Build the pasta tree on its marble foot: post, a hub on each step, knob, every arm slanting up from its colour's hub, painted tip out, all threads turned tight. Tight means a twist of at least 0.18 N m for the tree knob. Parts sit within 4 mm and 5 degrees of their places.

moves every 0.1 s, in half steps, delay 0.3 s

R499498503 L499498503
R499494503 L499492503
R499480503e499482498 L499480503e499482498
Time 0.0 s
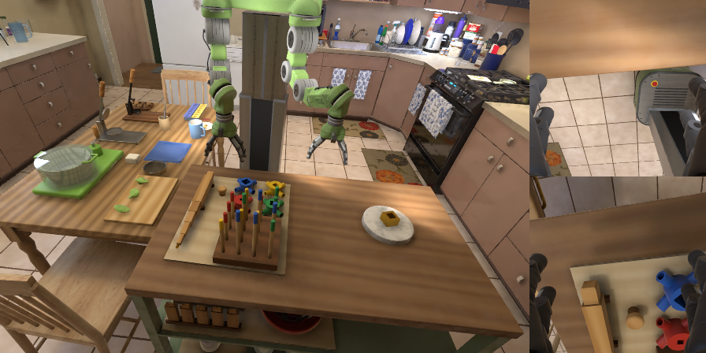C538 R470649479500600500598500479126t518426647i518574647m482574647r482426647e458601554 L574649483500600500402500521126t518574647i518426647m482426647r482574647e554605555

R499464503e499466498 L499464503e499466498
R499450503e499454498 L499450503e499454498
R499446503e499450498 L499444503e501450497
R499446503e499450498 L499446503e499450498
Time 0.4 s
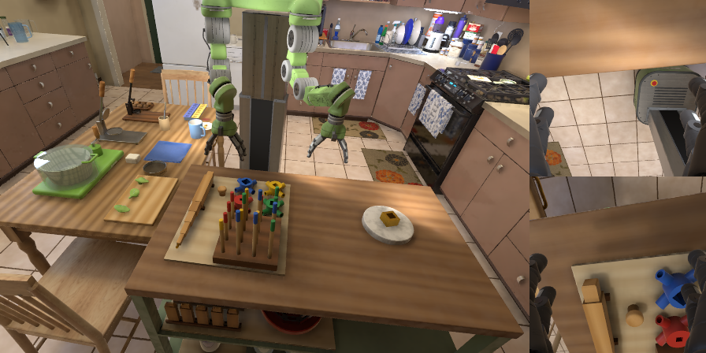C538 R470646479500600500598500479126t518426647i518574647m482574647r482426647e458600554 L574646483500600500402500521126t518574647i518426647m482426647r482574647e554604555

R499452503e499454498 L497452503e499454498
R499456503e499456498 L497456503e499458498
R499464503e500462500 L499464503e499462498
R499478503e500472500 L499478503e500474500
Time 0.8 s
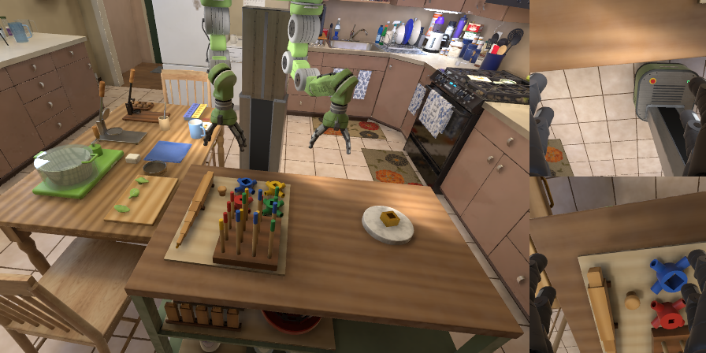C538 R470635479500600500598500479126t518426647i518574647m482574647r482426647e458590554 L574635483500600500402500521126t518574647i518426647m482426647r482574647e554594555

hold
hold
hold
hold
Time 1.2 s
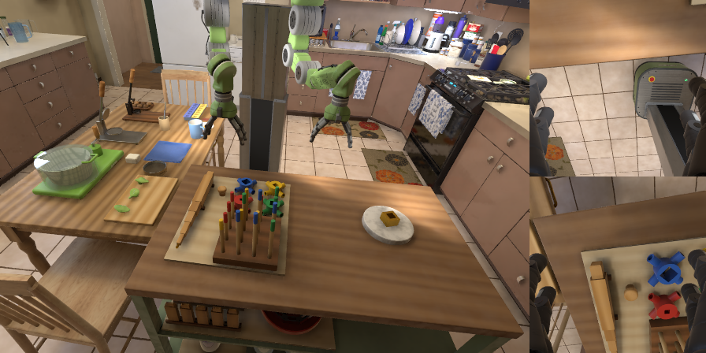C538 R470629479500600500598500479126t518426647i518574647m482574647r482426647e458582554 L574629483500600500402500521126t518574647i518426647m482426647r482574647e554586555

R495498504 Lt500499500i500501500m500501500r500499500
R486498509500504500500 Lt500494500i500506500m500506500r500494500
R473500513499508498500 Lt500488500i500512500m500512500r500488500
R446502522497514499500 Lt500488500i500512500m500512500r500488500
R420506533499520498500 Lt500491500i500511500m500511500r500489500
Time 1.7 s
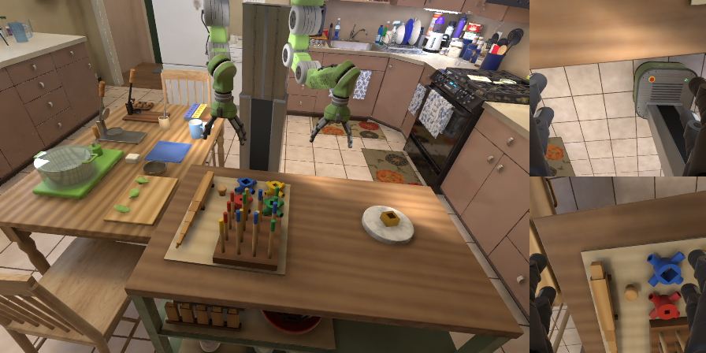C538 R470629479500600500598500479126t518426647i518574647m482574647r482426647e458581554 L574629483500600500402500521126t518574647i518426647m482426647r482574647e554586555

R400502547499526498500 Lt500494500i500511500m500511500r500489500
R386500556499532498500 Lt500495500i500511500m500511500r500489500
R381498561500534500500 Lt500495500i500511500m500511500r500489500
R380498564502536499500 Lt500494500i500511500m500511500r500489500
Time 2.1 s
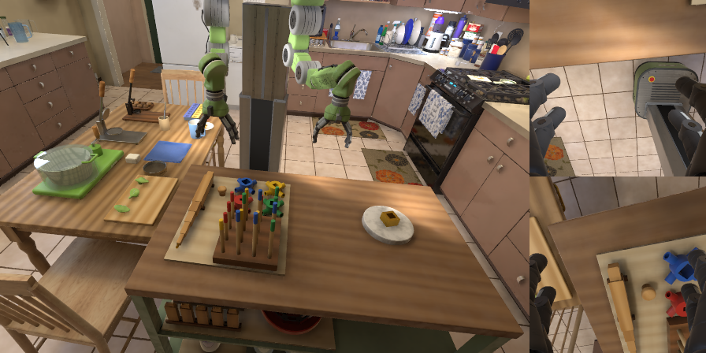C538 R460630483501600499595499470126t518426647i518574647m482574647r482426647e453584559 L574629483500600500402500521105t518561647i518440647m482440647r482560647e554586555

R380496564503534501500 Lt500493500i500511500m500511500r500489500
R381496566504534501500 Lt500492500i500511500m500511500r500489500
R381498566504536501500 Lt500491500i500510500m500510500r500490500
R381498566504536499500 Lt500491500i500505500m500505500r500495500
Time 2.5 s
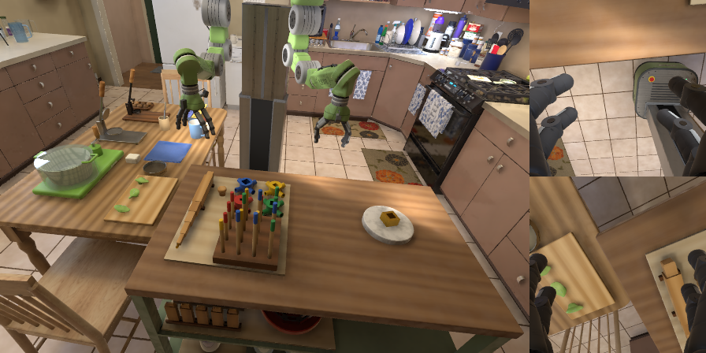C538 R436630495502600498585497448126t518426647i518574647m482574647r482426647e446587570 L574629483500600500402500521086t518554647i518452647m482452647r482548647e554586555

R381498568504536499500 Lt500491500i500504500m500504500r500496500
R382496570503534501500 Lt500490500
R385496571503536501500 Lt500493499i500515497m500515497r500485497
R385494573503536501500 Lt500499500i500501500m500501500r500499500
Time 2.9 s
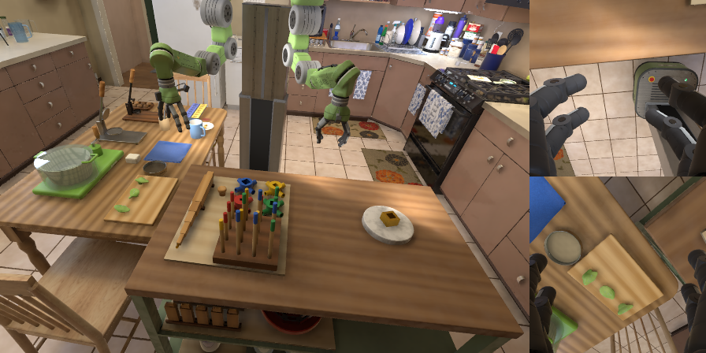C538 R411629508503600499570497428126t518426647i518574647m482574647r482426647e439587577 L574629483500600500402500521064t518544647i518464647m482464647r482536647e554586555

R388490576503536501500 L501498502t500499500
R392484579503536501500
R397478583501536504500
R401472588501534504500
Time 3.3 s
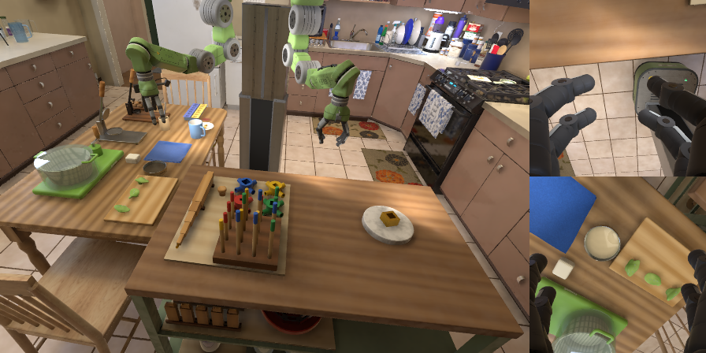C538 R387628523504600500549498413126t518426647i518574647m482574647r482426647e432586580 L574629483500600500402500521047t518535646i518472646m482472646r482528646e554586555

R407464593501534504500
R418460593501534504500
R433460588501530504500
R446464577501524504500
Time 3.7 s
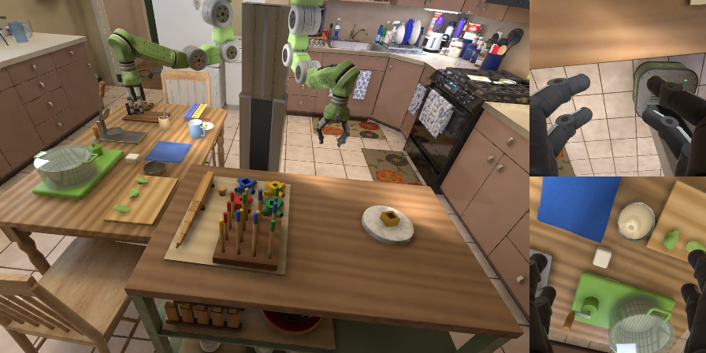C538 R365624539503600499526499403126t518426647i518574647m482574647r482426647e424583583 L574629483500600500402500521052t518534647i518466647m482466647r482534647e554586555

R464472556501518504500
R481482536503512501500
R493490517
hold
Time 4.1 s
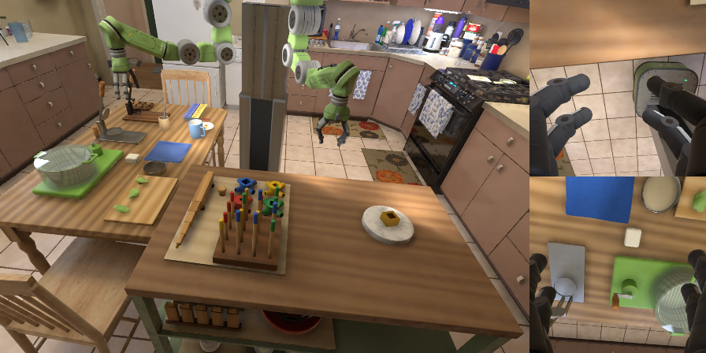C538 R350617557501600499504499400126t518426647i518574647m482574647r482426647e417578587 L574629483500600500402500521052t518534647i518466647m482466647r482534647e554586555

R503498501501500502500
hold
hold
hold
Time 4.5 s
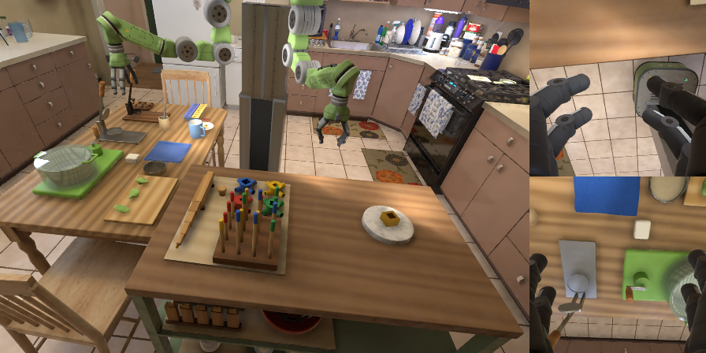C538 R347614562501600500499500400126t518426647i518574647m482574647r482426647e415576588 L574629483500600500402500521052t518534647i518466647m482466647r482534647e554586555

hold
L501498504
R503498503 L503498503
hold
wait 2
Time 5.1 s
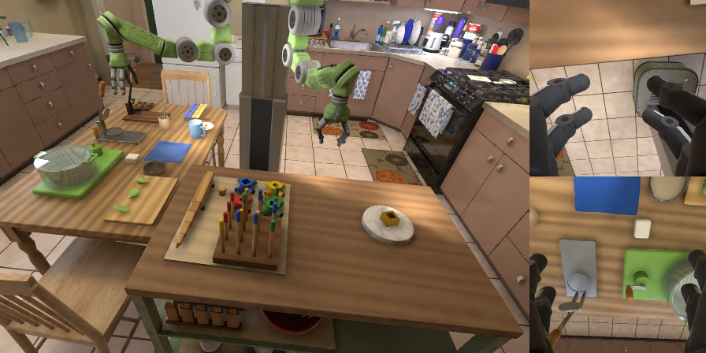C538 R347614562500600500499500400126t518426647i518574647m482574647r482426647e415577588 L574629483500600500402500521052t518534647i518466647m482466647r482534647e554586555

B503500501
B512499503
B524499506
B536499509
B545499511
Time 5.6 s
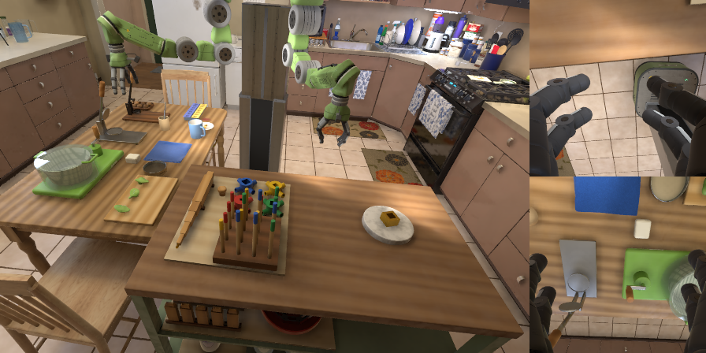C538 R347614562500600500499500400126t518426647i518574647m482574647r482426647e415577588 L574629483500600500402500521052t518534647i518466647m482466647r482534647e554586555

B550498512
B550498512
B546498511
B539498509
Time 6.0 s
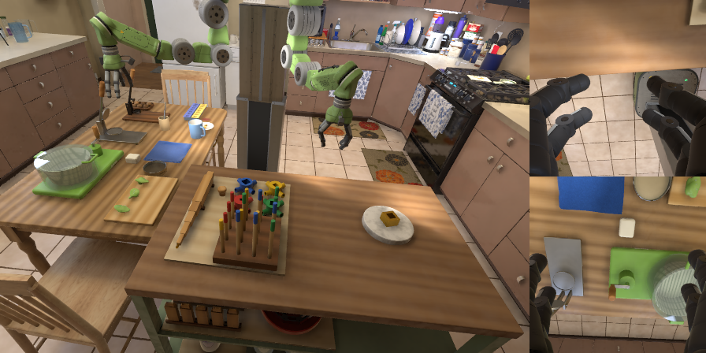C538 R346614546500600500501500400126t518426647i518574647m482574647r482426647e413577573 L574628473500600500402500518052t518534647i518466647m482466647r482534647e552586543

B528499507
B515500504
R503496509
L503498509
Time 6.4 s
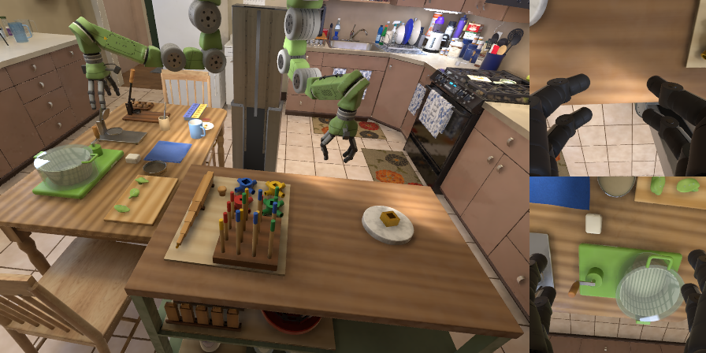C538 R343615520500600501504501400126t518426647i518574647m482574647r482426647e409577551 L573629454500600501401500515052t518534647i518466647m482466647r482534647e549586526

hold
hold
hold
hold
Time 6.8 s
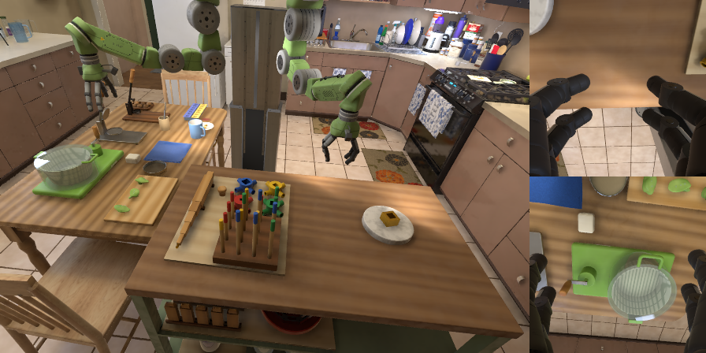C538 R343614517500600500505500400126t518426647i518574647m482574647r482426647e409577547 L574629452500600500401500515052t518534647i518466647m482466647r482534647e549586523

hold
hold
hold
hold
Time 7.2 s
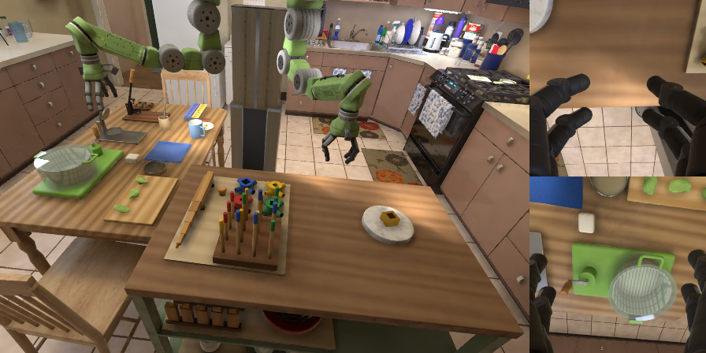C538 R343614516500600500505500400126t518426647i518574647m482574647r482426647e409577547 L574629452500600500401500515052t518534647i518466647m482466647r482534647e549586523

L489502499
Re499498498 L472506493501500502500e496512493
L446512484501500504500
L423516480502500506500
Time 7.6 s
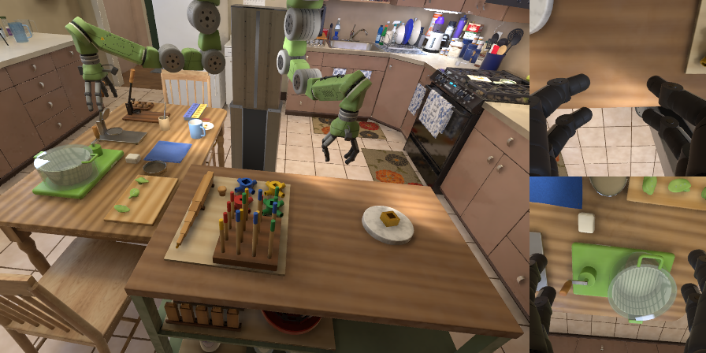C538 R343614517500600500505500400126t518426647i518574647m482574647r482426647e409577547 L574629452500600500401500515052t518534647i518466647m482466647r482534647e549586523

L397520478502502506500
L381524479503502508500
L375526479501500508500
L372524478501500508500
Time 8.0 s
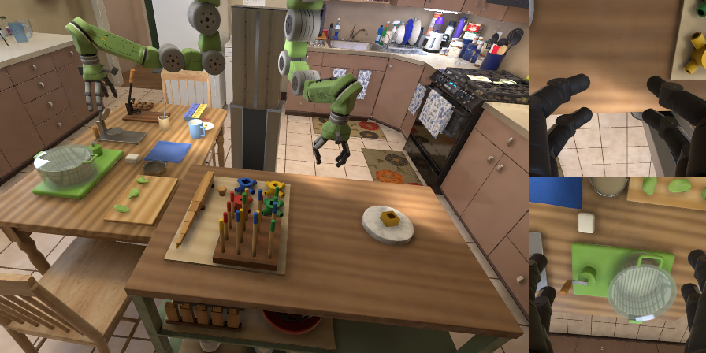C538 R343614516500600500505500400126t518426647i518574647m482574647r482426647e409576547 L563631449498600501401498515052t518534647i518466647m482466647r482534647e547587521

L372524478501500510500
L372522478501500510500
L372522478501498510500
L370518479501498510500
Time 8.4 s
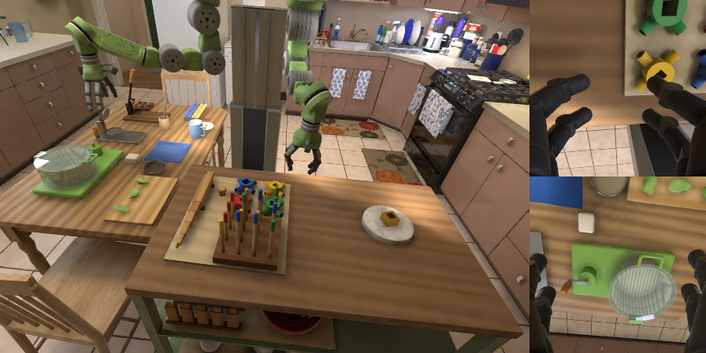C538 R343614517500600500505500400126t518426647i518574647m482574647r482426647e409576547 L537636444494600503401493515052t518534647i518466647m482466647r482534647e541587519

L372518482499498511500
L370516485499498511500
L370516485499498511500
L372516484499498511500
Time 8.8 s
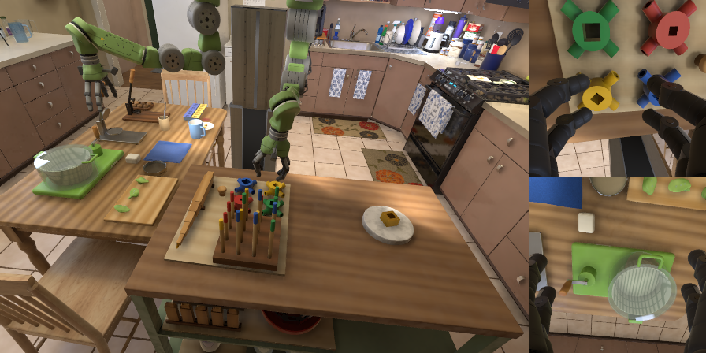C538 R343614516500600500505500400126t518426647i518574647m482574647r482426647e409576547 L510641440488599505402488514052t518534647i518466647m482466647r482534647e533586512

L373518486498498511500
L375516487498496511500
L389514491498496511500
L411512494497498510500
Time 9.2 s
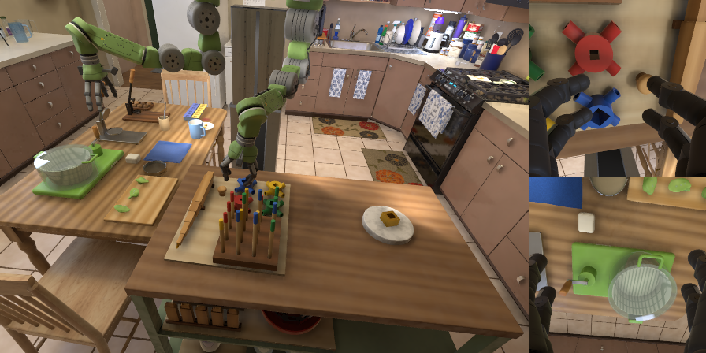C538 R342614517500600500505500400126t518426647i518574647m482574647r482426647e409577547 L482645436482598505403481513052t518534647i518466647m482466647r482534647e523584504

L444516498496498508500
L475516500
L496512501
hold
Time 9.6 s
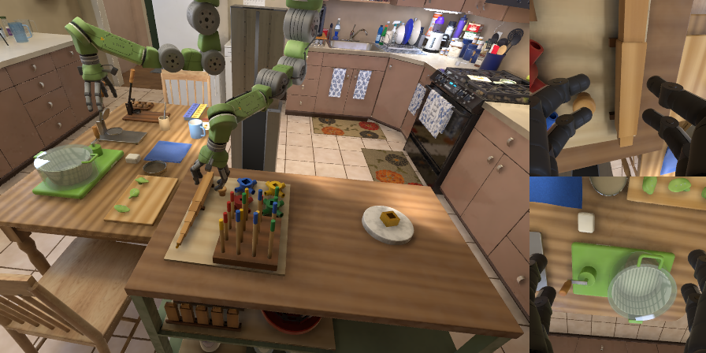C538 R342615516500600500505500400126t518426647i518574647m482574647r482426647e409576547 L458649434476597504404476512052t518534647i518466647m482466647r482534647e512582498

hold
hold
hold
hold
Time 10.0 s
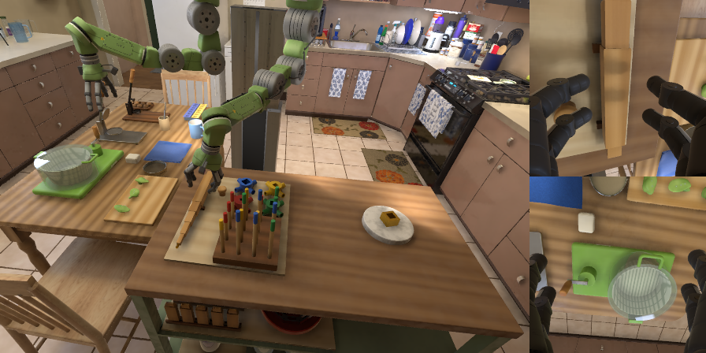C538 R343614517500600500505500400126t518426647i518574647m482574647r482426647e409576547 L455651434474597503404474511052t518534647i518466647m482466647r482534647e511583498

L501504502
L500510500
L499522496
L498530494
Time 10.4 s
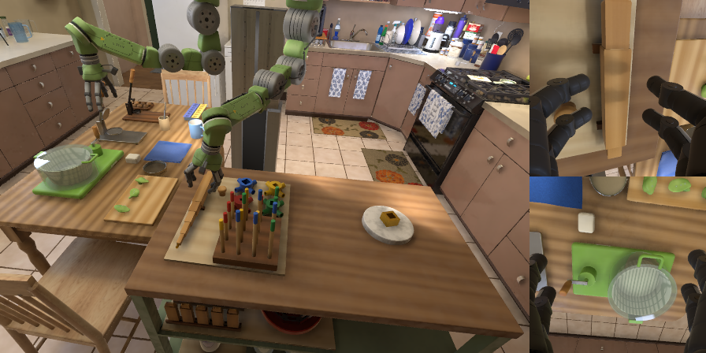C538 R342614516500600500505500400126t518426647i518574647m482574647r482426647e409576547 L455651434474597503404474511052t518534647i518466647m482466647r482534647e511583498

L498536494
L497536497500500500500
L494532500
L492530503
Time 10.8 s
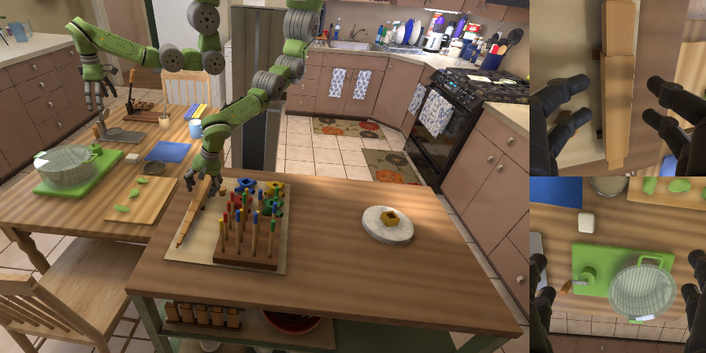C538 R342614517500600500505500400126t518426647i518574647m482574647r482426647e409576547 L454657433474597503404474511052t518534647i518466647m482466647r482534647e510584496

L495522504
L499514503
L501506502
hold
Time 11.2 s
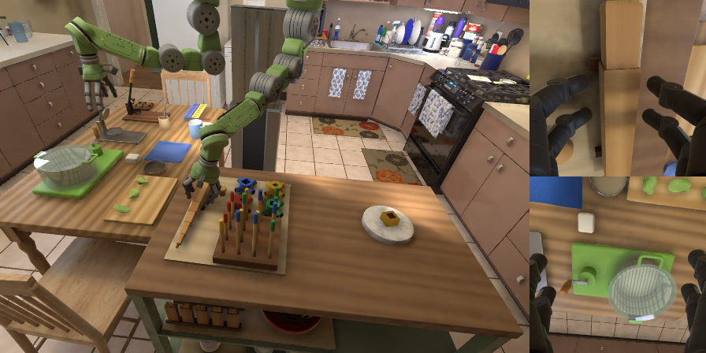C538 R342614516500600500505500400126t518426647i518574647m482574647r482426647e409576547 L452664432474597504404474511052t518534647i518466647m482466647r482534647e508585494

hold
L503498503
hold
Lt500494500i500506500m500506500r500494500
Lt500489500i500512500m500512500r500488500
L503490503t500488500i500512500m500512500r500488500
L503478503t500488500i500513500m500513500r500487500
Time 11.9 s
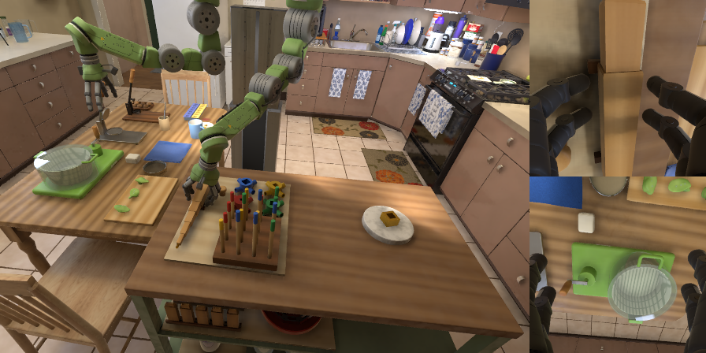C538 R342614516500600500505500400126t518426647i518574647m482574647r482426647e409576547 L452665432474597504404474511052t518534647i518466647m482466647r482534647e507585494

L506460500498500501500t500493498i500511497m500511497r500490497
L512442498497502503500t500483493i500525489m500525489r500475489
L532426494489506506500t500474486i500538478m500538478r500463478
L564420491478510510500t500472486i500539478m500539478r500461478
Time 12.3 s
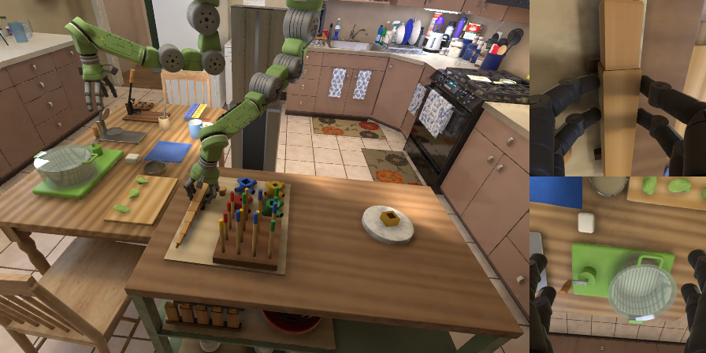C538 R342614516500600500505500400126t518426647i518574647m482574647r482426647e409576547 L452664432474597503404474511030t518523647i518476647m482476647r482523647e508585494

L592420490470512510500
L605418492467512509500
L609420492467512509500
L615428491468510506500
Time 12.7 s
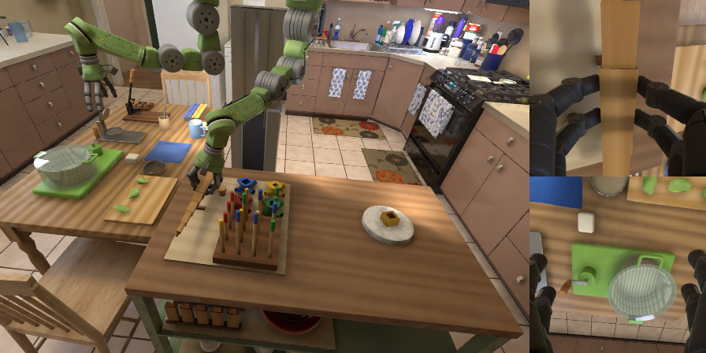C538 R342615516500600500505500400126t518426647i518574647m482574647r482426647e409576547 L458650430471595496406472517025t518520646i518479646m482479646r482521646e515585501

L618438487472508505500
L623448484472506505500
L629462482472502505500
L633474480472500505500
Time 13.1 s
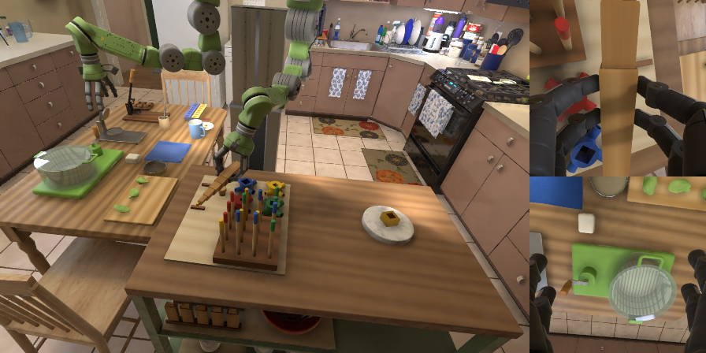C538 R343614517500600500505500400126t518426647i518574647m482574647r482426647e409576547 L480634428463590477410471532025t518520646i518479646m482479646r482521646e529589515

L635482480472498505500
L635488482472494505500
L635494482472492505500
L631496483470492506500
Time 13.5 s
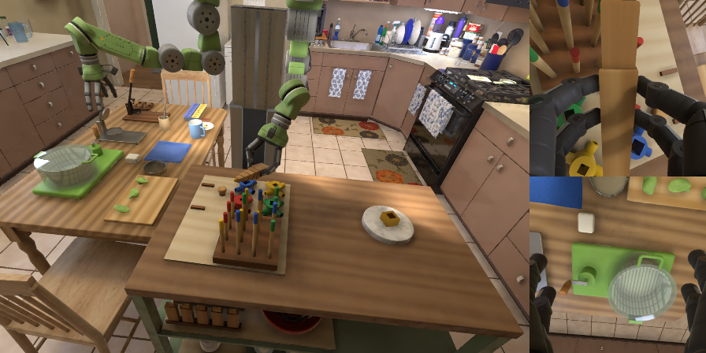C538 R342614516500600500505500400126t518426647i518574647m482574647r482426647e409576547 L506625424459582460411475539025t518520646i518479646m482479646r482520646e538592523

L632496485468490505500
L633496489465486503500
L632494491465484503500
L631492494463484502500
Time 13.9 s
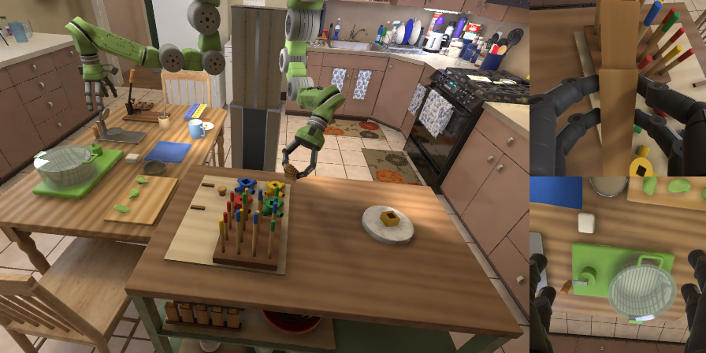C538 R343614517500600500505500400126t518426647i518574647m482574647r482426647e409576547 L534623419458570443411479540025t518520646i518479646m482479646r482521646e545596528

L633490495460482501500
L632490495460482501500
L632490497460480501500
L632492497458478500500
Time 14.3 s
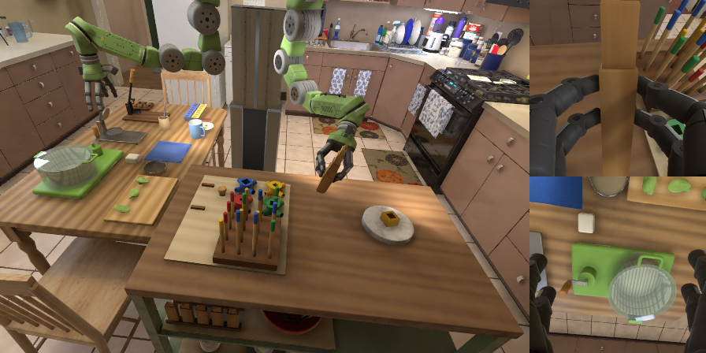C538 R343614516500600500505500400126t518426647i518574647m482574647r482426647e409576547 L561622416462552423408486536025t518520646i518479646m482479646r482521646e549601531

L631496500460476499500
L630498502461474498500
L620500506468474498500
L603504510475476500500
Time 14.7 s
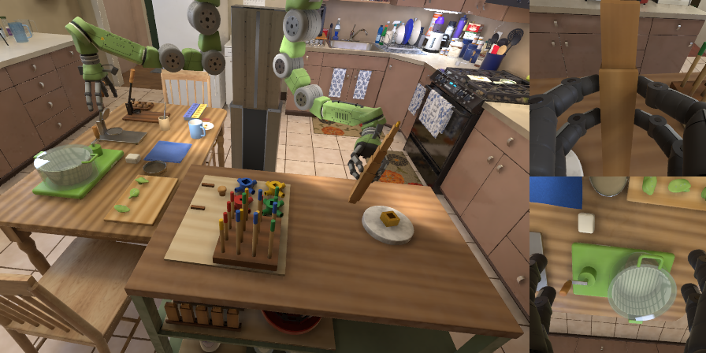C538 R343614516500600500505500400126t518426647i518574647m482574647r482426647e409576547 L589619414474527407404495526025t518520646i518479646m482479646r482520646e555606531

L572510507483482499500
L535516505491490499500
L510514503496496499500
L501506502
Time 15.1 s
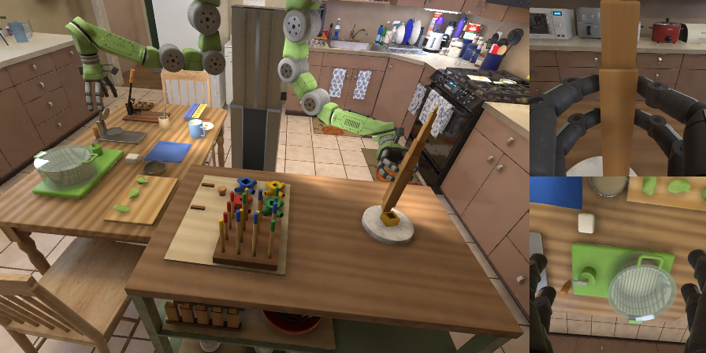C538 R343614516500600500505500400126t518426647i518574647m482574647r482426647e409576547 L615619415491504401400500509025t518520646i518479646m482479646r482520646e563609528

L498500501
hold
hold
hold
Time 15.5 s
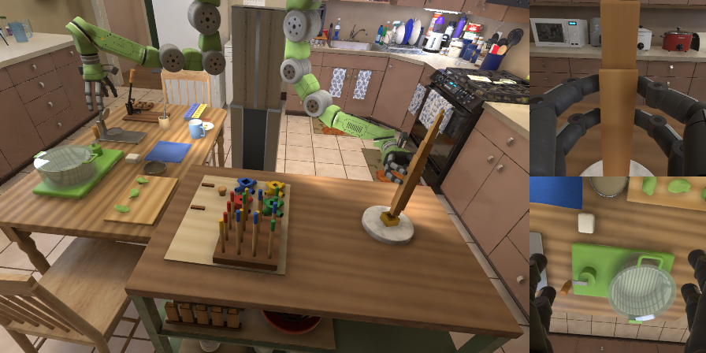C538 R343614516500600500505500400126t518426647i518574647m482574647r482426647e409576547 L620622416495499400400500505025t518520646i518479646m482479646r482520646e565610527

hold
L498498501
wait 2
L499496503
hold
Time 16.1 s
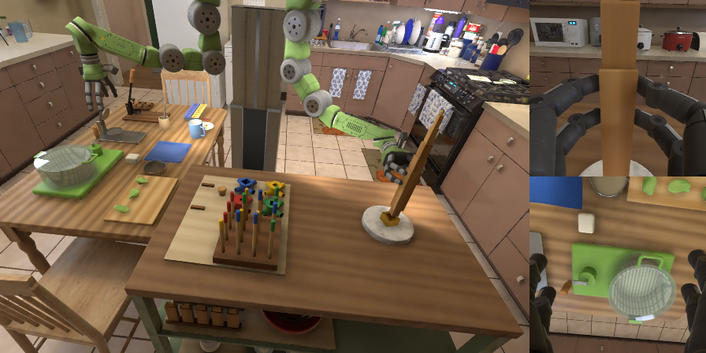C538 R343614516500600500505500400126t518426647i518574647m482574647r482426647e409576547 L620622415495500400400500505025t518520646i518479646m482479646r482520646e565610527

hold
L499498504500498500500
L497498505500494500500
L495500504500488500500
L495498504500484500500
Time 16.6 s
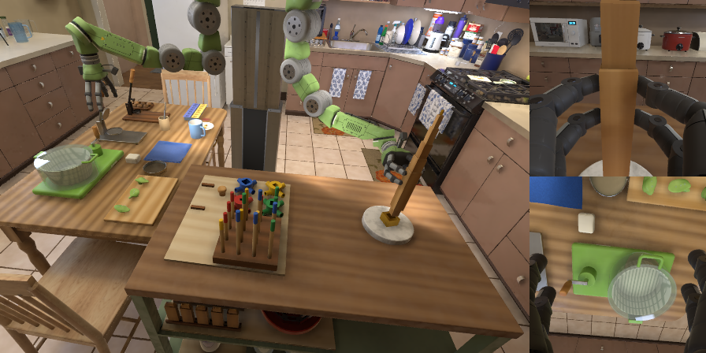C538 R343614516500600500505500400126t518426647i518574647m482574647r482426647e409576547 L620622415495500400400500505025t518520646i518479646m482479646r482520646e565610527

L496498506500482500500
L494498506498482501500
L494500506497482499500
L496502506499484498500
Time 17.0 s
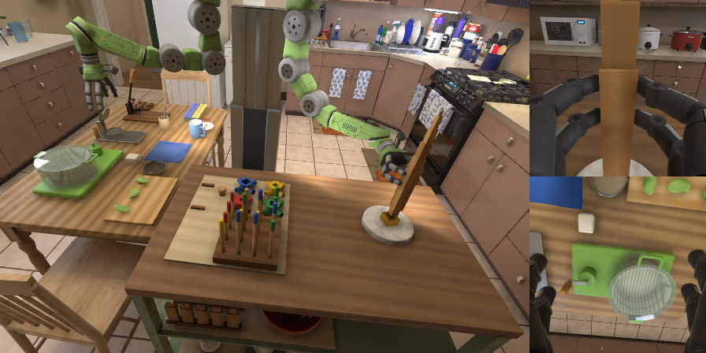C538 R343614516500600500505500400126t518426647i518574647m482574647r482426647e409576547 L619622416503500400400500497025t518520646i518479646m482479646r482520646e561611530

L497502503500490500500
L499504503
L501504502498498501500
hold
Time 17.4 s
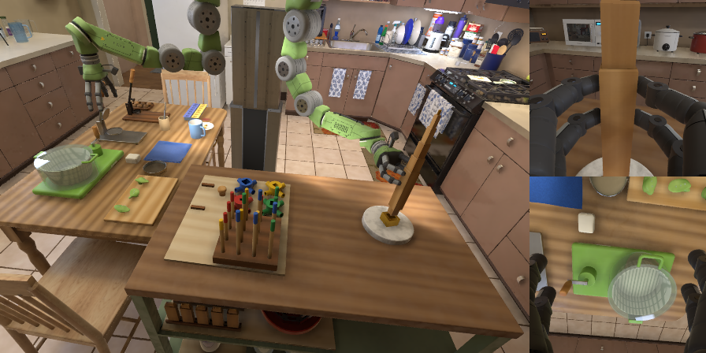C538 R343614516500600500505500400126t518426647i518574647m482574647r482426647e409576547 L618622417515500401401501485025t518520646i518479646m482479646r482520646e555612533

hold
L499496504500500500500
hold
hold
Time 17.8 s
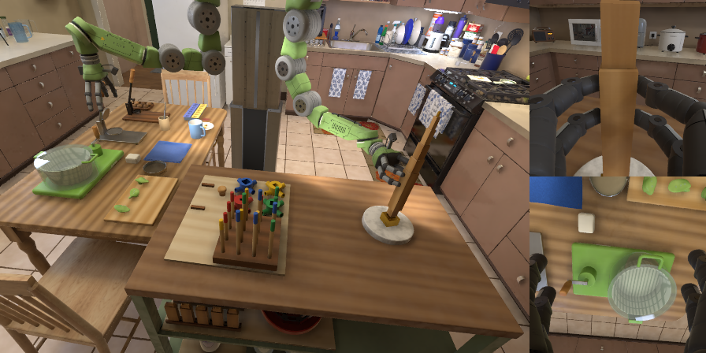C538 R343614516500600500505500400126t518426647i518574647m482574647r482426647e409576547 L618623417518499402402500482025t518520646i518479646m482479646r482520646e554613533

L501500502
L503502501
L503504501499500498500
L501506502
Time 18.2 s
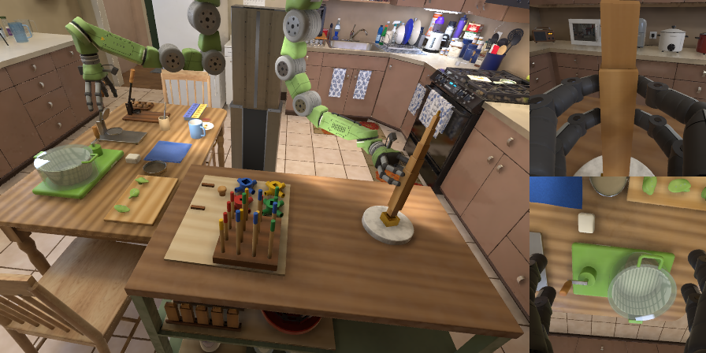C538 R343614516500600500505500400126t518426647i518574647m482574647r482426647e409576547 L618623417518500402402500482025t518520646i518479646m482479646r482520646e554613534

L501508502
L501508502
L501508502
L501508502
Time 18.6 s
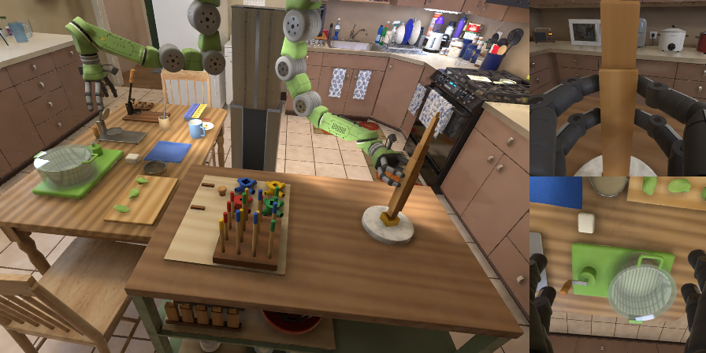C538 R343614516500600500505500400126t518426647i518574647m482574647r482426647e409576547 L619624417518499402402501482025t518520646i518479646m482479646r482520646e554613533

L499510503
L499510504
L501508504
L501508502
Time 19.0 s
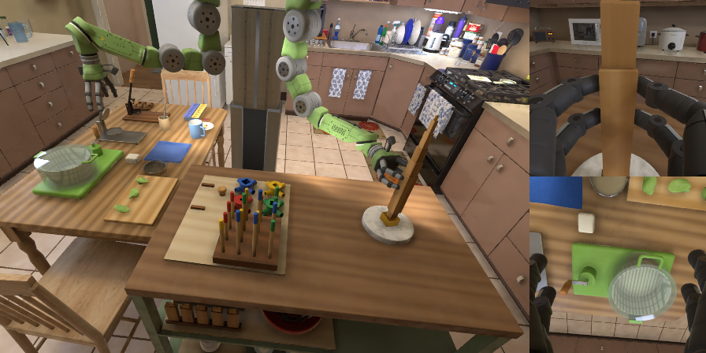C538 R343614516500600500505500400126t518426647i518574647m482574647r482426647e409576547 L619626417518499402402501482025t518520646i518479646m482479646r482521646e555614533

L501508502t500474487i500539477m500538478r500463480
L501508502
L501508502
L501510502
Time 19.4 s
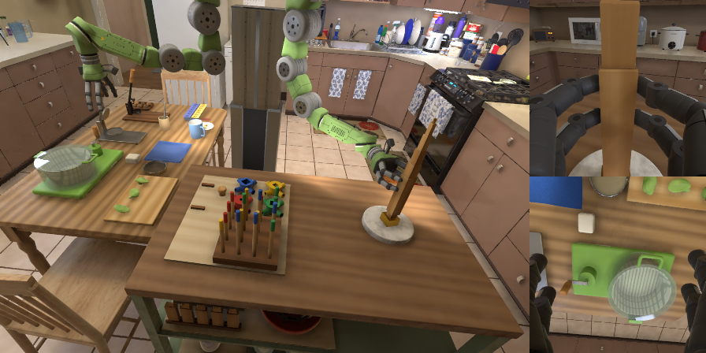C538 R343614516500600500505500400126t518426647i518574647m482574647r482426647e409576547 L619629417518499402402501482025t518520646i518479646m482479646r482521646e555614533

L501510502
L501508502
L501504502
L499502503
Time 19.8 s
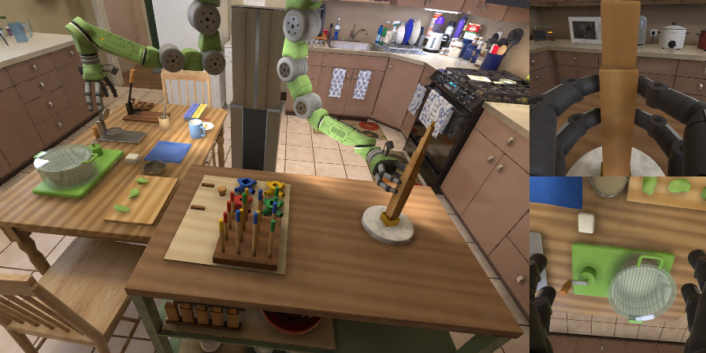C538 R343614516500600500505500400126t518426647i518574647m482574647r482426647e409576547 L619631417518499402402501482025t518520646i518479646m482479646r482521646e555615533

hold
hold
hold
L501502504t500480491i500531485m500530485r500470486
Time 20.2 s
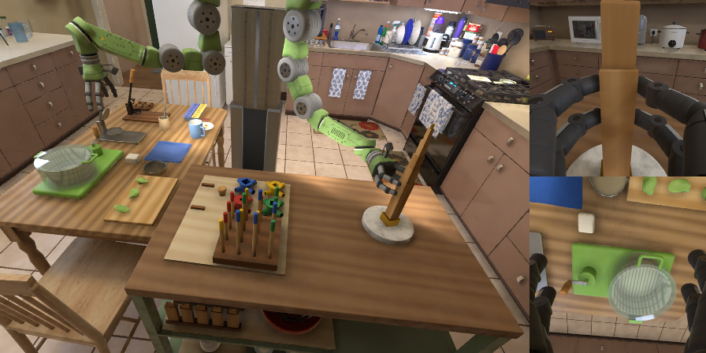C538 R343614516500600500505500400126t518426647i518574647m482574647r482426647e409576547 L619632417518499402402501482025t518520646i518479646m482479646r482521646e555615532

Lt500493498i500511497m500511497r500489497
Lt500501500i500499500m500499500r500500501
L500502506t500501500i500499500m500499500r500501500
L499502515t500502500i500499500m500499500r500501500
L496500527t500502500i500499500m500499500r500502500
L491498547t500506500i500495500m500495500r500505500
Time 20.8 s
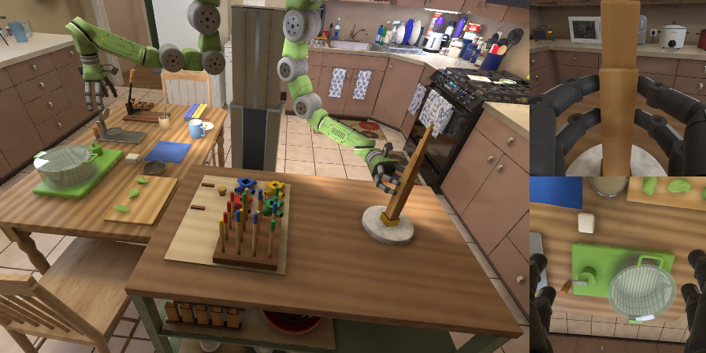C538 R343614517500600500505500400126t518426647i518574647m482574647r482426647e409576547 L618632417518499402402501482028t518522646i518478646m482478646r482522646e555615532

L485498562499502496500t500511501i500487500m500488500r500513500
L465500558500510481500t500512500m500487500r500513500
L445498542499518465500t500508500r500509500
L426502525497526448500t500504500
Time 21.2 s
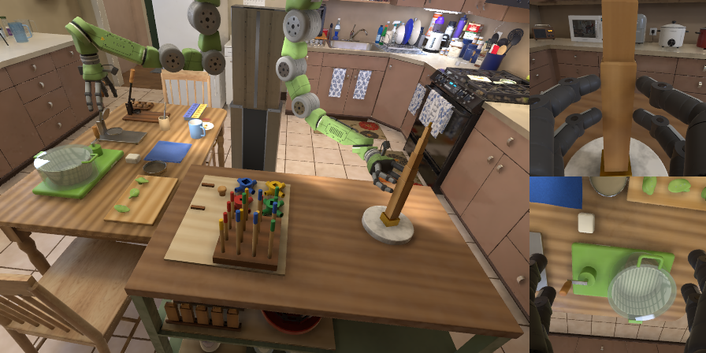C538 R343614516500600500505500400126t518426647i518574647m482574647r482426647e409576547 L617633422518499402402501482033t518525646i518476647m482476646r482524647e552616536

L417504518496532438500
L410506516492534433500
L411506518490534432500
L409508518488536432500
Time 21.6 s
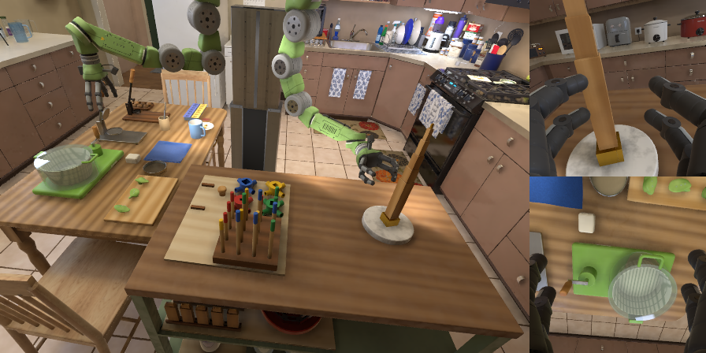C538 R343614517500600500505500400126t518426647i518574647m482574647r482426647e409576547 L606633431506497400403523493056t518536646i518464646m482464646r482536647e546618543

L410508520486536433500
L410510520486538433500
L411512518486538433500
L414512514484540436500
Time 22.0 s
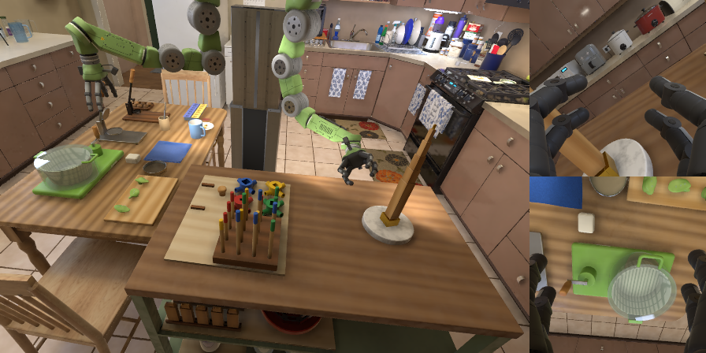C538 R343614516500600500505500400126t518426647i518574647m482574647r482426647e409576547 L587634435480494402426566511057t518537647i518464646m482463646r482536647e543619545

L416512514484540436500
L418510515485540437500
L418508515485542437500
L422506512485544437500
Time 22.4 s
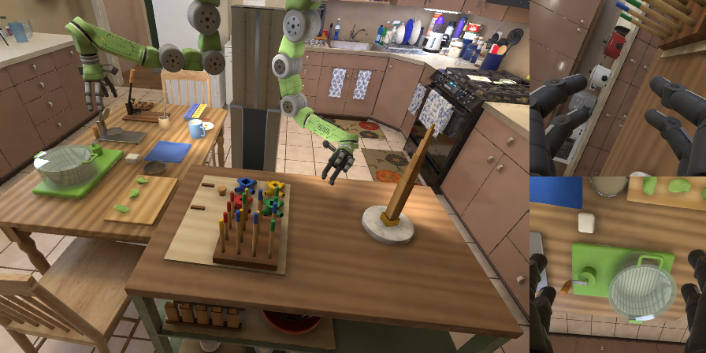C538 R343614517500600500505500400126t518426647i518574647m482574647r482426647e409576547 L567637439454500411468593517057t518537647i518464646m482463646r482536647e542620546

L424504511483542436500
L424502511483542436500
L424502513481542439500
L425504515482542441500
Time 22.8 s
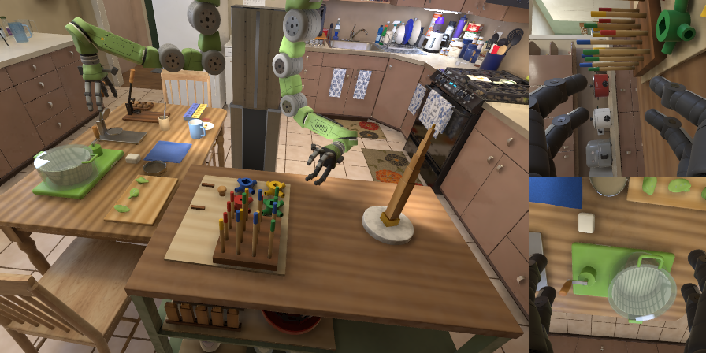C538 R343614516500600500505500400126t518426647i518574647m482574647r482426647e409576547 L550640442435517426516598509057t518537647i518464646m482463646r482536647e542620546

L424504517480542441500
L421508523480542441500
L420512525480542441500
L422516531479544444500
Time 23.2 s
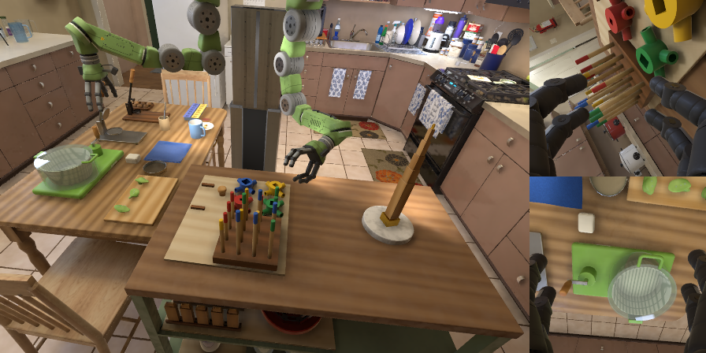C538 R343614516500600500505500400126t518426647i518574647m482574647r482426647e409577547 L533641444428540443557581486057t518537647i518464646m482463646r482536647e541619547

L422522537479544444500
L426528544479544446500
L432532548478544448500
L445530544481540456500
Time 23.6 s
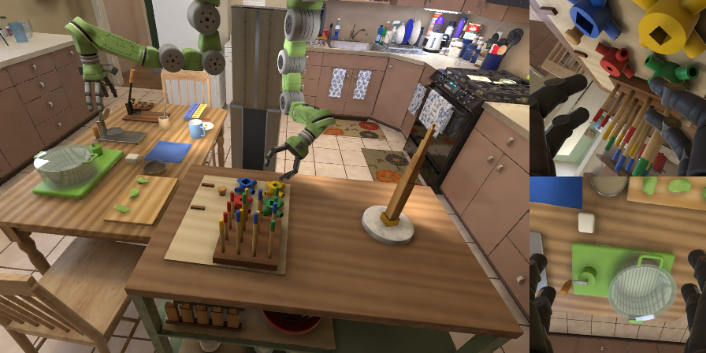C538 R343614517500600500505500400126t518426647i518574647m482574647r482426647e409576547 L517645450435563457576547455057t518537647i518464646m482463646r482536647e540619550

L459526535484532465500
L472520518488520479500
L485518505495508491500
L494512500499502498500
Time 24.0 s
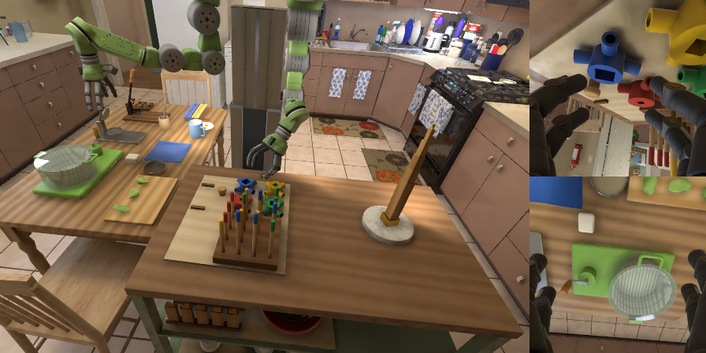C538 R342614517500600500505500400126t518426647i518574647m482574647r482426647e409576547 L503652459450579464568510428057t518537647i518464646m482463646r482536647e541619556

hold
hold
hold
hold
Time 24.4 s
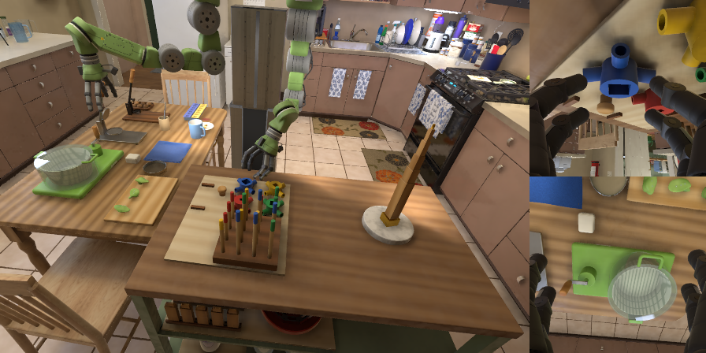C538 R342614516500600500505500400126t518426647i518574647m482574647r482426647e409576547 L498656461455582464562500422057t518537647i518464646m482463646r482536647e542619557

hold
L504500501
L506500500
hold
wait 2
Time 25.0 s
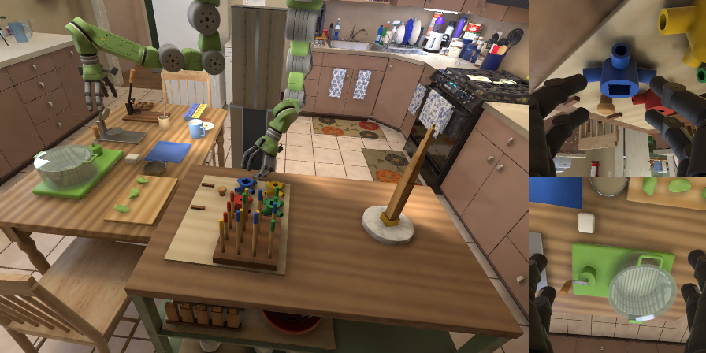C538 R342614517500600500505500400126t518426647i518574647m482574647r482426647e409576547 L498656461455582464562500422057t518537647i518464646m482463646r482536647e542619557

L501502502
L497508499
L492516494
L489522491
L488526489
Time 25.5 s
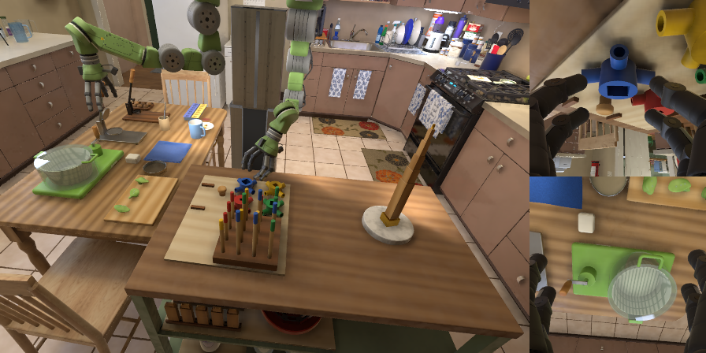C538 R342614516500600500505500400126t518426647i518574647m482574647r482426647e409576547 L498656461455582464562500422057t518537647i518464646m482463646r482536647e542619557

L488526489500500500500
L486526490
L489524491
L492520494
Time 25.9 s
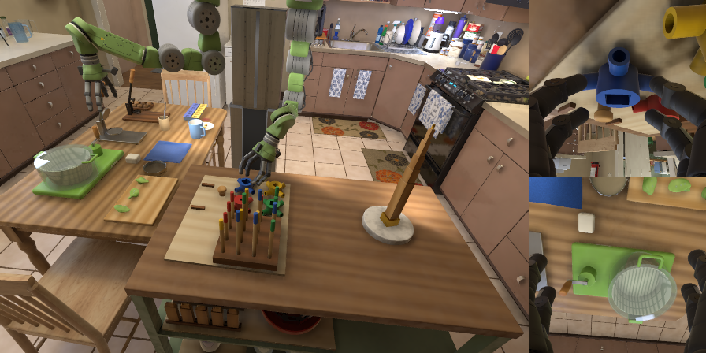C538 R342614516500600500505500400126t518426647i518574647m482574647r482426647e409576547 L496661458455582465562500422057t518537647i518464646m482463646r482536647e542620555

L495512497
L499504498
hold
hold
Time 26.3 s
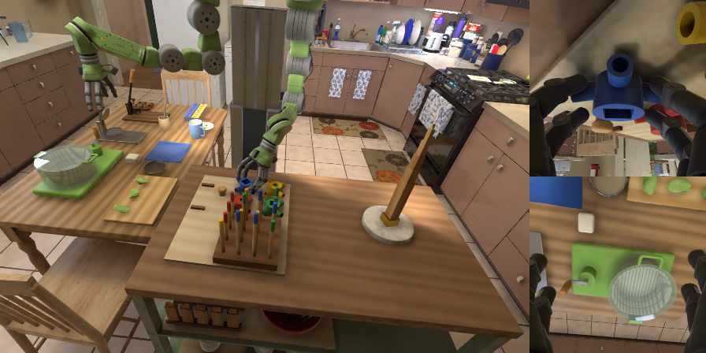C538 R342614516500600500505500400126t518426647i518574647m482574647r482426647e409576547 L493666456455582465562500422057t518537647i518464646m482463646r482536647e542621553

hold
Lt500494500i500505500m500505500r500494500
L501500502t500489500i500511500m500511500r500489500
Lt500488500i500512500m500512500r500488500
Lt500489500i500512500m500512500r500489500
Lt500498499i500504499m500504499r500495499
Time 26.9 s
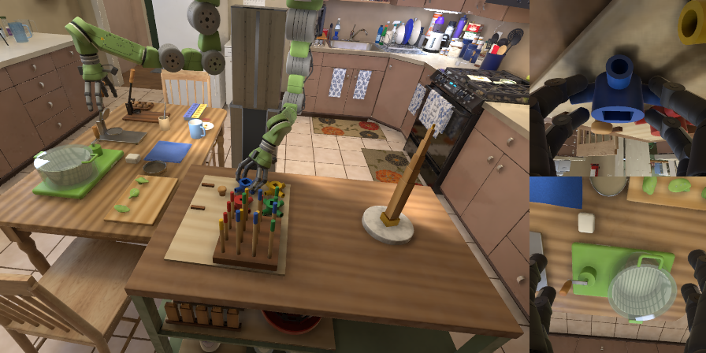C538 R342614517500600500505500400126t518426647i518574647m482574647r482426647e409576547 L493666456455582465562500422053t518534647i518465647m482465646r482534647e542621552

Lt500493497i500512496m500514496r500485495
Lt500491496i500515494m500518494r500482493
Li500514495m500517495r500483494
L503492501r500485495
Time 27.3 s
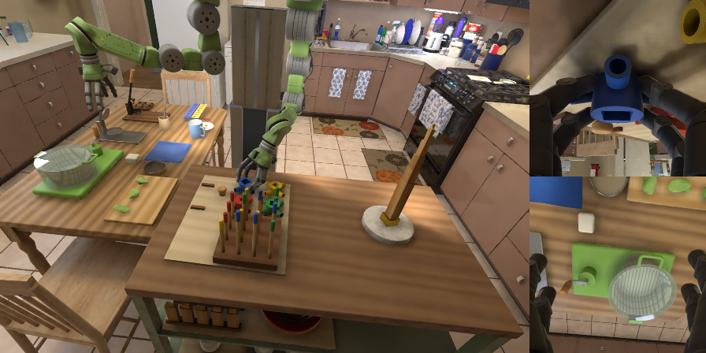C538 R342614517500600500505500400126t518426647i518574647m482574647r482426647e409576547 L493666456455582465562500422036t519526647i518474647m482471647r482528647e542621552

L503478501
L506458498m500515496
L511438494500498500500
L530426483502492499500
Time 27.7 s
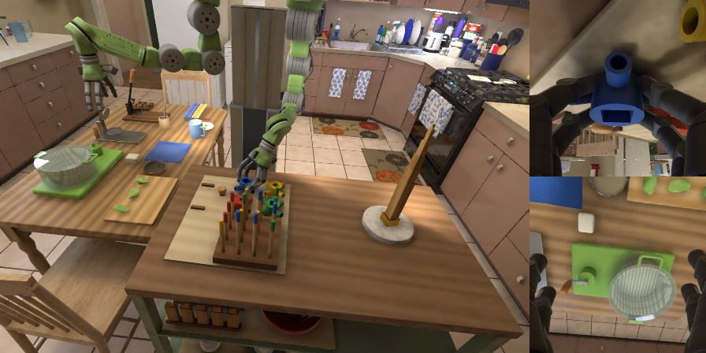C538 R342614516500600500505500400126t518426647i518574647m482574647r482426647e409576547 L493666456455582465562500422033t519524645i518475645m482473646r482526646e542621552

L556418466502484499500t500492497i500515495m500516495r500484495
L580414456502480499500t500490497i500517495m500519494r500481494
L595414455502476499500t499488496i500520493m500521493r500479493
L602416459501474497500t499487495i500521492m500522492r500477492
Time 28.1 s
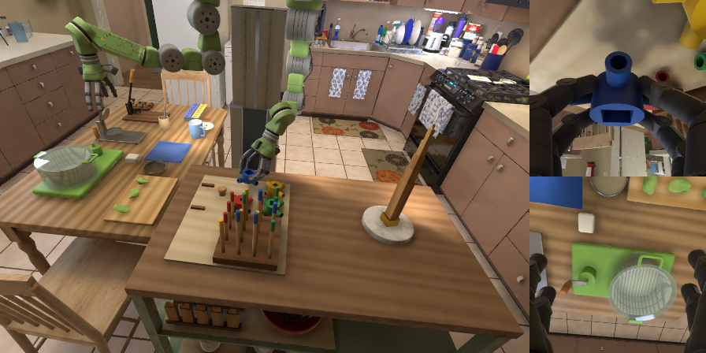C538 R342614517500600500505500400126t518426647i518574647m482574647r482426647e409576547 L497653453457582463565500424033t519524645i518475645m482473646r482526646e541619550

L606418464499474498500
L607420468498472501500i500521493
L608422470498470501500t500487496
L607420468498472501500
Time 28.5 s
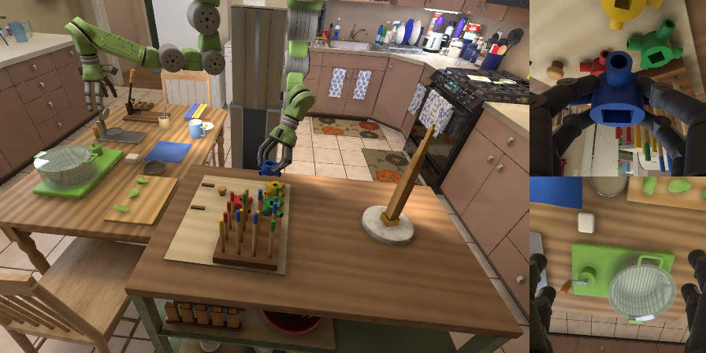C538 R342614516500600500505500400126t518426647i518574647m482574647r482426647e409576547 L516635444464583457577501436032t519524645i518476645m482474646r482525646e540616542

L606418464497472499500
L604418463497474499500
L599414462497474499500
L595410463499474498500
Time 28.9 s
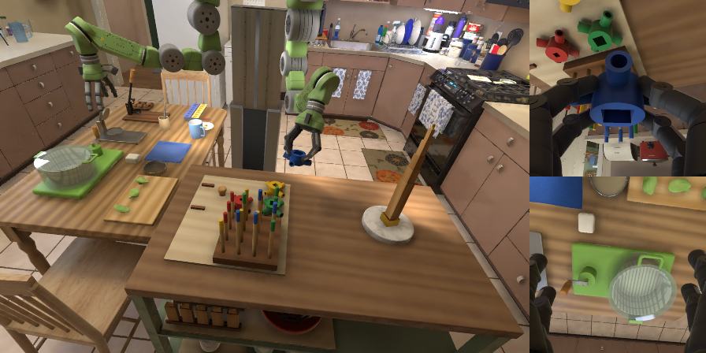C538 R343614517500600500505500400126t518426647i518574647m482574647r482426647e409576547 L539619437472582450588501453032t519524645i518476645m482475645r482525646e543611532

L592406467499476496500
L590402467498478494500
L591400469500476494500
L590402472500474494500
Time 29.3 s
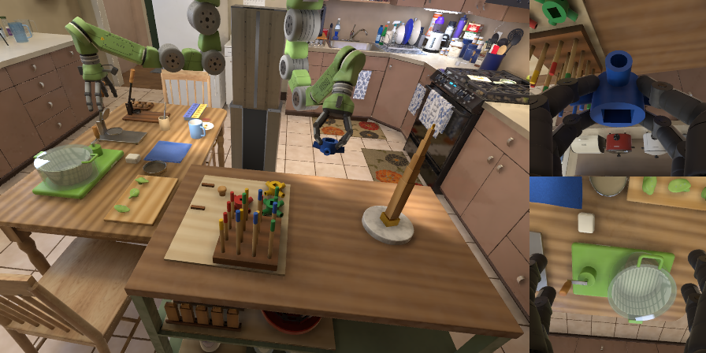C538 R343614516500600500505500400126t518426647i518574647m482574647r482426647e409576547 L559601429483582445595500470032t519524645i518476645m482475645r482525646e550602519

L593404475500474494500
L598410477501474496500
L604420477504472499500
L613436479504470501500e556430454
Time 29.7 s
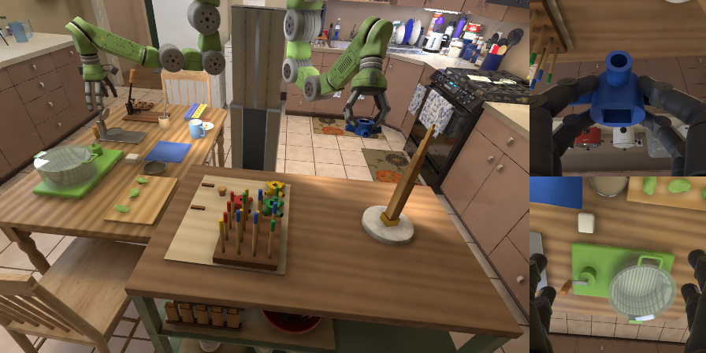C538 R343614516500600500505500400126t518426647i518574647m482574647r482426647e409576547 L578581422495582444599496486032t519524645i518476645m482475645r482525646e558586507

L622458480506468504500
L615478484506472506500
L598494490504476507500
L568506496501484504500
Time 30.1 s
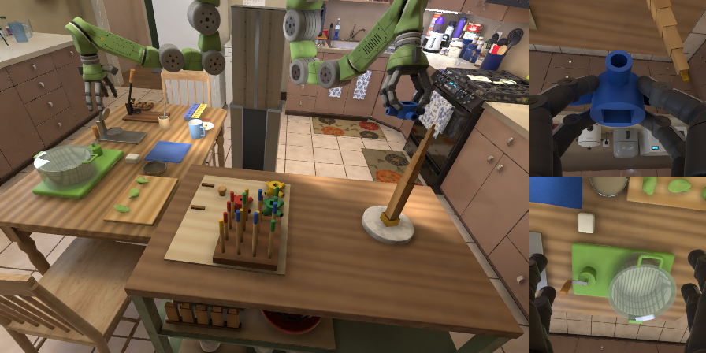C538 R343614517500600500505500400126t518426647i518574647m482574647r482426647e409576547 L601565417506584447600496506032t519524645i518476645m482475645r482525646e569570497

L534516499501490502500
L509516501
L499510503t499493498i501513496m501512497r501486496
Li501513496m501512497r501486496
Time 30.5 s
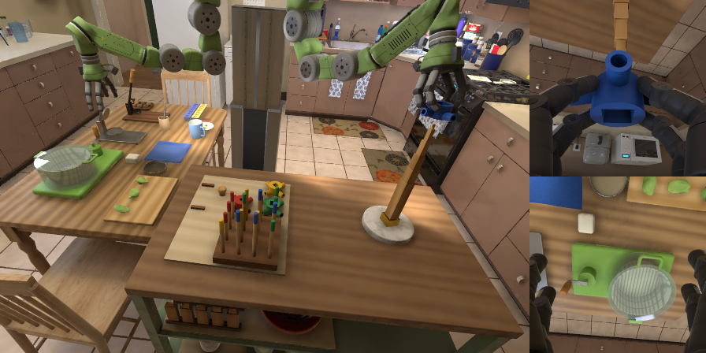C538 R343614516500600500505500400126t518426647i518574647m482574647r482426647e409576547 L619565415510587451598501520032t519524645i518476645m482475645r482525646e579561493

L499500503499500498500i501513496m501513497r501485496
Li501513496m501513497r501485496
hold
hold
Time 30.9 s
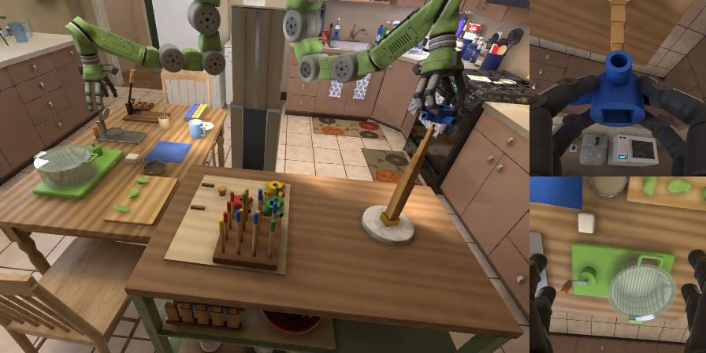C538 R343614516500600500505500400126t518426647i518574647m482574647r482426647e409577547 L620567415510587451598500521033t519524645i518476645m482474646r482526646e580562493

L499500503504502501500
L496506501507502502500i501513496m501513496r501485496
L496514501507502502500
L498530501505500503500
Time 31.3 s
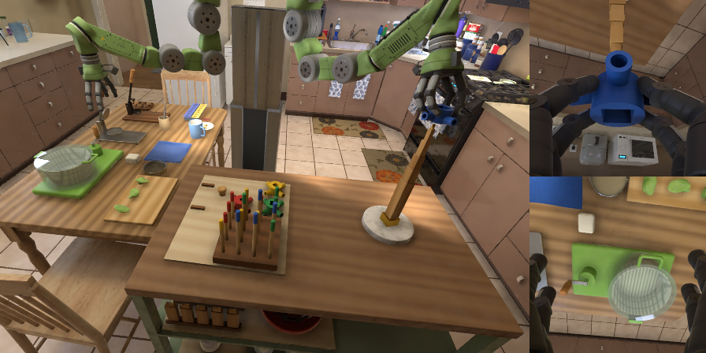C538 R343614516500600500505500400126t518426647i518574647m482574647r482426647e409576547 L620567415511587452598500521033t519524645i518476645m482474646r482526646e579563493

L499548503503500501500
L499560503
L499564504
L499564504i501513496m501513497r501485496
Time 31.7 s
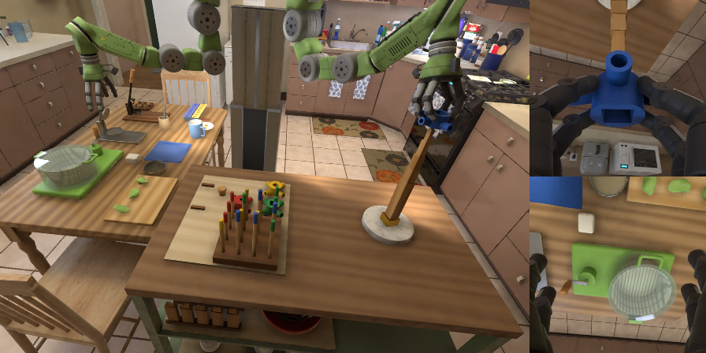C538 R343614516500600500505500400126t518426647i518574647m482574647r482426647e409577547 L619572414509589456598500520033t519524645i518476645m482474646r482526646e579562492

L499566504i501513496m501513497r501485496
L501564502i501513496m501513497r501485496
L501564502i501513496m501513496r501485496
L499560503i501513496m501513496r501485496
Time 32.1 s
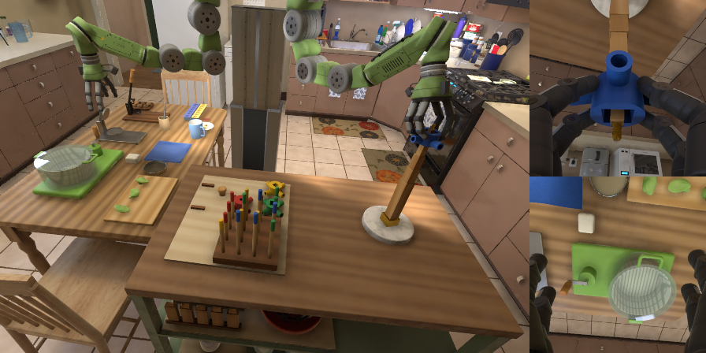C538 R343614516500600500505500400126t518426647i518574647m482574647r482426647e409576547 L619586415509589456598500520033t519524645i518476645m482474646r482526646e578572494

L499554504i501513496m501513496r501485496
L499542504i501513496m501513496r501485496
L501526502i501513496m501513496r501485495
L499514503i501513496m501513496r501485495
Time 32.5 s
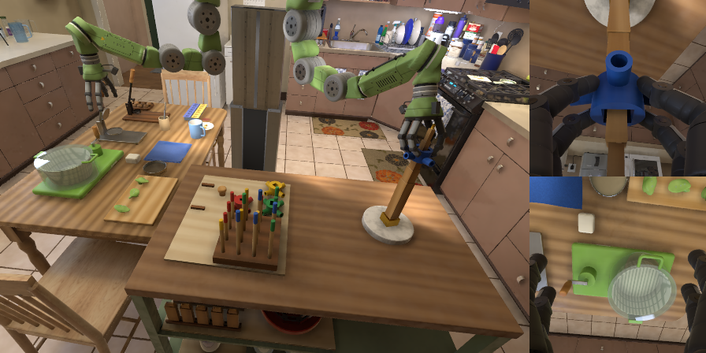C538 R343614516500600500505500400126t518426647i518574647m482574647r482426647e409577547 L619599414509589456598500520033t519524645i518476645m482474646r482526646e576581497

Li501513496m501513497r501485496
L499498503i501513496m501513497r501485496
Li501513496m501513497r501485496
Li501513496m501513496r501485496
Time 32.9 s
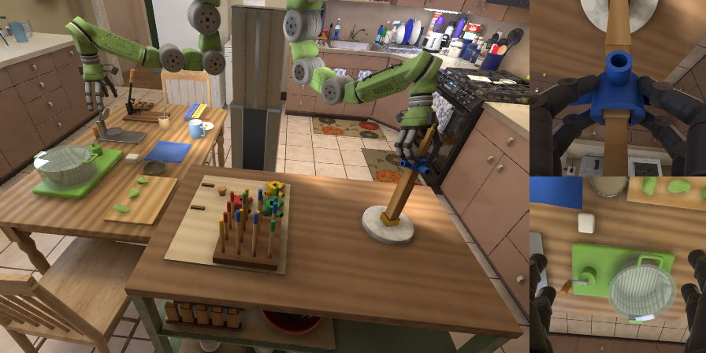C538 R343614516500600500505500400126t518426647i518574647m482574647r482426647e409576547 L619605415509589456598500520033t519524645i518476645m482474646r482526646e575585498

Li501513496m501513496r501485496
Li501513496m501513496r501485496
L499498503i501513496m501513496r501485496
L497498503i501513496m501513497r501485496
Li501513496m502513497r501485496
Li502513496m502513497r502485496
Li502513496m502513496r502485496
Li502513496m502513496r502485496
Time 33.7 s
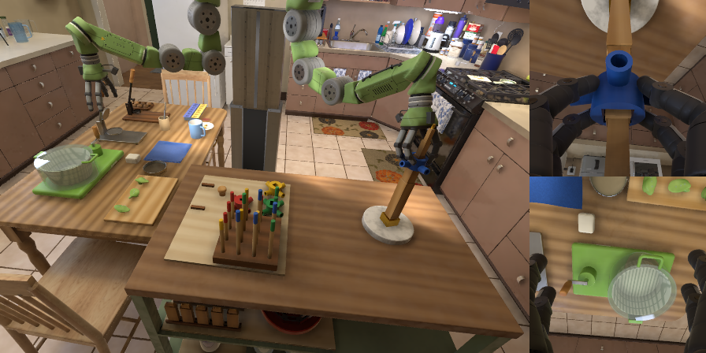C538 R343614516500600500505500400126t518426647i518574647m482574647r482426647e409576547 L619604415509589456598500520033t519524645i518476645m482474646r482526646e575585498

L501500502i502513496m502513496r502485496
L501502502i502513496m502513496r502485496
L501506504i502513496m502513496r502485496
L501508504i502513496m502513496r502485496
L501510502i502513496m502513497r502485496
L501510502i502513496m502513497r502485496
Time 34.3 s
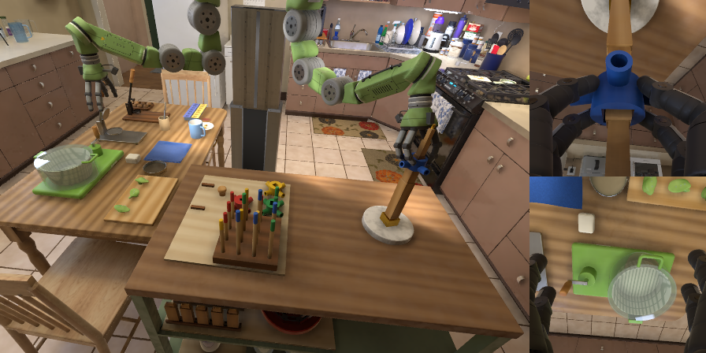C538 R343614516500600500505500400126t518426647i518574647m482574647r482426647e409577547 L619605415509589456598500520033t519524645i518476645m482474646r482526646e575585498

L499510503i502513496m502513497r502485496
L499510504i502513496m502513496r502485496
L499510503i502513496m502513496r502485496
L501510502i502513496m502513496r502485496
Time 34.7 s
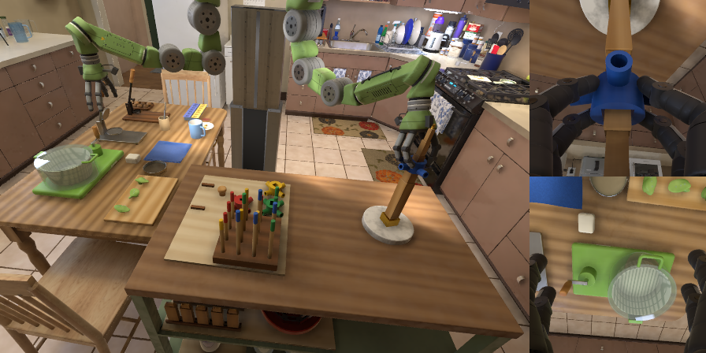C538 R343614516500600500505500400126t518426647i518574647m482574647r482426647e409576547 L619607415509589456598500520033t519524645i518476645m482474646r482526646e574586499

L499510503i502513496m502513496r502485496
L499510504i502513496m502513496r502485496
L499510503i502513496m502513496r502485496
Re499498498 L501508502i502513496m502513496r502485496e501510497
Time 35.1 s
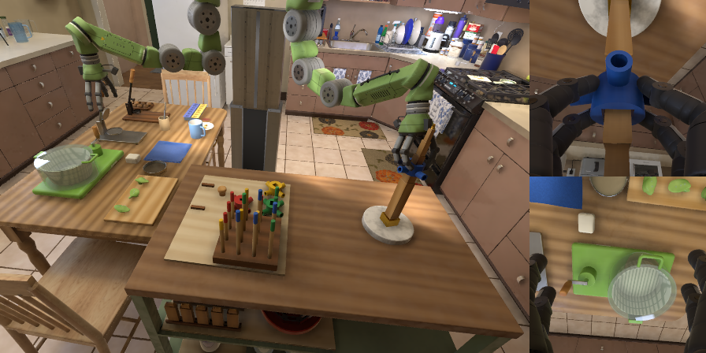C538 R343614516500600500505500400126t518426647i518574647m482574647r482426647e409576547 L619610414509589456598500520033t519524645i518476645m482474646r482526646e574587499

L501508502i502513496m502513497r502485496
L501508502i502513496m502513497r502485496
L501508502i502513496m502513497r502485496
L499510504i502513496m502513496r502485496
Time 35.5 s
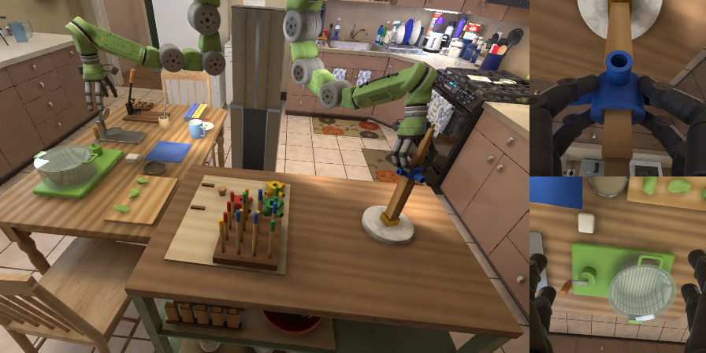C538 R343614516500600500505500400126t518426647i518574647m482574647r482426647e409576547 L619612415509589456598500520033t519524646i518476645m482474646r482526646e574589500

L499510504i502513496m502513496r502485496
L499510503i502513496m502513496r502485496
L499510503i502513496m502513496r502485496
L499508503i502513496m502513496r502485496
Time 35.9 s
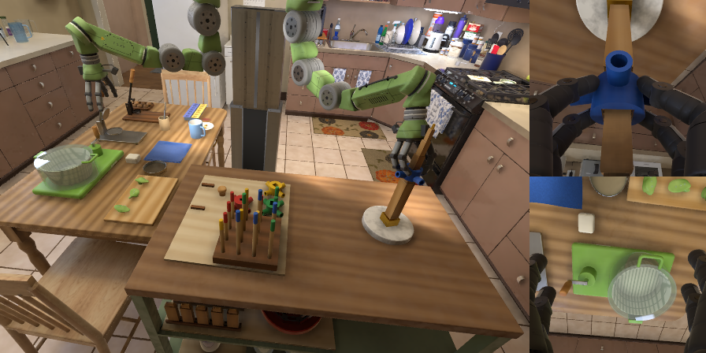C538 R343614516500600500505500400126t518426647i518574647m482574647r482426647e409576547 L619614415509589456598500520033t519524645i518476645m482474646r482526646e574591500

L501506502i502513496m502513496r502485496
L501506502i502513496m502513496r502485496
Li502513496m502513497r502485496
Li502513496m502513497r502485496
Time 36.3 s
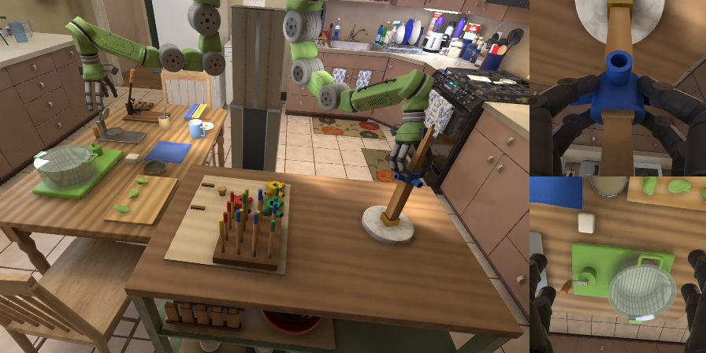C538 R343614516500600500505500400126t518426647i518574647m482574647r482426647e409576547 L619617415509589456598500520033t519524646i518476645m482474646r482526646e573592501

Li502513496m502513496r502485496
Li502513496m502513496r502485496
Lt499494498i502510497m502510497r502489497
Lt500498499i501503499m501503499r501496499
L499496504t500501500i500499500m500499500r500501500
Lt500501500i500499500m500499500r500501500
L499496504t500502500i500498500m500498500r500502500
L498488507t500502500i500498500m500498500r500502500
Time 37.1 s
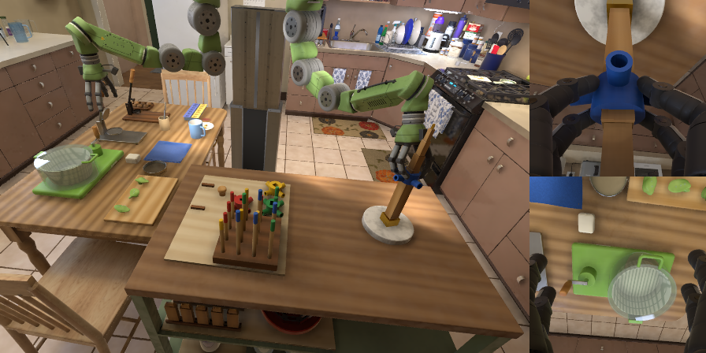C538 R343614516500600500505500400126t518426647i518574647m482574647r482426647e409576547 L619617415509589456598500520033t519525645i518475645m482474646r482526646e573592501

L498476513t500506500i500494500m500494500r500506500
L496458525t500509501i500491501m500492501r500509501
L489450535500498500500t500508501
L467466551499490498500i500494501
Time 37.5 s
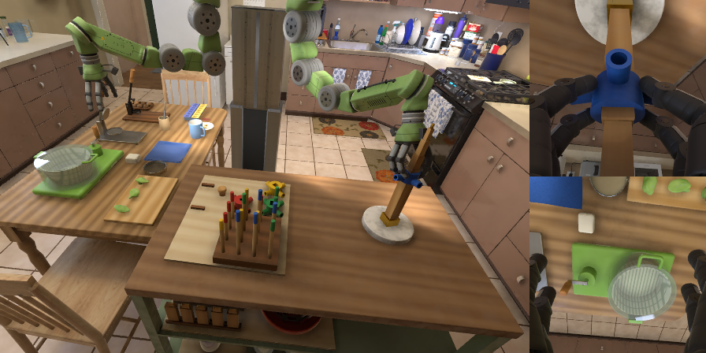C538 R343614516500600500505500400126t518426647i518574647m482574647r482426647e409576547 L619616415509589456598500520038t519527646i518473646m482471646r482528646e573592501

L443494564501482497500t500502500m500498500
L413520561501478497500
L392536549501476497500
L378546527499478498500
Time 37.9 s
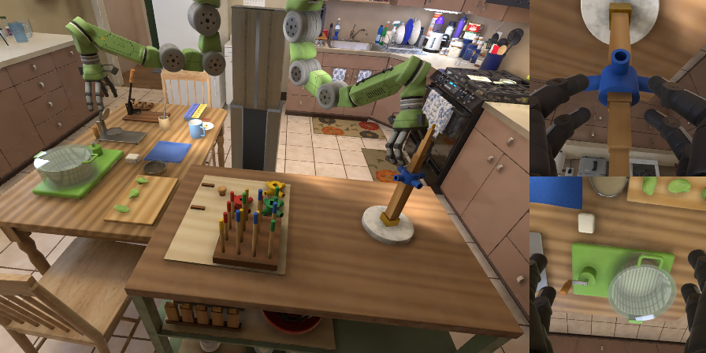C538 R343614516500600500505500400126t518426647i518574647m482574647r482426647e409576547 L616608422511589455597500523055t519536647i518465647m482464647r482536647e571592504

L374550507500482500500
L372556497502486499500
L375558494502490499500
L378556495499492498500
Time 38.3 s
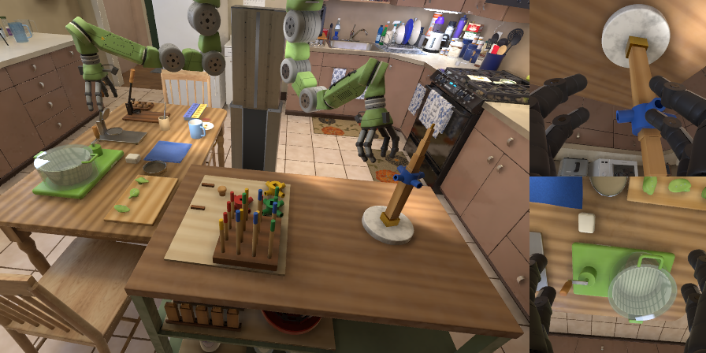C538 R343614517500600500505500400126t518426647i518574647m482574647r482426647e409576547 L595614432520588457592498539057t519536646i518463647m482463647r482537647e556602516

L379556499497490499500
L377556504495490497500
L378556508496488499500
L379556510494488500500
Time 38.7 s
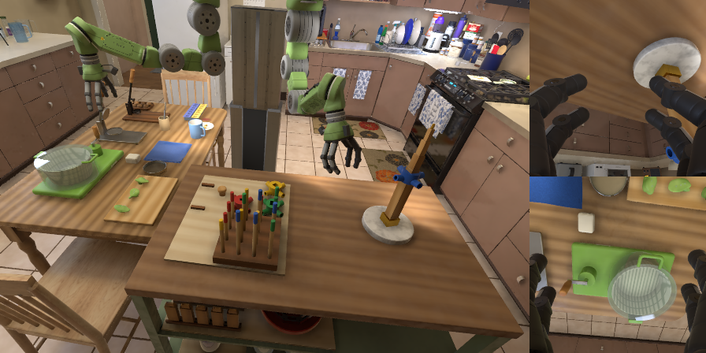C538 R343614516500600500505500400126t518426647i518574647m482574647r482426647e409576547 L569626430525588460588496547057t519536646i518463647m482463647r482537647e544607523

L381558509494486500500
L381560509492488501500
L383558510492490501500
L394554511491494499500
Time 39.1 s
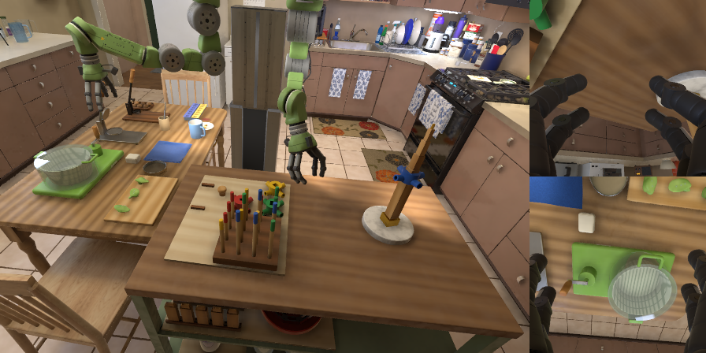C538 R342614517500600500505500400126t518426647i518574647m482574647r482426647e409576547 L543638431531586459584496555057t519536646i518463647m482463647r482537647e537611528

L410546509491496499500
L447536505494498500500
L483526499
L503514497
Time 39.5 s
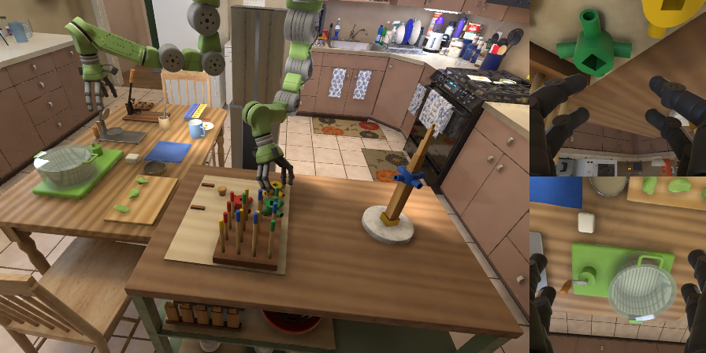C538 R342614516500600500505500400126t518426647i518574647m482574647r482426647e409576547 L519650433535583457579498561057t519536646i518463647m482463647r482537647e531612528

hold
hold
L501498502
hold
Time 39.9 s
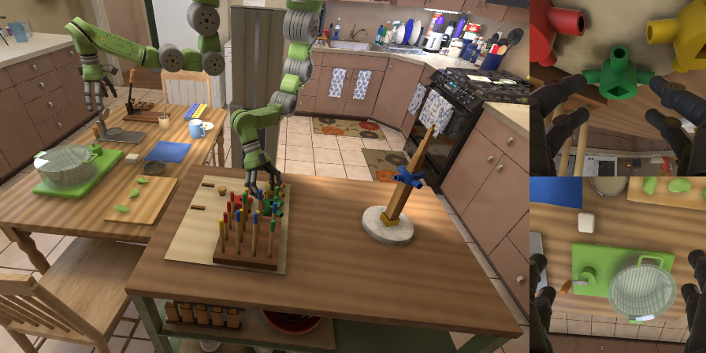C538 R342614517500600500505500400126t518426647i518574647m482574647r482426647e409576547 L512656433536582455578499562057t519536646i518463647m482463647r482537647e528613527

L503504497
L510512492
L515522489
L518530485
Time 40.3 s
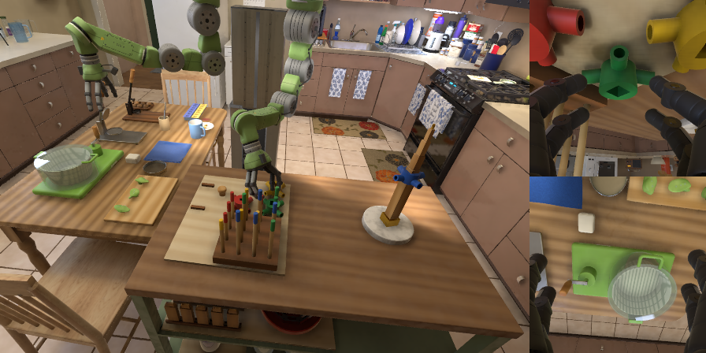C538 R342614517500600500505500400126t518426647i518574647m482574647r482426647e409576547 L512656433536582455579500562057t519536646i518463647m482463647r482537647e528613527

L517532482
L518532483
L513526487
L510518492
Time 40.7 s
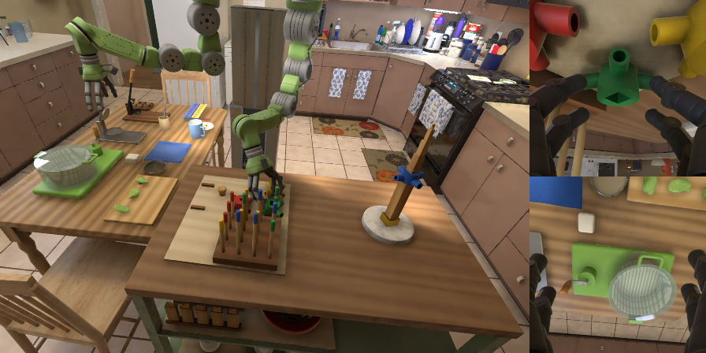C538 R342614517500600500505500400126t518426647i518574647m482574647r482426647e409576547 L514660430536582455578500562057t519536646i518463647m482463647r482537647e529613526

hold
hold
hold
L503500501
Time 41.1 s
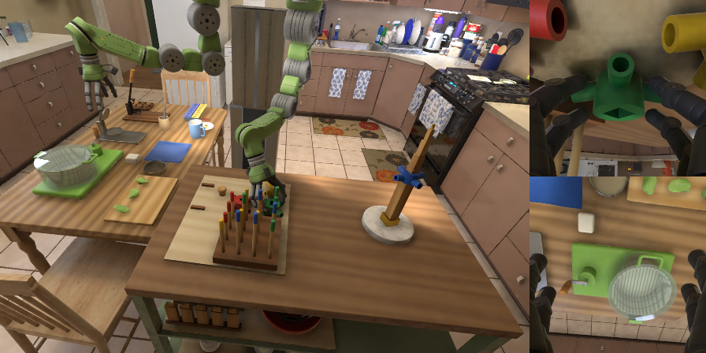C538 R342614516500600500505500400126t518426647i518574647m482574647r482426647e409576547 L516666427536582455578500562057t519536646i518463647m482463647r482537647e529614524

Lt500497500i500503500m500503500r500497500
Lt500492500i500509500m500508500r500491500
R503498501 Lt500488500i500512500m500512500r500488500
L503500501t500488500i500512500m500512500r500487500
Lt500497500i500505499m500505499r500494499
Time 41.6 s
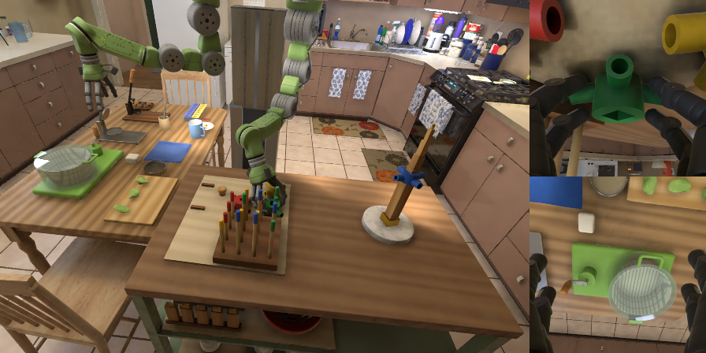C538 R342614517500600500505500400126t518426647i518574647m482574647r482426647e409576547 L517666427536582455579500562055t519535646i518464647m482464647r482536647e529614524

Lt500494497i500512496m500513496r500486495
L503500501t500487495i500521492m500524491r500477491
Lt500491497i500515495m500518495r500482494
L503498501r500484495
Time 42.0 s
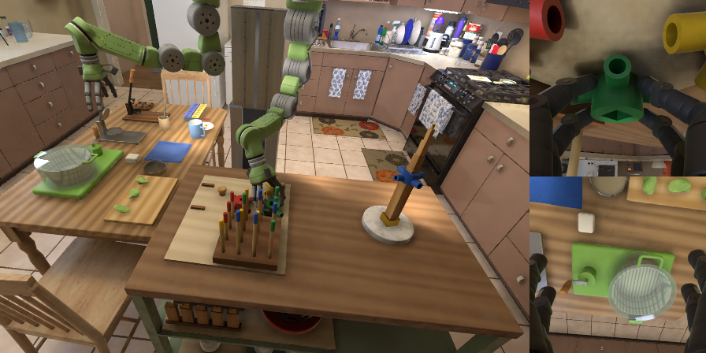C538 R342614516500600500505500400126t518426647i518574647m482574647r482426647e409576547 L517666427536582455579500562036t519526647i518474647m482471647r482528647e529614524

L503488501m500515496
L503474501
L506452500
L514432497501498502500
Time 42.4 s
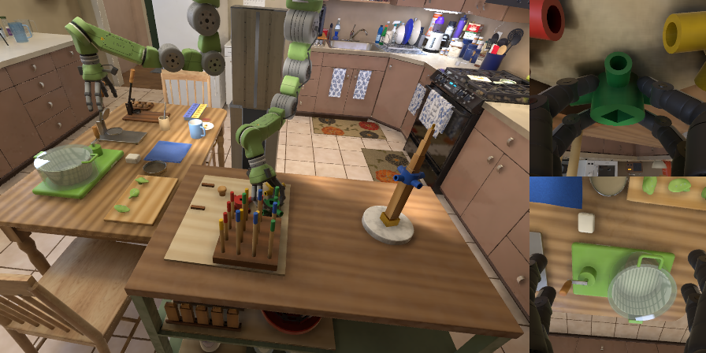C538 R342614516500600500505500400126t518426647i518574647m482574647r482426647e409576547 L517666427536582455579500562033t519524645i518475646m482474646r482526646e529614524

L533418493503494501500t499490497i500516495m500518495r500482494
L554410486504490499500t499488496i500519493m500520493r500479493
L575406485504488499500t499486495i500522492m500523492r500477492
L584404486504488499500
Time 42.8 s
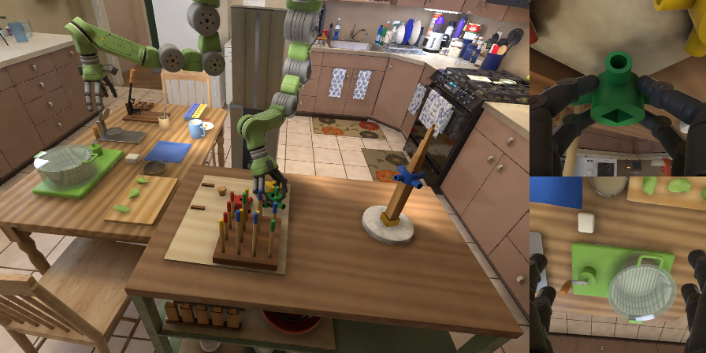C538 R342614516500600500505500400126t518426647i518574647m482574647r482426647e409576547 L518655426535582456578500563033t519524645i518475646m482474646r482526646e529612524

L591406488504490499500
L594408489504490499500
L595410489503488501500
L595410487502488499500
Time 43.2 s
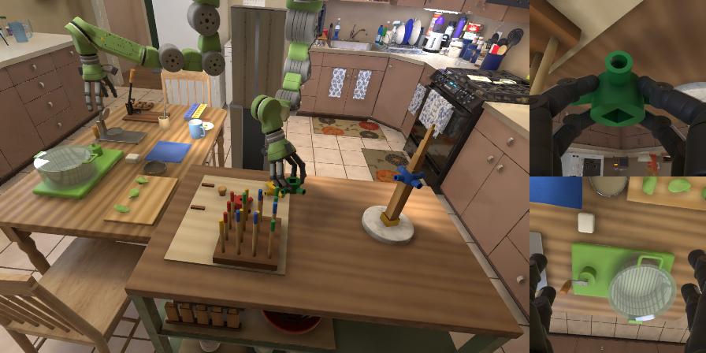C538 R342614516500600500505500400126t518426647i518574647m482574647r482426647e409576547 L534636423539583461573498568032t519524645i518476646m482475646r482526646e531607519

L592408484502490499500
L587404483500492500500
L583400482500492500500
L579398484500492500500
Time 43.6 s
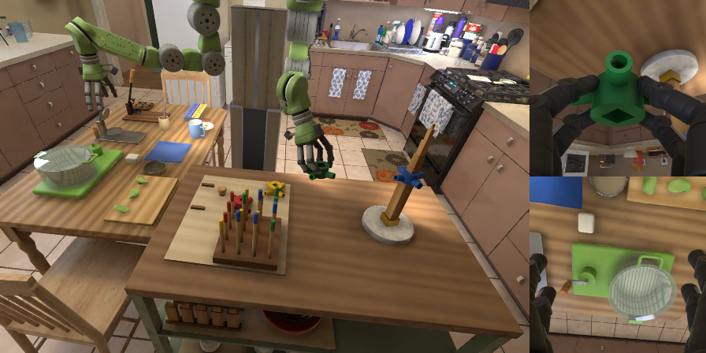C538 R342614517500600500505500400126t518426647i518574647m482574647r482426647e409576547 L553617420541584465568497574032t519524645i518476646m482475646r482526646e535601511

L577396484497492499500
L576394487497494499500
L577396491499494498500
L582398493500494500500
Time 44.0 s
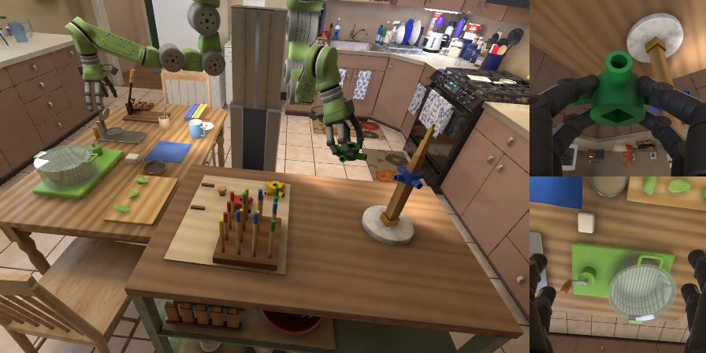C538 R343614516500600500505500400126t518426647i518574647m482574647r482426647e409576547 L570597416543585468564497577032t519524645i518476646m482475646r482526646e541589501

L591408494
L602420497499494503500
L612442500499492504500
L615460503499492504500
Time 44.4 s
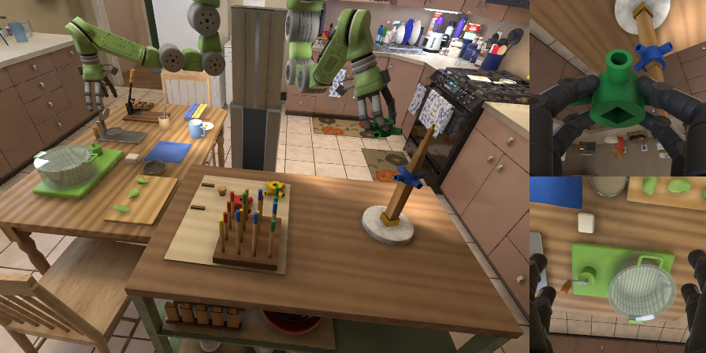C538 R343614516500600500505500400126t518426647i518574647m482574647r482426647e409576547 L587575414544584470560497580032t519524645i518476645m482475645r482525646e548574492

L604480507499494504500
L581494508499494503500
L549508507
L518516504
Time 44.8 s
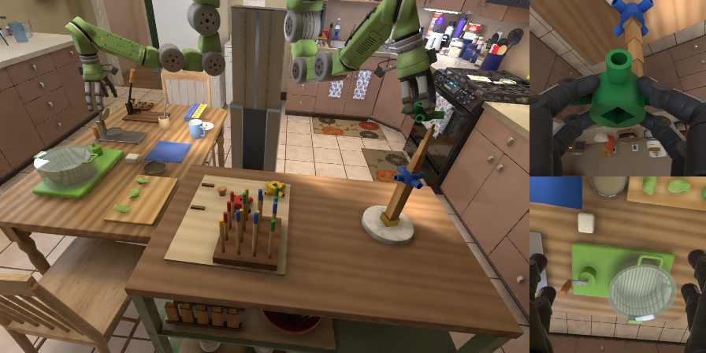C538 R343614516500600500505500400126t518426647i518574647m482574647r482426647e409576547 L609564413543586472556499583032t519524645i518476645m482475645r482525646e561561487

L503512503t500492497i500513496m500513496r500486496
hold
hold
hold
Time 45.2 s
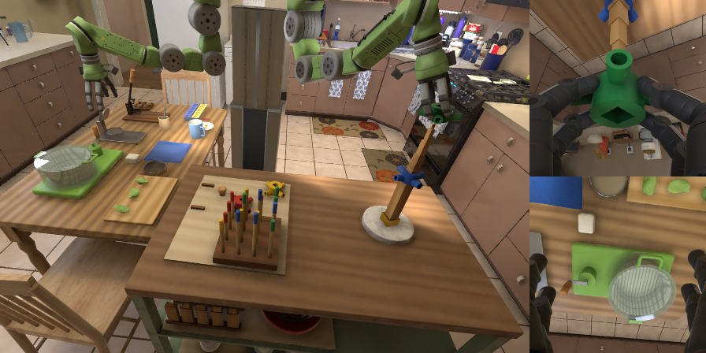C538 R343614516500600500505500400126t518426647i518574647m482574647r482426647e409576547 L619567414543586473555499584032t519524645i518476645m482475645r482525646e567559487

L501500504501500504500
L501500504503500508500
L503500501506500511500
L503502501506502513500
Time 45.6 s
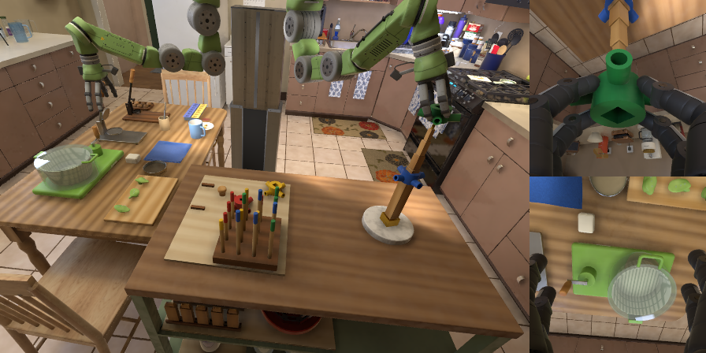C538 R343614516500600500505500400126t518426647i518574647m482574647r482426647e409576547 L618567414543586473555499584032t519524645i518476646m482475645r482525646e567560487

L501514502506502511500
L499528504
L499546504501500502500
L501558504
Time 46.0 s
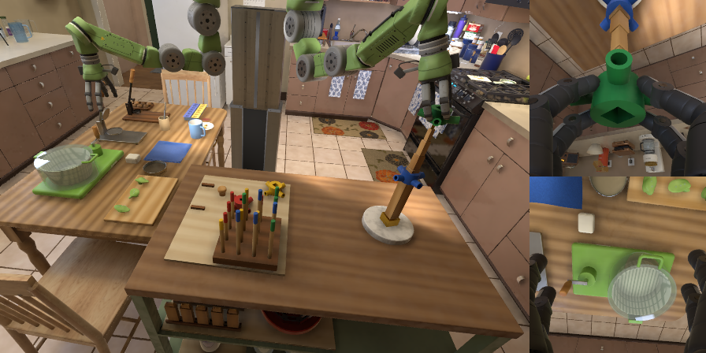C538 R343614516500600500505500400126t518426647i518574647m482574647r482426647e409576547 L619568414536590476555500583032t519524645i518476646m482475645r482525646e569556486

L501566504
L499566503
L499562503
L499552503
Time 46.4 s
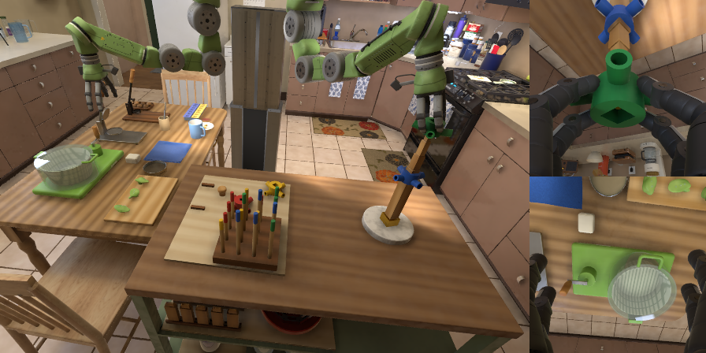C538 R343614516500600500505500400126t518426647i518574647m482574647r482426647e409576547 L619578414534591477555500583032t519524645i518476646m482475645r482525646e569561487

L501536504
L499522503
L499510503
hold
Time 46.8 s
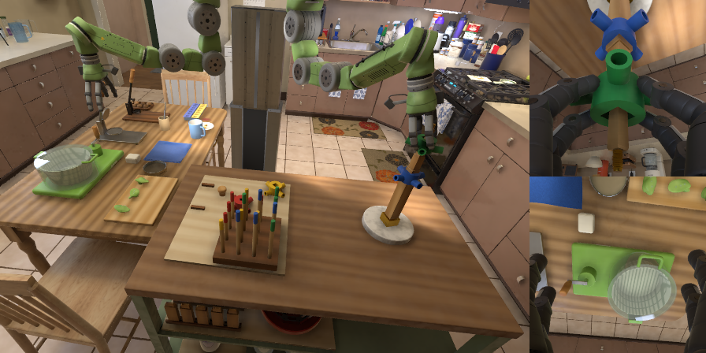C538 R343614516500600500505500400126t518426647i518574647m482574647r482426647e409576547 L618591414534591477555500583032t519524645i518476646m482475645r482525646e568570490

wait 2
L501498504
L501500504
L501504504
L501508502
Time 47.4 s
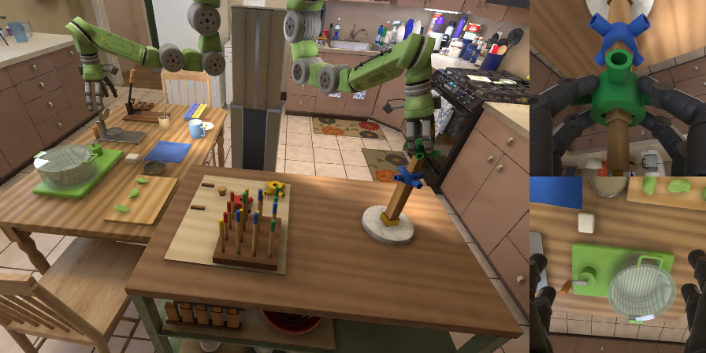C538 R343614516500600500505500400126t518426647i518574647m482574647r482426647e409576547 L618593414534591477555500583032t519524645i518476646m482475645r482525646e568572490

L501510502
L501510502
L499510503
L499510504
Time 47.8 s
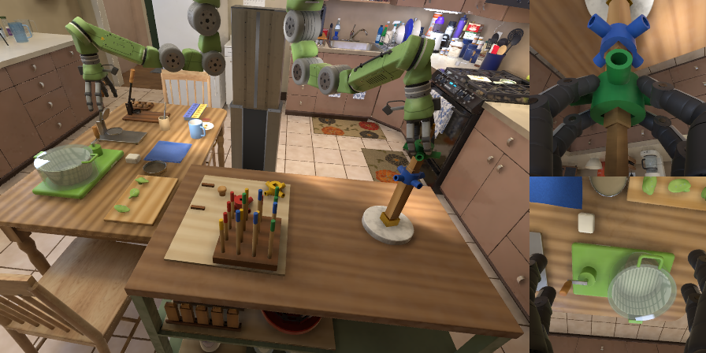C538 R343614516500600500505500400126t518426647i518574647m482574647r482426647e409576547 L619594414534591477555500583032t519524645i518476646m482475645r482525646e568573490

L499510504
L501508502
L501508502
L501508502
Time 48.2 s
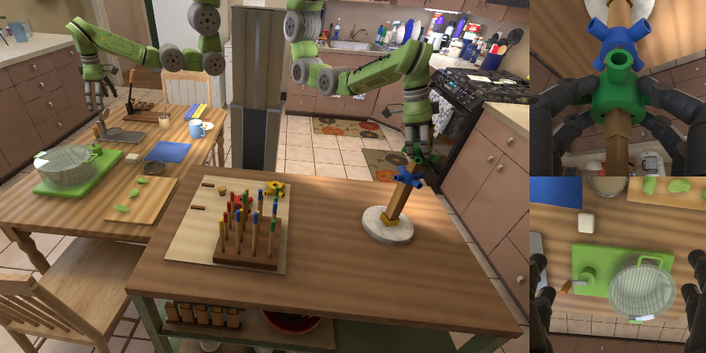C538 R343614516500600500505500400126t518426647i518574647m482574647r482426647e409576547 L619597414534591477555500583032t519524645i518476646m482475645r482525646e568574491

L499510503
L499510503
L499510503
L501508504
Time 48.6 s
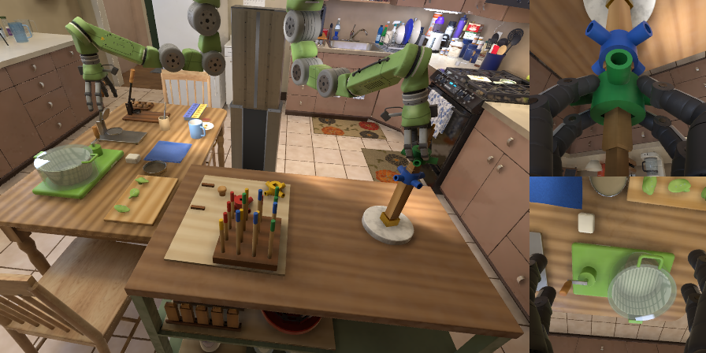C538 R343614516500600500505500400126t518426647i518574647m482574647r482426647e409576547 L619599414534591477555500583032t519524645i518476646m482475645r482525646e568576491

L501508504
L501510502
L499510503
L499510503
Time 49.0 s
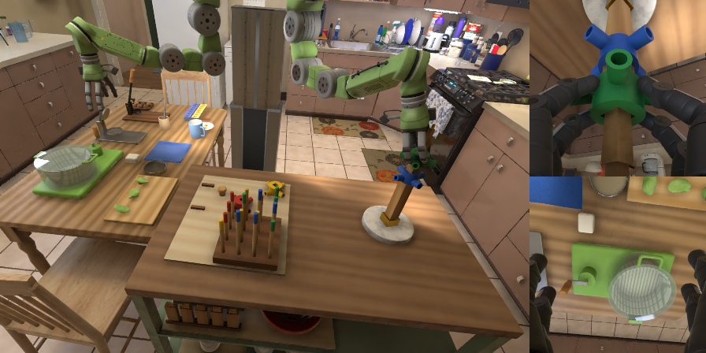C538 R343614516500600500505500400126t518426647i518574647m482574647r482426647e409576547 L619601414534591477555500583032t519524645i518476646m482475645r482525646e567577492

L501508502
L501508502
L501508504
L499508504
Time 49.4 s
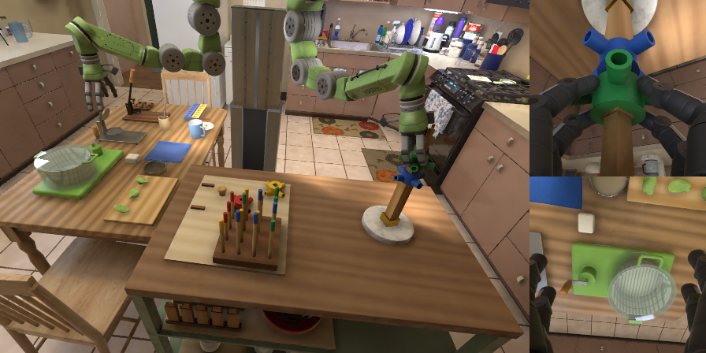C538 R343614516500600500505500400126t518426647i518574647m482574647r482426647e409576547 L618604414534591477555500583032t519524645i518476646m482475645r482525646e567578492

hold
L499500503
hold
hold
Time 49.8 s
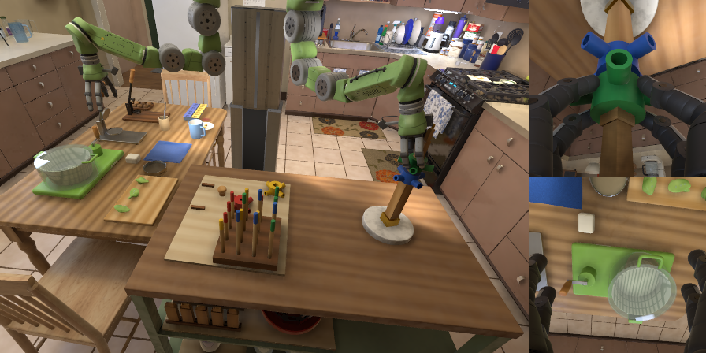C538 R343614516500600500505500400126t518426647i518574647m482574647r482426647e409576547 L619605414534591477555500583032t519524645i518476646m482475645r482525646e567579493

Lt499496499i501507498m501507498r501493498
Lt500499500i500501500m500501500r500499500
Lt500501500i500499500m500499500r500501500
L499494504t500502500i500498500m500498500r500501500
L496486506t500502500i500498500m500498500r500502500
L491474510t500503500i500498500m500498500r500502500
L481458513t500509500i500491500m500492500r500509500
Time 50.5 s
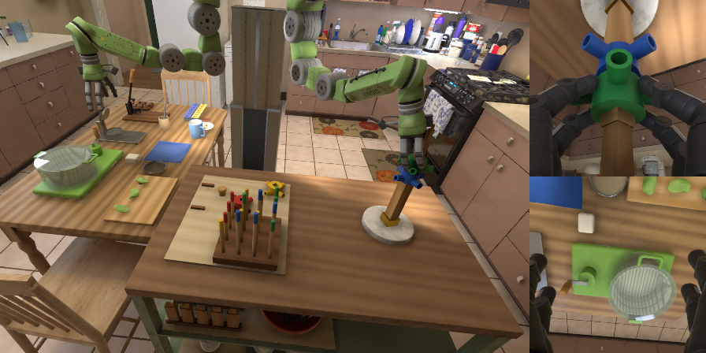C538 R343614516500600500505500400126t518426647i518574647m482574647r482426647e409576547 L618605414534591477555500583035t519525645i518475646m482474646r482527646e567580493

L469450521t500508501i500491501m500492501
L441476533501502497500t499507501i500492501m500493501e468514519
Re499500498 L414514544503502495500e449546536
L395542551502504493500i500498500m500498500
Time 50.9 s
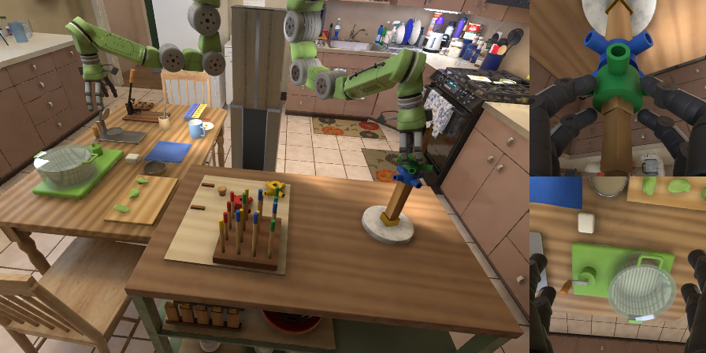C538 R343614516500600500505500400126t518426647i518574647m482574647r482426647e409576547 L617601416534591477555500583042t519530645i518471646m482471646r482530646e566578493

L386552551500506494500
L386562549500508494500
L387568547500508494500
L388572544499508496500
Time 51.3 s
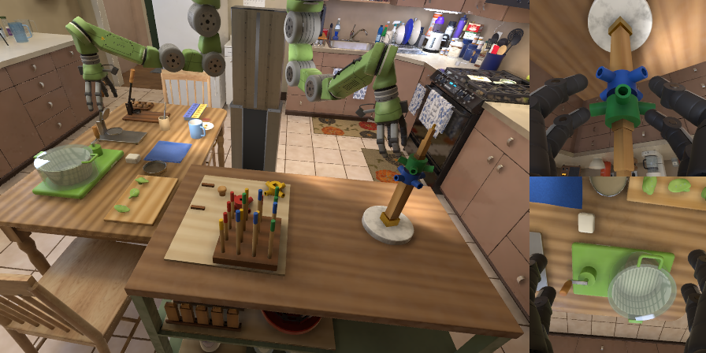C538 R343614516500600500505500400126t518426647i518574647m482574647r482426647e409576547 L601601423537590476557498582056t518536646i518464647m482464647r482536646e556585501

L391574541499508496500
L391576541499510496500
L390574544497510497500
L390570548497510499500
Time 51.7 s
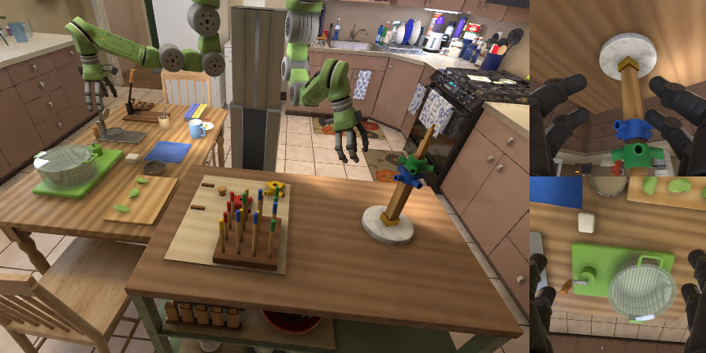C538 R342614517500600500505500400126t518426647i518574647m482574647r482426647e409576547 L577614433540588473561497579057t518536646i518463647m482463647r482536646e544597516

L393568551497512499500
L392568554497512499500
L392566554496512499500
L393566551494514500500
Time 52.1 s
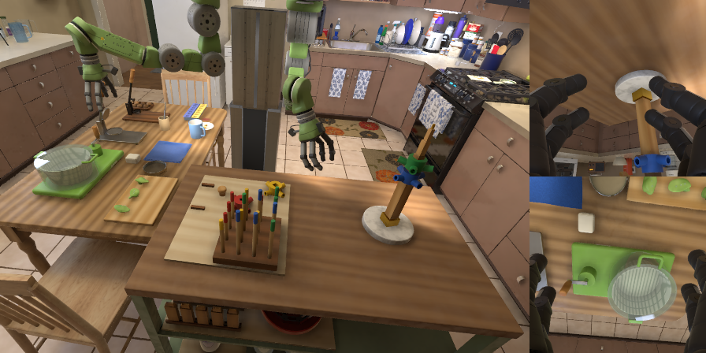C538 R342614516500600500505500400126t518426647i518574647m482574647r482426647e409576547 L554629441541586468566496575057t518536646i518463647m482463647r482536646e538605532

L397568550494514500500
L410564545494514500500
L429556539494512502500
L461542522496508501500
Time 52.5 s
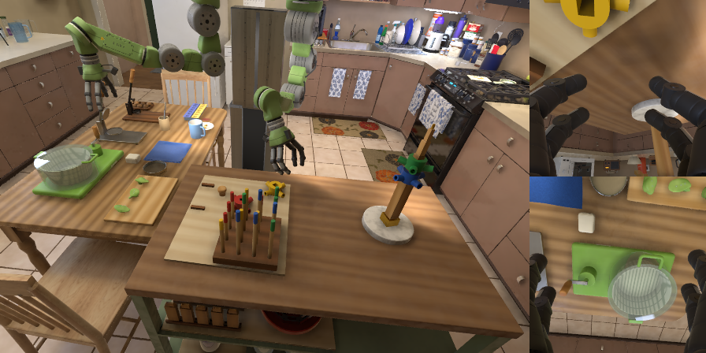C538 R342614517500600500505500400126t518426647i518574647m482574647r482426647e409576547 L531643452539584461573497568057t518536646i518463647m482463647r482536646e538609543

L489528506
L502514499501502502500
hold
L503500501
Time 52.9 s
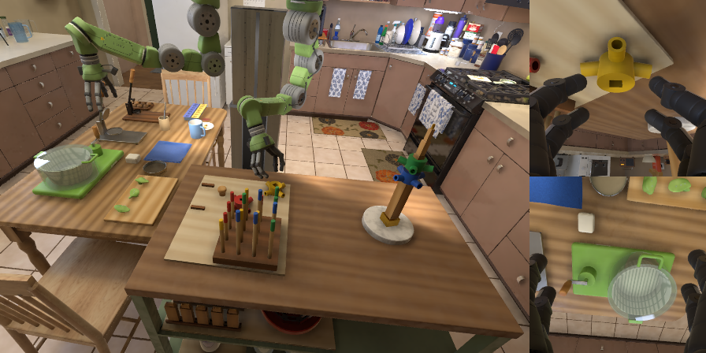C538 R342614516500600500505500400126t518426647i518574647m482574647r482426647e409576547 L515654459537582455578500563057t518536646i518463647m482463647r482536646e540611547

hold
hold
hold
hold
L504500501
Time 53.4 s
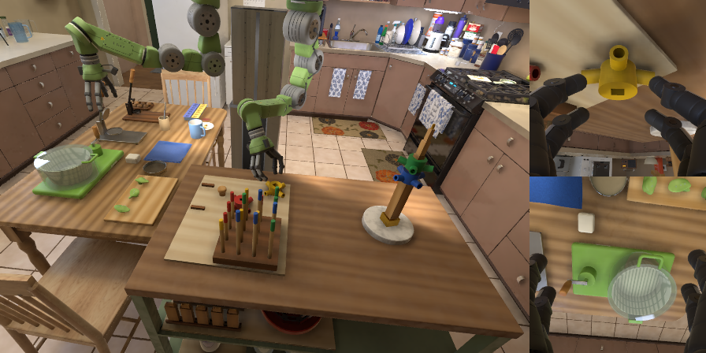C538 R342614516500600500505500400126t518426647i518574647m482574647r482426647e409576547 L515656459536582455579500562057t518536646i518463647m482463647r482536646e540612547

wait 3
L506504498
L508512493
L513522487
L514528485
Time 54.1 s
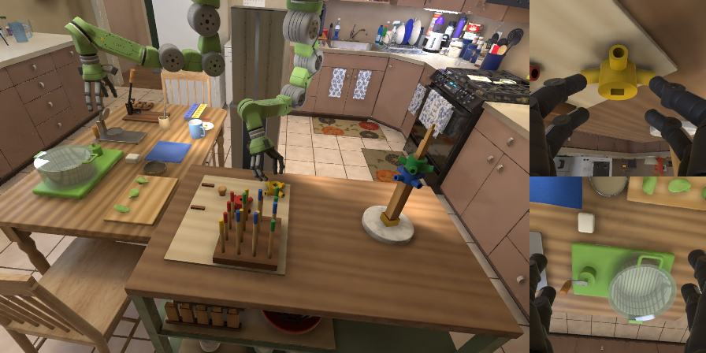C538 R342614516500600500505500400126t518426647i518574647m482574647r482426647e409576547 L515656458536582455579500562057t518536646i518463647m482463647r482536646e540612547

L516534484
L516532484
L515526489
L510516492
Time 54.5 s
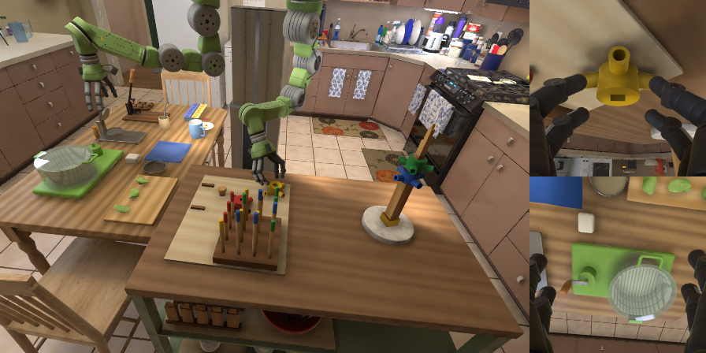C538 R342614516500600500505500400126t518426647i518574647m482574647r482426647e409576547 L517660456536582455579500562057t518536646i518463647m482463647r482536646e540613547

L506508498
hold
hold
Lt500495500i500506500m500506500r500495500
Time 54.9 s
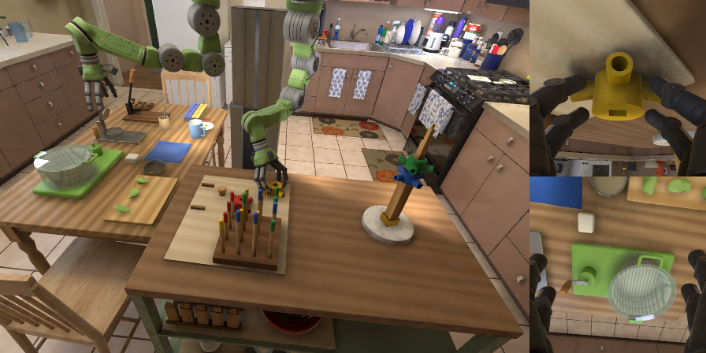C538 R342614516500600500505500400126t518426647i518574647m482574647r482426647e409576547 L520666453536582455578500562057t518536646i518463647m482463647r482536646e539614546

L502500499t500489500i500511500m500511500r500489500
Lt500488500i500512500m500512500r500488500
Lt500489500i500512500m500512500r500489500
Lt500499499i500504499m500505499r500496499
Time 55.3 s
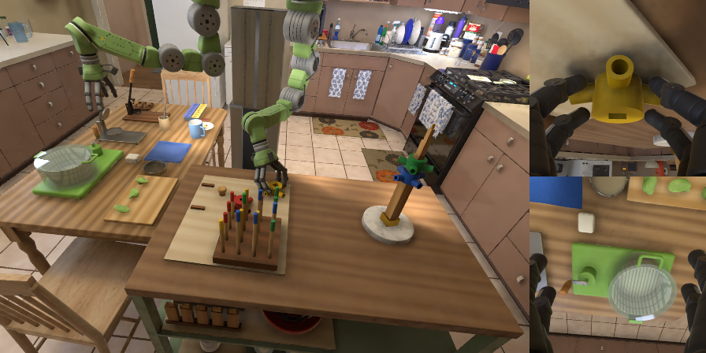C538 R342614516500600500505500400126t518426647i518574647m482574647r482426647e409576547 L520666453536582455579500562053t518534647i518465647m482465647r482535646e539614546

Lt500494497i500512496m500516495r500486496
Lt500488495i500519493m500523491r500479493
Lt500491497i500513496m500517494r500483495
L503492501
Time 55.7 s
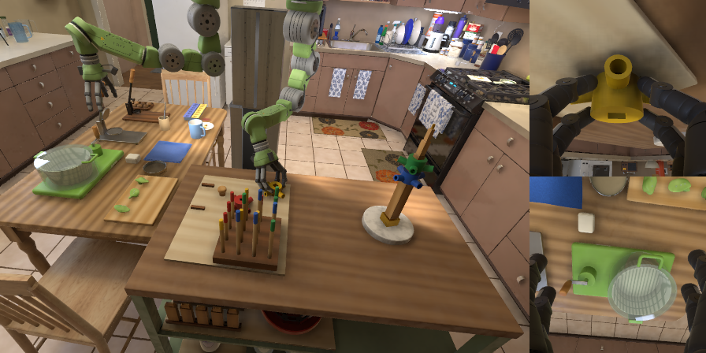C538 R342614516500600500505500400126t518426647i518574647m482574647r482426647e409576547 L520666452535582455579500562036t518526646i518474647m482471647r482528647e539614546

L503480501m500514496
L506460498500498500500
L509442495500496500500
L523424482500488500500t500491497i500512496m500514496
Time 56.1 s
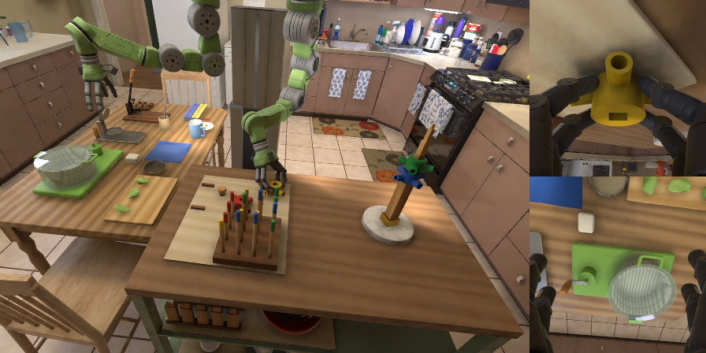C538 R342614516500600500505500400126t518426647i518574647m482574647r482426647e409576547 L520665452535582455579500562033t519525645i518476646m482475646r482526646e539614546

L545414466501478497500t500489497i500515495m500517495r500483494
L565408455503472495500t500488496i500517494m500519494r500480493
L578406455504470494500t499487496i500519494m500521493r500479493
L585404457503468495500
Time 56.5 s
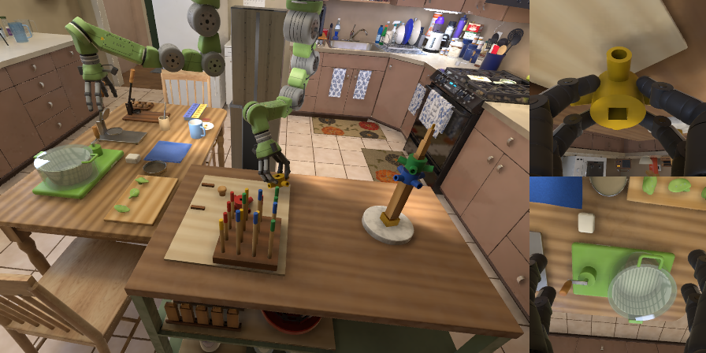C538 R342614517500600500505500400126t518426647i518574647m482574647r482426647e409576547 L523653450538582457575500566031t519524645i518476645m482475645r482525646e538612544

L588406462501468496500
L592408465499470498500m500520493
L594408466498470501500
L592406465498470501500
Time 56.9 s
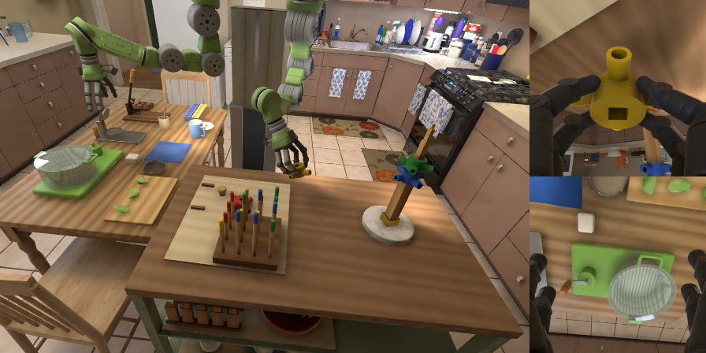C538 R342614516500600500505500400126t518426647i518574647m482574647r482426647e409576547 L539633440549582469559496581031t519523645i518477645m482476645r482525645e534606531

L588406462497472499500
L585404458497472499500
L583402459497474499500
Re500498500 L579400460497474499500e522434416
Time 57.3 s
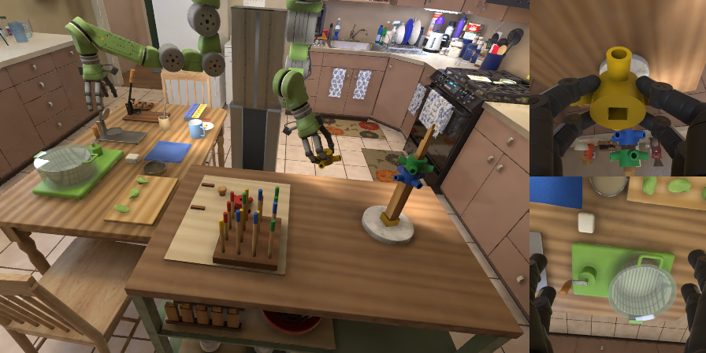C538 R343614517500600500505500400126t518426647i518574647m482574647r482426647e409576547 L558614433554582480540496592031t519523645i518477645m482476645r482525645e535597517

Re500500500 L576396464497476499500e525420424
L578394467499476498500
L579394471499476498500
L584400474500476500500
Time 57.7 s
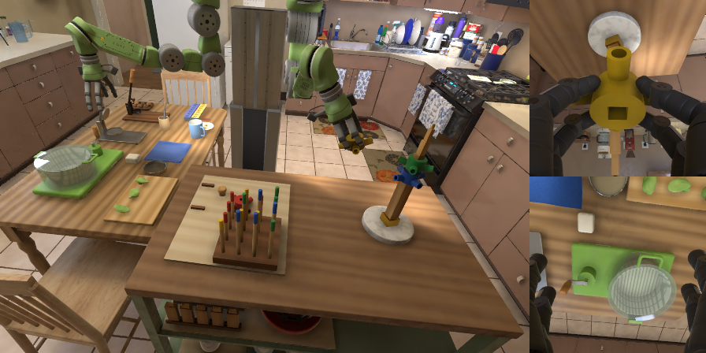C538 R342614516500600500505500400126t518426647i518574647m482574647r482426647e409576547 L575594424558581490521497598030t519523645i518477645m482476645r482524645e539583500

L590406474499474503500
L599424475496472506500
L606450477494472508500
L600474483493474511500
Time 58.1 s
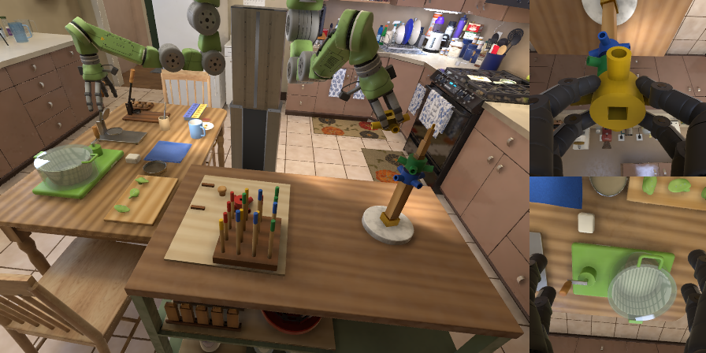C538 R343614516500600500505500400126t518426647i518574647m482574647r482426647e409576547 L592573418558581501503496600030t519523645i518477645m482476645r482524645e547562486

L583494491493480511500
L558510495494486506500e538488483
L529520499
L506518500498498501500
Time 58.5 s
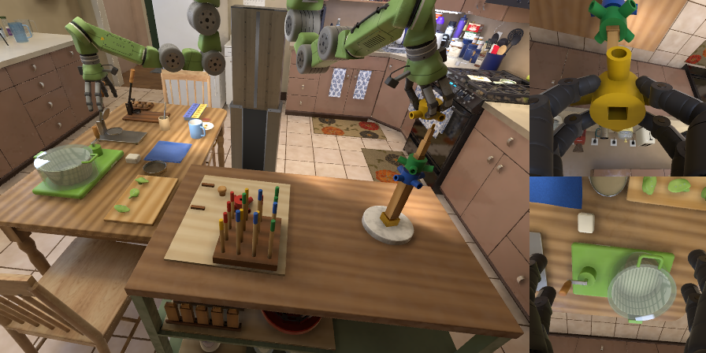C538 R343614516500600500505500400126t518426647i518574647m482574647r482426647e409576547 L613563414551585511483498598030t519523645i518477645m482476645r482524645e560541477

L498508501t500493498i501510497m501512497r501488496
Li501510497m501512497r501488496
Li501511497m501512497r501488496
Lr501487496
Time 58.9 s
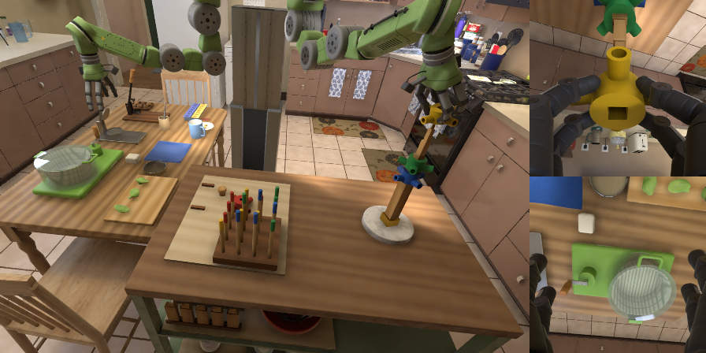C538 R343614516500600500505500400126t518426647i518574647m482574647r482426647e409576547 L619567413549586512478499598031t519523645i518477645m482476645r482524645e565540475

hold
L499500504
L497500505
hold
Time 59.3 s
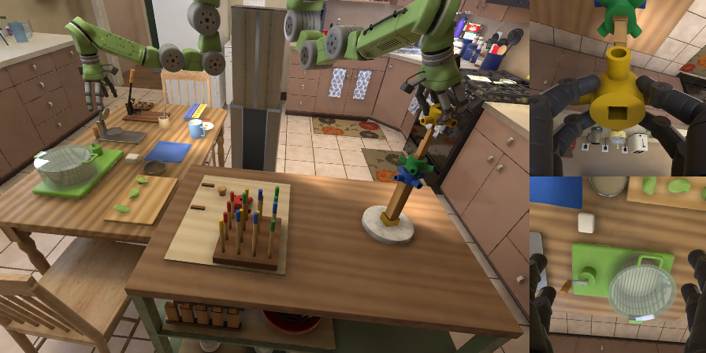C538 R343614516500600500505500400126t518426647i518574647m482574647r482426647e409576547 L619567413549586511478499598031t519523645i518476646m482476646r482525645e565540475

hold
hold
hold
L499498504499500503500
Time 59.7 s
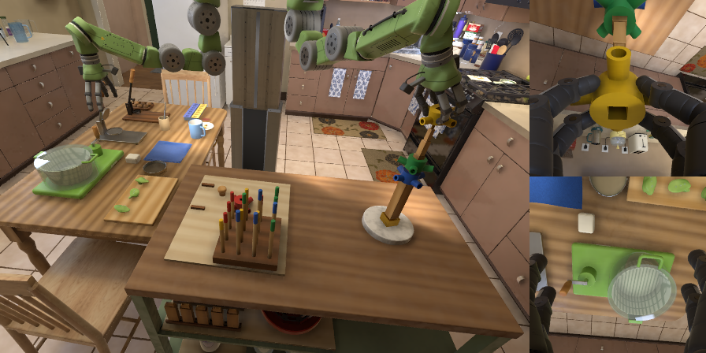C538 R343614516500600500505500400126t518426647i518574647m482574647r482426647e409576547 L618567413549586511478499598031t519523645i518476646m482476646r482525645e565541475

L501498504498500507500
L502498506498502511500
L502498506496502514500
L502498506494500515500i501511496m501512496r501487496
L504496505494500515500i501511496m501512496r501487496
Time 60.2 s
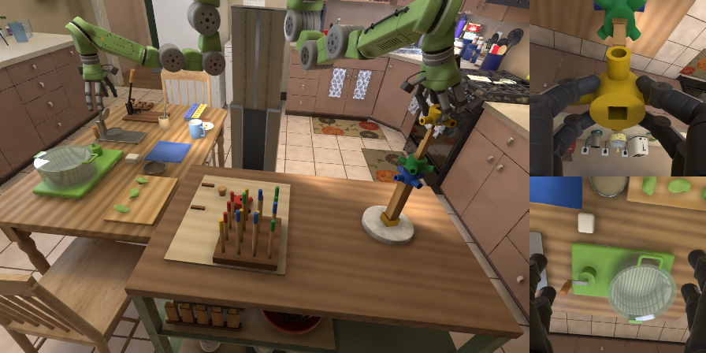C538 R343614516500600500505500400126t518426647i518574647m482574647r482426647e409576547 L618567413546588511478499598031t519523645i518476646m482476646r482525645e566540475

L502498506496500514500i501511496m501512496r501487496e516492499
L502498506496500514500i501511497m501512497r501487496
L503498503496500514500i501511497m501512497r501487496
L501498504496502514500t499493498i501511497m501512497r501487496
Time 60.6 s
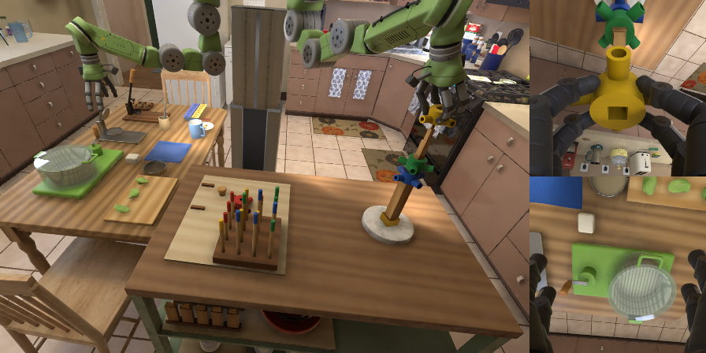C538 R343614516500600500505500400126t518426647i518574647m482574647r482426647e409576547 L619567414537593508479500598031t519523645i518476645m482476645r482525645e568536476

L502502506496502514500i501511497m501512497r501487496
L502508506496500514500i501511497m501512497r501487496e515500501
L501524504i501511497m501512497r501487496
L499542504i502511497m502512497r501487496
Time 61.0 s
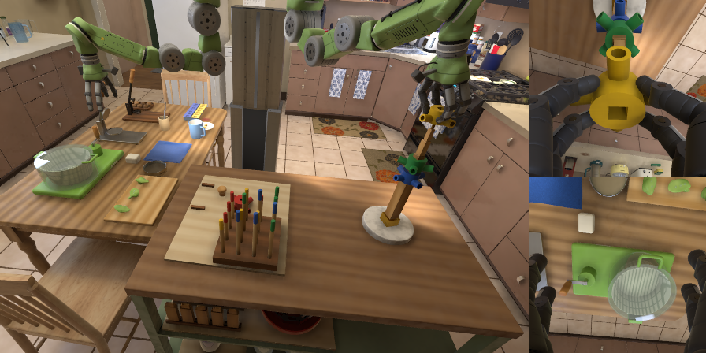C538 R343614516500600500505500400126t518426647i518574647m482574647r482426647e409576547 L619567414528596505480501598031t519523645i518476645m482475645r482524645e572534477

L499552504i502511497m502512497r502487496
L499546503i502511497m502512497r502487496
L499532503i502511496m502512496r502487496
L499520503i502511496m502512496r502487496
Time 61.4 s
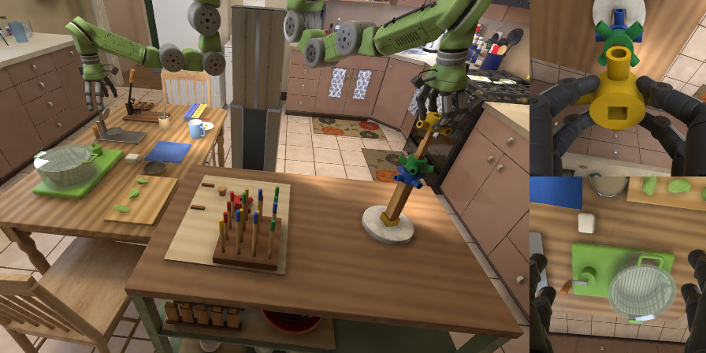C538 R343614516500600500505500400126t518426647i518574647m482574647r482426647e409576547 L619574414523597504479501598031t519523645i518476645m482475646r482524645e574537477

L499508504i502511497m502512497r502487496
Li502511497m502512497r502487496
Li502511497m502512497r502487496
Li502511497m502512497r502487496
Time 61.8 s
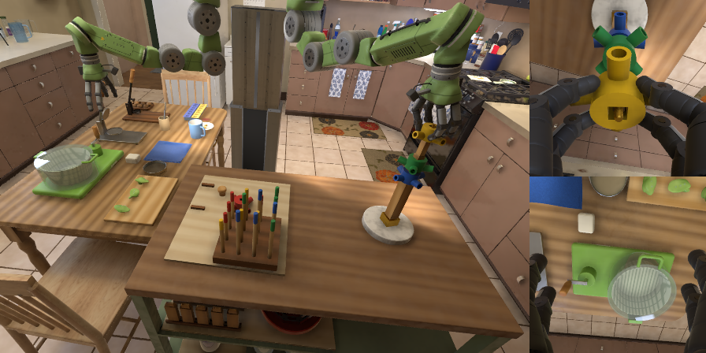C538 R343614516500600500505500400126t518426647i518574647m482574647r482426647e409576547 L619581414523597504479501598031t519524645i518476645m482476645r482525645e573544478

Li502511497m502512497r502487496
Li502511497m502512497r502487496
Li502511497m502512497r502487496
L499496503i502511497m502512497r502487496
Li502511497m502512497r502487496
Li502511497m502512497r502487496
Li502511497m502512497r502487496
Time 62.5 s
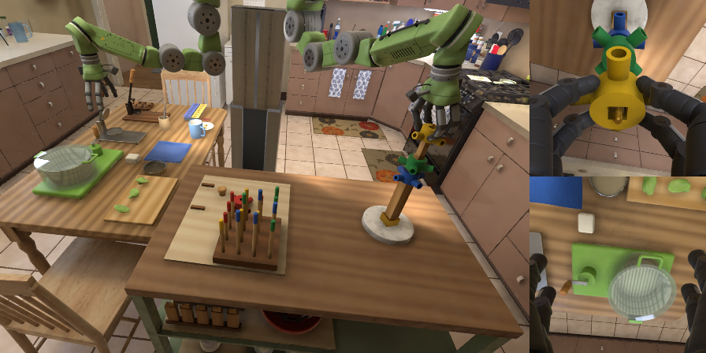C538 R343614516500600500505500400126t518426647i518574647m482574647r482426647e409576547 L619581414523597504479501598031t519523645i518476645m482475645r482524645e573544478

Li502511497m502512497r502487496
L499500504i502511497m502512497r502487496
L497502505502500499500i502511497m502512497r502487496
L497504505i502511497m502512497r502487496
L497506505i502511497m502512497r502487496
L499510504i502511497m502512497r502487496
L499510504i502511497m502512497r502487496
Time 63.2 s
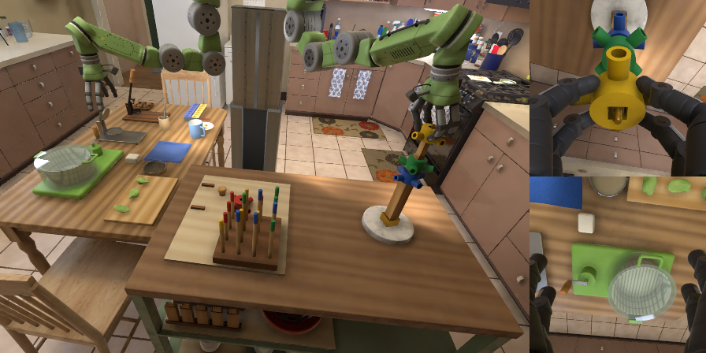C538 R343614516500600500505500400126t518426647i518574647m482574647r482426647e409576547 L619581414523597505479500598031t519523645i518476645m482475645r482524645e573544478

L499510503i502511497m502512497r502487496
L499510503i502511497m502512497r502487496
L499510503i502511497m502512497r502487496
L499508504i502511497m502512497r502487496
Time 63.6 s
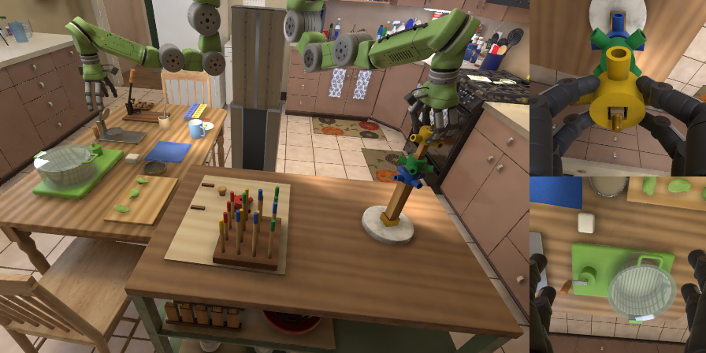C538 R343614516500600500505500400126t518426647i518574647m482574647r482426647e409576547 L619583414523597505479500598031t519523645i518476645m482475645r482524645e573546478

L499508504i502511497m502512497r502487496
L501510504i502511497m502512497r502487496
L501510504i502511497m502512497r502487496
L499510504i502511497m502512497r502487496
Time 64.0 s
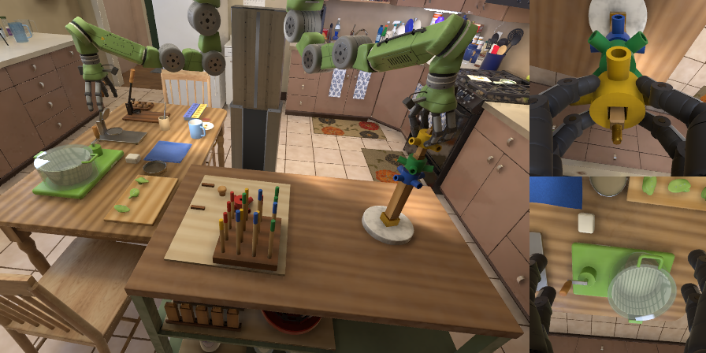C538 R343614516500600500505500400126t518426647i518574647m482574647r482426647e409576547 L618585414523597505479500598031t519523645i518476645m482475645r482524645e573547478

L499510503i502511497m502512497r502487496
L499508503i502511497m502512497r502487496
L499508503i502511497m502512497r502487496
L499508503i502511497m502512497r502487496
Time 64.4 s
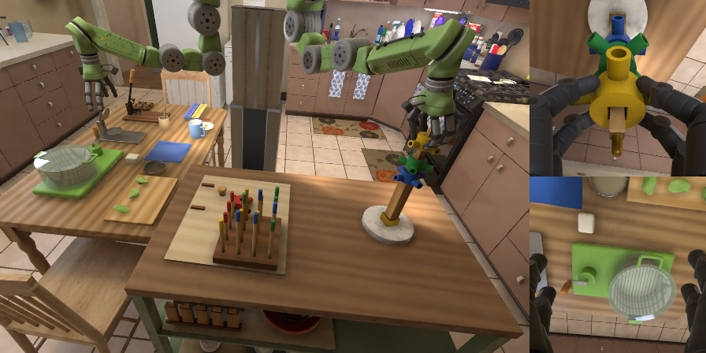C538 R343614516500600500505500400126t518426647i518574647m482574647r482426647e409576547 L619588414523597505479500598031t519523645i518476645m482475645r482524645e573549478

L499510504i502511497m502512497r502487496
L499510504i502511497m502512497r502487496
L499510504i502511497m502512497r502487496
L499508503i502511497m502512497r502487496
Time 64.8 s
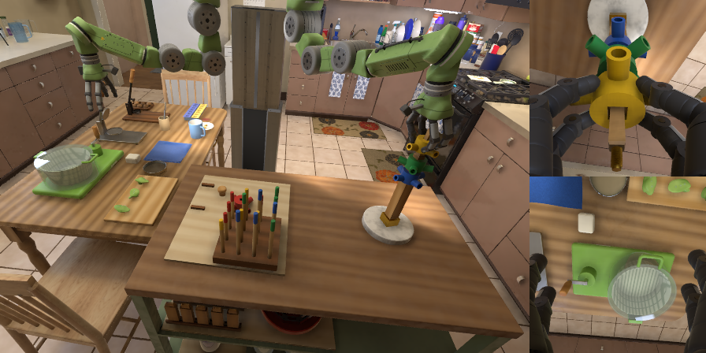C538 R343614516500600500505500400126t518426647i518574647m482574647r482426647e409576547 L619590414523597505479500598031t519523645i518476645m482475645r482524645e573551478

L499508503i502511497m502512497r502487496
L499508503i502511497m502512497r502487496
Li502511497m502512497r502487496
L499500504i502511497m502512497r502487496
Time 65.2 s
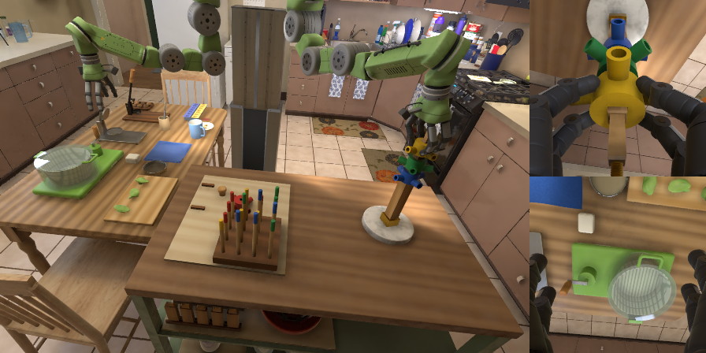C538 R343614516500600500505500400126t518426647i518574647m482574647r482426647e409576547 L619592414523597505479500598031t519523645i518476645m482475645r482524645e573553479

Li502511497m502512497r502487496
Li502511497m502512497r502487496
Li502511497m502512497r502487496
Li502511497m502512497r502487496
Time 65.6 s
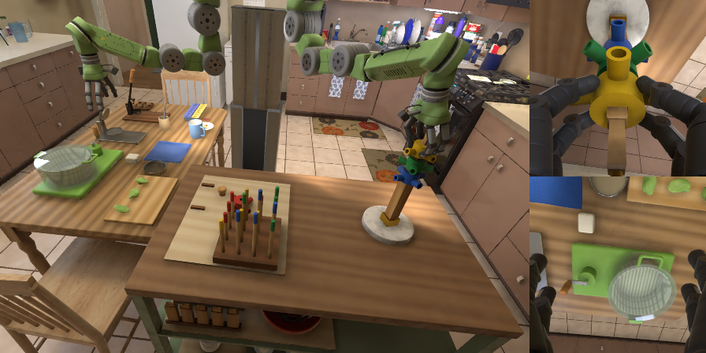C538 R343614516500600500505500400126t518426647i518574647m482574647r482426647e409576547 L619594414523597505479500598031t519523645i518476645m482475645r482524645e573554479

Lt499494498i502508498m502509498r502490497
Lt500498499i501503499m501503499r501497499
L499498503t500501500i500499500m500499500r500501500
Lt500501500i500499500m500499500r500501500
L499496503t500502500i500498500m500498500r500502500
L497486503t500502500i500498500m500498500r500502500e499498496
L492472503t500507500i500494500m500494500r500506500
L485454501499502498500t500510501i500490501m500491501r500510501
L472444497501504497500r500508501
L437472496503510495500
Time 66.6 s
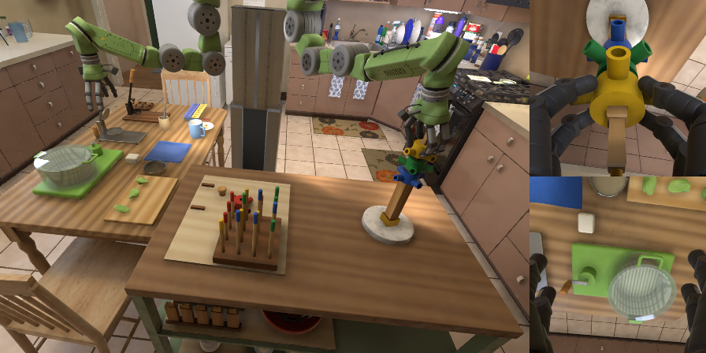C538 R343614516500600500505500400126t518426647i518574647m482574647r482426647e409576547 L618593414523597505479500598037t519526645i518473646m482472646r482527645e573553478

L405510494503518490500t500502500r500502500
L381540498504526488500
L373550505504528488500t500501500m500499500r500501500
L374560513502528489500e420564538
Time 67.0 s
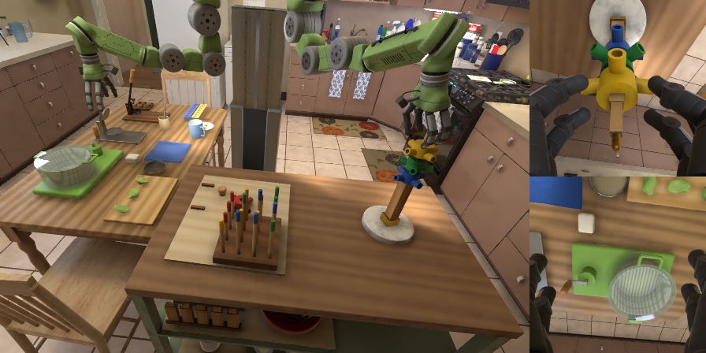C538 R343614516500600500505500400126t518426647i518574647m482574647r482426647e409576547 L612584413525597505483500598055t519535646i518464646m482464647r482536646e569549478

L377564518501528489500e426558548
Re499498498 L381568523501528489500e431566547
L384570527501526491500
L387572528499526492500
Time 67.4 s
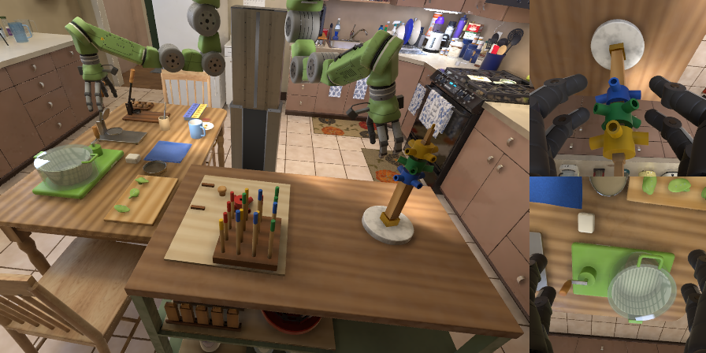C538 R343614516500600500505500400126t518426647i518574647m482574647r482426647e409576547 L587594413535594501502499600057t519537646i518464647m482463647r482536646e552563484

L387572528497528492500
L386574530500528494500
L386570532500528494500
L385566535498528494500
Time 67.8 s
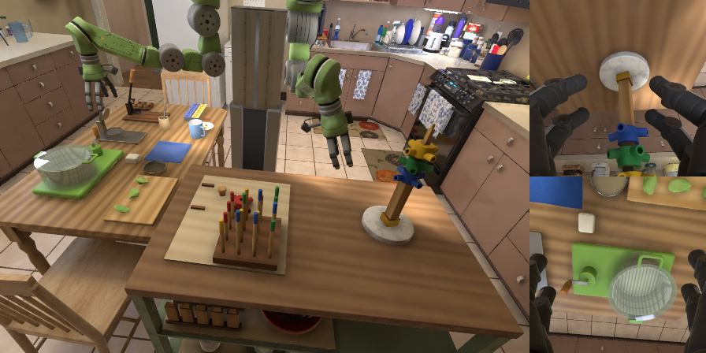C538 R343614517500600500505500400126t518426647i518574647m482574647r482426647e409576547 L562608417541591492522499598057t519537646i518464647m482463647r482537646e539577495

L385566535496528495500
L385564535496528495500
L384562533496528495500
L384562531496528495500
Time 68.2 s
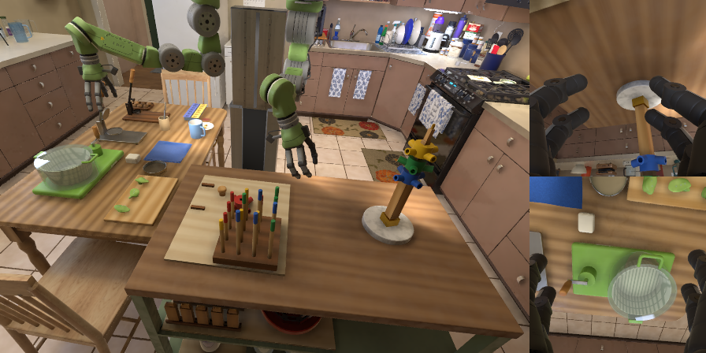C538 R342614516500600500505500400126t518426647i518574647m482574647r482426647e409576547 L538623423544588482541498591057t519537646i518464647m482463647r482537646e530588507

L384564531494528496500
L386564530494530496500
L388564532495530497500
L402558529493528498500
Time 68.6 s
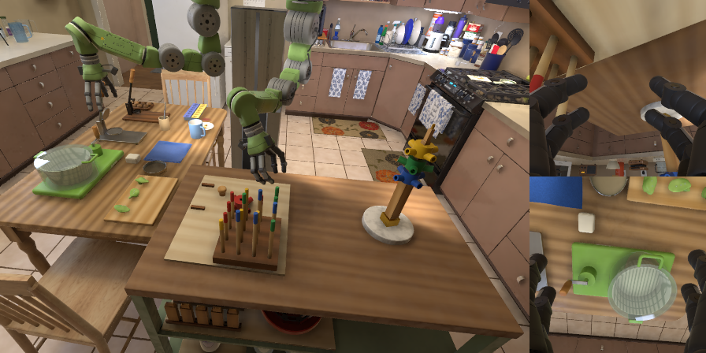C538 R342614517500600500505500400126t518426647i518574647m482574647r482426647e409576547 L513636430543586471559498581057t519537646i518464647m482463647r482537646e522595515

L421550523494524500500
L457538510496516501500
L487526500
L503514497
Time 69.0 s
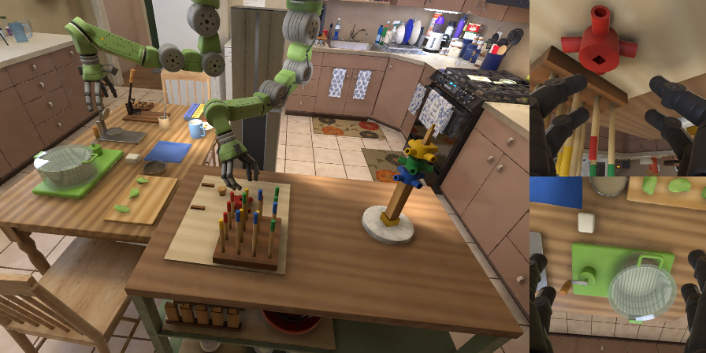C538 R342614516500600500505500400126t518426647i518574647m482574647r482426647e409576547 L489650435539583459574499567057t519537646i518464647m482463647r482537646e516600519

hold
hold
hold
hold
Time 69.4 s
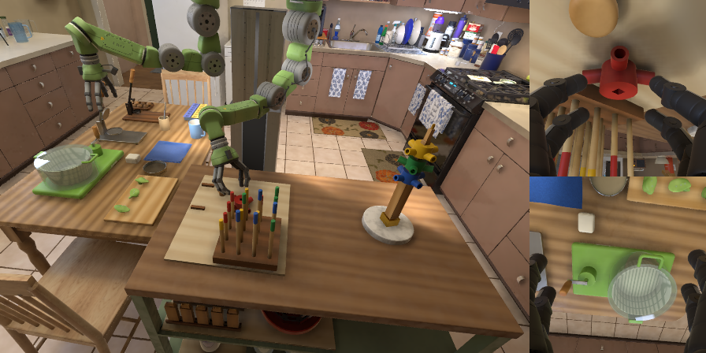C538 R342614516500600500505500400126t518426647i518574647m482574647r482426647e409576547 L483656436536582455578500562057t519537646i518464647m482463647r482537646e514602520

hold
L504498501
hold
hold
hold
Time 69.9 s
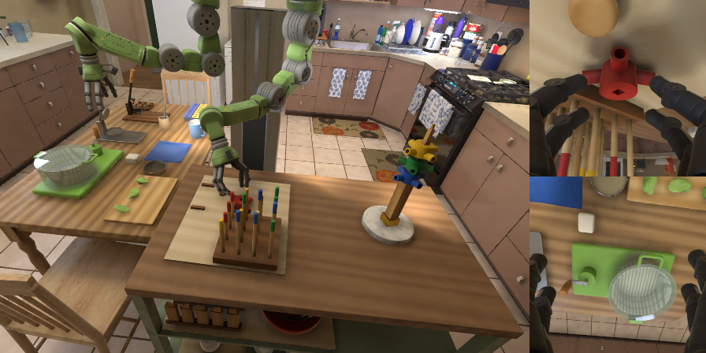C538 R342614517500600500505500400126t518426647i518574647m482574647r482426647e409576547 L483656436535582455578500562057t519537646i518464647m482463647r482537646e514602520

L506506498
L510512492
L514522487
L518528483
L518534483
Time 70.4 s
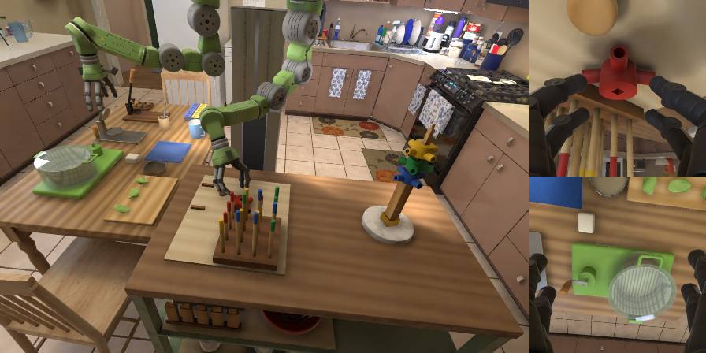C538 R342614516500600500505500400126t518426647i518574647m482574647r482426647e409576547 L484656436535582455578500562057t519537646i518464647m482463647r482537646e515602520

L516532484
L514526487
L509516490
hold
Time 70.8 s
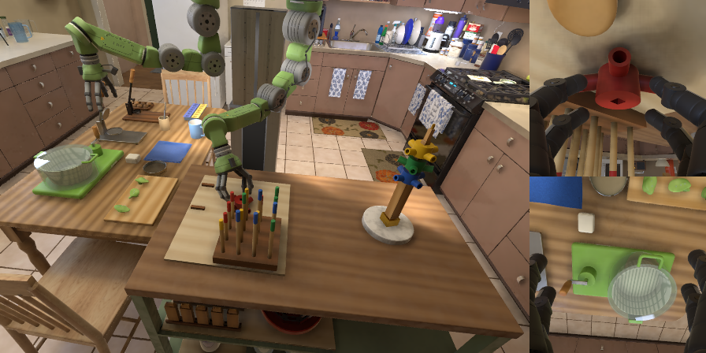C538 R342614516500600500505500400126t518426647i518574647m482574647r482426647e409576547 L486662432536582455578500562057t519537646i518464647m482463647r482537646e515603518

L504502501
hold
hold
L503498501
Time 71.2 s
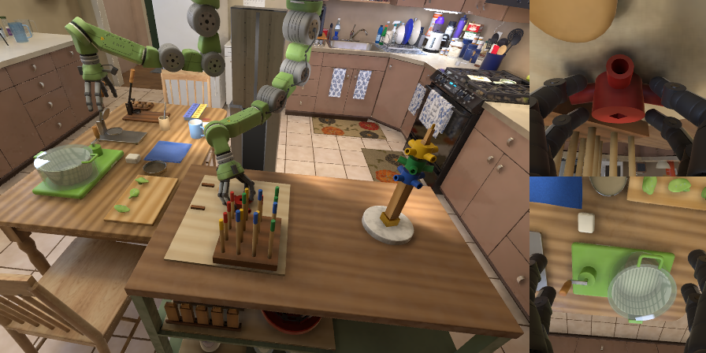C538 R342614516500600500505500400126t518426647i518574647m482574647r482426647e409576547 L488666430536582455578500562057t519537646i518464647m482463647r482537646e515604517

hold
Lt500495500i500505500m500506500r500495500
Lt500489500i500511500m500511500r500489500
L503498501t500488500i500512500m500512500r500488500
Lt500489500i500512500m500512500r500488500
Lt500499500i500504499m500505499r500496499
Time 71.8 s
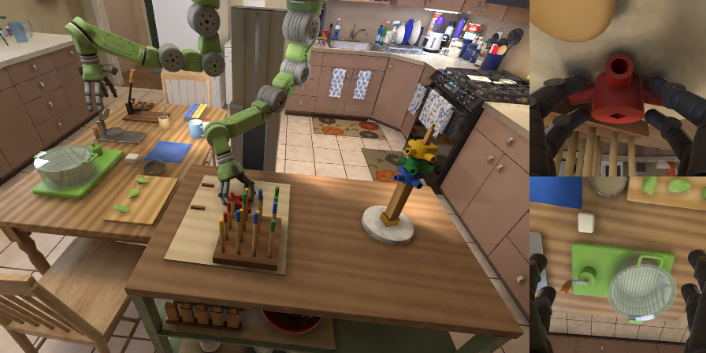C538 R342614516500600500505500400126t518426647i518574647m482574647r482426647e409576547 L488666430535582455578500562056t519536646i518464647m482464647r482536646e515604517

Lt500493497i500512496m500516495r500486495
L503500501t500488495i500519492m500523491r500478492
Lt500491496i500514495m500517494r500483494
L503492501m500515495r500484495
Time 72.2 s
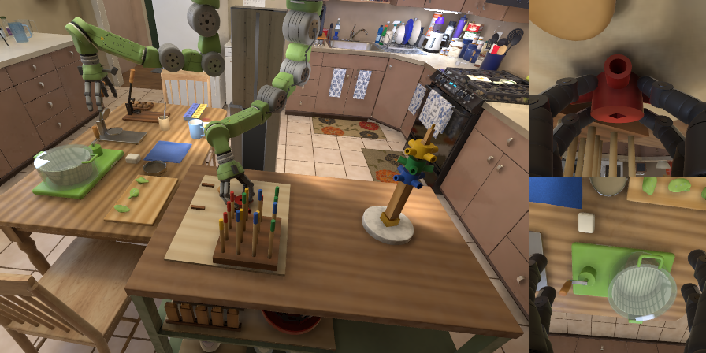C538 R342614516500600500505500400126t518426647i518574647m482574647r482426647e409576547 L488666430535582455578500562035t519525647i518474647m482472648r482528647e515604517

L503480501i500512497m500514496
L506460500r500485496
L513442500t499492498
L530426496502496499500t499491498i500514496m500515496r500484496
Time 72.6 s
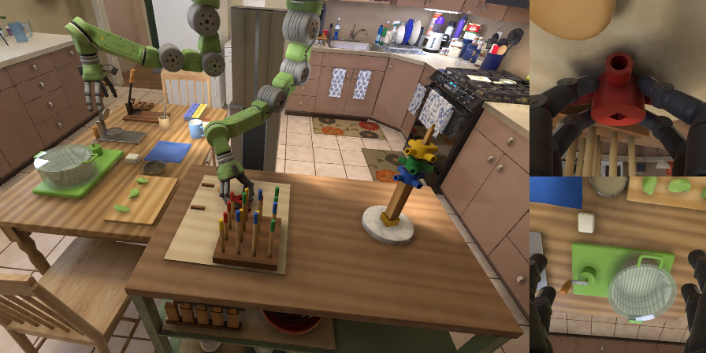C538 R342614516500600500505500400126t518426647i518574647m482574647r482426647e409576547 L488666430535582455578500562033t519525645i518476645m482475646r482526646e515604517

L557418489504492499500t499489497i500517494m500518494r500481494
L582412485506488500500t500487496i500519493m500521493r500478493
L596412484508488499500t500486495i500520492m500522492r500477492
L603414486508488499500
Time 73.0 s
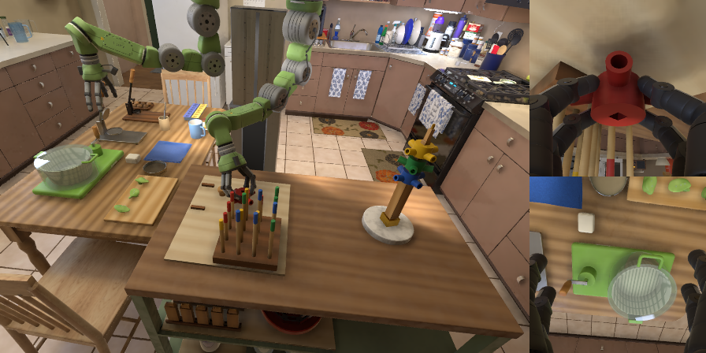C538 R342614516500600500505500400126t518426647i518574647m482574647r482426647e409576547 L491655429536582456578500563033t519525645i518476646m482475646r482526646e517602518

L607416487506488500500
L610416488506488498500
L609418486504488499500
L607418485504490499500
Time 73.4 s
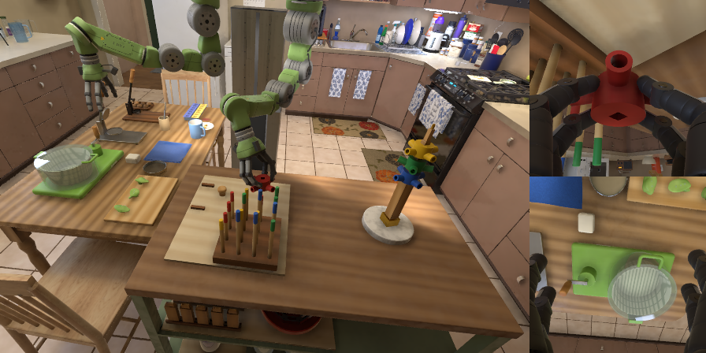C538 R343614516500600500505500400126t518426647i518574647m482574647r482426647e409576547 L509637426539584463573497568032t519524645i518476645m482475645r482526645e523597516

L606418483503490501500
L606416481503490501500
L603414480503490501500
L599410479500492500500
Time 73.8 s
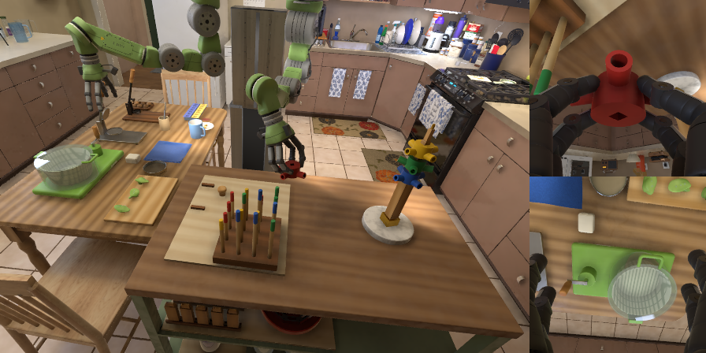C538 R342614516500600500505500400126t518426647i518574647m482574647r482426647e409576547 L532620423541586468568495574032t519524645i518476645m482475645r482526645e529591512

L597406480498494501500
L595404482498494501500
L595404487
L597408488498496501500
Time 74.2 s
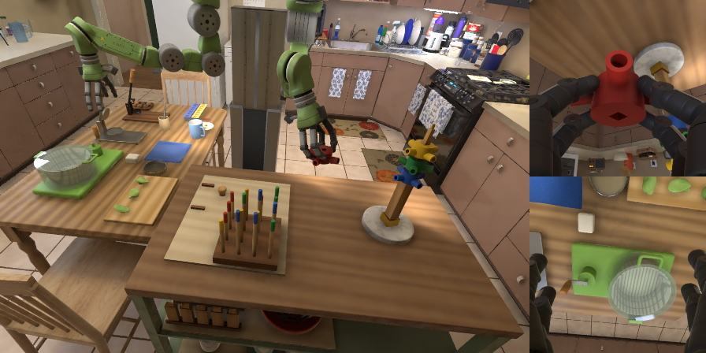C538 R342614516500600500505500400126t518426647i518574647m482574647r482426647e409576547 L553603419542587472563494578032t519524645i518476645m482475645r482526645e535582505

L602412489498496501500
L607420491496496501500
L613430496496496501500
L620444499496494501500
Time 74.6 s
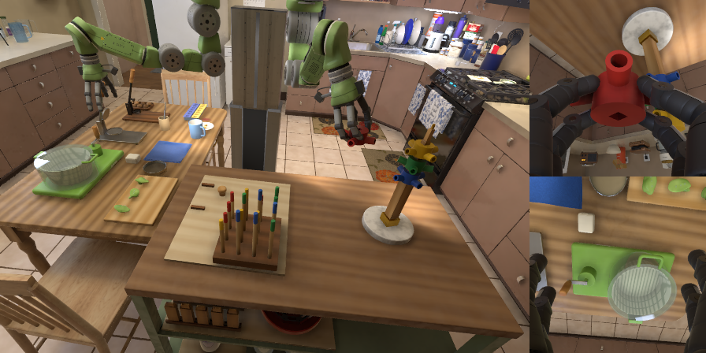C538 R342614516500600500505500400126t518426647i518574647m482574647r482426647e409576547 L572583415542587473560495580032t519524645i518476645m482475645r482526645e543570497

L625456502496494501500
L618470504496494501500
L604482507496496499500
L573498509496496499500
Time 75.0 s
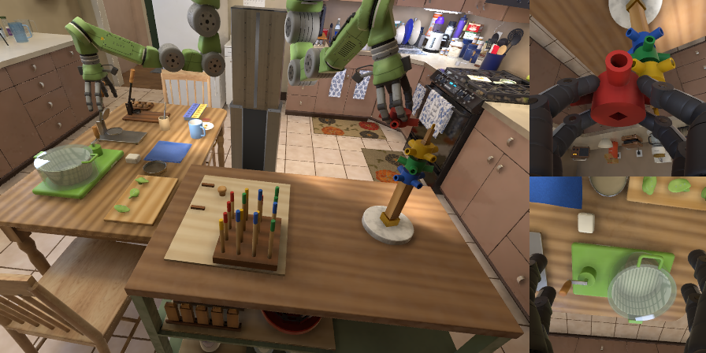C538 R343614516500600500505500400126t518426647i518574647m482574647r482426647e409576547 L596569413542587473557498582032t519524645i518476645m482475645r482526645e555559491

L538510506m501521493r501478492
L512514504
hold
hold
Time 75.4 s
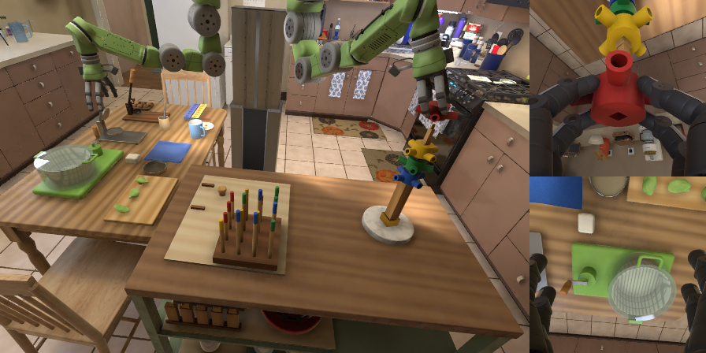C538 R343614516500600500505500400126t518426647i518574647m482574647r482426647e409576547 L617565414541587473555500584032t519524645i518476645m482475645r482526645e566554489

hold
hold
hold
hold
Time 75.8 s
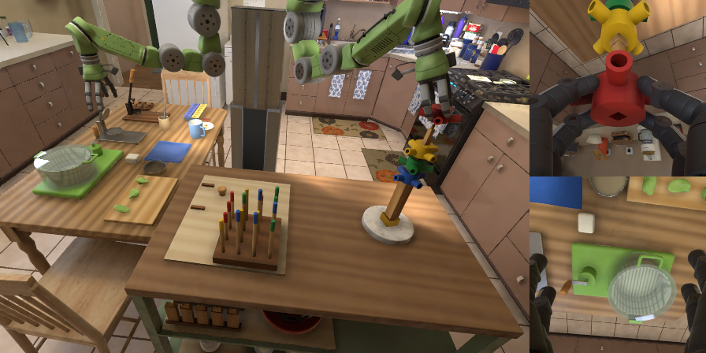C538 R343614516500600500505500400126t518426647i518574647m482574647r482426647e409576547 L619567414542587473554500584032t519524645i518476645m482475645r482526645e567556490

L499500503
hold
hold
hold
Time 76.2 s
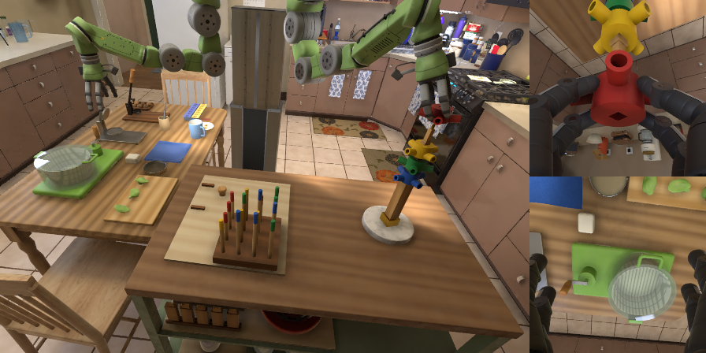C538 R343614516500600500505500400126t518426647i518574647m482574647r482426647e409576547 L619567414542587473554500584032t519524645i518476645m482475645r482526645e567556490

L499498504
L499498504501500502500i501520492m501521493r501478492
L499500504503502503500i501520492m501521493r501478492
L501500504503502503500i501521492m501521493r501478492
L501500502503500503500i501521492m501521493r501478492
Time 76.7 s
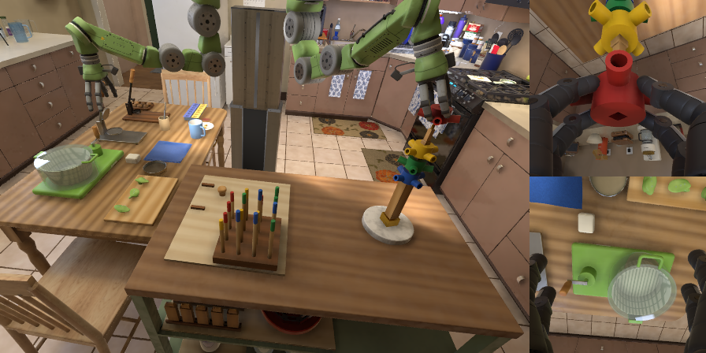C538 R343614516500600500505500400126t518426647i518574647m482574647r482426647e409576547 L618567414542587473554500584032t519524645i518476645m482475645r482526645e566556490

L501502502504500505500t499487495i501521492m501521493r501478492
L499504503i501521492m501521493r501478492
L499508504i501521492m501521493r501478492
L499510504i501521493m501521494r501478493
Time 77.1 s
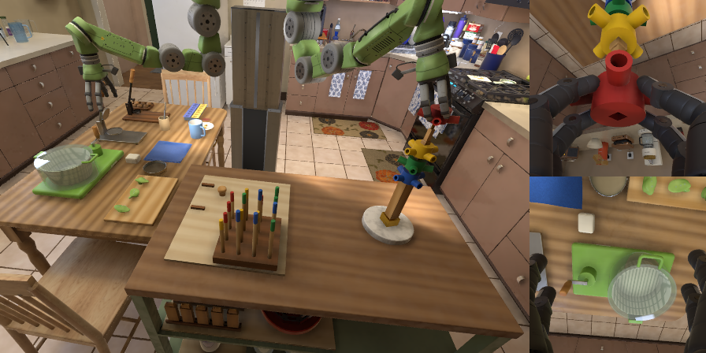C538 R343614516500600500505500400126t518426647i518574647m482574647r482426647e409576547 L618567414540588475555499584032t519524645i518476645m482475645r482526645e567554489

L501510504i501521493m501521494r501478493
L501510502500498500500i501521492m501521493r501478492
L499510503t499487496i501521492m501521493r501478493
L499510503i501521492m501521493r501478493
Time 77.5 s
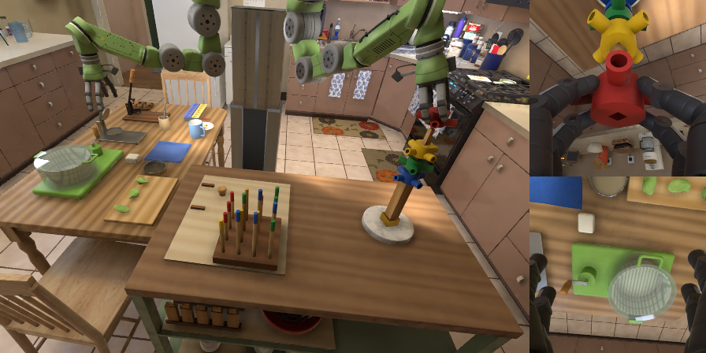C538 R343614516500600500505500400126t518426647i518574647m482574647r482426647e409576547 L618569414538589475555499584032t519524645i518476645m482475646r482525645e567555489

L499510503i501521492m501521493r501478493
L501510502i501521493m501521493r501478493
L501510504498498501500i501521493m501521493r501478493
L501510504i501521493m501521493r501478493
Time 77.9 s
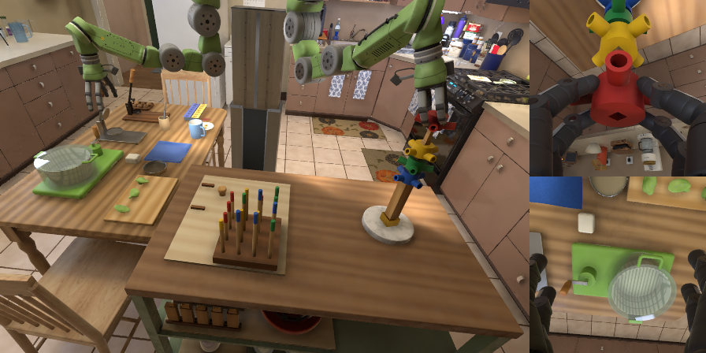C538 R343614516500600500505500400126t518426647i518574647m482574647r482426647e409576547 L618572414539589476554499584032t519524645i518476645m482475646r482525645e567556489

L499510504i501521492m501521493r501478493
L499510503i501521492m501521493r501478493
L499510503i501521492m501521493r501478493
L501510502500498500500i501521492m501521493r501478493
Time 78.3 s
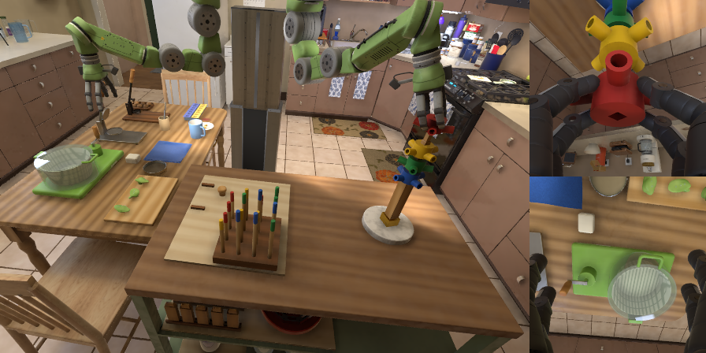C538 R343614516500600500505500400126t518426647i518574647m482574647r482426647e409576547 L618574414538589476553500584032t519524645i518476646m482475646r482525645e567558490

L501510502i501521492m501521493r501478493
L499512503i501521492m501521493r501478493
L499512504i501521492m501521493r501478493
L501510504i501521492m501521493r501478493
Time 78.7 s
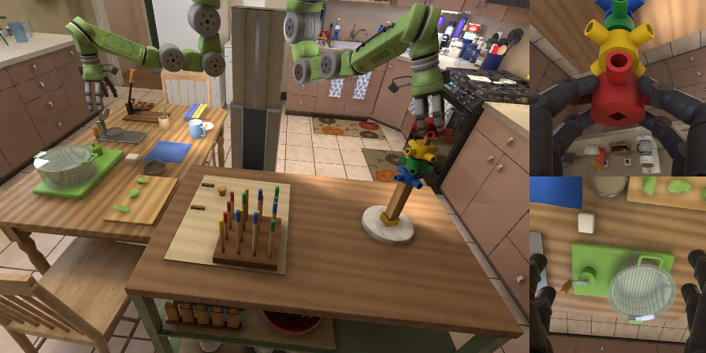C538 R343614516500600500505500400126t518426647i518574647m482574647r482426647e409576547 L618577414539589476553500585032t519524645i518476646m482475646r482525645e567560490

L501508504t499492498i501513496m502513496r502486496
L499510503500498500500i502513496m502513496r502486496
L499510503i502513496m502513496r502486496
L501508502i501513495m502514496r501486496
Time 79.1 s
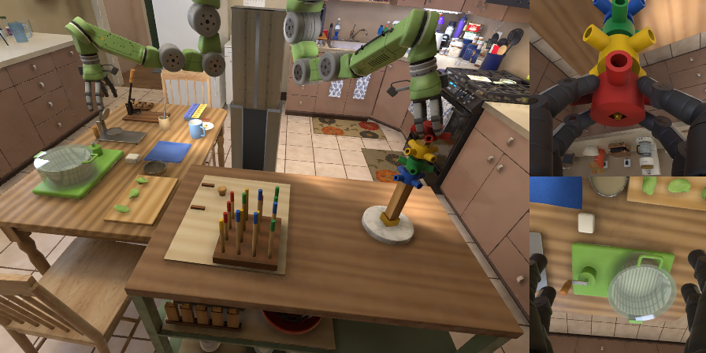C538 R343614516500600500505500400126t518426647i518574647m482574647r482426647e409576547 L618579414539589476553500585032t519524645i518476646m482475646r482525645e567561491

L501506502i501513495m501514496r501486496
L499504504i501513495m501514496r501486496
Li501513496m501514496r501486496
Li501513496m501514496r501486496
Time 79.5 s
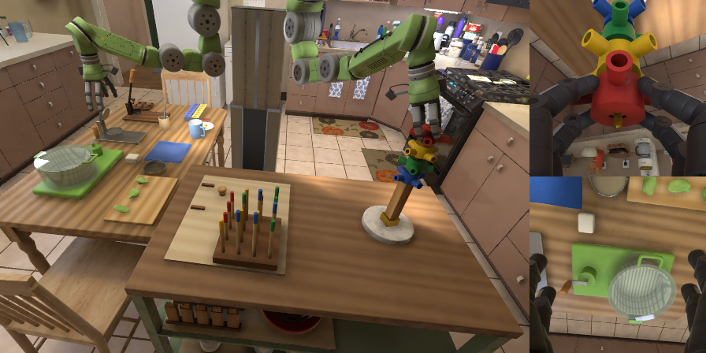C538 R343614516500600500505500400126t518426647i518574647m482574647r482426647e409576547 L618582414539589477552500585033t518525645i518476645m482475646r482526645e566563491

L501498502i501513496m501514496r501486496
Li501513496m501514496r501486496
Li501513496m501514496r501486496
Li501513496m501514496r501486496
Lt500496499i501506499m501507499r501493499
Lt500500499i500501500m500501500r500499500
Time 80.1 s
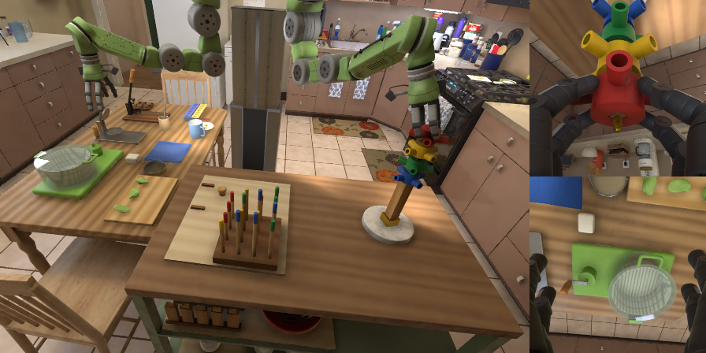C538 R343614516500600500505500400126t518426647i518574647m482574647r482426647e409576547 L618582414539589477552500585033t518525645i518476645m482475646r482526645e566563491

L499496503t500501500i500499500m500499500r500501500
Lt500502500i500498500m500499500r500501500
L497494505t500502501i500498500m500498500r500502500
L494484506t500503500i500497500m500497500r500502500
L487470511t500507500i500492500m500492500r500507500
L476452517t500506500m500493500
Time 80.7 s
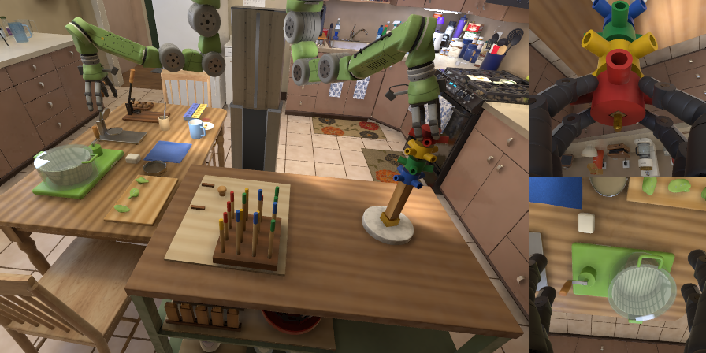C538 R343614516500600500505500400126t518426647i518574647m482574647r482426647e409576547 L618582414539589477552500585037t519526645i518474646m482473646r482528646e566563491

L456456519502502499500t500505501i500494501m500495500
L430478517506508498500
L406510517510514499500r500501501
L390530518513520500500
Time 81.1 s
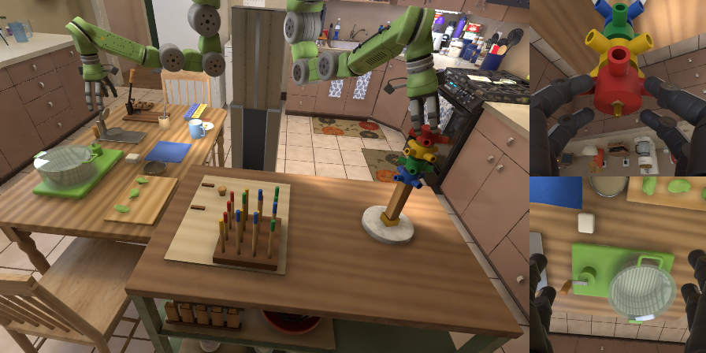C538 R343614516500600500505500400126t518426647i518574647m482574647r482426647e409576547 L616576416539589476552500585049t519533646i518468646m482467646r482533646e565560492

L384544518513522500500
L384552518513522500500
Re499498498 L386560520511522502500e452538527
Re499496498 L390566518512522504500e458548520
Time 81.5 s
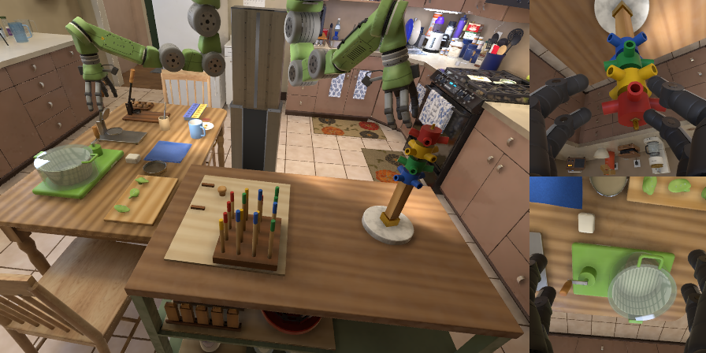C538 R343614516500600500505500400126t518426647i518574647m482574647r482426647e409576547 L598576419538590478560495580054t519535647i518465647m482465646r482535647e556562495

L394572517513522506500e462544517
L395574514511522507500e465536520
Re499500498 L396576516511520509500e467534522
L396574518511520509500
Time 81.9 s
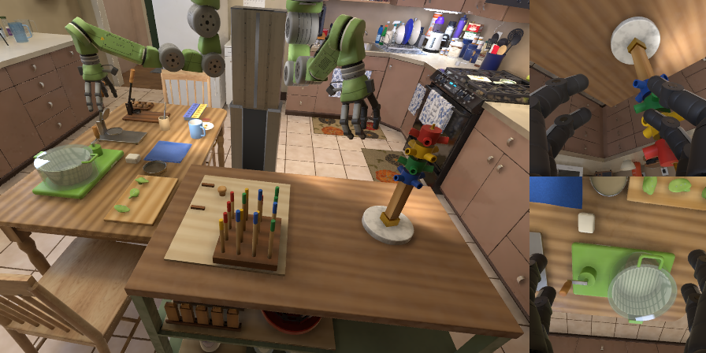C538 R342615517500600500505500400126t518426647i518574647m482574647r482426647e409576547 L573588423534592479572489569054t519535647i518465647m482465646r482535647e545571502

L398572522511520509500
L397574527511520509500
L396570529511520509500
L396566529511520509500
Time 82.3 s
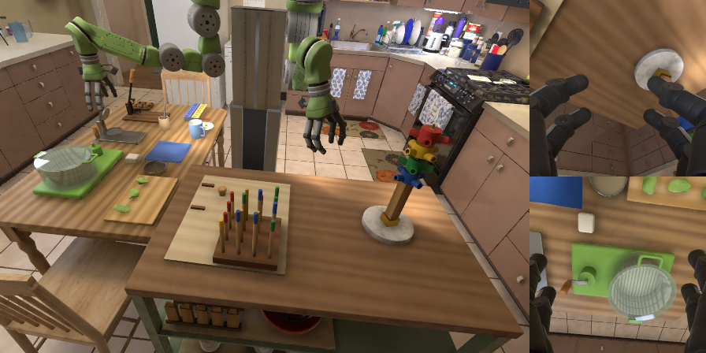C538 R342614516500600500505500400126t518426647i518574647m482574647r482426647e409576547 L551603426527594482582487556054t519535647i518465647m482465646r482535647e538578507

L394562530511520509500
L393560532511522509500
L393558532511522509500
L393556532510520511500
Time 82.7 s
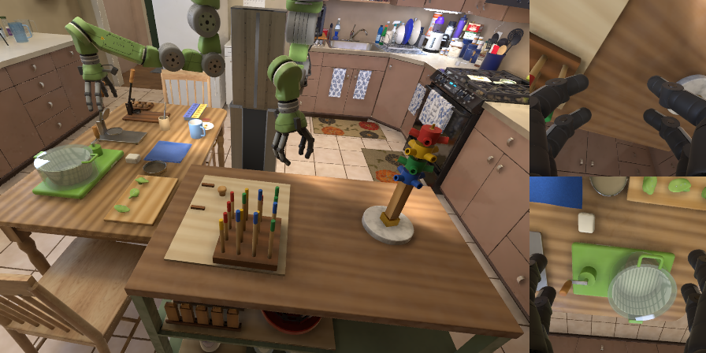C538 R342614517500600500505500400126t518426647i518574647m482574647r482426647e409576547 L529618431520597486589488543054t519535647i518465647m482465646r482535647e532583511

L393558534510520511500
L395560533510520511500
L395562533508520510500
L398562535508520512500
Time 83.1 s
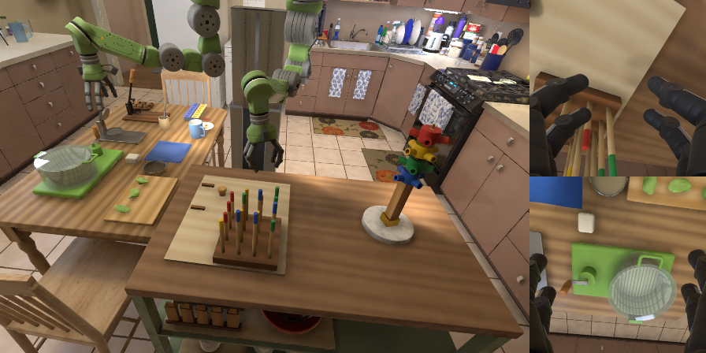C538 R342614516500600500505500400126t518426647i518574647m482574647r482426647e409576547 L505631438513599492595490528054t519535647i518465647m482465646r482535647e526586513

L406558534506518513500
L422552531506514511500
L447544524503510508500
L475534513502506506500
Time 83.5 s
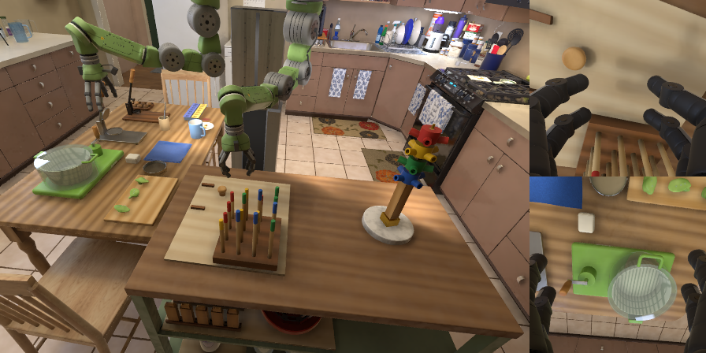C538 R342614516500600500505500400126t518426647i518574647m482574647r482426647e409576547 L483644445506600497599495514054t519535647i518465647m482465646r482535647e519589512

L493520504
hold
L503500501
hold
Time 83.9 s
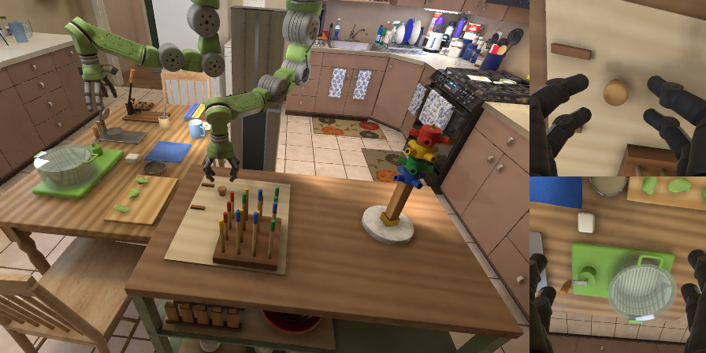C538 R342614516500600500505500400126t518426647i518574647m482574647r482426647e409576547 L470654450501600500600499505054t519535647i518465647m482465646r482535647e515592512

hold
L503504501t500499500i500501500m500501500r500499500
L503512501t500494499i500508499m500508499r500491499
L503524501t500498500i500502500m500502500r500497500
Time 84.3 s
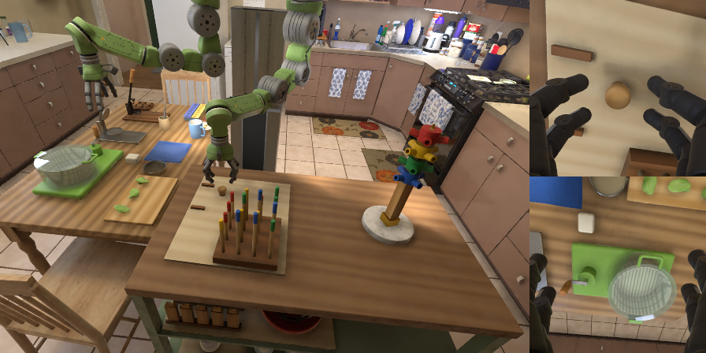C538 R343614516500600500505500400126t518426647i518574647m482574647r482426647e409576547 L470655450500600500600500505054t519535647i518465647m482465646r482535647e515593512

L503532501t500496499i500506499m500506499r500494499
L503536501t500500501i500500501m500499500r500501500
L503534501
L501528504m500499501
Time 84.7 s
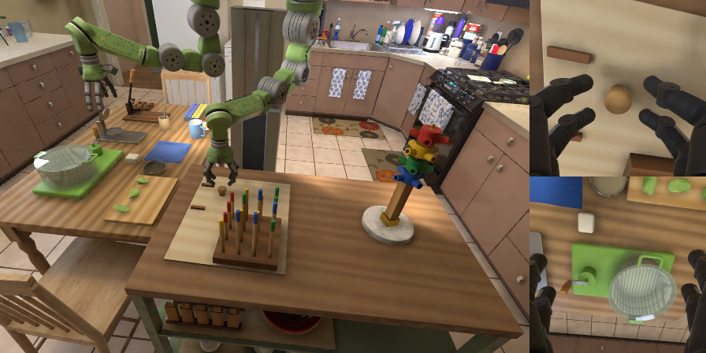C538 R342614516500600500505500400126t518426647i518574647m482574647r482426647e409576547 L470659450500600500600500505046t519531646i518469646m482469646r482530647e515594512

L501518504
L503508501
hold
hold
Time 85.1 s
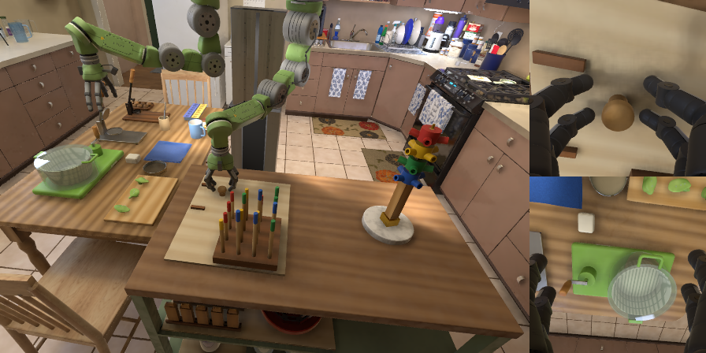C538 R342614516500600500505500400126t518426647i518574647m482574647r482426647e409576547 L469666450500600500600500505046t519531647i518469647m482469646r482531646e515596512

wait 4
L503498501
hold
hold
Lt500493499i500507499m500506500r500495500
Lt500488499i500512499m500511500r500489500
Lt500496499i500505499m500504499r500496499
Lt500493498i500510497m500510497r500490497
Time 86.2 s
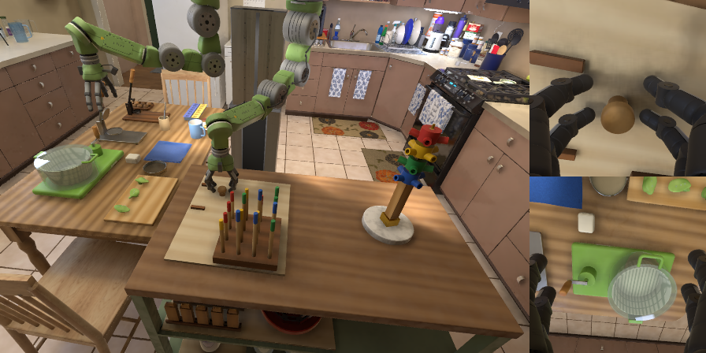C538 R342614516500600500505500400126t518426647i518574647m482574647r482426647e409576547 L470666449500600500600500505046t519531647i518469647m482469647r482531646e515597512

Lt500497500i500503500m500501500r500500501
Lt500497500i500503500m500504500r500496500
Lt500495499i500507499m500510498r500490498
Lt500491497i500514495m500518494r500482494
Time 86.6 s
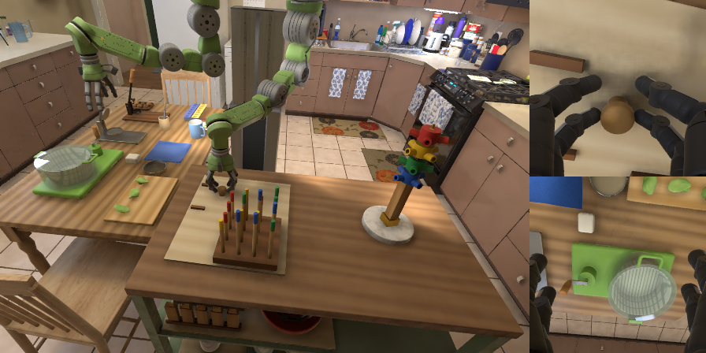C538 R342614516500600500505500400126t518426647i518574647m482574647r482426647e409576547 L470666449500600500600500505029t519523646i518478646m482476646r482524646e515597512

Lt500491497i500514495r500482494
Lm500517494
L503492501t500498499i500503499
L503480501t500508503i500487505m500498502r500502502
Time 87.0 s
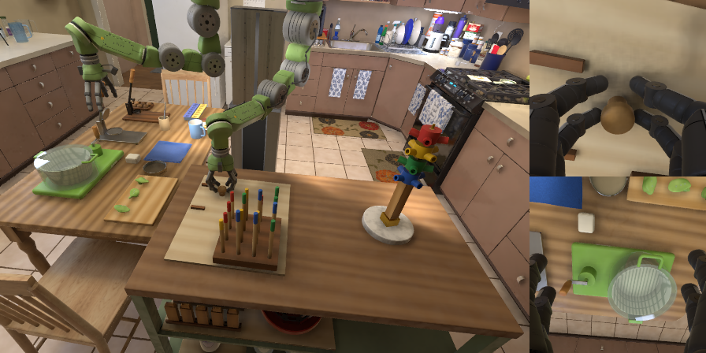C538 R342614516500600500505500400126t518426647i518574647m482574647r482426647e409576547 L470666449500600500600500505014t519516645i518486644m482478646r482523646e515597512

L506460500t500508504m500497503
L515440499500498500500r500502502
L534426495500492500500i500495502m500498501
L565420486502484499500t500501500m500500499
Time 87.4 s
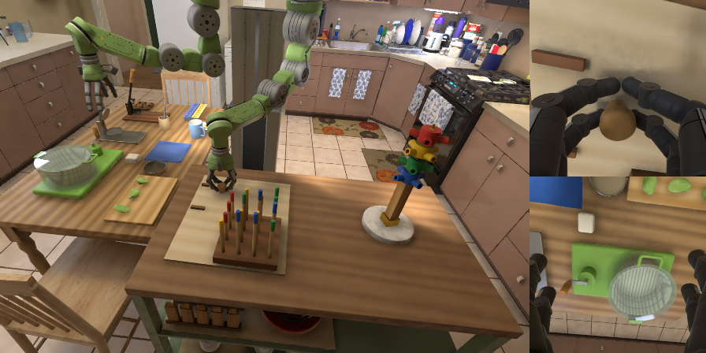C538 R342614516500600500505500400126t518426647i518574647m482574647r482426647e409576547 L470665449500600500600500505003t519512643i518493642m482483645r482518645e515596512

L588418481504480499500r500499500
L602418478504478499500
L608420476503476497500e535468490
L612424475505476496500
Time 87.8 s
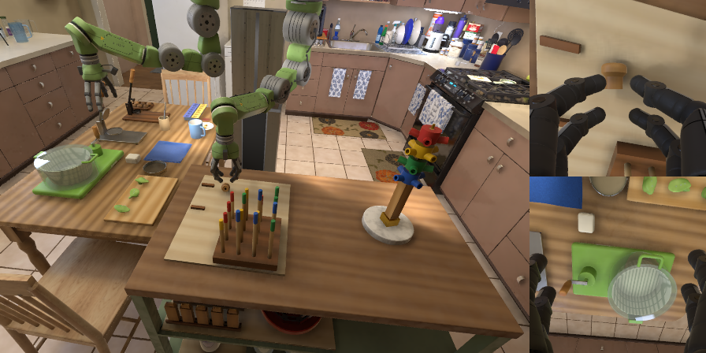C538 R342614516500600500505500400126t518426647i518574647m482574647r482426647e409576547 L476651448500600500599500511022t519519647i518481647m482480647r482520647e518591513

L612428470505478496500
L614432468505480496500
L615432465504480494500
L614434463504482494500
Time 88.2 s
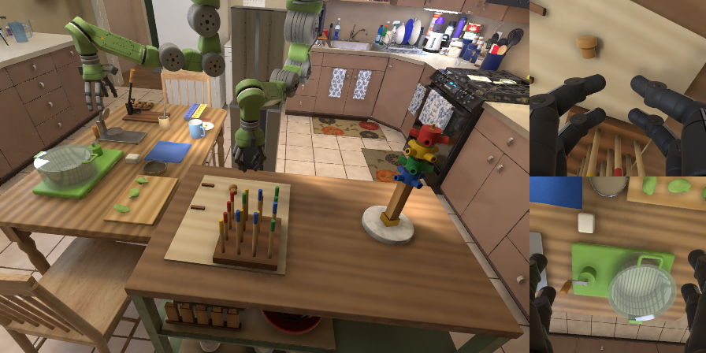C538 R343614516500600500505500400126t518426647i518574647m482574647r482426647e409576547 L498634443500600502596499527022t519519646i518481647m482481646r482519647e526584512

L612432464501484496500e533458461
L610430465499484496500e533466461
L609426465496486495500
L607424466494486494500
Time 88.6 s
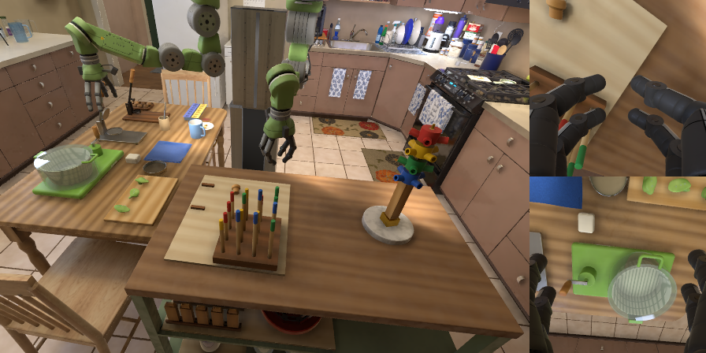C538 R342614516500600500505500400126t518426647i518574647m482574647r482426647e409576547 L521620435502600506591495540022t519519646i518481647m482481646r482519647e533574506

L605420468492488494500
L604418471489488493500
L602418472489486493500
L602420472489484493500
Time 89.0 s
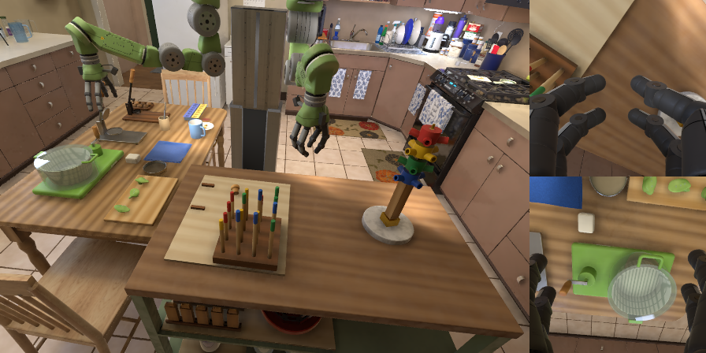C538 R343614516500600500505500400126t518426647i518574647m482574647r482426647e409576547 L544605428504600504586494550022t519519646i518481647m482481646r482519647e541565499

L604422471490484495500
L609428472490482497500e552460459
L613434472491480499500
L617440473494478502500
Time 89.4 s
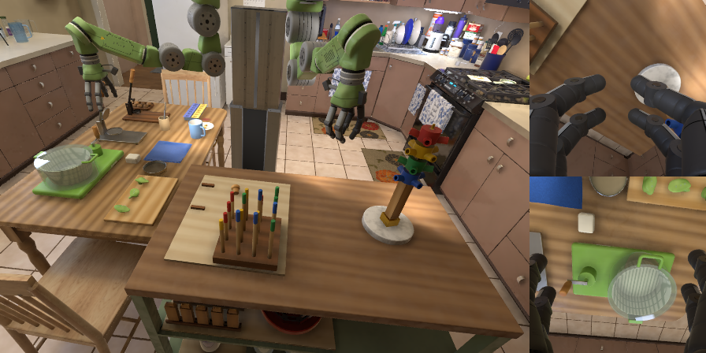C538 R343614516500600500505500400126t518426647i518574647m482574647r482426647e409576547 L565588421508600498581494559022t519519646i518481647m482481646r482519647e549555493

L623446482500476506500
L625452494503472509500
L614460506504472511500
L594468517502476512500
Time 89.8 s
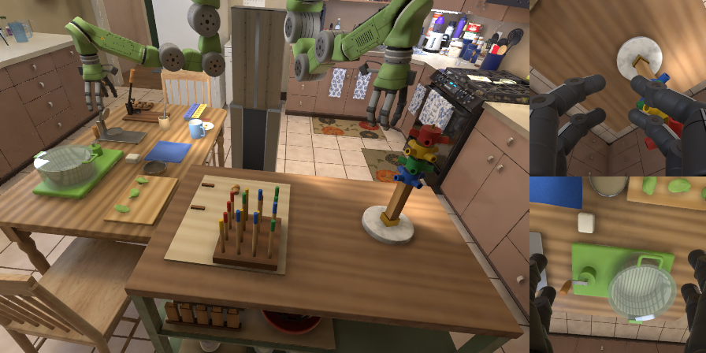C538 R343614516500600500505500400126t518426647i518574647m482574647r482426647e409576547 L588575414509599495571497570022t519519646i518481647m482481646r482519647e561544485

L563482519501484508500e548484492
L530502513501492502500e525516494
L508512506500496500500e507522496
L498510501e499512498
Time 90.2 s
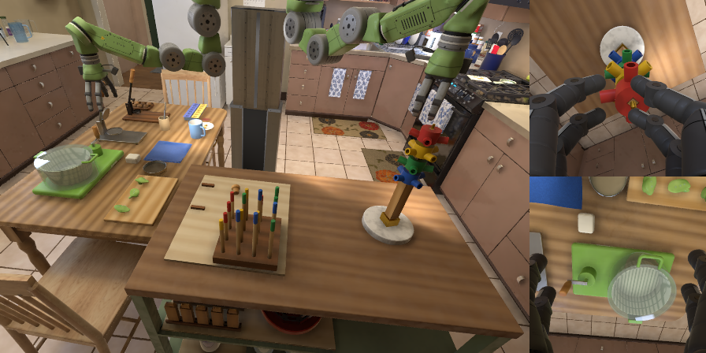C538 R343614516500600500505500400126t518426647i518574647m482574647r482426647e409576547 L612566415501600500557500582022t519519646i518481647m482481646r482519647e577527480

Le499504498
hold
hold
hold
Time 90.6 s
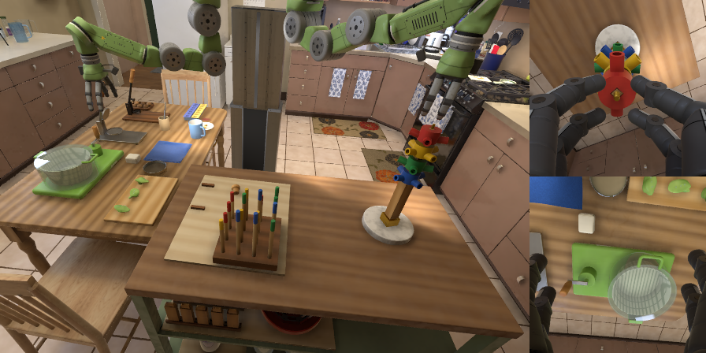C538 R343614516500600500505500400126t518426647i518574647m482574647r482426647e409575547 L616567416499600500554500584022t519519646i518481647m482481646r482519647e580529479

hold
L496498508
hold
hold
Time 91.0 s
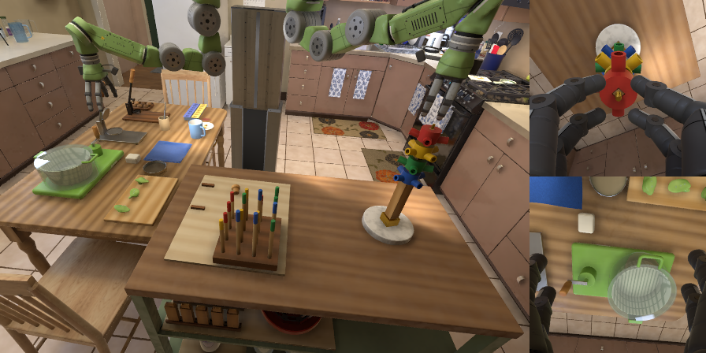C538 R343614516500600500505500400126t518426647i518574647m482574647r482426647e409575547 L616567416499600500554500584022t519519646i518481647m482481646r482519647e580530479

hold
hold
L488502502t500503500i500497500m500497500r500503500
L474506498497500499500t500509500i500491500m500492500r500509500
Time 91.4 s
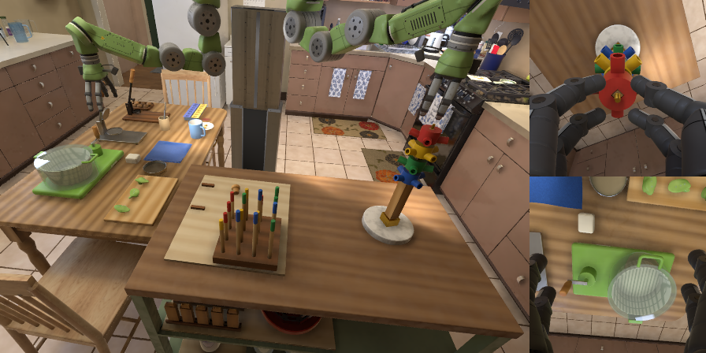C538 R343614516500600500505500400126t518426647i518574647m482574647r482426647e409575547 L616567416499600500554500584022t519519646i518481647m482481646r482519647e580530480

L452512495497500497500t500513500i500487500m500487500r500514500
L429520495494502496500t500511500i500489500
L402532497494504494500
L387542503491504492500
L381552511490506491500
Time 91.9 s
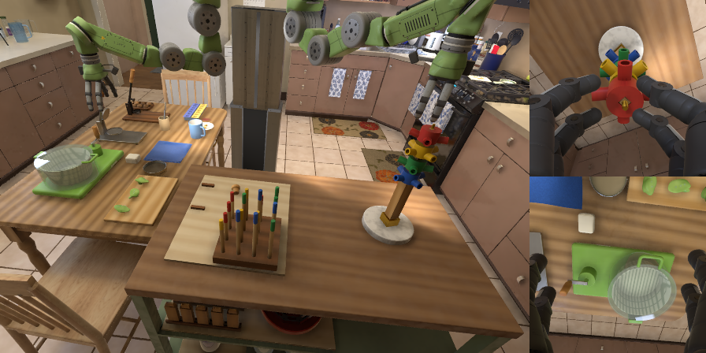C538 R343614516500600500505500400126t518426647i518574647m482574647r482426647e409575547 L611569415500600499554501584037t519527647i518474647m482474646r482526647e576532480

L383560516490508489500
L387568521489510487500
L393574526487512486500
L396578529487514486500
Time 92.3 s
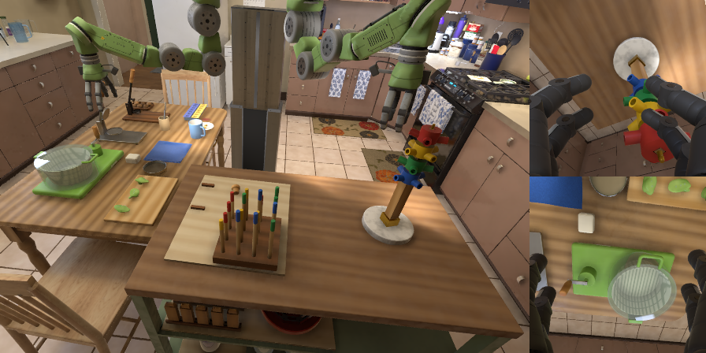C538 R343614516500600500505500400126t518426647i518574647m482574647r482426647e409575547 L589577415506599492557503582050t519533646i518467647m482467646r482533647e562547486

L400580534487516486500
L402578540489518485500
L402578546487518486500
L404576552487516486500
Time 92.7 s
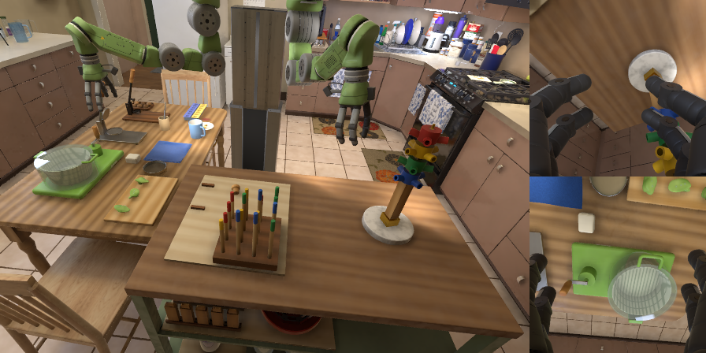C538 R343614516500600500505500400126t518426647i518574647m482574647r482426647e409575547 L566592419516597481564504577050t519533646i518467647m482467646r482533647e547568498

L405574556487518486500
L404570554485518486500
L402572552483520487500
L403572550483522487500
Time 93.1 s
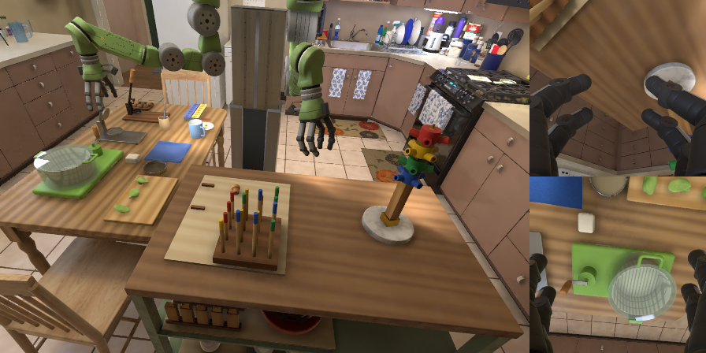C538 R342614516500600500505500400126t518426647i518574647m482574647r482426647e409575547 L545608428524592469573504568050t519533646i518467647m482467646r482533647e537588514

L402572548481522487500
L401572544479522488500
L401574544479524488500
L403574545477528489500
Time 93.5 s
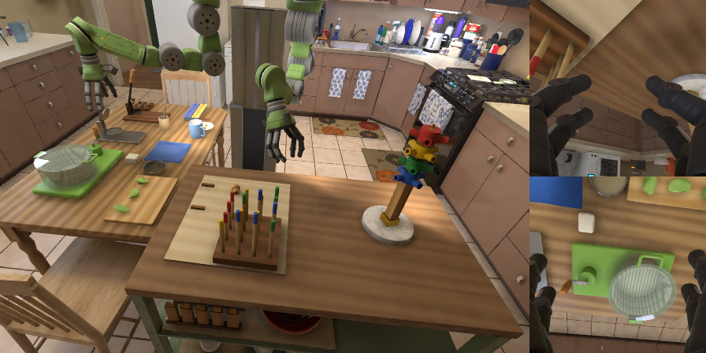C538 R342614517500600500505500400126t518426647i518574647m482574647r482426647e409575547 L525622438528584454583503556050t519533646i518467647m482467646r482533647e534601532

L405576549475530487500
L410576554473532490500
L416576558474534492500
L432566555478532493500
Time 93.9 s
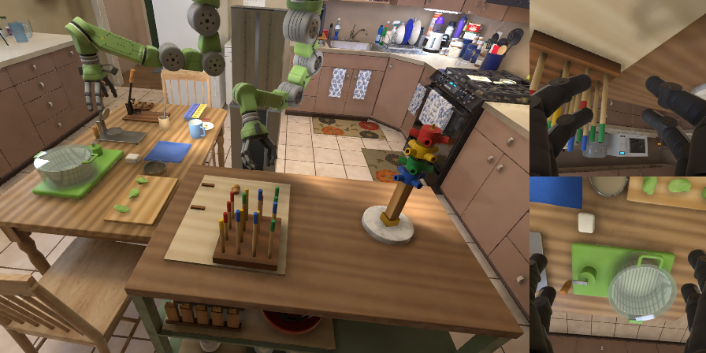C538 R342614516500600500505500400126t518426647i518574647m482574647r482426647e409575547 L503637447526573437591502541050t519533646i518467647m482467646r482533647e536608543

L449554543484526495500
L473538520489518499500
L489522499
L500510494
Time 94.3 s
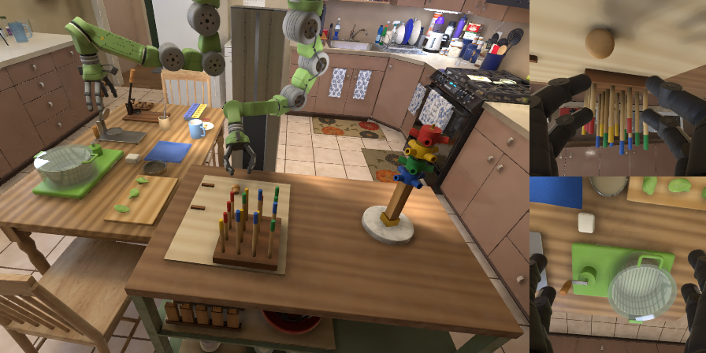C538 R342614517500600500505500400126t518426647i518574647m482574647r482426647e409575547 L485652457515559420598500519050t519533646i518467647m482467646r482533647e541613548

L503502497500500500500
hold
hold
hold
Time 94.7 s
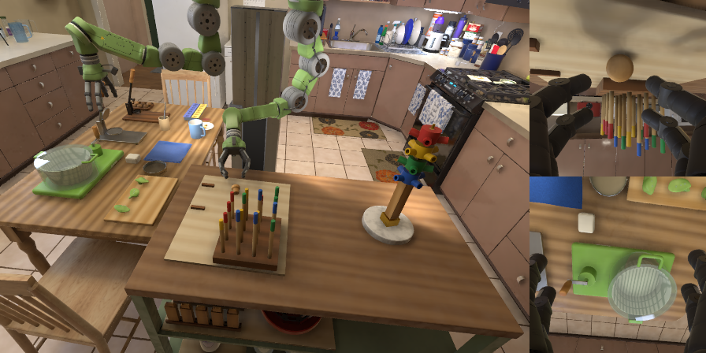C538 R342614516500600500505500400126t518426647i518574647m482574647r482426647e409575547 L481658459509554417599500511050t519533646i518467647m482467646r482533647e542615549

hold
hold
L504500499
hold
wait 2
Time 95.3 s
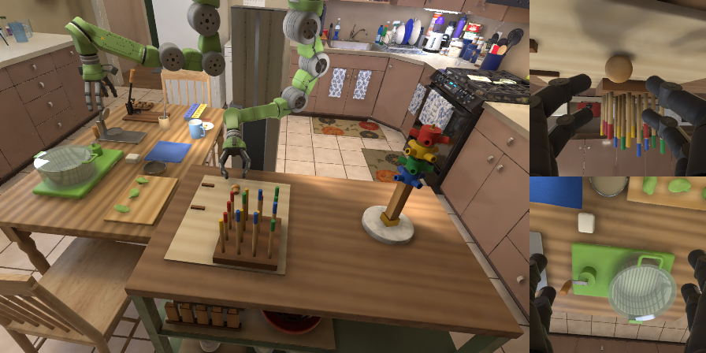C538 R342614517500600500505500400126t518426647i518574647m482574647r482426647e409575547 L481658459509554417599500511050t519533646i518467647m482467646r482533647e542615549

L503502495
L504508488
L506514479
L506516473500502500500
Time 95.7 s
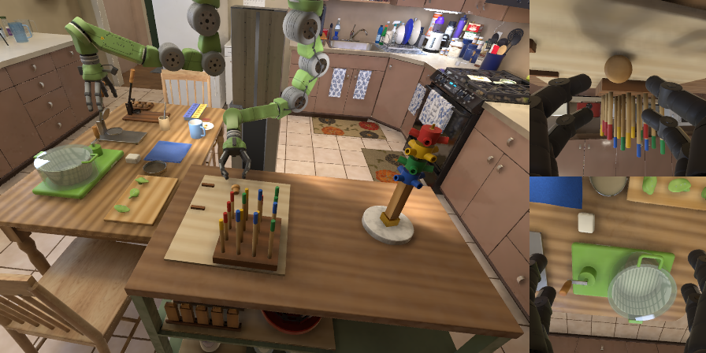C538 R342614516500600500505500400126t518426647i518574647m482574647r482426647e409575547 L481658458509554417599500511050t519533646i518467647m482467646r482533647e542615549

L505516471
L506518475
L504514480
L504508486
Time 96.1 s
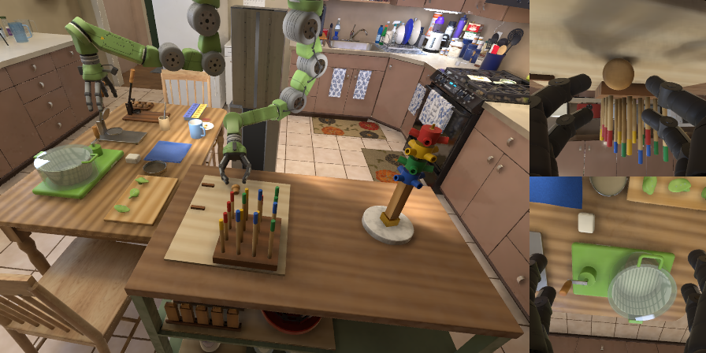C538 R342614516500600500505500400126t518426647i518574647m482574647r482426647e409575547 L482661453509555417599500510050t519533646i518467647m482467646r482533647e541615548

L502502493
hold
hold
hold
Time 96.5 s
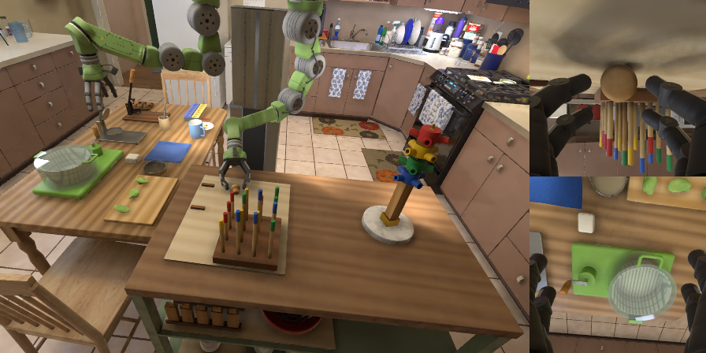C538 R342614516500600500505500400126t518426647i518574647m482574647r482426647e409575547 L482664449509555417599500510050t519533646i518467647m482467646r482533647e538616546

Lt500495500i500506500m500505500r500494500
Lt500489500i500512500m500511500r500488500
Lt500488500i500512500m500512500r500488500
Lt500498500i500504499m500503500r500496499
Lt500494498i500510497m500509498r500490497
Lt500490496i500516494m500514495r500485494
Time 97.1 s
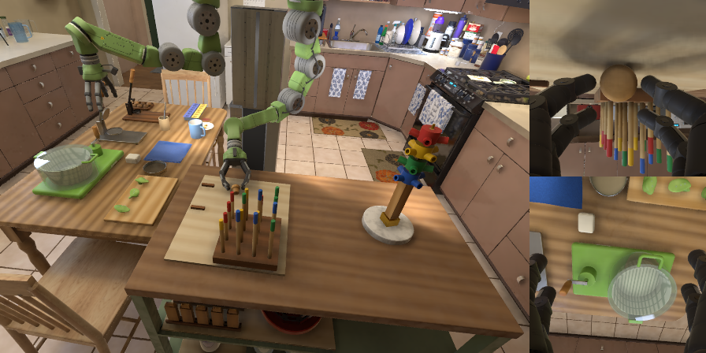C538 R342614516500600500505500400126t518426647i518574647m482574647r482426647e409575547 L482664449509555417599500510036t519526647i518474647m482473646r482526647e538616546

Lt500486496i500519494m500518494r500482494
hold
L503494501t500486496i500518494m500507498
L503484501t500487496
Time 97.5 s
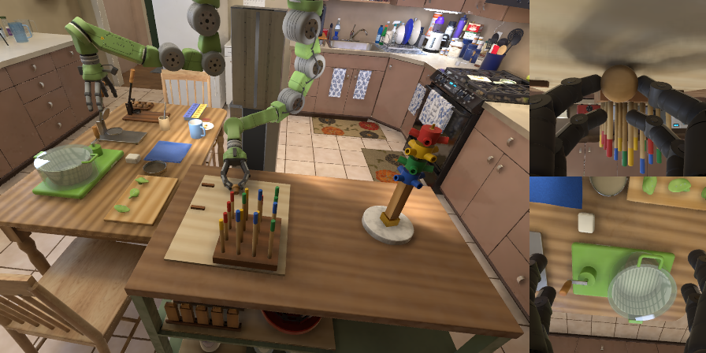C538 R342614516500600500505500400126t518426647i518574647m482574647r482426647e409575547 L482664449509555417599500510028t519523646i518479646m482485644r482513643e538616546

L503472501504500501500m500502500r500498500
L502466499513498502500
L503470495528498503500t500489497i500516495m500500501r500500501
L503480490548500505500t500490497i500514496m500498501r500501501
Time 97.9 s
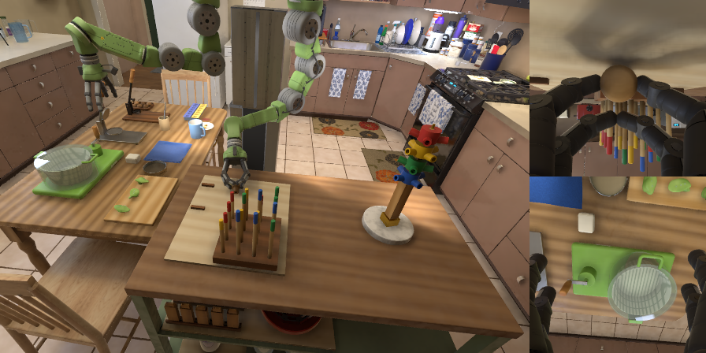C538 R342614516500600500505500400126t518426647i518574647m482574647r482426647e409575547 L483662449509555417599499510027t519522646i518479646m482493641r482506641e539616546

L502488489562500509500t500491497i500513496m500497501r500503501
L502492487568500508500t500493498i500511497m500496501r500504501
L502496487570500508500t500494498i500509497m500495501r500506501
L502500487570500508500i500509498m500495502r500505502
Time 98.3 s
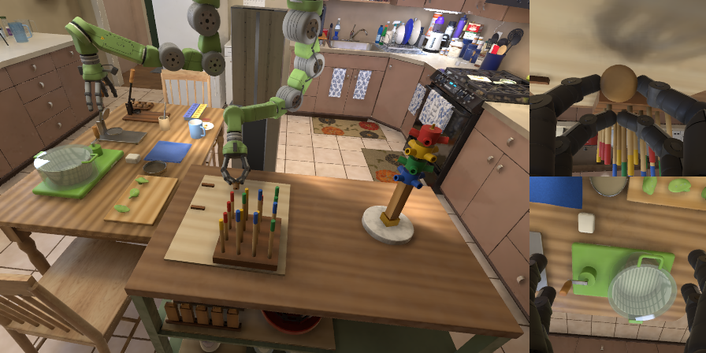C538 R343614517500600500505500400126t518426647i518574647m482574647r482426647e409575547 L483658448507574433599500511028t519522646i518479646m482492643r482507642e536612544

L502506489572500507500t500493498i500511497m500498501r500501501
L503510490572500507500t500490497i500515496m500504499r500496499
L504512492568500507500t500488496i500517494m500507497r500493497
L504514492559500507500t500487496i500518494m500507497r500493497
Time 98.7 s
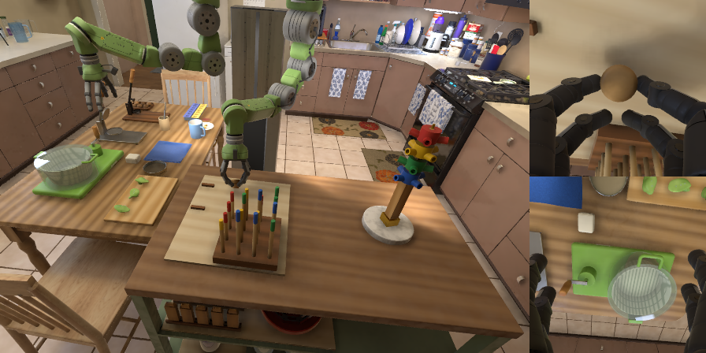C538 R342614516500600500505500400126t518426647i518574647m482574647r482426647e409575547 L483658446502597477599500510028t519523647i518478647m482487644r482513644e526604527

L503514495546498505500t500488497i500516495m500503499r500497499
L504514499533498504500t500490497i500514496m500499501r500501501
L503514501518500502500t500492498i500511497m500496502r500504502
L503516503507500502500t500494498i500509497m500494502r500506502
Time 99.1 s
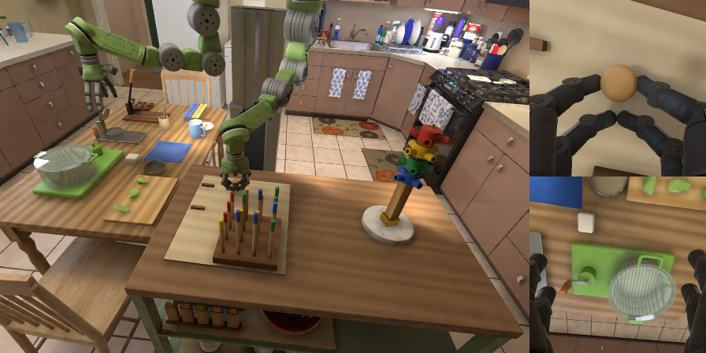C538 R342614516500600500505500400126t518426647i518574647m482574647r482426647e409575547 L483662446498597522599500510027t519522647i518479647m482492642r482507642e518592503

L501516504t500495499i500508498m500493502r500507502
L503516503t500496499i500506498m500494502r500506502
L503510501m500495502
L503506501t500494499i500507498m500499501r500501501
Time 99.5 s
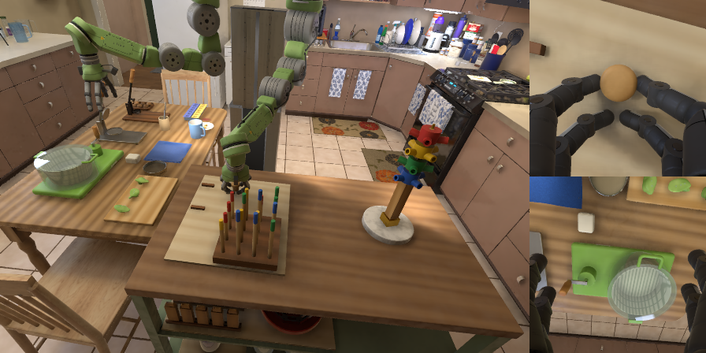C538 R342614516500600500505500400126t518426647i518574647m482574647r482426647e410575547 L483665446497594534599500511028t519522647i518478647m482488644r482511644e516587493

Lt500493498i500509497m500501499r500499499
Lm500503499r500498499
Li500509498m500502499
Lt500497499i500504499m500500501r500500501
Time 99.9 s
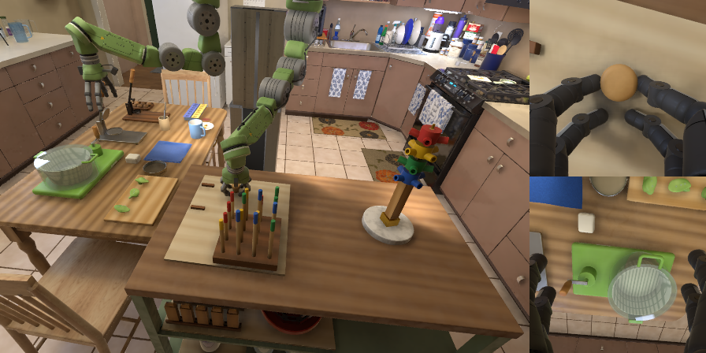C538 R342614517500600500505500400126t518426647i518574647m482574647r482426647e409575547 L483667446497594534599500511029t519523647i518478647m482483646r482515645e516588493

Lt500501500i500500501m500498501r500501501
Li500499500m500497501r500502501
Lt500502500i500498500m500497500r500503500
Lt500502500i500498499m500497500r500504500
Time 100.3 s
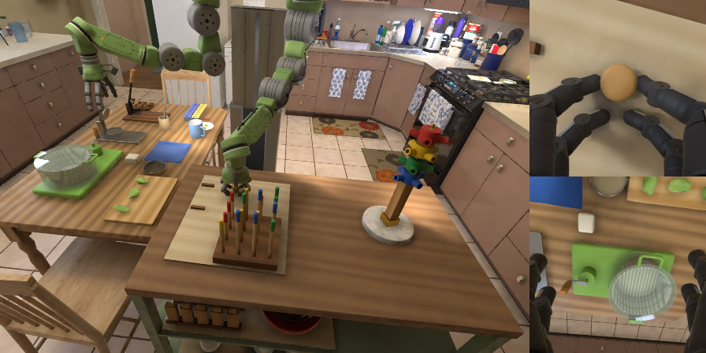C538 R342614517500600500505500400126t518426647i518574647m482574647r482426647e409575547 L483667446497594534599500511029t519523647i518478647m482485645r482514645e516588493

Lt500503500i500497500m500496500r500504500
Lt500507500i500492500m500489501r500512501
Lt500508500i500491500m500487501r500514501
Lt500505500m500489501r500513501
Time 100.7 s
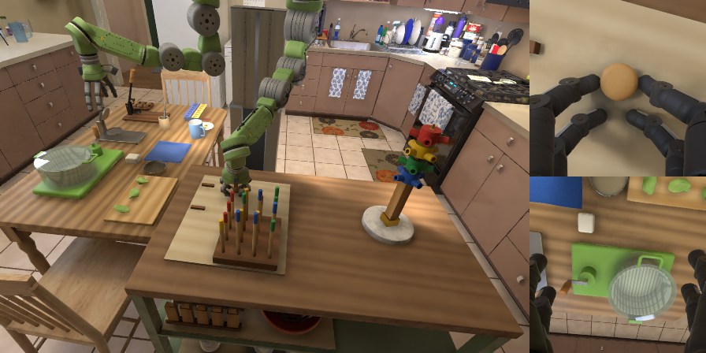C538 R342614516500600500505500400126t518426647i518574647m482574647r482426647e409575547 L483667446497594534599500511034t519526647i518476647m482482646r482517645e516588493

Lt500502499m500493500
hold
hold
L503494501
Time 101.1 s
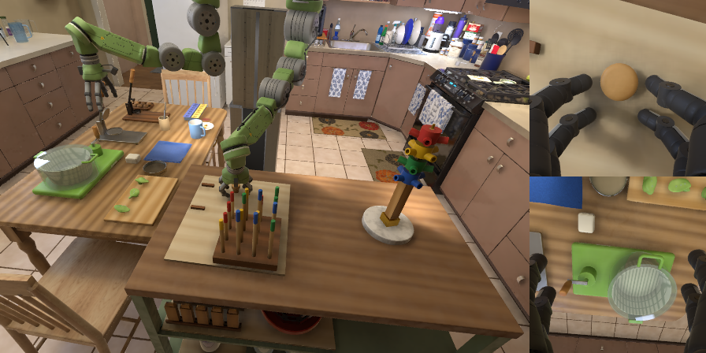C538 R342614516500600500505500400126t518426647i518574647m482574647r482426647e409575547 L483667446497594534599500511049t519533647i518468647m482470647r482530646e516588493

L504486499
L504474494
L504462488e498488488
L503452484e498488488
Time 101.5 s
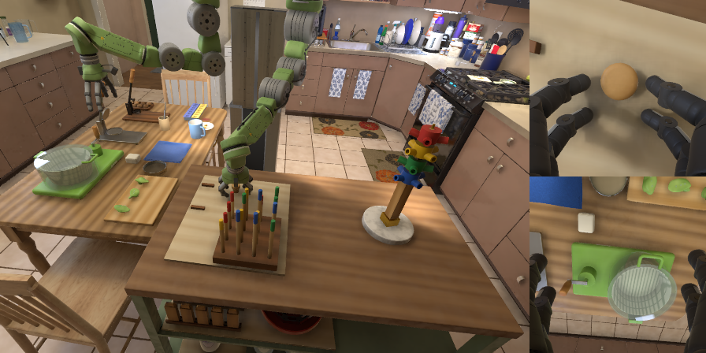C538 R342614516500600500505500400126t518426647i518574647m482574647r482426647e409575547 L483666445497594534599500511050t519533646i518467647m482467646r482532646e516588493

L503450484e497484486
L504456486e497480486
L503468490
L503482497
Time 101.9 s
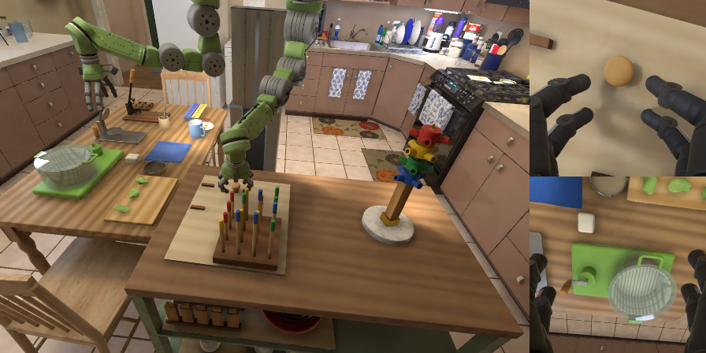C538 R342614516500600500505500400126t518426647i518574647m482574647r482426647e409576547 L483659443496594534599500511050t519533646i518467647m482467646r482532646e516586492

hold
L503496503
L503498503
hold
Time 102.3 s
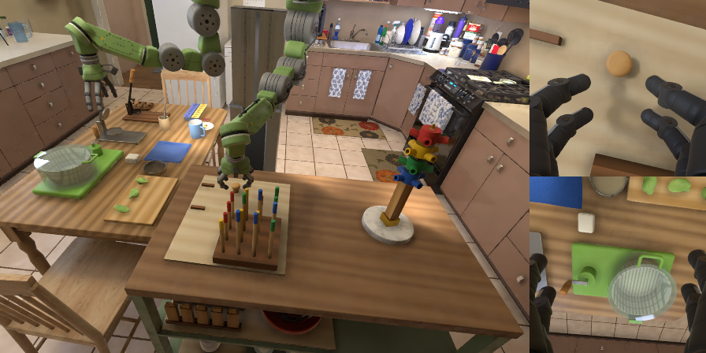C538 R342614516500600500505500400126t518426647i518574647m482574647r482426647e409575547 L483653440497594534599500511050t519533646i518467647m482467646r482532647e516583490

L501502504497500499500t500499500i500502500m500502500r500498500
L499504504491498499500t500495500i500509499m500508499r500492499
L499504515480492496500t500499500i500502500m500502500r500498500
L497502528466484494500t500494499i500509498m500509498r500491498
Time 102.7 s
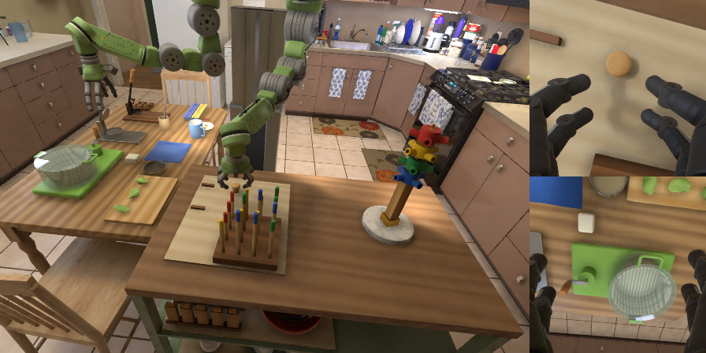C538 R342614516500600500505500400126t518426647i518574647m482574647r482426647e409575547 L483653441497594534599500511050t519533646i518467647m482467646r482532646e516582490

L498498543461478492500t500501500i500497500m500497500r500503500
L501492552464474493500m500497501
L503496546473480494500r500505501
L503510527487488498500
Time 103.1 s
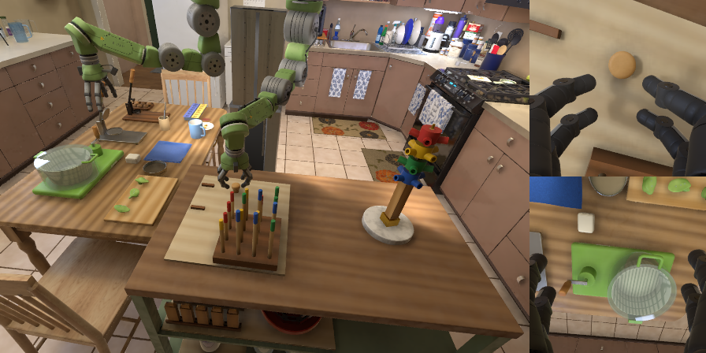C538 R342615516500600500505500400126t518426647i518574647m482574647r482426647e409575547 L482654443498599516598499519040t519529646i518473646m482474645r482526646e518589500

L501516508
hold
L502502499500500500500
hold
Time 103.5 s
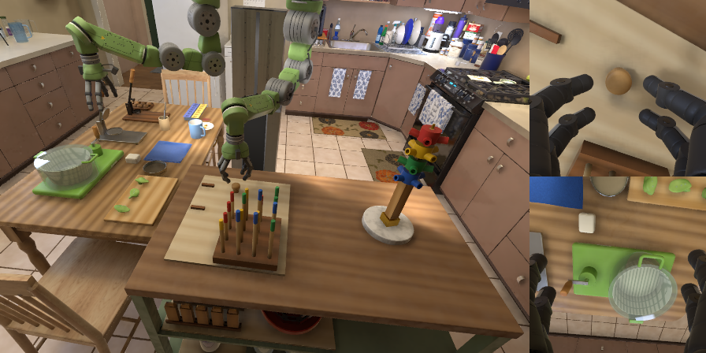C538 R343614517500600500505500400126t518426647i518574647m482574647r482426647e409575547 L482654451500600500595500531046t519531646i518469646m482469647r482530646e522596516

hold
L504504507
L504512505
L503524503
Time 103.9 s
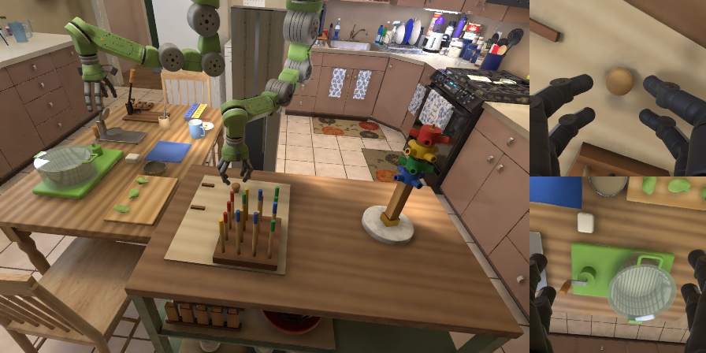C538 R342615516500600500505500400126t518426647i518574647m482574647r482426647e409576547 L482655450500600500595500531046t519531646i518469646m482469647r482530646e522596517

L503532503
L503538503
L503536503
L503526503
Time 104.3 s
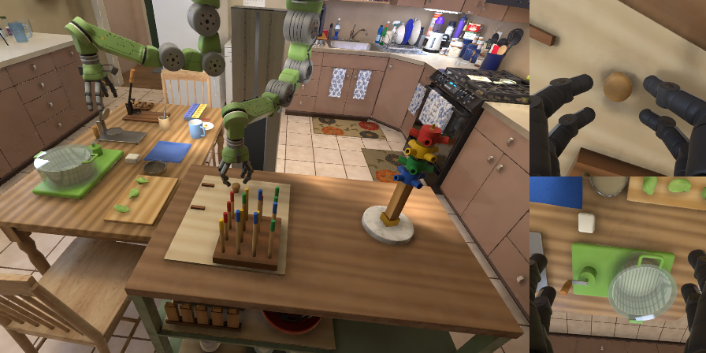C538 R342614517500600500505500400126t518426647i518574647m482574647r482426647e409576547 L482659451500600500595500531046t519531646i518469646m482469647r482530646e522597517

L501516504
L501508502500500500500
hold
hold
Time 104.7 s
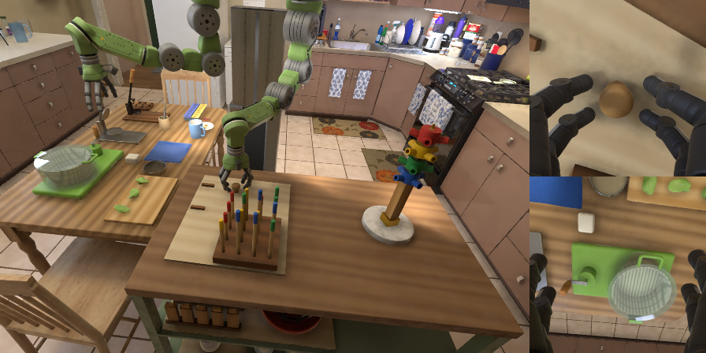C538 R342614516500600500505500400126t518426647i518574647m482574647r482426647e409576547 L483665451500600500595500531046t519531646i518469646m482469647r482530646e522600517

L503498501
Lt500498500i500502500m500503499r500498500
L503498501t500492500i500508500m500509499r500492500
Lt500489500i500511500m500512500r500488500
Lt500489500i500511500m500511500r500488500
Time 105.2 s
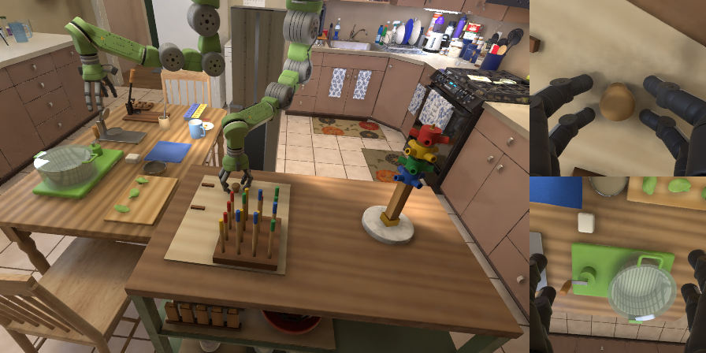C538 R342614516500600500505500400126t518426647i518574647m482574647r482426647e409576547 L482666451500600500595500531046t519531646i518469646m482469647r482530646e522600517

Lt500489500i500511500m500511500r500488500
Lt500498499i500503499m500503499r500497499
Lt500493498i500510497m500510497r500490497
L503498501t500497500i500503500m500503500r500497500
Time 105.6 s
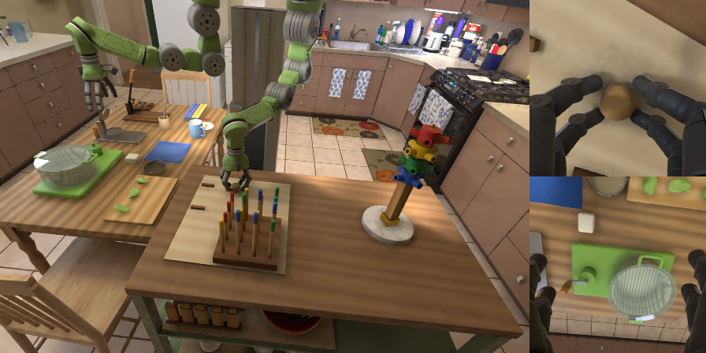C538 R342614516500600500505500400126t518426647i518574647m482574647r482426647e409576547 L483666451500600500595500531024t519519646i518480646m482481646r482519646e522600517

Lt500497501r500501501
Lt499498500i500504499m500504499r500496499
L503500501t499493496i500514494m500514494r500486494
Lt500490495i500517492m500517492r500482492
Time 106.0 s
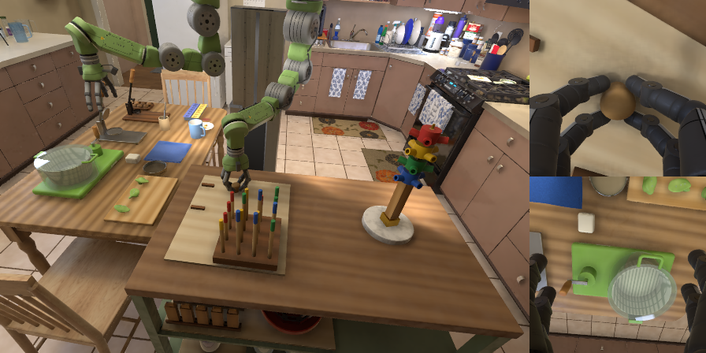C538 R342614516500600500505500400126t518426647i518574647m482574647r482426647e409576547 L483666451500600500595500531014t519514646i518485646m482486646r482514646e522600517

L503498501t500492496i500512495m500512495r500487494
L503486501
L503472501
L508452497499496498500i500512495r500487494
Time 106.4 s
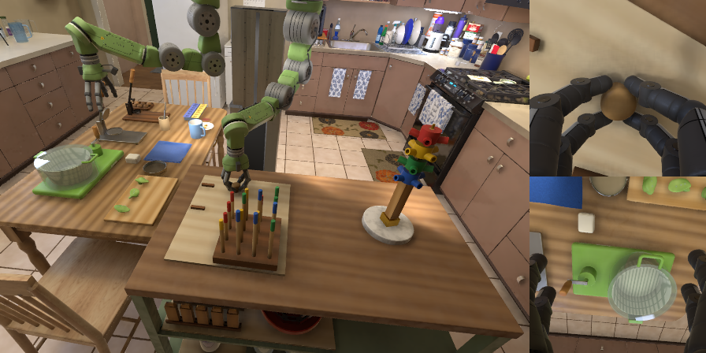C538 R342614516500600500505500400126t518426647i518574647m482574647r482426647e409576547 L483666451500600500595500531010t519513645i518487645m482489645r482512645e522600517

L514436491501488496500t499493497m500511495
L535424471501470491500t499492496i500514494m500512494r500486493
L556422454502452487500t499491496i500515493m500513494r500485493
L574420443501440483500t500490495i500517492m500515493r500483492
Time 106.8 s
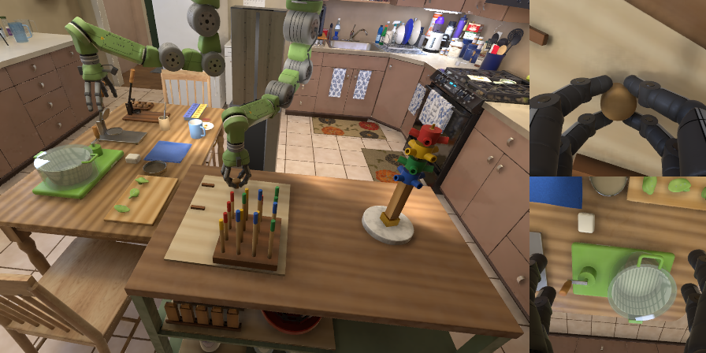C538 R342614516500600500505500400126t518426647i518574647m482574647r482426647e409575547 L483659450501600500594499533009t519513645i518487645m482489645r482512645e522598517

L584422442497434480500t500490496i500516493m500514493r500484493
L593426443495434480500
L597428444494436481500e512450449
L601434443492438482500t499492497i500513495m500512495r500487494
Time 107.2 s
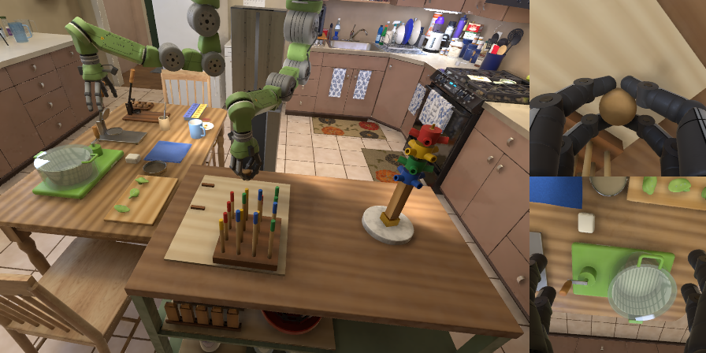C538 R342614516500600500505500400126t518426647i518574647m482574647r482426647e409576547 L495643440510599503576490564003t519510643i518491643m482494643r482508643e522588510

L602442440490440484500i500511496m500511496r500488495
L603448436490440484500t500507503i500492504m500491505r500508504e524456439
L602454434489442487500t500502502i500498502m500498502r500501502e526466434
Re497500499 L601454430488444489500t500497499i500504498m500504498r500495498e529470431
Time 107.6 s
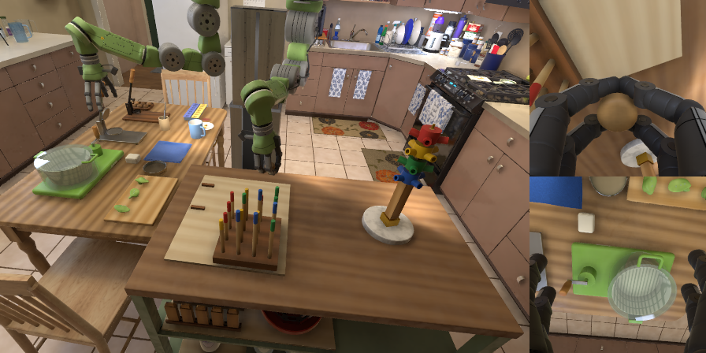C538 R342614517500600500505500400126t518426647i518574647m482574647r482426647e409575547 L516629428521598506538486591000t519507643i518496642m482496642r482505642e525577499

L601454430486444490500t500496499i500504498m500504498r500495498e535464429
L600448432484444491500t500499500i500501500m500501500r500499500e538452430
Re499500498 L601444436485444492500t500501501r500499500e543452433
L598436441484444495500t500502501i500497502m500498501r500502501e546440438
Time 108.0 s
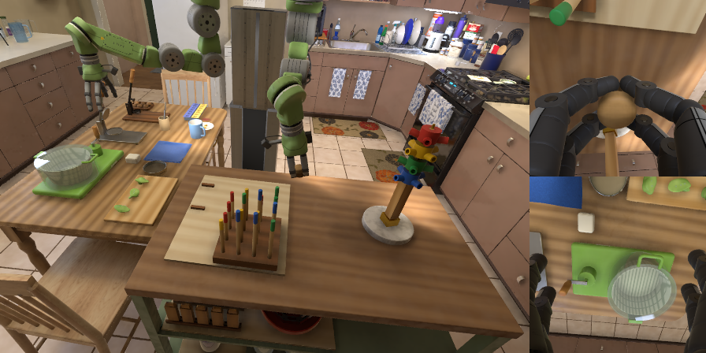C538 R342614516500600500505500400126t518426647i518574647m482574647r482426647e409576547 L537619414527596509496491600000t519508645i518494644m482494644r482506644e531569486

L599428449482444496500i500497501r500502500e551434445
L599422462480440498500t500502501i500497501m500498501r500503501e554424460
L598416477481436500500i500497501m500498501e557424470
Re499502498 L597414493482432502500r500502501e559422482
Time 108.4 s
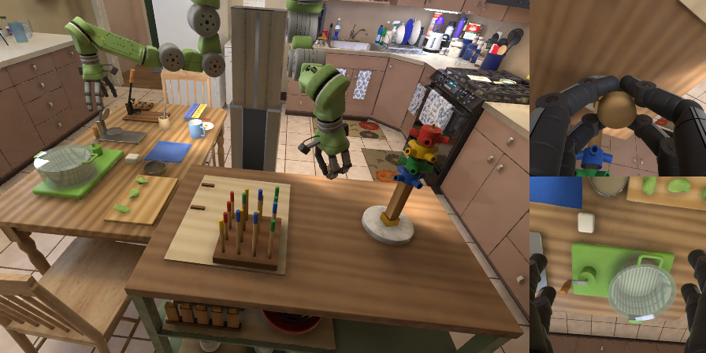C538 R343614516500600500505500400126t518426647i518574647m482574647r482426647e409576547 L558607400527596511456502590000t519509645i518493645m482492645r482507645e539557472

L591418507482432504500m500498500
L589422520484430508500t500501500
L587428532486430509500i500499500r500501500
Re499502498 L585432539487430511500e562446521
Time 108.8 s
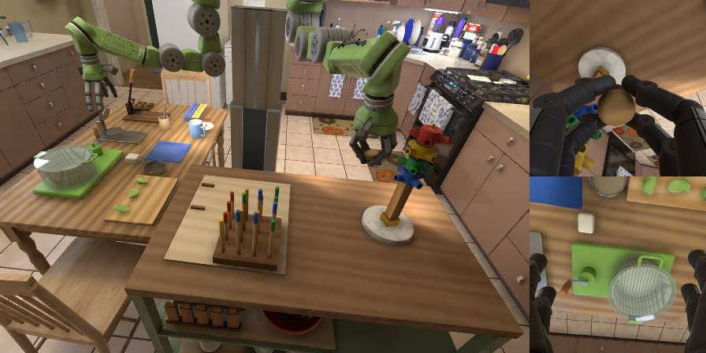C538 R343614516500600500505500400126t518426647i518574647m482574647r482426647e409576547 L578590396521597511420511559005t519511646i518490646m482490646r482510646e551541465

L587438544487430511500r500501500e563470525
L595444550487430511500e566468533
L600450553487434511500
L593460551487444506500e553444543
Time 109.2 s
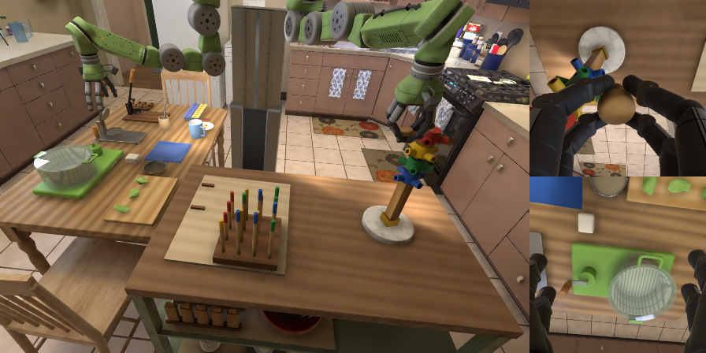C538 R343614517500600500505500400126t518426647i518574647m482574647r482426647e409576547 L596575401509599509401508511007t519512646i518489646m482489646r482511646e565525468

L577474546489456504500e539446540
L546492531494474500500e522464528
L520506514497490499500e508484512
L502510506499498498500e503492501
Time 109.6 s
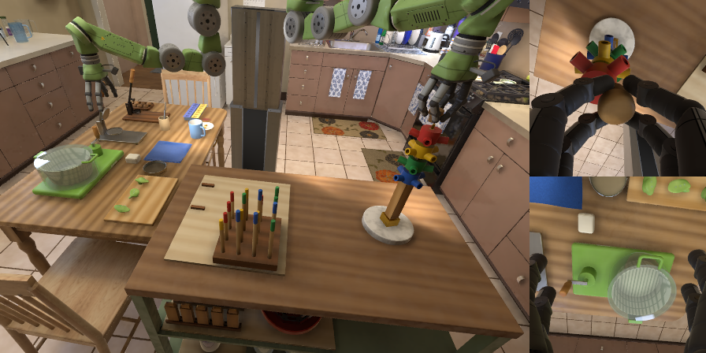C538 R343614516500600500505500400126t518426647i518574647m482574647r482426647e409576547 L615566411500600502406501467007t519512646i518489646m482489646r482511646e578516476

Le500498500
hold
hold
hold
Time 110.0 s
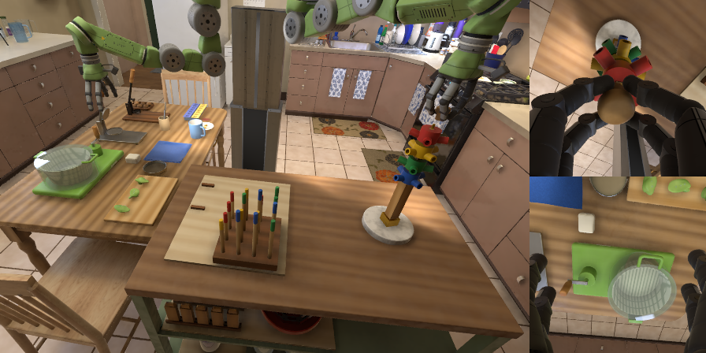C538 R343614516500600500505500400126t518426647i518574647m482574647r482426647e409576547 L620567413500600500409500459007t519512646i518489646m482489646r482511646e581510480

hold
L497498505
L494498506
hold
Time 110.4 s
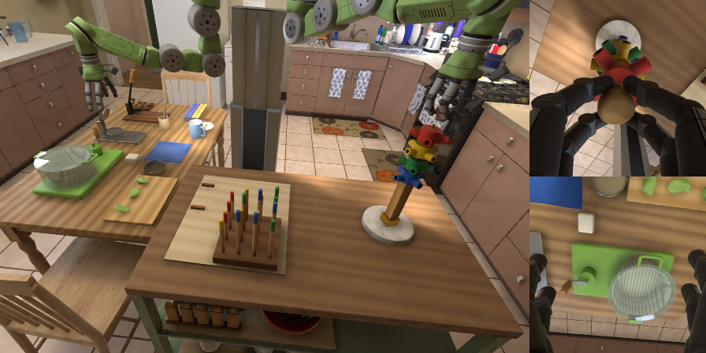C538 R343614516500600500505500400126t518426647i518574647m482574647r482426647e409576547 L620567413500600500409500459007t519512646i518489646m482489646r482511646e581510480

hold
hold
hold
Lt500497499i500504499m500505499r500495499
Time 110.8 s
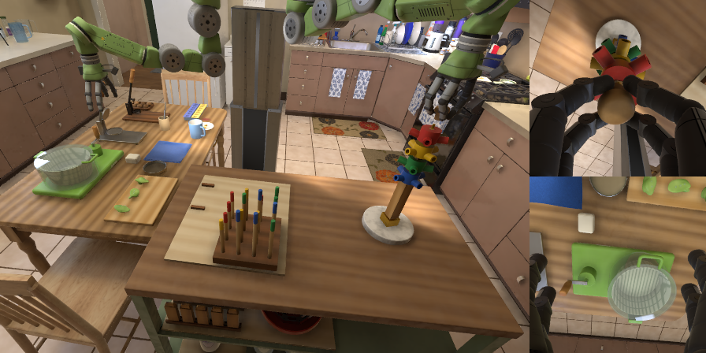C538 R343614516500600500505500400126t518426647i518574647m482574647r482426647e409576547 L619567414501600500409500459007t519512646i518489646m482489646r482511646e580508481

Lt500500501i500499501m500499501r500501501
Lt500496501i500503501m500503501r500496501
Lt500496501i500503501m500503501r500497501
Lt500494500i500505500r500495500
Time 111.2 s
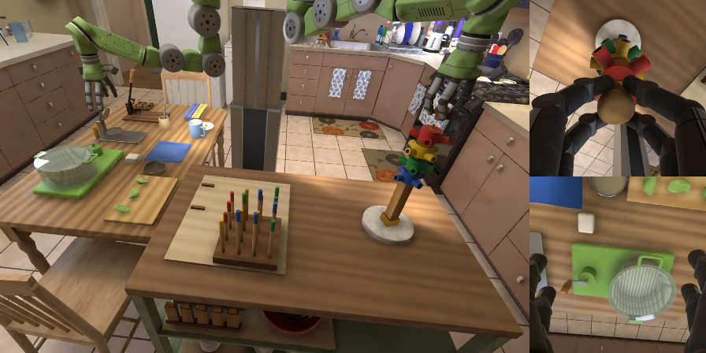C538 R343614516500600500505500400126t518426647i518574647m482574647r482426647e409576547 L619567414500600500409500459005t519511646i518490646m482491646r482510646e580508481

Lt500498499i500502499m500502499r500498499
Lt500495498i500507497m500507497r500493497
Lt500493497i500509496m500509496r500490496
Lr500491496
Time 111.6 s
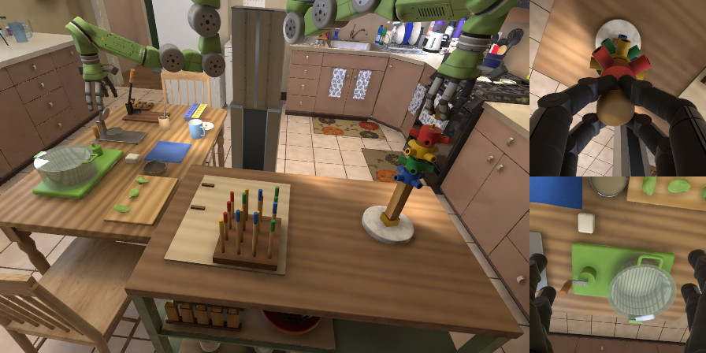C538 R343614516500600500505500400126t518426647i518574647m482574647r482426647e409576547 L619567414500600500409500459000t519507647i518492647m482492647r482507647e580508481

L497502505
L497506505
L498506507m500509497
L498506507
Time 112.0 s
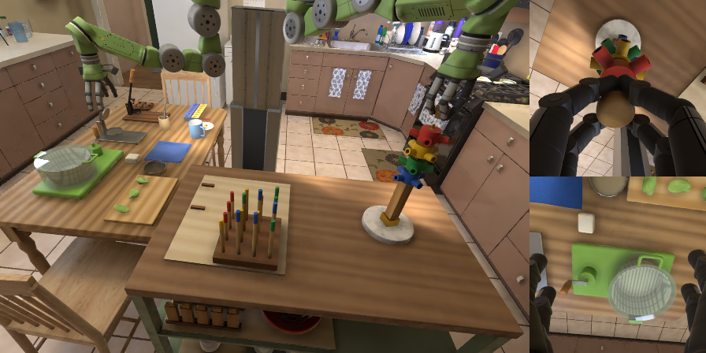C538 R343614516500600500505500400126t518426647i518574647m482574647r482426647e409576547 L619567414500600500409500459000t519506647i518494646m482493646r482505646e580508481

L498506507i500508497
L497504505
hold
hold
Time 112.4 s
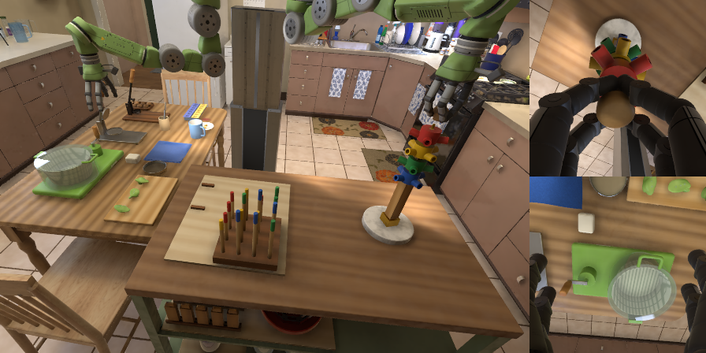C538 R343614516500600500505500400126t518426647i518574647m482574647r482426647e409576547 L619569414500600500409500459000t519506647i518494646m482493647r482505646e580508481

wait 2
L497502503
L494506502
L494506502
L496506501
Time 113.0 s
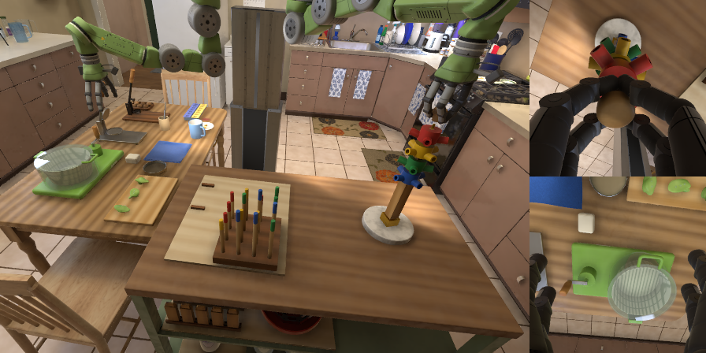C538 R343614516500600500505500400126t518426647i518574647m482574647r482426647e409576547 L619569414500600500409500459000t519506647i518494646m482493647r482505646e580507481

L499506503
L499506503
L499506503
L499506503
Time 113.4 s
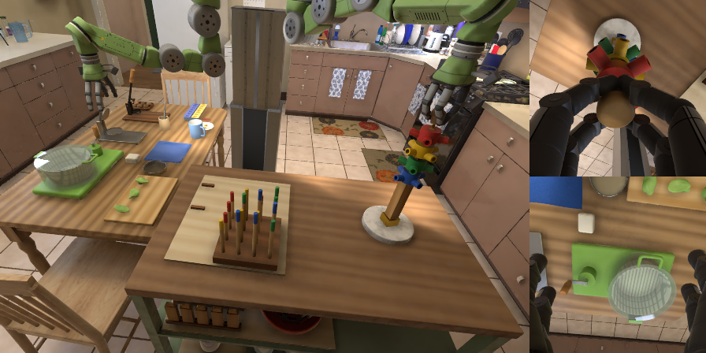C538 R343614516500600500505500400126t518426647i518574647m482574647r482426647e409576547 L618571414500600500409500459000t519506647i518494646m482493647r482505646e579508481

L499504504
hold
hold
hold
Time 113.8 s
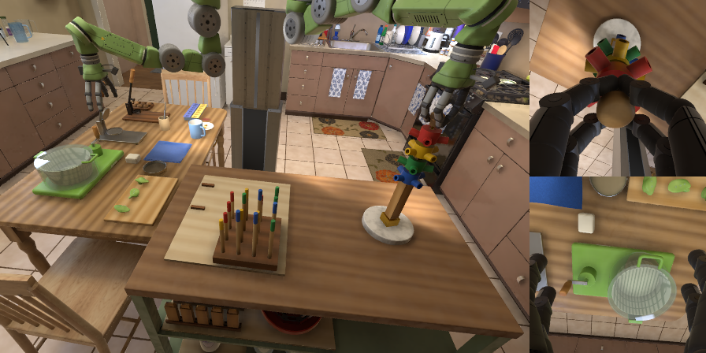C538 R343614516500600500505500400126t518426647i518574647m482574647r482426647e409576547 L618573413500600500409500459000t519506647i518494646m482493647r482505646e579508481

L499502504
L499504504
L501504504
L501504502
hold
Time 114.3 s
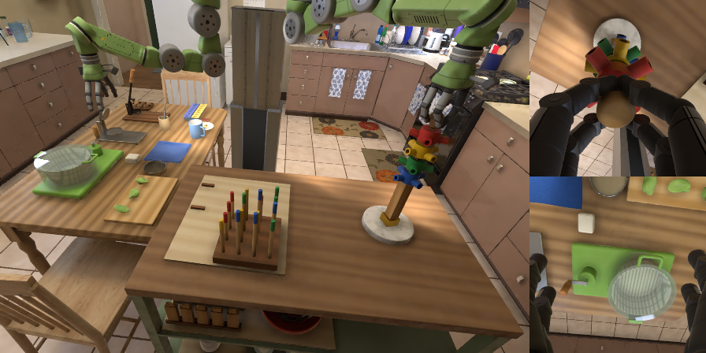C538 R343614516500600500505500400126t518426647i518574647m482574647r482426647e409576547 L618573414500600500409500459000t519506647i518494646m482493647r482505646e579508481

hold
hold
hold
hold
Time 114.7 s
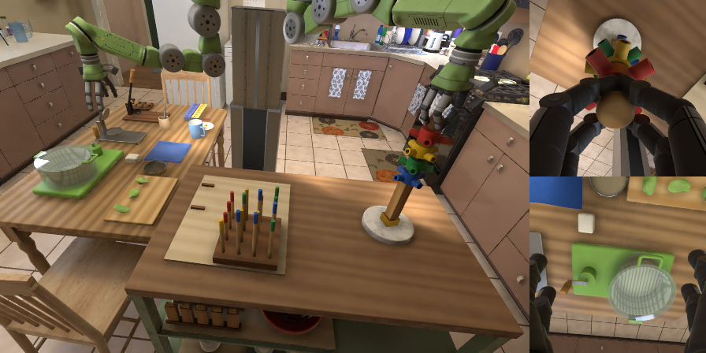C538 R343614516500600500505500400126t518426647i518574647m482574647r482426647e409576547 L619574414500600500409500459000t519506647i518493646m482493647r482506646e580509481

Lt499497498i500504498m500504498r500496498
Lt499500500i500499500m500501500r500501500
Lt500506500i500494500m500495500r500506500
Lt500511500i500489500m500489500r500511500
L499498504t500515499i500487500m500486499r500514500
Lt500511500m500489500
Lt500505500
hold
L499494504
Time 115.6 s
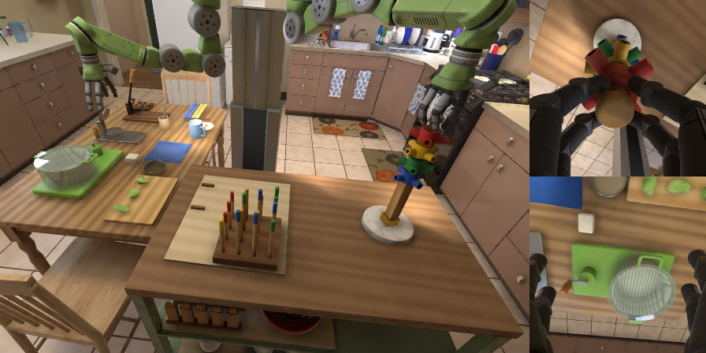C538 R343614516500600500505500400126t518426647i518574647m482574647r482426647e409576547 L619574414500600500409500459020t519518646i518483646m482483646r482517646e580509481

L500486506
L500480506
L500480506
L498486507
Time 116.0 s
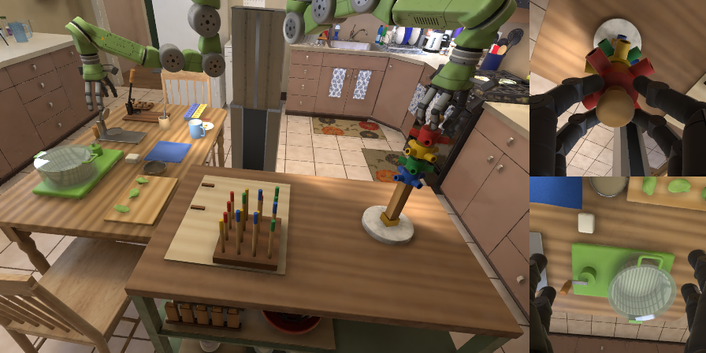C538 R343614516500600500505500400126t518426647i518574647m482574647r482426647e409576547 L619573414500600500409500459026t519521647i518479647m482479647r482521647e580509481

hold
hold
hold
hold
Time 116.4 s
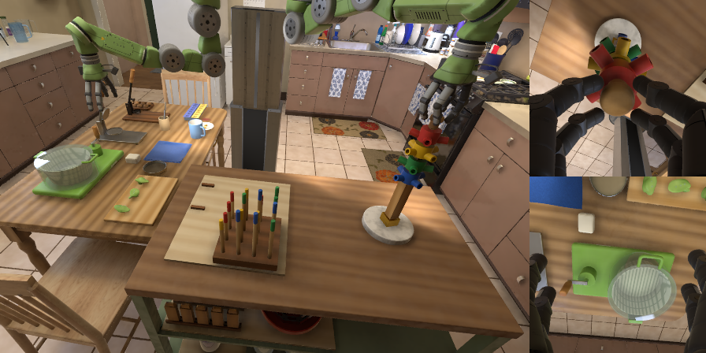C538 R343614516500600500505500400126t518426647i518574647m482574647r482426647e409576547 L619570414500600500409500459026t519521647i518479647m482479647r482521647e580507481

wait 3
Lt500495500i500505500m500505500r500495500
L501500502
Lt500495500i500505500m500505500
Lt500495500i500505500m500505500r500495500
Lt500498499i500503499m500503499r500497499
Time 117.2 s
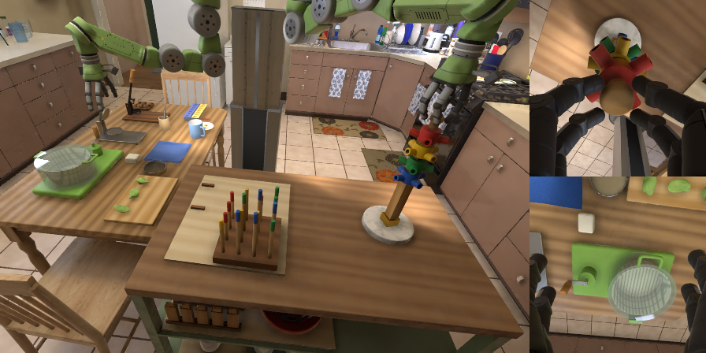C538 R343614516500600500505500400126t518426647i518574647m482574647r482426647e409576547 L619570414500600500409500459022t519519647i518481647m482481647r482520647e579507481

Lt500492497i500511496m500511496r500489496
Lt500489495i500516493m500516493r500484493
Lr500486494
L499498504500508500500
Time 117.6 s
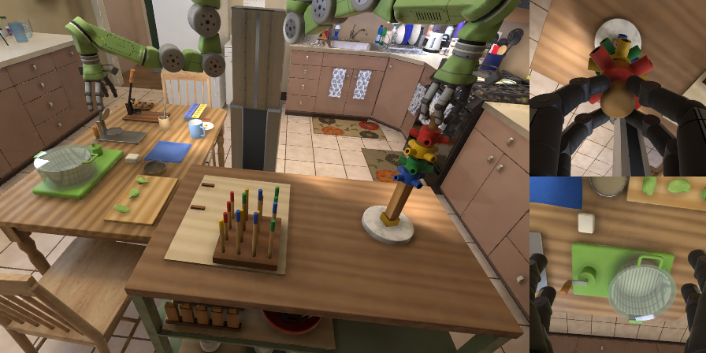C538 R343614516500600500505500400126t518426647i518574647m482574647r482426647e409576547 L619571414500600500409500459013t519514646i518485646m482485646r482515646e580508481

L499498504500524500500i500513494
L499498503500550500500i500514494m500510496
L499498503500582500500m500512495r500488495
L499500504498606501500t499491496i500515493r500487494
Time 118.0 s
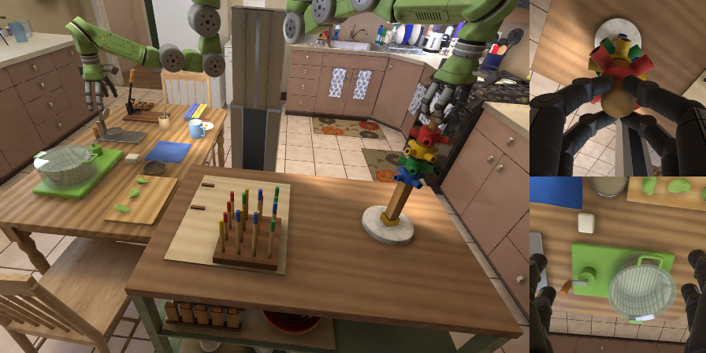C538 R343614516500600500505500400126t518426647i518574647m482574647r482426647e409576547 L619571414500600500407500463007t519511645i518488645m482491644r482510644e580508481

L499500504498614501500t499490496i500516493m500513494r500486494
L497500505500614500500t499489495i500518492m500515493r500484493
L497498503500614500500t499488494i500519491m500515492r500484492
L499500503500614500500t499488494m500516492r500483492
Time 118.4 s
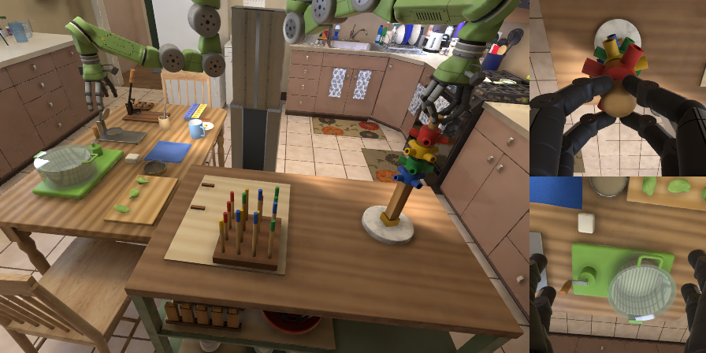C538 R343614516500600500505500400126t518426647i518574647m482574647r482426647e409576547 L619571414500600499403500523007t519511645i518489645m482492644r482510644e580508481

L499500504500614500500t499488495m500515493r500484493
L499498504500614500500e499502498
L499498504500614500500
L499500503500614500500i500517493m500514494r500485494
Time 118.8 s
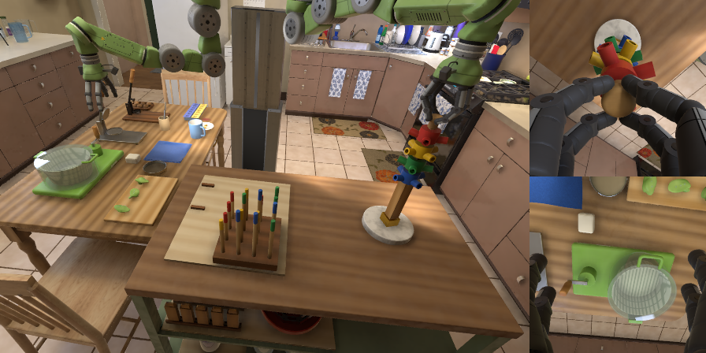C538 R343614516500600500505500400126t518426647i518574647m482574647r482426647e409576547 L619571414500600500450500587005t520510645i518489645m482492644r482509644e580509481

L499500503500614500500t498491496i500515494m500512495r500487495
L497500505500614500500t498493497i500513495m500510496r500489496
L499500504500614500500t498494498i500511496m500508497r500491497
L499500504500614500500t499495499i500509497m500506498r500493498
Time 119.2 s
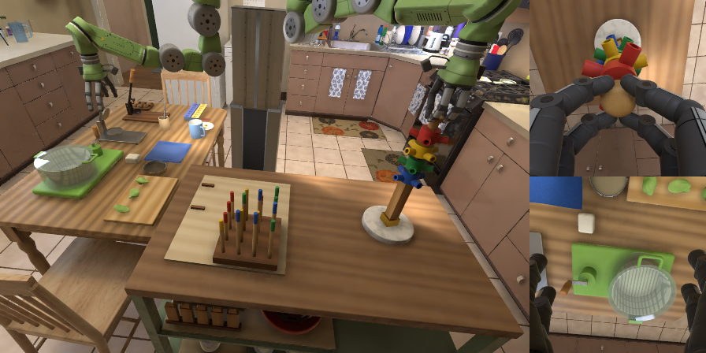C538 R343614516500600500505500400126t518426647i518574647m482574647r482426647e409576547 L619571414500600500529500596004t520509645i518489645m482492644r482509644e580509481

L499500504500614500500t499496498i500508497m500504498r500494498
L499500503500614500500t499497499i500506498m500503499r500496499
L499502503500614500500t499499500i500505499m500501500r500497500
L499502503500614500500i500504499r500499500
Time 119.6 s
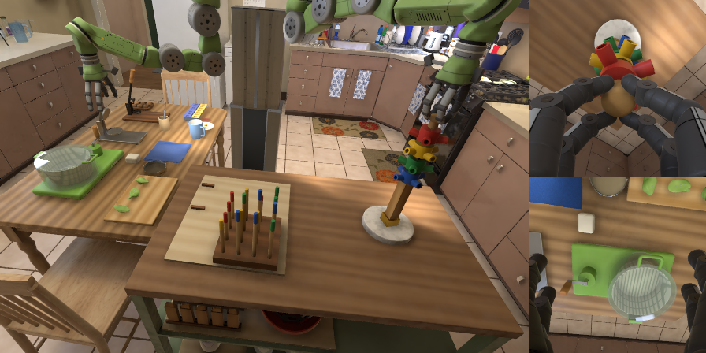C538 R343614516500600500505500400126t518426647i518574647m482574647r482426647e409576547 L619570414500600500590500544006t520510646i518489646m482492645r482510645e580510481

L499502504500614500500i500503499m500499500r500499500
L499502504500614500500i500502499m500499500r500499500
L499502504500614500500t498499499r500500501
L501502502500608500500t498500500i500502500m500499501
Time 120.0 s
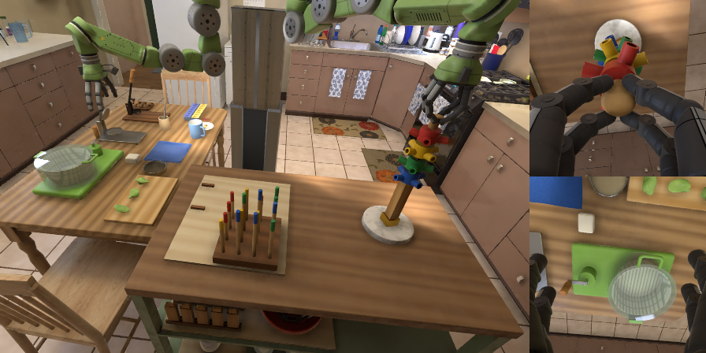C538 R343614516500600500505500400126t518426647i518574647m482574647r482426647e409576547 L619570414500600500593500464007t520511646i518488646m482491645r482510646e580509481

L501502502500594500500i500502500
L499502503500576500500t499500500
L499502504500558500500
L499504504500538500500i500501499m500499500r500501500
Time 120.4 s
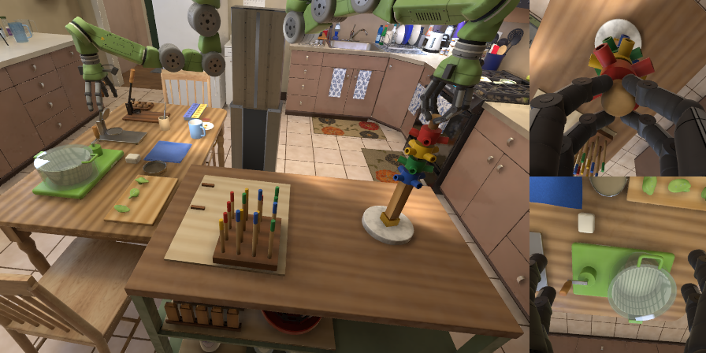C538 R343614516500600500505500400126t518426647i518574647m482574647r482426647e409576547 L619570414501600500540500408008t519511646i518487647m482490646r482511646e580509481

hold
L501502502500504500500
L501502502
hold
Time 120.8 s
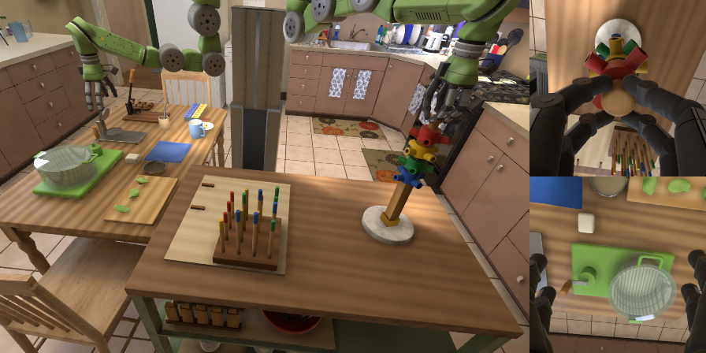C538 R343614516500600500505500400126t518426647i518574647m482574647r482426647e409576547 L619570414501600500505500400008t519511646i518487647m482489646r482511646e580508481

hold
L499502504t499501500i500501500m500499500
Lt499504500i500497500m500496500r500504500
Lt499508500i500493500m500492500r500508500
Lt499509500i500492500m500491500r500508500
Lt500507500i500493500r500507500
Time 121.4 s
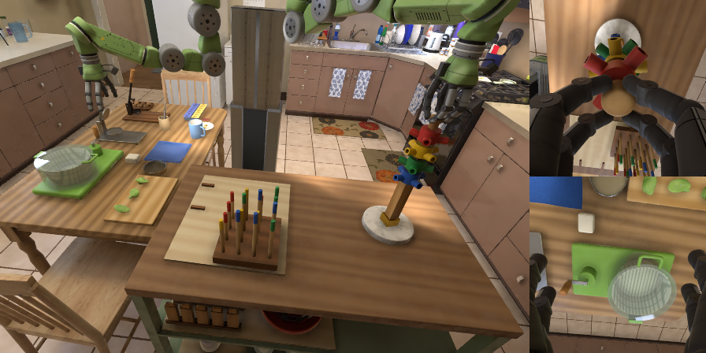C538 R343614516500600500505500400126t518426647i518574647m482574647r482426647e409576547 L619570414501600500504500400009t519512646i518487646m482488646r482512646e580508481

Lt500503500i500497500r500503500
L499498504500492500500
L499500504500476500500
L499500504500450500500
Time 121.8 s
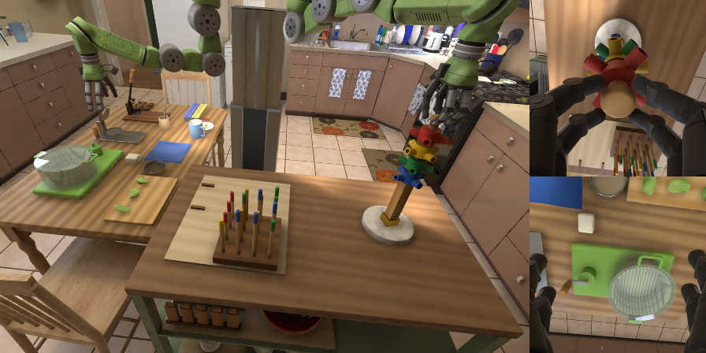C538 R343614516500600500505500400126t518426647i518574647m482574647r482426647e409576547 L619571414500600500504500400026t518521646i518479646m482480646r482521646e580509481

L499500504500420500500
L499498504500398500500
L499498503500390500500
L499498503500390500500
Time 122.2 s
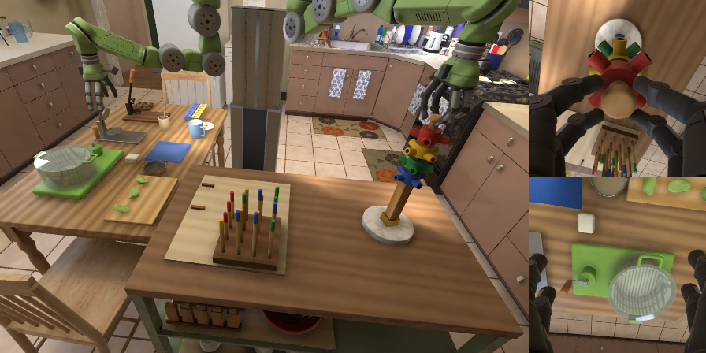C538 R343614516500600500505500400126t518426647i518574647m482574647r482426647e409576547 L619571414500600500529500404027t519521646i518479646m482479646r482521646e580509481

L499500504500392500500
L499498504500392500500
L499498504500390500500
L499498504500390500500
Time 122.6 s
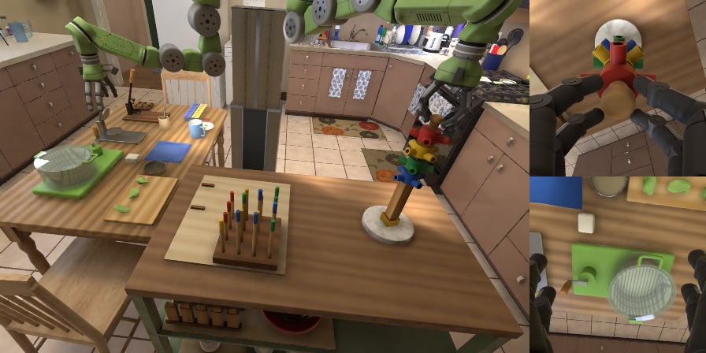C538 R343614516500600500505500400126t518426647i518574647m482574647r482426647e409576547 L619571414500600501588500452027t519521646i518479646m482479646r482521646e580508481

L499498503500390500500
L499498503500390500500
L497500503500390500500
L497500505500390500500
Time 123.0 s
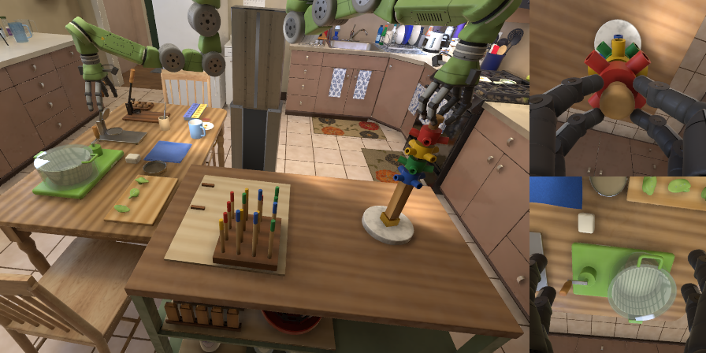C538 R343614516500600500505500400126t518426647i518574647m482574647r482426647e409576547 L619571414500600501596500528027t519521646i518479646m482479646r482521646e580509481

L499498504500390500500
L499498504500392500500
L499500504500392500500
L499498504500390500500
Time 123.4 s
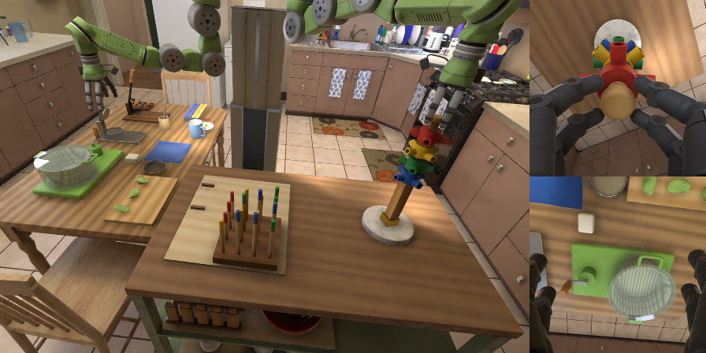C538 R343614516500600500505500400126t518426647i518574647m482574647r482426647e409576547 L619571414499600500547500588027t519521646i518479646m482479646r482521646e580508481

L499498504500390500500
L499498503500390500500
L499498503500392500500
L499498504500392500500
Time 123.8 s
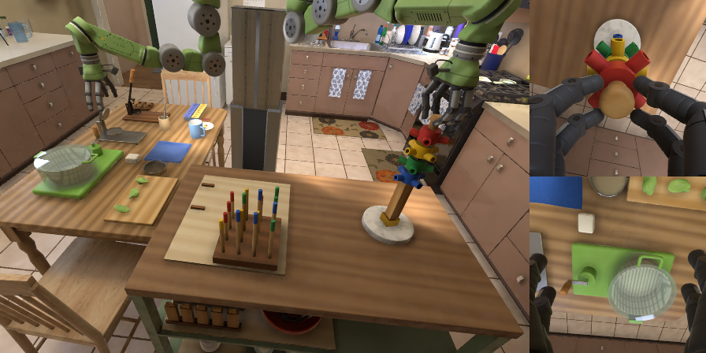C538 R343614516500600500505500400126t518426647i518574647m482574647r482426647e409576547 L619571414499600500471500596027t519521646i518479646m482479646r482521646e580508481

L499498504499390498500
L499500504500390500500
L497498503500392500500
L499498503500392500500
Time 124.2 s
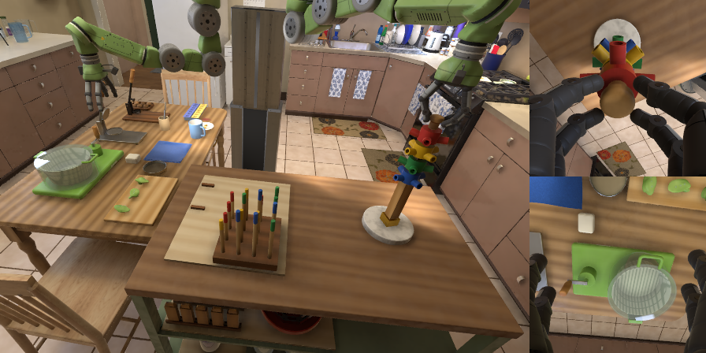C538 R343614516500600500505500400126t518426647i518574647m482574647r482426647e409576547 L619571414499600500412500547027t519521646i518479646m482479646r482521646e580508481

L499498503500390500500
L499500504500390500500
L499498504499390498500
L499498504499404498500
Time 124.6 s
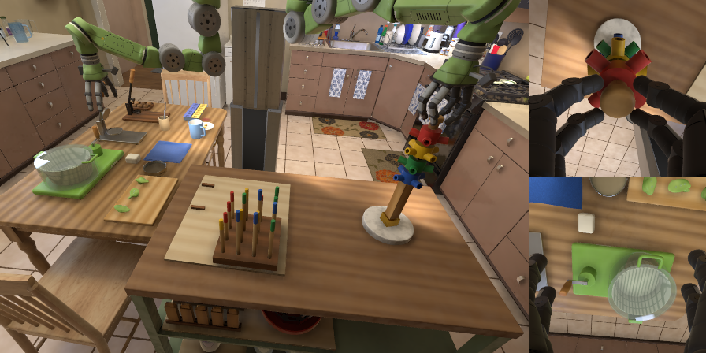C538 R343614516500600500505500400126t518426647i518574647m482574647r482426647e409576547 L619571414500600500404500471027t519521646i518479646m482479646r482521646e580508481

L497498503500424500500
L497500505500450500500
hold
L499498503500494500500
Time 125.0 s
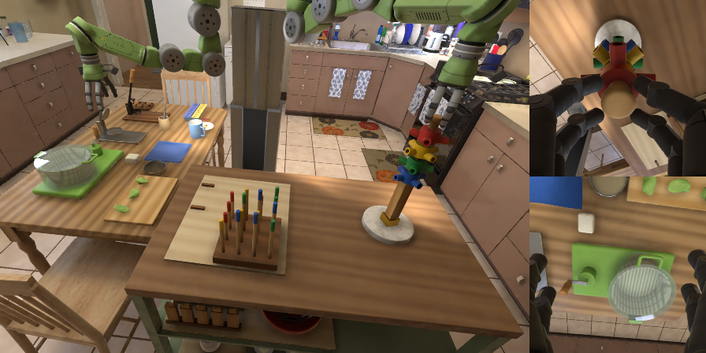C538 R343614516500600500505500400126t518426647i518574647m482574647r482426647e409576547 L619571414501600500448500415027t519521646i518479646m482479646r482521646e580507481

hold
hold
hold
L499498504t500496500i500504500m500504500r500496500
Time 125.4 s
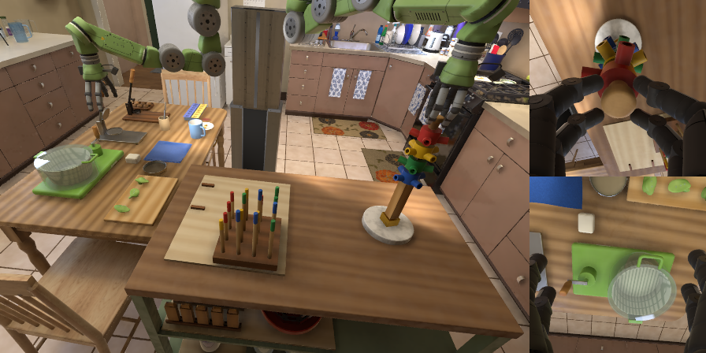C538 R343614516500600500505500400126t518426647i518574647m482574647r482426647e409576547 L619571414501600500462500407027t519521646i518479646m482479646r482521646e580507481

hold
Lt500496500i500504500r500496500
Lt500496500i500504500m500504500r500496500
Lt500496500i500504500r500496500
Lt500496500i500504500m500504500r500496500
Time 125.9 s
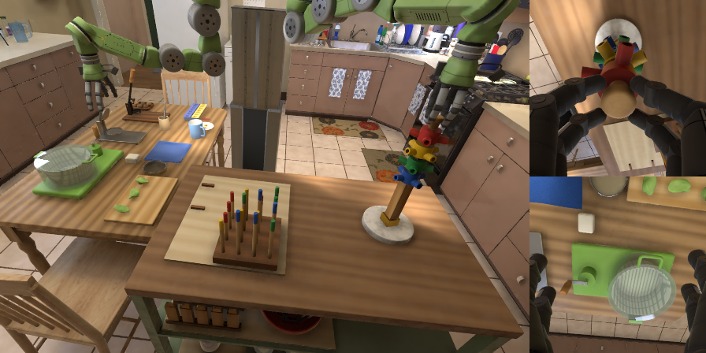C538 R343614516500600500505500400126t518426647i518574647m482574647r482426647e409576547 L619571414501600500462500407020t519518646i518482646m482482646r482518646e580508481

Lt500499500i500501500m500500501r500499500
Lt500495498i500509497m500508497r500491497
Lt500489495i500517492m500516493r500483492
Lt500486493i500522489m500521489r500479489
L499498503500508500500i500519491m500518492r500481491
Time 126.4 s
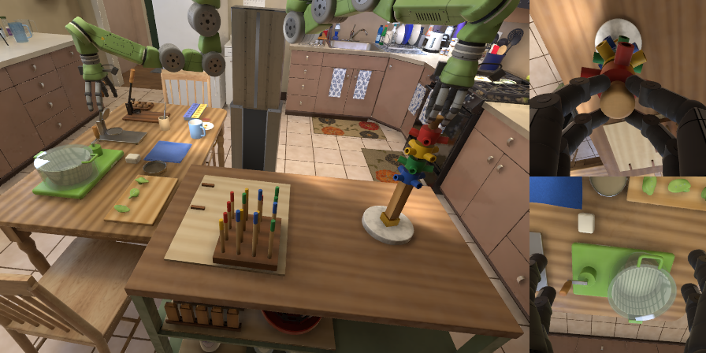C538 R343614516500600500505500400126t518426647i518574647m482574647r482426647e409576547 L619571414501600500462500407013t519514647i518485647m482484647r482515647e580508481

L499498504500524500500m500516493
L499498504500552500500r500483492
L499500504498584501500
L499500503498604501500
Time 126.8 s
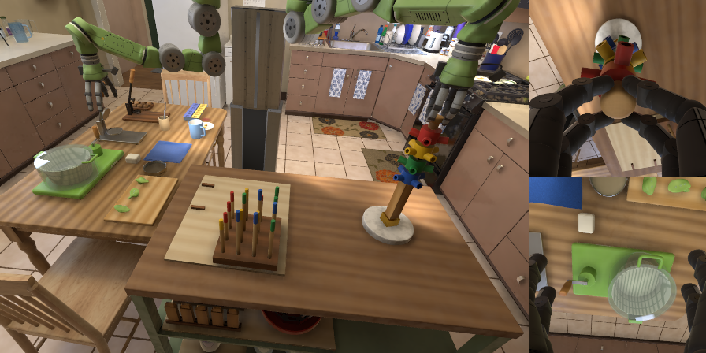C538 R343614516500600500505500400126t518426647i518574647m482574647r482426647e409576547 L619571414500600500458500409006t519511645i518489645m482490644r482511645e580508481

L499500504500612500500
L499500504500614500500
L499500503500614500500
L499500503500614500500
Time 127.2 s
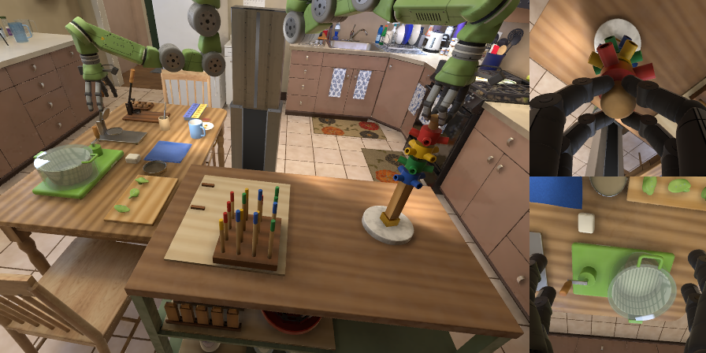C538 R343614516500600500505500400126t518426647i518574647m482574647r482426647e409576547 L619571414500600499414500450006t520510644i518489645m482490644r482511645e580508481

L499500503500614500500
L499500504500614500500
L499500504500616500500
L499500504500616500500
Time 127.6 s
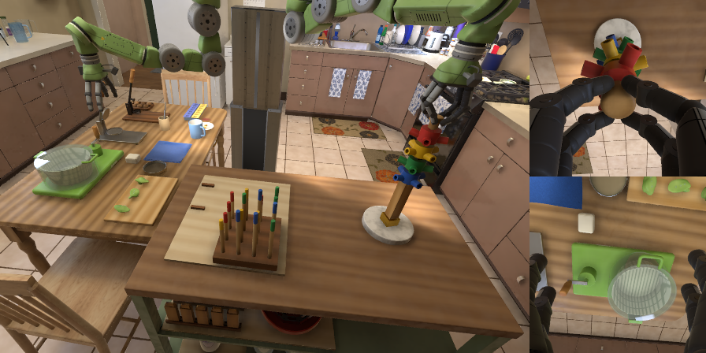C538 R343614516500600500505500400126t518426647i518574647m482574647r482426647e409576547 L619571414500600500404500528006t520510644i518489645m482490644r482511645e580508481

L499500504500614500500
L499500504500614500500
L499500504500614500500
L499500503501614502500
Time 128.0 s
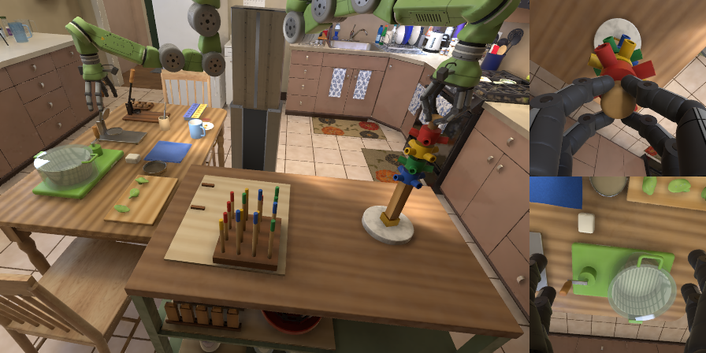C538 R343614516500600500505500400126t518426647i518574647m482574647r482426647e409576547 L619571414500600500456500590005t520510644i518489645m482490644r482511645e580509481

L499500503501614502500
L499500503500614500500
L499500504500614500500
L499500504500614500500
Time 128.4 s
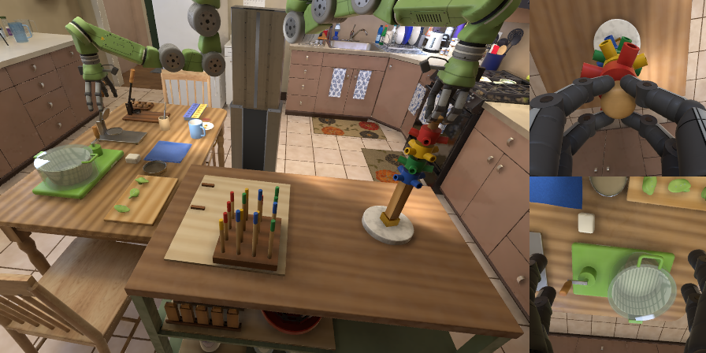C538 R343614516500600500505500400126t518426647i518574647m482574647r482426647e409576547 L619571414499600500536500593004t520509644i518489645m482490644r482511645e580509481

L499500504500614500500
L499500504500614500500
L499500504500614500500
L499500504500614500500
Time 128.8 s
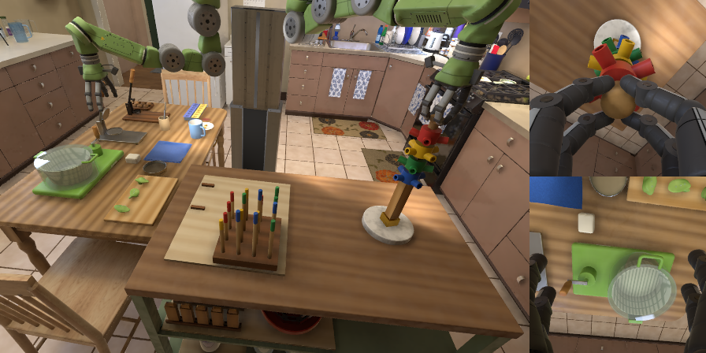C538 R343614516500600500505500400126t518426647i518574647m482574647r482426647e409576547 L619571414500600501593500538004t520509644i518489645m482490644r482511645e580510481

L499500503500614500500
L499500503500614500500
L499500504500614500500
L499500504500604500500
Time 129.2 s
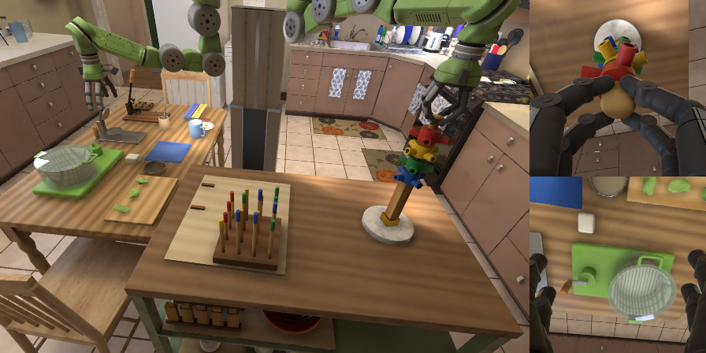C538 R343614516500600500505500400126t518426647i518574647m482574647r482426647e409576547 L619571414500600500591500458004t520509644i518489645m482490644r482511645e580509481

L499500504500586500500
L499500503500568500500
L499500503500550500500
L499500504500532500500
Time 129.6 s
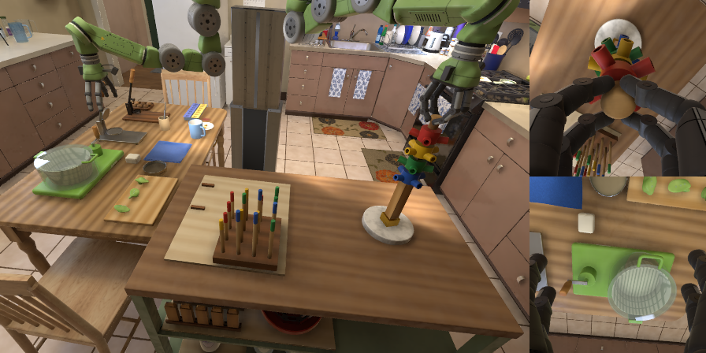C538 R343614516500600500505500400126t518426647i518574647m482574647r482426647e409576547 L619571414500600500536500407004t520509644i518489645m482490644r482511645e580509481

L499500504500516500500
hold
hold
Lt499491496m500515493
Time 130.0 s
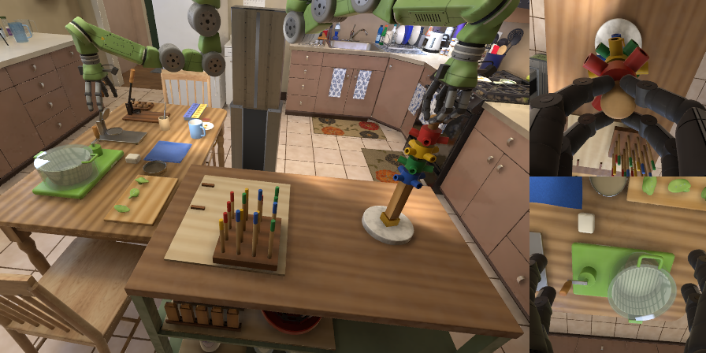C538 R343614516500600500505500400126t518426647i518574647m482574647r482426647e409576547 L619571414500600500505500400004t520509644i518489645m482490644r482511645e580509481

Lt499496498i500511495m500510496r500489495
Lt499505501i500499499m500498500r500501499
Lt499511503i500491502m500490502r500509502
Lt499512503i500489502m500489502r500510502
Lt499510502i500489502m500489502r500510502
L501498502t499504501i500495501m500495501r500505501
Lt499500500i500499500r500501500
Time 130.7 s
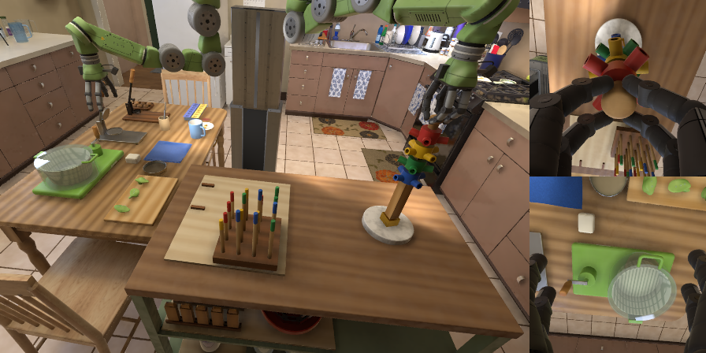C538 R343614516500600500505500400126t518426647i518574647m482574647r482426647e409576547 L619571414500600500504500400010t520513645i518487645m482488645r482514645e580509481

L499498504500496500500m500501500
L499498504500484500500t500499500m500501500
L499496503499466498500r500499500
L499496503499434498500
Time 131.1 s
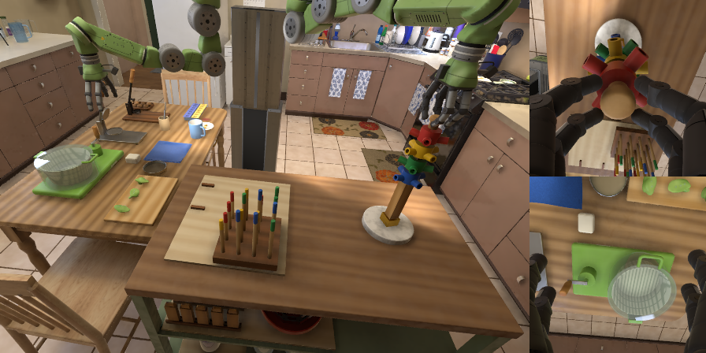C538 R343614516500600500505500400126t518426647i518574647m482574647r482426647e409576547 L619572414500600500504500400028t518522647i518478647m482478646r482522647e580509481

L499496503498408501500
L499500504498394501500
L499500504500390500500
L499498503500390500500
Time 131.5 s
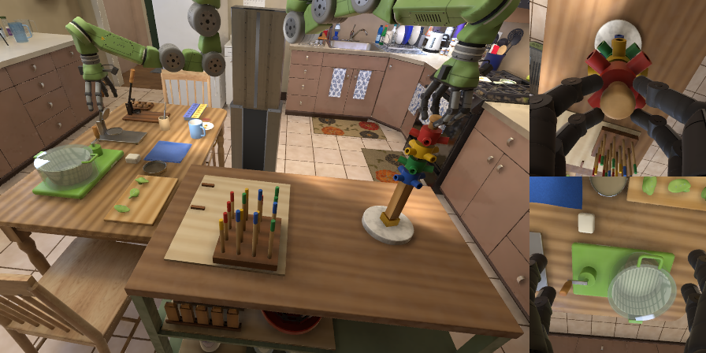C538 R343614516500600500505500400126t518426647i518574647m482574647r482426647e409576547 L619571414501600500529500404027t518521647i518478647m482479646r482521646e580509481

L499498503500390500500
L499498504500392500500
L499498504500392500500
L499498504500390500500
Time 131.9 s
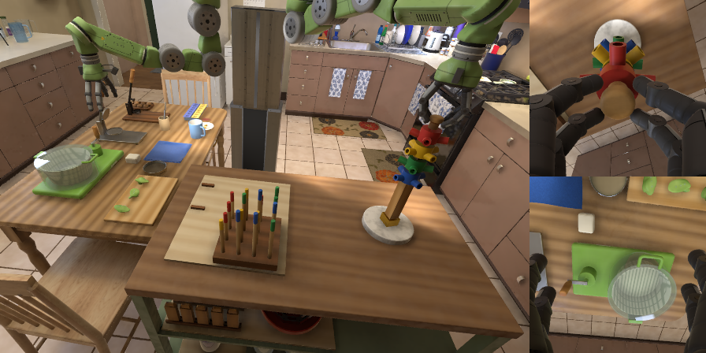C538 R343614516500600500505500400126t518426647i518574647m482574647r482426647e409576547 L619571414500600500588500452027t518521647i518478647m482479646r482521646e580508481

L499500504500390500500
L499500504500390500500
L499498504500390500500
L499498503500390500500
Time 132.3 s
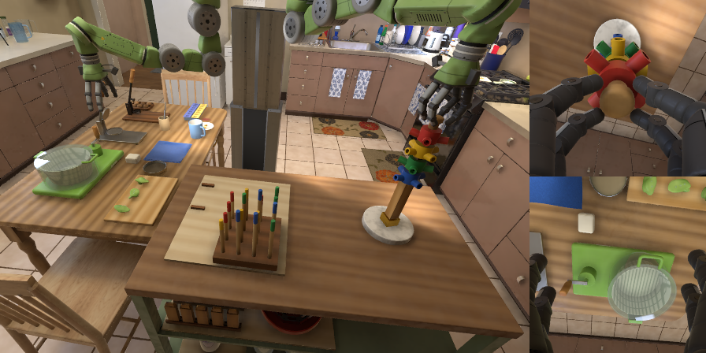C538 R343614516500600500505500400126t518426647i518574647m482574647r482426647e409576547 L619571414500600501596500529027t518521647i518478647m482479646r482521646e580509480

L499500503498390501500
L497500505498392501500
L497496505500392500500
L499498504500390500500
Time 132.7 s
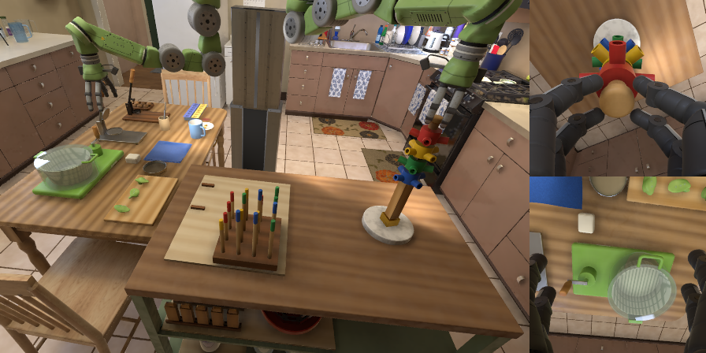C538 R343614516500600500505500400126t518426647i518574647m482574647r482426647e409576547 L619571414500600501547500588027t518521647i518478647m482479646r482521646e580509480

L499498503500390500500
L499498504500390500500
L499498504500390500500
L499498504500390500500
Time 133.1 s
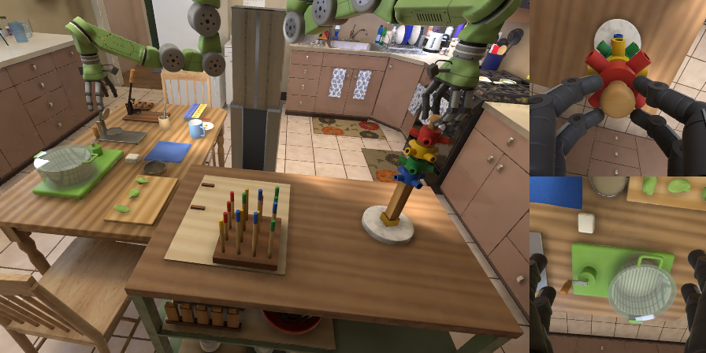C538 R343614516500600500505500400126t518426647i518574647m482574647r482426647e409576547 L619571414499600500471500596027t518521647i518478647m482479646r482521646e580508481

L499500503500390500500
L499500503500390500500
L499498503500390500500
L499498504499390498500
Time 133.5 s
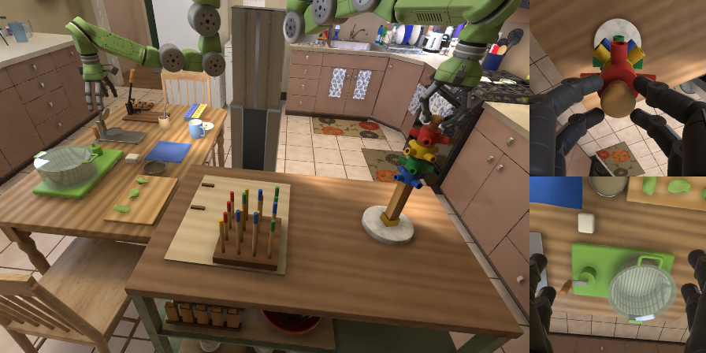C538 R343614516500600500505500400126t518426647i518574647m482574647r482426647e409576547 L619571414500600500412500547027t518521647i518478647m482479646r482521646e580508481

L499498504499392498500
L497498505500392500500
L497498503500394500500
L499498503500412500500
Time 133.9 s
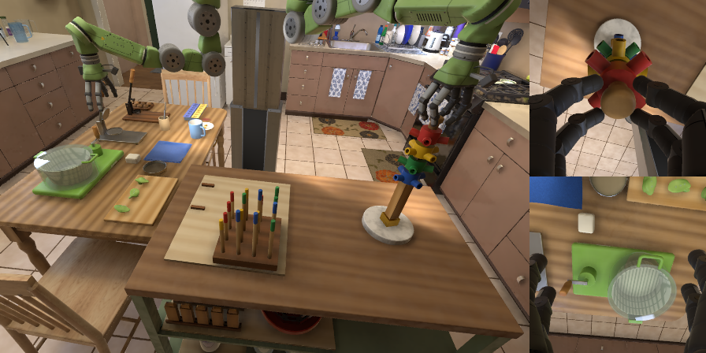C538 R343614516500600500505500400126t518426647i518574647m482574647r482426647e409576547 L619571414500600500405500469027t518521647i518478647m482479646r482521646e580508481

L499498503500436500500
L499500504500466500500
L499500504500488500500
hold
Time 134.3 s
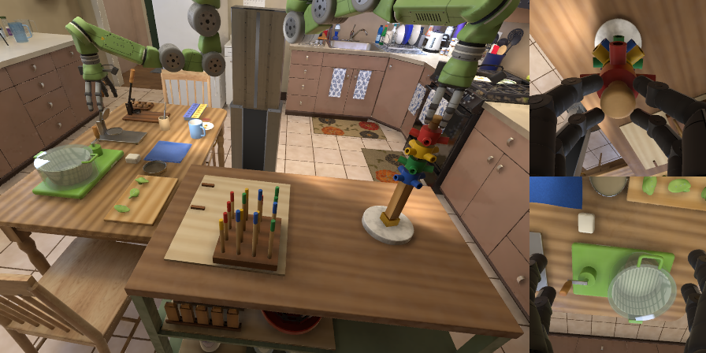C538 R343614516500600500505500400126t518426647i518574647m482574647r482426647e409576547 L619571414500600500449500414027t518521647i518478647m482479646r482521646e580508481

hold
Lt500496500i500503500m500502500r500497500
Lt500494500i500505500m500505500r500495500
Lt500494500i500505500
Lt500495500i500505500m500505500r500495500
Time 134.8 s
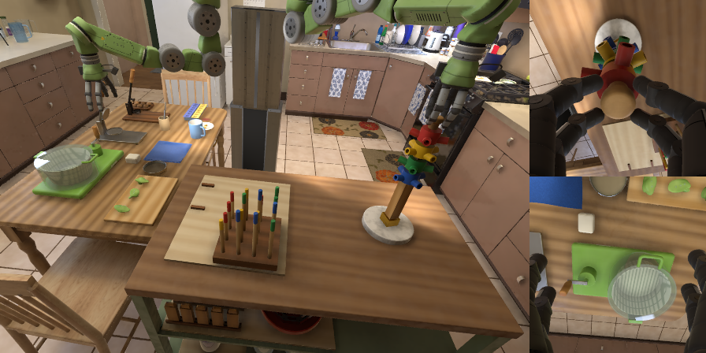C538 R343614516500600500505500400126t518426647i518574647m482574647r482426647e409576547 L619571414500600500463500407027t518521647i518478647m482479646r482521646e580508481

Li500505500m500505500r500495500
Lt500496498i500505498m500505498r500495498
Lt500490495i500513494m500513494r500487494
Lt500485493i500519491m500520491r500481491
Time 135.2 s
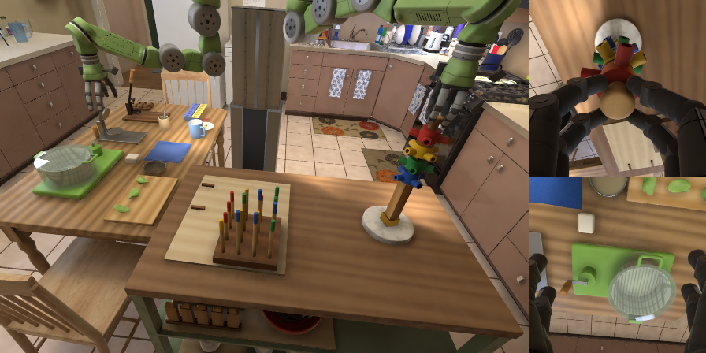C538 R343614516500600500505500400126t518426647i518574647m482574647r482426647e409576547 L619571414500600500463500407016t518515647i518483647m482483646r482516647e580508481

L499498503500502500500i500519491m500519491r500481491
L499498503500514500500m500518492
L499500504498534501500r500481491
L499500504498568501500t499490495m500518492
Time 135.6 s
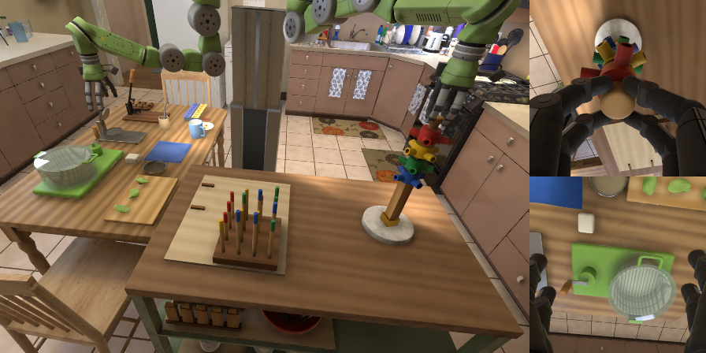C538 R343614516500600500505500400126t518426647i518574647m482574647r482426647e409576547 L619571414500600500463500407006t519510645i518489645m482487645r482512645e580508481

L497500505500596500500
L499500504500610500500
L499500503500614500500
L501500502500614500500
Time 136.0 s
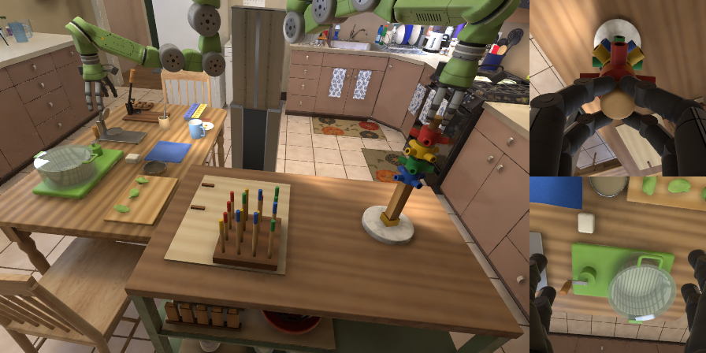C538 R343614516500600500505500400126t518426647i518574647m482574647r482426647e409576547 L619571414500600499440500420003t519509644i518490644m482489645r482512645e580508481

L499500504500614500500
L499500504500614500500t499490496i500516493m500516493r500483493
L499500504500614500500
L499500504498614501500
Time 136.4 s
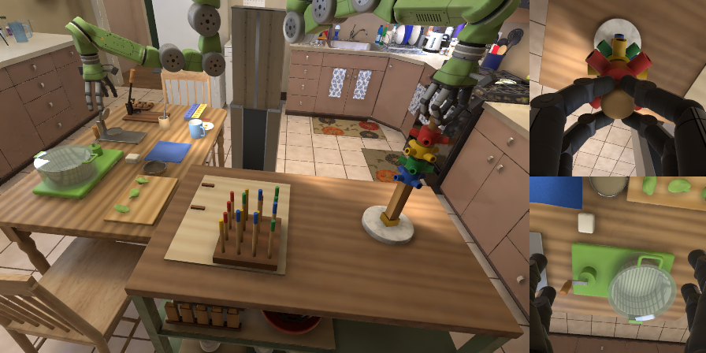C538 R343614516500600500505500400126t518426647i518574647m482574647r482426647e409576547 L619572414500600500401500487003t520509644i518490644m482489645r482511645e580509481

L499500504498614501500i500515494m500515493r500484493
L499500504500614500500t499492497i500513495m500513495r500486495
L499500503500616500500t498494498i500511496m500511496r500488496
L499500503500616500500t498496498i500509497m500509497r500490497
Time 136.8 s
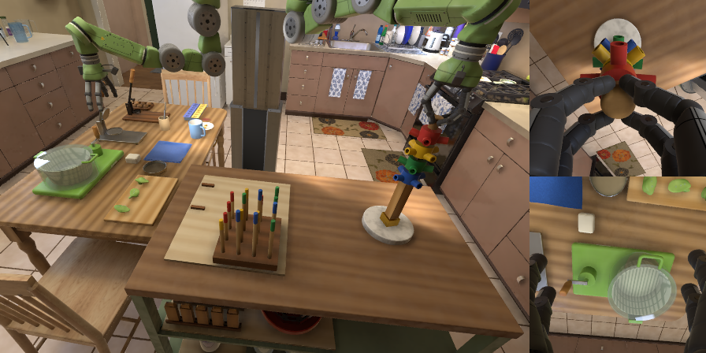C538 R343614516500600500505500400126t518426647i518574647m482574647r482426647e409576547 L619571414500600500423500564002t520508645i518490644m482490645r482511645e580509481

L499502503500614500500t498497499i500507498m500507498r500492498
L499502504500614500500t499499499i500505498m500505498r500495498
L499502504500614500500t499500500i500503499m500503499r500496499
L501502502500614500500t499500500i500502500m500502499r500497499
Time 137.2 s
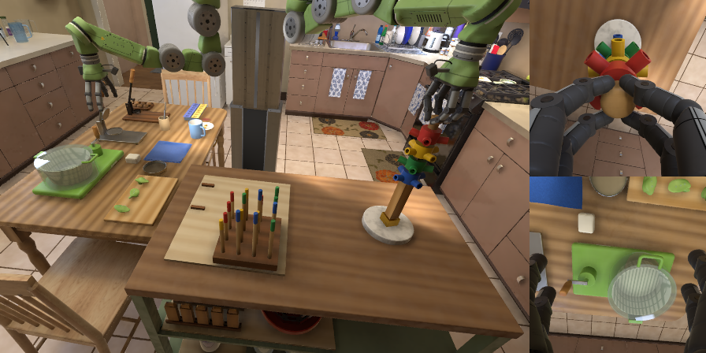C538 R343614516500600500505500400126t518426647i518574647m482574647r482426647e409576547 L619571414499600500494500600003t520509645i518489645m482489645r482511645e580510481

L501502502500614500500t499501500i500501500m500501500r500498500
L501502502500614500500
L499502504500614500500i500501500m500501500r500499500
L499502504500614500500
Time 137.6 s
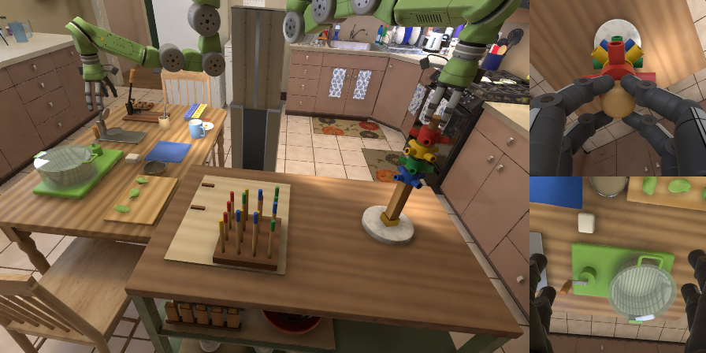C538 R343614516500600500505500400126t518426647i518574647m482574647r482426647e409576547 L619571414500600500569500572005t520510646i518489645m482489646r482512646e580510480

L499502504500614500500t499497500i500503499m500503499r500496499
L501502502500614500500i500504498m500504498r500495498
L501502502500614500500
L499504503500614500500i500503499m500503499r500496499
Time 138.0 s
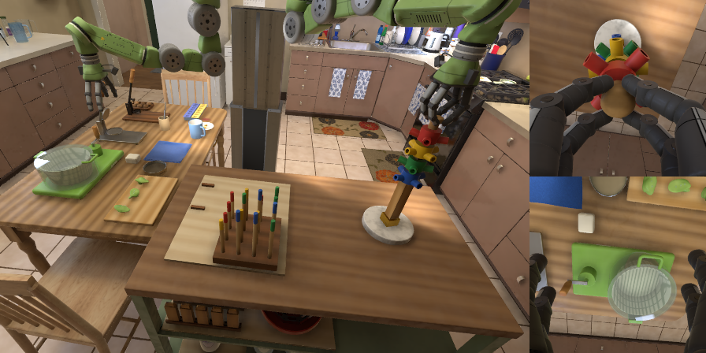C538 R343614516500600500505500400126t518426647i518574647m482574647r482426647e409576547 L619571414500600501600500499007t520511646i518488646m482488646r482513646e580510480

L499502504500612500500t499499500i500502500m500502500r500497500
L499502504500596500500m500501500r500498500
L501504502500578500500t499500500i500501500r500499500
L501504502500560500500m500501500
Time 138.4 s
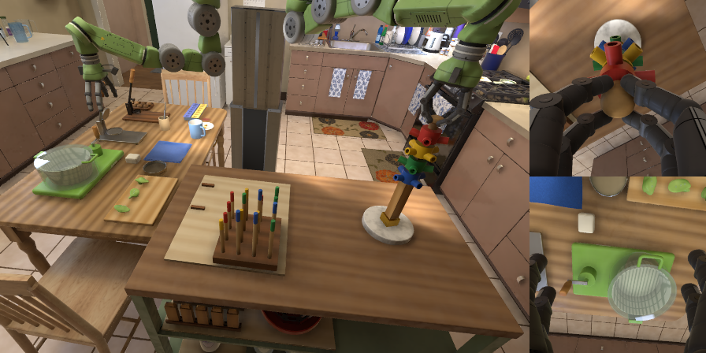C538 R343614516500600500505500400126t518426647i518574647m482574647r482426647e409576547 L619571414500600500567500426006t520510646i518488646m482488646r482512646e580510481

L499504503500544500500
L499504504500524500500i500501500
Lt499500500m500501500r500499500
hold
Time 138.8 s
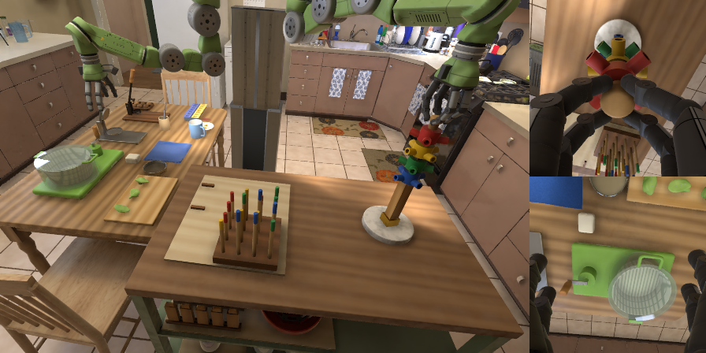C538 R343614517500600500505500400126t518426647i518574647m482574647r482426647e409576547 L619571414501600500515500401006t520510646i518487646m482487646r482513647e580510481

hold
L501500502500500500500
hold
Lm500501499
L499500504
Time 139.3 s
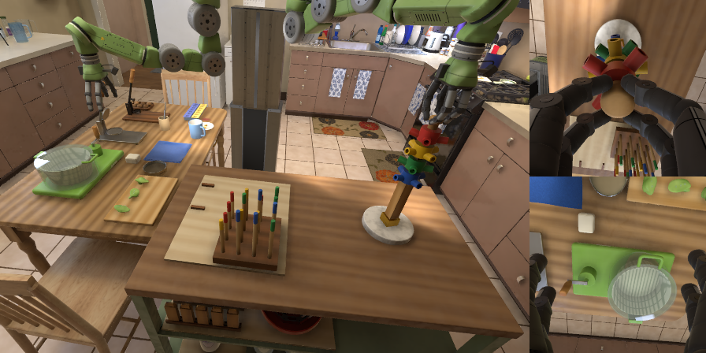C538 R343614516500600500505500400126t518426647i518574647m482574647r482426647e409576547 L619571414501600500504500400007t520510646i518487646m482487647r482513647e580509481

L499498504500500500500
hold
hold
hold
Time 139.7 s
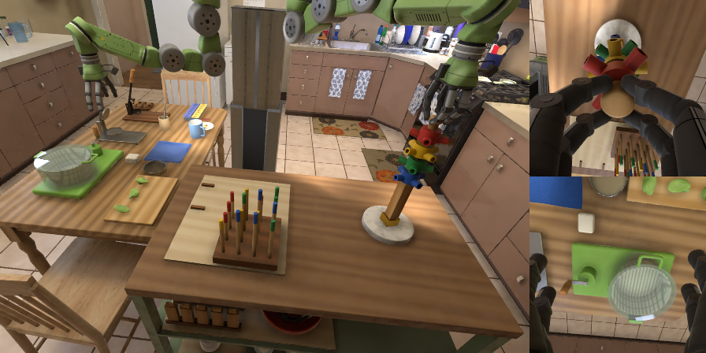C538 R343614516500600500505500400126t518426647i518574647m482574647r482426647e409576547 L619571414501600500503500400007t519510646i518487646m482486646r482513647e580509481

hold
L499500503t499501500i500499500m500501500r500500499
L499504503500498500500t499505500i500496500m500497500r500503500
Lt499509500i500493500m500494500r500506500
Lt499510500i500493500m500493500r500507500
Lt500507500i500494500m500494500r500506500
Li500497500m500497500r500503500
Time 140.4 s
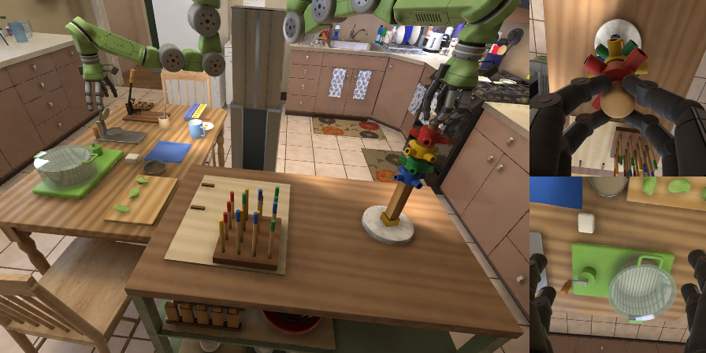C538 R343614516500600500505500400126t518426647i518574647m482574647r482426647e409576547 L619571414501600500504500400012t519513646i518485647m482485646r482515647e580509481

L499498504t500501500
hold
L499498504498492501500
L499500504498476501500
L499500504500450500500
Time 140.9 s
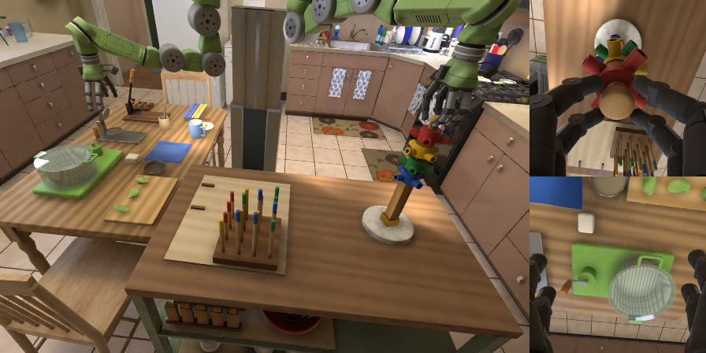C538 R343614516500600500505500400126t518426647i518574647m482574647r482426647e409576547 L619572414501600500504500400027t519521646i518479647m482479646r482521647e580509481

L499500503500420500500
L499500503500398500500
L499498503500392500500
L499498504500390500500
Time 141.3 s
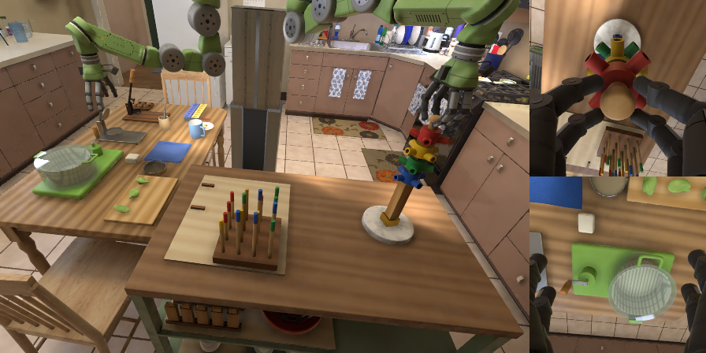C538 R343614516500600500505500400126t518426647i518574647m482574647r482426647e409576547 L619572414500600500522500402026t518521646i518479647m482479646r482521647e580509481

L499498504500390500500
L499496503500390500500
L499498503500390500500
L499500504500390500500
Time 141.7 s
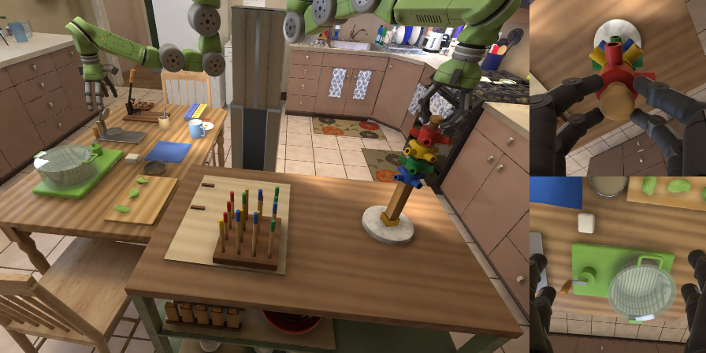C538 R343614516500600500505500400126t518426647i518574647m482574647r482426647e409576547 L619572414500600500583500444026t518521646i518479647m482479646r482521647e580509481

L499500504500390500500
L499498504500392500500
L497498505500392500500
L497498505500390500500
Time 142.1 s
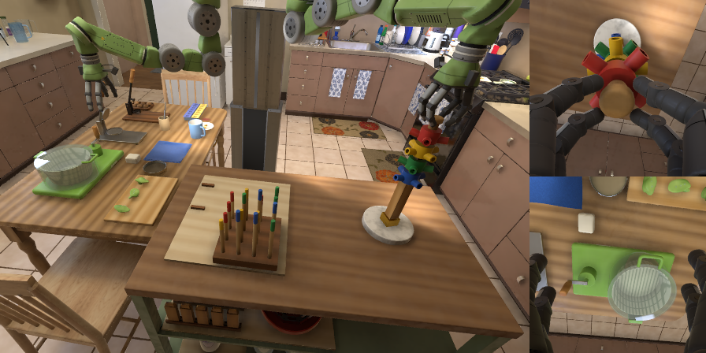C538 R343614516500600500505500400126t518426647i518574647m482574647r482426647e409576547 L619572414500600501598500520026t518521646i518479647m482479646r482521647e580509480

L499498504500390500500
L499500504500390500500
L499500503500390500500
L499498503500390500500
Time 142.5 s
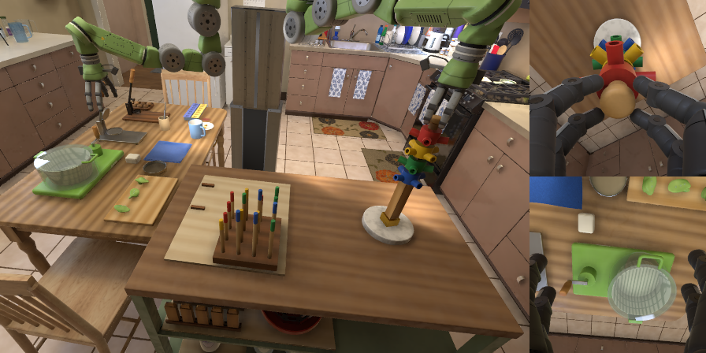C538 R343614516500600500505500400126t518426647i518574647m482574647r482426647e409576547 L619572414500600500556500583026t518521646i518479647m482479646r482521647e580509480

L499498504500390500500
L499498504498392501500
L499498504500390500500
L499498504500390500500
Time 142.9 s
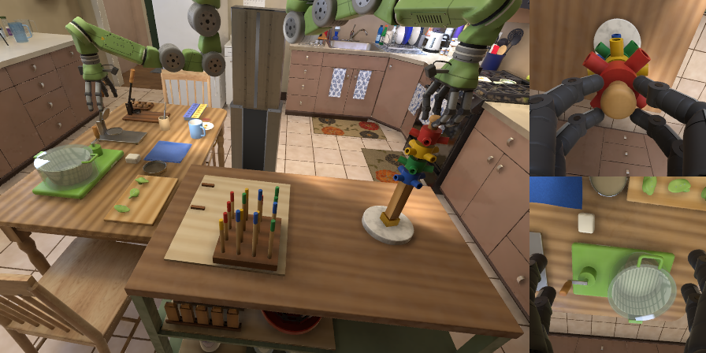C538 R343614516500600500505500400126t518426647i518574647m482574647r482426647e409576547 L619572414499600500480499598026t518521646i518479647m482479646r482521647e580509480

L499498503499390498500
L499500503500392500500
L497498503500390500500
L499500504500390500500
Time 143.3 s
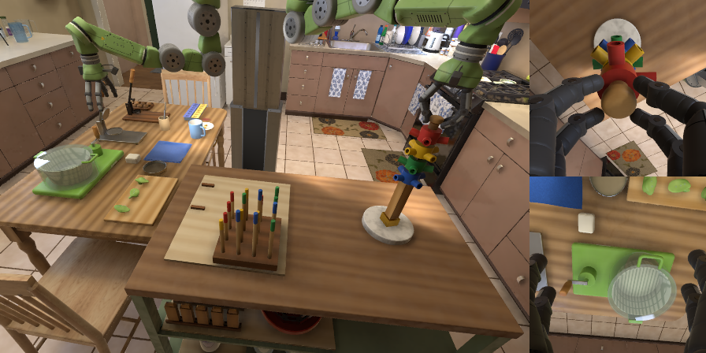C538 R343614516500600500505500400126t518426647i518574647m482574647r482426647e409576547 L619572414499600500416499555026t518521646i518479647m482479646r482521647e581509481

L499496504499390498500
L499500504500392500500
L497498503500392500500
L499498503500402500500
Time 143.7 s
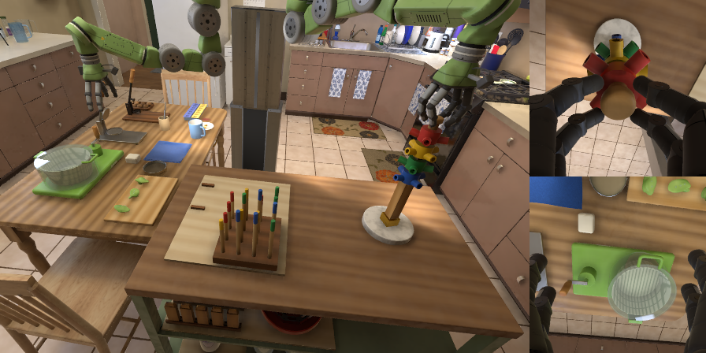C538 R343614516500600500505500400126t518426647i518574647m482574647r482426647e409576547 L619572414500600500402500479026t518521646i518479647m482479646r482521647e580508481

L499498503500422500500
L499500504500450500500
hold
hold
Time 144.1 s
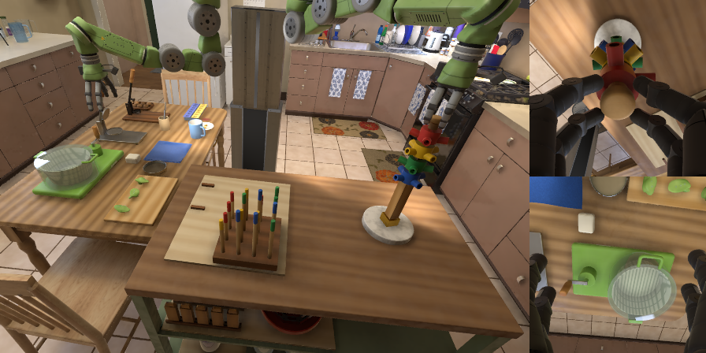C538 R343614516500600500505500400126t518426647i518574647m482574647r482426647e409576547 L619572414500600500443500418026t518521646i518479647m482479646r482521647e580508481

L499498504500500500500
hold
hold
Lt500496500i500505500m500505500r500495500
hold
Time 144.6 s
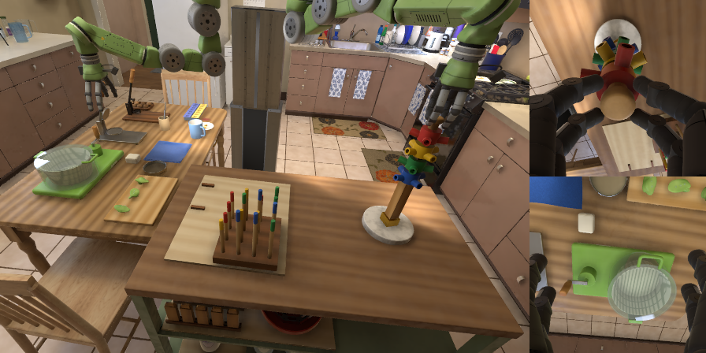C538 R343614516500600500505500400126t518426647i518574647m482574647r482426647e409576547 L620572414500600500463500407026t518521646i518479647m482479646r482521647e580508481

Lt500496500i500505500r500495500
Lt500496500i500505500m500505500r500495500
Lt500496500i500504500
Lt501500500i500501499m500501499r500498499
Lt500496498i500508497m500507497r500491496
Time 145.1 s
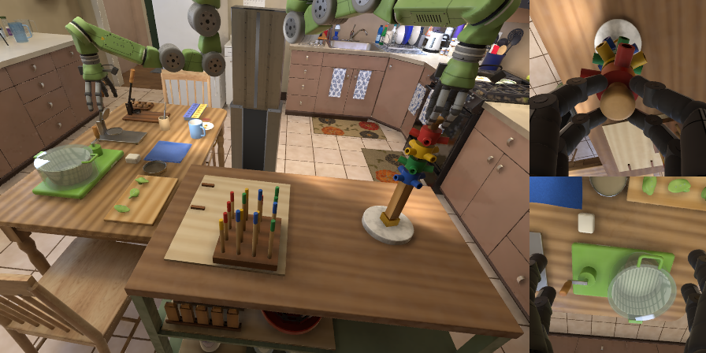C538 R343614516500600500505500400126t518426647i518574647m482574647r482426647e409576547 L620572414500600500463500407018t518518646i518483647m482483646r482517647e580508481

Lt500491496i500515493m500514493r500484493
Lt499488495i500519491m500518492r500481491
hold
L497500503500508500500t500494498i500513495m500510497r500487495
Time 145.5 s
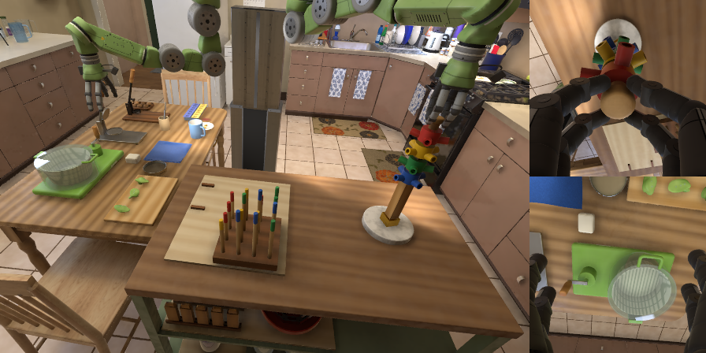C538 R343614516500600500505500400126t518426647i518574647m482574647r482426647e409576547 L620572414500600500463500407012t519514646i518486646m482486645r482513646e580508481

L497500503500522500500m500509497
L499500504500550500500
L499500504500584500500t499494497
L499500504498606501500
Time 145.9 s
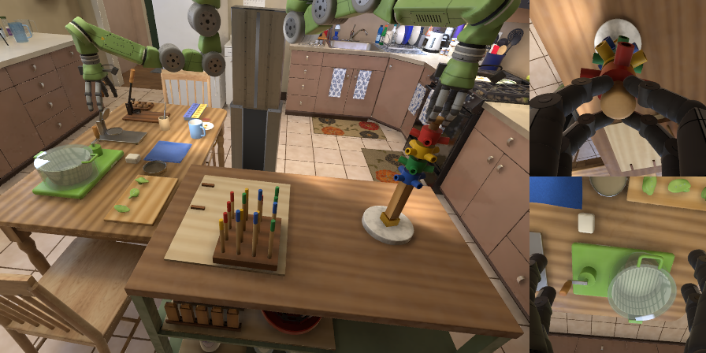C538 R343614516500600500505500400126t518426647i518574647m482574647r482426647e409576547 L619572414500600500459500409008t519512645i518488645m482489644r482512645e580508481

L499502503498612501500t499492496i500515493m500511495r500485493
L501500504500614500500t499491496i500517492m500513494r500483492
L501500502500614500500t499489495i500520490m500516493r500480490
L501500502500614500500m500515493
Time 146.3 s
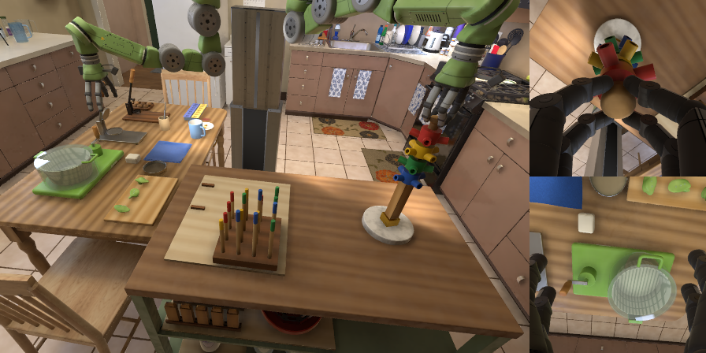C538 R343614516500600500505500400126t518426647i518574647m482574647r482426647e409576547 L619572414500600499414500449008t519512645i518488645m482489645r482512645e580508481

L499500503500614500500i500519491
L499500504500614500500r500481491
L499500504498614501500
L499500504498614501500
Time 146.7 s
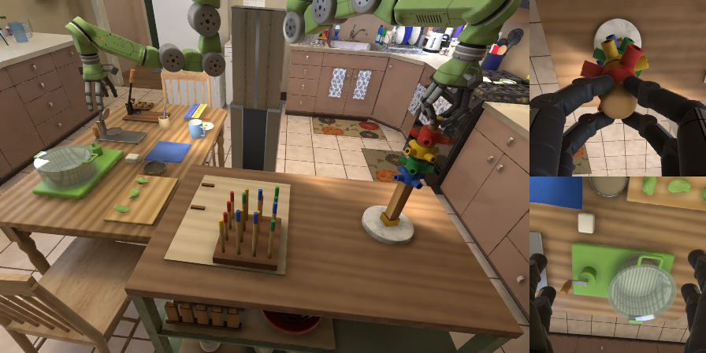C538 R343614516500600500505500400126t518426647i518574647m482574647r482426647e409576547 L619572414500600500404500528007t519512645i518489645m482490644r482511645e580509481

L499500504500614500500
L499500503500614500500
L499500503500614500500e497502497
L499500503500616500500
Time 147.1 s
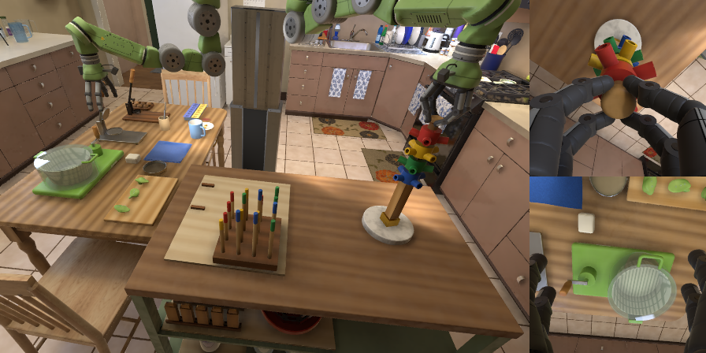C538 R343614516500600500505500400126t518426647i518574647m482574647r482426647e409576547 L619572414499600500455500589007t519512645i518488645m482491644r482510645e580509481

L499500504500616500500
L499500504500614500500
L499500504500614500500
L499500503500614500500
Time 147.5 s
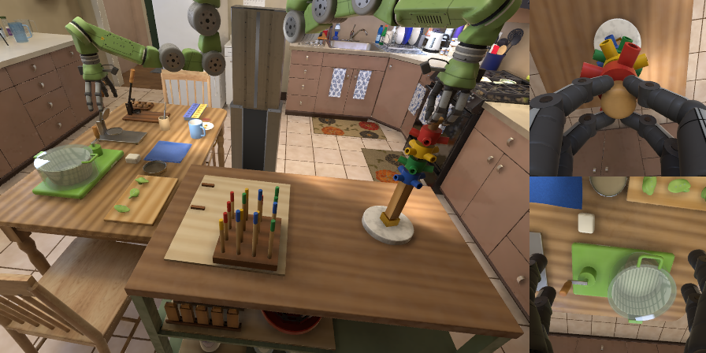C538 R343614516500600500505500400126t518426647i518574647m482574647r482426647e409576547 L619572414500600500535500594007t519512645i518488645m482491644r482510645e580510480

L499500503500614500500
L499500503500614500500
L499500504500614500500
L499500504500614500500
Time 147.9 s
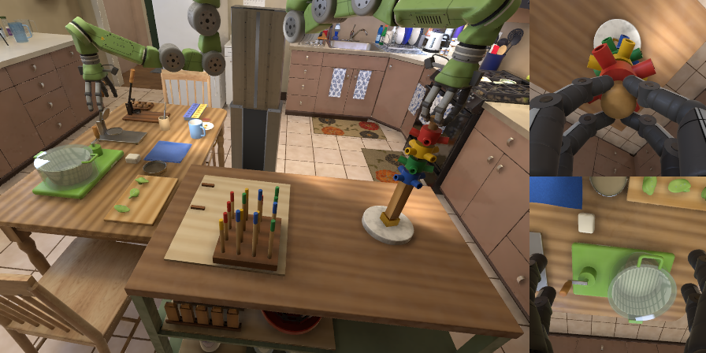C538 R343614516500600500505500400126t518426647i518574647m482574647r482426647e409576547 L619572414500600501592500539007t519512645i518488645m482491644r482510645e580510480

L501500504500614500500
L501500504500614500500
L499500504500614500500
L499500504500604500500
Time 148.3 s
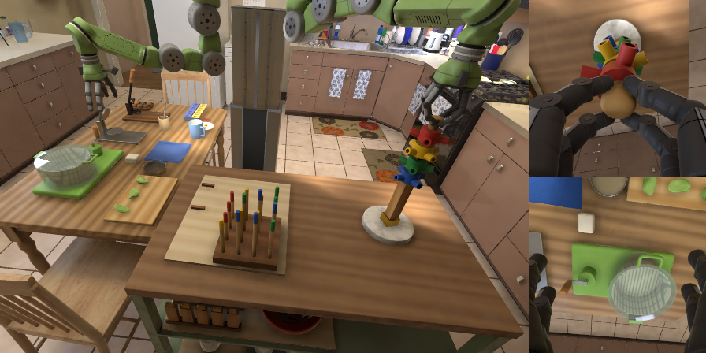C538 R343614516500600500505500400126t518426647i518574647m482574647r482426647e409576547 L619572414500600501591500459007t519512645i518488645m482491644r482510645e580510480

L499500503500588500500i500520490m500513494r500483492
L501500502500568500500
L499500503500550500500t499492497i500517492m500510496r500486494
L499500503498532501500t499494498i500513494m500506498r500489496
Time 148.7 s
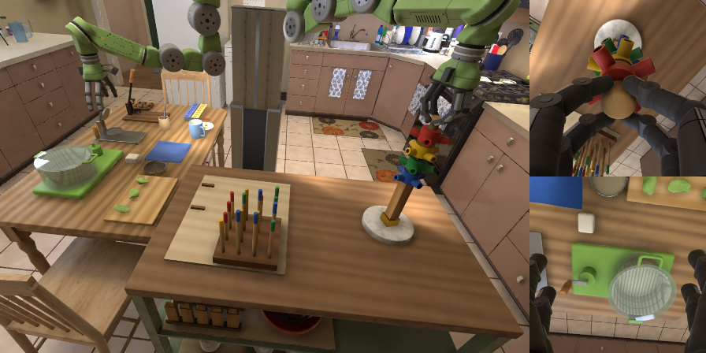C538 R343614516500600500505500400126t518426647i518574647m482574647r482426647e409576547 L619572414501600500537500407007t519512645i518488645m482491644r482510645e580509481

Lt499493497i500515493m500508497r500488495
L501500504500504500500t499494498i500514494m500507498r500489496
Lt499494497r500489495
hold
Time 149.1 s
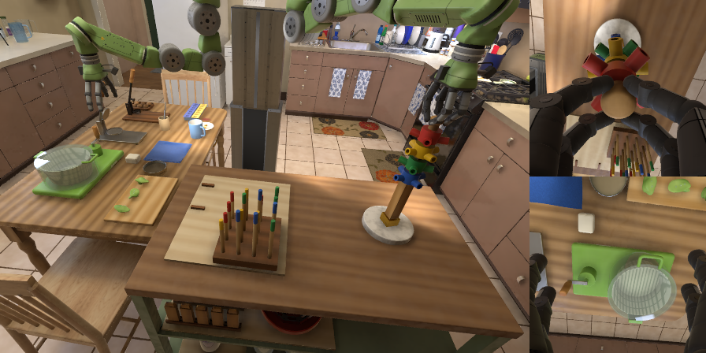C538 R343614516500600500505500400126t518426647i518574647m482574647r482426647e409576547 L619572414500600500506500400008t519512645i518488645m482490644r482511645e580509481

Lt499493497i500515493m500508497r500488495
Lt500496499i500508497m500504499r500494498
Lt500500501i500501500m500501500r500500501
Lt500501500i500499500m500499500r500501500
Lt500502500i500498500m500498500r500502500
Lt499502500i500498500m500497500
Lt499503500i500498500m500497500r500503500
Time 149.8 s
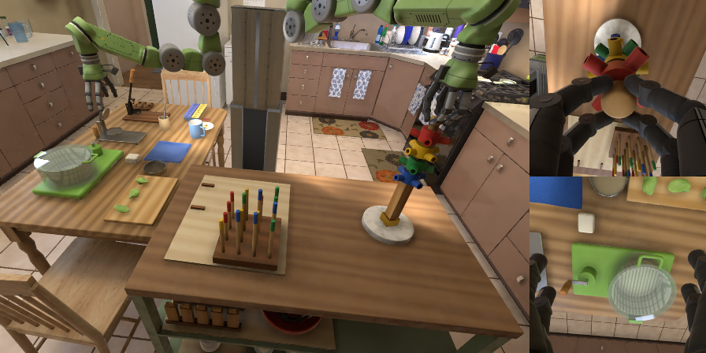C538 R343614516500600500505500400126t518426647i518574647m482574647r482426647e409576547 L619572414500600500505500400010t520513646i518487646m482490645r482512646e580509481

Lt499504500i500496500m500495500r500504500
Lt500504500r500504500
Lm500496500
Lt500500499m500499500r500501500
L497498505500492500500t500499500i500500499
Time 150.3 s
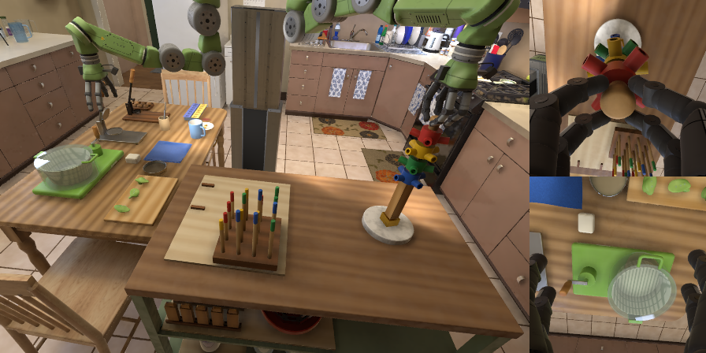C538 R343614516500600500505500400126t518426647i518574647m482574647r482426647e409576547 L619572414500600500505500400018t519517646i518483646m482485645r482515645e580509481

L497498505500476500500i500501500m500501500r500499500
L497496505500452500500t500499500
L499498503500422500500i500500501r500500499
L499498503499402498500i500499500m500499500r500501500
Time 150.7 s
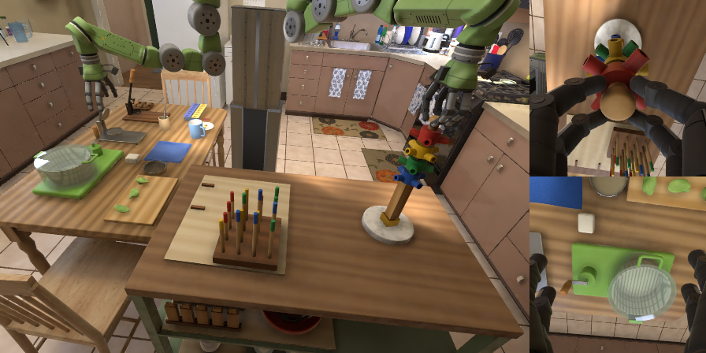C538 R343614516500600500505500400126t518426647i518574647m482574647r482426647e409576547 L619572414500600500509500400020t519518645i518482645m482483645r482517646e580509481

L499498503500396500500t500501500m500498500r500502500
L499498504500394500500t500501501i500499500m500498501r500502501
L499500504500394500500t500502501i500498500m500497501r500502501
L499498504500394500500t500502501i500498501r500502501
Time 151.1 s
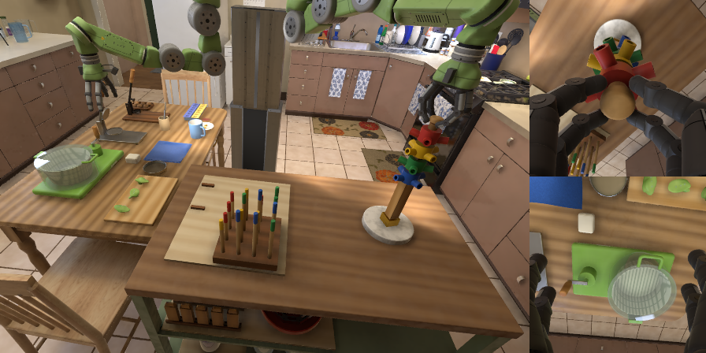C538 R343614516500600500505500400126t518426647i518574647m482574647r482426647e409576547 L619572414501600500562500421020t519517645i518482646m482484645r482517645e580508481

L499498504500394500500m500498501r500502501
L499498504500394500500m500498501
L499498503500394500500t499501500
L499498503500396500500r500501500
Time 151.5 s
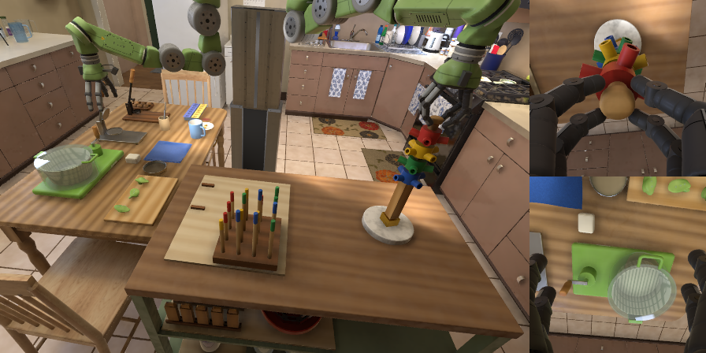C538 R343614516500600500505500400126t518426647i518574647m482574647r482426647e409576547 L619572414500600501599500486023t519519646i518480646m482481646r482519646e580508481

L499500504500396500500
L499500504500394500500
L499498504500394500500
L497498505500394500500
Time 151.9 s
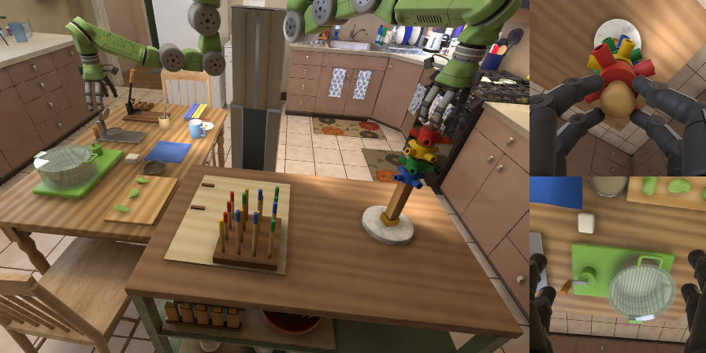C538 R343614516500600500505500400126t518426647i518574647m482574647r482426647e409576547 L619572414500600501582500558025t518521646i518479647m482479647r482520647e580509480

L499498504500394500500
L499500504500394500500
L499498504500394500500
L499498503500394500500
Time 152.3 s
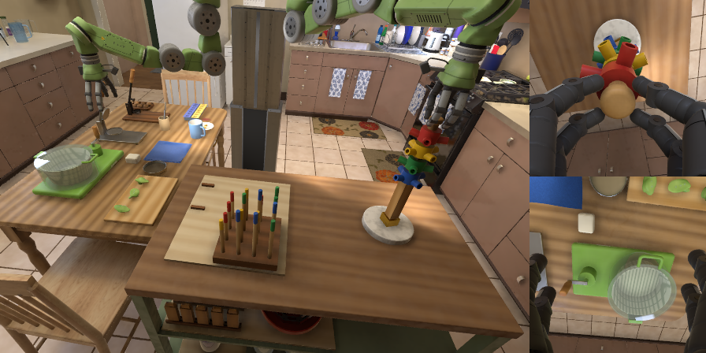C538 R343614516500600500505500400126t518426647i518574647m482574647r482426647e409576547 L619572414499600500519500598025t518521646i518479647m482479647r482521647e580508481

L499498503499394498500
L499500504500396500500
L497498505500396500500
L497498505500394500500
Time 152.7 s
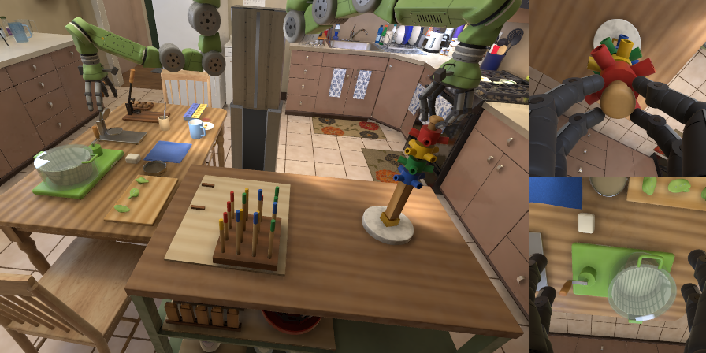C538 R343614516500600500505500400126t518426647i518574647m482574647r482426647e409576547 L619572414499600500446499584025t518521646i518479647m482479647r482521647e580508481

L499498503500394500500
L499498503500394500500
L499500503500394500500
L499498504499406498500
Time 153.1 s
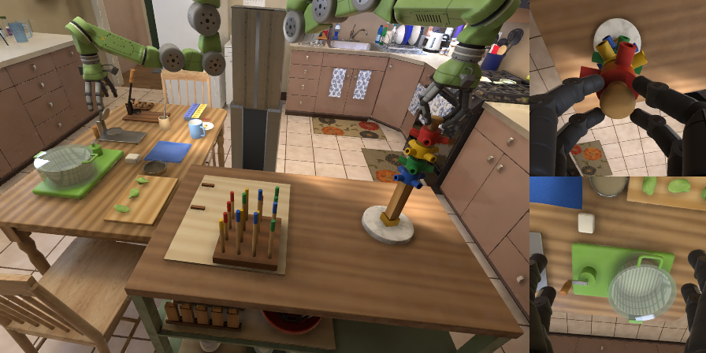C538 R343614516500600500505500400126t518426647i518574647m482574647r482426647e409576547 L619572414500600500403500524025t518521646i518479647m482479647r482521647e580508481

L499498504499426498500
L499498503500452500500
hold
hold
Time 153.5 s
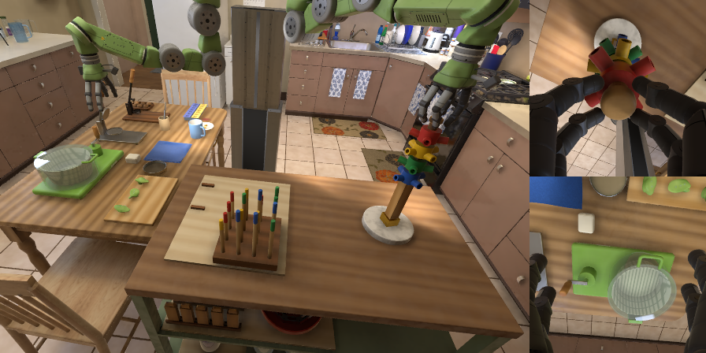C538 R343614516500600500505500400126t518426647i518574647m482574647r482426647e409576547 L619572414500600500410500455025t518521646i518479647m482479647r482521647e580508481

L499498504
hold
hold
hold
Lt500498500i500503500m500503500r500497500
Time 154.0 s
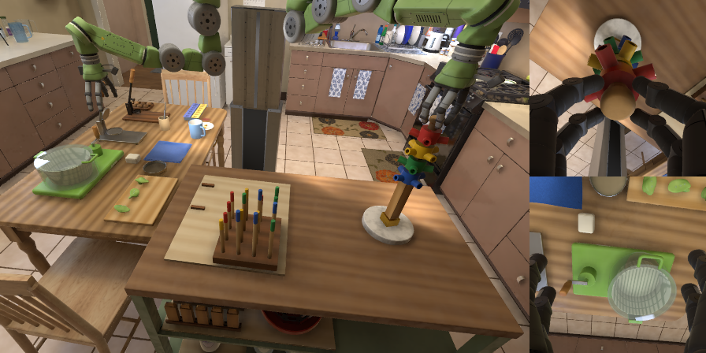C538 R343614516500600500505500400126t518426647i518574647m482574647r482426647e409576547 L619572414500600500418500443025t518521646i518479647m482479647r482521647e580508481

Lt500493500i500505500m500505500r500495500
L499498503t500491500i500505500m500505500r500495500
Lt500496500i500505500m500505500r500495500
Lt500496500i500505500m500505500r500495500
Lt500501500i500505500m500501500r500495500
Lt500493497i500508496m500509496r500491496
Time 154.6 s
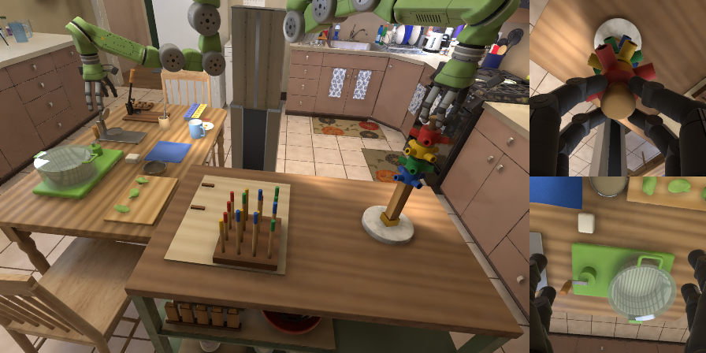C538 R343614516500600500505500400126t518426647i518574647m482574647r482426647e409576547 L619572414500600500418500443016t518515646i518483647m482483647r482517647e580508481

Lt500487495i500517492m500518492r500483492
L499498504500502500500t500482492i500523488m500525488r500476488
L499500504500514500500t500486493m500524488
L499500504498534501500
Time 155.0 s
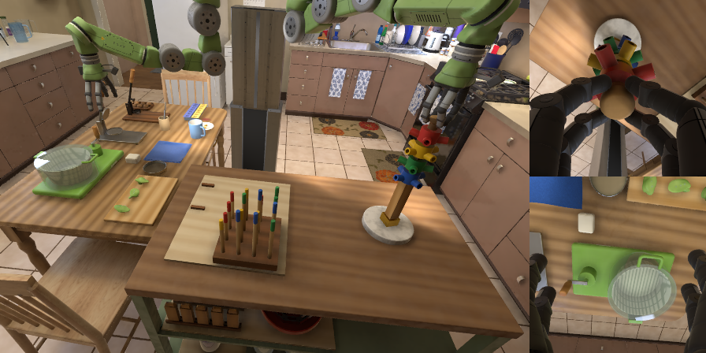C538 R343614516500600500505500400126t518426647i518574647m482574647r482426647e409576547 L619572414500600500418500443009t518512646i518487646m482485647r482514647e580508481

L499500504498568501500t499491495
L499500504500596500500m500522489
L499500503499610498500
L499500503499614498500
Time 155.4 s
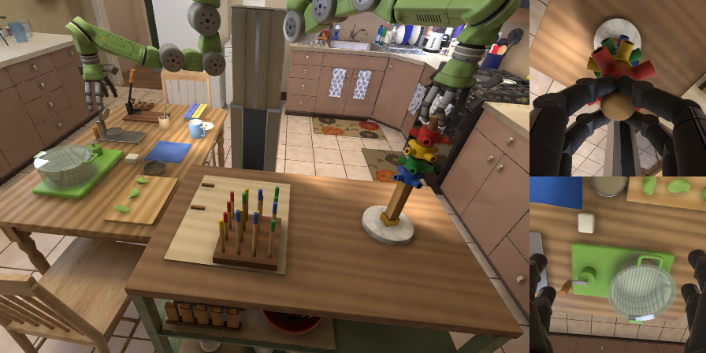C538 R343614516500600500505500400126t518426647i518574647m482574647r482426647e409576547 L619572414500600499409499458000t520505643i518492644m482487646r482514646e580508481

L499500503500614500500
L499500503500614500500
L499500503500614500500
L499500504500614500500
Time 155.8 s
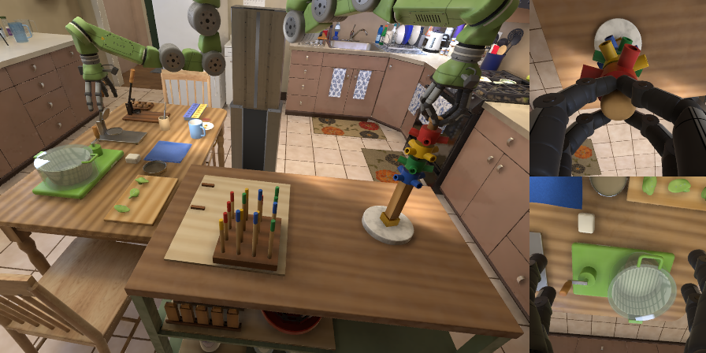C538 R343614516500600500505500400126t518426647i518574647m482574647r482426647e409576547 L619572414500600500406500535000t520505643i518492644m482487646r482514646e580508481

L499500504500614500500
L501500504498612501500
L499500503501596502500
L499500503500580500500
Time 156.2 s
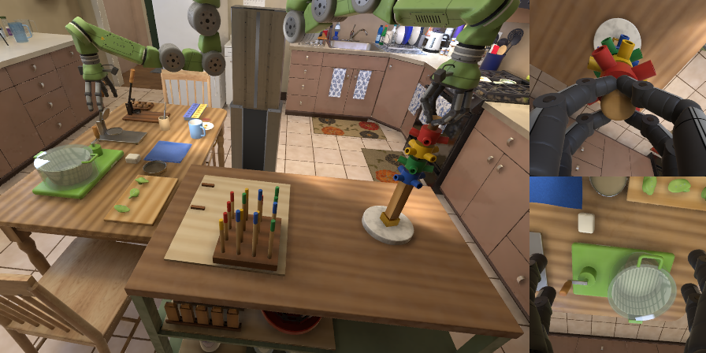C538 R343614516500600500505500400126t518426647i518574647m482574647r482426647e409576547 L619572414500600500461500592000t520505643i518492644m482487646r482514646e580509481

L499500503500572500500
L499500504500570500500
L499500504500568500500
L499500504500566500500
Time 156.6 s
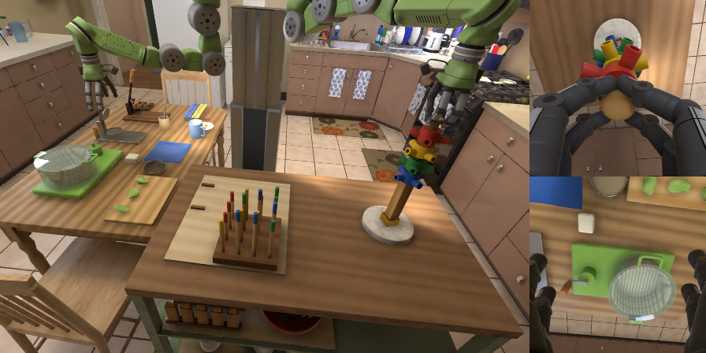C538 R343614516500600500505500400126t518426647i518574647m482574647r482426647e409576547 L619572414500600500526500597000t520505643i518492644m482487646r482514646e580509481

L499500503500556500500
L501500502501546502500
L501500504501540502500
L499500504500540500500
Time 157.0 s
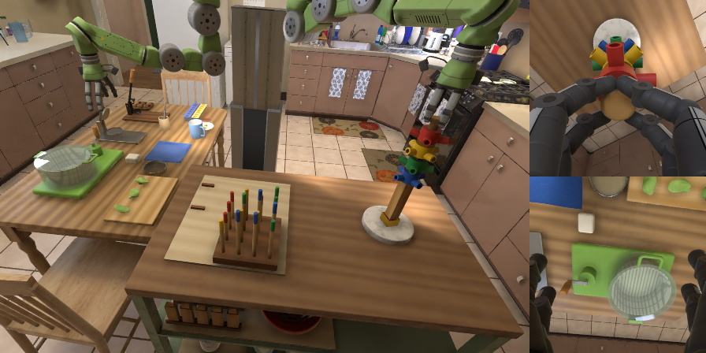C538 R343614516500600500505500400126t518426647i518574647m482574647r482426647e409576547 L619572414500600500568499573000t520505643i518492644m482487646r482514646e580509481

L497500505500538500500
L497500505500538500500
L499500504500538500500
L501500502500538500500
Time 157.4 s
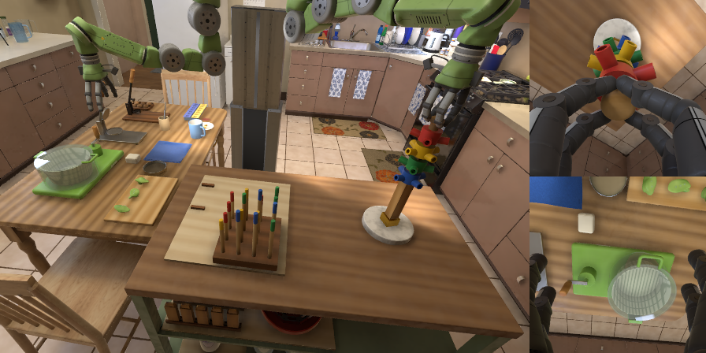C538 R343614516500600500505500400126t518426647i518574647m482574647r482426647e409576547 L619572414500600501587500550000t520505643i518492644m482487646r482514646e580510480

L501500502500540500500
L499500504500540500500
L499500504500540500500
L499500504501538502500
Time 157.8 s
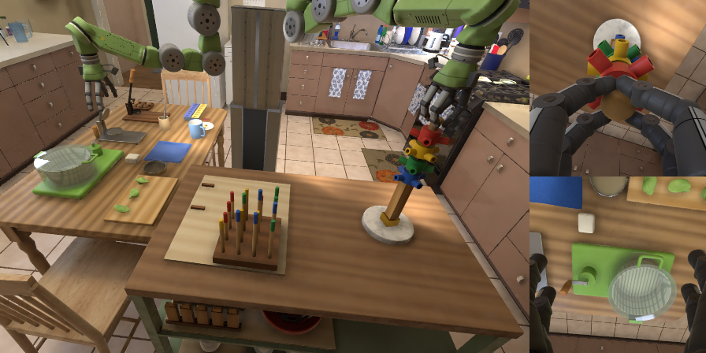C538 R343614516500600500505500400126t518426647i518574647m482574647r482426647e409576547 L619572414500600500597499525000t520505643i518492644m482488645r482514646e580509481

L499500504501528502500
L499500504500518500500
L501500504500514500500
L499500503500514500500
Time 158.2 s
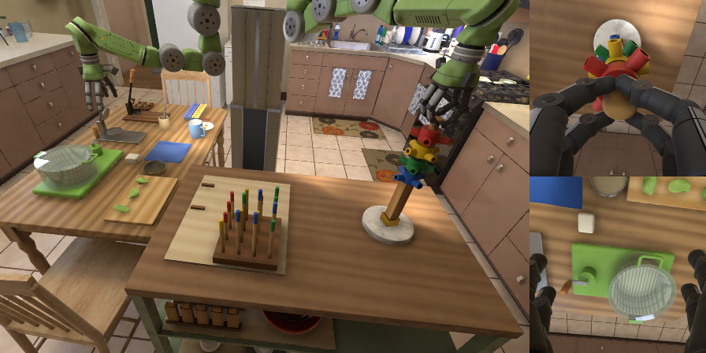C538 R343614516500600500505500400126t518426647i518574647m482574647r482426647e409576547 L619572414500600501600500498000t520504643i518492644m482491645r482514646e580509481

L499500504500514500500
L499500504500516500500
L501500504500516500500
L499500504500514500500
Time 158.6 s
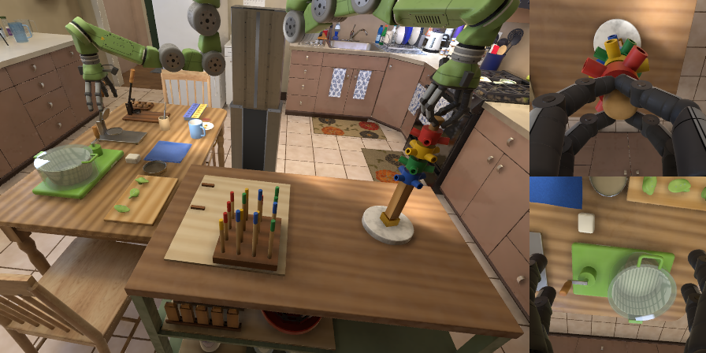C538 R343614516500600500505500400126t518426647i518574647m482574647r482426647e409576547 L619572414501600500599500489000t521504643i518492644m482492644r482514646e580509481

L499500504501514502500
L499500504501514502500t497492497i500519491m500518491r500474488
L501500504500514500500
L501500504500516500500
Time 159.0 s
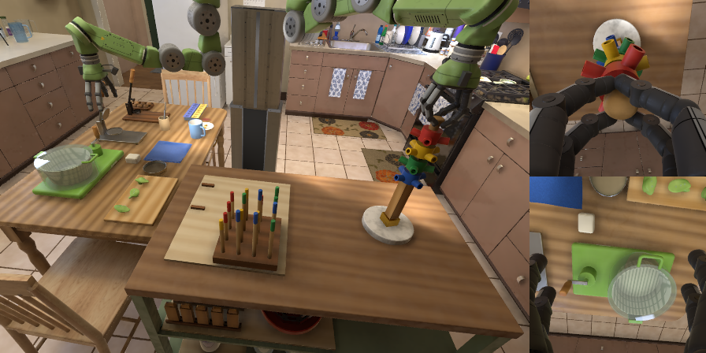C538 R343614516500600500505500400126t518426647i518574647m482574647r482426647e409576547 L619572414501600500598499479000t521504642i518492644m482493644r482514646e580509481

L499500503500524500500t497494497i500518492m500514493r500476490
L499500503500534500500t497497498i500515494m500510495r500481492
L499500503500540500500t497499499i500511496m500506497r500484494
L501500504500538500500t497501501i500508498m500502499r500487496
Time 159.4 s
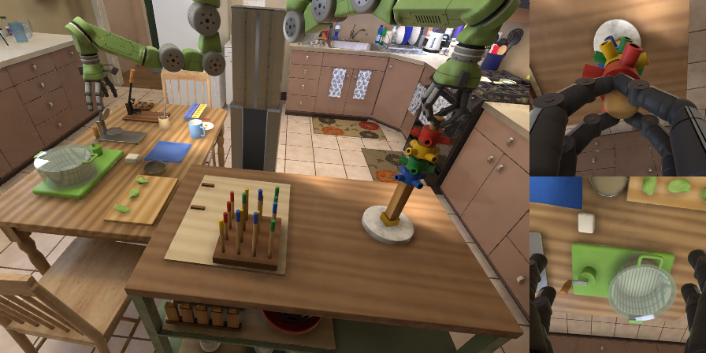C538 R343614516500600500505500400126t518426647i518574647m482574647r482426647e409576547 L619572414500600500595500469000t521502643i518491644m482496643r482514646e580509481

L501500504500530500500t497503502i500506499m500500501r500490497
L501500504498522501500t497505502i500504499m500498501r500491497
L501502504498516501500i500503500m500496502r500492498
L501502504500514500500t496505503
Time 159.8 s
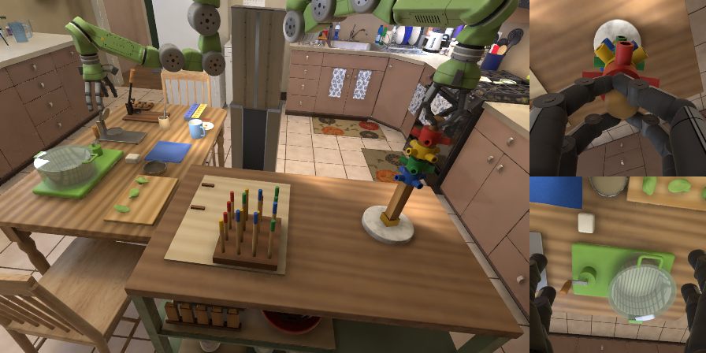C538 R343614516500600500505500400126t518426647i518574647m482574647r482426647e409576547 L619572414501600501584500446000t522501643i518490645m482496643r482515647e580509481

L501502502500514500500t497507503r500491498
L501502502500516500500t497504502i500502499m500498501r500492498
L499502503500524500500i500502499r500492498
L499502503502530499500t498505502
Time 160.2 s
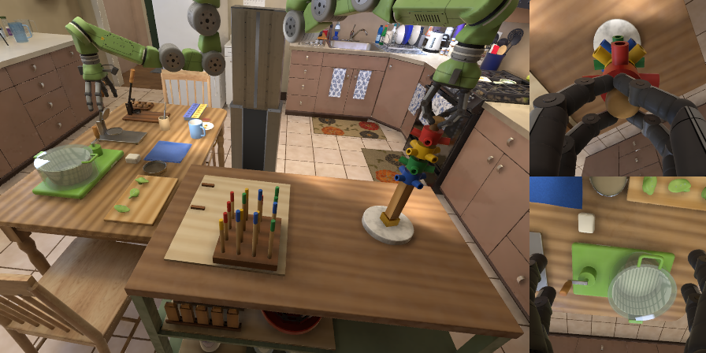C538 R343614517500600500505500400126t518426647i518574647m482574647r482426647e409576547 L619572414501600500578499437000t521503644i518490646m482493645r482516648e580508481

L499502503502524499500r500491498
L501504504501514502500t498506503
L501504504501508502500i500501500
L501504504500506500500m500501500
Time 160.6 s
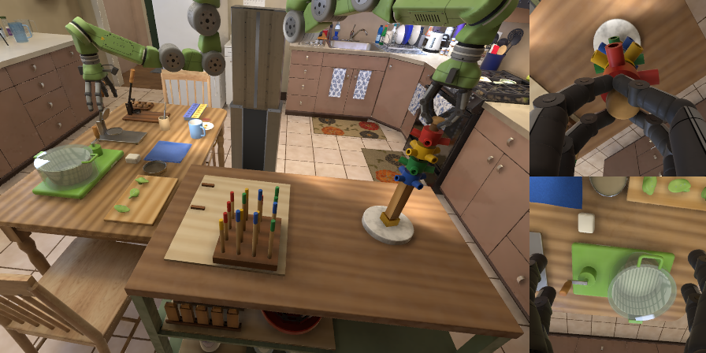C538 R343614516500600500505500400126t518426647i518574647m482574647r482426647e409576547 L619572414501600500566499425000t520502643i518489646m482491646r482519649e580508481

L499504503500504500500
L499504503500504500500r500492497
hold
hold
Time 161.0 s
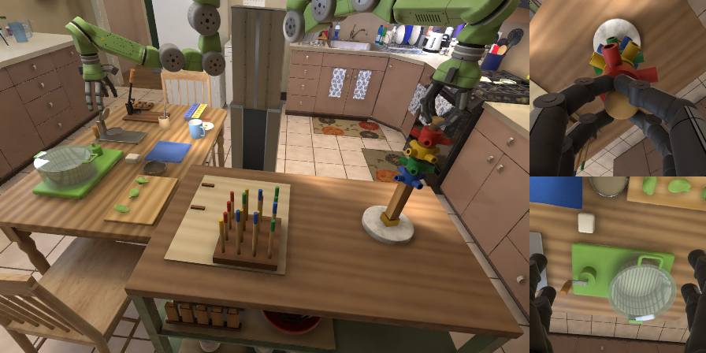C538 R343614516500600500505500400126t518426647i518574647m482574647r482426647e409576547 L619572414501600499562499421000t520503644i518489647m482490646r482518649e580508481

Lt500510502i500496500
Lt500507499i500496499
Li500496499r500491498
Lt499506499i500495500r500493499
Lt499508500i500493501m500503499r500495499
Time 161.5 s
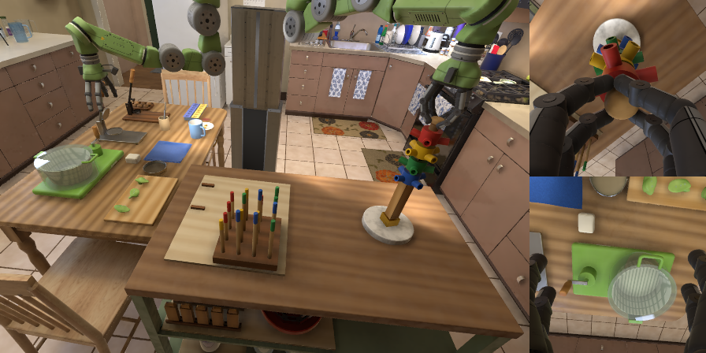C538 R343614516500600500505500400126t518426647i518574647m482574647r482426647e409576547 L619572414501600499561499420000t520504644i518489647m482489646r482519648e580508481

L499502504t498510501m500504499r500497499
Lt498512502r501500500
L499498504500500500500t500504502
Lt502501503i500499500
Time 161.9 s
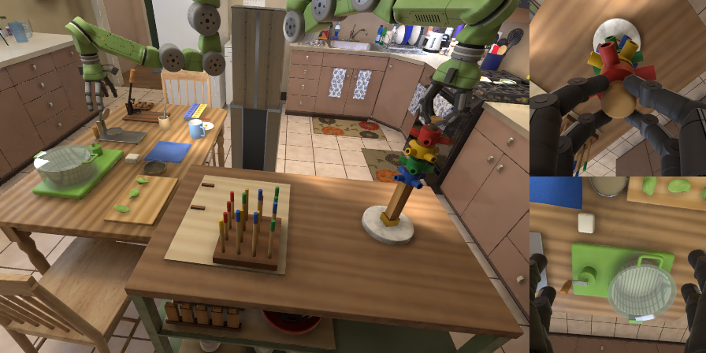C538 R343614516500600500505500400126t518426647i518574647m482574647r482426647e409576547 L619572414500600500560499420015t520514644i518483646m482488647r482514648e580508481

Lt502497501
Lt501498500
hold
Lt498500500i500501500m500488501r500507499
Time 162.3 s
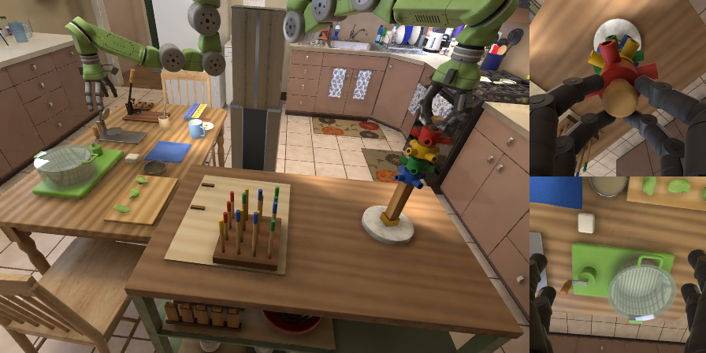C538 R343614516500600500505500400126t518426647i518574647m482574647r482426647e409576547 L619573414500600500560500420027t519522646i518479647m482491646r482513648e580508481

Li500500499r500508499
Li500500499
Li500499500m500495500
L499498503500498500500
L499498503500484500500i500500501
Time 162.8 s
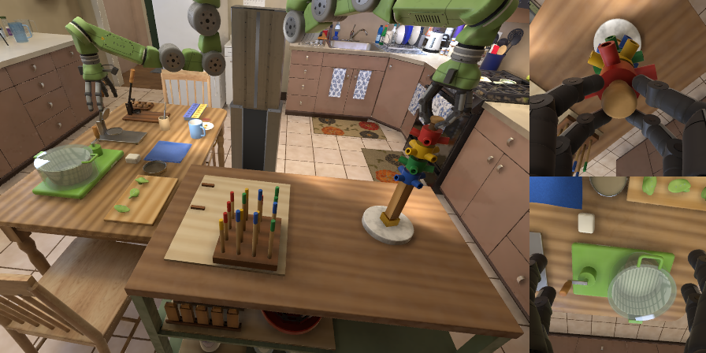C538 R343614516500600500505500400126t518426647i518574647m482574647r482426647e409576547 L619573414500600500561500420025t519521646i518479647m482484647r482517647e580508481

L499500503500466500500
L499500504500436500500
L499498504500408500500
L499498504500394500500
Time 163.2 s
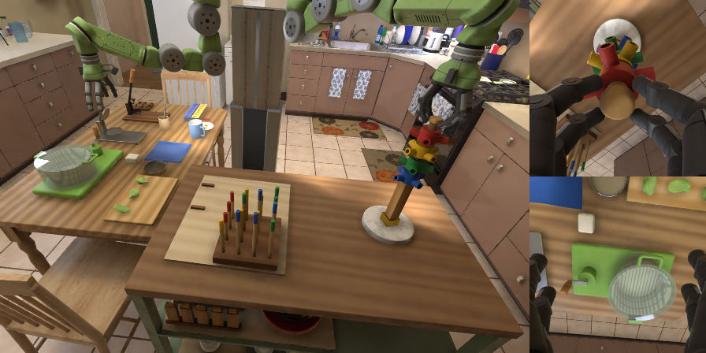C538 R343614516500600500505500400126t518426647i518574647m482574647r482426647e409576547 L619572414500600500564500423026t518521646i518479647m482479647r482521647e580508481

L499500504500396500500
L499498503500414500500
L499498503500438500500
L499500504500466500500
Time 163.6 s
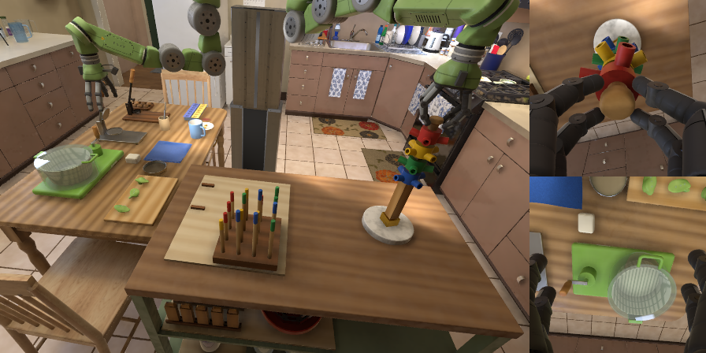C538 R343614516500600500505500400126t518426647i518574647m482574647r482426647e409576547 L619573414500600500596500471026t518521646i518479647m482479647r482521647e580508481

hold
hold
L497498503500500500500
hold
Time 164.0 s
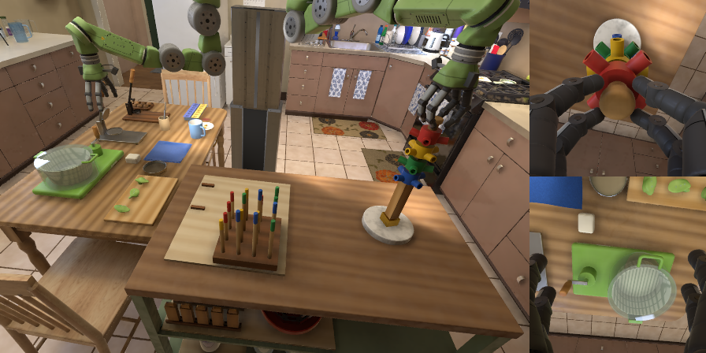C538 R343614516500600500505500400126t518426647i518574647m482574647r482426647e409576547 L619573414500600501598500518026t518521646i518479647m482479647r482521647e580508481

hold
L499498504t500498500i500504500m500503500r500497500
Lt500492500i500506500m500505500r500492500
Lt500493500m500505500r500493500
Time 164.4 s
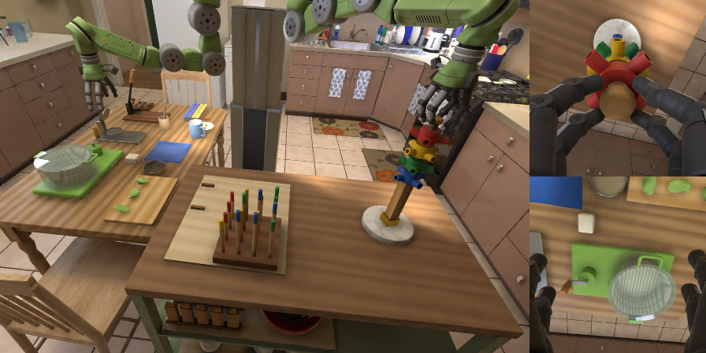C538 R343614516500600500505500400126t518426647i518574647m482574647r482426647e409576547 L619573414500600501598500519026t518521646i518479647m482479647r482521647e580508480

Li500506500m500505500
Lt500496500i500505500m500506500r500495500
Lt500497499i500506498m500506498r500494498
Lt500490496i500514494m500514494r500485494
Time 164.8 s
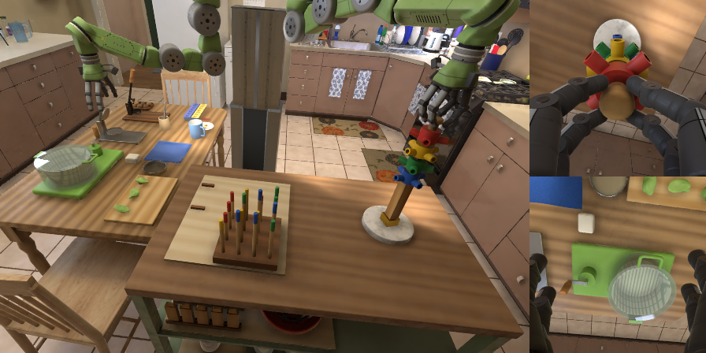C538 R343614516500600500505500400126t518426647i518574647m482574647r482426647e409576547 L619573414500600501598500519015t518514647i518484647m482483647r482516647e580508481

Lt500485492i500522488m500522488r500477488
L499498503500502500500t500484492i500523488m500523488r500476488
L499498504500516500500r500478489
L499498504499530498500t499487494
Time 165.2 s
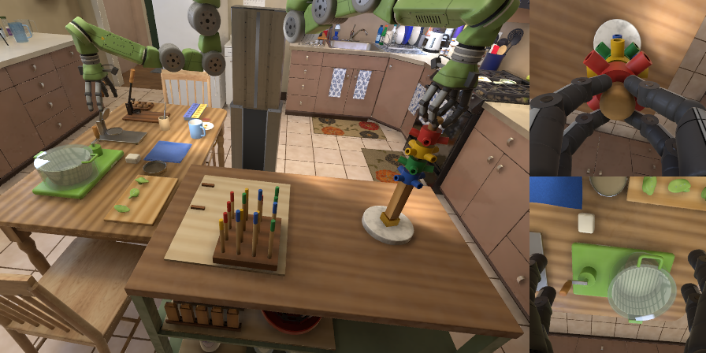C538 R343614516500600500505500400126t518426647i518574647m482574647r482426647e409576547 L619573414500600501598500519009t519512646i518487646m482486646r482513646e580508481

L497498505499538498500
L497498505500538500500m500520490
L499496503498538501500
L501496502498540501500
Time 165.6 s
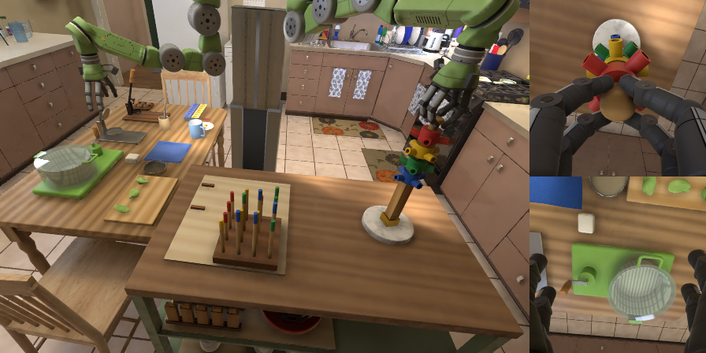C538 R343614516500600500505500400126t518426647i518574647m482574647r482426647e409576547 L619573414501600501600499505004t520508644i518489645m482489645r482512646e580508481

L499494504498540501500t497490496i500522489m500518491r500478489
L497492505498538501500
L497490505498530501500
L497490505497520499500t496494498i500519491m500514494r500483492
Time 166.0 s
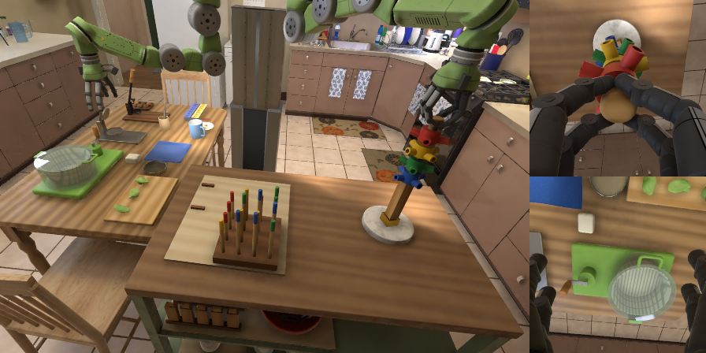C538 R343614516500600500505500400126t518426647i518574647m482574647r482426647e409576547 L619574414501600501597500477000t522504642i518490645m482493644r482509645e580509481

L497490503497514499500t496497499i500516493m500511495r500486494
L495488504498514501500t496499501i500513495m500508497r500489496
L496490506498514501500t496502502i500509497m500505498r500492497
L497490505498516501500t496504502i500507498m500502499r500494498
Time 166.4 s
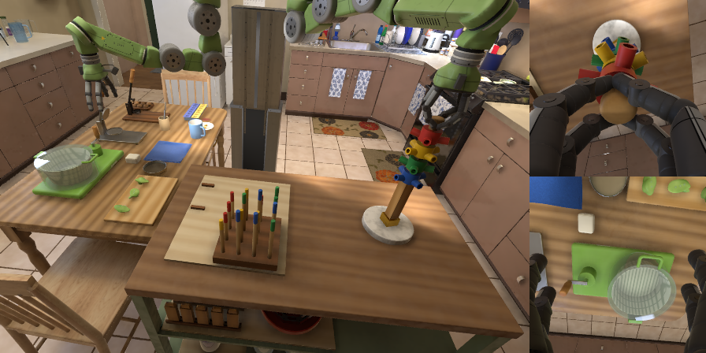C538 R343614516500600500505500400126t518426647i518574647m482574647r482426647e409576547 L620574414501600501592499460000t522502642i518491645m482495644r482508645e580508481

L497492505498520501500t496505502i500505498m500501499r500496498
L497492505498524501500t496506502i500504498m500500499r500496498
L496494506500518500500i500502499m500500499r500495498
Lt498503502i500503499r500493498
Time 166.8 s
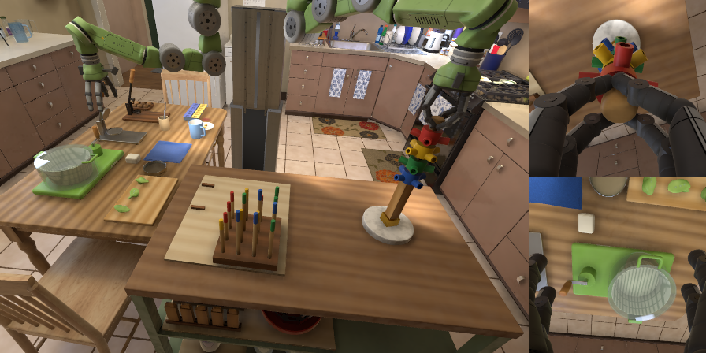C538 R343614516500600500505500400126t518426647i518574647m482574647r482426647e409576547 L620574414501600500587499451000t522502643i518490646m482493646r482510647e580508481

Li500503500m500501500
Lt498504503i500502500r500492498
Lm500501500
Lr500492497
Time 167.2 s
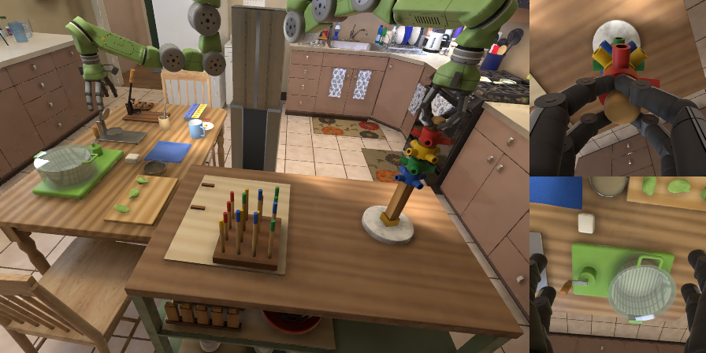C538 R343614516500600500505500400126t518426647i518574647m482574647r482426647e409576547 L619573414501600501582499443000t520504644i518491646m482490646r482515648e580508481

L497494505r500492497
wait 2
Lt500510501i500496499
L497494505498500501500t500507499r500494498
Li500496499
Lt499506498i500494500r500496498
Lt499507499i500494501m500503499r500497499
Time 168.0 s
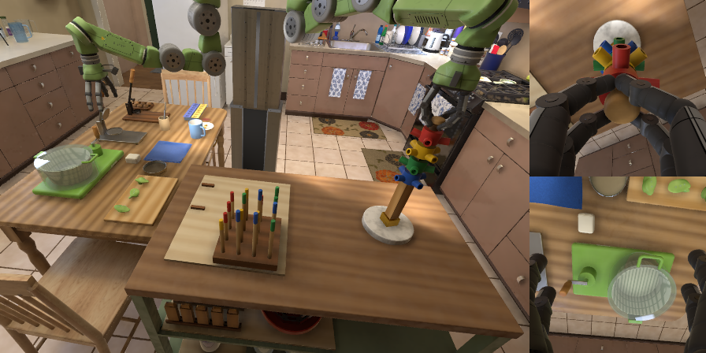C538 R343614516500600500505500400126t518426647i518574647m482574647r482426647e409576547 L619573414501600501582500443000t520505645i518490647m482489647r482515649e580508481

Lt498510500i500493500
Lt499514503i500493501r500499500
Lt501503503i500497500
hold
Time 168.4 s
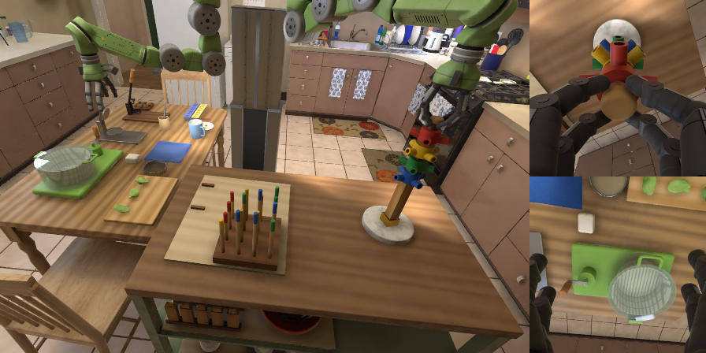C538 R343614516500600500505500400126t518426647i518574647m482574647r482426647e409576547 L619573414501600500582499443016t520516644i518484646m482489647r482513648e580507481

hold
hold
Lt500499500
hold
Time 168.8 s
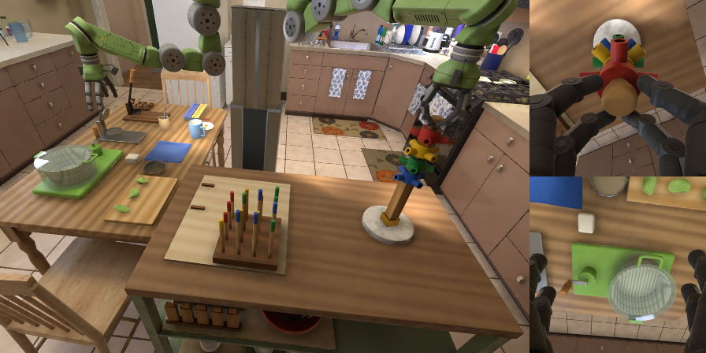C538 R343614516500600500505500400126t518426647i518574647m482574647r482426647e409576547 L619573414501600500582499443029t520523647i518479647m482491646r482512648e580507481

hold
hold
L501500504
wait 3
Lt498500500m500488500r500509499
hold
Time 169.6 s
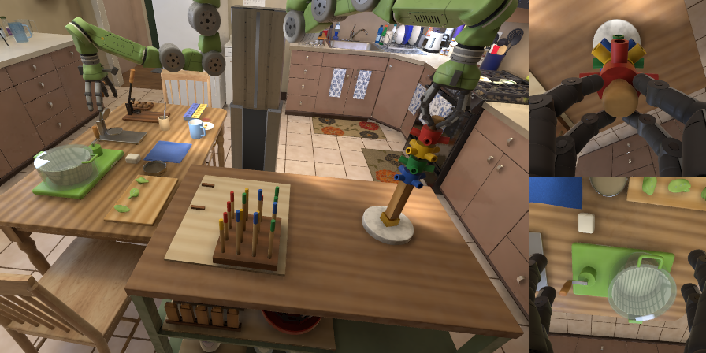C538 R343614516500600500505500400126t518426647i518574647m482574647r482426647e409576547 L619573414501600500582499443026t520521647i518479646m482491646r482512648e580508481

hold
hold
L497498503500492500500
L497496503500476500500
L499496503500458500500
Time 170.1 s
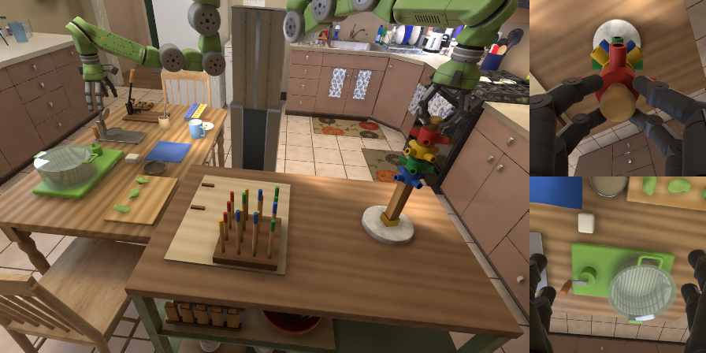C538 R343614516500600500505500400126t518426647i518574647m482574647r482426647e409576547 L619573414501600500582499443026t519521647i518479646m482481646r482519647e580508481

L499496503500442500500
L499498504500430500500
L499498504500426500500
L499498504500434500500
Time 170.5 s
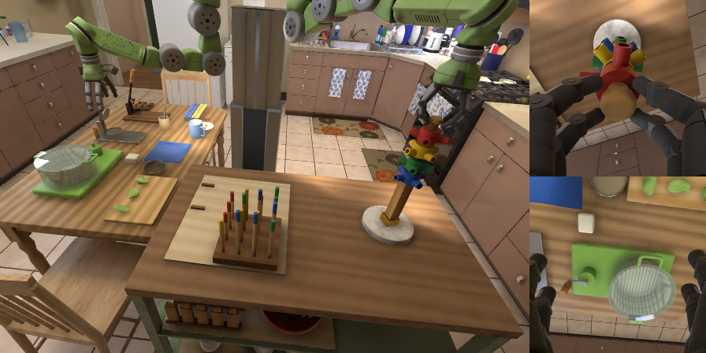C538 R343614516500600500505500400126t518426647i518574647m482574647r482426647e409576547 L619573414501600500590499457026t518521647i518479646m482480646r482521647e580508481

L499498503500450500500
L499498503500468500500
L499498504500484500500
L499498504
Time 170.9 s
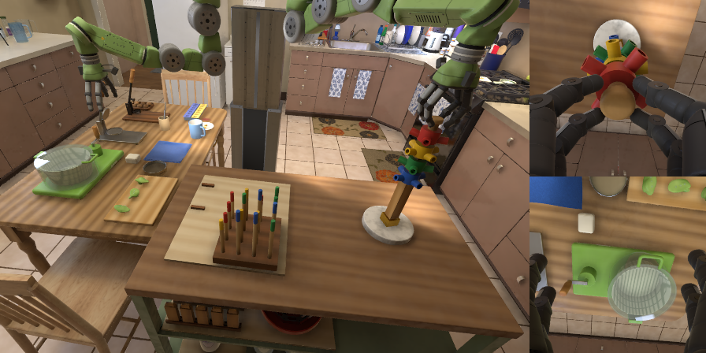C538 R343614516500600500505500400126t518426647i518574647m482574647r482426647e409576547 L619572414501600501600499505026t518521647i518479646m482480646r482521647e580508481

hold
hold
Lt500495500i500505500m500505500r500494500
Li500510500m500510500
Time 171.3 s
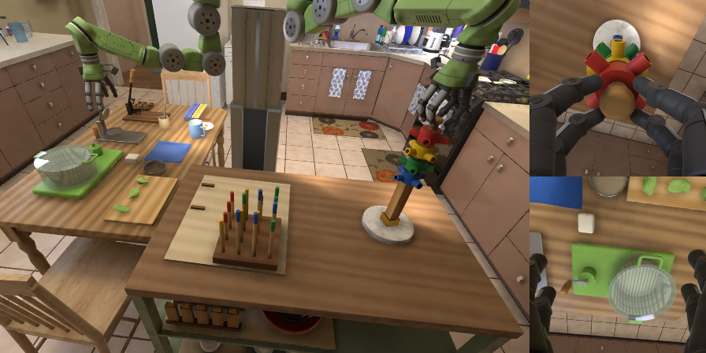C538 R343614516500600500505500400126t518426647i518574647m482574647r482426647e409576547 L619572414500600501598499520026t518521647i518479646m482480646r482521647e580508480

Lt500495500i500507500m500504500
Lt500495500i500505500m500505500r500494500
Lt500499500i500501500m500501500r500498500
Lt500494497i500510496m500511496r500490496
Lt500488494i500520491m500520491r500481491
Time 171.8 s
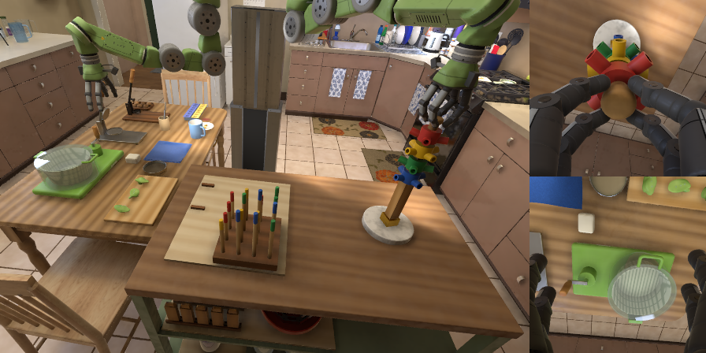C538 R343614516500600500505500400126t518426647i518574647m482574647r482426647e409576547 L619572414500600501598499520015t518516647i518485647m482485647r482516647e580508480

Lt500484492i500526487m500525487r500475487
L499498503500508500500i500523489m500522489r500478489
L497500503500524500500i500522489m500517491r500480490
L497500505498536501500m500515493
L499500504500538500500r500481491
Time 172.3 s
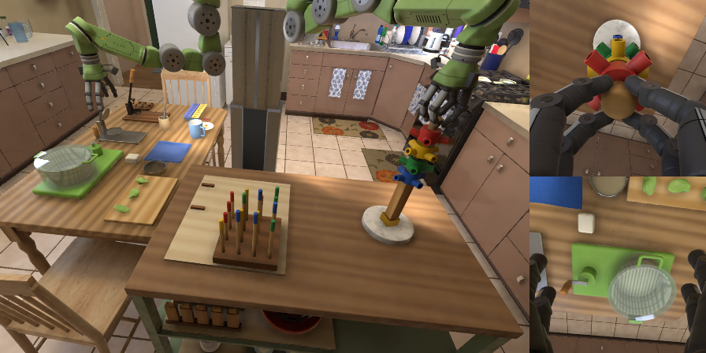C538 R343614516500600500505500400126t518426647i518574647m482574647r482426647e409576547 L619572414500600501598499520009t519513645i518488646m482491644r482511645e580508480

L499500504500538500500m500512494r500483492
L499500504500500500500
Lm500513493r500481491
hold
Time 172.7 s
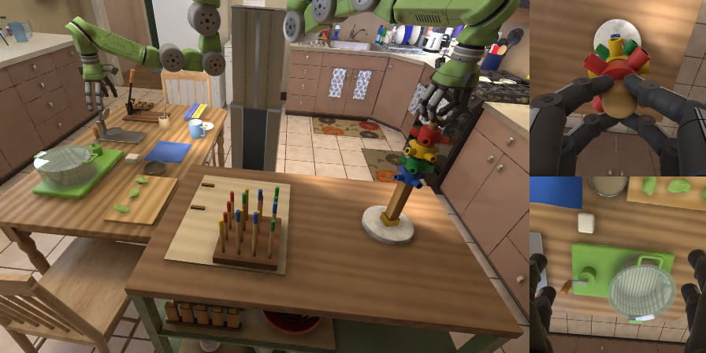C538 R343614516500600500505500400126t518426647i518574647m482574647r482426647e409576547 L619572414500600501600500499008t521512645i518488646m482496643r482509644e580508481

hold
hold
L501498502500502500500
L501498502500516500500
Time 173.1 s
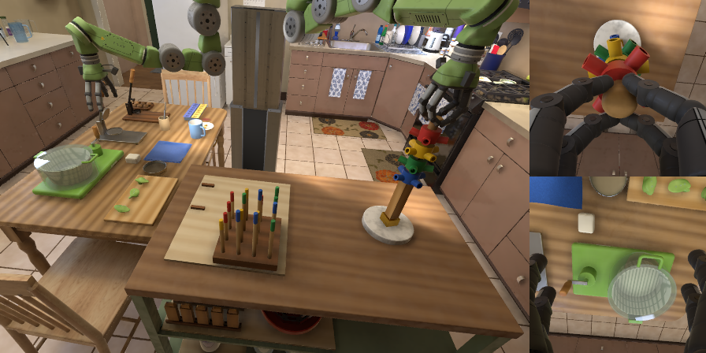C538 R343614516500600500505500400126t518426647i518574647m482574647r482426647e409576547 L619572414500600501600500499007t521511645i518488646m482496643r482508644e580508481

L499500503500530500500
L499500503500538500500
L499498504500538500500
L499498504498530501500
L501498504498520501500
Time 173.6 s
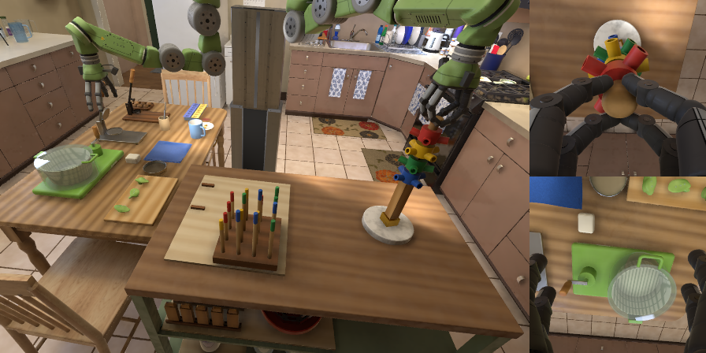C538 R343614516500600500505500400126t518426647i518574647m482574647r482426647e409576547 L619572414500600501599500489007t521511645i518488646m482497643r482509644e580509480

L501498504499514498500
L499498504499512498500
L499498504500512500500
L499498504500498500500
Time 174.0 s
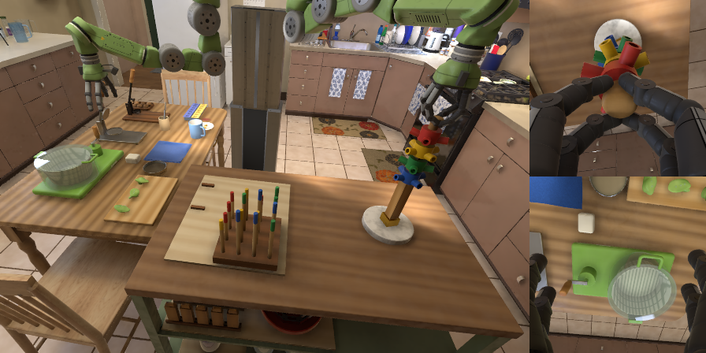C538 R343614516500600500505500400126t518426647i518574647m482574647r482426647e409576547 L619572414500600500595500469003t522508644i518488646m482498642r482510645e580508481

hold
hold
hold
hold
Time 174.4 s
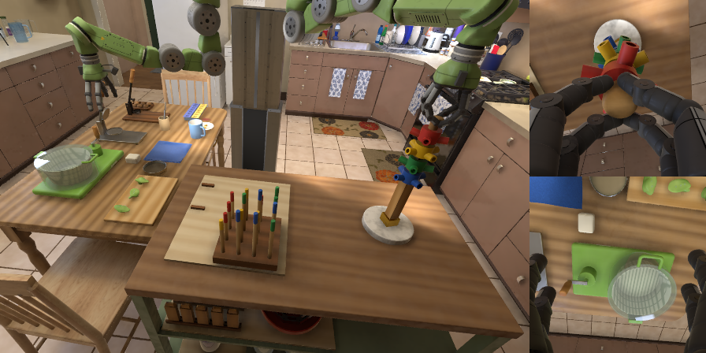C538 R343614516500600500505500400126t518426647i518574647m482574647r482426647e409576547 L619573414500600500594500465003t522507643i518488645m482499642r482510645e580508481

Lt500507500i500501498
Lt499506498i500496499m500506496r500488494
hold
Lt498506498i500496499m500507496r500488495
Lt499508499i500496499
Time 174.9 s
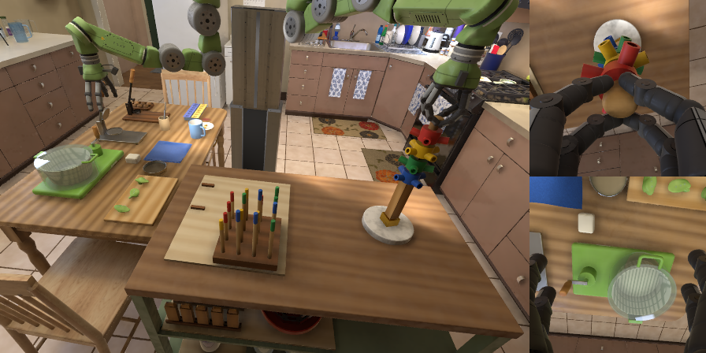C538 R343614516500600500505500400126t518426647i518574647m482574647r482426647e409576547 L619572414501600500594500467006t523509643i518487645m482499642r482510645e580508481

Lt499509501i500495499
Lt500506503i500494500
Lt500500503i500496501
Lt499498503i500500502
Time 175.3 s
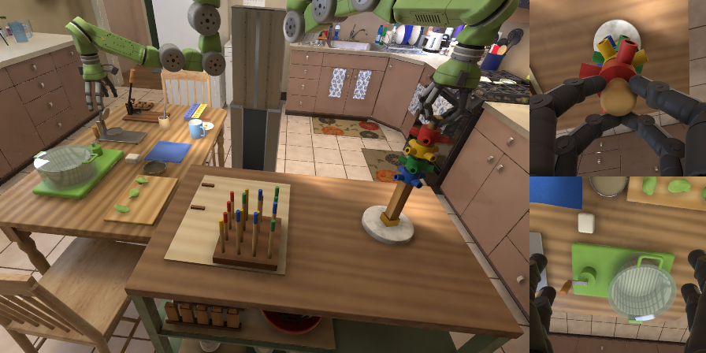C538 R343614516500600500505500400126t518426647i518574647m482574647r482426647e409576547 L619572414501600501594500466022t521518641i518481644m482498642r482509644e580508481

hold
Lt498500502
hold
Lt499502501i500500501m500487504r500511502
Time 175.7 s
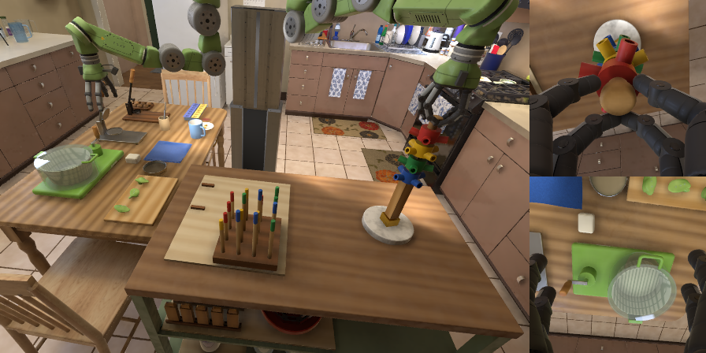C538 R343614516500600500505500400126t518426647i518574647m482574647r482426647e409576547 L619572414501600501594500466028t520521645i518477646m482497642r482508644e580508481

Lm500480504r500514502
Lt500501500m500481504
hold
L499496503m500496501
L499486503
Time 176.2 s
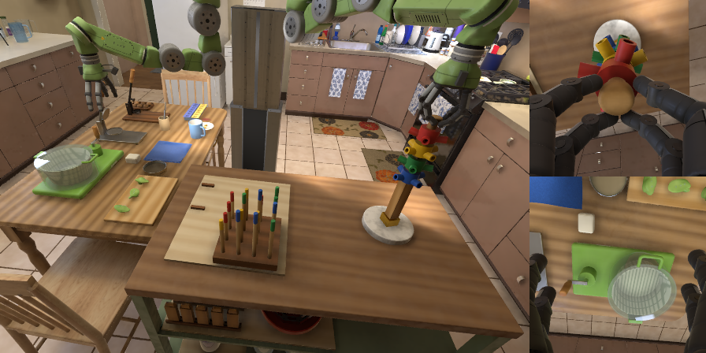C538 R343614516500600500505500400126t518426647i518574647m482574647r482426647e409576547 L619572414501600500594500466028t519522647i518478647m482489645r482514646e580508481

L499472503
L494454500
L485444494499498503500
L457460472497490505500
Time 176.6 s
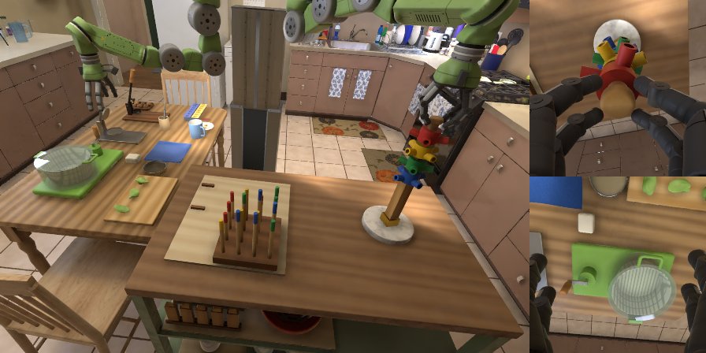C538 R343614516500600500505500400126t518426647i518574647m482574647r482426647e409576547 L619571414501600501594500466028t519522646i518478647m482478647r482522646e580508481

L425492454495480510500e483576457
L405530445496474518500e478580461
L402558449496470527500e481568468
L414582459496466533500
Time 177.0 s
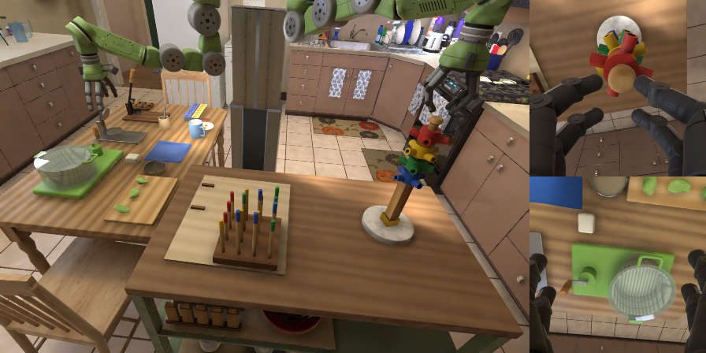C538 R343614517500600500505500400126t518426647i518574647m482574647r482426647e409576547 L616562411499600499595501469028t519522646i518478647m482478647r482522646e579511478

L428600476498464537500
Re499498498 L442598498497468535500e501614508
L455582515497472528500e499632522
L455586530494474527500
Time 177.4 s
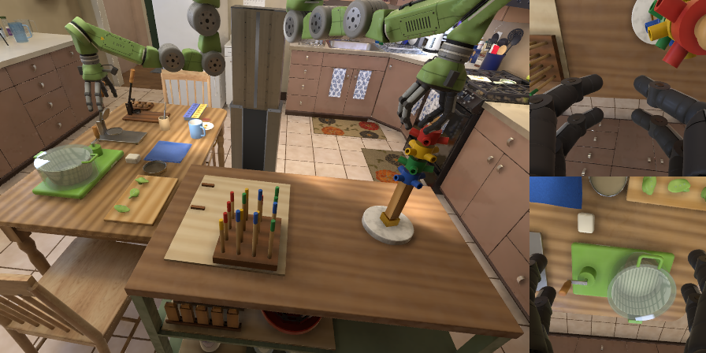C538 R343614516500600500505500400126t518426647i518574647m482574647r482426647e409576547 L596572399483598495598516489028t519522646i518478647m482478647r482522646e575525472

L448594545494472527500e495710540
L443582555497472528500
L433568563500472532500
Re497504499 L425560576503472535500e455528610
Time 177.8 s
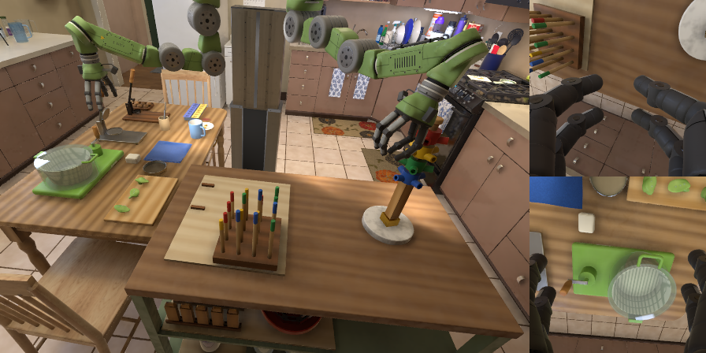C538 R343614516500600500505500400126t518426647i518574647m482574647r482426647e409576547 L585591399464593489592537509028t519522646i518478647m482478647r482522646e576555473

L418560587507470538500e451540616
L413554593511468539500e446542620
L414554595518470540500e442534621
L418554595525472542500e444518616
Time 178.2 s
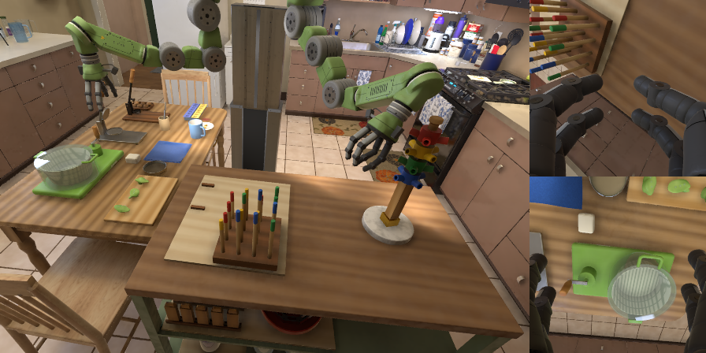C538 R343614516500600500505500400126t518426647i518574647m482574647r482426647e409575547 L572606411448583480579555526028t519522646i518478647m482478647r482522646e572585487

L423554598530478545500e447506611
L431552602536482545500e449492606
L440546603538488542500e453480598
L449536598536492538500e456466587
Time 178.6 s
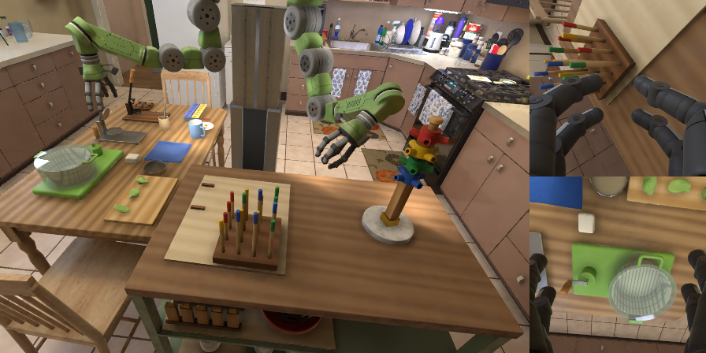C538 R343614517500600500505500400126t518426647i518574647m482574647r482426647e409576547 L554617430433570475554569548028t519522646i518478647m482478647r482522646e563607506

L459524579529496530500e464454569
L472514556522500520500e474444547
L488506532513502513500e486434526
L499502515e493430511
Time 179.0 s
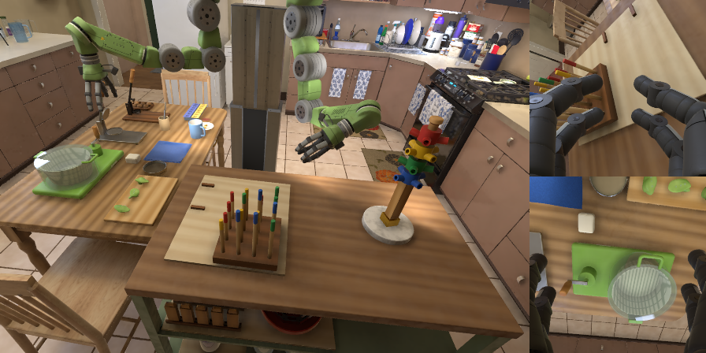C538 R343614516500600500505500400126t518426647i518574647m482574647r482426647e409576547 L540626450417553482528567569028t519522646i518478647m482478647r482522646e555617524

L503500508504506501500e497428503
L504498505e499428503
Le497428503
Le497428503
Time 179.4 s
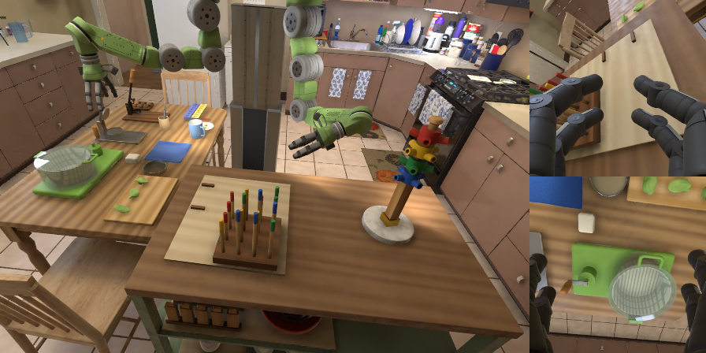C538 R343614517500600500505500400126t518426647i518574647m482574647r482426647e409576547 L536628457412545484518563576028t519522646i518478647m482478647r482522646e551619531

Le497428503
Le497428503
Le499496503
Le499496503
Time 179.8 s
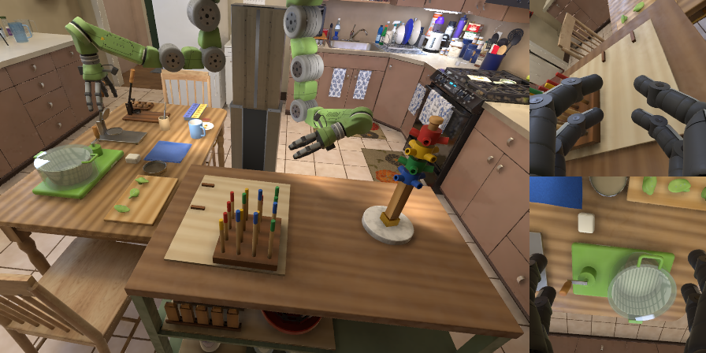C538 R343614516500600500505500400126t518426647i518574647m482574647r482426647e409576547 L536628457412545484518563576028t519522646i518478647m482478647r482522646e551619530

L501500502500500500500 B503500500
B513500500
B526500500
B538500500
B545500501
B547500501
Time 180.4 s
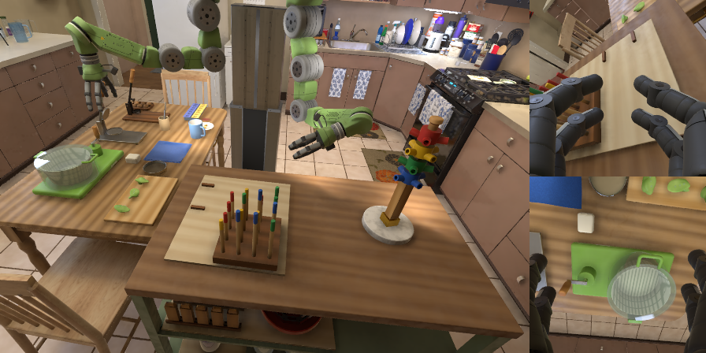C538 R343614516500600500505500400126t518426647i518574647m482574647r482426647e409576545 L536628456412545484518563575028t519522646i518478647m482478647r482522646e551619529

L500502494 B544499501
B537499500
B526500500
hold
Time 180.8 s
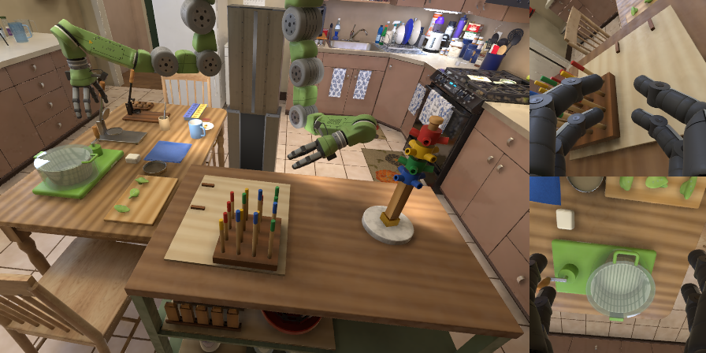C538 R340614497500600500505500400126t518426647i518574647m482574647r482426647e406576527 L533628438412545484518563576028t519522646i518478647m482478647r482522646e549619511

hold
hold
hold
hold
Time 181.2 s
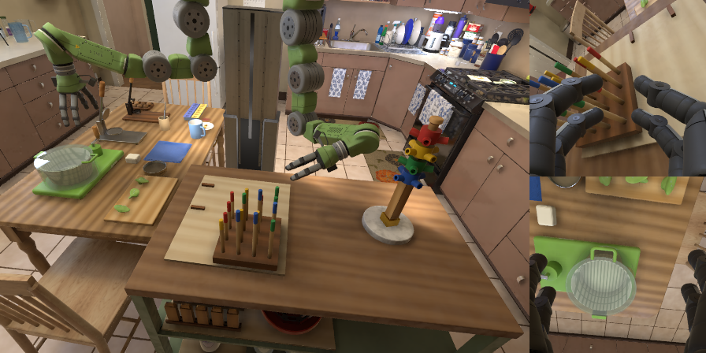C538 R338615485500600501505501400126t518426647i518574647m482574647r482426647e405576517 L531629425412545484518562576028t519522646i518478647m482478647r482522646e547619500

hold
hold
hold
hold
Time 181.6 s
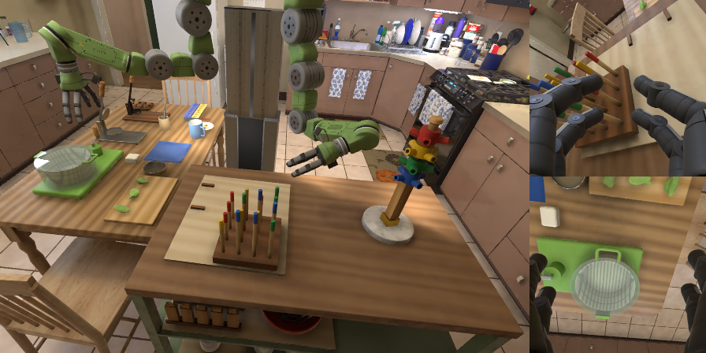C538 R339614488500600500505500400126t518426647i518574647m482574647r482426647e405576517 L532628429412545484518563575028t519522646i518478647m482478647r482522646e547619501

hold
hold
L503504497503500501500
L505512490507498502500
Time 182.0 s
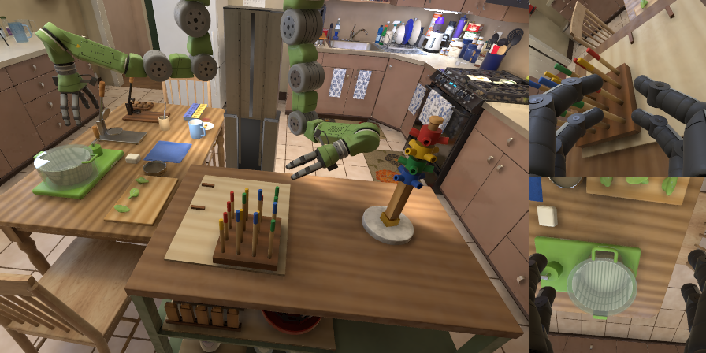C538 R338615486500600500505500400126t518426647i518574647m482574647r482426647e405576517 L531628427412545484518563576028t519522646i518478647m482478647r482522646e547619501

L506526481514494504500
L504538475521490506500
L502546470528480514500
L499548465533472523500
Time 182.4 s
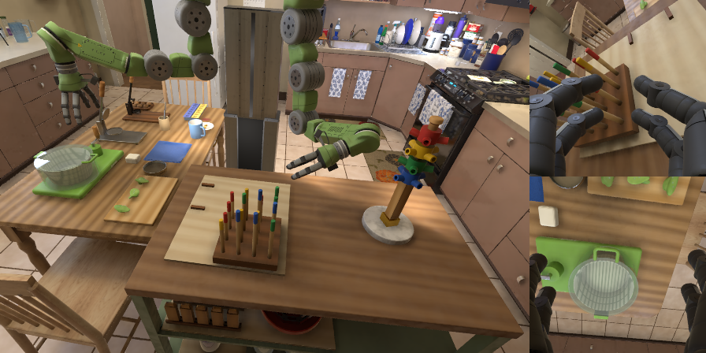C538 R338614486500600500505500400126t518426647i518574647m482574647r482426647e405576517 L532629427412545485518561577028t519522646i518478647m482478647r482522646e547618500

L497542459534466533500
L496534457534464539500
L497532465534466545500
L496532476531470549500
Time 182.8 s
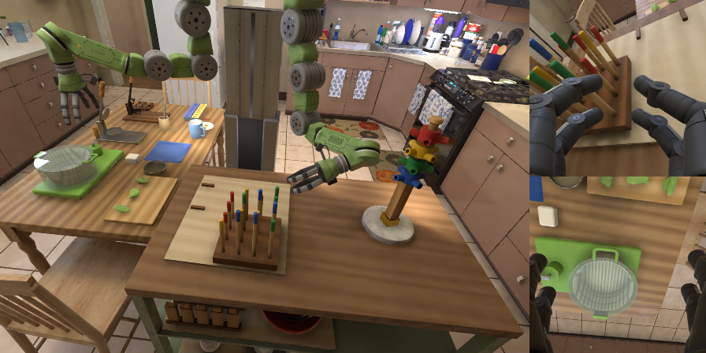C538 R338614486500600500505500400126t518426647i518574647m482574647r482426647e405576517 L532638420410539482502546589028t519522646i518478647m482478647r482522646e549618497

L495528487529476547500
L493524492523480543500e500504500
L490514495513488527500e498506501
L486506496506494511500
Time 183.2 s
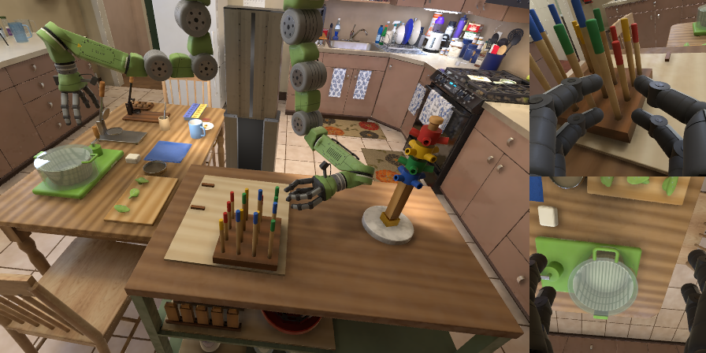C538 R338614486500600500505500400126t518426647i518574647m482574647r482426647e405576517 L531645412406516468471518594028t519522646i518478647m482478647r482522646e550617495

hold
hold
L501498502
hold
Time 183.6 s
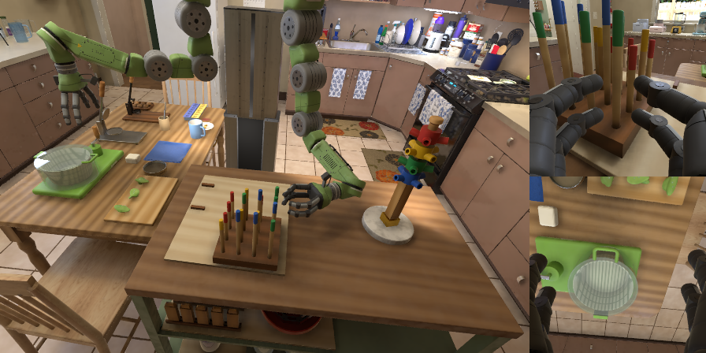C538 R338614486500600500505500400126t518426647i518574647m482574647r482426647e405576517 L529648409408500461461500592028t519522646i518478647m482478647r482522646e550618495

L501500502501500502500
hold
L498504501t500499500i500502499m500502499r500499500
L493504498t500495498i500509497m500508497r500492498
L485504494t500498500i500502500m500502500r500498500
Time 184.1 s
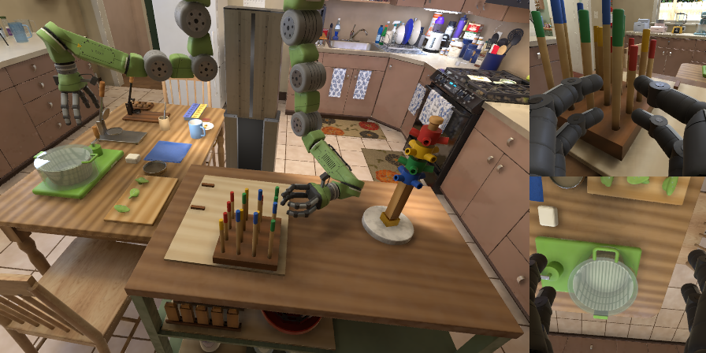C538 R338614486500600500505500400126t518426647i518574647m482574647r482426647e405576517 L528648409408500460460500592028t519522646i518478647m482478647r482522646e549618495

L475504489t500497499i500505499m500505499r500495499
L470504485t500491498i500512496m500512497r500488496
L468502486t500499500i500502500m500501500r500498500
L471500489t500502502i500495502m500496502r500504502
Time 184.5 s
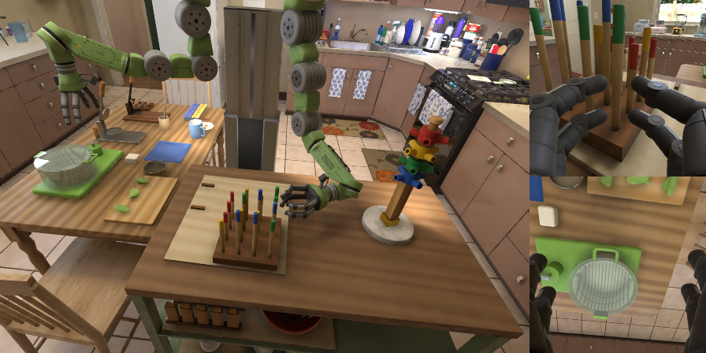C538 R338614486500600500505500400126t518426647i518574647m482574647r482426647e405576517 L526649409408500460460500592020t519519645i518483645m482483645r482518646e549618495

L479498494t500506502i500491503r500508503
L490498497t500503501
Lm500498500
hold
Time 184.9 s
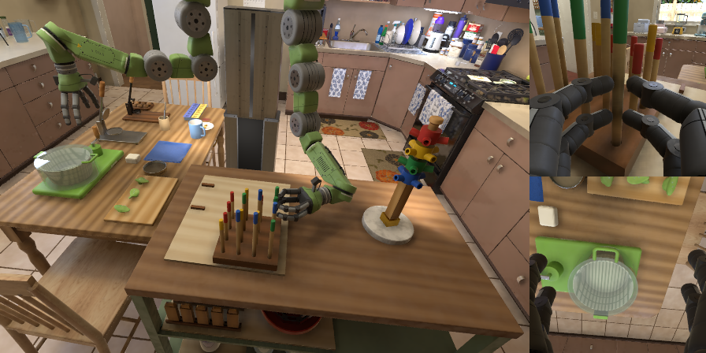C538 R338614486500600500505500400126t518426647i518574647m482574647r482426647e405576517 L520650405408500460460499592014t519516646i518486645m482486645r482514645e548618494

L501498502
hold
Lt500495500i500505500m500505500r500495500
L501498504
Lt500495500i500505500r500495500
Lt500495500i500505500m500505500r500495500
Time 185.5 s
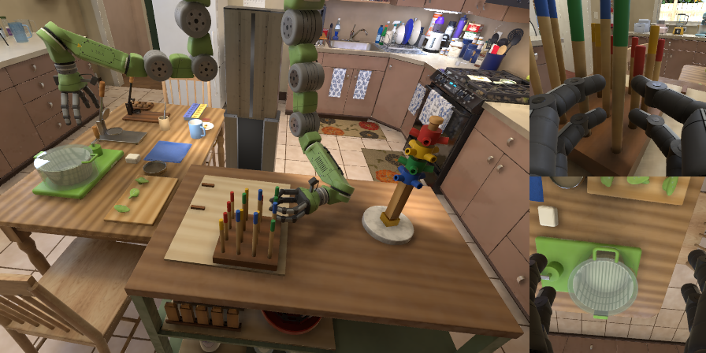C538 R338614486500600500505500400126t518426647i518574647m482574647r482426647e405576517 L518650405408500460460500592023t519519647i518481647m482481646r482519647e547618494

L501498502t500499499i500502499m500502499r500498499
Lt500495498i500507497m500507497r500492497
L501492502t500493497i500511496m500511496r500489496
L501480502
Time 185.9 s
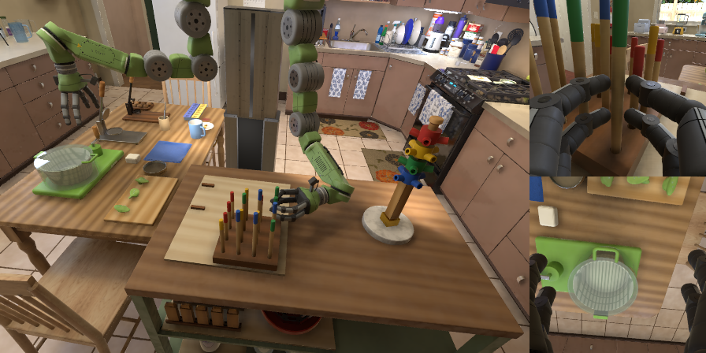C538 R338614486500600500505500400126t518426647i518574647m482574647r482426647e405576517 L518649405408500460460500592012t519514647i518486647m482486646r482514647e547618494

L503464501m500509497
L503444501499500503500
L510432505496500499500
L523432511489498493500
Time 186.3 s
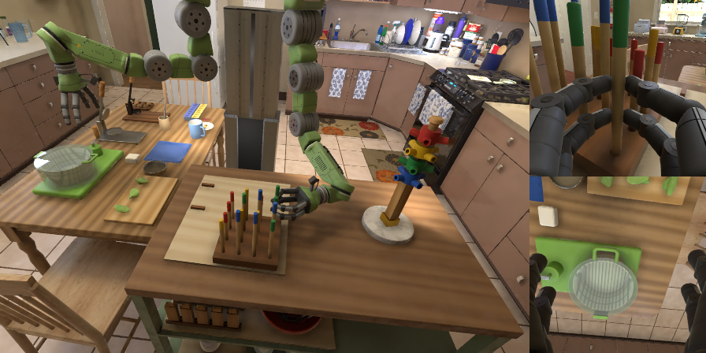C538 R338614486500600500505500400126t518426647i518574647m482574647r482426647e405576517 L518648405408500460460499592007t519512646i518489646m482488646r482511646e547618495

L549438521477496482500
L582448536464492468500
L604454545455488460500
L612454549451488455500
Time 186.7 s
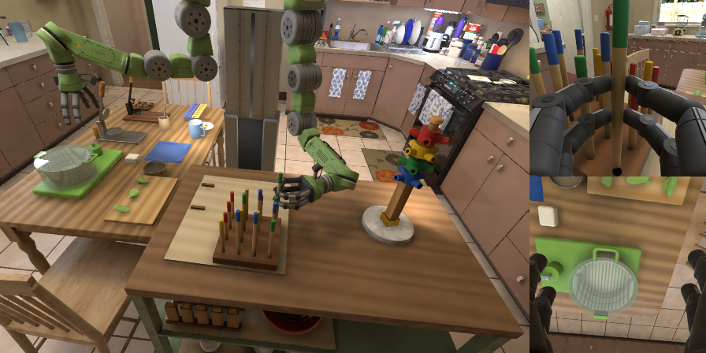C538 R338614486500600500505500400126t518426647i518574647m482574647r482426647e405576517 L520636406409501460460503591007t519512646i518489646m482489646r482511646e545620499

L612454551452488453500
L610452551454486452500
L607452553455486454500
L605450553456486452500
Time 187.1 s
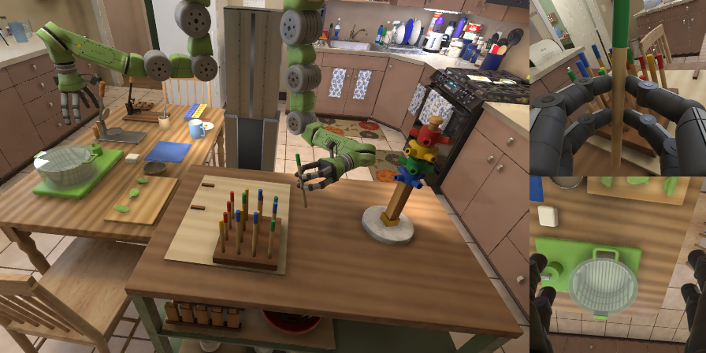C538 R338614486500600500505500400126t518426647i518574647m482574647r482426647e405576517 L540625413414512451459540582007t519512646i518489646m482489646r482511646e546621505

L605450555458486451500
L604450558459486453500
L596454554464488455500
L584458548469490460500
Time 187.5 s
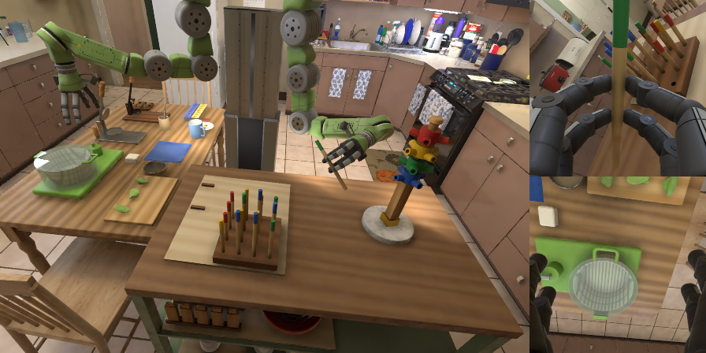C538 R338614486500600500505500400126t518426647i518574647m482574647r482426647e405576517 L562616424426522436471575559007t519512646i518489646m482489646r482511646e549621508

L564468533477494470500
L544482517486496484500
L525494504494498494500
hold
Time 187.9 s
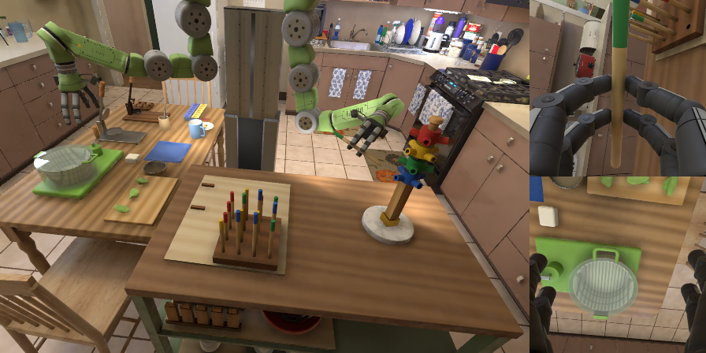C538 R338614486500600500505500400126t518426647i518574647m482574647r482426647e405576517 L582606434440526424495593536007t519512646i518489646m482489646r482511646e555620510

hold
hold
hold
hold
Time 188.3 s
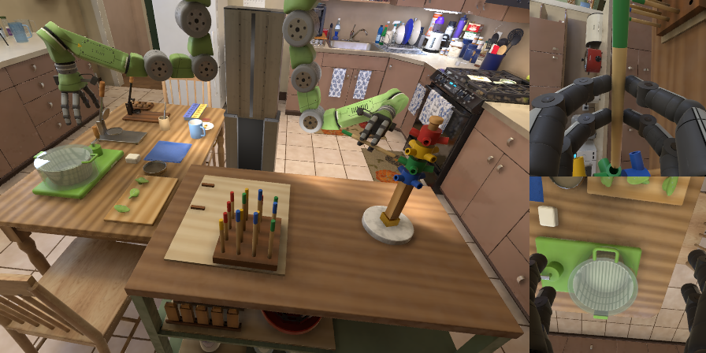C538 R338614486500600500505500400126t518426647i518574647m482574647r482426647e405576517 L588604436443525421501596529007t519512646i518489646m482489646r482511646e558619510

hold
L502500499
hold
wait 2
L502496499500498500500
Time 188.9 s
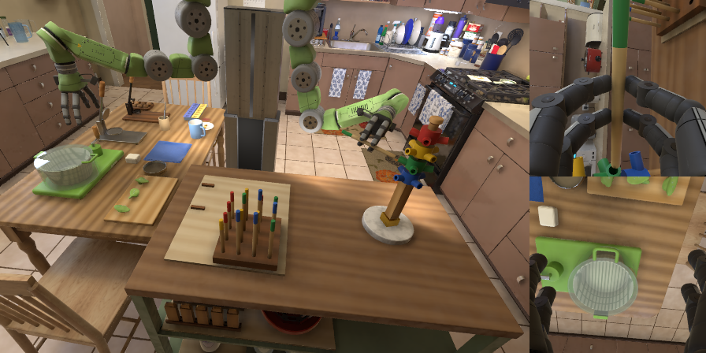C538 R338614486500600500505500400126t518426647i518574647m482574647r482426647e405576517 L588604436443525421501596530007t519512646i518489646m482489646r482511646e558619510

L504496494502496499500
L506496492502494499500
L506498492500494500500
L508500493
L511500494
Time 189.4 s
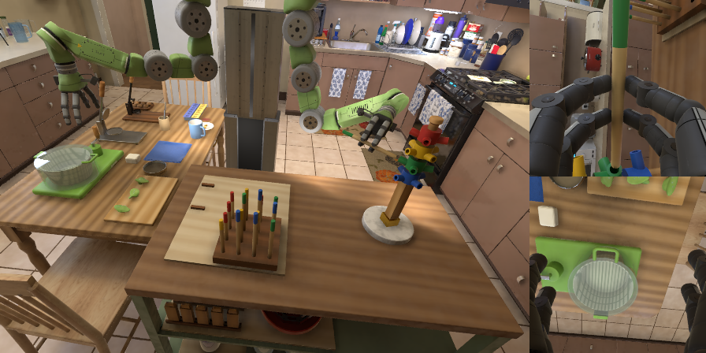C538 R338614486500600500505500400126t518426647i518574647m482574647r482426647e405576517 L589604435444525421501595530007t519512646i518489646m482489646r482511646e558619509

L513502494
L515502493
L516502492
L516502492
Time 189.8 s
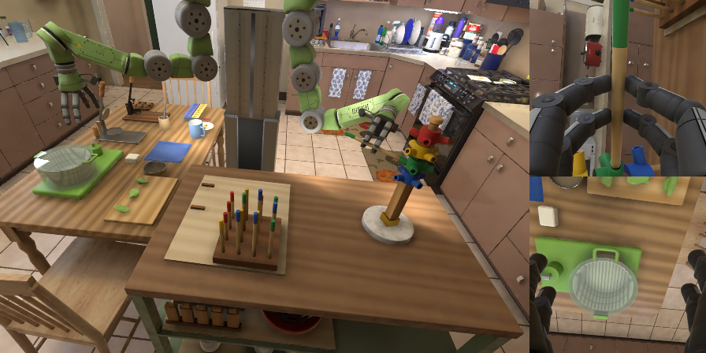C538 R338614486500600500505500400126t518426647i518574647m482574647r482426647e405576517 L590604433446526420500595530007t519512646i518489646m482489646r482511646e559619509

L515502493
L511502494
L506500498
L503498501
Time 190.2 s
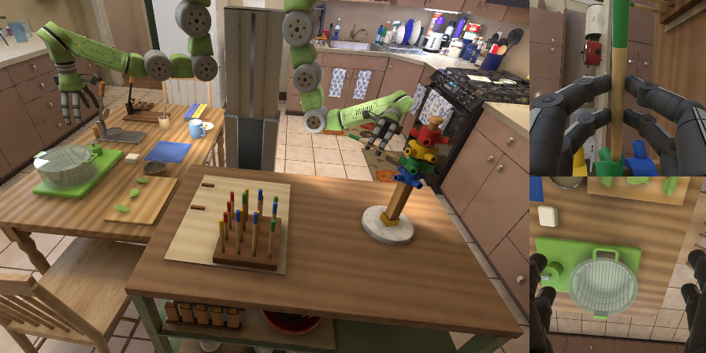C538 R338614486500600500505500400126t518426647i518574647m482574647r482426647e405576517 L594605431446525420500595530007t519511646i518489646m482489646r482511646e561618508

hold
hold
hold
Lt500497499i500504498m500505498r500495498
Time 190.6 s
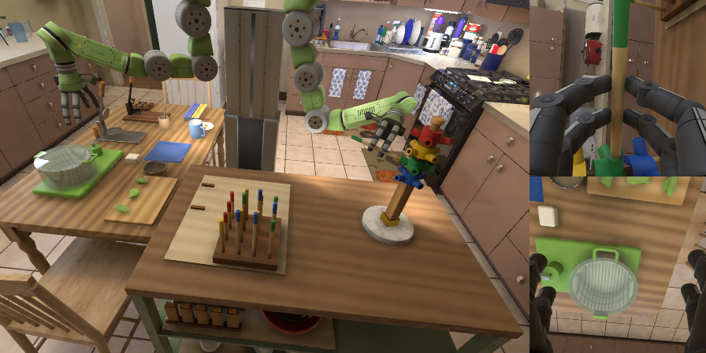C538 R338614486500600500505500400126t518426647i518574647m482574647r482426647e405576517 L595605429446526419500595530007t519512646i518489646m482489646r482511646e563618507

Lt500501500i500501500m500501500r500499500
Li500499500m500499500r500501500
Lt500502500i500498500m500498500r500502500
Lt500502500i500498500m500498500r500502500
Lt500503500i500497500m500497500r500503500
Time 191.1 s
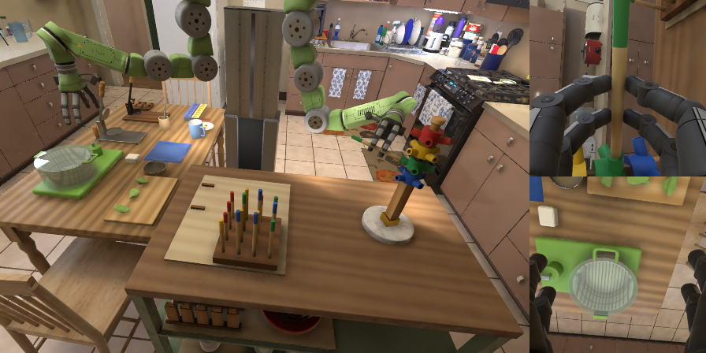C538 R338614486500600500505500400126t518426647i518574647m482574647r482426647e405576517 L595605429447526419500595530008t519513646i518488646m482488646r482512646e563618507

Lt500506500i500492500m500493500r500507500
Lt500506500m500493500r500507500
hold
hold
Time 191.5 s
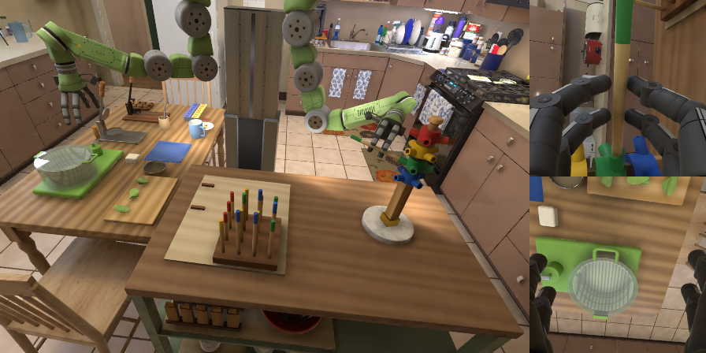C538 R338614486500600500505500400126t518426647i518574647m482574647r482426647e405576517 L595605429447526419500595530014t519516646i518486646m482485646r482515647e563618507

L504498507
L510494518t500501500
L514488535
L516484554501498502500
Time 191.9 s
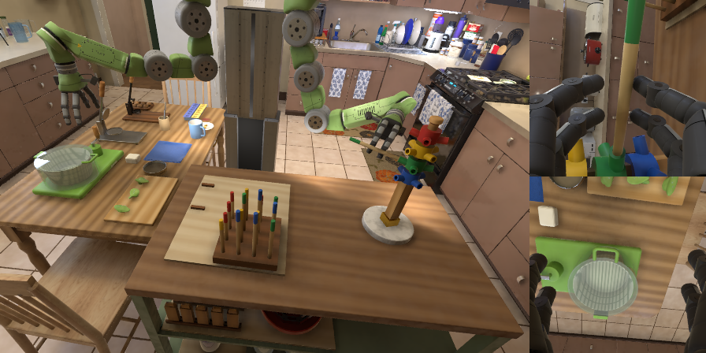C538 R338614486500600500505500400126t518426647i518574647m482574647r482426647e405576517 L595605429447526419500595530026t519521646i518479646m482479646r482521647e563618507

L490480569501494508500
L446476577501488515500
L404478571502488518500
L380480556506490523500
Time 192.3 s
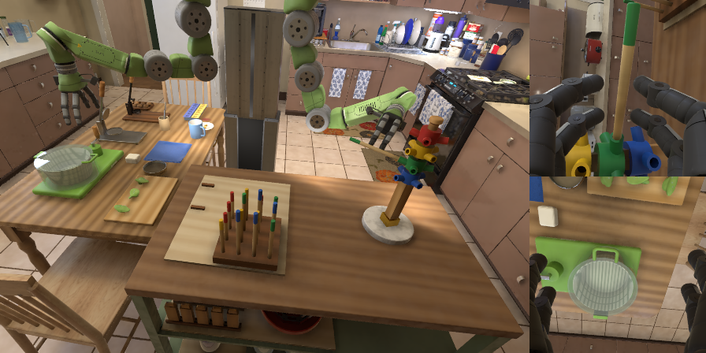C538 R338614486500600500505500400126t518426647i518574647m482574647r482426647e405576517 L598603437447525419499595530027t519522646i518479646m482479646r482521647e564617509

L371494531510498528500
L370514504516506535500
L380538477522516541500
L397562459526524544500
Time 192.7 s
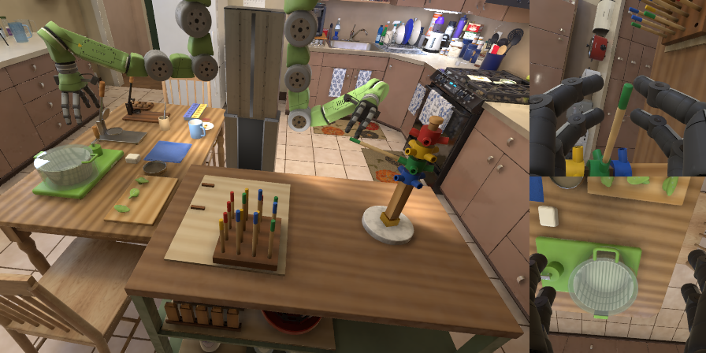C538 R338614486500600500505500400126t518426647i518574647m482574647r482426647e405576517 L578598450452521415483593533027t519522646i518479646m482479646r482521647e546622516

L416580444530528545500
L433590432534530543500
L445594419535528541500
L455594410536526538500
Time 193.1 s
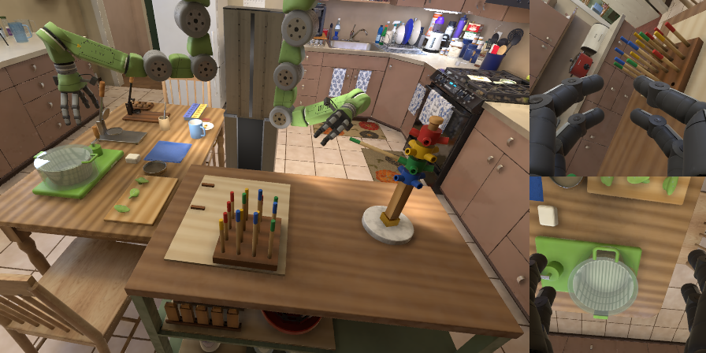C538 R338615486500600500505500400126t518426647i518574647m482574647r482426647e405576517 L554607445437518425463578550027t519522646i518479646m482479646r482521647e528622521

L462590401536522538500
L468584395536520538500
L468580395538516536500
L465576398538514531500
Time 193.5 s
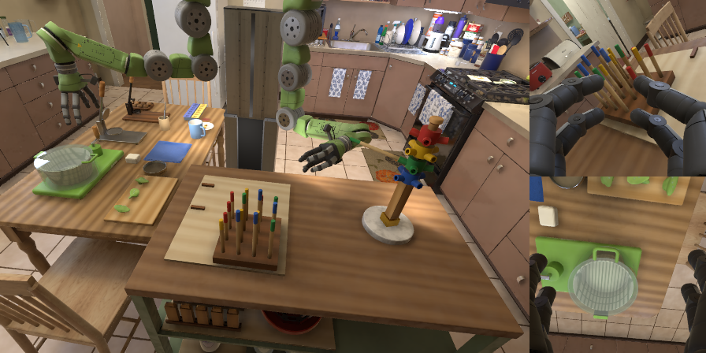C538 R338614486500600500505500400126t518426647i518574647m482574647r482426647e405576517 L543626428419513443456551574027t519522646i518479646m482479646r482521647e536623518

L459570410537510530500
L457558428532508525500
L455542450525506517500
L463522470515502508500
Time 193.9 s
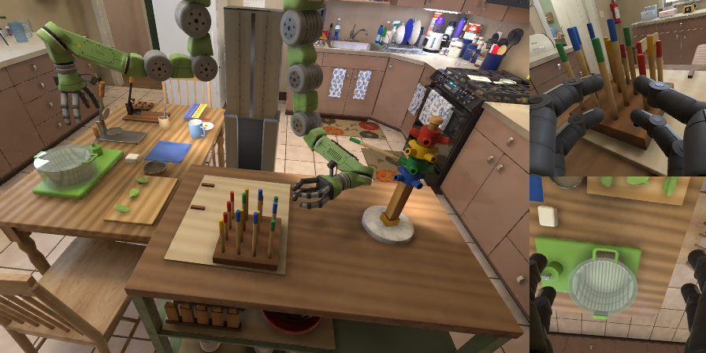C538 R338614486500600500505500400126t518426647i518574647m482574647r482426647e405576517 L535642407410503457458518589027t519522646i518479646m482479646r482521647e550619499

L475508487
L489502498
hold
hold
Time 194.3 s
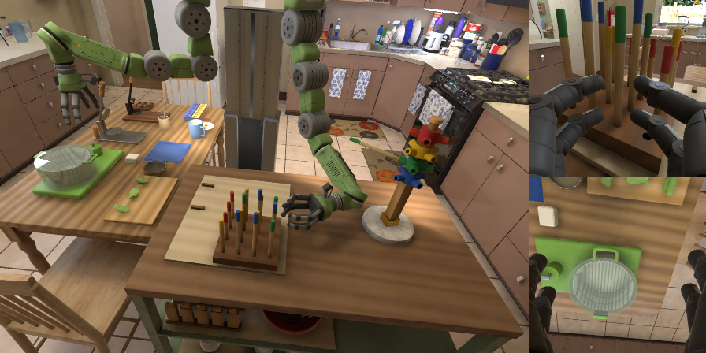C538 R338614486500600500505500400126t518426647i518574647m482574647r482426647e405576517 L527649397408499460460500592027t519522646i518479646m482479646r482521647e554613483

hold
hold
hold
L501498502
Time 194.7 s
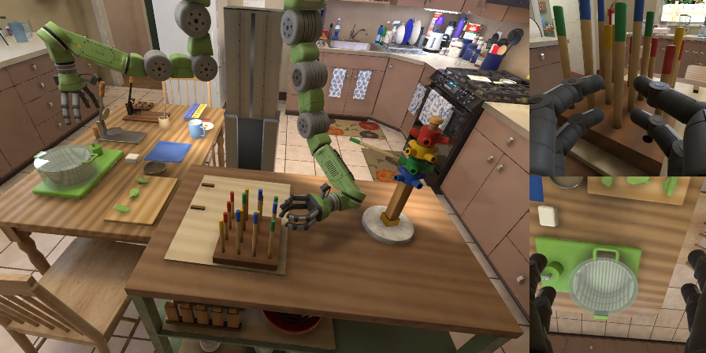C538 R338614486500600500505500400126t518426647i518574647m482574647r482426647e405576517 L526649397408500460460500592027t519522646i518479646m482479646r482521647e554613483

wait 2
L496498499r500499500
L490498497t500497499i500505499m500505499r500494498
L481496494t500499500i500501500m500501500r500498500
L471496491500502500500t500499500i500502500m500502500r500497500
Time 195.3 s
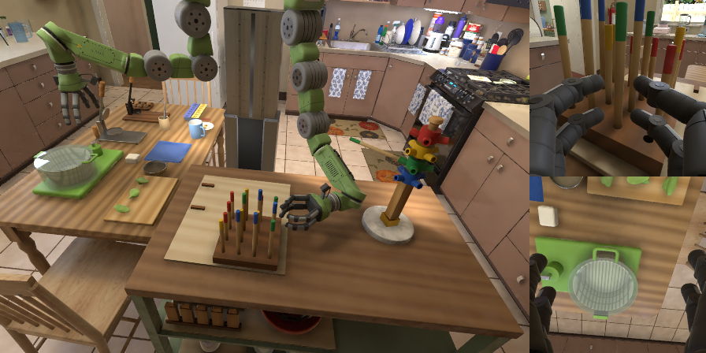C538 R338614486500600500505500400126t518426647i518574647m482574647r482426647e405576517 L526649397408500460460500592027t519522646i518479646m482479646r482521647e554613483

L467498490t500496499i500506498m500506498r500494498
L469498489t500501500i500500501m500500501r500499500
L478498493t500497500i500505499m500505499r500496499
L486498496t500501501i500496501m500496501r500505501
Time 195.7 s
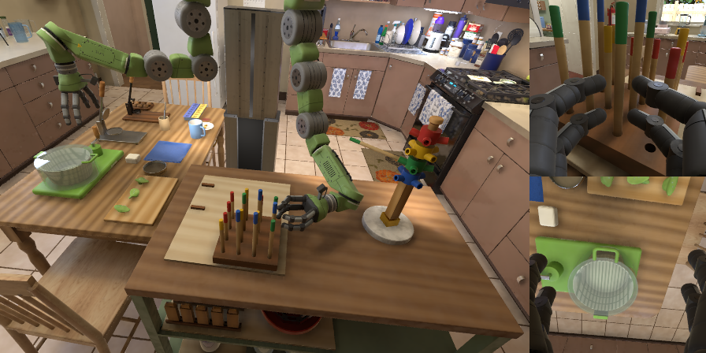C538 R338614486500600500505500400126t518426647i518574647m482574647r482426647e405576517 L523649395408500460460500592023t519520646i518481646m482481646r482518646e552613482

Lm500497501r500504501
Li500496501
L501498502
hold
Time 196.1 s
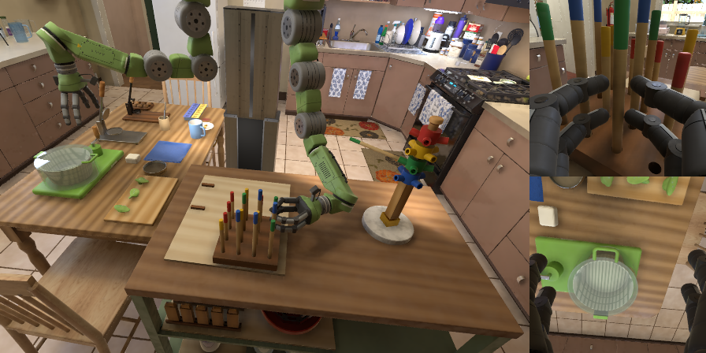C538 R338614486500600500505500400126t518426647i518574647m482574647r482426647e405576517 L517649393408500461461500592018t519518646i518484646m482484646r482515645e550613481

Lt500498500i500502500m500503500r500498500
Lt500496500i500505500m500505500r500496500
L501498502t500496500m500505500
L501496502t500496500i500505500m500505500r500496500
Lt500496500i500505500m500505500r500496500
Lt500496500r500496500
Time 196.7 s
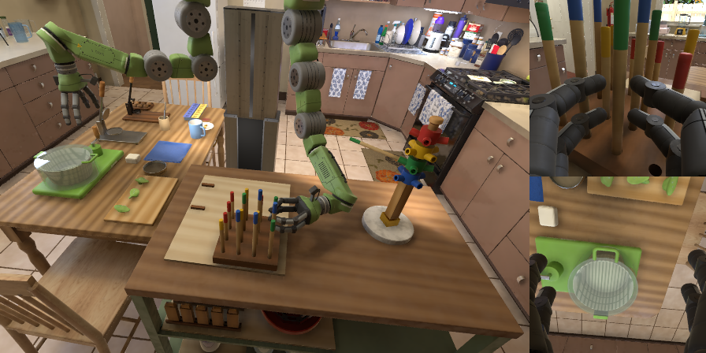C538 R338614486500600500505500400126t518426647i518574647m482574647r482426647e405576517 L517649393408500461461500592019t519517646i518482646m482483647r482518646e550613482

L501496502t500499500i500502500m500503499r500498500
L501486502t500496498i500507497m500508496r500494497
L501470502t500494497i500511495m500511495r500490496
L501448502
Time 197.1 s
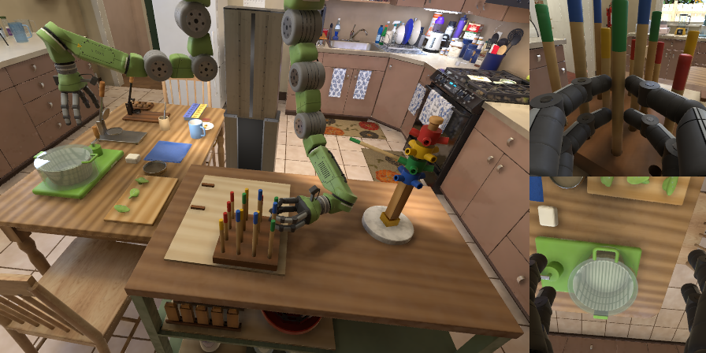C538 R338614486500600500505500400126t518426647i518574647m482574647r482426647e405576517 L517649393408500461461500592010t519513646i518487647m482488647r482513646e550613482

L503432501502498499500t500496498m500507497r500492497
L516438492508490499500t500496499
L530460483519480500500
L551486470532466500500m500504499r500493497
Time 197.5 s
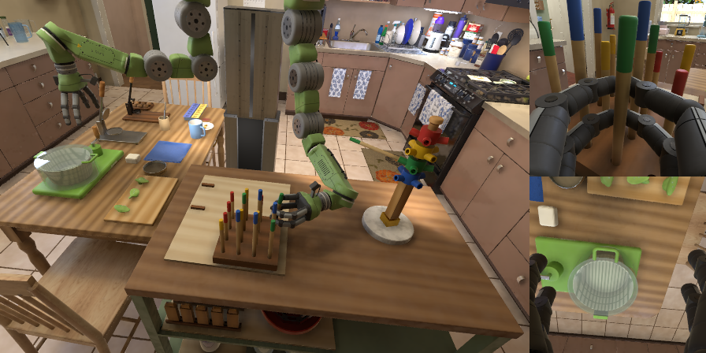C538 R338614486500600500505500400126t518426647i518574647m482574647r482426647e405576517 L517643393408500461461500592000t519509645i518495643m482495644r482508645e549615485

L569504455546458497500i500503499
L569518443556456490500t500495498
L559524431562460483500t500494498i500504499m500504499r500492497
L550524418564464476500
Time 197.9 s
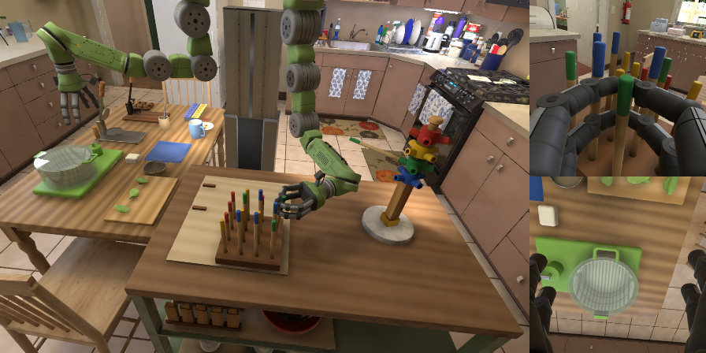C538 R338615486500600500505500400126t518426647i518574647m482574647r482426647e405576517 L521635389414507449449489585000t519509645i518496643m482496644r482509645e547618492

L549518407564466472500t500494498m500505498
L559506400566464469500t500499501i500492504m500494503r500502502
L557496413552468474500r500502501
L538496449529480486500i500493503m500494502
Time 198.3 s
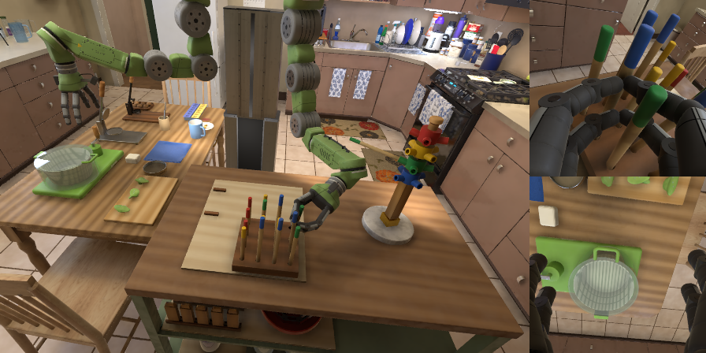C538 R338614487500600500505500400126t518426647i518574647m482574647r482426647e405576517 L533640376433540437426466558000t519511646i518497643m482496644r482508645e548616487

L514500487511494494500
Lt500496499
Lr500499500
Lt500495498
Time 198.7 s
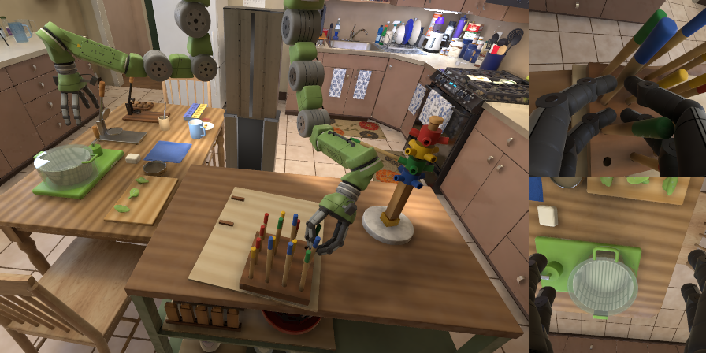C538 R338615486500600500505500400126t518426647i518574647m482574647r482426647e405576517 L543641360453569445412463529007t518513648i518491646m482491647r482511647e551605468

hold
Lt501497498i500499500m500499500
L501500502t501503499i500494500m500493500r500505500
L497500505t501508499i500491500m500491500r500509500
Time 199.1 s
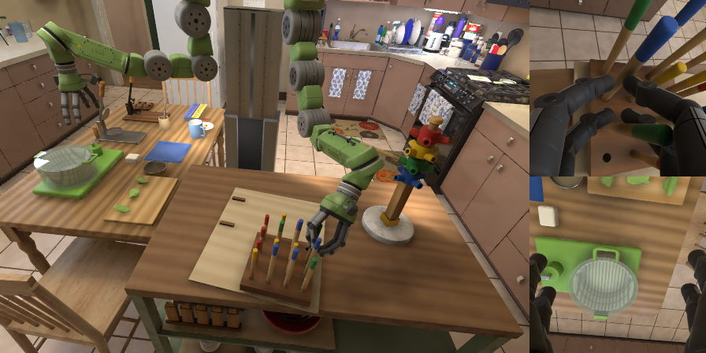C538 R338614486500600500505500400126t518426647i518574647m482574647r482426647e405576517 L543641360454570446411464529006t518512647i518490647m482490646r482511647e551605468

L496498506t500509499r500508500
L496498508t500506500
L496496508
L497494505t500500501
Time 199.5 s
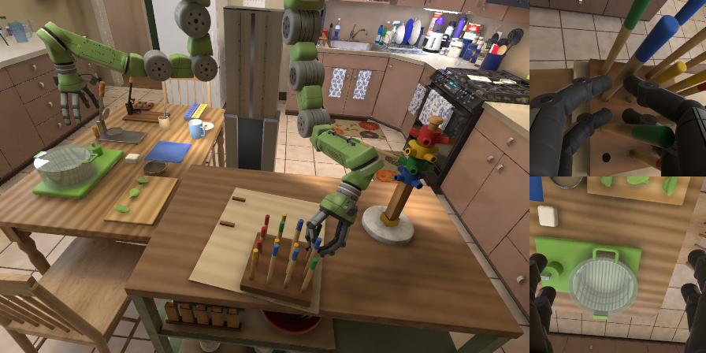C538 R338614486500600500505500400126t518426647i518574647m482574647r482426647e405576517 L543641360454570446411464528012t519514646i518486647m482485646r482514647e550605468

L499486503
L501476502
L503466501
L504456501
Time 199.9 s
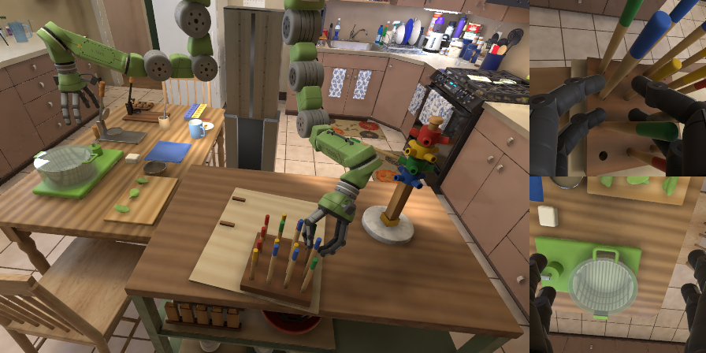C538 R338614486500600500505500400126t518426647i518574647m482574647r482426647e405576517 L542640361454570446411464528023t519520646i518481647m482481647r482519647e550606469

L504448501
L504442501
L504438501
L504438501
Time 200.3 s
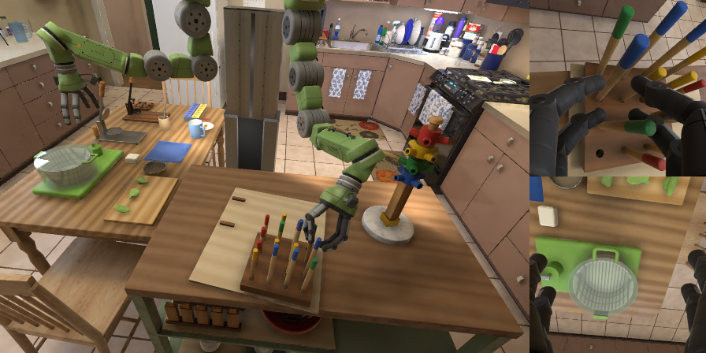C538 R338614486500600500505500400126t518426647i518574647m482574647r482426647e405576517 L542634361454570446411464528023t519519647i518481647m482481647r482519647e550605468

L503442501
L504446501
L504454501
L503464501
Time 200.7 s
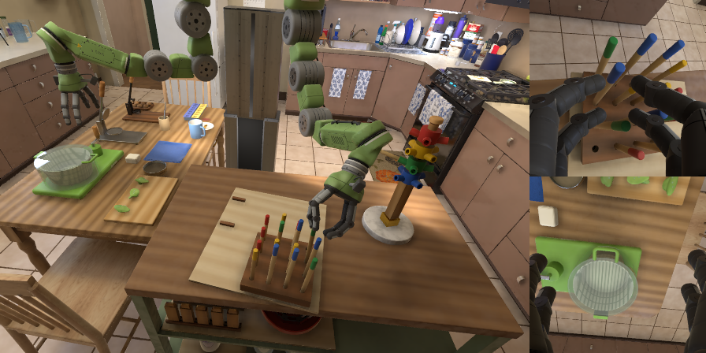C538 R338614486500600500505500400126t518426647i518574647m482574647r482426647e405576517 L543622361454570446411464528023t519519647i518481647m482481647r482519647e551602465

L501478502
L501490502
hold
hold
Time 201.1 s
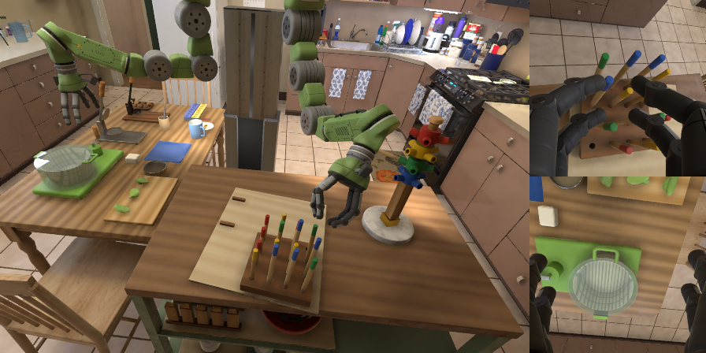C538 R338614486500600500505500400126t518426647i518574647m482574647r482426647e405576517 L543612361454570446411464528023t519519647i518481647m482481647r482519647e552599463

hold
hold
L494500513499504496500t500501500i500499500m500499500r500501500
L484504527497512492500t500503500i500497500m500497500r500503500
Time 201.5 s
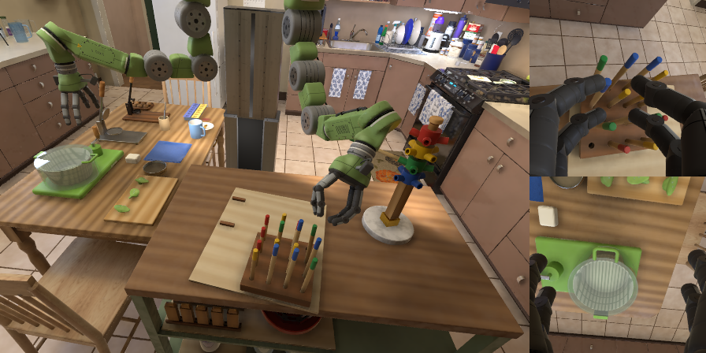C538 R338614486500600500505500400126t518426647i518574647m482574647r482426647e405576517 L543611361454570446411464528023t519519647i518481647m482481647r482519647e552599462

L468510549497522484500
L454516569494532477500i500498500
L438528586494542468500
L430538598494550464500
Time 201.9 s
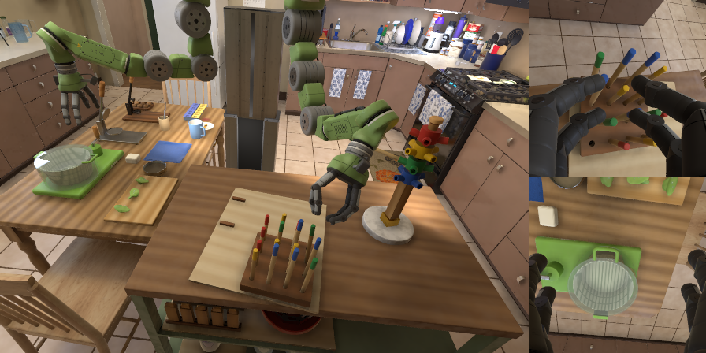C538 R338614486500600500505500400126t518426647i518574647m482574647r482426647e405576517 L542612363454571447411467532024t519520647i518480647m482480647r482520647e552600464

L424548600496554463500
L422558594500554464500
L423564590503554465500
L423568590505554465500
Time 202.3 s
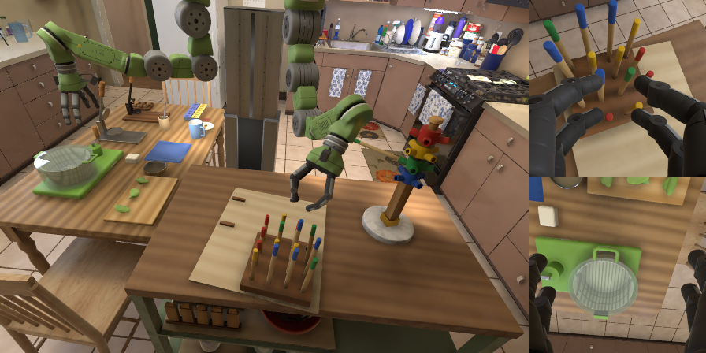C538 R338614486500600500505500400126t518426647i518574647m482574647r482426647e405576517 L530617379457579456419487557028t519522647i518478647m482478647r482522647e545607473

L425568591507556466500
L428568594507558466500
L429564596510558467500
L430562598510556467500
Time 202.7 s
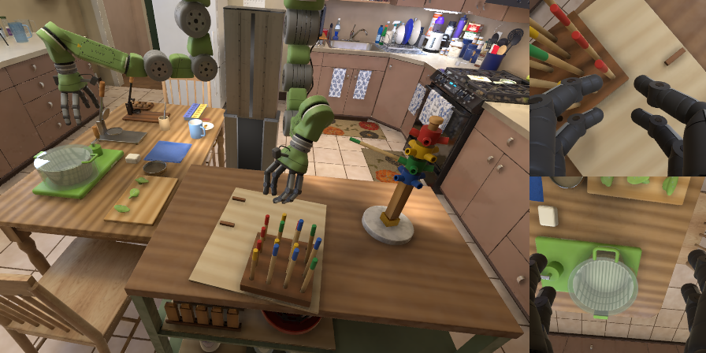C538 R338614486500600500505500400126t518426647i518574647m482574647r482426647e405576517 L514630399465589471445505583028t519522647i518478647m482478647r482522647e536614484

L430560598512558466500
L433558595512556468500
L445554580510546473500
L460548562508536480500
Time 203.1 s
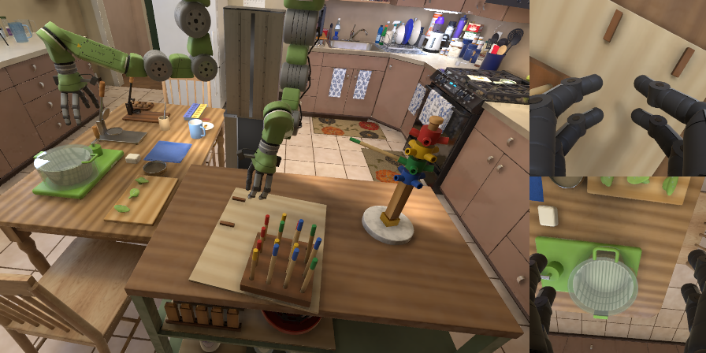C538 R338614486500600500505500400126t518426647i518574647m482574647r482426647e405576517 L499644419480597488484509598028t519522647i518478647m482478647r482522647e530617493

L479540537505520490500
L492530515503508497500
L500516506
hold
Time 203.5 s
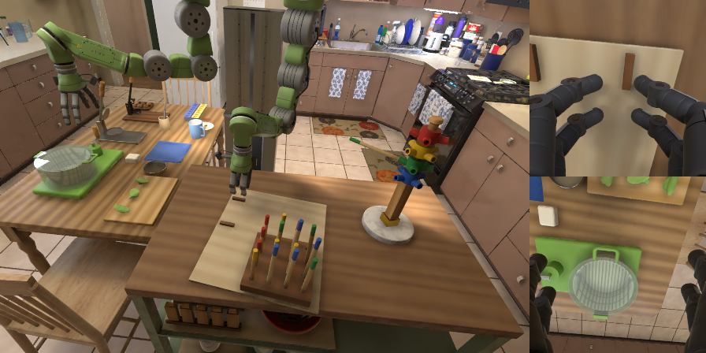C538 R338614486500600500505500400126t518426647i518574647m482574647r482426647e405576517 L488656436498600499520502598028t519522647i518478647m482478647r482522647e526618500

hold
hold
L503506501t500499500i500502500m500502500r500498500
L502516499t500495499i500507498m500507498r500492498
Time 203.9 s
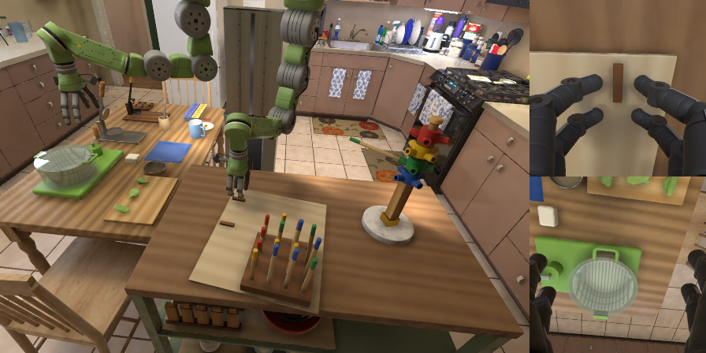C538 R338614486500600500505500400126t518426647i518574647m482574647r482426647e405576517 L486660438500600500523500597028t519522647i518478647m482478647r482522647e525619501

L504526499t500498500i500502500m500502500r500497500
L503532501t500498499i500503499m500503499r500496499
L503532501t500495498i500507498m500507498r500493498
L503526501t500500501i500499500m500499500r500501500
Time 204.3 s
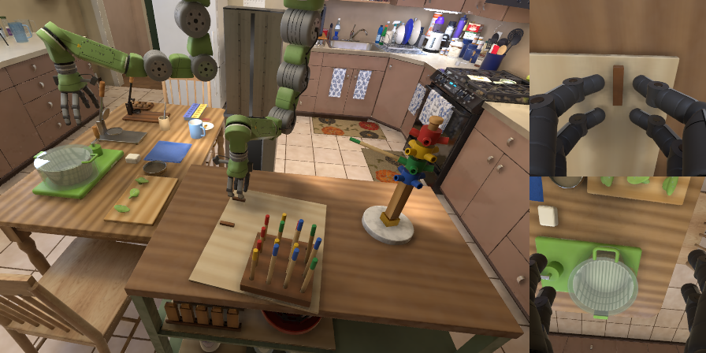C538 R338614486500600500505500400126t518426647i518574647m482574647r482426647e405576517 L486662438500600500523500597022t519520646i518481646m482481646r482518646e526619501

L503520501t500501501i500498501m500498501
L503514503
L501508504498500501500
Lr500502501
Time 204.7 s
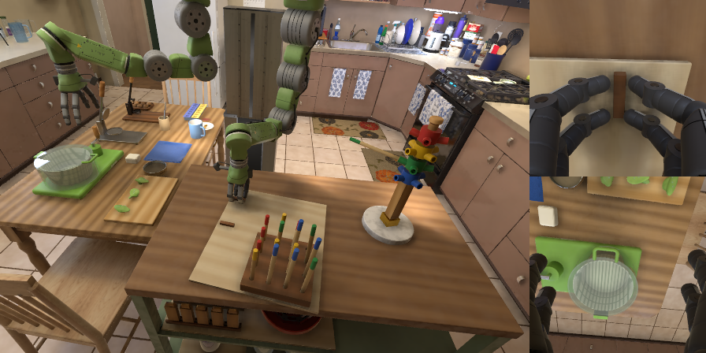C538 R338614486500600500505500400126t518426647i518574647m482574647r482426647e405576517 L487669438500600500523499597017t519517646i518484645m482484645r482515645e526620502

Li500498501
Lt500501501m500498501r500503501
L503508503t500499501i500501501m500501501r500500501
Lt500496501i500504501m500503501r500497501
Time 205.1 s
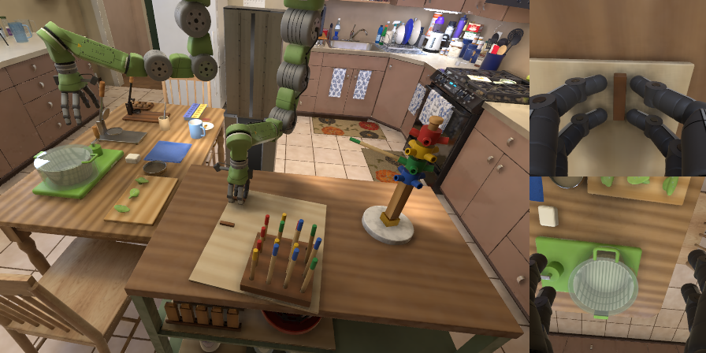C538 R338614486500600500505500400126t518426647i518574647m482574647r482426647e405576517 L486669437500600499523501597020t519519646i518482646m482482646r482517646e527620502

L503506503m500504500
R503498501 Lt500494500i500505500m500505500r500495500
Lt500493499i500507499m500505500r500494500
Lm500505500r500497500
L503508501t500493499r500500499
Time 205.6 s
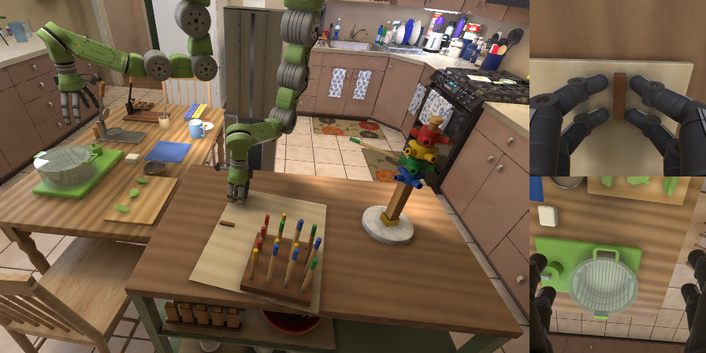C538 R338614486500600500505500400126t518426647i518574647m482574647r482426647e405576517 L486669438499600500523500597019t518518648i518483647m482485647r482516647e526620502

L501508502t500496498i500506497m500506497r500493497
L499508504t500489495i500517492m500517492r500481492
L494508508t500482491i500526486m500526486r500472486
L487506513500498500500t500481490i500527485m500527485r500471485
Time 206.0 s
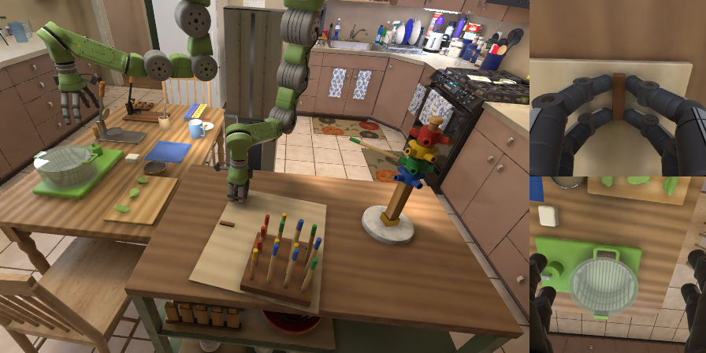C538 R338614487500600500505500400126t518426647i518574647m482574647r482426647e405576517 L486669438500600500523500597009t518513647i518488647m482488647r482514647e526620502

L478506516i500527485
L469506521501498502500t501483491r500473486
L465504527501498502500r500473485
L467504526502496499500
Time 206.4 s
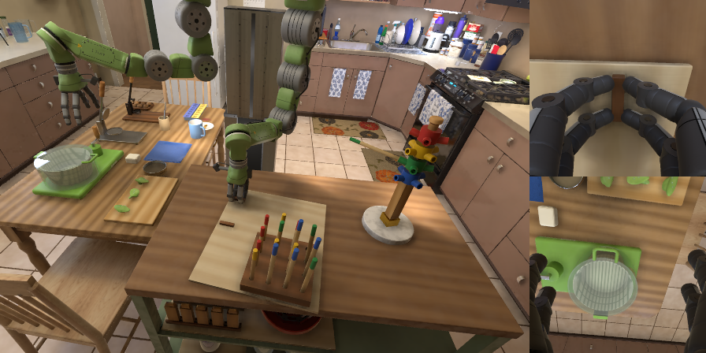C538 R339614486500600500505500400126t518426647i518574647m482574647r482426647e405576516 L486669438500600499522500597006t518511645i518489646m482489646r482511646e526620503

L467504526
L468506524501498502500
L470506523501498502500
L472504524
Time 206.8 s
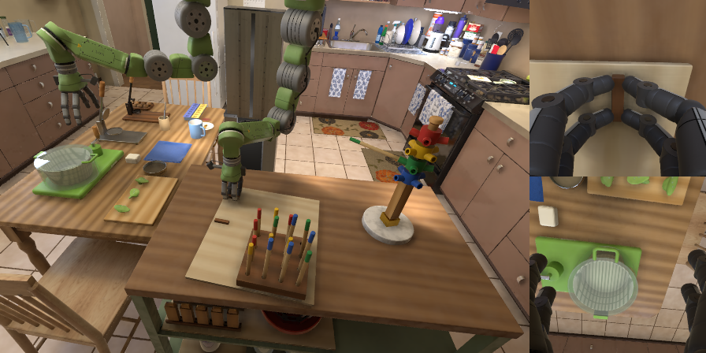C538 R338614486500600500505500400126t518426647i518574647m482574647r482426647e405576517 L480669441501600499520500598006t518511645i518489646m482489646r482511646e525620503

L470504525503498501500
L468504524
L468506524
L469506525503498501500
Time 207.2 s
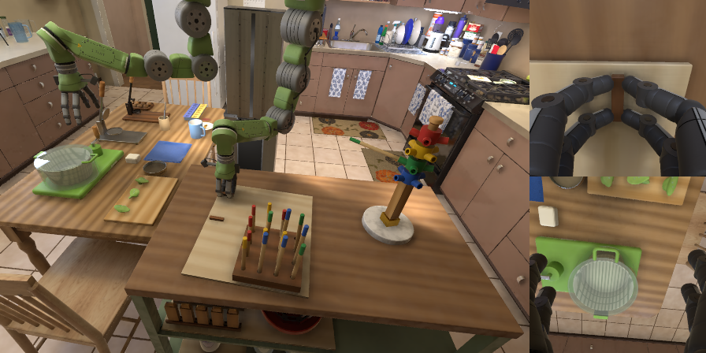C538 R338614486500600500505500400126t518426647i518574647m482574647r482426647e405576517 L474669445500600499518501598006t519511645i518489646m482489646r482511646e524620503

L470506525
L470506523500498500500
L468506524
L469506525503500501500
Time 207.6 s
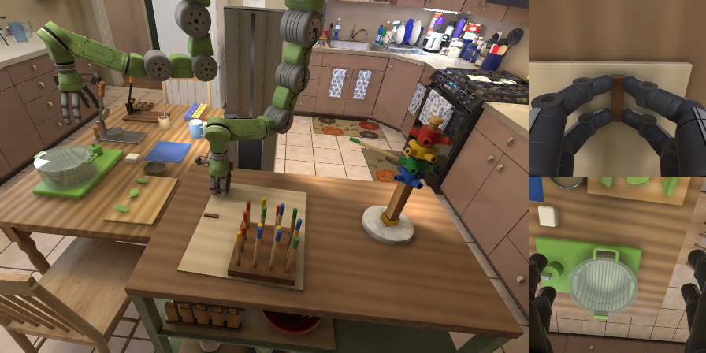C538 R338614486500600500505500400126t518426647i518574647m482574647r482426647e405576517 L468669448500600499516501599006t519511645i518489646m482489646r482511646e522619503

L469506525503498501500
L469506525
L469506525503500501500
L470506525503500501500
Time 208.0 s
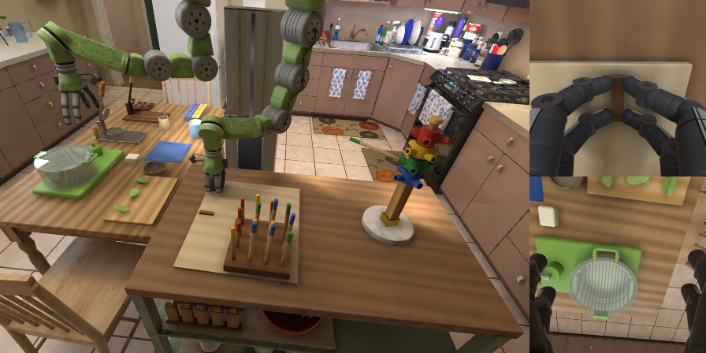C538 R338614486500600500505500400126t518426647i518574647m482574647r482426647e405576517 L463669451500600499514501599006t519511645i518489646m482489646r482511646e519619503

L474506522503500501500
L477506518503500501500
L484506514
L489506512
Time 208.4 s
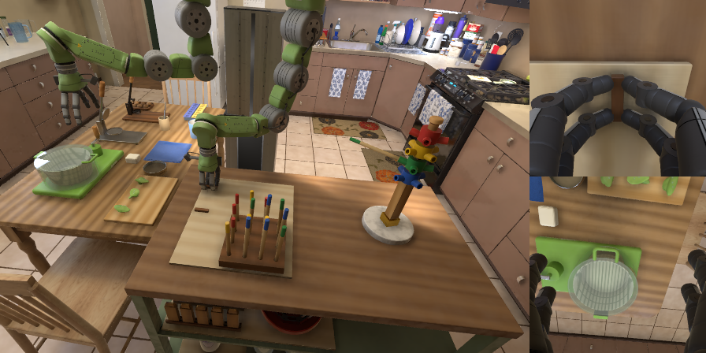C538 R338614486500600500505500400126t518426647i518574647m482574647r482426647e405576517 L457669455500600499512501599006t519511645i518489646m482489646r482511645e517618503

L493506511
hold
hold
hold
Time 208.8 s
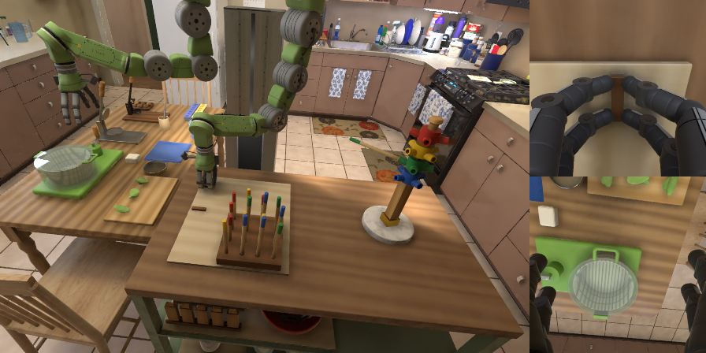C538 R338614486500600500505500400126t518426647i518574647m482574647r482426647e405576517 L455669456500600499511501599006t519511645i518489646m482489646r482511646e516618502

L501498502500500500500
hold
hold
L503500501
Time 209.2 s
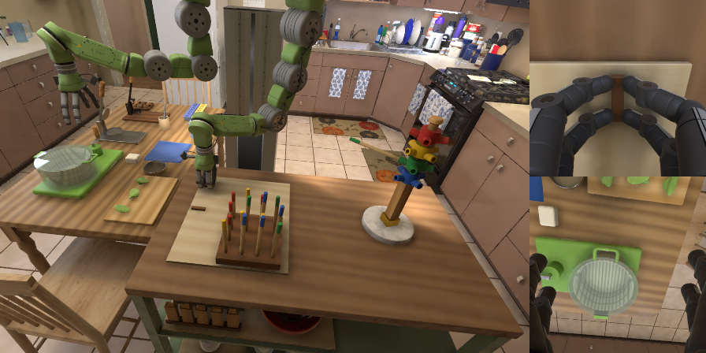C538 R338614486500600500505500400126t518426647i518574647m482574647r482426647e405576517 L454669456500600499511501599006t519511645i518489646m482489646r482511646e515618502

Lt499486493i501524488m501523488r501476488
L503502503t500494498i500511496m500510496r500489496
L502504506t500501500i500500501m500499500r500500501
L500506506i500499500r500501500
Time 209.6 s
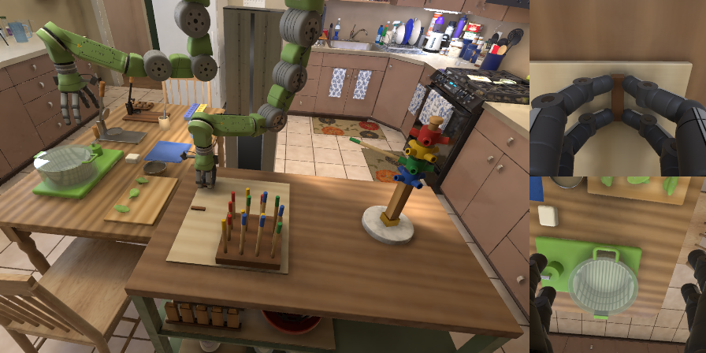C538 R338614486500600500505500400126t518426647i518574647m482574647r482426647e405576517 L454669456500600499511501599006t519511645i518489646m482489646r482511646e515618502

Lt500502500i500498500m500499500r500502500
Lt500502500i500498500m500498500r500503500
Lt500505500i500495500m500495500r500506500
Lt500509501i500491501m500490501r500510501
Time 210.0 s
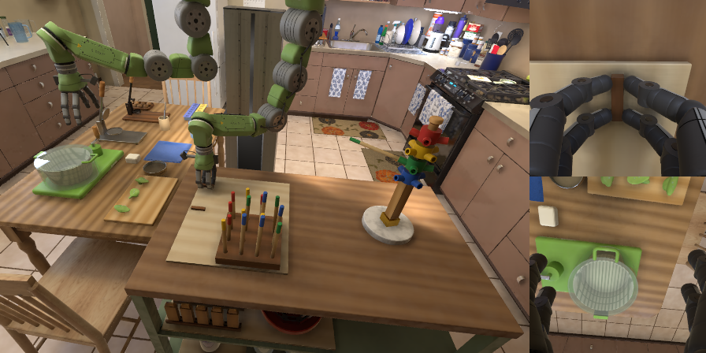C538 R338614486500600500505500400126t518426647i518574647m482574647r482426647e405576517 L454669456500600499511501599009t518512645i518487646m482487646r482512646e515618503

Lt500511501i500490501m500489501r500511501
Lt500511502i500489502m500489502r500511502
L505504503t500510502i500491502m500490502r500509502
L505494503t500506502m500493502
L505482503t500498500i500504499m500504499r500497500
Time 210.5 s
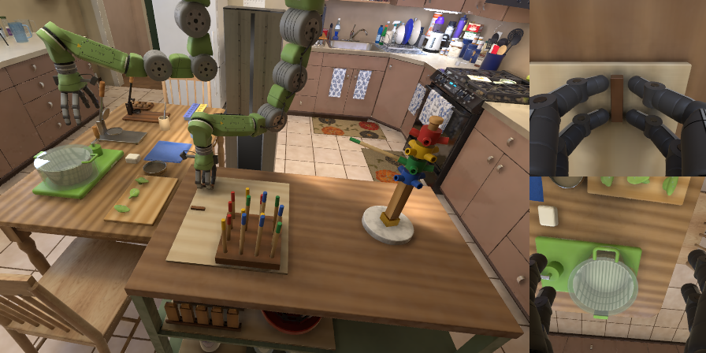C538 R338614486500600500505500400126t518426647i518574647m482574647r482426647e405576517 L454669456500600499511501599020t518518645i518482645m482482645r482518645e515618502

L511462496501500504500t500487496i500518494m500518494r500483494
L523448488503498509500t500479493i500529489m500529489r500472489
L554452467505492526500t500501501i500498501m500498501r500501501
L591468444507486544500i500488504r500511504
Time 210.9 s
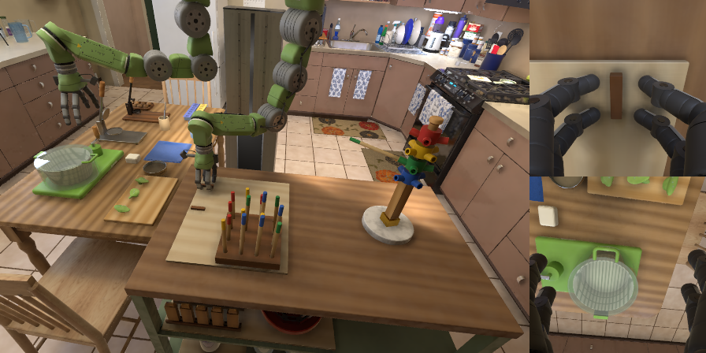C538 R338614486500600500505500400126t518426647i518574647m482574647r482426647e405576517 L454668457500600500512501599034t518526647i518476647m482475647r482525647e515618502

L615478434504484556500t500511504i500483506m500485505
L625480432501484559500r500507502
L624484437497482560500m500497501r500503501
L625488439493480561500
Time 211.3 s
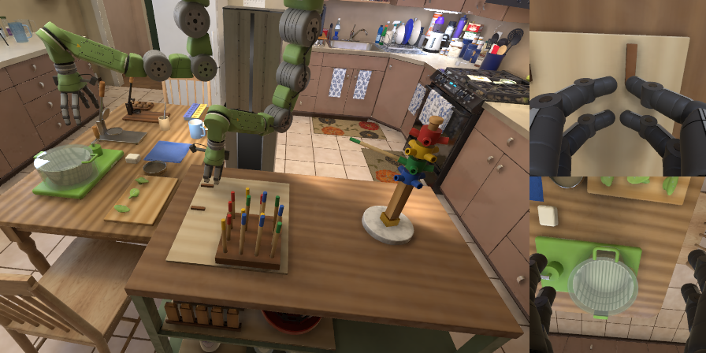C538 R338615486500600500505500400126t518426647i518574647m482574647r482426647e405576517 L464659450482598502506499600015t518518646i518487644m482486644r482514644e524619504

L624492441490476563500
L621494440486472564500
L618496437482470565500
L614496432479468564500
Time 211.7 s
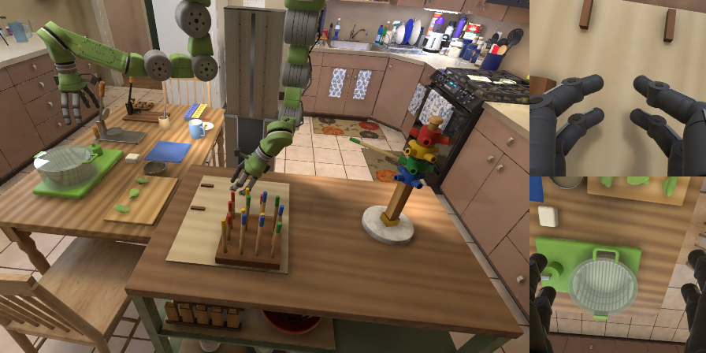C538 R338614486500600500505500400126t518426647i518574647m482574647r482426647e405576517 L488655436442581497494500600027t518522647i518479646m482479647r482521646e535621512

L605494422478466565500
L594492411479468562500
L578492412482470553500
L560492421487474542500
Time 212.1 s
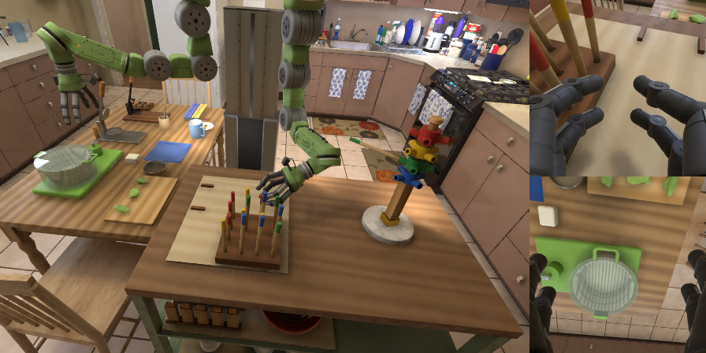C538 R338614486500600500505500400126t518426647i518574647m482574647r482426647e404576517 L511652422414545475473504596027t518522647i518479646m482478647r482521646e539622510

L529496444493482528500
L501496466496490512500
L489498487499496503500
hold
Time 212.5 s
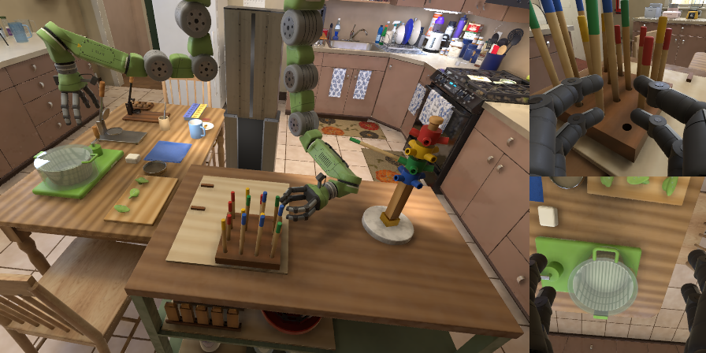C538 R338614486500600500505500400126t518426647i518574647m482574647r482426647e405576517 L528649404412505453453501588027t518522647i518479646m482478647r482521646e548619497

L499500503
hold
Lt500498500i500501500m500502500r500499500
L497500499t500496499i500505499m500506499r500495499
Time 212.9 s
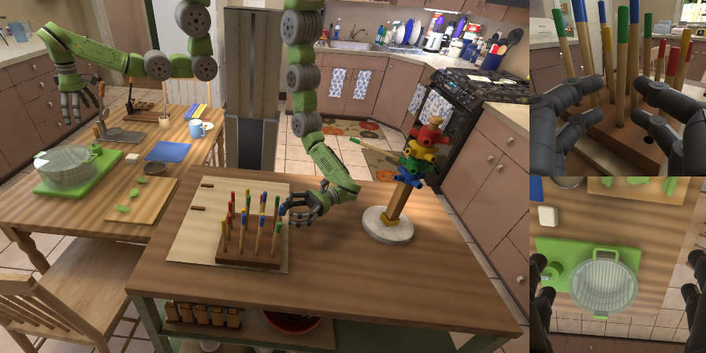C538 R338614486500600500505500400126t518426647i518574647m482574647r482426647e405576517 L528649399414500449449500586027t518522647i518479646m482478647r482521646e549618493

L490500497t500499500i500501500m500501500r500499500
L479498494t500496499i500506498m500507498r500494498
L471498491500498500500t500500501i500499500m500499500r500501500
L468498488i500499501
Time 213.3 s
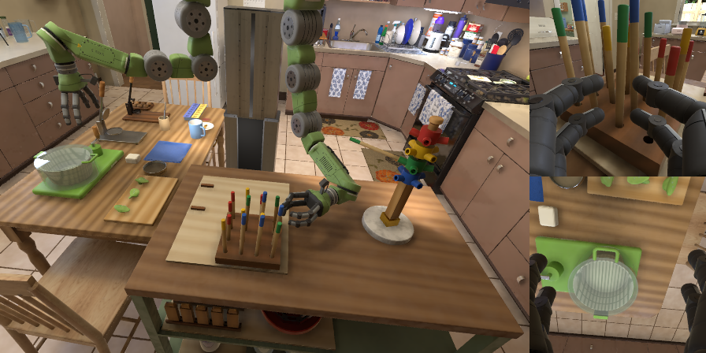C538 R338614486500600500505500400126t518426647i518574647m482574647r482426647e405576517 L528649399414500449449500586024t518520646i518480646m482480647r482520646e549618493

L470498487
L477498487t500501500r500501501
L486498490
L492498496
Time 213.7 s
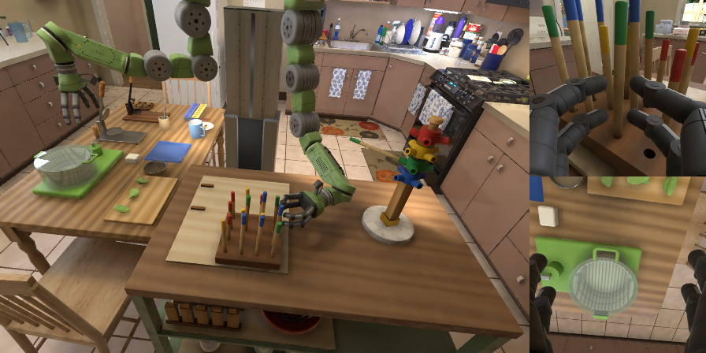C538 R338614486500600500505500400126t518426647i518574647m482574647r482426647e405576517 L522649397414500448448500586021t518519647i518482646m482482646r482518646e547618493

hold
hold
hold
hold
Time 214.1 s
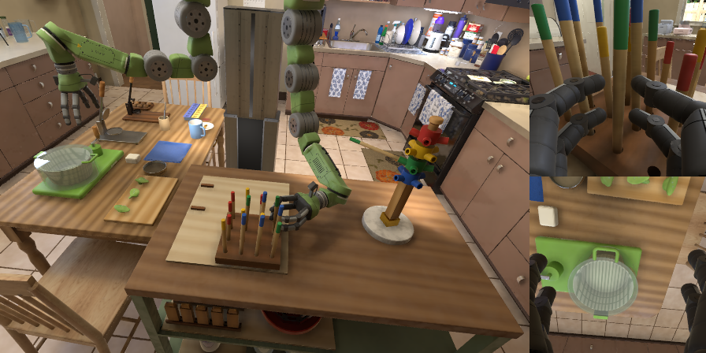C538 R338614486500600500505500400126t518426647i518574647m482574647r482426647e405576517 L519649394414500448448500586023t518520647i518480647m482481646r482519647e546618492

L503498501t500498500i500502500m500501500r500498500
Lt500494500i500506500m500504501r500495500
L503498503m500504500r500495500
L503496503t500494500i500506500m500505500r500495500
L501490502t500496500i500505500m500506500r500495500
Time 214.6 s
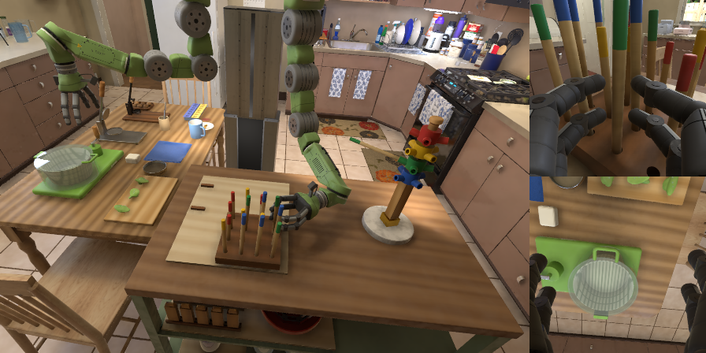C538 R338614486500600500505500400126t518426647i518574647m482574647r482426647e405576517 L519649394414500448448500586022t518519647i518481647m482481646r482519647e546618492

L501480502t500498499i500503499m500502499r500498499
L501466502t500495498i500508497m500506498r500493498
L501452504t500492496i500512494m500510495r500489495
L501446502i500511495r500490496
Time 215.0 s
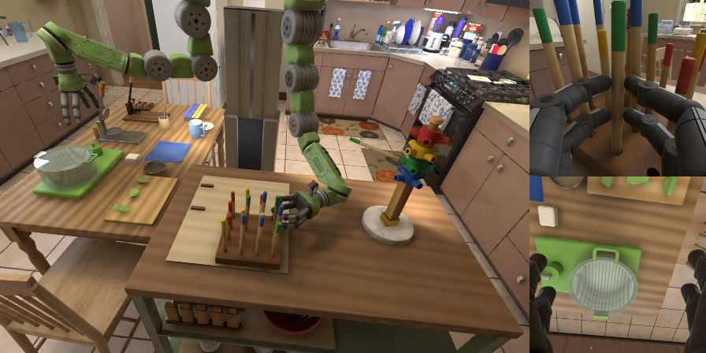C538 R338614486500600500505500400126t518426647i518574647m482574647r482426647e405576517 L519648394414500448448500586010t518512647i518487647m482487647r482513647e546618493

L501446502t500493497
L503456501i500510496m500508497
L501474502
L501488502
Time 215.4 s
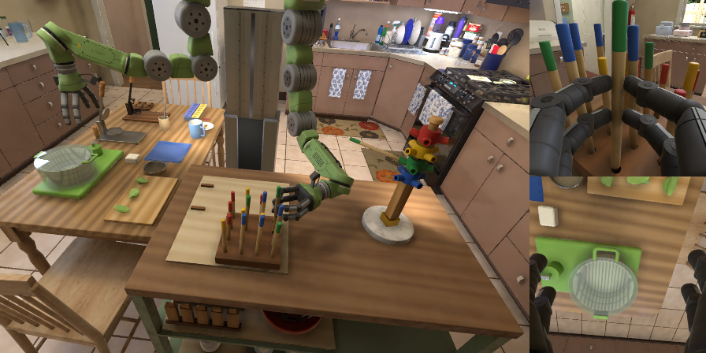C538 R338614486500600500505500400126t518426647i518574647m482574647r482426647e405576517 L519638394414500448448500586007t518511646i518488646m482488646r482511646e545619496

hold
hold
hold
hold
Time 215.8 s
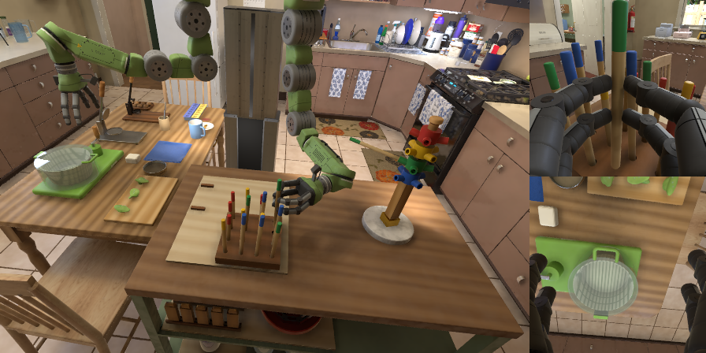C538 R338614486500600500505500400126t518426647i518574647m482574647r482426647e405576517 L519633394414500448448500586007t518511646i518488646m482488646r482511646e544619497

hold
L503498503
hold
hold
L501500502
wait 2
L504500507504496501500
L506500513511488501500
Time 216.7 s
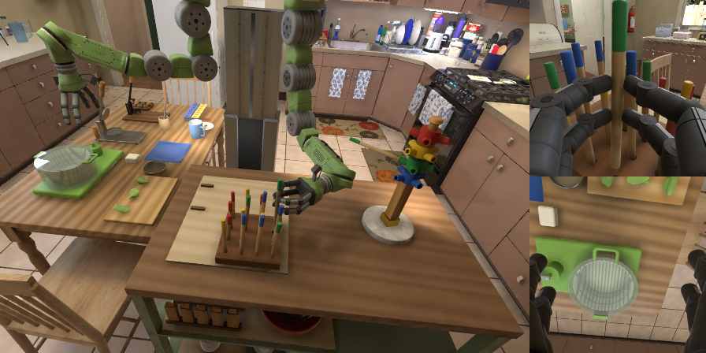C538 R338614486500600500505500400126t518426647i518574647m482574647r482426647e405576517 L519633395414500448448500586007t518511646i518488646m482488646r482511646e544619497

L513496521517476501500
L522488528523466499500
L536468538528452501500
L548442543528444503500
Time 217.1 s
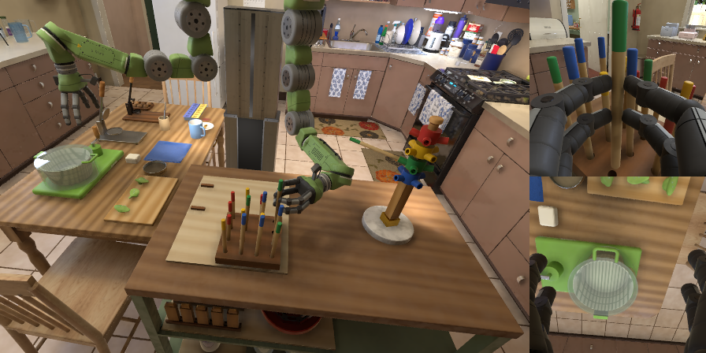C538 R338614486500600500505500400126t518426647i518574647m482574647r482426647e405576517 L520634396417503444444495582007t518511646i518488646m482488646r482511646e543620500

L561416536526442502500
L572400520524446502500e477494546
L582406493526452502500e503500490
L593422468530458502500e528500444
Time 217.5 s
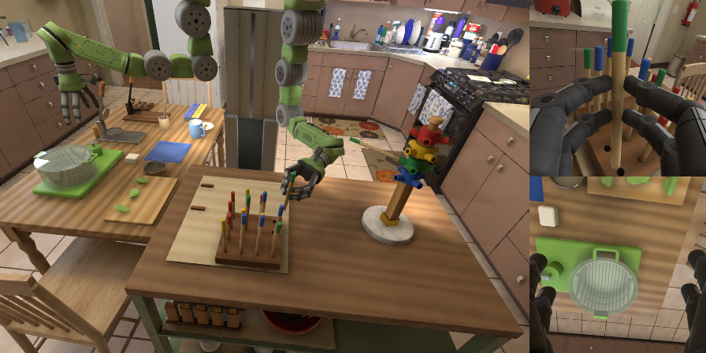C538 R338614486500600500505500400126t518426647i518574647m482574647r482426647e405576517 L529626403441516421419481556007t518511646i518488646m482488646r482511646e535621520

L603442448535462503500e546492406
L610458437537464504500e558484383
L611466435535466505500
L610468437535466505500
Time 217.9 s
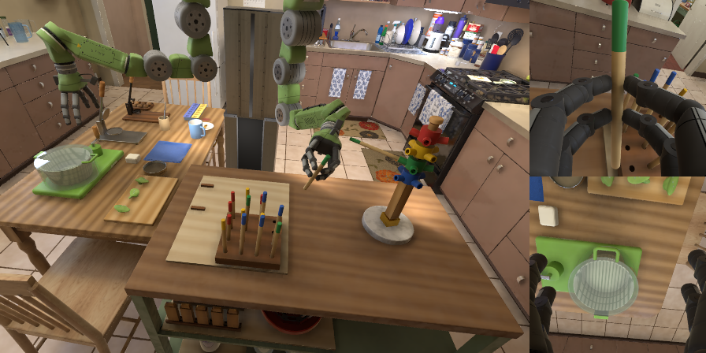C538 R338614487500600500505500400126t518426647i518574647m482574647r482426647e404577517 L546608400469533411406472522007t518511646i518488646m482488646r482511646e534621521

L610468439534468507500
L611464441535470509500
L612464445534474512500
L615464448532478512500
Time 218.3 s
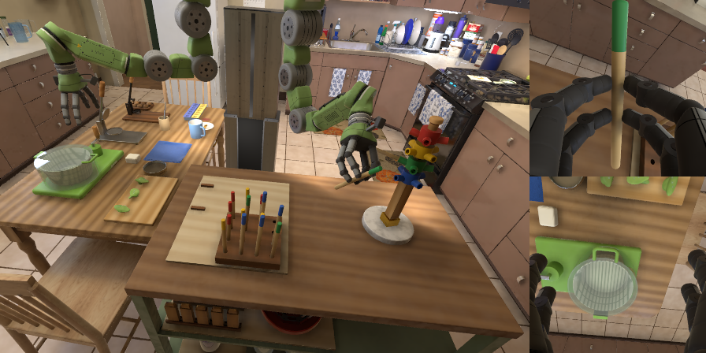C538 R338614486500600500505500400126t518426647i518574647m482574647r482426647e405576517 L570602386489554417406467491007t518511646i518488646m482488646r482511646e547615497

L621468459530480515500
L623472471530484519500
L626484487527484523500e586400443
L628494503523486524500e585404463
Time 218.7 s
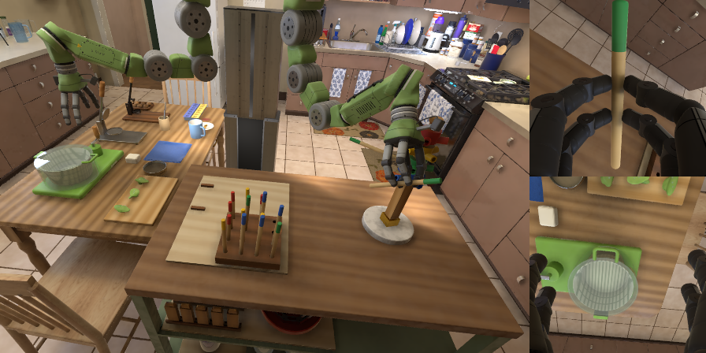C538 R338614486500600500505500400126t518426647i518574647m482574647r482426647e405576517 L594596375496572430413463467007t518511646i518488646m482488646r482511646e562599474

L626506523518484523500e580414486
L622512537514484523500e574420500
L617524551511482520500e568436513
L610528562510482518500e562442521
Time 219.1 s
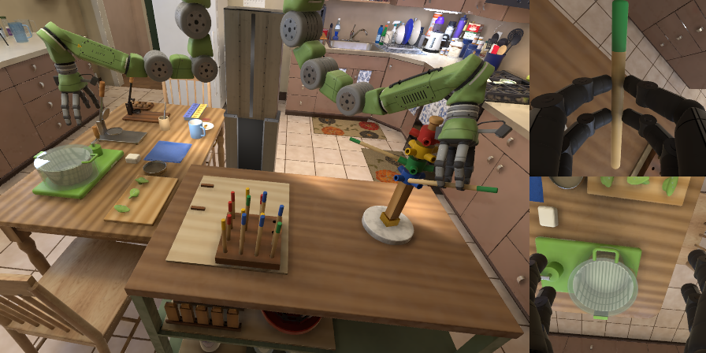C538 R338614486500600500505500400126t518426647i518574647m482574647r482426647e405577517 L620594373491582444425457450007t518511646i518488646m482488646r482511646e580579463

L597530568508480516500
L581526570507482515500
L548518553503488509500
L517508532501494504500
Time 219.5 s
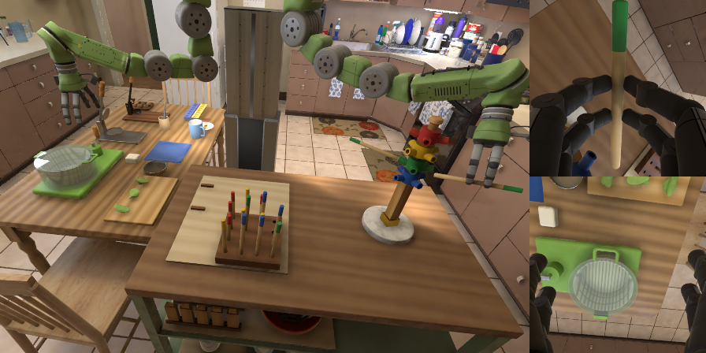C538 R339614486500600500505500400126t518426647i518574647m482574647r482426647e405576517 L644599384485585450439452437007t518511646i518488646m482488646r482511646e595564465

L499504515
L496498506
hold
hold
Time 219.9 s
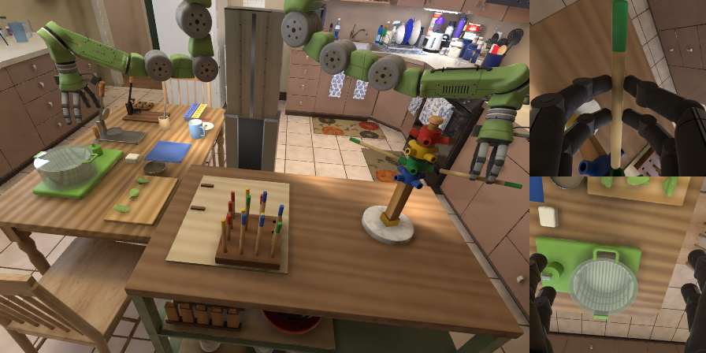C538 R339614486500600500505500400126t518426647i518574647m482574647r482426647e405577517 L653603393484585450447450432007t518511646i518488646m482488646r482511646e602559470

hold
hold
L497496503
hold
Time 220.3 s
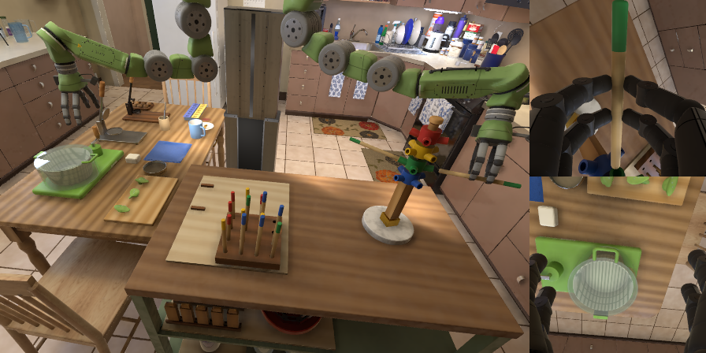C538 R339614486500600500505500400126t518426647i518574647m482574647r482426647e405577517 L653603393484585451447450431007t518511646i518488646m482488646r482511646e601560470

hold
L497496503
hold
hold
L494496506499498498500
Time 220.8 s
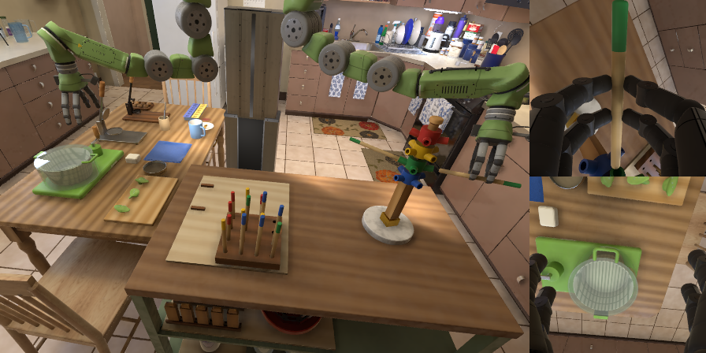C538 R339614486500600500505500400126t518426647i518574647m482574647r482426647e405577517 L653603393484585451447450431007t518511646i518488646m482488646r482511646e601560470

L489492510497498497500
L487492511496498495500
L487490511496500495500
L488494508
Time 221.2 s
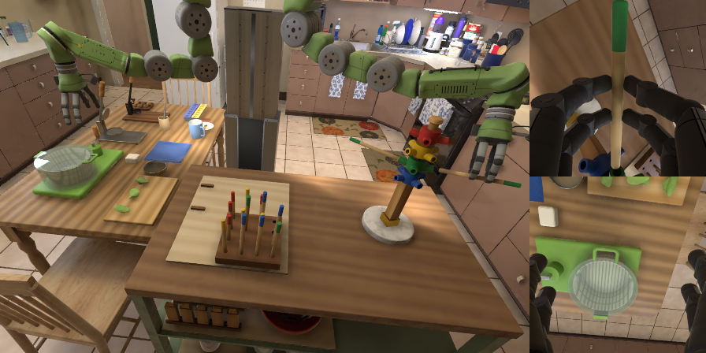C538 R339614486500600500505500400126t518426647i518574647m482574647r482426647e405577517 L653602394485586450447451431007t518511646i518488646m482488646r482511646e601561470

L489498506
L491502505
L491502505
L488502508
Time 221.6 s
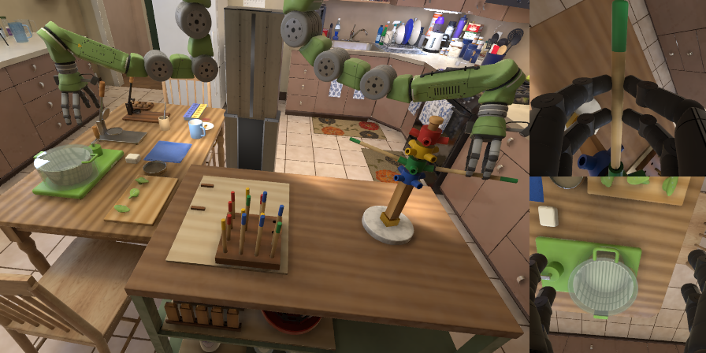C538 R339614486500600500505500400126t518426647i518574647m482574647r482426647e405577517 L650601395488585449446451432007t518511646i518488646m482488646r482511646e598568472

L485500511
L484500514
L482500515
L482502515
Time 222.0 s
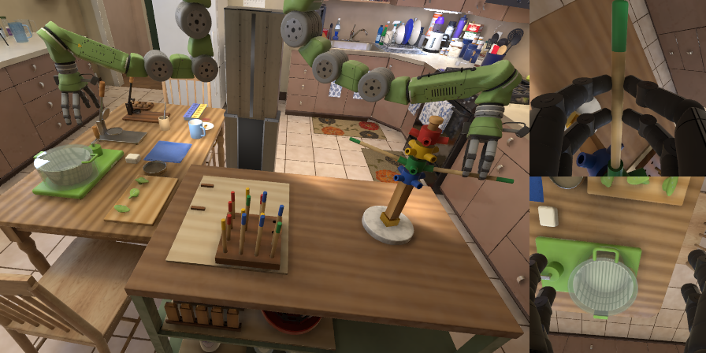C538 R339614486500600500505500400126t518426647i518574647m482574647r482426647e405577517 L649602396487585449446451432007t518511646i518488646m482488646r482511646e597570473

L485500511
hold
L497498503
hold
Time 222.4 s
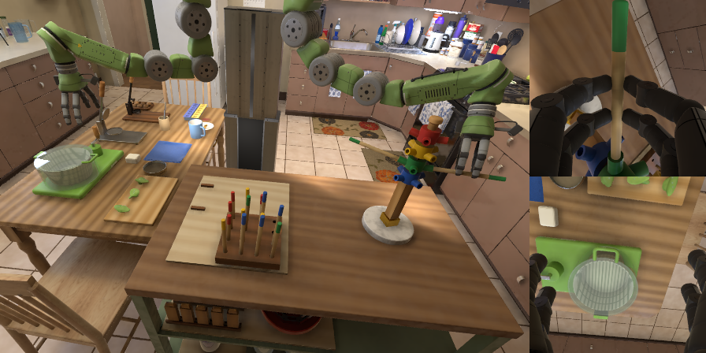C538 R339614486500600500505500400126t518426647i518574647m482574647r482426647e405577517 L645602398488585448446451432007t518511646i518488646m482488646r482511646e595574474

hold
hold
hold
Lt500495498i500508497m500506498r500494497
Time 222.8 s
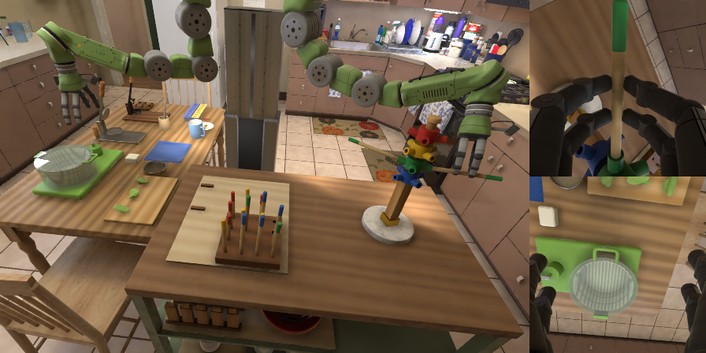C538 R339614486500600500505500400126t518426647i518574647m482574647r482426647e405577517 L644603399487585449446451432007t518511646i518488646m482488646r482511646e594575475

Lt500498499i500503499m500502499r500498499
Lt500501500i500499500m500499500r500501500
Lt500501500i500499500m500499500r500501500
Lt500502500i500498500m500498500r500502500
Lt500503500i500498500m500498500r500502500
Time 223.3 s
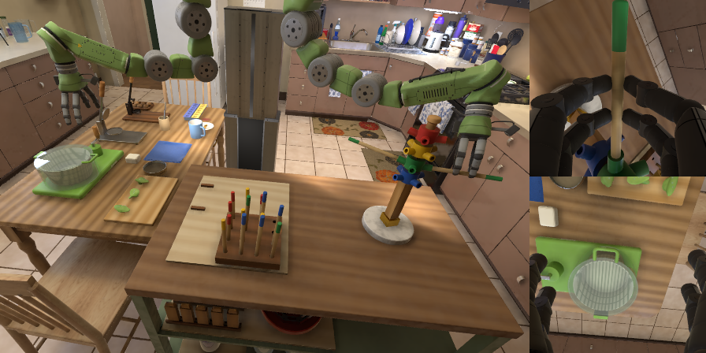C538 R339614486500600500505500400126t518426647i518574647m482574647r482426647e405577517 L644603399487585449446451432008t518512646i518488646m482488646r482512646e594575475

Lt500506500i500494500m500494500r500506500
Lt500507500i500493500m500494500r500507500
hold
Lm500497500
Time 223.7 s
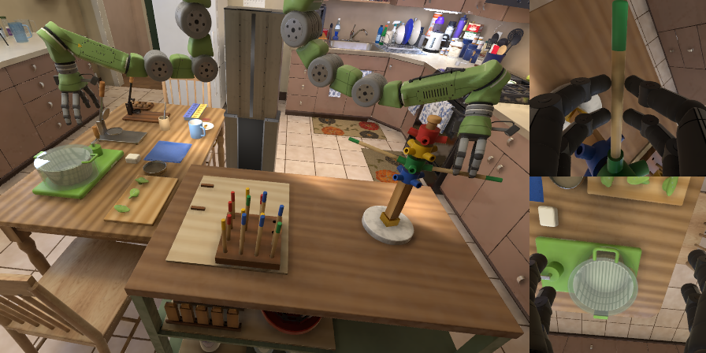C538 R339614486500600500505500400126t518426647i518574647m482574647r482426647e405577517 L644603399487585449446451432013t518514646i518486647m482485646r482514646e594575475

L499496503
L499488509
L501476515r500501500
L500456519499502498500
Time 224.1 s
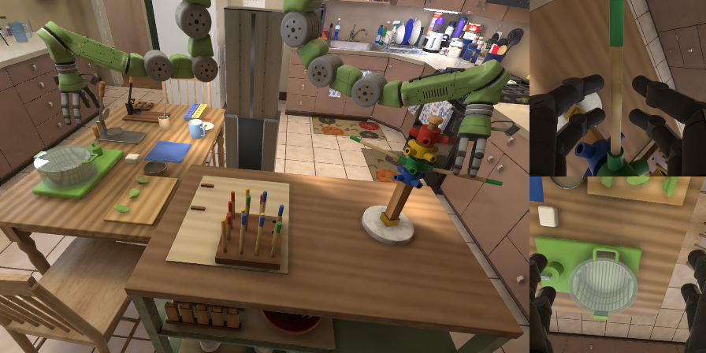C538 R339614486500600500505500400126t518426647i518574647m482574647r482426647e405577517 L644603399487585449446451432026t518521646i518479647m482480646r482520646e594575475

L492438513496504495500
L470428485492514488500
L446424453487522481500
L425426435483526476500
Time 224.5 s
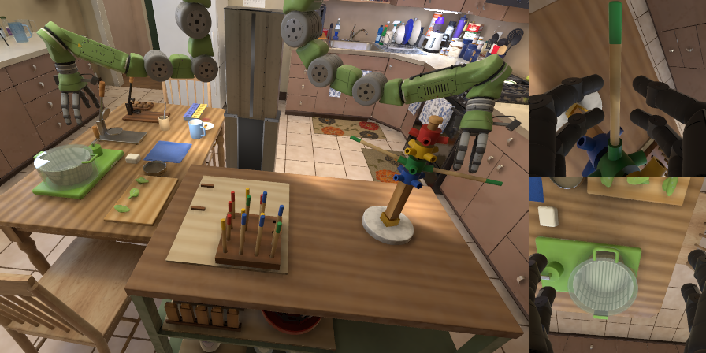C538 R339614486500600500505500400126t518426647i518574647m482574647r482426647e405577517 L645598401487585449445451432026t518521646i518479647m482479646r482521646e595573476

L412434433483528474500
L398448442480528473500
L387466454477526476500
L380492471476524481500
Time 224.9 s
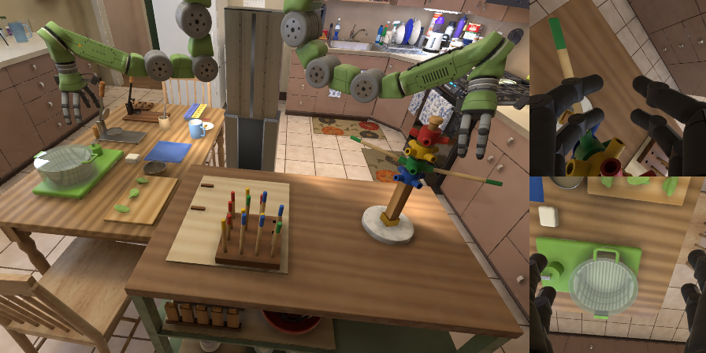C538 R339614486500600500505500400126t518426647i518574647m482574647r482426647e405577517 L635583393491582443431453445026t518521646i518479647m482479646r482521646e590571472

L378514489477524482500
L379536510477522487500
L384548525478520491500
L390556537479520494500
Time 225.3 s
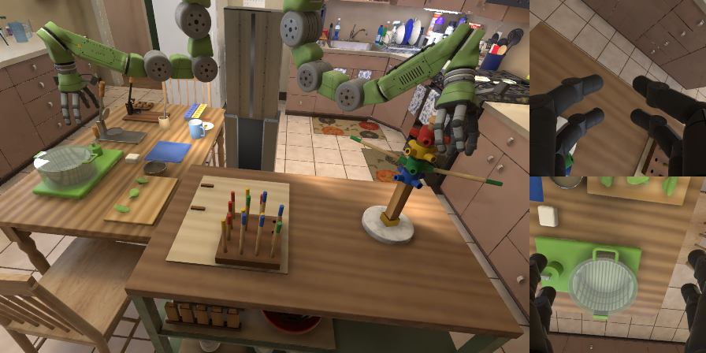C538 R338614486500600500505500400126t518426647i518574647m482574647r482426647e405577517 L612576382493574433415461466026t518521646i518479647m482479646r482521646e578579469

L394558549480522496500
L397560558480522498500
L402558565480524498500
L403556569480526498500
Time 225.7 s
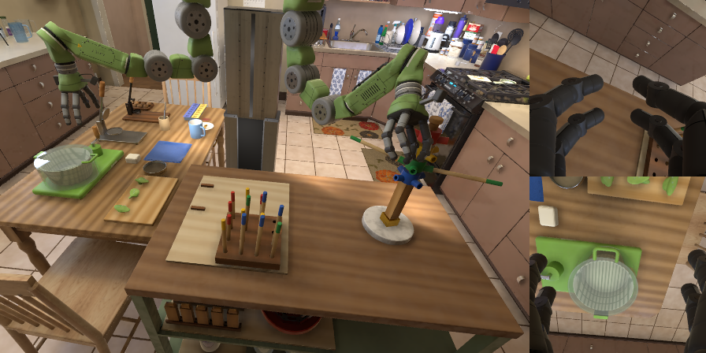C538 R338614486500600500505500400126t518426647i518574647m482574647r482426647e405577517 L588584385489563423408465484026t518521646i518479647m482479646r482521646e563598480

L406556570481528500500
L406556570479530501500
L409558569477534499500
L413570561473538501500
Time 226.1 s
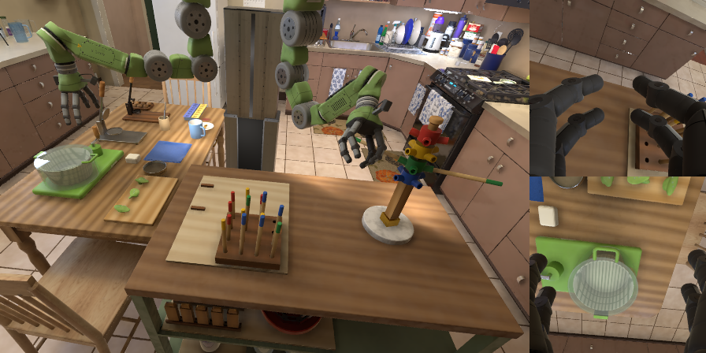C538 R338614486500600500505500400126t518426647i518574647m482574647r482426647e405577517 L566596398478552417406467505026t518521646i518479647m482479646r482521646e548612500

L418584551471542501500
L429602533472544503500
L442614516472544503500
L451622500472546503500
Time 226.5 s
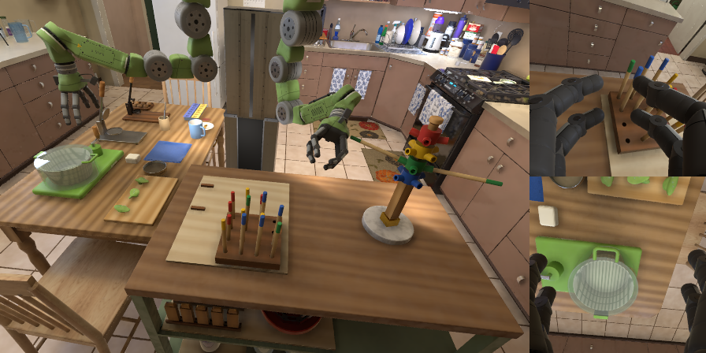C538 R338614486500600500505500400126t518426647i518574647m482574647r482426647e405577517 L546607411459538417410471532026t518521646i518479647m482479646r482521646e534617521

L457622491472548503500
L459614484470552504500
L460600482468552505500
L463572485472544505500
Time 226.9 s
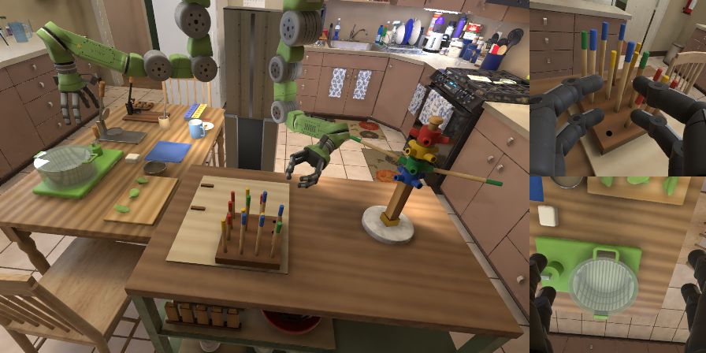C538 R338614486500600500505500400126t518426647i518574647m482574647r482426647e404577517 L531629416434521428425480563026t518521646i518479647m482479646r482521646e531620525

L467546490479532505500
L472522493486518503500
L477506495494508500500
L485500499
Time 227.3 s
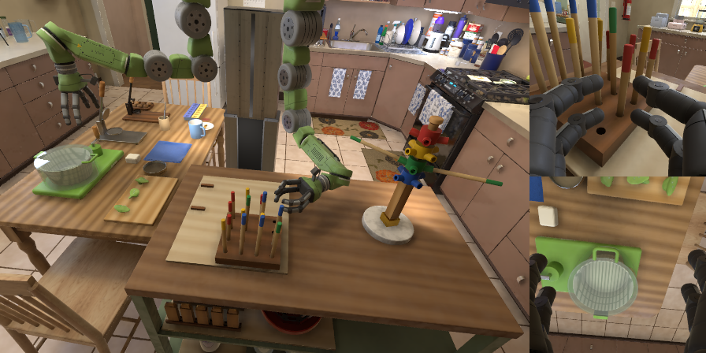C538 R338614486500600500505500400126t518426647i518574647m482574647r482426647e404577517 L522649413412504453453495588026t518521646i518479647m482479646r482521646e542621506

hold
hold
hold
hold
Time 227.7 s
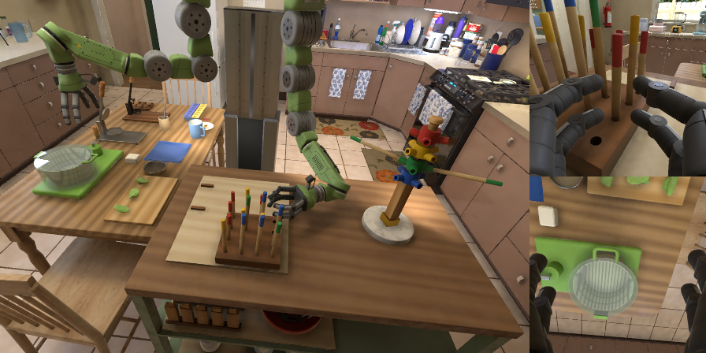C538 R338614486500600500505500400126t518426647i518574647m482574647r482426647e405577517 L517652411408500461461500592026t518521646i518479647m482479646r482521646e545620500

hold
L504500501
L504500501
hold
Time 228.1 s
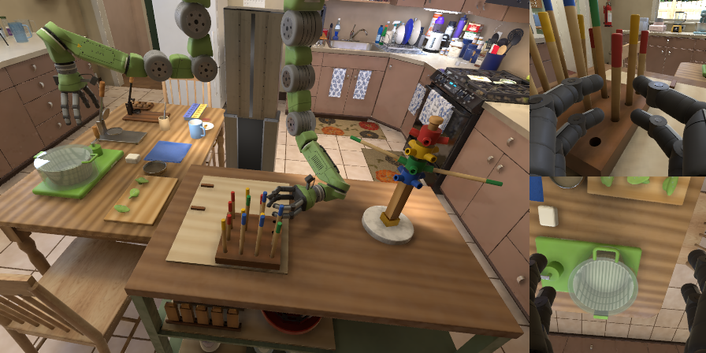C538 R338614486500600500505500400126t518426647i518574647m482574647r482426647e405577517 L517652411408501460460500592026t518521646i518479647m482479646r482521646e545620500

hold
L497500499t500499500i500502500m500502500r500499500
L490500497t500498500i500504499m500503500r500497500
L481500494t500494498i500509497m500508498r500492498
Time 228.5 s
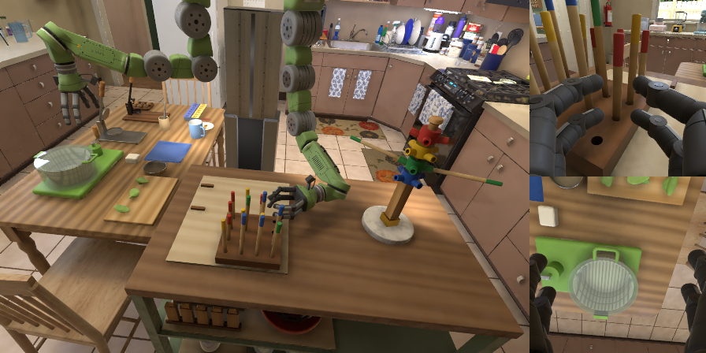C538 R338614486500600500505500400126t518426647i518574647m482574647r482426647e405577517 L517653411408501460460500592026t518521646i518479647m482479646r482521646e545620499

L473500490t500501500i500501500m500500501r500500501
L468500488t500501501i500498501r500501501
L471500489
L478500493
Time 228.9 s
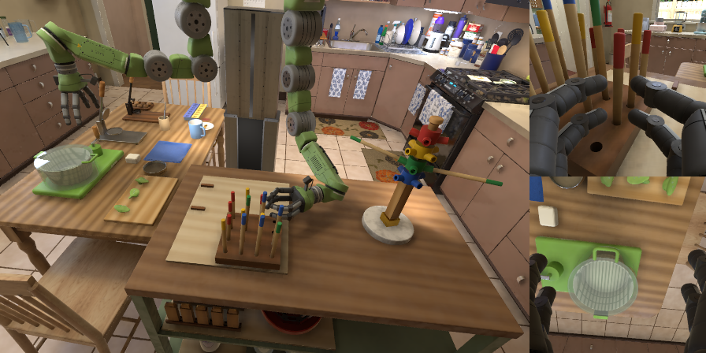C538 R338614486500600500505500400126t518426647i518574647m482574647r482426647e405577517 L514653410408501461461500592018t518517645i518484645m482483645r482517645e544620499

L486498496
L493498498
hold
hold
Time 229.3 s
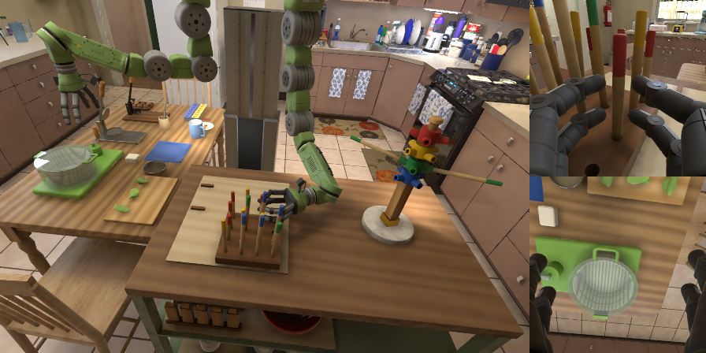C538 R338614486500600500505500400126t518426647i518574647m482574647r482426647e405577517 L509653407408501461461500592023t518520647i518481647m482481647r482519647e543620498

hold
L503498503t500494500i500505500m500506500r500495500
hold
Lt500494500i500505500m500506500r500495500
L503496501t500495500i500505500m500506500r500495500
L503490501t500498499i500502499m500503499r500498499
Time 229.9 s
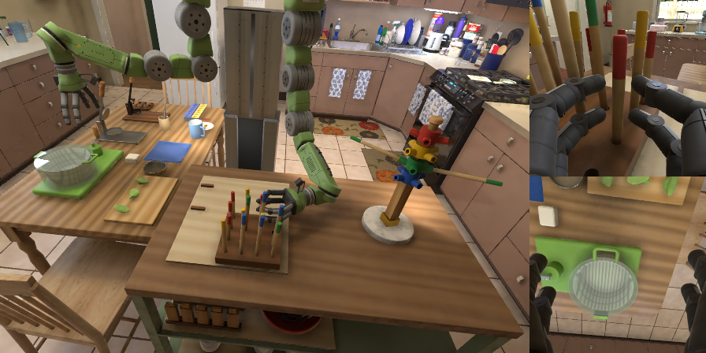C538 R338614486500600500505500400126t518426647i518574647m482574647r482426647e405577517 L508653407408501460460500592022t518519647i518481647m482481647r482519647e543620498

L501482502t500495498i500507498m500508497r500493498
L501466502t500492496i500511495m500512494r500489495
L501450502499500503500i500510496m500511495
L501444504t500493497r500490496
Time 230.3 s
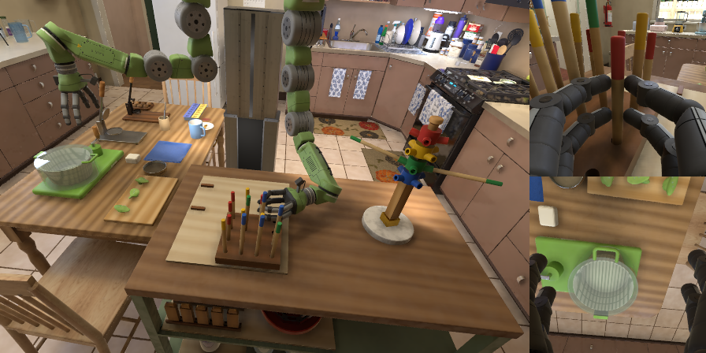C538 R338614486500600500505500400126t518426647i518574647m482574647r482426647e405577517 L508652407408501460460500592010t518512647i518486647m482487647r482513647e543620498

L501446504m500510496
L503458501500500500500
L503474501
L503486501
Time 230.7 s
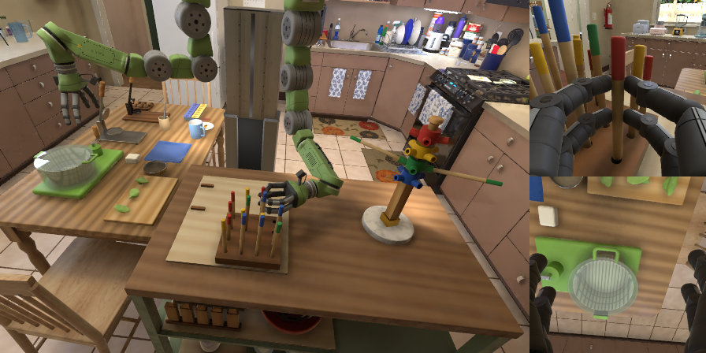C538 R338614486500600500505500400126t518426647i518574647m482574647r482426647e405577517 L508643407408500460460500592007t518511646i518488646m482489646r482512646e542620502

hold
hold
hold
hold
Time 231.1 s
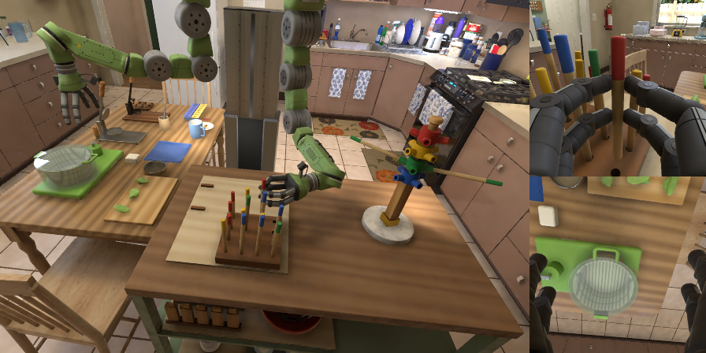C538 R338614486500600500505500400126t518426647i518574647m482574647r482426647e405577517 L508637407408501460460500592007t518511646i518488646m482489646r482512646e541620503

hold
hold
L501500502
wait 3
L506494506502496499500
L517488511508488499500
L530476521514478497500
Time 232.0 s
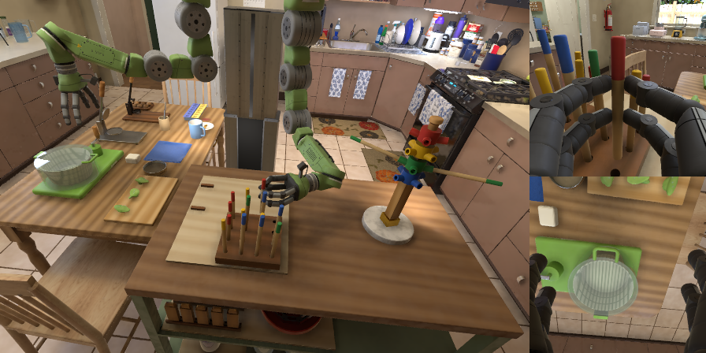C538 R338614486500600500505500400126t518426647i518574647m482574647r482426647e405577517 L508637407408500460460500592007t518511646i518488646m482489646r482512646e541620503

L544460529518468498500
L558434535523458501500
L568412534526450502500
L575400523527450504500
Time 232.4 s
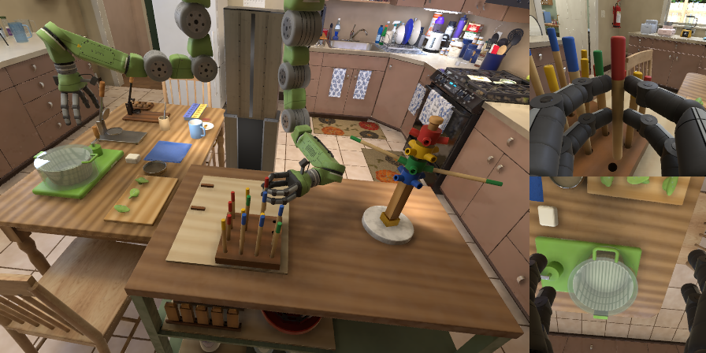C538 R338614486500600500505500400126t518426647i518574647m482574647r482426647e405577517 L511635409412504453453495588007t518511646i518488646m482489646r482512646e539621509

L580396507525454504500
L587402483527460506500
L594414466529466505500
L601428449531470504500
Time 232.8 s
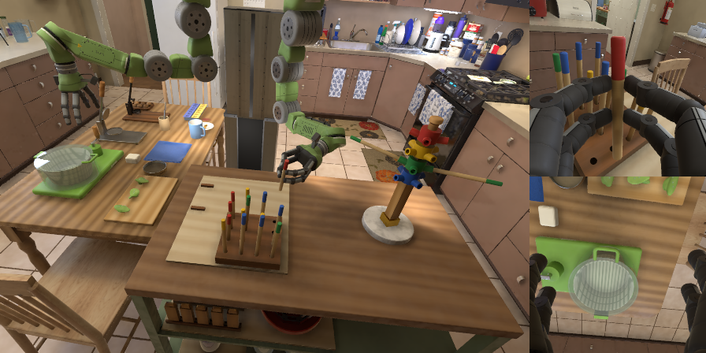C538 R338614487500600500505500400126t518426647i518574647m482574647r482426647e405577517 L525619414432515429427481566007t518511646i518488646m482489646r482512646e531619526

L604438439532472506500
L607444434532474506500
L607448434532476506500
L605448437532478506500
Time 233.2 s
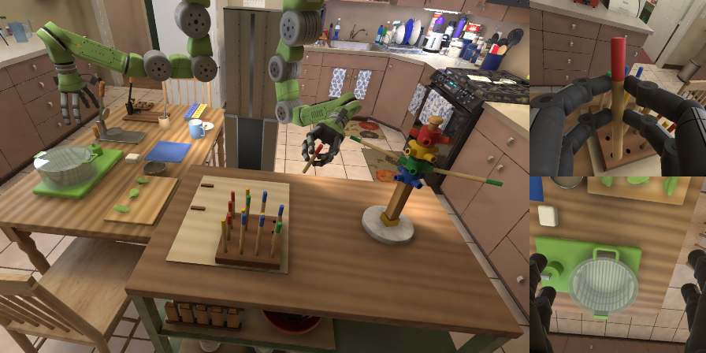C538 R338614486500600500505500400126t518426647i518574647m482574647r482426647e404577517 L545601408451529418414468540007t518511646i518488646m482489646r482512646e537616517

L607446436530478509500e581434396
L608446440530478509500e582428400
L610446446529478511500
L617450452530480515500
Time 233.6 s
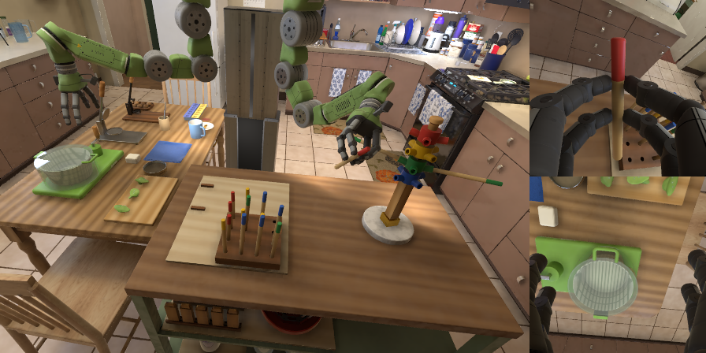C538 R338614486500600500505500400126t518426647i518574647m482574647r482426647e404577517 L567591394463546419411457516007t518511646i518488646m482489646r482512646e553607495

L620456461529480518500
L625466477526480521500
L630478492524478521500
L633490507520478523500
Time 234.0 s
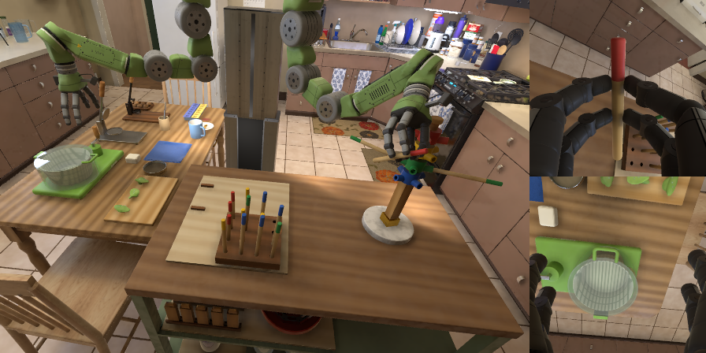C538 R338614486500600500505500400126t518426647i518574647m482574647r482426647e405577517 L590580382469560426415448493007t518511646i518488646m482489646r482512646e571590476

L632500521518478523500
L627508537517476524500e570428506
L622512549516476522500e566434515
L608516558513476521500e558446522
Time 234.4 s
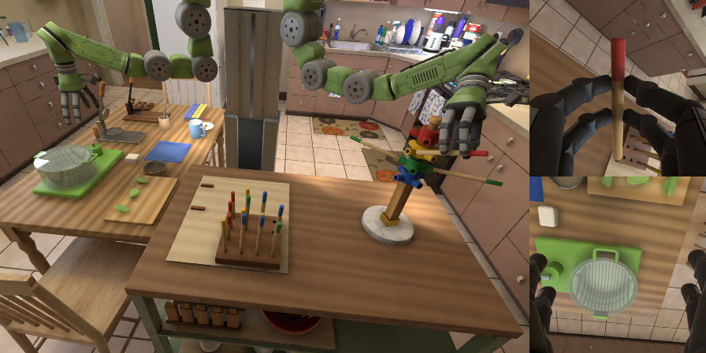C538 R338614486500600500505500400126t518426647i518574647m482574647r482426647e405576517 L617576379469567433427438471007t518511646i518488646m482489646r482512646e587569469

L590514560510478518500
L552510548506486511500
L519504530502492506500
L498502513
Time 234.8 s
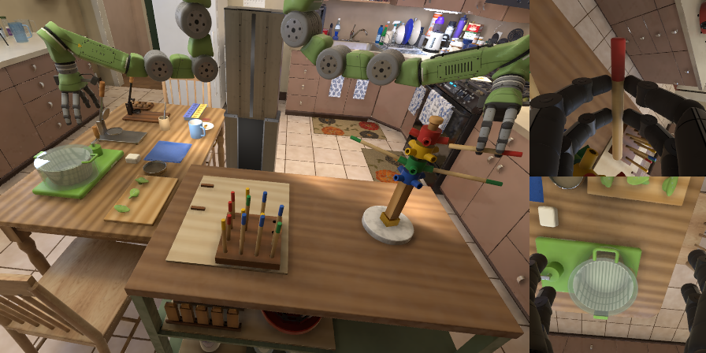C538 R339614486500600500505500400126t518426647i518574647m482574647r482426647e405576517 L643578388468570436444432453007t518511646i518488646m482489646r482512646e601554472

L496500506
hold
hold
hold
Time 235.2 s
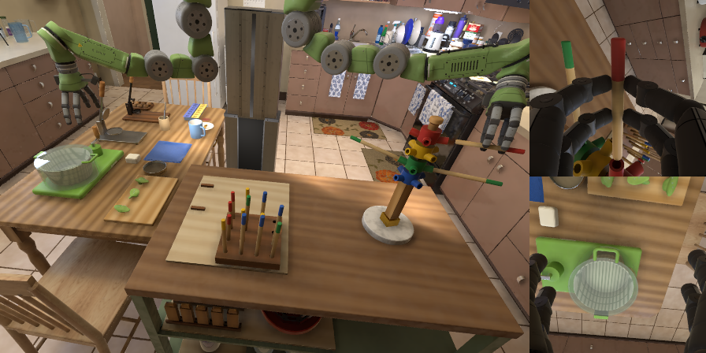C538 R339614486500600500505500400126t518426647i518574647m482574647r482426647e404577517 L650580395469570435452430447007t518511646i518488646m482489646r482512646e605552476

hold
L497496503
L495496504
hold
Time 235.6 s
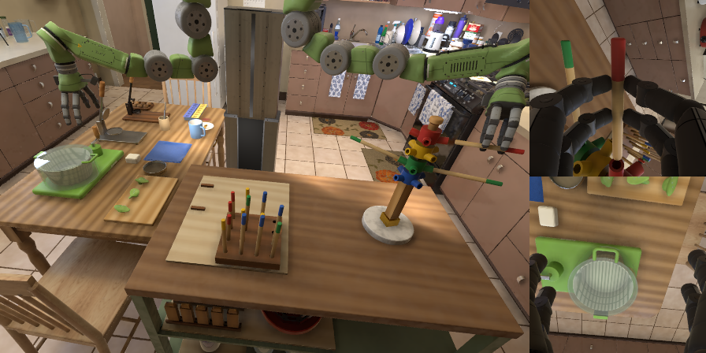C538 R339614486500600500505500400126t518426647i518574647m482574647r482426647e405577517 L650580395469570435452430447007t518511646i518488646m482489646r482512646e605552476

hold
hold
hold
L494498506
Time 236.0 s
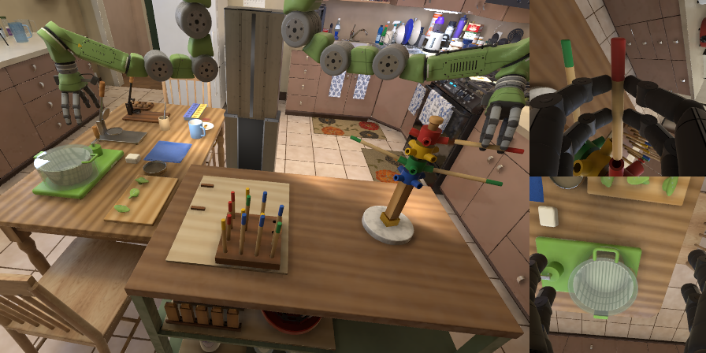C538 R339614486500600500505500400126t518426647i518574647m482574647r482426647e405577517 L650580395469570435452430447007t518511646i518488646m482489646r482512646e605552476

L490498508499500498500
L487500511
L485500511499500498500
L485500511
L487500511497500499500
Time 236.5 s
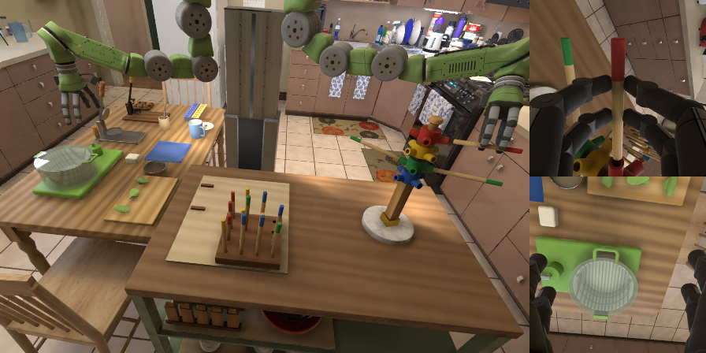C538 R339614486500600500505500400126t518426647i518574647m482574647r482426647e405577517 L649580396469570435452430448007t518511646i518488646m482489646r482512646e604554476

L485500511
L486500513500500500500
L484500514
L482502515
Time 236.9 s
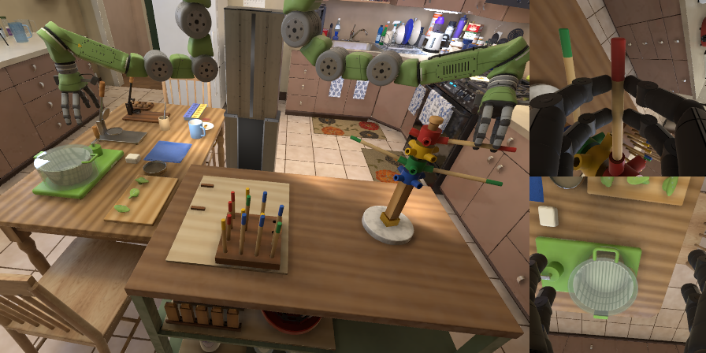C538 R339614486500600500505500400126t518426647i518574647m482574647r482426647e405577517 L646580397470570435451430448007t518511646i518488646m482489646r482512646e602558478

L481502513
L485500511
hold
hold
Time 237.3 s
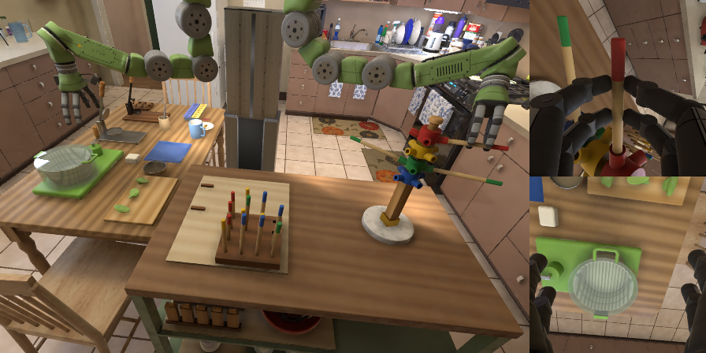C538 R339614486500600500505500400126t518426647i518574647m482574647r482426647e405577517 L643581400471570434451430448007t518511646i518488646m482489646r482512646e599562479

hold
hold
Lt500495498i500507497m500507497r500493497
Lt500498499i500502499m500502499r500498499
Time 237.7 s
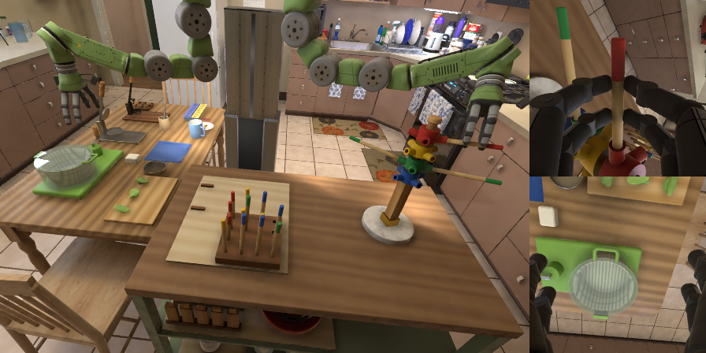C538 R339614486500600500505500400126t518426647i518574647m482574647r482426647e405577517 L641581401471570435451430448007t518511646i518488646m482489646r482512646e598564480

Lt500501500i500499500m500499500r500501500
Lt500502500i500499500m500499500r500501500
Lt500502500i500498500m500498500r500502500
Lt500502500i500498500m500498500r500502500
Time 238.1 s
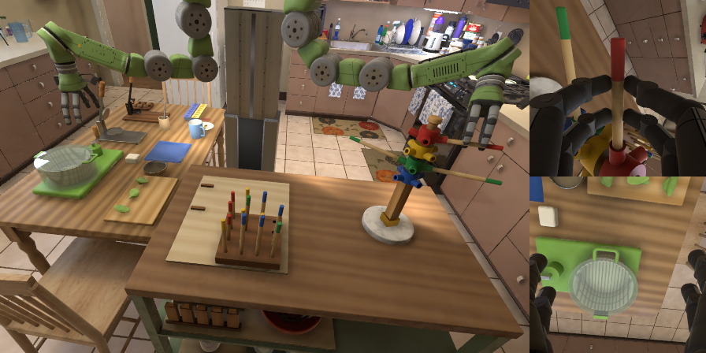C538 R339614486500600500505500400126t518426647i518574647m482574647r482426647e405577517 L642581401470570435451430448009t518512646i518487646m482488646r482513646e598563480

Lt500506500i500494500m500494500r500506500
Lt500507500i500494500m500493500r500506500
Lr500506500
Li500497500m500496500
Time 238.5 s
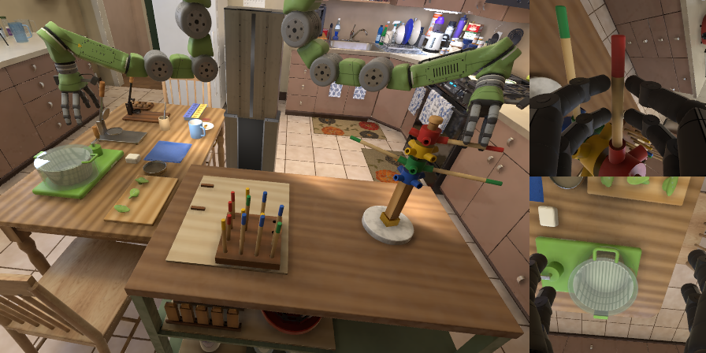C538 R339614486500600500505500400126t518426647i518574647m482574647r482426647e405577517 L642581401470570435451430448013t518514646i518485646m482486646r482515646e598563480

L499496504
L502490512
L505478520
L502460525499502496500
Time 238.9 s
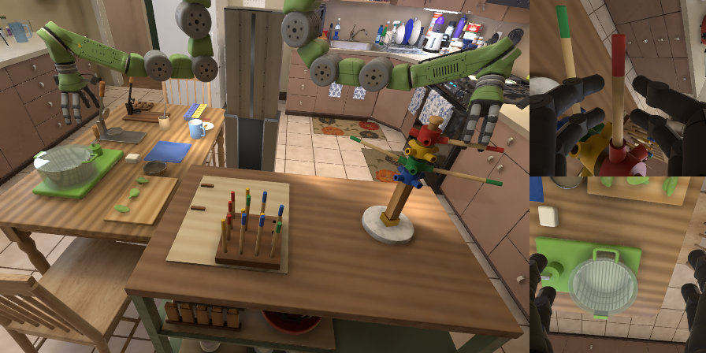C538 R339614486500600500505500400126t518426647i518574647m482574647r482426647e405577517 L642581401470570435451430448025t518521646i518480646m482479646r482521646e598563480

L492444520494506489500
L458434495488512477500
Re500498500 L419432466482520466500e458526483
L391438453478522461500
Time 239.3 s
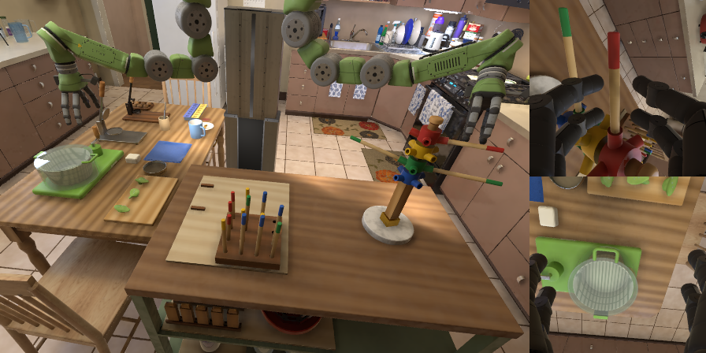C538 R339614486500600500505500400126t518426647i518574647m482574647r482426647e405577517 L642576404471570434449431449026t518521646i518479646m482479646r482521646e599561481

L380452456476522462500
L373472467473520465500
L370496479470520468500
L375526492470518474500
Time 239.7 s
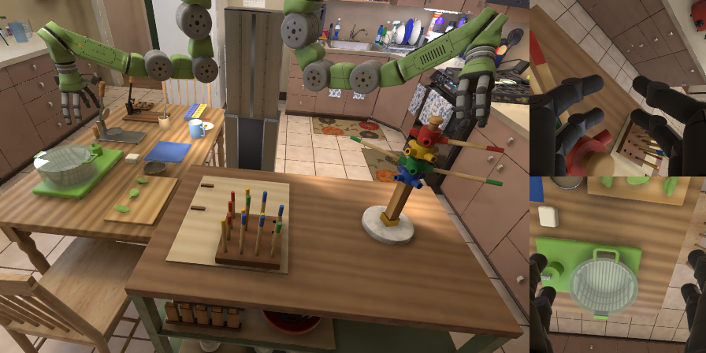C538 R339614486500600500505500400126t518426647i518574647m482574647r482426647e405576517 L626563397479567428428440465026t518521646i518479646m482479646r482521646e591566479

L379548505470518481500
L385566516471518484500
L390574525472518486500
L393578534473520490500
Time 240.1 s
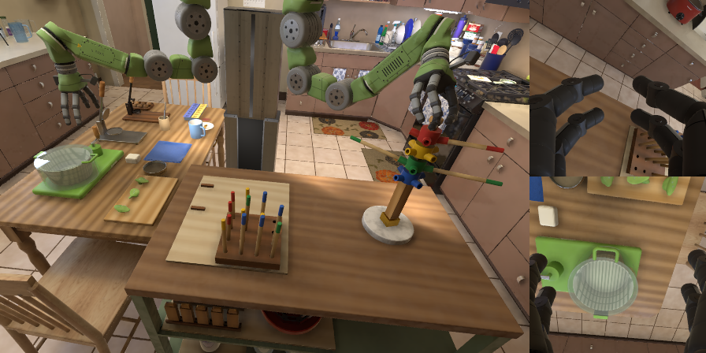C538 R338614486500600500505500400126t518426647i518574647m482574647r482426647e405576517 L599564393484555418412454486026t518521646i518479646m482479646r482522646e575582481

L395578540476522491500
L397578545477524493500
L401576551475524496500
L401576551476526498500
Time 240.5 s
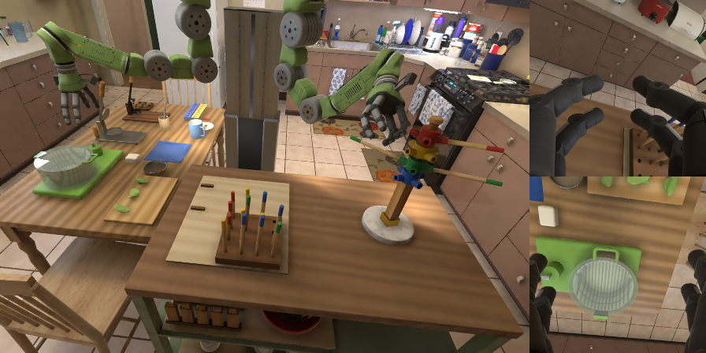C538 R338614486500600500505500400126t518426647i518574647m482574647r482426647e405576517 L576578398477540411408462506026t518521646i518479646m482479646r482522646e556603494

L400578549474530498500
L407586542475534500500
L414596533473536503500
L427608516476536504500
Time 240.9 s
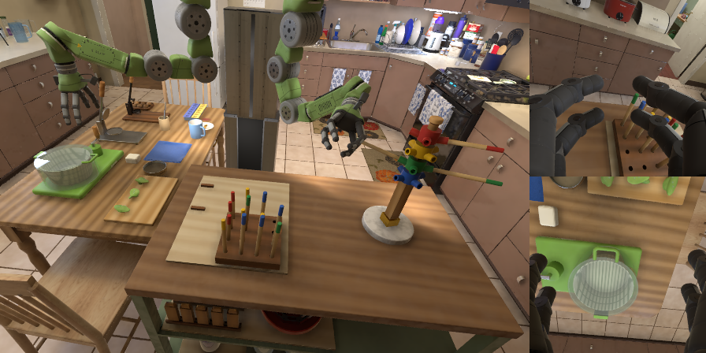C538 R338614486500600500505500400126t518426647i518574647m482574647r482426647e405576517 L554592407464526411409469528026t518521646i518479646m482479646r482522646e539614514

L439620500478538503500
L451626481480540503500
L459624465484542501500
L462618452485546499500
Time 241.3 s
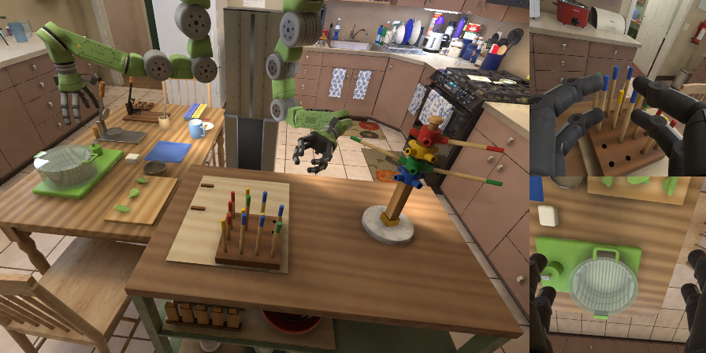C538 R338614486500600500505500400126t518426647i518574647m482574647r482426647e405576517 L536612413442510419420476554026t518521646i518479646m482479646r482522646e530618527

L463604447484548497500
L463574453486544496500
L464544464489536498500
L469520477493522498500
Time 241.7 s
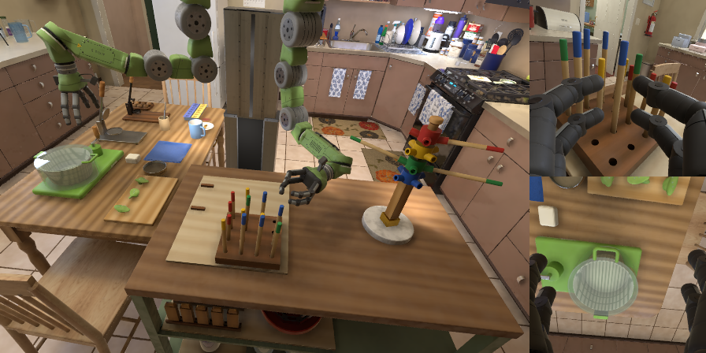C538 R338614486500600500505500400126t518426647i518574647m482574647r482426647e405576517 L526637405420500441441485579026t518521646i518479646m482479646r482522646e539621513

L475506487497510499500
L487500498
hold
hold
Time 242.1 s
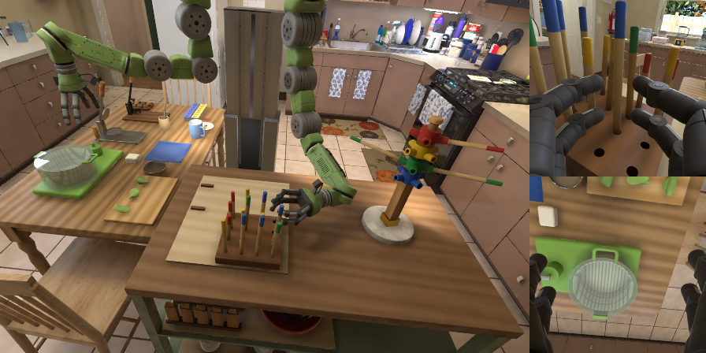C538 R338614486500600500505500400126t518426647i518574647m482574647r482426647e405576517 L518646398409497460460492591026t518521646i518479646m482479646r482522646e548617490

hold
hold
hold
L502500499
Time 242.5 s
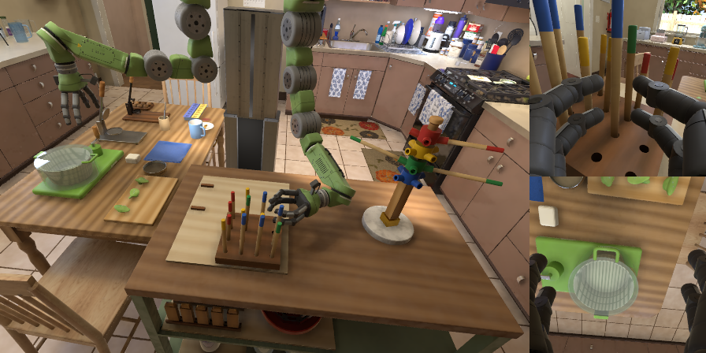C538 R338614487500600500505500400126t518426647i518574647m482574647r482426647e405576517 L517645398408497460460492592026t518521646i518479646m482479646r482522646e548617489

L504500499
hold
hold
hold
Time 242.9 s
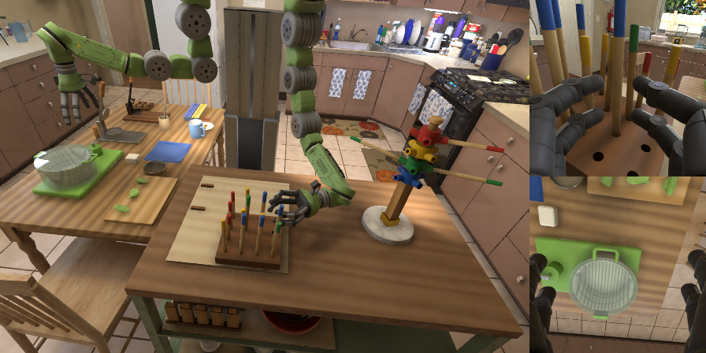C538 R338614486500600500505500400126t518426647i518574647m482574647r482426647e405576517 L517646398408497460460492591026t518521646i518479646m482479646r482522646e548617489

L496498501t500501500i500499500
L489498498t500497499i500505499m500505499r500495499
L481498494t500499500i500501500m500502500r500499500
L473496490i500502500m500503500r500498500
L469496489499500498500t500496499i500506498m500507498r500494498
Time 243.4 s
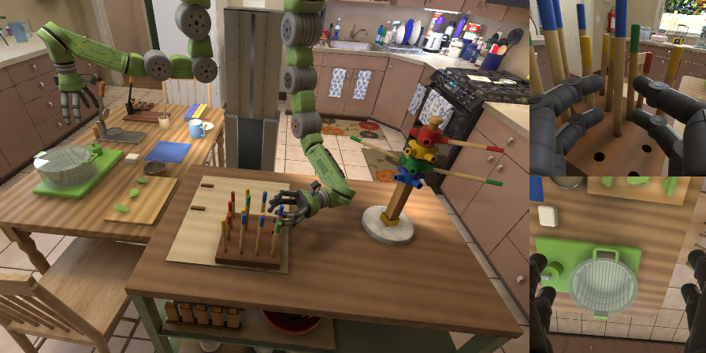C538 R338614486500600500505500400126t518426647i518574647m482574647r482426647e405576517 L517646398408497460460492591027t518521646i518479646m482479646r482522646e548617488

L471498489t500500501i500501500m500501500r500499500
L478500493t500497499i500505499m500505498r500495499
L488498496t500502501i500497502m500496501r500503502
L496498499m500496501
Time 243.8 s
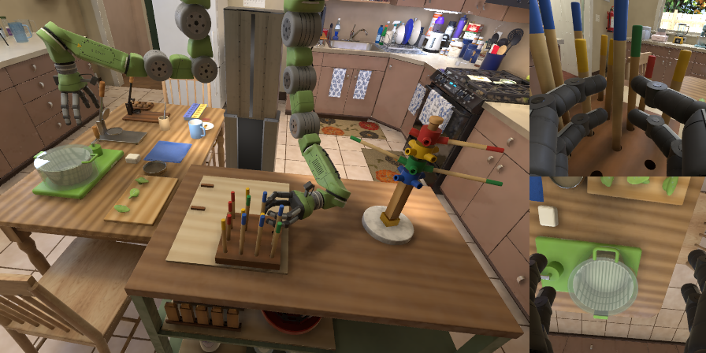C538 R338614486500600500505500400126t518426647i518574647m482574647r482426647e405576517 L511645395408498460460492592019t518518646i518483645m482484645r482517645e546617488

hold
hold
Li500499500r500501500
L501498502
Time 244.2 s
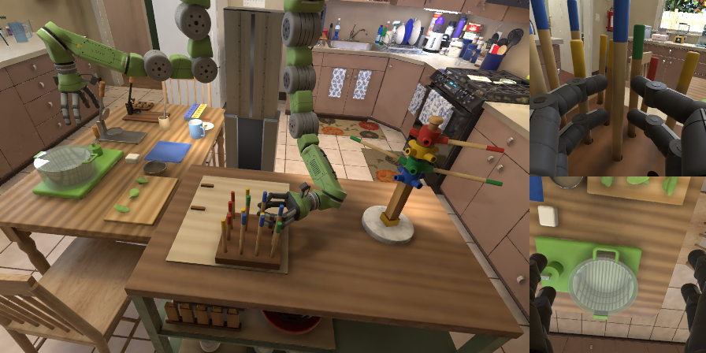C538 R338614486500600500505500400126t518426647i518574647m482574647r482426647e405576517 L508645394408498460460492592021t518519646i518482647m482482646r482518647e545617487

hold
L499498504
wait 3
L503498501t500495500i500505500m500504500r500495500
L504496501
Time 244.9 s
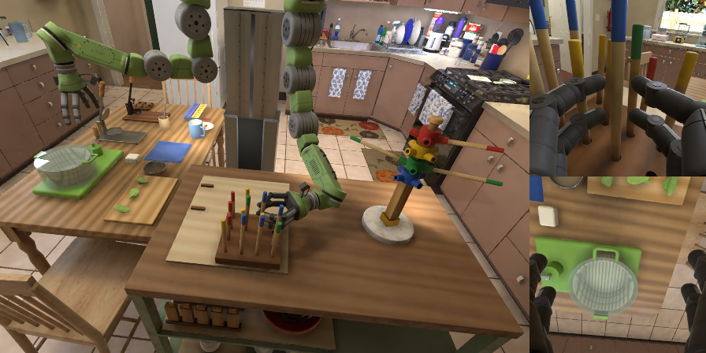C538 R338614486500600500505500400126t518426647i518574647m482574647r482426647e405576517 L508645394408498460460492591023t518519646i518481647m482481646r482519647e545617488

Lt500495500i500505500m500504500r500495500
Lt500495500i500505500m500504500r500494500
L501492502t500496500i500504500m500504500
L501482502m500504500
L501464502t500498499i500505498m500503499r500496498
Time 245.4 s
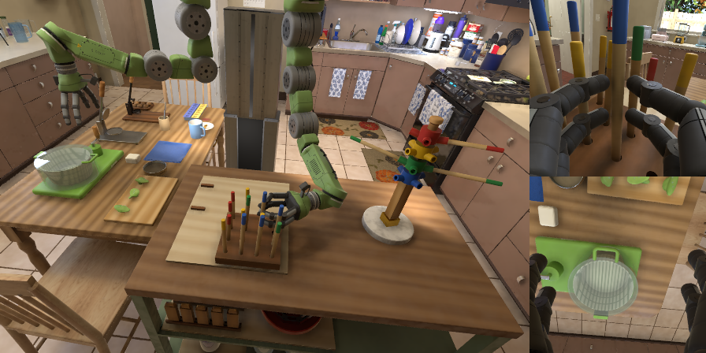C538 R338614486500600500505500400126t518426647i518574647m482574647r482426647e405576517 L509645394408498460460492591014t518515646i518485647m482484646r482515647e545617487

L501452502t500495498i500510496m500507497r500491496
L501444502t500493497i500512495m500509496r500489495
L501446502r500490496
L501458502i500510496r500491496
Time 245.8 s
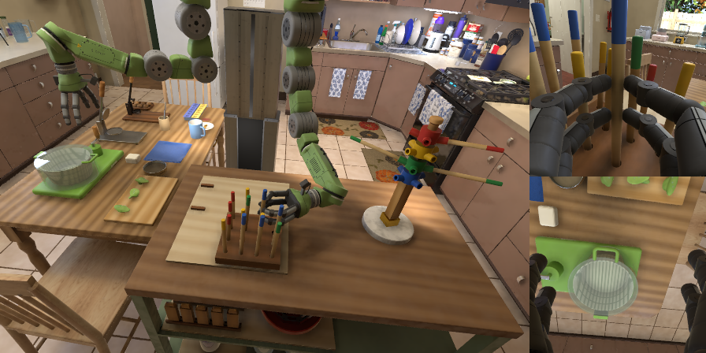C538 R338614486500600500505500400126t518426647i518574647m482574647r482426647e405576517 L509641394408498460460492591009t518512647i518487647m482487647r482512647e545617489

L501474502
L501488502
L503494501
hold
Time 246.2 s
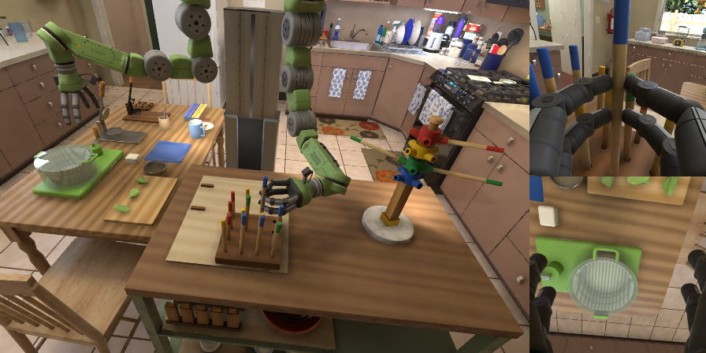C538 R338614486500600500505500400126t518426647i518574647m482574647r482426647e405576517 L508631394408499460460492591008t518512646i518488647m482488646r482511646e544617492

hold
L501498504500498494500
L499498504501496485500
L502496506500490468500
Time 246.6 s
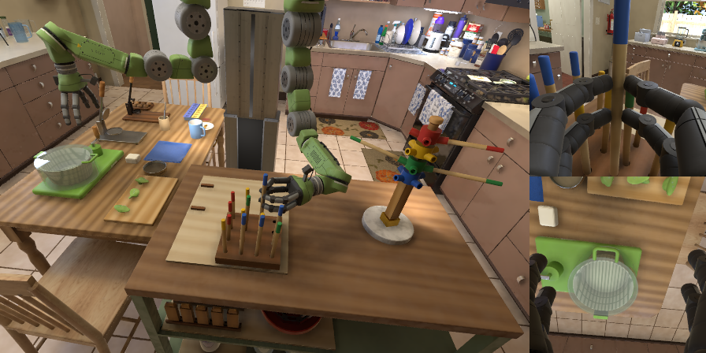C538 R338614486500600500505500400126t518426647i518574647m482574647r482426647e405576517 L508630394408498460460492591008t518512646i518488647m482488646r482511646e544617492

L508490506498484452500
L518486504496480438500
L530484500494480432500
L542484499495482428500
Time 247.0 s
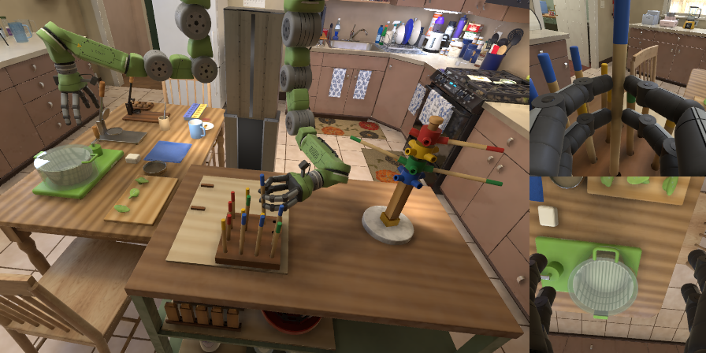C538 R338614486500600500505500400126t518426647i518574647m482574647r482426647e405576517 L509630394411513456455499589008t518512646i518488647m482488646r482511646e543618495

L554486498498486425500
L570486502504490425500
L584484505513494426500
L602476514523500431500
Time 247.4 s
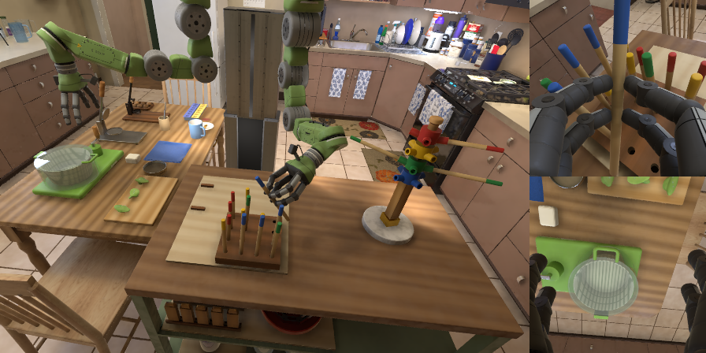C538 R338614486500600500505500400126t518426647i518574647m482574647r482426647e405576517 L516628394434550444450527582008t518512646i518488647m482488646r482511646e540617501

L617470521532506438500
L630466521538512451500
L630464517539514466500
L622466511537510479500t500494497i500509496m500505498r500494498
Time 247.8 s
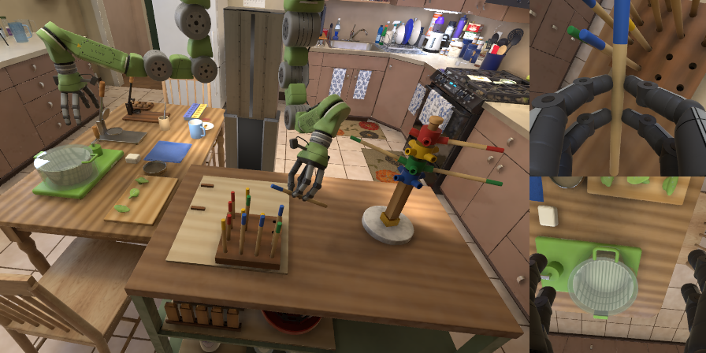C538 R338614486500600500505500400126t518426647i518574647m482574647r482426647e405576517 L535624396469581450465540585008t518512646i518488647m482488646r482511646e541612495

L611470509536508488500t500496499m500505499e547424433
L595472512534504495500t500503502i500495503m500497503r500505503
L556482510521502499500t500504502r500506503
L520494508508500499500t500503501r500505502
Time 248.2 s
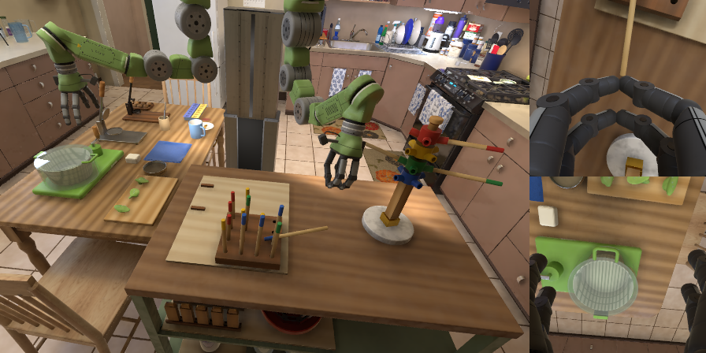C538 R338614486500600500505500400126t518426647i518574647m482574647r482426647e405576517 L561618399486596475480522595000t518507645i518495644m482492644r482505644e548599480

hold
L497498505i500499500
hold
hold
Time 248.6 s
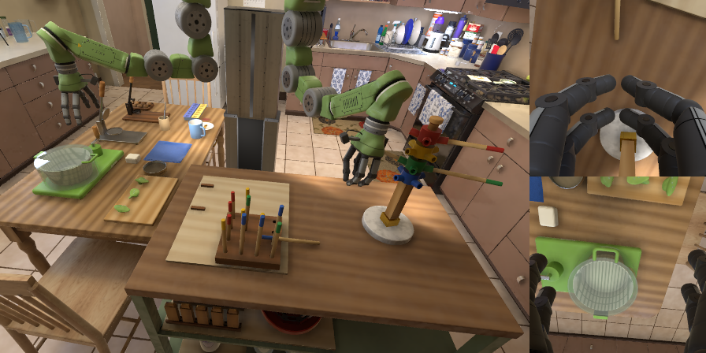C538 R339614486500600500505500400126t518426647i518574647m482574647r482426647e405576517 L571615401486598487481510598004t518511646i518490647m482490647r482510646e554587474

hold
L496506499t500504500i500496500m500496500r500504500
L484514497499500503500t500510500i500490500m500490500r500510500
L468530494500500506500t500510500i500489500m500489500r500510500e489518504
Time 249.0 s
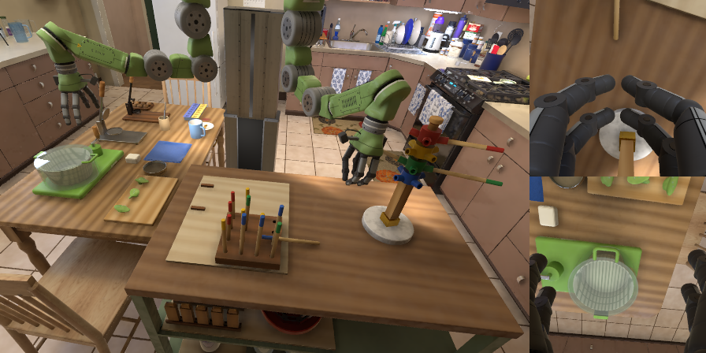C538 R338614486500600500505500400126t518426647i518574647m482574647r482426647e405576517 L571615401487598487481510598005t518510646i518490647m482490647r482511646e554587474

L452544489499498509500i500492500r500508500e484518508
L435560484497498510500e476524510
L425570479497500510500
L420578476495502510500
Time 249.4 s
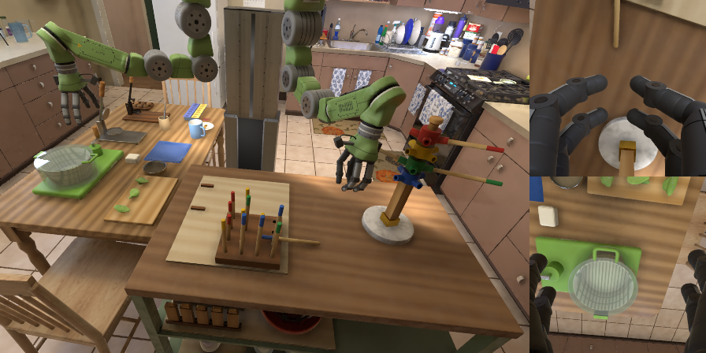C538 R338614486500600500505500400126t518426647i518574647m482574647r482426647e405576517 L566620400484598487481510598023t518520646i518481647m482481647r482519646e552589474

L420580475494502508500
L420582476494502506500
L423578480491502505500
L435568484493500504500
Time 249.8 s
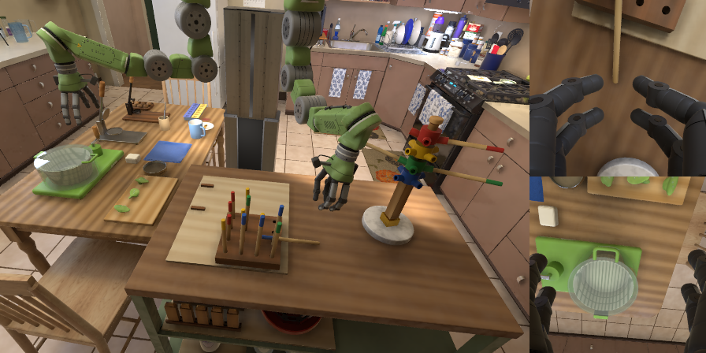C538 R338614486500600500505500400126t518426647i518574647m482574647r482426647e405576517 L550635395478596485480510597026t518521646i518479647m482478647r482521646e547596476

L451554487495500504500
L470540491
L485526494496500501500
L496512499
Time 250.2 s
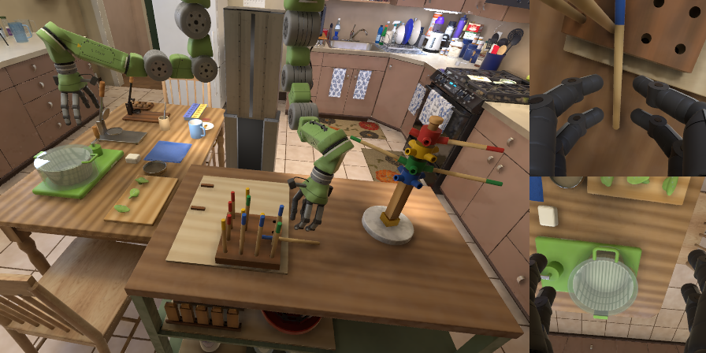C538 R338614486500600500505500400126t518426647i518574647m482574647r482426647e405576517 L535650390475595482480513597027t518521646i518479647m482478647r482522646e542603477

hold
hold
L500504500t500499500i500503499m500504499r500498499
L497510499t500495499i500508498m500509498r500492498
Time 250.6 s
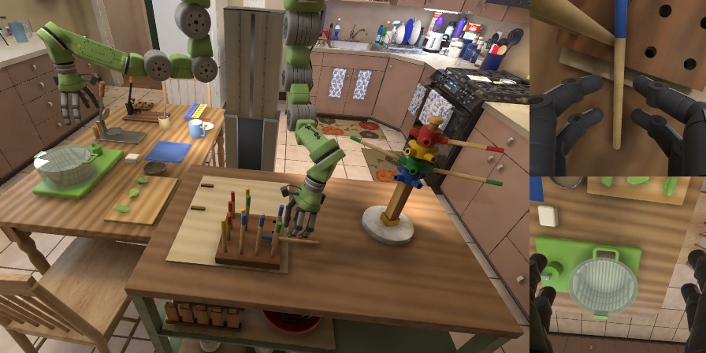C538 R338614486500600500505500400126t518426647i518574647m482574647r482426647e405576517 L532655389474595480481515597027t518521646i518479647m482478647r482522646e540605477

L495520497t500499500i500502499m500503499r500498500
L492526496t500496499i500506498m500506498r500494499
L492528496t500501501i500497501m500497501r500502501
L494528496r500502501
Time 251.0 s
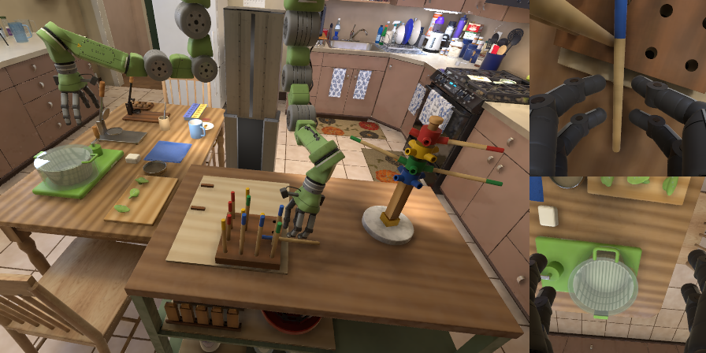C538 R338614486500600500505500400126t518426647i518574647m482574647r482426647e405576517 L531657388474594480481515597020t518519646i518483646m482483646r482518645e540605477

L497522497t500502501
L496514499
Lm500499500
hold
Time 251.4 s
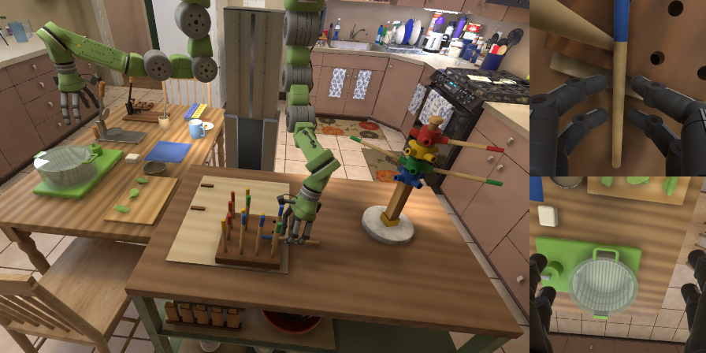C538 R338614486500600500505500400126t518426647i518574647m482574647r482426647e405576517 L530663387474595481480515597021t518518646i518482646m482482646r482518646e540606477

Lt500502501
hold
Lt500502501
L498510501t500502501
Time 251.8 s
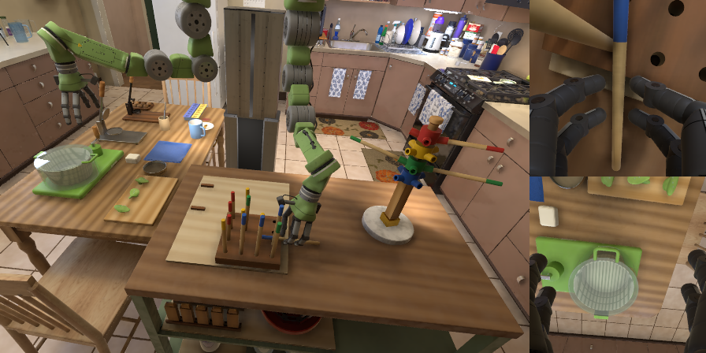C538 R338614487500600500505500400126t518426647i518574647m482574647r482426647e405576517 L530663387473594480481515597021t518518646i518481646m482481647r482519647e540606476

L498512501
L496516501t500502502
hold
Lt501503502
L497518499
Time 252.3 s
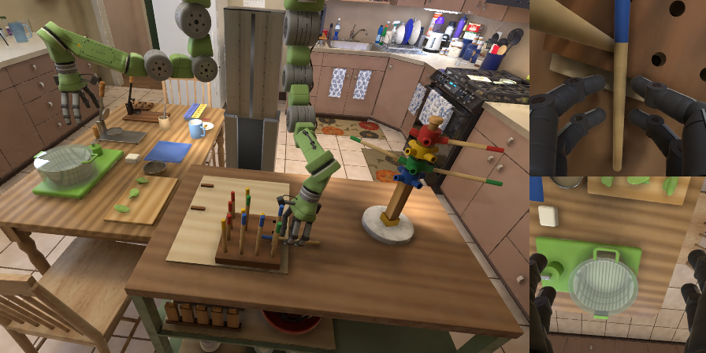C538 R338614487500600500505500400126t518426647i518574647m482574647r482426647e405576517 L530663387473594480481515597022t518519646i518481646m482481647r482519647e540605476

Lt501504502
hold
Lt500500502i500502500m500503500r500497500
Lt500494501i500504500m500505500r500495500
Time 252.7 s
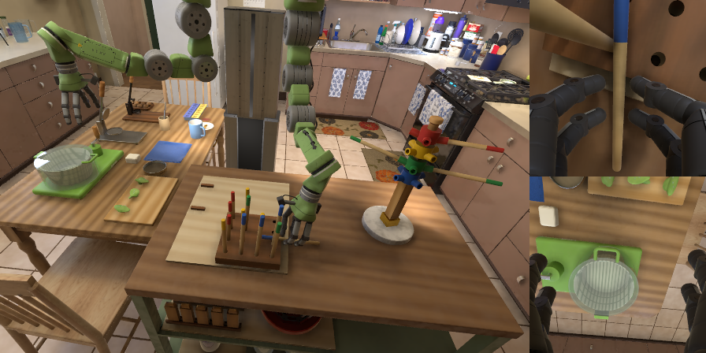C538 R338614487500600500505500400126t518426647i518574647m482574647r482426647e405576517 L530663387473594480481515597022t518519646i518481646m482481647r482519647e540605475

Lt500492501
Lt500496500i500505500m500505500r500495500
Lt500495500i500504500m500505500r500495500
Li500505500
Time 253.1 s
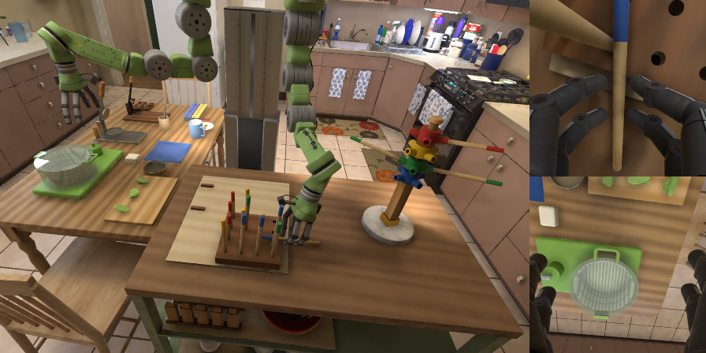C538 R338614487500600500505500400126t518426647i518574647m482574647r482426647e405576517 L530663387473594481481514597019t519518646i518483646m482484647r482516647e540605475

Lt500499500i500502499m500502499r500497499
Lt500497499i500506497m500507497r500493497
Lt500495498i500509496m500510495r500490495
Li500508497m500509496
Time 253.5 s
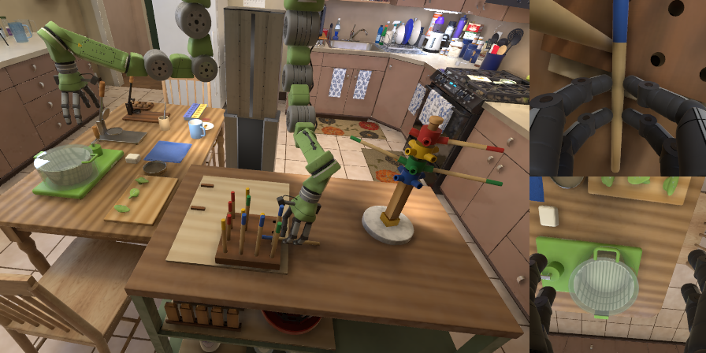C538 R338614487500600500505500400126t518426647i518574647m482574647r482426647e405576517 L529663387473594481481515597008t519512646i518488646m482488647r482512647e540606475

L498510501
L503502503i500506498
L510490505t500498500i500503499m500506498r500494498
L520474508
L525460511
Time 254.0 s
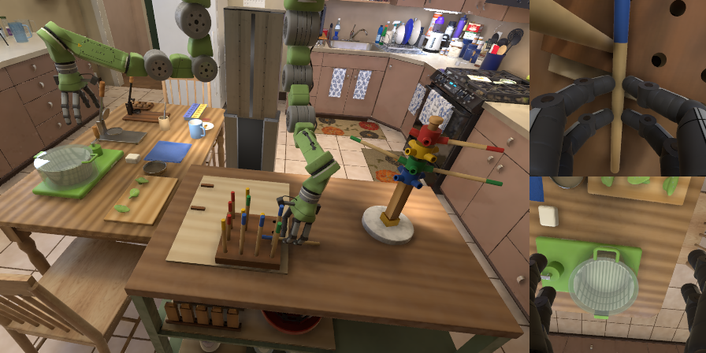C538 R338614487500600500505500400126t518426647i518574647m482574647r482426647e405576517 L529664387473594480481515597005t519511645i518490645m482489646r482511646e540606476

L523460513t500498500i500504499m500504499r500496499
L518468511t500497499i500505498m500505498r500494498
L511484507t500504502i500496502m500496502r500504502
Lt500500501i500500501m500501500r500499500
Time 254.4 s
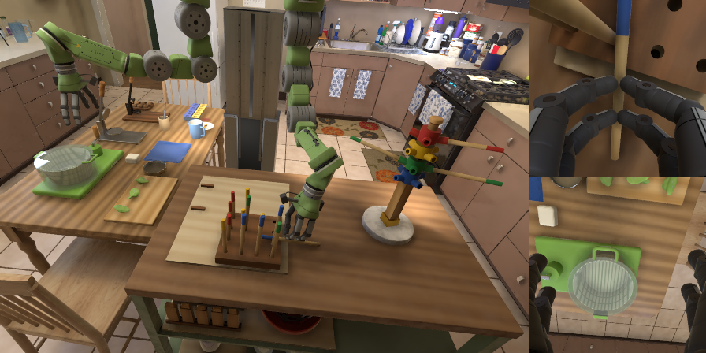C538 R338614486500600500505500400126t518426647i518574647m482574647r482426647e405576517 L532660388474595480481515597001t519509645i518492644m482493644r482507644e541605477

Lt500504502i500495503m500496502r500504502
Lt500499500i500501500m500501500r500498500
Lt500501500i500499500m500499500r500501500
Lt500504500i500495500m500495500r500505500
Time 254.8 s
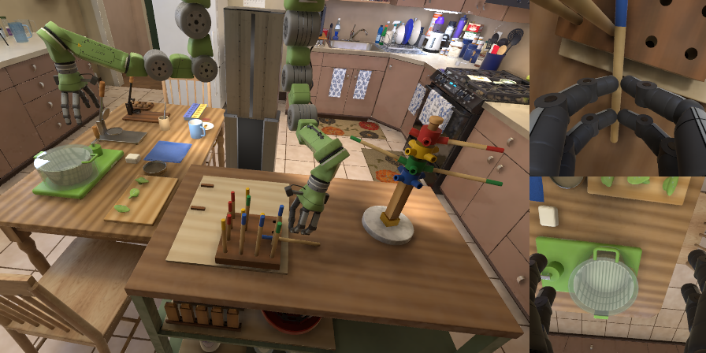C538 R338614486500600500505500400126t518426647i518574647m482574647r482426647e405576517 L535655389474594480480515597002t519510646i518492645m482492645r482508645e541605478

Lt500509501i500490501m500490501r500511501
Li500489501m500489501r500512501
Lt500506500r500508501
hold
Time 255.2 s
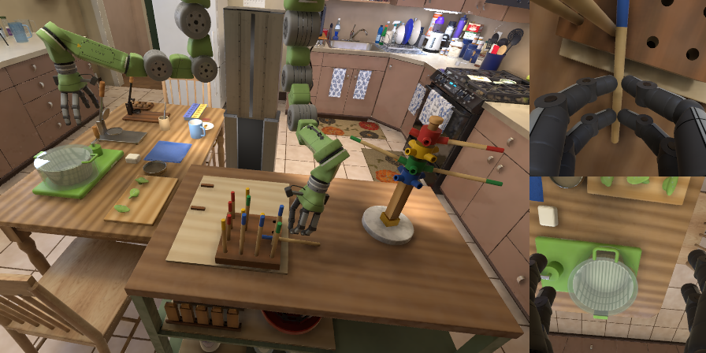C538 R338614486500600500505500400126t518426647i518574647m482574647r482426647e405576517 L535656389474595480481515597004t519511646i518491645m482491645r482509645e541605478

hold
hold
L503504501
L504508501503502501500
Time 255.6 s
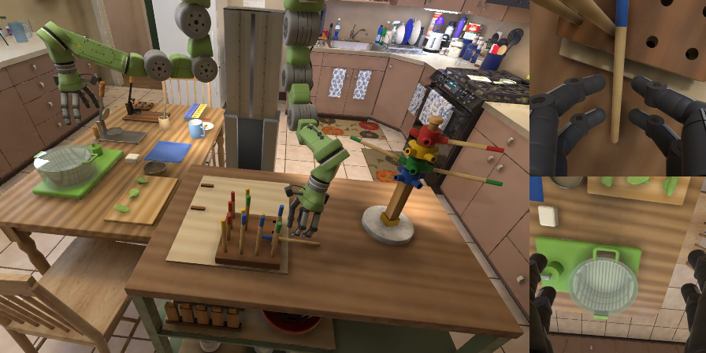C538 R338614486500600500505500400126t518426647i518574647m482574647r482426647e405576517 L535655389474595480480515597024t519520646i518480646m482480646r482519647e541605478

L505518496506506500500
L504530492509508501500
L499534492
L498534494503502501500
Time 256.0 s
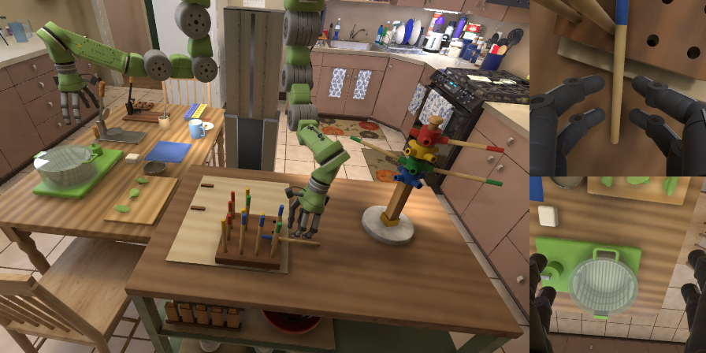C538 R338614486500600500505500400126t518426647i518574647m482574647r482426647e405576517 L535657389473595482481513597024t519520646i518480646m482480646r482520647e542604477

L496528499
L496518501
L497510503
hold
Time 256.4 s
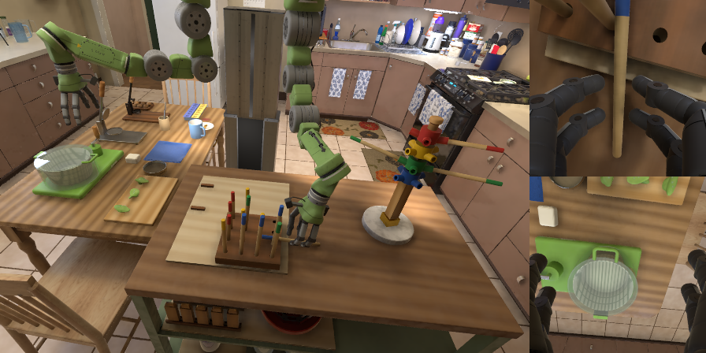C538 R338614486500600500505500400126t518426647i518574647m482574647r482426647e405576517 L535664387472595487485509598024t519520646i518480646m482480646r482520647e542603472

hold
hold
Lt500497500i500504500m500503500r500496500
L503498501t500491500i500505500m500505500r500495500
Lt500493500r500495500
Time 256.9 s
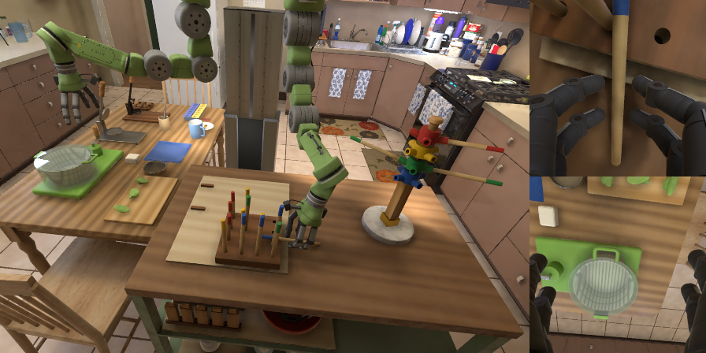C538 R338614486500600500505500400126t518426647i518574647m482574647r482426647e405576517 L534666387472595486485510598024t519520646i518480646m482480646r482520647e542604472

Li500505500m500505500r500495500
L501498502t500497500i500505500m500505500r500495500
Li500505500m500505500
Lt500498499i500503498m500503498r500497498
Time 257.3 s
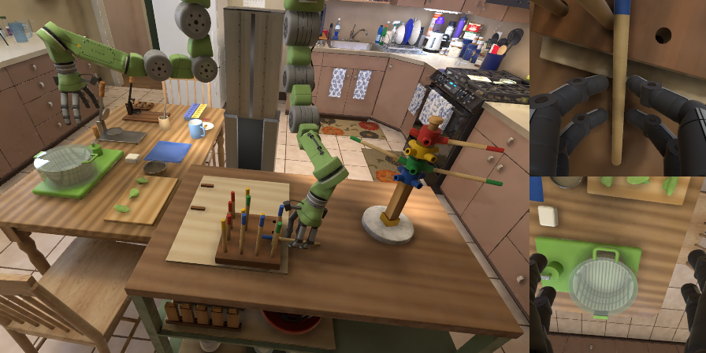C538 R338614486500600500505500400126t518426647i518574647m482574647r482426647e405576517 L534666387472595486485510598014t519514646i518484646m482484646r482516647e542604472

Lt500494497i500507496m500507496r500492496
Lt500493496i500509495m500509495r500490495
Lt500493497i500508497m500509497
L503496503m500508497
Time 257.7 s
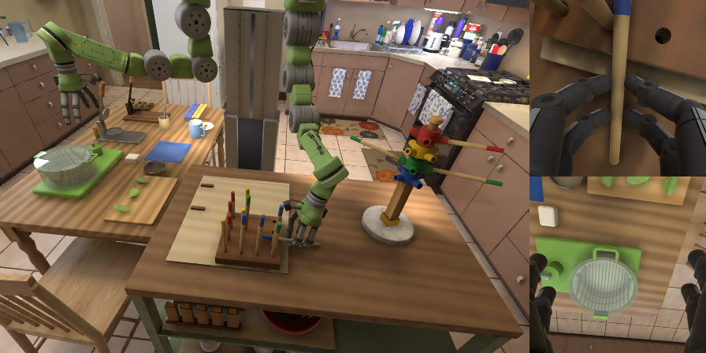C538 R338614486500600500505500400126t518426647i518574647m482574647r482426647e405576517 L534666387472595486485510598009t519513647i518487647m482487647r482512647e542604472

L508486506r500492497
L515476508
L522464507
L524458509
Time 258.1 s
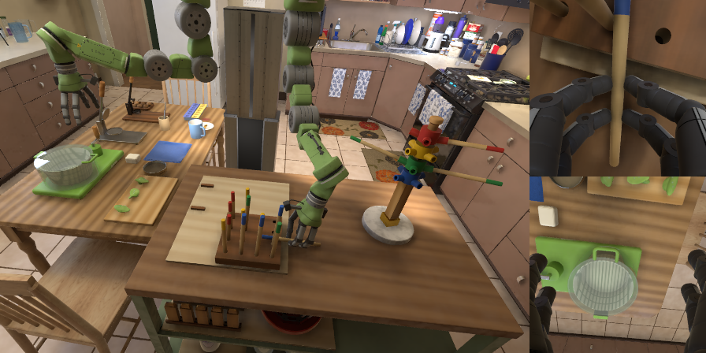C538 R338614486500600500505500400126t518426647i518574647m482574647r482426647e405576517 L534666387472595486485510598008t519512646i518488646m482487646r482511646e542604472

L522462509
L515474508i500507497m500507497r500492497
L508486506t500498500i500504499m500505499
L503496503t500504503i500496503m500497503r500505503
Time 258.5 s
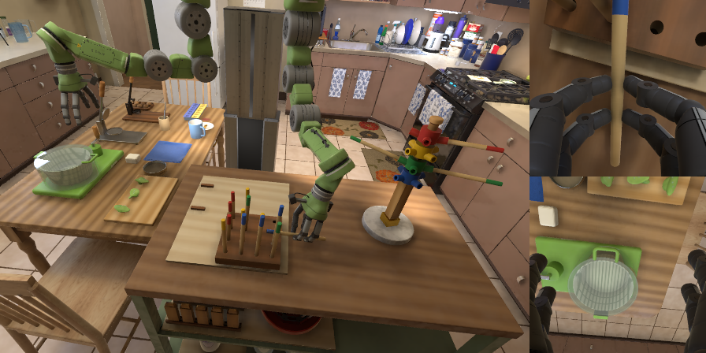C538 R338614486500600500505500400126t518426647i518574647m482574647r482426647e405576517 L538659388472595486485510598004t519510645i518489645m482489645r482509645e543603473

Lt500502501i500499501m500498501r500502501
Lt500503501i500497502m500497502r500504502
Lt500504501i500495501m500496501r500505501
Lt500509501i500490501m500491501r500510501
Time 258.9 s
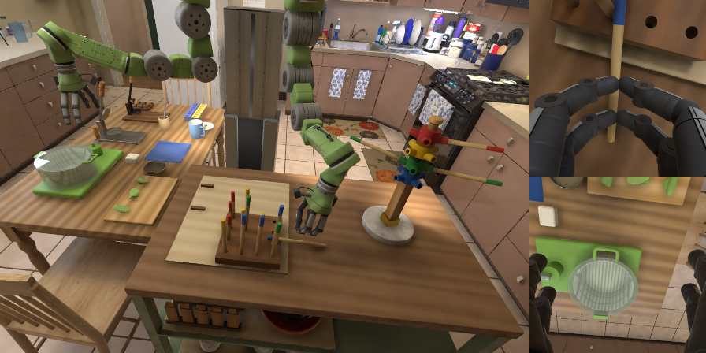C538 R338614486500600500505500400126t518426647i518574647m482574647r482426647e405576517 L540656389472595486485510598000t519507645i518493644m482492644r482506644e544602474

Lt500510501i500490501m500490501r500511501
Lt500507500
Li500496500r500504500
hold
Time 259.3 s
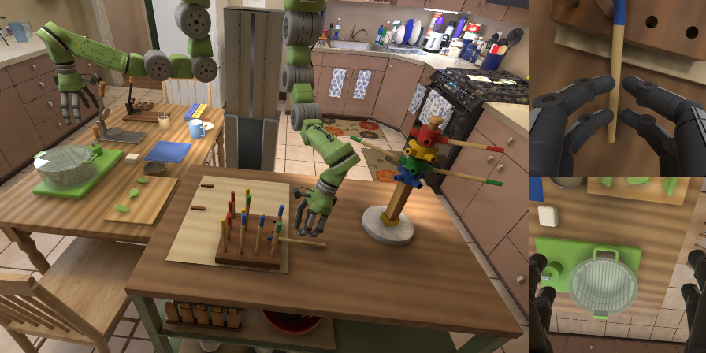C538 R338614486500600500505500400126t518426647i518574647m482574647r482426647e405576517 L540656389472595486485510598009t519513647i518488646m482488646r482512646e544602474

hold
L500504500500502500500
L495510497501504497500
L489522493503506495500
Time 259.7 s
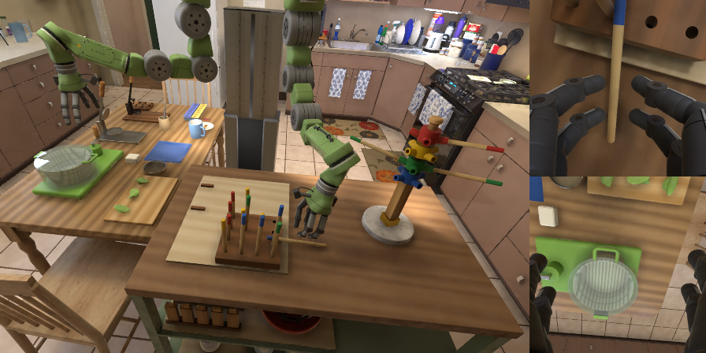C538 R338614486500600500505500400126t518426647i518574647m482574647r482426647e405576517 L540656389472595486485510598023t519520647i518481646m482480647r482520646e544602474

L488530489503506495500
L489534491503504495500
L490532495501502497500
L493526498
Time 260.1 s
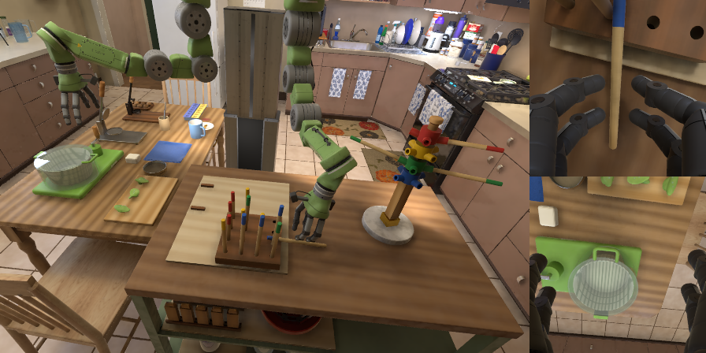C538 R338614486500600500505500400126t518426647i518574647m482574647r482426647e405576517 L538659388474596489488508599024t519520647i518480646m482480647r482520646e543602472

L496518501
L498508501
hold
hold
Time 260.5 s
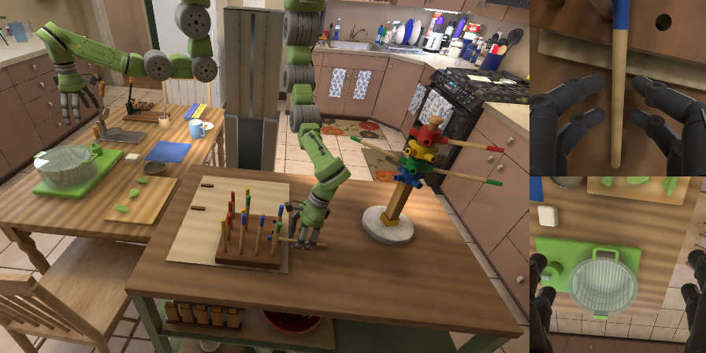C538 R338614486500600500505500400126t518426647i518574647m482574647r482426647e405576517 L536666387475596490490507599024t519520647i518480646m482480647r482520646e542602469

Lt500498500i500502500m500503500r500498500
Lt500495500i500505500m500505500r500496500
Lm500505500r500496500
Lt500495500i500505500m500506500r500496500
Lt500495500i500505500m500506500r500496500
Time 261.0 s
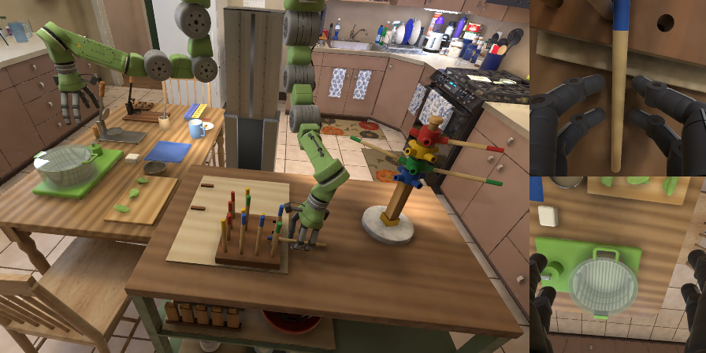C538 R338614486500600500505500400126t518426647i518574647m482574647r482426647e405576517 L536667386475596490490508599022t519519647i518481646m482481647r482519646e542602469

Li500505500r500496500
Lt500497500r500496500
Lt500497498i500504498m500505497r500496498
Lt500493497i500508496m500510495r500492496
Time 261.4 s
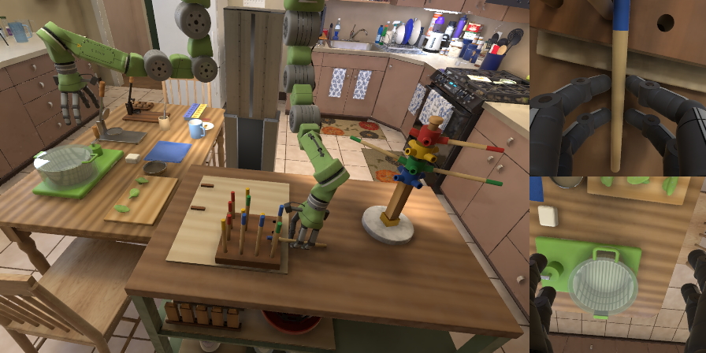C538 R338614486500600500505500400126t518426647i518574647m482574647r482426647e405576517 L536667386475596490490508599010t519513647i518487647m482487647r482514646e542602469

Lt500493496i500510495m500511495r500491496
Lt500493497i500509496r500492497
hold
Li500508497
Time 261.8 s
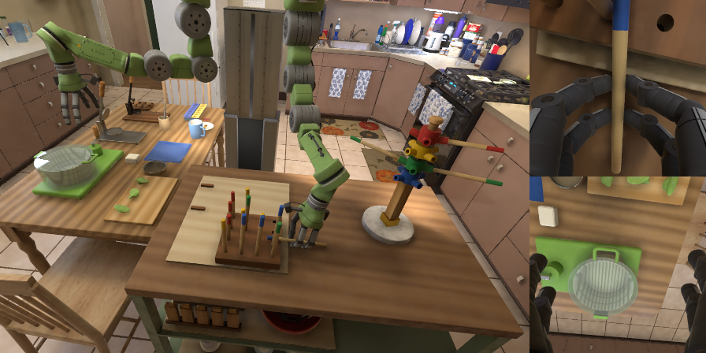C538 R338614486500600500505500400126t518426647i518574647m482574647r482426647e405576517 L536667386475596490490508599007t519512646i518489646m482489646r482512646e542602469

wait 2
L505490503
L508478506
L513464506
L513458508
L513462508
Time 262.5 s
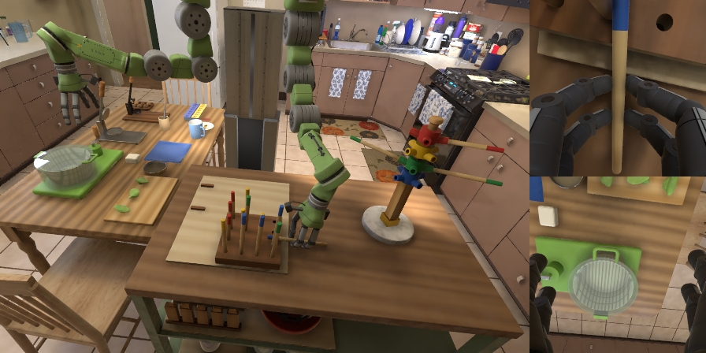C538 R338614486500600500505500400126t518426647i518574647m482574647r482426647e405576517 L536665387476596490490508599007t519512646i518489646m482489646r482512646e542602469

L511472507
L506484504
hold
hold
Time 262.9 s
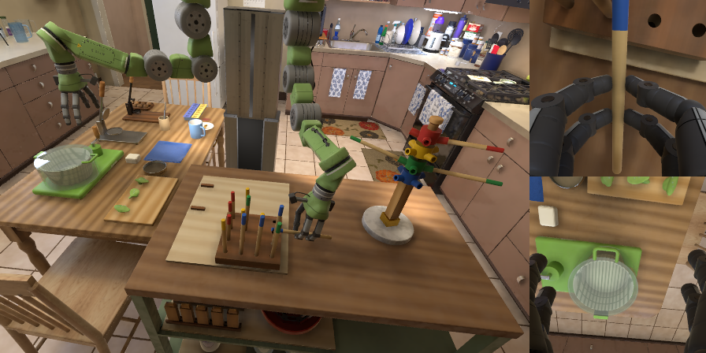C538 R338614486500600500505500400126t518426647i518574647m482574647r482426647e405576517 L539658388476596490489508599007t519512646i518489646m482489646r482512646e543601471

hold
L510490503502502499500
L520480508504502499500
L537464511505500496500
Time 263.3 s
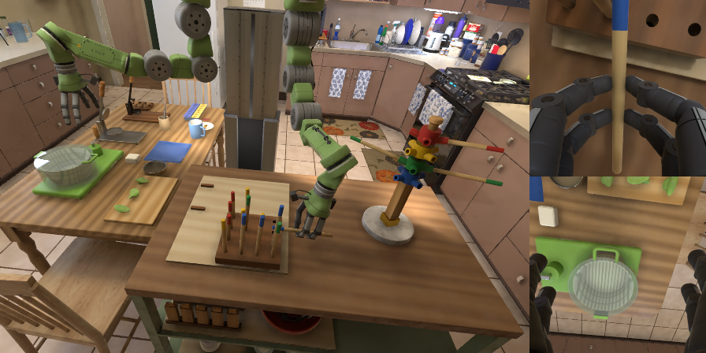C538 R338614486500600500505500400126t518426647i518574647m482574647r482426647e405576517 L539657388475596490490508599007t519512646i518489646m482489646r482512646e543600471

L554450517506500494500
L570432520508500493500
L580422525510500492500
L584412531510498492500
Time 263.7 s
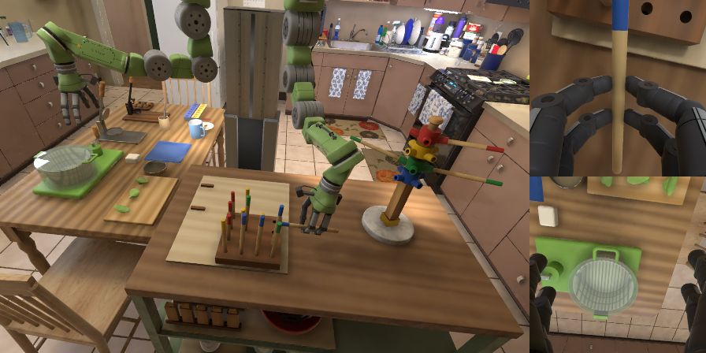C538 R338614486500600500505500400126t518426647i518574647m482574647r482426647e405576517 L544652389477597493490505599007t519512646i518489646m482489646r482512646e544598470

L584410535509496495500
L581408540505494496500
L575410542503490497500m500508497
L565420541501488497500
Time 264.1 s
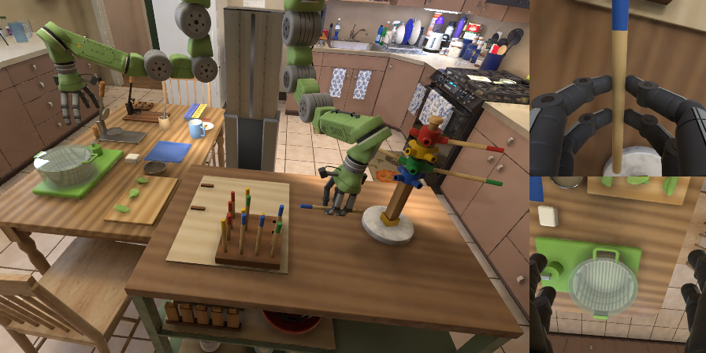C538 R338614486500600500505500400126t518426647i518574647m482574647r482426647e405576517 L561635395482598498490500599007t519512646i518489646m482489646r482512646e550591469

L552436535499490498500
L538462525498494501500
L526482514498496501500
L513496508
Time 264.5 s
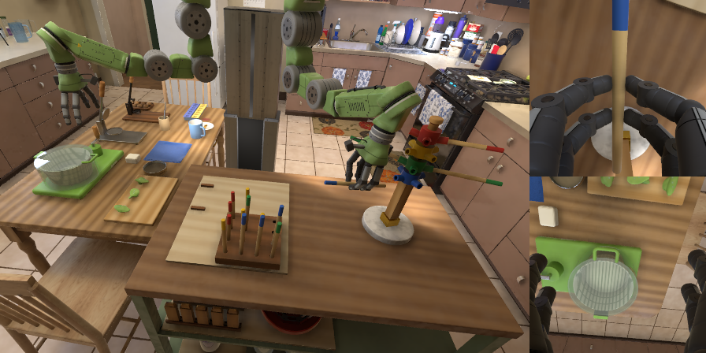C538 R338614486500600500505500400126t518426647i518574647m482574647r482426647e405576517 L575618403484599498483499598007t519512646i518489646m482489646r482512646e556579471

hold
L501498502502500499500
Le494460508
hold
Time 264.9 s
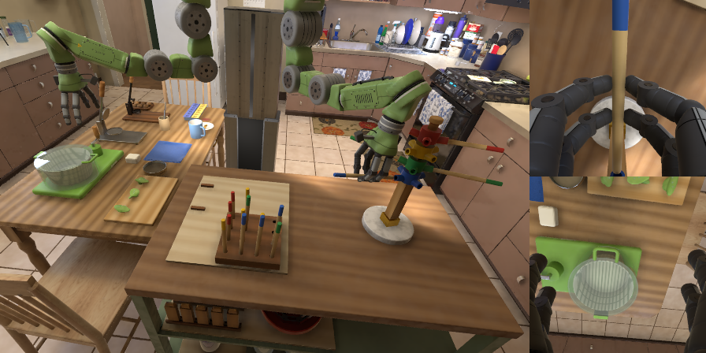C538 R338614486500600500505500400126t518426647i518574647m482574647r482426647e405576517 L580615405484599496480500598007t519512646i518489646m482489646r482512646e558576474

hold
hold
L505500503
L510500503499498503500
L514500504
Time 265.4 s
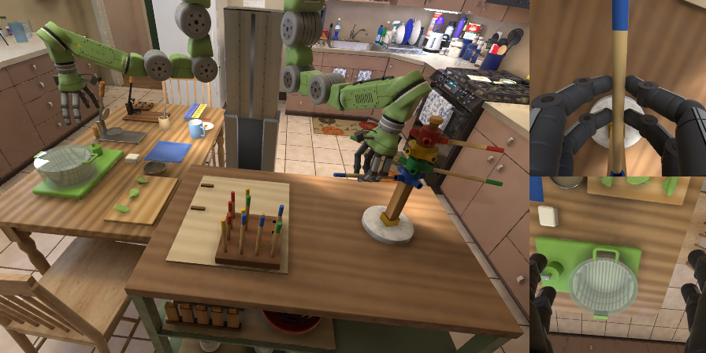C538 R338614486500600500505500400126t518426647i518574647m482574647r482426647e405576517 L580614405485599497480500598007t519512646i518489646m482489646r482512646e558575473

L515502506499498503500e507494502
Re500500500 L515502506e505490503
L515500506
L515500506
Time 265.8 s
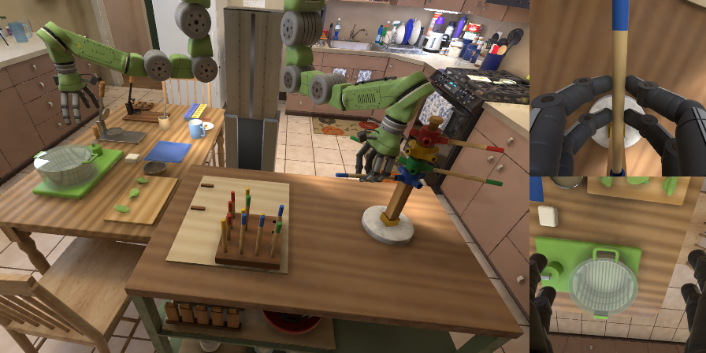C538 R338614486500600500505500400126t518426647i518574647m482574647r482426647e405576517 L582615405483599497479500598007t519512646i518489646m482489646r482512646e559575473

L516502505
L518502504
L519502506
L517502507
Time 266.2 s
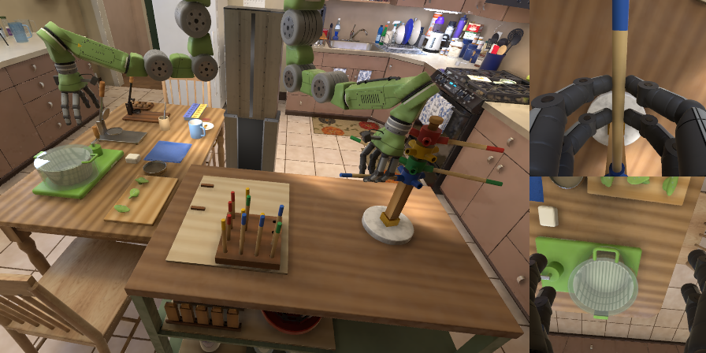C538 R338614486500600500505500400126t518426647i518574647m482574647r482426647e405576517 L585615406483598496479500598007t519512646i518489646m482489646r482512646e560574474

L515502506
hold
hold
hold
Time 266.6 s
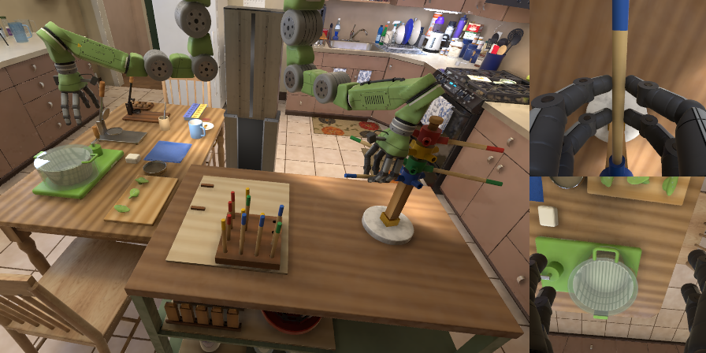C538 R338614486500600500505500400126t518426647i518574647m482574647r482426647e405576517 L589616407483598496479500598007t519512646i518489646m482489646r482512646e562574474

hold
hold
hold
hold
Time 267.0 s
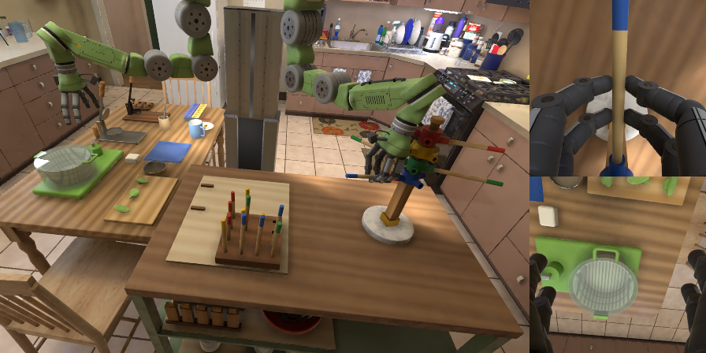C538 R338614486500600500505500400126t518426647i518574647m482574647r482426647e405576517 L589616407483598496479500598007t519512646i518489646m482489646r482512646e562574474

L501498502t500496499i500504499m500504499r500496499
L501494502t500499500i500501500m500501500r500499500
L503486503t500501500i500499500m500499500r500501500
L503474503t500502500i500499500m500498500r500502500
L499456503498500501500t500503499i500498499m500498499r500502499
L487444500495498504500t500503500i500497500m500497500r500503500
L449448494487496511500t500507500i500492500m500492500r500506500
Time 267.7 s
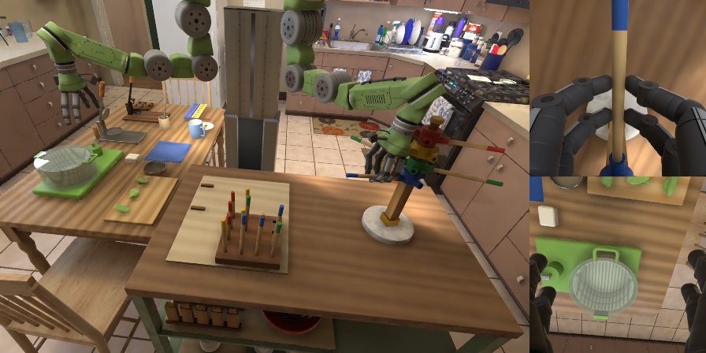C538 R338614486500600500505500400126t518426647i518574647m482574647r482426647e405576517 L589615407483598496479500598009t519513647i518488646m482488647r482513646e562573473

L409460487480494517500r500506501
L384476482478494522500
L377488480481492524500
L377512480487490523500
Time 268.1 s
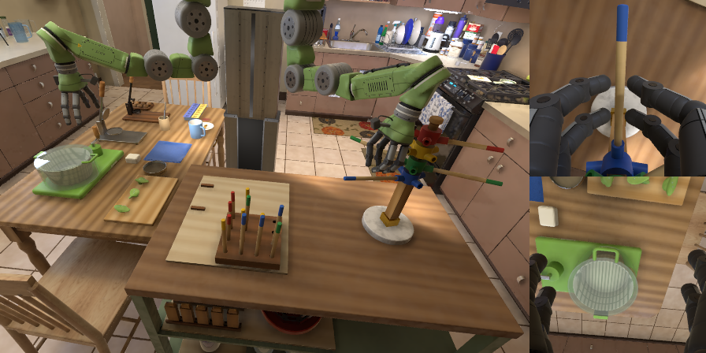C538 R339614486500600500505500400126t518426647i518574647m482574647r482426647e405576517 L585605406480598492477504597016t519517646i518484646m482485646r482516646e561567475

L381534479491490524500m500499500r500501500
L389556478493490523500
L399572482495492523500
L405586488495492523500
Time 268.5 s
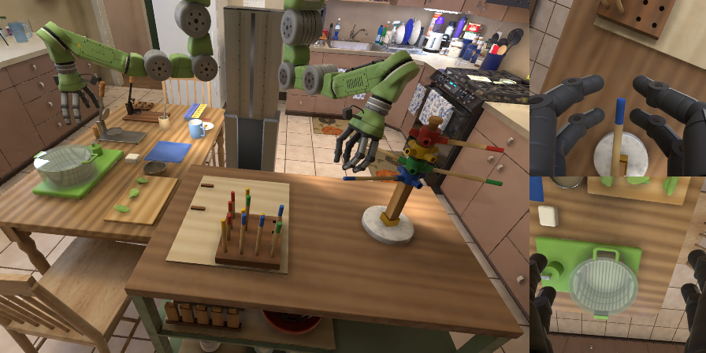C538 R338614486500600500505500400126t518426647i518574647m482574647r482426647e405576517 L560603401467592477470513595026t519521646i518479646m482479646r482521646e552572482

L411594492494492525500
L416600501489492531500
L422602507485492537500
L437600513481490549500
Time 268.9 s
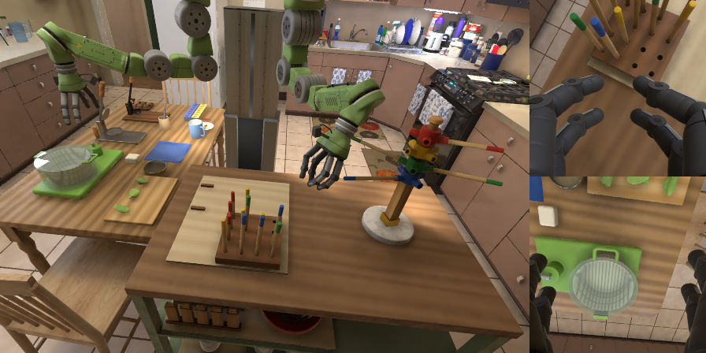C538 R338614486500600500505500400126t518426647i518574647m482574647r482426647e405576517 L538616397455585472463510592026t519521646i518479646m482479646r482521646e545582486

L452592514478488558500
L481580506478482565500
L507564496478480567500
L530550483477478563500
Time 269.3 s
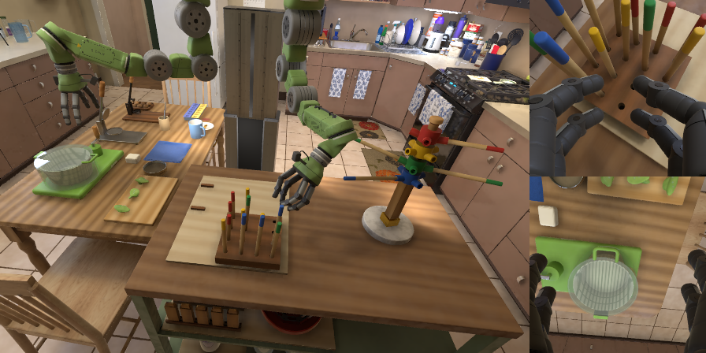C538 R338614486500600500505500400126t518426647i518574647m482574647r482426647e405576517 L521636397437567462455508589026t519521646i518479646m482478646r482521646e542595496

L542542475479480558500
L545530470482482546500
L537516471486486532500
L516506478491490518500
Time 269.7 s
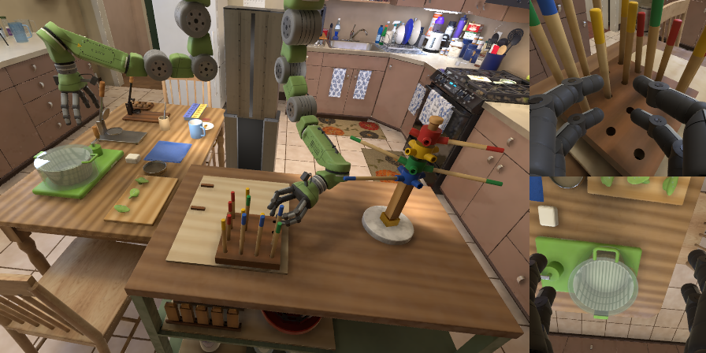C538 R338614486500600500505500400126t518426647i518574647m482574647r482426647e405576517 L519649396420527446443497582026t519521646i518479646m482478646r482521646e544606498

L499500485496494508500
L492498494
hold
hold
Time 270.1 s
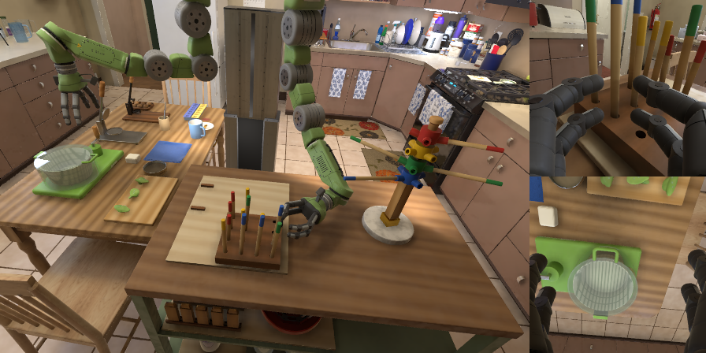C538 R338614486500600500505500400126t518426647i518574647m482574647r482426647e405576517 L527653389423500436437490577026t519521646i518479646m482478646r482521646e549608488

hold
L499500496t500498500i500501500m500502500r500498500
L494500494t500497499i500504499m500504499r500496499
L485500488t500499500i500501500m500502500r500498500
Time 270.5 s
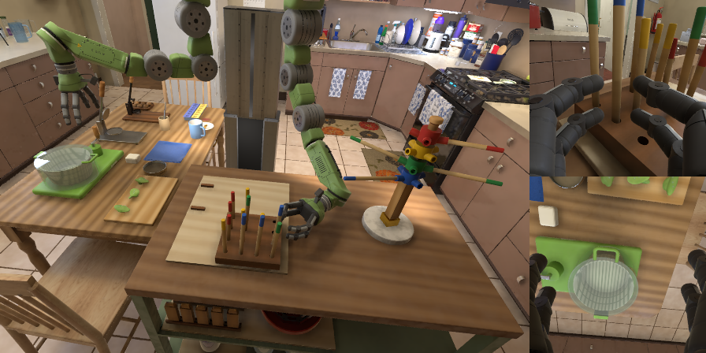C538 R338614486500600500505500400126t518426647i518574647m482574647r482426647e405576517 L525652388424500436436490576026t519521646i518479646m482478646r482521646e549608487

L479500482t500498499i500503499m500503499r500497499
L476498479t500495499i500507498m500507498r500492498
L475498481t500499500i500501500m500501500r500499500
L481500487t500502501i500498501m500498501r500502501
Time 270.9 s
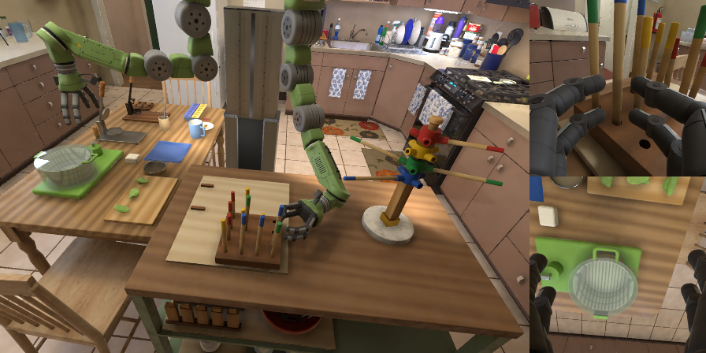C538 R338614486500600500505500400126t518426647i518574647m482574647r482426647e405576517 L524653387423500436436490576022t519519646i518481646m482481646r482519646e549608486

L489500491
hold
hold
Lr500501500
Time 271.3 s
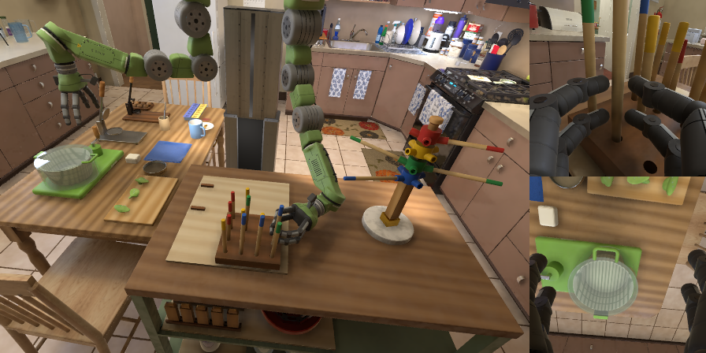C538 R338614486500600500505500400126t518426647i518574647m482574647r482426647e405576517 L519653382423500436436490576018t519517646i518483645m482483646r482516646e548608482

L501498502
Lt500498500i500502500m500502500r500498500
L501496502t500495500i500504500m500504500r500495500
hold
Lt500495500i500504500m500505500r500495500
L501498502t500495500i500504500m500505500r500495500
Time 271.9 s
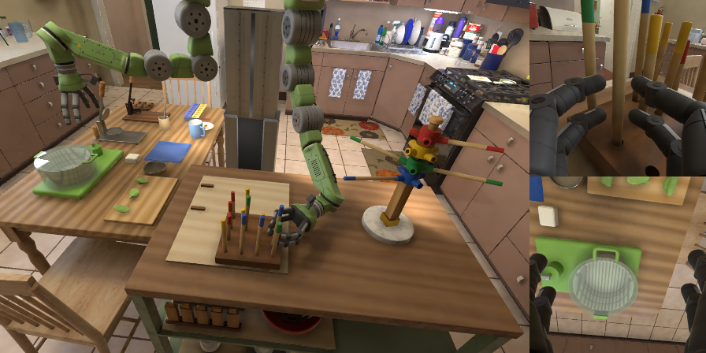C538 R338614486500600500505500400126t518426647i518574647m482574647r482426647e405576517 L518653382423500436436490576022t519519646i518481646m482481646r482519646e547608482

Li500504500
L501496502t500499500i500501500m500501500r500498500
L501490502t500497498i500505498m500506497r500494497
L501482502t500494497i500509496m500510495r500490495
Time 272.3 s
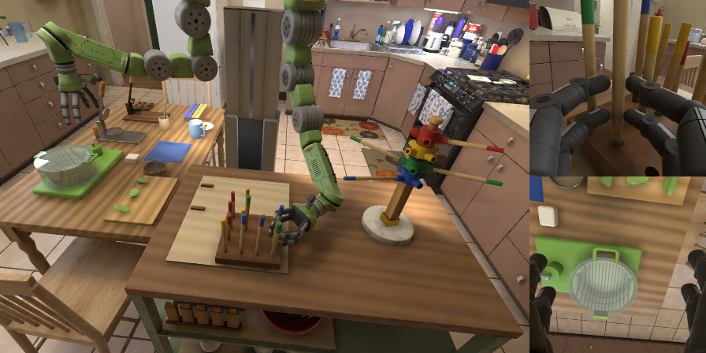C538 R338614486500600500505500400126t518426647i518574647m482574647r482426647e405576517 L518652382423500436436490576012t519513646i518486646m482486646r482513647e547608482

L501466502
L503450503
L505440503t500495498i500502500m500507498
L508442504t500494498i500503499m500504499r500494498
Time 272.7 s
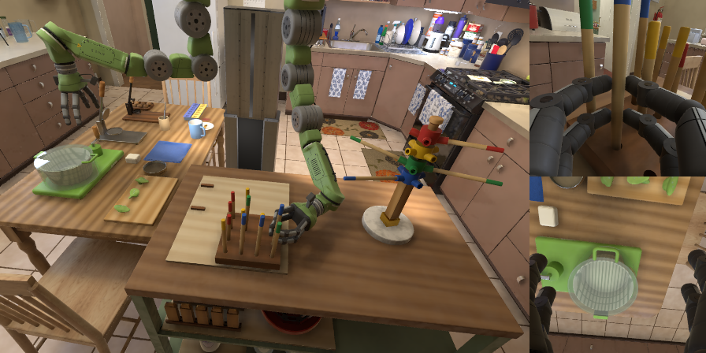C538 R338614486500600500505500400126t518426647i518574647m482574647r482426647e405576517 L518651382423500436436490576007t519512646i518489645m482488646r482511646e547608483

L507456502m500504499
L506472500m500504499
L506486500t500495498i500503499m500505499r500495499
L506494500
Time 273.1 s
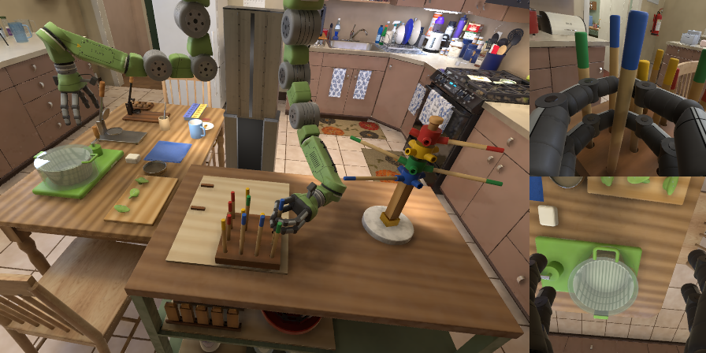C538 R338615486500600500505500400126t518426647i518574647m482574647r482426647e405576517 L517640382423500436436490576000t519509645i518494644m482494644r482507644e545607489

Lr500494498
Li500503499
L503498503t500496499i500502500m500502499r500495498
Lr500496498
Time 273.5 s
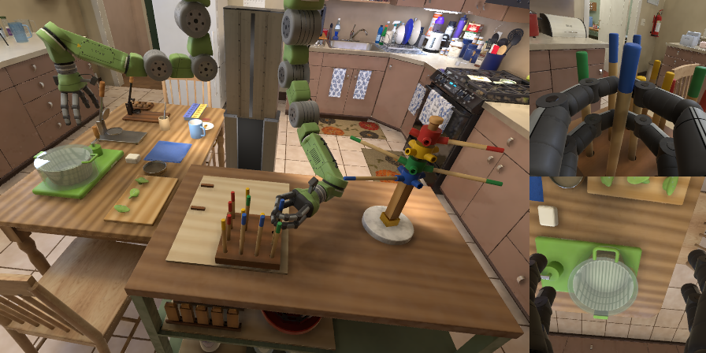C538 R338614486500600500505500400126t518426647i518574647m482574647r482426647e405576517 L517637382423500436436490576000t519508645i518495643m482496644r482506645e545606490

Lt500496499m500502499
Lt500495499i500503499
Lt500496499r500497499
L506500500t500498500i500501500m500501500r500499500
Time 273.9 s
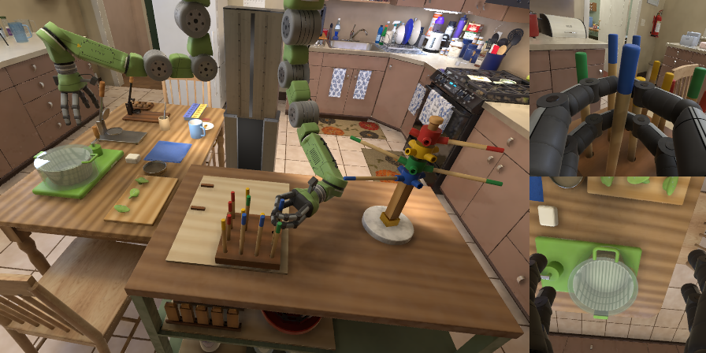C538 R338614486500600500505500400126t518426647i518574647m482574647r482426647e405576517 L517637382423500436436490576000t518508645i518495644m482497644r482504644e545606490

Lt500501500i500499500m500499500r500501500
L507500502t500502499i500498500m500496500r500504500
Lt500503499i500497500m500495500r500505500
Lt500502499i500496500m500495500r500504499
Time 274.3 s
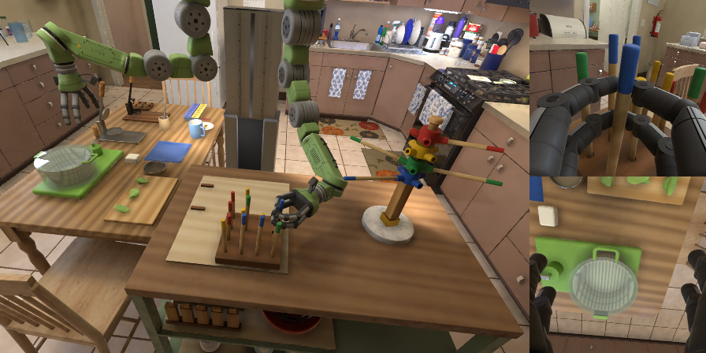C538 R338614486500600500505500400126t518426647i518574647m482574647r482426647e405576517 L517637382423500436436490576000t518508646i518494644m482496644r482505645e545606490

Lt500504500i500494501m500494501r500506500
Lt500508500i500491501m500490501r500509501
Lt500509501i500491502m500491502r500509502
Lt500505500
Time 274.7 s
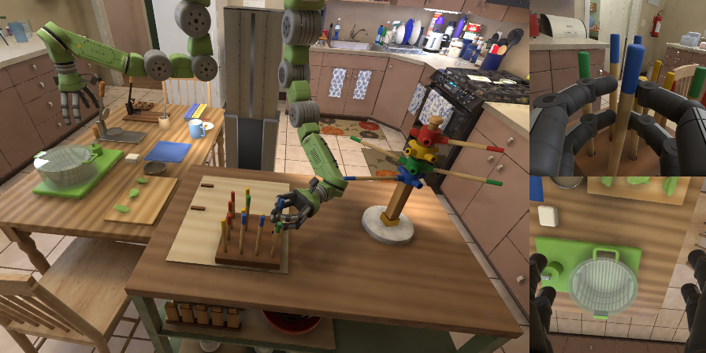C538 R338614486500600500505500400126t518426647i518574647m482574647r482426647e405576517 L518637382424500436436490576005t518512646i518491644m482491644r482510645e545606490

Lt500501500i500496501m500496501
L503504503t500499500
L503512503496500501500
L502522506494500500500
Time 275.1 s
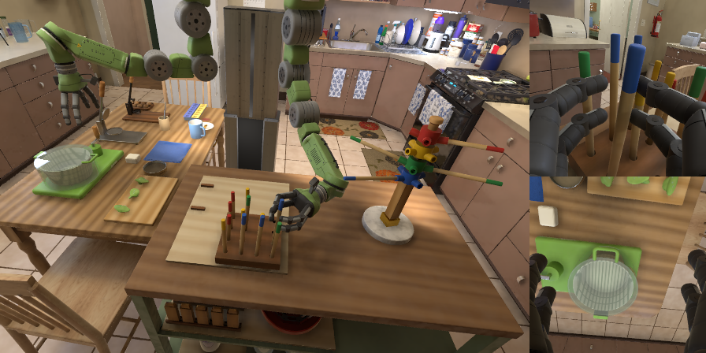C538 R338614486500600500505500400126t518426647i518574647m482574647r482426647e405576517 L518637382423500436436490576022t518520646i518482646m482482646r482519646e545606490

L503532508492500501500
L503538508492500501500
L504540507490500501500
L504538507490500501500
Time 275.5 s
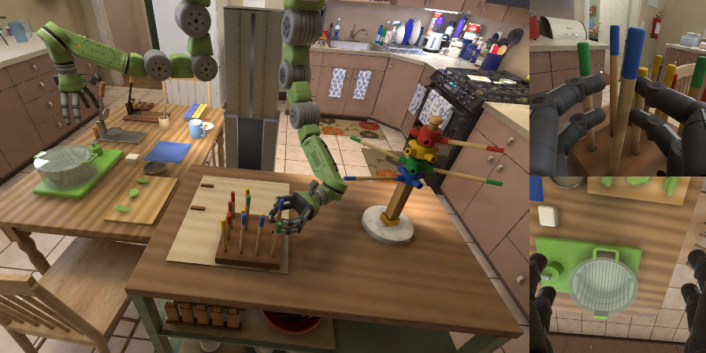C538 R338614486500600500505500400126t518426647i518574647m482574647r482426647e405576517 L518640382423498436436492576022t518519646i518481646m482480646r482519646e545607489

L504538507492498501500
L503532508494498500500
L502522506494500500500
L503510503
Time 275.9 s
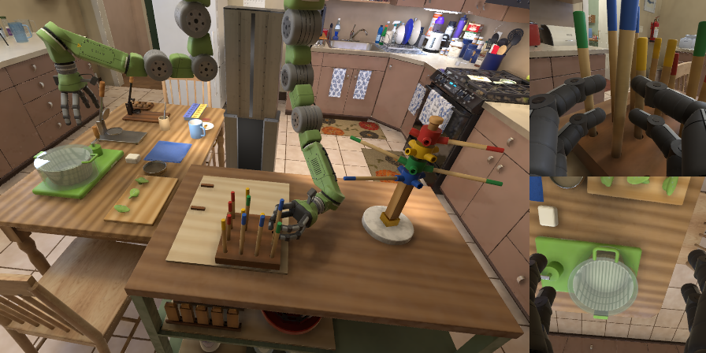C538 R338614486500600500505500400126t518426647i518574647m482574647r482426647e405576517 L519649383424493436436496577022t518519646i518481646m482480646r482519646e547609484

hold
hold
hold
Lt500496500i500504500m500504500r500496500
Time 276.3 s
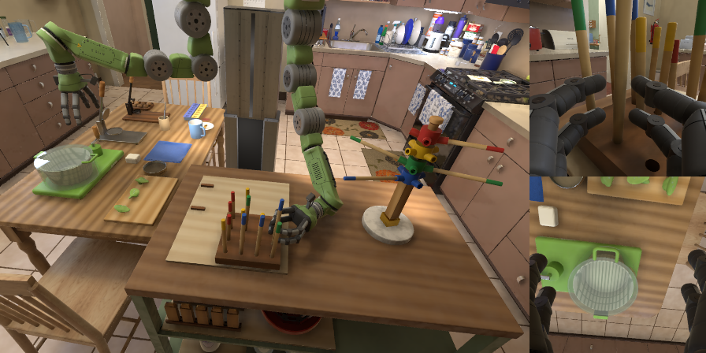C538 R338614486500600500505500400126t518426647i518574647m482574647r482426647e405576517 L519653384424490436436499577022t518519646i518481646m482480646r482519646e549609480

L499498503r500495500
Lt500495500i500505500m500504500
Lt500495500i500505500m500504500r500495500
Lt500496500i500505500m500504500r500495500
Lt500496500m500504500
Lt500499499i500502499m500501499r500498499
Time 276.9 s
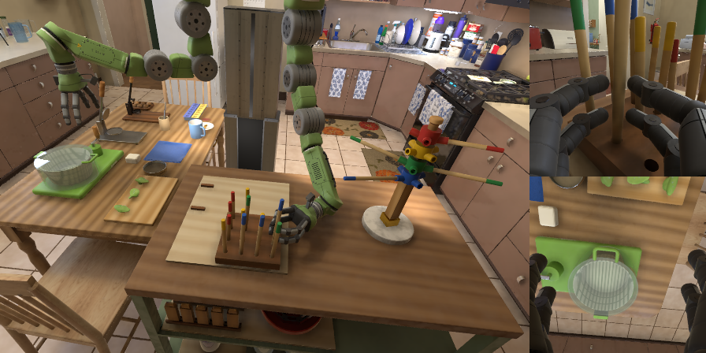C538 R338614486500600500505500400126t518426647i518574647m482574647r482426647e405576517 L519653384424490436436499577015t518515646i518485646m482484646r482516647e548609480

Lt500495498i500508497m500506498r500494497
Lt500493497i500512495m500510496r500490496
Li500511495m500509496r500490496
Lm500508497
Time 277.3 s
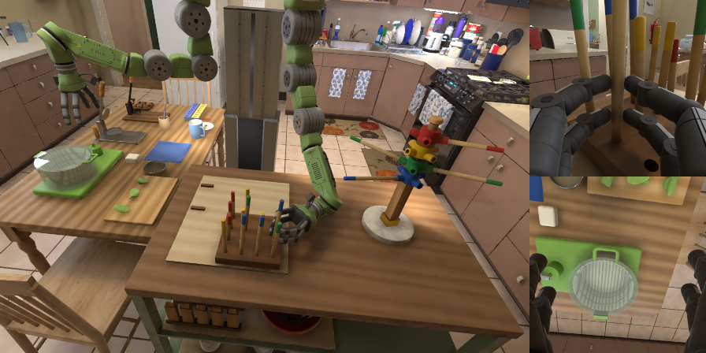C538 R338614486500600500505500400126t518426647i518574647m482574647r482426647e405576517 L519653384424490436436499577010t518512647i518487647m482487647r482513647e548609480

hold
Li500509496
L501498502
L501496502
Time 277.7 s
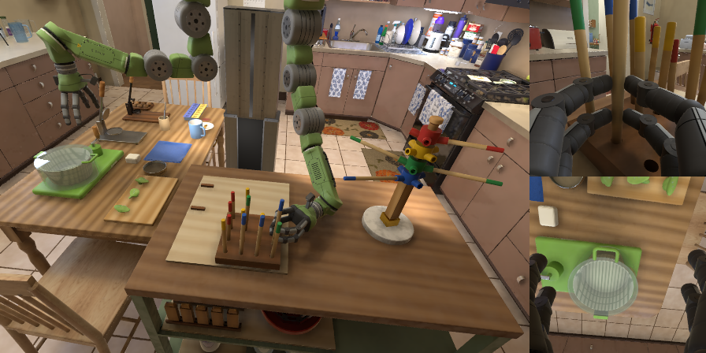C538 R338614486500600500505500400126t518426647i518574647m482574647r482426647e405576517 L519653384424490436436499577008t518512646i518488646m482488646r482512646e548609480

L501488502
L501476502
L501460502
L501448502
L503442501
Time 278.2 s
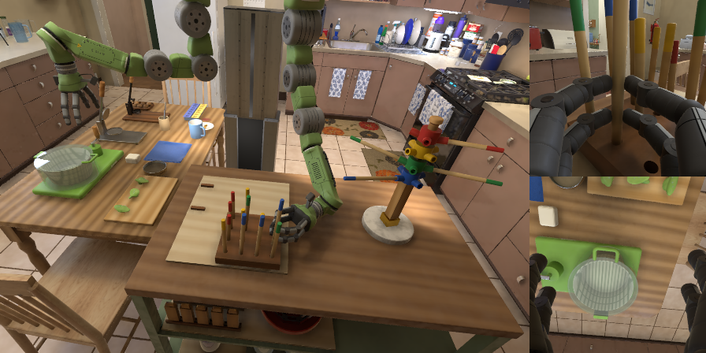C538 R338614486500600500505500400126t518426647i518574647m482574647r482426647e405576517 L518652384424491436436499577008t518512646i518488646m482488646r482512646e548609481

L501448502
L501462502
L501478502
L503490501
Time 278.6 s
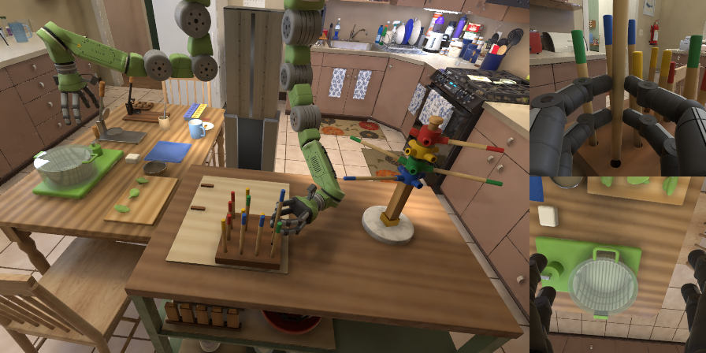C538 R338614486500600500505500400126t518426647i518574647m482574647r482426647e405576517 L518642384424491436436499577008t518512646i518488646m482488646r482512646e546609487

L503496501
hold
hold
L500494500503498501500
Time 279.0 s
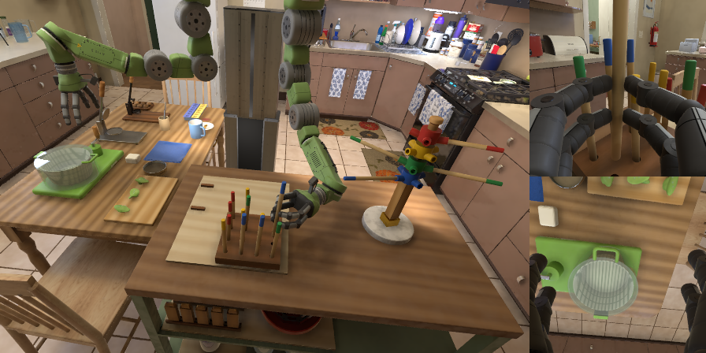C538 R338614486500600500505500400126t518426647i518574647m482574647r482426647e405576517 L518637384424491436436499577008t518512646i518488646m482488646r482512646e545609490

L499488498508498499500
L499474492514494497500
L502458487520488497500e487480525
L508432480523482499500
L519406476523476501500
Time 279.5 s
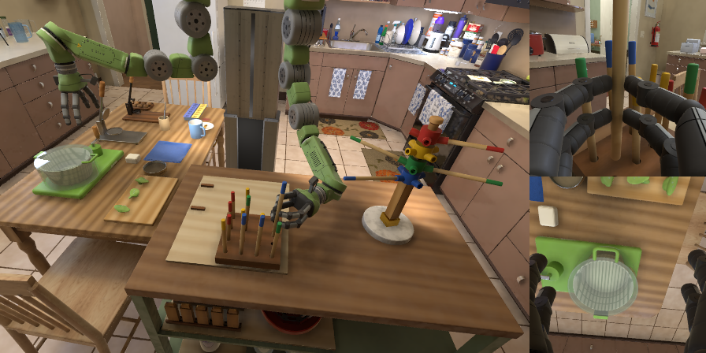C538 R338614486500600500505500400126t518426647i518574647m482574647r482426647e405576517 L518636383424492435435497576008t518512646i518488646m482488646r482512646e545609491

L531388475518474504500
L542380473515474506500
L550380473511476507500
L559382474510478509500
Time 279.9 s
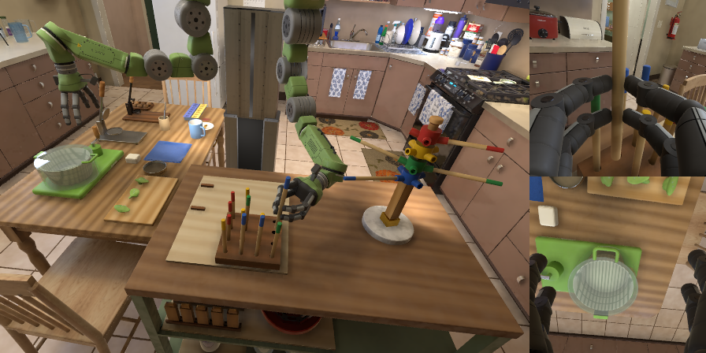C538 R338614486500600500505500400126t518426647i518574647m482574647r482426647e405576517 L520624379433504426427486566008t518512646i518488646m482488646r482512646e542604497

L570388476508482512500
L580394479511484513500e518452477
L592404486513484513500e525454473
L601412491515484512500e530468471
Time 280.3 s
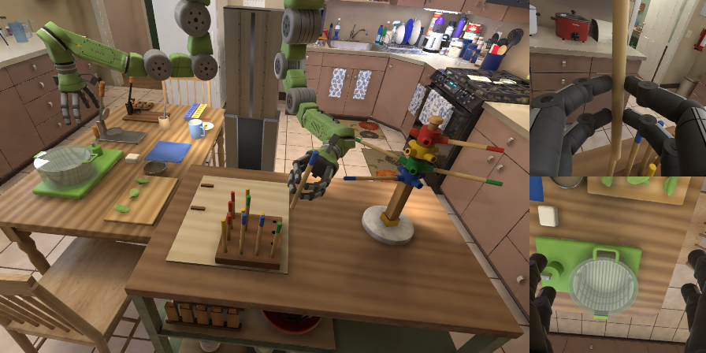C538 R338614486500600500505500400126t518426647i518574647m482574647r482426647e405576517 L530599373446508416417477551008t518512646i518488646m482488646r482512646e542596499

L609426499515484512500e538480468
L616434505515484512500e543476471
L621444514515484514500
L622450522513482514500
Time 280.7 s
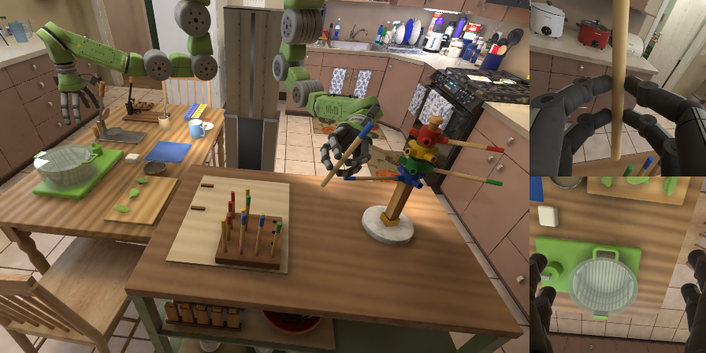C538 R338614486500600500505500400126t518426647i518574647m482574647r482426647e405576517 L549579369455512412415466539008t518512646i518488646m482488646r482512646e547588493

L622456530511482515500
L623460539510482516500e544482493
L621466546508482516500e544488500
L620472550506480517500e541486507
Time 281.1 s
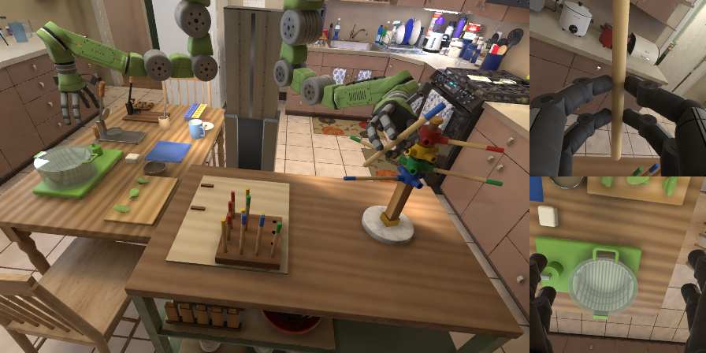C538 R338614486500600500505500400126t518426647i518574647m482574647r482426647e405576517 L574567371464517408415454525008t518512646i518488646m482488646r482512646e556582489

L618476555501478516500e537484515
L616482562498478520500e534490520
L614488567496478520500
L610494570493478522500
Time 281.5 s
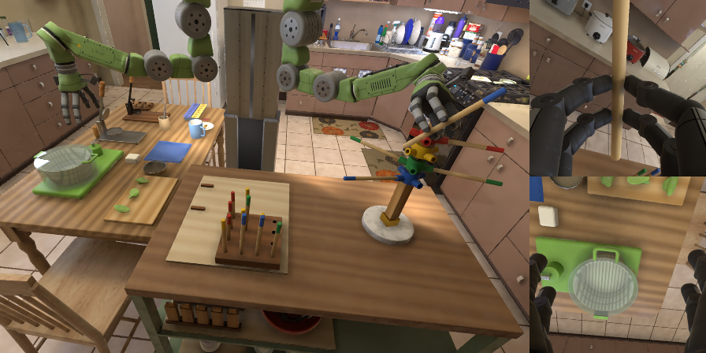C538 R338614486500600500505500400126t518426647i518574647m482574647r482426647e405576517 L599560379474519405419443511008t518512646i518488646m482488646r482512646e565578489

L607506573491476524500
L605520574488476527500
L599538574486476528500
L592556572484476529500
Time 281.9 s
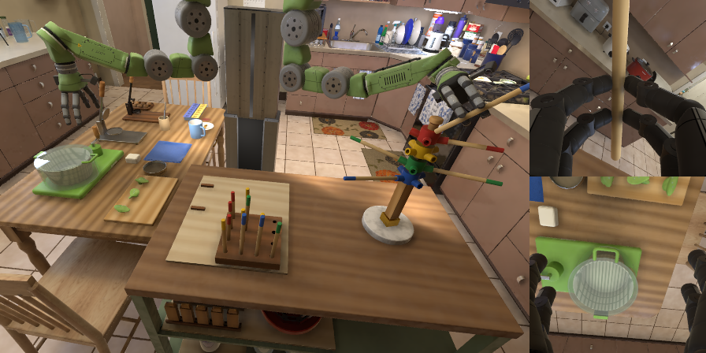C538 R338614486500600500505500400126t518426647i518574647m482574647r482426647e405576517 L624557393486513402427431501008t518512646i518488646m482488646r482512646e572576494

L578578567487476530500
L564596558488478532500
L546612548490482533500
L530620538494486532500
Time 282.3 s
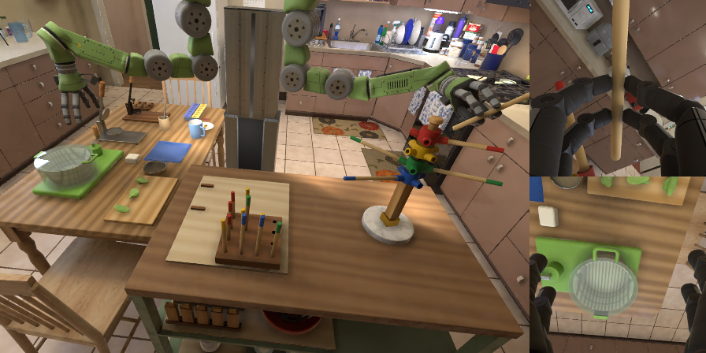C538 R338614486500600500505500400126t518426647i518574647m482574647r482426647e405576517 L645564408501503400443418497008t518512646i518488646m482488646r482512646e576580501

L515626531495488529500
L502626525496490527500
L493620522498492526500
L487604517499494523500
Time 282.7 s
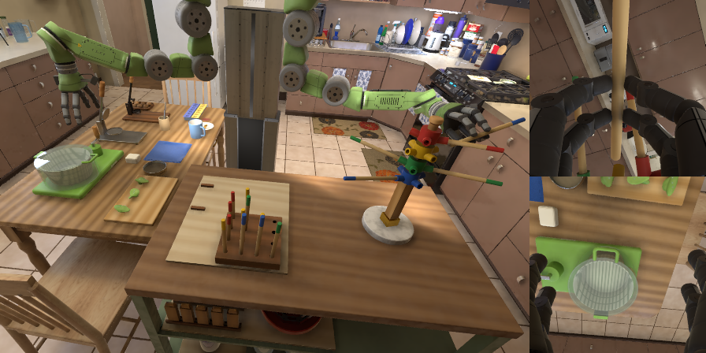C538 R338614486500600500505500400126t518426647i518574647m482574647r482426647e405576517 L656587418514498401464407497008t518512646i518488646m482488646r482512646e575588505

L485570511499496515500
L483538506501498508500
L488512502
Lt500493497m500506498
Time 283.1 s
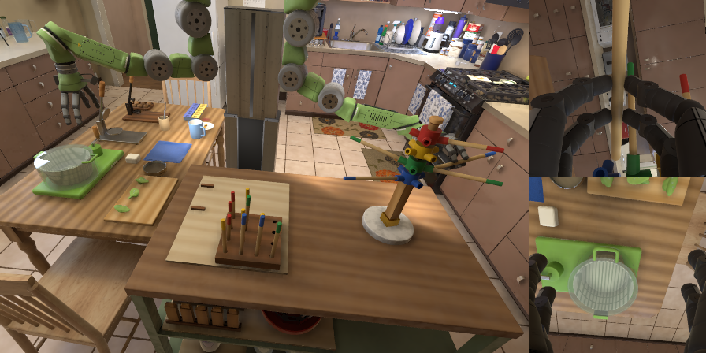C538 R338614486500600500505500400126t518426647i518574647m482574647r482426647e405576517 L656612422520499402482402497008t518512646i518488646m482488646r482512646e572595507

hold
hold
L496496501499500498500
L492494501501498496500
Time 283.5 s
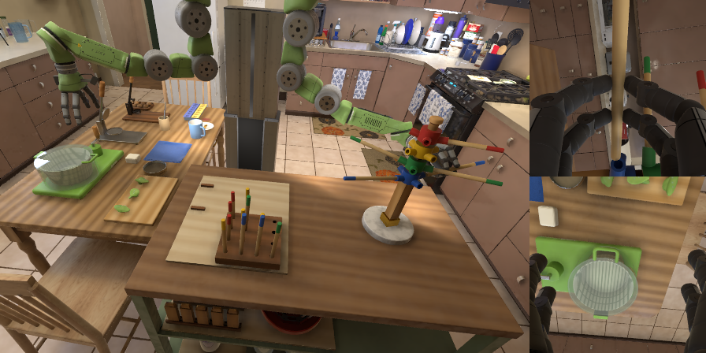C538 R338614486500600500505500400126t518426647i518574647m482574647r482426647e405576517 L653617422521501402486401496008t518512646i518488646m482488646r482512646e570597507

L487492500501498496500
L485492501501498496500
L485496499
L485500499499500498500
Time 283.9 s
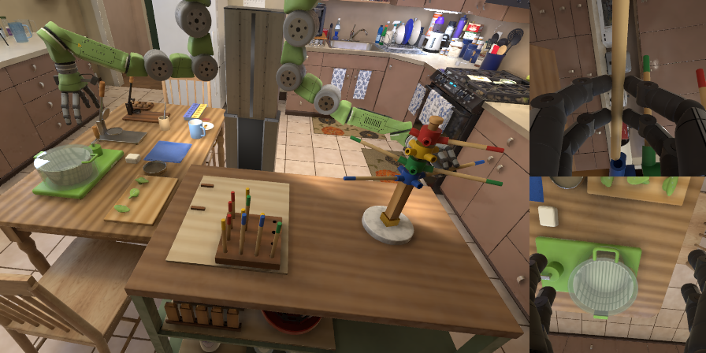C538 R339614486500600500505500400126t518426647i518574647m482574647r482426647e405576517 L653616422521501402484401496008t518511646i518488646m482488646r482511646e568597507

L487500498
L485502499
L483502499
L480504498
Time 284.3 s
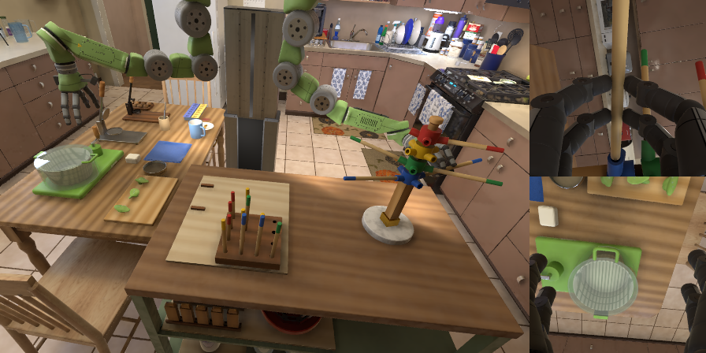C538 R338614486500600500505500400126t518426647i518574647m482574647r482426647e405576517 L650616422522500403482402496008t518511646i518488646m482488646r482511646e565598508

L480504498
L485502499
L492500501
hold
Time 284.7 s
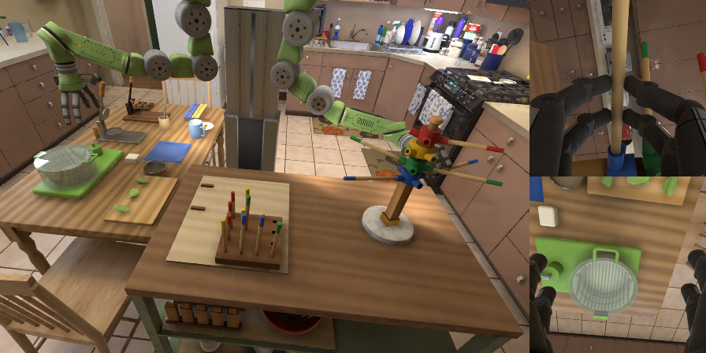C538 R338614486500600500505500400126t518426647i518574647m482574647r482426647e405576517 L646616421522500403482402496008t518511646i518488646m482488646r482511646e562599508

hold
hold
Lt500497498i500505498m500504498r500496498
Lt500501500i500501500m500501500r500499500
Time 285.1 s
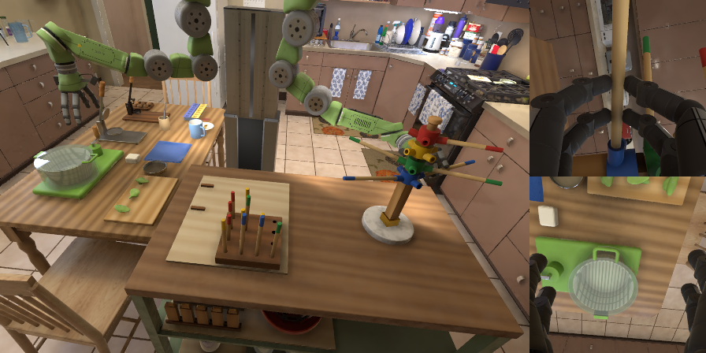C538 R338614486500600500505500400126t518426647i518574647m482574647r482426647e405576517 L644617420522500403482402496008t518511646i518488646m482488646r482511646e560599509

Li500499500m500499500r500501500
Lt500501500i500498500m500498500r500502500
Lt500502500i500498500m500497500r500502500
Lt500503500i500497500m500497500r500503500
Lt500507500i500493500m500494500r500507500
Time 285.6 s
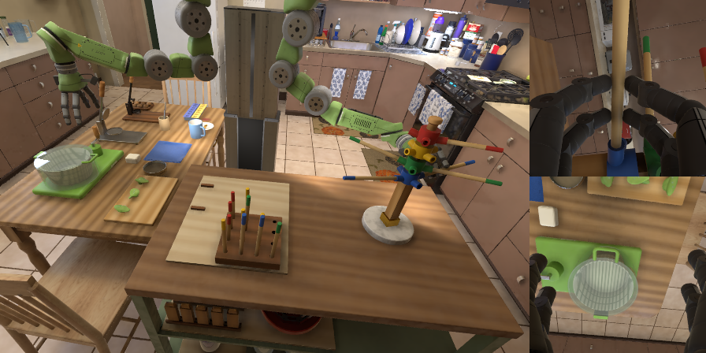C538 R338614486500600500505500400126t518426647i518574647m482574647r482426647e405576517 L644617421522500402482402496010t518513646i518487646m482487646r482513646e560599509

Lr500507500
Lt500505500m500496500
hold
L499498509m500498500
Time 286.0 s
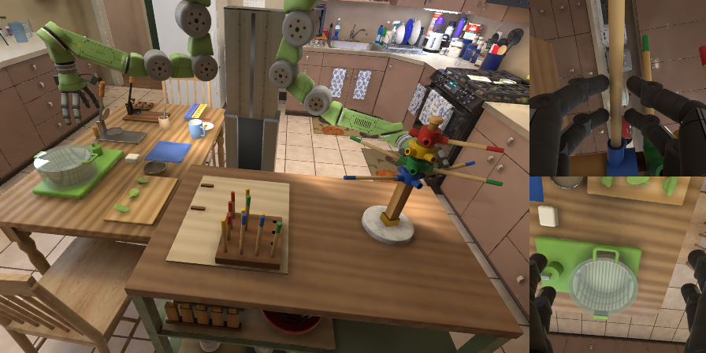C538 R338614486500600500505500400126t518426647i518574647m482574647r482426647e405576517 L644617421522500402482402496017t518516646i518483646m482483646r482516646e560599509

L496498520
L488500538
L476504555499502498500
L455512562497508491500e465506522
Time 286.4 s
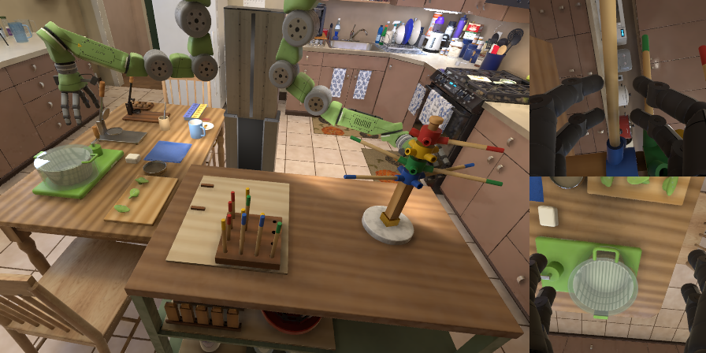C538 R338614486500600500505500400126t518426647i518574647m482574647r482426647e405576517 L644617421522500402482402496026t518521646i518479646m482479646r482521646e560599509

L424522555493516479500e456512521
L395530540490522470500e450520519
L379532522488526464500e448522514
L375530498486528460500
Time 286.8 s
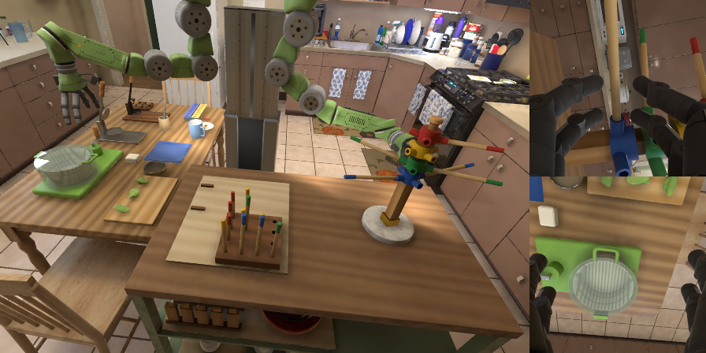C538 R338614486500600500505500400126t518426647i518574647m482574647r482426647e405576517 L639618430520499402480402497027t518521646i518479646m482478646r482521646e554600513

L374532477486528460500
L378532459487528462500
L383530447490528463500
L386528439490530465500
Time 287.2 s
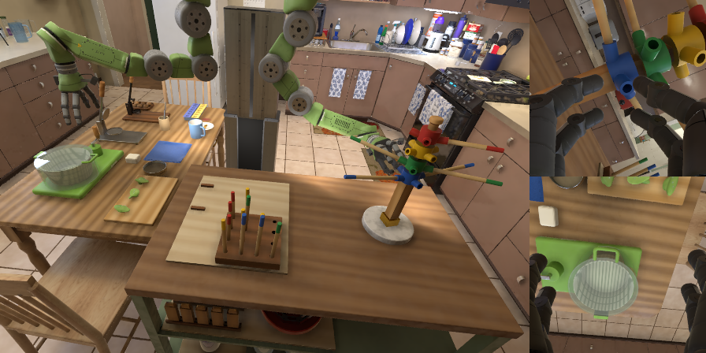C538 R338614486500600500505500400126t518426647i518574647m482574647r482426647e405576517 L615624435503490401457410508027t518521646i518479646m482478646r482521646e543604516

L386528437490530465500
L386526437488530466500
L384526438488530466500
L383526441488530464500
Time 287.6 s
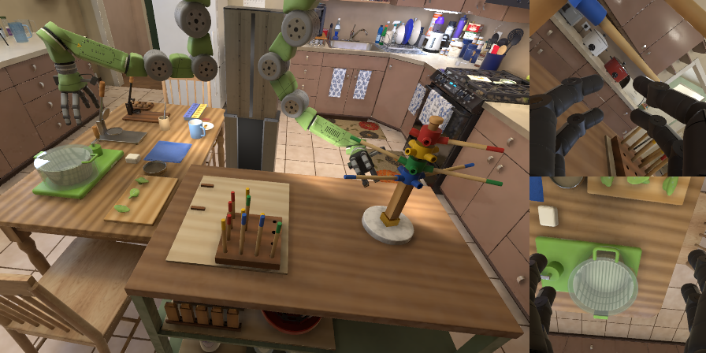C538 R338614486500600500505500400126t518426647i518574647m482574647r482426647e405576517 L589630425480485403439425524027t518521646i518479646m482478646r482521646e539607516

L381524443487530462500
L381522443485530461500e514500468
L381522443485530461500
L381524443485530461500
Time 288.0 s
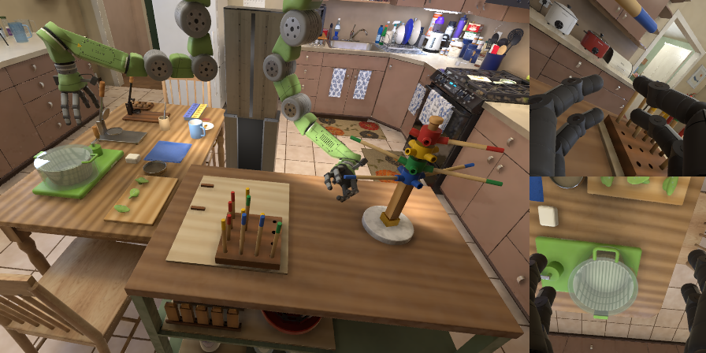C538 R338614486500600500505500400126t518426647i518574647m482574647r482426647e405576517 L565635412457485411429444544027t518521646i518479646m482478646r482521646e541610514

L381524443487528462500
L387520447488526466500
L400518456488522472500
L423512467491516480500
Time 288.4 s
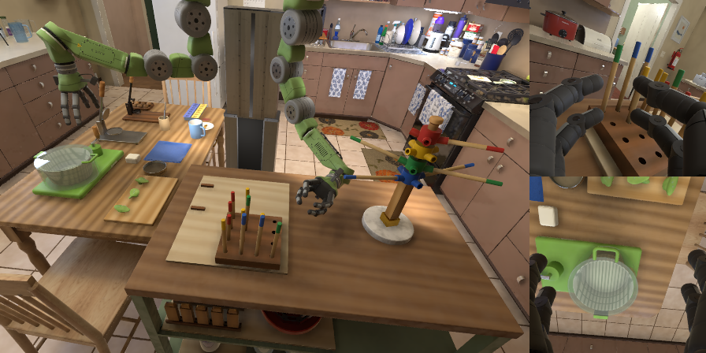C538 R338614486500600500505500400126t518426647i518574647m482574647r482426647e405576517 L539641400436490424429470563027t518521646i518479646m482478646r482521646e543610506

L450506477496508489500
L474500486
L490498495
hold
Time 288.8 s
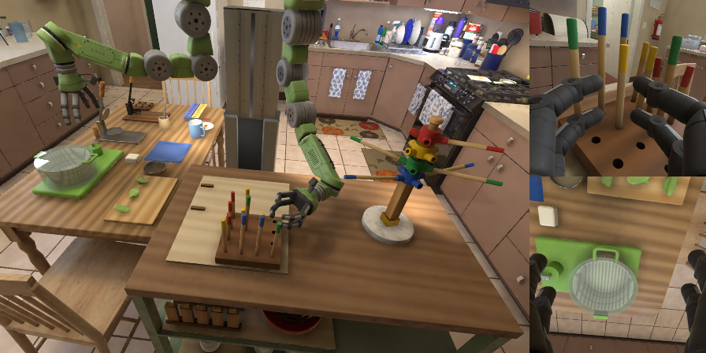C538 R338614486500600500505500400126t518426647i518574647m482574647r482426647e405576517 L518645391424498435435489575027t518521646i518479646m482478646r482521646e543610497

hold
hold
L499500496499500498500i500501500r500499500
L493500492t500496499i500506498m500506498r500494498
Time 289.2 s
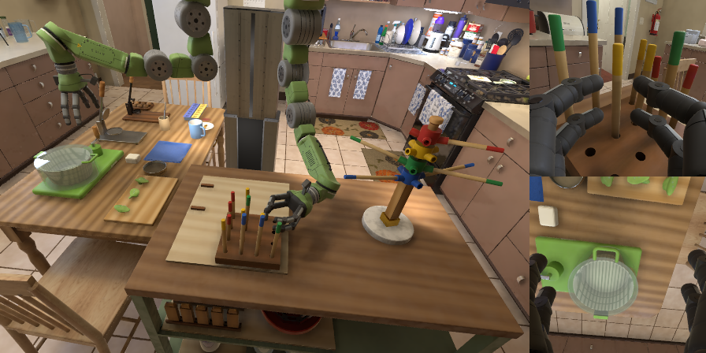C538 R338614486500600500505500400126t518426647i518574647m482574647r482426647e405576517 L515645389424500436436491576027t518521646i518479646m482478646r482521646e543610495

L485500486t500499500i500502500m500501500r500498500
L479498482t500499500i500502500m500502500r500498500
L476498479t500496499i500506499m500506499r500494499
L476498481t500501500i500500501m500499500r500500501
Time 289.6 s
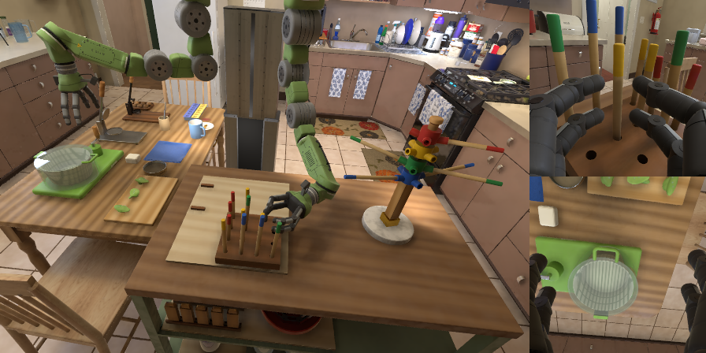C538 R338614486500600500505500400126t518426647i518574647m482574647r482426647e405576517 L513645388424500436436492576022t518520646i518481646m482480645r482519646e543610495

L480498486t500497499i500505498m500504499r500495498
L489500491t500502501i500496501m500497501r500504501
hold
hold
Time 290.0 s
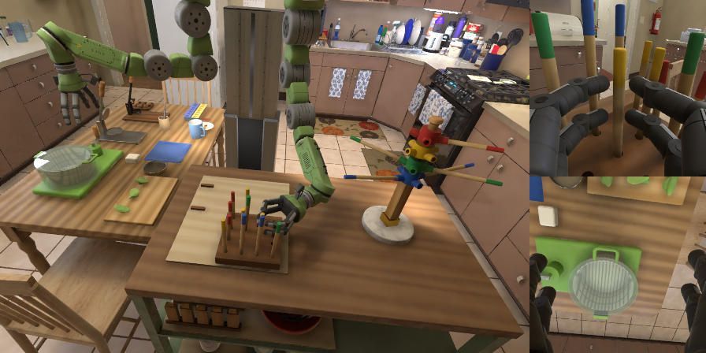C538 R338614486500600500505500400126t518426647i518574647m482574647r482426647e405576517 L508645383423500436436492576018t518518645i518484646m482483645r482516646e542609491

Lm500499501
L501498502
Lt500498500i500502500m500502500r500498500
Lt500496500i500505500m500505500r500495500
L503498503
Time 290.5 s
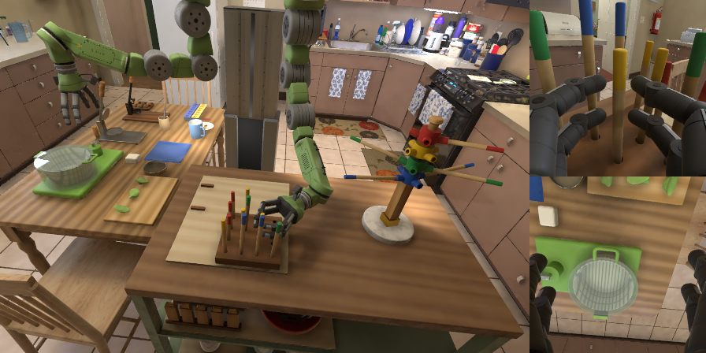C538 R338614486500600500505500400126t518426647i518574647m482574647r482426647e405576517 L507645382424500436436492576022t518519646i518481646m482481646r482519646e542609490

Lt500496500i500505500m500505500r500495500
Lt500496500i500505500m500505500r500495500
Lt500496500
Lt500499500i500502499m500502499r500497499
Lt500497498i500507497m500507497r500493497
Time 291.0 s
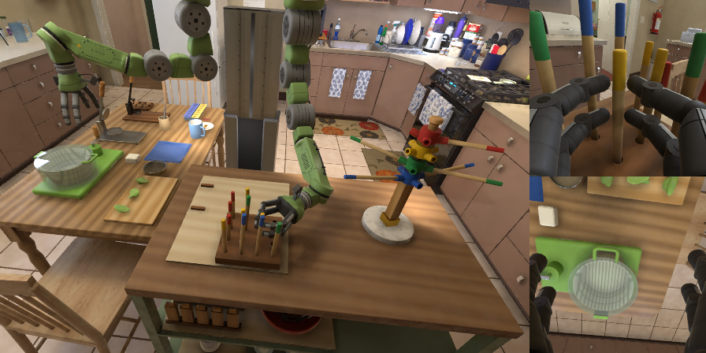C538 R338614486500600500505500400126t518426647i518574647m482574647r482426647e405576517 L507645382424500436436492576014t518515646i518485646m482485646r482514646e542609490

Lt500494497i500510495m500510495r500489495
Lm500509496
Lt500495498r500490496
Li500508497
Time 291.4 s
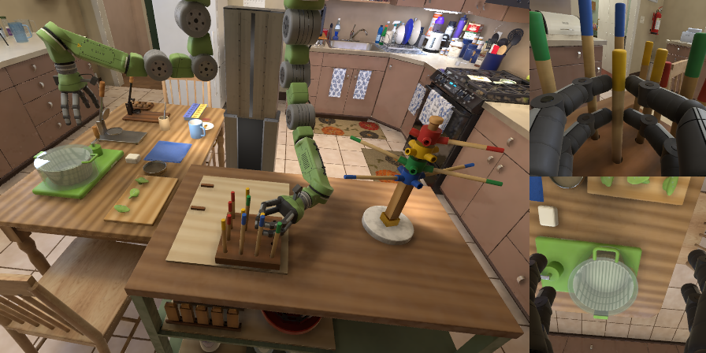C538 R338614486500600500505500400126t518426647i518574647m482574647r482426647e405576517 L507645382424500436436492576009t518513646i518488646m482488646r482512646e542609490

L501498502
L501490502
L503480501
L503464501
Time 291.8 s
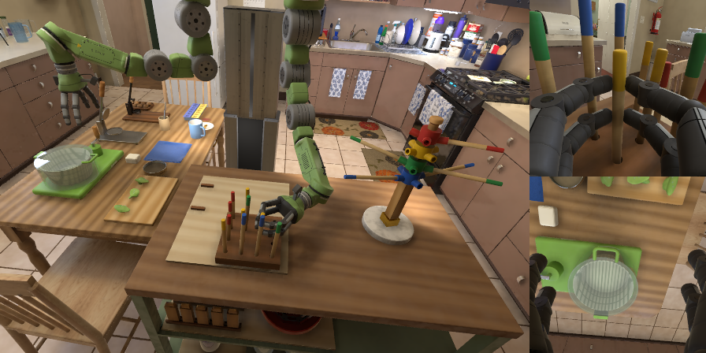C538 R338614486500600500505500400126t518426647i518574647m482574647r482426647e405576517 L507645382424500436436491576008t518512646i518489645m482489646r482512646e542609490

L503450501
L501444504
L501446504
L501458502
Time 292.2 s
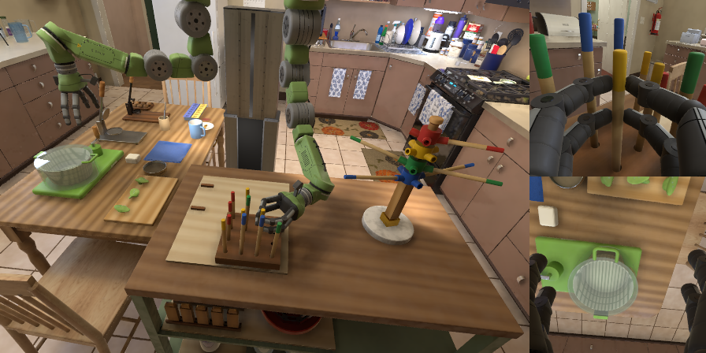C538 R338614486500600500505500400126t518426647i518574647m482574647r482426647e405576517 L507640382424500436436491576008t518512646i518489645m482489646r482512646e541609492

L501472502
L503486501
hold
L503498501
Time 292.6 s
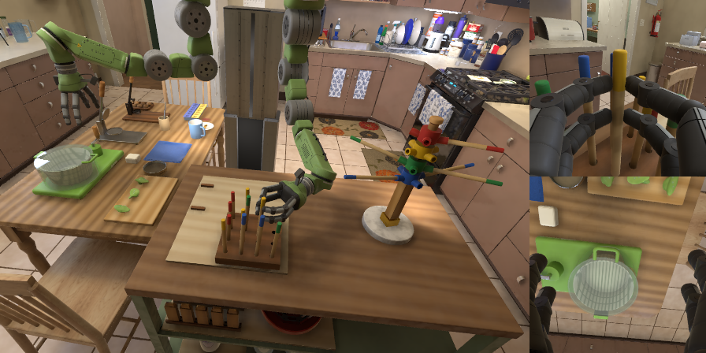C538 R338614486500600500505500400126t518426647i518574647m482574647r482426647e405576517 L507630383424500435436492576008t518512646i518489645m482489646r482512646e541607495

hold
hold
L501492504500502494500e501488497
L506482504501504485500
L517464507501504472500
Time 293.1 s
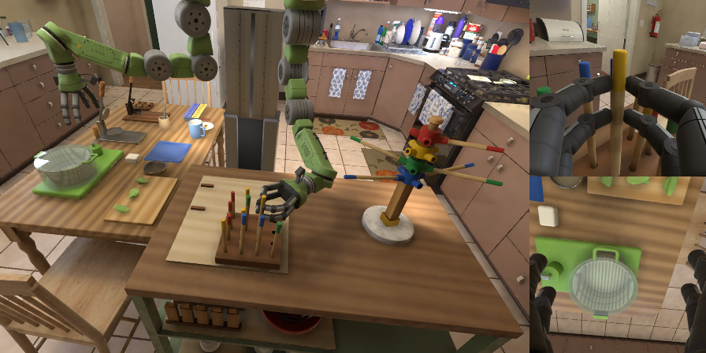C538 R338614486500600500505500400126t518426647i518574647m482574647r482426647e405576517 L507629382424500436436492576008t518512646i518489645m482489646r482512646e541607496

L530450509502502457500
L553430507504502444500
L577420508505504435500
L598420509507506432500
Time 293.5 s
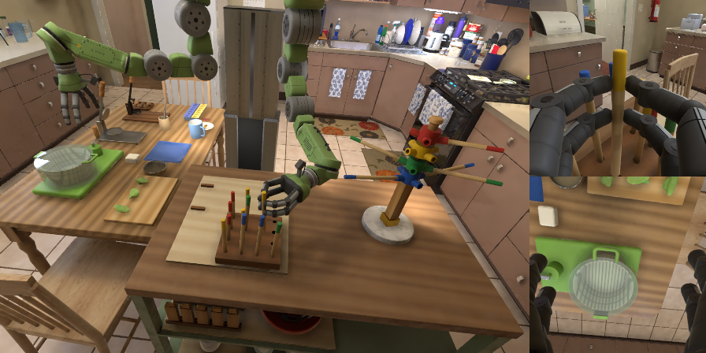C538 R338614486500600500505500400126t518426647i518574647m482574647r482426647e405576517 L509625383423512437437500578008t518512646i518489645m482489646r482512646e541604496

L612430513507508434500
L618436517505508439500
L620444523504508444500
L618448532503504446500
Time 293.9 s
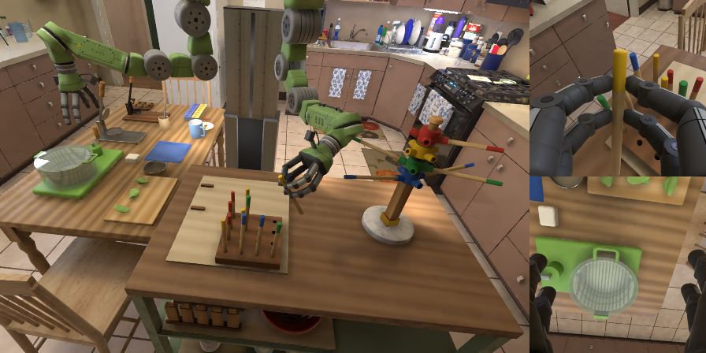C538 R338614486500600500505500400126t518426647i518574647m482574647r482426647e405576517 L526610385435547440445525580008t518512646i518489645m482489646r482512646e543595496

L615448539504498448500e521476488
Re499500498 L608452552505494447500e516492492
Re499498498 L602456558509492446500e509496497
L588462559510492450500i500507498
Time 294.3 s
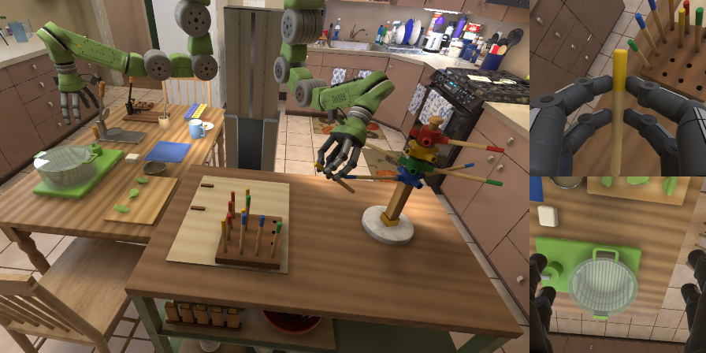C538 R338614486500600500505500400126t518426647i518574647m482574647r482426647e405576517 L551600390457570443461542582008t518512646i518489645m482489646r482512646e548586491

L571472554509492459500
L551484538508494474500
L532494521506496485500
L516500509
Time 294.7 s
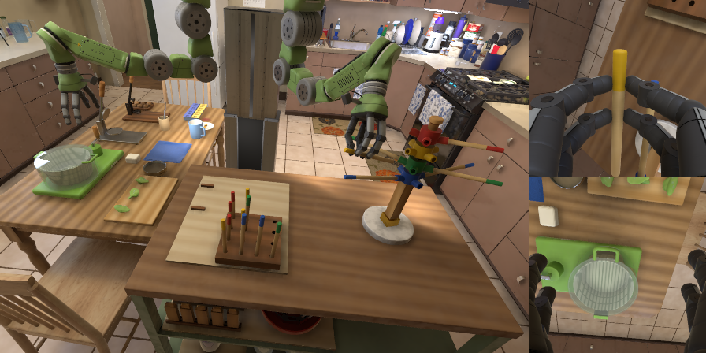C538 R338614486500600500505500400126t518426647i518574647m482574647r482426647e405576517 L572591402488583446473550582008t518512646i518489646m482489646r482512646e550584491

hold
hold
hold
L501498502
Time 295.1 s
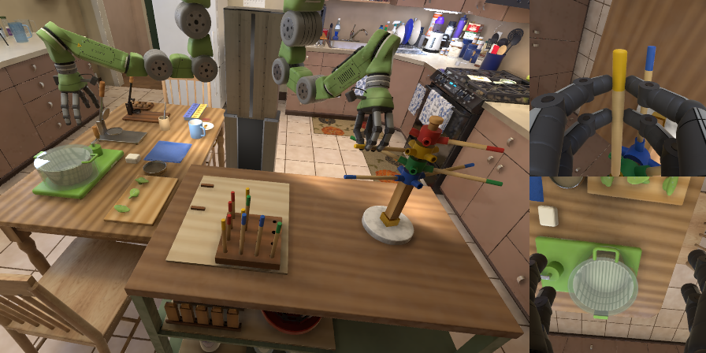C538 R338614486500600500505500400126t518426647i518574647m482574647r482426647e405576517 L578590406498585448475550583008t518512646i518489646m482489646r482512646e550583492

hold
L504500501m500507497r500490495
L509500501499498503500
L513500500499496504500
L513500502
L514500504501498502500
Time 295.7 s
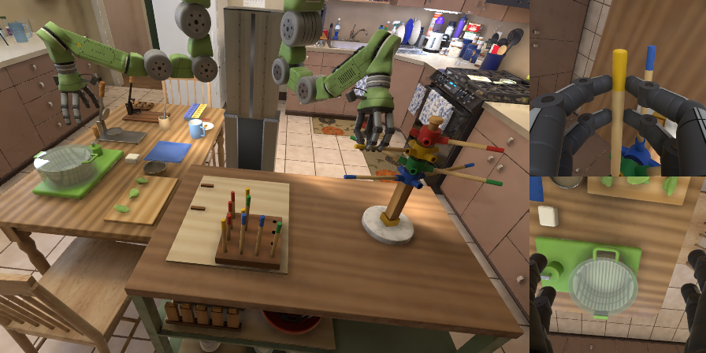C538 R338614486500600500505500400126t518426647i518574647m482574647r482426647e405576517 L578590406497586448475550583008t518512646i518489646m482488646r482512646e550583492

L515502506
L515502506
L515502506
L516502505
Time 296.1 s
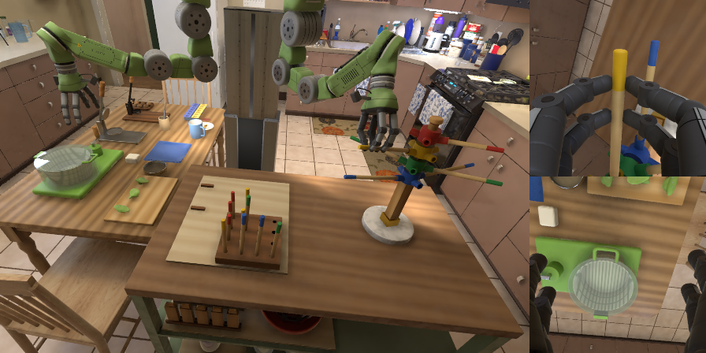C538 R338614486500600500505500400126t518426647i518574647m482574647r482426647e405576517 L581590406497586448472549583008t518512646i518489646m482488646r482511645e551583492

L521502506
L521502506
L516502505
L510500505t500494498i500508497r500491497
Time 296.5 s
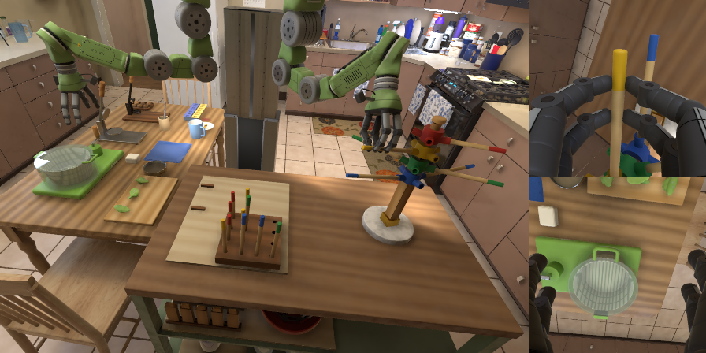C538 R338614486500600500505500400126t518426647i518574647m482574647r482426647e405576517 L584591406497586448472549583008t518512646i518489646m482488646r482511645e553583492

hold
hold
hold
hold
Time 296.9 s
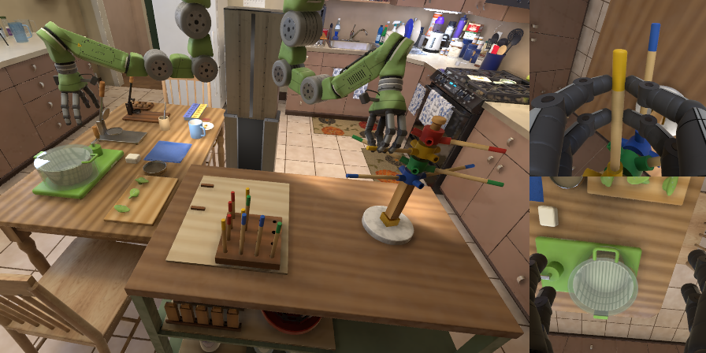C538 R338614486500600500505500400126t518426647i518574647m482574647r482426647e405576517 L587592407496585448472549583008t518512646i518489646m482488646r482512646e554583491

hold
Lt500497499i500504499m500504499r500495499
L501496504t500500499i500501500m500501500r500499500
L503488508t500501500i500499500m500499500r500501500
L501480515t500502500i500498500m500498500r500502500
L494464521498500501500t500502500i500498499m500498499r500502499
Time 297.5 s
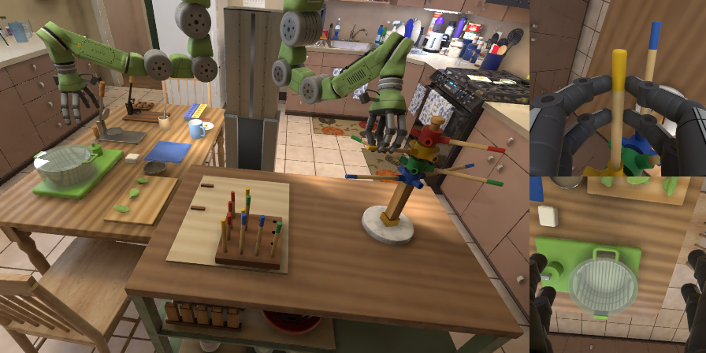C538 R338614486500600500505500400126t518426647i518574647m482574647r482426647e405576517 L587592407497586448472549583008t518512646i518488646m482488646r482512646e554583491

L482452523496500506500t500503500i500497499m500497499r500503499
L449456507488498515500t500506500i500493500m500494500r500507500
L415474485485498524500t500506501i500493501m500494501
L394498466486500532500m500495501
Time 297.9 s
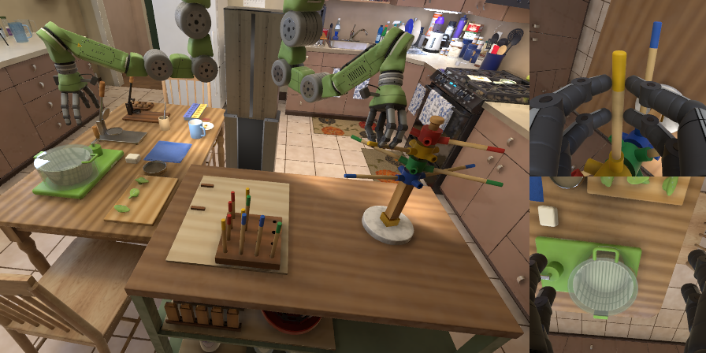C538 R338614486500600500505500400126t518426647i518574647m482574647r482426647e405576517 L586587409497585448472549582012t518514646i518486646m482486646r482514646e554580492

L392520456487500536500m500497501
L402546449491496537500t500501500
L412566445497496535500i500499500r500501500
L422580444497494535500m500499500
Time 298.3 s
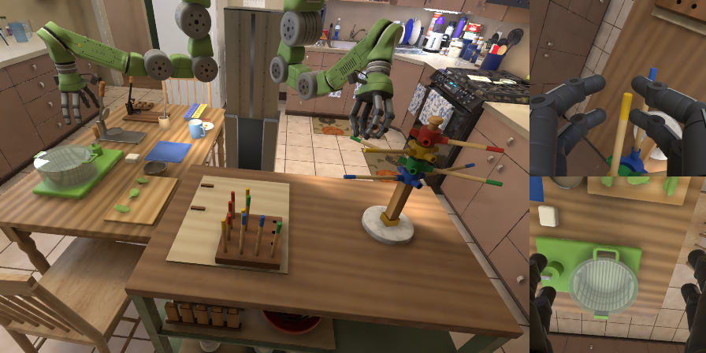C538 R338614486500600500505500400126t518426647i518574647m482574647r482426647e405576517 L570582407485579440464552578024t518520646i518480646m482481646r482520646e550581495

L430586443496494533500
L433590447492492532500
L432590449491492535500
L431596454486490541500
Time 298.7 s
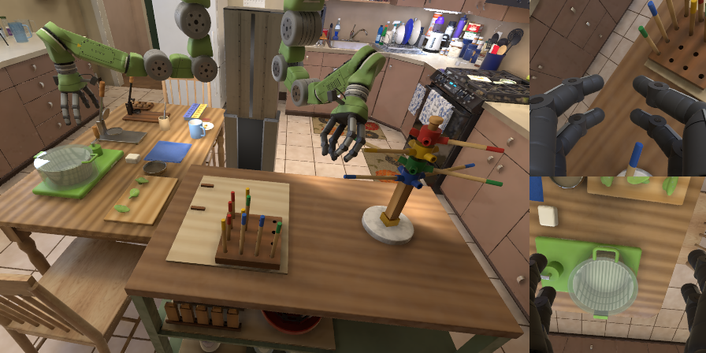C538 R338614486500600500505500400126t518426647i518574647m482574647r482426647e405576517 L550594395468571437449543574026t518521646i518479647m482479646r482521646e545589496

L431598460482488546500
L437608475479488556500
L447616488479490564500
L467620503483492567500
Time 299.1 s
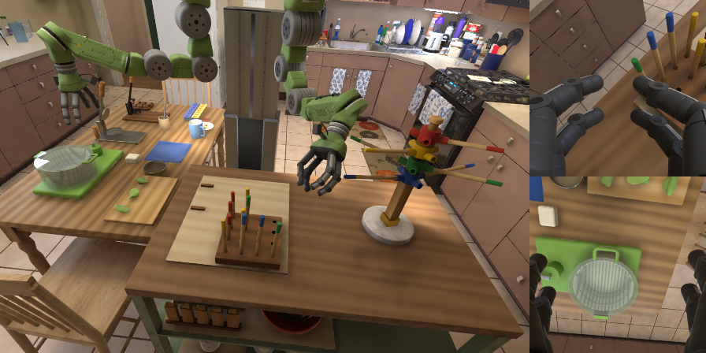C538 R338614486500600500505500400126t518426647i518574647m482574647r482426647e405576517 L535612383455557431435533569027t518521646i518479647m482479646r482521646e542598497

L484614510485494562500
L501594508488492551500
L510568503489490537500
L507536496493492522500
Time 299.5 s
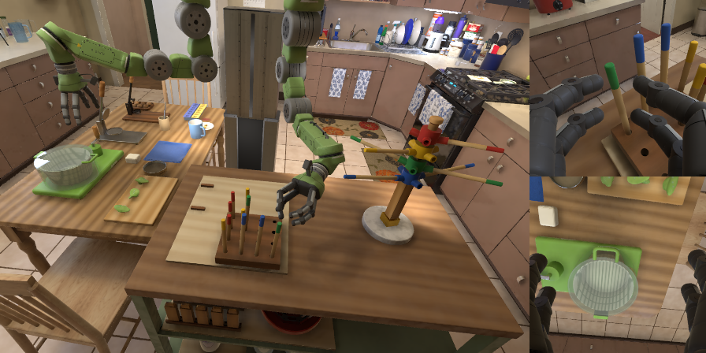C538 R338614486500600500505500400126t518426647i518574647m482574647r482426647e405576517 L523634380442526423422509562027t518521646i518479647m482479646r482521646e540610502

L499514492495496510500
L496502493
hold
hold
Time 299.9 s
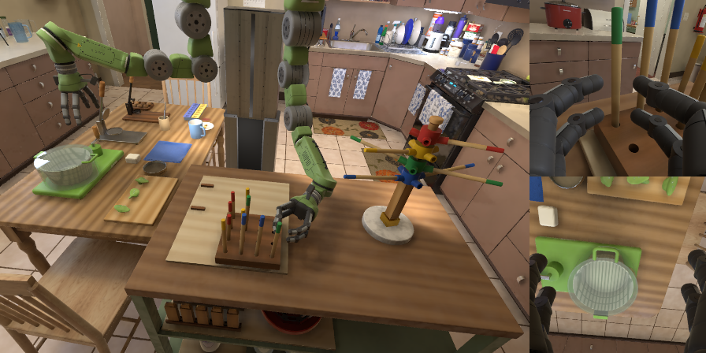C538 R338614486500600500505500400126t518426647i518574647m482574647r482426647e405576517 L523648380442503418419491557027t518521646i518479647m482479646r482521646e541615499

hold
L499498498t500499500i500502500m500502500r500499500
L495498491t500495499i500508498m500507498r500493498
L490498484t500499500i500502500m500501500r500499500
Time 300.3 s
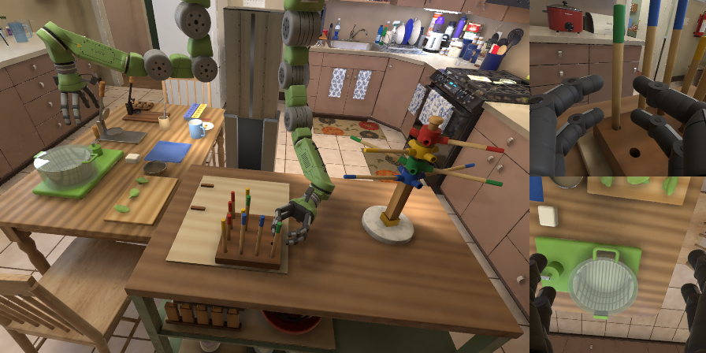C538 R338614486500600500505500400126t518426647i518574647m482574647r482426647e405576517 L523649379443502418418491557027t518521646i518479647m482479646r482521646e541615498

L487500479t500496499i500506498m500505499r500494499
L483502476t500501501i500497501m500498501r500502501
L483500476
L487498481
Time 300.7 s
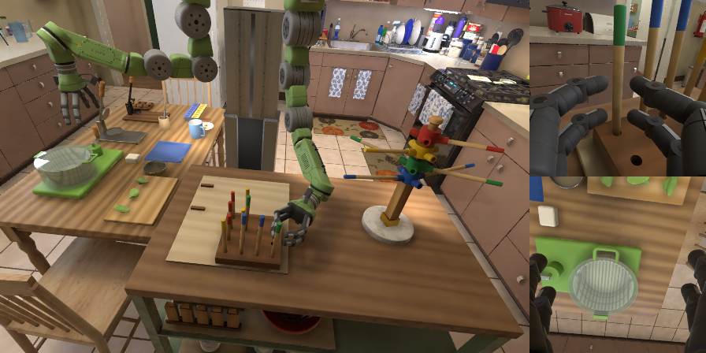C538 R338614486500600500505500400126t518426647i518574647m482574647r482426647e405576517 L521649376443502418418491557020t518519646i518483646m482482646r482518646e541615496

L492498490t500501500
hold
hold
L503498501
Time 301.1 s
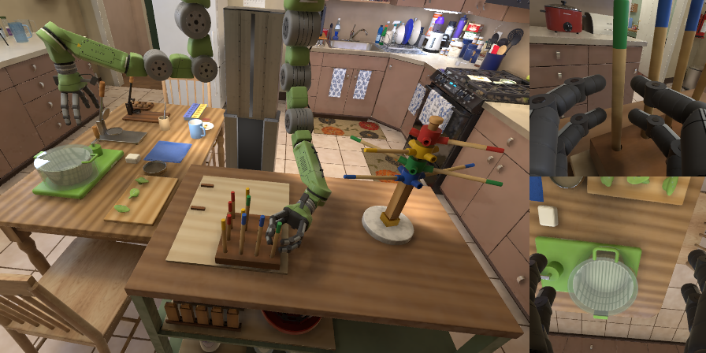C538 R338614486500600500505500400126t518426647i518574647m482574647r482426647e405576517 L518649371443502418418491557022t518519647i518481647m482481646r482519646e541614491

hold
Lt500497500i500503500m500502500r500498500
Lt500495500i500505500m500504500r500496500
L500498500t500495500i500505500
Lt500495500i500505500m500505500r500496500
Lt500495500i500505500m500505500r500496500
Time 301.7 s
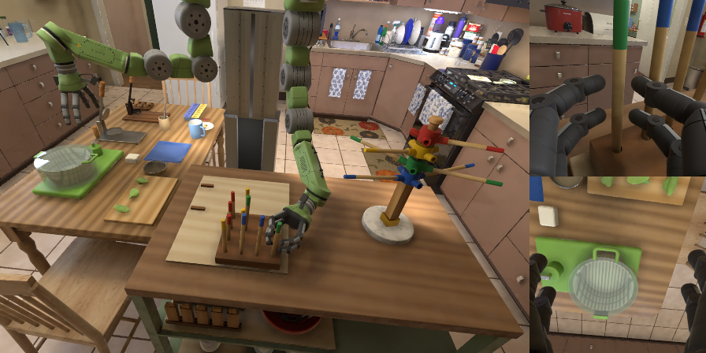C538 R338614486500600500505500400126t518426647i518574647m482574647r482426647e405576517 L518649371443502418418491557023t518519647i518481647m482481646r482519646e541614491

Lr500496500
Lt500499500i500501500m500501500r500499500
Lt500496498i500506497m500505498r500496498
Lt500492496i500511495m500510495r500491496
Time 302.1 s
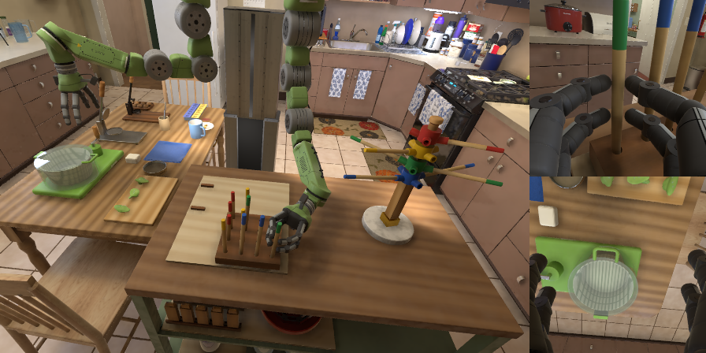C538 R338614486500600500505500400126t518426647i518574647m482574647r482426647e405576517 L517649371443502418418491557011t518513647i518486647m482486646r482515646e541614491

hold
Lm500509496
hold
hold
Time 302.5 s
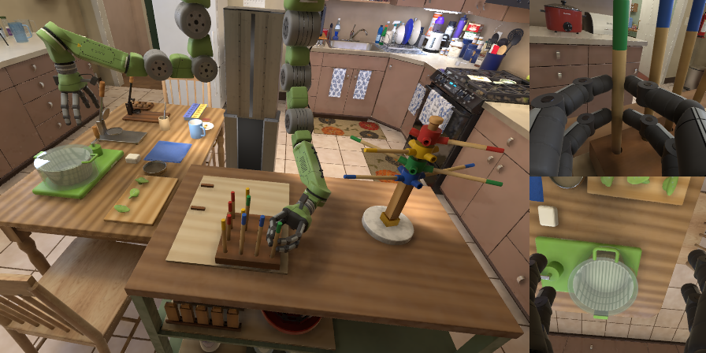C538 R338614486500600500505500400126t518426647i518574647m482574647r482426647e405576517 L517649371443502418418491557007t518512646i518488646m482488646r482512645e541614491

hold
L503498501
L503490501
L503480501
L501464502
L501452504
L501442502
L501444502
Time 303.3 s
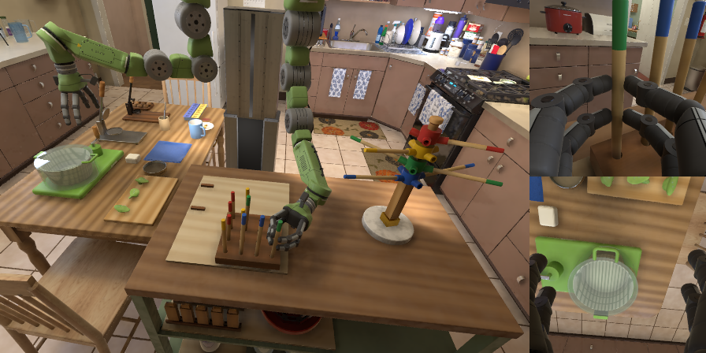C538 R338614486500600500505500400126t518426647i518574647m482574647r482426647e405576517 L517646371443502418418491557007t518512646i518488646m482488646r482512645e541614491

L501458502
L503472501
hold
L503494501
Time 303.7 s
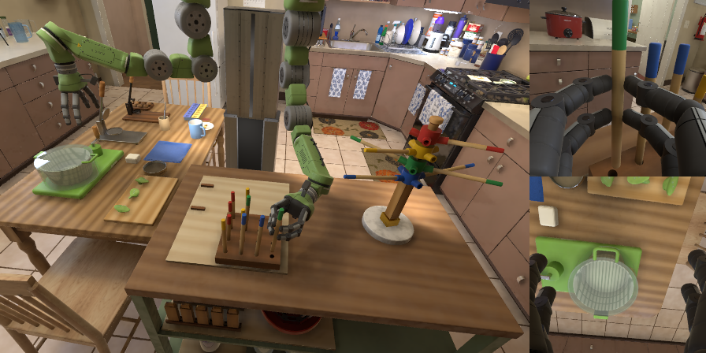C538 R338614486500600500505500400126t518426647i518574647m482574647r482426647e405576517 L517635371443502418418491557007t518512646i518488646m482488646r482512645e540613495

hold
hold
L502492506497502492500
L504486511494504481500
L508478518490508465500
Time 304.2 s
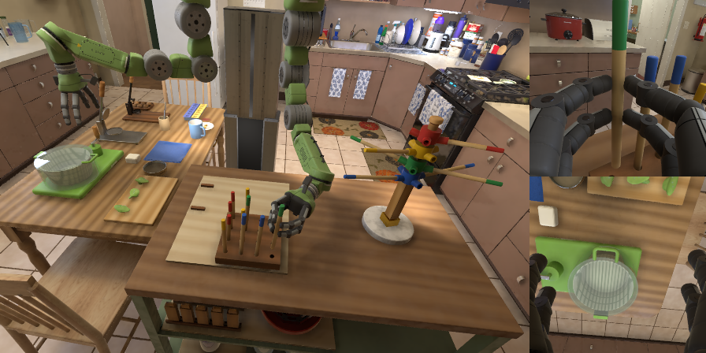C538 R338614486500600500505500400126t518426647i518574647m482574647r482426647e405576517 L517633371443502418418491557007t518512646i518488646m482488646r482512645e540612496

L515472526487510449500
L522466528487510437500
L529464528487510431500
L534460526488512428500
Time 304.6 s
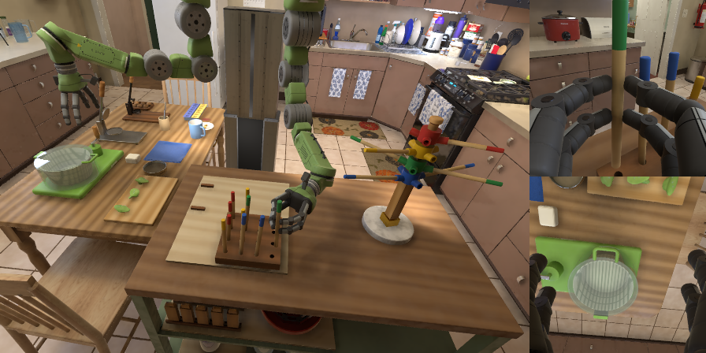C538 R338614486500600500505500400126t518426647i518574647m482574647r482426647e405576517 L518631373441507420420504560007t518512646i518488646m482488646r482512645e540612497

L536458524490512427500
L536452519494512426500
L537448517496514427500
L539440514498516427500
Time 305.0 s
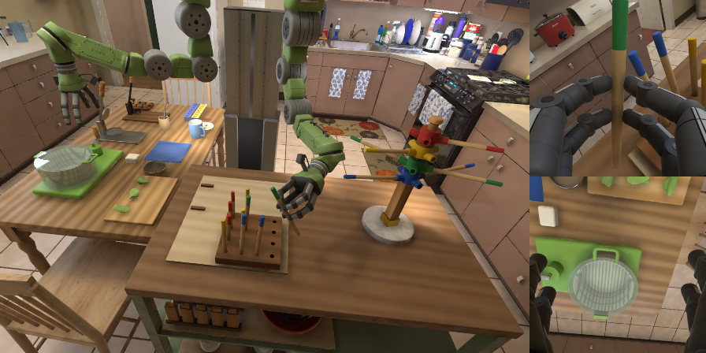C538 R338614486500600500505500400126t518426647i518574647m482574647r482426647e405576517 L523624378443528423437546563007t518512646i518488646m482488646r482512645e540609502

L539436516498518427500
L541428520499518429500
L544426523501520428500
L548422530503522427500
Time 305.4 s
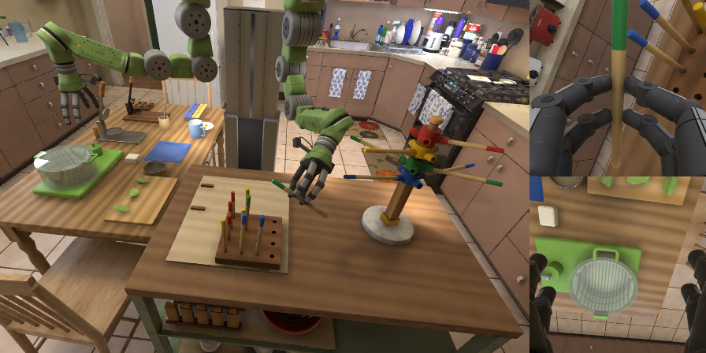C538 R338614486500600500505500400126t518426647i518574647m482574647r482426647e405576517 L531615382457552426475572565007t518512646i518488646m482488646r482512645e540604500

L552422535505526429500
L557424544508528430500
L564430550510530431500
L573440560513532432500
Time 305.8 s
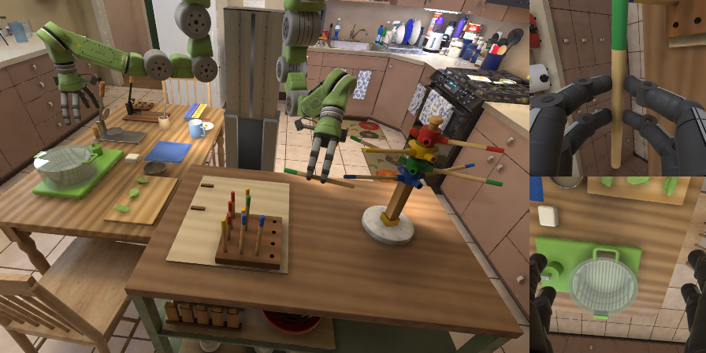C538 R338614486500600500505500400126t518426647i518574647m482574647r482426647e405576517 L541600387479569430524572565007t518512646i518488646m482488646r482512645e541597495

L581450565515536434500
L590464571519538437500
L594476578520538440500
L598492583523540444500
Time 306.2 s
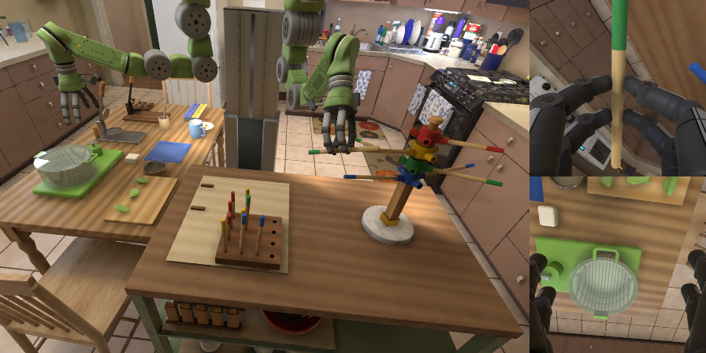C538 R338614486500600500505500400126t518426647i518574647m482574647r482426647e405576517 L555586397503577437567545559007t518512646i518488646m482488646r482512645e542590491

L597506587526540447500
L596518590530540452500
L593528593531540456500
L588540592533538461500e503524541
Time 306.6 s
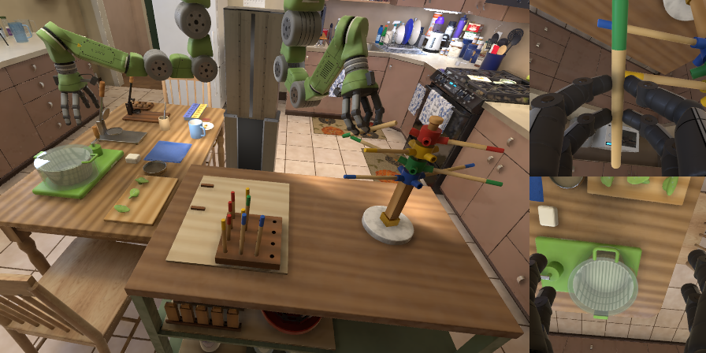C538 R338614486500600500505500400126t518426647i518574647m482574647r482426647e405576517 L575580413521580444592503540007t518512646i518488646m482488646r482512645e545589495

L585548594533536466500e496524544
L583554590534536469500
L585560583537536471500i500510496m500508497r500493498
L596560565539534472500
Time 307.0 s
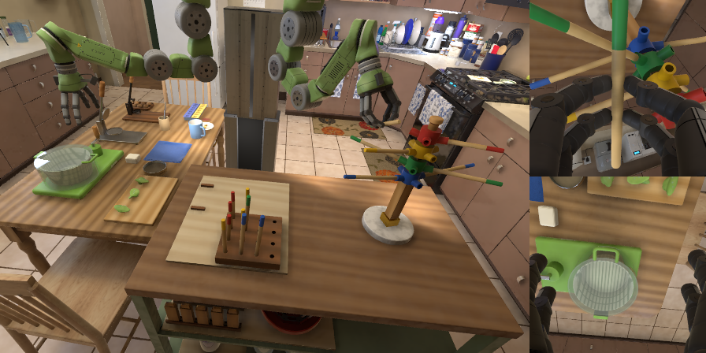C538 R338614486500600500505500400126t518426647i518574647m482574647r482426647e405576517 L595585432534582454594467510007t518512646i518488646m482488646r482512645e547593502

L606560544540532476500
L610546513538526481500
L608528489533520485500
L591510475527516487500
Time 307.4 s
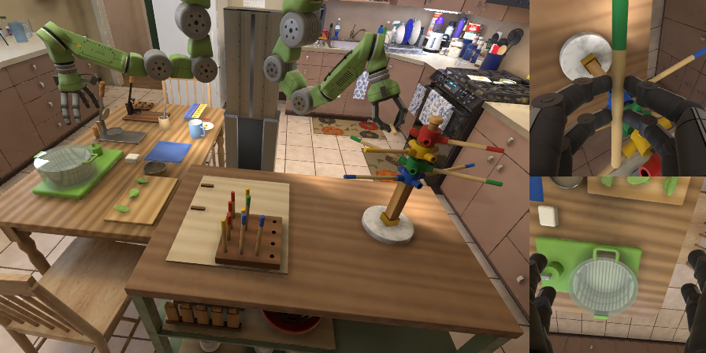C538 R338614486500600500505500400126t518426647i518574647m482574647r482426647e405576517 L613596450541584465583450476007t518512646i518488646m482488646r482512646e549600506

L571500474521512488500
L540496476512508492500
L514496480507504496500
L500498487
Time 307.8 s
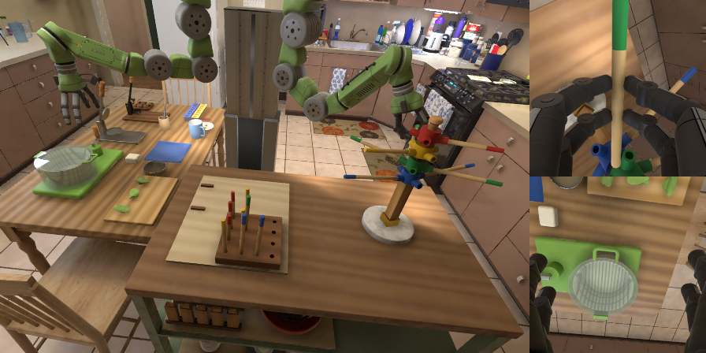C538 R338614486500600500505500400126t518426647i518574647m482574647r482426647e405576517 L635603450547586480572450452007t518512646i518488646m482488646r482512646e561602498

hold
L500500500
hold
hold
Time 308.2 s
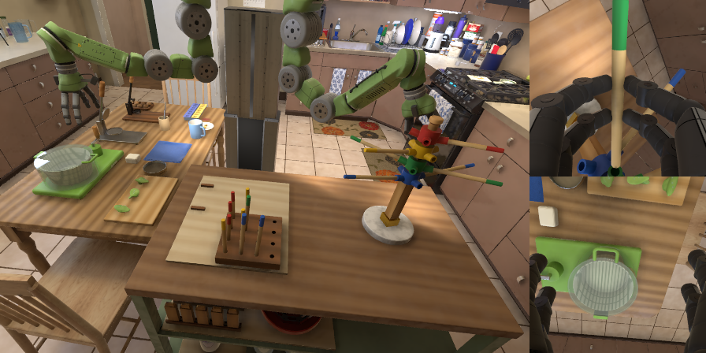C538 R338614486500600500505500400126t518426647i518574647m482574647r482426647e405576517 L640602446549586484568451446007t518512646i518488646m482488646r482512646e566600493

hold
L496498499499498498500
L492498496
L490500495500498500500
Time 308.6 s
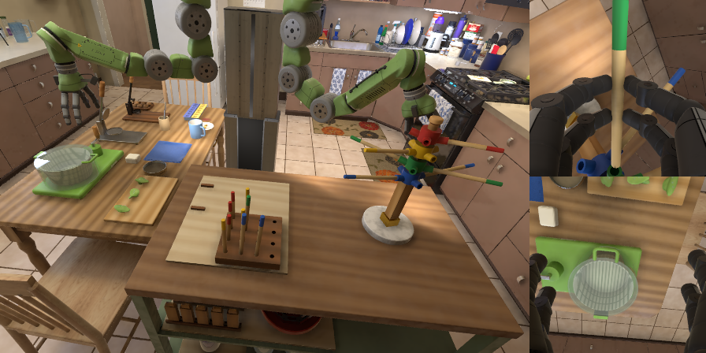C538 R338614486500600500505500400126t518426647i518574647m482574647r482426647e405576517 L640603446549586484568451446007t518512646i518488646m482488646r482512646e566600493

L491502492
L493502492
L493502492
L492500490
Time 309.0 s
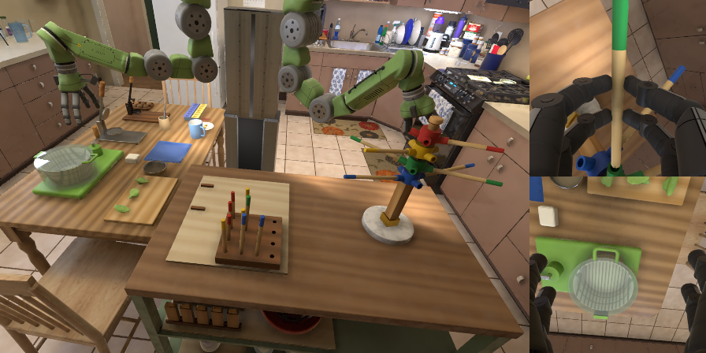C538 R338614486500600500505500400126t518426647i518574647m482574647r482426647e405576517 L639603445550585484569450447007t518512646i518488646m482488646r482512646e565600493

L492502488
L490502489
L489502487
L490502489
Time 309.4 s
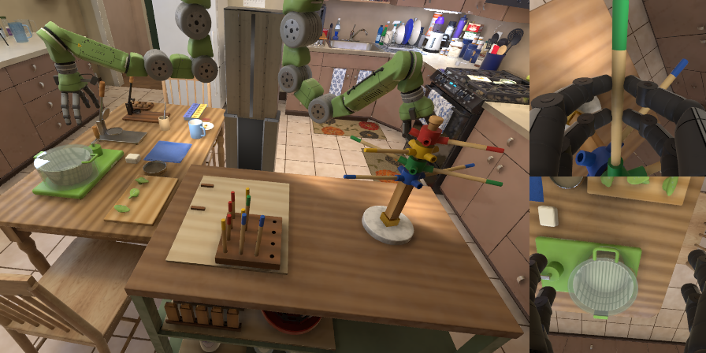C538 R338614486500600500505500400126t518426647i518574647m482574647r482426647e405576517 L637603442550585484569450447007t518512646i518488646m482488646r482512646e564600492

L493502492
L497500497
hold
hold
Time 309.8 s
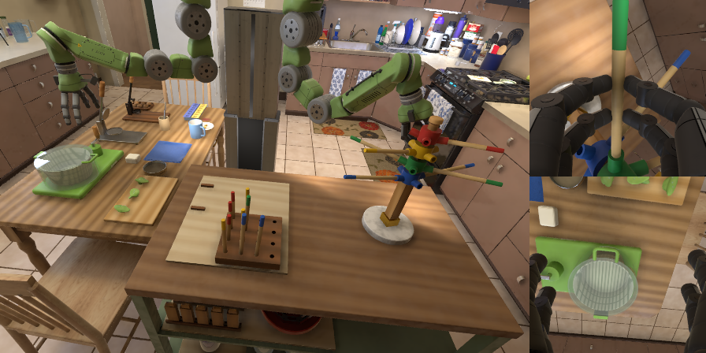C538 R338614486500600500505500400126t518426647i518574647m482574647r482426647e405576517 L635604439550585484569450447007t518512646i518488646m482488646r482512646e563600491

L499500503
hold
Lt500494498i500508497m500506498r500495498
L501498502t500498499i500503499m500502499r500498499
L499494503t500501500i500499500m500499500r500501500
L493486504t500501500i500499500m500499500r500501500
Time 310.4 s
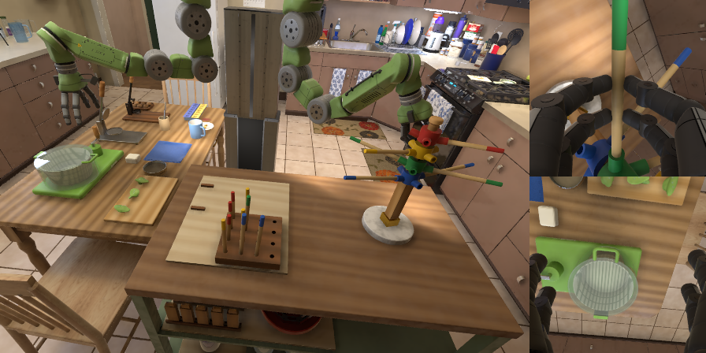C538 R338614486500600500505500400126t518426647i518574647m482574647r482426647e405576517 L634604439550585484569450447007t518512646i518488646m482488646r482512646e563601491

L485478507t500502500i500498500m500498500r500502500
L473462507498496501500t500502500i500498500m500498500r500503500
L456452507494488500500t500506500i500494500m500494500r500506500
L431458502484474501500t500507500i500493500m500494500r500507500
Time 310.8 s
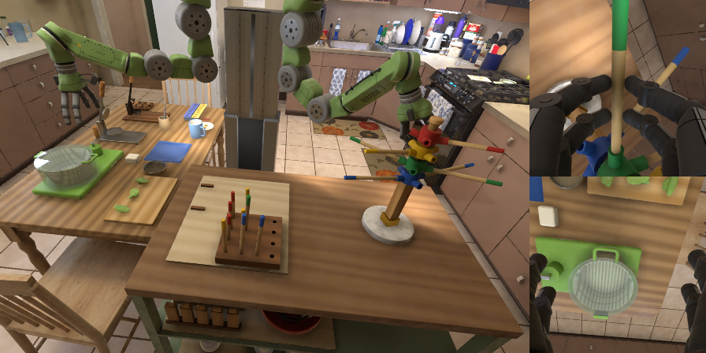C538 R338614486500600500505500400126t518426647i518574647m482574647r482426647e405576517 L634602439550585484569450447011t518513647i518487647m482487646r482513646e563600491

L410468497472458503500m500494500
L394474485462448507500t500503500
L385476473458442512500i500498500r500502501
L382488458458444520500m500499501
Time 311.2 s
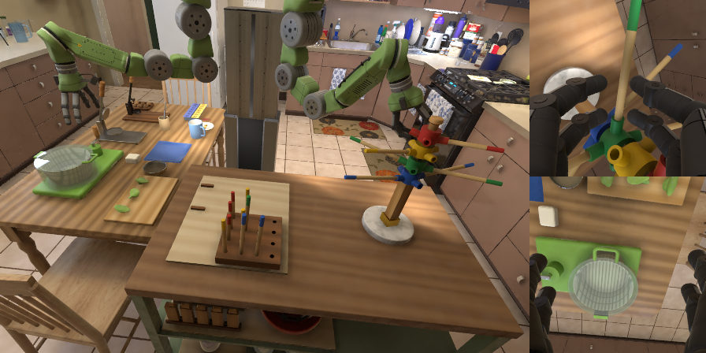C538 R338614486500600500505500400126t518426647i518574647m482574647r482426647e405576517 L622594440552584484575447460022t518519647i518481646m482481646r482519646e558597491

L384502444462448526500
L387520435468456530500
L390532432474462534500
L391544435479464539500e483482487
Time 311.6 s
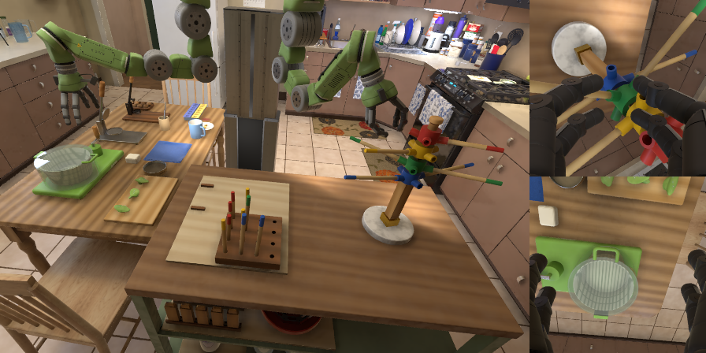C538 R338614486500600500505500400126t518426647i518574647m482574647r482426647e405576517 L598590433551584480586450508027t518521647i518479647m482479646r482522647e547593495

L393552441482466540500e486492484
L395562447485466543500e488502483
L396570455487466549500
L396576461489464554500
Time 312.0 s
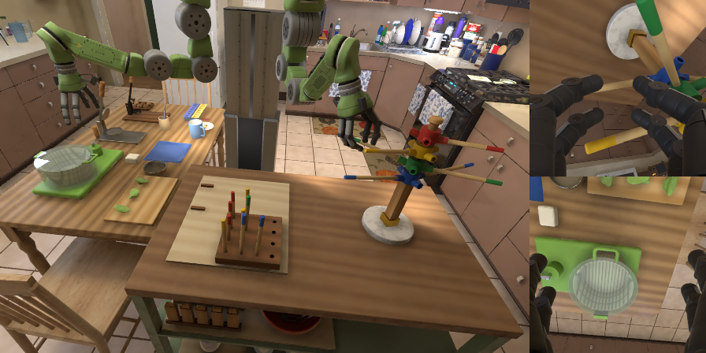C538 R338614486500600500505500400126t518426647i518574647m482574647r482426647e405576517 L575597419537590477588475540027t518521647i518478647m482478647r482522647e541587494

L400580466492460558500
L407580468493460561500
L416578469493458566500
L427572472493458568500
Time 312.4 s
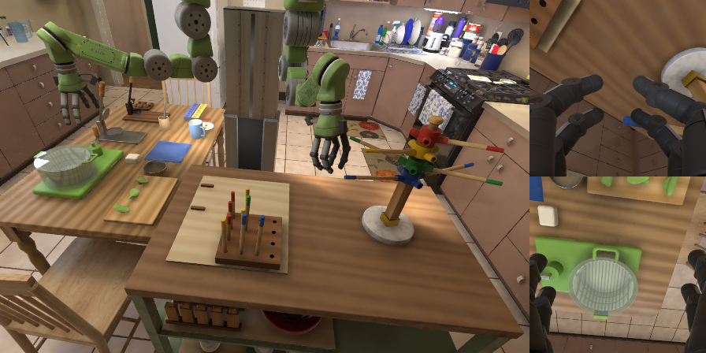C538 R338614486500600500505500400126t518426647i518574647m482574647r482426647e405576517 L552612409511596476577507563027t518521647i518478647m482478647r482522647e539587492

L436566473493458568500
L445558474493460568500
L453552474496462569500
L461546473498464570500
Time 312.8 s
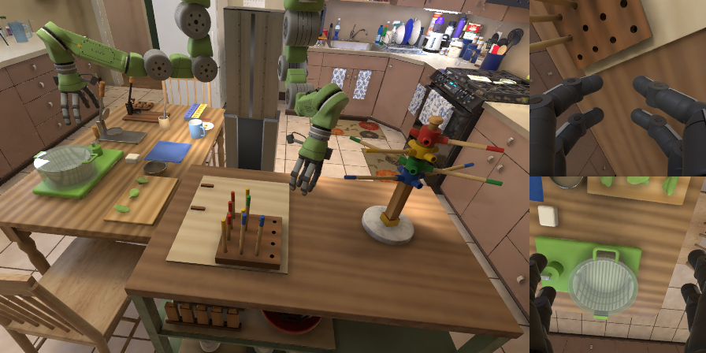C538 R338614486500600500505500400126t518426647i518574647m482574647r482426647e405576517 L534627403476592470545538581027t518521647i518478647m482478647r482522647e539591494

L468544473498464570500
L472540474501466571500
L474536473505470572500
L480530471508474573500
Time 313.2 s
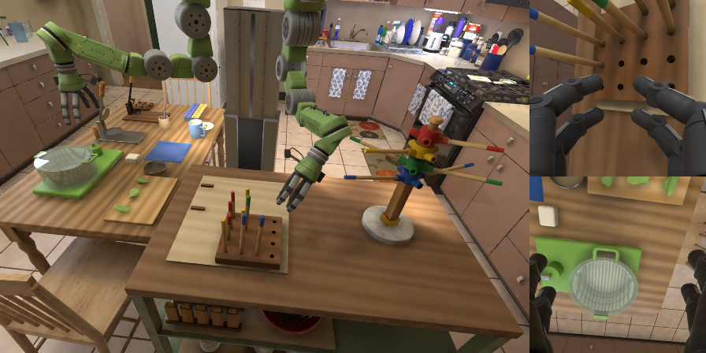C538 R338614486500600500505500400126t518426647i518574647m482574647r482426647e405576517 L523637396445572459500550587027t518521647i518478647m482478647r482522647e541598497

L483528468511476575500
L488522466513478576500
L496516463514478573500
L504510461514478567500
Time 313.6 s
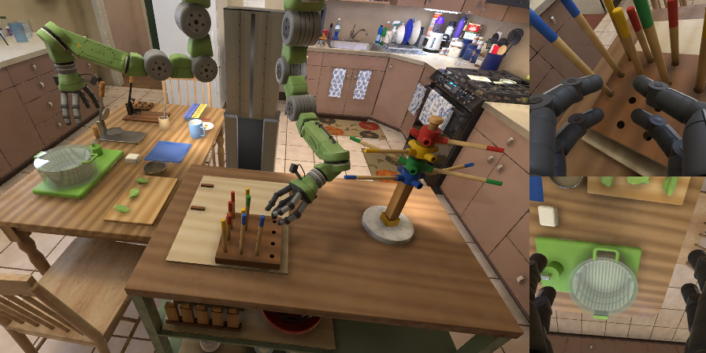C538 R338614486500600500505500400126t518426647i518574647m482574647r482426647e405576517 L517643390425541448460535585027t518521647i518478647m482478647r482522647e542603496

L508506461513480557500
L500504470508486535500
L494502481503492516500
L493498492
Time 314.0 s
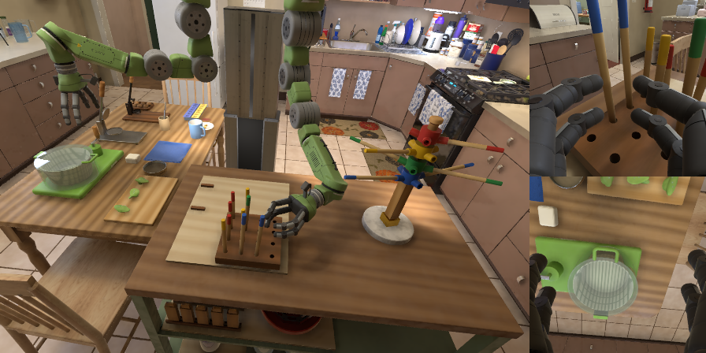C538 R338614486500600500505500400126t518426647i518574647m482574647r482426647e405576517 L515645382421507439439500579027t518521647i518478647m482478647r482522647e545606488

hold
L501498502
hold
Lt500498500i500502500m500502500r500498500
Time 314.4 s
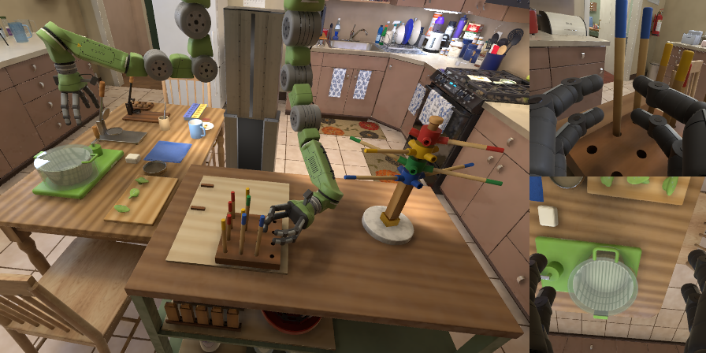C538 R338614486500600500505500400126t518426647i518574647m482574647r482426647e405576517 L514645378424499436436490576027t518521647i518478647m482478647r482522647e545607483

L497498497t500496499i500505499m500506498r500494498
L492498494t500499500i500502500m500502500r500498500
L483498489
L477498482
L474498479
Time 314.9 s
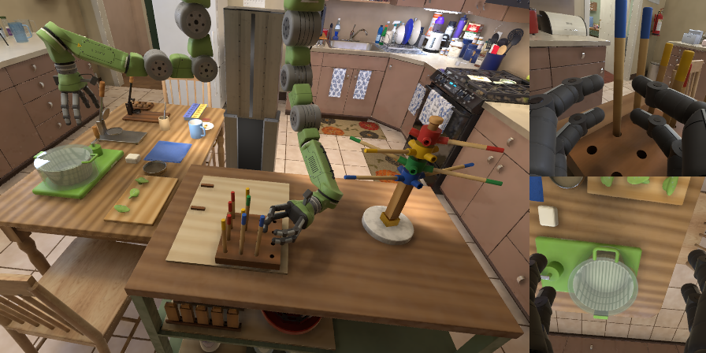C538 R338614486500600500505500400126t518426647i518574647m482574647r482426647e405576517 L514645377424500435436491576024t518519646i518480646m482480647r482520647e545607483

L476498481499500498500
L480500486
L489498491
L495498497
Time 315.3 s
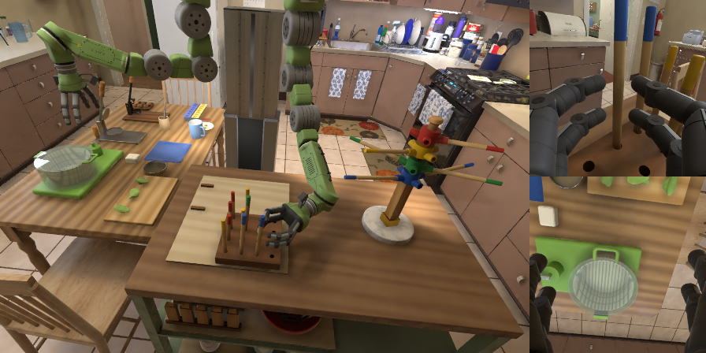C538 R338614486500600500505500400126t518426647i518574647m482574647r482426647e405576517 L509645374424500436436491576023t518520646i518481646m482481647r482519647e544606479

hold
hold
hold
Lt500495500i500505500m500506500r500494500
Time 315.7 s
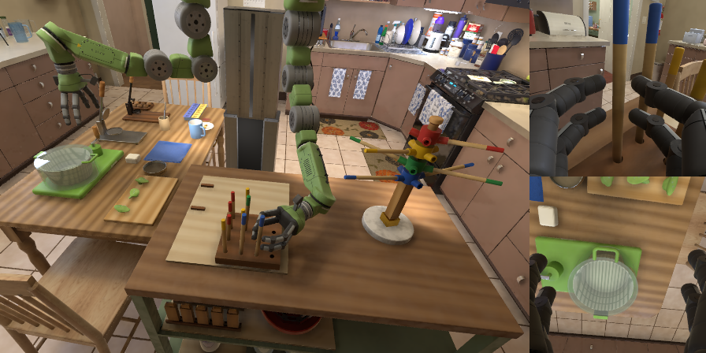C538 R338614486500600500505500400126t518426647i518574647m482574647r482426647e405576517 L506645371424500436436491576023t518520646i518481646m482481647r482519647e543606477

hold
Lt500495500m500506500
Lt500495500i500505500m500505500r500495500
Lt500499500i500501500m500502499r500498499
Lt500496498i500506498m500507497r500493497
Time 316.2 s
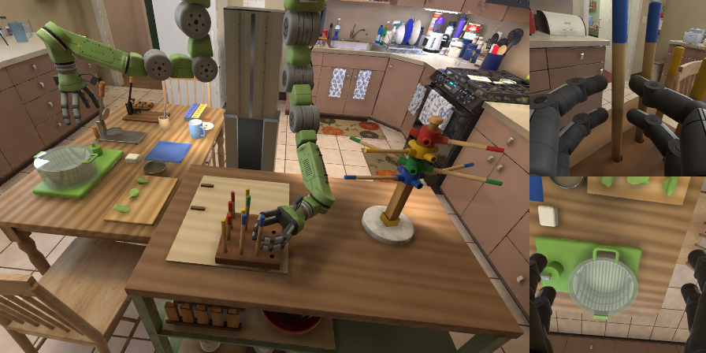C538 R338614486500600500505500400126t518426647i518574647m482574647r482426647e405576517 L506645371424500436436491576017t518516646i518484647m482484647r482516647e543606477

Lt500494497i500510496m500512495r500488495
hold
hold
Lm500510496r500490496
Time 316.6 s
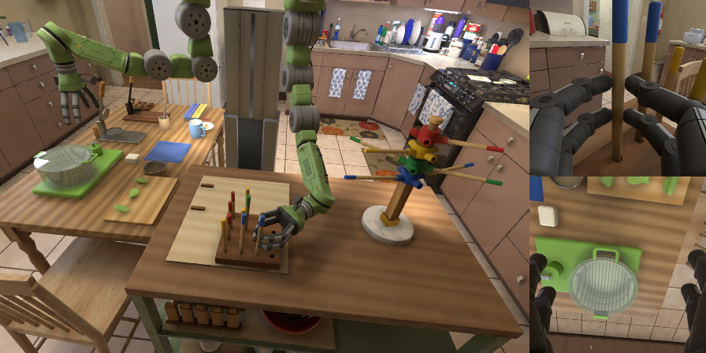C538 R338614486500600500505500400126t518426647i518574647m482574647r482426647e405576517 L506645371424500436436491576009t518513646i518487646m482488646r482512646e543606477

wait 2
L503492503
L503486503
L503472501
L501456502
L501444502
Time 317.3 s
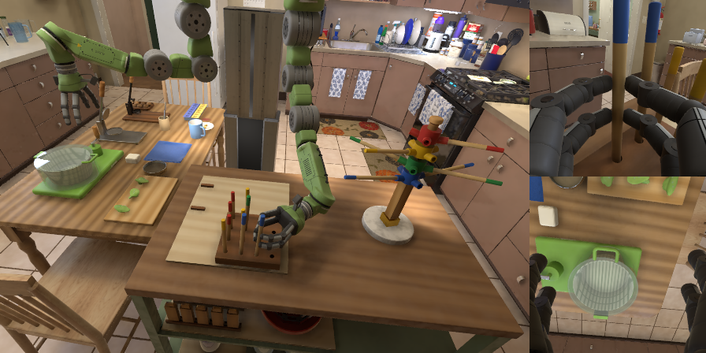C538 R338614486500600500505500400126t518426647i518574647m482574647r482426647e405576517 L506645371424500436436491576008t518512646i518488646m482489646r482512646e543606477

L501442502
L503450501
L501466502
L501480502
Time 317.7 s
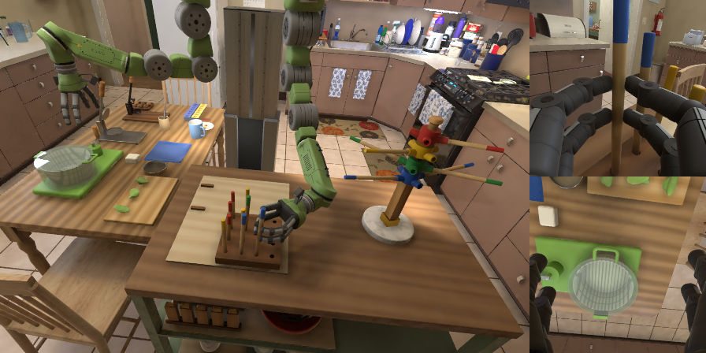C538 R338614486500600500505500400126t518426647i518574647m482574647r482426647e405576517 L506637371424500435436491576008t518512646i518488646m482489646r482512646e542605481

hold
hold
hold
hold
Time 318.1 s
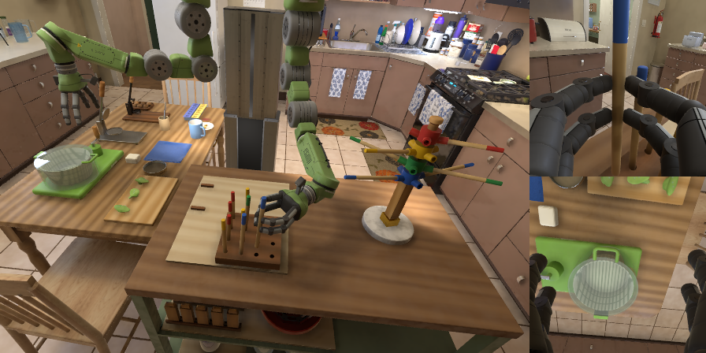C538 R338614486500600500505500400126t518426647i518574647m482574647r482426647e405576517 L506629371424500435436491576008t518512646i518488646m482489646r482512646e542604484

L507502508503500497500
L513504513510496492500
L524502521518490485500
L539498527524482477500
L559482524531476468500
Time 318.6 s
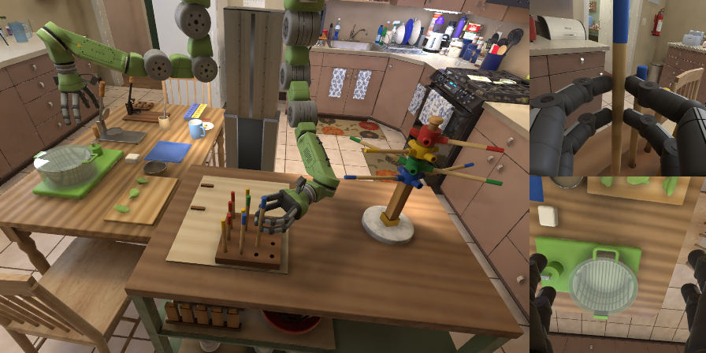C538 R338614486500600500505500400126t518426647i518574647m482574647r482426647e405576517 L507630372424503435435491576008t518512646i518488646m482489646r482512646e542604484

L575466515538470462500
L591456494543466458500
L602456478547464459500
L616462467550462460500e512438441
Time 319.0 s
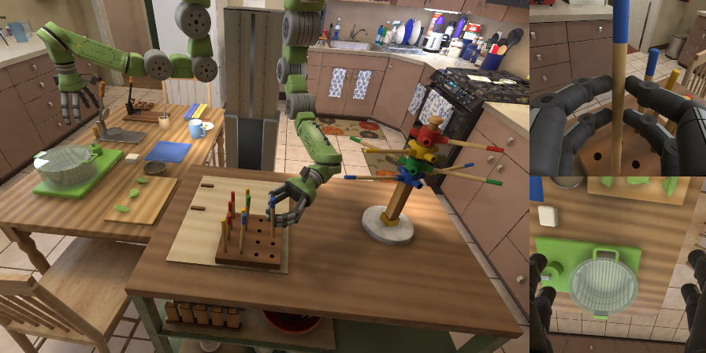C538 R338614486500600500505500400126t518426647i518574647m482574647r482426647e405576517 L517629376436529429424490564008t518512646i518488646m482489646r482512646e541601495

L624470466550460462500
L630474473548460467500
L633474480545460470500
L635478486542464475500
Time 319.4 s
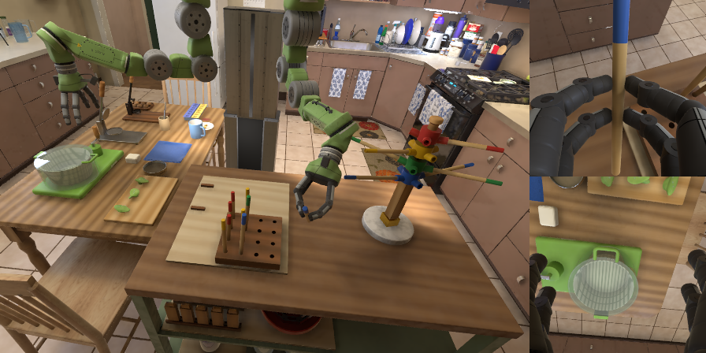C538 R338614486500600500505500400126t518426647i518574647m482574647r482426647e405576517 L539622372468566432408497540008t518512646i518488646m482489646r482512646e542588491

L633482489539466478500e537444409
L634486490533470480500
L632490491530472483500
L633492495526472485500
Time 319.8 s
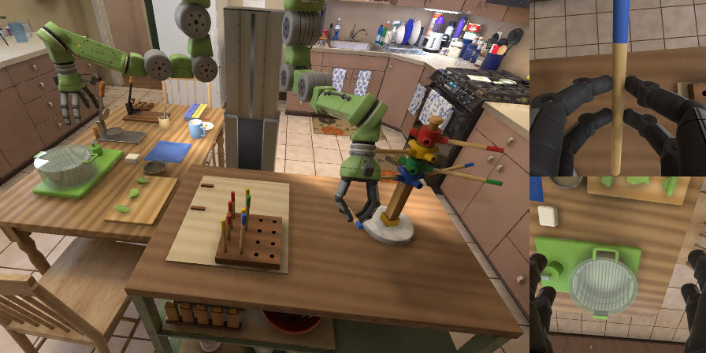C538 R338614486500600500505500400126t518426647i518574647m482574647r482426647e405576517 L567618368499588452401507515008t518512646i518489646m482489646r482512646e547575474

L633494499524472483500
L633492506521470482500
L632488508518470479500
L617484515514472478500
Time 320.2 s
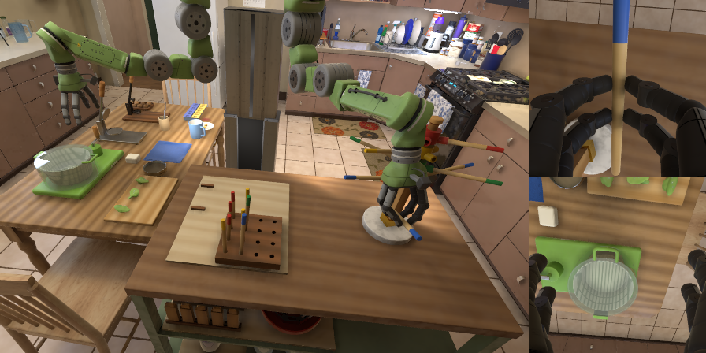C538 R338614486500600500505500400126t518426647i518574647m482574647r482426647e405576517 L595617367517595473401517496008t518512646i518489646m482489646r482512646e557563458

L598482520511476477500
L563486523507484483500
L529492522503492490500
L508496516
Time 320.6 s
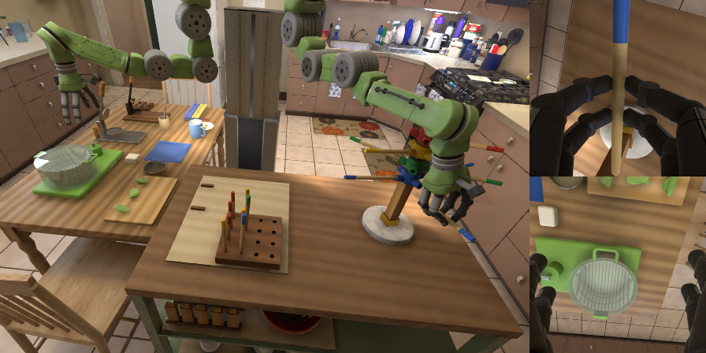C538 R339614486500600500505500400126t518426647i518574647m482574647r482426647e405576517 L622615369534593490408532479008t518512646i518489646m482489646r482512646e568552446

hold
hold
hold
hold
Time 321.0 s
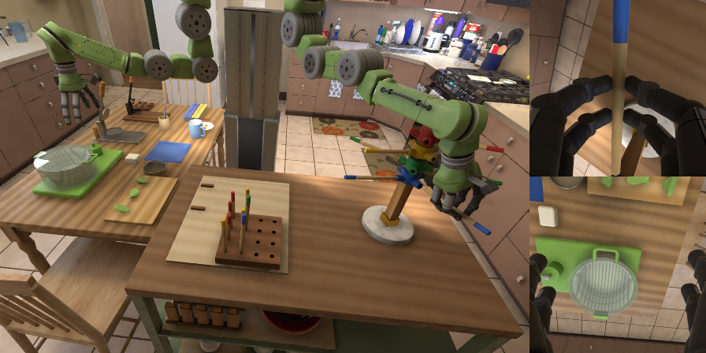C538 R338614486500600500505500400126t518426647i518574647m482574647r482426647e405576517 L629613372540591494411538474008t518512646i518489646m482489646r482512646e570550445

hold
L497498505
L496498506
hold
hold
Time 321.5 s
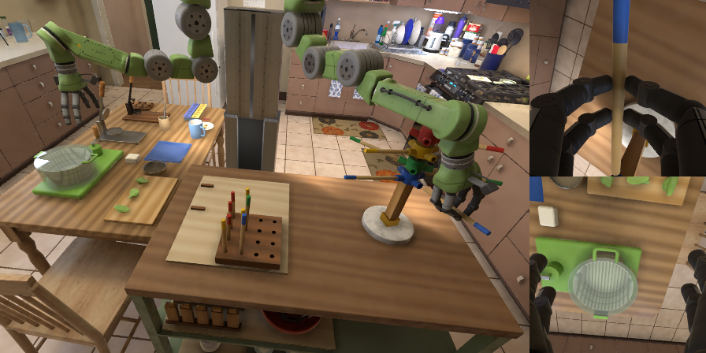C538 R338614486500600500505500400126t518426647i518574647m482574647r482426647e405576517 L628614372540591495411538475008t518512646i518489646m482489646r482512646e570550445

Le501544496
Le501544496
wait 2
L498498507
L496498514498500501500e495520510
L496500518e492532515
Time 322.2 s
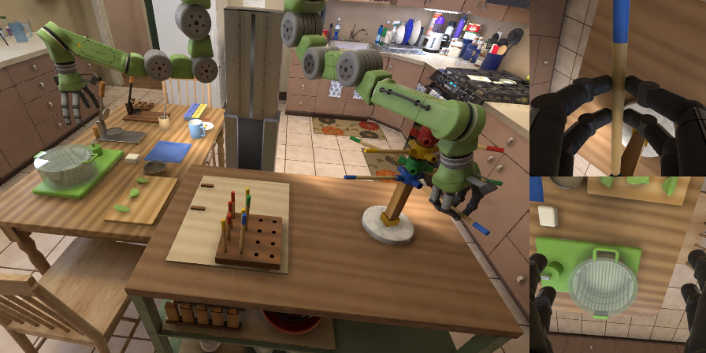C538 R338614486500600500505500400126t518426647i518574647m482574647r482426647e405576517 L628614372540591495411538475008t518512646i518489646m482489646r482512646e570550446

L496500518497500499500e493534517
L496500518e492528515
Re499498498 L496500518e495528510
Re499496498 L496500518e497526510
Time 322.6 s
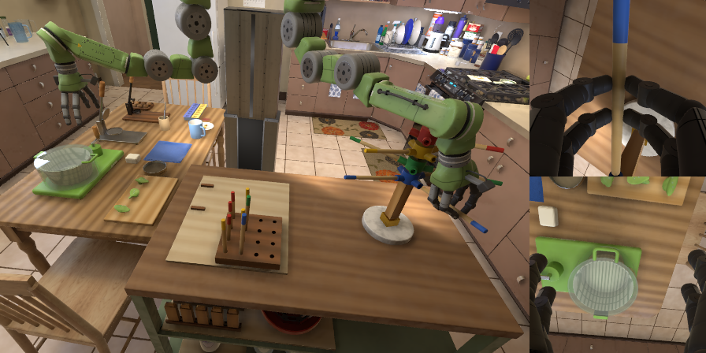C538 R338614486500600500505500400126t518426647i518574647m482574647r482426647e405576517 L628614374540591494411537474008t518512646i518489646m482489646r482512646e569554448

Re499496498 L496502518e497524510
Re499496498 L496502520e496522512
L495502523
L496500520
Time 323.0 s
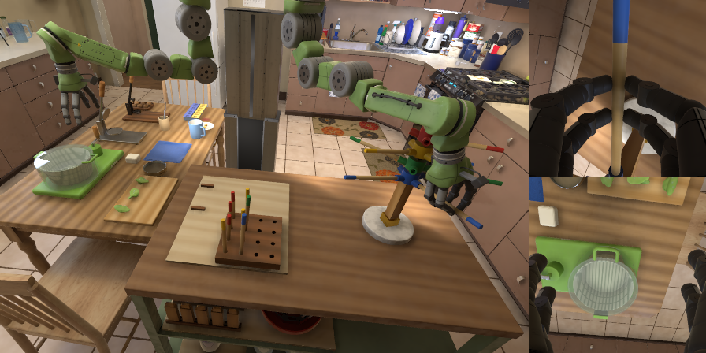C538 R338614486500600500505500400126t518426647i518574647m482574647r482426647e405576517 L627614377541591493411538474008t518512646i518489646m482489646r482512646e568560451

L498502518
L498500511
hold
hold
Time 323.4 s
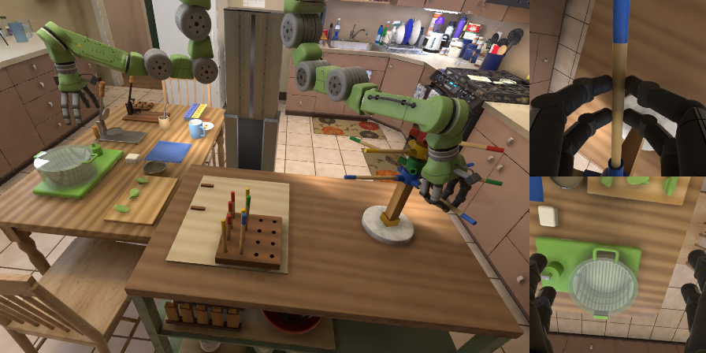C538 R338614486500600500505500400126t518426647i518574647m482574647r482426647e405575517 L626615381541591493411538474008t518512646i518489646m482489646r482512646e567565454

hold
hold
hold
Lt500496499i500505498m500508497r500492497
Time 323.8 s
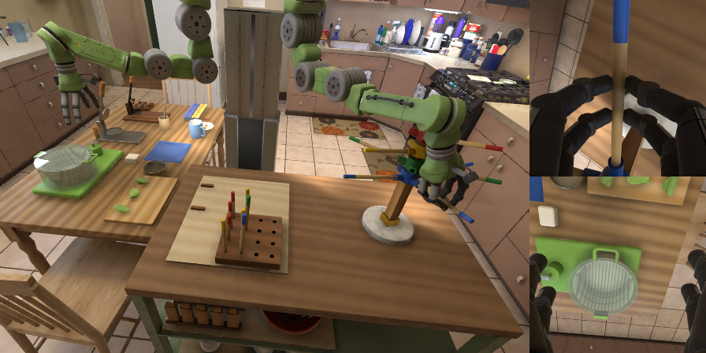C538 R338614486500600500505500400126t518426647i518574647m482574647r482426647e405575517 L626615382541591493411538474008t518512646i518489646m482489646r482512646e567566455

L499494503t500499499i500502499m500503499r500497499
L495486504t500501500i500499500m500499500r500501500
L489476504t500501500i500499500m500499500r500501500
L473466501499502503500t500502500i500498500m500498500r500502500
L454460496497506505500t500503500i500498500m500498500r500502500
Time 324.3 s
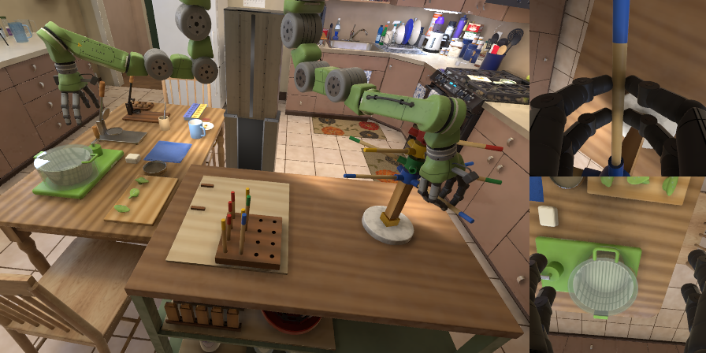C538 R338614486500600500505500400126t518426647i518574647m482574647r482426647e405575517 L626614382541591493411538474009t518513646i518488646m482488646r482513646e567566455

L423480486494514508500t500506500i500493500m500493500r500507500
L398506473492524513500t500506500i500493500m500492500r500507500
L382524470491528516500
L378526472489528517500
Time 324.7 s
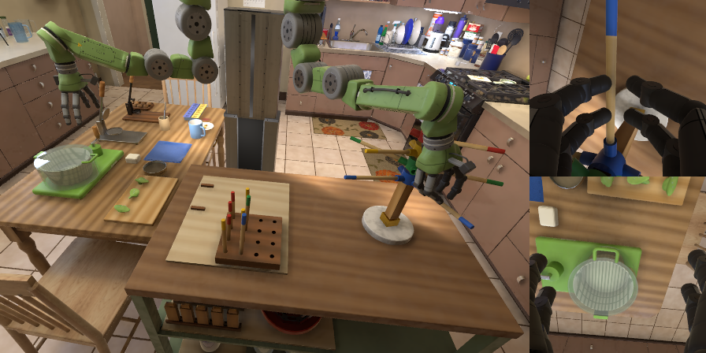C538 R338614486500600500505500400126t518426647i518574647m482574647r482426647e405575517 L619608381539592490410536476014t518516646i518486646m482486646r482515646e564564456

L374532477487528517500t500501501i500498501
L377532485484528516500
L378536495482528517500
L376538502479530518500
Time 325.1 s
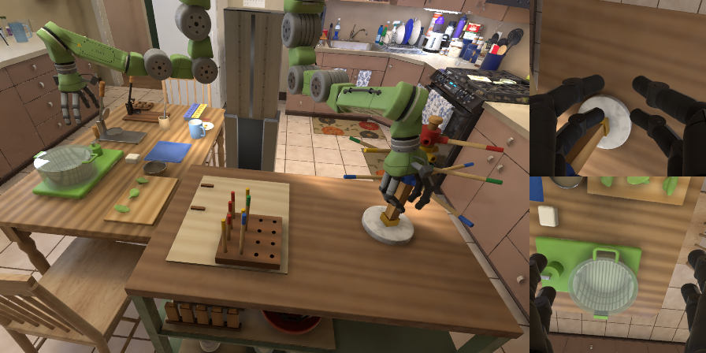C538 R338614486500600500505500400126t518426647i518574647m482574647r482426647e405575517 L593613374526594477403525493025t518521646i518480646m482479646r482521646e556569460

L377542510477532520500
L381544517474534522500
L384548527473536526500
L387550534470540531500
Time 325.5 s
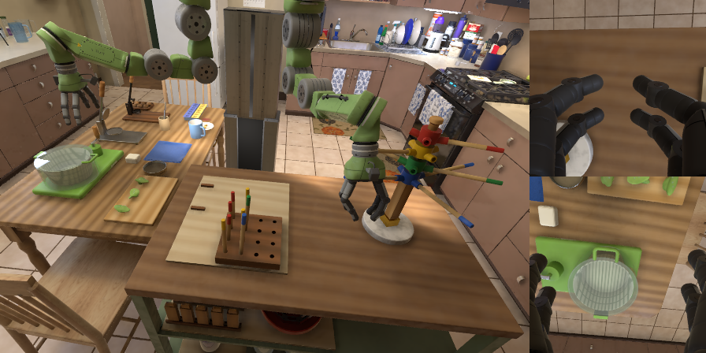C538 R338614486500600500505500400126t518426647i518574647m482574647r482426647e405575517 L567620372509592461402514511027t518521647i518478647m482479646r482521646e547578469

L390552544468546536500
L400554553465548539500
L411554560464548542500
L421558567462548544500
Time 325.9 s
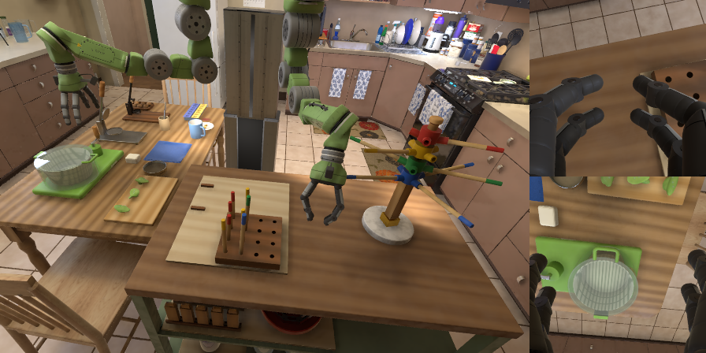C538 R338614486500600500505500400126t518426647i518574647m482574647r482426647e405575517 L541630377479581445407500536027t518521647i518478647m482479646r482521646e542590484

L434560573459546546500
L443562581457544548500
L451560586457542546500
L457550586457538542500
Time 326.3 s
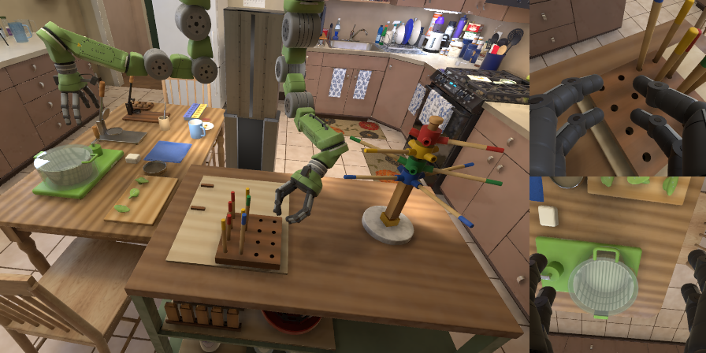C538 R338614486500600500505500400126t518426647i518574647m482574647r482426647e405575517 L521641390440554442426489566027t518521647i518478647m482479646r482521646e540602500

L469534576461528534500
L478522558467520528500
L479512532479512518500
L482504510490506508500
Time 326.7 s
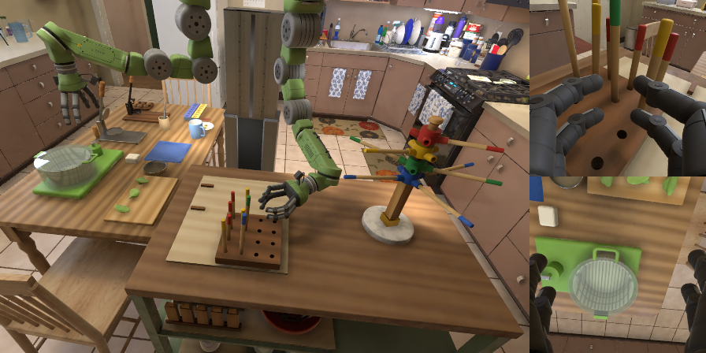C538 R338614486500600500505500400126t518426647i518574647m482574647r482426647e405575517 L510651407414516452451493587027t518521647i518478647m482479646r482521646e541611505

L488500502
L496500501
hold
hold
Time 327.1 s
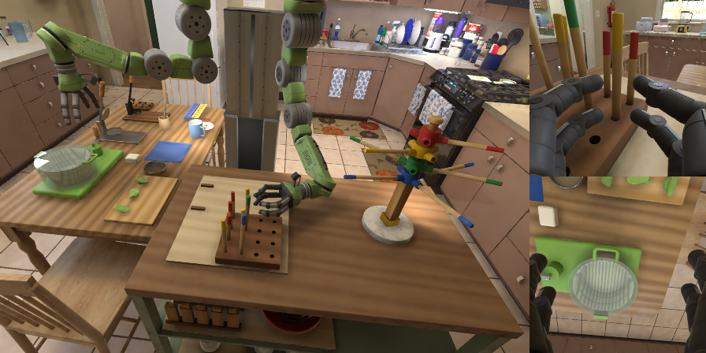C538 R338614486500600500505500400126t518426647i518574647m482574647r482426647e405575517 L505652413409500458458501591027t518521647i518478647m482479646r482521646e541614503

hold
hold
L504500499
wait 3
L497498499t500498499i500503499m500502499r500498499
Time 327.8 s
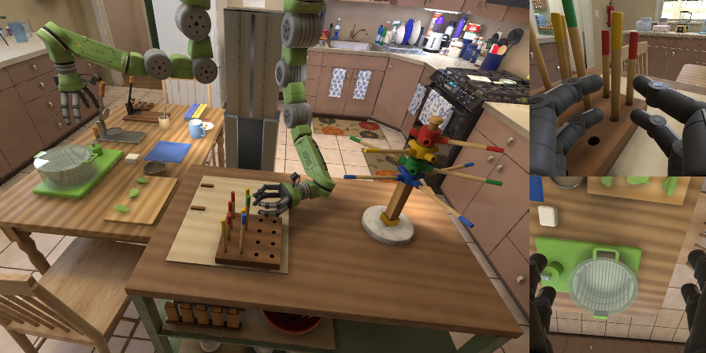C538 R338614486500600500505500400126t518426647i518574647m482574647r482426647e405575517 L505652413409501458458500591027t518521647i518478647m482479646r482521646e541614503

L492500496t500494498i500508497m500508498r500492498
L482500491t500498500i500502500m500502500r500498500
L475502487t500496499i500505499m500505499r500495499
L470500487t500502501i500497501m500497501r500503501
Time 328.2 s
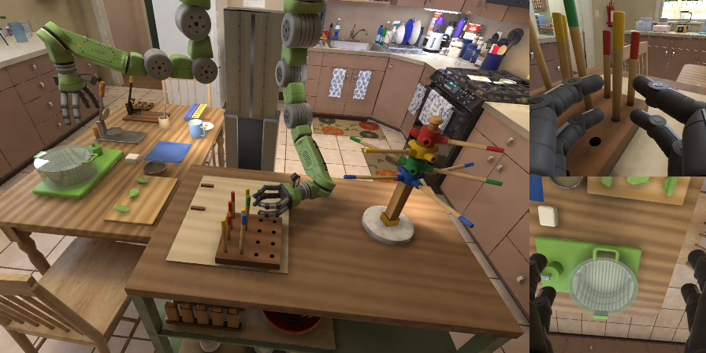C538 R338614486500600500505500400126t518426647i518574647m482574647r482426647e405575517 L505652412409501458458500591025t518520646i518480646m482479646r482520646e541614503

L471500489i500498501m500498501
L478498491
L485498494
hold
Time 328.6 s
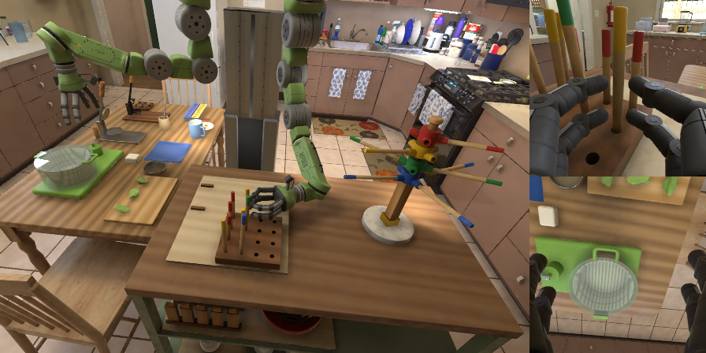C538 R338614486500600500505500400126t518426647i518574647m482574647r482426647e405575517 L499653409409501458458500591019t518518646i518483646m482483646r482517646e540614501

hold
hold
Lt500495500i500505500m500505500r500496500
hold
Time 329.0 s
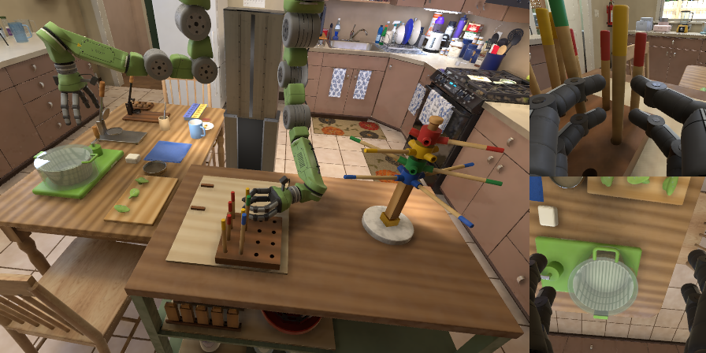C538 R338614486500600500505500400126t518426647i518574647m482574647r482426647e405575517 L496653408409501458458500591022t518519647i518481647m482481647r482519646e540614500

Lt500495500i500505500m500505500
Lt500495500i500506500m500505500r500496500
Lm500504500r500496500
Lr500496500
Lt500498499i500503499m500502499r500499500
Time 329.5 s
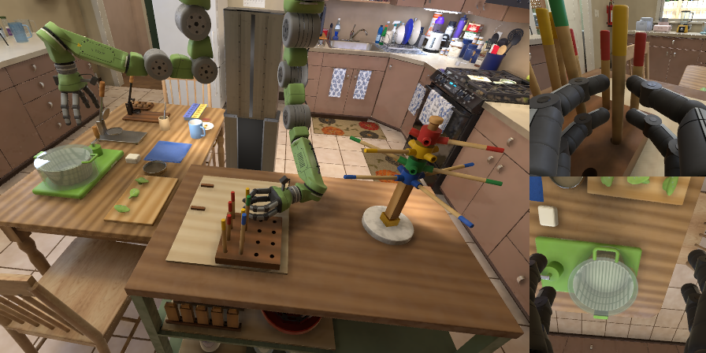C538 R338614486500600500505500400126t518426647i518574647m482574647r482426647e405575517 L496653408409501458458500591013t518514647i518485647m482485647r482516646e540614500

Lt500495498i500508497m500507497r500495498
Lt500492496i500513494m500512495r500491496
Li500512495m500511496
Lm500510496
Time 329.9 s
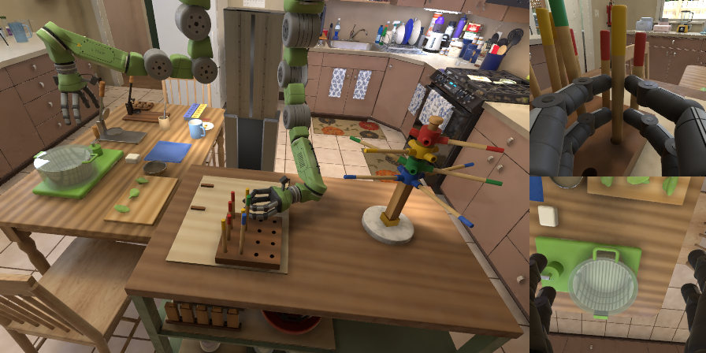C538 R338614486500600500505500400126t518426647i518574647m482574647r482426647e405575517 L496653408409501458458500591009t518512647i518487647m482487647r482513647e540614500

Li500510496
hold
hold
L503494501
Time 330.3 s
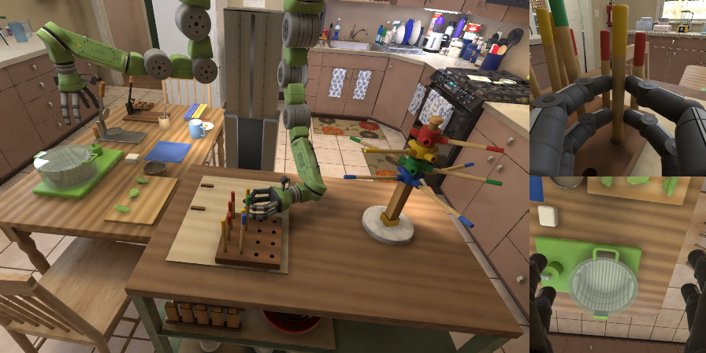C538 R338614486500600500505500400126t518426647i518574647m482574647r482426647e405575517 L496653408409501458458500591007t518512646i518489647m482489646r482512646e540614500

L503486501
L501472502
L501458502
L501448504
L503444501
L503450501499500503500
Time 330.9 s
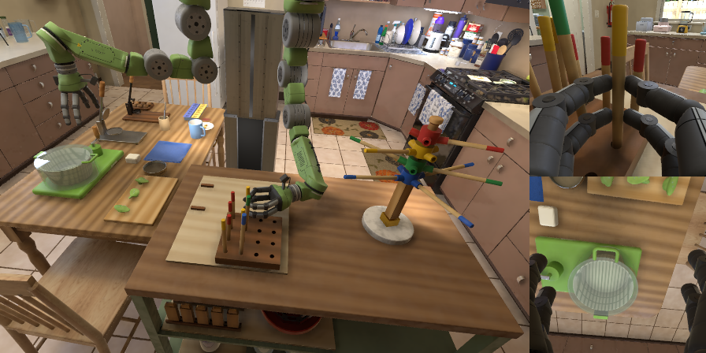C538 R338614486500600500505500400126t518426647i518574647m482574647r482426647e405575517 L497650408409501458458500591007t518512646i518489647m482489646r482512646e539614501

L503464501
L501480502
hold
L503498501
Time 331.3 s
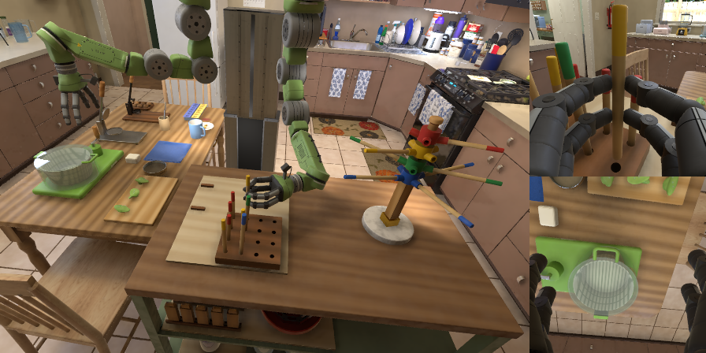C538 R338614486500600500505500400126t518426647i518574647m482574647r482426647e405575517 L496639408409501458458500591007t518512646i518489647m482489646r482512646e539612505

hold
hold
L501496504497504492500
L504494507494510481500
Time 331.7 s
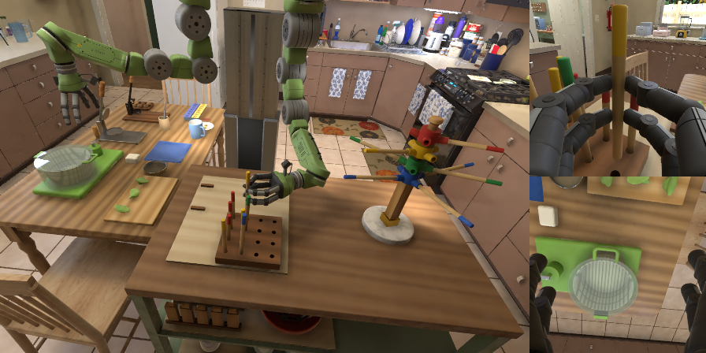C538 R338614486500600500505500400126t518426647i518574647m482574647r482426647e405575517 L496637408409500458458500591007t518512646i518489647m482489646r482512646e539612506

L513494508488516464500
L523496511485522450500
L536500513485524437500
L549504513488524432500
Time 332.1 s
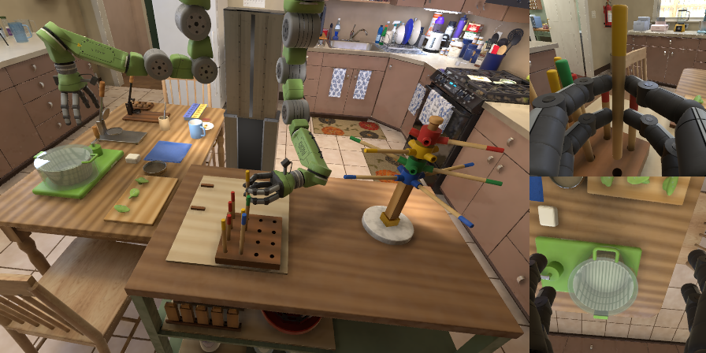C538 R338614486500600500505500400126t518426647i518574647m482574647r482426647e405575517 L497637408408505460461505592007t518512646i518489647m482489646r482512646e539611505

L560508514493522429500
L565512518496522427500
L567512524501522428500
L567512528505522429500
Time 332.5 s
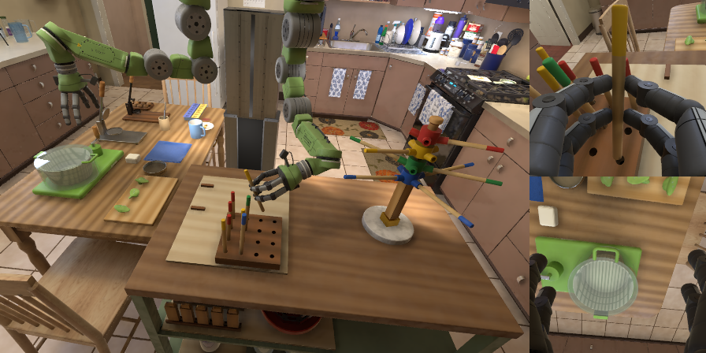C538 R338614486500600500505500400126t518426647i518574647m482574647r482426647e405575517 L503638411412539473483526595007t518512646i518489647m482489646r482512646e540608503

L564510533507522428500
L561508536507526428500
L558504541508530430500
L555502545508532432500
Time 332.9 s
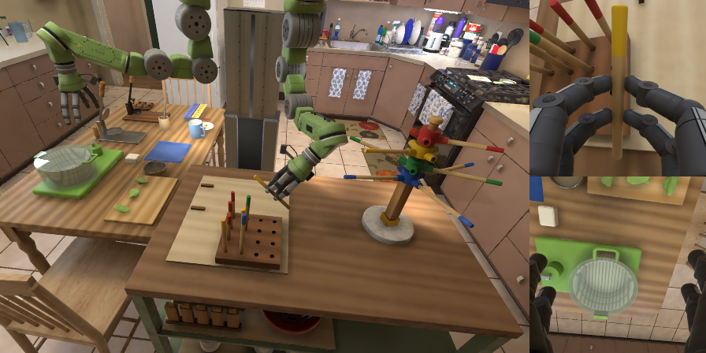C538 R338614486500600500505500400126t518426647i518574647m482574647r482426647e405575517 L518642416439578484512528595007t518512646i518489647m482489646r482512646e540603500

L555498545507536434500
L559494543508540436500
L565486543510542437500e489500525
L574478544510544437500e493498534
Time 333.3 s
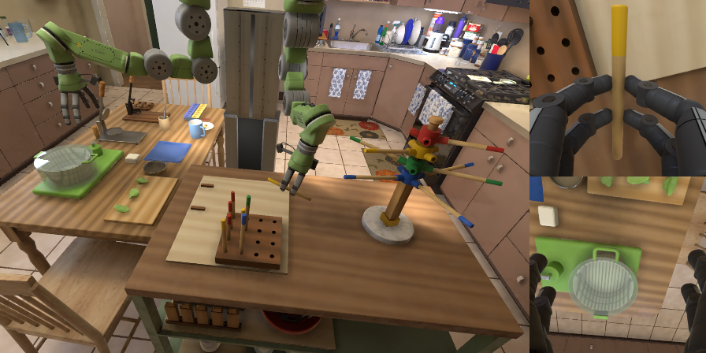C538 R338614486500600500505500400126t518426647i518574647m482574647r482426647e405575517 L531644424483598496540511591007t518512646i518489647m482489646r482512646e537600501

L584466548513544439500
L593456551516542442500
L596444554520536447500
L596438558524528452500
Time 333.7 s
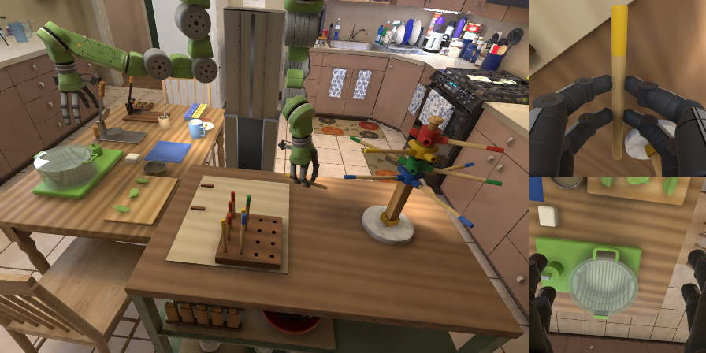C538 R338614486500600500505500400126t518426647i518574647m482574647r482426647e405575517 L546640432528596500564482575007t518512646i518489647m482489646r482512646e535600507

L593434563526520457500
L592432566530514464500
L590430567535510471500
Re500498500 L590428560537506479500e499512496
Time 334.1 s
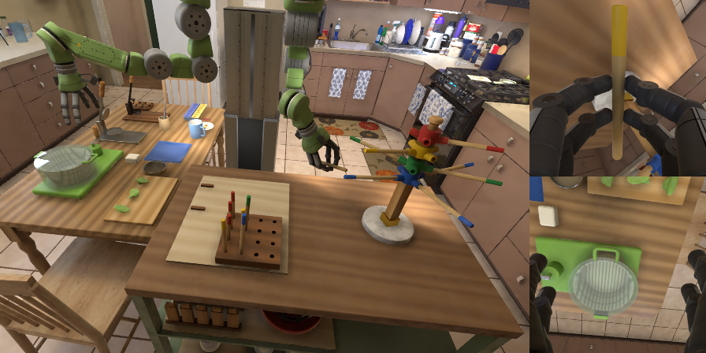C538 R338614486500600500505500400126t518426647i518574647m482574647r482426647e405575517 L567628443561579500567448553007t518512646i518489647m482489646r482512646e536604516

L591428539541504490500e502502463
Re497508499 L591428512542504500500e503496465
L588432479537506511500e524468403
L580440456530508519500
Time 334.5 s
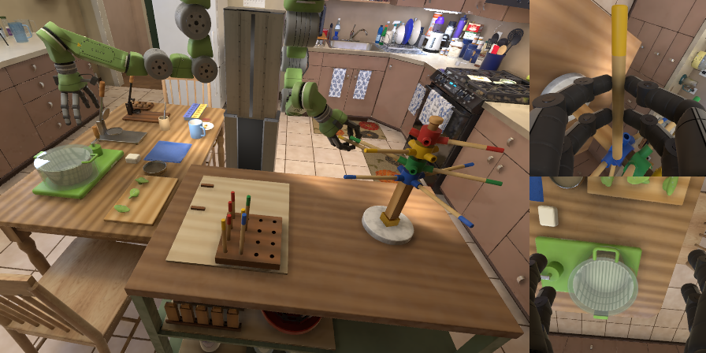C538 R338614486500600500505500400126t518426647i518574647m482574647r482426647e405575517 L586613456576564510558426534007t518512646i518489647m482489646r482512646e536606519

L568444452520508523500
L552452461513508519500
L533466474506508513500
L517482482503506508500
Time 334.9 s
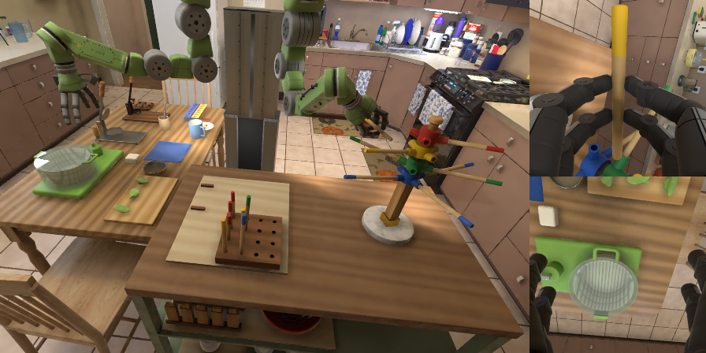C538 R338614486500600500505500400126t518426647i518574647m482574647r482426647e405576517 L603599454573564524563424512007t518512646i518489647m482489646r482512646e541601501

L508494491
hold
hold
L500500500
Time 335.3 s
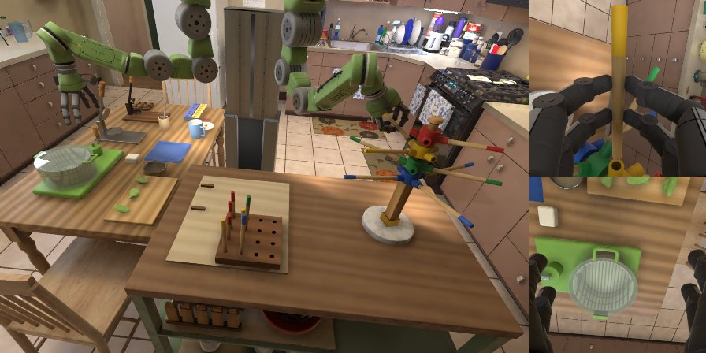C538 R338614486500600500505500400126t518426647i518574647m482574647r482426647e405576517 L611592448567570526571430504007t518512646i518489647m482489646r482512646e547593491

hold
hold
hold
L499502503
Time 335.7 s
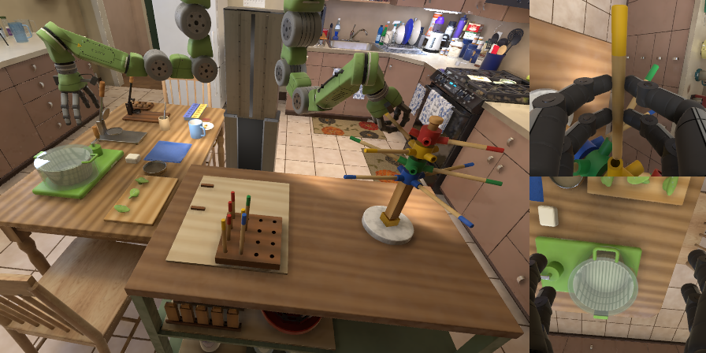C538 R338614486500600500505500400126t518426647i518574647m482574647r482426647e405576517 L611592447567570525571430504007t518512646i518489647m482489646r482512646e547593490

hold
L501500502
hold
hold
L504500499
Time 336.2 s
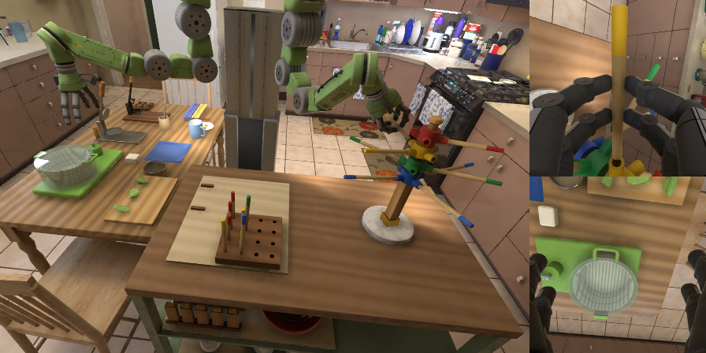C538 R338614486500600500505500400126t518426647i518574647m482574647r482426647e405576517 L611592447567570525571430504007t518512646i518489647m482489646r482512646e547593490

L504500494
L504502492501502502500e500492494
L503502490
L505502490
L505502490
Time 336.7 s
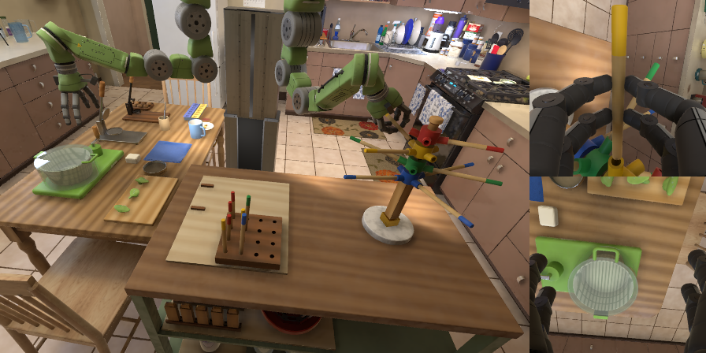C538 R338614486500600500505500400126t518426647i518574647m482574647r482426647e405576517 L611592446567570525571430504007t518512646i518489647m482489646r482512646e547593489

L504502488
L504502486
L505502484
L505502484
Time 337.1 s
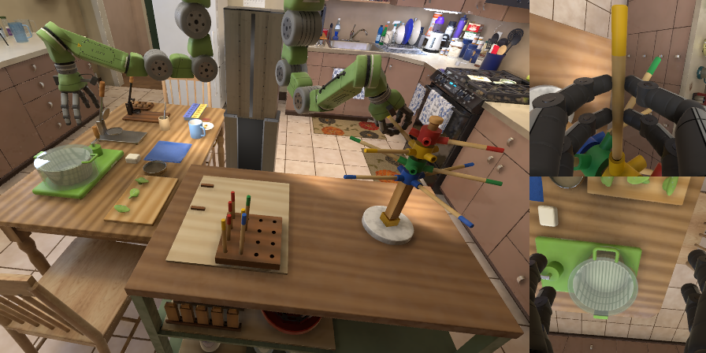C538 R338614486500600500505500400126t518426647i518574647m482574647r482426647e405576517 L612592444567570525572431503007t518512646i518489647m482489646r482512646e548591488

L504502486
L503502490
L503502495
hold
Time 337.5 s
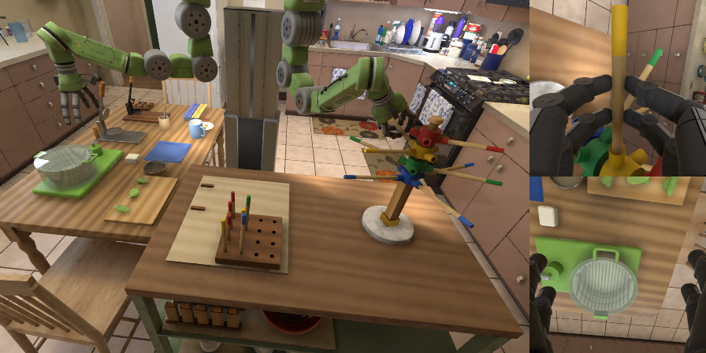C538 R338614486500600500505500400126t518426647i518574647m482574647r482426647e405576517 L613593440567570525572431503007t518512646i518489647m482489646r482512646e548591485

hold
hold
hold
Lt500494498i500508497m500507498r500494498
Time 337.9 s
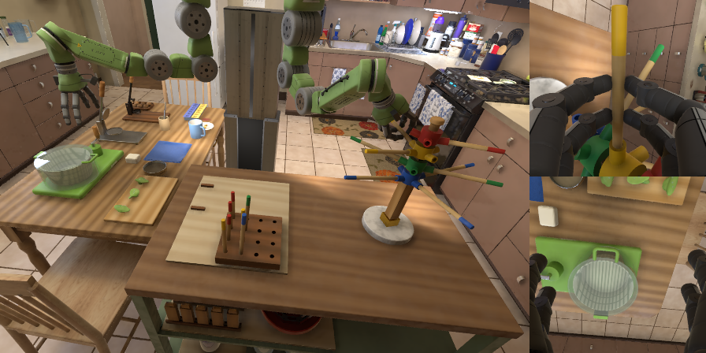C538 R338614486500600500505500400126t518426647i518574647m482574647r482426647e405576517 L613593438567570525572431503007t518512646i518489647m482489646r482512646e549591484

Lt500498499i500503499m500502499r500498499
Lt500501500i500499500m500499500r500501500
Lt500501500i500499500m500499500r500501500
Lt500502500i500498500m500498500r500502500
Lt500502500i500498500m500498500r500502500
Lt500506500i500493500m500494500r500506500
Lt500507500i500492500m500492500r500507500
Lr500505501
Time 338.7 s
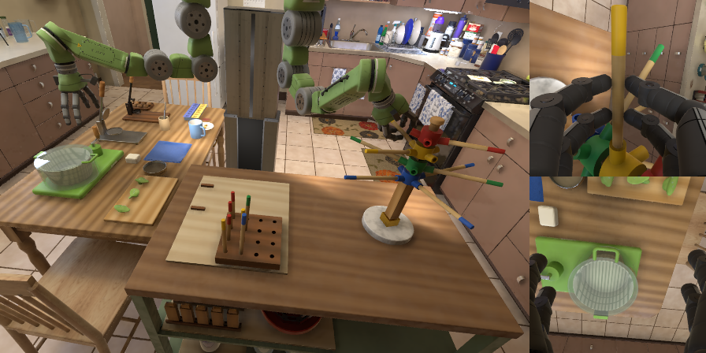C538 R338614486500600500505500400126t518426647i518574647m482574647r482426647e405576517 L613593439567570525572431503011t518514647i518487647m482487647r482514646e549591484

hold
L501498502
L494490500
L484482495
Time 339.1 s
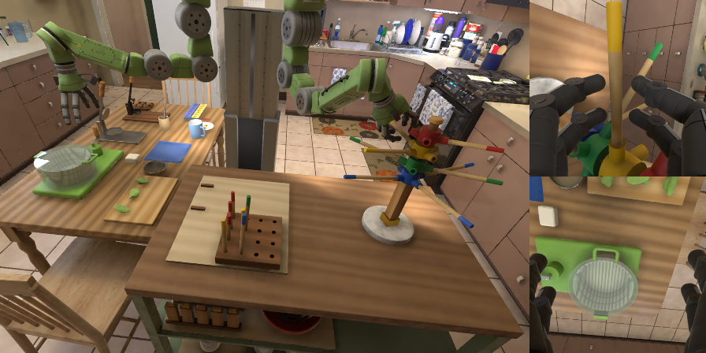C538 R338614486500600500505500400126t518426647i518574647m482574647r482426647e405576517 L613593439567570525572431503025t518520647i518480647m482480646r482520646e549591484

L466474488497500499500
L451472481493500498500
L428488468481498500500
Re500502500 L409512457469498502500e465476520
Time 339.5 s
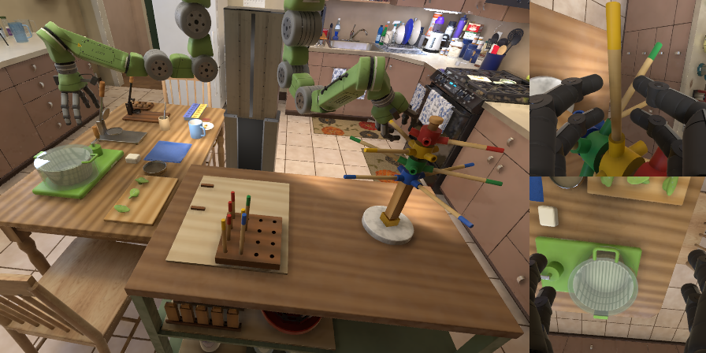C538 R338614486500600500505500400126t518426647i518574647m482574647r482426647e405576517 L611592438567570525572431503027t518521646i518478647m482479647r482521647e548589484

L397530453460496505500
L395540451457494510500
L395552453458490519500e475510515
L397560457461486528500e480512511
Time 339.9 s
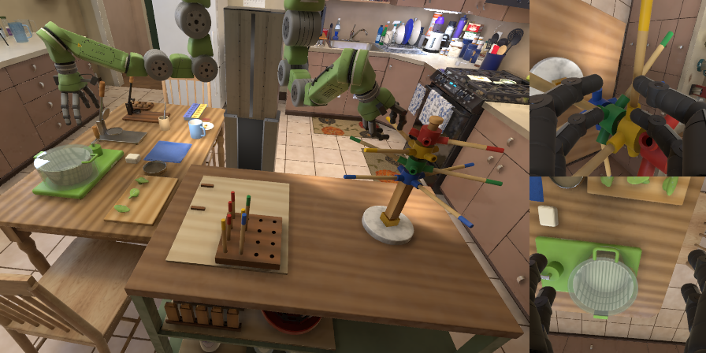C538 R338614486500600500505500400126t518426647i518574647m482574647r482426647e405576517 L597590431567572516571431512027t518521646i518478647m482479647r482521647e542583486

L403570463468482536500
L409578468472480543500
L414586472479474549500e501506504
L418588477484470558500e506510498
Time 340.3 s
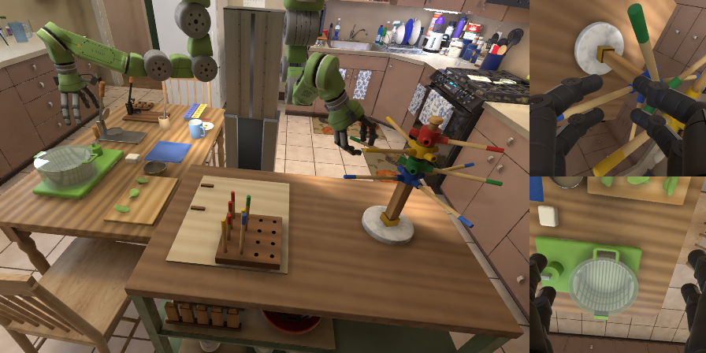C538 R338615486500600500505500400126t518426647i518574647m482574647r482426647e405576517 L574600420558581498576446536027t518521646i518478647m482479647r482521647e537585490

L424584481488466563500
L430580486492462564500
L432568487495460565500
L437558488497462565500
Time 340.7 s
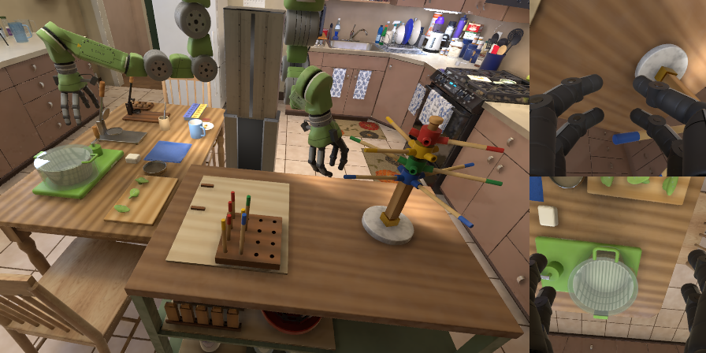C538 R338614486500600500505500400126t518426647i518574647m482574647r482426647e405576517 L555617414529595492580480556027t518521646i518478647m482479647r482521647e536586491

L437548490497462566500
L439542489499460566500
L439534489501460565500
L442530490503462564500
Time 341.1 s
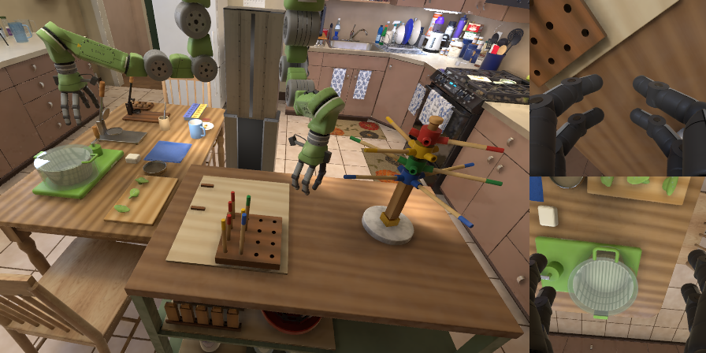C538 R338614486500600500505500400126t518426647i518574647m482574647r482426647e405576517 L539632411488599491563515576027t518521646i518478647m482479647r482521647e539587491

L442526492505464566500
L444526491507464565500
L449526492510468566500
L454526495514470567500
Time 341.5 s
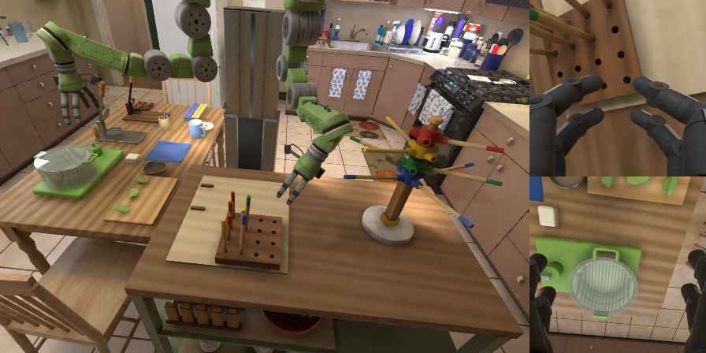C538 R338614486500600500505500400126t518426647i518574647m482574647r482426647e405576517 L524639408449584483528535590027t518521646i518478647m482479647r482521647e541591494

L464524493517474568500
L471520491517476570500
L483516489519478569500
L495512485518478566500
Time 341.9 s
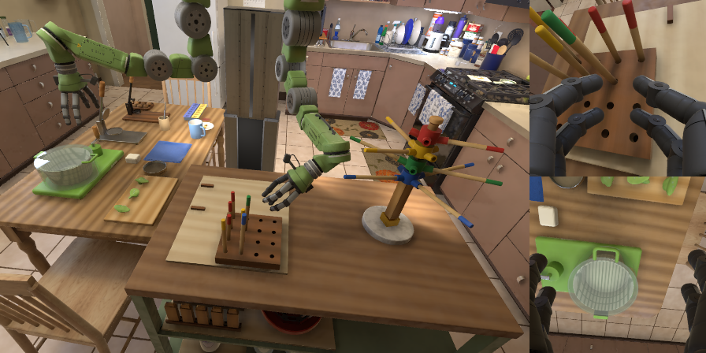C538 R338614486500600500505500400126t518426647i518574647m482574647r482426647e405576517 L512644406421555474491531595027t518521646i518478647m482479647r482521647e542596496

L504506482516480558500
L506502481512482547500
L499498485508488529500
L490498491505494513500
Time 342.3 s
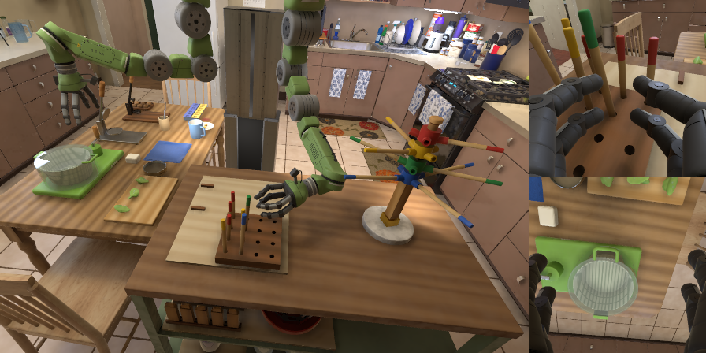C538 R338614486500600500505500400126t518426647i518574647m482574647r482426647e405576517 L507646403408517466466506594027t518521646i518478647m482479647r482521647e544602491

L490498495
hold
hold
hold
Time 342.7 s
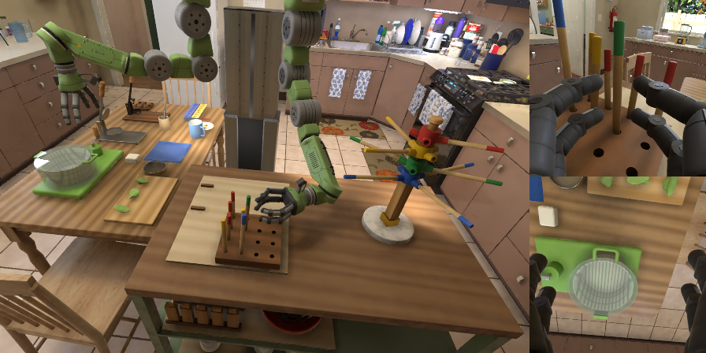C538 R338614486500600500505500400126t518426647i518574647m482574647r482426647e405576517 L506646399409498458458491590027t518521646i518478647m482479647r482521647e545604487

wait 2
L503496503
hold
L503498501
hold
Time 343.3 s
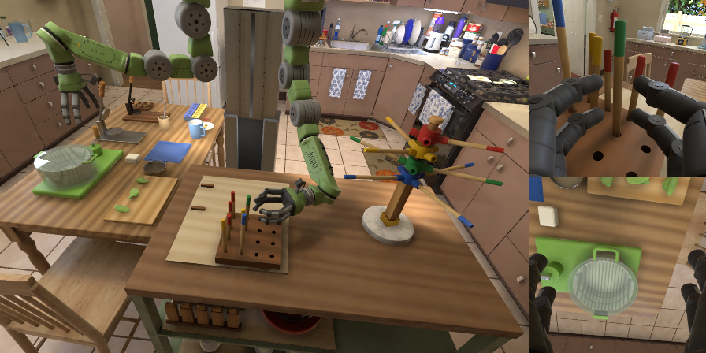C538 R338614486500600500505500400126t518426647i518574647m482574647r482426647e405576517 L506646399409498458458491590027t518521646i518478647m482479647r482521647e545604487

hold
L496498499t500498500i500502500m500502500r500498500
L490498497t500497499i500506498m500505499r500494498
L481498494t500499500i500502500m500502500r500499500
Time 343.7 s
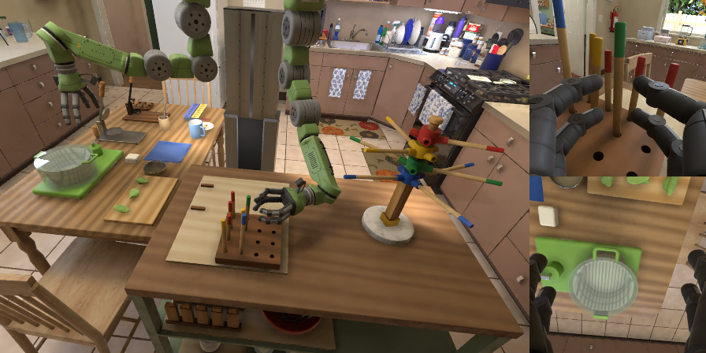C538 R338614486500600500505500400126t518426647i518574647m482574647r482426647e405576517 L506645399409498458458491590027t518521646i518478647m482479647r482521647e545604487

L473500490
L470498487
L470498487r500501500
L478498491
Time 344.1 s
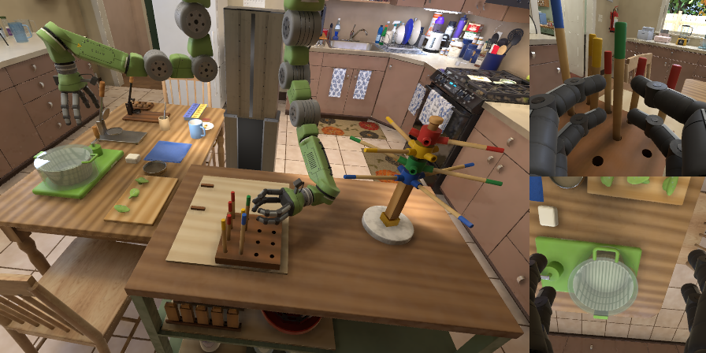C538 R338614486500600500505500400126t518426647i518574647m482574647r482426647e405576517 L504645398409498458458491590022t518519646i518482646m482482646r482518646e544604486

L486498496
L496498499
hold
L501500502498500501500
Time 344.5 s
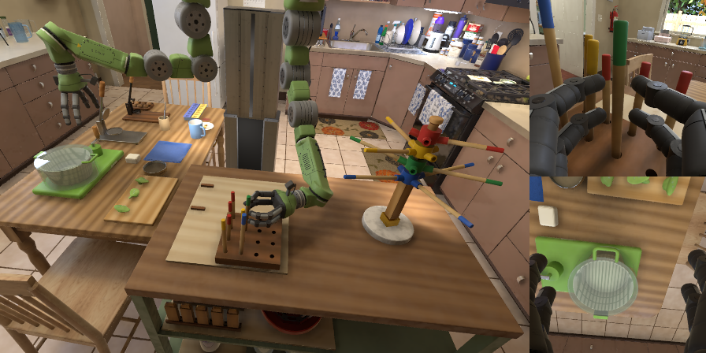C538 R338614486500600500505500400126t518426647i518574647m482574647r482426647e405576517 L498645395409498458458491590024t518520646i518480647m482481646r482519647e543604485

hold
L503498501
Lt500498500i500504500m500502500r500497500
Lt500495500i500506500m500505500r500495500
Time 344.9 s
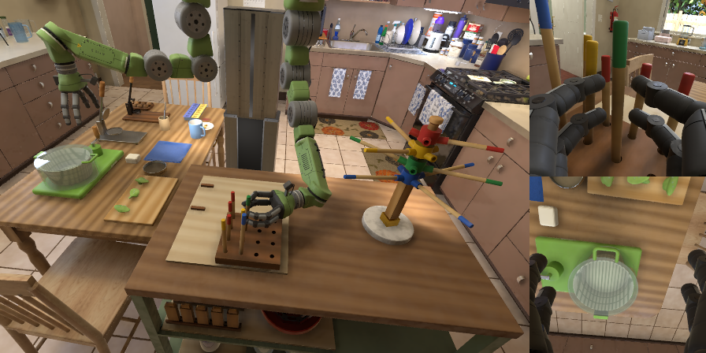C538 R338614486500600500505500400126t518426647i518574647m482574647r482426647e405576517 L497645395409498458458491590024t518520646i518480647m482481646r482519647e542604484

hold
Lt500495500i500506500m500505500r500495500
Lt500495500i500505500m500505500r500495500
Lt500499500i500502499m500501500r500499500
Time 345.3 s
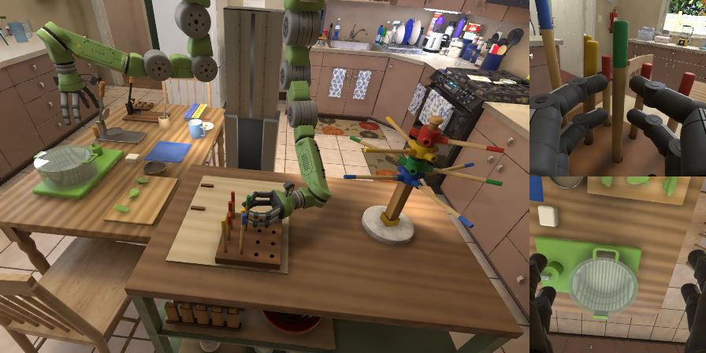C538 R338614486500600500505500400126t518426647i518574647m482574647r482426647e405576517 L497645395409497458458491590017t518517646i518484647m482484646r482517647e542604484

Lt500497499i500507497m500505498r500494498
Lt500494497i500512495m500510496r500489496
Lt500493497i500511496m500510496
hold
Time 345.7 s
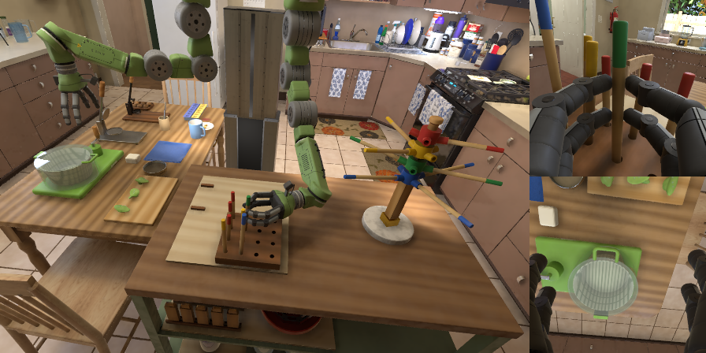C538 R338614486500600500505500400126t518426647i518574647m482574647r482426647e405576517 L497645395409497458458491590010t518514647i518487647m482487647r482513647e542604484

Lm500508497r500490496
hold
L503496503
L503490501
L503480501
L503464501
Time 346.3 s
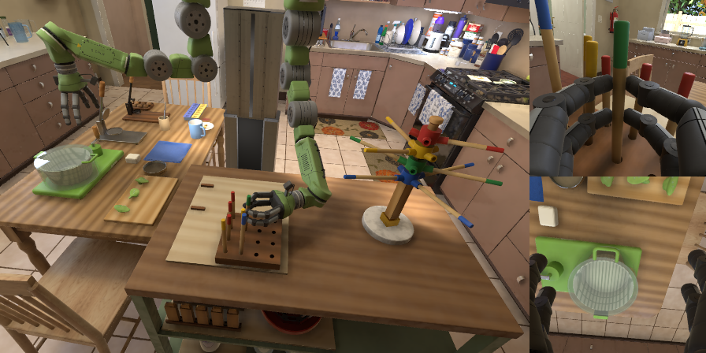C538 R338614486500600500505500400126t518426647i518574647m482574647r482426647e405576517 L497645395409497458458491590007t518513646i518489646m482489646r482512646e542604484

L501452504
L501444504
L501446504500500500500
L503458501
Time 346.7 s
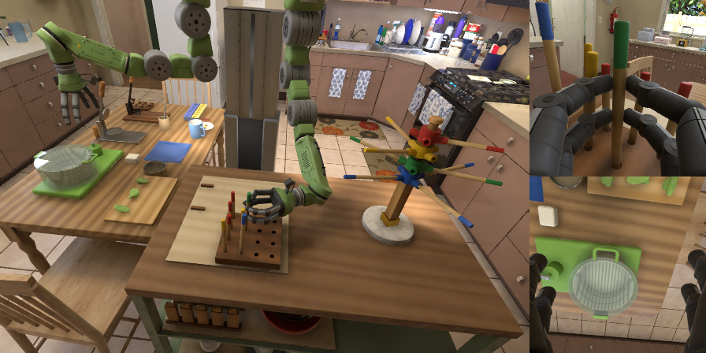C538 R338614486500600500505500400126t518426647i518574647m482574647r482426647e405576517 L497642395409497458458491590007t518513646i518489646m482489646r482512646e542603486

L503472501
hold
hold
L501498502
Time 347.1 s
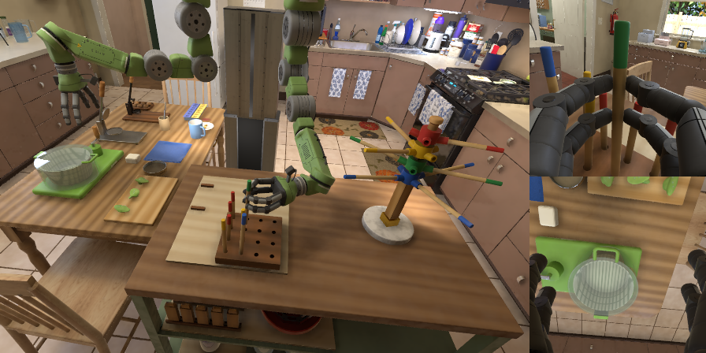C538 R338614486500600500505500400126t518426647i518574647m482574647r482426647e405576517 L497631395410498458458492590007t518513646i518489646m482489646r482512646e541601491

L501498502
hold
hold
L503494503503500495500
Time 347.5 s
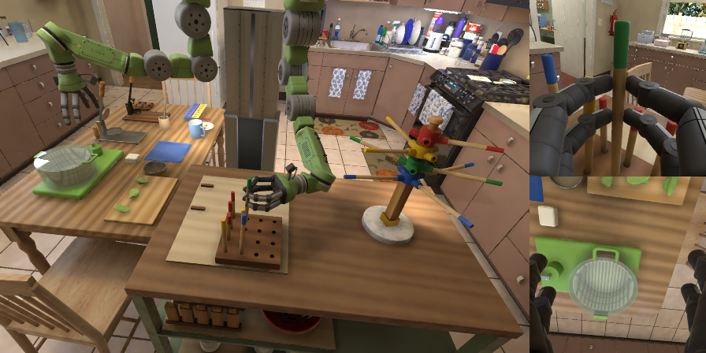C538 R338614486500600500505500400126t518426647i518574647m482574647r482426647e405576517 L497629395409498458458491590007t518513646i518489646m482489646r482512646e541601491

L505486503506500487500
L511472502513500477500
L521458499518498464500
L545440489524492454500
L566428477528486446500e505450496
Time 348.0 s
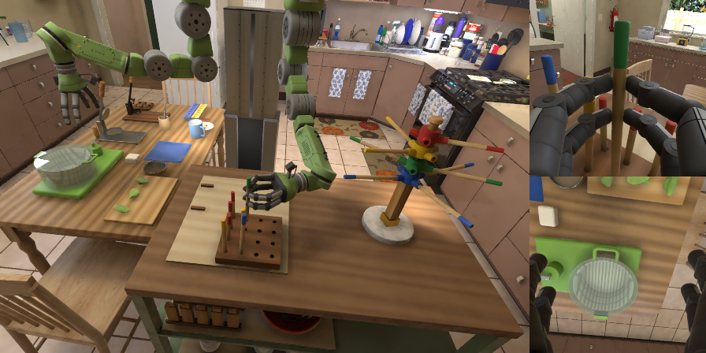C538 R338614486500600500505500400126t518426647i518574647m482574647r482426647e405576517 L497629395409502458458491590007t518513646i518489646m482489646r482512646e541600492

L590430465532484445500e514456466
L605442460535486448500i500508497e522458435
L617456458535488454500e531450416
L621466459533492461500
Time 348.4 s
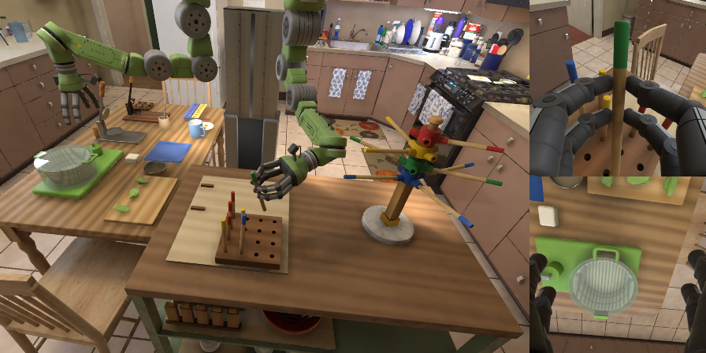C538 R338614486500600500505500400126t518426647i518574647m482574647r482426647e405576517 L505618392418536456450491586007t518513646i518489646m482489646r482512646e541591495

L623474465529492467500
L623476471525492468500
L625478477522490471500
L624480479521488474500
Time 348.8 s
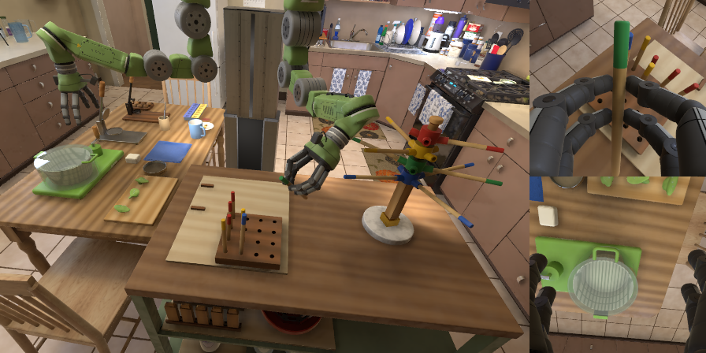C538 R338614486500600500505500400126t518426647i518574647m482574647r482426647e405576517 L529610384439570463440489579007t518513646i518489646m482489646r482512646e547581480

Re499498498 L623486484519486475500e543462445
Re499496498 L624490485516482473500e542472450
L625490489518480471500
L621486495518480471500
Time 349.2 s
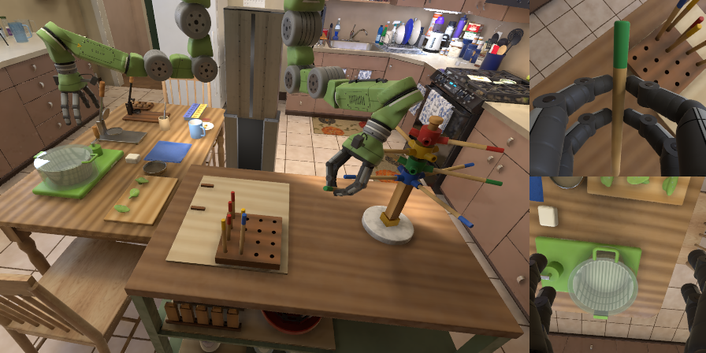C538 R338614486500600500505500400126t518426647i518574647m482574647r482426647e405576517 L555606378457586473432489573007t518513646i518489646m482489646r482512646e556567466

L609486503518482473500
L589486508515484476500
L560490514509490484500
L532496514506496492500
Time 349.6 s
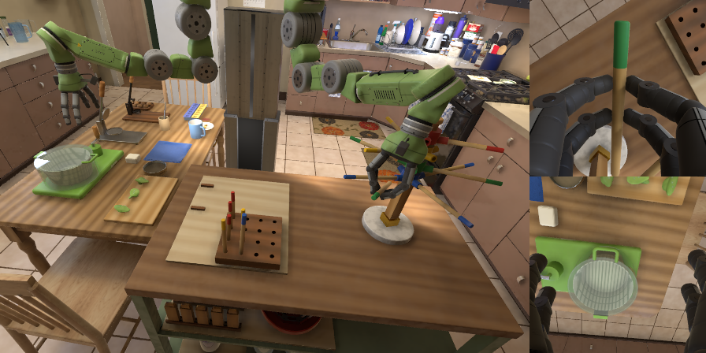C538 R338614486500600500505500400126t518426647i518574647m482574647r482426647e405576517 L582604376478595480421495561007t518513646i518489646m482489646r482512646e564559457

L512500511
L502500506499500498500
hold
hold
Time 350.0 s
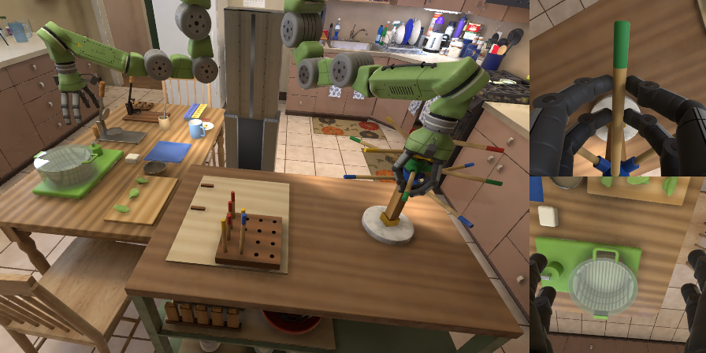C538 R338614486500600500505500400126t518426647i518574647m482574647r482426647e405576517 L596602378491599487416499554007t518513646i518489646m482489646r482512646e568554454

L499498503500500500500
hold
L501500504
L503500508500498500500
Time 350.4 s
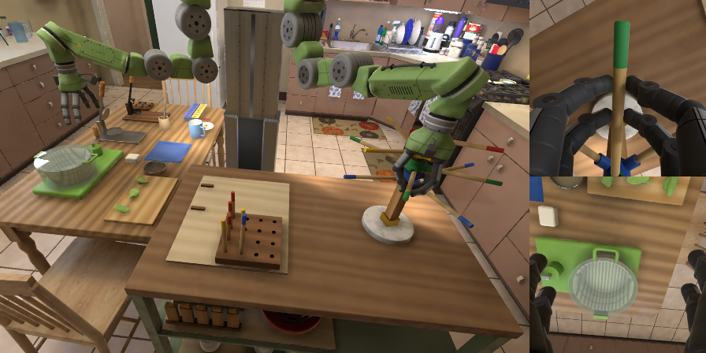C538 R338614486500600500505500400126t518426647i518574647m482574647r482426647e405576517 L597602378492599487416500554007t518513646i518489646m482489646r482512646e568554455

L505502513498496501500
L507502515
L507502515501498502500
L506500513
L507502515
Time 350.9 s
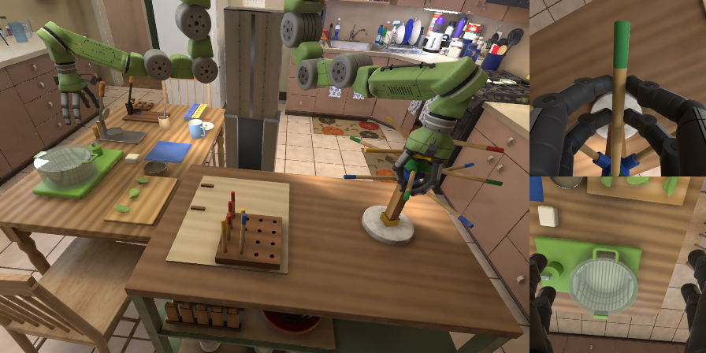C538 R338614486500600500505500400126t518426647i518574647m482574647r482426647e405576517 L597602379492599486415500553007t518513646i518489646m482489646r482512646e568555456

L508502516
L508500518
L510502518
L510502518
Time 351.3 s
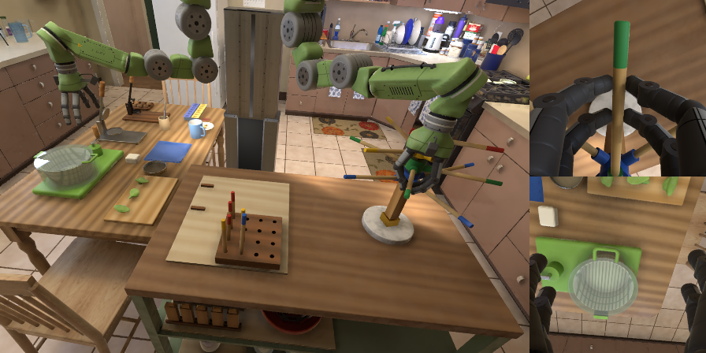C538 R338614486500600500505500400126t518426647i518574647m482574647r482426647e405576517 L599603382491599486415500552007t518513646i518489646m482489646r482512646e569556457

L510500516
L506500513
hold
hold
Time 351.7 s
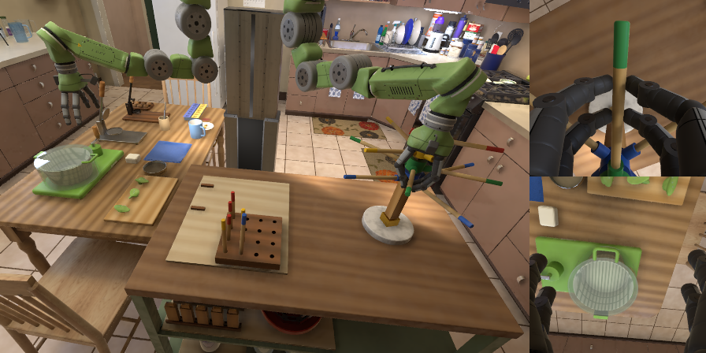C538 R338614486500600500505500400126t518426647i518574647m482574647r482426647e405576517 L601603385491599486415500552007t518513646i518489646m482489646r482512646e569557459

hold
Lr500490495
hold
L497498505
hold
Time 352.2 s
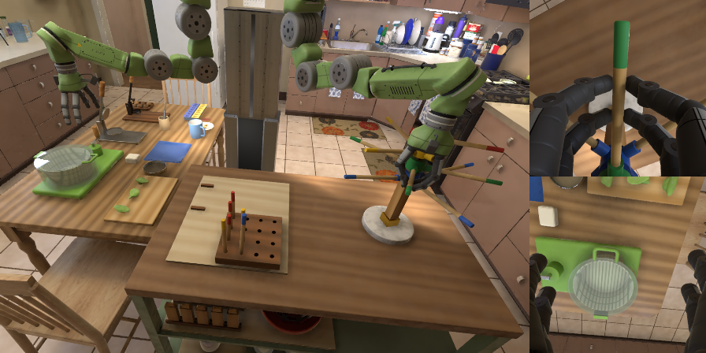C538 R338614486500600500505500400126t518426647i518574647m482574647r482426647e405576517 L602604386491599486415500552007t518513646i518489646m482489646r482512646e570557460

hold
hold
Lt500497499i500504499m500504499r500495499
L499494503t500501500i500501500m500501500r500500501e501506497
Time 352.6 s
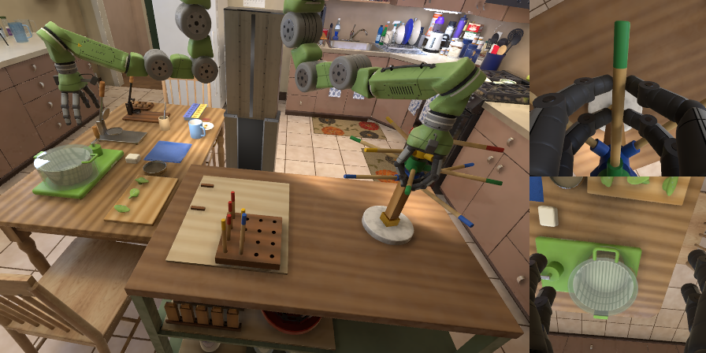C538 R338614486500600500505500400126t518426647i518574647m482574647r482426647e405576517 L601604386491599486415500552007t518512646i518489646m482488646r482512646e569557460

L501484504i500499500m500499500r500501500e501504497
L500472506498500501500t500502500i500498500m500499500r500501500e501496497
L491454505496502501500t500502500i500498500m500498500r500502499
L471444501492504503500t500503500i500497500m500497500r500503500
L432454492485508505500t500506500i500492500m500493500r500507500
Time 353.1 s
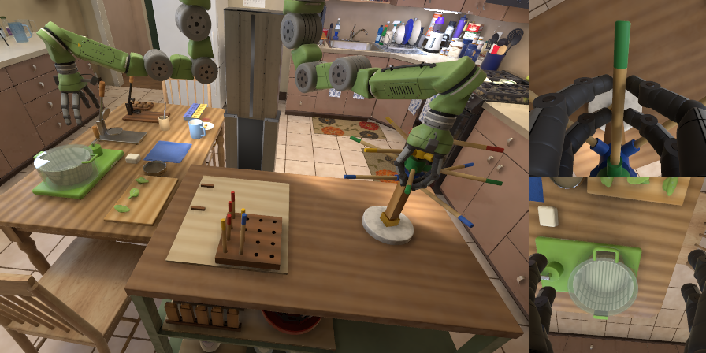C538 R338614486500600500505500400126t518426647i518574647m482574647r482426647e405576517 L601603386491599486415500552010t518514646i518488647m482487647r482513647e570558460

L390476482478512510500m500493500
L370500479475514513500i500494500r500505500
L367518482475512513500t500502500
L369538487477510514500
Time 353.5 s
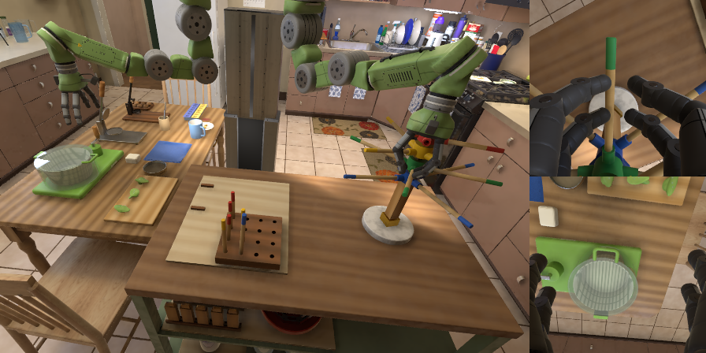C538 R339614486500600500505500400126t518426647i518574647m482574647r482426647e405576517 L595593385489597480416502555016t518517646i518485647m482484647r482516646e567556462

L375552494478510516500
L384566499477510518500
L387576504474510522500
L390580512470512525500
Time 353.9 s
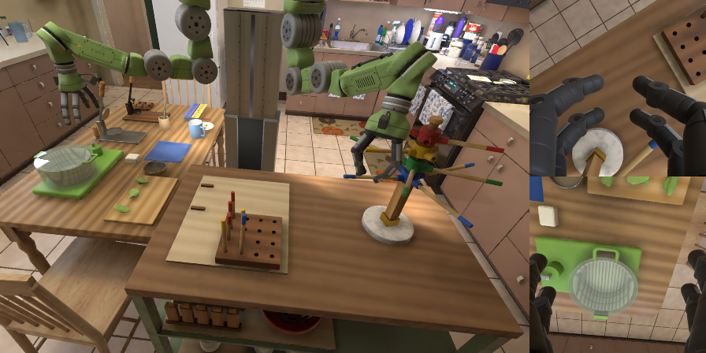C538 R338614486500600500505500400126t518426647i518574647m482574647r482426647e405576517 L567596380479591465421505561026t518521646i518479647m482479647r482521646e555566470

L391580520468516530500
L392580530466518537500
L396584535464522544500
L405596537462526551500
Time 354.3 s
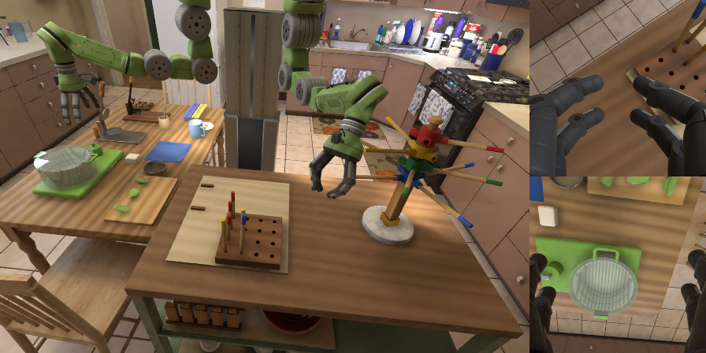C538 R338614486500600500505500400126t518426647i518574647m482574647r482426647e405576517 L543610380464580451425506566026t518521646i518479647m482479647r482521646e546583482

L419606534464528556500
L437612526469532557500
L450608515472534554500
L467580507474528547500
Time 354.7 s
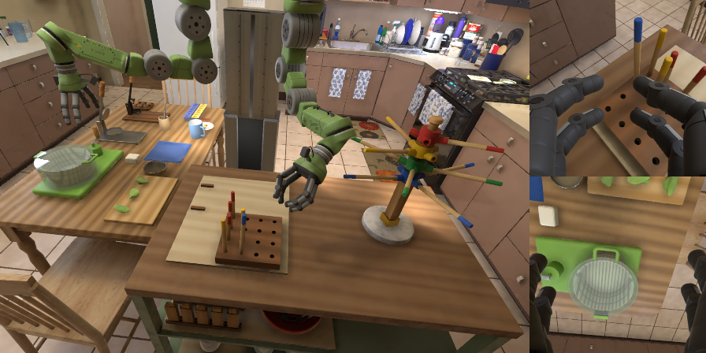C538 R338614486500600500505500400126t518426647i518574647m482574647r482426647e405576517 L520627386436552443435503576026t518521646i518479647m482479647r482521646e541598497

L477548501478520535500
L480520498486510520500
L480504498492504509500
L487500500
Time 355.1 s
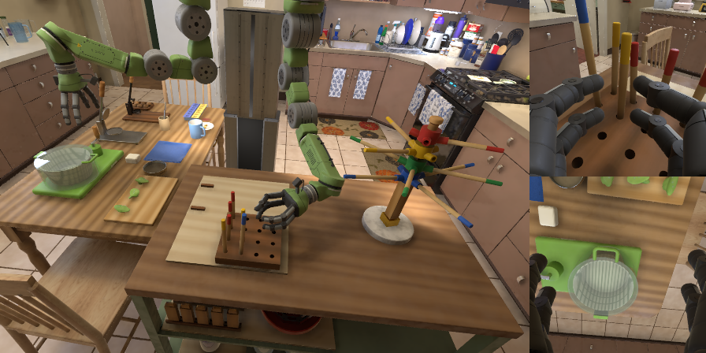C538 R338614486500600500505500400126t518426647i518574647m482574647r482426647e405576517 L507646390412512454453498588026t518521646i518479647m482479647r482521646e544608488

hold
L501498502
hold
hold
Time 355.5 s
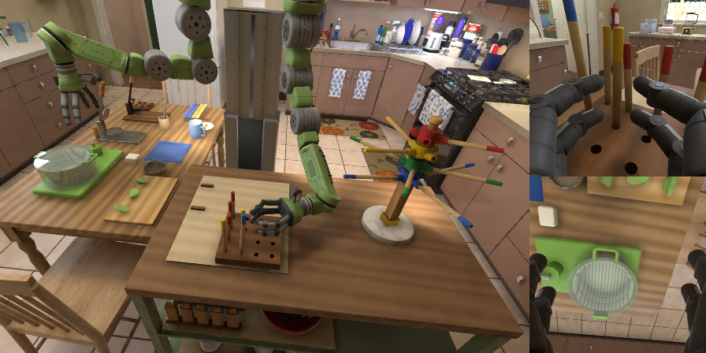C538 R338614486500600500505500400126t518426647i518574647m482574647r482426647e405576517 L503649390409500458458501591026t518521646i518479647m482479647r482521646e545609480

hold
hold
L503498501
hold
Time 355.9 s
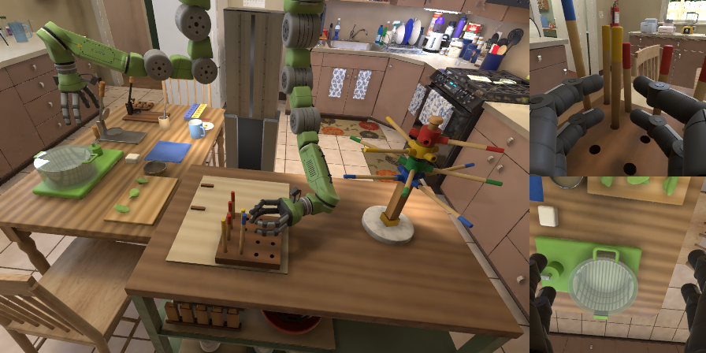C538 R338614486500600500505500400126t518426647i518574647m482574647r482426647e405576517 L503649390409500458458501591026t518521646i518479647m482479647r482521646e545609481

L503498501
L503498501
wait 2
L496498499i500503499m500502499r500499500
L490498497t500496499i500508498m500508498r500494499
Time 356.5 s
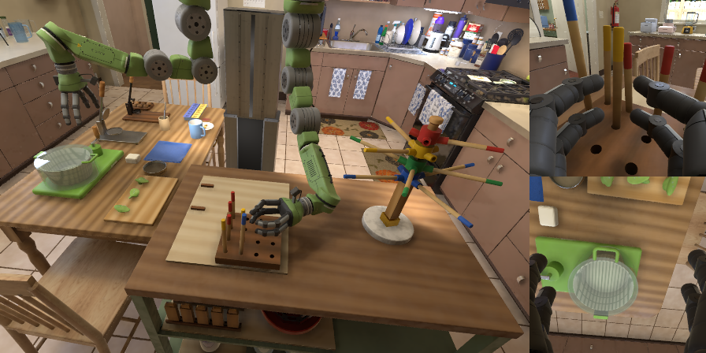C538 R338614486500600500505500400126t518426647i518574647m482574647r482426647e405576517 L503649389409500458458501591026t518521646i518479647m482479647r482521646e545609480

L481498494t500500501i500502500m500502500r500499500
L475498489501500502500t500496500i500505499m500505499r500495499
L470498487t500500501i500497501m500497501r500502501
L473498488
L478498493
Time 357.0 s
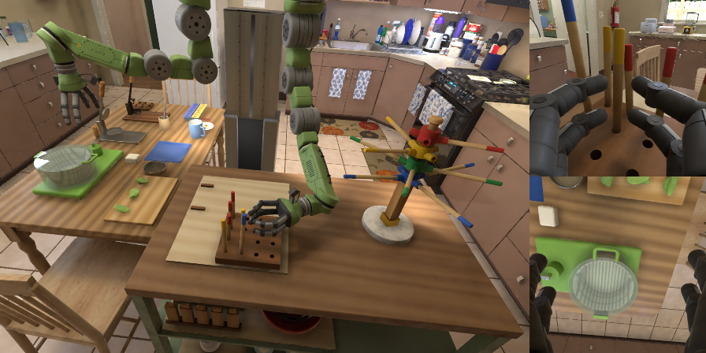C538 R338614486500600500505500400126t518426647i518574647m482574647r482426647e405576517 L501649388409500458458501591020t518519646i518484646m482483646r482518646e544608479

L486500496
L495498497
hold
hold
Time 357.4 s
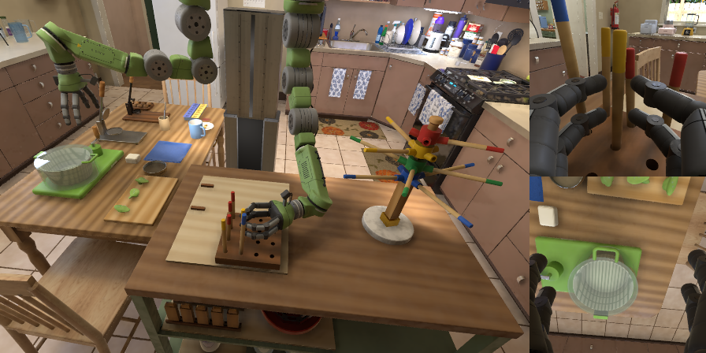C538 R338614486500600500505500400126t518426647i518574647m482574647r482426647e405576517 L495649386409500458458500591022t518519647i518482647m482481646r482519647e542608477

hold
Lt500495500i500505500m500505500r500495500
hold
Lt500494500i500505500r500495500
Lt500495500i500505500m500505500r500495500
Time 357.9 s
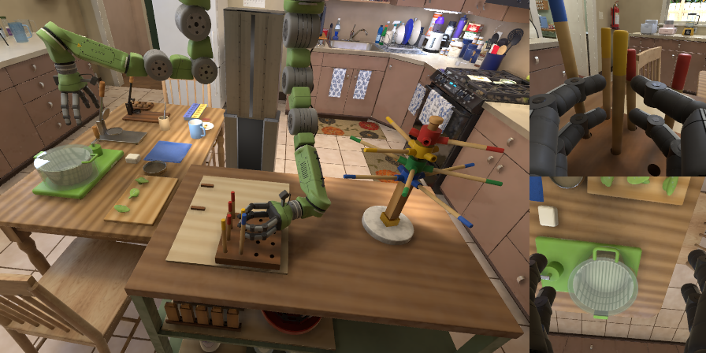C538 R338614486500600500505500400126t518426647i518574647m482574647r482426647e405576517 L494649385409500458458500591022t518519647i518481647m482481646r482519647e542608476

Lt500499499i500502499m500501499r500498499
Lt500495498i500507498m500507498r500493498
Lt500492496i500511495m500511495r500489495
Lt500492497m500510496r500490496
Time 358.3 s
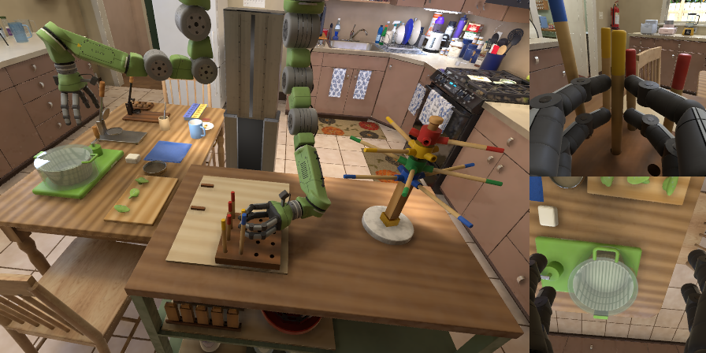C538 R338614486500600500505500400126t518426647i518574647m482574647r482426647e405576517 L494649385409500458458500591010t518512647i518486647m482486647r482514647e542608476

Li500510496
hold
hold
hold
L501494504
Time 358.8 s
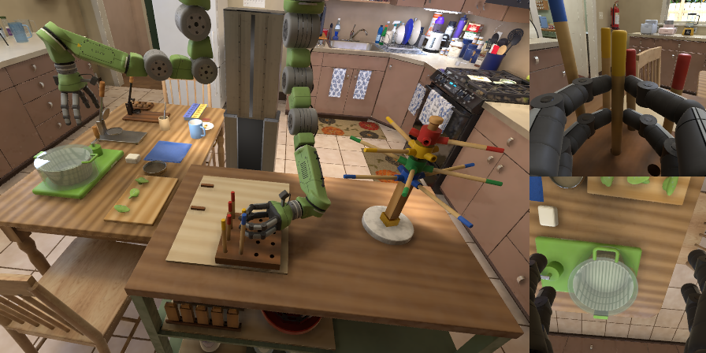C538 R338614486500600500505500400126t518426647i518574647m482574647r482426647e405576517 L494649385409500458458500591007t518511646i518488646m482488646r482512646e542608476

L501486504
L501472502
L501456502
L501446502
L503444503
L503450503
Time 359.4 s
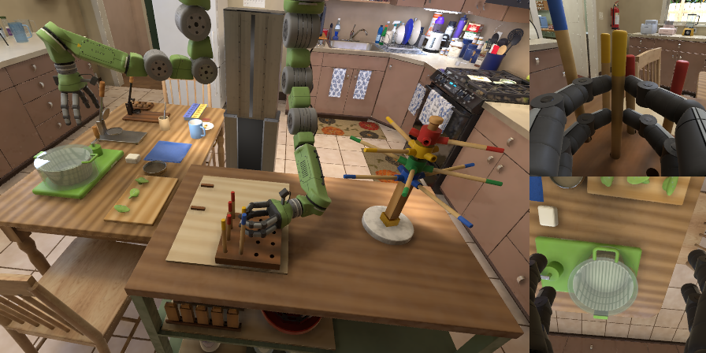C538 R338614486500600500505500400126t518426647i518574647m482574647r482426647e405576517 L494646385409500458458500591007t518511646i518488646m482488646r482511646e542608478

L503464501
L501480502
hold
hold
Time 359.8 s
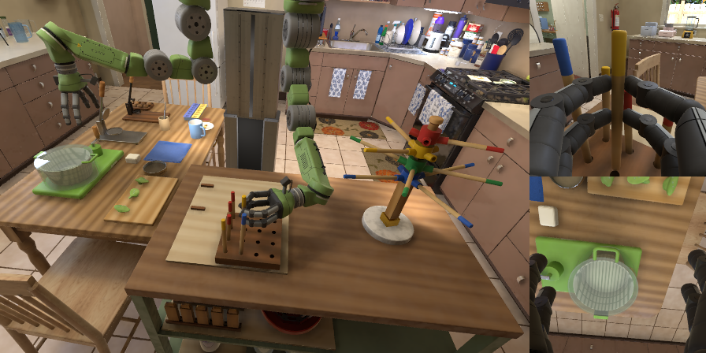C538 R338614486500600500505500400126t518426647i518574647m482574647r482426647e405576517 L494635385409500457457500591007t518511646i518488646m482488645r482511646e541607483

L503498501
hold
L505498503501498497500
L512498504505496496500
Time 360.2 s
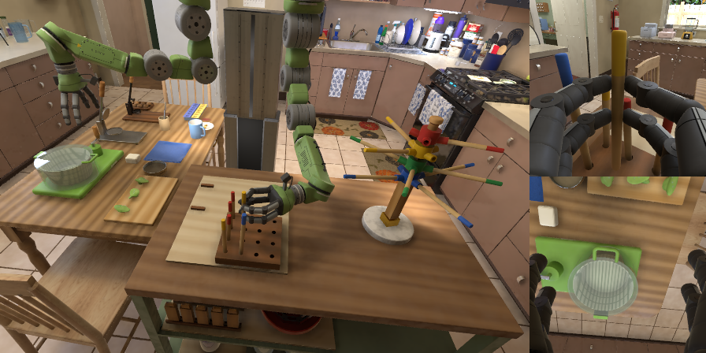C538 R338614486500600500505500400126t518426647i518574647m482574647r482426647e405576517 L494633385409500458458500591007t518511646i518488646m482488645r482511646e541607484

L525494506509490490500
L541488507516482484500
L561472507522472478500
L582450500527464474500
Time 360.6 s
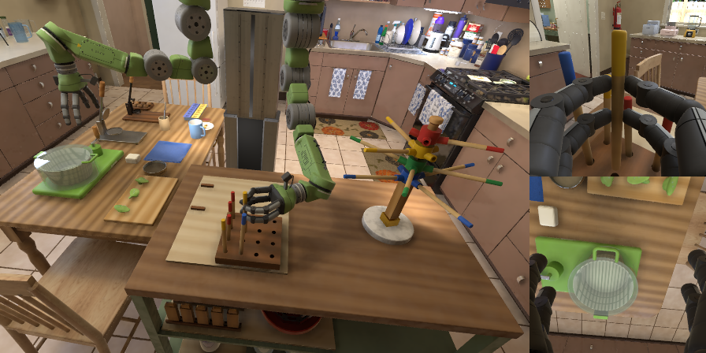C538 R338614486500600500505500400126t518426647i518574647m482574647r482426647e405576517 L496633385410503456456499590007t518511646i518488646m482488645r482511646e541607485

L598432490530460471500
L602426478534460469500
L607428468537462466500
L610432463539464466500
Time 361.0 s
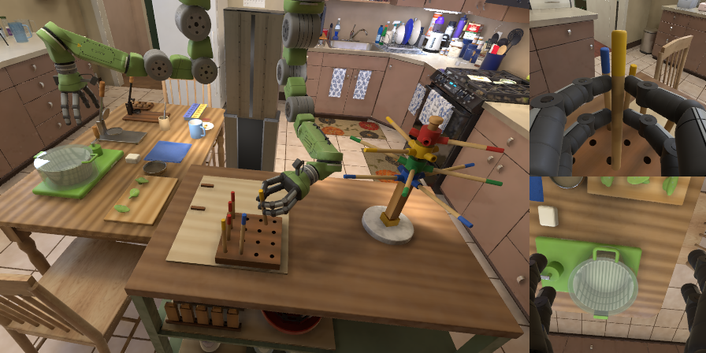C538 R338614486500600500505500400126t518426647i518574647m482574647r482426647e405576517 L510626385424526440437493577007t518511646i518488646m482488645r482511646e541604496

L612438464541466465500
L616440469541466465500
L619440478539464466500
L618438487537464466500
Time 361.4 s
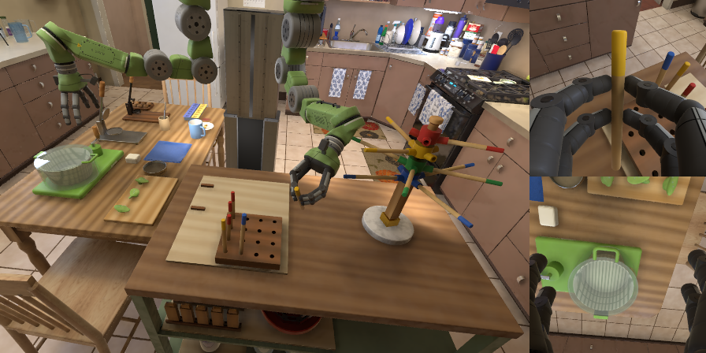C538 R338614486500600500505500400126t518426647i518574647m482574647r482426647e405576517 L533613378451557435417493556007t518511646i518488646m482488645r482511646e543593494

L616440494533464468500
L618440498531464468500
L620448497532464470500
L621452497530464471500
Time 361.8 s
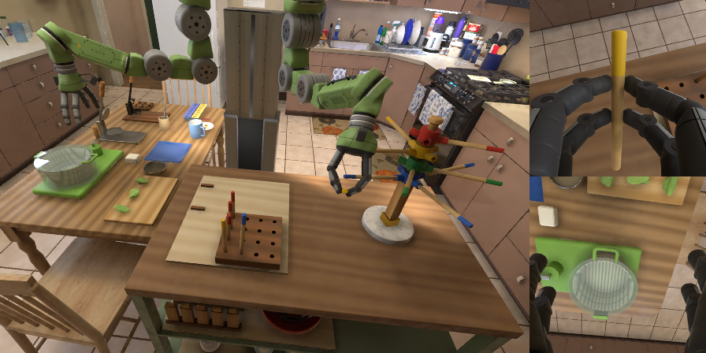C538 R338614486500600500505500400126t518426647i518574647m482574647r482426647e405576517 L558601374482582445405502532007t518511646i518488646m482488645r482511646e548578480

L625464496526462472500
L627476495525462473500
L629488494522460471500
L630498496519460470500
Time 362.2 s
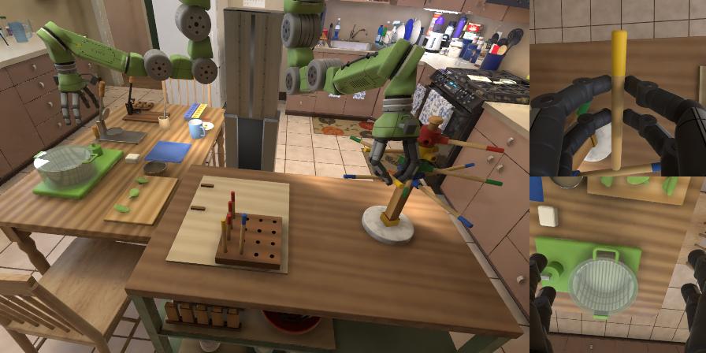C538 R338614486500600500505500400126t518426647i518574647m482574647r482426647e405576517 L584591374513592463402517509007t518511646i518488646m482488645r482511646e553563467

L622506499518464471500
L607506504514470472500
L579504509509478478500
L543502515506488485500
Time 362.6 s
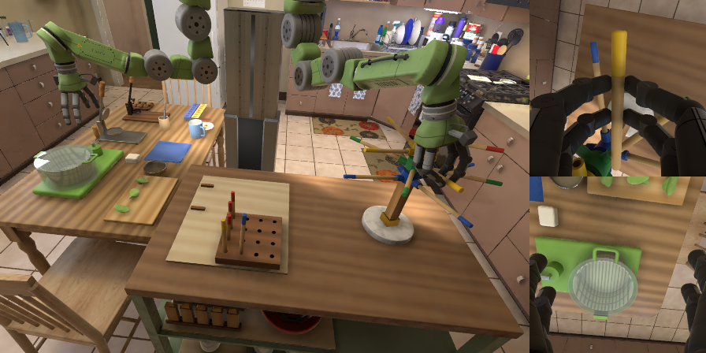C538 R338614486500600500505500400126t518426647i518574647m482574647r482426647e405576517 L612590373538591485408536485007t518511646i518488646m482488645r482511646e560552454

L516500516502496493500
L501500510
hold
hold
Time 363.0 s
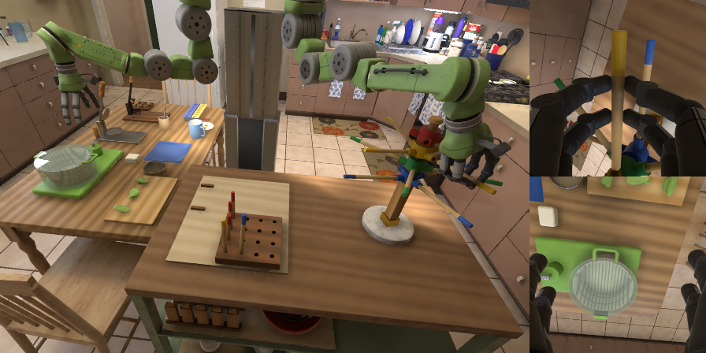C538 R339614486500600500505500400126t518426647i518574647m482574647r482426647e405576517 L627591375551586497416549475007t518511646i518488646m482488645r482511646e565547448

hold
hold
hold
L499500504
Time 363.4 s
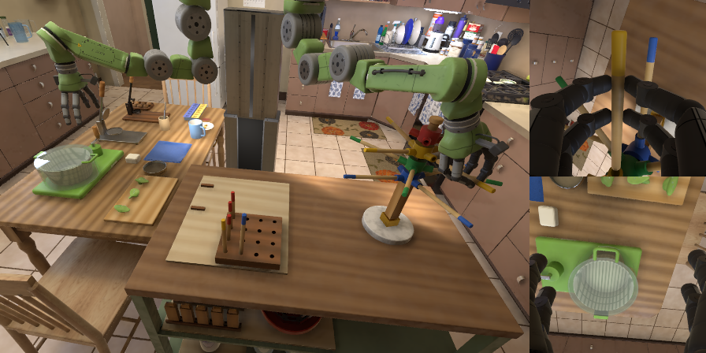C538 R338614486500600500505500400126t518426647i518574647m482574647r482426647e405576517 L626591375551586497417549475007t518511646i518488646m482488645r482511646e565548448

hold
hold
L499498503
hold
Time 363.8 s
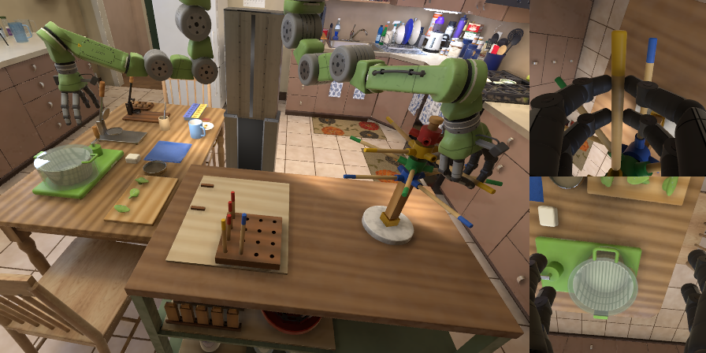C538 R338614486500600500505500400126t518426647i518574647m482574647r482426647e405576517 L627591375551586497416549475007t518511646i518488646m482488645r482511646e565548448

hold
L499498509497500499500
L499496515496500499500e497522510
L500496519496498499500
L500496519496498499500
L497498516
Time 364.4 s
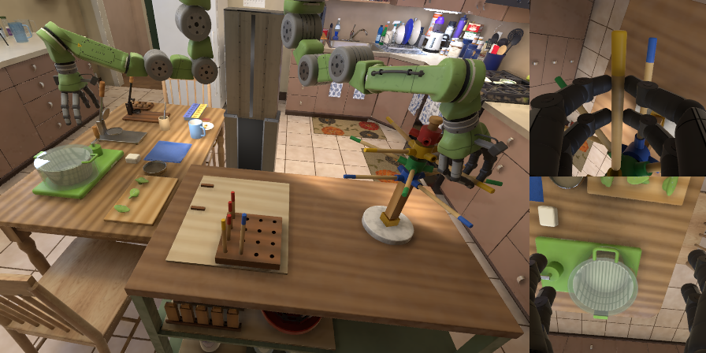C538 R338614486500600500505500400126t518426647i518574647m482574647r482426647e405576517 L626591376552585496417549474007t518511646i518488646m482488645r482511646e565549449

L497502516
L498502518
L496500520
L497502522
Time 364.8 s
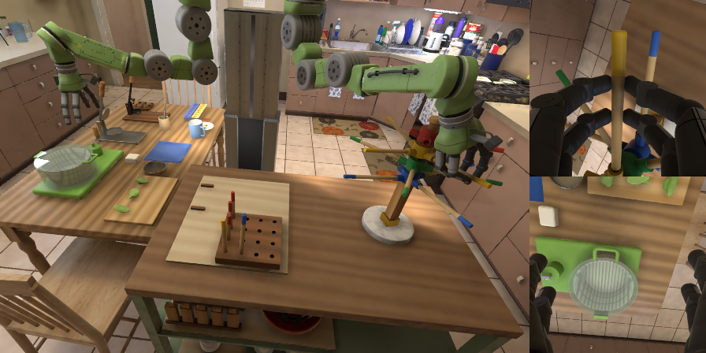C538 R338614486500600500505500400126t518426647i518574647m482574647r482426647e405576517 L626591379552585494417549473007t518511646i518488646m482488645r482511646e564554452

L497502522
L497502522500500500500
L498502518
L498502511
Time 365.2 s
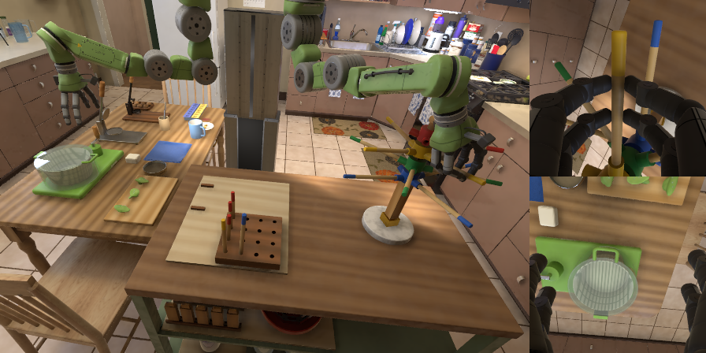C538 R338614486500600500505500400126t518426647i518574647m482574647r482426647e405576517 L625591382552585494417549473007t518511646i518488646m482488645r482511646e563556455

hold
hold
hold
hold
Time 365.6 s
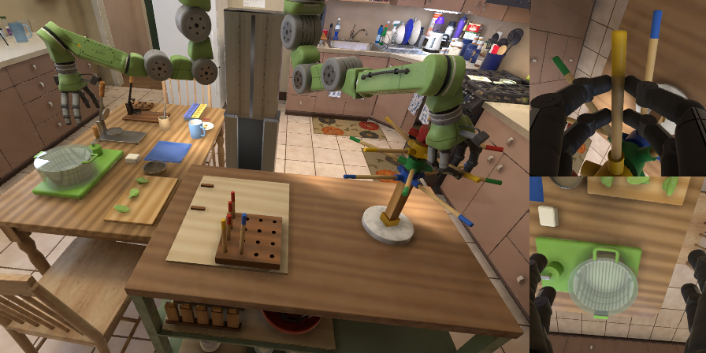C538 R338614486500600500505500400126t518426647i518574647m482574647r482426647e405576517 L625592385552585494417549473007t518511646i518488646m482488645r482511646e563558458

L501498504
Lt500497499i500505498m500504499r500496499
L499496504t500501500i500501500m500501500r500499500
L495492504i500499500m500499500r500501500e499506496
Re499500498 L489482504t500502500i500498500m500498500r500502500e496508495
L478472503498502501500t500502500i500498500m500498500
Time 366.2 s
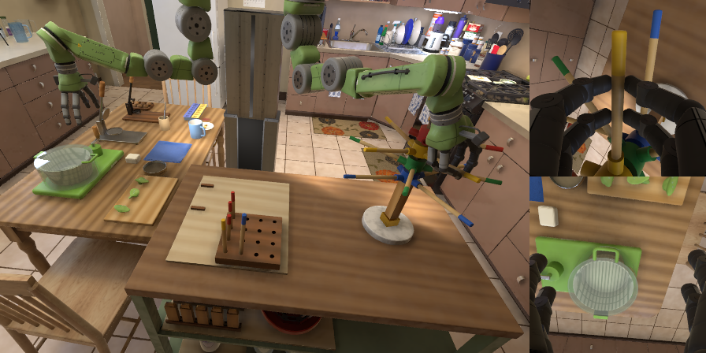C538 R338614486500600500505500400126t518426647i518574647m482574647r482426647e405576517 L625592385552585494417549473008t518512646i518488646m482488646r482512646e563558457

L460462501497506503500t500503500i500497500m500497500r500503500
L432478500494516508500t500507500i500493500m500494500r500507500
L403506493489530517500m500494500
L385530491484538522500
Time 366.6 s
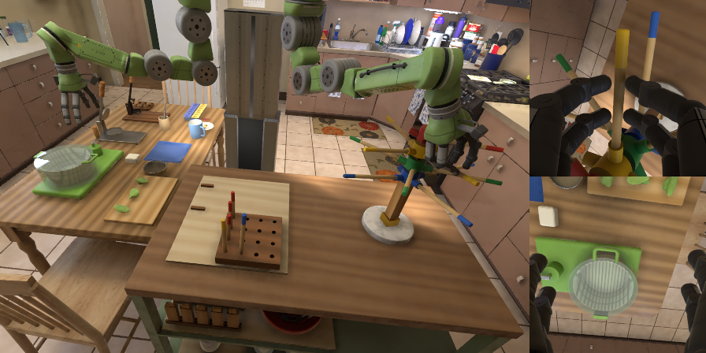C538 R338614486500600500505500400126t518426647i518574647m482574647r482426647e405576517 L622588385552585492417548473012t518514646i518486646m482486646r482514646e562559457

L375536492483544525500t500502500m500497500r500503500
L375538494483544525500
L375542494483544525500i500499500
L376546496484542527500
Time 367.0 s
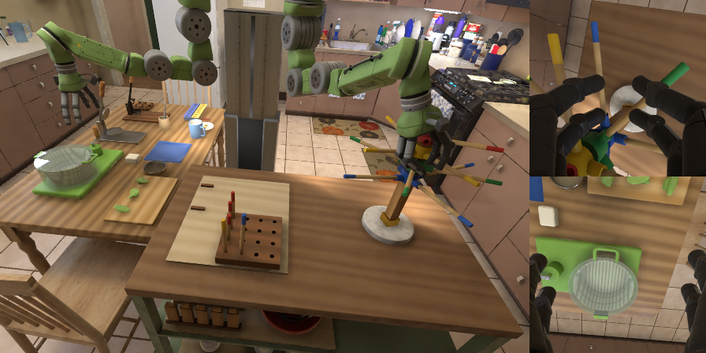C538 R338614486500600500505500400126t518426647i518574647m482574647r482426647e405576517 L601590383538589475408537489025t518521646i518480646m482480646r482520646e555564464

L379552497486540526500
L381558498486542526500
L384564501484542529500
L386566507481542532500
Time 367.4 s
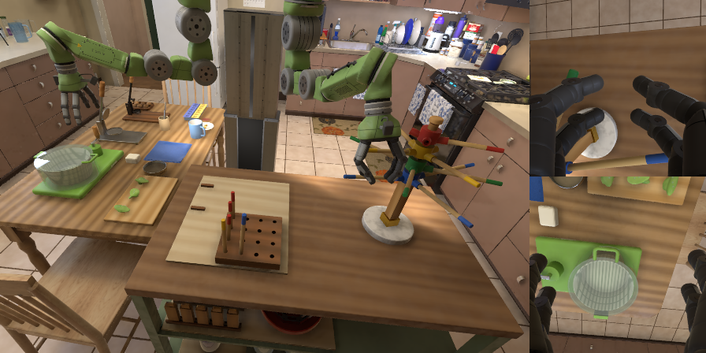C538 R338614486500600500505500400126t518426647i518574647m482574647r482426647e405576517 L574598381513589456403521514026t518521646i518479646m482479646r482521646e548573475

L388568513480544534500
L389566521478544535500
L389566529475546538500
L393566539472548541500
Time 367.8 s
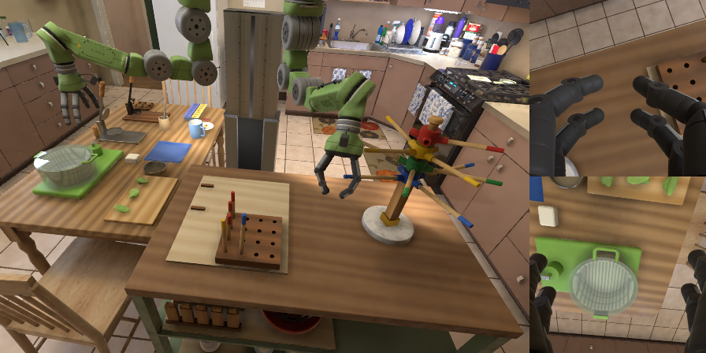C538 R338614486500600500505500400126t518426647i518574647m482574647r482426647e405576517 L549611381481583447409506541027t518521646i518479646m482479646r482521646e544583484

L396568548469548544500
L403572556469548546500
L410574564470550548500
L420574569472552549500
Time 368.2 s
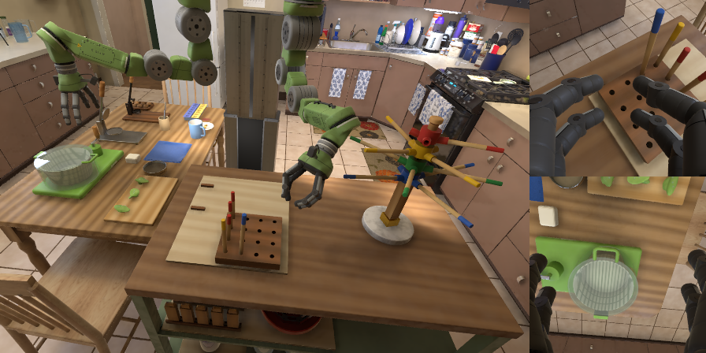C538 R338614486500600500505500400126t518426647i518574647m482574647r482426647e405576517 L525624387444563446428494569027t518521646i518479646m482479646r482521646e542593494

L431570570472552549500
L446558565471546546500
L461542553474536541500
L472522535480522528500
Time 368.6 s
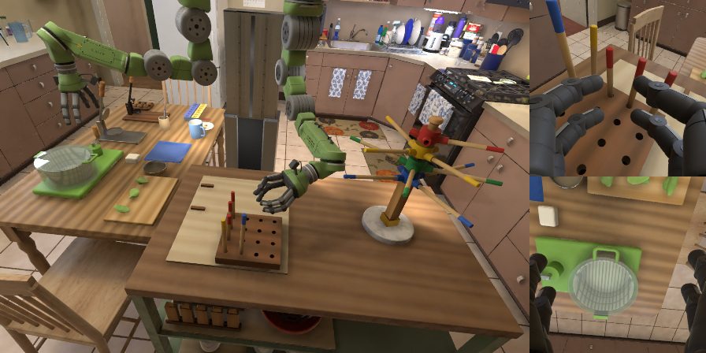C538 R338614486500600500505500400126t518426647i518574647m482574647r482426647e405576517 L505638401412529463459491591027t518521646i518479646m482479646r482521646e541604498

L476508517490510514500
L481502506496504506500
hold
L499500503
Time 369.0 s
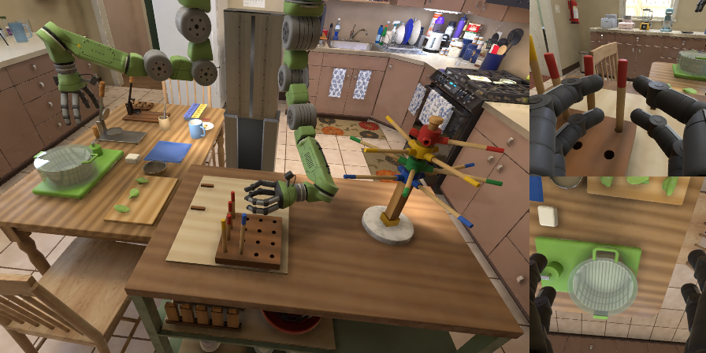C538 R338614486500600500505500400126t518426647i518574647m482574647r482426647e405576517 L496645410402502481481500598027t518521646i518479646m482479646r482521646e543609490

hold
hold
hold
hold
L503498501
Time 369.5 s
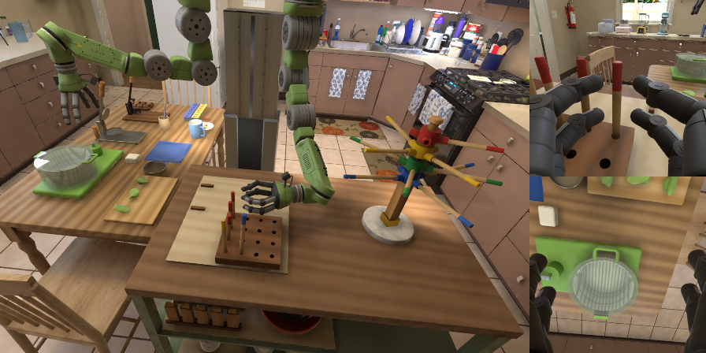C538 R338614486500600500505500400126t518426647i518574647m482574647r482426647e405576517 L494645411402500482482501598027t518521646i518479646m482479646r482521646e542609489

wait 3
L498500501t500499500i500501500m500501500r500499500
L491500499t500496499i500506499m500506499r500494499
L480502498t500499500i500501500m500500501r500499500
L472502497t500497499i500506499m500505499r500494499
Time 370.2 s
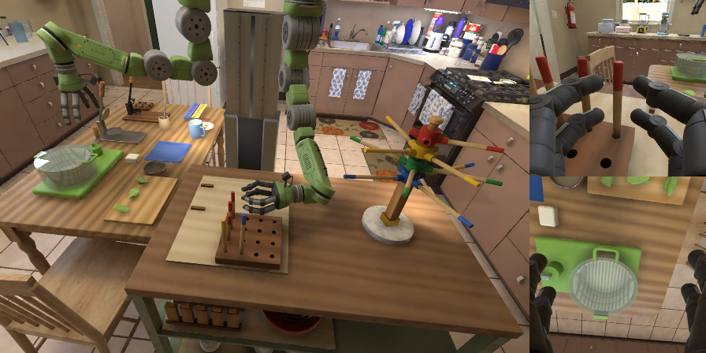C538 R338614486500600500505500400126t518426647i518574647m482574647r482426647e405576517 L495645410402500482482501598027t518521646i518479646m482479646r482521646e542609489

L469500496t500501501i500499501m500499501r500501501
L470500498
L476500498
L485500499
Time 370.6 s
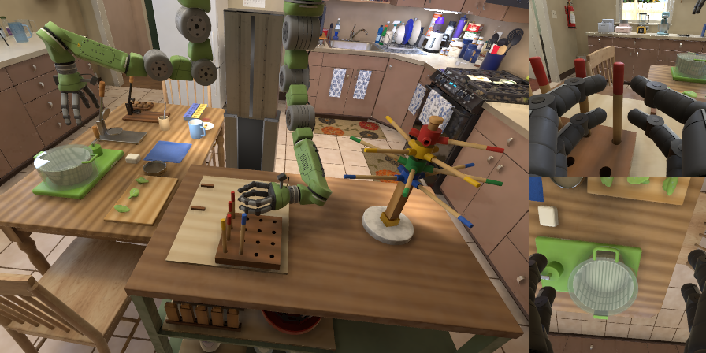C538 R338614486500600500505500400126t518426647i518574647m482574647r482426647e405576517 L491645410402500482482501598021t518519646i518482646m482481646r482518646e541610488

hold
hold
hold
Lt500495500i500505500m500505500r500495500
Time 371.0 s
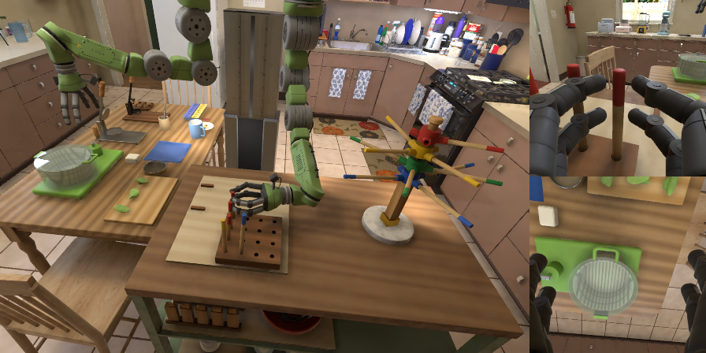C538 R338614486500600500505500400126t518426647i518574647m482574647r482426647e405576517 L485646409402500482482501598023t518520647i518481647m482481647r482519647e539610488

L501498502
Lt500495500i500505500m500505500r500494500
Lt500495500i500506500m500505500r500494500
Lt500497499i500504499m500504499r500496499
Lt500494498i500509497m500509497r500491497
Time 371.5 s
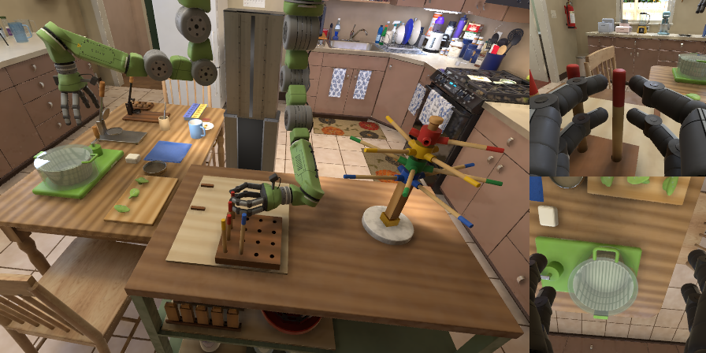C538 R338614486500600500505500400126t518426647i518574647m482574647r482426647e405576517 L485646409402500482482501598017t518516647i518484647m482484647r482516647e539610488

Lt500493497i500511495m500511495r500489495
hold
Li500509496m500509496
hold
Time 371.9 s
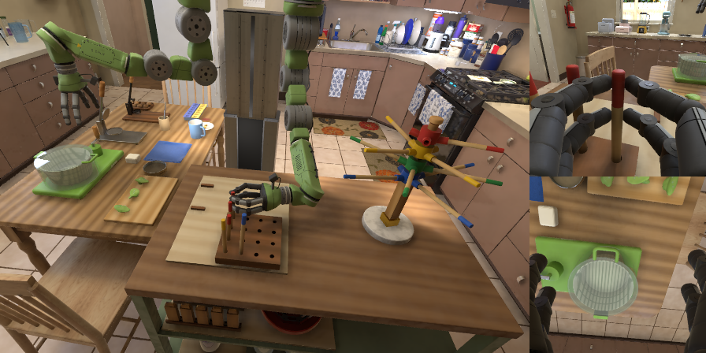C538 R338614486500600500505500400126t518426647i518574647m482574647r482426647e405576517 L485646409402500482482501598009t518512646i518488647m482488646r482512647e539610488

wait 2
L503494503
L503486503
L501472502
L501456502
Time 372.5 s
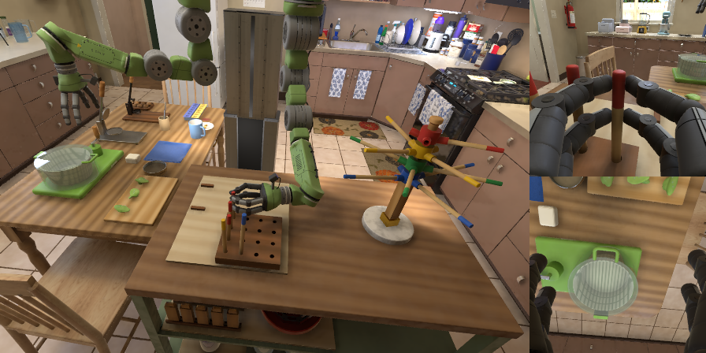C538 R338614486500600500505500400126t518426647i518574647m482574647r482426647e405576517 L485646409402500482482501598007t518512646i518489646m482489646r482511646e539610488

L501448502
L503444501
L503450501
L503464501
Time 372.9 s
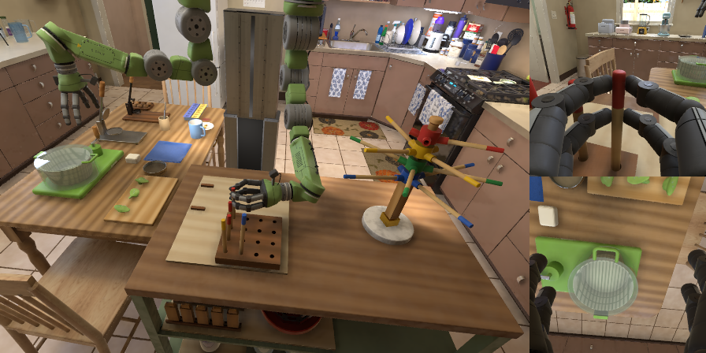C538 R338614486500600500505500400126t518426647i518574647m482574647r482426647e405576517 L485640409402500482482500598007t518512646i518489646m482489646r482511646e539609490

L503480501501502502500
hold
hold
hold
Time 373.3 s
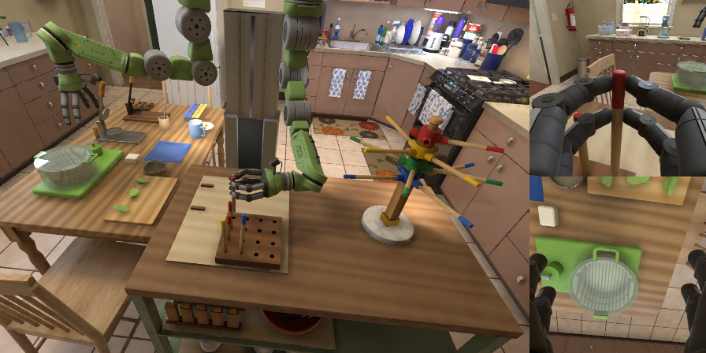C538 R338614486500600500505500400126t518426647i518574647m482574647r482426647e405576517 L485631409402501482482501598007t518512646i518489646m482489646r482511646e539607493

L501498504
hold
hold
hold
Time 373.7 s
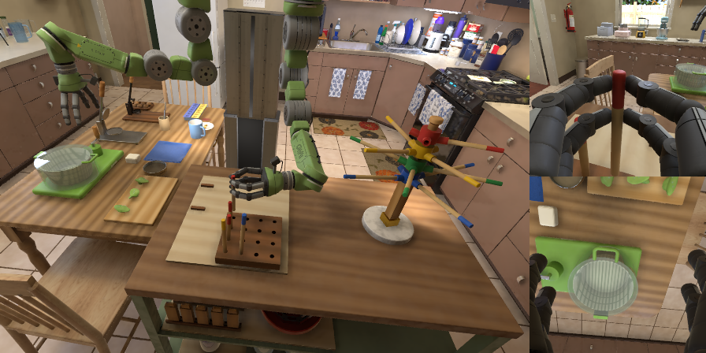C538 R338614486500600500505500400126t518426647i518574647m482574647r482426647e405576517 L485630408401500483483500599007t518512646i518489646m482489646r482511646e539607493

L508488504496500495500
L516474505492502490500
L531450511485504482500
L545430514478504472500
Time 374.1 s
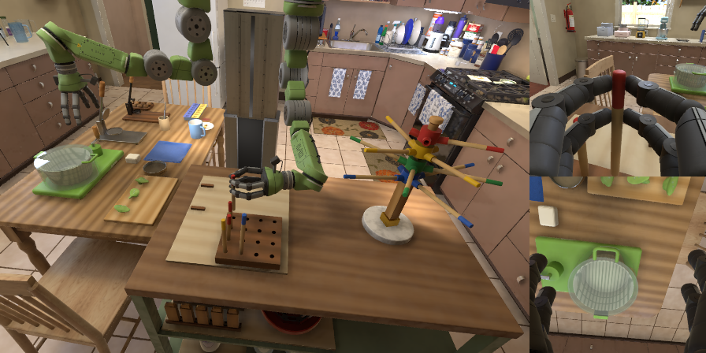C538 R338614486500600500505500400126t518426647i518574647m482574647r482426647e405576517 L485630409401500483483500599007t518512646i518489646m482489646r482511646e539607493

L566410514471502465500
L584402510468500462500
L597404507467500465500
L608414506467502471500
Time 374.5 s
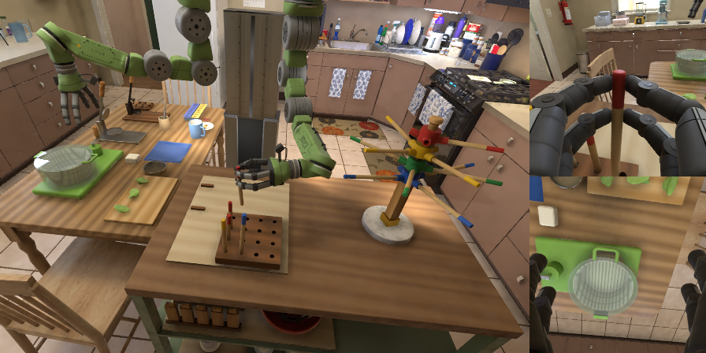C538 R338614486500600500505500400126t518426647i518574647m482574647r482426647e405576517 L490621410402511484485512598007t518512646i518489646m482489646r482511646e540604496

L617428509465502478500
L623440515464500481500
L625450527464496482500
L625458540465492484500e527490516
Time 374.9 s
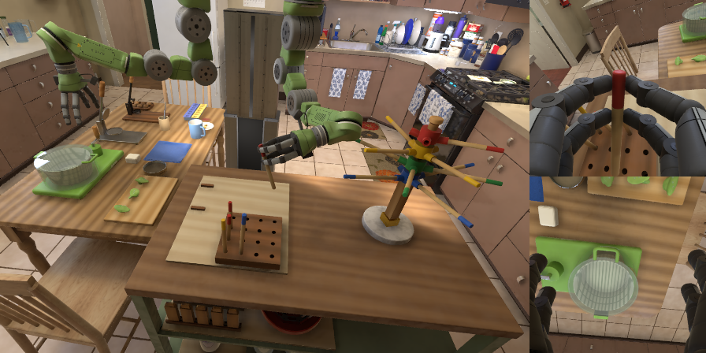C538 R338614486500600500505500400126t518426647i518574647m482574647r482426647e405576517 L510602412407531479491537592007t518512646i518489646m482489646r482511646e543597497

L623464551464488487500e522498526
L619468559463484485500i500507497e516500535
Re500498500 L617470564463478483500e511506539
L614470567462474481500e507510538
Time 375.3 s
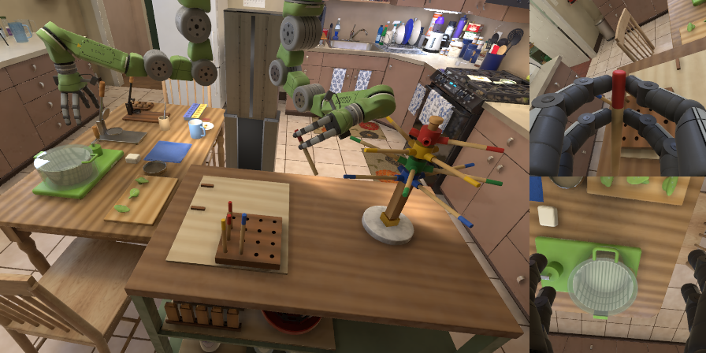C538 R338614486500600500505500400126t518426647i518574647m482574647r482426647e405576517 L535592416413536467494560580007t518512646i518489646m482489646r482511646e549593498

Re500498500 L613470565459474478500e509514533
L611470559456476475500
L599476549459480474500
L582482537467484477500
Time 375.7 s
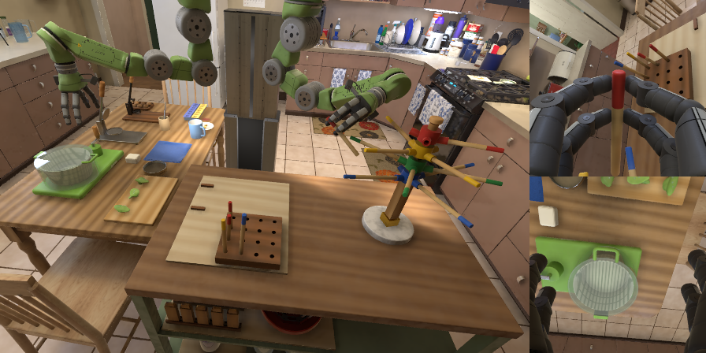C538 R338614486500600500505500400126t518426647i518574647m482574647r482426647e405576517 L560585428424534445492580560007t518512646i518489646m482489646r482511646e552594506

L558488522478490484500
L537494509487494492500
L517498501
hold
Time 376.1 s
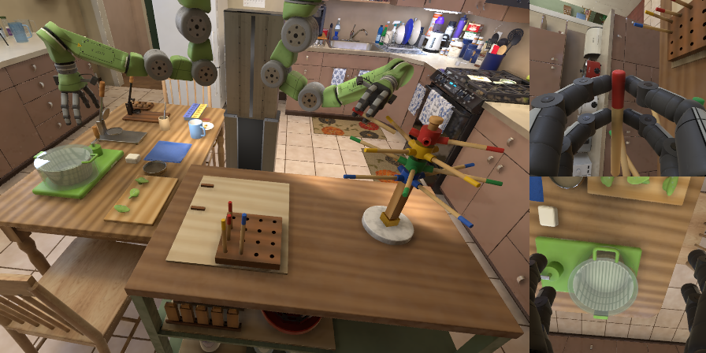C538 R338614486500600500505500400126t518426647i518574647m482574647r482426647e405576517 L580580438439528426500594535007t518512646i518489646m482489646r482511646e555597510

hold
hold
hold
hold
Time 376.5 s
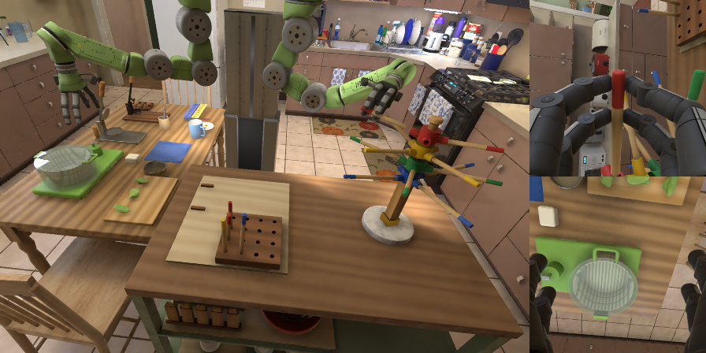C538 R338614486500600500505500400126t518426647i518574647m482574647r482426647e405576517 L585579438442525423503596529007t518512646i518489646m482489646r482511646e557597510

L501500504
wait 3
L501500497500498500500
L502500493503494501500
L505500490503494501500
L507502489503494501500
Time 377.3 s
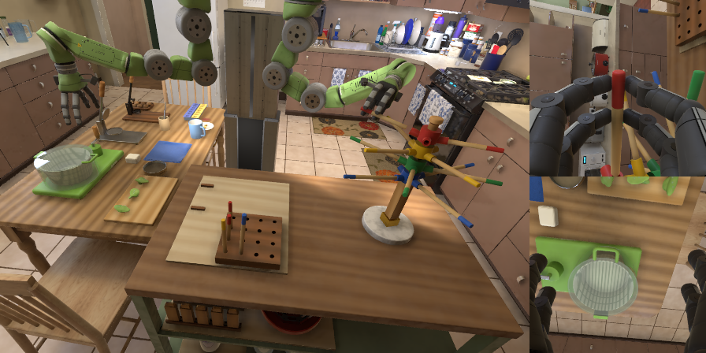C538 R338614486500600500505500400126t518426647i518574647m482574647r482426647e405576517 L585579438442526422503596529007t518512646i518489646m482489646r482511646e556597511

L509502490501496502500
L511502494
L513502494
L515500493
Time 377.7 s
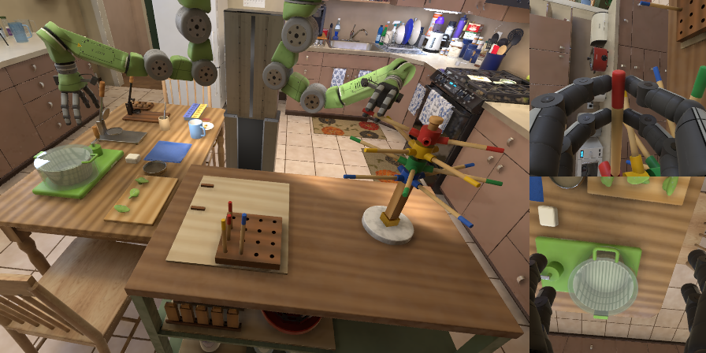C538 R338614486500600500505500400126t518426647i518574647m482574647r482426647e405576517 L586580436445527421501595531007t518512646i518489646m482489646r482511646e556598510

L516502492
L518502492
L516502492
L513502494
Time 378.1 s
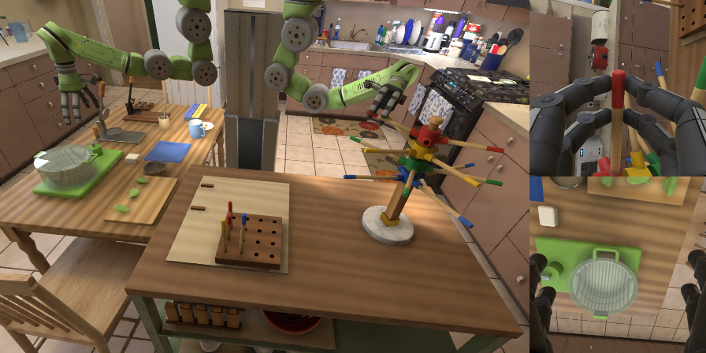C538 R338614486500600500505500400126t518426647i518574647m482574647r482426647e405576517 L589580434445526420500595531007t518512646i518489646m482489646r482511646e558598509

hold
L503500501
hold
hold
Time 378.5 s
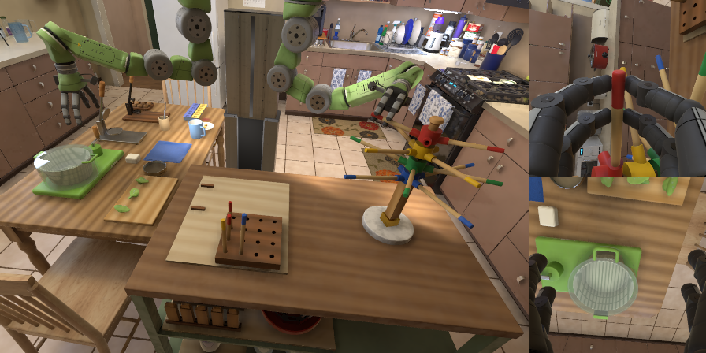C538 R338614486500600500505500400126t518426647i518574647m482574647r482426647e405576517 L592581432445526420500595531007t518512646i518489646m482488646r482511646e561597508

hold
Lt500497498i500504499m500505498r500495498
Lt500501500i500501500m500501500r500499500
Li500499500m500499500r500501500
Lt500502500i500498500m500498500r500502500
Lt500502500i500497500m500498500r500502500
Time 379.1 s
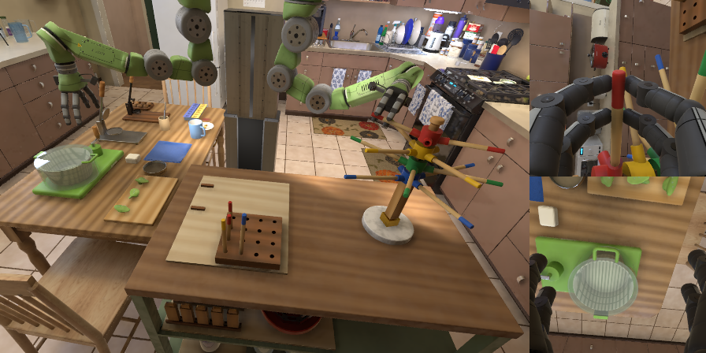C538 R338614486500600500505500400126t518426647i518574647m482574647r482426647e405576517 L592581432446526420500595531007t518512646i518489646m482488646r482511646e561597508

Lt500503500i500497500m500497500r500503500
Lt500507500i500493500m500493500r500507500
Li500493500r500507500
hold
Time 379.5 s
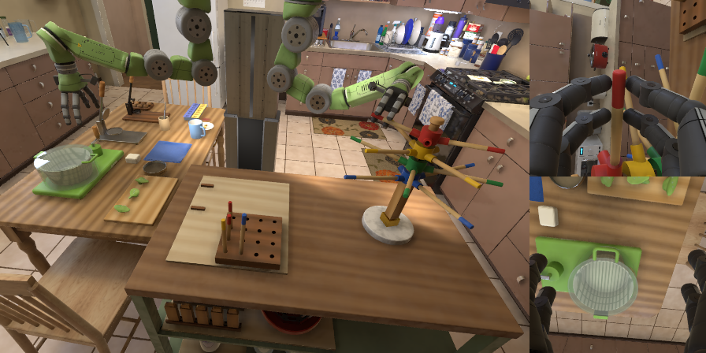C538 R338614486500600500505500400126t518426647i518574647m482574647r482426647e405576517 L592581432446526420500595531012t518514646i518486646m482486646r482514646e561597508

Lm500497500
L504498507
L510494518r500501500
L515490533
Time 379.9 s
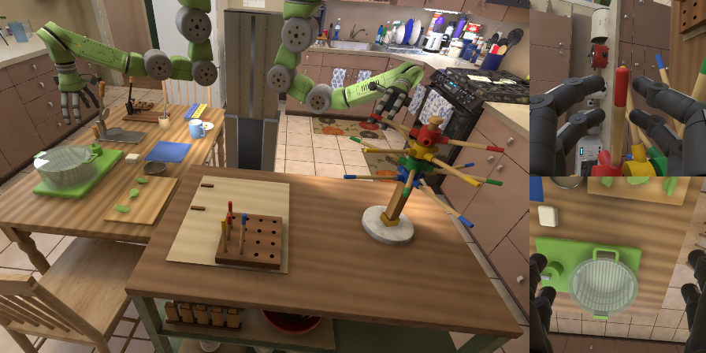C538 R338614486500600500505500400126t518426647i518574647m482574647r482426647e405576517 L592581432446526420500595531025t518521646i518479646m482480646r482520647e561597508

L517488549501498502500
L493492561501494504500
L450502570503490508500
L409516562505490513500
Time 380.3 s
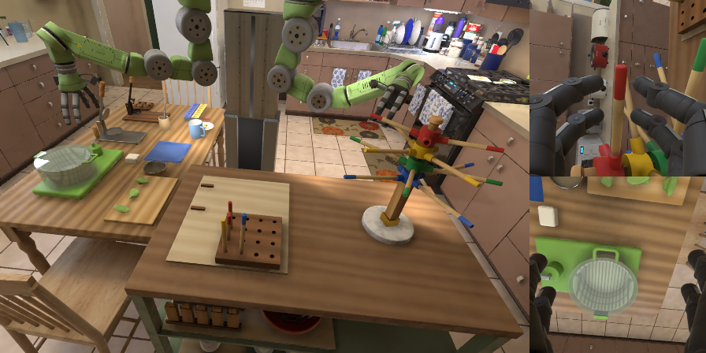C538 R338614486500600500505500400126t518426647i518574647m482574647r482426647e405576517 L594580436446526420500595531026t518521646i518479646m482478646r482521647e562596509

L388530549505496520500
L387552528504506524500
L401576506505516526500
L420598489507524527500
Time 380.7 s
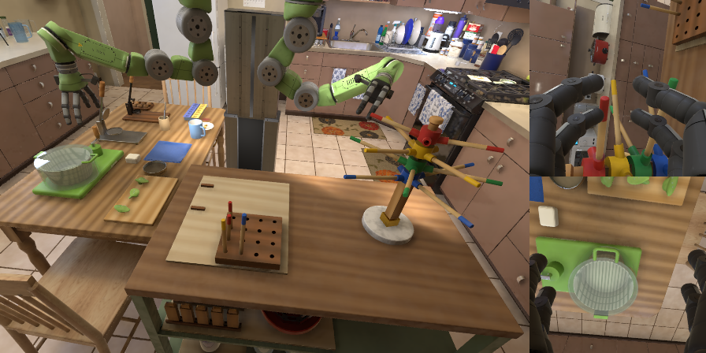C538 R339614486500600500505500400126t518426647i518574647m482574647r482426647e405576517 L583582449450524417491594533026t518521646i518479646m482478646r482522647e549598515

L433608478508528529500
L442612471510530530500
L442612465515530531500
L443606456521530531500
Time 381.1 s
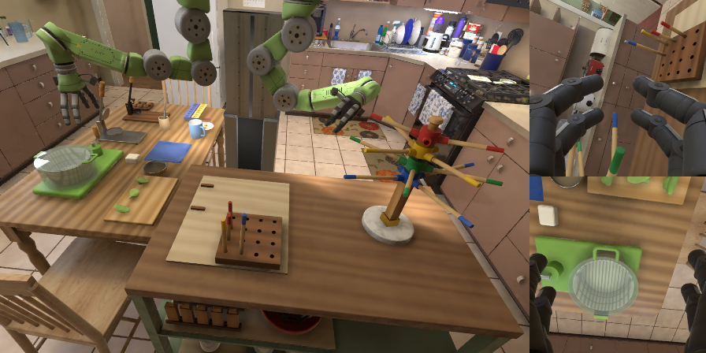C538 R338615486500600500505500400126t518426647i518574647m482574647r482426647e405576517 L562598450437517424478590538026t518521646i518479646m482478646r482522647e531602519

L443600443526530533500
L440588428532528533500
L437572414538524531500
L432554407541518528500
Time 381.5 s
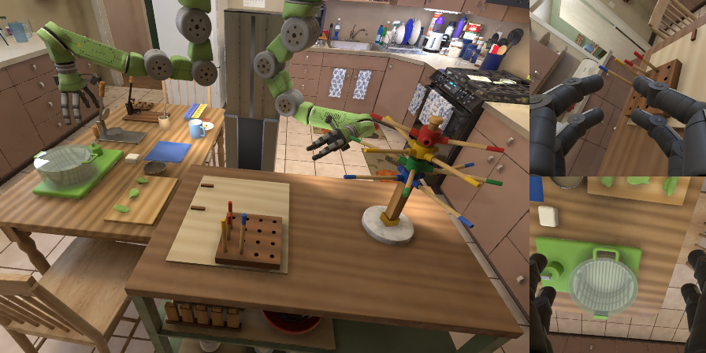C538 R338614486500600500505500400126t518426647i518574647m482574647r482426647e405576517 L549620442419508441469578554026t518521646i518479646m482478646r482522647e533607519

L424540406543512526500
L413530411542506524500
L405524420541502520500
L395524434540498518500
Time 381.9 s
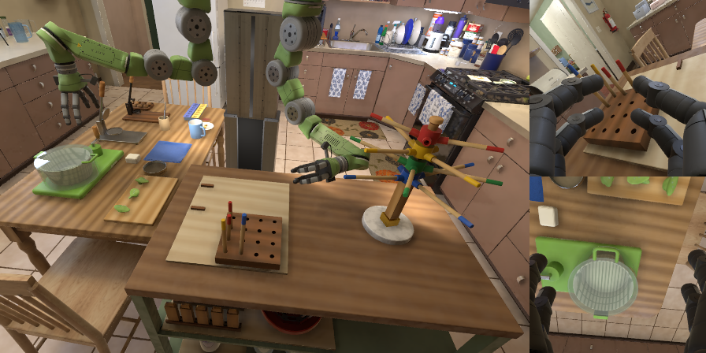C538 R338614486500600500505500400126t518426647i518574647m482574647r482426647e405576517 L535634424409501458464552577026t518521646i518479646m482478646r482522647e544612509

L388526445539496516500
L392530461537496515500
L402530474532494512500
L425524485523494507500
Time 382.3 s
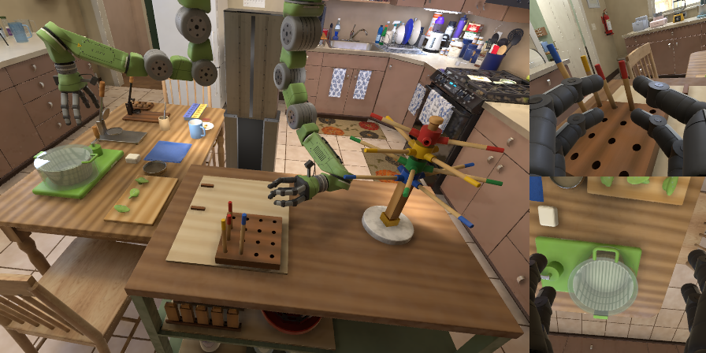C538 R338614486500600500505500400126t518426647i518574647m482574647r482426647e405576517 L514640408408499460461522589026t518521646i518479646m482478646r482522647e544613500

L452512489511496502500
L477502493504498501500
L490500497
L500498500
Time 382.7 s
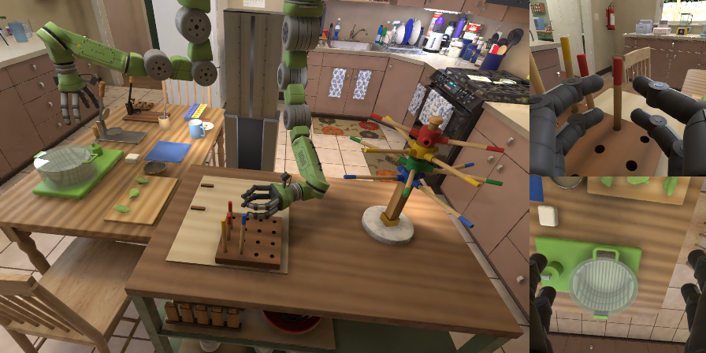C538 R338614486500600500505500400126t518426647i518574647m482574647r482426647e405576517 L495646403409500458458501591026t518521646i518479646m482478646r482522647e540614498

hold
hold
hold
hold
L503496501
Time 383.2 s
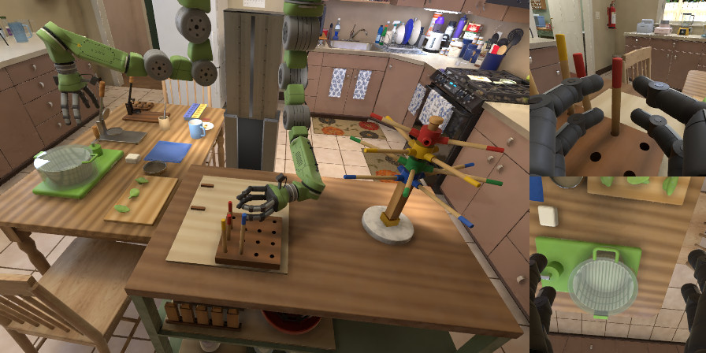C538 R338614486500600500505500400126t518426647i518574647m482574647r482426647e405576517 L493646402409501458458500591026t518521646i518479646m482478646r482522647e539614498

hold
L504498501
L503500501
hold
Lt500499500i500502500m500502500r500498500
L497498499t500498500i500504499m500504499r500495499
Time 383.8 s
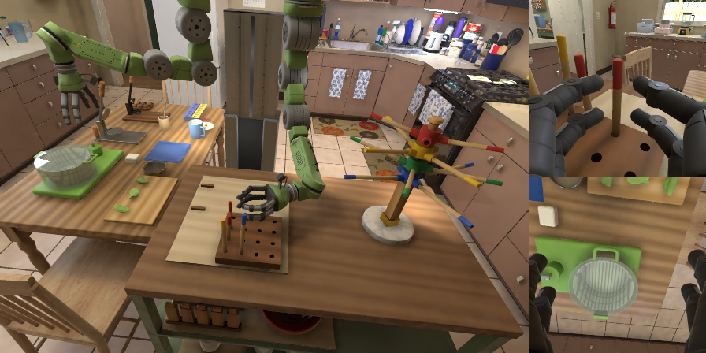C538 R338614486500600500505500400126t518426647i518574647m482574647r482426647e405576517 L493646402409501458458500591026t518521646i518479646m482478646r482522647e539614498

L490496497t500499500i500501500m500501500r500498500
L480496492t500498500i500503499m500503499r500496499
L475496487t500495499i500508498m500508498r500492498
L472498486t500499500i500501500m500501500r500498500e494494483
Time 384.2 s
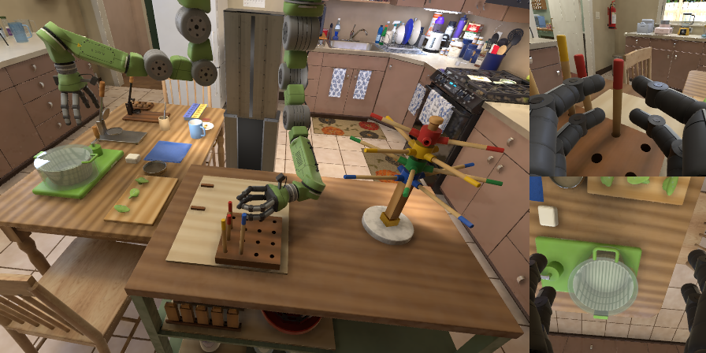C538 R338614486500600500505500400126t518426647i518574647m482574647r482426647e405576517 L492646401409500458458500591023t518520646i518481646m482481646r482519646e539614498

L471498489t500501501i500498501m500498501r500503501e494492483
L478498491t500503501
L485500494i500497501
hold
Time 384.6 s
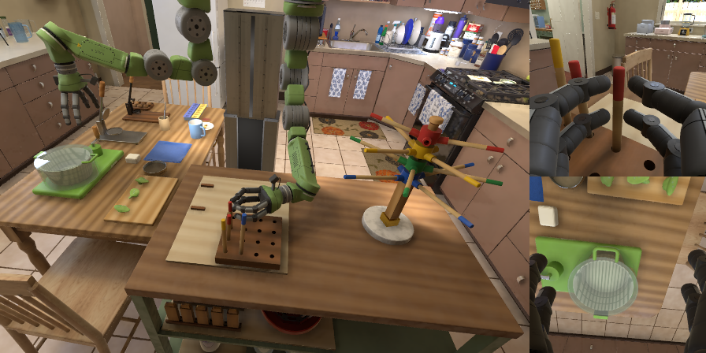C538 R338614486500600500505500400126t518426647i518574647m482574647r482426647e405576517 L487645399409500458458500591016t518517646i518485645m482484645r482515645e538613496

hold
hold
L503498503
L503498503
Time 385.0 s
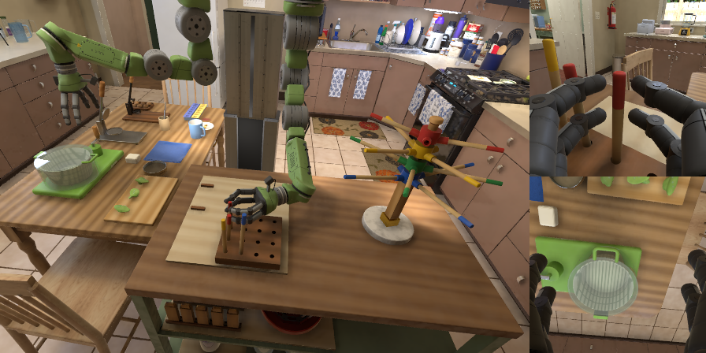C538 R338614486500600500505500400126t518426647i518574647m482574647r482426647e405576517 L484645397409500458458500591022t518519647i518481646m482481646r482519647e537613494

L503498503
L503498503
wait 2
Lt500495500i500504500m500504500r500495500
hold
Lt500495500i500505500m500504500r500495500
Lt500495500i500505500m500504500r500495500
Lt500496500i500505500m500504500r500495500
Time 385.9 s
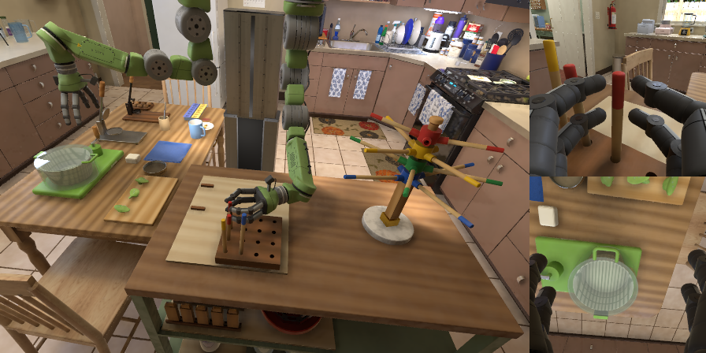C538 R338614486500600500505500400126t518426647i518574647m482574647r482426647e405576517 L484645398409500458458500591021t518519647i518481646m482481646r482519647e537613494

Lm500504500
Lt500498499i500504499m500503499r500497499
Lt500494497i500508496m500507497r500492496
Lt500493497i500510495m500510496r500490495
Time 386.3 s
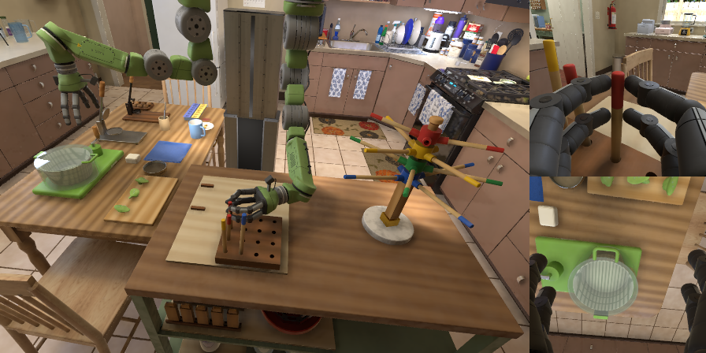C538 R338614486500600500505500400126t518426647i518574647m482574647r482426647e405576517 L484645398409500458458500591010t518512647i518487647m482486646r482513647e537613494

Lm500509496
hold
hold
L503498501
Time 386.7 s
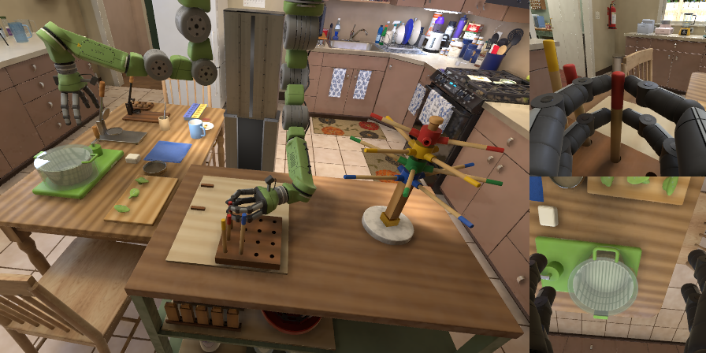C538 R338614486500600500505500400126t518426647i518574647m482574647r482426647e405576517 L484645398409500458458500591007t518511646i518488646m482487646r482511646e537613494

hold
L503494501
L501486502
L501472502
L503456501
L503446501
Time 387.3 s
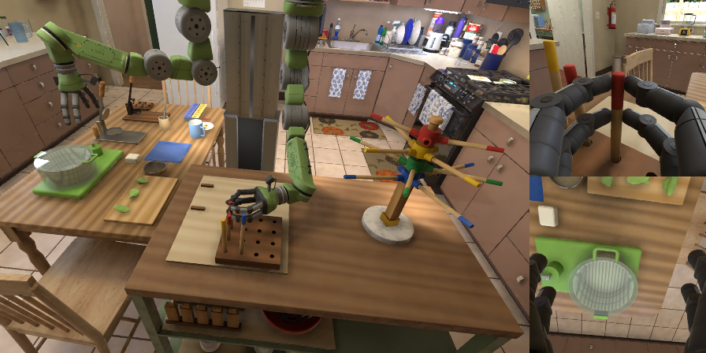C538 R338614486500600500505500400126t518426647i518574647m482574647r482426647e405576517 L484645397409500458458500591007t518511646i518488646m482488646r482511646e537612494

L503444503
L501450504
L503464501
L503480501
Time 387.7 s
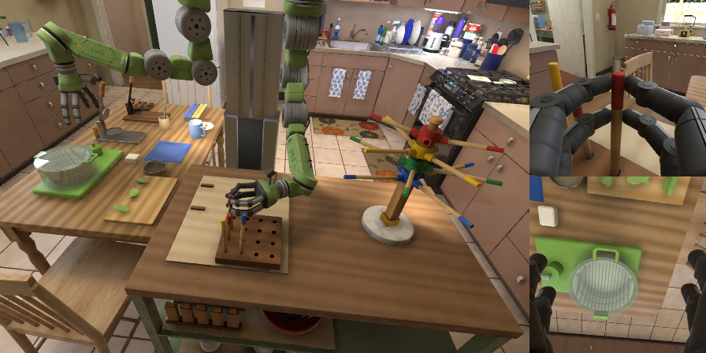C538 R338614486500600500505500400126t518426647i518574647m482574647r482426647e405576517 L484637397409501458458500591007t518511646i518488646m482488646r482511646e537611497

L503492501
hold
hold
hold
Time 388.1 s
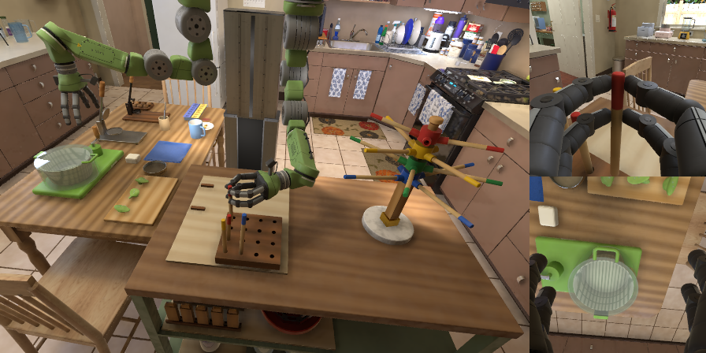C538 R338614486500600500505500400126t518426647i518574647m482574647r482426647e405576517 L484629398409501458458500591007t518511646i518488646m482488646r482511646e537610499

L513490500501500497500
L524482496504498492500
L547466490507496483500
L571454486511492475500
L597440480516486467500
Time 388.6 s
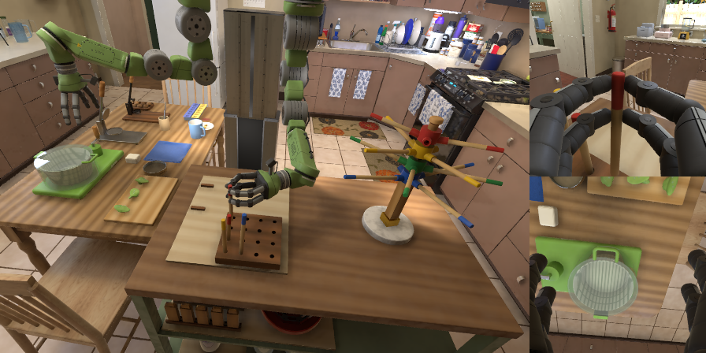C538 R338614486500600500505500400126t518426647i518574647m482574647r482426647e405576517 L485629397409501458458500591007t518511646i518488646m482488646r482511646e537610499

L610436475521482461500
L617432471520480459500
L618434468520478459500
L617436465522478459500
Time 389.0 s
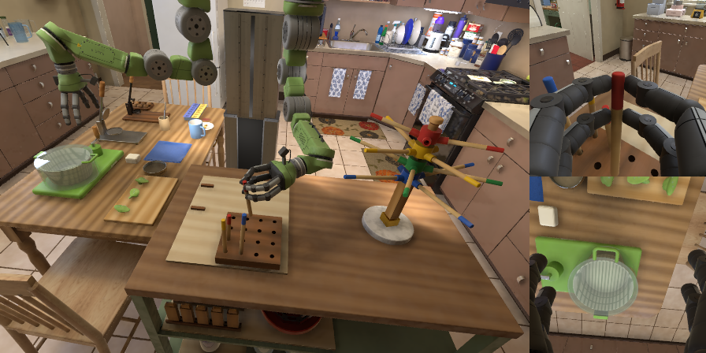C538 R338614486500600500505500400126t518426647i518574647m482574647r482426647e405576517 L498621394414519453452500588007t518511646i518488646m482488646r482511646e539605499

L618438462524480458500
L618438462524482460500
L619440466524482460500
L619442470525480462500e534432425
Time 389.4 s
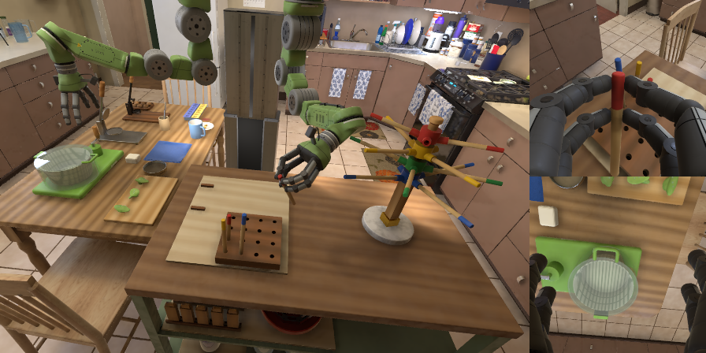C538 R338614486500600500505500400126t518426647i518574647m482574647r482426647e405576517 L523608387431550447440503580007t518511646i518488646m482488646r482511646e544595492

L623442475525478462500
L624444481525476462500
L623446488525474462500
L622450492527472461500
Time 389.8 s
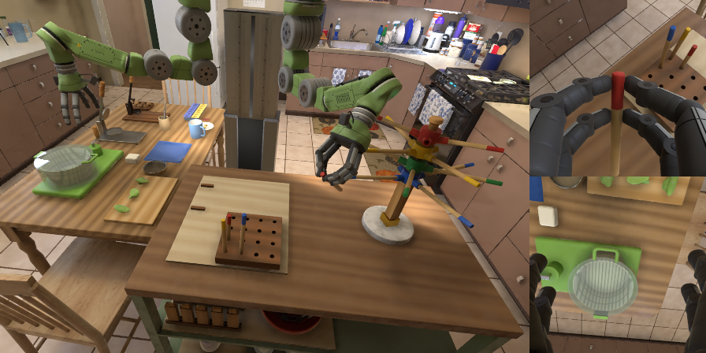C538 R338614486500600500505500400126t518426647i518574647m482574647r482426647e405576517 L548597380456574450432508573007t518511646i518488646m482488646r482511646e551580478

L619450496524470460500
L605452498521474463500
L585458503517478469500
L558472508512486479500
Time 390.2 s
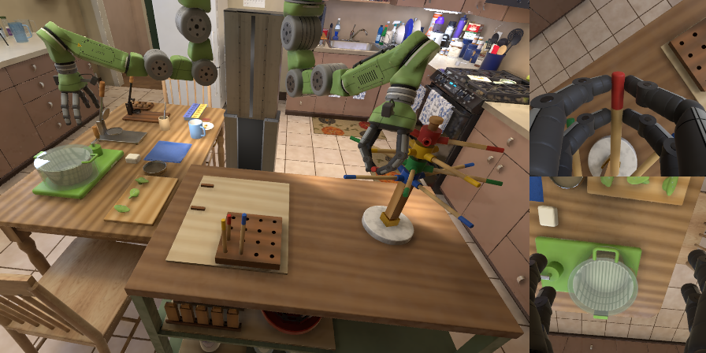C538 R338614486500600500505500400126t518426647i518574647m482574647r482426647e405576517 L575587377486591461422514561007t518511646i518488646m482488646r482511646e558564466

L532486512506492487500
L514494510
hold
Lt500493497r500492497
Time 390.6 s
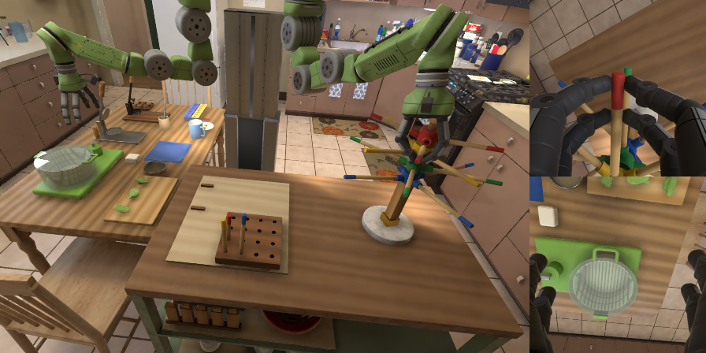C538 R338614486500600500505500400126t518426647i518574647m482574647r482426647e405576517 L594579377510595472417524550007t518511646i518488646m482488646r482511646e561553459

hold
hold
hold
L497500503
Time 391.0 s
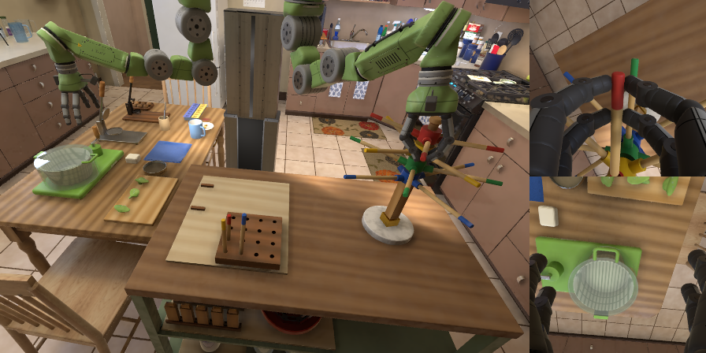C538 R338614486500600500505500400126t518426647i518574647m482574647r482426647e405576517 L596578378513595473417525550007t518511646i518488646m482488646r482511646e561553459

hold
hold
hold
L504500505500498500500
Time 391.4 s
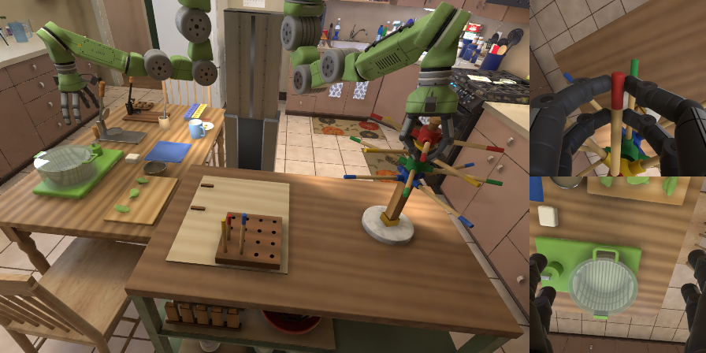C538 R338614486500600500505500400126t518426647i518574647m482574647r482426647e405576517 L596578378513595473417525550007t518511646i518488646m482488646r482511646e561553459

L508502510
L509504514500498500500
L509502514500498500500
L509502514
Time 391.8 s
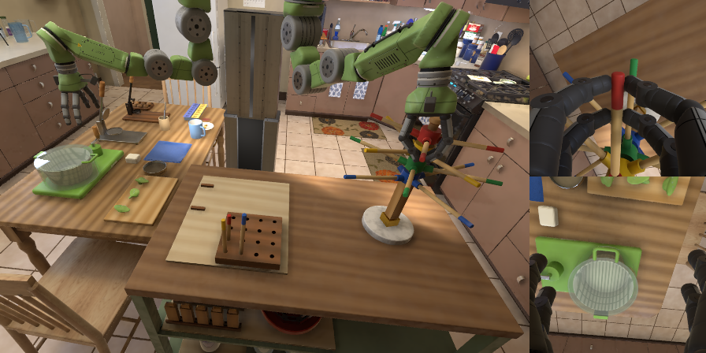C538 R338614486500600500505500400126t518426647i518574647m482574647r482426647e405576517 L596579379513595473417525549007t518511646i518488646m482488646r482511646e561553459

L509502514500498500500
L509500514
L510500516e506510504
L511502520
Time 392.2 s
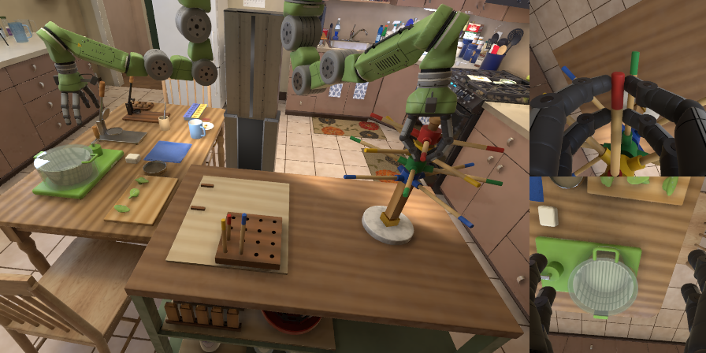C538 R338614486500600500505500400126t518426647i518574647m482574647r482426647e405576517 L598580381514595474416525548007t518511646i518488646m482488646r482511646e561554461

L511504520
L510502518
L510502516
L506500511
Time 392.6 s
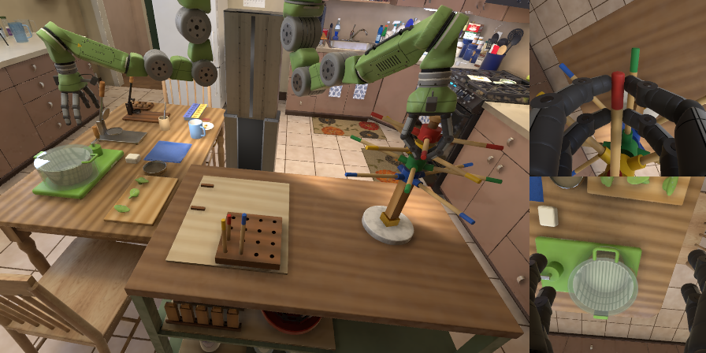C538 R338614486500600500505500400126t518426647i518574647m482574647r482426647e405576517 L600580384514595474416526548007t518511646i518488646m482488645r482511646e562556462

hold
hold
hold
hold
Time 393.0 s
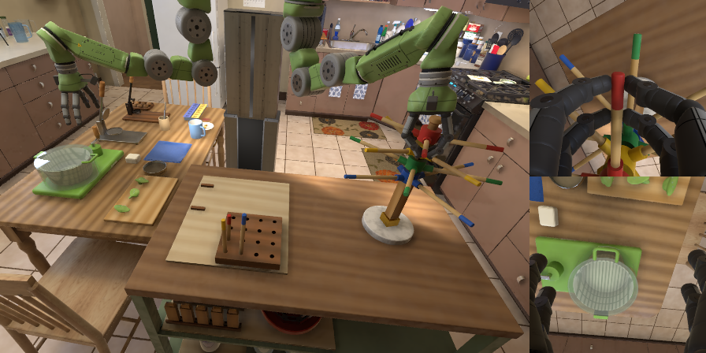C538 R338614486500600500505500400126t518426647i518574647m482574647r482426647e405576517 L601580386514595474416525548007t518511646i518488646m482488646r482511646e563557464

hold
L501498504
Lt500497499i500504499m500504499r500496499
Lt500501500i500501500m500501500r500499500
L499490504i500499500m500499500r500501500
L496480508t500502500i500498500m500498500r500502500
L491466510498502501500t500502500i500498500m500498500r500502500
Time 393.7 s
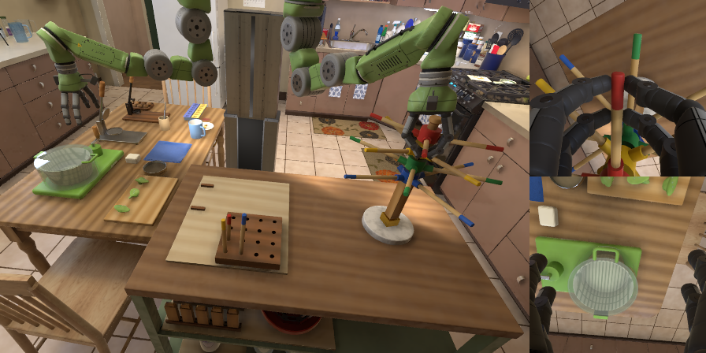C538 R338614486500600500505500400126t518426647i518574647m482574647r482426647e405576517 L601580386514595474416525548008t518511646i518488646m482487646r482511646e563557464

L479454513497502503500t500503500i500497500m500497500r500503500
L454458507492506507500t500507500i500493500m500493500r500507500
L418484494484512514500m500494500r500507500
Re499498498 L391514484479516520500t500505500e467542522
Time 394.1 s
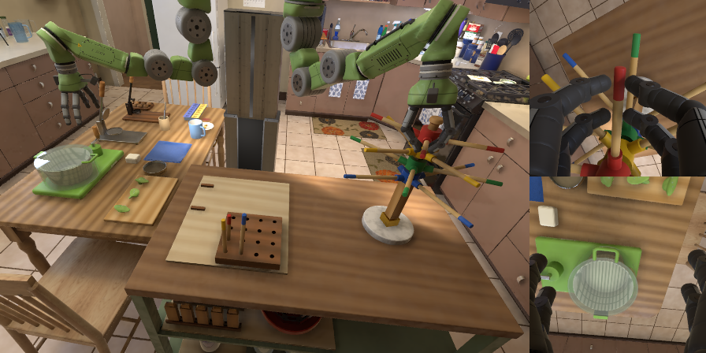C538 R338614486500600500505500400126t518426647i518574647m482574647r482426647e405576517 L600576387513595473416525548012t518514646i518486646m482485646r482514647e562555464

Re501498497 L382534481477518525500r500503500e469568521
Re499498498 L384552482477518527500t500501500e474586522
Re500500500 L392568486478518529500e477596525
L397580490479516530500e477596533
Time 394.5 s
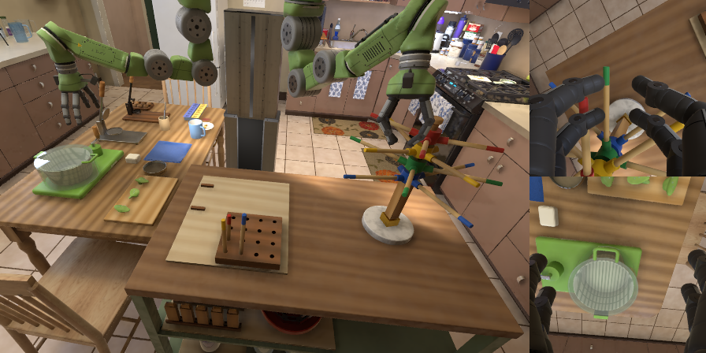C538 R338614486500600500505500400126t518426647i518574647m482574647r482426647e405576517 L582574385501592461418523552025t518521646i518480646m482479646r482520647e557556469

Re497504499 L403588495477516533500e477596544
Re499500498 L407592500478514535500e478594552
L406592504476514536500
L405594507474512536500
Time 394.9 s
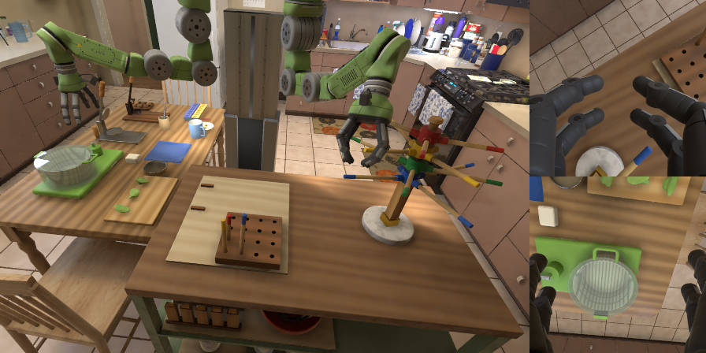C538 R338615486500600500505500400126t518426647i518574647m482574647r482426647e405576517 L558588381478583448421516559026t518521646i518479646m482479646r482521647e552575474

L404594509473512539500
L403592512472512541500
L401590513472514541500
L402590516474514541500
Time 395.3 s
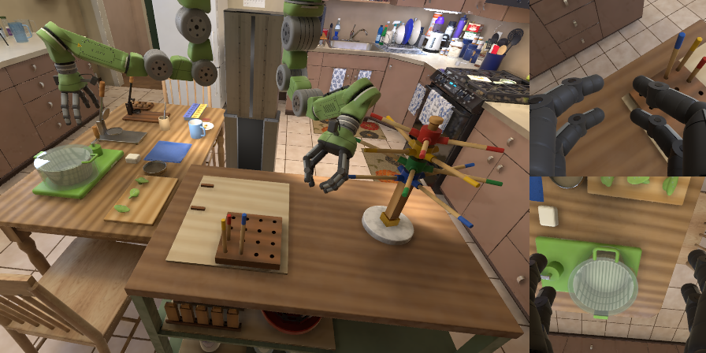C538 R338614486500600500505500400126t518426647i518574647m482574647r482426647e405576517 L538606381455565439424507564026t518521646i518479646m482479646r482521647e546593486

L401588521476514540500
L404588528476514542500
L408588533476512540500
L421584535478506535500
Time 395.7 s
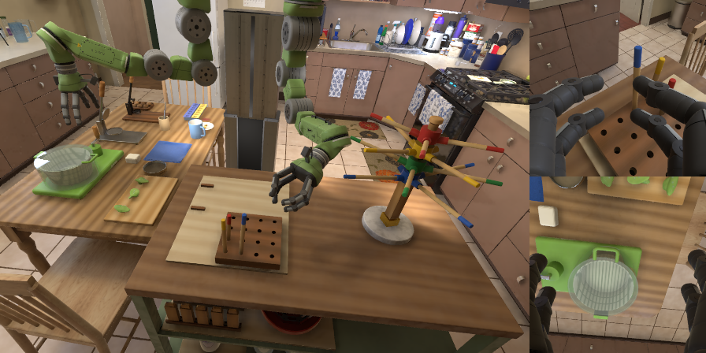C538 R338614486500600500505500400126t518426647i518574647m482574647r482426647e405576517 L516624384434537435430499571026t518521646i518479646m482479646r482521647e541607498

L439572533482502529500
L457552523488500521500
L472526505495498510500
L484510497
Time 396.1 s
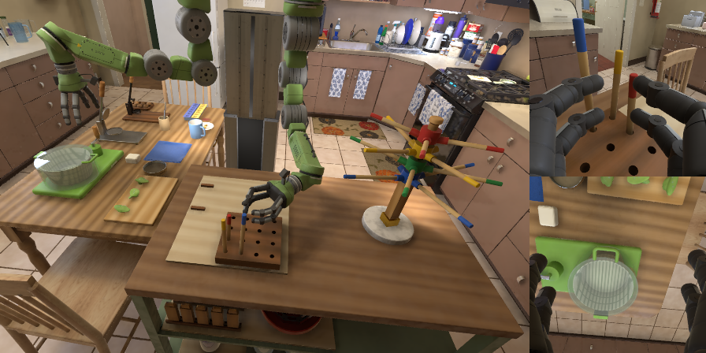C538 R338614486500600500505500400126t518426647i518574647m482574647r482426647e405576517 L497640390423508436436493576026t518521646i518479646m482479646r482521647e538616504

hold
hold
hold
L501498502
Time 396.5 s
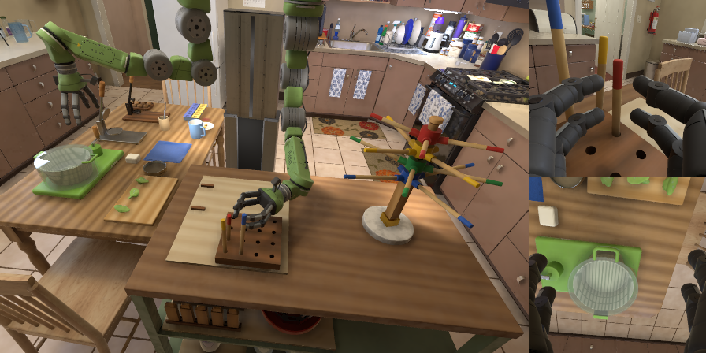C538 R338614486500600500505500400126t518426647i518574647m482574647r482426647e405576517 L492646391424500436436491576026t518521646i518479646m482479646r482521647e537619504

Lt500498500i500501500m500501500r500498500
L497498499t500497499i500504499m500504499r500495499
L494498494t500499500i500501500m500501500r500499500
L487498486498500501500t500498500i500503500m500503500r500496499
L481498481t500495499i500507498m500507498r500492498
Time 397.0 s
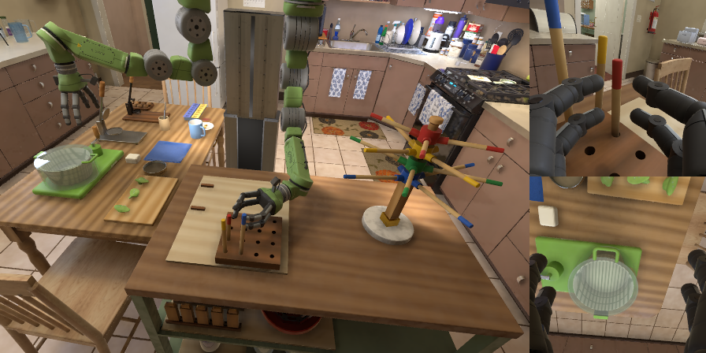C538 R338614486500600500505500400126t518426647i518574647m482574647r482426647e405576517 L491646391424500436436491576025t518520646i518479646m482479646r482520647e537619504

L476498481t500500501i500500501m500499501r500501501
L476496481i500498501m500498501r500503501
L483498487t500503501
L491500492
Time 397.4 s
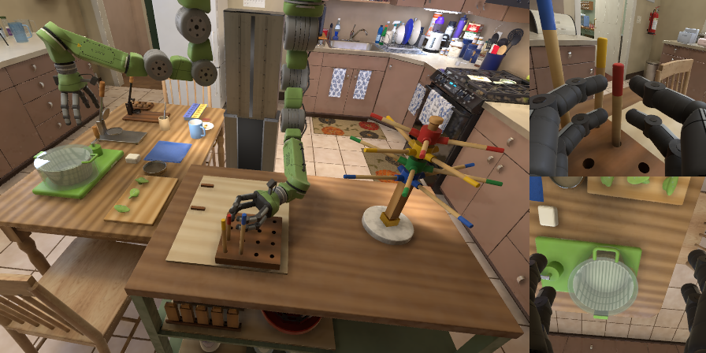C538 R338614486500600500505500400126t518426647i518574647m482574647r482426647e405576517 L488645388423500436436491576016t518516646i518484645m482484645r482515645e536619501

L497500497
hold
hold
hold
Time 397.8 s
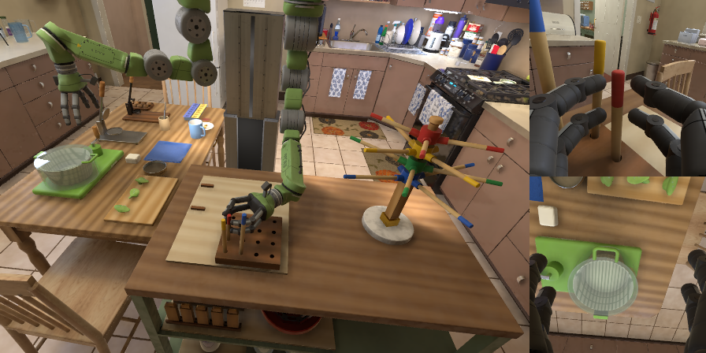C538 R338614486500600500505500400126t518426647i518574647m482574647r482426647e405576517 L484645385424500436436491576022t518519647i518481647m482481647r482519647e535619498

hold
L503498501
hold
L505498503
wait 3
Lt500495500i500505500m500505500r500495500
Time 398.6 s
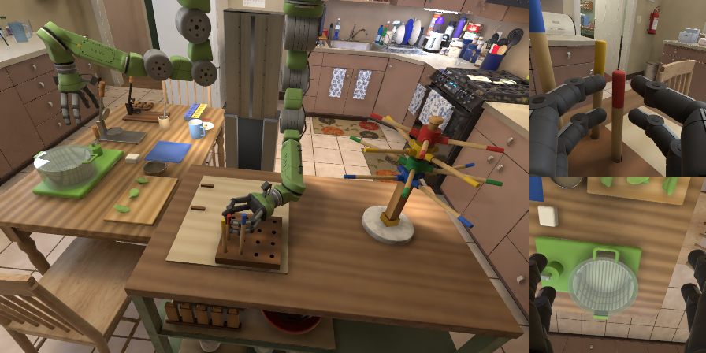C538 R338614486500600500505500400126t518426647i518574647m482574647r482426647e405576517 L484645385424500436436491576022t518519647i518481647m482481647r482519647e535619498

L500498500
Lt500495500i500505500m500505500r500495500
Lt500495500i500505500m500505500r500495500
Lt500497499i500504499m500504499r500496499
Lt500493497i500510496m500509496r500490496
Lt500492496i500511495m500511495r500489495
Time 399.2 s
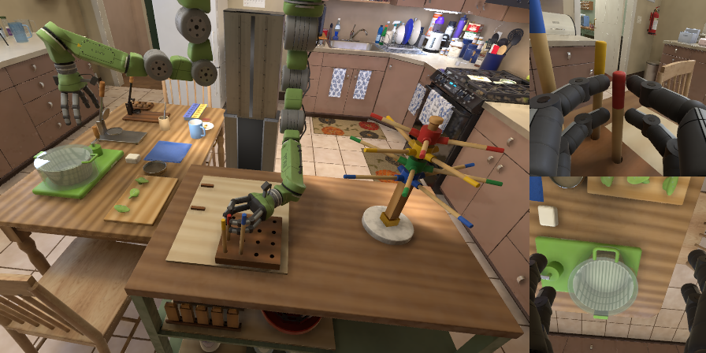C538 R338614486500600500505500400126t518426647i518574647m482574647r482426647e405576517 L484645385424500436436491576013t518514647i518485647m482485647r482515647e535619497

Lt500493497m500510496
hold
hold
hold
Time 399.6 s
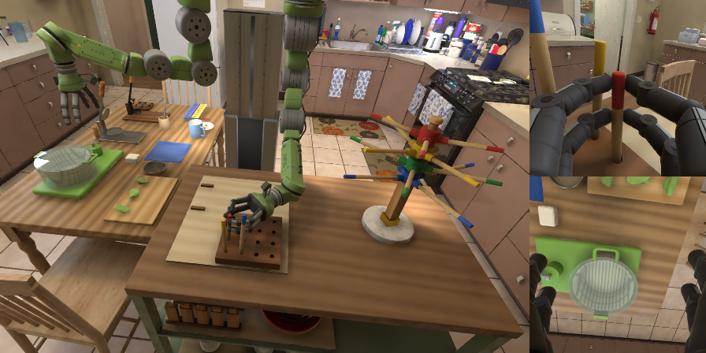C538 R338614486500600500505500400126t518426647i518574647m482574647r482426647e405576517 L484645385424500436436491576007t518512646i518488646m482488646r482512646e535619497

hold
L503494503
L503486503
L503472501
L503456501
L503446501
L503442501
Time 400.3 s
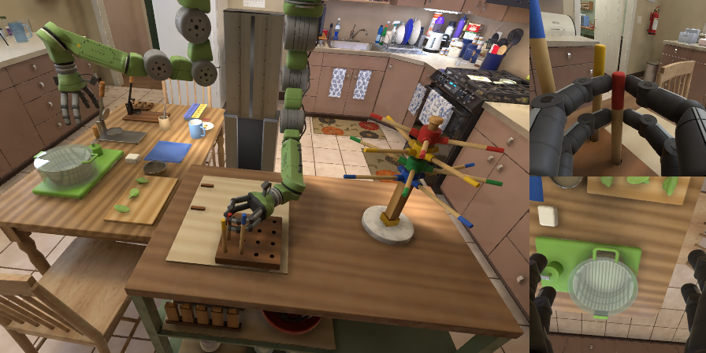C538 R338614486500600500505500400126t518426647i518574647m482574647r482426647e405576517 L484644385424500435436491576007t518512646i518489646m482488646r482512646e535619498

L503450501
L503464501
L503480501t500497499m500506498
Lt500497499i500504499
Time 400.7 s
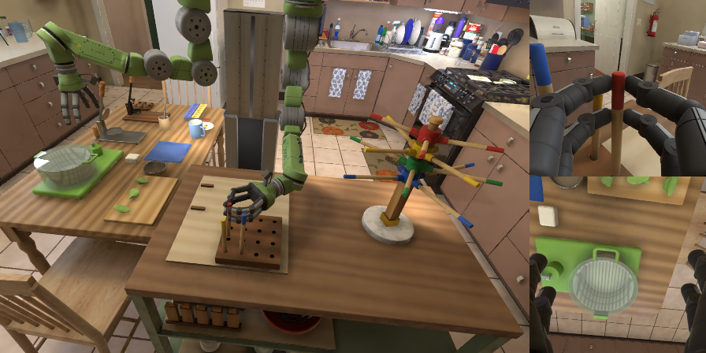C538 R338614486500600500505500400126t518426647i518574647m482574647r482426647e405576517 L484633385424500435436492576006t518511646i518489645m482489646r482511646e535617500

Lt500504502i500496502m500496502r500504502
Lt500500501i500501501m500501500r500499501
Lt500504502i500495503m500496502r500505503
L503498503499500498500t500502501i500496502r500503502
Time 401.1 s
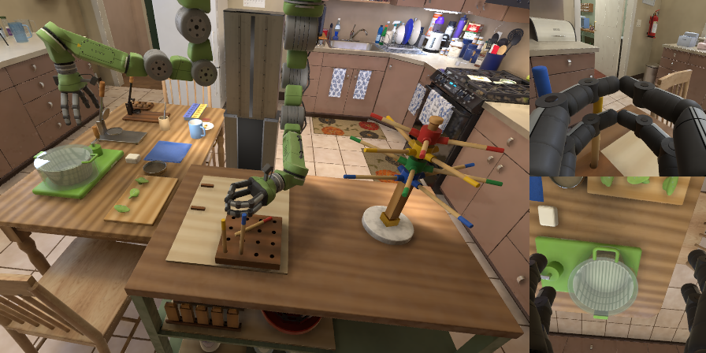C538 R338614486500600500505500400126t518426647i518574647m482574647r482426647e405576517 L484629384424500436436491576000t518508645i518494644m482493644r482507644e535616501

L501500504496504495500t500505501i500493502m500494502r500506502
L500502506490508489500t500508501i500490501m500490501r500509501
L501504508481516481500t500510500i500489500m500489500r500511500
L500510513473524471500
L502514518466532461500m500495500
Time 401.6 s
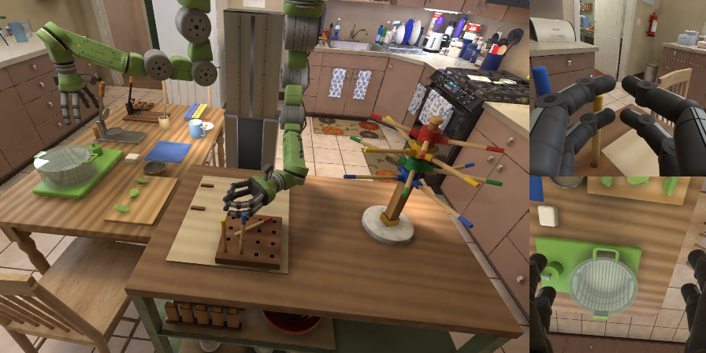C538 R338614486500600500505500400126t518426647i518574647m482574647r482426647e405576517 L484629385423501436436493577006t518511647i518489647m482490646r482511647e535616501

L505518520462536456500
L507518521461538454500
L507518521459540455500
L506518519460544457500
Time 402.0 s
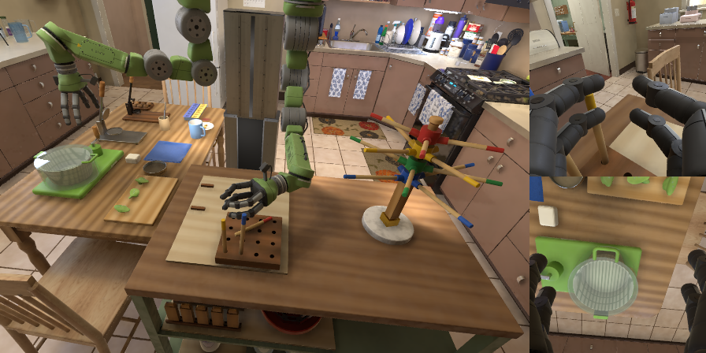C538 R338614486500600500505500400126t518426647i518574647m482574647r482426647e405576517 L484632387414506449451519585026t518521647i518479647m482479646r482521647e536616496

L508518516462546456500
L511516513462546456500
L513514513462546458500
L515512512463548460500
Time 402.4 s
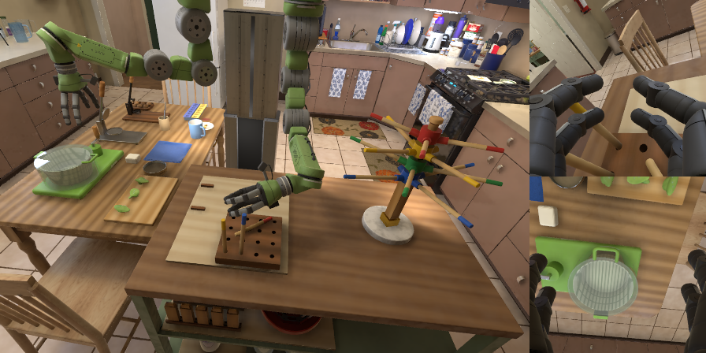C538 R338614486500600500505500400126t518426647i518574647m482574647r482426647e405576517 L484637392407523470487555583027t518521647i518478647m482479647r482522647e538613487

L517510511463548460500
L518508511463550460500
L521508512466550461500
L525508511466552461500
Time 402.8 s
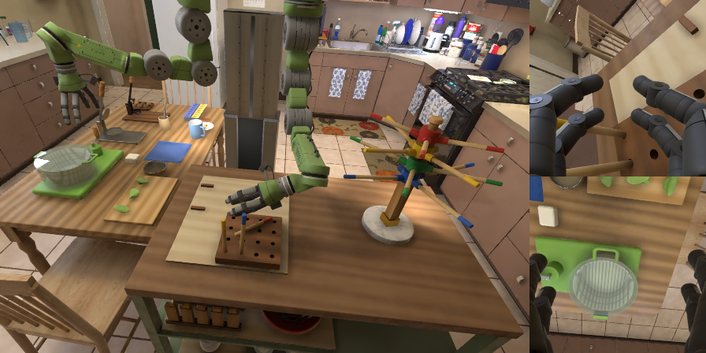C538 R338614486500600500505500400126t518426647i518574647m482574647r482426647e405576517 L487641395412546491532573561027t518521647i518478647m482479647r482522647e538609478

L527510512466552463500
L529510511466554463500
L532512512468554462500
L532512512469556464500
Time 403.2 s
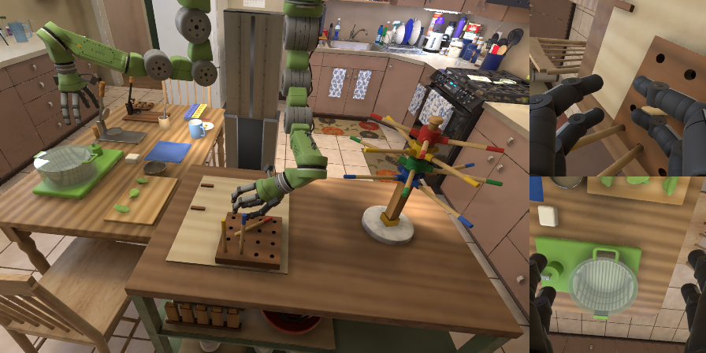C538 R338614486500600500505500400126t518426647i518574647m482574647r482426647e405576517 L491644397428569506568570523027t518521647i518478647m482479647r482522647e536604471

L530512515471556463500
L530512515473556463500
L530510515473556463500
L528506514475558464500
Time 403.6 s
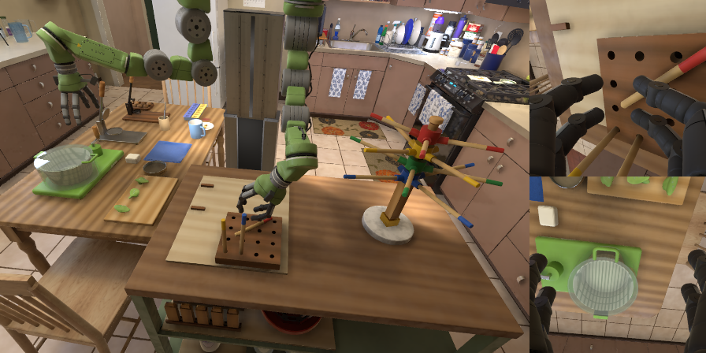C538 R338614486500600500505500400126t518426647i518574647m482574647r482426647e405576517 L498647400452587511584549478027t518521647i518478647m482479647r482522647e533603469

L526504514480556465500
L523502513483548468500
L519504513487536475500
L513512508493520485500
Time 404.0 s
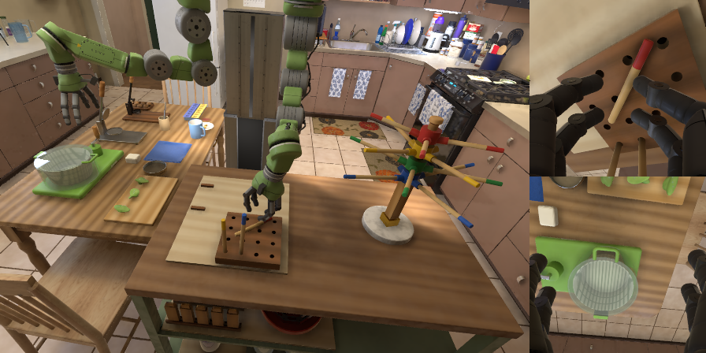C538 R338614486500600500505500400126t518426647i518574647m482574647r482426647e405576517 L505649402481598506575519437027t518521647i518478647m482479647r482522647e529605473

L508514504
L503510501
L502502499500500500500
hold
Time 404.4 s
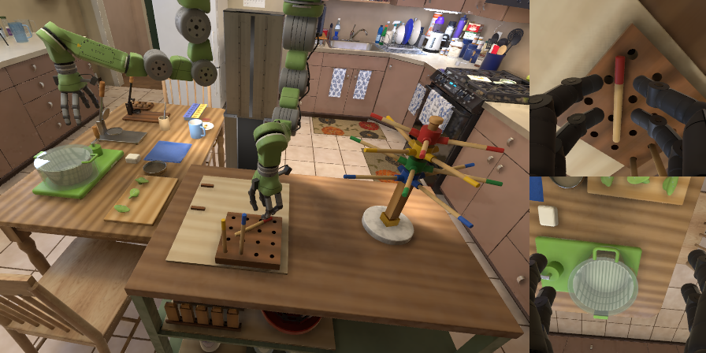C538 R338614486500600500505500400126t518426647i518574647m482574647r482426647e405576517 L509651404500600500557500418027t518521647i518478647m482479647r482522647e527609477

hold
L501506504t500497500i500503500m500503500r500497500
L501514504t500497499i500505498m500505498r500494498
L503526503t500498500i500502500m500502500r500498500
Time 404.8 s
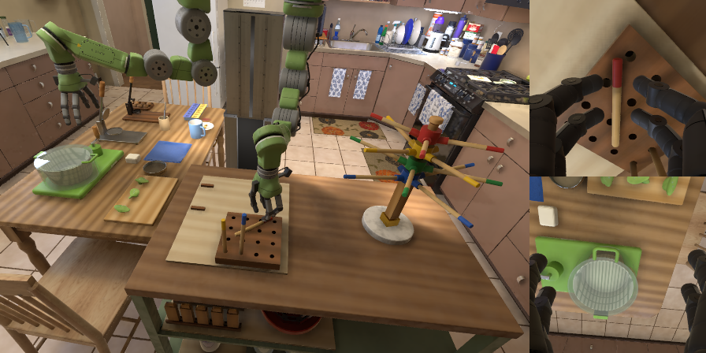C538 R338614486500600500505500400126t518426647i518574647m482574647r482426647e405576517 L510652404500600500557500418027t518521647i518478647m482479647r482522647e527609477

L503532503t500498499i500504499m500504499r500496499
L503532503t500495499i500507498m500507498r500493498
L503526501t500499500i500501500m500501500r500499500
L503522501500500500500t500501501i500498501m500498501r500502501
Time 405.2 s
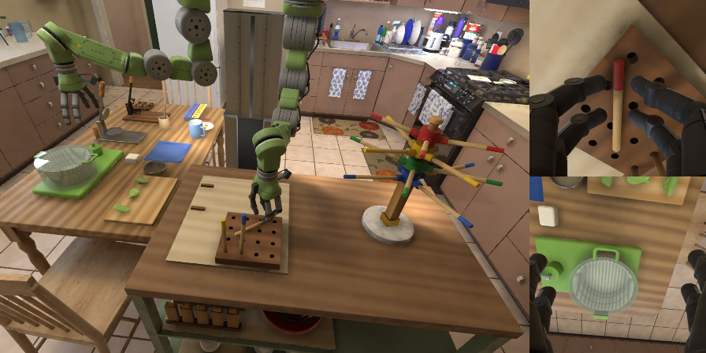C538 R338614486500600500505500400126t518426647i518574647m482574647r482426647e405576517 L509655404500600500557500418021t518519646i518482646m482482646r482518646e527610477

L501516504
L501508504m500497501
hold
L503502501r500502501
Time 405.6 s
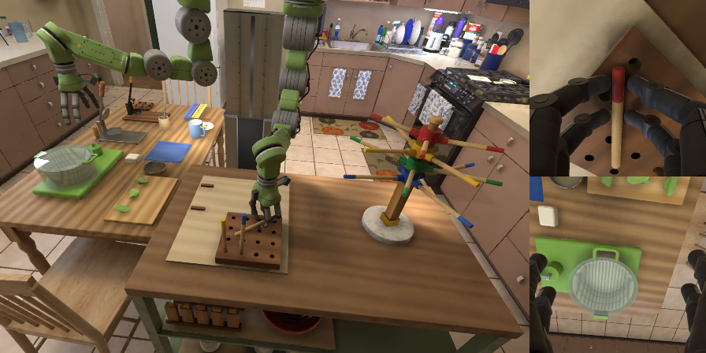C538 R338614486500600500505500400126t518426647i518574647m482574647r482426647e405576517 L510661404500600500557500418017t518517646i518484646m482484646r482516646e527612478

Lm500498501
Lt500498501i500502501m500501501r500499501
Lt500496500i500504500m500504500r500496500
Lt500495500r500495500
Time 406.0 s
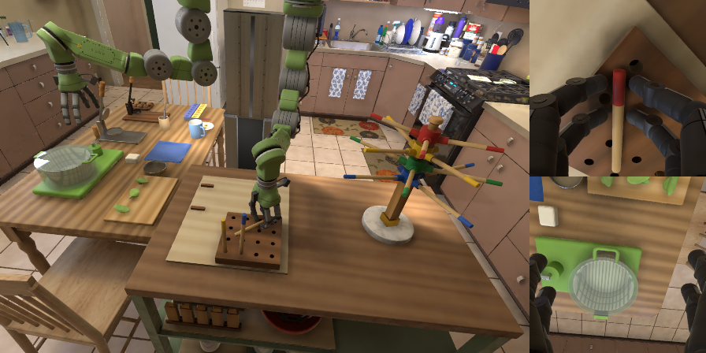C538 R338614486500600500505500400126t518426647i518574647m482574647r482426647e405576517 L510662404500600500557500418019t518518646i518482646m482483646r482517646e527612478

Lt500494500i500506500m500505500r500495500
Lt500496500m500505500r500496500
Li500505500
Lt500497498i500505498m500504498r500496498
Lt500494497i500509496m500509496r500491496
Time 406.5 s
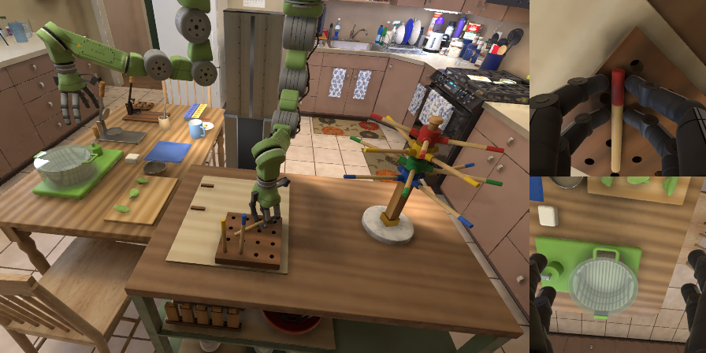C538 R338614486500600500505500400126t518426647i518574647m482574647r482426647e405576517 L509662404500600500557500418013t518513647i518484647m482486646r482513647e527612478

Lt500493497i500511495m500510495r500489495
Li500509496
Lt500495498
hold
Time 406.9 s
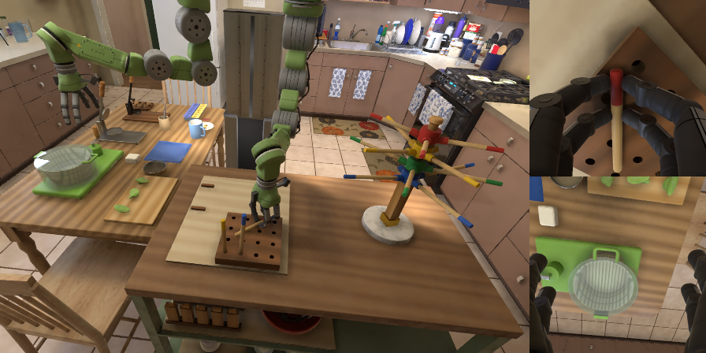C538 R338614486500600500505500400126t518426647i518574647m482574647r482426647e405576517 L509662404500600500557500418008t518510646i518487646m482488646r482511646e527612478

L501502504
L501500504
L503498503
L503492501
L503488501
L501486502
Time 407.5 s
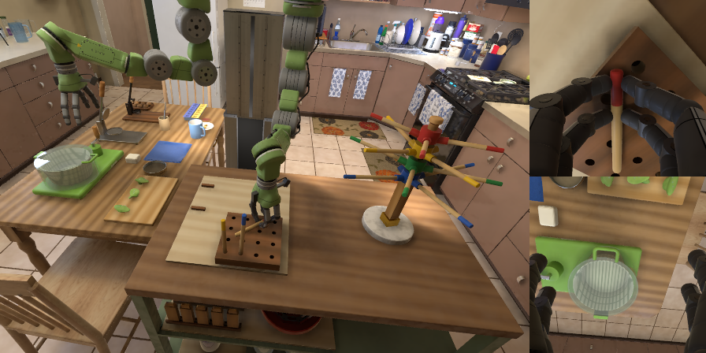C538 R338614486500600500505500400126t518426647i518574647m482574647r482426647e405576517 L509662404500600500557500418007t518510646i518487646m482488646r482511646e527612478

L501488504
L503492501
L503496501
hold
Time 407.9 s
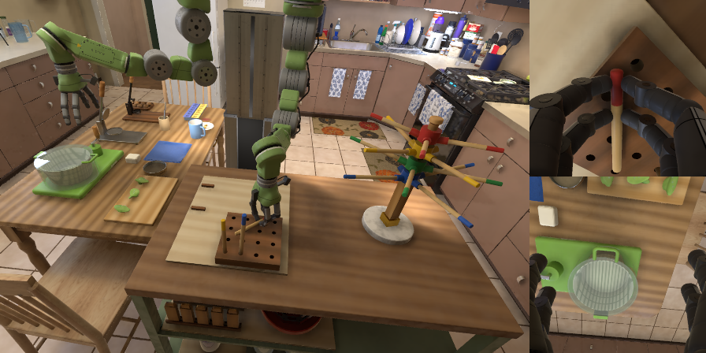C538 R338614486500600500505500400126t518426647i518574647m482574647r482426647e405576517 L509660404500600500557500418006t518510646i518488646m482488646r482511646e527612478

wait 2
L503496501
L503486501
L505472503
L515452508497500497500
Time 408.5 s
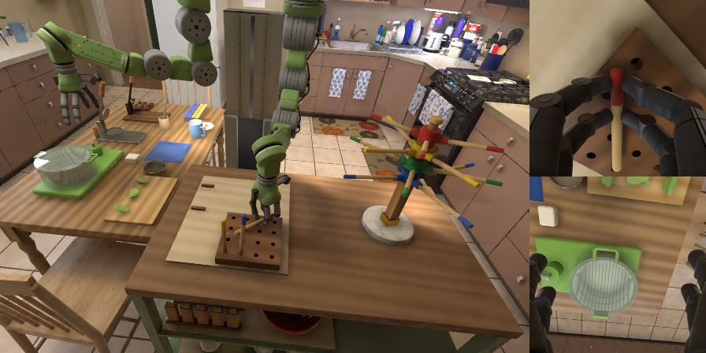C538 R338614486500600500505500400126t518426647i518574647m482574647r482426647e405576517 L509660404500600500557500418006t518510646i518488646m482488646r482511646e527612478

L530438515490502491500
L558432529479502482500
L583430546471502472500
L591426562467502465500
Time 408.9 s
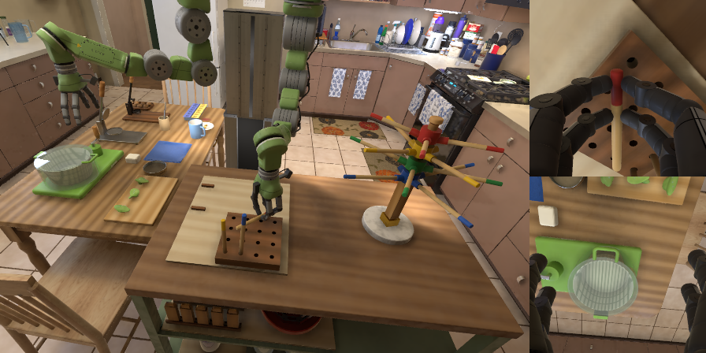C538 R338614486500600500505500400126t518426647i518574647m482574647r482426647e405576517 L511652405502600498557497418006t518510646i518488646m482488646r482510646e527610478

L585420570466500463500e516522590
L578414575469500464500e515514588
L574412574471500465500e518506583
L571412573476500466500t500496498i500505498m500505498e516506573
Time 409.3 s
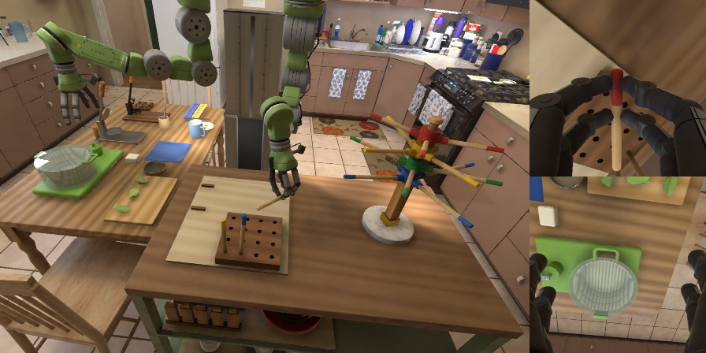C538 R338614486500600500505500400126t518426647i518574647m482574647r482426647e405576517 L528637414521595477552469420006t518510646i518488646m482489646r482510646e530614492

L574410570478498467500t500497499i500504499r500495498e517506562
L565426556485496474500t500504502i500494503m500495503r500505503
L537464530t500501501i500499501m500500501r500500501
L513490508t500504501i500497502m500497502r500505502
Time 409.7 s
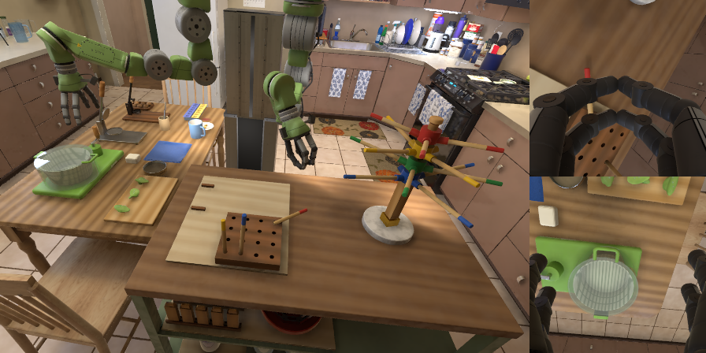C538 R338614486500600500505500400126t518426647i518574647m482574647r482426647e405576517 L543618428542581459541442429000t518506644i518493643m482493644r482506644e534616509

Lt500502501r500503501
hold
hold
hold
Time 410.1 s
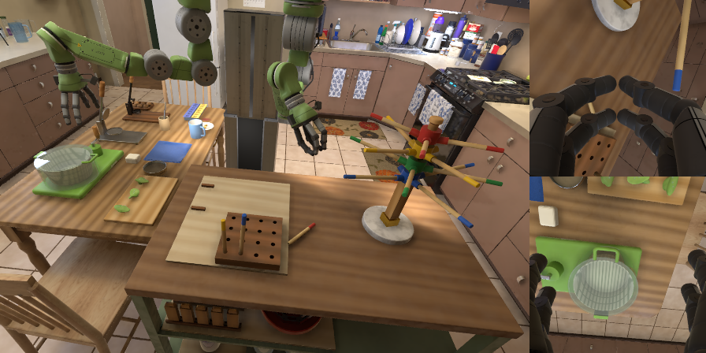C538 R338614486500600500505500400126t518426647i518574647m482574647r482426647e405576517 L550611434549575456537436433003t518509646i518490645m482491646r482508646e535617515

hold
hold
hold
hold
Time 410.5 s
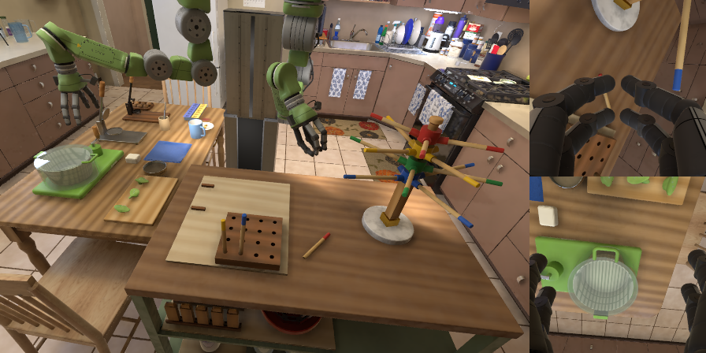C538 R338614486500600500505500400126t518426647i518574647m482574647r482426647e405576517 L549611433550575456537436433005t518510647i518490646m482490646r482510646e535617515

hold
hold
hold
hold
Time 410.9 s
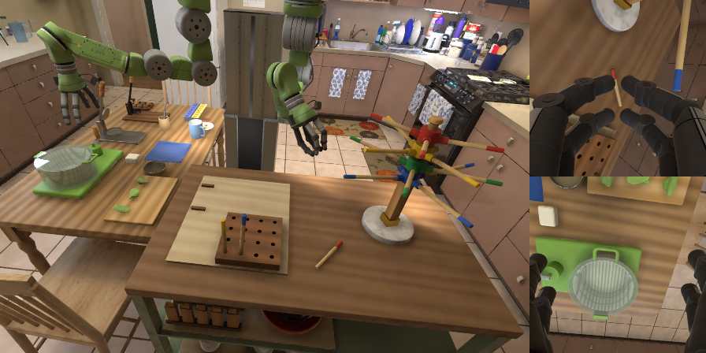C538 R338614486500600500505500400126t518426647i518574647m482574647r482426647e405576517 L549611433550575456537436433005t518510647i518490646m482490646r482510646e535617515

hold
hold
hold
hold
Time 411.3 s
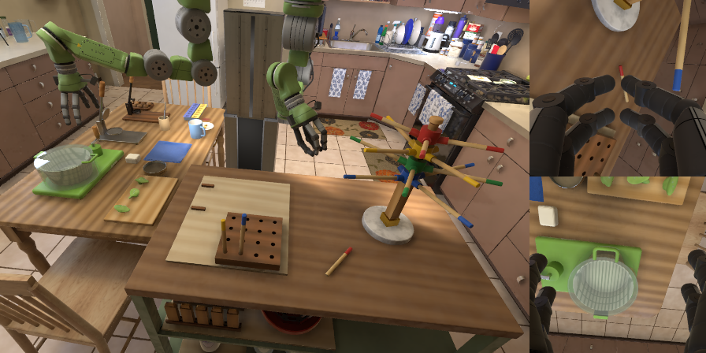C538 R338614486500600500505500400126t518426647i518574647m482574647r482426647e405576517 L549611434550575456537436433005t518510647i518490646m482490646r482510646e535617515

hold
hold
hold
hold
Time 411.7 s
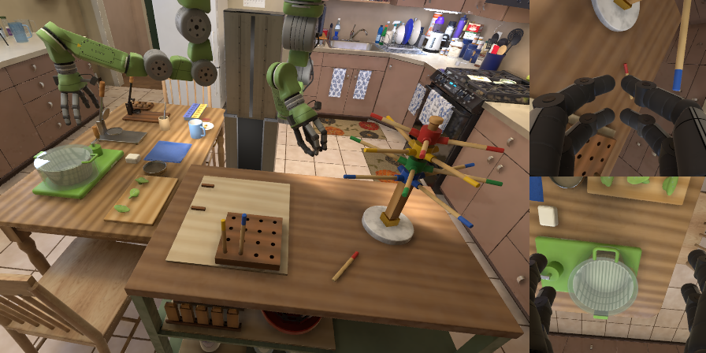C538 R338614486500600500505500400126t518426647i518574647m482574647r482426647e405576517 L549611433550575456537436433005t518510647i518490646m482490646r482510646e535617515

hold
hold
hold
hold
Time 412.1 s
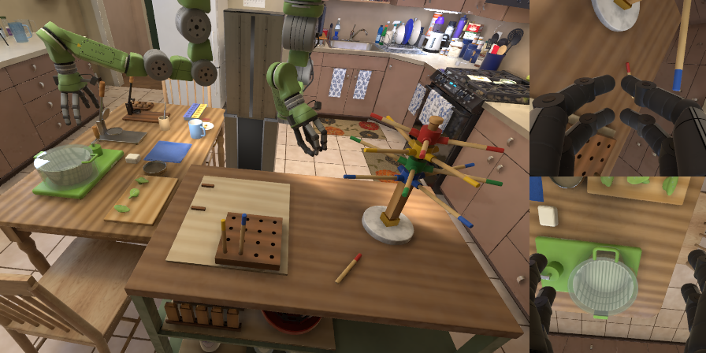C538 R338614486500600500505500400126t518426647i518574647m482574647r482426647e405576517 L549611433550575456537436433005t518510647i518490646m482490646r482510646e535617515

Lt500505502i500495502m500495502r500505502
Lt500525505i500472506m500473505r500527505
Lt500556501i500443501m500440500r500551502
Lt500576486i500422486m500424488r500580485
Lt500563479m500432478r500564482
Lt500534483i500464484
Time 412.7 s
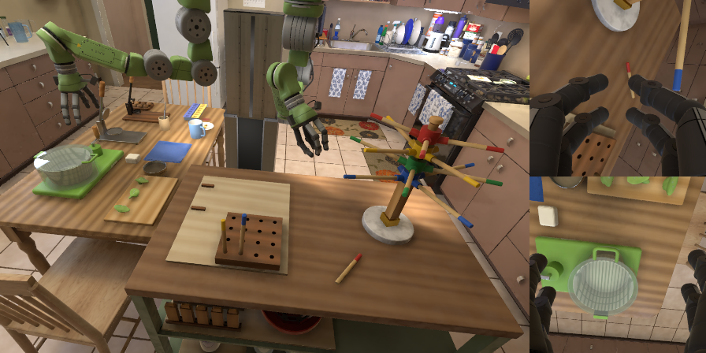C538 R338614486500600500505500400126t518426647i518574647m482574647r482426647e405576517 L549611433550575456537436433032t518524650i518476650m482477650r482523650e535617515

Lt500516488i500480486m500481486r500520486
Lt500507494m500493494
hold
Lt500503497
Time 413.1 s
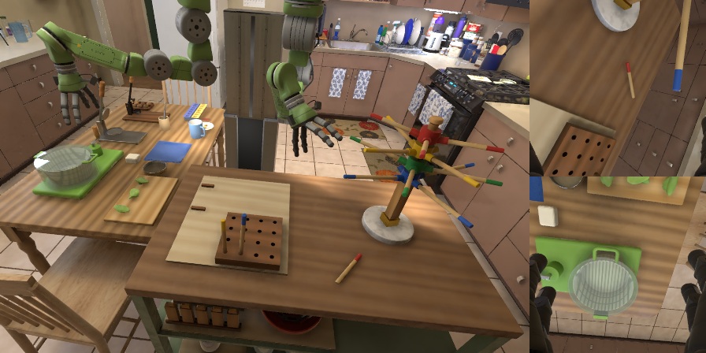C538 R338614486500600500505500400126t518426647i518574647m482574647r482426647e405576517 L549611433550575456537436433126t518594634i518407636m482402632r482594635e535617515

Lt500500499
L499504498499498503500t500494504i500507504m500507504r500494504
L497512491497494503500t500488509i500513508m500513508r500488508
L488528479494488508500t500489509i500513508m500513508r500487508
L479548463490480514500i500505503r500489507
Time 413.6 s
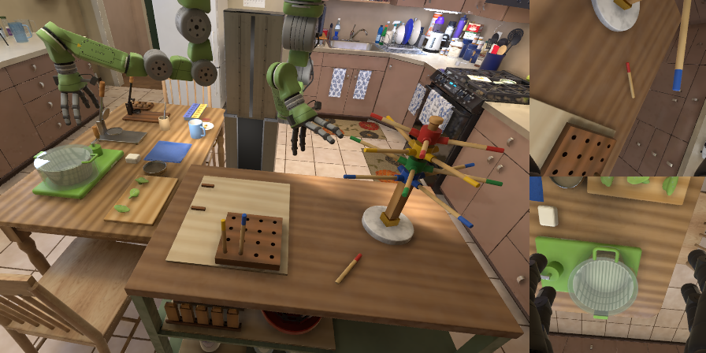C538 R338614486500600500505500400126t518426647i518574647m482574647r482426647e405576517 L549611433550575456537436433126t518602627i518398629m482397628r482602629e535617515

L475566445483470518500t500496504i500504503m500504503r500498501
L474580431478462522500t500496503i500503503m500504503r500496503
L482584422474456528500t500497501i500506503m500505503r500494503
L496584415470450531500t500498501i500502502m500502502r500497502
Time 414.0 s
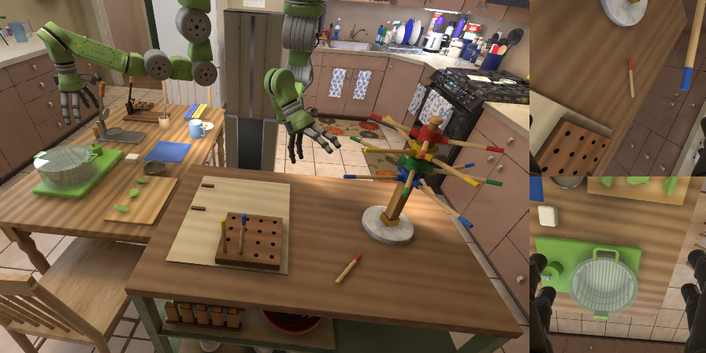C538 R338614486500600500505500400126t518426647i518574647m482574647r482426647e405576517 L547617429549576457546436439126t518590636i518411637m482410636r482590637e534618513

L517574412466448531500
L535562416464448531500i500499500
L549548420462448532500
L558538423462448530500
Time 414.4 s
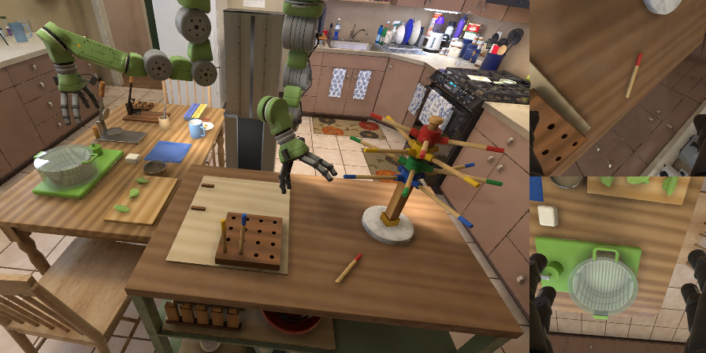C538 R338614486500600500505500400126t518426647i518574647m482574647r482426647e405576517 L543634413549578460573439469126t518586639i518415639m482415639r482585640e532619504

L565534425461448528500
L568534426459448529500
L568534426460448531500
L563534426462450530500
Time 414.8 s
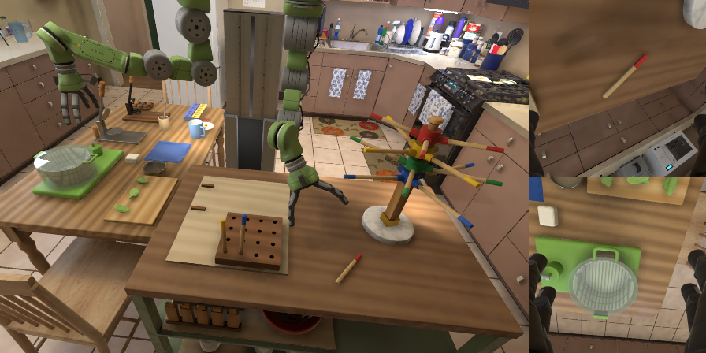C538 R338614486500600500505500400126t518426647i518574647m482574647r482426647e405576517 L551645395548577458588454515126t518586639i518414640m482414640r482586639e533619494

L557534432465456527500
L549532445472466522500
L538528462480478515500
L525522479490488508500
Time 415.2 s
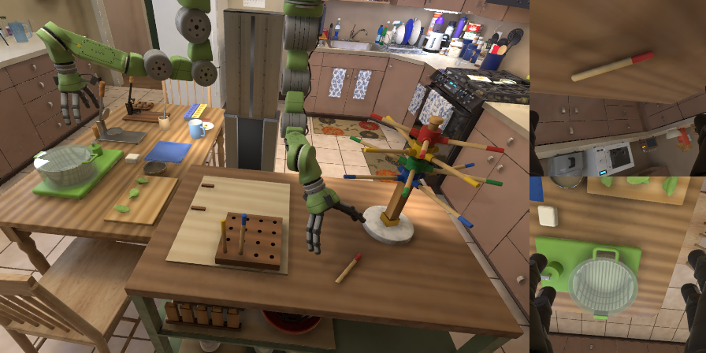C538 R338614486500600500505500400126t518426647i518574647m482574647r482426647e405576517 L565653379548576456581482556126t518586639i518414640m482414640r482586639e536616483

L514516491
hold
hold
hold
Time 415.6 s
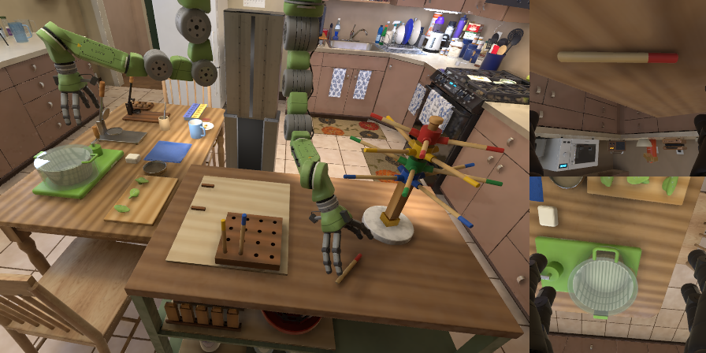C538 R338614486500600500505500400126t518426647i518574647m482574647r482426647e405576517 L572659370548575454570499571126t518586639i518414640m482414640r482586639e538614476

L501498502498500501500
hold
hold
L504504499t500498501i500505502m500505502r500497501
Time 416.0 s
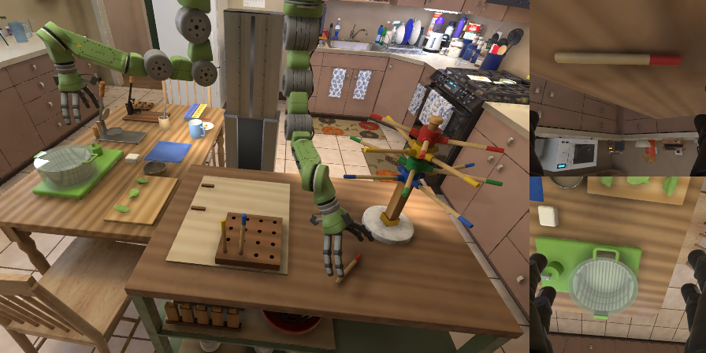C538 R338614486500600500505500400126t518426647i518574647m482574647r482426647e405576517 L573660369548575454570500572126t518586639i518414640m482414640r482586639e539613476

L507510496t500494503i500510505m500511505r500491504
L514520491t500498501i500503502m500504502r500498501
L517530488t500497502i500506503m500506503r500495503
L513530489t500502500i500496498m500495498r500504499
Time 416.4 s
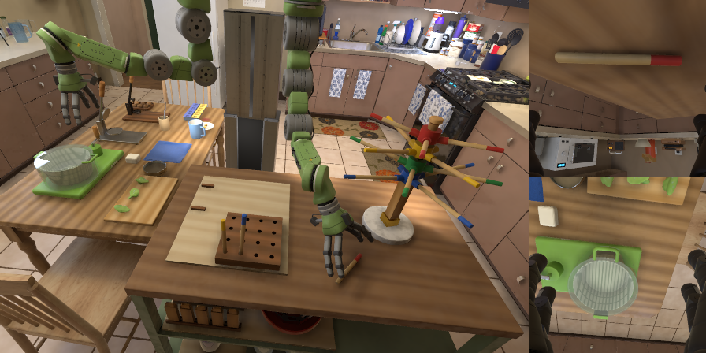C538 R338614486500600500505500400126t518426647i518574647m482574647r482426647e405576517 L573661369548574453570500572126t518585640i518416640m482416640r482584640e539614476

L508526493r500503499
L505520496t500502499
L503516501
L501506502
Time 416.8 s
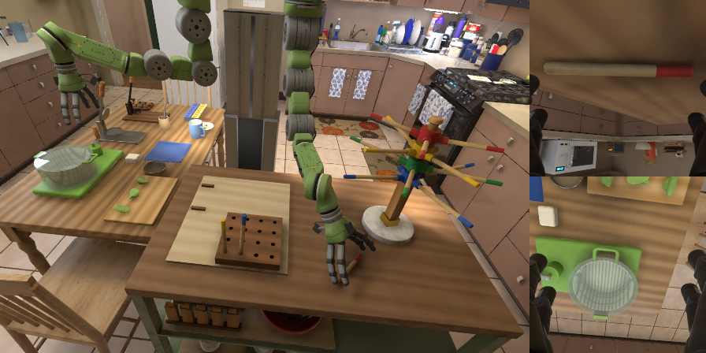C538 R338614486500600500505500400126t518426647i518574647m482574647r482426647e405576517 L576666366548574453570500572126t518583641i518420643m482420643r482582642e540612473

hold
L501500502
hold
Lt500494503i500502501m500504502r500497502
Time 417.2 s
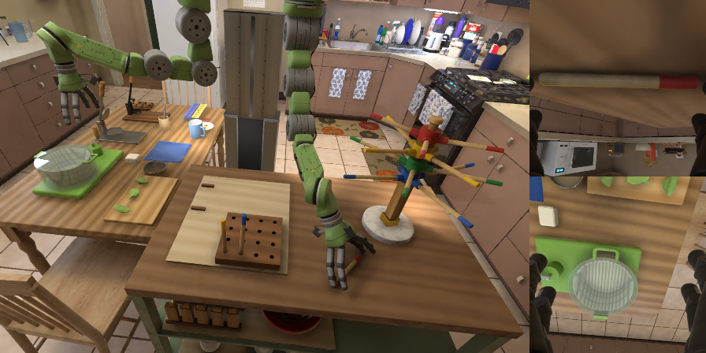C538 R338614486500600500505500400126t518426647i518574647m482574647r482426647e405576517 L576669366548574453570500572126t518584641i518417641m482416641r482584641e540612472

Lt500492505i500508505m500510506r500491506
Li500511506m500511506r500488506
Lt500497502m500505503r500494504
Lt500497501i500501500m500505501r500494501
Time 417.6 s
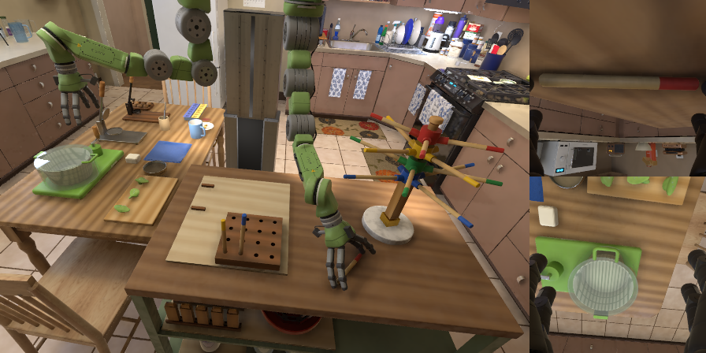C538 R338614486500600500505500400126t518426647i518574647m482574647r482426647e405576517 L576670366548574453570500572126t518582642i518417641m482418642r482583642e540612472

Lt500498500i500503501m500505502r500495502
Lt500495501i500509503m500510503r500489503
Li500510504
Lt500492503i500513505m500510502r500491502
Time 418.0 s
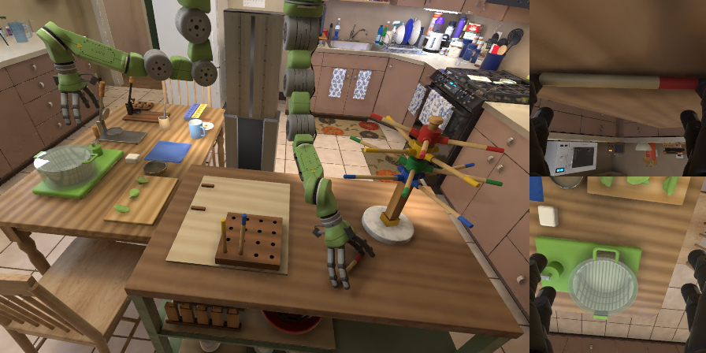C538 R338614486500600500505500400126t518426647i518574647m482574647r482426647e405576517 L576669366548574453570500572126t518578645i518423645m482427646r482573647e540612472

Lt500490504i500514505m500508501r500492501
L501500504501500497500
Li500512504r500497500
L501500504t500493503i500510503m500498499r500502499
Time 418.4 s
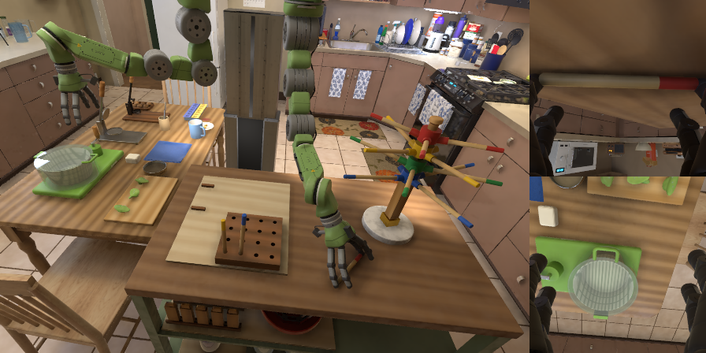C538 R338614486500600500505500400126t518426647i518574647m482574647r482426647e405576517 L576669366548574453570500572126t518577644i518424645m482437649r482563649e540612472

L494494508t500494503i500508503m500496499r500505499
L486486513t500495502i500508503m500494499r500506499
L470478523t500496502i500506503m500495499r500505499
L457474536500502500500m500496499r500504499
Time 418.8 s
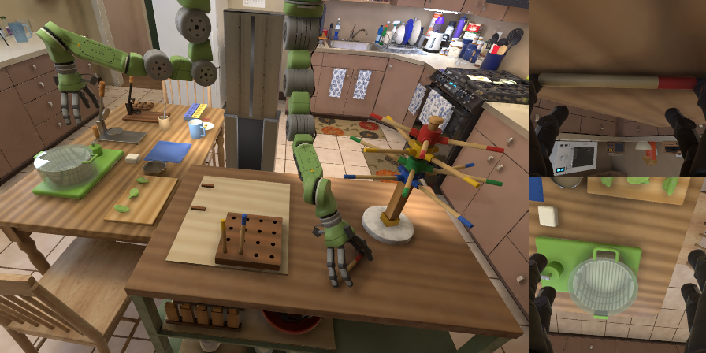C538 R338614486500600500505500400126t518426647i518574647m482574647r482426647e405576517 L576669366548574453570499572126t518577645i518424645m482440649r482560649e540612472

L447474543t500495502i500508503m500499500r500501500
L445474544500504500500t500494502m500501500r500499500
L445474542t500493502i500510503m500503500r500497500
L446474541500502500500t500492503i500512504m500505501r500495501
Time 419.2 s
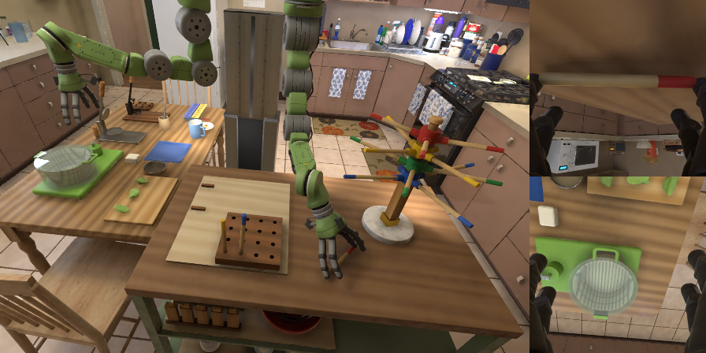C538 R338614486500600500505500400126t518426647i518574647m482574647r482426647e405576517 L568665372548574453571499571126t518577645i518423645m482434648r482565648e537615477

L446476541500502500500t500492503i500513504m500502501r500498501
L445480544500504500500t500501499i500497499m500491498r500509498
L447484543
L469490527
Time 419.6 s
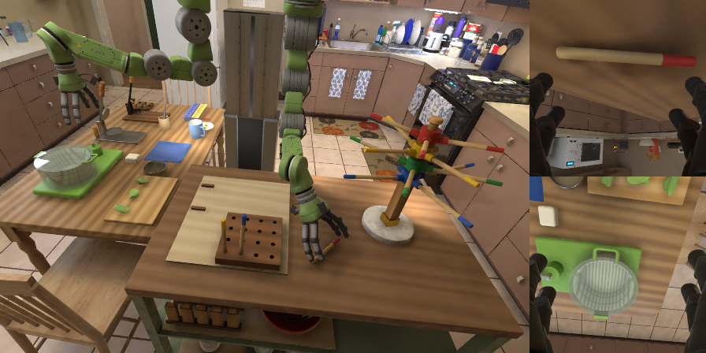C538 R338614486500600500505500400126t518426647i518574647m482574647r482426647e405576517 L557660380547574452572499569121t518570648i518433648m482438649r482562649e534618486

L491498510
hold
L503500501
hold
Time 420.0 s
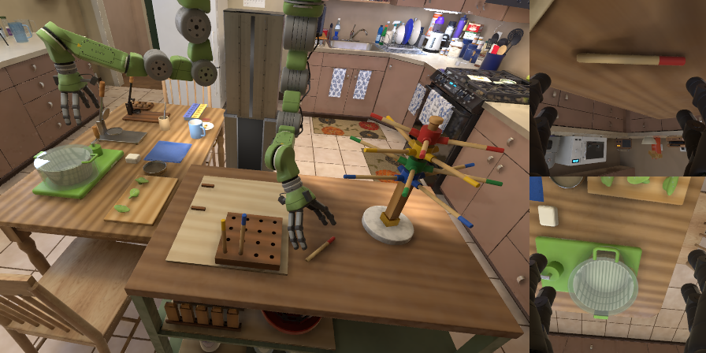C538 R338614486500600500505500400126t518426647i518574647m482574647r482426647e405576517 L548657387546574451573499568126t518572646i518429647m482429647r482571647e532620493

hold
L506502500501500502500t500505499i500494498m500494498r500506498
L512506498503500503500t500511495i500488494m500488495r500512495
L521512493506502506500t500511494i500488494m500488494r500512494
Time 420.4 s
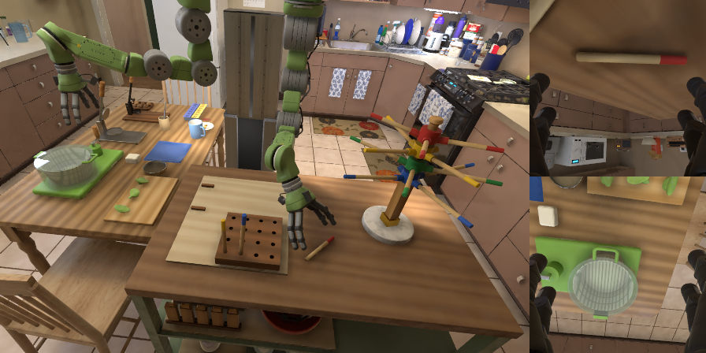C538 R338614486500600500505500400126t518426647i518574647m482574647r482426647e405576517 L548657387546574451573499568126t518572646i518428647m482428647r482571647e532620493

L530518490510502511500
L536522488513502513500
L536524488513502513500
L528522490510502509500
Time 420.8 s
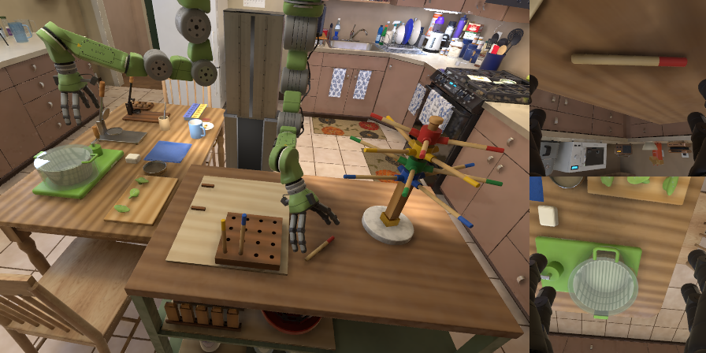C538 R338614486500600500505500400126t518426647i518574647m482574647r482426647e405576517 L550659386544577453574499568126t518583641i518418642m482418642r482582642e532619492

L521522495507502508500
L512522498
L506520500
L503518501
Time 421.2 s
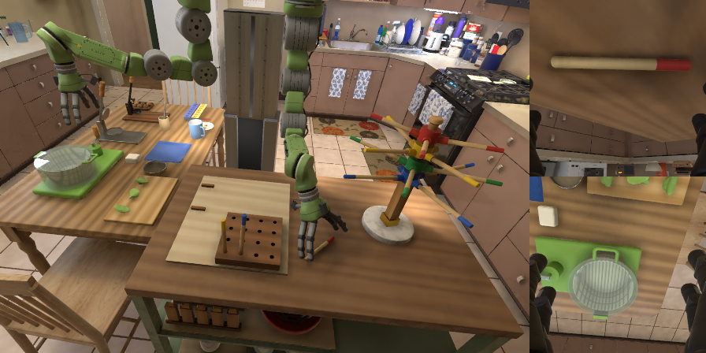C538 R338614486500600500505500400126t518426647i518574647m482574647r482426647e405576517 L556664383537584460574500567126t518584640i518416641m482416640r482584640e535618486

L501518502
L501512502
hold
hold
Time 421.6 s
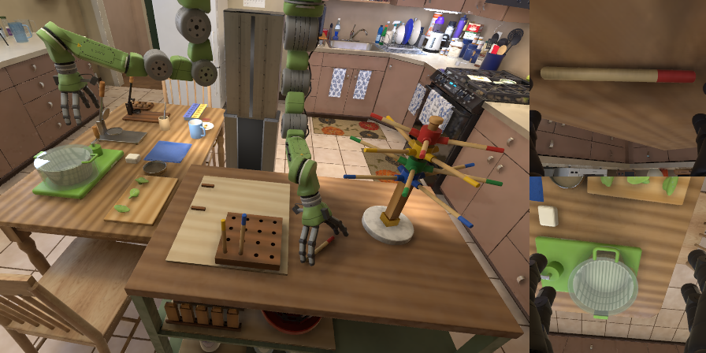C538 R338614486500600500505500400126t518426647i518574647m482574647r482426647e405576517 L558669383535585460575500567126t518584640i518416641m482416640r482584640e536617485

Lt500499501i500503501m500501501r500499501
Lt500494504i500506503m500507504r500493504
Lt500489506m500511506r500489506
Li500509505m500506503r500495503
Lt500498501i500503502m500504502r500496502
Lt500506497i500498499m500503502r500497502
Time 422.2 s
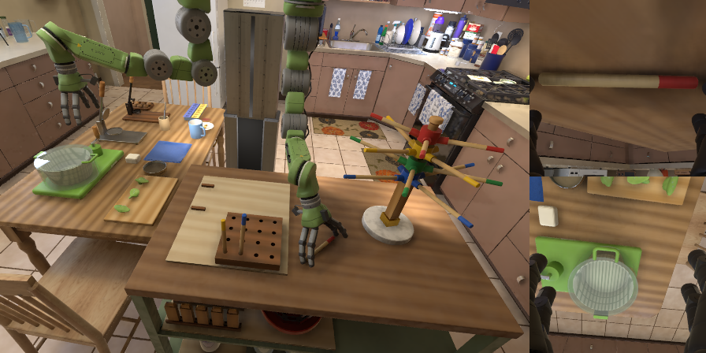C538 R338614486500600500505500400126t518426647i518574647m482574647r482426647e405576517 L557670383535585460575500566126t518583641i518418642m482417641r482583641e536618485

hold
L503500503t500501500i500501501m500499500r500501500
Lt500493503i500509504m500505502r500494502
Lt500495503i500501500m500501500r500499500
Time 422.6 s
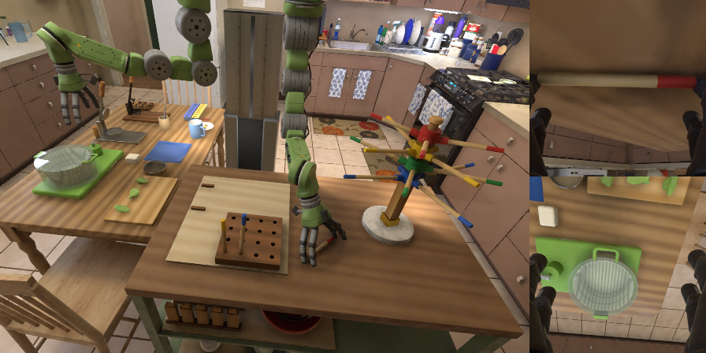C538 R338614486500600500505500400126t518426647i518574647m482574647r482426647e405576517 L557670383535585460575500566126t518578644i518422644m482424645r482576645e536618485

Lt500494503i500504502
Li500505502m500504501r500497501
Lt500494502i500510504m500507502r500493502
Lt500495502
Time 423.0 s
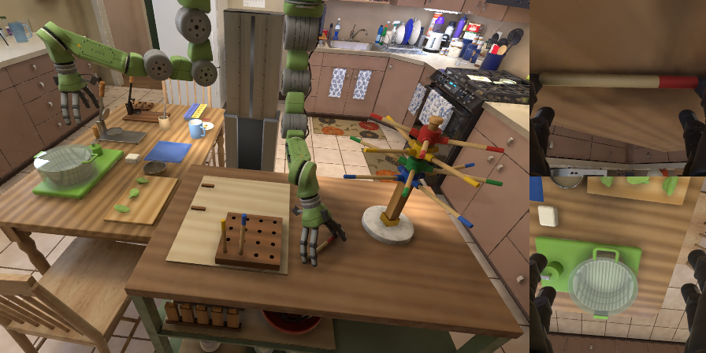C538 R338614486500600500505500400126t518426647i518574647m482574647r482426647e405576517 L558670383535585460575500566126t518577645i518423645m482427647r482572647e536618486

L501502502501500502500t500494502i500511504m500505502r500495502
L500502506i500510504r500497501
L500500513i500509504
L499500528500498500500
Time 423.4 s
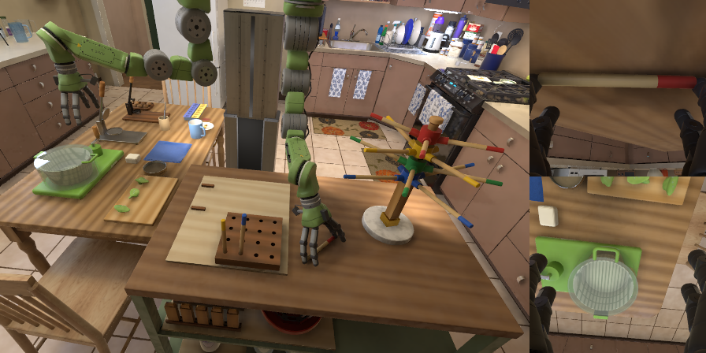C538 R338614486500600500505500400126t518426647i518574647m482574647r482426647e405576517 L558670383535585460575500566126t518576645i518423645m482432648r482567648e536618485

L495500542500496500500
L494500551500496500500t500496502i500508503m500499500r500502500
L495500554500496500500t500497501i500507502m500497499r500503499
L496500556500494500500i500506502m500496499r500504499
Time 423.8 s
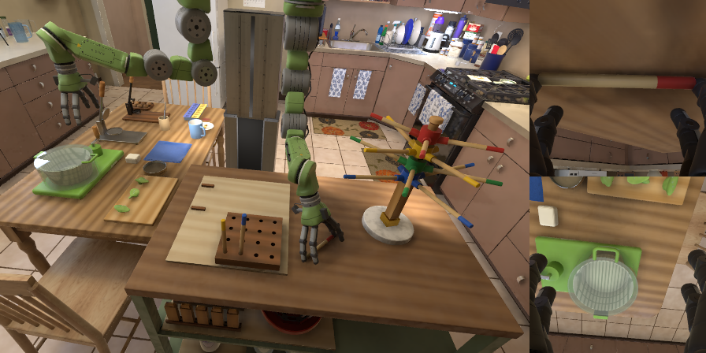C538 R338614486500600500505500400126t518426647i518574647m482574647r482426647e405576517 L557670386535585461574500567126t518576646i518423645m482435649r482565649e536618488

L493500555500494500500i500507503m500499500r500501500
L493500555500494500500t501494503i500510504m500502501r500498501
L493500555500496500500
L495500554500496500500t501493503i500511504m500504500r500496500
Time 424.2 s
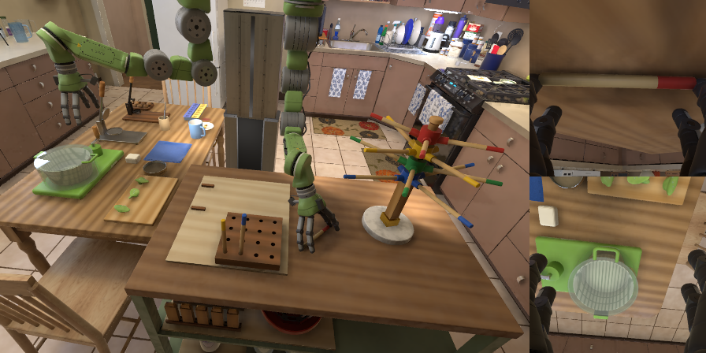C538 R338614486500600500505500400126t518426647i518574647m482574647r482426647e405576517 L556670397536585462572500569126t518576645i518423645m482433649r482567649e535621497

L495500554500494500500
L495500554500494500500
L494500551500496500500t500494502
L496500539500496500500t500495502i500509504m500498500r500502500
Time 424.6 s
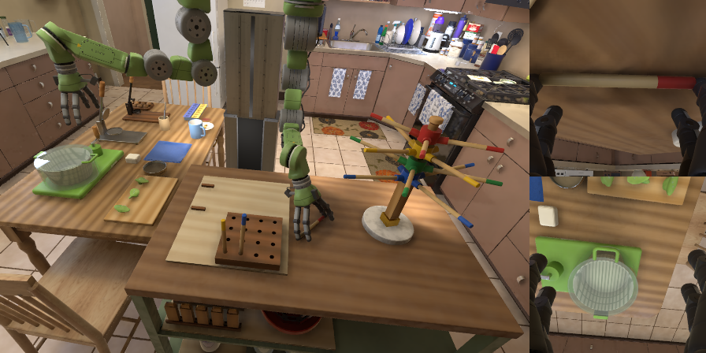C538 R338614486500600500505500400126t518426647i518574647m482574647r482426647e405576517 L554670408538585463570500571126t519576646i518423645m482435650r482565650e535622508

L499500528i500508503m500496499r500504499
L501502515t500496502i500507503m500496499r500504499
Li500506502m500496499r500504499
Lt500496501i500505502m500497499
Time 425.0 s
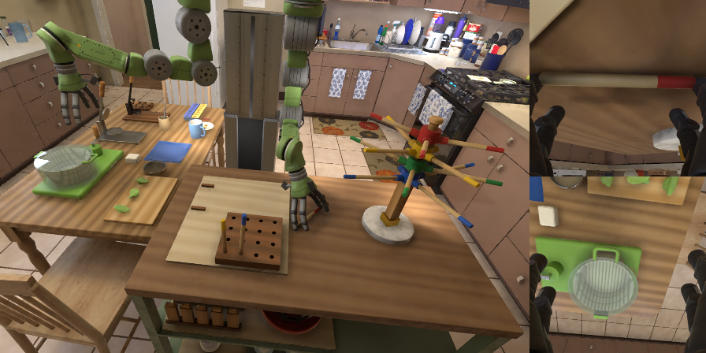C538 R338614486500600500505500400126t518426647i518574647m482574647r482426647e405576517 L552670418539585464567500574126t519576646i518423645m482436649r482564649e536623517

Lt500495502i500506503m500499500r500501500
Li500508503m500502501r500498501
Lt500498501i500504501m500501500r500499500
Lt500501500i500500499m500499500r500501500
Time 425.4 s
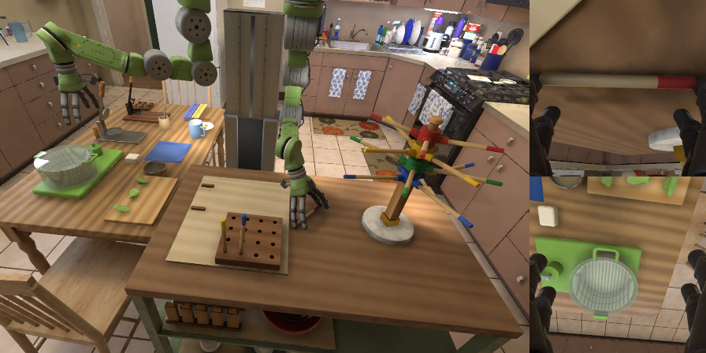C538 R338614486500600500505500400126t518426647i518574647m482574647r482426647e405576517 L552670419539585465567500574126t518577646i518423645m482432648r482568648e536623518

Lt500501499i500499499
Lt500502499i500498499m500497500r500503500
Lt500502498i500498499m500497499r500503499
Lt500504498i500496498m500496498r500504498
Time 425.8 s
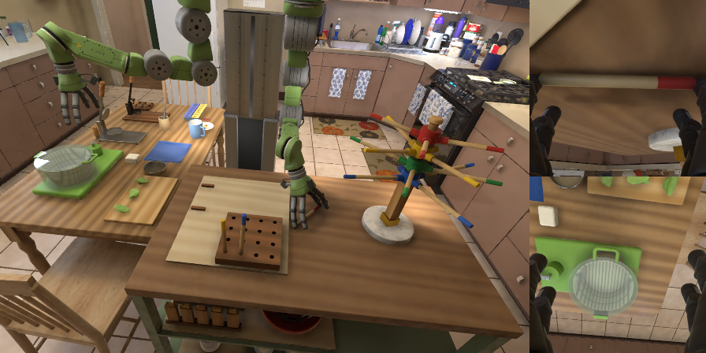C538 R338614486500600500505500400126t518426647i518574647m482574647r482426647e405576517 L552670419539585465567500574126t518578645i518423645m482433648r482567648e536623518

Lt500505496i500494496m500490494r500511494
Lt500504497i500496497m500489494
Lt500501498r500509495
hold
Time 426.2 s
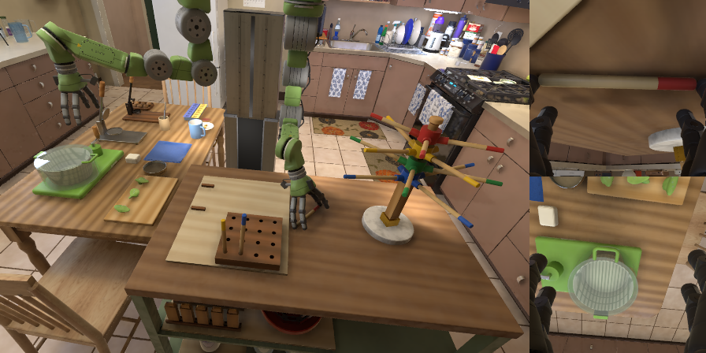C538 R338614486500600500505500400126t518426647i518574647m482574647r482426647e405576517 L552670419539585465567500574126t518580644i518420644m482429648r482571648e536623518

Li500500501
Lt500500501
hold
Li500501500m500499500
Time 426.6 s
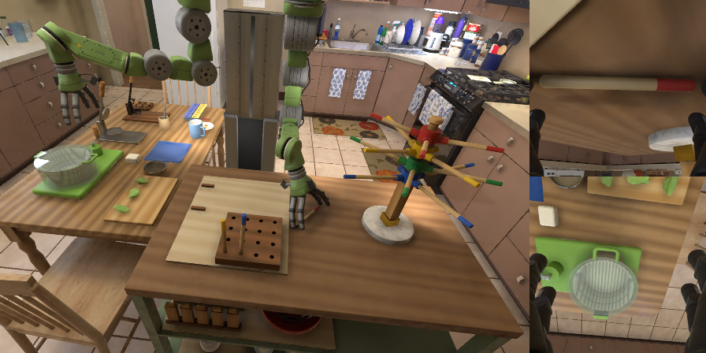C538 R338614486500600500505500400126t518426647i518574647m482574647r482426647e405576517 L552670419539585465567500574126t518583641i518417641m482418642r482582642e536623518

L501498502
hold
L501492502
L503486501
L503476501
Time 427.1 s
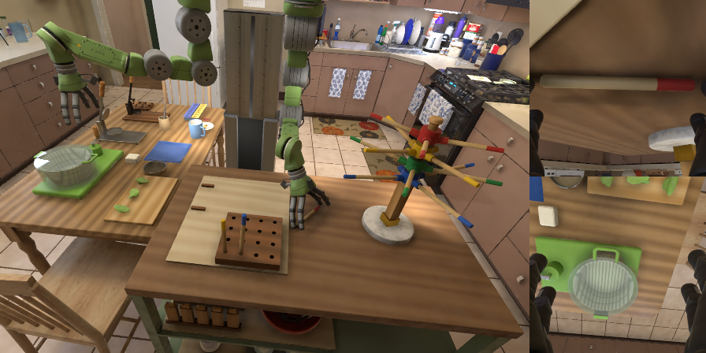C538 R338614486500600500505500400126t518426647i518574647m482574647r482426647e405576517 L552670419539585465567500574126t518583642i518417642m482417642r482582641e536623518

L503466501
L503460501
L503462501
L503476501
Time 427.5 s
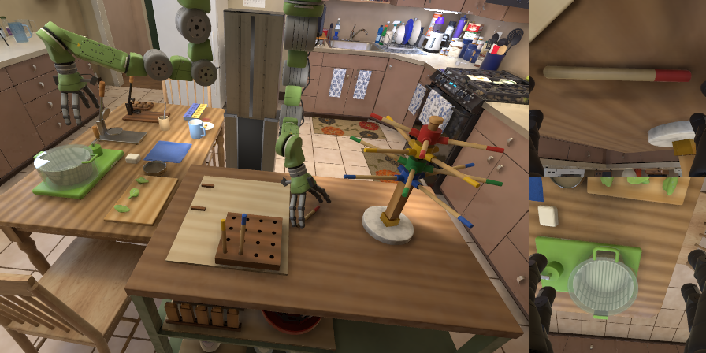C538 R338614486500600500505500400126t518426647i518574647m482574647r482426647e405576517 L552666420539585465567500574126t518583642i518417641m482417642r482582641e536622518

L501490502
hold
hold
hold
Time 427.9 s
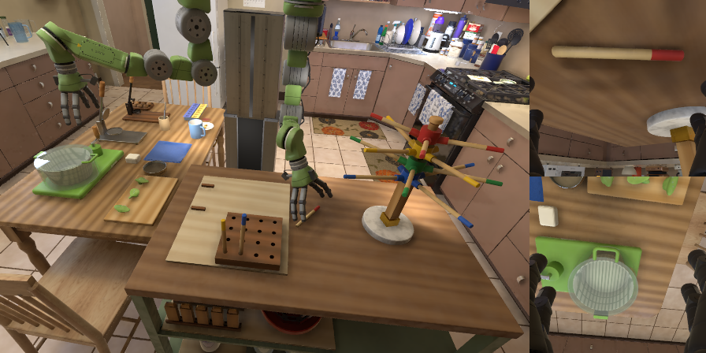C538 R338614486500600500505500400126t518426647i518574647m482574647r482426647e405576517 L552660419539585465567500574126t518583642i518417641m482417642r482582641e536621517

Lt500499500i500501500m500501500
Lt500497502i500503502m500503502r500497502
Lt500494504i500506504m500506504r500494504
Lt500492504i500507505m500508504r500492505
Li500507504
Lm500504502
Lt500499501
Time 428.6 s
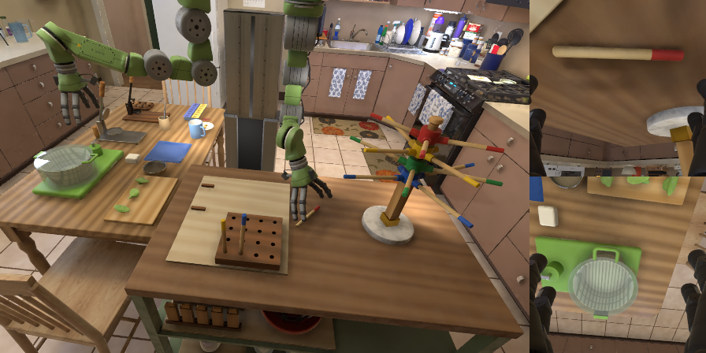C538 R338614486500600500505500400126t518426647i518574647m482574647r482426647e405576517 L552660419539585465567500574126t518579644i518420644m482420644r482579644e536621517

hold
Lt500499500i500501500m500502500r500498500
L503498503503504501500t500493500i500507500m500507500r500493500
L503496503504508501500t500488500i500512500m500512500r500488500
L504494505511520501500t500489500i500512500m500512500r500488500
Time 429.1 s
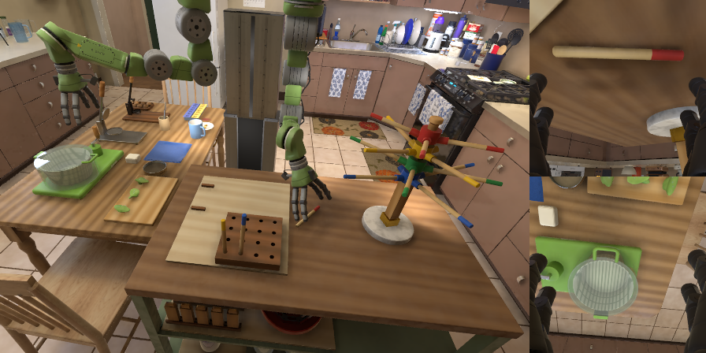C538 R338614486500600500505500400126t518426647i518574647m482574647r482426647e405576517 L552660419539585465567500574126t518574647i518426647m482426647r482574646e536621517

L504494507515532501500t500491500i500511500m500511500r500489500
L508492510522546501500t500494500i500511500m500511500r500489500
L508492512526556502500t500495500i500511500m500511500r500489500
L508494512528560501500t500495500i500511500m500511500r500489500
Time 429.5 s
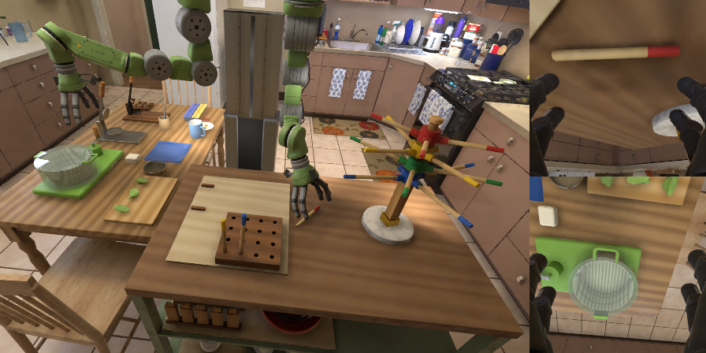C538 R338614486500600500505500400126t518426647i518574647m482574647r482426647e405576517 L552659420535587466574496567108t518562647i518439647m482438647r482561647e536621517

L511500513528562501500t500493500i500511500m500511500r500489500
L513502513528564503500t500492500i500511500m500512500r500488500
L513502513528564503500t500491500i500512500m500512500r500488500
L513500514527566504500t500491500i500512500m500512500r500488500e508498468
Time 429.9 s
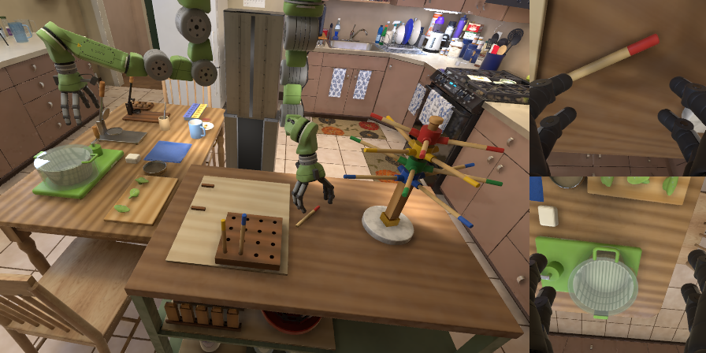C538 R338614486500600500505500400126t518426647i518574647m482574647r482426647e405576517 L553658422522593471594488531088t518555647i518451647m482451647r482549647e536620515

L511498515524566502500t500491500i500512500m500512500r500488500e511498469
L511500515524566502500t500492500i500512500m500512500r500488500e511496469
L511500515523564505500t500490500i500513500m500512500r500488500e511492465
L513502513521558506500t500488500i500511500m500511500r500493500
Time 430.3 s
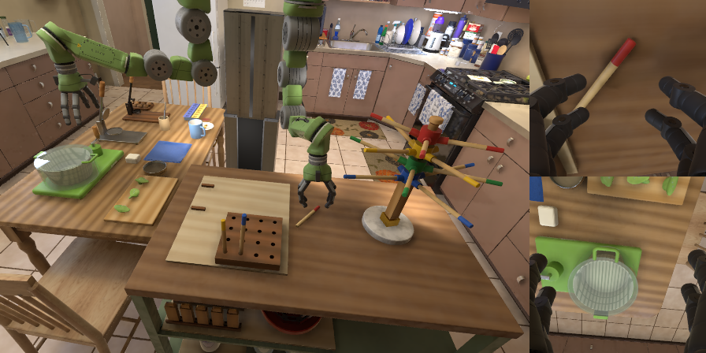C538 R338614486500600500505500400126t518426647i518574647m482574647r482426647e405576517 L555659425508598482598488482064t518544647i518465647m482465647r482535647e537619510

L510504511518548504500t500488500i500506500m500506500r500494500
L507510508511532502500t500487500i500504500m500504500r500496500
L504516505504516501500t500498499i500504499m500504499r500496499
L501512504t500496499i500508498m500508498r500491498
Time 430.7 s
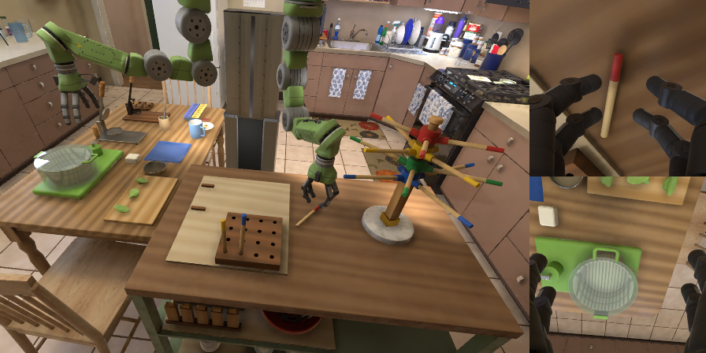C538 R338614486500600500505500400126t518426647i518574647m482574647r482426647e405576517 L557659428500600496580497440038t518532647i518478647m482478647r482523647e539618503

Lt500496500i500500499m500501500r500499500
L501500502500500500500t500496499i500502499m500502499r500497499
Lt500500501i500496501m500496501r500503501
Lt500499500i500499501m500499501r500501501
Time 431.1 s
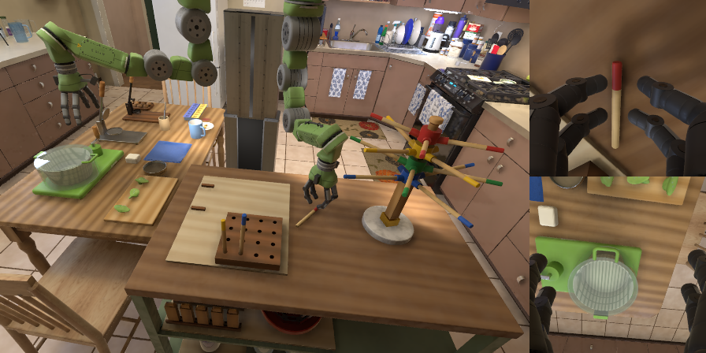C538 R338614486500600500505500400126t518426647i518574647m482574647r482426647e405576517 L557662429500600500573500432025t518524646i518484646m482484646r482517646e540618502

L503504501i500500501m500501500r500500501
L501512502t500495498i500506498m500507498r500493498
L501522504t500497500i500501500m500499500r500500499
L501530502t500497499i500504499m500503499r500497499
L501532502500500500500t500500501i500497501m500496501r500504501
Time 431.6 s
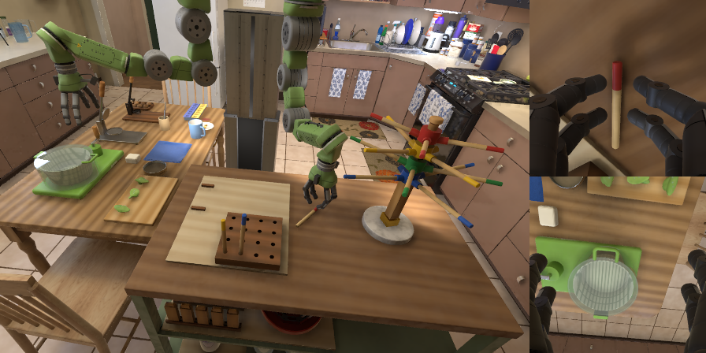C538 R338614486500600500505500400126t518426647i518574647m482574647r482426647e405576517 L557662429500600500573500432023t518521647i518482647m482482647r482518647e540618502

L501530502
L501524504
L501520502
hold
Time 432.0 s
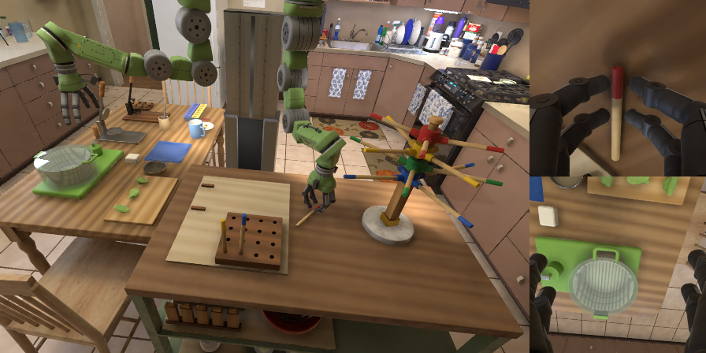C538 R338614486500600500505500400126t518426647i518574647m482574647r482426647e405576517 L557668429500600500573500432017t518518646i518485646m482485646r482515646e540620503

L501504502
hold
hold
Lt500497500i500503500m500503500r500497500
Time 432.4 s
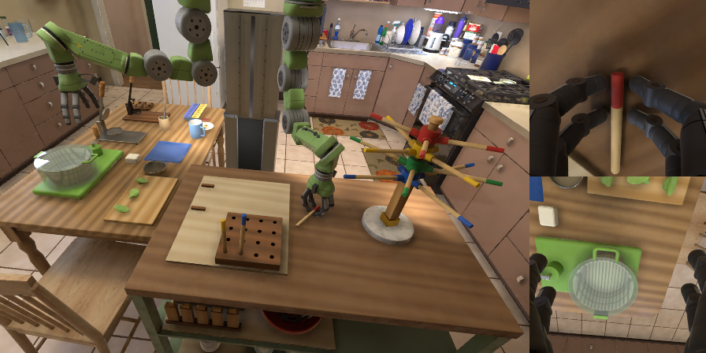C538 R338614486500600500505500400126t518426647i518574647m482574647r482426647e405576517 L557672429500600500573500432019t518518646i518483646m482482646r482518646e540621503

Lt500495500i500504500m500504500r500496500
hold
Lt500495500i500504500m500504500r500496500
Lt500496500i500504500m500504500r500496500
Lt500498499i500503499m500503499r500497499
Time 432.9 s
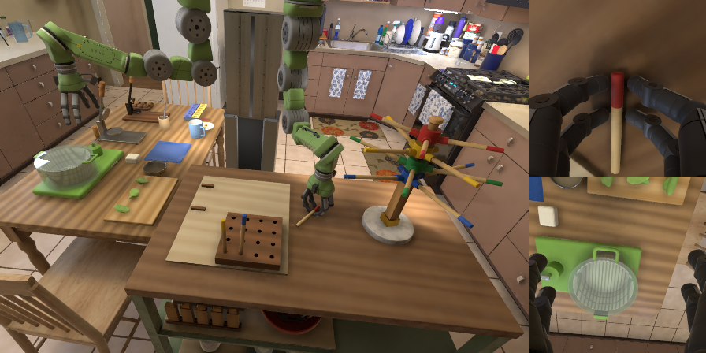C538 R338614486500600500505500400126t518426647i518574647m482574647r482426647e405576517 L557672429500600500573500432014t518515646i518485646m482485646r482515646e540621503

Lt500495498i500508497m500508497r500492497
hold
Lt500494498
hold
L501500504
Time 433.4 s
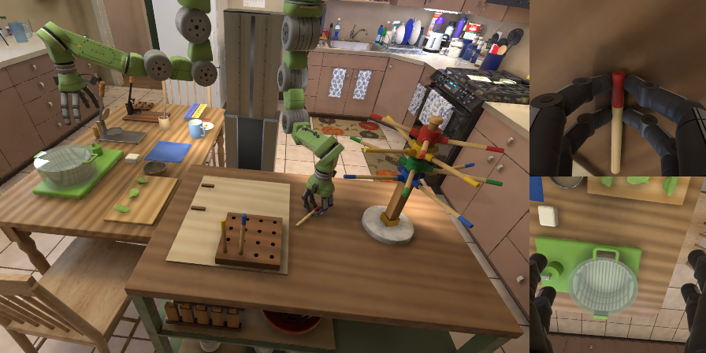C538 R338614486500600500505500400126t518426647i518574647m482574647r482426647e405576517 L557672429500600500573500432008t518513646i518488646m482488646r482512646e540621503

L501494504
L501488502
L500482500500504500500
L496482501500510500500
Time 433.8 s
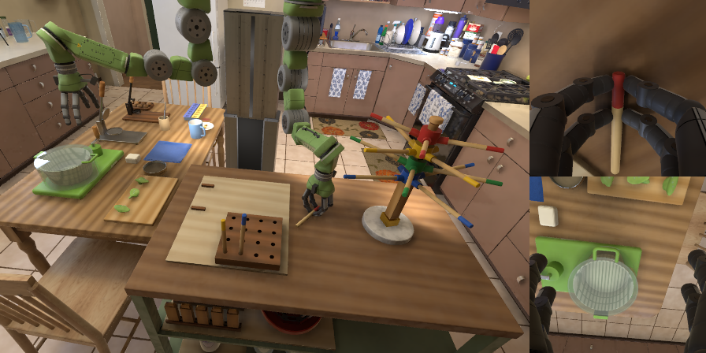C538 R338614486500600500505500400126t518426647i518574647m482574647r482426647e405576517 L557672429500600500573500432007t518512646i518489646m482488646r482512646e540621503

L488486502500522500500
L478492503500532500500
L470496504500538500500
L466500505501538502500
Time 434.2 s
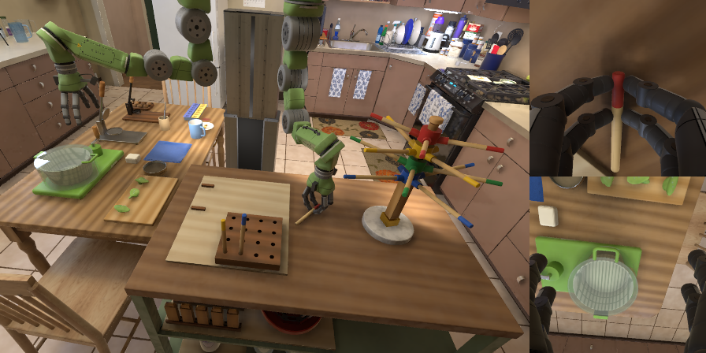C538 R338614486500600500505500400126t518426647i518574647m482574647r482426647e405576517 L557669429500600500571500429007t518512646i518489646m482489646r482511646e540620503

L463500504501538502500i500506498
L465500503500540500500t500498500m500503499r500497499
L470500504500536500500t500504502i500496502m500496502r500504502
L484500503500520500500t500500501i500500501m500501500r500499500
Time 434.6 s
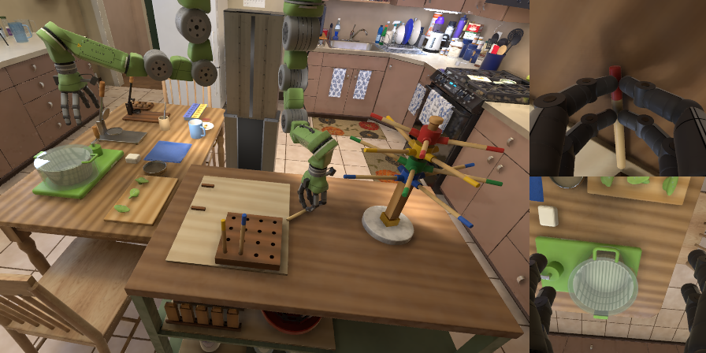C538 R338614486500600500505500400126t518426647i518574647m482574647r482426647e405576517 L551668430500600500551500414000t518508645i518493644m482493644r482507644e538620504

Lt500503501i500496502m500497502r500503502
Lt500501501
hold
hold
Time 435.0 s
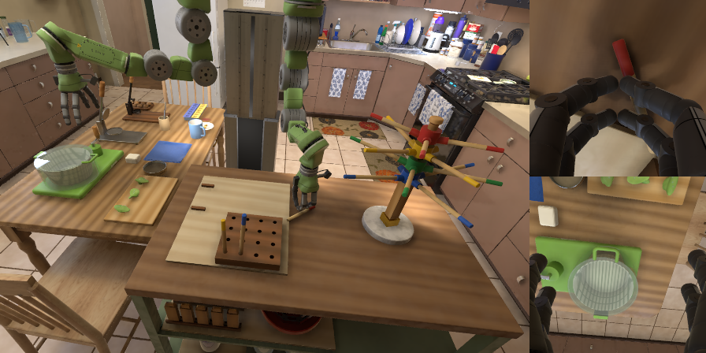C538 R338614486500600500505500400126t518426647i518574647m482574647r482426647e405576517 L545668430501600501530500405001t518509646i518492645m482492645r482508645e537621505

L501500502
hold
hold
hold
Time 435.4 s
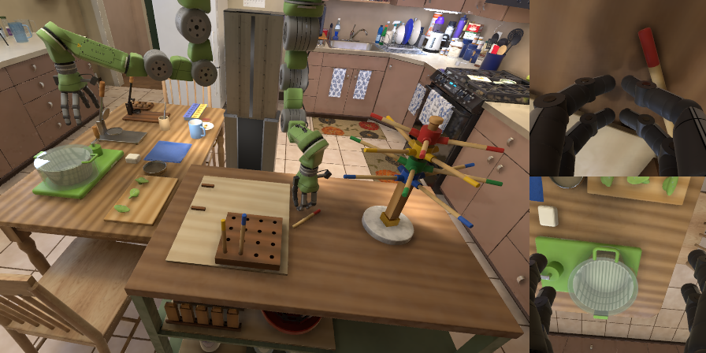C538 R338614486500600500505500400126t518426647i518574647m482574647r482426647e405576517 L545668430500600500530500405005t518510647i518490646m482490646r482510646e537621505

hold
hold
hold
hold
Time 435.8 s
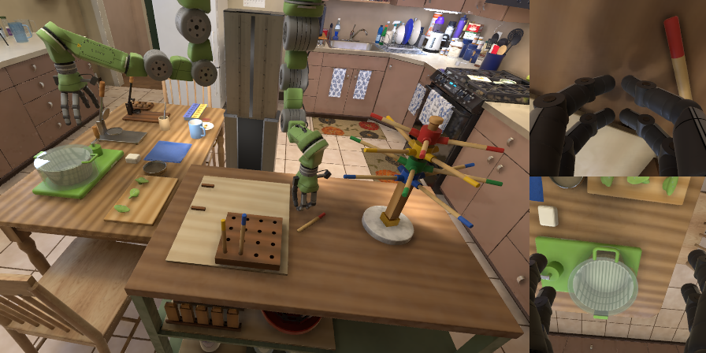C538 R338614486500600500505500400126t518426647i518574647m482574647r482426647e405576517 L545668430500600500530500405005t518510647i518490646m482490646r482510646e537621505

hold
hold
hold
L502490499t500504499i500496500m500496500r500504500
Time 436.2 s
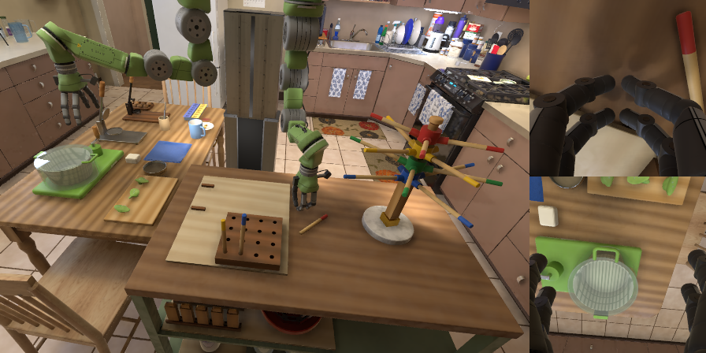C538 R338614486500600500505500400126t518426647i518574647m482574647r482426647e405576517 L545668430500600500530500405005t518510647i518490646m482490646r482510646e537621505

L503482495500498500500t500509499i500491500m500490500r500510500
L504484475500488500500t500508500
L505490454500478500500
L504494437500470500500
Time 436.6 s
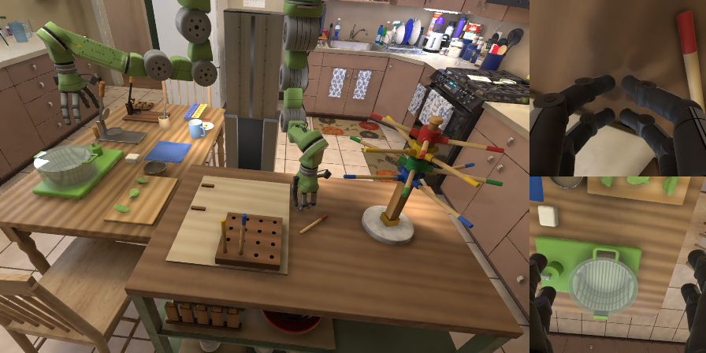C538 R338614486500600500505500400126t518426647i518574647m482574647r482426647e405576517 L545667430500600500530500405006t518511647i518489646m482489646r482510646e537621505

L504496431498468501500t500501500
L506498430498468501500
L507498434498470501500
L504504450498476501500
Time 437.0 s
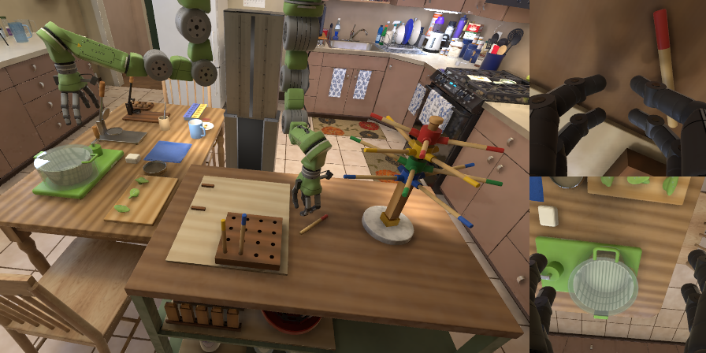C538 R338614486500600500505500400126t518426647i518574647m482574647r482426647e405576517 L545665421501600501543501410022t518519647i518481646m482481646r482519646e538618496

L504508467498482501500
L501514485
L503516495497496499500
L501520502
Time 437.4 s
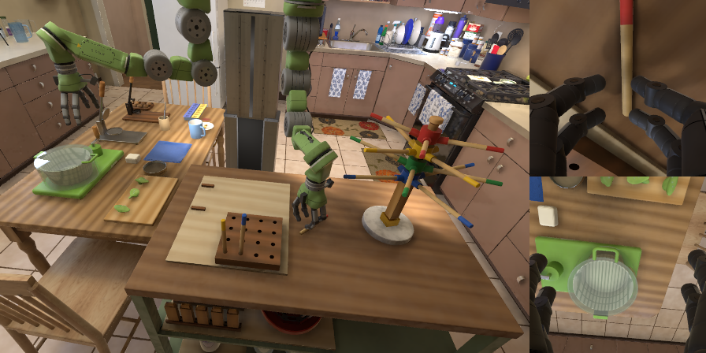C538 R338614486500600500505500400126t518426647i518574647m482574647r482426647e405576517 L546665407500600501561501421023t518519646i518481646m482480646r482520646e539614483

L501518502
L501516502
L503514501
hold
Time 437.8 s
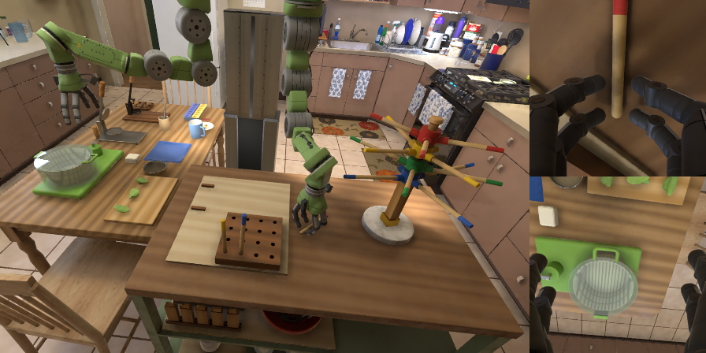C538 R338614486500600500505500400126t518426647i518574647m482574647r482426647e405576517 L546669405500600500564500424023t518519646i518481646m482480646r482520646e539614482

hold
hold
Lt500495500i500504500m500504500r500496500
hold
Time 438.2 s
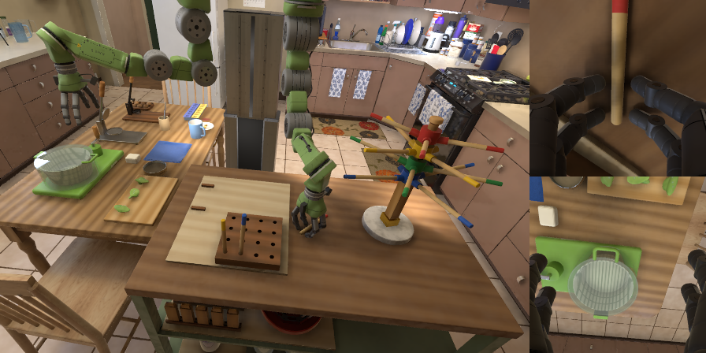C538 R338614486500600500505500400126t518426647i518574647m482574647r482426647e405576517 L546672405500600500564500423023t518519646i518481646m482480646r482520646e539615482

hold
Lt500496500i500504500m500504500r500496500
Li500504500m500504500r500496500
hold
Lt500498499i500503499m500503499r500497499
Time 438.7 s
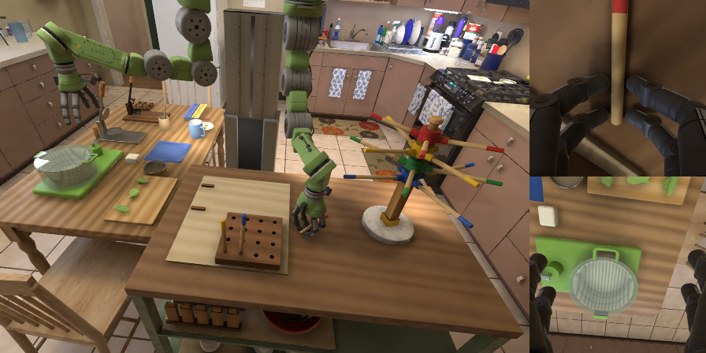C538 R338614486500600500505500400126t518426647i518574647m482574647r482426647e405576517 L546672405500600500564500423015t518515646i518484646m482483646r482516646e539615482

Lt500495498i500506498m500506498r500494498
L501502502
hold
L503500508501498502500
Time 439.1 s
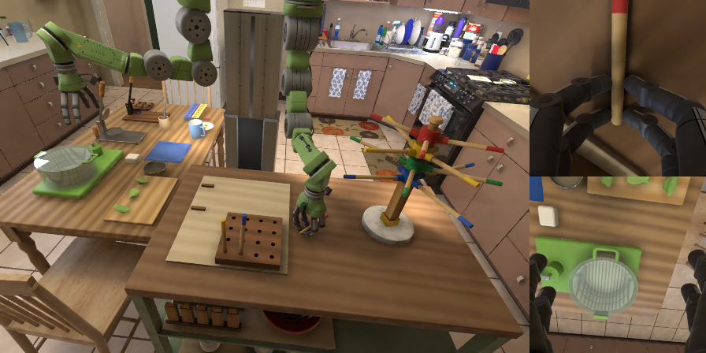C538 R338614486500600500505500400126t518426647i518574647m482574647r482426647e405576517 L546672405500600500564500423009t518512646i518487646m482487646r482513646e539615482

L505500520501494502500
L505500534500490500500
L507500551500484500500
L509500558500482500500
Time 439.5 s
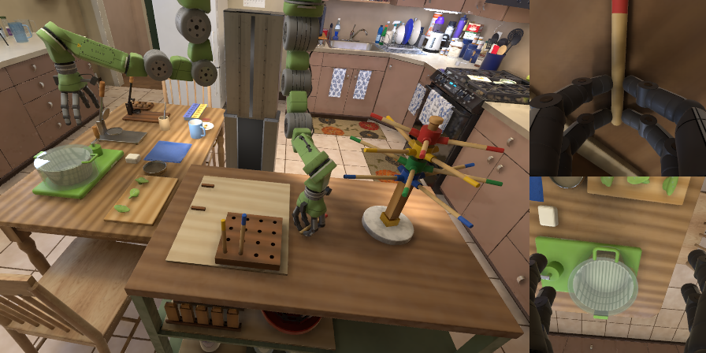C538 R338614486500600500505500400126t518426647i518574647m482574647r482426647e405576517 L546672406500600500565500424008t518511646i518488646m482488646r482512646e539615482

L512500561500482500500
L512502559500482500500
L512502559501482502500
L514502559503482501500
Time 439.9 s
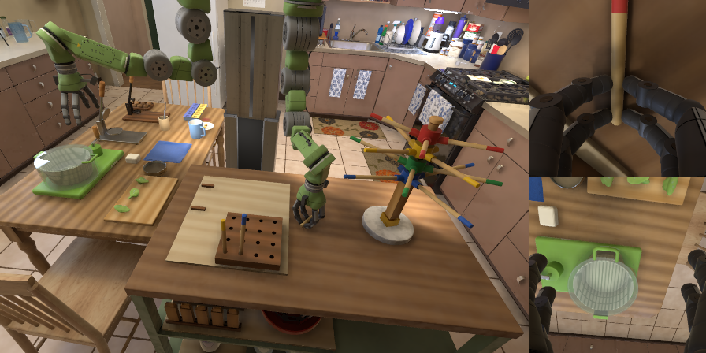C538 R338614486500600500505500400126t518426647i518574647m482574647r482426647e405576517 L548672416500600500573500432008t518511646i518488646m482488646r482512646e539618491

L516502558502484499500
L516502558500486500500
L518502559500486500500
L518502559502484499500
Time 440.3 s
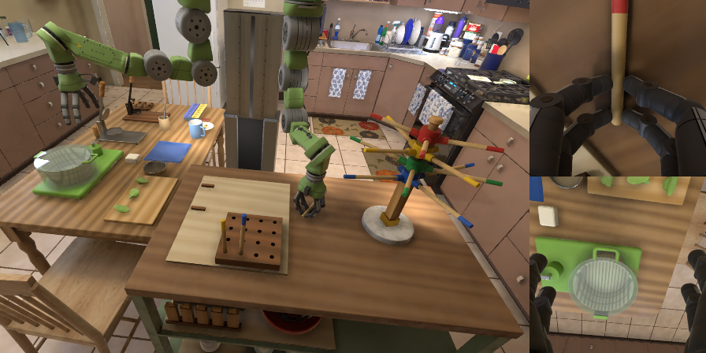C538 R338614486500600500505500400126t518426647i518574647m482574647r482426647e405576517 L550672428500600500581500442008t518511646i518488646m482488646r482511646e538620502

L518502559502484499500
L519502557500486500500
L523502556501486502500
L529502554501484502500
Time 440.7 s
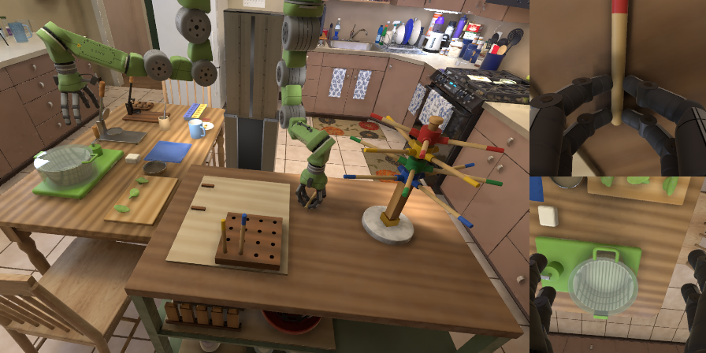C538 R338614486500600500505500400126t518426647i518574647m482574647r482426647e405576517 L553672440500600500587500451008t518511646i518488646m482488646r482511646e537620513

L533502552502482499500
L538502548502482499500e486504526
L544502542500484500500e487504517
L547502539500484500500e489502510
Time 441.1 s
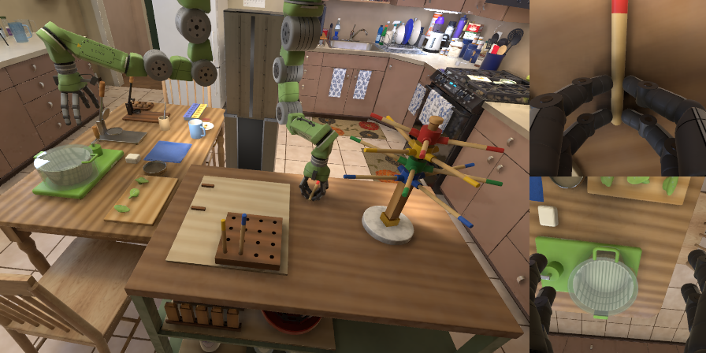C538 R338614486500600500505500400126t518426647i518574647m482574647r482426647e405576517 L558672451499600499592500461007t518511646i518488646m482488646r482511646e535620522

L550502536502482499500e489500504
L549502532502484499500e493500498
L544502525500488500500e494500496
L539502523499490498500e496502495
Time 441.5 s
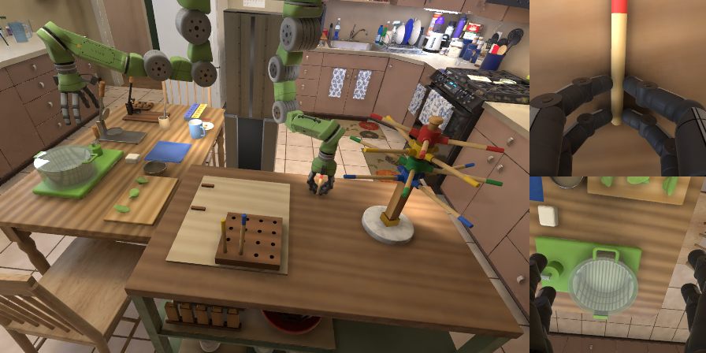C538 R338614486500600500505500400126t518426647i518574647m482574647r482426647e405576517 L566672459499600500596500472007t518511646i518488646m482488646r482511646e532620527

L536502519499490498500e498502494
L534502518502492499500e499502492
L536502518500492500500e503502490
L536502518500492500500e503502490
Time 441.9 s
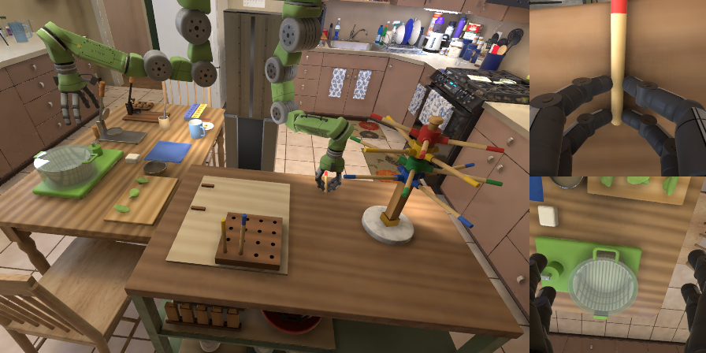C538 R338615486500600500505500400126t518426647i518574647m482574647r482426647e405576517 L575672464500600500598500481007t518511646i518488646m482488646r482511646e530620526

Re500498500 L536502518500492500500e503504490
L532502514500492500500
L528502514499494498500
L520502510
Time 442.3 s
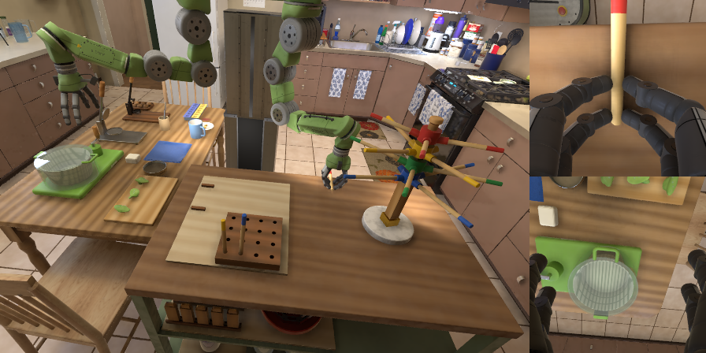C538 R338614486500600500505500400126t518426647i518574647m482574647r482426647e404577517 L581672468499600500599501487007t518511646i518488646m482488646r482511646e530621524

L511502507502498499500
hold
L503502501500500500500
hold
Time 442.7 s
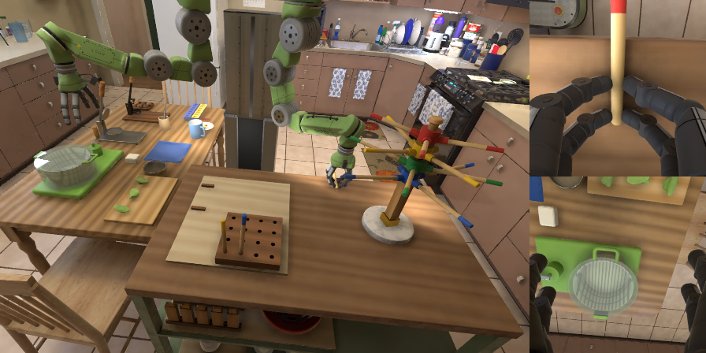C538 R338614486500600500505500400126t518426647i518574647m482574647r482426647e405576517 L586672470500600499600500491007t518511646i518488646m482488646r482511646e531621522

hold
L503500501
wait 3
Lt500499500i500504499m500503499r500498499
Li500501500m500501500r500499500
Lt500501500i500499500m500499500r500501500
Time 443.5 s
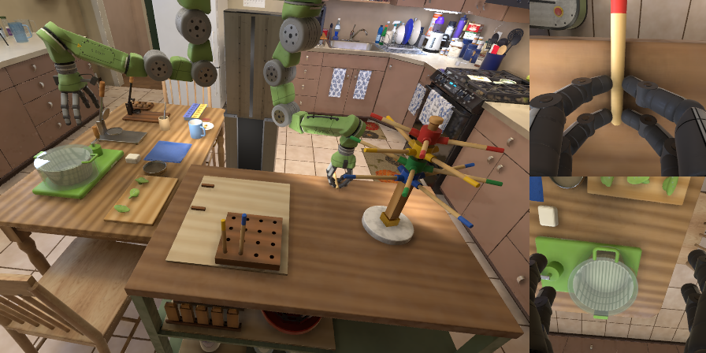C538 R338614486500600500505500400126t518426647i518574647m482574647r482426647e405576517 L586672470500600500600500491008t518511646i518488646m482488646r482511646e531621522

Lt500502500i500498500m500498500r500502500
Lt500502500i500497500m500497500r500502500
Lt500503500i500497500m500497500r500503500
Lt500507500i500494500m500495500r500505500
Lt500508500i500493500r500505500
Lt500508501i500493501r500505501
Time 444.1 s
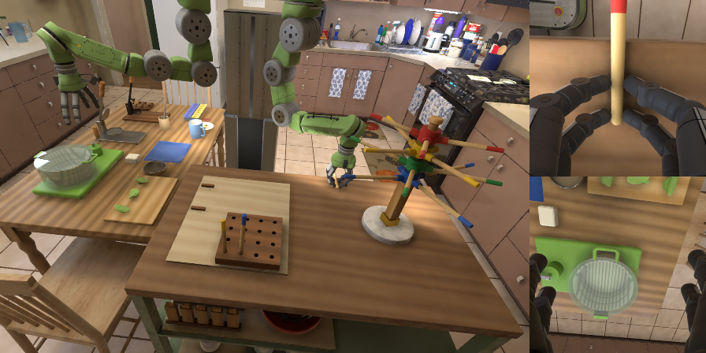C538 R338614486500600500505500400126t518426647i518574647m482574647r482426647e405576517 L586672470500600500600500491011t518513646i518486646m482486646r482513646e531621522

Li500497501m500498501
hold
L501500502t500501500r500499500
L501498504t500495498i500506498m500506498r500494498
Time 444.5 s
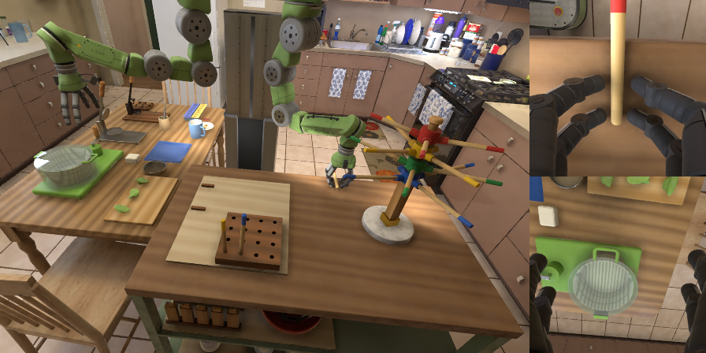C538 R338614486500600500505500400126t518426647i518574647m482574647r482426647e405576517 L586672470500600500600500491024t518520646i518480646m482482646r482518646e531621522

L501498508
L502498518t500498500i500500501m500499500r500502500
L502498531i500497501
L503500541
L505500545r500503501
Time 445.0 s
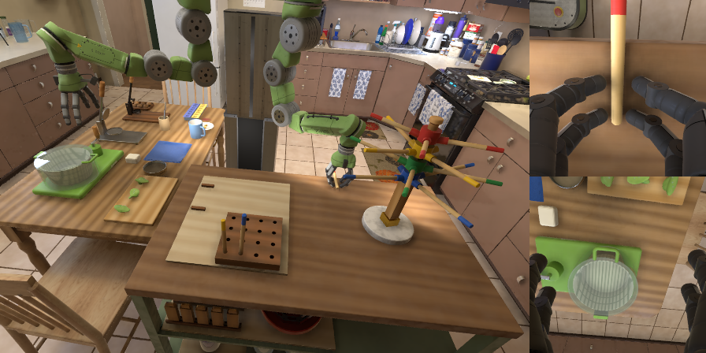C538 R338614486500600500505500400126t518426647i518574647m482574647r482426647e405576517 L586671471500600500600500491020t518519645i518483645m482484645r482515645e531621522

L503500547
L506500549
L505500547500498500500
L505500545
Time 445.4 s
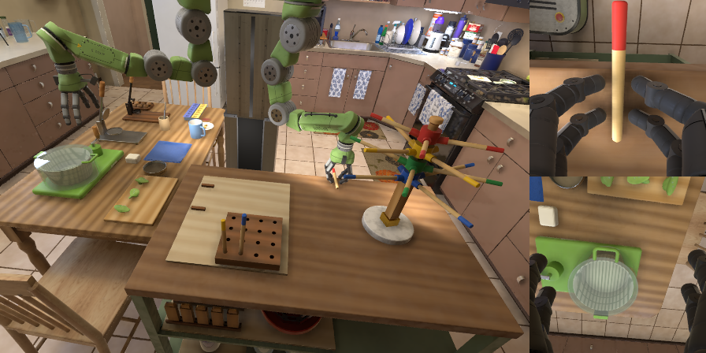C538 R338614486500600500505500400126t518426647i518574647m482574647r482426647e405576517 L587671478500600500600500491023t518520646i518480646m482481646r482519646e527621525

L502502537
L502504525
L504506511502500499500
L504506505
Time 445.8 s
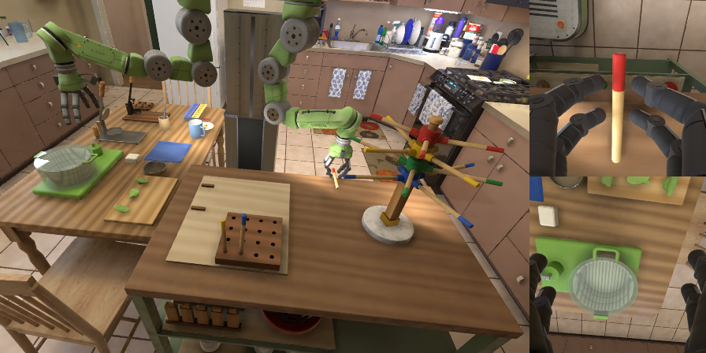C538 R338614486500600500505500400126t518426647i518574647m482574647r482426647e405576517 L588671487500600499600500492024t518520646i518480646m482481646r482520647e522620526

L503506501
hold
hold
hold
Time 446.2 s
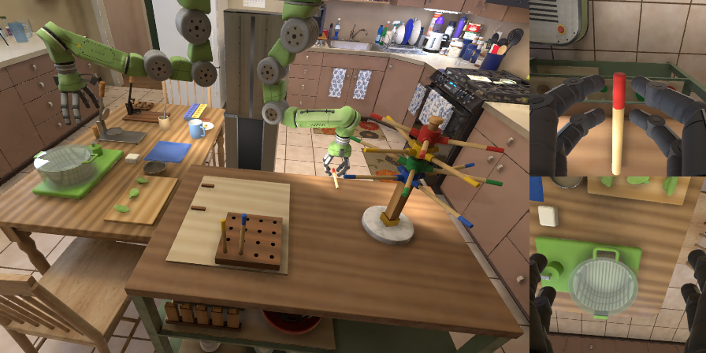C538 R338614486500600500505500400126t518426647i518574647m482574647r482426647e405576517 L588672491500600500600500492024t518520646i518480646m482481646r482520647e520620526

hold
hold
L501502502
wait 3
Lt500496500i500504500m500504500r500496500
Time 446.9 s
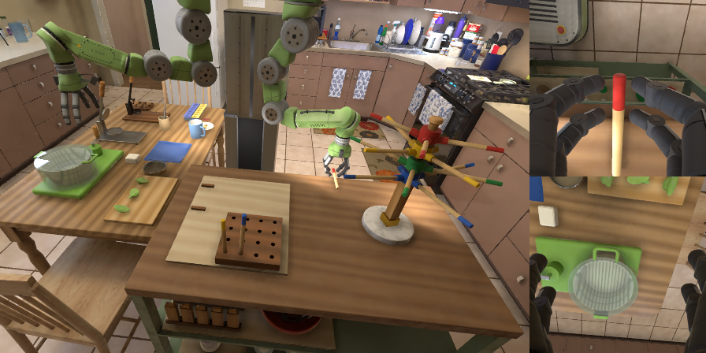C538 R338614486500600500505500400126t518426647i518574647m482574647r482426647e405576517 L588673491500600500600500492024t518520646i518480646m482481646r482520647e520620526

Lt500491500i500509500r500495500
Lt500496500i500504500m500504500r500495500
Lt500496500i500505500m500504500r500495500
Lt500497500i500504500m500504500r500495500
Lm500504500
Lt500499499i500503499m500502499r500497499
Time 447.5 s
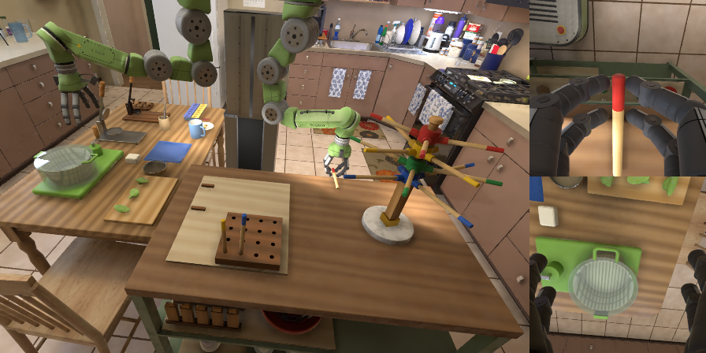C538 R338614486500600500505500400126t518426647i518574647m482574647r482426647e405576517 L588673491500600500600500492012t518513646i518486646m482484646r482516647e520620526

Lt500496498i500508496m500507497r500493497
Lt500494497i500511495m500509496r500490495
Li500509496r500491496
hold
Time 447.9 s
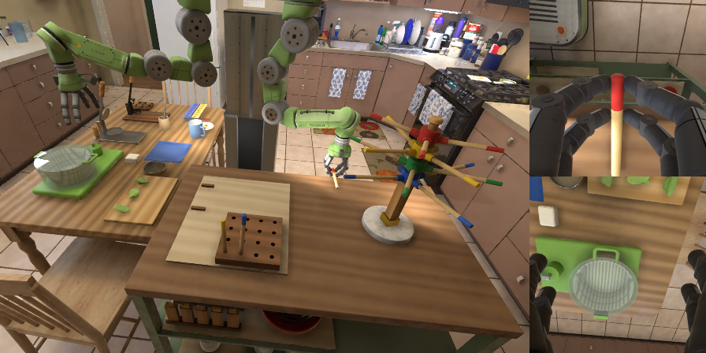C538 R338614486500600500505500400126t518426647i518574647m482574647r482426647e405576517 L588673491500600500600500492009t518512647i518487647m482487647r482513647e520620526

hold
hold
hold
hold
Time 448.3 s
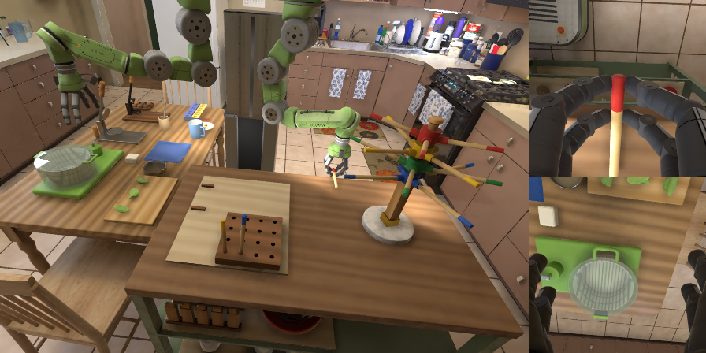C538 R338614486500600500505500400126t518426647i518574647m482574647r482426647e405576517 L588673491500600500600500492007t518512646i518489646m482488646r482511646e520620526

L503498501
L503496501
L502492499
L501488496
L499484485
L499482473
L498482456
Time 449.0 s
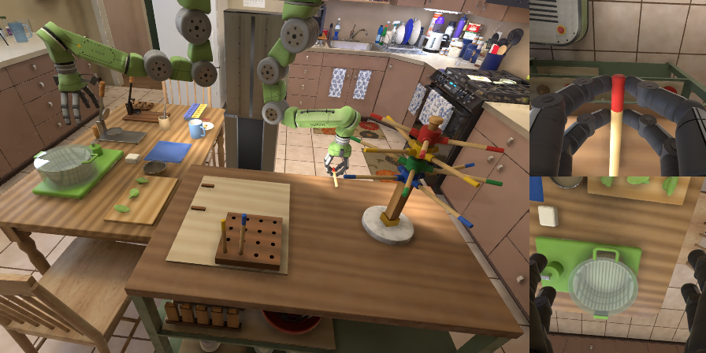C538 R338614486500600500505500400126t518426647i518574647m482574647r482426647e405576517 L588672491500600500600500492007t518512646i518489646m482488646r482511646e520620526

L498484444
L498486444
L498490456
L499494477
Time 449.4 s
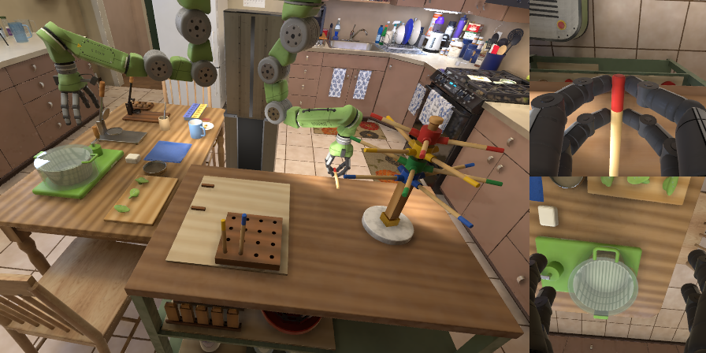C538 R338614486500600500505500400126t518426647i518574647m482574647r482426647e405576517 L587668483500600500600500492007t518512646i518489646m482488646r482511646e524619526

hold
hold
hold
L501500502
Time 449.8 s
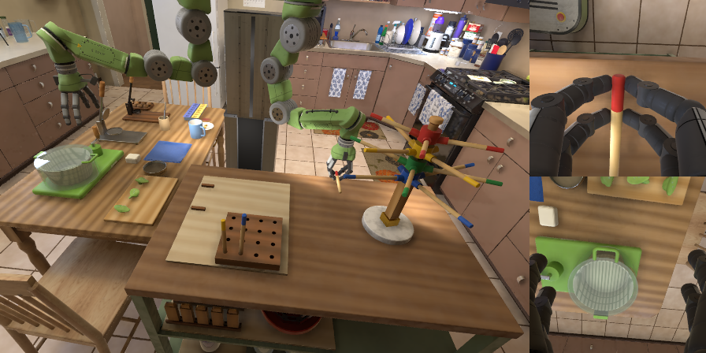C538 R338614486500600500505500400126t518426647i518574647m482574647r482426647e405576517 L587666476500600500600500492007t518512646i518489646m482488646r482511646e529619524

hold
L508494499497502499500
L519484500496504495500
L537462498494506489500
L556442496492510482500r500493498
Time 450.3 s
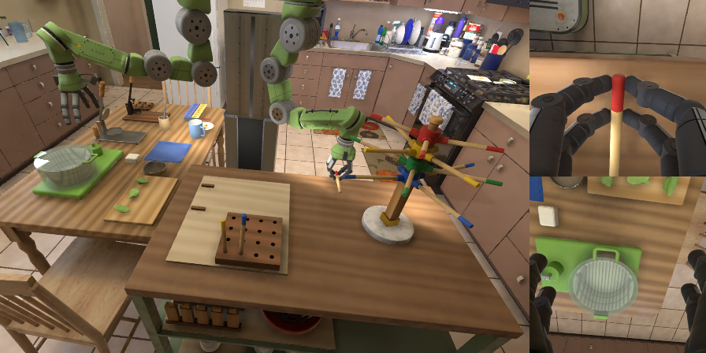C538 R338614486500600500505500400126t518426647i518574647m482574647r482426647e405576517 L586666476500600500600500492007t518512646i518489646m482488646r482511646e529619524

L569422498490516476500
L576406500488518472500
L576392500487518468500
L571388497488518466500e533498478
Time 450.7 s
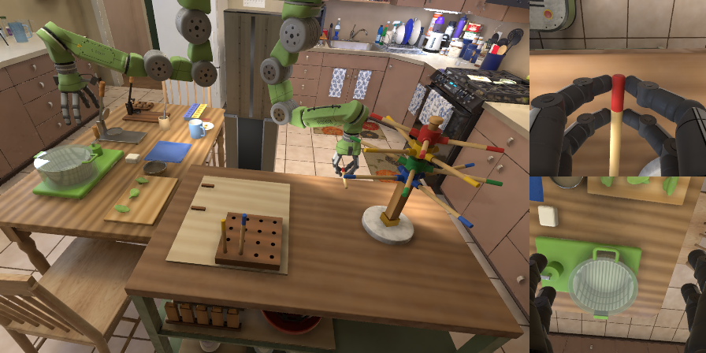C538 R338614486500600500505500400126t518426647i518574647m482574647r482426647e405576517 L594659475507600496599492487007t518512646i518489646m482488646r482511646e531619522

L570388493490518465500e542498475
L570388489493516467500e552494472
L572388482495516468500e561486467
L572394476498516469500
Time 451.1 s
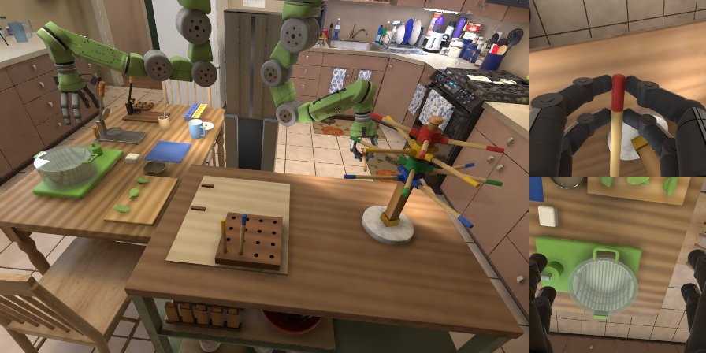C538 R338614486500600500505500400126t518426647i518574647m482574647r482426647e405576517 L609637474528595485592469476007t518512646i518489646m482488646r482512646e536618518

L573396467500514470500
L573398458503514472500
L566396450503514472500
L557398445502514474500
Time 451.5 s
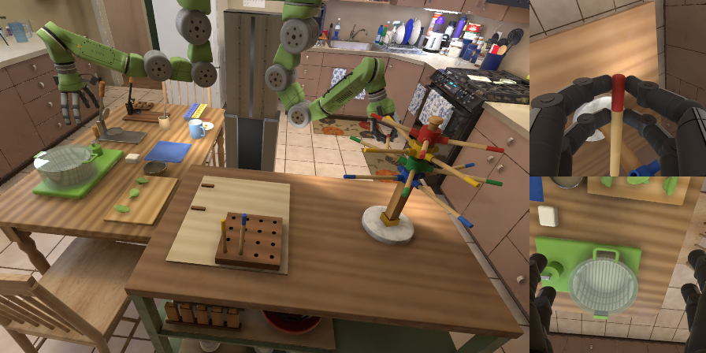C538 R338614486500600500505500400126t518426647i518574647m482574647r482426647e404577517 L624614470546586477579448467007t518512646i518489646m482488646r482512646e549615511

L545404445503514478500
L532416451502512480500
L515442463499508485500
L502468474499506492500
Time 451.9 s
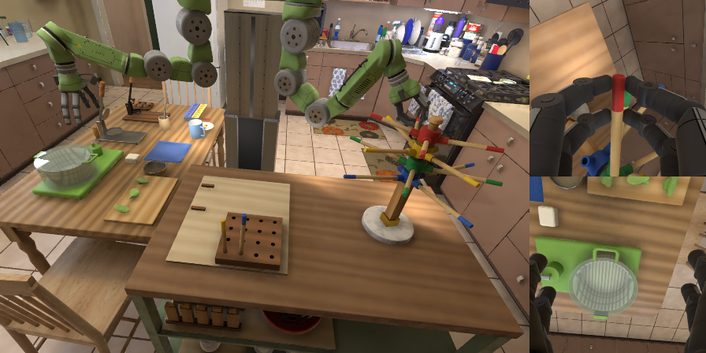C538 R338614486500600500505500400126t518426647i518574647m482574647r482426647e404577517 L639592459559576473564435458007t518512646i518489646m482488646r482512646e564608500

L498488488
hold
hold
L499498503
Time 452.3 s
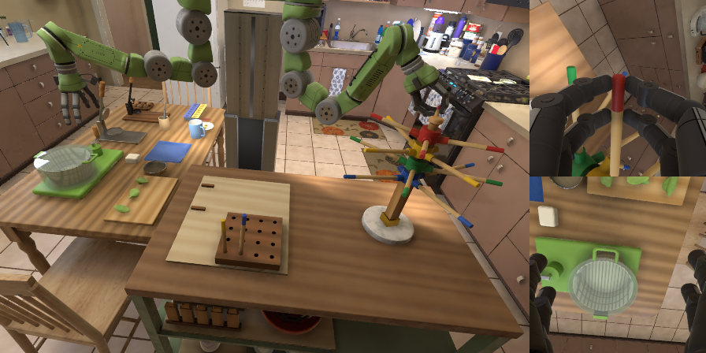C538 R338614486500600500505500400126t518426647i518574647m482574647r482426647e404577517 L643580451565570470554430454007t518512646i518489646m482488646r482512646e571602493

hold
hold
L496500499500498500500
L492500494
L489500493501498497500
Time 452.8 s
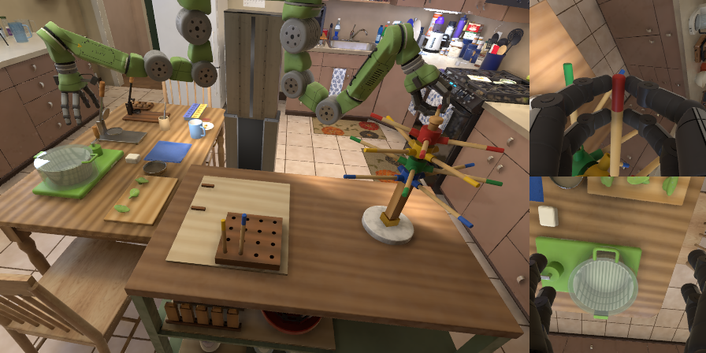C538 R338614486500600500505500400126t518426647i518574647m482574647r482426647e404577517 L643579450565570470554430453007t518512646i518489646m482488646r482512646e571601492

L489500493
L491500492
L493502492t500493497m500507497r500492496
L492502490
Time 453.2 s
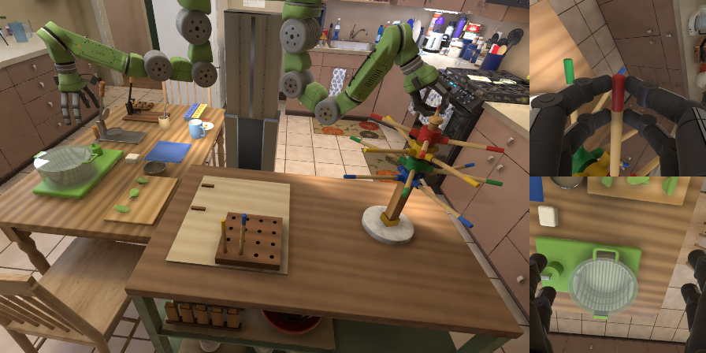C538 R338614486500600500505500400126t518426647i518574647m482574647r482426647e404577517 L641579449566569471554430454007t518512646i518489646m482488646r482512646e570602491

L490502489
L489502487
L489504487
L492502488
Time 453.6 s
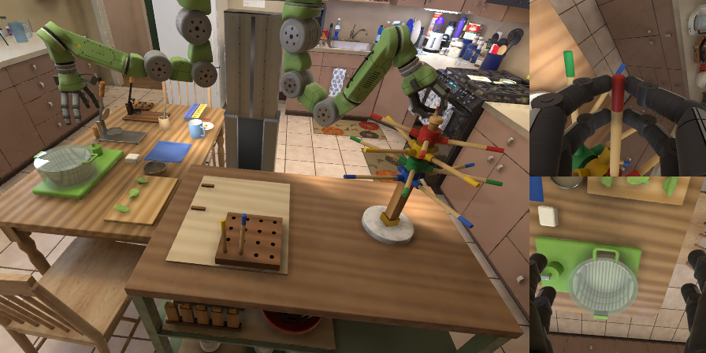C538 R338614486500600500505500400126t518426647i518574647m482574647r482426647e404577517 L639580446566569471554429454007t518512646i518488646m482488646r482511646e568602490

L493502492
Le503502490
hold
hold
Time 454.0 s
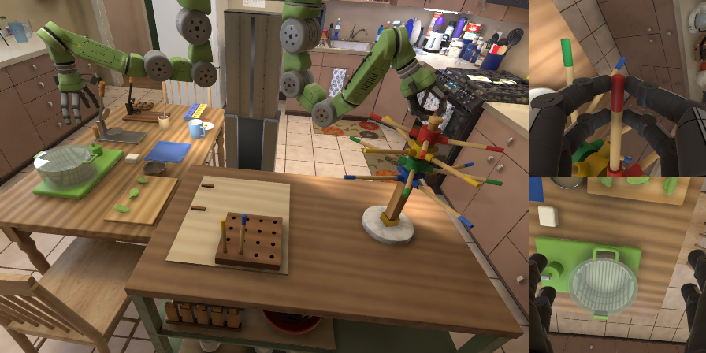C538 R338614486500600500505500400126t518426647i518574647m482574647r482426647e404577517 L637580443566569471554429454007t518511646i518488646m482488646r482511645e567603489

hold
Lt500496499i500505498m500505499r500496499
Lt500499500i500501500m500501500r500499500
Lt500501500i500499500m500499500r500501500
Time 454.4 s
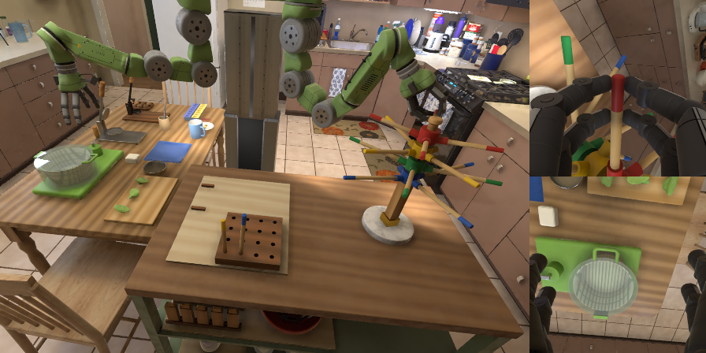C538 R338614486500600500505500400126t518426647i518574647m482574647r482426647e404577517 L637580443566569471554429454007t518511646i518488646m482488646r482511645e567603488

Lt500502500i500499500m500499500r500501500
Lt500502500i500498500m500498500r500502500
Lt500503500i500498500m500497500r500503500
Lt500506500i500493500m500493500r500507500
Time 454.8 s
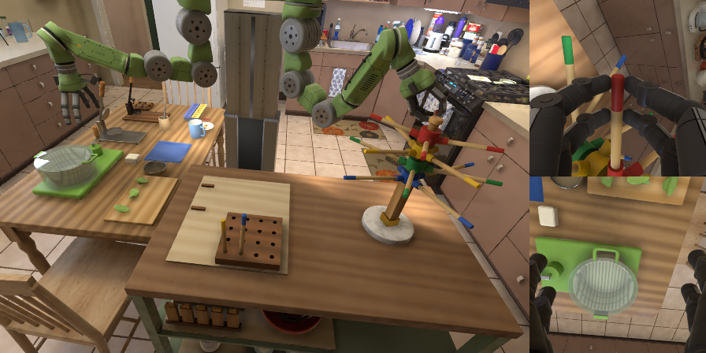C538 R338614486500600500505500400126t518426647i518574647m482574647r482426647e404577517 L637580443566569471554430454009t518512646i518487646m482487646r482512646e567603488

Lt500506500m500494500r500507500
Lt500505500
Li500497500
L497496503
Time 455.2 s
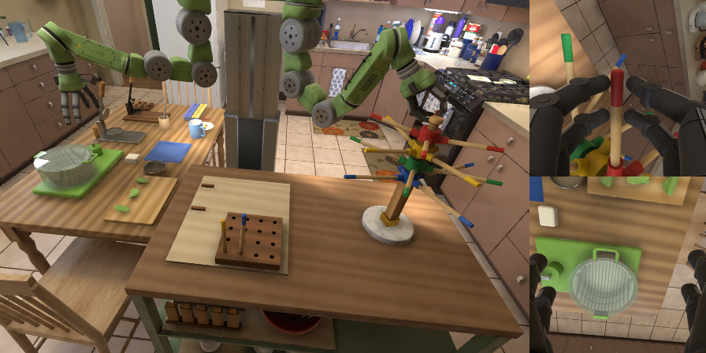C538 R338614486500600500505500400126t518426647i518574647m482574647r482426647e404577517 L637581443566569471554430454016t518516646i518484646m482484646r482515646e567603488

L490488508m500499500r500501500
L478476510
L465462508501500497500
L449456494504504494500e470472493
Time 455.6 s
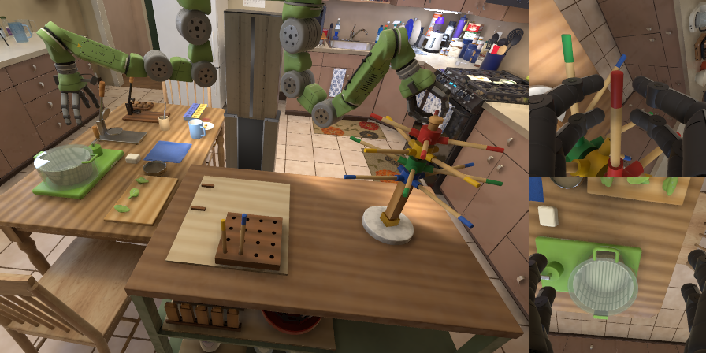C538 R338614486500600500505500400126t518426647i518574647m482574647r482426647e404577517 L637580443566569471554430454026t518521646i518479646m482479646r482521646e567603488

L433454464508508487500
L416456440510512480500
L403466427511512477500
L394476430511514477500
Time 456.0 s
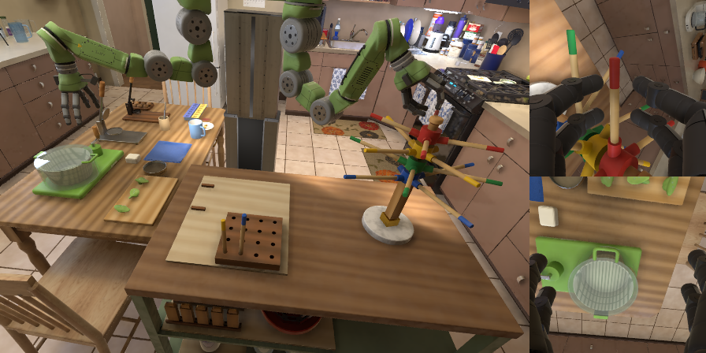C538 R338614486500600500505500400126t518426647i518574647m482574647r482426647e405576517 L630574443567568471552429452026t518521646i518479646m482479646r482521646e564599487

L388492437511514482500
L385506446509516484500
L383520453509516484500
L385536459511518482500
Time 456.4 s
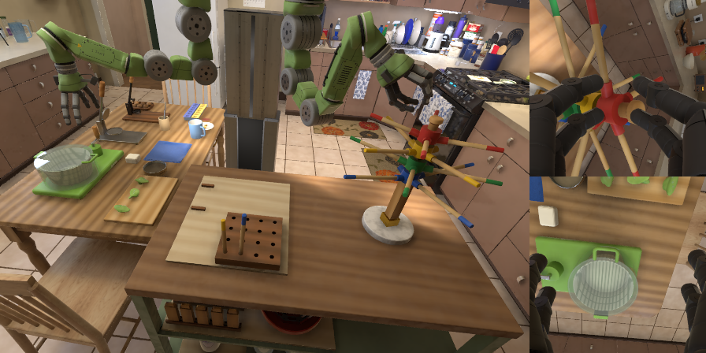C538 R338614486500600500505500400126t518426647i518574647m482574647r482426647e405576517 L610566429575559470536426443026t518521646i518479646m482479646r482521646e552599477

L388550462513520481500
L393562465512522479500
L396572468513522475500
L399576471511526471500
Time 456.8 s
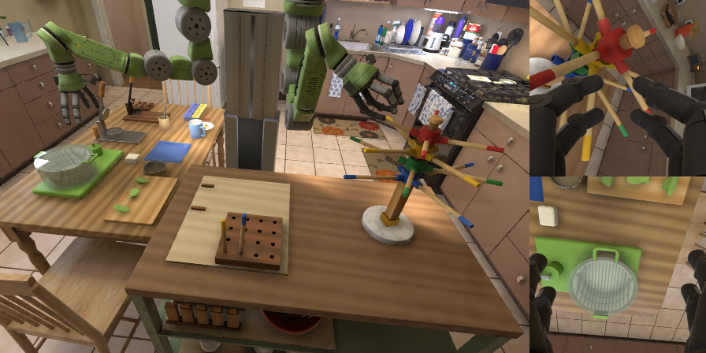C538 R338614486500600500505500400126t518426647i518574647m482574647r482426647e405576517 L585570418578552466519427434026t518521646i518479646m482479646r482521646e536604477

L400578473511528469500
L403580476510530467500
L403582476507532466500
L403582476506536466500
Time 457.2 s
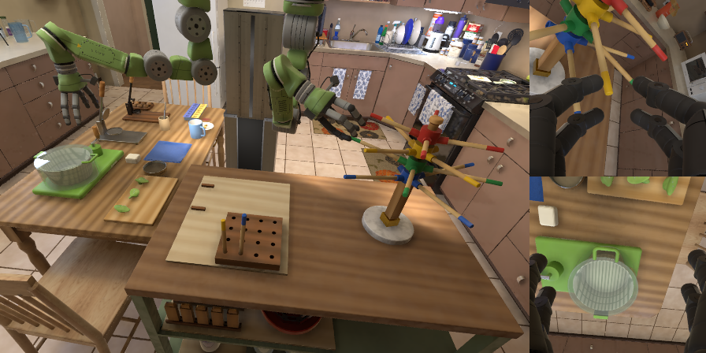C538 R338614486500600500505500400126t518426647i518574647m482574647r482426647e405576517 L562583410581541457494433426026t518521646i518479646m482479646r482521646e528613489

L403582476506536466500
L404582478506536466500
L401580477504536467500
L401578477504538469500
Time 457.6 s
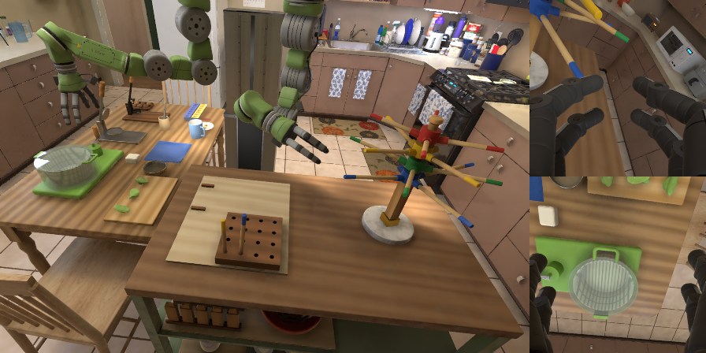C538 R338614486500600500505500400126t518426647i518574647m482574647r482426647e405576517 L541600404577524441462442428026t518521646i518479646m482479646r482521646e527619502

L401576475505538471500
L402574474505538471500
L402572472504538469500
L402572472506538468500e481510487
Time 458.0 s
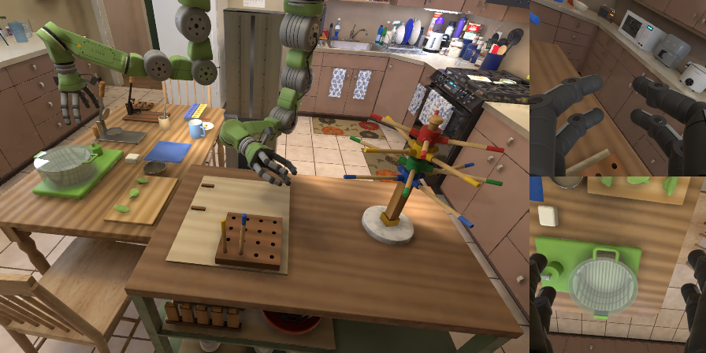C538 R338614486500600500505500400126t518426647i518574647m482574647r482426647e405576517 L519616399563509423432458440026t518521646i518479646m482479646r482521646e527622507

L402574472508538468500
L409570476509536470500
L425560479508532474500
L447546480508524480500
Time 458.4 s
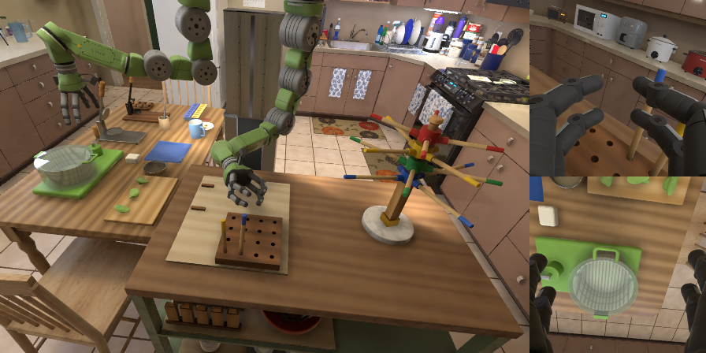C538 R338614486500600500505500400126t518426647i518574647m482574647r482426647e405576517 L497631393542499409411478460026t518521646i518479646m482479646r482521646e524623505

L476524479505514490500
L495506480501506497500
L505502490
L505498496
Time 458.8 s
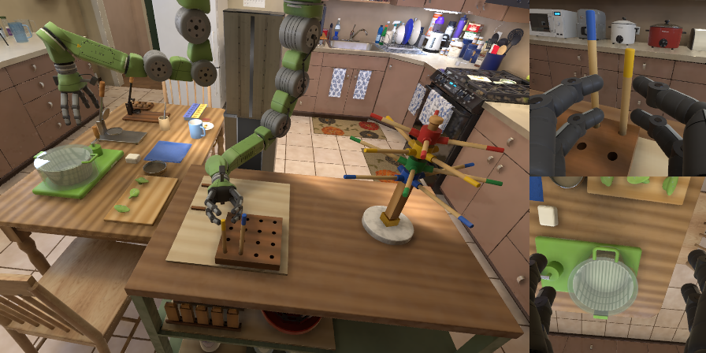C538 R338614486500600500505500400126t518426647i518574647m482574647r482426647e405576517 L480644388520499402402499480026t518521646i518479646m482479646r482521646e520623502

hold
hold
hold
hold
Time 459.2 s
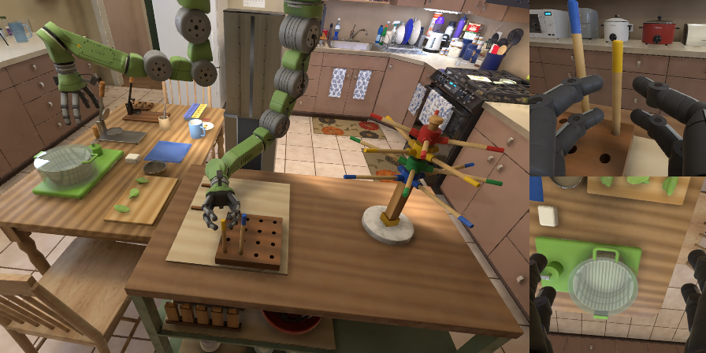C538 R338614486500600500505500400126t518426647i518574647m482574647r482426647e405576517 L479646385518499402402501482026t518521646i518479646m482479646r482521646e519622500

L503496501
hold
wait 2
L503498497i500501500
L505498490t500497500i500506499m500505499r500495499
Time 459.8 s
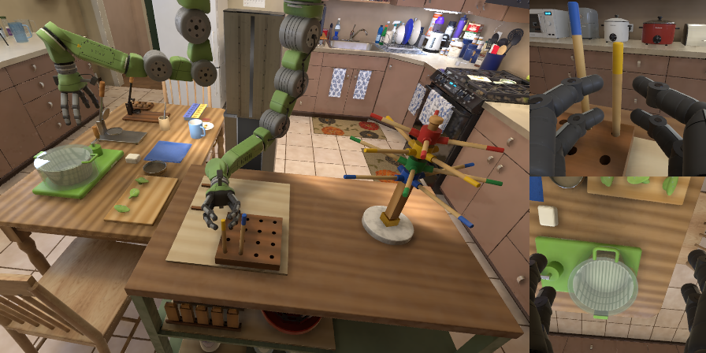C538 R338614486500600500505500400126t518426647i518574647m482574647r482426647e405576517 L479645385518499402402500482026t518521646i518479646m482479646r482521646e519622500

L508498480t500499500i500502500m500501500r500499500
L510498473502502499500t500498499i500503499m500503499r500497499
L508498468t500495499i500507498m500508498r500492498
L509498470501500502500t500499500i500501500m500501500r500499500
L507500477t500497500i500505499m500504499r500496499
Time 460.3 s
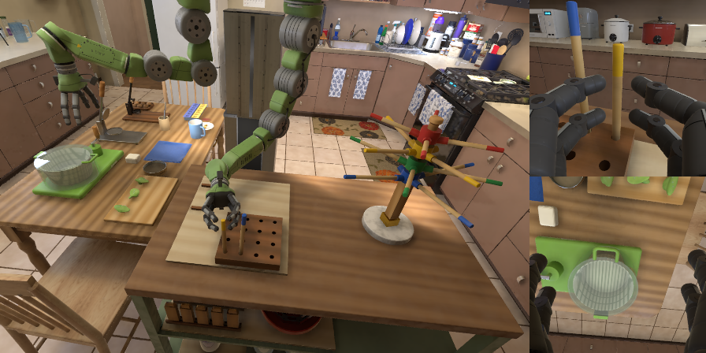C538 R338614486500600500505500400126t518426647i518574647m482574647r482426647e405576517 L479645383518499402402500482021t518519646i518482646m482481646r482519646e518622499

L506498485t500503502i500495502m500496502r500505502
Lt500503501
hold
hold
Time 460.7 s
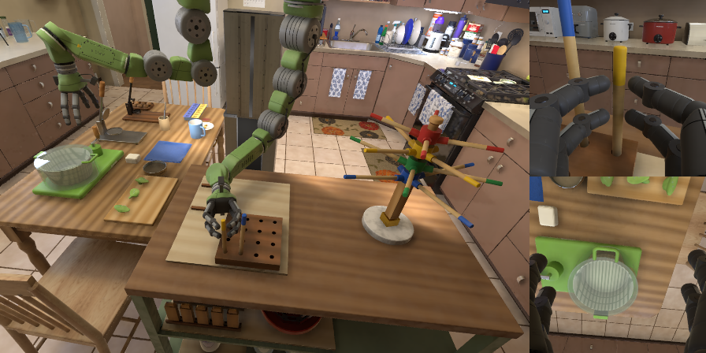C538 R338614486500600500505500400126t518426647i518574647m482574647r482426647e405576517 L480645376517500402402500483016t518517646i518485645m482484645r482516645e517621494

L502498499i500499500m500499500
hold
L502498499
hold
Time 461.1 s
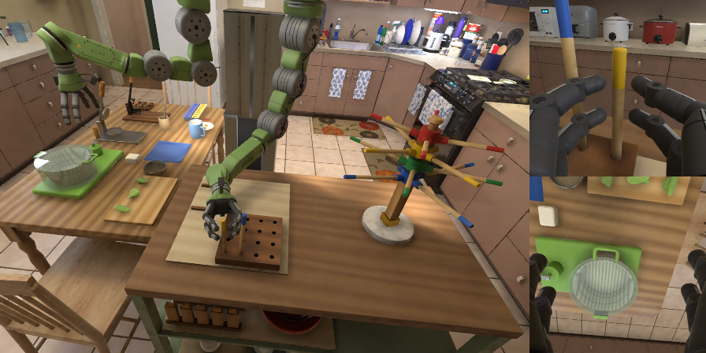C538 R338614486500600500505500400126t518426647i518574647m482574647r482426647e405576517 L481645376517500402402500483023t518520647i518481647m482481647r482519647e516620494

L503498501
hold
Lt500497500i500503500m500503500r500497500
L503498501t500495500i500505500m500505500r500495500
Lt500495500i500505500r500495500
Lt500495500i500506500m500505500r500495500
Lt500495500i500505500m500505500r500495500
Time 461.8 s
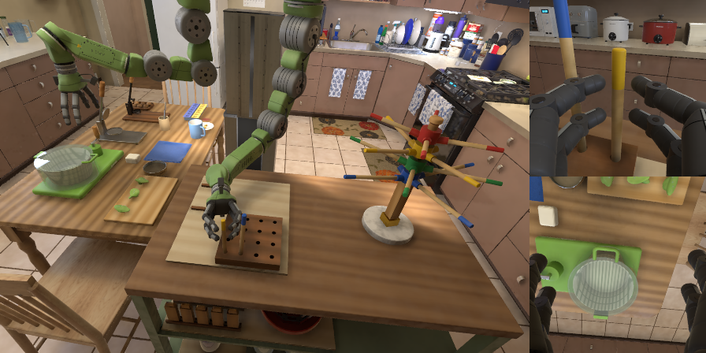C538 R338614486500600500505500400126t518426647i518574647m482574647r482426647e405576517 L481645375517500402402500483022t518519647i518481647m482481647r482519647e516620494

Lt500497499i500505498m500505498r500495498
Lt500494497i500510496m500509496r500491496
Lt500493497i500511495m500511496r500490496
Lm500510496
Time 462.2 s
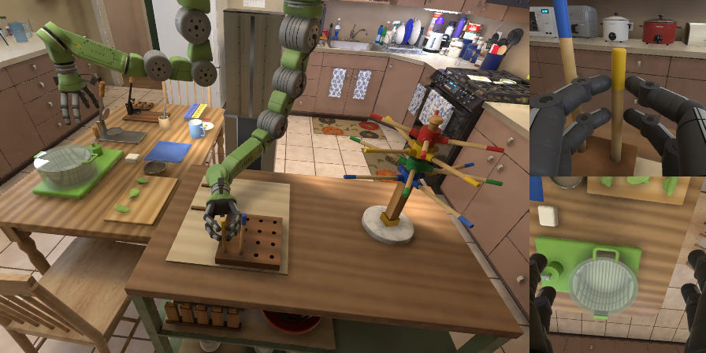C538 R338614486500600500505500400126t518426647i518574647m482574647r482426647e405576517 L481645375517500402402500483010t518513647i518487647m482487647r482513647e516620494

hold
hold
hold
hold
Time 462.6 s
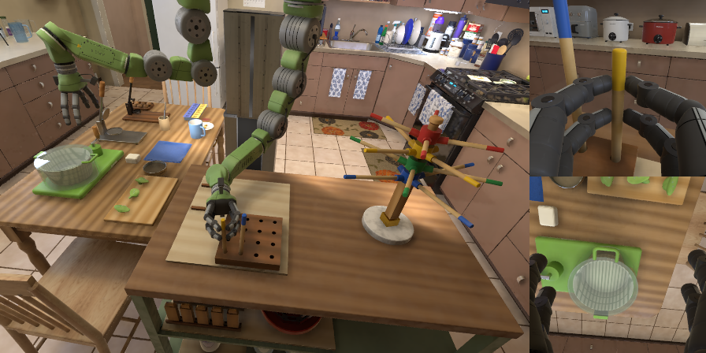C538 R338614486500600500505500400126t518426647i518574647m482574647r482426647e405576517 L481645375517500402402500483007t518512646i518489646m482488646r482512646e516620494

hold
L503490501
L503480501
L503462501
L503450503
L503444503
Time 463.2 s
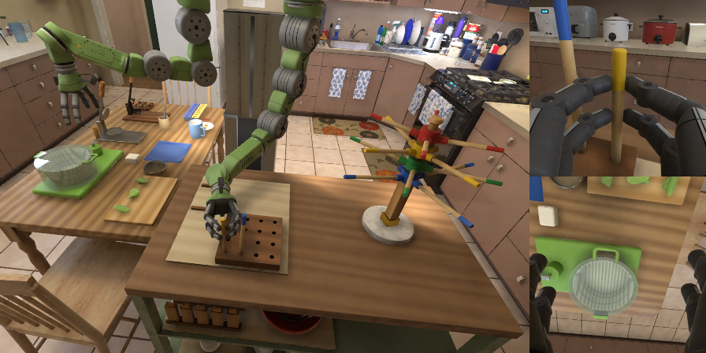C538 R338614486500600500505500400126t518426647i518574647m482574647r482426647e405576517 L481644375517500402402500483007t518512646i518489646m482488646r482512646e516620494

L503446503
L501458502
L501472502
L503486501
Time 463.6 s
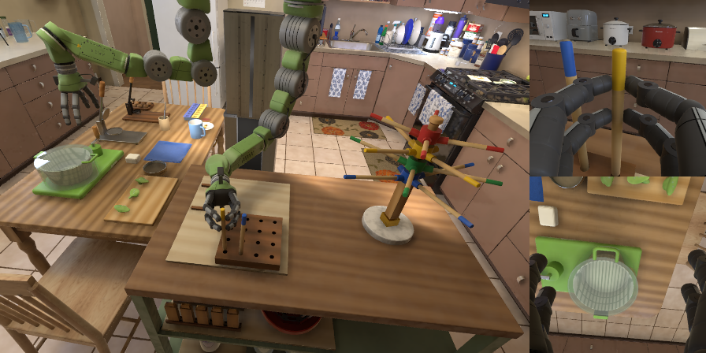C538 R338614486500600500505500400126t518426647i518574647m482574647r482426647e405576517 L481634375517500402402500483007t518512646i518489646m482489646r482512646e518621496

hold
hold
hold
L504488499499498503500
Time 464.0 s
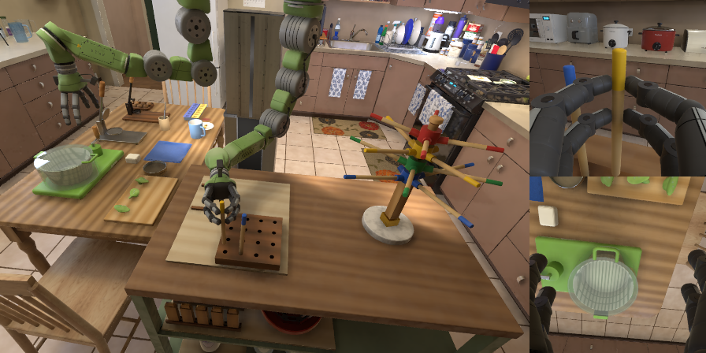C538 R338614486500600500505500400126t518426647i518574647m482574647r482426647e405576517 L481629375517500402402500483007t518512646i518489646m482489646r482512646e518620496

L506476494497496505500
L511452488494492513500
L517434482491488518500
L530410477491482524500
L546396474491476530500
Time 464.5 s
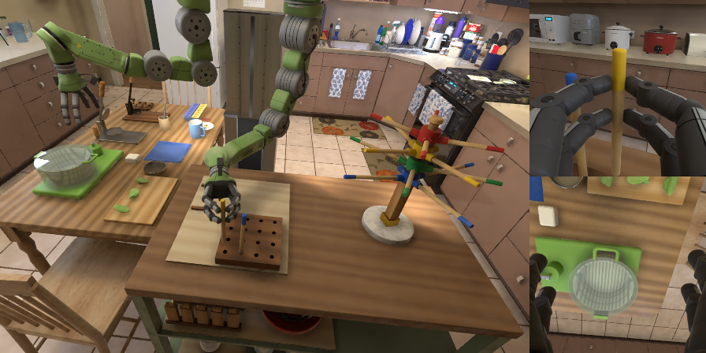C538 R338614486500600500505500400126t518426647i518574647m482574647r482426647e405576517 L481626374519499402402497481007t518512646i518489646m482489646r482512646e518620496

L566394476493470534500
L585402477497466535500
L602414482503462533500
L613426485506462532500
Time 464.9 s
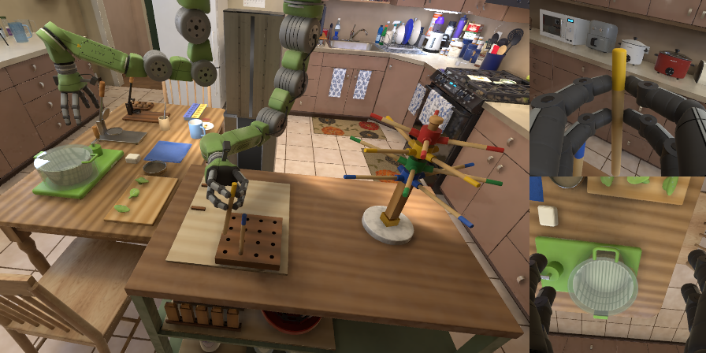C538 R338614486500600500505500400126t518426647i518574647m482574647r482426647e405576517 L489607369533498406408478468007t518512646i518489646m482489646r482512646e515616490

L621438490510462530500i500508497
L625448496512464528500
L629456501515466526500
L632460502517468524500
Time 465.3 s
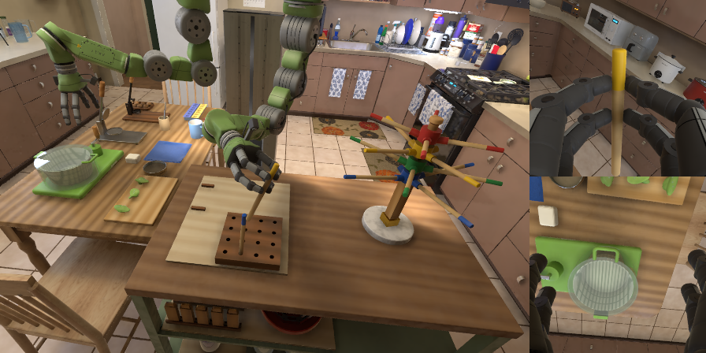C538 R338614486500600500505500400126t518426647i518574647m482574647r482426647e405576517 L510591365556510418427459446007t518512646i518489646m482489646r482512646e513610481

L632462504518470521500
L632464504518472521500
L632464504515476520500
L634464503512478517500
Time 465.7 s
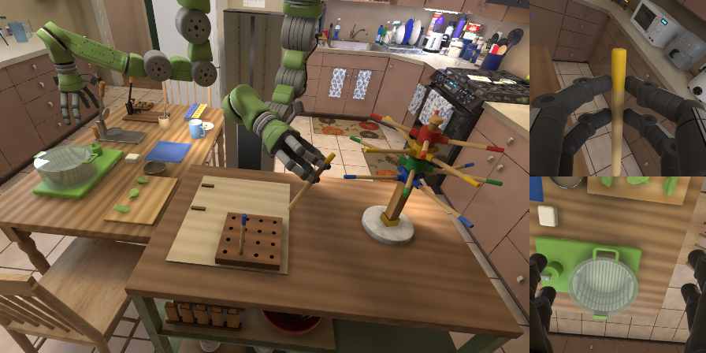C538 R338614486500600500505500400126t518426647i518574647m482574647r482426647e405576517 L537583365570530435450455426007t518512646i518488646m482489646r482512646e517602471

L634466503511480515500
L634466503509482514500
L634468503506484513500
L632468504503484509500
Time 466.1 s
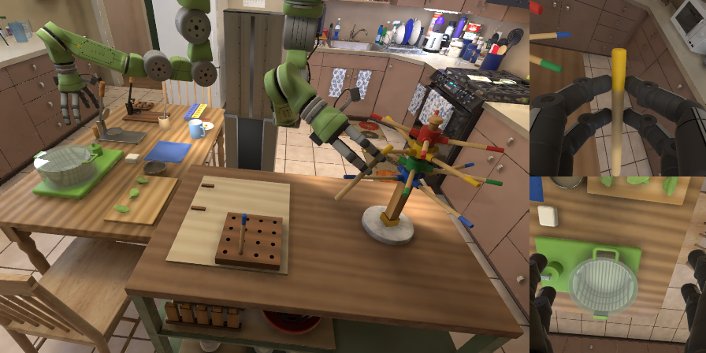C538 R338614486500600500505500400126t518426647i518574647m482574647r482426647e405576517 L565576366574546451470458415007t518512646i518488646m482489646r482512646e526593461

L632470504503484508500
L633472506501486508500
L634476509499486509500
L634478514498486507500
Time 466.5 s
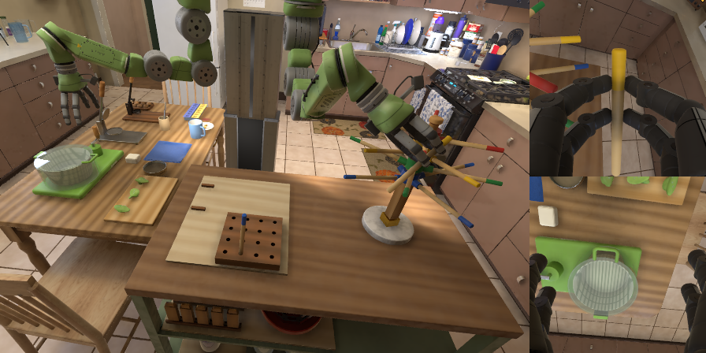C538 R338614486500600500505500400126t518426647i518574647m482574647r482426647e405576517 L593570366576554463484460410007t518512646i518488646m482489646r482512646e539583453

L633482518498486507500e572460488
L632488523498488507500
L630494530498488507500
L627498537499486509500
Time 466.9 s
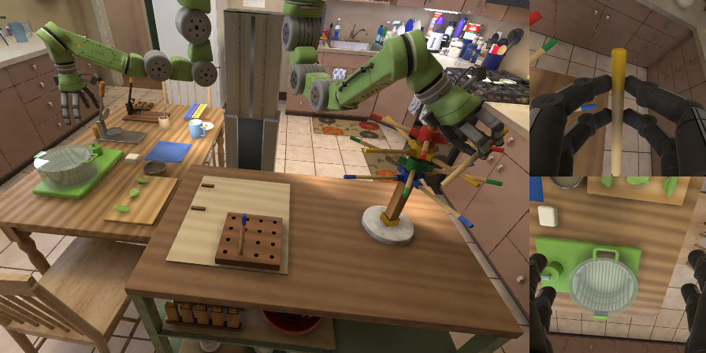C538 R338614486500600500505500400126t518426647i518574647m482574647r482426647e405576517 L621565368576559471496459409007t518512646i518488646m482489646r482512646e554572449

L623510551501486515500
L616520562504488518500
L600536576506488525500
L581548589509488533500
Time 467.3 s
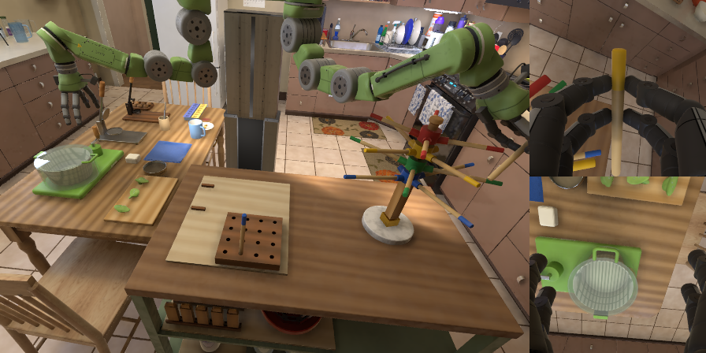C538 R338614486500600500505500400126t518426647i518574647m482574647r482426647e405577517 L648565375574564478508459409007t518512646i518488646m482489646r482512646e569563449

L553558600514492540500
L527564609518498547500
L498560613520506552500
L480552608520510552500
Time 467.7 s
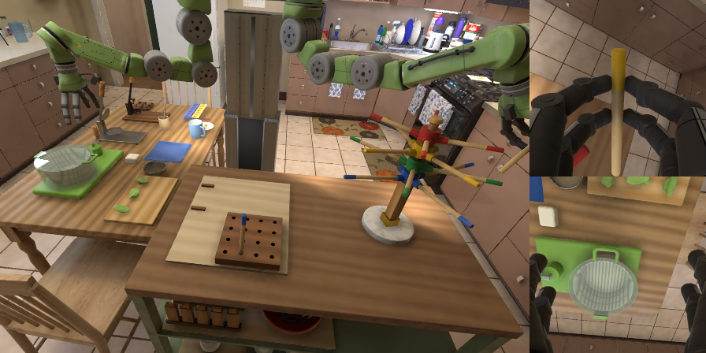C538 R339614486500600500505500400126t518426647i518574647m482574647r482426647e405577517 L667574391561578489524468408007t518512646i518488646m482489646r482512646e584555454

L471538594517514545500
L471526575515516537500
L474514547510512524500
L477506525506506513500
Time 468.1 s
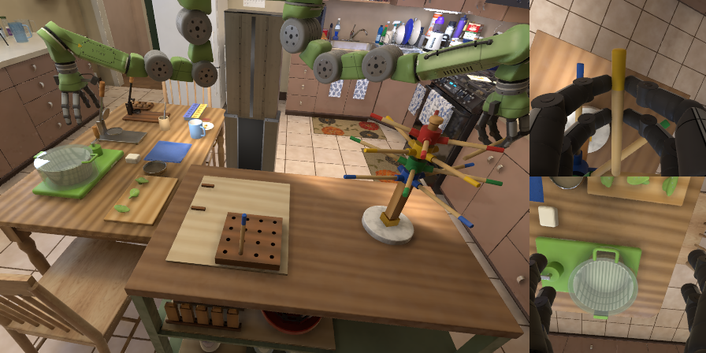C538 R339614486500600500505500400126t518426647i518574647m482574647r482426647e405577517 L666587414529596499527490404007t518512646i518488646m482489646r482512646e593551463

L484502508
hold
hold
hold
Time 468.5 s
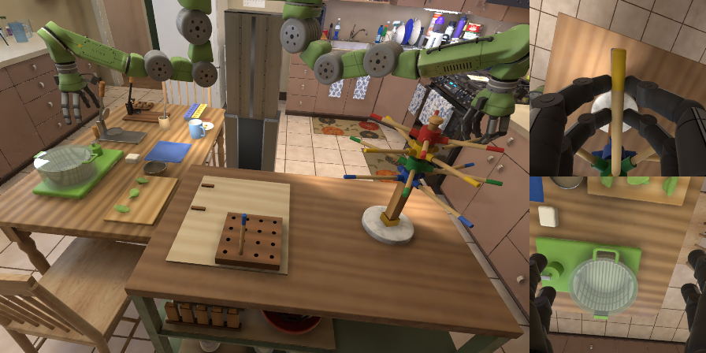C538 R339614486500600500505500400126t518426647i518574647m482574647r482426647e404577517 L661590422515599503521500402007t518512646i518488646m482489646r482512646e595549468

hold
hold
L495498504
L493498504
hold
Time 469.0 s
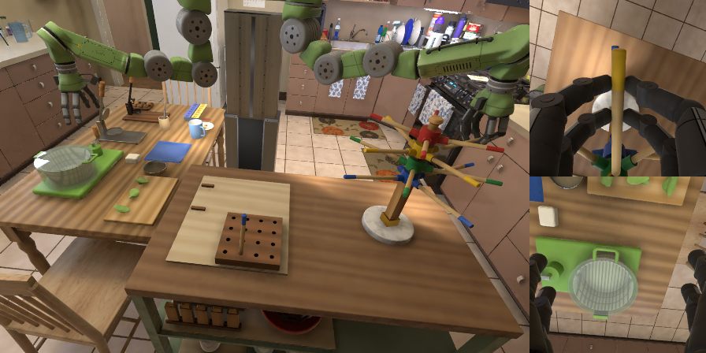C538 R339614486500600500505500400126t518426647i518574647m482574647r482426647e405577517 L661590422515599503521500402007t518512646i518488646m482489646r482512646e595549468

hold
hold
L495498504t500493497m500509497
L489496504499500498500
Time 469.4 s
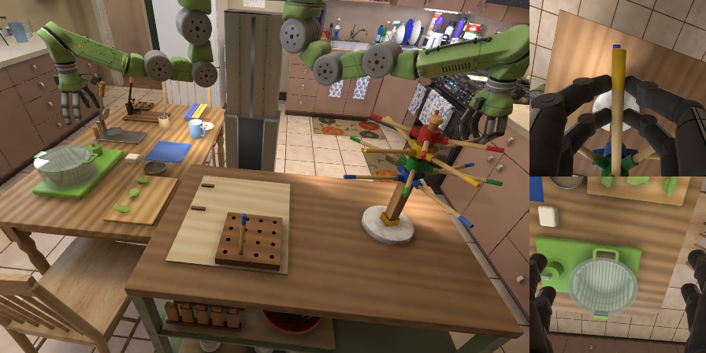C538 R339614486500600500505500400126t518426647i518574647m482574647r482426647e405577517 L661590422515599503521500402007t518512646i518488646m482489646r482512646e594549469

L484498503
L484498501501498497500e489516498
L484498501501498497500
L485500501
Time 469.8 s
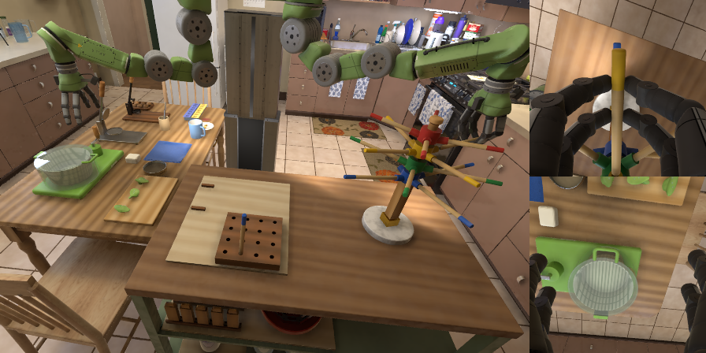C538 R339614486500600500505500400126t518426647i518574647m482574647r482426647e405577517 L659590422516599503521500402007t518511646i518488646m482488646r482512646e594550469

L485500501
L483502499
L478502499
L478502499
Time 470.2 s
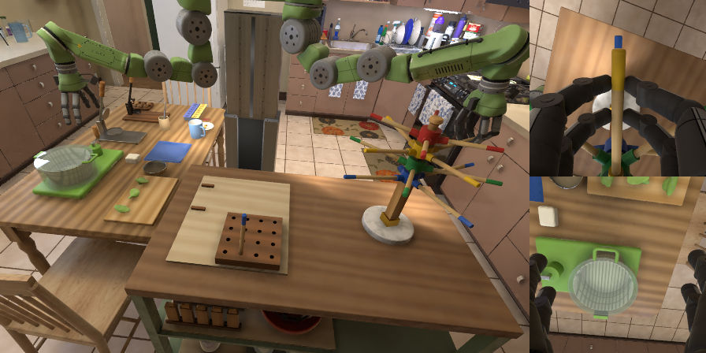C538 R338614486500600500505500400126t518426647i518574647m482574647r482426647e404577517 L656590422517598504521500402007t518511646i518488646m482488646r482512646e591553469

L481502500
L485500501
L490500501
hold
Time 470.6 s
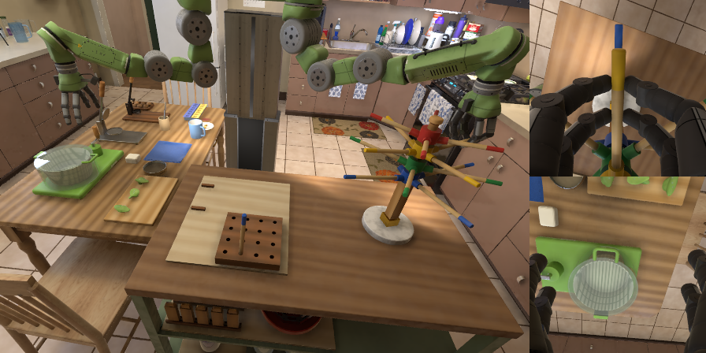C538 R339614486500600500505500400126t518426647i518574647m482574647r482426647e404577517 L653591421517598504521500402007t518511646i518488646m482488646r482512646e589554469

hold
hold
Lt500497498i500504498m500505498r500495498
L499494503t500501500i500501500m500501500r500499500
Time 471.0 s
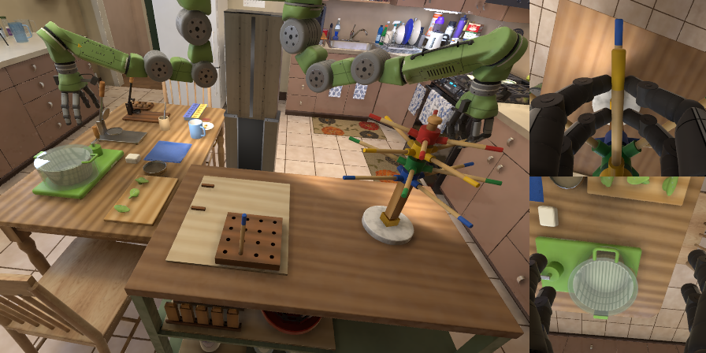C538 R339614486500600500505500400126t518426647i518574647m482574647r482426647e404577517 L651591421517598504522500402007t518511646i518488646m482488646r482512646e588555469

L496484501i500499500m500499500r500501500
L494470502t500501500i500498500m500498500r500502500
L489452498499502498500t500502500i500498500m500498500r500502500
L481434487498504494500t500503500i500497500m500497500r500503500
L463424466497508484500t500507500i500493500m500493500r500507500
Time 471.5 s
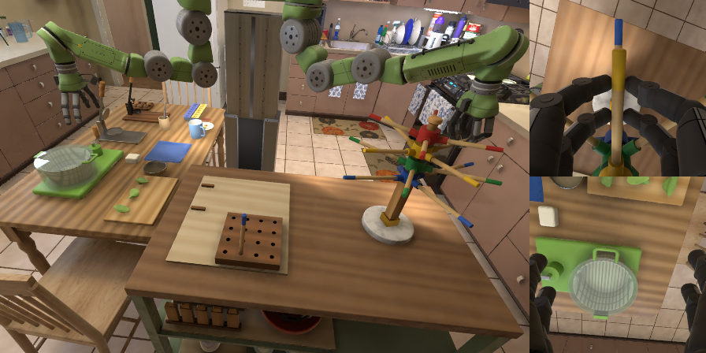C538 R339614486500600500505500400126t518426647i518574647m482574647r482426647e404577517 L651590421517598504521500402009t518513646i518487646m482487647r482513647e588554469

L448418446494512477500t500506500m500493500
L429420433492516471500t500505500i500495500r500505500
L415424430491516467500
L400444430491516467500
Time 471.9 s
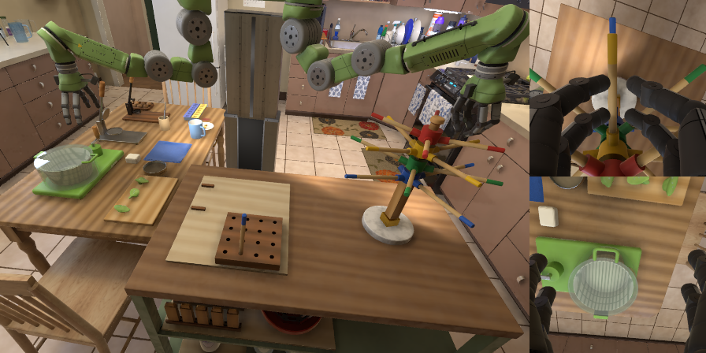C538 R339614486500600500505500400126t518426647i518574647m482574647r482426647e404577517 L648578417522597502518498402016t518516646i518484646m482484647r482516646e585548467

L389464434491514467500i500499500r500501500
L381490443492512471500
L378512453494512475500
L377534461492512477500
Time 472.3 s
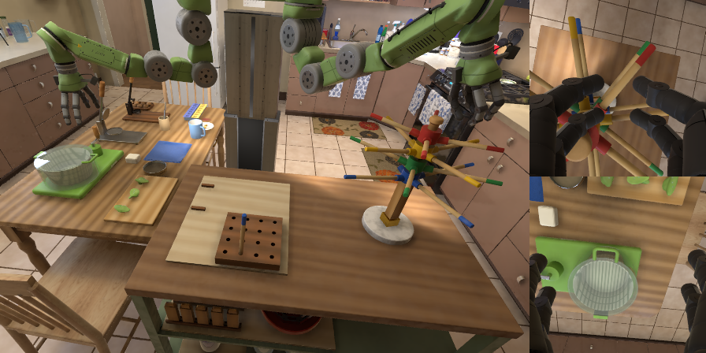C538 R338614486500600500505500400126t518426647i518574647m482574647r482426647e404577517 L631563402543590493506489401026t518521646i518479646m482479647r482521646e571550461

L378550472493510479500
L381560479495510480500
L384566487496510482500
L384574495496512482500
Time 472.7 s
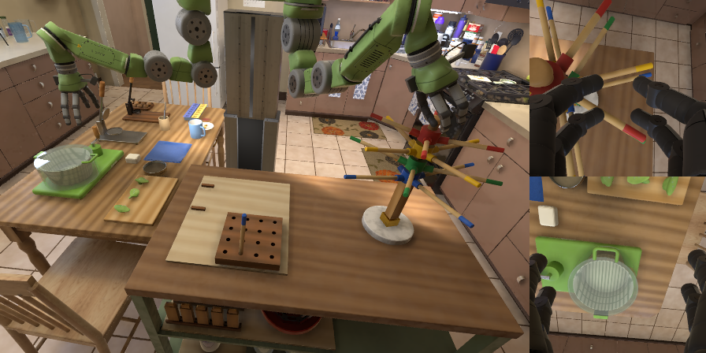C538 R338614486500600500505500400126t518426647i518574647m482574647r482426647e405577517 L606564391559579483494483402027t518521646i518479646m482479647r482521646e553564459

L388576500494512483500
L390578506494514481500
L393580509494516481500
L392584511495518479500
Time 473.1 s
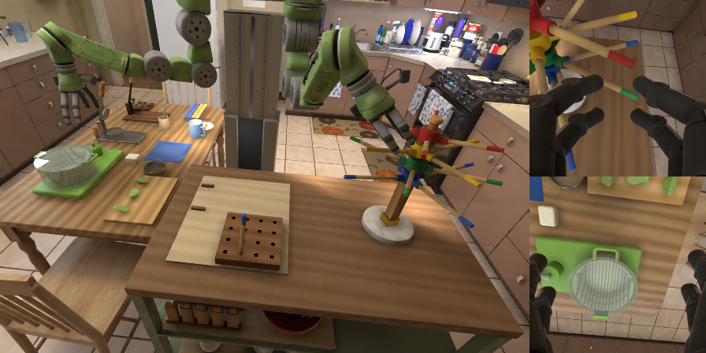C538 R338614486500600500505500400126t518426647i518574647m482574647r482426647e405577517 L581578387568569475484481403027t518521646i518479646m482479647r482522646e537580465

L394584511493520479500
L395586508492524477500
L396586506490526478500
L398586503490528478500
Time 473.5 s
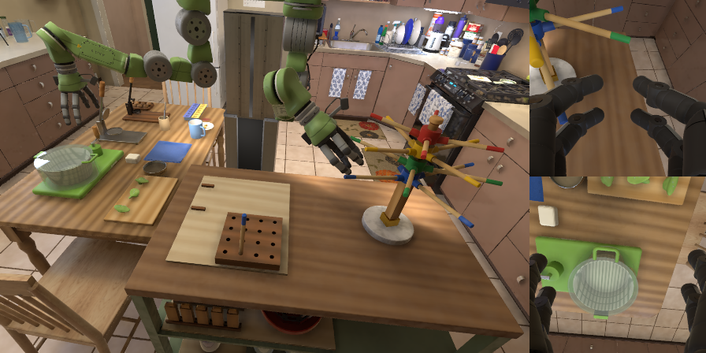C538 R338614486500600500505500400126t518426647i518574647m482574647r482426647e405577517 L558594388574557464470480407027t518521646i518479646m482479647r482522646e527595477

L399588501490530476500
L400590498490530476500
L401590494488532477500
L399588490488534477500
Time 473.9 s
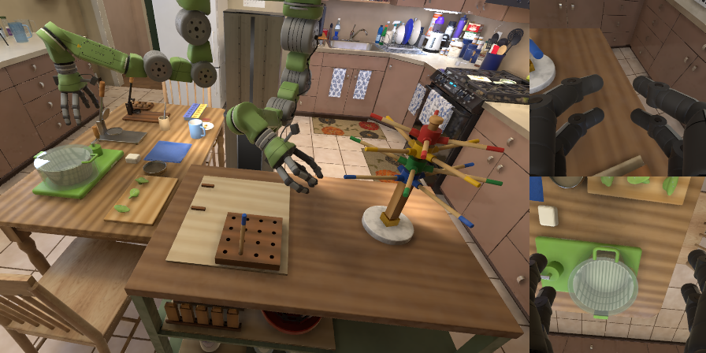C538 R338614486500600500505500400126t518426647i518574647m482574647r482426647e404577517 L535611389574542447450481415027t518521646i518479646m482479647r482522646e522605489

L401588489490536478500
L402588491490536478500
L404584492493536479500
L418574494494534483500
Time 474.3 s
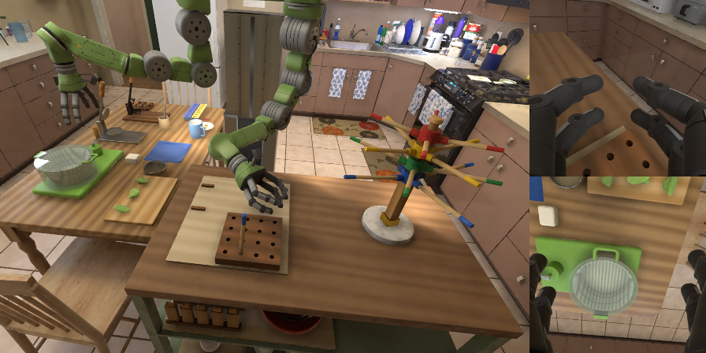C538 R338614486500600500505500400126t518426647i518574647m482574647r482426647e405577517 L513629387566524429430486430027t518521646i518478646m482479647r482522646e518611493

L435558495498528488500
L467536490500518494500
L493516485
L507504489500502500500
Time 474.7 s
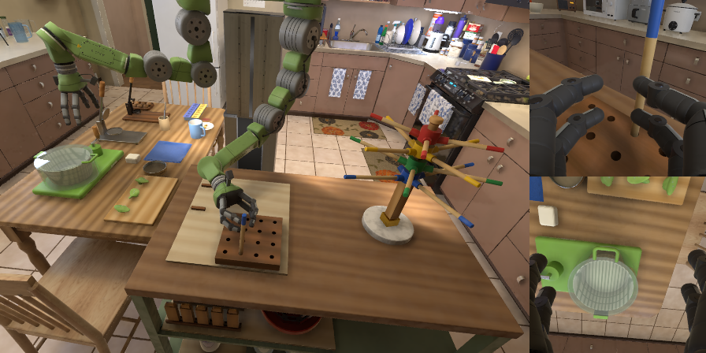C538 R338614486500600500505500400126t518426647i518574647m482574647r482426647e405577517 L493646384549510413413494450027t518521646i518478646m482479647r482522646e512614492

hold
hold
L503498501
Lt500498500i500502500m500502500r500498500
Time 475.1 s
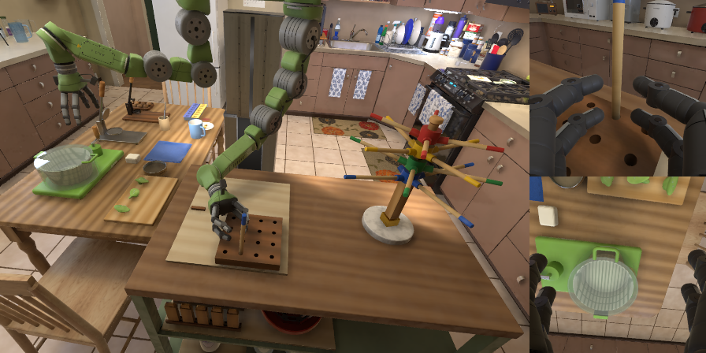C538 R338614486500600500505500400126t518426647i518574647m482574647r482426647e405577517 L488652382542509410410497457027t518521646i518478646m482479647r482522646e510614490

L505498496i500504499m500505499r500496499
L509500490t500499500i500502500m500502500r500498500
L513502481t500498500i500504499m500504499r500496499
L517502475t500500501i500500501m500499501r500500501
L518502471m500499500
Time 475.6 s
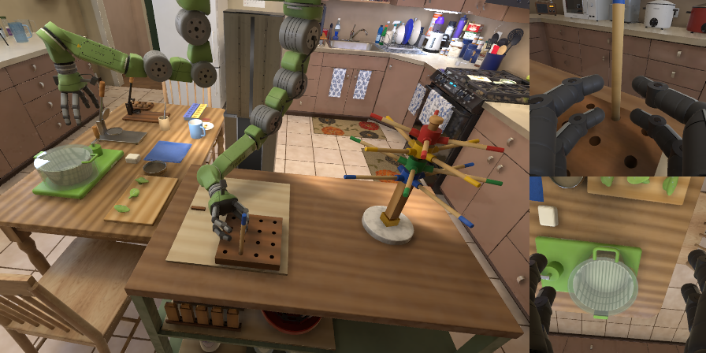C538 R338614486500600500505500400126t518426647i518574647m482574647r482426647e405577517 L488652382542509410410497457024t518520646i518480646m482480647r482520646e510614490

L518502471
L512500479i500499500m500499500r500501500
L511500488
hold
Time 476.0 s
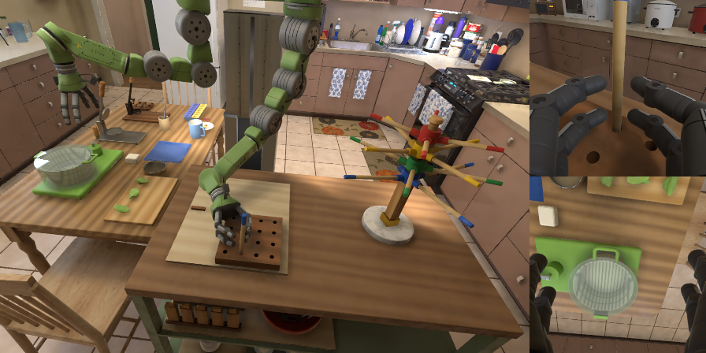C538 R338614486500600500505500400126t518426647i518574647m482574647r482426647e405577517 L491652376542509410410497457022t518519647i518481647m482482647r482519647e509613486

L504498499
hold
hold
hold
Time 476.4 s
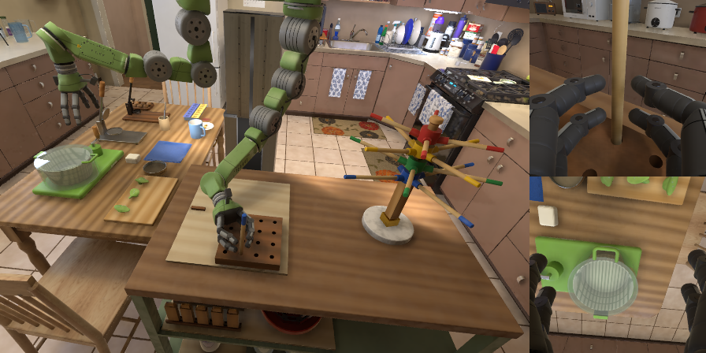C538 R338614486500600500505500400126t518426647i518574647m482574647r482426647e405577517 L493653373542509410410497457023t518520647i518481647m482481647r482519647e509612483

hold
hold
L505498503
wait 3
L503500501t500494500i500505500m500505500r500495500
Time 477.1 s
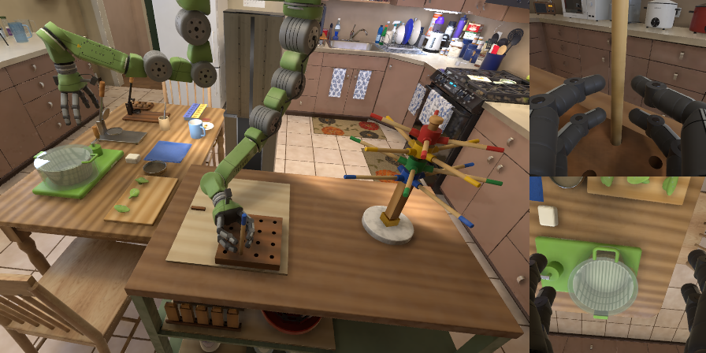C538 R338614486500600500505500400126t518426647i518574647m482574647r482426647e405577517 L493653373542509410410497457023t518520647i518480647m482481647r482520647e509612483

hold
Lt500494500i500505500m500505500r500495500
Lt500495500i500505500m500505500r500495500
Lt500498499i500502499m500502499r500498499
Lt500494497i500508497m500507497r500492497
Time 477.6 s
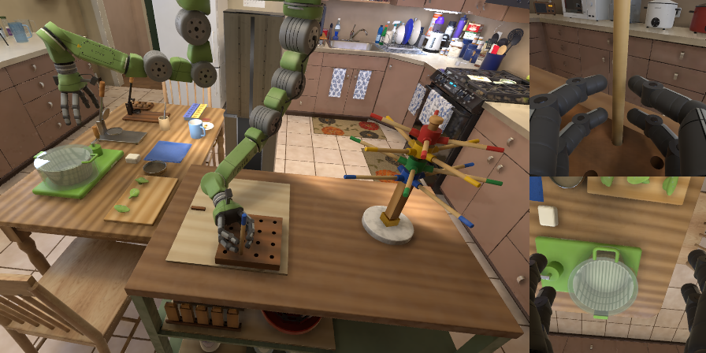C538 R338614486500600500505500400126t518426647i518574647m482574647r482426647e405577517 L493653373542509410410497457016t518515647i518483647m482484647r482517647e509612483

Lt500499500i500501500m500501500r500499500
Lt500496499i500505499m500505499r500495499
Lt500494498i500507497m500509497r500491497
Li500509496
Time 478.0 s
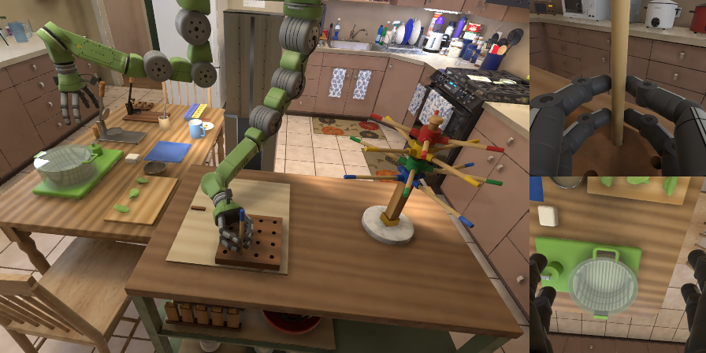C538 R338614486500600500505500400126t518426647i518574647m482574647r482426647e405577517 L493653373542509410410497457007t518511646i518488646m482488646r482512646e509612483

Lt500503501i500497502m500499501r500500501
Lt500504502
L502498506m500497502r500502502
L501496504m500499501
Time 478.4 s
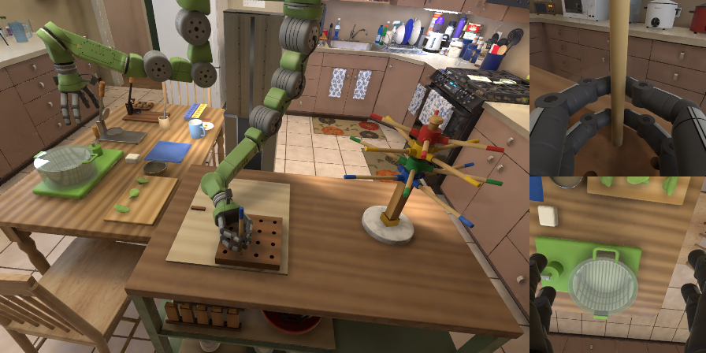C538 R338614486500600500505500400126t518426647i518574647m482574647r482426647e405577517 L493653372542509410410497457000t518507645i518494644m482491645r482509646e509612483

hold
Lr500499499
hold
hold
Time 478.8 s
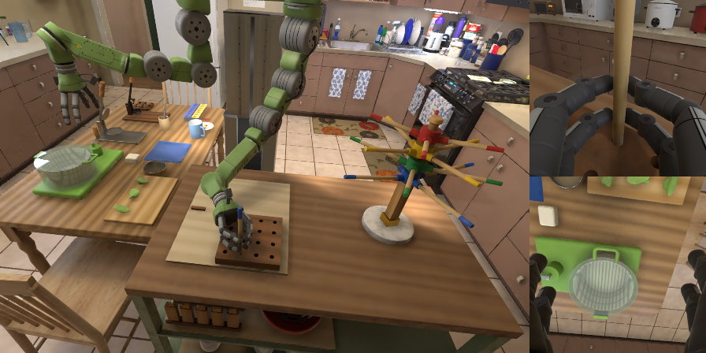C538 R338614486500600500505500400126t518426647i518574647m482574647r482426647e405577517 L493653373542509410410497457005t518510647i518490647m482489647r482511648e509612483

hold
Lt500505500i500495500m500495500r500505500
Lt500509500i500491500m500491500r500509500
hold
hold
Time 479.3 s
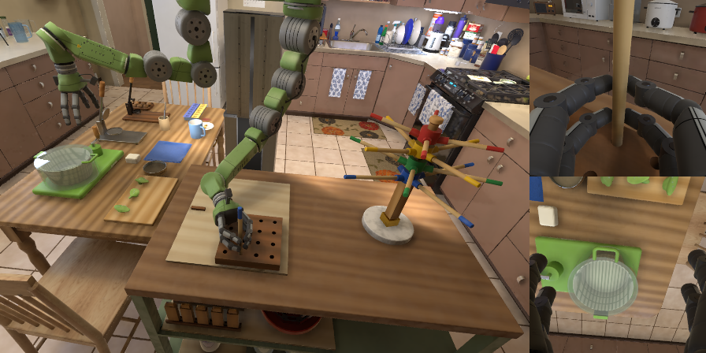C538 R338614486500600500505500400126t518426647i518574647m482574647r482426647e405577517 L493653372542509410410497457005t518510647i518489647m482489647r482511647e509612483

Lr500502500
hold
L501494504497500499500
L500490506495500497500
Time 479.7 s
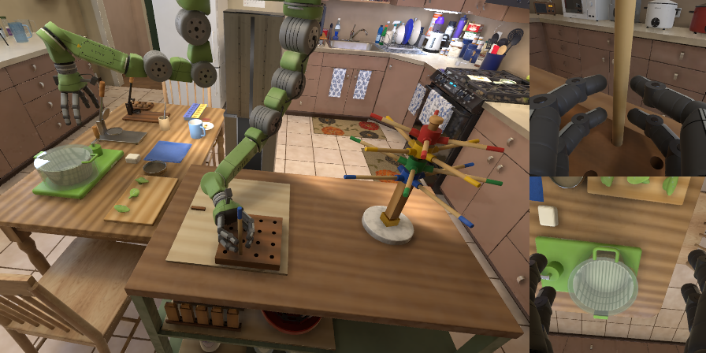C538 R338614486500600500505500400126t518426647i518574647m482574647r482426647e405577517 L493653373542509410410497457022t518519647i518481647m482481647r482519647e509612483

L499482509490500495500
L498472513485500492500
L496470514485500492500
L498476511487500494500
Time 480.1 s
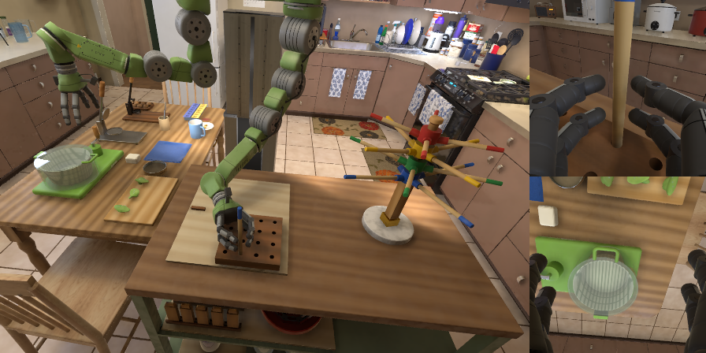C538 R338614486500600500505500400126t518426647i518574647m482574647r482426647e405577517 L493651373542506410410497457023t518519647i518480647m482480647r482519647e509612484

L500484506490500495500
L501492504
hold
hold
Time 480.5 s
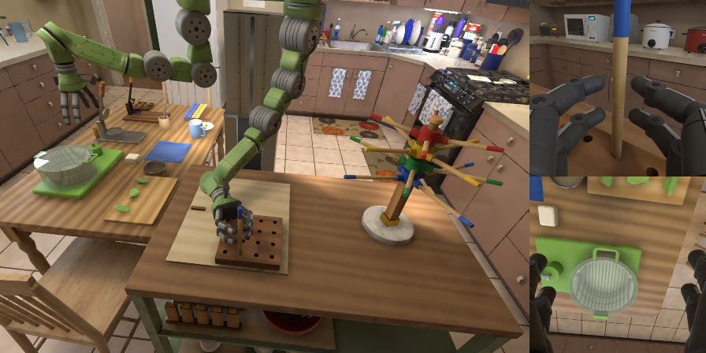C538 R338614486500600500505500400126t518426647i518574647m482574647r482426647e405577517 L492646375542495410409498458023t518519647i518480647m482480647r482519647e509613485

hold
Lt500494500i500505500m500506500r500494500
hold
Lt500494500i500505500m500506500
Lt500495500i500506500m500506500r500495500
Lt500497499i500504499m500505499r500496499
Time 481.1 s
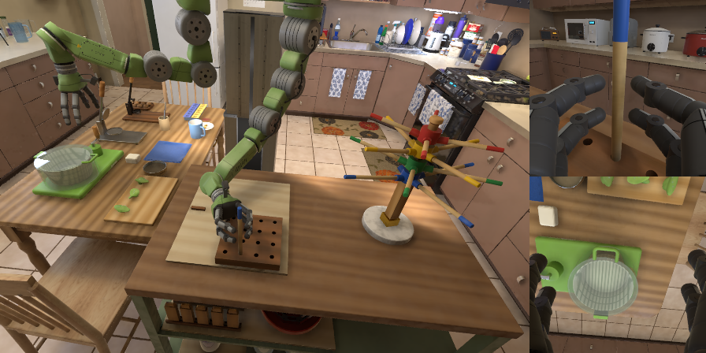C538 R338614486500600500505500400126t518426647i518574647m482574647r482426647e405577517 L492645375542494410409498458021t518518647i518481647m482481647r482519647e509613485

Lt500494497i500509496m500510496r500491496
Lt500492496i500511495m500512494r500489495
Li500510496m500511495
hold
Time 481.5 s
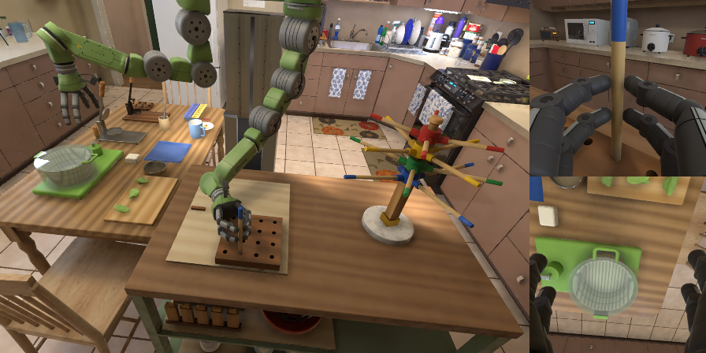C538 R338614486500600500505500400126t518426647i518574647m482574647r482426647e405577517 L492645375542494410409498458010t518512647i518487647m482487648r482513647e509613485

L503498503
hold
hold
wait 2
L503490503
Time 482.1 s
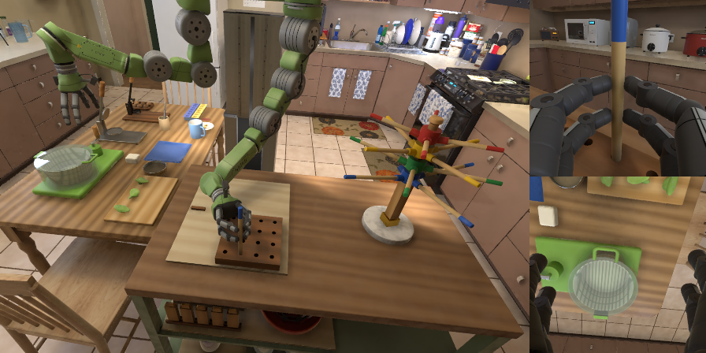C538 R338614486500600500505500400126t518426647i518574647m482574647r482426647e405577517 L492645375542494410409498458007t518511646i518488646m482488646r482512646e509613485

L503480503
L501460502
L501442502
L503442503
L503444501
L503458501
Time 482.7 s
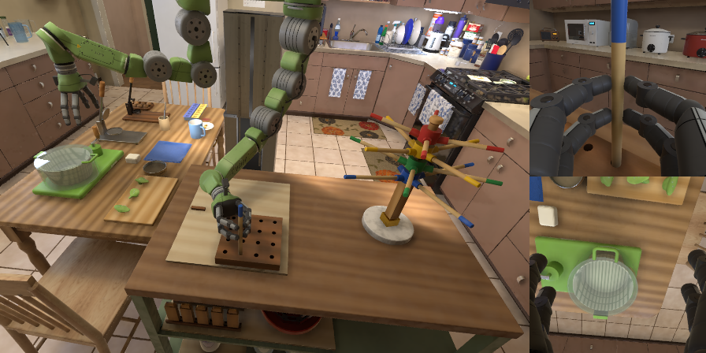C538 R338614486500600500505500400126t518426647i518574647m482574647r482426647e405577517 L492642375542494410409498458007t518511646i518488646m482488646r482512646e510613486

L503474501
L503488501
hold
hold
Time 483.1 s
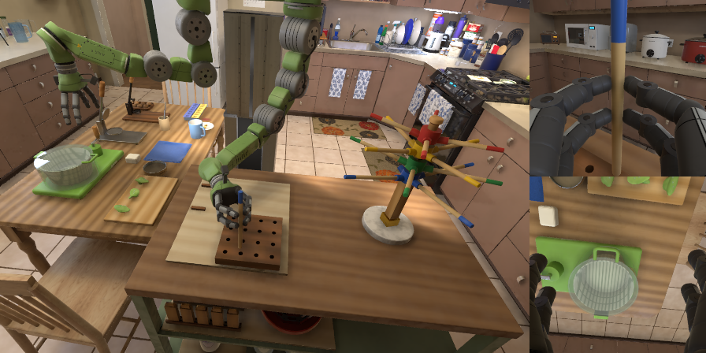C538 R338614486500600500505500400126t518426647i518574647m482574647r482426647e405577517 L492631375542494410409498458007t518511646i518488646m482488646r482512646e512613489

L511496509496498501500
L525496517492496503500
L546498529487492505500
L565496543481488506500
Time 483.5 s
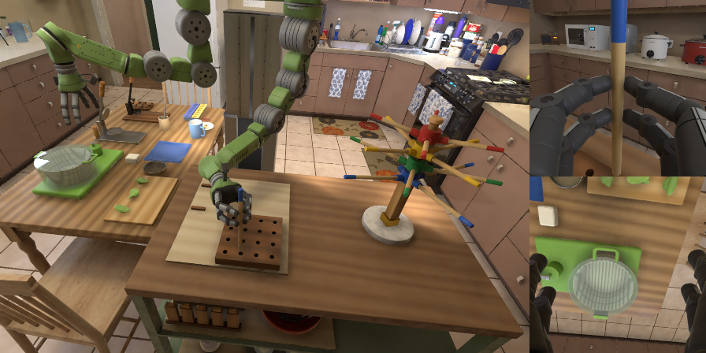C538 R338614486500600500505500400126t518426647i518574647m482574647r482426647e405577517 L492630375542494410409498458007t518511646i518488646m482488646r482512646e513613490

L585492558473484509500
L597488568467482509500
L603488573465482510500
L605486574465482510500
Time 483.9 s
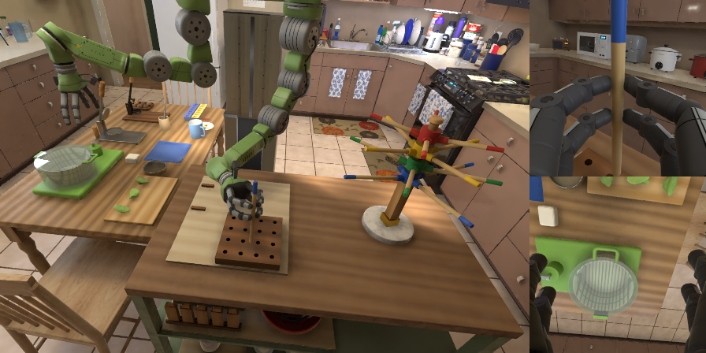C538 R338614486500600500505500400126t518426647i518574647m482574647r482426647e405577517 L502629382548486414413490453007t518511646i518488646m482488646r482512646e517616494

L607484572465480510500
L606486570465480510500
L607488572465480508500
L607490572465480510500
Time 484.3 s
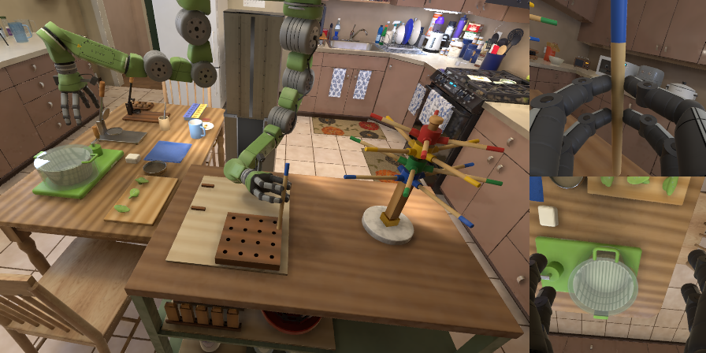C538 R338614486500600500505500400126t518426647i518574647m482574647r482426647e405577517 L523626397560471425420472447007t518511646i518488646m482488646r482512646e526620504

L607492573465480510500
L604490575465482510500
L604490577465482508500
L604490577465482508500
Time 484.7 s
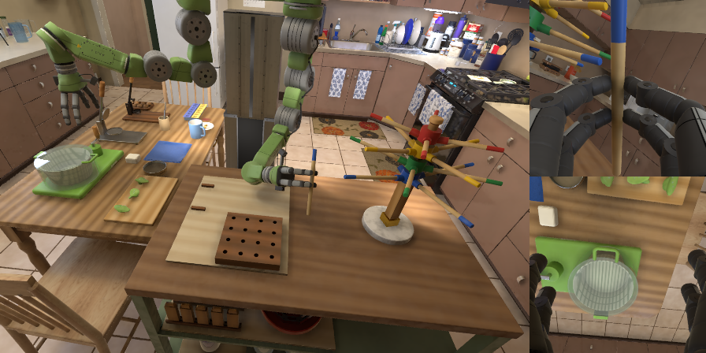C538 R338614486500600500505500400126t518426647i518574647m482574647r482426647e404577517 L546623412571459442430453446007t518511646i518488646m482488646r482512646e533623513

L604490577465480508500
L604490575465480508500
L605490572462480507500
L608488569460478507500
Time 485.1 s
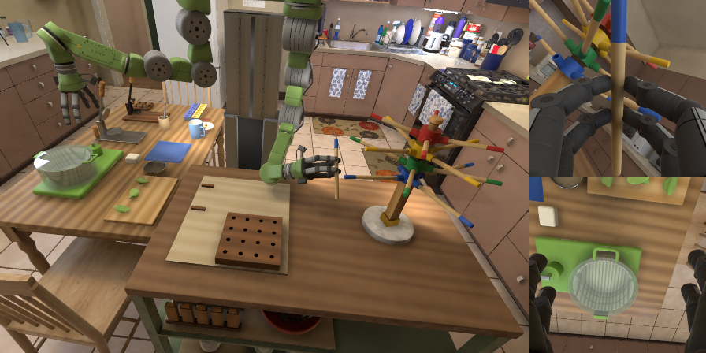C538 R338614486500600500505500400126t518426647i518574647m482574647r482426647e404577517 L567620428579452462439437452007t518511646i518488646m482488646r482512646e537623521

L609488566460478507500
L608486563462478507500
L597488556466480505500
L581490546472484503500
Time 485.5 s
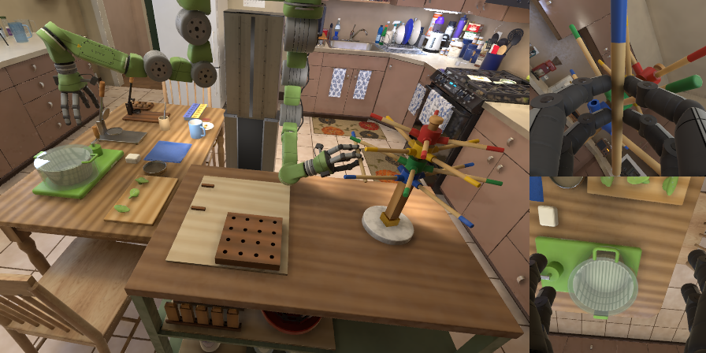C538 R338614486500600500505500400126t518426647i518574647m482574647r482426647e404577516 L589618444585449487448423463007t518511646i518488646m482488646r482512646e536624524

L555496526482490502500
L530498507492494501500
L512500498
hold
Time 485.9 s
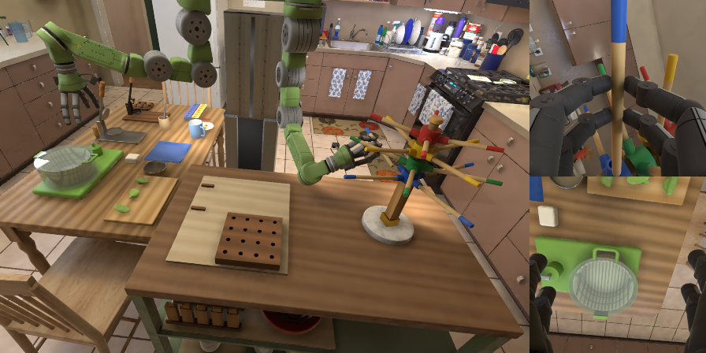C538 R338614486500600500505500400126t518426647i518574647m482574647r482426647e404577517 L607616455586450509453415475007t518511646i518488646m482488646r482512646e535624521

L503502501499500503500
hold
hold
hold
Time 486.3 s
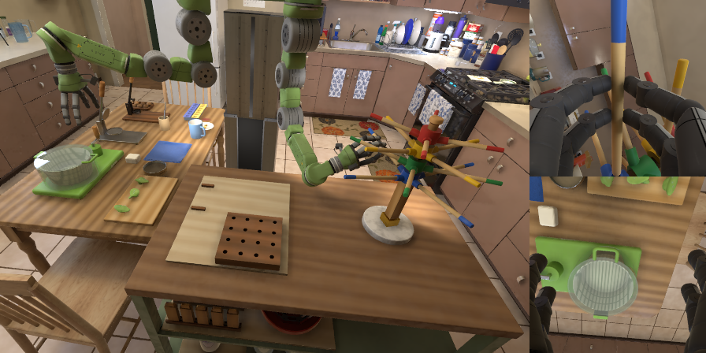C538 R338614486500600500505500400126t518426647i518574647m482574647r482426647e404577517 L609616455586450511454415476007t518511646i518488646m482488646r482512646e536624519

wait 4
L502498499502498499500
L503494497504498501500
L504494494507498502500
L504494492507500502500
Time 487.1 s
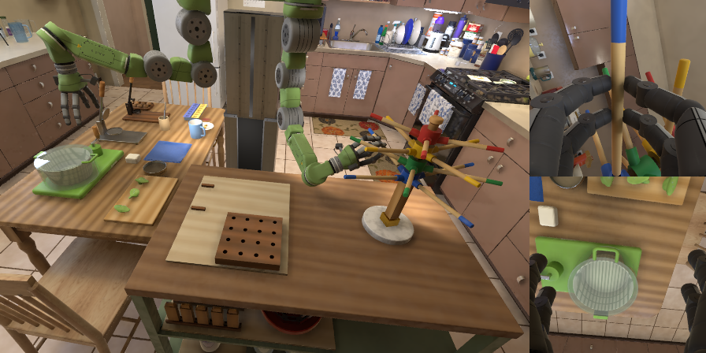C538 R338614486500600500505500400126t518426647i518574647m482574647r482426647e404577517 L609616454586451511454414477007t518511646i518488646m482488646r482512646e536624519

L503498490
L503500490
L504502488
L506502485
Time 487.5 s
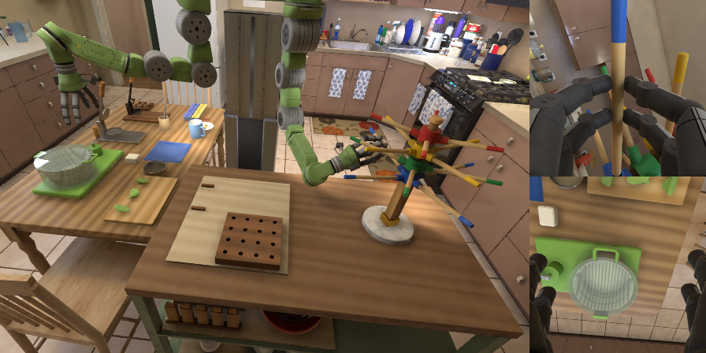C538 R338614486500600500505500400126t518426647i518574647m482574647r482426647e404577517 L609615453587451510455415472007t518511646i518488646m482488646r482512646e536624518

L507504483
L507504483
L506502485
L504502488
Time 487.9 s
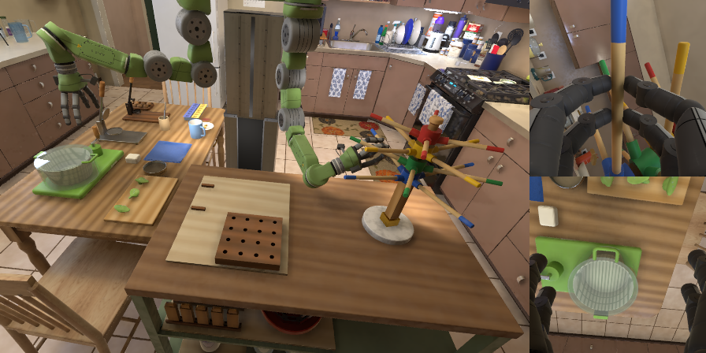C538 R338614486500600500505500400126t518426647i518574647m482574647r482426647e404577517 L610615450587451510455415472007t518511646i518488646m482488646r482512646e537624515

hold
hold
hold
hold
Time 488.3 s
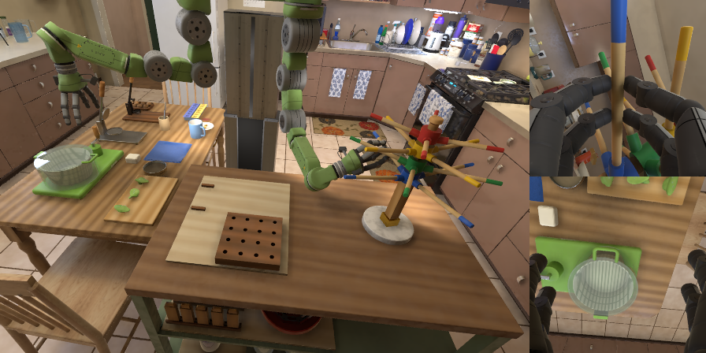C538 R338614486500600500505500400126t518426647i518574647m482574647r482426647e404577517 L611616446587451510455415472007t518511646i518488646m482488646r482512646e538624512

hold
hold
hold
Lt500497499i500505498m500505498r500495498
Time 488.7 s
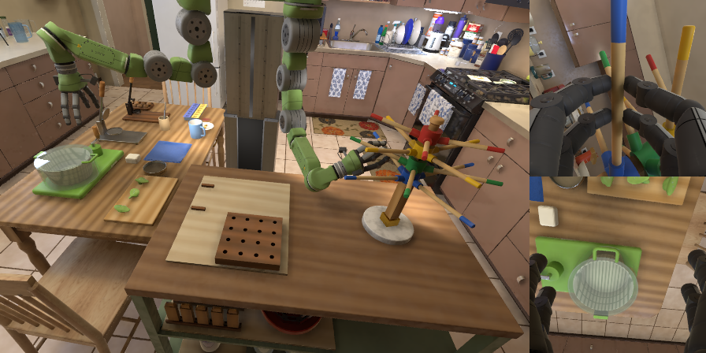C538 R338614486500600500505500400126t518426647i518574647m482574647r482426647e404577517 L611616446587451510455415472007t518511646i518488646m482488646r482512646e538624511

Lt500501500i500501500m500501500r500499500
Li500499500m500499500r500501500
Lt500502500i500498500m500498500r500502500
Lt500502500i500498500m500498500r500502500
Lt500503500i500497500m500497500r500503500
Lt500508500i500492500m500491500r500508500
Lt500508500r500508500
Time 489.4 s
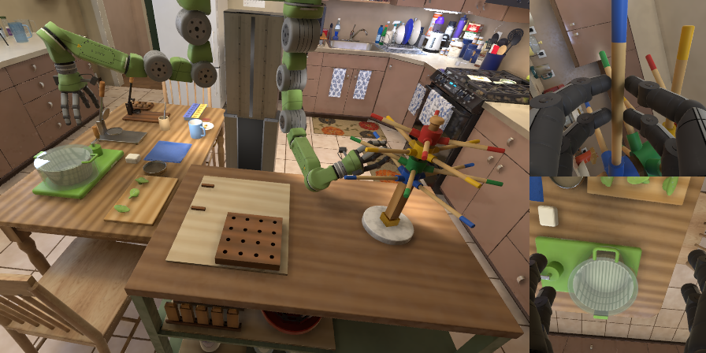C538 R338614486500600500505500400126t518426647i518574647m482574647r482426647e404577517 L611616446587451510455415472011t518513646i518486646m482487647r482513646e538624511

Li500494500
hold
hold
Li500499500r500501500
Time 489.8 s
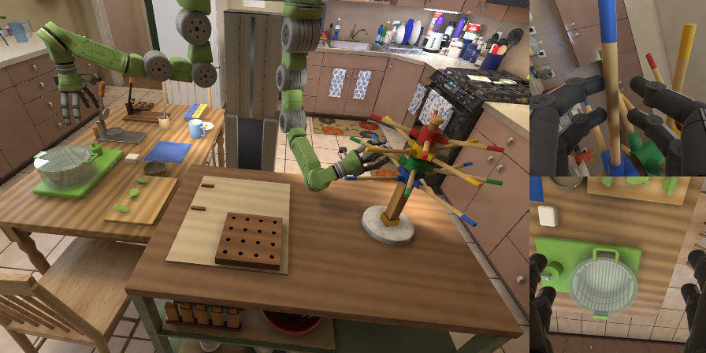C538 R338614486500600500505500400126t518426647i518574647m482574647r482426647e404577517 L611616446587451510455415472024t518520646i518480646m482480647r482519646e538624511

L496504501
L489508499
L475514500
L460520501
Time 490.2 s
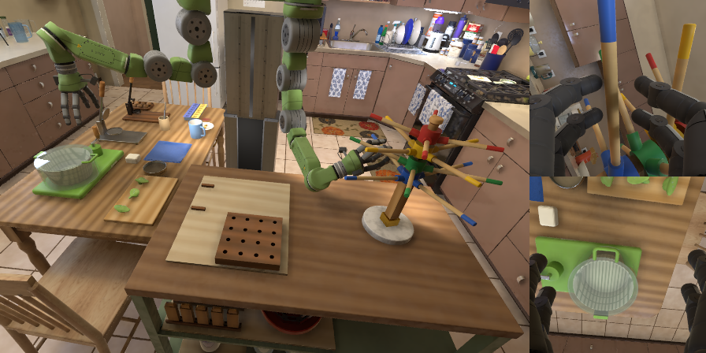C538 R338614486500600500505500400126t518426647i518574647m482574647r482426647e404577517 L611616446587451510455415472029t518523646i518477646m482477647r482523646e538624511

L445522512501504504500
L432518531506512511500
L421512554508520516500
L414506571511526520500
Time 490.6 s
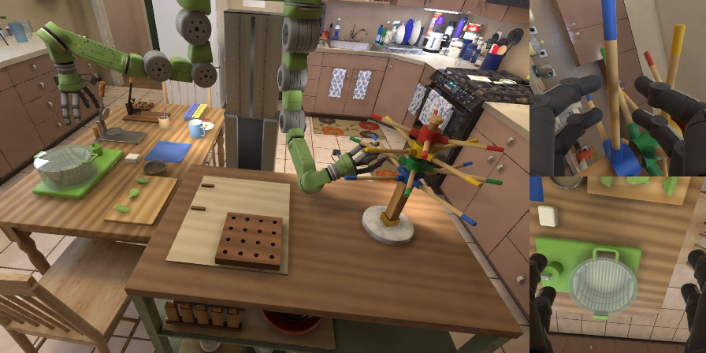C538 R338614486500600500505500400126t518426647i518574647m482574647r482426647e404577517 L604619446587451509455415472030t518523646i518477646m482477647r482523646e537625511

L414500582513532521500
L419498585517538520500
L434496573517536518500
L454494558515532514500
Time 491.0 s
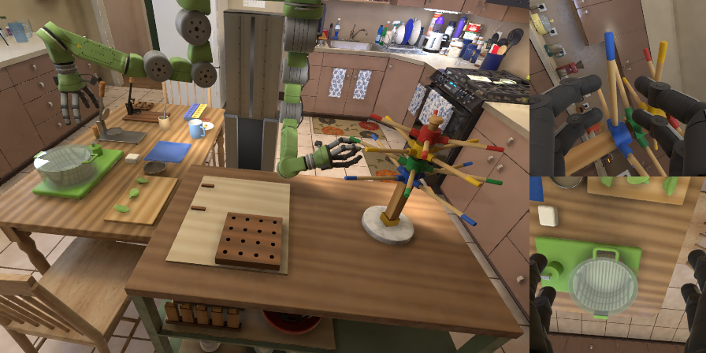C538 R338614486500600500505500400126t518426647i518574647m482574647r482426647e404577517 L587622457592463492462412473030t518523646i518477646m482477647r482523646e537623531

L472492537514526510500
L484492520510518505500
L493496511504508501500
L497498505502502499500
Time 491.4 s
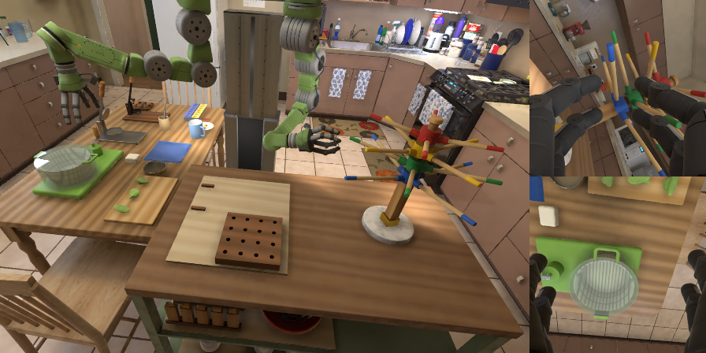C538 R338614487500600500505500400126t518426647i518574647m482574647r482426647e404577517 L574622470591477465466410471030t518523646i518477646m482477647r482523646e557614551

hold
hold
hold
L497496491503498503500
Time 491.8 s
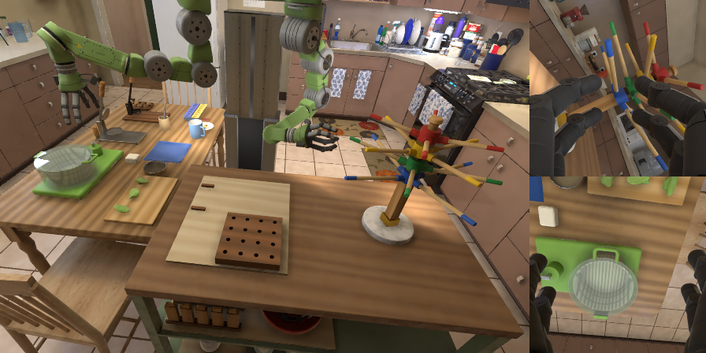C538 R338614486500600500505500400126t518426647i518574647m482574647r482426647e404577516 L572621472589480458465411470030t518523646i518477646m482477647r482523646e568610551

L489490474511498509500
L478482448524496515500
L472474423537496521500
L469468396547498526500
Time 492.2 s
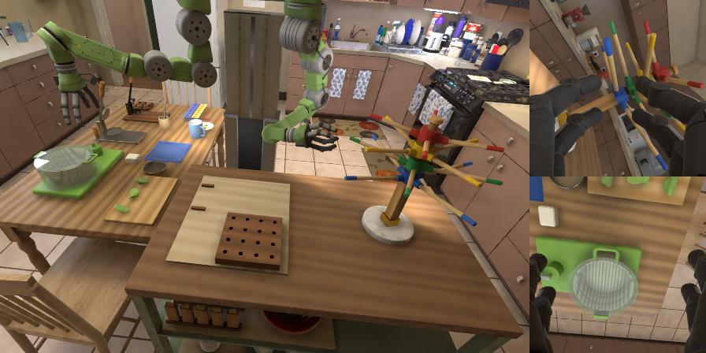C538 R338614486500600500505500400126t518426647i518574647m482574647r482426647e404577516 L572620470589482459467411468030t518523646i518477646m482477647r482523646e567611550

L472468379552500529500
L478472366556502534500
L483476362559502537500
L477478364562500538500
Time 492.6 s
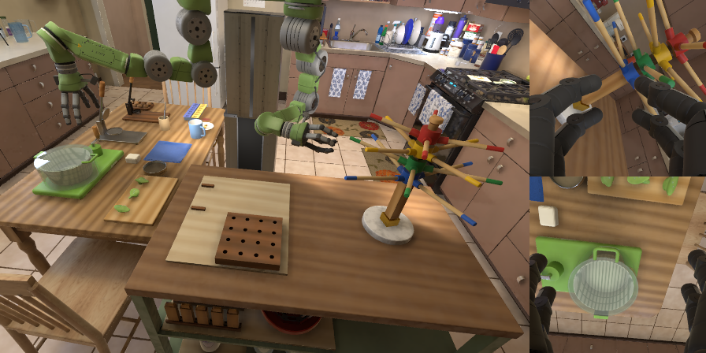C538 R338614487500600500505500400126t518426647i518574647m482574647r482426647e404577517 L566616453591508460482420443030t518523646i518477646m482477647r482523646e555615543

L470478367563498538500
L470480375561494530500
L477482383557488519500
L492492408550484510500
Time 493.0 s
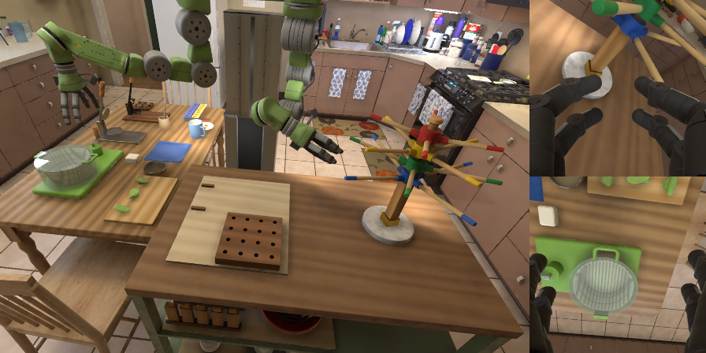C538 R338614486500600500505500400126t518426647i518574647m482574647r482426647e404577517 L561612425585545473500448414030t518523646i518477646m482477647r482523646e534616513

L510504437539482504500
L523516461530482500500
L530522481522486501500e508444449
L535524499513490502500
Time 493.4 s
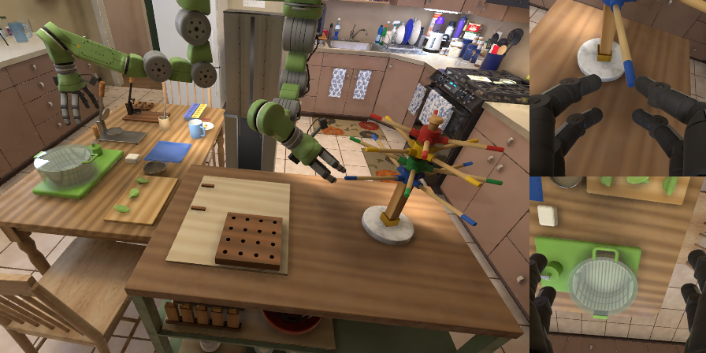C538 R338615486500600500505500400126t518426647i518574647m482574647r482426647e405577517 L557611403580560503514486402030t518523646i518477646m482477647r482523646e525600475

L535524509
L529524511
L517512507
L510504503
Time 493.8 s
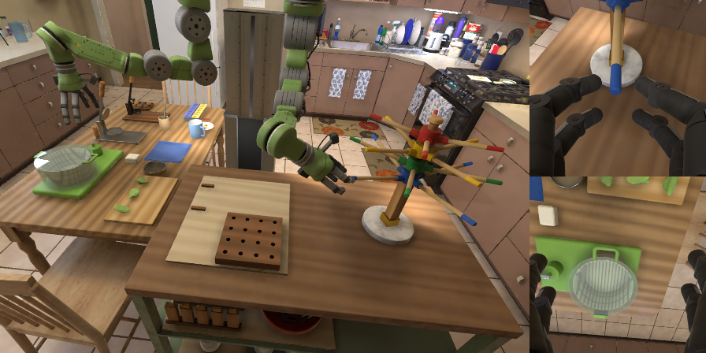C538 R338614486500600500505500400126t518426647i518574647m482574647r482426647e405576517 L563615400579558520524500403030t518523646i518477646m482477647r482523646e526588463

hold
hold
L500500506
L499498509
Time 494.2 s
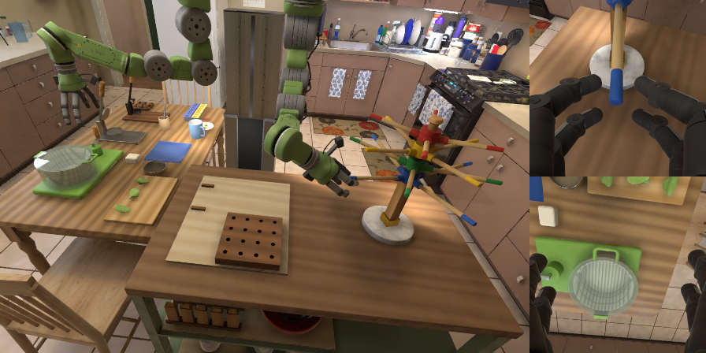C538 R338614486500600500505500400126t518426647i518574647m482574647r482426647e405576517 L566617401579559519524500403030t518523646i518477646m482477647r482523646e528591464

Re499502498 L499498511e498492507
L500498513
L500500513
L500500513
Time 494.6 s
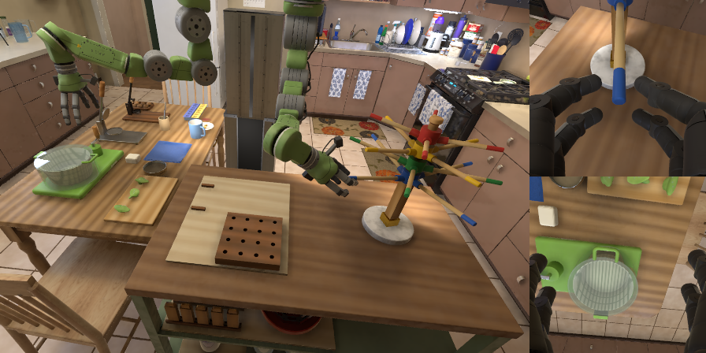C538 R338614486500600500505500400126t518426647i518574647m482574647r482426647e405576517 L566617401579559519524500403030t518523646i518477646m482477647r482523646e528592465

L499498511
L499500509
hold
hold
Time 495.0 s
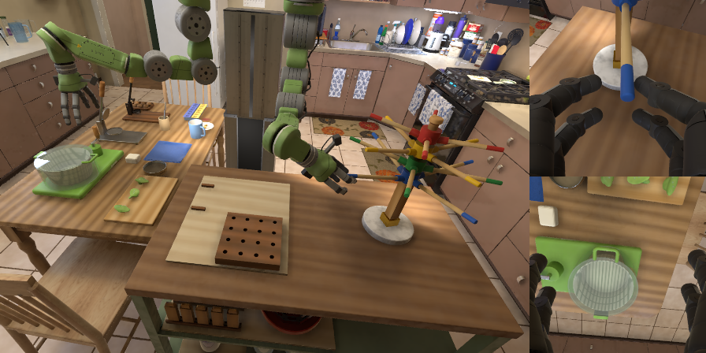C538 R338614486500600500505500400126t518426647i518574647m482574647r482426647e405577517 L565617403579559519524500403030t518523646i518477646m482477647r482523646e528591467

hold
L503498497
L501496489
L487486487
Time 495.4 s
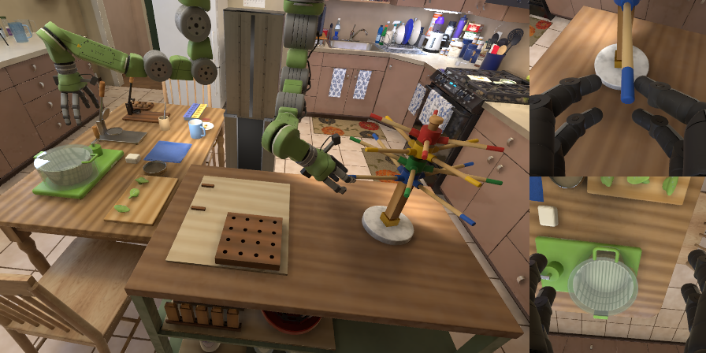C538 R338614486500600500505500400126t518426647i518574647m482574647r482426647e405577517 L565617404579559519524500403030t518523646i518477646m482477647r482523646e528591468

L467476490497502499500
L448474503492512496500
L435480520485524494500
L426490542478536491500
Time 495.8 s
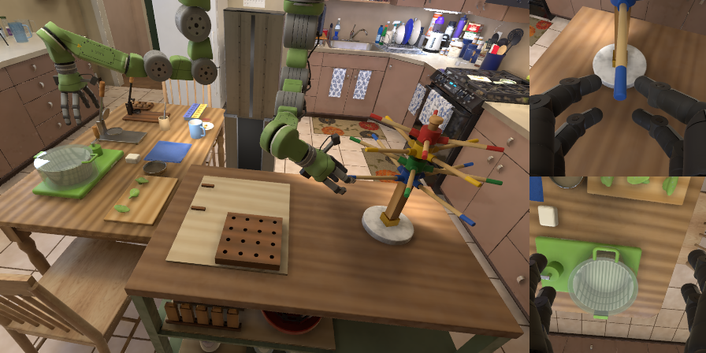C538 R338614486500600500505500400126t518426647i518574647m482574647r482426647e405577517 L563616402579559519524500403030t518523646i518477646m482477647r482523646e527589466

L422498556470544487500
L428502560470544485500
L438500555474540486500
L456502538482528489500
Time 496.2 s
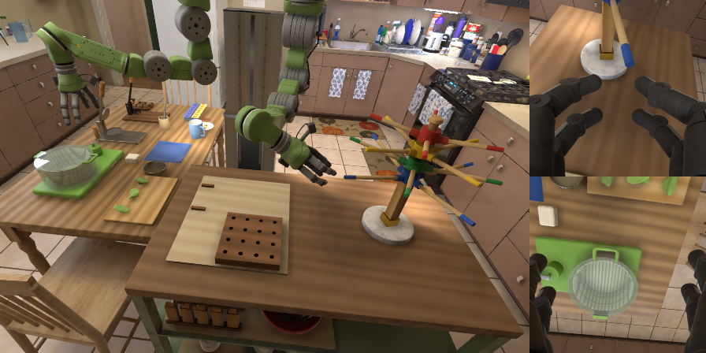C538 R338615486500600500505500400126t518426647i518574647m482574647r482426647e405577517 L548612406583555496504487401030t518523646i518477646m482477647r482523646e522595476

L474502524487518492500
L489502510
L497502505497502499500
hold
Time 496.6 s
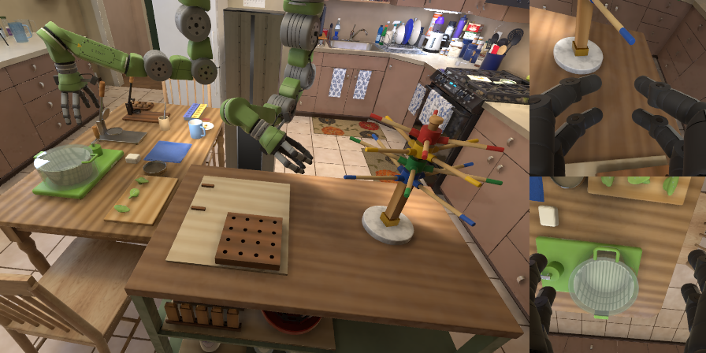C538 R338614487500600500505500400126t518426647i518574647m482574647r482426647e405577517 L536612415583545465477471407030t518523646i518477646m482477647r482523646e524606498

L503500503500500500500
L503498503
hold
hold
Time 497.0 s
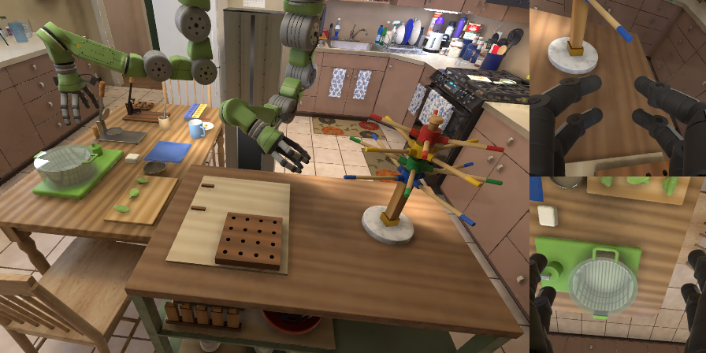C538 R338614486500600500505500400126t518426647i518574647m482574647r482426647e405577517 L535612415582543463475469408030t518523646i518477646m482477647r482523646e525607501

hold
hold
hold
hold
hold
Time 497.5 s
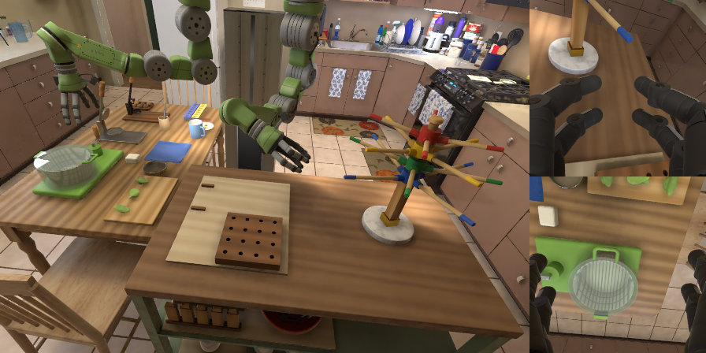C538 R338614486500600500505500400126t518426647i518574647m482574647r482426647e405577517 L535612416582543463475469408030t518523646i518477646m482477647r482523646e525607501

hold
hold
hold
hold
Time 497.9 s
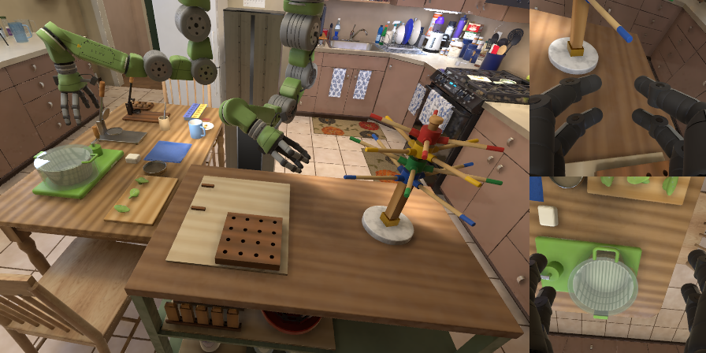C538 R338614486500600500505500400126t518426647i518574647m482574647r482426647e405577517 L535612416582543463475469408030t518523646i518477646m482477647r482523646e525607501

hold
hold
hold
hold
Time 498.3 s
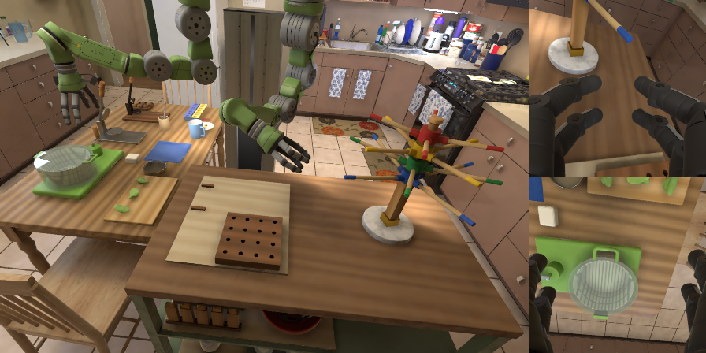C538 R338614486500600500505500400126t518426647i518574647m482574647r482426647e405577517 L535612416582543463475469408030t518523646i518477646m482477647r482523646e525607501

done
